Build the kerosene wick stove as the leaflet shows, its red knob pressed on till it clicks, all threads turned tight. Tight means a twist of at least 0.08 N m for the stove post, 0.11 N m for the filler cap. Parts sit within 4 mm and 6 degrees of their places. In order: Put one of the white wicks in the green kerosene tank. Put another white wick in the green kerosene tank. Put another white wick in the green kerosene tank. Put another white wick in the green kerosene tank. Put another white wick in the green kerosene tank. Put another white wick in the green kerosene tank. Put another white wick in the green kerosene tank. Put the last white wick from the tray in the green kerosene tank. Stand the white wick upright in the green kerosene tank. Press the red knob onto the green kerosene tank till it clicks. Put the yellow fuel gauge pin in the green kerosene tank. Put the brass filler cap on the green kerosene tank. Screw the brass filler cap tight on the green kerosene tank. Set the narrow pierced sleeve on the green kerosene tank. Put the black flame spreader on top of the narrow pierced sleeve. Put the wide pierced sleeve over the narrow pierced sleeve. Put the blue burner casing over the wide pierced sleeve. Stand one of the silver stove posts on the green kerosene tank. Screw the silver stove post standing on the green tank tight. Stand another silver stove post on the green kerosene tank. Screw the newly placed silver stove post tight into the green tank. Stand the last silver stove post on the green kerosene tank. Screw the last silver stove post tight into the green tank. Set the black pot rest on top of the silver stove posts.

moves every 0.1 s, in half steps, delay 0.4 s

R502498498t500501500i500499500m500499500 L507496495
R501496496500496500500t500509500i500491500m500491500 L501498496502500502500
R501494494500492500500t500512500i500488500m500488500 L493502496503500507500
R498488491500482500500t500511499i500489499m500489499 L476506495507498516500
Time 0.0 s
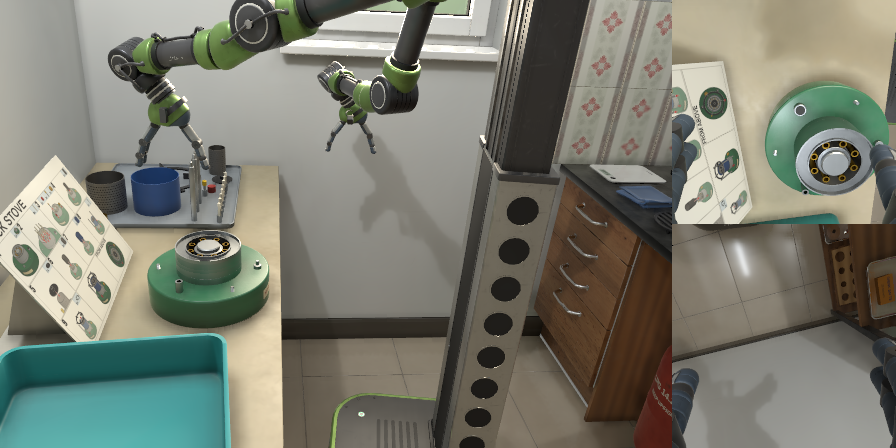C526 R518646705500600500400500507126t500425646i512574647m488574647e541582629 L411612564501600500600499493126t500575645i512426647m488426647e468529531

R496482487500472502500t500510499i500490499m500490499 L465508493510496522500
R495478483502462502500t500511500i500489500m500489500 L450510486512496531500
R494474478502456502500t500512500i500488500m500488500 L437508479515494540500
R492474478502454502500t500512500i500488500m500488500 L435506459515494546500
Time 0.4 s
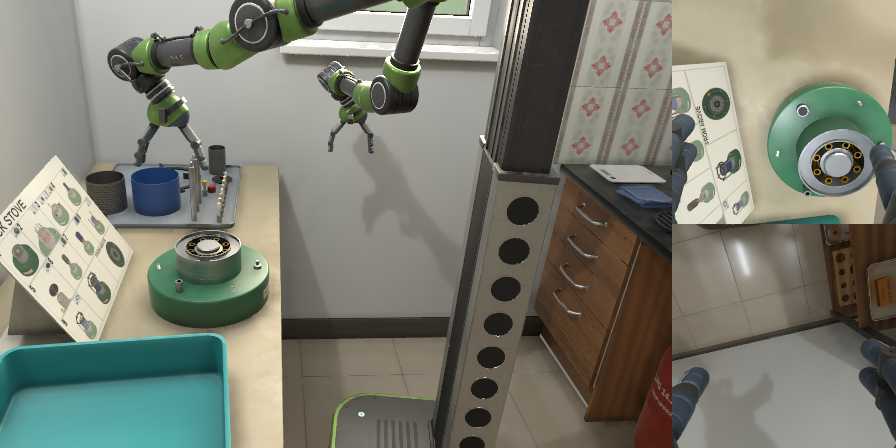C526 R518646704500600500400500504111t500435646i512563647m488563647e541582629 L409612565499600501600501493126t500575645i512426647m488426647e467529531

R492474478500452500500t500512500i500488500m500488500 L441502435517494548500
R492472480500452500500t500512500i500488500m500488500 L461498407513494549500
R492472480500452502500t500512500i500488500m500488500 L484492385511494547500
R494472478502452502500t500512500i500488500m500488500 L511486372507494546500
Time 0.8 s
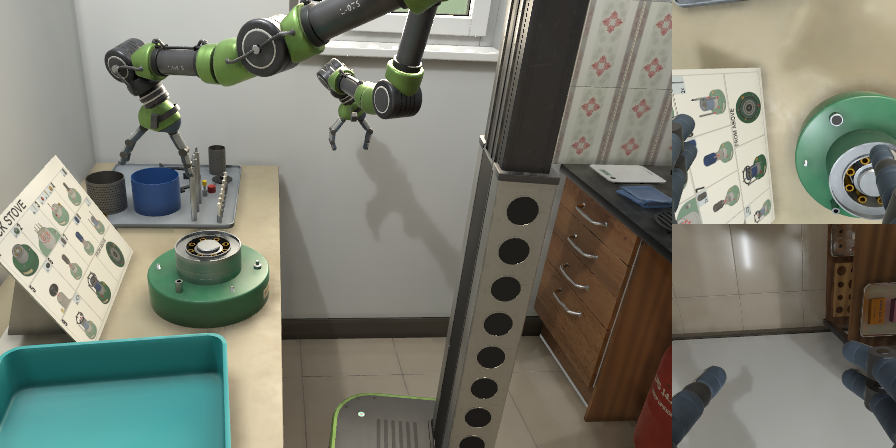C526 R517642702499600500401499483084t500449645i512550647m488550647e542584624 L400614563481598507598519497126t500575645i512426647m488426647e471539527

R494474478502452502500t500512500i500488500m500488500 L534482370504494542500
R494474478502452502500t500512500i500488500m500488500 L555480376501494537500
R492472480500452502500t500512500i500488500m500488500 L568480381500494533500
R492474480500452502500 L581482390497494528500
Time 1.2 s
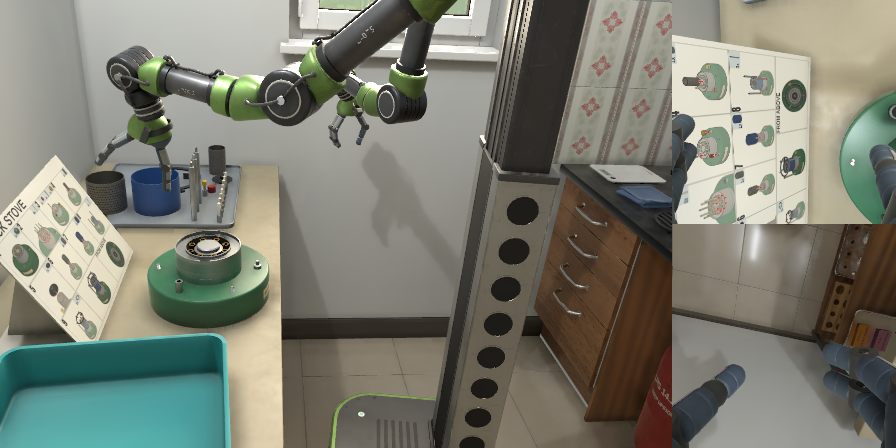C526 R515638699499600500409499458055t500464646i512535647m488535647e545585619 L393614549456589513590544502126t500575645i512426647m488426647e482558516

R492472480500452502500t500512496i500490497m500490497 L590484397495494524500
R492474480502450502500t500504500i500496500m500496500 L598486405494494519500
R492472480502450502500t500510497i500492498m500492498 L607488413495494517500
R492474480502452502500t500521489i500483493m500483493 L612490420495494513500
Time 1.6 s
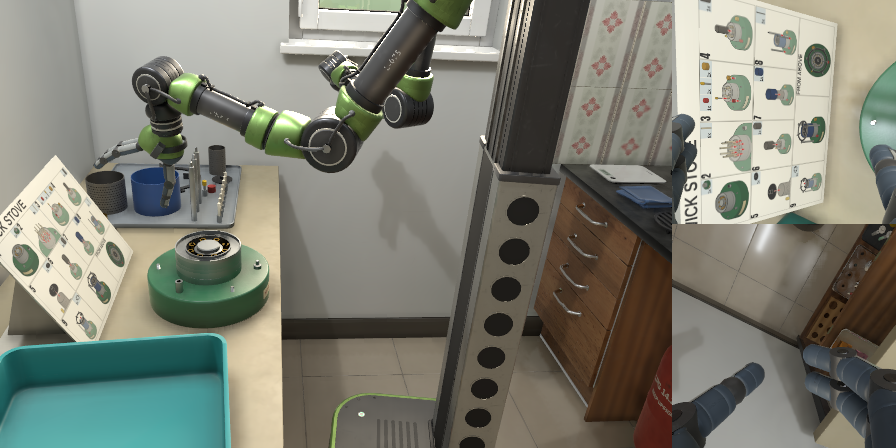C526 R513634696498600500424498435026t500478646i512521647m488521647e548586613 L401611529439578513579561505126t500575645i512426647m488426647e501574504

R492474480500452502500t500504499i500497499m500497499 L616492427494496511500
R494476480500454502500t500491505i500506503m500506503 L621494434495496507500
R493476482500456502500 L624498441493496505500
R495480485502464500500t500492503 L627500447494494501500
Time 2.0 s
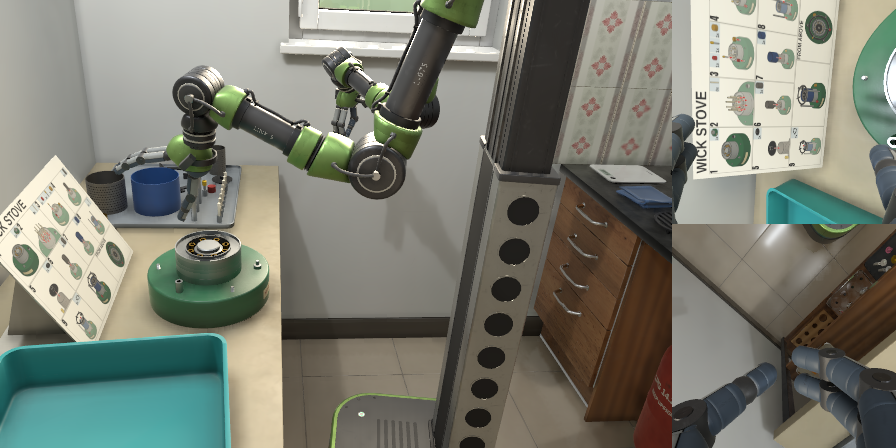C526 R512630693497600499445498416007t500489643i512513645m488513645e551587608 L416609513430571509571570506126t500575645i512426647m488426647e522583498

R496486489500474500500 L629502454494494499500
R499490494 L630504460495496495500
R500494498500494502500 L631506465495496493500
L632508469496496491500
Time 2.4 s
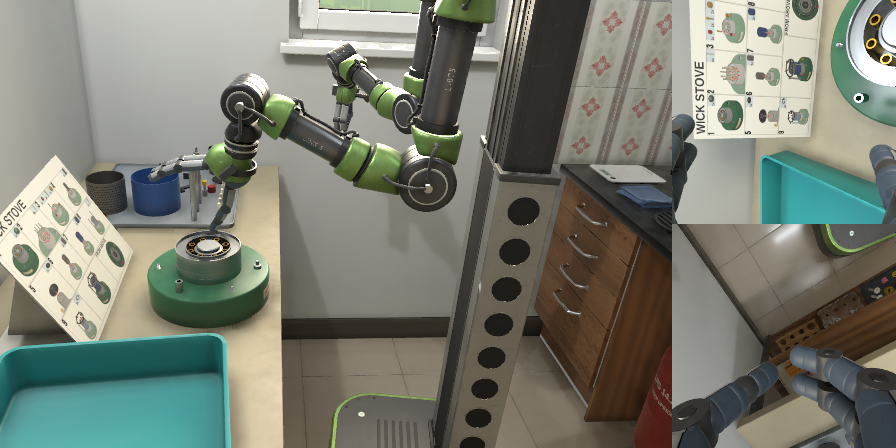C526 R510626690497600498468497405011t500486645i512514646m488514646e554587604 L435608502427568505568573505126t500575645i512426647m488426647e543587494

L634508473496496491500
R502500498 L634510480496498489500
L634512484497498485500
L633512487497498483500
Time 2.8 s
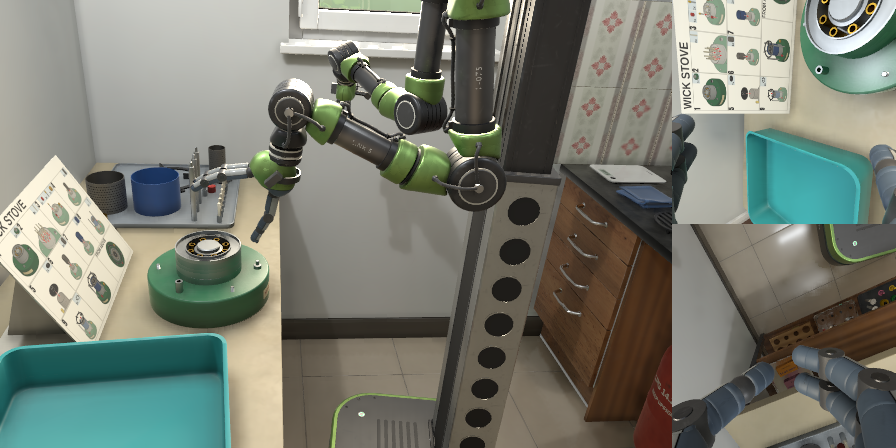C526 R510624689497600498477497403014t500484645i512515646m488515646e555587603 L456609496428570501570572505126t500575645i512426647m488426647e563585494

L633514489498498481500
L618512493497498483500
L593510496499498485500
L565506499500500488500
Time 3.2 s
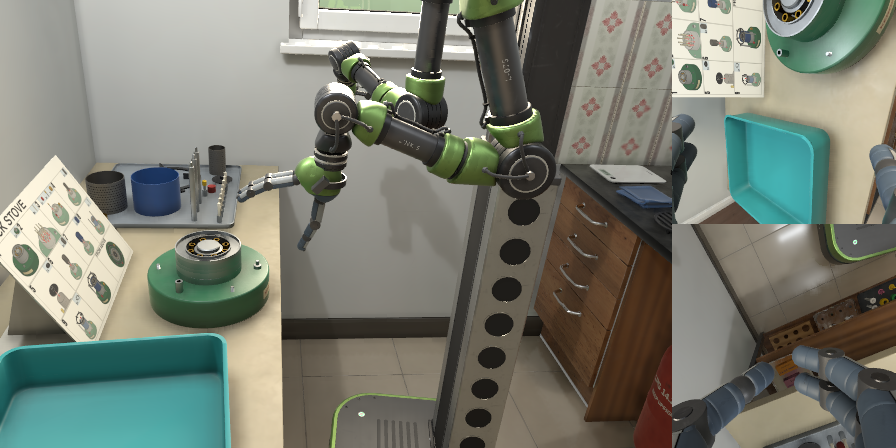C526 R510625689496600498477497403014t500484645i512515646m488515646e555587603 L478611492433574499574567505126t500575645i512426647m488426647e584579496

L547504499500500490500
L539506500500500492500
L535506499499500494500
L529506500
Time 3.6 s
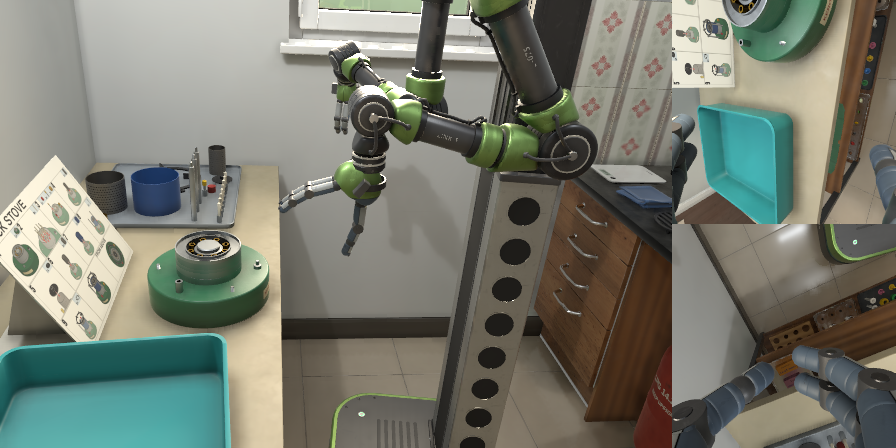C526 R510625689496600498477497403014t500484645i512515646m488515646e555587603 L497613491440580497580560505126t500575645i512426647m488426647e600570498

L518502500501500496500
hold
L502500498
hold
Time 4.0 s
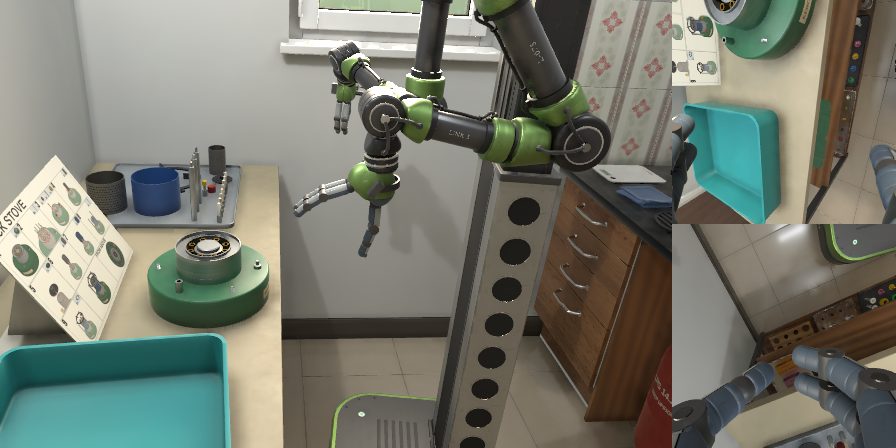C526 R510625689496600498477497403014t500484645i512515646m488515646e555587603 L503614492444582497582557504126t500575645i512426647m488426647e605566498

hold
hold
B499498505
B496495513
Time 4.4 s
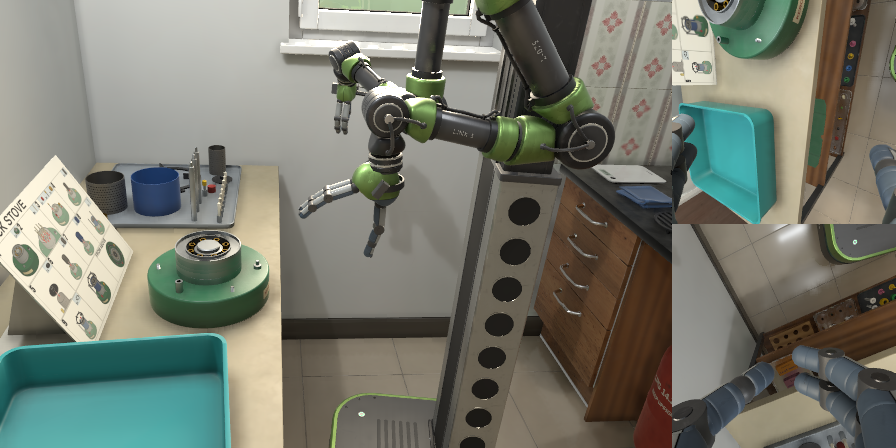C526 R510625689496600498477497403014t500484645i512515646m488515646e555587603 L505614492445583497583555505126t500575645i512426647m488426647e607565499

B493490522
B491486530
L504498503 B489482538
B487479547
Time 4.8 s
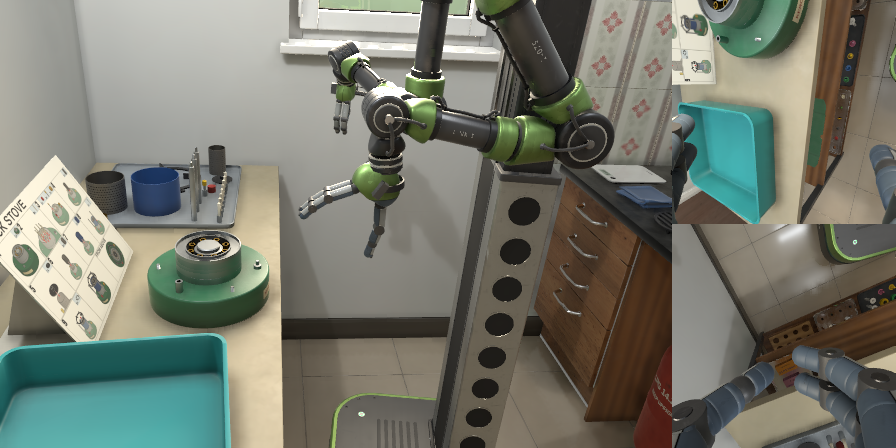C526 R509625688496600498478497403014t500484645i512515646m488515646e555587603 L505614491445583497583555505126t500575645i512426647m488426647e607565499

B485476554
B483473561
B481470567
B480468573
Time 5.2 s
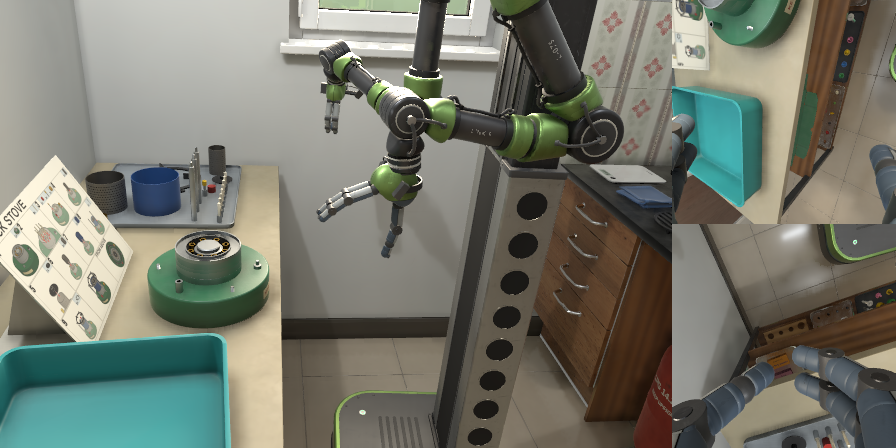C526 R500624688496600498487498401014t500484645i512515646m488515646e554587606 L515614491445583492582555513126t500575645i512426647m488426647e614565508

B479465577
B478463581
B478462584
B477461587
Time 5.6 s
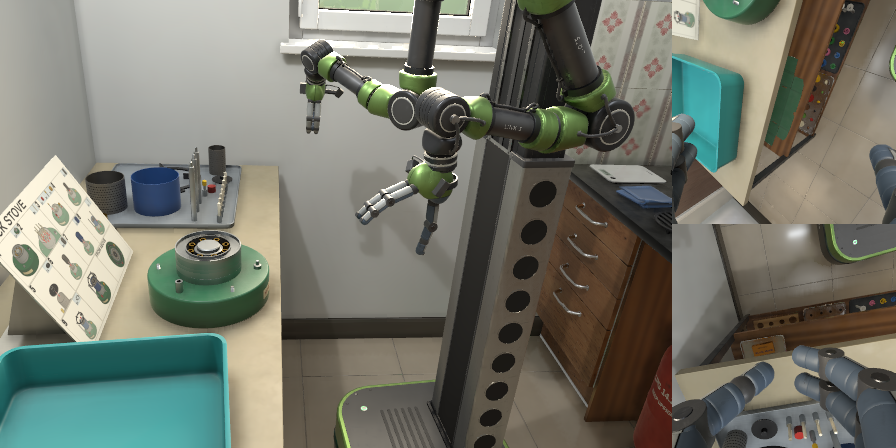C526 R484624684497600497504498400014t500484645i512515646m488515646e552587614 L534614493448583482579555527126t500575645i512426647m488426647e627565526

B477461587
B477460588
B477461587
B477461585
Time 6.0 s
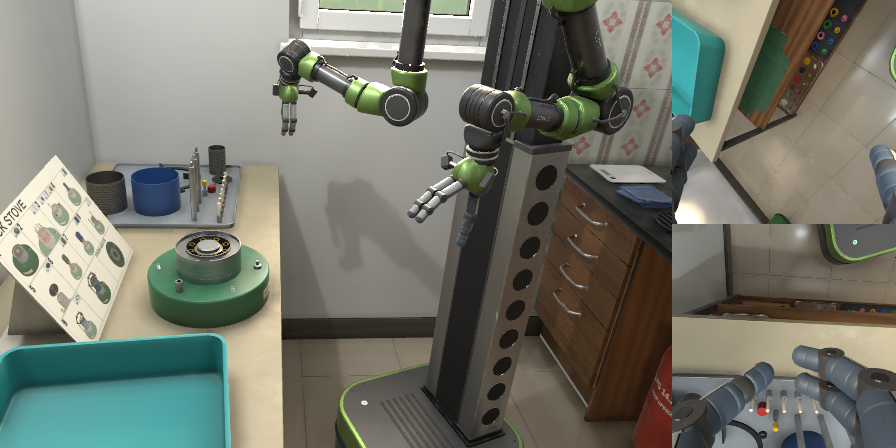C526 R464624676497600497528497404014t500484645i512515646m488515646e546587622 L557614502453583470570555545126t500575645i512426647m488426647e640565554

B478463582
B479464579
B480467575
B481469570
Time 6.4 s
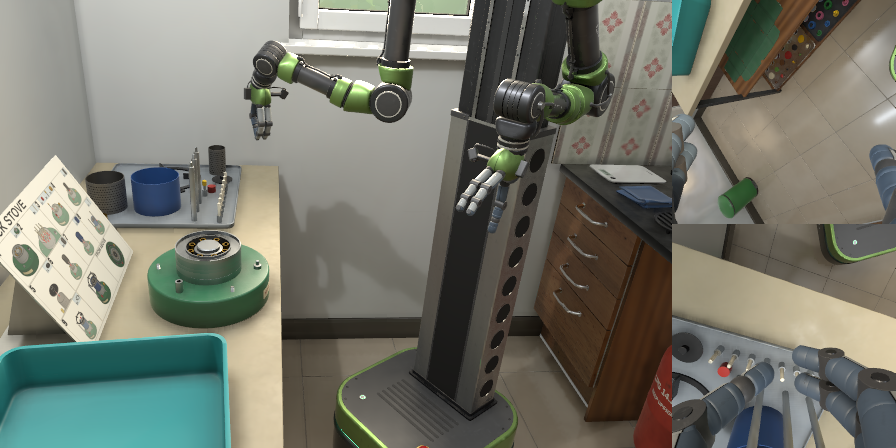C526 R446625662498600496551497414014t500484645i512515646m488515646e539587630 L579614516462583460557555561126t500575645i512426647m488426647e646565588

B482472564
B484474557
B486478550
B488481542
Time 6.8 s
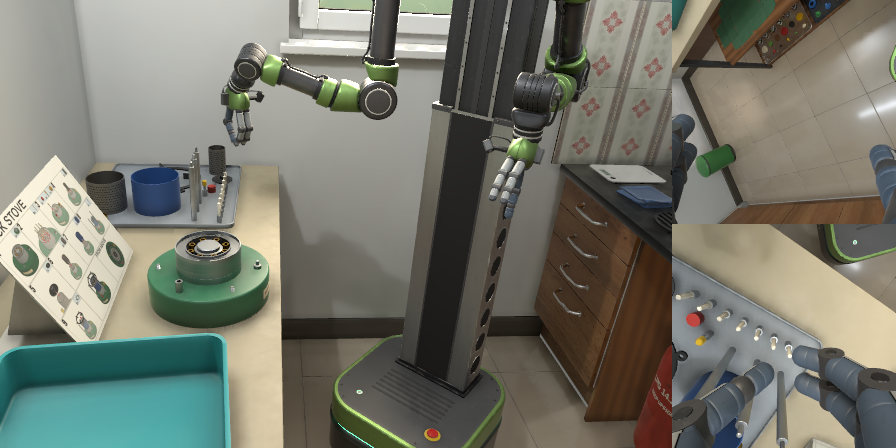C526 R432625646499600496568497427014t500484645i512515646m488515646e530587635 L594614533472583452542555572126t500575645i512426647m488426647e644565618

B490485534
B493489526
B495493517
B497497508
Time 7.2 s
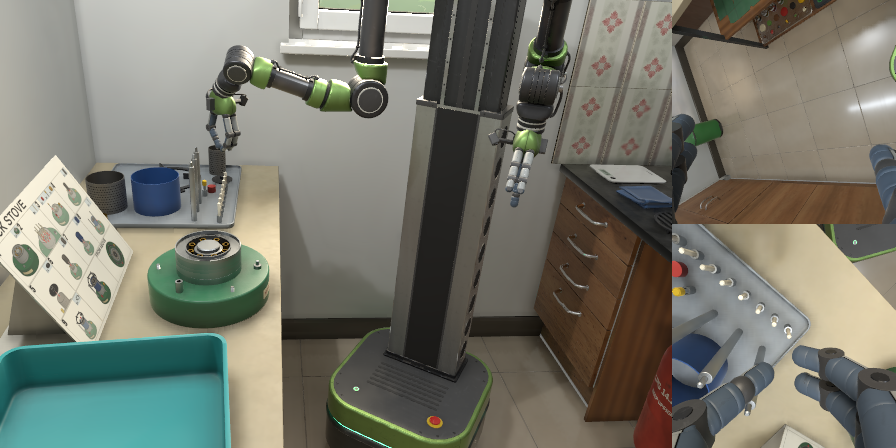C526 R425625633500600496579497439014t500484645i512515646m488515646e523587638 L603614547480583448530555578126t500575645i512426647m488426647e639565640

hold
hold
hold
hold
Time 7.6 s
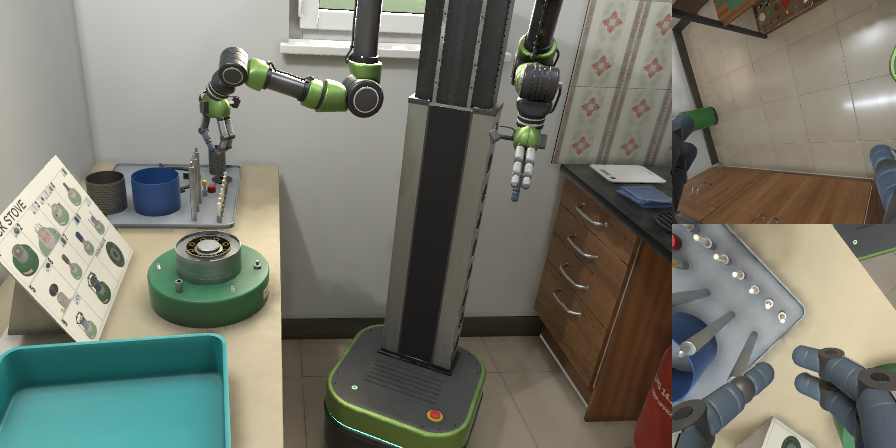C526 R423625627500600496583497444014t500484645i512515646m488515646e520587639 L606614553483583447525555579126t500575645i512426647m488426647e635565650

hold
R500522500
R498548498
R499584496
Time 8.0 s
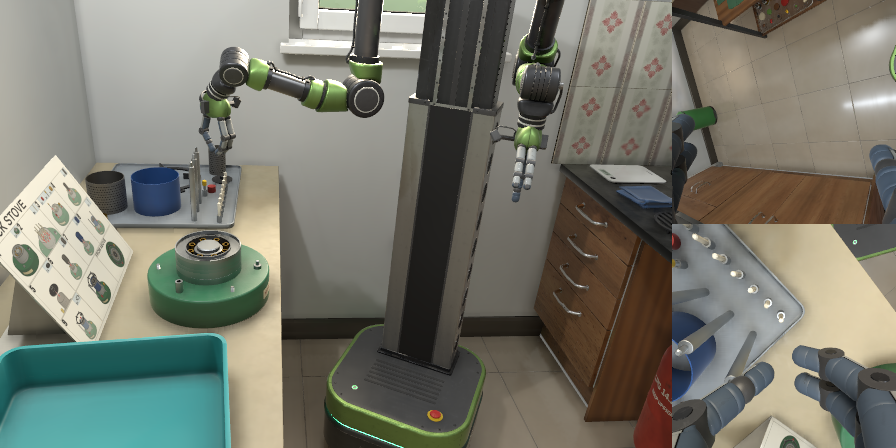C526 R424625626500600496583497444014t500484645i512515646m488515646e520587639 L607614553483583447525555580126t500575645i512426647m488426647e635565651

R497610493
R497626493
R497628493
R499612496
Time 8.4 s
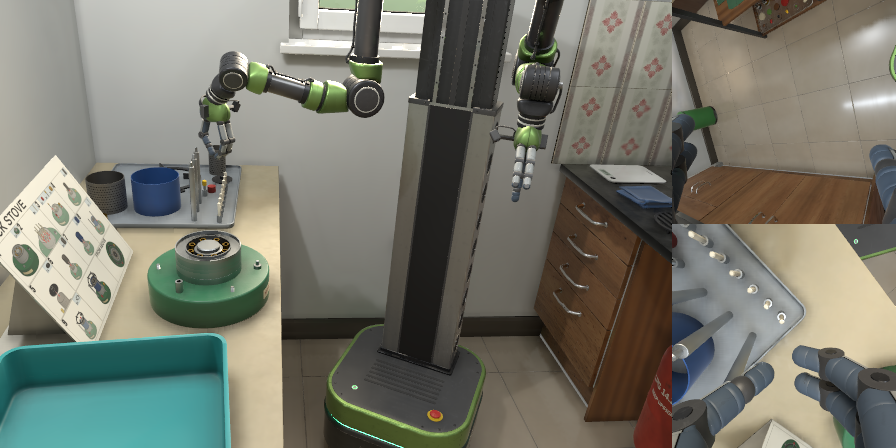C526 R423629626500600496583497444014t500484645i512515646m488515646e520587639 L606614553483583447525555580126t500575645i512426647m488426647e635565651

R499586496
R500552498
hold
hold
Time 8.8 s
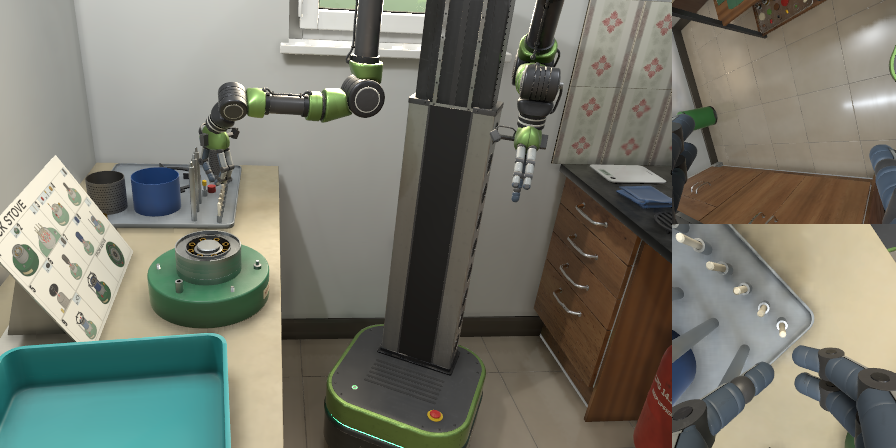C526 R422649625501600496583497444014t500484645i512515646m488515646e520587639 L606614553483583447525555580126t500575645i512426647m488426647e635565651

hold
hold
hold
R502516500502500500500
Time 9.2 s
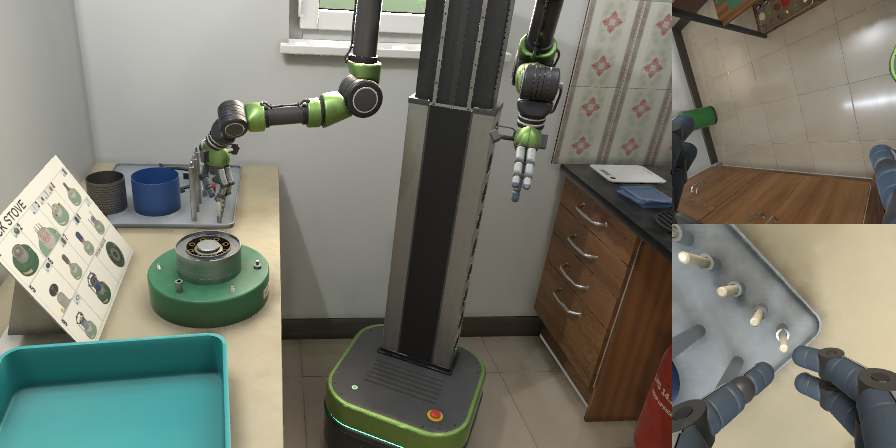C526 R422658625500600496583497444014t500484645i512515646m488515646e519587638 L606614553483583447525555580126t500575645i512426647m488426647e635565651

R504530501
R504540499
R502538500
R502528500
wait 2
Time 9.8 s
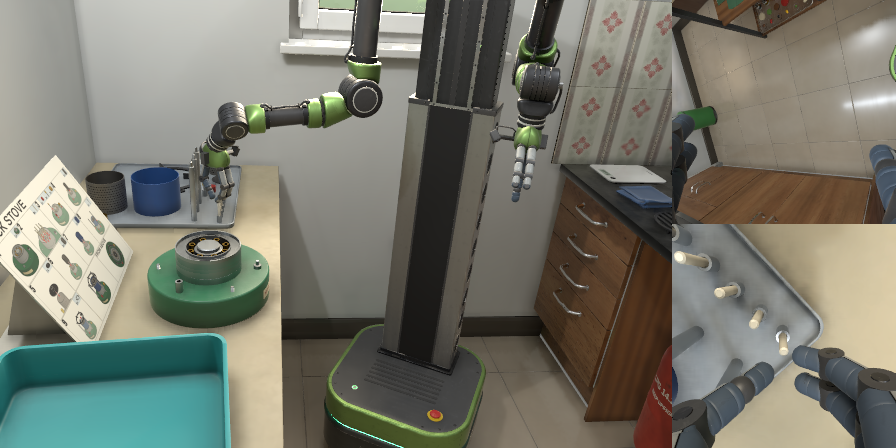C526 R422660625500600496583498444014t500484645i512515646m488515646e518587638 L606614553483583447525555580126t500575645i512426647m488426647e635565651

hold
hold
hold
hold
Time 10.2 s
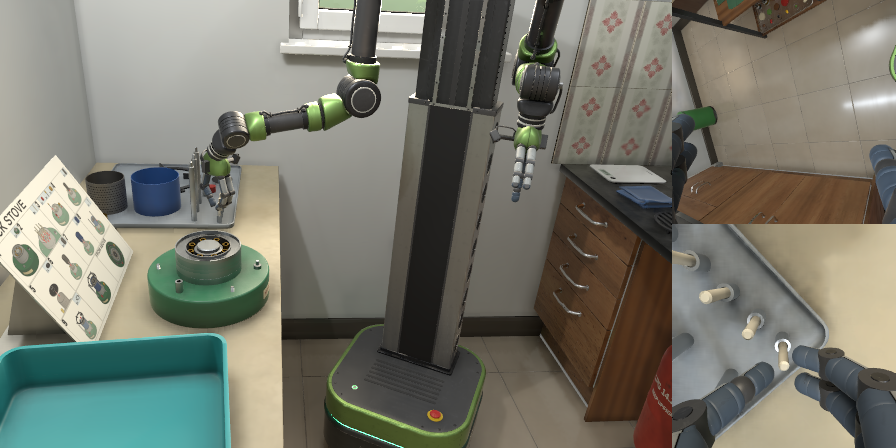C526 R423665625500600497583498444014t500484645i512515646m488515646e517587638 L606614553483583447525555580126t500575645i512426647m488426647e635565651

R502498498
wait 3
R500498502t500504500i500496500m500496500
Rt500505500i500495500m500495500
Ri500495500m500495500
Rt500505500i500495500m500495500
Rt500505500i500495500m500495500
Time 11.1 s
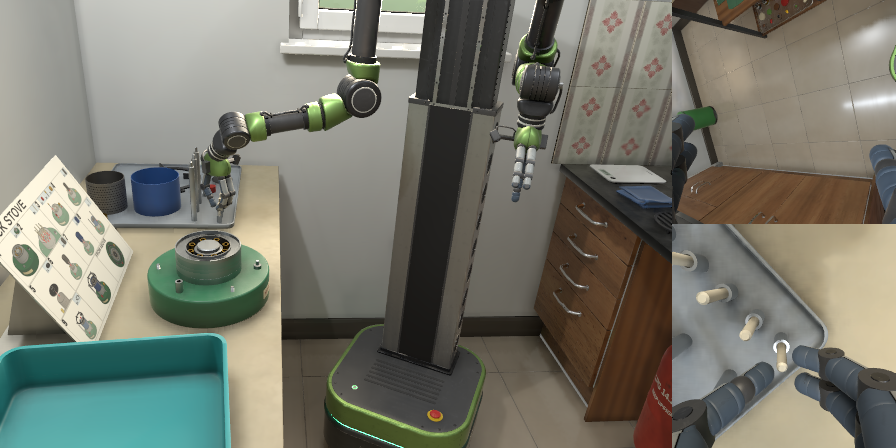C526 R423665625500600497583498444014t500484645i512515647m488515647e518587638 L606614553483583447525555580126t500575645i512426647m488426647e635565651

Rt500505500i500495500m500495500
Rt500502499i500497499m500498499
Rt500506496i500493496m500496497
Rt500511494i500490494m500494496
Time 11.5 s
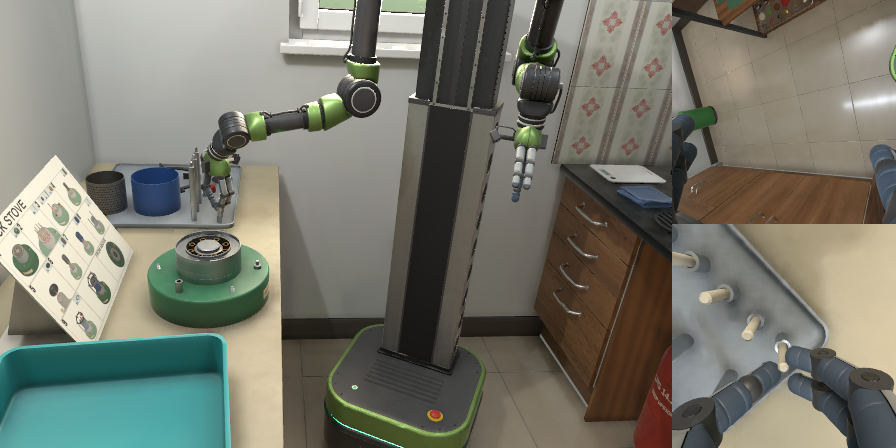C526 R423665625500600497583498444002t500490646i512509647m488509647e518587638 L606614553483583447525555580126t500575645i512426647m488426647e635565651

Ri500489495m500494497
hold
Ri500488495
R502484500
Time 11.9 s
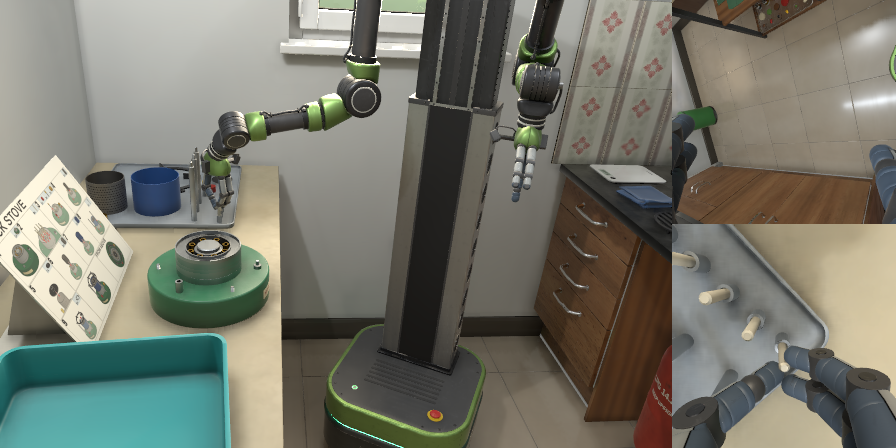C526 R423665625500600497583498444000t500492645i512509647m488504645e518587638 L606614553483583447525555580126t500575645i512426647m488426647e635565651

R502460500
R504430491
R505402474498498498500
R511398445498496498500
R519414412499494496500
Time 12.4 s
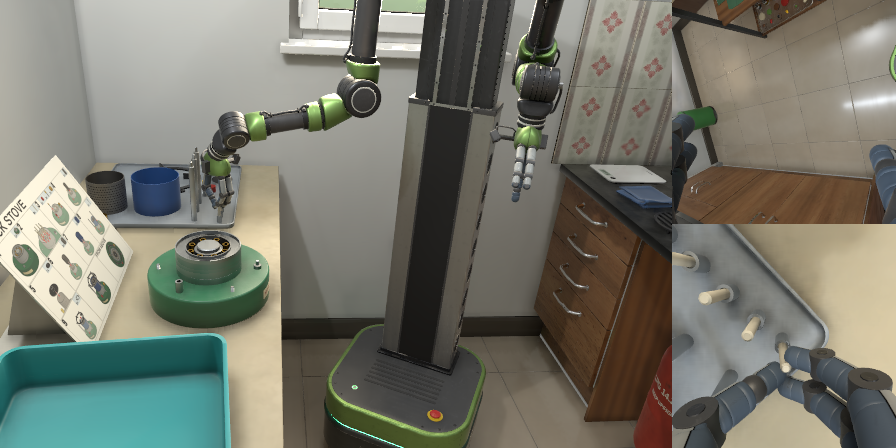C526 R423665625500600497583498444000t500493644i512509647m488502644e518587638 L606614553483583447525555580126t500575645i512426647m488426647e635565651

R525438383501492494500
R526454367501490494500
R528460359499490494500
R530462359499492494500
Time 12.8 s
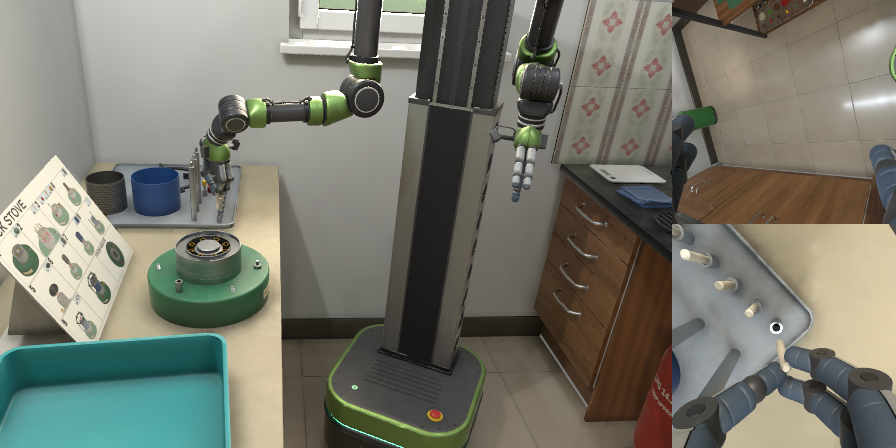C526 R423651622501600496583497445000t500493644i512509647m488502644e520587639 L606614553483583447525555580126t500575645i512426647m488426647e635565651

R530460359499492494500
R530460359499492494500
R530460359499490494500
R530460359499490494500
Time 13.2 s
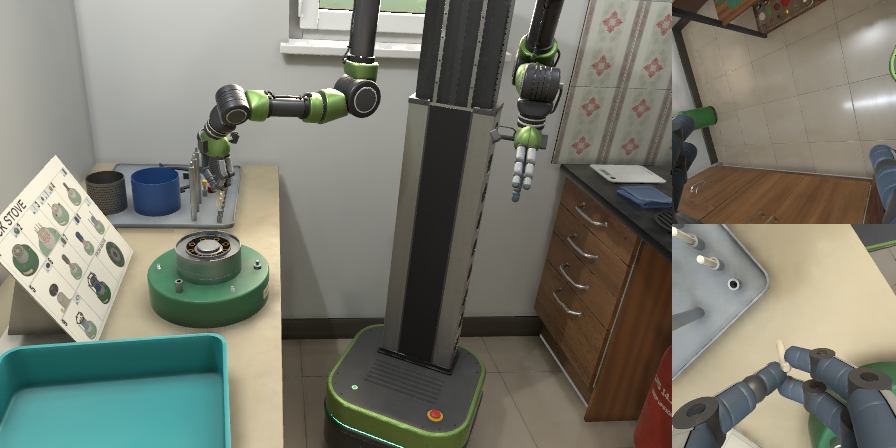C526 R427642602503600497586496449000t500493644i512509647m488502644e515587637 L606614553483583447525555580126t500575645i512426647m488426647e635565651

R529462361499490494500
R529462363499490494500
R526474379499492496500
R521492404499494496500
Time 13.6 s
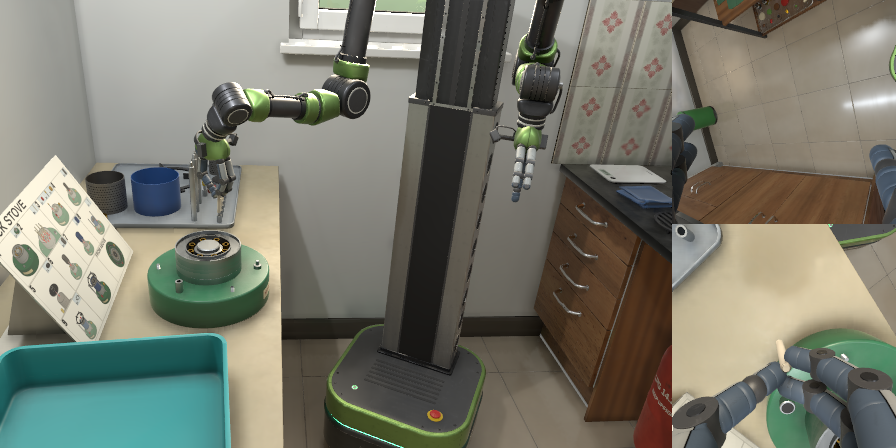C526 R432636579507600497588493453000t500493644i512509647m488502644e508586629 L606614553483583447525555580126t500575645i512426647m488426647e635565651

R514508440498496498500
hold
R504504491
hold
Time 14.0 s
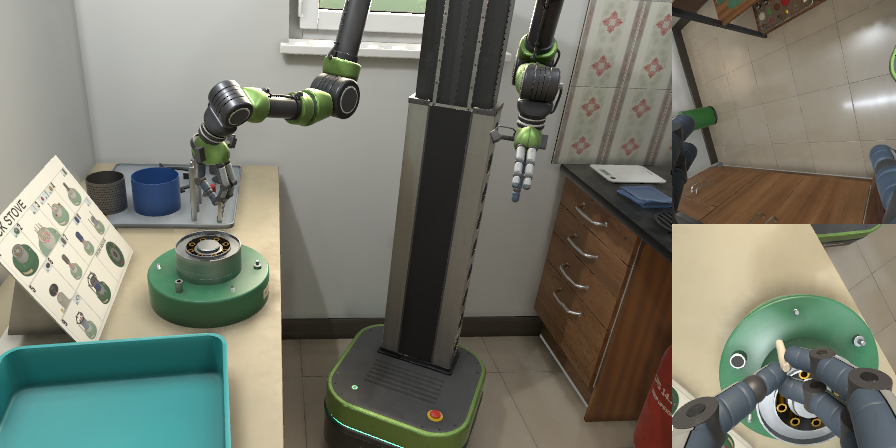C526 R436631556510599498590490458000t500493644i512509647m488502644e500583617 L606614553483583447525555580126t500575645i512426647m488426647e635565651

hold
hold
Rt500508497i500487494
R498500498
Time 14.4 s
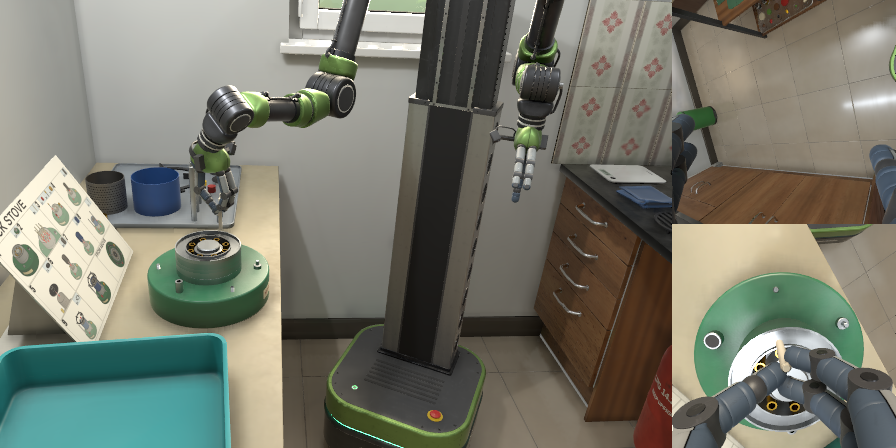C526 R438632548511599498591489460000t500493644i512509647m488502644e499581612 L606614553483583447525555580126t500575645i512426647m488426647e635565651

R497502493
R496504491
R496504491500500498500
R496504491
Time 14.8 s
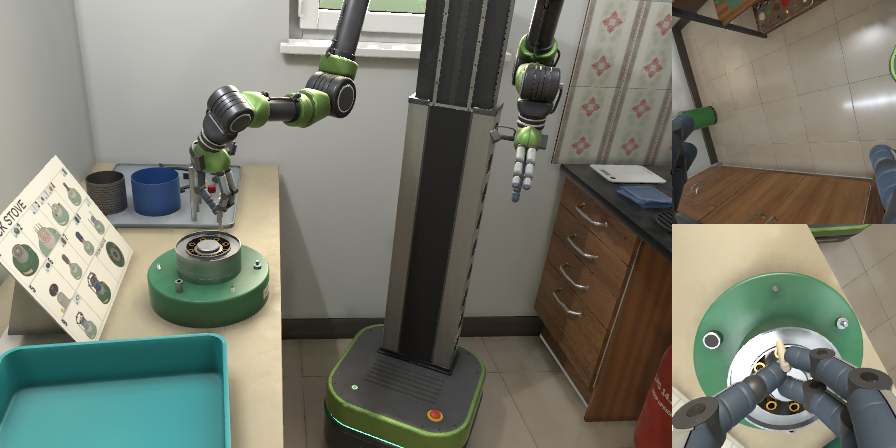C526 R438632548511599497591489460000t500493644i512509646m488502644e499581612 L606614553483583447525555580126t500575645i512426647m488426647e635565651

R496504489502500498500
R496506489
R498504489
R496504491
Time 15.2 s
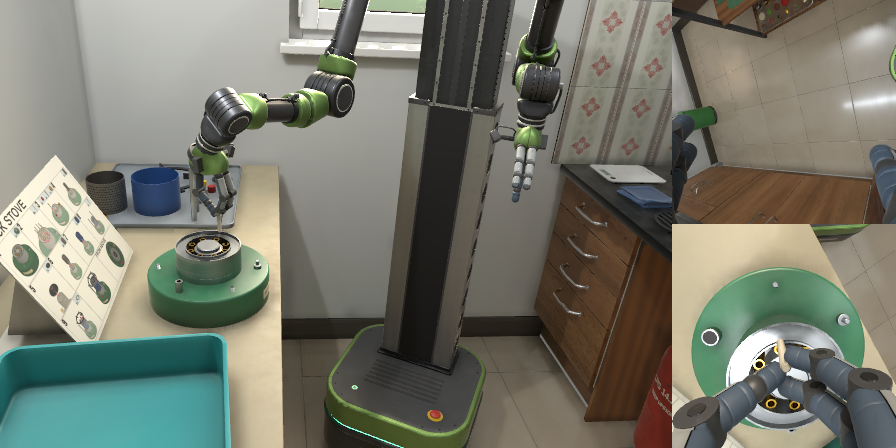C526 R437633547511599498591489460000t500493644i512509646m488502644e498580611 L606614553483583447525555580126t500575645i512426647m488426647e635565651

R496504491500500500500
R497506495
R500510498
R502510500
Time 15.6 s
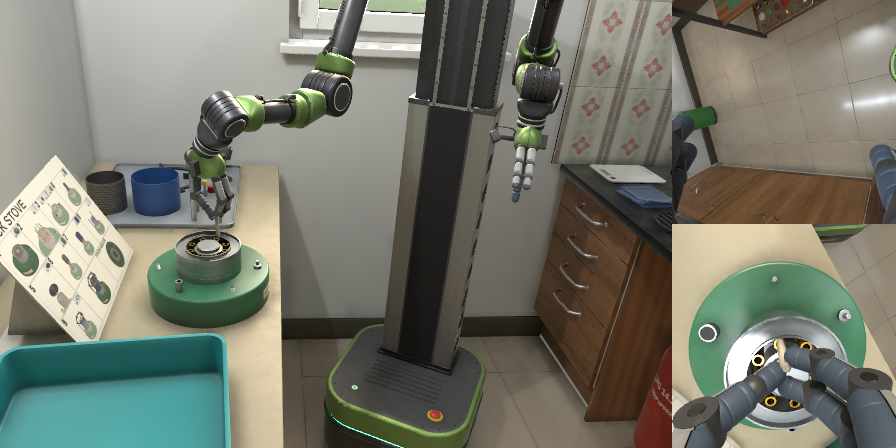C526 R436634545512599499591488460000t500493644i512509646m488502644e496579608 L606614553483583447525555580126t500575645i512426647m488426647e635565651

R502508500
R502506502
R502506502
R502508502
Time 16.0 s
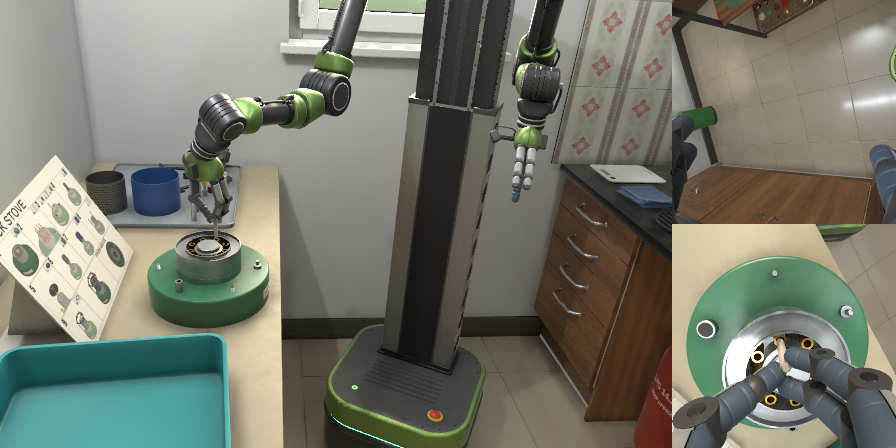C526 R436635544512599499591488460000t500493644i512509646m488502644e495578607 L606614553483583447525555580126t500575645i512426647m488426647e635565651

R502510502
R502512502
R502512502
R502512502
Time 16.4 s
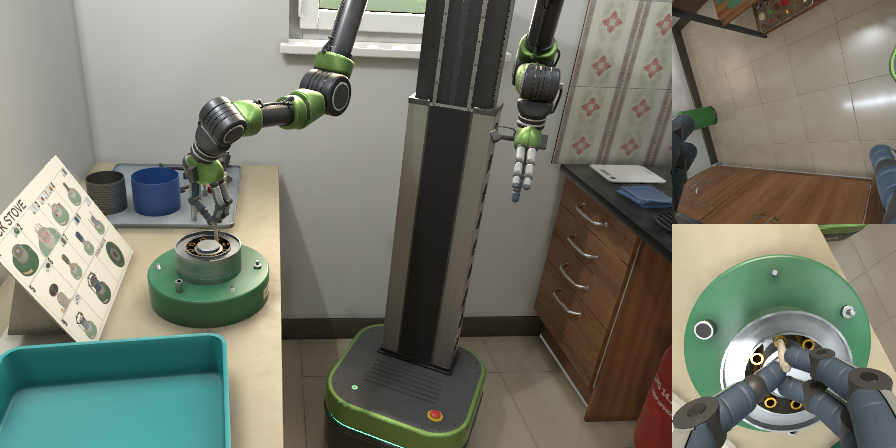C526 R436636544512599499591488460000t500493644i512509646m488502644e495578607 L606614553483583447525555580126t500575645i512426647m488426647e635565651

R502512502
R502512500
R502512500500500500500
R502512500
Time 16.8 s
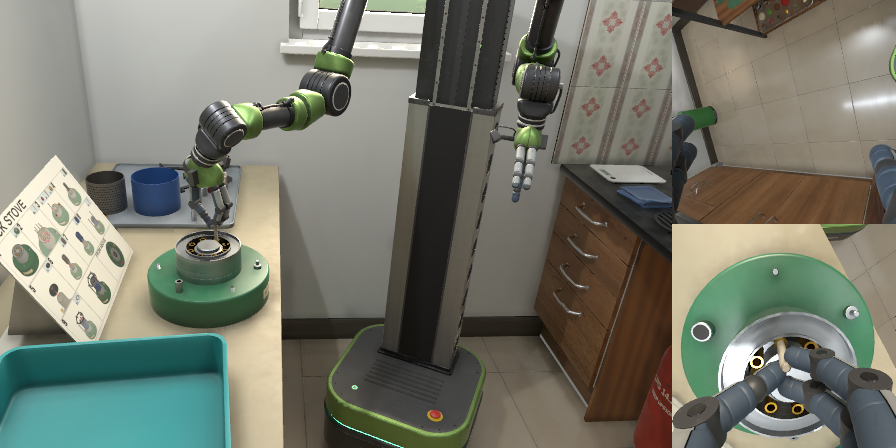C526 R436639544512599499591488460000t500493644i512509646m488502644e495578607 L606614553483583447525555580126t500575645i512426647m488426647e635565651

R502512502
R502512502
R502512502
R502512502
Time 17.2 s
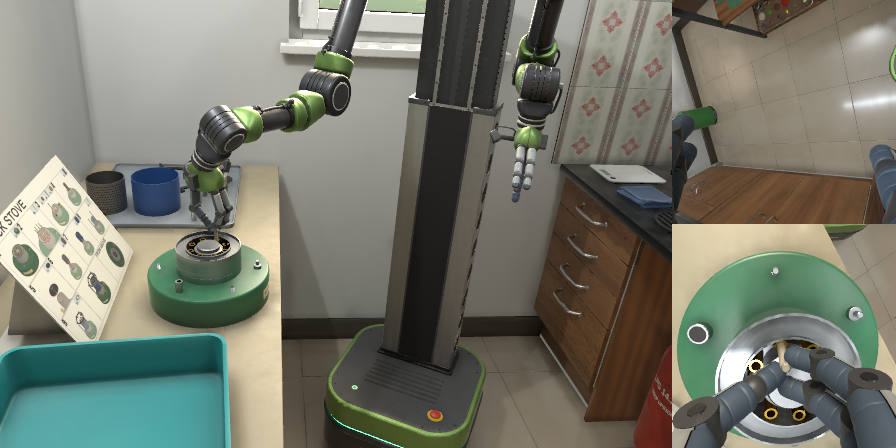C526 R436641544512599499591488460000t500493644i512509646m488502644e495578607 L606614553483583447525555580126t500575645i512426647m488426647e635565651

R502512502
Ri500486494
hold
hold
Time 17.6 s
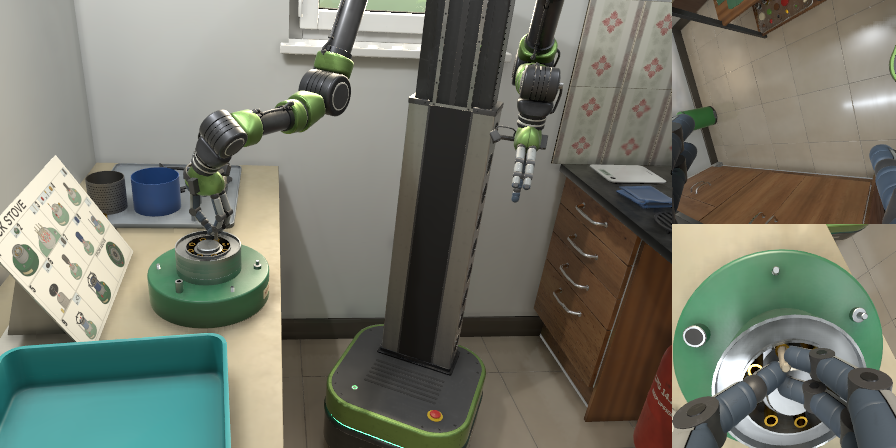C526 R436643544512599499591488460000t500493644i512509646m488502644e495578607 L606614553483583447525555580126t500575645i512426647m488426647e635565651

hold
hold
hold
hold
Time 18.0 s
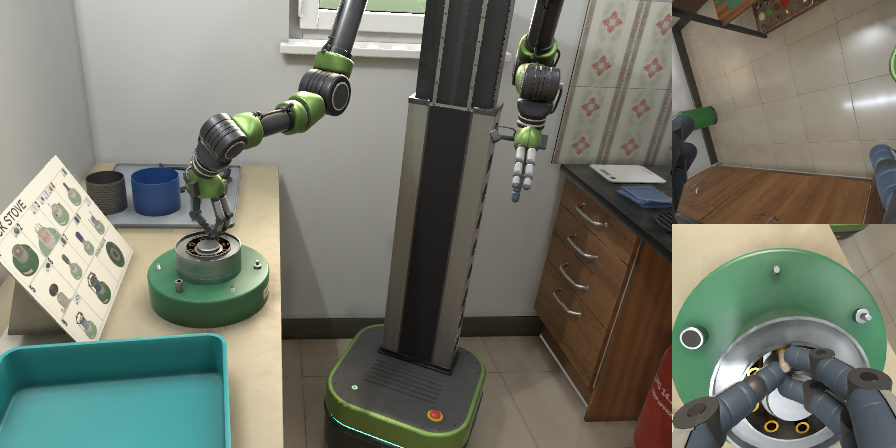C526 R436645544512599499591488460000t500493645i512509646m488502644e495578607 L606614553483583447525555580126t500575645i512426647m488426647e635565651

hold
R502498502t500504498i500493497m500498499
Rt500501500i500499500m500499500
Rt500499500i500501500m500502500
Rt500497500i500502500m500503500
Rt500496500i500503499m500504500
Rt500494500i500505499m500507501
Rm500508502
Ri500502500m500507502
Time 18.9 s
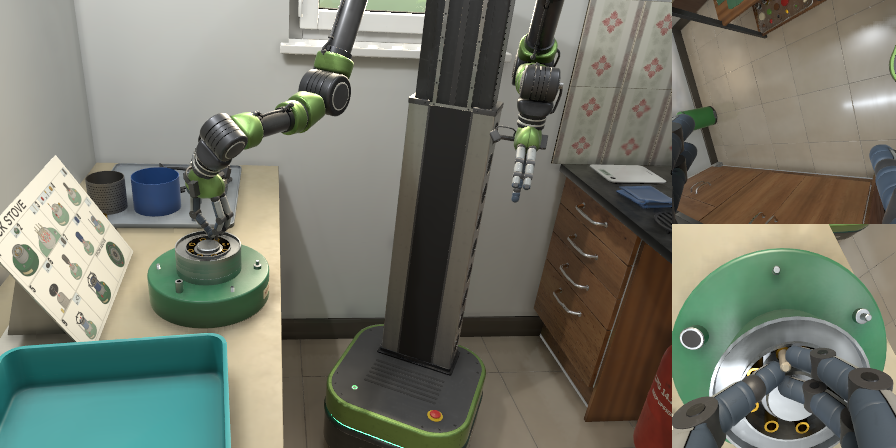C526 R436645544512599499591488460000t500492645i512510647m488502644e495578607 L606614553483583447525555580126t500575645i512426647m488426647e635565651

Rt500498501m500505502
Rm500504501
R502496502
R502494502
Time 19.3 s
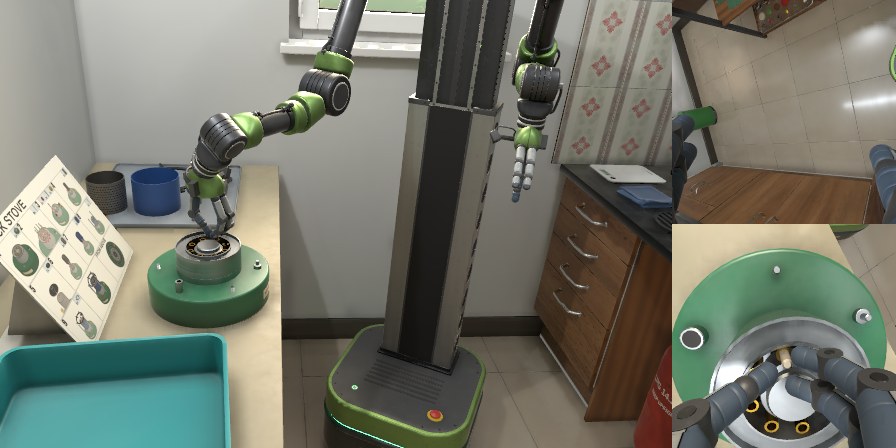C526 R436645544512599499591488460009t500486645i512515646m488509645e495578607 L606614553483583447525555580126t500575645i512426647m488426647e635565651

R502482502
R502460502
R498444518
R494440550500500502500
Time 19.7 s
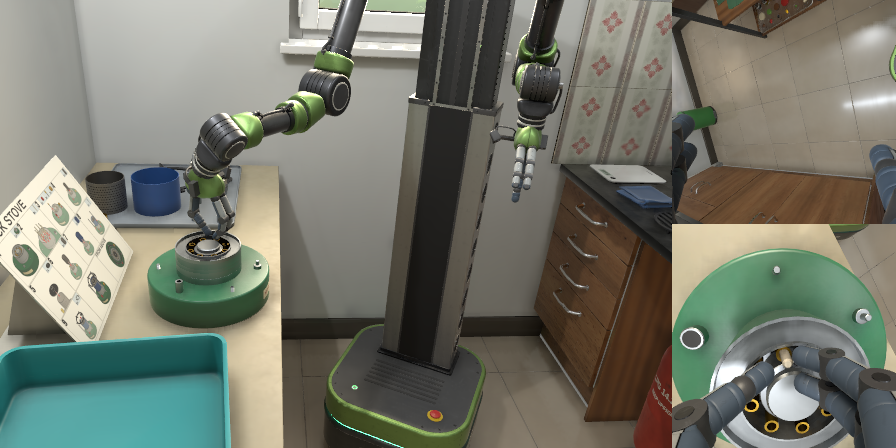C526 R436644544512599499591488460014t500484646i512515646m488515646e495578607 L606614553483583447525555580126t500575645i512426647m488426647e635565651

R490460584
R486490613499500504500
R483518627499500504500
R482534635499500504500
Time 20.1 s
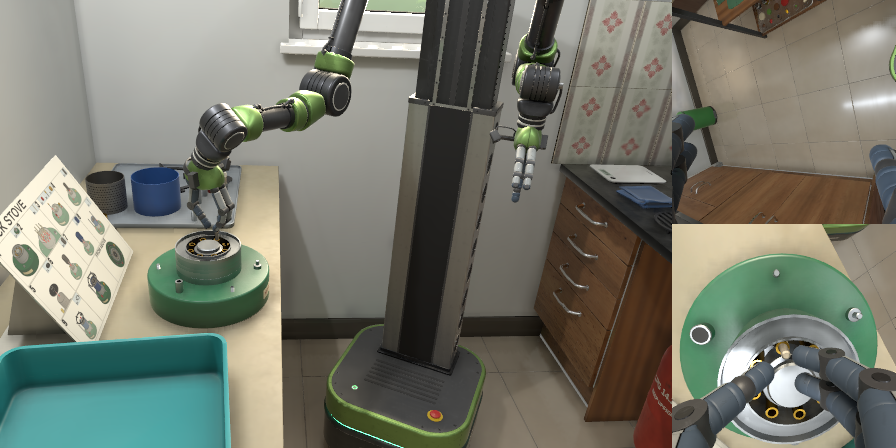C526 R436638545512599499591488460014t500484646i512515646m488515647e496579607 L606614553483583447525555580126t500575645i512426647m488426647e635565651

R482538635499500506500
R482538635
R483538635499500506500
R482538635
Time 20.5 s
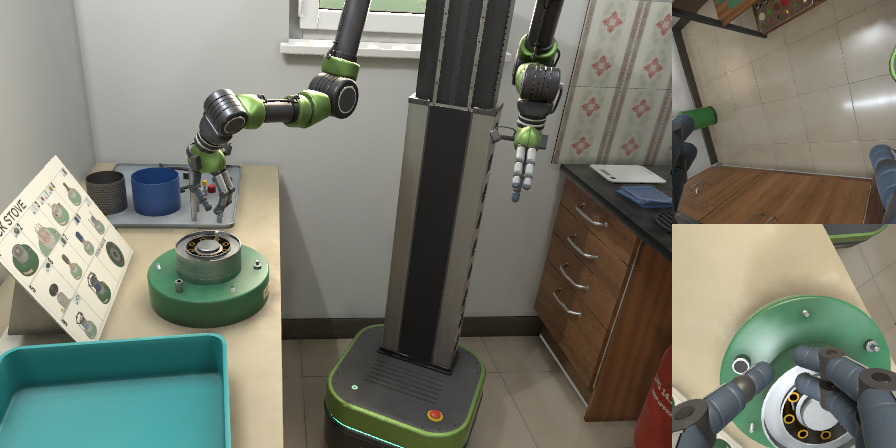C526 R433637562510599498591490460014t500484646i512515646m488515647e500583618 L606614553483583447525555580126t500575645i512426647m488426647e635565651

R483540635501500506500
R482538633501500506500
R482540633501500506500
R482538633499500506500
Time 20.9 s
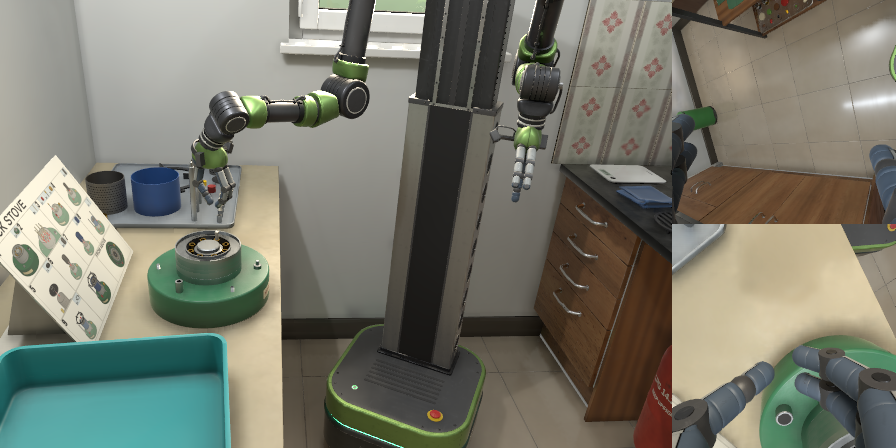C526 R430643584508600497591492460014t500484646i512515646m488515647e508586630 L606614553483583447525555580126t500575645i512426647m488426647e635565651

R482538635499500506500
R482538633499500506500
R485534619501500506500
R488528600
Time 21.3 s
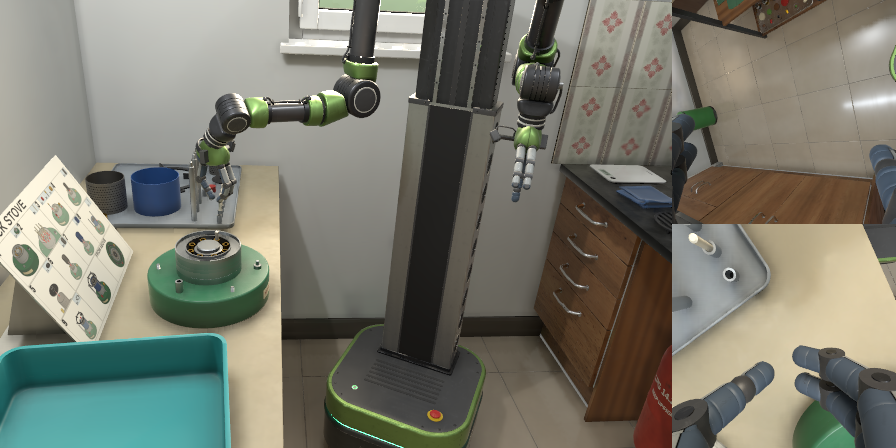C526 R426650606505600497591494460014t500484646i512515646m488515647e516587637 L606614553483583447525555580126t500575645i512426647m488426647e635565651

R492520570501500504500
R495510538
hold
hold
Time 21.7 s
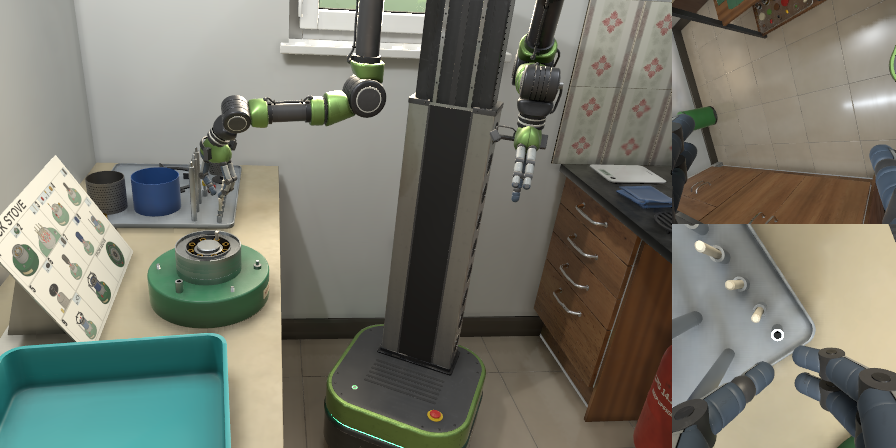C526 R424656627503600496591496460014t500484646i512515646m488515647e521587639 L606614553483583447525555580126t500575645i512426647m488426647e635565651

hold
hold
hold
hold
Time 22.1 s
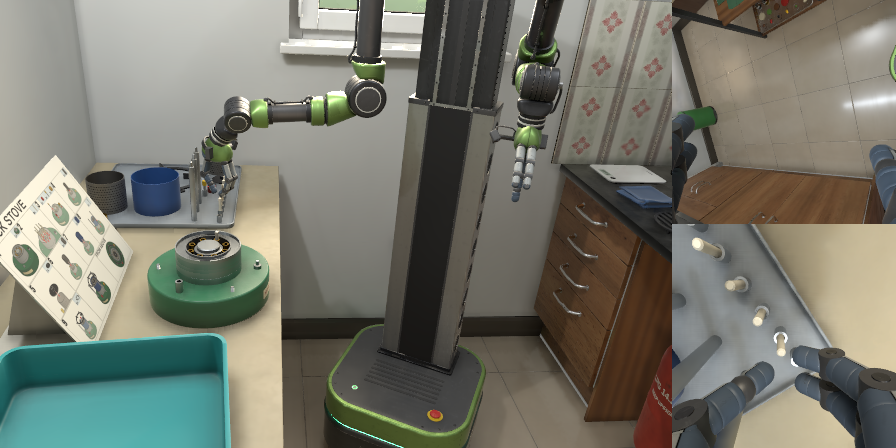C526 R422658633501600496592497460014t500484646i512515646m488515647e522587639 L606614553483583447525555580126t500575645i512426647m488426647e635565651

R500500498
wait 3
R500514500
R498528500
R498538500
R498538500
R500526500
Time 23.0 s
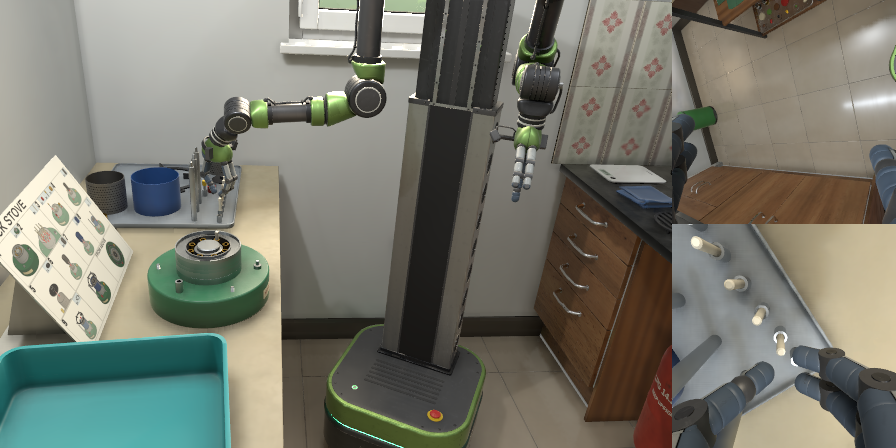C526 R422658633501600496592498460014t500484646i512515646m488515647e522587639 L606614553483583447525555580126t500575645i512426647m488426647e635565651

hold
hold
hold
hold
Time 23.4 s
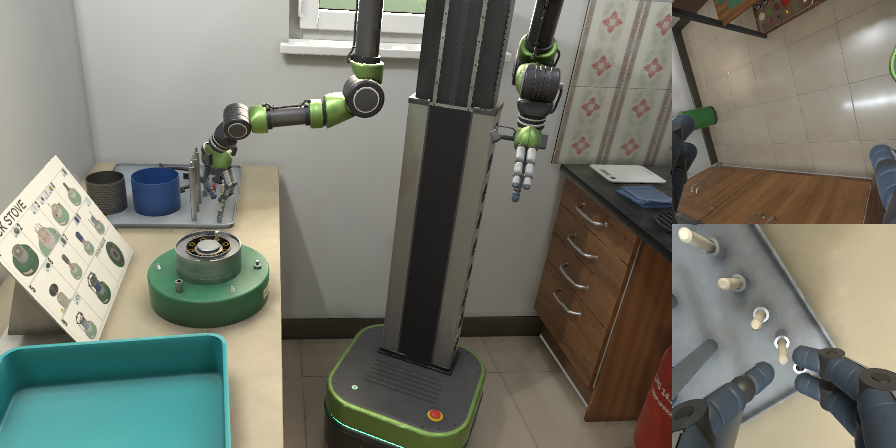C526 R422663633501600497592497460014t500484646i512515646m488515647e520587639 L606614553483583447525555580126t500575645i512426647m488426647e635565651

R502500498500502500500t500506499i500496500m500495500
hold
Rt500505500i500496500m500495500
R500500500t500504500i500496500m500495500
Rt500504500i500496500m500495500
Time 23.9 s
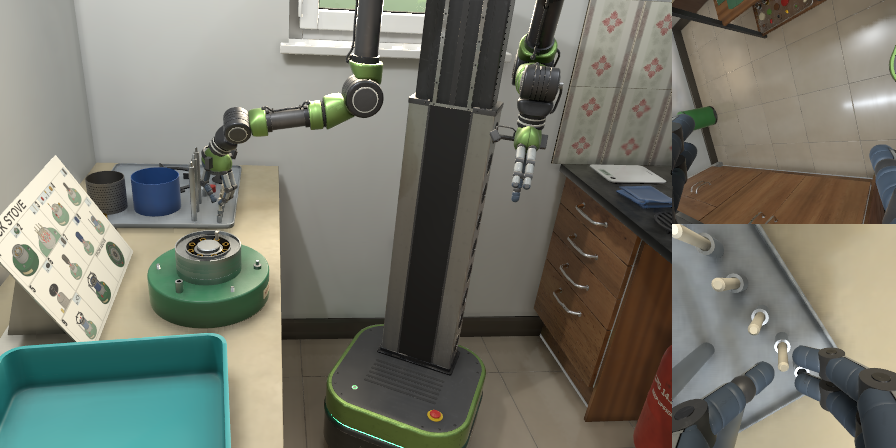C526 R422665633501600496592498460014t500484646i512515646m488515647e520587639 L606614553483583447525555580126t500575645i512426647m488426647e635565651

Rt500503500i500498500m500495500
Rt500503499i500498499m500498499
Rt500507496i500494497m500496497
Rt500511494i500490496m500494496
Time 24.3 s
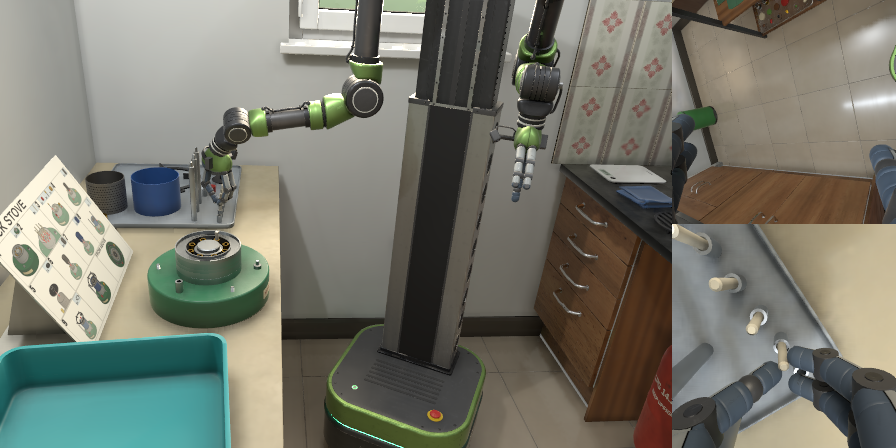C526 R422665633501600496591497459003t500490645i512511646m488509647e520587639 L606614553483583447525555580126t500575645i512426647m488426647e635565651

Ri500490496m500494497
Ri500489496
hold
R502486500i500489495
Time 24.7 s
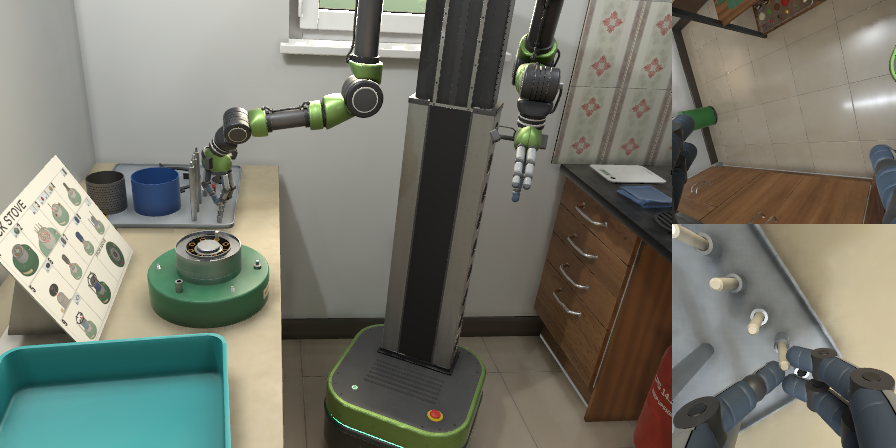C526 R422665633501600496591497459000t500493645i512510647m488505645e520587638 L606614553483583447525555580126t500575645i512426647m488426647e635565651

R502464500
R503434495
R505408483498498500500
R513404456498494500500
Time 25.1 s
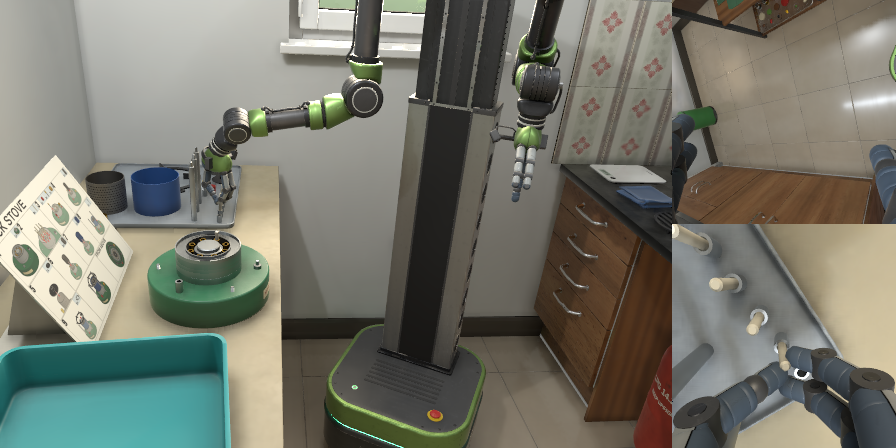C526 R422665633501600496591497459000t500494644i512510646m488502644e520587638 L606614553483583447525555580126t500575645i512426647m488426647e635565651

R522418421500490498500
R531442392501488496500
R535458374501486496500
R536466370501486496500
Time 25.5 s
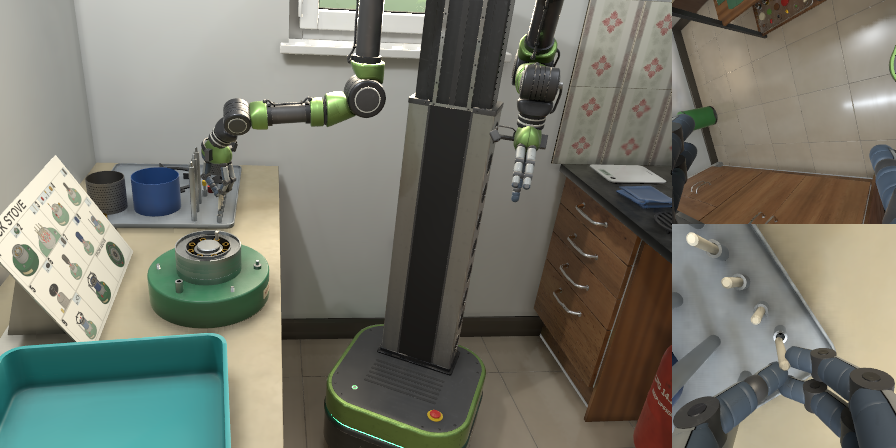C526 R422657632501600496591497459000t500494644i512510646m488502644e522587639 L606614553483583447525555580126t500575645i512426647m488426647e635565651

R534470368501486496500
R534470368501486494500
R534470368499486494500
R536470369499486494500
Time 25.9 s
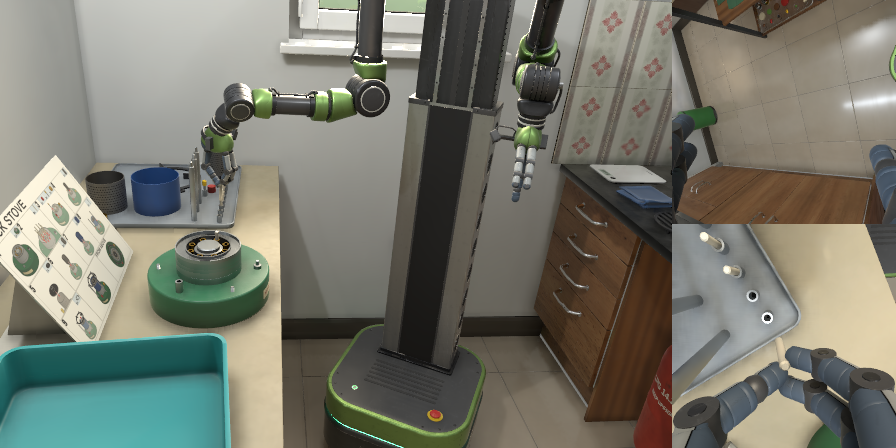C526 R426645618502600497593497465000t500494644i512510646m488502644e523586640 L607614553483583447525555580126t500575645i512426647m488426647e635565651

R536470369499486496500
R538470367501484496500
R537468367499484496500
R536468369499484496500
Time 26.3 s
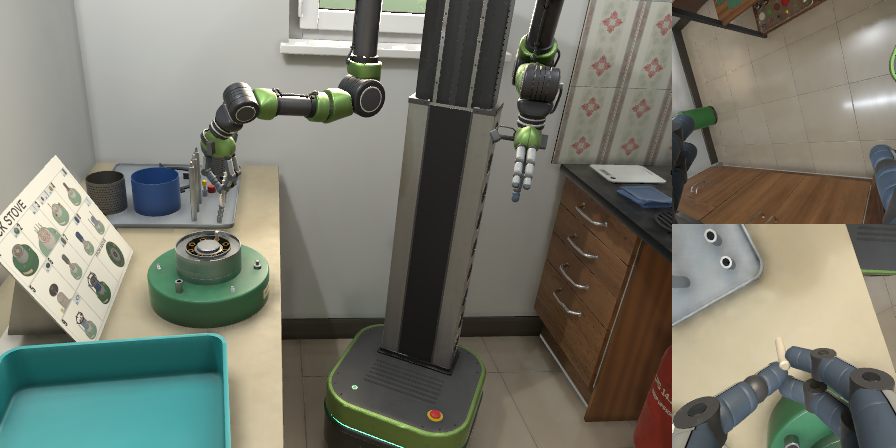C526 R432641596505600498596495472000t500494644i512510646m488502644e518587639 L606614553483583447525555580126t500575645i512426647m488426647e635565651

R536468369499486496500
R536468370501486496500
R536470370501486496500
R532480388501488496500t500508497i500488495
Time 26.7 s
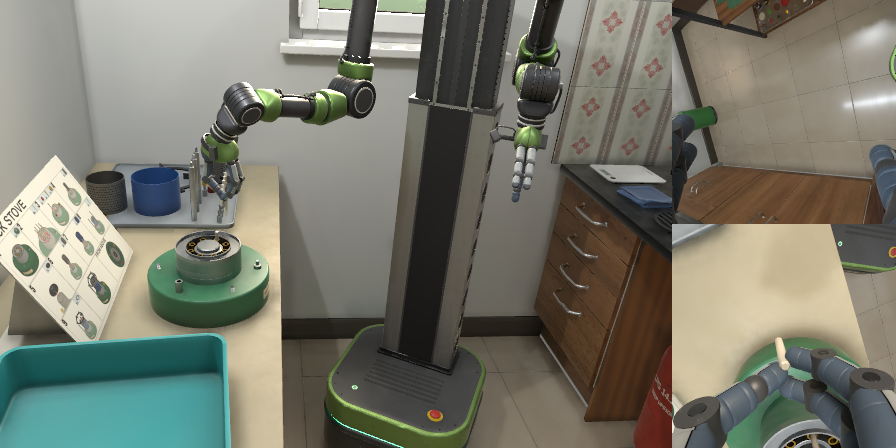C526 R438636575507600499598493480000t500494644i512510646m488502644e512586632 L606614553483583447525555580126t500575645i512426647m488426647e635565651

R525500413499490496500
R517512446
hold
hold
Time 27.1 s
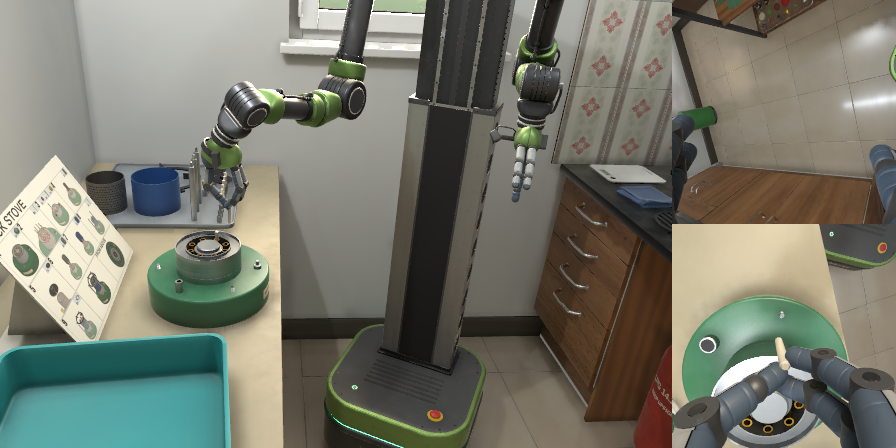C526 R443631553509600500599491488000t500494644i512510646m488502644e505584621 L606614553483583447525555580126t500575645i512426647m488426647e635565651

hold
R502500502
hold
hold
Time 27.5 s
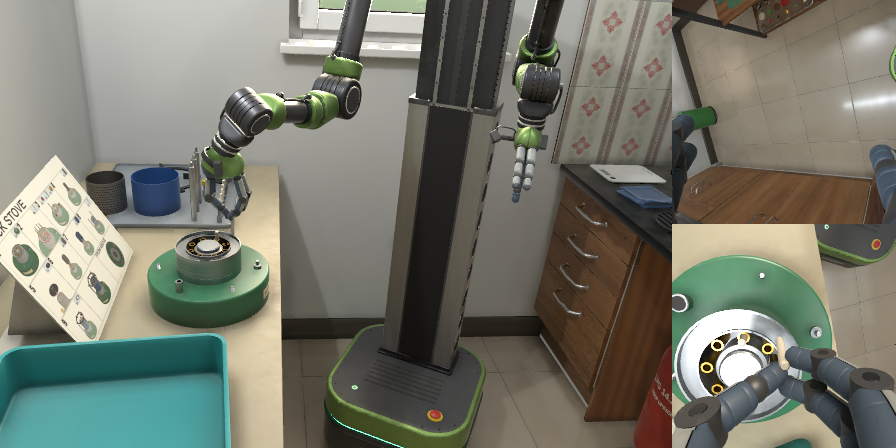C526 R446632541511599501599489493000t500494644i512509646m488502644e502582613 L606614553483583447525555580126t500575645i512426647m488426647e635565651

R498500500
R495502497
R493502496
R491504494502500502500
R491504494
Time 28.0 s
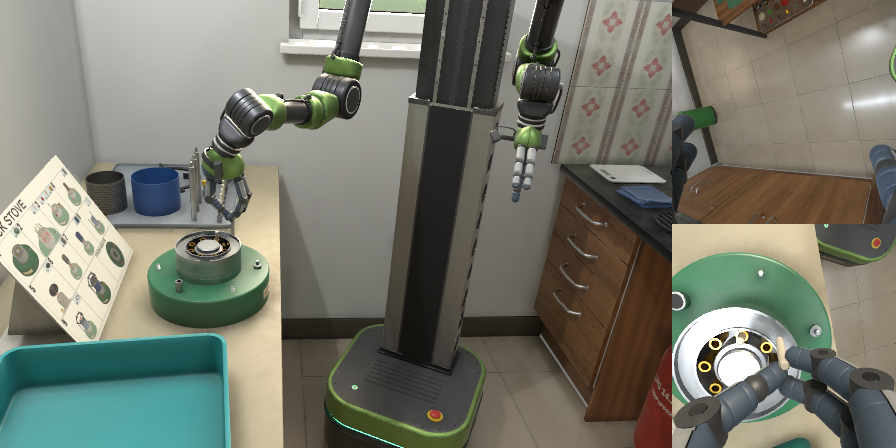C526 R446632541511599500599489493000t500494644i512509646m488502644e502582613 L606614553483583447525555580126t500575645i512426647m488426647e635565651

R491504494
R493502493
R493502495
R493504495500500502500
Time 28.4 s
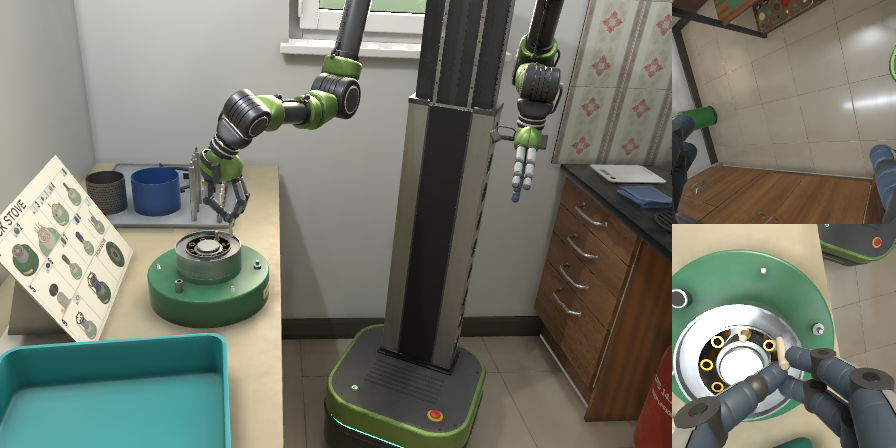C526 R445633540511599500599489493000t500494644i512509646m488502644e502582612 L606614553483583447525555580126t500575645i512426647m488426647e635565651

R493504496
R495506497
R498510500
R500510500
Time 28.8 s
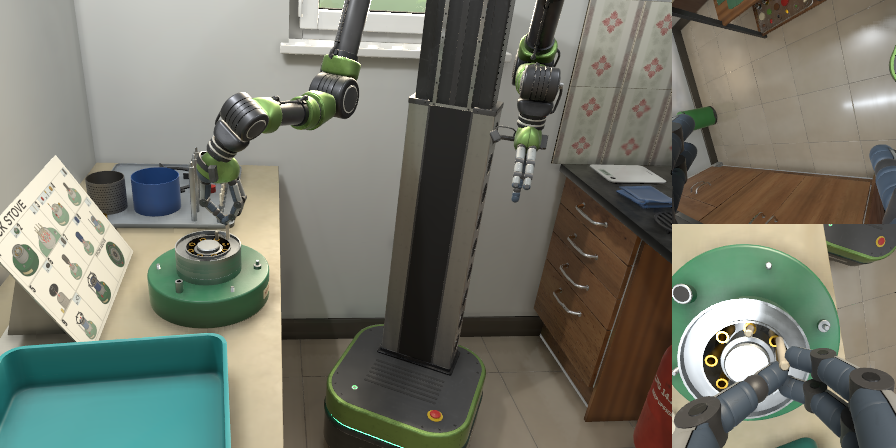C526 R444633539510599501599490493000t500494644i512509646m488502644e501581610 L606614553483583447525555580126t500575645i512426647m488426647e635565651

R502508500
R502506500
R502506502
R502508502
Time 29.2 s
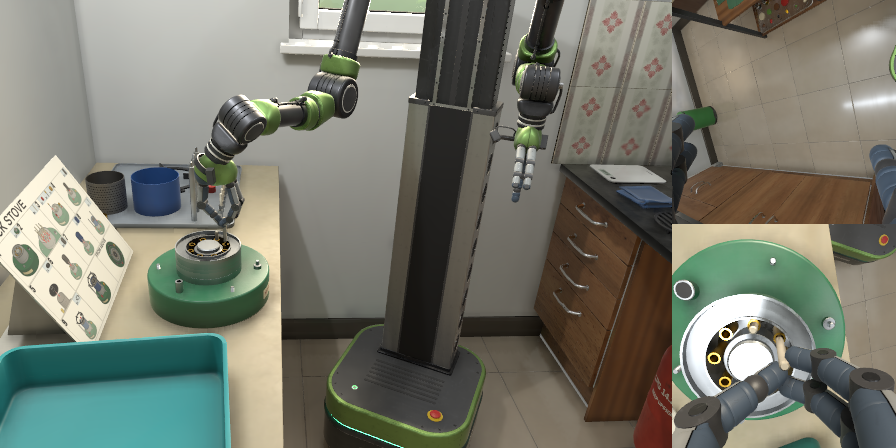C526 R443635538510600501599491493000t500494644i512509646m488502644e500580610 L606614553483583447525555580126t500575645i512426647m488426647e635565651

R502510502
R502512502
R502512502t500507497i500487494
R502512502
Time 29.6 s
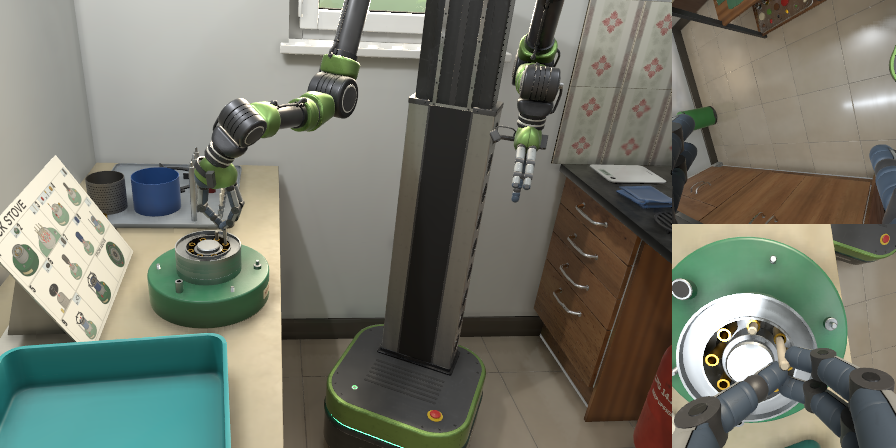C526 R443636538509600501599491493000t500494644i512509646m488502644e500580610 L606614553483583447525555580126t500575645i512426647m488426647e635565651

R502512502
R502512502
R502512502
R502512500
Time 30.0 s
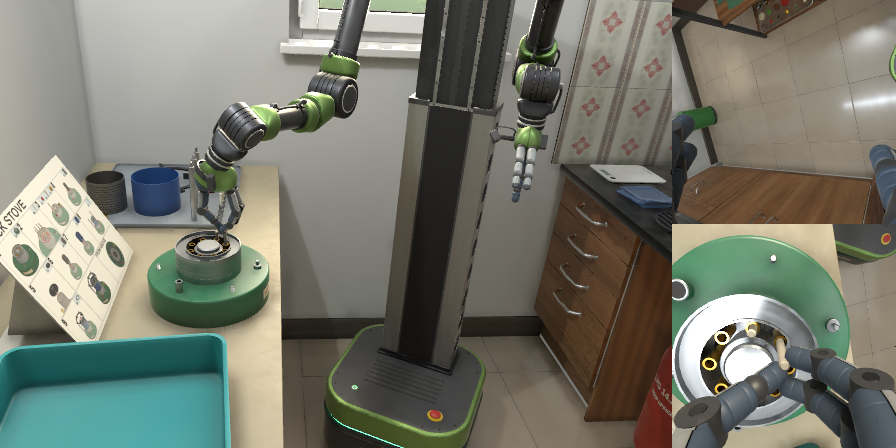C526 R443638538509600501599491493000t500494644i512509646m488502644e500580610 L606614553483583447525555580126t500575645i512426647m488426647e635565651

R500512500
R500512500
R502512502
R502512502
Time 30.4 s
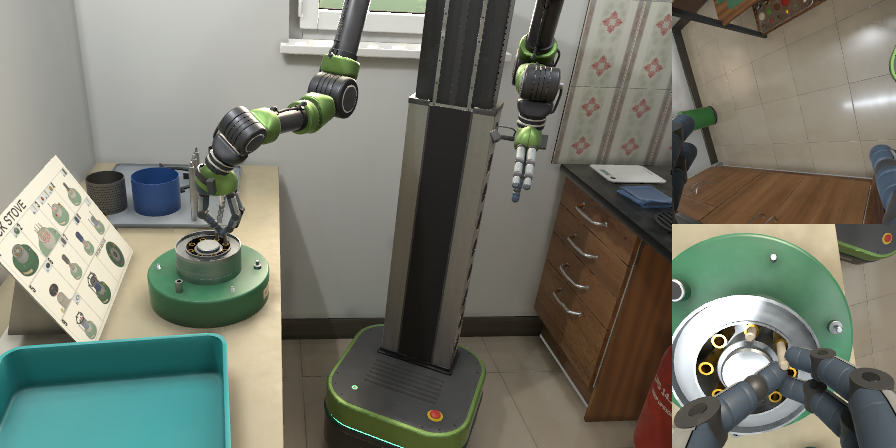C526 R443640538510600501599491493000t500494644i512509646m488502644e500581610 L606614553483583447525555580126t500575645i512426647m488426647e635565651

R502512502
hold
hold
hold
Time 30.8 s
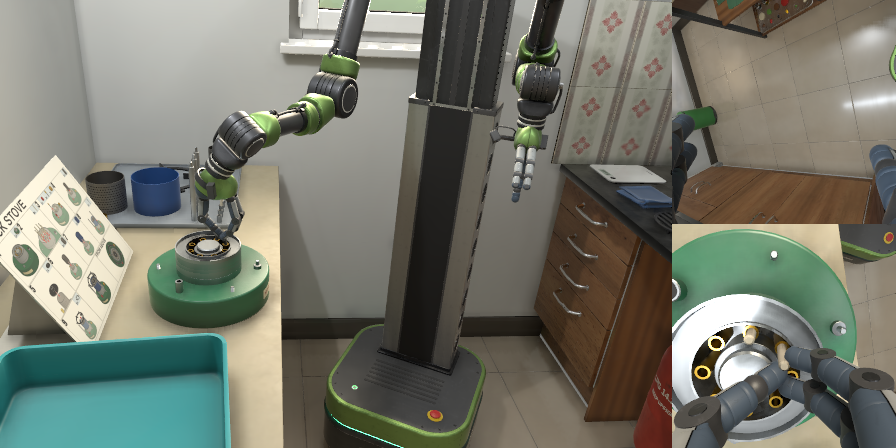C526 R443643538509600501599491493000t500494644i512509646m488502644e500580610 L606614553483583447525555580126t500575645i512426647m488426647e635565651

hold
hold
hold
R501498504
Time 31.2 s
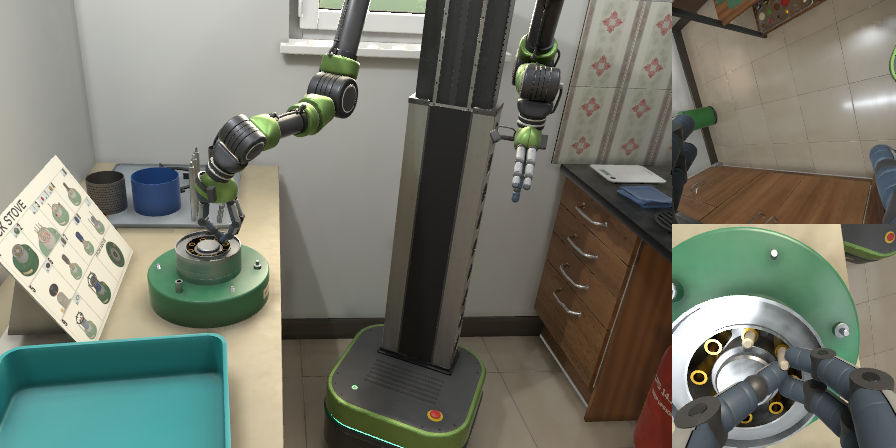C526 R443644538509600501599491493000t500494644i512509646m488502644e500580610 L606614553483583447525555580126t500575645i512426647m488426647e635565651

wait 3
Rt500505498i500490496m500497499
Rt500502500i500497499m500499500
Rt500499500i500501500m500501500
Rt500498500i500502500m500502500
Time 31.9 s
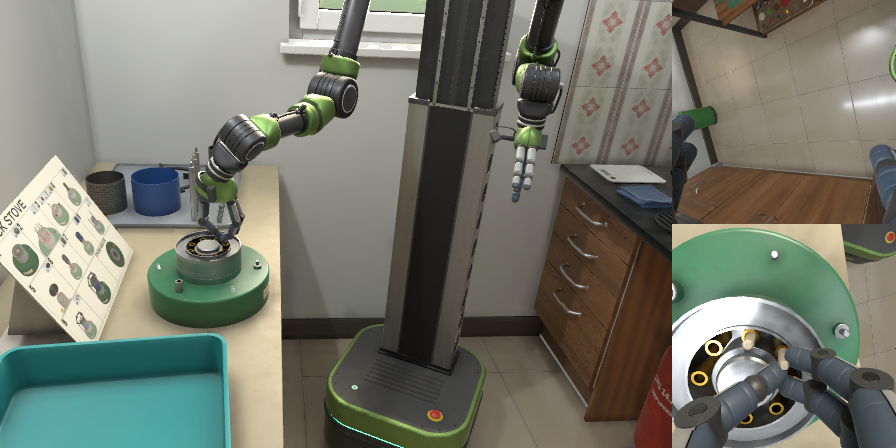C526 R443644538509600501599491493000t500494644i512509646m488502644e500580610 L606614553483583447525555580126t500575645i512426647m488426647e635565651

Rt500497500i500503500m500504500
Rt500496500i500504500m500505500
Rt500494500i500505500m500508501
Rt500495500i500502500m500507502
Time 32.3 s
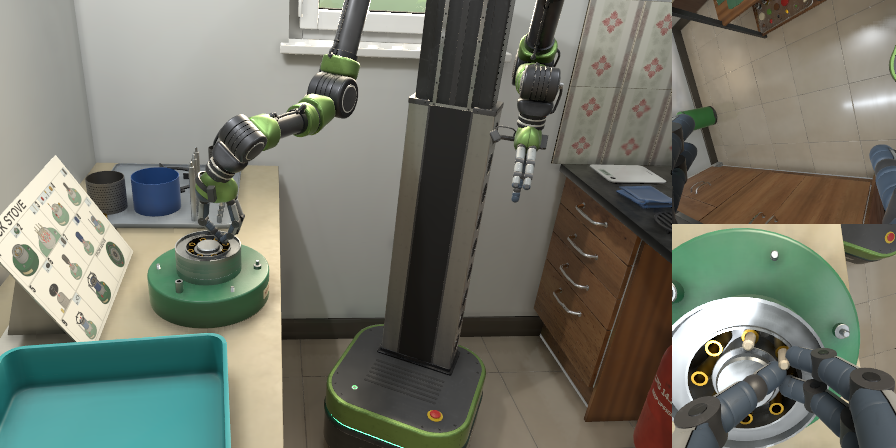C526 R443644538509600501599491493000t500493645i512511647m488503645e500580610 L606614553483583447525555580126t500575645i512426647m488426647e635565651

Rm500506502
Rt500498500m500504501
hold
R502496502
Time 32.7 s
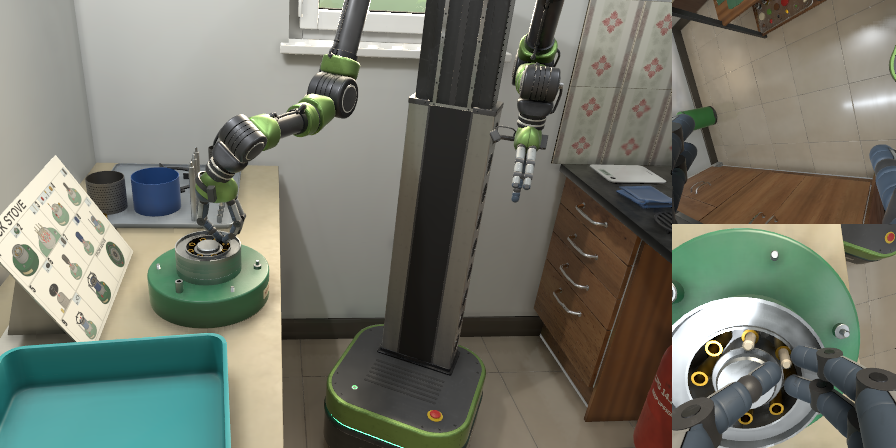C526 R443644539509600501599491493006t500488645i512515647m488508645e500580610 L606614553483583447525555580126t500575645i512426647m488426647e635565651

R502490502
R502470502
R501448506
R495438534500508500500
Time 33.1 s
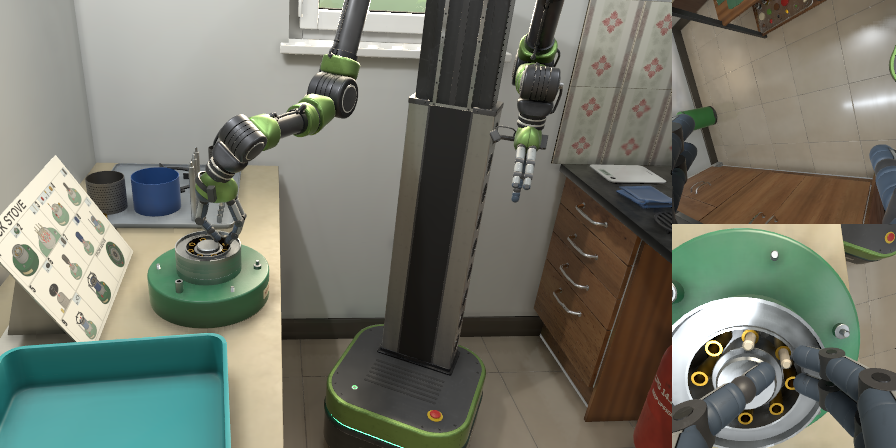C526 R443644538509600501599491493013t500485645i512515647m488514646e500580610 L606614553483583447525555580126t500575645i512426647m488426647e635565651

R488446569500514502500
R481474606500522502500
R475502628500526502500
R473524637500530502500
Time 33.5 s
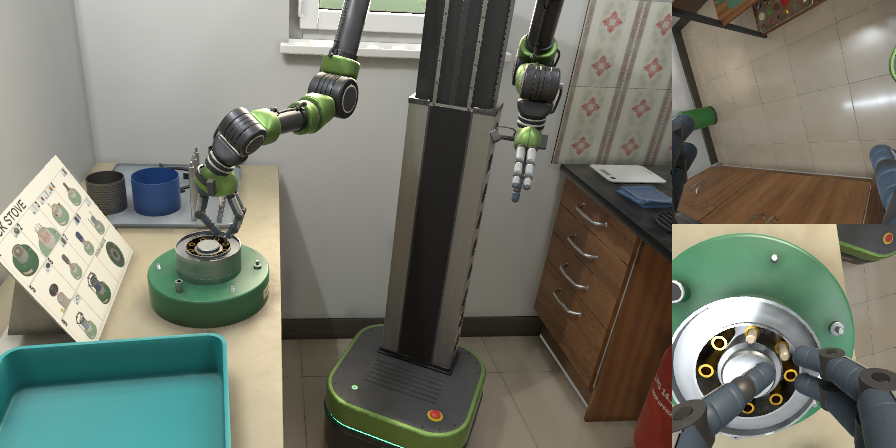C526 R442639539509600501599491493013t500484645i512515647m488515646e500581610 L606614553483583447525555580126t500575645i512426647m488426647e635565651

R473532639499530504500
R473534639501530504500
R473534637501530504500
R473534637501530504500
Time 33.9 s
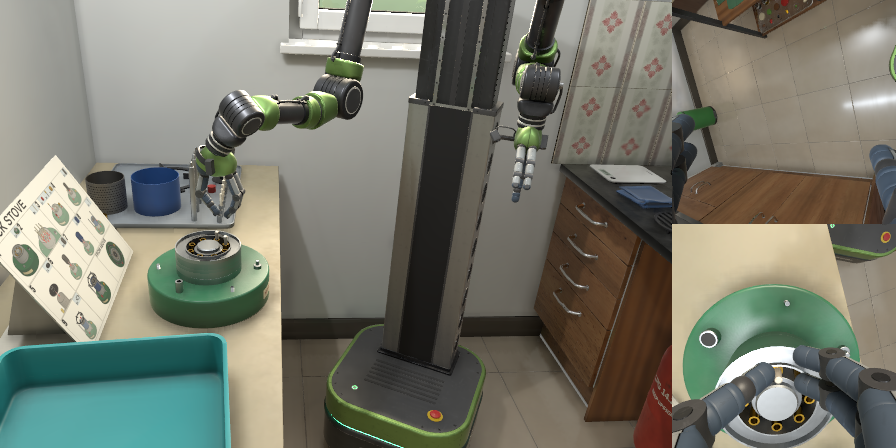C526 R439636555508600499598492481013t500484645i512515647m488515646e503583619 L606614553483583447525555580126t500575645i512426647m488426647e635565651

R475536638501530504500
R473536639501530504500
R473536639501530504500
R473534639499530504500
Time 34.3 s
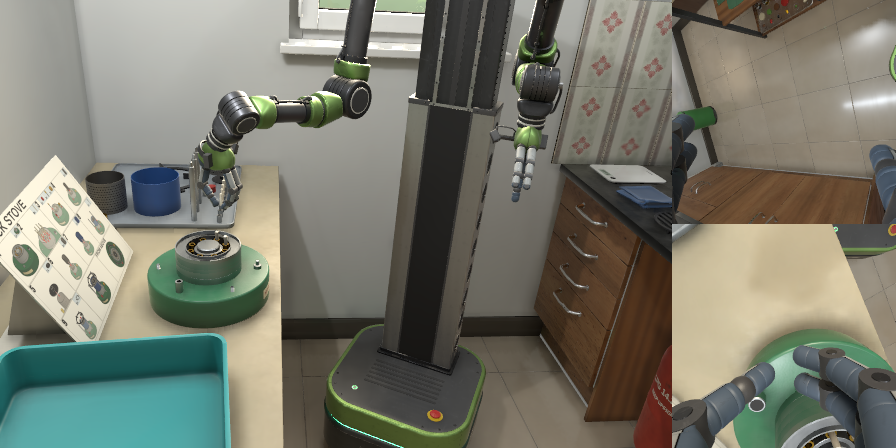C526 R434641577506600498593493465013t500484645i512515646m488515646e509586630 L606614553483583447525555580126t500575645i512426647m488426647e635565651

R475534638499530504500
R473534637501530504500
R473536637502530502500
R473534637502530502500
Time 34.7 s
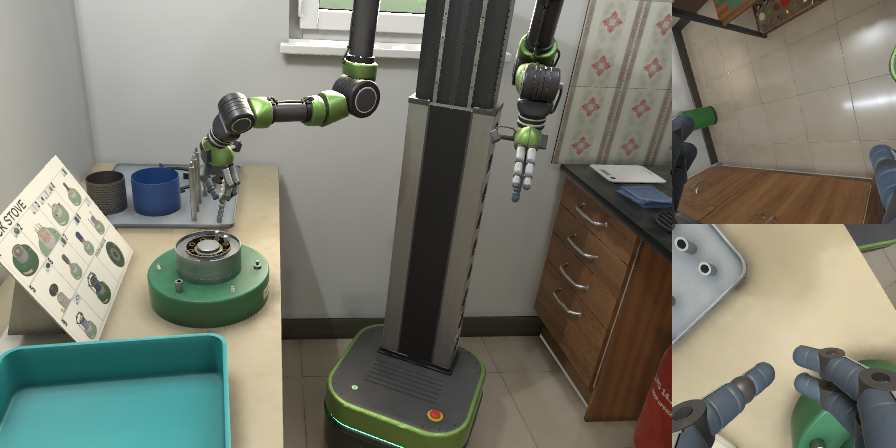C526 R430647600504600497586495449013t500484645i512515646m488515646e516587637 L606614553483583447525555580126t500575645i512426647m488426647e635565651

R474532631501528504500
R478528614501524504500
R483522588501518504500
R489512555502512502500
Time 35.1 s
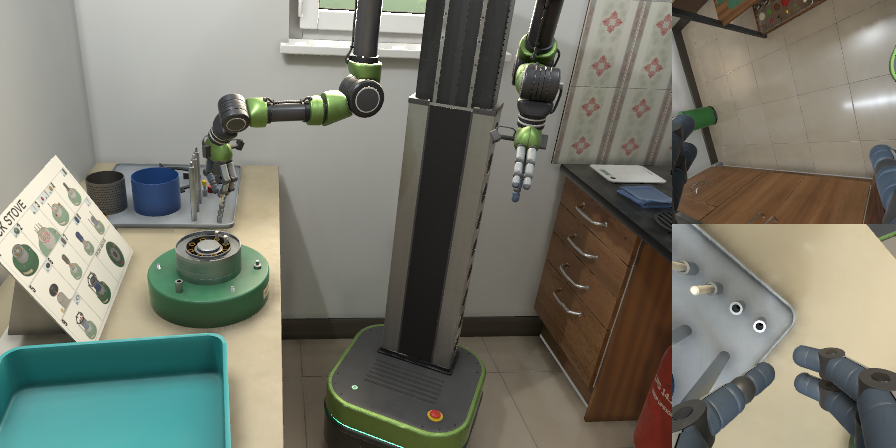C526 R425653622502600496576496435013t500484645i512515646m488515646e519587639 L606614553483583447525555580126t500575645i512426647m488426647e635565651

hold
hold
hold
hold
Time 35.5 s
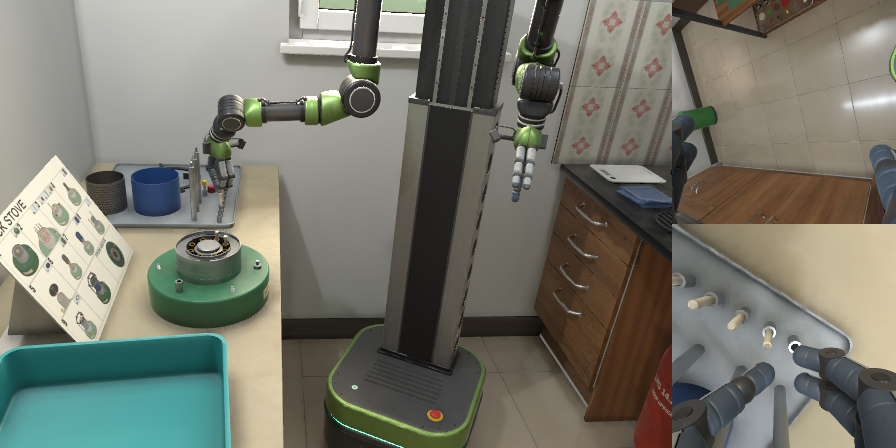C526 R422657640500600495567497426013t500484645i512515646m488515646e518587638 L606614553483583447525555580126t500575645i512426647m488426647e635565651

hold
hold
R500500498
hold
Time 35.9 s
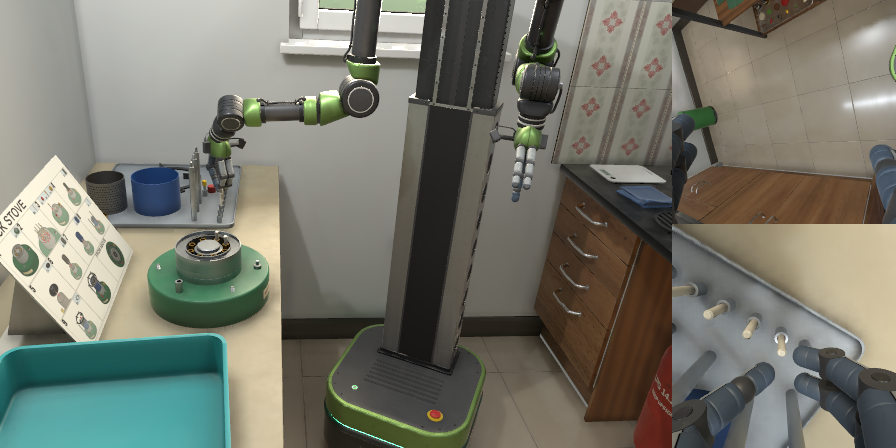C526 R421658642499600496566497425013t500484645i512515646m488515646e518587638 L606614553483583447525555580126t500575645i512426647m488426647e635565651

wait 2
R500514500
R498528500
R498540500
R498538500
R500528500
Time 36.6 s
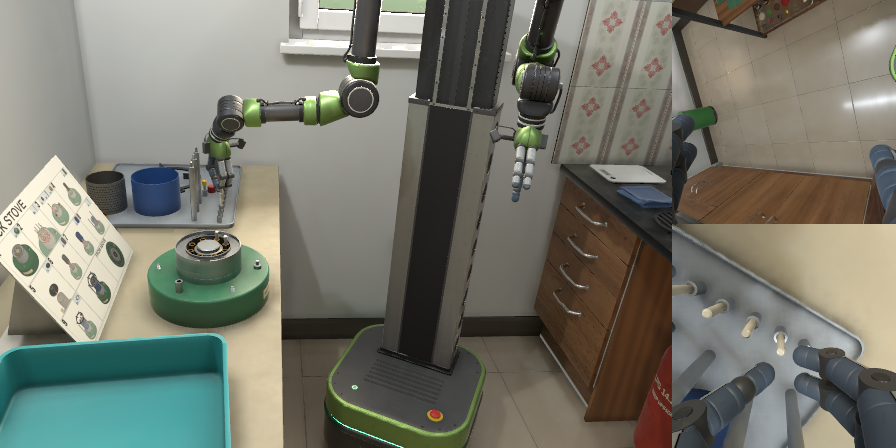C526 R421658642499600496566497425013t500484645i512515646m488515646e517587638 L606614553483583447525555580126t500575645i512426647m488426647e635565651

hold
hold
hold
hold
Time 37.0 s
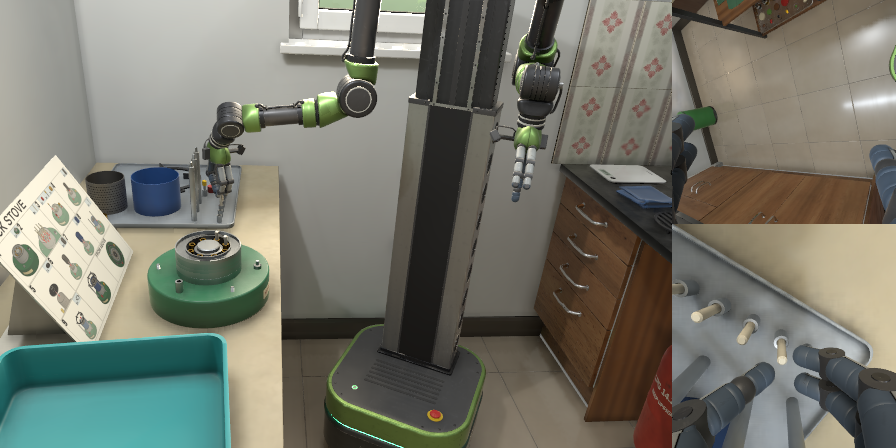C526 R421663642500600496566497425013t500484645i512515646m488515646e516587638 L606614553483583447525555580126t500575645i512426647m488426647e635565651

R502498498t500504500i500495500m500496500
hold
Rt500504500i500495500m500495500
R502498500t500504500i500495500m500495500
Rt500504500i500495500m500495500
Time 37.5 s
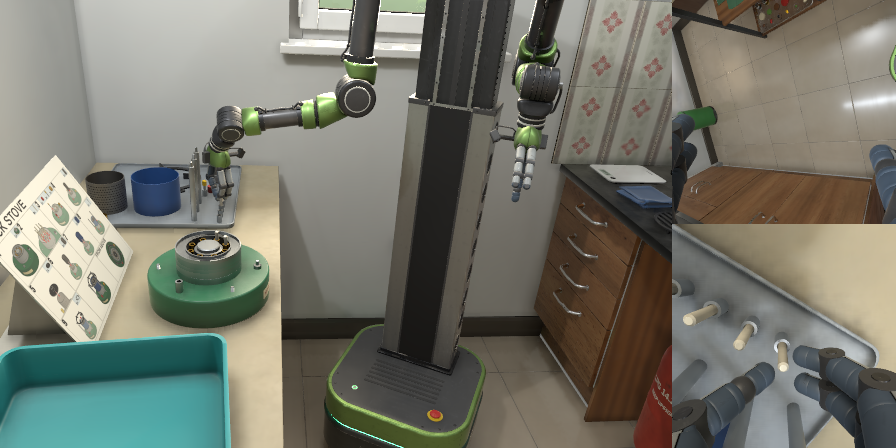C526 R421665642499600496566497425013t500484645i512515646m488515646e515587638 L606614553483583447525555580126t500575645i512426647m488426647e635565651

Rt500504500i500495500m500495500
Rt500501500i500498499m500499500
Rt500506497i500494497m500497498
Rt500510494i500491495m500494496
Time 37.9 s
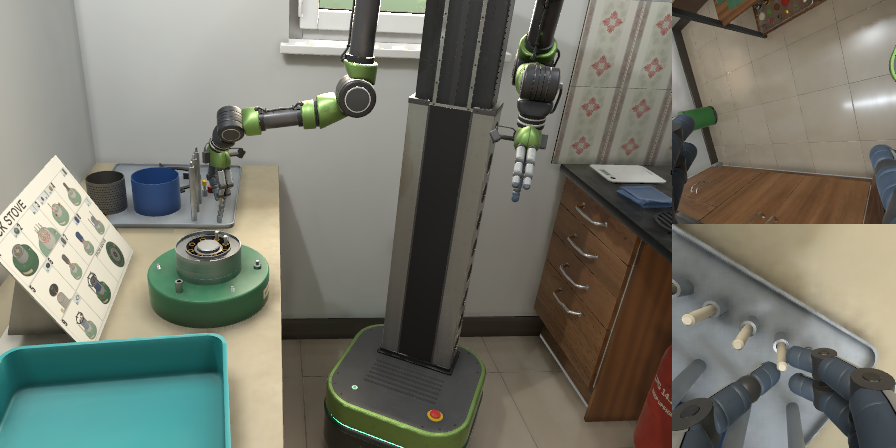C526 R421665642499600496566497425004t500489645i512510647m488510646e516587638 L606614553483583447525555580126t500575645i512426647m488426647e635565651

Rt500511494i500490495m500493496
Ri500488495
Rt500508497
R500486500
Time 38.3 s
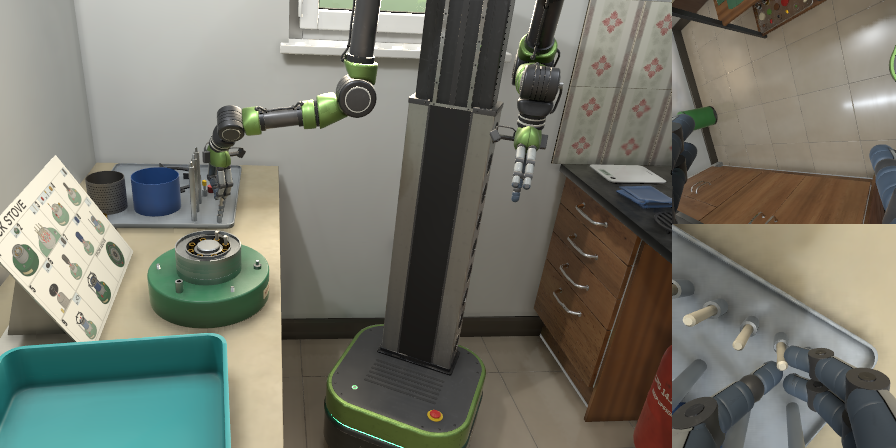C526 R421665642499600496566497425000t500491645i512509647m488506646e516587638 L606614553483583447525555580126t500575645i512426647m488426647e635565651

R500464500
R501434494
R502408482
R505404456500500498500
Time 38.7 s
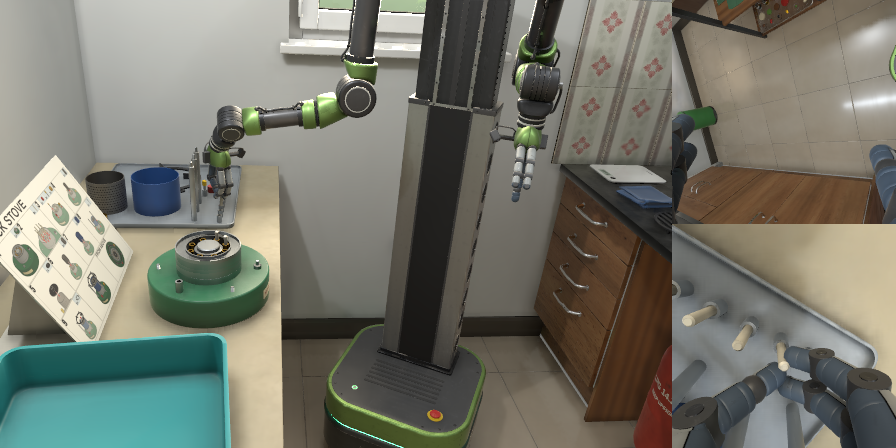C526 R421665642500600496566497425000t500493644i512509647m488502644e516587638 L606614553483583447525555580126t500575645i512426647m488426647e635565651

R508418420
R510440390499500496500
R509458371
R508466365499500496500
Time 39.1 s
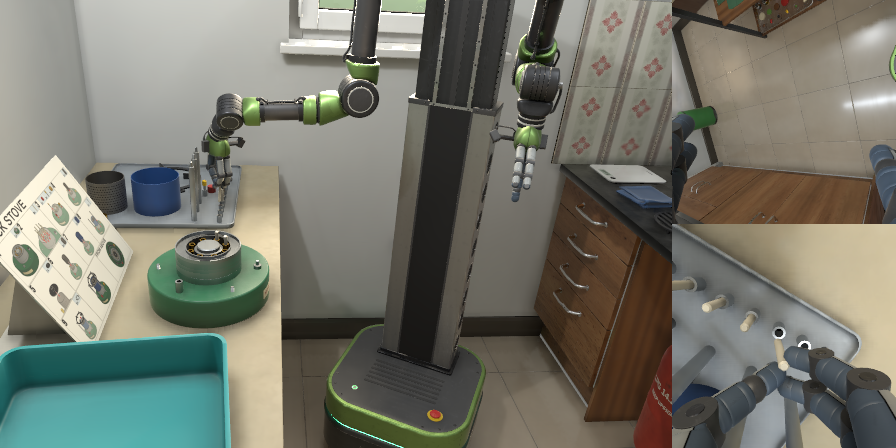C526 R421654640499600496566498425000t500493644i512509647m488502644e517587638 L606614553483583447525555580126t500575645i512426647m488426647e635565651

R509470363499500496500
R509468363497500495500
R508468365497500495500
R510468365497500495500
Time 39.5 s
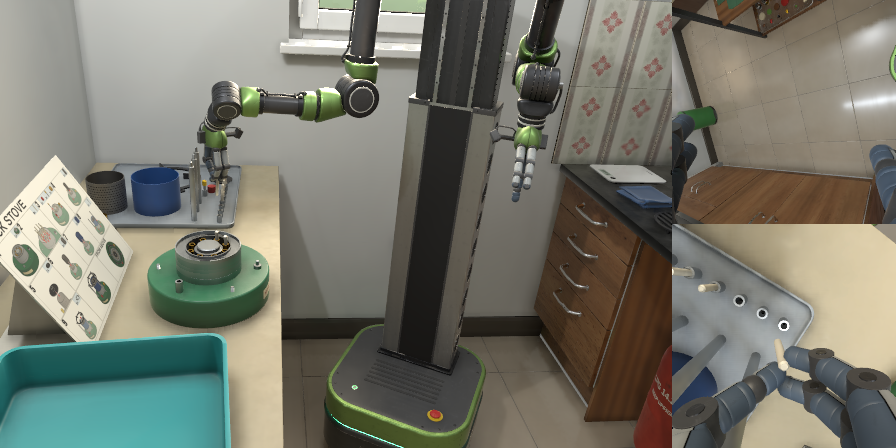C526 R422645623501600496566497425000t500493644i512509647m488502644e516587638 L607614553483583447525555580126t500575645i512426647m488426647e635565651

R510470365
R511470363497500495500
R509468363
R508468365497500495500
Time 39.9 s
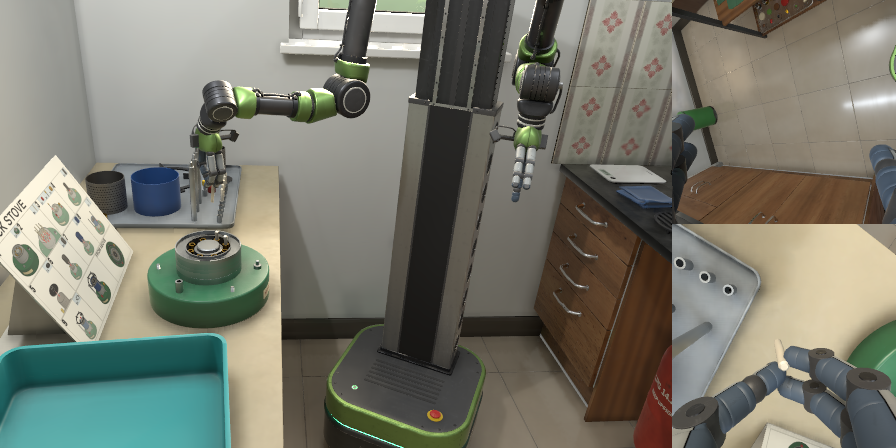C526 R423640601503600495566495425000t500493644i512509647m488502644e509586634 L606614553483583447525555580126t500575645i512426647m488426647e635565651

R510468365499500496500
R510468367499500496500
R510470367497500495500
R509480383
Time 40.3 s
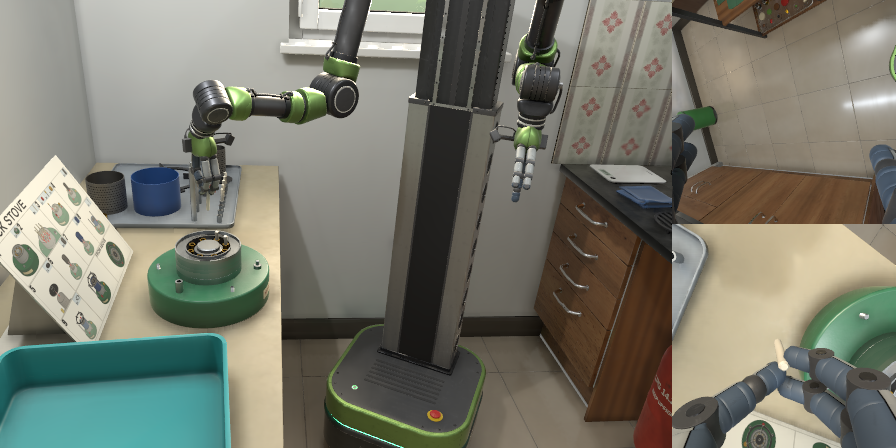C526 R424635579505600495566493425000t500493644i512509647m488502644e501584625 L606614553483583447525555580126t500575645i512426647m488426647e635565651

R507500412
R507510446
R503510474i500487494
R504504493
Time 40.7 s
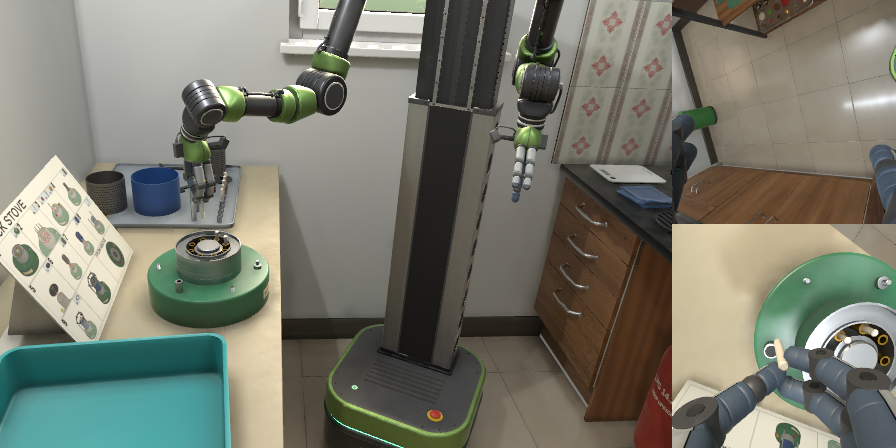C526 R426630557507600494565491425000t500493644i512509647m488502644e493579612 L606614553483583447525555580126t500575645i512426647m488426647e635565651

hold
hold
hold
hold
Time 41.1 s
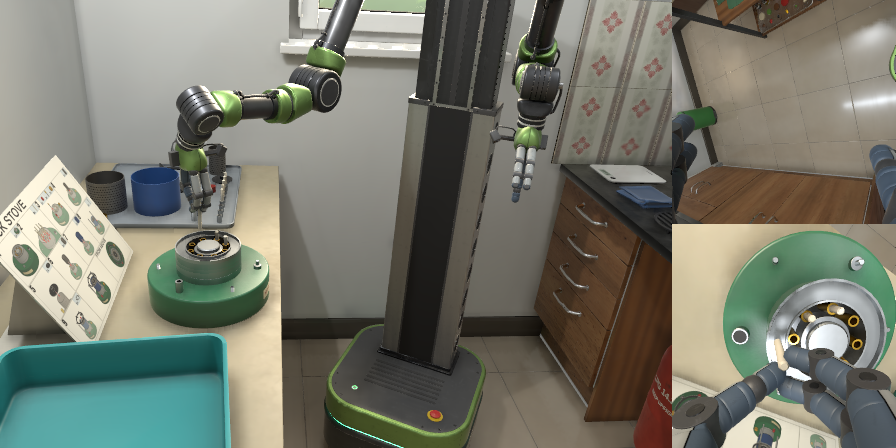C526 R426632547508599493565490425000t500493644i512509647m488502644e489575604 L606614553483583447525555580126t500575645i512426647m488426647e635565651

hold
R502498502
hold
hold
hold
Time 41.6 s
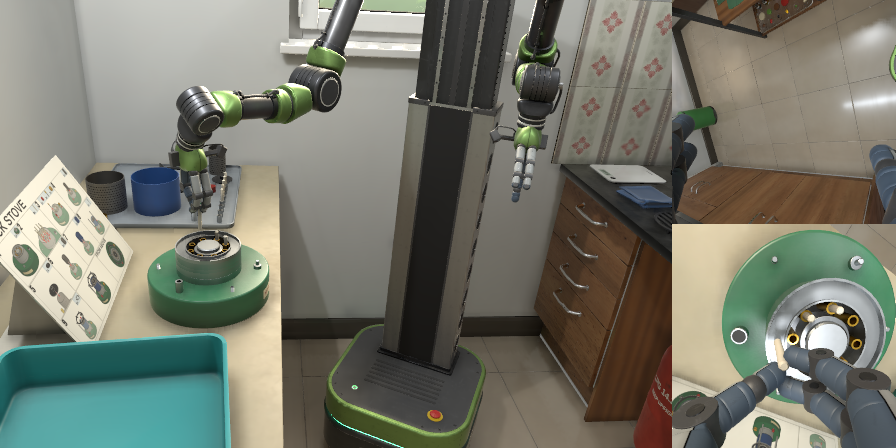C526 R426632547508599493565489425000t500493644i512508647m488502644e489575604 L606614553483583447525555580126t500575645i512426647m488426647e635565651

R502498502
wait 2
R502498500500500498500
R505500497
R505504493
R506504491500500498500
R504504491500500498500
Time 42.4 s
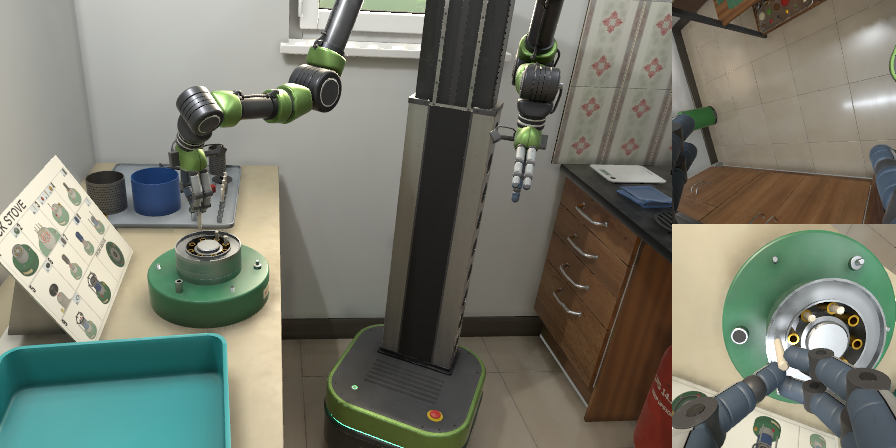C526 R426632548508599493565489425000t500493644i512508647m488502644e489575604 L606614553483583447525555580126t500575645i512426647m488426647e635565651

R504504491
R506506491500500498500
R506504491500500498500
R506504491
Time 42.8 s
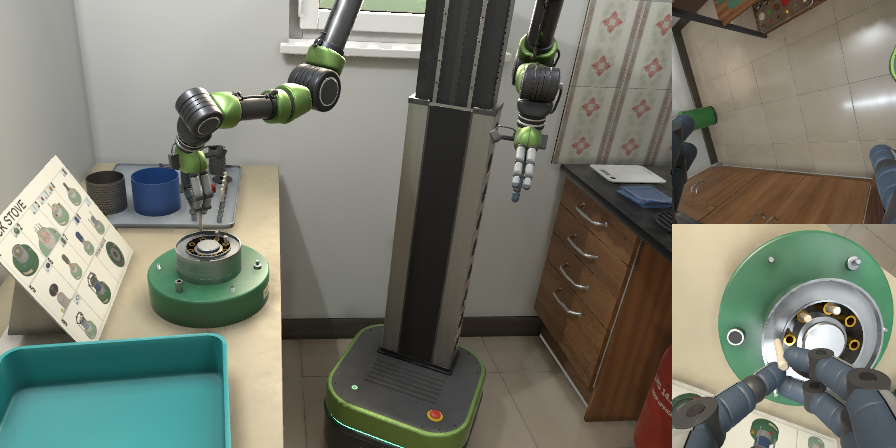C526 R427632546509599493565489425000t500493644i512508647m488502644e489575603 L606614553483583447525555580126t500575645i512426647m488426647e635565651

R504504491500500498500
R504506491
R503510495
R504510499
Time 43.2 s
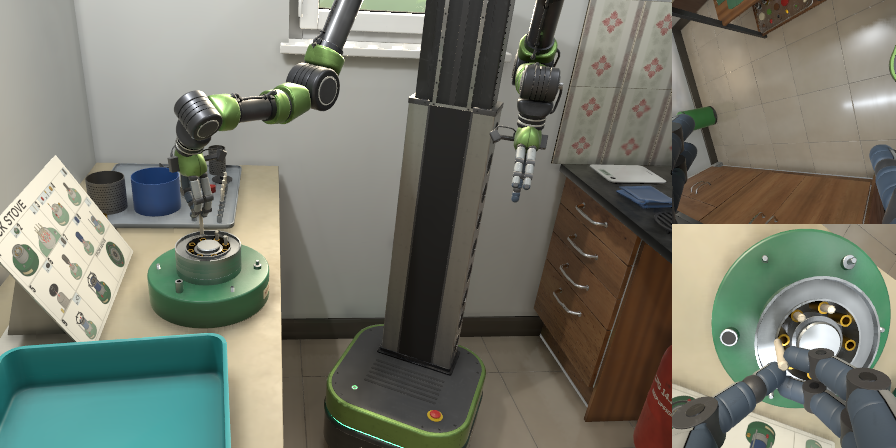C526 R427633545510599494565488425000t500493644i512508647m488502644e488574602 L606614553483583447525555580126t500575645i512426647m488426647e635565651

R502508500
R502506502
R502506502t500507497i500486493
R502508502
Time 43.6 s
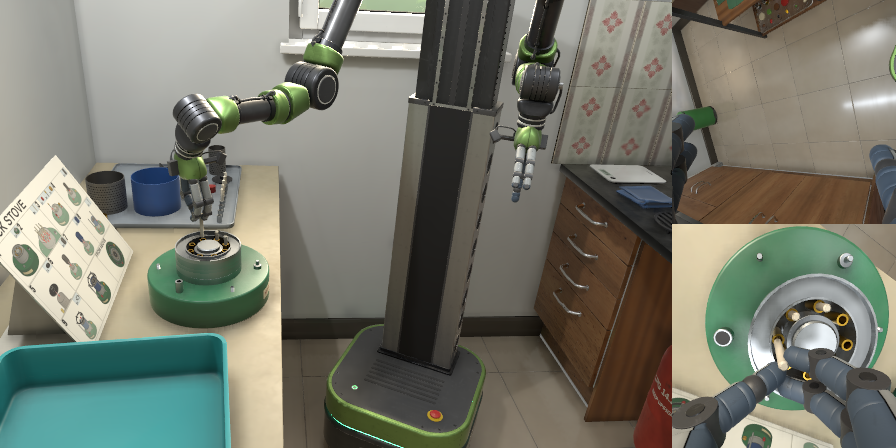C526 R428635543511599494565488425000t500493644i512508647m488502644e487573600 L606614553483583447525555580126t500575645i512426647m488426647e635565651

R502510500
R502510500
R502512500
R502512502
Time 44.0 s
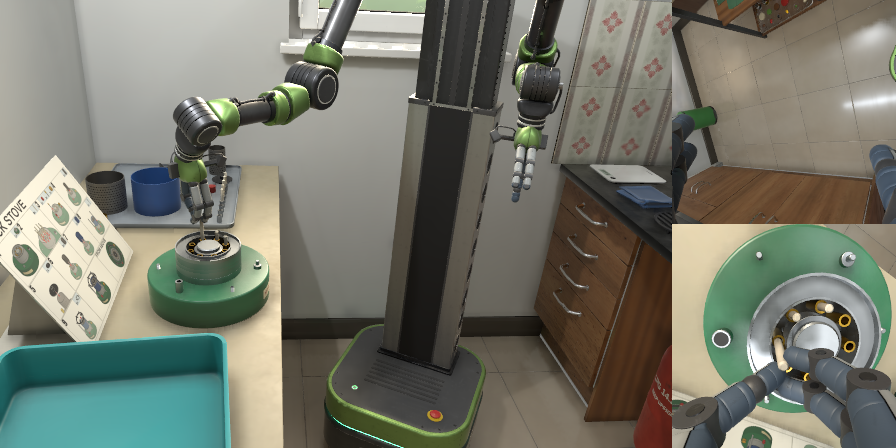C526 R428636543511599494565488425000t500493644i512508646m488502644e487573600 L606614553483583447525555580126t500575645i512426647m488426647e635565651

R502512502
R502512502
R502512500
R502512500
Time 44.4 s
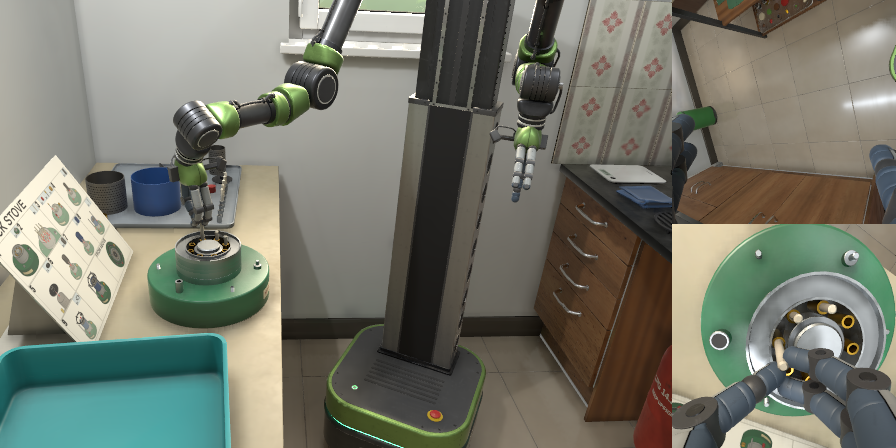C526 R428638543511599494565488425000t500493644i512508646m488502644e487573600 L606614553483583447525555580126t500575645i512426647m488426647e635565651

R502512500
R502512500
R502512502
R502512502
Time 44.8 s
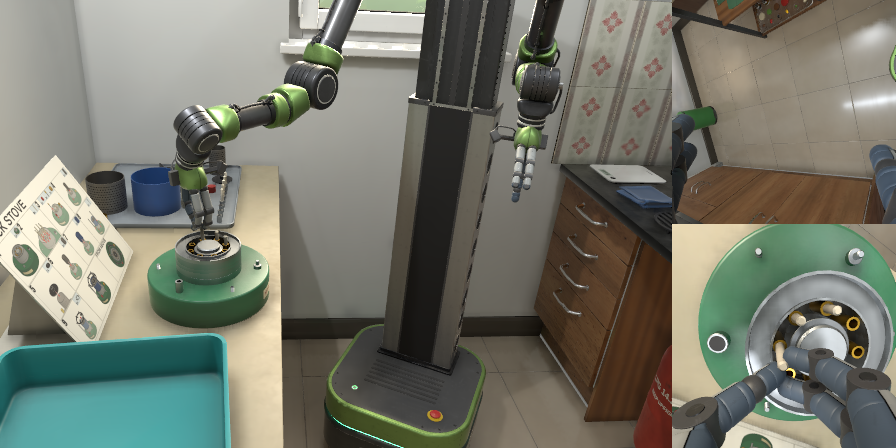C526 R428641543511599494565488425000t500493644i512508646m488502644e487573600 L606614553483583447525555580126t500575645i512426647m488426647e635565651

R502512502
R502510500
hold
hold
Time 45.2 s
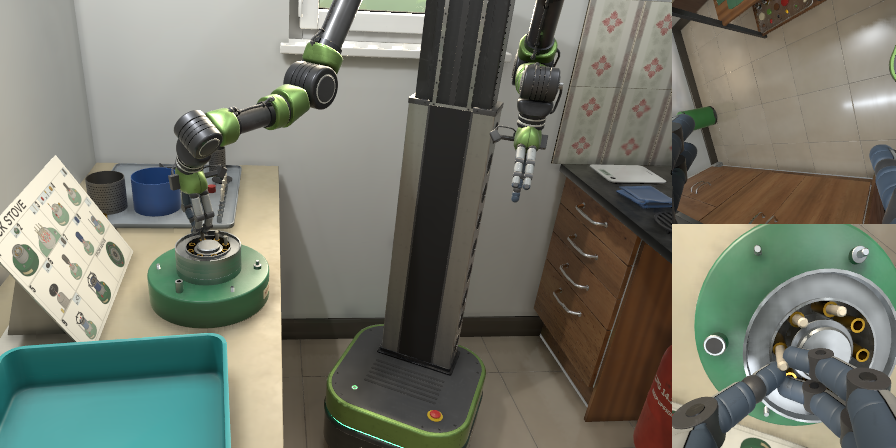C526 R428643543511599494565488425000t500493644i512508646m488502644e487573600 L606614553483583447525555580126t500575645i512426647m488426647e635565651

hold
hold
Rt500504499i500493497m500498500
Rt500501500i500499500m500499500
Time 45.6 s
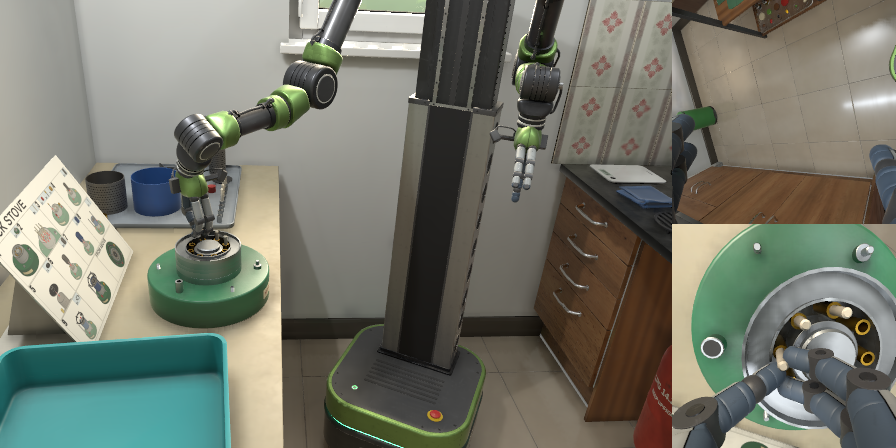C526 R428645543511599494565488425000t500493644i512508646m488502644e486572599 L606614553483583447525555580126t500575645i512426647m488426647e635565651

Rt500499500i500501500m500502500
Rt500497500i500502500m500503500
Rt500496499i500503499m500504499
Rt500495500i500504499m500507501
Rt500496501i500504500m500508502
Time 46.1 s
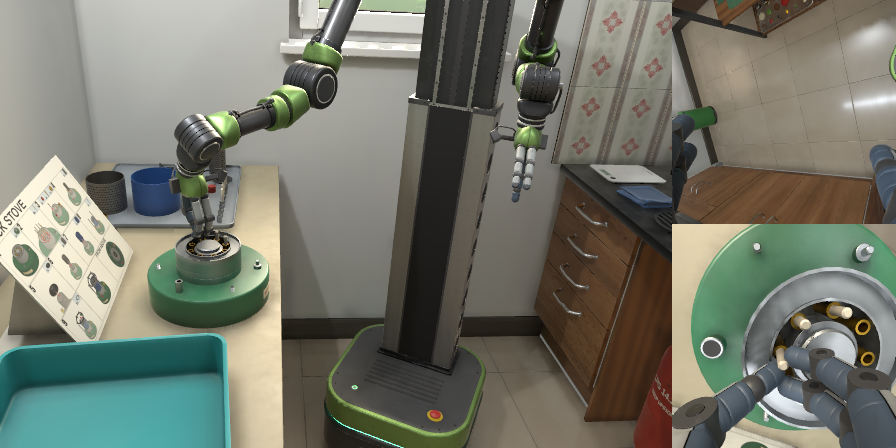C526 R428645543511599494565488425000t500492645i512509647m488502644e486572599 L606614553483583447525555580126t500575645i512426647m488426647e635565651

Rt500497501m500508502
R502496502t500498501
R502494502m500503501
R502480502t500499500m500502501
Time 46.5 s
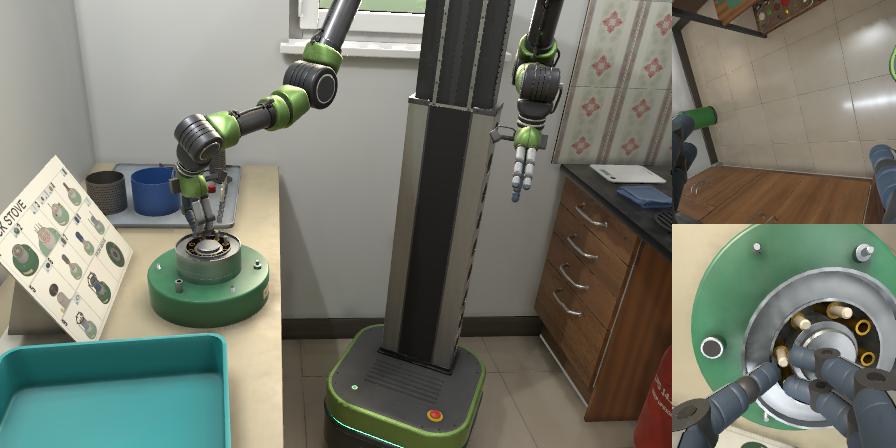C526 R428645543511599494565488425006t500487644i512513646m488507644e486572599 L606614553483583447525555580126t500575645i512426647m488426647e635565651

R502458502
R500442520
R497442555500498500500
R496462593500496502500
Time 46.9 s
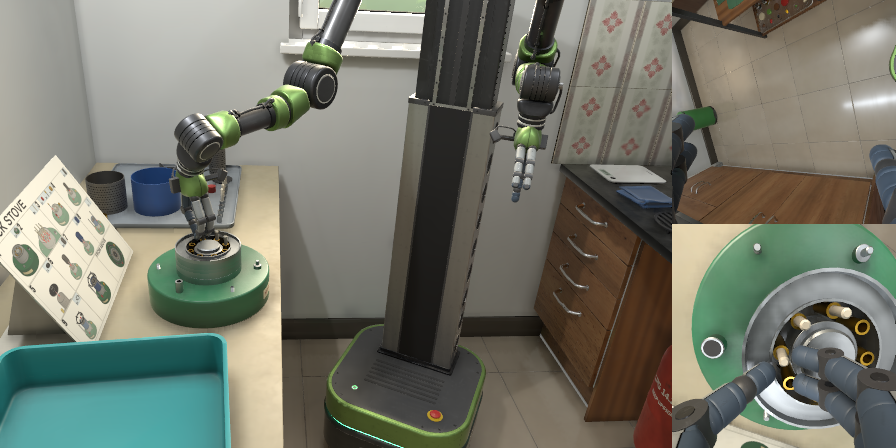C526 R428644543511599494565488425012t500485646i512515647m488514646e487572599 L606614553483583447525555580126t500575645i512426647m488426647e635565651

R494490621500494502500
R493514637501492504500
R492528643501492504500
R492534643501492506500
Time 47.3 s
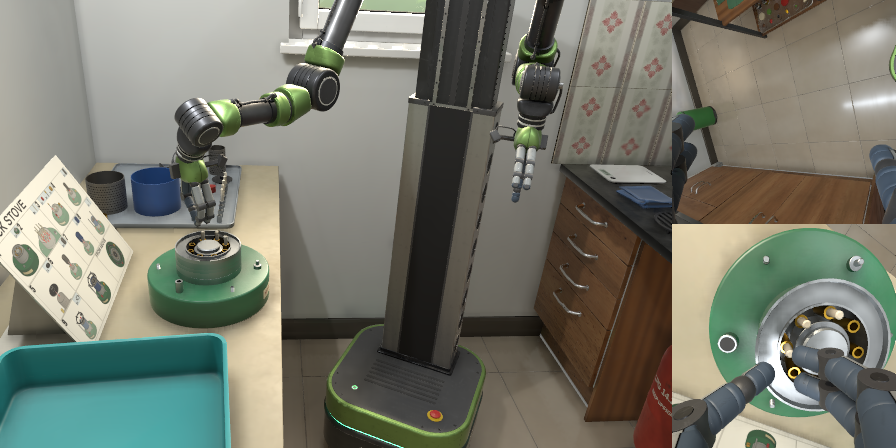C526 R428636547511599494565488425013t500484645i512515647m488514646e488574602 L606614553483583447525555580126t500575645i512426647m488426647e635565651

R492534643501494504500
R492534643501494504500
R492534643501494504500
R492534643501494506500
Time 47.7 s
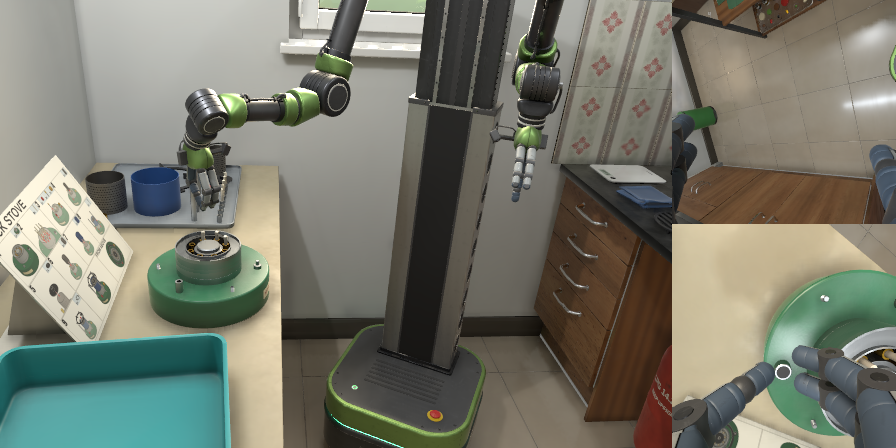C526 R426638569509599494568489428013t500484645i512515647m488514646e495581616 L606614553483583447525555580126t500575645i512426647m488426647e635565651

R492534643501494506500
R492534643501494506500
R492534643503492507500
R493534641503492507500
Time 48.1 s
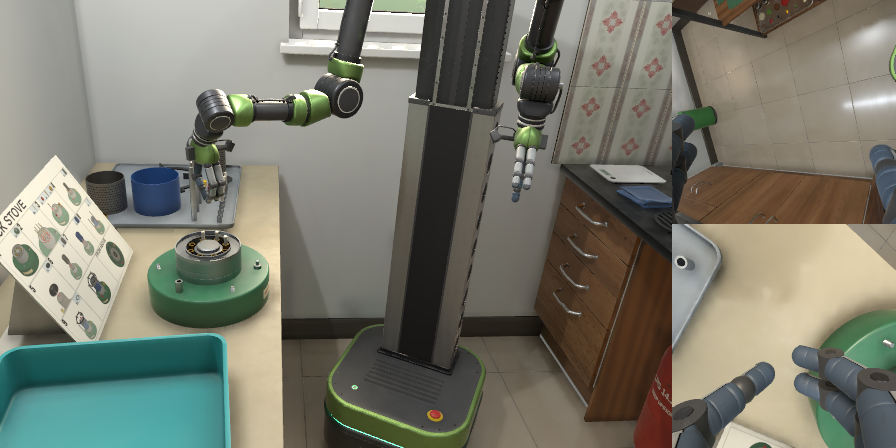C526 R424644592507600495571491430013t500484645i512515647m488514646e504585629 L606614553483583447525555580126t500575645i512426647m488426647e635565651

R493534641
R493532641501494504500
R491532641501494506500
R493530627501494506500
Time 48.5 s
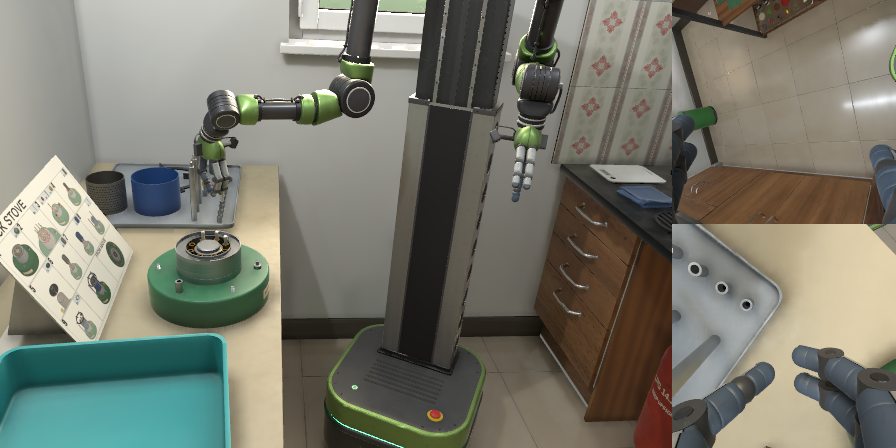C526 R423649615505600495574493433013t500484645i512515647m488515646e513586636 L606614553483583447525555580126t500575645i512426647m488426647e635565651

R495526607501494504500
R497518575
R498508542502498502500
hold
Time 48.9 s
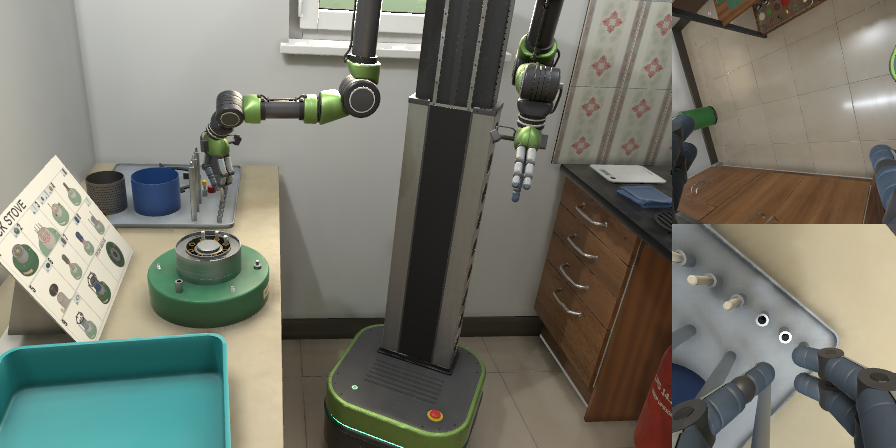C526 R421655638502600495577495436013t500484645i512515647m488515646e518587638 L606614553483583447525555580126t500575645i512426647m488426647e635565651

hold
hold
hold
hold
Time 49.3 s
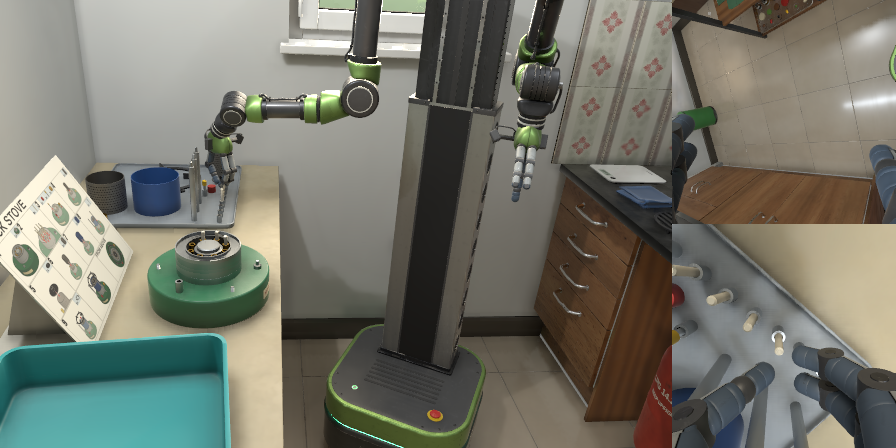C526 R421658650501600495578496437013t500484645i512515647m488515646e518587638 L606614553483583447525555580126t500575645i512426647m488426647e635565651

R500500498
hold
hold
R500500498
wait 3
R500512500
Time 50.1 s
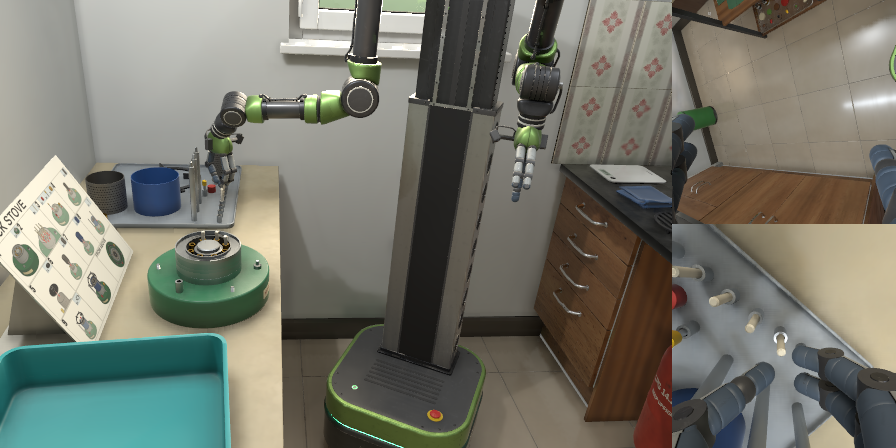C526 R420658650501600496578497437013t500484645i512515647m488515646e519587638 L606614553483583447525555580126t500575645i512426647m488426647e635565651

R498526500502500502500
R498538500
R500538500
R500526500
R502514500
hold
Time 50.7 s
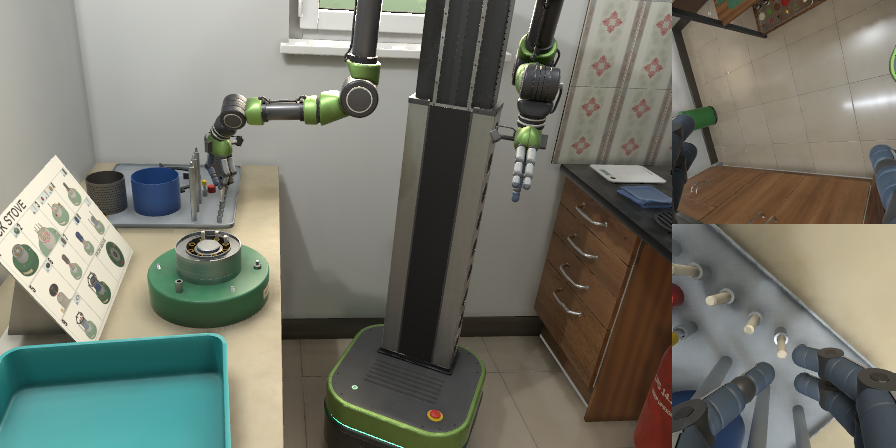C526 R420660650500600496578497437013t500484645i512515647m488515646e518587638 L606614553483583447525555580126t500575645i512426647m488426647e635565651

hold
hold
hold
Rt500505500i500495500m500495500
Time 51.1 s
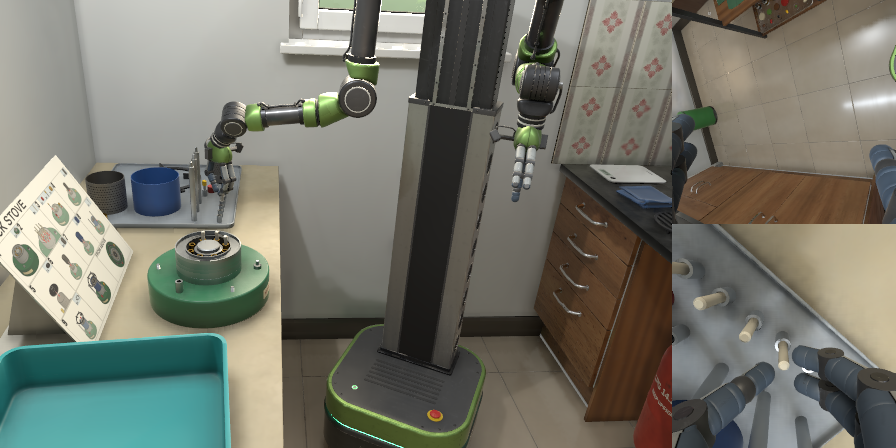C526 R420665650500600496578498437013t500484645i512515647m488515646e517587638 L606614553483583447525555580126t500575645i512426647m488426647e635565651

R502500498500500498500
Rt500505500i500495500m500495500
Rt500505500i500495500m500495500
Rt500505500i500495500m500495500
Rt500501500i500499500m500497500
Rt500504498i500495498m500498499
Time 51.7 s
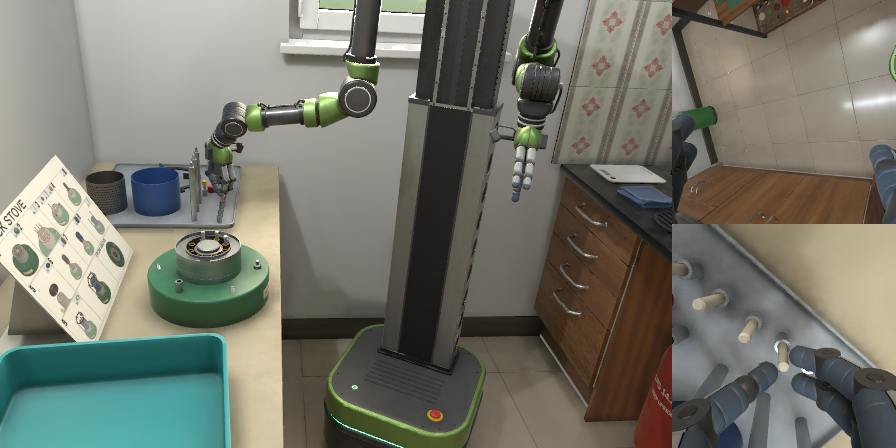C526 R420665650500600496578498437007t500488645i512512647m488511647e517587638 L606614553483583447525555580126t500575645i512426647m488426647e635565651

Rt500509495i500491496m500495497
Rt500512494i500489495m500493496
Rt500510495
Rt500510496i500487495m500495498
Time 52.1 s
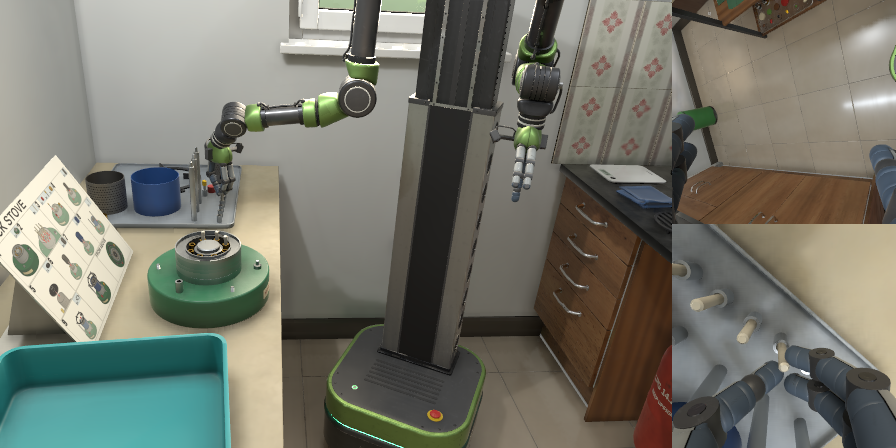C526 R420665650501600497578497437000t500491646i512510648m488506647e517587638 L606614553483583447525555580126t500575645i512426647m488426647e635565651

Ri500487494
R500486500
R500462500
R501430494
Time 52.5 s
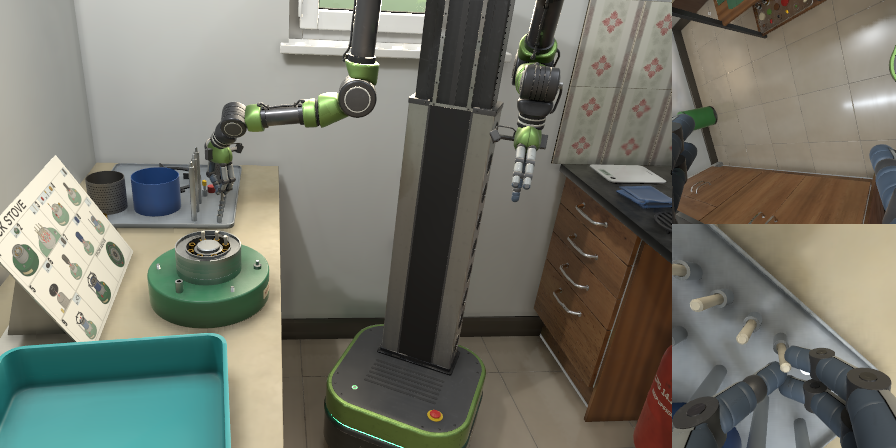C526 R420665650501600497578497437000t500493644i512509647m488502644e517587638 L606614553483583447525555580126t500575645i512426647m488426647e635565651

R502400482
R501392455
R502406419498500498500
R502432388
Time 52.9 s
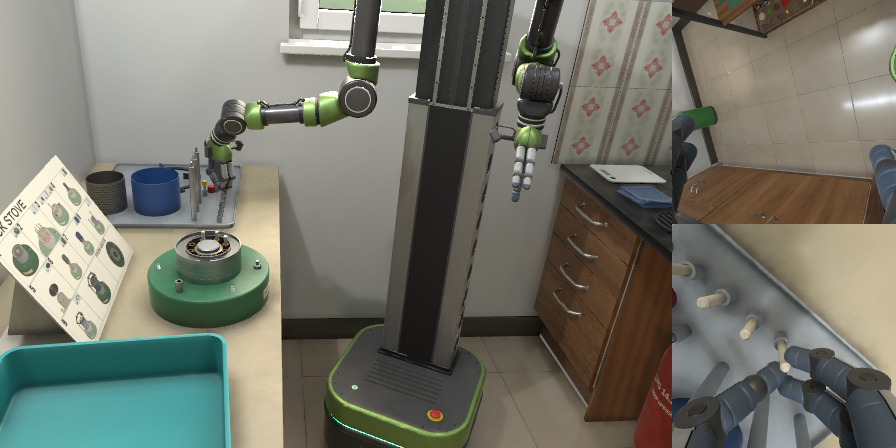C526 R420662650501600497578497437000t500493645i512509647m488502644e517587638 L606614553483583447525555580126t500575645i512426647m488426647e635565651

R500456367499500496500
R499468359499500496500
R500474355499500496500
R500476355499500496500
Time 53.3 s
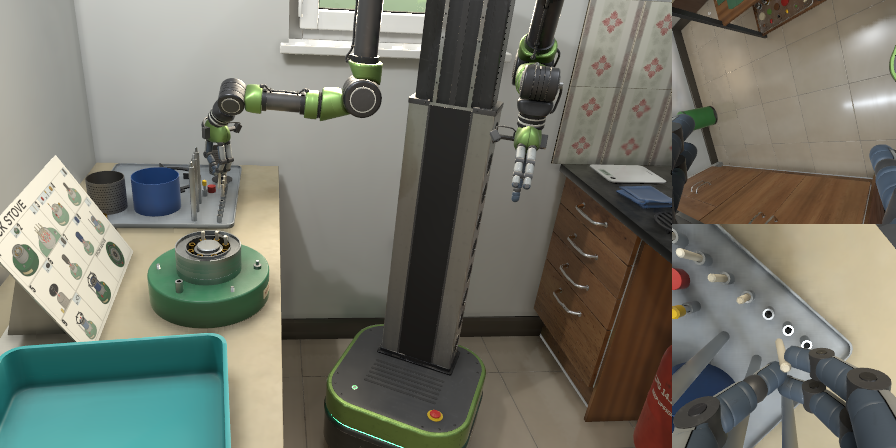C526 R420646642501600496578497437000t500493645i512509647m488502644e520587638 L607614553483583447525555580126t500575645i512426647m488426647e635565651

R500476355
R500476355499500496500
R502478356497500495500
R502476356497500495500
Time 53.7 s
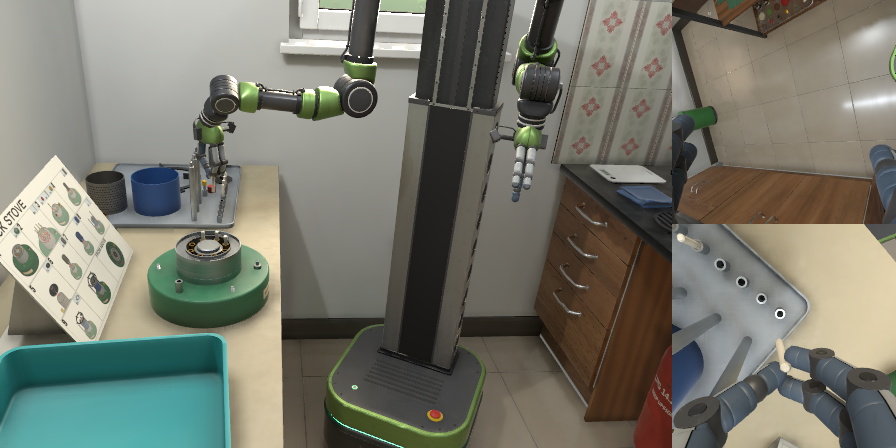C526 R420641620503600496578496437000t500493645i512509647m488502644e515587637 L606614553483583447525555580126t500575645i512426647m488426647e635565651

R502476358
R502476358499500496500
R500476357499500496500
R500476355
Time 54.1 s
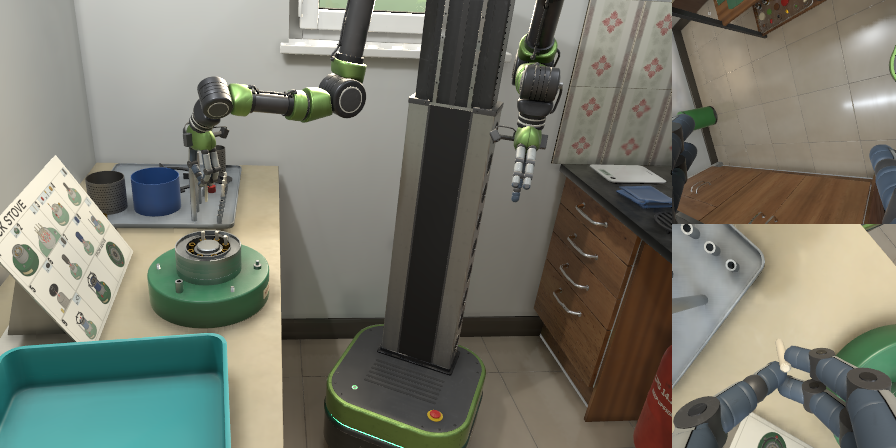C526 R420637596505600496578494437000t500493645i512509647m488502644e506586632 L606614553483583447525555580126t500575645i512426647m488426647e635565651

R502474356499500496500
R502474358
R501474360497500495500
R502486378
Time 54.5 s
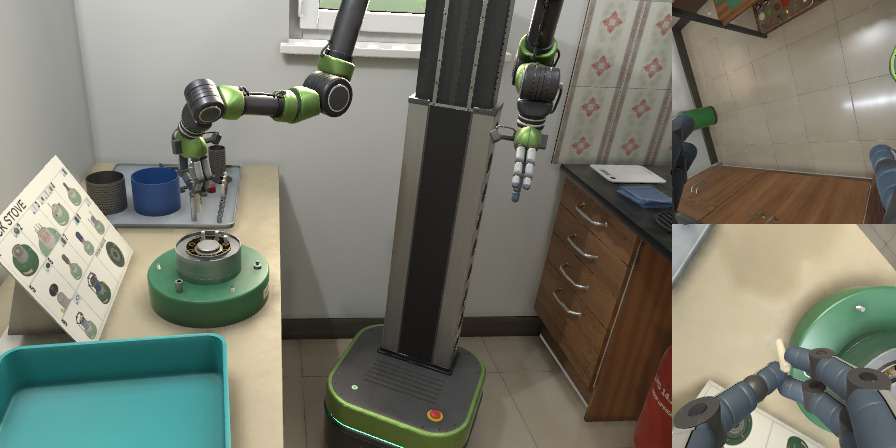C526 R420634573507600496577492437000t500493645i512509647m488502644e497583621 L606614553483583447525555580126t500575645i512426647m488426647e635565651

R502504405
R503514442
R503512472
R502504490t500509496i500486494
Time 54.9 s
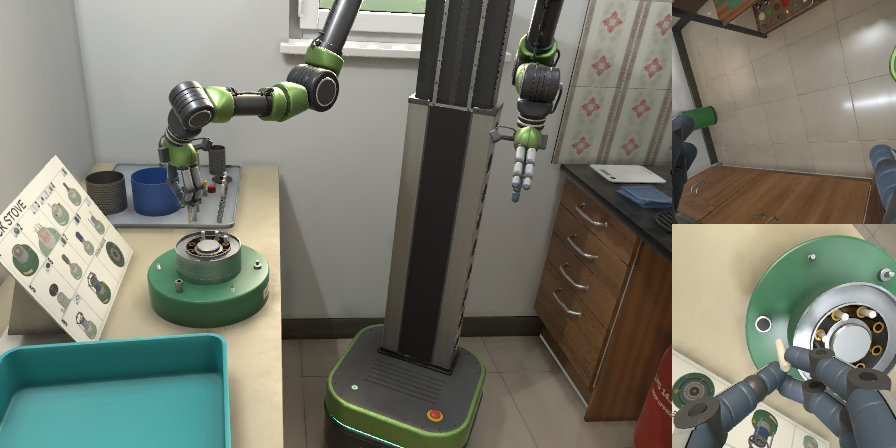C526 R419630549509599495577490437000t500493645i512509647m488502644e487576606 L606614553483583447525555580126t500575645i512426647m488426647e635565651

hold
hold
hold
hold
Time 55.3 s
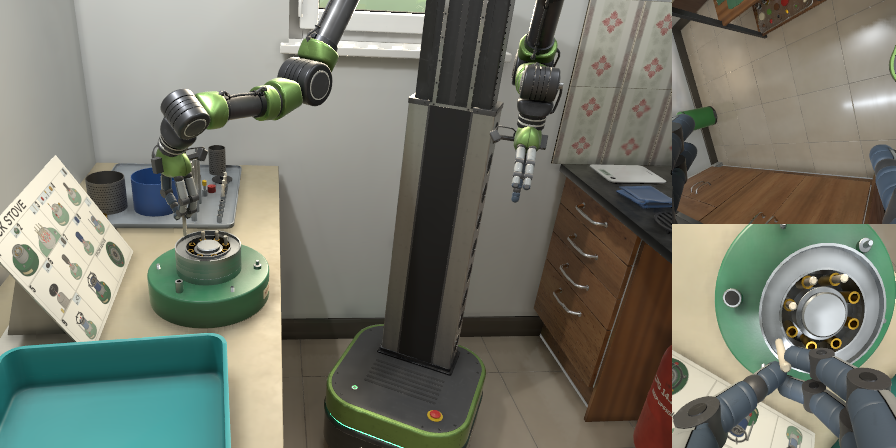C526 R420632539510599495577489437000t500493645i512509647m488502644e483570597 L606614553483583447525555580126t500575645i512426647m488426647e635565651

hold
hold
R501498504
hold
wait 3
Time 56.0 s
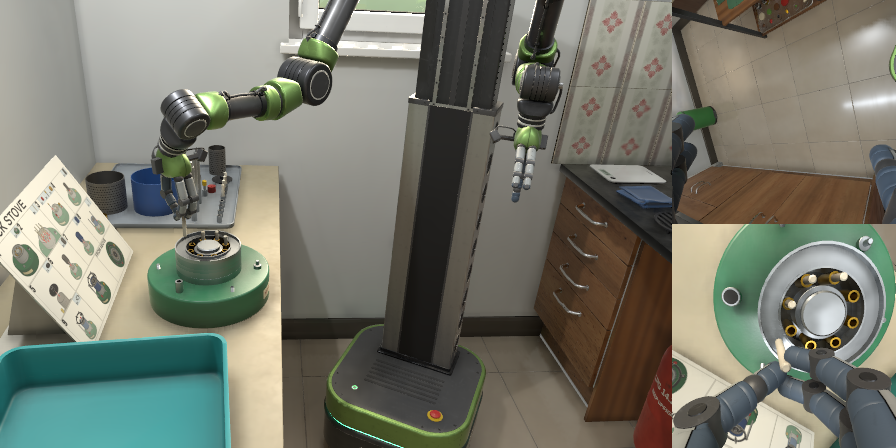C526 R419632539510599494577489437000t500493645i512509647m488502644e483570597 L606614553483583447525555580126t500575645i512426647m488426647e635565651

R504500501
R506500499
R509502498
R511504498
R511504498500500498500
R513504498
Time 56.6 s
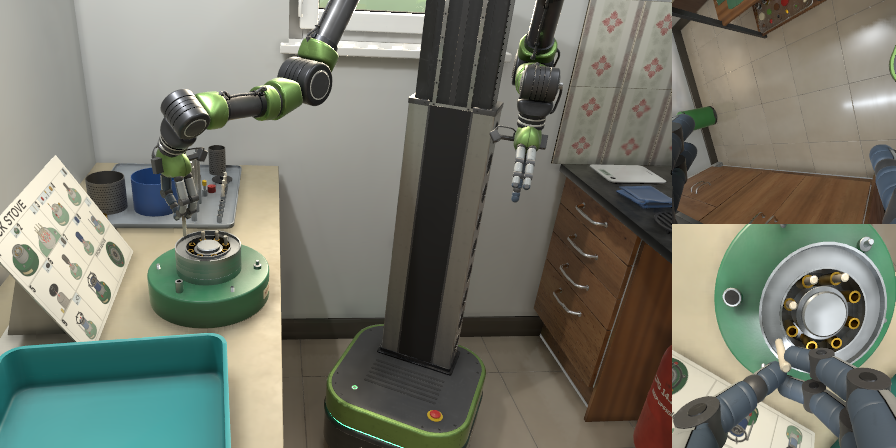C526 R419632539510599494577489437000t500493645i512509647m488502644e483570597 L606614553483583447525555580126t500575645i512426647m488426647e635565651

R511504496
R511504496t500508496i500485493
R511504496
R511504496
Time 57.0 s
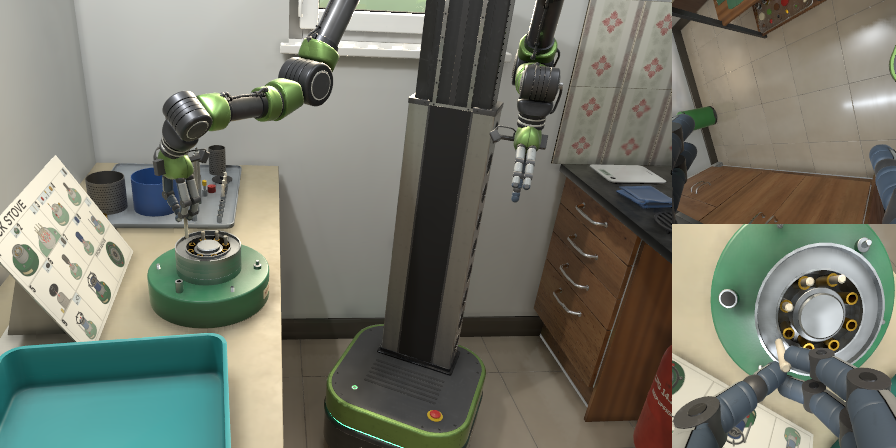C526 R421633538510599494577489437000t500493645i512509647m488502644e484570597 L606614553483583447525555580126t500575645i512426647m488426647e635565651

R511506498
R508508500
R504510501
R502508502
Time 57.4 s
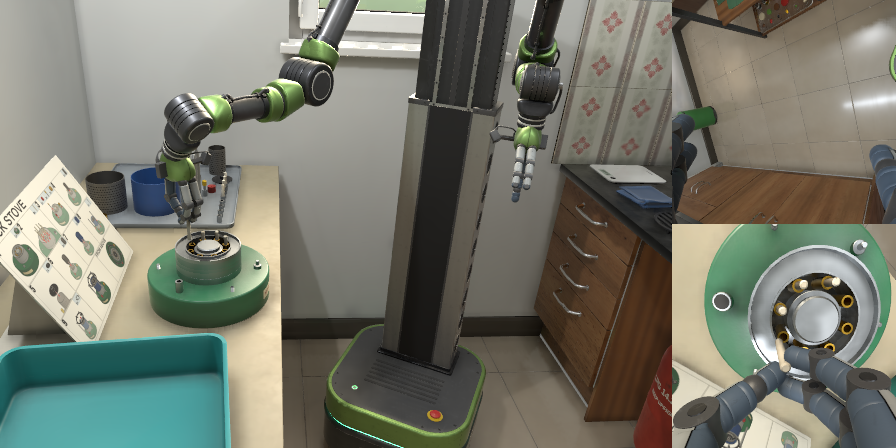C526 R422634538511599494577488437000t500493645i512509647m488502644e484570597 L606614553483583447525555580126t500575645i512426647m488426647e635565651

R502508502
R502506502
R502506500
R502508500
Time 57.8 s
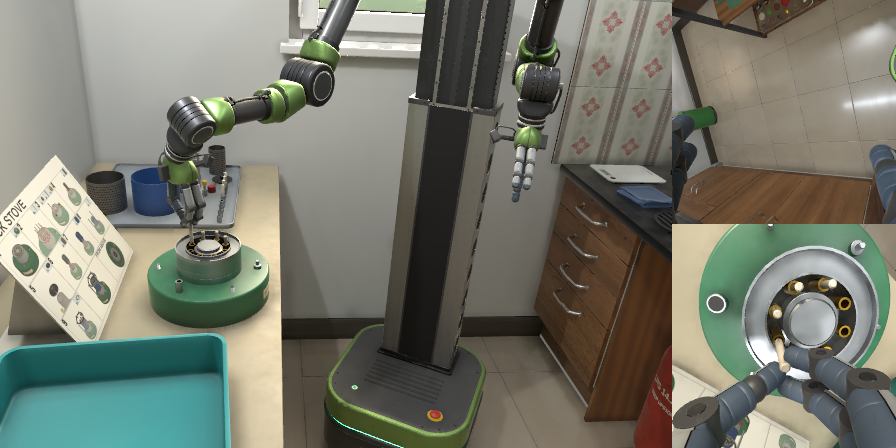C526 R423635537511599494577488437000t500493644i512509647m488501644e485570597 L606614553483583447525555580126t500575645i512426647m488426647e635565651

R502510500
R502512502
R502512502
R502512502
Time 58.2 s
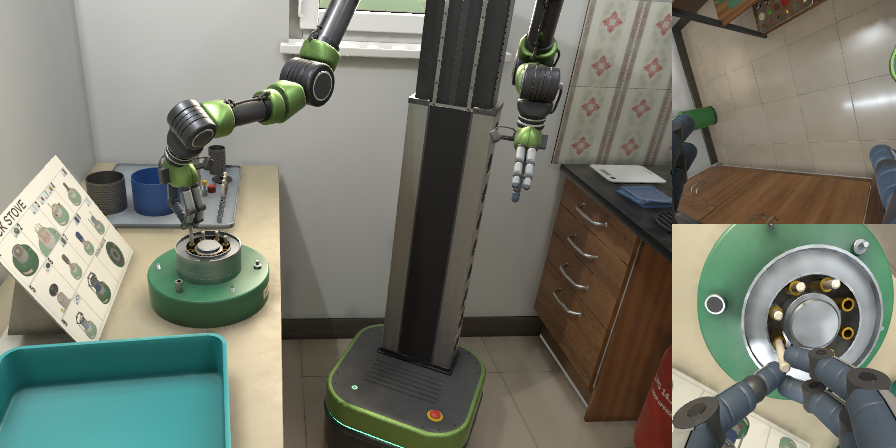C526 R423637537511599495577488437000t500493644i512509647m488501644e485570597 L606614553483583447525555580126t500575645i512426647m488426647e635565651

R502512500
R502512500
R502512500
R502512502
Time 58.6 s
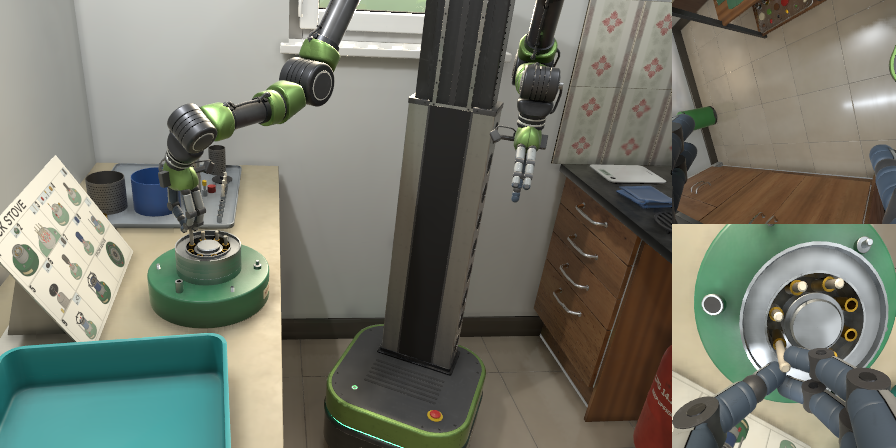C526 R423639537511599494577488437000t500493644i512509647m488501644e484570596 L606614553483583447525555580126t500575645i512426647m488426647e635565651

R502512502
R502512502
R502512500
R502512500
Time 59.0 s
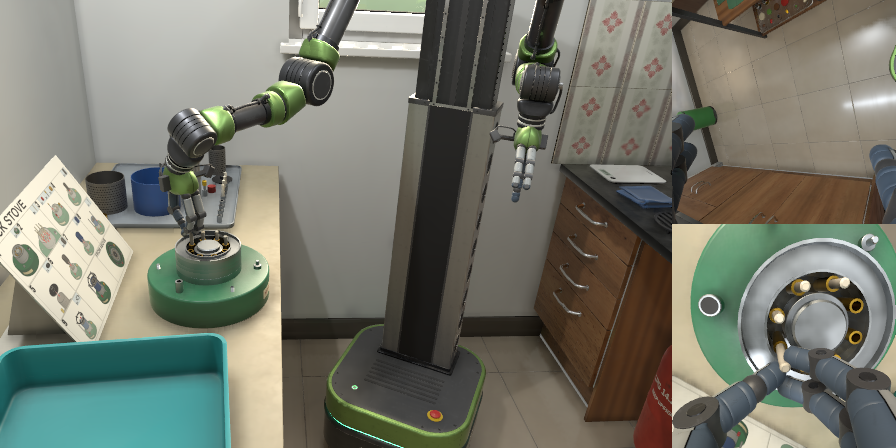C526 R423641537511599495577488437000t500493644i512509647m488501644e484570596 L606614553483583447525555580126t500575645i512426647m488426647e635565651

R502510500
hold
hold
hold
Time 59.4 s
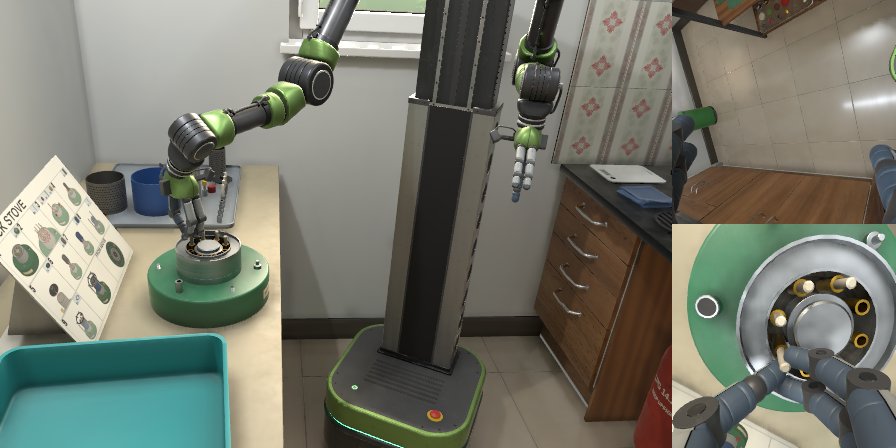C526 R423643537511599494577488437000t500493644i512509647m488501644e484569596 L606614553483583447525555580126t500575645i512426647m488426647e635565651

hold
Rt500504498i500492496m500498499
Rt500500501i500499500m500499500
R502496502t500499500i500502500m500502500
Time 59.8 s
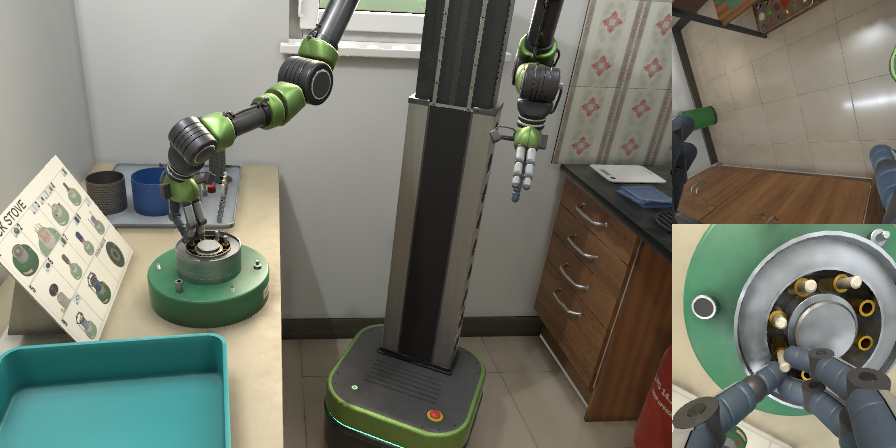C526 R423645537511599494577488437000t500493644i512509647m488501644e484569595 L606614553483583447525555580126t500575645i512426647m488426647e635565651

Rt500498500i500503500m500503500
Rt500497499i500503499m500504500
Rt500494500i500505500m500508501
Ri500504500m500509502
Rt500496501i500502500m500508502
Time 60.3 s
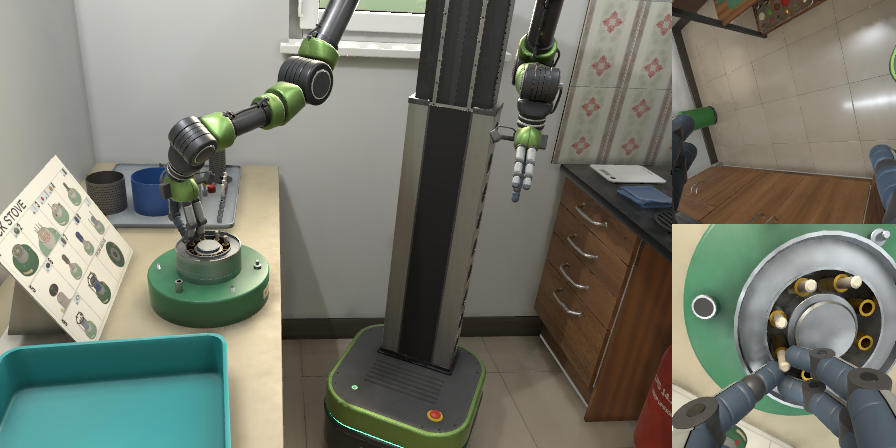C526 R423645537511599494577488437000t500491645i512510647m488502644e484569595 L606614553483583447525555580126t500575645i512426647m488426647e635565651

hold
Rm500503501
hold
R502496500
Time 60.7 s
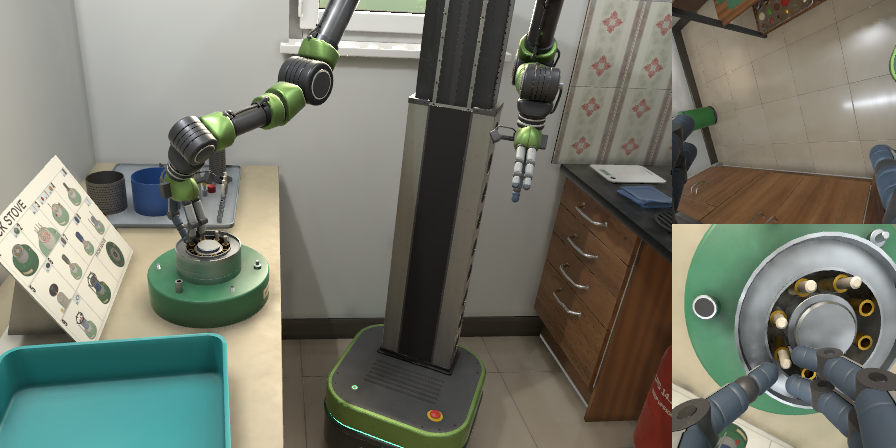C526 R423645537511599494577488437009t500486645i512515647m488509645e484569595 L606614553483583447525555580126t500575645i512426647m488426647e635565651

R502482500
R502460500
R500440518
R501432549
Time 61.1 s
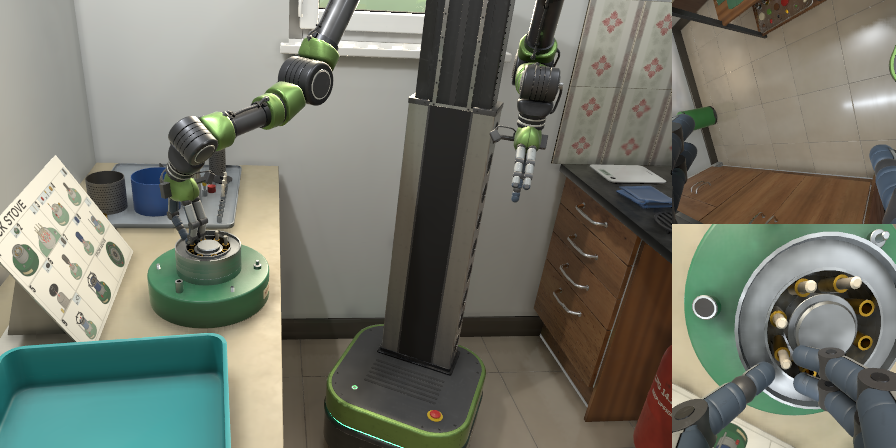C526 R423645537511599494577488437013t500485646i512515647m488514647e484569595 L606614553483583447525555580126t500575645i512426647m488426647e635565651

R499446586500502500500
R498472616500502502500
R498496634502502502500
R498512642501502504500
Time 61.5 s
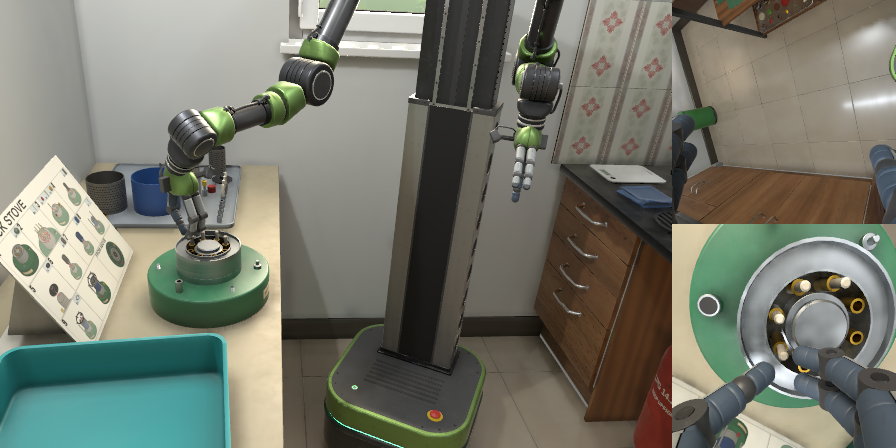C526 R423640537510599494577488437013t500485646i512515647m488514647e484570596 L606614553483583447525555580126t500575645i512426647m488426647e635565651

R498516642
R496518642501504504500
R497516640
R498516642501504504500
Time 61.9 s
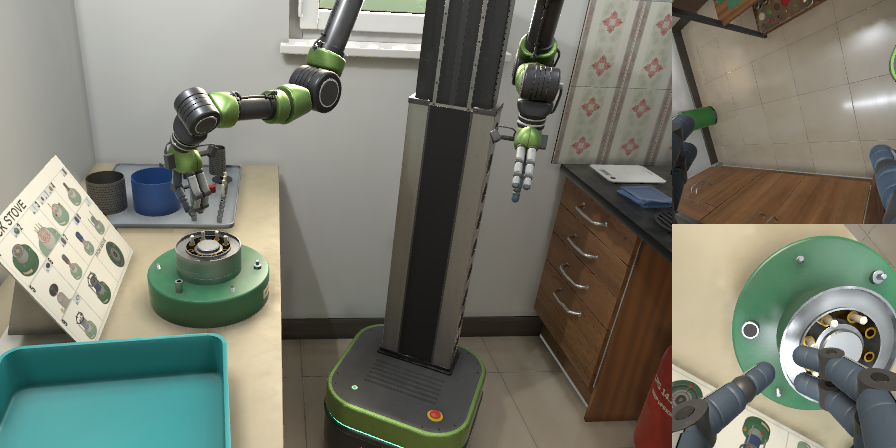C526 R423634553510599494577489437013t500485646i512515647m488514647e490577608 L606614553483583447525555580126t500575645i512426647m488426647e635565651

R498516642
R498516642501504504500
R496516642
R496516642503504505500
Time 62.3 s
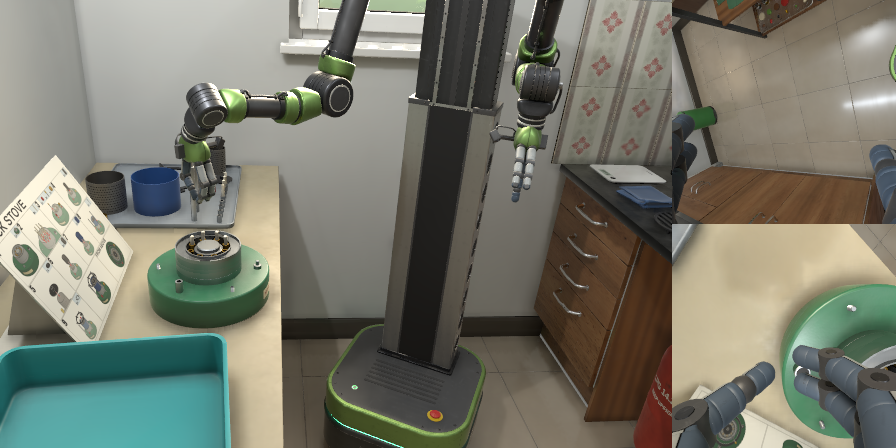C526 R422637576507600494576491435013t500485646i512515647m488514647e498583622 L606614553483583447525555580126t500575645i512426647m488426647e635565651

R497518640
R499518640503502505500
R499518640501502504500
R498516642501504504500
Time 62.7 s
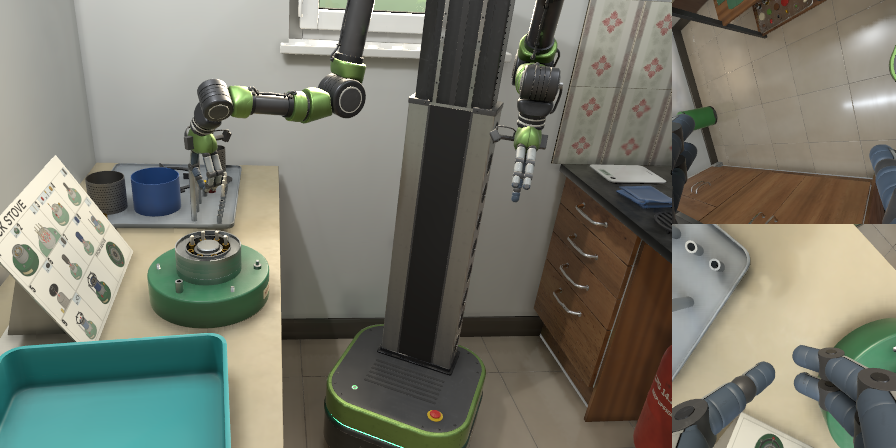C526 R421639599506600494575492434013t500485646i512515647m488514647e507586632 L606614553483583447525555580126t500575645i512426647m488426647e635565651

R497518640501504504500
R497520640
R496534634503502505500
R498550626503502505500
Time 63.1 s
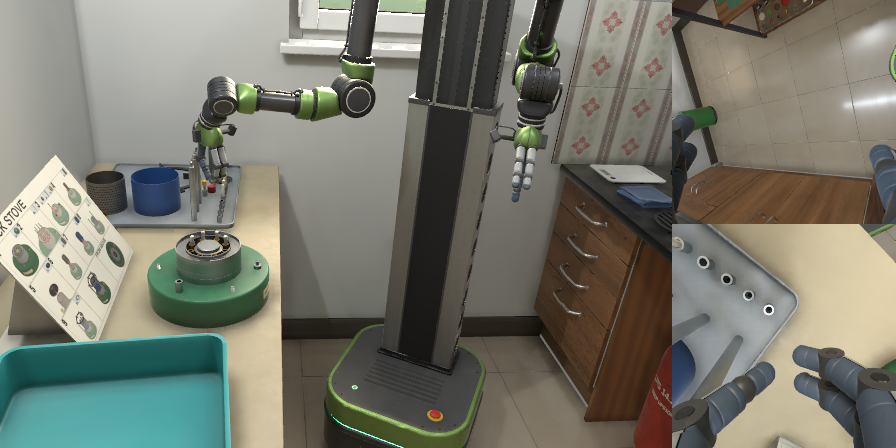C526 R421642622504600495574494433013t500485646i512515647m488514647e514587637 L606614553483583447525555580126t500575645i512426647m488426647e635565651

R499564600
R499568567502502502500
R501556535
R501534515
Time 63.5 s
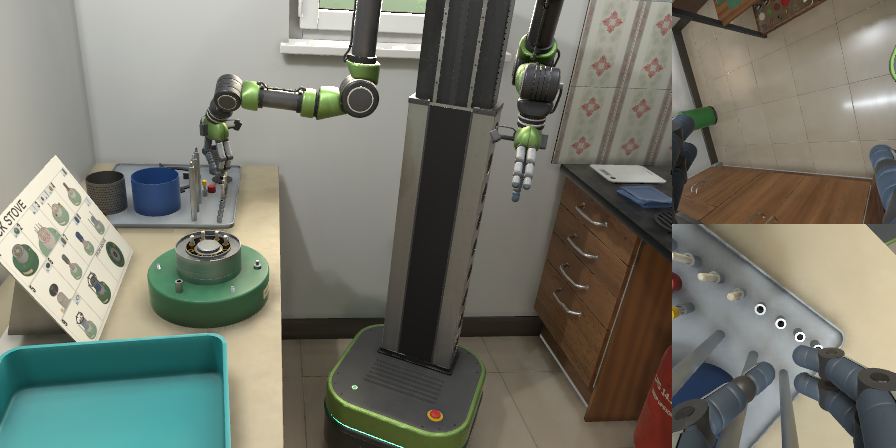C526 R420646645502600495573495432013t500484646i512515647m488514647e518587638 L606614553483583447525555580126t500575645i512426647m488426647e635565651

hold
hold
hold
hold
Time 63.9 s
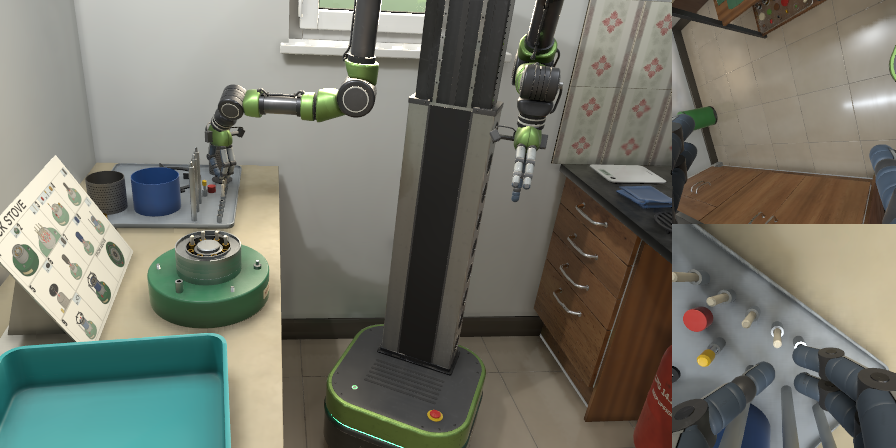C526 R420656658501600495572496431013t500484646i512515647m488514647e516587638 L606614553483583447525555580126t500575645i512426647m488426647e635565651

hold
hold
R500500498
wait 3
R500512500
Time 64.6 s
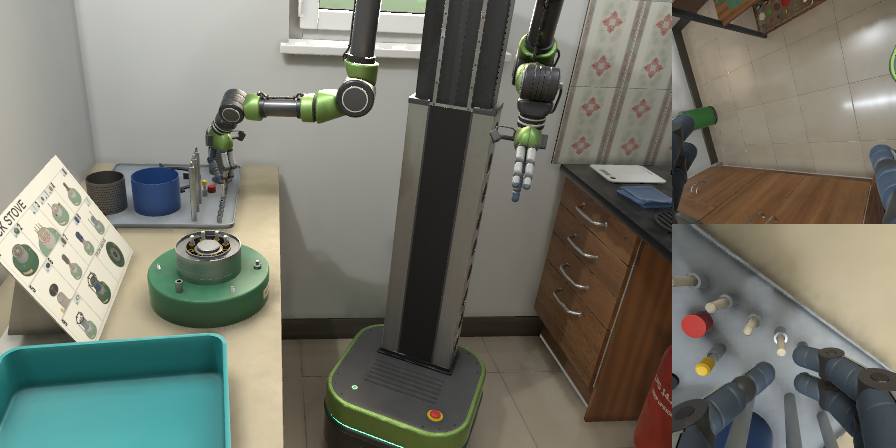C526 R420658659500600496572497431013t500484646i512515647m488514647e516587638 L606614553483583447525555580126t500575645i512426647m488426647e635565651

R498526500502500502500
R498538500
R498538498
R500526498
hold
R502504500
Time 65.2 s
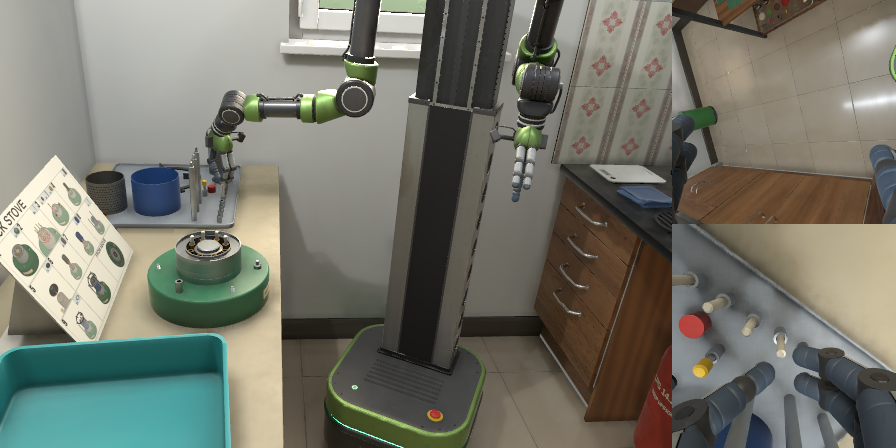C526 R419660659500600496572497431013t500484646i512515647m488514647e516587638 L606614553483583447525555580126t500575645i512426647m488426647e635565651

hold
hold
hold
Rt500505500i500495500m500495500
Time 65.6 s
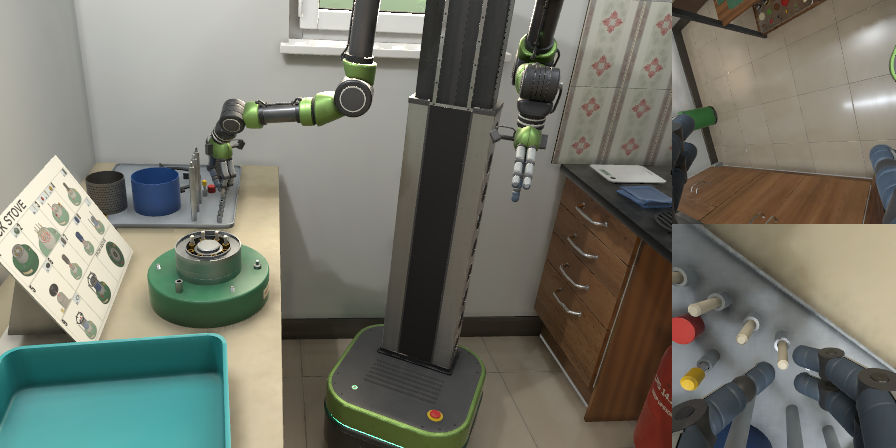C526 R419665659499600496572498431013t500484646i512515647m488514647e515587639 L606614553483583447525555580126t500575645i512426647m488426647e635565651

R502500500498500498500
Rt500505500i500494500m500494500
Rt500505500i500494500m500494500
Rt500505500i500494500m500494500
Rt500503499i500498499m500498499
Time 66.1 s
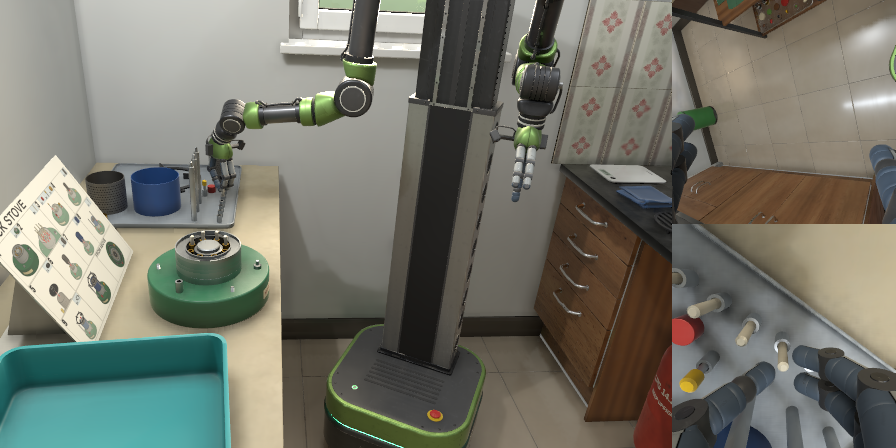C526 R419665659499600496572498431011t500485646i512514647m488514647e515587639 L606614553483583447525555580126t500575645i512426647m488426647e635565651

Rt500506496i500494496m500496497
Rt500511494i500490495m500494496
Ri500489495m500494497
Ri500488495m500495498
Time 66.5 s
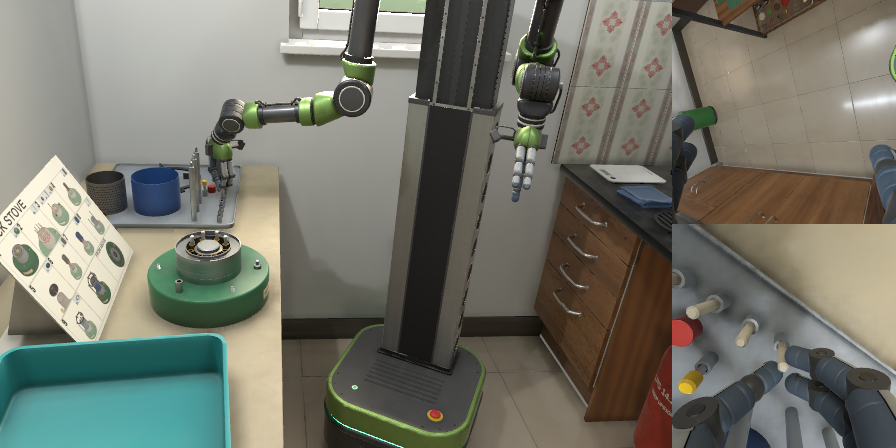C526 R419665659500600496572497431000t500491646i512509648m488506647e514587639 L606614553483583447525555580126t500575645i512426647m488426647e635565651

hold
hold
R500474500
R500448498
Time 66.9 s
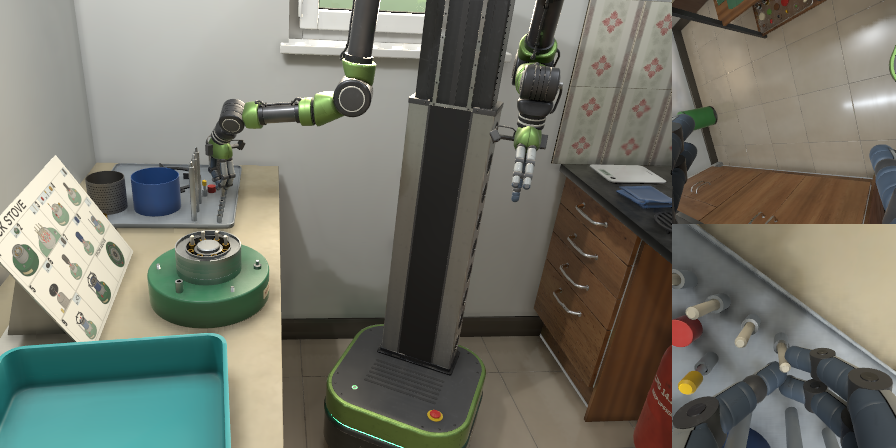C526 R419665659500600496572497431000t500493644i512509647m488502644e514587639 L606614553483583447525555580126t500575645i512426647m488426647e635565651

R503416486
R509400467500498500500
R517410432500496500500
R524432399500492498500
R531456376499490496500
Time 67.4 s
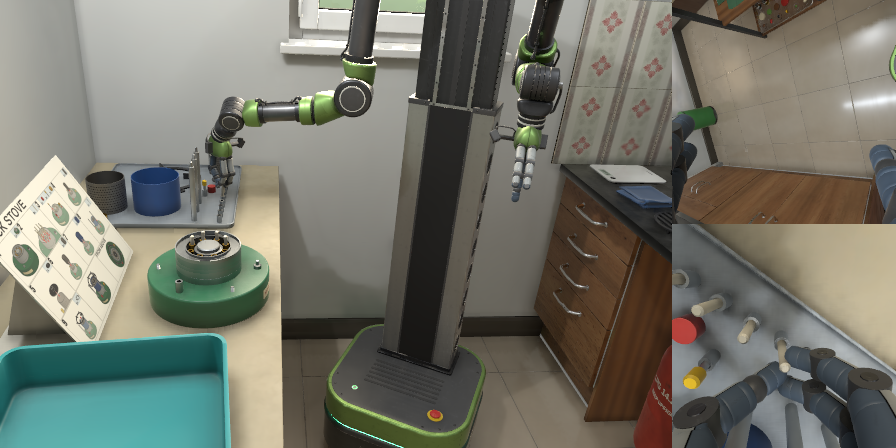C526 R419662659500600496572497431000t500493644i512509647m488502644e515587639 L606614553483583447525555580126t500575645i512426647m488426647e635565651

R530468367499488496500
R531474363499490496500
R531474363498490498500
R531474361498490498500
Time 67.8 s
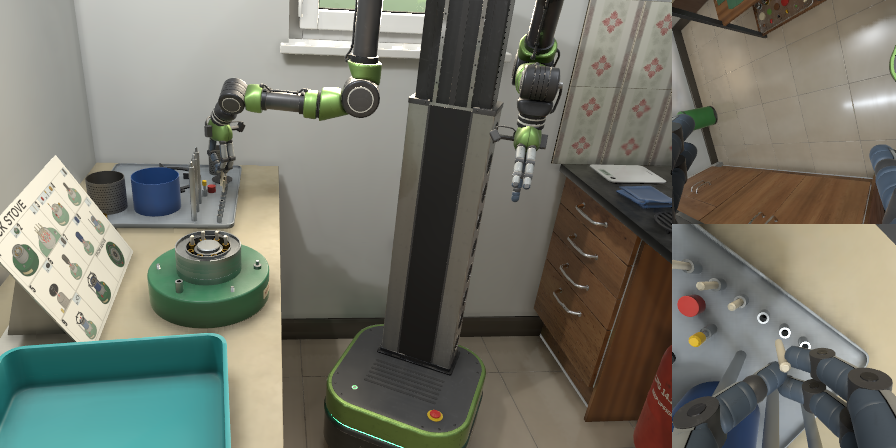C526 R421648650500600496573497432000t500493644i512509647m488502644e520587638 L606614553483583447525555580126t500575645i512426647m488426647e635565651

R531474363498488498500
R531474361499488496500
R529474361499488496500i500487494
R531474361499490496500
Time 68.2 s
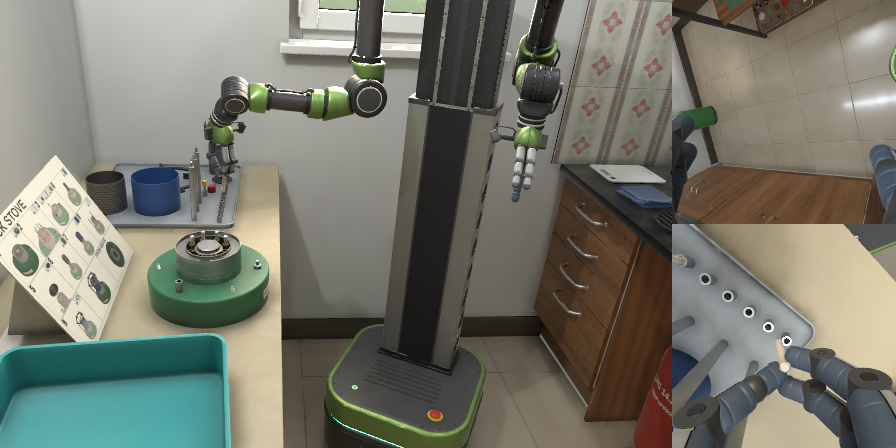C526 R426643628502600496577496437000t500493644i512509647m488502644e522587639 L606614553483583447525555580126t500575645i512426647m488426647e635565651

R531474363499490496500
R531474363499490496500
R531474363497488495500
R531474361497488495500
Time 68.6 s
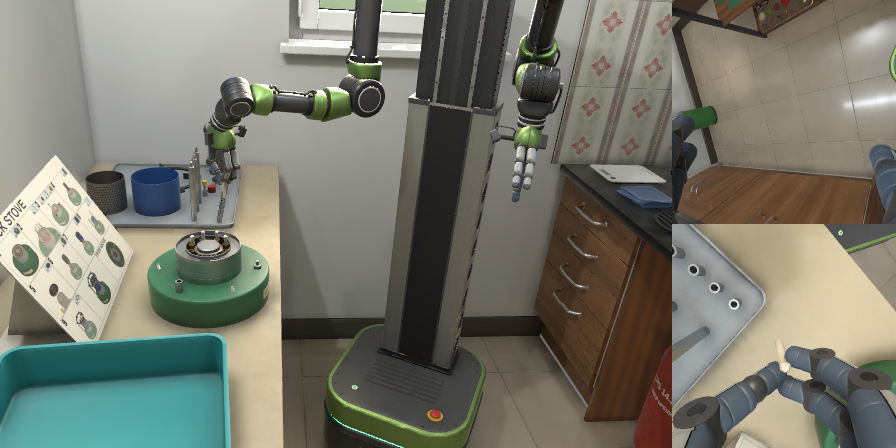C526 R431639606504600497581495442000t500493644i512509647m488502644e518587639 L607614553483583447525555580126t500575645i512426647m488426647e635565651

R531472363498488498500
R531472363498490498500t500507497i500488495m500498499
R531472363498490498500t500505498i500489495
R531472363499490496500t500504499i500490496m500499500
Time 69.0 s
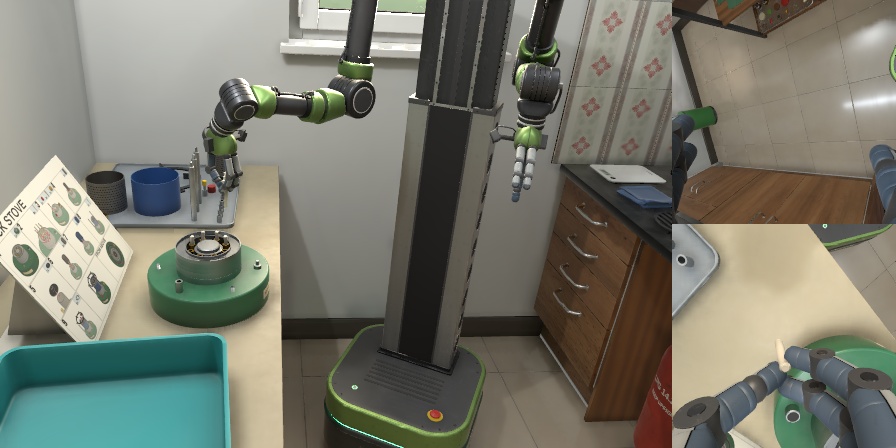C526 R436635584506600497584493447000t500493644i512509647m488502644e511586633 L606614553483583447525555580126t500575645i512426647m488426647e635565651

R531474363499488496500t500502500i500492497m500501501
R533480366499490496500
R531490372498490498500i500493497
R526510401498492498500t500504498
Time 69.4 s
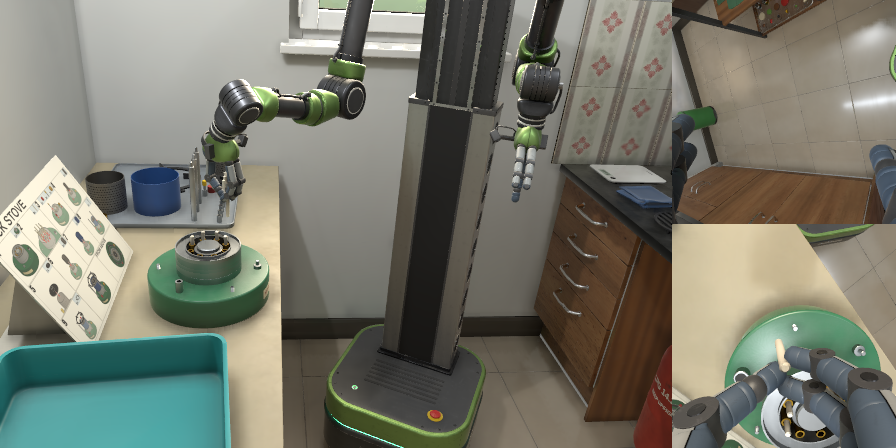C526 R440631561508600497587492452000t500493644i512509647m488502644e505584622 L606614553483583447525555580126t500575645i512426647m488426647e635565651

R517528436
R508530471t500505498m500499499
R504518491t500504498m500500499
hold
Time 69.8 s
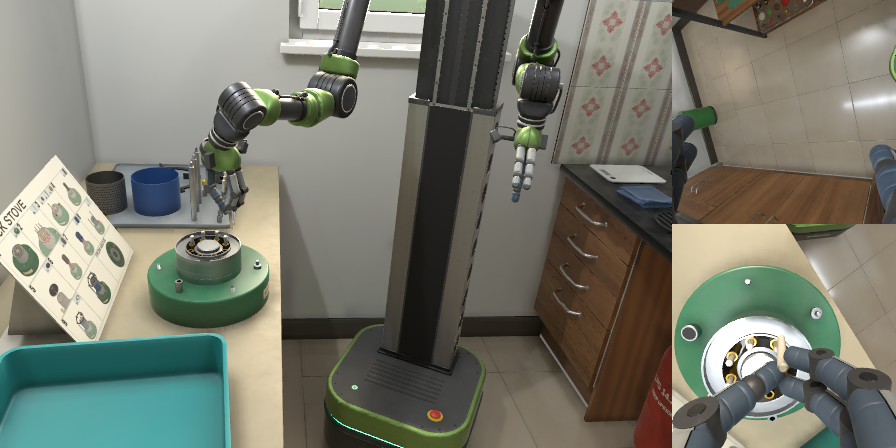C526 R445628539510599497590490457000t500491646i512509646m488503645e499579607 L606614553483583447525555580126t500575645i512426647m488426647e635565651

hold
hold
hold
R500500502
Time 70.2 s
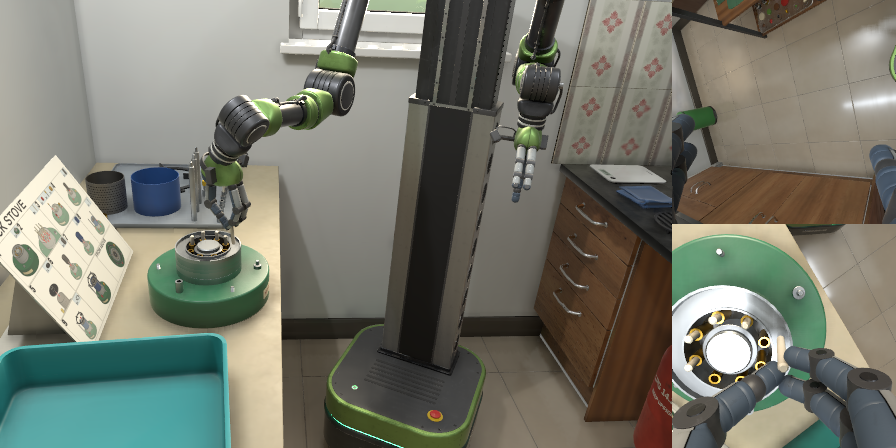C526 R447632530511599497591489459000t500492645i512509647m488503645e498577601 L606614553483583447525555580126t500575645i512426647m488426647e635565651

R496500501500500502500
R493502503
R491504504499500504500
R491504504499500504500
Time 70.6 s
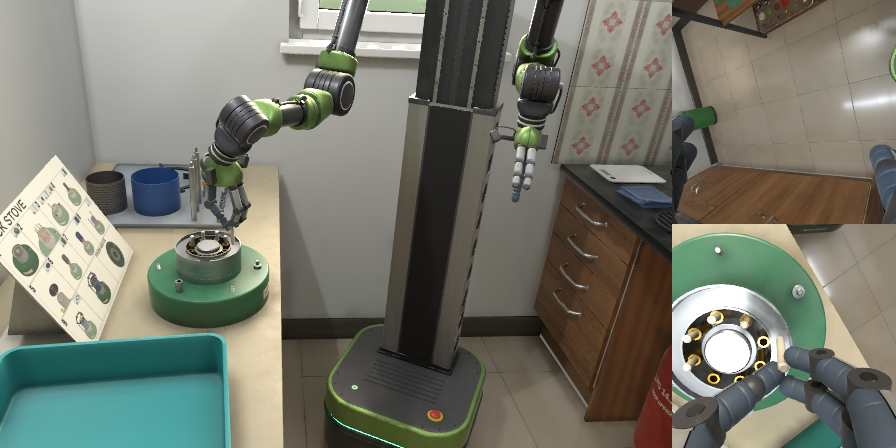C526 R447632530511599497591489459000t500492645i512509647m488503644e498577601 L606614553483583447525555580126t500575645i512426647m488426647e635565651

R491504504499500504500
R491504502499500504500
R491504502499500506500
R491504502
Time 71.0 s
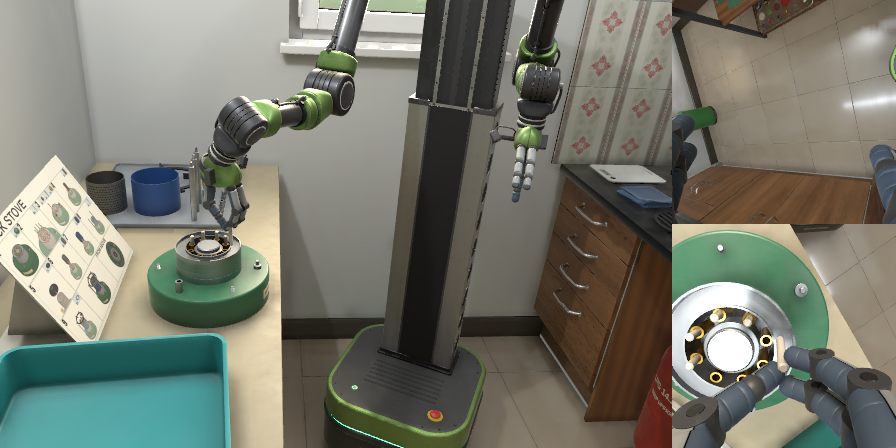C526 R446632530510599497591490460000t500492645i512509647m488503644e498577601 L606614553483583447525555580126t500575645i512426647m488426647e635565651

R493504505497500505500
R493504503
R495508503
R498510502
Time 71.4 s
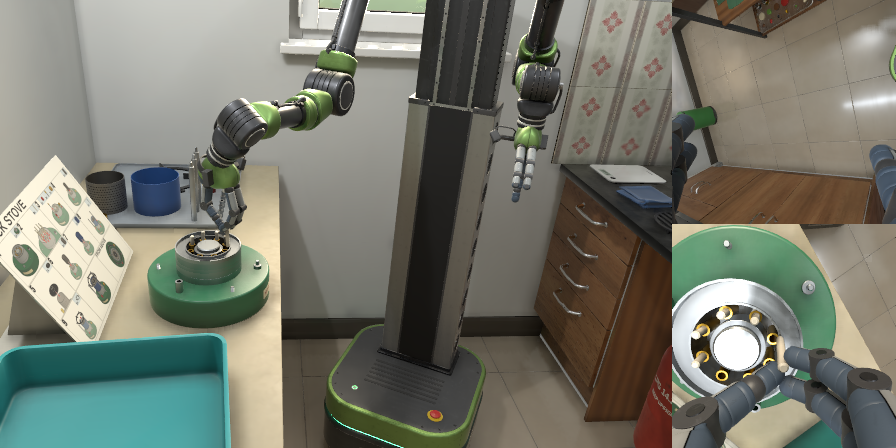C526 R445633531508600496591492460000t500492645i512509647m488503644e498577601 L606614553483583447525555580126t500575645i512426647m488426647e635565651

R502510502
R502506502
R502506502
R502506502
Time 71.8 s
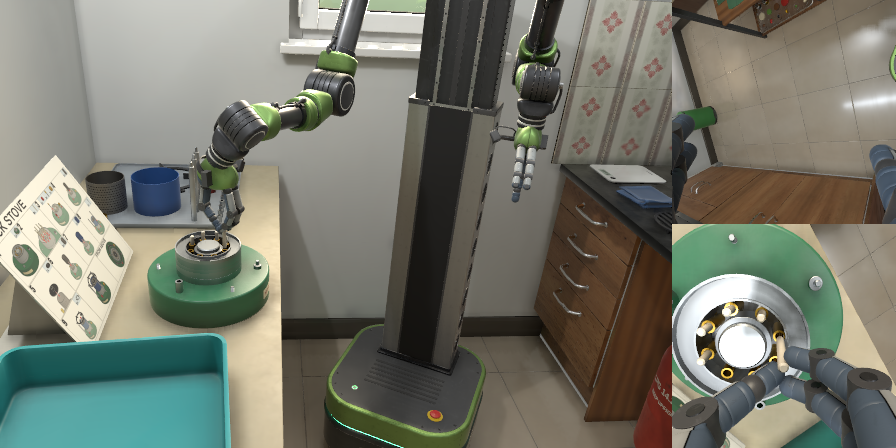C526 R443634531505600495591493460000t500492645i512509647m488503644e498577602 L606614553483583447525555580126t500575645i512426647m488426647e635565651

R502510502
R502510502
R502512502
R502512500
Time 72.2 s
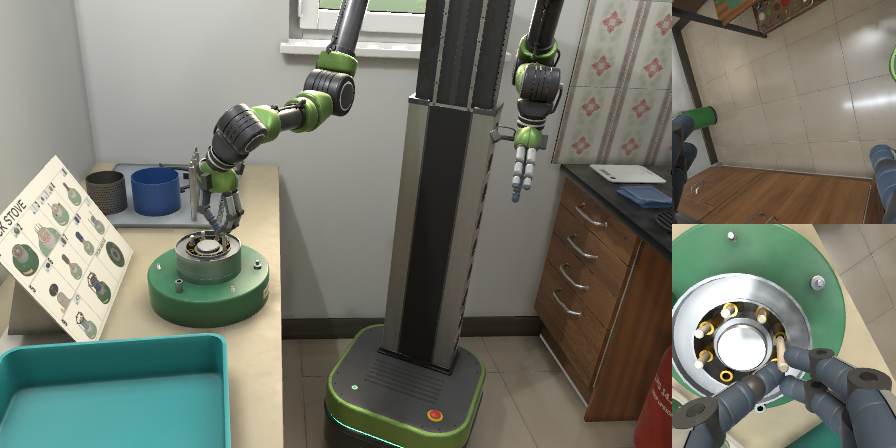C526 R443636531505600495591493460000t500492645i512509647m488503644e498577602 L606614553483583447525555580126t500575645i512426647m488426647e635565651

R502512500
R502512500
R502512502
R502512502
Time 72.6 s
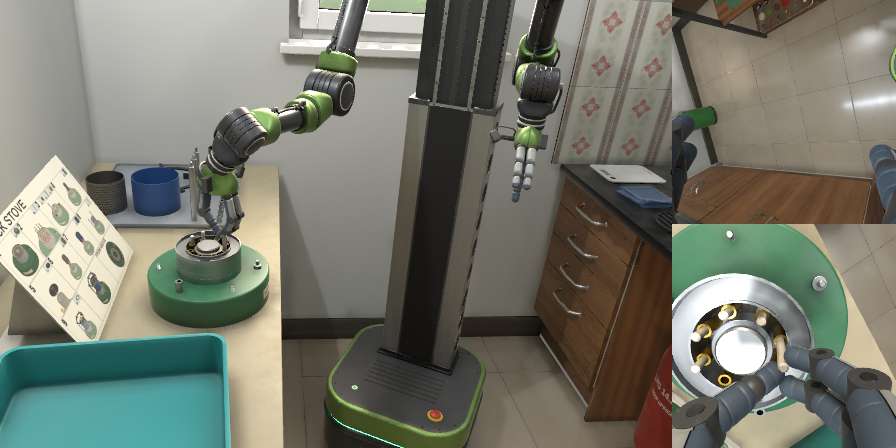C526 R443638531505600495591493460000t500492645i512509647m488503644e498577602 L606614553483583447525555580126t500575645i512426647m488426647e635565651

R502512502
R502514502
R502514502
R500512502
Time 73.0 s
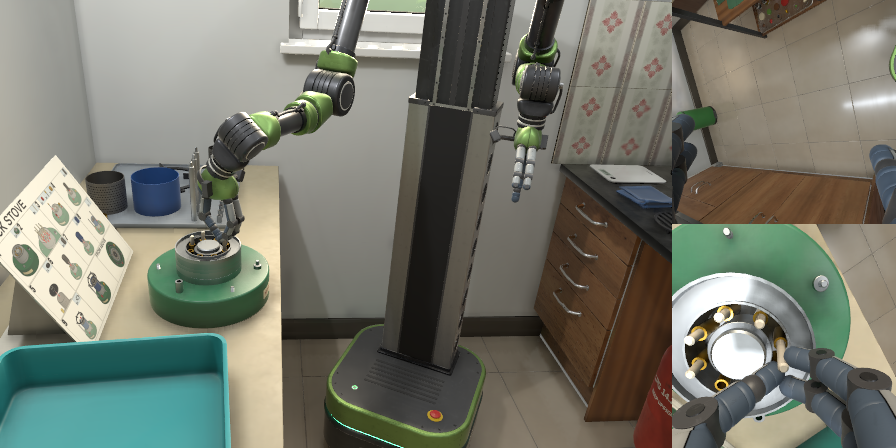C526 R443640531505600495591493460000t500492645i512509647m488503644e498577602 L606614553483583447525555580126t500575645i512426647m488426647e635565651

R500512500
R500510500
R502506502
hold
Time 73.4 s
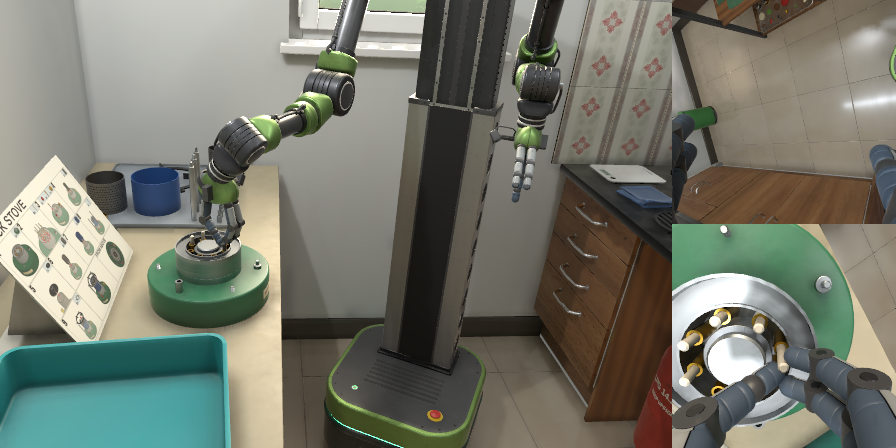C526 R443643531505600495591493460000t500492645i512509647m488503644e498577602 L606614553483583447525555580126t500575645i512426647m488426647e635565651

hold
hold
hold
hold
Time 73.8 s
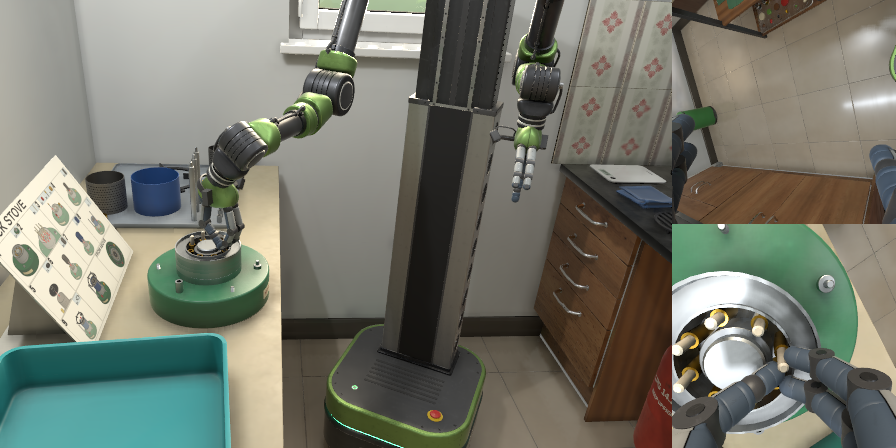C526 R443645531505600495591493460000t500492645i512509647m488503644e498577602 L606614553483583447525555580126t500575645i512426647m488426647e635565651

R502498502
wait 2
R502498502t500502499i500494497
Rt500501500i500498499
Rt500499500i500501500m500501500
R502498502t500498500i500502500m500503500
Rt500497500i500503500m500504500
Rt500496500i500504500m500505501
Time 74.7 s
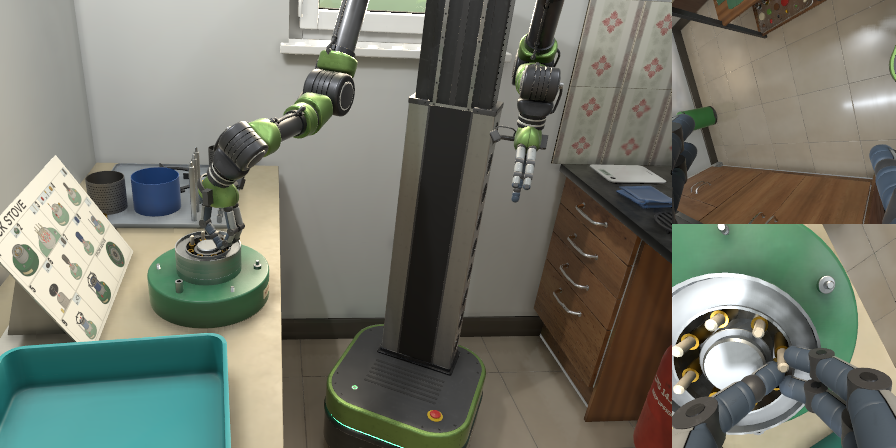C526 R443645531505600495591493460000t500492645i512509646m488503644e498577602 L606614553483583447525555580126t500575645i512426647m488426647e635565651

Rt500495500i500504500m500507501
Rm500507502
hold
Rm500504501
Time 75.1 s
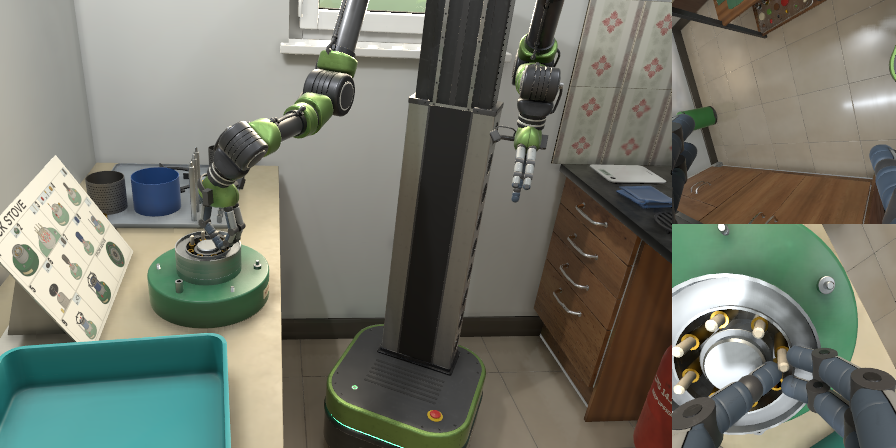C526 R443644531505600495591493460002t500489645i512511647m488505644e498577602 L606614553483583447525555580126t500575645i512426647m488426647e635565651

hold
R502496502
R502490502
R502470502
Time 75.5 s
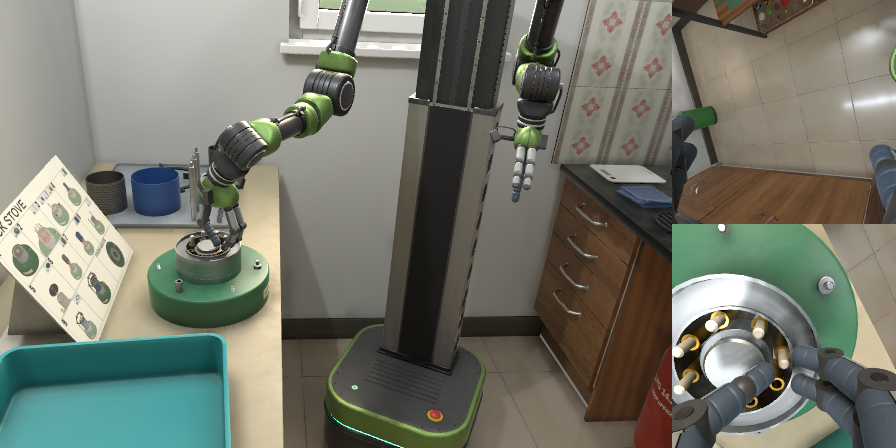C526 R443644531505600495591493460012t500485645i512515647m488513646e498577602 L606614553483583447525555580126t500575645i512426647m488426647e635565651

R501450506
R496436532500502500500
R490440563502504500500
R483464598502508500500
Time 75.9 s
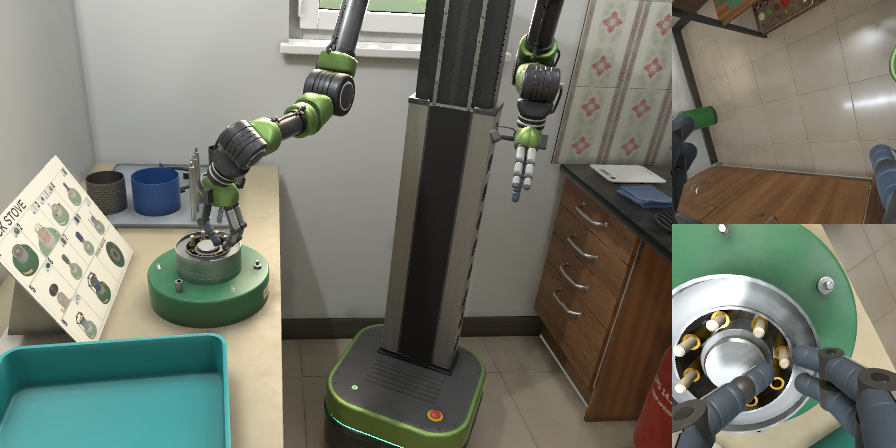C526 R443644531505600495591493460013t500484645i512515647m488515646e498577602 L606614553483583447525555580126t500575645i512426647m488426647e635565651

R478492622502508500500
R477514636500510500500
R476524640500510502500
R477526638502510502500
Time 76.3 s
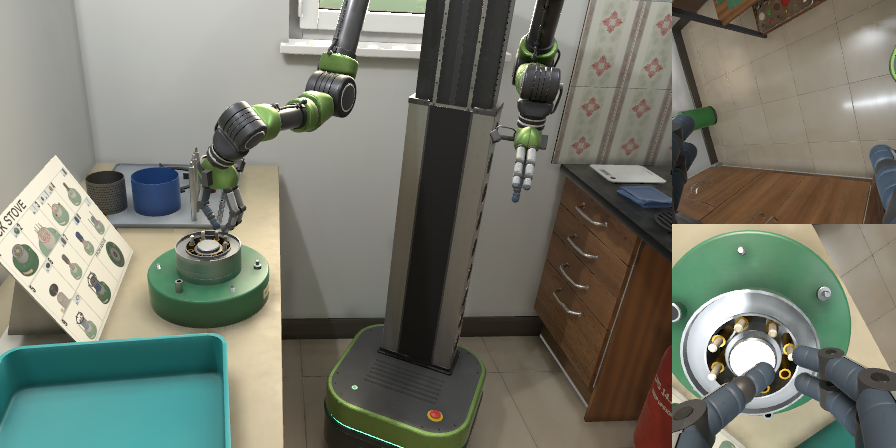C526 R442635537505600495591494459013t500484645i512515647m488515646e499579605 L606614553483583447525555580126t500575645i512426647m488426647e635565651

R477526638502510502500
R477526638502510502500
R477528638502510502500
R477526638502510502500
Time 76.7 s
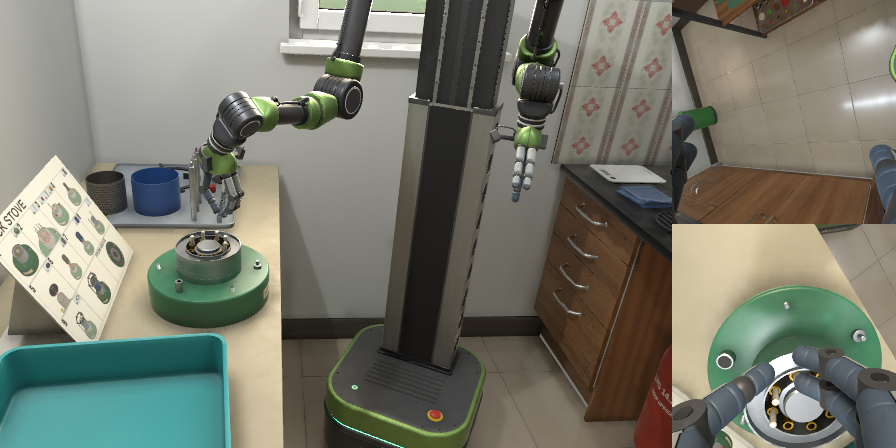C526 R438636558504600495588494454013t500484645i512515647m488515646e503584619 L606614553483583447525555580126t500575645i512426647m488426647e635565651

R477526638502510502500
R477526638502510502500
R477526638502510502500
R477528638502510502500
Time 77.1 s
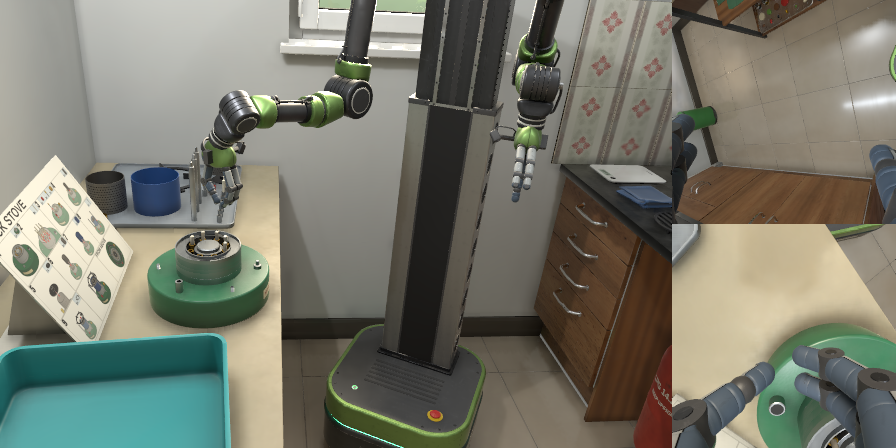C526 R434641580503600495586495449013t500484645i512515647m488515646e510586631 L606614553483583447525555580126t500575645i512426647m488426647e635565651

R477526638502510502500
R477526638502512502500
R477526638502512500500
R477526638502510502500
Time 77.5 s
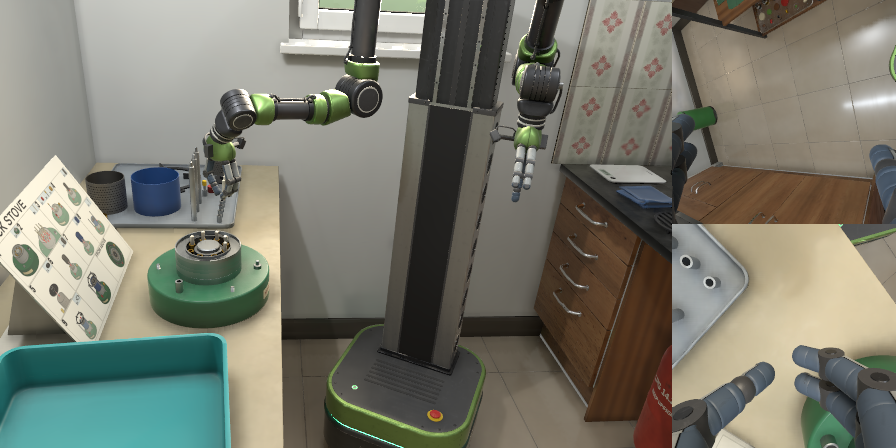C526 R430645603502600495583495444013t500484645i512515647m488515646e517587638 L606614553483583447525555580126t500575645i512426647m488426647e635565651

R475526638502510502500
R477528638502510502500
R475528636502510502500
R477526636502510502500
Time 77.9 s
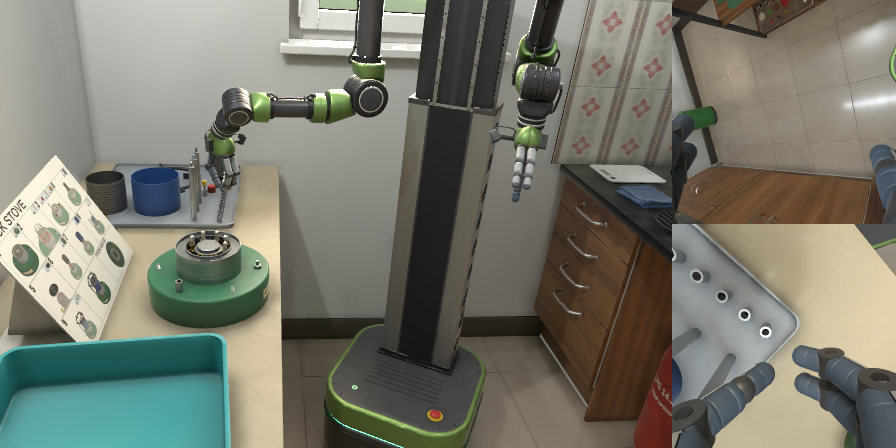C526 R426650625502600495579496439013t500484645i512515647m488515646e522587640 L607614553483583447525555580126t500575645i512426647m488426647e635565651

R476524630502510502500
R482520613502508500500
R485516589504506501500
R492510553
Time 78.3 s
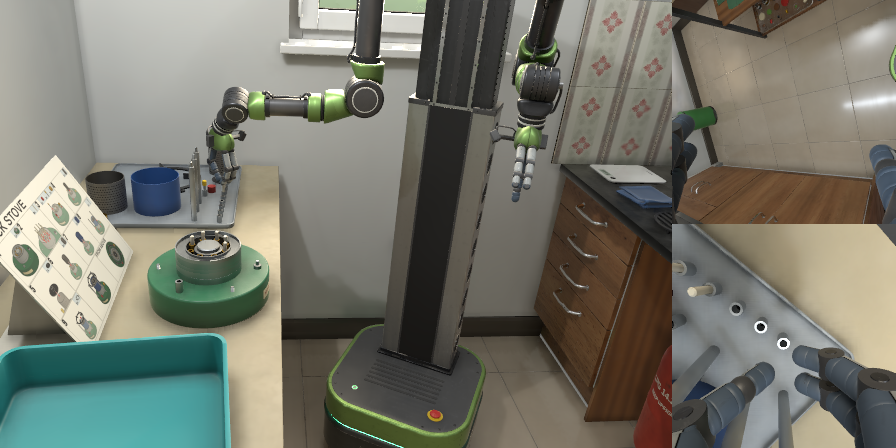C526 R422654648501600495576496435013t500484645i512515647m488515646e521587638 L606614553483583447525555580126t500575645i512426647m488426647e635565651

hold
R500500508
hold
hold
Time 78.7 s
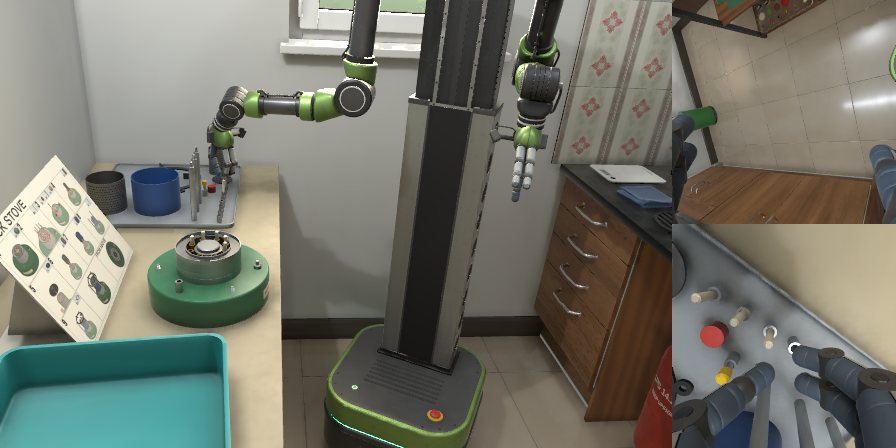C526 R419658666500600496573497431013t500484645i512515647m488515646e515587639 L606614553483583447525555580126t500575645i512426647m488426647e635565651

hold
hold
hold
R501500496
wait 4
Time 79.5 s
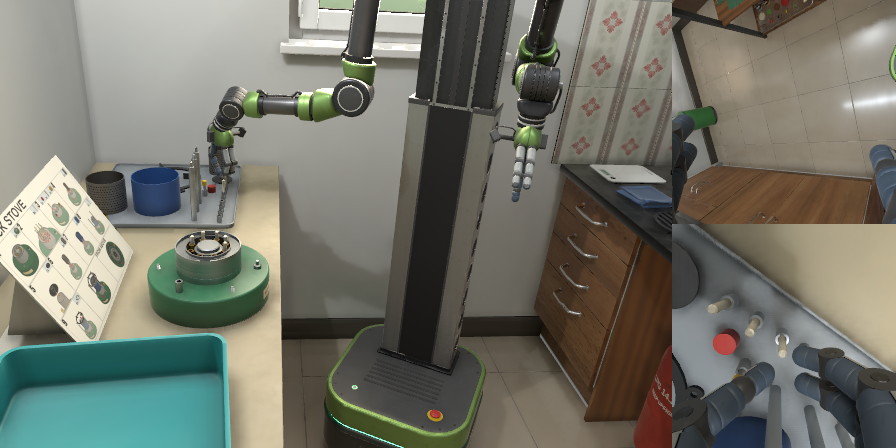C526 R419658668500600497572498431013t500484645i512515647m488515646e514587639 L606614553483583447525555580126t500575645i512426647m488426647e635565651

R498512498498502502500
R496526497
R498538500
R498538500
R500526500
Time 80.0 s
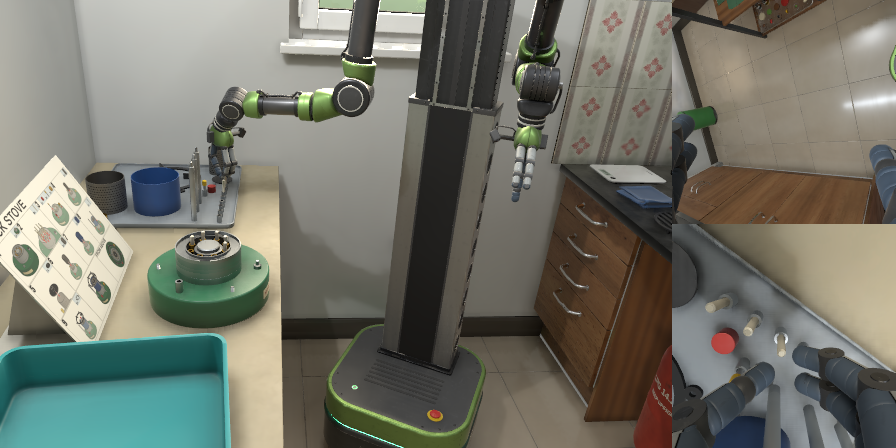C526 R419658667500600497572498431013t500484645i512515647m488515646e514587639 L606614553483583447525555580126t500575645i512426647m488426647e635565651

hold
hold
hold
hold
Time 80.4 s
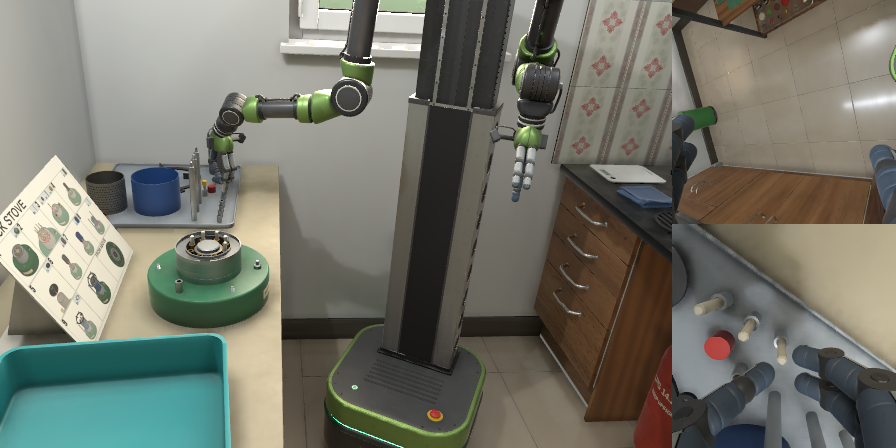C526 R418663667500600496572497430013t500484645i512515647m488515646e513587639 L606614553483583447525555580126t500575645i512426647m488426647e635565651

R502500500t500504500i500495500m500495500
R504500501
R504500501500500498500t500504500i500495500m500495500
Rt500504500i500495500m500495500
Rt500504500i500495500m500495500
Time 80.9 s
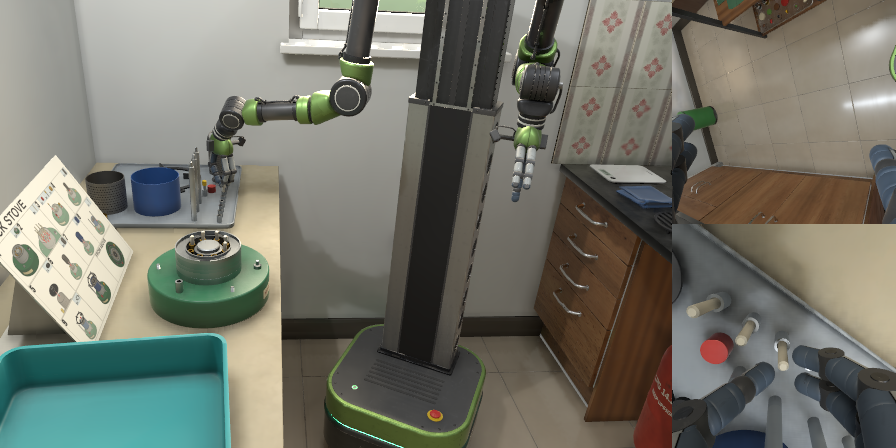C526 R418665667499600496572498430013t500484645i512515647m488515646e512586639 L606614553483583447525555580126t500575645i512426647m488426647e635565651

Rt500502500i500497500m500495500
Rt500502499i500497498m500499499
Rt500507497i500493497m500497498
Rt500511494i500490495m500494496
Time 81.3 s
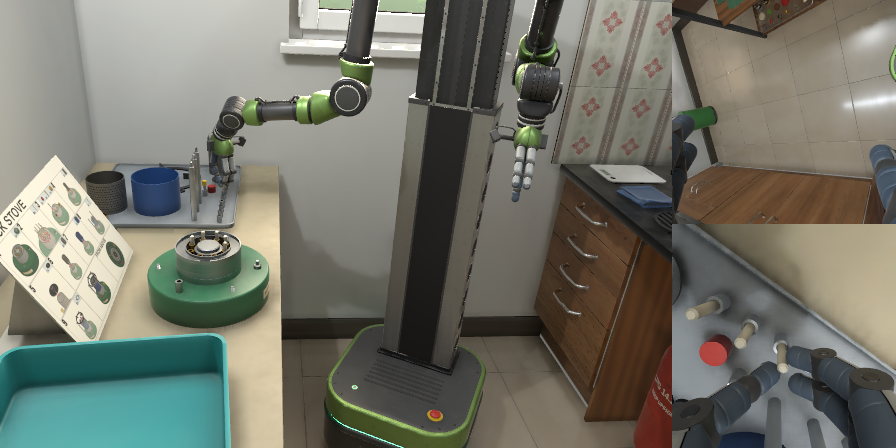C526 R418665667500600496572497430003t500489645i512510647m488509647e512586639 L606614553483583447525555580126t500575645i512426647m488426647e635565651

Rt500511494i500489495m500494497
Rt500510495i500488495m500495498
hold
R500484500
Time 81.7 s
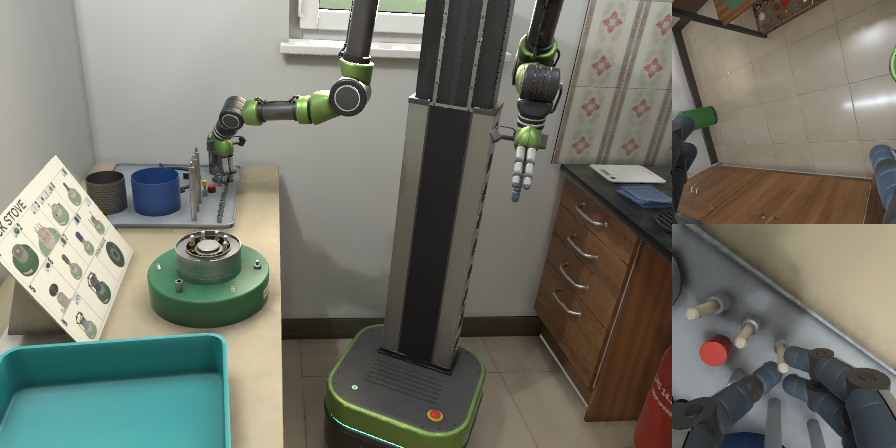C526 R419665667500600496572497430000t500491645i512509647m488505646e512586639 L606614553483583447525555580126t500575645i512426647m488426647e635565651

R500460500
R500430490
R501404472500498500500
R502402439
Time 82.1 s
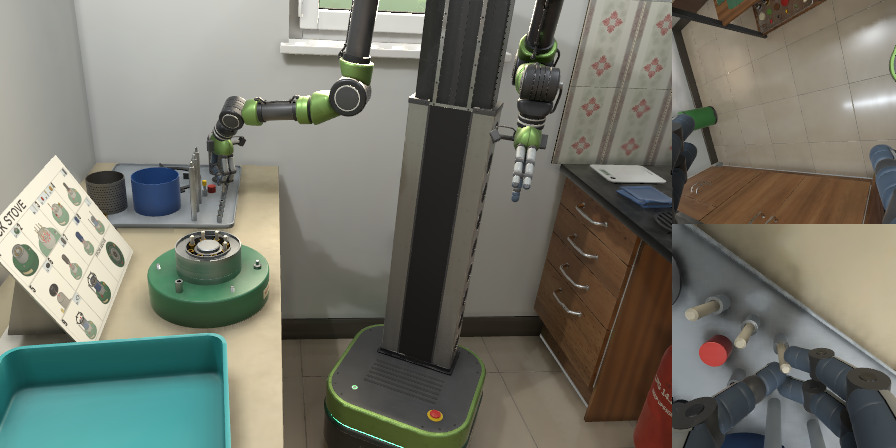C526 R419665667500600496572497430000t500493644i512509647m488502644e512586639 L606614553483583447525555580126t500575645i512426647m488426647e635565651

R505422403
R504448374500498498500
R504464358499496496500
R504472354t500508497i500487494
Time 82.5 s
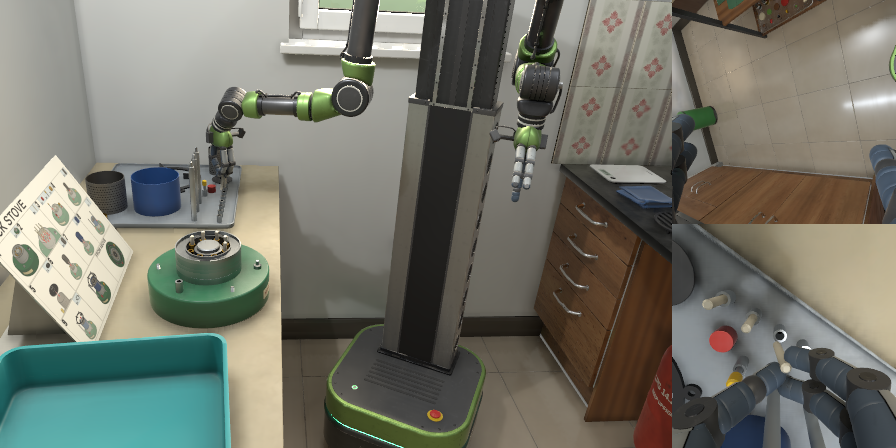C526 R418656666500600496572497431000t500493644i512509647m488502644e514587639 L606614553483583447525555580126t500575645i512426647m488426647e635565651

R503474352
R505474352498498498500
R503474352498498498500
R503472352497496495500
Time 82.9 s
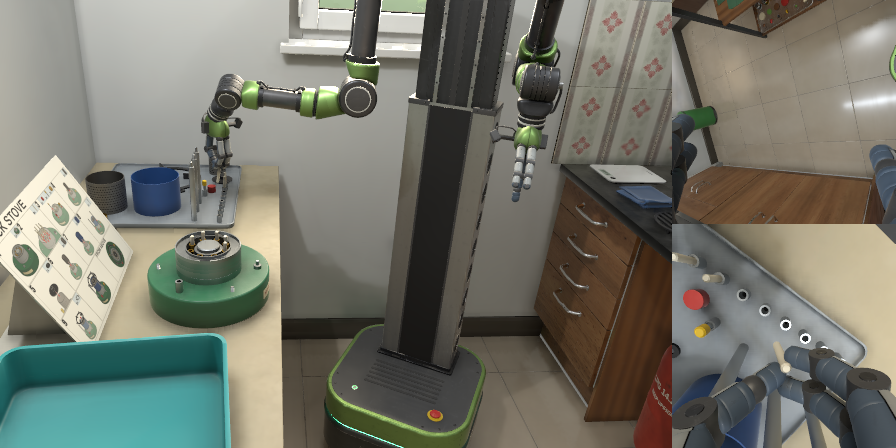C526 R419646648501600497573497432000t500493644i512509647m488502644e517587638 L607614553483583447525555580126t500575645i512426647m488426647e635565651

R505474352
R505474352
R505474352498498498500
R504472354499498496500
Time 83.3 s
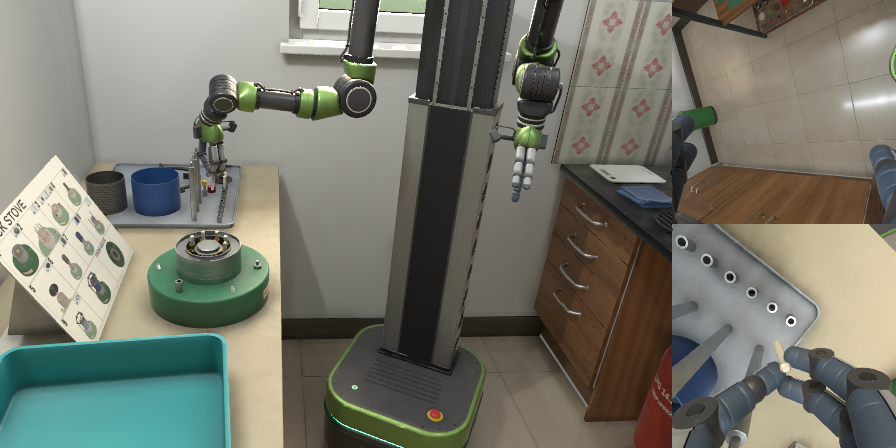C526 R419641624502600496574496433000t500493644i512509647m488501644e514587637 L606614553483583447525555580126t500575645i512426647m488426647e635565651

R505472352499496496500
R504472354
R505472352498496498500
R504472354498498498500
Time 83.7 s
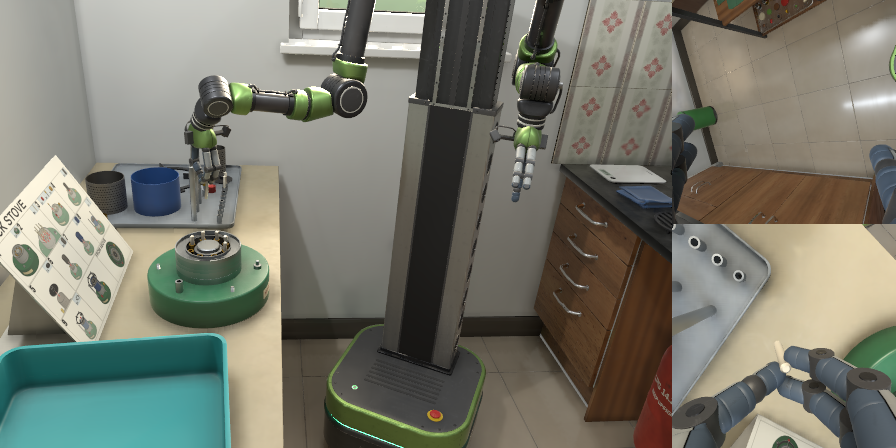C526 R419637600504600496575494434000t500493644i512509647m488501644e506586632 L606614553483583447525555580126t500575645i512426647m488426647e635565651

R504472354496498497500
R504472354497498495500
R504472354
R504474354498496498500
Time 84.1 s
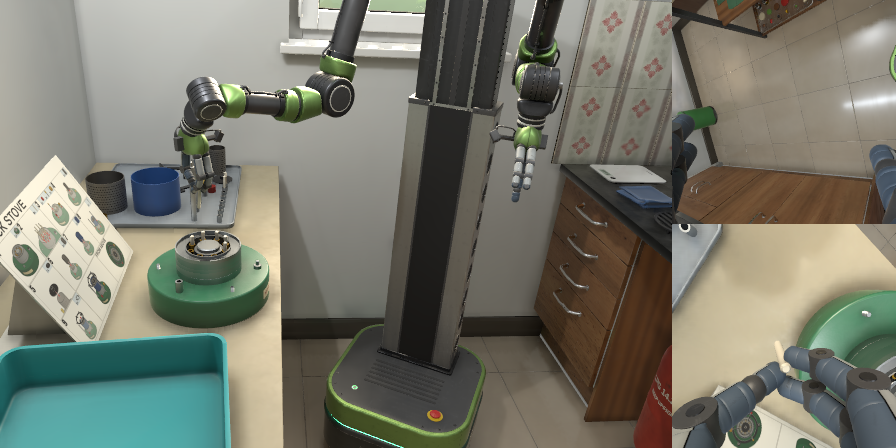C526 R420633576506600496576493435000t500493644i512509647m488501644e497583621 L606614553483583447525555580126t500575645i512426647m488426647e635565651

R506480356498496498500
R506498375
R506520409
R504530448
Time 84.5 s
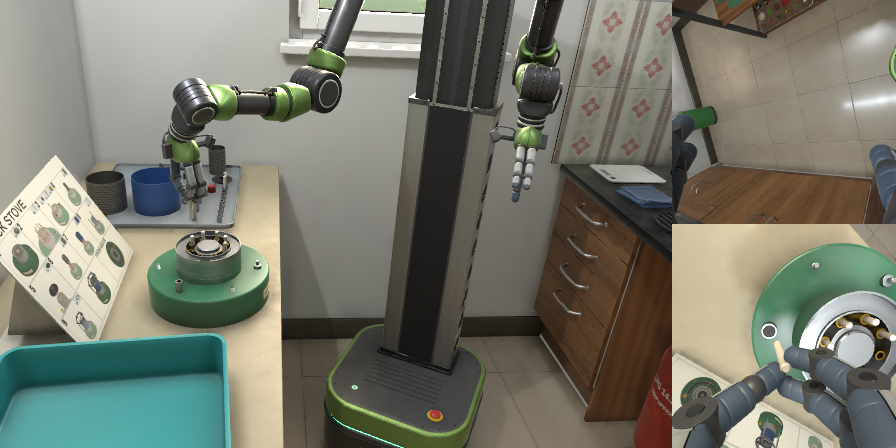C526 R420629552508600495576491436000t500493644i512509647m488501644e488576607 L606614553483583447525555580126t500575645i512426647m488426647e635565651

R502524478
Rt500508497i500486494
R500502500498500500500
R502498502
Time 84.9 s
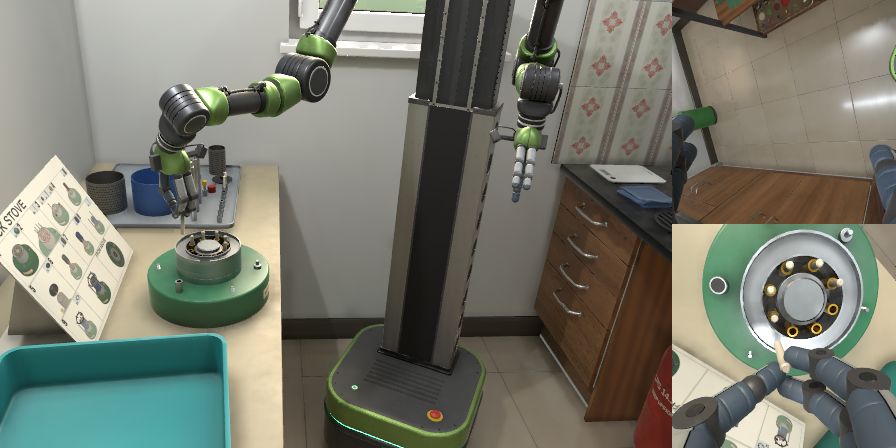C526 R421628531509599495577490437000t500493644i512509647m488501644e482566591 L606614553483583447525555580126t500575645i512426647m488426647e635565651

hold
hold
R504500503
R505502503500500498500
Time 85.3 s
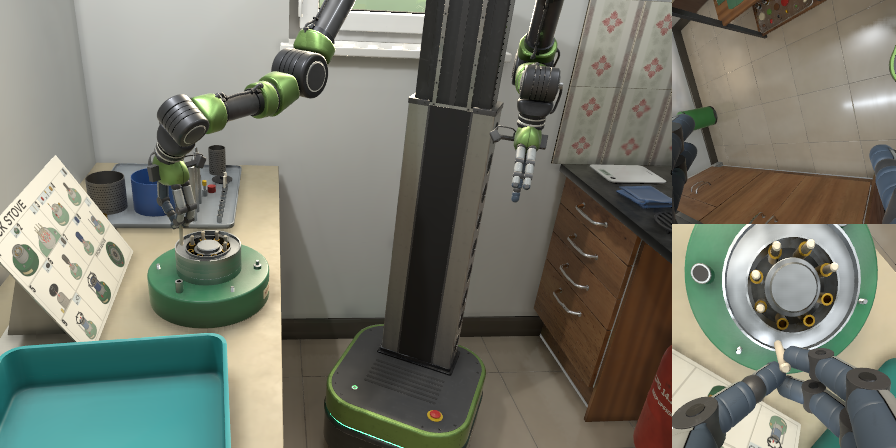C526 R421632528509599494577489437000t500492644i512508647m488501644e481563589 L606614553483583447525555580126t500575645i512426647m488426647e635565651

R509504506
R509506506
R511506506500500498500
R511504506500500498500
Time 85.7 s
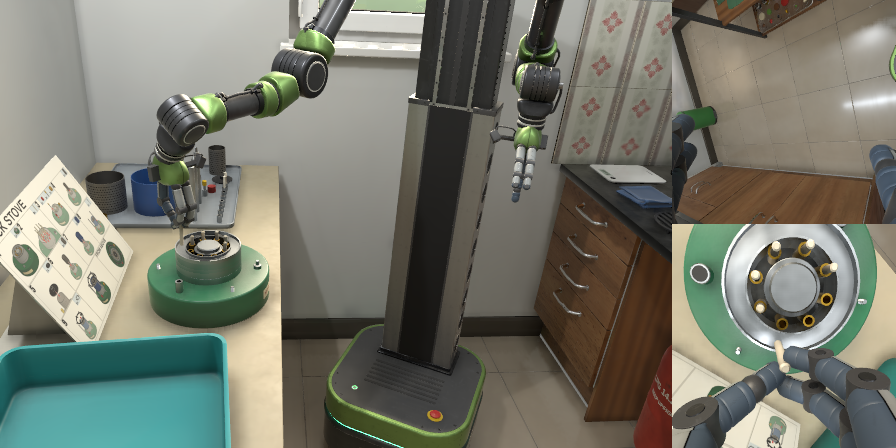C526 R421632528510599494577489438000t500492644i512508647m488501644e481563589 L606614553483583447525555580126t500575645i512426647m488426647e635565651

R511504506501500496500
R509504506
R509506506
R509506506500500498500
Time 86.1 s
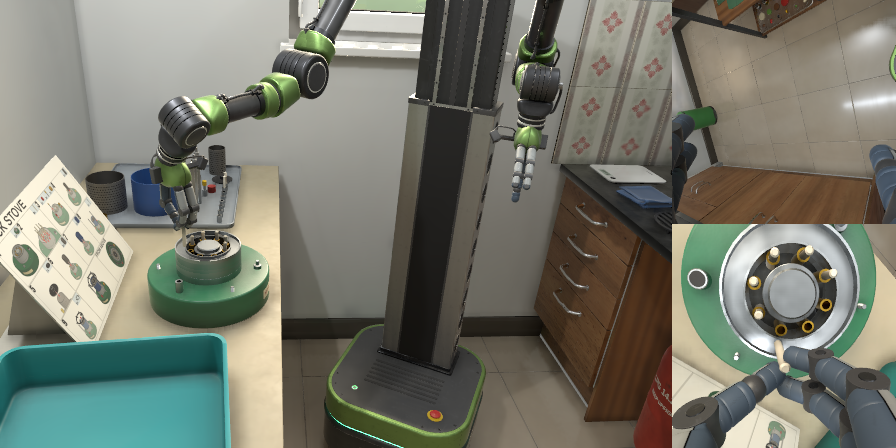C526 R422633529511599494577488437000t500492644i512508647m488501644e481564589 L606614553483583447525555580126t500575645i512426647m488426647e635565651

R507508504
R505510503
R504510501
R502508502
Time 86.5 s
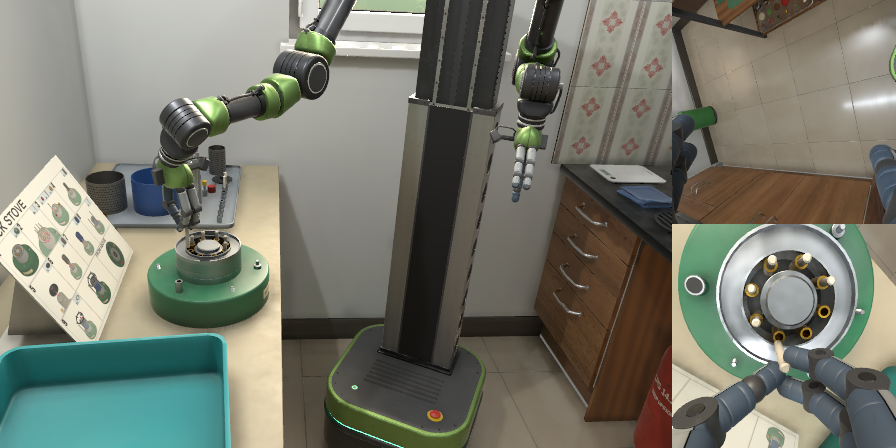C526 R423634529513599495577487437000t500492644i512508647m488501644e481564590 L606614553483583447525555580126t500575645i512426647m488426647e635565651

R502506502
R502504502i500485493
R502506502
R502510500
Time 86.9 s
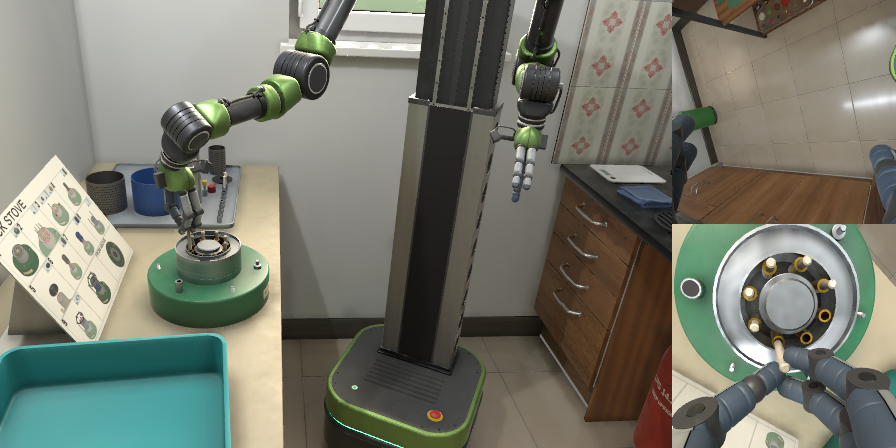C526 R424636529513599495577487437000t500492644i512508647m488501644e481565590 L606614553483583447525555580126t500575645i512426647m488426647e635565651

R502512500
R502512500
R502512502
R502512502
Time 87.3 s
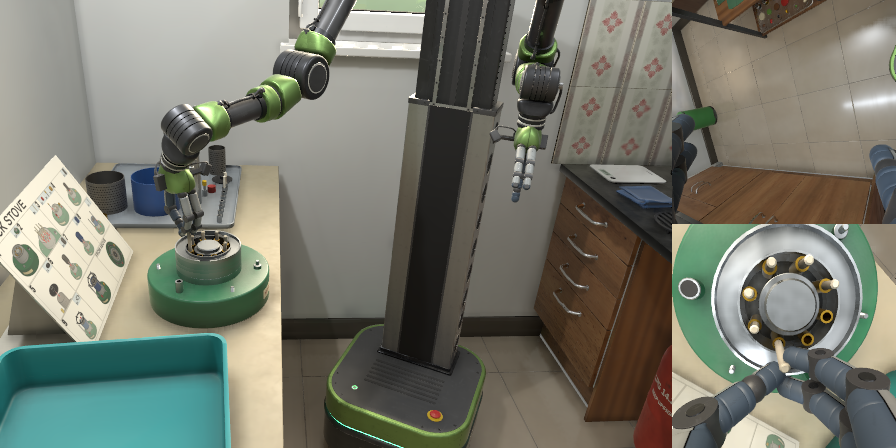C526 R424637530513599495577487437000t500492645i512508647m488501644e481564590 L606614553483583447525555580126t500575645i512426647m488426647e635565651

R502512502
R502512500
R502512500
R502512500
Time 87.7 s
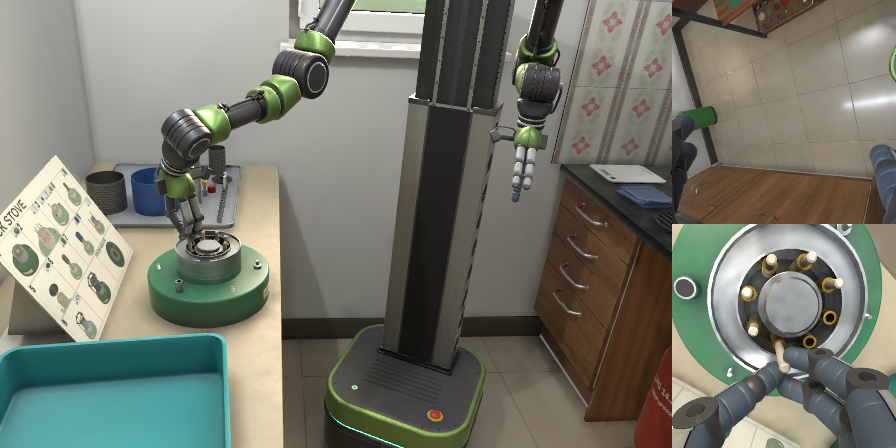C526 R424639530513599495577487437000t500492645i512508647m488501644e481564589 L606614553483583447525555580126t500575645i512426647m488426647e635565651

R502512502
R502512502
R502512502
R502512502
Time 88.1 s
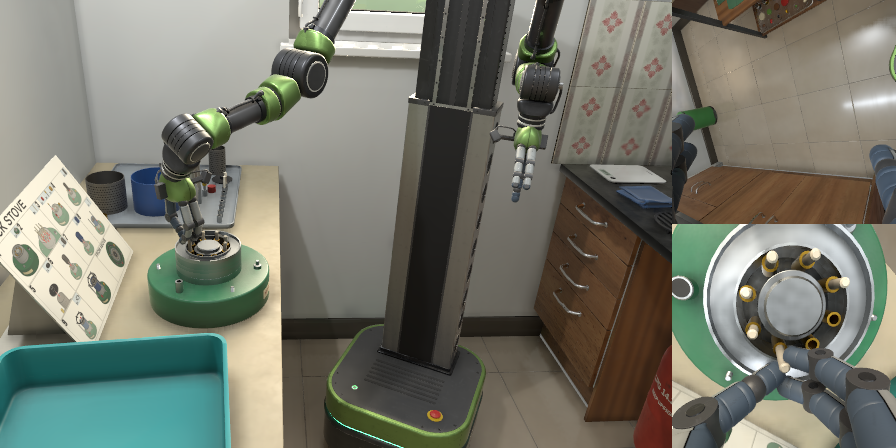C526 R424642530513599495577487437000t500492645i512508647m488501644e481563588 L606614553483583447525555580126t500575645i512426647m488426647e635565651

hold
hold
hold
hold
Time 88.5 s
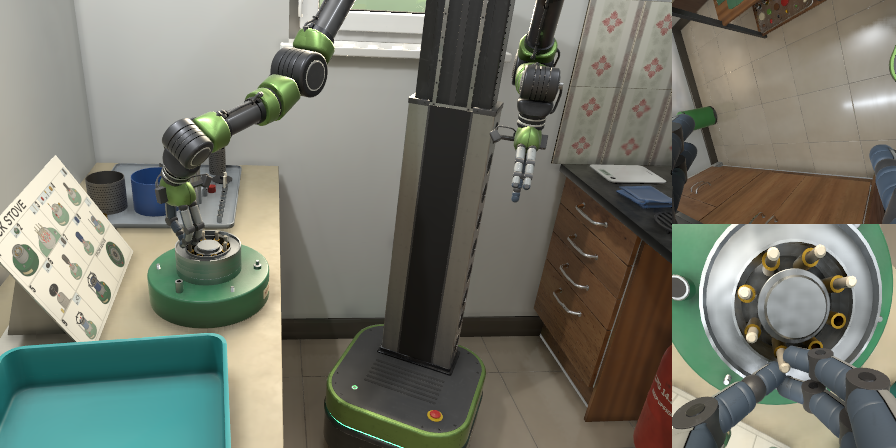C526 R424644529513599495577487437000t500492645i512508647m488501644e480563588 L606614553483583447525555580126t500575645i512426647m488426647e635565651

hold
hold
R504498503
hold
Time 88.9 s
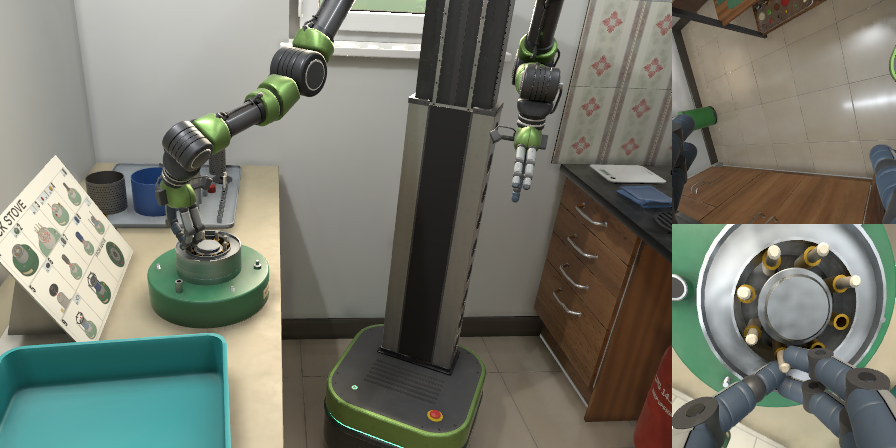C526 R424645530513599495577487437000t500492645i512508647m488501644e480562588 L606614553483583447525555580126t500575645i512426647m488426647e635565651

hold
R502496502
hold
hold
hold
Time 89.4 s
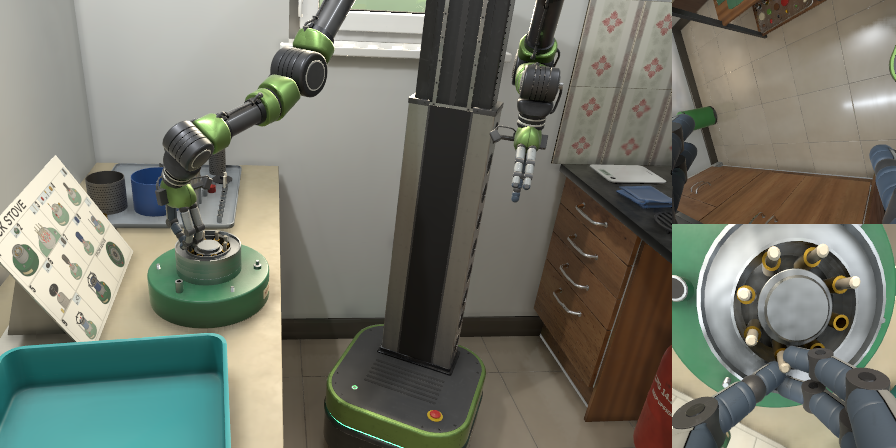C526 R424645530513599495577487437000t500492645i512508647m488501644e480563588 L606614553483583447525555580126t500575645i512426647m488426647e635565651

Rt500504499i500492497m500498500
Rt500499500i500499500m500499500
Rt500499500i500501500m500502500
Rt500498500i500503500m500503500
Rt500497500i500504500m500505500
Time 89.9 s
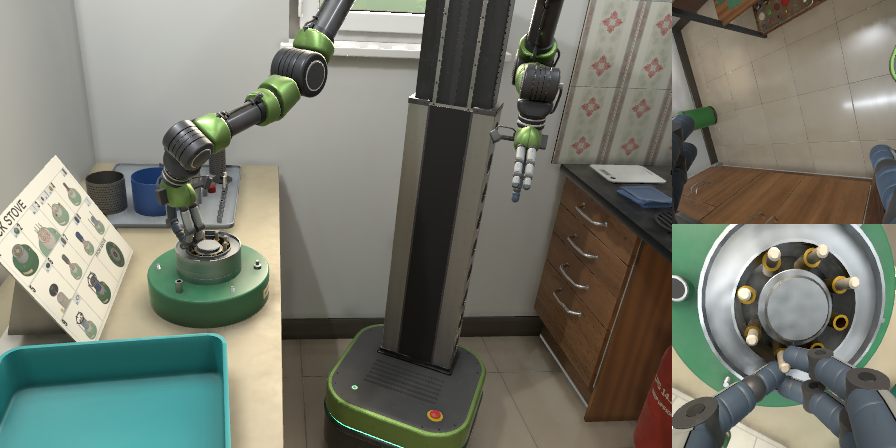C526 R424645530513599495577487437000t500492645i512508647m488501644e480563588 L606614553483583447525555580126t500575645i512426647m488426647e635565651

Rt500494500i500505499m500508501
Rm500509501
Rm500508501
Ri500501500m500505501
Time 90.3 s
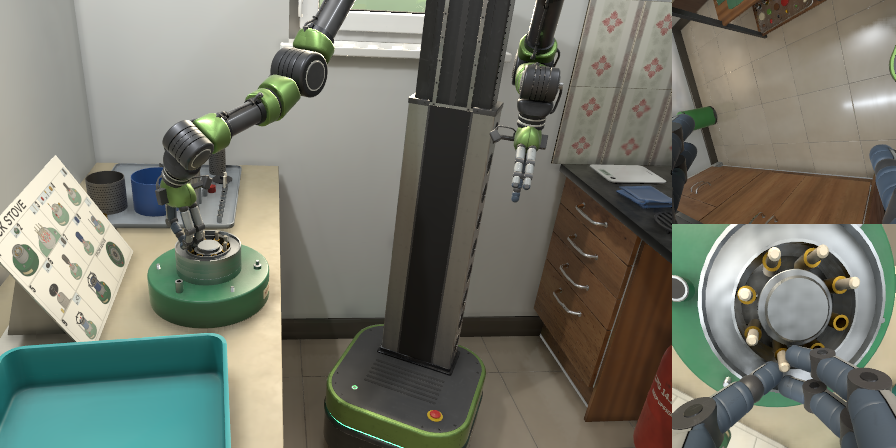C526 R424645530513599495577487437000t500490645i512510647m488503644e480563588 L606614553483583447525555580126t500575645i512426647m488426647e635565651

Rm500503501
R502496502
Rm500501501
R502482502
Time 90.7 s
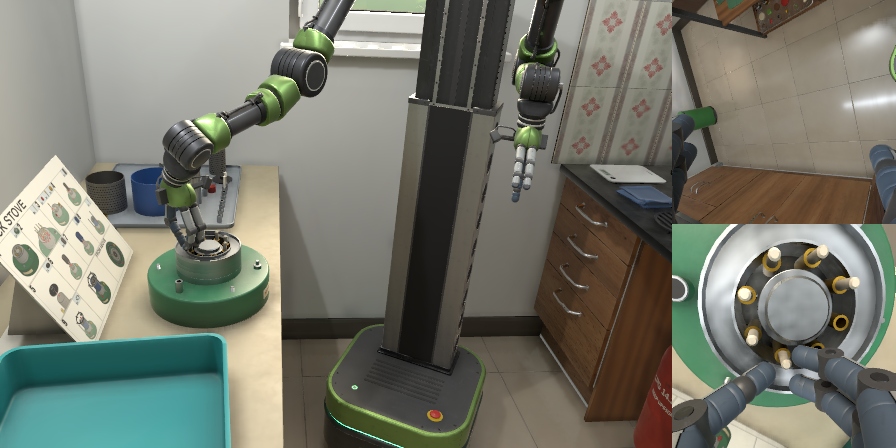C526 R424645530513599495577487437011t500485645i512515646m488512645e480563588 L606614553483583447525555580126t500575645i512426647m488426647e635565651

R502460502
R502440519
R501432549
R499446587502502502500
R497472618
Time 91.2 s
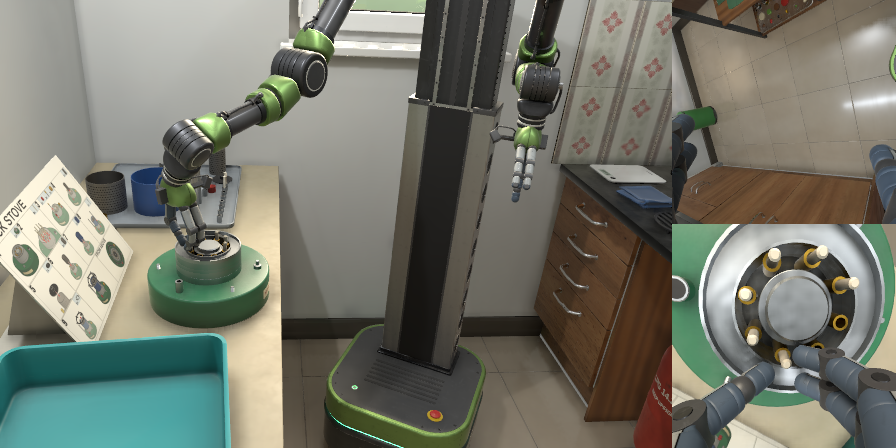C526 R424644530513599495577487437014t500484645i512515647m488515647e480563588 L606614553483583447525555580126t500575645i512426647m488426647e635565651

R496496636502502502500
R496508644502502502500
R494512644501502504500
R496514644501502504500
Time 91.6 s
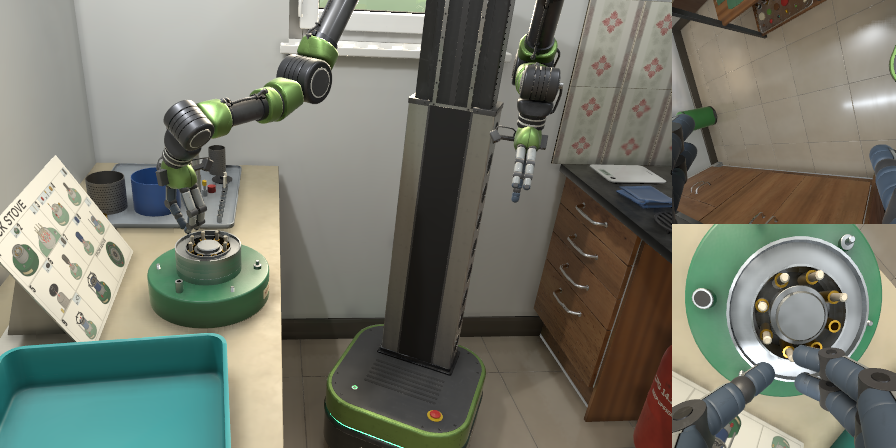C526 R424635535513599495577487437014t500484645i512515647m488515647e484569595 L606614553483583447525555580126t500575645i512426647m488426647e635565651

R496514644501502504500
R496514644501502504500
R496514644501502504500
R496514644501504504500
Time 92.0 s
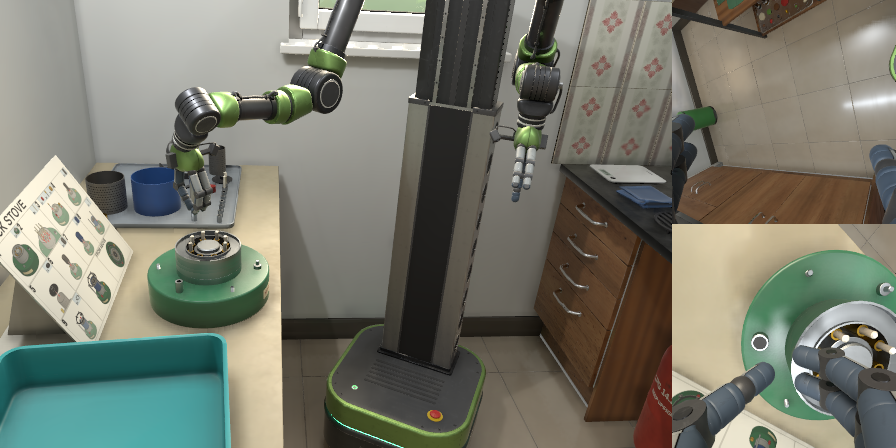C526 R423635558511599495576488436014t500484645i512515647m488515647e491578611 L606614553483583447525555580126t500575645i512426647m488426647e635565651

R496514644
R496514642501502504500
R496514642501502504500
R496514642501502504500
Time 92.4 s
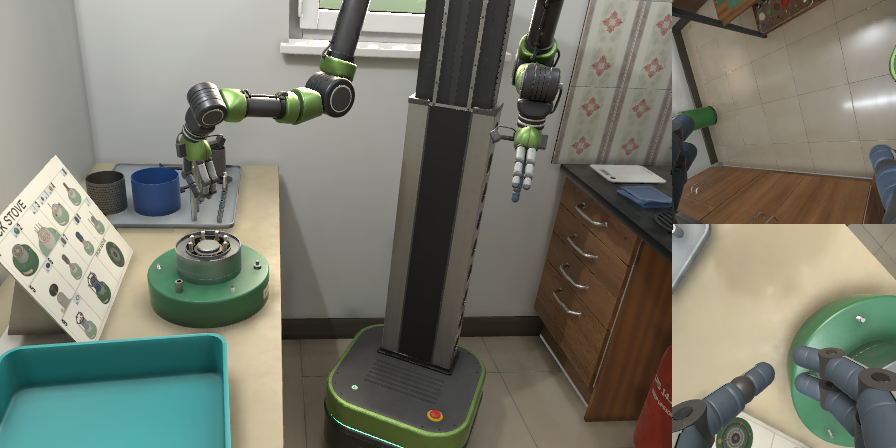C526 R422637581509600495576490435014t500484645i512515647m488515647e499584624 L606614553483583447525555580126t500575645i512426647m488426647e635565651

R496514642501502504500
R496514642501502504500
R494514642503502505500
R494514642503504505500
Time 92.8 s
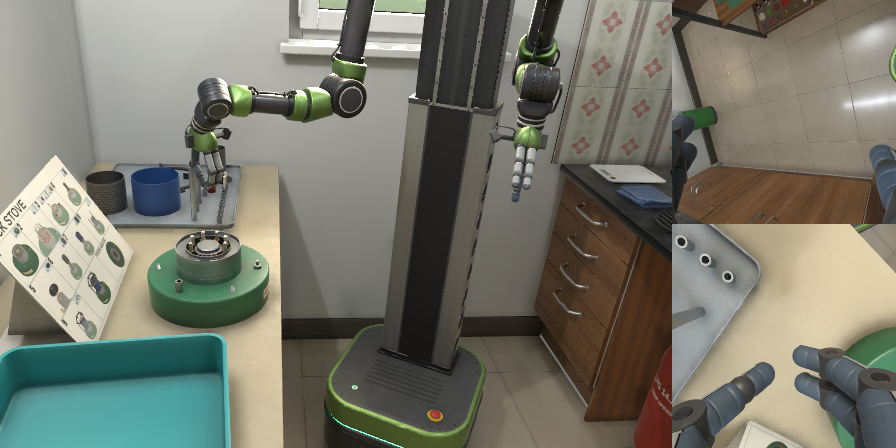C526 R421640604507600495575492434014t500484645i512515647m488515647e508586633 L606614553483583447525555580126t500575645i512426647m488426647e635565651

R496514642
R496514642501504504500
R496514642501502504500
R495518640501502504500
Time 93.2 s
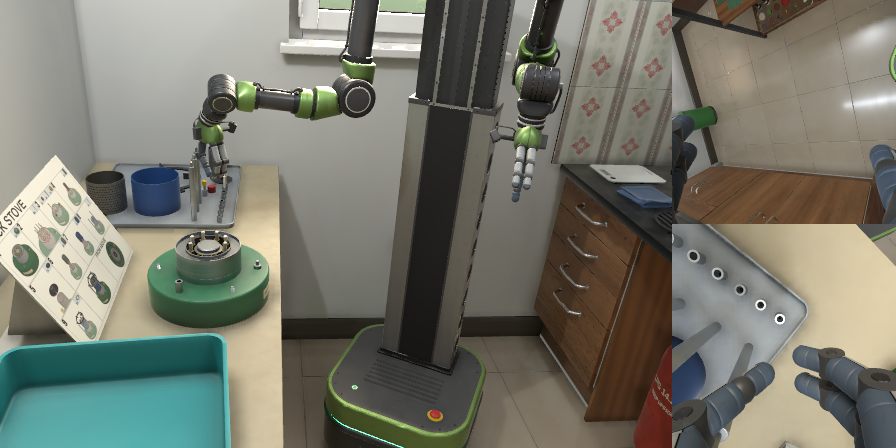C526 R420642627505600495574493433014t500484645i512515647m488515647e514587637 L606614553483583447525555580126t500575645i512426647m488426647e635565651

R496530636501502504500
R496548626503502505500
R496560603
R499566569
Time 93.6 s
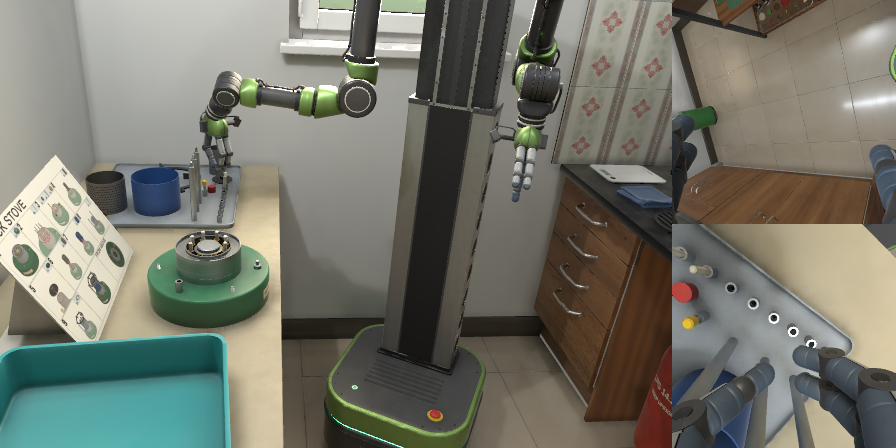C526 R419645650503600495573495432014t500484645i512515647m488515647e517587638 L606614553483583447525555580126t500575645i512426647m488426647e635565651

R501554537
R501534515
hold
hold
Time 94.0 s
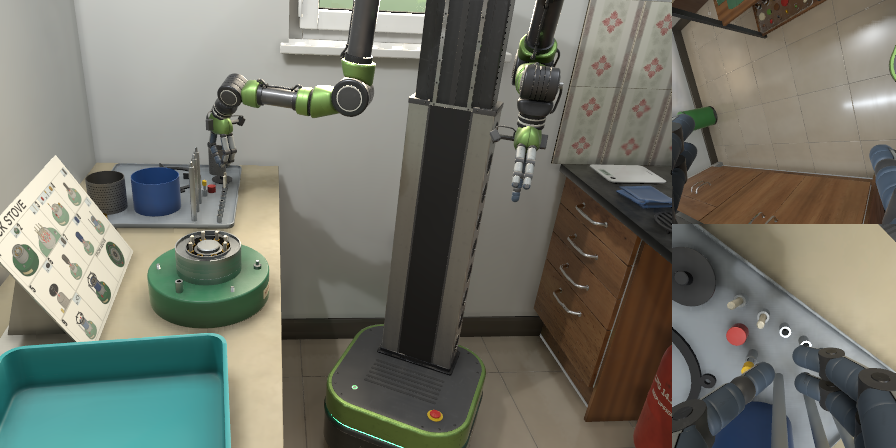C526 R418651671501600496572497431014t500484645i512515647m488515647e513587639 L606614553483583447525555580126t500575645i512426647m488426647e635565651

hold
hold
hold
hold
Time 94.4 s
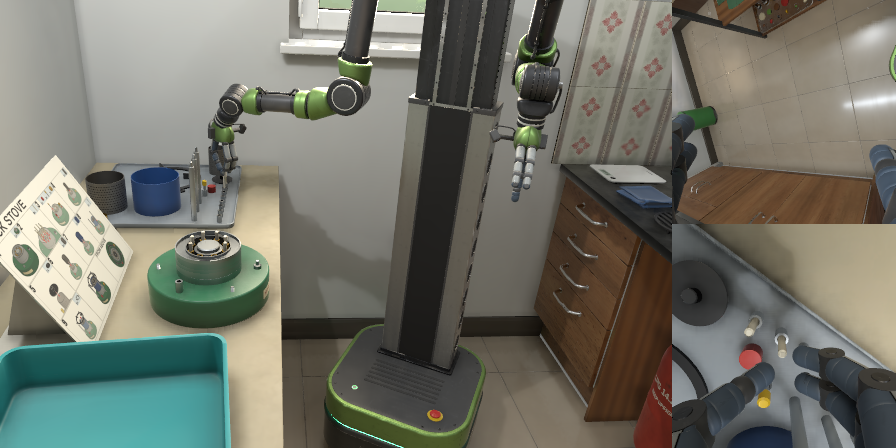C526 R418658676500600497572497431014t500484645i512515647m488515647e511586640 L606614553483583447525555580126t500575645i512426647m488426647e635565651

R501500496
hold
hold
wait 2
R500512500498502502500
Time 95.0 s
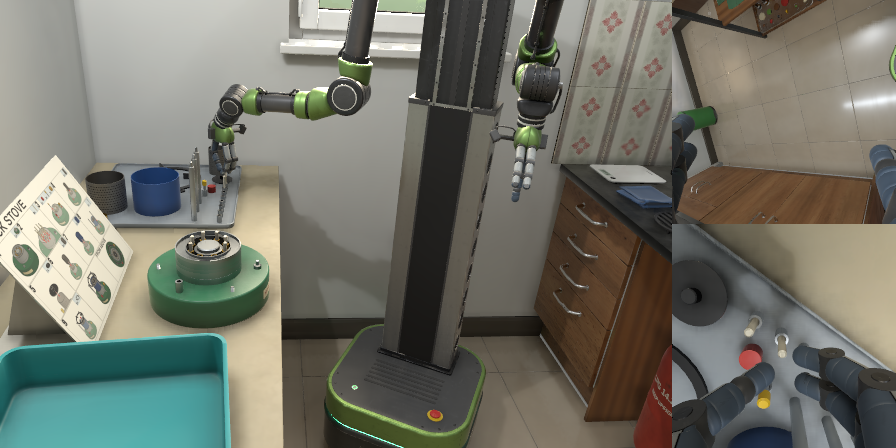C526 R418658676500600497572498431014t500484645i512515647m488515647e511586640 L606614553483583447525555580126t500575645i512426647m488426647e635565651

R498526500
R498536500
R498536500
R500524498
R500512498
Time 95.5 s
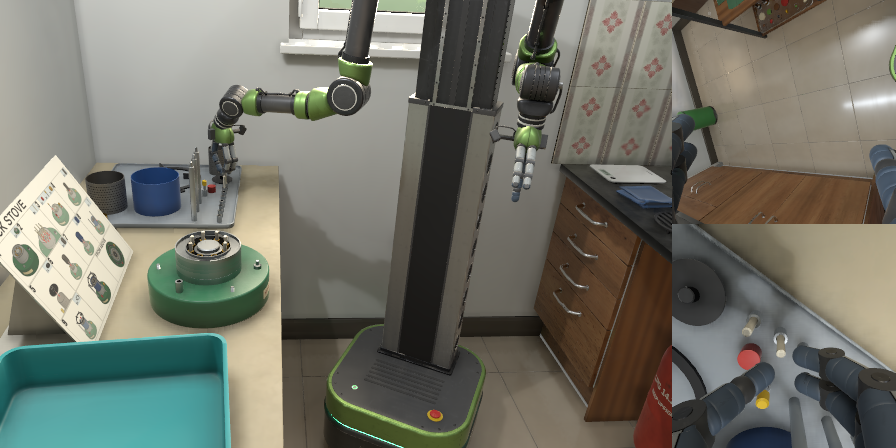C526 R418659676500600496572497431014t500484645i512515647m488515647e511586640 L606614553483583447525555580126t500575645i512426647m488426647e635565651

hold
hold
hold
Rt500504500i500495500m500495500
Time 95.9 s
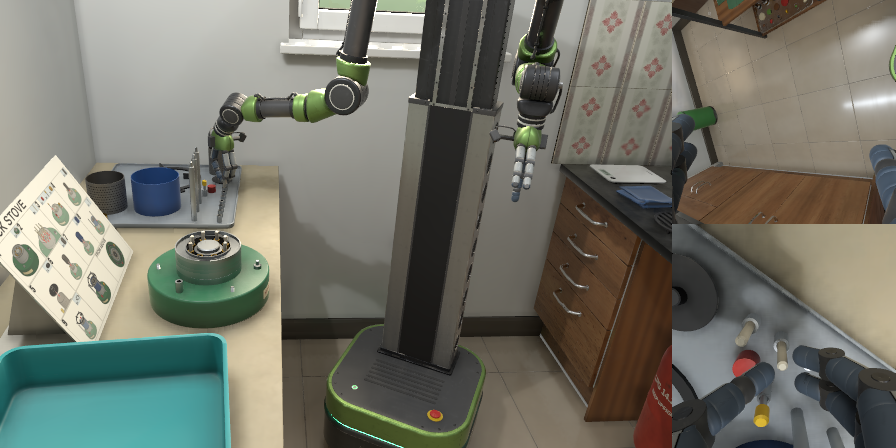C526 R418665676500600496572497430014t500484645i512515647m488515647e510586641 L606614553483583447525555580126t500575645i512426647m488426647e635565651

R500500502
Rt500504500i500495500m500495500
Rt500504500i500495500m500494500
Rt500504500i500495500m500495500
Rt500504500i500495500m500495500
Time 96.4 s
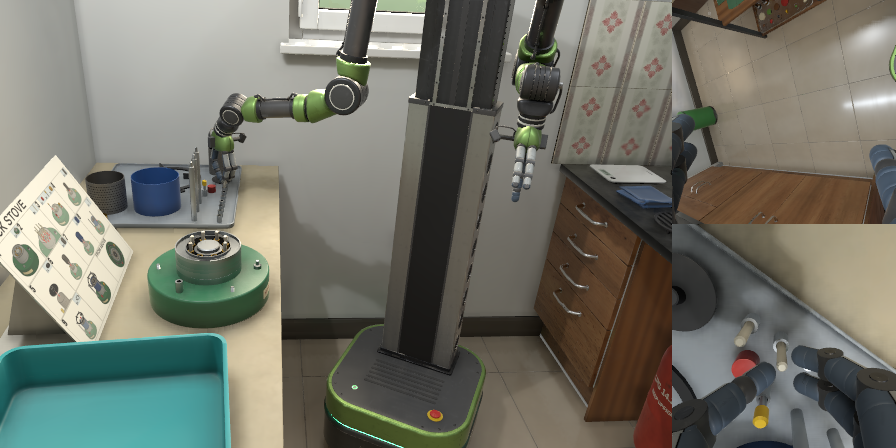C526 R418665676500600496572497430010t500486645i512513647m488513647e510586641 L606614553483583447525555580126t500575645i512426647m488426647e635565651

Rt500503498i500497498m500497498
Rt500507496i500493496m500495497
Rt500511494i500490495m500493496
hold
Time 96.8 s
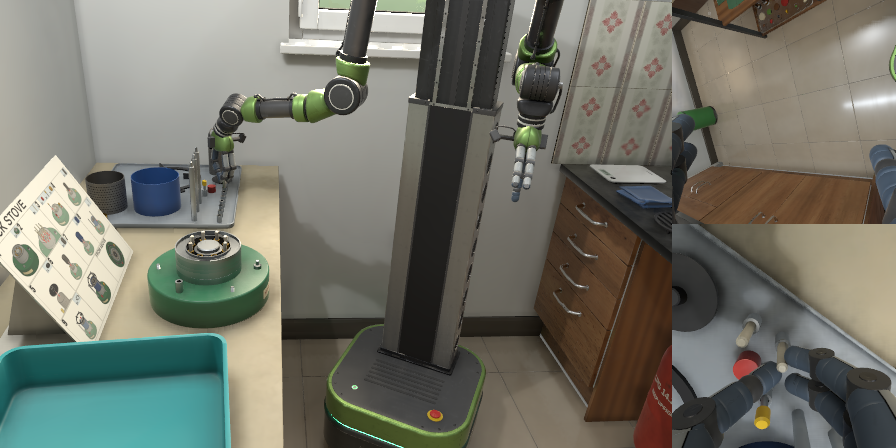C526 R417665676500600496572497430001t500490645i512509647m488507647e509586641 L606614553483583447525555580126t500575645i512426647m488426647e635565651

Rt500509496i500489495
hold
R502484500
R502460500t500505499i500492497m500499500
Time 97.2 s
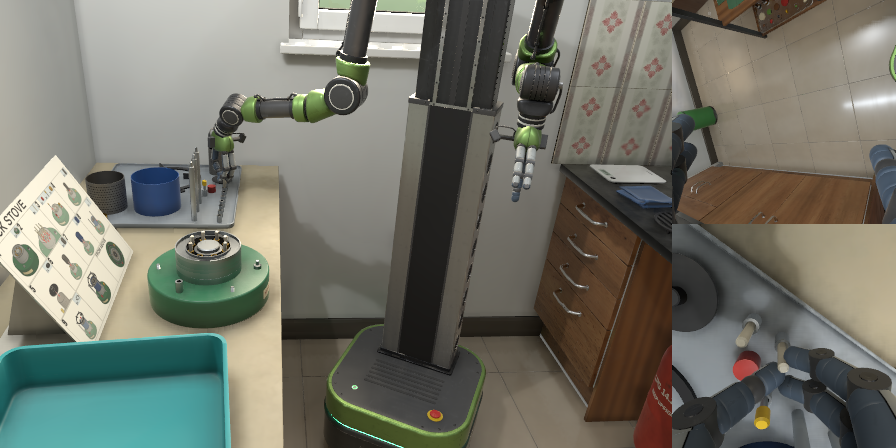C526 R417665676500600496572497430000t500492644i512509647m488502644e509586641 L606614553483583447525555580126t500575645i512426647m488426647e635565651

R502430490500498500500t500501500i500494498m500502501
R503406476500496500500
R505404446500492498500t500503499
R510422410500488498500t500504499m500499500
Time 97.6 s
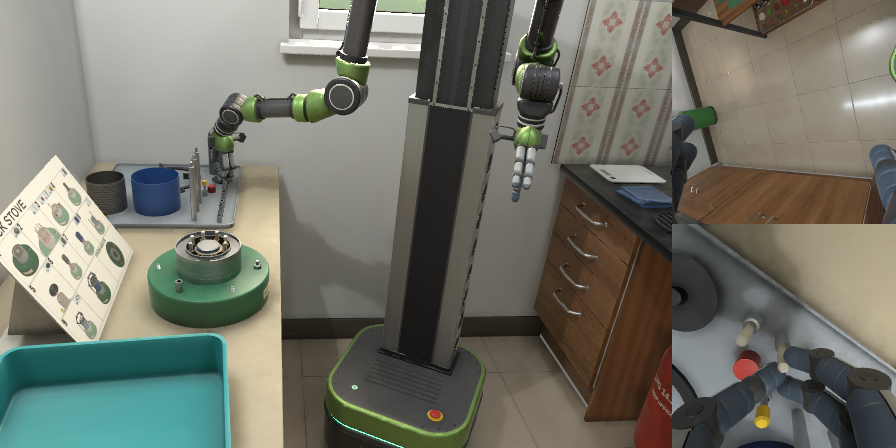C526 R417664676500600496572497430000t500492644i512508646m488501644e510586641 L606614553483583447525555580126t500575645i512426647m488426647e635565651

R511444380500484498500t500506498i500493497m500498499
R513462364500482498500t500507497i500491496m500497498
R512470358500482498500t500508496i500490496m500496498
R514472358499482496500t500508496i500489495
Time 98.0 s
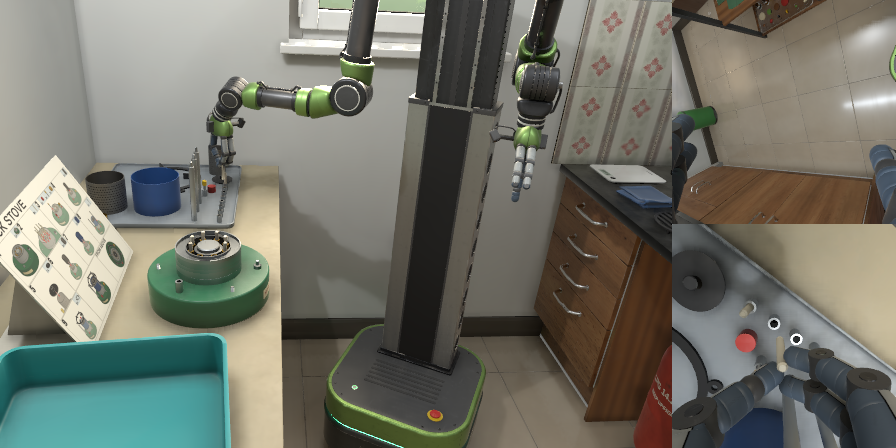C526 R418651671500600496574498432000t500491645i512508647m488503645e513586640 L606614553483583447525555580126t500575645i512426647m488426647e635565651

R512472356499482496500t500509496i500488495m500496498
R512472358499482496500m500496498
R512474358498482498500
R512474358498482498500
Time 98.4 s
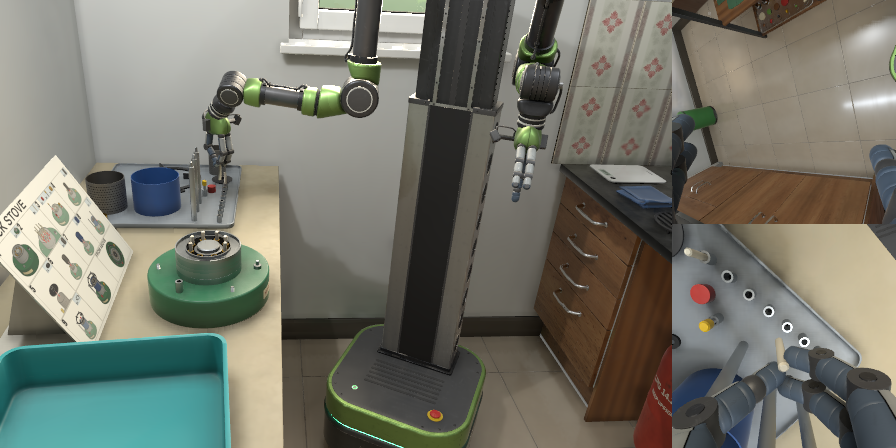C526 R419644650501600497580497440000t500493644i512509647m488502644e518587638 L606614553483583447525555580126t500575645i512426647m488426647e635565651

R512472356498480498500
R512472356498480498500
R514472358498480498500
R512472358498482498500
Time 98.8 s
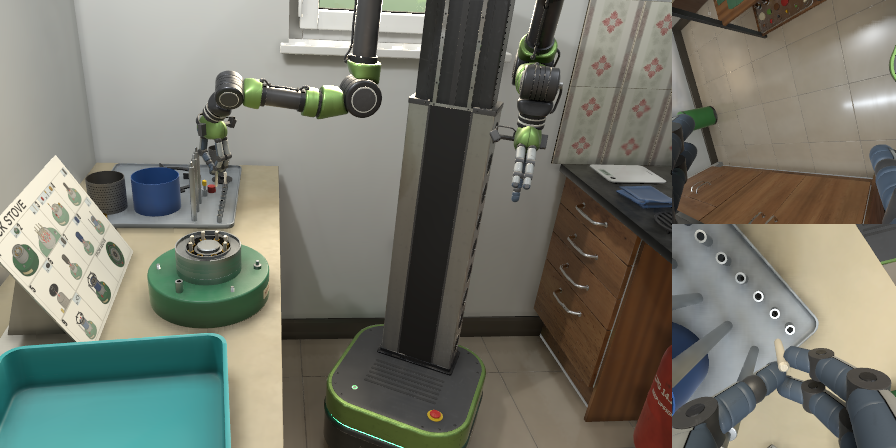C526 R421640626503600498585496448000t500493644i512509647m488501644e518587638 L606614553483583447525555580126t500575645i512426647m488426647e635565651

R512472358499482496500
R512472358499482496500
R512472358499482496500
R514472358498482498500t500504499i500490496m500499500
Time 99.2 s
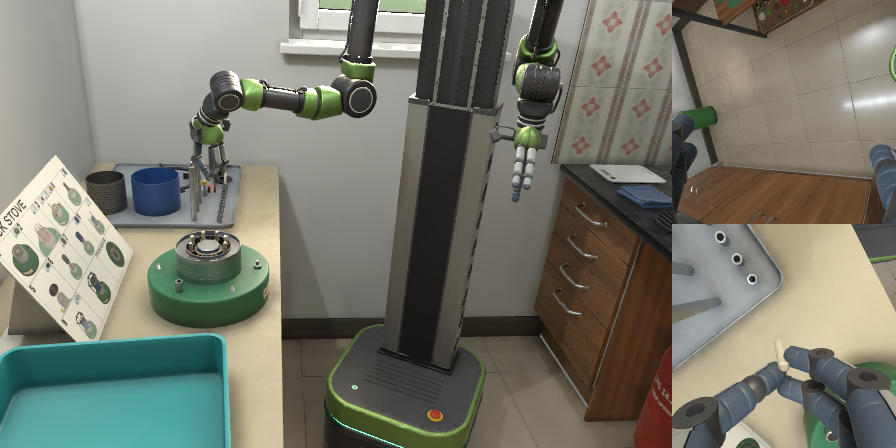C526 R423635603505600498591495458000t500493644i512508647m488501644e514587636 L606614553483583447525555580126t500575645i512426647m488426647e635565651

R514472358498482498500t500503499i500491496
R514470358498482498500t500501500i500493497m500501501
R514470358499482496500t500502499
R514470358499482496500t500503499
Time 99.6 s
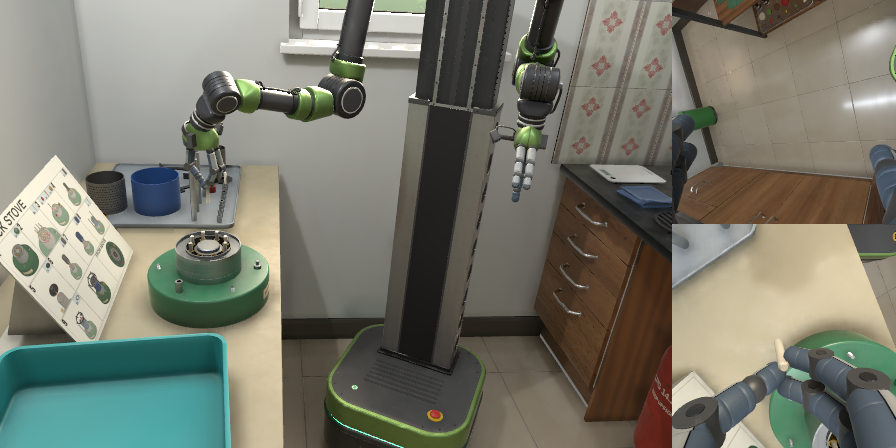C526 R425631580507600499594493467000t500493644i512508647m488501644e506585629 L606614553483583447525555580126t500575645i512426647m488426647e635565651

R514472358498480498500
R514474358498480498500
R513488360500482498500
R512508366500482498500
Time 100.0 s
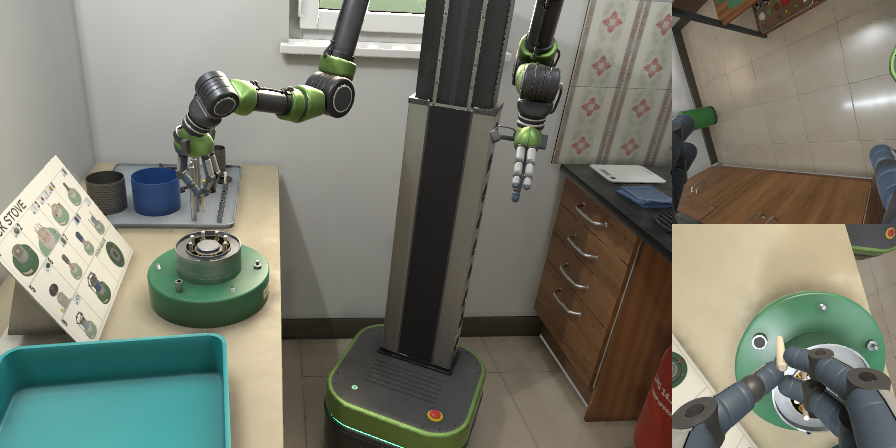C526 R427627557509600499597491477000t500491645i512508647m488502645e498582617 L606614553483583447525555580126t500575645i512426647m488426647e635565651

R511530390498486498500t500505498i500492497m500499499
R508548426498490500500t500506497i500491496m500498499
R505546462t500508497i500490496m500497499
R503532486t500508496i500489495m500496498
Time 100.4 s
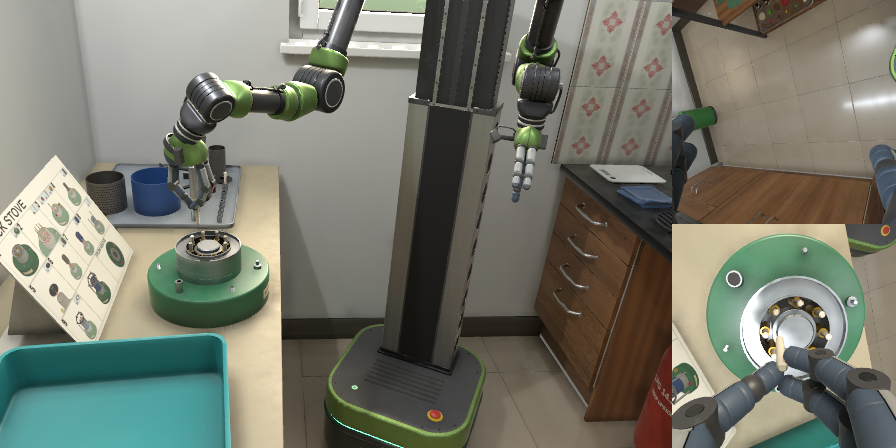C526 R428624533510599501599490488000t500491645i512508647m488502645e491575602 L606614553483583447525555580126t500575645i512426647m488426647e635565651

Rt500509496i500488495m500495498
Rt500505498i500491496m500499499
Rt500501500i500493497m500502501
hold
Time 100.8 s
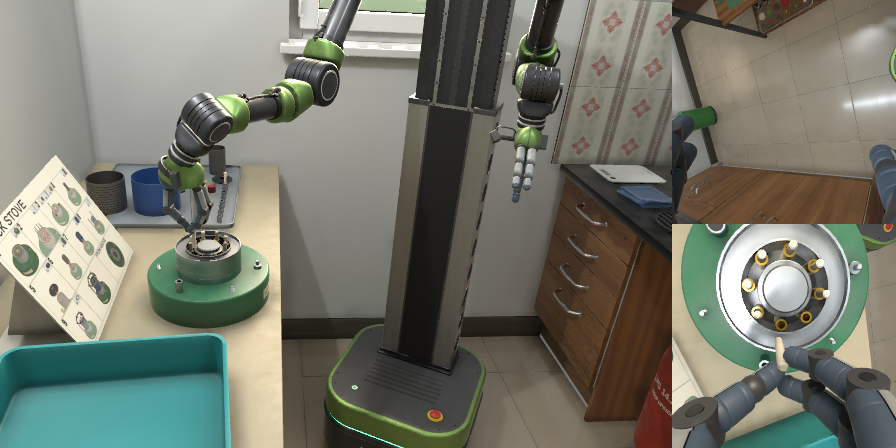C526 R429631521511599502599489493000t500492644i512508647m488501645e488569592 L606614553483583447525555580126t500575645i512426647m488426647e635565651

Rt500502499m500501500
Rt500503499
R501498504
hold
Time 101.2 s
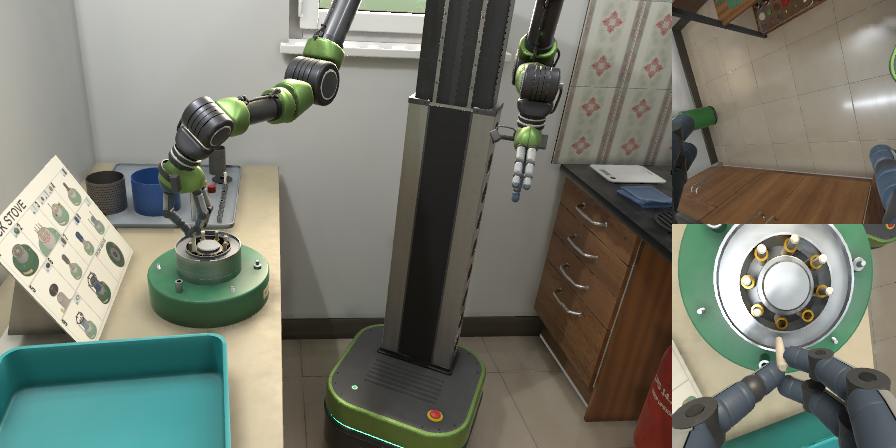C526 R429632520511599501599490493000t500491645i512508647m488502645e488568591 L606614553483583447525555580126t500575645i512426647m488426647e635565651

hold
hold
R502498502
hold
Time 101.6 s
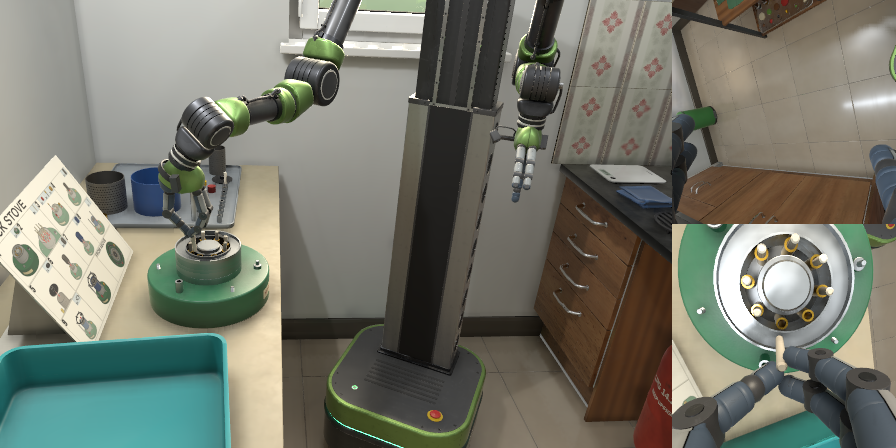C526 R429632521511599501599490493000t500491645i512508647m488503645e488568591 L606614553483583447525555580126t500575645i512426647m488426647e635565651

hold
R506488501501500504500
R510480500502498511500
R513480498
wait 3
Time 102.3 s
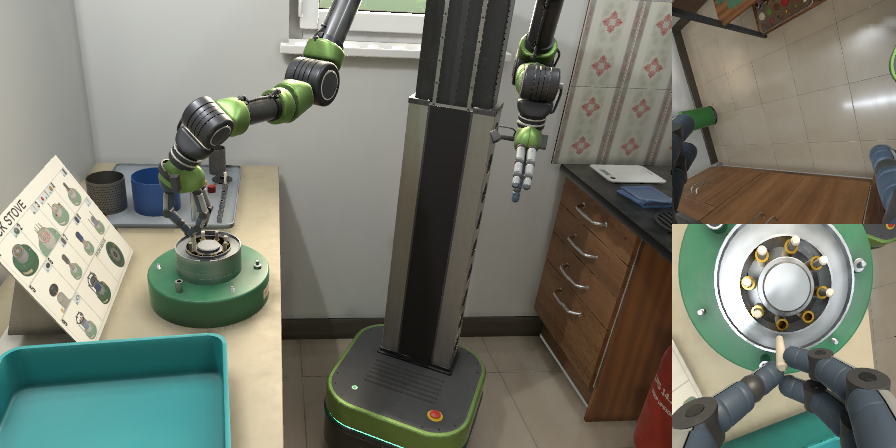C526 R429632521510599501599490493000t500491645i512508647m488503645e488569592 L606614553483583447525555580126t500575645i512426647m488426647e635565651

hold
hold
R501500504
R502502509
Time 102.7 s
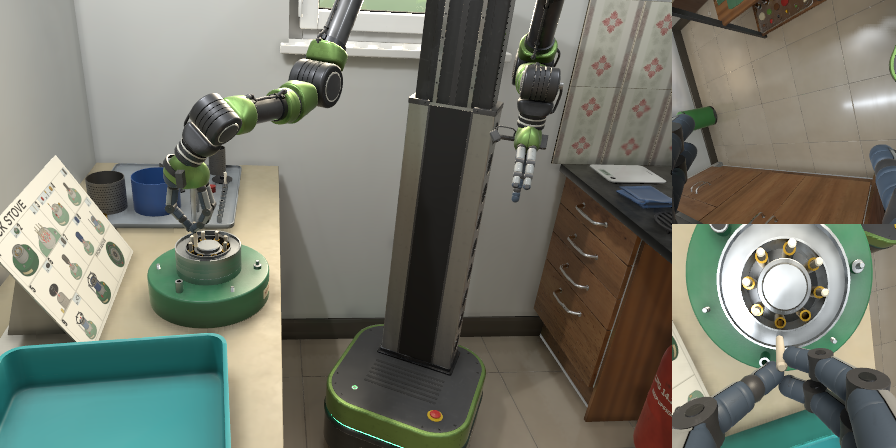C526 R431629520506600502600494494000t500491645i512508647m488503645e490570592 L607614553483583447525555580126t500575645i512426647m488426647e635565651

R504506513
R504506513
R504506513
R504504513
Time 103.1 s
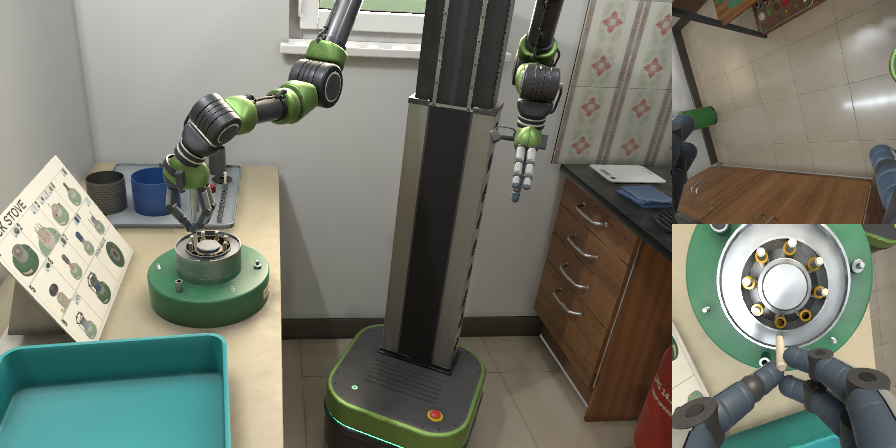C526 R431629520506600502600494494000t500491645i512508647m488503645e490570592 L606614553483583447525555580126t500575645i512426647m488426647e635565651

R504504513
R504506511
R504508509
R503510507
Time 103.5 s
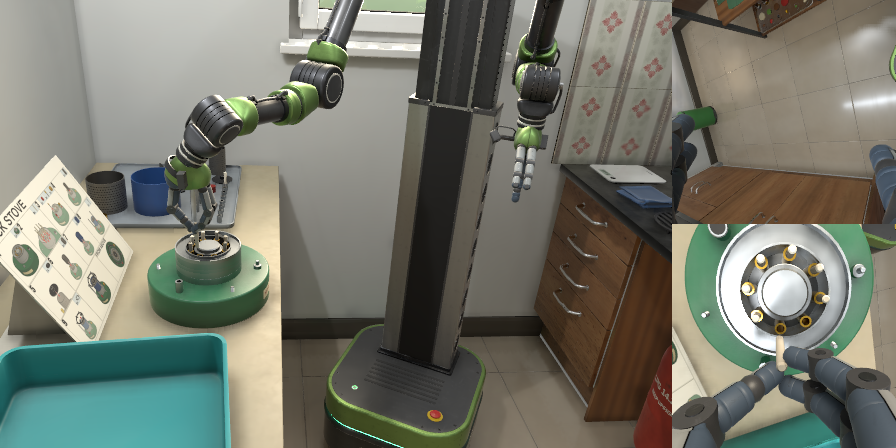C526 R431630522506600502600494494000t500491645i512508647m488503645e490571594 L606614553483583447525555580126t500575645i512426647m488426647e635565651

R501510504
R502508502
R502506500
R502506500
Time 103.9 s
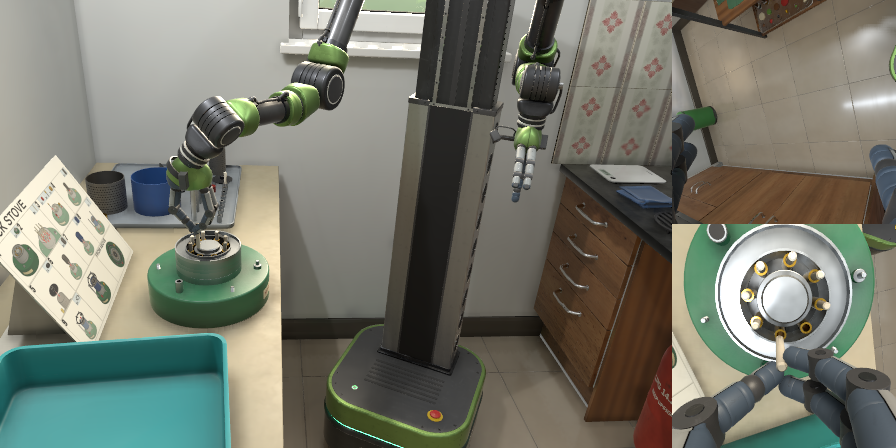C526 R431632524506600502600494494000t500491645i512508647m488503645e491572595 L606614553483583447525555580126t500575645i512426647m488426647e635565651

R502508500
R502510502
R502512502
R502512502
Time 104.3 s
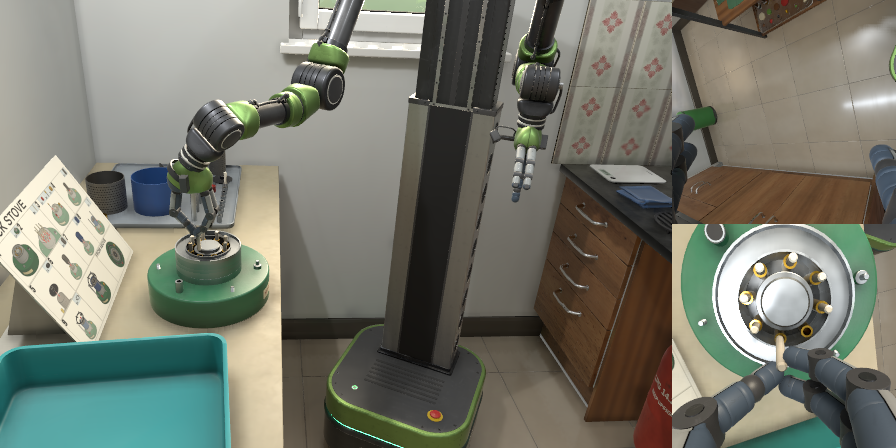C526 R431633524506600502600494494000t500491645i512508647m488503645e491572595 L606614553483583447525555580126t500575645i512426647m488426647e635565651

R502512502
R502512500
R502498502
R502496502t500504498m500499500
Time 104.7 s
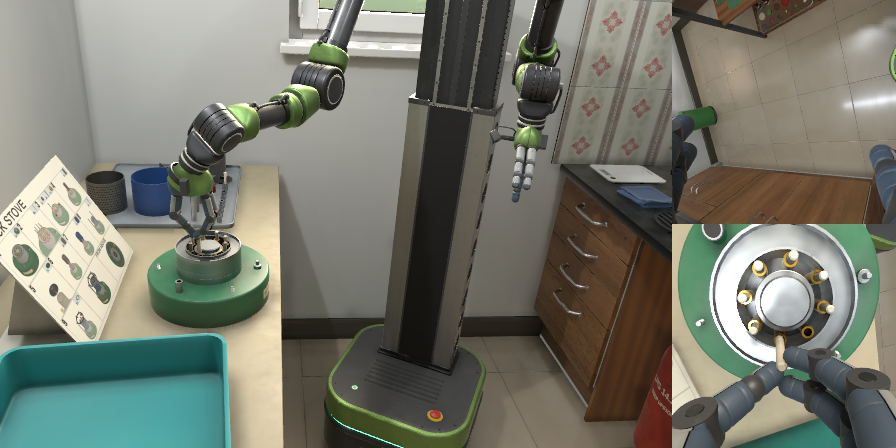C526 R432635524506600502600494494000t500491645i512508647m488503645e491572595 L606614553483583447525555580126t500575645i512426647m488426647e635565651

hold
hold
hold
hold
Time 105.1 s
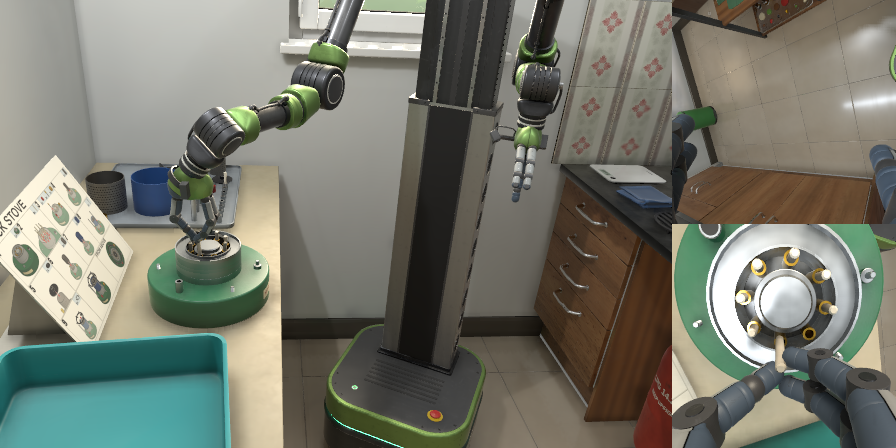C526 R432637524506600502600494494000t500491645i512507646m488503645e491572595 L607614553483583447525555580126t500575645i512426647m488426647e635565651

hold
R502500500
R502504500
R502508500
R502510502
R502510502i500494498
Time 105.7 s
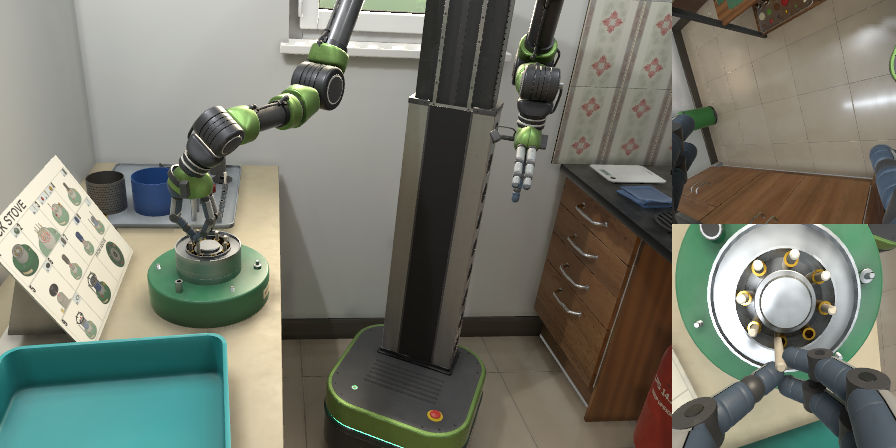C526 R431636524506600502600494494000t500491645i512507646m488502645e491572595 L606614553483583447525555580126t500575645i512426647m488426647e635565651

R501512504t500504498i500493497
R502510502t500503499i500498500
R502510502t500504498i500499499m500498499
R502510502t500505498i500498499m500497499
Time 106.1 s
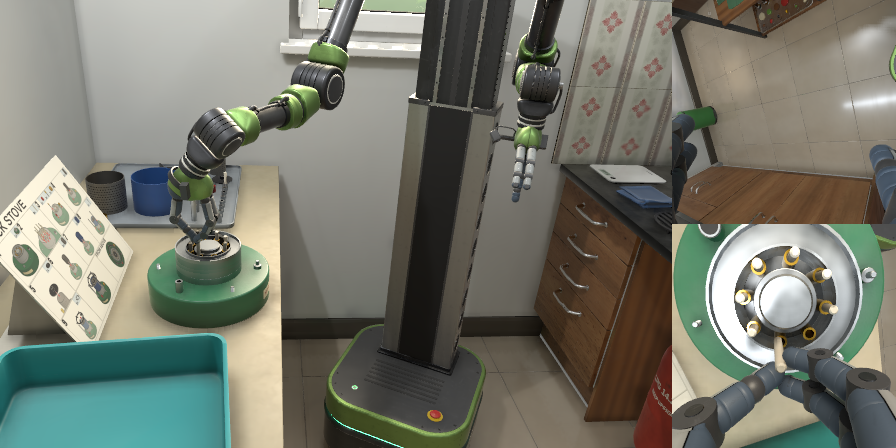C526 R432637524506600502600494494000t500492644i512507646m488502645e491572595 L607614553483583447525555580126t500575645i512426647m488426647e635565651

R502510502t500507497i500496498m500496498
R502508502t500507497i500495498m500495498
R502508500t500508496m500494497
R502506500t500504498i500497499m500497499
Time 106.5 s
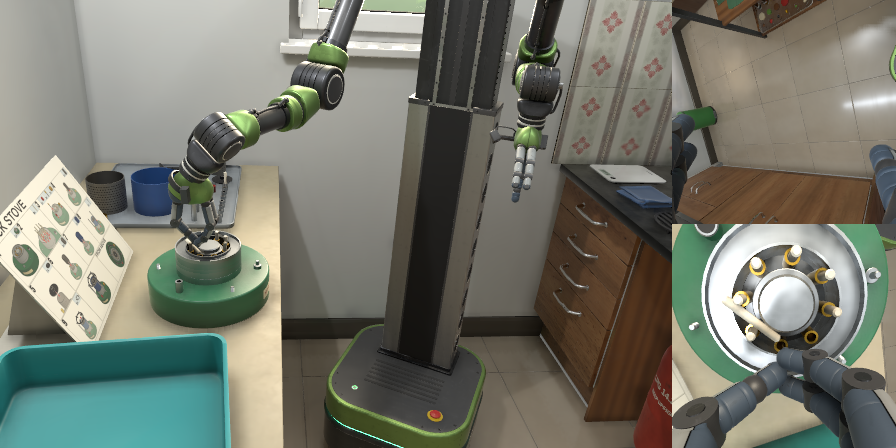C526 R432639524506600502600494494000t500494644i512503645m488502645e491572595 L606614553483583447525555580126t500575645i512426647m488426647e635565651

Rt500498501i500502501m500502501
hold
hold
R502498502
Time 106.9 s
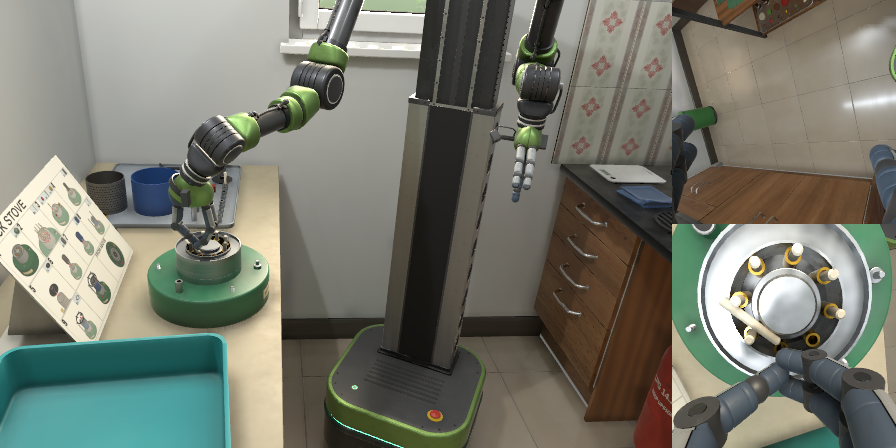C526 R432641524506600502600494494000t500495643i512503644m488502645e491571595 L606614553483583447525555580126t500575645i512426647m488426647e635565651

Rt500499500i500502500m500502500
Rt500495501i500506501m500506501
Rt500492501i500509501m500510501
Rt500492501i500509501m500509501
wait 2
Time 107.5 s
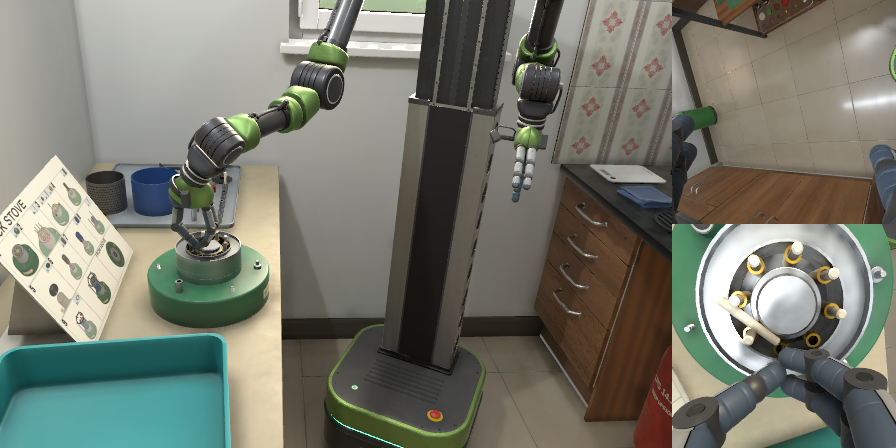C526 R432642524506600502600494494000t500493644i512505645m488505646e491571594 L606614553483583447525555580126t500575645i512426647m488426647e635565651

R502496502i500501500
R502494502
R502480511500502500500
R500462522500504500500
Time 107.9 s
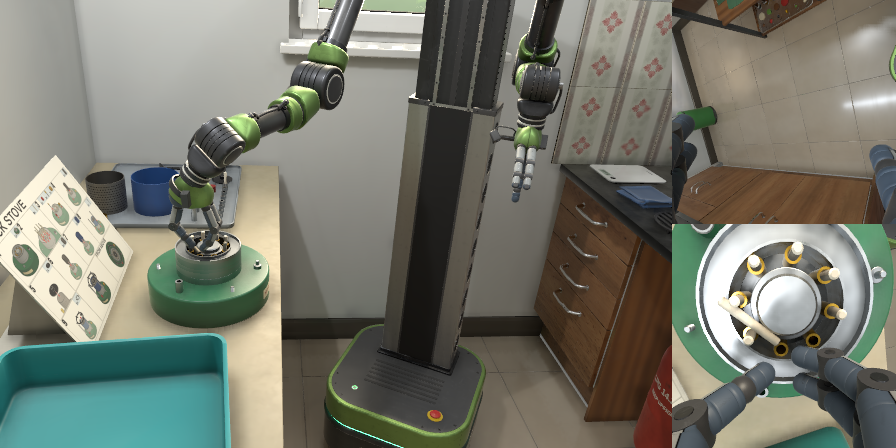C526 R432642524506600502600494494013t500484645i512515646m488514647e491571595 L606614553483583447525555580126t500575645i512426647m488426647e635565651

R495460554500508500500
R492472592500512500500
R489492626500518500500
R488504644500520502500
R489512651500522502500
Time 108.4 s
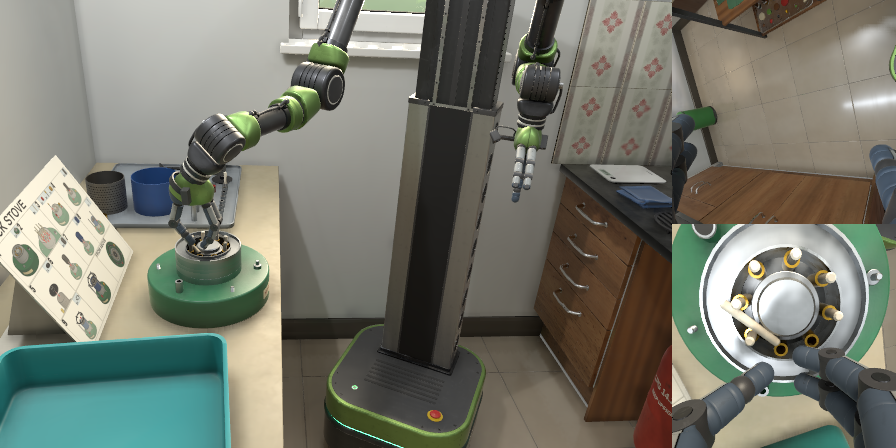C526 R432639525506600502600494493014t500484645i512515646m488515647e491572596 L606614553483583447525555580126t500575645i512426647m488426647e635565651

R489514649500520502500
R489516649500520502500
R487516646500520502500
R487516648500522502500
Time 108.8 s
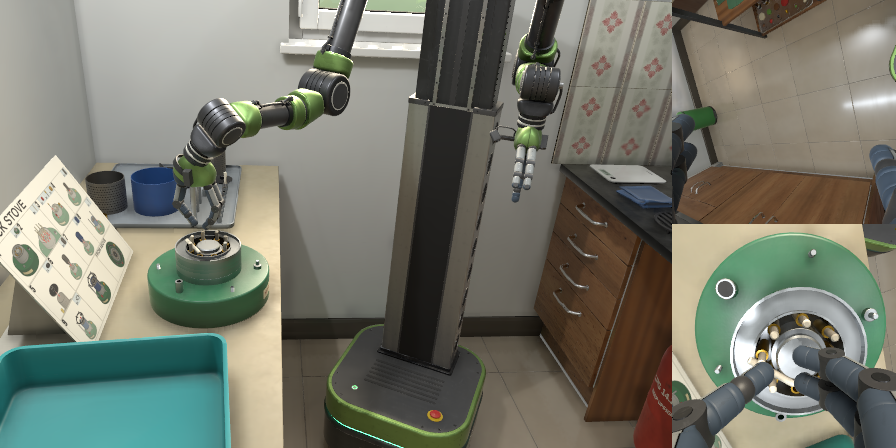C526 R430636542506600501599494485014t500484645i512515646m488515647e495579608 L606614553483583447525555580126t500575645i512426647m488426647e635565651

R487516648500522502500
R489516649500522502500
R489516649502520502500
R489514647502520502500
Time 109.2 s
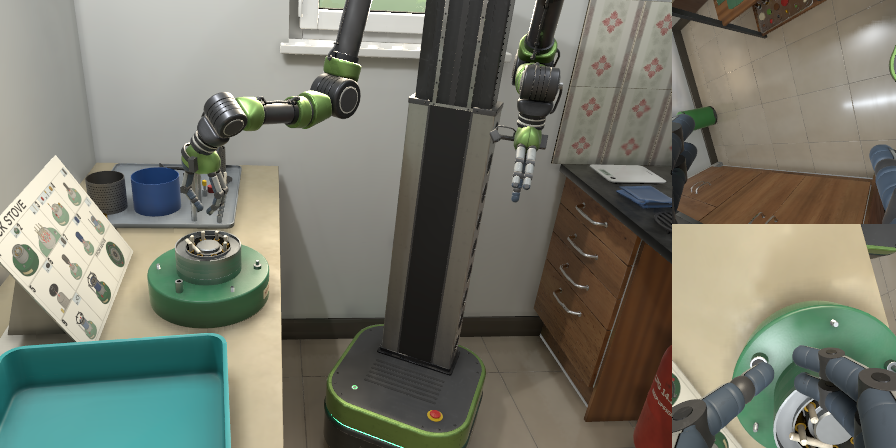C526 R428639566505600499596495473014t500484645i512515646m488515647e503584623 L606614553483583447525555580126t500575645i512426647m488426647e635565651

R489514647502520502500
R489516647500522502500
R487516646500522502500
R487516646500522502500
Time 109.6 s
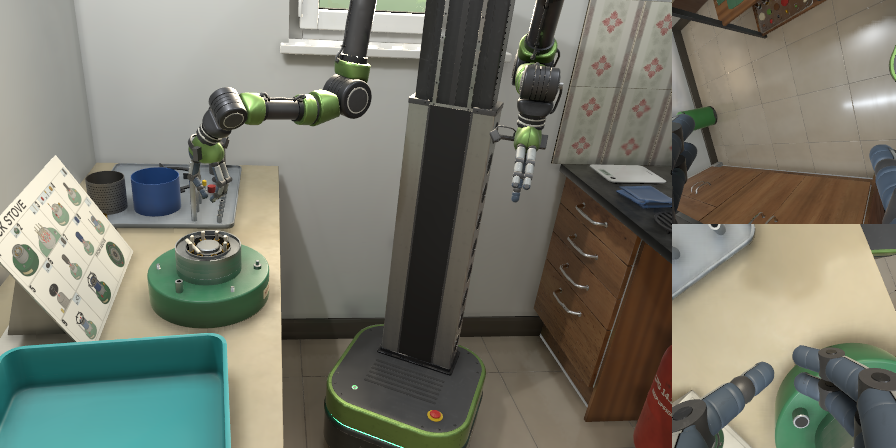C526 R426642590504600498592495462014t500484645i512515646m488515647e511586633 L606614553483583447525555580126t500575645i512426647m488426647e635565651

R487516648502520502500
R487516646502520502500
R489516649502520502500
R489516647500520502500
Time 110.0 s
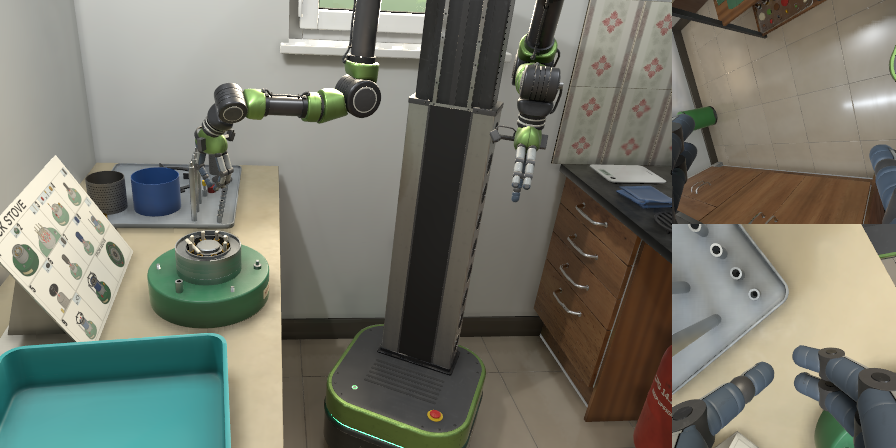C526 R424644614503600497587496451014t500484645i512515646m488515647e517587638 L606614553483583447525555580126t500575645i512426647m488426647e635565651

R489516647500520502500
R487516646502522502500
R487516646502522502500
R487518646502522500500
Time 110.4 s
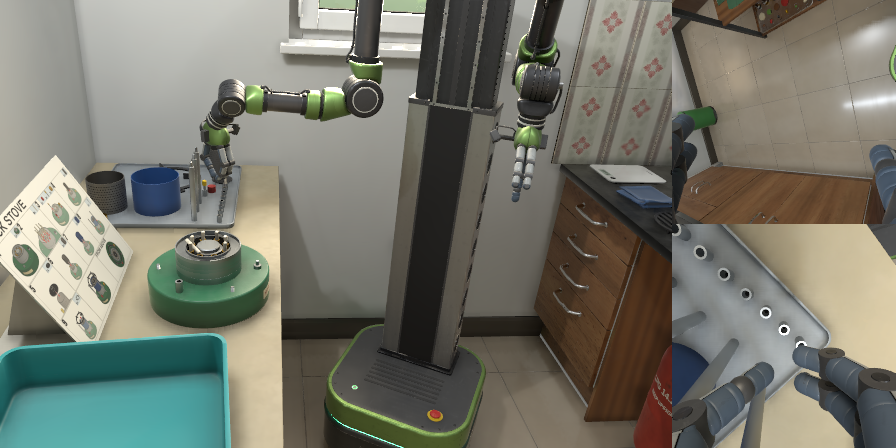C526 R421647638502600497581496442014t500484645i512515646m488515647e520587638 L606614553483583447525555580126t500575645i512426647m488426647e635565651

R488524642502520500500
R489534616502516500500
R494546582502512502500
R497542544
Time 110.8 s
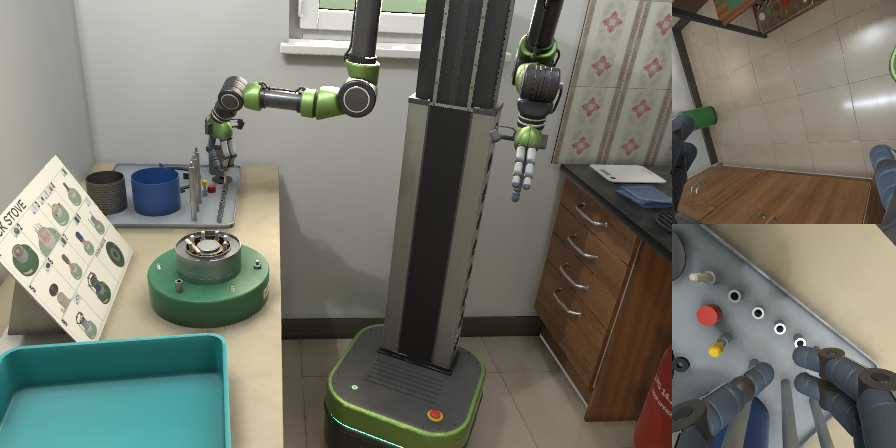C526 R419650662501600496574497432014t500484645i512515646m488515647e517587638 L606614553483583447525555580126t500575645i512426647m488426647e635565651

hold
hold
hold
R502498500500500500500
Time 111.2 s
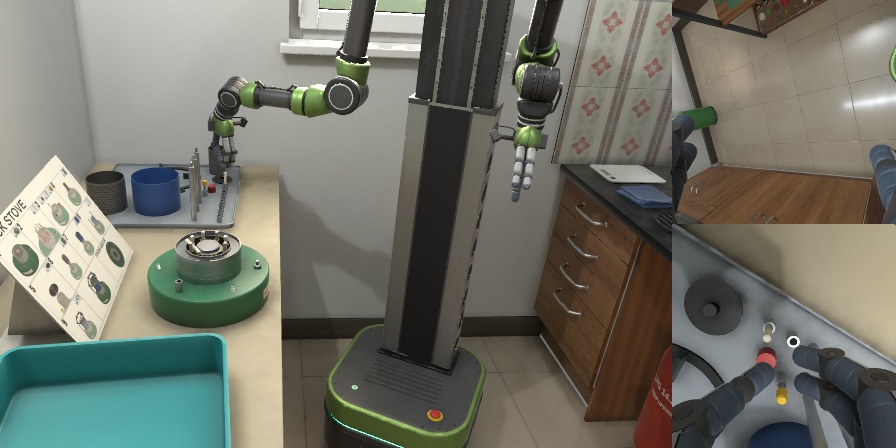C526 R417655682500600496567497425014t500484645i512515646m488515647e509586641 L606614553483583447525555580126t500575645i512426647m488426647e635565651

hold
hold
R498514498
R495528495
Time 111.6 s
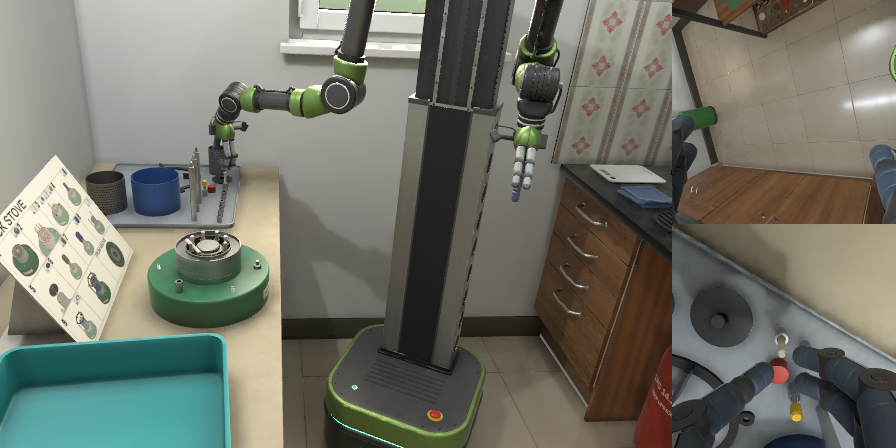C526 R417658685499600496566498424014t500484645i512515646m488515647e508586642 L606614553483583447525555580126t500575645i512426647m488426647e635565651

R497538495
R498536498
R500526498
hold
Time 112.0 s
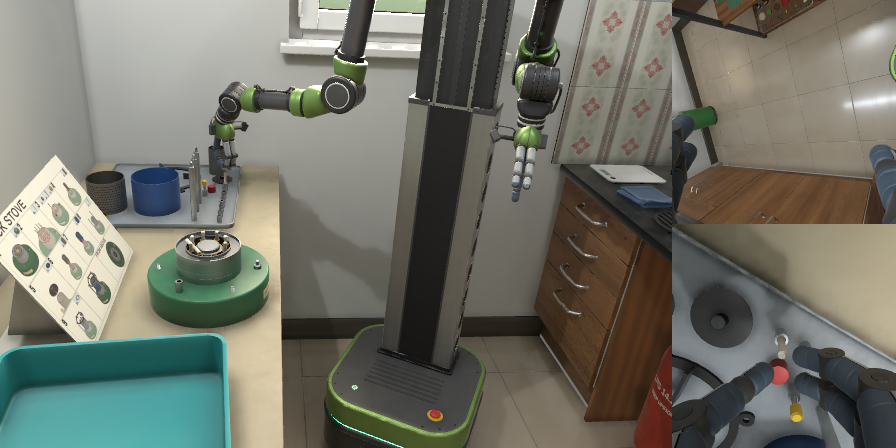C526 R417659685500600496566497425014t500484645i512515646m488515647e508586642 L606614553483583447525555580126t500575645i512426647m488426647e635565651

hold
hold
hold
R502498500
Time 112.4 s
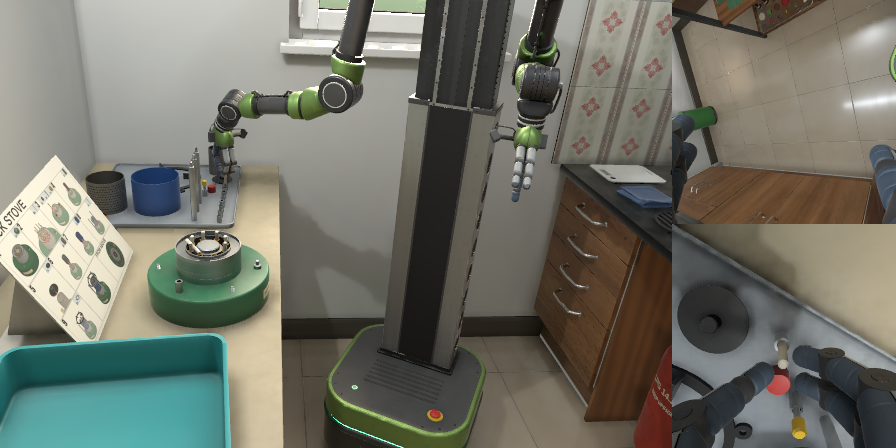C526 R416665684500600496566497425014t500484645i512515646m488515647e506586643 L606614553483583447525555580126t500575645i512426647m488426647e635565651

Rt500504500i500496500m500495500
Rt500505500
R504498501500498500500i500495500m500495500
Rt500505500i500495500m500494500
Rt500505500i500495500m500494500
Rt500505500i500495500
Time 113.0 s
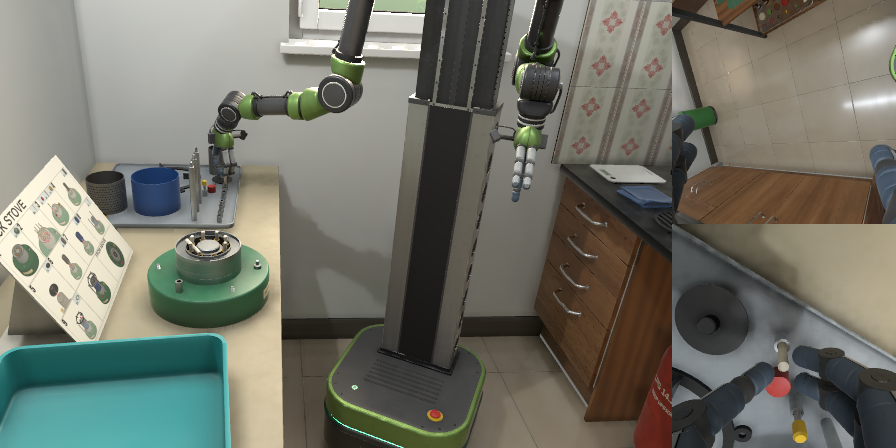C526 R416665684500600496566497425012t500485645i512514646m488514647e505586643 L606614553483583447525555580126t500575645i512426647m488426647e635565651

Rt500503498i500497498m500497498
Rt500507496i500493496m500495497
Rt500511494i500490495m500493496
Rt500510495
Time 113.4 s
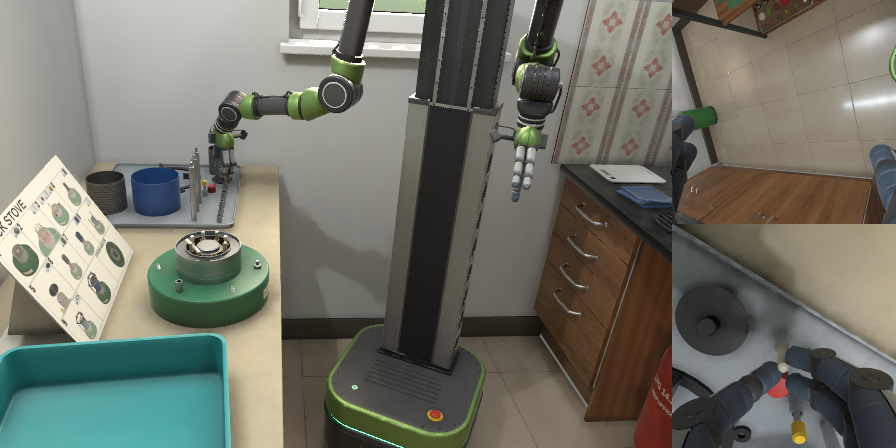C526 R417665684500600496566497425001t500490646i512510647m488507647e506586643 L606614553483583447525555580126t500575645i512426647m488426647e635565651

Ri500489496
hold
hold
Ri500488495
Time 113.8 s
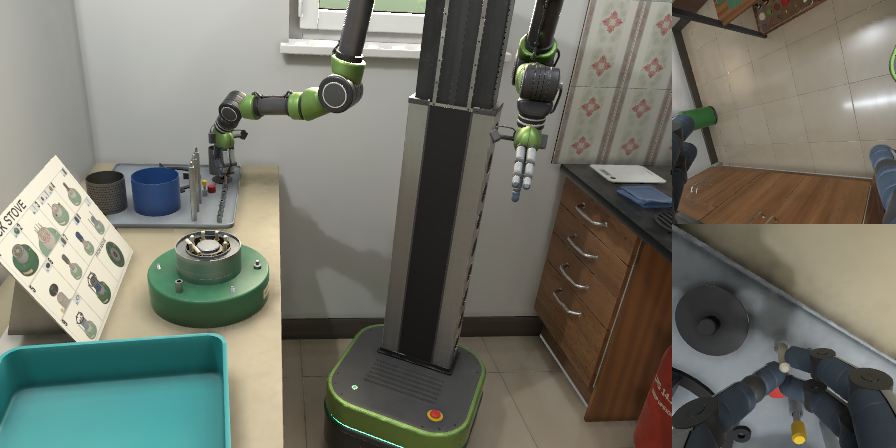C526 R417665684500600496566497425000t500493644i512509646m488502645e506586643 L606614553483583447525555580126t500575645i512426647m488426647e635565651

R500500498
hold
hold
R500498498
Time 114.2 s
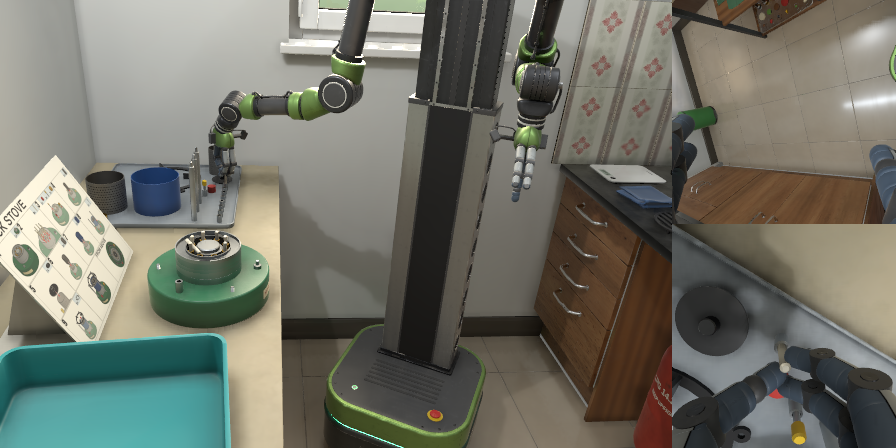C526 R417665684500600496566497425000t500493644i512509647m488501644e506586643 L606614553483583447525555580126t500575645i512426647m488426647e635565651

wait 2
R502474498
R503448496
R503416484
R507400467
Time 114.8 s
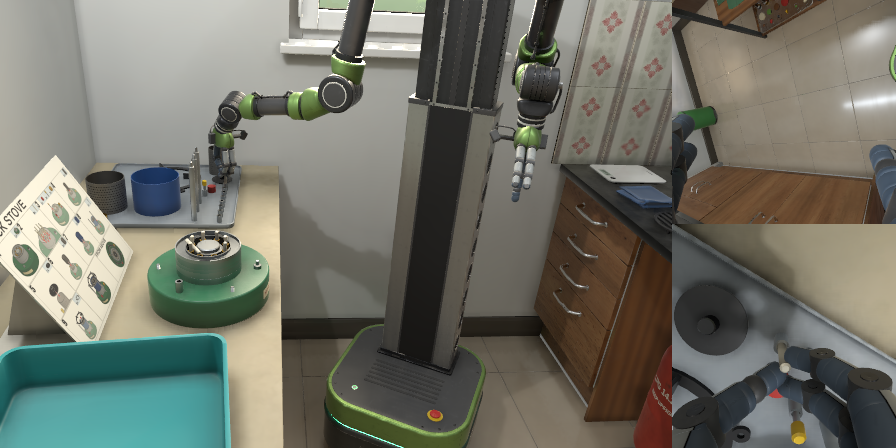C526 R417665684500600496566497425000t500493644i512509647m488501644e506586643 L606614553483583447525555580126t500575645i512426647m488426647e635565651

R512410431
R516434399
R521456374498500498500
R521468363
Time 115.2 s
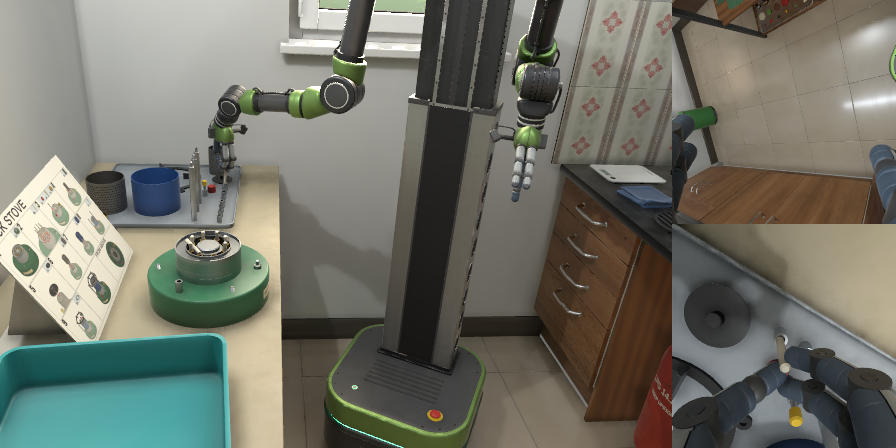C526 R417659684500600496566497425000t500493644i512509647m488501644e508586642 L606614553483583447525555580126t500575645i512426647m488426647e635565651

R521472361
R521474361498500498500
R521476361
R521476361499500496500
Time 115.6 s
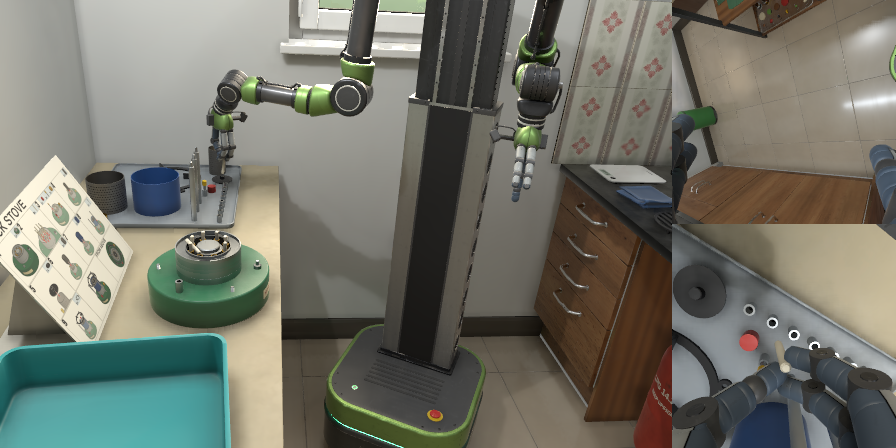C526 R419647670500600496566497425000t500493644i512509647m488501644e514587639 L606614553483583447525555580126t500575645i512426647m488426647e635565651

R522476360
R522474360t500508497i500487494
R522474360496500497500
R521474361496500497500
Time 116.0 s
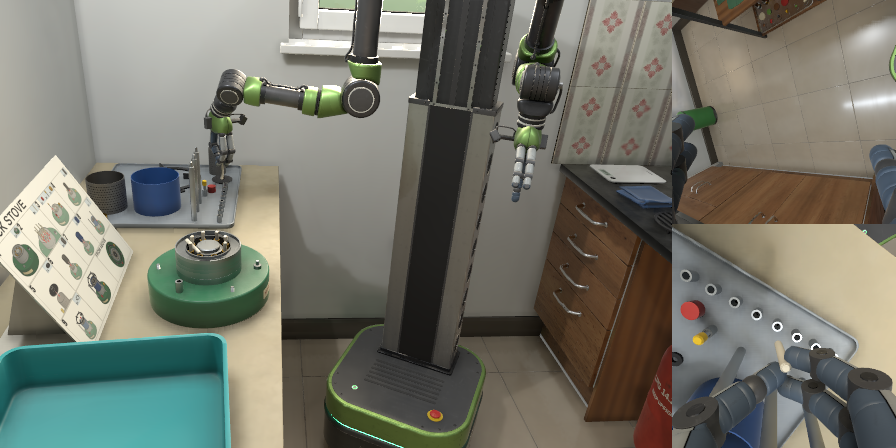C526 R422642648501600496566497425000t500493644i512509647m488501644e519587638 L606614553483583447525555580126t500575645i512426647m488426647e635565651

R521474361
R521474361
R521474361499500496500
R521474361
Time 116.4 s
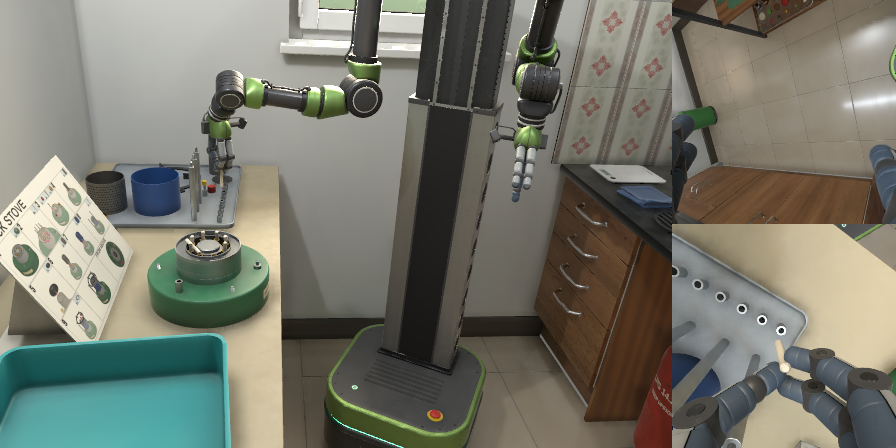C526 R425638625502600496566496425000t500493644i512509646m488501644e518587638 L606614553483583447525555580126t500575645i512426647m488426647e635565651

R522474360497500495500
R522474360
R521474361
R521472361498500498500
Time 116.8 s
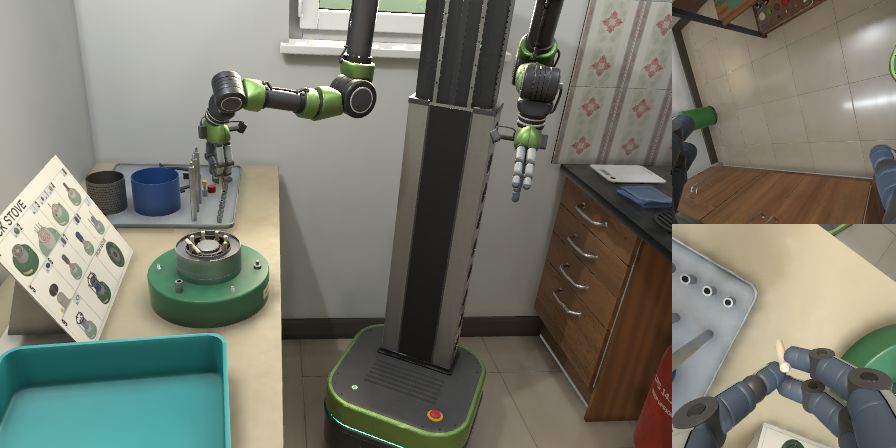C526 R429634602503600495566495425000t500493644i512509646m488501644e512586635 L606614553483583447525555580126t500575645i512426647m488426647e635565651

R521472361498500498500
R521472361
R521472361498500498500
R521474363498500498500
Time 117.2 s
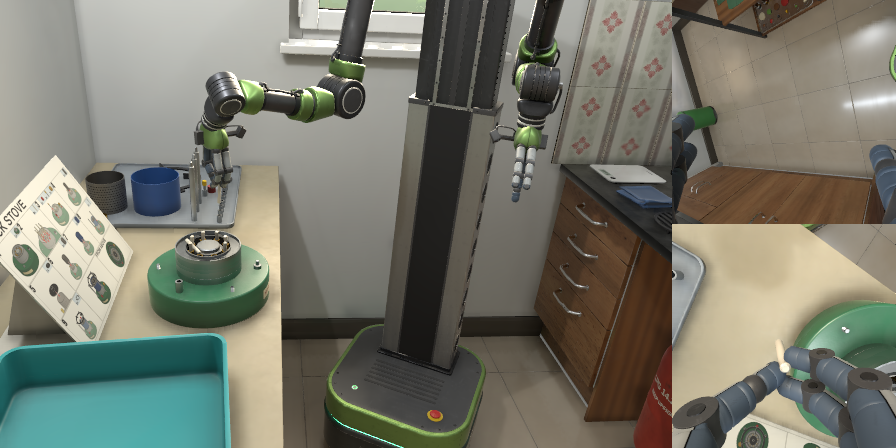C526 R432630579505600495566493425000t500493644i512509646m488501644e504585626 L606614553483583447525555580126t500575645i512426647m488426647e635565651

R523474362496500497500
R523482364496500497500
R522500368
R520520380498500498500
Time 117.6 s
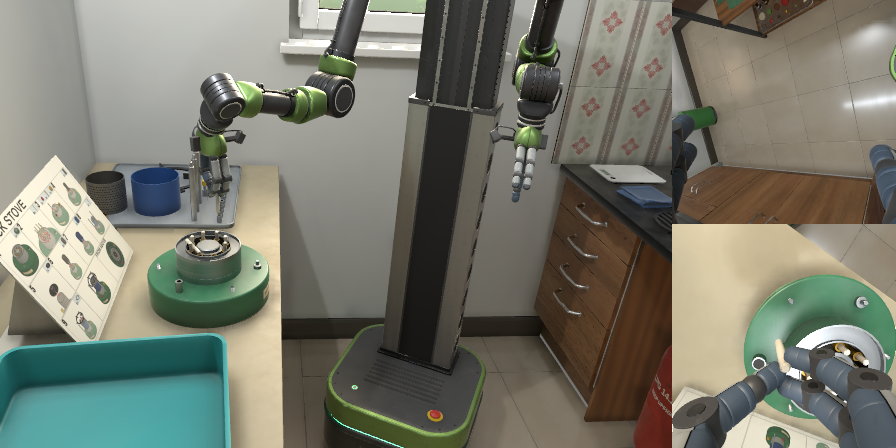C526 R435626557506600494566492425000t500493644i512509646m488501644e497581613 L606614553483583447525555580126t500575645i512426647m488426647e635565651

R515540411
R510550447
R506540479
R503522495
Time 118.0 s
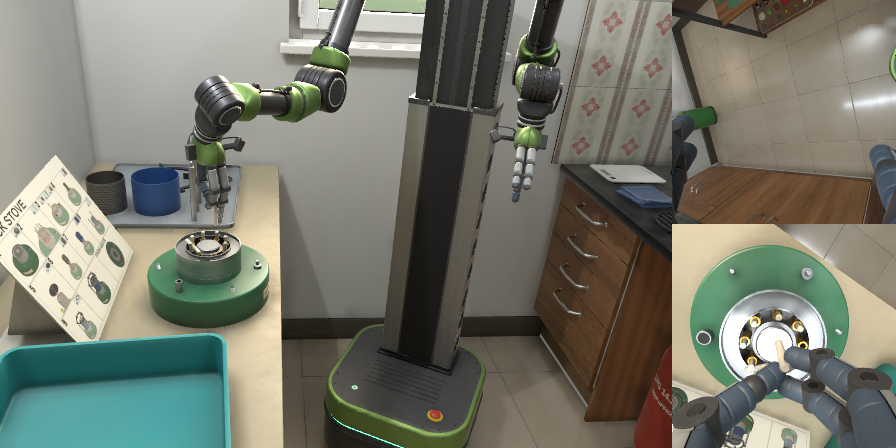C526 R438624534507600494566490425000t500493644i512509646m488501644e492573597 L606614553483583447525555580126t500575645i512426647m488426647e635565651

hold
hold
hold
hold
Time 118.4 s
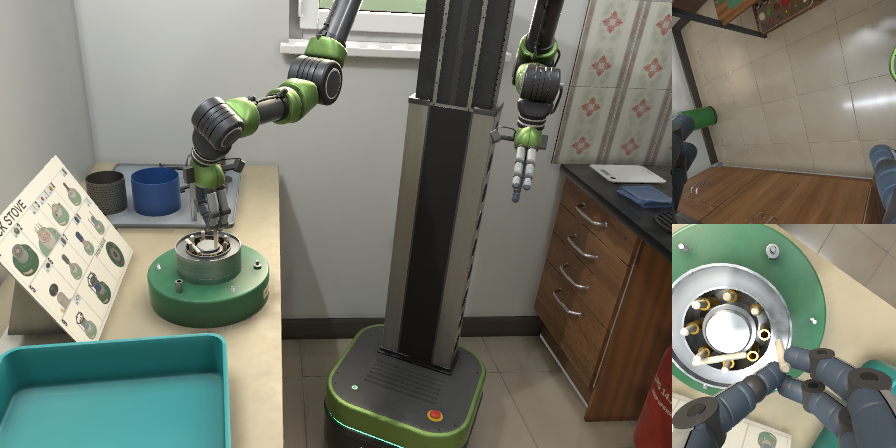C526 R440631522508599494566490425000t500493644i512509646m488501644e489567588 L606614552483583447525555580126t500575645i512426647m488426647e635565651

hold
hold
R501498504
hold
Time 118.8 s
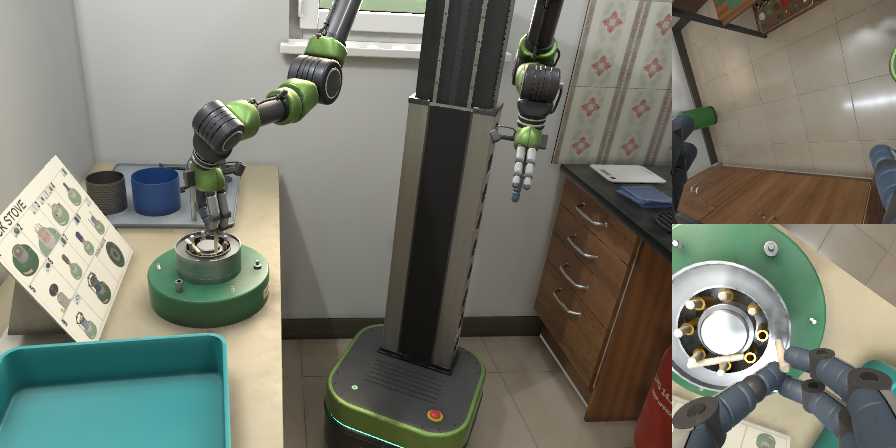C526 R440632522508599493566490425000t500493644i512509646m488501644e489567588 L606614553483583447525555580126t500575645i512426647m488426647e635565651

hold
R500498502
Rt500507497i500486493m500495498
hold
hold
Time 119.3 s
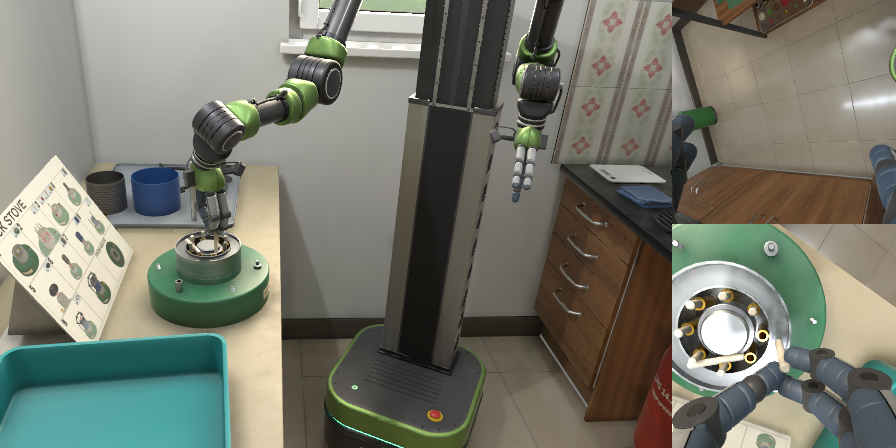C526 R440632522508599493566490425000t500493644i512509646m488501644e489567588 L606614553483583447525555580126t500575645i512426647m488426647e635565651

R501500504
R498502508500500498500
R496504511
R493506513
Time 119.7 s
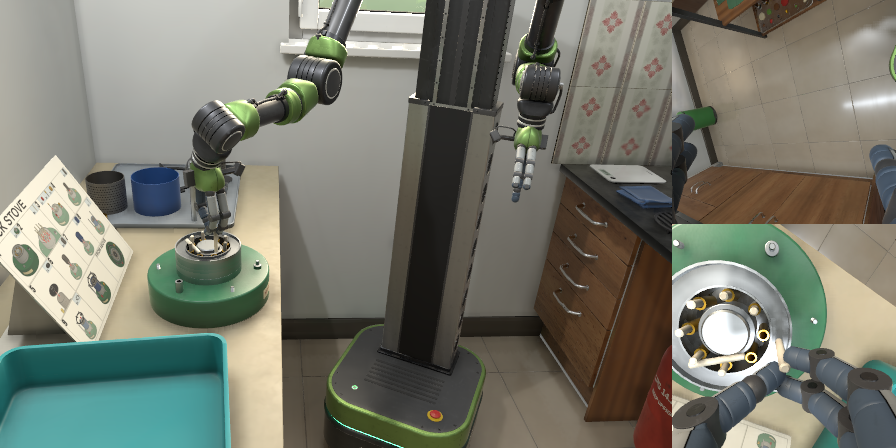C526 R440632522508599493566490425000t500493644i512508646m488501644e489567588 L606614553483583447525555580126t500575645i512426647m488426647e635565651

R493506513498500498500
R495506513
R495504513
R493504513500500498500
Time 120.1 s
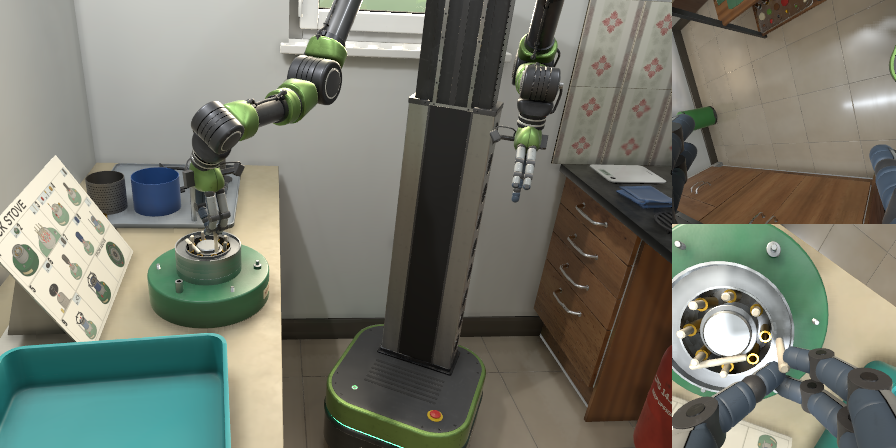C526 R439632523508599493565489425000t500492645i512508646m488500644e489567588 L606614553483583447525555580126t500575645i512426647m488426647e635565651

R494506511
R496510507
R499510504
R502510502
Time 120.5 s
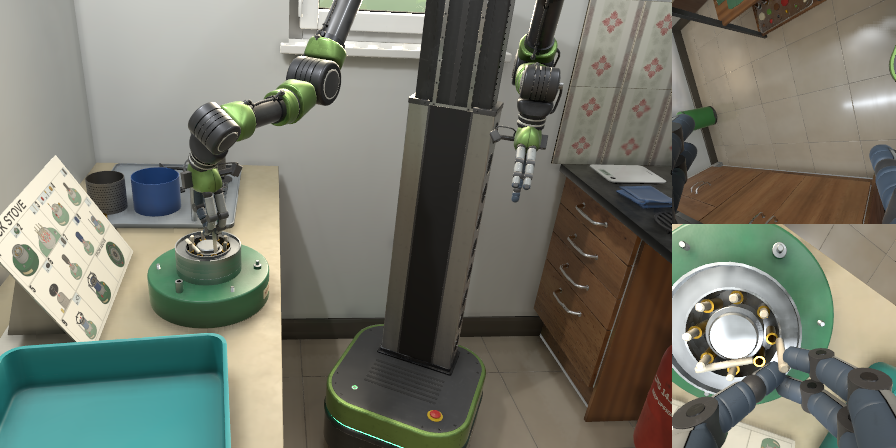C526 R438634525510599493565488425000t500492645i512508646m488500644e489568589 L606614553483583447525555580126t500575645i512426647m488426647e635565651

R502508500
R502506500
R502506500
R502508502
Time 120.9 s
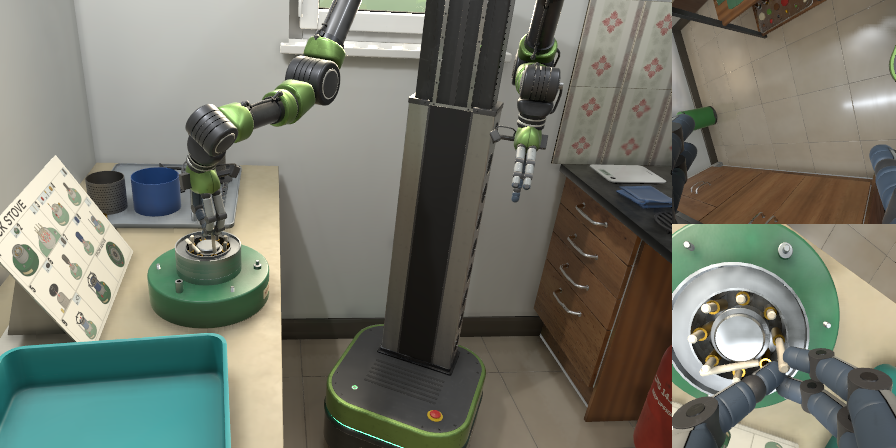C526 R438635526510599493565488425000t500492645i512508646m488500644e488568590 L606614553483583447525555580126t500575645i512426647m488426647e635565651

R502510502
R502512502
R502512500
R502512500
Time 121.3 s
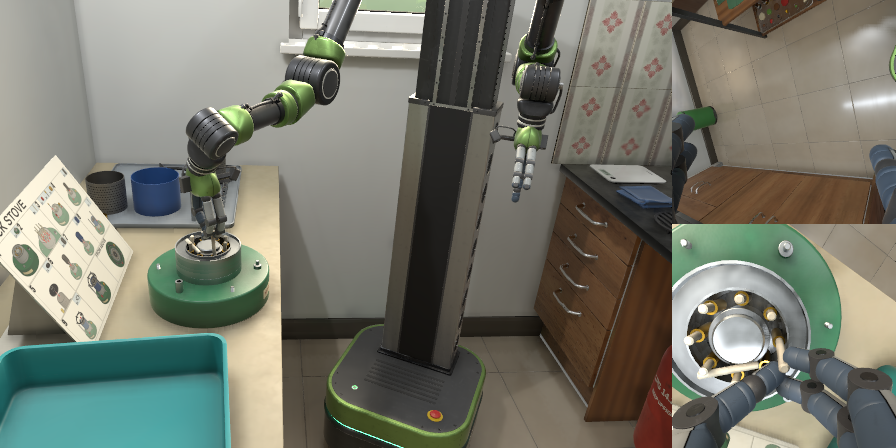C526 R438637526510599493565488425000t500492645i512508646m488500644e488567590 L606614553483583447525555580126t500575645i512426647m488426647e635565651

R502512500
R502512502
R502512502
R502512502
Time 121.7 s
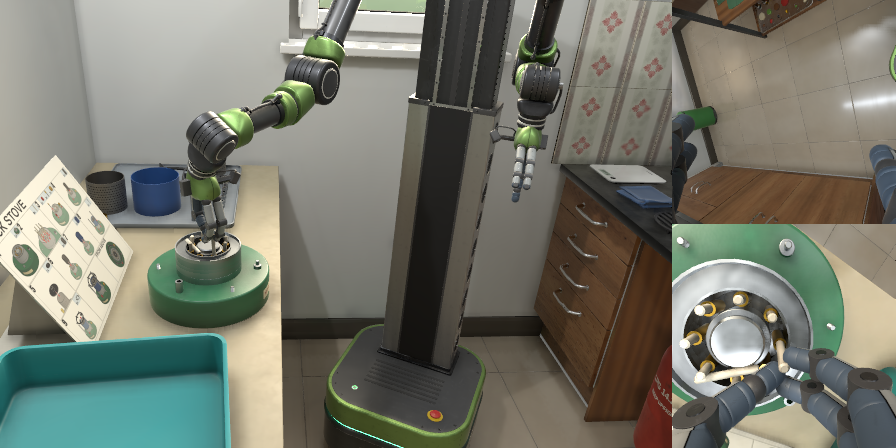C526 R438639526510599493565488425000t500492645i512508646m488500644e488567589 L606614553483583447525555580126t500575645i512426647m488426647e635565651

R502514502
R502514502
R502512502
R502512502
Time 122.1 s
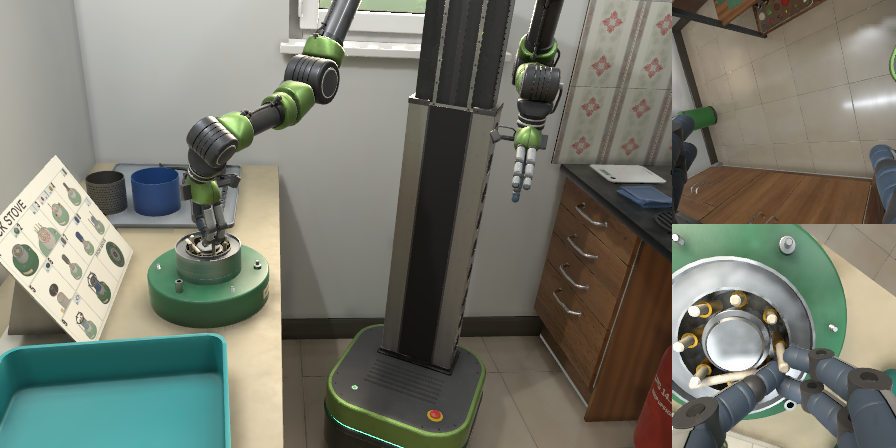C526 R438641526510599493565488425000t500492645i512508646m488500644e488567589 L606614553483583447525555580126t500575645i512426647m488426647e635565651

R502510500
hold
hold
hold
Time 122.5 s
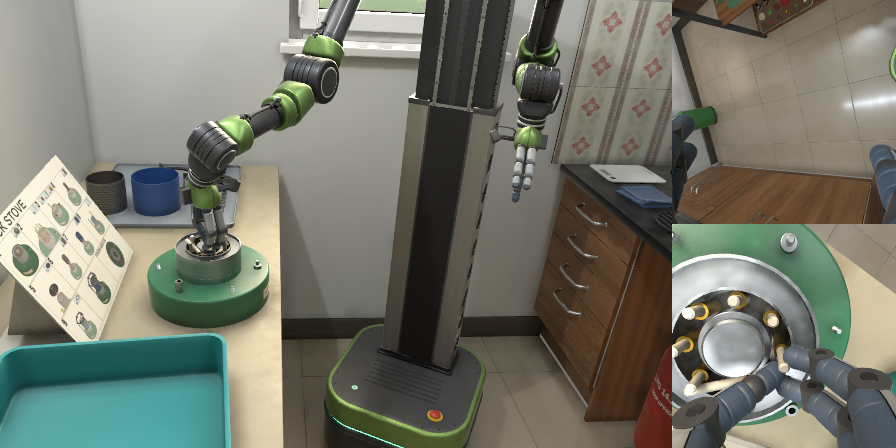C526 R438643526510599493565488425000t500492645i512508646m488500644e487566588 L606614553483583447525555580126t500575645i512426647m488426647e635565651

hold
Rt500504498i500493497m500498499
R502496502t500501500i500499500m500499500
Rt500499500i500502500m500502500
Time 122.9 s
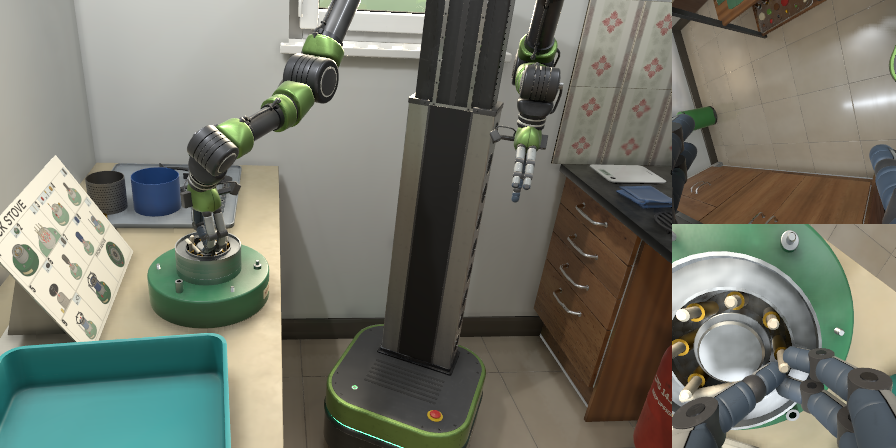C526 R438645526510599493565488425000t500492645i512508646m488500644e487566588 L606614553483583447525555580126t500575645i512426647m488426647e635565651

Rt500497500i500503500m500503500
Rt500496500i500503500m500504500
Rt500494500i500505500m500509501
Ri500503500m500510501
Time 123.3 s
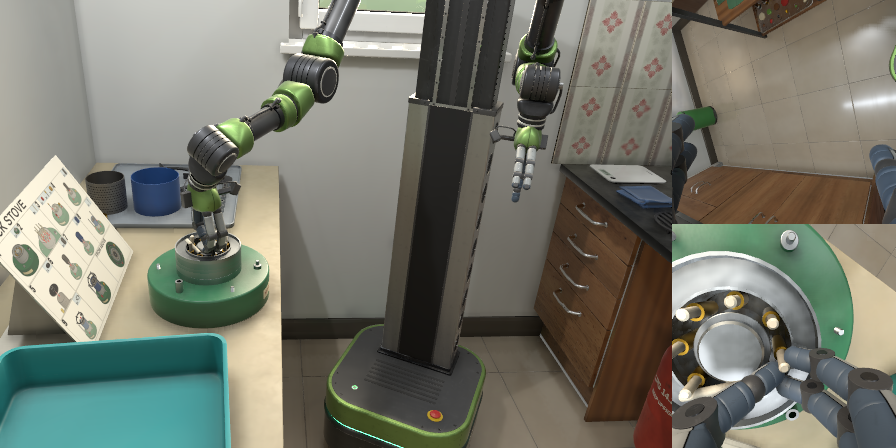C526 R438645526510599493565488425000t500491645i512509647m488501645e487566588 L606614553483583447525555580126t500575645i512426647m488426647e635565651

Rm500508502
Rm500505501
Rt500499501m500503501
hold
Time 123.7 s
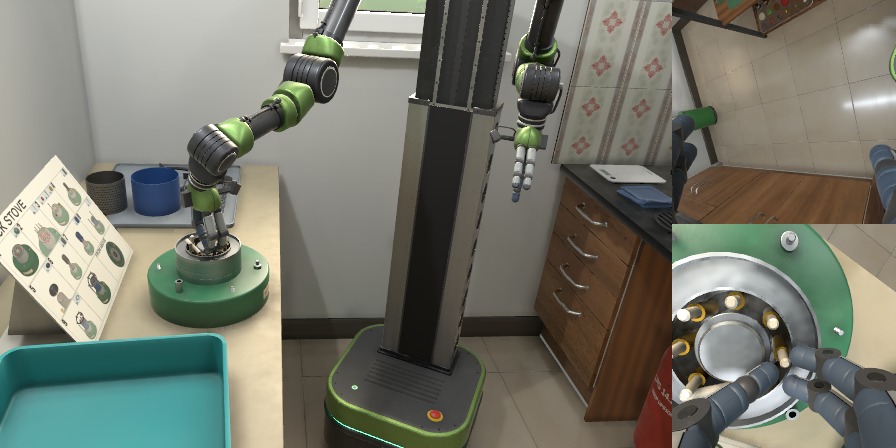C526 R438645526510599493565488425007t500486645i512514647m488507645e487566588 L606614553483583447525555580126t500575645i512426647m488426647e635565651

R502496502
R502490502m500501500
R502482502
R502474502
R502466500
R502468502
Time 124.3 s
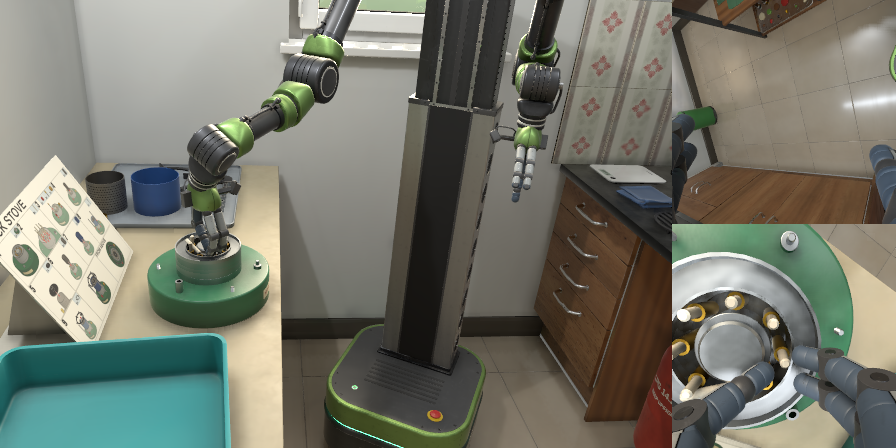C526 R438644526510599493565488425013t500484646i512515647m488514646e487566588 L606614553483583447525555580126t500575645i512426647m488426647e635565651

R502474500
hold
hold
hold
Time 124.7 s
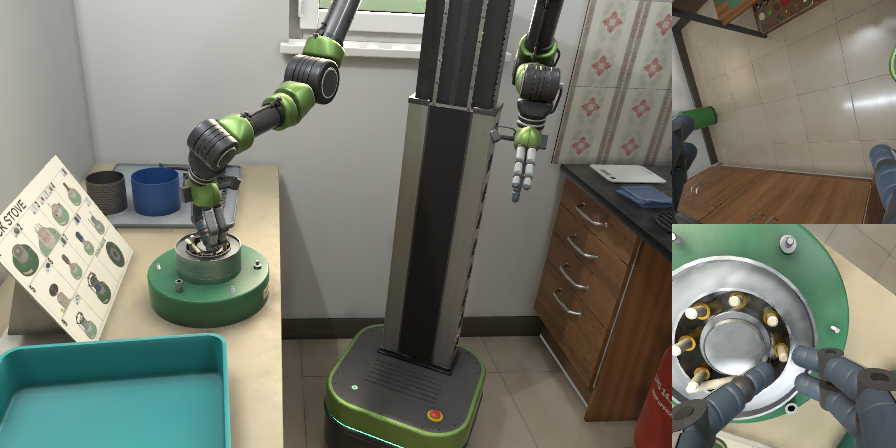C526 R438641526510599493565488425014t500484646i512515647m488515646e488567589 L606614553483583447525555580126t500575645i512426647m488426647e635565651

hold
Ri500501500
Rt500492503i500509503m500509503
Rt500473505i500528505m500528505
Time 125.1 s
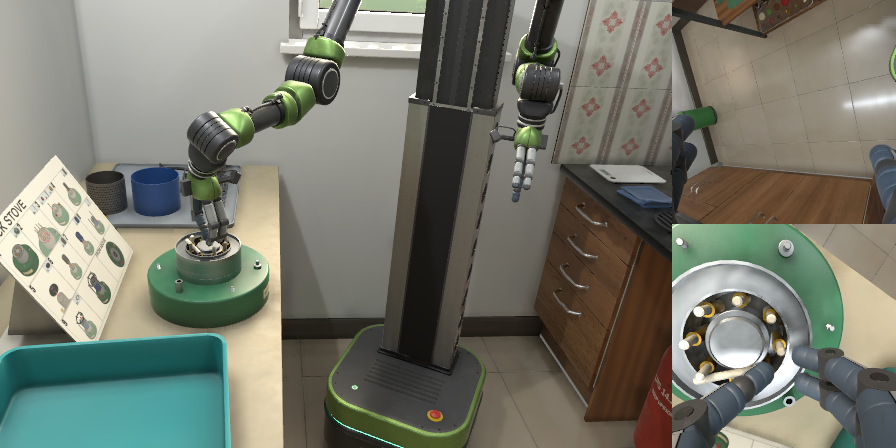C526 R438638526510599493565488425014t500484646i512515647m488515646e488567589 L606614553483583447525555580126t500575645i512426647m488426647e635565651

Rt500455503i500543503m500543503
Rt500454497i500548497m500548497
Rt500467494i500534495m500534495
Rt500483495
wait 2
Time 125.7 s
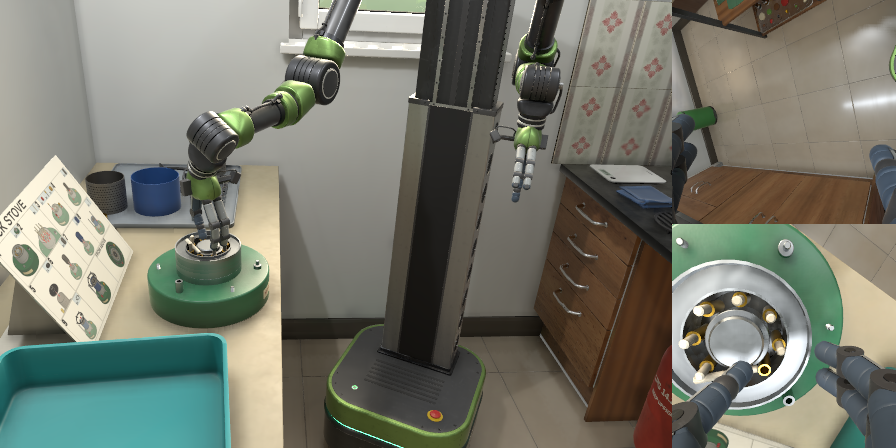C526 R438638526510599493565488425065t500458651i512540652m488540652e488567589 L606614553483583447525555580126t500575645i512426647m488426647e635565651

R502492502t500504500i500497500m500497500
R500488502t500512500i500489500m500489500
R495488503498504502500t500512500
R489490502493508503500t500511499i500491499m500490499
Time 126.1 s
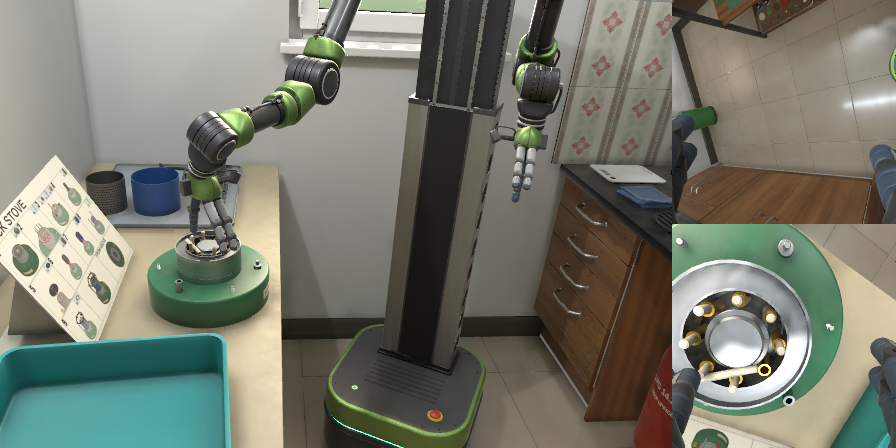C526 R438638526510599493565488425126t500426646i512573647m488573647e488567589 L606614553483583447525555580126t500575645i512426647m488426647e635565651

R483492503491512506500t500511499i500491499m500490499
R477492504486516507500t500511500i500490500m500490500
R466492506482524509500t500512500i500489500m500489500
R456490508478532510500t500513496i500489500m500488499
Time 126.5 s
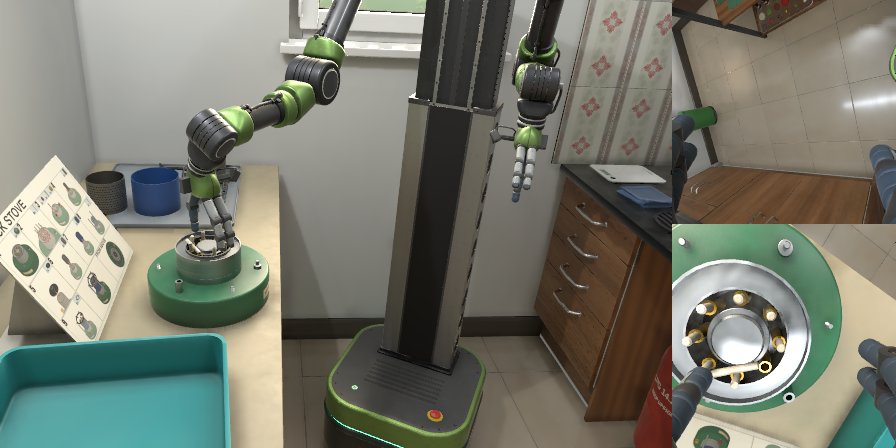C526 R437637526510599492565488425108t500437646i512563647m488563647e488567590 L606614553483583447525555580126t500575645i512426647m488426647e635565651

R447486510475540511500t500512491i500489496m500489495
R442484513475542513500t500514485i500489491m500488489
R442484517475544513500t500512488i500487485m500487486
R443484521475544513500t500511493i500489488m500489489
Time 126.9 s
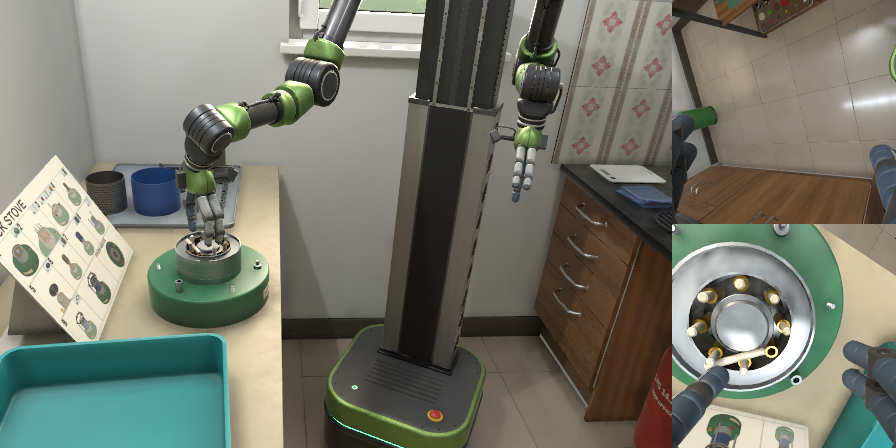C526 R433636526505599484557484420082t500451645i512550647m488550647e488569592 L606614553483583447525555580126t500575645i512426647m488426647e635565651

R442482523475544511500t500510498i500490493m500490494
R442482525475544511500t500511499i500490497m500491498
R441480529475544511500t500512499i500489499m500487499
R443480532475544511500t500505500i500488500m500488500
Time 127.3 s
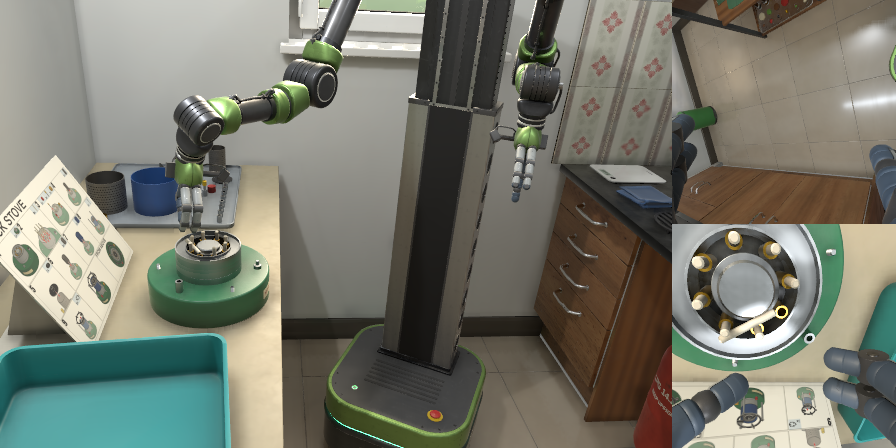C526 R423634528493595470539475411047t500469631i512534635m488532634e487571596 L606614553483583447525555580126t500575645i512426647m488426647e635565651

R444480536477544512500t500505500i500495500m500495500
R445480540478544510500i500495500m500496500
R445478542478544510500t500502499i500499499m500499499
R446478544478544510500t500504498i500497499m500496499
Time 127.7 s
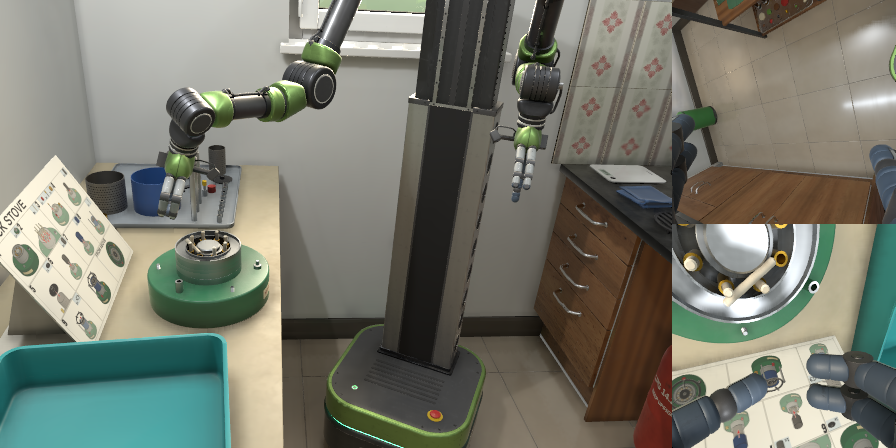C526 R413631531478589461518464408022t500482629i512521631m488520631e486573601 L606614553483583447525555580126t500575645i512426647m488426647e635565651

R448478547478546510500t500501500i500499500m500499500
R451480552478546510500t500504498i500497499m500497499
R451478553478546510500t500498501i500499500m500500501
R454480558478546508500t500498501
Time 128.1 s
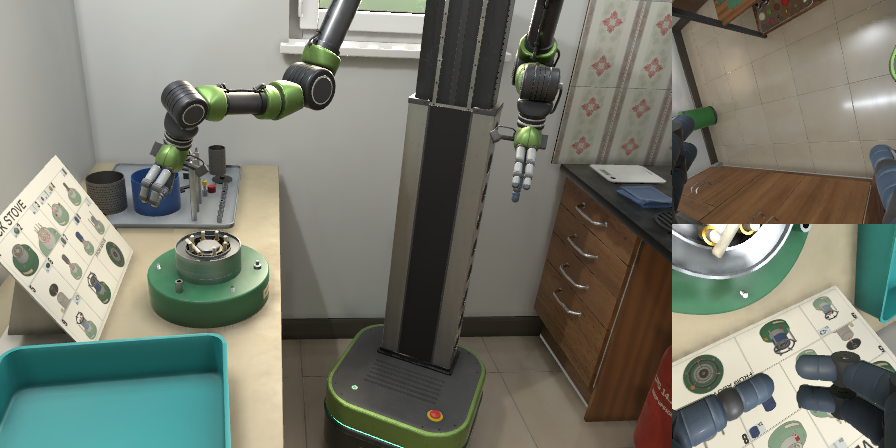C526 R403627537463583457498453412013t500485629i512516630m488515630e485575606 L606614553483583447525555580126t500575645i512426647m488426647e635565651

R455480561478546508500i500500501
R459480563478546508500
R461480566478546508500
R464482568478546506500
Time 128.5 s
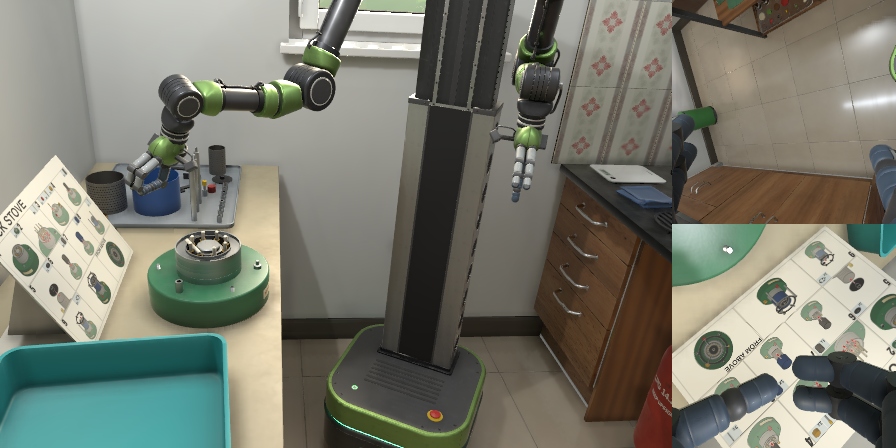C526 R395624545448575459479442421010t500487628i512514630m488513630e485576610 L606614553483583447525555580126t500575645i512426647m488426647e635565651

R468482569478546506500
R470484571478546506500
R473484574478546506500
R477486577478546506500
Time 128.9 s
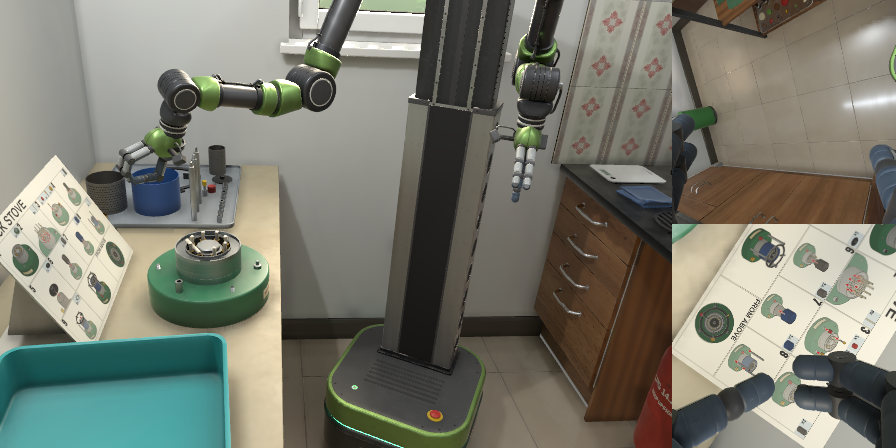C526 R387621556435568465463432437012t500485629i512514631m488514631e486578614 L606614553483583447525555580126t500575645i512426647m488426647e635565651

R479486575478546506500
R483488578479548504500
R486490579479548504500
R490490580481548504500
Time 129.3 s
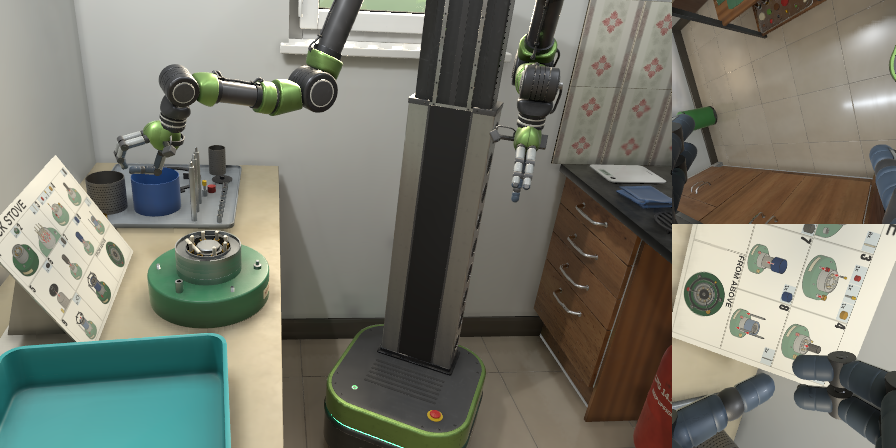C526 R382618567425562476451424457012t500485629i512514631m488514631e487579619 L606614553483583447525555580126t500575645i512426647m488426647e635565651

R494492580481546504500
R496492581479546504500
R498494581479546504500
R503496580479548502500
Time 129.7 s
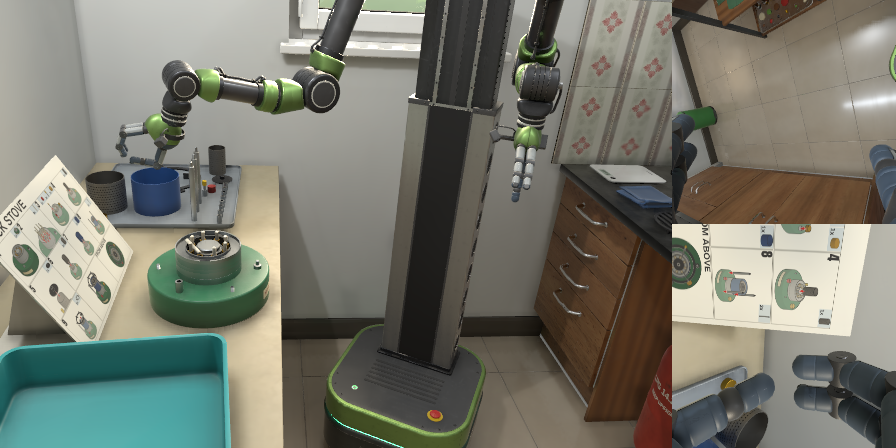C526 R378617580419558489444419481012t500485629i512514631m488514631e489581623 L606614553483583447525555580126t500575645i512426647m488426647e635565651

R506498581479548502500
R511498580479548502500
R515500578479546502500
R519502579479546502500
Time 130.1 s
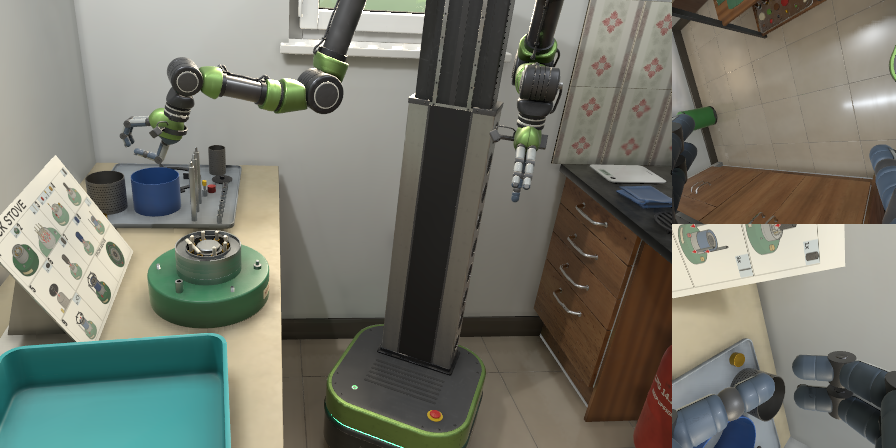C526 R377616594417556504444417505012t500485629i512514631m488514631e491582626 L606614553483583447525555580126t500575645i512426647m488426647e635565651

R522502576480546500500
R524504576480546500500
R526504572480548500500
R528506567480544500500
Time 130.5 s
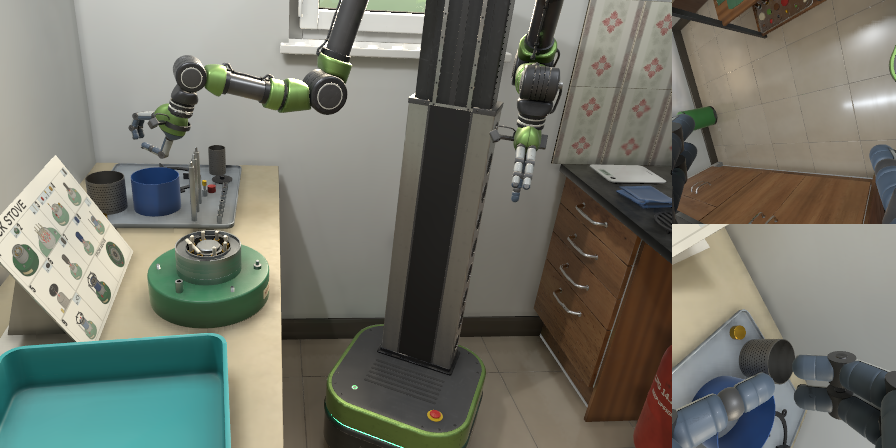C526 R379616607420557519450419529012t500485629i512514631m488514631e494583630 L606614553483583447525555580126t500575645i512426647m488426647e635565651

R523504549485532501500
R513500525492518500500
R506500509
hold
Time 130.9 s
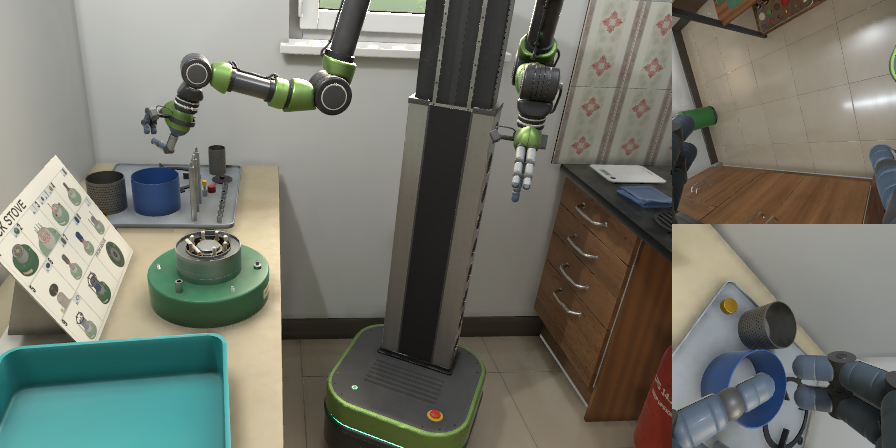C526 R383617619427560532460424551012t500485629i512514631m488514631e498584633 L606614553483583447525555580126t500575645i512426647m488426647e635565651

hold
R502498500
R508500512496508499500
R520502533490522500500
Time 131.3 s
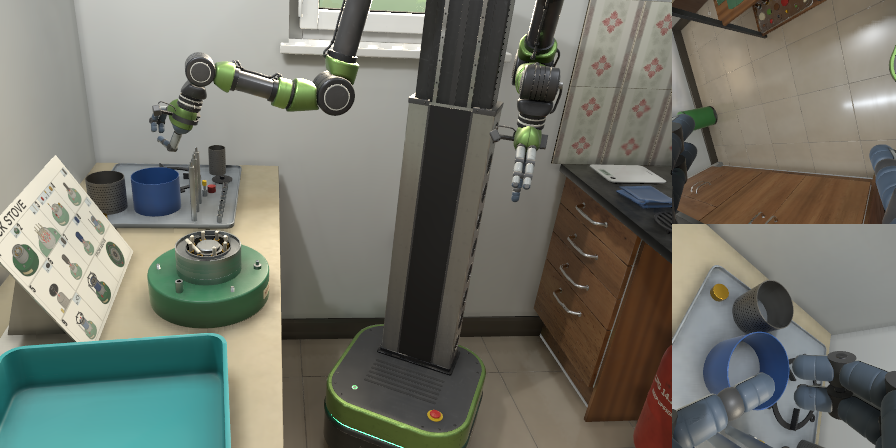C526 R385617624431562537466426559012t500485629i512514631m488514631e500585634 L606614553483583447525555580126t500575645i512426647m488426647e635565651

R531506549484534499500
R539508559480542500500
R541510559478546500500
R546512558478546498500
R546512554478546498500
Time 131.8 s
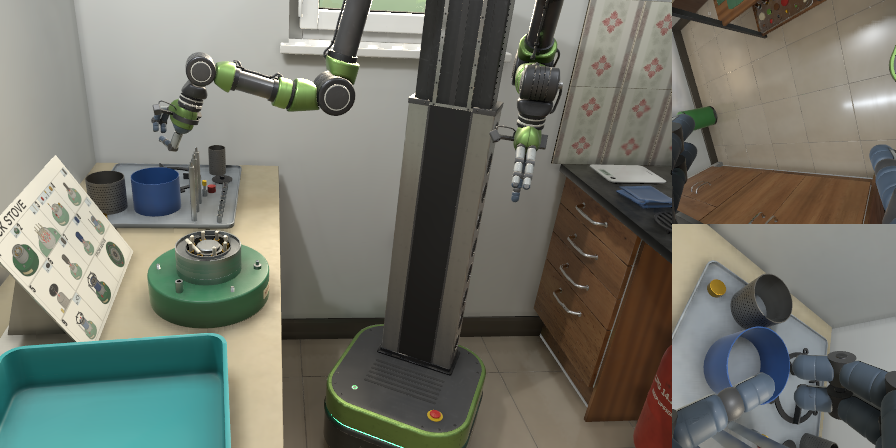C526 R386618627433563540470428563012t500485629i512514631m488514631e501585634 L606614553483583447525555580126t500575645i512426647m488426647e635565651

R549512550478546498500
R552514549478546498500
R554514545476546497500
R555514541476546495500
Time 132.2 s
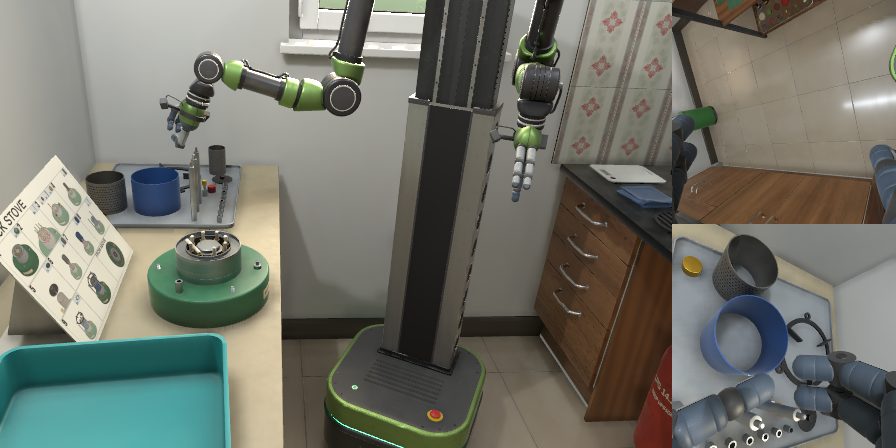C526 R393620636445569547487437577012t500485629i512514631m488514631e505586636 L606614553483583447525555580126t500575645i512426647m488426647e635565651

R556514538476546495500
R557514534478546496500
R559514530478546496500
R560512528476546495500
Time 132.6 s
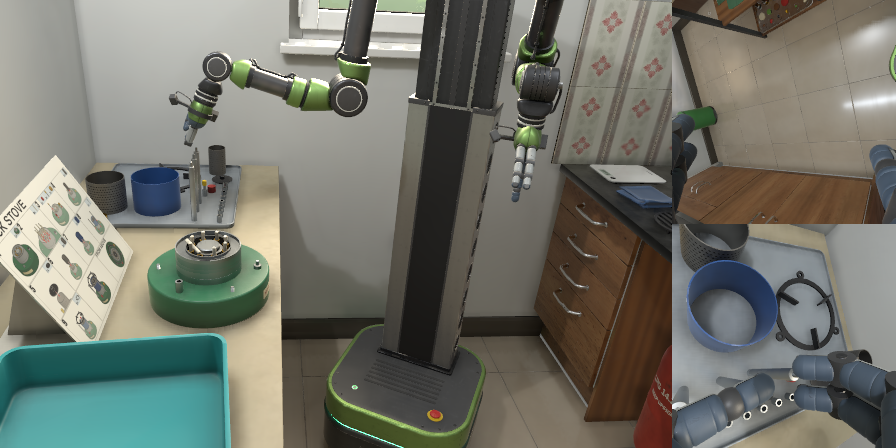C526 R402622644458576550507448585012t500485629i512514631m488514631e510586638 L606614553483583447525555580126t500575645i512426647m488426647e635565651

R560512524476546495500
R559512520476546495500
R560512516476546495500
R559512512476544495500
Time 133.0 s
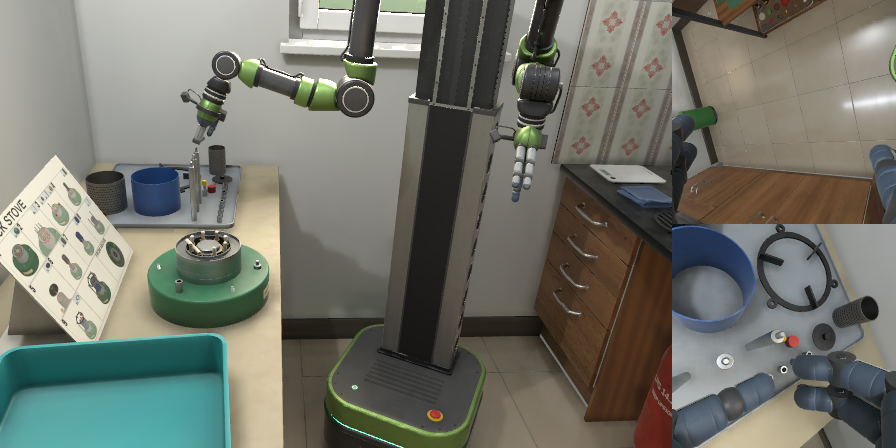C526 R411625650473583549528459587012t500485629i512514631m488514631e515587638 L606614553483583447525555580126t500575645i512426647m488426647e635565651

R559512510474544495500
R560510506475544493500
R559510501475544493500
R551506498479538494500
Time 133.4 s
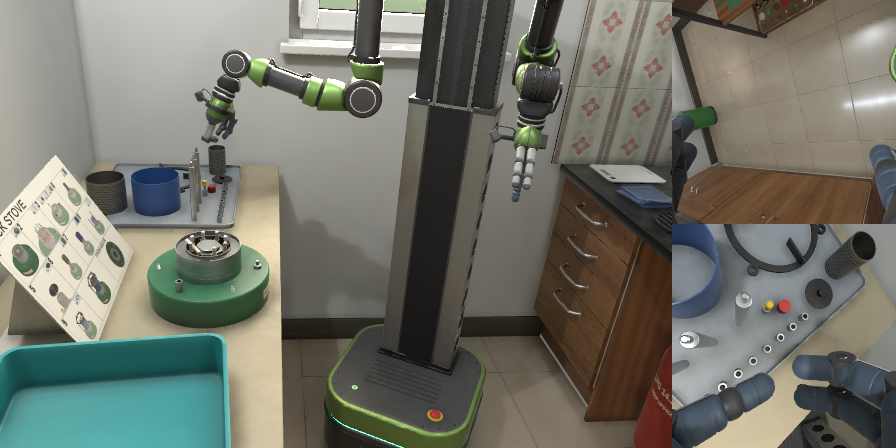C526 R421627653487590542549469581012t500485629i512514631m488514631e521587638 L606614553483583447525555580126t500575645i512426647m488426647e635565651

R541506498482530497500
R529502498488522498500
R523502498490516498500
R515512499495512497500
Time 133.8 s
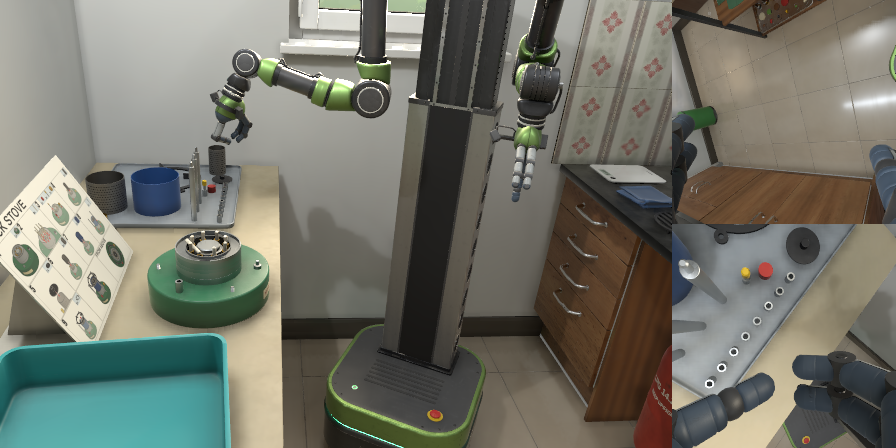C526 R431629654499595530567478571012t500485629i512514631m488514631e526586637 L606614553483583447525555580126t500575645i512426647m488426647e635565651

R508530500
R504548499
R502558498500500500500
R502550500
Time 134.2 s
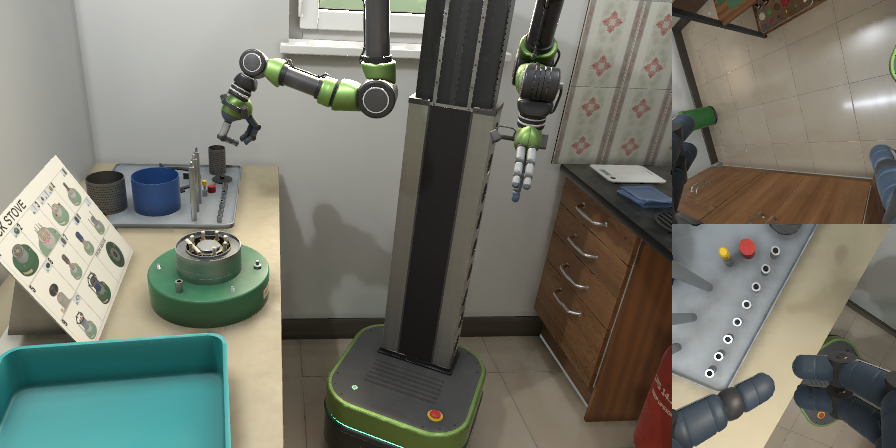C526 R436630653504597522576482563012t500485629i512514631m488514631e530586636 L607614553483583447525555580126t500575645i512426647m488426647e635565651

hold
hold
hold
hold
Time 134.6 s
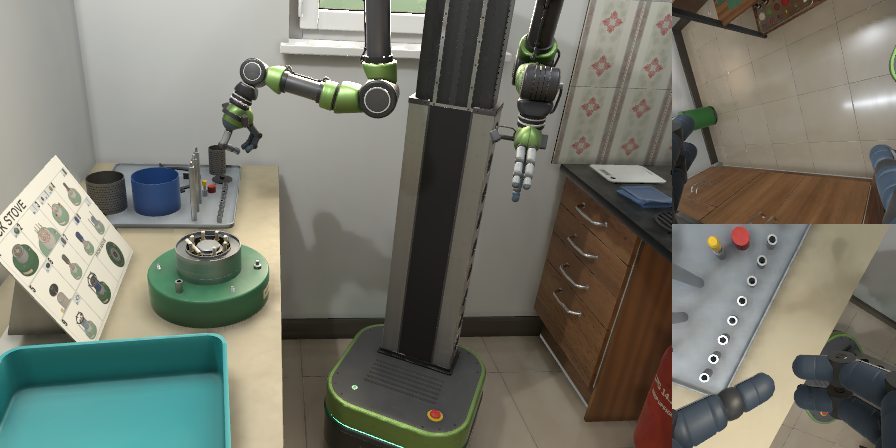C526 R437637653505598521577482561012t500485629i512514631m488514631e531586636 L606614553483583447525555580126t500575645i512426647m488426647e635565651

hold
hold
R500500498
hold
hold
R500500498
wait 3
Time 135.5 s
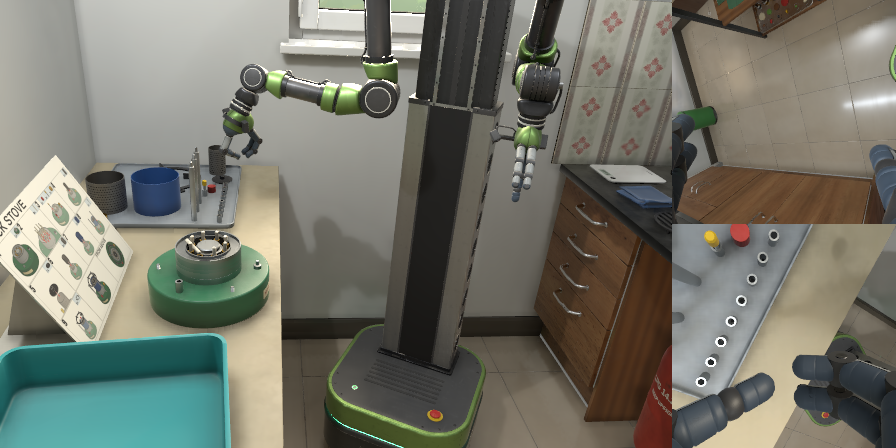C526 R437640653505598521577482562012t500485629i512514631m488514631e532586636 L606614553483583447525555580126t500575645i512426647m488426647e635565651

hold
B504501500
B512504500
B521507500
B530510500
B538512500
B546515500
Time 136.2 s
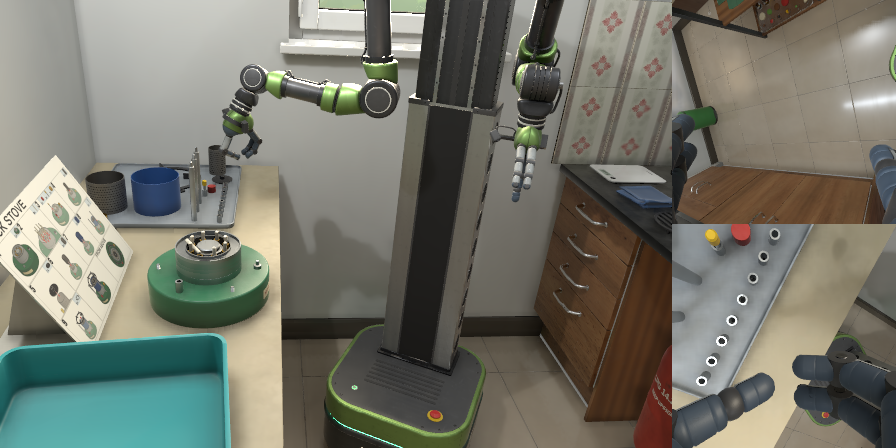C526 R437640652505598521577483562012t500485629i512514631m488514631e532586635 L606614553483583447525556579126t500575645i512426647m488426647e635565650

B552517500
B557518500
B562520500
B566521499
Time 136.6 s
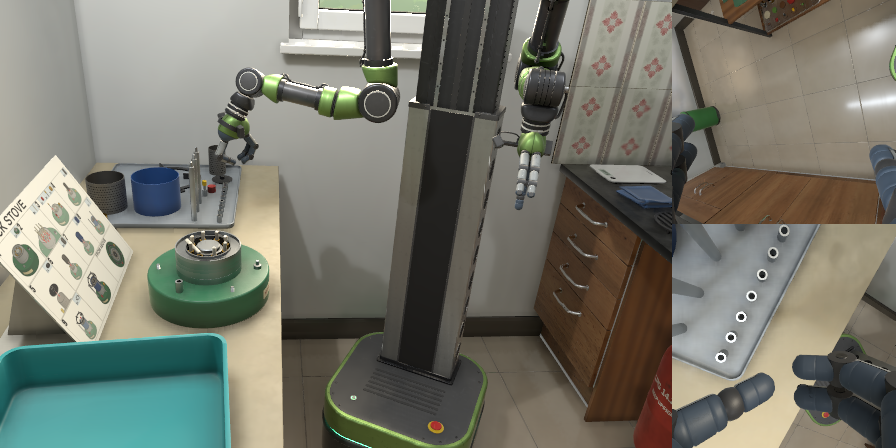C526 R435640639505598521577483562012t500485629i512514631m488514631e530586624 L605614539483583447525556579126t500575645i512426647m488426647e633565638

B568522499
B569522500
B569523500
B569522500
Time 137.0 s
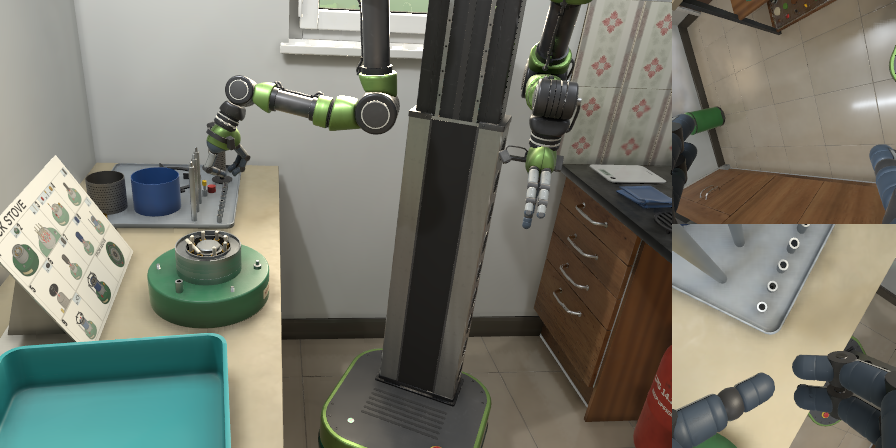C526 R432640613505598521577483562012t500485629i512514631m488514631e528586600 L602614514483583447525556579126t500575645i512426647m488426647e631565615

B566521500
B563520500
B558519499
B553517499
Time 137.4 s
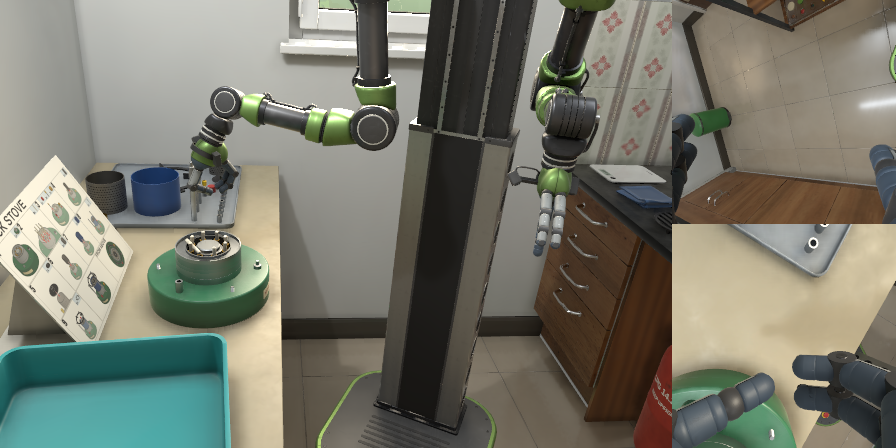C526 R429640583505598522577482561012t500485629i512514631m488514631e525586570 L599614483483583447525555580126t500575645i512426647m488426647e627565585

B547515500
B540513500
B531510500
B523507500
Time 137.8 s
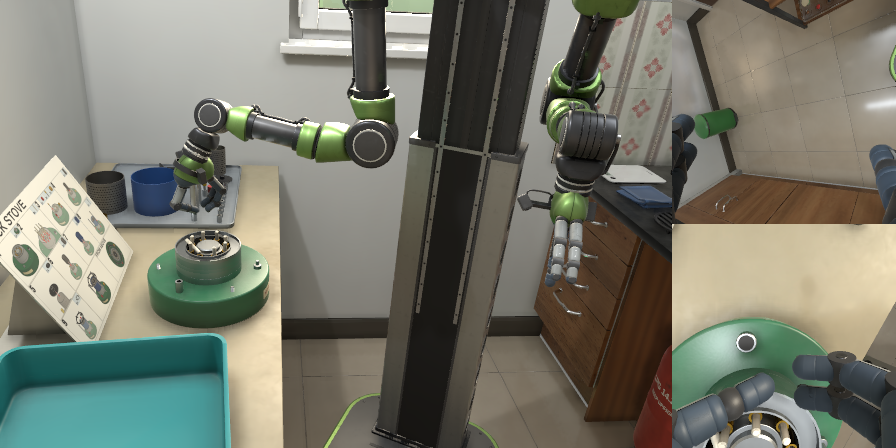C526 R426640557505597522577482561012t500485629i512514631m488514631e521586543 L595614457483583447525555580126t500575645i512426647m488426647e624565558

B514504500
hold
hold
hold
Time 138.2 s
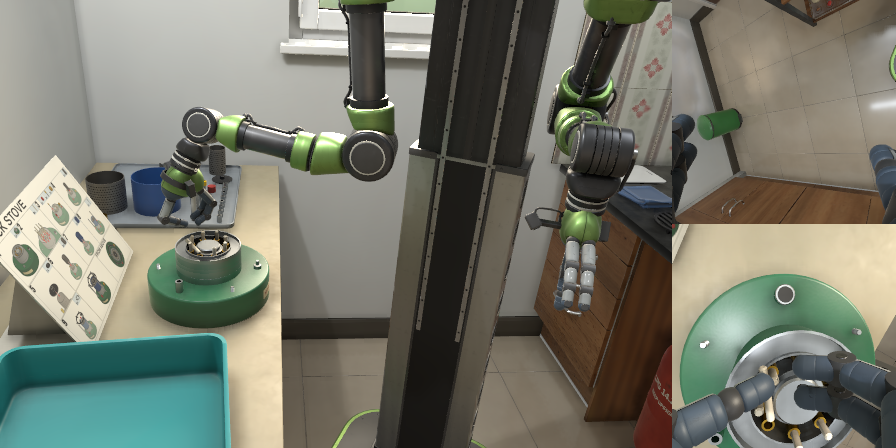C526 R424640540505597522577482561012t500485629i512514631m488514631e519586525 L594614440483584448525555580126t500575645i512426647m488426647e622565540

hold
hold
hold
R498512489
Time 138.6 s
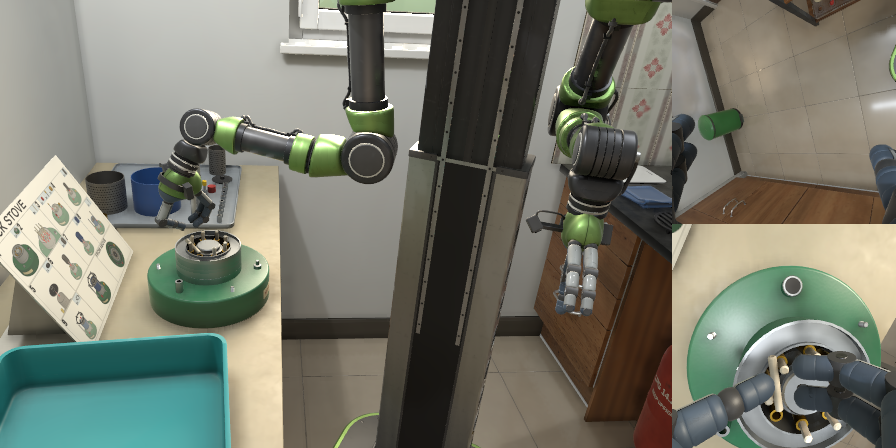C526 R424640539505598522577482561012t500485629i512514631m488514631e519586521 L593614439483583447525555580126t500575645i512426647m488426647e622565537

R497524485
R497534485
R498532489
R499522496
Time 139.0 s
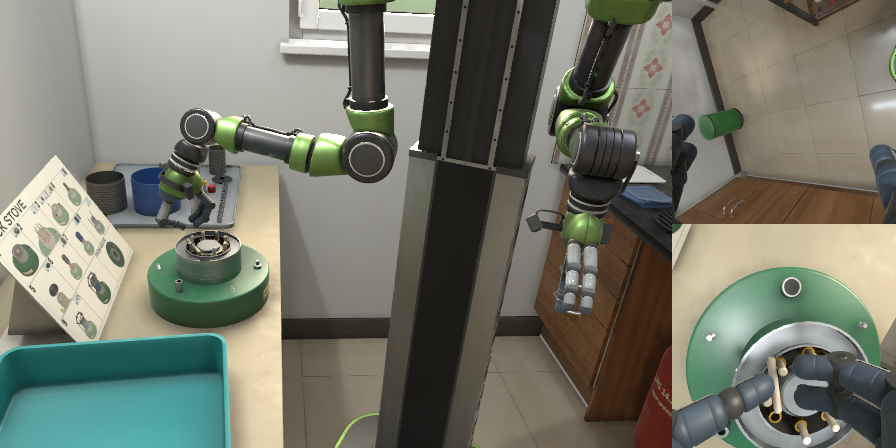C526 R424640539505598521577482561012t500485629i512514631m488514631e519586522 L593614439483583447525555579126t500575645i512426647m488426647e622565537

R500512498
hold
hold
hold
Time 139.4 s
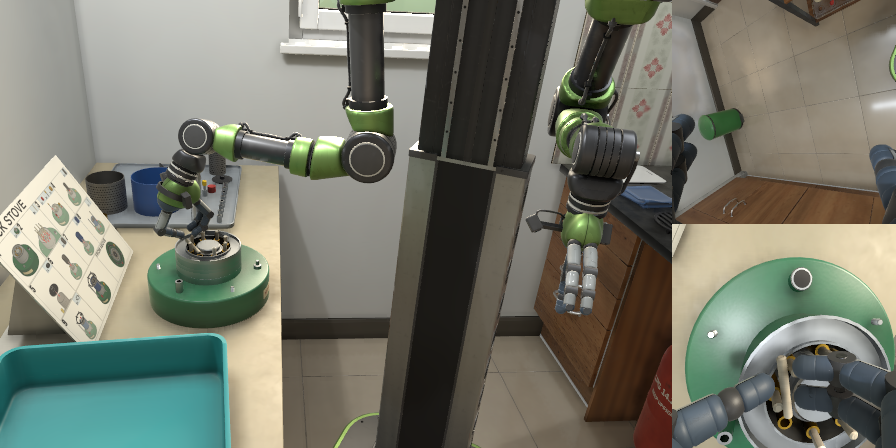C526 R423645537505598522577482561012t500485629i512514631m488514631e519586522 L593614439483583447525555579126t500575645i512426647m488426647e622565536

R502498502502498500500
R503498505
R503500505
R502502502
R500506500
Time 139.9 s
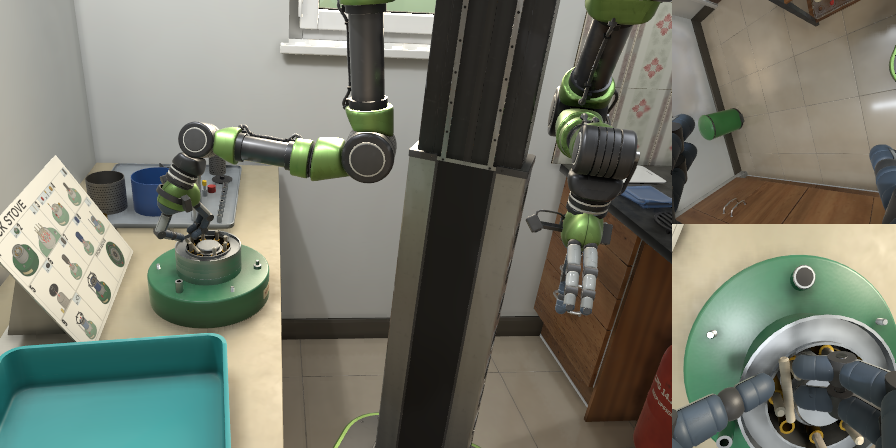C526 R423646537505598522577482561012t500485629i512514631m488514631e519586522 L593614439483583447525555579126t500575645i512426647m488426647e622565536

R500508500
hold
hold
hold
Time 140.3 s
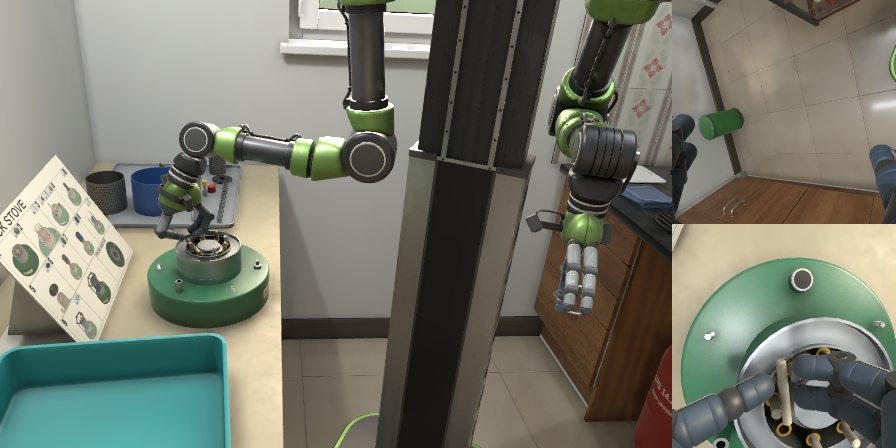C526 R423646537505597522576482562012t500485629i512514631m488514631e519586522 L593614439483583447525555579126t500575645i512426647m488426647e622565536

hold
hold
R500502500498500498500
R500504500
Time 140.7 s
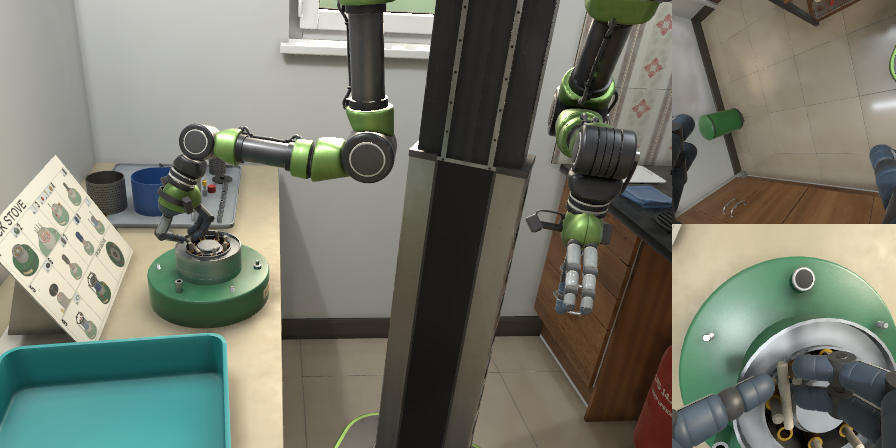C526 R423647537505597522576482562012t500485629i512514631m488514631e519586522 L593614439483583447525555579126t500575645i512426647m488426647e622565536

R500504500
R502504500
R502504500
R502504500
R500504498
R500504498
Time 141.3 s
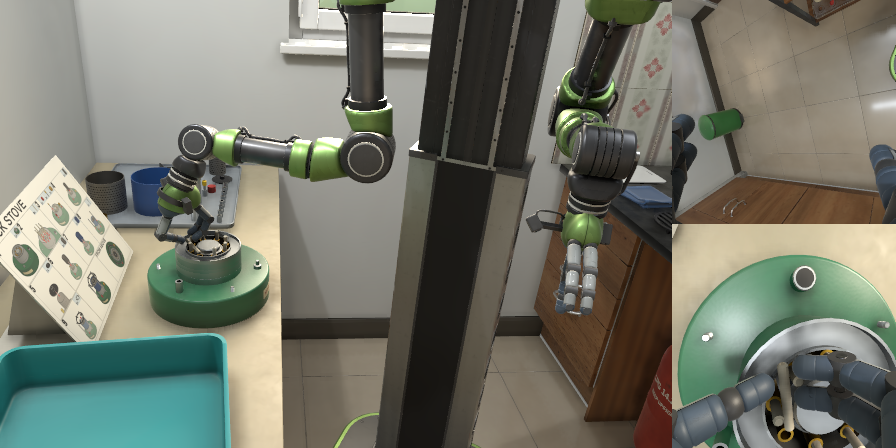C526 R423648537506597522576482562012t500485629i512514631m488514631e518586522 L593614439483583447525555579126t500575645i512426647m488426647e622565536

hold
R500502500
R500502500
hold
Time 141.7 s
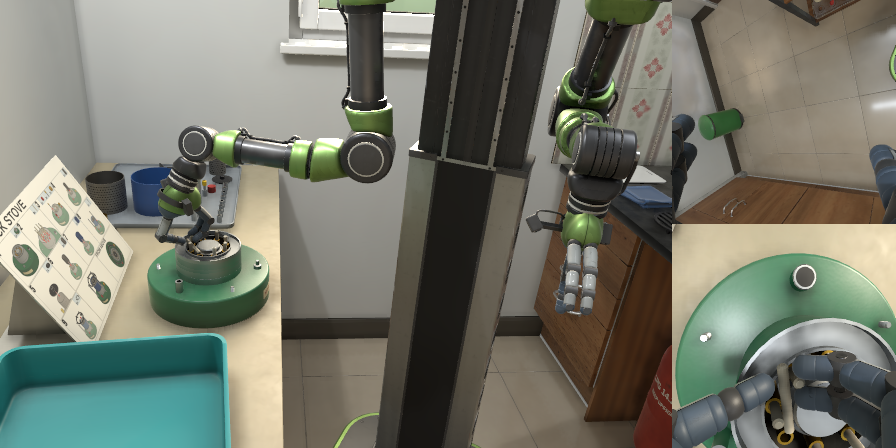C526 R423649537506597522576482562012t500485629i512514631m488514631e518586522 L593614439483583447525555579126t500575645i512426647m488426647e622565536

R500502500
R502502500
hold
hold
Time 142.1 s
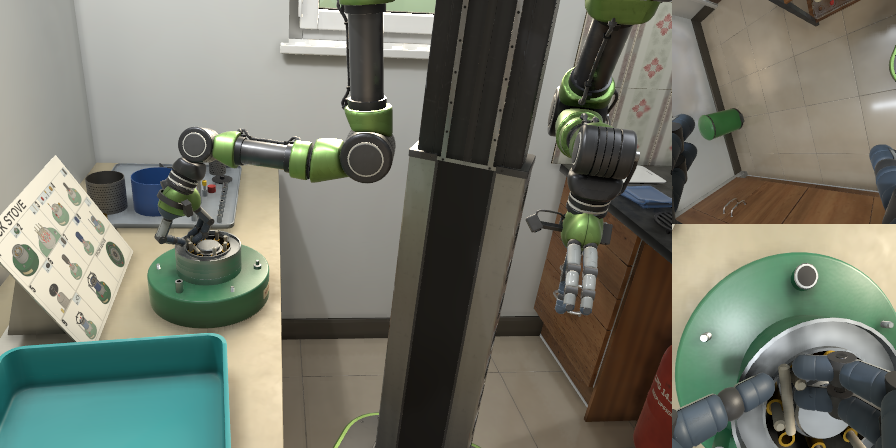C526 R423649537506597522576482562012t500485629i512514631m488514631e518586522 L593614439483583447525555579126t500575645i512426647m488426647e622565536

Rm500501500
hold
R502502500
hold
R500500500
R502500500
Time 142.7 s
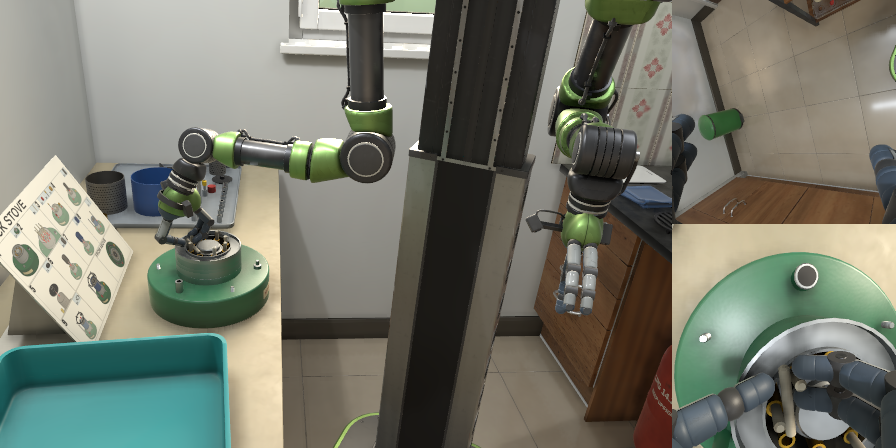C526 R423650537506597522576482562012t500485629i512514631m488513631e518586522 L593614439483583447525555579126t500575645i512426647m488426647e622565536

hold
hold
hold
hold
hold
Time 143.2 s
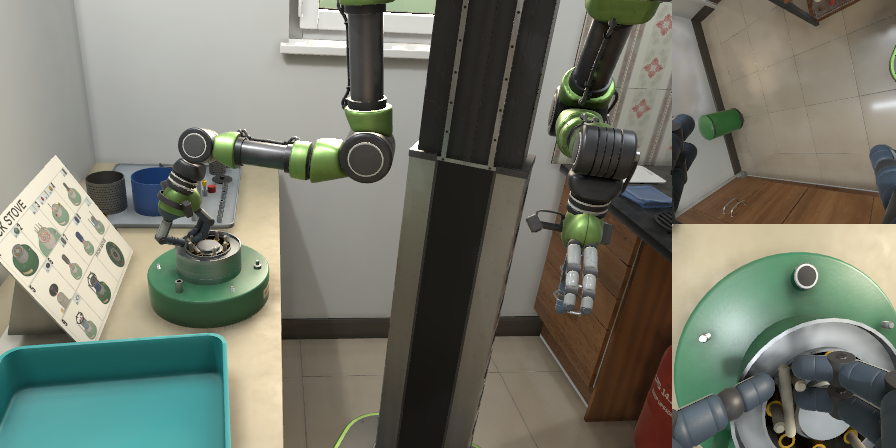C526 R423650537506597522576481562012t500485629i512514631m488514630e518586522 L593614439483583447525555579126t500575645i512426647m488426647e622565536

hold
hold
Ri500501500
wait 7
Ri500502501m500501501
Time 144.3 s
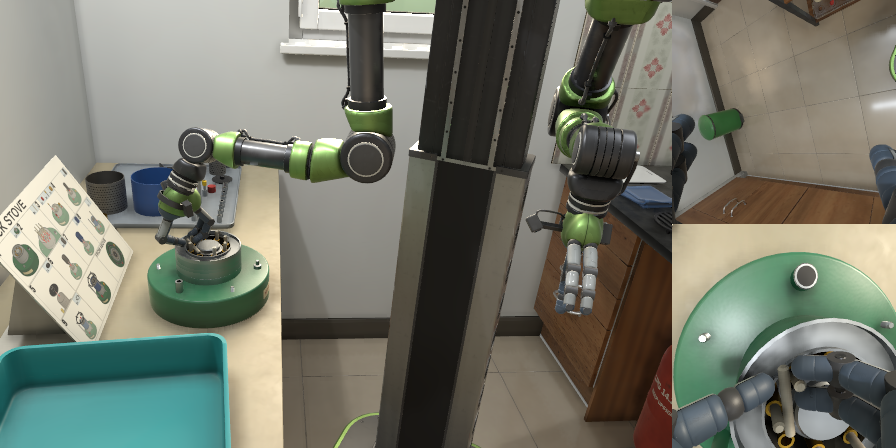C526 R423650537506597522576481562011t500485629i512514630m488514630e518586522 L593614439483583447525555579126t500575645i512426647m488426647e622565536

hold
hold
hold
hold
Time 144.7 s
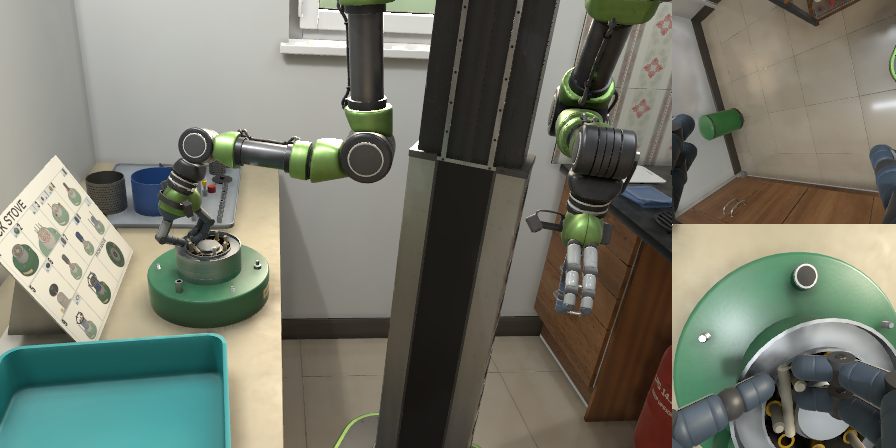C526 R423650537506597522576481562011t500485629i512514630m488514630e518586522 L593614439483583447525555579126t500575645i512426647m488426647e622565536

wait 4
Ri500501501
hold
hold
hold
Rm500501500
Rt500501500i500499500m500499500
R502500502t500505500i500495500m500495500
Ri500495500
Rt500505500i500495500m500495500
Rt500499500i500495500m500495500
Ri500495500m500495500
Rt500503498i500499499m500499499
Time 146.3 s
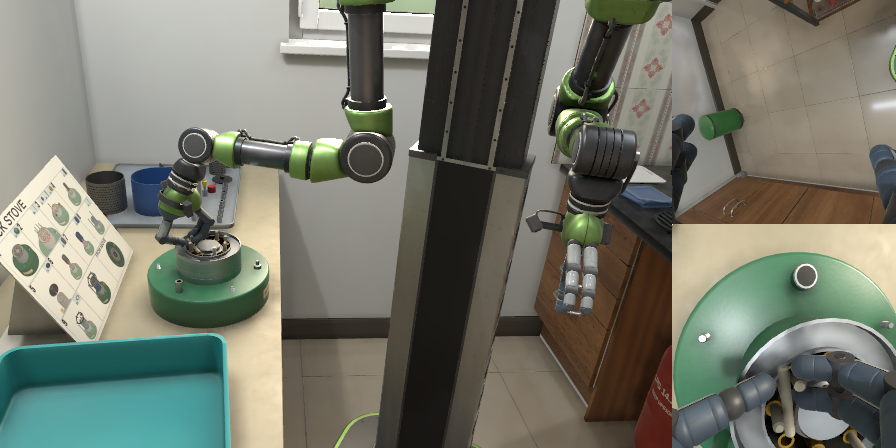C526 R423650537506597522576481562009t500486629i512513631m488513631e518586522 L593614439483583447525555579126t500575645i512426647m488426647e622565536

Rt500506497m500499498
Rt500506498m500500499
hold
Ri500499499
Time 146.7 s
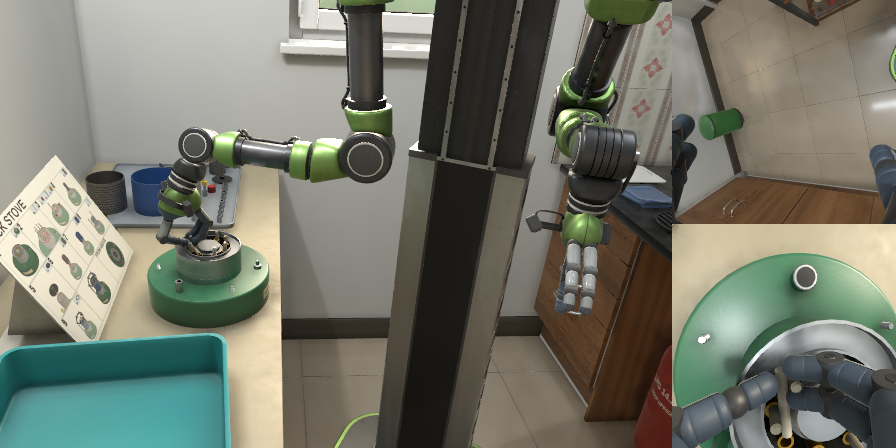C526 R423650538506597522576481562003t500487630i512507631m488508631e518586522 L593614439483583447525555579126t500575645i512426647m488426647e622565536

Rt500504497
hold
R504500501
hold
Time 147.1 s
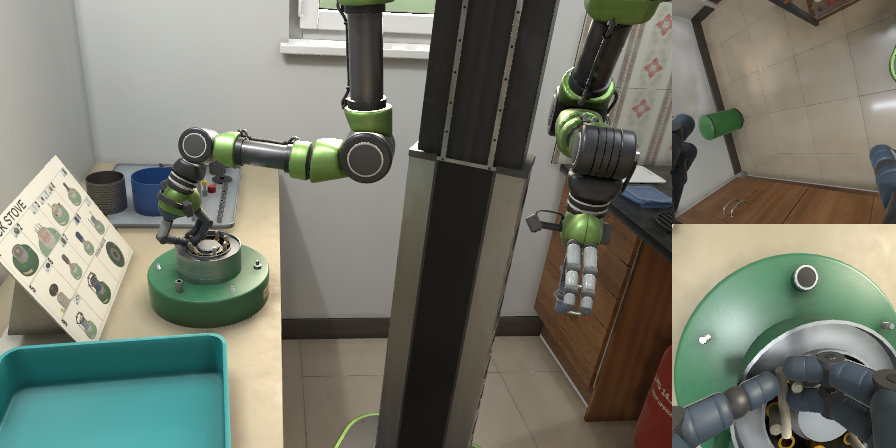C526 R423650537506597522576482562003t500488630i512508630m488508630e518586522 L593614439483583447525555579126t500575645i512426647m488426647e622565536

hold
R504498501
hold
hold
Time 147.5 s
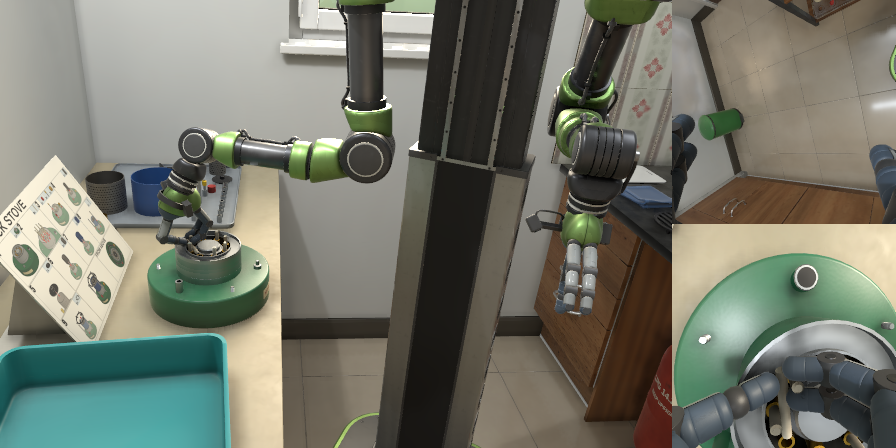C526 R423650537506597522576482562003t500488630i512508630m488508630e518586522 L593614439483583447525555579126t500575645i512426647m488426647e622565536

hold
R504496501
R504494501
R504490501
R504488499
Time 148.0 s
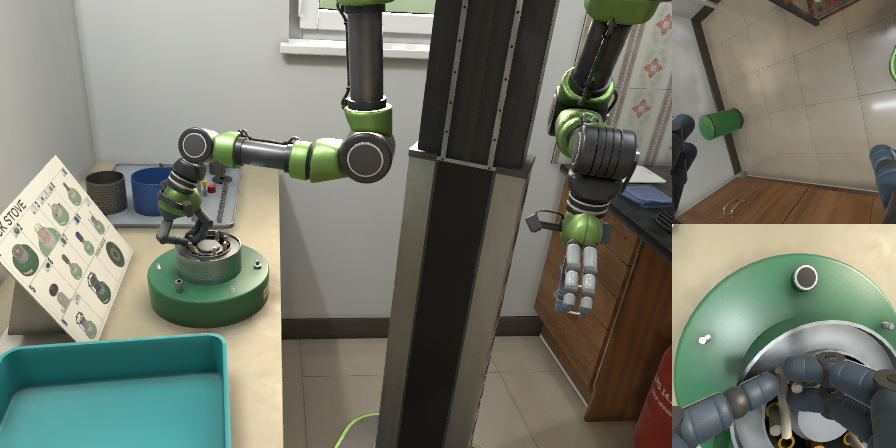C526 R423650538506597522576482562003t500488630i512508630m488508630e518586522 L593614439483583447525555579126t500575645i512426647m488426647e622565536

R504488499
R502490498t500502499
Rt500500501m500499499
R500498500
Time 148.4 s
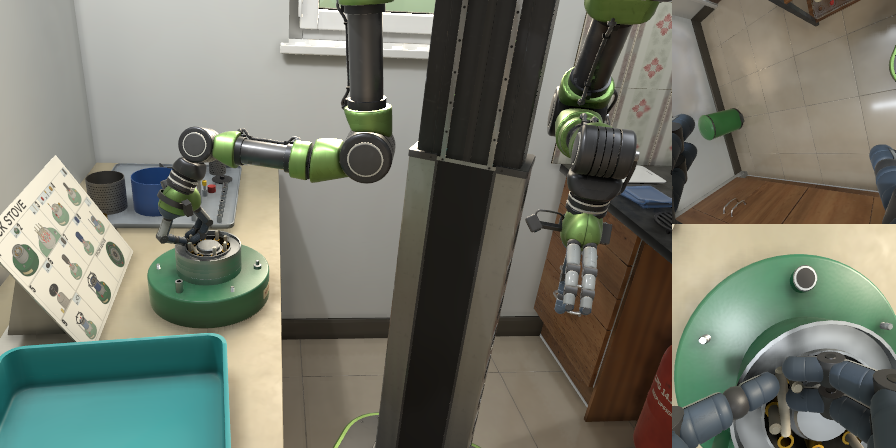C526 R423649538506597522576482562003t500488630i512508630m488508630e518586522 L593614439483583447525555579126t500575645i512426647m488426647e622565536

hold
Rt500501500
hold
hold
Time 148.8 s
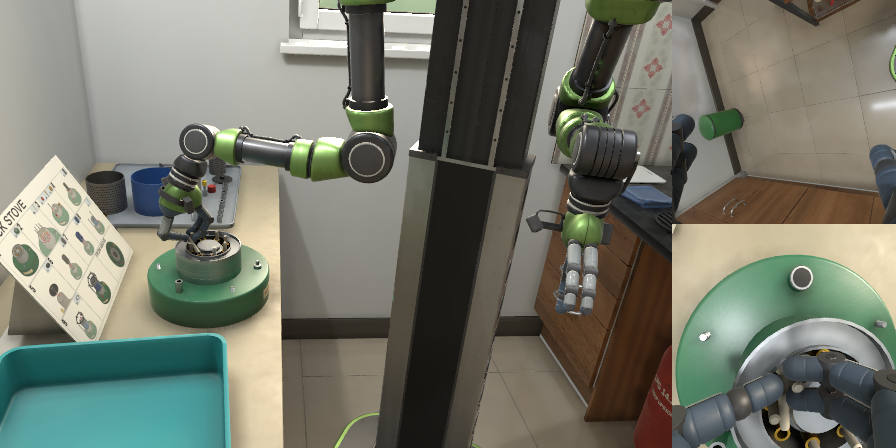C526 R424648537506597522576482562000t500490628i512508630m488508630e519586522 L593614439483583447525555579126t500575645i512426647m488426647e622565536

hold
R500498500
hold
hold
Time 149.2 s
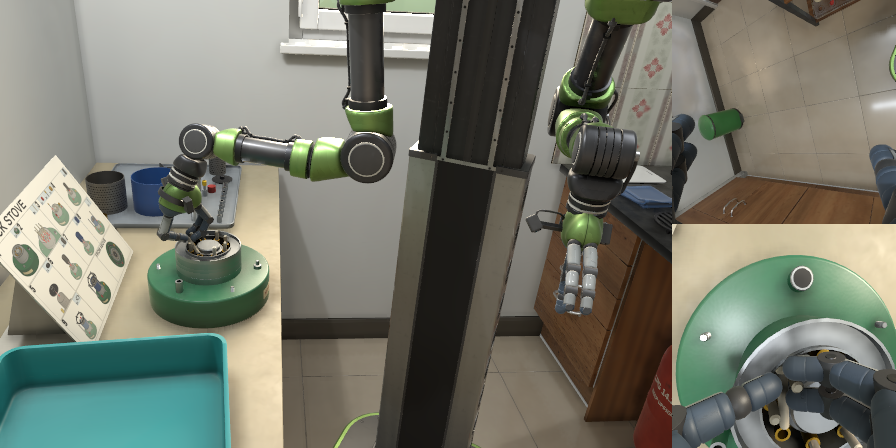C526 R424648538506597522576482562001t500490629i512508630m488508630e519586522 L593614439483583447525555579126t500575645i512426647m488426647e622565536

R500500498
R500502498
R500504498
R500506500
R500506500
R502506500
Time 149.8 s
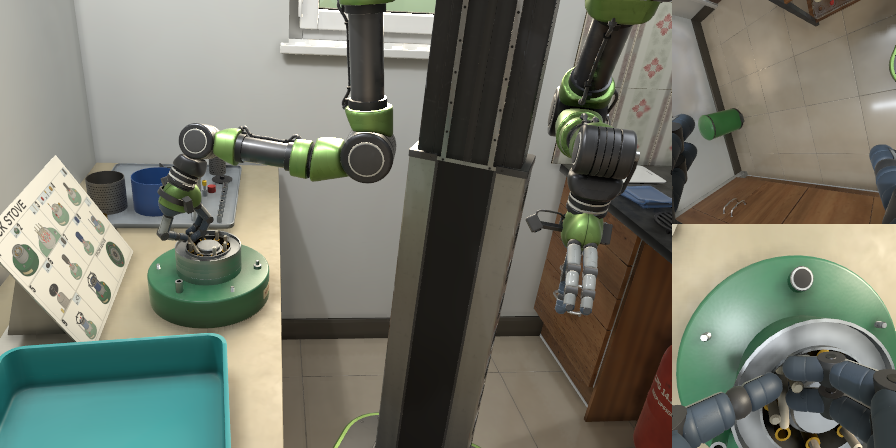C526 R424647538506597522576482562001t500490629i512508630m488508630e518586522 L593614439483583447525555579126t500575645i512426647m488426647e622565536

R502504500
hold
hold
hold
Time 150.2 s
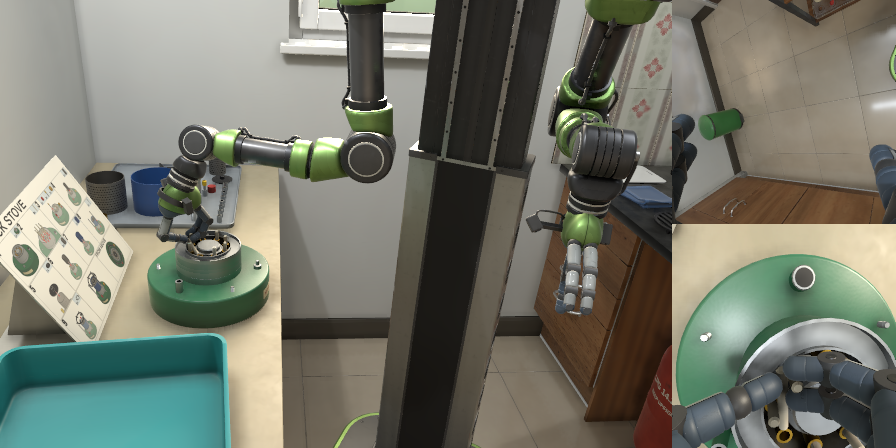C526 R423648537506597522576482562001t500490629i512508630m488508630e518586522 L593614439483583447525555579126t500575645i512426647m488426647e622565536

Rt500503499i500496498m500497499
hold
Ri500495497
Rt500503499m500496498
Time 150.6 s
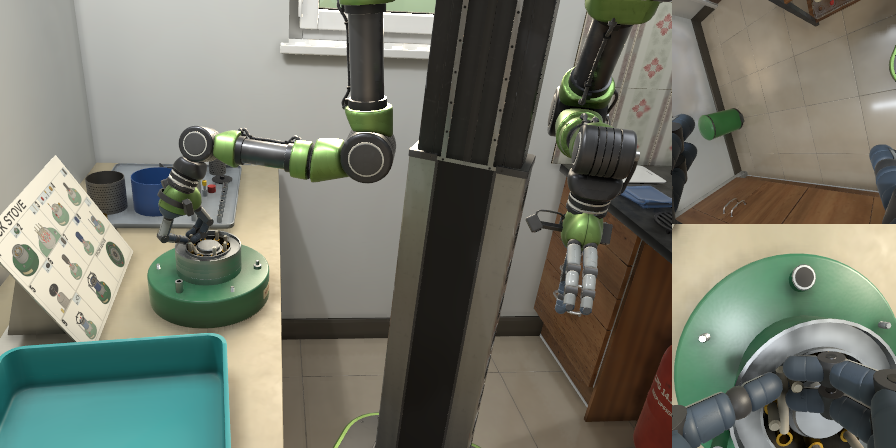C526 R424649537506597522576482562001t500490629i512508631m488508630e518586522 L593614439483583447525555579126t500575645i512426647m488426647e622565536

hold
hold
hold
R500498500498500500500
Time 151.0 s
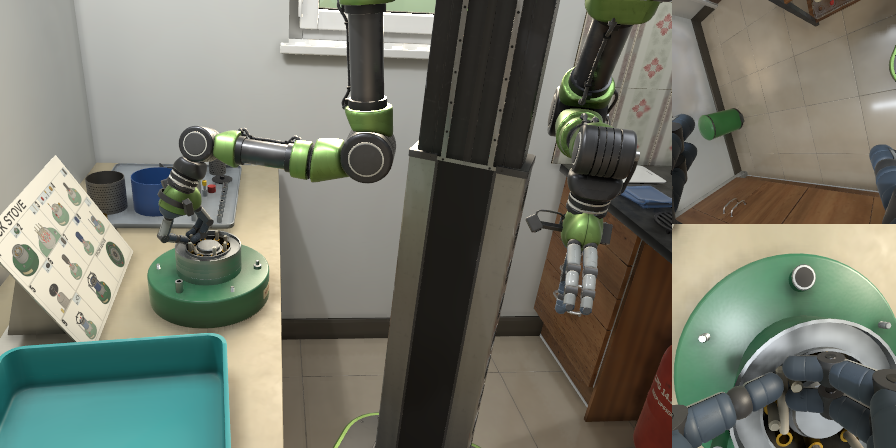C526 R424649538506597522576482562000t500491629i512508631m488508630e518586522 L593614439483583447525555579126t500575645i512426647m488426647e622565536

R500496500496500497500
R500494500493500495500
R500492498489500492500
R500492498488500489500
R500492500486500487500
R502494500t500504498i500497499m500498499
R500496500493500495500t500503499i500498500m500500501
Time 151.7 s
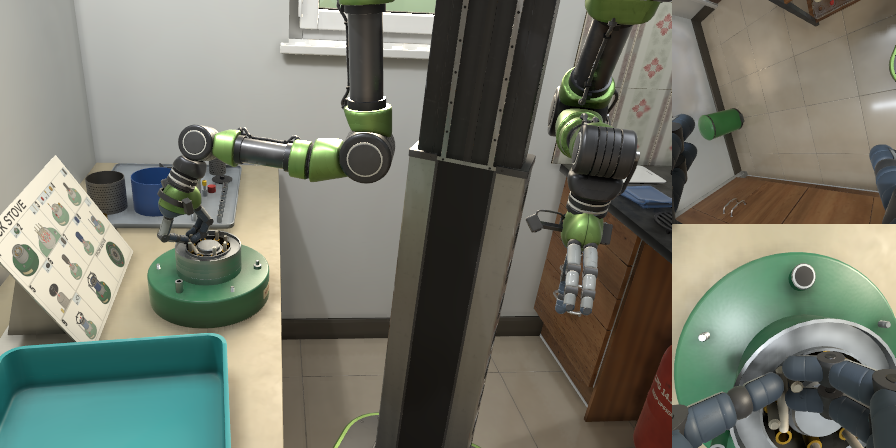C526 R424649537507598520576482562000t500491629i512508631m488507630e517586522 L593614439483583447525555579126t500575645i512426647m488426647e622565536

Rm500501501
R502498500i500497499
R502498500i500496498m500499500
hold
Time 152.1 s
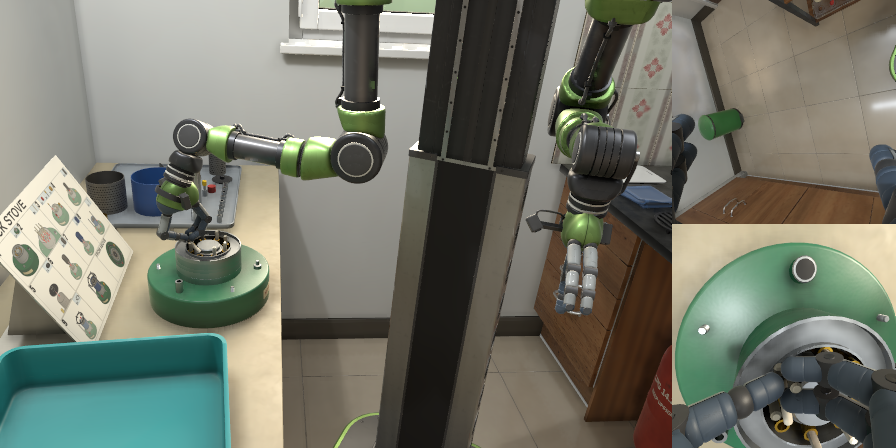C526 R424647537513598513575481564000t500491629i512507630m488504629e513586522 L593614439483583447525555579126t500575645i512426647m488426647e622565536

hold
R500502500
hold
R502504500
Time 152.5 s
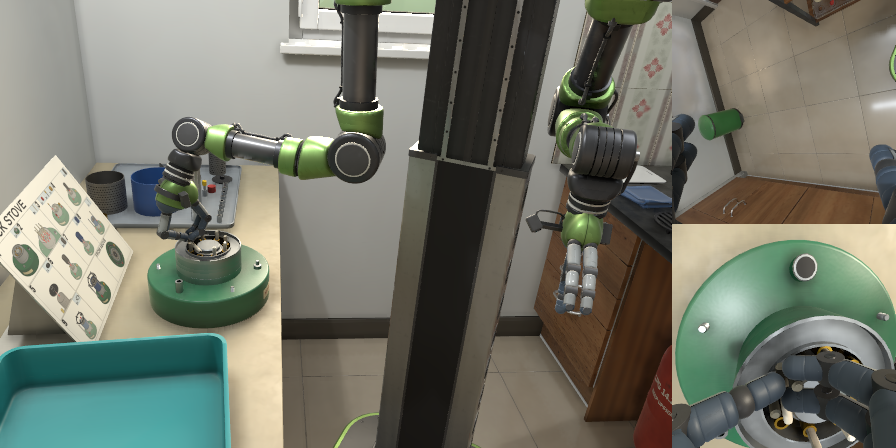C526 R424647537514598512575482564000t500492629i512508631m488505629e513586522 L593614439483583447525555579126t500575645i512426647m488426647e622565536

R502504500
hold
hold
hold
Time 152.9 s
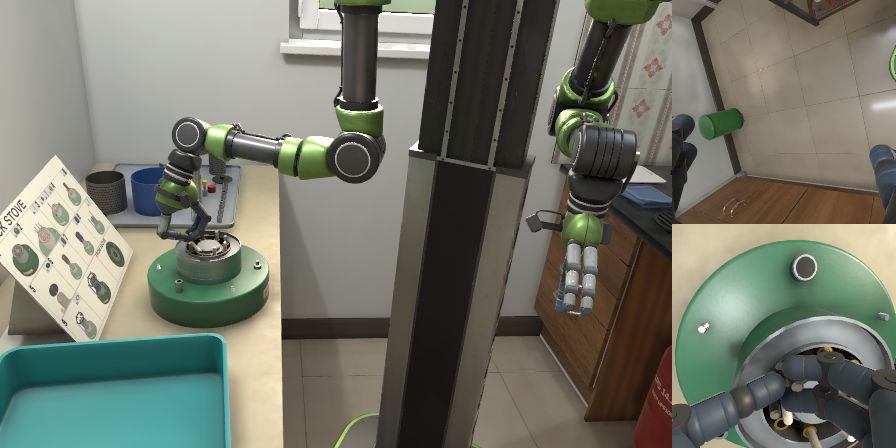C526 R424648537514598512575482564000t500492629i512508631m488504629e513586522 L593614439483583447525555579126t500575645i512426647m488426647e622565536

hold
Rt500501499i500497499
Rt500501500i500499500
Rt500499500i500502500m500502500
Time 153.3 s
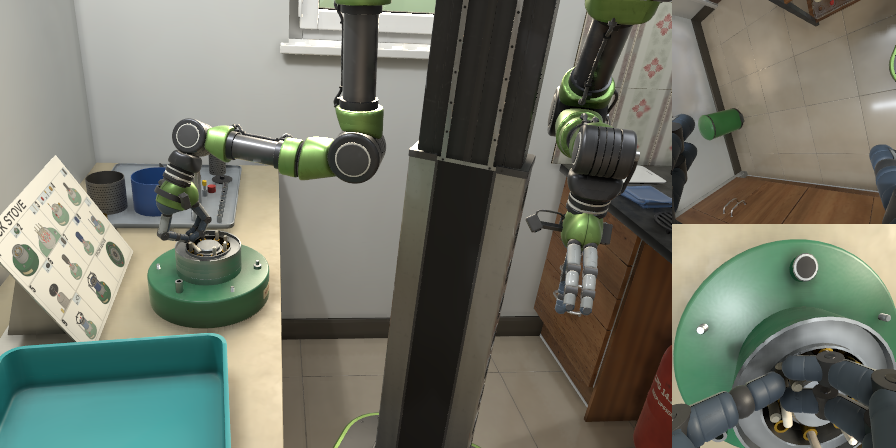C526 R424648537514598512575482564000t500492629i512508631m488504629e513586522 L593614439483583447525555579126t500575645i512426647m488426647e622565536

Rt500497500i500503500m500503500
Rt500495500i500505500m500505500
Rt500493500i500507500m500508501
Rm500508501
Ri500503499
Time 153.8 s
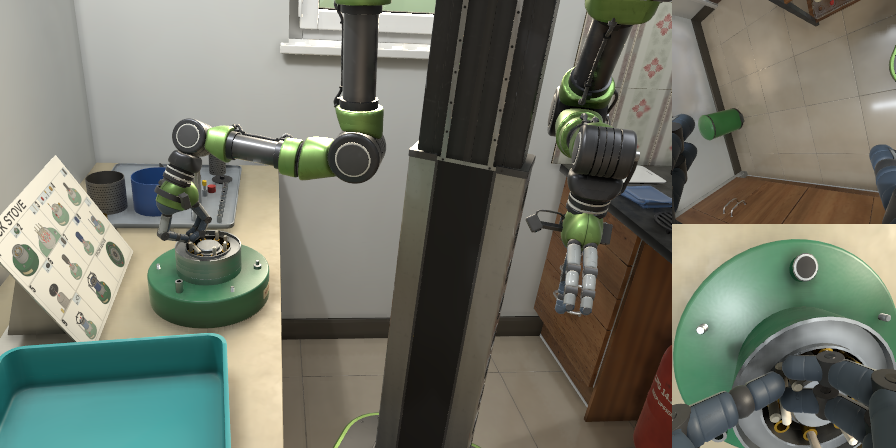C526 R424648537514598512575482564000t500491629i512508631m488505629e513586522 L593614439483583447525555579126t500575645i512426647m488426647e622565536

hold
hold
hold
hold
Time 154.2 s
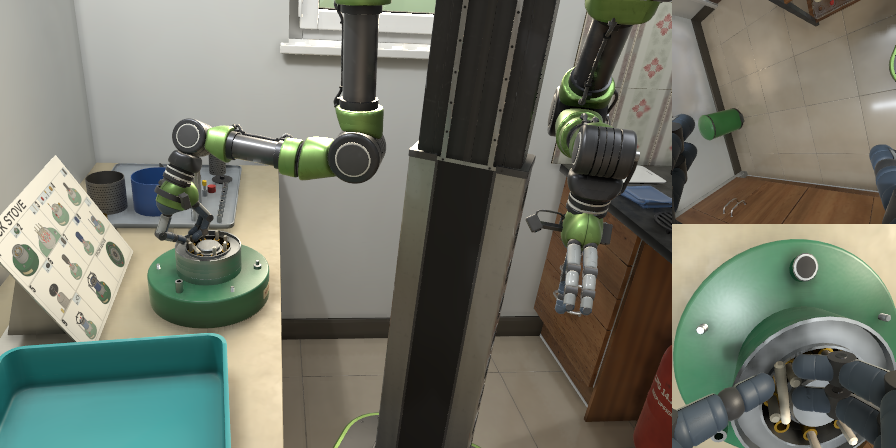C526 R424648537514598512575482564012t500485629i512515631m488513630e513586522 L593614439483583447525555579126t500575645i512426647m488426647e622565536

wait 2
R500496498
R500490498
R500486500
R500482500
R502478500
R502470500
R502464500
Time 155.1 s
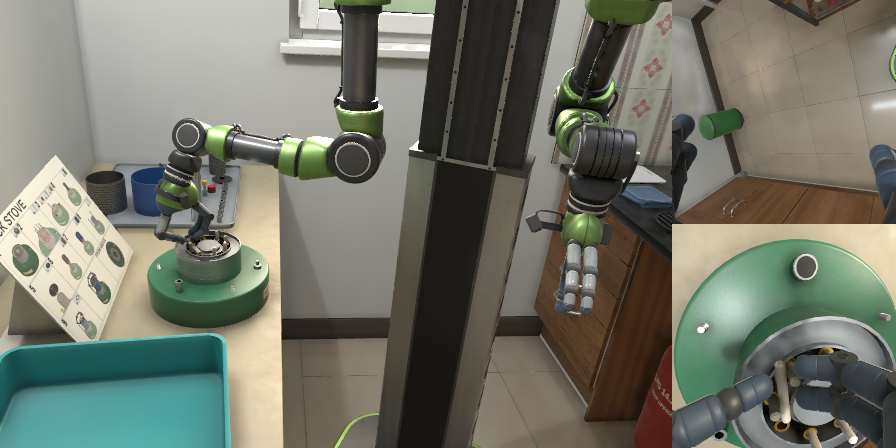C526 R424648537514598512575482564014t500484629i512515630m488515630e513586522 L593614439483583447525555579126t500575645i512426647m488426647e622565536

R500456500
R500460500
R500472500
hold
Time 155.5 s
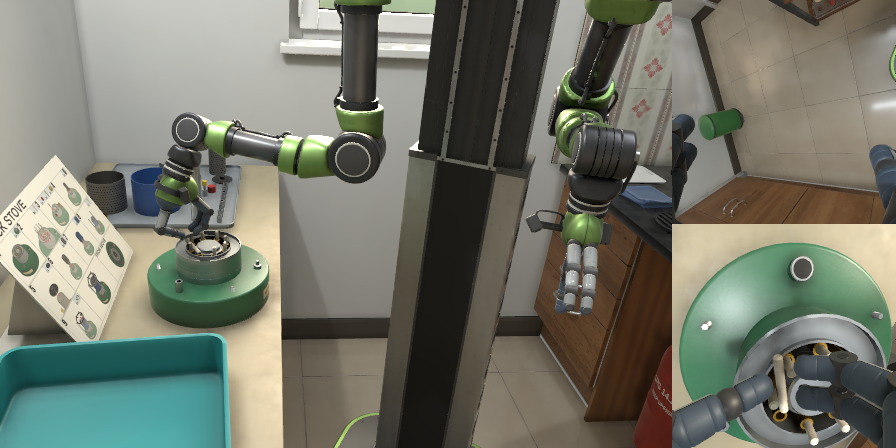C526 R424644537514598512575482564014t500484629i512515630m488515630e513586522 L593614439483583447525555579126t500575645i512426647m488426647e622565536

hold
hold
hold
Rt500494506i500506506m500506506
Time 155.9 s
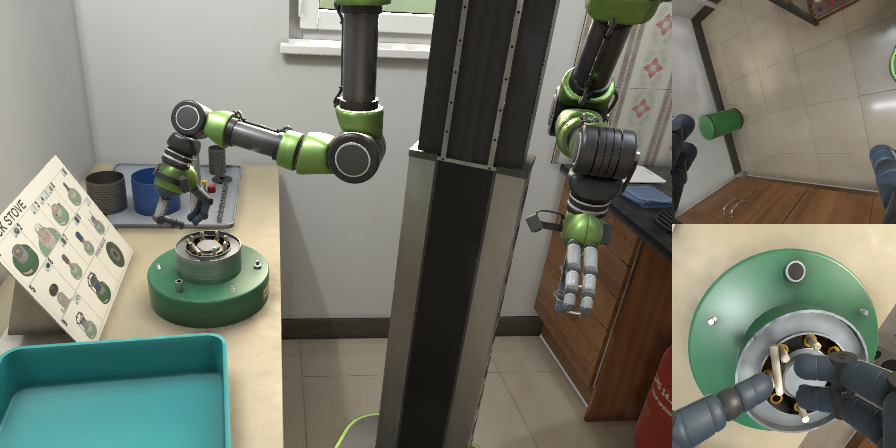C526 R424638537514598512575482564014t500484629i512515630m488515630e513586522 L593614439483583447525555579126t500575645i512426647m488426647e622565536

Rt500477516i500522515m500523515
Rt500456517i500543517m500544517
Rt500451509i500550509m500550509
Rt500465501
Rt500482497i500518497m500518497
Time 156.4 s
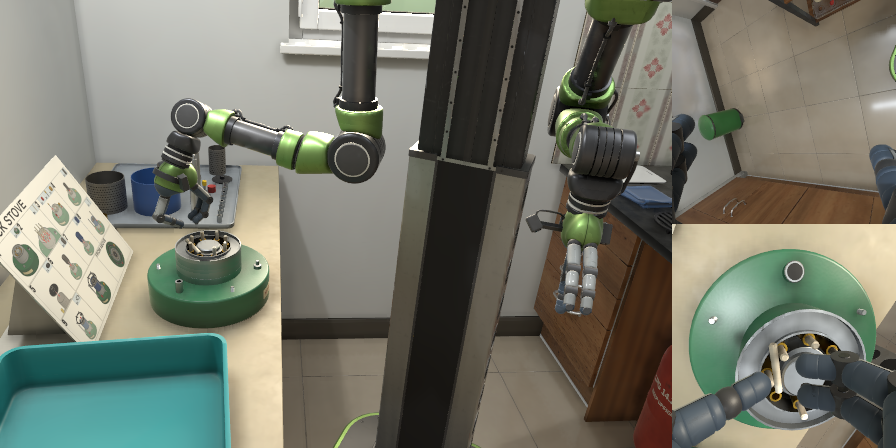C526 R424638537514598512575482564021t500480633i512519634m488518634e513586522 L593614439483583447525555579126t500575645i512426647m488426647e622565536

hold
hold
R510500502498496502500
R517500505495490503500i500501500
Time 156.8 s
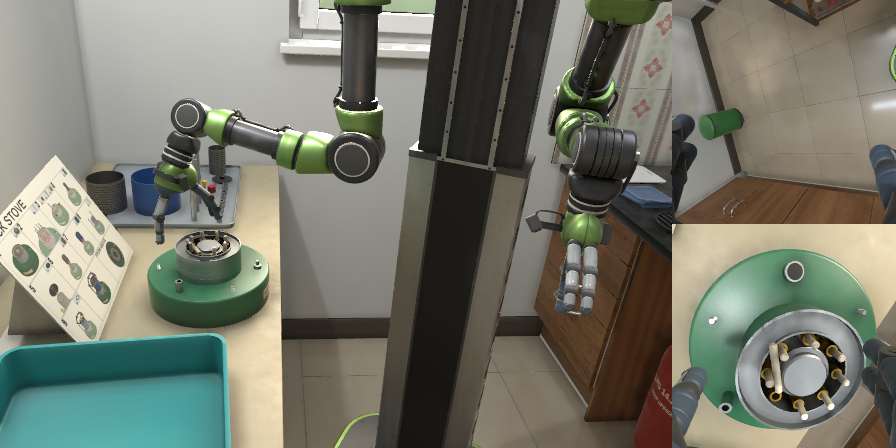C526 R424638537514598512575482564124t500429647i512570648m488570648e513586522 L593614439483583447525555579126t500575645i512426647m488426647e622565536

R533502511493480505500
R542502512490472508500
R552502516488464510500
R558504517488462510500
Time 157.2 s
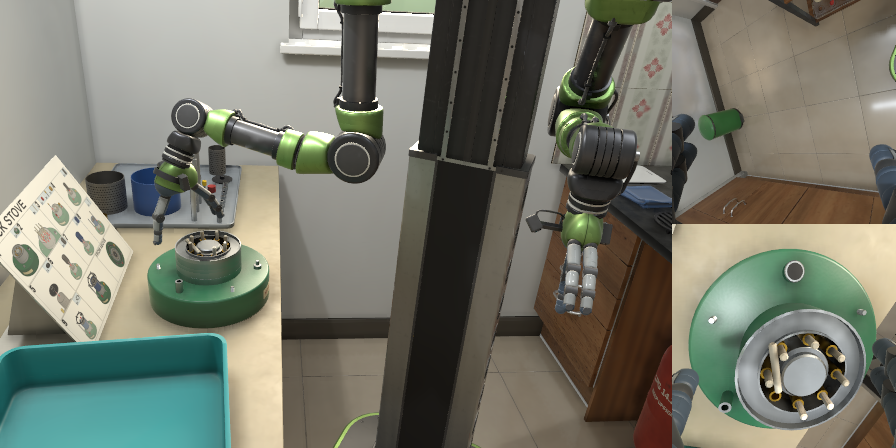C526 R424638537513598511574482565126t500425645i512573646m488574646e513586522 L593614439483583447525555579126t500575645i512426647m488426647e622565536

R558506517488462510500
R554510517488464510500
R544516513488470508500
R533522511491476506500
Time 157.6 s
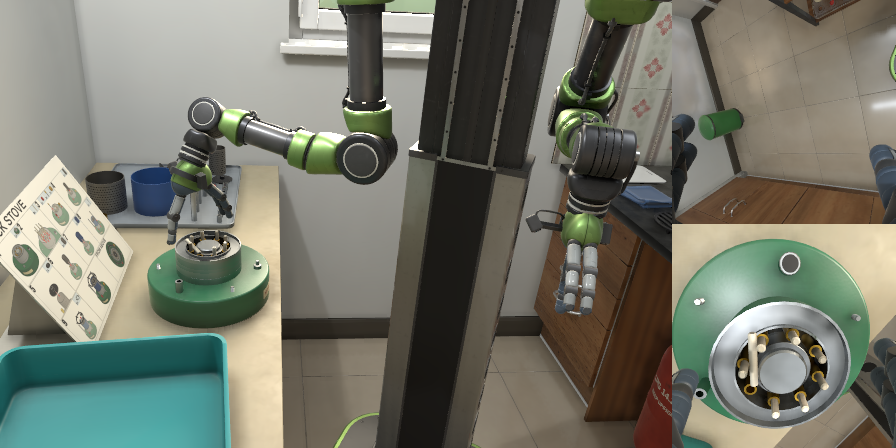C526 R431638540508599507564489576126t500425645i512574646m488574646e518586520 L593614439483583447525555579126t500575645i512426647m488426647e622565536

R519520506
R510512502
hold
hold
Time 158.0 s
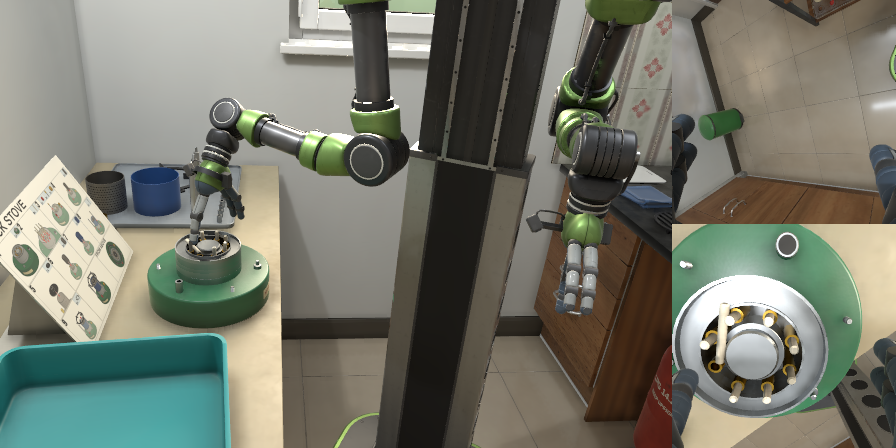C526 R439640542501600502548498588126t500425645i512574646m488574646e522585515 L593614439483583447525555579126t500575645i512426647m488426647e622565536

R502500500500500500500
hold
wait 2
R500502500
R498504500
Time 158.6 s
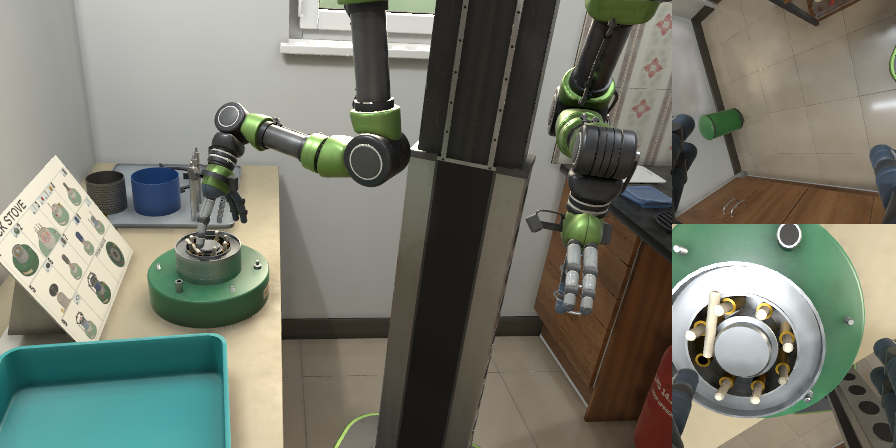C526 R441642542500600500544500590126t500425645i512574646m488574646e522584514 L593614439483583447525555579126t500575645i512426647m488426647e622565536

R498508500
R500512500
R500514500500498500500
R500514500
R500514500
R500512500
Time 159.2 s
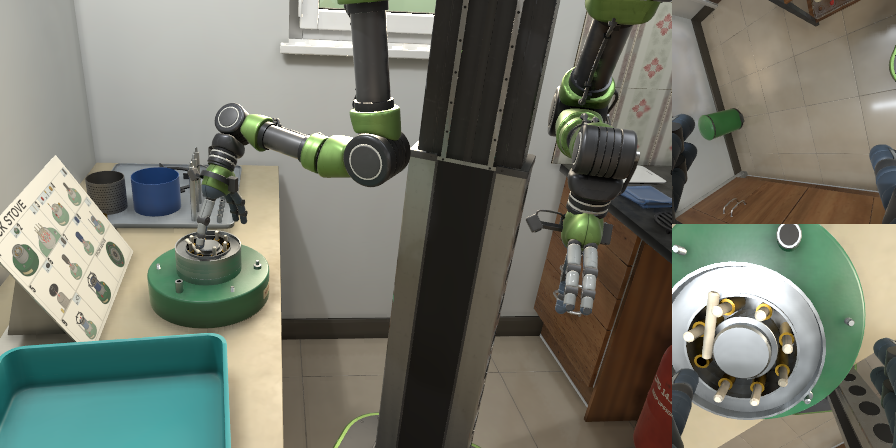C526 R441643542500600500544500590126t500425645i512574646m488574646e522585514 L593614439483583447525555579126t500575645i512426647m488426647e622565536

R500510502
hold
R497502504
R495500505
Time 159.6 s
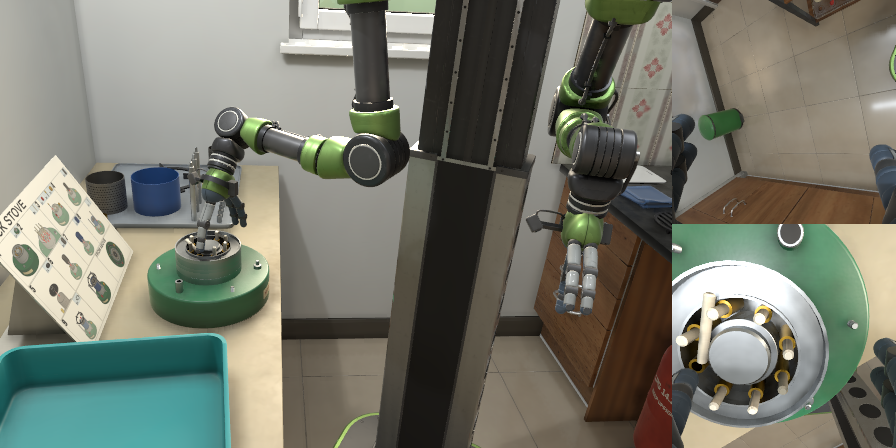C526 R440645543500600500543500590126t500425645i512574646m488574646e522585514 L593614439483583447525555579126t500575645i512426647m488426647e622565536

R493500507
R492500509
R494500509
R494500509
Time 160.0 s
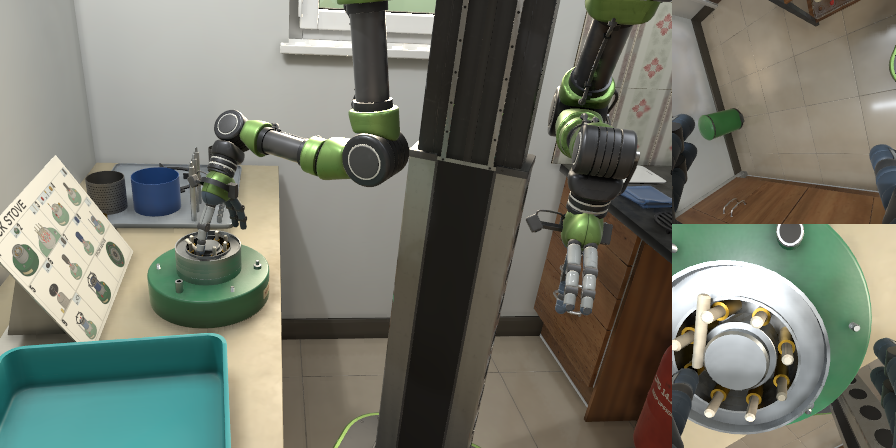C526 R440647543500600500543500590126t500425645i512574646m488574646e521585514 L593614439483583447525555579126t500575645i512426647m488426647e622565536

R495500507
R495500507
R495500505
R495500505
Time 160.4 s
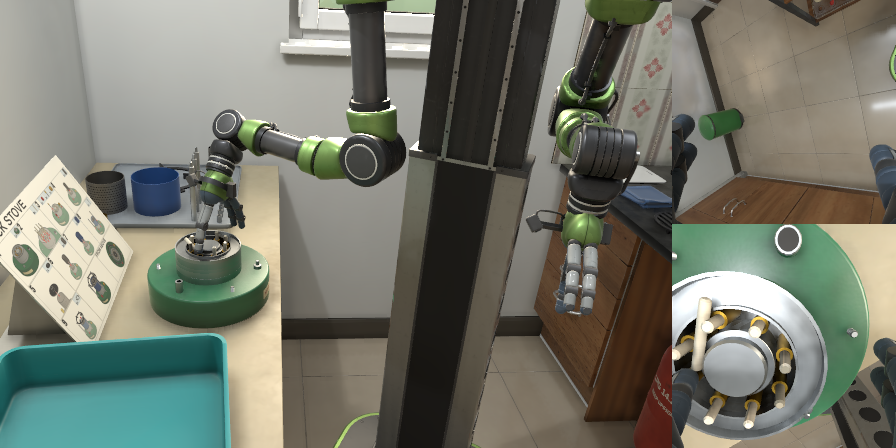C526 R439647544500600500543500590126t500425645i512574646m488574646e520585515 L593614439483583447525555579126t500575645i512426647m488426647e622565536

R495498505
R497498504
hold
hold
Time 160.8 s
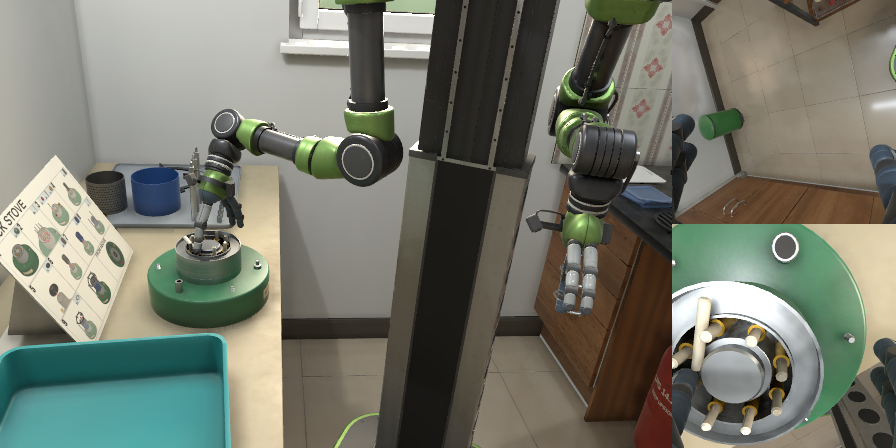C526 R438647545500600500543500590126t500425645i512574646m488574646e518585516 L593614439483583447525555579126t500575645i512426647m488426647e622565536

hold
R502486498
R503472496
R503460496
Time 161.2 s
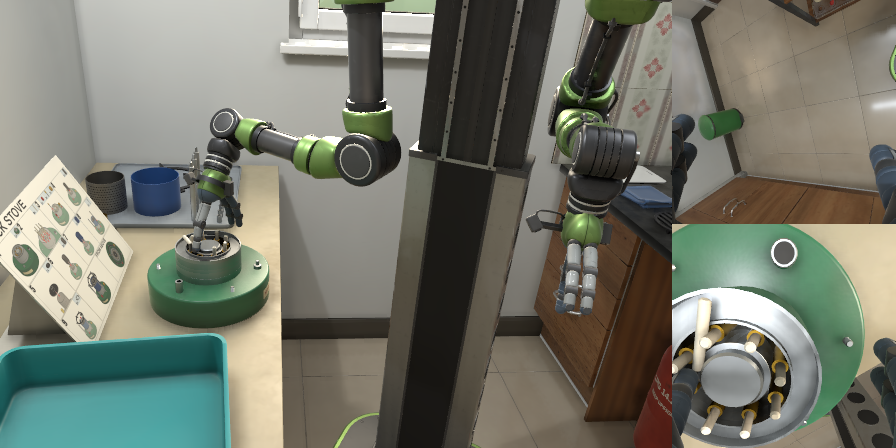C526 R437647546500600500543500590126t500425645i512574646m488574646e518585516 L593614439483583447525555579126t500575645i512426647m488426647e622565536

R502456498
R502466500
hold
R500494500
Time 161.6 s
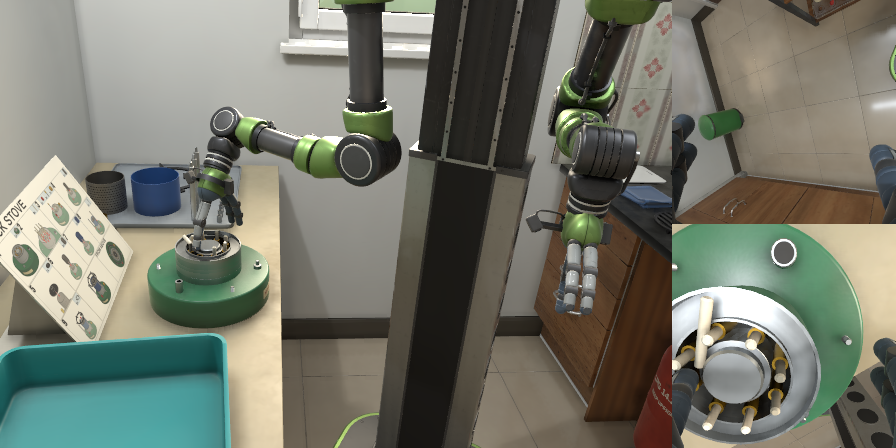C526 R438645546500600500543500590126t500425645i512574646m488574646e518585516 L593614439483583447525555579126t500575645i512426647m488426647e622565536

hold
hold
hold
R488498498499496504500t500505500i500495500m500495500
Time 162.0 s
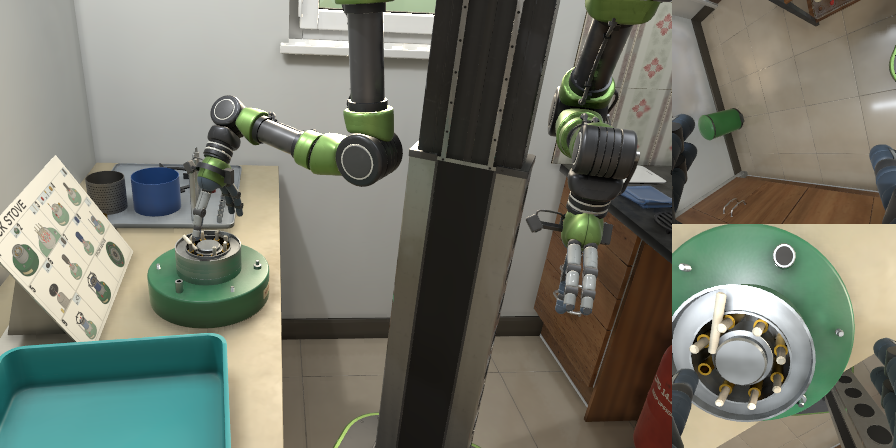C526 R438639546500600500543500590126t500425645i512574646m488574646e518585516 L593614439483583447525555579126t500575645i512426647m488426647e622565536

R474496495496490507500t500513500i500488500m500488500
R461494490496484511500t500512500i500488500m500488500
R457494490495482513500t500511500i500489500m500489500
R455494489495482513500t500512500i500489500m500489500
R455496491495482515500t500512500i500489500m500488500
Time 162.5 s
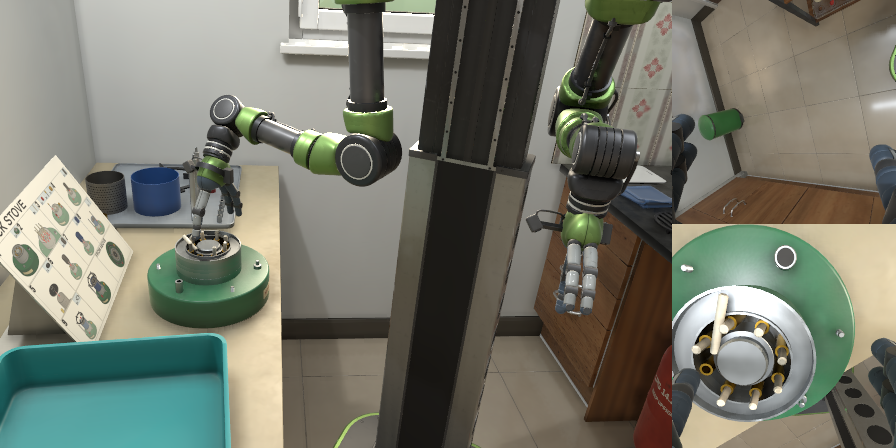C526 R437639546499600500542500591125t500428646i512571647m488570647e518585516 L593614439483583447525555579126t500575645i512426647m488426647e622565536

R453496491493482515500t500511500i500489500m500488500
R453494491493482515500t500511500i500489500m500488500
R455494489493482513500t500512500i500489500m500488500
R461494490496484511500t500512500i500488500m500488500
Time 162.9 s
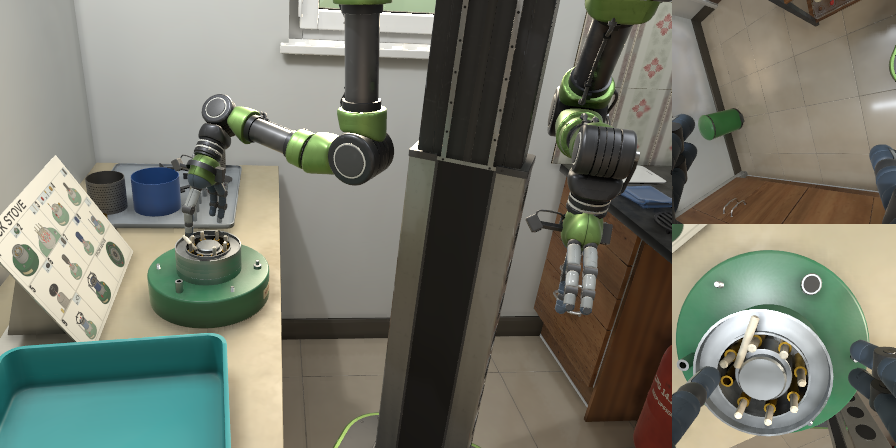C526 R430638544493600497533505594093t500445646i512555647m488555647e515586518 L593614439483583447525555579126t500575645i512426647m488426647e622565536

R475496493t500512500i500488500m500488500
R486498497499494506500t500512500i500488500m500488500
Rt500512500i500488500m500488500
Rt500513500i500488500m500488500
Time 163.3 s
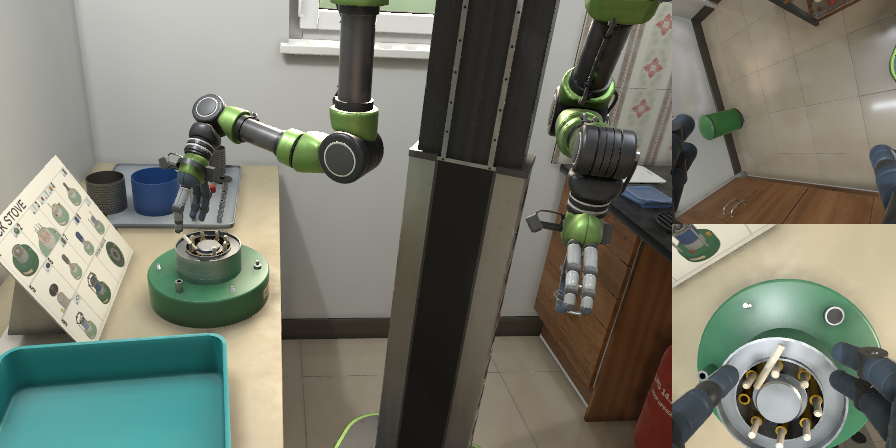C526 R422638542485599492523511597065t500459646i512542647m488540647e510586521 L593614439483583447525555579126t500575645i512426647m488426647e622565536

Rt500513500i500487500m500487500
Rt500506500i500489500m500494500
Rt500505500i500494500m500494500
Rt500503499i500498499m500498499
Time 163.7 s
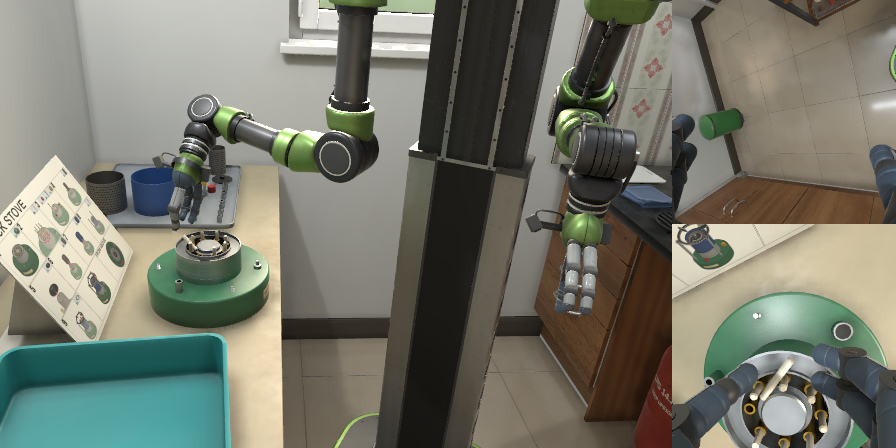C526 R419637542483598491519512597036t500473646i512528647m488526647e508587523 L593614439483583447525555579126t500575645i512426647m488426647e622565536

Rt500507498i500497499m500495499
Rt500501500i500498500m500499500
hold
hold
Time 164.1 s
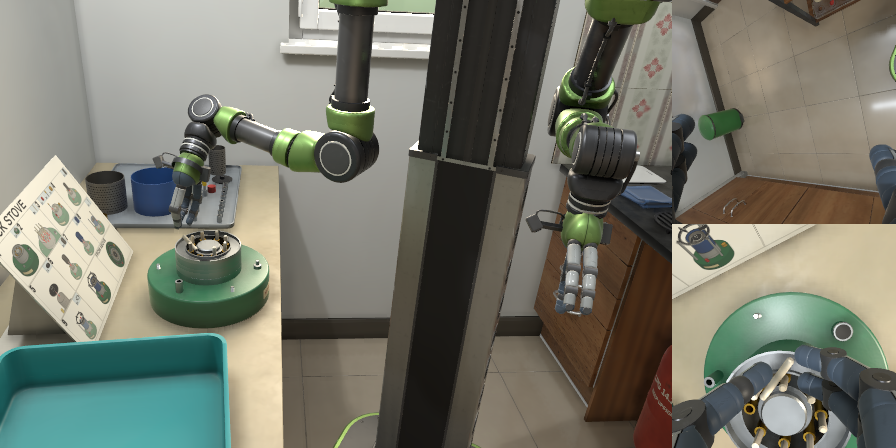C526 R419637542482598491519512597016t500483646i512516647m488516647e508587523 L593614439483583447525555579126t500575645i512426647m488426647e622565536

hold
Rt500499500
R502504498
R502510498
R502514498
R500514498500498500500
R500514498
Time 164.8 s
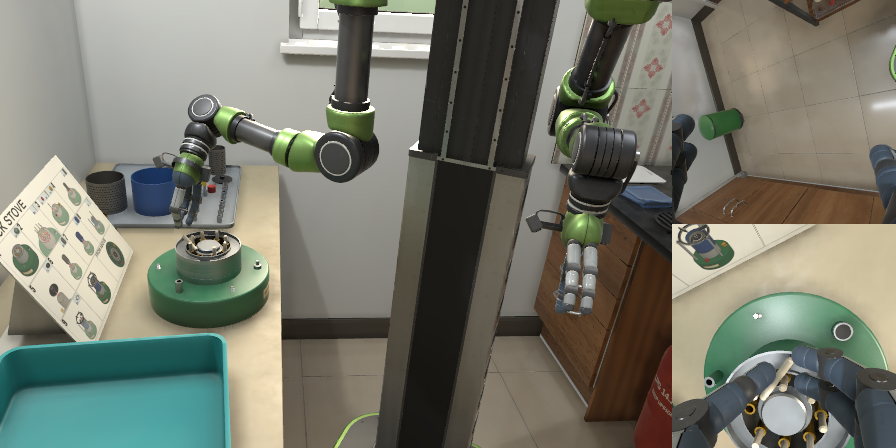C526 R419637542483598491519512597012t500485646i512514647m488515647e508587523 L593614439483583447525555579126t500575645i512426647m488426647e622565536

R500514498
R500514500
R500514500
R500514500
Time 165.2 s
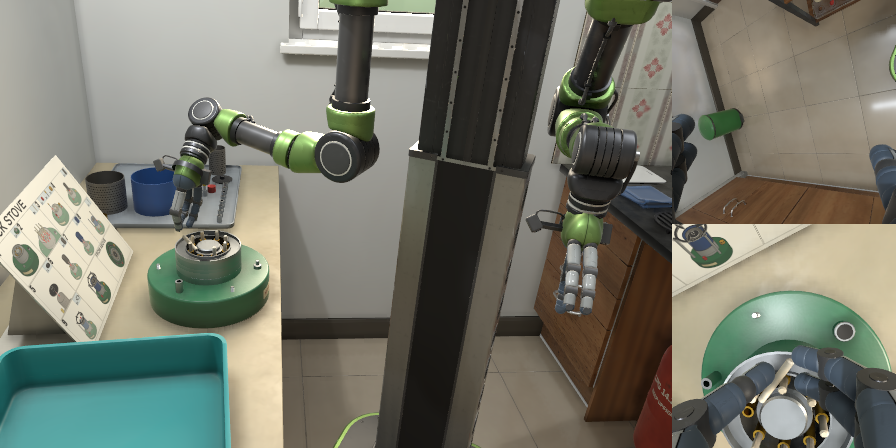C526 R420639542483598491519512597013t500484646i512514647m488515647e508587522 L593614439483583447525555579126t500575645i512426647m488426647e622565536

R502514500
R502514498
R502514500
R502512500
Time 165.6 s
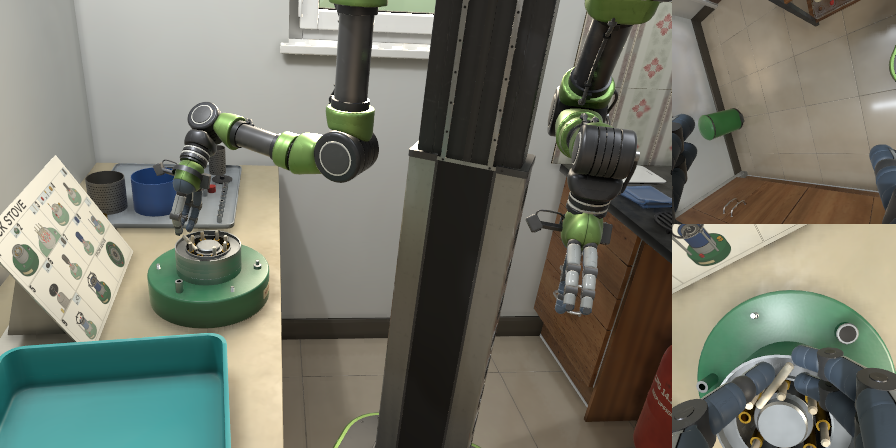C526 R419642542483598491518512598013t500484646i512514647m488515647e508587523 L593614439483583447525555579126t500575645i512426647m488426647e622565536

R500508500
R500506498
R500504498
hold
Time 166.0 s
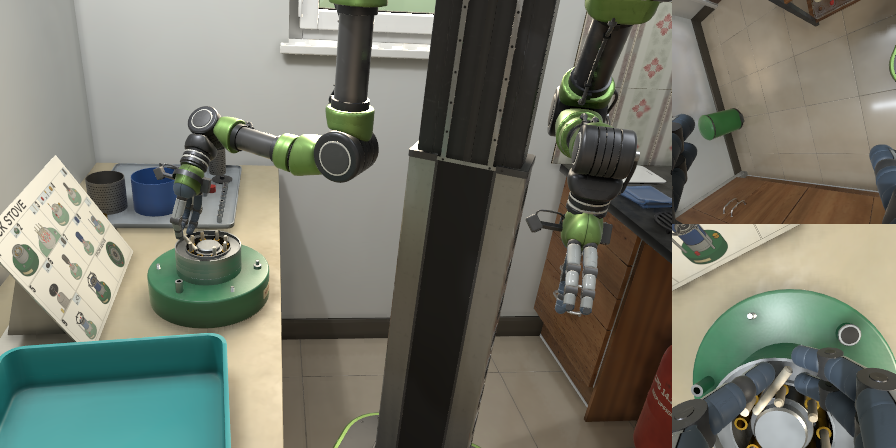C526 R419644542483598491518512598013t500484646i512514647m488515647e508587523 L593614439483583447525555579126t500575645i512426647m488426647e622565536

hold
R502500500
hold
hold
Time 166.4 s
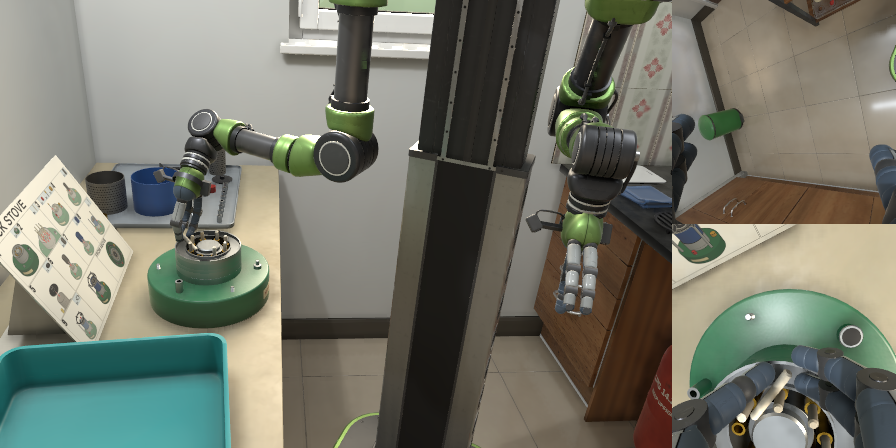C526 R419646542483598491518512598013t500484646i512514647m488515647e507587523 L593614439483583447525555579126t500575645i512426647m488426647e622565536

Rt500505500i500495500m500495500
hold
Rt500505500i500494500m500495500
Rt500505500i500494500m500495500
Rt500499500i500494500m500495500
Rt500501499i500499499m500499499
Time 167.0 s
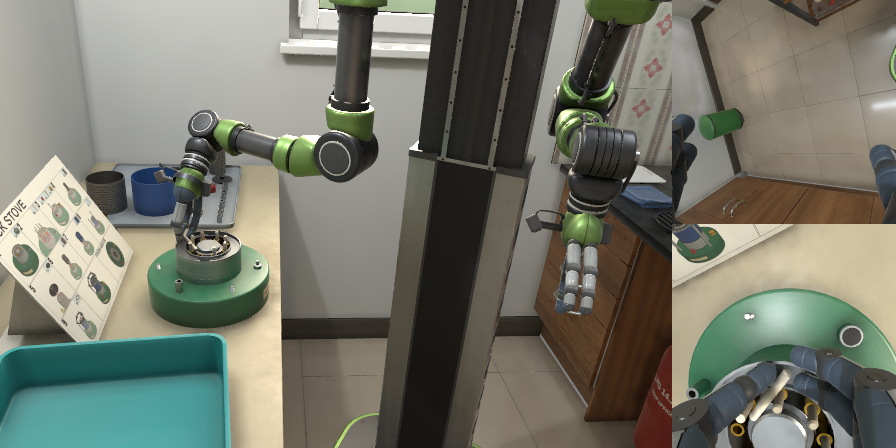C526 R419646542483598491518512598009t500487646i512512647m488513647e507587523 L593614439483583447525555579126t500575645i512426647m488426647e622565536

Rt500504498i500498498m500497498
Rt500507497i500498498m500497498
Rt500506498
hold
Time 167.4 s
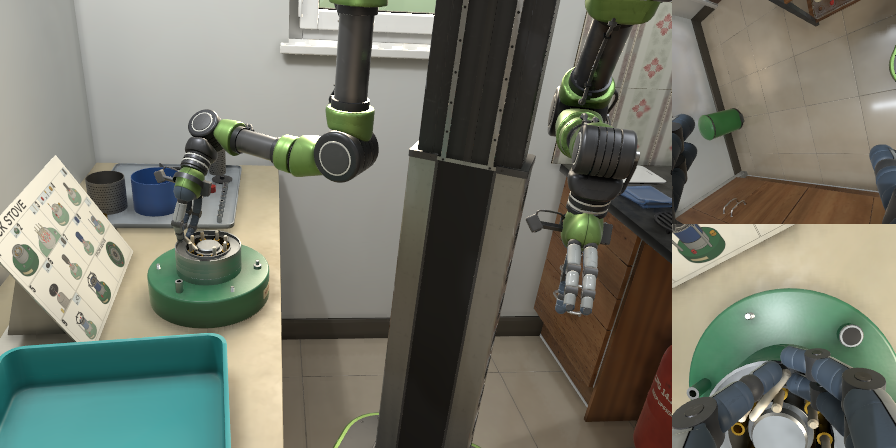C526 R419646542483598491518512598001t500489646i512506647m488508647e507587523 L593614439483583447525555579126t500575645i512426647m488426647e622565536

Rt500503499m500495498
hold
hold
hold
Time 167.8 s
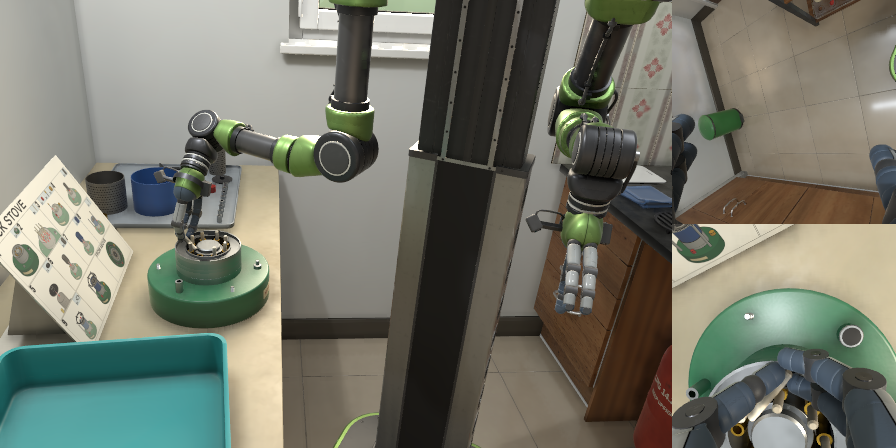C526 R419646542483598491518512598000t500492644i512504645m488509647e507587523 L593614439483583447525555579126t500575645i512426647m488426647e622565536

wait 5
R502496498
R502494498501500496500
R503490496503500495500
R501490496508500489500
R499488494511500486500
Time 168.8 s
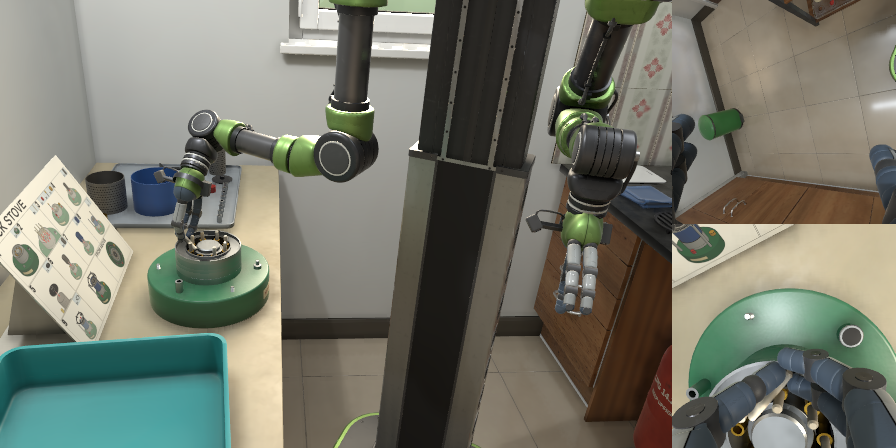C526 R419646542483598491518512598000t500492644i512504645m488509647e507587523 L593614439483583447525555579126t500575645i512426647m488426647e622565536

R499488494514500482500
R499488494516500483500
R501488496516500483500
R501490496513500486500
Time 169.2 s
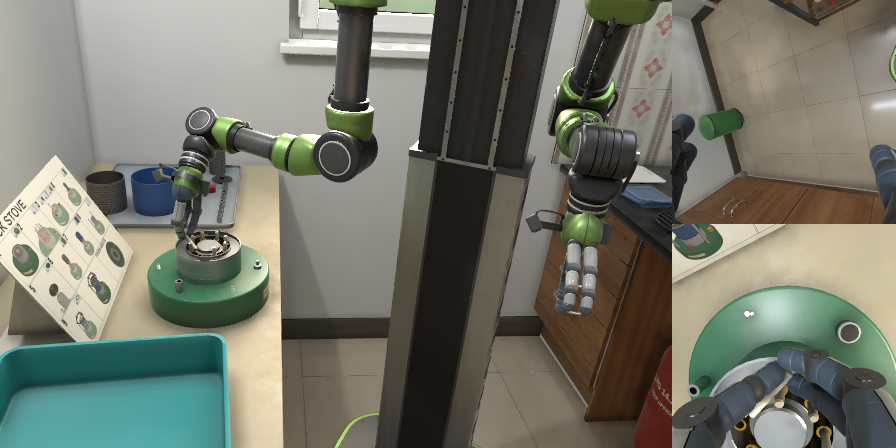C526 R420645541486599493518509598000t500492644i512504645m488509647e507587523 L593614439483583447525555579126t500575645i512426647m488426647e622565536

R501492496508500489500
hold
Rt500502500m500494498
hold
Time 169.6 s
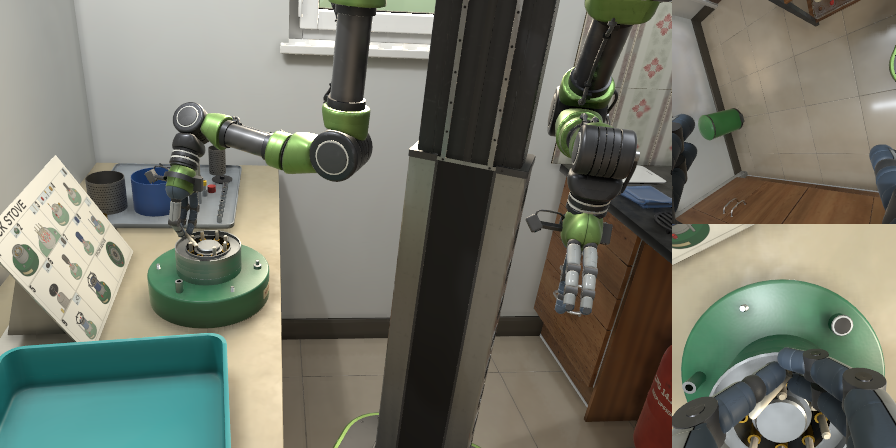C526 R420643541496600501519499598000t500492644i512504645m488509647e505587524 L593614439483583447525555579126t500575645i512426647m488426647e622565536

hold
hold
R503488495504502503500
R502478488509504506500t500504498i500499500
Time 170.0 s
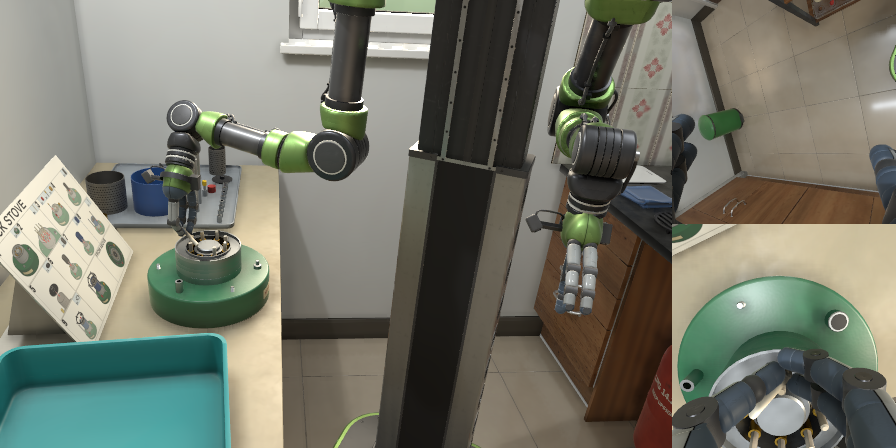C526 R420642540500600504519496598000t500492645i512504645m488509647e504587525 L593614439483583447525555579126t500575645i512426647m488426647e622565536

R503470482518506510500
R502468480528508514500
R502470480533508517500
R502472478535508519500
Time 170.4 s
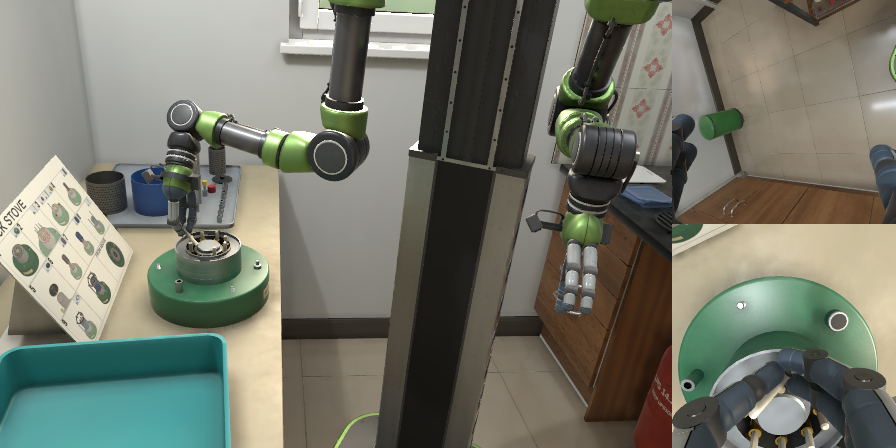C526 R420641540499600505519495598000t500492645i512504645m488508647e504587525 L593614439483583447525555579126t500575645i512426647m488426647e622565536

R502476478535508519500
R502478478533510519500
R502480480533510519500
R502482480535510519500
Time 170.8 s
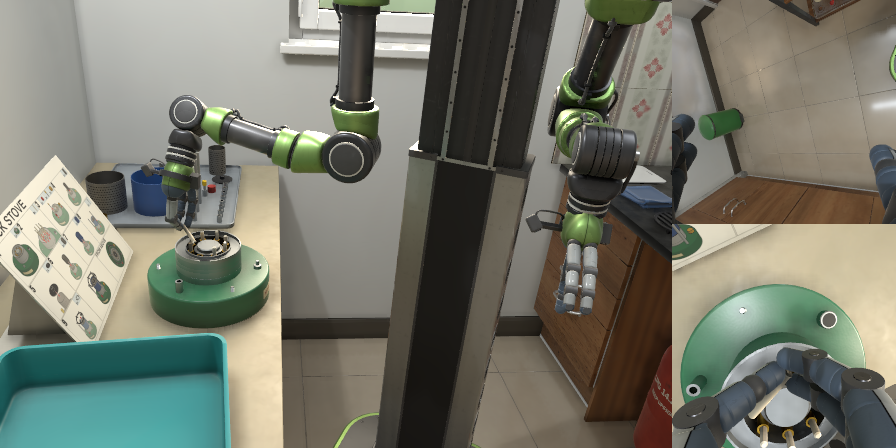C526 R420637537492598520524483596000t500492645i512503645m488508647e510586523 L593614439483583447525555579126t500575645i512426647m488426647e622565536

R502484480535510519500t500503499m500494497
R502486478535510519500
R504488480535510519500
R506490481535510519500
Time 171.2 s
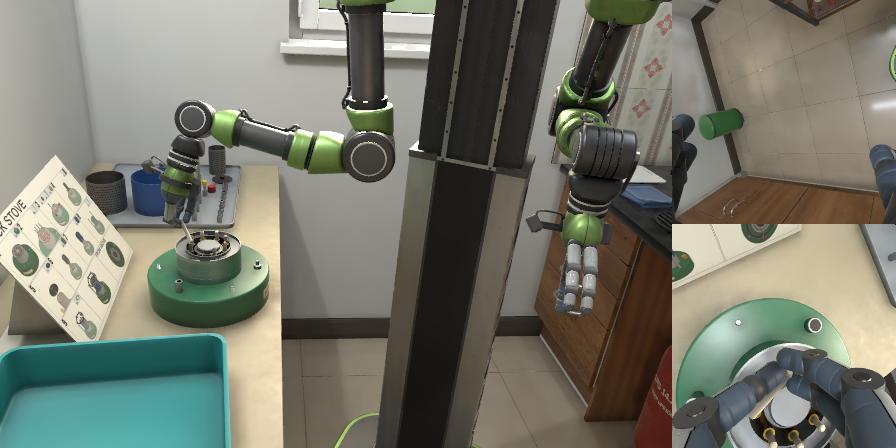C526 R420633534484591539532468589000t500492645i512503645m488508647e519586523 L593614439483583447525555579126t500575645i512426647m488426647e622565536

R508492481535508521500
R510494482535508519500
R510496482535508519500
R511496484535510519500
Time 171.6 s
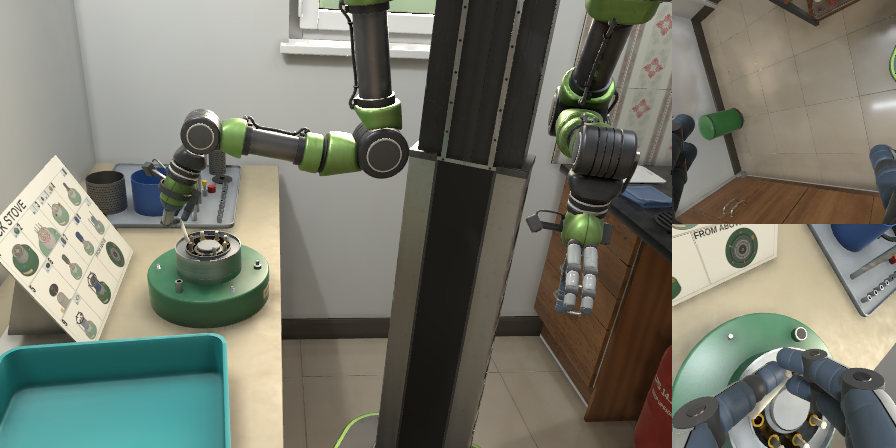C526 R420630532478579557541454579000t500492645i512503645m488508646e524585527 L593614439483583447525555579126t500575645i512426647m488426647e622565536

R513500484535510519500
R515500485535510519500
R515502485535510519500
R517504485535510519500
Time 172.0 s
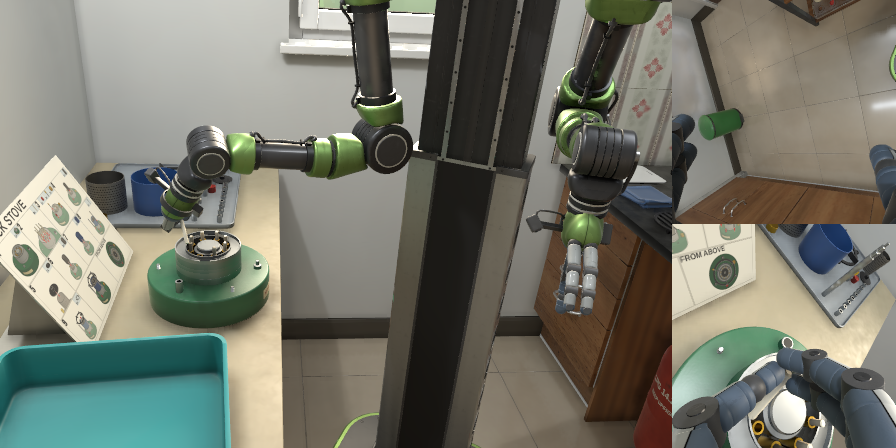C526 R421629529474564572550445567000t500492645i512503645m488508646e525584531 L593614439483583447525555579126t500575645i512426647m488426647e622565536

R521506486535510519500
R523508488535510519500
R523510488535510519500
R525512489533510519500
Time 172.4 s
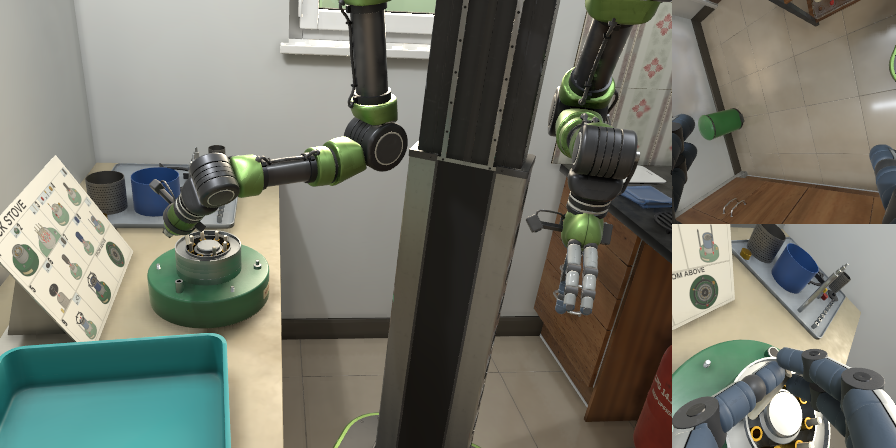C526 R424629527472546585559439552000t500492645i512503645m488508646e522584535 L593614439483583447525555579126t500575645i512426647m488426647e622565536

R527516489526508515500
R528516491518506510500
R522512494511502506500
hold
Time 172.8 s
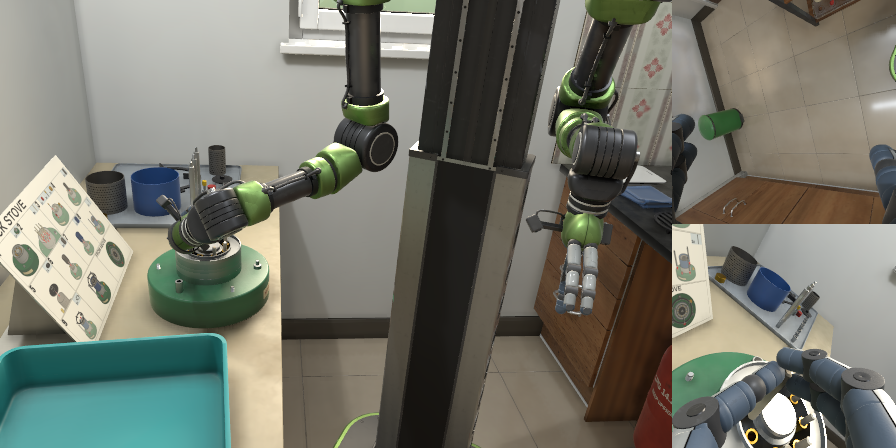C526 R427630525474525593568437536000t500492645i512503645m488508646e517585535 L593614439483583447525555579126t500575645i512426647m488426647e622565536

R506502499
hold
hold
R500500500
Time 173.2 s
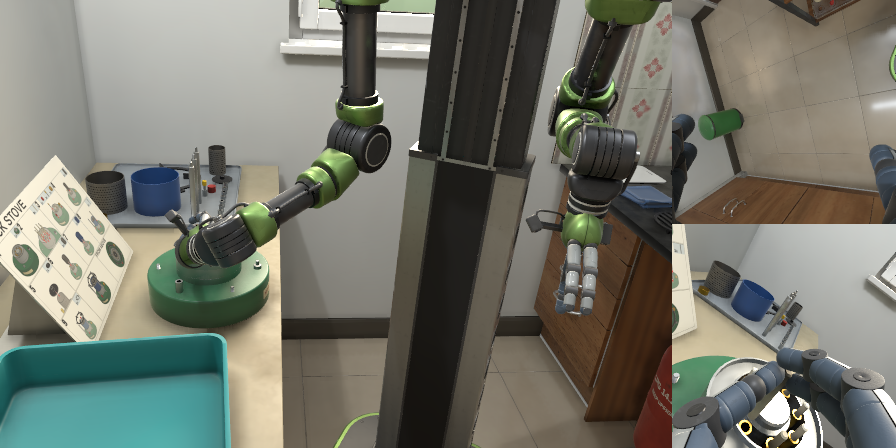C526 R431632524475513596573438528000t500492645i512503645m488508646e514586534 L593614438483583447525555580126t500575645i512426647m488426647e622565536

R500502500
R500506500
R500508500
R500510500
R500512500
R500512500
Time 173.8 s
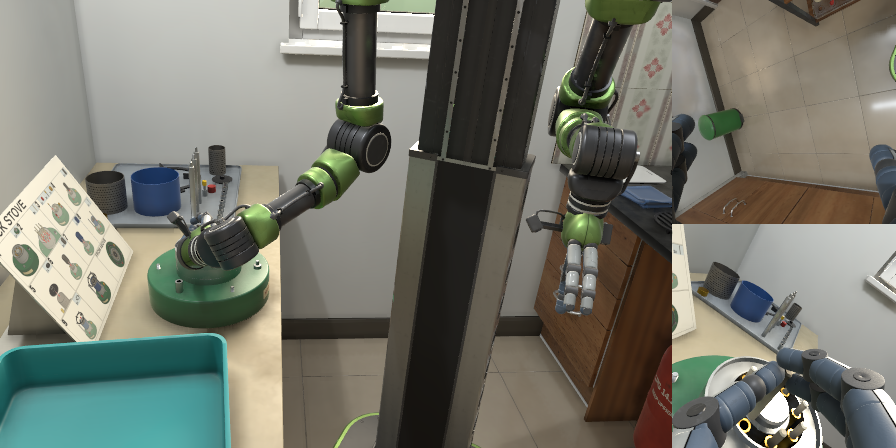C526 R431632524475513596573438527000t500492645i512503645m488508646e514586534 L593614439483583447525555579126t500575645i512426647m488426647e622565536

R500512500
R500508500
R502506500
R502506500
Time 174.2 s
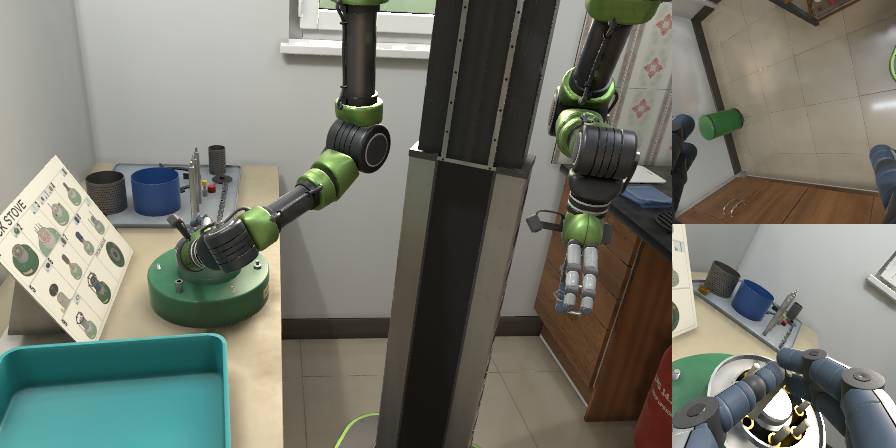C526 R431634524475513596573438527000t500492645i512503645m488508646e514586533 L593614439483583447525555579126t500575645i512426647m488426647e622565536

R502506500
R500506500
R500506500
R500506500
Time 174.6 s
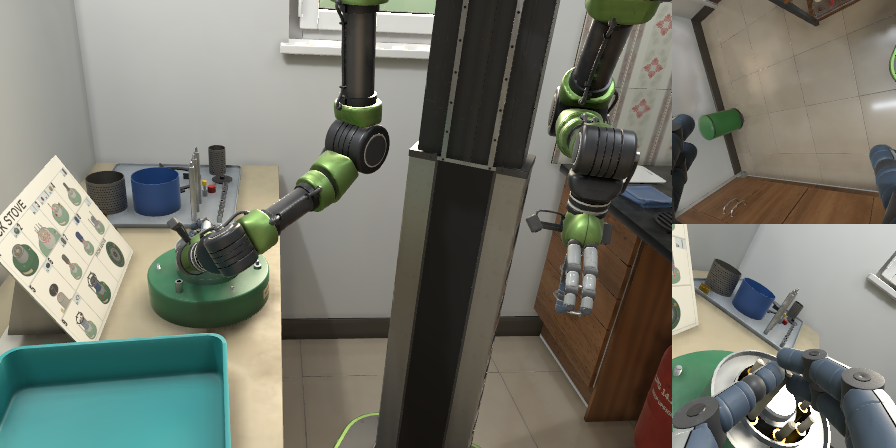C526 R431636523475513596573438527000t500492645i512503645m488508646e513586533 L593614439483583447525555580126t500575645i512426647m488426647e622565536

hold
hold
hold
hold
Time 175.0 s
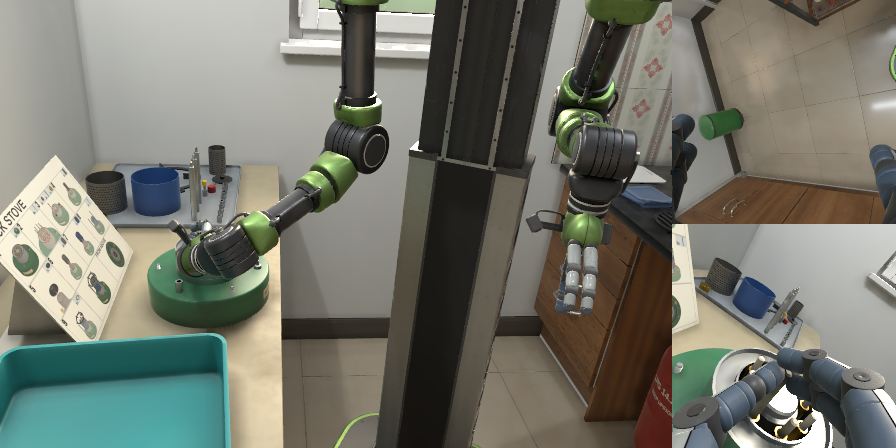C526 R431637523475513596573438527000t500492645i512503645m488508646e513586533 L593614439483583447525555579126t500575645i512426647m488426647e622565536

R502504500
R502510500
R500514500
R500514500
R500514500
R500514500
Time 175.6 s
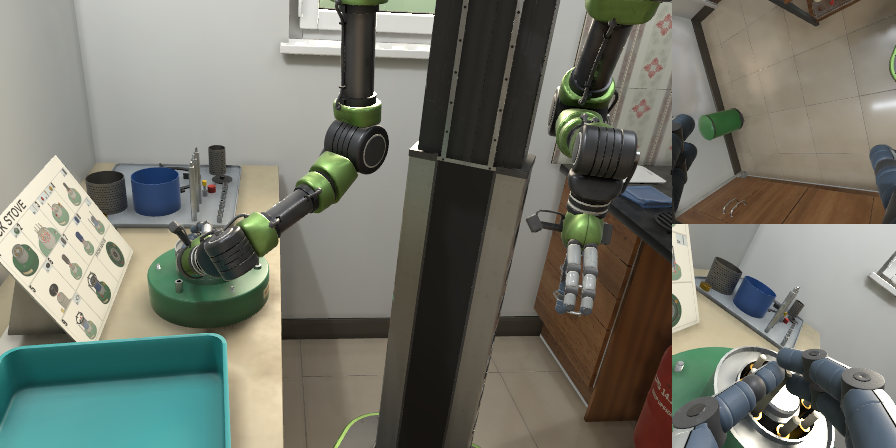C526 R431637523475513596573438527000t500492645i512503645m488508646e513586532 L593614439483583447525555579126t500575645i512426647m488426647e622565536

R500514500
R500512500
R500508500
hold
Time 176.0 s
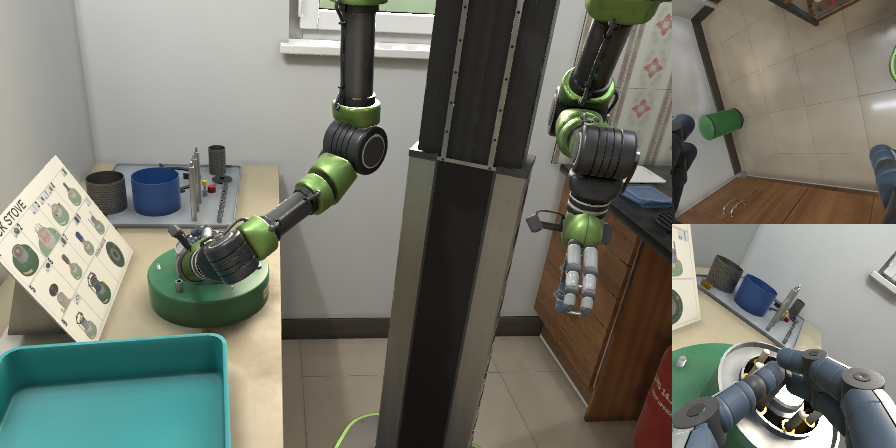C526 R431640523475513596573438527000t500492645i512503645m488508646e512586532 L593614439483583447525555579126t500575645i512426647m488426647e622565536

hold
hold
Rt500503499m500496499
Rt500501500m500499500
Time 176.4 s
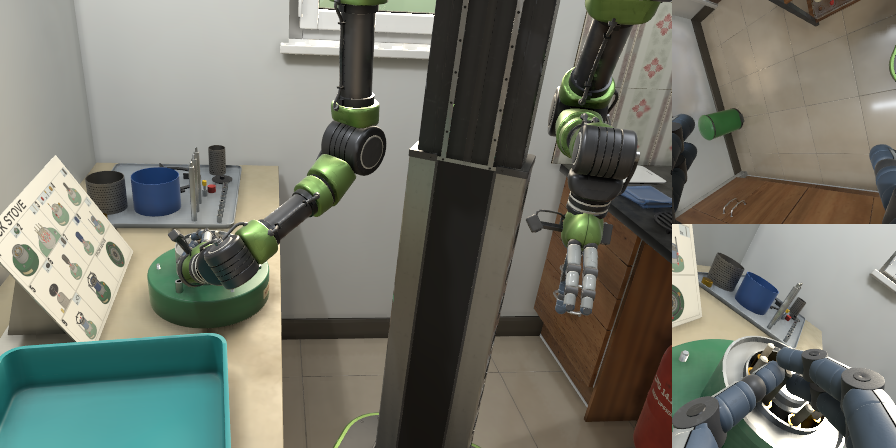C526 R431642523475513596573438527000t500492645i512503645m488508646e511586531 L593614439483583447525555579126t500575645i512426647m488426647e622565536

Rt500499500i500501500m500501500
Rt500498500i500503500m500502500
Rt500496499i500504500m500503499
Rt500495499i500505500m500504499
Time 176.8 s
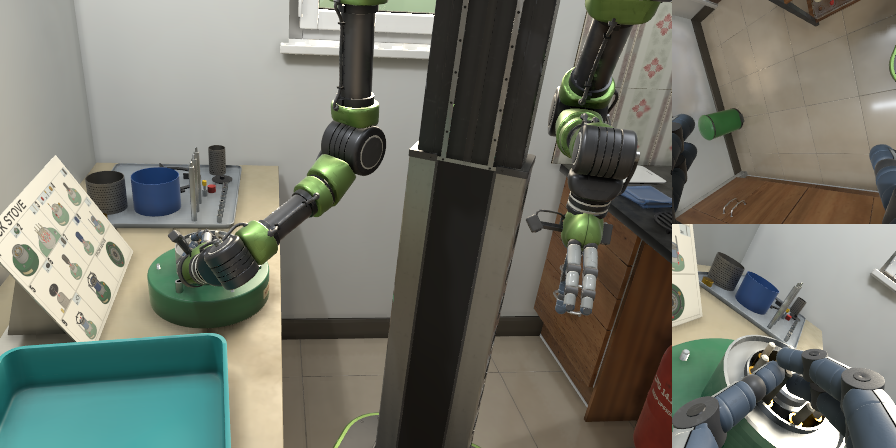C526 R431642523475513596573438527000t500492645i512503645m488509647e511586531 L593614439483583447525555580126t500575645i512426647m488426647e622565536

Rt500495500i500507501m500504500
Ri500507501
Ri500505501
hold
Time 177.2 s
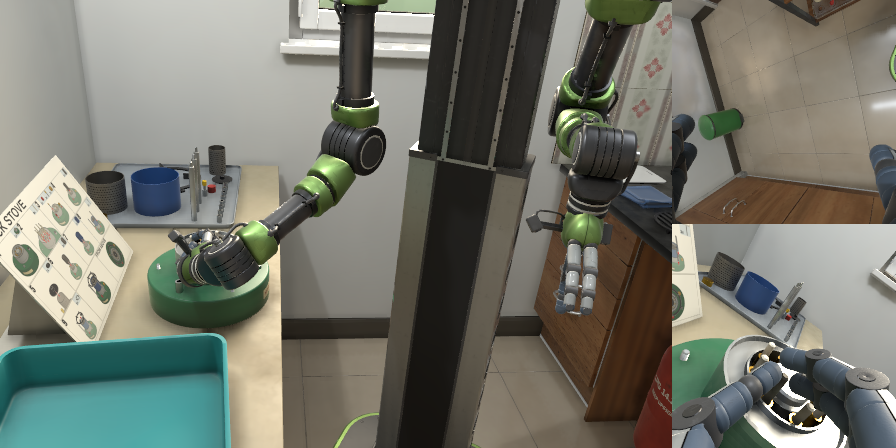C526 R431642523475513596573438527003t500489645i512506645m488511646e511586531 L593614439483583447525555580126t500575645i512426647m488426647e622565536

hold
R502498500
R502492500
R503476496
R504456493
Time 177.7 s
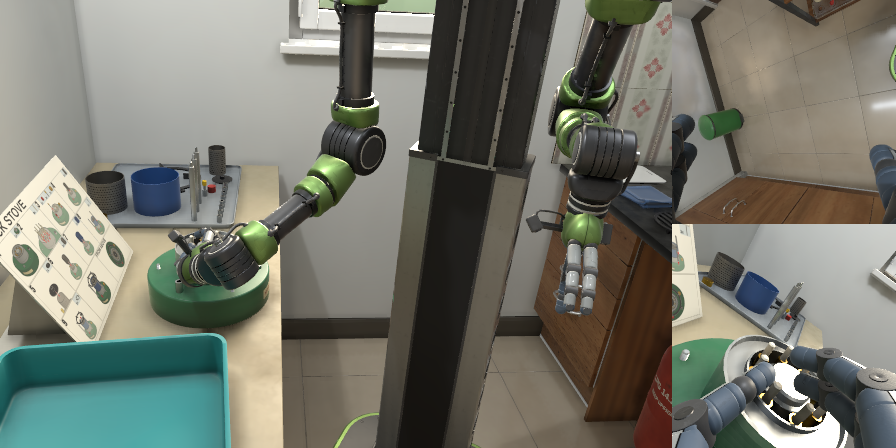C526 R431642523475513596573438527012t500485645i512513646m488514646e511586531 L593614439483583447525555579126t500575645i512426647m488426647e622565536

R502444490
R504442491
R503458495
R503476496
hold
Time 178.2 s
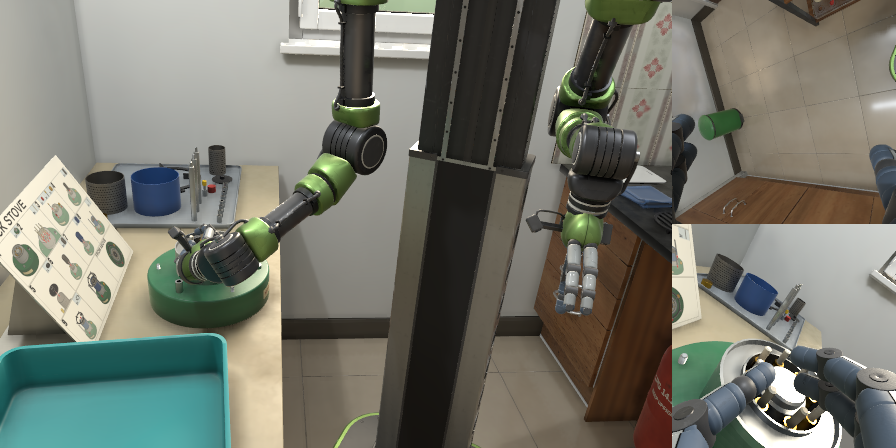C526 R432639523475513596573438527012t500485645i512514646m488514646e512586532 L593614439483583447525555580126t500575645i512426647m488426647e622565536

hold
hold
hold
R500500500 B495499500
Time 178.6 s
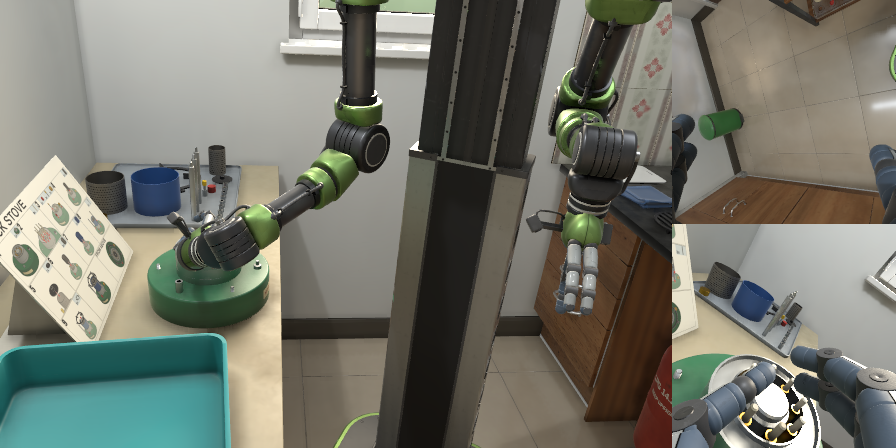C526 R432632522475513596573438528012t500485645i512514646m488514646e513586534 L593614439483583447525555579126t500575645i512426647m488426647e622565536

B485496500
B473493500
R502498511500500500500 B462491500
B452489500
B444487500
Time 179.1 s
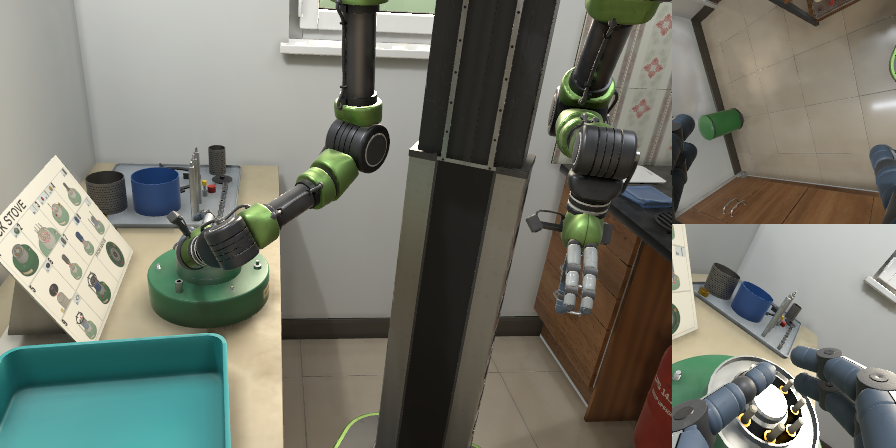C526 R432631522475513596573438527012t500485645i512514646m488514646e513586534 L593614439483583447525555580126t500575645i512426647m488426647e622565537

R501500504 B439486500
B436485500
B433484500
B433484500
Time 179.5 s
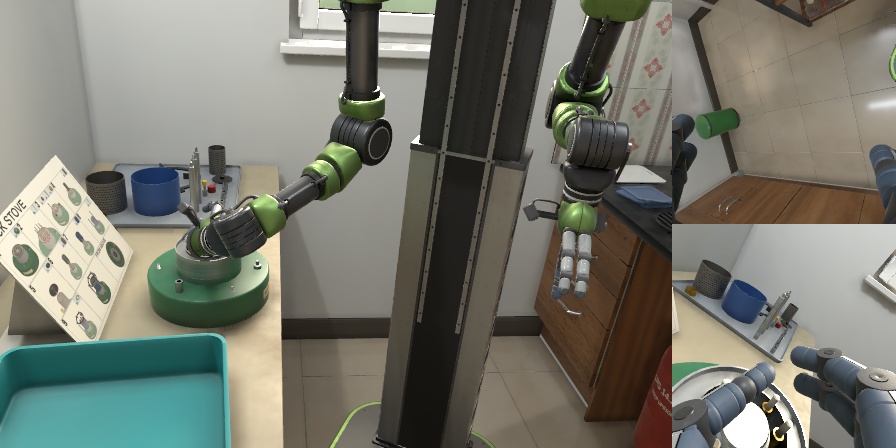C526 R435631536475512596573438527012t500485645i512514646m488514646e516586549 L596614453483583448525555580126t500575645i512426647m488426647e625564552

R500500500 B435485500
B439486500
B444487500
B451488500
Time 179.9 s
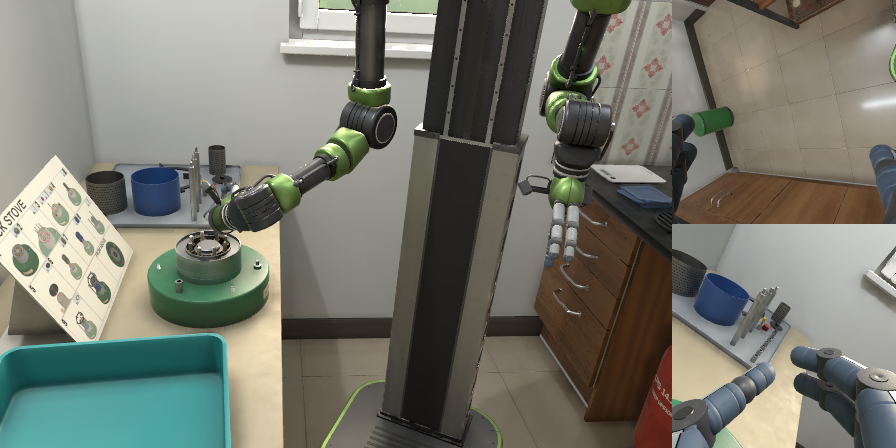C526 R440631563475512596573438527012t500485645i512514646m488514646e521586575 L601614480483583447525555580126t500575645i512426647m488426647e630565577

B460490500
B471493500
B482496500
hold
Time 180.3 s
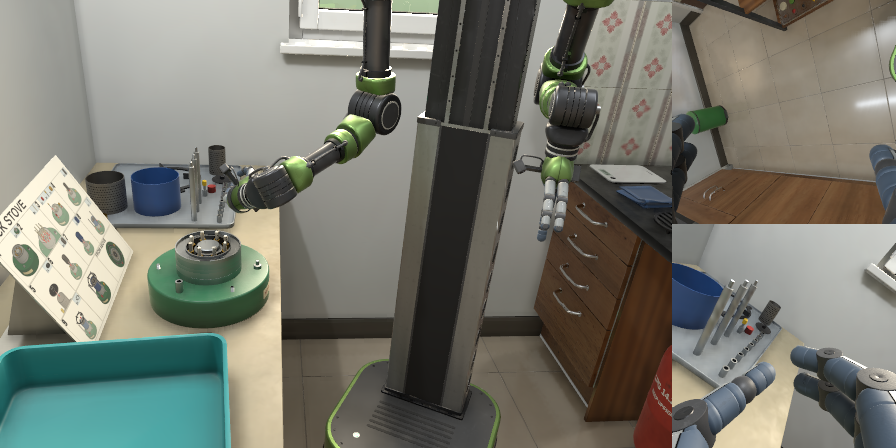C526 R445631589475513596573438527012t500485645i512514646m488514646e526586600 L607614506483583447525556579126t500575645i512426647m488426647e635565603

hold
hold
hold
hold
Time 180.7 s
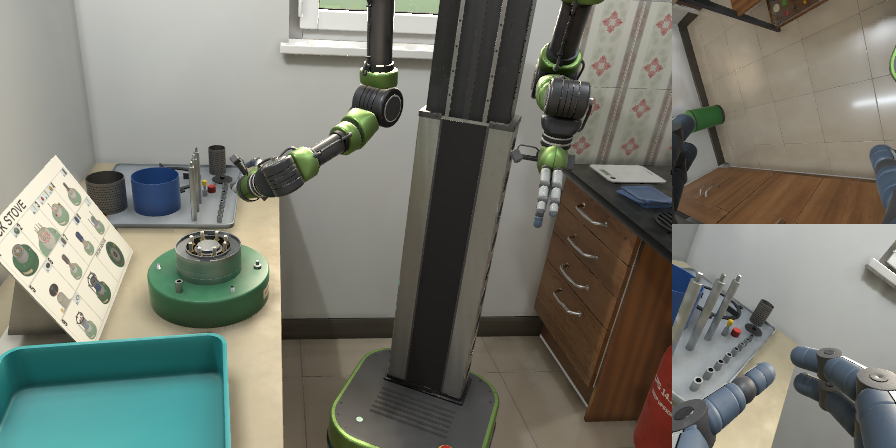C526 R448631603475513596573438527012t500485645i512514646m488514646e529586613 L609614520483583447525556579126t500575645i512426647m488426647e637565616

hold
R499474504t500494500i500506500m500506500
R496444501502498498500t500489500i500511500m500511500
R482408497505494497500
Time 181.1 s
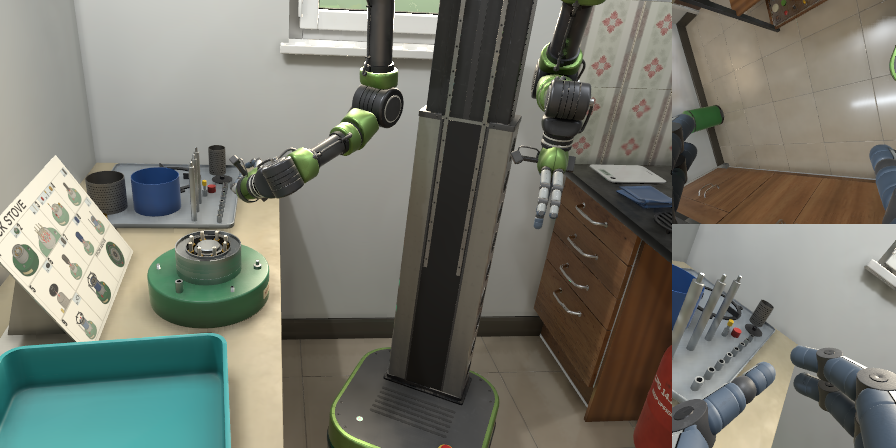C526 R447631601475512596573438527012t500485645i512514646m488514646e529586614 L609614518483583447525555580126t500575645i512426647m488426647e637565617

R468386496510488492500
R446380495515480487500
R426390494522474482500
R411412495524468480500
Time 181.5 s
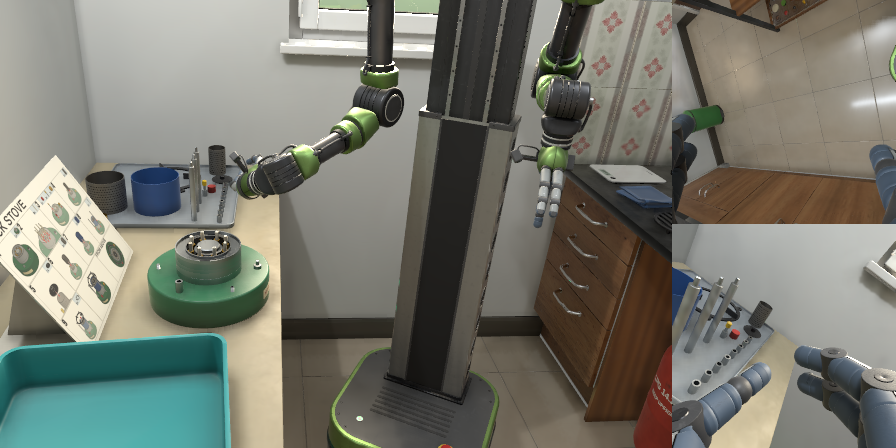C526 R447628602475513596573437527022t500479645i512518646m488519646e529586614 L609614519483583447525555579126t500575645i512426647m488426647e637565617

R407436494527466479500
R411458499529464477500
R416472500529464477500
R425482506529462475500
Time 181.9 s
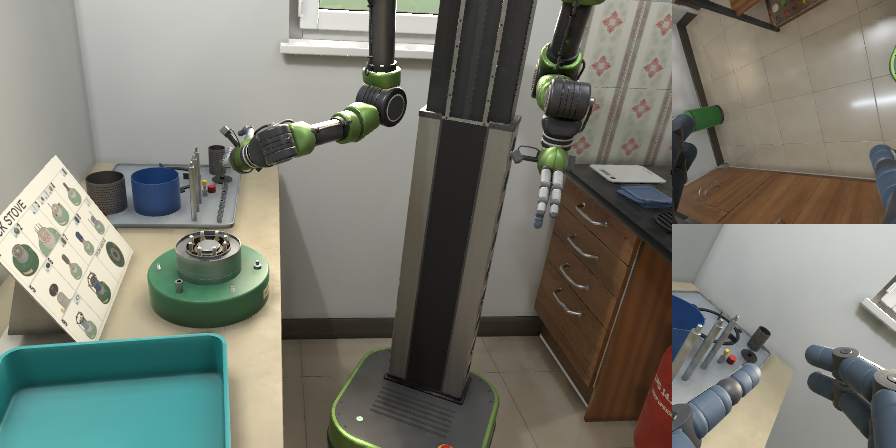C526 R440610601467508594566431529034t500474645i512524646m488525646e531586615 L609614519483583447525555580126t500575645i512426647m488426647e638565617

R433488509529462477500
R442492515527462477500
R447496518527464477500
R455498522527464475500
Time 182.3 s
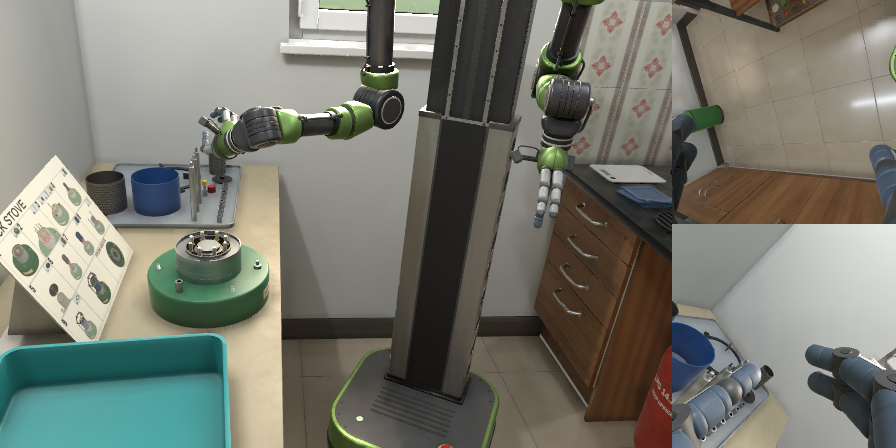C526 R425601601450499587551419529034t500474645i512524646m488525646e529586611 L609614519483583447525555580126t500575645i512426647m488426647e637565617

R460500525529464475500
R468502528529462475500
R473500531527462477500
R479502535527462477500
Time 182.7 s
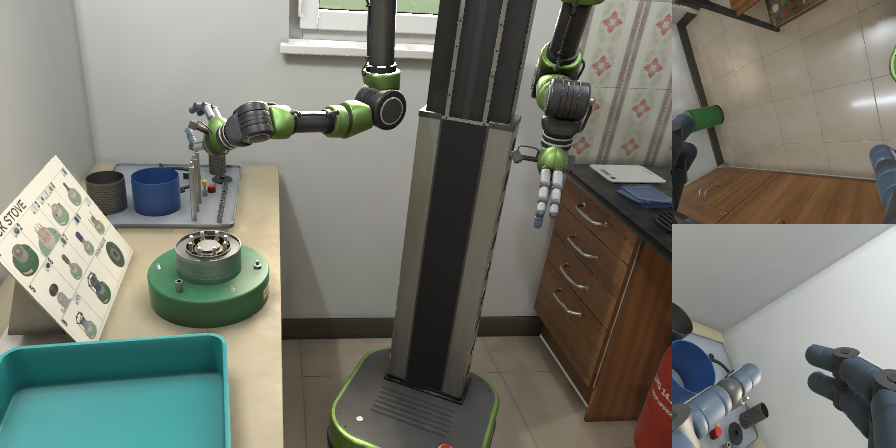C526 R414599602433494574534409524034t500474645i512524646m488525646e530586611 L609614519483583447525555580126t500575645i512426647m488426647e637565617

R482502537527464477500
R488502540529464477500
R492502539527466477500
R495500527520474483500
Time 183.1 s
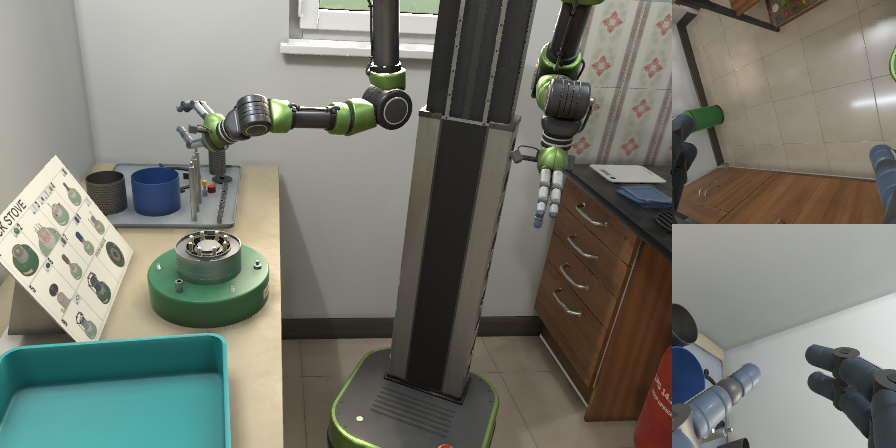C526 R407600606418494558517402514034t500474645i512524646m488525646e535585611 L609614519483583447525555580126t500575645i512426647m488426647e637565617

hold
R499500504
hold
hold
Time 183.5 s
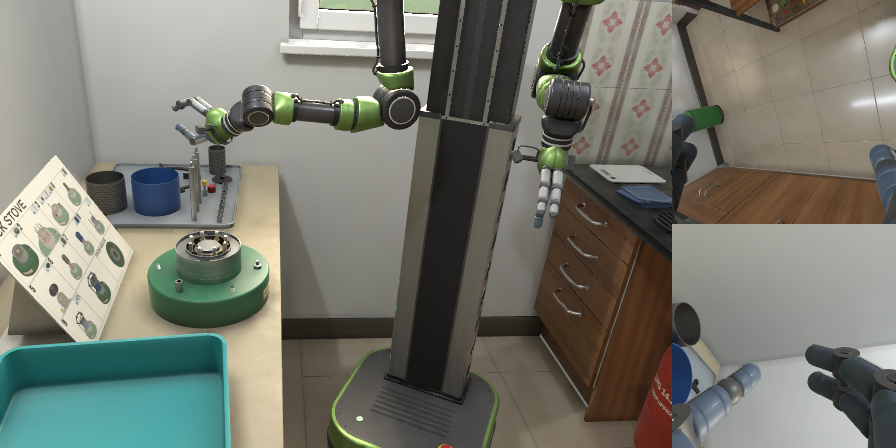C526 R404600612408498539503400501034t500474645i512524646m488525646e540584609 L609614519483583447525555579126t500575645i512426647m488426647e637565617

hold
R501500516510490492500
R500502531517478485500
R501504545525468478500
R505504548527464477500
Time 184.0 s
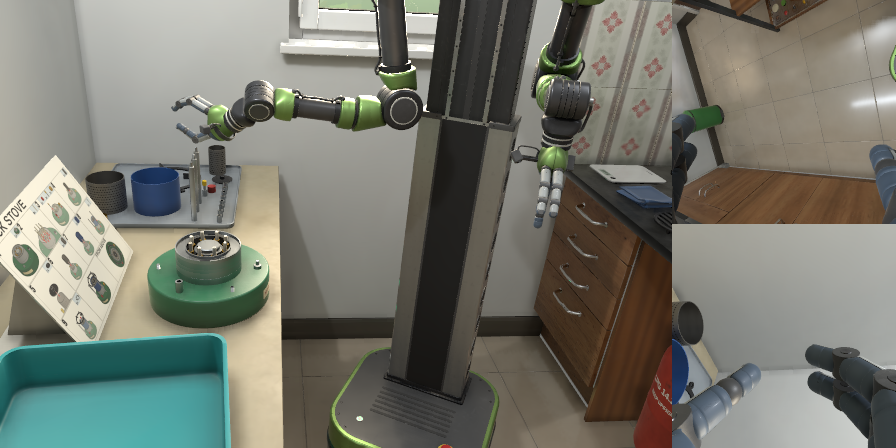C526 R404600614406500533498400496034t500474645i512524646m488525646e541584608 L609614519483583447525555579126t500575645i512426647m488426647e637565617

R506504550527464477500
R508506551527464477500
R508506551529464477500
R508506551529464477500
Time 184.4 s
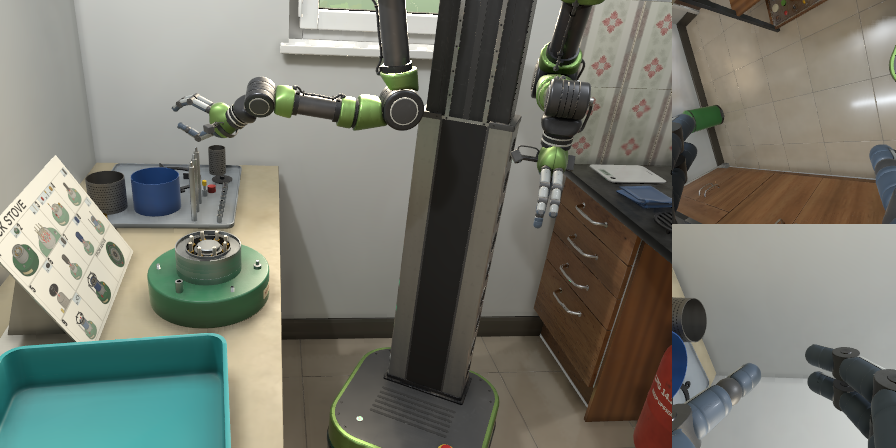C526 R404601617403504525493401488034t500474645i512524646m488525646e542584606 L609614519483583447525555579126t500575645i512426647m488426647e637565617

R510508551529464475500
R512510553527464475500
R512510553529464475500
R512510553529464475500
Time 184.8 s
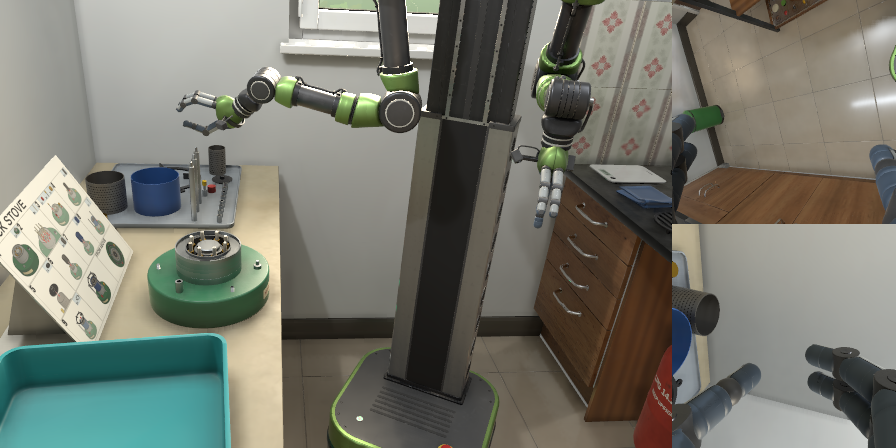C526 R405602625401515506484406471034t500474645i512524646m488525646e541584600 L609614519483583447525555579126t500575645i512426647m488426647e637565617

R512512551529464475500
R512512551527464475500
R512514553527464477500
R510514553527464477500
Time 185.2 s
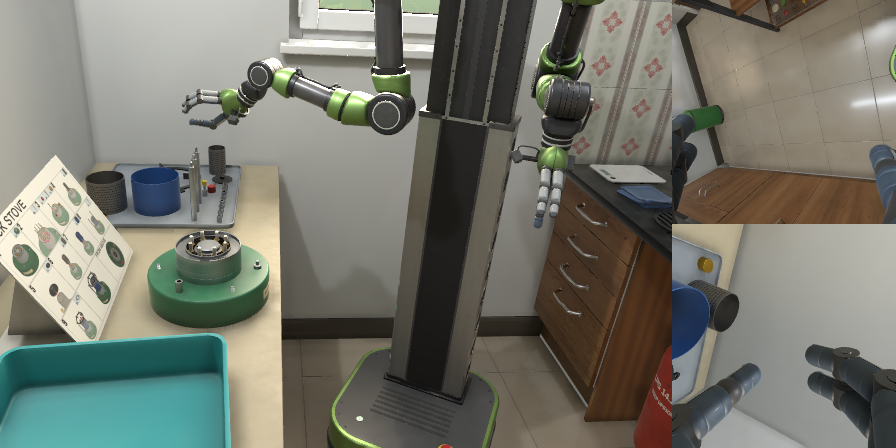C526 R407604633405528490479414453034t500474645i512524646m488525646e535585599 L609614519483583447525555579126t500575645i512426647m488426647e637565617

R510518551529464477500
R510518551529464475500
R508520551529464475500
R507518548527464475500
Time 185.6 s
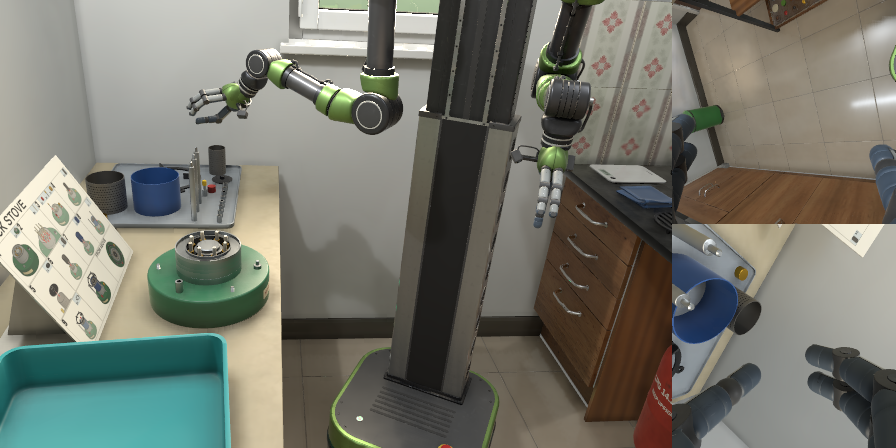C526 R409606642413543477480426436034t500474645i512524646m488525646e527586601 L609614519483583447525555579126t500575645i512426647m488426647e637565617

R505520548527464475500
R505522548529464475500
R503524545529464477500
R503526545529464477500
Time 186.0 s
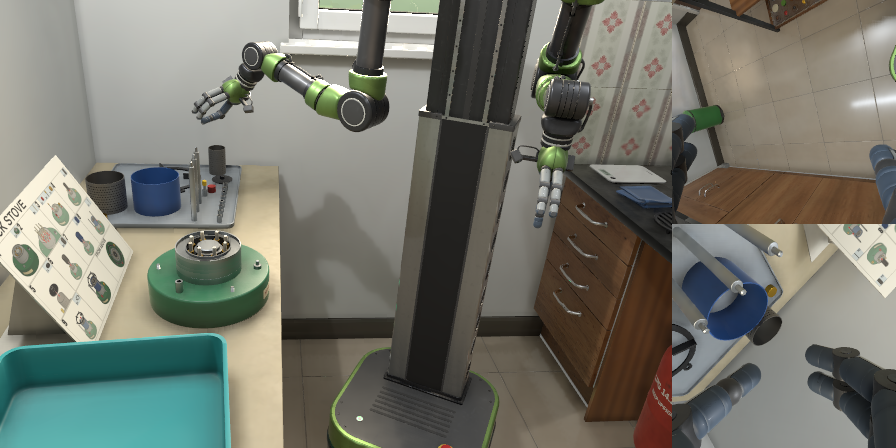C526 R410610650425559469486440421034t500474645i512524646m488525646e518587606 L609614519483583447525555579126t500575645i512426647m488426647e637565617

R500528543527464477500
R500530543529464475500
R498534542529464475500
R496536540529464475500
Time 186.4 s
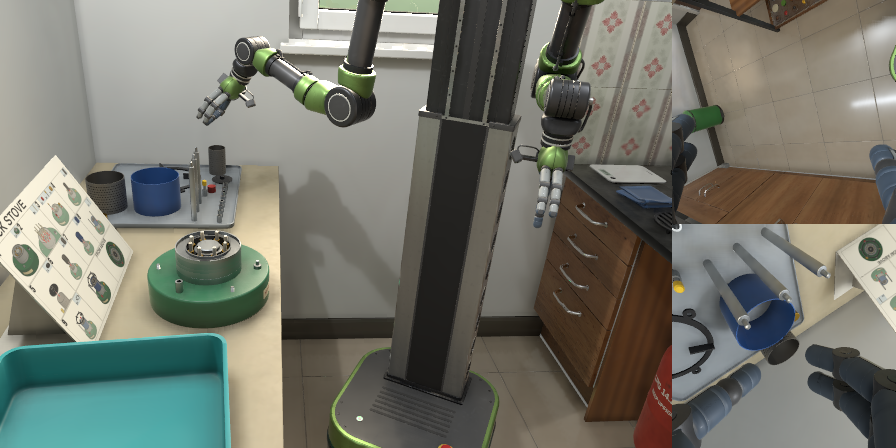C526 R411614658441573465496454411034t500474645i512524646m488525646e511586612 L609614519483583447525555579126t500575645i512426647m488426647e637565617

R492540539529464477500
R493542537527464477500
R491548537529464477500
R489554537529464477500
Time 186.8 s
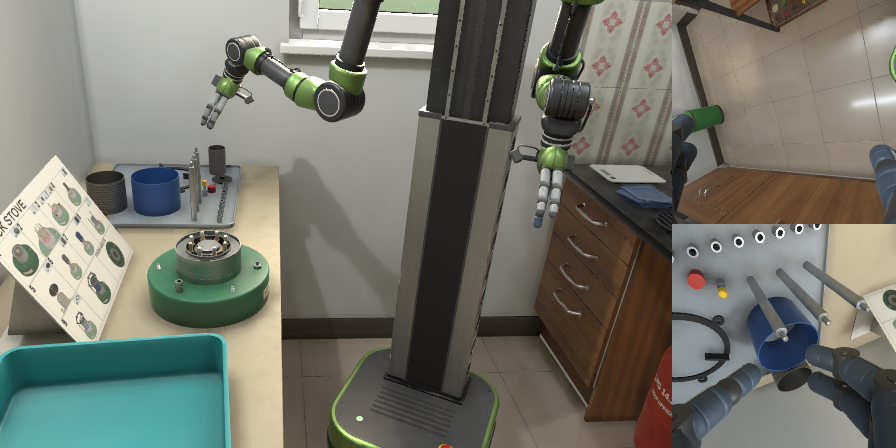C526 R412620665459585468509469406034t500474645i512524646m488525646e504584617 L609614519483583447525555579126t500575645i512426647m488426647e637565617

R489566535529466477500
R487578534529466477500
R486598530527466479500
R487614526524468480500
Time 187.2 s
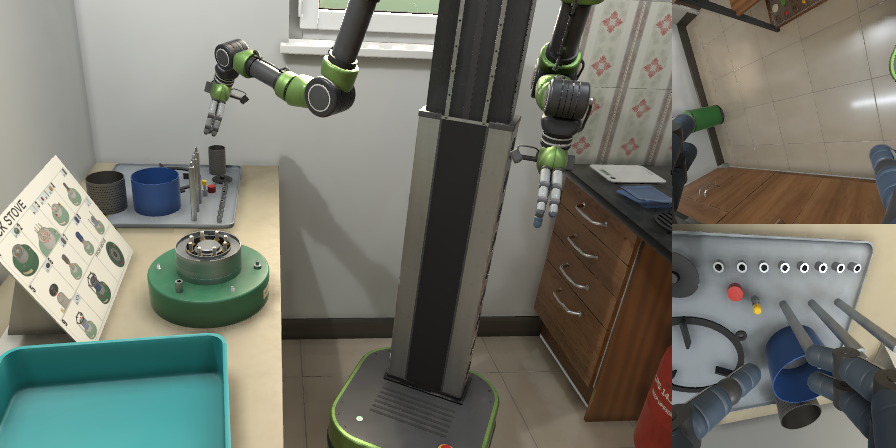C526 R411627672477594475526481405034t500474645i512524646m488525646e498582620 L609614519483583447525555579126t500575645i512426647m488426647e637565617

R490630518519476485500
R494634511514486491500
R497620504
R500596500
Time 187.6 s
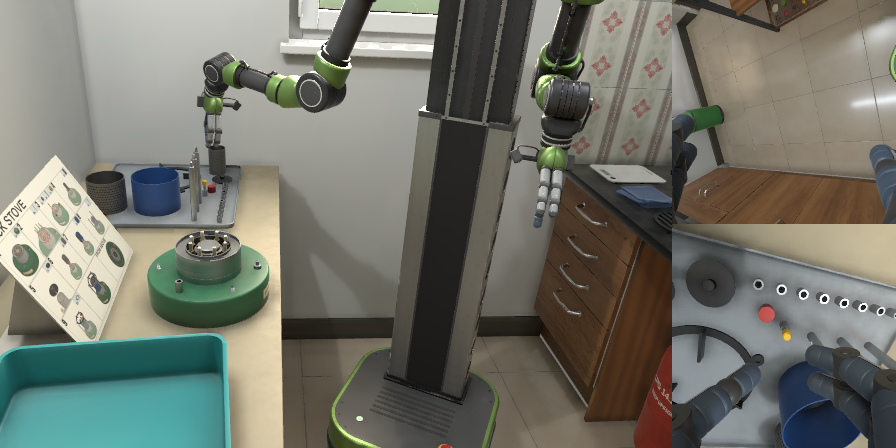C526 R408639678494599487542491410034t500474645i512524646m488525646e492580623 L609614519483583447525555579126t500575645i512426647m488426647e637565617

R502558498
hold
hold
hold
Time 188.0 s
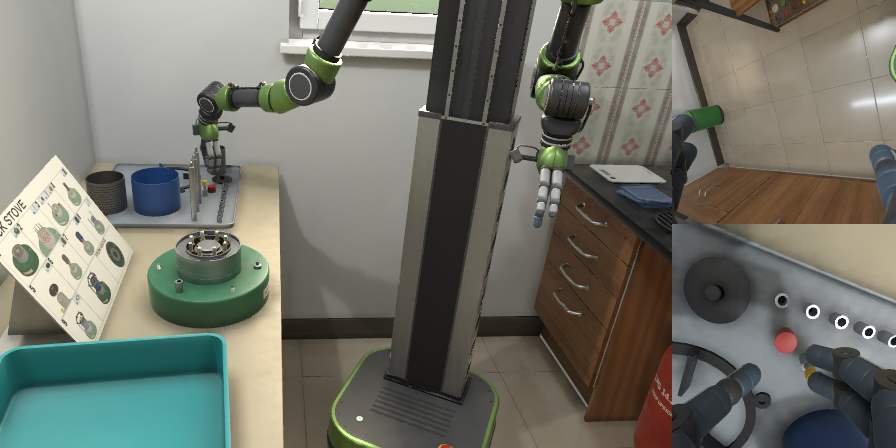C526 R407661681503600496551495414034t500474645i512524646m488525646e485577626 L609614519483583447525555579126t500575645i512426647m488426647e637565617

hold
R502500500500498500500
R502502498
R503514496
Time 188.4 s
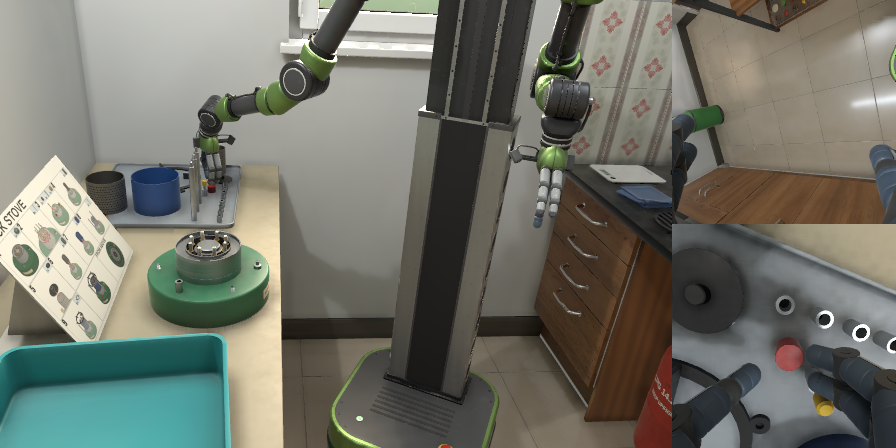C526 R407668681502600496551496414034t500474645i512524646m488525646e482575627 L609614519483583447525555579126t500575645i512426647m488426647e637565617

R505528493
R505538493
R505538493
R503526496
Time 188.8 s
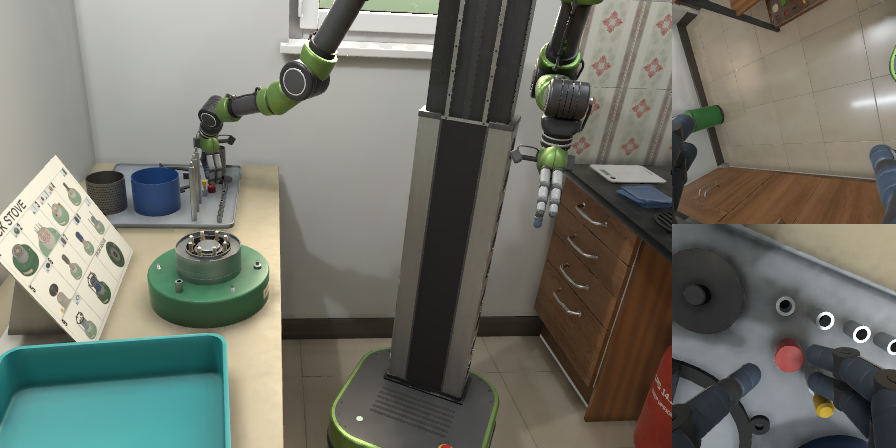C526 R407669681502600496552496415034t500474645i512524646m488525646e482575628 L609614519483583447525555579126t500575645i512426647m488426647e637565617

hold
hold
hold
hold
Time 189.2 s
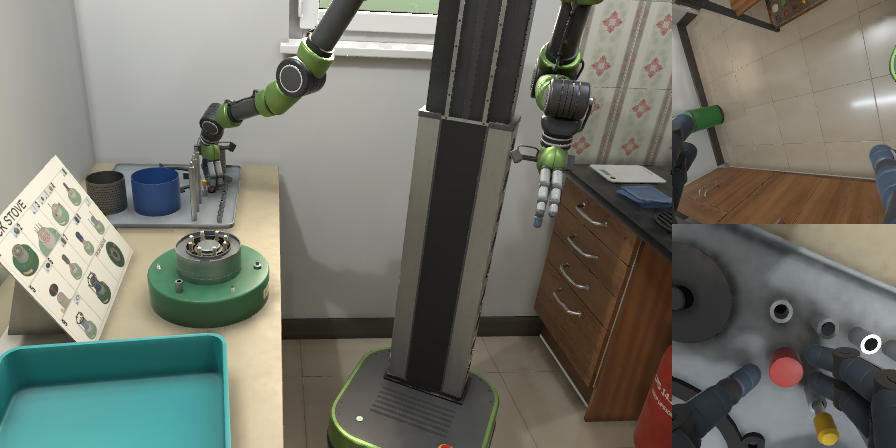C526 R408674680502600496552496415034t500474645i512524646m488525646e480574629 L609614519483583447525555579126t500575645i512426647m488426647e637565617

hold
hold
R502498498
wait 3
Rt500504500i500496500m500495500
hold
Rt500504500i500496500
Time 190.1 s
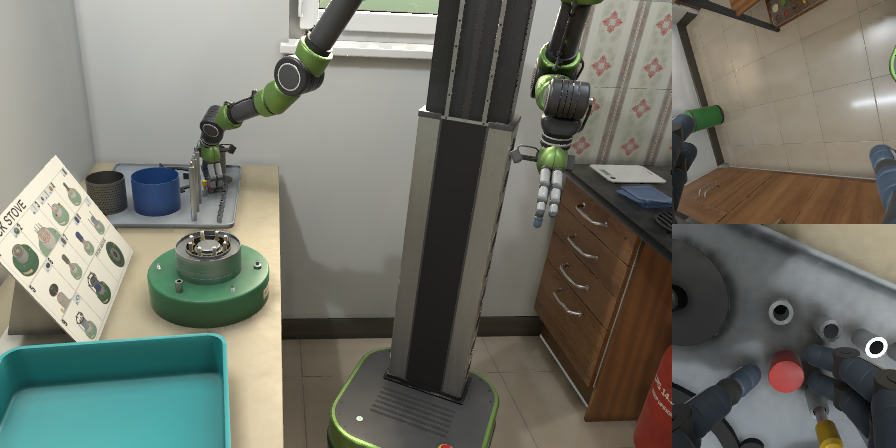C526 R408675680502600496552496415034t500474645i512524646m488525646e478573629 L609614519483583447525555579126t500575645i512426647m488426647e637565617

Rt500504500i500496500m500495500
Rt500504500i500496500m500495500
R500498498t500504500i500496500m500495500
Rt500501500i500496500m500498500
Rt500499500i500496500m500501500
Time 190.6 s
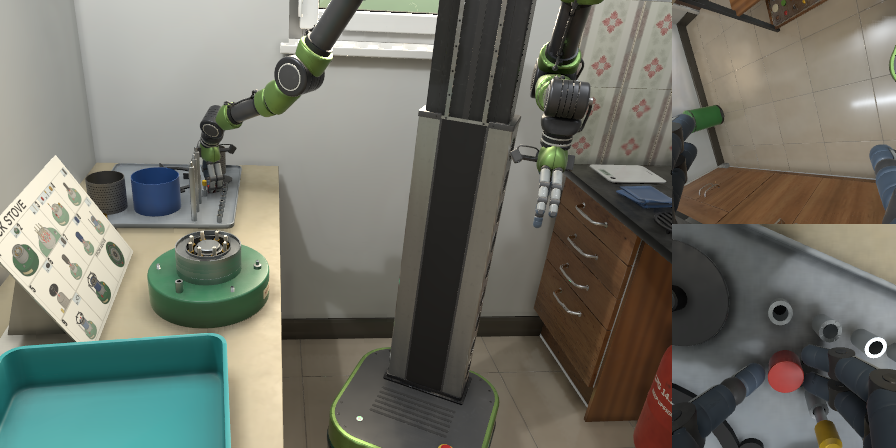C526 R408676680502600496552496415026t500478645i512521646m488521646e478573629 L609614519483583447525555579126t500575645i512426647m488426647e637565617

Rt500508498i500495499m500493498
Rt500525488i500484493m500480492
Rt500532482i500478489m500475488
Rt500529484i500478489
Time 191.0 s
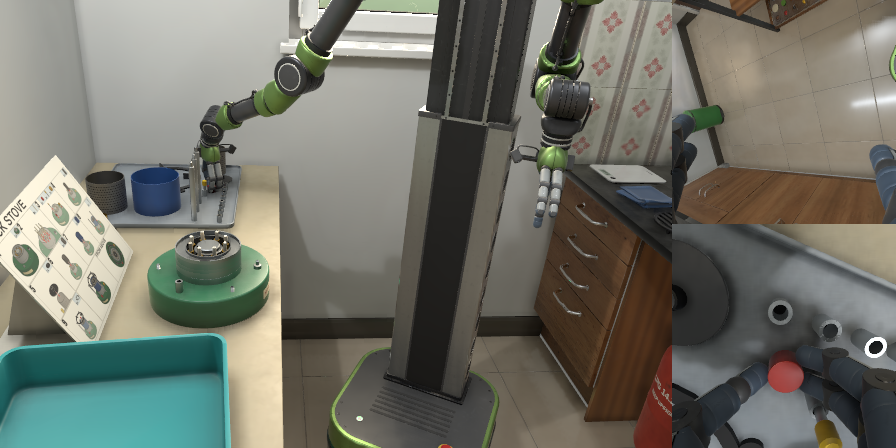C526 R408675680502600496552496415020t500480645i512517646m488517647e478573629 L609614519483583447525555579126t500575645i512426647m488426647e637565617

Rt500527486i500477489m500474488
Rm500473488
R502484500
R502460500
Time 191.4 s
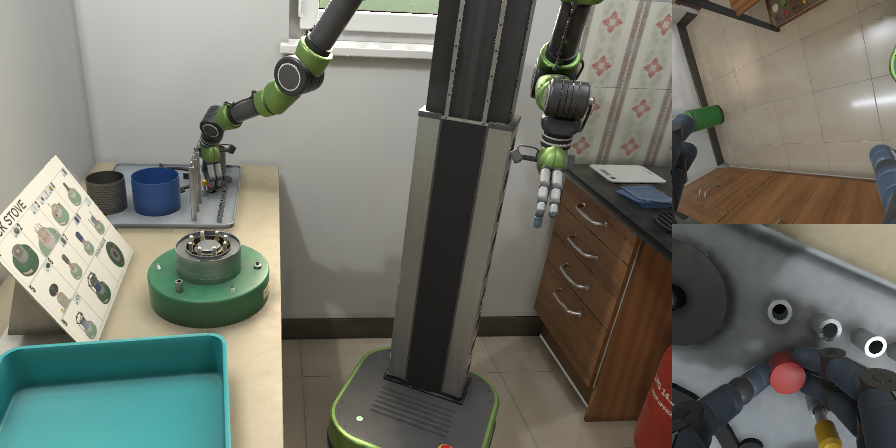C526 R408676680502600496552496415015t500484644i512515646m488517646e478573629 L609614519483583447525555579126t500575645i512426647m488426647e637565617

R502426498
R503390496
R511384474
R527402438t500529484i500473487m500469485
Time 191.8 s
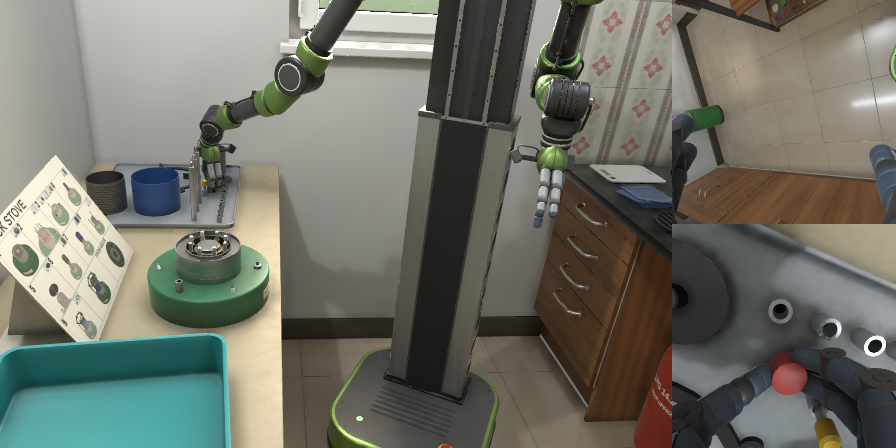C526 R407675680502600496552496415014t500485643i512515646m488517647e479573629 L609614519483583447525555579126t500575645i512426647m488426647e637565617

R542436398498498500500t500533480i500470484m500466482
R549466373t500536477i500468482m500464480
R554486362
R555496358498498498500
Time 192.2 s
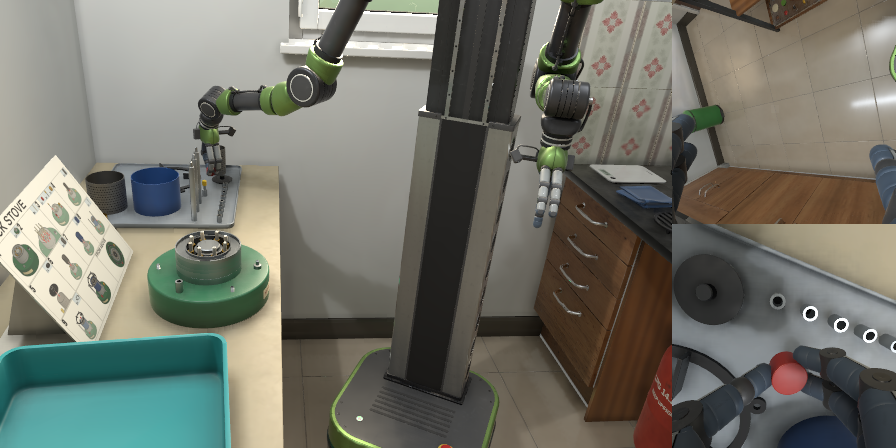C526 R408659678502600497552496415014t500485643i512515646m488517647e487578624 L609614519483583447525555579126t500575645i512426647m488426647e637565617

R557498358
R556498360500496498500
R556498360
R556498360
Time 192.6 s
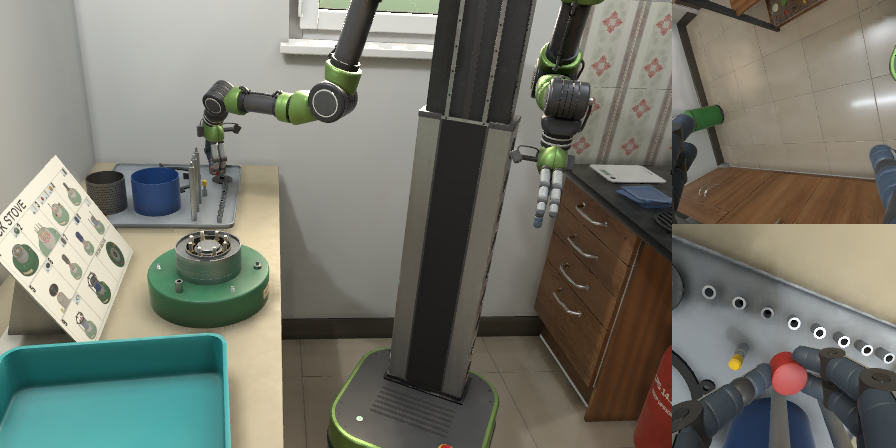C526 R416653659502600496553496415014t500485643i512515646m488517646e501584613 L609614519483583447525555579126t500575645i512426647m488426647e637565617

R556498360498498500500
R556498360
R554498360498498500500
R554498360498498500500
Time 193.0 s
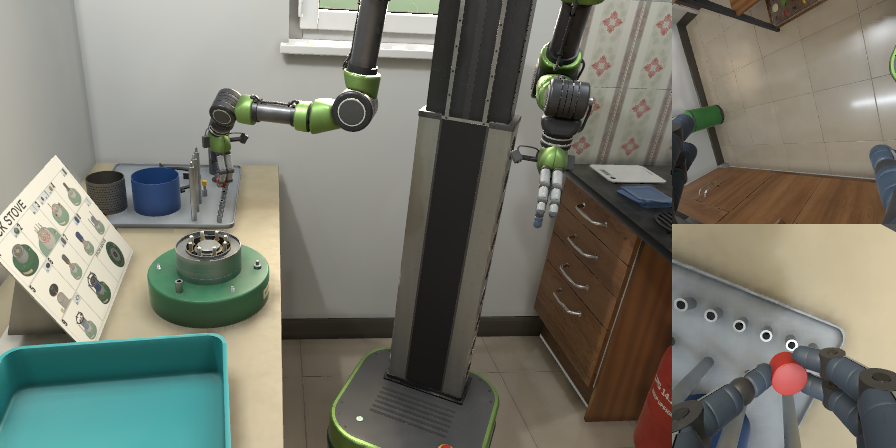C526 R424652636503600497554496416014t500485643i512515646m488517646e515586606 L609614519483583447525555579126t500575645i512426647m488426647e638565617

R554498360498496500500t500535478m500464479
R554498360
R554498362
R554500360498498500500
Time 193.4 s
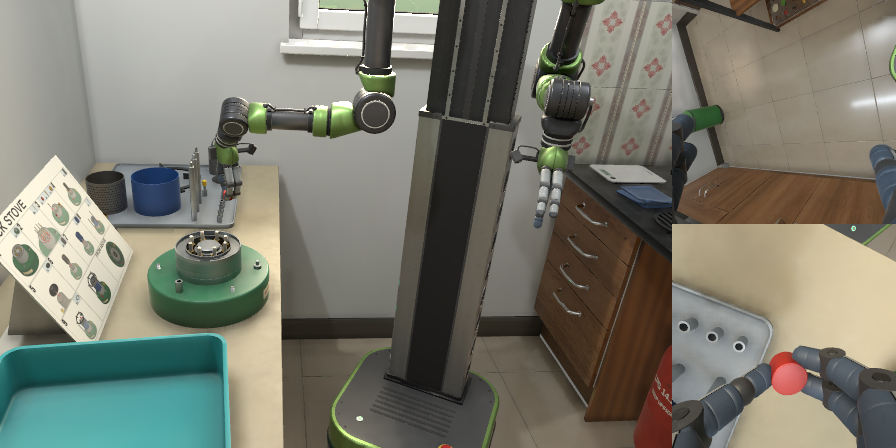C526 R433652613503600497555496417014t500485643i512515646m488517646e526586605 L609614519483583447525555579126t500575645i512426647m488426647e638565617

R554500360
R554500360498496498500
R554498360
R555498358
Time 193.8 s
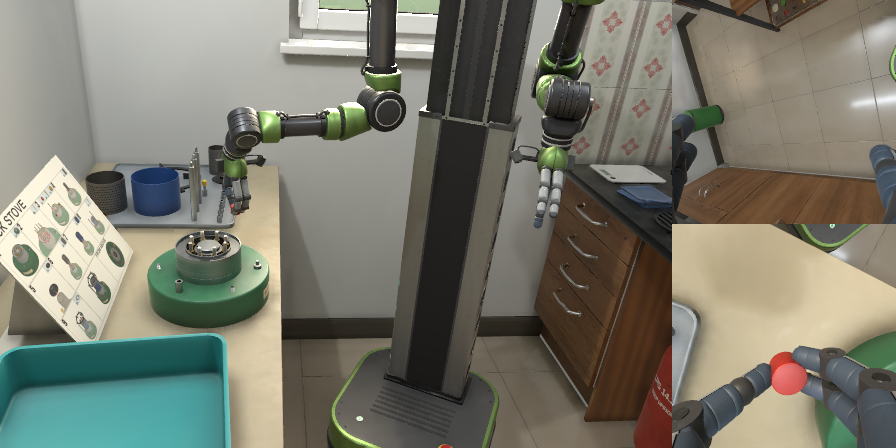C526 R442652590502600497556496417014t500485643i512515646m488517646e530586608 L609614519483583447525555579126t500575645i512426647m488426647e638565617

R555498358496498499500
R552498359496498499500
R548498371
R542498392498498498500
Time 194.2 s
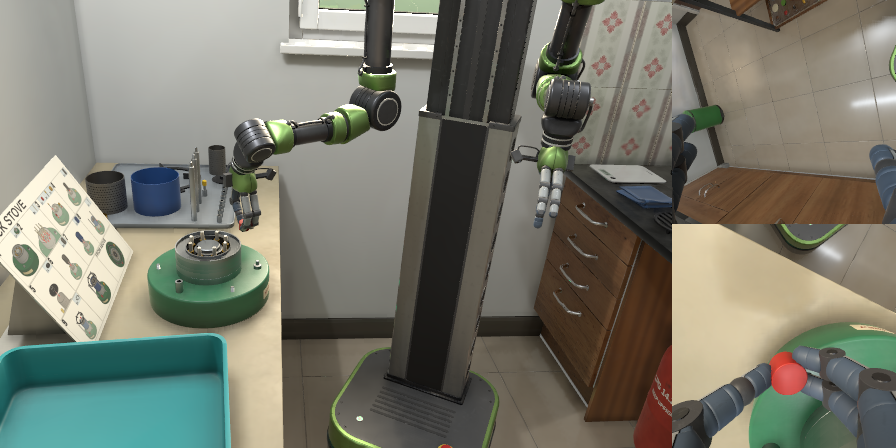C526 R451652568503600497558496418014t500485643i512515646m488517646e527586609 L609614519483583447525555579126t500575645i512426647m488426647e638565617

R529498424t500534479i500468481m500463479
R516498458
hold
hold
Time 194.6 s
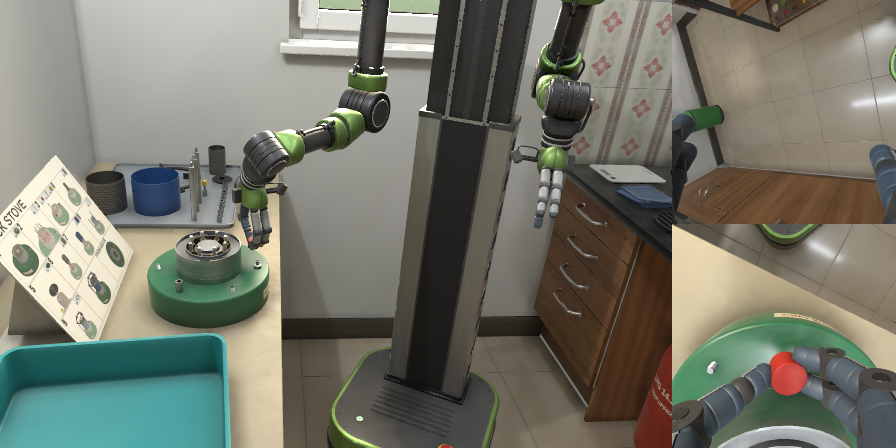C526 R459652546502600496558495419014t500485643i512515646m488517646e520587604 L609614519483583447525555580126t500575645i512426647m488426647e638565617

hold
hold
hold
R500500500
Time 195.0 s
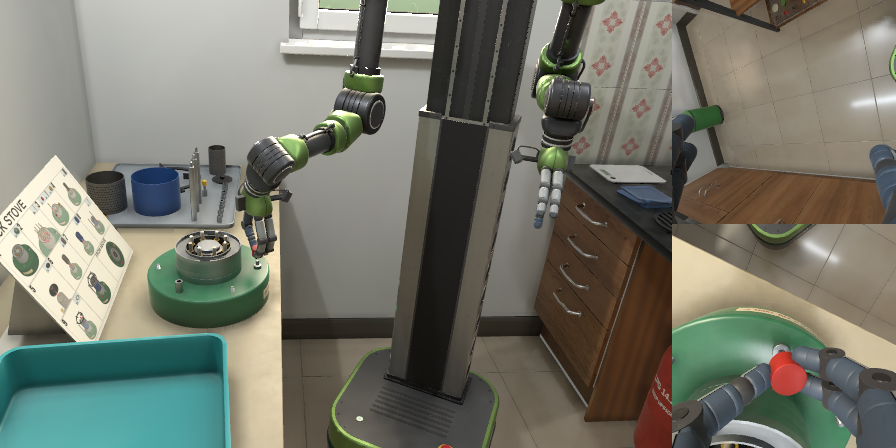C526 R462651538503600496559495419013t500485643i512514645m488516646e517586599 L609614519483583447525555580126t500575645i512426647m488426647e638565617

R500500502
hold
R500500502
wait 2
R500500500498500500500
R500500502492500498500
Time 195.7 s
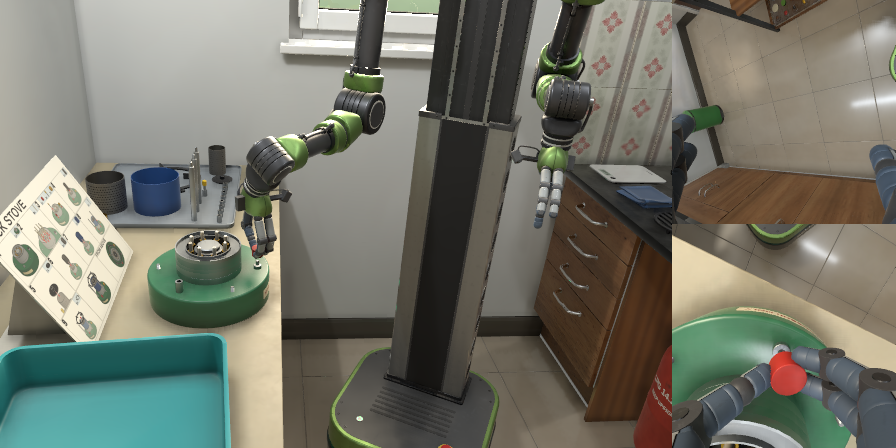C526 R461652539503600495559494419013t500485643i512514645m488516646e517586599 L609614519483583447525555580126t500575645i512426647m488426647e637565617

R499502504487500495500
R501504506485500495500
R501506506487500495500
R499510504
R500512502t500534480m500463478
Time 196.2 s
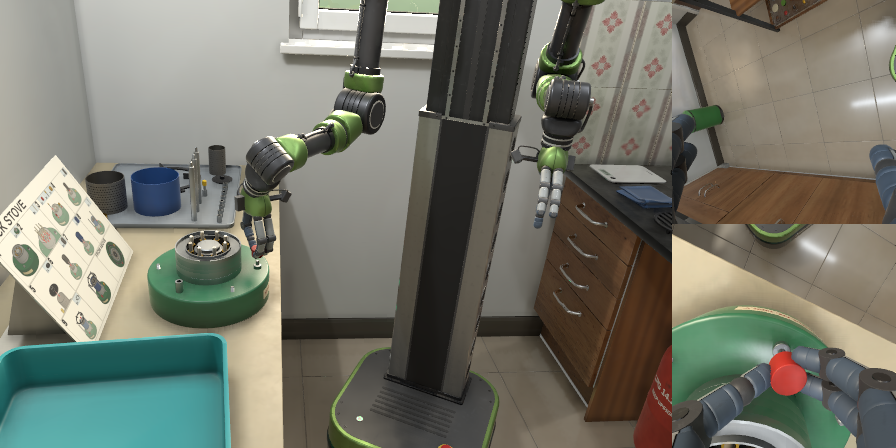C526 R461652539504600493559492419013t500485643i512514645m488516646e517586599 L609614519483583447525555580126t500575645i512426647m488426647e637565617

R502514502
R502512500
R502510500
R500508500
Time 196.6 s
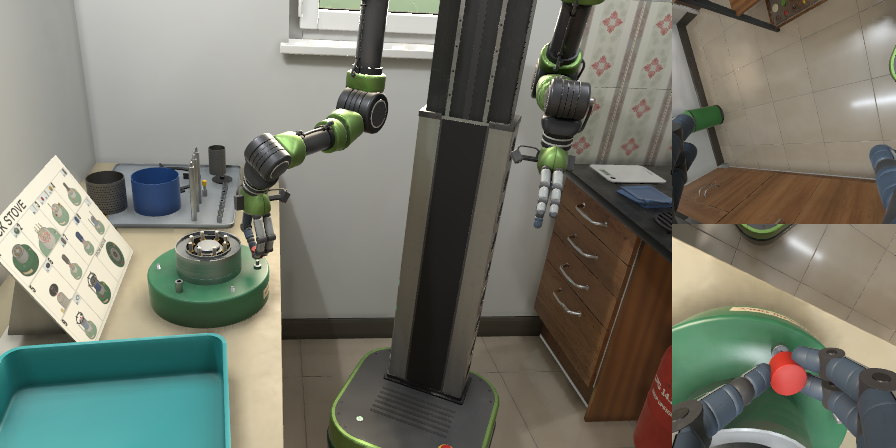C526 R461653539506599487559485420013t500485643i512514645m488516646e518587602 L609614519483583447525555580126t500575645i512426647m488426647e637565617

R500506500
R500506500
R502508500
R502510502
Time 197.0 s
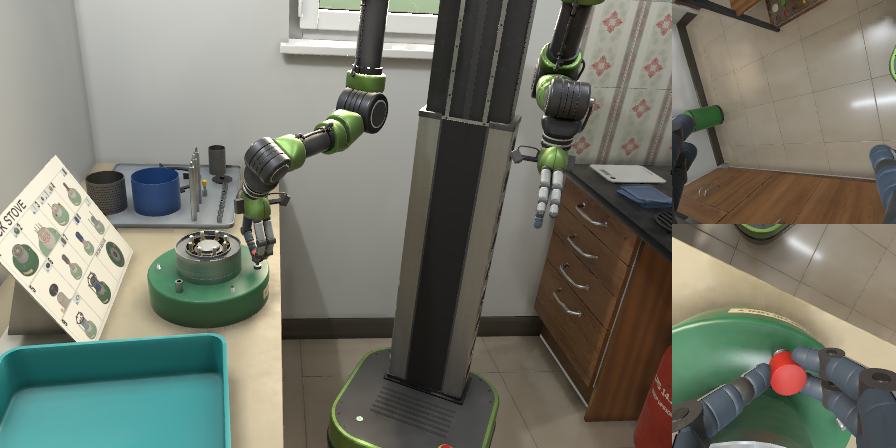C526 R461655539506599486558485420013t500485643i512514645m488516646e518587602 L609614519483583447525555580126t500575645i512426647m488426647e637565617

R502510502
R500510502
R500510500
R500508500
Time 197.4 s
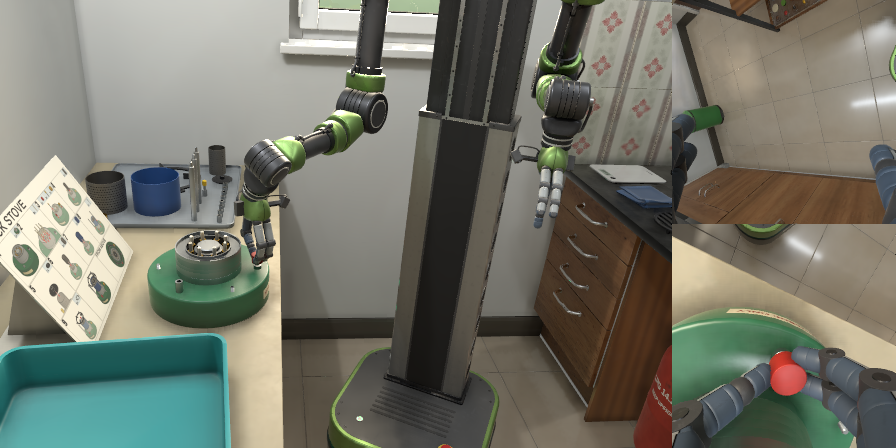C526 R461656539506599486558485420013t500485643i512514645m488516646e518587601 L609614519483583447525555580126t500575645i512426647m488426647e637565617

hold
hold
hold
R500508500
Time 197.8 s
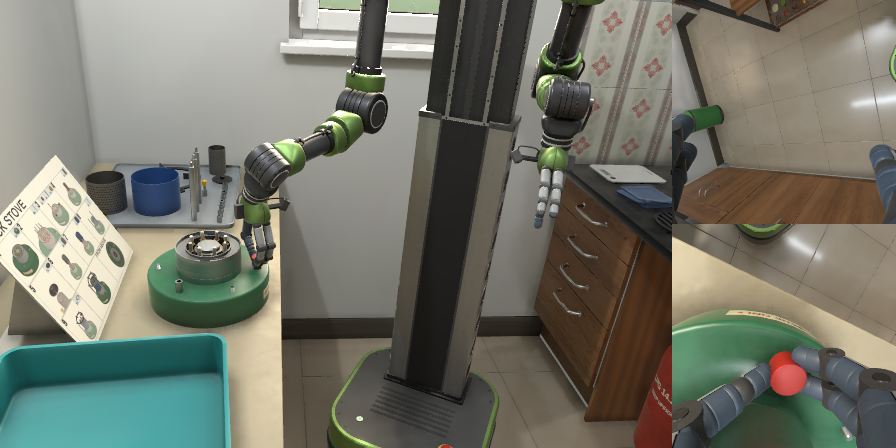C526 R461658539506599487558485420013t500485643i512514645m488516646e518587601 L609614519483583447525555580126t500575645i512426647m488426647e637565617

R502512500
R502516500
R502520500
R502522500
R502526500t500537475i500470484m500467482
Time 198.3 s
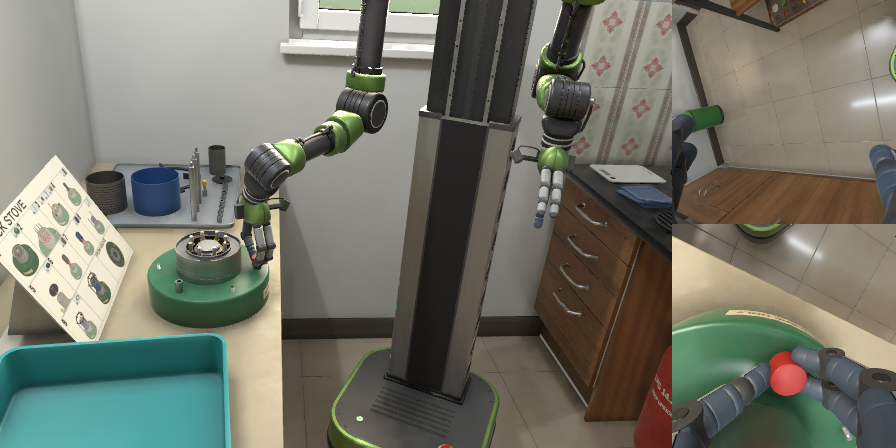C526 R461658539506599486558485420013t500485643i512514645m488516646e518587601 L609614519483583447525555579126t500575645i512426647m488426647e637565617

hold
hold
Rt500535477
hold
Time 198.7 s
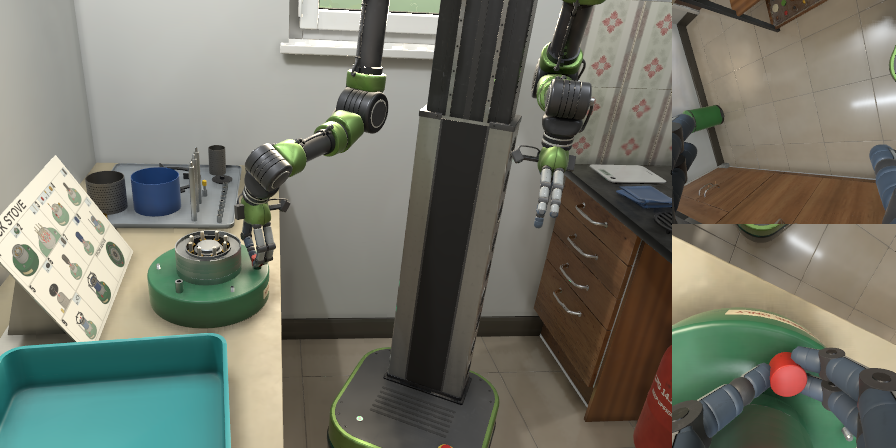C526 R461658539506599486558485420013t500485643i512514645m488516646e518586601 L610614519483583447525555579126t500575645i512426647m488426647e637565617

hold
R502524500
R502526500
R502530500
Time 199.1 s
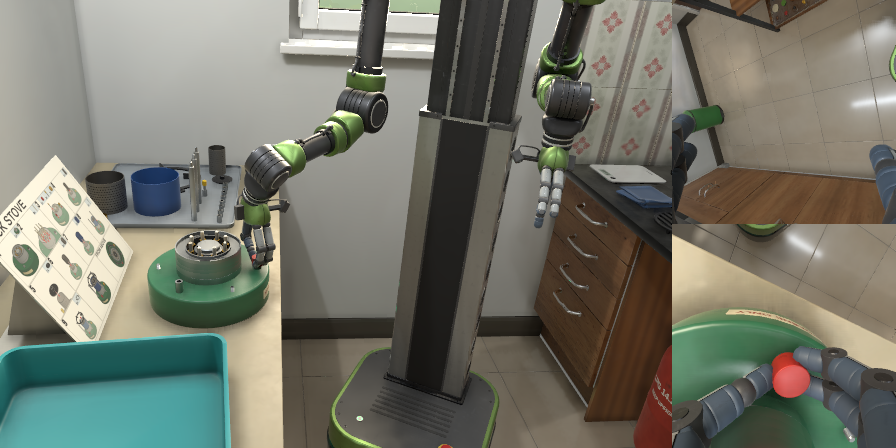C526 R461659539506599486558485420012t500487641i512515645m488516646e518586601 L609614519483583447525555579126t500575645i512426647m488426647e637565617

hold
R504530499
hold
hold
R504522499
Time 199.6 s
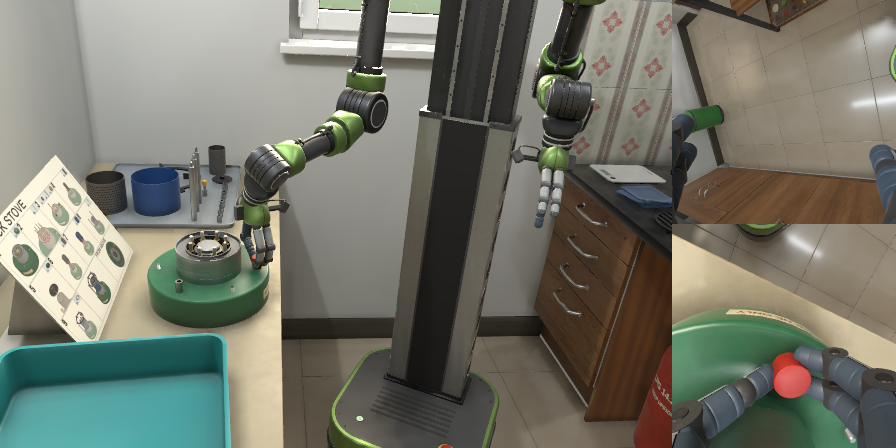C526 R461659539506599486558485420012t500488641i512516645m488516646e518586601 L610614519483583447525555579126t500575645i512426647m488426647e637565617

R504516499
R504512499
R504506499
R504502499
R505496497
hold
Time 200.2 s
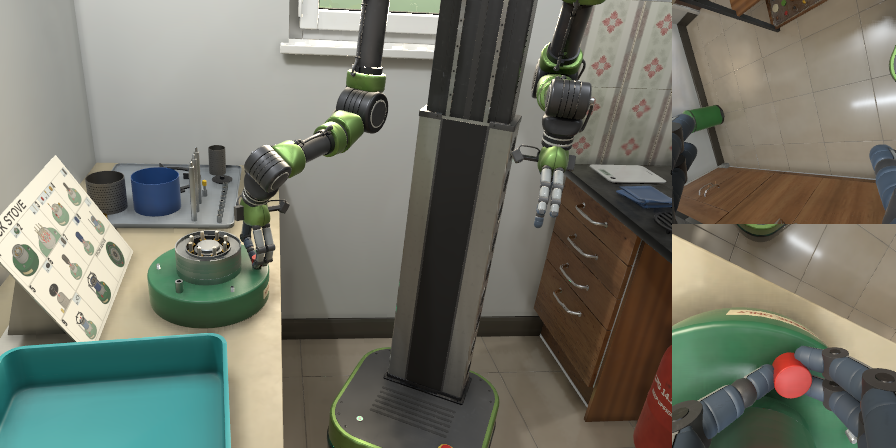C526 R461659540506599486558485420012t500488641i512516645m488516646e518587601 L610614519483583447525555579126t500575645i512426647m488426647e637565617

hold
hold
hold
R502498500
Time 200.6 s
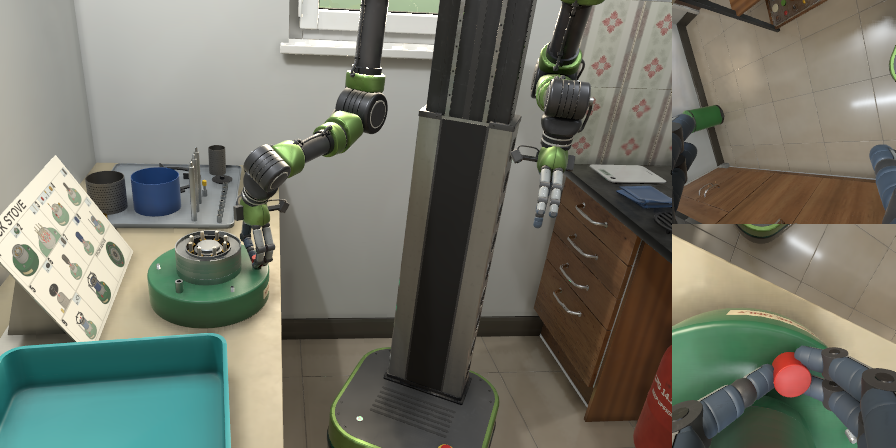C526 R461659539506599486558485420012t500487641i512516645m488516646e518587601 L609614519483583447525555579126t500575645i512426647m488426647e637565617

hold
hold
hold
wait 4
Rt500525487i500476490m500475489
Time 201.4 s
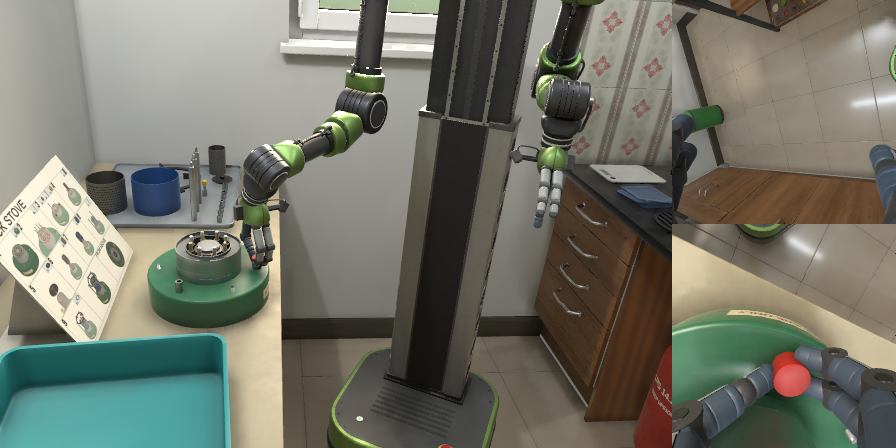C526 R461659539506599486558485420012t500487641i512516646m488516646e518587601 L609614519483583447525555580126t500575645i512426647m488426647e637565617

Rt500508497i500493498m500492498
Rt500499500i500501500m500501500
R502500500t500498500i500502500m500502500
Rt500498499i500503499m500503499
Rt500496500i500504500m500505500
Rt500492502i500506500m500506500
Rt500491503m500505500
Rt500494503m500503500
R502498498m500501500
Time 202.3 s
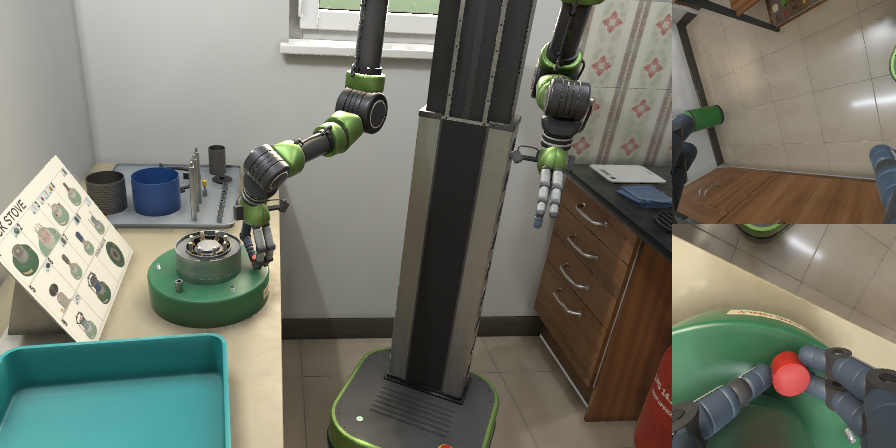C526 R461659539506599486558485420019t500483642i512520646m488520646e518587601 L609614519483583447525555580126t500575645i512426647m488426647e637565617

R502492498
R502468498
R499442504
R492416521500504498500
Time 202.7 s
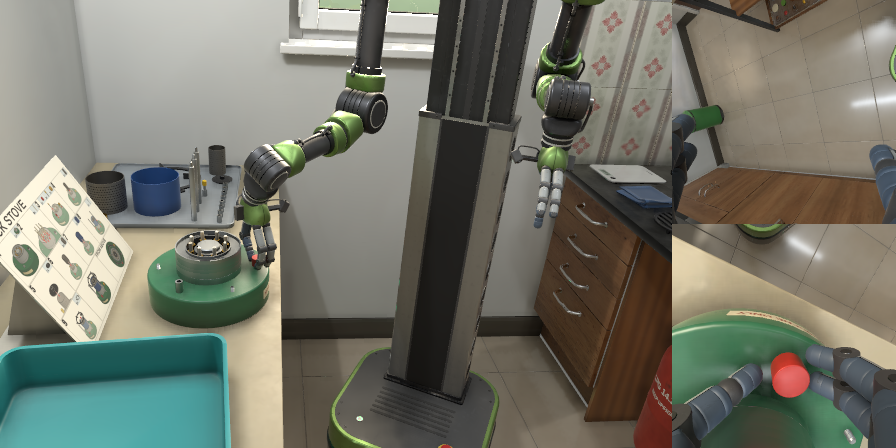C526 R461659539506599486558485420033t500475645i512525646m488525647e518587601 L609614519483583447525555580126t500575645i512426647m488426647e637565617

R481406547500510498500
R465422583501520496500
R454446611501528496500
R446468630501532496500t500499500
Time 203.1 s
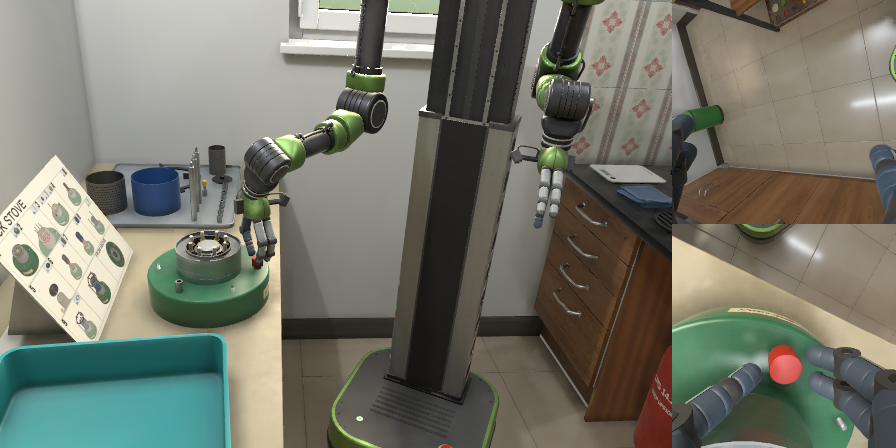C526 R461653539506599486558485420034t500474645i512525646m488525647e518587602 L609614519483583447525555580126t500575645i512426647m488426647e637565617

R443478635501532496500
R440480637503532496500
R440480637503534496500
R441480635503534496500
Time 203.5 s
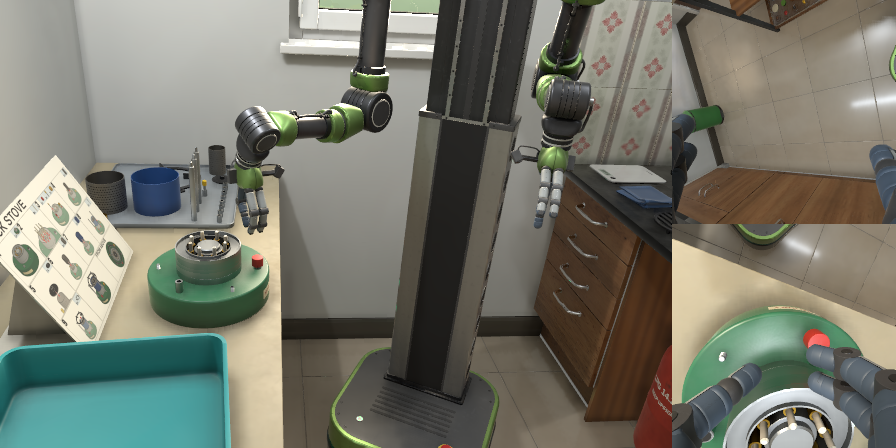C526 R455641552507599486549484414034t500474645i512525646m488525647e521587605 L609614519483583447525555580126t500575645i512426647m488426647e637565617

R441480635502534498500
R440480637502534498500
R440480637503534496500
R440480639503534496500
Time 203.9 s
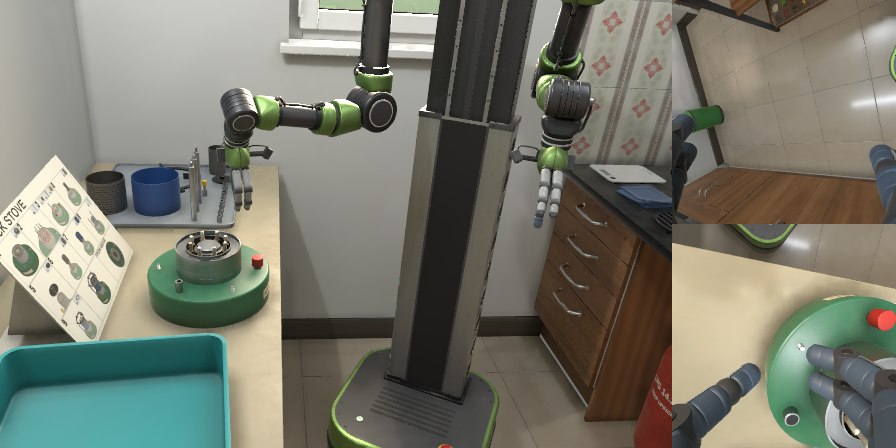C526 R446638575507599485532483407034t500474645i512525646m488525647e524587606 L609614519483583447525555579126t500575645i512426647m488426647e637565617

R438480637503532496500
R438480639503532496500
R438480637503532496500
R440480637503534496500
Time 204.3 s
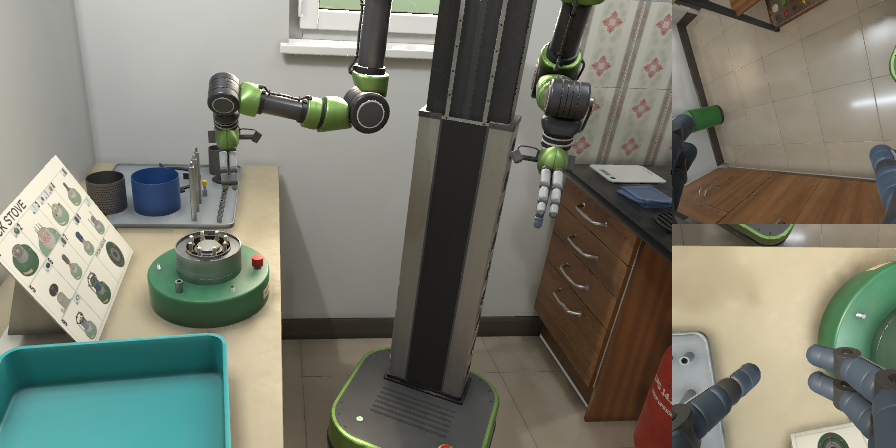C526 R436635596506598484513483402035t500473645i512525646m488525647e521587604 L609614519483583447525555579126t500575645i512426647m488426647e637565617

R440480637505534497500
R440480637505534497500
R440478637503534496500
R442478637503532496500
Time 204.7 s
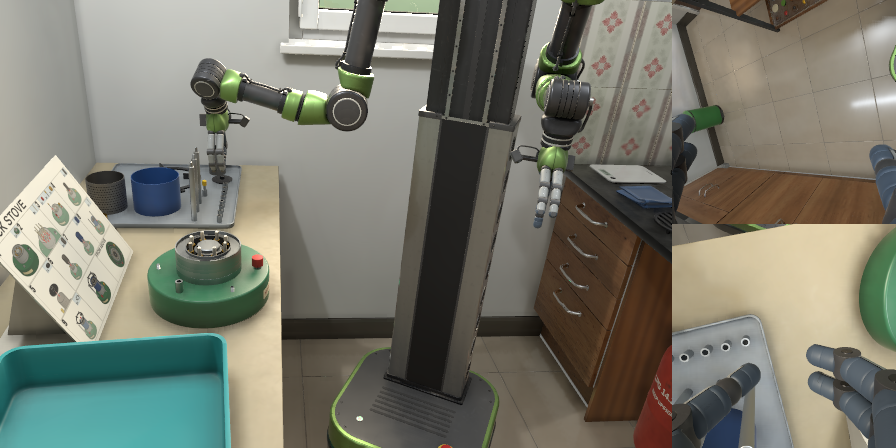C526 R426632619505598483495483402035t500473645i512525646m488525647e509586605 L609614519483583447525555579126t500575645i512426647m488426647e637565617

R442478637503532496500
R443478635503532496500
R446478628503532496500
R454480609502528498500
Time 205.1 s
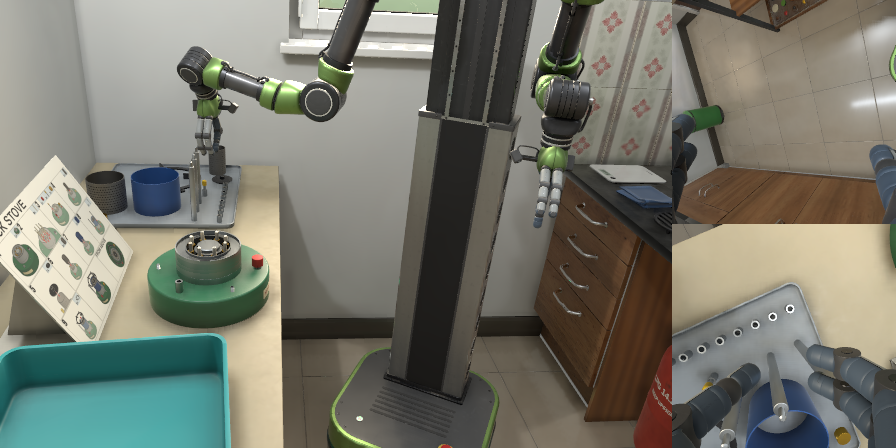C526 R416629641504599483476485404035t500473645i512525646m488525647e495583611 L609614519483583447525555579126t500575645i512426647m488426647e637565617

R467484585502522498500
R480488551
hold
hold
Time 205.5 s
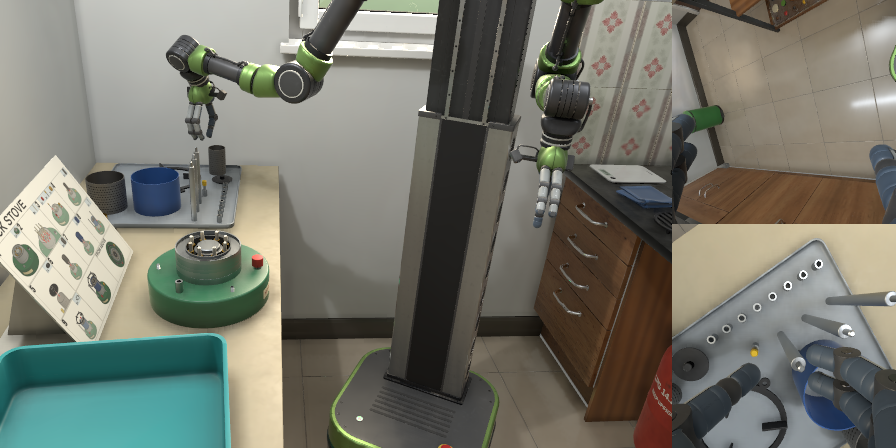C526 R407626663504599483459486410035t500473645i512525646m488525647e479575621 L609614519483583447525555579126t500575645i512426647m488426647e637565617

hold
hold
hold
hold
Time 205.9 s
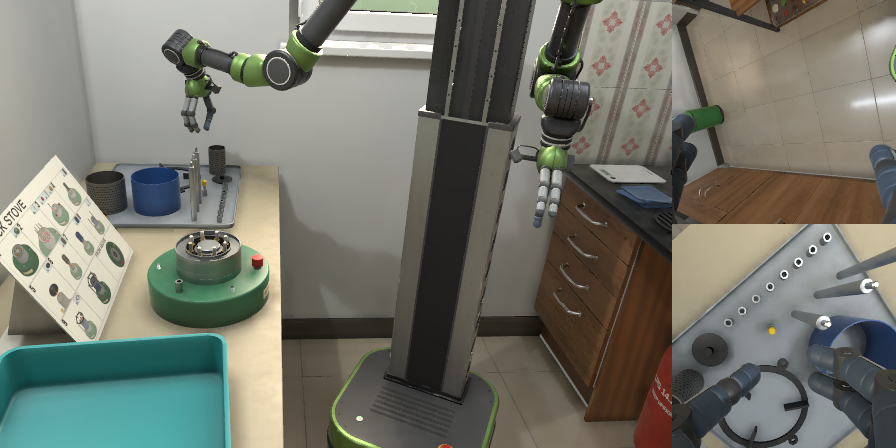C526 R403624672503599484452487413035t500473645i512525646m488525647e471569628 L609614519483583447525555579126t500575645i512426647m488426647e637565617

R502502498 L502502498
R502510498e498510500 L502512498e502512500
R502528498e498528500 L502530498e502528500
R502546498e498544502 L502548498e504544501
R502558498e498552502 L502560498e504552501
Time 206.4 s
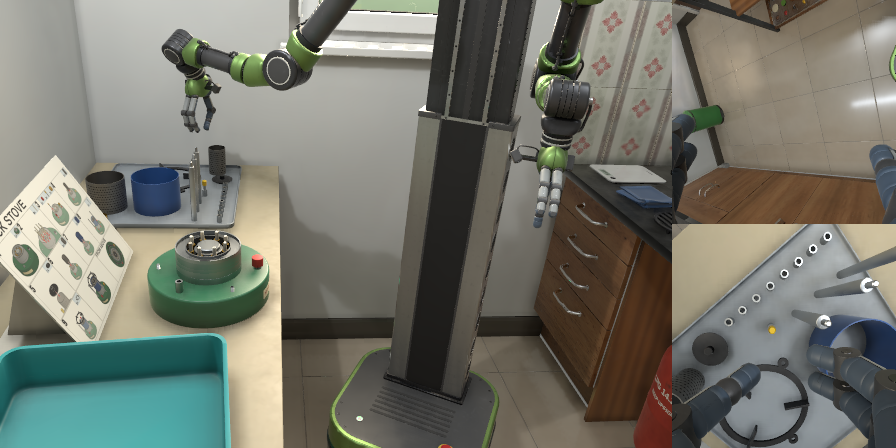C526 R403624672503599484452487413035t500473645i512525646m488525647e471569628 L609614519483583447525555579126t500575645i512426647m488426647e637565617

R502560498e498554502 L502562498e502554500
R502554500e498554502 L502556500e502554500
R502538500e498548502 L502540500e502550498
hold
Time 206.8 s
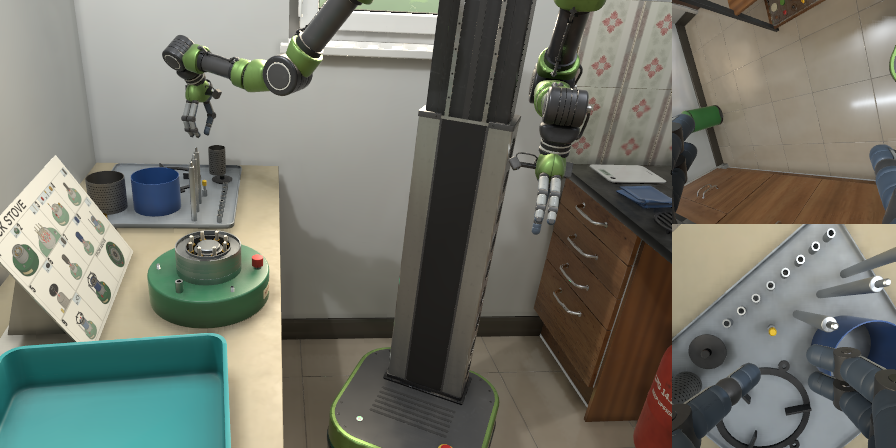C526 R403629671503599484452487413035t500473645i512525646m488525647e471572628 L609619519483583447525555579126t500575645i512426647m488426647e637568617

L502508498
hold
hold
hold
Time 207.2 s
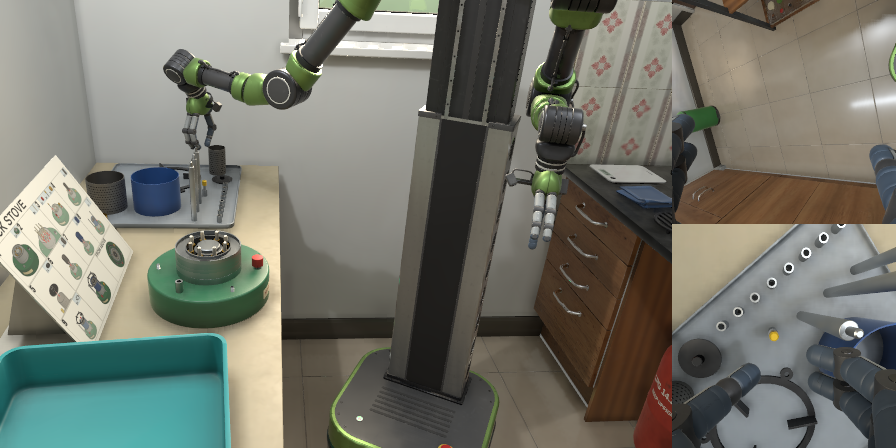C526 R403638672503599484452487413035t500473645i512525646m488525647e471581628 L609628519483583447525555579126t500575645i512426647m488426647e637577617

hold
R500516498
R500536498
R502574498
R502604498
R503610496
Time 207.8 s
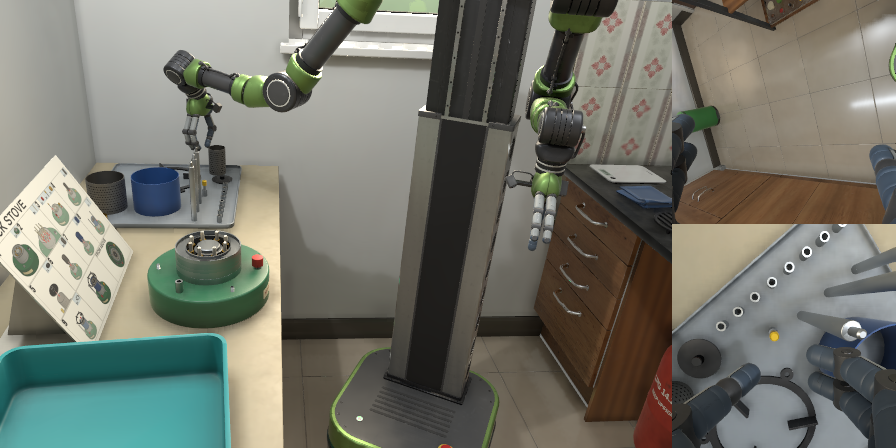C526 R403638672503599484452487413035t500473645i512525646m488525647e471583628 L609628519483583447525555579126t500575645i512426647m488426647e637579617

R503594496
R503558496
hold
hold
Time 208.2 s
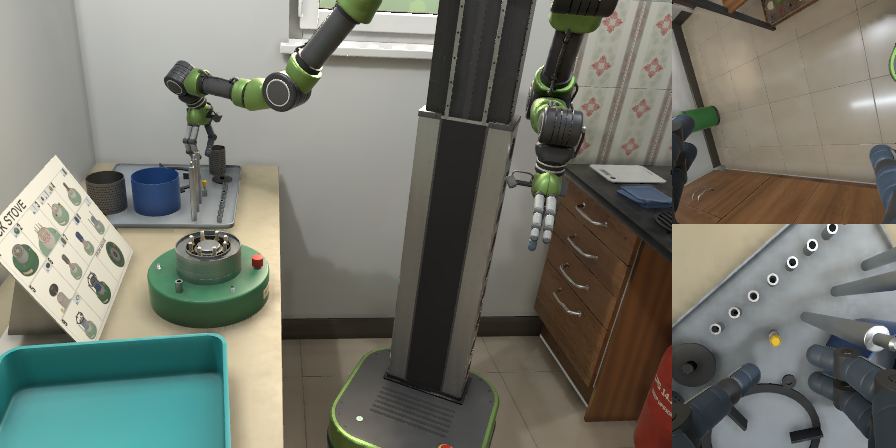C526 R403648672503599484452487413035t500473645i512525646m488525647e471583628 L609628519483583447525555579126t500575645i512426647m488426647e637579617

hold
hold
hold
R500514502t500504500i500497500m500496500
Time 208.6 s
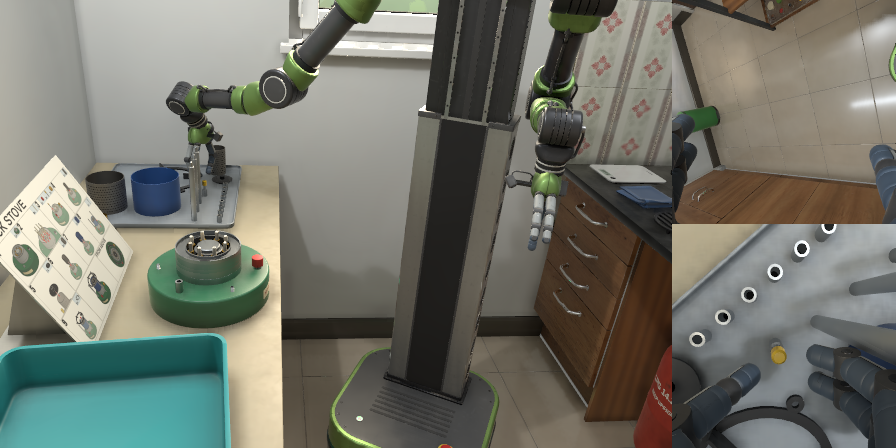C526 R403660671503599484452487413035t500473645i512525646m488525647e469581629 L609628519483583447525555579126t500575645i512426647m488426647e637579617

R497528504i500496500m500495500
R497540504500502500500t500504500m500495500
R500538500t500504500i500496500m500496500
R500526500t500503499i500498500m500497499
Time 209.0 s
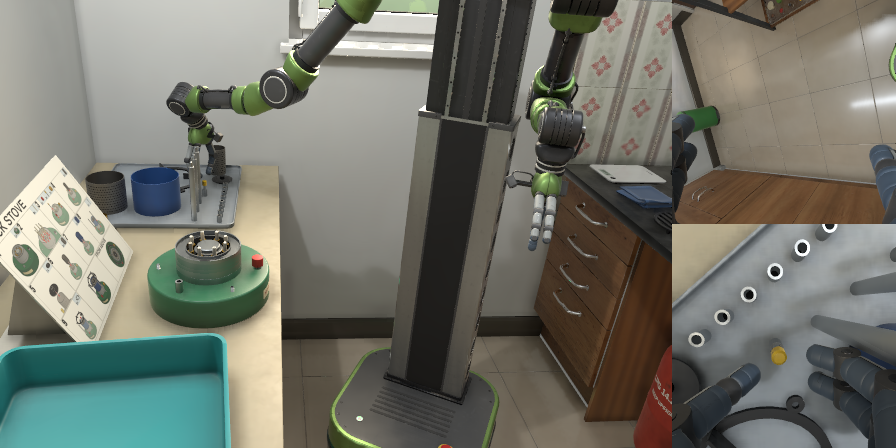C526 R403660671503599484452487413034t500474645i512525646m488525647e469581629 L609628519483583447525555579126t500575645i512426647m488426647e637579617

R502514498t500514495i500490497m500489496
Rt500503499i500498499m500497499
Rt500510497i500492498m500492498
Rt500494503i500503502m500505502
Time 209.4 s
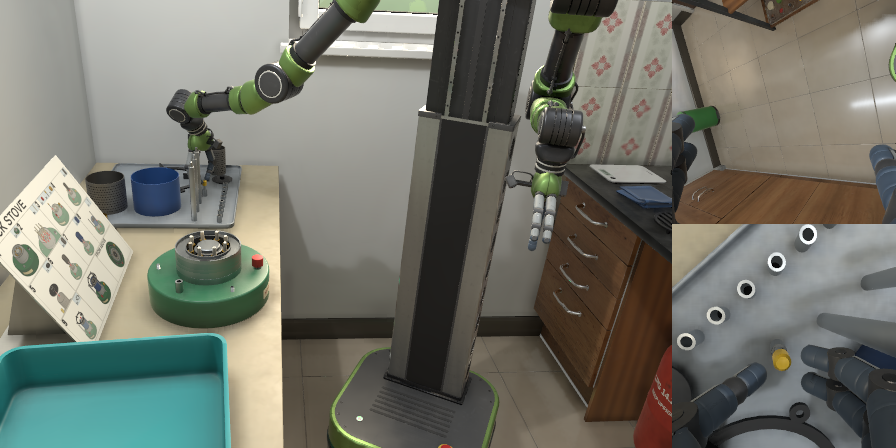C526 R403666672503599484451487414024t500479645i512521646m488519646e466578631 L609628519483583447525555579126t500575645i512426647m488426647e637579617

Rm500505502
Rt500492503i500504502
Rt500497501
R504496499
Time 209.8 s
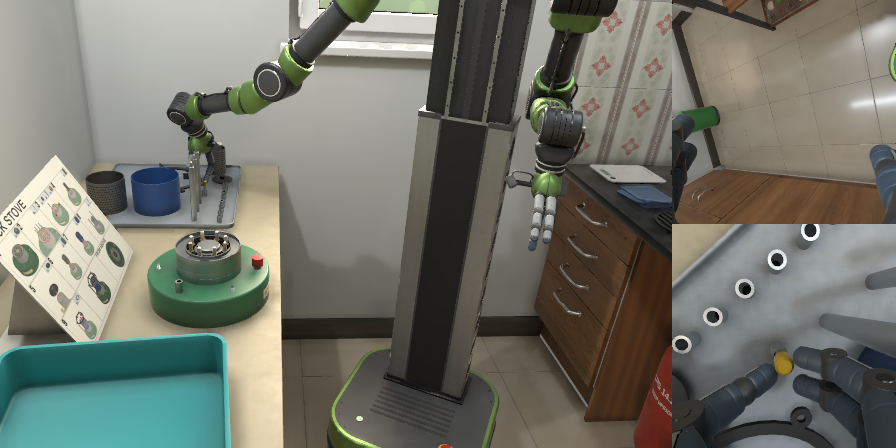C526 R403668672503599484451487414008t500488642i512514645m488512644e465577631 L609628519483583447525555579126t500575645i512426647m488426647e637579617

hold
hold
hold
hold
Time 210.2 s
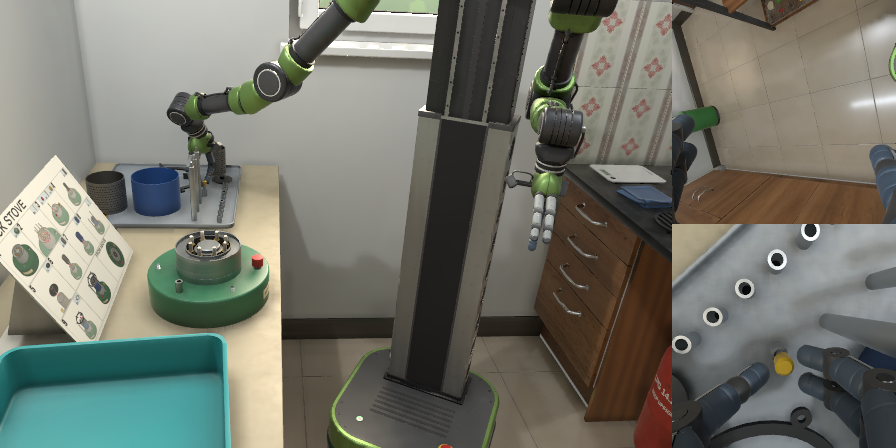C526 R403668672503599484451487414021t500480646i512518647m488518646e465577631 L609628519483583447525555579126t500575645i512426647m488426647e637579617

hold
R500500498502498500500t500505500i500494500m500496500
hold
Rt500505500i500494500m500496500
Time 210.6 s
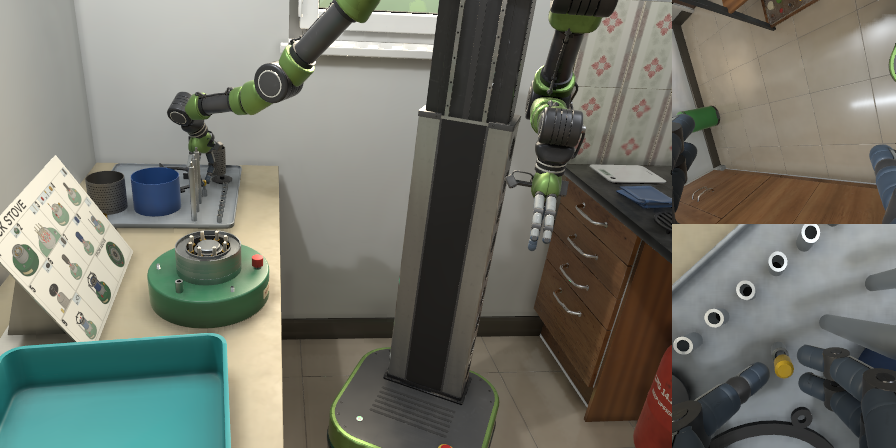C526 R403667672503599484451487414021t500480646i512518647m488518646e465578631 L609628519483583447525555579126t500575645i512426647m488426647e637579617

Rt500505500i500494500m500495500
Rt500505500i500494500
Rt500500499i500499499m500495500
Rt500500499m500495500
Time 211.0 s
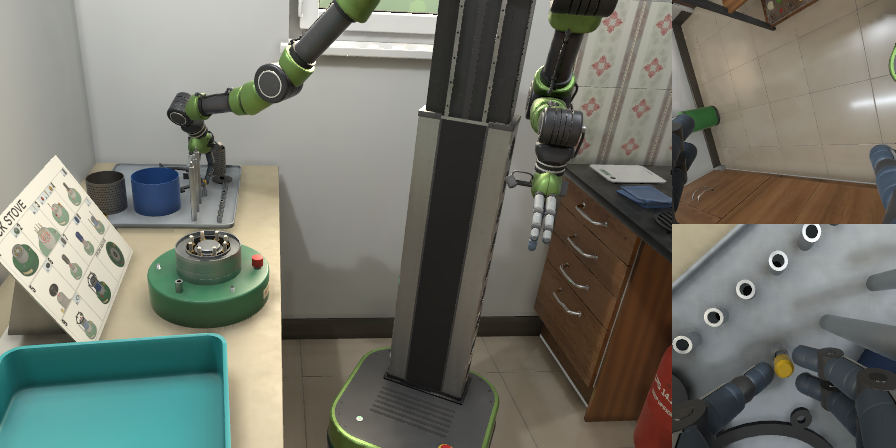C526 R403668672503599484452488413013t500484646i512514647m488515646e465578631 L609628519483583447525555579126t500575645i512426647m488426647e637579617

Rm500495500
Rm500495500
Rt500504499i500496499m500498499
Rt500511496i500491497m500494497
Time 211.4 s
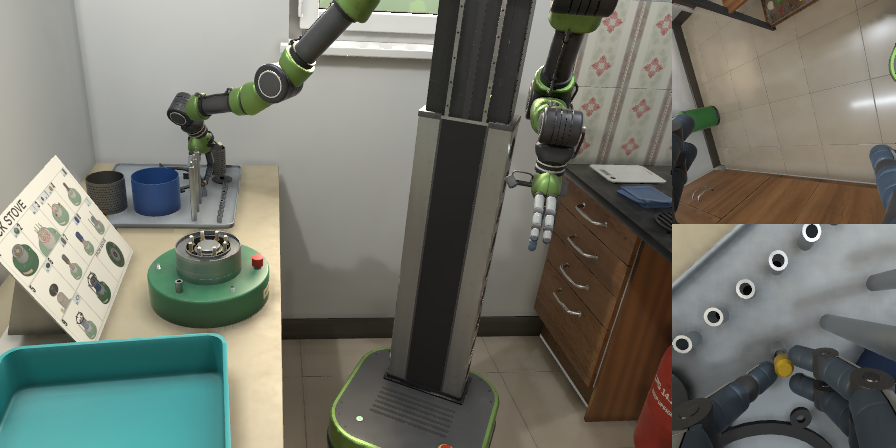C526 R403668672503599485452488413008t500486646i512512647m488510647e465578631 L609628519483583447525555579126t500575645i512426647m488426647e637579617

Rt500517492i500485494m500490494
Rt500516492i500484493m500490495
Rt500515493i500482492m500492496
Ri500481492m500495498
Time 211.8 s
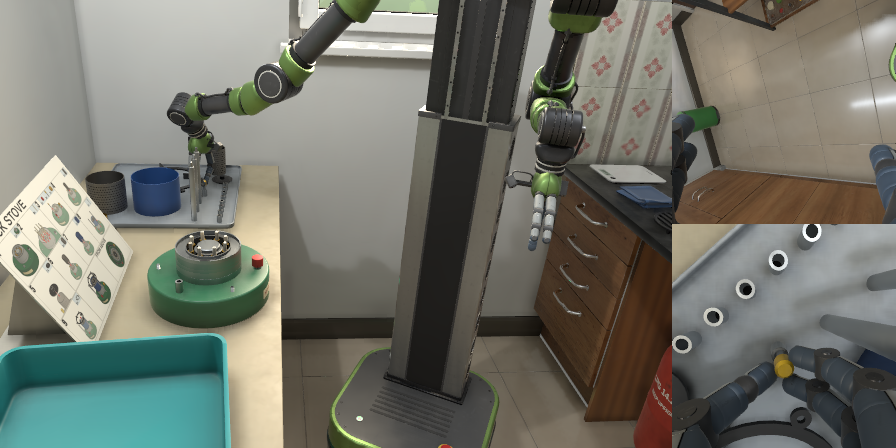C526 R403668672503599485452488413004t500487645i512512647m488505646e465578631 L609628519483583447525555579126t500575645i512426647m488426647e637579617

Rt500514494
hold
hold
R502472500
R500444500
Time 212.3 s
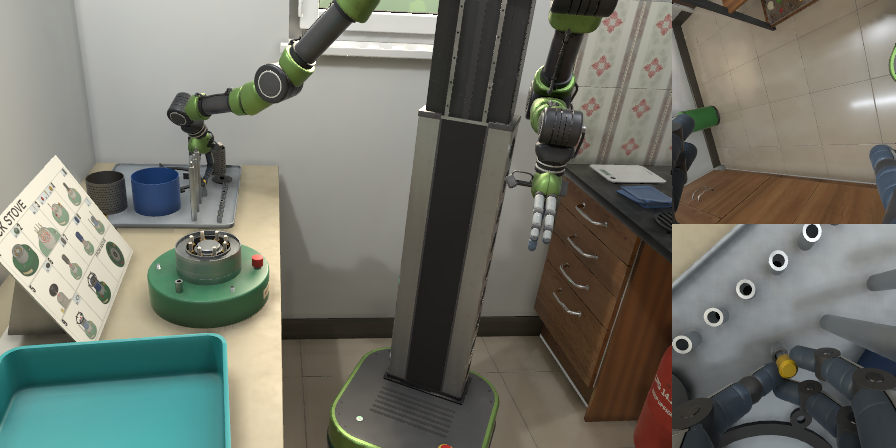C526 R403668672503599485452488413000t500491644i512513647m488498643e465578631 L609628519483583447525555579126t500575645i512426647m488426647e637579617

R502406500
R502380498
R503360496
R498354491500498500500
R487358475500494500500i500480491m500495497
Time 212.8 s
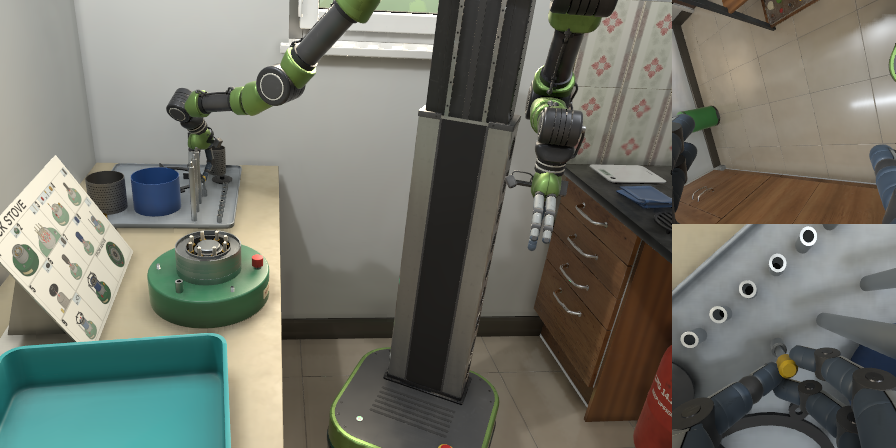C526 R403663672503599485452488413000t500491644i512513647m488498643e467579630 L609628519483583447525555579126t500575645i512426647m488426647e637579617

R472368456498490500500
R455388430498482500500
R443410407498478500500
R439436388500472500500
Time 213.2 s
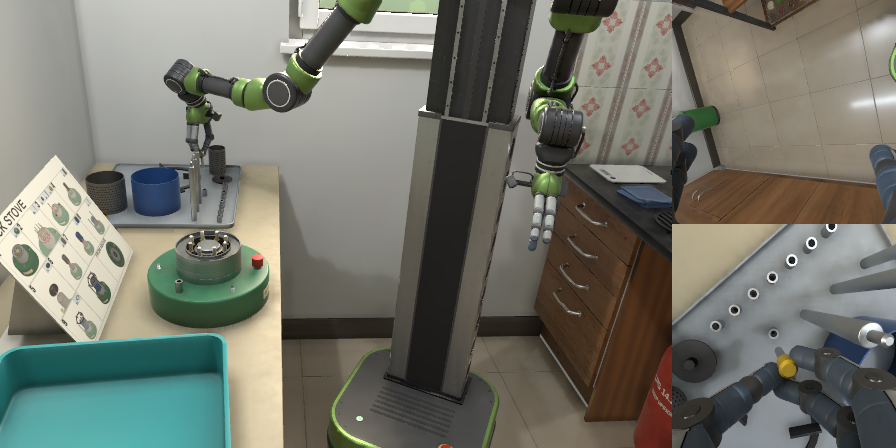C526 R402641671502599485452488413000t500491644i512513647m488498643e471583628 L609628519483583447525555579126t500575645i512426647m488426647e637579617

R439454376500468500500
R449474366500464500500
R462486360498462500500
R480496355498462502500
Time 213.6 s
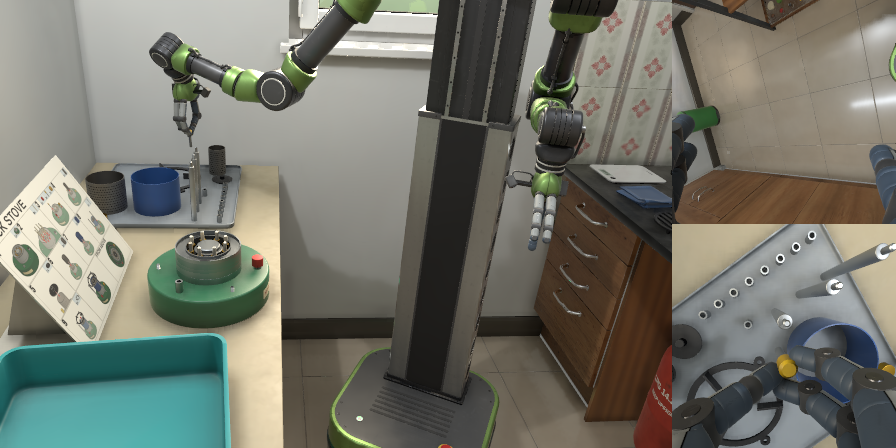C526 R395624660504599485461487409000t500491644i512513647m488498642e467581625 L609628519483583447525555579126t500575645i512426647m488426647e637579617

R494502354498462502500
R511506353498460502500
R522508356500460500500
R534510358500460500500
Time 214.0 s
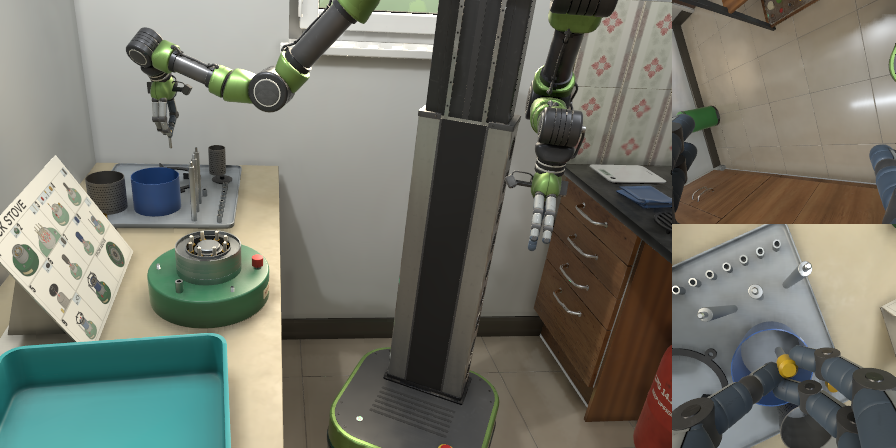C526 R387619639507599486480488403000t500491644i512513647m488498642e463580616 L609628519483583447525555579126t500575645i512426647m488426647e637579617

R544510360498460502500
R552512361498460502500
R555510364498460502500t500513494i500479490
R559510365498460500500
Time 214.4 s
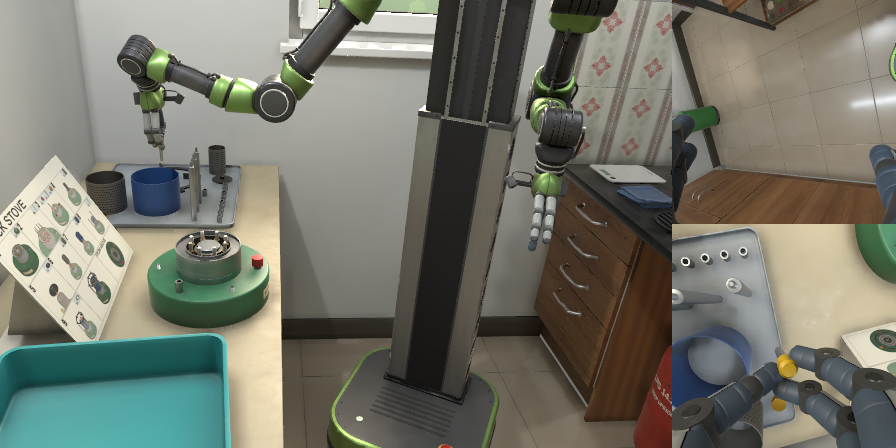C526 R388620615509599488502487401000t500491644i512513647m488498642e466583606 L609628519483583447525555580126t500575645i512426647m488426647e637579617

R561510365498462500500
R561510365498462500500
R561510365498462500500
R559510365498460500500
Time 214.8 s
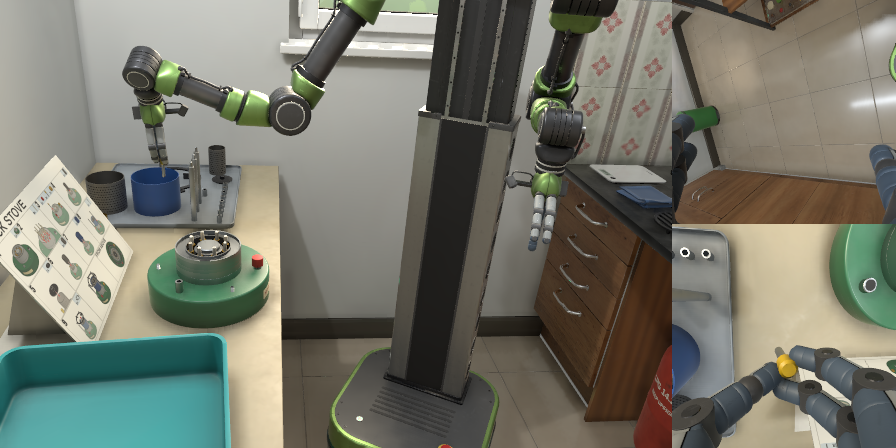C526 R395623592511599490524487404000t500491644i512512647m488498642e474588597 L609628519483583447525555580126t500575645i512426647m488426647e637579617

R559510365498460502500
R555510364498460502500
R553510364498460502500
R550510361498460500500
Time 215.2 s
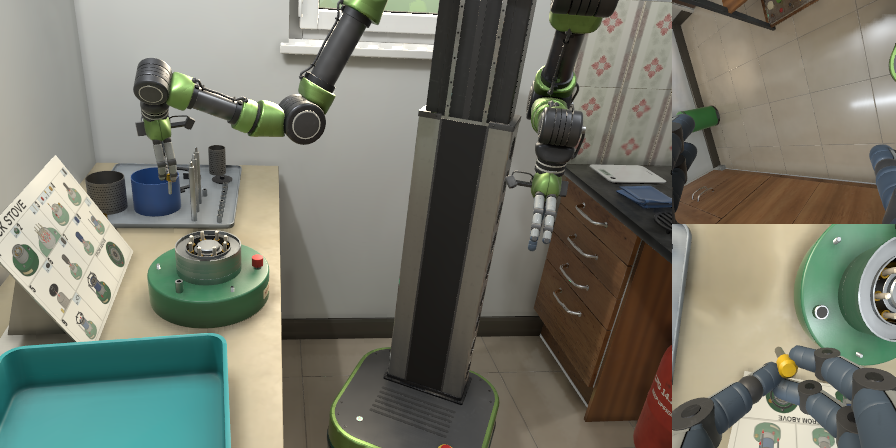C526 R405624570513599492544487411000t500491644i512512647m488498642e482591590 L609628519483583447525555580126t500575645i512426647m488426647e638579617

R546510360498460500500
R542512359498460500500
R536518360498462502500
R530534367498462502500
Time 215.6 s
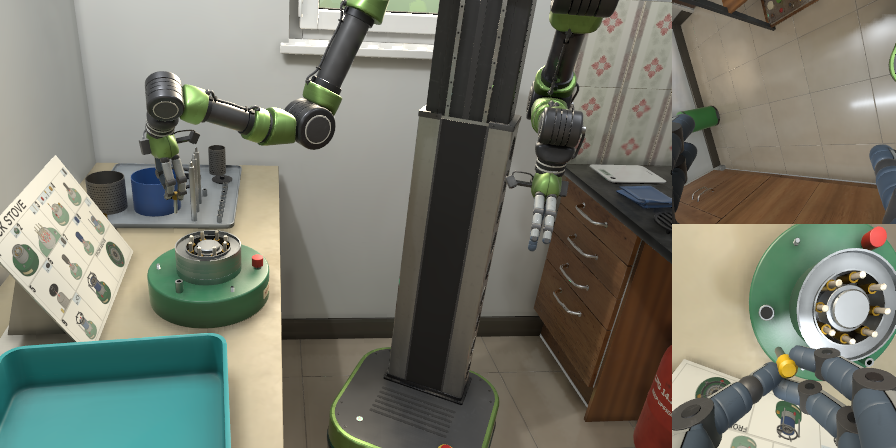C526 R413626548514599495563487424000t500491644i512512647m488498642e486592584 L609628519483583447525555580126t500575645i512426647m488426647e638579617

R526550379498466502500
R517562412498474500500
R511562445t500512495i500478490
R505544476
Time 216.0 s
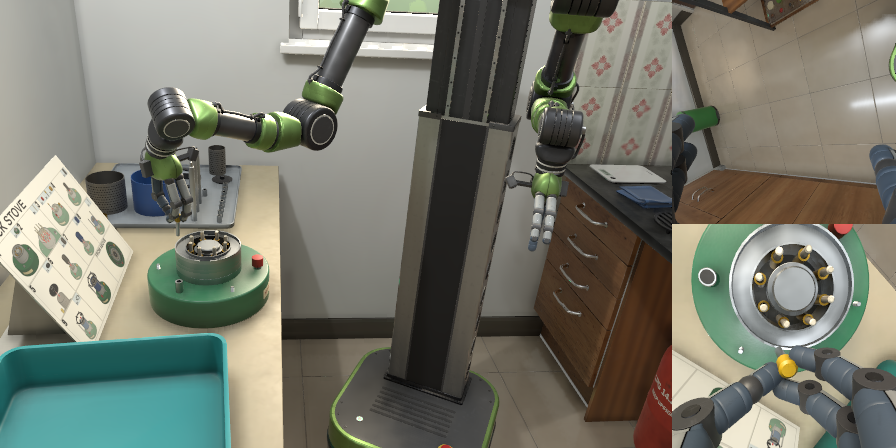C526 R420629525515599498579486440000t500491644i512512647m488498642e487589575 L609628519483583447525555580126t500575645i512426647m488426647e637579617

R504524493500498502500
hold
hold
hold
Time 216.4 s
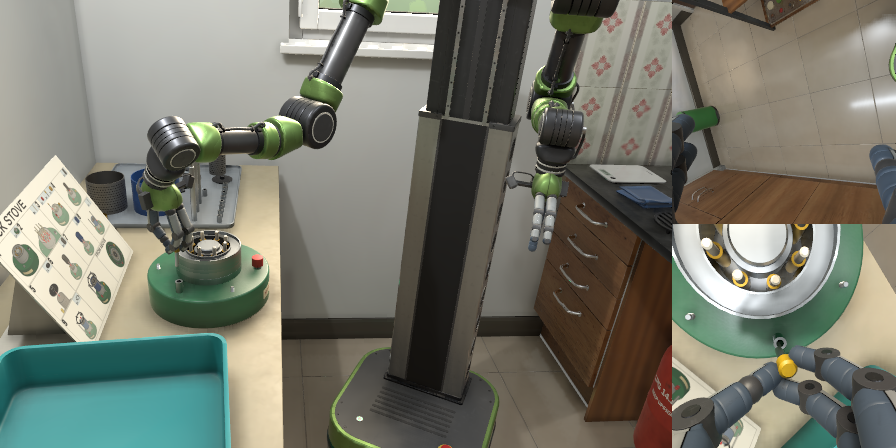C526 R422639511516599500586486451000t500490644i512512647m488498642e486586567 L609628519483583447525555580126t500575645i512426647m488426647e637579617

hold
hold
hold
R501498504
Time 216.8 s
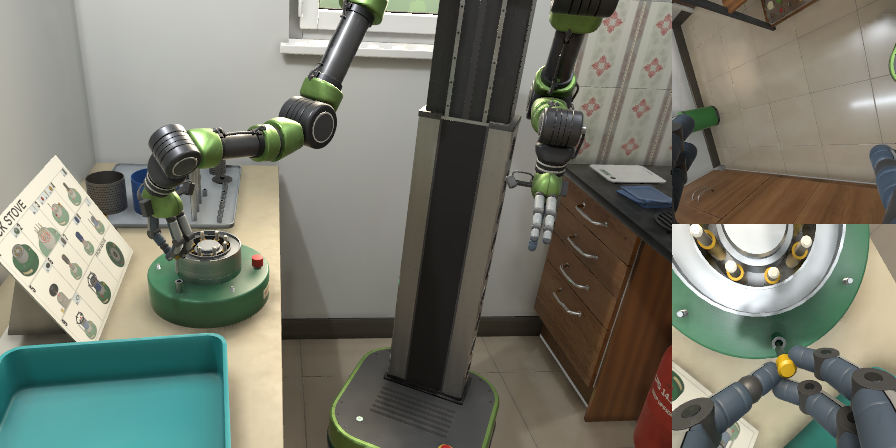C526 R422641510515599500587487452000t500490644i512512647m488498642e487586566 L609628519483583447525555580126t500575645i512426647m488426647e637579617

hold
hold
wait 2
R502498500498500498500
R502500500499500496500
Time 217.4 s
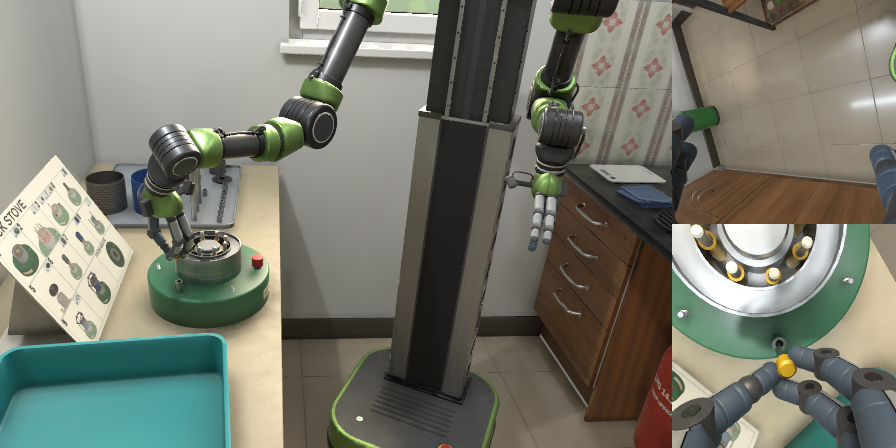C526 R422641510515599500587487452000t500490644i512512647m488498642e487586566 L609628519483583447525555580126t500575645i512426647m488426647e637579617

R500502498499500494500
R500504498499500494500
R500506498
R500508500501500496500
R502510500500500498500
R502510500
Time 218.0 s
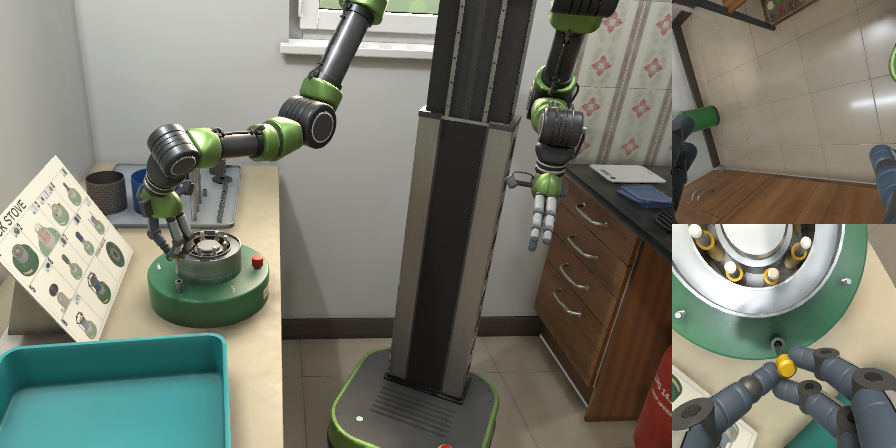C526 R422641510517599499586485452000t500490644i512512647m488498642e486585566 L609628519483583447525555580126t500575645i512426647m488426647e637579617

R504512501
R502512502
R502510502
R502508502
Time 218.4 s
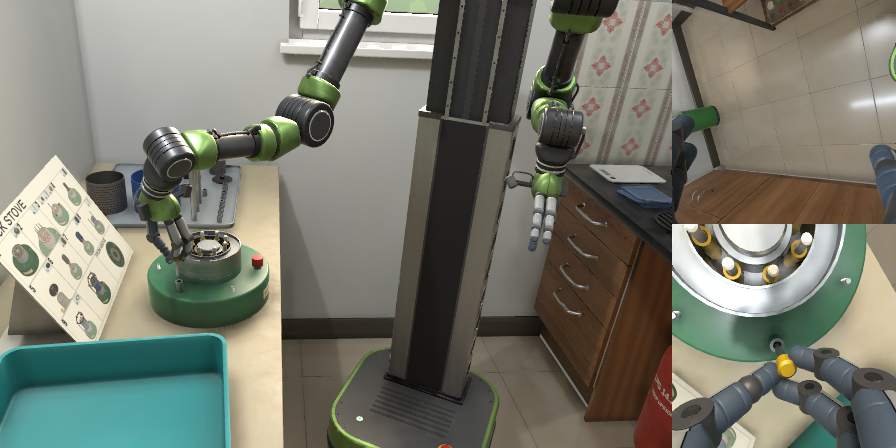C526 R422643510519598499586483452000t500490644i512512647m488498642e485584565 L609628519483583447525555580126t500575645i512426647m488426647e637579617

R502506500
R502506500
R502506500
R502508500
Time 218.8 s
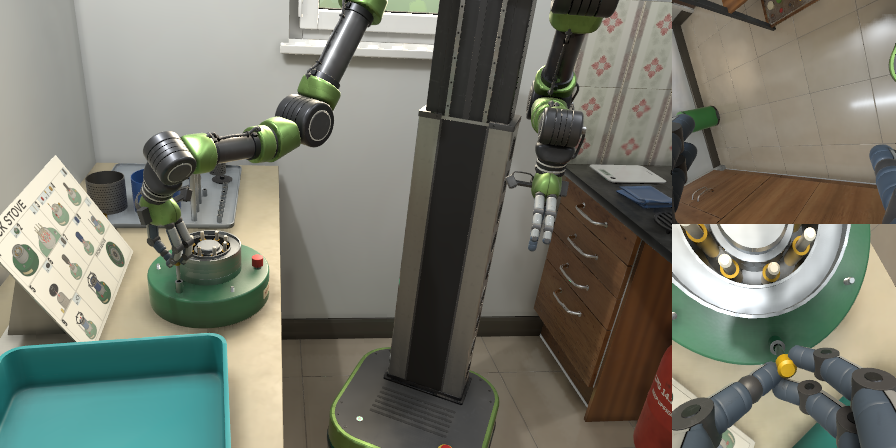C526 R422645510519598499586483452000t500490644i512512647m488498642e485584565 L609628519483583447525555580126t500575645i512426647m488426647e637579617

R502510502t500512495i500478489
R502510502
R502510502
R502512502
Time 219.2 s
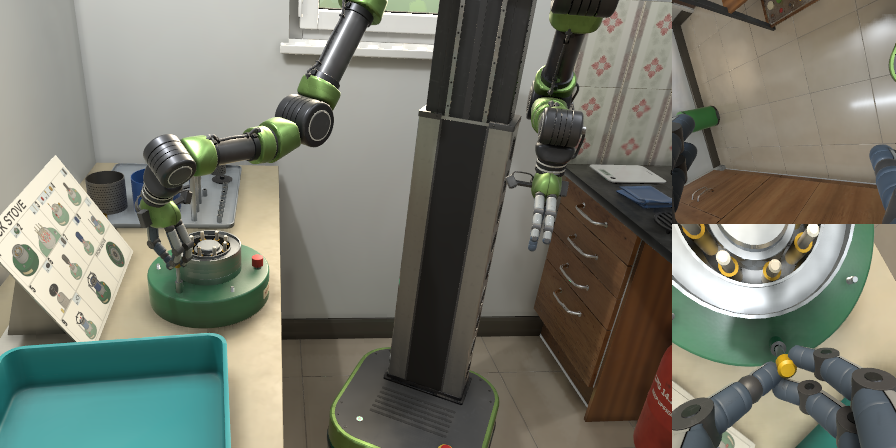C526 R422646510519598499586483452000t500490644i512512647m488498642e485584565 L609628519483583447525555580126t500575645i512426647m488426647e637579617

R502512500
R502512500
R502510500
R502512500
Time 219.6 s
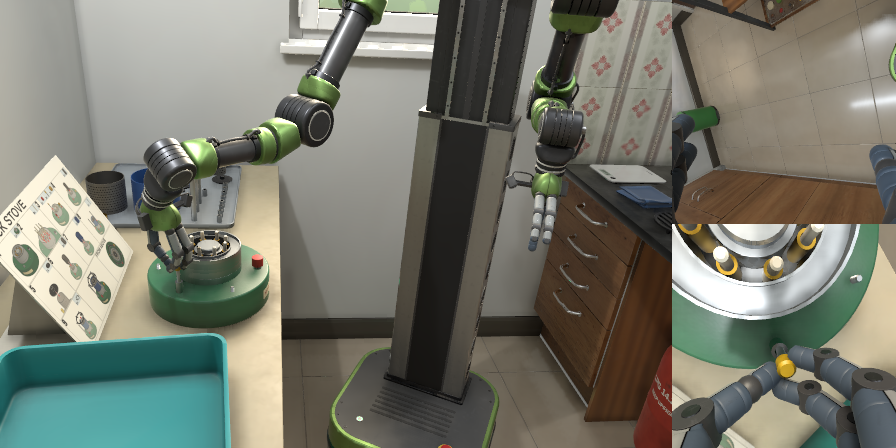C526 R422648510519598499586483452000t500490645i512512647m488498642e485584565 L609628519483583447525555580126t500575645i512426647m488426647e637579617

R502512502
R502512502
R502508502
hold
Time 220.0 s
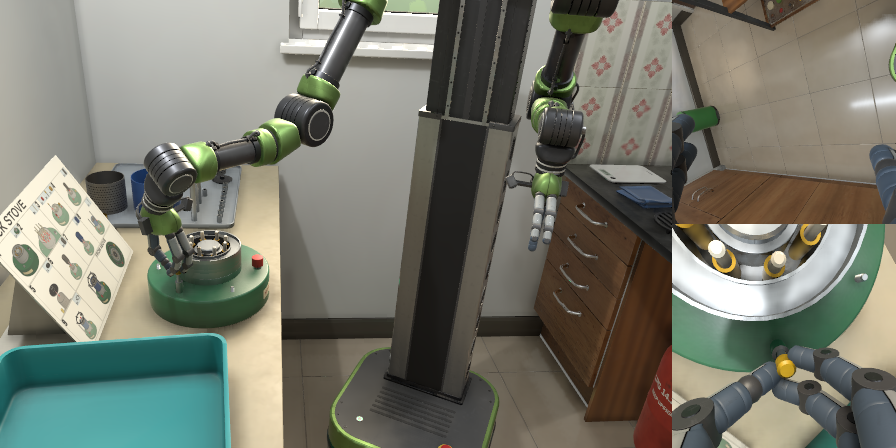C526 R422650510519598499586483452000t500490645i512512647m488498642e485584565 L609628519483583447525555580126t500575645i512426647m488426647e637579617

R502498500
hold
hold
hold
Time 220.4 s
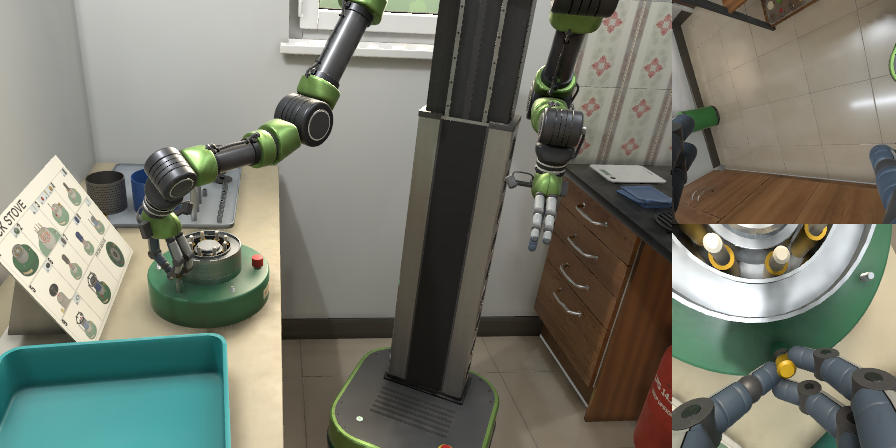C526 R422652510519598499586483452000t500490645i512512646m488498642e484584565 L609628519483583447525555580126t500575645i512426647m488426647e637579617

hold
hold
Rt500508497i500486494m500497499
Rt500502500i500496499m500499500
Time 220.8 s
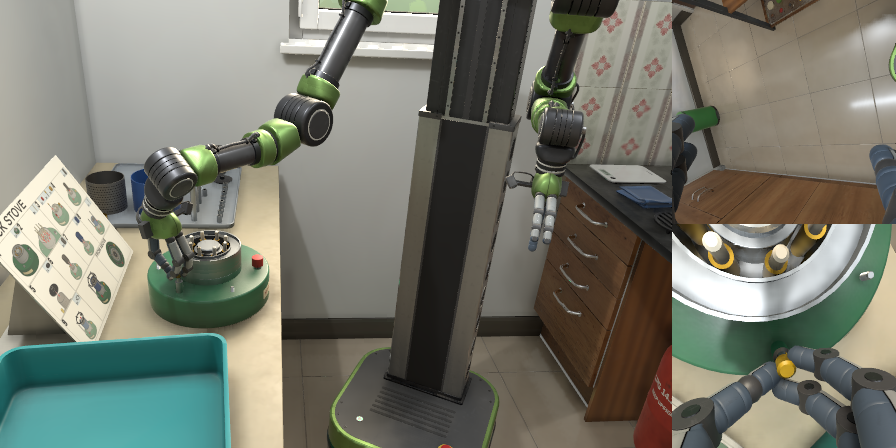C526 R422652510519598499586483452000t500490645i512511646m488498642e484584565 L609628519483583447525555580126t500575645i512426647m488426647e637579617

Rt500499500i500501500m500501500
Rt500498500i500502500m500503500
Rt500497500i500503500m500504500
Rt500495500i500504500m500508501
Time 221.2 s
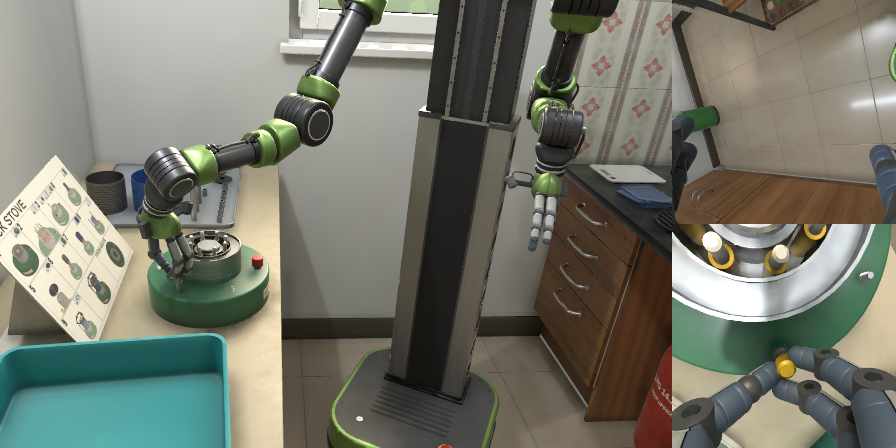C526 R422652510519598499586483452000t500489645i512512647m488498642e484584565 L609628519483583447525555580126t500575645i512426647m488426647e637579617

Rt500485500i500513500m500521503
Rt500485500i500513499m500524503
Rm500519502
Rm500511501
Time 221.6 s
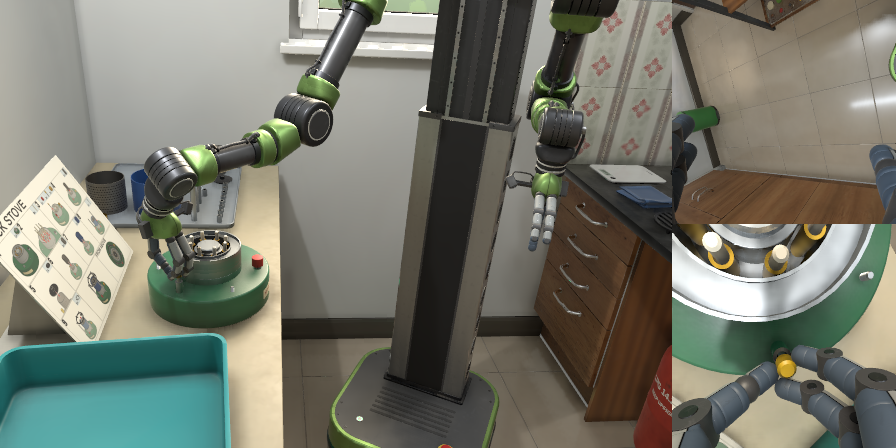C526 R422652510519598499586483452003t500487645i512515647m488500643e484584565 L609628519483583447525555580126t500575645i512426647m488426647e637579617

Ri500502500
hold
Rm500502500
hold
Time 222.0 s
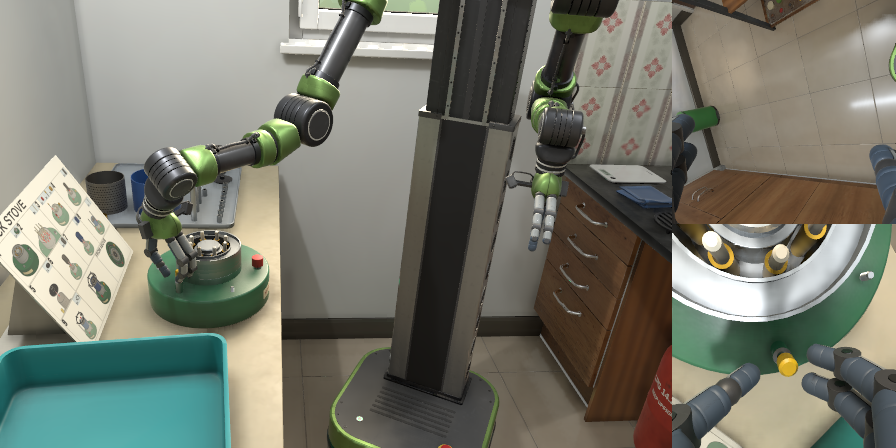C526 R422652510519598499586483452036t500472645i512527646m488523646e484584565 L609628519483583447525555580126t500575645i512426647m488426647e637579617

R502490502
R502468502
R502446502
R502432500
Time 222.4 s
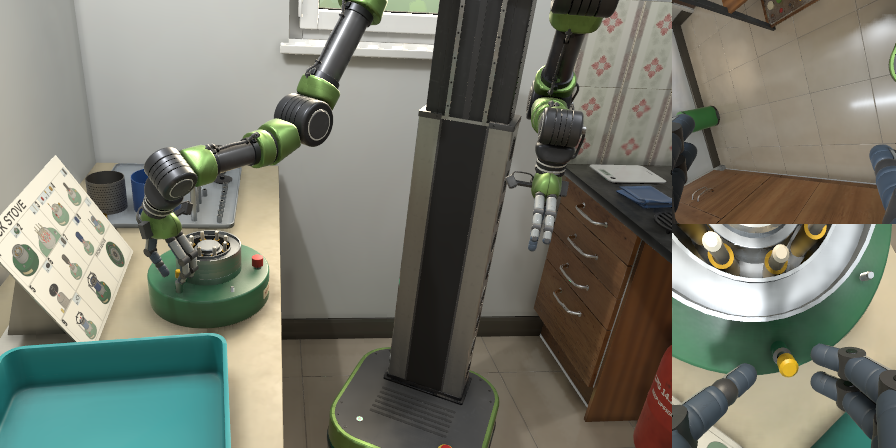C526 R422652510519598499586483452040t500471645i512528646m488528646e484584565 L609628519483583447525555580126t500575645i512426647m488426647e637579617

R504436501
R504454501
hold
hold
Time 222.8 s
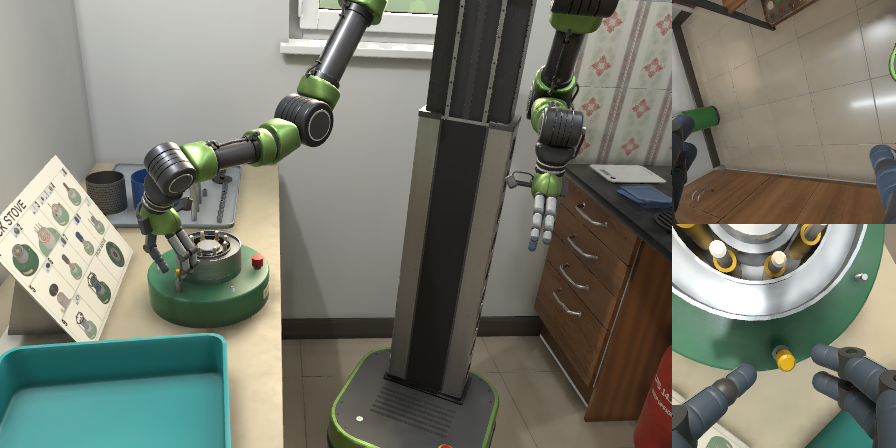C526 R422648510519598499586483452041t500471645i512528646m488529646e485584565 L609628519483583447525555580126t500575645i512426647m488426647e637579617

hold
hold
B497497500
B491489500
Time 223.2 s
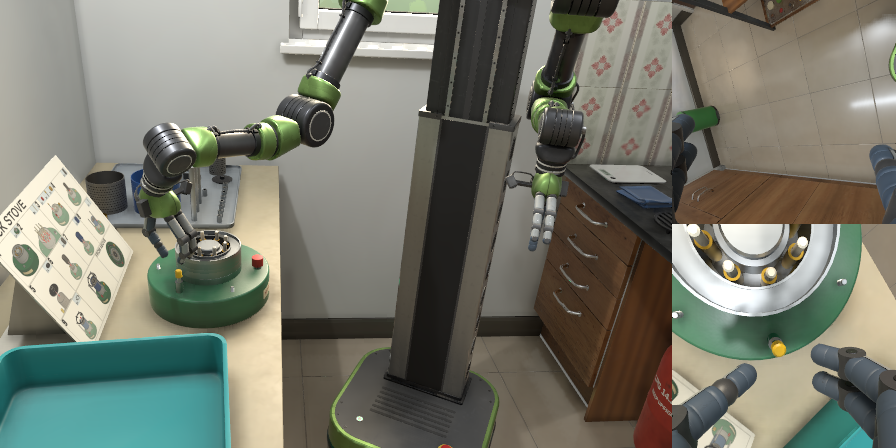C526 R422640510519598499586483452041t500471645i512528646m488529646e485584565 L609628519483583447525555580126t500575645i512426647m488426647e637579617

B483479500
B475469500
B468460500
B463453499
B459449499
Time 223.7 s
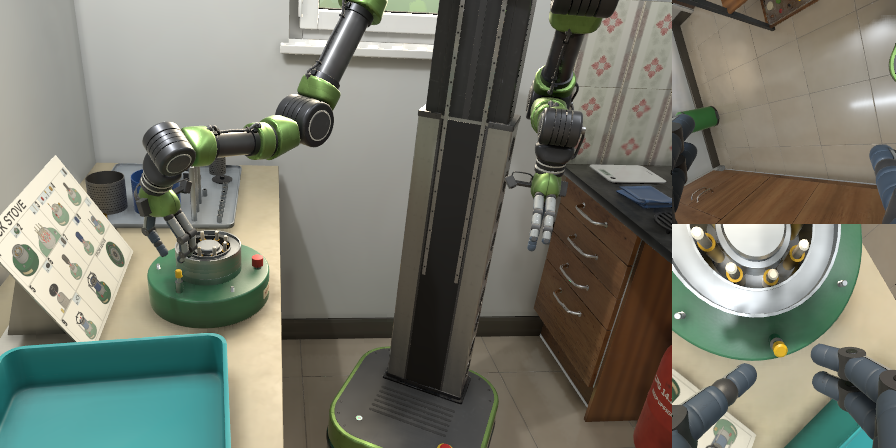C526 R422640511519598500586483452041t500471645i512528646m488529646e484584567 L609628520483584448525555580126t500575645i512426647m488426647e637579619

B458448500
B458448500
B460451500
B464455499
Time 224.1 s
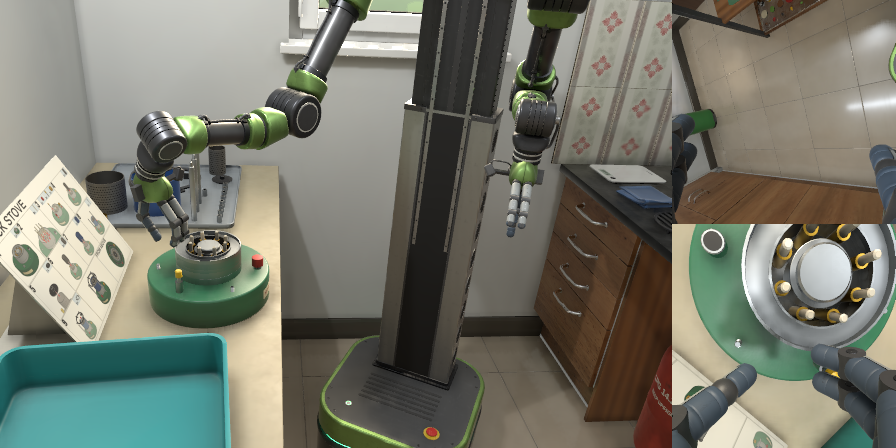C526 R413640529519598499586483452041t500471645i512528646m488529646e475585585 L600628538483583447525555580126t500575645i512426647m488426647e628578636

B469461500
B476469500
B483479500
B492490500
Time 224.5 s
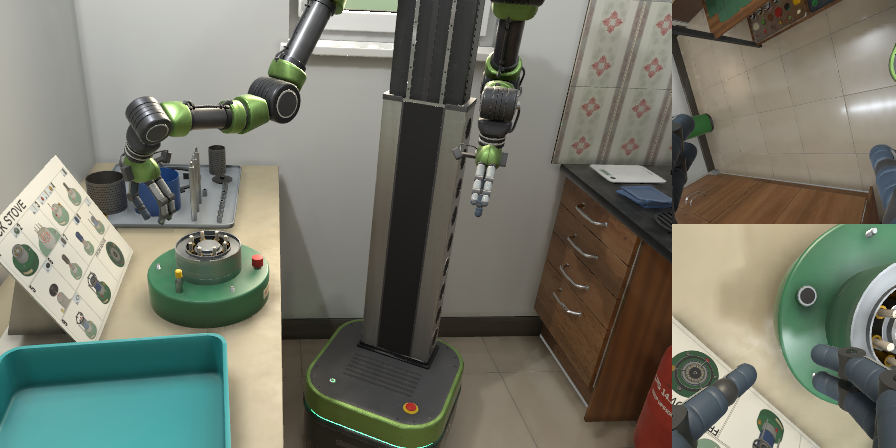C526 R400640554519598499586483452041t500471645i512528646m488529646e463584609 L587628562483583447525555579126t500575645i512426647m488426647e616579660

hold
hold
hold
hold
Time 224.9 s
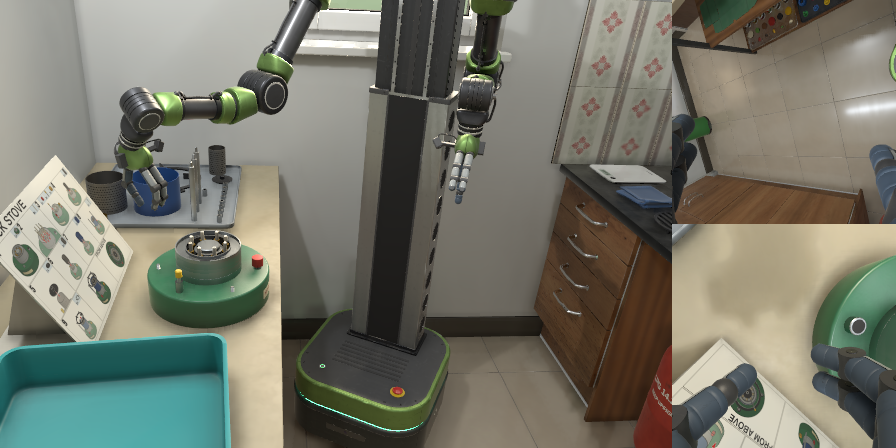C526 R392640570520598499586482452041t500471645i512528646m488529646e455584624 L579628578483583447525556579126t500575645i512426647m488426647e607579676

hold
R498498508
hold
hold
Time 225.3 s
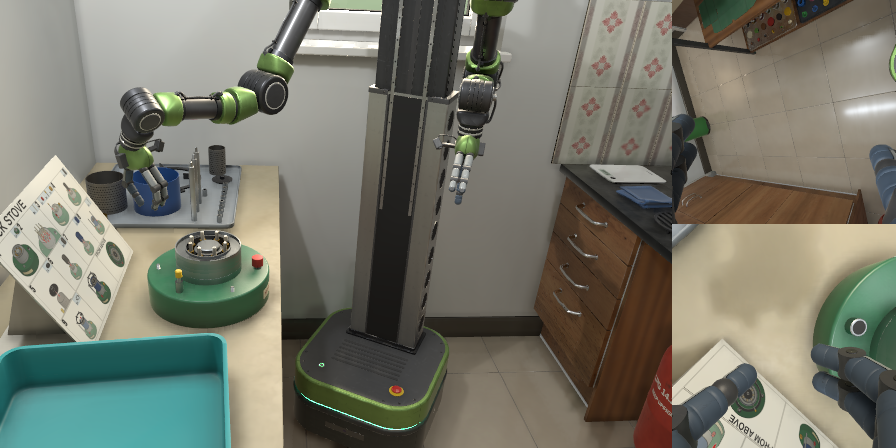C526 R393640569519598500586483452041t500471645i512528646m488529646e455584625 L579628577483583448525555580126t500575645i512426647m488426647e607579676

hold
hold
hold
hold
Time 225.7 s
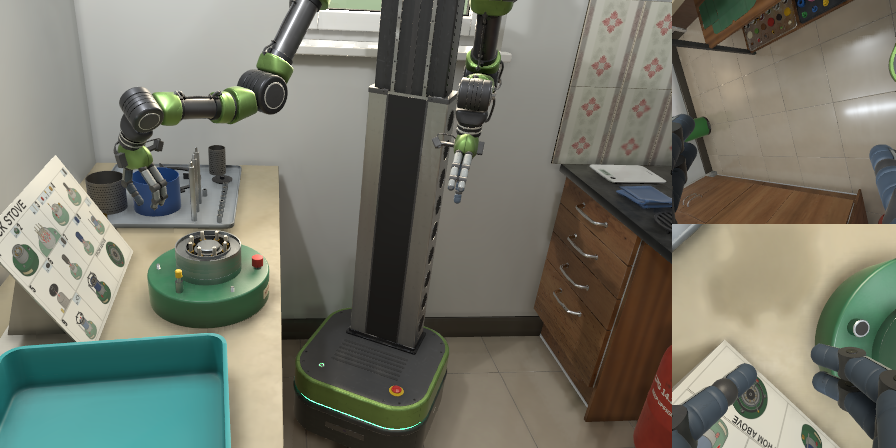C526 R392640570519598499586483452041t500471645i512528646m488529646e455584625 L579628579483583447525555579126t500575645i512426647m488426647e607579676

R484508519500494502500
R466520538499486504500
R441534562497478505500
R423544579496472507500
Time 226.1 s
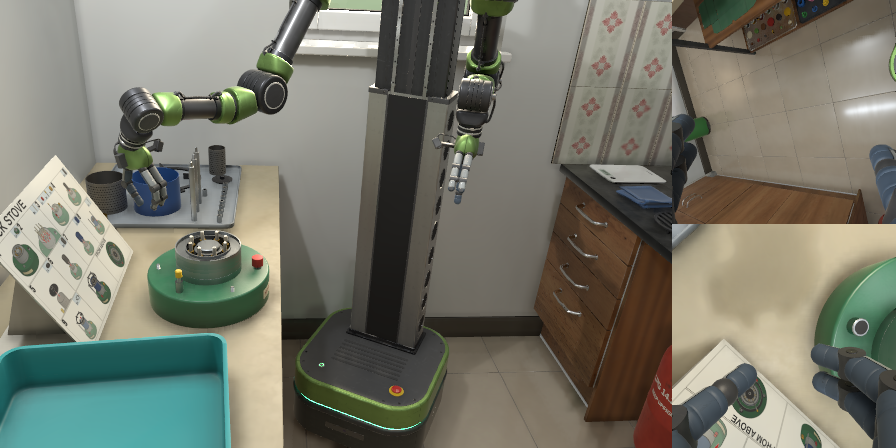C526 R392640569519598499586483452041t500471645i512528646m488529646e455584625 L579628578483583447525555580126t500575645i512426647m488426647e607579676

R410552592496468509500
R405556598496464511500
R405556599496464511500
R405554598496464511500
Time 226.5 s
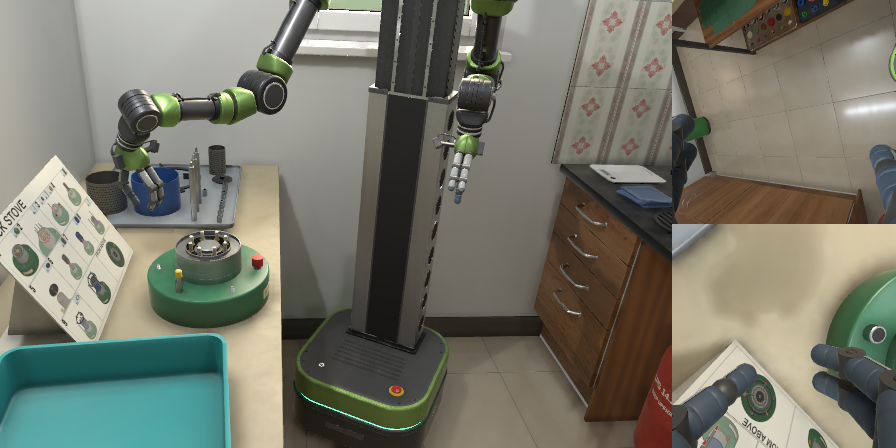C526 R388643574518598500589484457041t500471645i512528646m488529646e454585628 L579628578483583447525555579126t500575645i512426647m488426647e607579676

R405554599496464511500
R405554598496464511500
R405554598496464511500
R408552594496466511500
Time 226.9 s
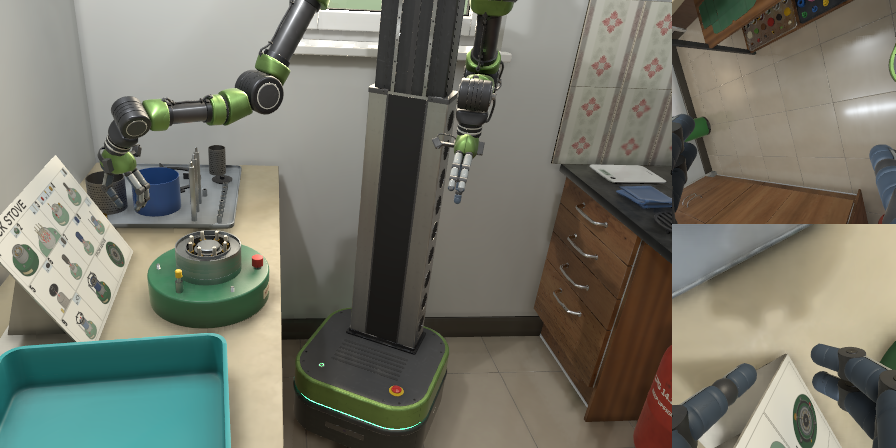C526 R372652589513599501596487475041t500471645i512528646m488529646e451587635 L579628578483583447525555579126t500575645i512426647m488426647e607579676

R423544583496470509500
R440534566498478508500
R463520542499486506500
hold
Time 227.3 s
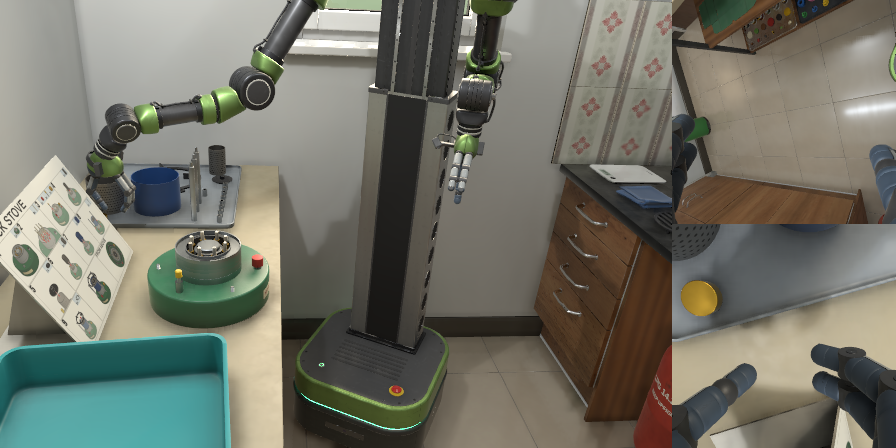C526 R357661605508600501600492495041t500471645i512528646m488529646e445586641 L579628578483583447525555579126t500575645i512426647m488426647e607579676

hold
hold
hold
hold
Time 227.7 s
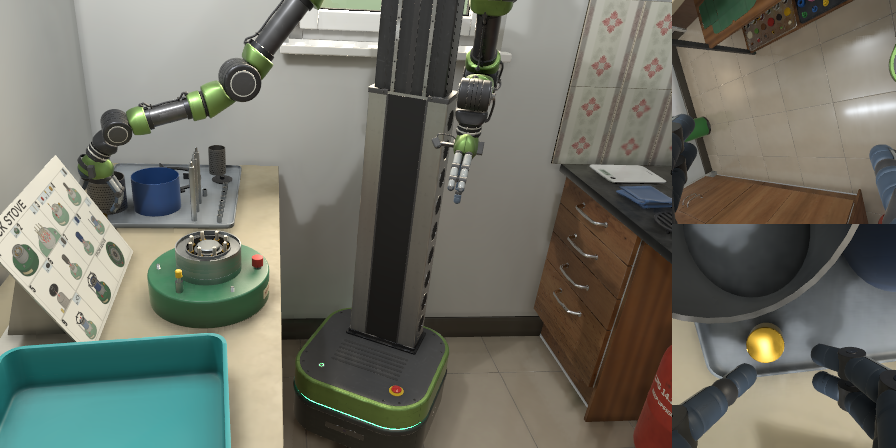C526 R345668616504600500599496509041t500470645i512528646m488529646e437582645 L579628578483583447525555579126t500575645i512426647m488426647e607579676

R497498504500496500500
R493496507500490500500
R488496508500486500500
R488496508500486500500
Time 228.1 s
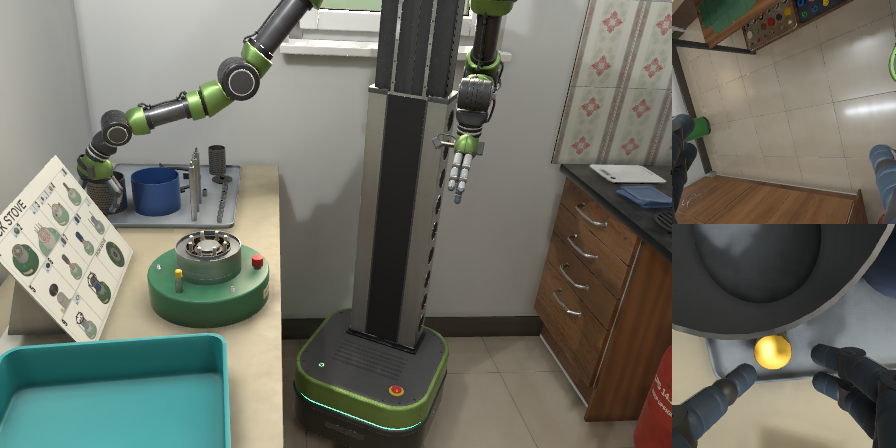C526 R344668617503600500599497511041t500470645i512528646m488529646e437581645 L579628578483583447525555580126t500575645i512426647m488426647e607579676

R493496505500490502500
R497496504
hold
hold
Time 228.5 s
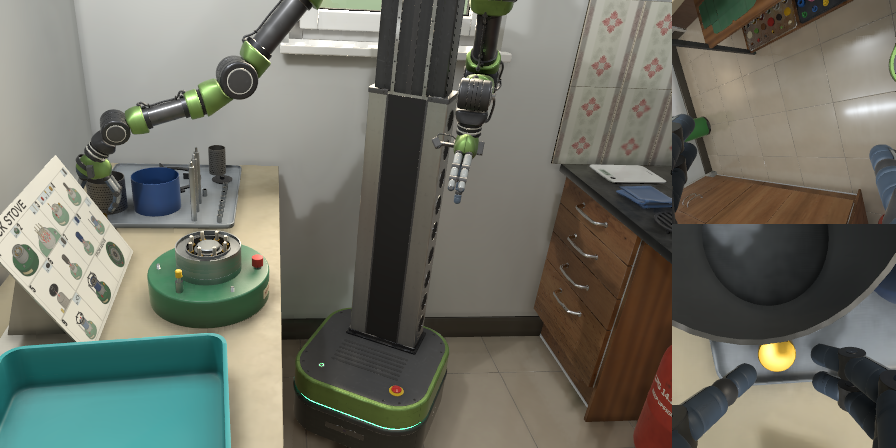C526 R343668618503600501599497515041t500470645i512528646m488529646e435580646 L579628578483583447525555579126t500575645i512426647m488426647e607579676

hold
hold
R502514500500498498500
R502530500
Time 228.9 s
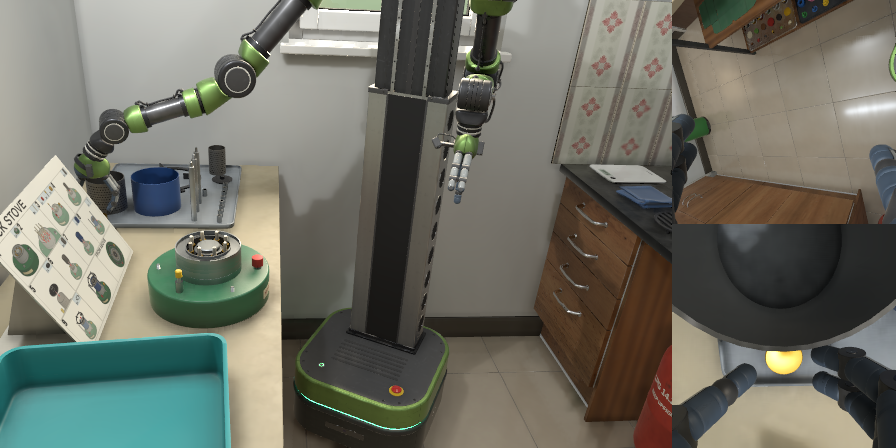C526 R342668618502600501598497519041t500470645i512528646m488529646e434580646 L579628578483583447525555579126t500575645i512426647m488426647e607579676

R502540500
R502540500
R502526500
R502512500
hold
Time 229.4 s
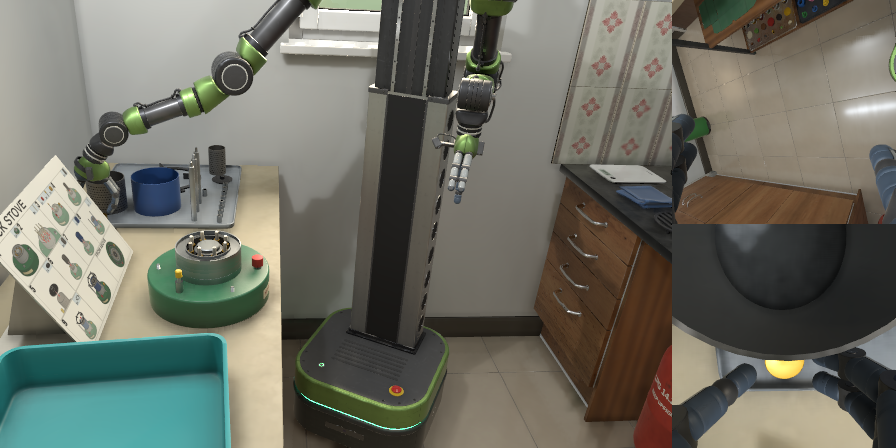C526 R342671618503600501598497520041t500470645i512528646m488529646e432578645 L579628578483583447525555579126t500575645i512426647m488426647e607579676

hold
hold
hold
hold
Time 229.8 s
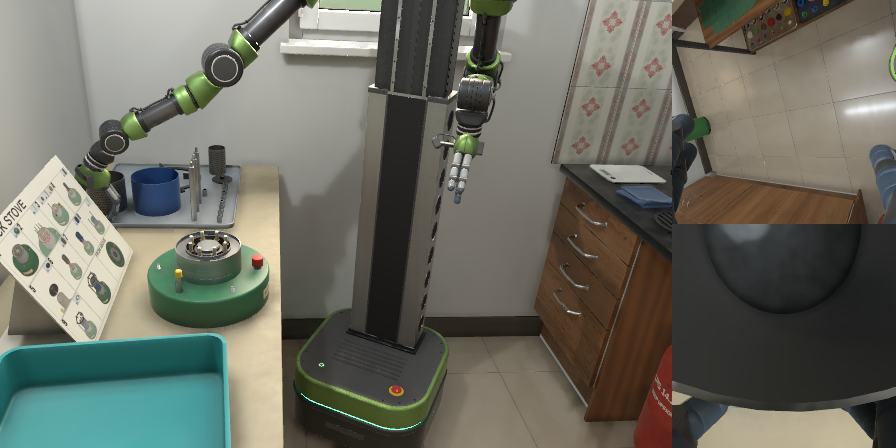C526 R342676618503600501598496520041t500470645i512528646m488529646e427572644 L579628578483583447525555579126t500575645i512426647m488426647e607579676

Rt500504500i500496500m500497500
R502496502498502500500m500496500
Rt500505500i500496500m500496500
Rt500504500i500496500m500496500
Rt500504500i500496500m500496500
R504498501t500504500i500496500m500496500
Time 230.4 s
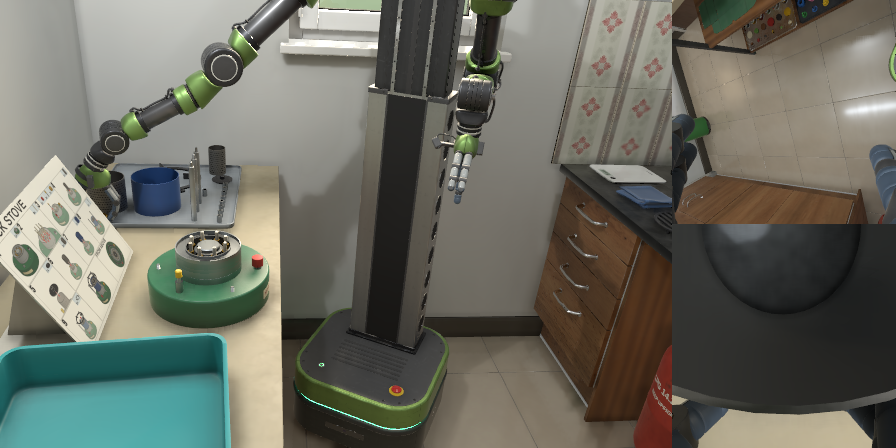C526 R342676618503600501598497520038t500472645i512527646m488527646e426572643 L579628578483583447525555579126t500575645i512426647m488426647e607579676

Rt500499500i500496500m500499500
Rt500504498i500497499m500497499
Rt500513495i500492497m500491497
Rt500519493i500488496m500487496
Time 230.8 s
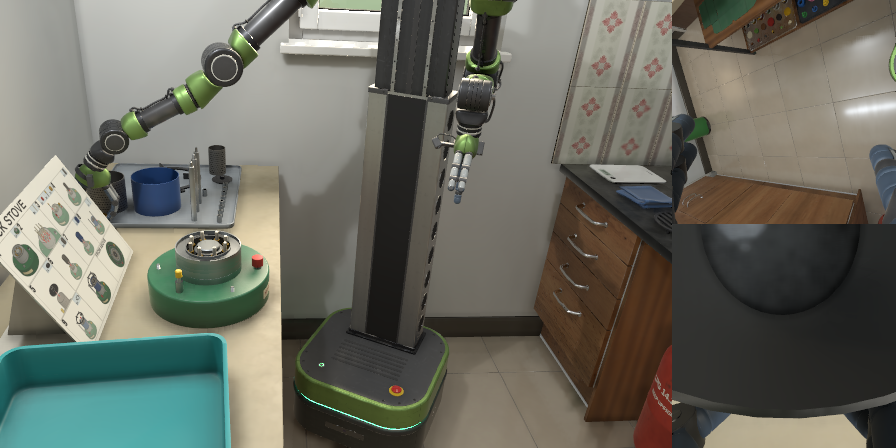C526 R342676618504600500598496519029t500477645i512523646m488523646e426572644 L579628578483583447525555579126t500575645i512426647m488426647e607579676

Rt500514496i500490497m500490497
Rm500489497
R502484500t500512496
R504460499
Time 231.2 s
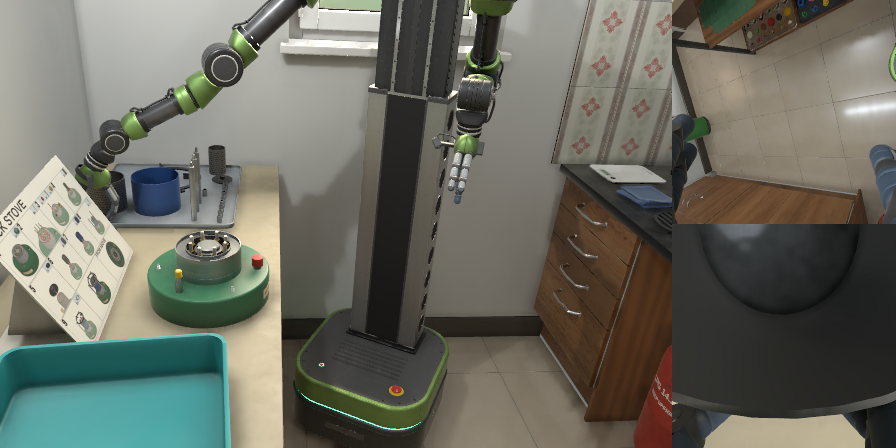C526 R342676618504600500598496519025t500479644i512521646m488522646e426572644 L579628578483583447525555579126t500575645i512426647m488426647e607579676

R521436486500496500500
R548420465500492502500
R579422442500488500500t500513495i500489496m500488496
R601438424500484500500t500515495i500487496m500486496
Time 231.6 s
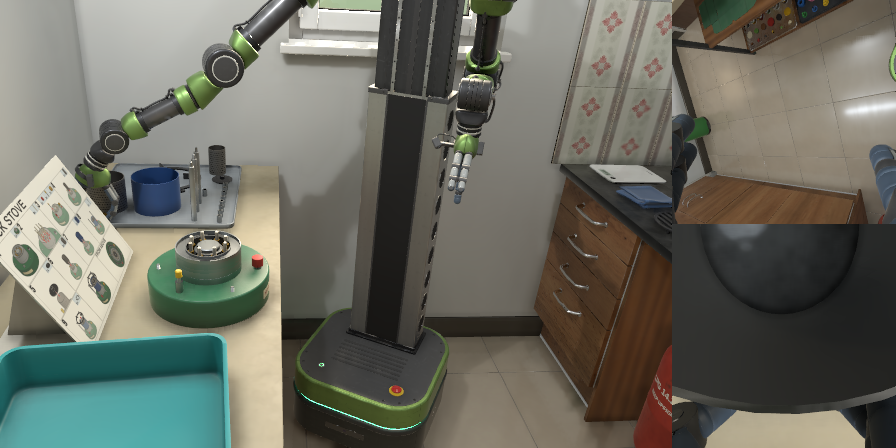C526 R342675618504600500598496519025t500479644i512521646m488522646e427573644 L579628578483583447525555579126t500575645i512426647m488426647e607579676

R613456414500482500500t500517493i500485495m500485495
R618470409500480500500t500518493m500484495
R618476409500480500500
R618476409500480498500
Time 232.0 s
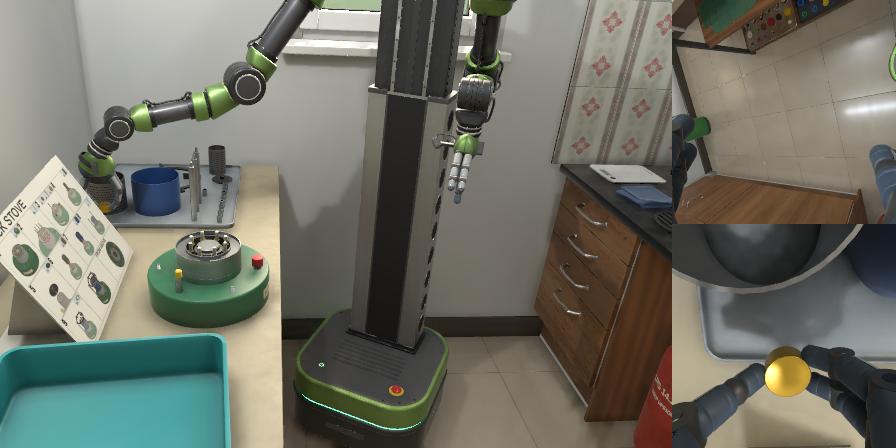C526 R349663613503600500597497523025t500480644i512521646m488522646e441584646 L579628578483583447525555579126t500575645i512426647m488426647e607579676

R618478409500482498500
R618476409500482498500
R618478409500482498500
R618476407498480498500
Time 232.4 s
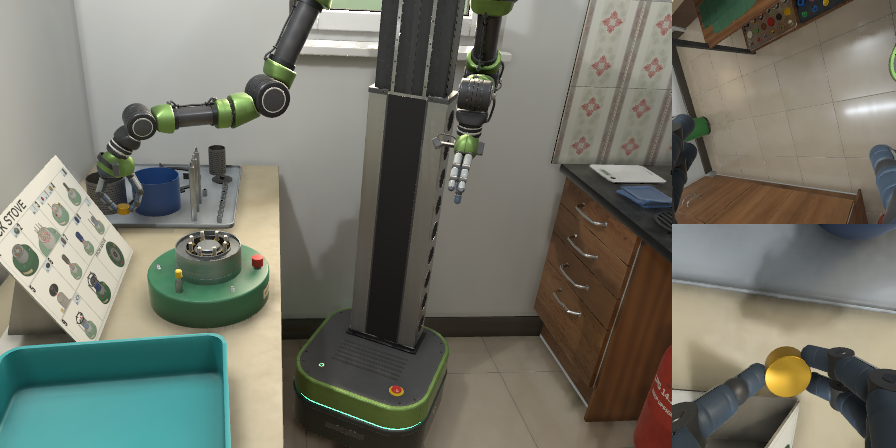C526 R368658598503600501594497534024t500480644i512521646m488522646e456592645 L579628578483583447525555580126t500575645i512426647m488426647e608579676

R618478409500480498500
R618476409498482500500
R617478411500482500500
R615478411498482500500
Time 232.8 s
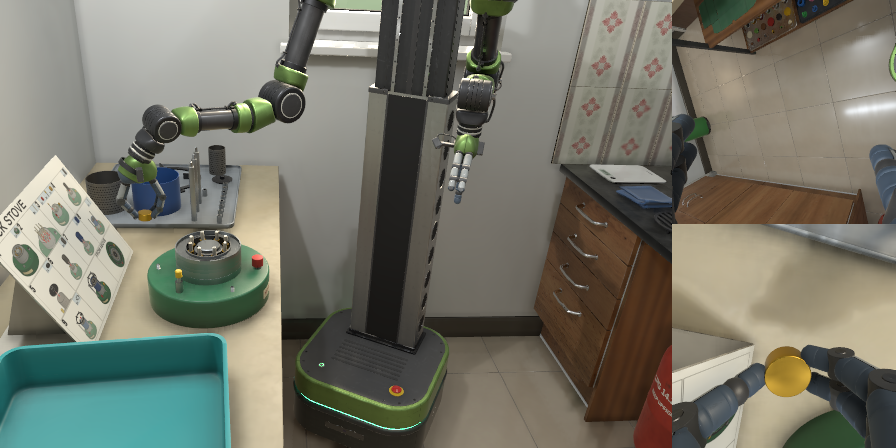C526 R386655583503600502590496543024t500480644i512521646m488522646e466595645 L579628578483583447525555579126t500575645i512426647m488426647e607579676

R603486420500484498500
R581502439500486498500
R553512459
hold
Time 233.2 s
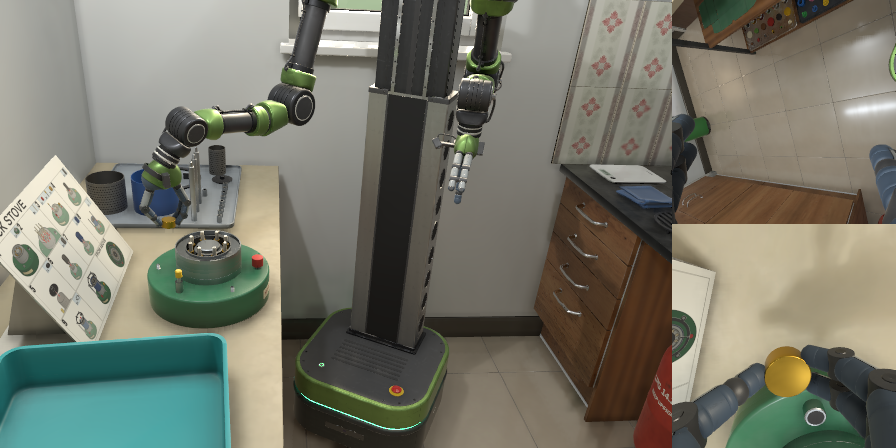C526 R405651568503600502585496552024t500480644i512521646m488522646e472596643 L579628578483583447525555580126t500575645i512426647m488426647e607579676

R509506494498498500500
hold
R502500502
hold
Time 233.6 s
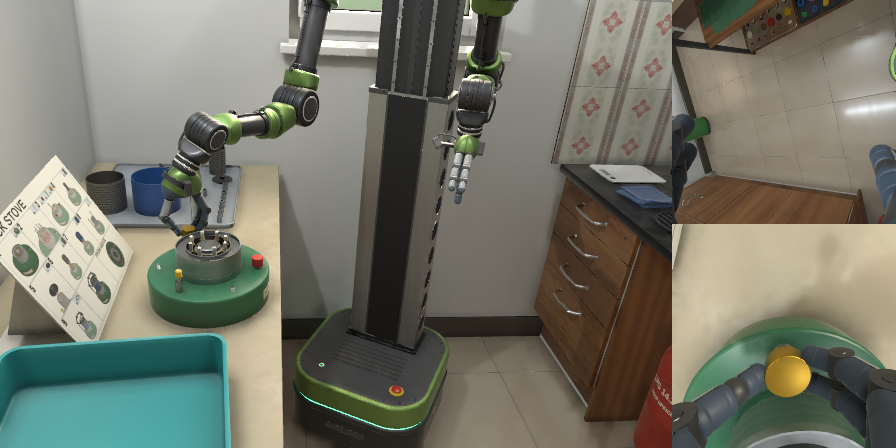C526 R418652558503600503581496558024t500480644i512521646m488522646e476596640 L579628578483583447525555580126t500575645i512426647m488426647e607579676

hold
R498502502503500496500
R494506501505500493500
R494508501505500493500
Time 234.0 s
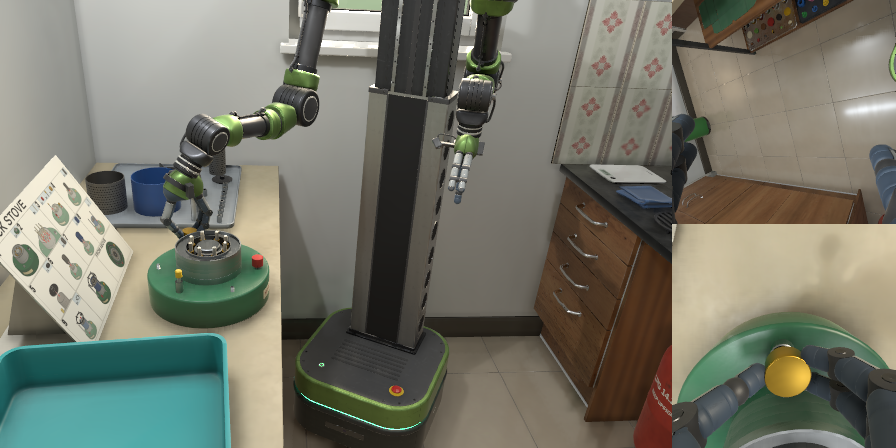C526 R418652557503600502581496559024t500480644i512521646m488522646e476596640 L579628578483583447525555579126t500575645i512426647m488426647e607579676

R498510500505500495500
R500510500
R502510500
R502508502
R502508502
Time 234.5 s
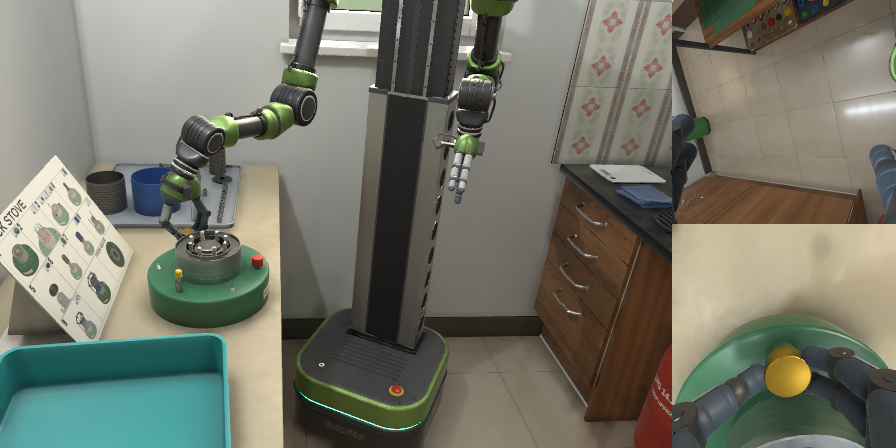C526 R418653557507600504580492559024t500480644i512521646m488522646e474595638 L579628578483583447525555579126t500575645i512426647m488426647e607579676

R502506502
R502506502
R502506502
R502508502t500517494i500484494m500483494
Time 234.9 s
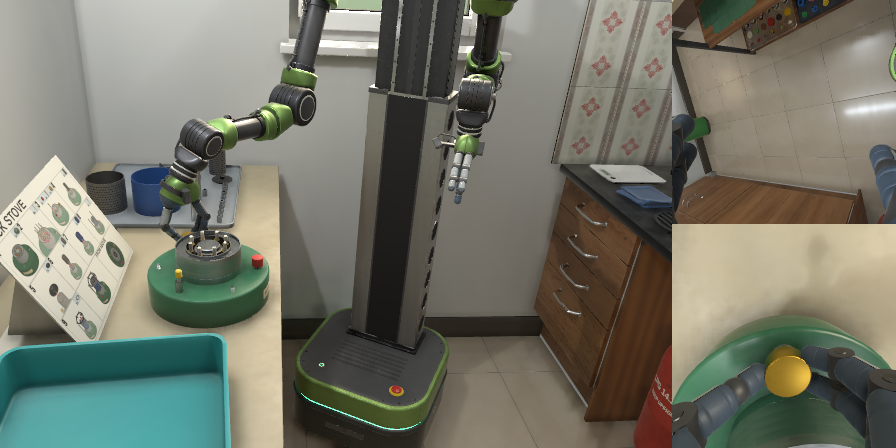C526 R418655557507600505580491559024t500480644i512521646m488522646e474595637 L579628578483583447525555580126t500575645i512426647m488426647e607579676

R502508502
R500508500
R500508500
R500508500
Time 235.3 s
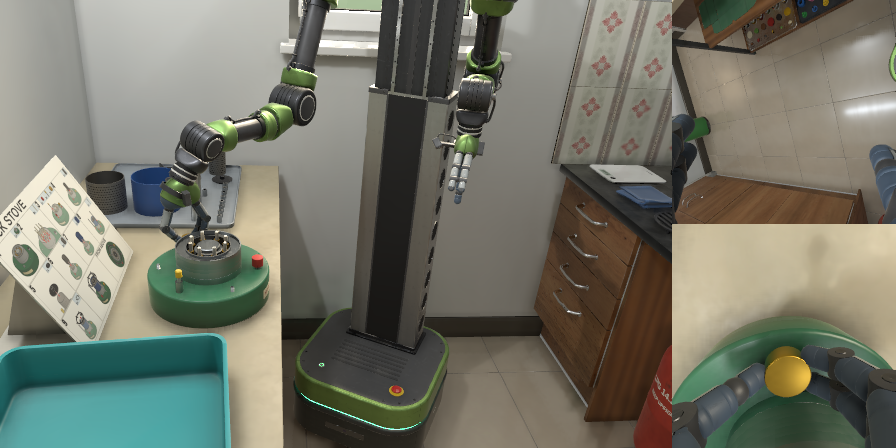C526 R418657557507600505580491559024t500480644i512521646m488522646e474595637 L579628578483583447525555580126t500575645i512426647m488426647e607579676

R502506502
hold
hold
hold
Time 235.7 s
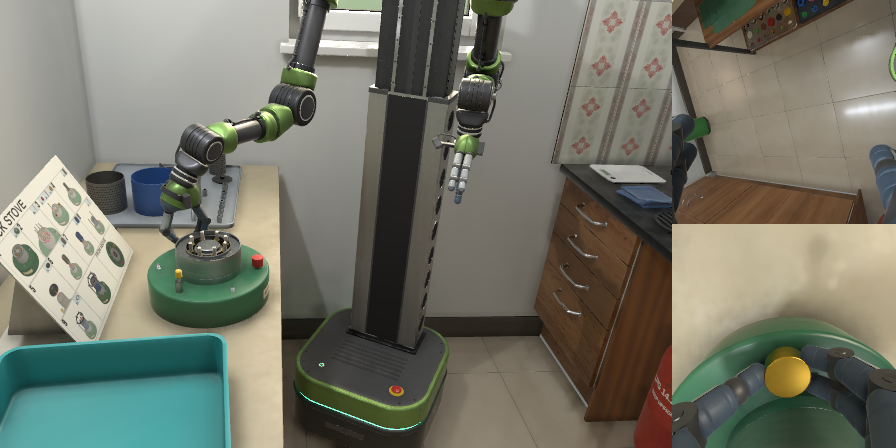C526 R418658557507600505580491559024t500480644i512520646m488522646e474595637 L579628578483583447525555580126t500575645i512426647m488426647e607579676

R500504502500526500500
R499504504500552500500
R499502504500574500500
R499502504500578500500
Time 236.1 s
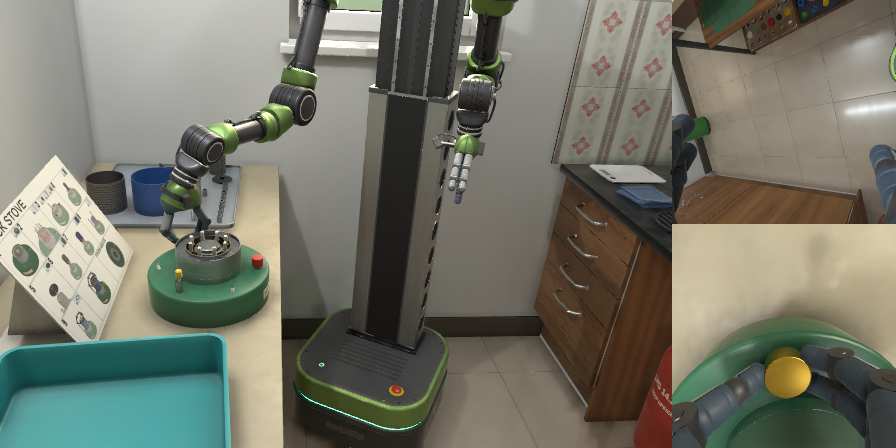C526 R418659557507600505580491559024t500480644i512520646m488522646e474595637 L579628578483583447525555579126t500575645i512426647m488426647e607579676

R499502504500560500500
hold
R500502502
hold
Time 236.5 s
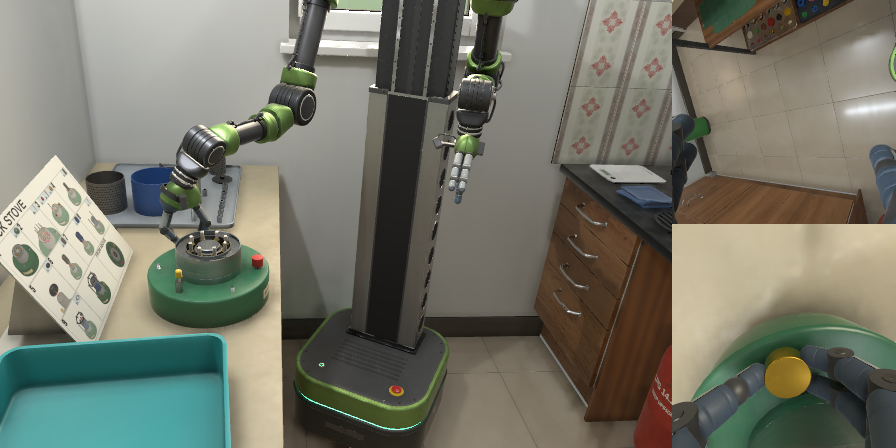C526 R418659557508600503593491536024t500480644i512520646m488522646e474595636 L579628578483583447525555579126t500575645i512426647m488426647e607579676

hold
hold
R500500500
hold
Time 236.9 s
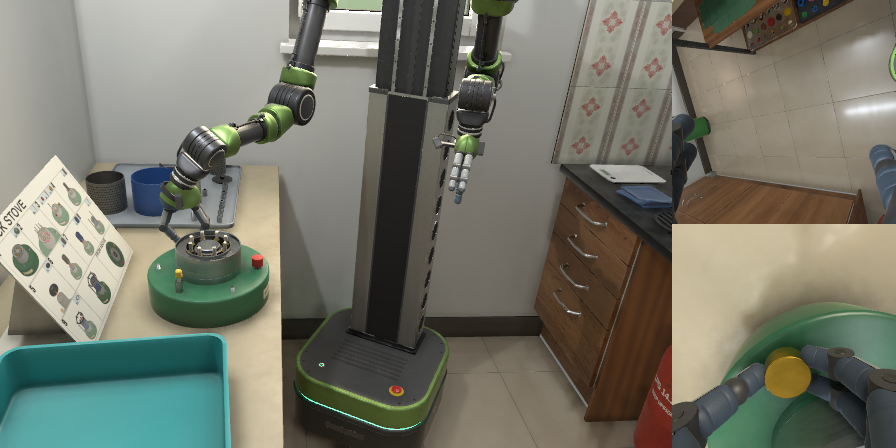C526 R418659557509600501598491516024t500480644i512520646m488522646e473594634 L579628578483583447525555579126t500575645i512426647m488426647e607579676

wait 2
R500502502t500510497i500491497m500490497
R500502502500498500500t500502500i500498500m500498500
Rt500499500i500501500m500501500
Rt500497500i500502500m500502500
R502502502496494501500t500496500i500503500m500503500
R502498502488484500500m500503500
R503494505474462499500i500502500
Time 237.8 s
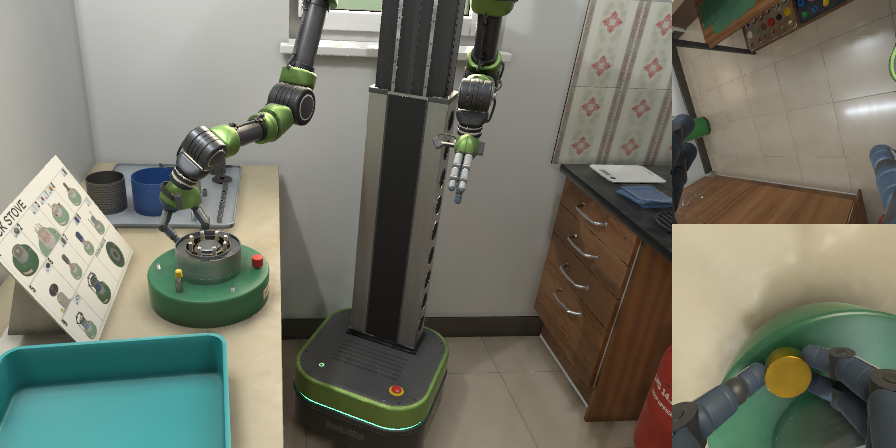C526 R418659557509600501598491516026t500479645i512522646m488523646e473594634 L579628578483583447525555579126t500575645i512426647m488426647e607579676

R503490505462440495500t500497500i500502500m500501500
R503490507467424493500i500502500
R500492502478422496500t500497500i500502500m500501500
R498494500490442500500t500498501
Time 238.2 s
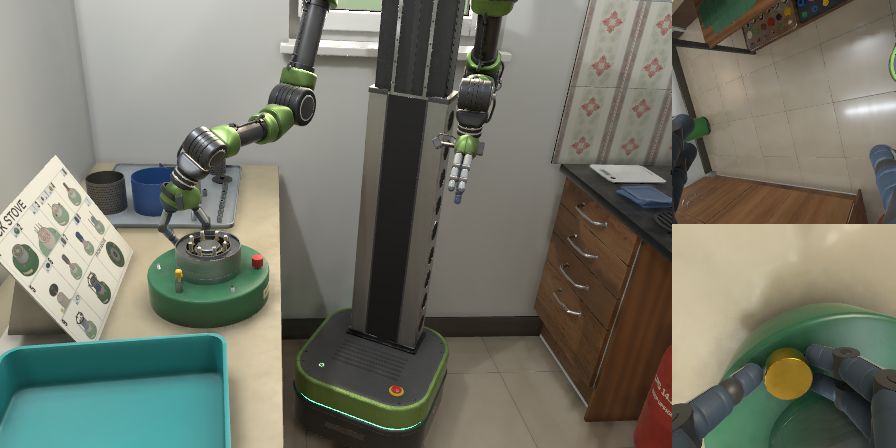C526 R418659557509600498597492522033t500475645i512525646m488526646e474594635 L579628578483583447525555580126t500575645i512426647m488426647e607579676

hold
hold
hold
hold
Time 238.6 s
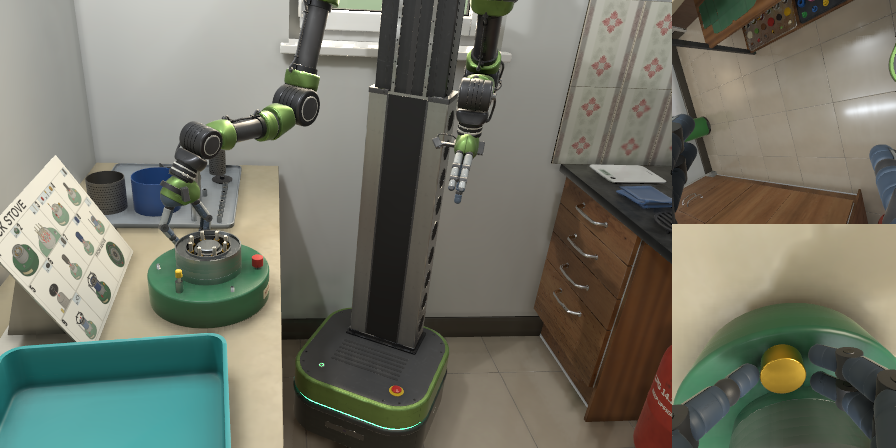C526 R418658558515598487581495559038t500472645i512527646m488527646e476597644 L579628578483583447525555579126t500575645i512426647m488426647e607579676

hold
hold
R502500502t500504500i500496500m500496500
Rt500505500
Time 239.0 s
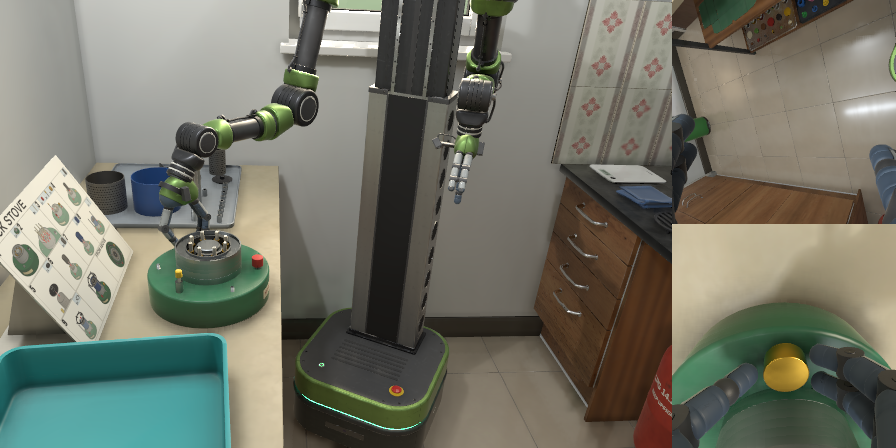C526 R418658557516598488575496566039t500471646i512527646m488528646e475597644 L579628578483583447525555580126t500575645i512426647m488426647e607579676

R502500502500506500500t500505500i500496500m500496500
R502500502500514500500t500504499
R504500503500544500500t500513496i500491498m500491498
R505500505502576500500t500517494i500488497m500488497
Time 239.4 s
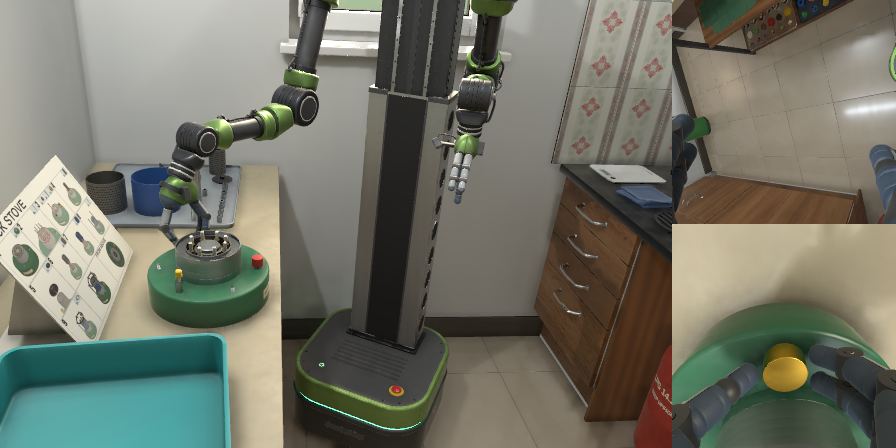C526 R418658557516598488575496566035t500473646i512526646m488526646e475597644 L579628578483583447525555579126t500575645i512426647m488426647e607579676

R505498505502602500500t500515495i500490497
R505498505500606500500t500514496
R503498505500580502500t500511496i500494498m500493498
R504498503500546502500t500509498i500495499m500494499
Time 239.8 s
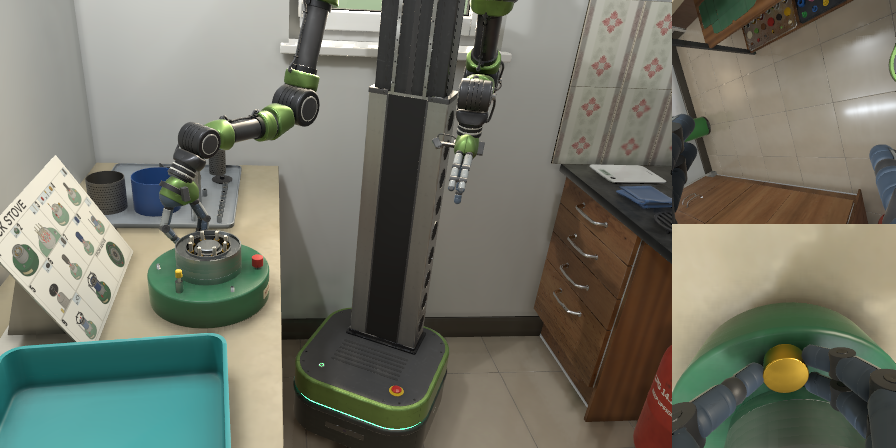C526 R418658557514598486583496556026t500478645i512521646m488522646e476597644 L579628578483583447525555580126t500575645i512426647m488426647e607579676

Rt500508498i500497499m500495499
Rt500507498m500496499
R502498502t500506498i500498499m500497499
Rt500505499i500498500
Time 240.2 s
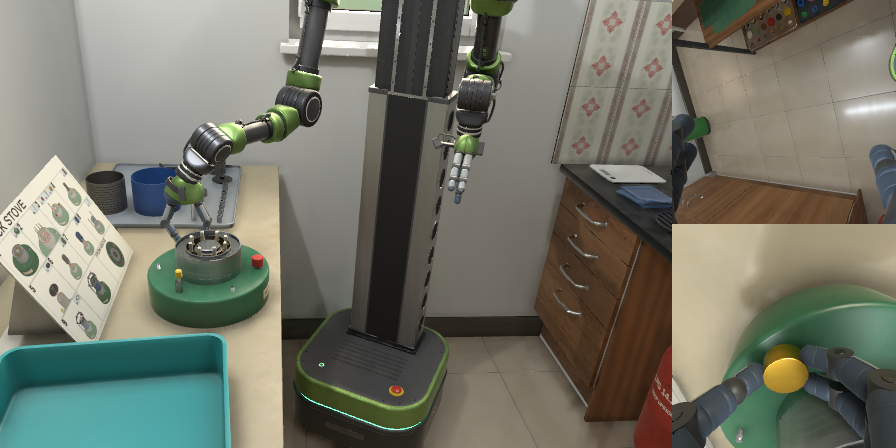C526 R418658558506598480600496507026t500478645i512520646m488521646e478597643 L579628578483583447525555580126t500575645i512426647m488426647e607579676

R502498502500496500500t500503500i500499500m500498500
R502498502500488500500t500501500i500499500m500499500
R502498502500466500500t500499500i500501500m500501500
R500500500500436500500t500497500i500503500m500503500
R500500500500410500500t500497500i500504500m500504500
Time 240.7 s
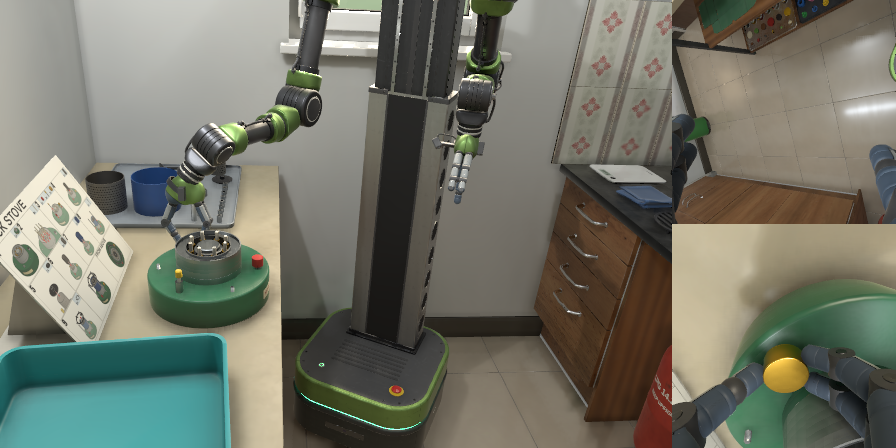C526 R418658558505598480600496503027t500477645i512521646m488522646e478597643 L579628578483583447525555580126t500575645i512426647m488426647e607579676

R498498500498396500500
R496498499498410500500
R496496499498440502500
hold
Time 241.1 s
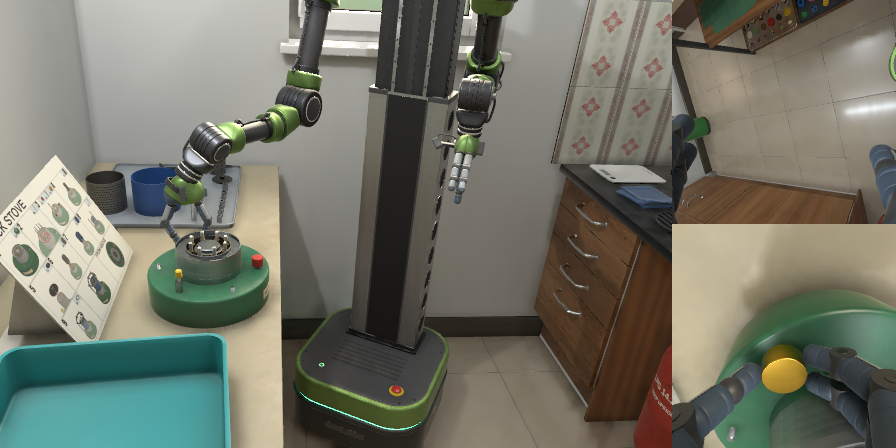C526 R418658558509598483597495524032t500474646i512523646m488524647e478597644 L579628578483583447525555579126t500575645i512426647m488426647e607579676

Rt500499500
Ri500501500
hold
Rt500505500i500496500m500495500
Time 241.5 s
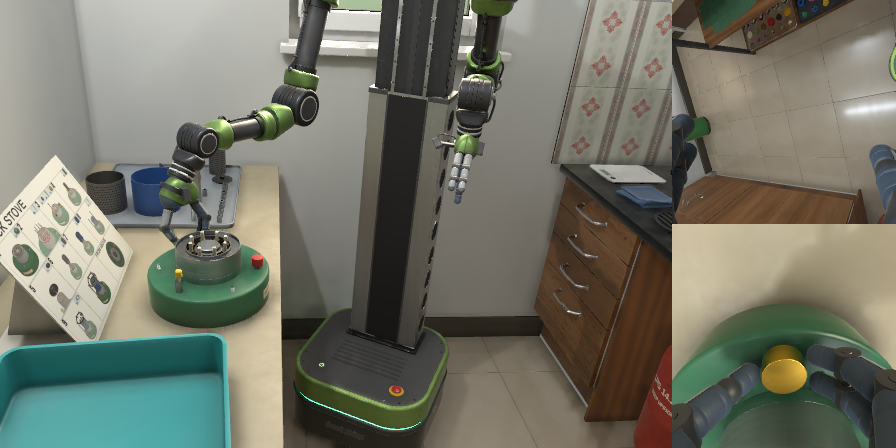C526 R418658557516598488576495565036t500473646i512526646m488526647e475597644 L579628578483583447525555579126t500575645i512426647m488426647e607579676

R502498502500502500500t500506498i500496499m500496499
R502498502500504498500t500519493i500486496m500485496
R502498502500508498500t500505499i500498500m500497499
R502498502500516500500t500512497i500494499m500491498
R504498503500546500500t500520492i500487496m500485495
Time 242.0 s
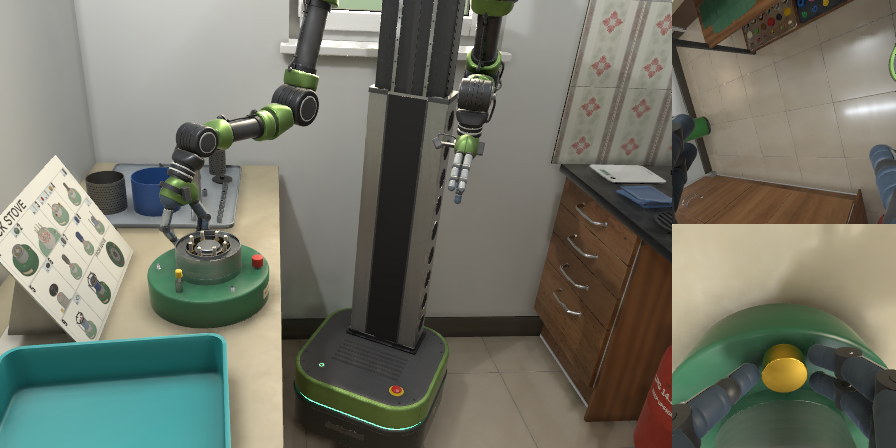C526 R418658557516598488575496566035t500473646i512525646m488525647e475597644 L579628578483583447525555579126t500575645i512426647m488426647e607579676

R505498503500576500500t500521491i500486495m500484494
R507498504500600500500t500518493i500488496m500485495
R507498504500606502500t500516495i500490497m500486496
R505498503500580502500t500515495m500487496
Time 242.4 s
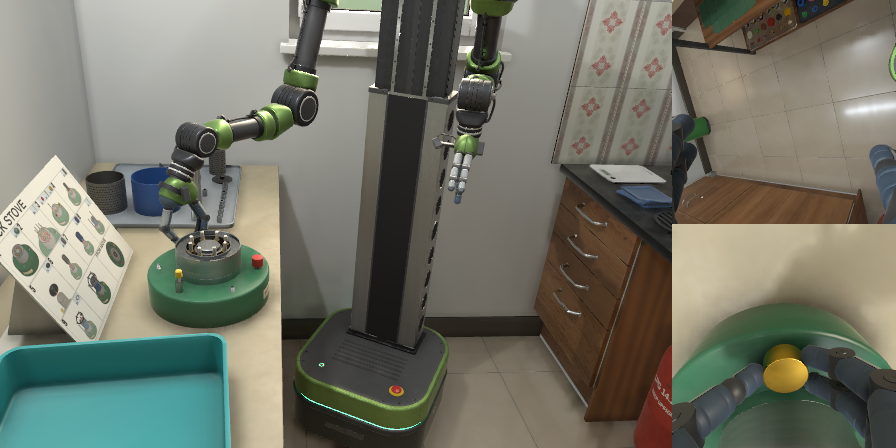C526 R418658557516598488577495563027t500478645i512521646m488522646e475597644 L579628578483583447525555580126t500575645i512426647m488426647e607579676

R504498503500546502500t500514495i500491497m500488496
Rt500513496i500492498m500489497
Ri500493498m500490497
Rt500512496
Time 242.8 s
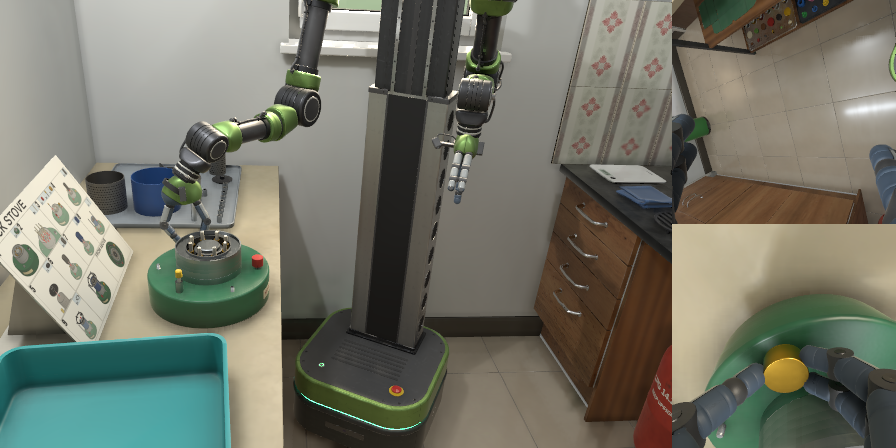C526 R418658558509598482597495522025t500478644i512520645m488521646e477597644 L579628578483583447525555579126t500575645i512426647m488426647e607579676

Ri500494498m500491497
R502498500500496500500t500506498i500497499m500495498
R502498500500490500500t500501500i500499500m500499500
R502498500500468500500t500499500i500501500m500501500
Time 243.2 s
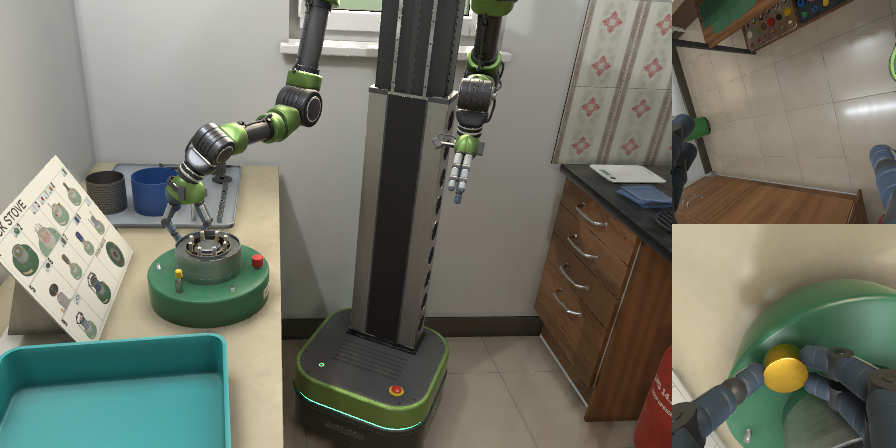C526 R418658558505598480600496502025t500478645i512520646m488521646e478597643 L579628578483583447525555579126t500575645i512426647m488426647e607579676

R500498500500436500500t500498500i500503500m500503500
R500500500500410500500t500497500i500503500m500503500
R498500500498394500500
R496498499498408500500
R496496499498440502500m500501500
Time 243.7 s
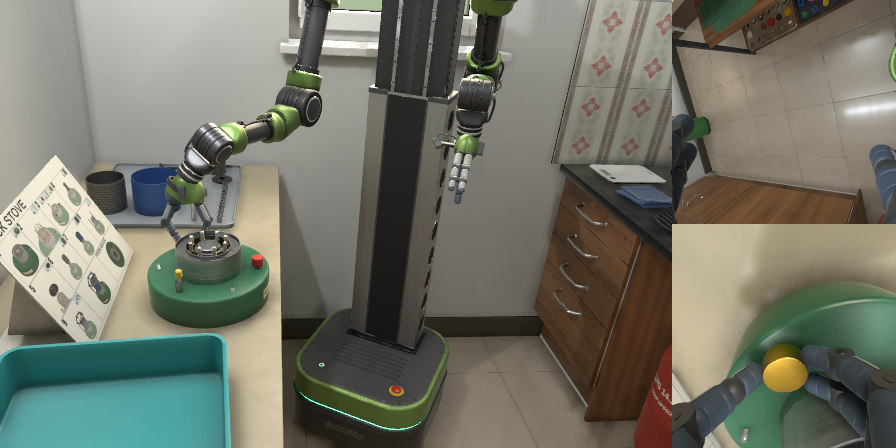C526 R418658558506598481600496508028t500476645i512521646m488522646e478597643 L579628578483583447525555579126t500575645i512426647m488426647e607579676

hold
Ri500501500m500501500
Rt500499500i500502500m500501500
hold
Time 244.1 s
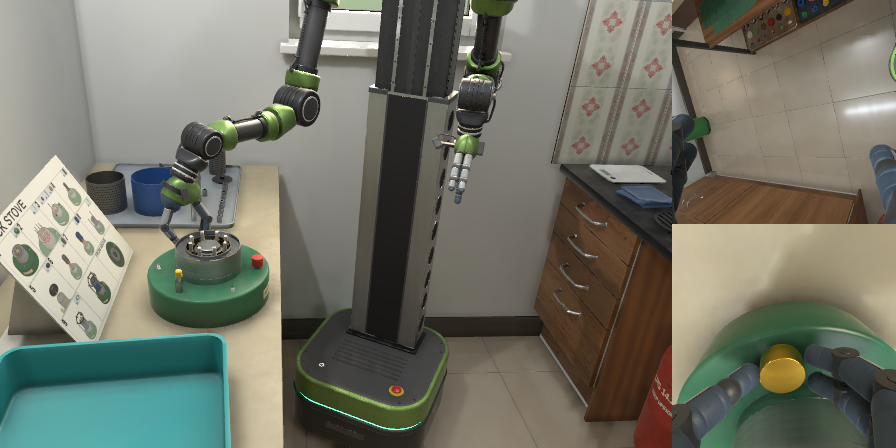C526 R418658558515598486582495556034t500473645i512524646m488525646e476597644 L579628578483583447525555579126t500575645i512426647m488426647e607579676

Rt500503500i500497500m500496500
Rt500504500
R502500502500502500500t500504500i500497500m500496500
R502500502500506500500t500504499i500498500m500497499
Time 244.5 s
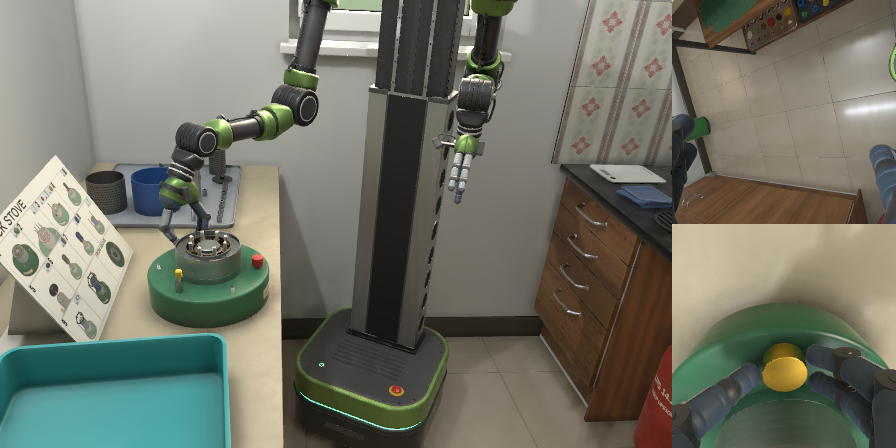C526 R418658557516598488575496566036t500473645i512525646m488526646e475597644 L579628578483583447525555579126t500575645i512426647m488426647e607579676

R502500502500516500500t500514495i500491498m500489497
R504500503500546500500t500522491i500484495m500483494
R503498505502576500500
R505498505502600500500m500483494
R505498503500606500500t500520492i500485495
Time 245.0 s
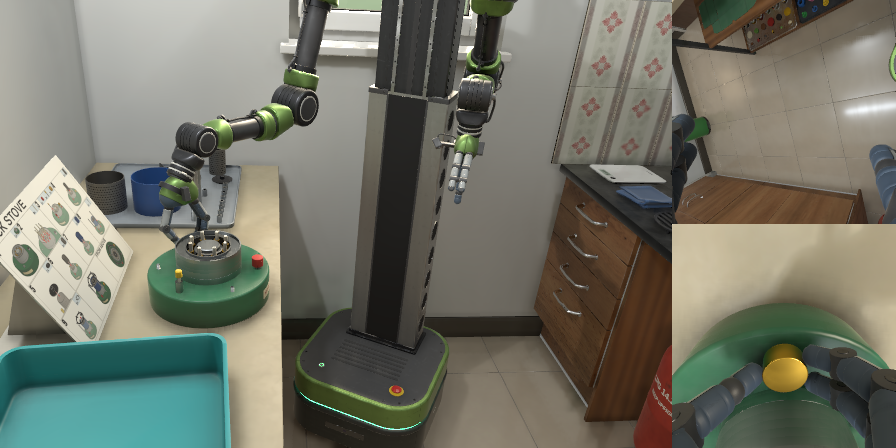C526 R418658557516598488576496565029t500476645i512522646m488522646e475597644 L579628578483583447525555579126t500575645i512426647m488426647e607579676

R505498503500580502500t500520493i500486496
R504498503500546502500t500519493i500487496m500485495
Rt500518494
Rt500517494i500488496m500486496
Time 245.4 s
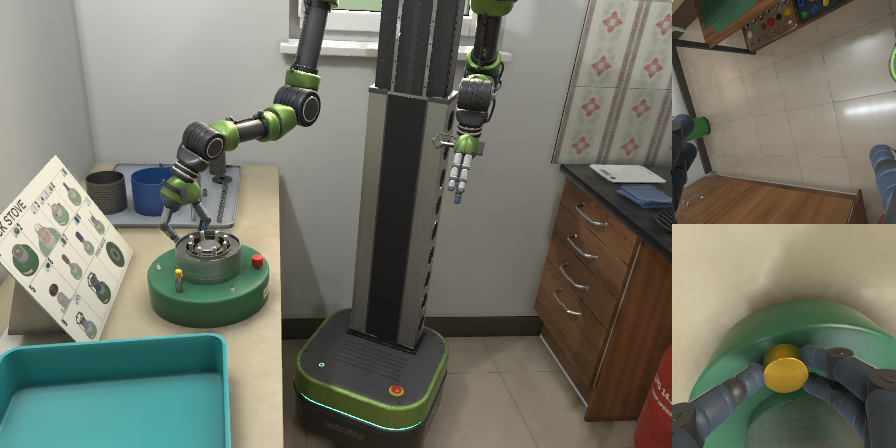C526 R418658557512598484593495537025t500478644i512520646m488521646e477597644 L579628578483583447525555580126t500575645i512426647m488426647e607579676

Rt500516495i500489496m500487496
Rt500515495
R502498500500496500500t500508498i500495498m500493498
R502498500500490500500t500501500i500500501m500499500
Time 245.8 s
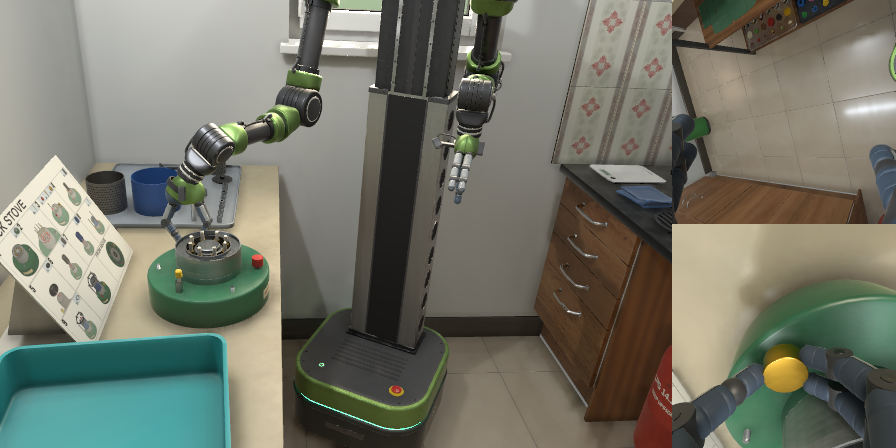C526 R418658558505598480600496503025t500478644i512520646m488521646e478597643 L579628578483583447525555579126t500575645i512426647m488426647e607579676

R502498500500468500500t500499500i500501500m500502500
R500500500500436500500t500498500i500502500m500503500
R498500500500410500500t500498500i500502500m500503500
R498500500498394500500i500502500
R496498499498408500500t500500499
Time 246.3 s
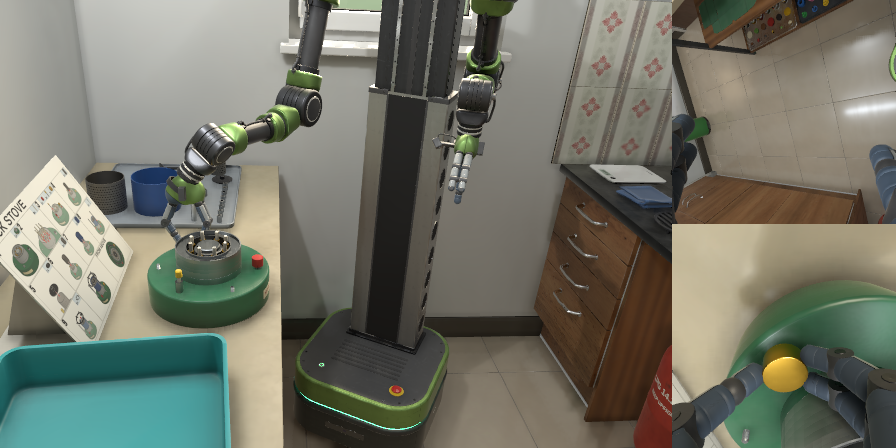C526 R418658558505598481600496506027t500477645i512521646m488522646e478597643 L579628578483583447525555579126t500575645i512426647m488426647e607579676

R496496501498440502500
R498496502498472502500
Ri500502500m500501500
Rt500499501i500503500m500502500
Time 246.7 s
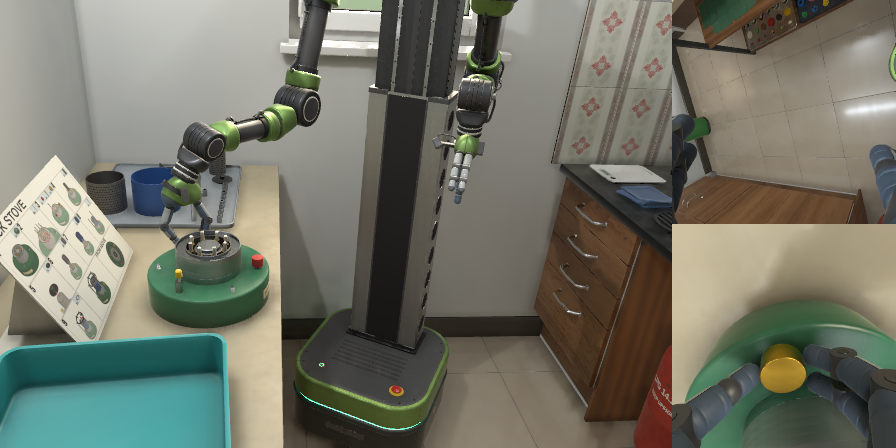C526 R418658557514598486586495551033t500474645i512523646m488524646e477597644 L579628578483583447525555579126t500575645i512426647m488426647e607579676

Rt500498501
Rt500501501i500496500m500496500
R500498500500502500500t500503501i500496500
R502498500500504500500t500504500
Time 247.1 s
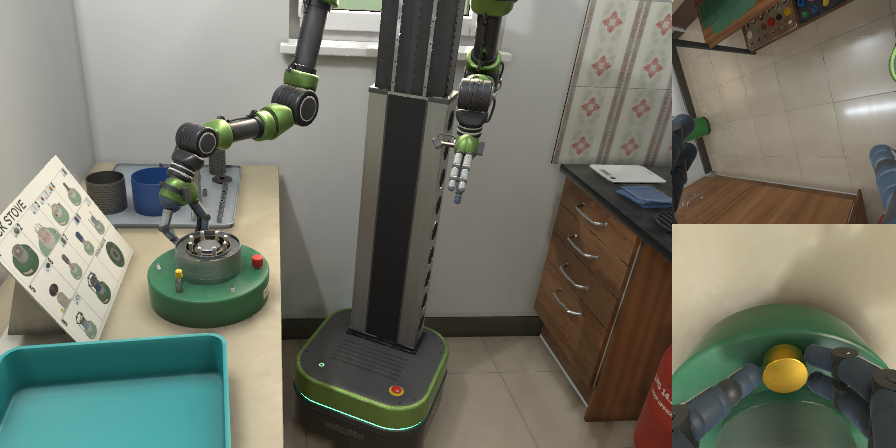C526 R418658557516598488575496566033t500474644i512524646m488525646e475597644 L579628578483583447525555580126t500575645i512426647m488426647e607579676

R502498500500508500500i500498500
R502498500500516500500t500512496i500491497m500490497
R504498503500544500500t500521492i500484495m500483495
R504498503502576500500t500520492i500485495m500484494
R505498503502600500500t500518493m500485495
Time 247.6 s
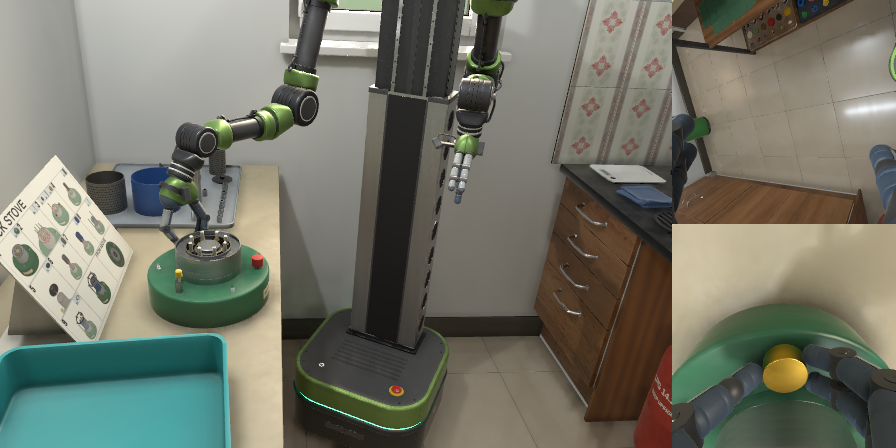C526 R418658557516598488575496566030t500476645i512522646m488523647e475597644 L579628578483583447525555579126t500575645i512426647m488426647e607579676

R505498503500606502500t500516495i500489497m500487496
R504496503500580502500t500514495i500490497m500488496
R504496501500546502500t500513496m500489497
Rt500512496i500491497m500490497
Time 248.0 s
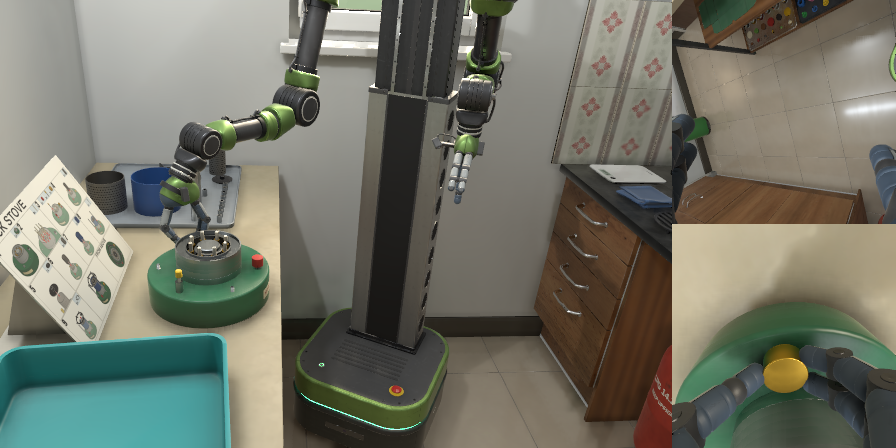C526 R418658557514598485587495550025t500478644i512519646m488521646e476597644 L579628578483583447525555580126t500575645i512426647m488426647e607579676

Ri500492498
Rt500511497m500491497
Ri500493498
R502498500500496500500t500505499i500496499m500495499
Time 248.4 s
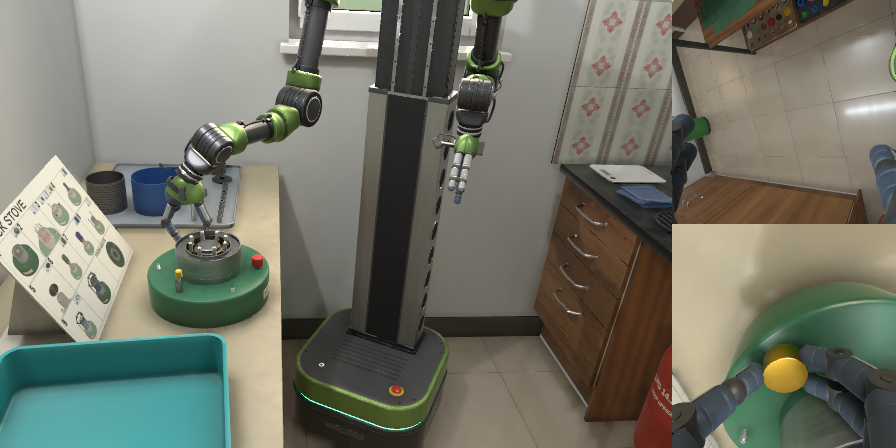C526 R418658558505598481600496504025t500478645i512520646m488521646e478597643 L579628578483583447525555579126t500575645i512426647m488426647e607579676

R502498500500488500500t500501500i500499500m500499500
R500498500500466500500t500499500i500501500m500502500
R500498500500436500500t500498500i500503500m500503500
R498500500498410500500t500497500i500503500m500504500
R498500502498396500500
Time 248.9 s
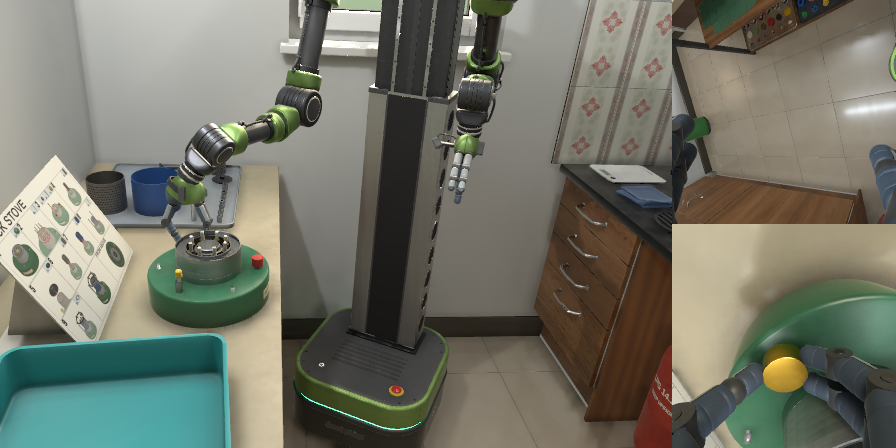C526 R418658558505598481600496503026t500477645i512520646m488521646e478597643 L579628578483583447525555579126t500575645i512426647m488426647e607579676

R496498501498410500500t500499499
R496498501498440502500i500502500
Ri500503500m500501500
R500498500t500500501
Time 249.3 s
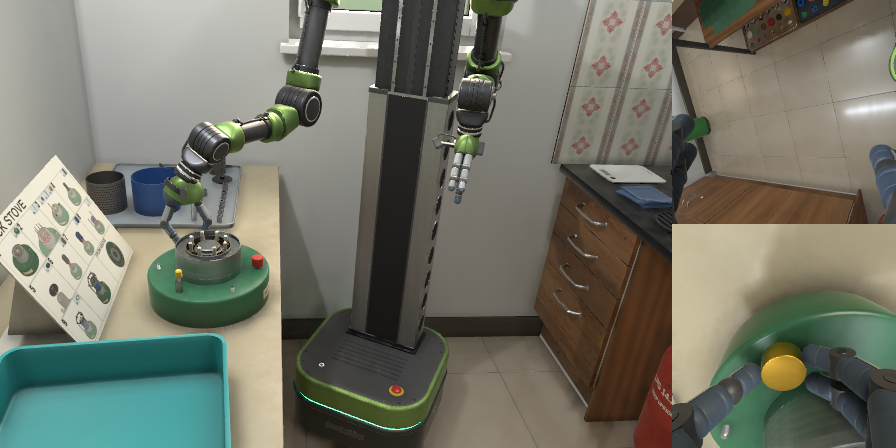C526 R419658557510598483595495530032t500474645i512523646m488524647e477597644 L579628578483583447525555580126t500575645i512426647m488426647e607579676

Rt500499501
hold
Rt500504500i500496500m500496500
R502498502500502500500t500505500i500495500m500495500
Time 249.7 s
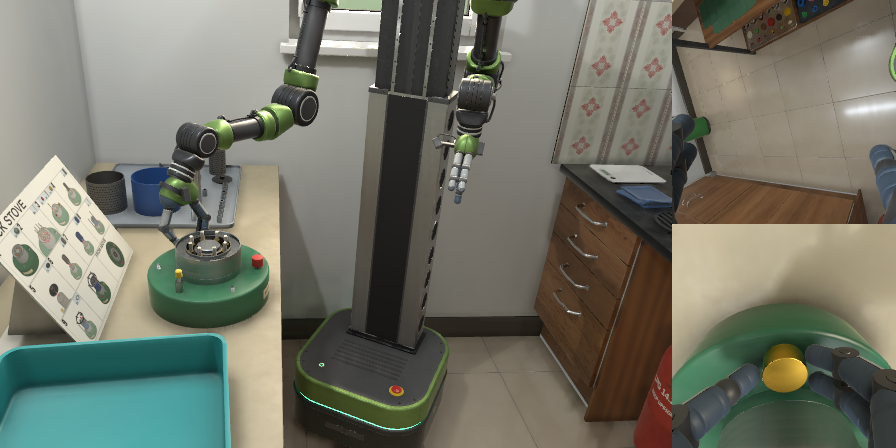C526 R418658557516598488576496565035t500473645i512525646m488526647e475597644 L579628578483583447525555579126t500575645i512426647m488426647e607579676

R502498502500504500500t500502500i500499500m500499500
R502498502500508500500t500509497i500493498m500493498
R502498502500516500500t500517494i500487496m500487496
R504498503502544500500t500521492i500484495m500483495
R505498503502576500500t500519493i500487496m500485495
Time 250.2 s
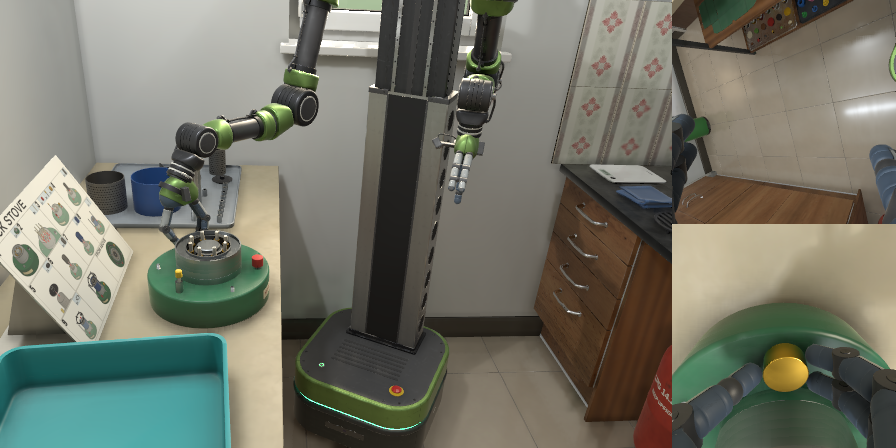C526 R418658557516598488575496566031t500476645i512523646m488523647e475597644 L579628578483583447525555579126t500575645i512426647m488426647e607579676

R507498504502600500500t500518493
R507498504500606502500t500516494i500489497m500487496
R505498503500580502500t500515495i500490497m500488496
R504498503500546502500t500514495i500491497
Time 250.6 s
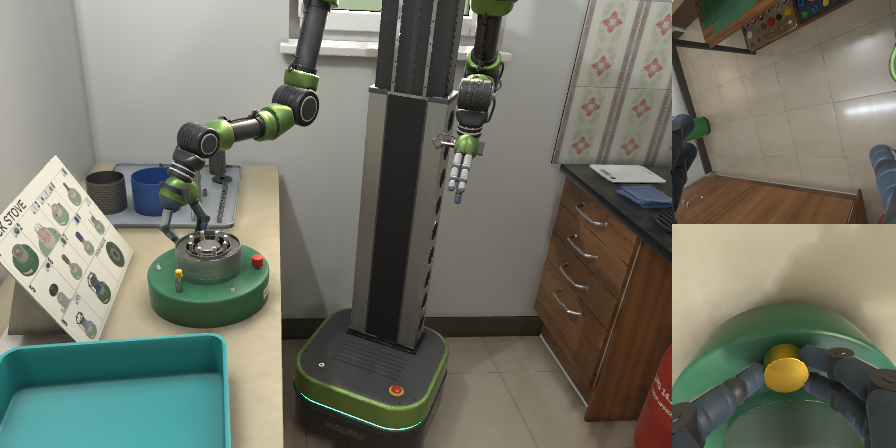C526 R418658557515598487581496559025t500478644i512520646m488521646e476597644 L579628578483583447525555580126t500575645i512426647m488426647e607579676

Rm500489497
Rt500513496i500492498m500490497
hold
hold
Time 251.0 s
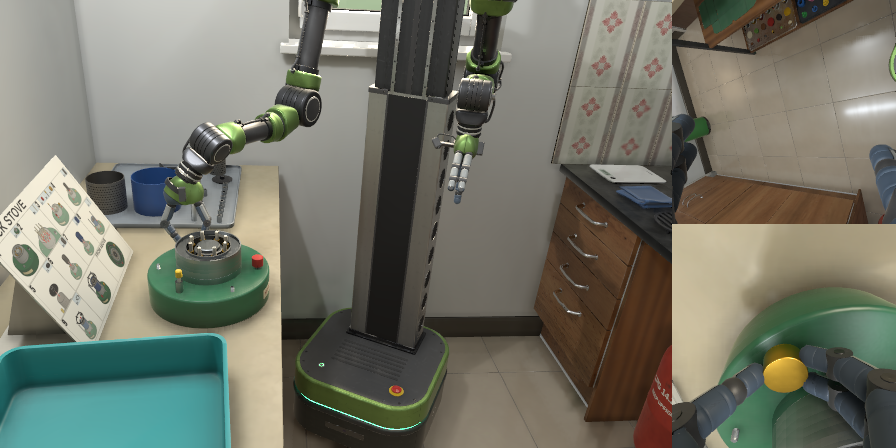C526 R418658558506598481599496510025t500478645i512520646m488521646e478597643 L579628578483583447525555579126t500575645i512426647m488426647e607579676

R502498500500492500500t500506498i500496499m500495499
R502498500500480500500t500500499i500499500m500499500
R502498500500450500500t500499500i500501500m500501500
R500498500498422500500t500498500i500503500m500503500
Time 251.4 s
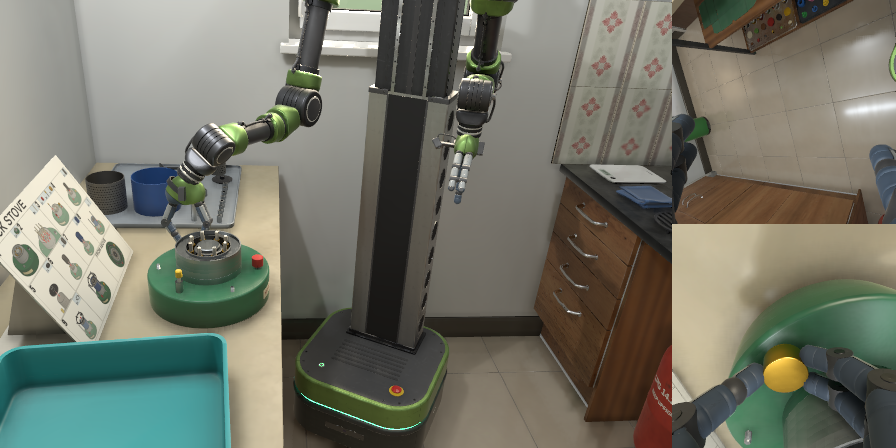C526 R418658558504598481600496502025t500478645i512520646m488521646e478597643 L579628578483583447525555579126t500575645i512426647m488426647e607579676

R498498500498400500500t500498500i500504500m500504500
R496498499498398500500i500503500
R496498499498424502500
hold
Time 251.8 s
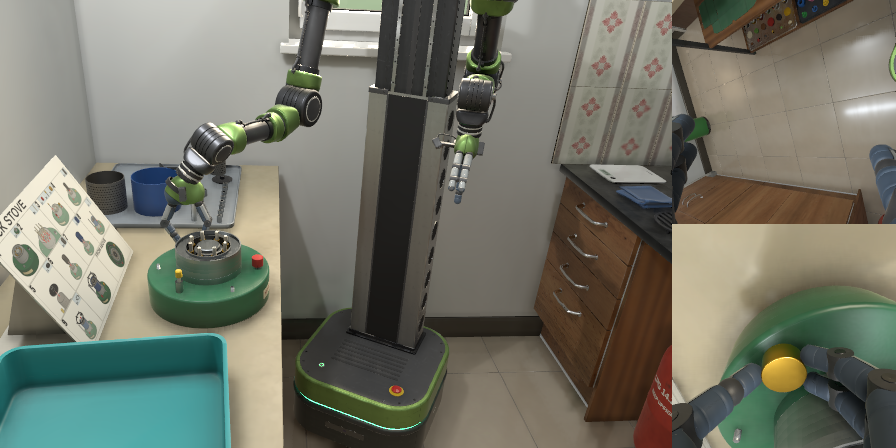C526 R418658558508598482598496517029t500475645i512521646m488522646e478597643 L579628578483583447525555579126t500575645i512426647m488426647e607579676

Ri500501500m500501500
Rt500499500i500502500
Rt500499501m500501500
hold
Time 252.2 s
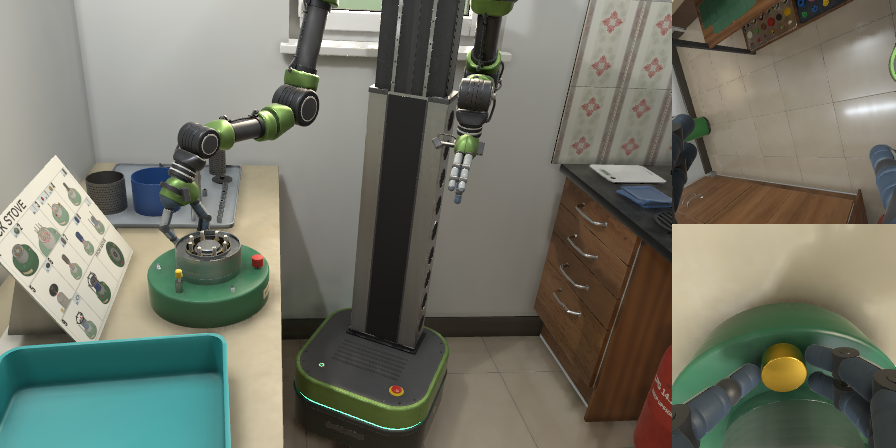C526 R418658557516598488578495563034t500474645i512524646m488525647e475597644 L579628578483583447525555579126t500575645i512426647m488426647e607579676

Rt500504500i500496500m500495500
Rt500505500
R502500502500504498500i500496500
R502500502500508500500t500508497i500494498m500494498
R502500502500528500500t500517494i500488497m500488496
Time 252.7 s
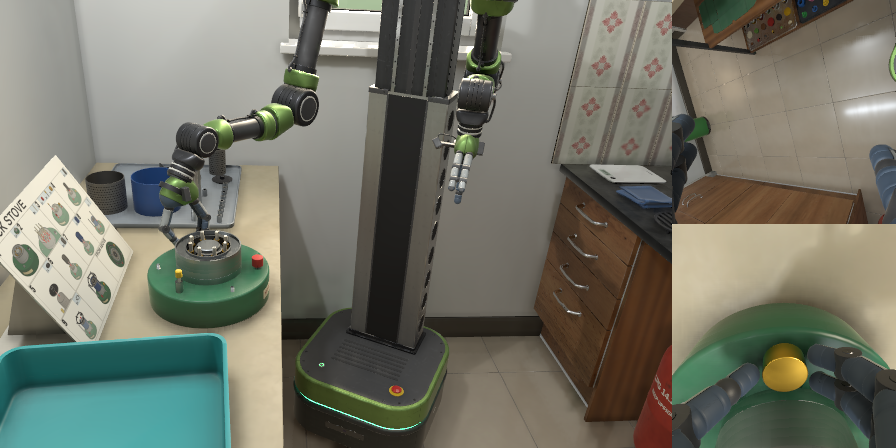C526 R418658557516598488575496566036t500473645i512526646m488526647e475597644 L579628578483583447525555579126t500575645i512426647m488426647e607579676

R504498503502560500500t500520491i500486495m500484494
R505498505502590500500t500518493m500485495
R507498504502608500500t500518493i500487496
R505496503500594502500i500488496
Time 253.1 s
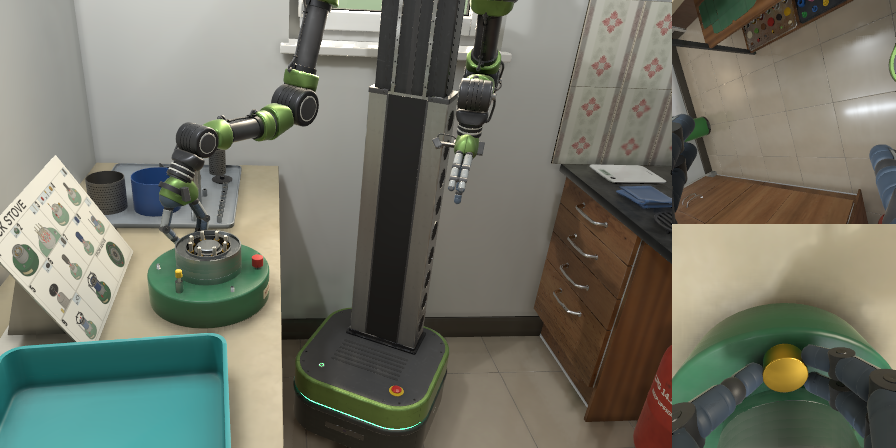C526 R418658557516598487577496564027t500477645i512521646m488522646e475597644 L579628578483583447525555580126t500575645i512426647m488426647e607579676

R505496503500562502500t500518494
R504496503500530502500
hold
hold
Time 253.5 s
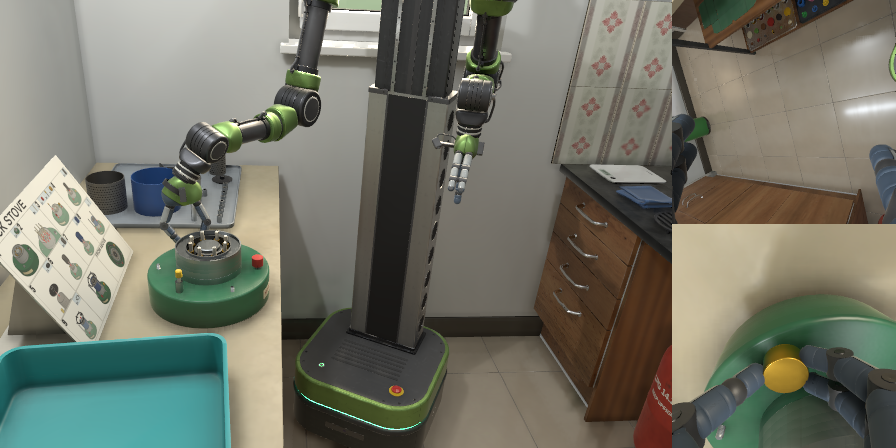C526 R418658557509598482597495522025t500478644i512520646m488521646e477597644 L579628578483583447525555580126t500575645i512426647m488426647e607579676

Rt500517494i500489497m500487496
Rt500512496i500492498m500490497
R502496500500492500500t500504499i500497499m500497499
R502498500500480500500t500499500i500501500m500501500
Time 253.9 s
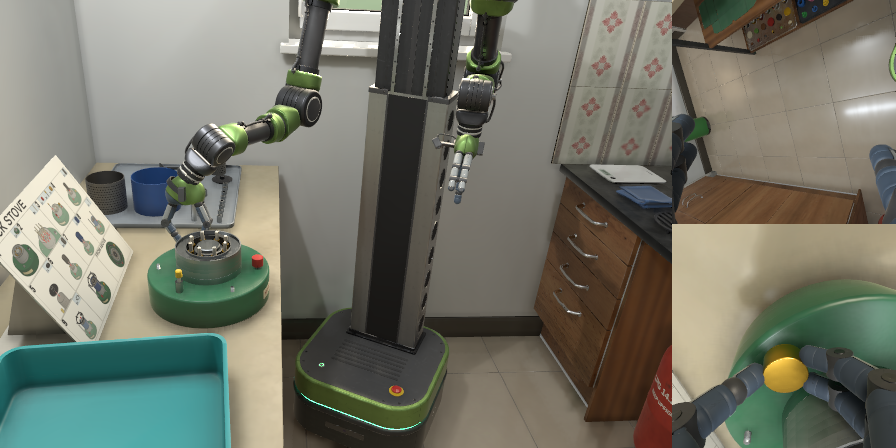C526 R418658558505598481600496503025t500478645i512520646m488521646e478597643 L579628578483583447525555580126t500575645i512426647m488426647e607579676

R502498500500450500500t500498500i500502500m500502500
R500498500498422500500t500497500i500503500m500503500
R498498500498400500500
R496498501498398500500
R496498501498424502500
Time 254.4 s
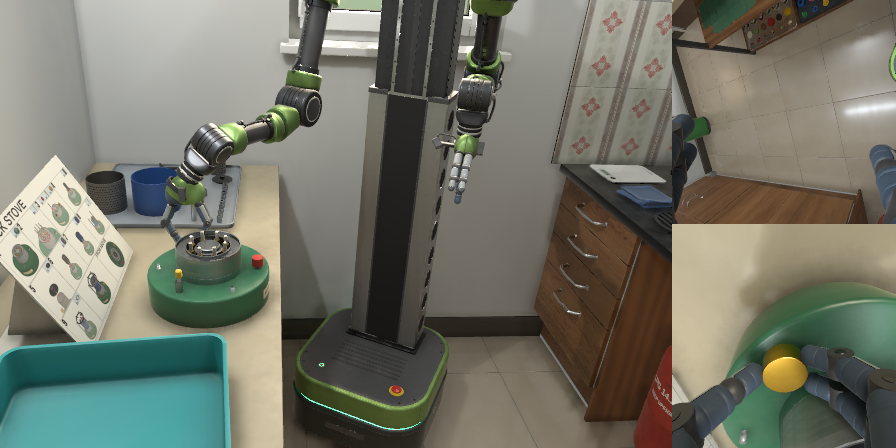C526 R418658558506598481600496509028t500476645i512521646m488522646e478597643 L579628578483583447525555579126t500575645i512426647m488426647e607579676

hold
Ri500501500m500501500
R500498500500496500500i500502500m500502500
Rt500499500i500503500
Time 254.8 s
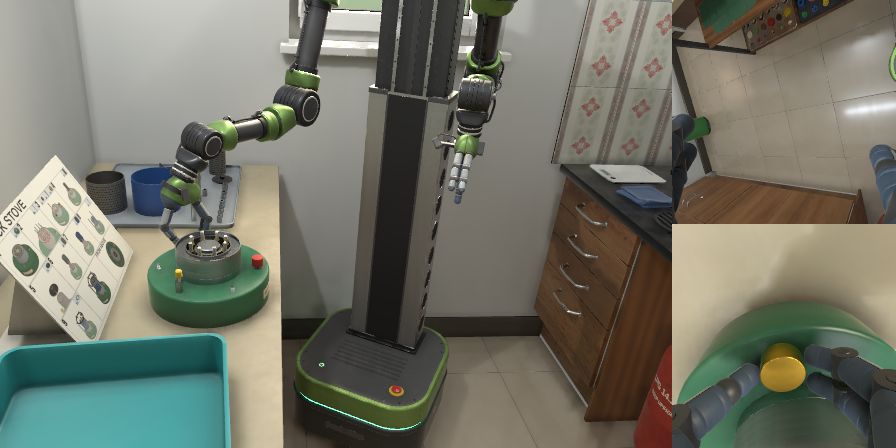C526 R418658557515598487582495557033t500473645i512523646m488524646e476597644 L579628578483583447525555579126t500575645i512426647m488426647e607579676

hold
hold
Rt500504500i500496500m500496500
R502500502500502500500
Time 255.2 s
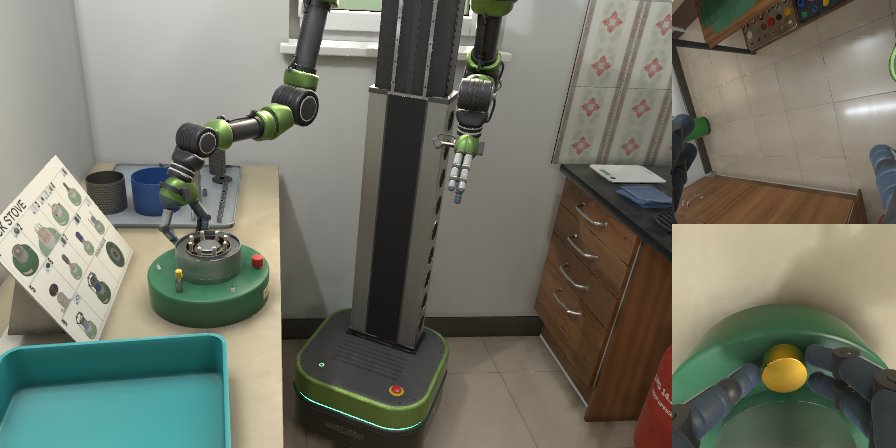C526 R418658557516598488575496566034t500474645i512525646m488526646e475597644 L579628578483583447525555579126t500575645i512426647m488426647e607579676

R502498502500506500500m500496500
R504498503500516500500t500503500
R504498503500546500500t500515495i500490497m500489497
R505500503500576500500t500526488i500481493m500480492
R507500504500600502500t500527487i500480493m500479492
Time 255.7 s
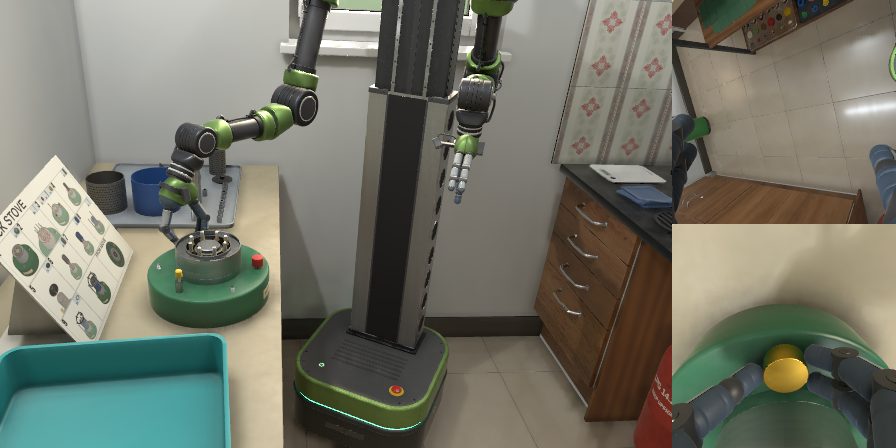C526 R418658557516598488575495566030t500476645i512523646m488523646e475597644 L579628578483583447525555579126t500575645i512426647m488426647e607579676

R507498504500606502500t500525489i500482494m500480493
R505496503500580502500t500523491i500484495m500481494
R504496501500546502500t500522491i500485495m500483494
Rt500520492m500483494
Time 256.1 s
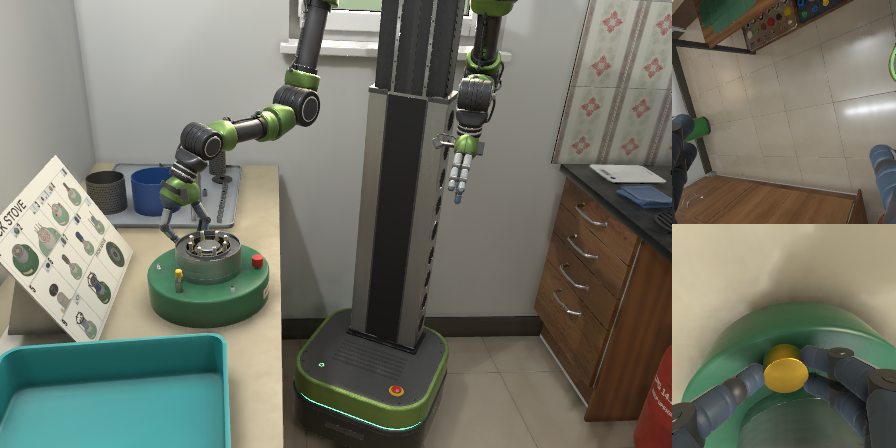C526 R418658557513598484590495544024t500479644i512520645m488521646e476597644 L579628578483583447525555580126t500575645i512426647m488426647e607579676

Rt500519493i500487496m500484495
Rt500518493m500485495
Ri500488496m500486495
R504498501500496500500t500509497i500494498m500493498
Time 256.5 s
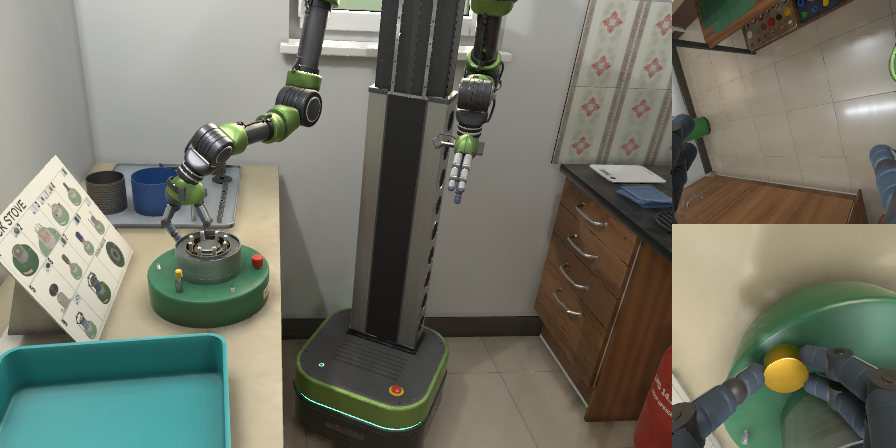C526 R418658558505598480600496504024t500479644i512520645m488521646e478597643 L579628578483583447525555579126t500575645i512426647m488426647e607579676

R504498501500490500500t500501500i500499500m500499500
R502498500500468500500t500499500i500501500m500501500
R500498500500436500500t500498500i500503500m500503500
R498500500500410500500i500503500m500503500
R498500500498394500500
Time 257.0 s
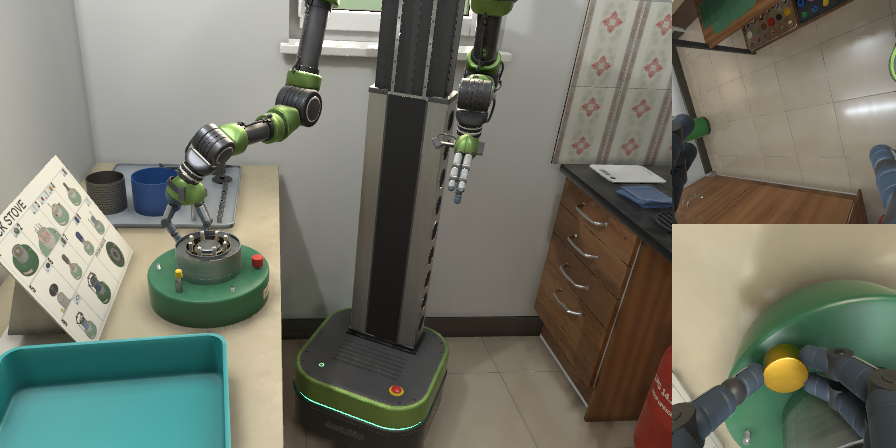C526 R418658558505598481600496504026t500478644i512520646m488521646e478597643 L579628578483583447525555579126t500575645i512426647m488426647e607579676

R496498499498408500500t500500499
R496498499498440502500
R498496500498472502500
Ri500501500m500501500
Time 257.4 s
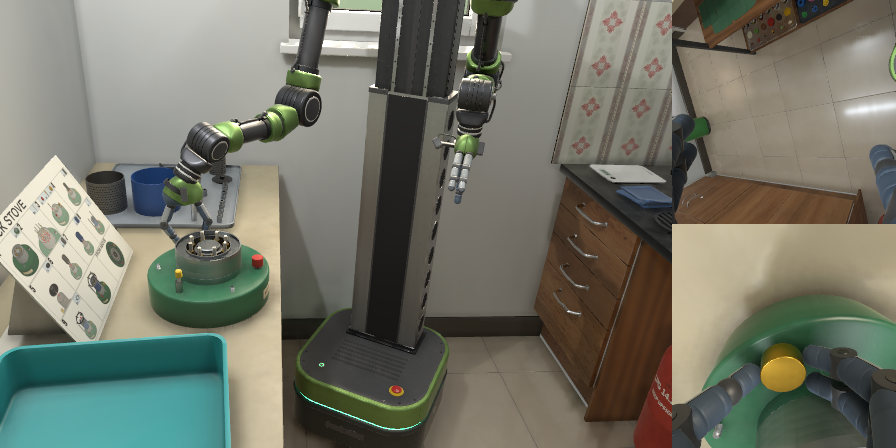C526 R419658557512598484593495537032t500474645i512523646m488524646e477597644 L579628578483583447525555579126t500575645i512426647m488426647e607579676

Rt500499501i500502500m500502500
Ri500503500
Rt500501501i500497501m500496500
R500500502t500503501i500497501
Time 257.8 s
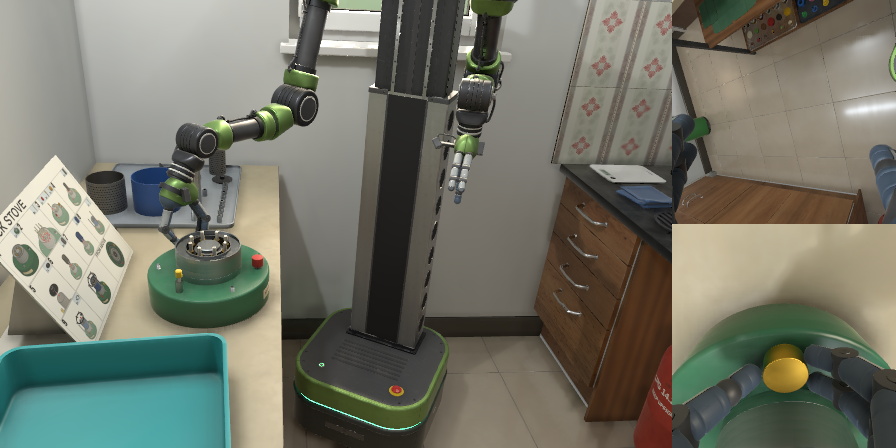C526 R418658557516598488575496566032t500474644i512523646m488525646e475597644 L579628578483583447525555580126t500575645i512426647m488426647e607579676

R499500504500504500500t500504500i500496500
R501500504500508500500m500497499
R501498504500516500500t500512496i500491497m500490497
R504498503502544500500t500516494i500488496m500487496
R505498503502576500500i500490497
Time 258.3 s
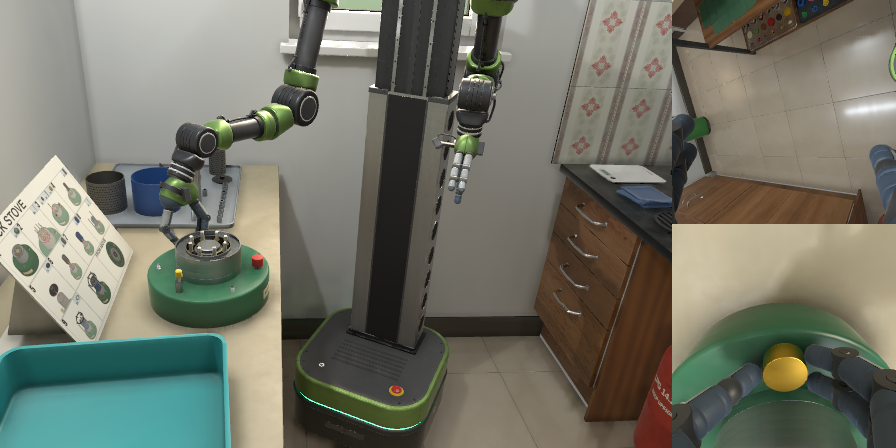C526 R418658557516598488575496566031t500475645i512523647m488523646e475597644 L579628578483583447525555579126t500575645i512426647m488426647e607579676

R507498504502600500500t500515495i500490497m500488496
R507498504500606502500t500516495i500489497m500487496
R505496503500580502500t500517494i500488497m500486496
R504496501500546502500
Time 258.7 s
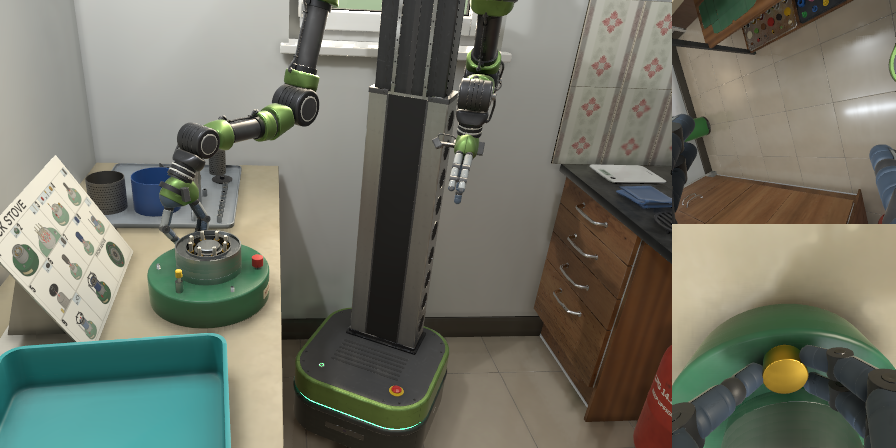C526 R418658558515598487580496559026t500478645i512520646m488521646e476597644 L579628578483583447525555580126t500575645i512426647m488426647e607579676

Rt500516494i500490496m500487496
Rt500515495i500491497m500489496
Rt500513496i500492497m500490497
Rt500512496i500493498
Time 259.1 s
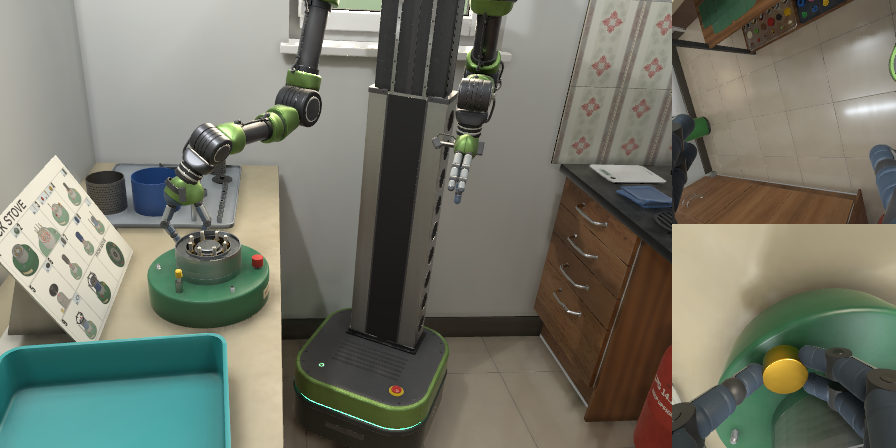C526 R418658558506598481599495510025t500478645i512519646m488521646e478597643 L579628578483583447525555579126t500575645i512426647m488426647e607579676

R502498500500496500500t500506498i500496499m500495499
R502498500500488500500t500501500i500499500m500499500
R500498500500466500500t500499500i500501500m500501500
R500500500500436500500t500498500i500503500m500503500
R498500500498410500500t500498500i500503500m500503500
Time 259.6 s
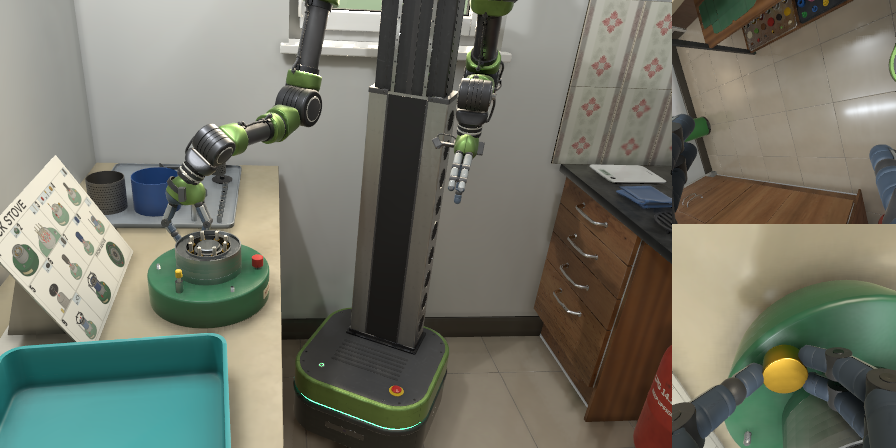C526 R418658558505598481600496502025t500478645i512519646m488521646e478597643 L579628578483583447525555579126t500575645i512426647m488426647e607579676

R496500501498396500500t500498500
R496498501498410500500
R496496501498440502500
Ri500503500m500502500
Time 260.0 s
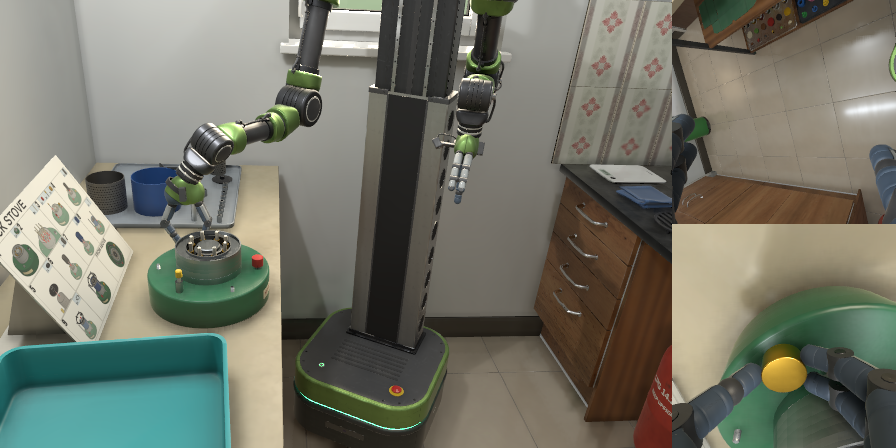C526 R418658558508598482598496518030t500475645i512521646m488522647e477597643 L579628578483583447525555579126t500575645i512426647m488426647e607579676

R500498500
Ri500503500
Rt500499500m500501500
Rt500503500i500496500m500496500
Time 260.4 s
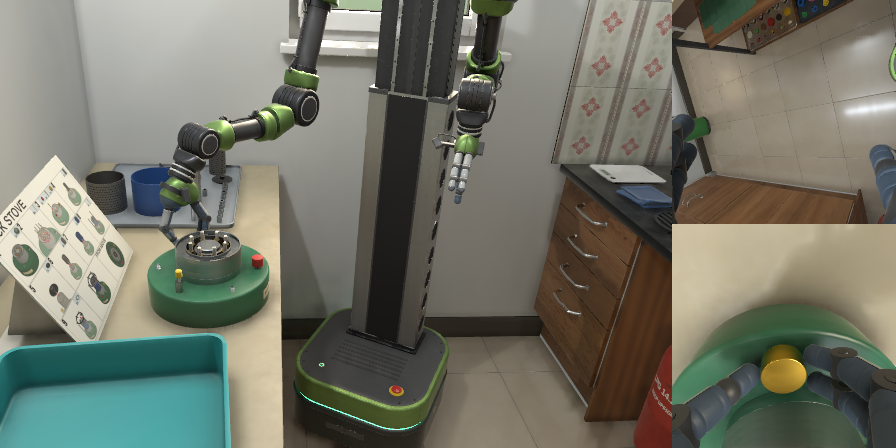C526 R418658558516598488578495563033t500473645i512523646m488524647e475597644 L579628578483583447525555579126t500575645i512426647m488426647e607579676

R502498502500502500500m500495500
R502498502500504500500t500504500i500495500
R502498502500508500500m500497499
R502498500500516500500t500513496i500491497m500490497
R504498501500544500500t500514495i500490496m500488496
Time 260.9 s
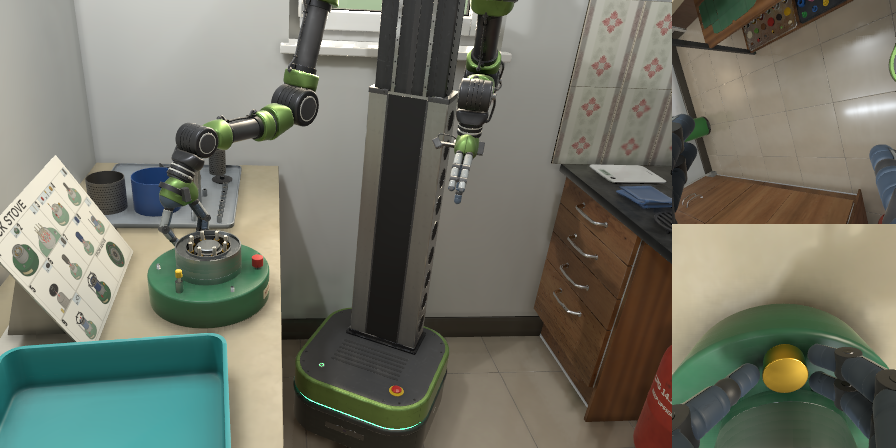C526 R418658557516598488575496566035t500473645i512526646m488526647e475597644 L579628578483583447525555579126t500575645i512426647m488426647e607579676

R505498503502576500500t500514495i500490497m500488496
R507498504500600500500t500514495i500490497m500487496
R508498502500606500500t500516495i500489497m500487496
R506498501500580502500t500517494i500488496m500486496
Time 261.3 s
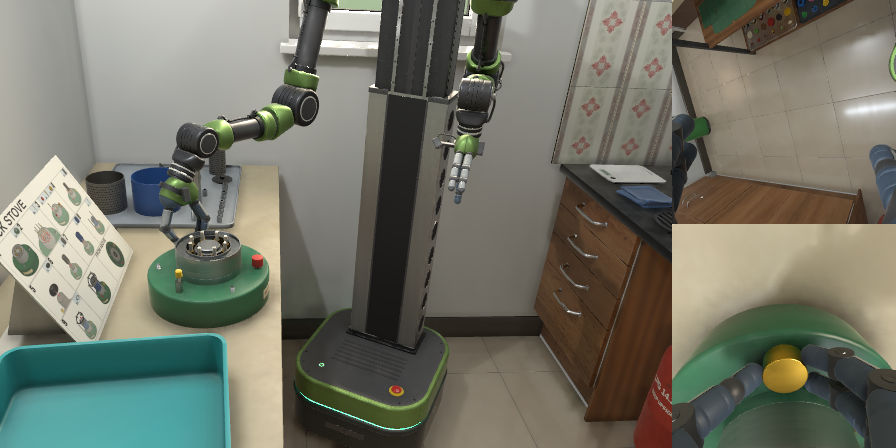C526 R418658557516598487577496563027t500477645i512521646m488522646e475597644 L579628578483583447525555579126t500575645i512426647m488426647e607579676

Rt500518493i500488496
Rt500517494
R502496500500506500500t500516495i500490497m500488496
Rt500515495
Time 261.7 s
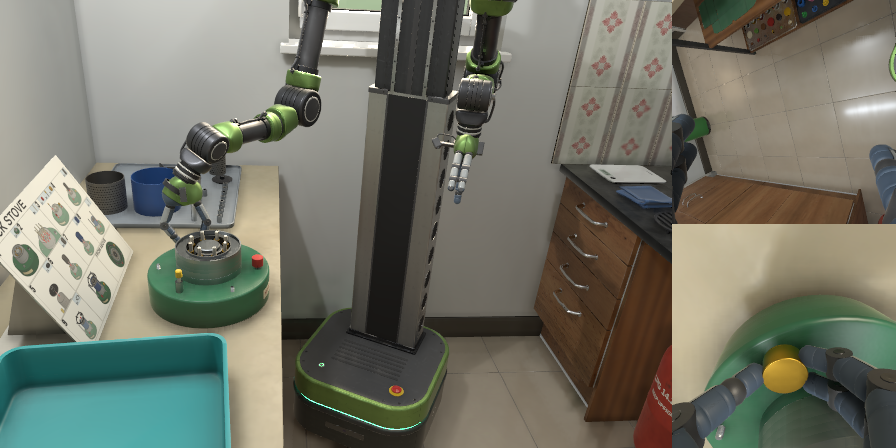C526 R418658558509598482597495522025t500478644i512519646m488521646e477597644 L579628578483583447525555579126t500575645i512426647m488426647e607579676

Rt500514495i500491497m500489496
Rm500489497
R502498498500496500500t500507498i500495499m500495499
R502498498500488500500t500501500i500499500m500499500
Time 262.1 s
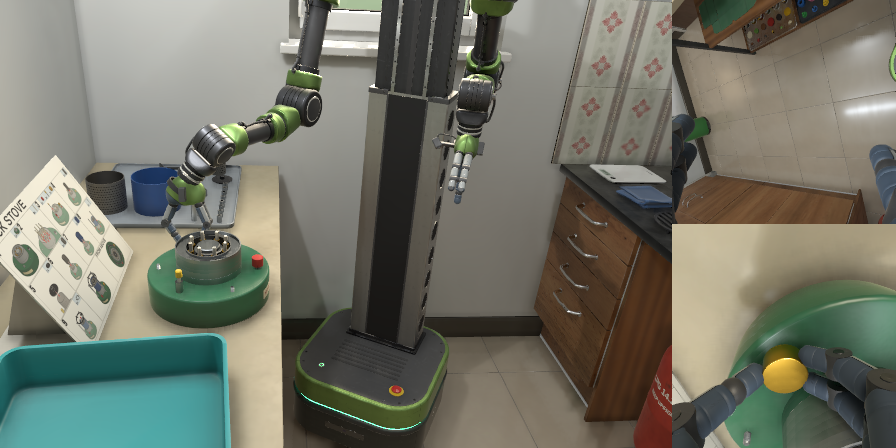C526 R418658558504598481600496502025t500478644i512519646m488521646e478597643 L579628578483583447525555579126t500575645i512426647m488426647e607579676

R502498498500466500500t500499500i500501500m500501500
R500498500500436500500t500498500i500503500m500503500
R498500500500410498500t500498500i500503500m500504500
R496500501498394500500
R494498501498408500500t500499500
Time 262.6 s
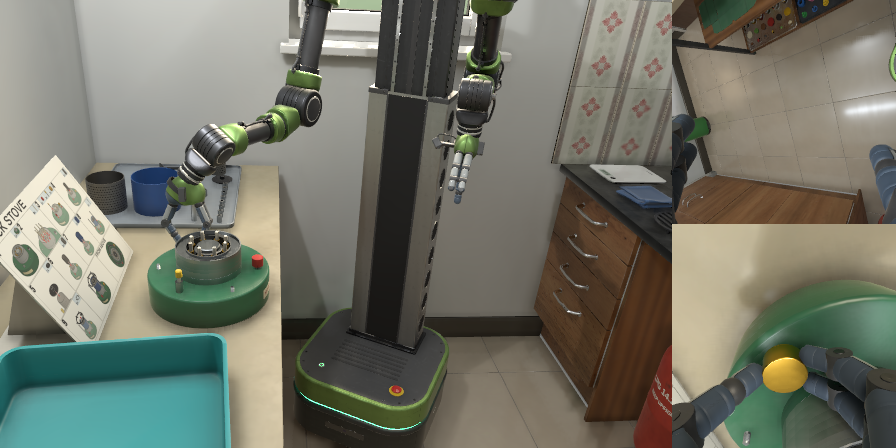C526 R418658558505598481600496504027t500477645i512520646m488521647e478597643 L579628578483583447525555579126t500575645i512426647m488426647e607579676

R496496501496440501500
Ri500502500m500501500
Ri500503500m500501500
Rm500501500
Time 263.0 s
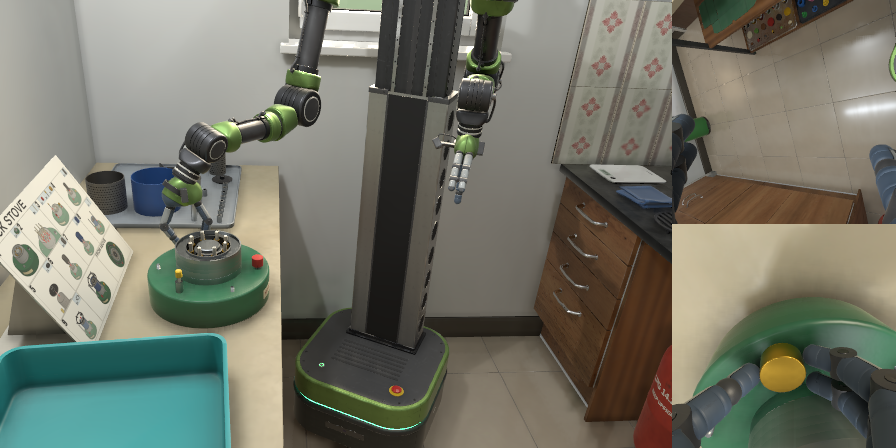C526 R419658557513598485590494544033t500474645i512523646m488524647e476597644 L579628578483583447525555580126t500575645i512426647m488426647e607579676

Rt500499500m500501500
hold
hold
R500500502502502500500t500504500i500495500m500495500
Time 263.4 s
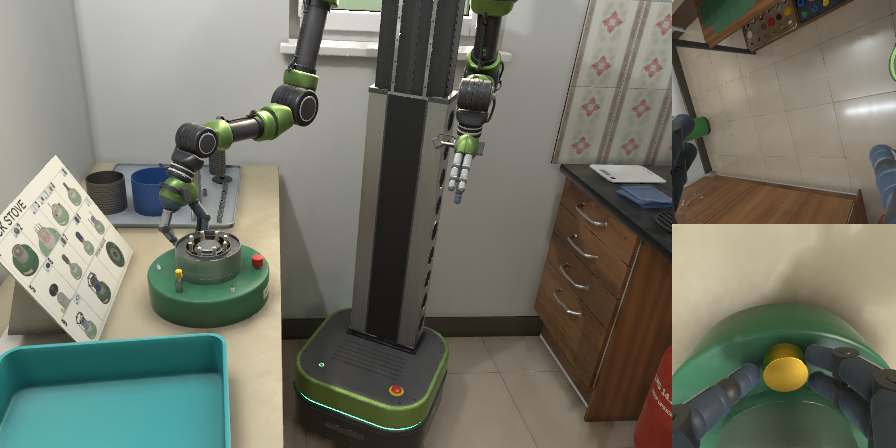C526 R418658557516598488575496566035t500473645i512525646m488526647e475597644 L579628578483583447525555580126t500575645i512426647m488426647e607579676

hold
R502500502502506500500t500504500
R502498502500516500500m500497499
R504498503500546500500t500510497i500493498m500491497
R505498503500576502500t500513495i500491497m500489496
R508498502502600502500
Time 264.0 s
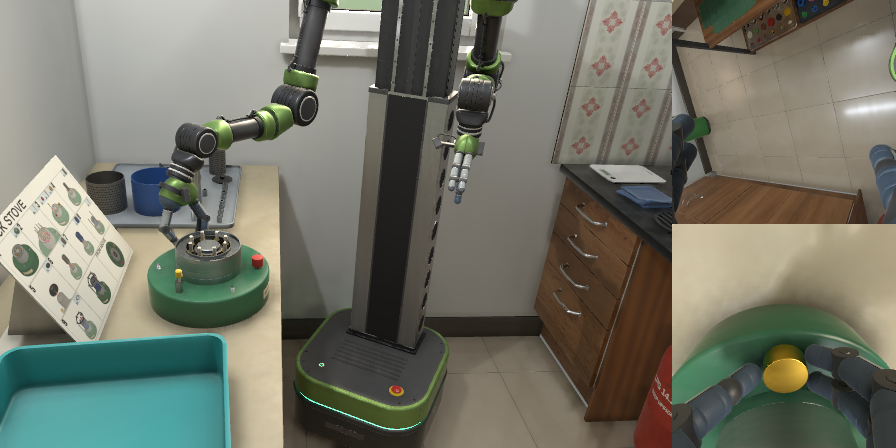C526 R418658557516598488575496565031t500475645i512523646m488523647e475597644 L579628578483583447525555579126t500575645i512426647m488426647e607579676

R506498501500606502500t500513496m500489497
R506496501500580502500t500515495i500491497m500488497
R504496501500546502500t500517494i500489497m500487496
Rt500518493i500488496m500485495
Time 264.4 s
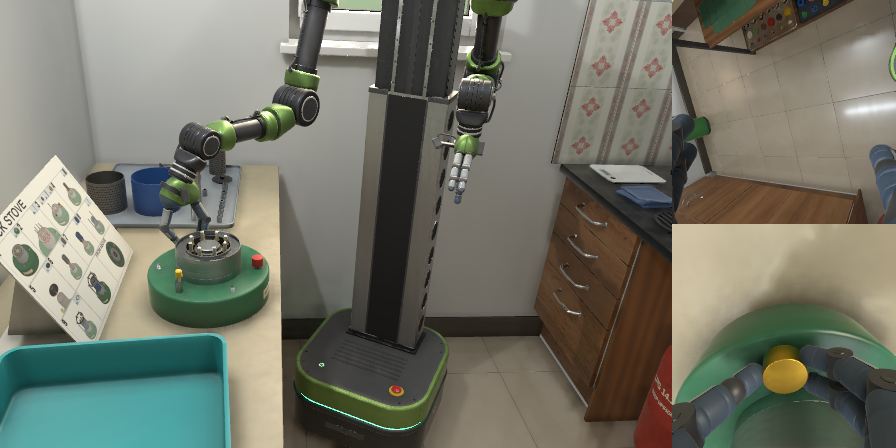C526 R418658558514598486587495549026t500477645i512520646m488521646e476597644 L579628578483583447525555580126t500575645i512426647m488426647e607579676

Ri500489496m500486495
Rt500517493
Rt500516494i500490496m500487495
R502496498500496500500t500508497i500495498m500493498
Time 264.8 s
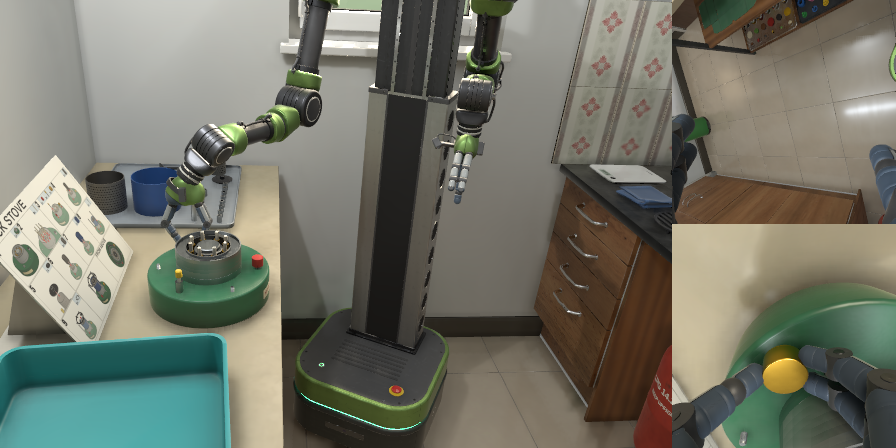C526 R418658558505598481600496504025t500478644i512519646m488521646e478597643 L579628578483583447525555579126t500575645i512426647m488426647e607579676

R502496498500488500500t500500501i500499500m500500501
R500498498500466500500t500499500i500501500m500501500
R500498500500436500500t500498500i500503500m500503500
R498498502500410500500t500498500
R496498501498394500500t500499500
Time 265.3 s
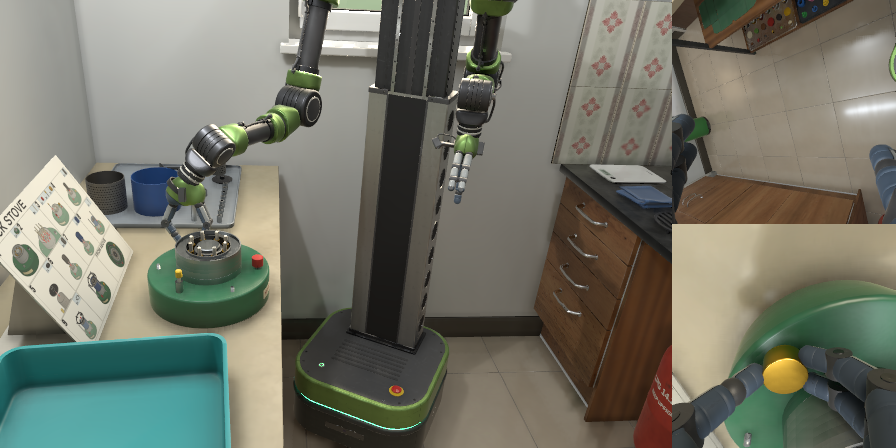C526 R418658558504598481600496502025t500478644i512519645m488521646e478597642 L579628578483583447525555579126t500575645i512426647m488426647e607579676

R494498501498408500500
R496498501498440500500t500500499m500501500
Ri500502500m500502500
Rt500500501i500503501m500502500
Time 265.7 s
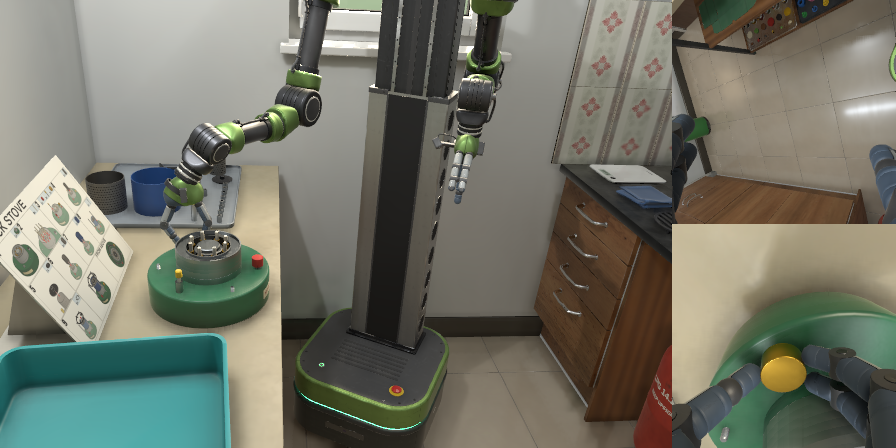C526 R419658557510598484595495530031t500474645i512522646m488523646e477597644 L579628578483583447525555579126t500575645i512426647m488426647e607579676

Rt500499501i500503501m500502500
hold
Rt500499500i500502500
hold
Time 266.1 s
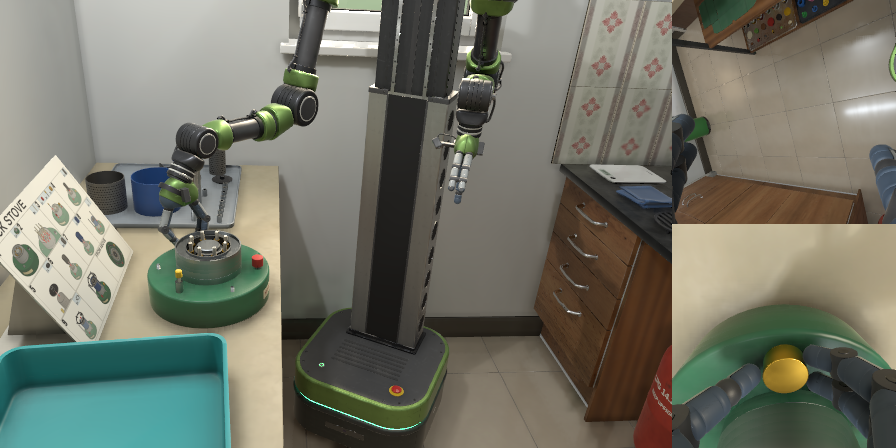C526 R418658557516598489576495565033t500474644i512523646m488525646e475597644 L579628578483583447525555580126t500575645i512426647m488426647e607579676

Rt500504500i500495500m500495500
R502498500498502500500i500495500
R502498500498506500500m500495500
R502498500498510502500t500503499i500498499m500497499
R502498502500528502500t500512496i500491497m500491497
R504498503500560500500t500521491i500485494m500484494
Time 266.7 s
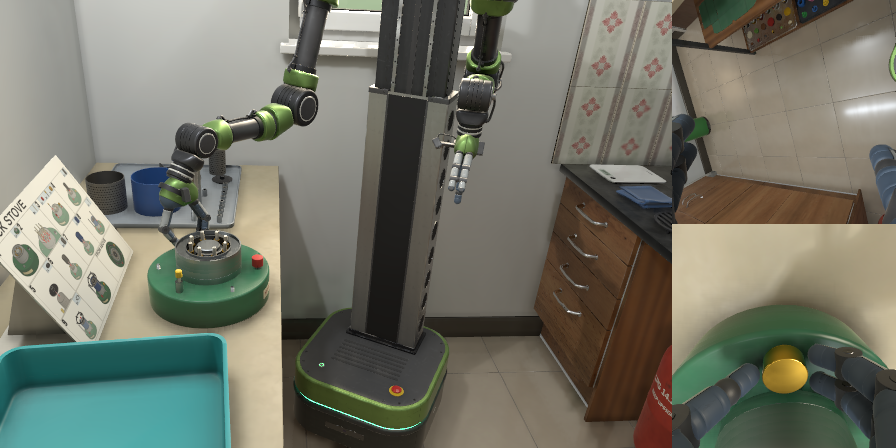C526 R418658558516598489575495566035t500474645i512526646m488526647e475597644 L579628578483583447525555579126t500575645i512426647m488426647e607579676

R506498501500590500500t500522491i500484495m500483494
R508498502500608500500m500483494
R508496502500594502500
R506496499500562502500t500520492
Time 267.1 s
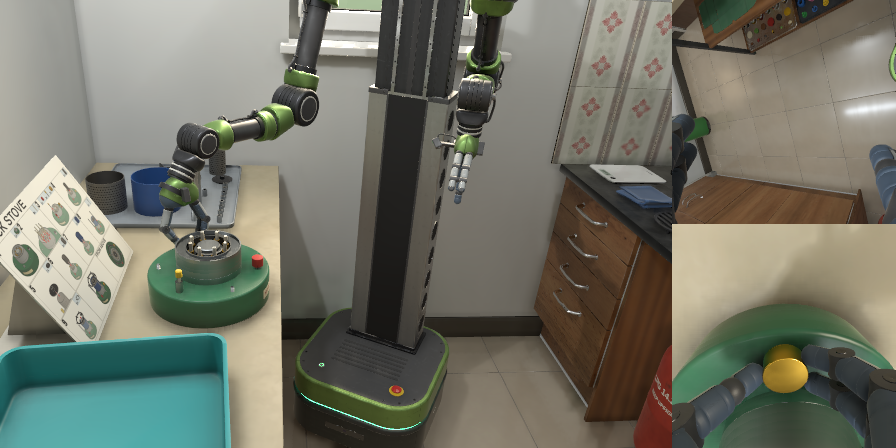C526 R418658557515598487579496562027t500477645i512521646m488522646e475597644 L579628578483583447525555579126t500575645i512426647m488426647e607579676

R504496499500530502500i500486495
Rt500519493m500485495
hold
Ri500487495
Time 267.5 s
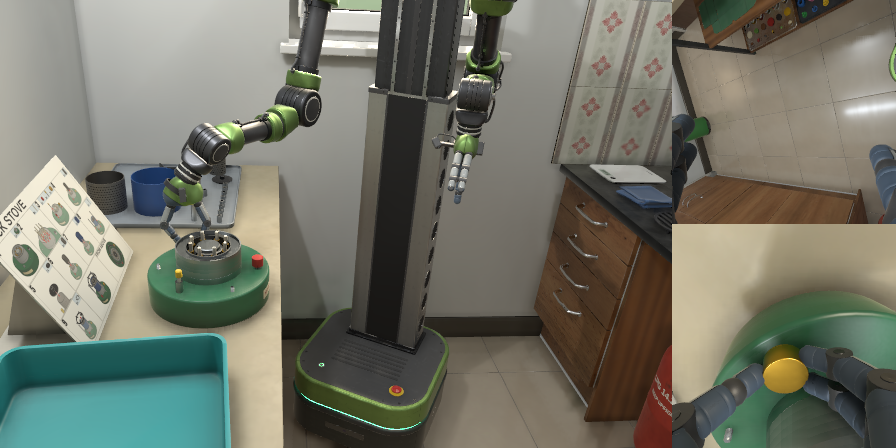C526 R418658558507598481599495515024t500478644i512519646m488521646e478597644 L579628578483583447525555579126t500575645i512426647m488426647e607579676

R502498500t500518493i500487496
hold
hold
hold
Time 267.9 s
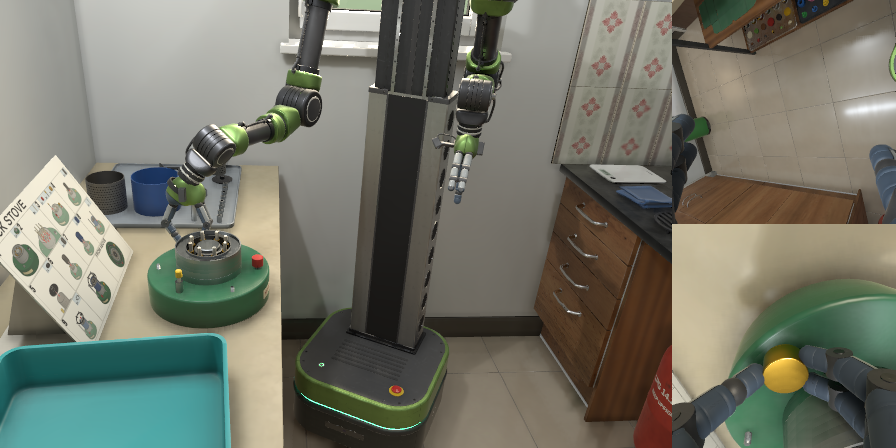C526 R418658558504598480600496502025t500478644i512519646m488521646e478597643 L579628578483583447525555579126t500575645i512426647m488426647e607579676

R502498500500492500500t500516494i500489496m500488496
R502496498500480500500t500507498i500495499m500495499
R502496498500450500500t500499500i500501500m500501500
R500498498500422500500t500498500i500502500m500502500
R498498500498400500500t500498500i500503500m500503500
R496498499498396500500
R496498501498424500500
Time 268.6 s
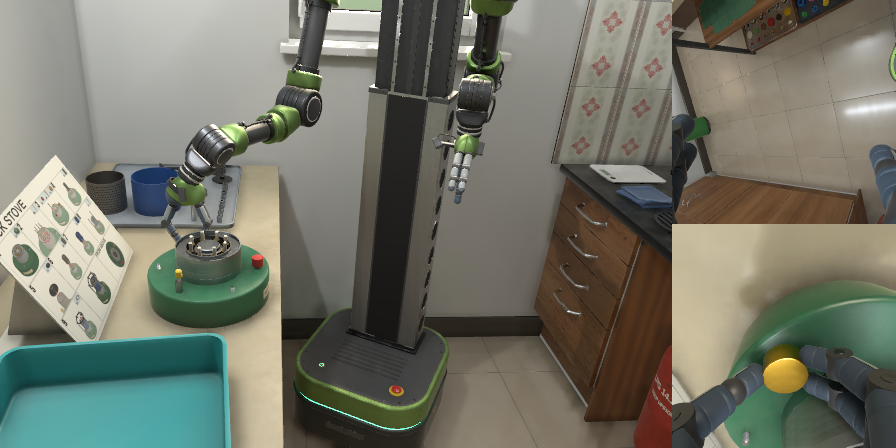C526 R418658558505598481600496505025t500478644i512520646m488521646e478597643 L579628578483583447525555579126t500575645i512426647m488426647e607579676

R496496499498456502500
Ri500501500m500501500
Ri500503500m500502500
R502498502
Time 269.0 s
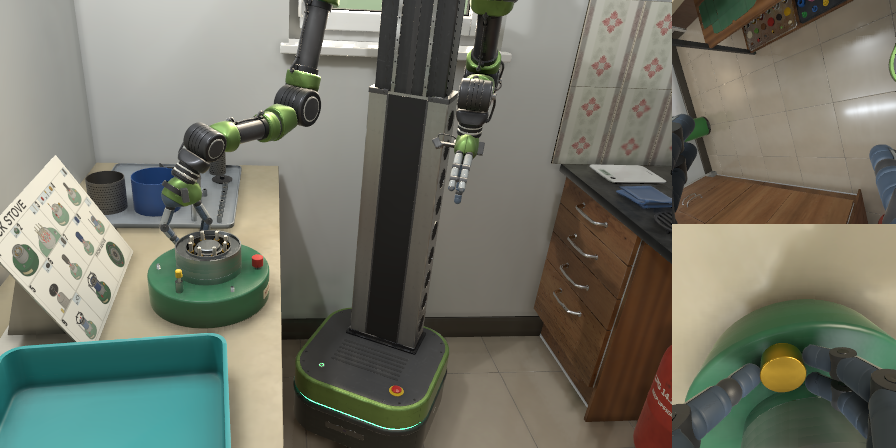C526 R418658557514598486586495551032t500474645i512523646m488524646e476597644 L579628578483583447525555579126t500575645i512426647m488426647e607579676

Rt500499500
Rt500503501i500496500m500496500
R502500502500502498500
R503500505502506498500t500503501i500496501
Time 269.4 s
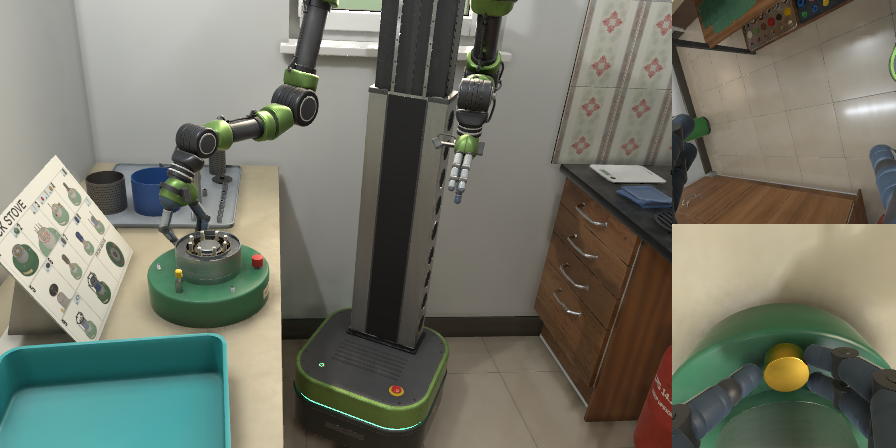C526 R418658557516598487575496566033t500474644i512524646m488525646e475597644 L579628578483583447525555580126t500575645i512426647m488426647e607579676

R504500503502510500500t500508498i500494499m500494499
R504500503502530500500t500519492i500486495m500485495
R505500503500560500500t500524489i500483494m500482494
R507498504500590500500t500519492i500487495m500486495
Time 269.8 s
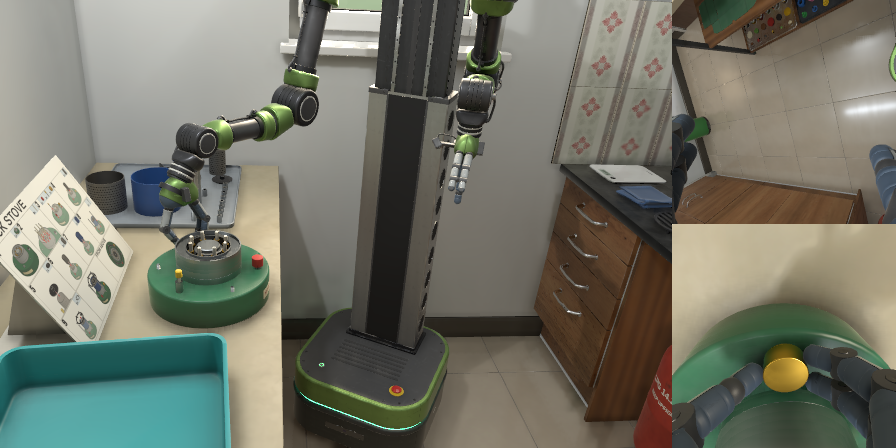C526 R418658557516598487575496566029t500476645i512522646m488523646e475597644 L579628578483583447525555579126t500575645i512426647m488426647e607579676

R509498504500608500500t500516494i500489496m500488496
R507496504500596502500t500515495i500490497m500489497
R506496501500562502500i500491497m500490497
R504496501500530502500t500516494
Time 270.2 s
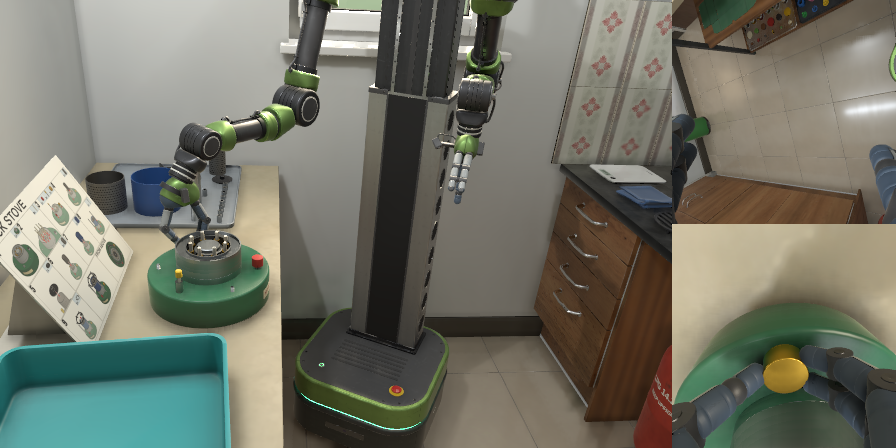C526 R418659557514598485587495550025t500478644i512520646m488521646e476597644 L579628578483583447525555580126t500575645i512426647m488426647e607579676

hold
hold
hold
R504498501500492500500t500512496i500493498m500492498
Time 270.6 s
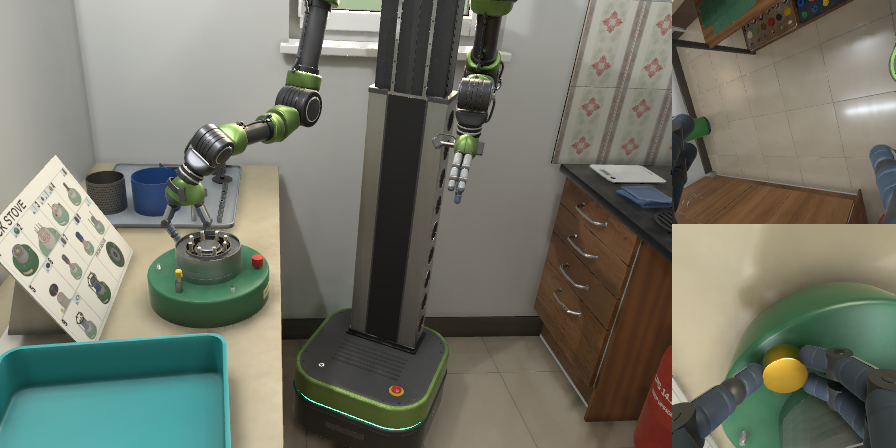C526 R418658558505598480600496505025t500478645i512520646m488520646e478597643 L579628578483583447525555579126t500575645i512426647m488426647e607579676

R504498501500480500500t500504499i500498499m500497499
R502498500500450500500t500499500i500501500m500501500
R500498500500422500500t500498500i500502500m500502500
R498498502498400500500t500498500i500503500m500503500
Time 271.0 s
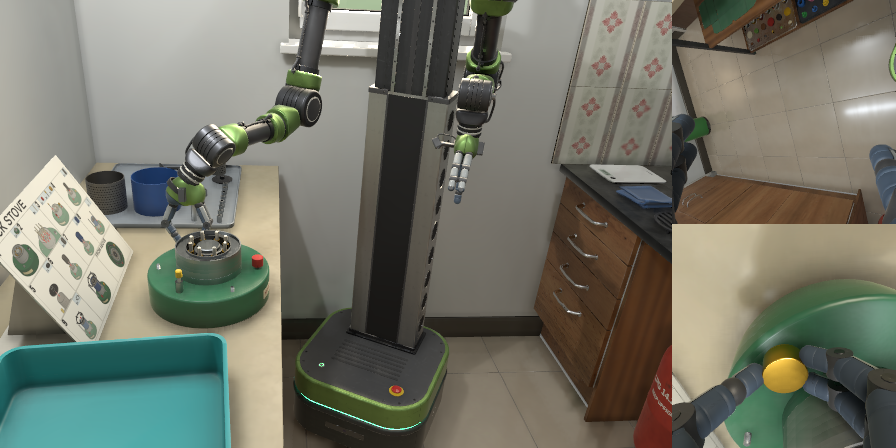C526 R418659558505598481600496502025t500478644i512520646m488521646e478597643 L579628578483583447525555579126t500575645i512426647m488426647e607579676

R496498501498398500500m500503500
R496498499498424502500
hold
hold
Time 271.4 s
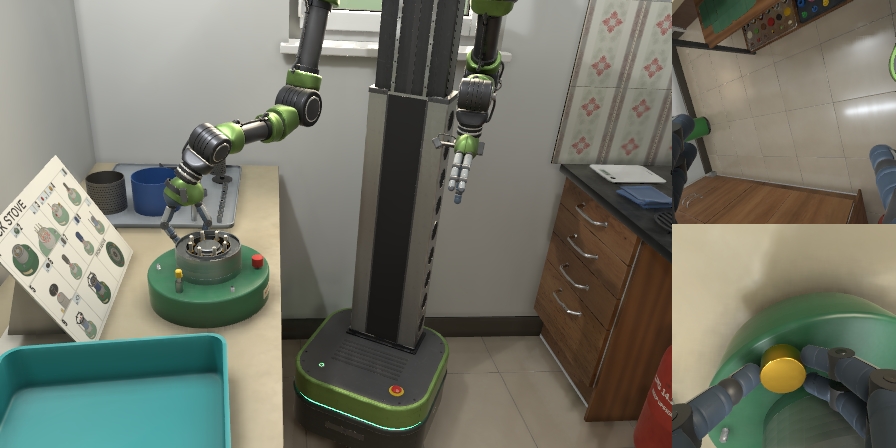C526 R419658558510598483595495530030t500474645i512521646m488522646e477597644 L579628578483583447525555579126t500575645i512426647m488426647e607579676

Ri500502500m500502500
Rt500499500i500503500
Ri500503501
Rt500499501
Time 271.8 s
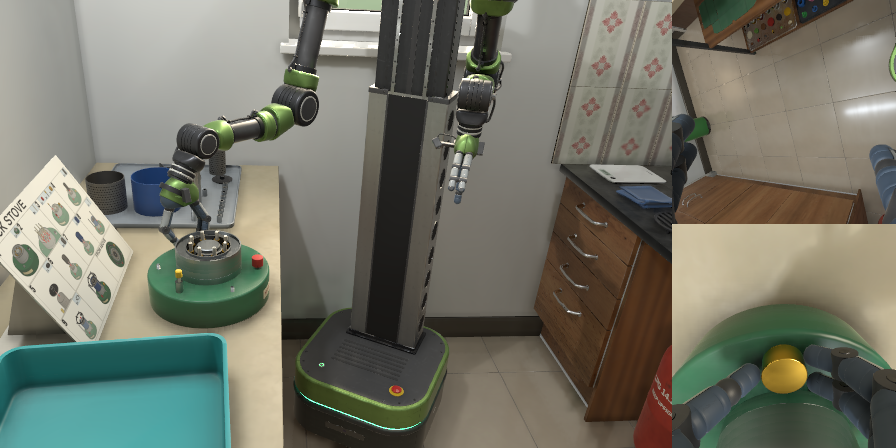C526 R418659557516598488576496565033t500474645i512523646m488524646e475597644 L579628578483583447525555580126t500575645i512426647m488426647e607579676

hold
R501498504
hold
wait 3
R500498500500500498500t500506500i500495500m500496501
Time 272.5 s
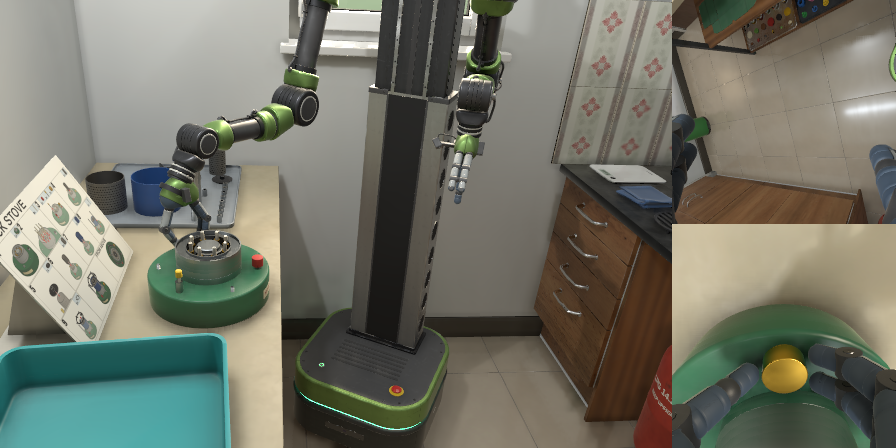C526 R418658557516598488575496566037t500472646i512527647m488526646e475597644 L579628578483583447525555579126t500575645i512426647m488426647e607579676

R500498498
R500498498500504498500i500495500m500496500
R502500498500514500500t500503498i500499499m500499499
R504500501500544500500t500502499i500499500m500498500
R506498501500576500500m500497500
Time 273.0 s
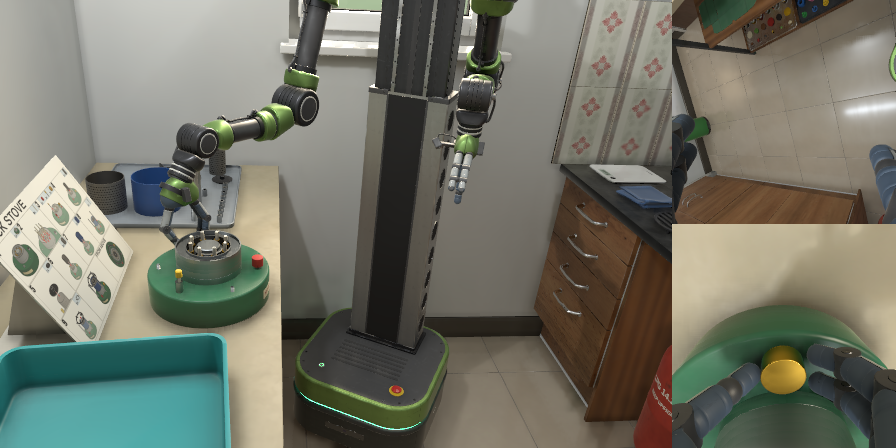C526 R418658558516598488575496565033t500475646i512524647m488525647e475597644 L579628578483583447525555579126t500575645i512426647m488426647e607579676

R508498502500600500500t500505499i500497499m500496499
R508496502500606502500t500512496i500492497m500492497
R504498503500580502500t500518493i500488496m500489496
R504496503t500517494i500491497m500492497
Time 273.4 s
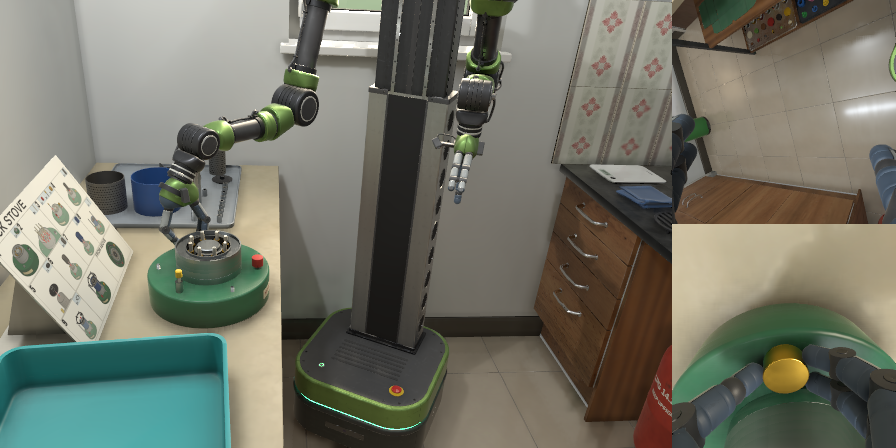C526 R418659557515598486583495555029t500477645i512522646m488523647e475597644 L579628578483583447525555580126t500575645i512426647m488426647e607579676

Rt500515495i500491498m500493498
Rt500515495
Rm500492498
hold
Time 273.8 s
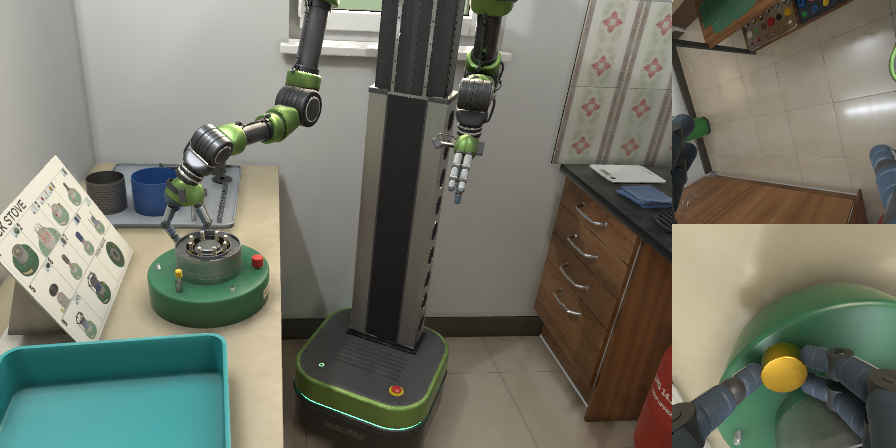C526 R418659557506598480600495507025t500477645i512520646m488519645e477597643 L579628578483583447525555580126t500575645i512426647m488426647e607579676

R504496503500496500500t500508498i500495499m500496499
R504496503500488500500t500501500i500500499m500500499
R501496504500466500500t500499500i500502500m500502500
R500498502500436500500t500498500i500503500m500503500
R498498502500410500500t500498499i500503500m500503500
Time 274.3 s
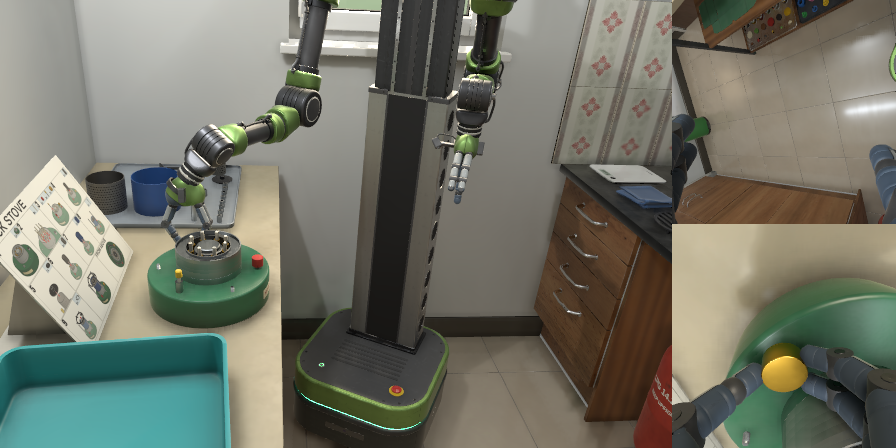C526 R418659557505598480600495503025t500477645i512520646m488520646e478597643 L579628578483583447525555579126t500575645i512426647m488426647e607579676

R496498499498394500500
R494498499498408502500
R494498499496440501500m500501500
R496498499498472502500i500501500m500501500
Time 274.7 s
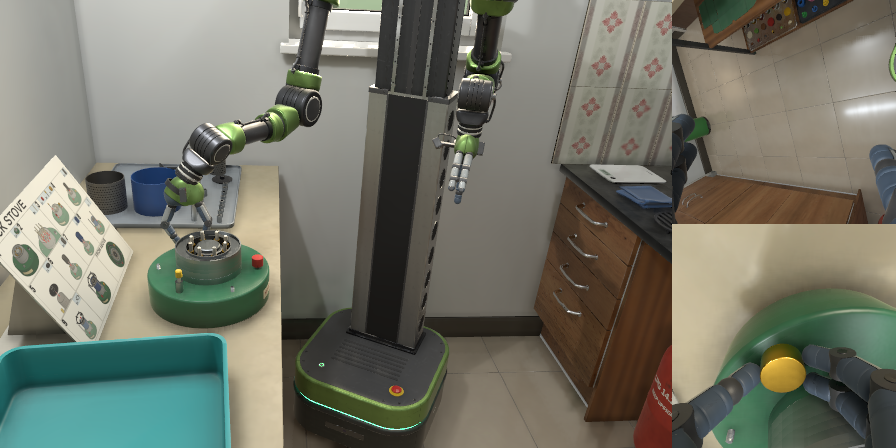C526 R419658557510598482597495524031t500474646i512523646m488522646e477597644 L579628578483583447525555579126t500575645i512426647m488426647e607579676

Ri500502500m500502500
R502498502t500499501
hold
Rt500502501i500497501m500497501
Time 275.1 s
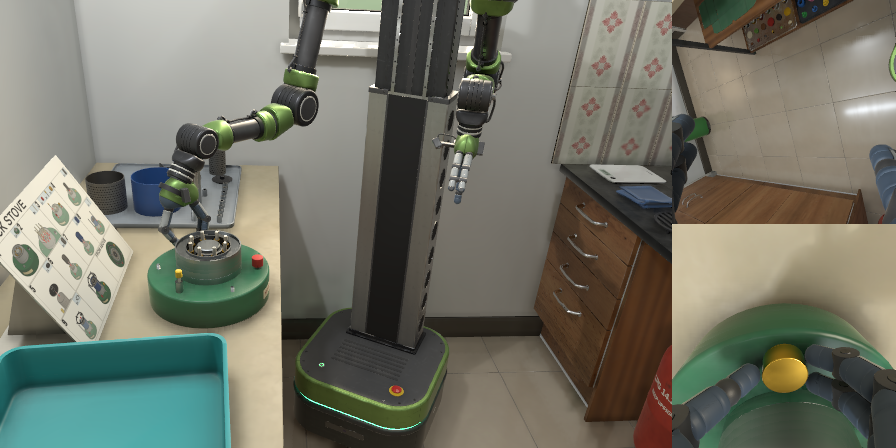C526 R418658557516598488576495565033t500473645i512524646m488524646e475597644 L579628578483583447525555580126t500575645i512426647m488426647e607579676

R502498502500502500500t500505500
R504498503500504502500t500505500i500496500m500496500
R504498503500508502500t500504499i500497499
R504498503500516502500t500513496i500490497m500490497
R505498503500546500500t500517494i500488496m500488496
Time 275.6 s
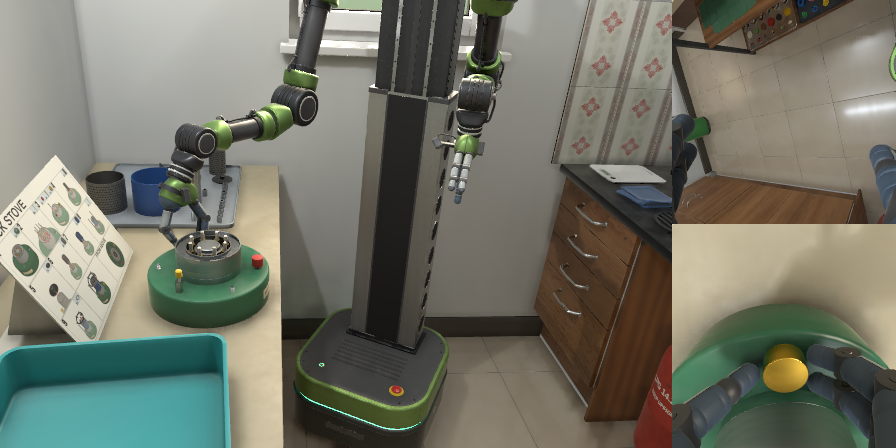C526 R418658557517598488575496566034t500474646i512525647m488524646e475597644 L579628578483583447525555579126t500575645i512426647m488426647e607579676

R505498505502576500500t500515494i500490497
R507498505502602500500t500516494i500489497m500488497
R507496505500606500500t500517494
R507496504500580502500
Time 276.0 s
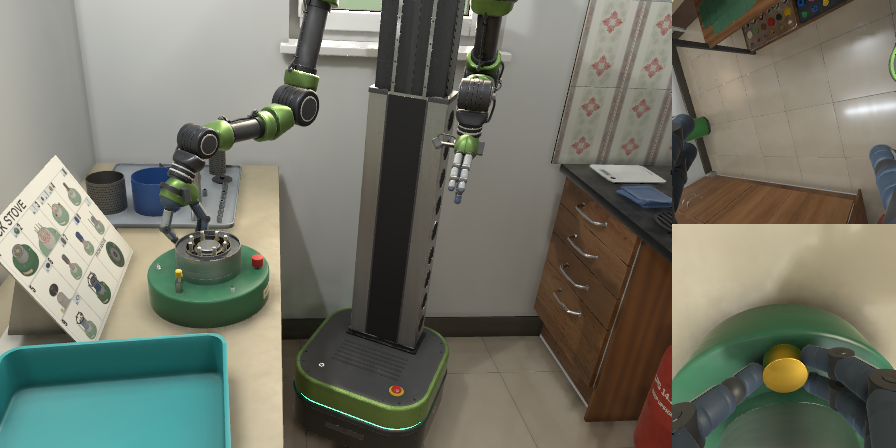C526 R418658557515598487578496562026t500477645i512520646m488521646e475597644 L579628578483583447525555580126t500575645i512426647m488426647e607579676

R505496503500546502500
Rt500515495i500491497m500490497
Rt500514495i500492497m500491497
Rt500513496i500493498m500492497
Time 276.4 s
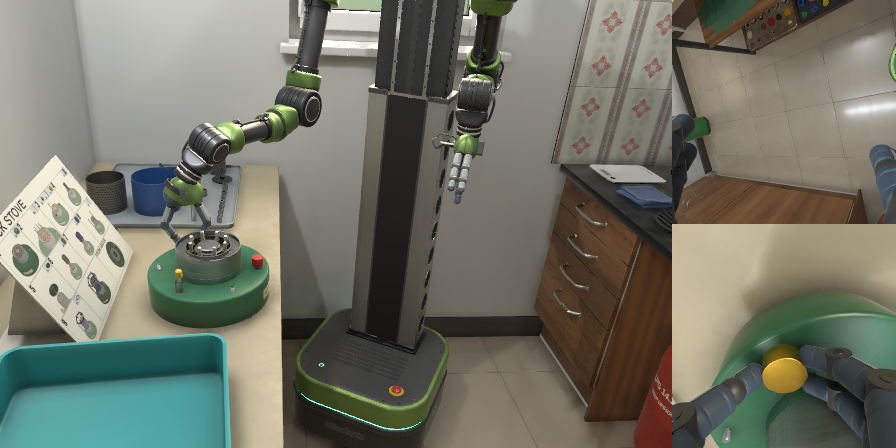C526 R418658558508598481599495515025t500477645i512519646m488520646e477597644 L579628578483583447525555580126t500575645i512426647m488426647e607579676

Rt500512496i500494498
R502498502
hold
Rm500493498
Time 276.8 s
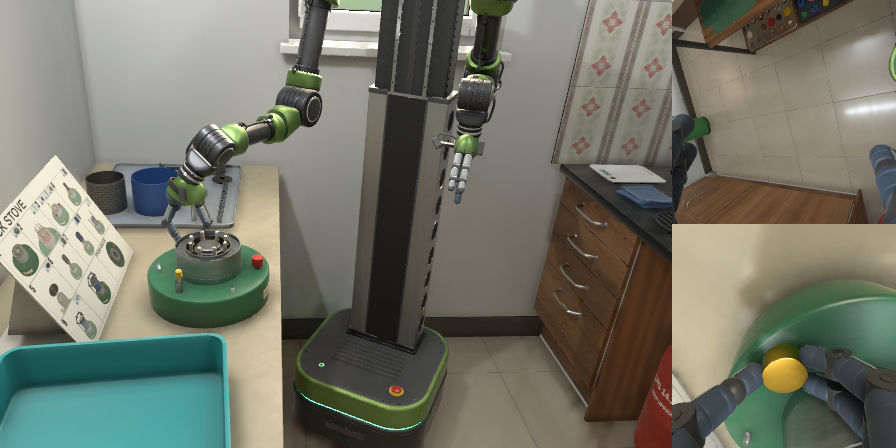C526 R418658558504598481600496502026t500477645i512520646m488520646e478597643 L579628578483583447525555580126t500575645i512426647m488426647e607579676

Rm500492498
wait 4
R502498502500492500500t500508498i500495499m500494499
R504496503500480500500t500502500i500499500m500498500
R502498502500450500500t500499500i500501500m500501500
R500498502500422498500t500498500i500502500m500502500
R498498500500400500500t500498500i500504500m500504500
R496498499498398500500t500498500
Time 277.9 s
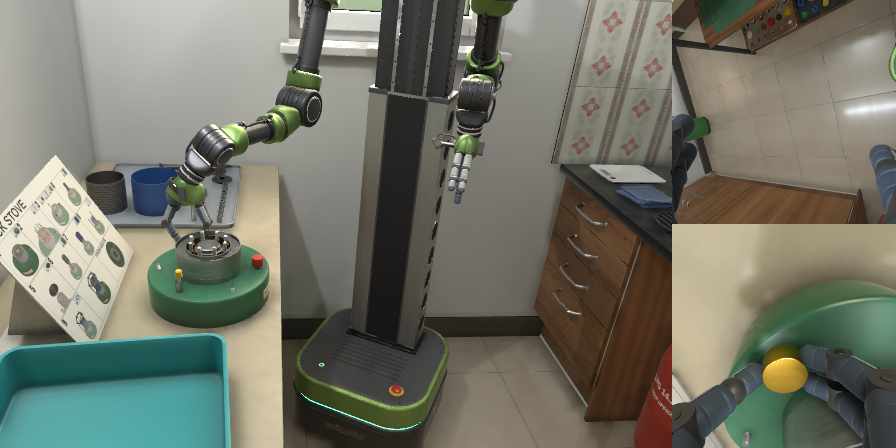C526 R418659558505598481600496504026t500477645i512520646m488521647e478597643 L579628578483583447525555580126t500575645i512426647m488426647e607579676

R496498497498424502500
Rt500499499
R498496500498484502500t500500499i500502500m500501500
Rm500502500
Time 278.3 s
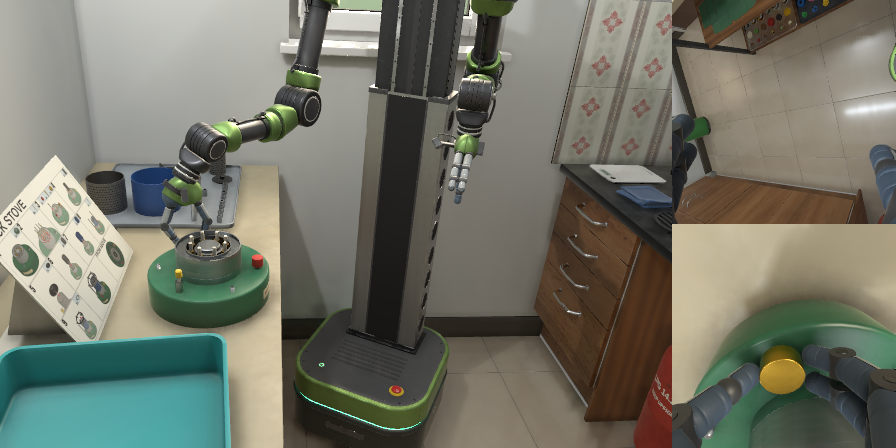C526 R419658558513598485590495544033t500473646i512523646m488524647e477597644 L579628578483583447525555579126t500575645i512426647m488426647e607579676

Rt500500501i500502500
hold
Rt500504501i500495500m500494500
Rt500505500i500495500m500494500
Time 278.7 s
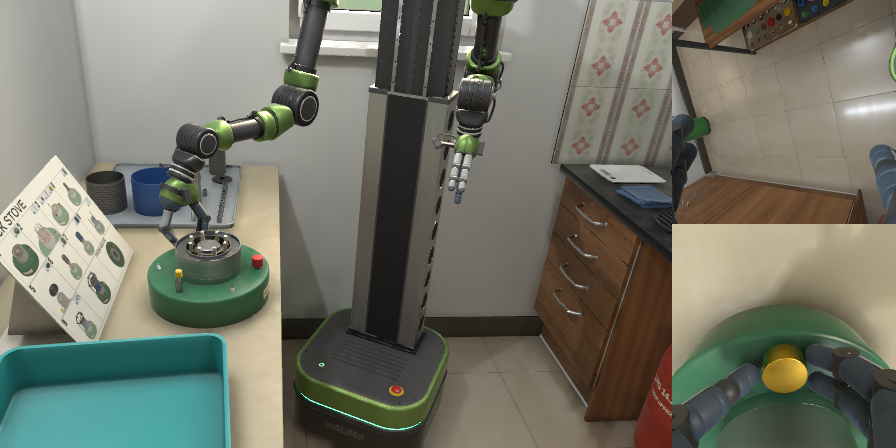C526 R418658557516598488575496566035t500473645i512525646m488525647e475597644 L579628578483583447525555580126t500575645i512426647m488426647e607579676

R502500502500504498500t500505500i500495500
R502500502500508498500t500508497i500495498m500494498
R504500503500528498500t500515495i500491497m500489496
R505500503502560500500t500515494i500490497m500488496
R507498504502590500500t500515495
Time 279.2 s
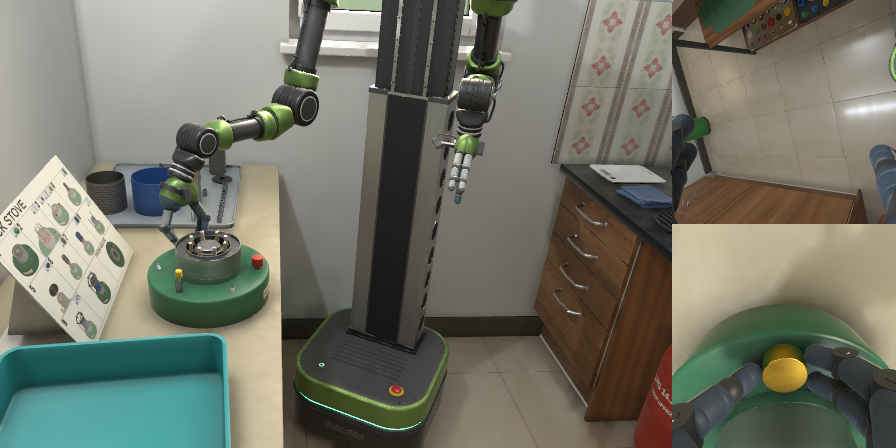C526 R418658557516598488575496566030t500475646i512523647m488523647e475597644 L579628578483583447525555579126t500575645i512426647m488426647e607579676

R509498504502608502500
R507496504500596502500
R505496503500564502500
hold
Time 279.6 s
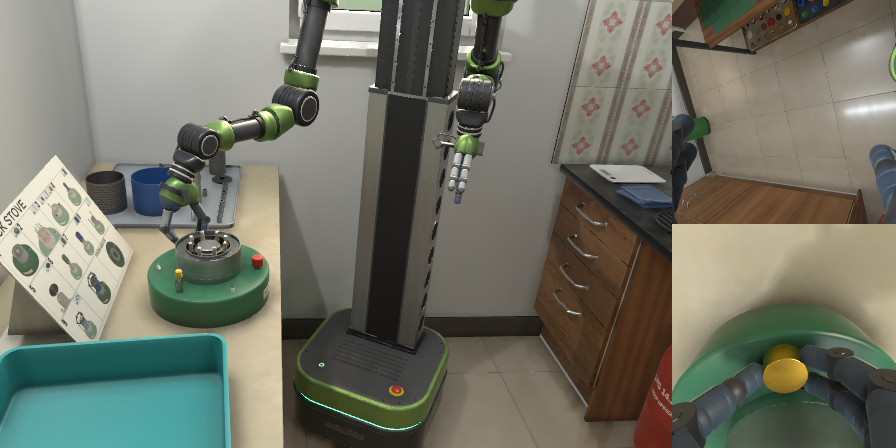C526 R418659557515598486583495555026t500478645i512520646m488521646e476597644 L579628578483583447525555580126t500575645i512426647m488426647e607579676

Rt500514495m500490497
Ri500492498
hold
R504498501500498500500t500510497i500494498m500493498
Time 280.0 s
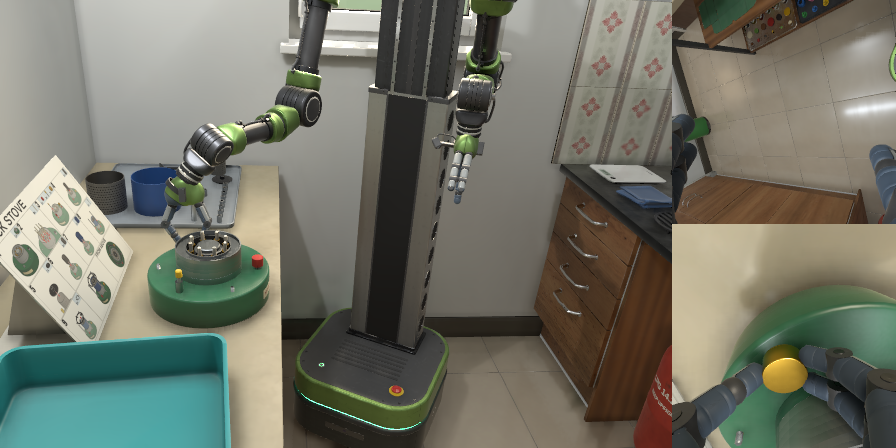C526 R418658558506598481600495507025t500477645i512520646m488521646e478597643 L579628578483583447525555579126t500575645i512426647m488426647e607579676

R504498501500492500500t500503499i500498499m500497499
R502498500500480500500t500499500i500501500m500501500
R502498500500452500500t500498500i500502500m500502500
R498498500498422500500t500498500i500504500m500504500
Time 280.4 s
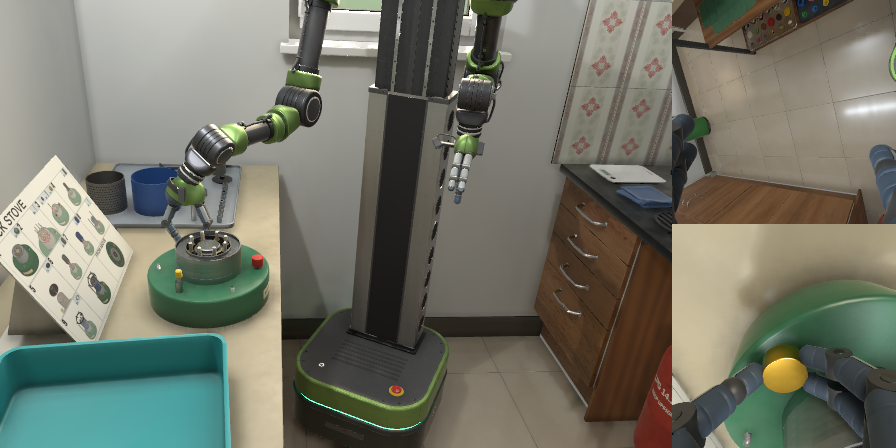C526 R418658558505598481600495502026t500477645i512520646m488521646e478597643 L579628578483583447525555579126t500575645i512426647m488426647e607579676

R498498500498400500500t500498500
R496498499498396500500
R496498499498424502500
R496498499498456502500
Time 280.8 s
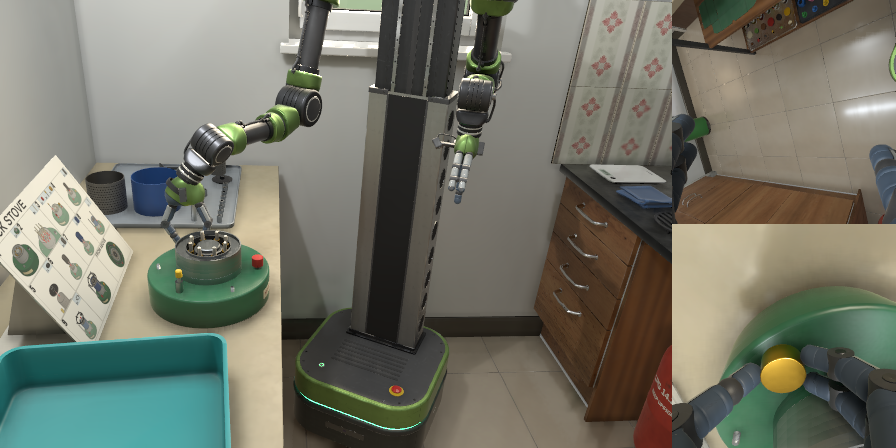C526 R419658558508598482598495517030t500474645i512521646m488522646e478597643 L579628578483583447525555579126t500575645i512426647m488426647e607579676

Ri500501500m500501500
Ri500502500m500502500
R502498502
hold
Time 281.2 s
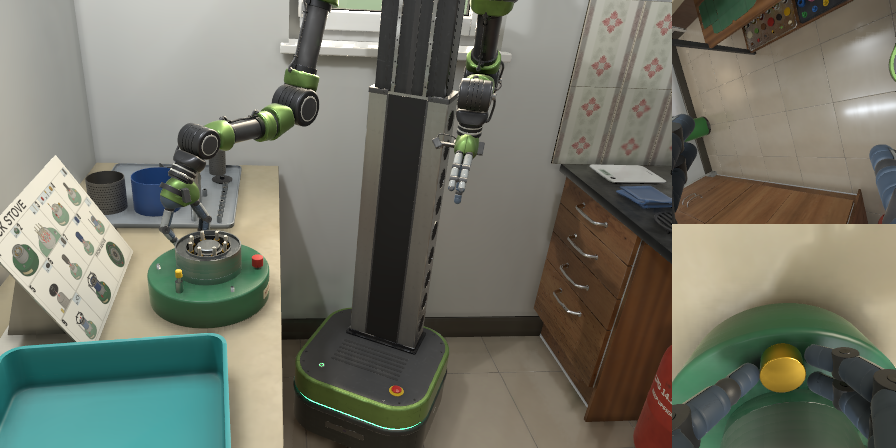C526 R418659557516598488577495563034t500473645i512524646m488525646e475597644 L579628578483583447525555579126t500575645i512426647m488426647e607579676

R502498502500502500500t500505500i500496500m500495500
R502498502500504500500m500495500
R502498502500506500500m500495500
R502498502500510500500t500503499i500499500m500498499
R504498503500530500500t500513495i500492498m500491497
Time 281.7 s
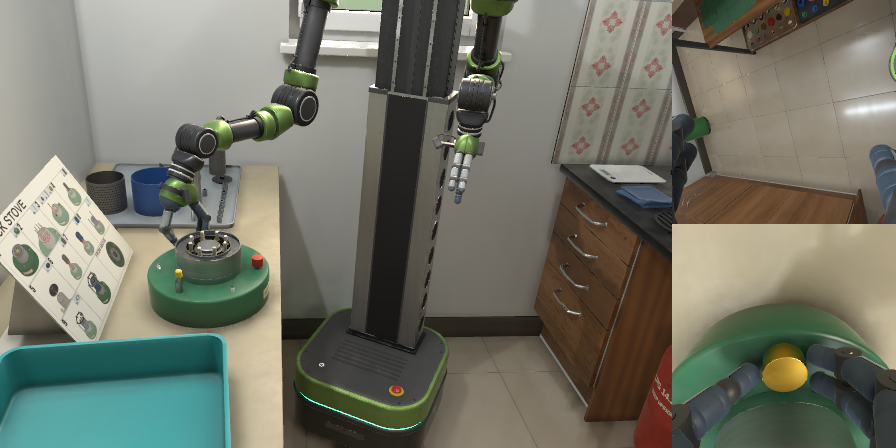C526 R418658557516598488575496566036t500473645i512526646m488527646e475597644 L579628578483583447525555579126t500575645i512426647m488426647e607579676

R503498505502562500500t500523490i500484495m500484494
R505498505502590500500t500525489i500483494m500482493
R507498505502608502500i500483494m500482494
R507496504499594504500
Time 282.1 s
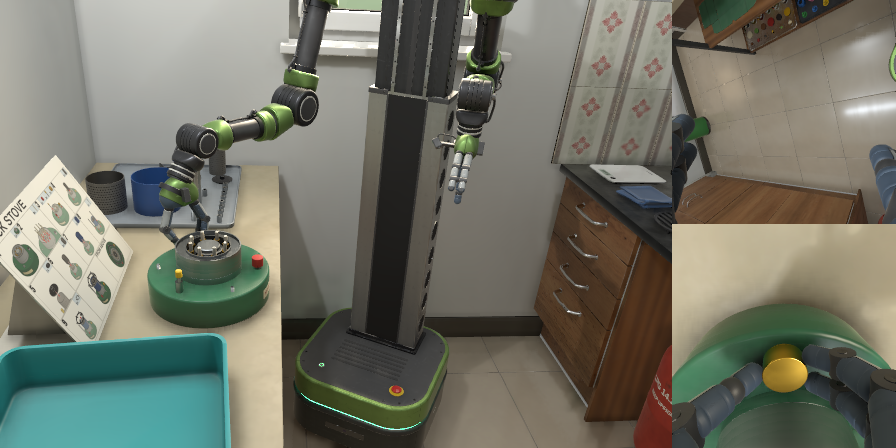C526 R418658557516598487577496564029t500476645i512522646m488522647e475597644 L579628578483583447525555580126t500575645i512426647m488426647e607579676

R505496503499562504500t500523490i500484494
R504496503500530502500t500523491i500485495m500483494
hold
Rt500522492i500486495
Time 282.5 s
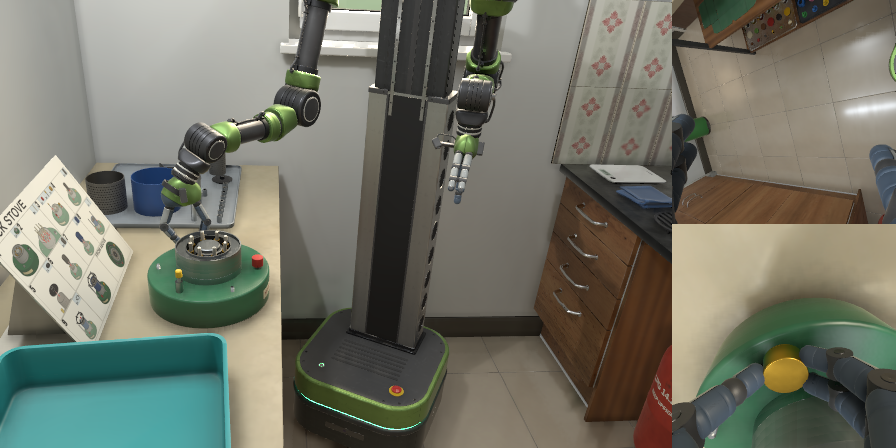C526 R418659558511598483596495529025t500478644i512519646m488521646e477597644 L579628578483583447525555580126t500575645i512426647m488426647e607579676

Rt500521492m500484495
R504496503500498500500t500516494i500489496m500488496
R504498501500492500500t500506498i500496499m500496499
R502498500500480500500t500499500i500501500m500501500
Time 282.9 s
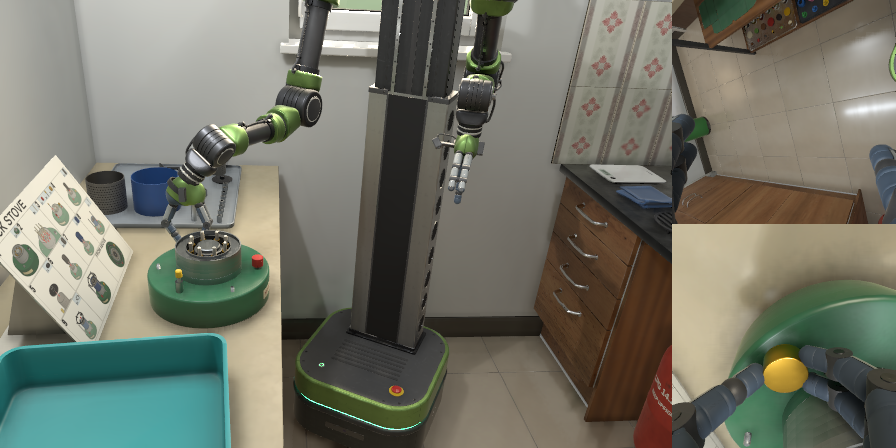C526 R418658558504598481600496502024t500478644i512519646m488520646e478597643 L579628578483583447525555580126t500575645i512426647m488426647e607579676

R502498500500452498500t500498500i500502500m500502500
R500498502500422498500t500498500i500503500m500503500
R498498500498400500500
R496498499498398500500m500502500
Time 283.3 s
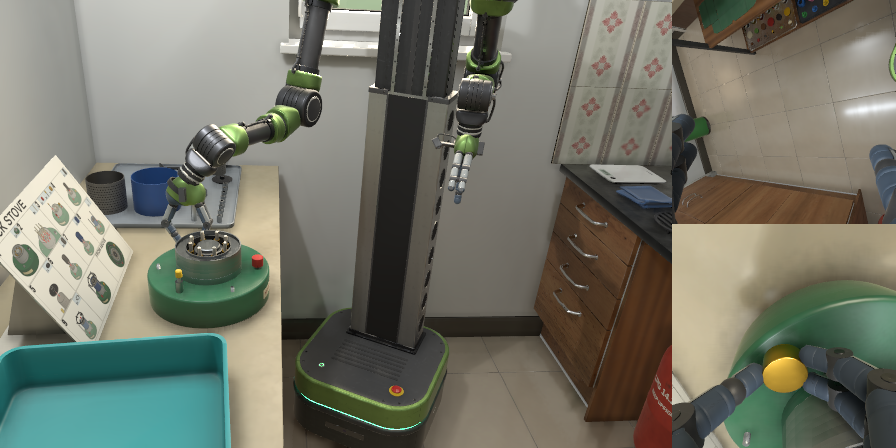C526 R418658558504598481600496504026t500477645i512520646m488521646e478597643 L579628578483583447525555580126t500575645i512426647m488426647e607579676

R496498499496424501500
Rt500501499
R498498502498484502500
Rt500501500i500502500m500501500
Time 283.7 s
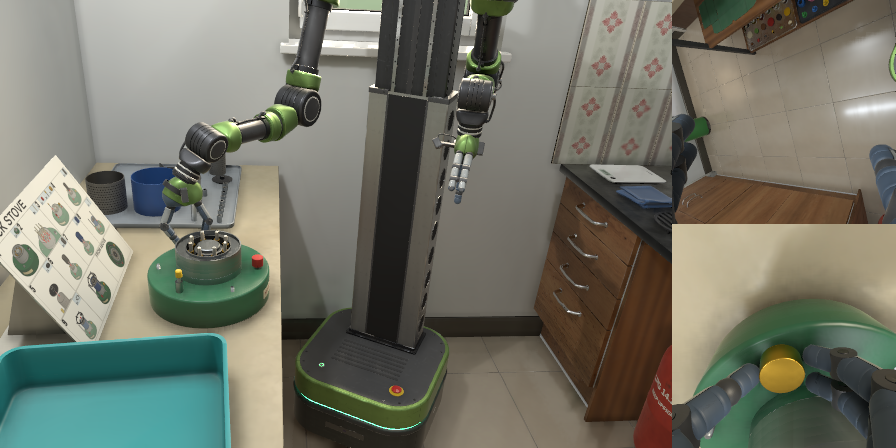C526 R419658558513598485590495544032t500474645i512523646m488524646e477597644 L579628578483583447525555579126t500575645i512426647m488426647e607579676

Rt500499501i500503500m500502500
hold
R502498500t500503501i500496501m500496501
Ri500496501
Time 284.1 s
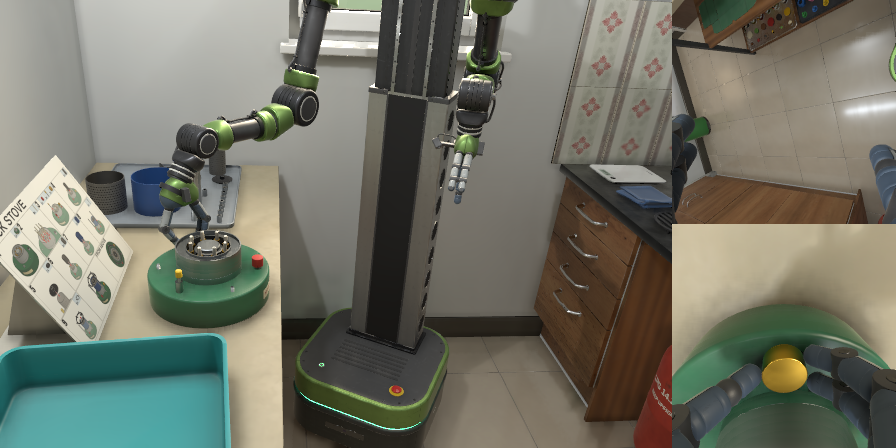C526 R418658558516598488576496565032t500475644i512523646m488524646e475597644 L579628578483583447525555580126t500575645i512426647m488426647e607579676

R502498500500502500500t500504500i500496500
R502498500500506500500t500507498i500496498m500495498
R504498501502528500500t500513495i500491497m500490496
R505498503502560500500t500514495i500491497m500489496
R507498504502590500500t500514495i500491497
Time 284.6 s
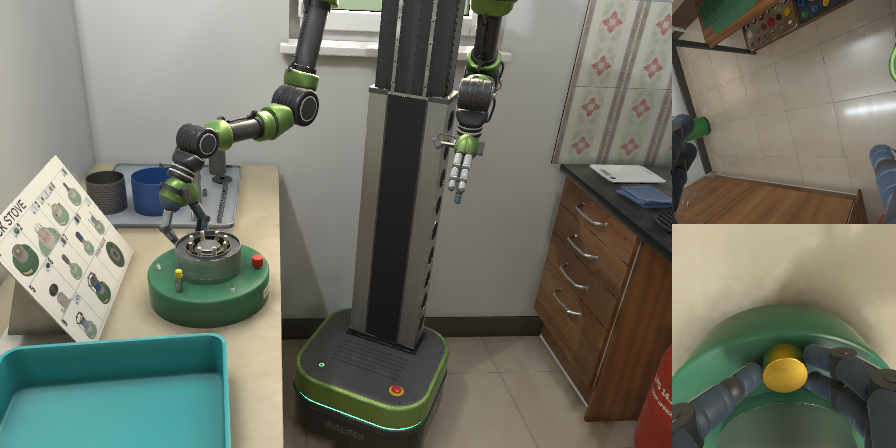C526 R418658557516598488576496565029t500476646i512522647m488523647e475597644 L579628578483583447525555579126t500575645i512426647m488426647e607579676

R507498504500608500500t500515494i500491497m500489496
R508498502500596502500
R506496501500564502500i500491497
R504496501t500517493i500489496m500488496
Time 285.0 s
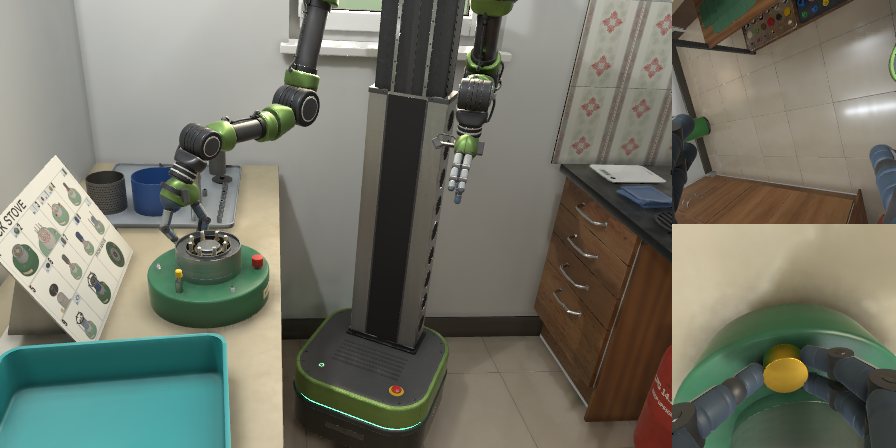C526 R418659557514598486586495550026t500478645i512520646m488521646e476597644 L579628578483583447525555580126t500575645i512426647m488426647e607579676

Rt500519493i500488496m500487496
Rt500520492m500486495
Ri500487496
R504496501500498500500t500515495i500490497m500489497
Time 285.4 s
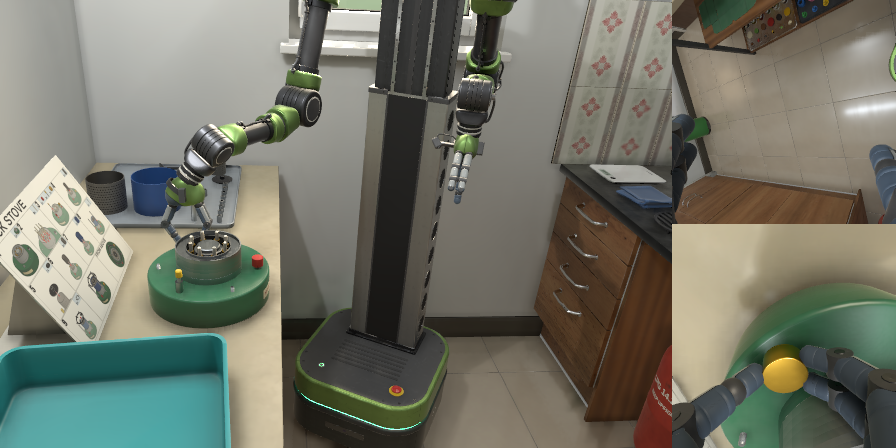C526 R418659558505598481600496505025t500478644i512520645m488521646e478597643 L579628578483583447525555579126t500575645i512426647m488426647e607579676

R504496501500492500500t500505499i500497499m500496499
R504496501500480500500t500499500i500501500m500501500
R502498500498452500500t500498500i500502500m500502500
R500498500498422500500t500498500i500503500m500503500
R496498499498400500500
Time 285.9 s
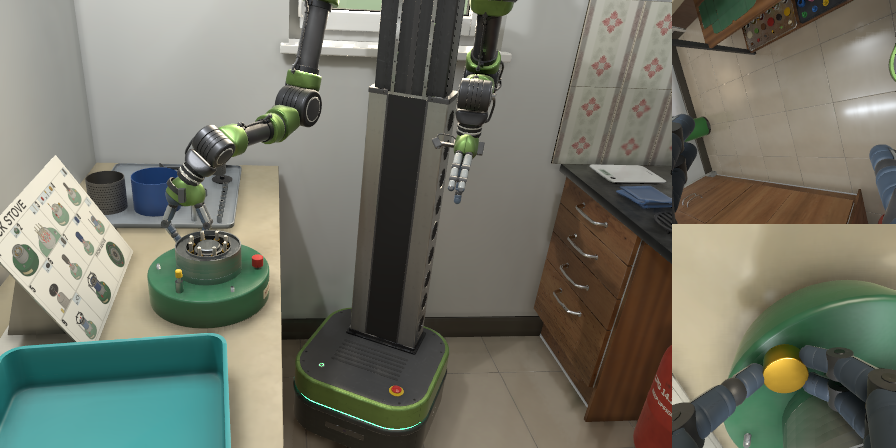C526 R418659558505598481600496503025t500478644i512520645m488521646e478597642 L579628578483583447525555580126t500575645i512426647m488426647e607579676

R496498499498396500500
R494498499498424500500t500501499
R496498499498456502500
hold
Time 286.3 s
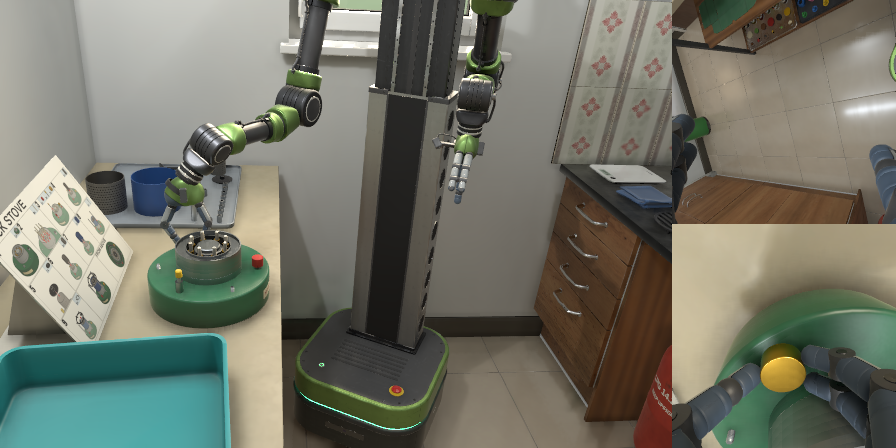C526 R419659557509598483597495524031t500474645i512522646m488523646e477597644 L579628578483583447525555579126t500575645i512426647m488426647e607579676

R502498502t500500501i500502500m500502500
R502498502500500500500
R502498502t500499500
R502498502500502500500t500503501i500497501m500496501
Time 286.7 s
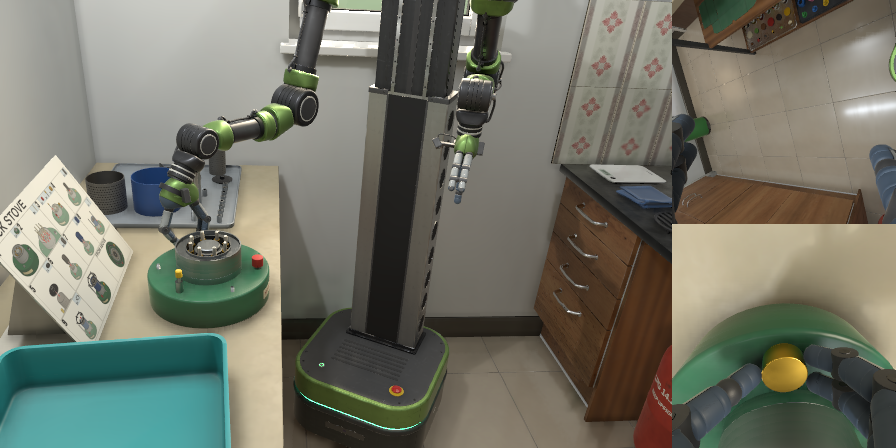C526 R418659557516598488576495565032t500475644i512523646m488524646e475597644 L579628578483583447525555579126t500575645i512426647m488426647e607579676

R502498502500504500500
R503498505500506500500t500503501m500496500
R503498505500510500500t500503499i500499500
R504500503500530500500t500509496i500494498m500493497
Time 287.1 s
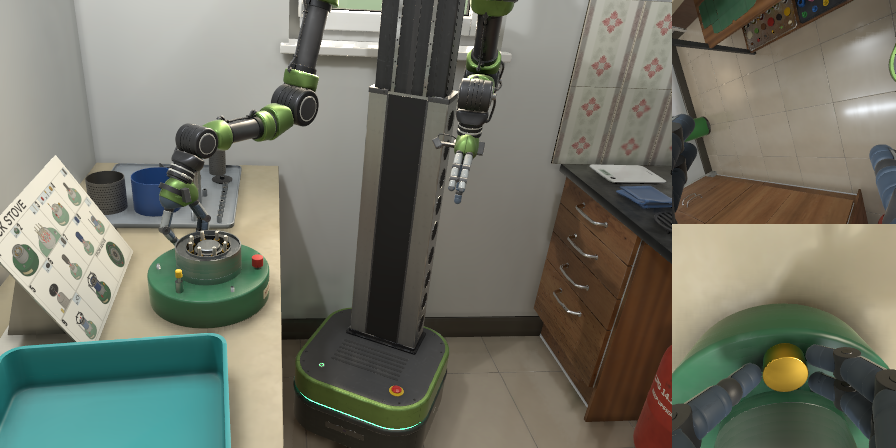C526 R418658557516598488575496566034t500474645i512525646m488526646e475597644 L579628578483583447525555579126t500575645i512426647m488426647e607579676

R505500503502560500500t500515494i500490496m500489496
R507498504502590500500i500491497m500490497
R507498505500608500500t500517494i500490497m500488496
R507496504500596502500t500519493i500489497m500487496
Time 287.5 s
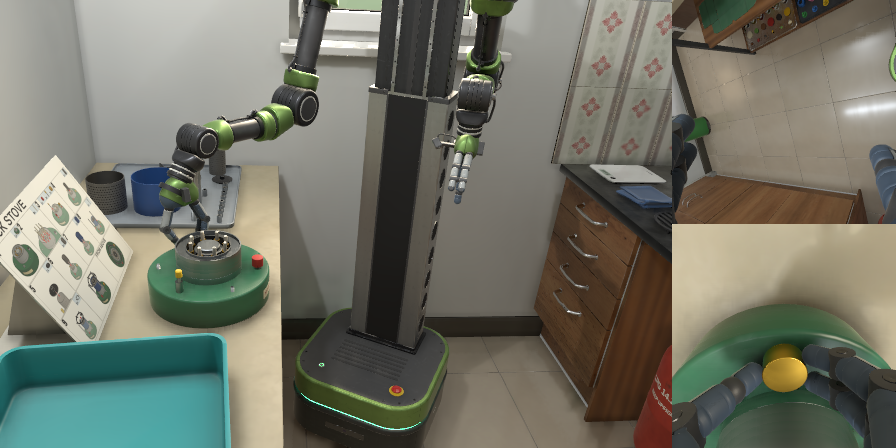C526 R418658557516598488577496564029t500476646i512522647m488522647e475597644 L579628578483583447525555580126t500575645i512426647m488426647e607579676

R505496503500564502500
hold
Rt500518493m500488496
Rt500517493
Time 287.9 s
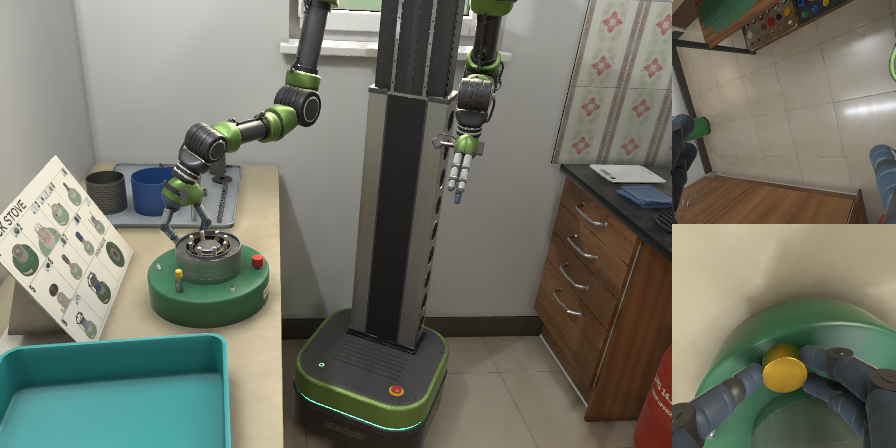C526 R418659558511598483596495529025t500477645i512520645m488520646e477597644 L579628578483583447525555580126t500575645i512426647m488426647e607579676

hold
R502498502
hold
hold
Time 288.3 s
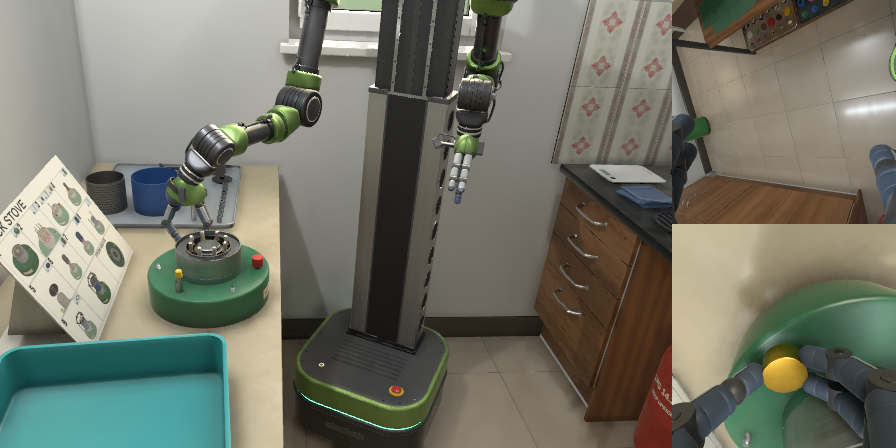C526 R418659558505598481600496502025t500478645i512519646m488520646e478597643 L579628578483583447525555579126t500575645i512426647m488426647e607579676

hold
R504496503500492500500t500514495i500492497m500490497
R504496501500480500500t500506498i500496499m500496499
R502498500500450500500t500499500i500501500m500501500
R500498500500422500500t500499500i500502500m500502500
R498498502498400500500t500498500i500503500m500503500
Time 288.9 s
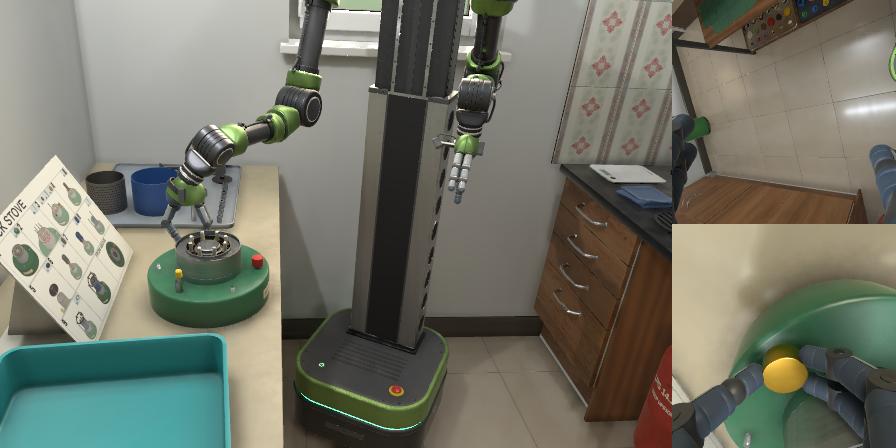C526 R418659558505598481600496502025t500478644i512519646m488520646e478597643 L579628578483583447525555580126t500575645i512426647m488426647e607579676

R496498499498398500500i500503500m500503500
R496496499496424501500
R498496500498456502500
hold
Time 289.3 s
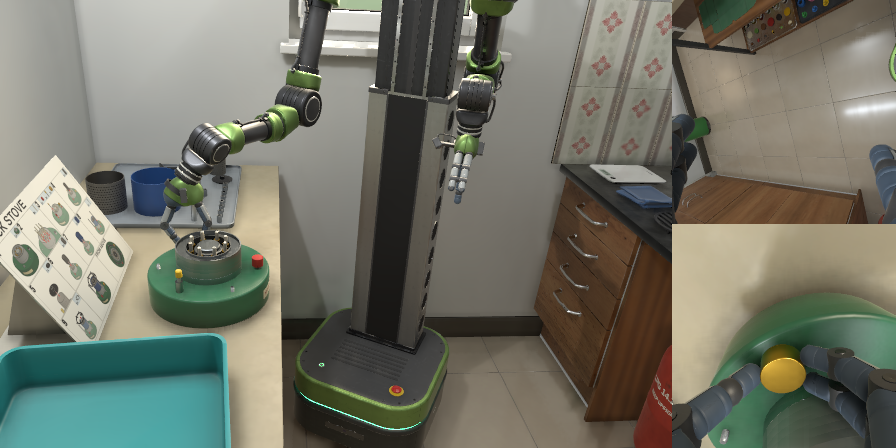C526 R419659558510598484595495530030t500475645i512521646m488522646e477597644 L579628578483583447525555579126t500575645i512426647m488426647e607579676

Ri500502500m500502500
Rt500499500i500503500
Rt500499501i500503501
R500500500t500503501i500496501m500496501
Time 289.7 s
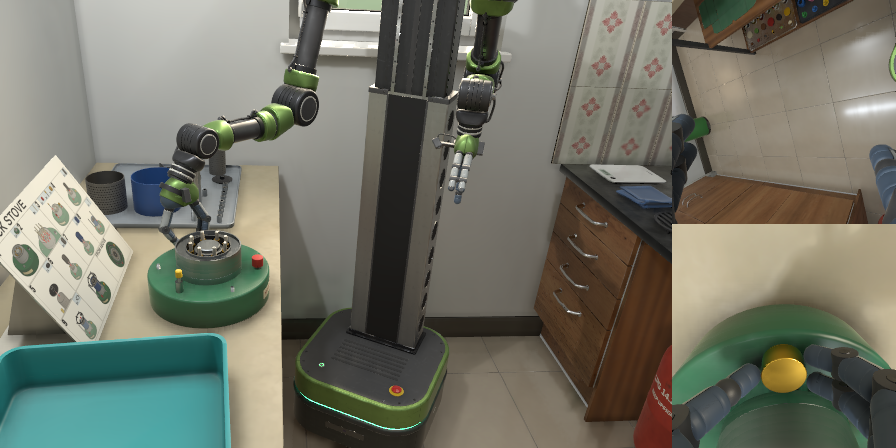C526 R418659558516598488576496565033t500474644i512523646m488524646e475597644 L579628578483583447525555580126t500575645i512426647m488426647e607579676

R500500500500502500500i500496501
R500500500500506500500t500504500i500495500m500495500
R500500500500510500500t500503499i500498499m500498499
R502500502500530500500t500509496i500494497m500494497
R504498503500560500500t500512496i500492497m500491497
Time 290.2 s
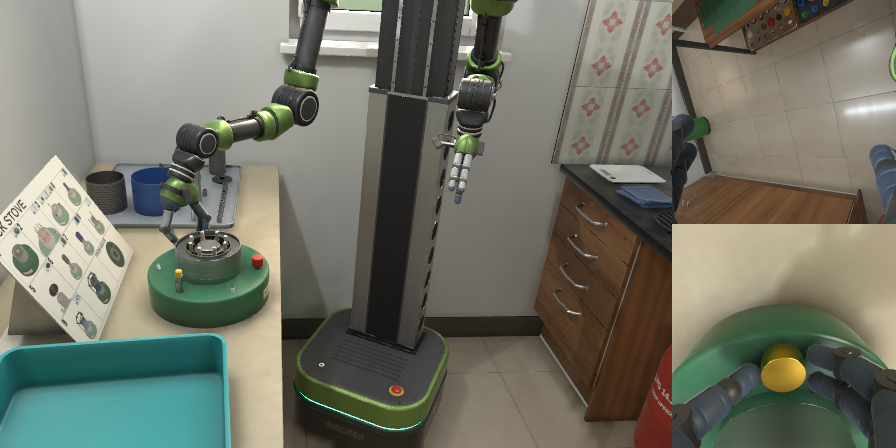C526 R418658558516598488575496566033t500474645i512524647m488524647e475597644 L579628578483583447525555579126t500575645i512426647m488426647e607579676

R507498504500590500500t500511496i500492497
R507498504500606502500t500515495i500490497m500488496
R508496502500594502500t500518493i500488496m500486495
R506496501500562502500t500520492i500487496m500485495
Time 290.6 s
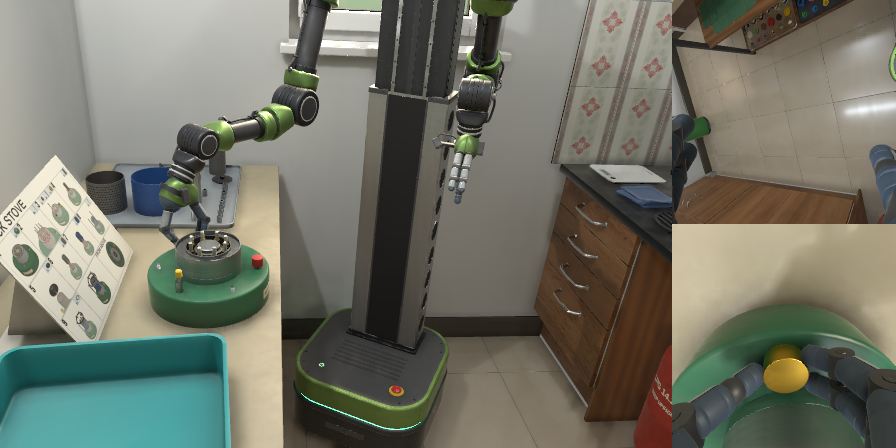C526 R418659557515598487581495559027t500478644i512521646m488522646e475597644 L579628578483583447525555580126t500575645i512426647m488426647e607579676

Rt500521492i500486496
Rt500520492i500487495
hold
Rt500519492i500488495m500486495
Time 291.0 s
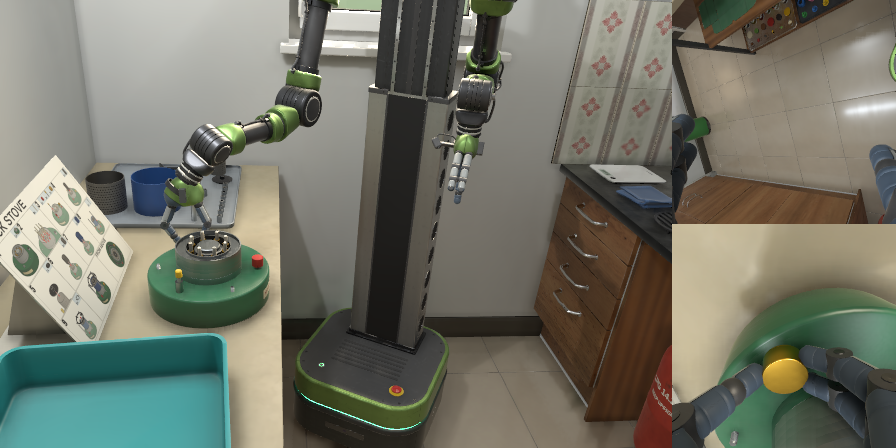C526 R418659558506598481599495510025t500478644i512519645m488521646e478597644 L579628578483583447525555579126t500575645i512426647m488426647e607579676

Rt500514495i500491497m500490497
R502496500500492500500t500505499i500497499m500496499
R502496500500480500500t500499500i500501500m500501500
R500496500500452500500t500498500i500502500m500502500
R500498500500422500500t500498500i500503500m500503500
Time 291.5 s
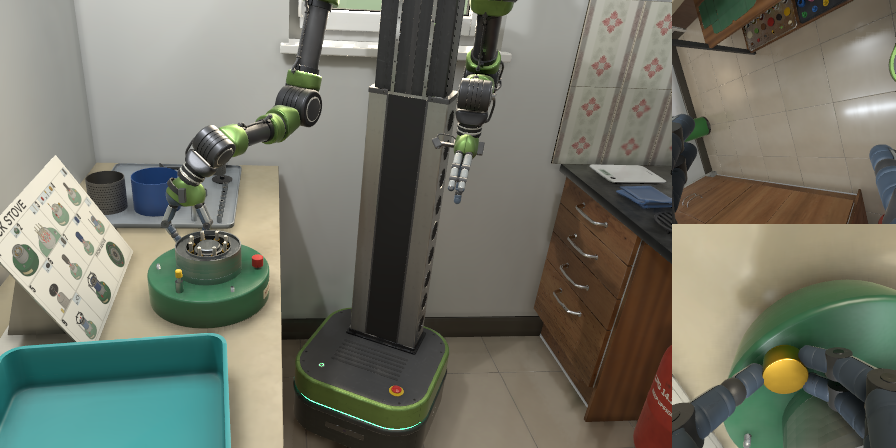C526 R418659558505598481600496502025t500478644i512519645m488521646e478597643 L579628578483583447525555579126t500575645i512426647m488426647e607579676

R498498500498400500500i500502500
R496498499498398500500
R494498499498424500500
R496498499498456502500
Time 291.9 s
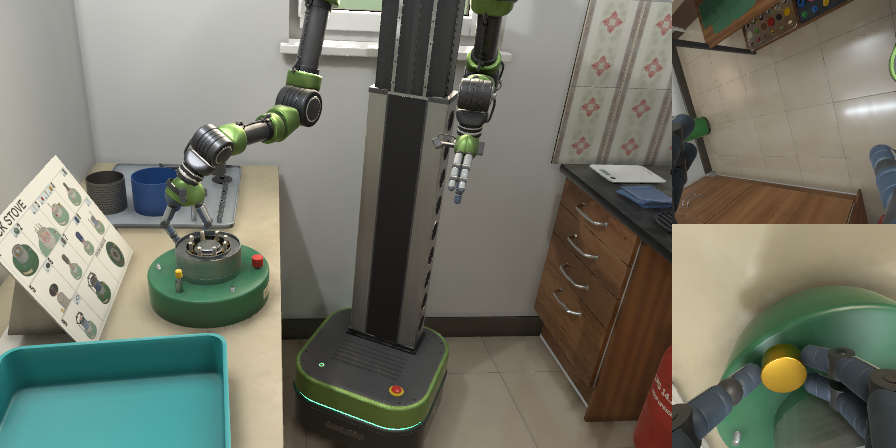C526 R419659557508598482598496517030t500475645i512521646m488522646e478597643 L579628578483583447525555579126t500575645i512426647m488426647e607579676

Ri500502500m500501500
R502498502m500502500
Ri500502500
Rt500499500
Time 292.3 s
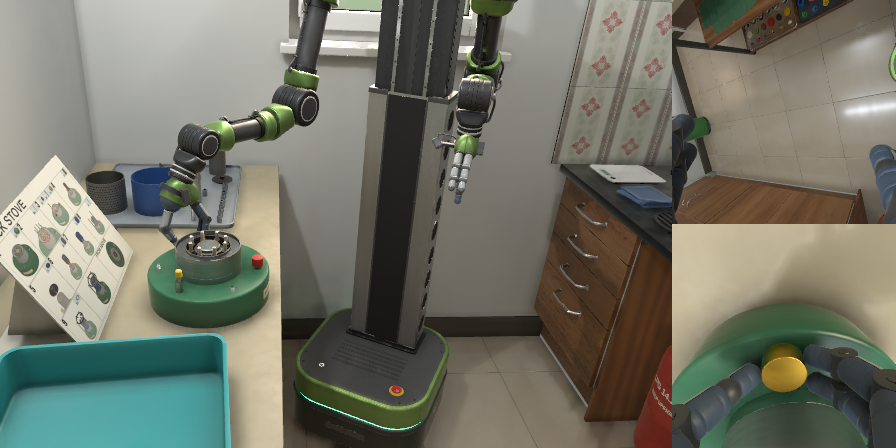C526 R418659557516598488578495563032t500474645i512523646m488524646e475597644 L579628578483583447525555579126t500575645i512426647m488426647e607579676

R502498502500502500500t500503501i500497501m500496501
hold
R502498502t500504501i500496501
R502498502500502500500t500501500i500499500m500498500
R504498503500504500500t500510496i500493497m500492497
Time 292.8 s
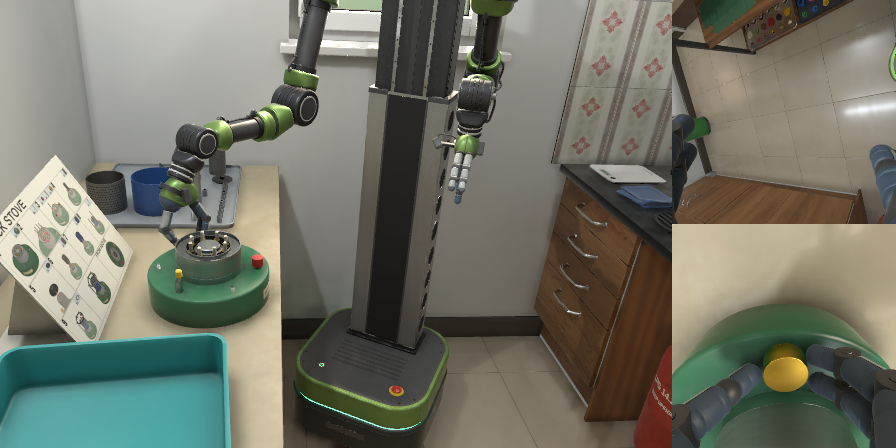C526 R418659557516598488575496566034t500474645i512525646m488526646e475597644 L579628578483583447525555579126t500575645i512426647m488426647e607579676

R502500502500508500500t500518493i500487495m500486495
R504498503500518500500t500520491i500485494m500484494
R504498503500534500500t500521491m500484494
R505498503502546500500t500518493i500487496m500485495
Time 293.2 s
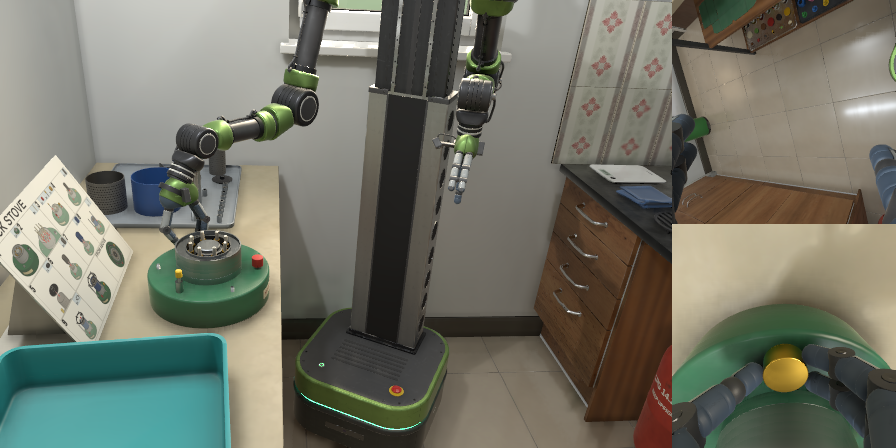C526 R418659557516598487576496565029t500476646i512522647m488523647e475597644 L579628578483583447525555579126t500575645i512426647m488426647e607579676

R505496503500554500500t500519493i500486496m500484495
R505496503500556500500t500520492i500486495m500483494
R505496503500556500500
R505498503500548500500
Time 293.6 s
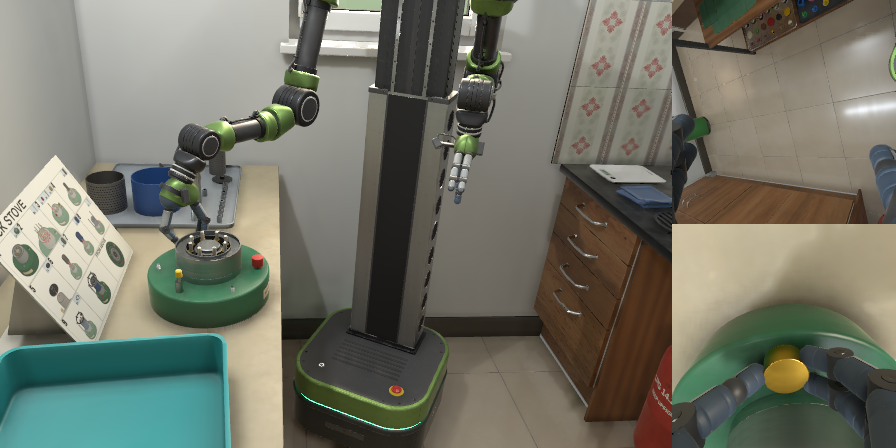C526 R418659557515598486583496556025t500479644i512520645m488521646e476597644 L579628578483583447525555580126t500575645i512426647m488426647e607579676

hold
hold
R504496501
hold
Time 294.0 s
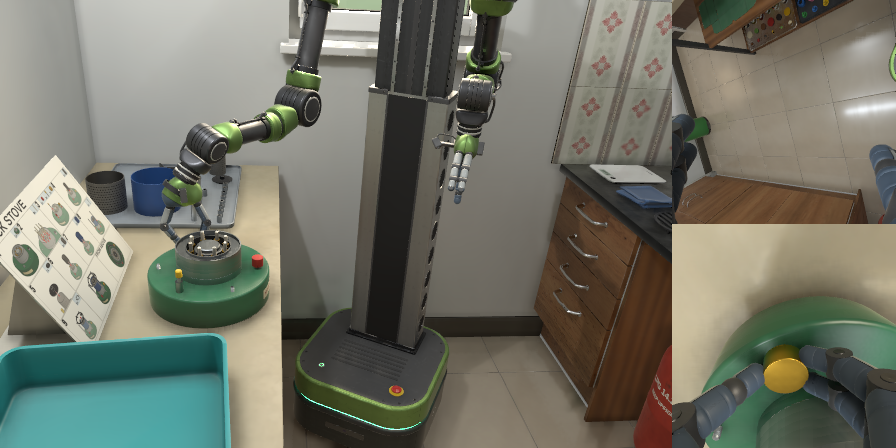C526 R418659558510598482596495529024t500478644i512519646m488521646e477598644 L579628578483583447525555579126t500575645i512426647m488426647e607579676

hold
R502498500500500500500
hold
hold
hold
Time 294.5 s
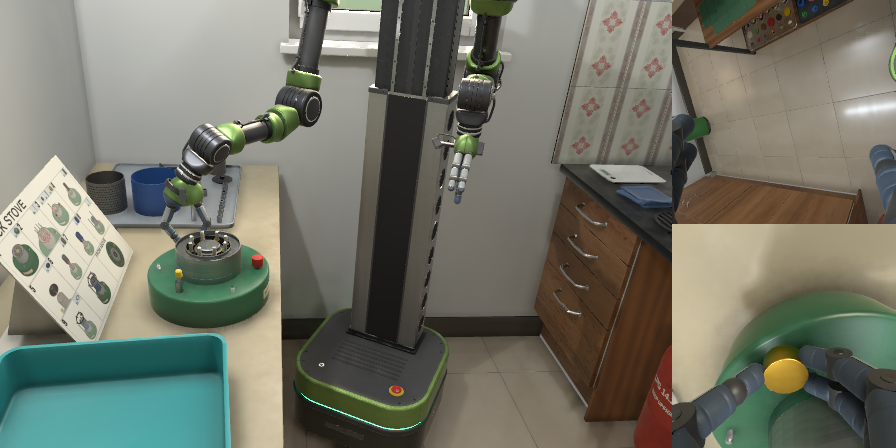C526 R418659558508598482598496520024t500478644i512519645m488521646e478597644 L579628578483583447525555579126t500575645i512426647m488426647e607579676

R502498500500500500500
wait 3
Rt500514495i500491497m500488496
Rt500504499i500497499m500496499
Rt500499500i500501500m500501500
Rt500498500i500502500m500502500
Rt500497500i500503500m500503500
Rt500496500i500505500m500505500
Rt500486500i500515500m500513500
Rt500483501i500518501m500517500
hold
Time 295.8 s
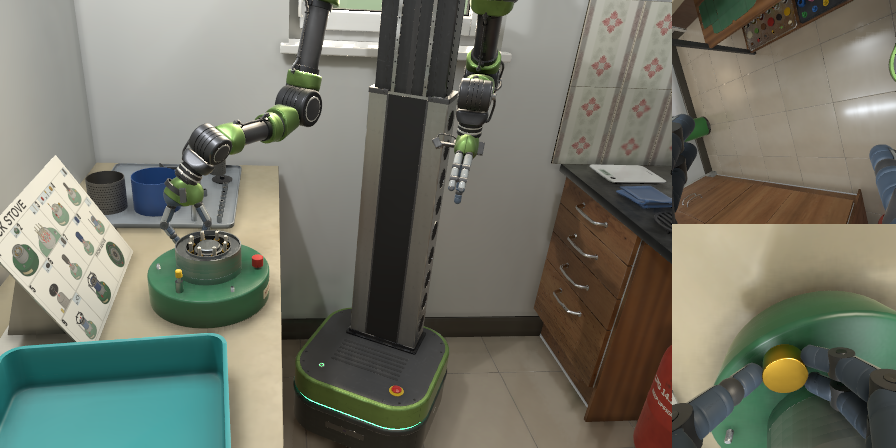C526 R418659558508598482598496520029t500476645i512521646m488523646e477597644 L579628578483583447525555579126t500575645i512426647m488426647e607579676

Ri500508500
hold
Ri500502500
hold
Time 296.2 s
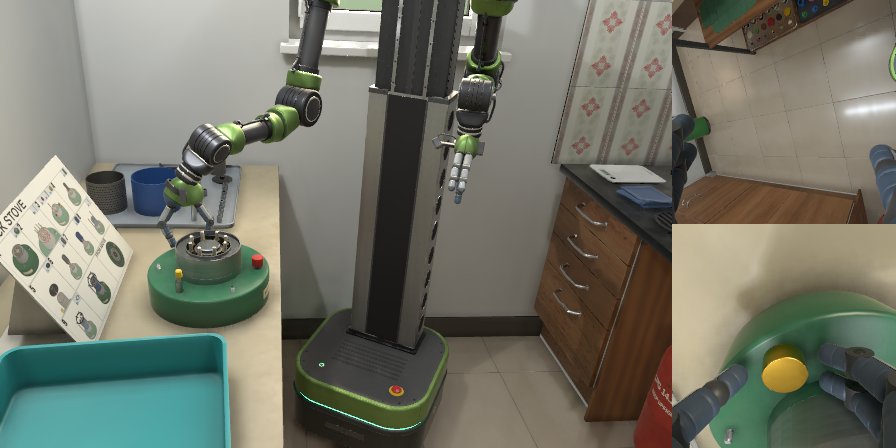C526 R418659557508598482598496520058t500461645i512536646m488537646e477597644 L579628578483583447525555580126t500575645i512426647m488426647e607579676

hold
R502498502
R502498502500502500500
R504496503
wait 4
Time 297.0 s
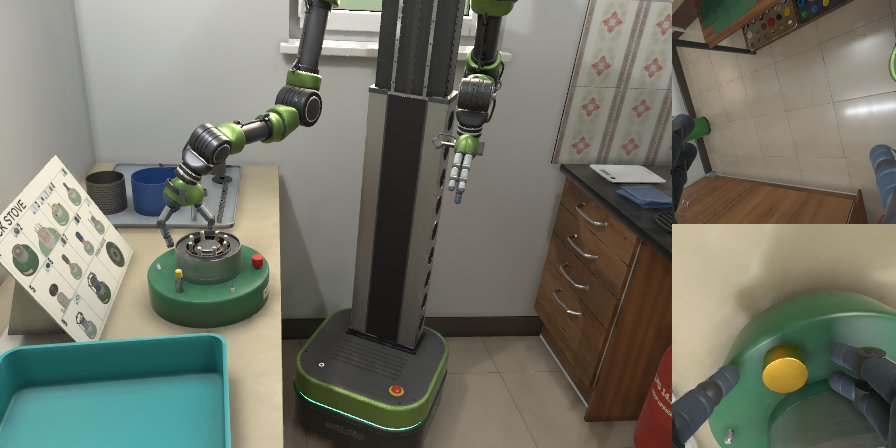C526 R418659558508598482598496520067t500457646i512542646m488541646e477597644 L579628578483583447525555579126t500575645i512426647m488426647e607579676

R502494500 L502494502
R502480500e500482500 L502480502e500482500
R502462500e500464500 L502464500e500464500
R500450502e500448500 L500452500e500448500
R500452502e500450500 L502454500e500450500
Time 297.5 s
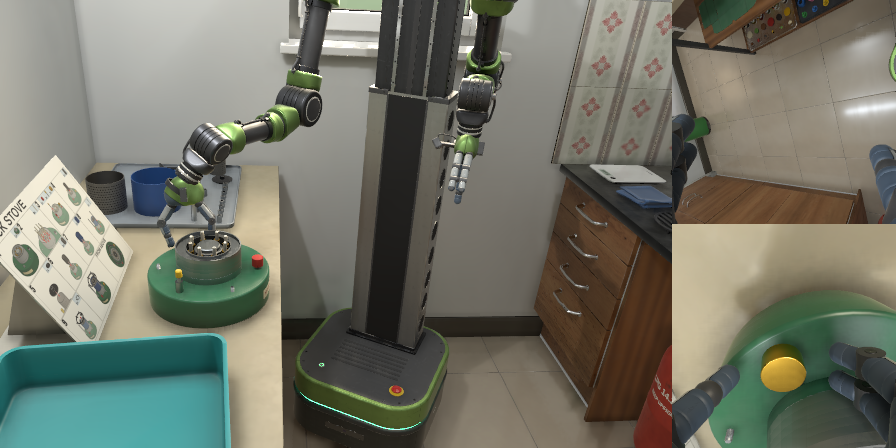C526 R419658558508598482598496519067t500457646i512542646m488541646e478597644 L579628578483583447525555579126t500575645i512426647m488426647e607579676

R500468502e500464500 L502468502e500466500
hold
hold
hold
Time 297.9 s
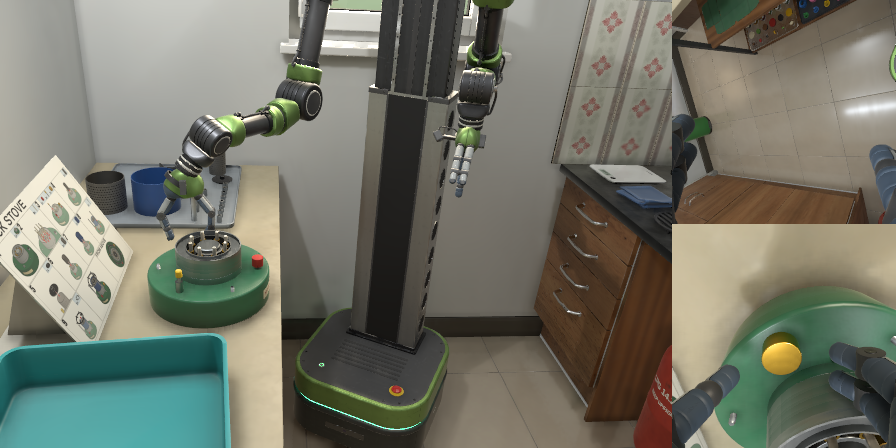C526 R419653558508598482598496519067t500457646i512542646m488541646e478593644 L579622578483583447525555579126t500575645i512426647m488426647e607575676

R502472500
R501446504500502500500
R499414524500506500500
R498400551502514498500
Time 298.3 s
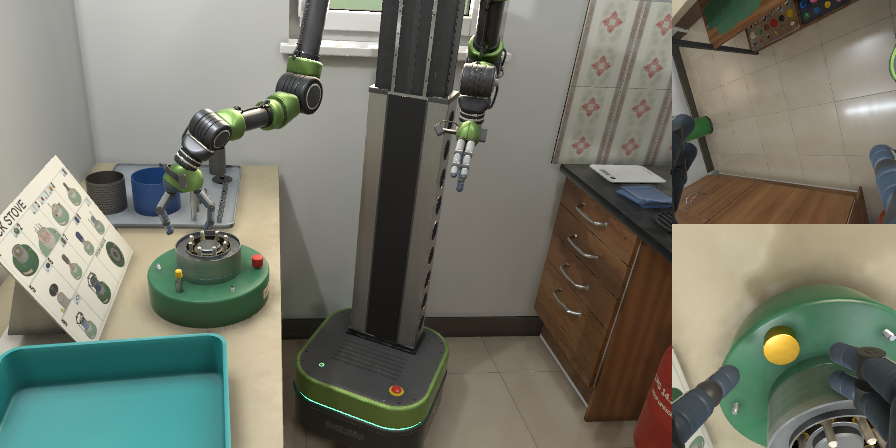C526 R418650558508598482598496519067t500457646i512542646m488541646e478589644 L579620578483583447525555580126t500575645i512426647m488426647e607570676

R495410587502524498500
R492430613505532497500
R492458633505538497500
R490476643507540497500
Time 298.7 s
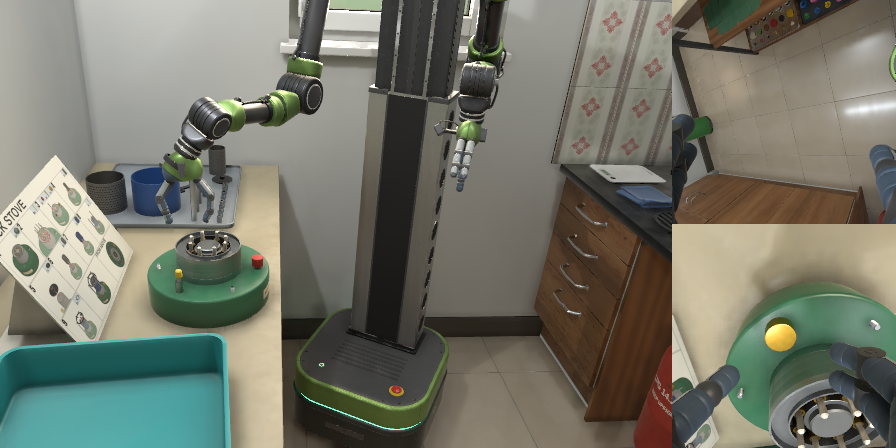C526 R418641559508598482598496518067t500457646i512542646m488541646e478589644 L579620578483583447525555580126t500575645i512426647m488426647e607570676

R489488647507542497500
R489494647507542497500
R489496647507542497500
R489496647505542497500
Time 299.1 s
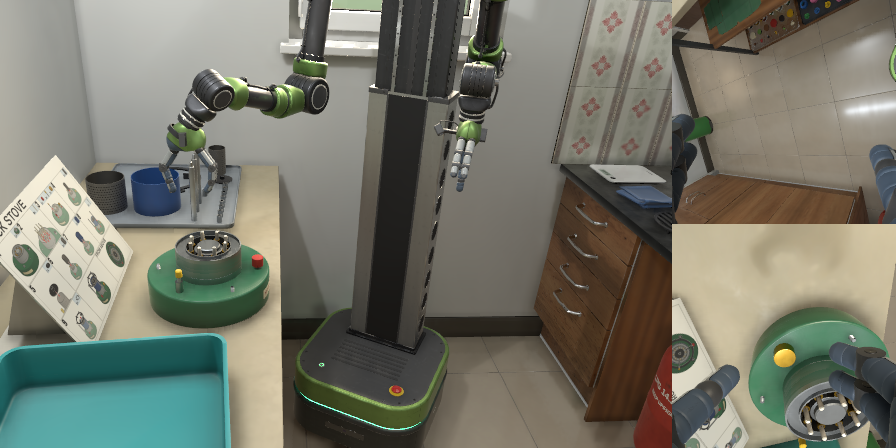C526 R417630577506598482600494500067t500457646i512542646m488541646e482591652 L579620578483583447525555579126t500575645i512426647m488426647e607570676

R489496647507542497500
R489496647507544497500
R489496647507544497500
R490498645507542497500
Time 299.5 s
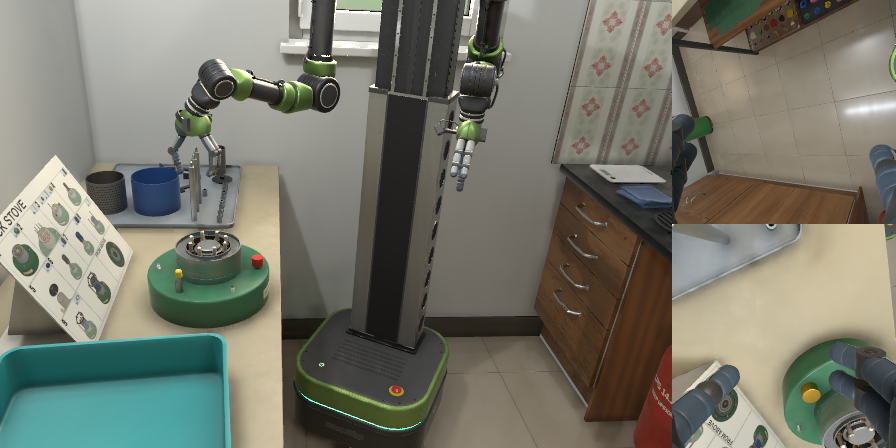C526 R415629601504599484597493477067t500457646i512542646m488541646e489592663 L579619578483583447525555579126t500575645i512426647m488426647e607570676

R490498645507542497500
R488498644507542497500
R488496644507542497500
R488496644507542497500
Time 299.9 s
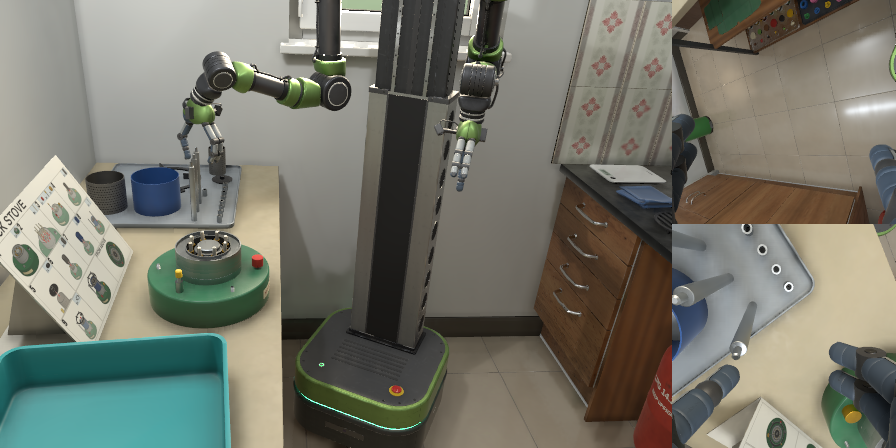C526 R413629625502599486588492454067t500457646i512542646m488541646e498592669 L579619578483583447525555579126t500575645i512426647m488426647e607570676

R489496647507542497500
R489498647507542497500
R487498646507542497500
R485498646507542497500
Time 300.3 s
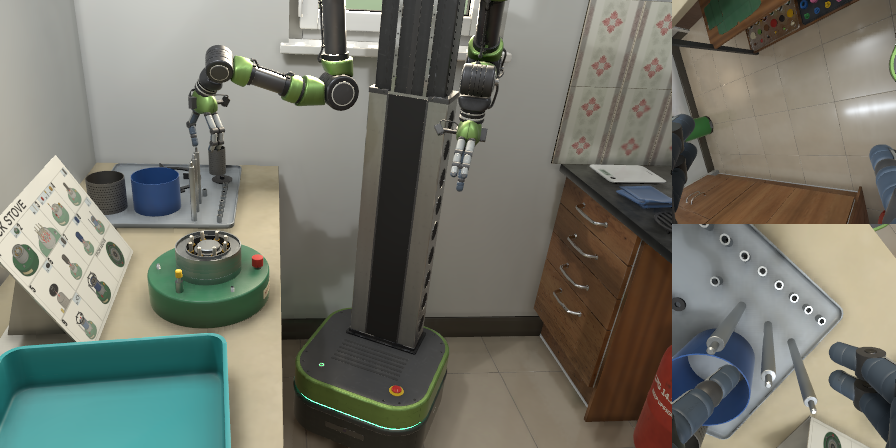C526 R411628648500599488575492434067t500457646i512542646m488541646e504591669 L579619578483583447525555579126t500575645i512426647m488426647e607570676

R485500646507542497500
R485504646507542497500
R488514644507542497500
R488522644509542498500
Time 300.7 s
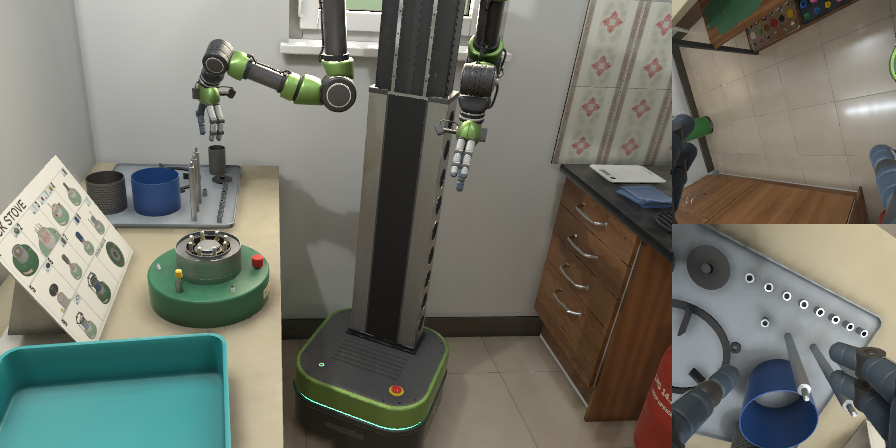C526 R410628672500600490557492418067t500457646i512542646m488541646e504591665 L579619578483583447525555579126t500575645i512426647m488426647e607570676

R487538640509540498500
R488554632507538497500
R490578614505532497500
R492596592505526497500
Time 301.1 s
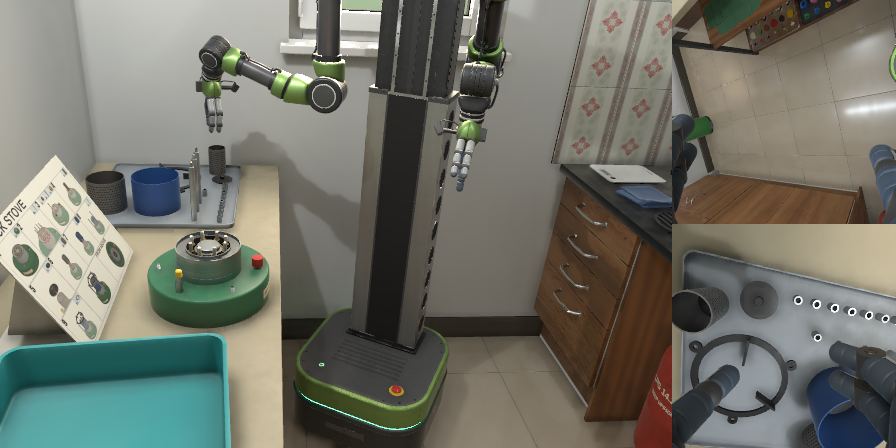C526 R408629695500600493536494407067t500457646i512542646m488541646e497592663 L579619578483583447525555579126t500575645i512426647m488426647e607570676

R494598560504516499500
R495584534504510501500
R499554514
R499526504
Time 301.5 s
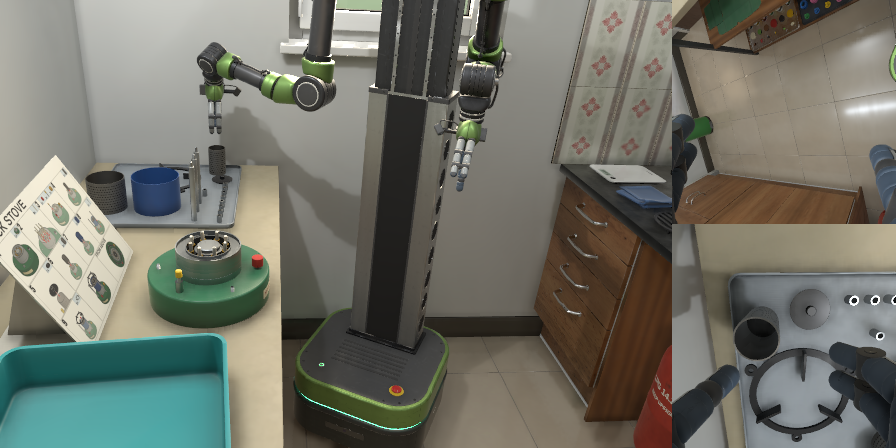C526 R406638716500600496516496401067t500457646i512542646m488541646e487592665 L579619578483583447525555579126t500575645i512426647m488426647e607570676

R500508500
hold
hold
hold
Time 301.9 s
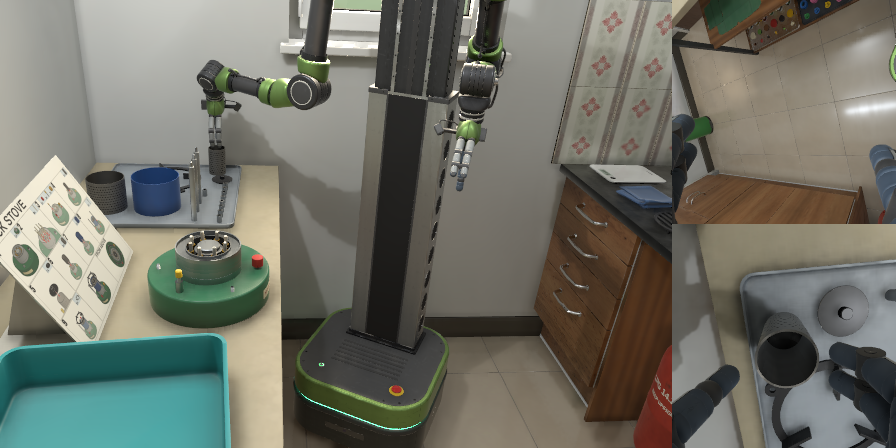C526 R405651722500600497510497401067t500457646i512542646m488541646e484592667 L579619578483583447525555579126t500575645i512426647m488426647e607570676

hold
hold
R501498496
hold
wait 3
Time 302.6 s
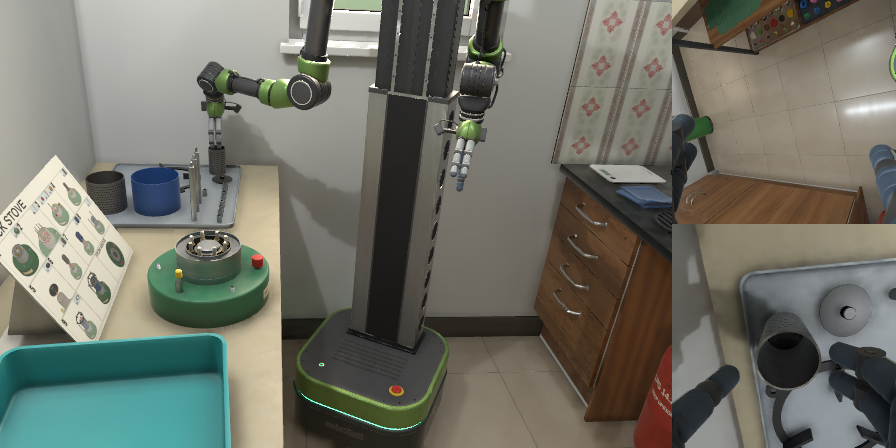C526 R405652722500600497510497401067t500457646i512542646m488541646e484592667 L579619578483583447525555579126t500575645i512426647m488426647e607570676

R501514496
R501530494500498500500
R501540494
R501540496
R500528498
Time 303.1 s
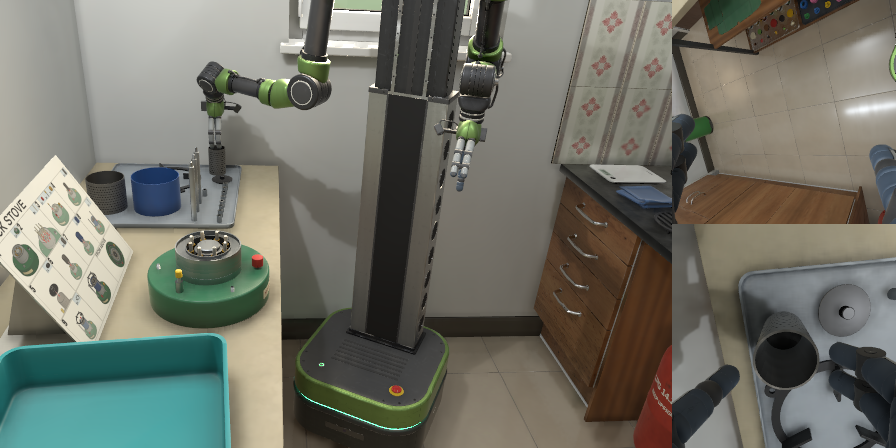C526 R405652722500600497510497401067t500457646i512542646m488541646e484592667 L579619578483583447525555579126t500575645i512426647m488426647e607570676

hold
R500504500500500500500
hold
R502498500
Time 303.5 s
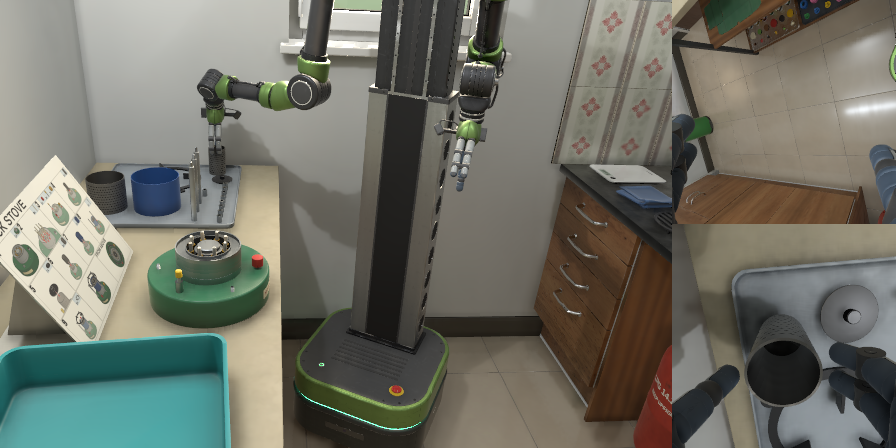C526 R405658721500600497511497401067t500457646i512542646m488541646e484592667 L579619578483583447525555579126t500575645i512426647m488426647e607570676

hold
Rt500505500i500495500m500495500
hold
Rt500505500i500495500m500495500
R502498500t500505500i500495500m500495500
Rt500505500i500495500m500495500
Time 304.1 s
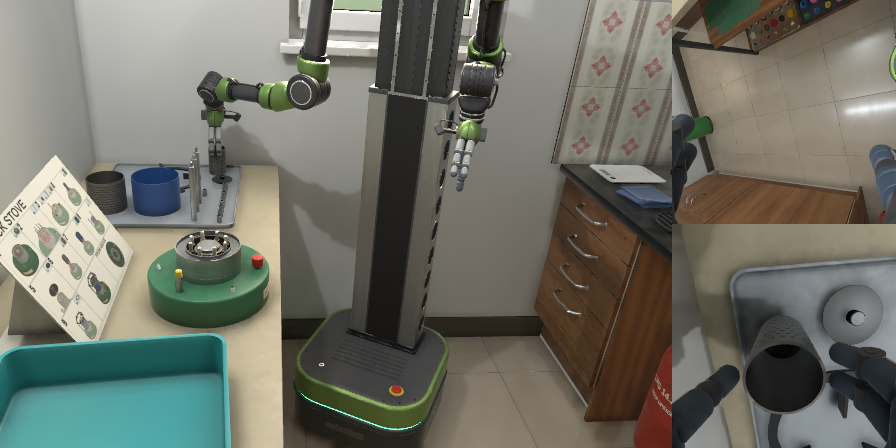C526 R405659721500600497511497401067t500457646i512542646m488541646e483592668 L579619578483583447525555579126t500575645i512426647m488426647e607570676

Rt500505500i500495500m500495500
Rt500501500i500495500m500500501
Rt500504499i500498500m500498500
Rt500511498i500494499m500492499
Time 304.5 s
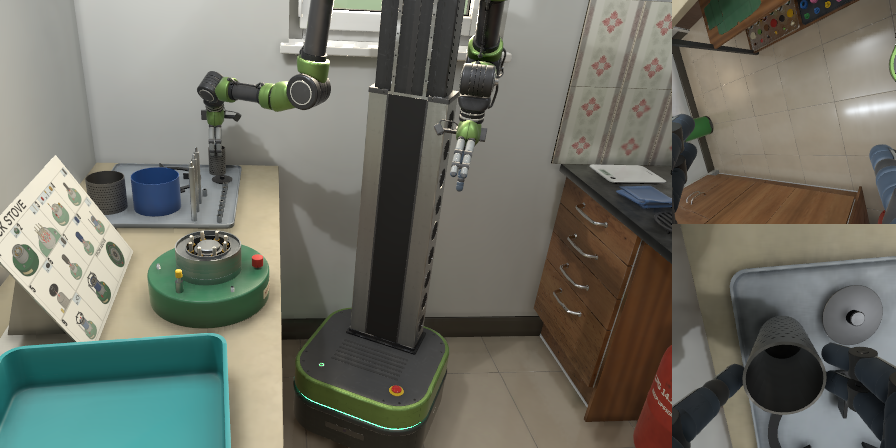C526 R405659721500600497511497401054t500464646i512536647m488535646e483592668 L579619578483583447525555579126t500575645i512426647m488426647e607570676

Rt500517496i500489498m500488498
Rt500517496i500487497m500487497
Rt500517496i500485497m500486497
Rm500485497
Rm500486497
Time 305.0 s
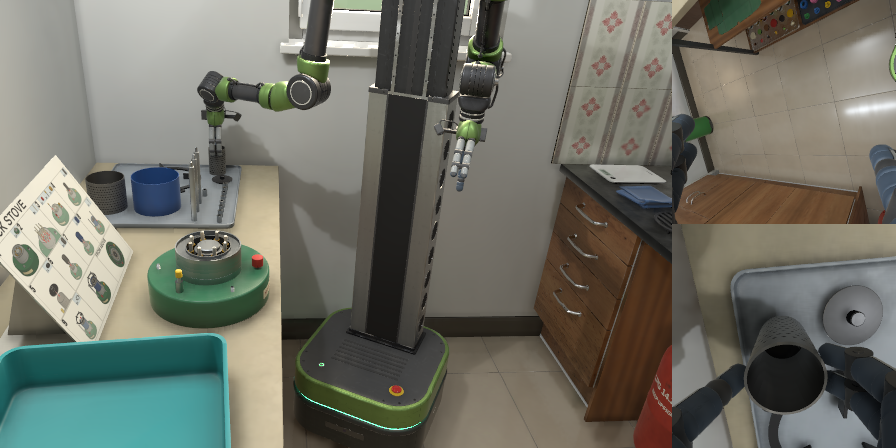C526 R405659721500600497511497401051t500466645i512534647m488534647e483592668 L579619578483583447525555579126t500575645i512426647m488426647e607570676

R502494498
R503474496
R503452486500498500500
R506432458500490500500
R513428423500482500500
R519438392500476500500
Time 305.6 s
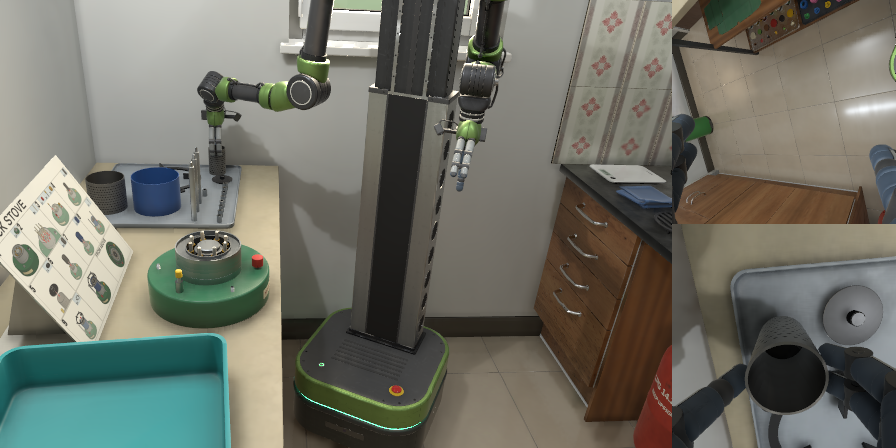C526 R405659721500600497511497401049t500467645i512533647m488533647e483592668 L579619578483583447525555579126t500575645i512426647m488426647e607570676

R523452372500472500500
R525466362498468500500
R524474360498468500500
R524476360498468500500
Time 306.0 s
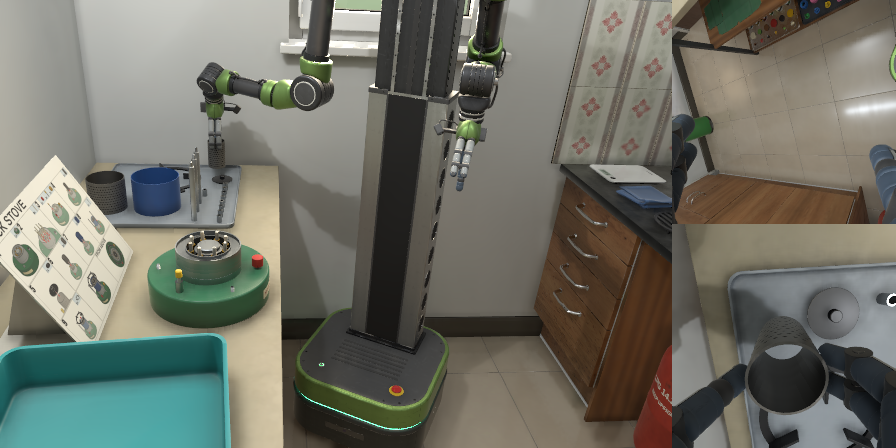C526 R406650716501600497515497401049t500467645i512533647m488533647e487592666 L579619579483583447525555579126t500575645i512426647m488426647e607570676

R522478360498468500500
R524478358498466500500
R524478358498466500500
R524478358498466500500
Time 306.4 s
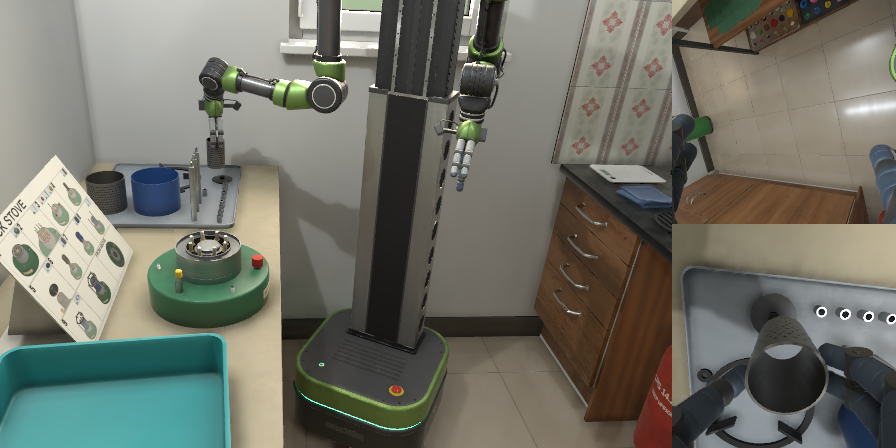C526 R409643695501600498531498405049t500467645i512533647m488533647e498592662 L579619578483583447525555579126t500575645i512426647m488426647e607570676

R522476358498468500500
R522478358498468498500
R522478358498468498500
R522478358498468498500
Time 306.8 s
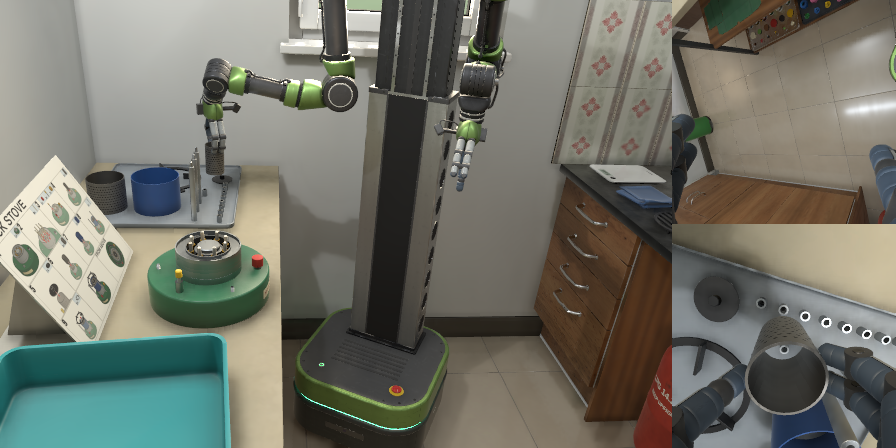C526 R413640672501600498548498412049t500467645i512533647m488533647e506591665 L579619578483583447525555579126t500575645i512426647m488426647e607570676

R522476358496468499500
R522476358496468499500
R522478358496468499500
R522478356498468500500
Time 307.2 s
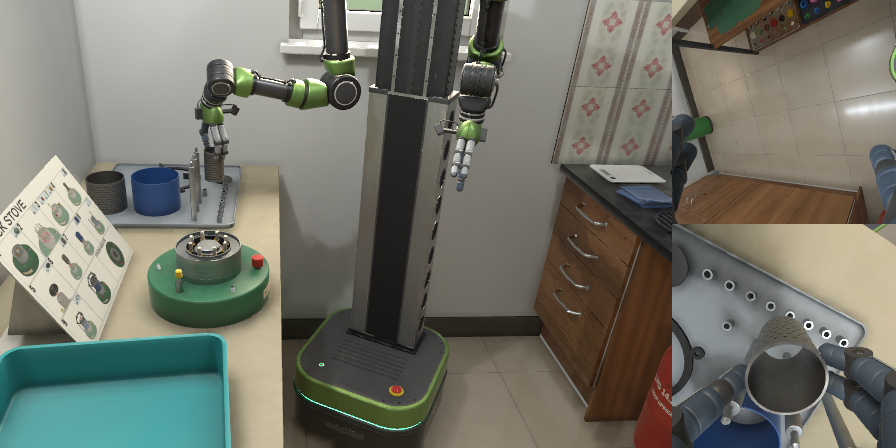C526 R416636649502600499563498422049t500467645i512533647m488533647e504591670 L579619578483583447525555579126t500575645i512426647m488426647e607570676

R522478356498466498500
R522476356498466498500
R522476358498466498500
R524476358498468500500
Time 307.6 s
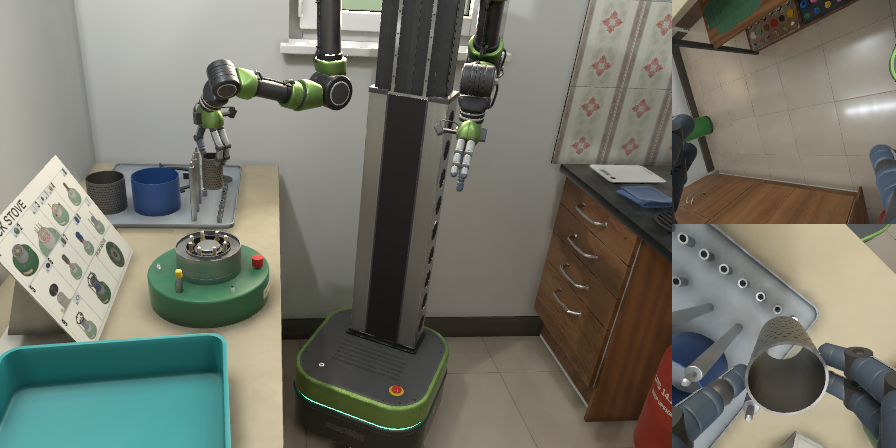C526 R420632627503600498576497435049t500467645i512533647m488533647e497592670 L579619578483583447525555579126t500575645i512426647m488426647e607570676

R524476358498468500500
R524476360498468500500
R524474360498468500500
R524474360498468500500
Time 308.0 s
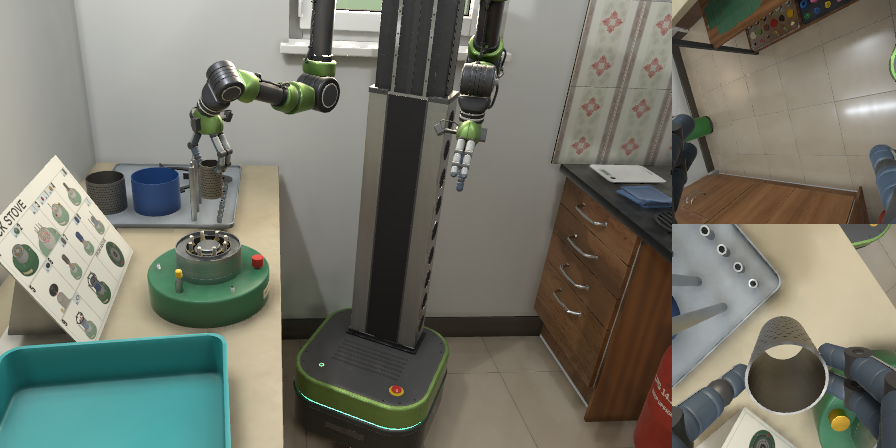C526 R423629603504600499587496450049t500467645i512533647m488533647e488592661 L579619578483583447525555579126t500575645i512426647m488426647e607570676

R524474360498468500500
R524476360498468500500
R523476362498468500500
R523474362498468500500
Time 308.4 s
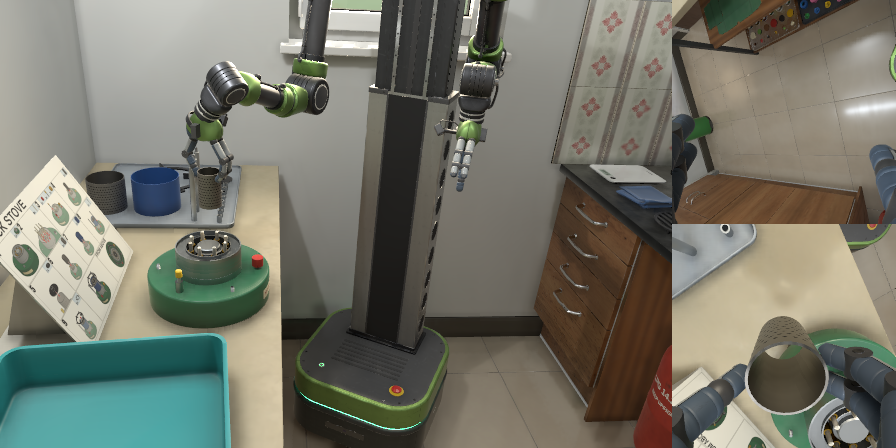C526 R427625580504600500594496467049t500467645i512533647m488533647e482590648 L579620578483583447525555579126t500575645i512426647m488426647e607570676

R522476370498470500500
R519490392498474500500
R515506422498482500500
R511510455498488500500
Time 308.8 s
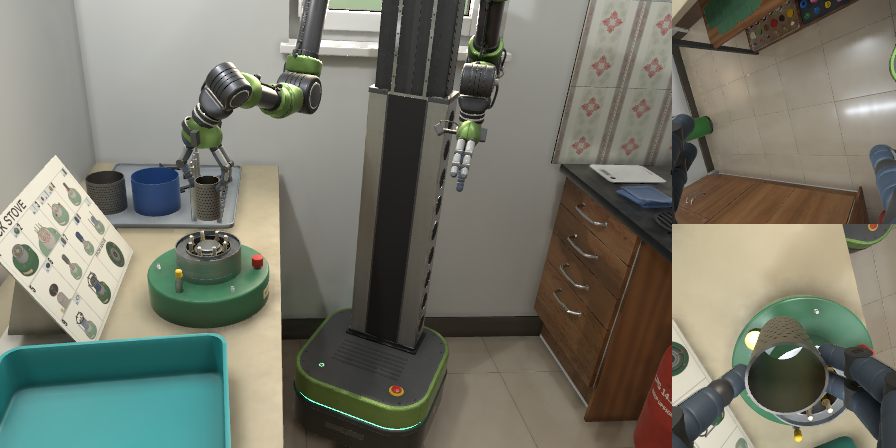C526 R430622557504600500599496484049t500467645i512533647m488533647e477585632 L579620578483583447525555579126t500575645i512426647m488426647e607570676

R504506480
hold
hold
hold
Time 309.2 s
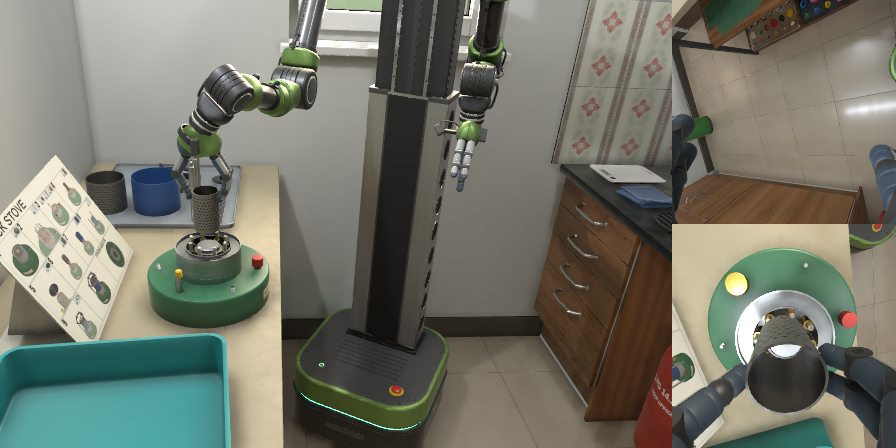C526 R433620538504600501600496500049t500467645i512533647m488533647e475579618 L579620578483583447525555580126t500575645i512426647m488426647e607570676

hold
hold
hold
R501498504
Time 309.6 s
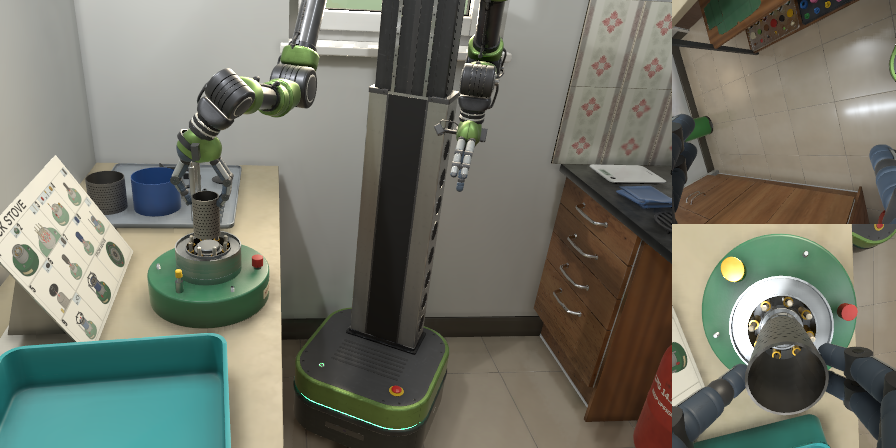C526 R434621535504600500600496502049t500467645i512533647m488533647e475578617 L579620578483583447525555579126t500575645i512426647m488426647e607570676

hold
hold
R499498504
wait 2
R502500502
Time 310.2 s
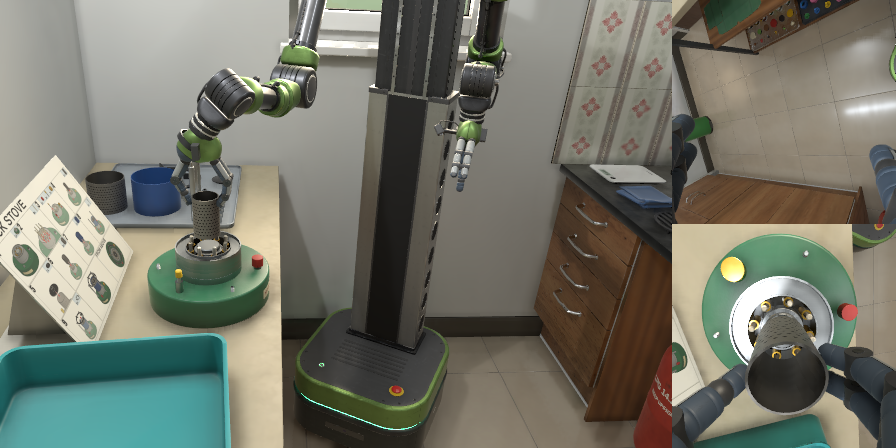C526 R434621535504600500600496502049t500467645i512533647m488533647e475578617 L579620578483583447525555580126t500575645i512426647m488426647e607570676

R502502500502500500500
R502506500
R500508500502500498500
R500512500
R500512502
R502512502
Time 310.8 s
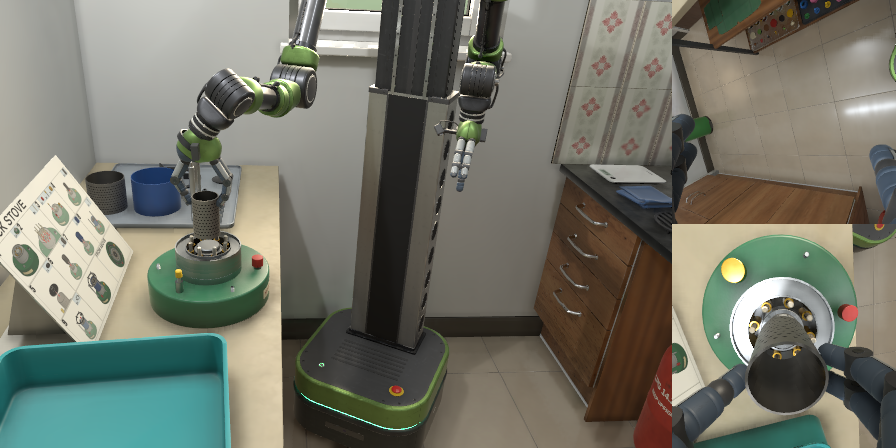C526 R434621536504600500600496502049t500467645i512533647m488533647e475578617 L579620578483583447525555580126t500575645i512426647m488426647e607570676

R502512502
R502514502
R502514502
R502512502
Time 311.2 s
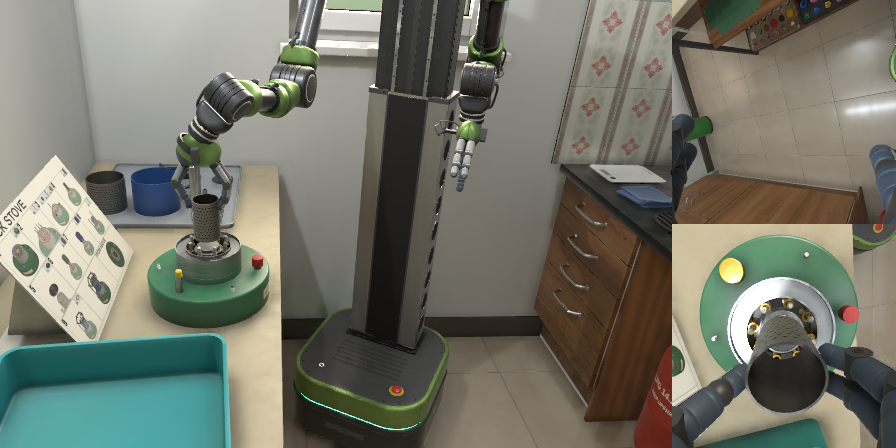C526 R434623535505600501600495502049t500467645i512533647m488533647e475577616 L579620578483583447525555580126t500575645i512426647m488426647e607570676

R500512502
R500510502
R500508502
R502506502
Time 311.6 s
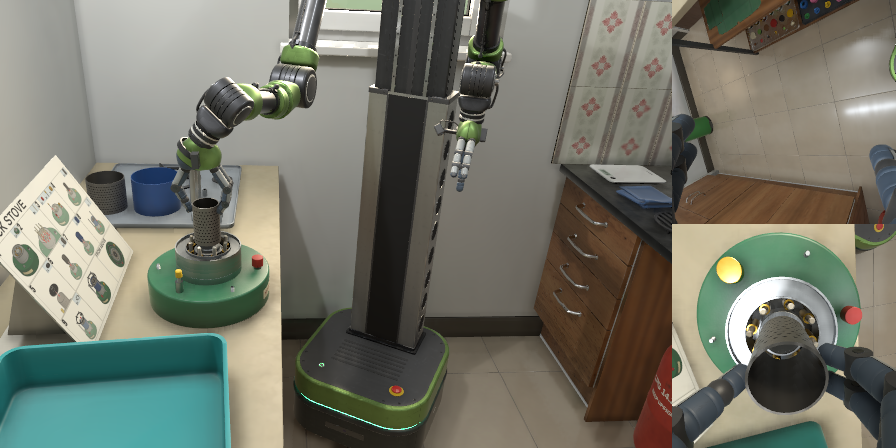C526 R434625535505600501600495502049t500467645i512533647m488533647e475578617 L579620578483583447525555579126t500575645i512426647m488426647e607570676

R502506502
R502506502
R500506502
R500508502
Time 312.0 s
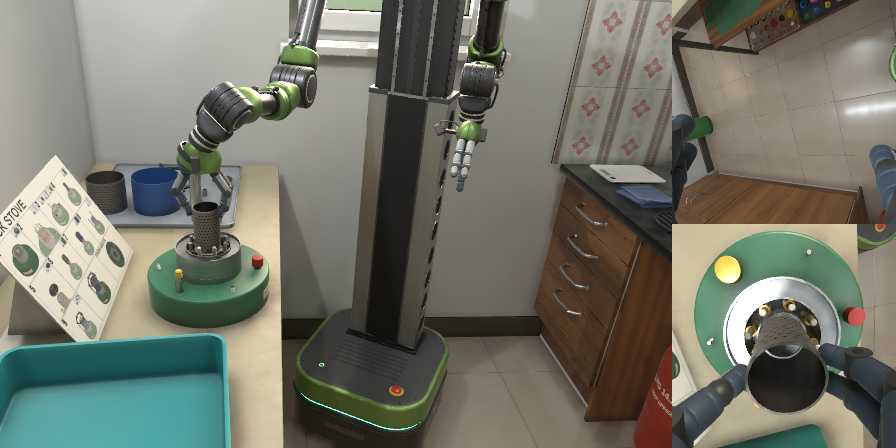C526 R434628535505600501600495502049t500467645i512533647m488533647e475578617 L579620578483583447525555580126t500575645i512426647m488426647e607570676

R500508502
R502508502
R502508502
R502506502
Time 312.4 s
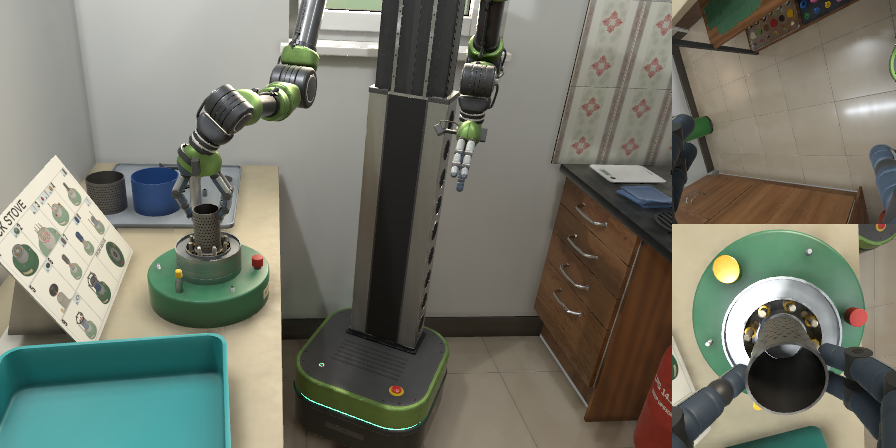C526 R434629535505600501600495502049t500467645i512533647m488533647e475578617 L579620578483583447525555580126t500575645i512426647m488426647e607570676

R502498502
hold
hold
hold
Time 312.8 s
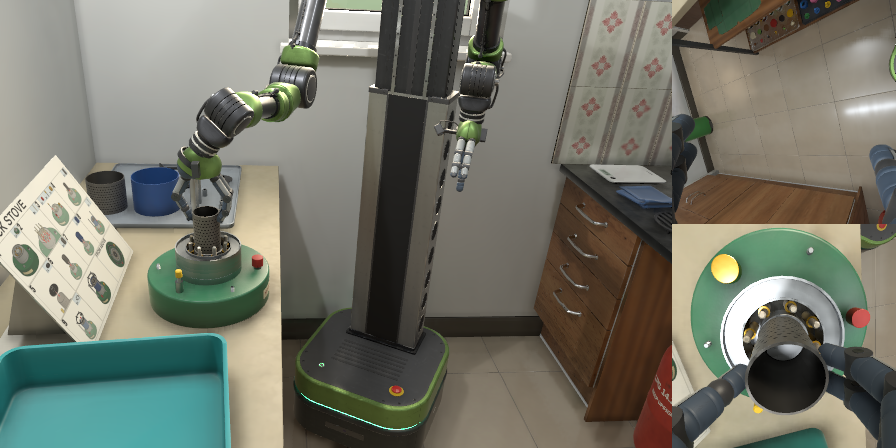C526 R434630535505600501600495502049t500467645i512533647m488533647e475578617 L579620578483583447525555580126t500575645i512426647m488426647e607570676

hold
hold
Rt500513497i500487497m500488498
Rt500506499i500494499m500495499
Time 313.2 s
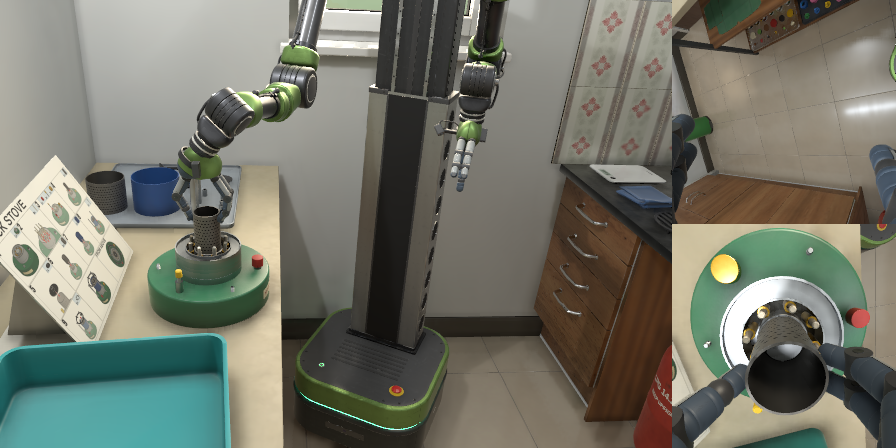C526 R434630535505600501600495502049t500467645i512533647m488533647e475578617 L579620578483583447525555580126t500575645i512426647m488426647e607570676

Rt500499500i500501500m500501500
Rt500498500i500502500m500502500
Rt500497500i500503500m500503500
Rt500497500i500504500m500504500
Rt500492500i500507500m500507500
Rm500505500
Ri500503500
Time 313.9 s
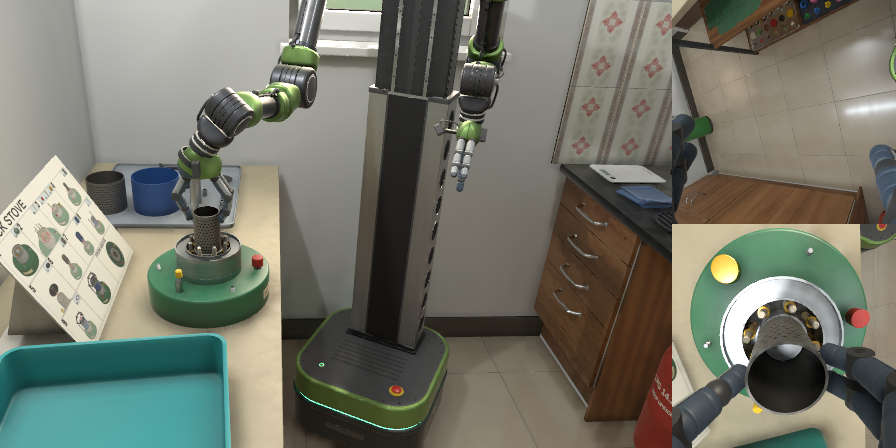C526 R434630535505600501600495502053t500465645i512535647m488535647e475578617 L579620578483583447525555580126t500575645i512426647m488426647e607570676

Ri500501500
hold
hold
hold
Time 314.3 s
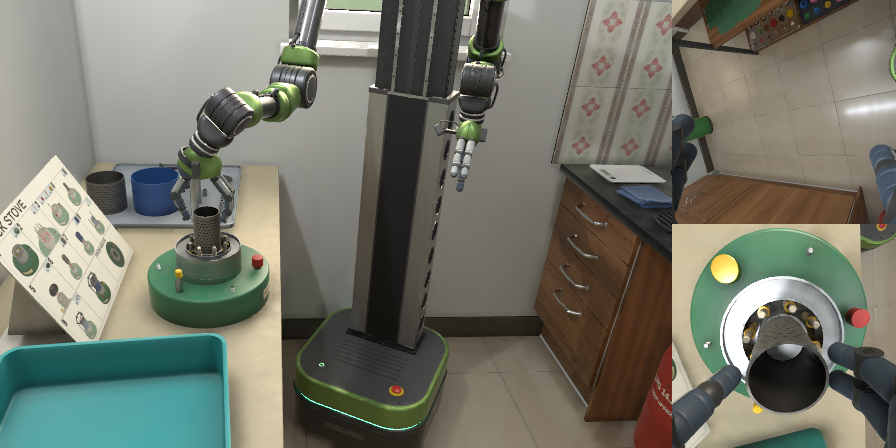C526 R434630535505600501600495502066t500458645i512541647m488541647e475578617 L579620578483583447525555579126t500575645i512426647m488426647e607570676

R500490502
R500480502
R500470500
R502468500
R502476502
R502486502
hold
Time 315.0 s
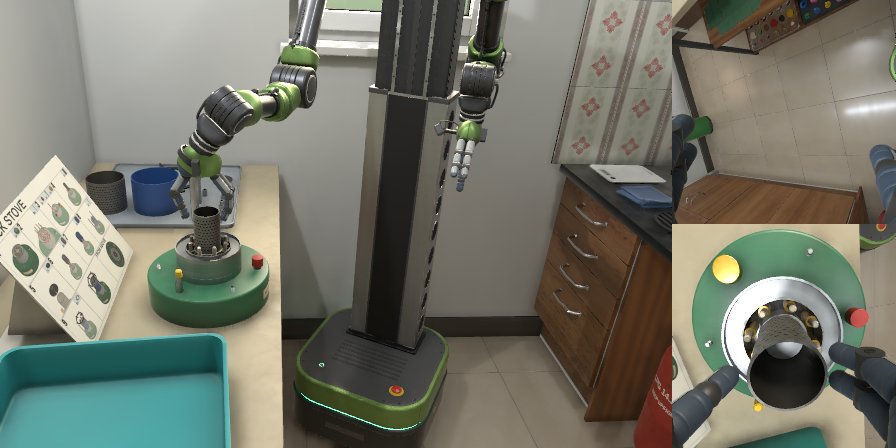C526 R434629535505600501600495502067t500457645i512542647m488541647e475578617 L579620578483583447525555580126t500575645i512426647m488426647e607570676

hold
R500474502t500503500i500498500m500497500
R500452510500502500500t500511500i500489500m500489500
R496444542500506502500t500512500i500488500m500488500
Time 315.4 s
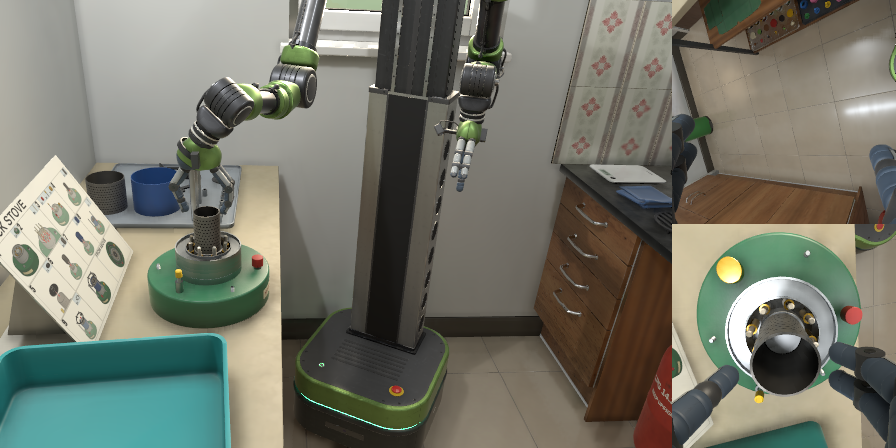C526 R434625535505600501600495502067t500457645i512542647m488541647e475578617 L579620578483583447525555580126t500575645i512426647m488426647e607570676

R490456582500512500500t500512500i500488500m500488500
R485482617500518500500t500512500i500488500m500488500
R483504637500520500500t500511500i500488500m500489500
R482520643500520500500t500504499i500496499m500496499
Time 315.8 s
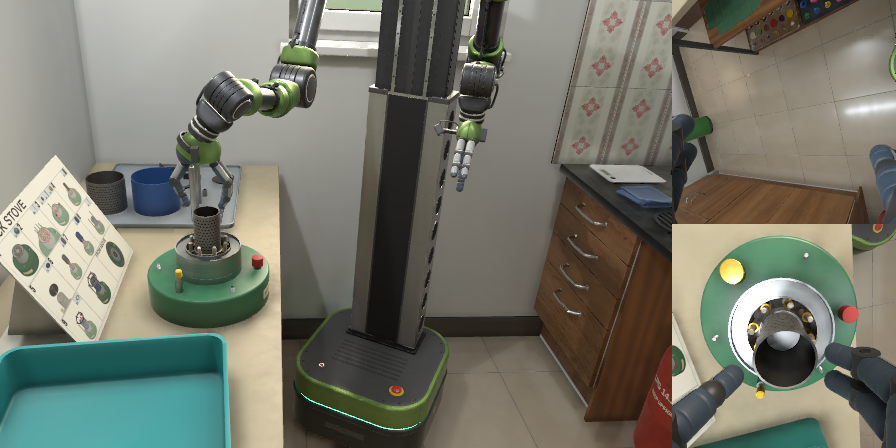C526 R434621536505600501600495502055t500463645i512536647m488535647e475577616 L579620578483583447525555580126t500575645i512426647m488426647e607570676

R482528645502520500500t500502500i500497500m500497500
R482528643502522500500t500503499i500497499m500497499
R484528644502522500500t500509498i500492498m500493498
R484528644500522500500t500500501i500499500m500499500
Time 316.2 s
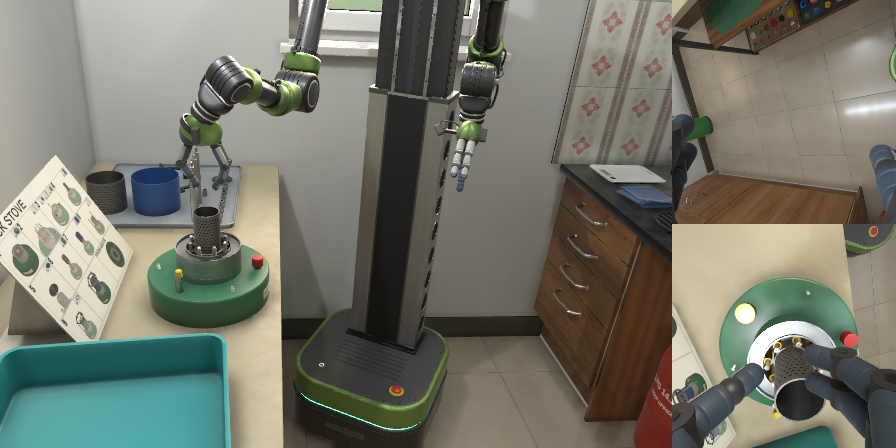C526 R431618554505600500600495492027t500477645i512522647m488522647e476583627 L579620578483583447525555580126t500575645i512426647m488426647e607570676

R482528643500522500500t500504499i500496499m500496499
R482528643500522500500t500497501i500502501m500502501
R482528643502522500500
R484528644502520500500
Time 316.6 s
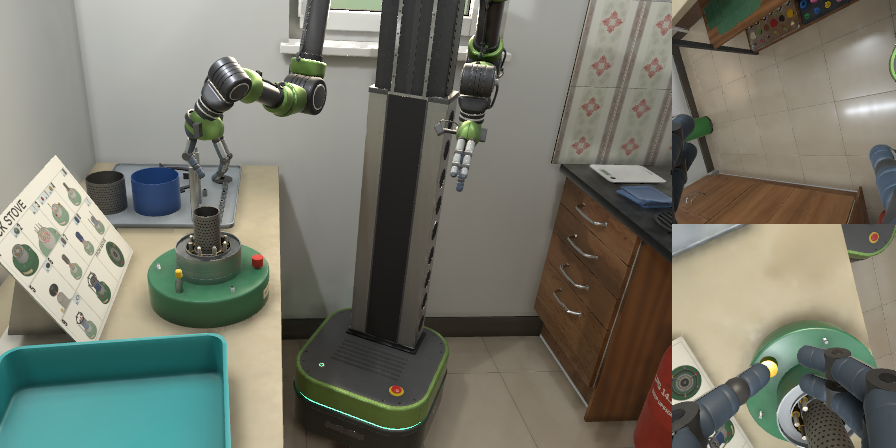C526 R428623577505600500598495480018t500482644i512517645m488517645e481589645 L579620578483583447525555580126t500575645i512426647m488426647e607570676

R484528644502520500500t500499501
R482528643500520502500
R482528643500522502500
R482528641500522500500
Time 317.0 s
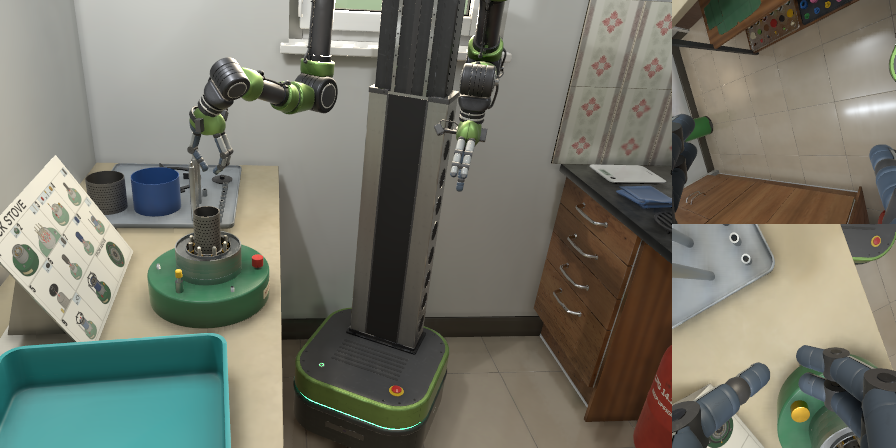C526 R425627600505600499595495469021t500480645i512518646m488518646e488592660 L579619578483583447525555579126t500575645i512426647m488426647e607570676

R484526642502522500500
R482528641502522500500
R482528641502522502500
R482528643502522502500
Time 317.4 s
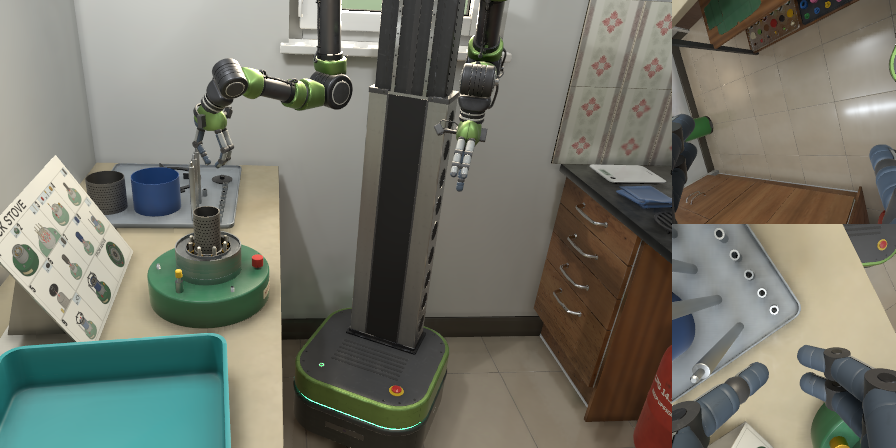C526 R422632623505600498591495458022t500480646i512519646m488519646e498591671 L579619578483583447525555579126t500575645i512426647m488426647e607570676

R482528641502520502500
R482528643502520500500
R482530641502522500500
R480532643502522500500
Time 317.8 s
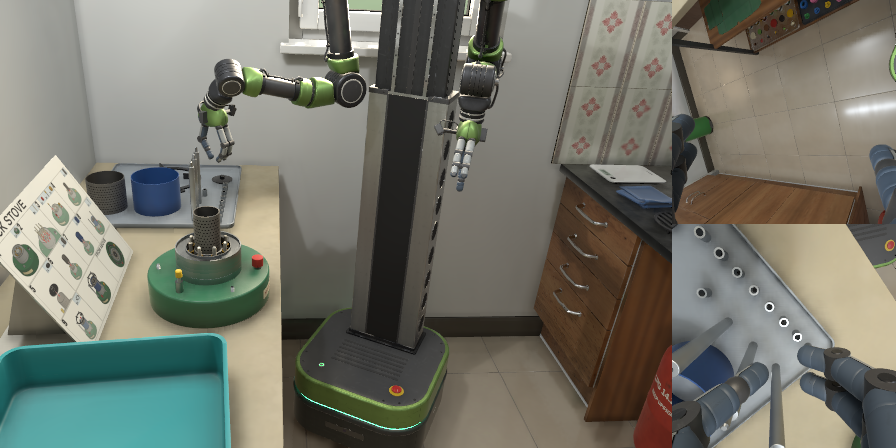C526 R419636646504600497585495447022t500480646i512519646m488519646e509590673 L579619578483583447525555579126t500575645i512426647m488426647e607570676

R480536641502522500500
R481546637502520500500
R482558631502520502500
R483578617502516502500
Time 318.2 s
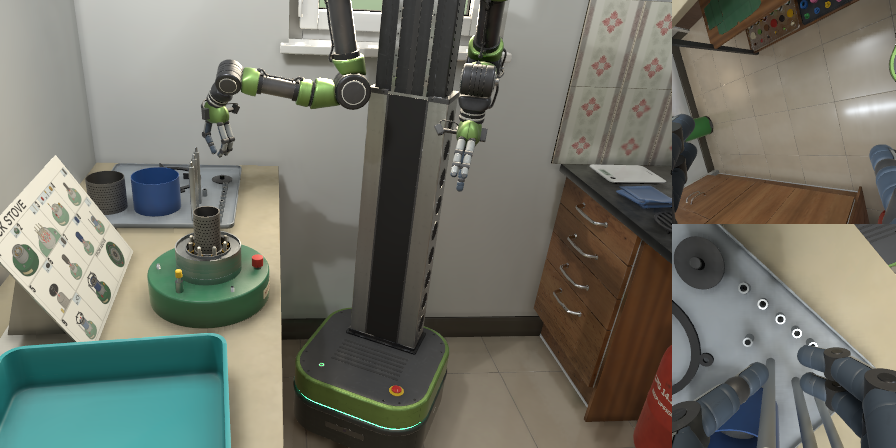C526 R416641669504600497578495437022t500480646i512519646m488519646e514589667 L579619578483583447525555579126t500575645i512426647m488426647e607570676

R485590599502514500500
R491592567502510500500
R494580540
R497554518
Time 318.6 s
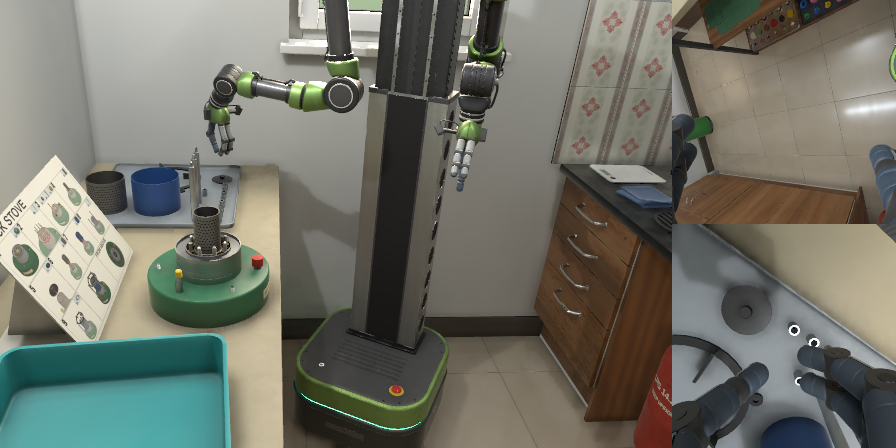C526 R414649691503600496570495429022t500480646i512519646m488519646e508590660 L579619578483583447525555579126t500575645i512426647m488426647e607570676

hold
hold
hold
hold
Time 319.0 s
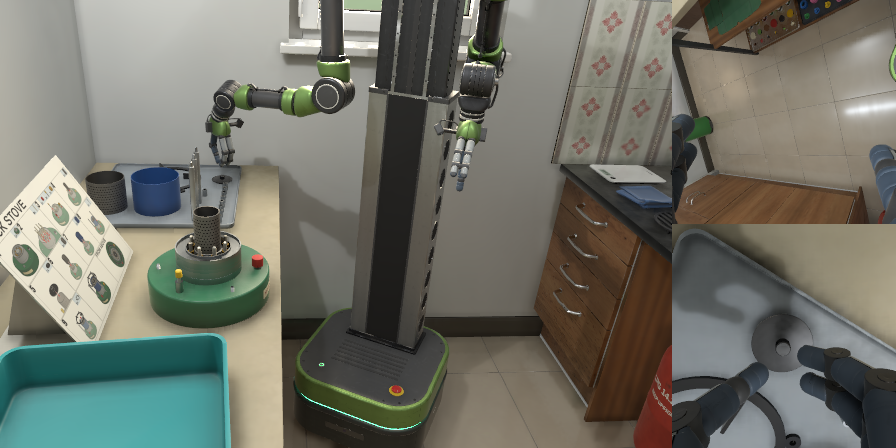C526 R412663702503600496566495425022t500480646i512519646m488519646e501591660 L579619578483583447525555579126t500575645i512426647m488426647e607570676

hold
hold
R500500498
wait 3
R500516498
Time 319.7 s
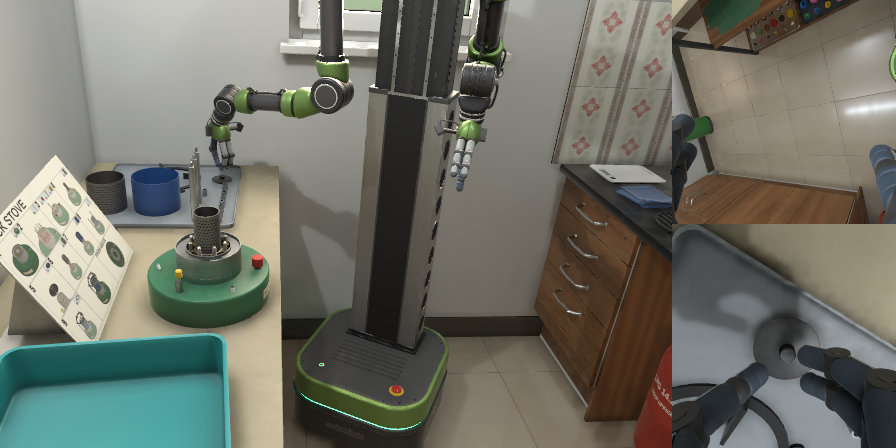C526 R412665703503600497566496425022t500480646i512519646m488519646e500591660 L579619578483583447525555579126t500575645i512426647m488426647e607570676

R501532496498500500500
R501544496
R500544498
R500530500
R500516500
hold
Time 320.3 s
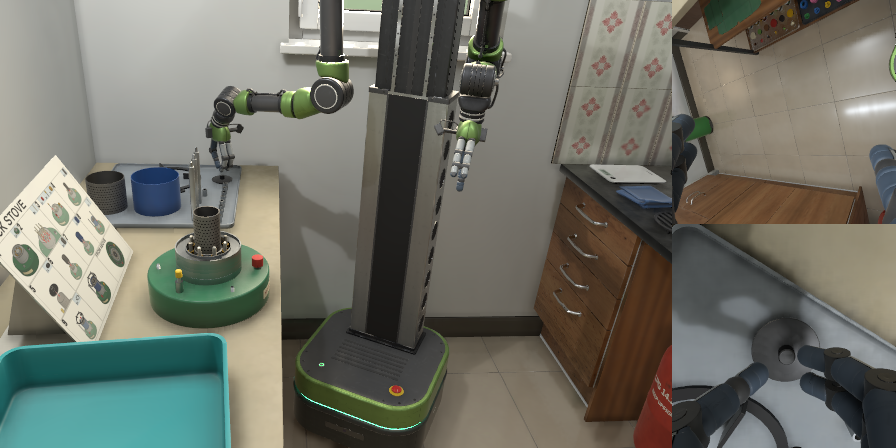C526 R412667702503600496566495425022t500480646i512519646m488519646e500591660 L579619578483583447525555579126t500575645i512426647m488426647e607570676

hold
hold
Rt500505500i500496500m500496500
R502500498
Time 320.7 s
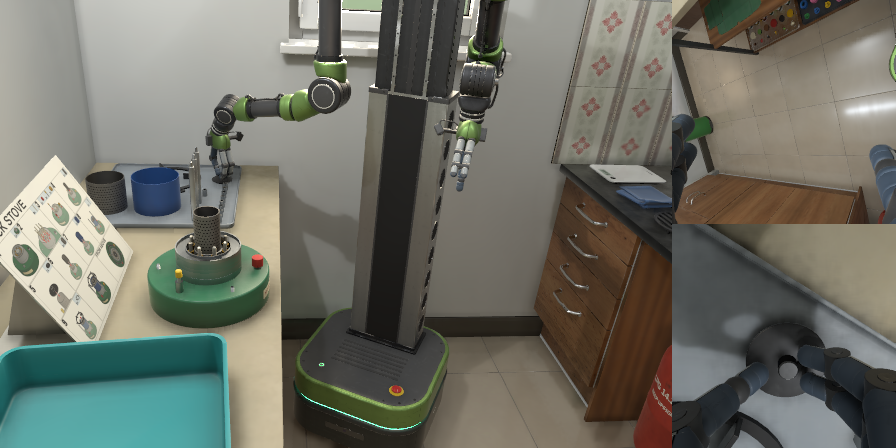C526 R412673702503600496566495425022t500480646i512519646m488519646e498592661 L579619578483583447525555579126t500575645i512426647m488426647e607570676

R502500498502500500500t500505500i500496500m500496500
Rt500505500i500496500m500496500
Rt500505500i500496500m500496500
Rt500505500i500496500m500496500
Rt500501500i500500501m500496500
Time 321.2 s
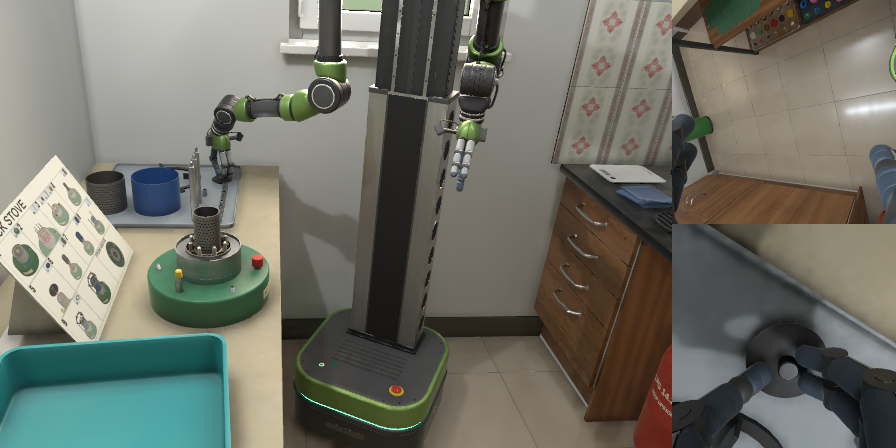C526 R412673702503600496566495425016t500483646i512516646m488517646e498592661 L579619578483583447525555579126t500575645i512426647m488426647e607570676

Rt500503498i500498499m500499499
Rt500508496i500494497m500496498
Rt500512495i500491496m500493497
Rt500509497i500493498m500494498
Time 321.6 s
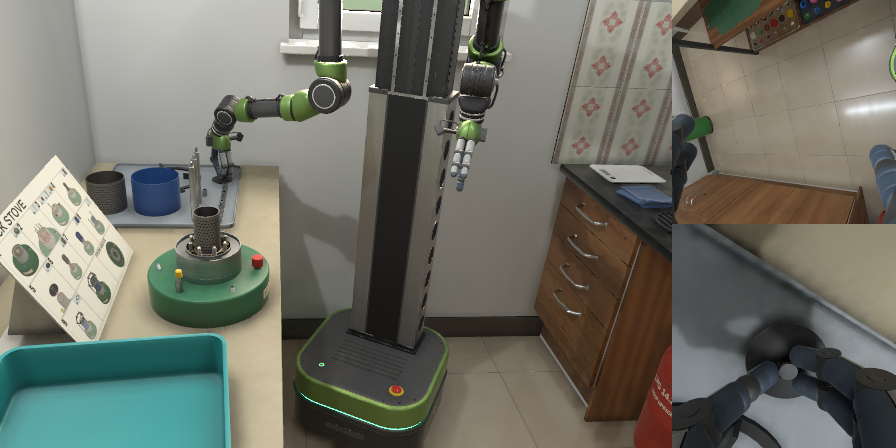C526 R412673702503600497566495425008t500488646i512513647m488513646e498592661 L579619578483583447525555579126t500575645i512426647m488426647e607570676

Ri500494498m500493498
R500486500i500493498
R500462498t500508496i500493497m500492497
R503432486500498500500
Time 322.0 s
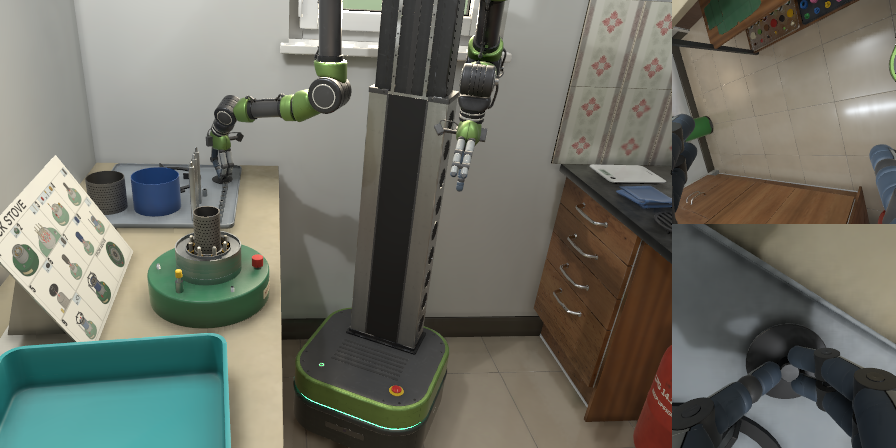C526 R412673702503600497566495425005t500490645i512512646m488512646e498592661 L579619578483583447525555579126t500575645i512426647m488426647e607570676

R507406467500494500500
R510394439500490500500t500509496
R513398413498486498500i500493497m500492497
R515412393498482498500t500511495i500492496m500491496
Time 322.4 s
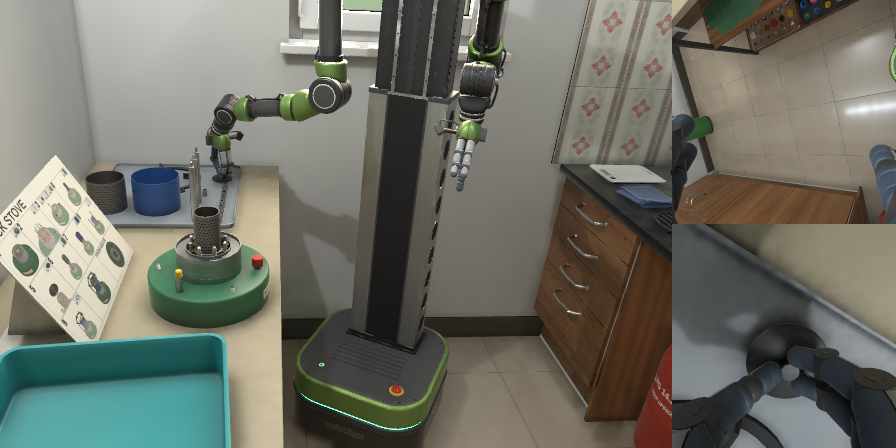C526 R412672702503600497566496425004t500490645i512511646m488512646e499592661 L579619578483583447525555579126t500575645i512426647m488426647e607570676

R516428379498480498500i500492497
R518442369498478500500
R518454365498478500500m500491496
R519462361498478500500
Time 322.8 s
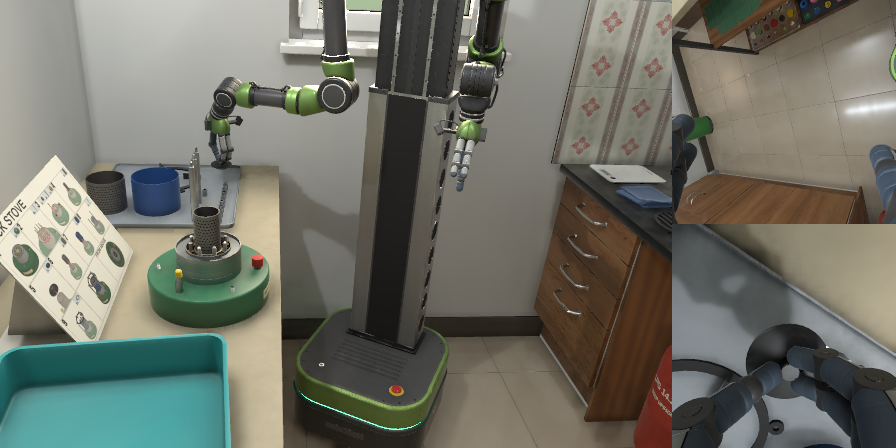C526 R413656694503600497569496428004t500490645i512511646m488512646e506591660 L579619578483583447525555579126t500575645i512426647m488426647e607570676

R520468359498478500500
R518470357498476498500
R518472357498476498500
R518470359498476498500
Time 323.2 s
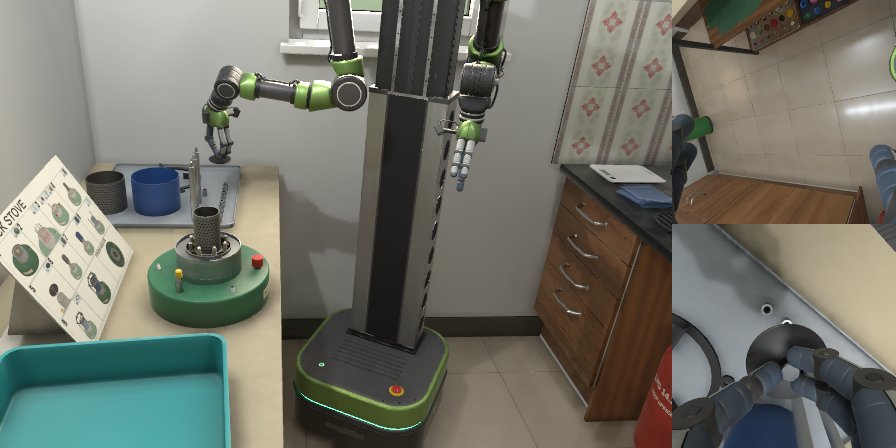C526 R415645674504600497577495436004t500490644i512511646m488512646e513589664 L579619578483583447525555579126t500575645i512426647m488426647e607570676

R518472357498478500500
R518472357498478500500
R518472357498476500500
R518470357498476498500
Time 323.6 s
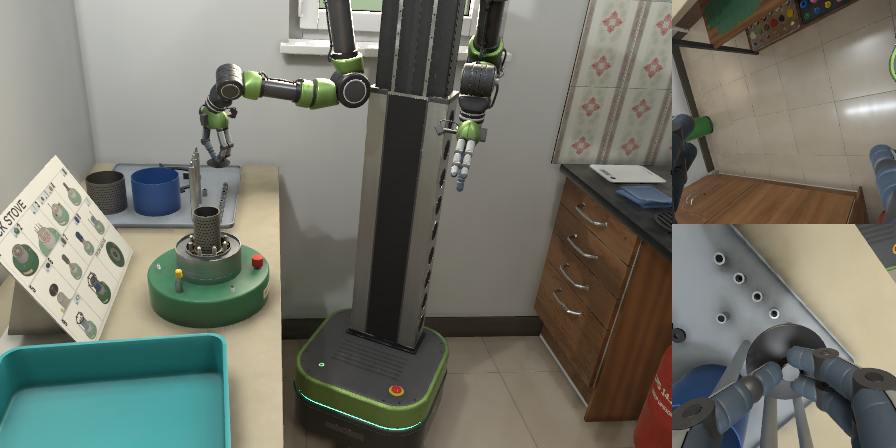C526 R418640651505600498585495447004t500490644i512511646m488512646e511589671 L579619578483583447525555579126t500575645i512426647m488426647e607570676

R518470357498476498500
R518470357498478498500
R518470357498478500500
R520470357498476500500
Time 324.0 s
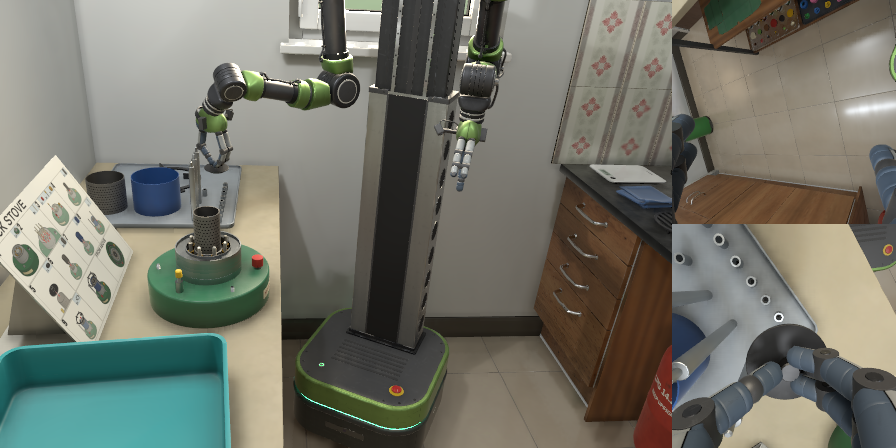C526 R421636629505600499591495458004t500490644i512511646m488512646e503591673 L579619578483583447525555579126t500575645i512426647m488426647e607570676

R520470357498476500500
R520470359498476498500
R520468359498478498500t500510496i500491496m500490496
R519468361498478498500
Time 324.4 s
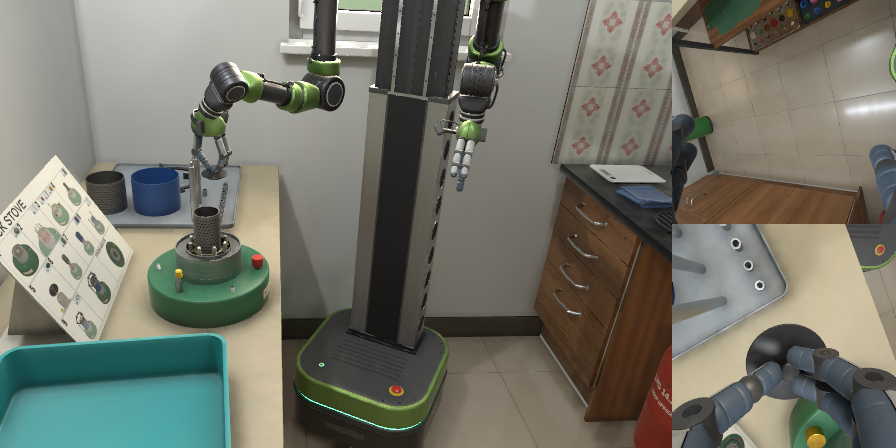C526 R424631606506600499595494470004t500490644i512511646m488512646e492592665 L579619578483583447525555579126t500575645i512426647m488426647e607570676

R520468359498476500500
R519470361498476500500
R519468361498476500500
R519468363498478500500
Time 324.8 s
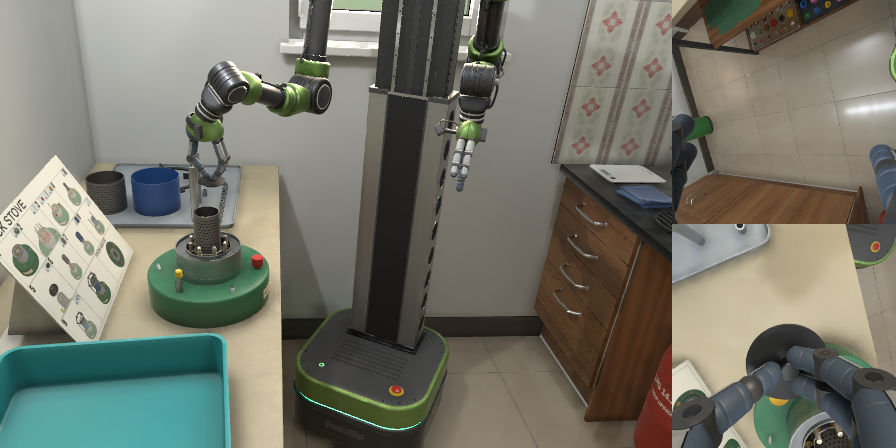C526 R427626582506600500598494483004t500490644i512511646m488512646e483591651 L579619578483583447525555579126t500575645i512426647m488426647e607570676

R519468363498478500500
R518478379498480500500
R515494405498484500500
R510506439498488500500
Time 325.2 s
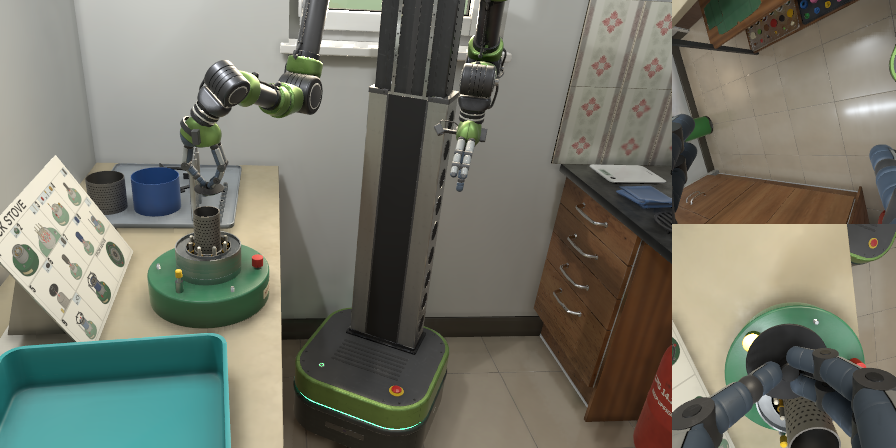C526 R430622559507600501600493496004t500490645i512511646m488512646e478586635 L579620578483583447525555579126t500575645i512426647m488426647e607570676

R506508469
hold
hold
R502498502
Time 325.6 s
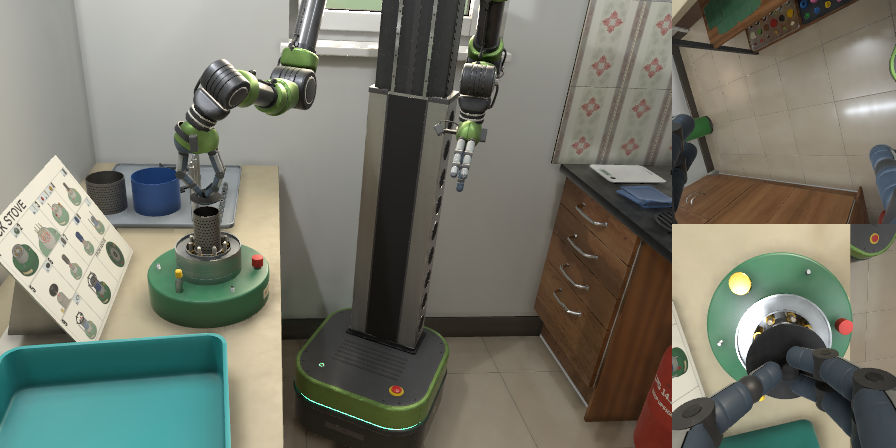C526 R433618539507600501599493508004t500490645i512511646m488512646e475579619 L579620578483583447525555580126t500575645i512426647m488426647e607570676

hold
hold
hold
hold
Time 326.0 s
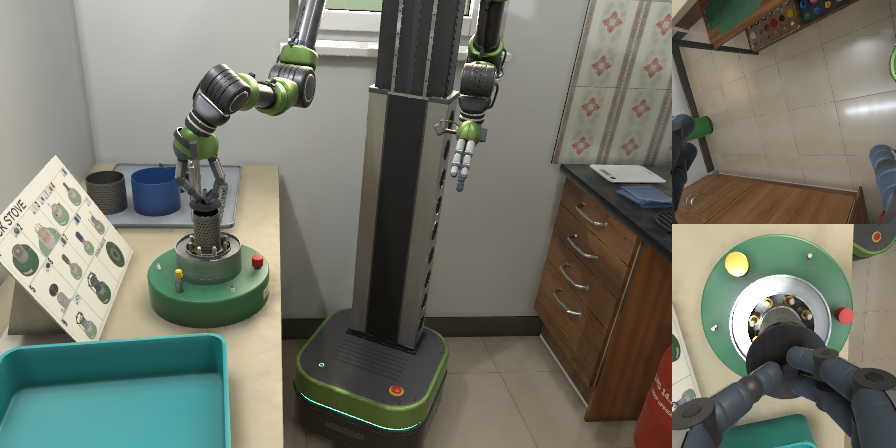C526 R433619534507600501599493511004t500490645i512511646m488512646e474577616 L579620578483583447525555579126t500575645i512426647m488426647e607570676

R501498504
hold
hold
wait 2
R500500502
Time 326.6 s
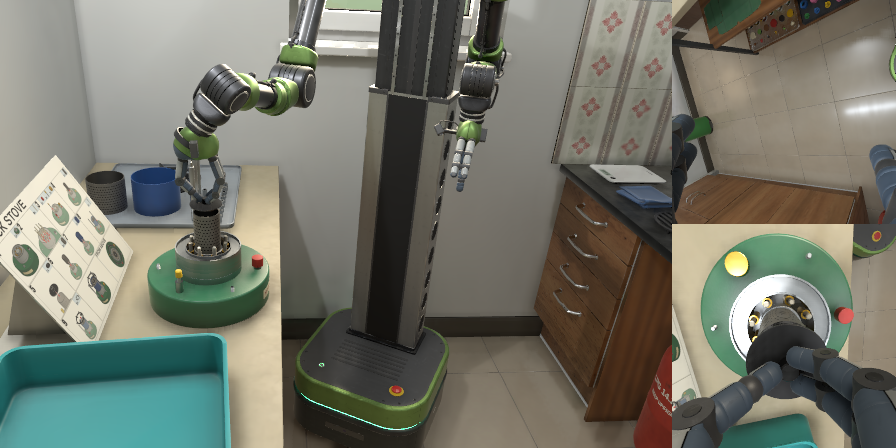C526 R433619535507600501599493511004t500490645i512511646m488512646e474577616 L579620578483583447525555580126t500575645i512426647m488426647e607570676

R499502504498500500500
R499506506
R499508506
R501508504
R502508502
R502508500
R502508500
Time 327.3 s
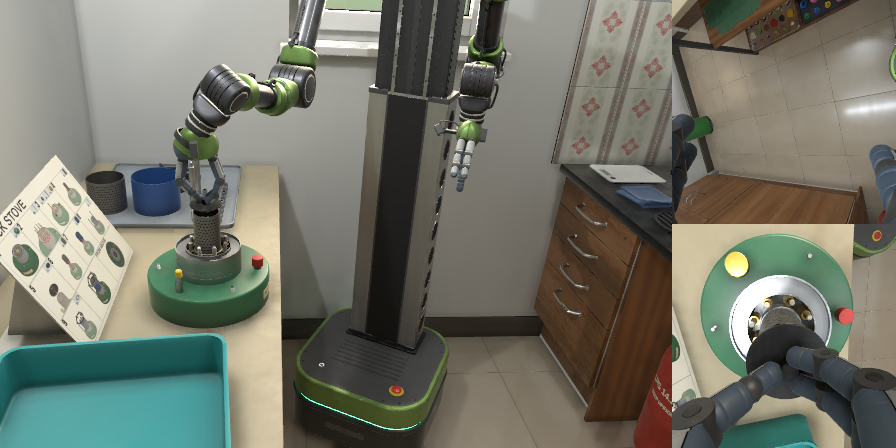C526 R433620535507600500599493511004t500490645i512511646m488512646e474578617 L579620578483583447525555580126t500575645i512426647m488426647e607570676

R500506502
R500504502
R500506502
R502508502
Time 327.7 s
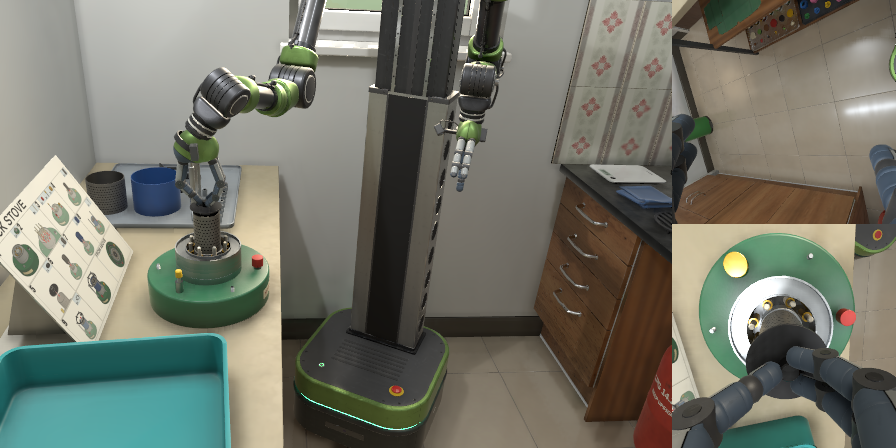C526 R433621535507600500599493511004t500490645i512511646m488512646e474578618 L579620578483583447525555580126t500575645i512426647m488426647e607570676

R502510502
R502510502
R502508502
hold
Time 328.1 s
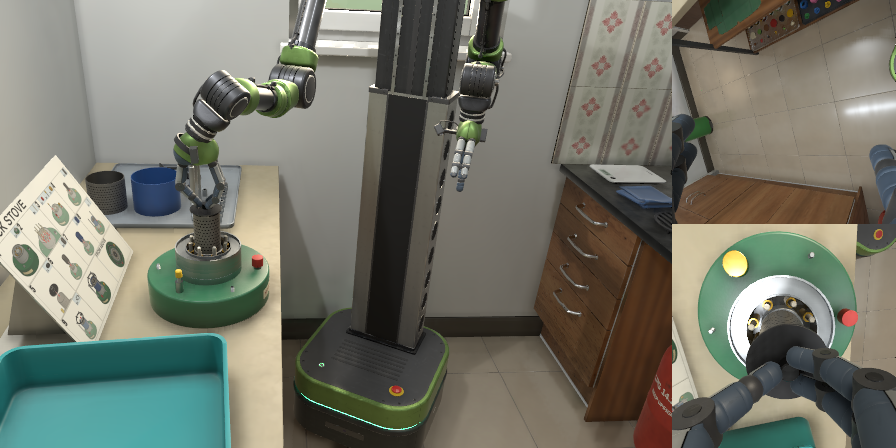C526 R433623535507600500599493511004t500490645i512511646m488512646e474578618 L579620578483583447525555580126t500575645i512426647m488426647e607570676

R502498502
hold
Rt500509496i500492497m500489495
hold
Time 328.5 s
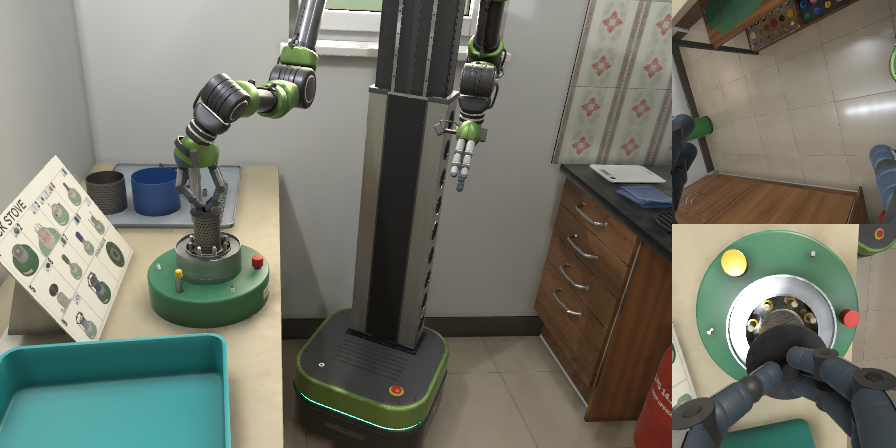C526 R433624535507600500599493511004t500490645i512511646m488511646e475578618 L579620578483583447525555579126t500575645i512426647m488426647e607570676

hold
hold
Rt500505498i500496499m500494498
Rt500501500i500499500m500499500
R500498502t500499500i500501500m500501500
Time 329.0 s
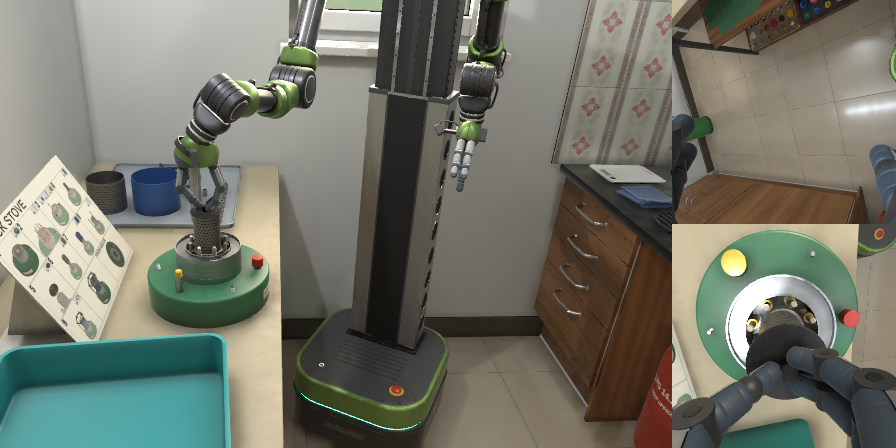C526 R433624535507600500599493511004t500490645i512511646m488511645e475578618 L579620578483583447525555580126t500575645i512426647m488426647e607570676

Rt500498500i500503500m500503500
Rt500496500i500504500m500504500
Rt500491500i500508500m500507500
Rt500480500i500518500m500518500
Rt500470499i500523500m500523500
Rt500462497i500526500m500526500
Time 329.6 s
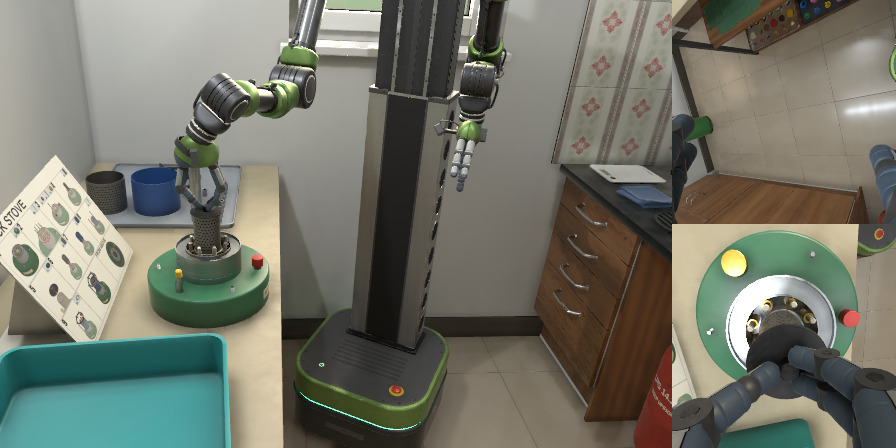C526 R433624535507600500599493511007t500488645i512512646m488513646e475578618 L579620578483583447525555580126t500575645i512426647m488426647e607570676

Rt500458494i500527500m500526500
Rt500471498i500527500m500527500
Rt500486502i500522500m500522500
Rt500498504
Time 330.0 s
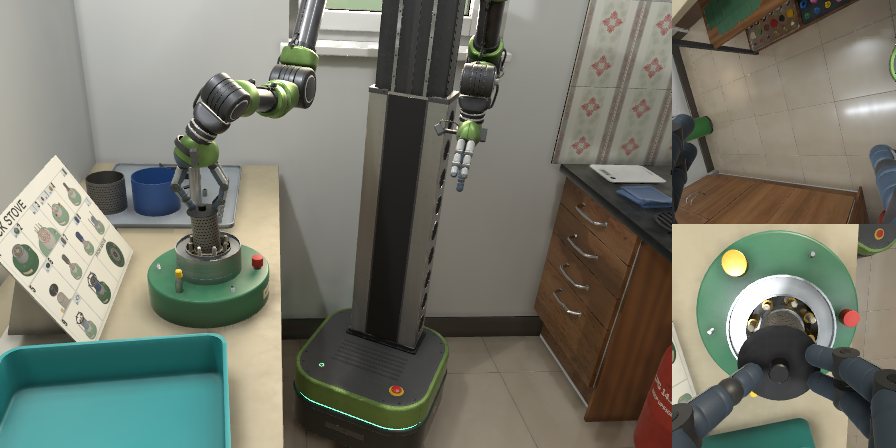C526 R433624535507600500599493511042t500470645i512528646m488529646e475578618 L579620578483583447525555579126t500575645i512426647m488426647e607570676

Rt500502503
hold
hold
hold
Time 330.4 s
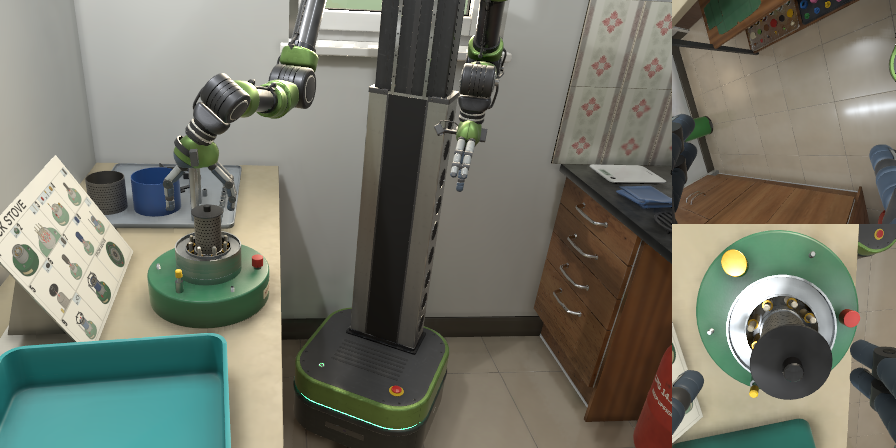C526 R433624535507600500599493511114t500430642i512561647m488561647e475578618 L579620578483583447525555580126t500575645i512426647m488426647e607570676

R502498502
R496490507
R488476518500504502500
R470472537500506502500
R447484563500510502500
R426504585500514500500
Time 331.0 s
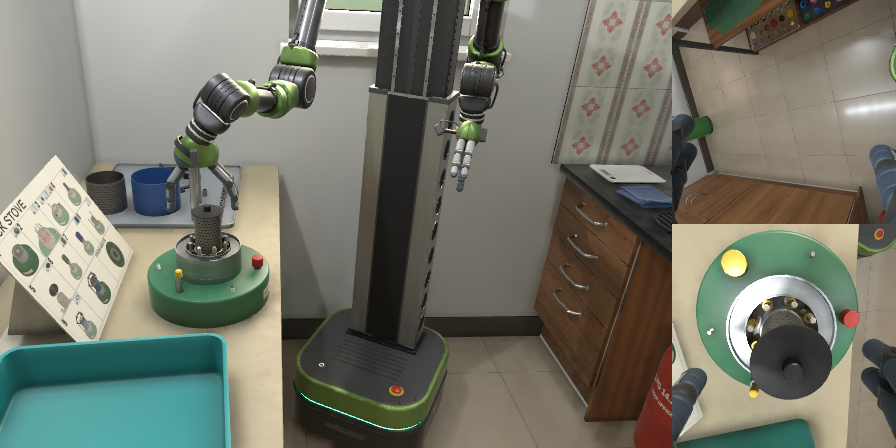C526 R433624535507600500599493511118t500432645i512566647m488567647e475578618 L579620578483583447525555580126t500575645i512426647m488426647e607570676

R413518599500516500500
R410526603500518502500
R408528604502518502500
R410528603502516502500
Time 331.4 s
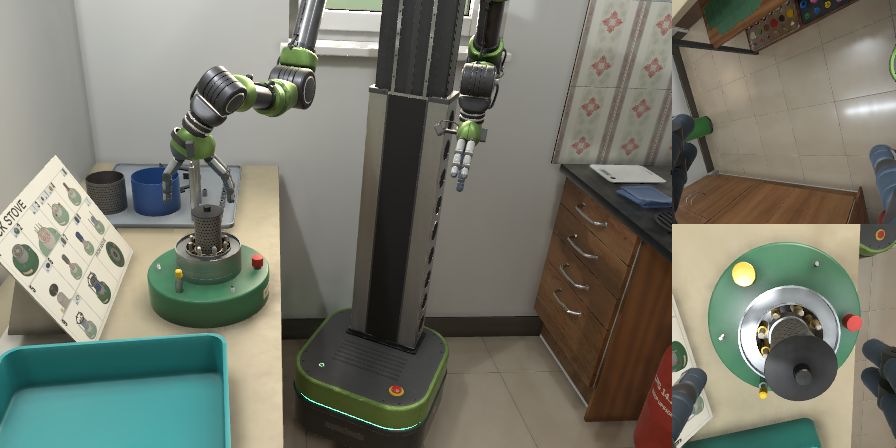C526 R429621540506600500599494508118t500432645i512566647m488567647e474580620 L579620578483583447525555580126t500575645i512426647m488426647e607570676

R410530605502516502500
R410530603500516502500
R410530605502518502500
R410528603502518502500
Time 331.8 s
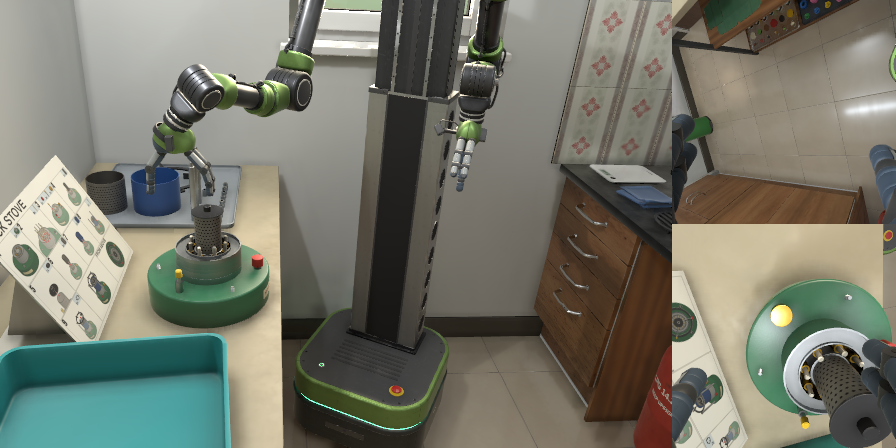C526 R415624555506600499600494499118t500432645i512566647m488567647e471583630 L579619578483583447525555579126t500575645i512426647m488426647e607570676

R412530605502518502500
R412528603501516504500
R410528605499516504500
R410528603501516504500
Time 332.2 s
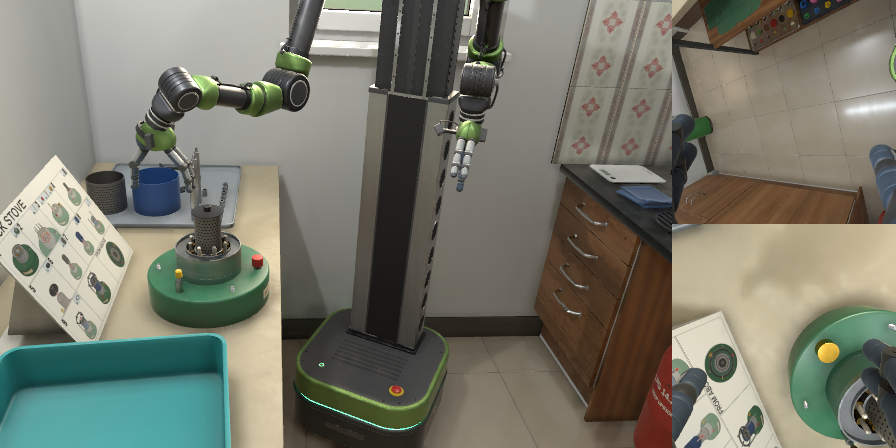C526 R400629572506600499599494490118t500432645i512566647m488567647e468585637 L579620578483583447525555580126t500575645i512426647m488426647e607570676

R410528605502518502500
R410530603502518502500
R410528603500518502500
R412530603500516502500
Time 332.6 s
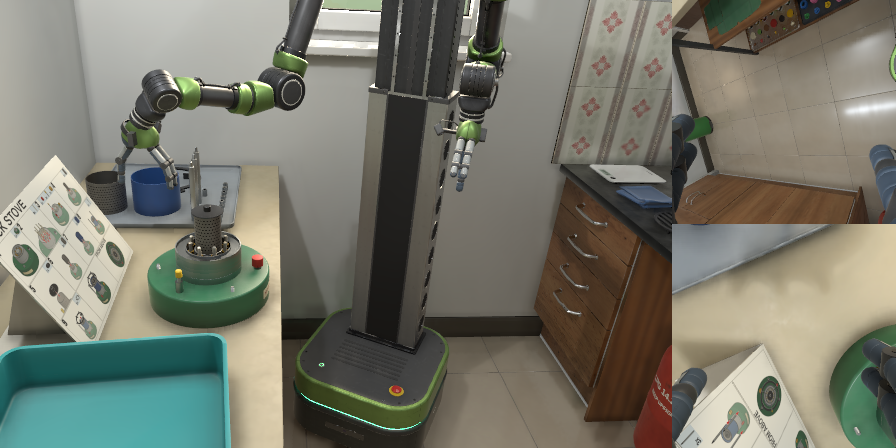C526 R385634589504600499598496480118t500432645i512566647m488567647e465586642 L579619578483583447525555579126t500575645i512426647m488426647e607570676

R412528603501516504500
R412528603501516504500
R410526603501518504500
R412528603502518502500
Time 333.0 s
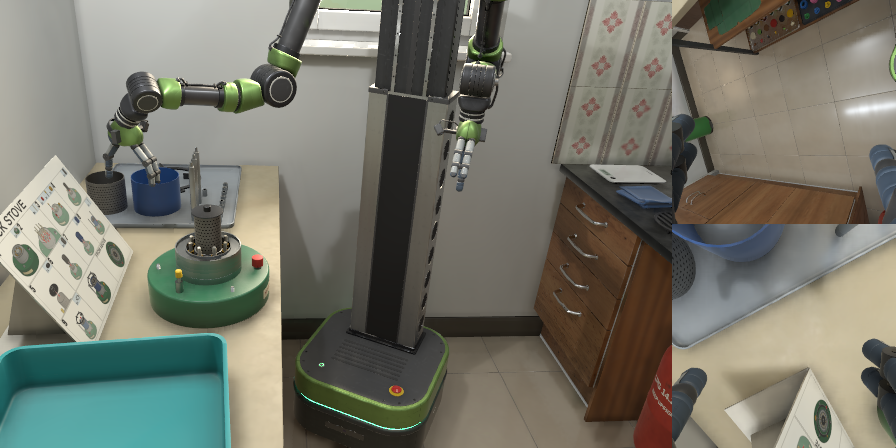C526 R370640605504600499595496470118t500432645i512566647m488567647e459585645 L579619578483583447525555579126t500575645i512426647m488426647e607570676

R413528601502518502500
R421524592502514502500
R434518577502512502500
R454512556502508502500
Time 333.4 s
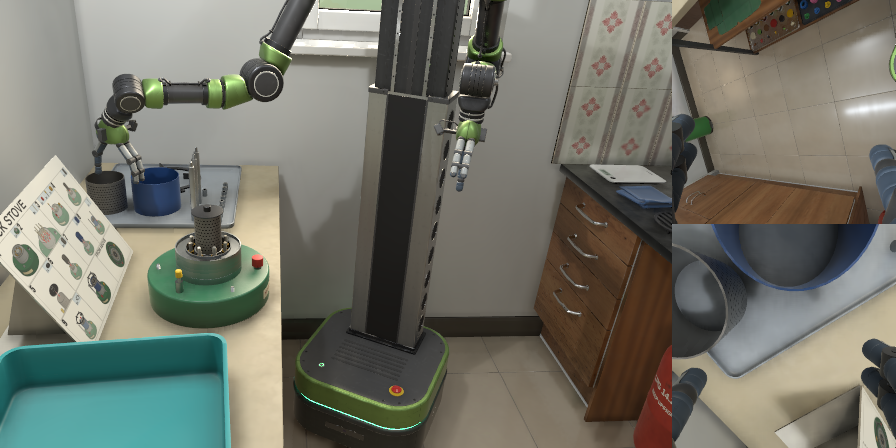C526 R355644622502600499592497462118t500432645i512566647m488567647e450581648 L579619578483583447525555579126t500575645i512426647m488426647e607570676

hold
R493500515500502502500
hold
hold
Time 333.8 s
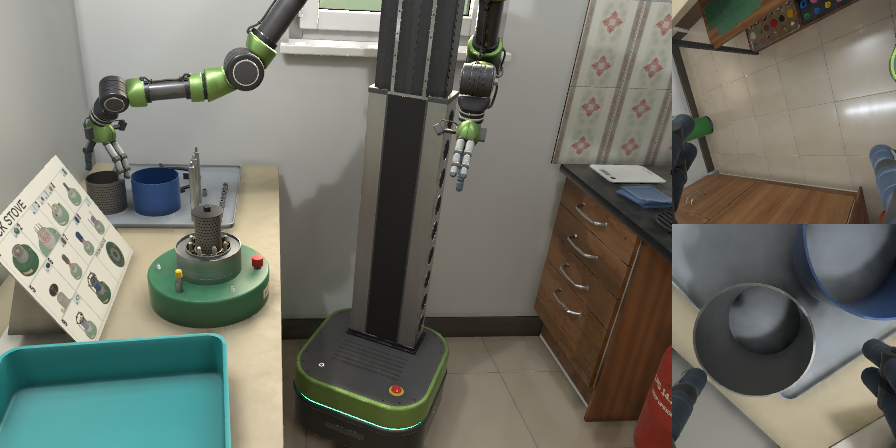C526 R342649637502600499589498454118t500432645i512566647m488567647e438575651 L579619578483583447525555579126t500575645i512426647m488426647e607570676

R502498500
hold
R502500500
R504512499
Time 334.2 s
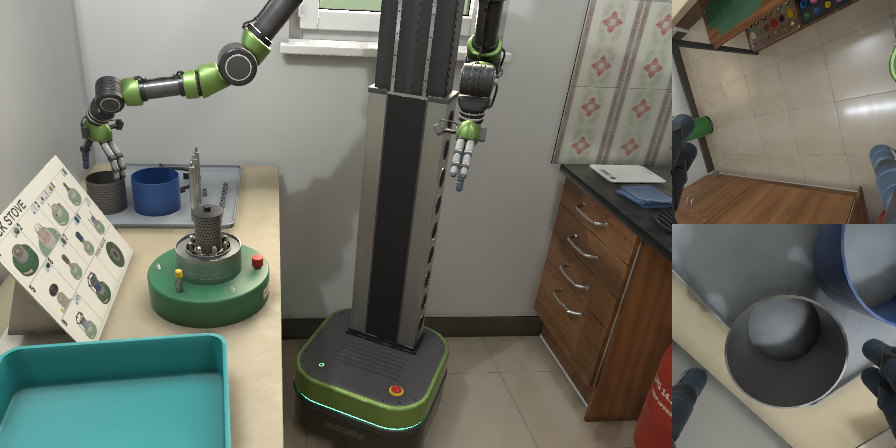C526 R338650641501600499588499452118t500432645i512566647m488567647e435573652 L579619578483583447525555579126t500575645i512426647m488426647e607570676

R506526499
R508536500
R506538501
R504528501
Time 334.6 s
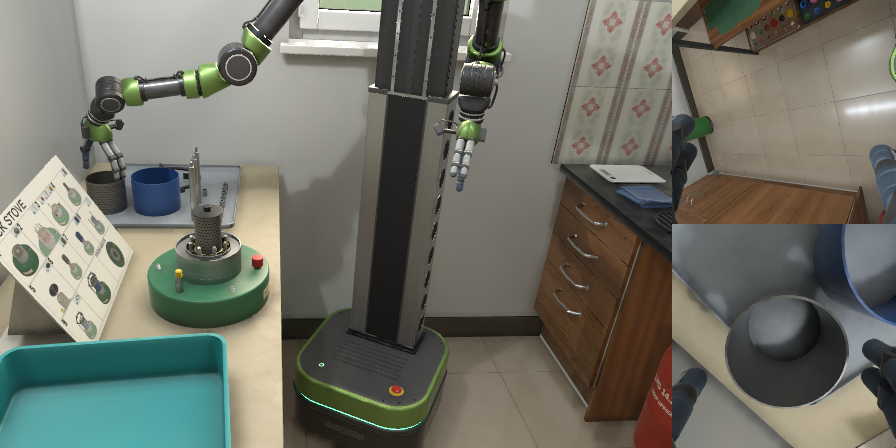C526 R338650641501600499588499452118t500432645i512566647m488567647e435573652 L579619578483583447525555579126t500575645i512426647m488426647e607570676

hold
hold
hold
hold
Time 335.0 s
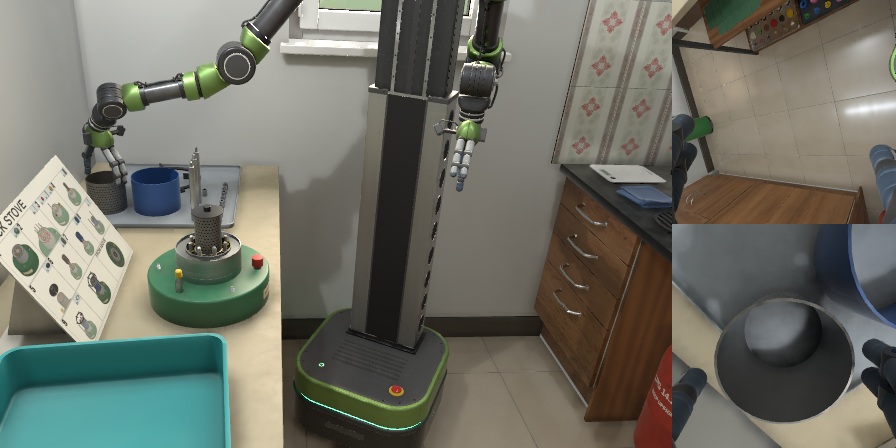C526 R339655641501600499588499452118t500432645i512566647m488567647e434572651 L579619578483583447525555579126t500575645i512426647m488426647e607570676

hold
hold
R504498501
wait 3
R502496500502500500500t500503500i500497500m500497500
Rt500505500i500496500m500496500
R502496500t500505500i500496500m500496500
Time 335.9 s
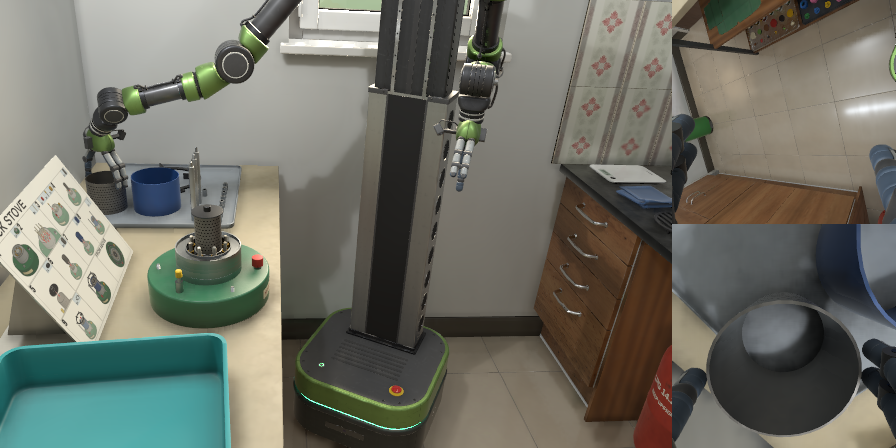C526 R339658641501600499588499452118t500432645i512566647m488567647e433571651 L579619578483583447525555579126t500575645i512426647m488426647e607570676

Rt500505500i500496500m500496500
Rt500505500i500496500m500496500
Rt500505500i500496500m500496500
Rt500505500i500496500m500496500
Rt500499500i500501500m500501500
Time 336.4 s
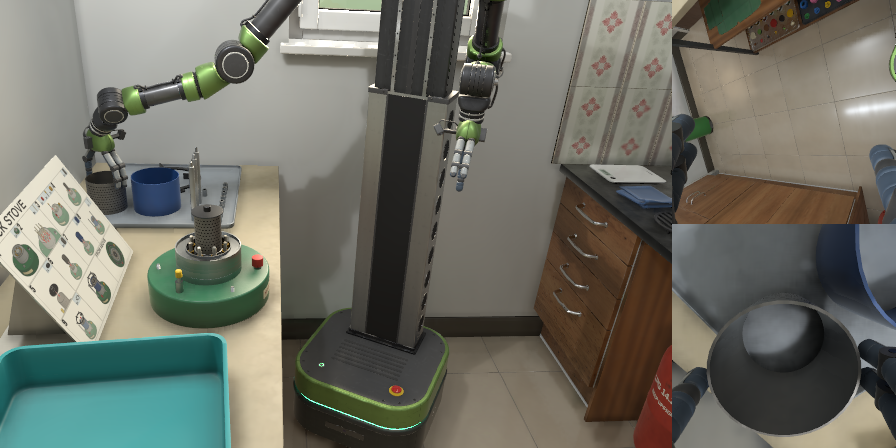C526 R339657641501600500588499452108t500437646i512562647m488562647e433571651 L579619578483583447525555579126t500575645i512426647m488426647e607570676

Rt500506501i500496501m500496501
Rt500514501i500490501m500490501
Rt500520501i500485501m500486501
Rt500518501m500486501
Rt500518501i500484501m500485501
hold
R504484501i500485501
R504460501
R507432487
R514412462500496500500
R523408427500490500500
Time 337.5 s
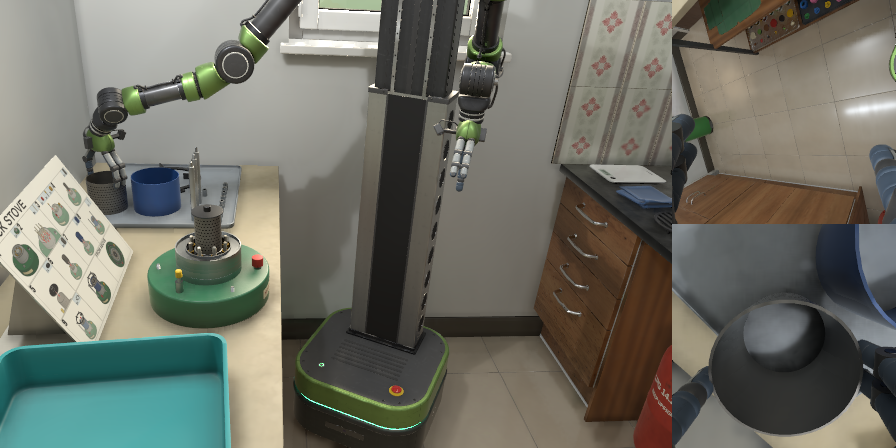C526 R339657641501600500588499452098t500443646i512558647m488558647e433571651 L579619578483583447525555579126t500575645i512426647m488426647e607570676

R534420399500484500500
R546434383500480500500
R557444377500480500500
R566446381500478498500
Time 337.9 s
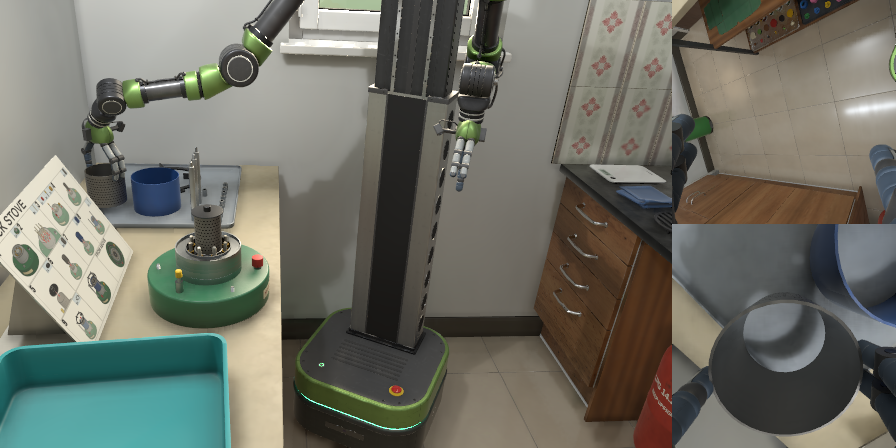C526 R340649639501600500588499452098t500443646i512558647m488558647e437574651 L579619578483583447525555579126t500575645i512426647m488426647e607570676

R574446384500478498500
R582448392500478498500
R590448395498478500500
R597448401498478500500
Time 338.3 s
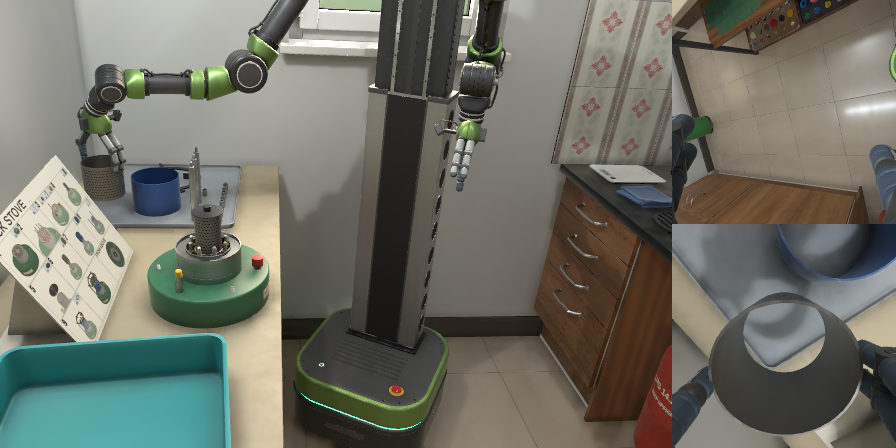C526 R346638622500600500592500461098t500443646i512558647m488558647e442577646 L579619578483583447525555579126t500575645i512426647m488426647e607570676

R603448404498478500500
R606448409500478500500
R607448411500480498500
R608448415500480498500
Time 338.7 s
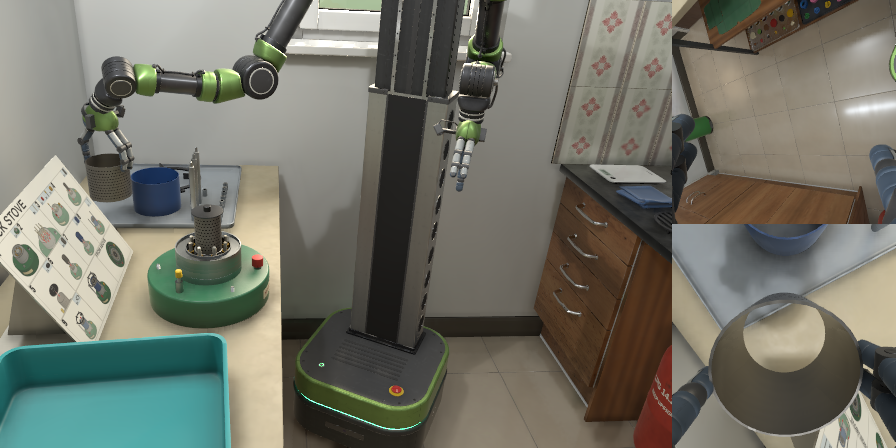C526 R358629603501600501596499472098t500443646i512558647m488558647e449579641 L579619578483583447525555579126t500575645i512426647m488426647e607570676

R610448416500478498500
R610448416498478500500
R610448416498478500500
R610448416498478498500
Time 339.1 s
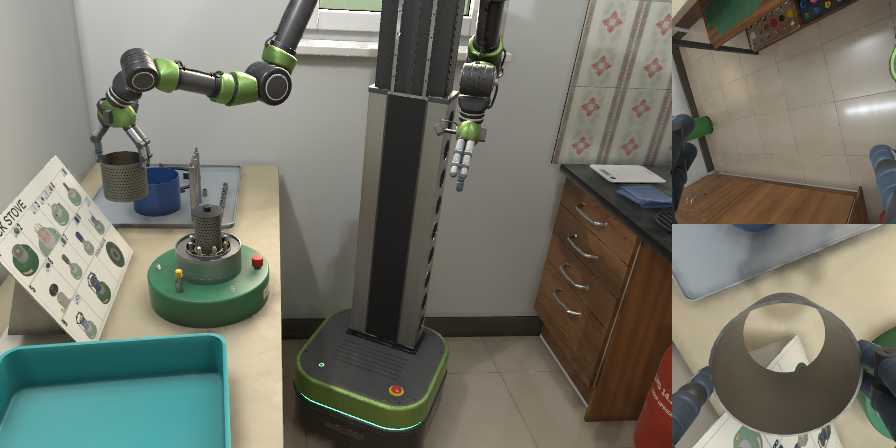C526 R374621588500600501599500484098t500443646i512558647m488558647e458582638 L579619578483583447525555580126t500575645i512426647m488426647e607570676

R608448415500478498500
R607448413500478498500
R607448411500478500500
R605448411500478500500
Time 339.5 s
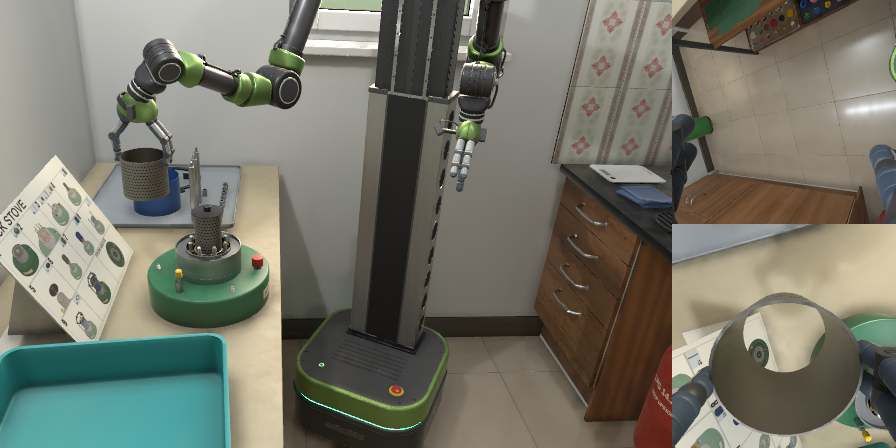C526 R392613574501600501600499496098t500443646i512558647m488558647e464583634 L579620578483583447525555580126t500575645i512426647m488426647e607570676

R604448408500478500500
R602450408500480498500
R598454405498480498500
R586472415498482498500
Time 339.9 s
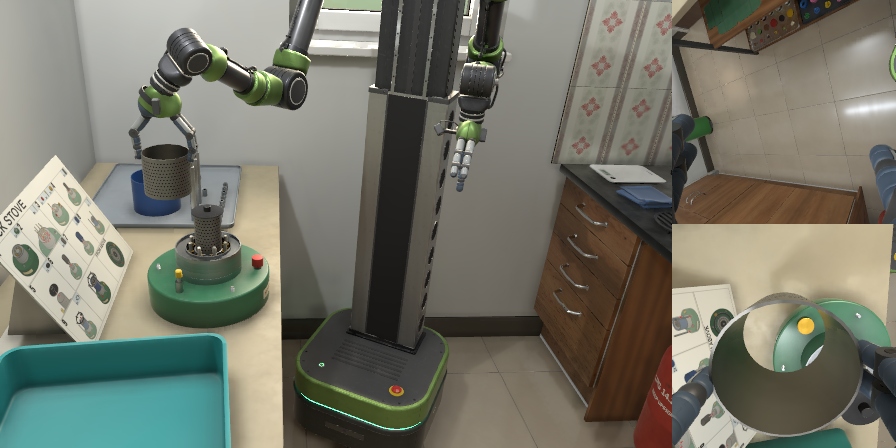C526 R409605559501600501600499509098t500443646i512558647m488558647e468582628 L579620578483583447525555580126t500575645i512426647m488426647e607570676

R566502436498484498500
R541518459
R520518482
hold
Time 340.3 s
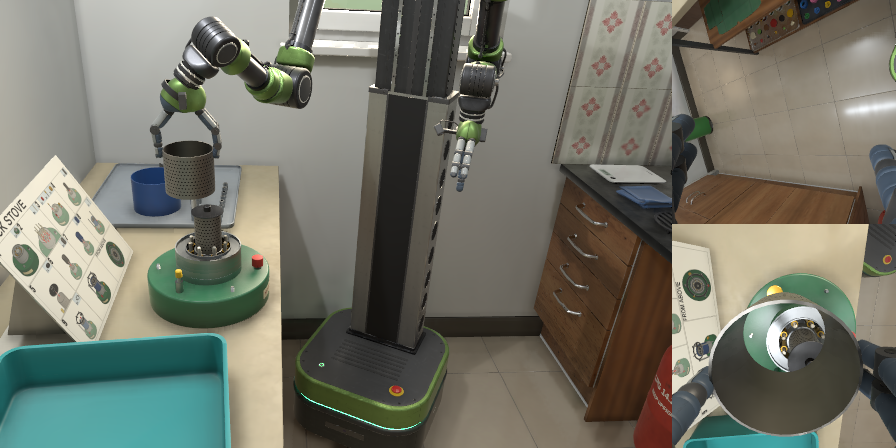C526 R426597544501600501598499520098t500443646i512558647m488558647e472578619 L579620578483583447525555579126t500575645i512426647m488426647e607570676

hold
hold
hold
R502498502
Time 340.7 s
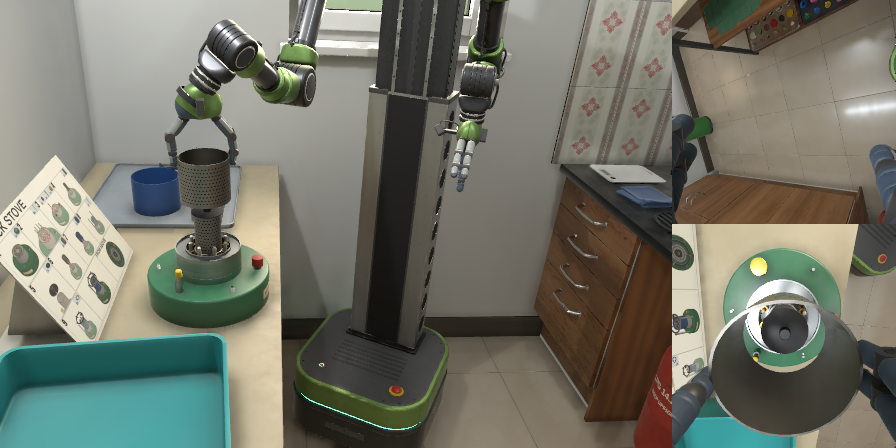C526 R434599535502600501596498527098t500443646i512558647m488558647e475576615 L579620578483583447525555580126t500575645i512426647m488426647e607570676

hold
hold
R499498504
hold
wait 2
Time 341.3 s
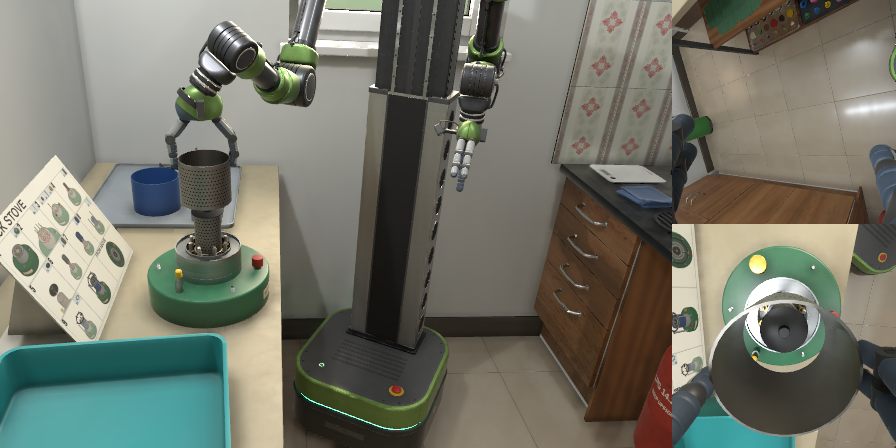C526 R434599535502600501596498527098t500443646i512558647m488558647e475576615 L579620578483583447525555580126t500575645i512426647m488426647e607570676

R500520502502500502500
R500540502
R500564502
R500574500
R500580502
R500578502
R502568502
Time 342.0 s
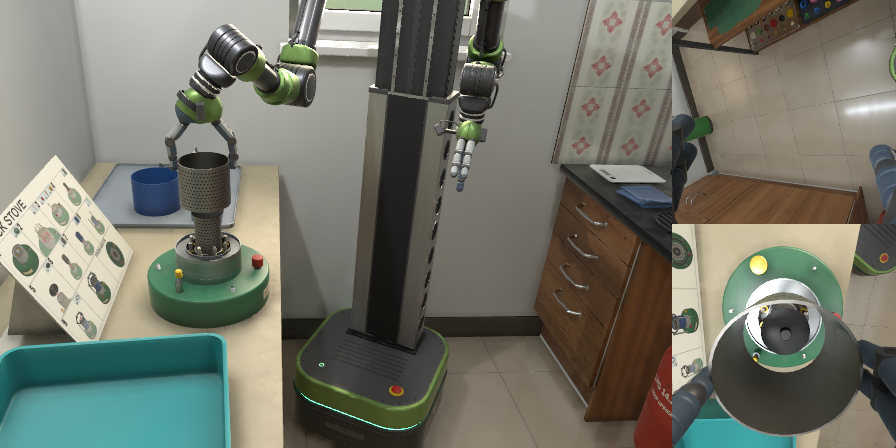C526 R434601535501600501596499527098t500443646i512558647m488558647e475577615 L579620578483583447525555580126t500575645i512426647m488426647e607570676

R502554502
R502532502
hold
hold
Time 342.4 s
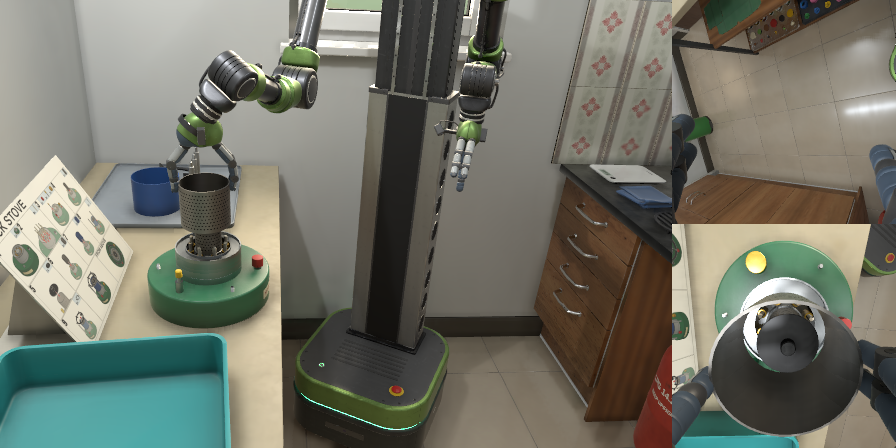C526 R434614535501600502596499527098t500443646i512558647m488558647e476579618 L579620578483583447525555580126t500575645i512426647m488426647e607570676

hold
hold
R502500502
R502504502
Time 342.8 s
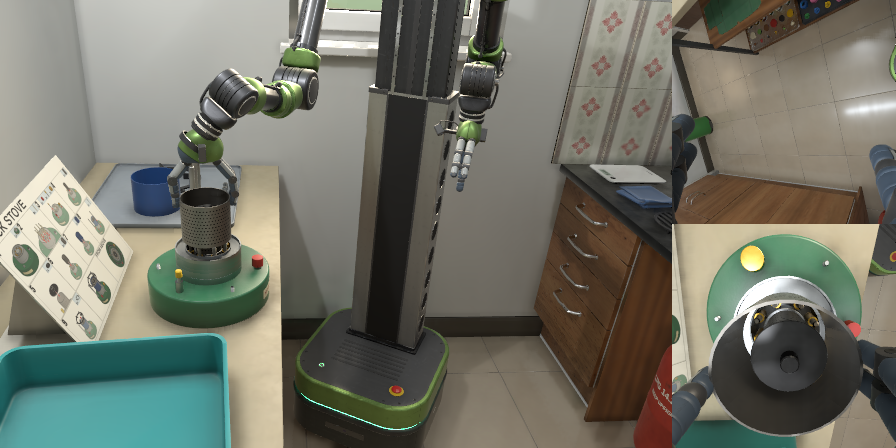C526 R434621535501600502596499527098t500443646i512558647m488558647e476580620 L579620578483583447525555580126t500575645i512426647m488426647e607570676

R502508502500500498500
R502510502
R502510502
R502510500
R502510502
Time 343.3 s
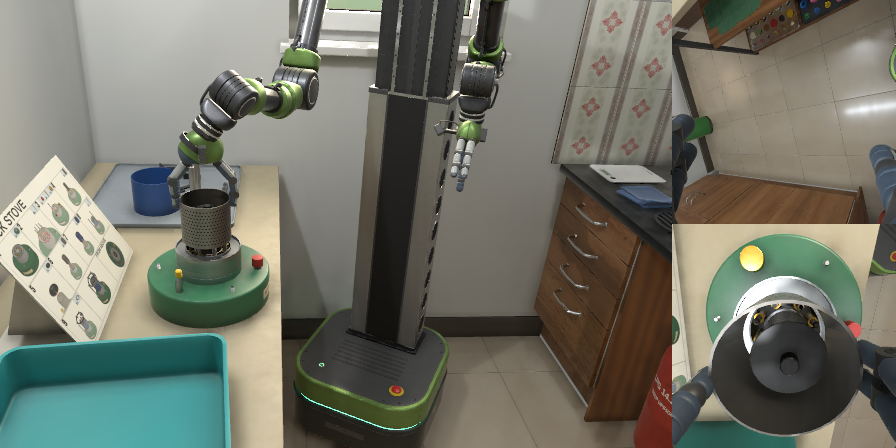C526 R434622535501600502596499527098t500443646i512558647m488558647e476580620 L579620578483583447525555580126t500575645i512426647m488426647e607570676

R502510502
R502510502
R500510502
R500510502
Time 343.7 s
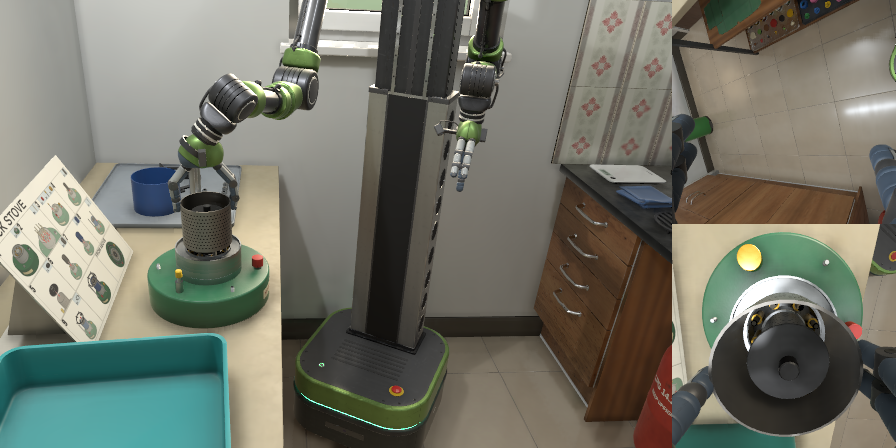C526 R434624535502600502596498527098t500443646i512558647m488558647e476580620 L579620578483583447525555580126t500575645i512426647m488426647e607570676

R500508502
R502506502
R502506502
R502506502
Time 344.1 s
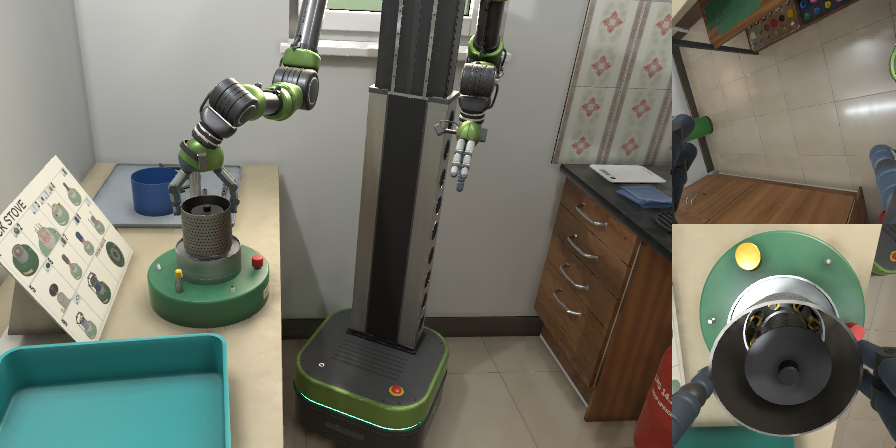C526 R434626535502600502596498527098t500443646i512558647m488558647e476580620 L579620578483583447525555580126t500575645i512426647m488426647e607570676

R502506502
R502508502
R502508502
R500508502
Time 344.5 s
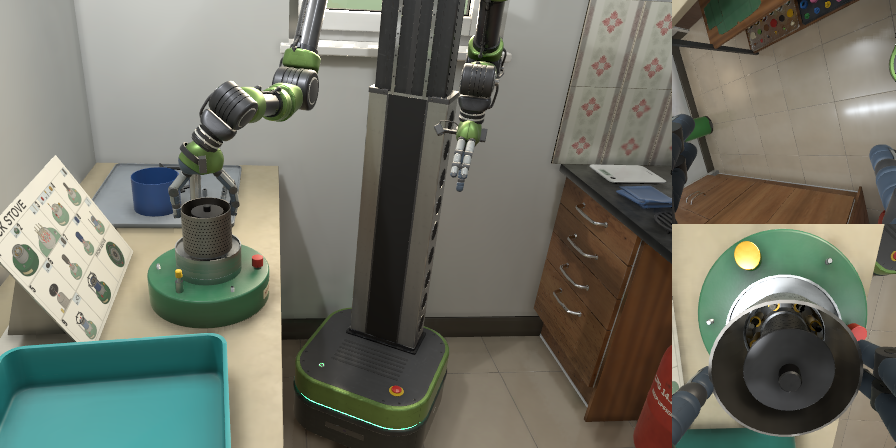C526 R434627535502600502596498527098t500443646i512558647m488558647e476580620 L579620578483583447525555580126t500575645i512426647m488426647e607570676

hold
R500498502
hold
hold
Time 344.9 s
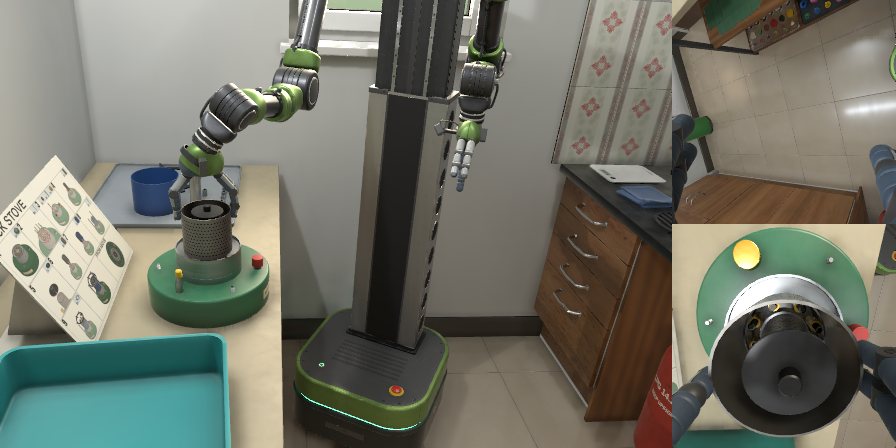C526 R434628535502600502596498527098t500443646i512558647m488558647e476580620 L579620578483583447525555579126t500575645i512426647m488426647e607570676

hold
hold
hold
Rt500517501i500486501m500487501
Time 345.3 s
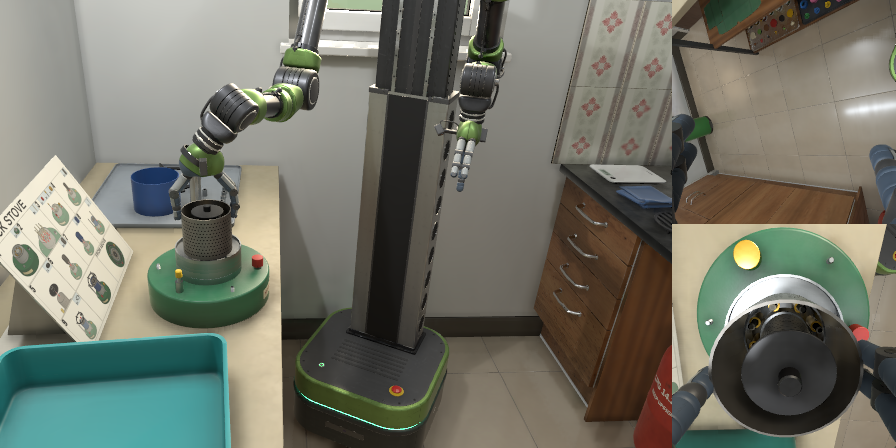C526 R434628535501600502596498527098t500443646i512558647m488558647e477580620 L579620578483583447525555580126t500575645i512426647m488426647e607570676

Rt500504501i500497501m500498501
Rt500486498i500518496m500514497
Rt500465489i500529491m500533489
Rt500460483i500539482m500537485
Rt500471485i500528485m500530484
Rt500486491i500516490m500515490
Rt500493495
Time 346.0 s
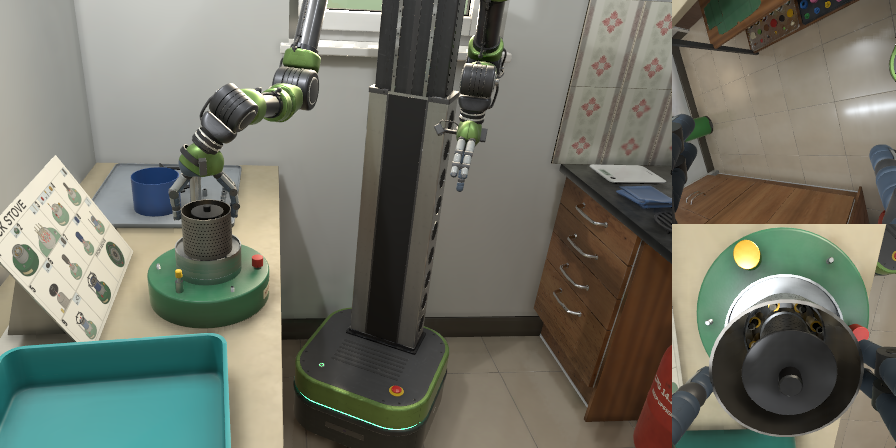C526 R434628535502600502596498527105t500440646i512562647m488561647e476580620 L579620578483583447525555580126t500575645i512426647m488426647e607570676

hold
R499492504t500505504i500493504m500494504
R495476513500502500500t500513509i500487508m500487508
R486462530500506500500i500488507m500487508
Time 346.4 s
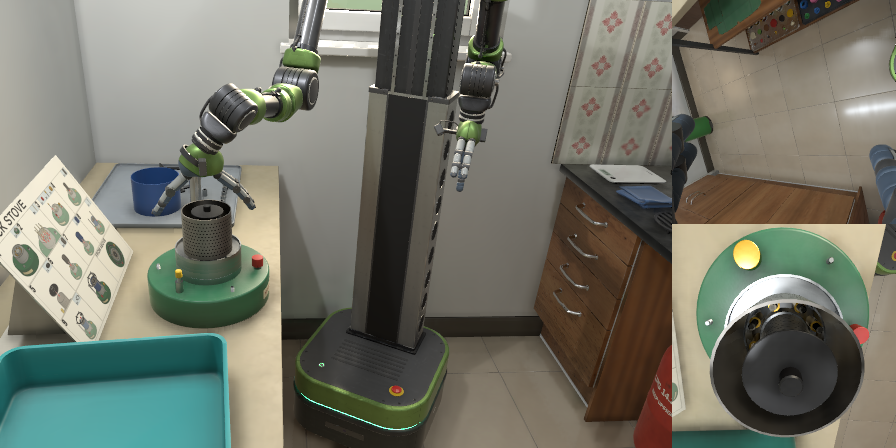C526 R434628535502600502596498527126t500400629i512600630m488600630e476580620 L579620578483583447525555580126t500575645i512426647m488426647e607570676

R467464563498512500500t500508505i500489507m500489507
R450478590500518502500t500508506
R437500612500522502500i500495504m500495504
R430516619500524502500t500504502i500498501m500498501
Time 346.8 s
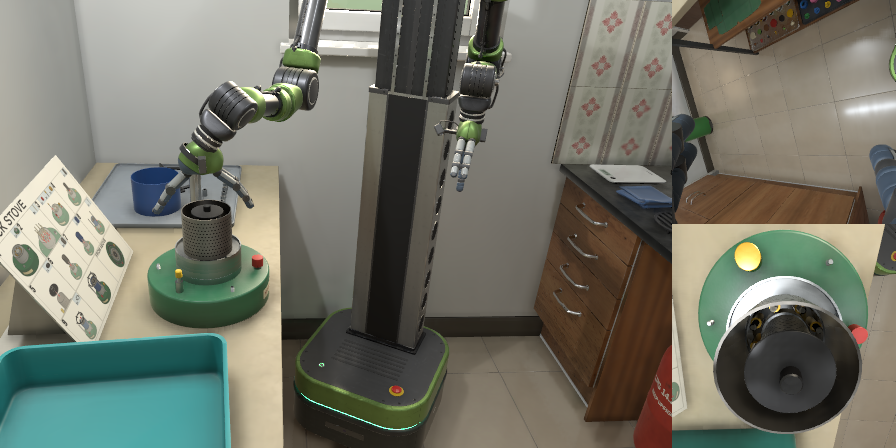C526 R434627536502600502596498527126t500406634i512593635m488593635e476580621 L579620578483583447525555580126t500575645i512426647m488426647e607570676

R428526618500524500500t500502501i500498501m500498501
R424528616500524500500
R423530613500524500500i500499501
R421530613502524502500
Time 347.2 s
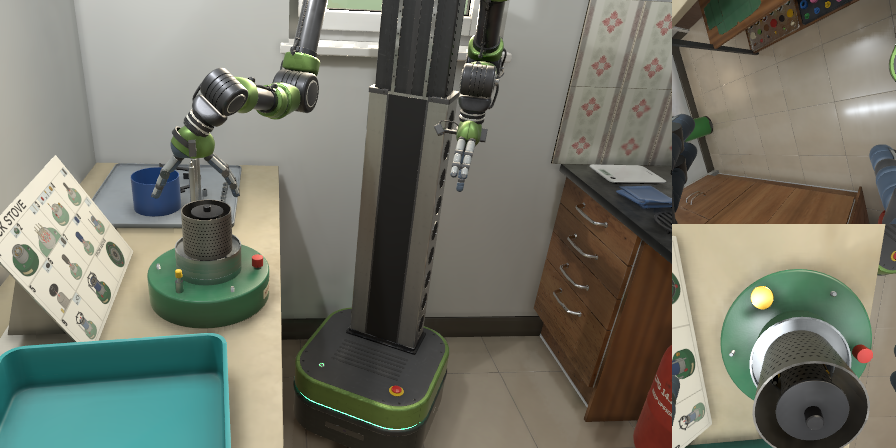C526 R426624549501600501598499517126t500414640i512585640m488585640e476584628 L579620578483583447525555580126t500575645i512426647m488426647e607570676

R419530610502524502500
R415528610502524502500
R415528610500524500500
R414528607500524502500
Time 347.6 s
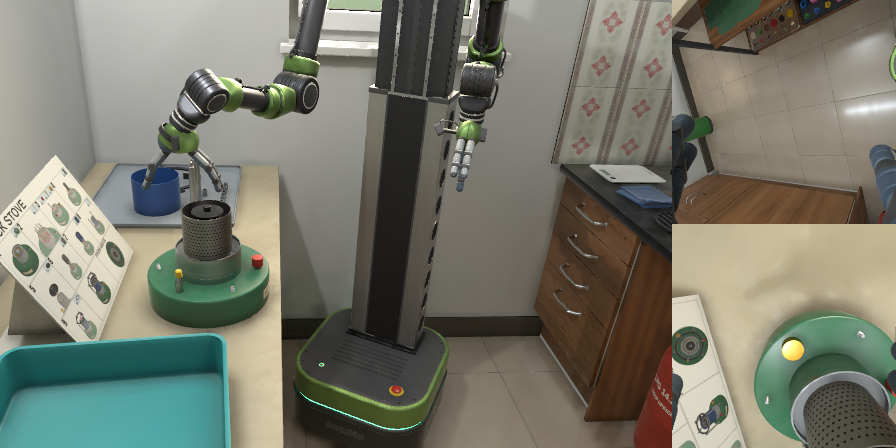C526 R413628568502600500600498504126t500416640i512583641m488583641e475587639 L579620578483583447525555580126t500575645i512426647m488426647e607570676

R416530608500524502500
R418530608500524502500
R421530611500524502500
R425528614500524502500
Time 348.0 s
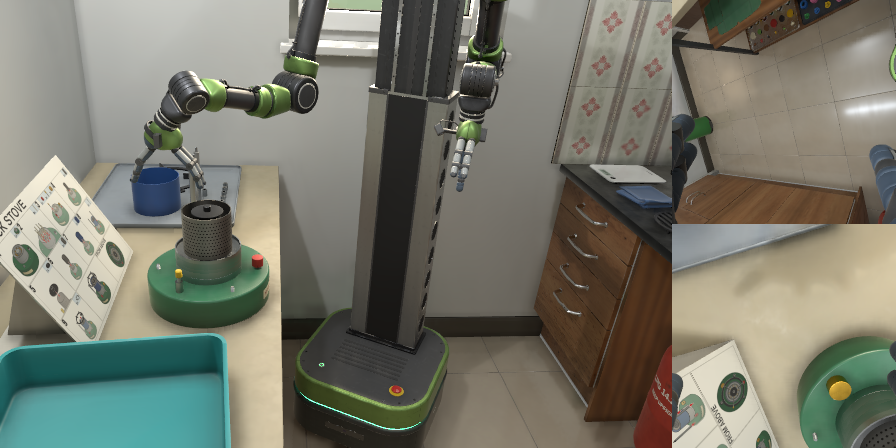C526 R399633586502600500600498490126t500416640i512583641m488583641e474589646 L579620578483583447525555579126t500575645i512426647m488426647e607570676

R432530619502524502500
R441528625502524502500
R454530630502524500500
R466528632500522500500
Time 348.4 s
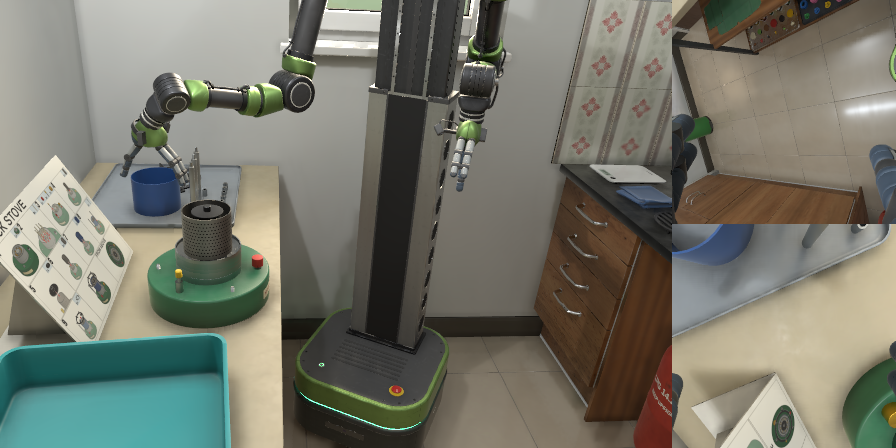C526 R386638603501600499597499477126t500416640i512583641m488583641e472589650 L579619578483583447525555579126t500575645i512426647m488426647e607570676

R480528633500522500500
R489526626500520502500
R499522608502518502500
R503518580502512502500
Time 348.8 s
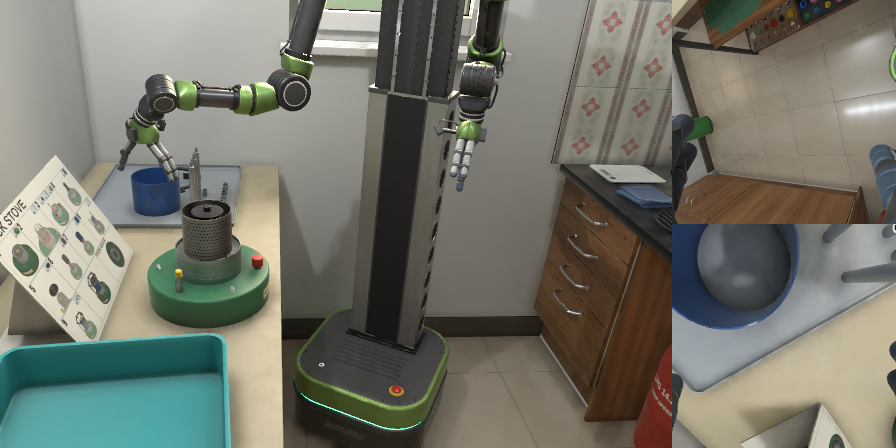C526 R376643623501600500593499464126t500416640i512583641m488583641e470589654 L579619578483583447525555579126t500575645i512426647m488426647e607570676

R503510547502508502500
hold
R503500507
hold
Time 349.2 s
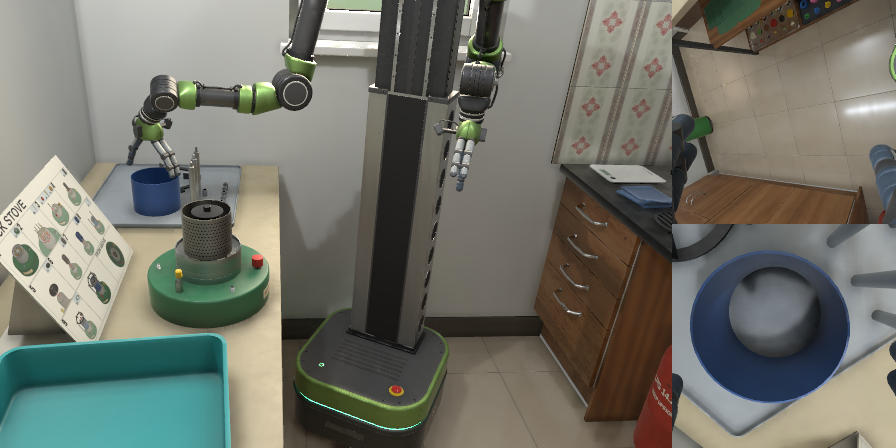C526 R374648643501600499589499454126t500416640i512583641m488583641e472590658 L579619578483583447525555579126t500575645i512426647m488426647e607570676

hold
hold
hold
R502498498
hold
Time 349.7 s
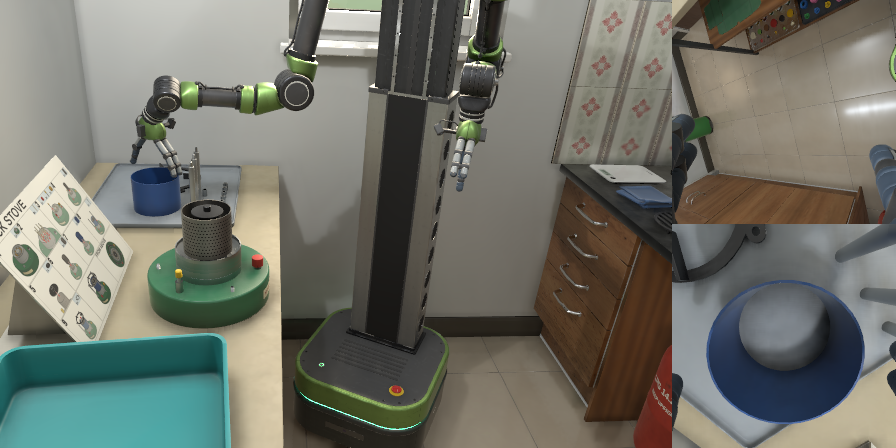C526 R374649647500600500588500452126t500416640i512583641m488583641e473590660 L579619578483583447525555579126t500575645i512426647m488426647e607570676

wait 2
R501514496
R501528494
R501538496
R500538498
R502526500
R502514500500500500500
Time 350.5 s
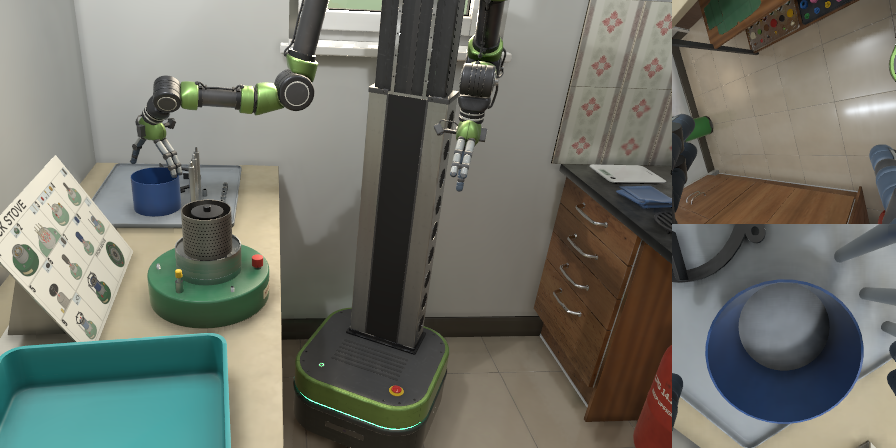C526 R374649647500600500588500452126t500416640i512583641m488583641e473590660 L579619578483583447525555579126t500575645i512426647m488426647e607570676

hold
hold
hold
Rt500507504i500495503m500496503
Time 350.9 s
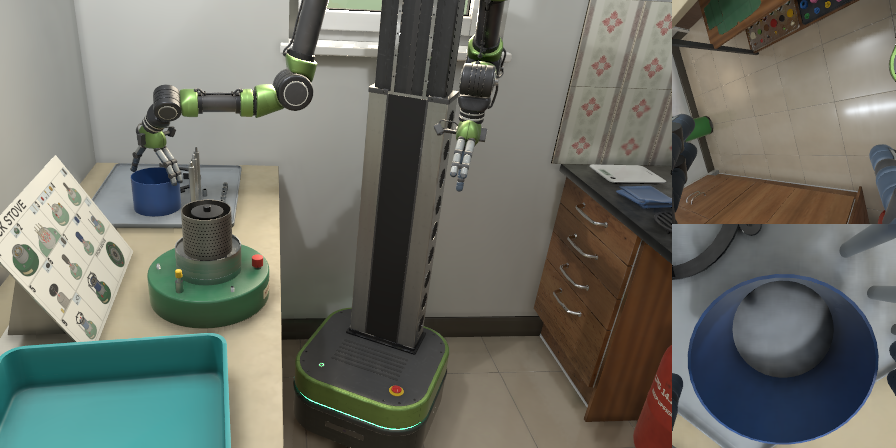C526 R374655646500600500588500452126t500416640i512583641m488583641e472590659 L579619578483583447525555579126t500575645i512426647m488426647e607570676

R502498500502500500500
Rt500506503i500495503m500495503
Rt500506502i500495503m500494503
Rt500501500i500495502m500494503
Rt500498499i500494502m500495502
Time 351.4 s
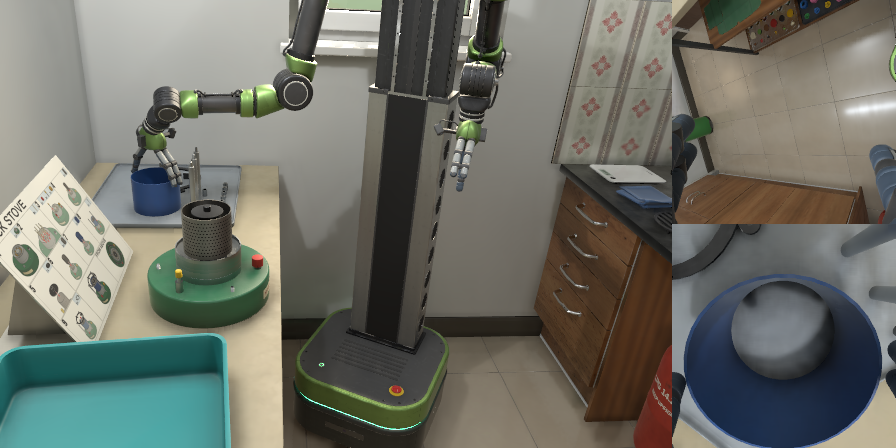C526 R374656646500600500588500452126t500419642i512581643m488582642e472590659 L579619578483583447525555579126t500575645i512426647m488426647e607570676

Rt500507503i500497502m500499501
Rt500517506i500493503m500494502
Rt500525507i500487504m500488504
Rt500525506i500482505m500484505
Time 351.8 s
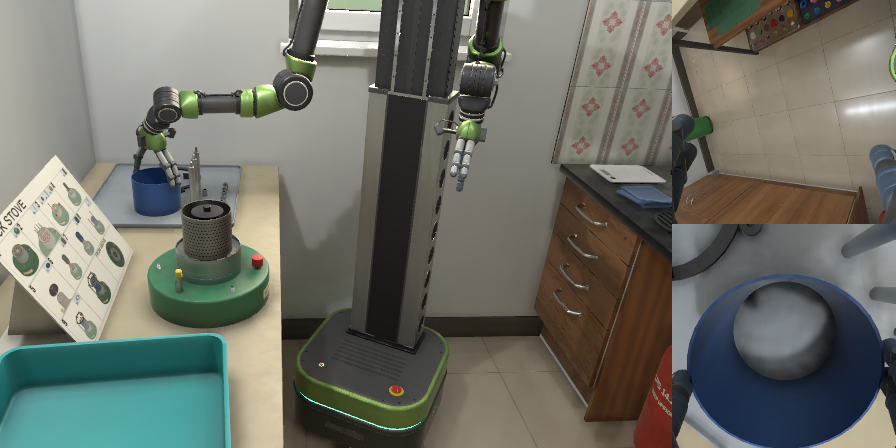C526 R374656646500600501588500452126t500423644i512576645m488576645e472590659 L579619578483583447525555579126t500575645i512426647m488426647e607570676

Ri500481505m500483505
Rt500522505i500480506
hold
hold
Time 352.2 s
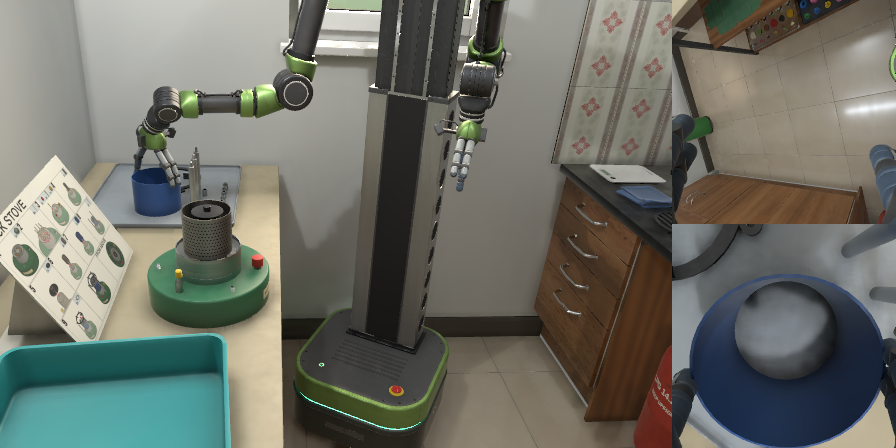C526 R374656646500600501588501452126t500427646i512576645m488576645e472590659 L579619578483583447525555579126t500575645i512426647m488426647e607570676

R500476498
R502450492498498498500
R509420467498494500500
R516406438500488500500
R526408407500482500500
R530418390500478500500
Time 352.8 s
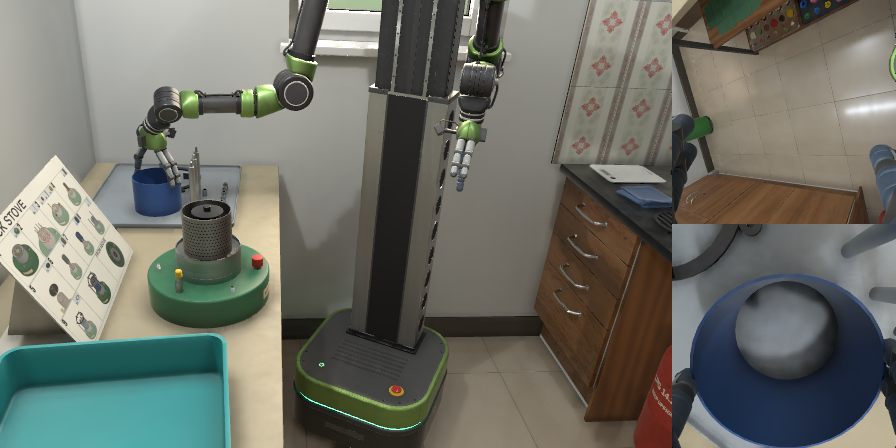C526 R374655646500600501588500452126t500428645i512576645m488576645e472590659 L579619578483583447525555579126t500575645i512426647m488426647e607570676

R532428378500474500500
R535434374500474500500
R537436373500474500500
R541436374498474500500
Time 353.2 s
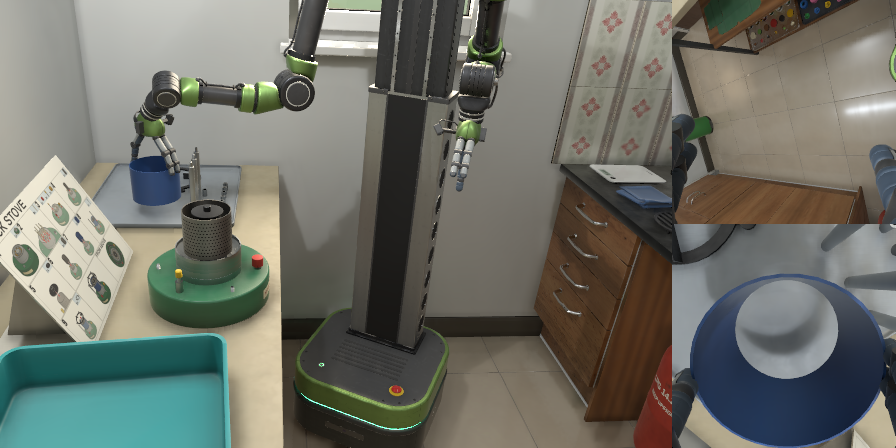C526 R376642638500600500590500456126t500428645i512576645m488576645e473590658 L579619578483583447525555579126t500575645i512426647m488426647e607570676

R545438376498474498500
R549436377498474498500
R552436380500474498500
R558438381500474500500
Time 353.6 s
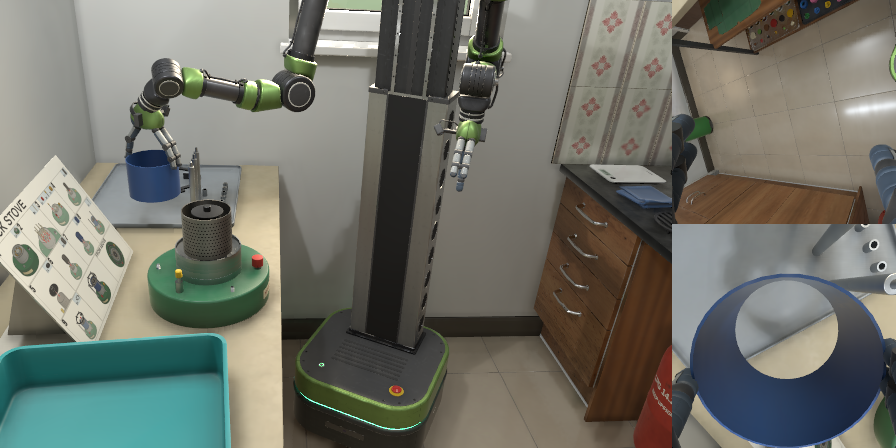C526 R381631618500600501595501470126t500428645i512576645m488576645e472590654 L579619578483583447525555579126t500575645i512426647m488426647e607570676

R562438384498474500500
R565438386498474500500
R569436389498474500500
R573436390500474500500
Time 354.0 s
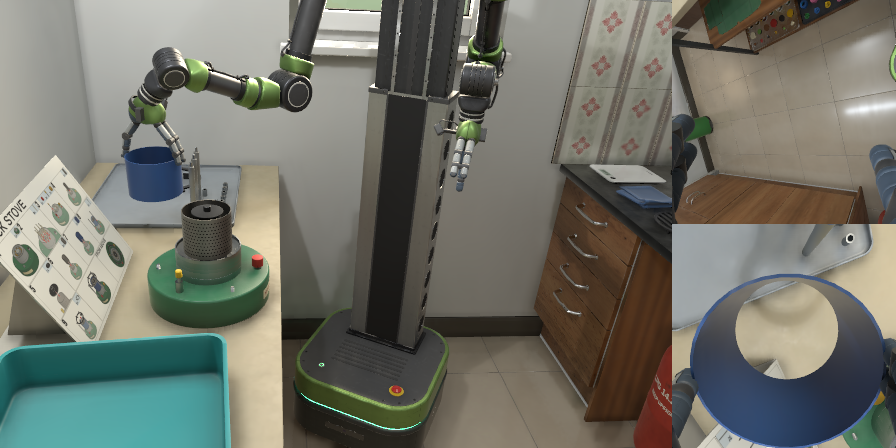C526 R388621598500600501599500484126t500428645i512576645m488576645e470588647 L579619578483583447525555579126t500575645i512426647m488426647e607570676

R578436393500474500500
R582438396500474500500
R585438399498474498500
R587438401498474498500t500521505i500479506m500482505
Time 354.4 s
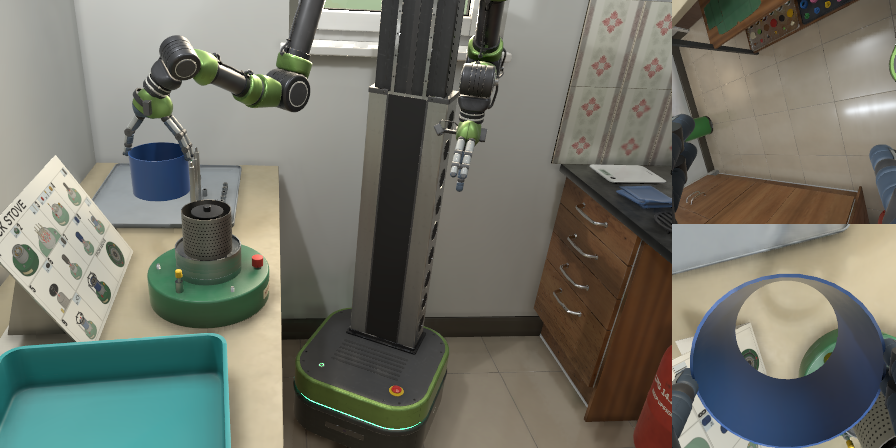C526 R398612579500600501600500499126t500428645i512576645m488576645e469586639 L579620578483583447525555579126t500575645i512426647m488426647e607570676

R589438401498474498500
R590442404500474500500
R592458404500474500500
R591478410498476500500
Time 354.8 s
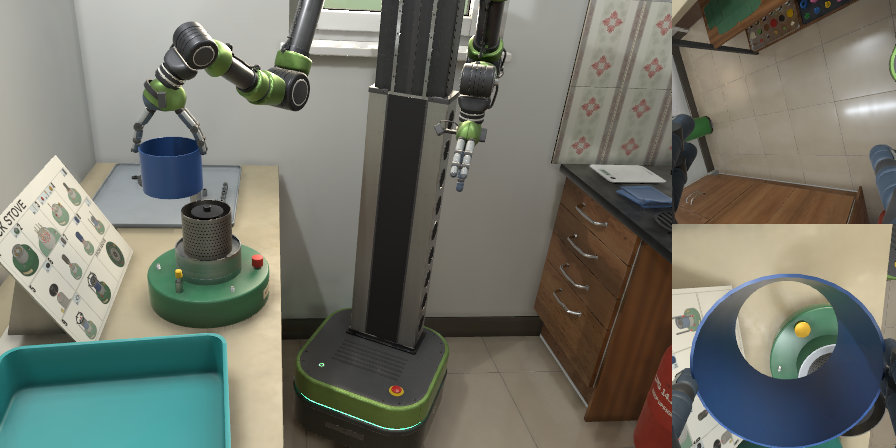C526 R411602561500600501599500513126t500428645i512576645m488576645e469583630 L579620578483583447525555580126t500575645i512426647m488426647e607570676

R571508430498482500500
R547530456498488500500
R522532482
R509520496
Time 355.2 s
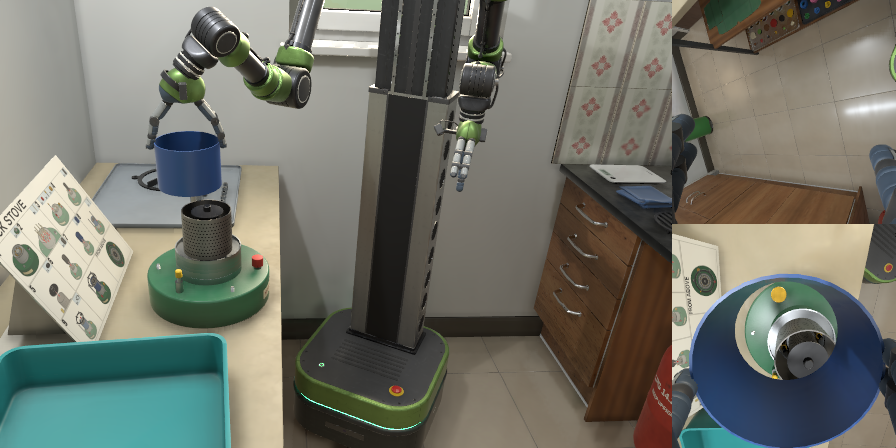C526 R425593545500600501596500528126t500427645i512575645m488575645e472578619 L579620578483583447525555579126t500575645i512426647m488426647e607570676

hold
hold
hold
hold
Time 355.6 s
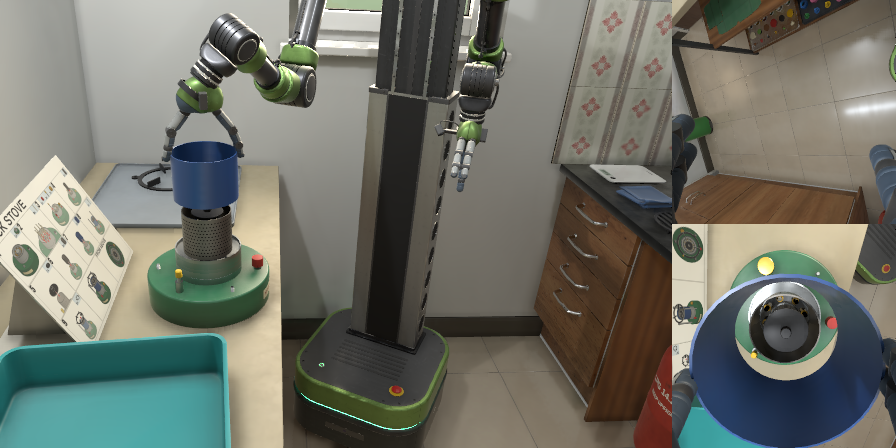C526 R434596535500600501593500536126t500427645i512575645m488575645e475577616 L579620578483583447525555580126t500575645i512426647m488426647e607570676

hold
R499498504
hold
hold
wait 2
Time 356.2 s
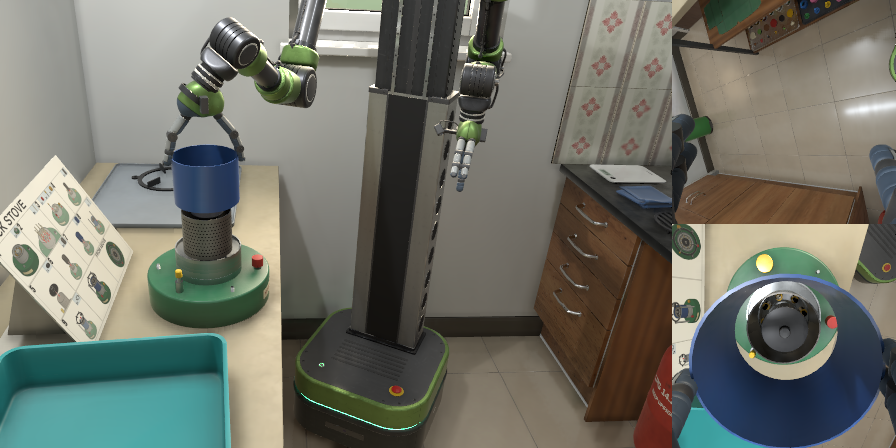C526 R435597535500600500593500536126t500427645i512575645m488575645e475577616 L579620578483583447525555580126t500575645i512426647m488426647e607570676

R498520500502500500500
R496546497
R496572497
R498584498
R500590500
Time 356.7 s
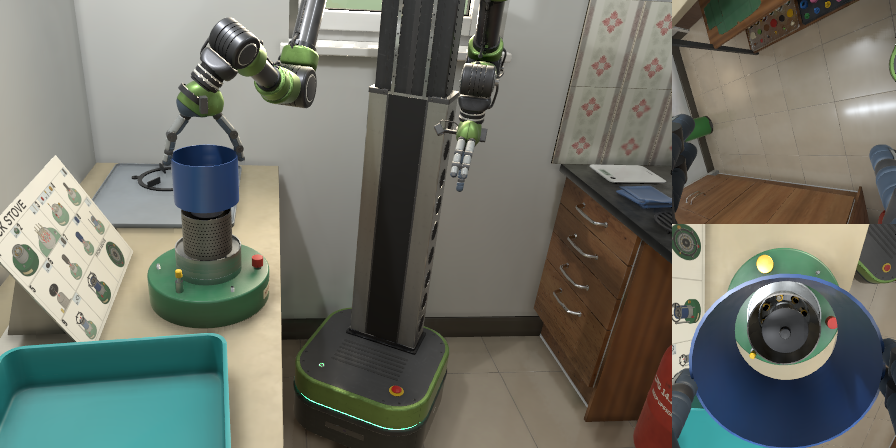C526 R434597535500600500593500536126t500427645i512575645m488575645e475577616 L579620578483583447525555580126t500575645i512426647m488426647e607570676

R502590502
R502580502
R502564502
R502542502
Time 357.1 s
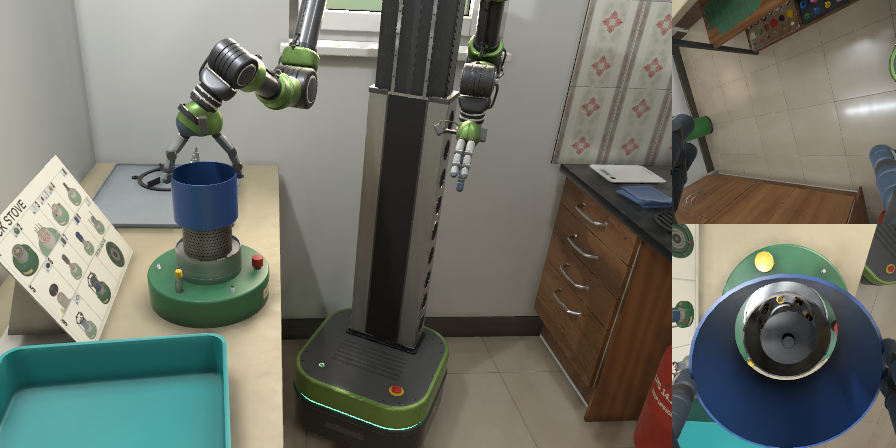C526 R434609535500600501593500536126t500427645i512575645m488575645e475578618 L579620578483583447525555580126t500575645i512426647m488426647e607570676

hold
hold
hold
hold
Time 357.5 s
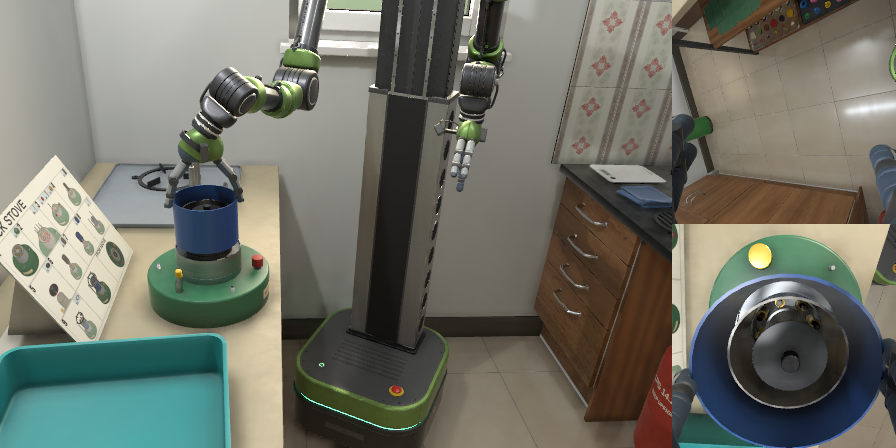C526 R434622535500600501593500536126t500427645i512575645m488575645e476580621 L579620578483583447525555580126t500575645i512426647m488426647e607570676

hold
R502498502
R501500504
R501502504
R502502502
R502502502t500520505i500479506
R502504502
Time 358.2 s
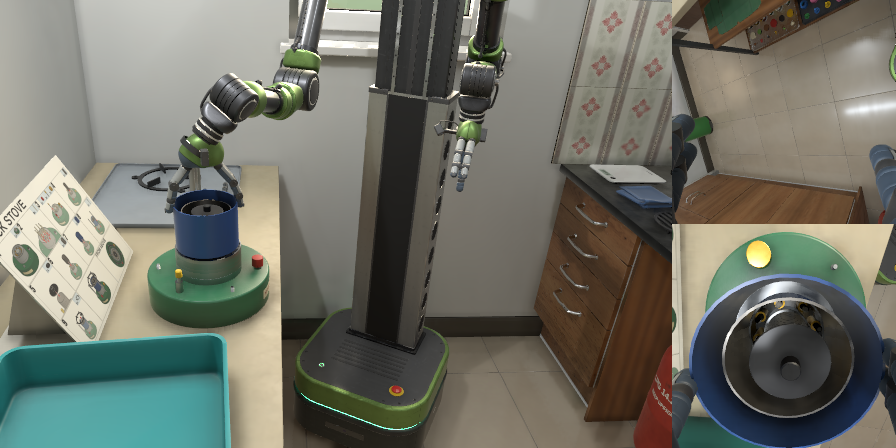C526 R434623535500600501593500536126t500427645i512575645m488575645e477581621 L579620578483583447525555580126t500575645i512426647m488426647e607570676

R502504502
R502506502
R502508502
R502510502
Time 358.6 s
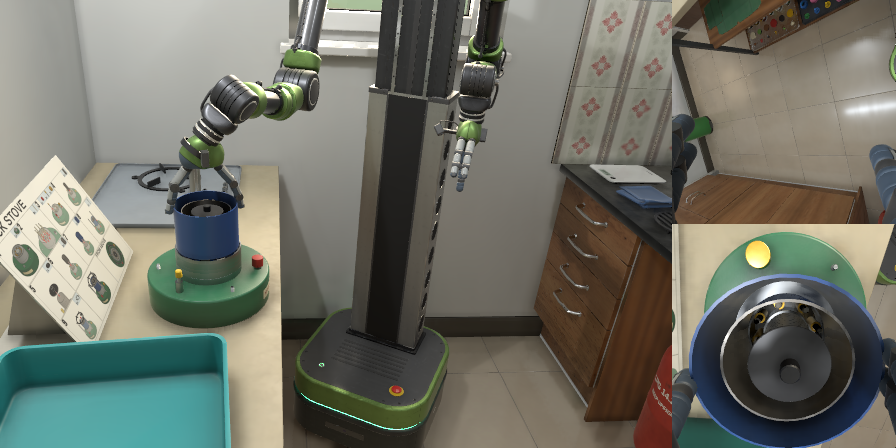C526 R434624535500600501593500536126t500427645i512575645m488575645e477581622 L579620578483583447525555580126t500575645i512426647m488426647e607570676

R500510502
R500508502
hold
hold
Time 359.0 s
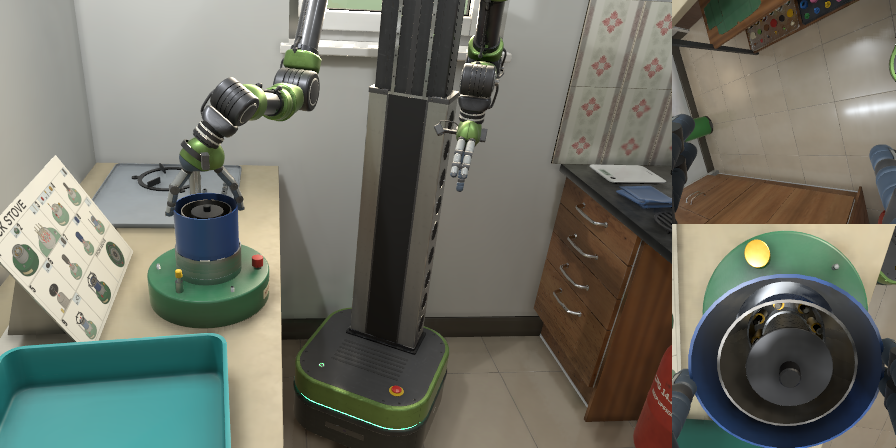C526 R434626535500600501593500536126t500426645i512575646m488574646e477581622 L579620578483583447525555580126t500575645i512426647m488426647e607570676

R500498502
hold
hold
hold
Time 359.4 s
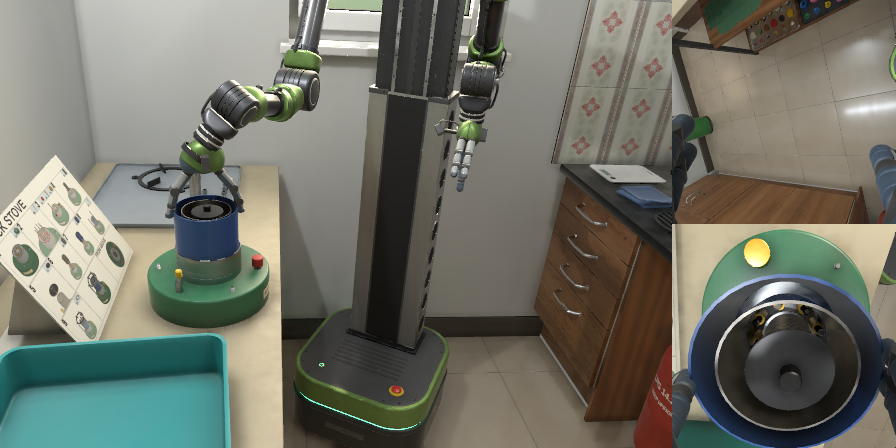C526 R434627535500600501593500536126t500426645i512575646m488574646e477581622 L579620578483583447525555579126t500575645i512426647m488426647e607570676

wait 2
Rt500514504i500487504m500490503
Rt500503501i500497501m500498501
Rt500499500i500501500m500501500
Rt500498500i500502499m500502500
R502498502t500497500i500503499m500503499
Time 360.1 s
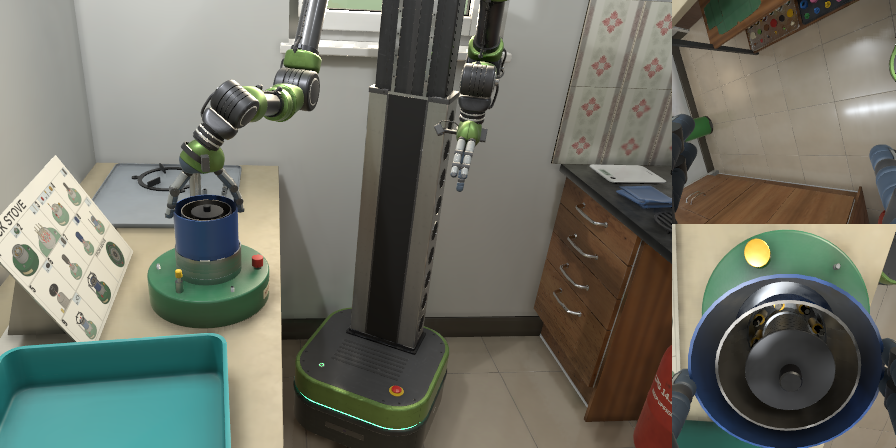C526 R434627535500600501593500536126t500426645i512575645m488575645e477581622 L579620578483583447525555580126t500575645i512426647m488426647e607570676

Rt500495498i500504498m500504498
Rt500491495i500508495m500508495
Ri500505496m500506496
Rt500496497i500503498m500503498
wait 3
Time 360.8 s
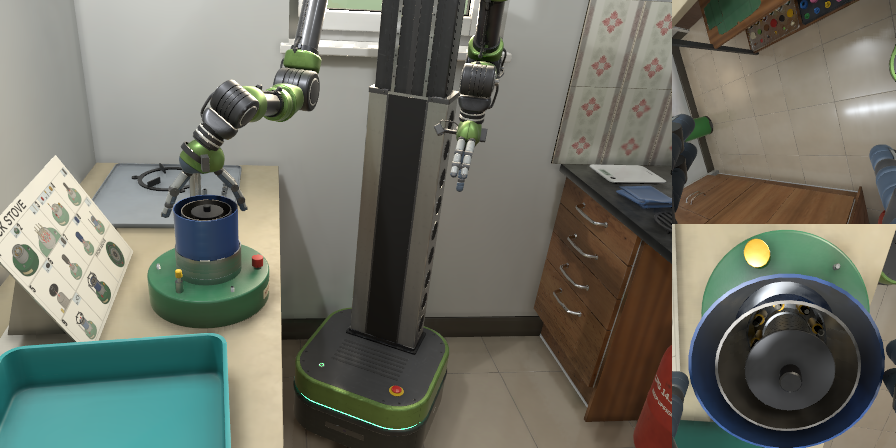C526 R434627535500600501593500536126t500417641i512583642m488583642e477581622 L579620578483583447525555579126t500575645i512426647m488426647e607570676

R502494502
R502480502
R502468502
hold
R500484502
hold
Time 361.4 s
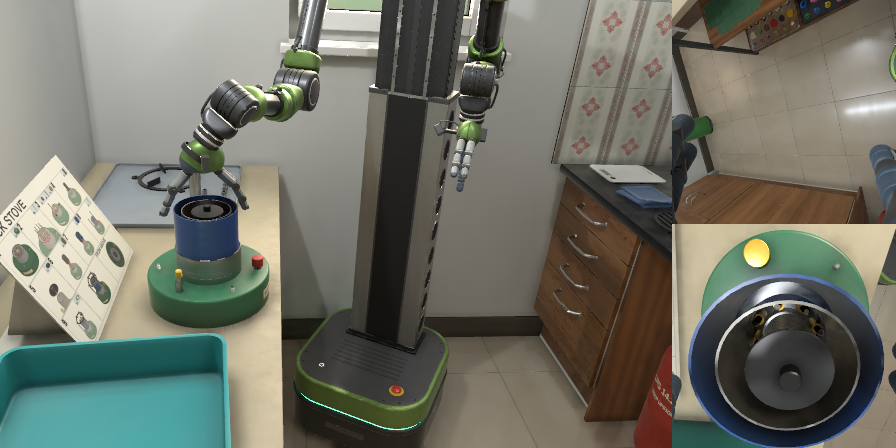C526 R434626535500600501593500536126t500415639i512584641m488584641e477581622 L579620578483583447525555580126t500575645i512426647m488426647e607570676

hold
hold
R502498502
Rt500501501i500499501m500499501
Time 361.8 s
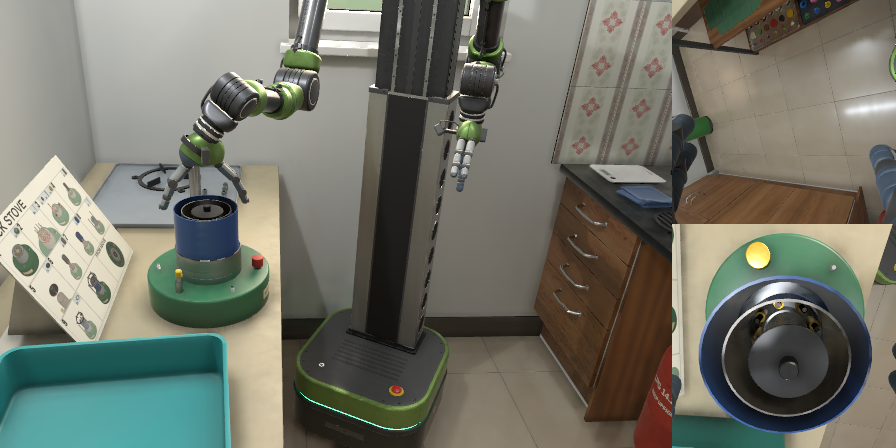C526 R434623535500600501593500536126t500415639i512584641m488584641e477581622 L579620578483583447525555580126t500575645i512426647m488426647e607570676

Rt500504502i500496502m500496502
Rt500507504i500493504m500493504
Rt500508505i500491505m500491505
Rt500506504
hold
Rt500502501
hold
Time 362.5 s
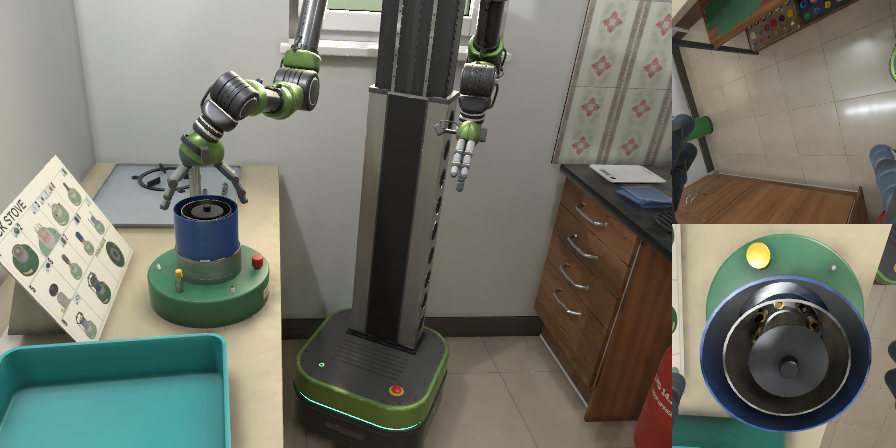C526 R434623535500600501593500536126t500418641i512581642m488581643e477581622 L579620578483583447525555579126t500575645i512426647m488426647e607570676

Rt500502500i500497500m500498500
R500480502t500510500i500489500m500489500
R500454502t500512500i500487500m500488500
R493440527500504500500t500512500i500488500m500489500
R481442564500510498500t500511500i500488500m500489500
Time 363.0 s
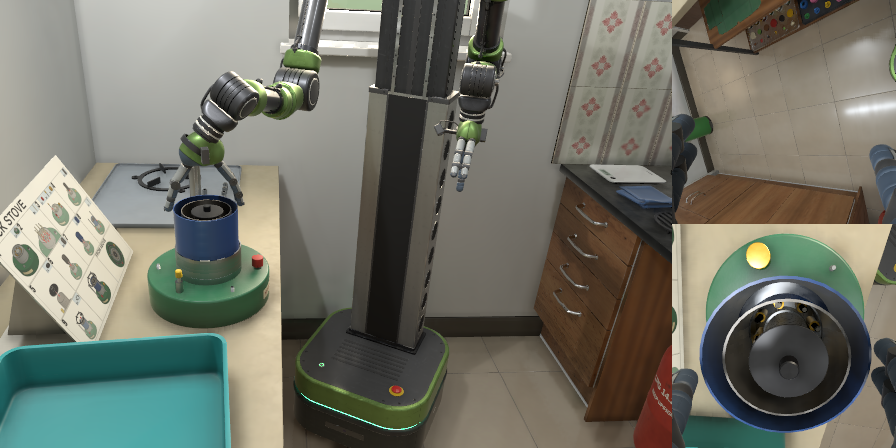C526 R434623535500600501593500536126t500425645i512574646m488574646e477581622 L579620578483583447525555580126t500575645i512426647m488426647e607570676

R469466604501516496500t500511500i500488500m500488500
R461490627501520496500t500511500i500488500m500488500
R456512638501522494500t500511500i500488500m500488500
R456522642501522494500t500511500i500488500m500488500
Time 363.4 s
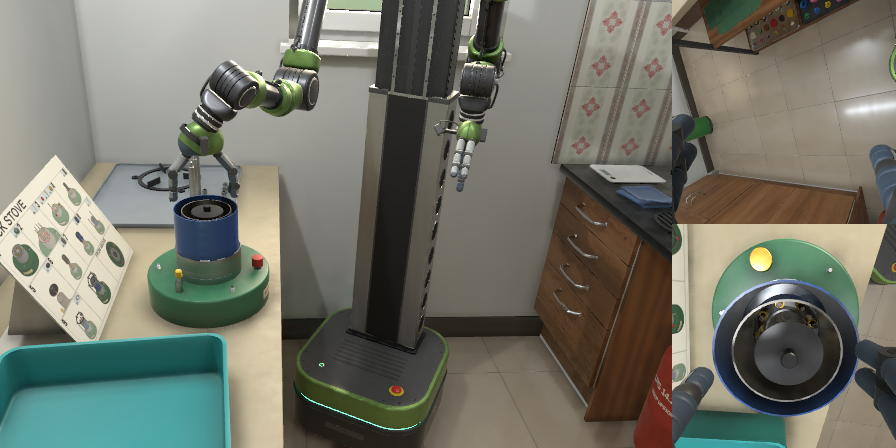C526 R433616537500600501594500535104t500439646i512559647m488560647e476580621 L579620578483583447525555580126t500575645i512426647m488426647e607570676

R456526642501524494500t500511500i500488500m500488500
R458526642501524494500t500511500i500488500m500488500
R458526642501524494500t500512500i500488500m500488500
R458526642501522494500t500512500i500488500m500488500
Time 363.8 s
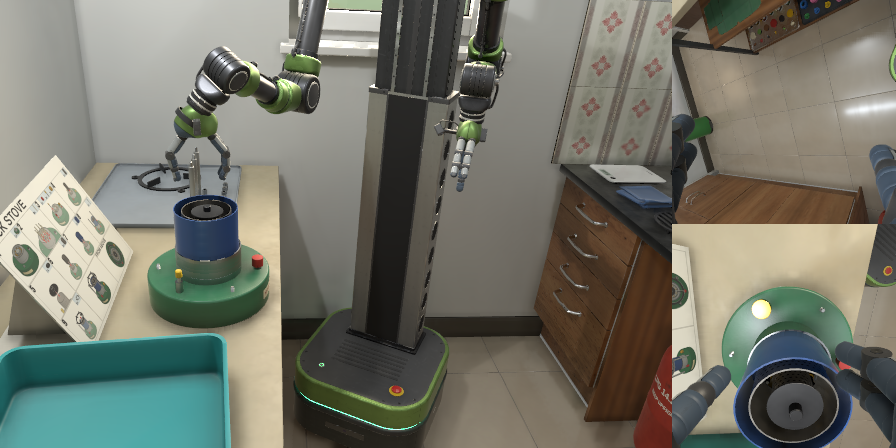C526 R427614556503600501597497525076t500452646i512544647m488546647e477585632 L579619578483583447525555579126t500575645i512426647m488426647e607570676

R456526642501522496500t500512500i500488500m500488500
R456526642501522496500t500507500i500499500m500496500
R456526642501522496500t500507498i500495499m500495499
R458526642501524494500t500505500i500496500m500495500
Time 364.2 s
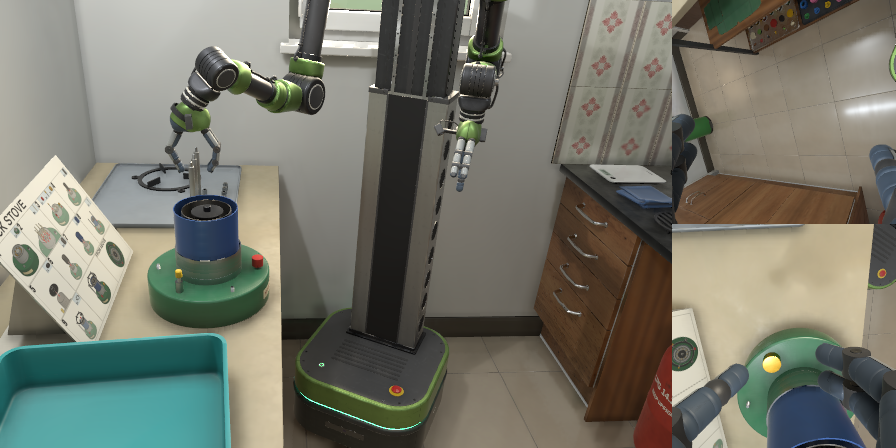C526 R420619579506600500599494512047t500466646i512530647m488531647e479590647 L579620578483583447525555580126t500575645i512426647m488426647e607570676

R458526641501524494500t500506499i500495499m500495499
R458526639501524494500t500500501i500499500m500499500
R465534615501518496500t500503499i500497499m500497499
R476542583502512498500t500500501i500500501m500500501
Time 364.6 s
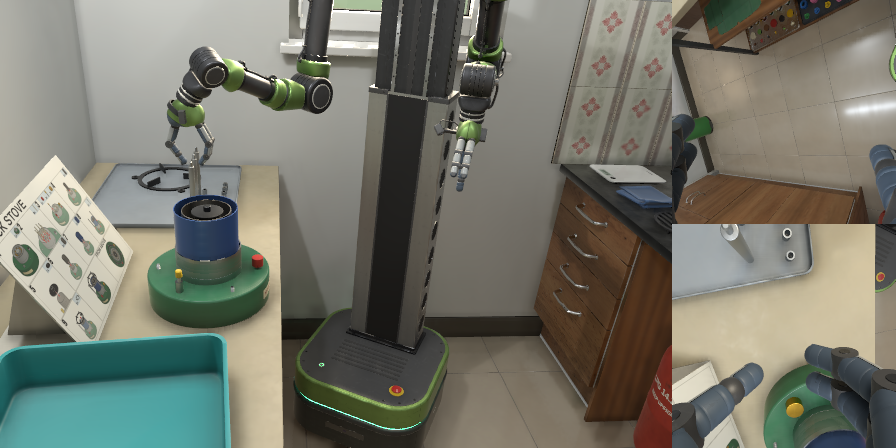C526 R413623602509600499600491499029t500477645i512523646m488523646e484592658 L579619578483583447525555579126t500575645i512426647m488426647e607570676

R487538546502506500500t500504499i500498500m500498500
R494524519t500499500i500500501m500500501
Rt500499500
hold
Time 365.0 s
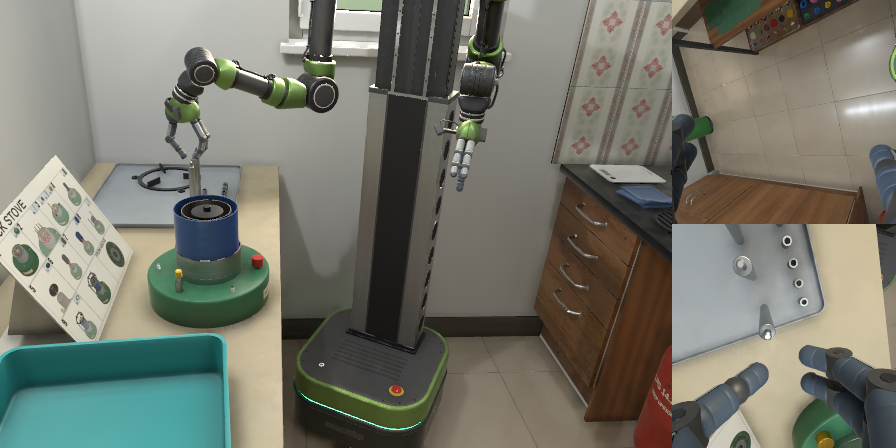C526 R406628623513599497598487487022t500480645i512519646m488519646e489592663 L579619578483583447525555579126t500575645i512426647m488426647e607570676

R502500500
hold
hold
hold
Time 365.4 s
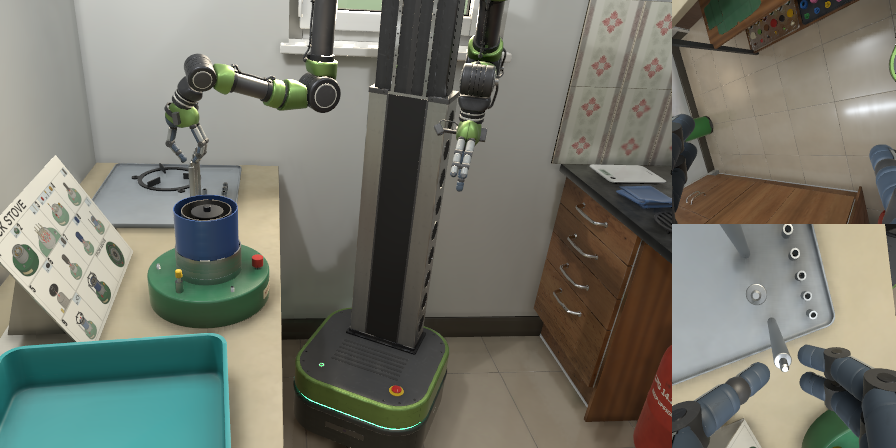C526 R405632627513599498598487485022t500480645i512519647m488519647e490592664 L579619578483583447525555579126t500575645i512426647m488426647e607570676

hold
R500500498
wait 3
R500512500
R500528500500502498500
R500538500
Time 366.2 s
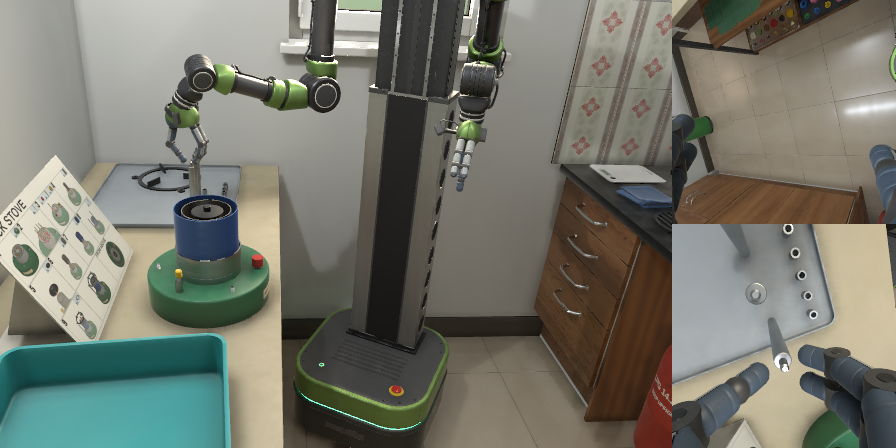C526 R405632627512599498598487485022t500480645i512519647m488519647e490592664 L579619578483583447525555579126t500575645i512426647m488426647e607570676

R500538500
R500526500
hold
hold
hold
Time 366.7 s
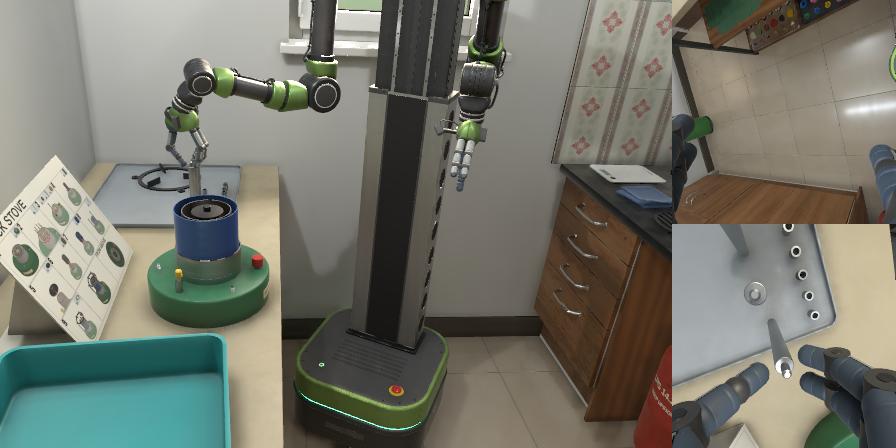C526 R405636627513599498598487485022t500480645i512519647m488519647e490592664 L579619578483583447525555579126t500575645i512426647m488426647e607570676

hold
R502500500t500504500i500494499m500494499
R502500500498500502500
Rt500504500i500494500m500494500
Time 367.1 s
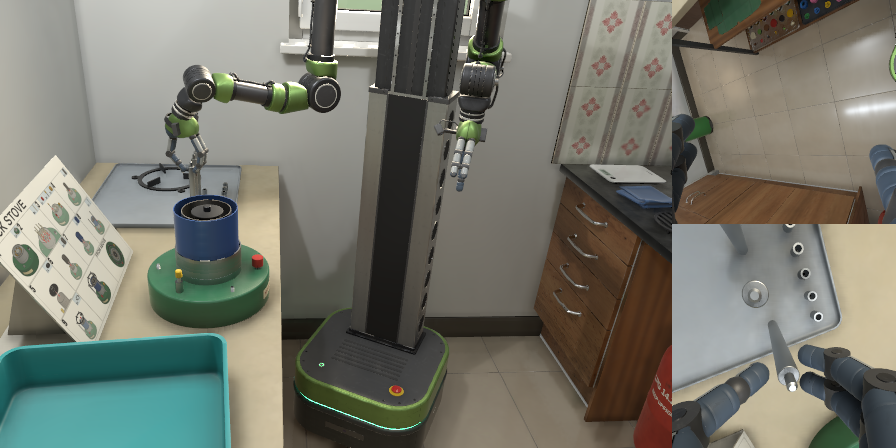C526 R405639627513599498598487484022t500480645i512519647m488519647e490592664 L579619578483583447525555579126t500575645i512426647m488426647e607570676

R500500500t500504500i500495500m500495500
Rt500504500i500495500m500495500
Rt500504500i500495500m500495500
Rt500501500i500499500m500499500
R502500500t500511495i500492496m500492496
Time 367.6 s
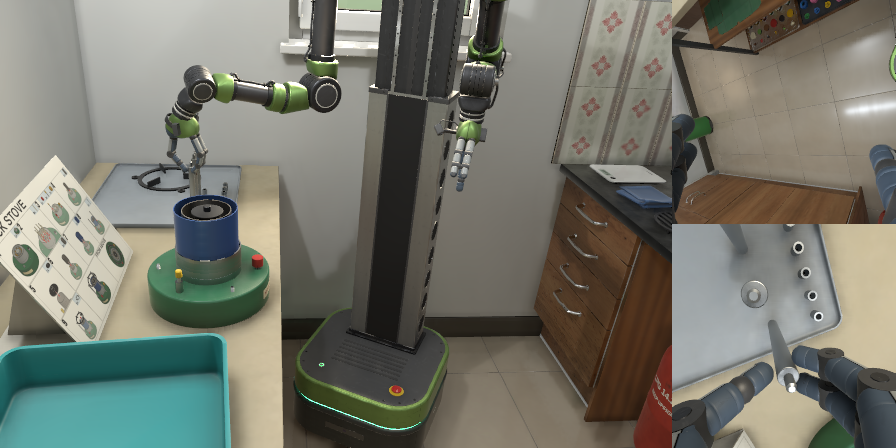C526 R405639627513599498598487484013t500484645i512514646m488514647e491592664 L579619578483583447525555579126t500575645i512426647m488426647e607570676

Rt500521489i500484492m500484492
Rt500527484i500479489m500478489
Rm500479489
Ri500479490m500478489
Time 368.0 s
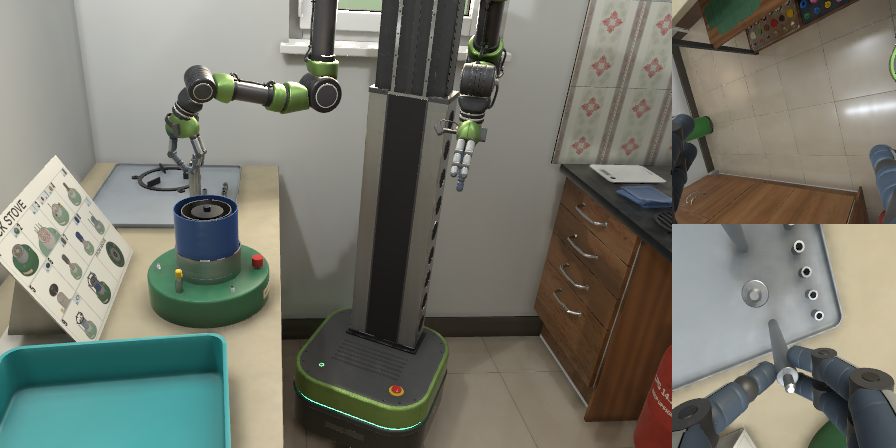C526 R404639627513599497598487484008t500486646i512511647m488511647e491592664 L579619578483583447525555579126t500575645i512426647m488426647e607570676

Rm500479489
hold
R500486500
R502462498
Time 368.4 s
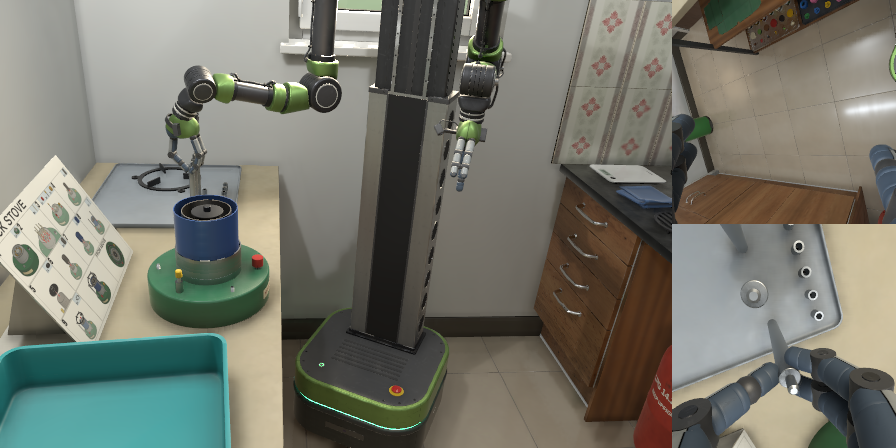C526 R405640627513599497598487484002t500489644i512509646m488509646e491592664 L579619578483583447525555579126t500575645i512426647m488426647e607570676

R510442482500494500500
R522432449500486500500
R539438416500478500500
R554452392500474500500t500523487i500479489
R564466382500472500500
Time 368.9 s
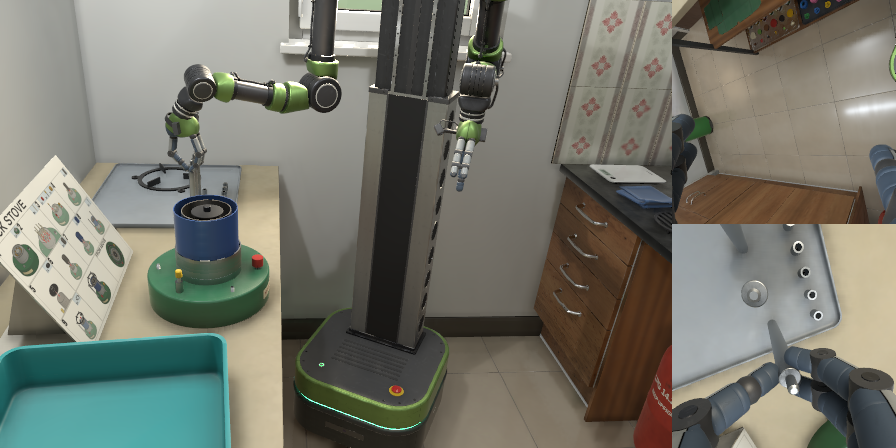C526 R405638627513599497598487484002t500489644i512509646m488509646e491592664 L579619578483583447525555579126t500575645i512426647m488426647e607570676

R571474379500470498500
R577476381500470498500
R582476386500470498500
R587476389498470498500
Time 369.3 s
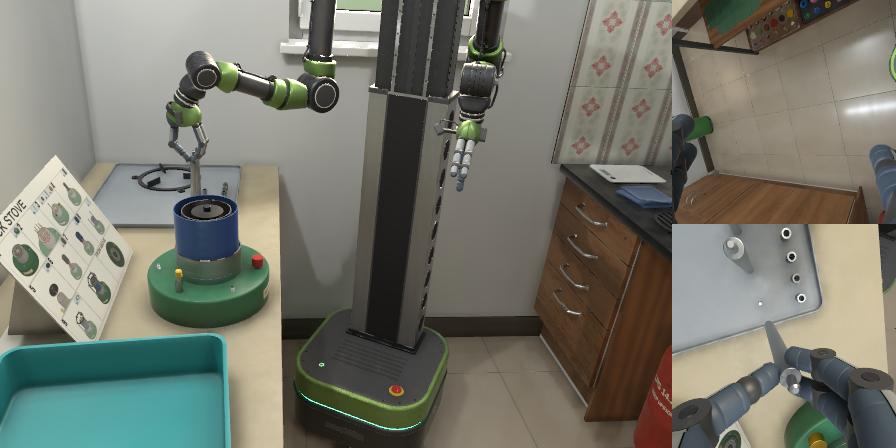C526 R409628616513599499599487494002t500490643i512509646m488509646e489592663 L579619578483583447525555579126t500575645i512426647m488426647e607570676

R592476394498470498500
R596476397498472498500
R597476399500472500500
R597478399500472500500
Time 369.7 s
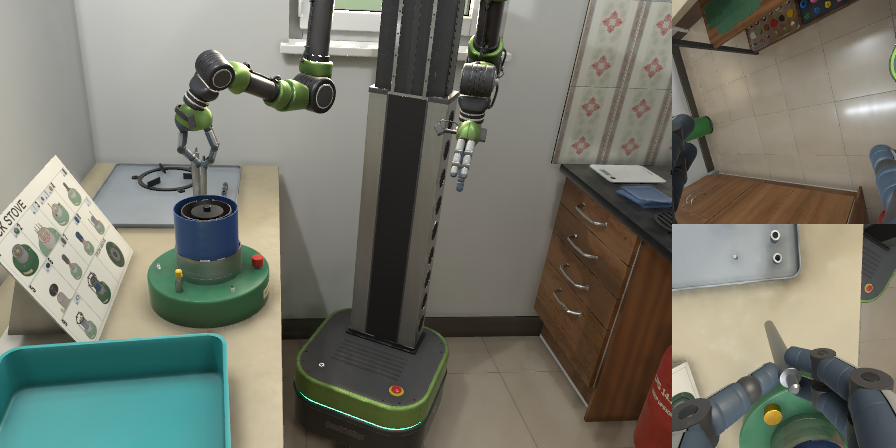C526 R421624597513599502599487510002t500490643i512509646m488509646e486592659 L579619578483583447525555579126t500575645i512426647m488426647e607570676

R597476399500472500500
R596476397498472498500
R594476396498470498500
R583476390498470498500
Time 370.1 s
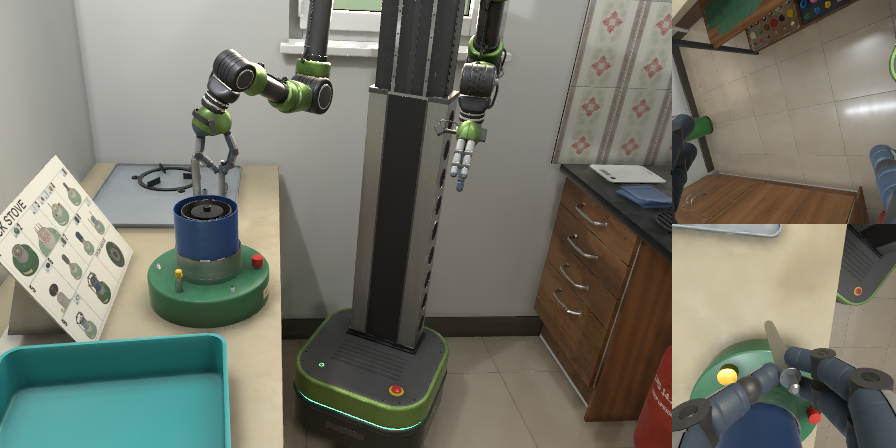C526 R436620579513599504596487526002t500490643i512509646m488509646e485591653 L579619578483583447525555579126t500575645i512426647m488426647e607570676

R572476384498470498500
R553476374498470498500
R530476367500470498500
R506476365500472500500
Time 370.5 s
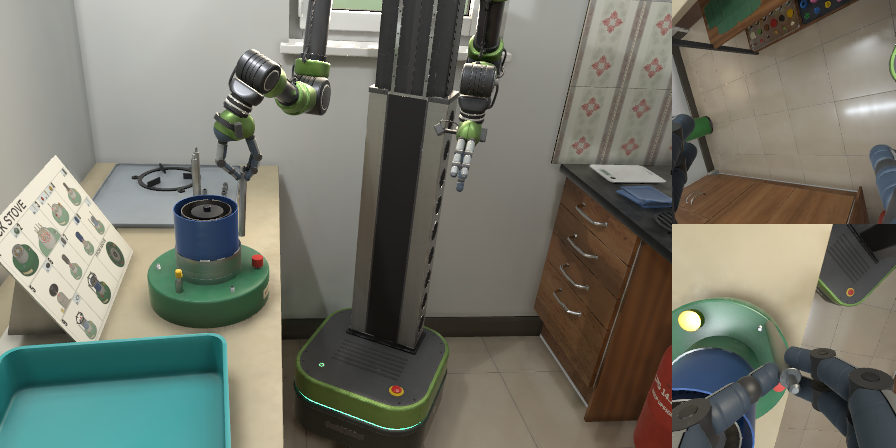C526 R451617562512599506590487541002t500490643i512509646m488509646e484589643 L579620578483583447525555579126t500575645i512426647m488426647e607570676

R484474366498474500500
R466478371498476500500
R451482376498478500500
R451498395498482500500
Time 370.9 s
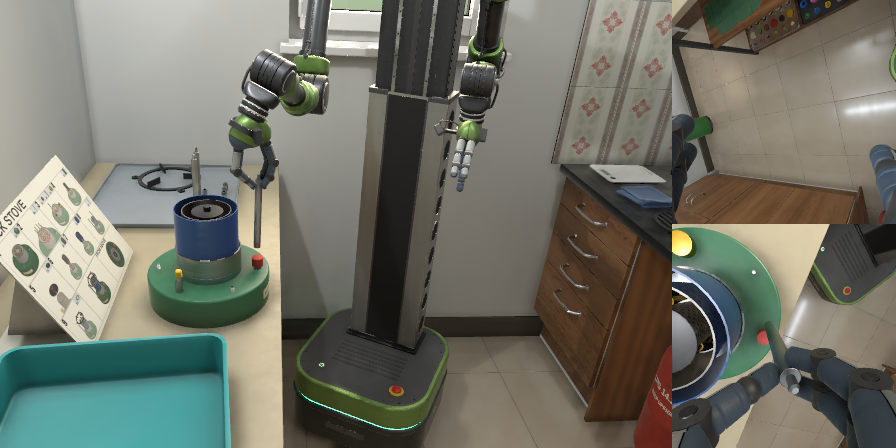C526 R461614542512599509581486556002t500490643i512509646m488509646e484584627 L579620578483583447525555579126t500575645i512426647m488426647e607570676

R460518425498488500500
R474528456
R485522483
Rt500522488i500478488m500479488
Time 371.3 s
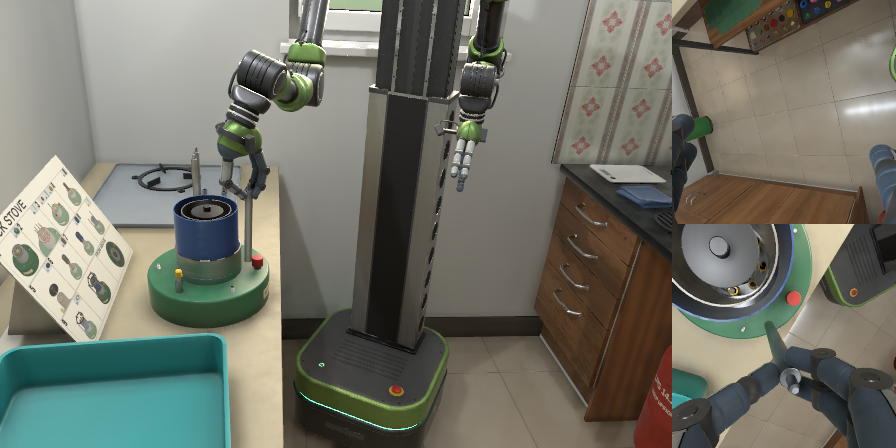C526 R457610521510599511573485567002t500490643i512509646m488509646e480573609 L579620578483583447525555580126t500575645i512426647m488426647e607570676

hold
hold
hold
hold
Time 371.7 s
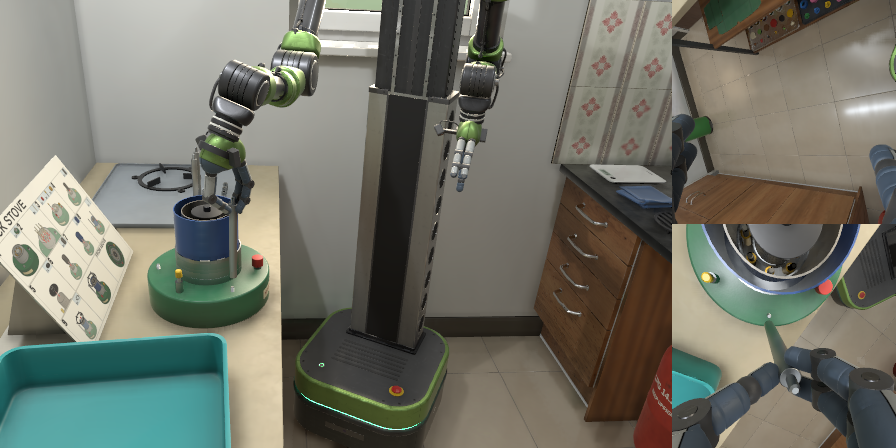C526 R452614510510599511569485571002t500490643i512509646m488509646e477566600 L579620578483583447525555580126t500575645i512426647m488426647e607570676

hold
R495510507502498498500
R489520512505498497500
R489530514
R494530509
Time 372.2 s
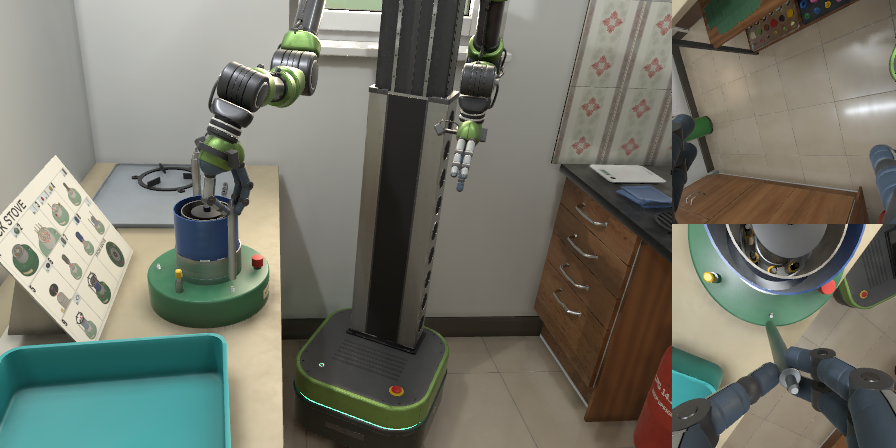C526 R452614510510599511569485571002t500489643i512509646m488508646e477566601 L579620578483583447525555580126t500575645i512426647m488426647e607570676

R497522505
hold
hold
hold
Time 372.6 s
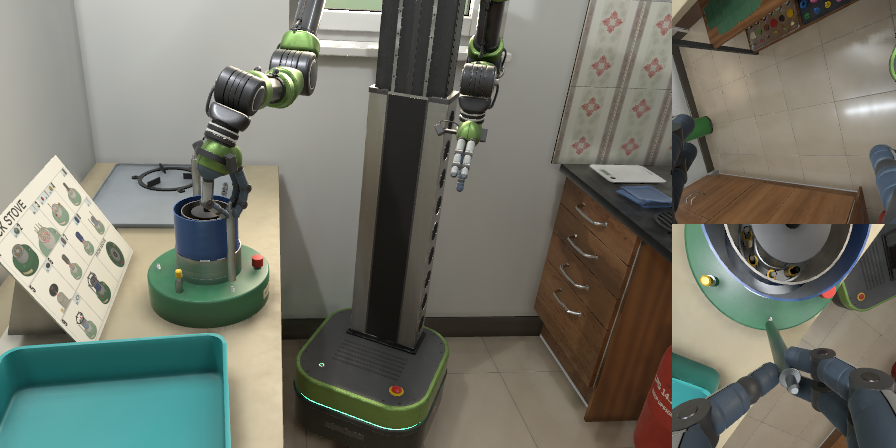C526 R451617511511599512568483571002t500489643i512509646m488508646e476566601 L579620578483583447525555580126t500575645i512426647m488426647e607570676

hold
hold
hold
R499498504
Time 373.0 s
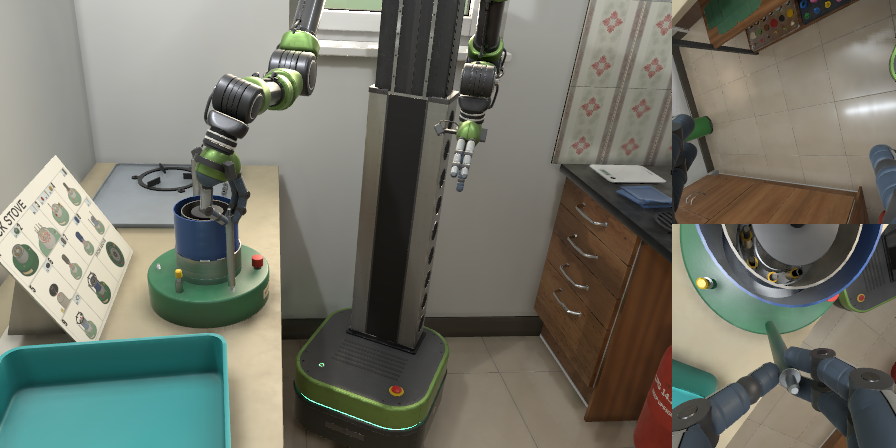C526 R450620512511599513568483571002t500489643i512509646m488508646e476566601 L579620578483583447525555580126t500575645i512426647m488426647e607570676

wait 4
R502498502
R504500503
R504502503
R504504503
R502504502
R500504502
R500504502
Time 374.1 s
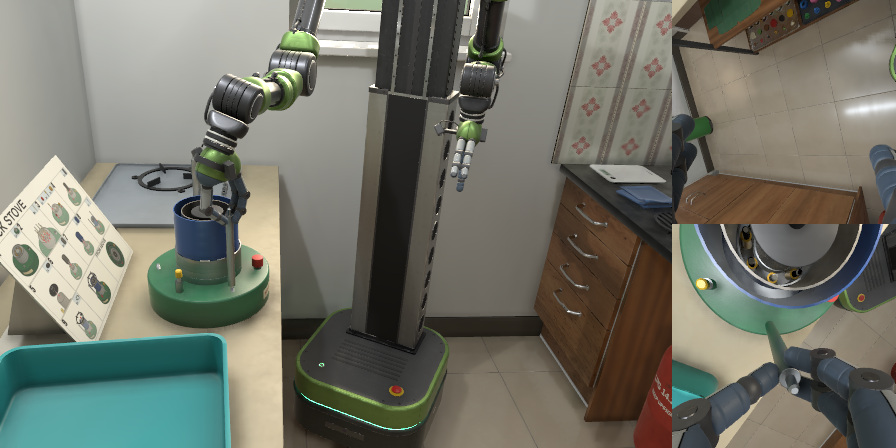C526 R450620512511599513568483571002t500489643i512509646m488508646e476566601 L579620578483583447525555580126t500575645i512426647m488426647e607570676

R500504502
R502506502
R502510502
R502512502
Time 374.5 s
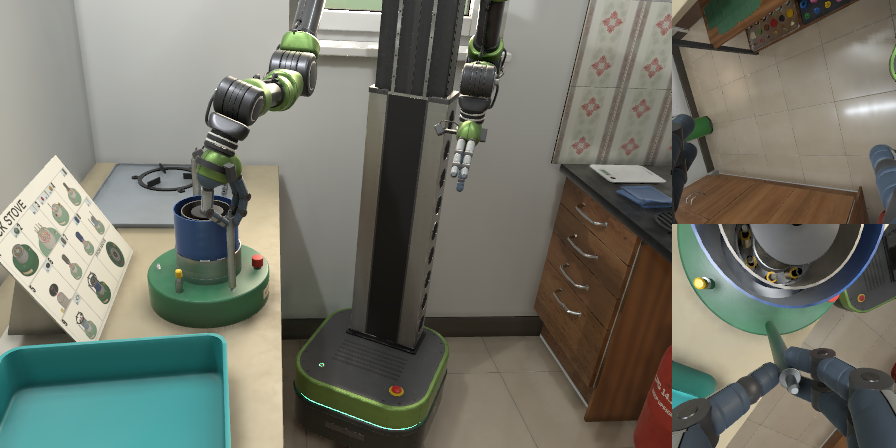C526 R450621512511599513568483571002t500489643i512509646m488508646e476566601 L579620578483583447525555580126t500575645i512426647m488426647e607570676

R500512502
hold
R500498502t500521490m500479489
hold
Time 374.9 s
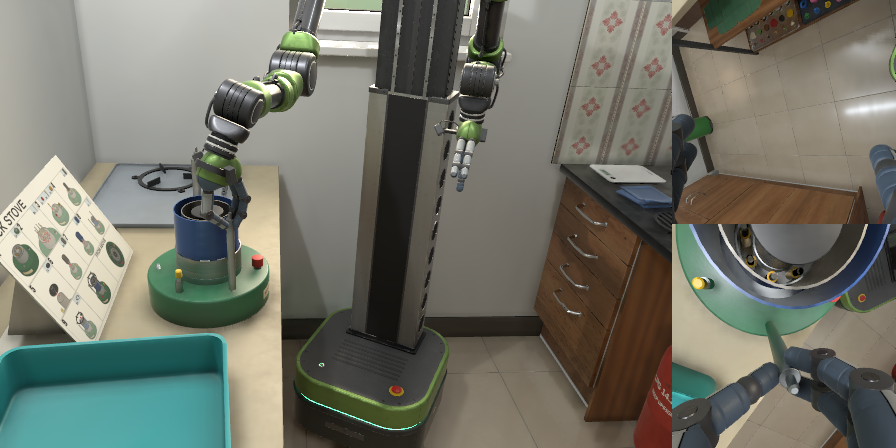C526 R450622512511599513568483571002t500489643i512509646m488508646e476566601 L579620578483583447525555580126t500575645i512426647m488426647e607570676

hold
hold
hold
hold
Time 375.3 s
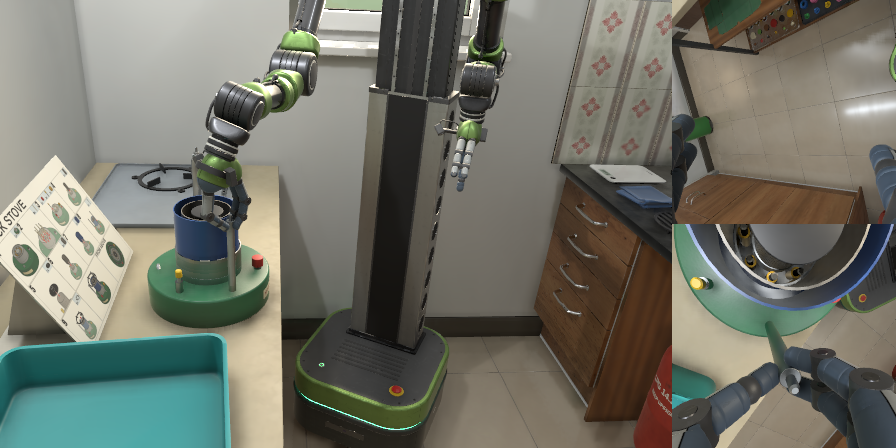C526 R451623512511599513568483571002t500489644i512509646m488508645e476566601 L579620578483583447525555579126t500575645i512426647m488426647e607570676

R498498502500540498500
R497498504500578498500
R497500505500610500500
R497500505500622502500
R499498506502626502500
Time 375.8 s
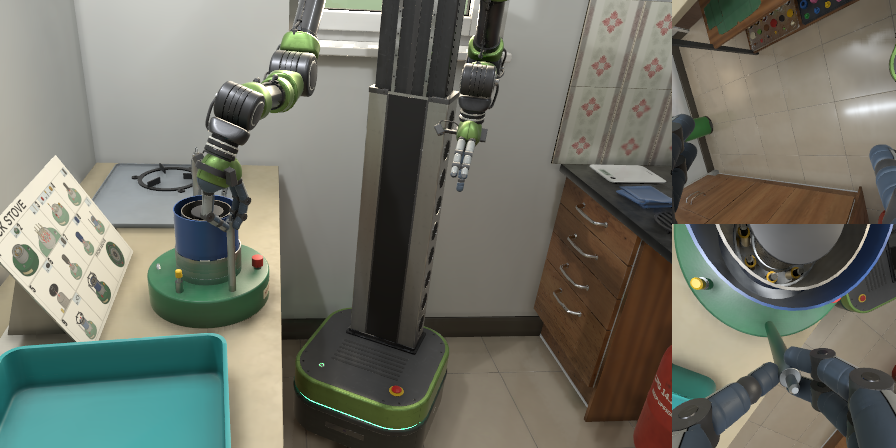C526 R451623512511599513568483571002t500489644i512509646m488508646e476567601 L579620578483583447525555580126t500575645i512426647m488426647e607570676

R501498506502626500500
R501498506502626500500
R501498506502624500500
R503498507502624500500
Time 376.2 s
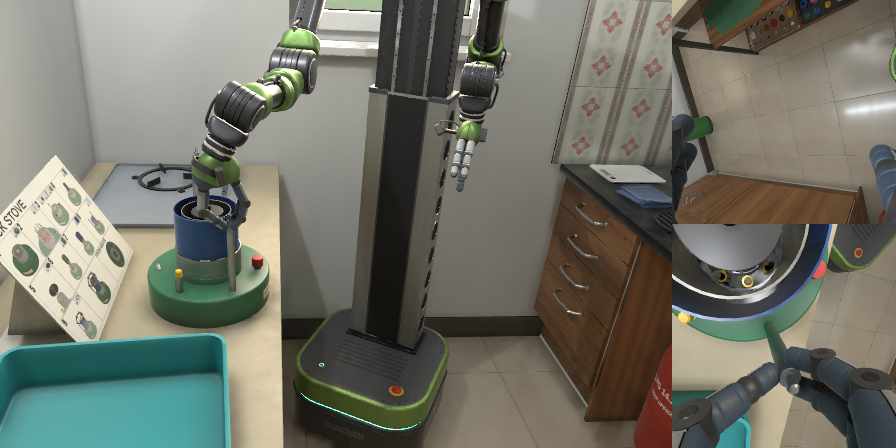C526 R450623512517598506593482531002t500489644i512509646m488508646e476564599 L579620578483583447525555579126t500575645i512426647m488426647e607570676

R503498507502618500500
R503498505502586500500
R501498504502550500500
hold
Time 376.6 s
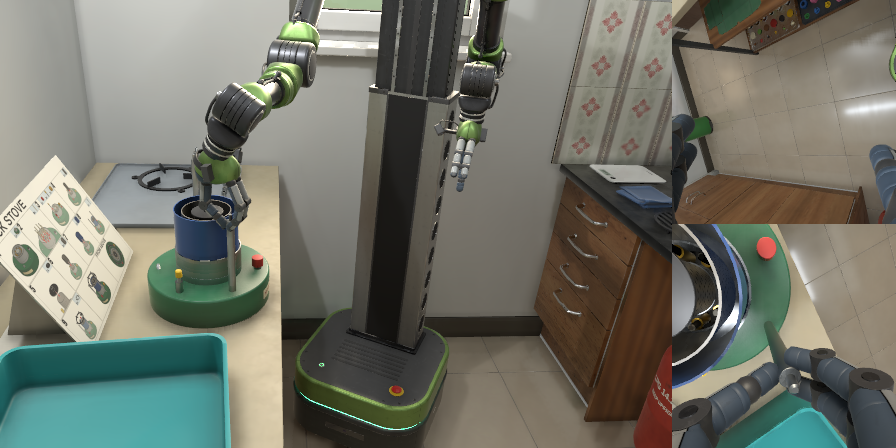C526 R450623513517598494591482463002t500489644i512509646m488508645e475559594 L579620578483583447525555579126t500575645i512426647m488426647e607570676

hold
hold
hold
Rt500512495i500488494m500489495
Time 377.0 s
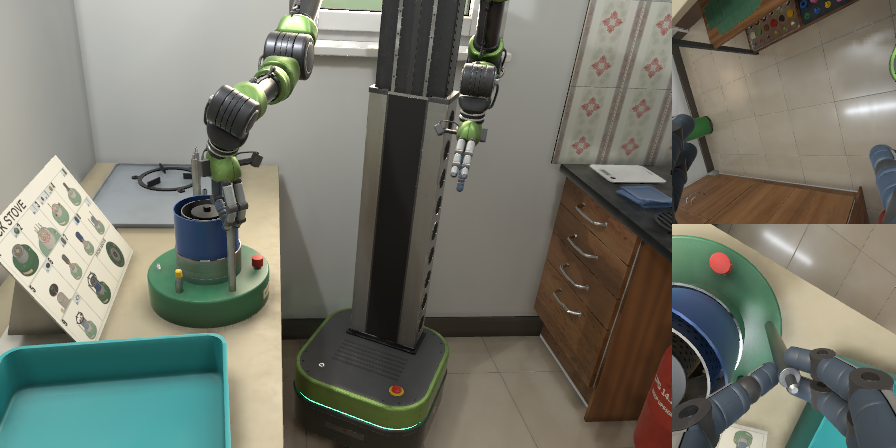C526 R450623513511599487560483422002t500489644i512509646m488508645e474554591 L579620578483583447525555580126t500575645i512426647m488426647e607570676

R500500502498498500500t500499500i500499500m500499500
Rt500499500i500501500m500501500
R500500502500496500500t500498500i500502500m500502500
R500500502500492500500t500497500i500504500m500503500
R500498500502480500500t500496500i500504500m500504500
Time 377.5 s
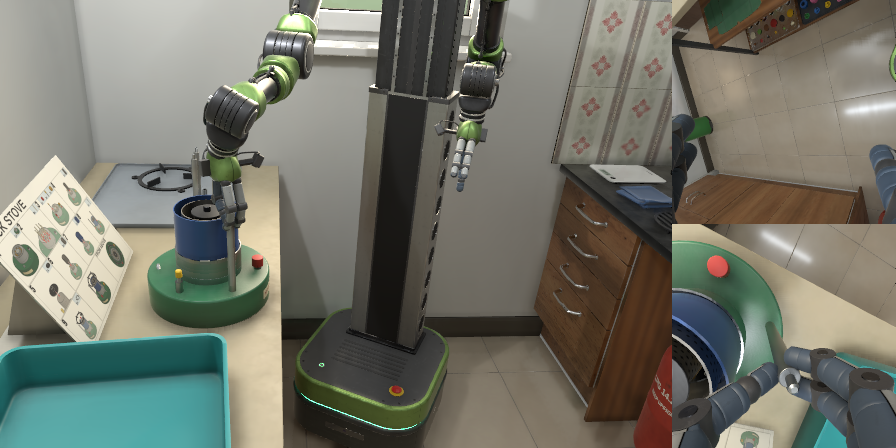C526 R451623513511599487558483420003t500489644i512509646m488508646e474554590 L579620578483583447525555580126t500575645i512426647m488426647e607570676

R498498498502446502500
R498498498501408504500t500500499i500502499m500502499
R498498498501380506500t500501500
R500498500501366506500i500500499
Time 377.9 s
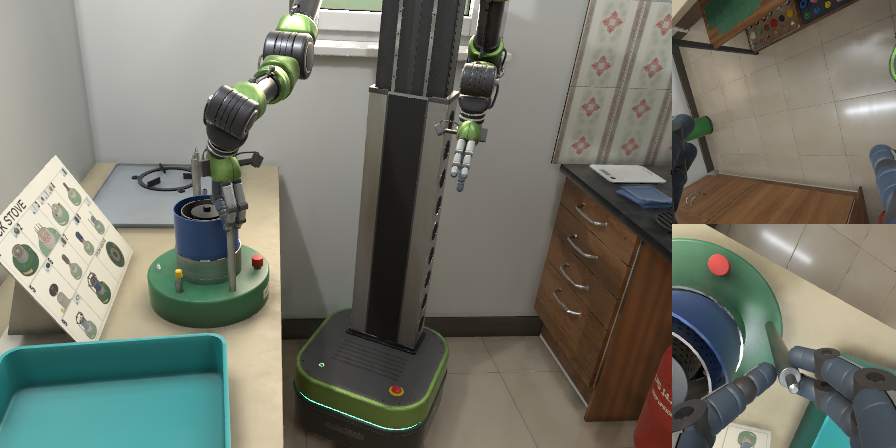C526 R450623513511598487560483422010t500485644i512513646m488512646e474554590 L579620578483583447525555580126t500575645i512426647m488426647e607570676

R498496498500362508500i500501500m500502500
R500496498498362508500t500499501i500501501m500502501
R500498498496362507500t500498501i500502501m500503501
R502498498496362507500
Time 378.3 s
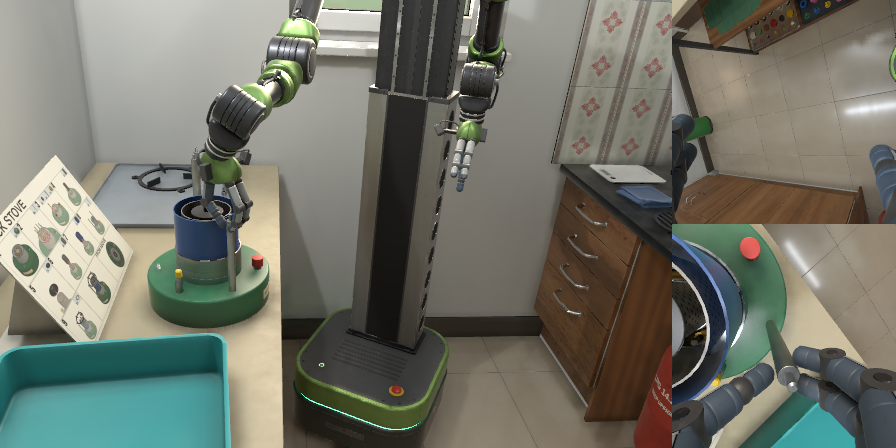C526 R450623513514599494590485459013t500484644i512515645m488514645e475557593 L579620578483583447525555580126t500575645i512426647m488426647e607570676

R500498498495362505500t500498500
R502498498495370503500i500501500
R500498500496406501500t500499500
R500498500498448502500
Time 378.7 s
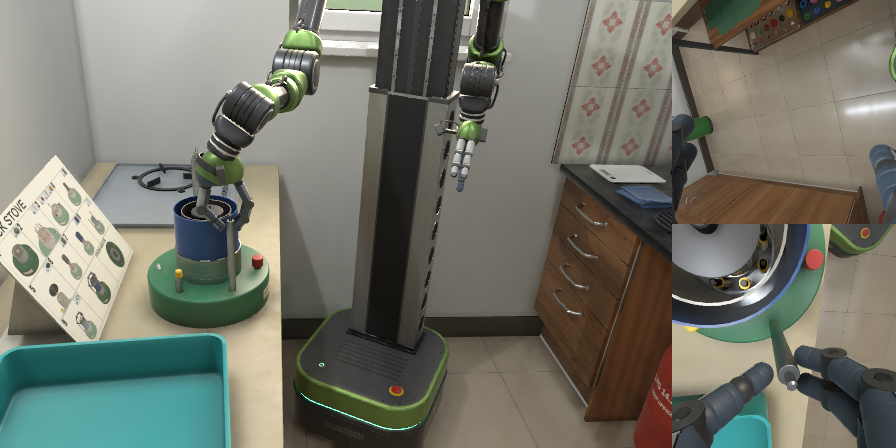C526 R451623512511599504593488534016t500483645i512516646m488516646e478565600 L579620578483583447525555580126t500575645i512426647m488426647e607570676

hold
R500498502500494500500
hold
hold
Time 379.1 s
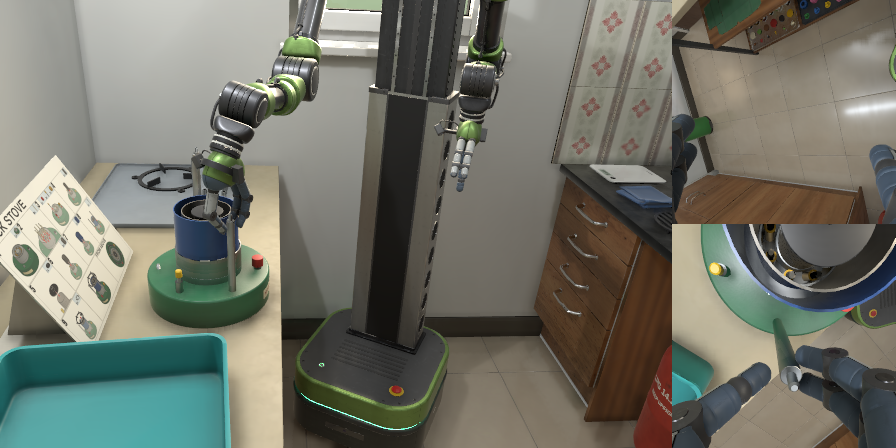C526 R451623512505600508552491585018t500482645i512517646m488517646e477571606 L579620578483583447525555580126t500575645i512426647m488426647e607570676

hold
R501498504500502500500t500504500i500496500m500496500
R503500507
R503500507500506500500t500504500i500496500m500496500
R503500505500516500500t500503499
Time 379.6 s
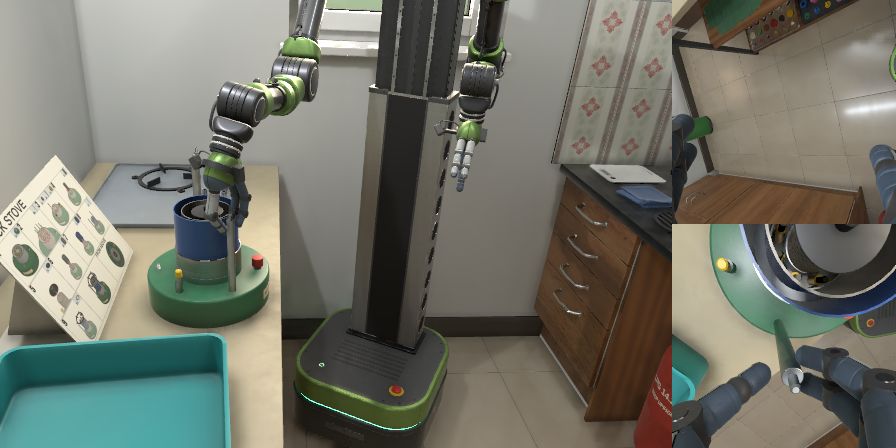C526 R450623512505600508548491587018t500481645i512517646m488517646e477571606 L579620578483583447525555580126t500575645i512426647m488426647e607570676

R501498504500552500500t500513494i500490496m500490496
R499498506500592500500t500519491i500485494m500485494
R497498505500622500500t500514494i500490496m500490496
R497496505502636502500t500515493i500490496m500490496
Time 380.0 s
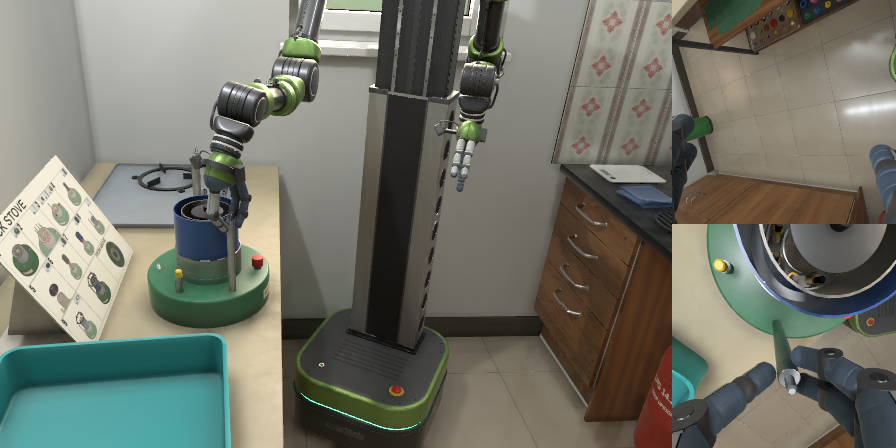C526 R451623512505600508550491586011t500486645i512513646m488513646e477571607 L579620578483583447525555580126t500575645i512426647m488426647e607570676

R499496506502640502500t500516492i500489495m500489495
R498496508502640502500t500518492i500488495m500488495
R501496506502640502500t500517492
R501496506502640502500
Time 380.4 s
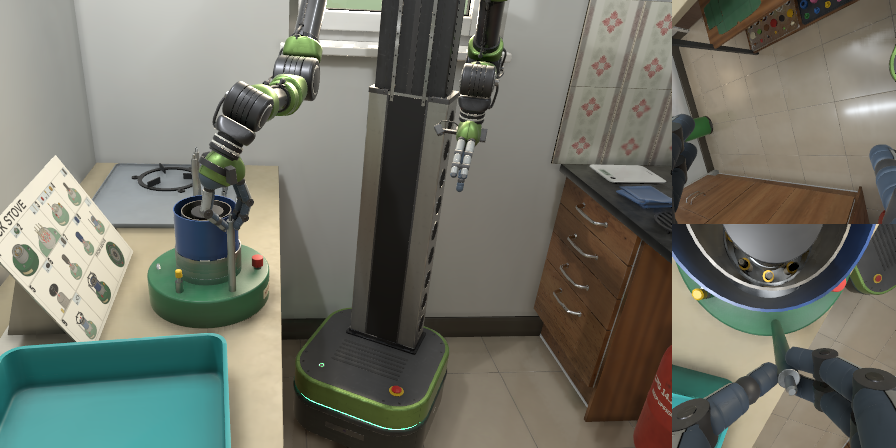C526 R451623512509599505584490553004t500488644i512510645m488510645e478570605 L579620578483583447525555580126t500575645i512426647m488426647e607570676

R503496507502640502500t500515492i500489495m500489495
R503494507502632502500t500515493m500490496
R503494507502596502500i500490496
Rt500514494
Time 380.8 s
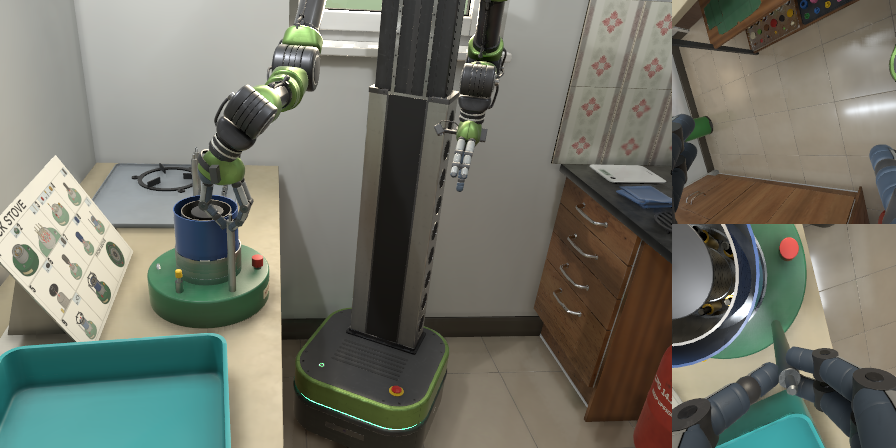C526 R450623513510599498597490478004t500489644i512510645m488510645e478562596 L579620578483583447525555579126t500575645i512426647m488426647e607570676

hold
hold
Rt500513494m500491496
Rt500512494i500491496
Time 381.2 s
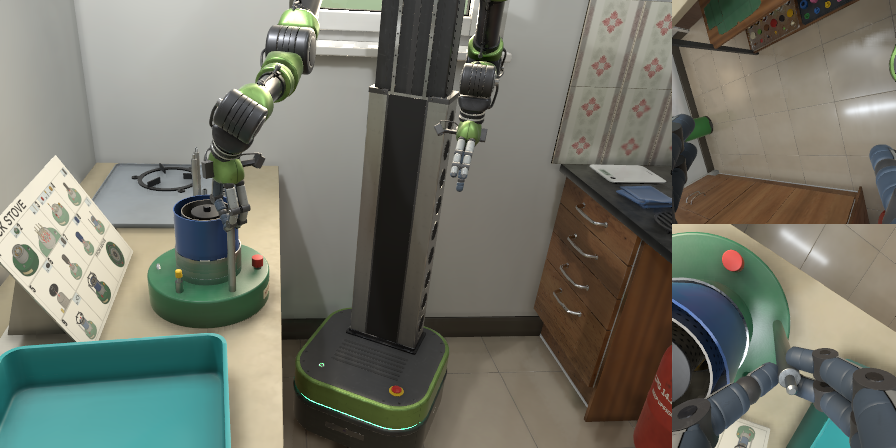C526 R451623513506600493562491422004t500489644i512510645m488510645e475550587 L579620578483583447525555580126t500575645i512426647m488426647e607570677

Rt500512495m500492497
Rt500511495
Ri500492497
R502494502
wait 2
R502494502500494500500t500505498i500496499m500496499
R502494502500480500500t500501500i500499500m500499500
R500494502498444500500t500499500i500501500m500501500
R500496500498406498500t500498500i500503500m500503500
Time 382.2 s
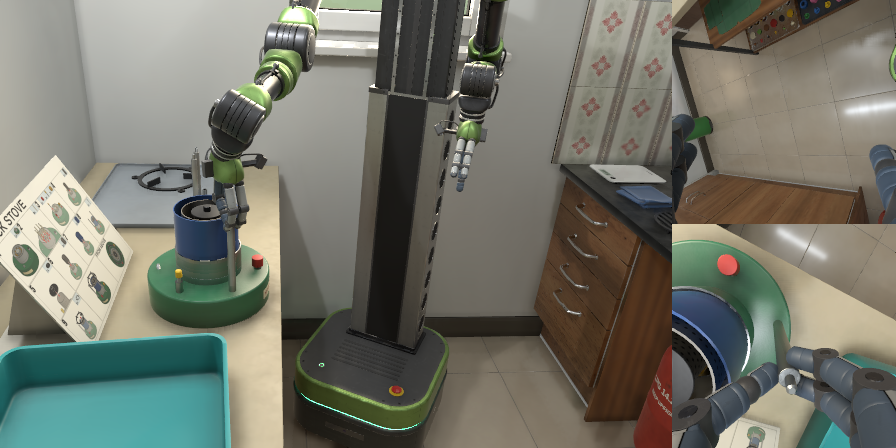C526 R451623513505600493559491420004t500489644i512511646m488510646e475549586 L579620578483583447525555580126t500575645i512426647m488426647e607570677

R498498500498378500500t500498499
R498500500500366500500t500499499
R500500500500362502500
R500500500500362502500
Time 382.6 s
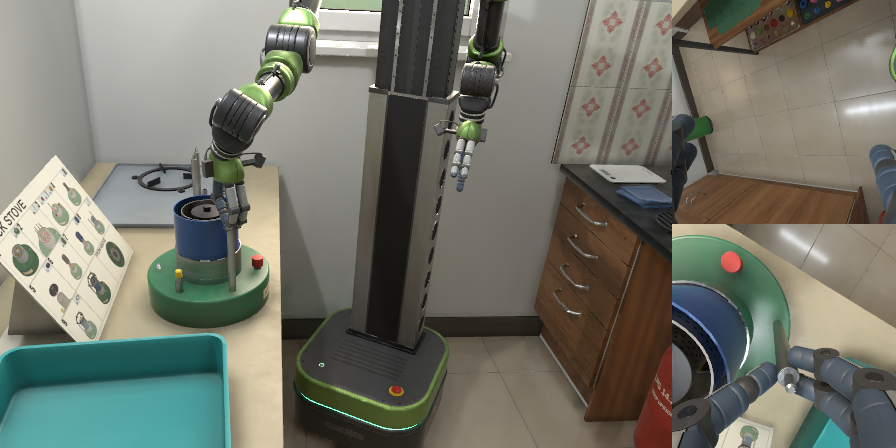C526 R451623513506600493567491426007t500487645i512512646m488511646e476551588 L579620578483583447525555580126t500575645i512426647m488426647e607570677

R502500500498362502500
R500498500498362500500
R502498500498362500500
R500498500498370500500t500501500
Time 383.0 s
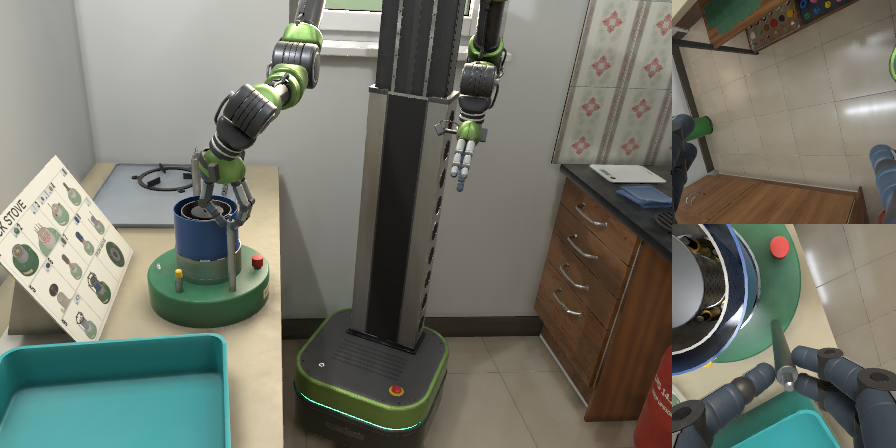C526 R451623513510599499599490487012t500485644i512514646m488513646e478562596 L579620578483583447525555580126t500575645i512426647m488426647e607570676

R500498500498406502500
R500498500498446502500
hold
Rm500501500
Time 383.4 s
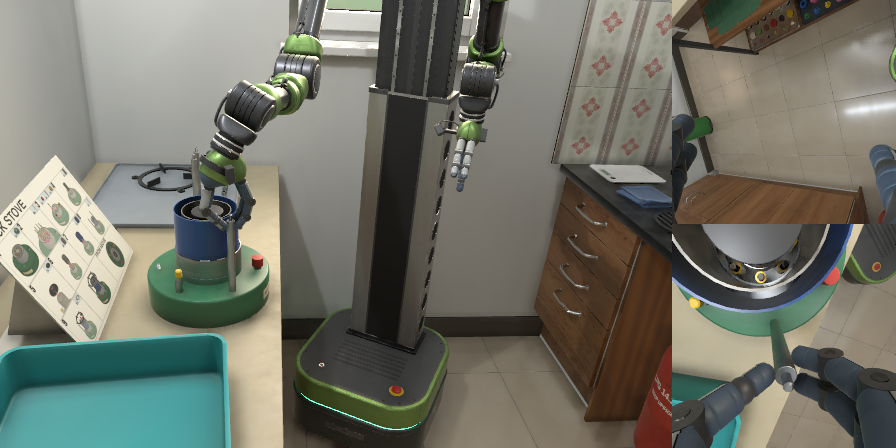C526 R451623512508599506579490560012t500485644i512514646m488514646e478569604 L579620578483583447525555580126t500575645i512426647m488426647e607570676

Rt500499501i500501500m500502500
hold
R499500504500502500500t500502501i500497500m500497500
R499502504t500512495i500489496m500489496
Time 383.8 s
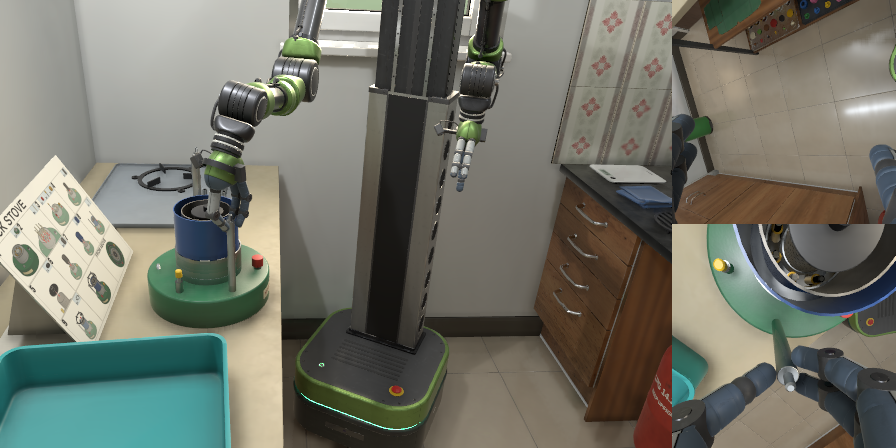C526 R451623512505600508548491587011t500485644i512514646m488514646e477571607 L579620578483583447525555580126t500575645i512426647m488426647e607570676

R499502504500506500500t500501500i500498500m500498500
R499502504500510500500t500509496i500494498m500494498
R499500504500534500500t500520489i500485493m500486493
R499500506500572500500t500524486i500481491m500482491
R499500506502608500500t500518491i500487494m500488494
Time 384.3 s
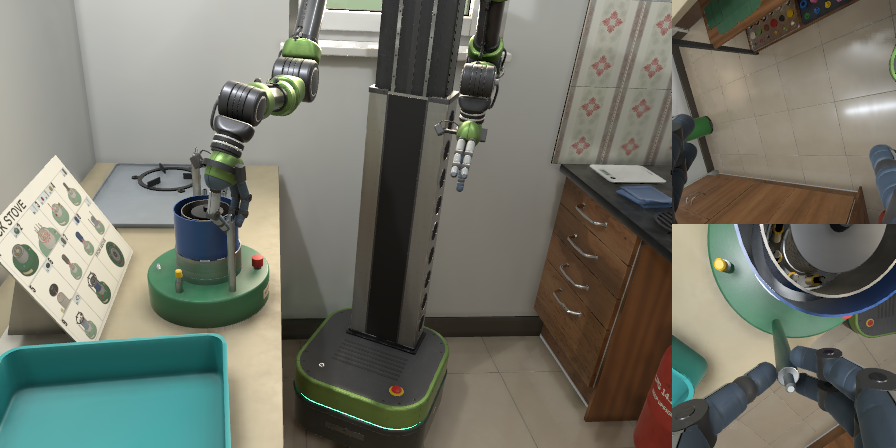C526 R451623512505600508548491587007t500487644i512512646m488512646e477571607 L579620578483583447525555580126t500575645i512426647m488426647e607570676

R499498506502630500500t500518491i500487494m500488495
R498498508502638502500t500520490i500485494m500486494
R498498508500640502500t500521489i500485493m500485493
R500498508502640502500
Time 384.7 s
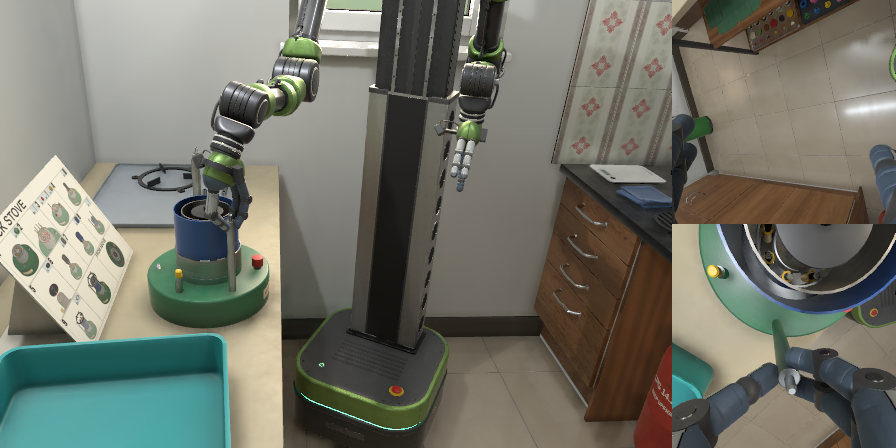C526 R451623512506600507561491578003t500489643i512510645m488510644e477571606 L579620578483583447525555580126t500575645i512426647m488426647e607570676

R501498506502642502500t500520490
R503498507502640502500
R503498507502640502500
R503496507502616502500t500519490i500486493m500486494
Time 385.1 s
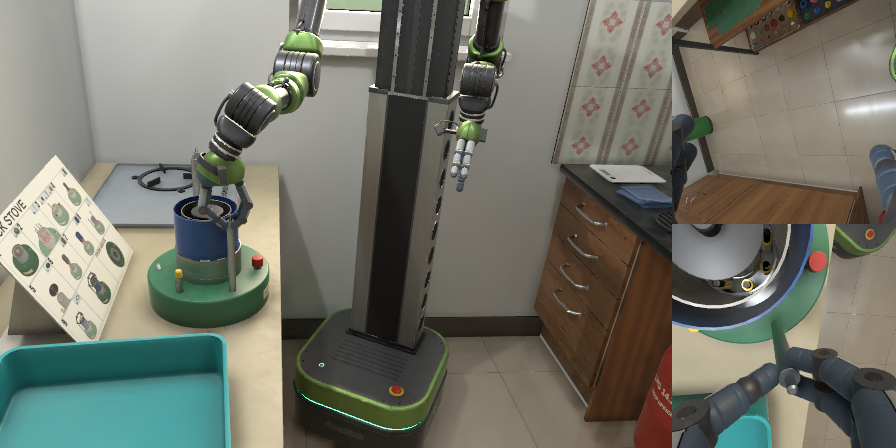C526 R450623513510599502598490517003t500489643i512510645m488510645e478566600 L579620578483583447525555580126t500575645i512426647m488426647e607570676

R501496506504574501500
R501496504502536500500
hold
hold
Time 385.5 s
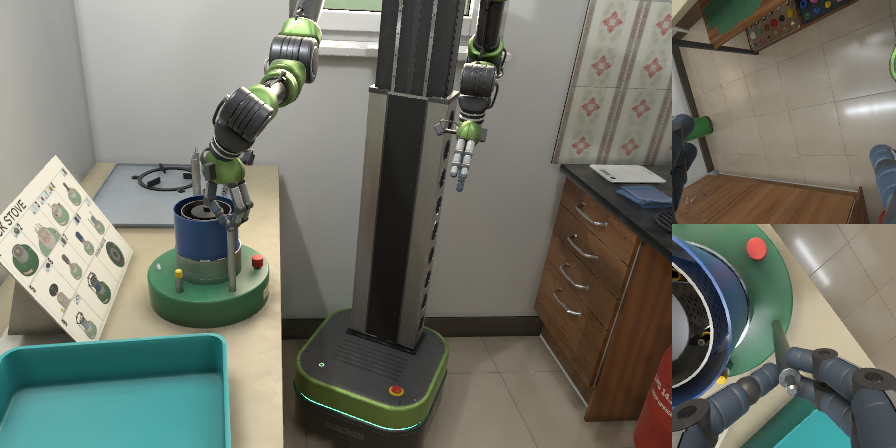C526 R450623513508599494581490443003t500490643i512510645m488510645e477555591 L579620578483583447525555579126t500575645i512426647m488426647e607570676

hold
R500498502500490500500t500514493i500489495m500489495
R500498500500478500500t500505498i500496499m500496499
R500498500500442500500t500499500i500501500m500501500
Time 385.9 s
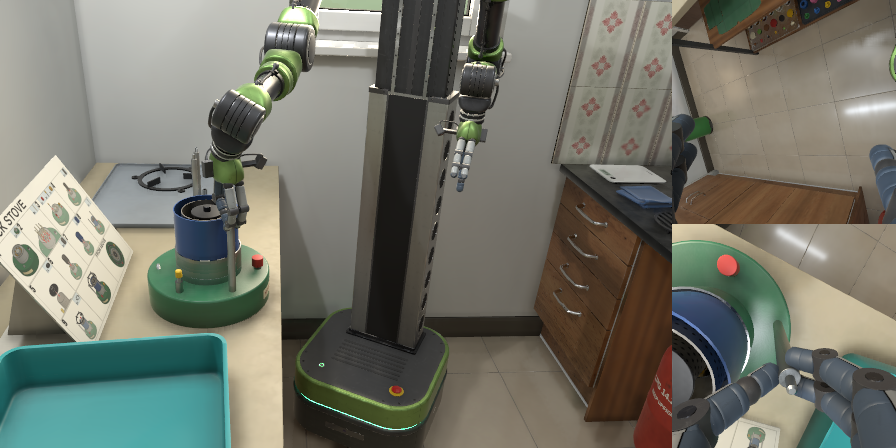C526 R451623513505600493558491419003t500490643i512510645m488510645e475549587 L579620578483583447525555580126t500575645i512426647m488426647e607570676

R500498500500406500500t500498500i500502500m500502500
R498500500500378500500
R498500500498366500500
R498500500498362500500
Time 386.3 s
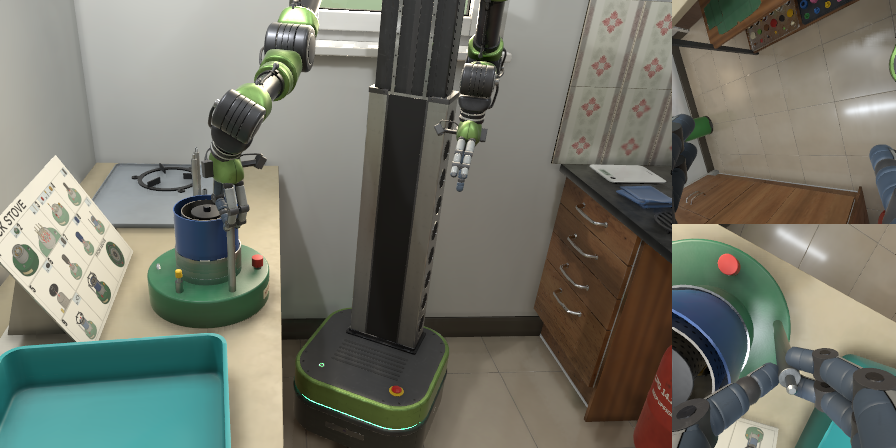C526 R451623513506600493561491422004t500489643i512510645m488510645e475549587 L579620578483583447525555580126t500575645i512426647m488426647e607570677

R500498500498362500500
R500498500498362502500t500501499i500499499
R502498500498362502500t500502499
R502498500498362502500i500499500
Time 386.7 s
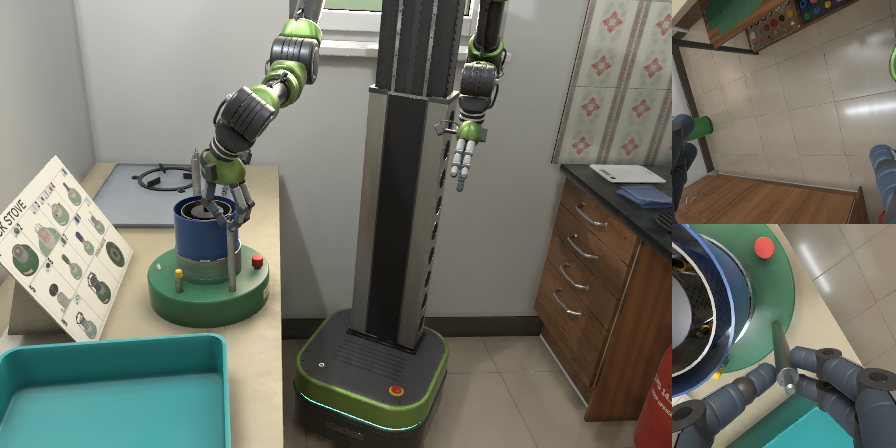C526 R450623513510600497594490468009t500486643i512513645m488512645e478559593 L579620578483583447525555580126t500575645i512426647m488426647e607570676

R502498500498370502500
R500498498498406502500
R500498500498446502500
Rt500503500
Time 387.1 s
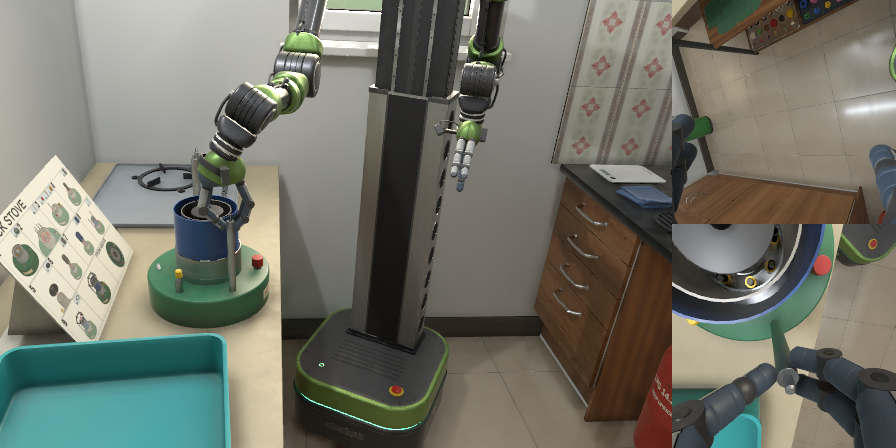C526 R451623513509599504590490543009t500486643i512512645m488512645e478568603 L579620578483583447525555580126t500575645i512426647m488426647e607570676

hold
hold
Rt500502499i500499499
R501500504500502498500t500505498i500495498m500496499
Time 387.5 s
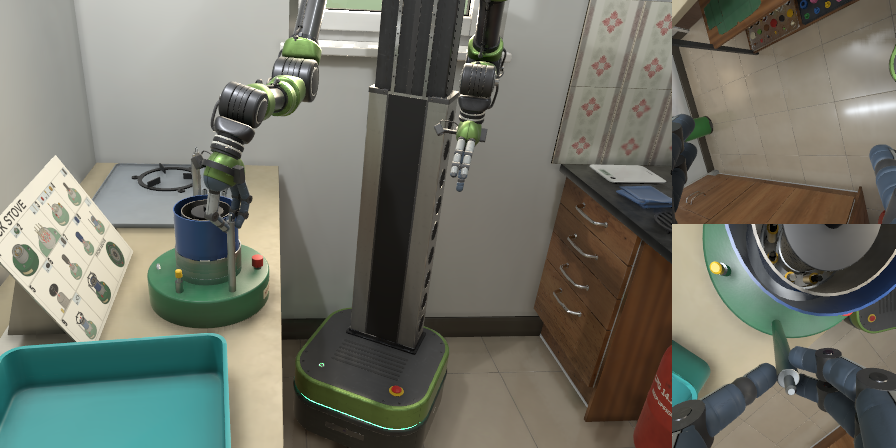C526 R451623512505600508550491586009t500487643i512512645m488512645e477571607 L579620578483583447525555580126t500575645i512426647m488426647e607570676

Rt500513494i500488495m500489496
R501498504502506498500t500520490i500483493m500484493
R502498502502510500500i500485494
R501498504502534500500t500521489i500485494m500484493
R499498504500572500500t500522487i500484492m500483492
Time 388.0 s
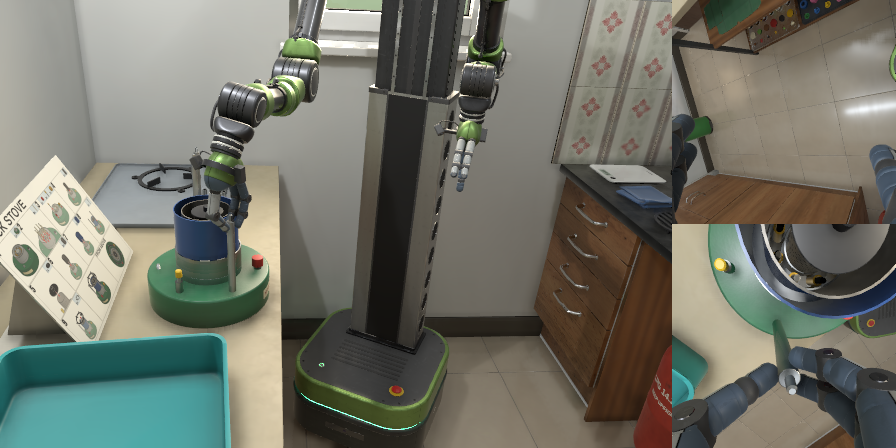C526 R451623512505600508548491587006t500488643i512512645m488512645e477572607 L579620578483583447525555580126t500575645i512426647m488426647e607570676

R499498506500608500500t500524486i500482491m500481491
R499498506500630502500t500523487i500483492m500482492
R501498506502638502500t500522488m500483492
R501496506502640502500i500484493
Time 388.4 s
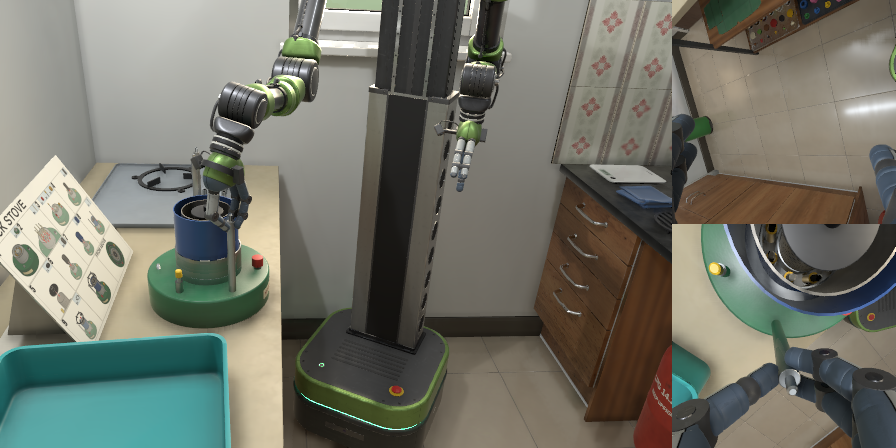C526 R451623512506600508557490582003t500489643i512509645m488510644e477571606 L579620578483583447525555580126t500575645i512426647m488426647e607570676

R501496506502640502500t500521489i500485493m500484492
R503496507502642502500
R503496507504642503500
R503496507504642503500t500520490i500486494m500485493
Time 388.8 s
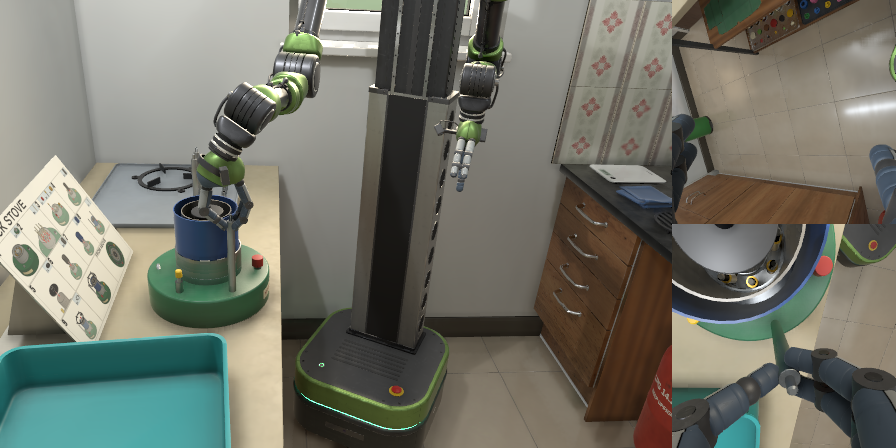C526 R450623513510599503596489527003t500489643i512509644m488510645e478567602 L579620578483583447525555579126t500575645i512426647m488426647e607570676

R503496507504618503500t500519490
R503496505504576503500
R501496504
Rt500519491m500486494
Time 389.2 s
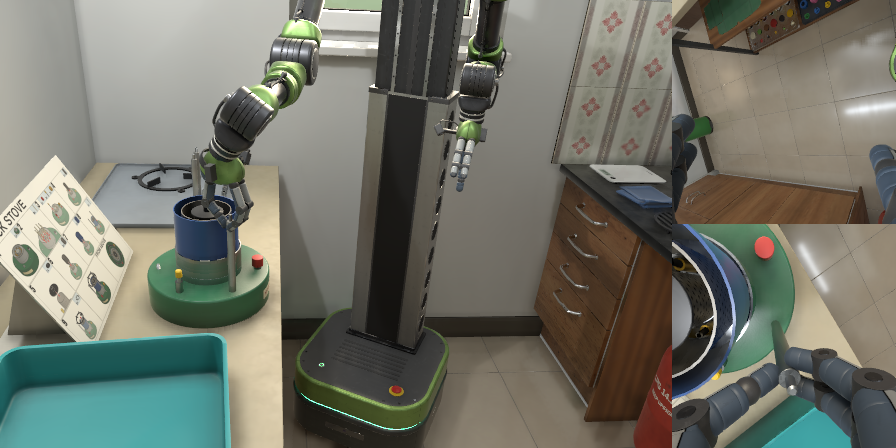C526 R450624513509599495587489451003t500489643i512509645m488510644e477558593 L579620578483583447525555579126t500575645i512426647m488426647e607570676

hold
Rt500514494i500491496m500490496
Rt500511495i500492497m500491496
Ri500493497m500492496
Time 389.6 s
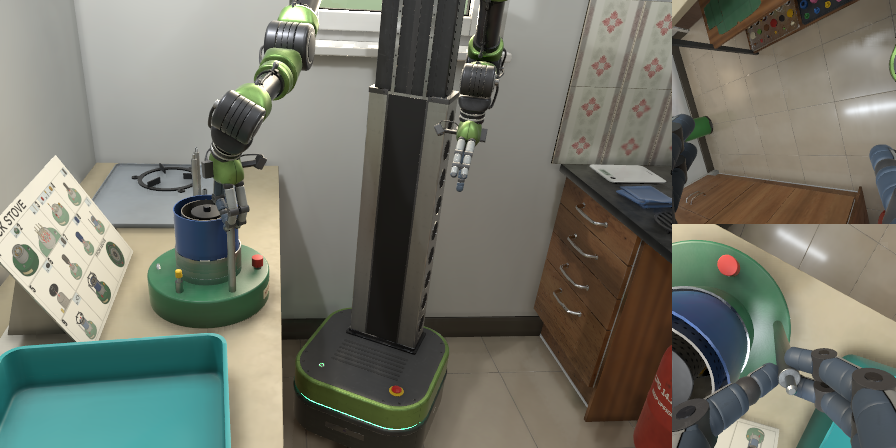C526 R451624513506600493559491420003t500489643i512509645m488510645e475548586 L579620578483583447525555580126t500575645i512426647m488426647e607570676

R502498502t500510496m500492497
hold
Ri500493497
R500500502t500510496m500492497
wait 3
R500500502500492500500t500509496i500494498m500493497
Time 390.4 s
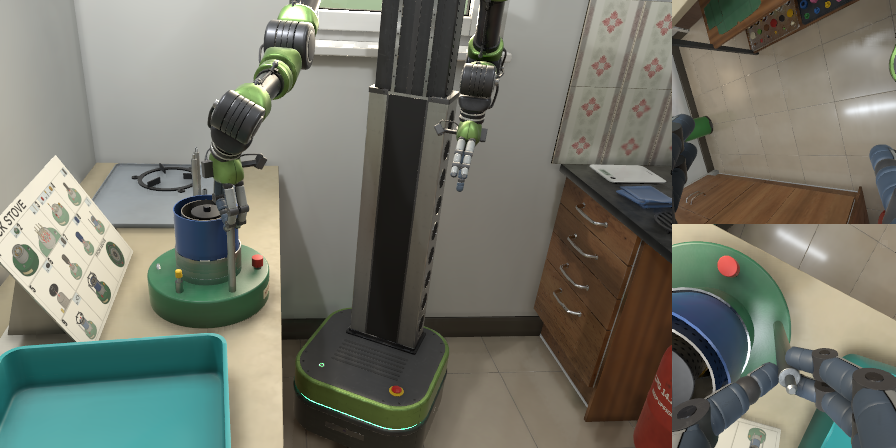C526 R451623513506600494558491419004t500489643i512510645m488511645e475547586 L579620578483583447525555580126t500575645i512426647m488426647e607570676

R500500502498478500500t500503499i500498499m500498499
R500500500498444500500t500499500i500501500m500501500
R500500500498406500500t500498500i500502500m500502500
R498500498498378500500m500502500
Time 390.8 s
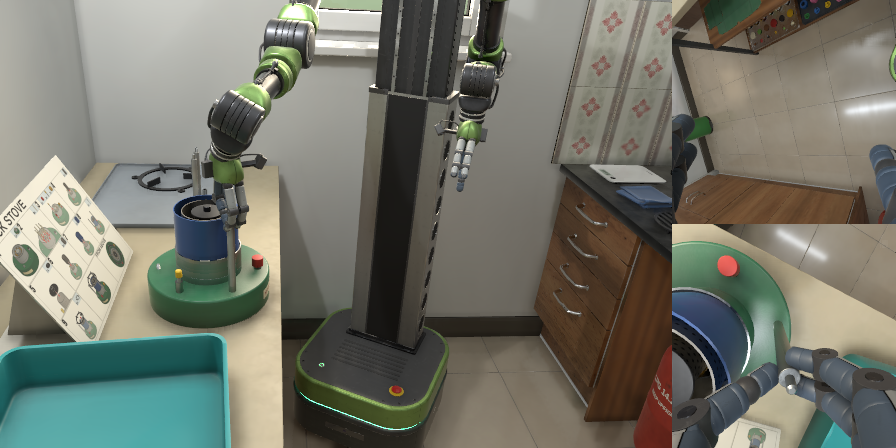C526 R451623513506600494558491419004t500489643i512510645m488511645e475547585 L579620578483583447525555579126t500575645i512426647m488426647e607570676

R498500498500366500500
R498500500500362500500
R500498500498362500500
R500498500498362500500
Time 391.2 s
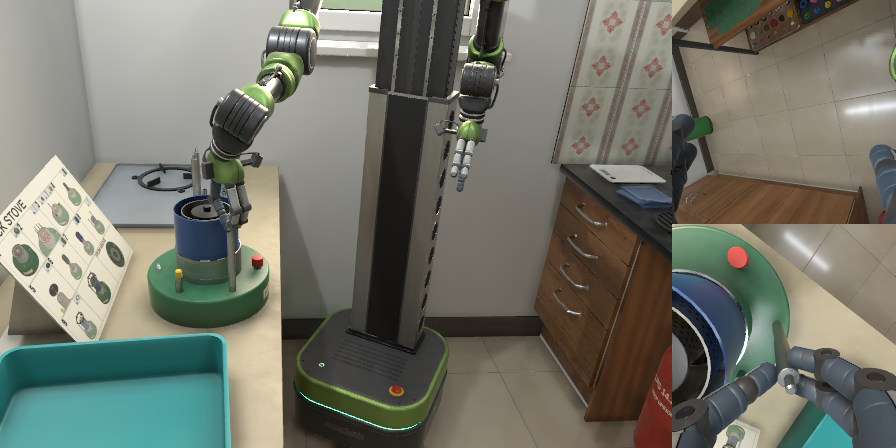C526 R451623513508600494576490436008t500487644i512511645m488512645e476552589 L579620578483583447525555580126t500575645i512426647m488426647e607570676

R502498500498362500500
R502498500498362500500
R502498500496370499500
R500498500496406501500
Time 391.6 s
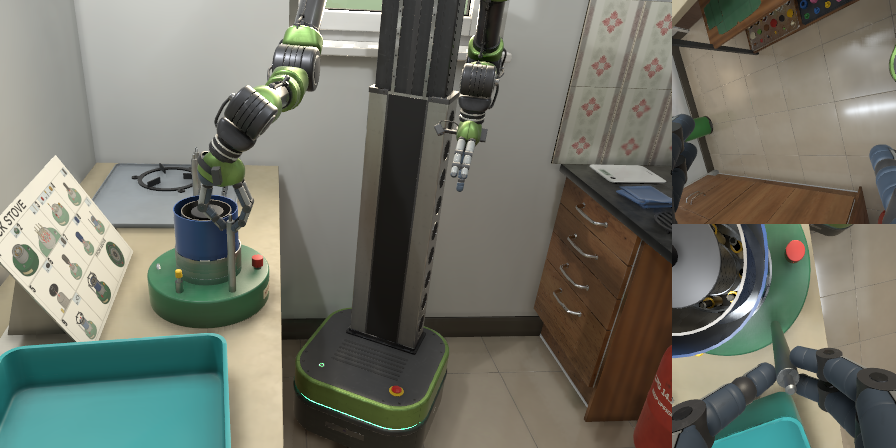C526 R451624513511599502599489506010t500486644i512513646m488513645e478563598 L579620578483583447525555580126t500575645i512426647m488426647e607570676

R500498500496446501500
hold
Rt500501499
hold
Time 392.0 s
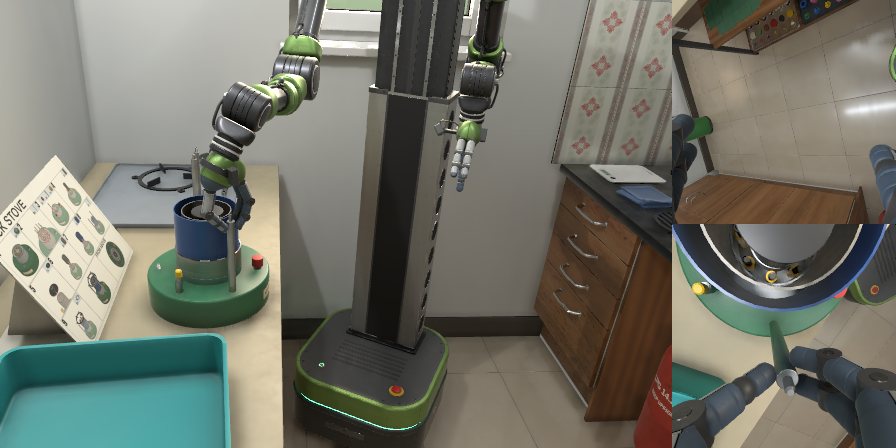C526 R451624512507599508567489573010t500486644i512513645m488513645e477570605 L579620578483583447525555580126t500575645i512426647m488426647e607570676

hold
R501498504500502500500t500502500i500497499m500498500
R501498504500504500500t500514494i500487495m500488496
R502498502500508500500t500521489i500482492m500482492
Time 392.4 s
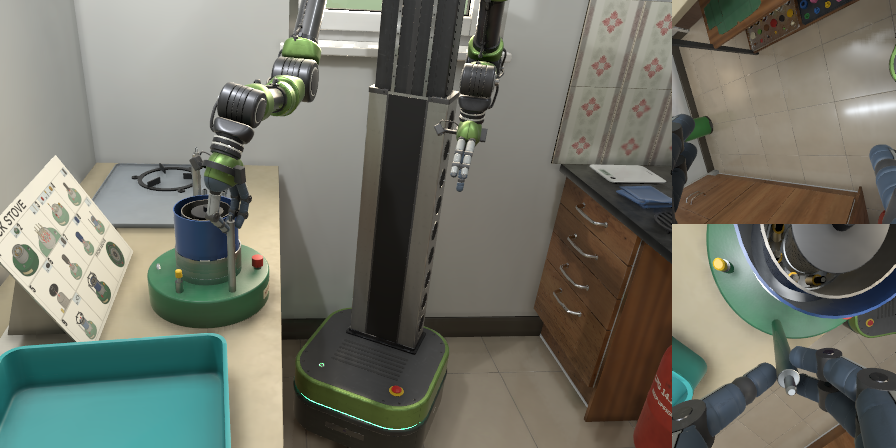C526 R451624512505600508548491587009t500486643i512513645m488513645e477571607 L579620578483583447525555580126t500575645i512426647m488426647e607570676

R500498502500518500500t500523487i500482491m500482491
R499496504502552500500t500521488i500484492m500484492
R499496506502590500500t500521489i500484493m500484493
R499496506502620502500
R499496506500634502500t500523488i500482492m500483492
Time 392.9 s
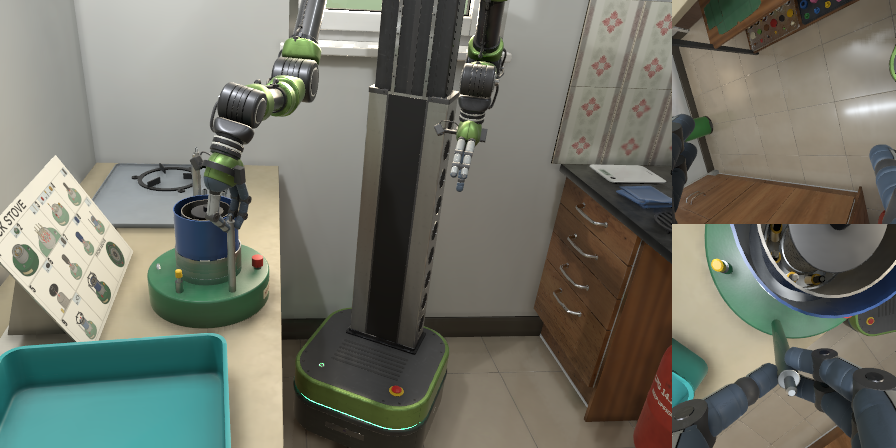C526 R451624512505600508550491586003t500489642i512509644m488510644e477571607 L579620578483583447525555580126t500575645i512426647m488426647e607570676

R499496506499640504500t500525486i500481491m500481491
R499496506502642502500i500481490
R501496506502642502500t500523487i500482491m500482491
R503496507502640502500t500521488i500483492m500483492
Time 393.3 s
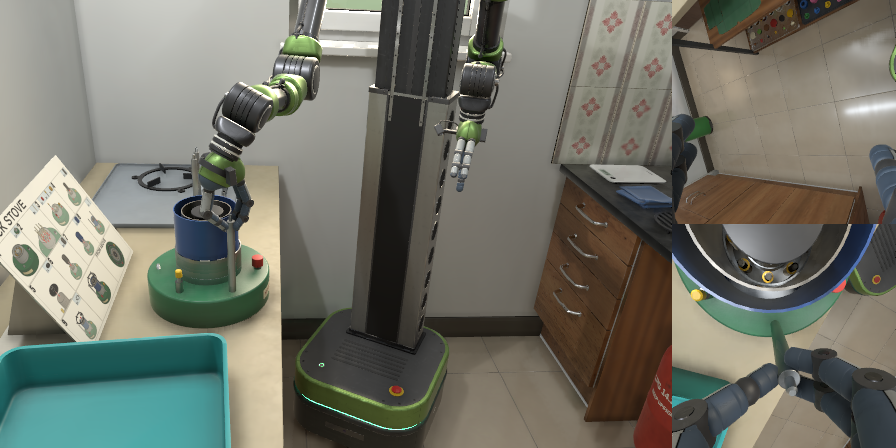C526 R451624512509599506584489553003t500489642i512509645m488509644e478569604 L579620578483583447525555580126t500575645i512426647m488426647e607570676

R503494505502640502500t500521489i500484492m500484492
R503494505504632503500t500520489
R503494505504596503500i500485493m500485493
R501494504504554501500t500520490
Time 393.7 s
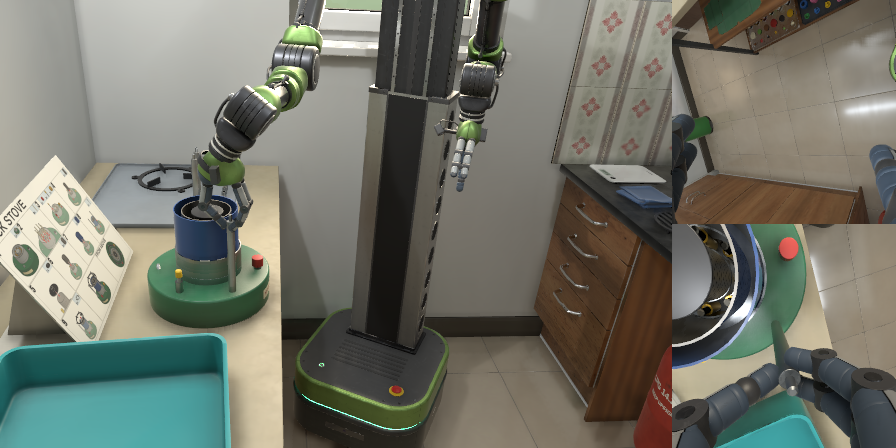C526 R450624513510599498597490478003t500489642i512509645m488509645e478562596 L579620578483583447525555579126t500575645i512426647m488426647e607570677

hold
R500494502500506500500
Rt500519490i500486493m500486493
Rm500486494
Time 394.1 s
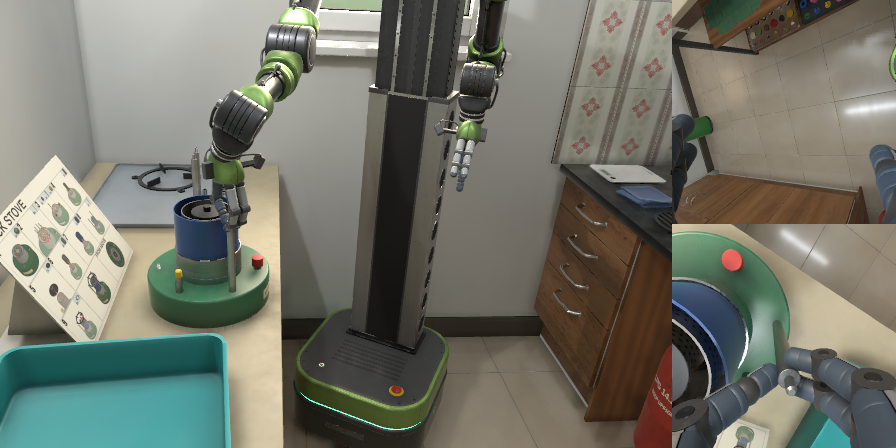C526 R451624513506600493563491423003t500489642i512509645m488509645e475550587 L579620578483583447525555579126t500575645i512426647m488426647e607570676

Rt500518491i500486494
R500496502500496500500t500509496i500493497m500493497
R500496502500488500500t500501500i500499500m500499500
R500496500500462498500t500499500i500501500m500501500
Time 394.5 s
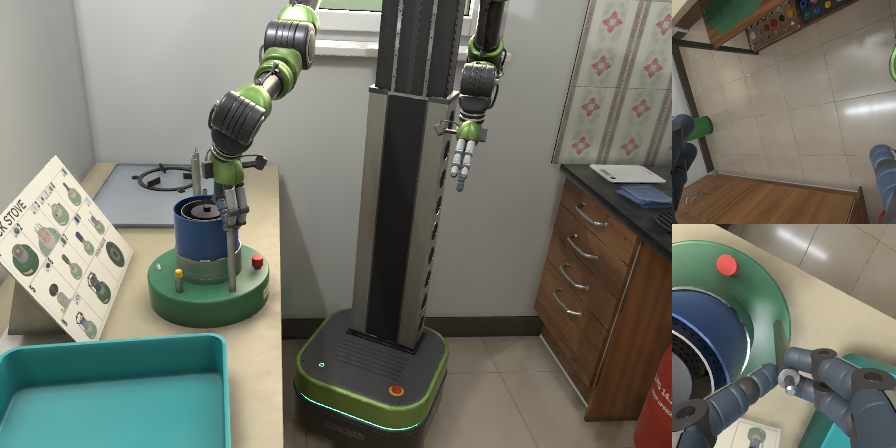C526 R451624513505600493559491419003t500489643i512509645m488509645e475548586 L579620578483583447525555580126t500575645i512426647m488426647e607570677

R498498500498424498500t500499500i500501500m500501500
R498498500498390498500t500500499
R498500500498372500500
R498498500498364502500i500499499
R500500500500362502500
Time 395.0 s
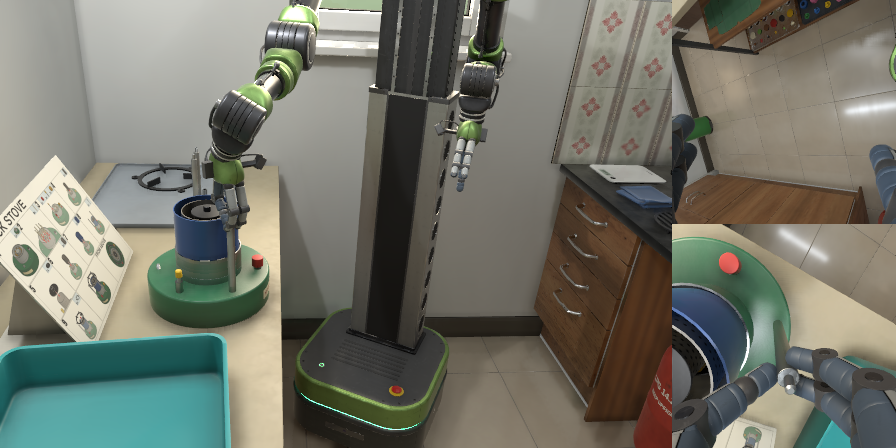C526 R451624513506600494564491423006t500487644i512510646m488510645e475549586 L579620578483583447525555580126t500575645i512426647m488426647e607570676

R500498500500362500500
R502500500500362500500t500502500i500497499
R502500500498362500500i500497498
R502500502498362500500t500502499
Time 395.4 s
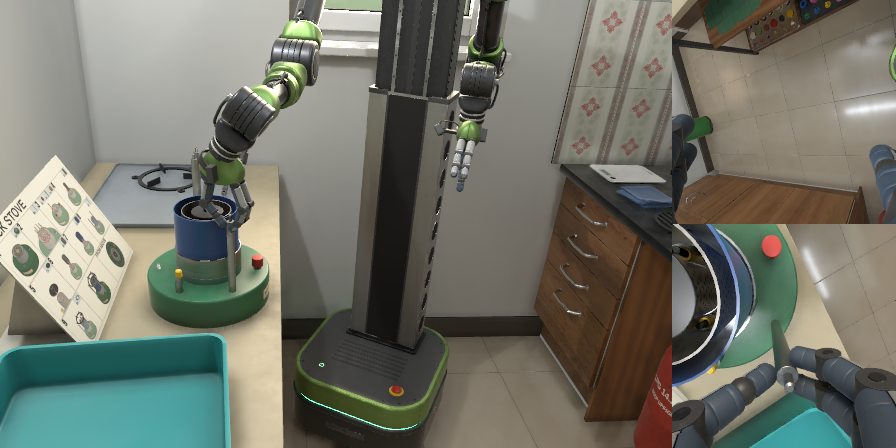C526 R450623513510599498597490477009t500486643i512513646m488511645e478560594 L579620578483583447525555580126t500575645i512426647m488426647e607570676

R500498502496386499500
R500498500496426501500
hold
Rt500502499i500498500m500500499
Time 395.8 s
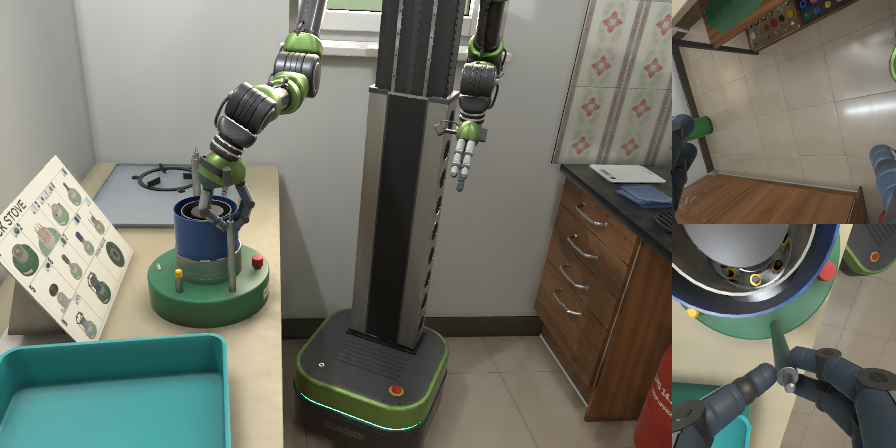C526 R451623512509599506585489552008t500486643i512512645m488511645e478568603 L579620578483583447525555580126t500575645i512426647m488426647e607570676

R500498502500498500500
Ri500497500m500500499
Rt500501501i500498500m500499500
Rt500516493i500486494m500486495
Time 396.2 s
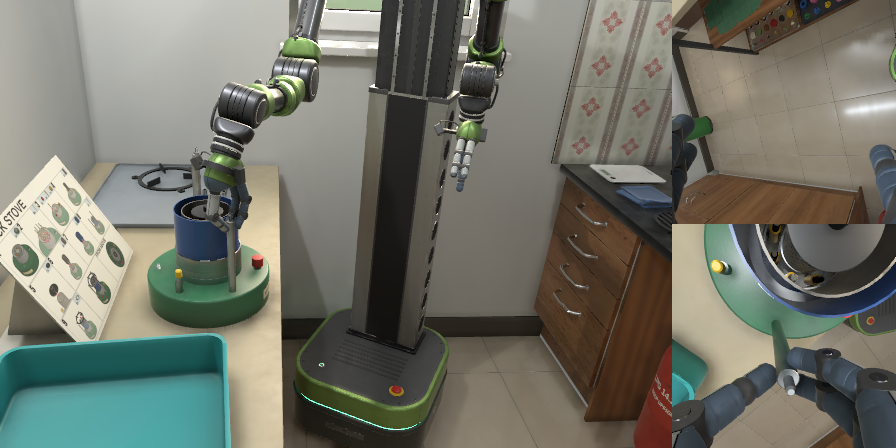C526 R451624512505600508549491587008t500486643i512511644m488511645e477571607 L579620578483583447525555580126t500575645i512426647m488426647e607570676

R500496502500502500500t500524487i500480490m500479491
R500496502500506500500t500521488i500482491m500482492
R500496502500516500500t500520489i500484492
R499496504500552500500t500519490i500485493m500484493
R499496504500592500500t500518491
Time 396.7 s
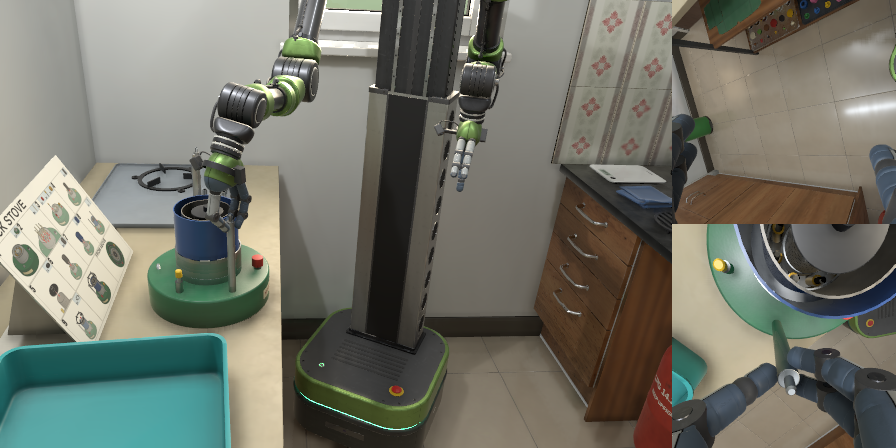C526 R451624512505600508548491587005t500488643i512510645m488511645e477571607 L579620578483583447525555580126t500575645i512426647m488426647e607570676

R499496506502622500500i500486494
R499496506502634502500
R499496506502638502500t500520490i500485493m500483493
R499496506501640504500t500521489i500484492m500482492
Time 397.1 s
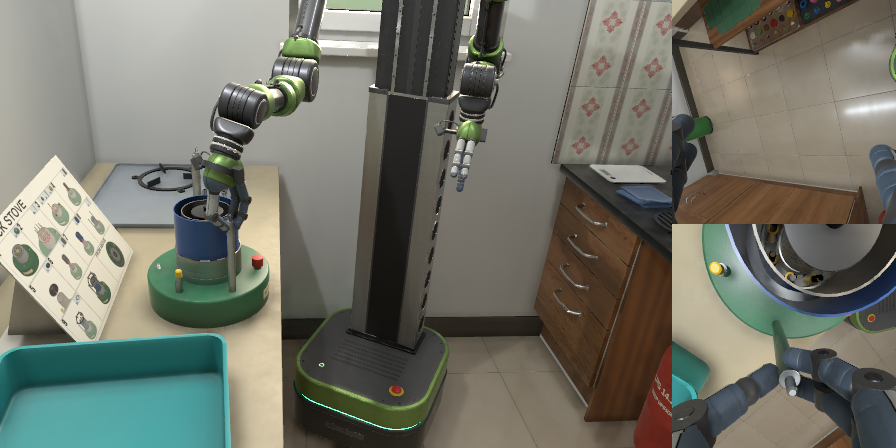C526 R451624512506600508556490582003t500489642i512509644m488510644e477571606 L579620578483583447525555580126t500575645i512426647m488426647e607570676

R501494504501640504500
R501494504502640502500t500519490i500485493m500483492
R501494504502640502500t500518491i500486493m500484493
R501494504502632502500i500487494m500485494
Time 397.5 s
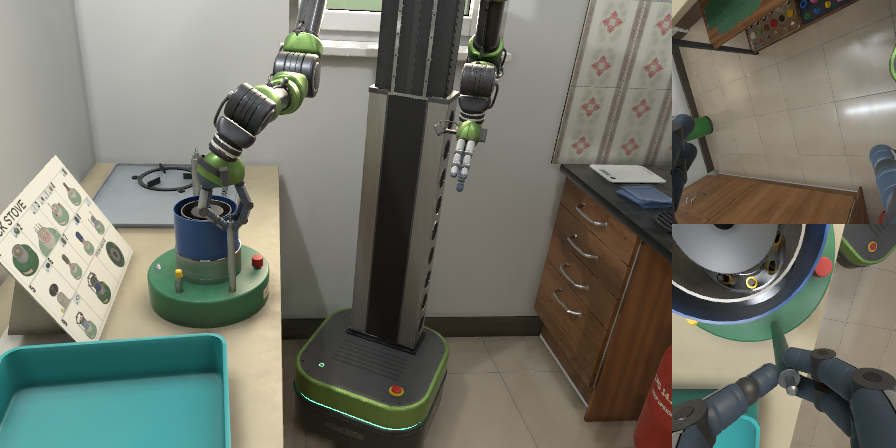C526 R450624513510599503596489527003t500489642i512508644m488510645e478566601 L579620578483583447525555580126t500575645i512426647m488426647e607570676

R501494504502596502500t500517492m500486494
R502494502502554502500
Rt500516492i500488494m500487494
Rt500515493i500489495
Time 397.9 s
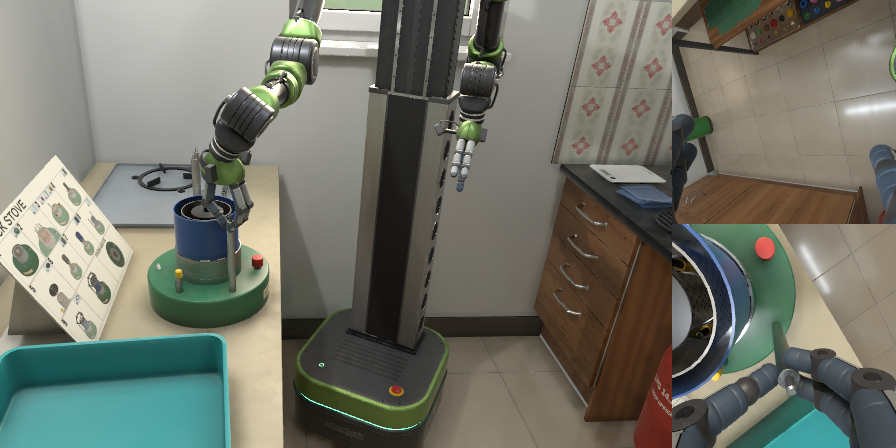C526 R451624513509599496587490451003t500489642i512508644m488509645e477556591 L579620578483583447525555579126t500575645i512426647m488426647e607570676

Rm500488495
Rt500514493m500489495
R500496502498496498500t500507497i500495498m500494498
R500496502500488500500t500501500i500499500m500499500
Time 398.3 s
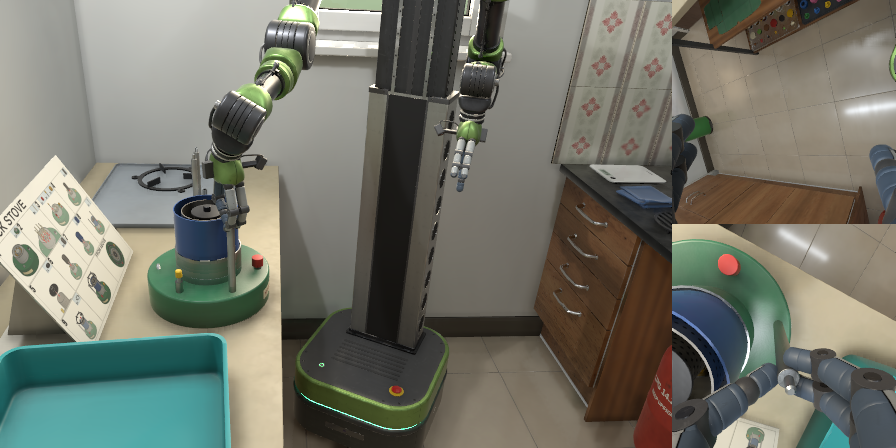C526 R451624513505600494559492420003t500489643i512508645m488509645e475547586 L579620578483583447525555580126t500575645i512426647m488426647e607570676

R498496502498462500500t500499500i500501500m500501500
R498498500498424500500t500499500i500502500m500502500
R498498500498390498500i500501499
R498498500500370498500
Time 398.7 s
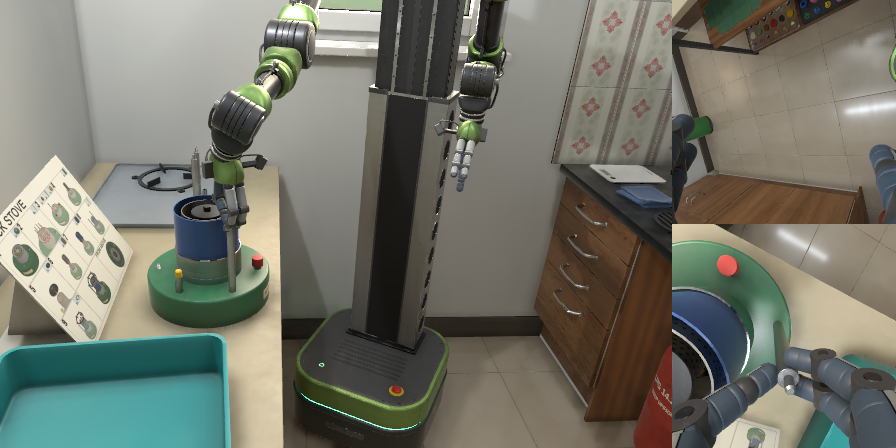C526 R451624513506600494559491420004t500488643i512509645m488510645e475547585 L579620578483583447525555580126t500575645i512426647m488426647e607570677

R498500500500364500500t500501499
R498500500498362500500
R500500500498362500500i500498499
R500498500498362500500i500497499
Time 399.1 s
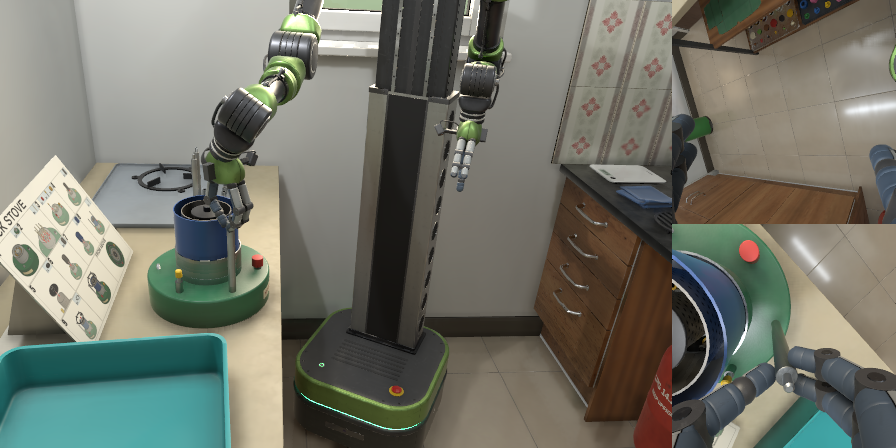C526 R451623513509600496587490451009t500486644i512512645m488512646e476554590 L579620578483583447525555580126t500575645i512426647m488426647e607570676

R502498500498362500500
R502498500498362500500i500497499
R502498500496386501500i500497499
R500498500496426501500
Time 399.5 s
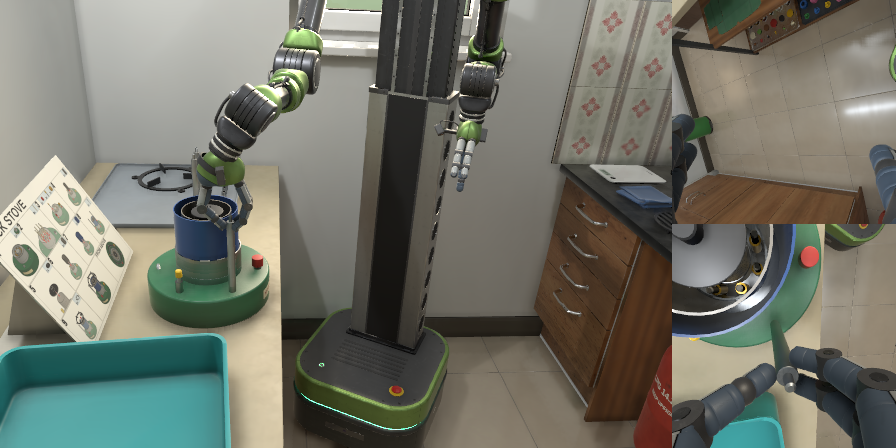C526 R451623512510599503596489526009t500486643i512512645m488512646e478565599 L579620578483583447525555580126t500575645i512426647m488426647e607570676

Ri500497499
Rt500501499
hold
hold
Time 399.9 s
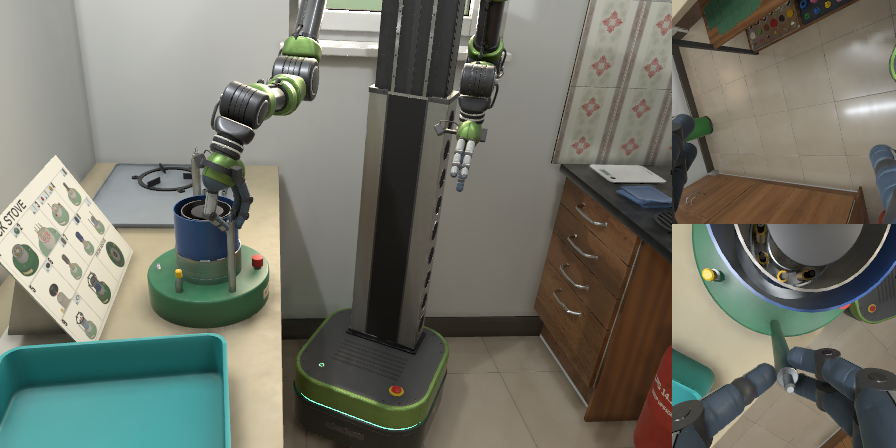C526 R451623512506599509556490582009t500486643i512511645m488512646e477570605 L579620578483583447525555580126t500575645i512426647m488426647e607570676

R500500502500502500500t500499501i500499500m500498499
R502500502500504500500t500510497i500491497m500489496
R500500502500506500500t500520491i500483493m500482492
R500500502500516500500t500517492i500485494m500484493
R500498502500552500500t500518491i500486493m500484492
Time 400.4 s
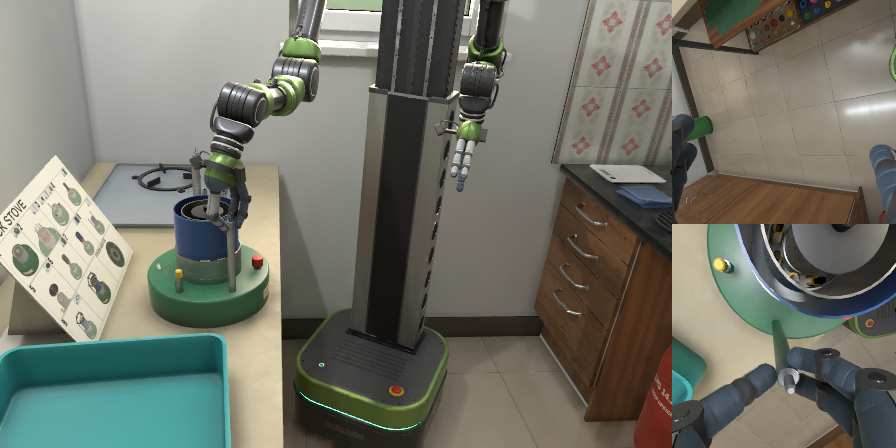C526 R451623512505600508548491587008t500486642i512511645m488512646e477571607 L579620578483583447525555580126t500575645i512426647m488426647e607570676

R499498504502592500500i500485494m500484493
R497498504502622500500t500516492i500486494
R497498504502634502500
R499498504499638504500t500518491i500485493m500484493
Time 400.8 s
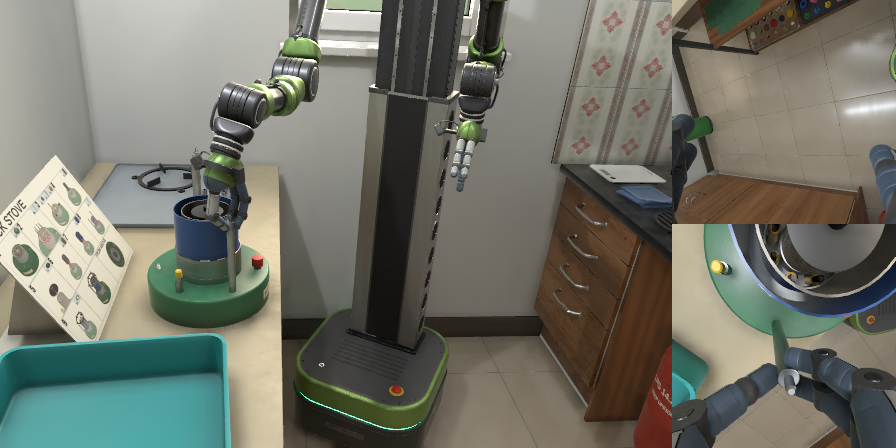C526 R451624512505600508553490584003t500489642i512509644m488509645e477571607 L579620578483583447525555580126t500575645i512426647m488426647e607570676

R499498504499640504500t500519490i500484492m500483492
R499498504500640502500t500518491i500485493
R501498504502640502500t500517492i500486494m500485493
R501498504502640502500t500516493i500487494m500486494
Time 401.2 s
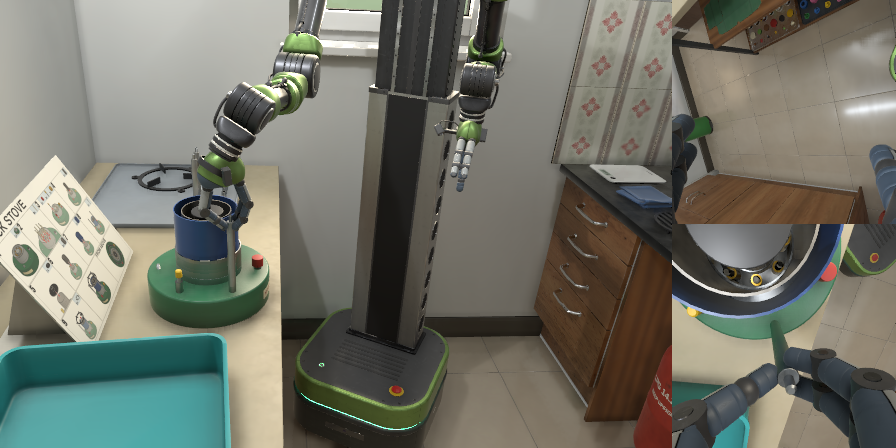C526 R451624513510599504593489536003t500489642i512509645m488509645e478568602 L579620578483583447525555580126t500575645i512426647m488426647e607570676

R503498505502632502500t500515493
R501496504502596500500m500487494
R501496504502554500500t500514494i500488495
R500498502m500488495
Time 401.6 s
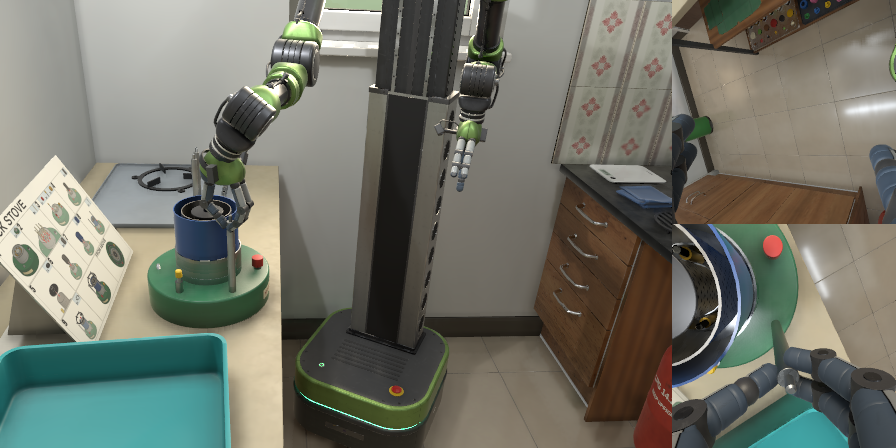C526 R451624513509600496591490460003t500488642i512509645m488508645e477559594 L579620578483583447525555579126t500575645i512426647m488426647e607570676

Ri500489495
Rt500513494m500489495
R500498502i500490496
R500498502500496498500t500511496i500491497m500491496
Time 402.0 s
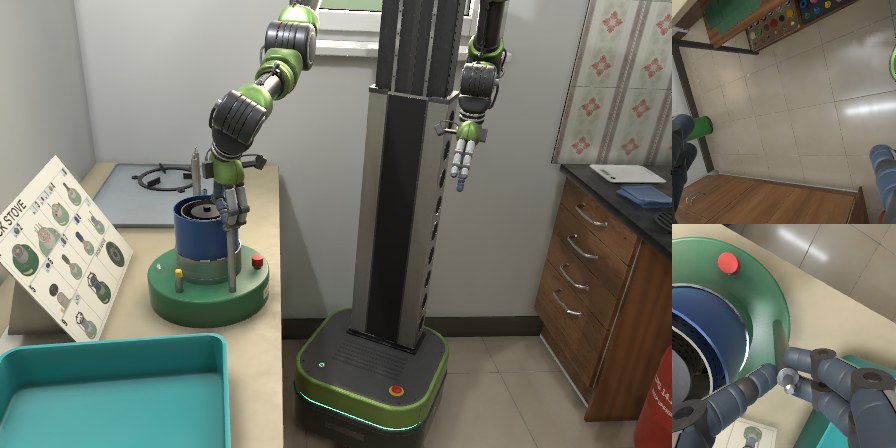C526 R451624513505600493560491420003t500488643i512508645m488508645e475548586 L579620578483583447525555580126t500575645i512426647m488426647e607570676

R500498502500488498500t500505499i500498499m500498499
R498498500498462500500t500497502i500505501m500505501
R498500500498424500500t500495502i500508501m500508501
R498500498498390500500t500494502i500508501m500508501
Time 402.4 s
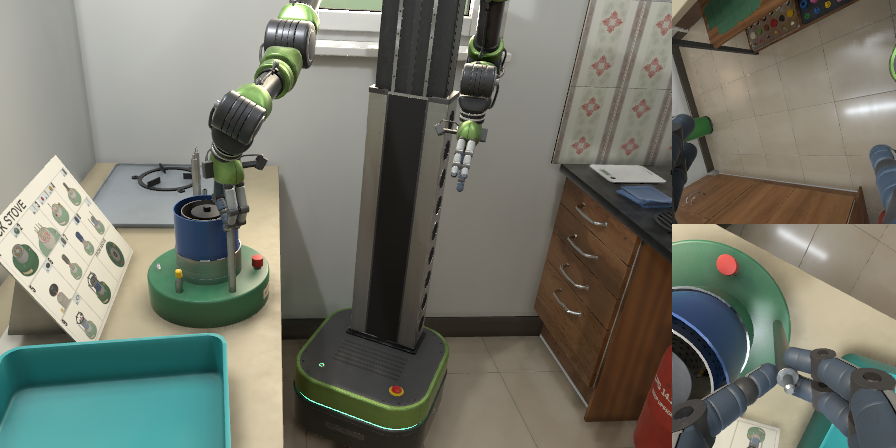C526 R451624513505600493559492420003t500488643i512509645m488508645e475547585 L579620578483583447525555579126t500575645i512426647m488426647e607570676

R498500500500372500500i500506501
R500500500500364500500t500498500i500502500m500502500
R500498502498362500500t500501500
R502498500498362500500t500501500i500499500
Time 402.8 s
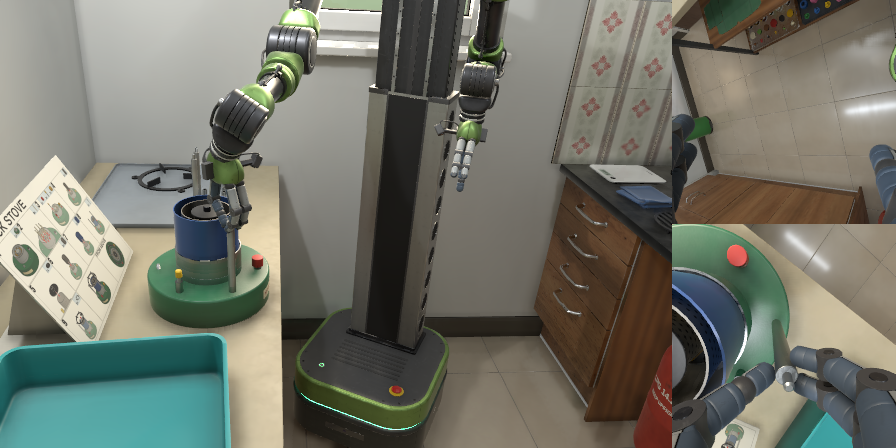C526 R450623513508600494577491437013t500484645i512514646m488514646e476551588 L579620578483583447525555580126t500575645i512426647m488426647e607570676

R500498502498362500500
R502500500498362500500
R502500500498362500500
R500498500498386502500
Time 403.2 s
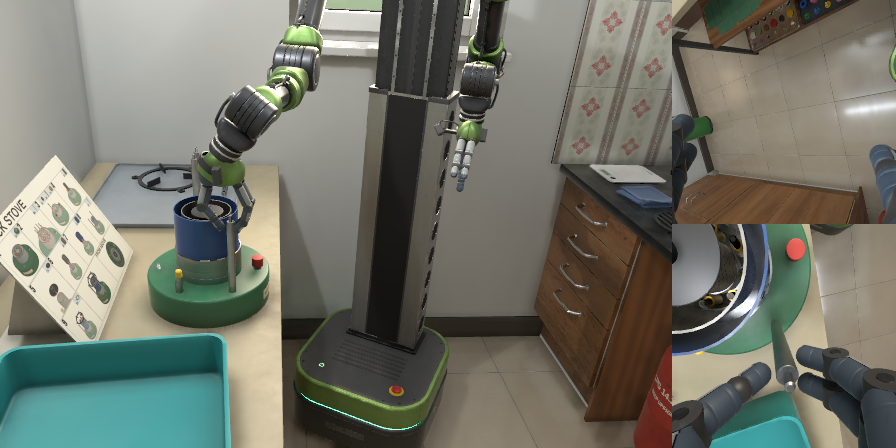C526 R451624512510599501599490506018t500482645i512518646m488517646e478562596 L579620578483583447525555580126t500575645i512426647m488426647e607570676

R500498500496426501500
hold
R500498502
R500498502500498500500
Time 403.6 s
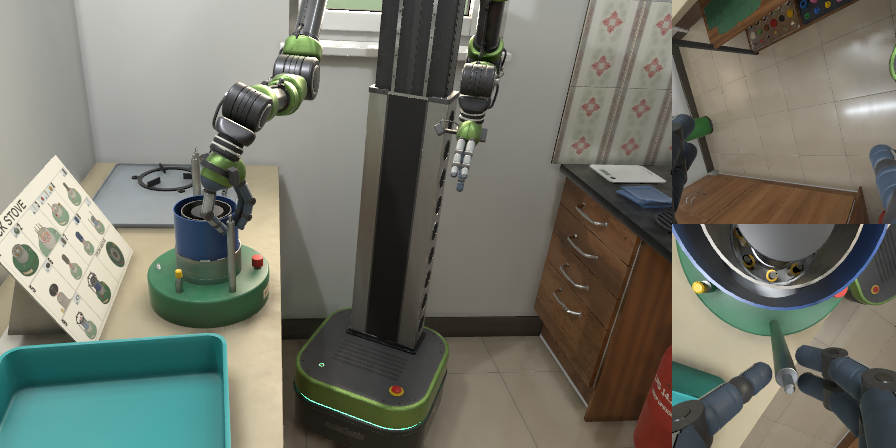C526 R451624512507599508567489574018t500482645i512517647m488517646e478570604 L579620578483583447525555580126t500575645i512426647m488426647e607570676

hold
hold
Rt500504500i500496500m500497500
R501496504500502500500t500505498i500497499m500497499
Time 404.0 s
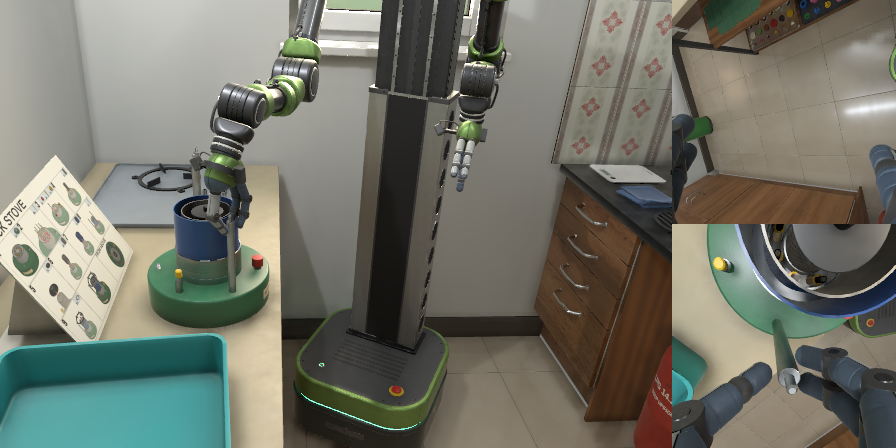C526 R451624512505600508548491587018t500482645i512517647m488517646e477571607 L579620578483583447525555580126t500575645i512426647m488426647e607570676

R501496504500506500500t500516493i500487495m500488496
R499498504500518500500t500503499i500498499m500498499
R499498504500552500500t500511495i500492497m500492497
R499498506500592500500t500519490i500486494m500487494
R499498506502622502500t500520489i500485494m500486494
R499498506502636502500t500519490i500487495m500488495
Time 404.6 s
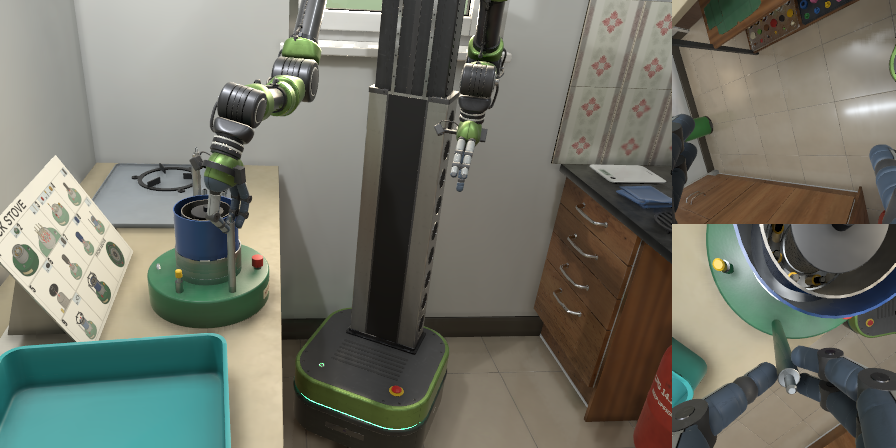C526 R451623512505600508549491587008t500488644i512512645m488513645e477571607 L579620578483583447525555580126t500575645i512426647m488426647e607570676

R499496506502640502500t500518491i500488495
R499496506500640502500t500517492m500489496
R501496506502640502500i500489495
R501496504502640502500t500516493m500489496
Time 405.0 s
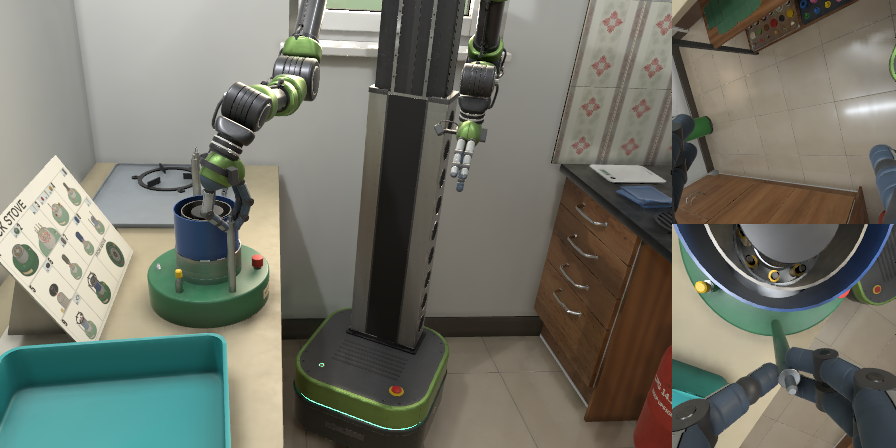C526 R450624512508599506579490561004t500489643i512510644m488511644e478570604 L579620578483583447525555580126t500575645i512426647m488426647e607570676

R503496505504640503500t500515493i500490496m500490496
R503496505502634502500i500491496m500491496
R501496504502598502500t500514494m500492497
Rt500513494i500492497m500493497
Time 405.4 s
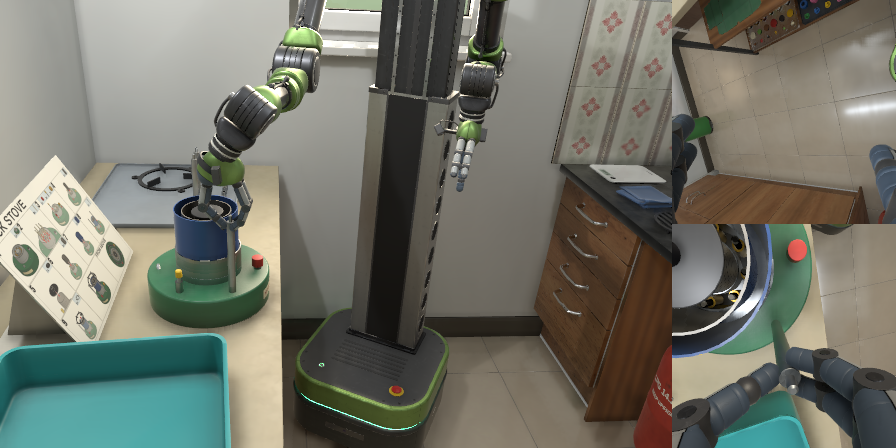C526 R450624513510599499599490488004t500489643i512510645m488511645e478562596 L579620578483583447525555579126t500575645i512426647m488426647e607570676

hold
Rt500512495i500493498
Ri500493497m500494497
Rt500511495m500494498
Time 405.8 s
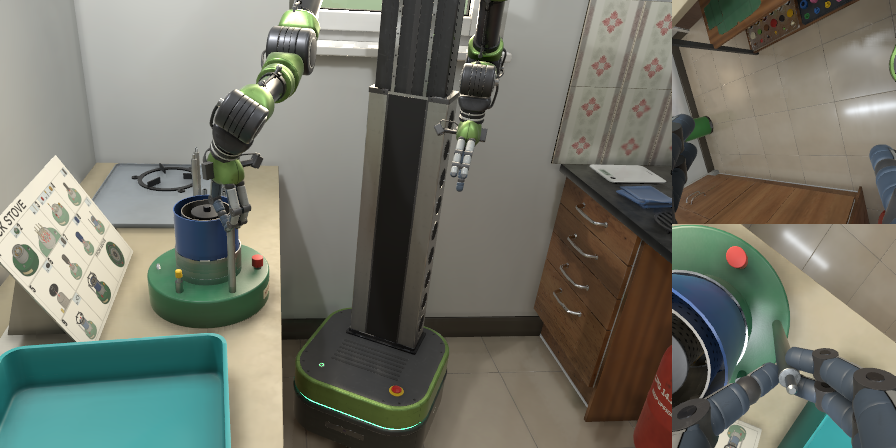C526 R451624513506600493566491425004t500489643i512510645m488510645e475550587 L579620578483583447525555579126t500575645i512426647m488426647e607570676

R500496500500496500500t500506498i500496499m500497499
R500496500500488500500t500500499i500499500m500499500
R500498498500462500500t500498500i500501500m500501500
R498498498500424498500i500502500m500502500
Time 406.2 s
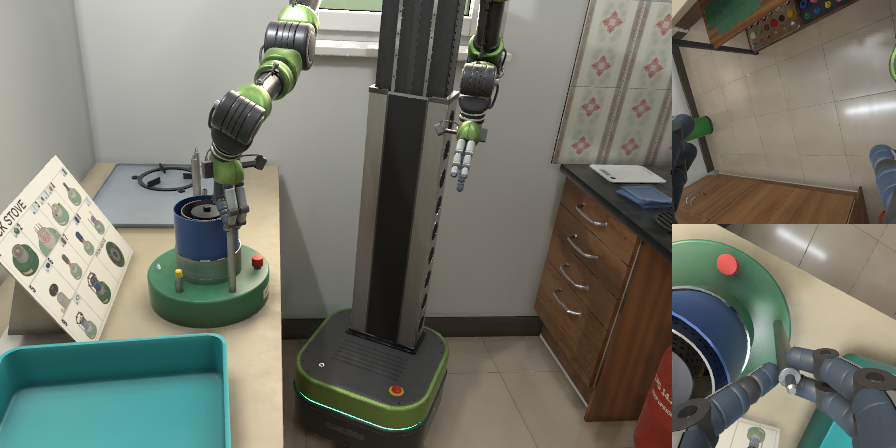C526 R451624513505600493559491420004t500489643i512510645m488511645e475548586 L579620578483583447525555579126t500575645i512426647m488426647e607570676

R498498498498390498500
R498500500498370500500m500501500
R500500500498364500500
R500500502500362502500i500499499
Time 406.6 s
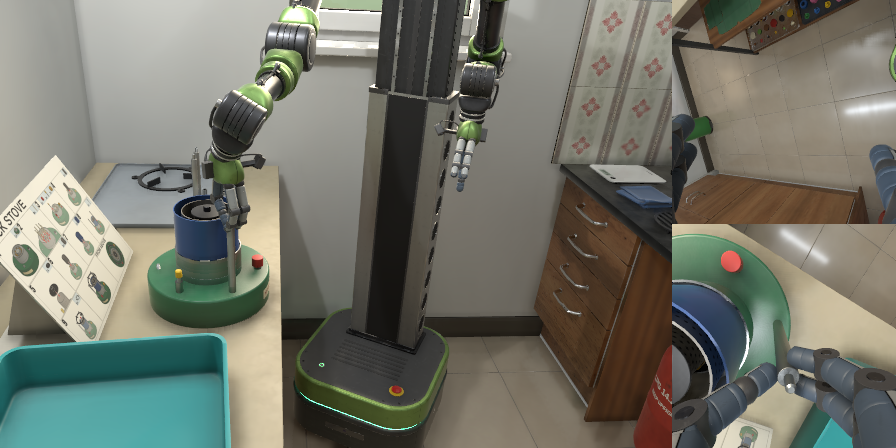C526 R451624513506600494567491426008t500487644i512511645m488512645e475549586 L579620578483583447525555580126t500575645i512426647m488426647e607570676

R502498500500362500500
R502498500498362500500t500501499
R502498500498362500500
R502498500498362500500t500502499
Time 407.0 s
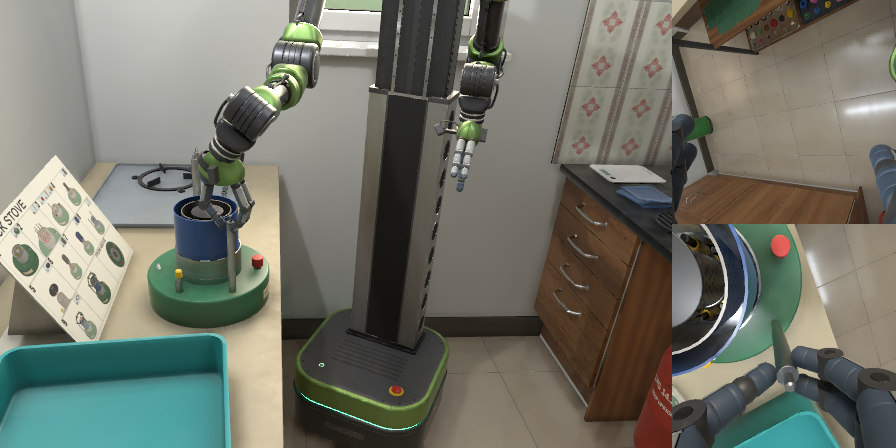C526 R450624512510599499599490487010t500486644i512514646m488513645e478560594 L579620578483583447525555580126t500575645i512426647m488426647e607570676

R500498500498386502500
R500498500498426502500
hold
hold
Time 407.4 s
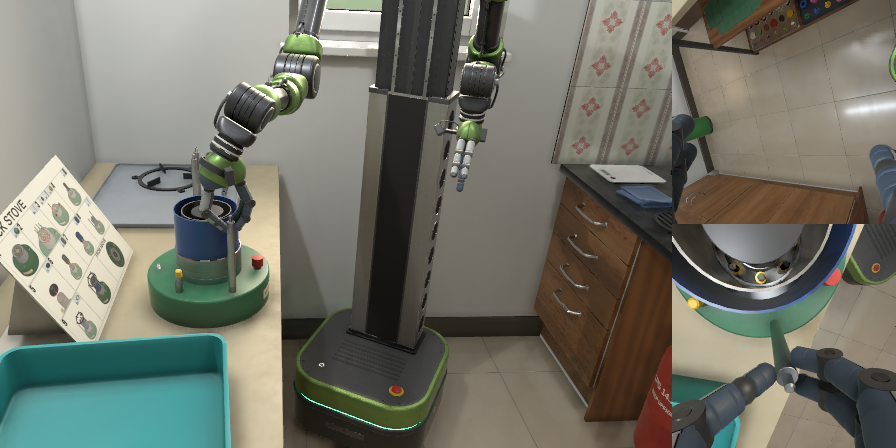C526 R451624512508599507579489560010t500486643i512513645m488513645e478568603 L579620578483583447525555580126t500575645i512426647m488426647e607570676

hold
hold
R500498502498502500500t500496502i500500502m500503502
R501498504498504498500t500508497i500494498m500493498
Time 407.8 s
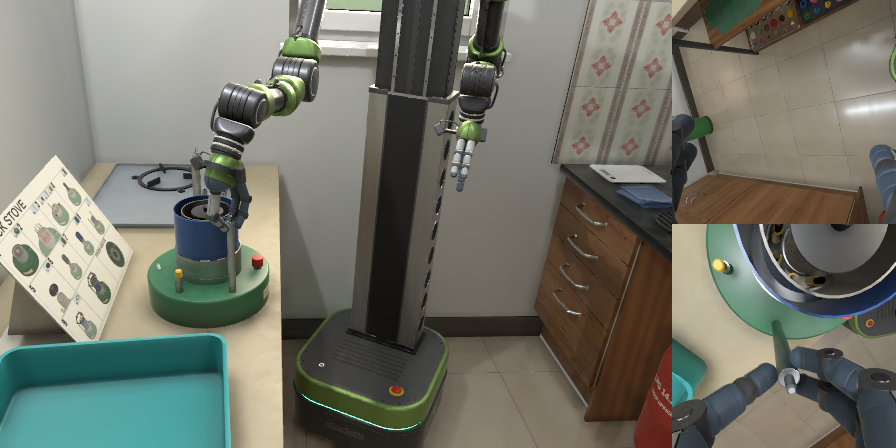C526 R451624512504600509548491587009t500487643i512513645m488513645e477571607 L579620578483583447525555580126t500575645i512426647m488426647e607570676

R501500504498508500500t500521489i500483492m500482492
R501500504500518500500t500526485i500479489m500478489
R499498504500552500500t500522488i500483492m500484492
R499496504500590500500i500484493m500484493
R499496506500620500500
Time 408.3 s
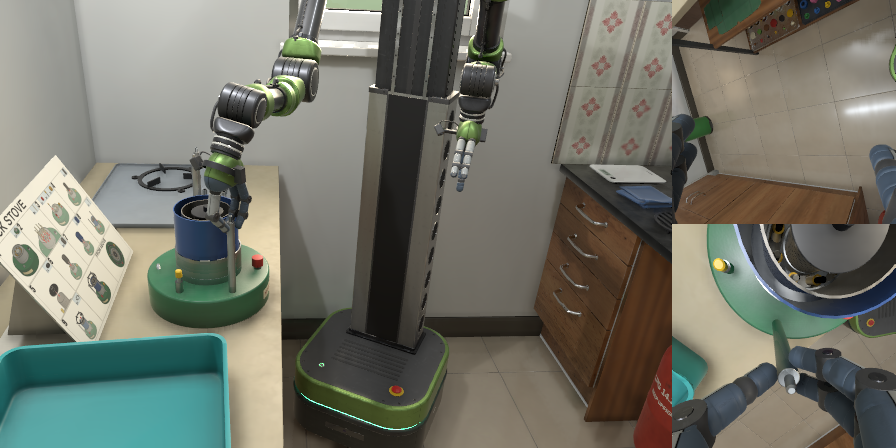C526 R451624512505600508549491587006t500488643i512511645m488511645e477571607 L579620578483583447525555580126t500575645i512426647m488426647e607570676

R499496506502636500500t500520490i500486494
R499496506502640500500t500519490m500485493
R499496504502642502500t500518491i500487494m500486494
R501496504502642502500i500488495m500487495
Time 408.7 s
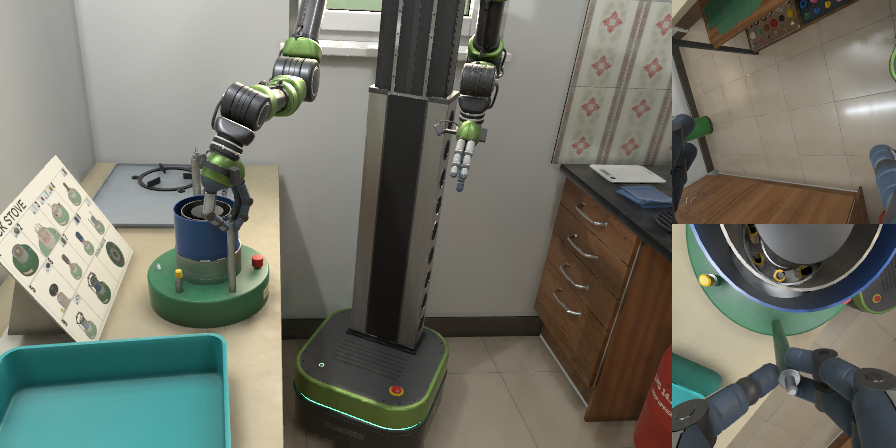C526 R451624512508600506573490568003t500489642i512509644m488510644e478571606 L579620578483583447525555580126t500575645i512426647m488426647e607570676

R501496504502640502500t500517492
R503496505502640502500t500516492i500489495
R503496505504634503500t500516493m500488495
R502496502504598503500t500515493m500489495
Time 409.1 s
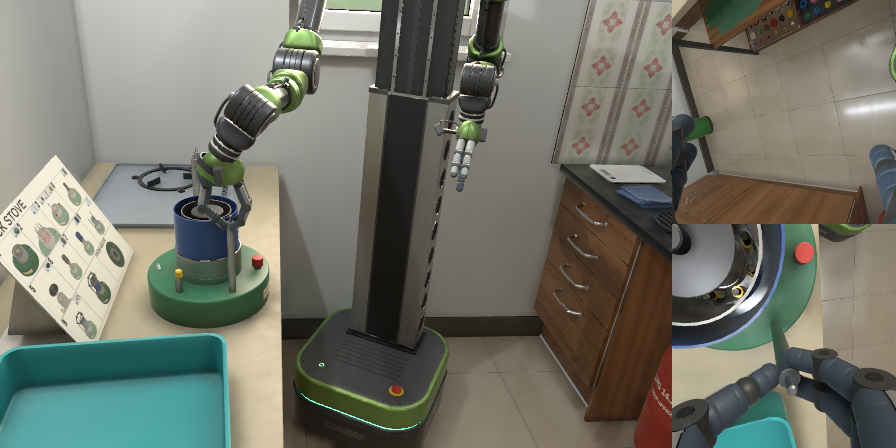C526 R450624513511599499599489498003t500489642i512509644m488510645e478565599 L579620578483583447525555579126t500575645i512426647m488426647e607570676

Ri500490496
R500496502t500514494i500491497m500490496
Rm500491496
hold
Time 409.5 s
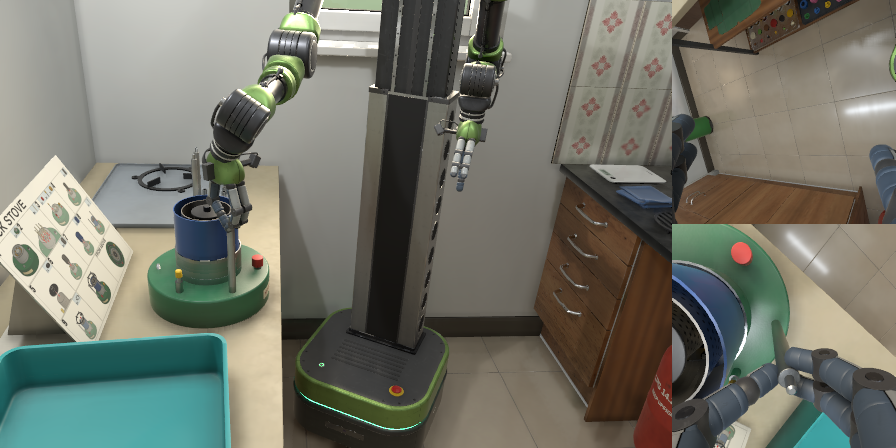C526 R451624513507599493570490430003t500489643i512509644m488509645e476553589 L579619578483583447525555579126t500575645i512426647m488426647e607570676

Rt500513494i500492496m500492496
R500496500500496500500t500506497i500496498m500496498
R500498500500490500500t500499500i500499500m500499500
R500498500498464500500t500498500i500501500m500501500
R498498500498424498500i500502500m500502500
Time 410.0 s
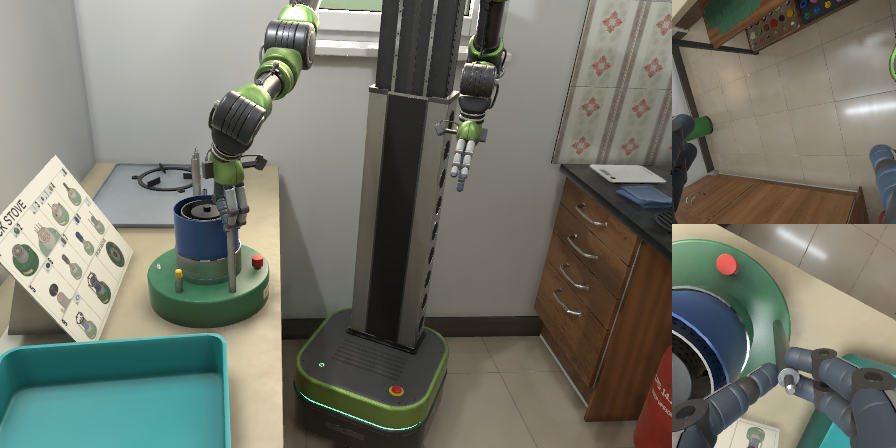C526 R451624513505600493559491420004t500489643i512509645m488510645e475548586 L579620578483583447525555580126t500575645i512426647m488426647e607570676

R498498500498390498500i500501500
R498498500498370500500m500501500
R498498500498364502500
R500500500498362502500
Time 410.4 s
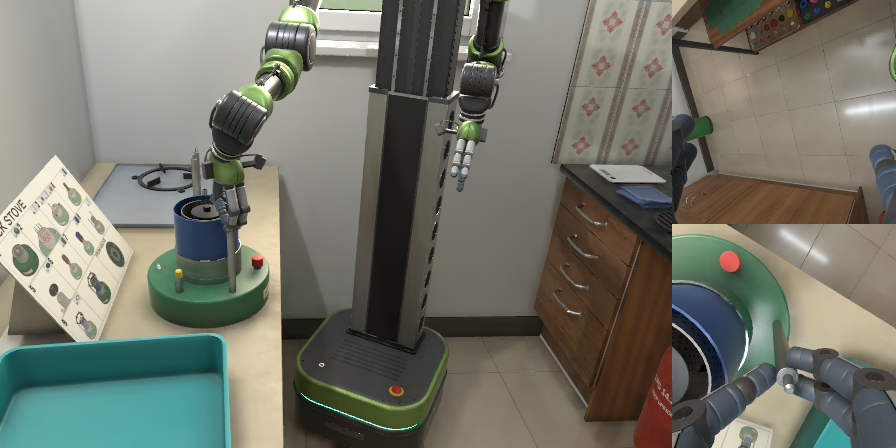C526 R451624513506600493567491426008t500486643i512511645m488511645e475549586 L579620578483583447525555580126t500575645i512426647m488426647e607570676

R500500500498362502500
R500500500498362502500i500498499
R502498500498362502500
R502498500498362502500
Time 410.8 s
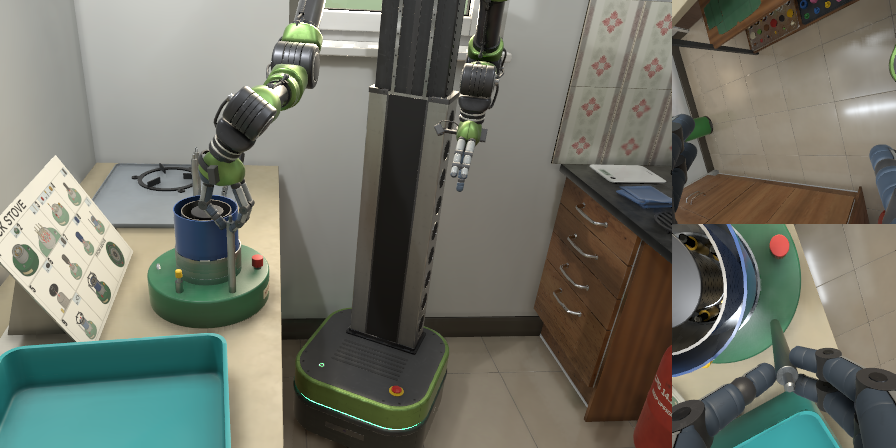C526 R451624512510599499599490487009t500486643i512513646m488512645e478560595 L579620578483583447525555580126t500575645i512426647m488426647e607570676

R502498500498386502500t500502499i500498499
R500498500498426502500
hold
hold
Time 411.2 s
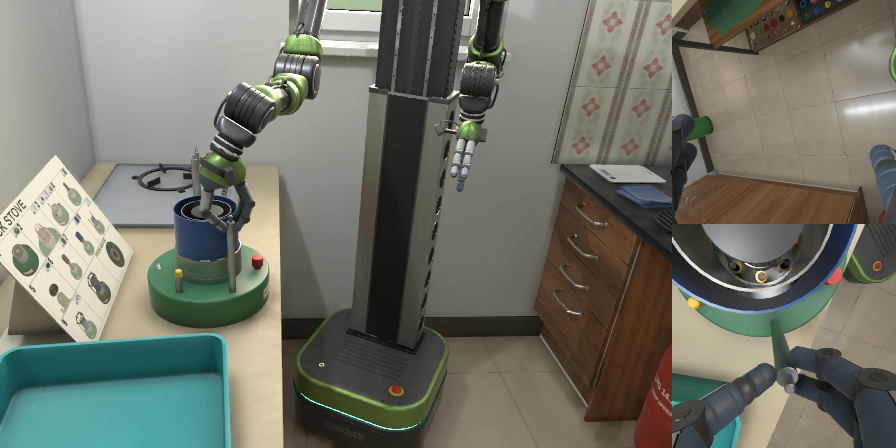C526 R451624512508599506579490560009t500486643i512512645m488512645e478569603 L579620578483583447525555580126t500575645i512426647m488426647e607570676

hold
hold
Rt500499501i500499500
Rt500509497i500492497m500492497
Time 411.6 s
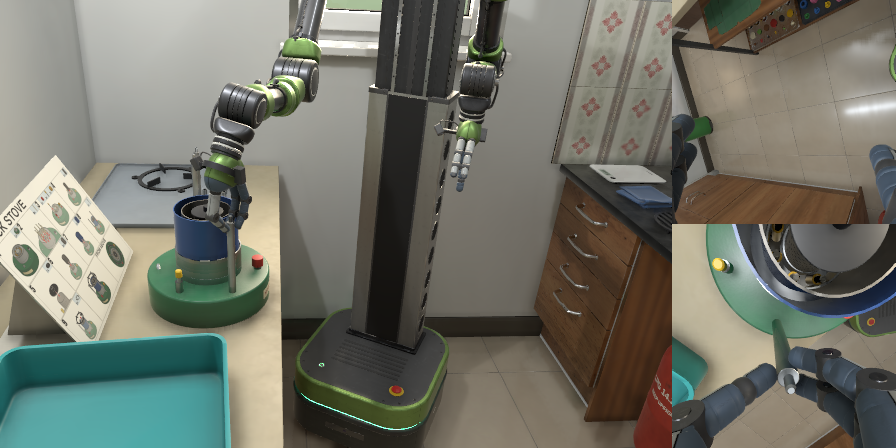C526 R451624512505600508548491587009t500486643i512512645m488512645e477571607 L579620578483583447525555580126t500575645i512426647m488426647e607570676

R499498504502502500500t500518491i500484493m500485493
Rt500521489i500482492m500483492
R500498502500506500500i500482492m500483493
R500498502500516500500
R499498504500554500500
R499498506500596500500
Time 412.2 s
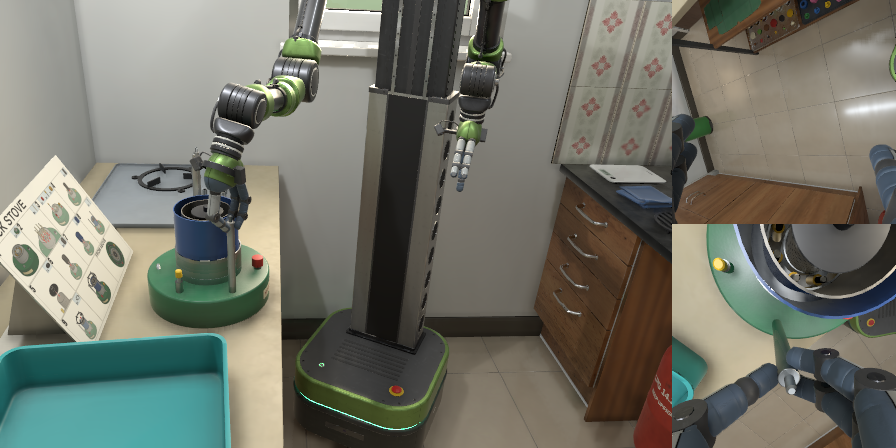C526 R451624512505600508549491587004t500489642i512510645m488510644e477572607 L579620578483583447525555580126t500575645i512426647m488426647e607570676

R497498505500628500500
R497498505502642502500
R499498506502646502500
R499498506502642502500
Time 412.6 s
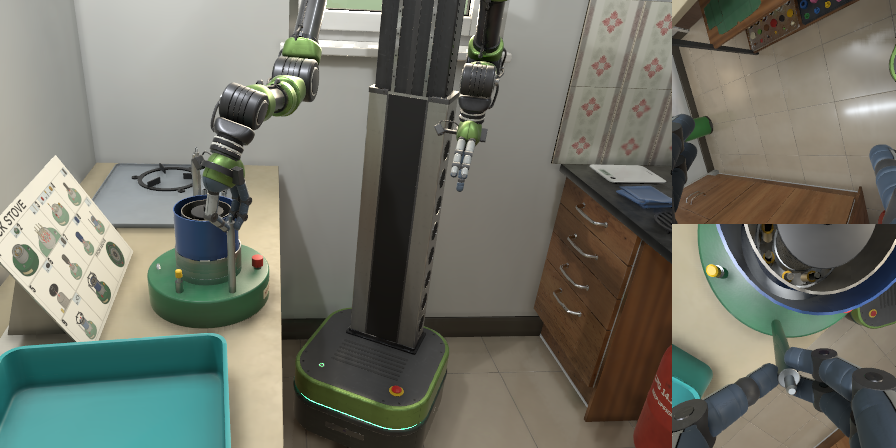C526 R451624512506600508561490578003t500489642i512509645m488509645e477571606 L579620578483583447525555579126t500575645i512426647m488426647e607570676

R499496504501618504500
R499496504502586502500
R500496502502554502500
R500496502500532500500
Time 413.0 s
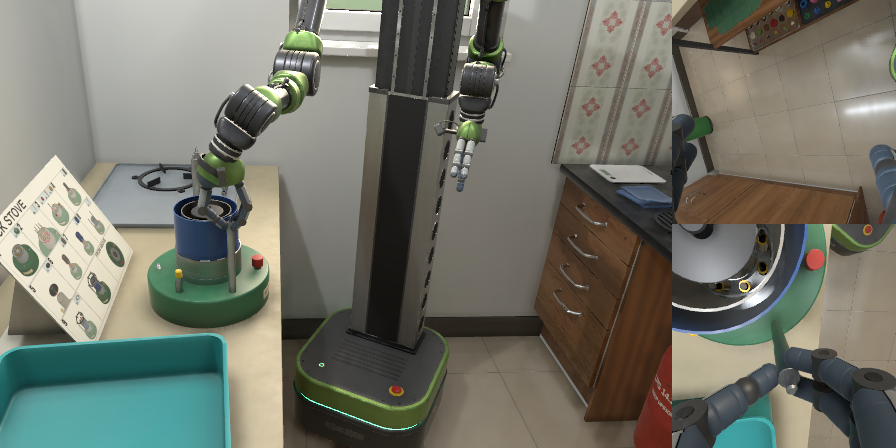C526 R450624513510599501599489513003t500489642i512509645m488509645e478566600 L579620578483583447525555580126t500575645i512426647m488426647e607570676

R500496502500520500500
R500496502500516500500
R500496502500516500500
R500496502500518500500
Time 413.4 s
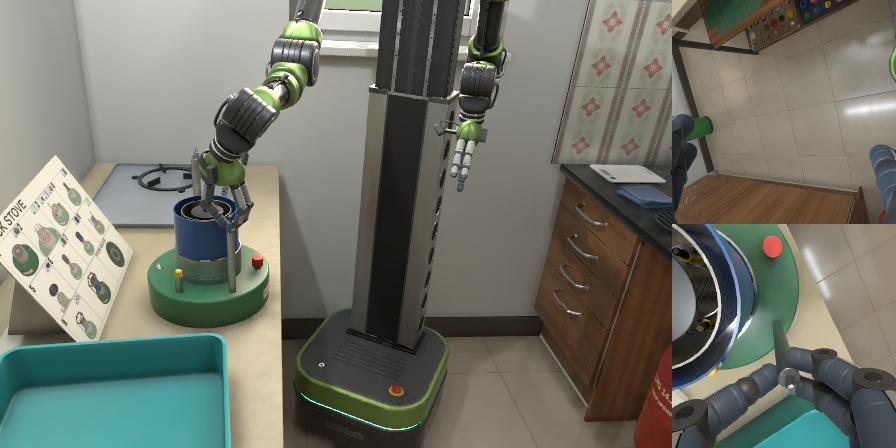C526 R450624513509600497593491465003t500489642i512509645m488509645e478559593 L579620578483583447525555580126t500575645i512426647m488426647e607570676

R500496502500526502500
R502496502500536502500
R502496502500544502500
R502496502500544500500
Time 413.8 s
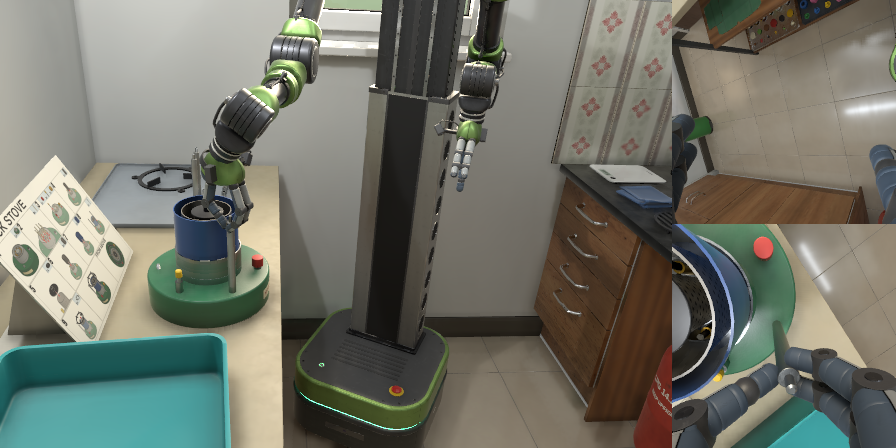C526 R450624513509600496589491456003t500489642i512509645m488509645e477557592 L579620578483583447525555580126t500575645i512426647m488426647e607570676

R500496502500534500500
hold
hold
hold
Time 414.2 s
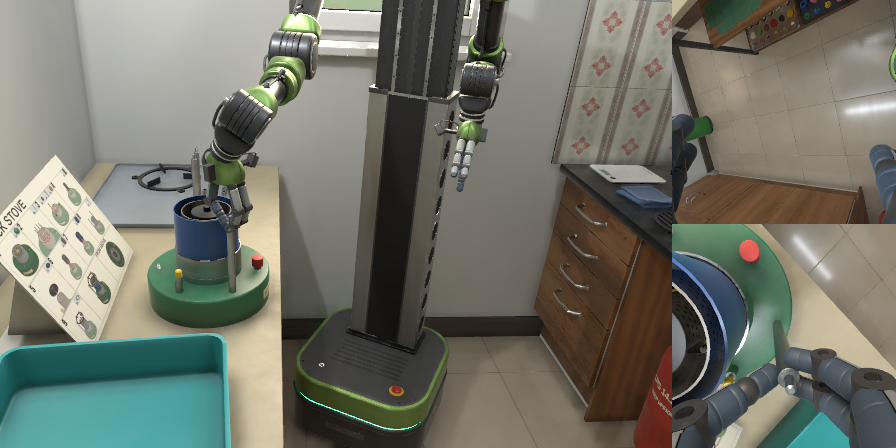C526 R451624513507600495579491440003t500489642i512509645m488509645e477554590 L579620578483583447525555579126t500575645i512426647m488426647e607570676

hold
Rt500516492i500488494m500487494
Rt500505498i500496498m500495498
Rt500499500i500501500m500501500
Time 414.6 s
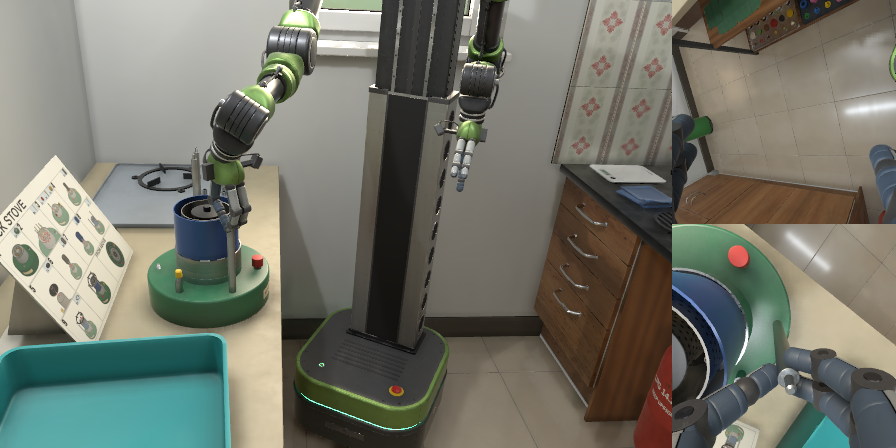C526 R451624513507600494572491431003t500489642i512508645m488509645e476551588 L579620578483583447525555580126t500575645i512426647m488426647e607570676

Rt500498500i500502500m500502500
Rt500497500i500503500m500503500
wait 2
Rt500501500
Rt500502500
hold
Ri500499499
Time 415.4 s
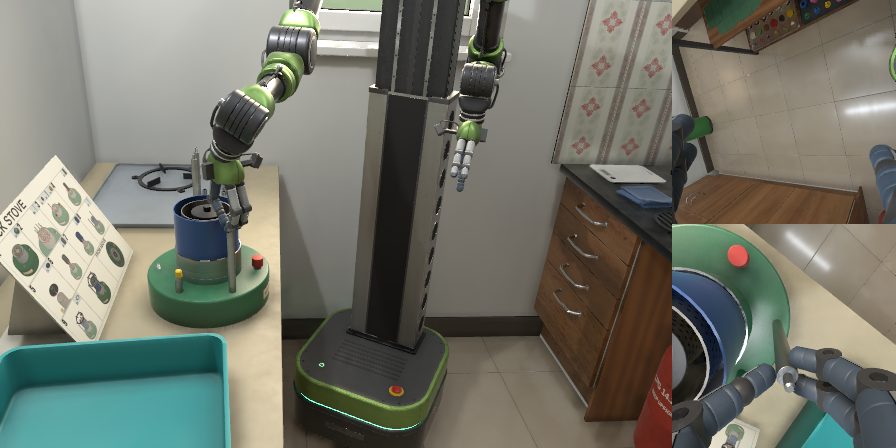C526 R450624513507600494572491431011t500485643i512513645m488512645e476551588 L579620578483583447525555580126t500575645i512426647m488426647e607570676

Rt500501499
R502494502t500502499
R502474502
R497448504i500498500
R480424510500498500500
R455416522t500500501i500501500m500502500
R423442540500494498500t500496502i500505501m500504501
R398474553500492498500t500494502i500506501m500505501
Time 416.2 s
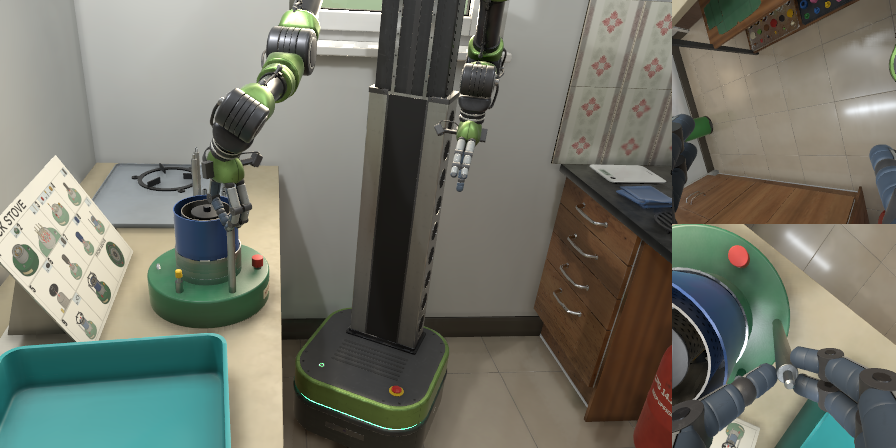C526 R450622513507600494572491431009t500487642i512513645m488513645e476551588 L579620578483583447525555580126t500575645i512426647m488426647e607570676

R383502569500490498500t500494502i500505501m500504501
R382514581500490500500i500503501
R392516595498490500500
R406516606498488500500t500499501
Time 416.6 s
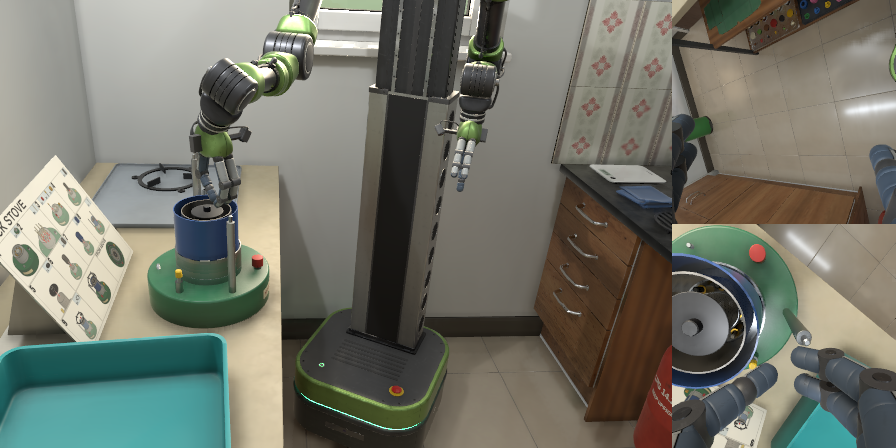C526 R443611516507600494573491432012t500485643i512515645m488515646e473555591 L579620578483583447525555580126t500575645i512426647m488426647e607570676

R423516619498488500500
R440518629500486500500
R457518636500488500500
R470518641500488500500
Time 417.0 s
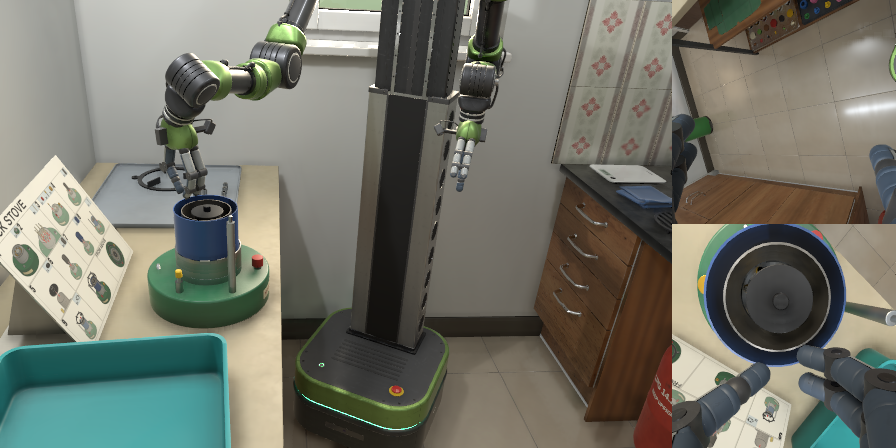C526 R424613529508599494577490437020t500481645i512518646m488518646e466562600 L579620578483583447525555580126t500575645i512426647m488426647e607570676

R480516643500488500500
R488516644500488500500
R494516644500486500500
R500516645500488500500
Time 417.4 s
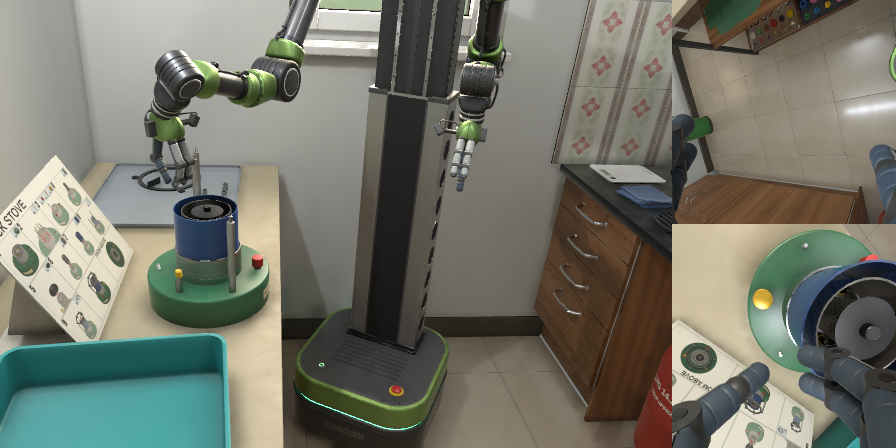C526 R414616550509599494581489442021t500480646i512519646m488518646e464574615 L579619578483583447525555579126t500575645i512426647m488426647e607570676

R502518645500488498500
R500518645500488498500
R498518644500488498500
R496516644500488500500
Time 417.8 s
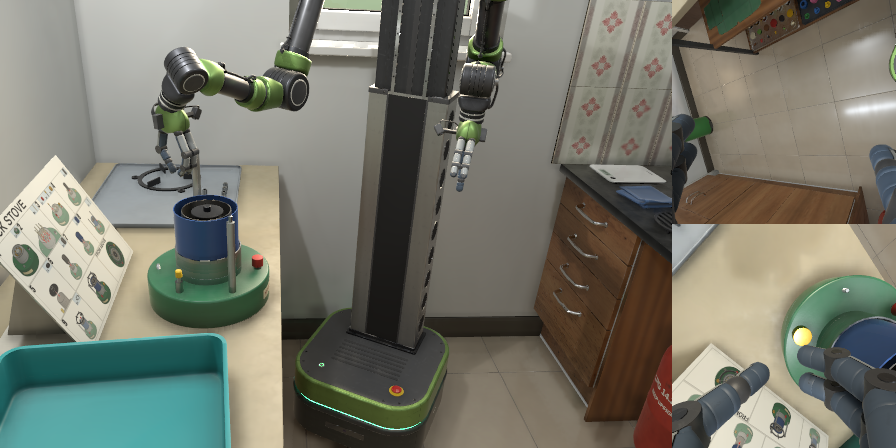C526 R412618573510599494585489448021t500480646i512519646m488518646e469584632 L579620578483583447525555579126t500575645i512426647m488426647e607570676

R492516643500486500500
R488516642500486500500
R482516643500486500500
R476518642500488500500
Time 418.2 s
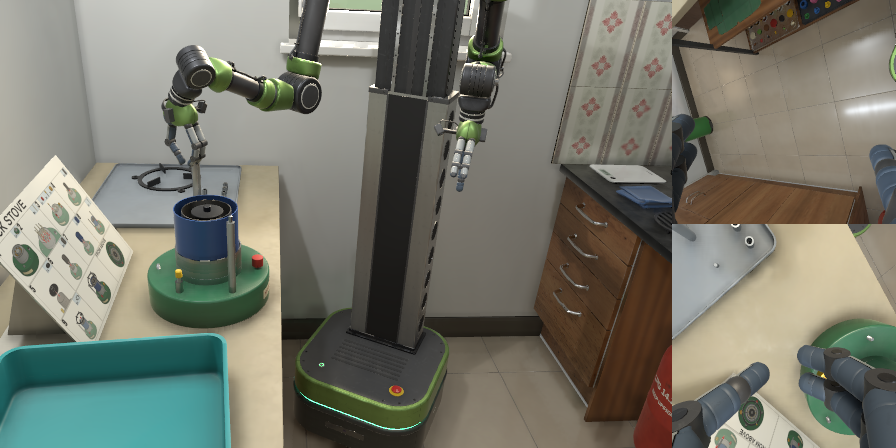C526 R411621596511599494588488454021t500480646i512519646m488518646e476590649 L579620578483583447525555579126t500575645i512426647m488426647e607570676

R471518639500488500500
R468522630500488500500
R472530600
R481538568502494500500
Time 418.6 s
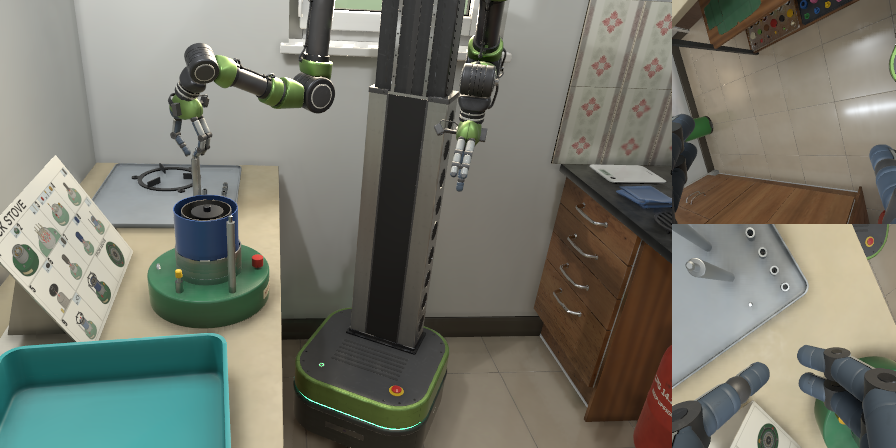C526 R409624620512599495591487461021t500480646i512519646m488518646e486592661 L579619578483583447525555579126t500575645i512426647m488426647e607570676

R491532535
hold
hold
hold
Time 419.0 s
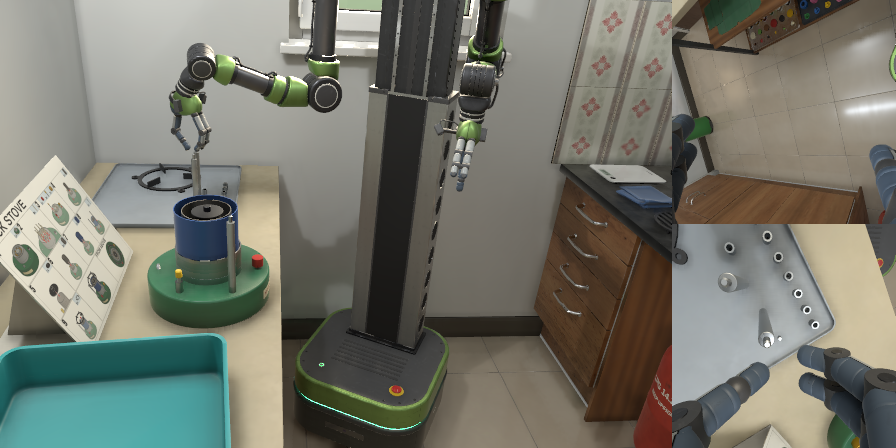C526 R404628639513599495593486467021t500480646i512519646m488518646e492592665 L579619578483583447525555579126t500575645i512426647m488426647e607570676

hold
hold
R500500498
hold
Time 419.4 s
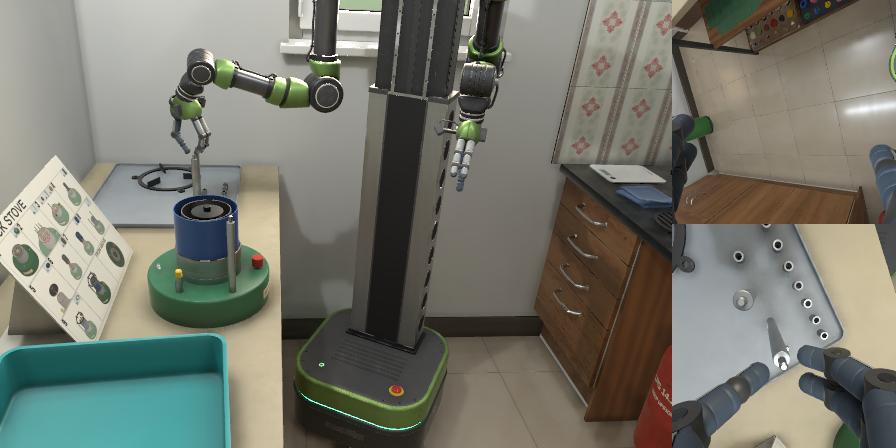C526 R404631642513599496594487468021t500480646i512519646m488518646e493592665 L579619578483583447525555579126t500575645i512426647m488426647e607570676

hold
R500500498
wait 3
R500516500
R500532500500498502500
R500544500
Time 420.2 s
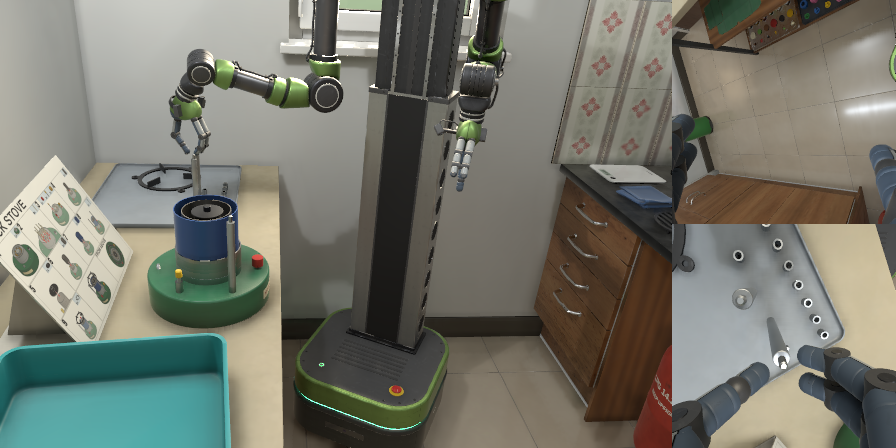C526 R403632642513599496594487468021t500480646i512519646m488518646e493592665 L579619578483583447525555579126t500575645i512426647m488426647e607570676

R500544500
R500530500
hold
hold
hold
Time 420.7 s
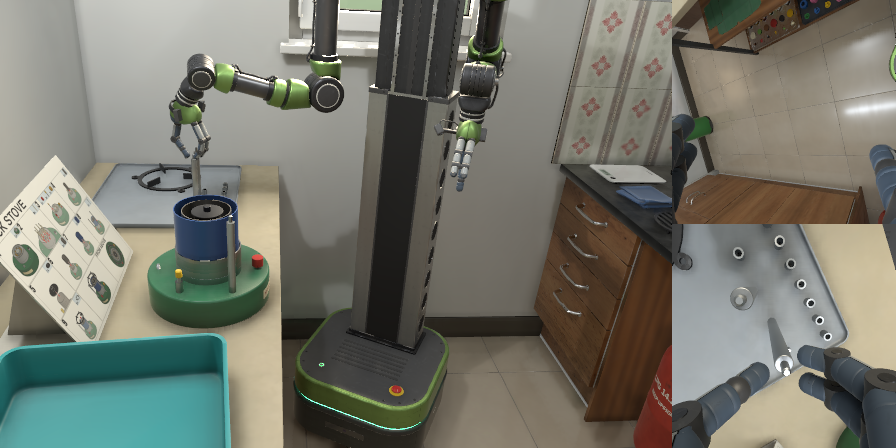C526 R403636642512599496594487468021t500480646i512519646m488518646e494592665 L579619578483583447525555579126t500575645i512426647m488426647e607570676

hold
Rt500505500i500496501m500496501
R500498502500502498500
Rt500505500i500495500m500495500
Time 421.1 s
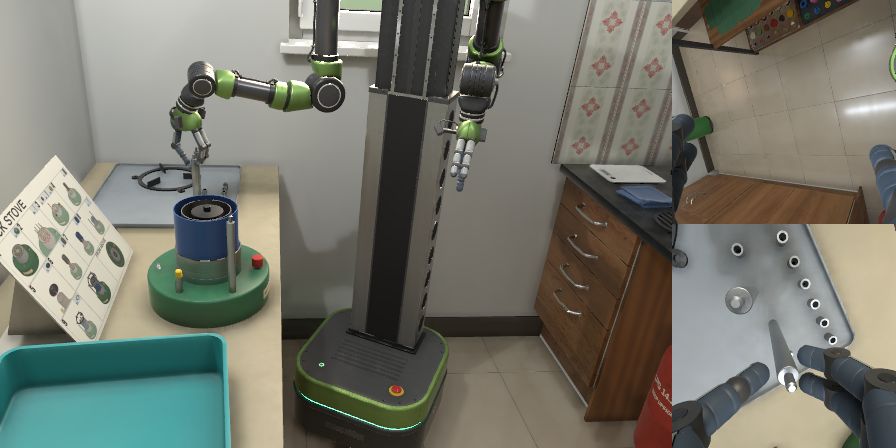C526 R403640642512599496594487468021t500480646i512519646m488518646e494592665 L579619578483583447525555579126t500575645i512426647m488426647e607570676

Rt500505500i500494500m500494500
Rt500505500i500494500m500494500
Rt500503500i500494500m500494500
R502500500t500506498i500495498m500495498
Rt500517492i500487494m500488494
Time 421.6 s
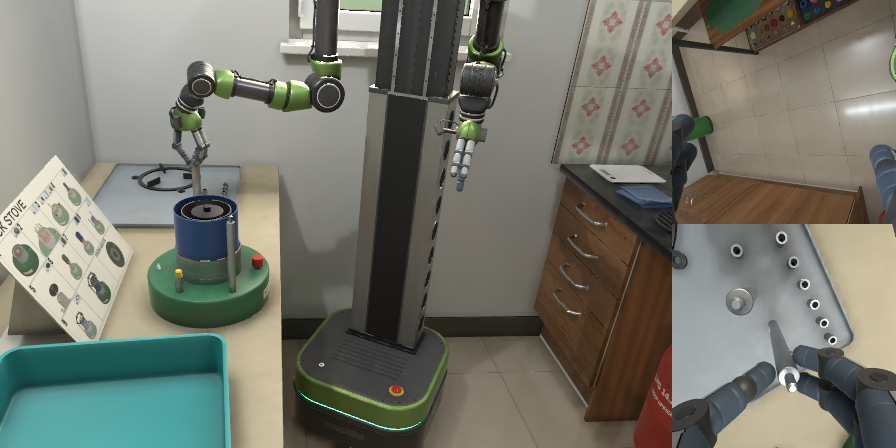C526 R403639642513599496594487468011t500485646i512514647m488514647e494592665 L579619578483583447525555579126t500575645i512426647m488426647e607570676

Rt500526484i500480489m500481489
Rt500528483i500478489m500479489
Ri500478488m500479489
Ri500477488
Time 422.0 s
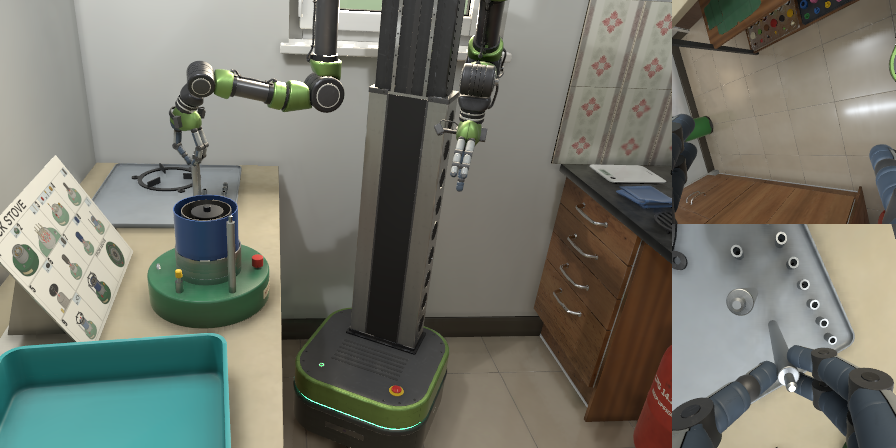C526 R403639642513599496594487468006t500488646i512511647m488510647e494592665 L579619578483583447525555579126t500575645i512426647m488426647e607570676

Rm500480490
hold
R500484500
R500460498
R501440476500494502500
R504432438500486500500
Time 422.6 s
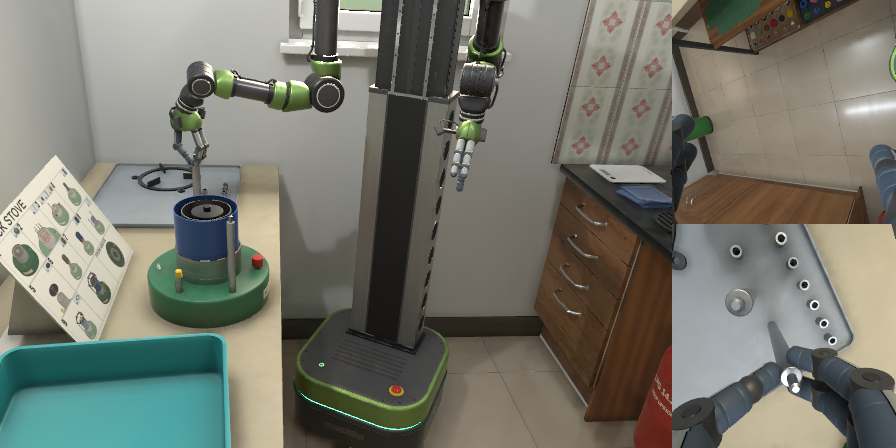C526 R403640642513599496594487468002t500490644i512510647m488509646e494592665 L579619578483583447525555579126t500575645i512426647m488426647e607570676

R506442397500478500500
R505456371500474498500
R506468356498472500500
R507476353498472498500
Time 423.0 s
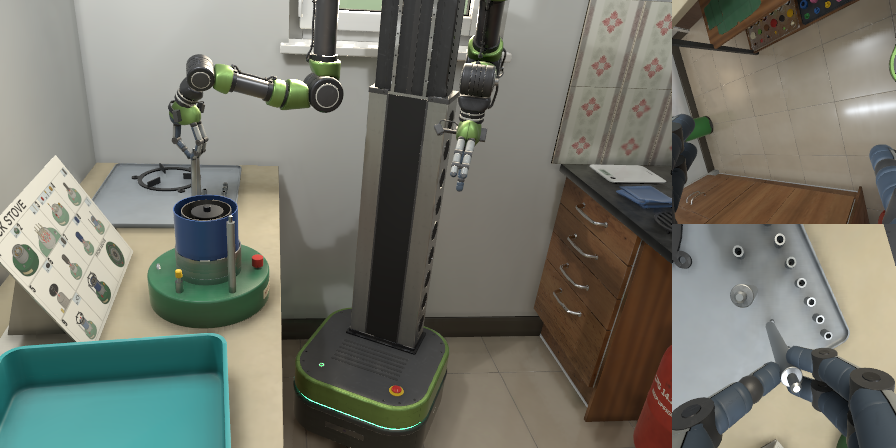C526 R403634640512599496594487469002t500490644i512510647m488509646e493592665 L579619578483583447525555579126t500575645i512426647m488426647e607570676

R507478351498472500500
R507478353498470500500
R507478353498470500500
R509478353498470498500
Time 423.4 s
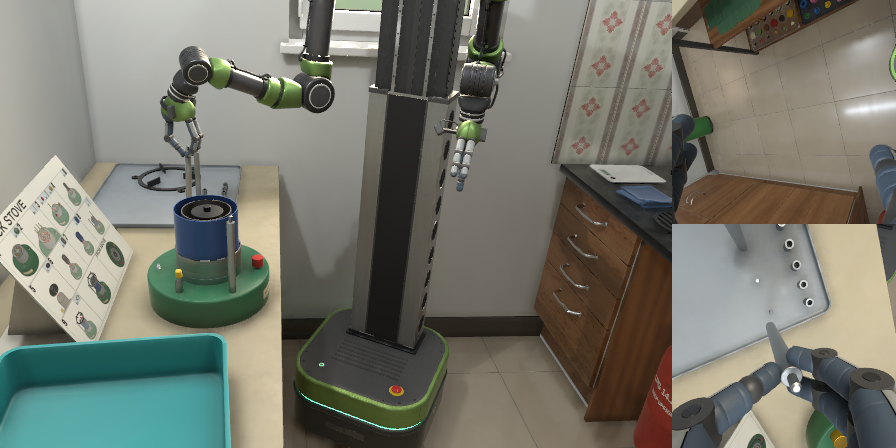C526 R404627620513599498598487483002t500491644i512510647m488509646e486592661 L579619578483583447525555579126t500575645i512426647m488426647e607570676

R509478353498470498500
R507478353498470500500
R507476353498470500500t500525486i500476488
R507476353498470500500
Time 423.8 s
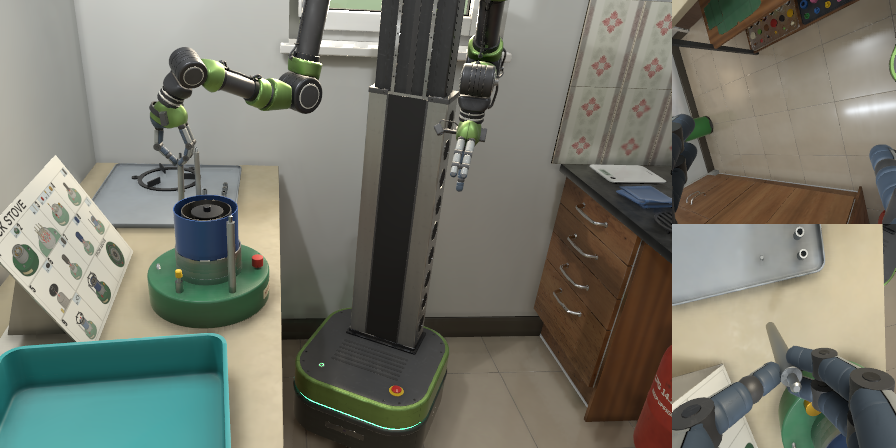C526 R404623596514599500599486499002t500491644i512510647m488509646e477590652 L579619578483583447525555579126t500575645i512426647m488426647e607570676

R508476355498472500500
R508476355498472500500
R508476355498472500500
R508476357498470500500
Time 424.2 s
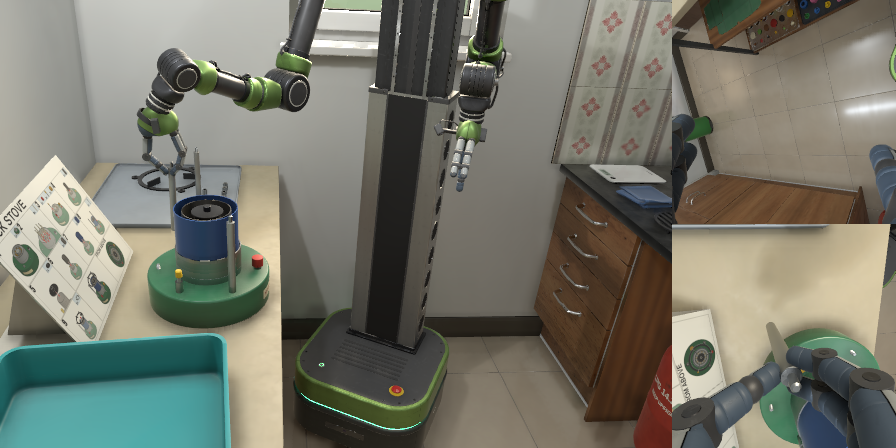C526 R405620572514599503598485516002t500490644i512510647m488509646e469586639 L579620578483583447525555579126t500575645i512426647m488426647e607570676

R507478369498472500500
R507482391498478500500
R505486424498484500500
hold
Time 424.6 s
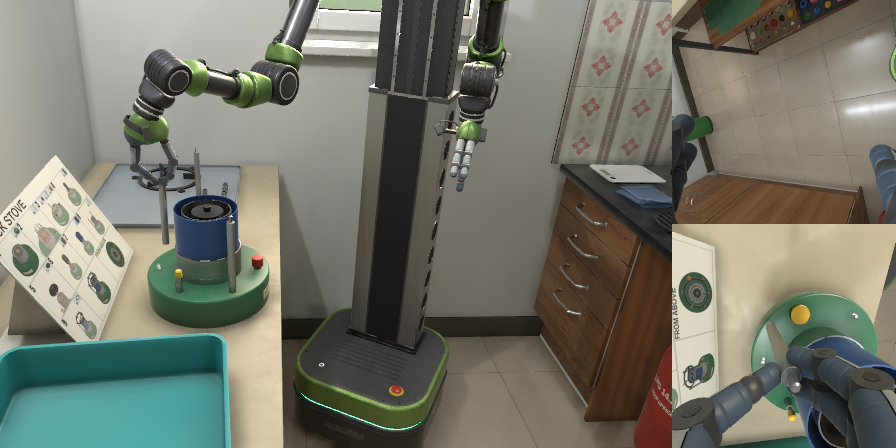C526 R406617548514599505594485531002t500490644i512510647m488509646e462578623 L579620578483583447525555579126t500575645i512426647m488426647e607570676

hold
hold
R502498502
hold
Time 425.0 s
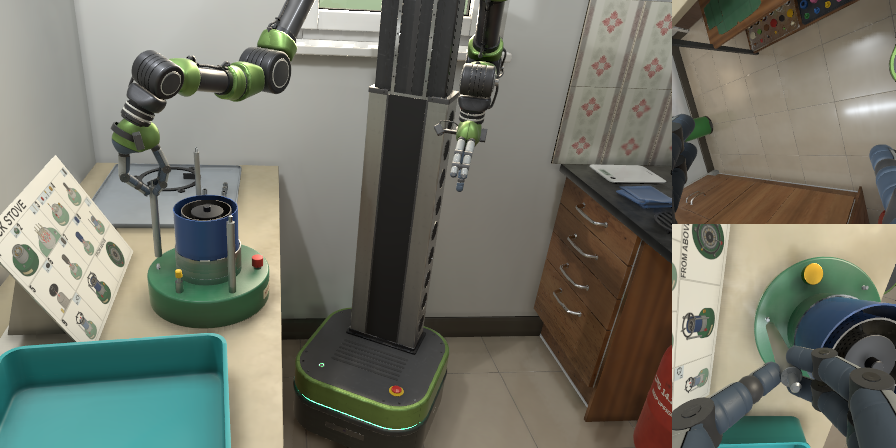C526 R407615530514599507589484543002t500490644i512510647m488509646e458567609 L579620578483583447525555580126t500575645i512426647m488426647e607570676

R500500502i500476487
R496506507504500501500
R491516513506500499500
R491526515506500499500
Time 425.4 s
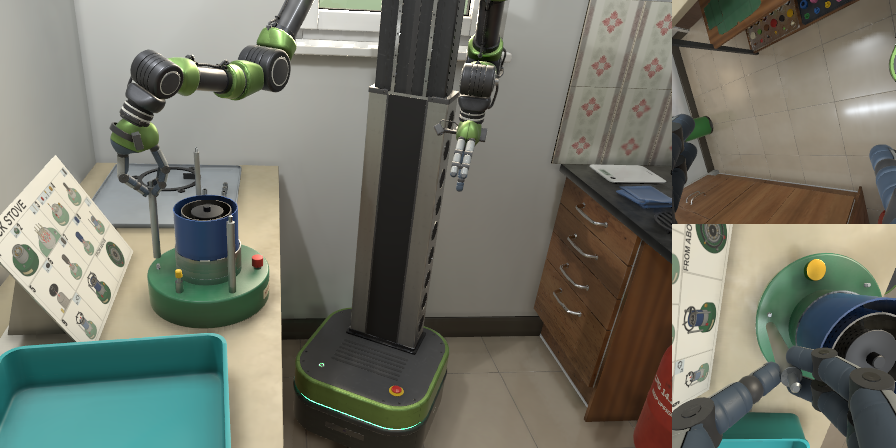C526 R407614529514599506589485544002t500490644i512510647m488509646e458566608 L579619578483583447525555579126t500575645i512426647m488426647e607570677

R494530511
R499522506502500500500
hold
hold
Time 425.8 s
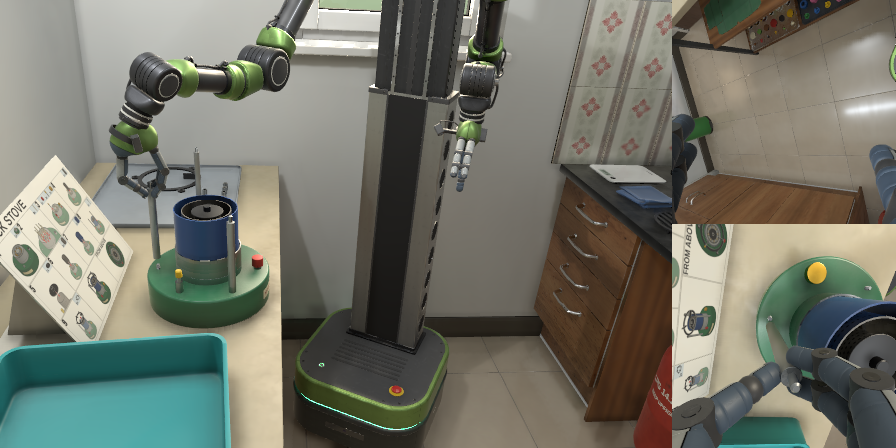C526 R406616530514599508589484543002t500490644i512510647m488509646e458566608 L579620578483583447525555580126t500575645i512426647m488426647e607570676

hold
hold
hold
hold
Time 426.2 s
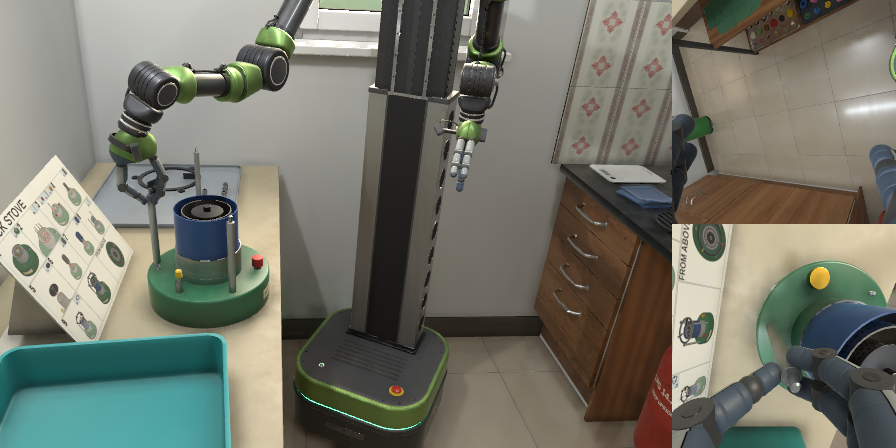C526 R405620531514598510589483543002t500490644i512510647m488509646e457565608 L579619578483583447525555579126t500575645i512426647m488426647e607570676

hold
R502496502
hold
Rt500524486i500475486
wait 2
R502498502
R501500504500500498500
R501502504
R500504502
R500504502
R500504502
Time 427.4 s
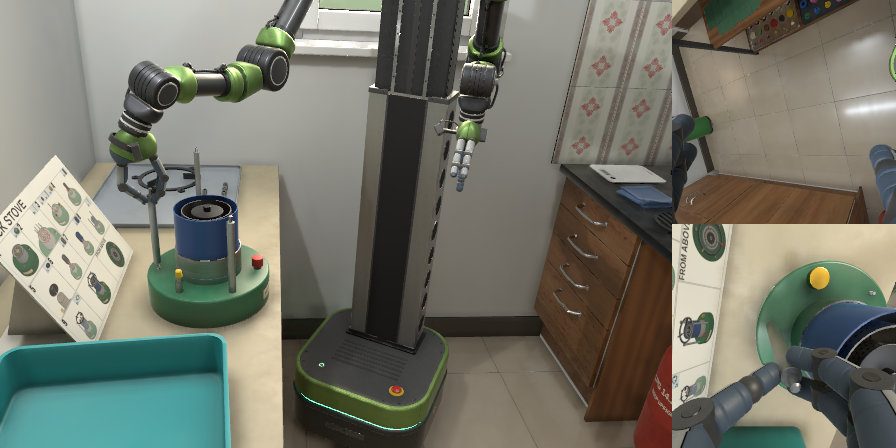C526 R405620531514599510589483543002t500490644i512510646m488509646e457565608 L579620578483583447525555579126t500575645i512426647m488426647e607570676

R502504502
R502504502
R502506502
R502510502
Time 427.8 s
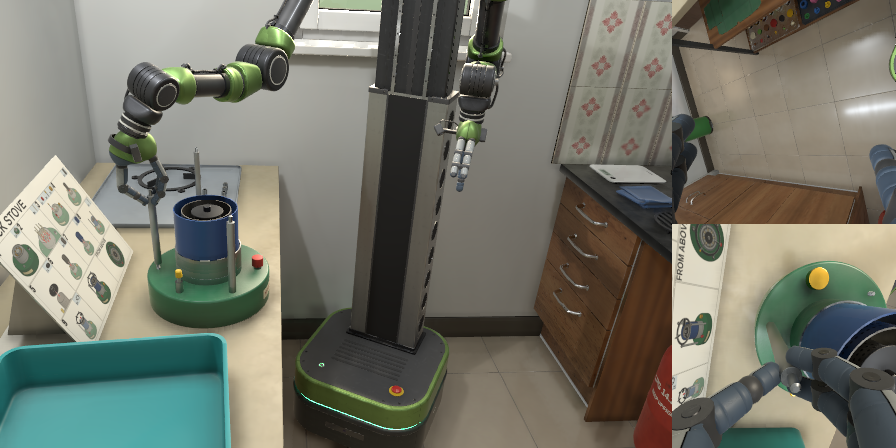C526 R405621531515598510588482543002t500490644i512510646m488509646e457565608 L579620578483583447525555579126t500575645i512426647m488426647e607570676

R502498502
R502498502
hold
hold
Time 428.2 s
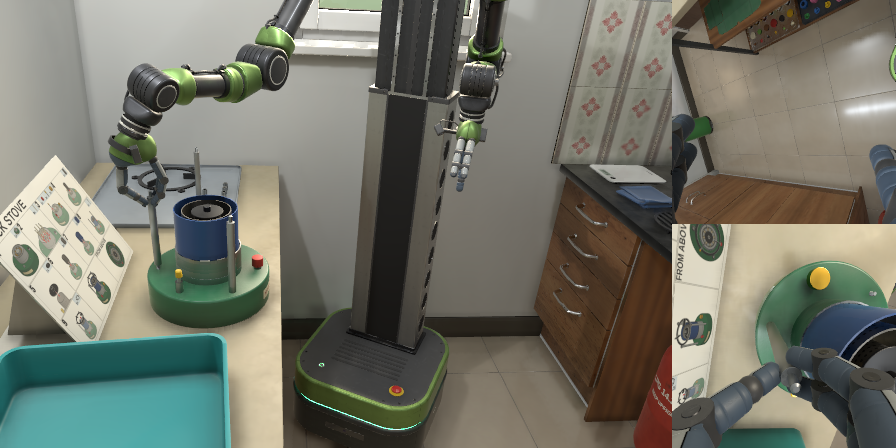C526 R405621531515598510588482543002t500490644i512510646m488509646e457565608 L579619578483583447525555579126t500575645i512426647m488426647e607570676

hold
hold
hold
R502500500
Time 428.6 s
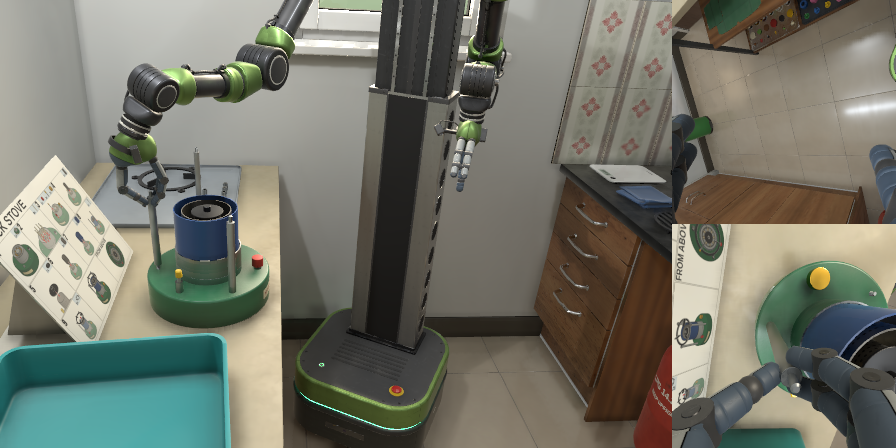C526 R405621531515598510588482543002t500490644i512510646m488508646e457565608 L579620578483583447525555580126t500575645i512426647m488426647e607570676

R502504500
R502508500
R502510502
R502510502
R502508502
hold
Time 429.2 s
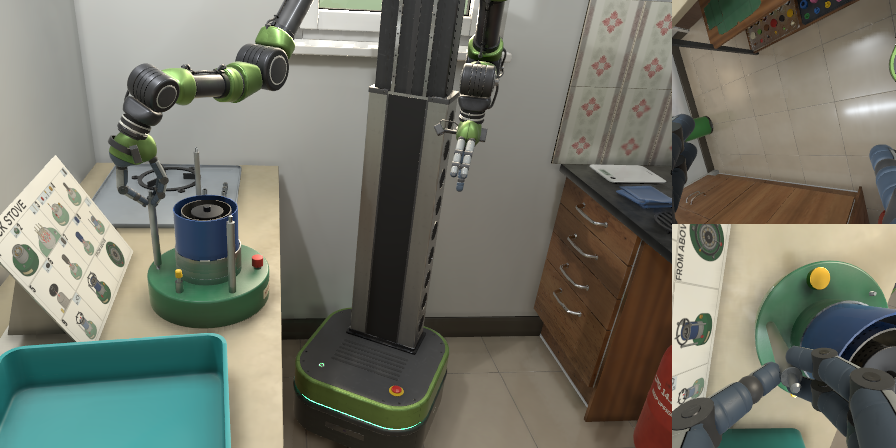C526 R405621531515598510588482543002t500490644i512510646m488508646e457565608 L579619578483583447525555579126t500575645i512426647m488426647e607570676

R502496502t500523488i500474485
hold
R500498500
hold
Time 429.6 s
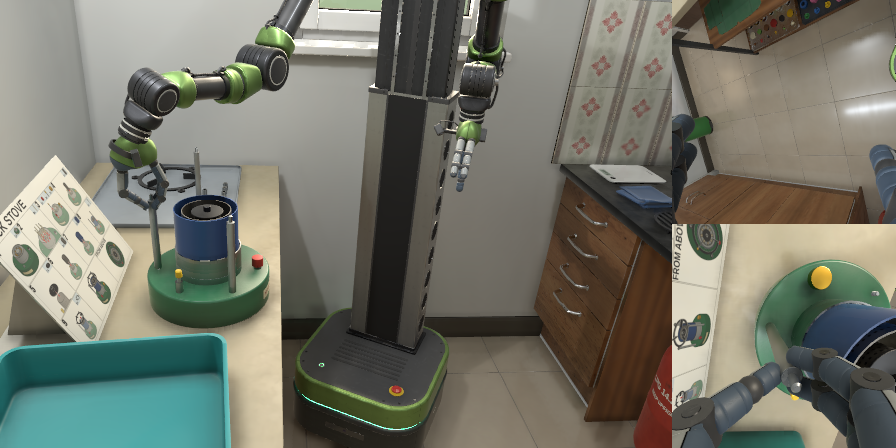C526 R406623531515598510588482543002t500491644i512511646m488509646e457565608 L579620578483583447525555579126t500575645i512426647m488426647e607570676

hold
hold
R497498504500540500500
R497498505500578500500
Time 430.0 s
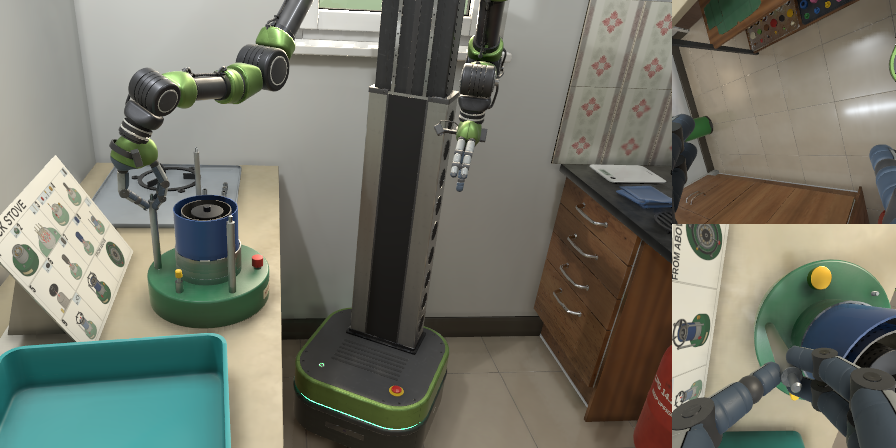C526 R406623531515598510588482543002t500491644i512510646m488508646e457565608 L579620578483583447525555580126t500575645i512426647m488426647e607570676

R498498508500610500500
R498498508502622502500
R500498508502624502500
R500498508502626502500
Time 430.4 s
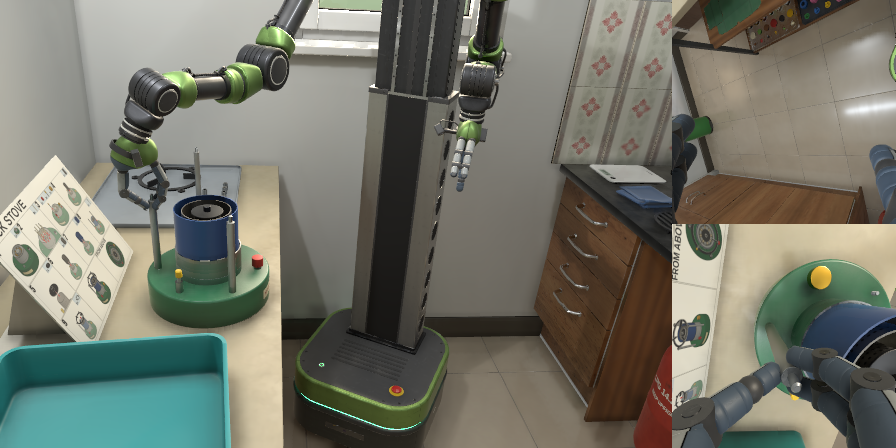C526 R406623532515598509590482540002t500491644i512510646m488508646e457565607 L579619578483583447525555579126t500575645i512426647m488426647e607570676

R502498509502626500500
R505498507502626500500
R505498507502626500500
R505498505502618500500
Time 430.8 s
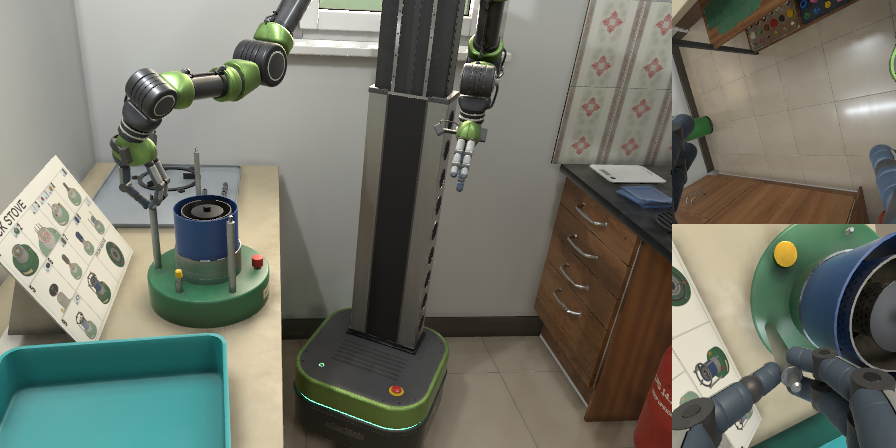C526 R405623532518598498596482479002t500491644i512510646m488508646e456562604 L579620578483583447525555579126t500575645i512426647m488426647e607570676

R503498505502586500500
hold
hold
R500498502500506500500
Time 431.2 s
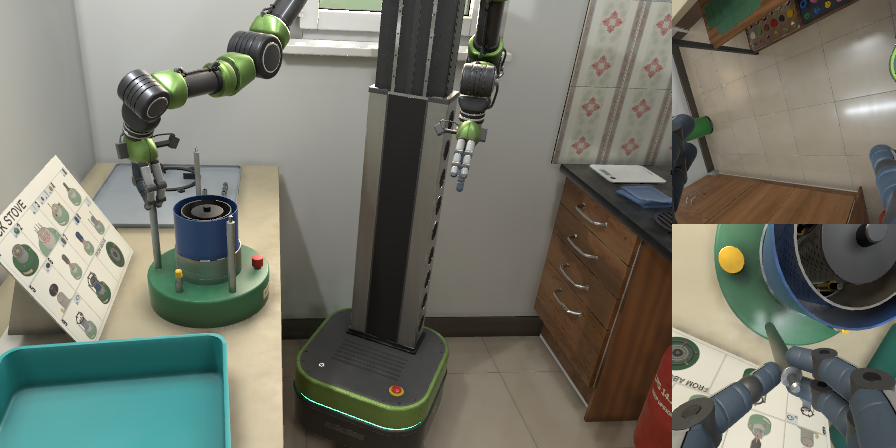C526 R406623533513598487560482422002t500490644i512510646m488508646e453556600 L579620578483583447525555579126t500575645i512426647m488426647e607570676

hold
hold
hold
Rt500512495i500486494m500490496
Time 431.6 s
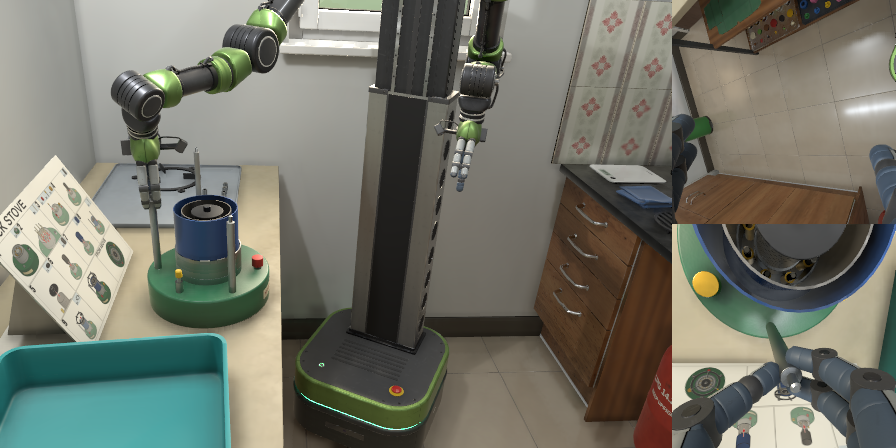C526 R406623533507599484528483406002t500490644i512510646m488508646e451553599 L579620578483583447525555580126t500575645i512426647m488426647e607570676

R500498502500498500500t500499500i500499500m500499500
Rt500499500i500501500m500501500
Rt500498500i500502500m500503500
R500498502500492500500t500497499i500503499m500504499
R500498502500480500500t500495500i500505499m500507500
R498498500502442500500t500494500i500505499m500508500
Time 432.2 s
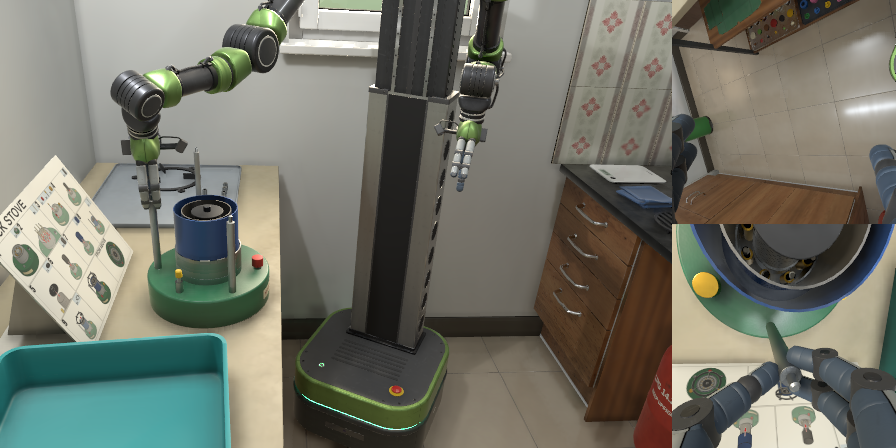C526 R406623533507599484527483405005t500488645i512511647m488509646e451553599 L579620578483583447525555579126t500575645i512426647m488426647e607570676

R498498498502404502500t500496501i500504500m500505501
R497498495503374505500i500502501
R499496496503362507500i500500501
R499496496502358509500i500499500
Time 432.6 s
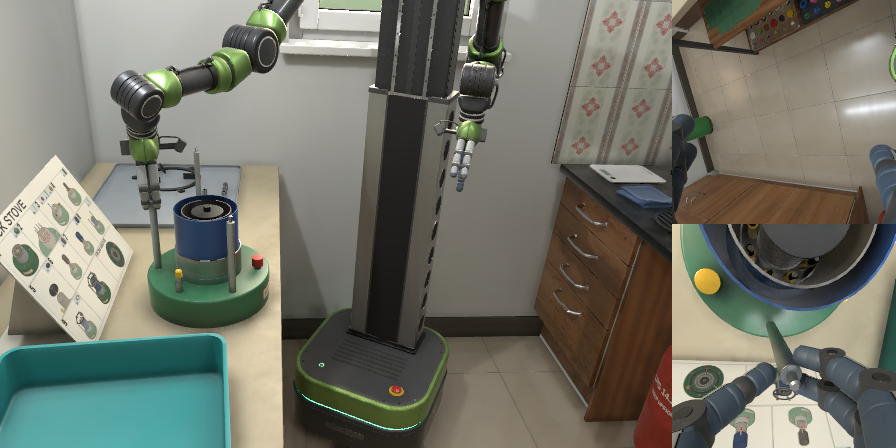C526 R406623533508599485533483407014t500484644i512516646m488514646e451553599 L579620578483583447525555580126t500575645i512426647m488426647e607570676

R501496496500356508500
R500498498498356508500
R502498498496356507500
R502498498495356505500
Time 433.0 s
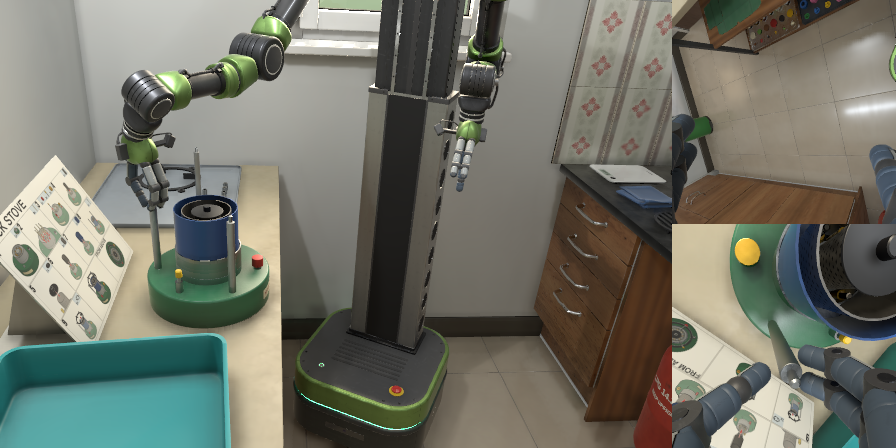C526 R405623532513599494584485448020t500481645i512519647m488518647e455558601 L579619578483583447525555579126t500575645i512426647m488426647e607570676

R502498498495362503500
R500498498497400504500
R500498500498444502500
hold
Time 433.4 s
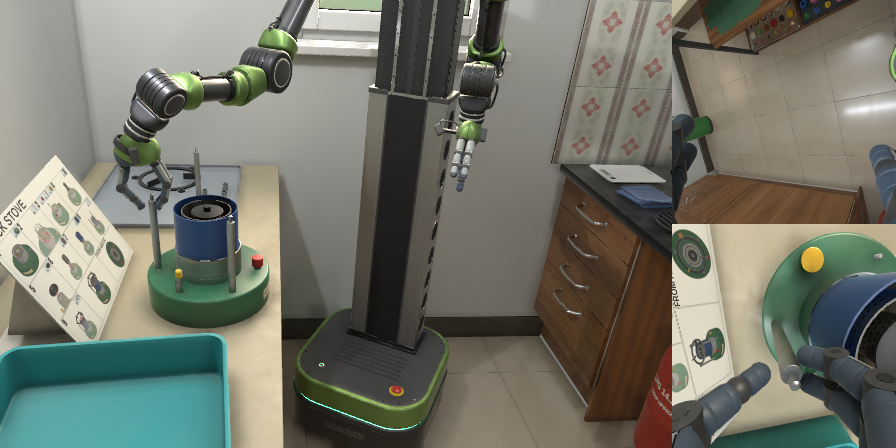C526 R406623532511599503596489525020t500481645i512518647m488518647e459567608 L579620578483583447525555580126t500575645i512426647m488426647e607570676

hold
hold
hold
R505498505t500505500i500495500m500495500
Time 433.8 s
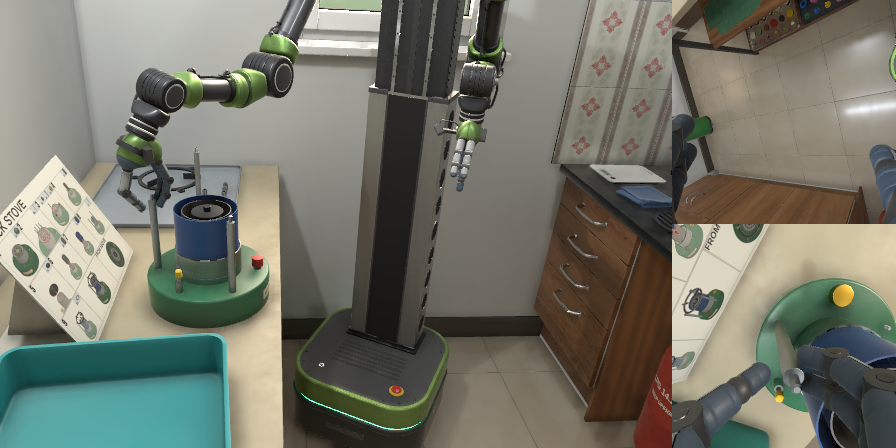C526 R405623531506600507570491571020t500481645i512518647m488518647e459571613 L579619578483583447525555579126t500575645i512426647m488426647e607570676

R507498505500502500500
R507500505500506500500t500503499i500497499m500497499
R505500503500518502500t500514494i500489496m500488496
R501500504500554500500t500522489i500483493m500482492
R501498504500596500500t500517492i500487495m500486495
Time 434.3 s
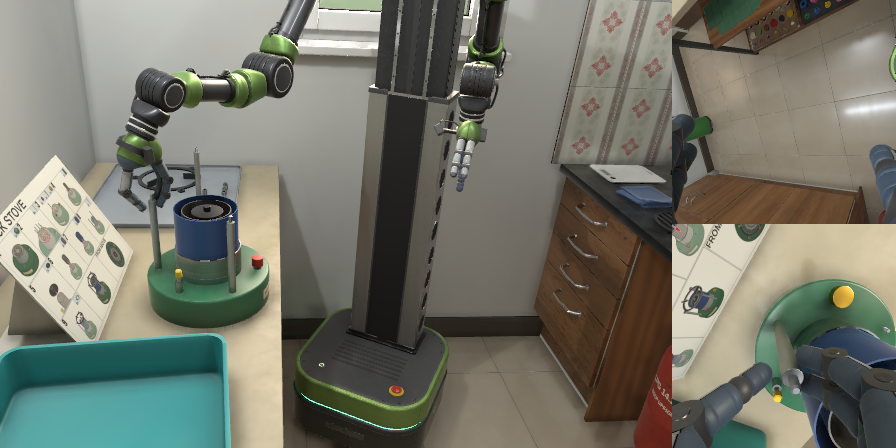C526 R406623531507600507569491572015t500484645i512516647m488516647e459571614 L579620578483583447525555579126t500575645i512426647m488426647e607570676

R499498506500626500500t500512495i500491497m500492497
R501496506502642502500t500510496i500494498m500494498
R501496506502646502500t500508497i500495498m500495498
R501496506502648502500t500507497i500496498m500496498
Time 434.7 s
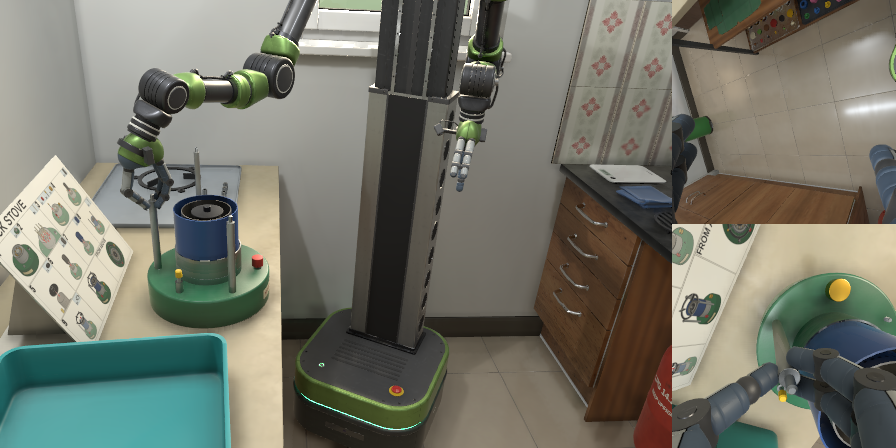C526 R406623532508600505580491560004t500489643i512510645m488510645e460571614 L579620578483583447525555580126t500575645i512426647m488426647e607570676

R501498506502648502500t500506498i500497499m500497499
R503496507502648502500t500505498i500497499m500497499
R503496507502646500500m500497499
R503496505502640500500t500504499i500497499
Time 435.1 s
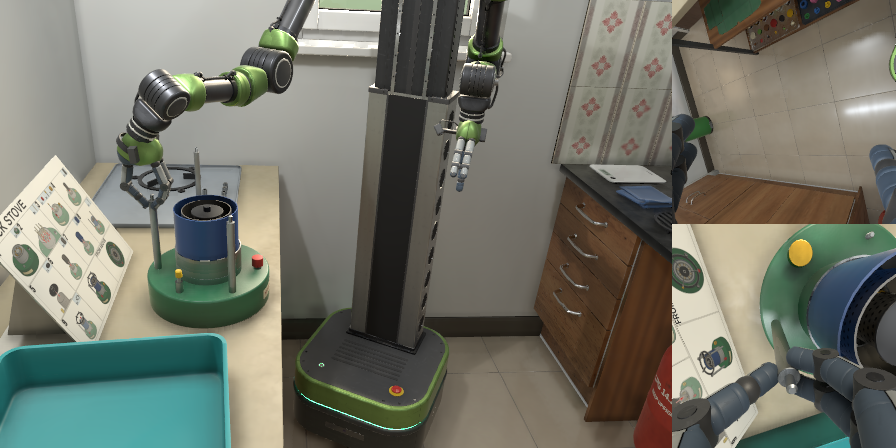C526 R406623532510599498599490488005t500489644i512511645m488510645e460567608 L579619578483583447525555579126t500575645i512426647m488426647e607570676

R503496505504602501500
Rm500498499
Ri500498499
hold
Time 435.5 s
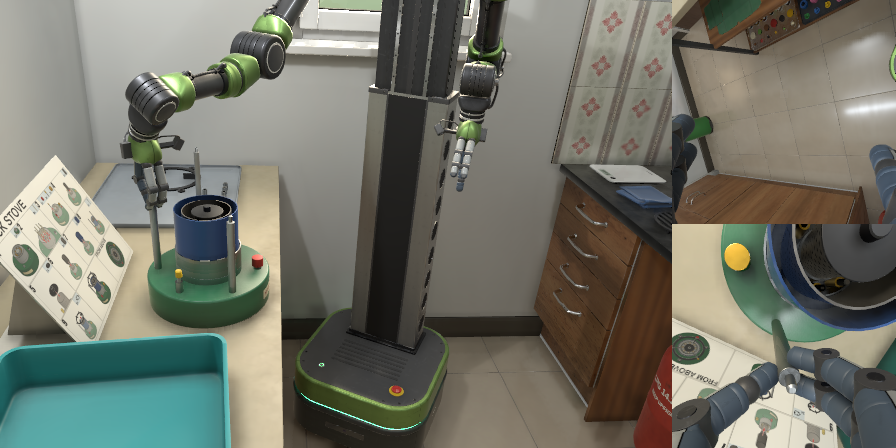C526 R406623533506599491559490420005t500488644i512511645m488511646e455557600 L579619578483583447525555579126t500575645i512426647m488426647e607570676

Rt500503499i500499500
Rm500499500
R500498502500496500500t500501500
R498498502500490500500t500501500i500499500m500499500
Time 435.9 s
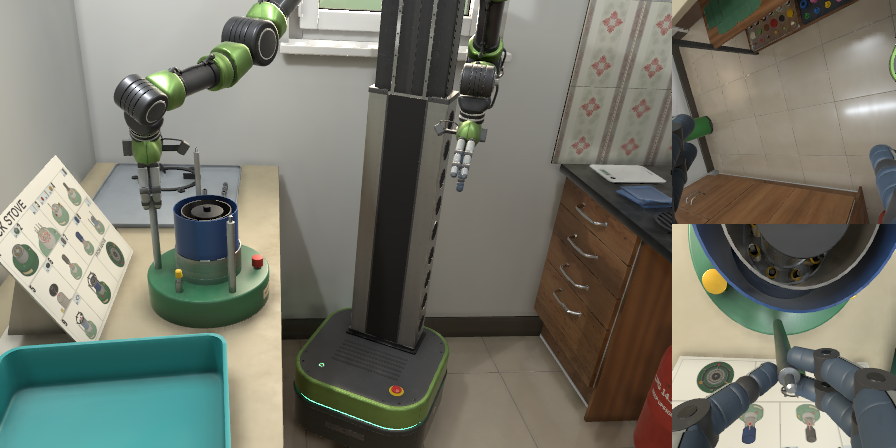C526 R406623533502600492528491404006t500488644i512511645m488511646e452548595 L579620578483583447525555580126t500575645i512426647m488426647e607570676

R498498500498462500500t500499500i500501500m500501500
R496500499498422500500t500497500i500503500m500503500
R498500498498386500500
R498500500500366500500
R500498500500358500500
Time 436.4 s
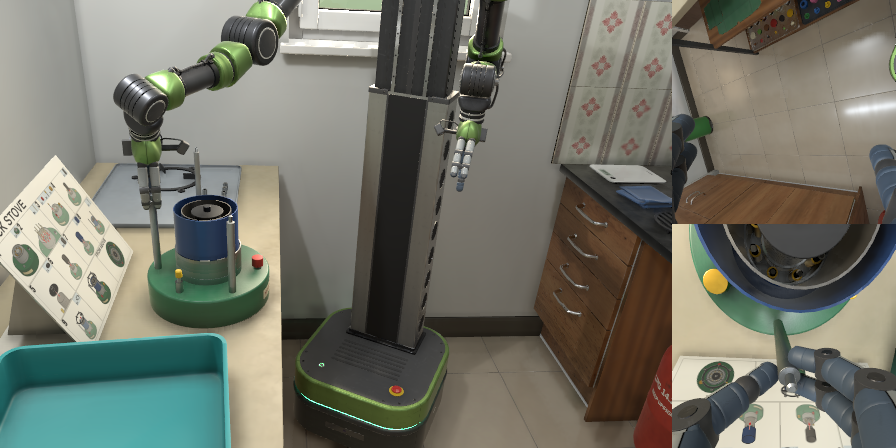C526 R406623533503600492530491405007t500488645i512512646m488512646e451548595 L579619578483583447525555579126t500575645i512426647m488426647e607570676

R502498500500356502500
R502498500500356502500i500499499
R504498501498356502500
R502498500498356502500t500499500m500501500
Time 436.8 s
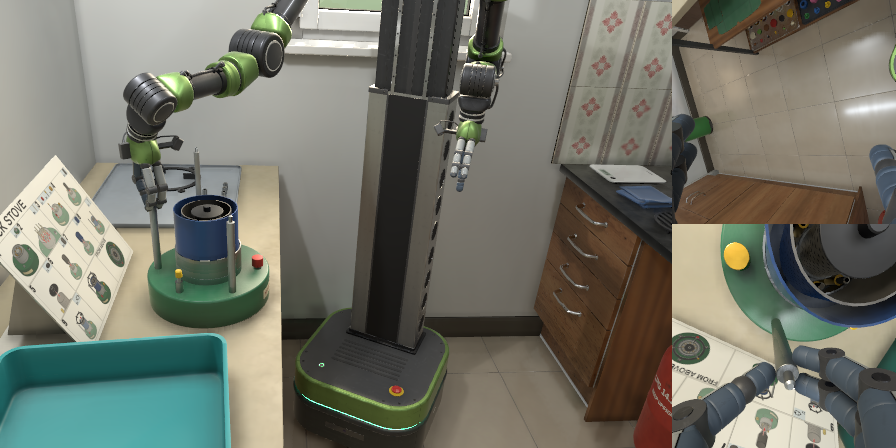C526 R406623532507599493573490432013t500485645i512515646m488514646e456557600 L579620578483583447525555580126t500575645i512426647m488426647e607570676

R504498501498354502500t500498500i500501501m500502500
R502498500498380502500i500502501
R500498500498422502500t500499501
Rt500499501
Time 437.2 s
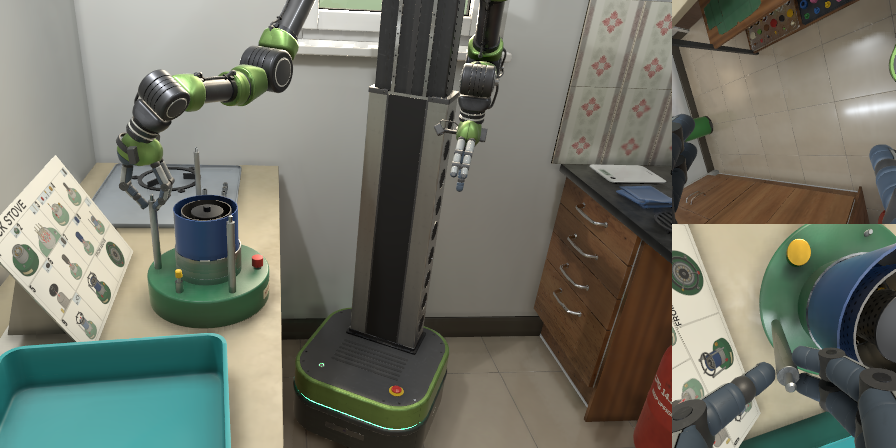C526 R406623532510599501599490506013t500485645i512514645m488514646e460567608 L579620578483583447525555580126t500575645i512426647m488426647e607570676

hold
hold
hold
R504500503502502500500t500504500i500497501m500497501
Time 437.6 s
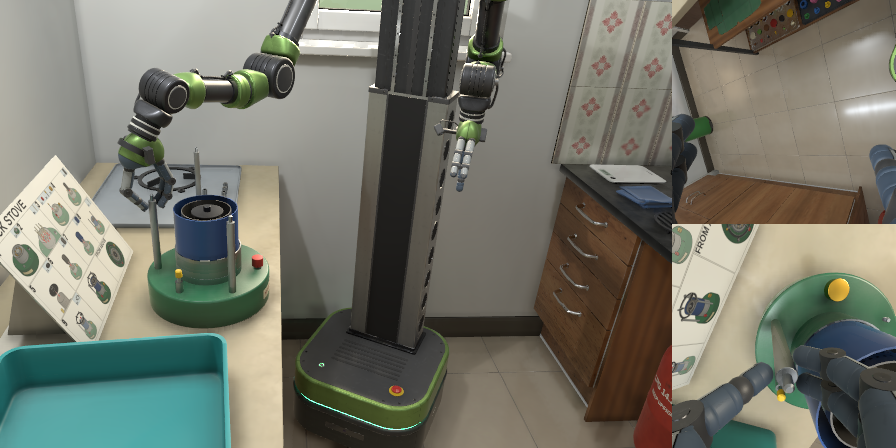C526 R406623532507600506573491568016t500483645i512516646m488516646e460572614 L579619578483583447525555579126t500575645i512426647m488426647e607570676

Rt500505498i500498499m500498499
R504500501502506500500t500516493i500488496m500489496
R502498500500518500500t500504499i500497499m500497499
R502498502500554500500t500511496i500492498m500492498
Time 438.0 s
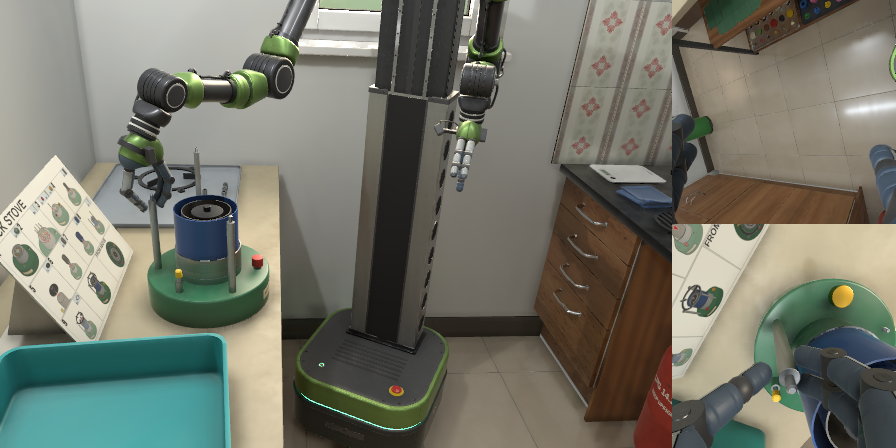C526 R406623532506600506569491572017t500482646i512516646m488516646e460572614 L579620578483583447525555580126t500575645i512426647m488426647e607570676

R501498506500596500500t500518491i500486494m500487495
R501498506500626502500i500487494
R501498506502642502500t500515493i500490496m500491496
R501496506502646502500t500512495i500492497m500493497
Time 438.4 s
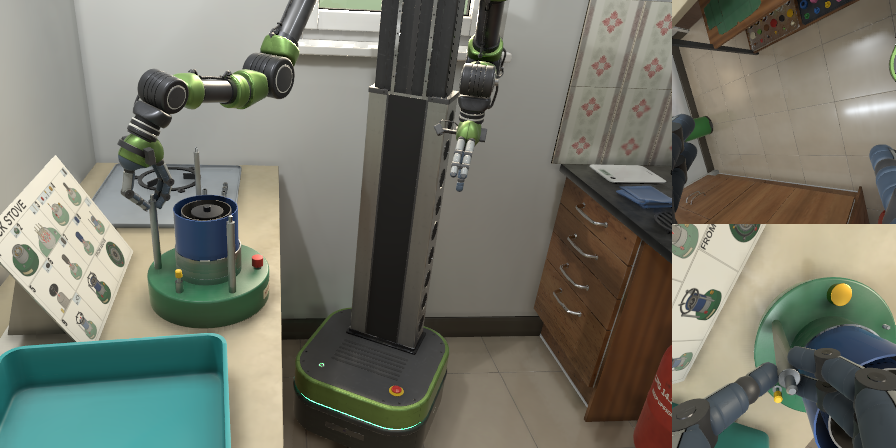C526 R406623532507600507573490568007t500488644i512512645m488512645e460571614 L579620578483583447525555580126t500575645i512426647m488426647e607570676

R501496506502648502500t500511496i500493498m500494498
R501496506502648502500t500510496i500494498m500495498
R503496505502646502500t500509497
R503496505504646503500t500508497i500495498m500496499
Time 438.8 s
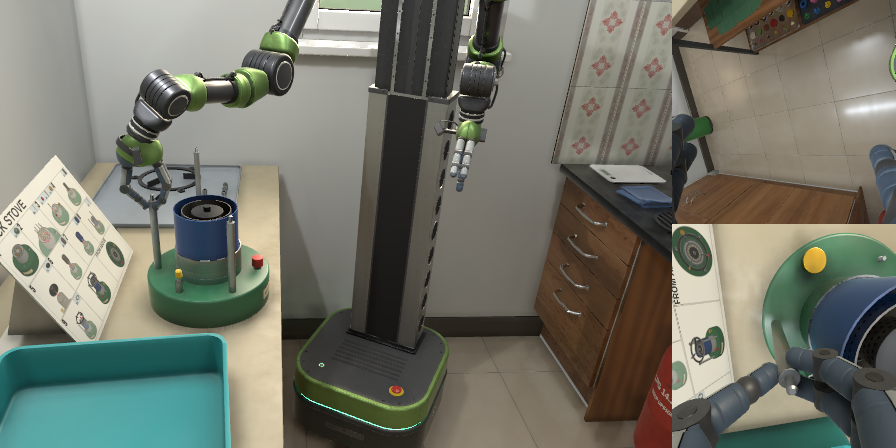C526 R406623532510599501599490508004t500489644i512510645m488510645e460569610 L579620578483583447525555579126t500575645i512426647m488426647e607570676

R503496505504638501500t500507497i500496498m500497499
R501496504504602501500t500506498i500497499
R502496502502558500500t500505498m500498499
R500496502i500497499
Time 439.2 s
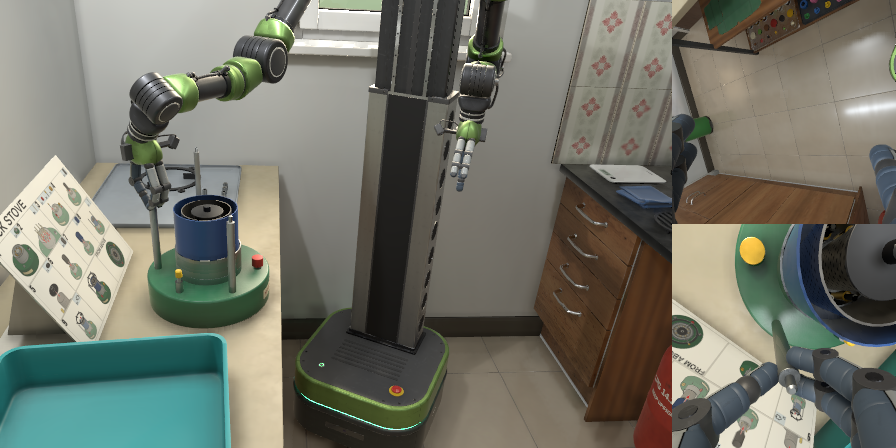C526 R406623533507599493574490433005t500488644i512510646m488510645e457559601 L579619578483583447525555579126t500575645i512426647m488426647e607570676

Rt500505498
hold
hold
R498496500500492500500t500502499i500499500m500499500
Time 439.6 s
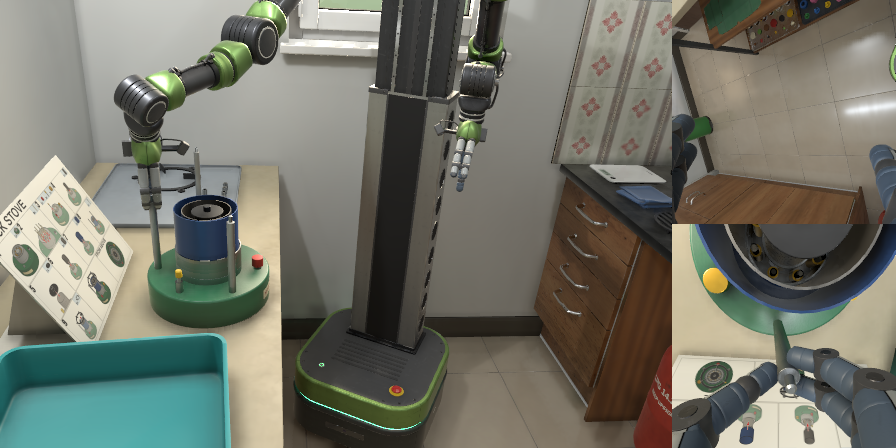C526 R406623533503600492529492405006t500488644i512511646m488511645e451547594 L579620578483583447525555580126t500575645i512426647m488426647e607570676

R496498499500478500500t500499500i500499500m500499500
R496498497498440500500t500498500i500501500m500501500
R496498497498402500500t500498500i500503500m500503500
R496498499498372500500
R498498500500360500500
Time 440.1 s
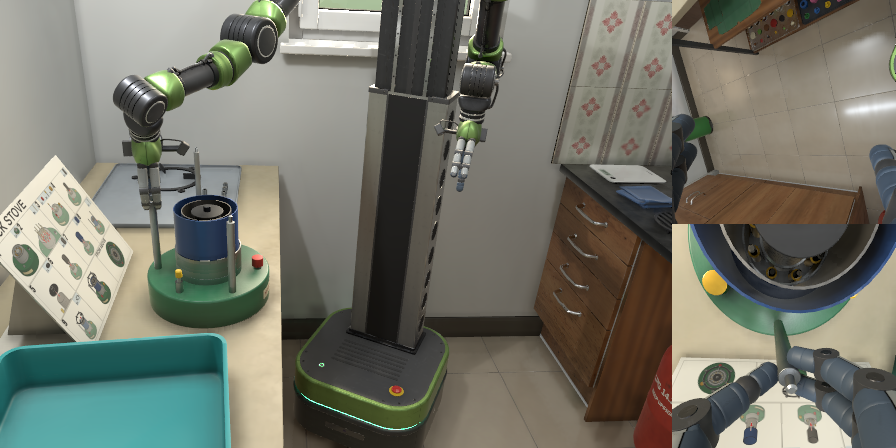C526 R406623533503600492528492404006t500488644i512511646m488511645e451547594 L579620578483583447525555579126t500575645i512426647m488426647e607570676

R502498502500356500500
R504498501500356500500
R504498501498356500500i500499499
R502498500498356502500t500499500
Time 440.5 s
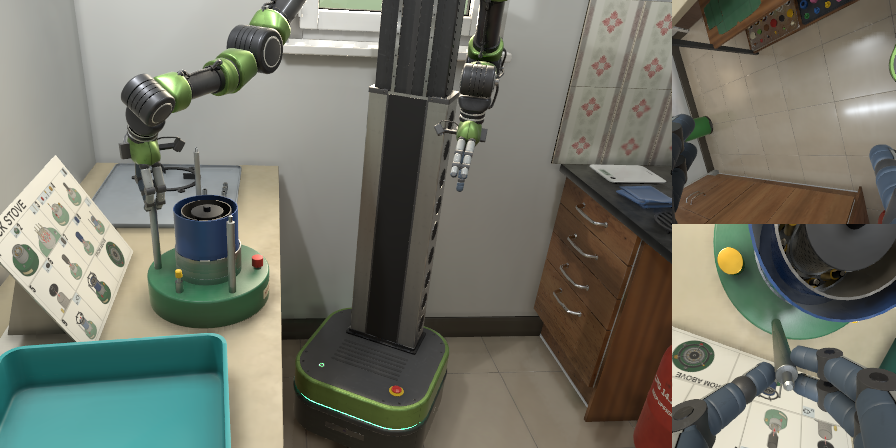C526 R406623532507600493566491425011t500485645i512514646m488513646e455555598 L579620578483583447525555580126t500575645i512426647m488426647e607570676

R502500500498356502500
R502498500498362502500i500501500
R502498500498400502500m500501500
Rt500499500
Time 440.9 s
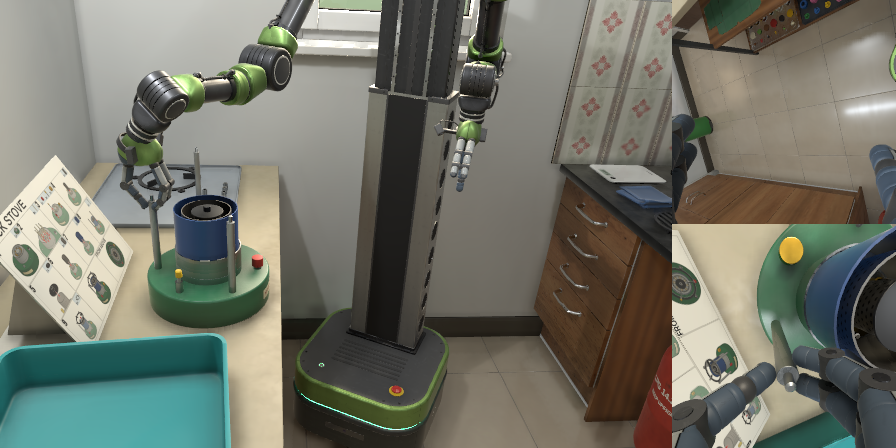C526 R406623532510599500599490496012t500485645i512515646m488514646e459566607 L579620578483583447525555579126t500575645i512426647m488426647e607570676

Ri500501501
Rt500499501i500501501m500502501
Rt500499501i500501501
R502498502500500500500
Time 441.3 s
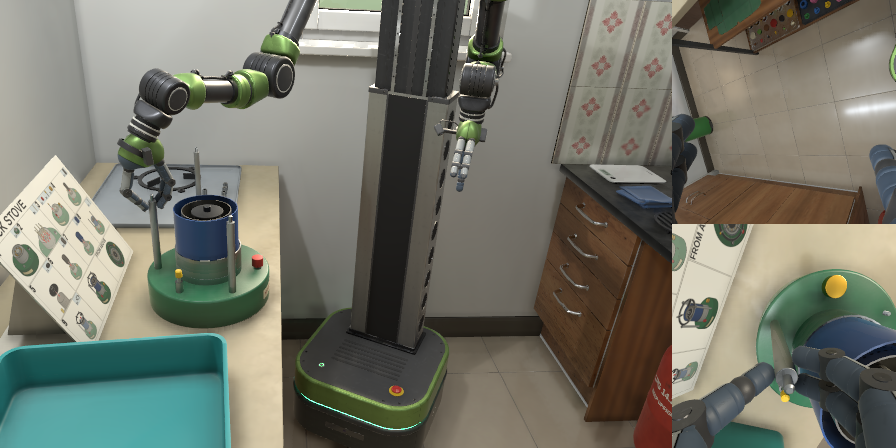C526 R406623532507600507575490565013t500484645i512515645m488514646e460571613 L579620578483583447525555579126t500575645i512426647m488426647e607570676

Rt500499500i500501500
Rt500503499i500498499m500498499
Rt500514494i500489496m500490496
R500498502500504500500t500504499i500497499m500497499
R500498502500508500500t500513494i500490496m500490496
R500498502500534500500t500523487i500483492m500483493
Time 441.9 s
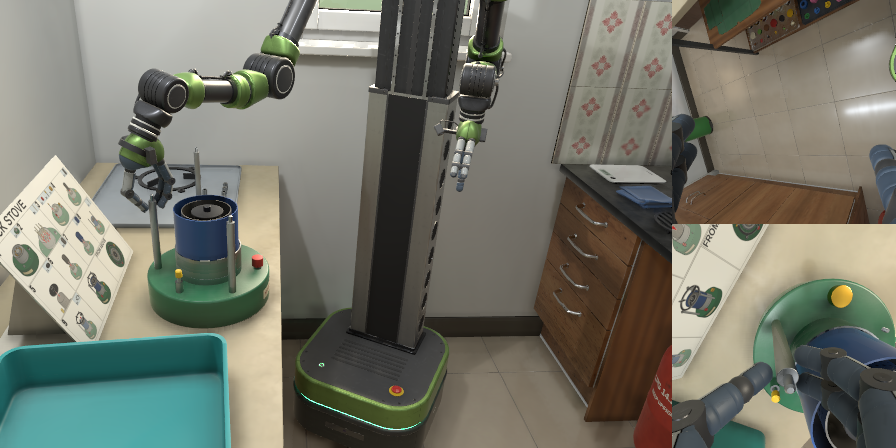C526 R406623532506600507569491572017t500483646i512516647m488516646e460572614 L579620578483583447525555579126t500575645i512426647m488426647e607570676

R499498504502574500500t500525485i500481491m500481491
R499498506502614500500t500523487
R499496506502636500500t500522488m500484493
R499496506500644502500i500483492
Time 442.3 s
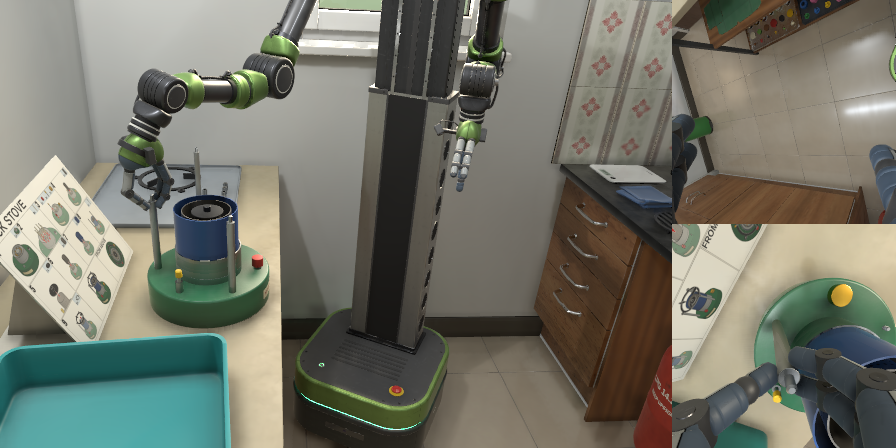C526 R406623532507600506571491570005t500489643i512511645m488511644e460572614 L579620578483583447525555580126t500575645i512426647m488426647e607570676

R499496506501646504500t500521489i500484493
R499496506501646504500m500485493
R499496504504646503500t500520489
R499496504502646502500t500519490i500484493m500486494
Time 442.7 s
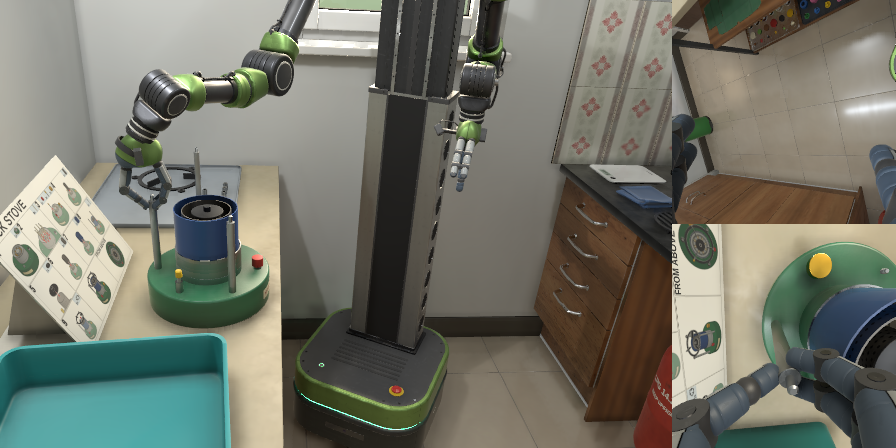C526 R406624532510599502598489518003t500490643i512510644m488509644e460569610 L579620578483583447525555580126t500575645i512426647m488426647e607570676

R502494502502646502500
R500494502502622502500
R500494502502578500500t500518491i500485494m500488495
Rm500489495
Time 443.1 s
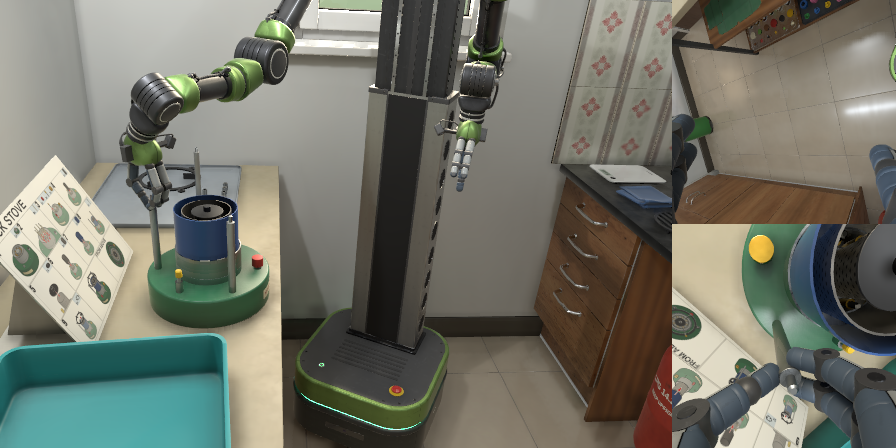C526 R406624533508600495580490441003t500490643i512511644m488509644e457560602 L579619578483583447525555579126t500575645i512426647m488426647e607570676

R498494500500512500500t500517491
Rt500517492i500486494
Rt500516492i500487494m500490496
Rm500491496
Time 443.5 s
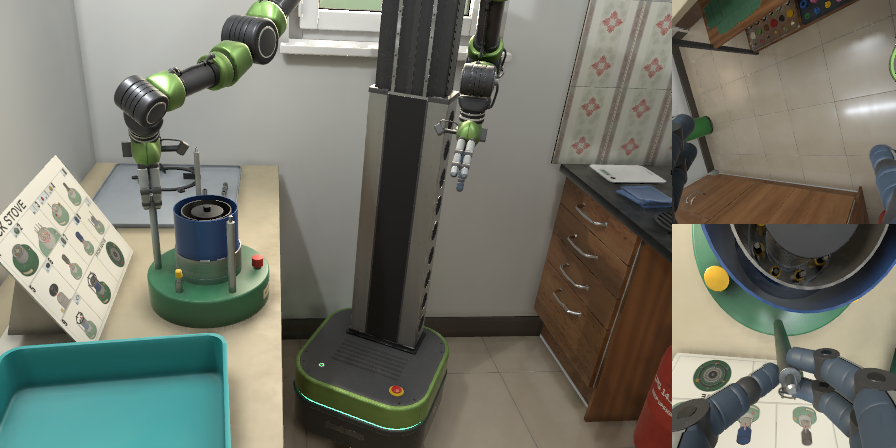C526 R406624533503600492530492405003t500490643i512510645m488508644e451547594 L579620578483583447525555579126t500575645i512426647m488426647e607570676

R502498502500500500500t500515493i500488495
hold
hold
Rt500516493i500487495m500490496
hold
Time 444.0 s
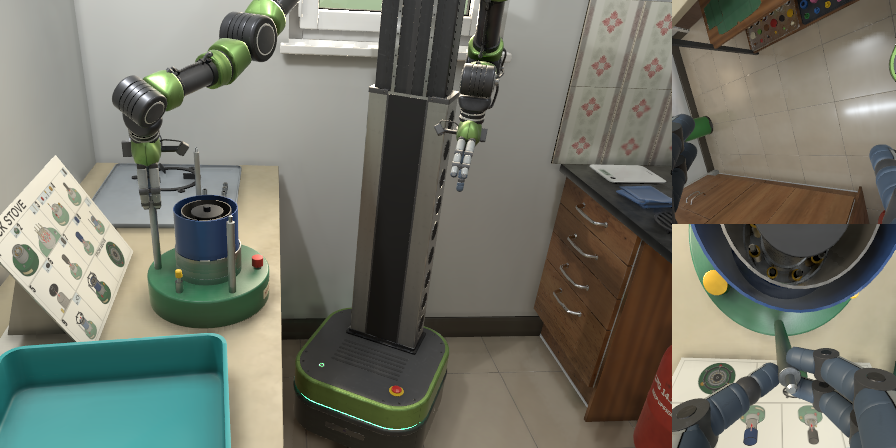C526 R406624533503600493527492404003t500489643i512511645m488509644e451546593 L579620578483583447525555579126t500575645i512426647m488426647e607570676

hold
R502498502
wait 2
R500498502500496500500t500507497i500493498m500495498
R498496500498486500500t500499500i500500501m500501500
R496498497498456500500t500498500i500502500m500502500
R496498497498416500500t500498500i500502500m500502500
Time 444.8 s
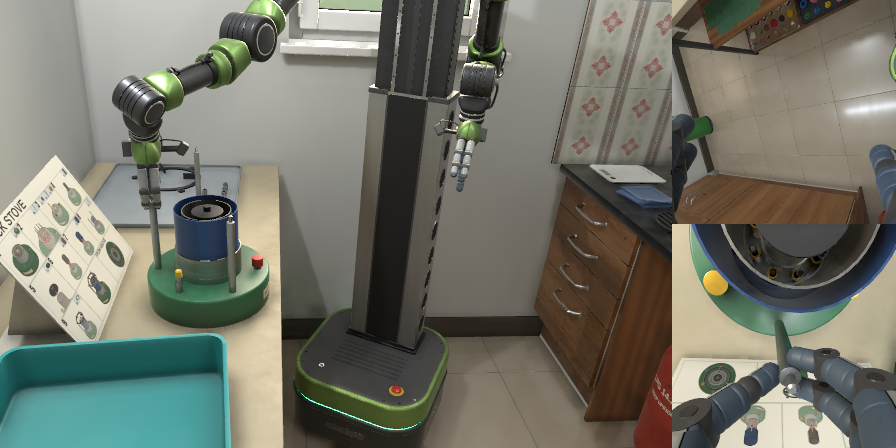C526 R406624533503600493527492404003t500490643i512511645m488509645e451546594 L579620578483583447525555579126t500575645i512426647m488426647e607570676

R496498497498382500500m500502500
R498498500498364500500
R500498500498358502500i500500499
R502498502500356502500t500501499i500499499
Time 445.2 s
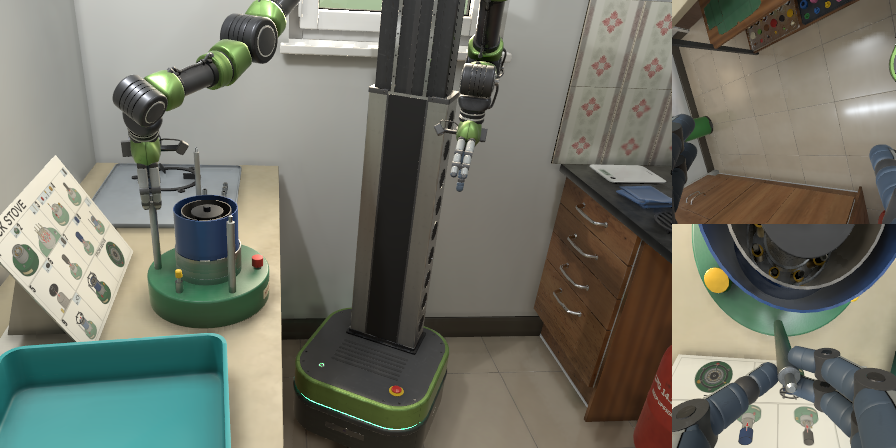C526 R406623533504600492535491407007t500487644i512512646m488510645e451547594 L579620578483583447525555579126t500575645i512426647m488426647e607570676

R504498501500356502500
R504498501500356502500i500498499
R504500501498356500500
R504500501498356500500i500499500
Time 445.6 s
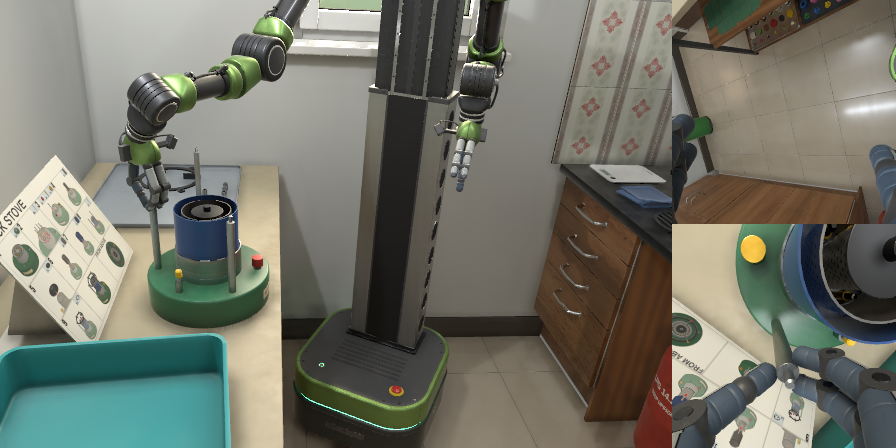C526 R406623532509599496586490450010t500486644i512515646m488512645e457560602 L579620578483583447525555580126t500575645i512426647m488426647e607570676

R502498500498384502500t500501500
R502498500498428502500
R500498500498468502500
hold
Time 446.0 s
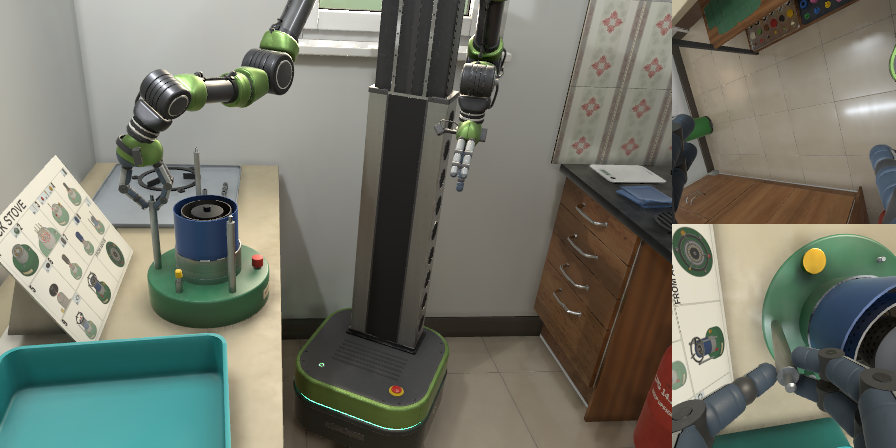C526 R406623532509599503595490528009t500486643i512514645m488512645e460569610 L579619578483583447525555579126t500575645i512426647m488426647e607570676

R502498502
hold
Rt500496502i500502501m500503501
Rt500510496i500492497m500493497
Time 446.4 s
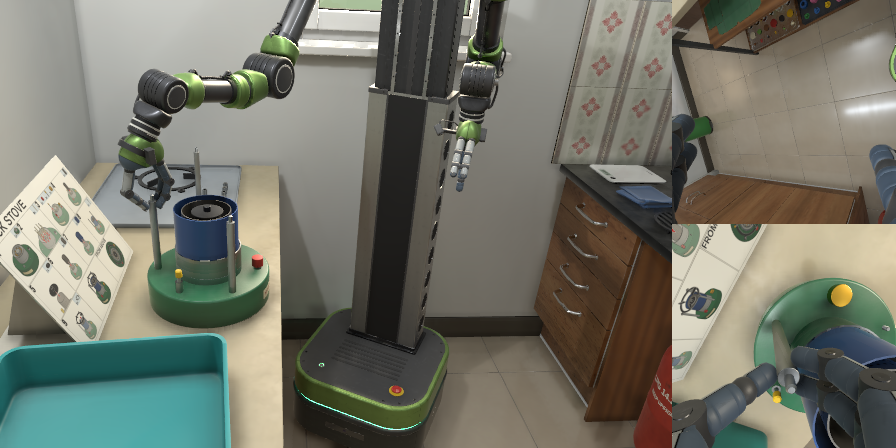C526 R406623532506600507570491571009t500486644i512514645m488512645e460571614 L579620578483583447525555579126t500575645i512426647m488426647e607570676

R501498504500504500500t500523488i500482492m500482492
R501498504500508500500t500529482i500476488m500476488
R501498504500520500500t500525485i500480491m500481491
R501496506502558500500t500523487m500483493
R499496506502598500500t500521488i500483492m500485493
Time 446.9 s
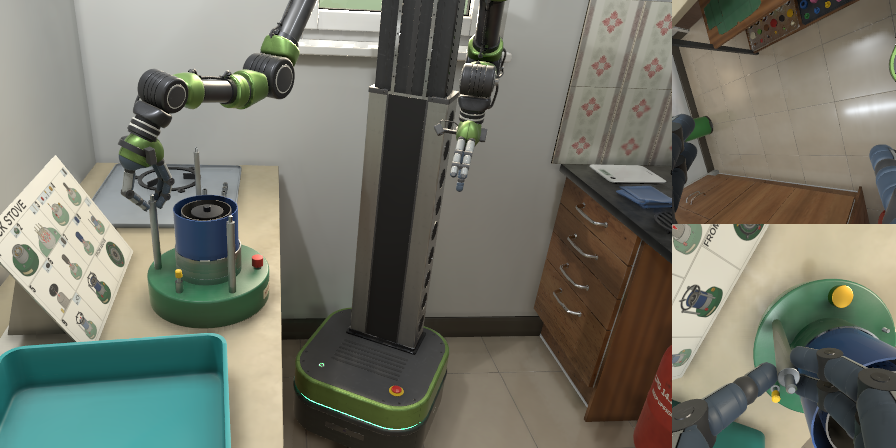C526 R406623532506600507569491572006t500488643i512512645m488511644e460572614 L579620578483583447525555579126t500575645i512426647m488426647e607570676

R498496508502630500500t500520489i500484493m500486494
R499496506502644502500t500519490i500485493m500487494
R499496506502648502500t500518491i500486494m500488495
R499496506502648502500t500517492i500487494m500489495
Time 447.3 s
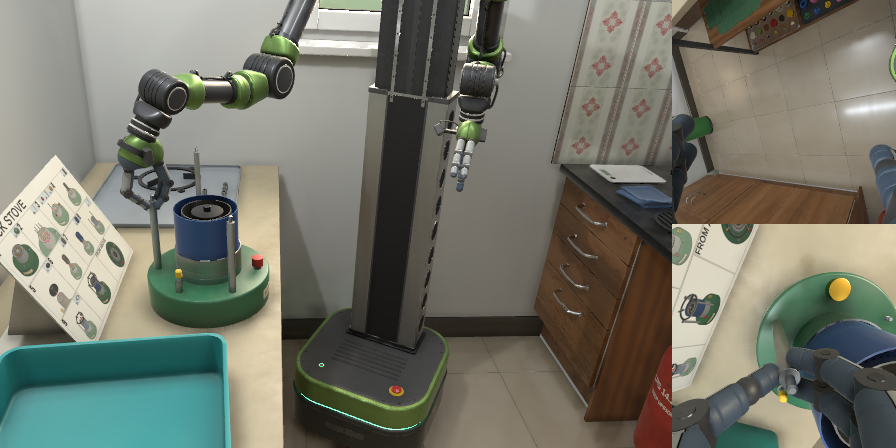C526 R406623532508600506580490559002t500490642i512510644m488508644e460571614 L579620578483583447525555580126t500575645i512426647m488426647e607570676

R501496506502646502500t500516492
R501496504504646503500i500488495m500490496
R501496504504646503500t500515493
R501496504504636503500i500489495m500491496
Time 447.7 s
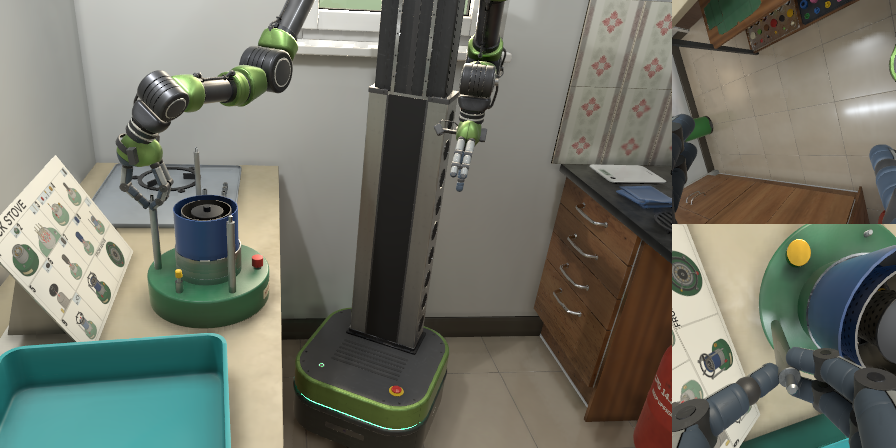C526 R406624532511599499598489485003t500489643i512510645m488508644e459566607 L579619578483583447525555579126t500575645i512426647m488426647e607570677

R499496504502596502500
Rt500514493
R498496502t500514494i500489496
R498496502500506500500
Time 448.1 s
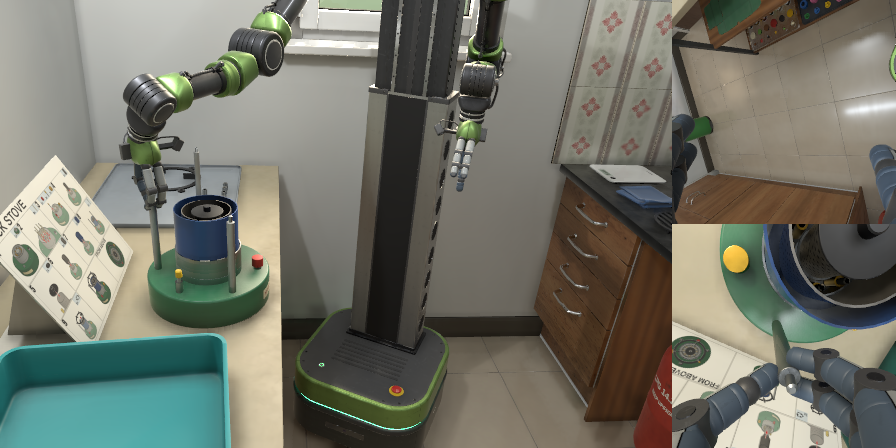C526 R406624533506600492556490418003t500489643i512510645m488508644e455555598 L579619578483583447525555579126t500575645i512426647m488426647e607570676

Ri500490496
hold
R498496500t500512495i500490496m500492497
Rt500511495i500491496m500493497
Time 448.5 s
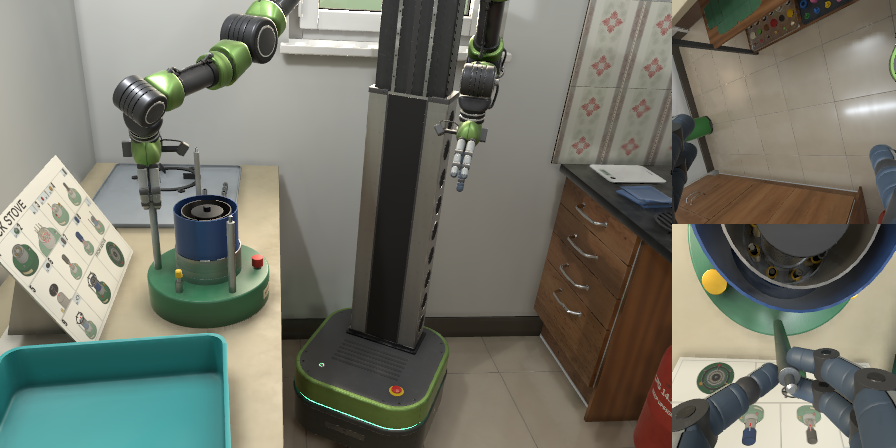C526 R406624533503600492528492404003t500489643i512511645m488508644e451547594 L579620578483583447525555580126t500575645i512426647m488426647e607570676

R502498502500500500500t500510495m500494497
hold
Rt500511495m500492497
hold
hold
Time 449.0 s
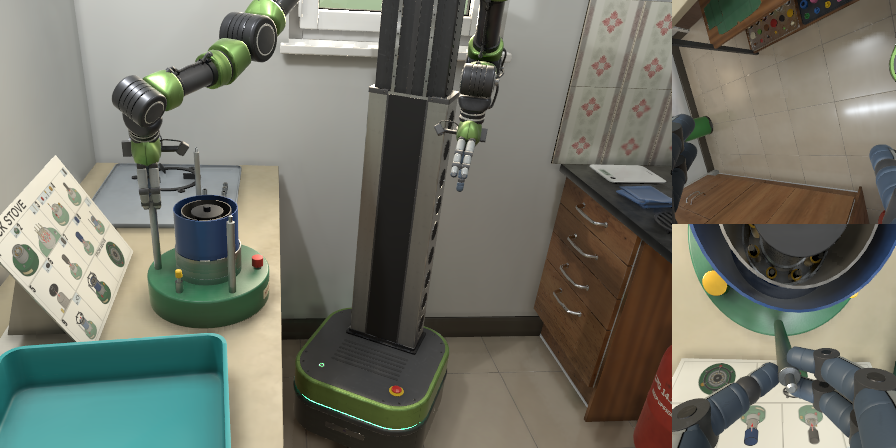C526 R406623533503600492527492404004t500489643i512511645m488509645e451546593 L579620578483583447525555580126t500575645i512426647m488426647e607570676

R500498502498490500500t500506497i500495498m500496498
R498496500498476500500t500501500i500499500m500499500
R496498497498440500500t500499500i500501500m500501500
R496498497498402500500t500498500i500502500m500502500
R498498498498372500500
R500498500498360500500
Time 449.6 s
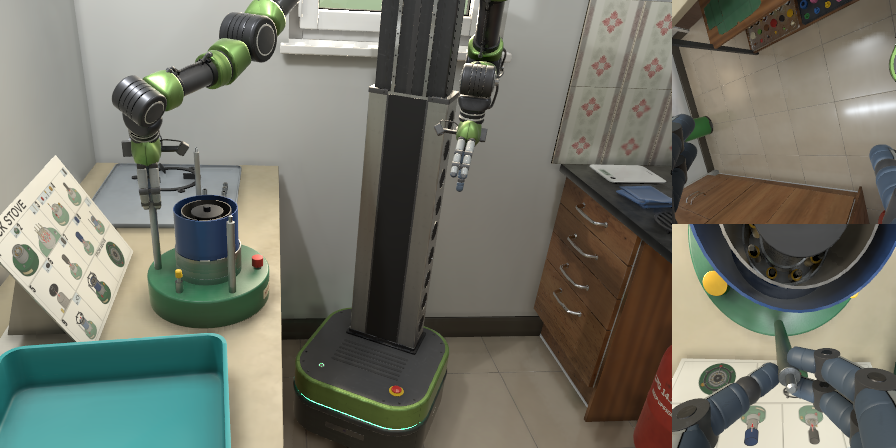C526 R406624533503600492528492404004t500489643i512511645m488509645e451546594 L579620578483583447525555579126t500575645i512426647m488426647e607570676

R500498500500356502500
R502498502500356502500t500501499i500498499
R502500502498356502500
R502498502498356500500t500501500
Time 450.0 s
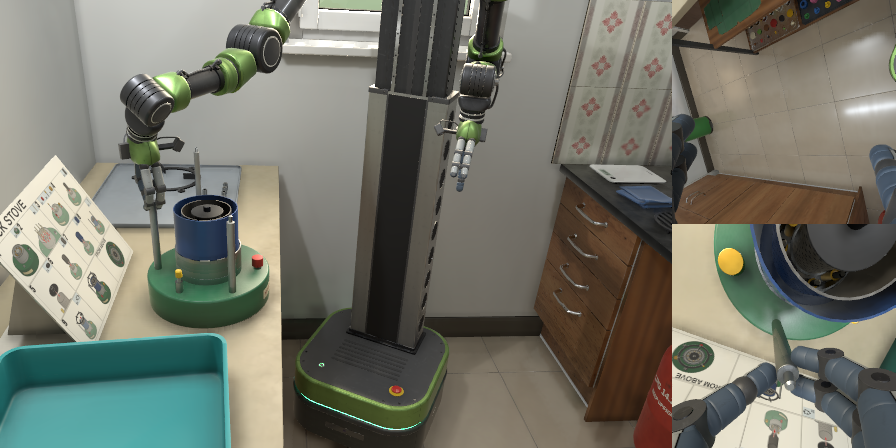C526 R406623532507600493566490425009t500486644i512514646m488510645e454554598 L579620578483583447525555580126t500575645i512426647m488426647e607570676

R504498501498356500500
R504498501498362502500
R502498500498400502500
R502500500498444502500
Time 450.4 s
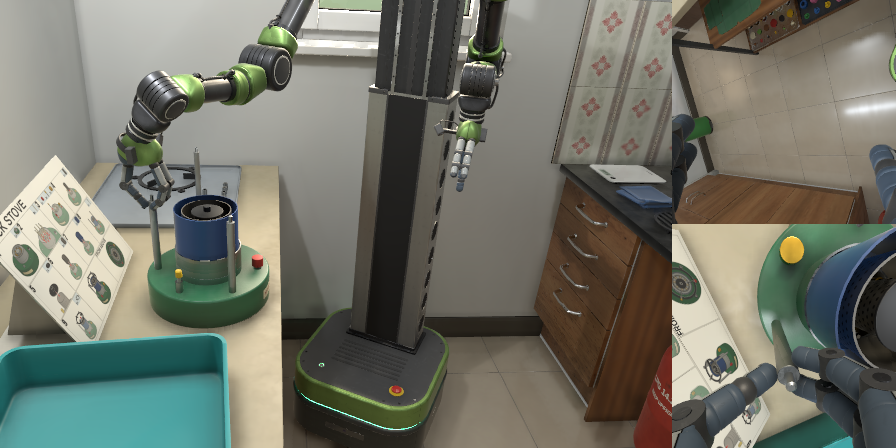C526 R406623532510599500599490496009t500486643i512514645m488511645e459566607 L579620578483583447525555580126t500575645i512426647m488426647e607570676

hold
Rt500502499
hold
hold
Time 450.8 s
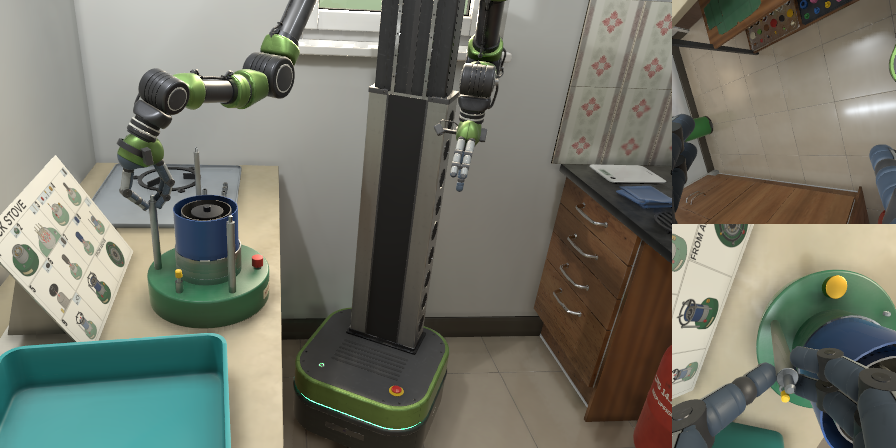C526 R406623532507600507575490565009t500486644i512513645m488511645e460571614 L579620578483583447525555580126t500575645i512426647m488426647e607570676

Ri500500501
hold
R501500504
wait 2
Rt500501500i500498499
R501498504500502500500t500513495i500488496m500490497
R501498504500508500500t500523488i500480491m500482492
R501498504500518500500t500525485i500480490m500480490
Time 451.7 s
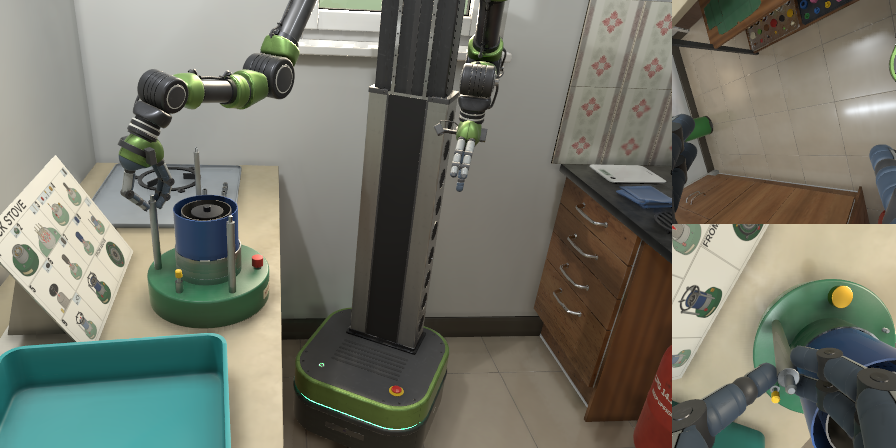C526 R406623532506600507569491572008t500487643i512513646m488512645e460572614 L579620578483583447525555580126t500575645i512426647m488426647e607570676

R501498504500554500500t500523487i500482491m500482491
R501498506500594500500t500520490i500485493m500484493
R501498506500626500500t500519491i500487494m500485494
R499498506502642502500t500518491m500486494
R499498506502646502500t500517492i500489495m500487494
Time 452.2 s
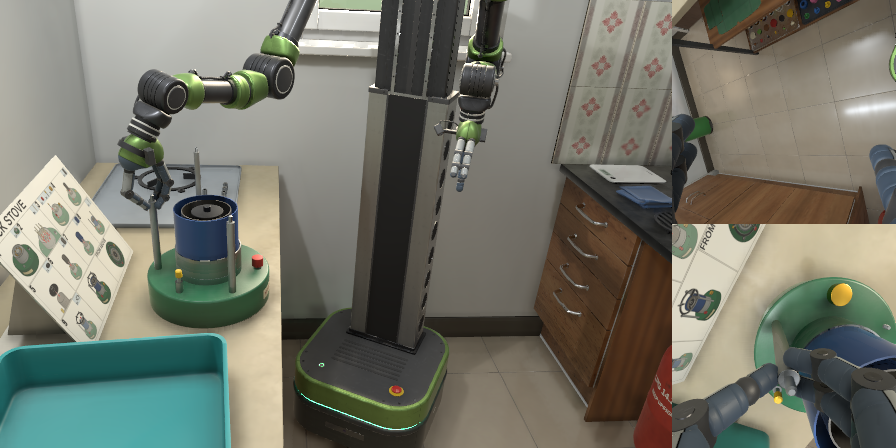C526 R406624532507600506573491568002t500489642i512508644m488509644e460572614 L579620578483583447525555580126t500575645i512426647m488426647e607570676

R499496506502648502500t500516493i500490496m500488495
R501496504502648502500t500515493
R501496504504646503500t500514494i500490496m500489496
R502496502504646501500t500513495i500491496
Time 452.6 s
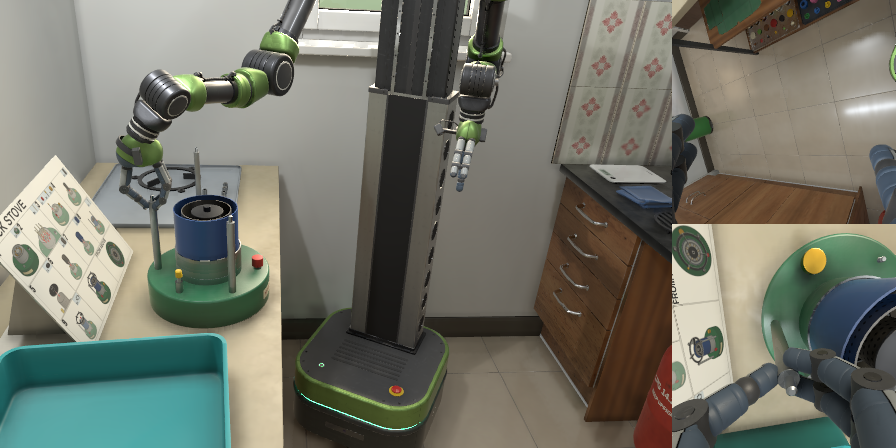C526 R406624532510599501599489508003t500489643i512508644m488510645e460569610 L579619578483583447525555579126t500575645i512426647m488426647e607570677

R502496502504638501500t500512495m500490496
R501496504502600500500i500492496
R500496502502556502500t500511496i500493497m500492497
Rt500510496
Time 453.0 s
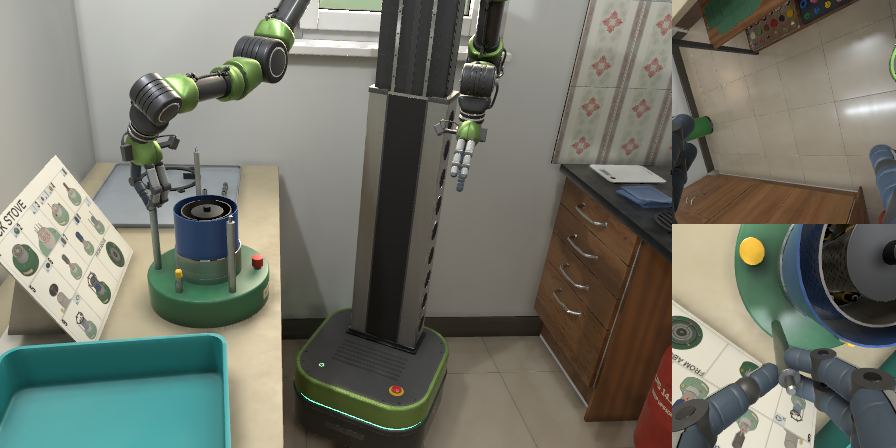C526 R406624533508599493573490433003t500489643i512509645m488510645e457559601 L579620578483583447525555579126t500575645i512426647m488426647e607570676

R498496502500506500500t500509496i500493497
Rt500508496i500494497m500493497
Rt500508497i500495498
Rt500507497m500494497
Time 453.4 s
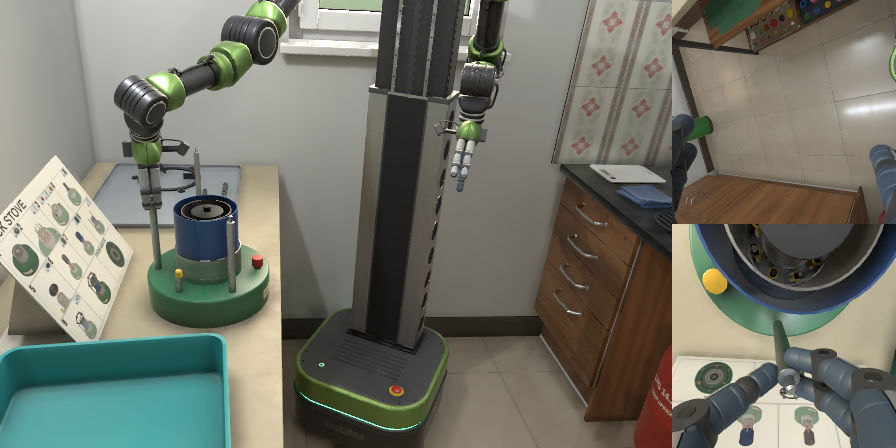C526 R406624533503600492529492405004t500489643i512509645m488510645e451548594 L579620578483583447525555580126t500575645i512426647m488426647e607570676

R498498500498496500500t500504499i500497499m500497499
R498498500498488500500t500500499i500499500m500499500
R496498499498460500500t500499500i500501500m500501500
R496500497496420499500t500498500i500502500m500502500
R496500497496384499500
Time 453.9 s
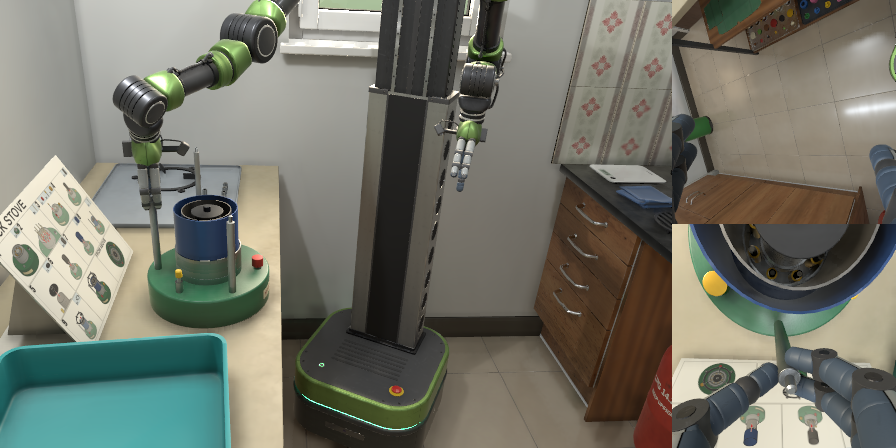C526 R406624533503600492527492404004t500489643i512510645m488511645e451546594 L579620578483583447525555580126t500575645i512426647m488426647e607570676

R496498499498364500500
R498498500498356502500
R500498500500356502500i500499499
R502498500498356502500t500501500
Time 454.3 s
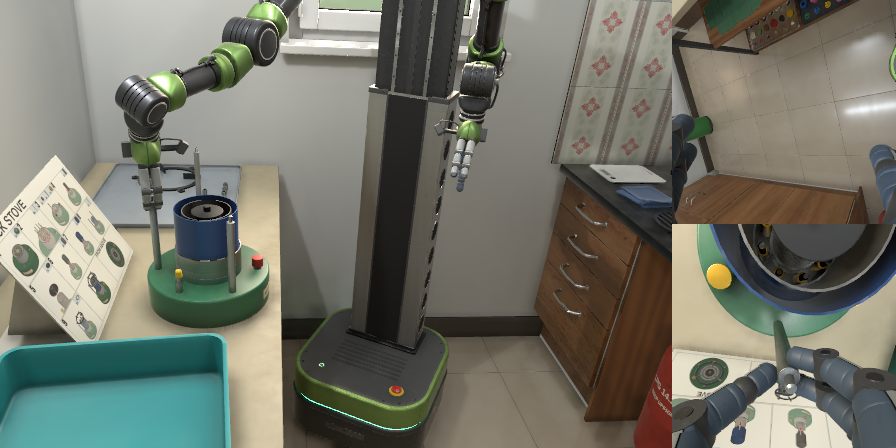C526 R406624533505600492543491410008t500487644i512511645m488512645e452550595 L579620578483583447525555580126t500575645i512426647m488426647e607570676

R502498500498356502500i500498499
R502498500498356502500
R504498501498356502500
R502498500498380502500t500502499
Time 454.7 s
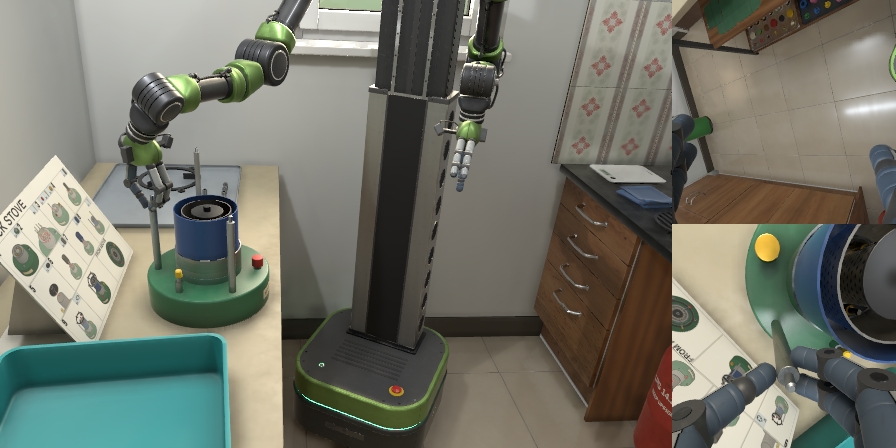C526 R406624532510599497594490466010t500486644i512513646m488513645e458563604 L579620578483583447525555580126t500575645i512426647m488426647e607570676

R502498500498422502500
hold
Rt500502499
hold
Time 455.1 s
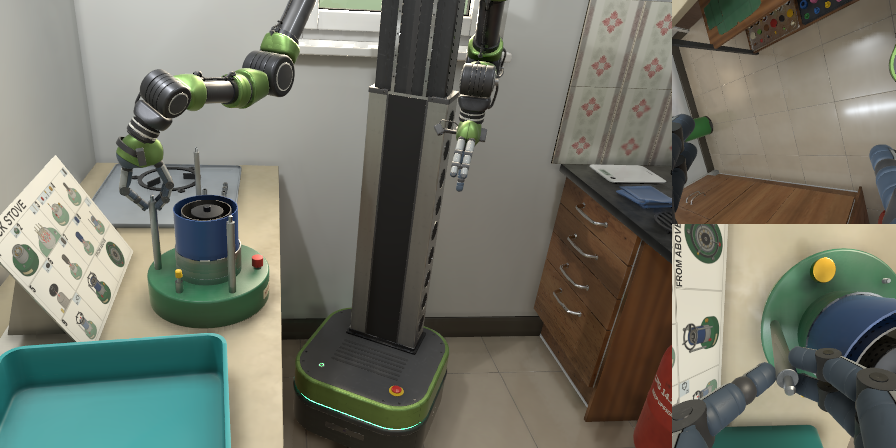C526 R406624532509599505589490544010t500486644i512512645m488513645e460570612 L579619578483583447525555579126t500575645i512426647m488426647e607570676

hold
Rt500496502i500504502m500500501
R502498502500504500500t500508498i500494499m500493498
R502498502500508500500t500520490i500484493m500483493
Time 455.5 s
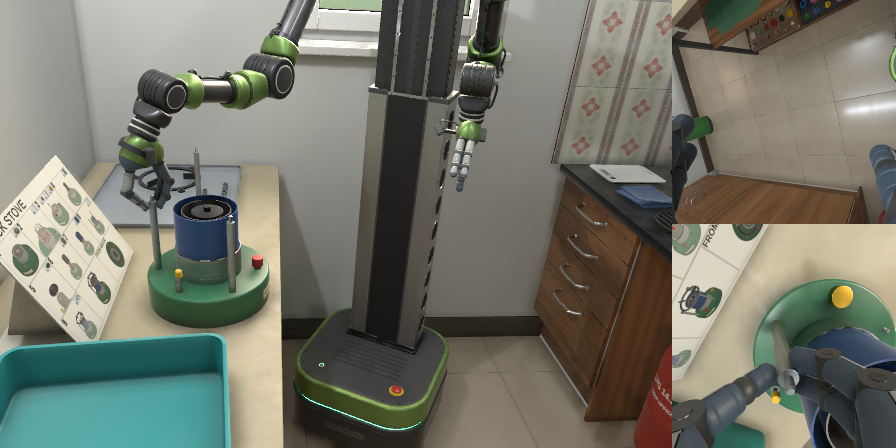C526 R406624532506600506569491572009t500486643i512512645m488513645e460572614 L579620578483583447525555580126t500575645i512426647m488426647e607570676

R502498502500518500500t500525486i500480490m500480490
R502498502502554500500t500520489i500486493m500484492
R501496504502594500500t500520490i500486494m500483493
R501496504502626500500t500518491i500487495m500485494
R499496504502642502500i500488495m500486494
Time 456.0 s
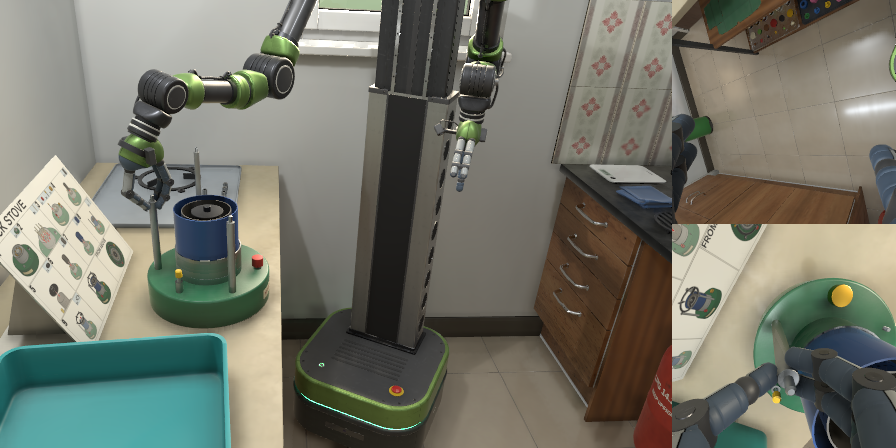C526 R406624532507600506571491570004t500489643i512509645m488510645e460572614 L579620578483583447525555580126t500575645i512426647m488426647e607570676

R499496504502646502500t500516492i500489495m500487494
R499496504501648504500t500514494i500491496m500488495
R501496504501648504500t500513494m500489495
R502496502502648502500t500512495i500492497m500490496
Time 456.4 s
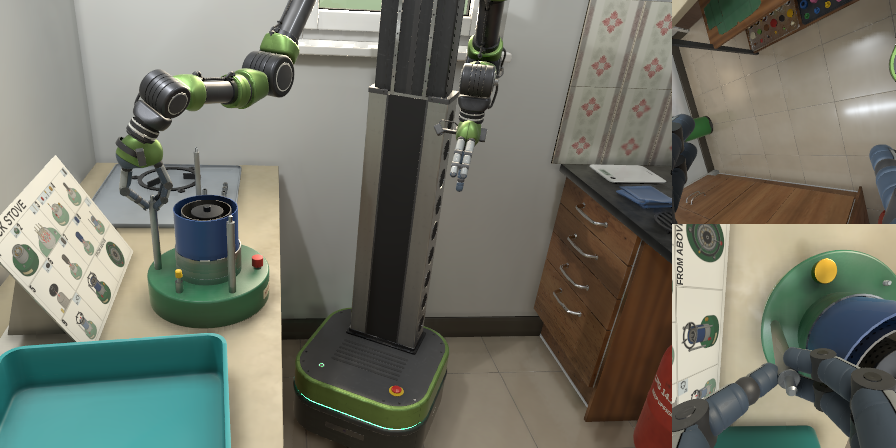C526 R406624532510599503595489528003t500489643i512508645m488510645e460570611 L579619578483583447525555579126t500575645i512426647m488426647e607570676

R502496502502646502500i500493497
R502496502504638501500t500512495m500491496
R500496502504602501500t500511495
Rt500511496i500494498m500492497
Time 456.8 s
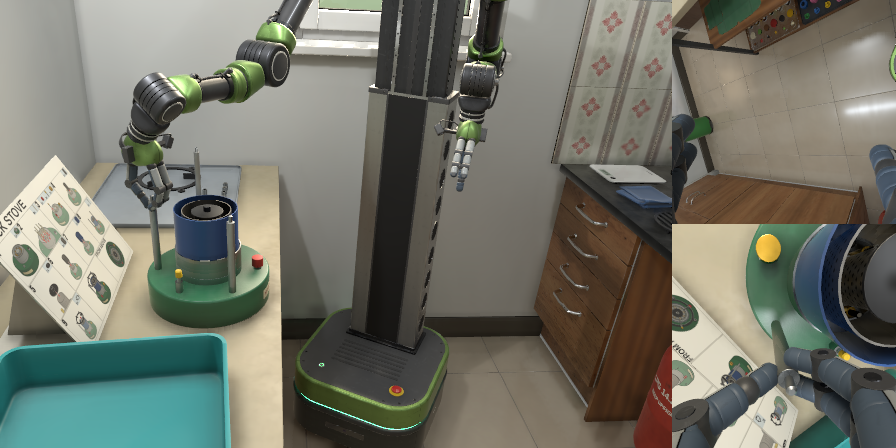C526 R406624533509599495586490449004t500488643i512509645m488510645e458562603 L579619578483583447525555579126t500575645i512426647m488426647e607570676

hold
Rt500510496
Ri500495498m500493497
Rt500509496m500494497
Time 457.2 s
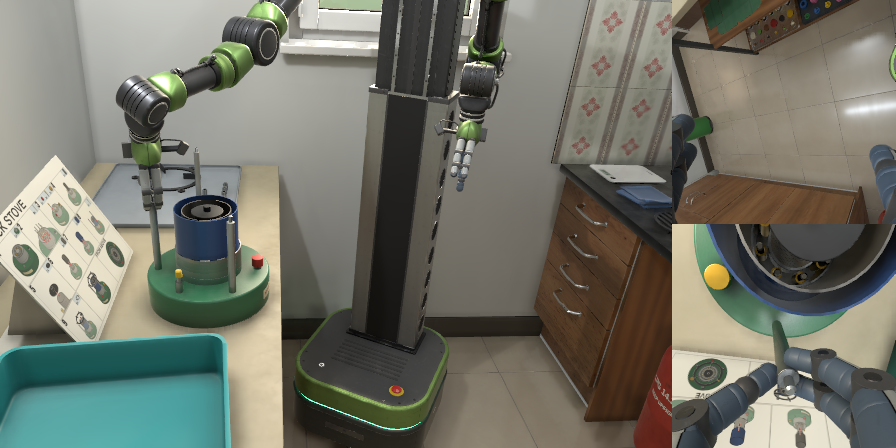C526 R406624533504600492533491406004t500488643i512509645m488510645e452548595 L579620578483583447525555579126t500575645i512426647m488426647e607570676

R500498502t500508497m500494498
hold
hold
Ri500496498
R502498502
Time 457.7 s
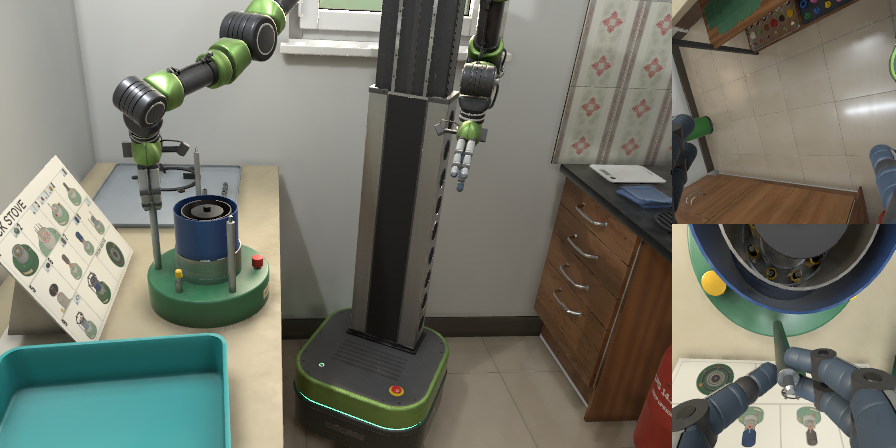C526 R406624533503600492528491404004t500488644i512509645m488510645e451545593 L579620578483583447525555579126t500575645i512426647m488426647e607570676

hold
hold
hold
R498498502500492500500t500506498i500497499m500495498
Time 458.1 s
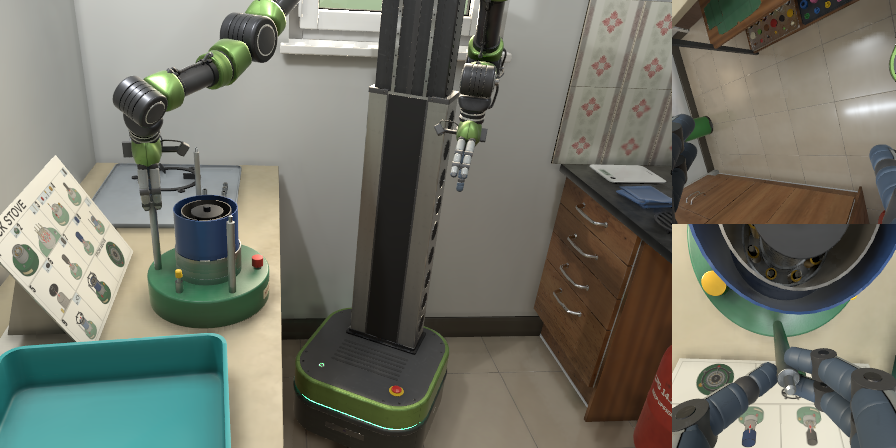C526 R406624533503600492528491404005t500488644i512509645m488510645e451546594 L579620578483583447525555579126t500575645i512426647m488426647e607570676

R496498499500480500500t500502500i500499500m500499500
R496498499498442500500t500499500i500501500m500501500
R496498499498404500500t500498500i500502500m500503500
R496500499498372500500
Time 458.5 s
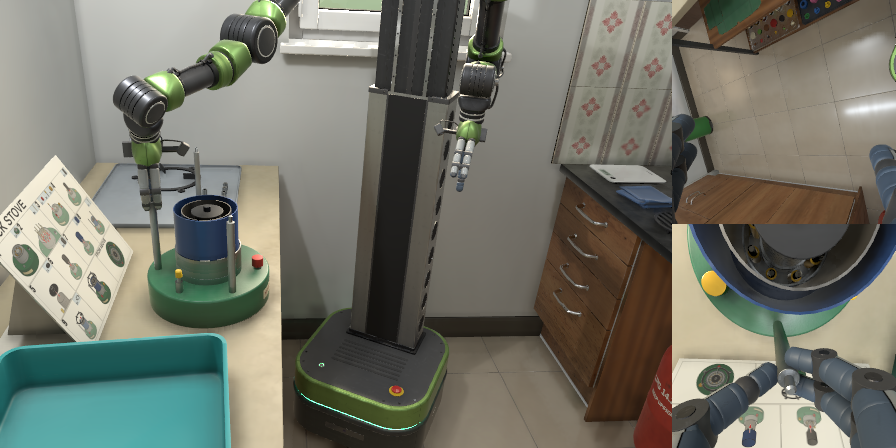C526 R406624533503600492528491404005t500488644i512509645m488510645e451547594 L579620578483583447525555579126t500575645i512426647m488426647e607570676

R498498500500360502500
R500498500500356502500
R502498502498356502500i500499499
R502498502498356500500
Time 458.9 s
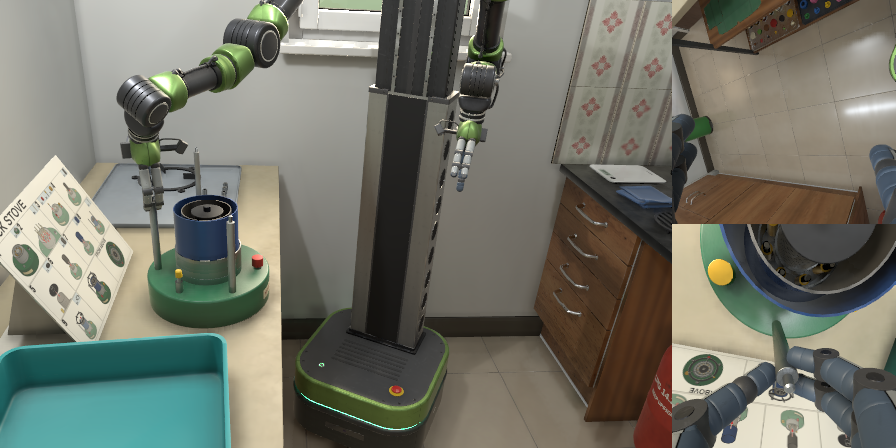C526 R406624533506600492551490414009t500486644i512511646m488511646e453551596 L579620578483583447525555580126t500575645i512426647m488426647e607570676

R502498500498356502500
R502498500498356502500
R502498498498362502500
R502498500498400502500t500500499
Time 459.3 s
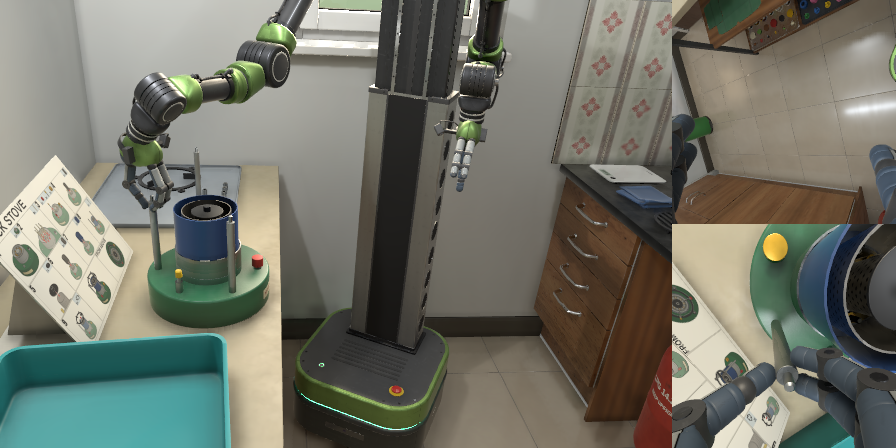C526 R406624532510599498597490476011t500485644i512513646m488513646e459564605 L579620578483583447525555580126t500575645i512426647m488426647e607570676

R502498500498444502500
hold
hold
hold
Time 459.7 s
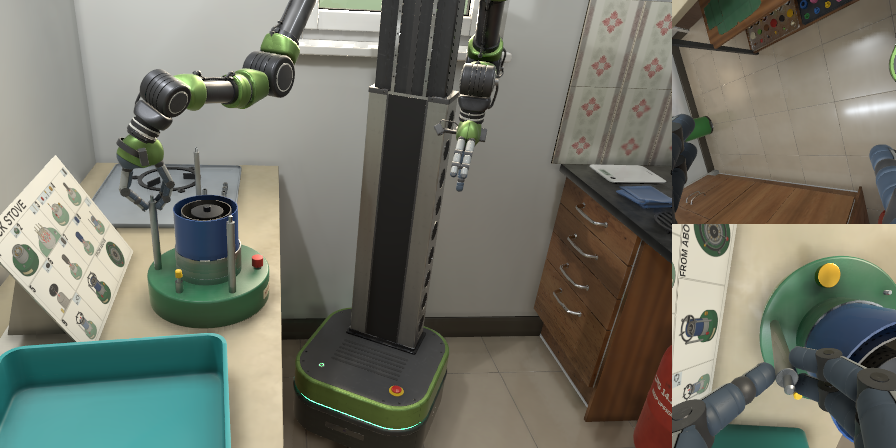C526 R406624532509599505584490553011t500485644i512512645m488513646e460571613 L579619578483583447525555579126t500575645i512426647m488426647e607570676

hold
Rt500500502i500500502m500499501
R500500502500504500500
R500498502500508500500t500501502
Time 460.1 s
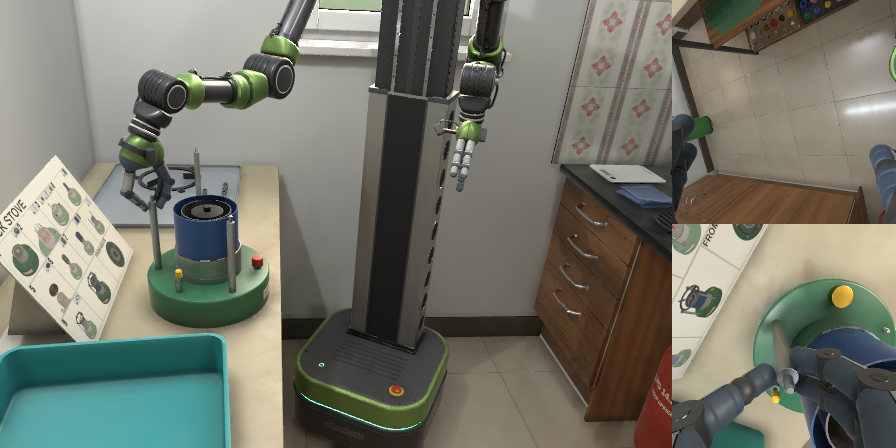C526 R406624532506600506569491572011t500485643i512512645m488513646e460572614 L579620578483583447525555579126t500575645i512426647m488426647e607570676

R500498502502518500500t500506498i500495498m500494498
R500498502502554500500t500519491i500484493m500484493
R500498502502594500500t500520490i500483493m500483493
R499496504500626500500t500512495i500491497m500490496
R499496504500640502500t500506498i500496499m500494499
R499496504501644504500t500505499i500497499m500495499
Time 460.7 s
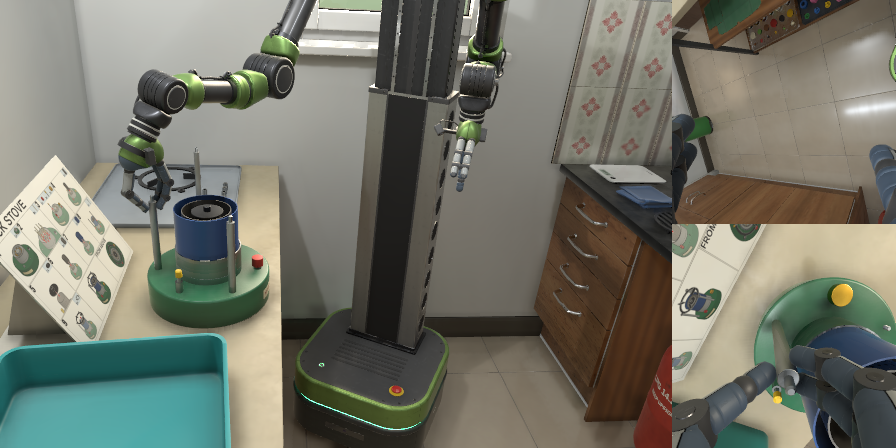C526 R406624532507600506572491569009t500486645i512512646m488512646e460572614 L579620578483583447525555579126t500575645i512426647m488426647e607570676

R499496504501646504500t500504499i500498499m500496499
R499496504502646502500t500503498i500498499m500497498
R500496502502646502500t500502499i500499500m500498499
R500496502502646500500t500501500i500499500m500498499
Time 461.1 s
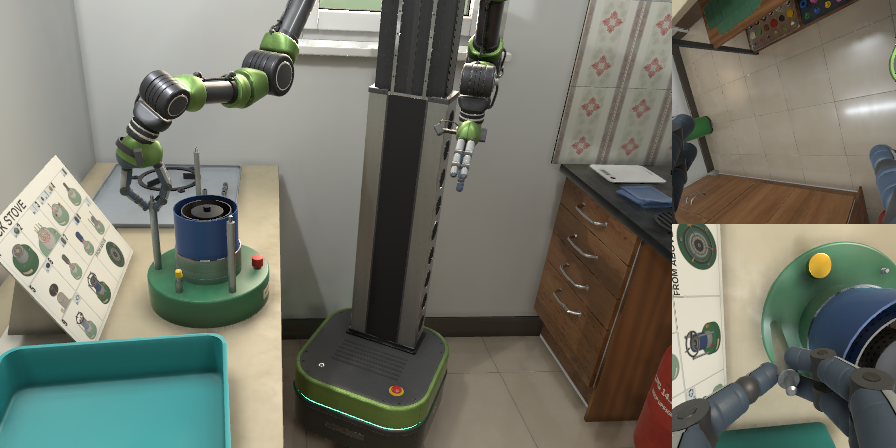C526 R406624532511599502598489518005t500488644i512509646m488510646e460568610 L579620578483583447525555580126t500575645i512426647m488426647e607570676

R500496502502638502500t500501500i500500499m500499500
R499496504502602500500t500501500i500500499
R499496504502558500500t500501500m500501500
Rt500500499i500499500m500500499
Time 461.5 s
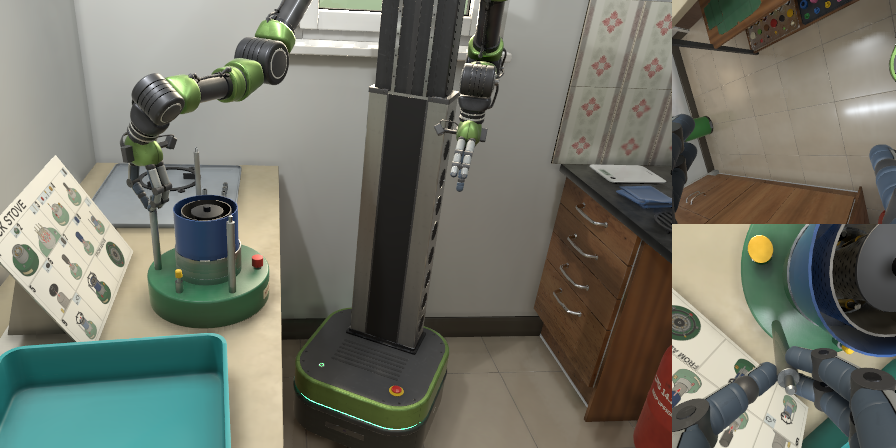C526 R406624533508600494580490441006t500487644i512510646m488511646e456559601 L579620578483583447525555579126t500575645i512426647m488426647e607570676

Rt500500499
Rt500501500m500499500
Rt500504499i500495499m500497500
R502498502498494500500t500502500i500497499m500499500
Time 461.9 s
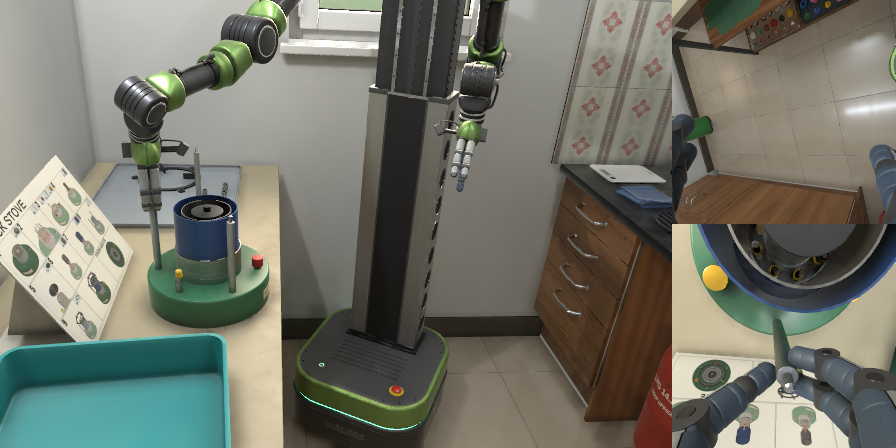C526 R406624533503600492530492405008t500486645i512512646m488510646e451546594 L579620578483583447525555580126t500575645i512426647m488426647e607570676

R502500502498488500500t500499500i500500499m500501500
R502500500498460500500t500497500i500502500m500503500
R500500500498420498500t500497500i500502500m500503500
R500500500498386498500
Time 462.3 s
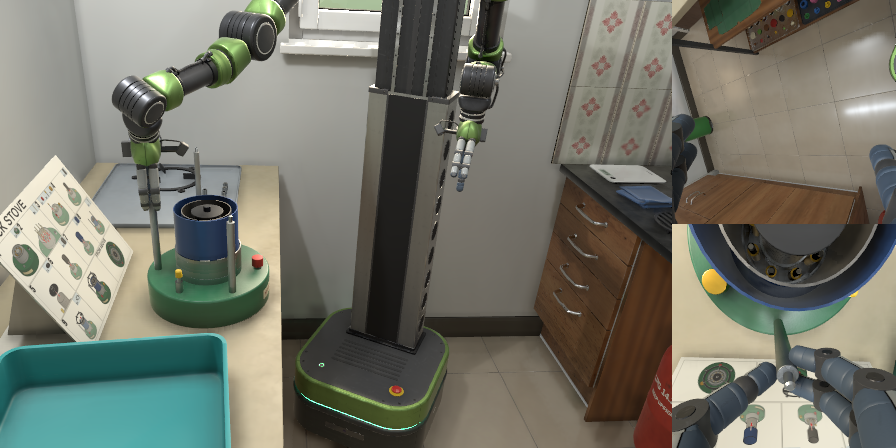C526 R406624533502600493527492404007t500487645i512512647m488509646e451545593 L579620578483583447525555579126t500575645i512426647m488426647e607570676

R500498500498366498500t500500499
R502498500498358500500t500501500
R502498500498356502500
R502498500500354502500t500500501i500502500m500502500
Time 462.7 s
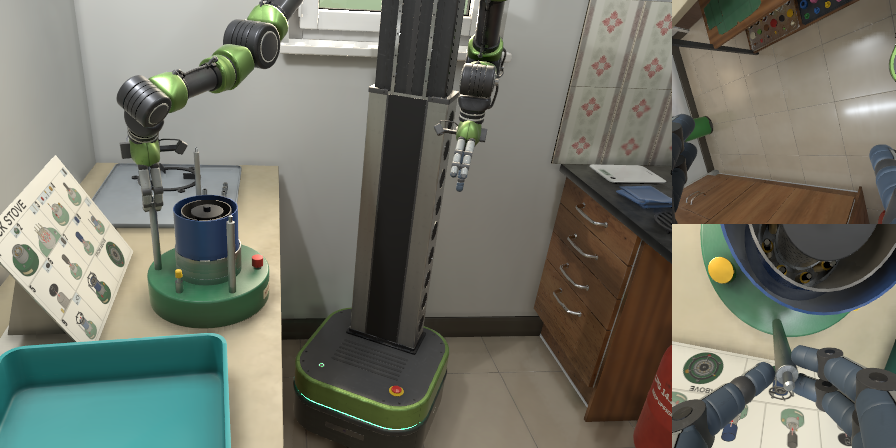C526 R406624532505600493551491415012t500484645i512515647m488512646e452550595 L579620578483583447525555580126t500575645i512426647m488426647e607570676

R500498500498356502500t500499501m500503501
R502498500498356502500t500498501m500503501
R502500500498356500500t500498500
R502498500498380502500m500502500
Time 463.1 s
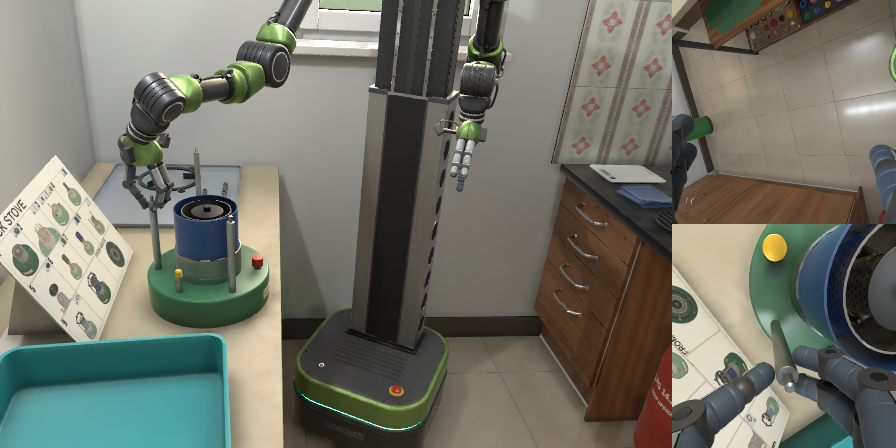C526 R406624532510599498596490476012t500485645i512515647m488513646e458562604 L579620578483583447525555580126t500575645i512426647m488426647e607570676

R500498500498422502500
hold
hold
hold
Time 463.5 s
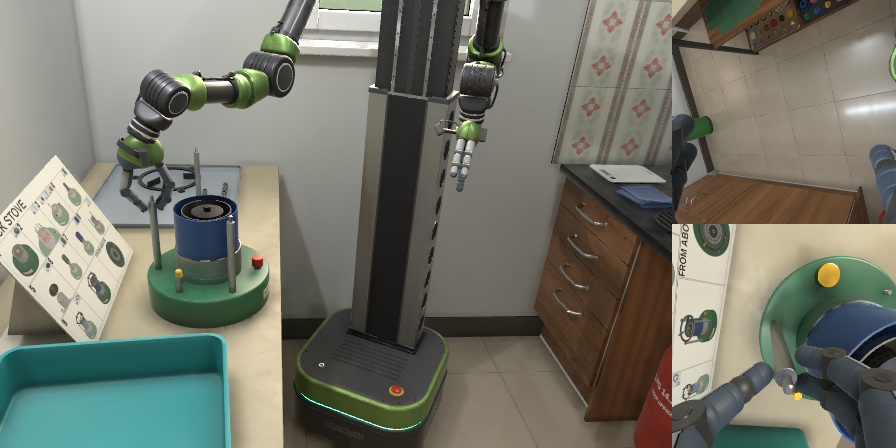C526 R406624532509599506584489553016t500483646i512517647m488515647e460570612 L579620578483583447525555580126t500575645i512426647m488426647e607570676

hold
R502498502500502500500t500504500i500496500m500496500
R502498502500504500500t500505499i500495499m500496499
R502496502500506500500t500517492i500485494m500486495
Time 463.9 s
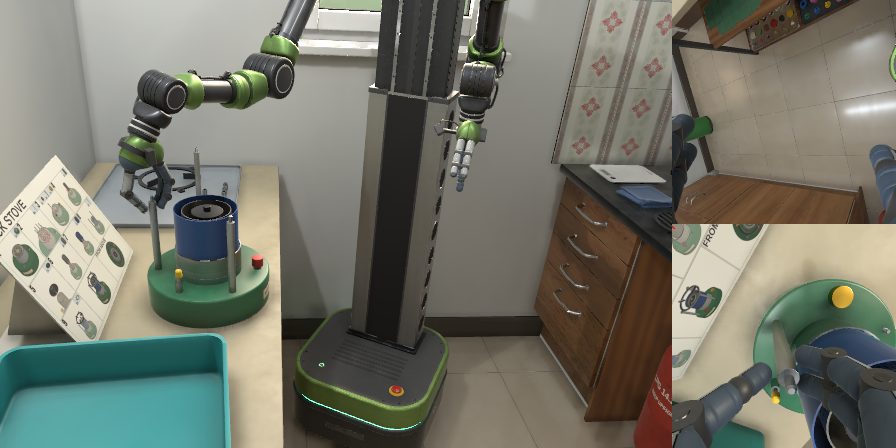C526 R406624532506600507569491572017t500482645i512517647m488517647e460572614 L579620578483583447525555580126t500575645i512426647m488426647e607570676

R502498502500518500500t500503499i500496499m500497499
R502498502500554500500t500511495i500491497m500491497
R501496504502594500500t500518491i500487494m500487494
R499496504502626500500t500518491i500487494
R499496504502640502500t500517492i500489495m500489495
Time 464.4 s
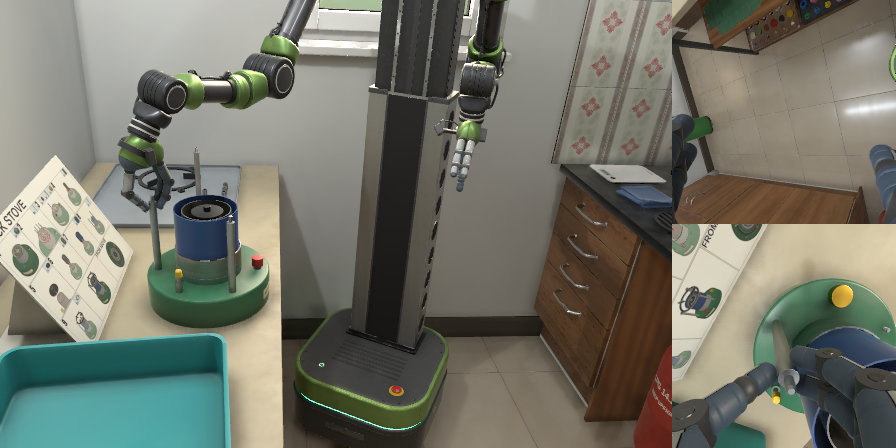C526 R406624532507600507570491571007t500488644i512511646m488512645e460572614 L579620578483583447525555579126t500575645i512426647m488426647e607570676

R501496504502646502500t500516493
R501496506501648504500
R501494504502648502500t500515493i500490496m500490496
R503494505502646502500
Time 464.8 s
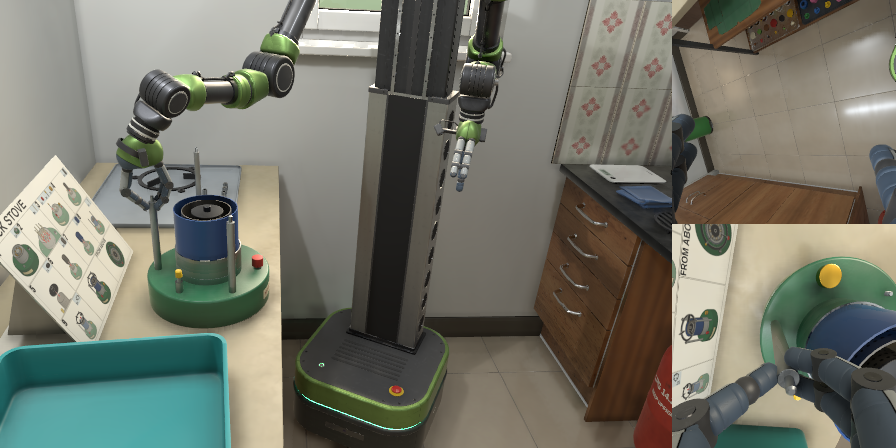C526 R406624532510599504592489537004t500489643i512509645m488510645e460570611 L579620578483583447525555580126t500575645i512426647m488426647e607570676

R504494503502646502500t500514494
R504494503504638503500t500513494i500491496m500491496
R504494503504602501500
R502494502m500492497
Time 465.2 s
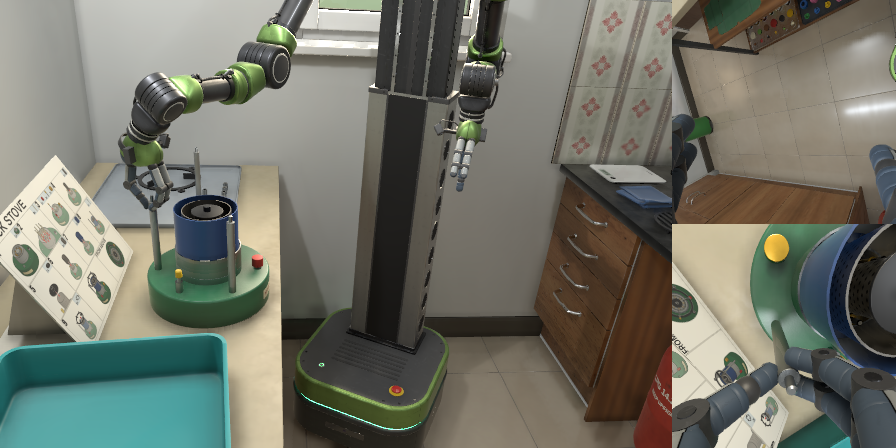C526 R406624533509599496590490458004t500489643i512509645m488510645e458562603 L579619578483583447525555579126t500575645i512426647m488426647e607570676

Rt500513495
hold
hold
Rt500511495i500493497m500493497
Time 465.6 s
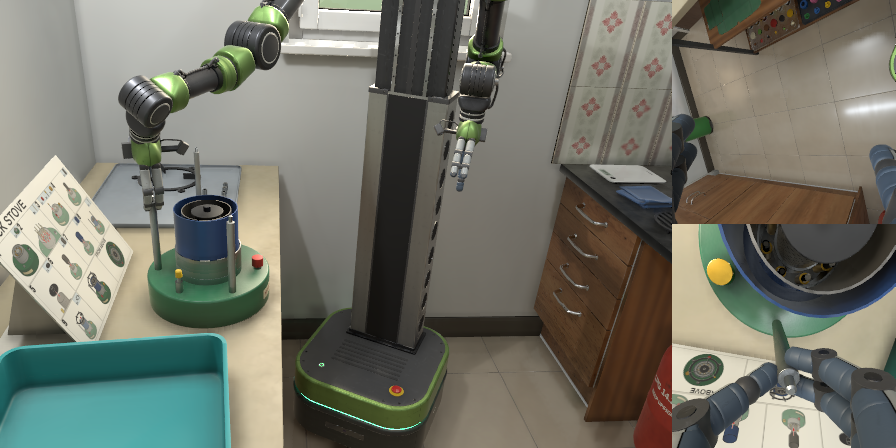C526 R406624533503600492537491407004t500489644i512509645m488510645e452549595 L579619578483583447525555579126t500575645i512426647m488426647e607570676

R500496500498496500500t500506498i500496499m500496499
R498496500498488500500t500499500i500499500m500499500
R496496499498462500500t500498500i500501500m500501500
R496498497498422500500t500498500i500502500m500503500
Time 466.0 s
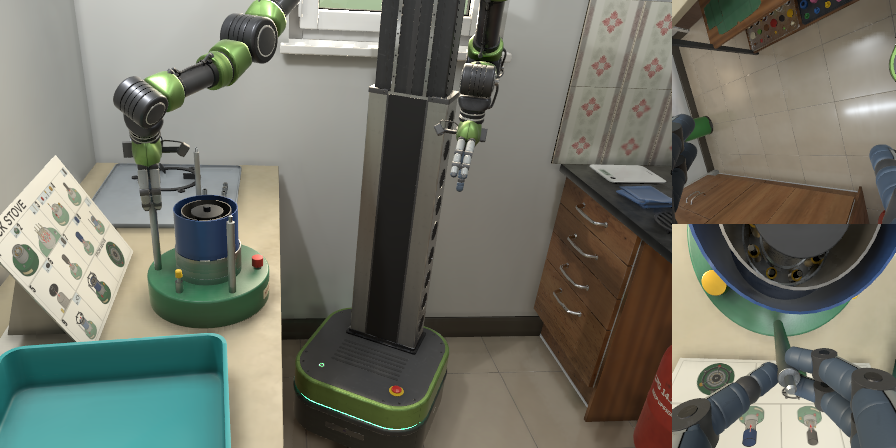C526 R406624533503600492528492404004t500489644i512510645m488510645e451547594 L579620578483583447525555579126t500575645i512426647m488426647e607570676

R496498499498386500500
R498498500500364500500
R500498502500358500500t500500499i500500499
R500498500500356500500
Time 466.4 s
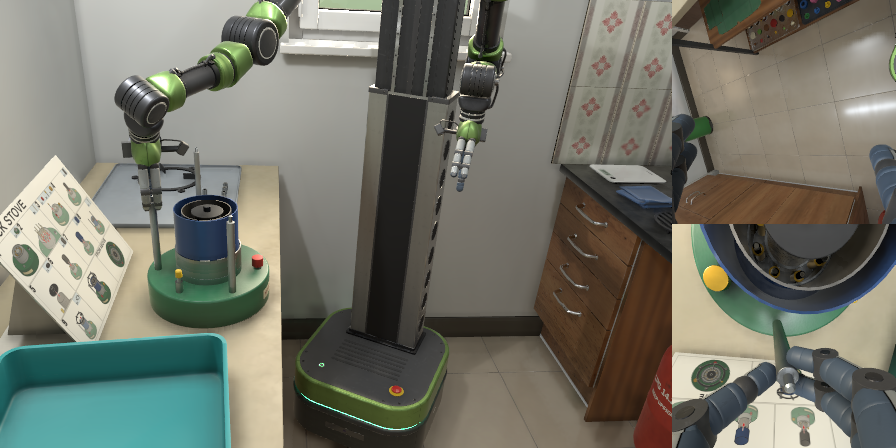C526 R406624533504600492538491408008t500486644i512511646m488511646e452548594 L579620578483583447525555580126t500575645i512426647m488426647e607570676

R502498500500356500500
R502498500498356502500i500498499
R504500501498356502500
R504500501498356502500t500501500
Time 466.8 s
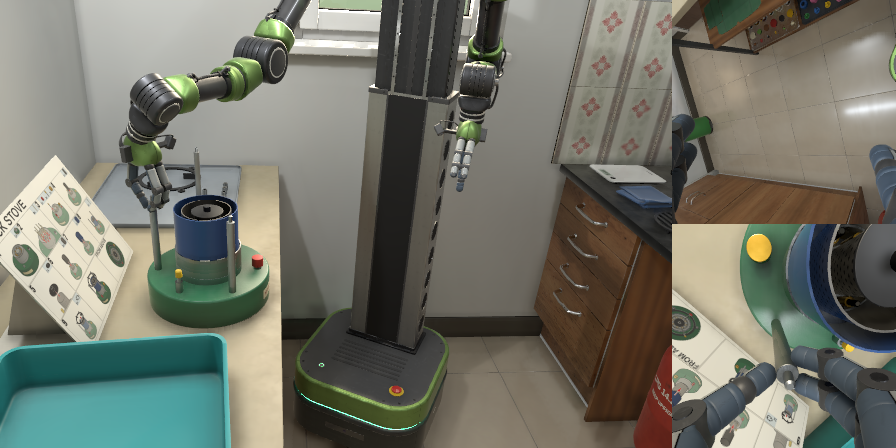C526 R406624532509599496590490457011t500485644i512514646m488514646e457560601 L579620578483583447525555580126t500575645i512426647m488426647e607570676

R502498500498380502500
R500498500498422502500i500500501
Rt500501500
hold
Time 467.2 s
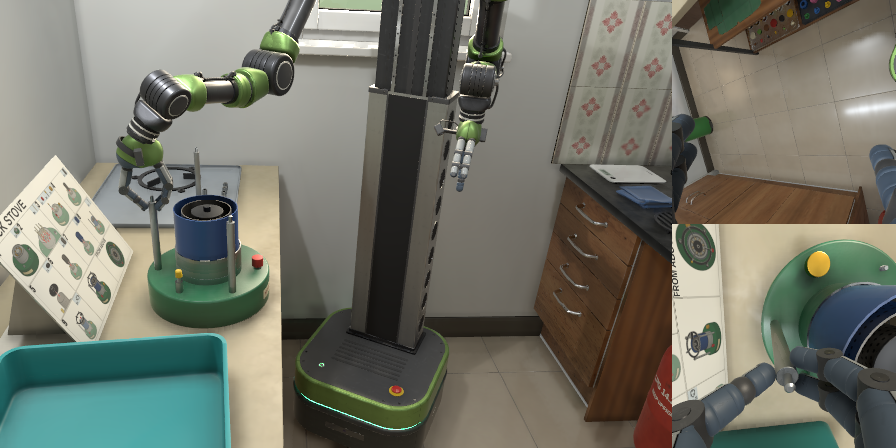C526 R406624532510599504593490535011t500485644i512513645m488514646e460569610 L579620578483583447525555579126t500575645i512426647m488426647e607570676

R502498502i500500499
hold
Rt500500502i500499501m500499501
Rt500503499i500497499m500497499
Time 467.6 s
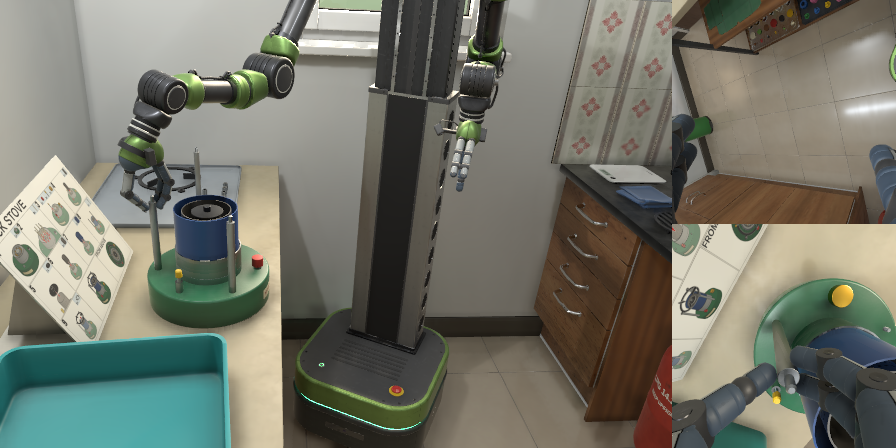C526 R406624532506600507569491571010t500486644i512513646m488514646e460571614 L579620578483583447525555579126t500575645i512426647m488426647e607570676

R502498502500502500500t500514493i500488495m500488495
R502498502500506500500t500516492i500486494m500487494
R502498502500518500500t500515493m500488495
R501496504500554500500t500515493i500488496m500487495
R501496504500594500500
R499496504500626500500t500516492i500488495
R499496504502642502500t500518491m500487494
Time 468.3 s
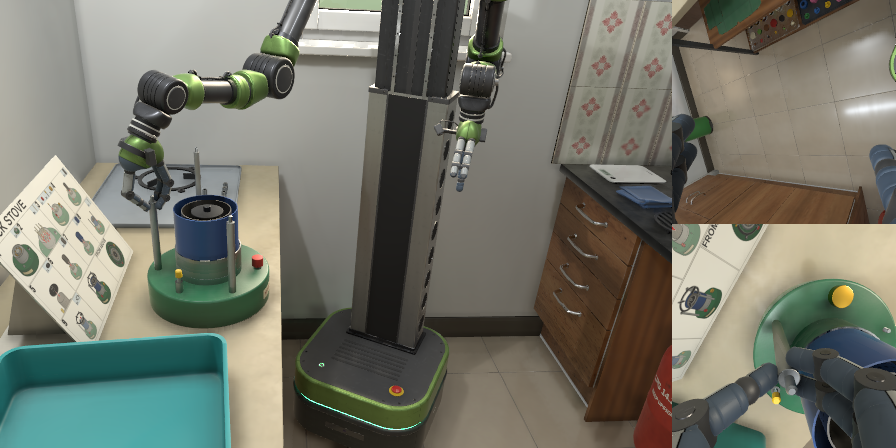C526 R406624532506600507570491571004t500489643i512510644m488511645e460572614 L579620578483583447525555580126t500575645i512426647m488426647e607570676

R499496504502646502500t500519491i500487494m500486494
R499496504502646502500t500518491
R501496504502646502500t500516492m500487494
R501496504502648502500t500514493i500489495m500488495
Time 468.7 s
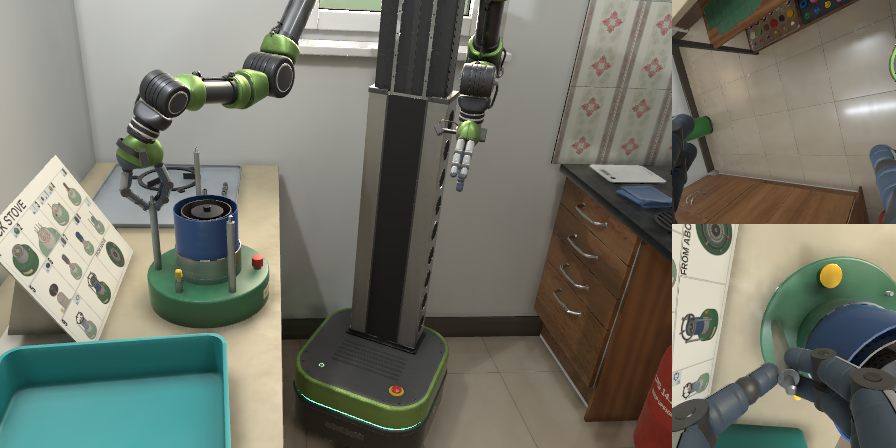C526 R406624532510599503592490537004t500489643i512509645m488510645e460570612 L579619578483583447525555579126t500575645i512426647m488426647e607570676

R502496502504648503500t500514494i500490496
R502494502504640501500t500513494i500491496m500489495
R500494500504602501500i500494497
R498494500502558500500t500511495i500498499m500488495
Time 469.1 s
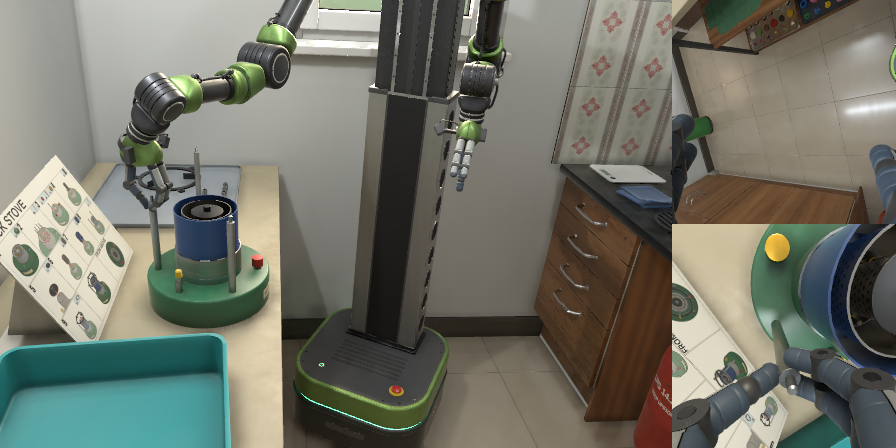C526 R406624533510599496591489459003t500489643i512508645m488510645e458562604 L579619578483583447525555579126t500575645i512426647m488426647e607570676

Ri500501500
Rt500510496m500488495
Ri500502501
hold
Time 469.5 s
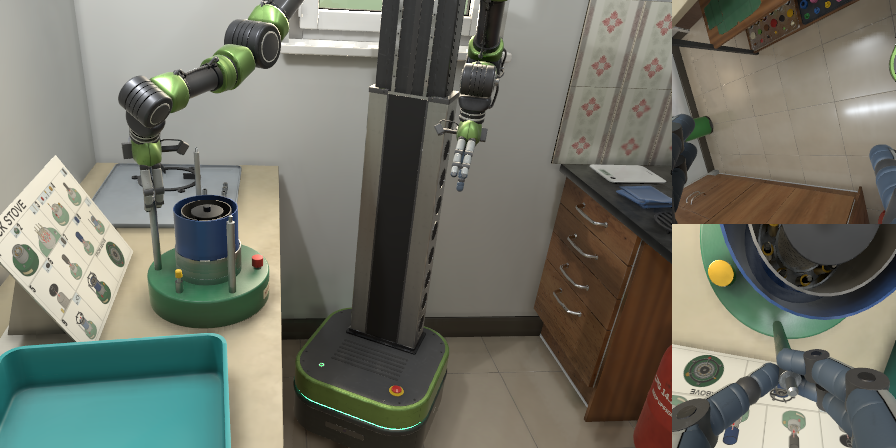C526 R407624533504600492537491408001t500489643i512503643m488512646e452549595 L579620578483583447525555579126t500575645i512426647m488426647e607570676

hold
R496494497t500506498m500491497
R495494497t500502499i500501500m500497499
R495496497498498500500t500499500m500501500
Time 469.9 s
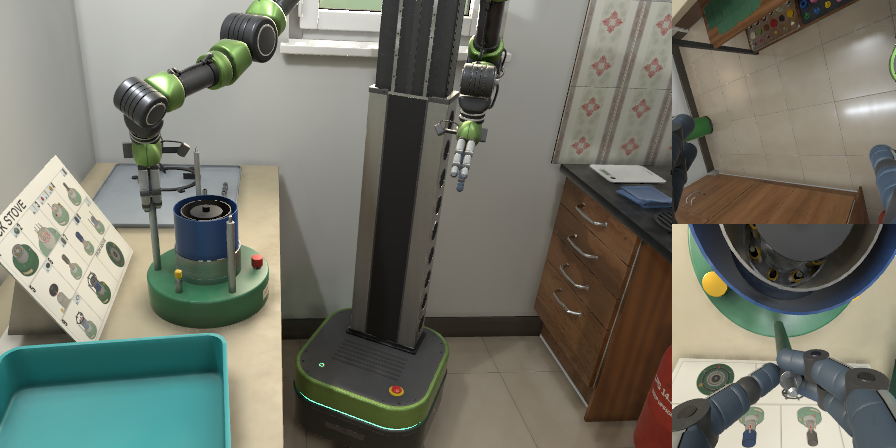C526 R406624533503600492528492404001t500490643i512504644m488513646e451546594 L579620578483583447525555580126t500575645i512426647m488426647e607570676

Rt500498500i500503500m500502500
R496496499498492500500t500497500i500504500m500503500
R496496499498480500500
R496496499498444500500t500499500i500504501
R496496497498404500500i500504501
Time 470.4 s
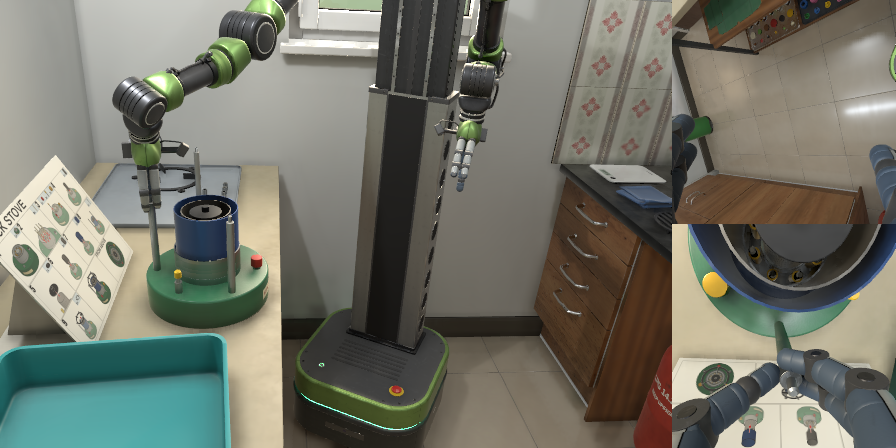C526 R406624533503600492528492404003t500489643i512504644m488514646e450545593 L579620578483583447525555579126t500575645i512426647m488426647e607570676

R496496497498374500500i500504501
R498496500498358500500i500504501m500499500
R500496500500354502500
R502498502500354502500i500502500
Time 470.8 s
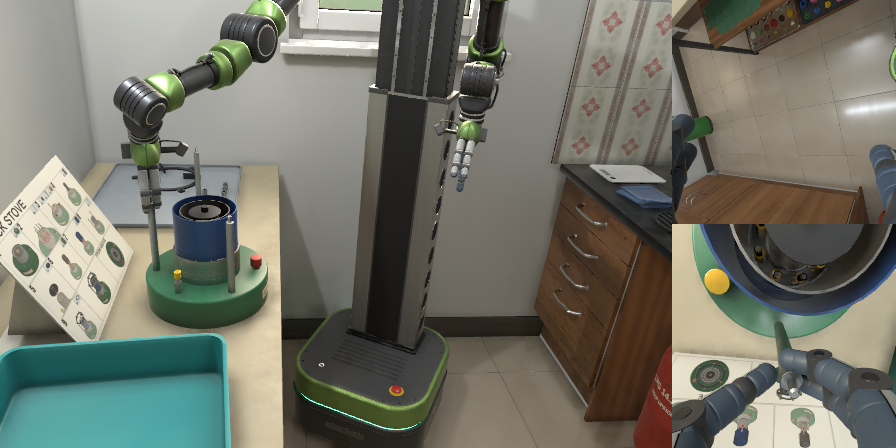C526 R406624533504600492538491408008t500486643i512505643m488517646e451547594 L579620578483583447525555580126t500575645i512426647m488426647e607570676

R504498501498356502500t500501500i500500499
R504498501498356502500i500499500
R506498501498356502500i500498500
R506498499498364502500t500502499
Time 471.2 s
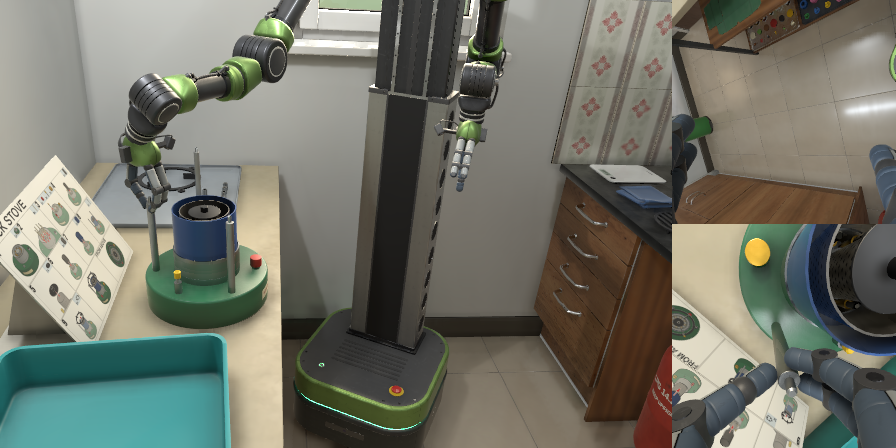C526 R405624532510599496590490457010t500486643i512509644m488517646e457561602 L579620578483583447525555580126t500575645i512426647m488426647e607570676

R506498499498400502500
Rt500504499
Rt500505498
hold
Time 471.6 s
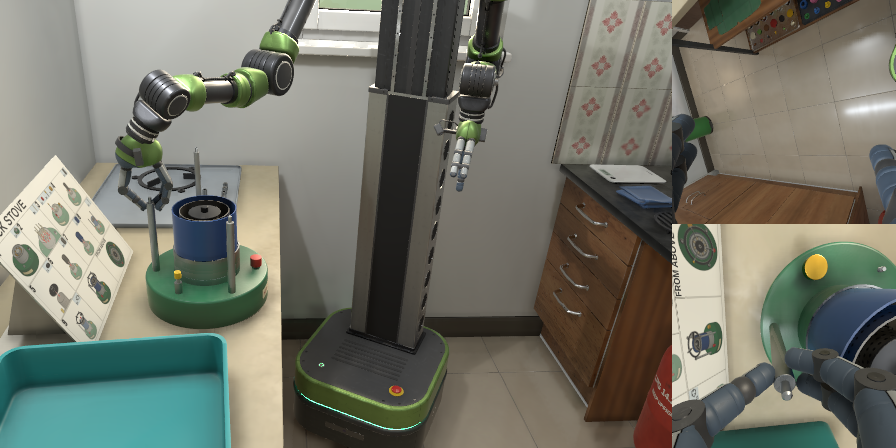C526 R406624532509599504593490536011t500485644i512509644m488516646e460569611 L579619578483583447525555579126t500575645i512426647m488426647e607570676

Rt500505498
R505500503500500498500t500505498
hold
Rt500505498
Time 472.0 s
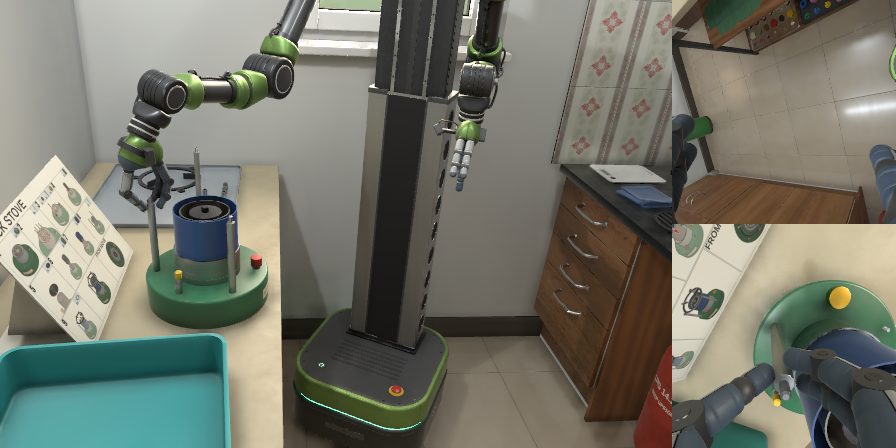C526 R406624532506600506569492572010t500485644i512508644m488516646e460572614 L579620578483583447525555580126t500575645i512426647m488426647e607570676

Rt500505498
Rt500497501i500502503m500496500
R509500498503502496500t500495502
R509500496m500495500
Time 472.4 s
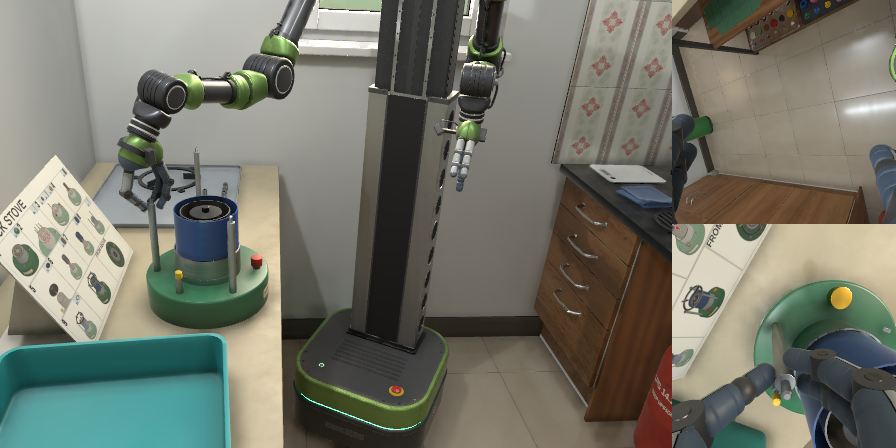C526 R406624531506600506569492572009t500486643i512508644m488516646e460572614 L579619578483583447525555579126t500575645i512426647m488426647e607570676

R505500495502504498500t500499501m500499500
Rt500509497i500494497m500494497
R500500500500508500500t500519492i500486493m500487494
R500498500500512500500t500524488i500480490m500482492
R502496502500516500500t500516493i500485494m500490496
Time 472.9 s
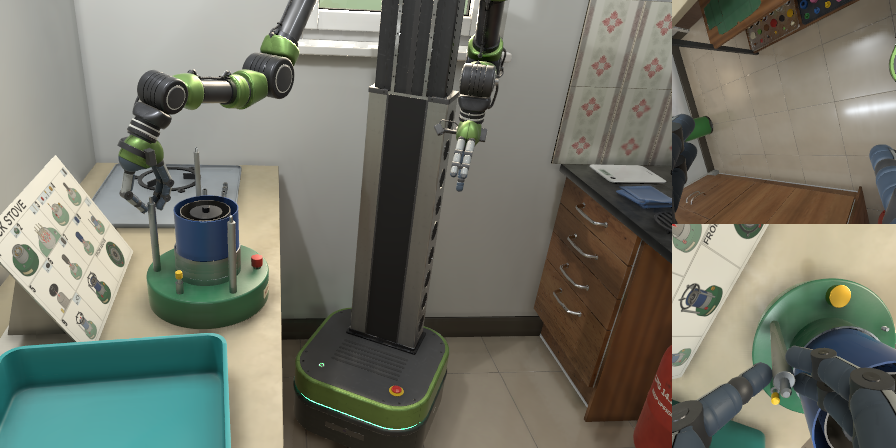C526 R407624531507600507569490572012t500482645i512510647m488513646e460571614 L579619578483583447525555579126t500575645i512426647m488426647e607570676

R502496502500518500500t500514494i500485494
R502496502500518500500
R502496502500518500500t500517492i500485493m500489495
R502496502500518500500t500520490i500483492m500487494
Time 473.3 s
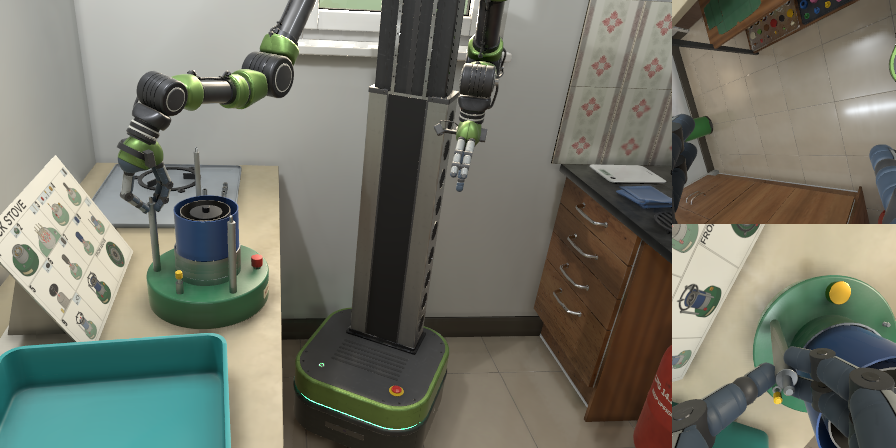C526 R406624530507599507571490569003t500487643i512508646m488507644e460571613 L579620578483583447525555580126t500575645i512426647m488426647e607570676

R502498502500500500500t500521489i500482491m500486493
hold
Rt500522489i500481491m500485493
hold
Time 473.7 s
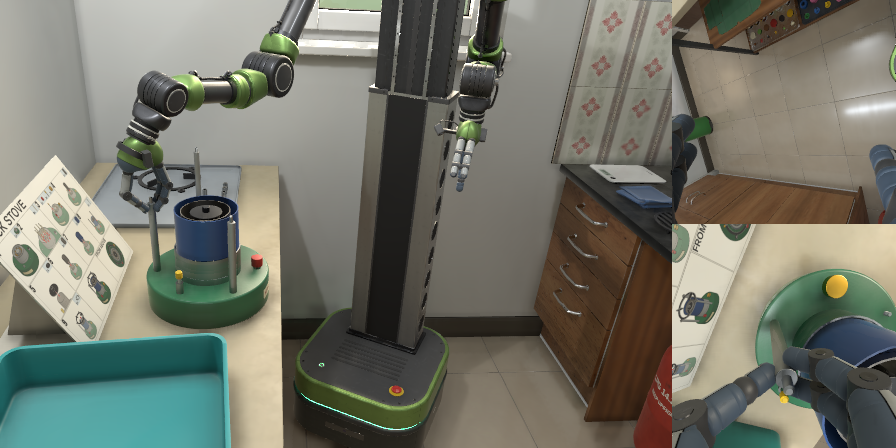C526 R406624530508599506578490562003t500487643i512508646m488507644e460570612 L579620578483583447525555579126t500575645i512426647m488426647e607570676

hold
R502498502500508500500t500523488i500480490m500485492
R502498502500518500500
R502498502500524500500
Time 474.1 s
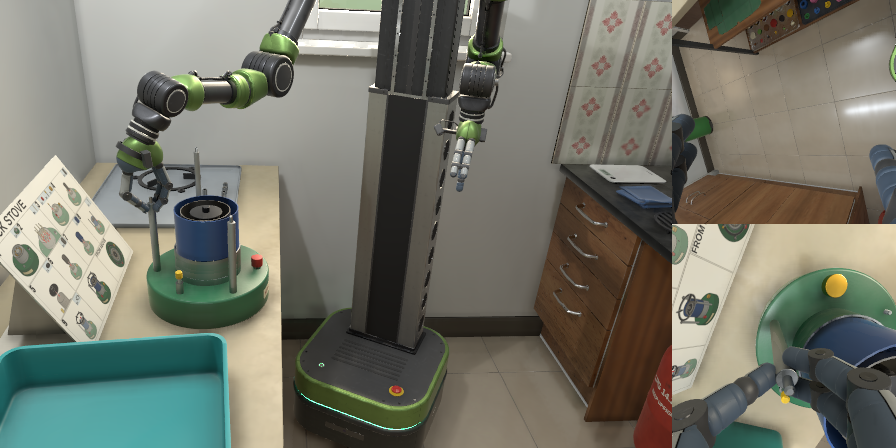C526 R406624530508599506578490562003t500487643i512508646m488507644e460570612 L579619578483583447525555579126t500575645i512426647m488426647e607570676

R502498502500526500500
R502498502500520500500
hold
hold
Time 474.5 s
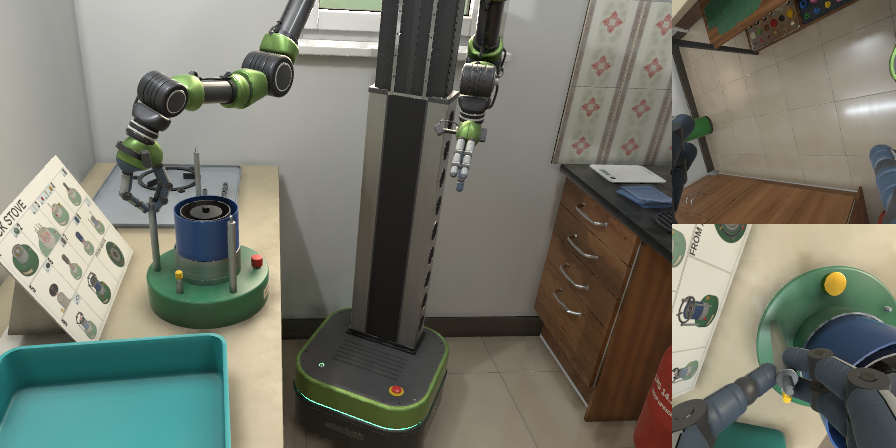C526 R406624530509599506581489558002t500488643i512507646m488507644e460570612 L579620578483583447525555580126t500575645i512426647m488426647e607570676

hold
hold
hold
hold
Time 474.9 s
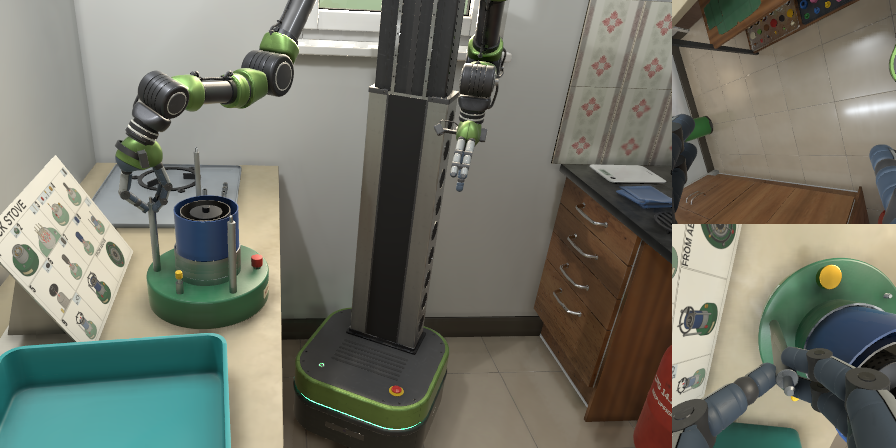C526 R406624531509599505586489550002t500488643i512507646m488507644e460569611 L579620578483583447525555579126t500575645i512426647m488426647e607570676

R502496500
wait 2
Rt500520489i500484491m500486493
Rt500510496i500495496m500496498
Rt500497501i500507500m500507501
Rt500492502i500512501m500511502
Rt500491502i500512501m500511502
hold
Rt500498500i500503500m500503500
Ri500499500m500500499
Rt500501500m500499500
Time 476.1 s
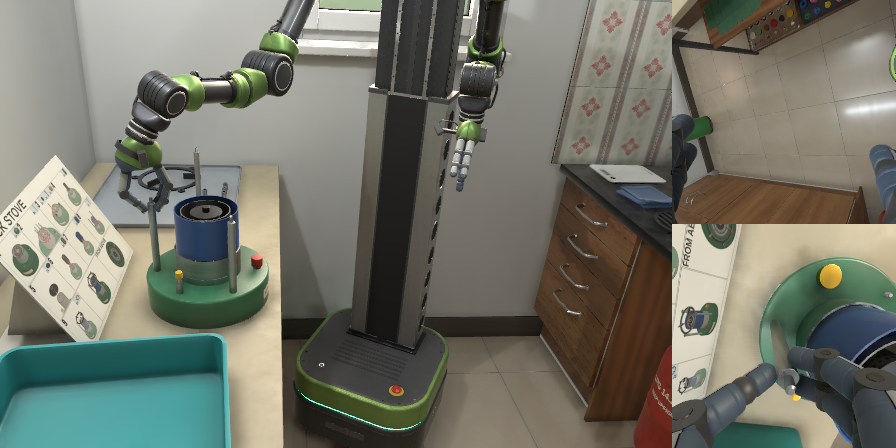C526 R406624530509599505586489549011t500485644i512513646m488513646e460569611 L579619578483583447525555579126t500575645i512426647m488426647e607570676

Ri500499500
hold
hold
hold
hold
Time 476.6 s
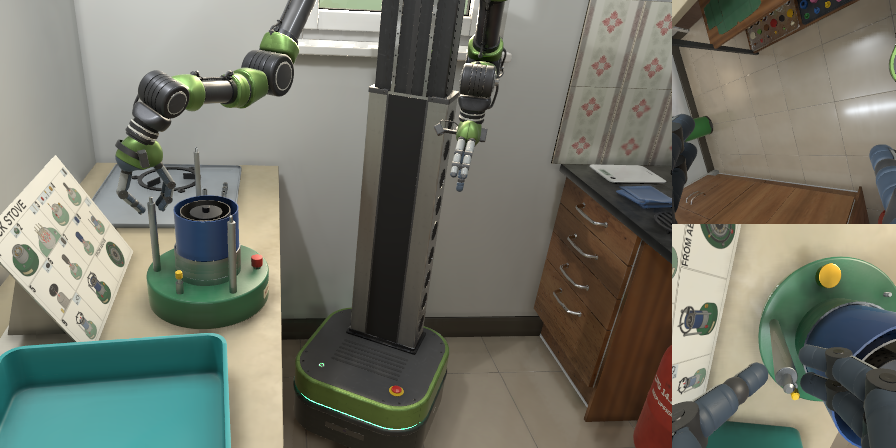C526 R406624530509599505586489549023t500479645i512519646m488519646e460569611 L579620578483583447525555580126t500575645i512426647m488426647e607570676

R502492502 L502494502
R502480502e500482500 L502482502e500484498
R502462502e500466500 L502464502e500466498
R502450502e500450500 L502452502e500452498
R502452502e500448500 L502452502e500450498
R502466502e500462500 L502466502e500464498
hold
R502492500
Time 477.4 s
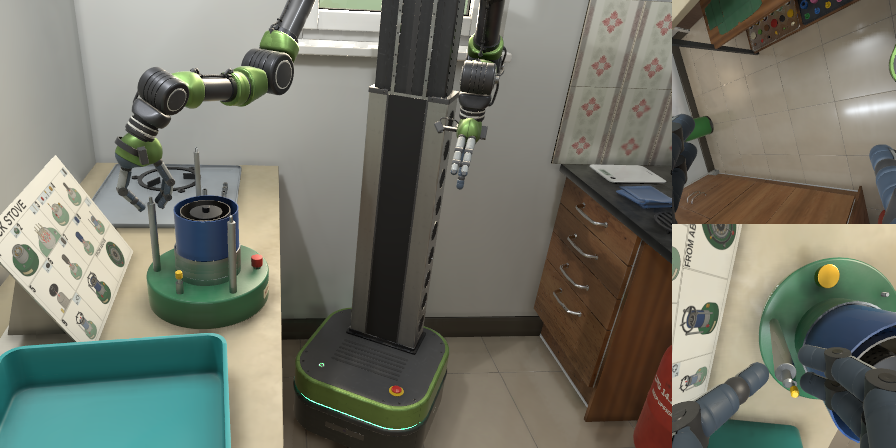C526 R406621530509599505586489549022t500480645i512519646m488519647e460567611 L579617578483583447525555580126t500575645i512426647m488426647e607568676

hold
hold
hold
hold
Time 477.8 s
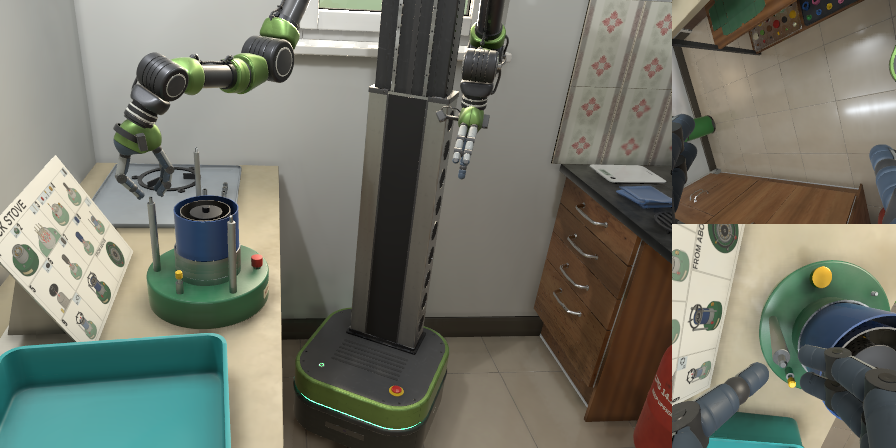C526 R406615531509599505586489549022t500480645i512519646m488519647e460561611 L579611578483583447525555580126t500575645i512426647m488426647e607561676

R501478516500504500500
R501462535500508500500
R498464573500516500500
R497482609500524500500
R496504636500530500500
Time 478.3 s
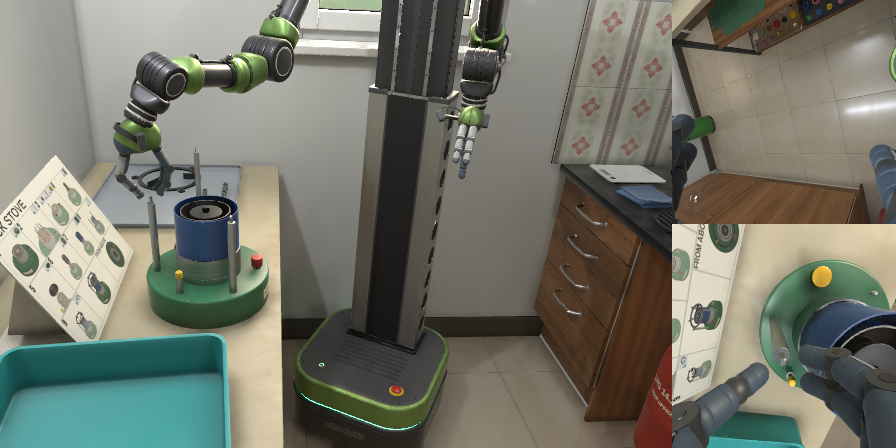C526 R406615530509599505586489549022t500480645i512519646m488519647e460561611 L579611578483583447525555580126t500575645i512426647m488426647e607561677

R495514648500534500500
R497520650500534498500
R497522650500534498500
R497522650500534498500
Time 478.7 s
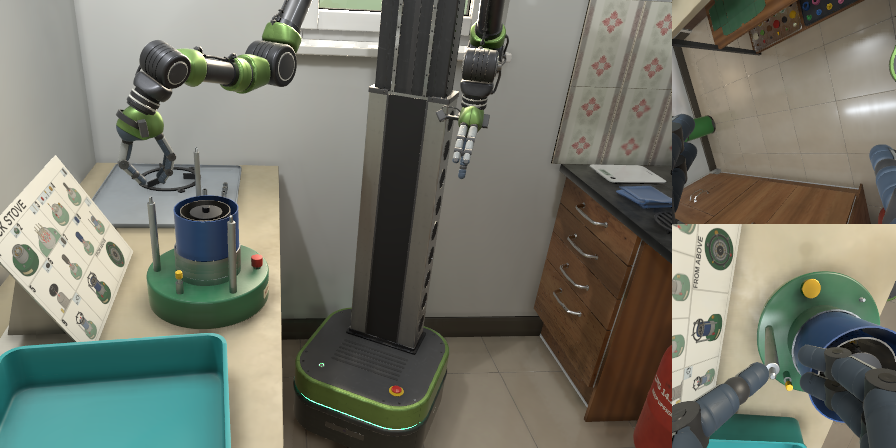C526 R406610539509599504590490543022t500480645i512519646m488519647e462566617 L579611578483583447525555580126t500575645i512426647m488426647e607561677

R495522650502534498500
R495522650502536498500
R495522650502536498500
R497522650500534500500
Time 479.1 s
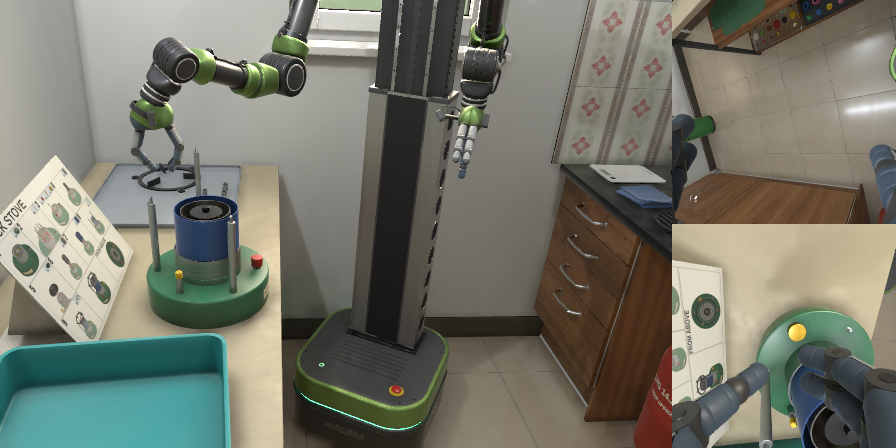C526 R405613563511599501596489525022t500480645i512519646m488519647e467575633 L579611578483583447525555579126t500575645i512426647m488426647e607561676

R497520650500534500500
R497520650500534500500
R497520650502534498500
R497522648502534498500
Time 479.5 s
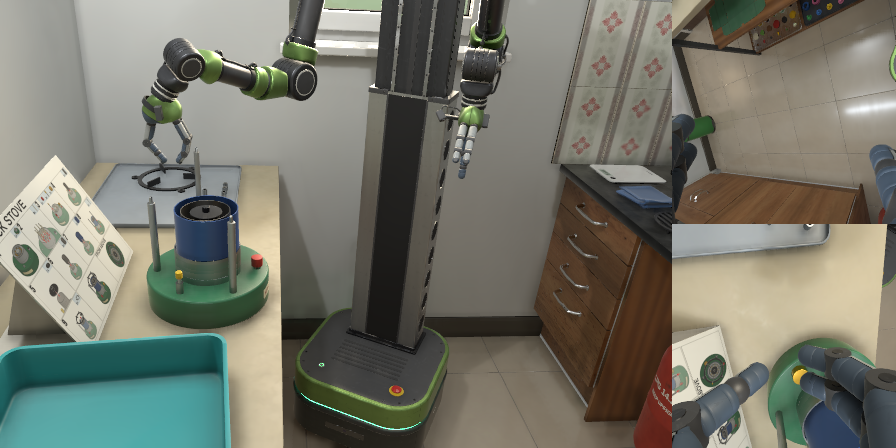C526 R404617587512599500599488506022t500480645i512519646m488519647e474580648 L579611578483583447525555580126t500575645i512426647m488426647e607562676

R497522648502534498500
R495522648502534500500
R495522650502534500500
R495524648502534500500
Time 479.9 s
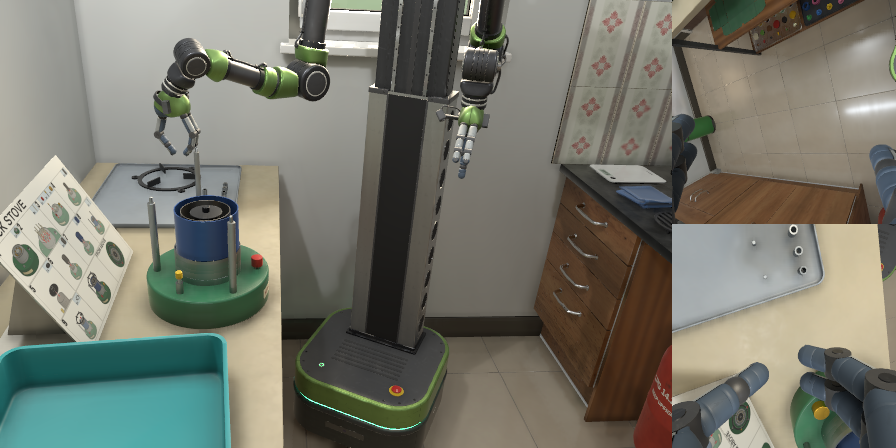C526 R403620611512599497598488487022t500480645i512519646m488519647e483583659 L579611578483583447525555579126t500575645i512426647m488426647e607562676

R496526642502534498500
R497534609502526500500
R499540575502518500500
R499534538
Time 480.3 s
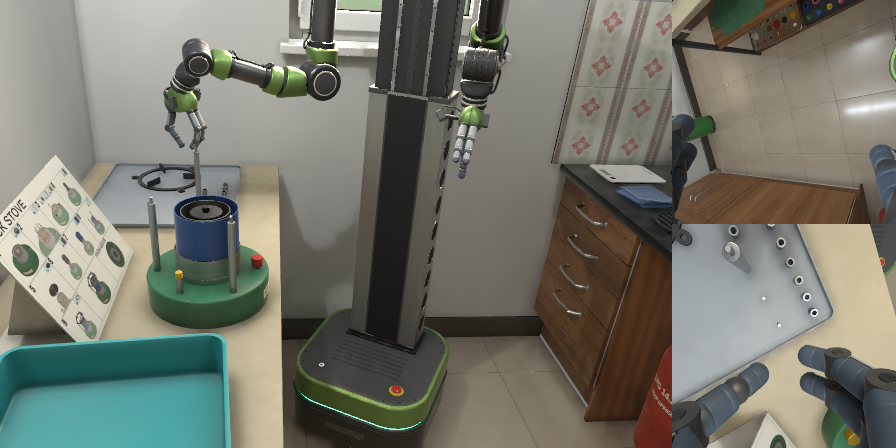C526 R402624636512599495594487468022t500480645i512519646m488519647e491583664 L579611578483583447525555579126t500575645i512426647m488426647e607562676

R501520516
hold
R502502500500500500500
hold
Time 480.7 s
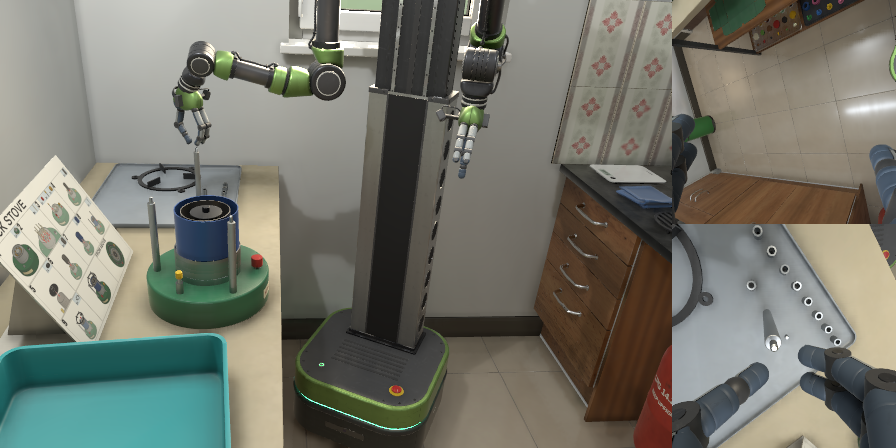C526 R402629655511599493587487453022t500480645i512519646m488519647e495583665 L579611579483583447525555579126t500575645i512426647m488426647e607562676

hold
hold
hold
R500498498
R498498498
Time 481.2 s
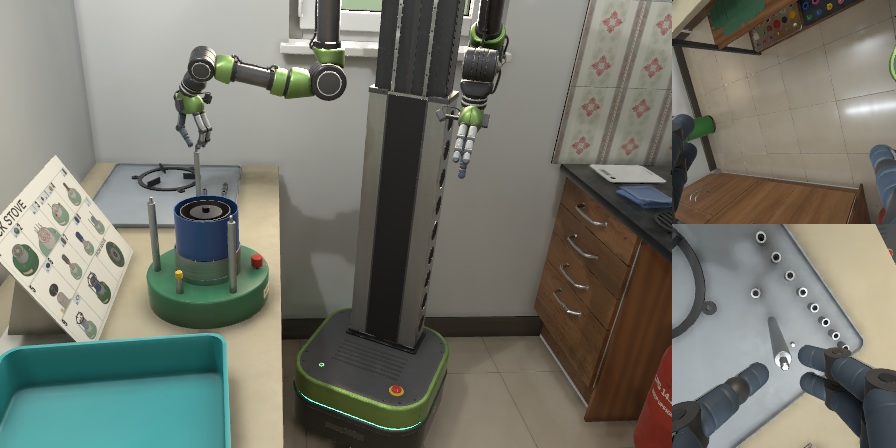C526 R402632657511599493587487452022t500480645i512519646m488519647e496583665 L579611578483583447525555579126t500575645i512426647m488426647e607562676

hold
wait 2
R502516500
R502532500502500498500
R502544500
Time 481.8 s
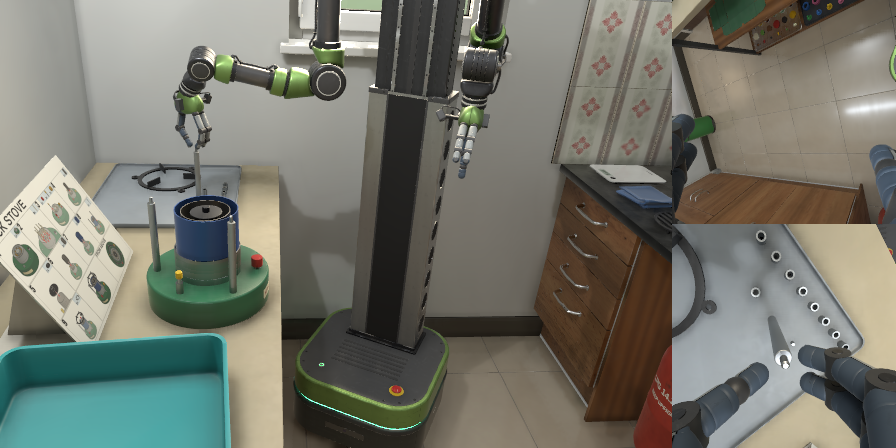C526 R402632657511599493587487452022t500480645i512519646m488519647e496583665 L579611578483583447525555579126t500575645i512426647m488426647e607562676

R502542500
R500528500
hold
hold
hold
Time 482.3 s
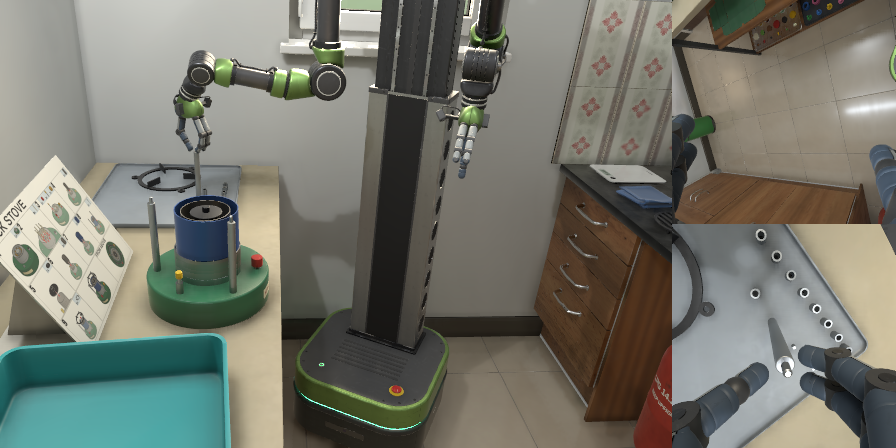C526 R402636657512599494587487452022t500480645i512519646m488519647e495583665 L579611578483583447525555579126t500575645i512426647m488426647e607562676

R502500500500498502500t500504500i500496500m500496500
Rm500495500
Rt500504500i500496500m500495500
Rt500504500i500495500m500495500
Rt500504500m500495500
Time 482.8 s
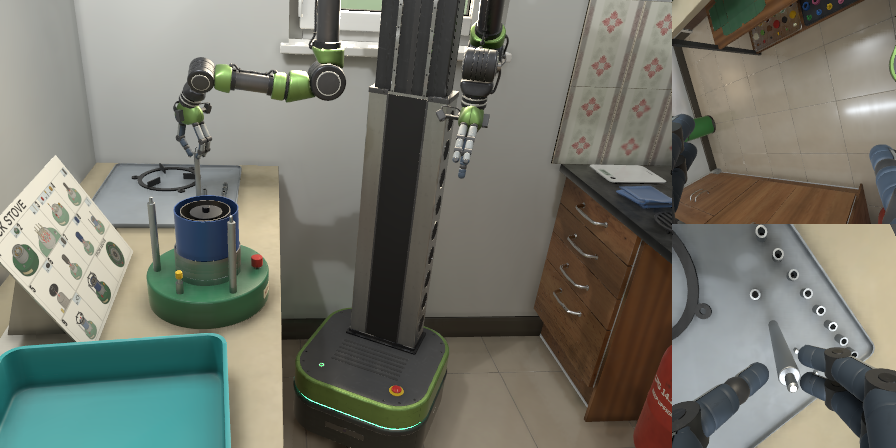C526 R402640657512599494587487452022t500480645i512519646m488519647e495583665 L579611578483583447525555579126t500575645i512426647m488426647e607562676

Rt500504500i500495500m500495500
Rt500502500i500495500m500494500
Rt500505498i500497498m500496498
Rt500516492i500489494m500488494
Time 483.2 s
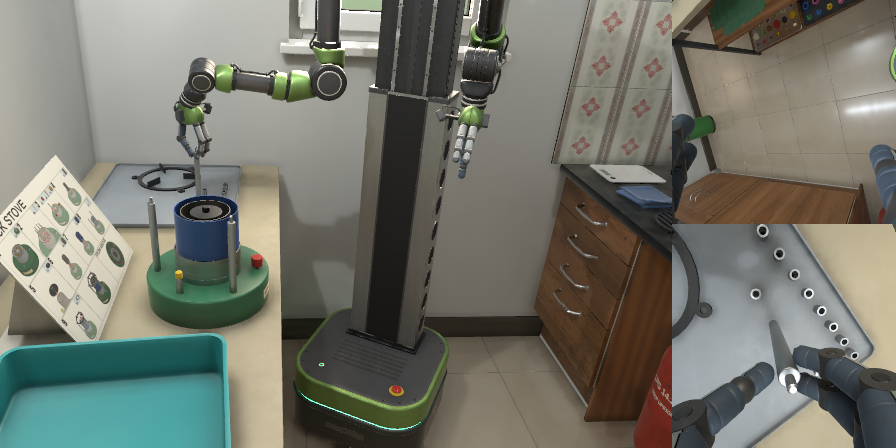C526 R402640657511599494587487453012t500485645i512514646m488514647e496583665 L579611578483583447525555579126t500575645i512426647m488426647e607562676

Rt500525486i500482491m500481490
Rt500526484i500480490m500479489
Rt500525486
Rt500524487
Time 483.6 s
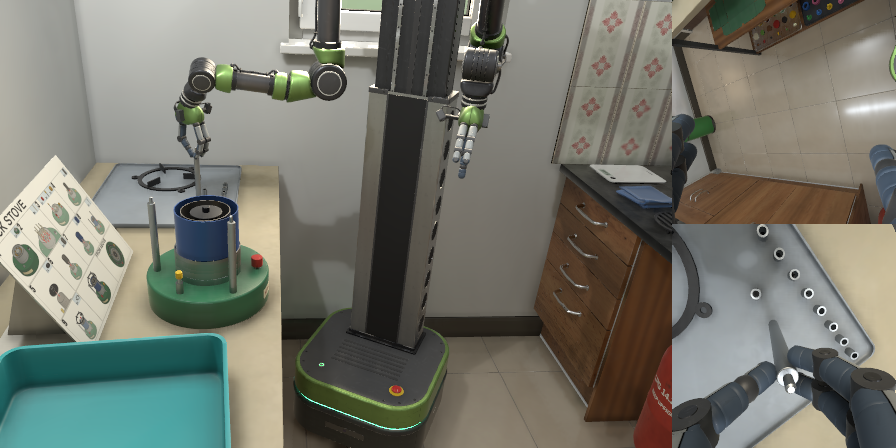C526 R402640657511599494587488453007t500486646i512511647m488510647e496583665 L579611578483583447525555579126t500575645i512426647m488426647e607562676

Rt500523487i500480490
R502484498
R502462498
R510442480500494500500
R525434446500482500500
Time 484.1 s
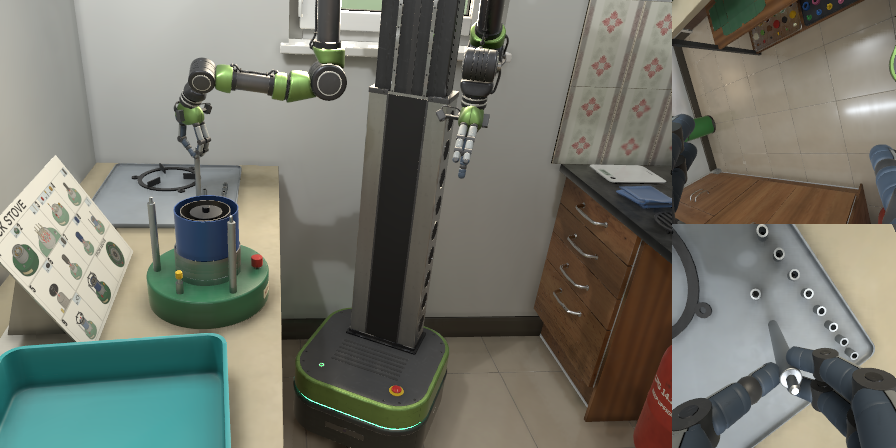C526 R402640657511599494587487453002t500490643i512510645m488508646e496583665 L579611578483583447525555579126t500575645i512426647m488426647e607562676

R540440412500472500500
R553454386498462500500
R557468375498460498500
R560476371498458498500
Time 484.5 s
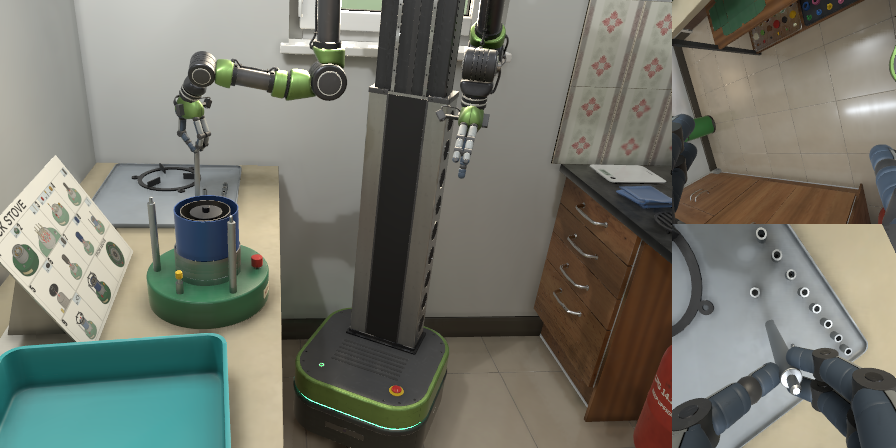C526 R402634656511599494588488454002t500490643i512510645m488508646e496583665 L579611578483583447525555579126t500575645i512426647m488426647e607562676

R560478369500456498500
R560480369500456498500
R561480367498456500500
R560480369498458498500
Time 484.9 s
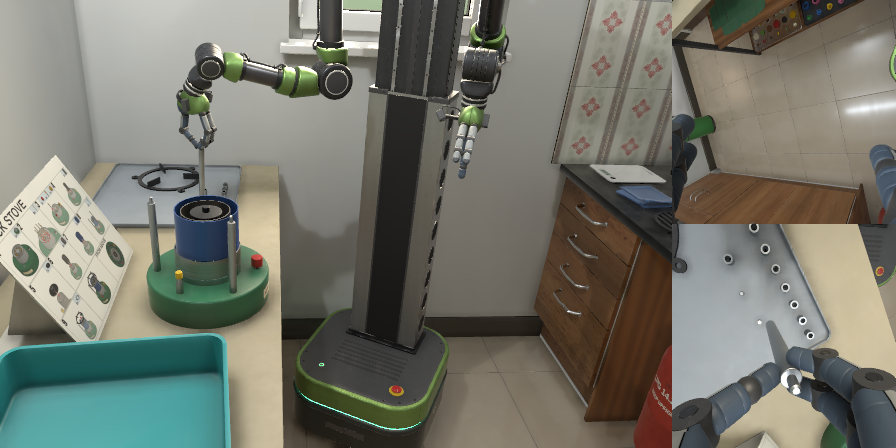C526 R410627638512599497595487472002t500490643i512510645m488508646e499583667 L579611578483583447525555579126t500575645i512426647m488426647e607562676

R561478367498456498500
R559478367498456498500
R561480367498456498500
R559480367498458498500
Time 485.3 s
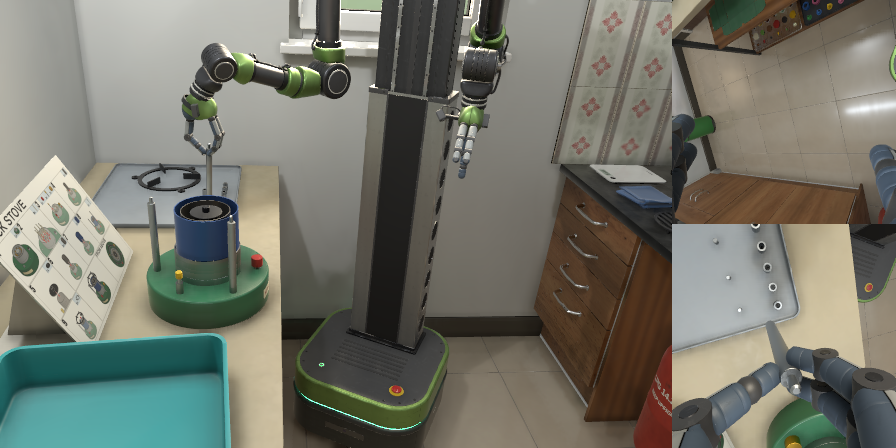C526 R420623617513599500599487496002t500490643i512510645m488508646e496583669 L579611578483583447525555579126t500575645i512426647m488426647e607562676

R560478369498458498500
R560478369498458500500
R560478371498456500500
R560478371498456500500
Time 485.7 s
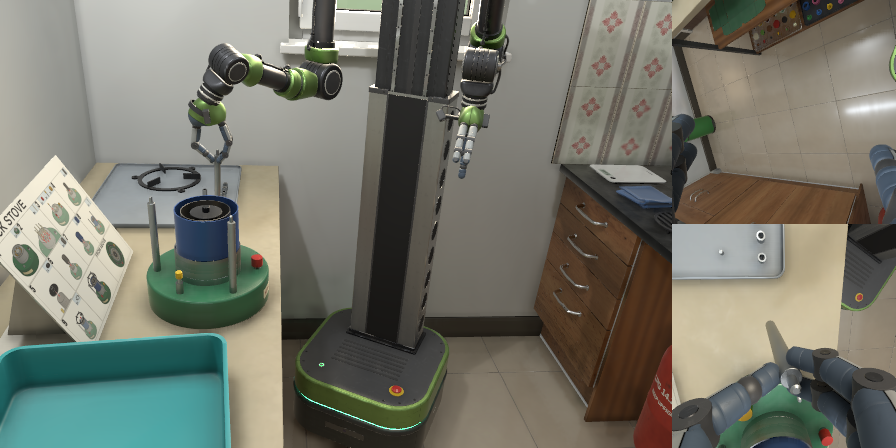C526 R429620595513599504597486520002t500490643i512510645m488508646e491583664 L579611578483583447525555579126t500575645i512426647m488426647e607562676

R554480382498462498500
R546482403498468498500
R531488435498478498500
R517492465
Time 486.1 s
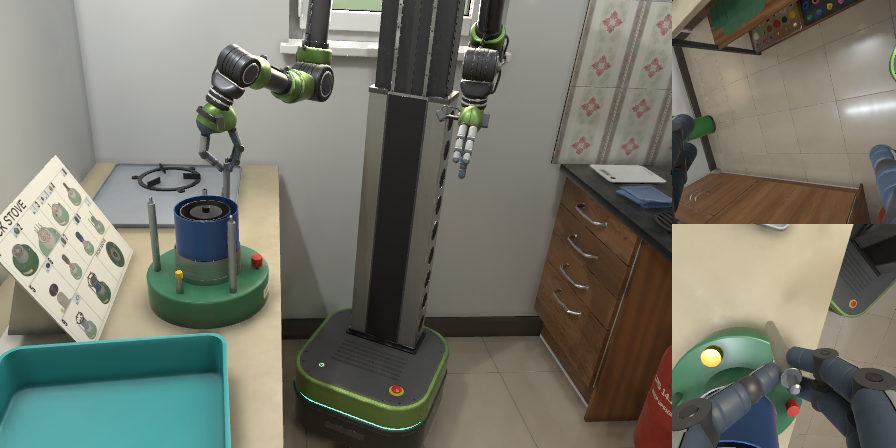C526 R439617574512599507589486543002t500490643i512510645m488508646e485583654 L579611578483583447525555579126t500575645i512426647m488426647e607562676

hold
hold
hold
hold
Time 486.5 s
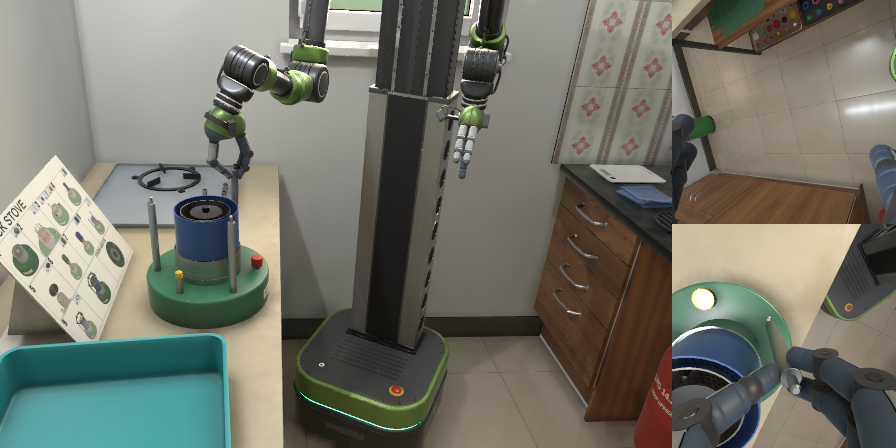C526 R446615559512599509580485558002t500490643i512510645m488508646e482580642 L579611578483583447525555580126t500575645i512426647m488426647e607562676

R502498502
hold
hold
R501498504
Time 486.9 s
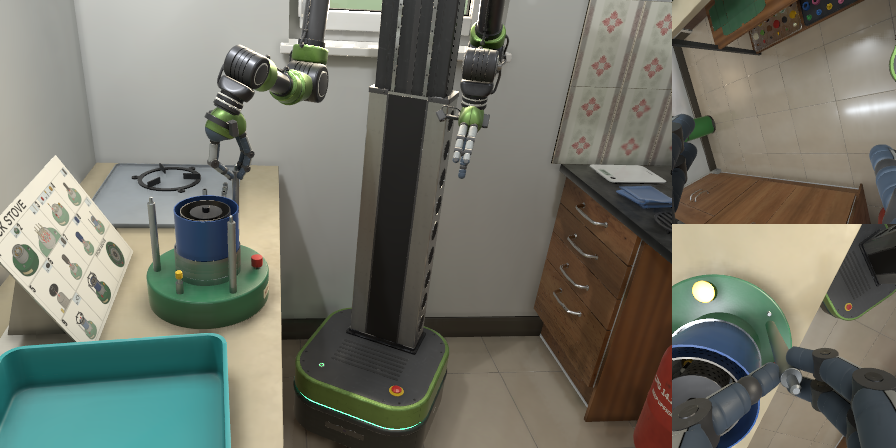C526 R446614558512599508580485559002t500490643i512510645m488508646e482580641 L579611578483583447525555579126t500575645i512426647m488426647e607562676

Rt500522488i500479489m500480489
hold
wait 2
R492508509502500498500
R485518513504500499500
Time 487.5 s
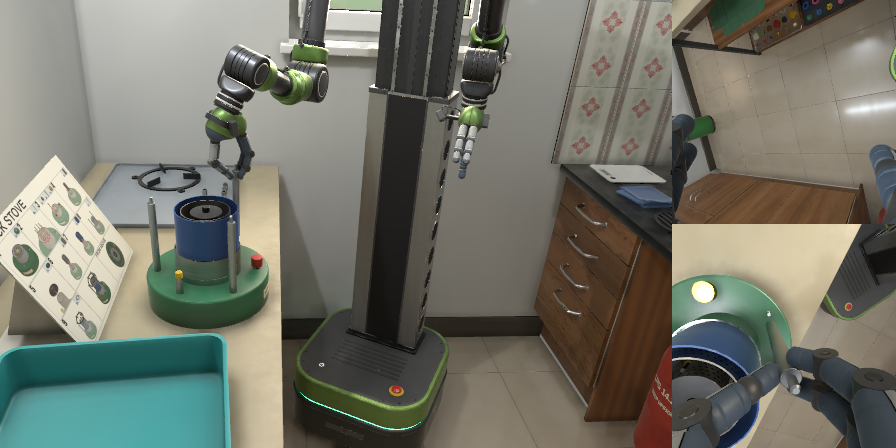C526 R446614558512599508580485559002t500490643i512510645m488508646e482580641 L579611578483583447525555580126t500575645i512426647m488426647e607562676

R483528515504500499500
R490530510
R497522505
hold
R502502502500500500500
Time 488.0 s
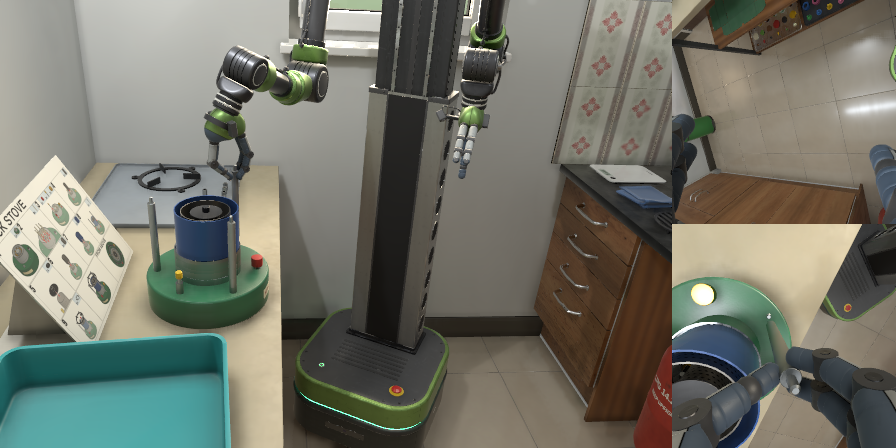C526 R445616559512599509580484558002t500490643i512510645m488508646e482580642 L579611578483583447525555580126t500575645i512426647m488426647e607562676

hold
hold
R500500500
hold
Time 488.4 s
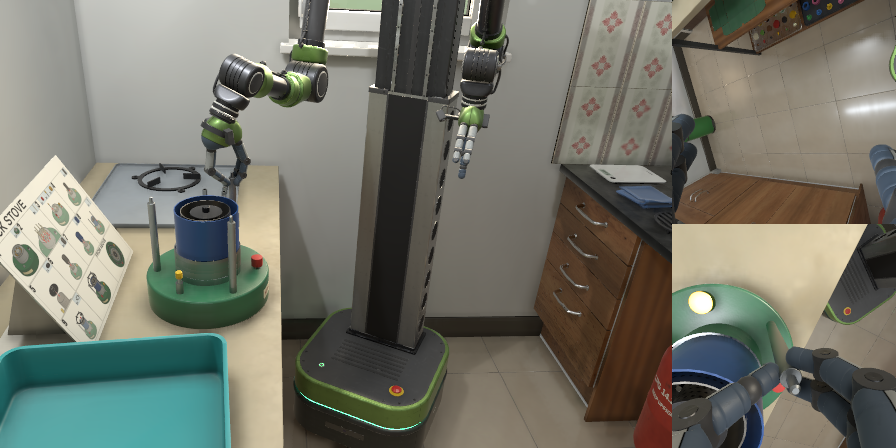C526 R444620560513599511580484558002t500490643i512510645m488508646e482580642 L579611578483583447525555580126t500575645i512426647m488426647e607562676

R500502500
R502502500
R502504500
R502504502
R502506502500500498500
R502506502
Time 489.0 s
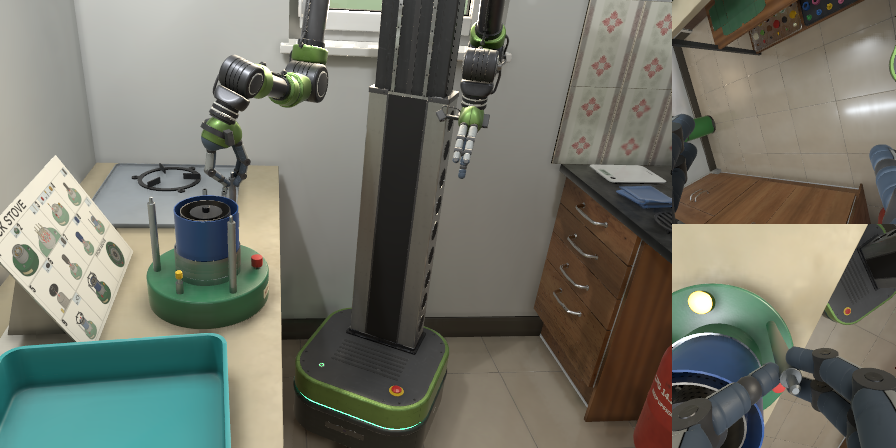C526 R444620560513599511580483558002t500490643i512510645m488508646e482580642 L579611578483583447525555580126t500575645i512426647m488426647e607562676

R500506502
R500508502
R500510502
R502512502
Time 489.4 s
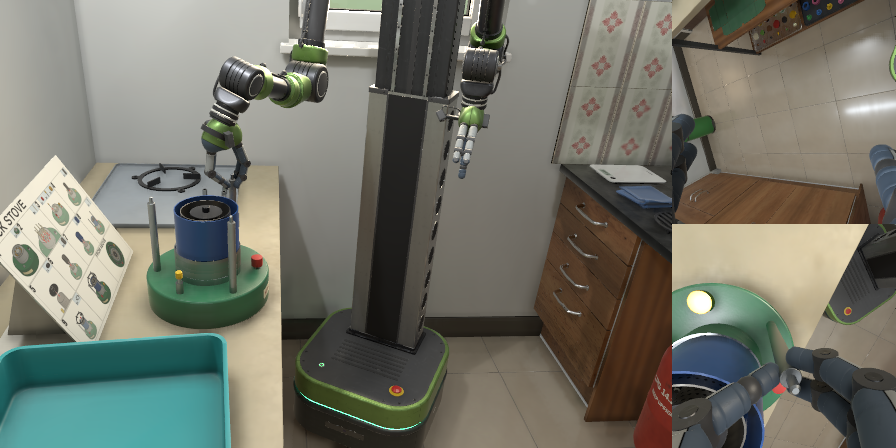C526 R444621560513599511580483558002t500490643i512510645m488508646e482580642 L579611578483583447525555580126t500575645i512426647m488426647e607562676

R502510502
hold
R500498502
R500498500
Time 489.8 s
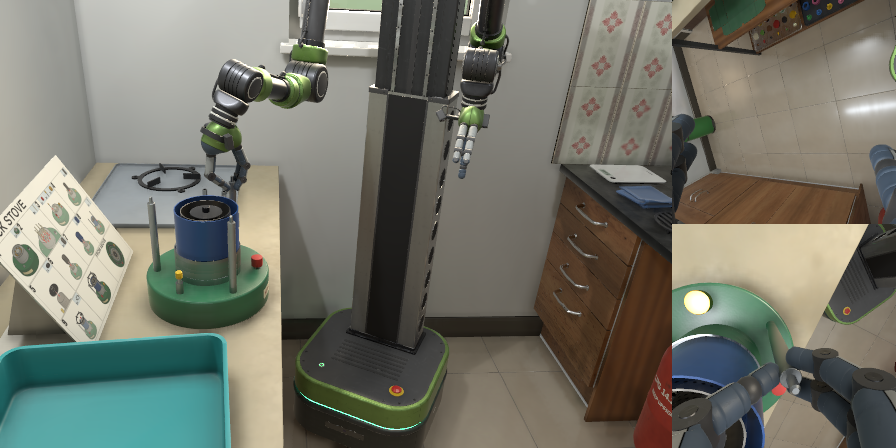C526 R444623560514598511579482558002t500490643i512510645m488508646e482580642 L579611578483583447525555580126t500575645i512426647m488426647e607562676

hold
hold
hold
hold
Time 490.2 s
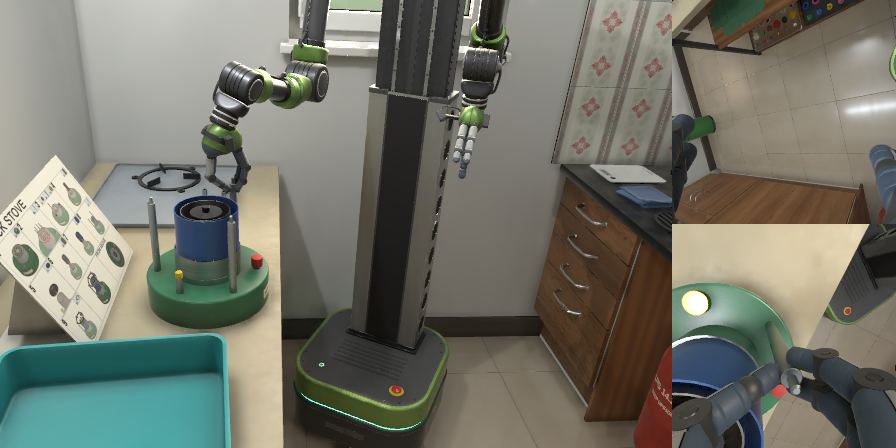C526 R444623560514598511579483558002t500490643i512510645m488508645e482580643 L579611578483583447525555579126t500575645i512426647m488426647e607561676

R500498502500546500500
R497500505500590500500
R496500507500628502500
R498500508502640502500
R500498508502644502500
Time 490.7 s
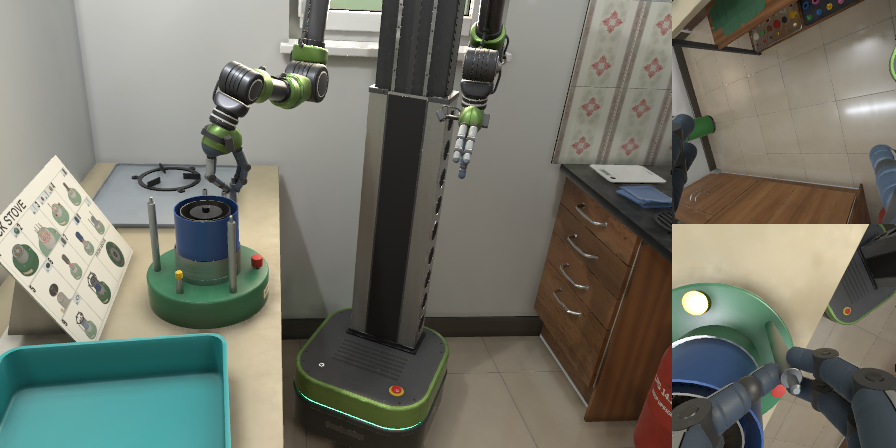C526 R444623560514598511579483558002t500490643i512510645m488508645e482580643 L579611578483583447525555579126t500575645i512426647m488426647e607562676

R501498506502638502500
R501498506502602502500
hold
hold
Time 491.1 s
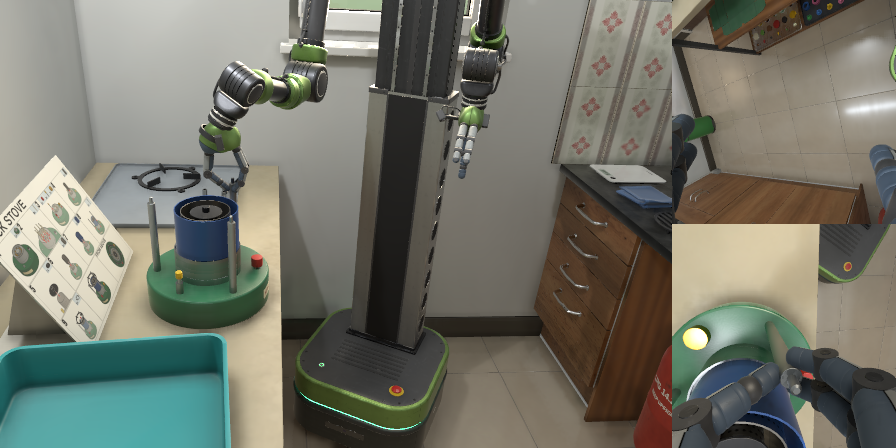C526 R444623561518598502598482506002t500490643i512510645m488508645e481580640 L579611578483583447525555579126t500575645i512426647m488426647e607562676

Rt500521489i500478488m500480489
hold
hold
Rt500511495i500488495m500489495
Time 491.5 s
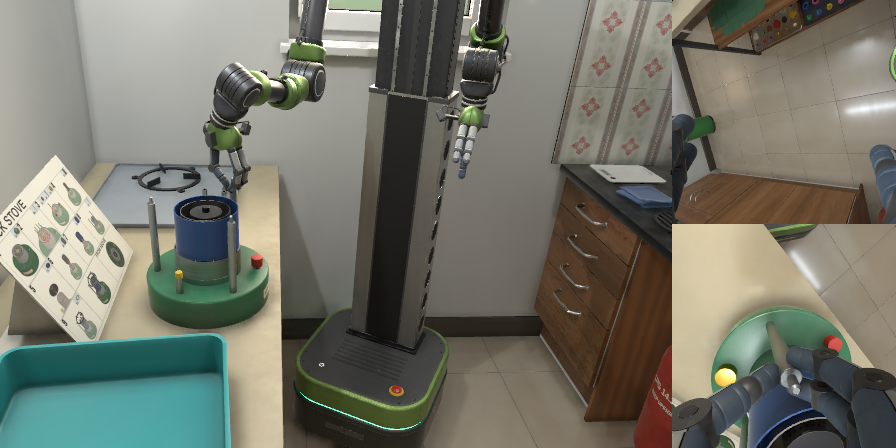C526 R444623561514599492583483447002t500490643i512510645m488508645e480578636 L579611578483583447525555579126t500575645i512426647m488426647e607562676

R500500500t500501500i500500501m500500501
Rt500499500i500501500m500501500
R500500500500498500500t500498500i500502500m500502500
R500500500500492500500t500497499i500503499m500503499
R500500500500480500500m500503500
R500498500500448502500t500498500i500502499m500503500
R502496498501414506500t500500501
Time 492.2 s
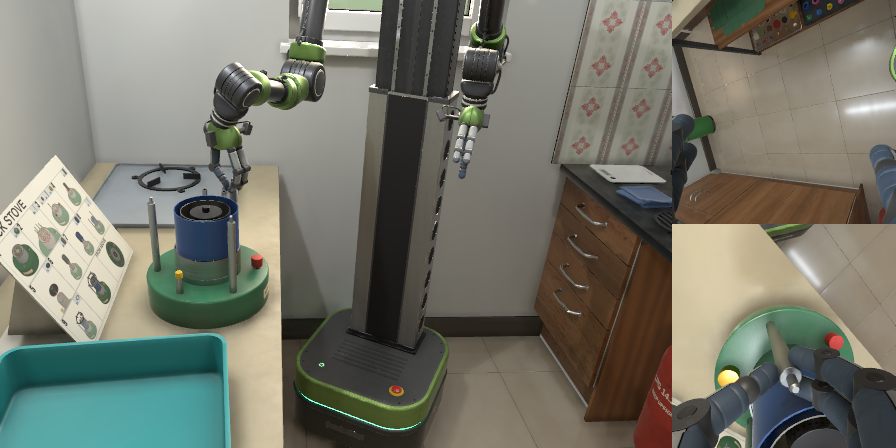C526 R444623561514599492582484445006t500488644i512512646m488510646e480578636 L579611578483583447525555579126t500575645i512426647m488426647e607562676

R502496498500390508500t500501500
R502496498498378508500t500501500
R502494498496376507500t500499500i500500501m500503500
R504496499496374507500t500497501i500501501m500504500
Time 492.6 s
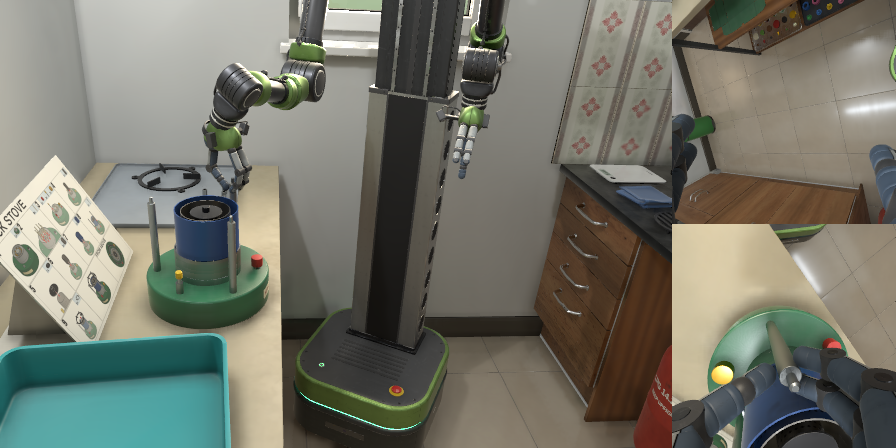C526 R444623561515599494590484459012t500485643i512516645m488513646e480579636 L579611578483583447525555580126t500575645i512426647m488426647e607562676

R504496501495374505500t500496501
R502498500495382503500i500501501m500502501
R500498500496414501500t500498501
R500498500498452502500m500501501
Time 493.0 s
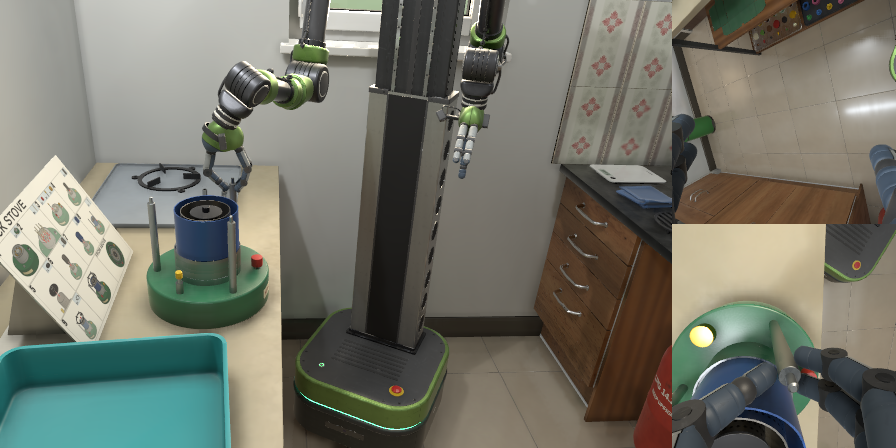C526 R444623560512599503596488524013t500485644i512516646m488514646e483580642 L579611578483583447525555580126t500575645i512426647m488426647e607562676

hold
hold
hold
hold
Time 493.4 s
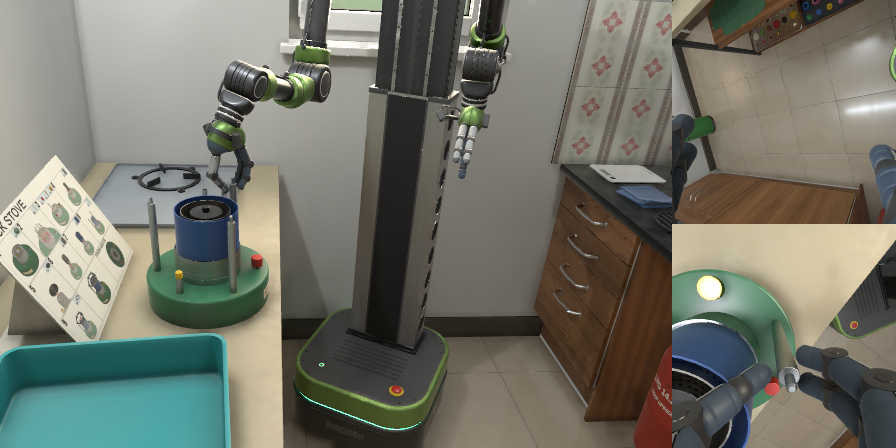C526 R444623560507600507566490575019t500482645i512517647m488517647e484582647 L579611578483583447525555579126t500575645i512426647m488426647e607562676

R500498502500502500500t500505500i500495500m500495500
R500498502500504500500
R500498502500508500500t500501500i500499500m500498500
R502500502500516500500t500507497i500493497m500493497
R501500504500548500500t500514494i500488495m500488495
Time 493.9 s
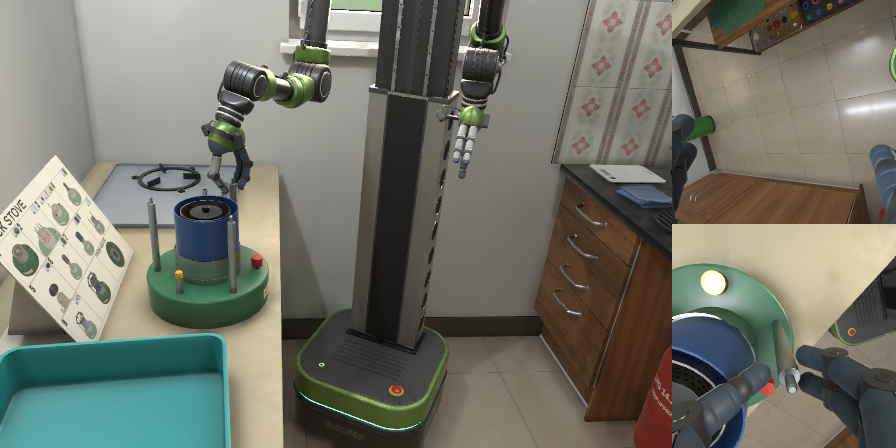C526 R444623560506600507562491578019t500482645i512517647m488518647e484582648 L579611578483583447525555579126t500575645i512426647m488426647e607562676

R501500504500584500500t500516493i500487495m500486495
R499498506500612502500t500509497i500493498m500492498
R499498506500624502500t500508497i500495499m500494498
R499498506500626502500t500506498i500496499m500495498
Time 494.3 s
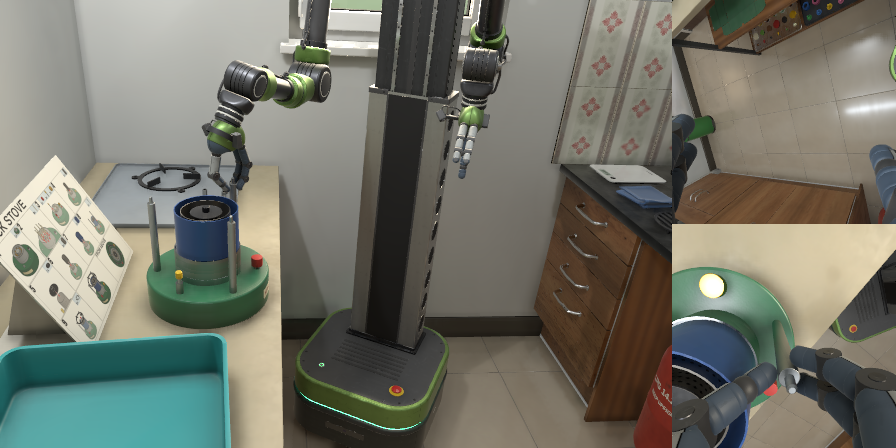C526 R444623560506600507567490574007t500487644i512511646m488512646e484582648 L579611578483583447525555579126t500575645i512426647m488426647e607562676

R501498506502628502500
R501498506502628500500t500504499i500498499m500497499
R501498506502622500500t500503499i500499499m500498499
R501498504502588500500i500499500
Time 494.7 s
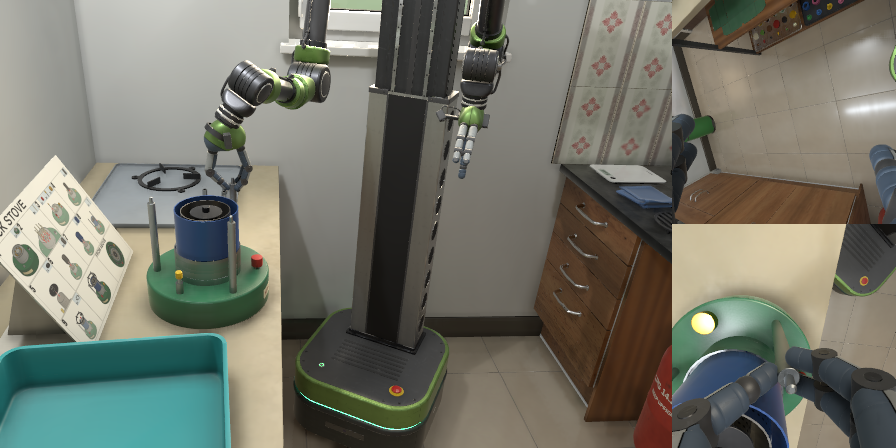C526 R444623561509600502597490524005t500488644i512510646m488511646e484581645 L579611578483583447525555580126t500575645i512426647m488426647e607562676

Rt500502499i500499500m500498499
hold
R502498502500504500500
hold
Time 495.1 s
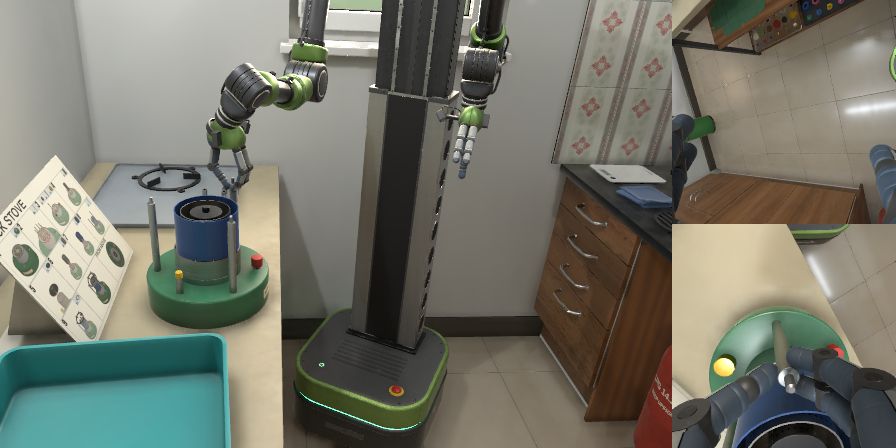C526 R444623561509600496589490456006t500488644i512511646m488512646e482579638 L579611578483583447525555580126t500575645i512426647m488426647e607562676

Rt500503499i500498499m500497499
R500498502500496500500t500502500i500499500m500498500
R500498502500488500500t500499500i500501500m500500501
R500500500500464500500t500498500i500502500m500502500
R500500498498430500500t500497500i500503500m500503500
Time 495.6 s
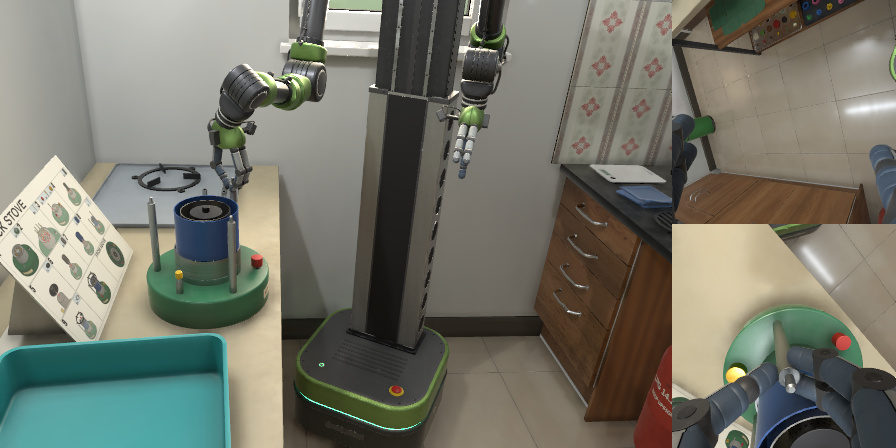C526 R444623561508600495583491444007t500488644i512511646m488512646e481578635 L579611578483583447525555580126t500575645i512426647m488426647e607562676

R500500498498400500500m500503499
R500500498498382500500
R500498498498376502500i500502500
R500498498498374502500t500499500i500502500m500501500
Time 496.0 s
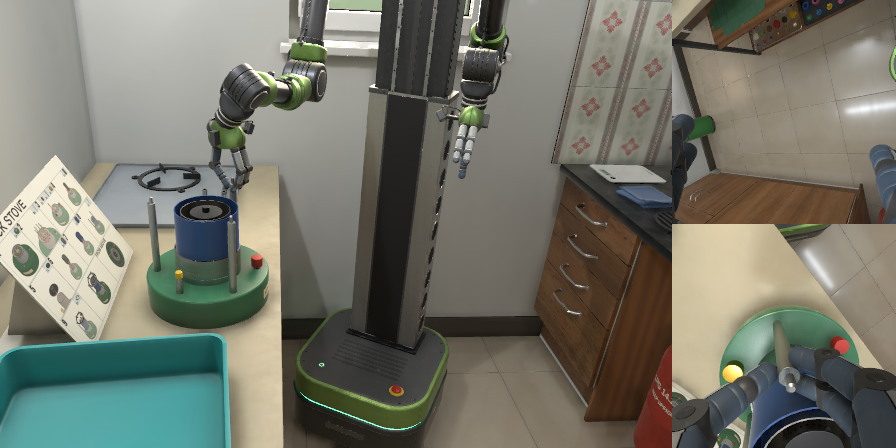C526 R444623561508600496588491453009t500486645i512512646m488513647e481578636 L579611578483583447525555580126t500575645i512426647m488426647e607562676

R500498498498374502500t500498500i500502500
R500498498498374500500
R502498498498396502500i500501500
R500498500498434502500
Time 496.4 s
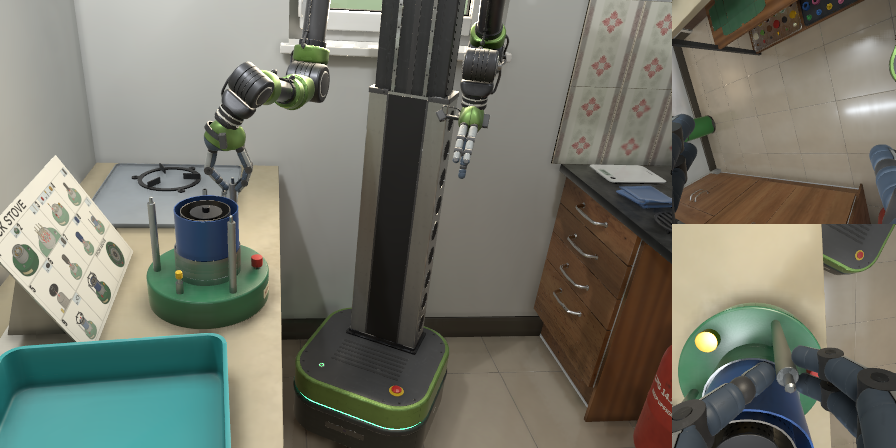C526 R444623561510600502598490515014t500484645i512515646m488515646e483580642 L579611578483583447525555580126t500575645i512426647m488426647e607562676

Rt500500501m500501501
hold
hold
hold
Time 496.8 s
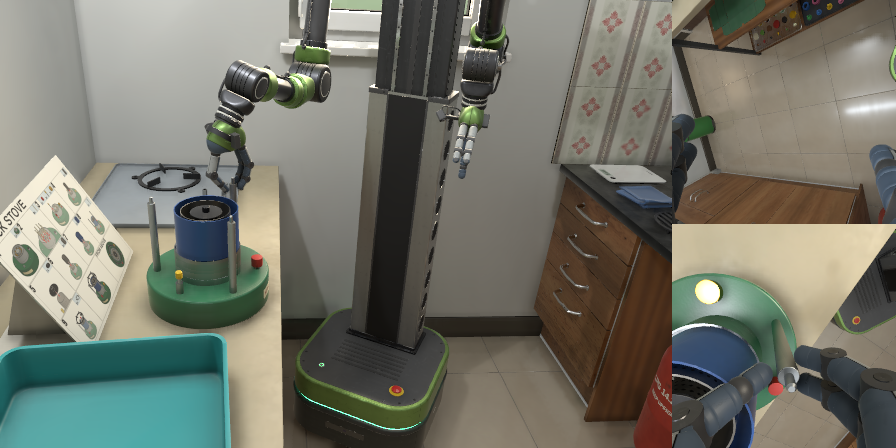C526 R444623560507600507568491572016t500483645i512516646m488516646e484582647 L579611578483583447525555579126t500575645i512426647m488426647e607562676

Rt500504500i500496500m500495500
R500498502500502500500t500505498i500497499m500495498
R500498502500506500500t500517493i500488496m500487495
R500498502500516500500t500503499i500498500m500497499
R502500502500548500500t500508497i500495499m500492498
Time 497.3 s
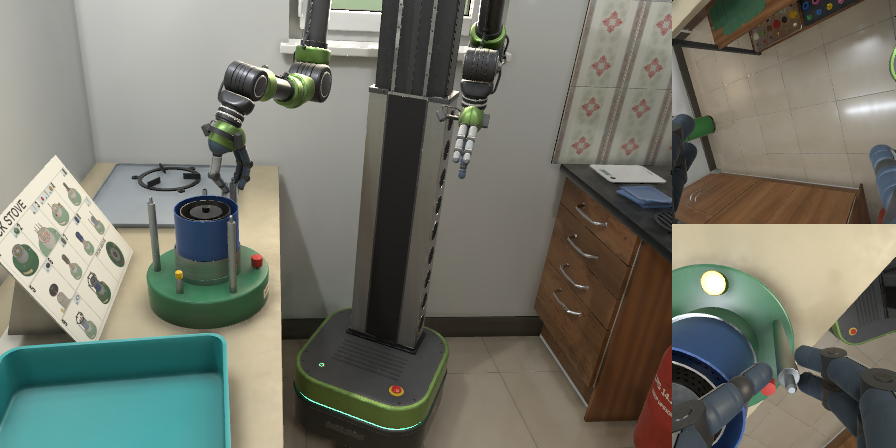C526 R444623560506600507563491577017t500483646i512516646m488517647e484582648 L579611578483583447525555579126t500575645i512426647m488426647e607562676

R501498504502584500500t500513495i500492497m500488496
R501500506502612500500t500512495
R501498506502624500500
R501498506500626502500i500494498m500490496
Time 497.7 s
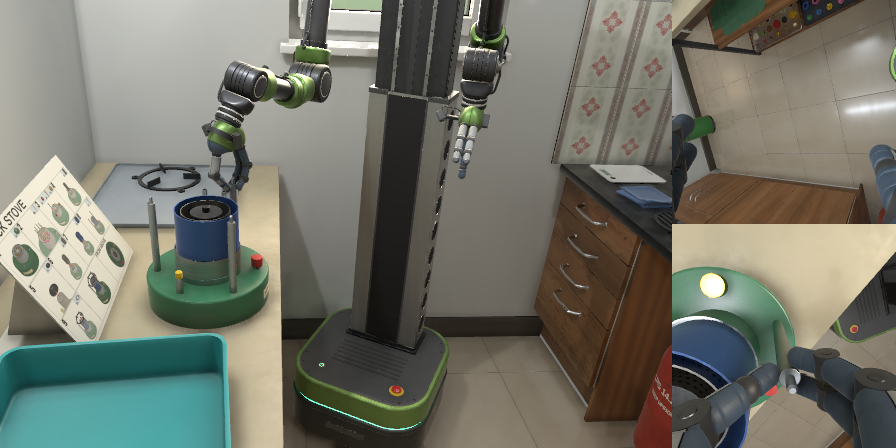C526 R444623560506600507567491574007t500488644i512511646m488513646e484582648 L579611578483583447525555580126t500575645i512426647m488426647e607562676

R501498506500628502500
R503498507502628502500
R503498507502622500500t500510496i500495498m500491497
R503498505502588500500t500507497i500497499m500493497
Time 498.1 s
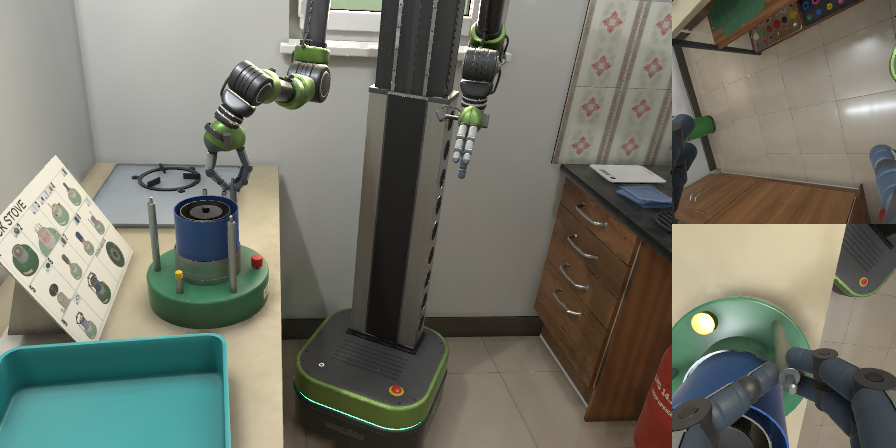C526 R444623561510599503597490524005t500489644i512510645m488511646e484581644 L579611578483583447525555579126t500575645i512426647m488426647e607562676

Rt500505498i500499499m500494498
Rm500495498
hold
Rm500494498
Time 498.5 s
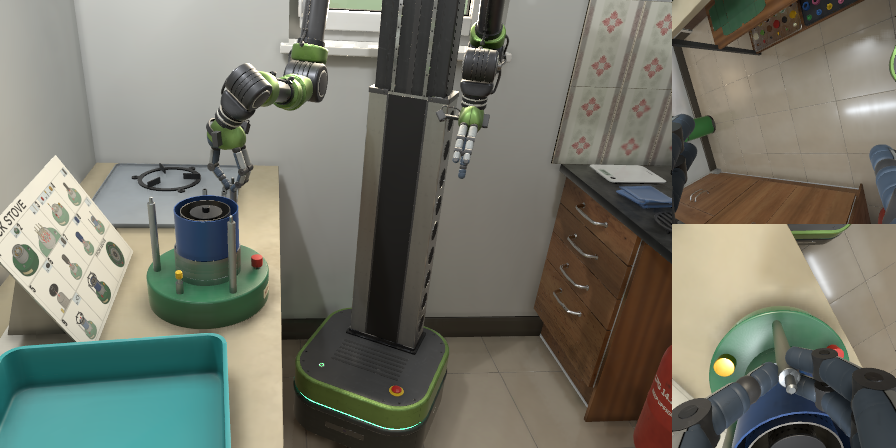C526 R444623561509600496589490456005t500489644i512510645m488511646e482579638 L579611578483583447525555579126t500575645i512426647m488426647e607562676

R500498502500500500500t500507497i500497499m500493497
R502498500500496500500t500503499i500498500m500496499
R502498500500488500500t500499500i500499500m500500501
R502498500500464500500t500498500i500502500m500502500
R500500498498430500500t500498500i500503500m500503500
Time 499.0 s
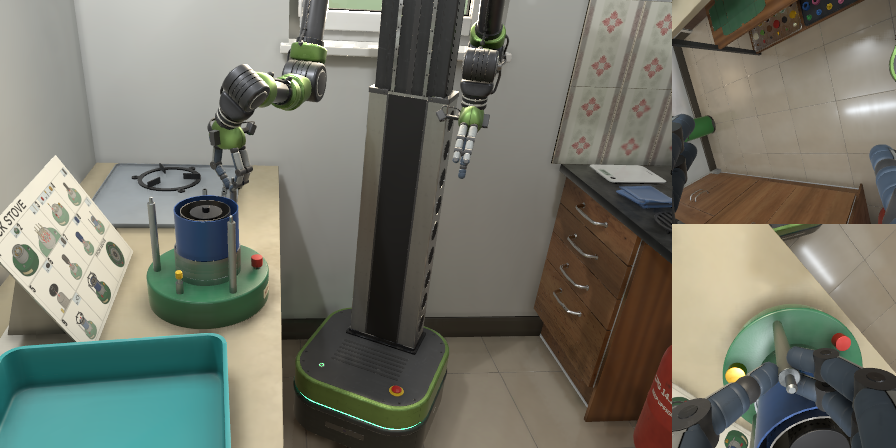C526 R444623561508600495583491445006t500488644i512511645m488512646e481578635 L579611578483583447525555580126t500575645i512426647m488426647e607562676

R498500498498400500500
R500500498498382500500t500499500
R498498498498376502500
R500498498498376502500
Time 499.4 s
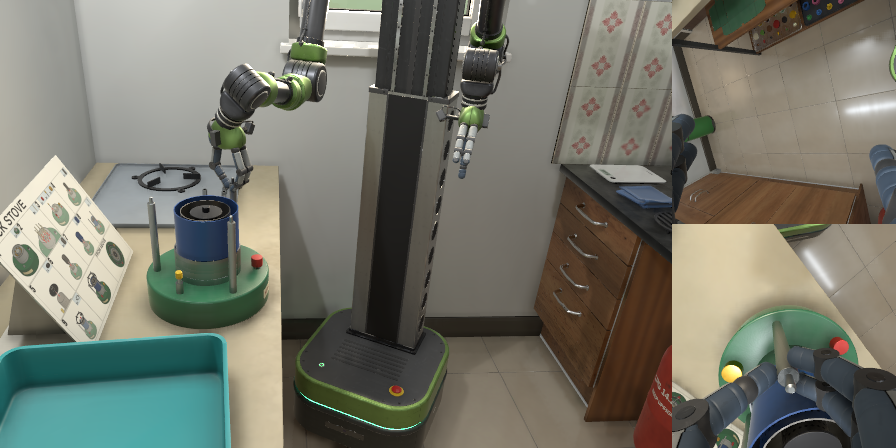C526 R444623561509600496588491454009t500486645i512512645m488513647e481578636 L579611578483583447525555580126t500575645i512426647m488426647e607562676

R500498498498376502500
R502498498498374500500m500501500
R500500500498396500500t500499500i500501500
R500498500498432502500i500502501m500501500
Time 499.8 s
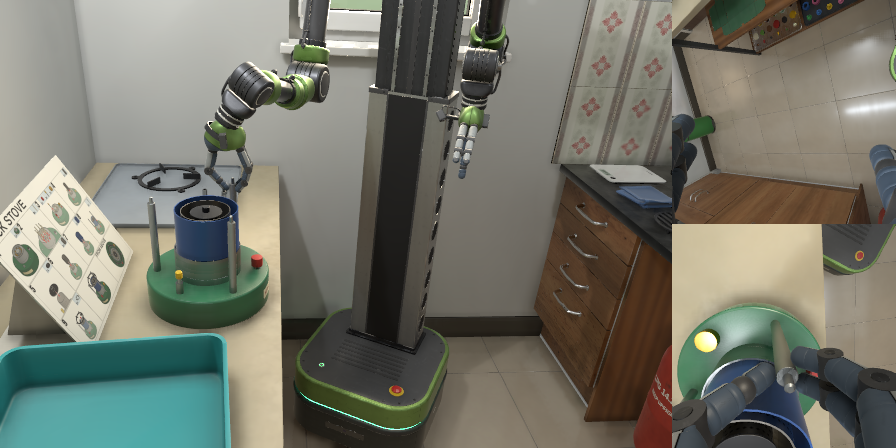C526 R444623561510599502598490516012t500485645i512514646m488515647e483580642 L579611578483583447525555580126t500575645i512426647m488426647e607562676

Rt500498501m500501500
hold
Ri500501500
Rt500499500i500501500
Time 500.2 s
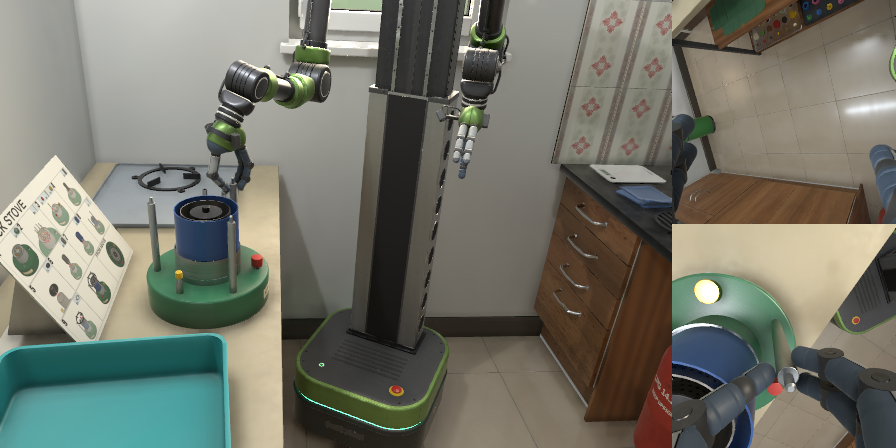C526 R444623560507600507568490572013t500485645i512514646m488516647e484582647 L579611578483583447525555579126t500575645i512426647m488426647e607562676

Rt500504500i500496500m500496500
R500500502500502500500t500505498i500496499m500496499
R500500502500504500500t500517492i500487495m500486495
R500500502500508500500t500504499i500497499m500496499
R500498502500518500500t500511496i500491497m500491497
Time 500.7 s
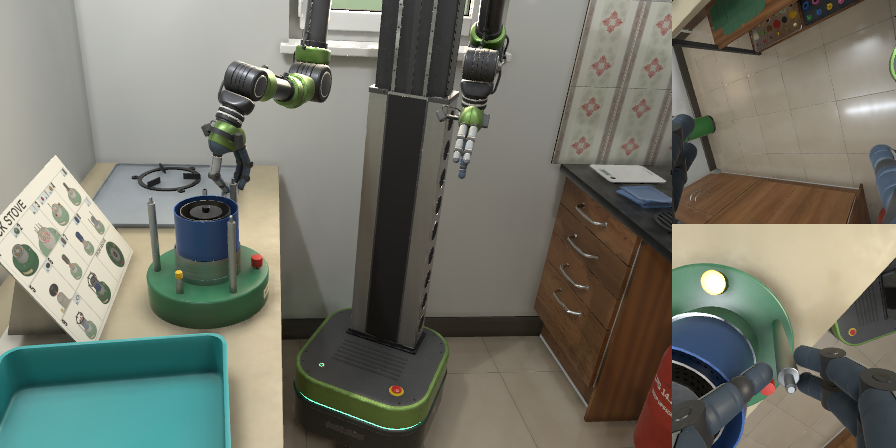C526 R444623560506600507562491578016t500483645i512516646m488516647e484582648 L579611578483583447525555579126t500575645i512426647m488426647e607562676

R499498504500548500500t500520490i500485494m500484493
R499498504502584500500t500522488i500483492m500482491
R499498506502610500500t500519490i500486494m500483493
R501498506502624500500t500517492i500488495m500485494
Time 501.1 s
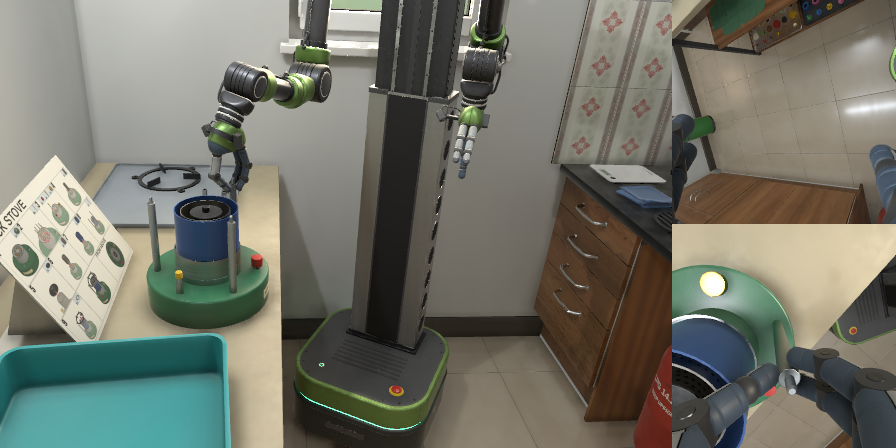C526 R444623560506600507564491576006t500488644i512511645m488512646e484582648 L579611578483583447525555580126t500575645i512426647m488426647e607562676

R501496506500626502500t500515493i500490496m500487495
R503496507500628502500t500514494
R503496505502628502500t500513494i500491496m500488495
R503496505502622502500t500512495i500492497m500489496
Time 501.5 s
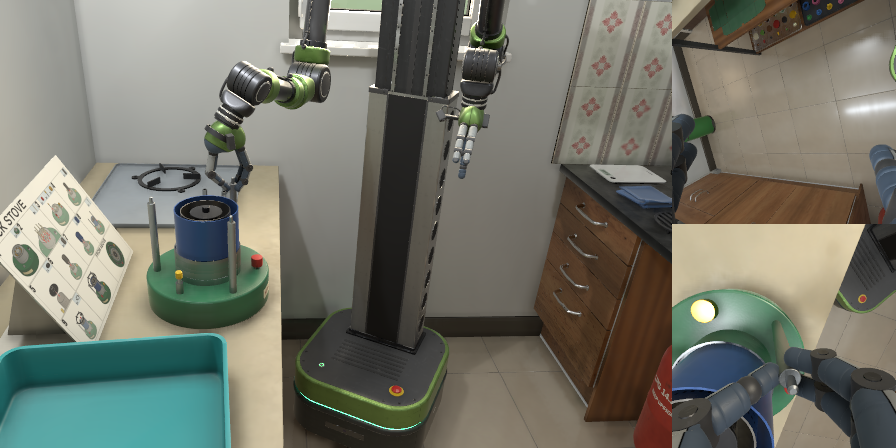C526 R444623561509599504591490541003t500490643i512509645m488511646e484581646 L579611578483583447525555580126t500575645i512426647m488426647e607562676

R503496505502588502500i500493497m500490496
Rt500511495i500494497
R502498502500518500500t500510496m500491496
Rt500509496i500494498
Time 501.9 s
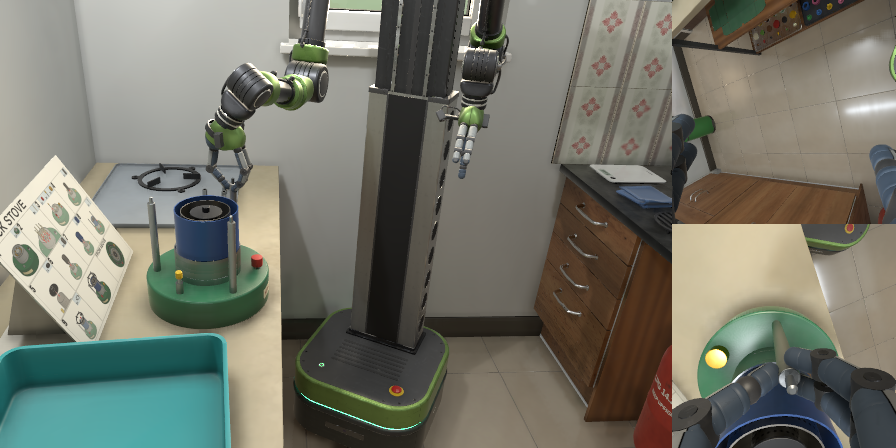C526 R444623561509600497595490471004t500489644i512509645m488511646e482580640 L579611578483583447525555579126t500575645i512426647m488426647e607562676

Ri500495498m500492496
hold
R500498500500496500500t500505498i500497499m500496498
R502498500500488500500t500499500i500499500m500499500
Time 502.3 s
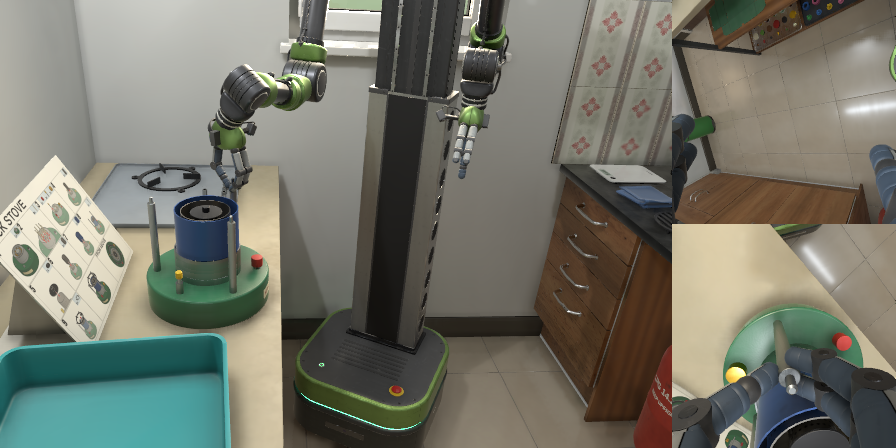C526 R444623561507600495583491444004t500489644i512509645m488511646e481578635 L579611578483583447525555580126t500575645i512426647m488426647e607562676

R502498500500464500500t500498500i500501500m500501500
R500498498500430500500t500498500i500503500m500503500
R498498498500400500500t500498500
R498500498498382500500
R500498498498376500500i500501500
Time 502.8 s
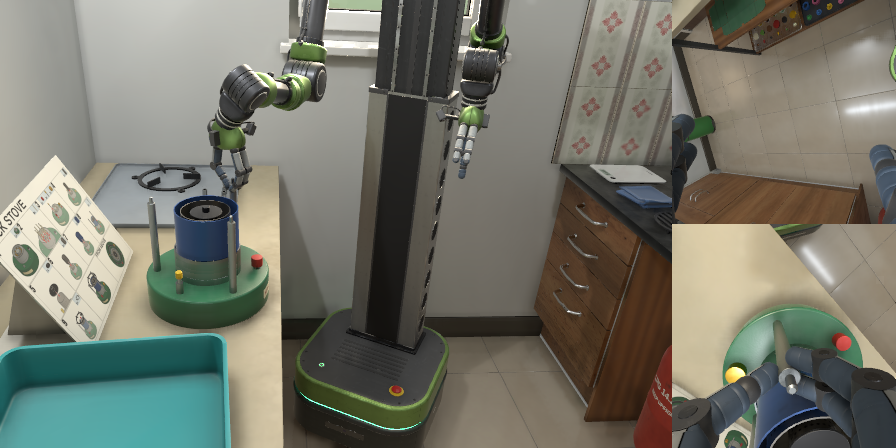C526 R444623561508600495583491446005t500488644i512510646m488512646e481578635 L579611578483583447525555580126t500575645i512426647m488426647e607562676

R500500500498374500500
R500498500498374500500t500501500
R500498498498374500500i500501500m500501500
R500498498498396502500t500499500i500502500
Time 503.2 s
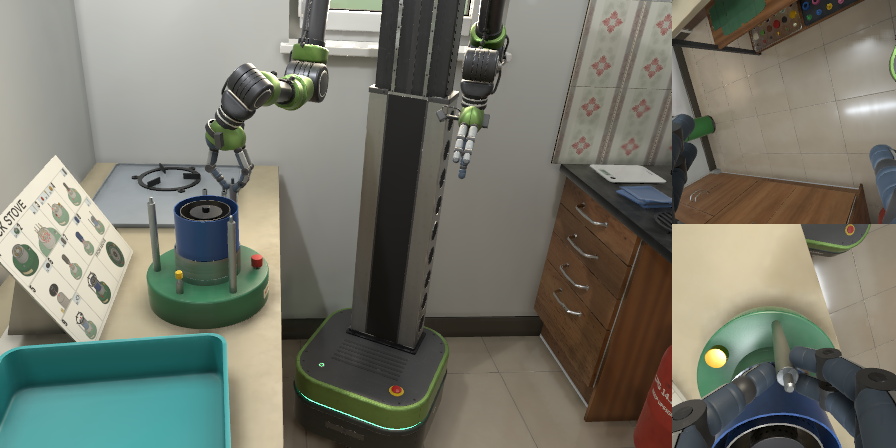C526 R444623561510600500599490489011t500485644i512513646m488514646e483580640 L579611578483583447525555580126t500575645i512426647m488426647e607562676

R500498498498434502500m500501500
hold
Rt500498501i500502501m500501501
hold
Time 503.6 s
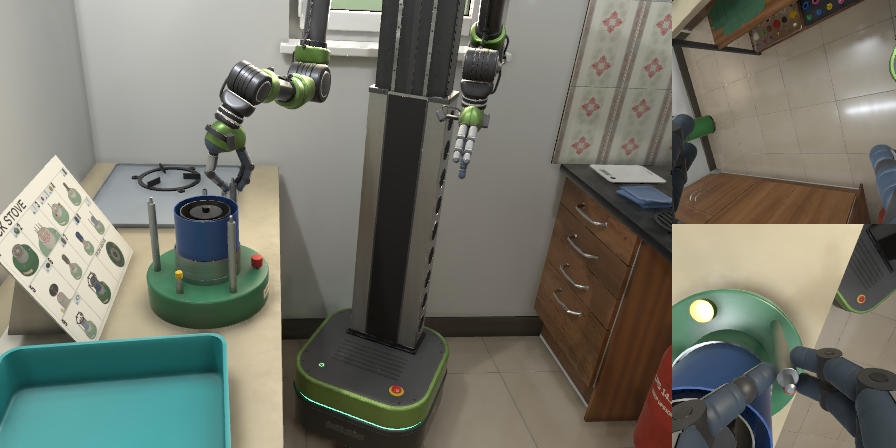C526 R444623560509599506582489556011t500485644i512513646m488515646e484581646 L579611578483583447525555579126t500575645i512426647m488426647e607562676

hold
R499500504t500503500i500496500m500496500
Rt500504499i500496499m500496499
R501500504500506500500t500517493i500486495m500486495
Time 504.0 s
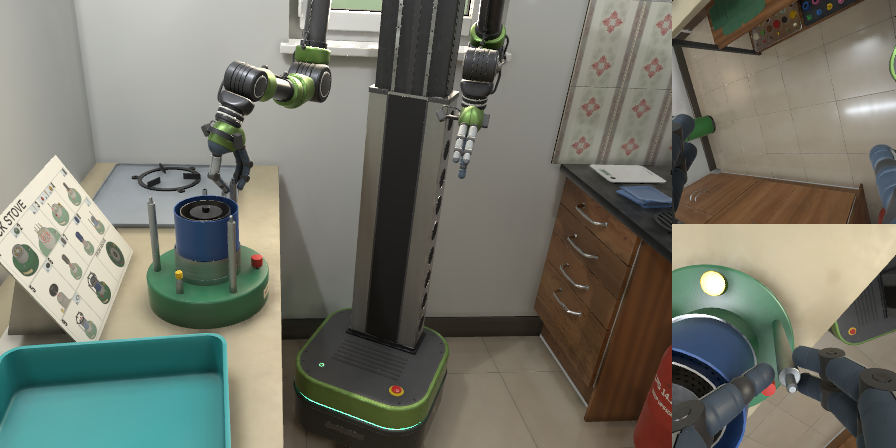C526 R444623560506600507563491577014t500484645i512515646m488516646e484582648 L579611578483583447525555579126t500575645i512426647m488426647e607562676

R502498502500516500500t500503499i500497499m500496499
R501498504500548500500t500511495i500492497m500489496
R499498504500584500500t500513494i500492497m500488495
R499498506500610500500t500512494m500489495
R501498506500622502500t500512495
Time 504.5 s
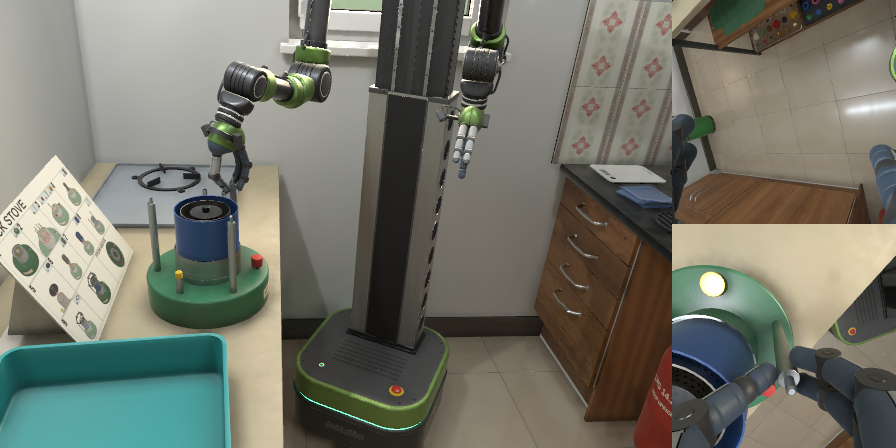C526 R444623560506600507563491577007t500488644i512511645m488513646e484582648 L579611578483583447525555579126t500575645i512426647m488426647e607562676

R501496506500626502500t500511496i500494498m500490496
R501496504502628502500t500512495m500489496
R503496505502628500500t500514494i500492497m500488495
R503496505502622500500t500512495i500494498m500489496
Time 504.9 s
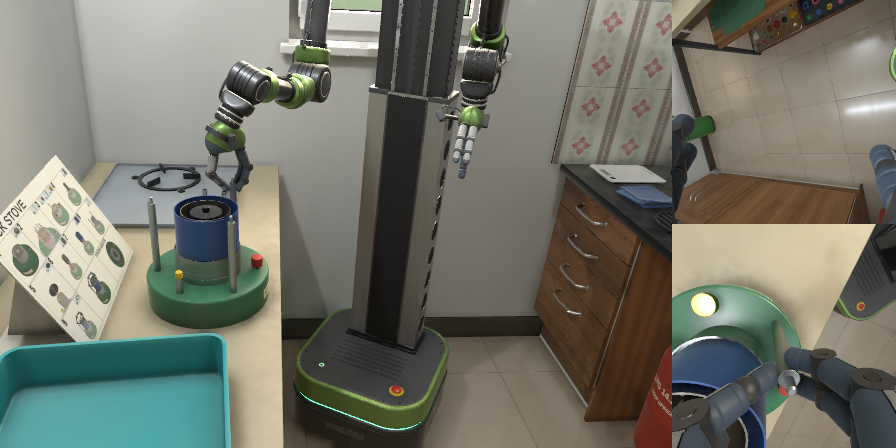C526 R444623561509599505587490549004t500488644i512509645m488511646e484581646 L579611578483583447525555580126t500575645i512426647m488426647e607562676

R501496504502588502500t500509496i500496498m500491496
R502496502502550502500t500510496i500495498m500490496
Rt500508497i500496498m500492497
Rt500507497
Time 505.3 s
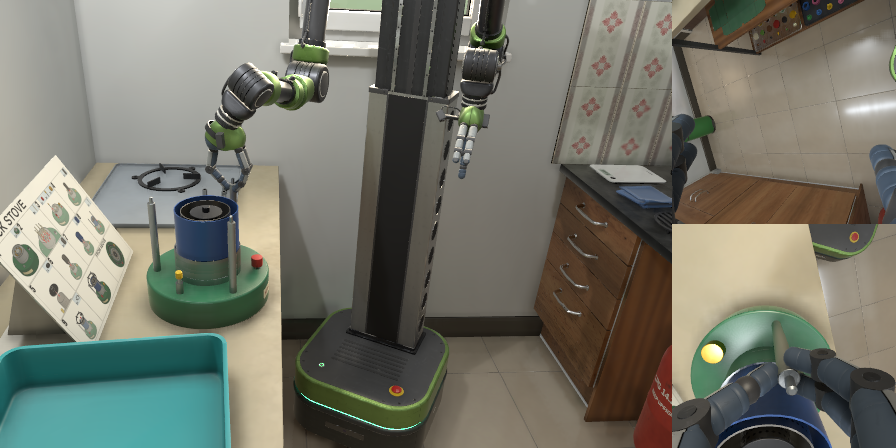C526 R444623561510600498598490480004t500489644i512509645m488511646e482580640 L579611578483583447525555580126t500575645i512426647m488426647e607562676

Ri500496499
Ri500497499
hold
Rt500507497
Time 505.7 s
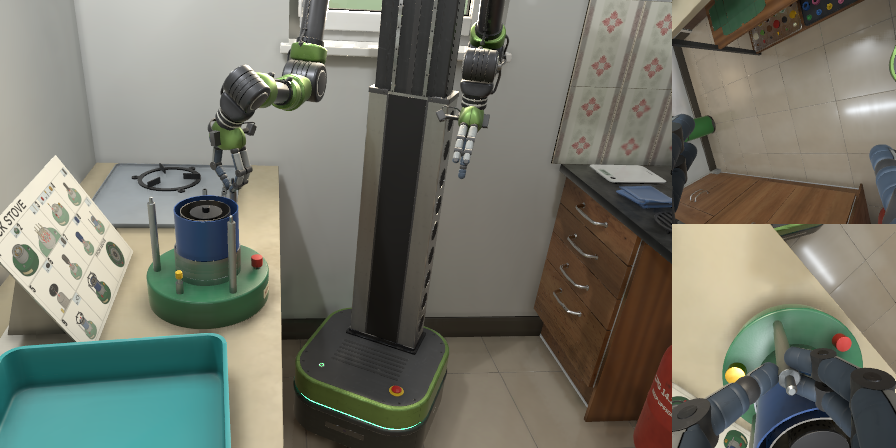C526 R444623561507600495583491445005t500488644i512509645m488512646e481578635 L579611578483583447525555580126t500575645i512426647m488426647e607562676

Rm500493497
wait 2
R500496500498492500500t500503499i500498499m500496499
R500496500498480500500t500499500i500499500m500499500
R500496500498446500500t500499500i500502500m500502500
R498498498500414500500t500498500i500503500m500503500
R498498498500388500500t500498500
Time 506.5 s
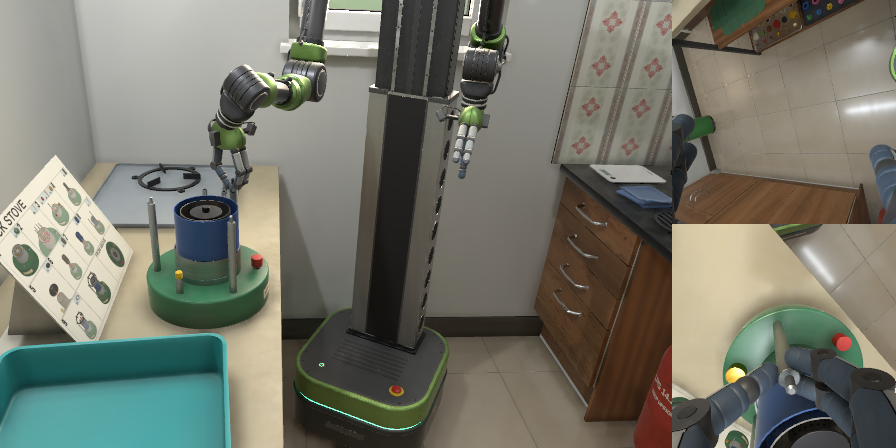C526 R444623561508600495583491445005t500488644i512509646m488512646e481578635 L579611578483583447525555580126t500575645i512426647m488426647e607562676

R498498498500378500500
R500500500498376500500
R500500500498374500500t500501500
R502500500498374500500
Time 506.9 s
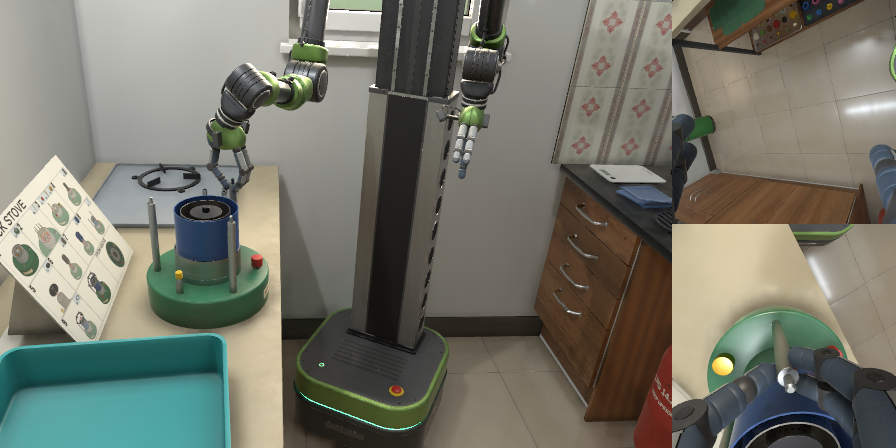C526 R444623561509600498596490473010t500486644i512512646m488514647e482579638 L579611578483583447525555580126t500575645i512426647m488426647e607562676

R502498498498380502500
R500498500498414502500i500501500m500501500
R500498500498452502500
hold
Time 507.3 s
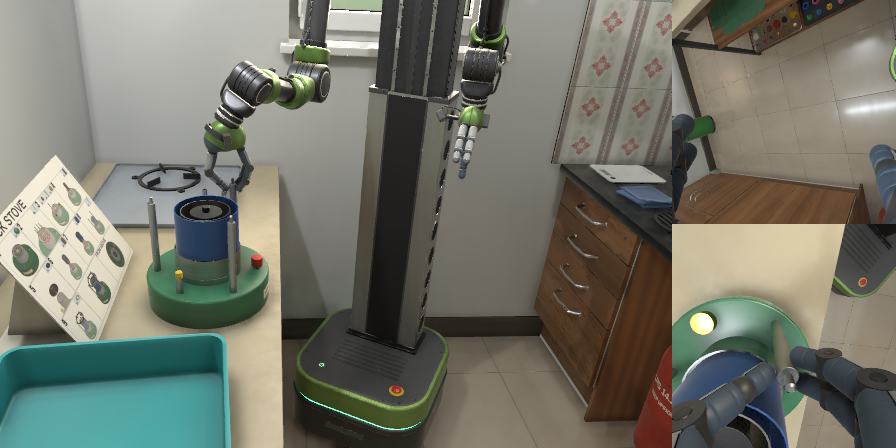C526 R444623560509599504591490541012t500485644i512513646m488515647e483581644 L579611578483583447525555580126t500575645i512426647m488426647e607562676

Rt500498500i500502500m500501500
hold
hold
Rt500498501i500502501
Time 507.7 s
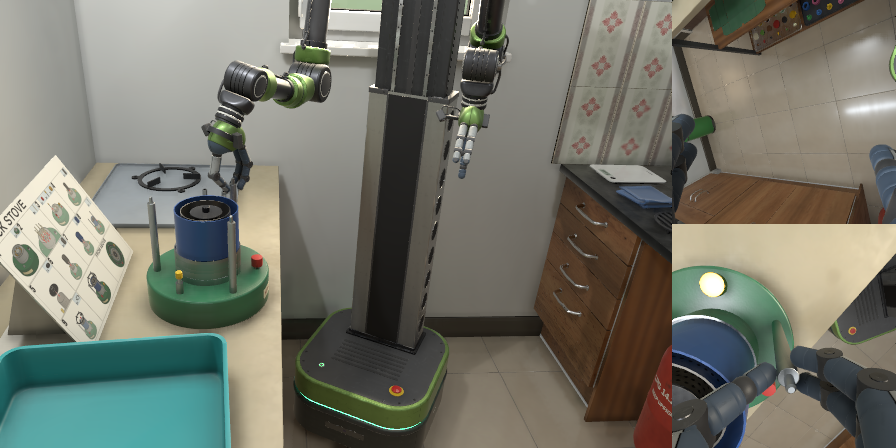C526 R444623560506600507563491577012t500486644i512513646m488516647e484582648 L579611578483583447525555579126t500575645i512426647m488426647e607562676

hold
R500500502
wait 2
R502500502500502500500t500501500i500499500m500499500
R502502502500504500500t500511496i500491497m500491497
R502502502500508500500t500503500i500496500m500497500
R502500502500516500500t500509496i500492497m500492497
R502498502500548500500t500518491i500486494m500485494
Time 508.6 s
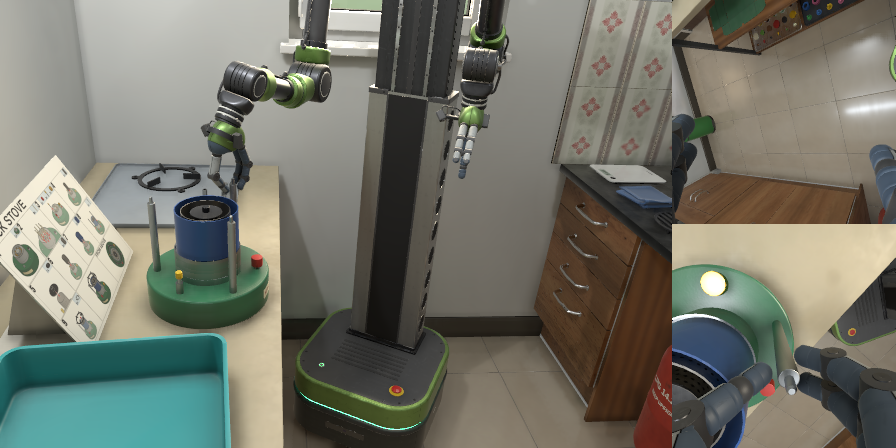C526 R444623560506600507562491578017t500482645i512516647m488516647e484582648 L579611578483583447525555579126t500575645i512426647m488426647e607562676

R500500502500584500500t500524486i500482491m500480490
R499498504500612500500i500485493
R501498504500624502500t500524487i500485493m500479490
R501496504500626502500t500523488m500480491
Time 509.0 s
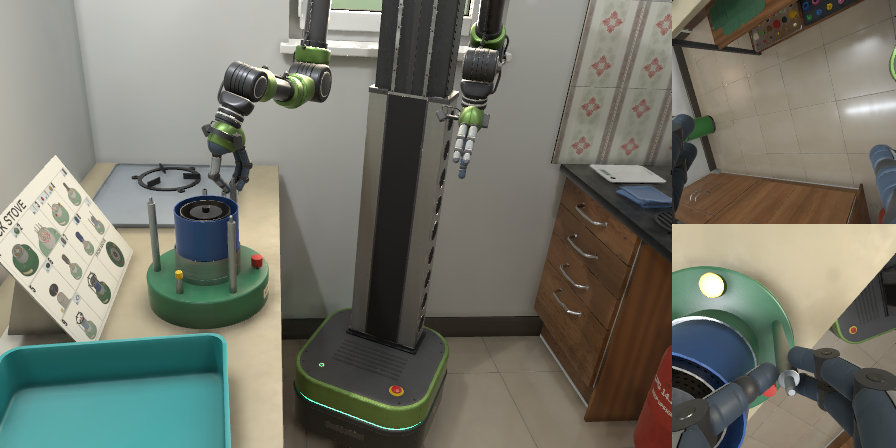C526 R444623560506600507565491575007t500487644i512511646m488513646e484582648 L579611578483583447525555579126t500575645i512426647m488426647e607562676

R503496505502628502500t500522488i500486494
R503496505502628502500i500487494
R504496503502622500500t500521489i500488494m500481491
R502496502502588500500t500520489
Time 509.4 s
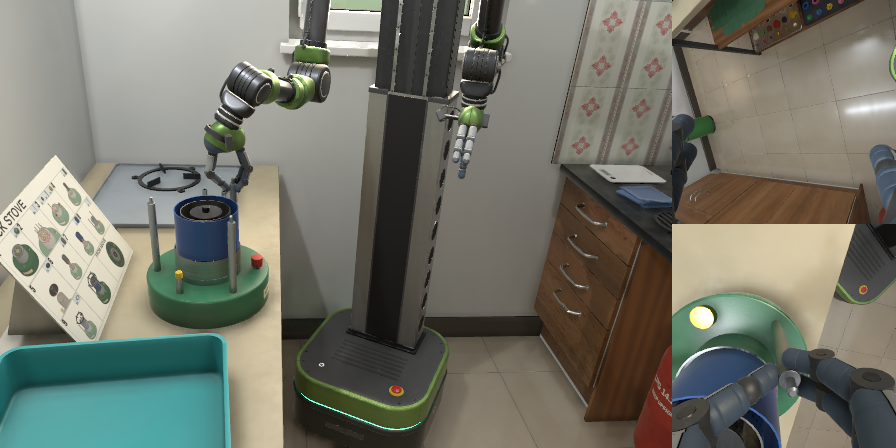C526 R444623561510599503594490533002t500490643i512507644m488511645e484581645 L579611578483583447525555579126t500575645i512426647m488426647e607562676

R502496502502550500500t500519490i500489495m500482492
hold
hold
R502496500500500500500
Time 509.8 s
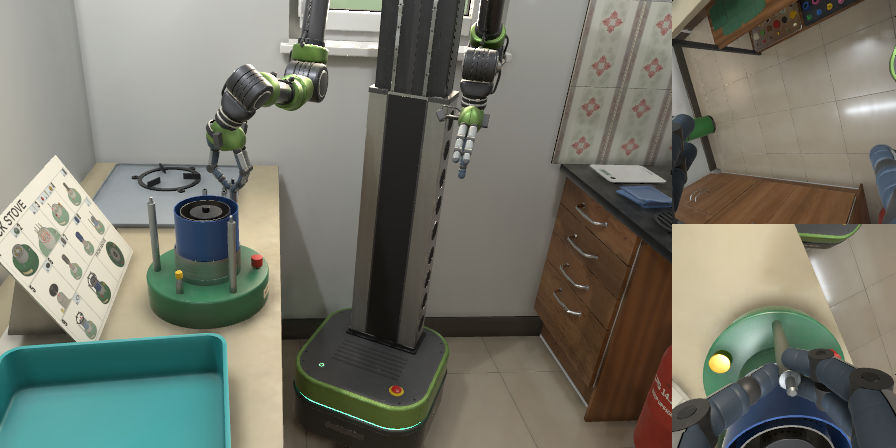C526 R444624561509600496593490463002t500490643i512507644m488511645e482579638 L579611578483583447525555579126t500575645i512426647m488426647e607562676

Rt500514494i500494497m500487494
Rt500507497i500497498m500493497
R502496498500498500500t500501500i500499500m500499500
R500498498500494500500t500499500i500501500m500501500
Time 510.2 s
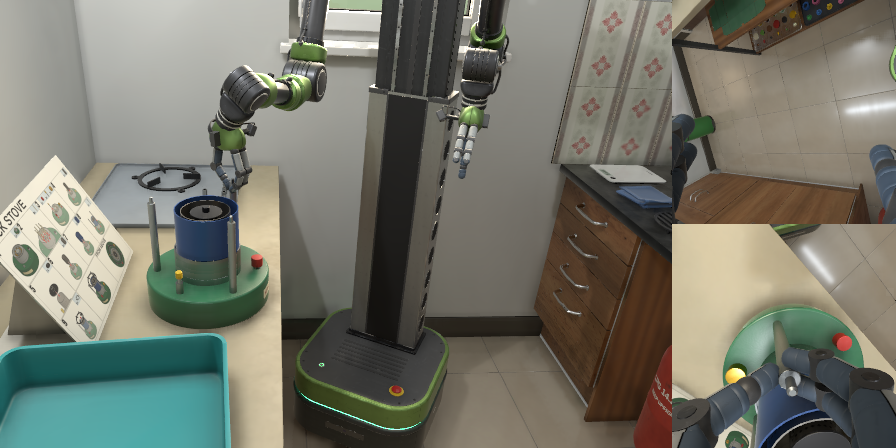C526 R444623561508600495582491444002t500490643i512507644m488511645e481578635 L579611578483583447525555580126t500575645i512426647m488426647e607562676

R500498498500488500500t500498500i500502500m500502500
R500498498500466500500i500503500m500502500
R498498498498432500500t500499499
R498500498498400500500m500501500
R498500498498382500500
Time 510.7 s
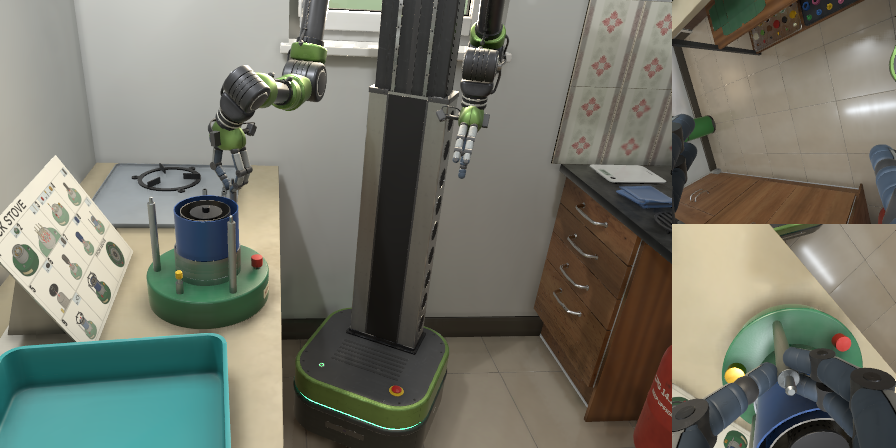C526 R444623561508600495583491446006t500487644i512508645m488513646e481578635 L579611578483583447525555579126t500575645i512426647m488426647e607562676

R500500500500376500500
R500498500500374502500i500499499
R500500500498374502500
R500498498498374500500
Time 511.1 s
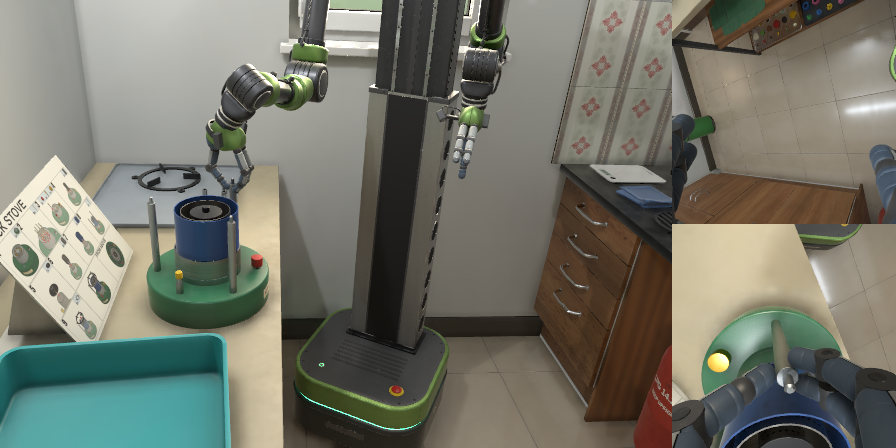C526 R444623561510600498598490481011t500485643i512512645m488514646e482579638 L579611578483583447525555580126t500575645i512426647m488426647e607562676

R500498500498396500500
R500498500498434502500i500498500
R500500500498468502500
Rt500501500
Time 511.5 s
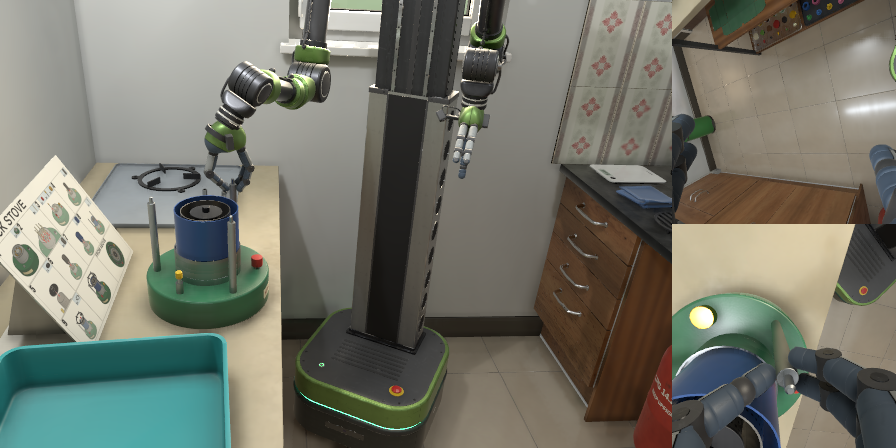C526 R444623560508600505587490549011t500485643i512512644m488515646e484581645 L579611578483583447525555580126t500575645i512426647m488426647e607562676

hold
Rt500501500i500498499
R502498502t500498503i500503502m500497501
R502498502500502500500t500500503i500504502
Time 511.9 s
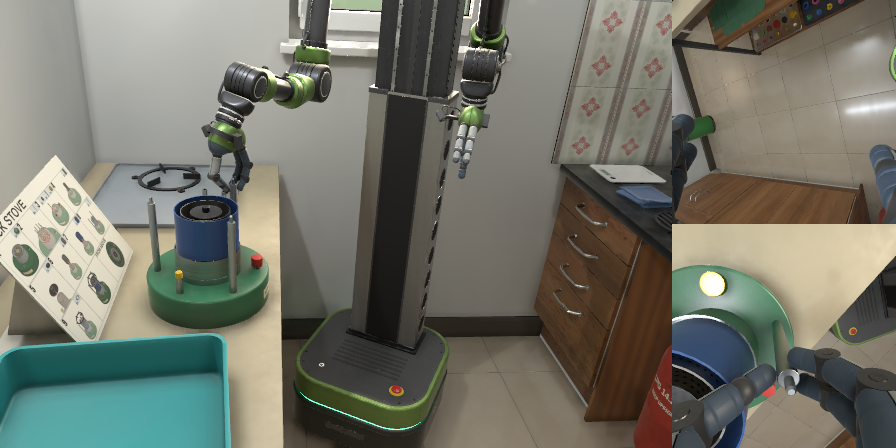C526 R444623560506600507563491577010t500485643i512511645m488515646e484582648 L579611578483583447525555579126t500575645i512426647m488426647e607562676

R502498502500504500500t500501502
R502498502500508500500t500507497i500494498m500494497
R500498502500518500500t500519490i500483493m500484493
R500498502500550500500t500517491m500486494
R499496504500584500500t500510496i500493498m500491497
R501496504502610500500t500509496
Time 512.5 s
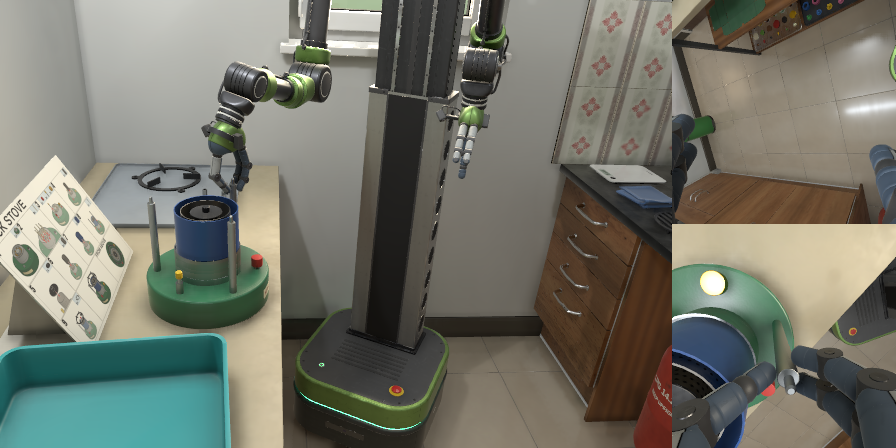C526 R444623560506600507563491577011t500486646i512514646m488513647e484582648 L579611578483583447525555579126t500575645i512426647m488426647e607562676

R501496504502622500500t500510496i500493498
R501496504502626502500t500509496i500494498m500492497
R501496504500628502500t500508497i500495498m500494497
R501496504500628502500t500507497i500496498
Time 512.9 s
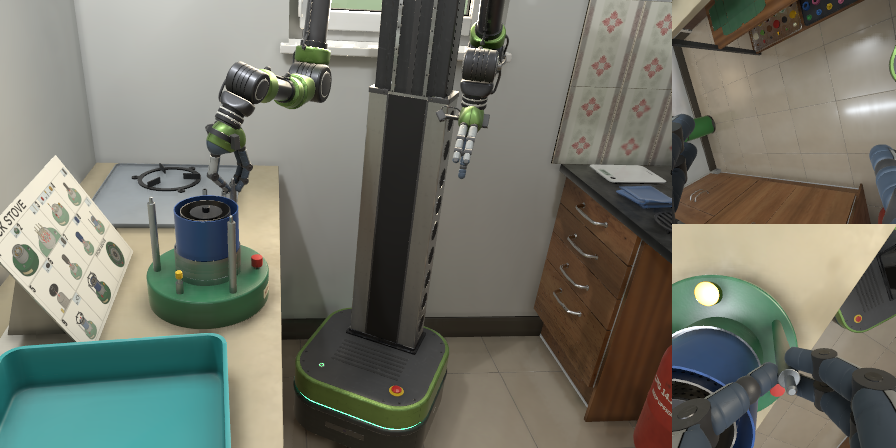C526 R444623560508600506578491562004t500489644i512510645m488510646e484582647 L579611578483583447525555580126t500575645i512426647m488426647e607562676

R503496505500622502500t500508496i500495498
R502496502502588502500t500506498i500497499m500495499
R502496502502550500500t500507497i500496498m500494498
Rt500506498i500497499m500495498
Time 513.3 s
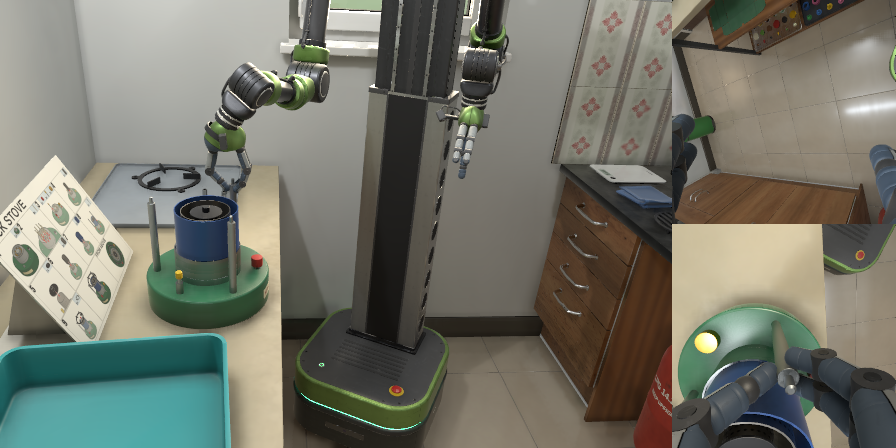C526 R444623561510600500599490498005t500488644i512509645m488510646e483580641 L579611578483583447525555580126t500575645i512426647m488426647e607562676

hold
Rt500506498m500496498
hold
Rt500505498
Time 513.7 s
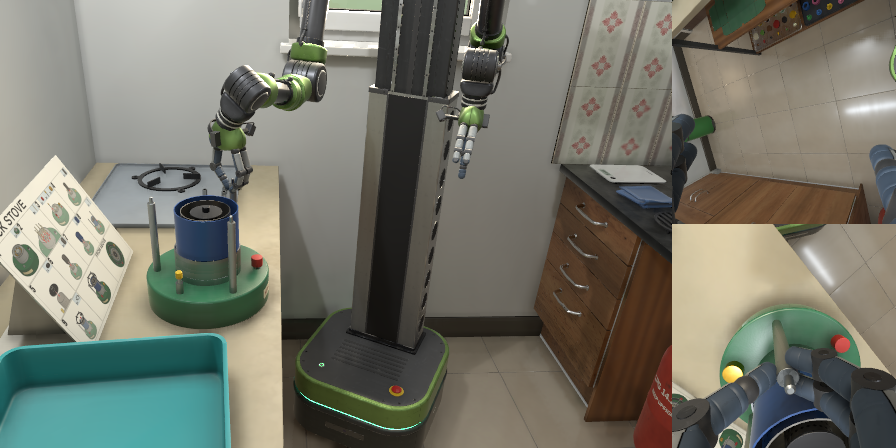C526 R444623561508600495584491446005t500487644i512510646m488510646e481578635 L579611578483583447525555580126t500575645i512426647m488426647e607562676

Ri500497499
R502494500m500496499
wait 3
R500496500500492500500t500503499i500498499m500498499
R500496500500480500500t500500501i500500499m500500499
R500496500500446500500t500498500i500502500m500502500
R500498498498414500500t500497500i500503500m500503500
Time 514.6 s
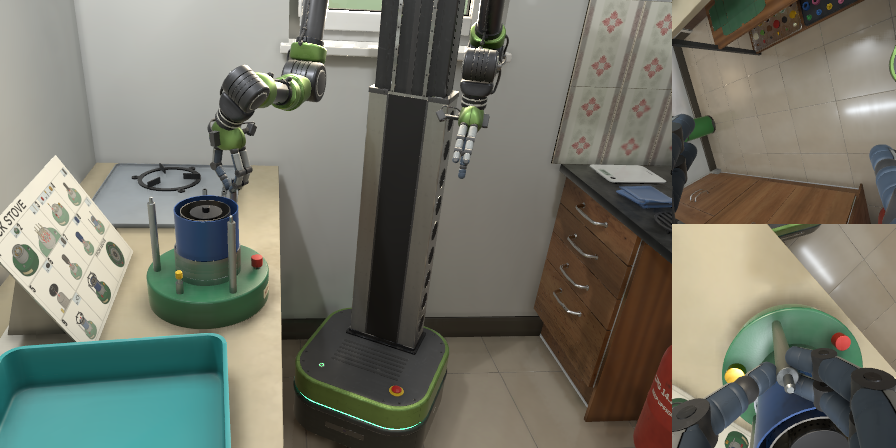C526 R444623561508600495582491444006t500487645i512510646m488510646e481578635 L579611578483583447525555580126t500575645i512426647m488426647e607562676

R500500500498388500500i500503500m500504500
R500500500498378500500
R500500500498376502500i500501500
R500498500498374502500i500502500m500502500
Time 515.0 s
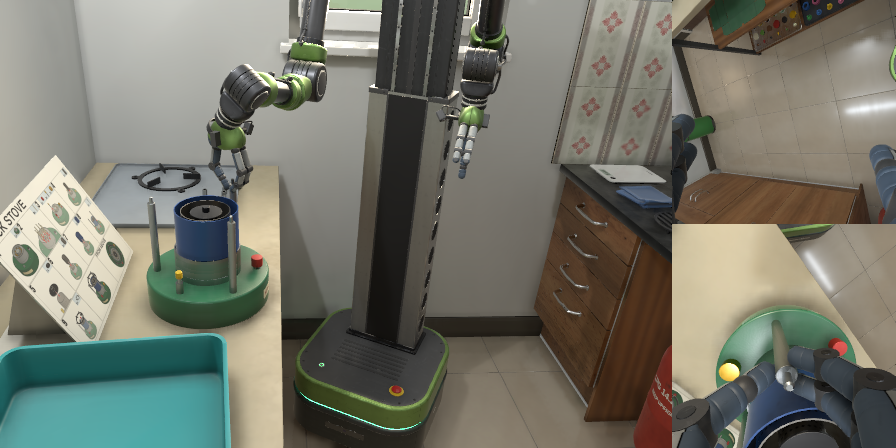C526 R444623561509600497590491458009t500485645i512512646m488512646e481578636 L579611578483583447525555579126t500575645i512426647m488426647e607562676

R500498500498374502500
R502498500498380500500t500499500
R500498500498414502500i500502500
hold
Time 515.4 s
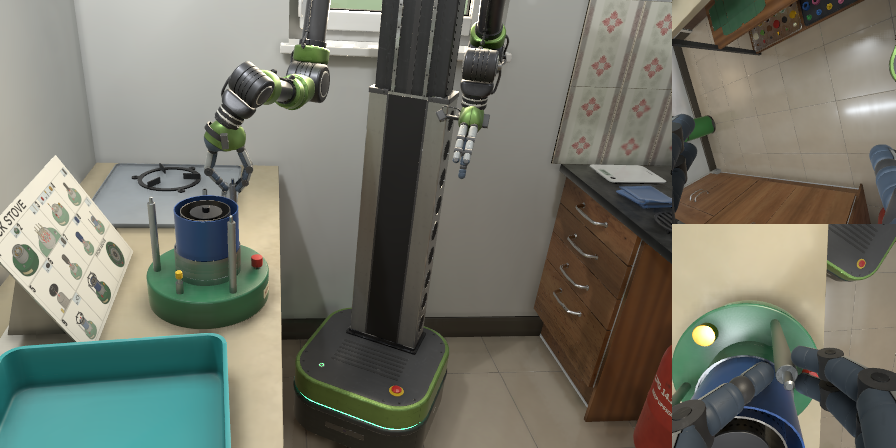C526 R444623560510599503597490524014t500483645i512514646m488515646e483580642 L579611578483583447525555580126t500575645i512426647m488426647e607562676

hold
R500500502500496500500
hold
hold
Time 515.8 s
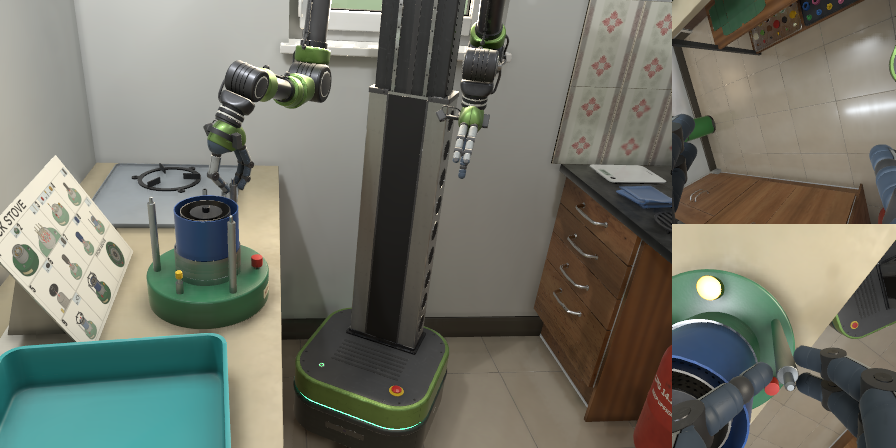C526 R444623560506600507566491575016t500483645i512516646m488516646e484582648 L579611578483583447525555579126t500575645i512426647m488426647e607562676

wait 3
R502500502
hold
hold
Rt500504500i500496500m500496500
R502500502
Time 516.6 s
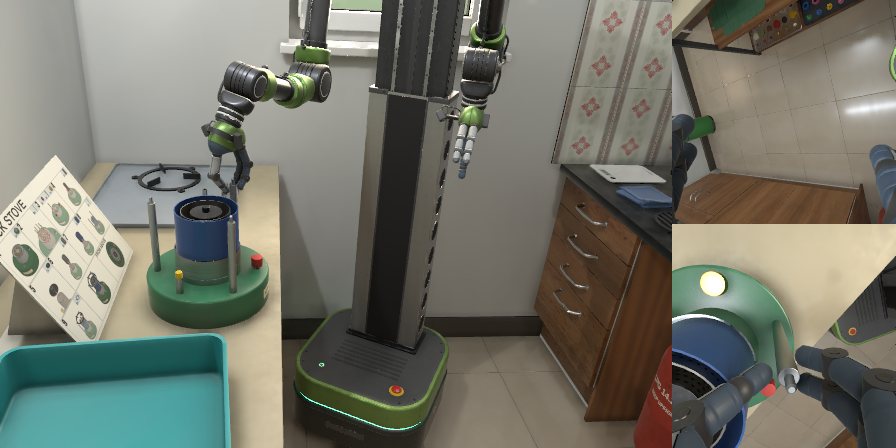C526 R444623560506600507563491577017t500483645i512517646m488516646e484582648 L579611578483583447525555579126t500575645i512426647m488426647e607562676

R502500502500504500500t500504500m500496500
R500500502500516500500t500501500i500501500m500500501
R500500502500548500500t500510495i500493497m500493497
R500500502500584500500t500518491i500487495m500487494
R501500504500612500500t500511495i500492497m500491496
R501498504500624500500t500511496i500494498
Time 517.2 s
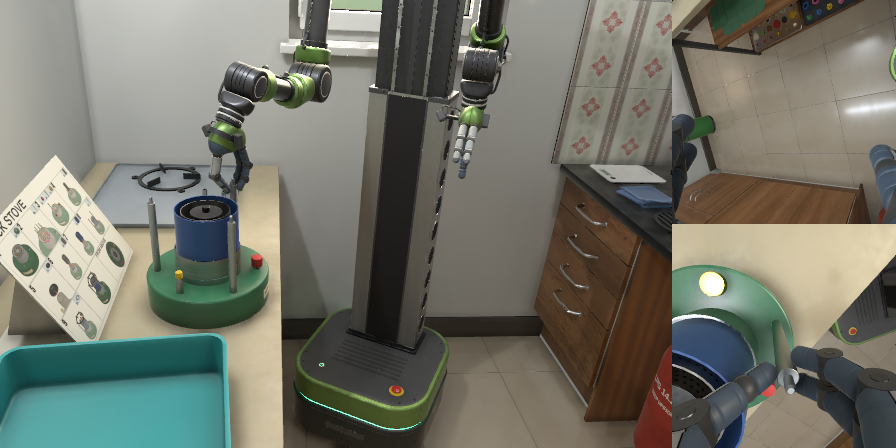C526 R444623560506600507564491576010t500486645i512513646m488513646e484582648 L579611578483583447525555579126t500575645i512426647m488426647e607562676

R501498506500626502500t500513494i500492497m500491496
R501498504502628502500t500516492i500490496m500489495
R503498505502628500500t500517491i500488495m500487494
R503496505502622500500t500519490i500487494m500486494
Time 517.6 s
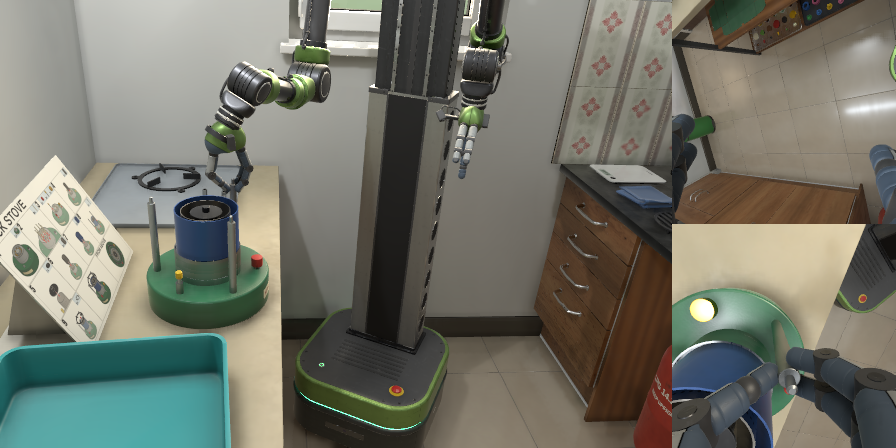C526 R444623560509600504591490541005t500489644i512510645m488510645e484581646 L579611578483583447525555580126t500575645i512426647m488426647e607562676

R504496503502588500500t500520490i500486494m500485494
hold
R504496501502518500500
Rt500519490
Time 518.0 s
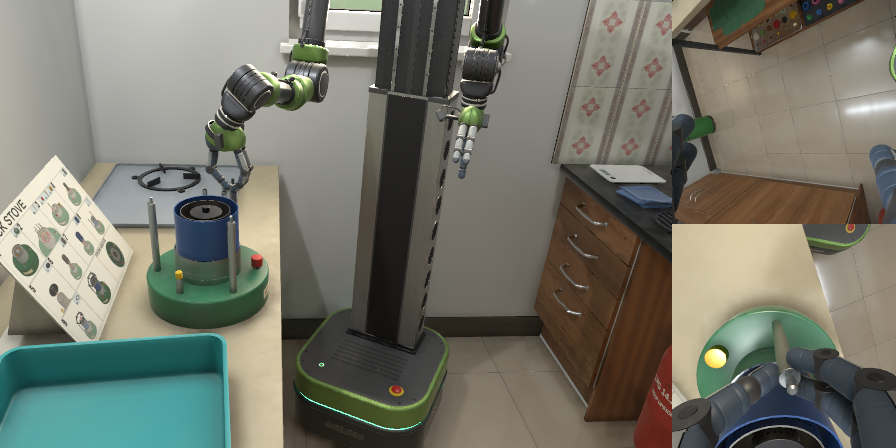C526 R444624561509600497595490472004t500489643i512510645m488510645e482580640 L579611578483583447525555579126t500575645i512426647m488426647e607562676

hold
R502496500t500518491i500487495m500487494
R502496500500496500500t500509496i500494497m500493497
R502496498498488500500t500501500i500499500m500499500
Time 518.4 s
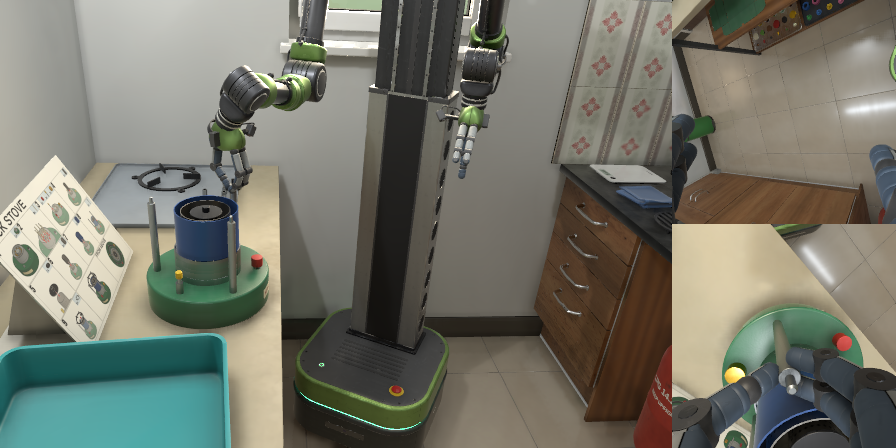C526 R444624561508600495583491445003t500490643i512510645m488510645e481578635 L579611578483583447525555580126t500575645i512426647m488426647e607562676

R502498498498464500500t500499500i500501500m500501500
R502498498498430500500t500498500i500502500m500503500
R500500498500400500500t500499499
R500500498500382500500
R500498498500376500500t500501499
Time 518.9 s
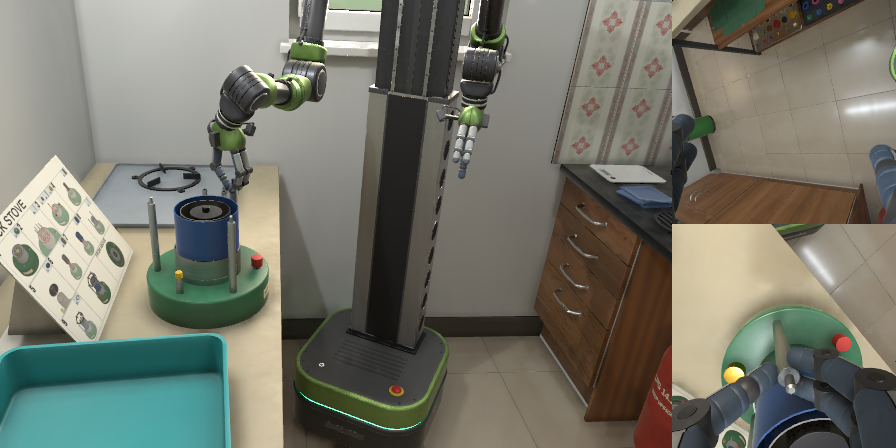C526 R444623561508600495585491447006t500488644i512511645m488510646e481578635 L579611578483583447525555580126t500575645i512426647m488426647e607562676

R500498500498374500500
R500498500498374500500
R502498500498374500500
R502498500498396502500t500502500
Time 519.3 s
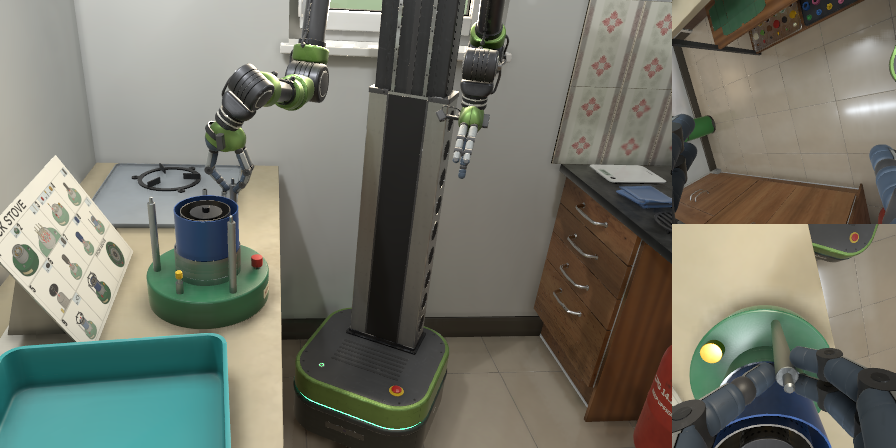C526 R444623560510600500599490498010t500485644i512513645m488513646e483580640 L579611578483583447525555580126t500575645i512426647m488426647e607562676

R500498500498432502500
hold
R500500502498490500500
hold
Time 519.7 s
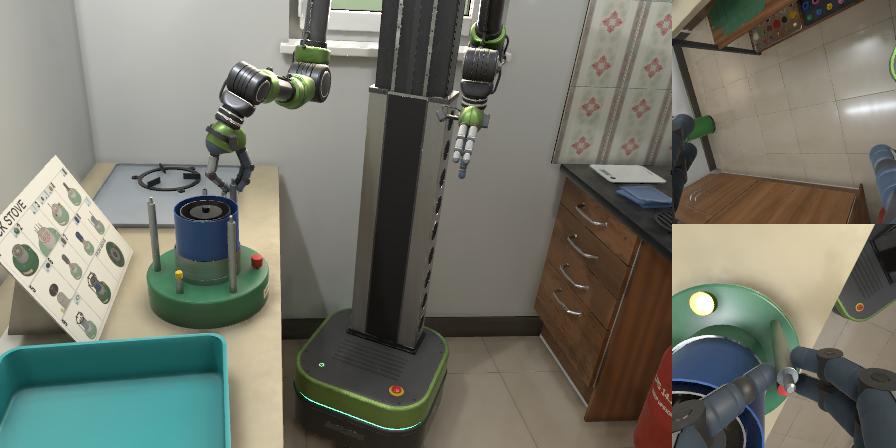C526 R444623560508599507577490563010t500486644i512513645m488513646e484581646 L579611578483583447525555579126t500575645i512426647m488426647e607562676

hold
R502498502500502500500t500497501i500503501m500499501
R501498504500504500500t500510496i500493498m500492497
R502498502500508500500t500523487i500482492m500481491
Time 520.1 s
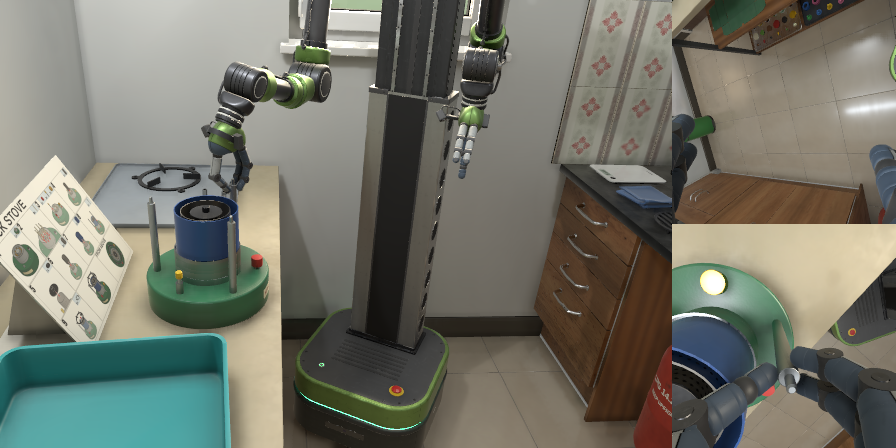C526 R444623560506600507562491578009t500487644i512513645m488513646e484582648 L579611578483583447525555579126t500575645i512426647m488426647e607562676

R500498502500518500500t500526485i500479491m500479490
R501498504502550500500t500523487i500484493m500482491
R501496506502584500500t500521488m500483492
R501496506502612500500t500518491i500487495m500486494
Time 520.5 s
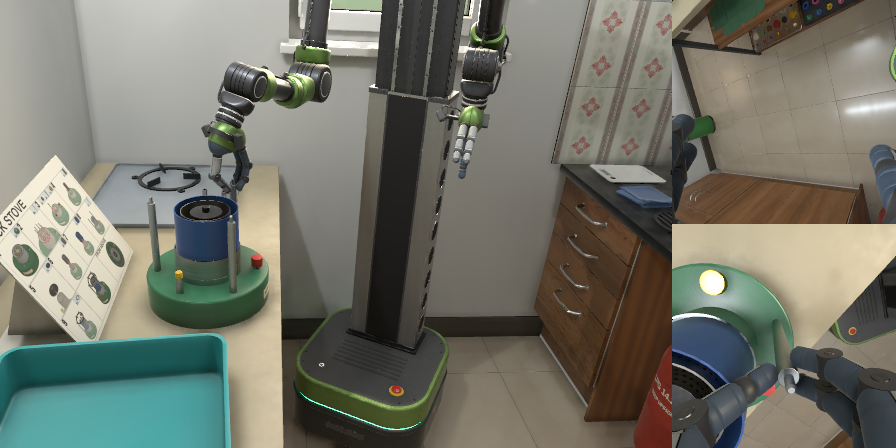C526 R444623560506600507563491577006t500488643i512511645m488511645e484582648 L579611578483583447525555579126t500575645i512426647m488426647e607562676

R501496506500624502500t500520490i500486494m500485493
R501496504500628502500t500522488i500484493m500483492
R503496505502628502500t500524486i500482491m500481491
R503496505502628502500t500524487i500483492m500482491
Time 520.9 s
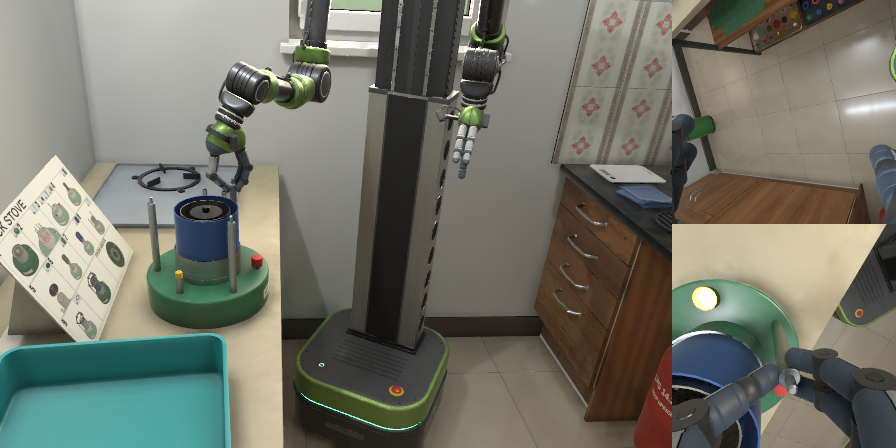C526 R444623560508599506582490556003t500489643i512509644m488509645e484582647 L579611578483583447525555580126t500575645i512426647m488426647e607562676

R503496505502622502500t500523487
R504496503502588502500t500522488i500484493m500483492
R502496502502550500500m500484492
R502496500t500521489i500485493
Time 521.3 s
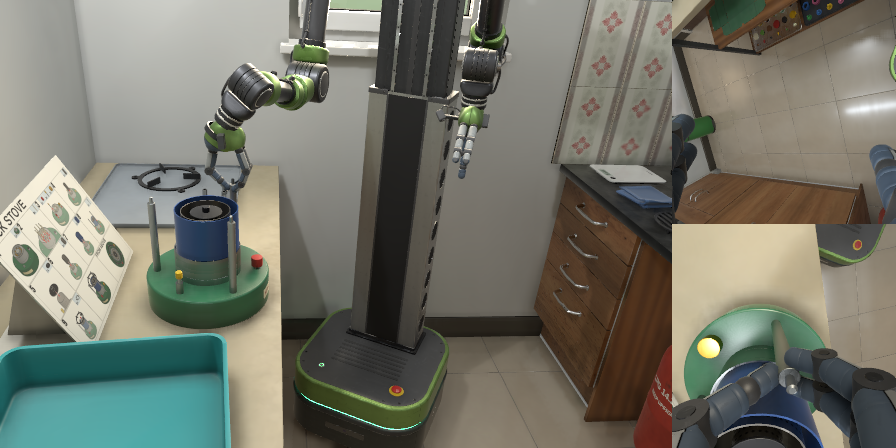C526 R444623561510599499599490489003t500489643i512509644m488509645e483580641 L579611578483583447525555579126t500575645i512426647m488426647e607561676

hold
Rm500485493
hold
R502496500500496500500t500518491i500488494m500487494
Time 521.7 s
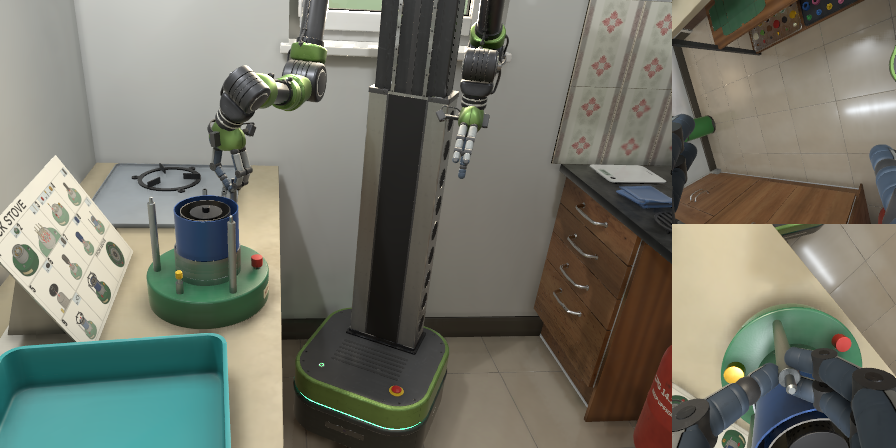C526 R444624561508600495583491445003t500489643i512509645m488509645e481578636 L579611578483583447525555580126t500575645i512426647m488426647e607562676

R502496500500488500500t500509497i500495498m500495498
R502498500500464500500t500497501i500504501m500504501
R502498500498430500500t500493502i500507502m500507502
R502498498498400500500t500493502i500508502m500508502
R500500500498382500500t500494502m500506501
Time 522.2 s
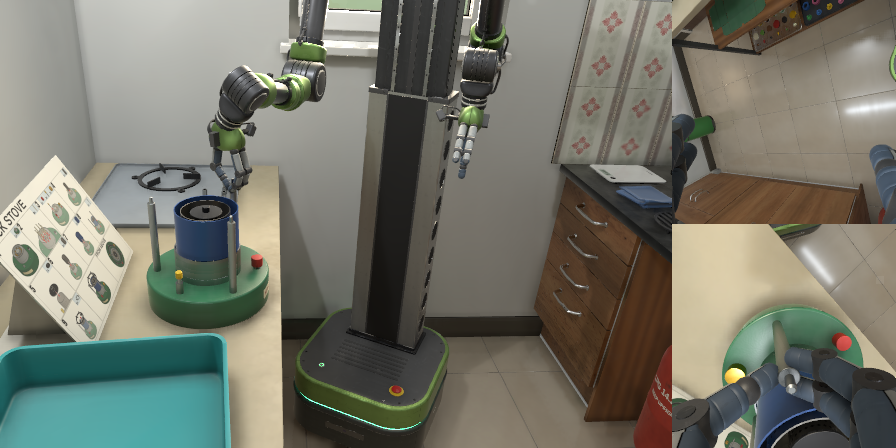C526 R444623561508600495583491444003t500489643i512509645m488509645e481578635 L579611578483583447525555579126t500575645i512426647m488426647e607562676

R500498500498376502500t500498501i500502500m500502500
R500500500498374502500t500501500
R500498500498374502500i500499500
R500498500498374500500
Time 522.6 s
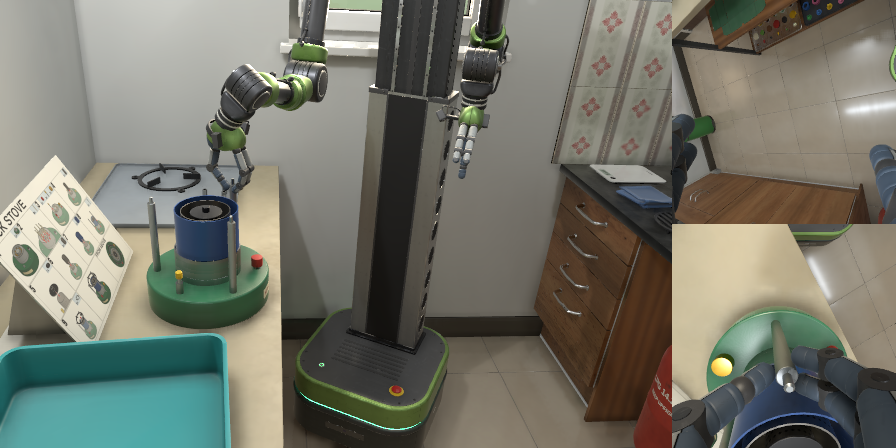C526 R444623561510599498596490472015t500483645i512515646m488515647e482579638 L579611578483583447525555580126t500575645i512426647m488426647e607562676

R500498500498396502500
R500498500498434502500
hold
hold
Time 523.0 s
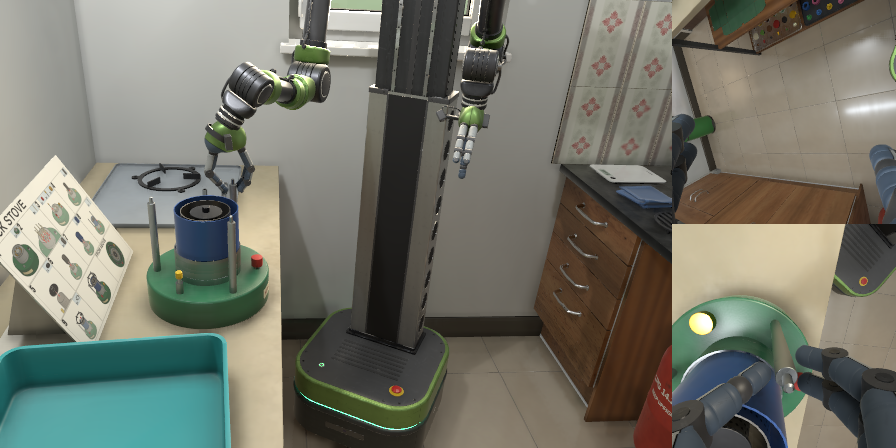C526 R444623560509600504591490541018t500482646i512517646m488517647e484581645 L579611578483583447525555580126t500575645i512426647m488426647e607562676

R500500502500498500500
hold
hold
Rt500504500i500496500m500496500
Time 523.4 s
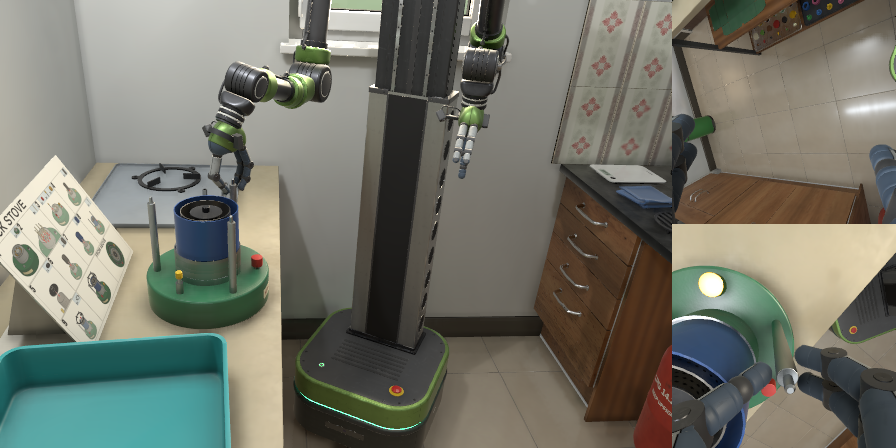C526 R444623560506600507563491577018t500482646i512517647m488517647e484582648 L579611578483583447525555579126t500575645i512426647m488426647e607562676

R500498500500502500500t500505498i500496499m500496499
R500498500500506500500t500517492i500486495m500487495
R500498502500516500500t500503499i500497499m500497499
R502498502500548500500t500511496i500492497m500490497
R501498504500584500500t500518492i500488495m500485494
R501498504500612500500t500514493i500491496m500488495
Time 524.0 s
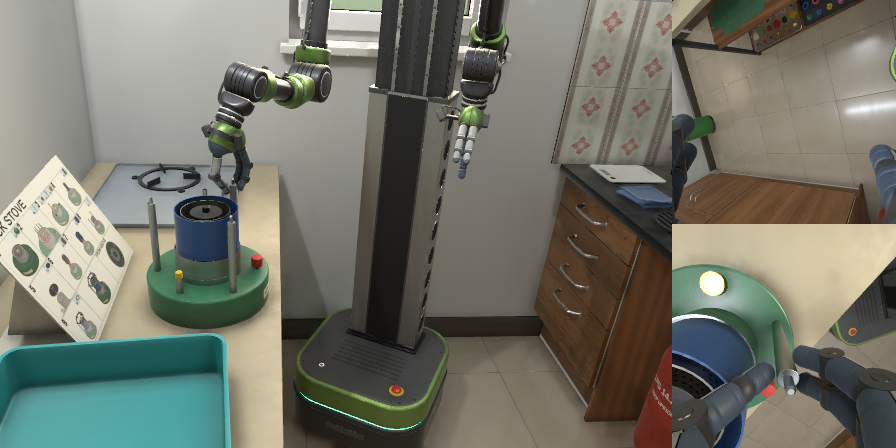C526 R444623560506600507563491577012t500485645i512514647m488515646e484582648 L579611578483583447525555579126t500575645i512426647m488426647e607562676

R501498504500624500500t500513494i500492497
R501498504502628502500
R503496505502628502500t500514494i500491497
R504496503502628502500t500513494
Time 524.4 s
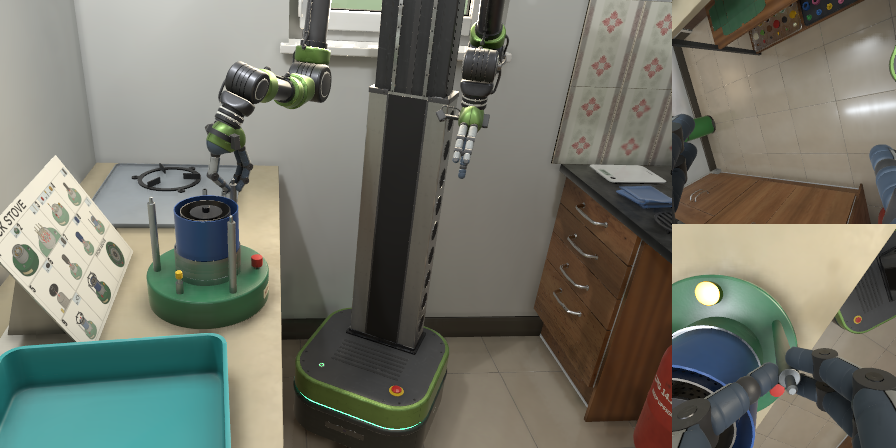C526 R444623560508600506578491562004t500489644i512509645m488511646e484582647 L579611578483583447525555580126t500575645i512426647m488426647e607562676

R504496503502622500500t500512495i500492497m500490496
R504496503502588500500t500511495i500494497m500491496
R502496500502550500500t500510496m500492497
Ri500495498
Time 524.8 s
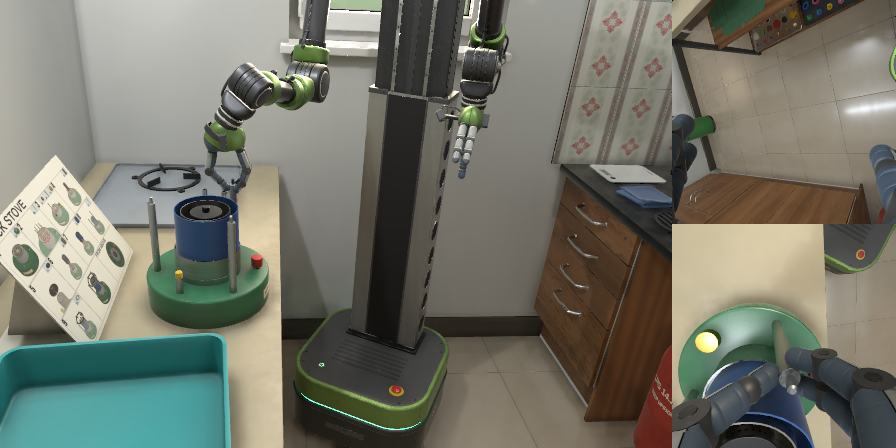C526 R444623561510600500600490498004t500489643i512509645m488511645e483580641 L579611578483583447525555579126t500575645i512426647m488426647e607562676

hold
Rt500509496
Rm500493497
R502498498500496500500t500505498i500497499m500496499
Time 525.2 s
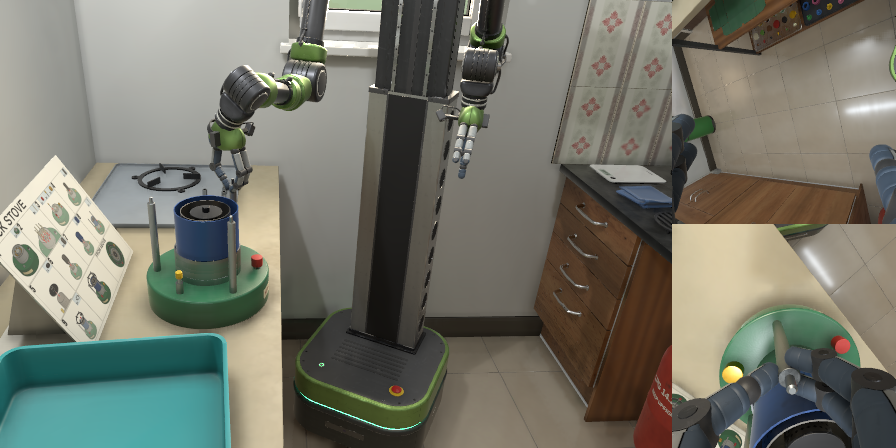C526 R444623561508600495584491447004t500489644i512509645m488511645e481578635 L579611578483583447525555579126t500575645i512426647m488426647e607562676

R502498498498488500500t500501500i500499500m500499500
R502498498498464500500t500499500i500502500m500501500
R501498496498428500500t500498500i500503500m500503500
R501500496500398498500
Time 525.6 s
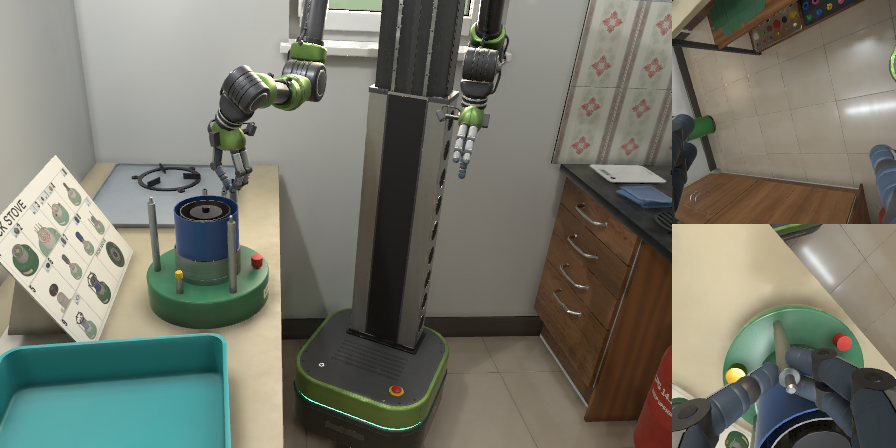C526 R444623561508600496583491444005t500489644i512510645m488511646e481578635 L579611578483583447525555579126t500575645i512426647m488426647e607562676

R500500498500382500500
R500500500498376500500
R500498500498374500500
R500498500498374500500
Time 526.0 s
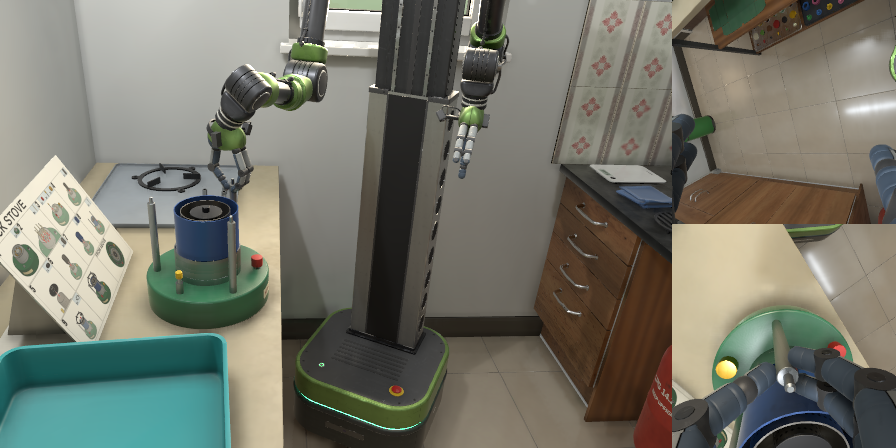C526 R444623561509600497593491465010t500486644i512512646m488513646e482579637 L579611578483583447525555579126t500575645i512426647m488426647e607562676

R500498500498374500500t500500499
R500498500498396502500
R500498500498434502500
hold
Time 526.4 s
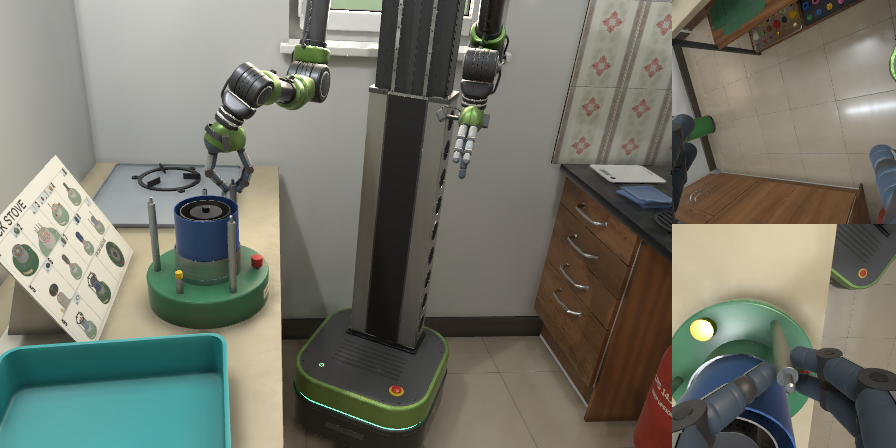C526 R444623560510599504594490533011t500485644i512513646m488515646e483581643 L579611578483583447525555580126t500575645i512426647m488426647e607562676

R500500502498490500500t500500501i500501500
Rt500499501i500502500
Rm500501500
Rt500498501i500502501
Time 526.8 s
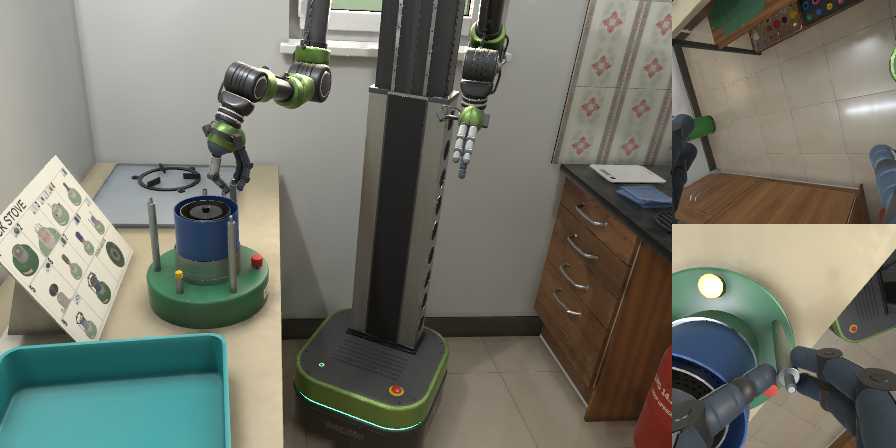C526 R444623560506600507564490576011t500486643i512513646m488515646e484582648 L579611578483583447525555579126t500575645i512426647m488426647e607562676

Rt500501501i500498501m500497501
R502498502500502500500t500502499i500498499m500497499
R504498503502504500500t500516493i500488495m500487495
R504498503502508500500t500526485i500479490m500479490
R502498502500516502500m500480491
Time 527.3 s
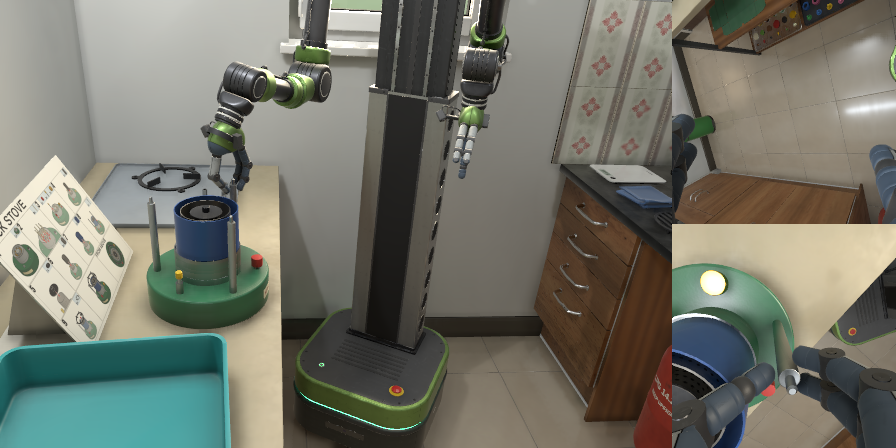C526 R444623560506600507562491578014t500484645i512515646m488515646e484582648 L579611578483583447525555579126t500575645i512426647m488426647e607562676

R502498502500548500500t500521489i500486494m500483492
R501498504500584500500t500521489m500482492
R501496504500612500500t500518491i500490496m500484493
R501496504502624502500t500520489i500489495m500483492
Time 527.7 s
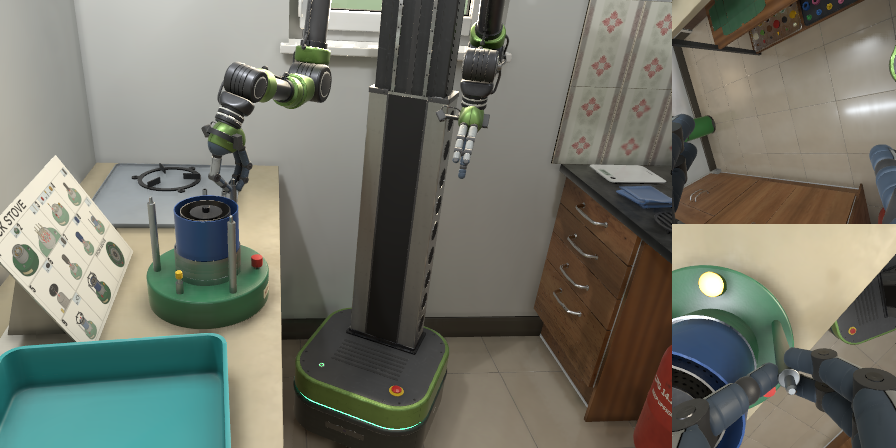C526 R444623560506600507564490576003t500489643i512508644m488511645e484582648 L579611578483583447525555580126t500575645i512426647m488426647e607562676

R502496502502628502500t500520490
R504496503502628502500t500519490i500490495m500484493
R504496503502628502500
R504496503502622502500
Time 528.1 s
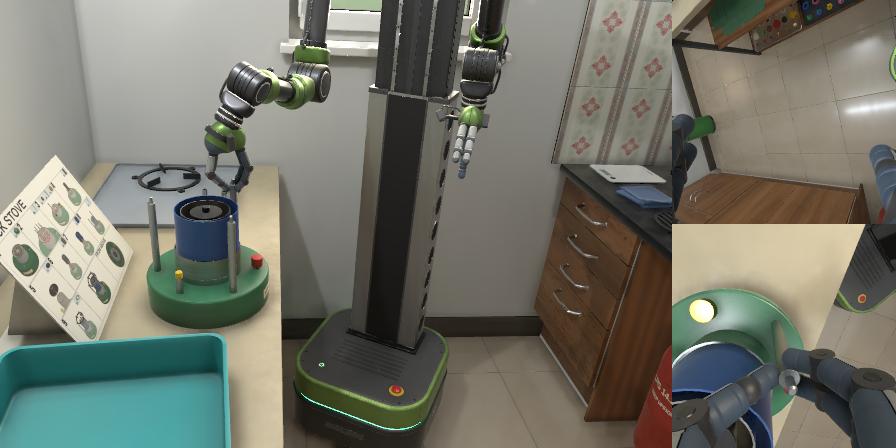C526 R444623561509599504591490541003t500489643i512507644m488511645e484581646 L579611578483583447525555579126t500575645i512426647m488426647e607562676

R504496501502590502500
hold
Rt500518491i500491496m500485493
hold
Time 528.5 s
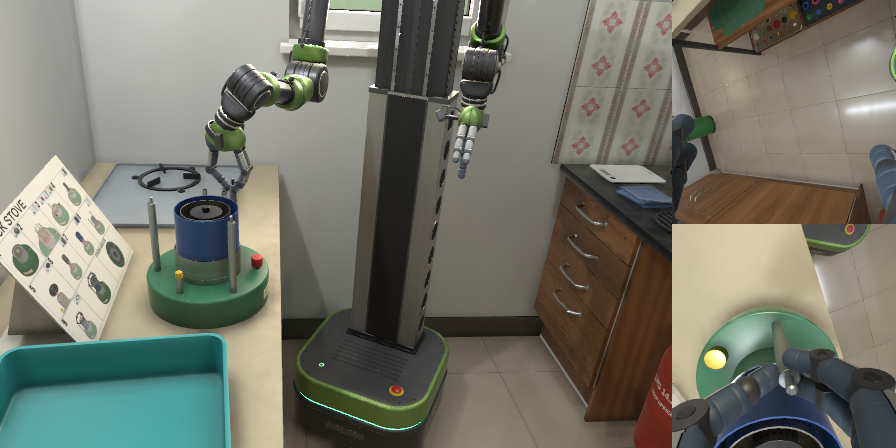C526 R444624561510600497595490472003t500489643i512507644m488511645e482580639 L579611578483583447525555579126t500575645i512426647m488426647e607562676

hold
hold
R502496498500492500500t500509496i500495498m500492497
R502496498500480500500t500500499i500499500m500499500
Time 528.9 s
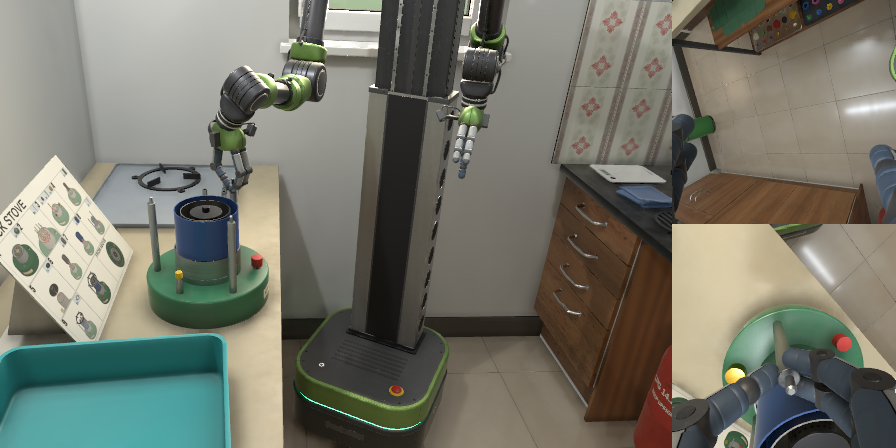C526 R444624561508600495583491445003t500489643i512507644m488510645e481578635 L579611578483583447525555579126t500575645i512426647m488426647e607562676

R501498496498446500500t500499500i500501500m500501500
R501498496498414500500t500499500i500502500m500502500
R499498496498388500500
R498498498500376500500
R498500498500374500500t500502499
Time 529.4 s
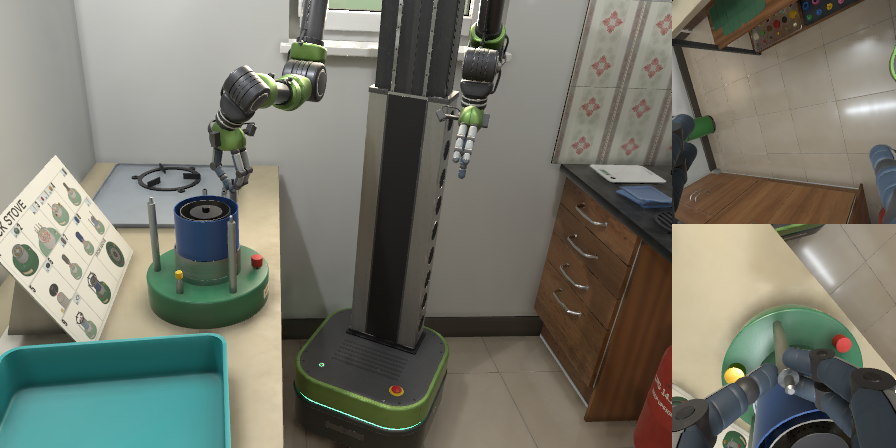C526 R444623561508600496584491447004t500488643i512508644m488511645e481578635 L579611578483583447525555579126t500575645i512426647m488426647e607562676

R500500498498374500500
R502500498498374500500i500498499
R502498500498380500500t500502499i500497499
R500498500498414502500
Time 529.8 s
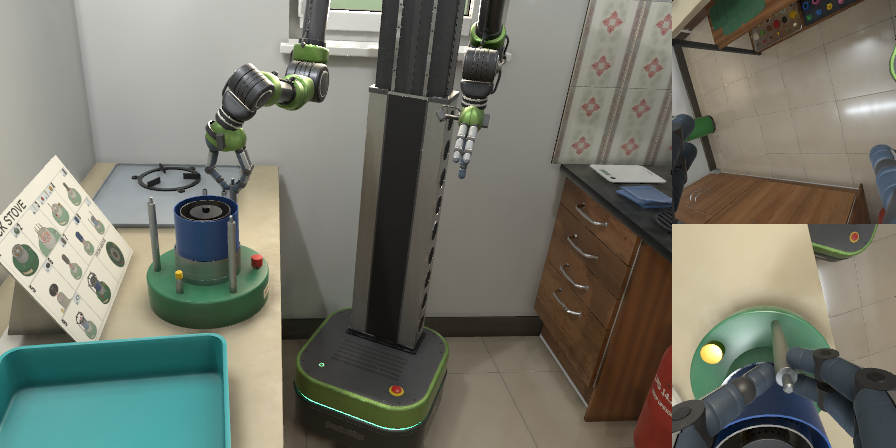C526 R444623561510600500600490498009t500485644i512511645m488512645e483580641 L579611578483583447525555579126t500575645i512426647m488426647e607562676

R500498500498452502500i500496498
hold
hold
Rt500502500
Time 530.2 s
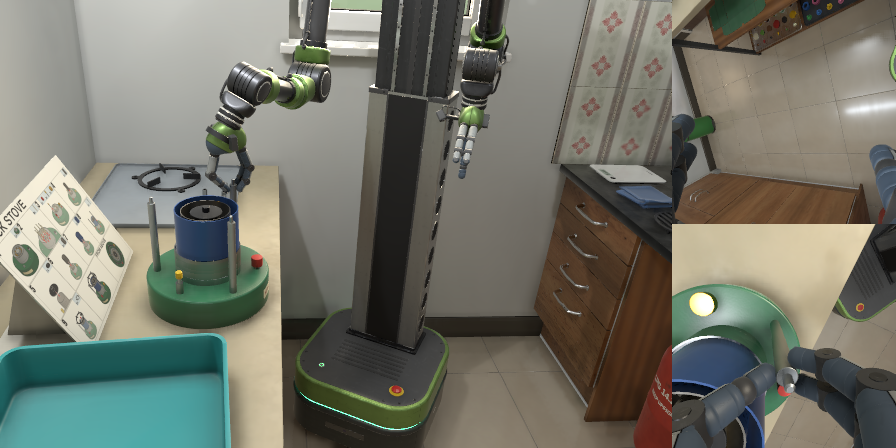C526 R444623560508599507577490563009t500486643i512511645m488513645e484581647 L579611578483583447525555580126t500575645i512426647m488426647e607562676

R500498502
Ri500499500m500497499
R500498502498502500500t500516492i500488495m500485494
R500498502498506498500t500527484i500479490m500477489
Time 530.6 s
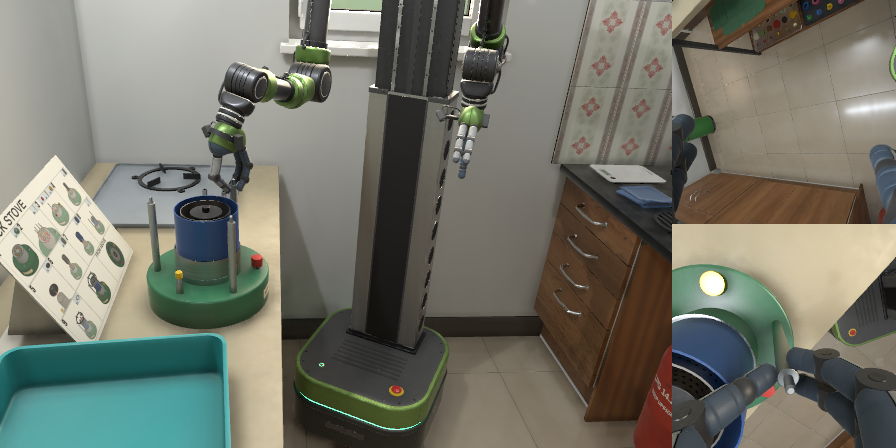C526 R444623560505600507563491578008t500487643i512510644m488513645e484582648 L579611578483583447525555579126t500575645i512426647m488426647e607562676

R500498500500510500500t500521489i500484493m500482492
R502496502500532500500t500518491i500487495m500483493
R502496502500566500500t500516492i500491496m500484493
R502496502500598500500t500514494i500492497m500485494
R502496502500618500500t500516492i500491496m500484493
R502496502502626502500t500518491i500490495m500482492
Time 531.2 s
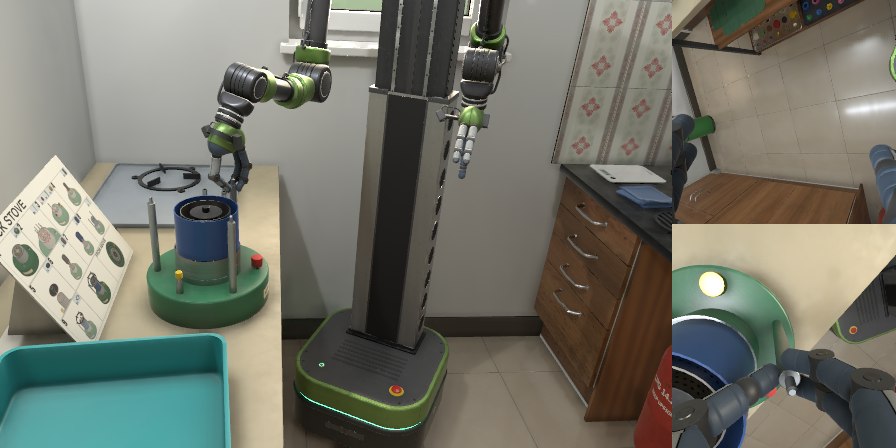C526 R444624560506600507564491576002t500490642i512506643m488511645e484582648 L579611578483583447525555580126t500575645i512426647m488426647e607562676

R502496502502628502500t500519490i500489495
R504496501502630502500t500518491i500490495
R504496501502630500500t500517492i500491496m500484493
R504496501502608502500t500516492
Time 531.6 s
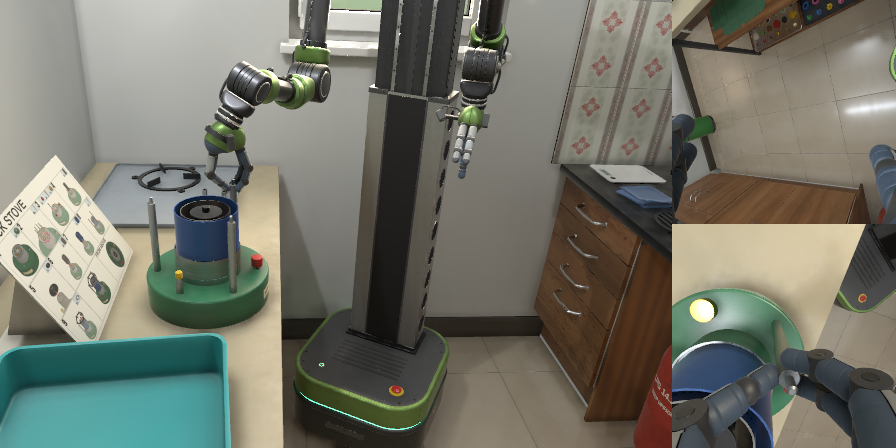C526 R444623561509599504591490541002t500489642i512506644m488511645e484581646 L579611578483583447525555579126t500575645i512426647m488426647e607562676

R502496498502568502500t500516493i500492497m500485494
Rt500515493i500493497
R500496498500510500500m500486494
Rt500514494i500494497m500487494
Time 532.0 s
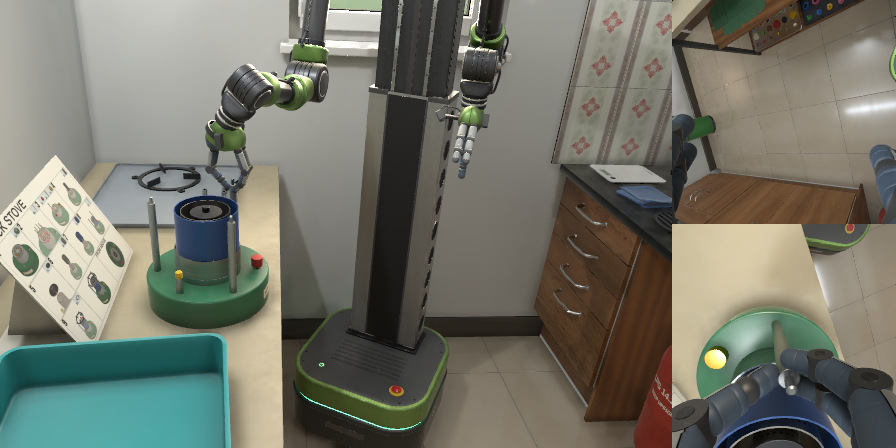C526 R444624561510600497595490471002t500489643i512506644m488511645e482579639 L579611578483583447525555579126t500575645i512426647m488426647e607562676

Rt500513495m500488495
R500500500500500500500t500512495i500495498
hold
hold
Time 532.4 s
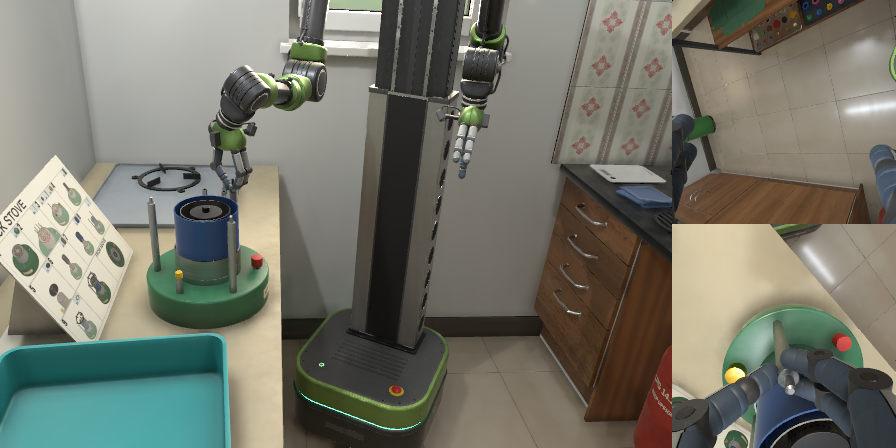C526 R444623561507600495583491445002t500489643i512506644m488511645e481578635 L579611578483583447525555579126t500575645i512426647m488426647e607562676

Rt500513494i500494498m500487495
Rt500511495i500495498m500489496
R500498498t500505498i500498499m500495498
R501498496500498498500t500499500i500501500m500501500
R501498496500492498500t500498500i500502500m500502500
R499498496500484500500t500497500i500503500m500503500
R499498496498454500500
R499500496498420500500i500502500
R499500496498392500500
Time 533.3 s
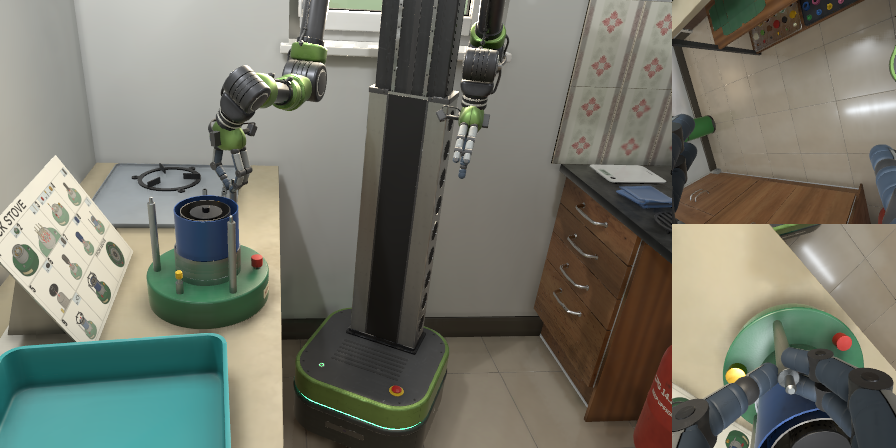C526 R444623561507600495583491444005t500488643i512507644m488512646e481578635 L579611578483583447525555579126t500575645i512426647m488426647e607562676

R498500498498378500500
R498498500498374500500
R500498500498374500500i500498499
R500500500498374502500t500501500
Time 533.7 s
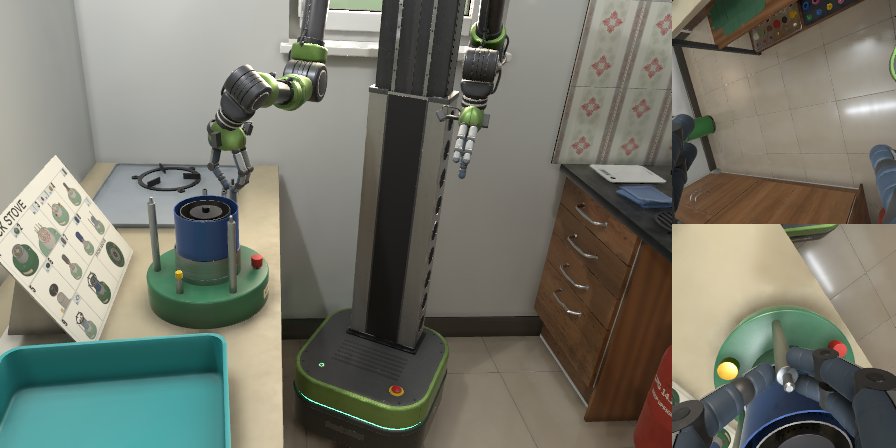C526 R444623561509600497592491462011t500485643i512511645m488514646e482579637 L579611578483583447525555579126t500575645i512426647m488426647e607562676

R500500500498378502500t500502500
R500498500498406502500i500497499
Ri500497499
hold
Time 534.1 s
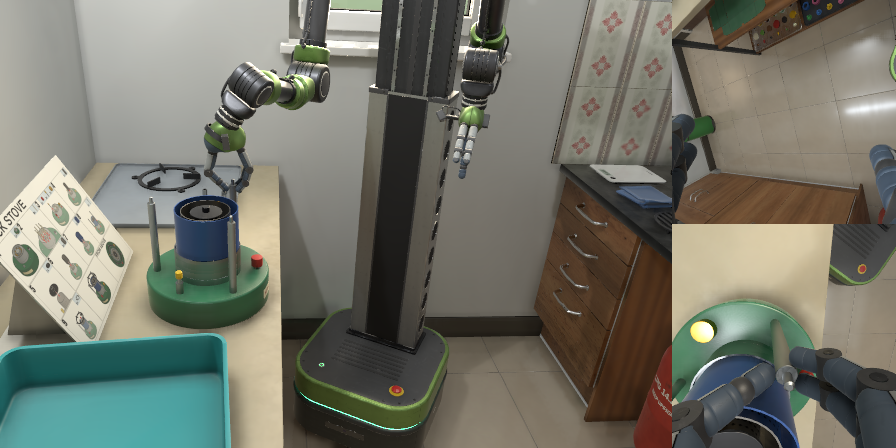C526 R444623560510599503595490529012t500485643i512512645m488515646e483581644 L579611578483583447525555580126t500575645i512426647m488426647e607562676

Ri500497499
hold
hold
R500500500t500496502i500503502
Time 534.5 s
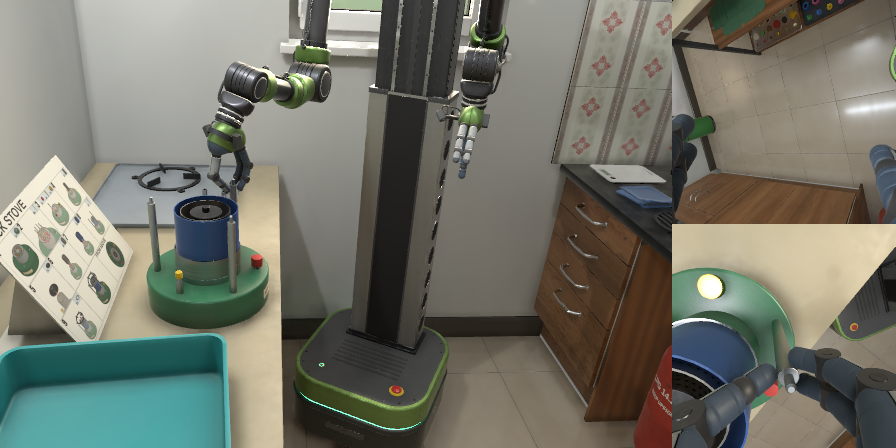C526 R444623560506600507565491576010t500486644i512511645m488515646e484582648 L579611578483583447525555579126t500575645i512426647m488426647e607562676

Rt500506498i500496499m500493498
R500502500500504500500t500513495i500491497m500489496
R502500502500516500500t500515493i500489495m500488495
R502500502500548500500t500513494i500489495m500488495
R501500504500584500500t500513494i500488495m500487495
R499498504500610500500
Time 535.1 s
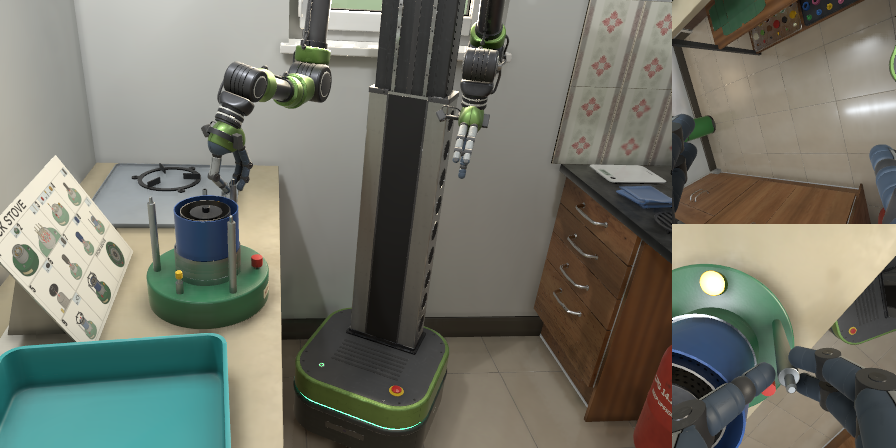C526 R444623560506600507563491577010t500486644i512512646m488514646e484582648 L579611578483583447525555579126t500575645i512426647m488426647e607562676

R502498502502624502500
R502498502502628502500t500515493
R502498502502628502500t500516493i500487495m500486495
R504498503502628502500
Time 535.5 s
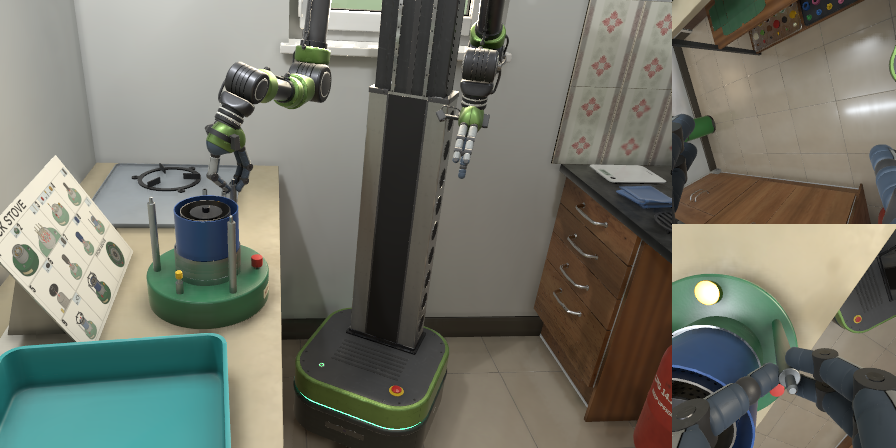C526 R444624560508600506578490562004t500489643i512510645m488511645e484582647 L579611578483583447525555579126t500575645i512426647m488426647e607562676

R504498501502622500500t500514493i500489495m500488495
R502498500502590500500t500512495i500491496m500490496
R502498498t500510496i500493497m500492497
Rt500509496i500494497m500493497
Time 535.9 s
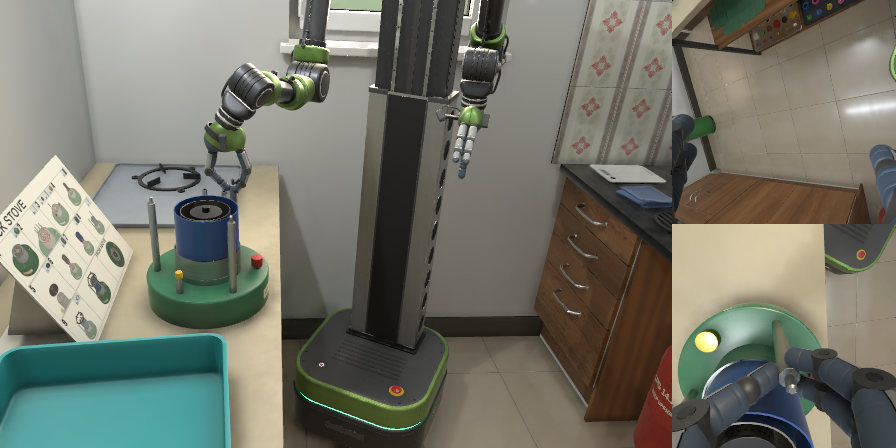C526 R444624561510600500600490498003t500489643i512509645m488510645e483580641 L579611578483583447525555579126t500575645i512426647m488426647e607562676

Rt500508497i500495498m500494497
Rt500507497m500495498
hold
R500500500500500500500i500495498
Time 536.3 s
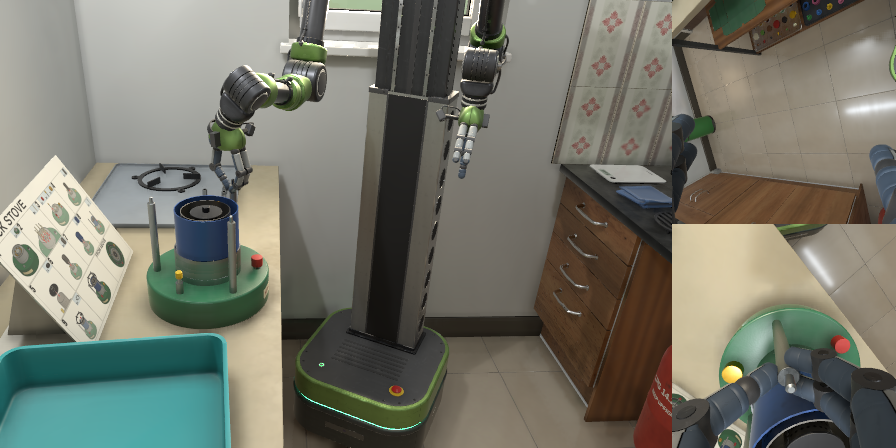C526 R444623561508600495584491446004t500489643i512509645m488510645e481578635 L579611578483583447525555579126t500575645i512426647m488426647e607562676

Rm500495498
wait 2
R500500498500492500500t500504499i500497499m500497499
R500500498498478500500t500501500i500499500m500499500
R501500496498446500500t500499500i500501500m500501500
R501500496498412498500t500498500i500502500m500502500
R501500496500388498500
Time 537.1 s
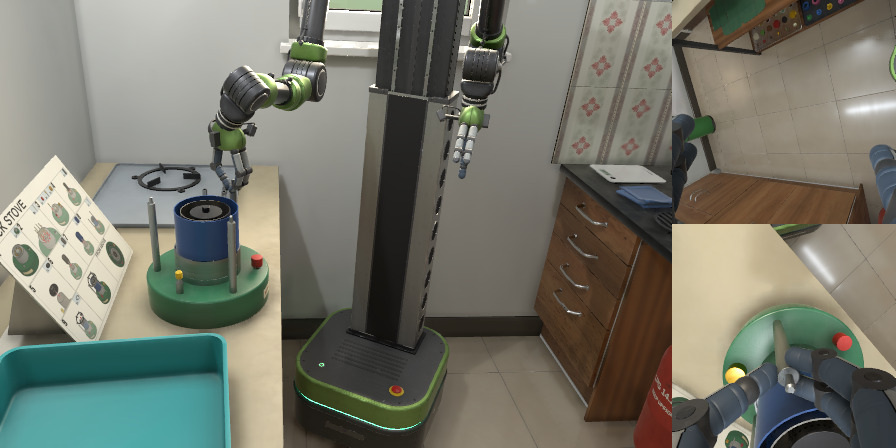C526 R444623561507600495583491444005t500488643i512509645m488510645e481578635 L579611578483583447525555579126t500575645i512426647m488426647e607562676

R500500498500376500500
R500500500498374502500m500501500
R500498500498374502500
R500498500498374500500t500500499i500499499
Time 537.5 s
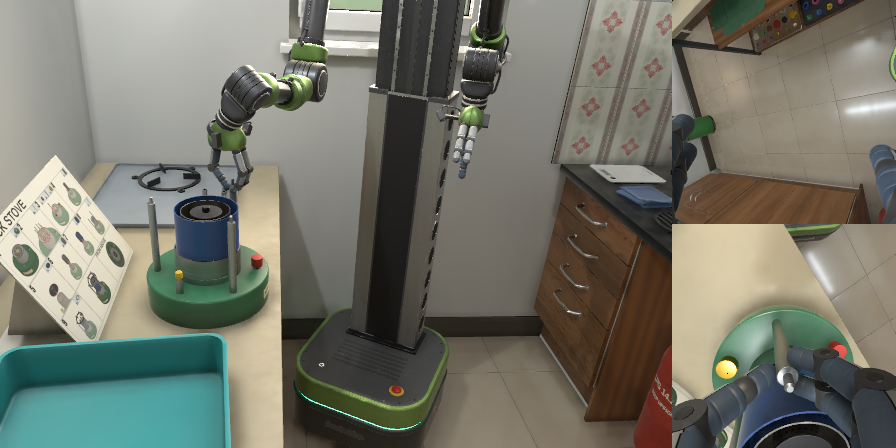C526 R444624561509600497593491465008t500486644i512511646m488511646e482579637 L579611578483583447525555579126t500575645i512426647m488426647e607562676

R500498500498380500500
R500498500498414502500
R500498500498452502500
Rt500502501
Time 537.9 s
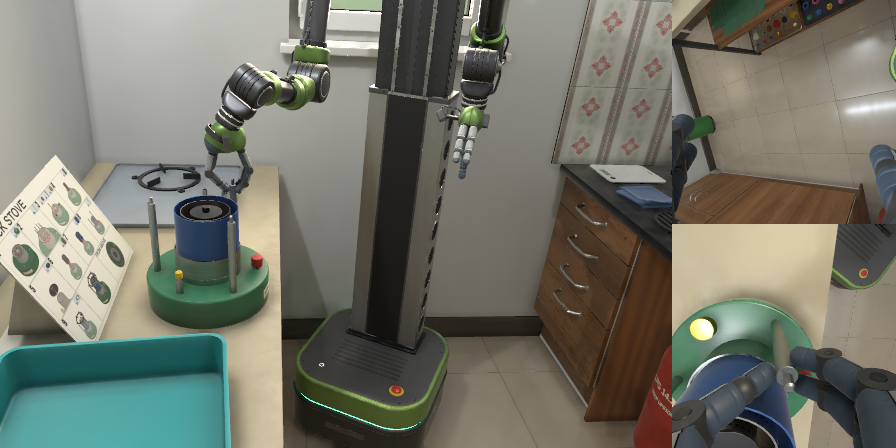C526 R444624560509600503594490533010t500485644i512513646m488513646e484581644 L579611578483583447525555580126t500575645i512426647m488426647e607562676

hold
Rt500501500
R500500502i500498500
Rt500497501i500503501m500497501
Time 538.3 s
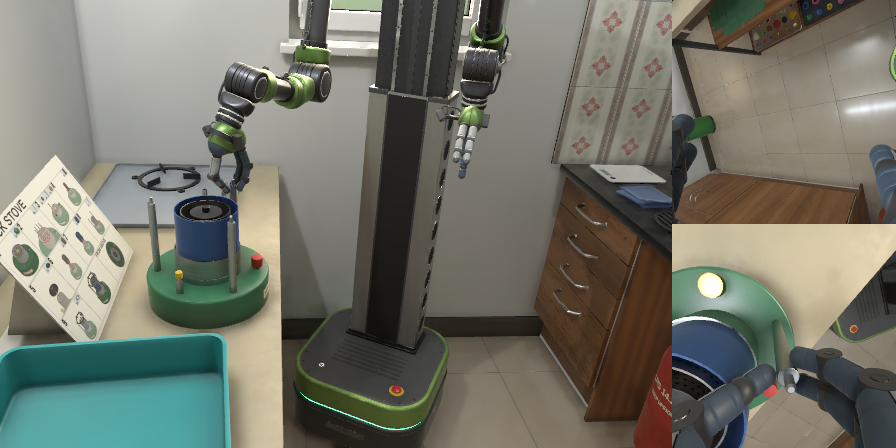C526 R444623560506600507564491577010t500485643i512513645m488513646e484582648 L579611578483583447525555579126t500575645i512426647m488426647e607562676

R500500502500502500500t500496502
Rt500497501i500502501m500501500
R500500502500504500500t500509497i500493498m500494497
R500500502500504500500t500520491i500484494m500486493
R500498502500508500500t500525487i500480491m500481491
R500498502500526500500t500516492i500488495m500485493
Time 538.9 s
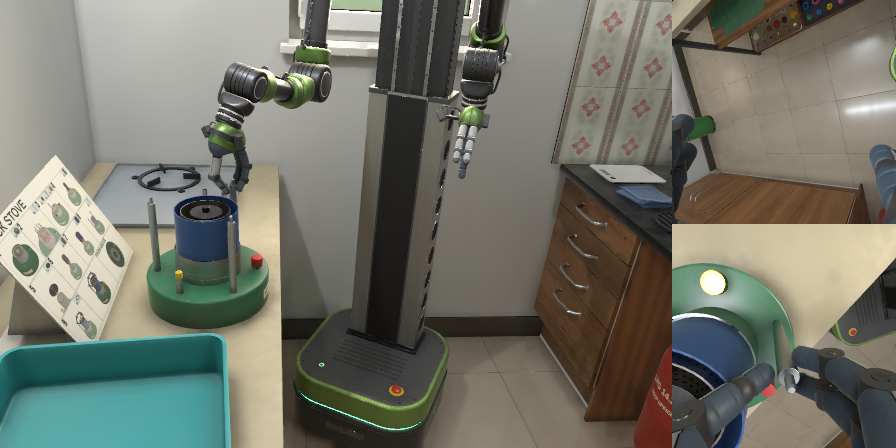C526 R444624560506600507562491578013t500484645i512515646m488512647e484582648 L579611578483583447525555579126t500575645i512426647m488426647e607562676

R499498504500556500500t500514494i500489496m500486494
R499496504500582500500
R499496504500596500500
R500498502500592502500
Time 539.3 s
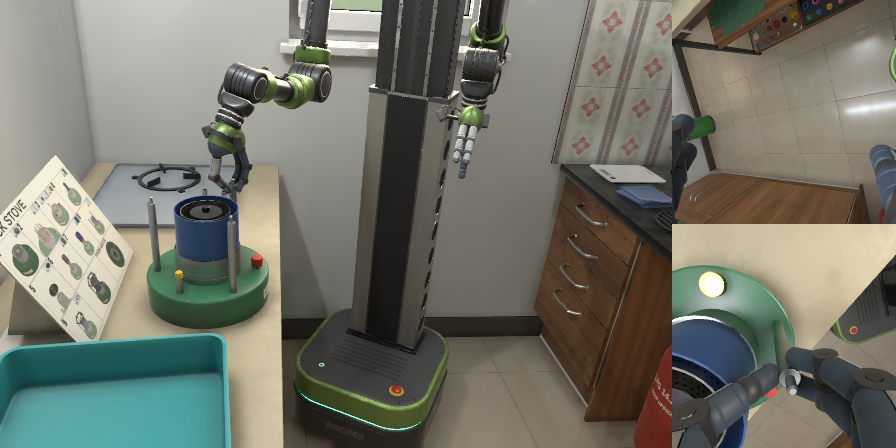C526 R444624560506600507565491576003t500490643i512510645m488511645e484582648 L579611578483583447525555580126t500575645i512426647m488426647e607562676

R500498502500578502500
R502498502500562502500t500517491i500488494m500485493
R502498502500554500500t500519490i500486493m500482492
R502498500502544500500t500521488i500485492m500480490
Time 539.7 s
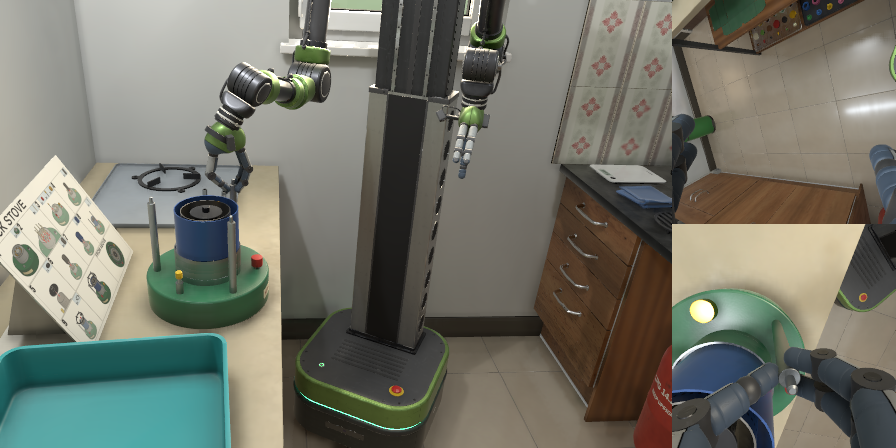C526 R444624560509600504590490542003t500489643i512508645m488511645e484581646 L579611578483583447525555579126t500575645i512426647m488426647e607562676

R502496500502534500500
R502496500500524500500
R502498500500496500500
hold
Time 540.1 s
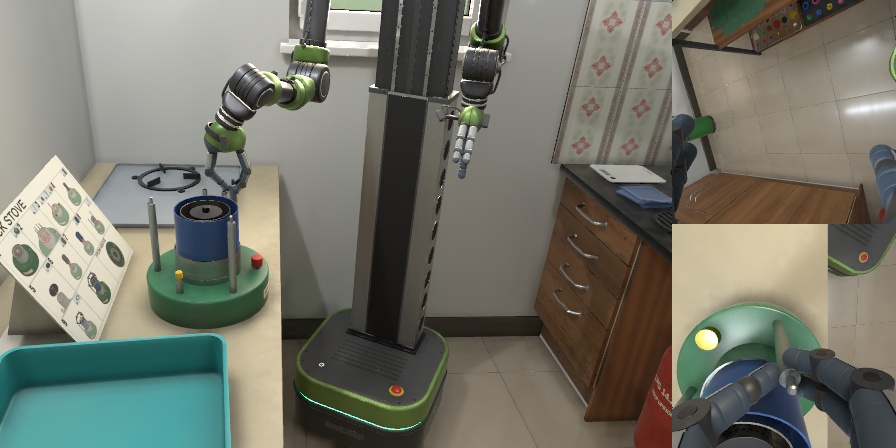C526 R444624561509600500599491507002t500490643i512508644m488511646e483581643 L579611578483583447525555579126t500575645i512426647m488426647e607562676

hold
hold
hold
R502498502500516500500
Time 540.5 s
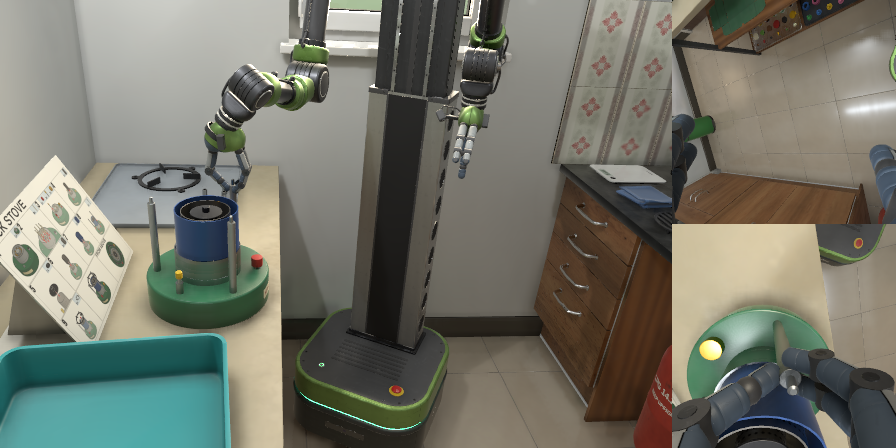C526 R444624561509600500600491498002t500490643i512507644m488511646e483580641 L579611578483583447525555579126t500575645i512426647m488426647e607562676

R502498502500532500500
R502498502500544500500
R504498503500548500500
R504498503500550500500i500487494m500479490
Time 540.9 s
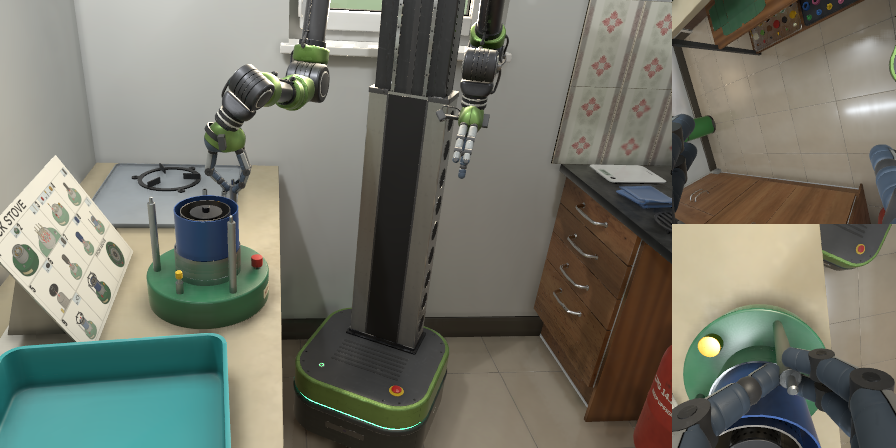C526 R444624561509600500600491501002t500490643i512507644m488511646e483580641 L579611578483583447525555579126t500575645i512426647m488426647e607562676

R504498501500548500500
R502498500500498500500
Ri500491495m500477489
hold
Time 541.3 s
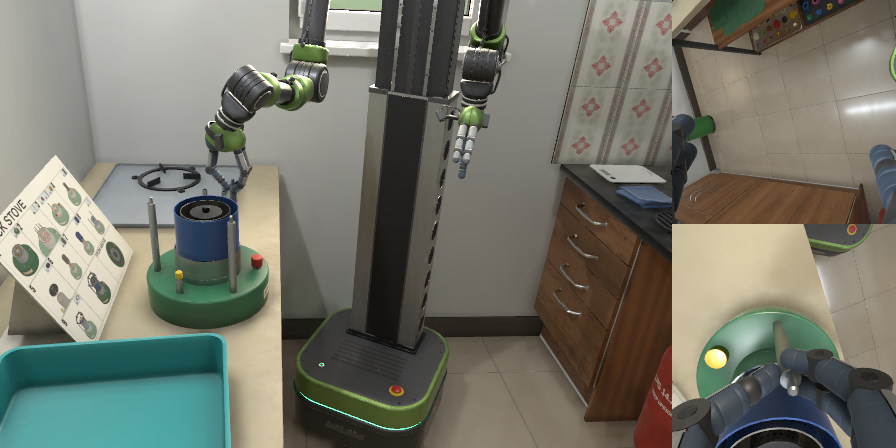C526 R444624561509600498597491478001t500490643i512506644m488511646e483580640 L579611578483583447525555579126t500575645i512426647m488426647e607562676

hold
hold
R502498500500508500500
R502498502500516500500
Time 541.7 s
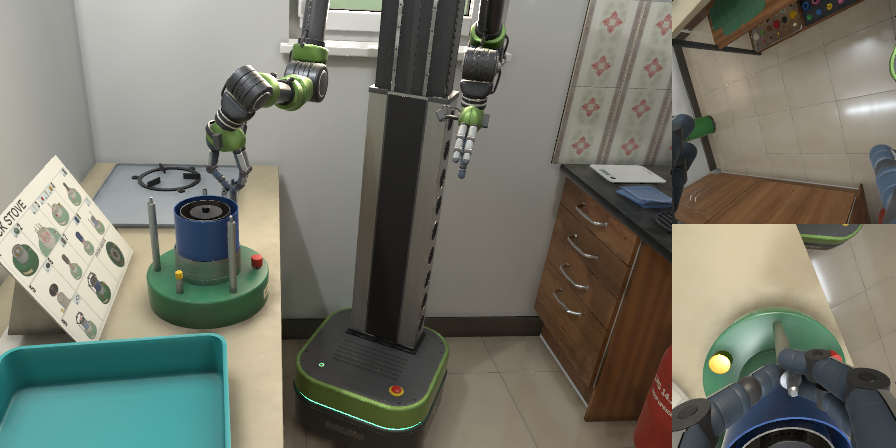C526 R444624561509600497596491474001t500490643i512505644m488512646e482579639 L579611578483583447525555579126t500575645i512426647m488426647e607562676

R504498503500524500500
R504498503500526500500
hold
R502498500
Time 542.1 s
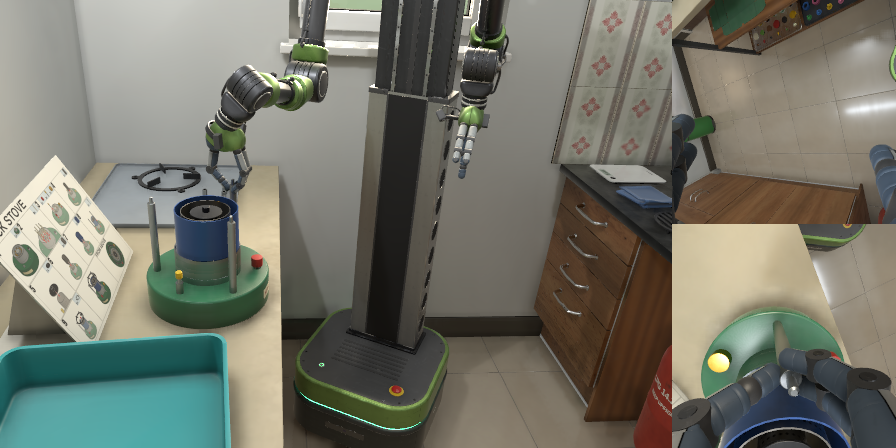C526 R444624561509600497596491473001t500490642i512505644m488512646e482580639 L579611578483583447525555579126t500575645i512426647m488426647e607562676

R502498500500504500500t500520489i500492496m500476487
hold
hold
hold
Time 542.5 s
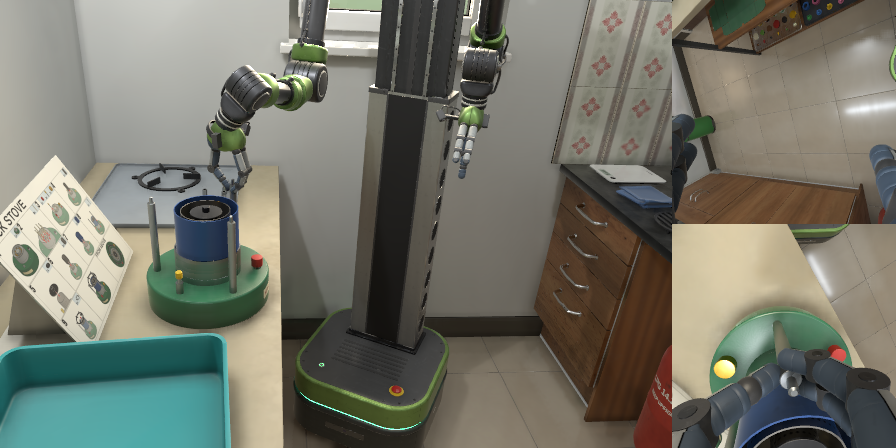C526 R444624561509600496592490462001t500490642i512504643m488512646e482579638 L579611578483583447525555579126t500575645i512426647m488426647e607562676

R502498500500510500500
R504498501500518500500
R504498501500526500500
R504498501502526500500
R504498501502520500500
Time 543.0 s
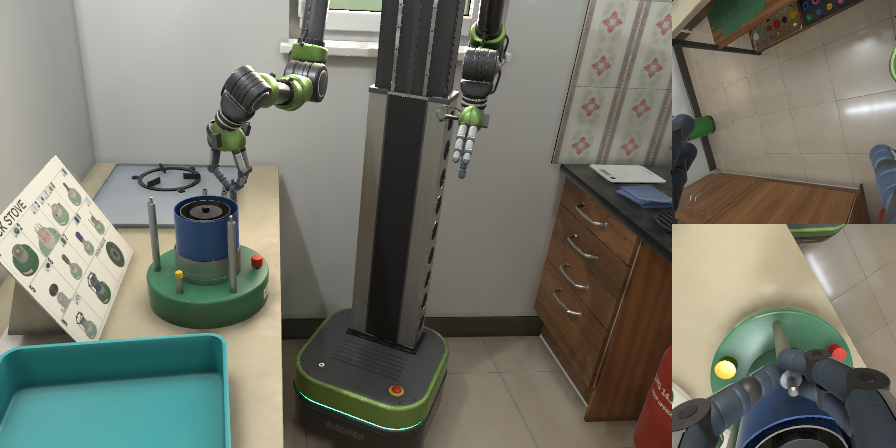C526 R444624561509600496592490461001t500490642i512504643m488512646e482579638 L579611578483583447525555579126t500575645i512426647m488426647e607562676

Ri500494497m500476487
hold
hold
hold
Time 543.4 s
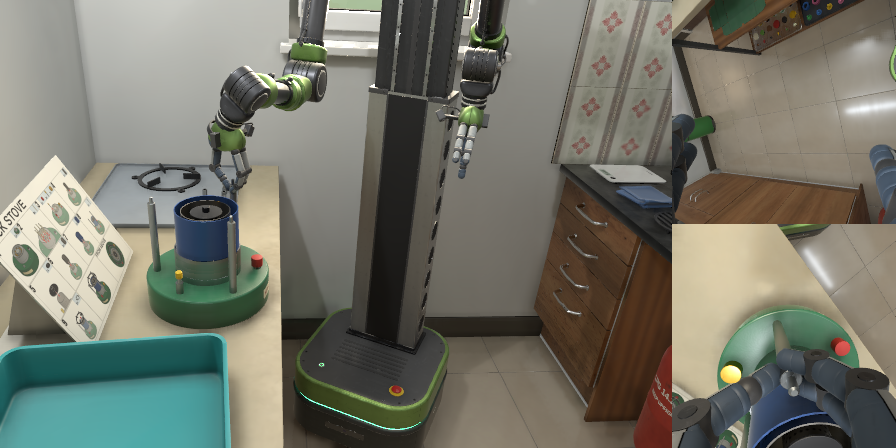C526 R444624562508600495586490450000t500491642i512503643m488512646e482579637 L579611578483583447525555579126t500575645i512426647m488426647e607562676

R502498500500500500500
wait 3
Rt500512495i500497499m500484493
Rt500502499i500499500m500497499
Rt500499500i500501500m500501500
Rt500498500i500503500m500502500
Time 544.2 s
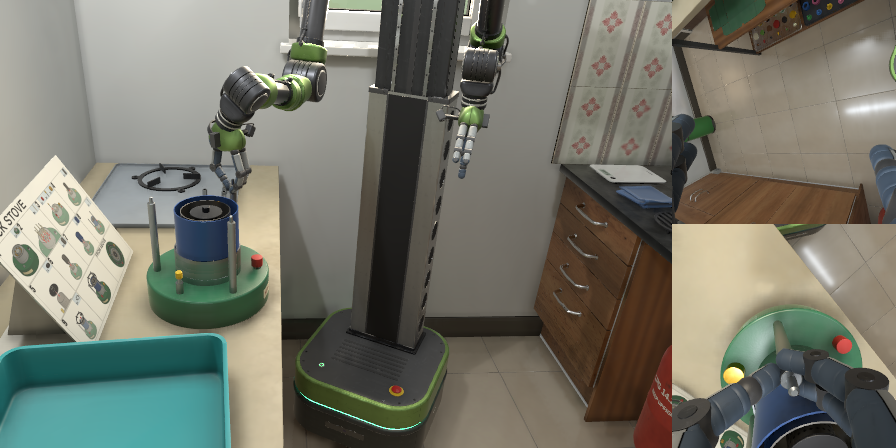C526 R444624562508600495585491447000t500490643i512503643m488512646e481579636 L579611578483583447525555579126t500575645i512426647m488426647e607562676

Rt500497500i500504500m500503500
Ri500505500m500503499
Rt500498500i500506501
Rt500500499i500506501
Ri500506501
Rt500501500i500504501
hold
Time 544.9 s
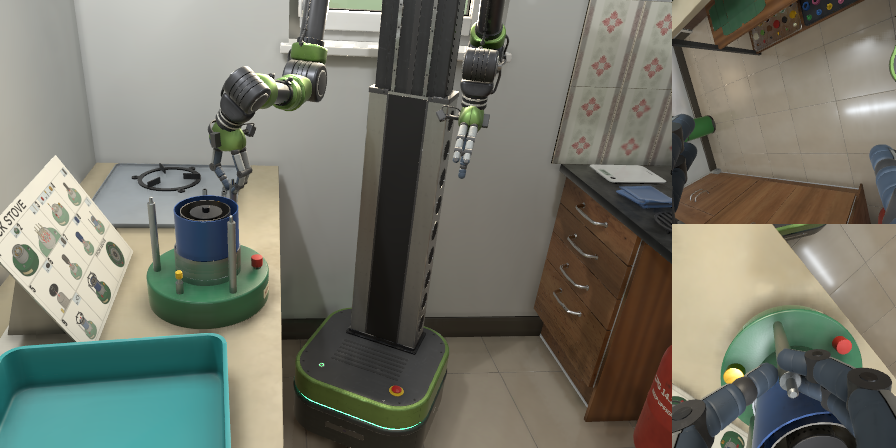C526 R444624562508600495584491447007t500486643i512504643m488516646e481579636 L579611578483583447525555579126t500575645i512426647m488426647e607562676

hold
hold
Ri500499500
R502492502498500500500
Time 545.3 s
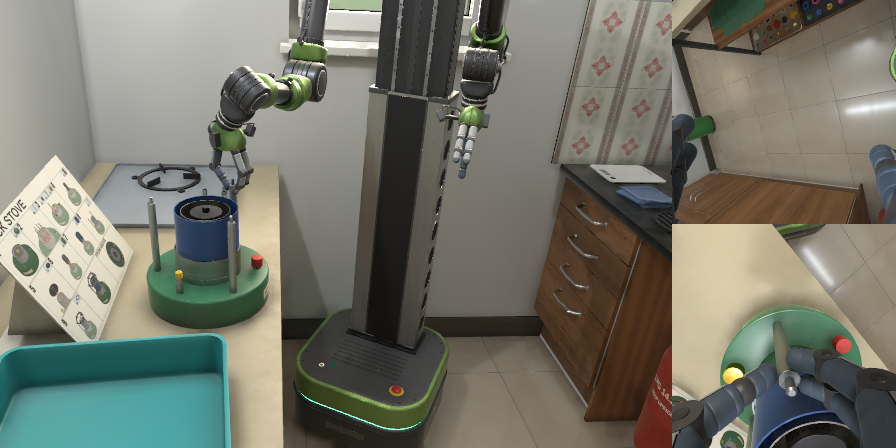C526 R444624561508600495584491447010t500486642i512511644m488517645e481578636 L579611578483583447525555579126t500575645i512426647m488426647e607562676

R502480502492500500500i500498500
R501464504485500501500
R501452504473500501500i500497499
R501448506467500502500
R503452507465502503500t500498501i500504501m500500501
R499462514471502502500t500496502i500508502m500501501
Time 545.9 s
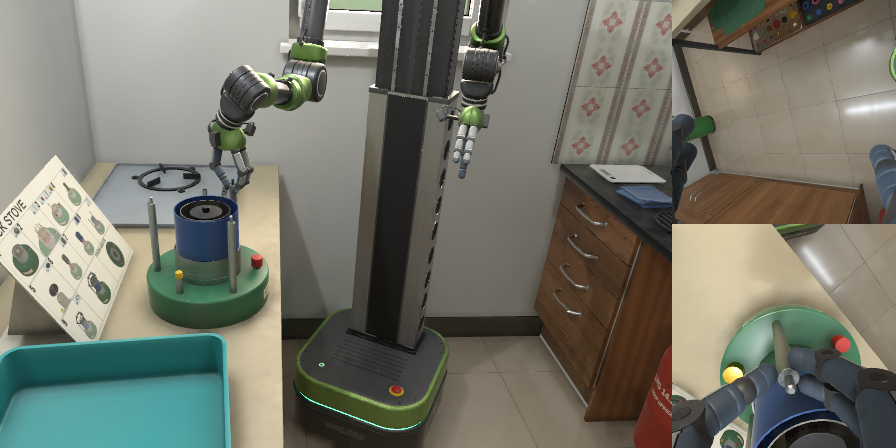C526 R444623561508600494584490447011t500486643i512511644m488517645e481579636 L579611578483583447525555580126t500575645i512426647m488426647e607562676

R490484531484506501500t500495502i500508502
R477506557494510499500t500496502i500506502
R463526584500516498500t500497501m500501500
R454536607503522496500i500502501
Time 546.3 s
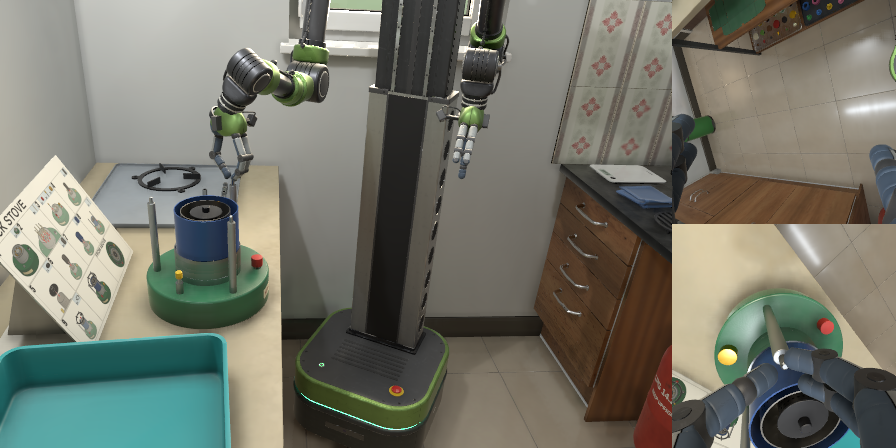C526 R444615561507597478584483449010t500486643i512509644m488518646e483581643 L579611578483583447525555580126t500575645i512426647m488426647e607562676

R449542623505524497500
R448542628505526497500t500499500
R448542628507524497500
R449544626507524497500
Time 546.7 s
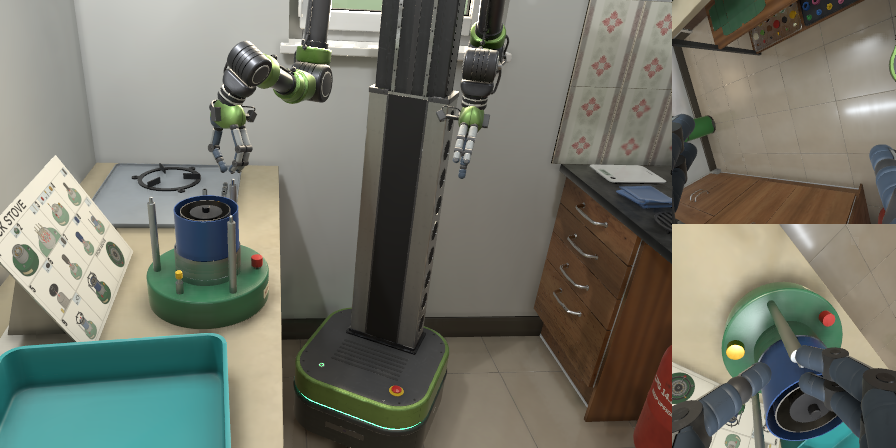C526 R441615568505596471582479447020t500481645i512518646m488518646e485582651 L579611578483583447525555580126t500575645i512426647m488426647e607562676

R449544626507524497500
R449544626507526497500
R447542626507526497500
R447542626507526497500
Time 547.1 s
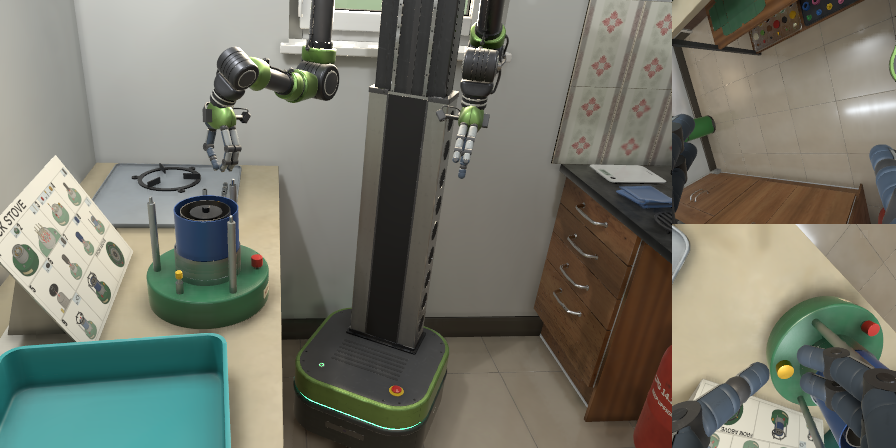C526 R433621588504596473573479435021t500480645i512518647m488519646e489583662 L579611578483583447525555579126t500575645i512426647m488426647e607562676

R447544626507526497500
R447544626505524497500
R447544626505524497500
R447544626507524497500
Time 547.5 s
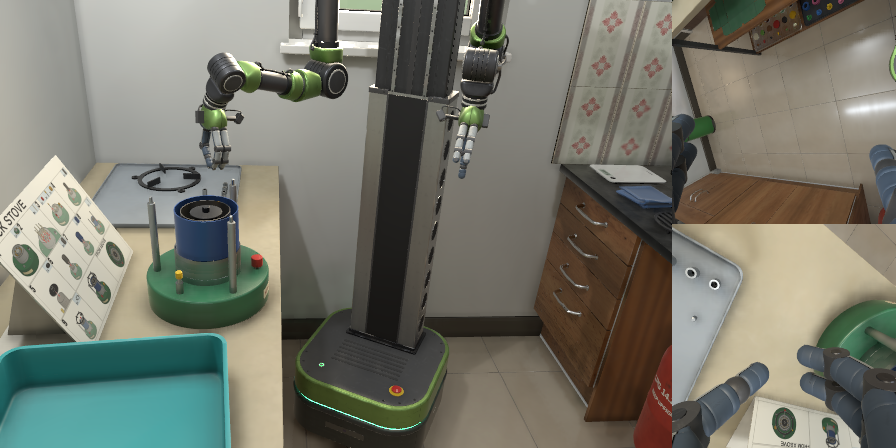C526 R424629609502597475563479425022t500480645i512518647m488519646e495583669 L579611578483583447525555579126t500575645i512426647m488426647e607562676

R447542626507526497500
R447542626507526497500
R447542626507526497500
R445544626507524497500
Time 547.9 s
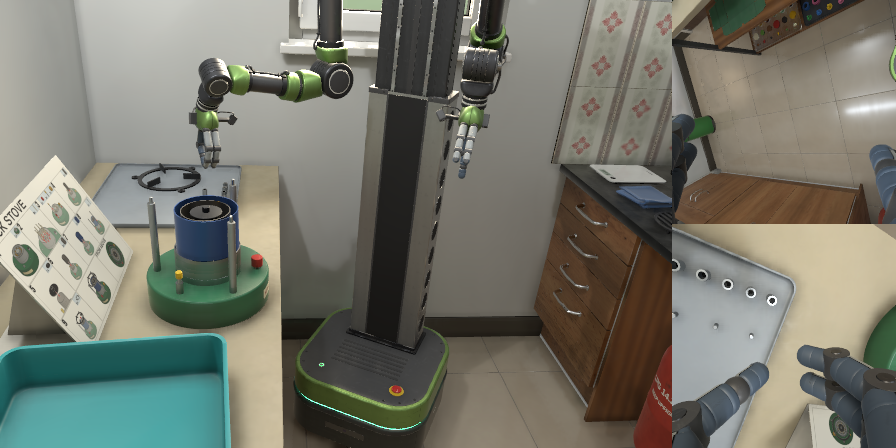C526 R415636629502597477552480417022t500480645i512518647m488519646e499583669 L579611578483583447525555579126t500575645i512426647m488426647e607562676

R445542626509524498500
R445542626509524496500
R445542626509526496500
R445542626507526497500
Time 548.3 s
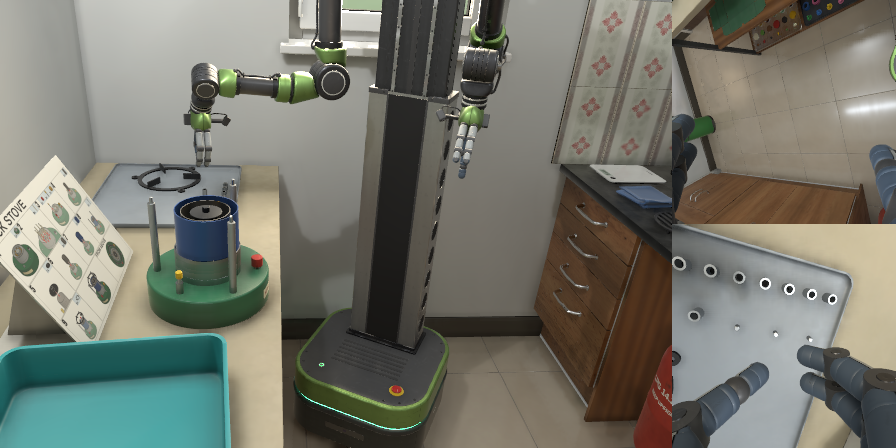C526 R407643650501598480539481410022t500480645i512518647m488519646e497583666 L579611578483583447525555579126t500575645i512426647m488426647e607562676

R445542626507526497500
R445544624507524497500
R448548620507524497500
R455554605507520497500
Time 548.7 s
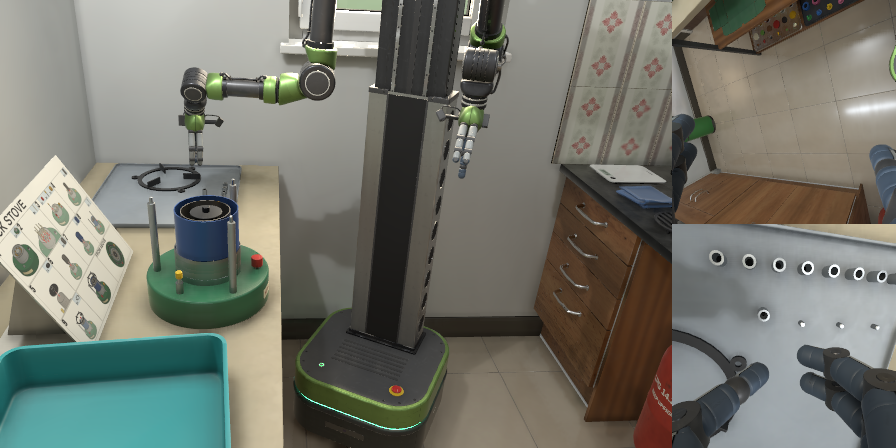C526 R398650670501599483526483405022t500480645i512518647m488519646e487583664 L579611578483583447525555579126t500575645i512426647m488426647e607562676

R468558577504516499500
R481552547504510499500
R492534521
hold
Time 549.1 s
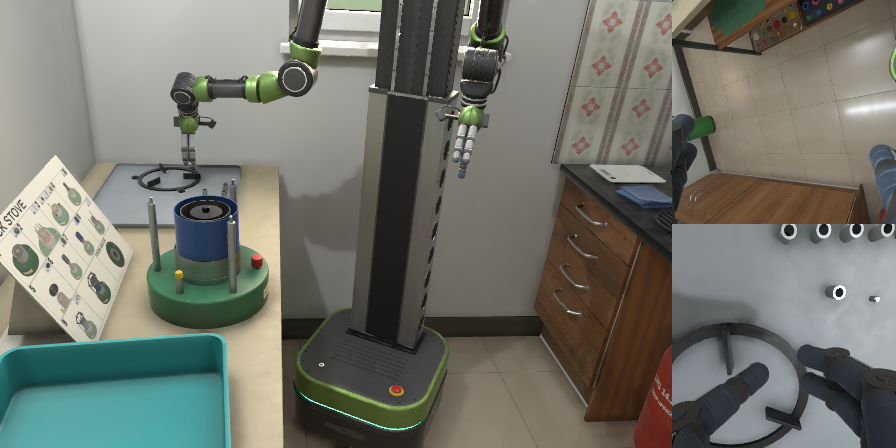C526 R389658691501599486511486402022t500480645i512518647m488519646e473582667 L579611578483583447525555579126t500575645i512426647m488426647e607562676

hold
hold
hold
hold
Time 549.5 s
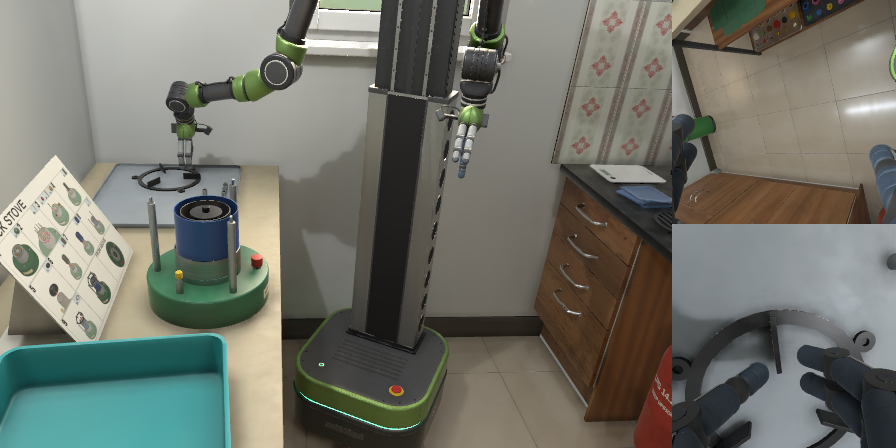C526 R384667701501599487504487401022t500480645i512518647m488519646e463579671 L579611579483583447525555579126t500575645i512426647m488426647e607562676

R502498500
R502504500t500502500i500499500m500499500
R502518500500498502500t500507498i500494499m500495499
R502532500t500502500i500498500m500499500
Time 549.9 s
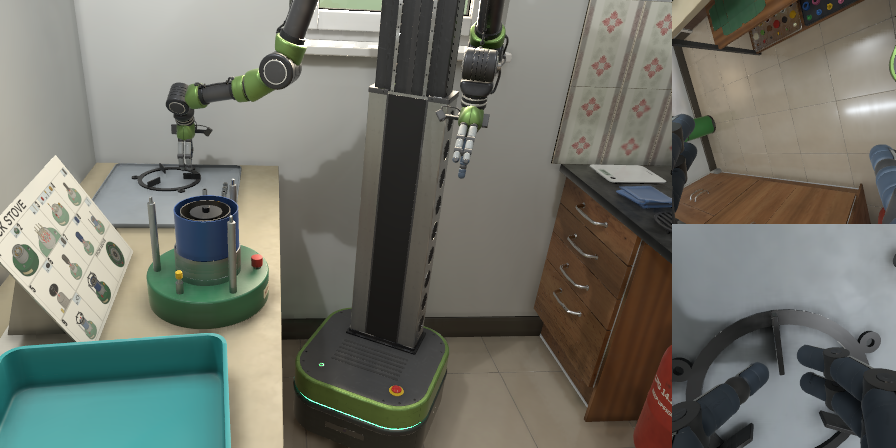C526 R384667701501599488504488401022t500480645i512518647m488519646e463579671 L579611578483583447525555579126t500575645i512426647m488426647e607562676

R502540500m500499500
R502538500
R502524500i500501500
Ri500501500
R502502498
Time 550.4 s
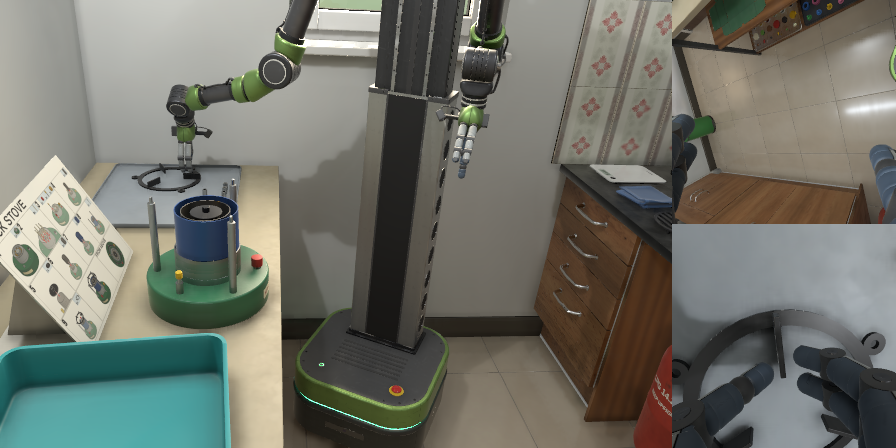C526 R384669701500599488505488401015t500484645i512515646m488517646e462579671 L579611579483583447525555579126t500575645i512426647m488426647e607562676

hold
hold
hold
hold
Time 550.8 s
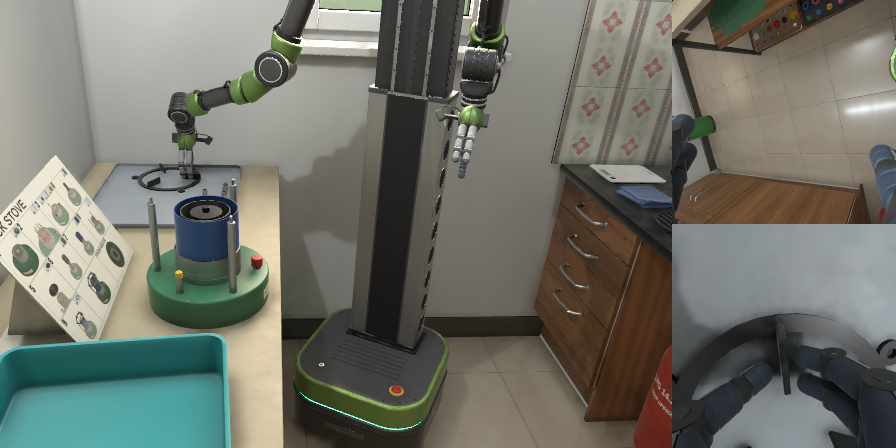C526 R384674702500599488505488401017t500482645i512516646m488517646e459578672 L579611579483583447525555579126t500575645i512426647m488426647e607562676

R502498498
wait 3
Rt500502500i500498500m500499500
R502498498502500498500t500505500i500495500m500496500
hold
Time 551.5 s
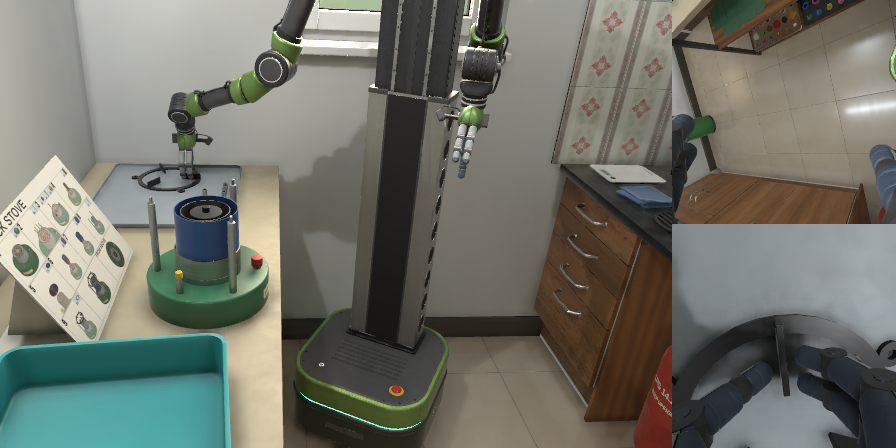C526 R384675701500599488505488401017t500482645i512517647m488517646e460578672 L579611579483583447525555579126t500575645i512426647m488426647e607562676

Rt500505500i500495500m500496500
R502498500500500500500t500505500i500495500m500496500
Rt500505500i500495500m500496500
Rt500499500i500495500m500496500
R502498498t500499500i500499500m500496501
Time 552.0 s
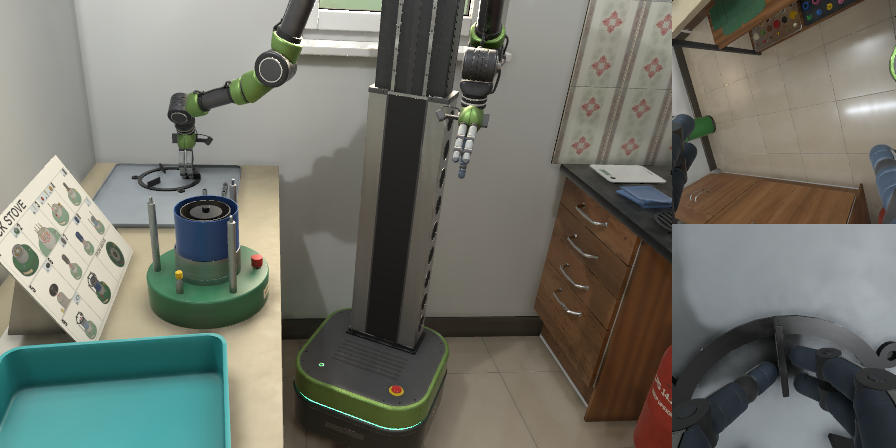C526 R384675701501599489505489401009t500487645i512513647m488514646e459578672 L579611579483583447525555579126t500575645i512426647m488426647e607562676

Ri500500499m500495500
Rt500517492i500487494m500489495
Rt500532480i500475486m500478487
Rt500540468i500467479m500470479
Rt500538470
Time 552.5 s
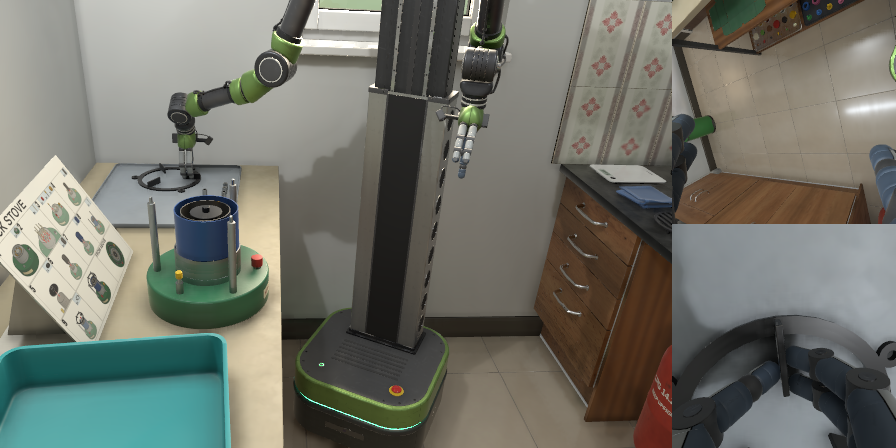C526 R384674701501599489505489401003t500488646i512509647m488509647e459578672 L579611579483583447525555579126t500575645i512426647m488426647e607562676

Rt500537472m500470480
hold
hold
hold
R502494500
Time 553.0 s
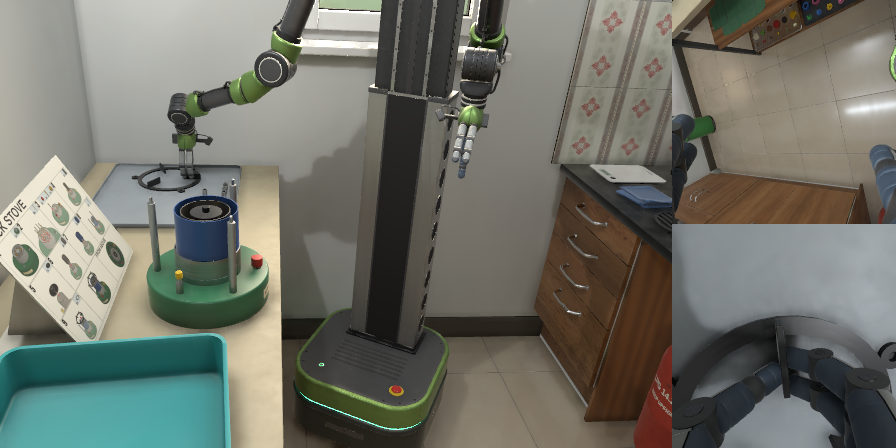C526 R385675701501599488505488401000t500492644i512507646m488507646e459578672 L579611579483583447525555579126t500575645i512426647m488426647e607562676

hold
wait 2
R500472498
R501446496
R505410485500494502500
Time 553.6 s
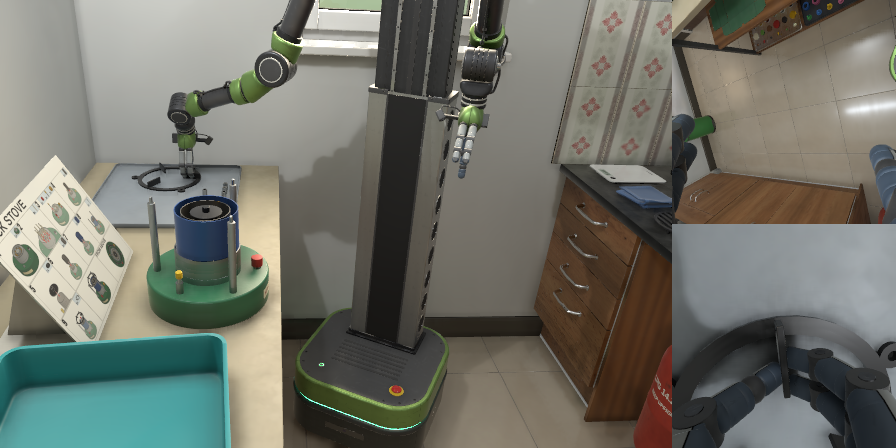C526 R385674701501599488505488401000t500492644i512507646m488507646e460578672 L579611579483583447525555579126t500575645i512426647m488426647e607562676

R511388467500486502500
R518382438498474502500
R525392413498464502500
R530412392498456502500
R531428382496452501500
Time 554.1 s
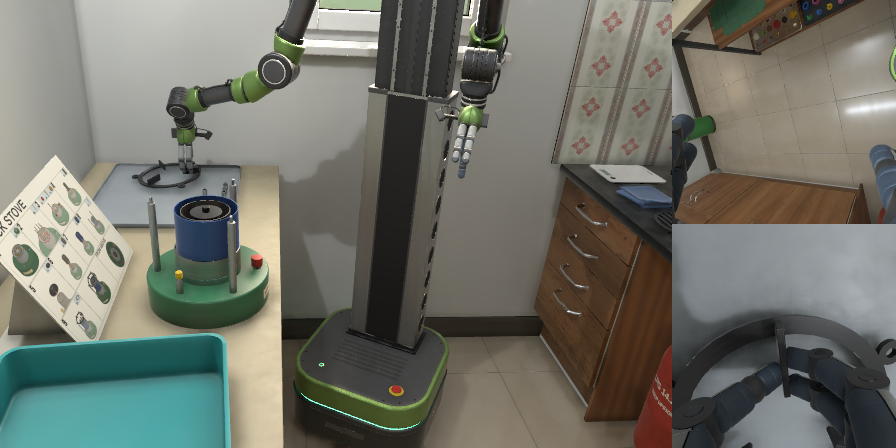C526 R384668701501599489505489401000t500492644i512507646m488507646e463579671 L579611579483583447525555579126t500575645i512426647m488426647e607562676

R532442378496452501500
R532448378496450501500
R534452378496450501500t500536473i500467479m500469479
R534454378496450501500
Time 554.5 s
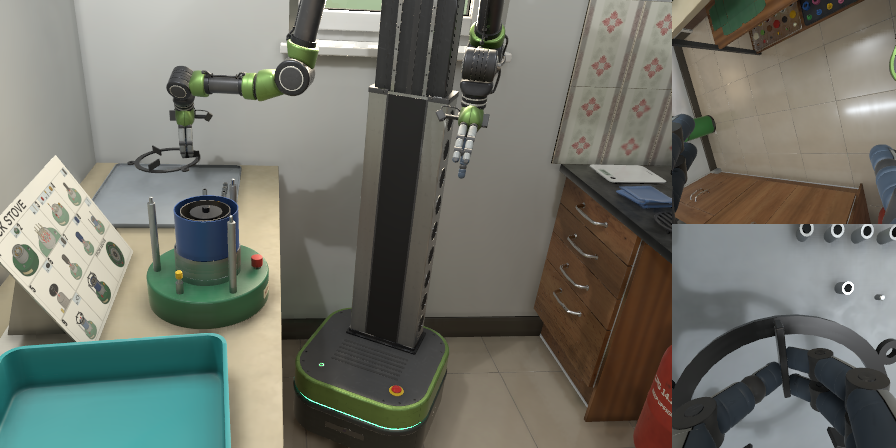C526 R388651689503599488522488403000t500492644i512507646m488507646e475582666 L579611578483583447525555579126t500575645i512426647m488426647e607562676

R535454376496450501500
R535454376496450501500
R535452376496450501500
R532452378494450501500
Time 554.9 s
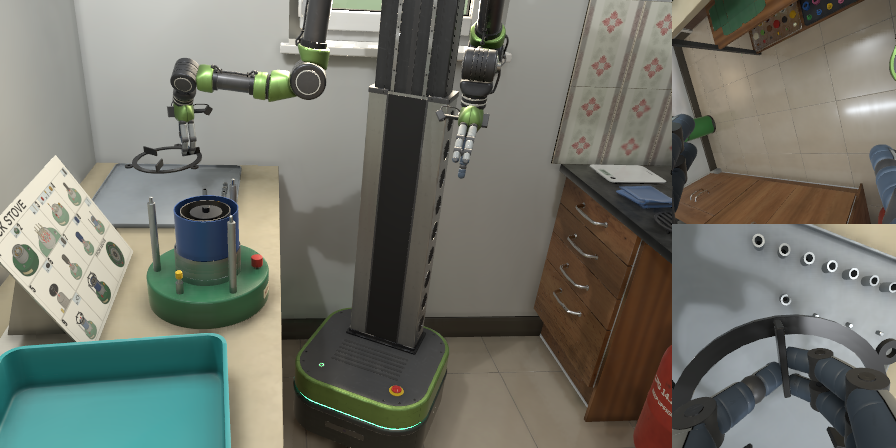C526 R393642669506599488548487413000t500492644i512507646m488507646e484583664 L579611578483583447525555579126t500575645i512426647m488426647e608562676

R533452376494450501500
R533454376494450499500
R533454376496450499500
R533452376494450501500
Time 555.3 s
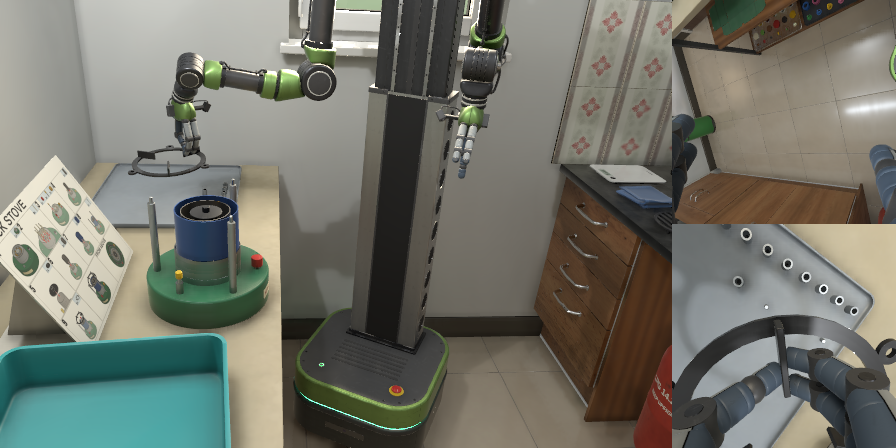C526 R398635649510599490570486430000t500492644i512507646m488507646e489583664 L579611578483583447525555579126t500575645i512426647m488426647e607562676

R533452376494450501500
R532452378494450501500
R532452378494450499500
R534452378496450499500
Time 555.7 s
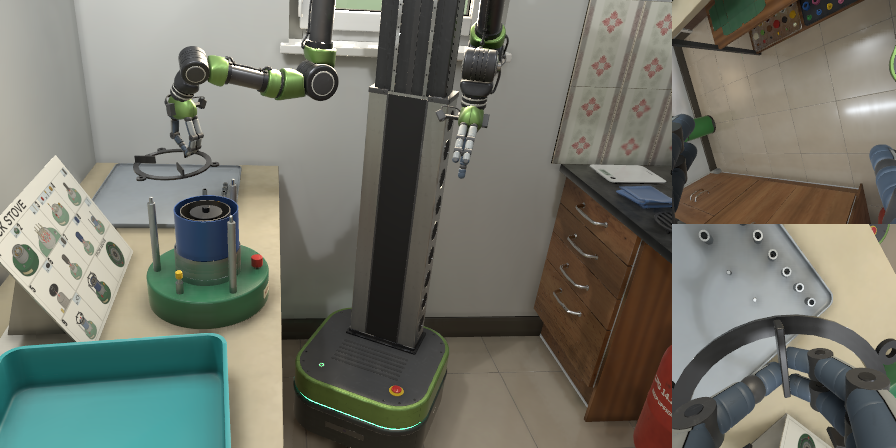C526 R403628629513599491587485453000t500492644i512507646m488507646e488583663 L579611578483583447525555579126t500575645i512426647m488426647e607562676

R535452376494450499500
R535454376494450501500
R534452378494452501500
R534452378494452499500
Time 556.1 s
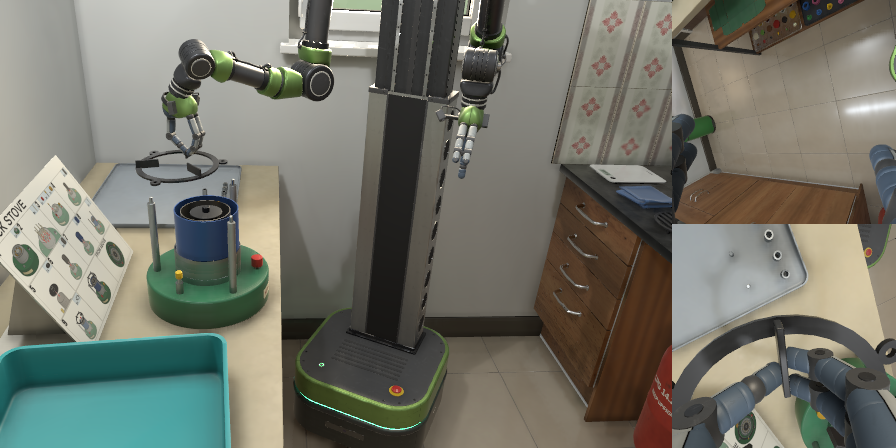C526 R409620609515599493596484479000t500492644i512507646m488507646e484583659 L579611578483583447525555579126t500575645i512426647m488426647e607562676

R534452378496450499500t500535474
R534452378494450499500
R534454378494450499500
R534458378494450499500
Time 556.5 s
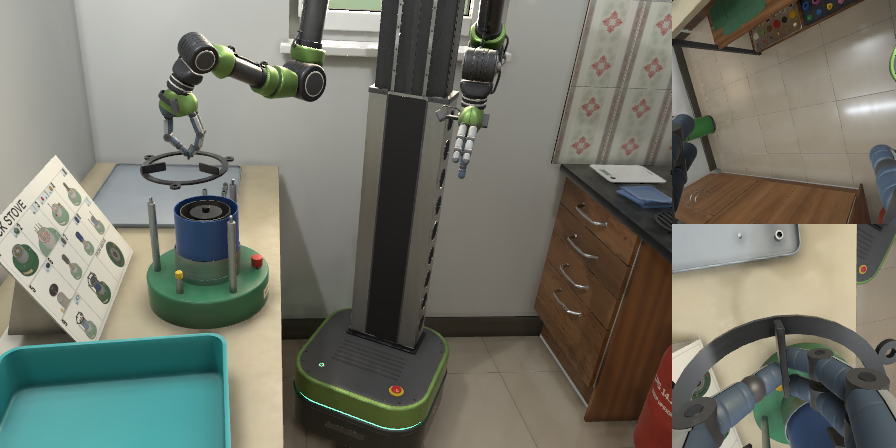C526 R414613589516599496598484507000t500492644i512507646m488507646e479582652 L579611578483583447525555579126t500575645i512426647m488426647e607562676

R534472380494452499500
R533492386494454501500
R525520413496464501500
R517538444496476499500
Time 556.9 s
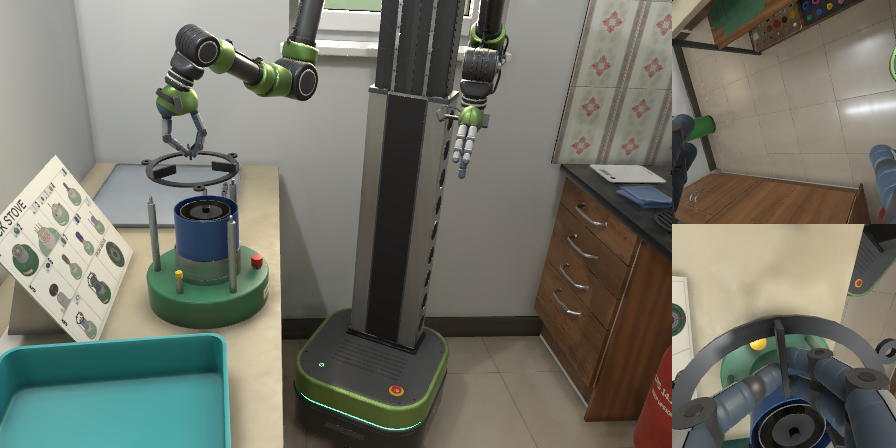C526 R419606569517598500593484534000t500492644i512507646m488507646e473579640 L579611578483583447525555579126t500575645i512426647m488426647e607562676

R509534475
R504520493
Rt500535475m500468478
hold
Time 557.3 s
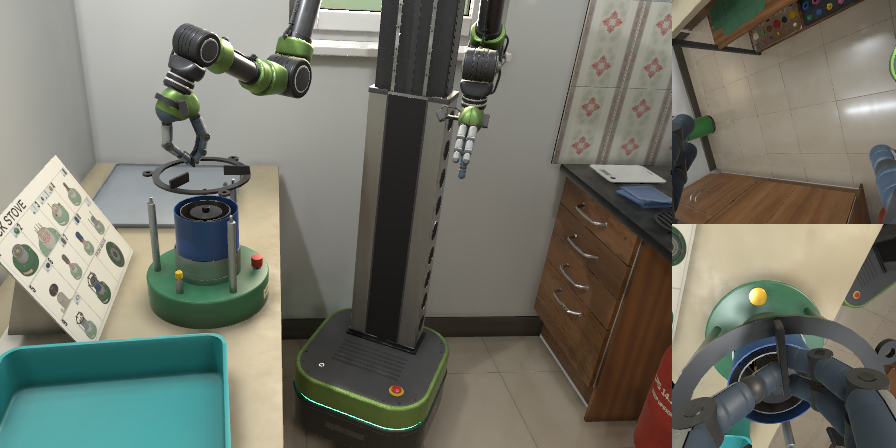C526 R424605550517599503581484557000t500492644i512507646m488507646e470574629 L579611578483583447525555580126t500575645i512426647m488426647e607561676

hold
R502496502
hold
hold
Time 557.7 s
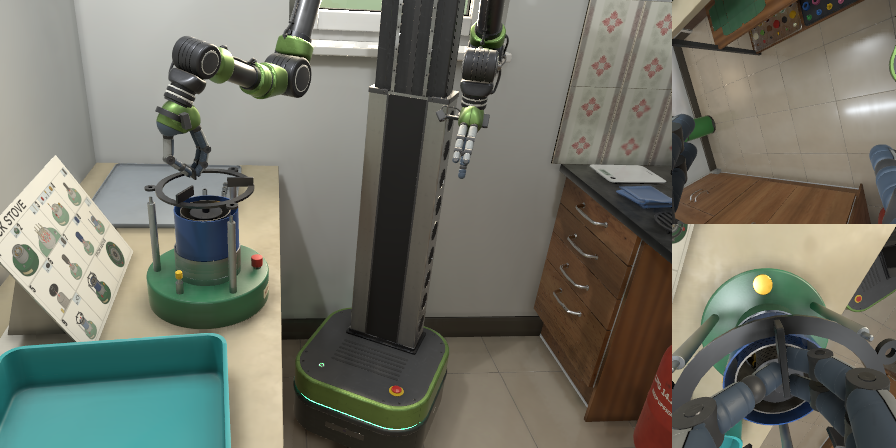C526 R425609546517598503578484561000t500492644i512507646m488507646e470574628 L579611578483583447525555579126t500575645i512426647m488426647e607561677

R501496504
hold
hold
hold
hold
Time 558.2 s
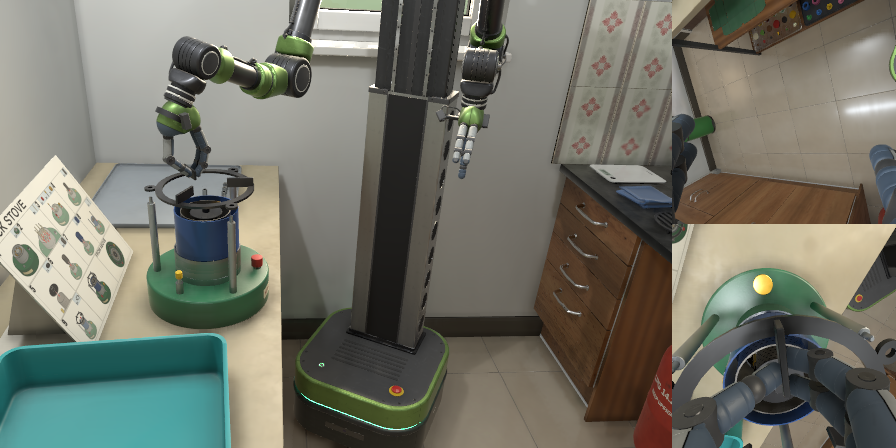C526 R425610546517598503578485561000t500492644i512507646m488507646e470574628 L579611578483583447525555580126t500575645i512426647m488426647e607561676

R500510502
R497522504
R497522504
hold
hold
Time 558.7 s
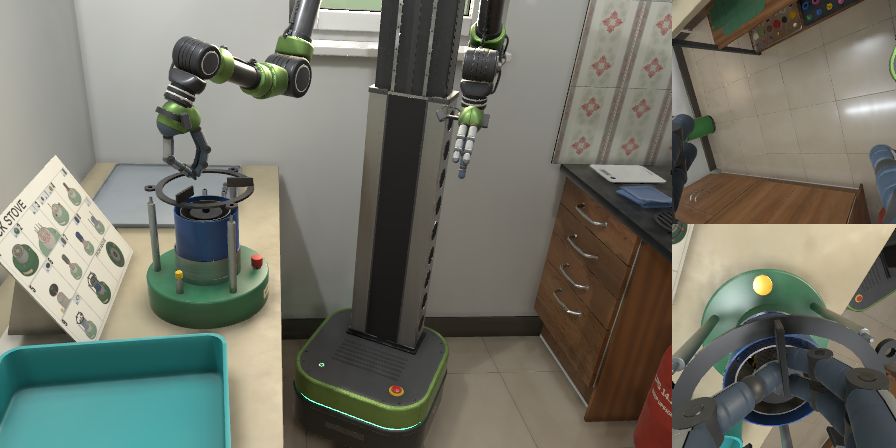C526 R425610547517598503578485561000t500492644i512507646m488507646e470574628 L579611578483583447525555580126t500575645i512426647m488426647e607561676

hold
hold
hold
R502498500500500502500
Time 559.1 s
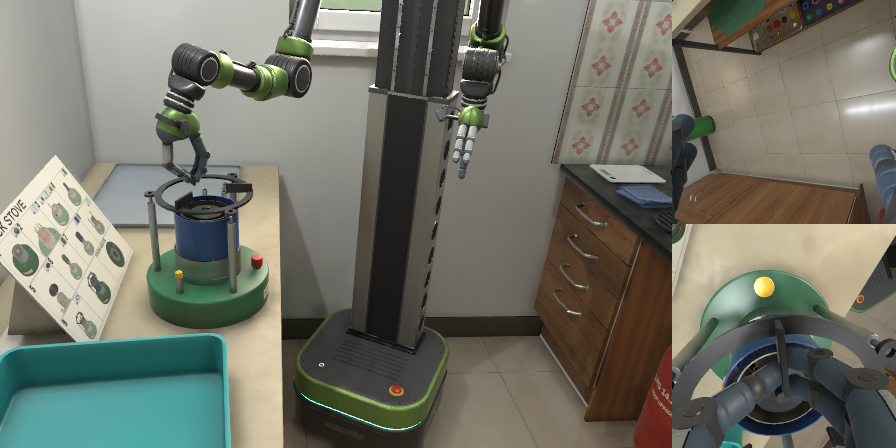C526 R424613547517598503578485561000t500492644i512507646m488507646e470574629 L579611578483583447525555580126t500575645i512426647m488426647e607561676

hold
R502500500
R502500502
R502502502
R502504502
Rt500535476m500468477
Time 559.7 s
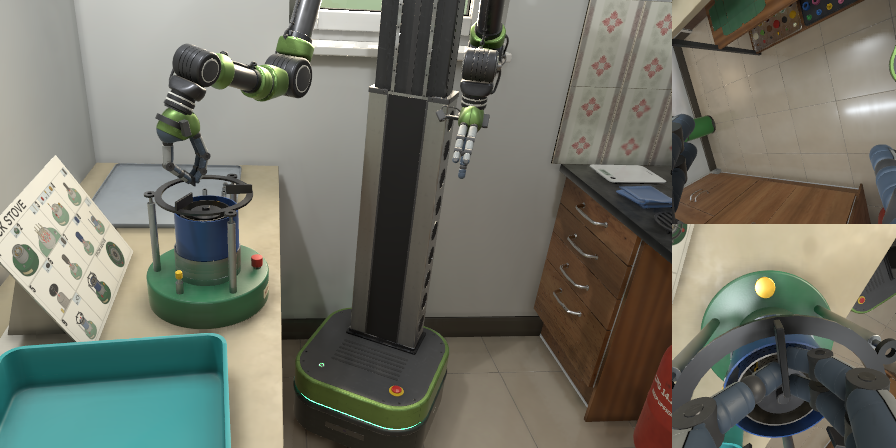C526 R424613547516599504578485561000t500492644i512507646m488507646e471574629 L579611578483583447525555580126t500575645i512426647m488426647e607561676

R502504502
R500504500
R502506500
R502506500
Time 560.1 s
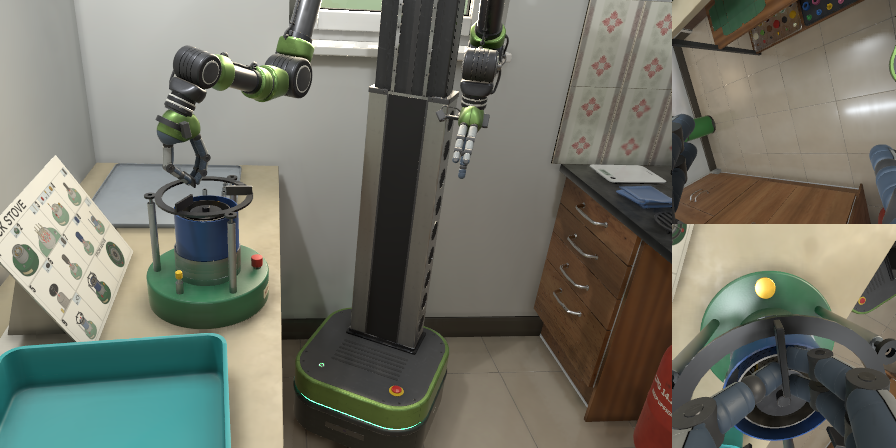C526 R424614547516599504578485561000t500492644i512507646m488507646e471574629 L579611578483583447525555580126t500575645i512426647m488426647e607561676

R502506502
R502508502
R500508502
R500508502
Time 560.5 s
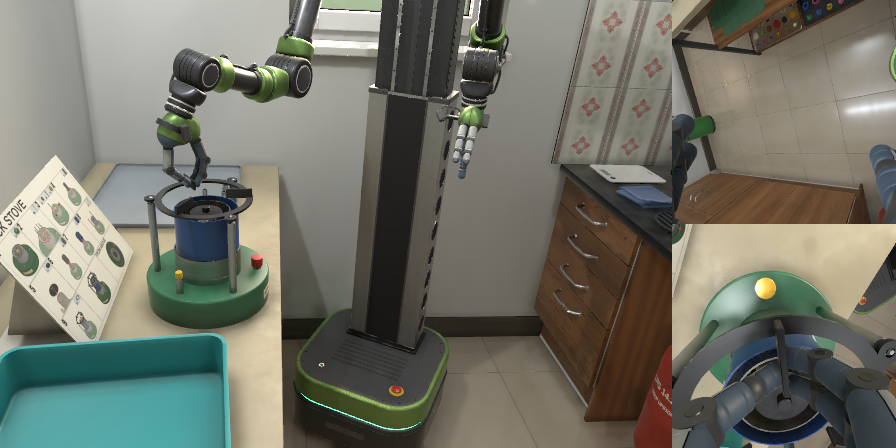C526 R424616547516599504578485561000t500492644i512507646m488507646e471574629 L579611578483583447525555580126t500575645i512426647m488426647e607561676

R502506502
R502496502
hold
hold
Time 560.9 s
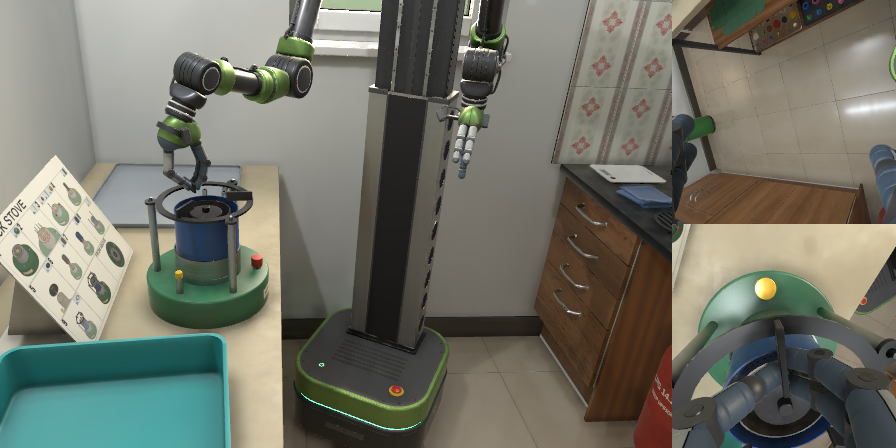C526 R424618547516599504578485561000t500492644i512507646m488507646e471575629 L579611578483583447525555580126t500575645i512426647m488426647e607561676

hold
hold
hold
R502498502500500500500t500530481i500471483m500471481
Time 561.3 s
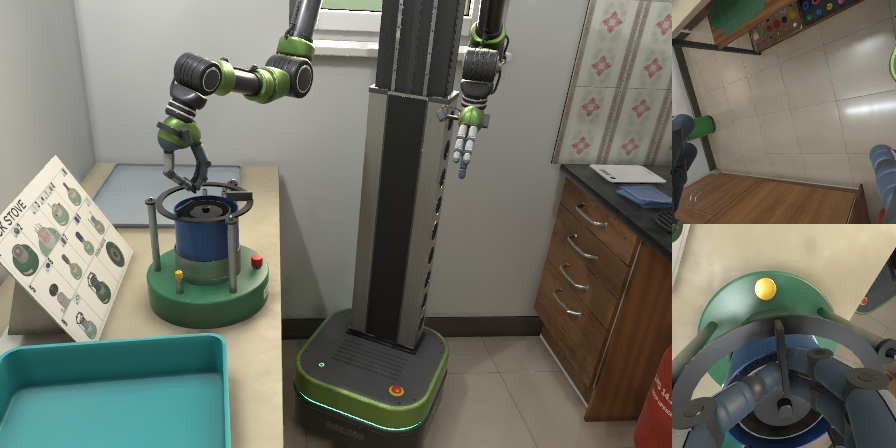C526 R424618547516599504578485561000t500492644i512507646m488507646e471575630 L579611578483583447525555580126t500575645i512426647m488426647e607562676

Rt500514493i500487494m500487493
Rt500499500i500501500m500501500
Rt500498500i500502500m500502500
Rt500498500i500502500m500503500
Rt500497500i500503500m500503500
Rt500493500i500507500m500506500
Rt500493501
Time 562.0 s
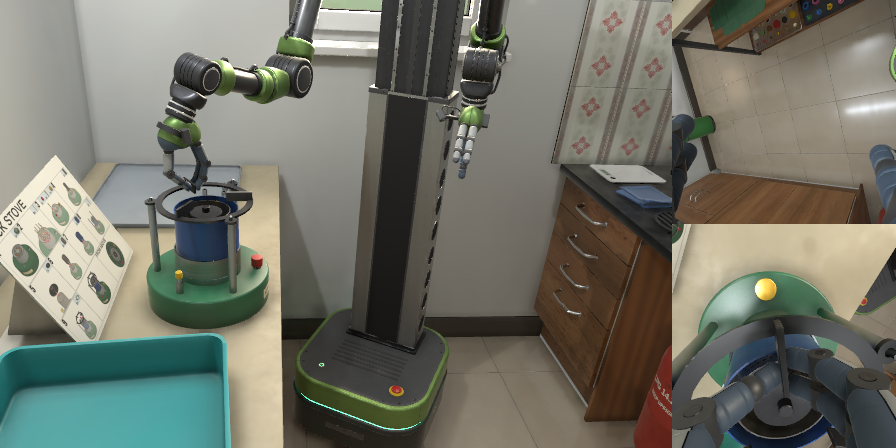C526 R424617547516599504578485561001t500490644i512509646m488509646e471574629 L579611578483583447525555579126t500575645i512426647m488426647e607561676

Rt500496501m500504500
hold
hold
Rm500501500
hold
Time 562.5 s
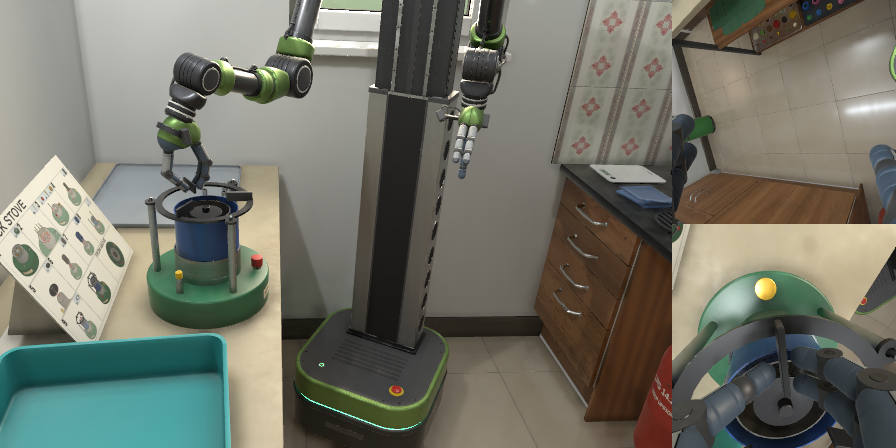C526 R424618547516599504578485561014t500484645i512515646m488515646e471575629 L579611578483583447525555580126t500575645i512426647m488426647e607562676

hold
R500496500
R502480500
R502458500
R502428502
R502404502
R502402502
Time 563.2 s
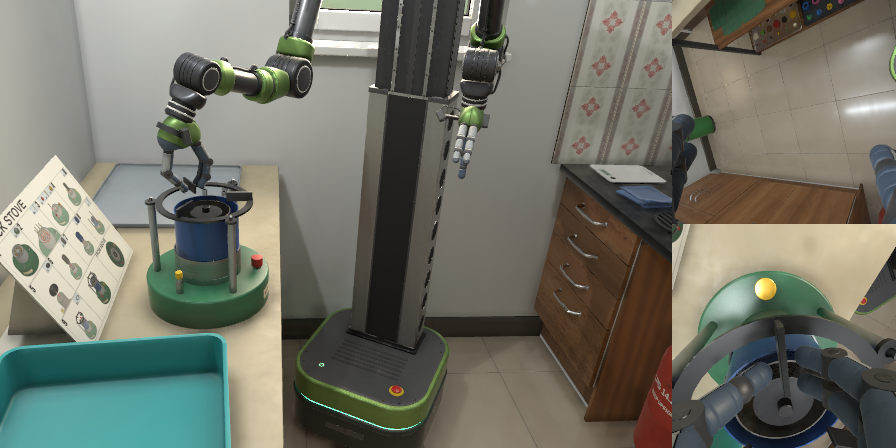C526 R424617547516599504578485561017t500482645i512517646m488517646e471575629 L579611578483583447525555580126t500575645i512426647m488426647e607561676

R502414502
R502442502
hold
hold
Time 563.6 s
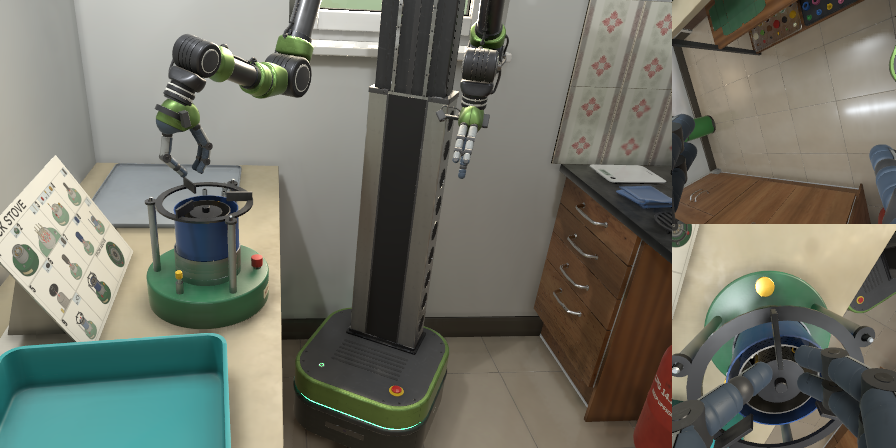C526 R424606547516599503578486561017t500482645i512517646m488517646e470574628 L579611578483583447525555579126t500575645i512426647m488426647e607561676

hold
hold
hold
hold
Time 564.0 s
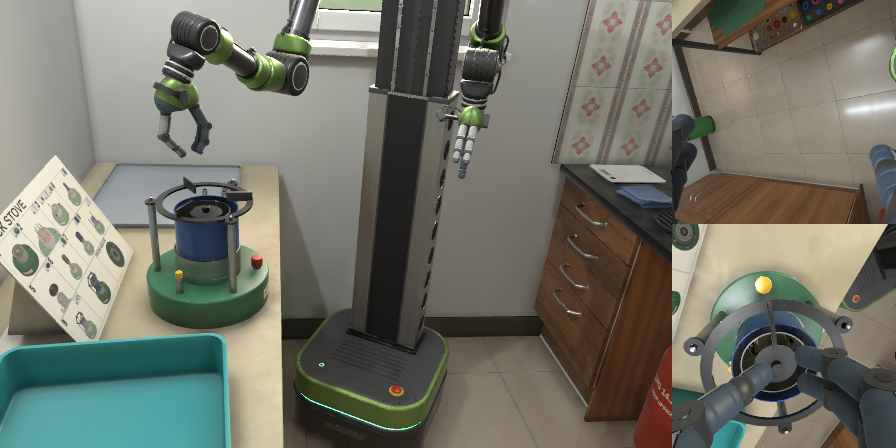C526 R424597547516599504578485561017t500482645i512517646m488517646e469572625 L579611578483583447525555580126t500575645i512426647m488426647e607561676

hold
hold
hold
hold
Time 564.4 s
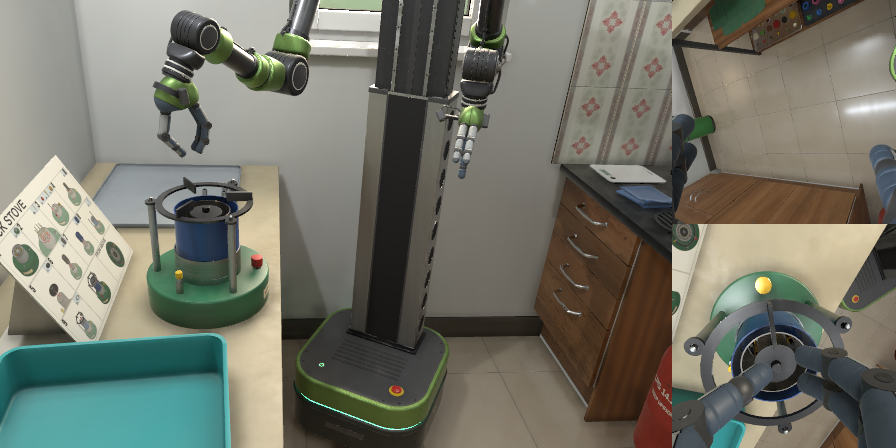C526 R424597547516599504578485561017t500482645i512517646m488517646e468572625 L579611578483583447525555579126t500575645i512426647m488426647e607561676

hold
hold
hold
hold
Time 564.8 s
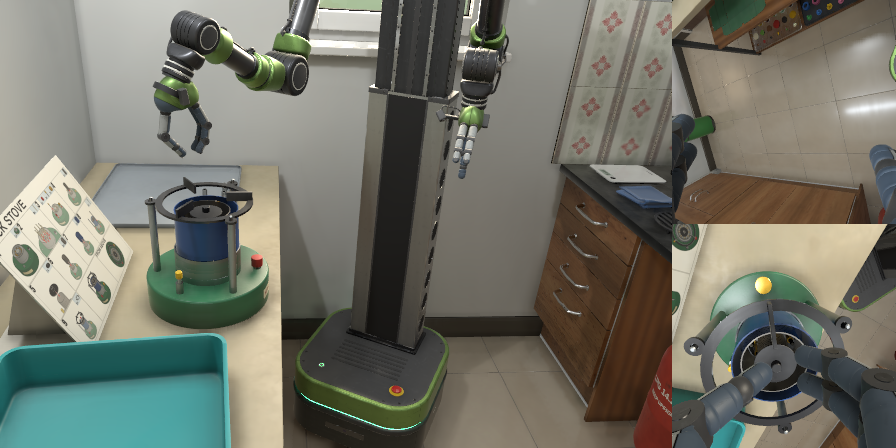C526 R424597547516599504578485561017t500482645i512517646m488517646e468572625 L579611578483583447525555580126t500575645i512426647m488426647e607561676

done
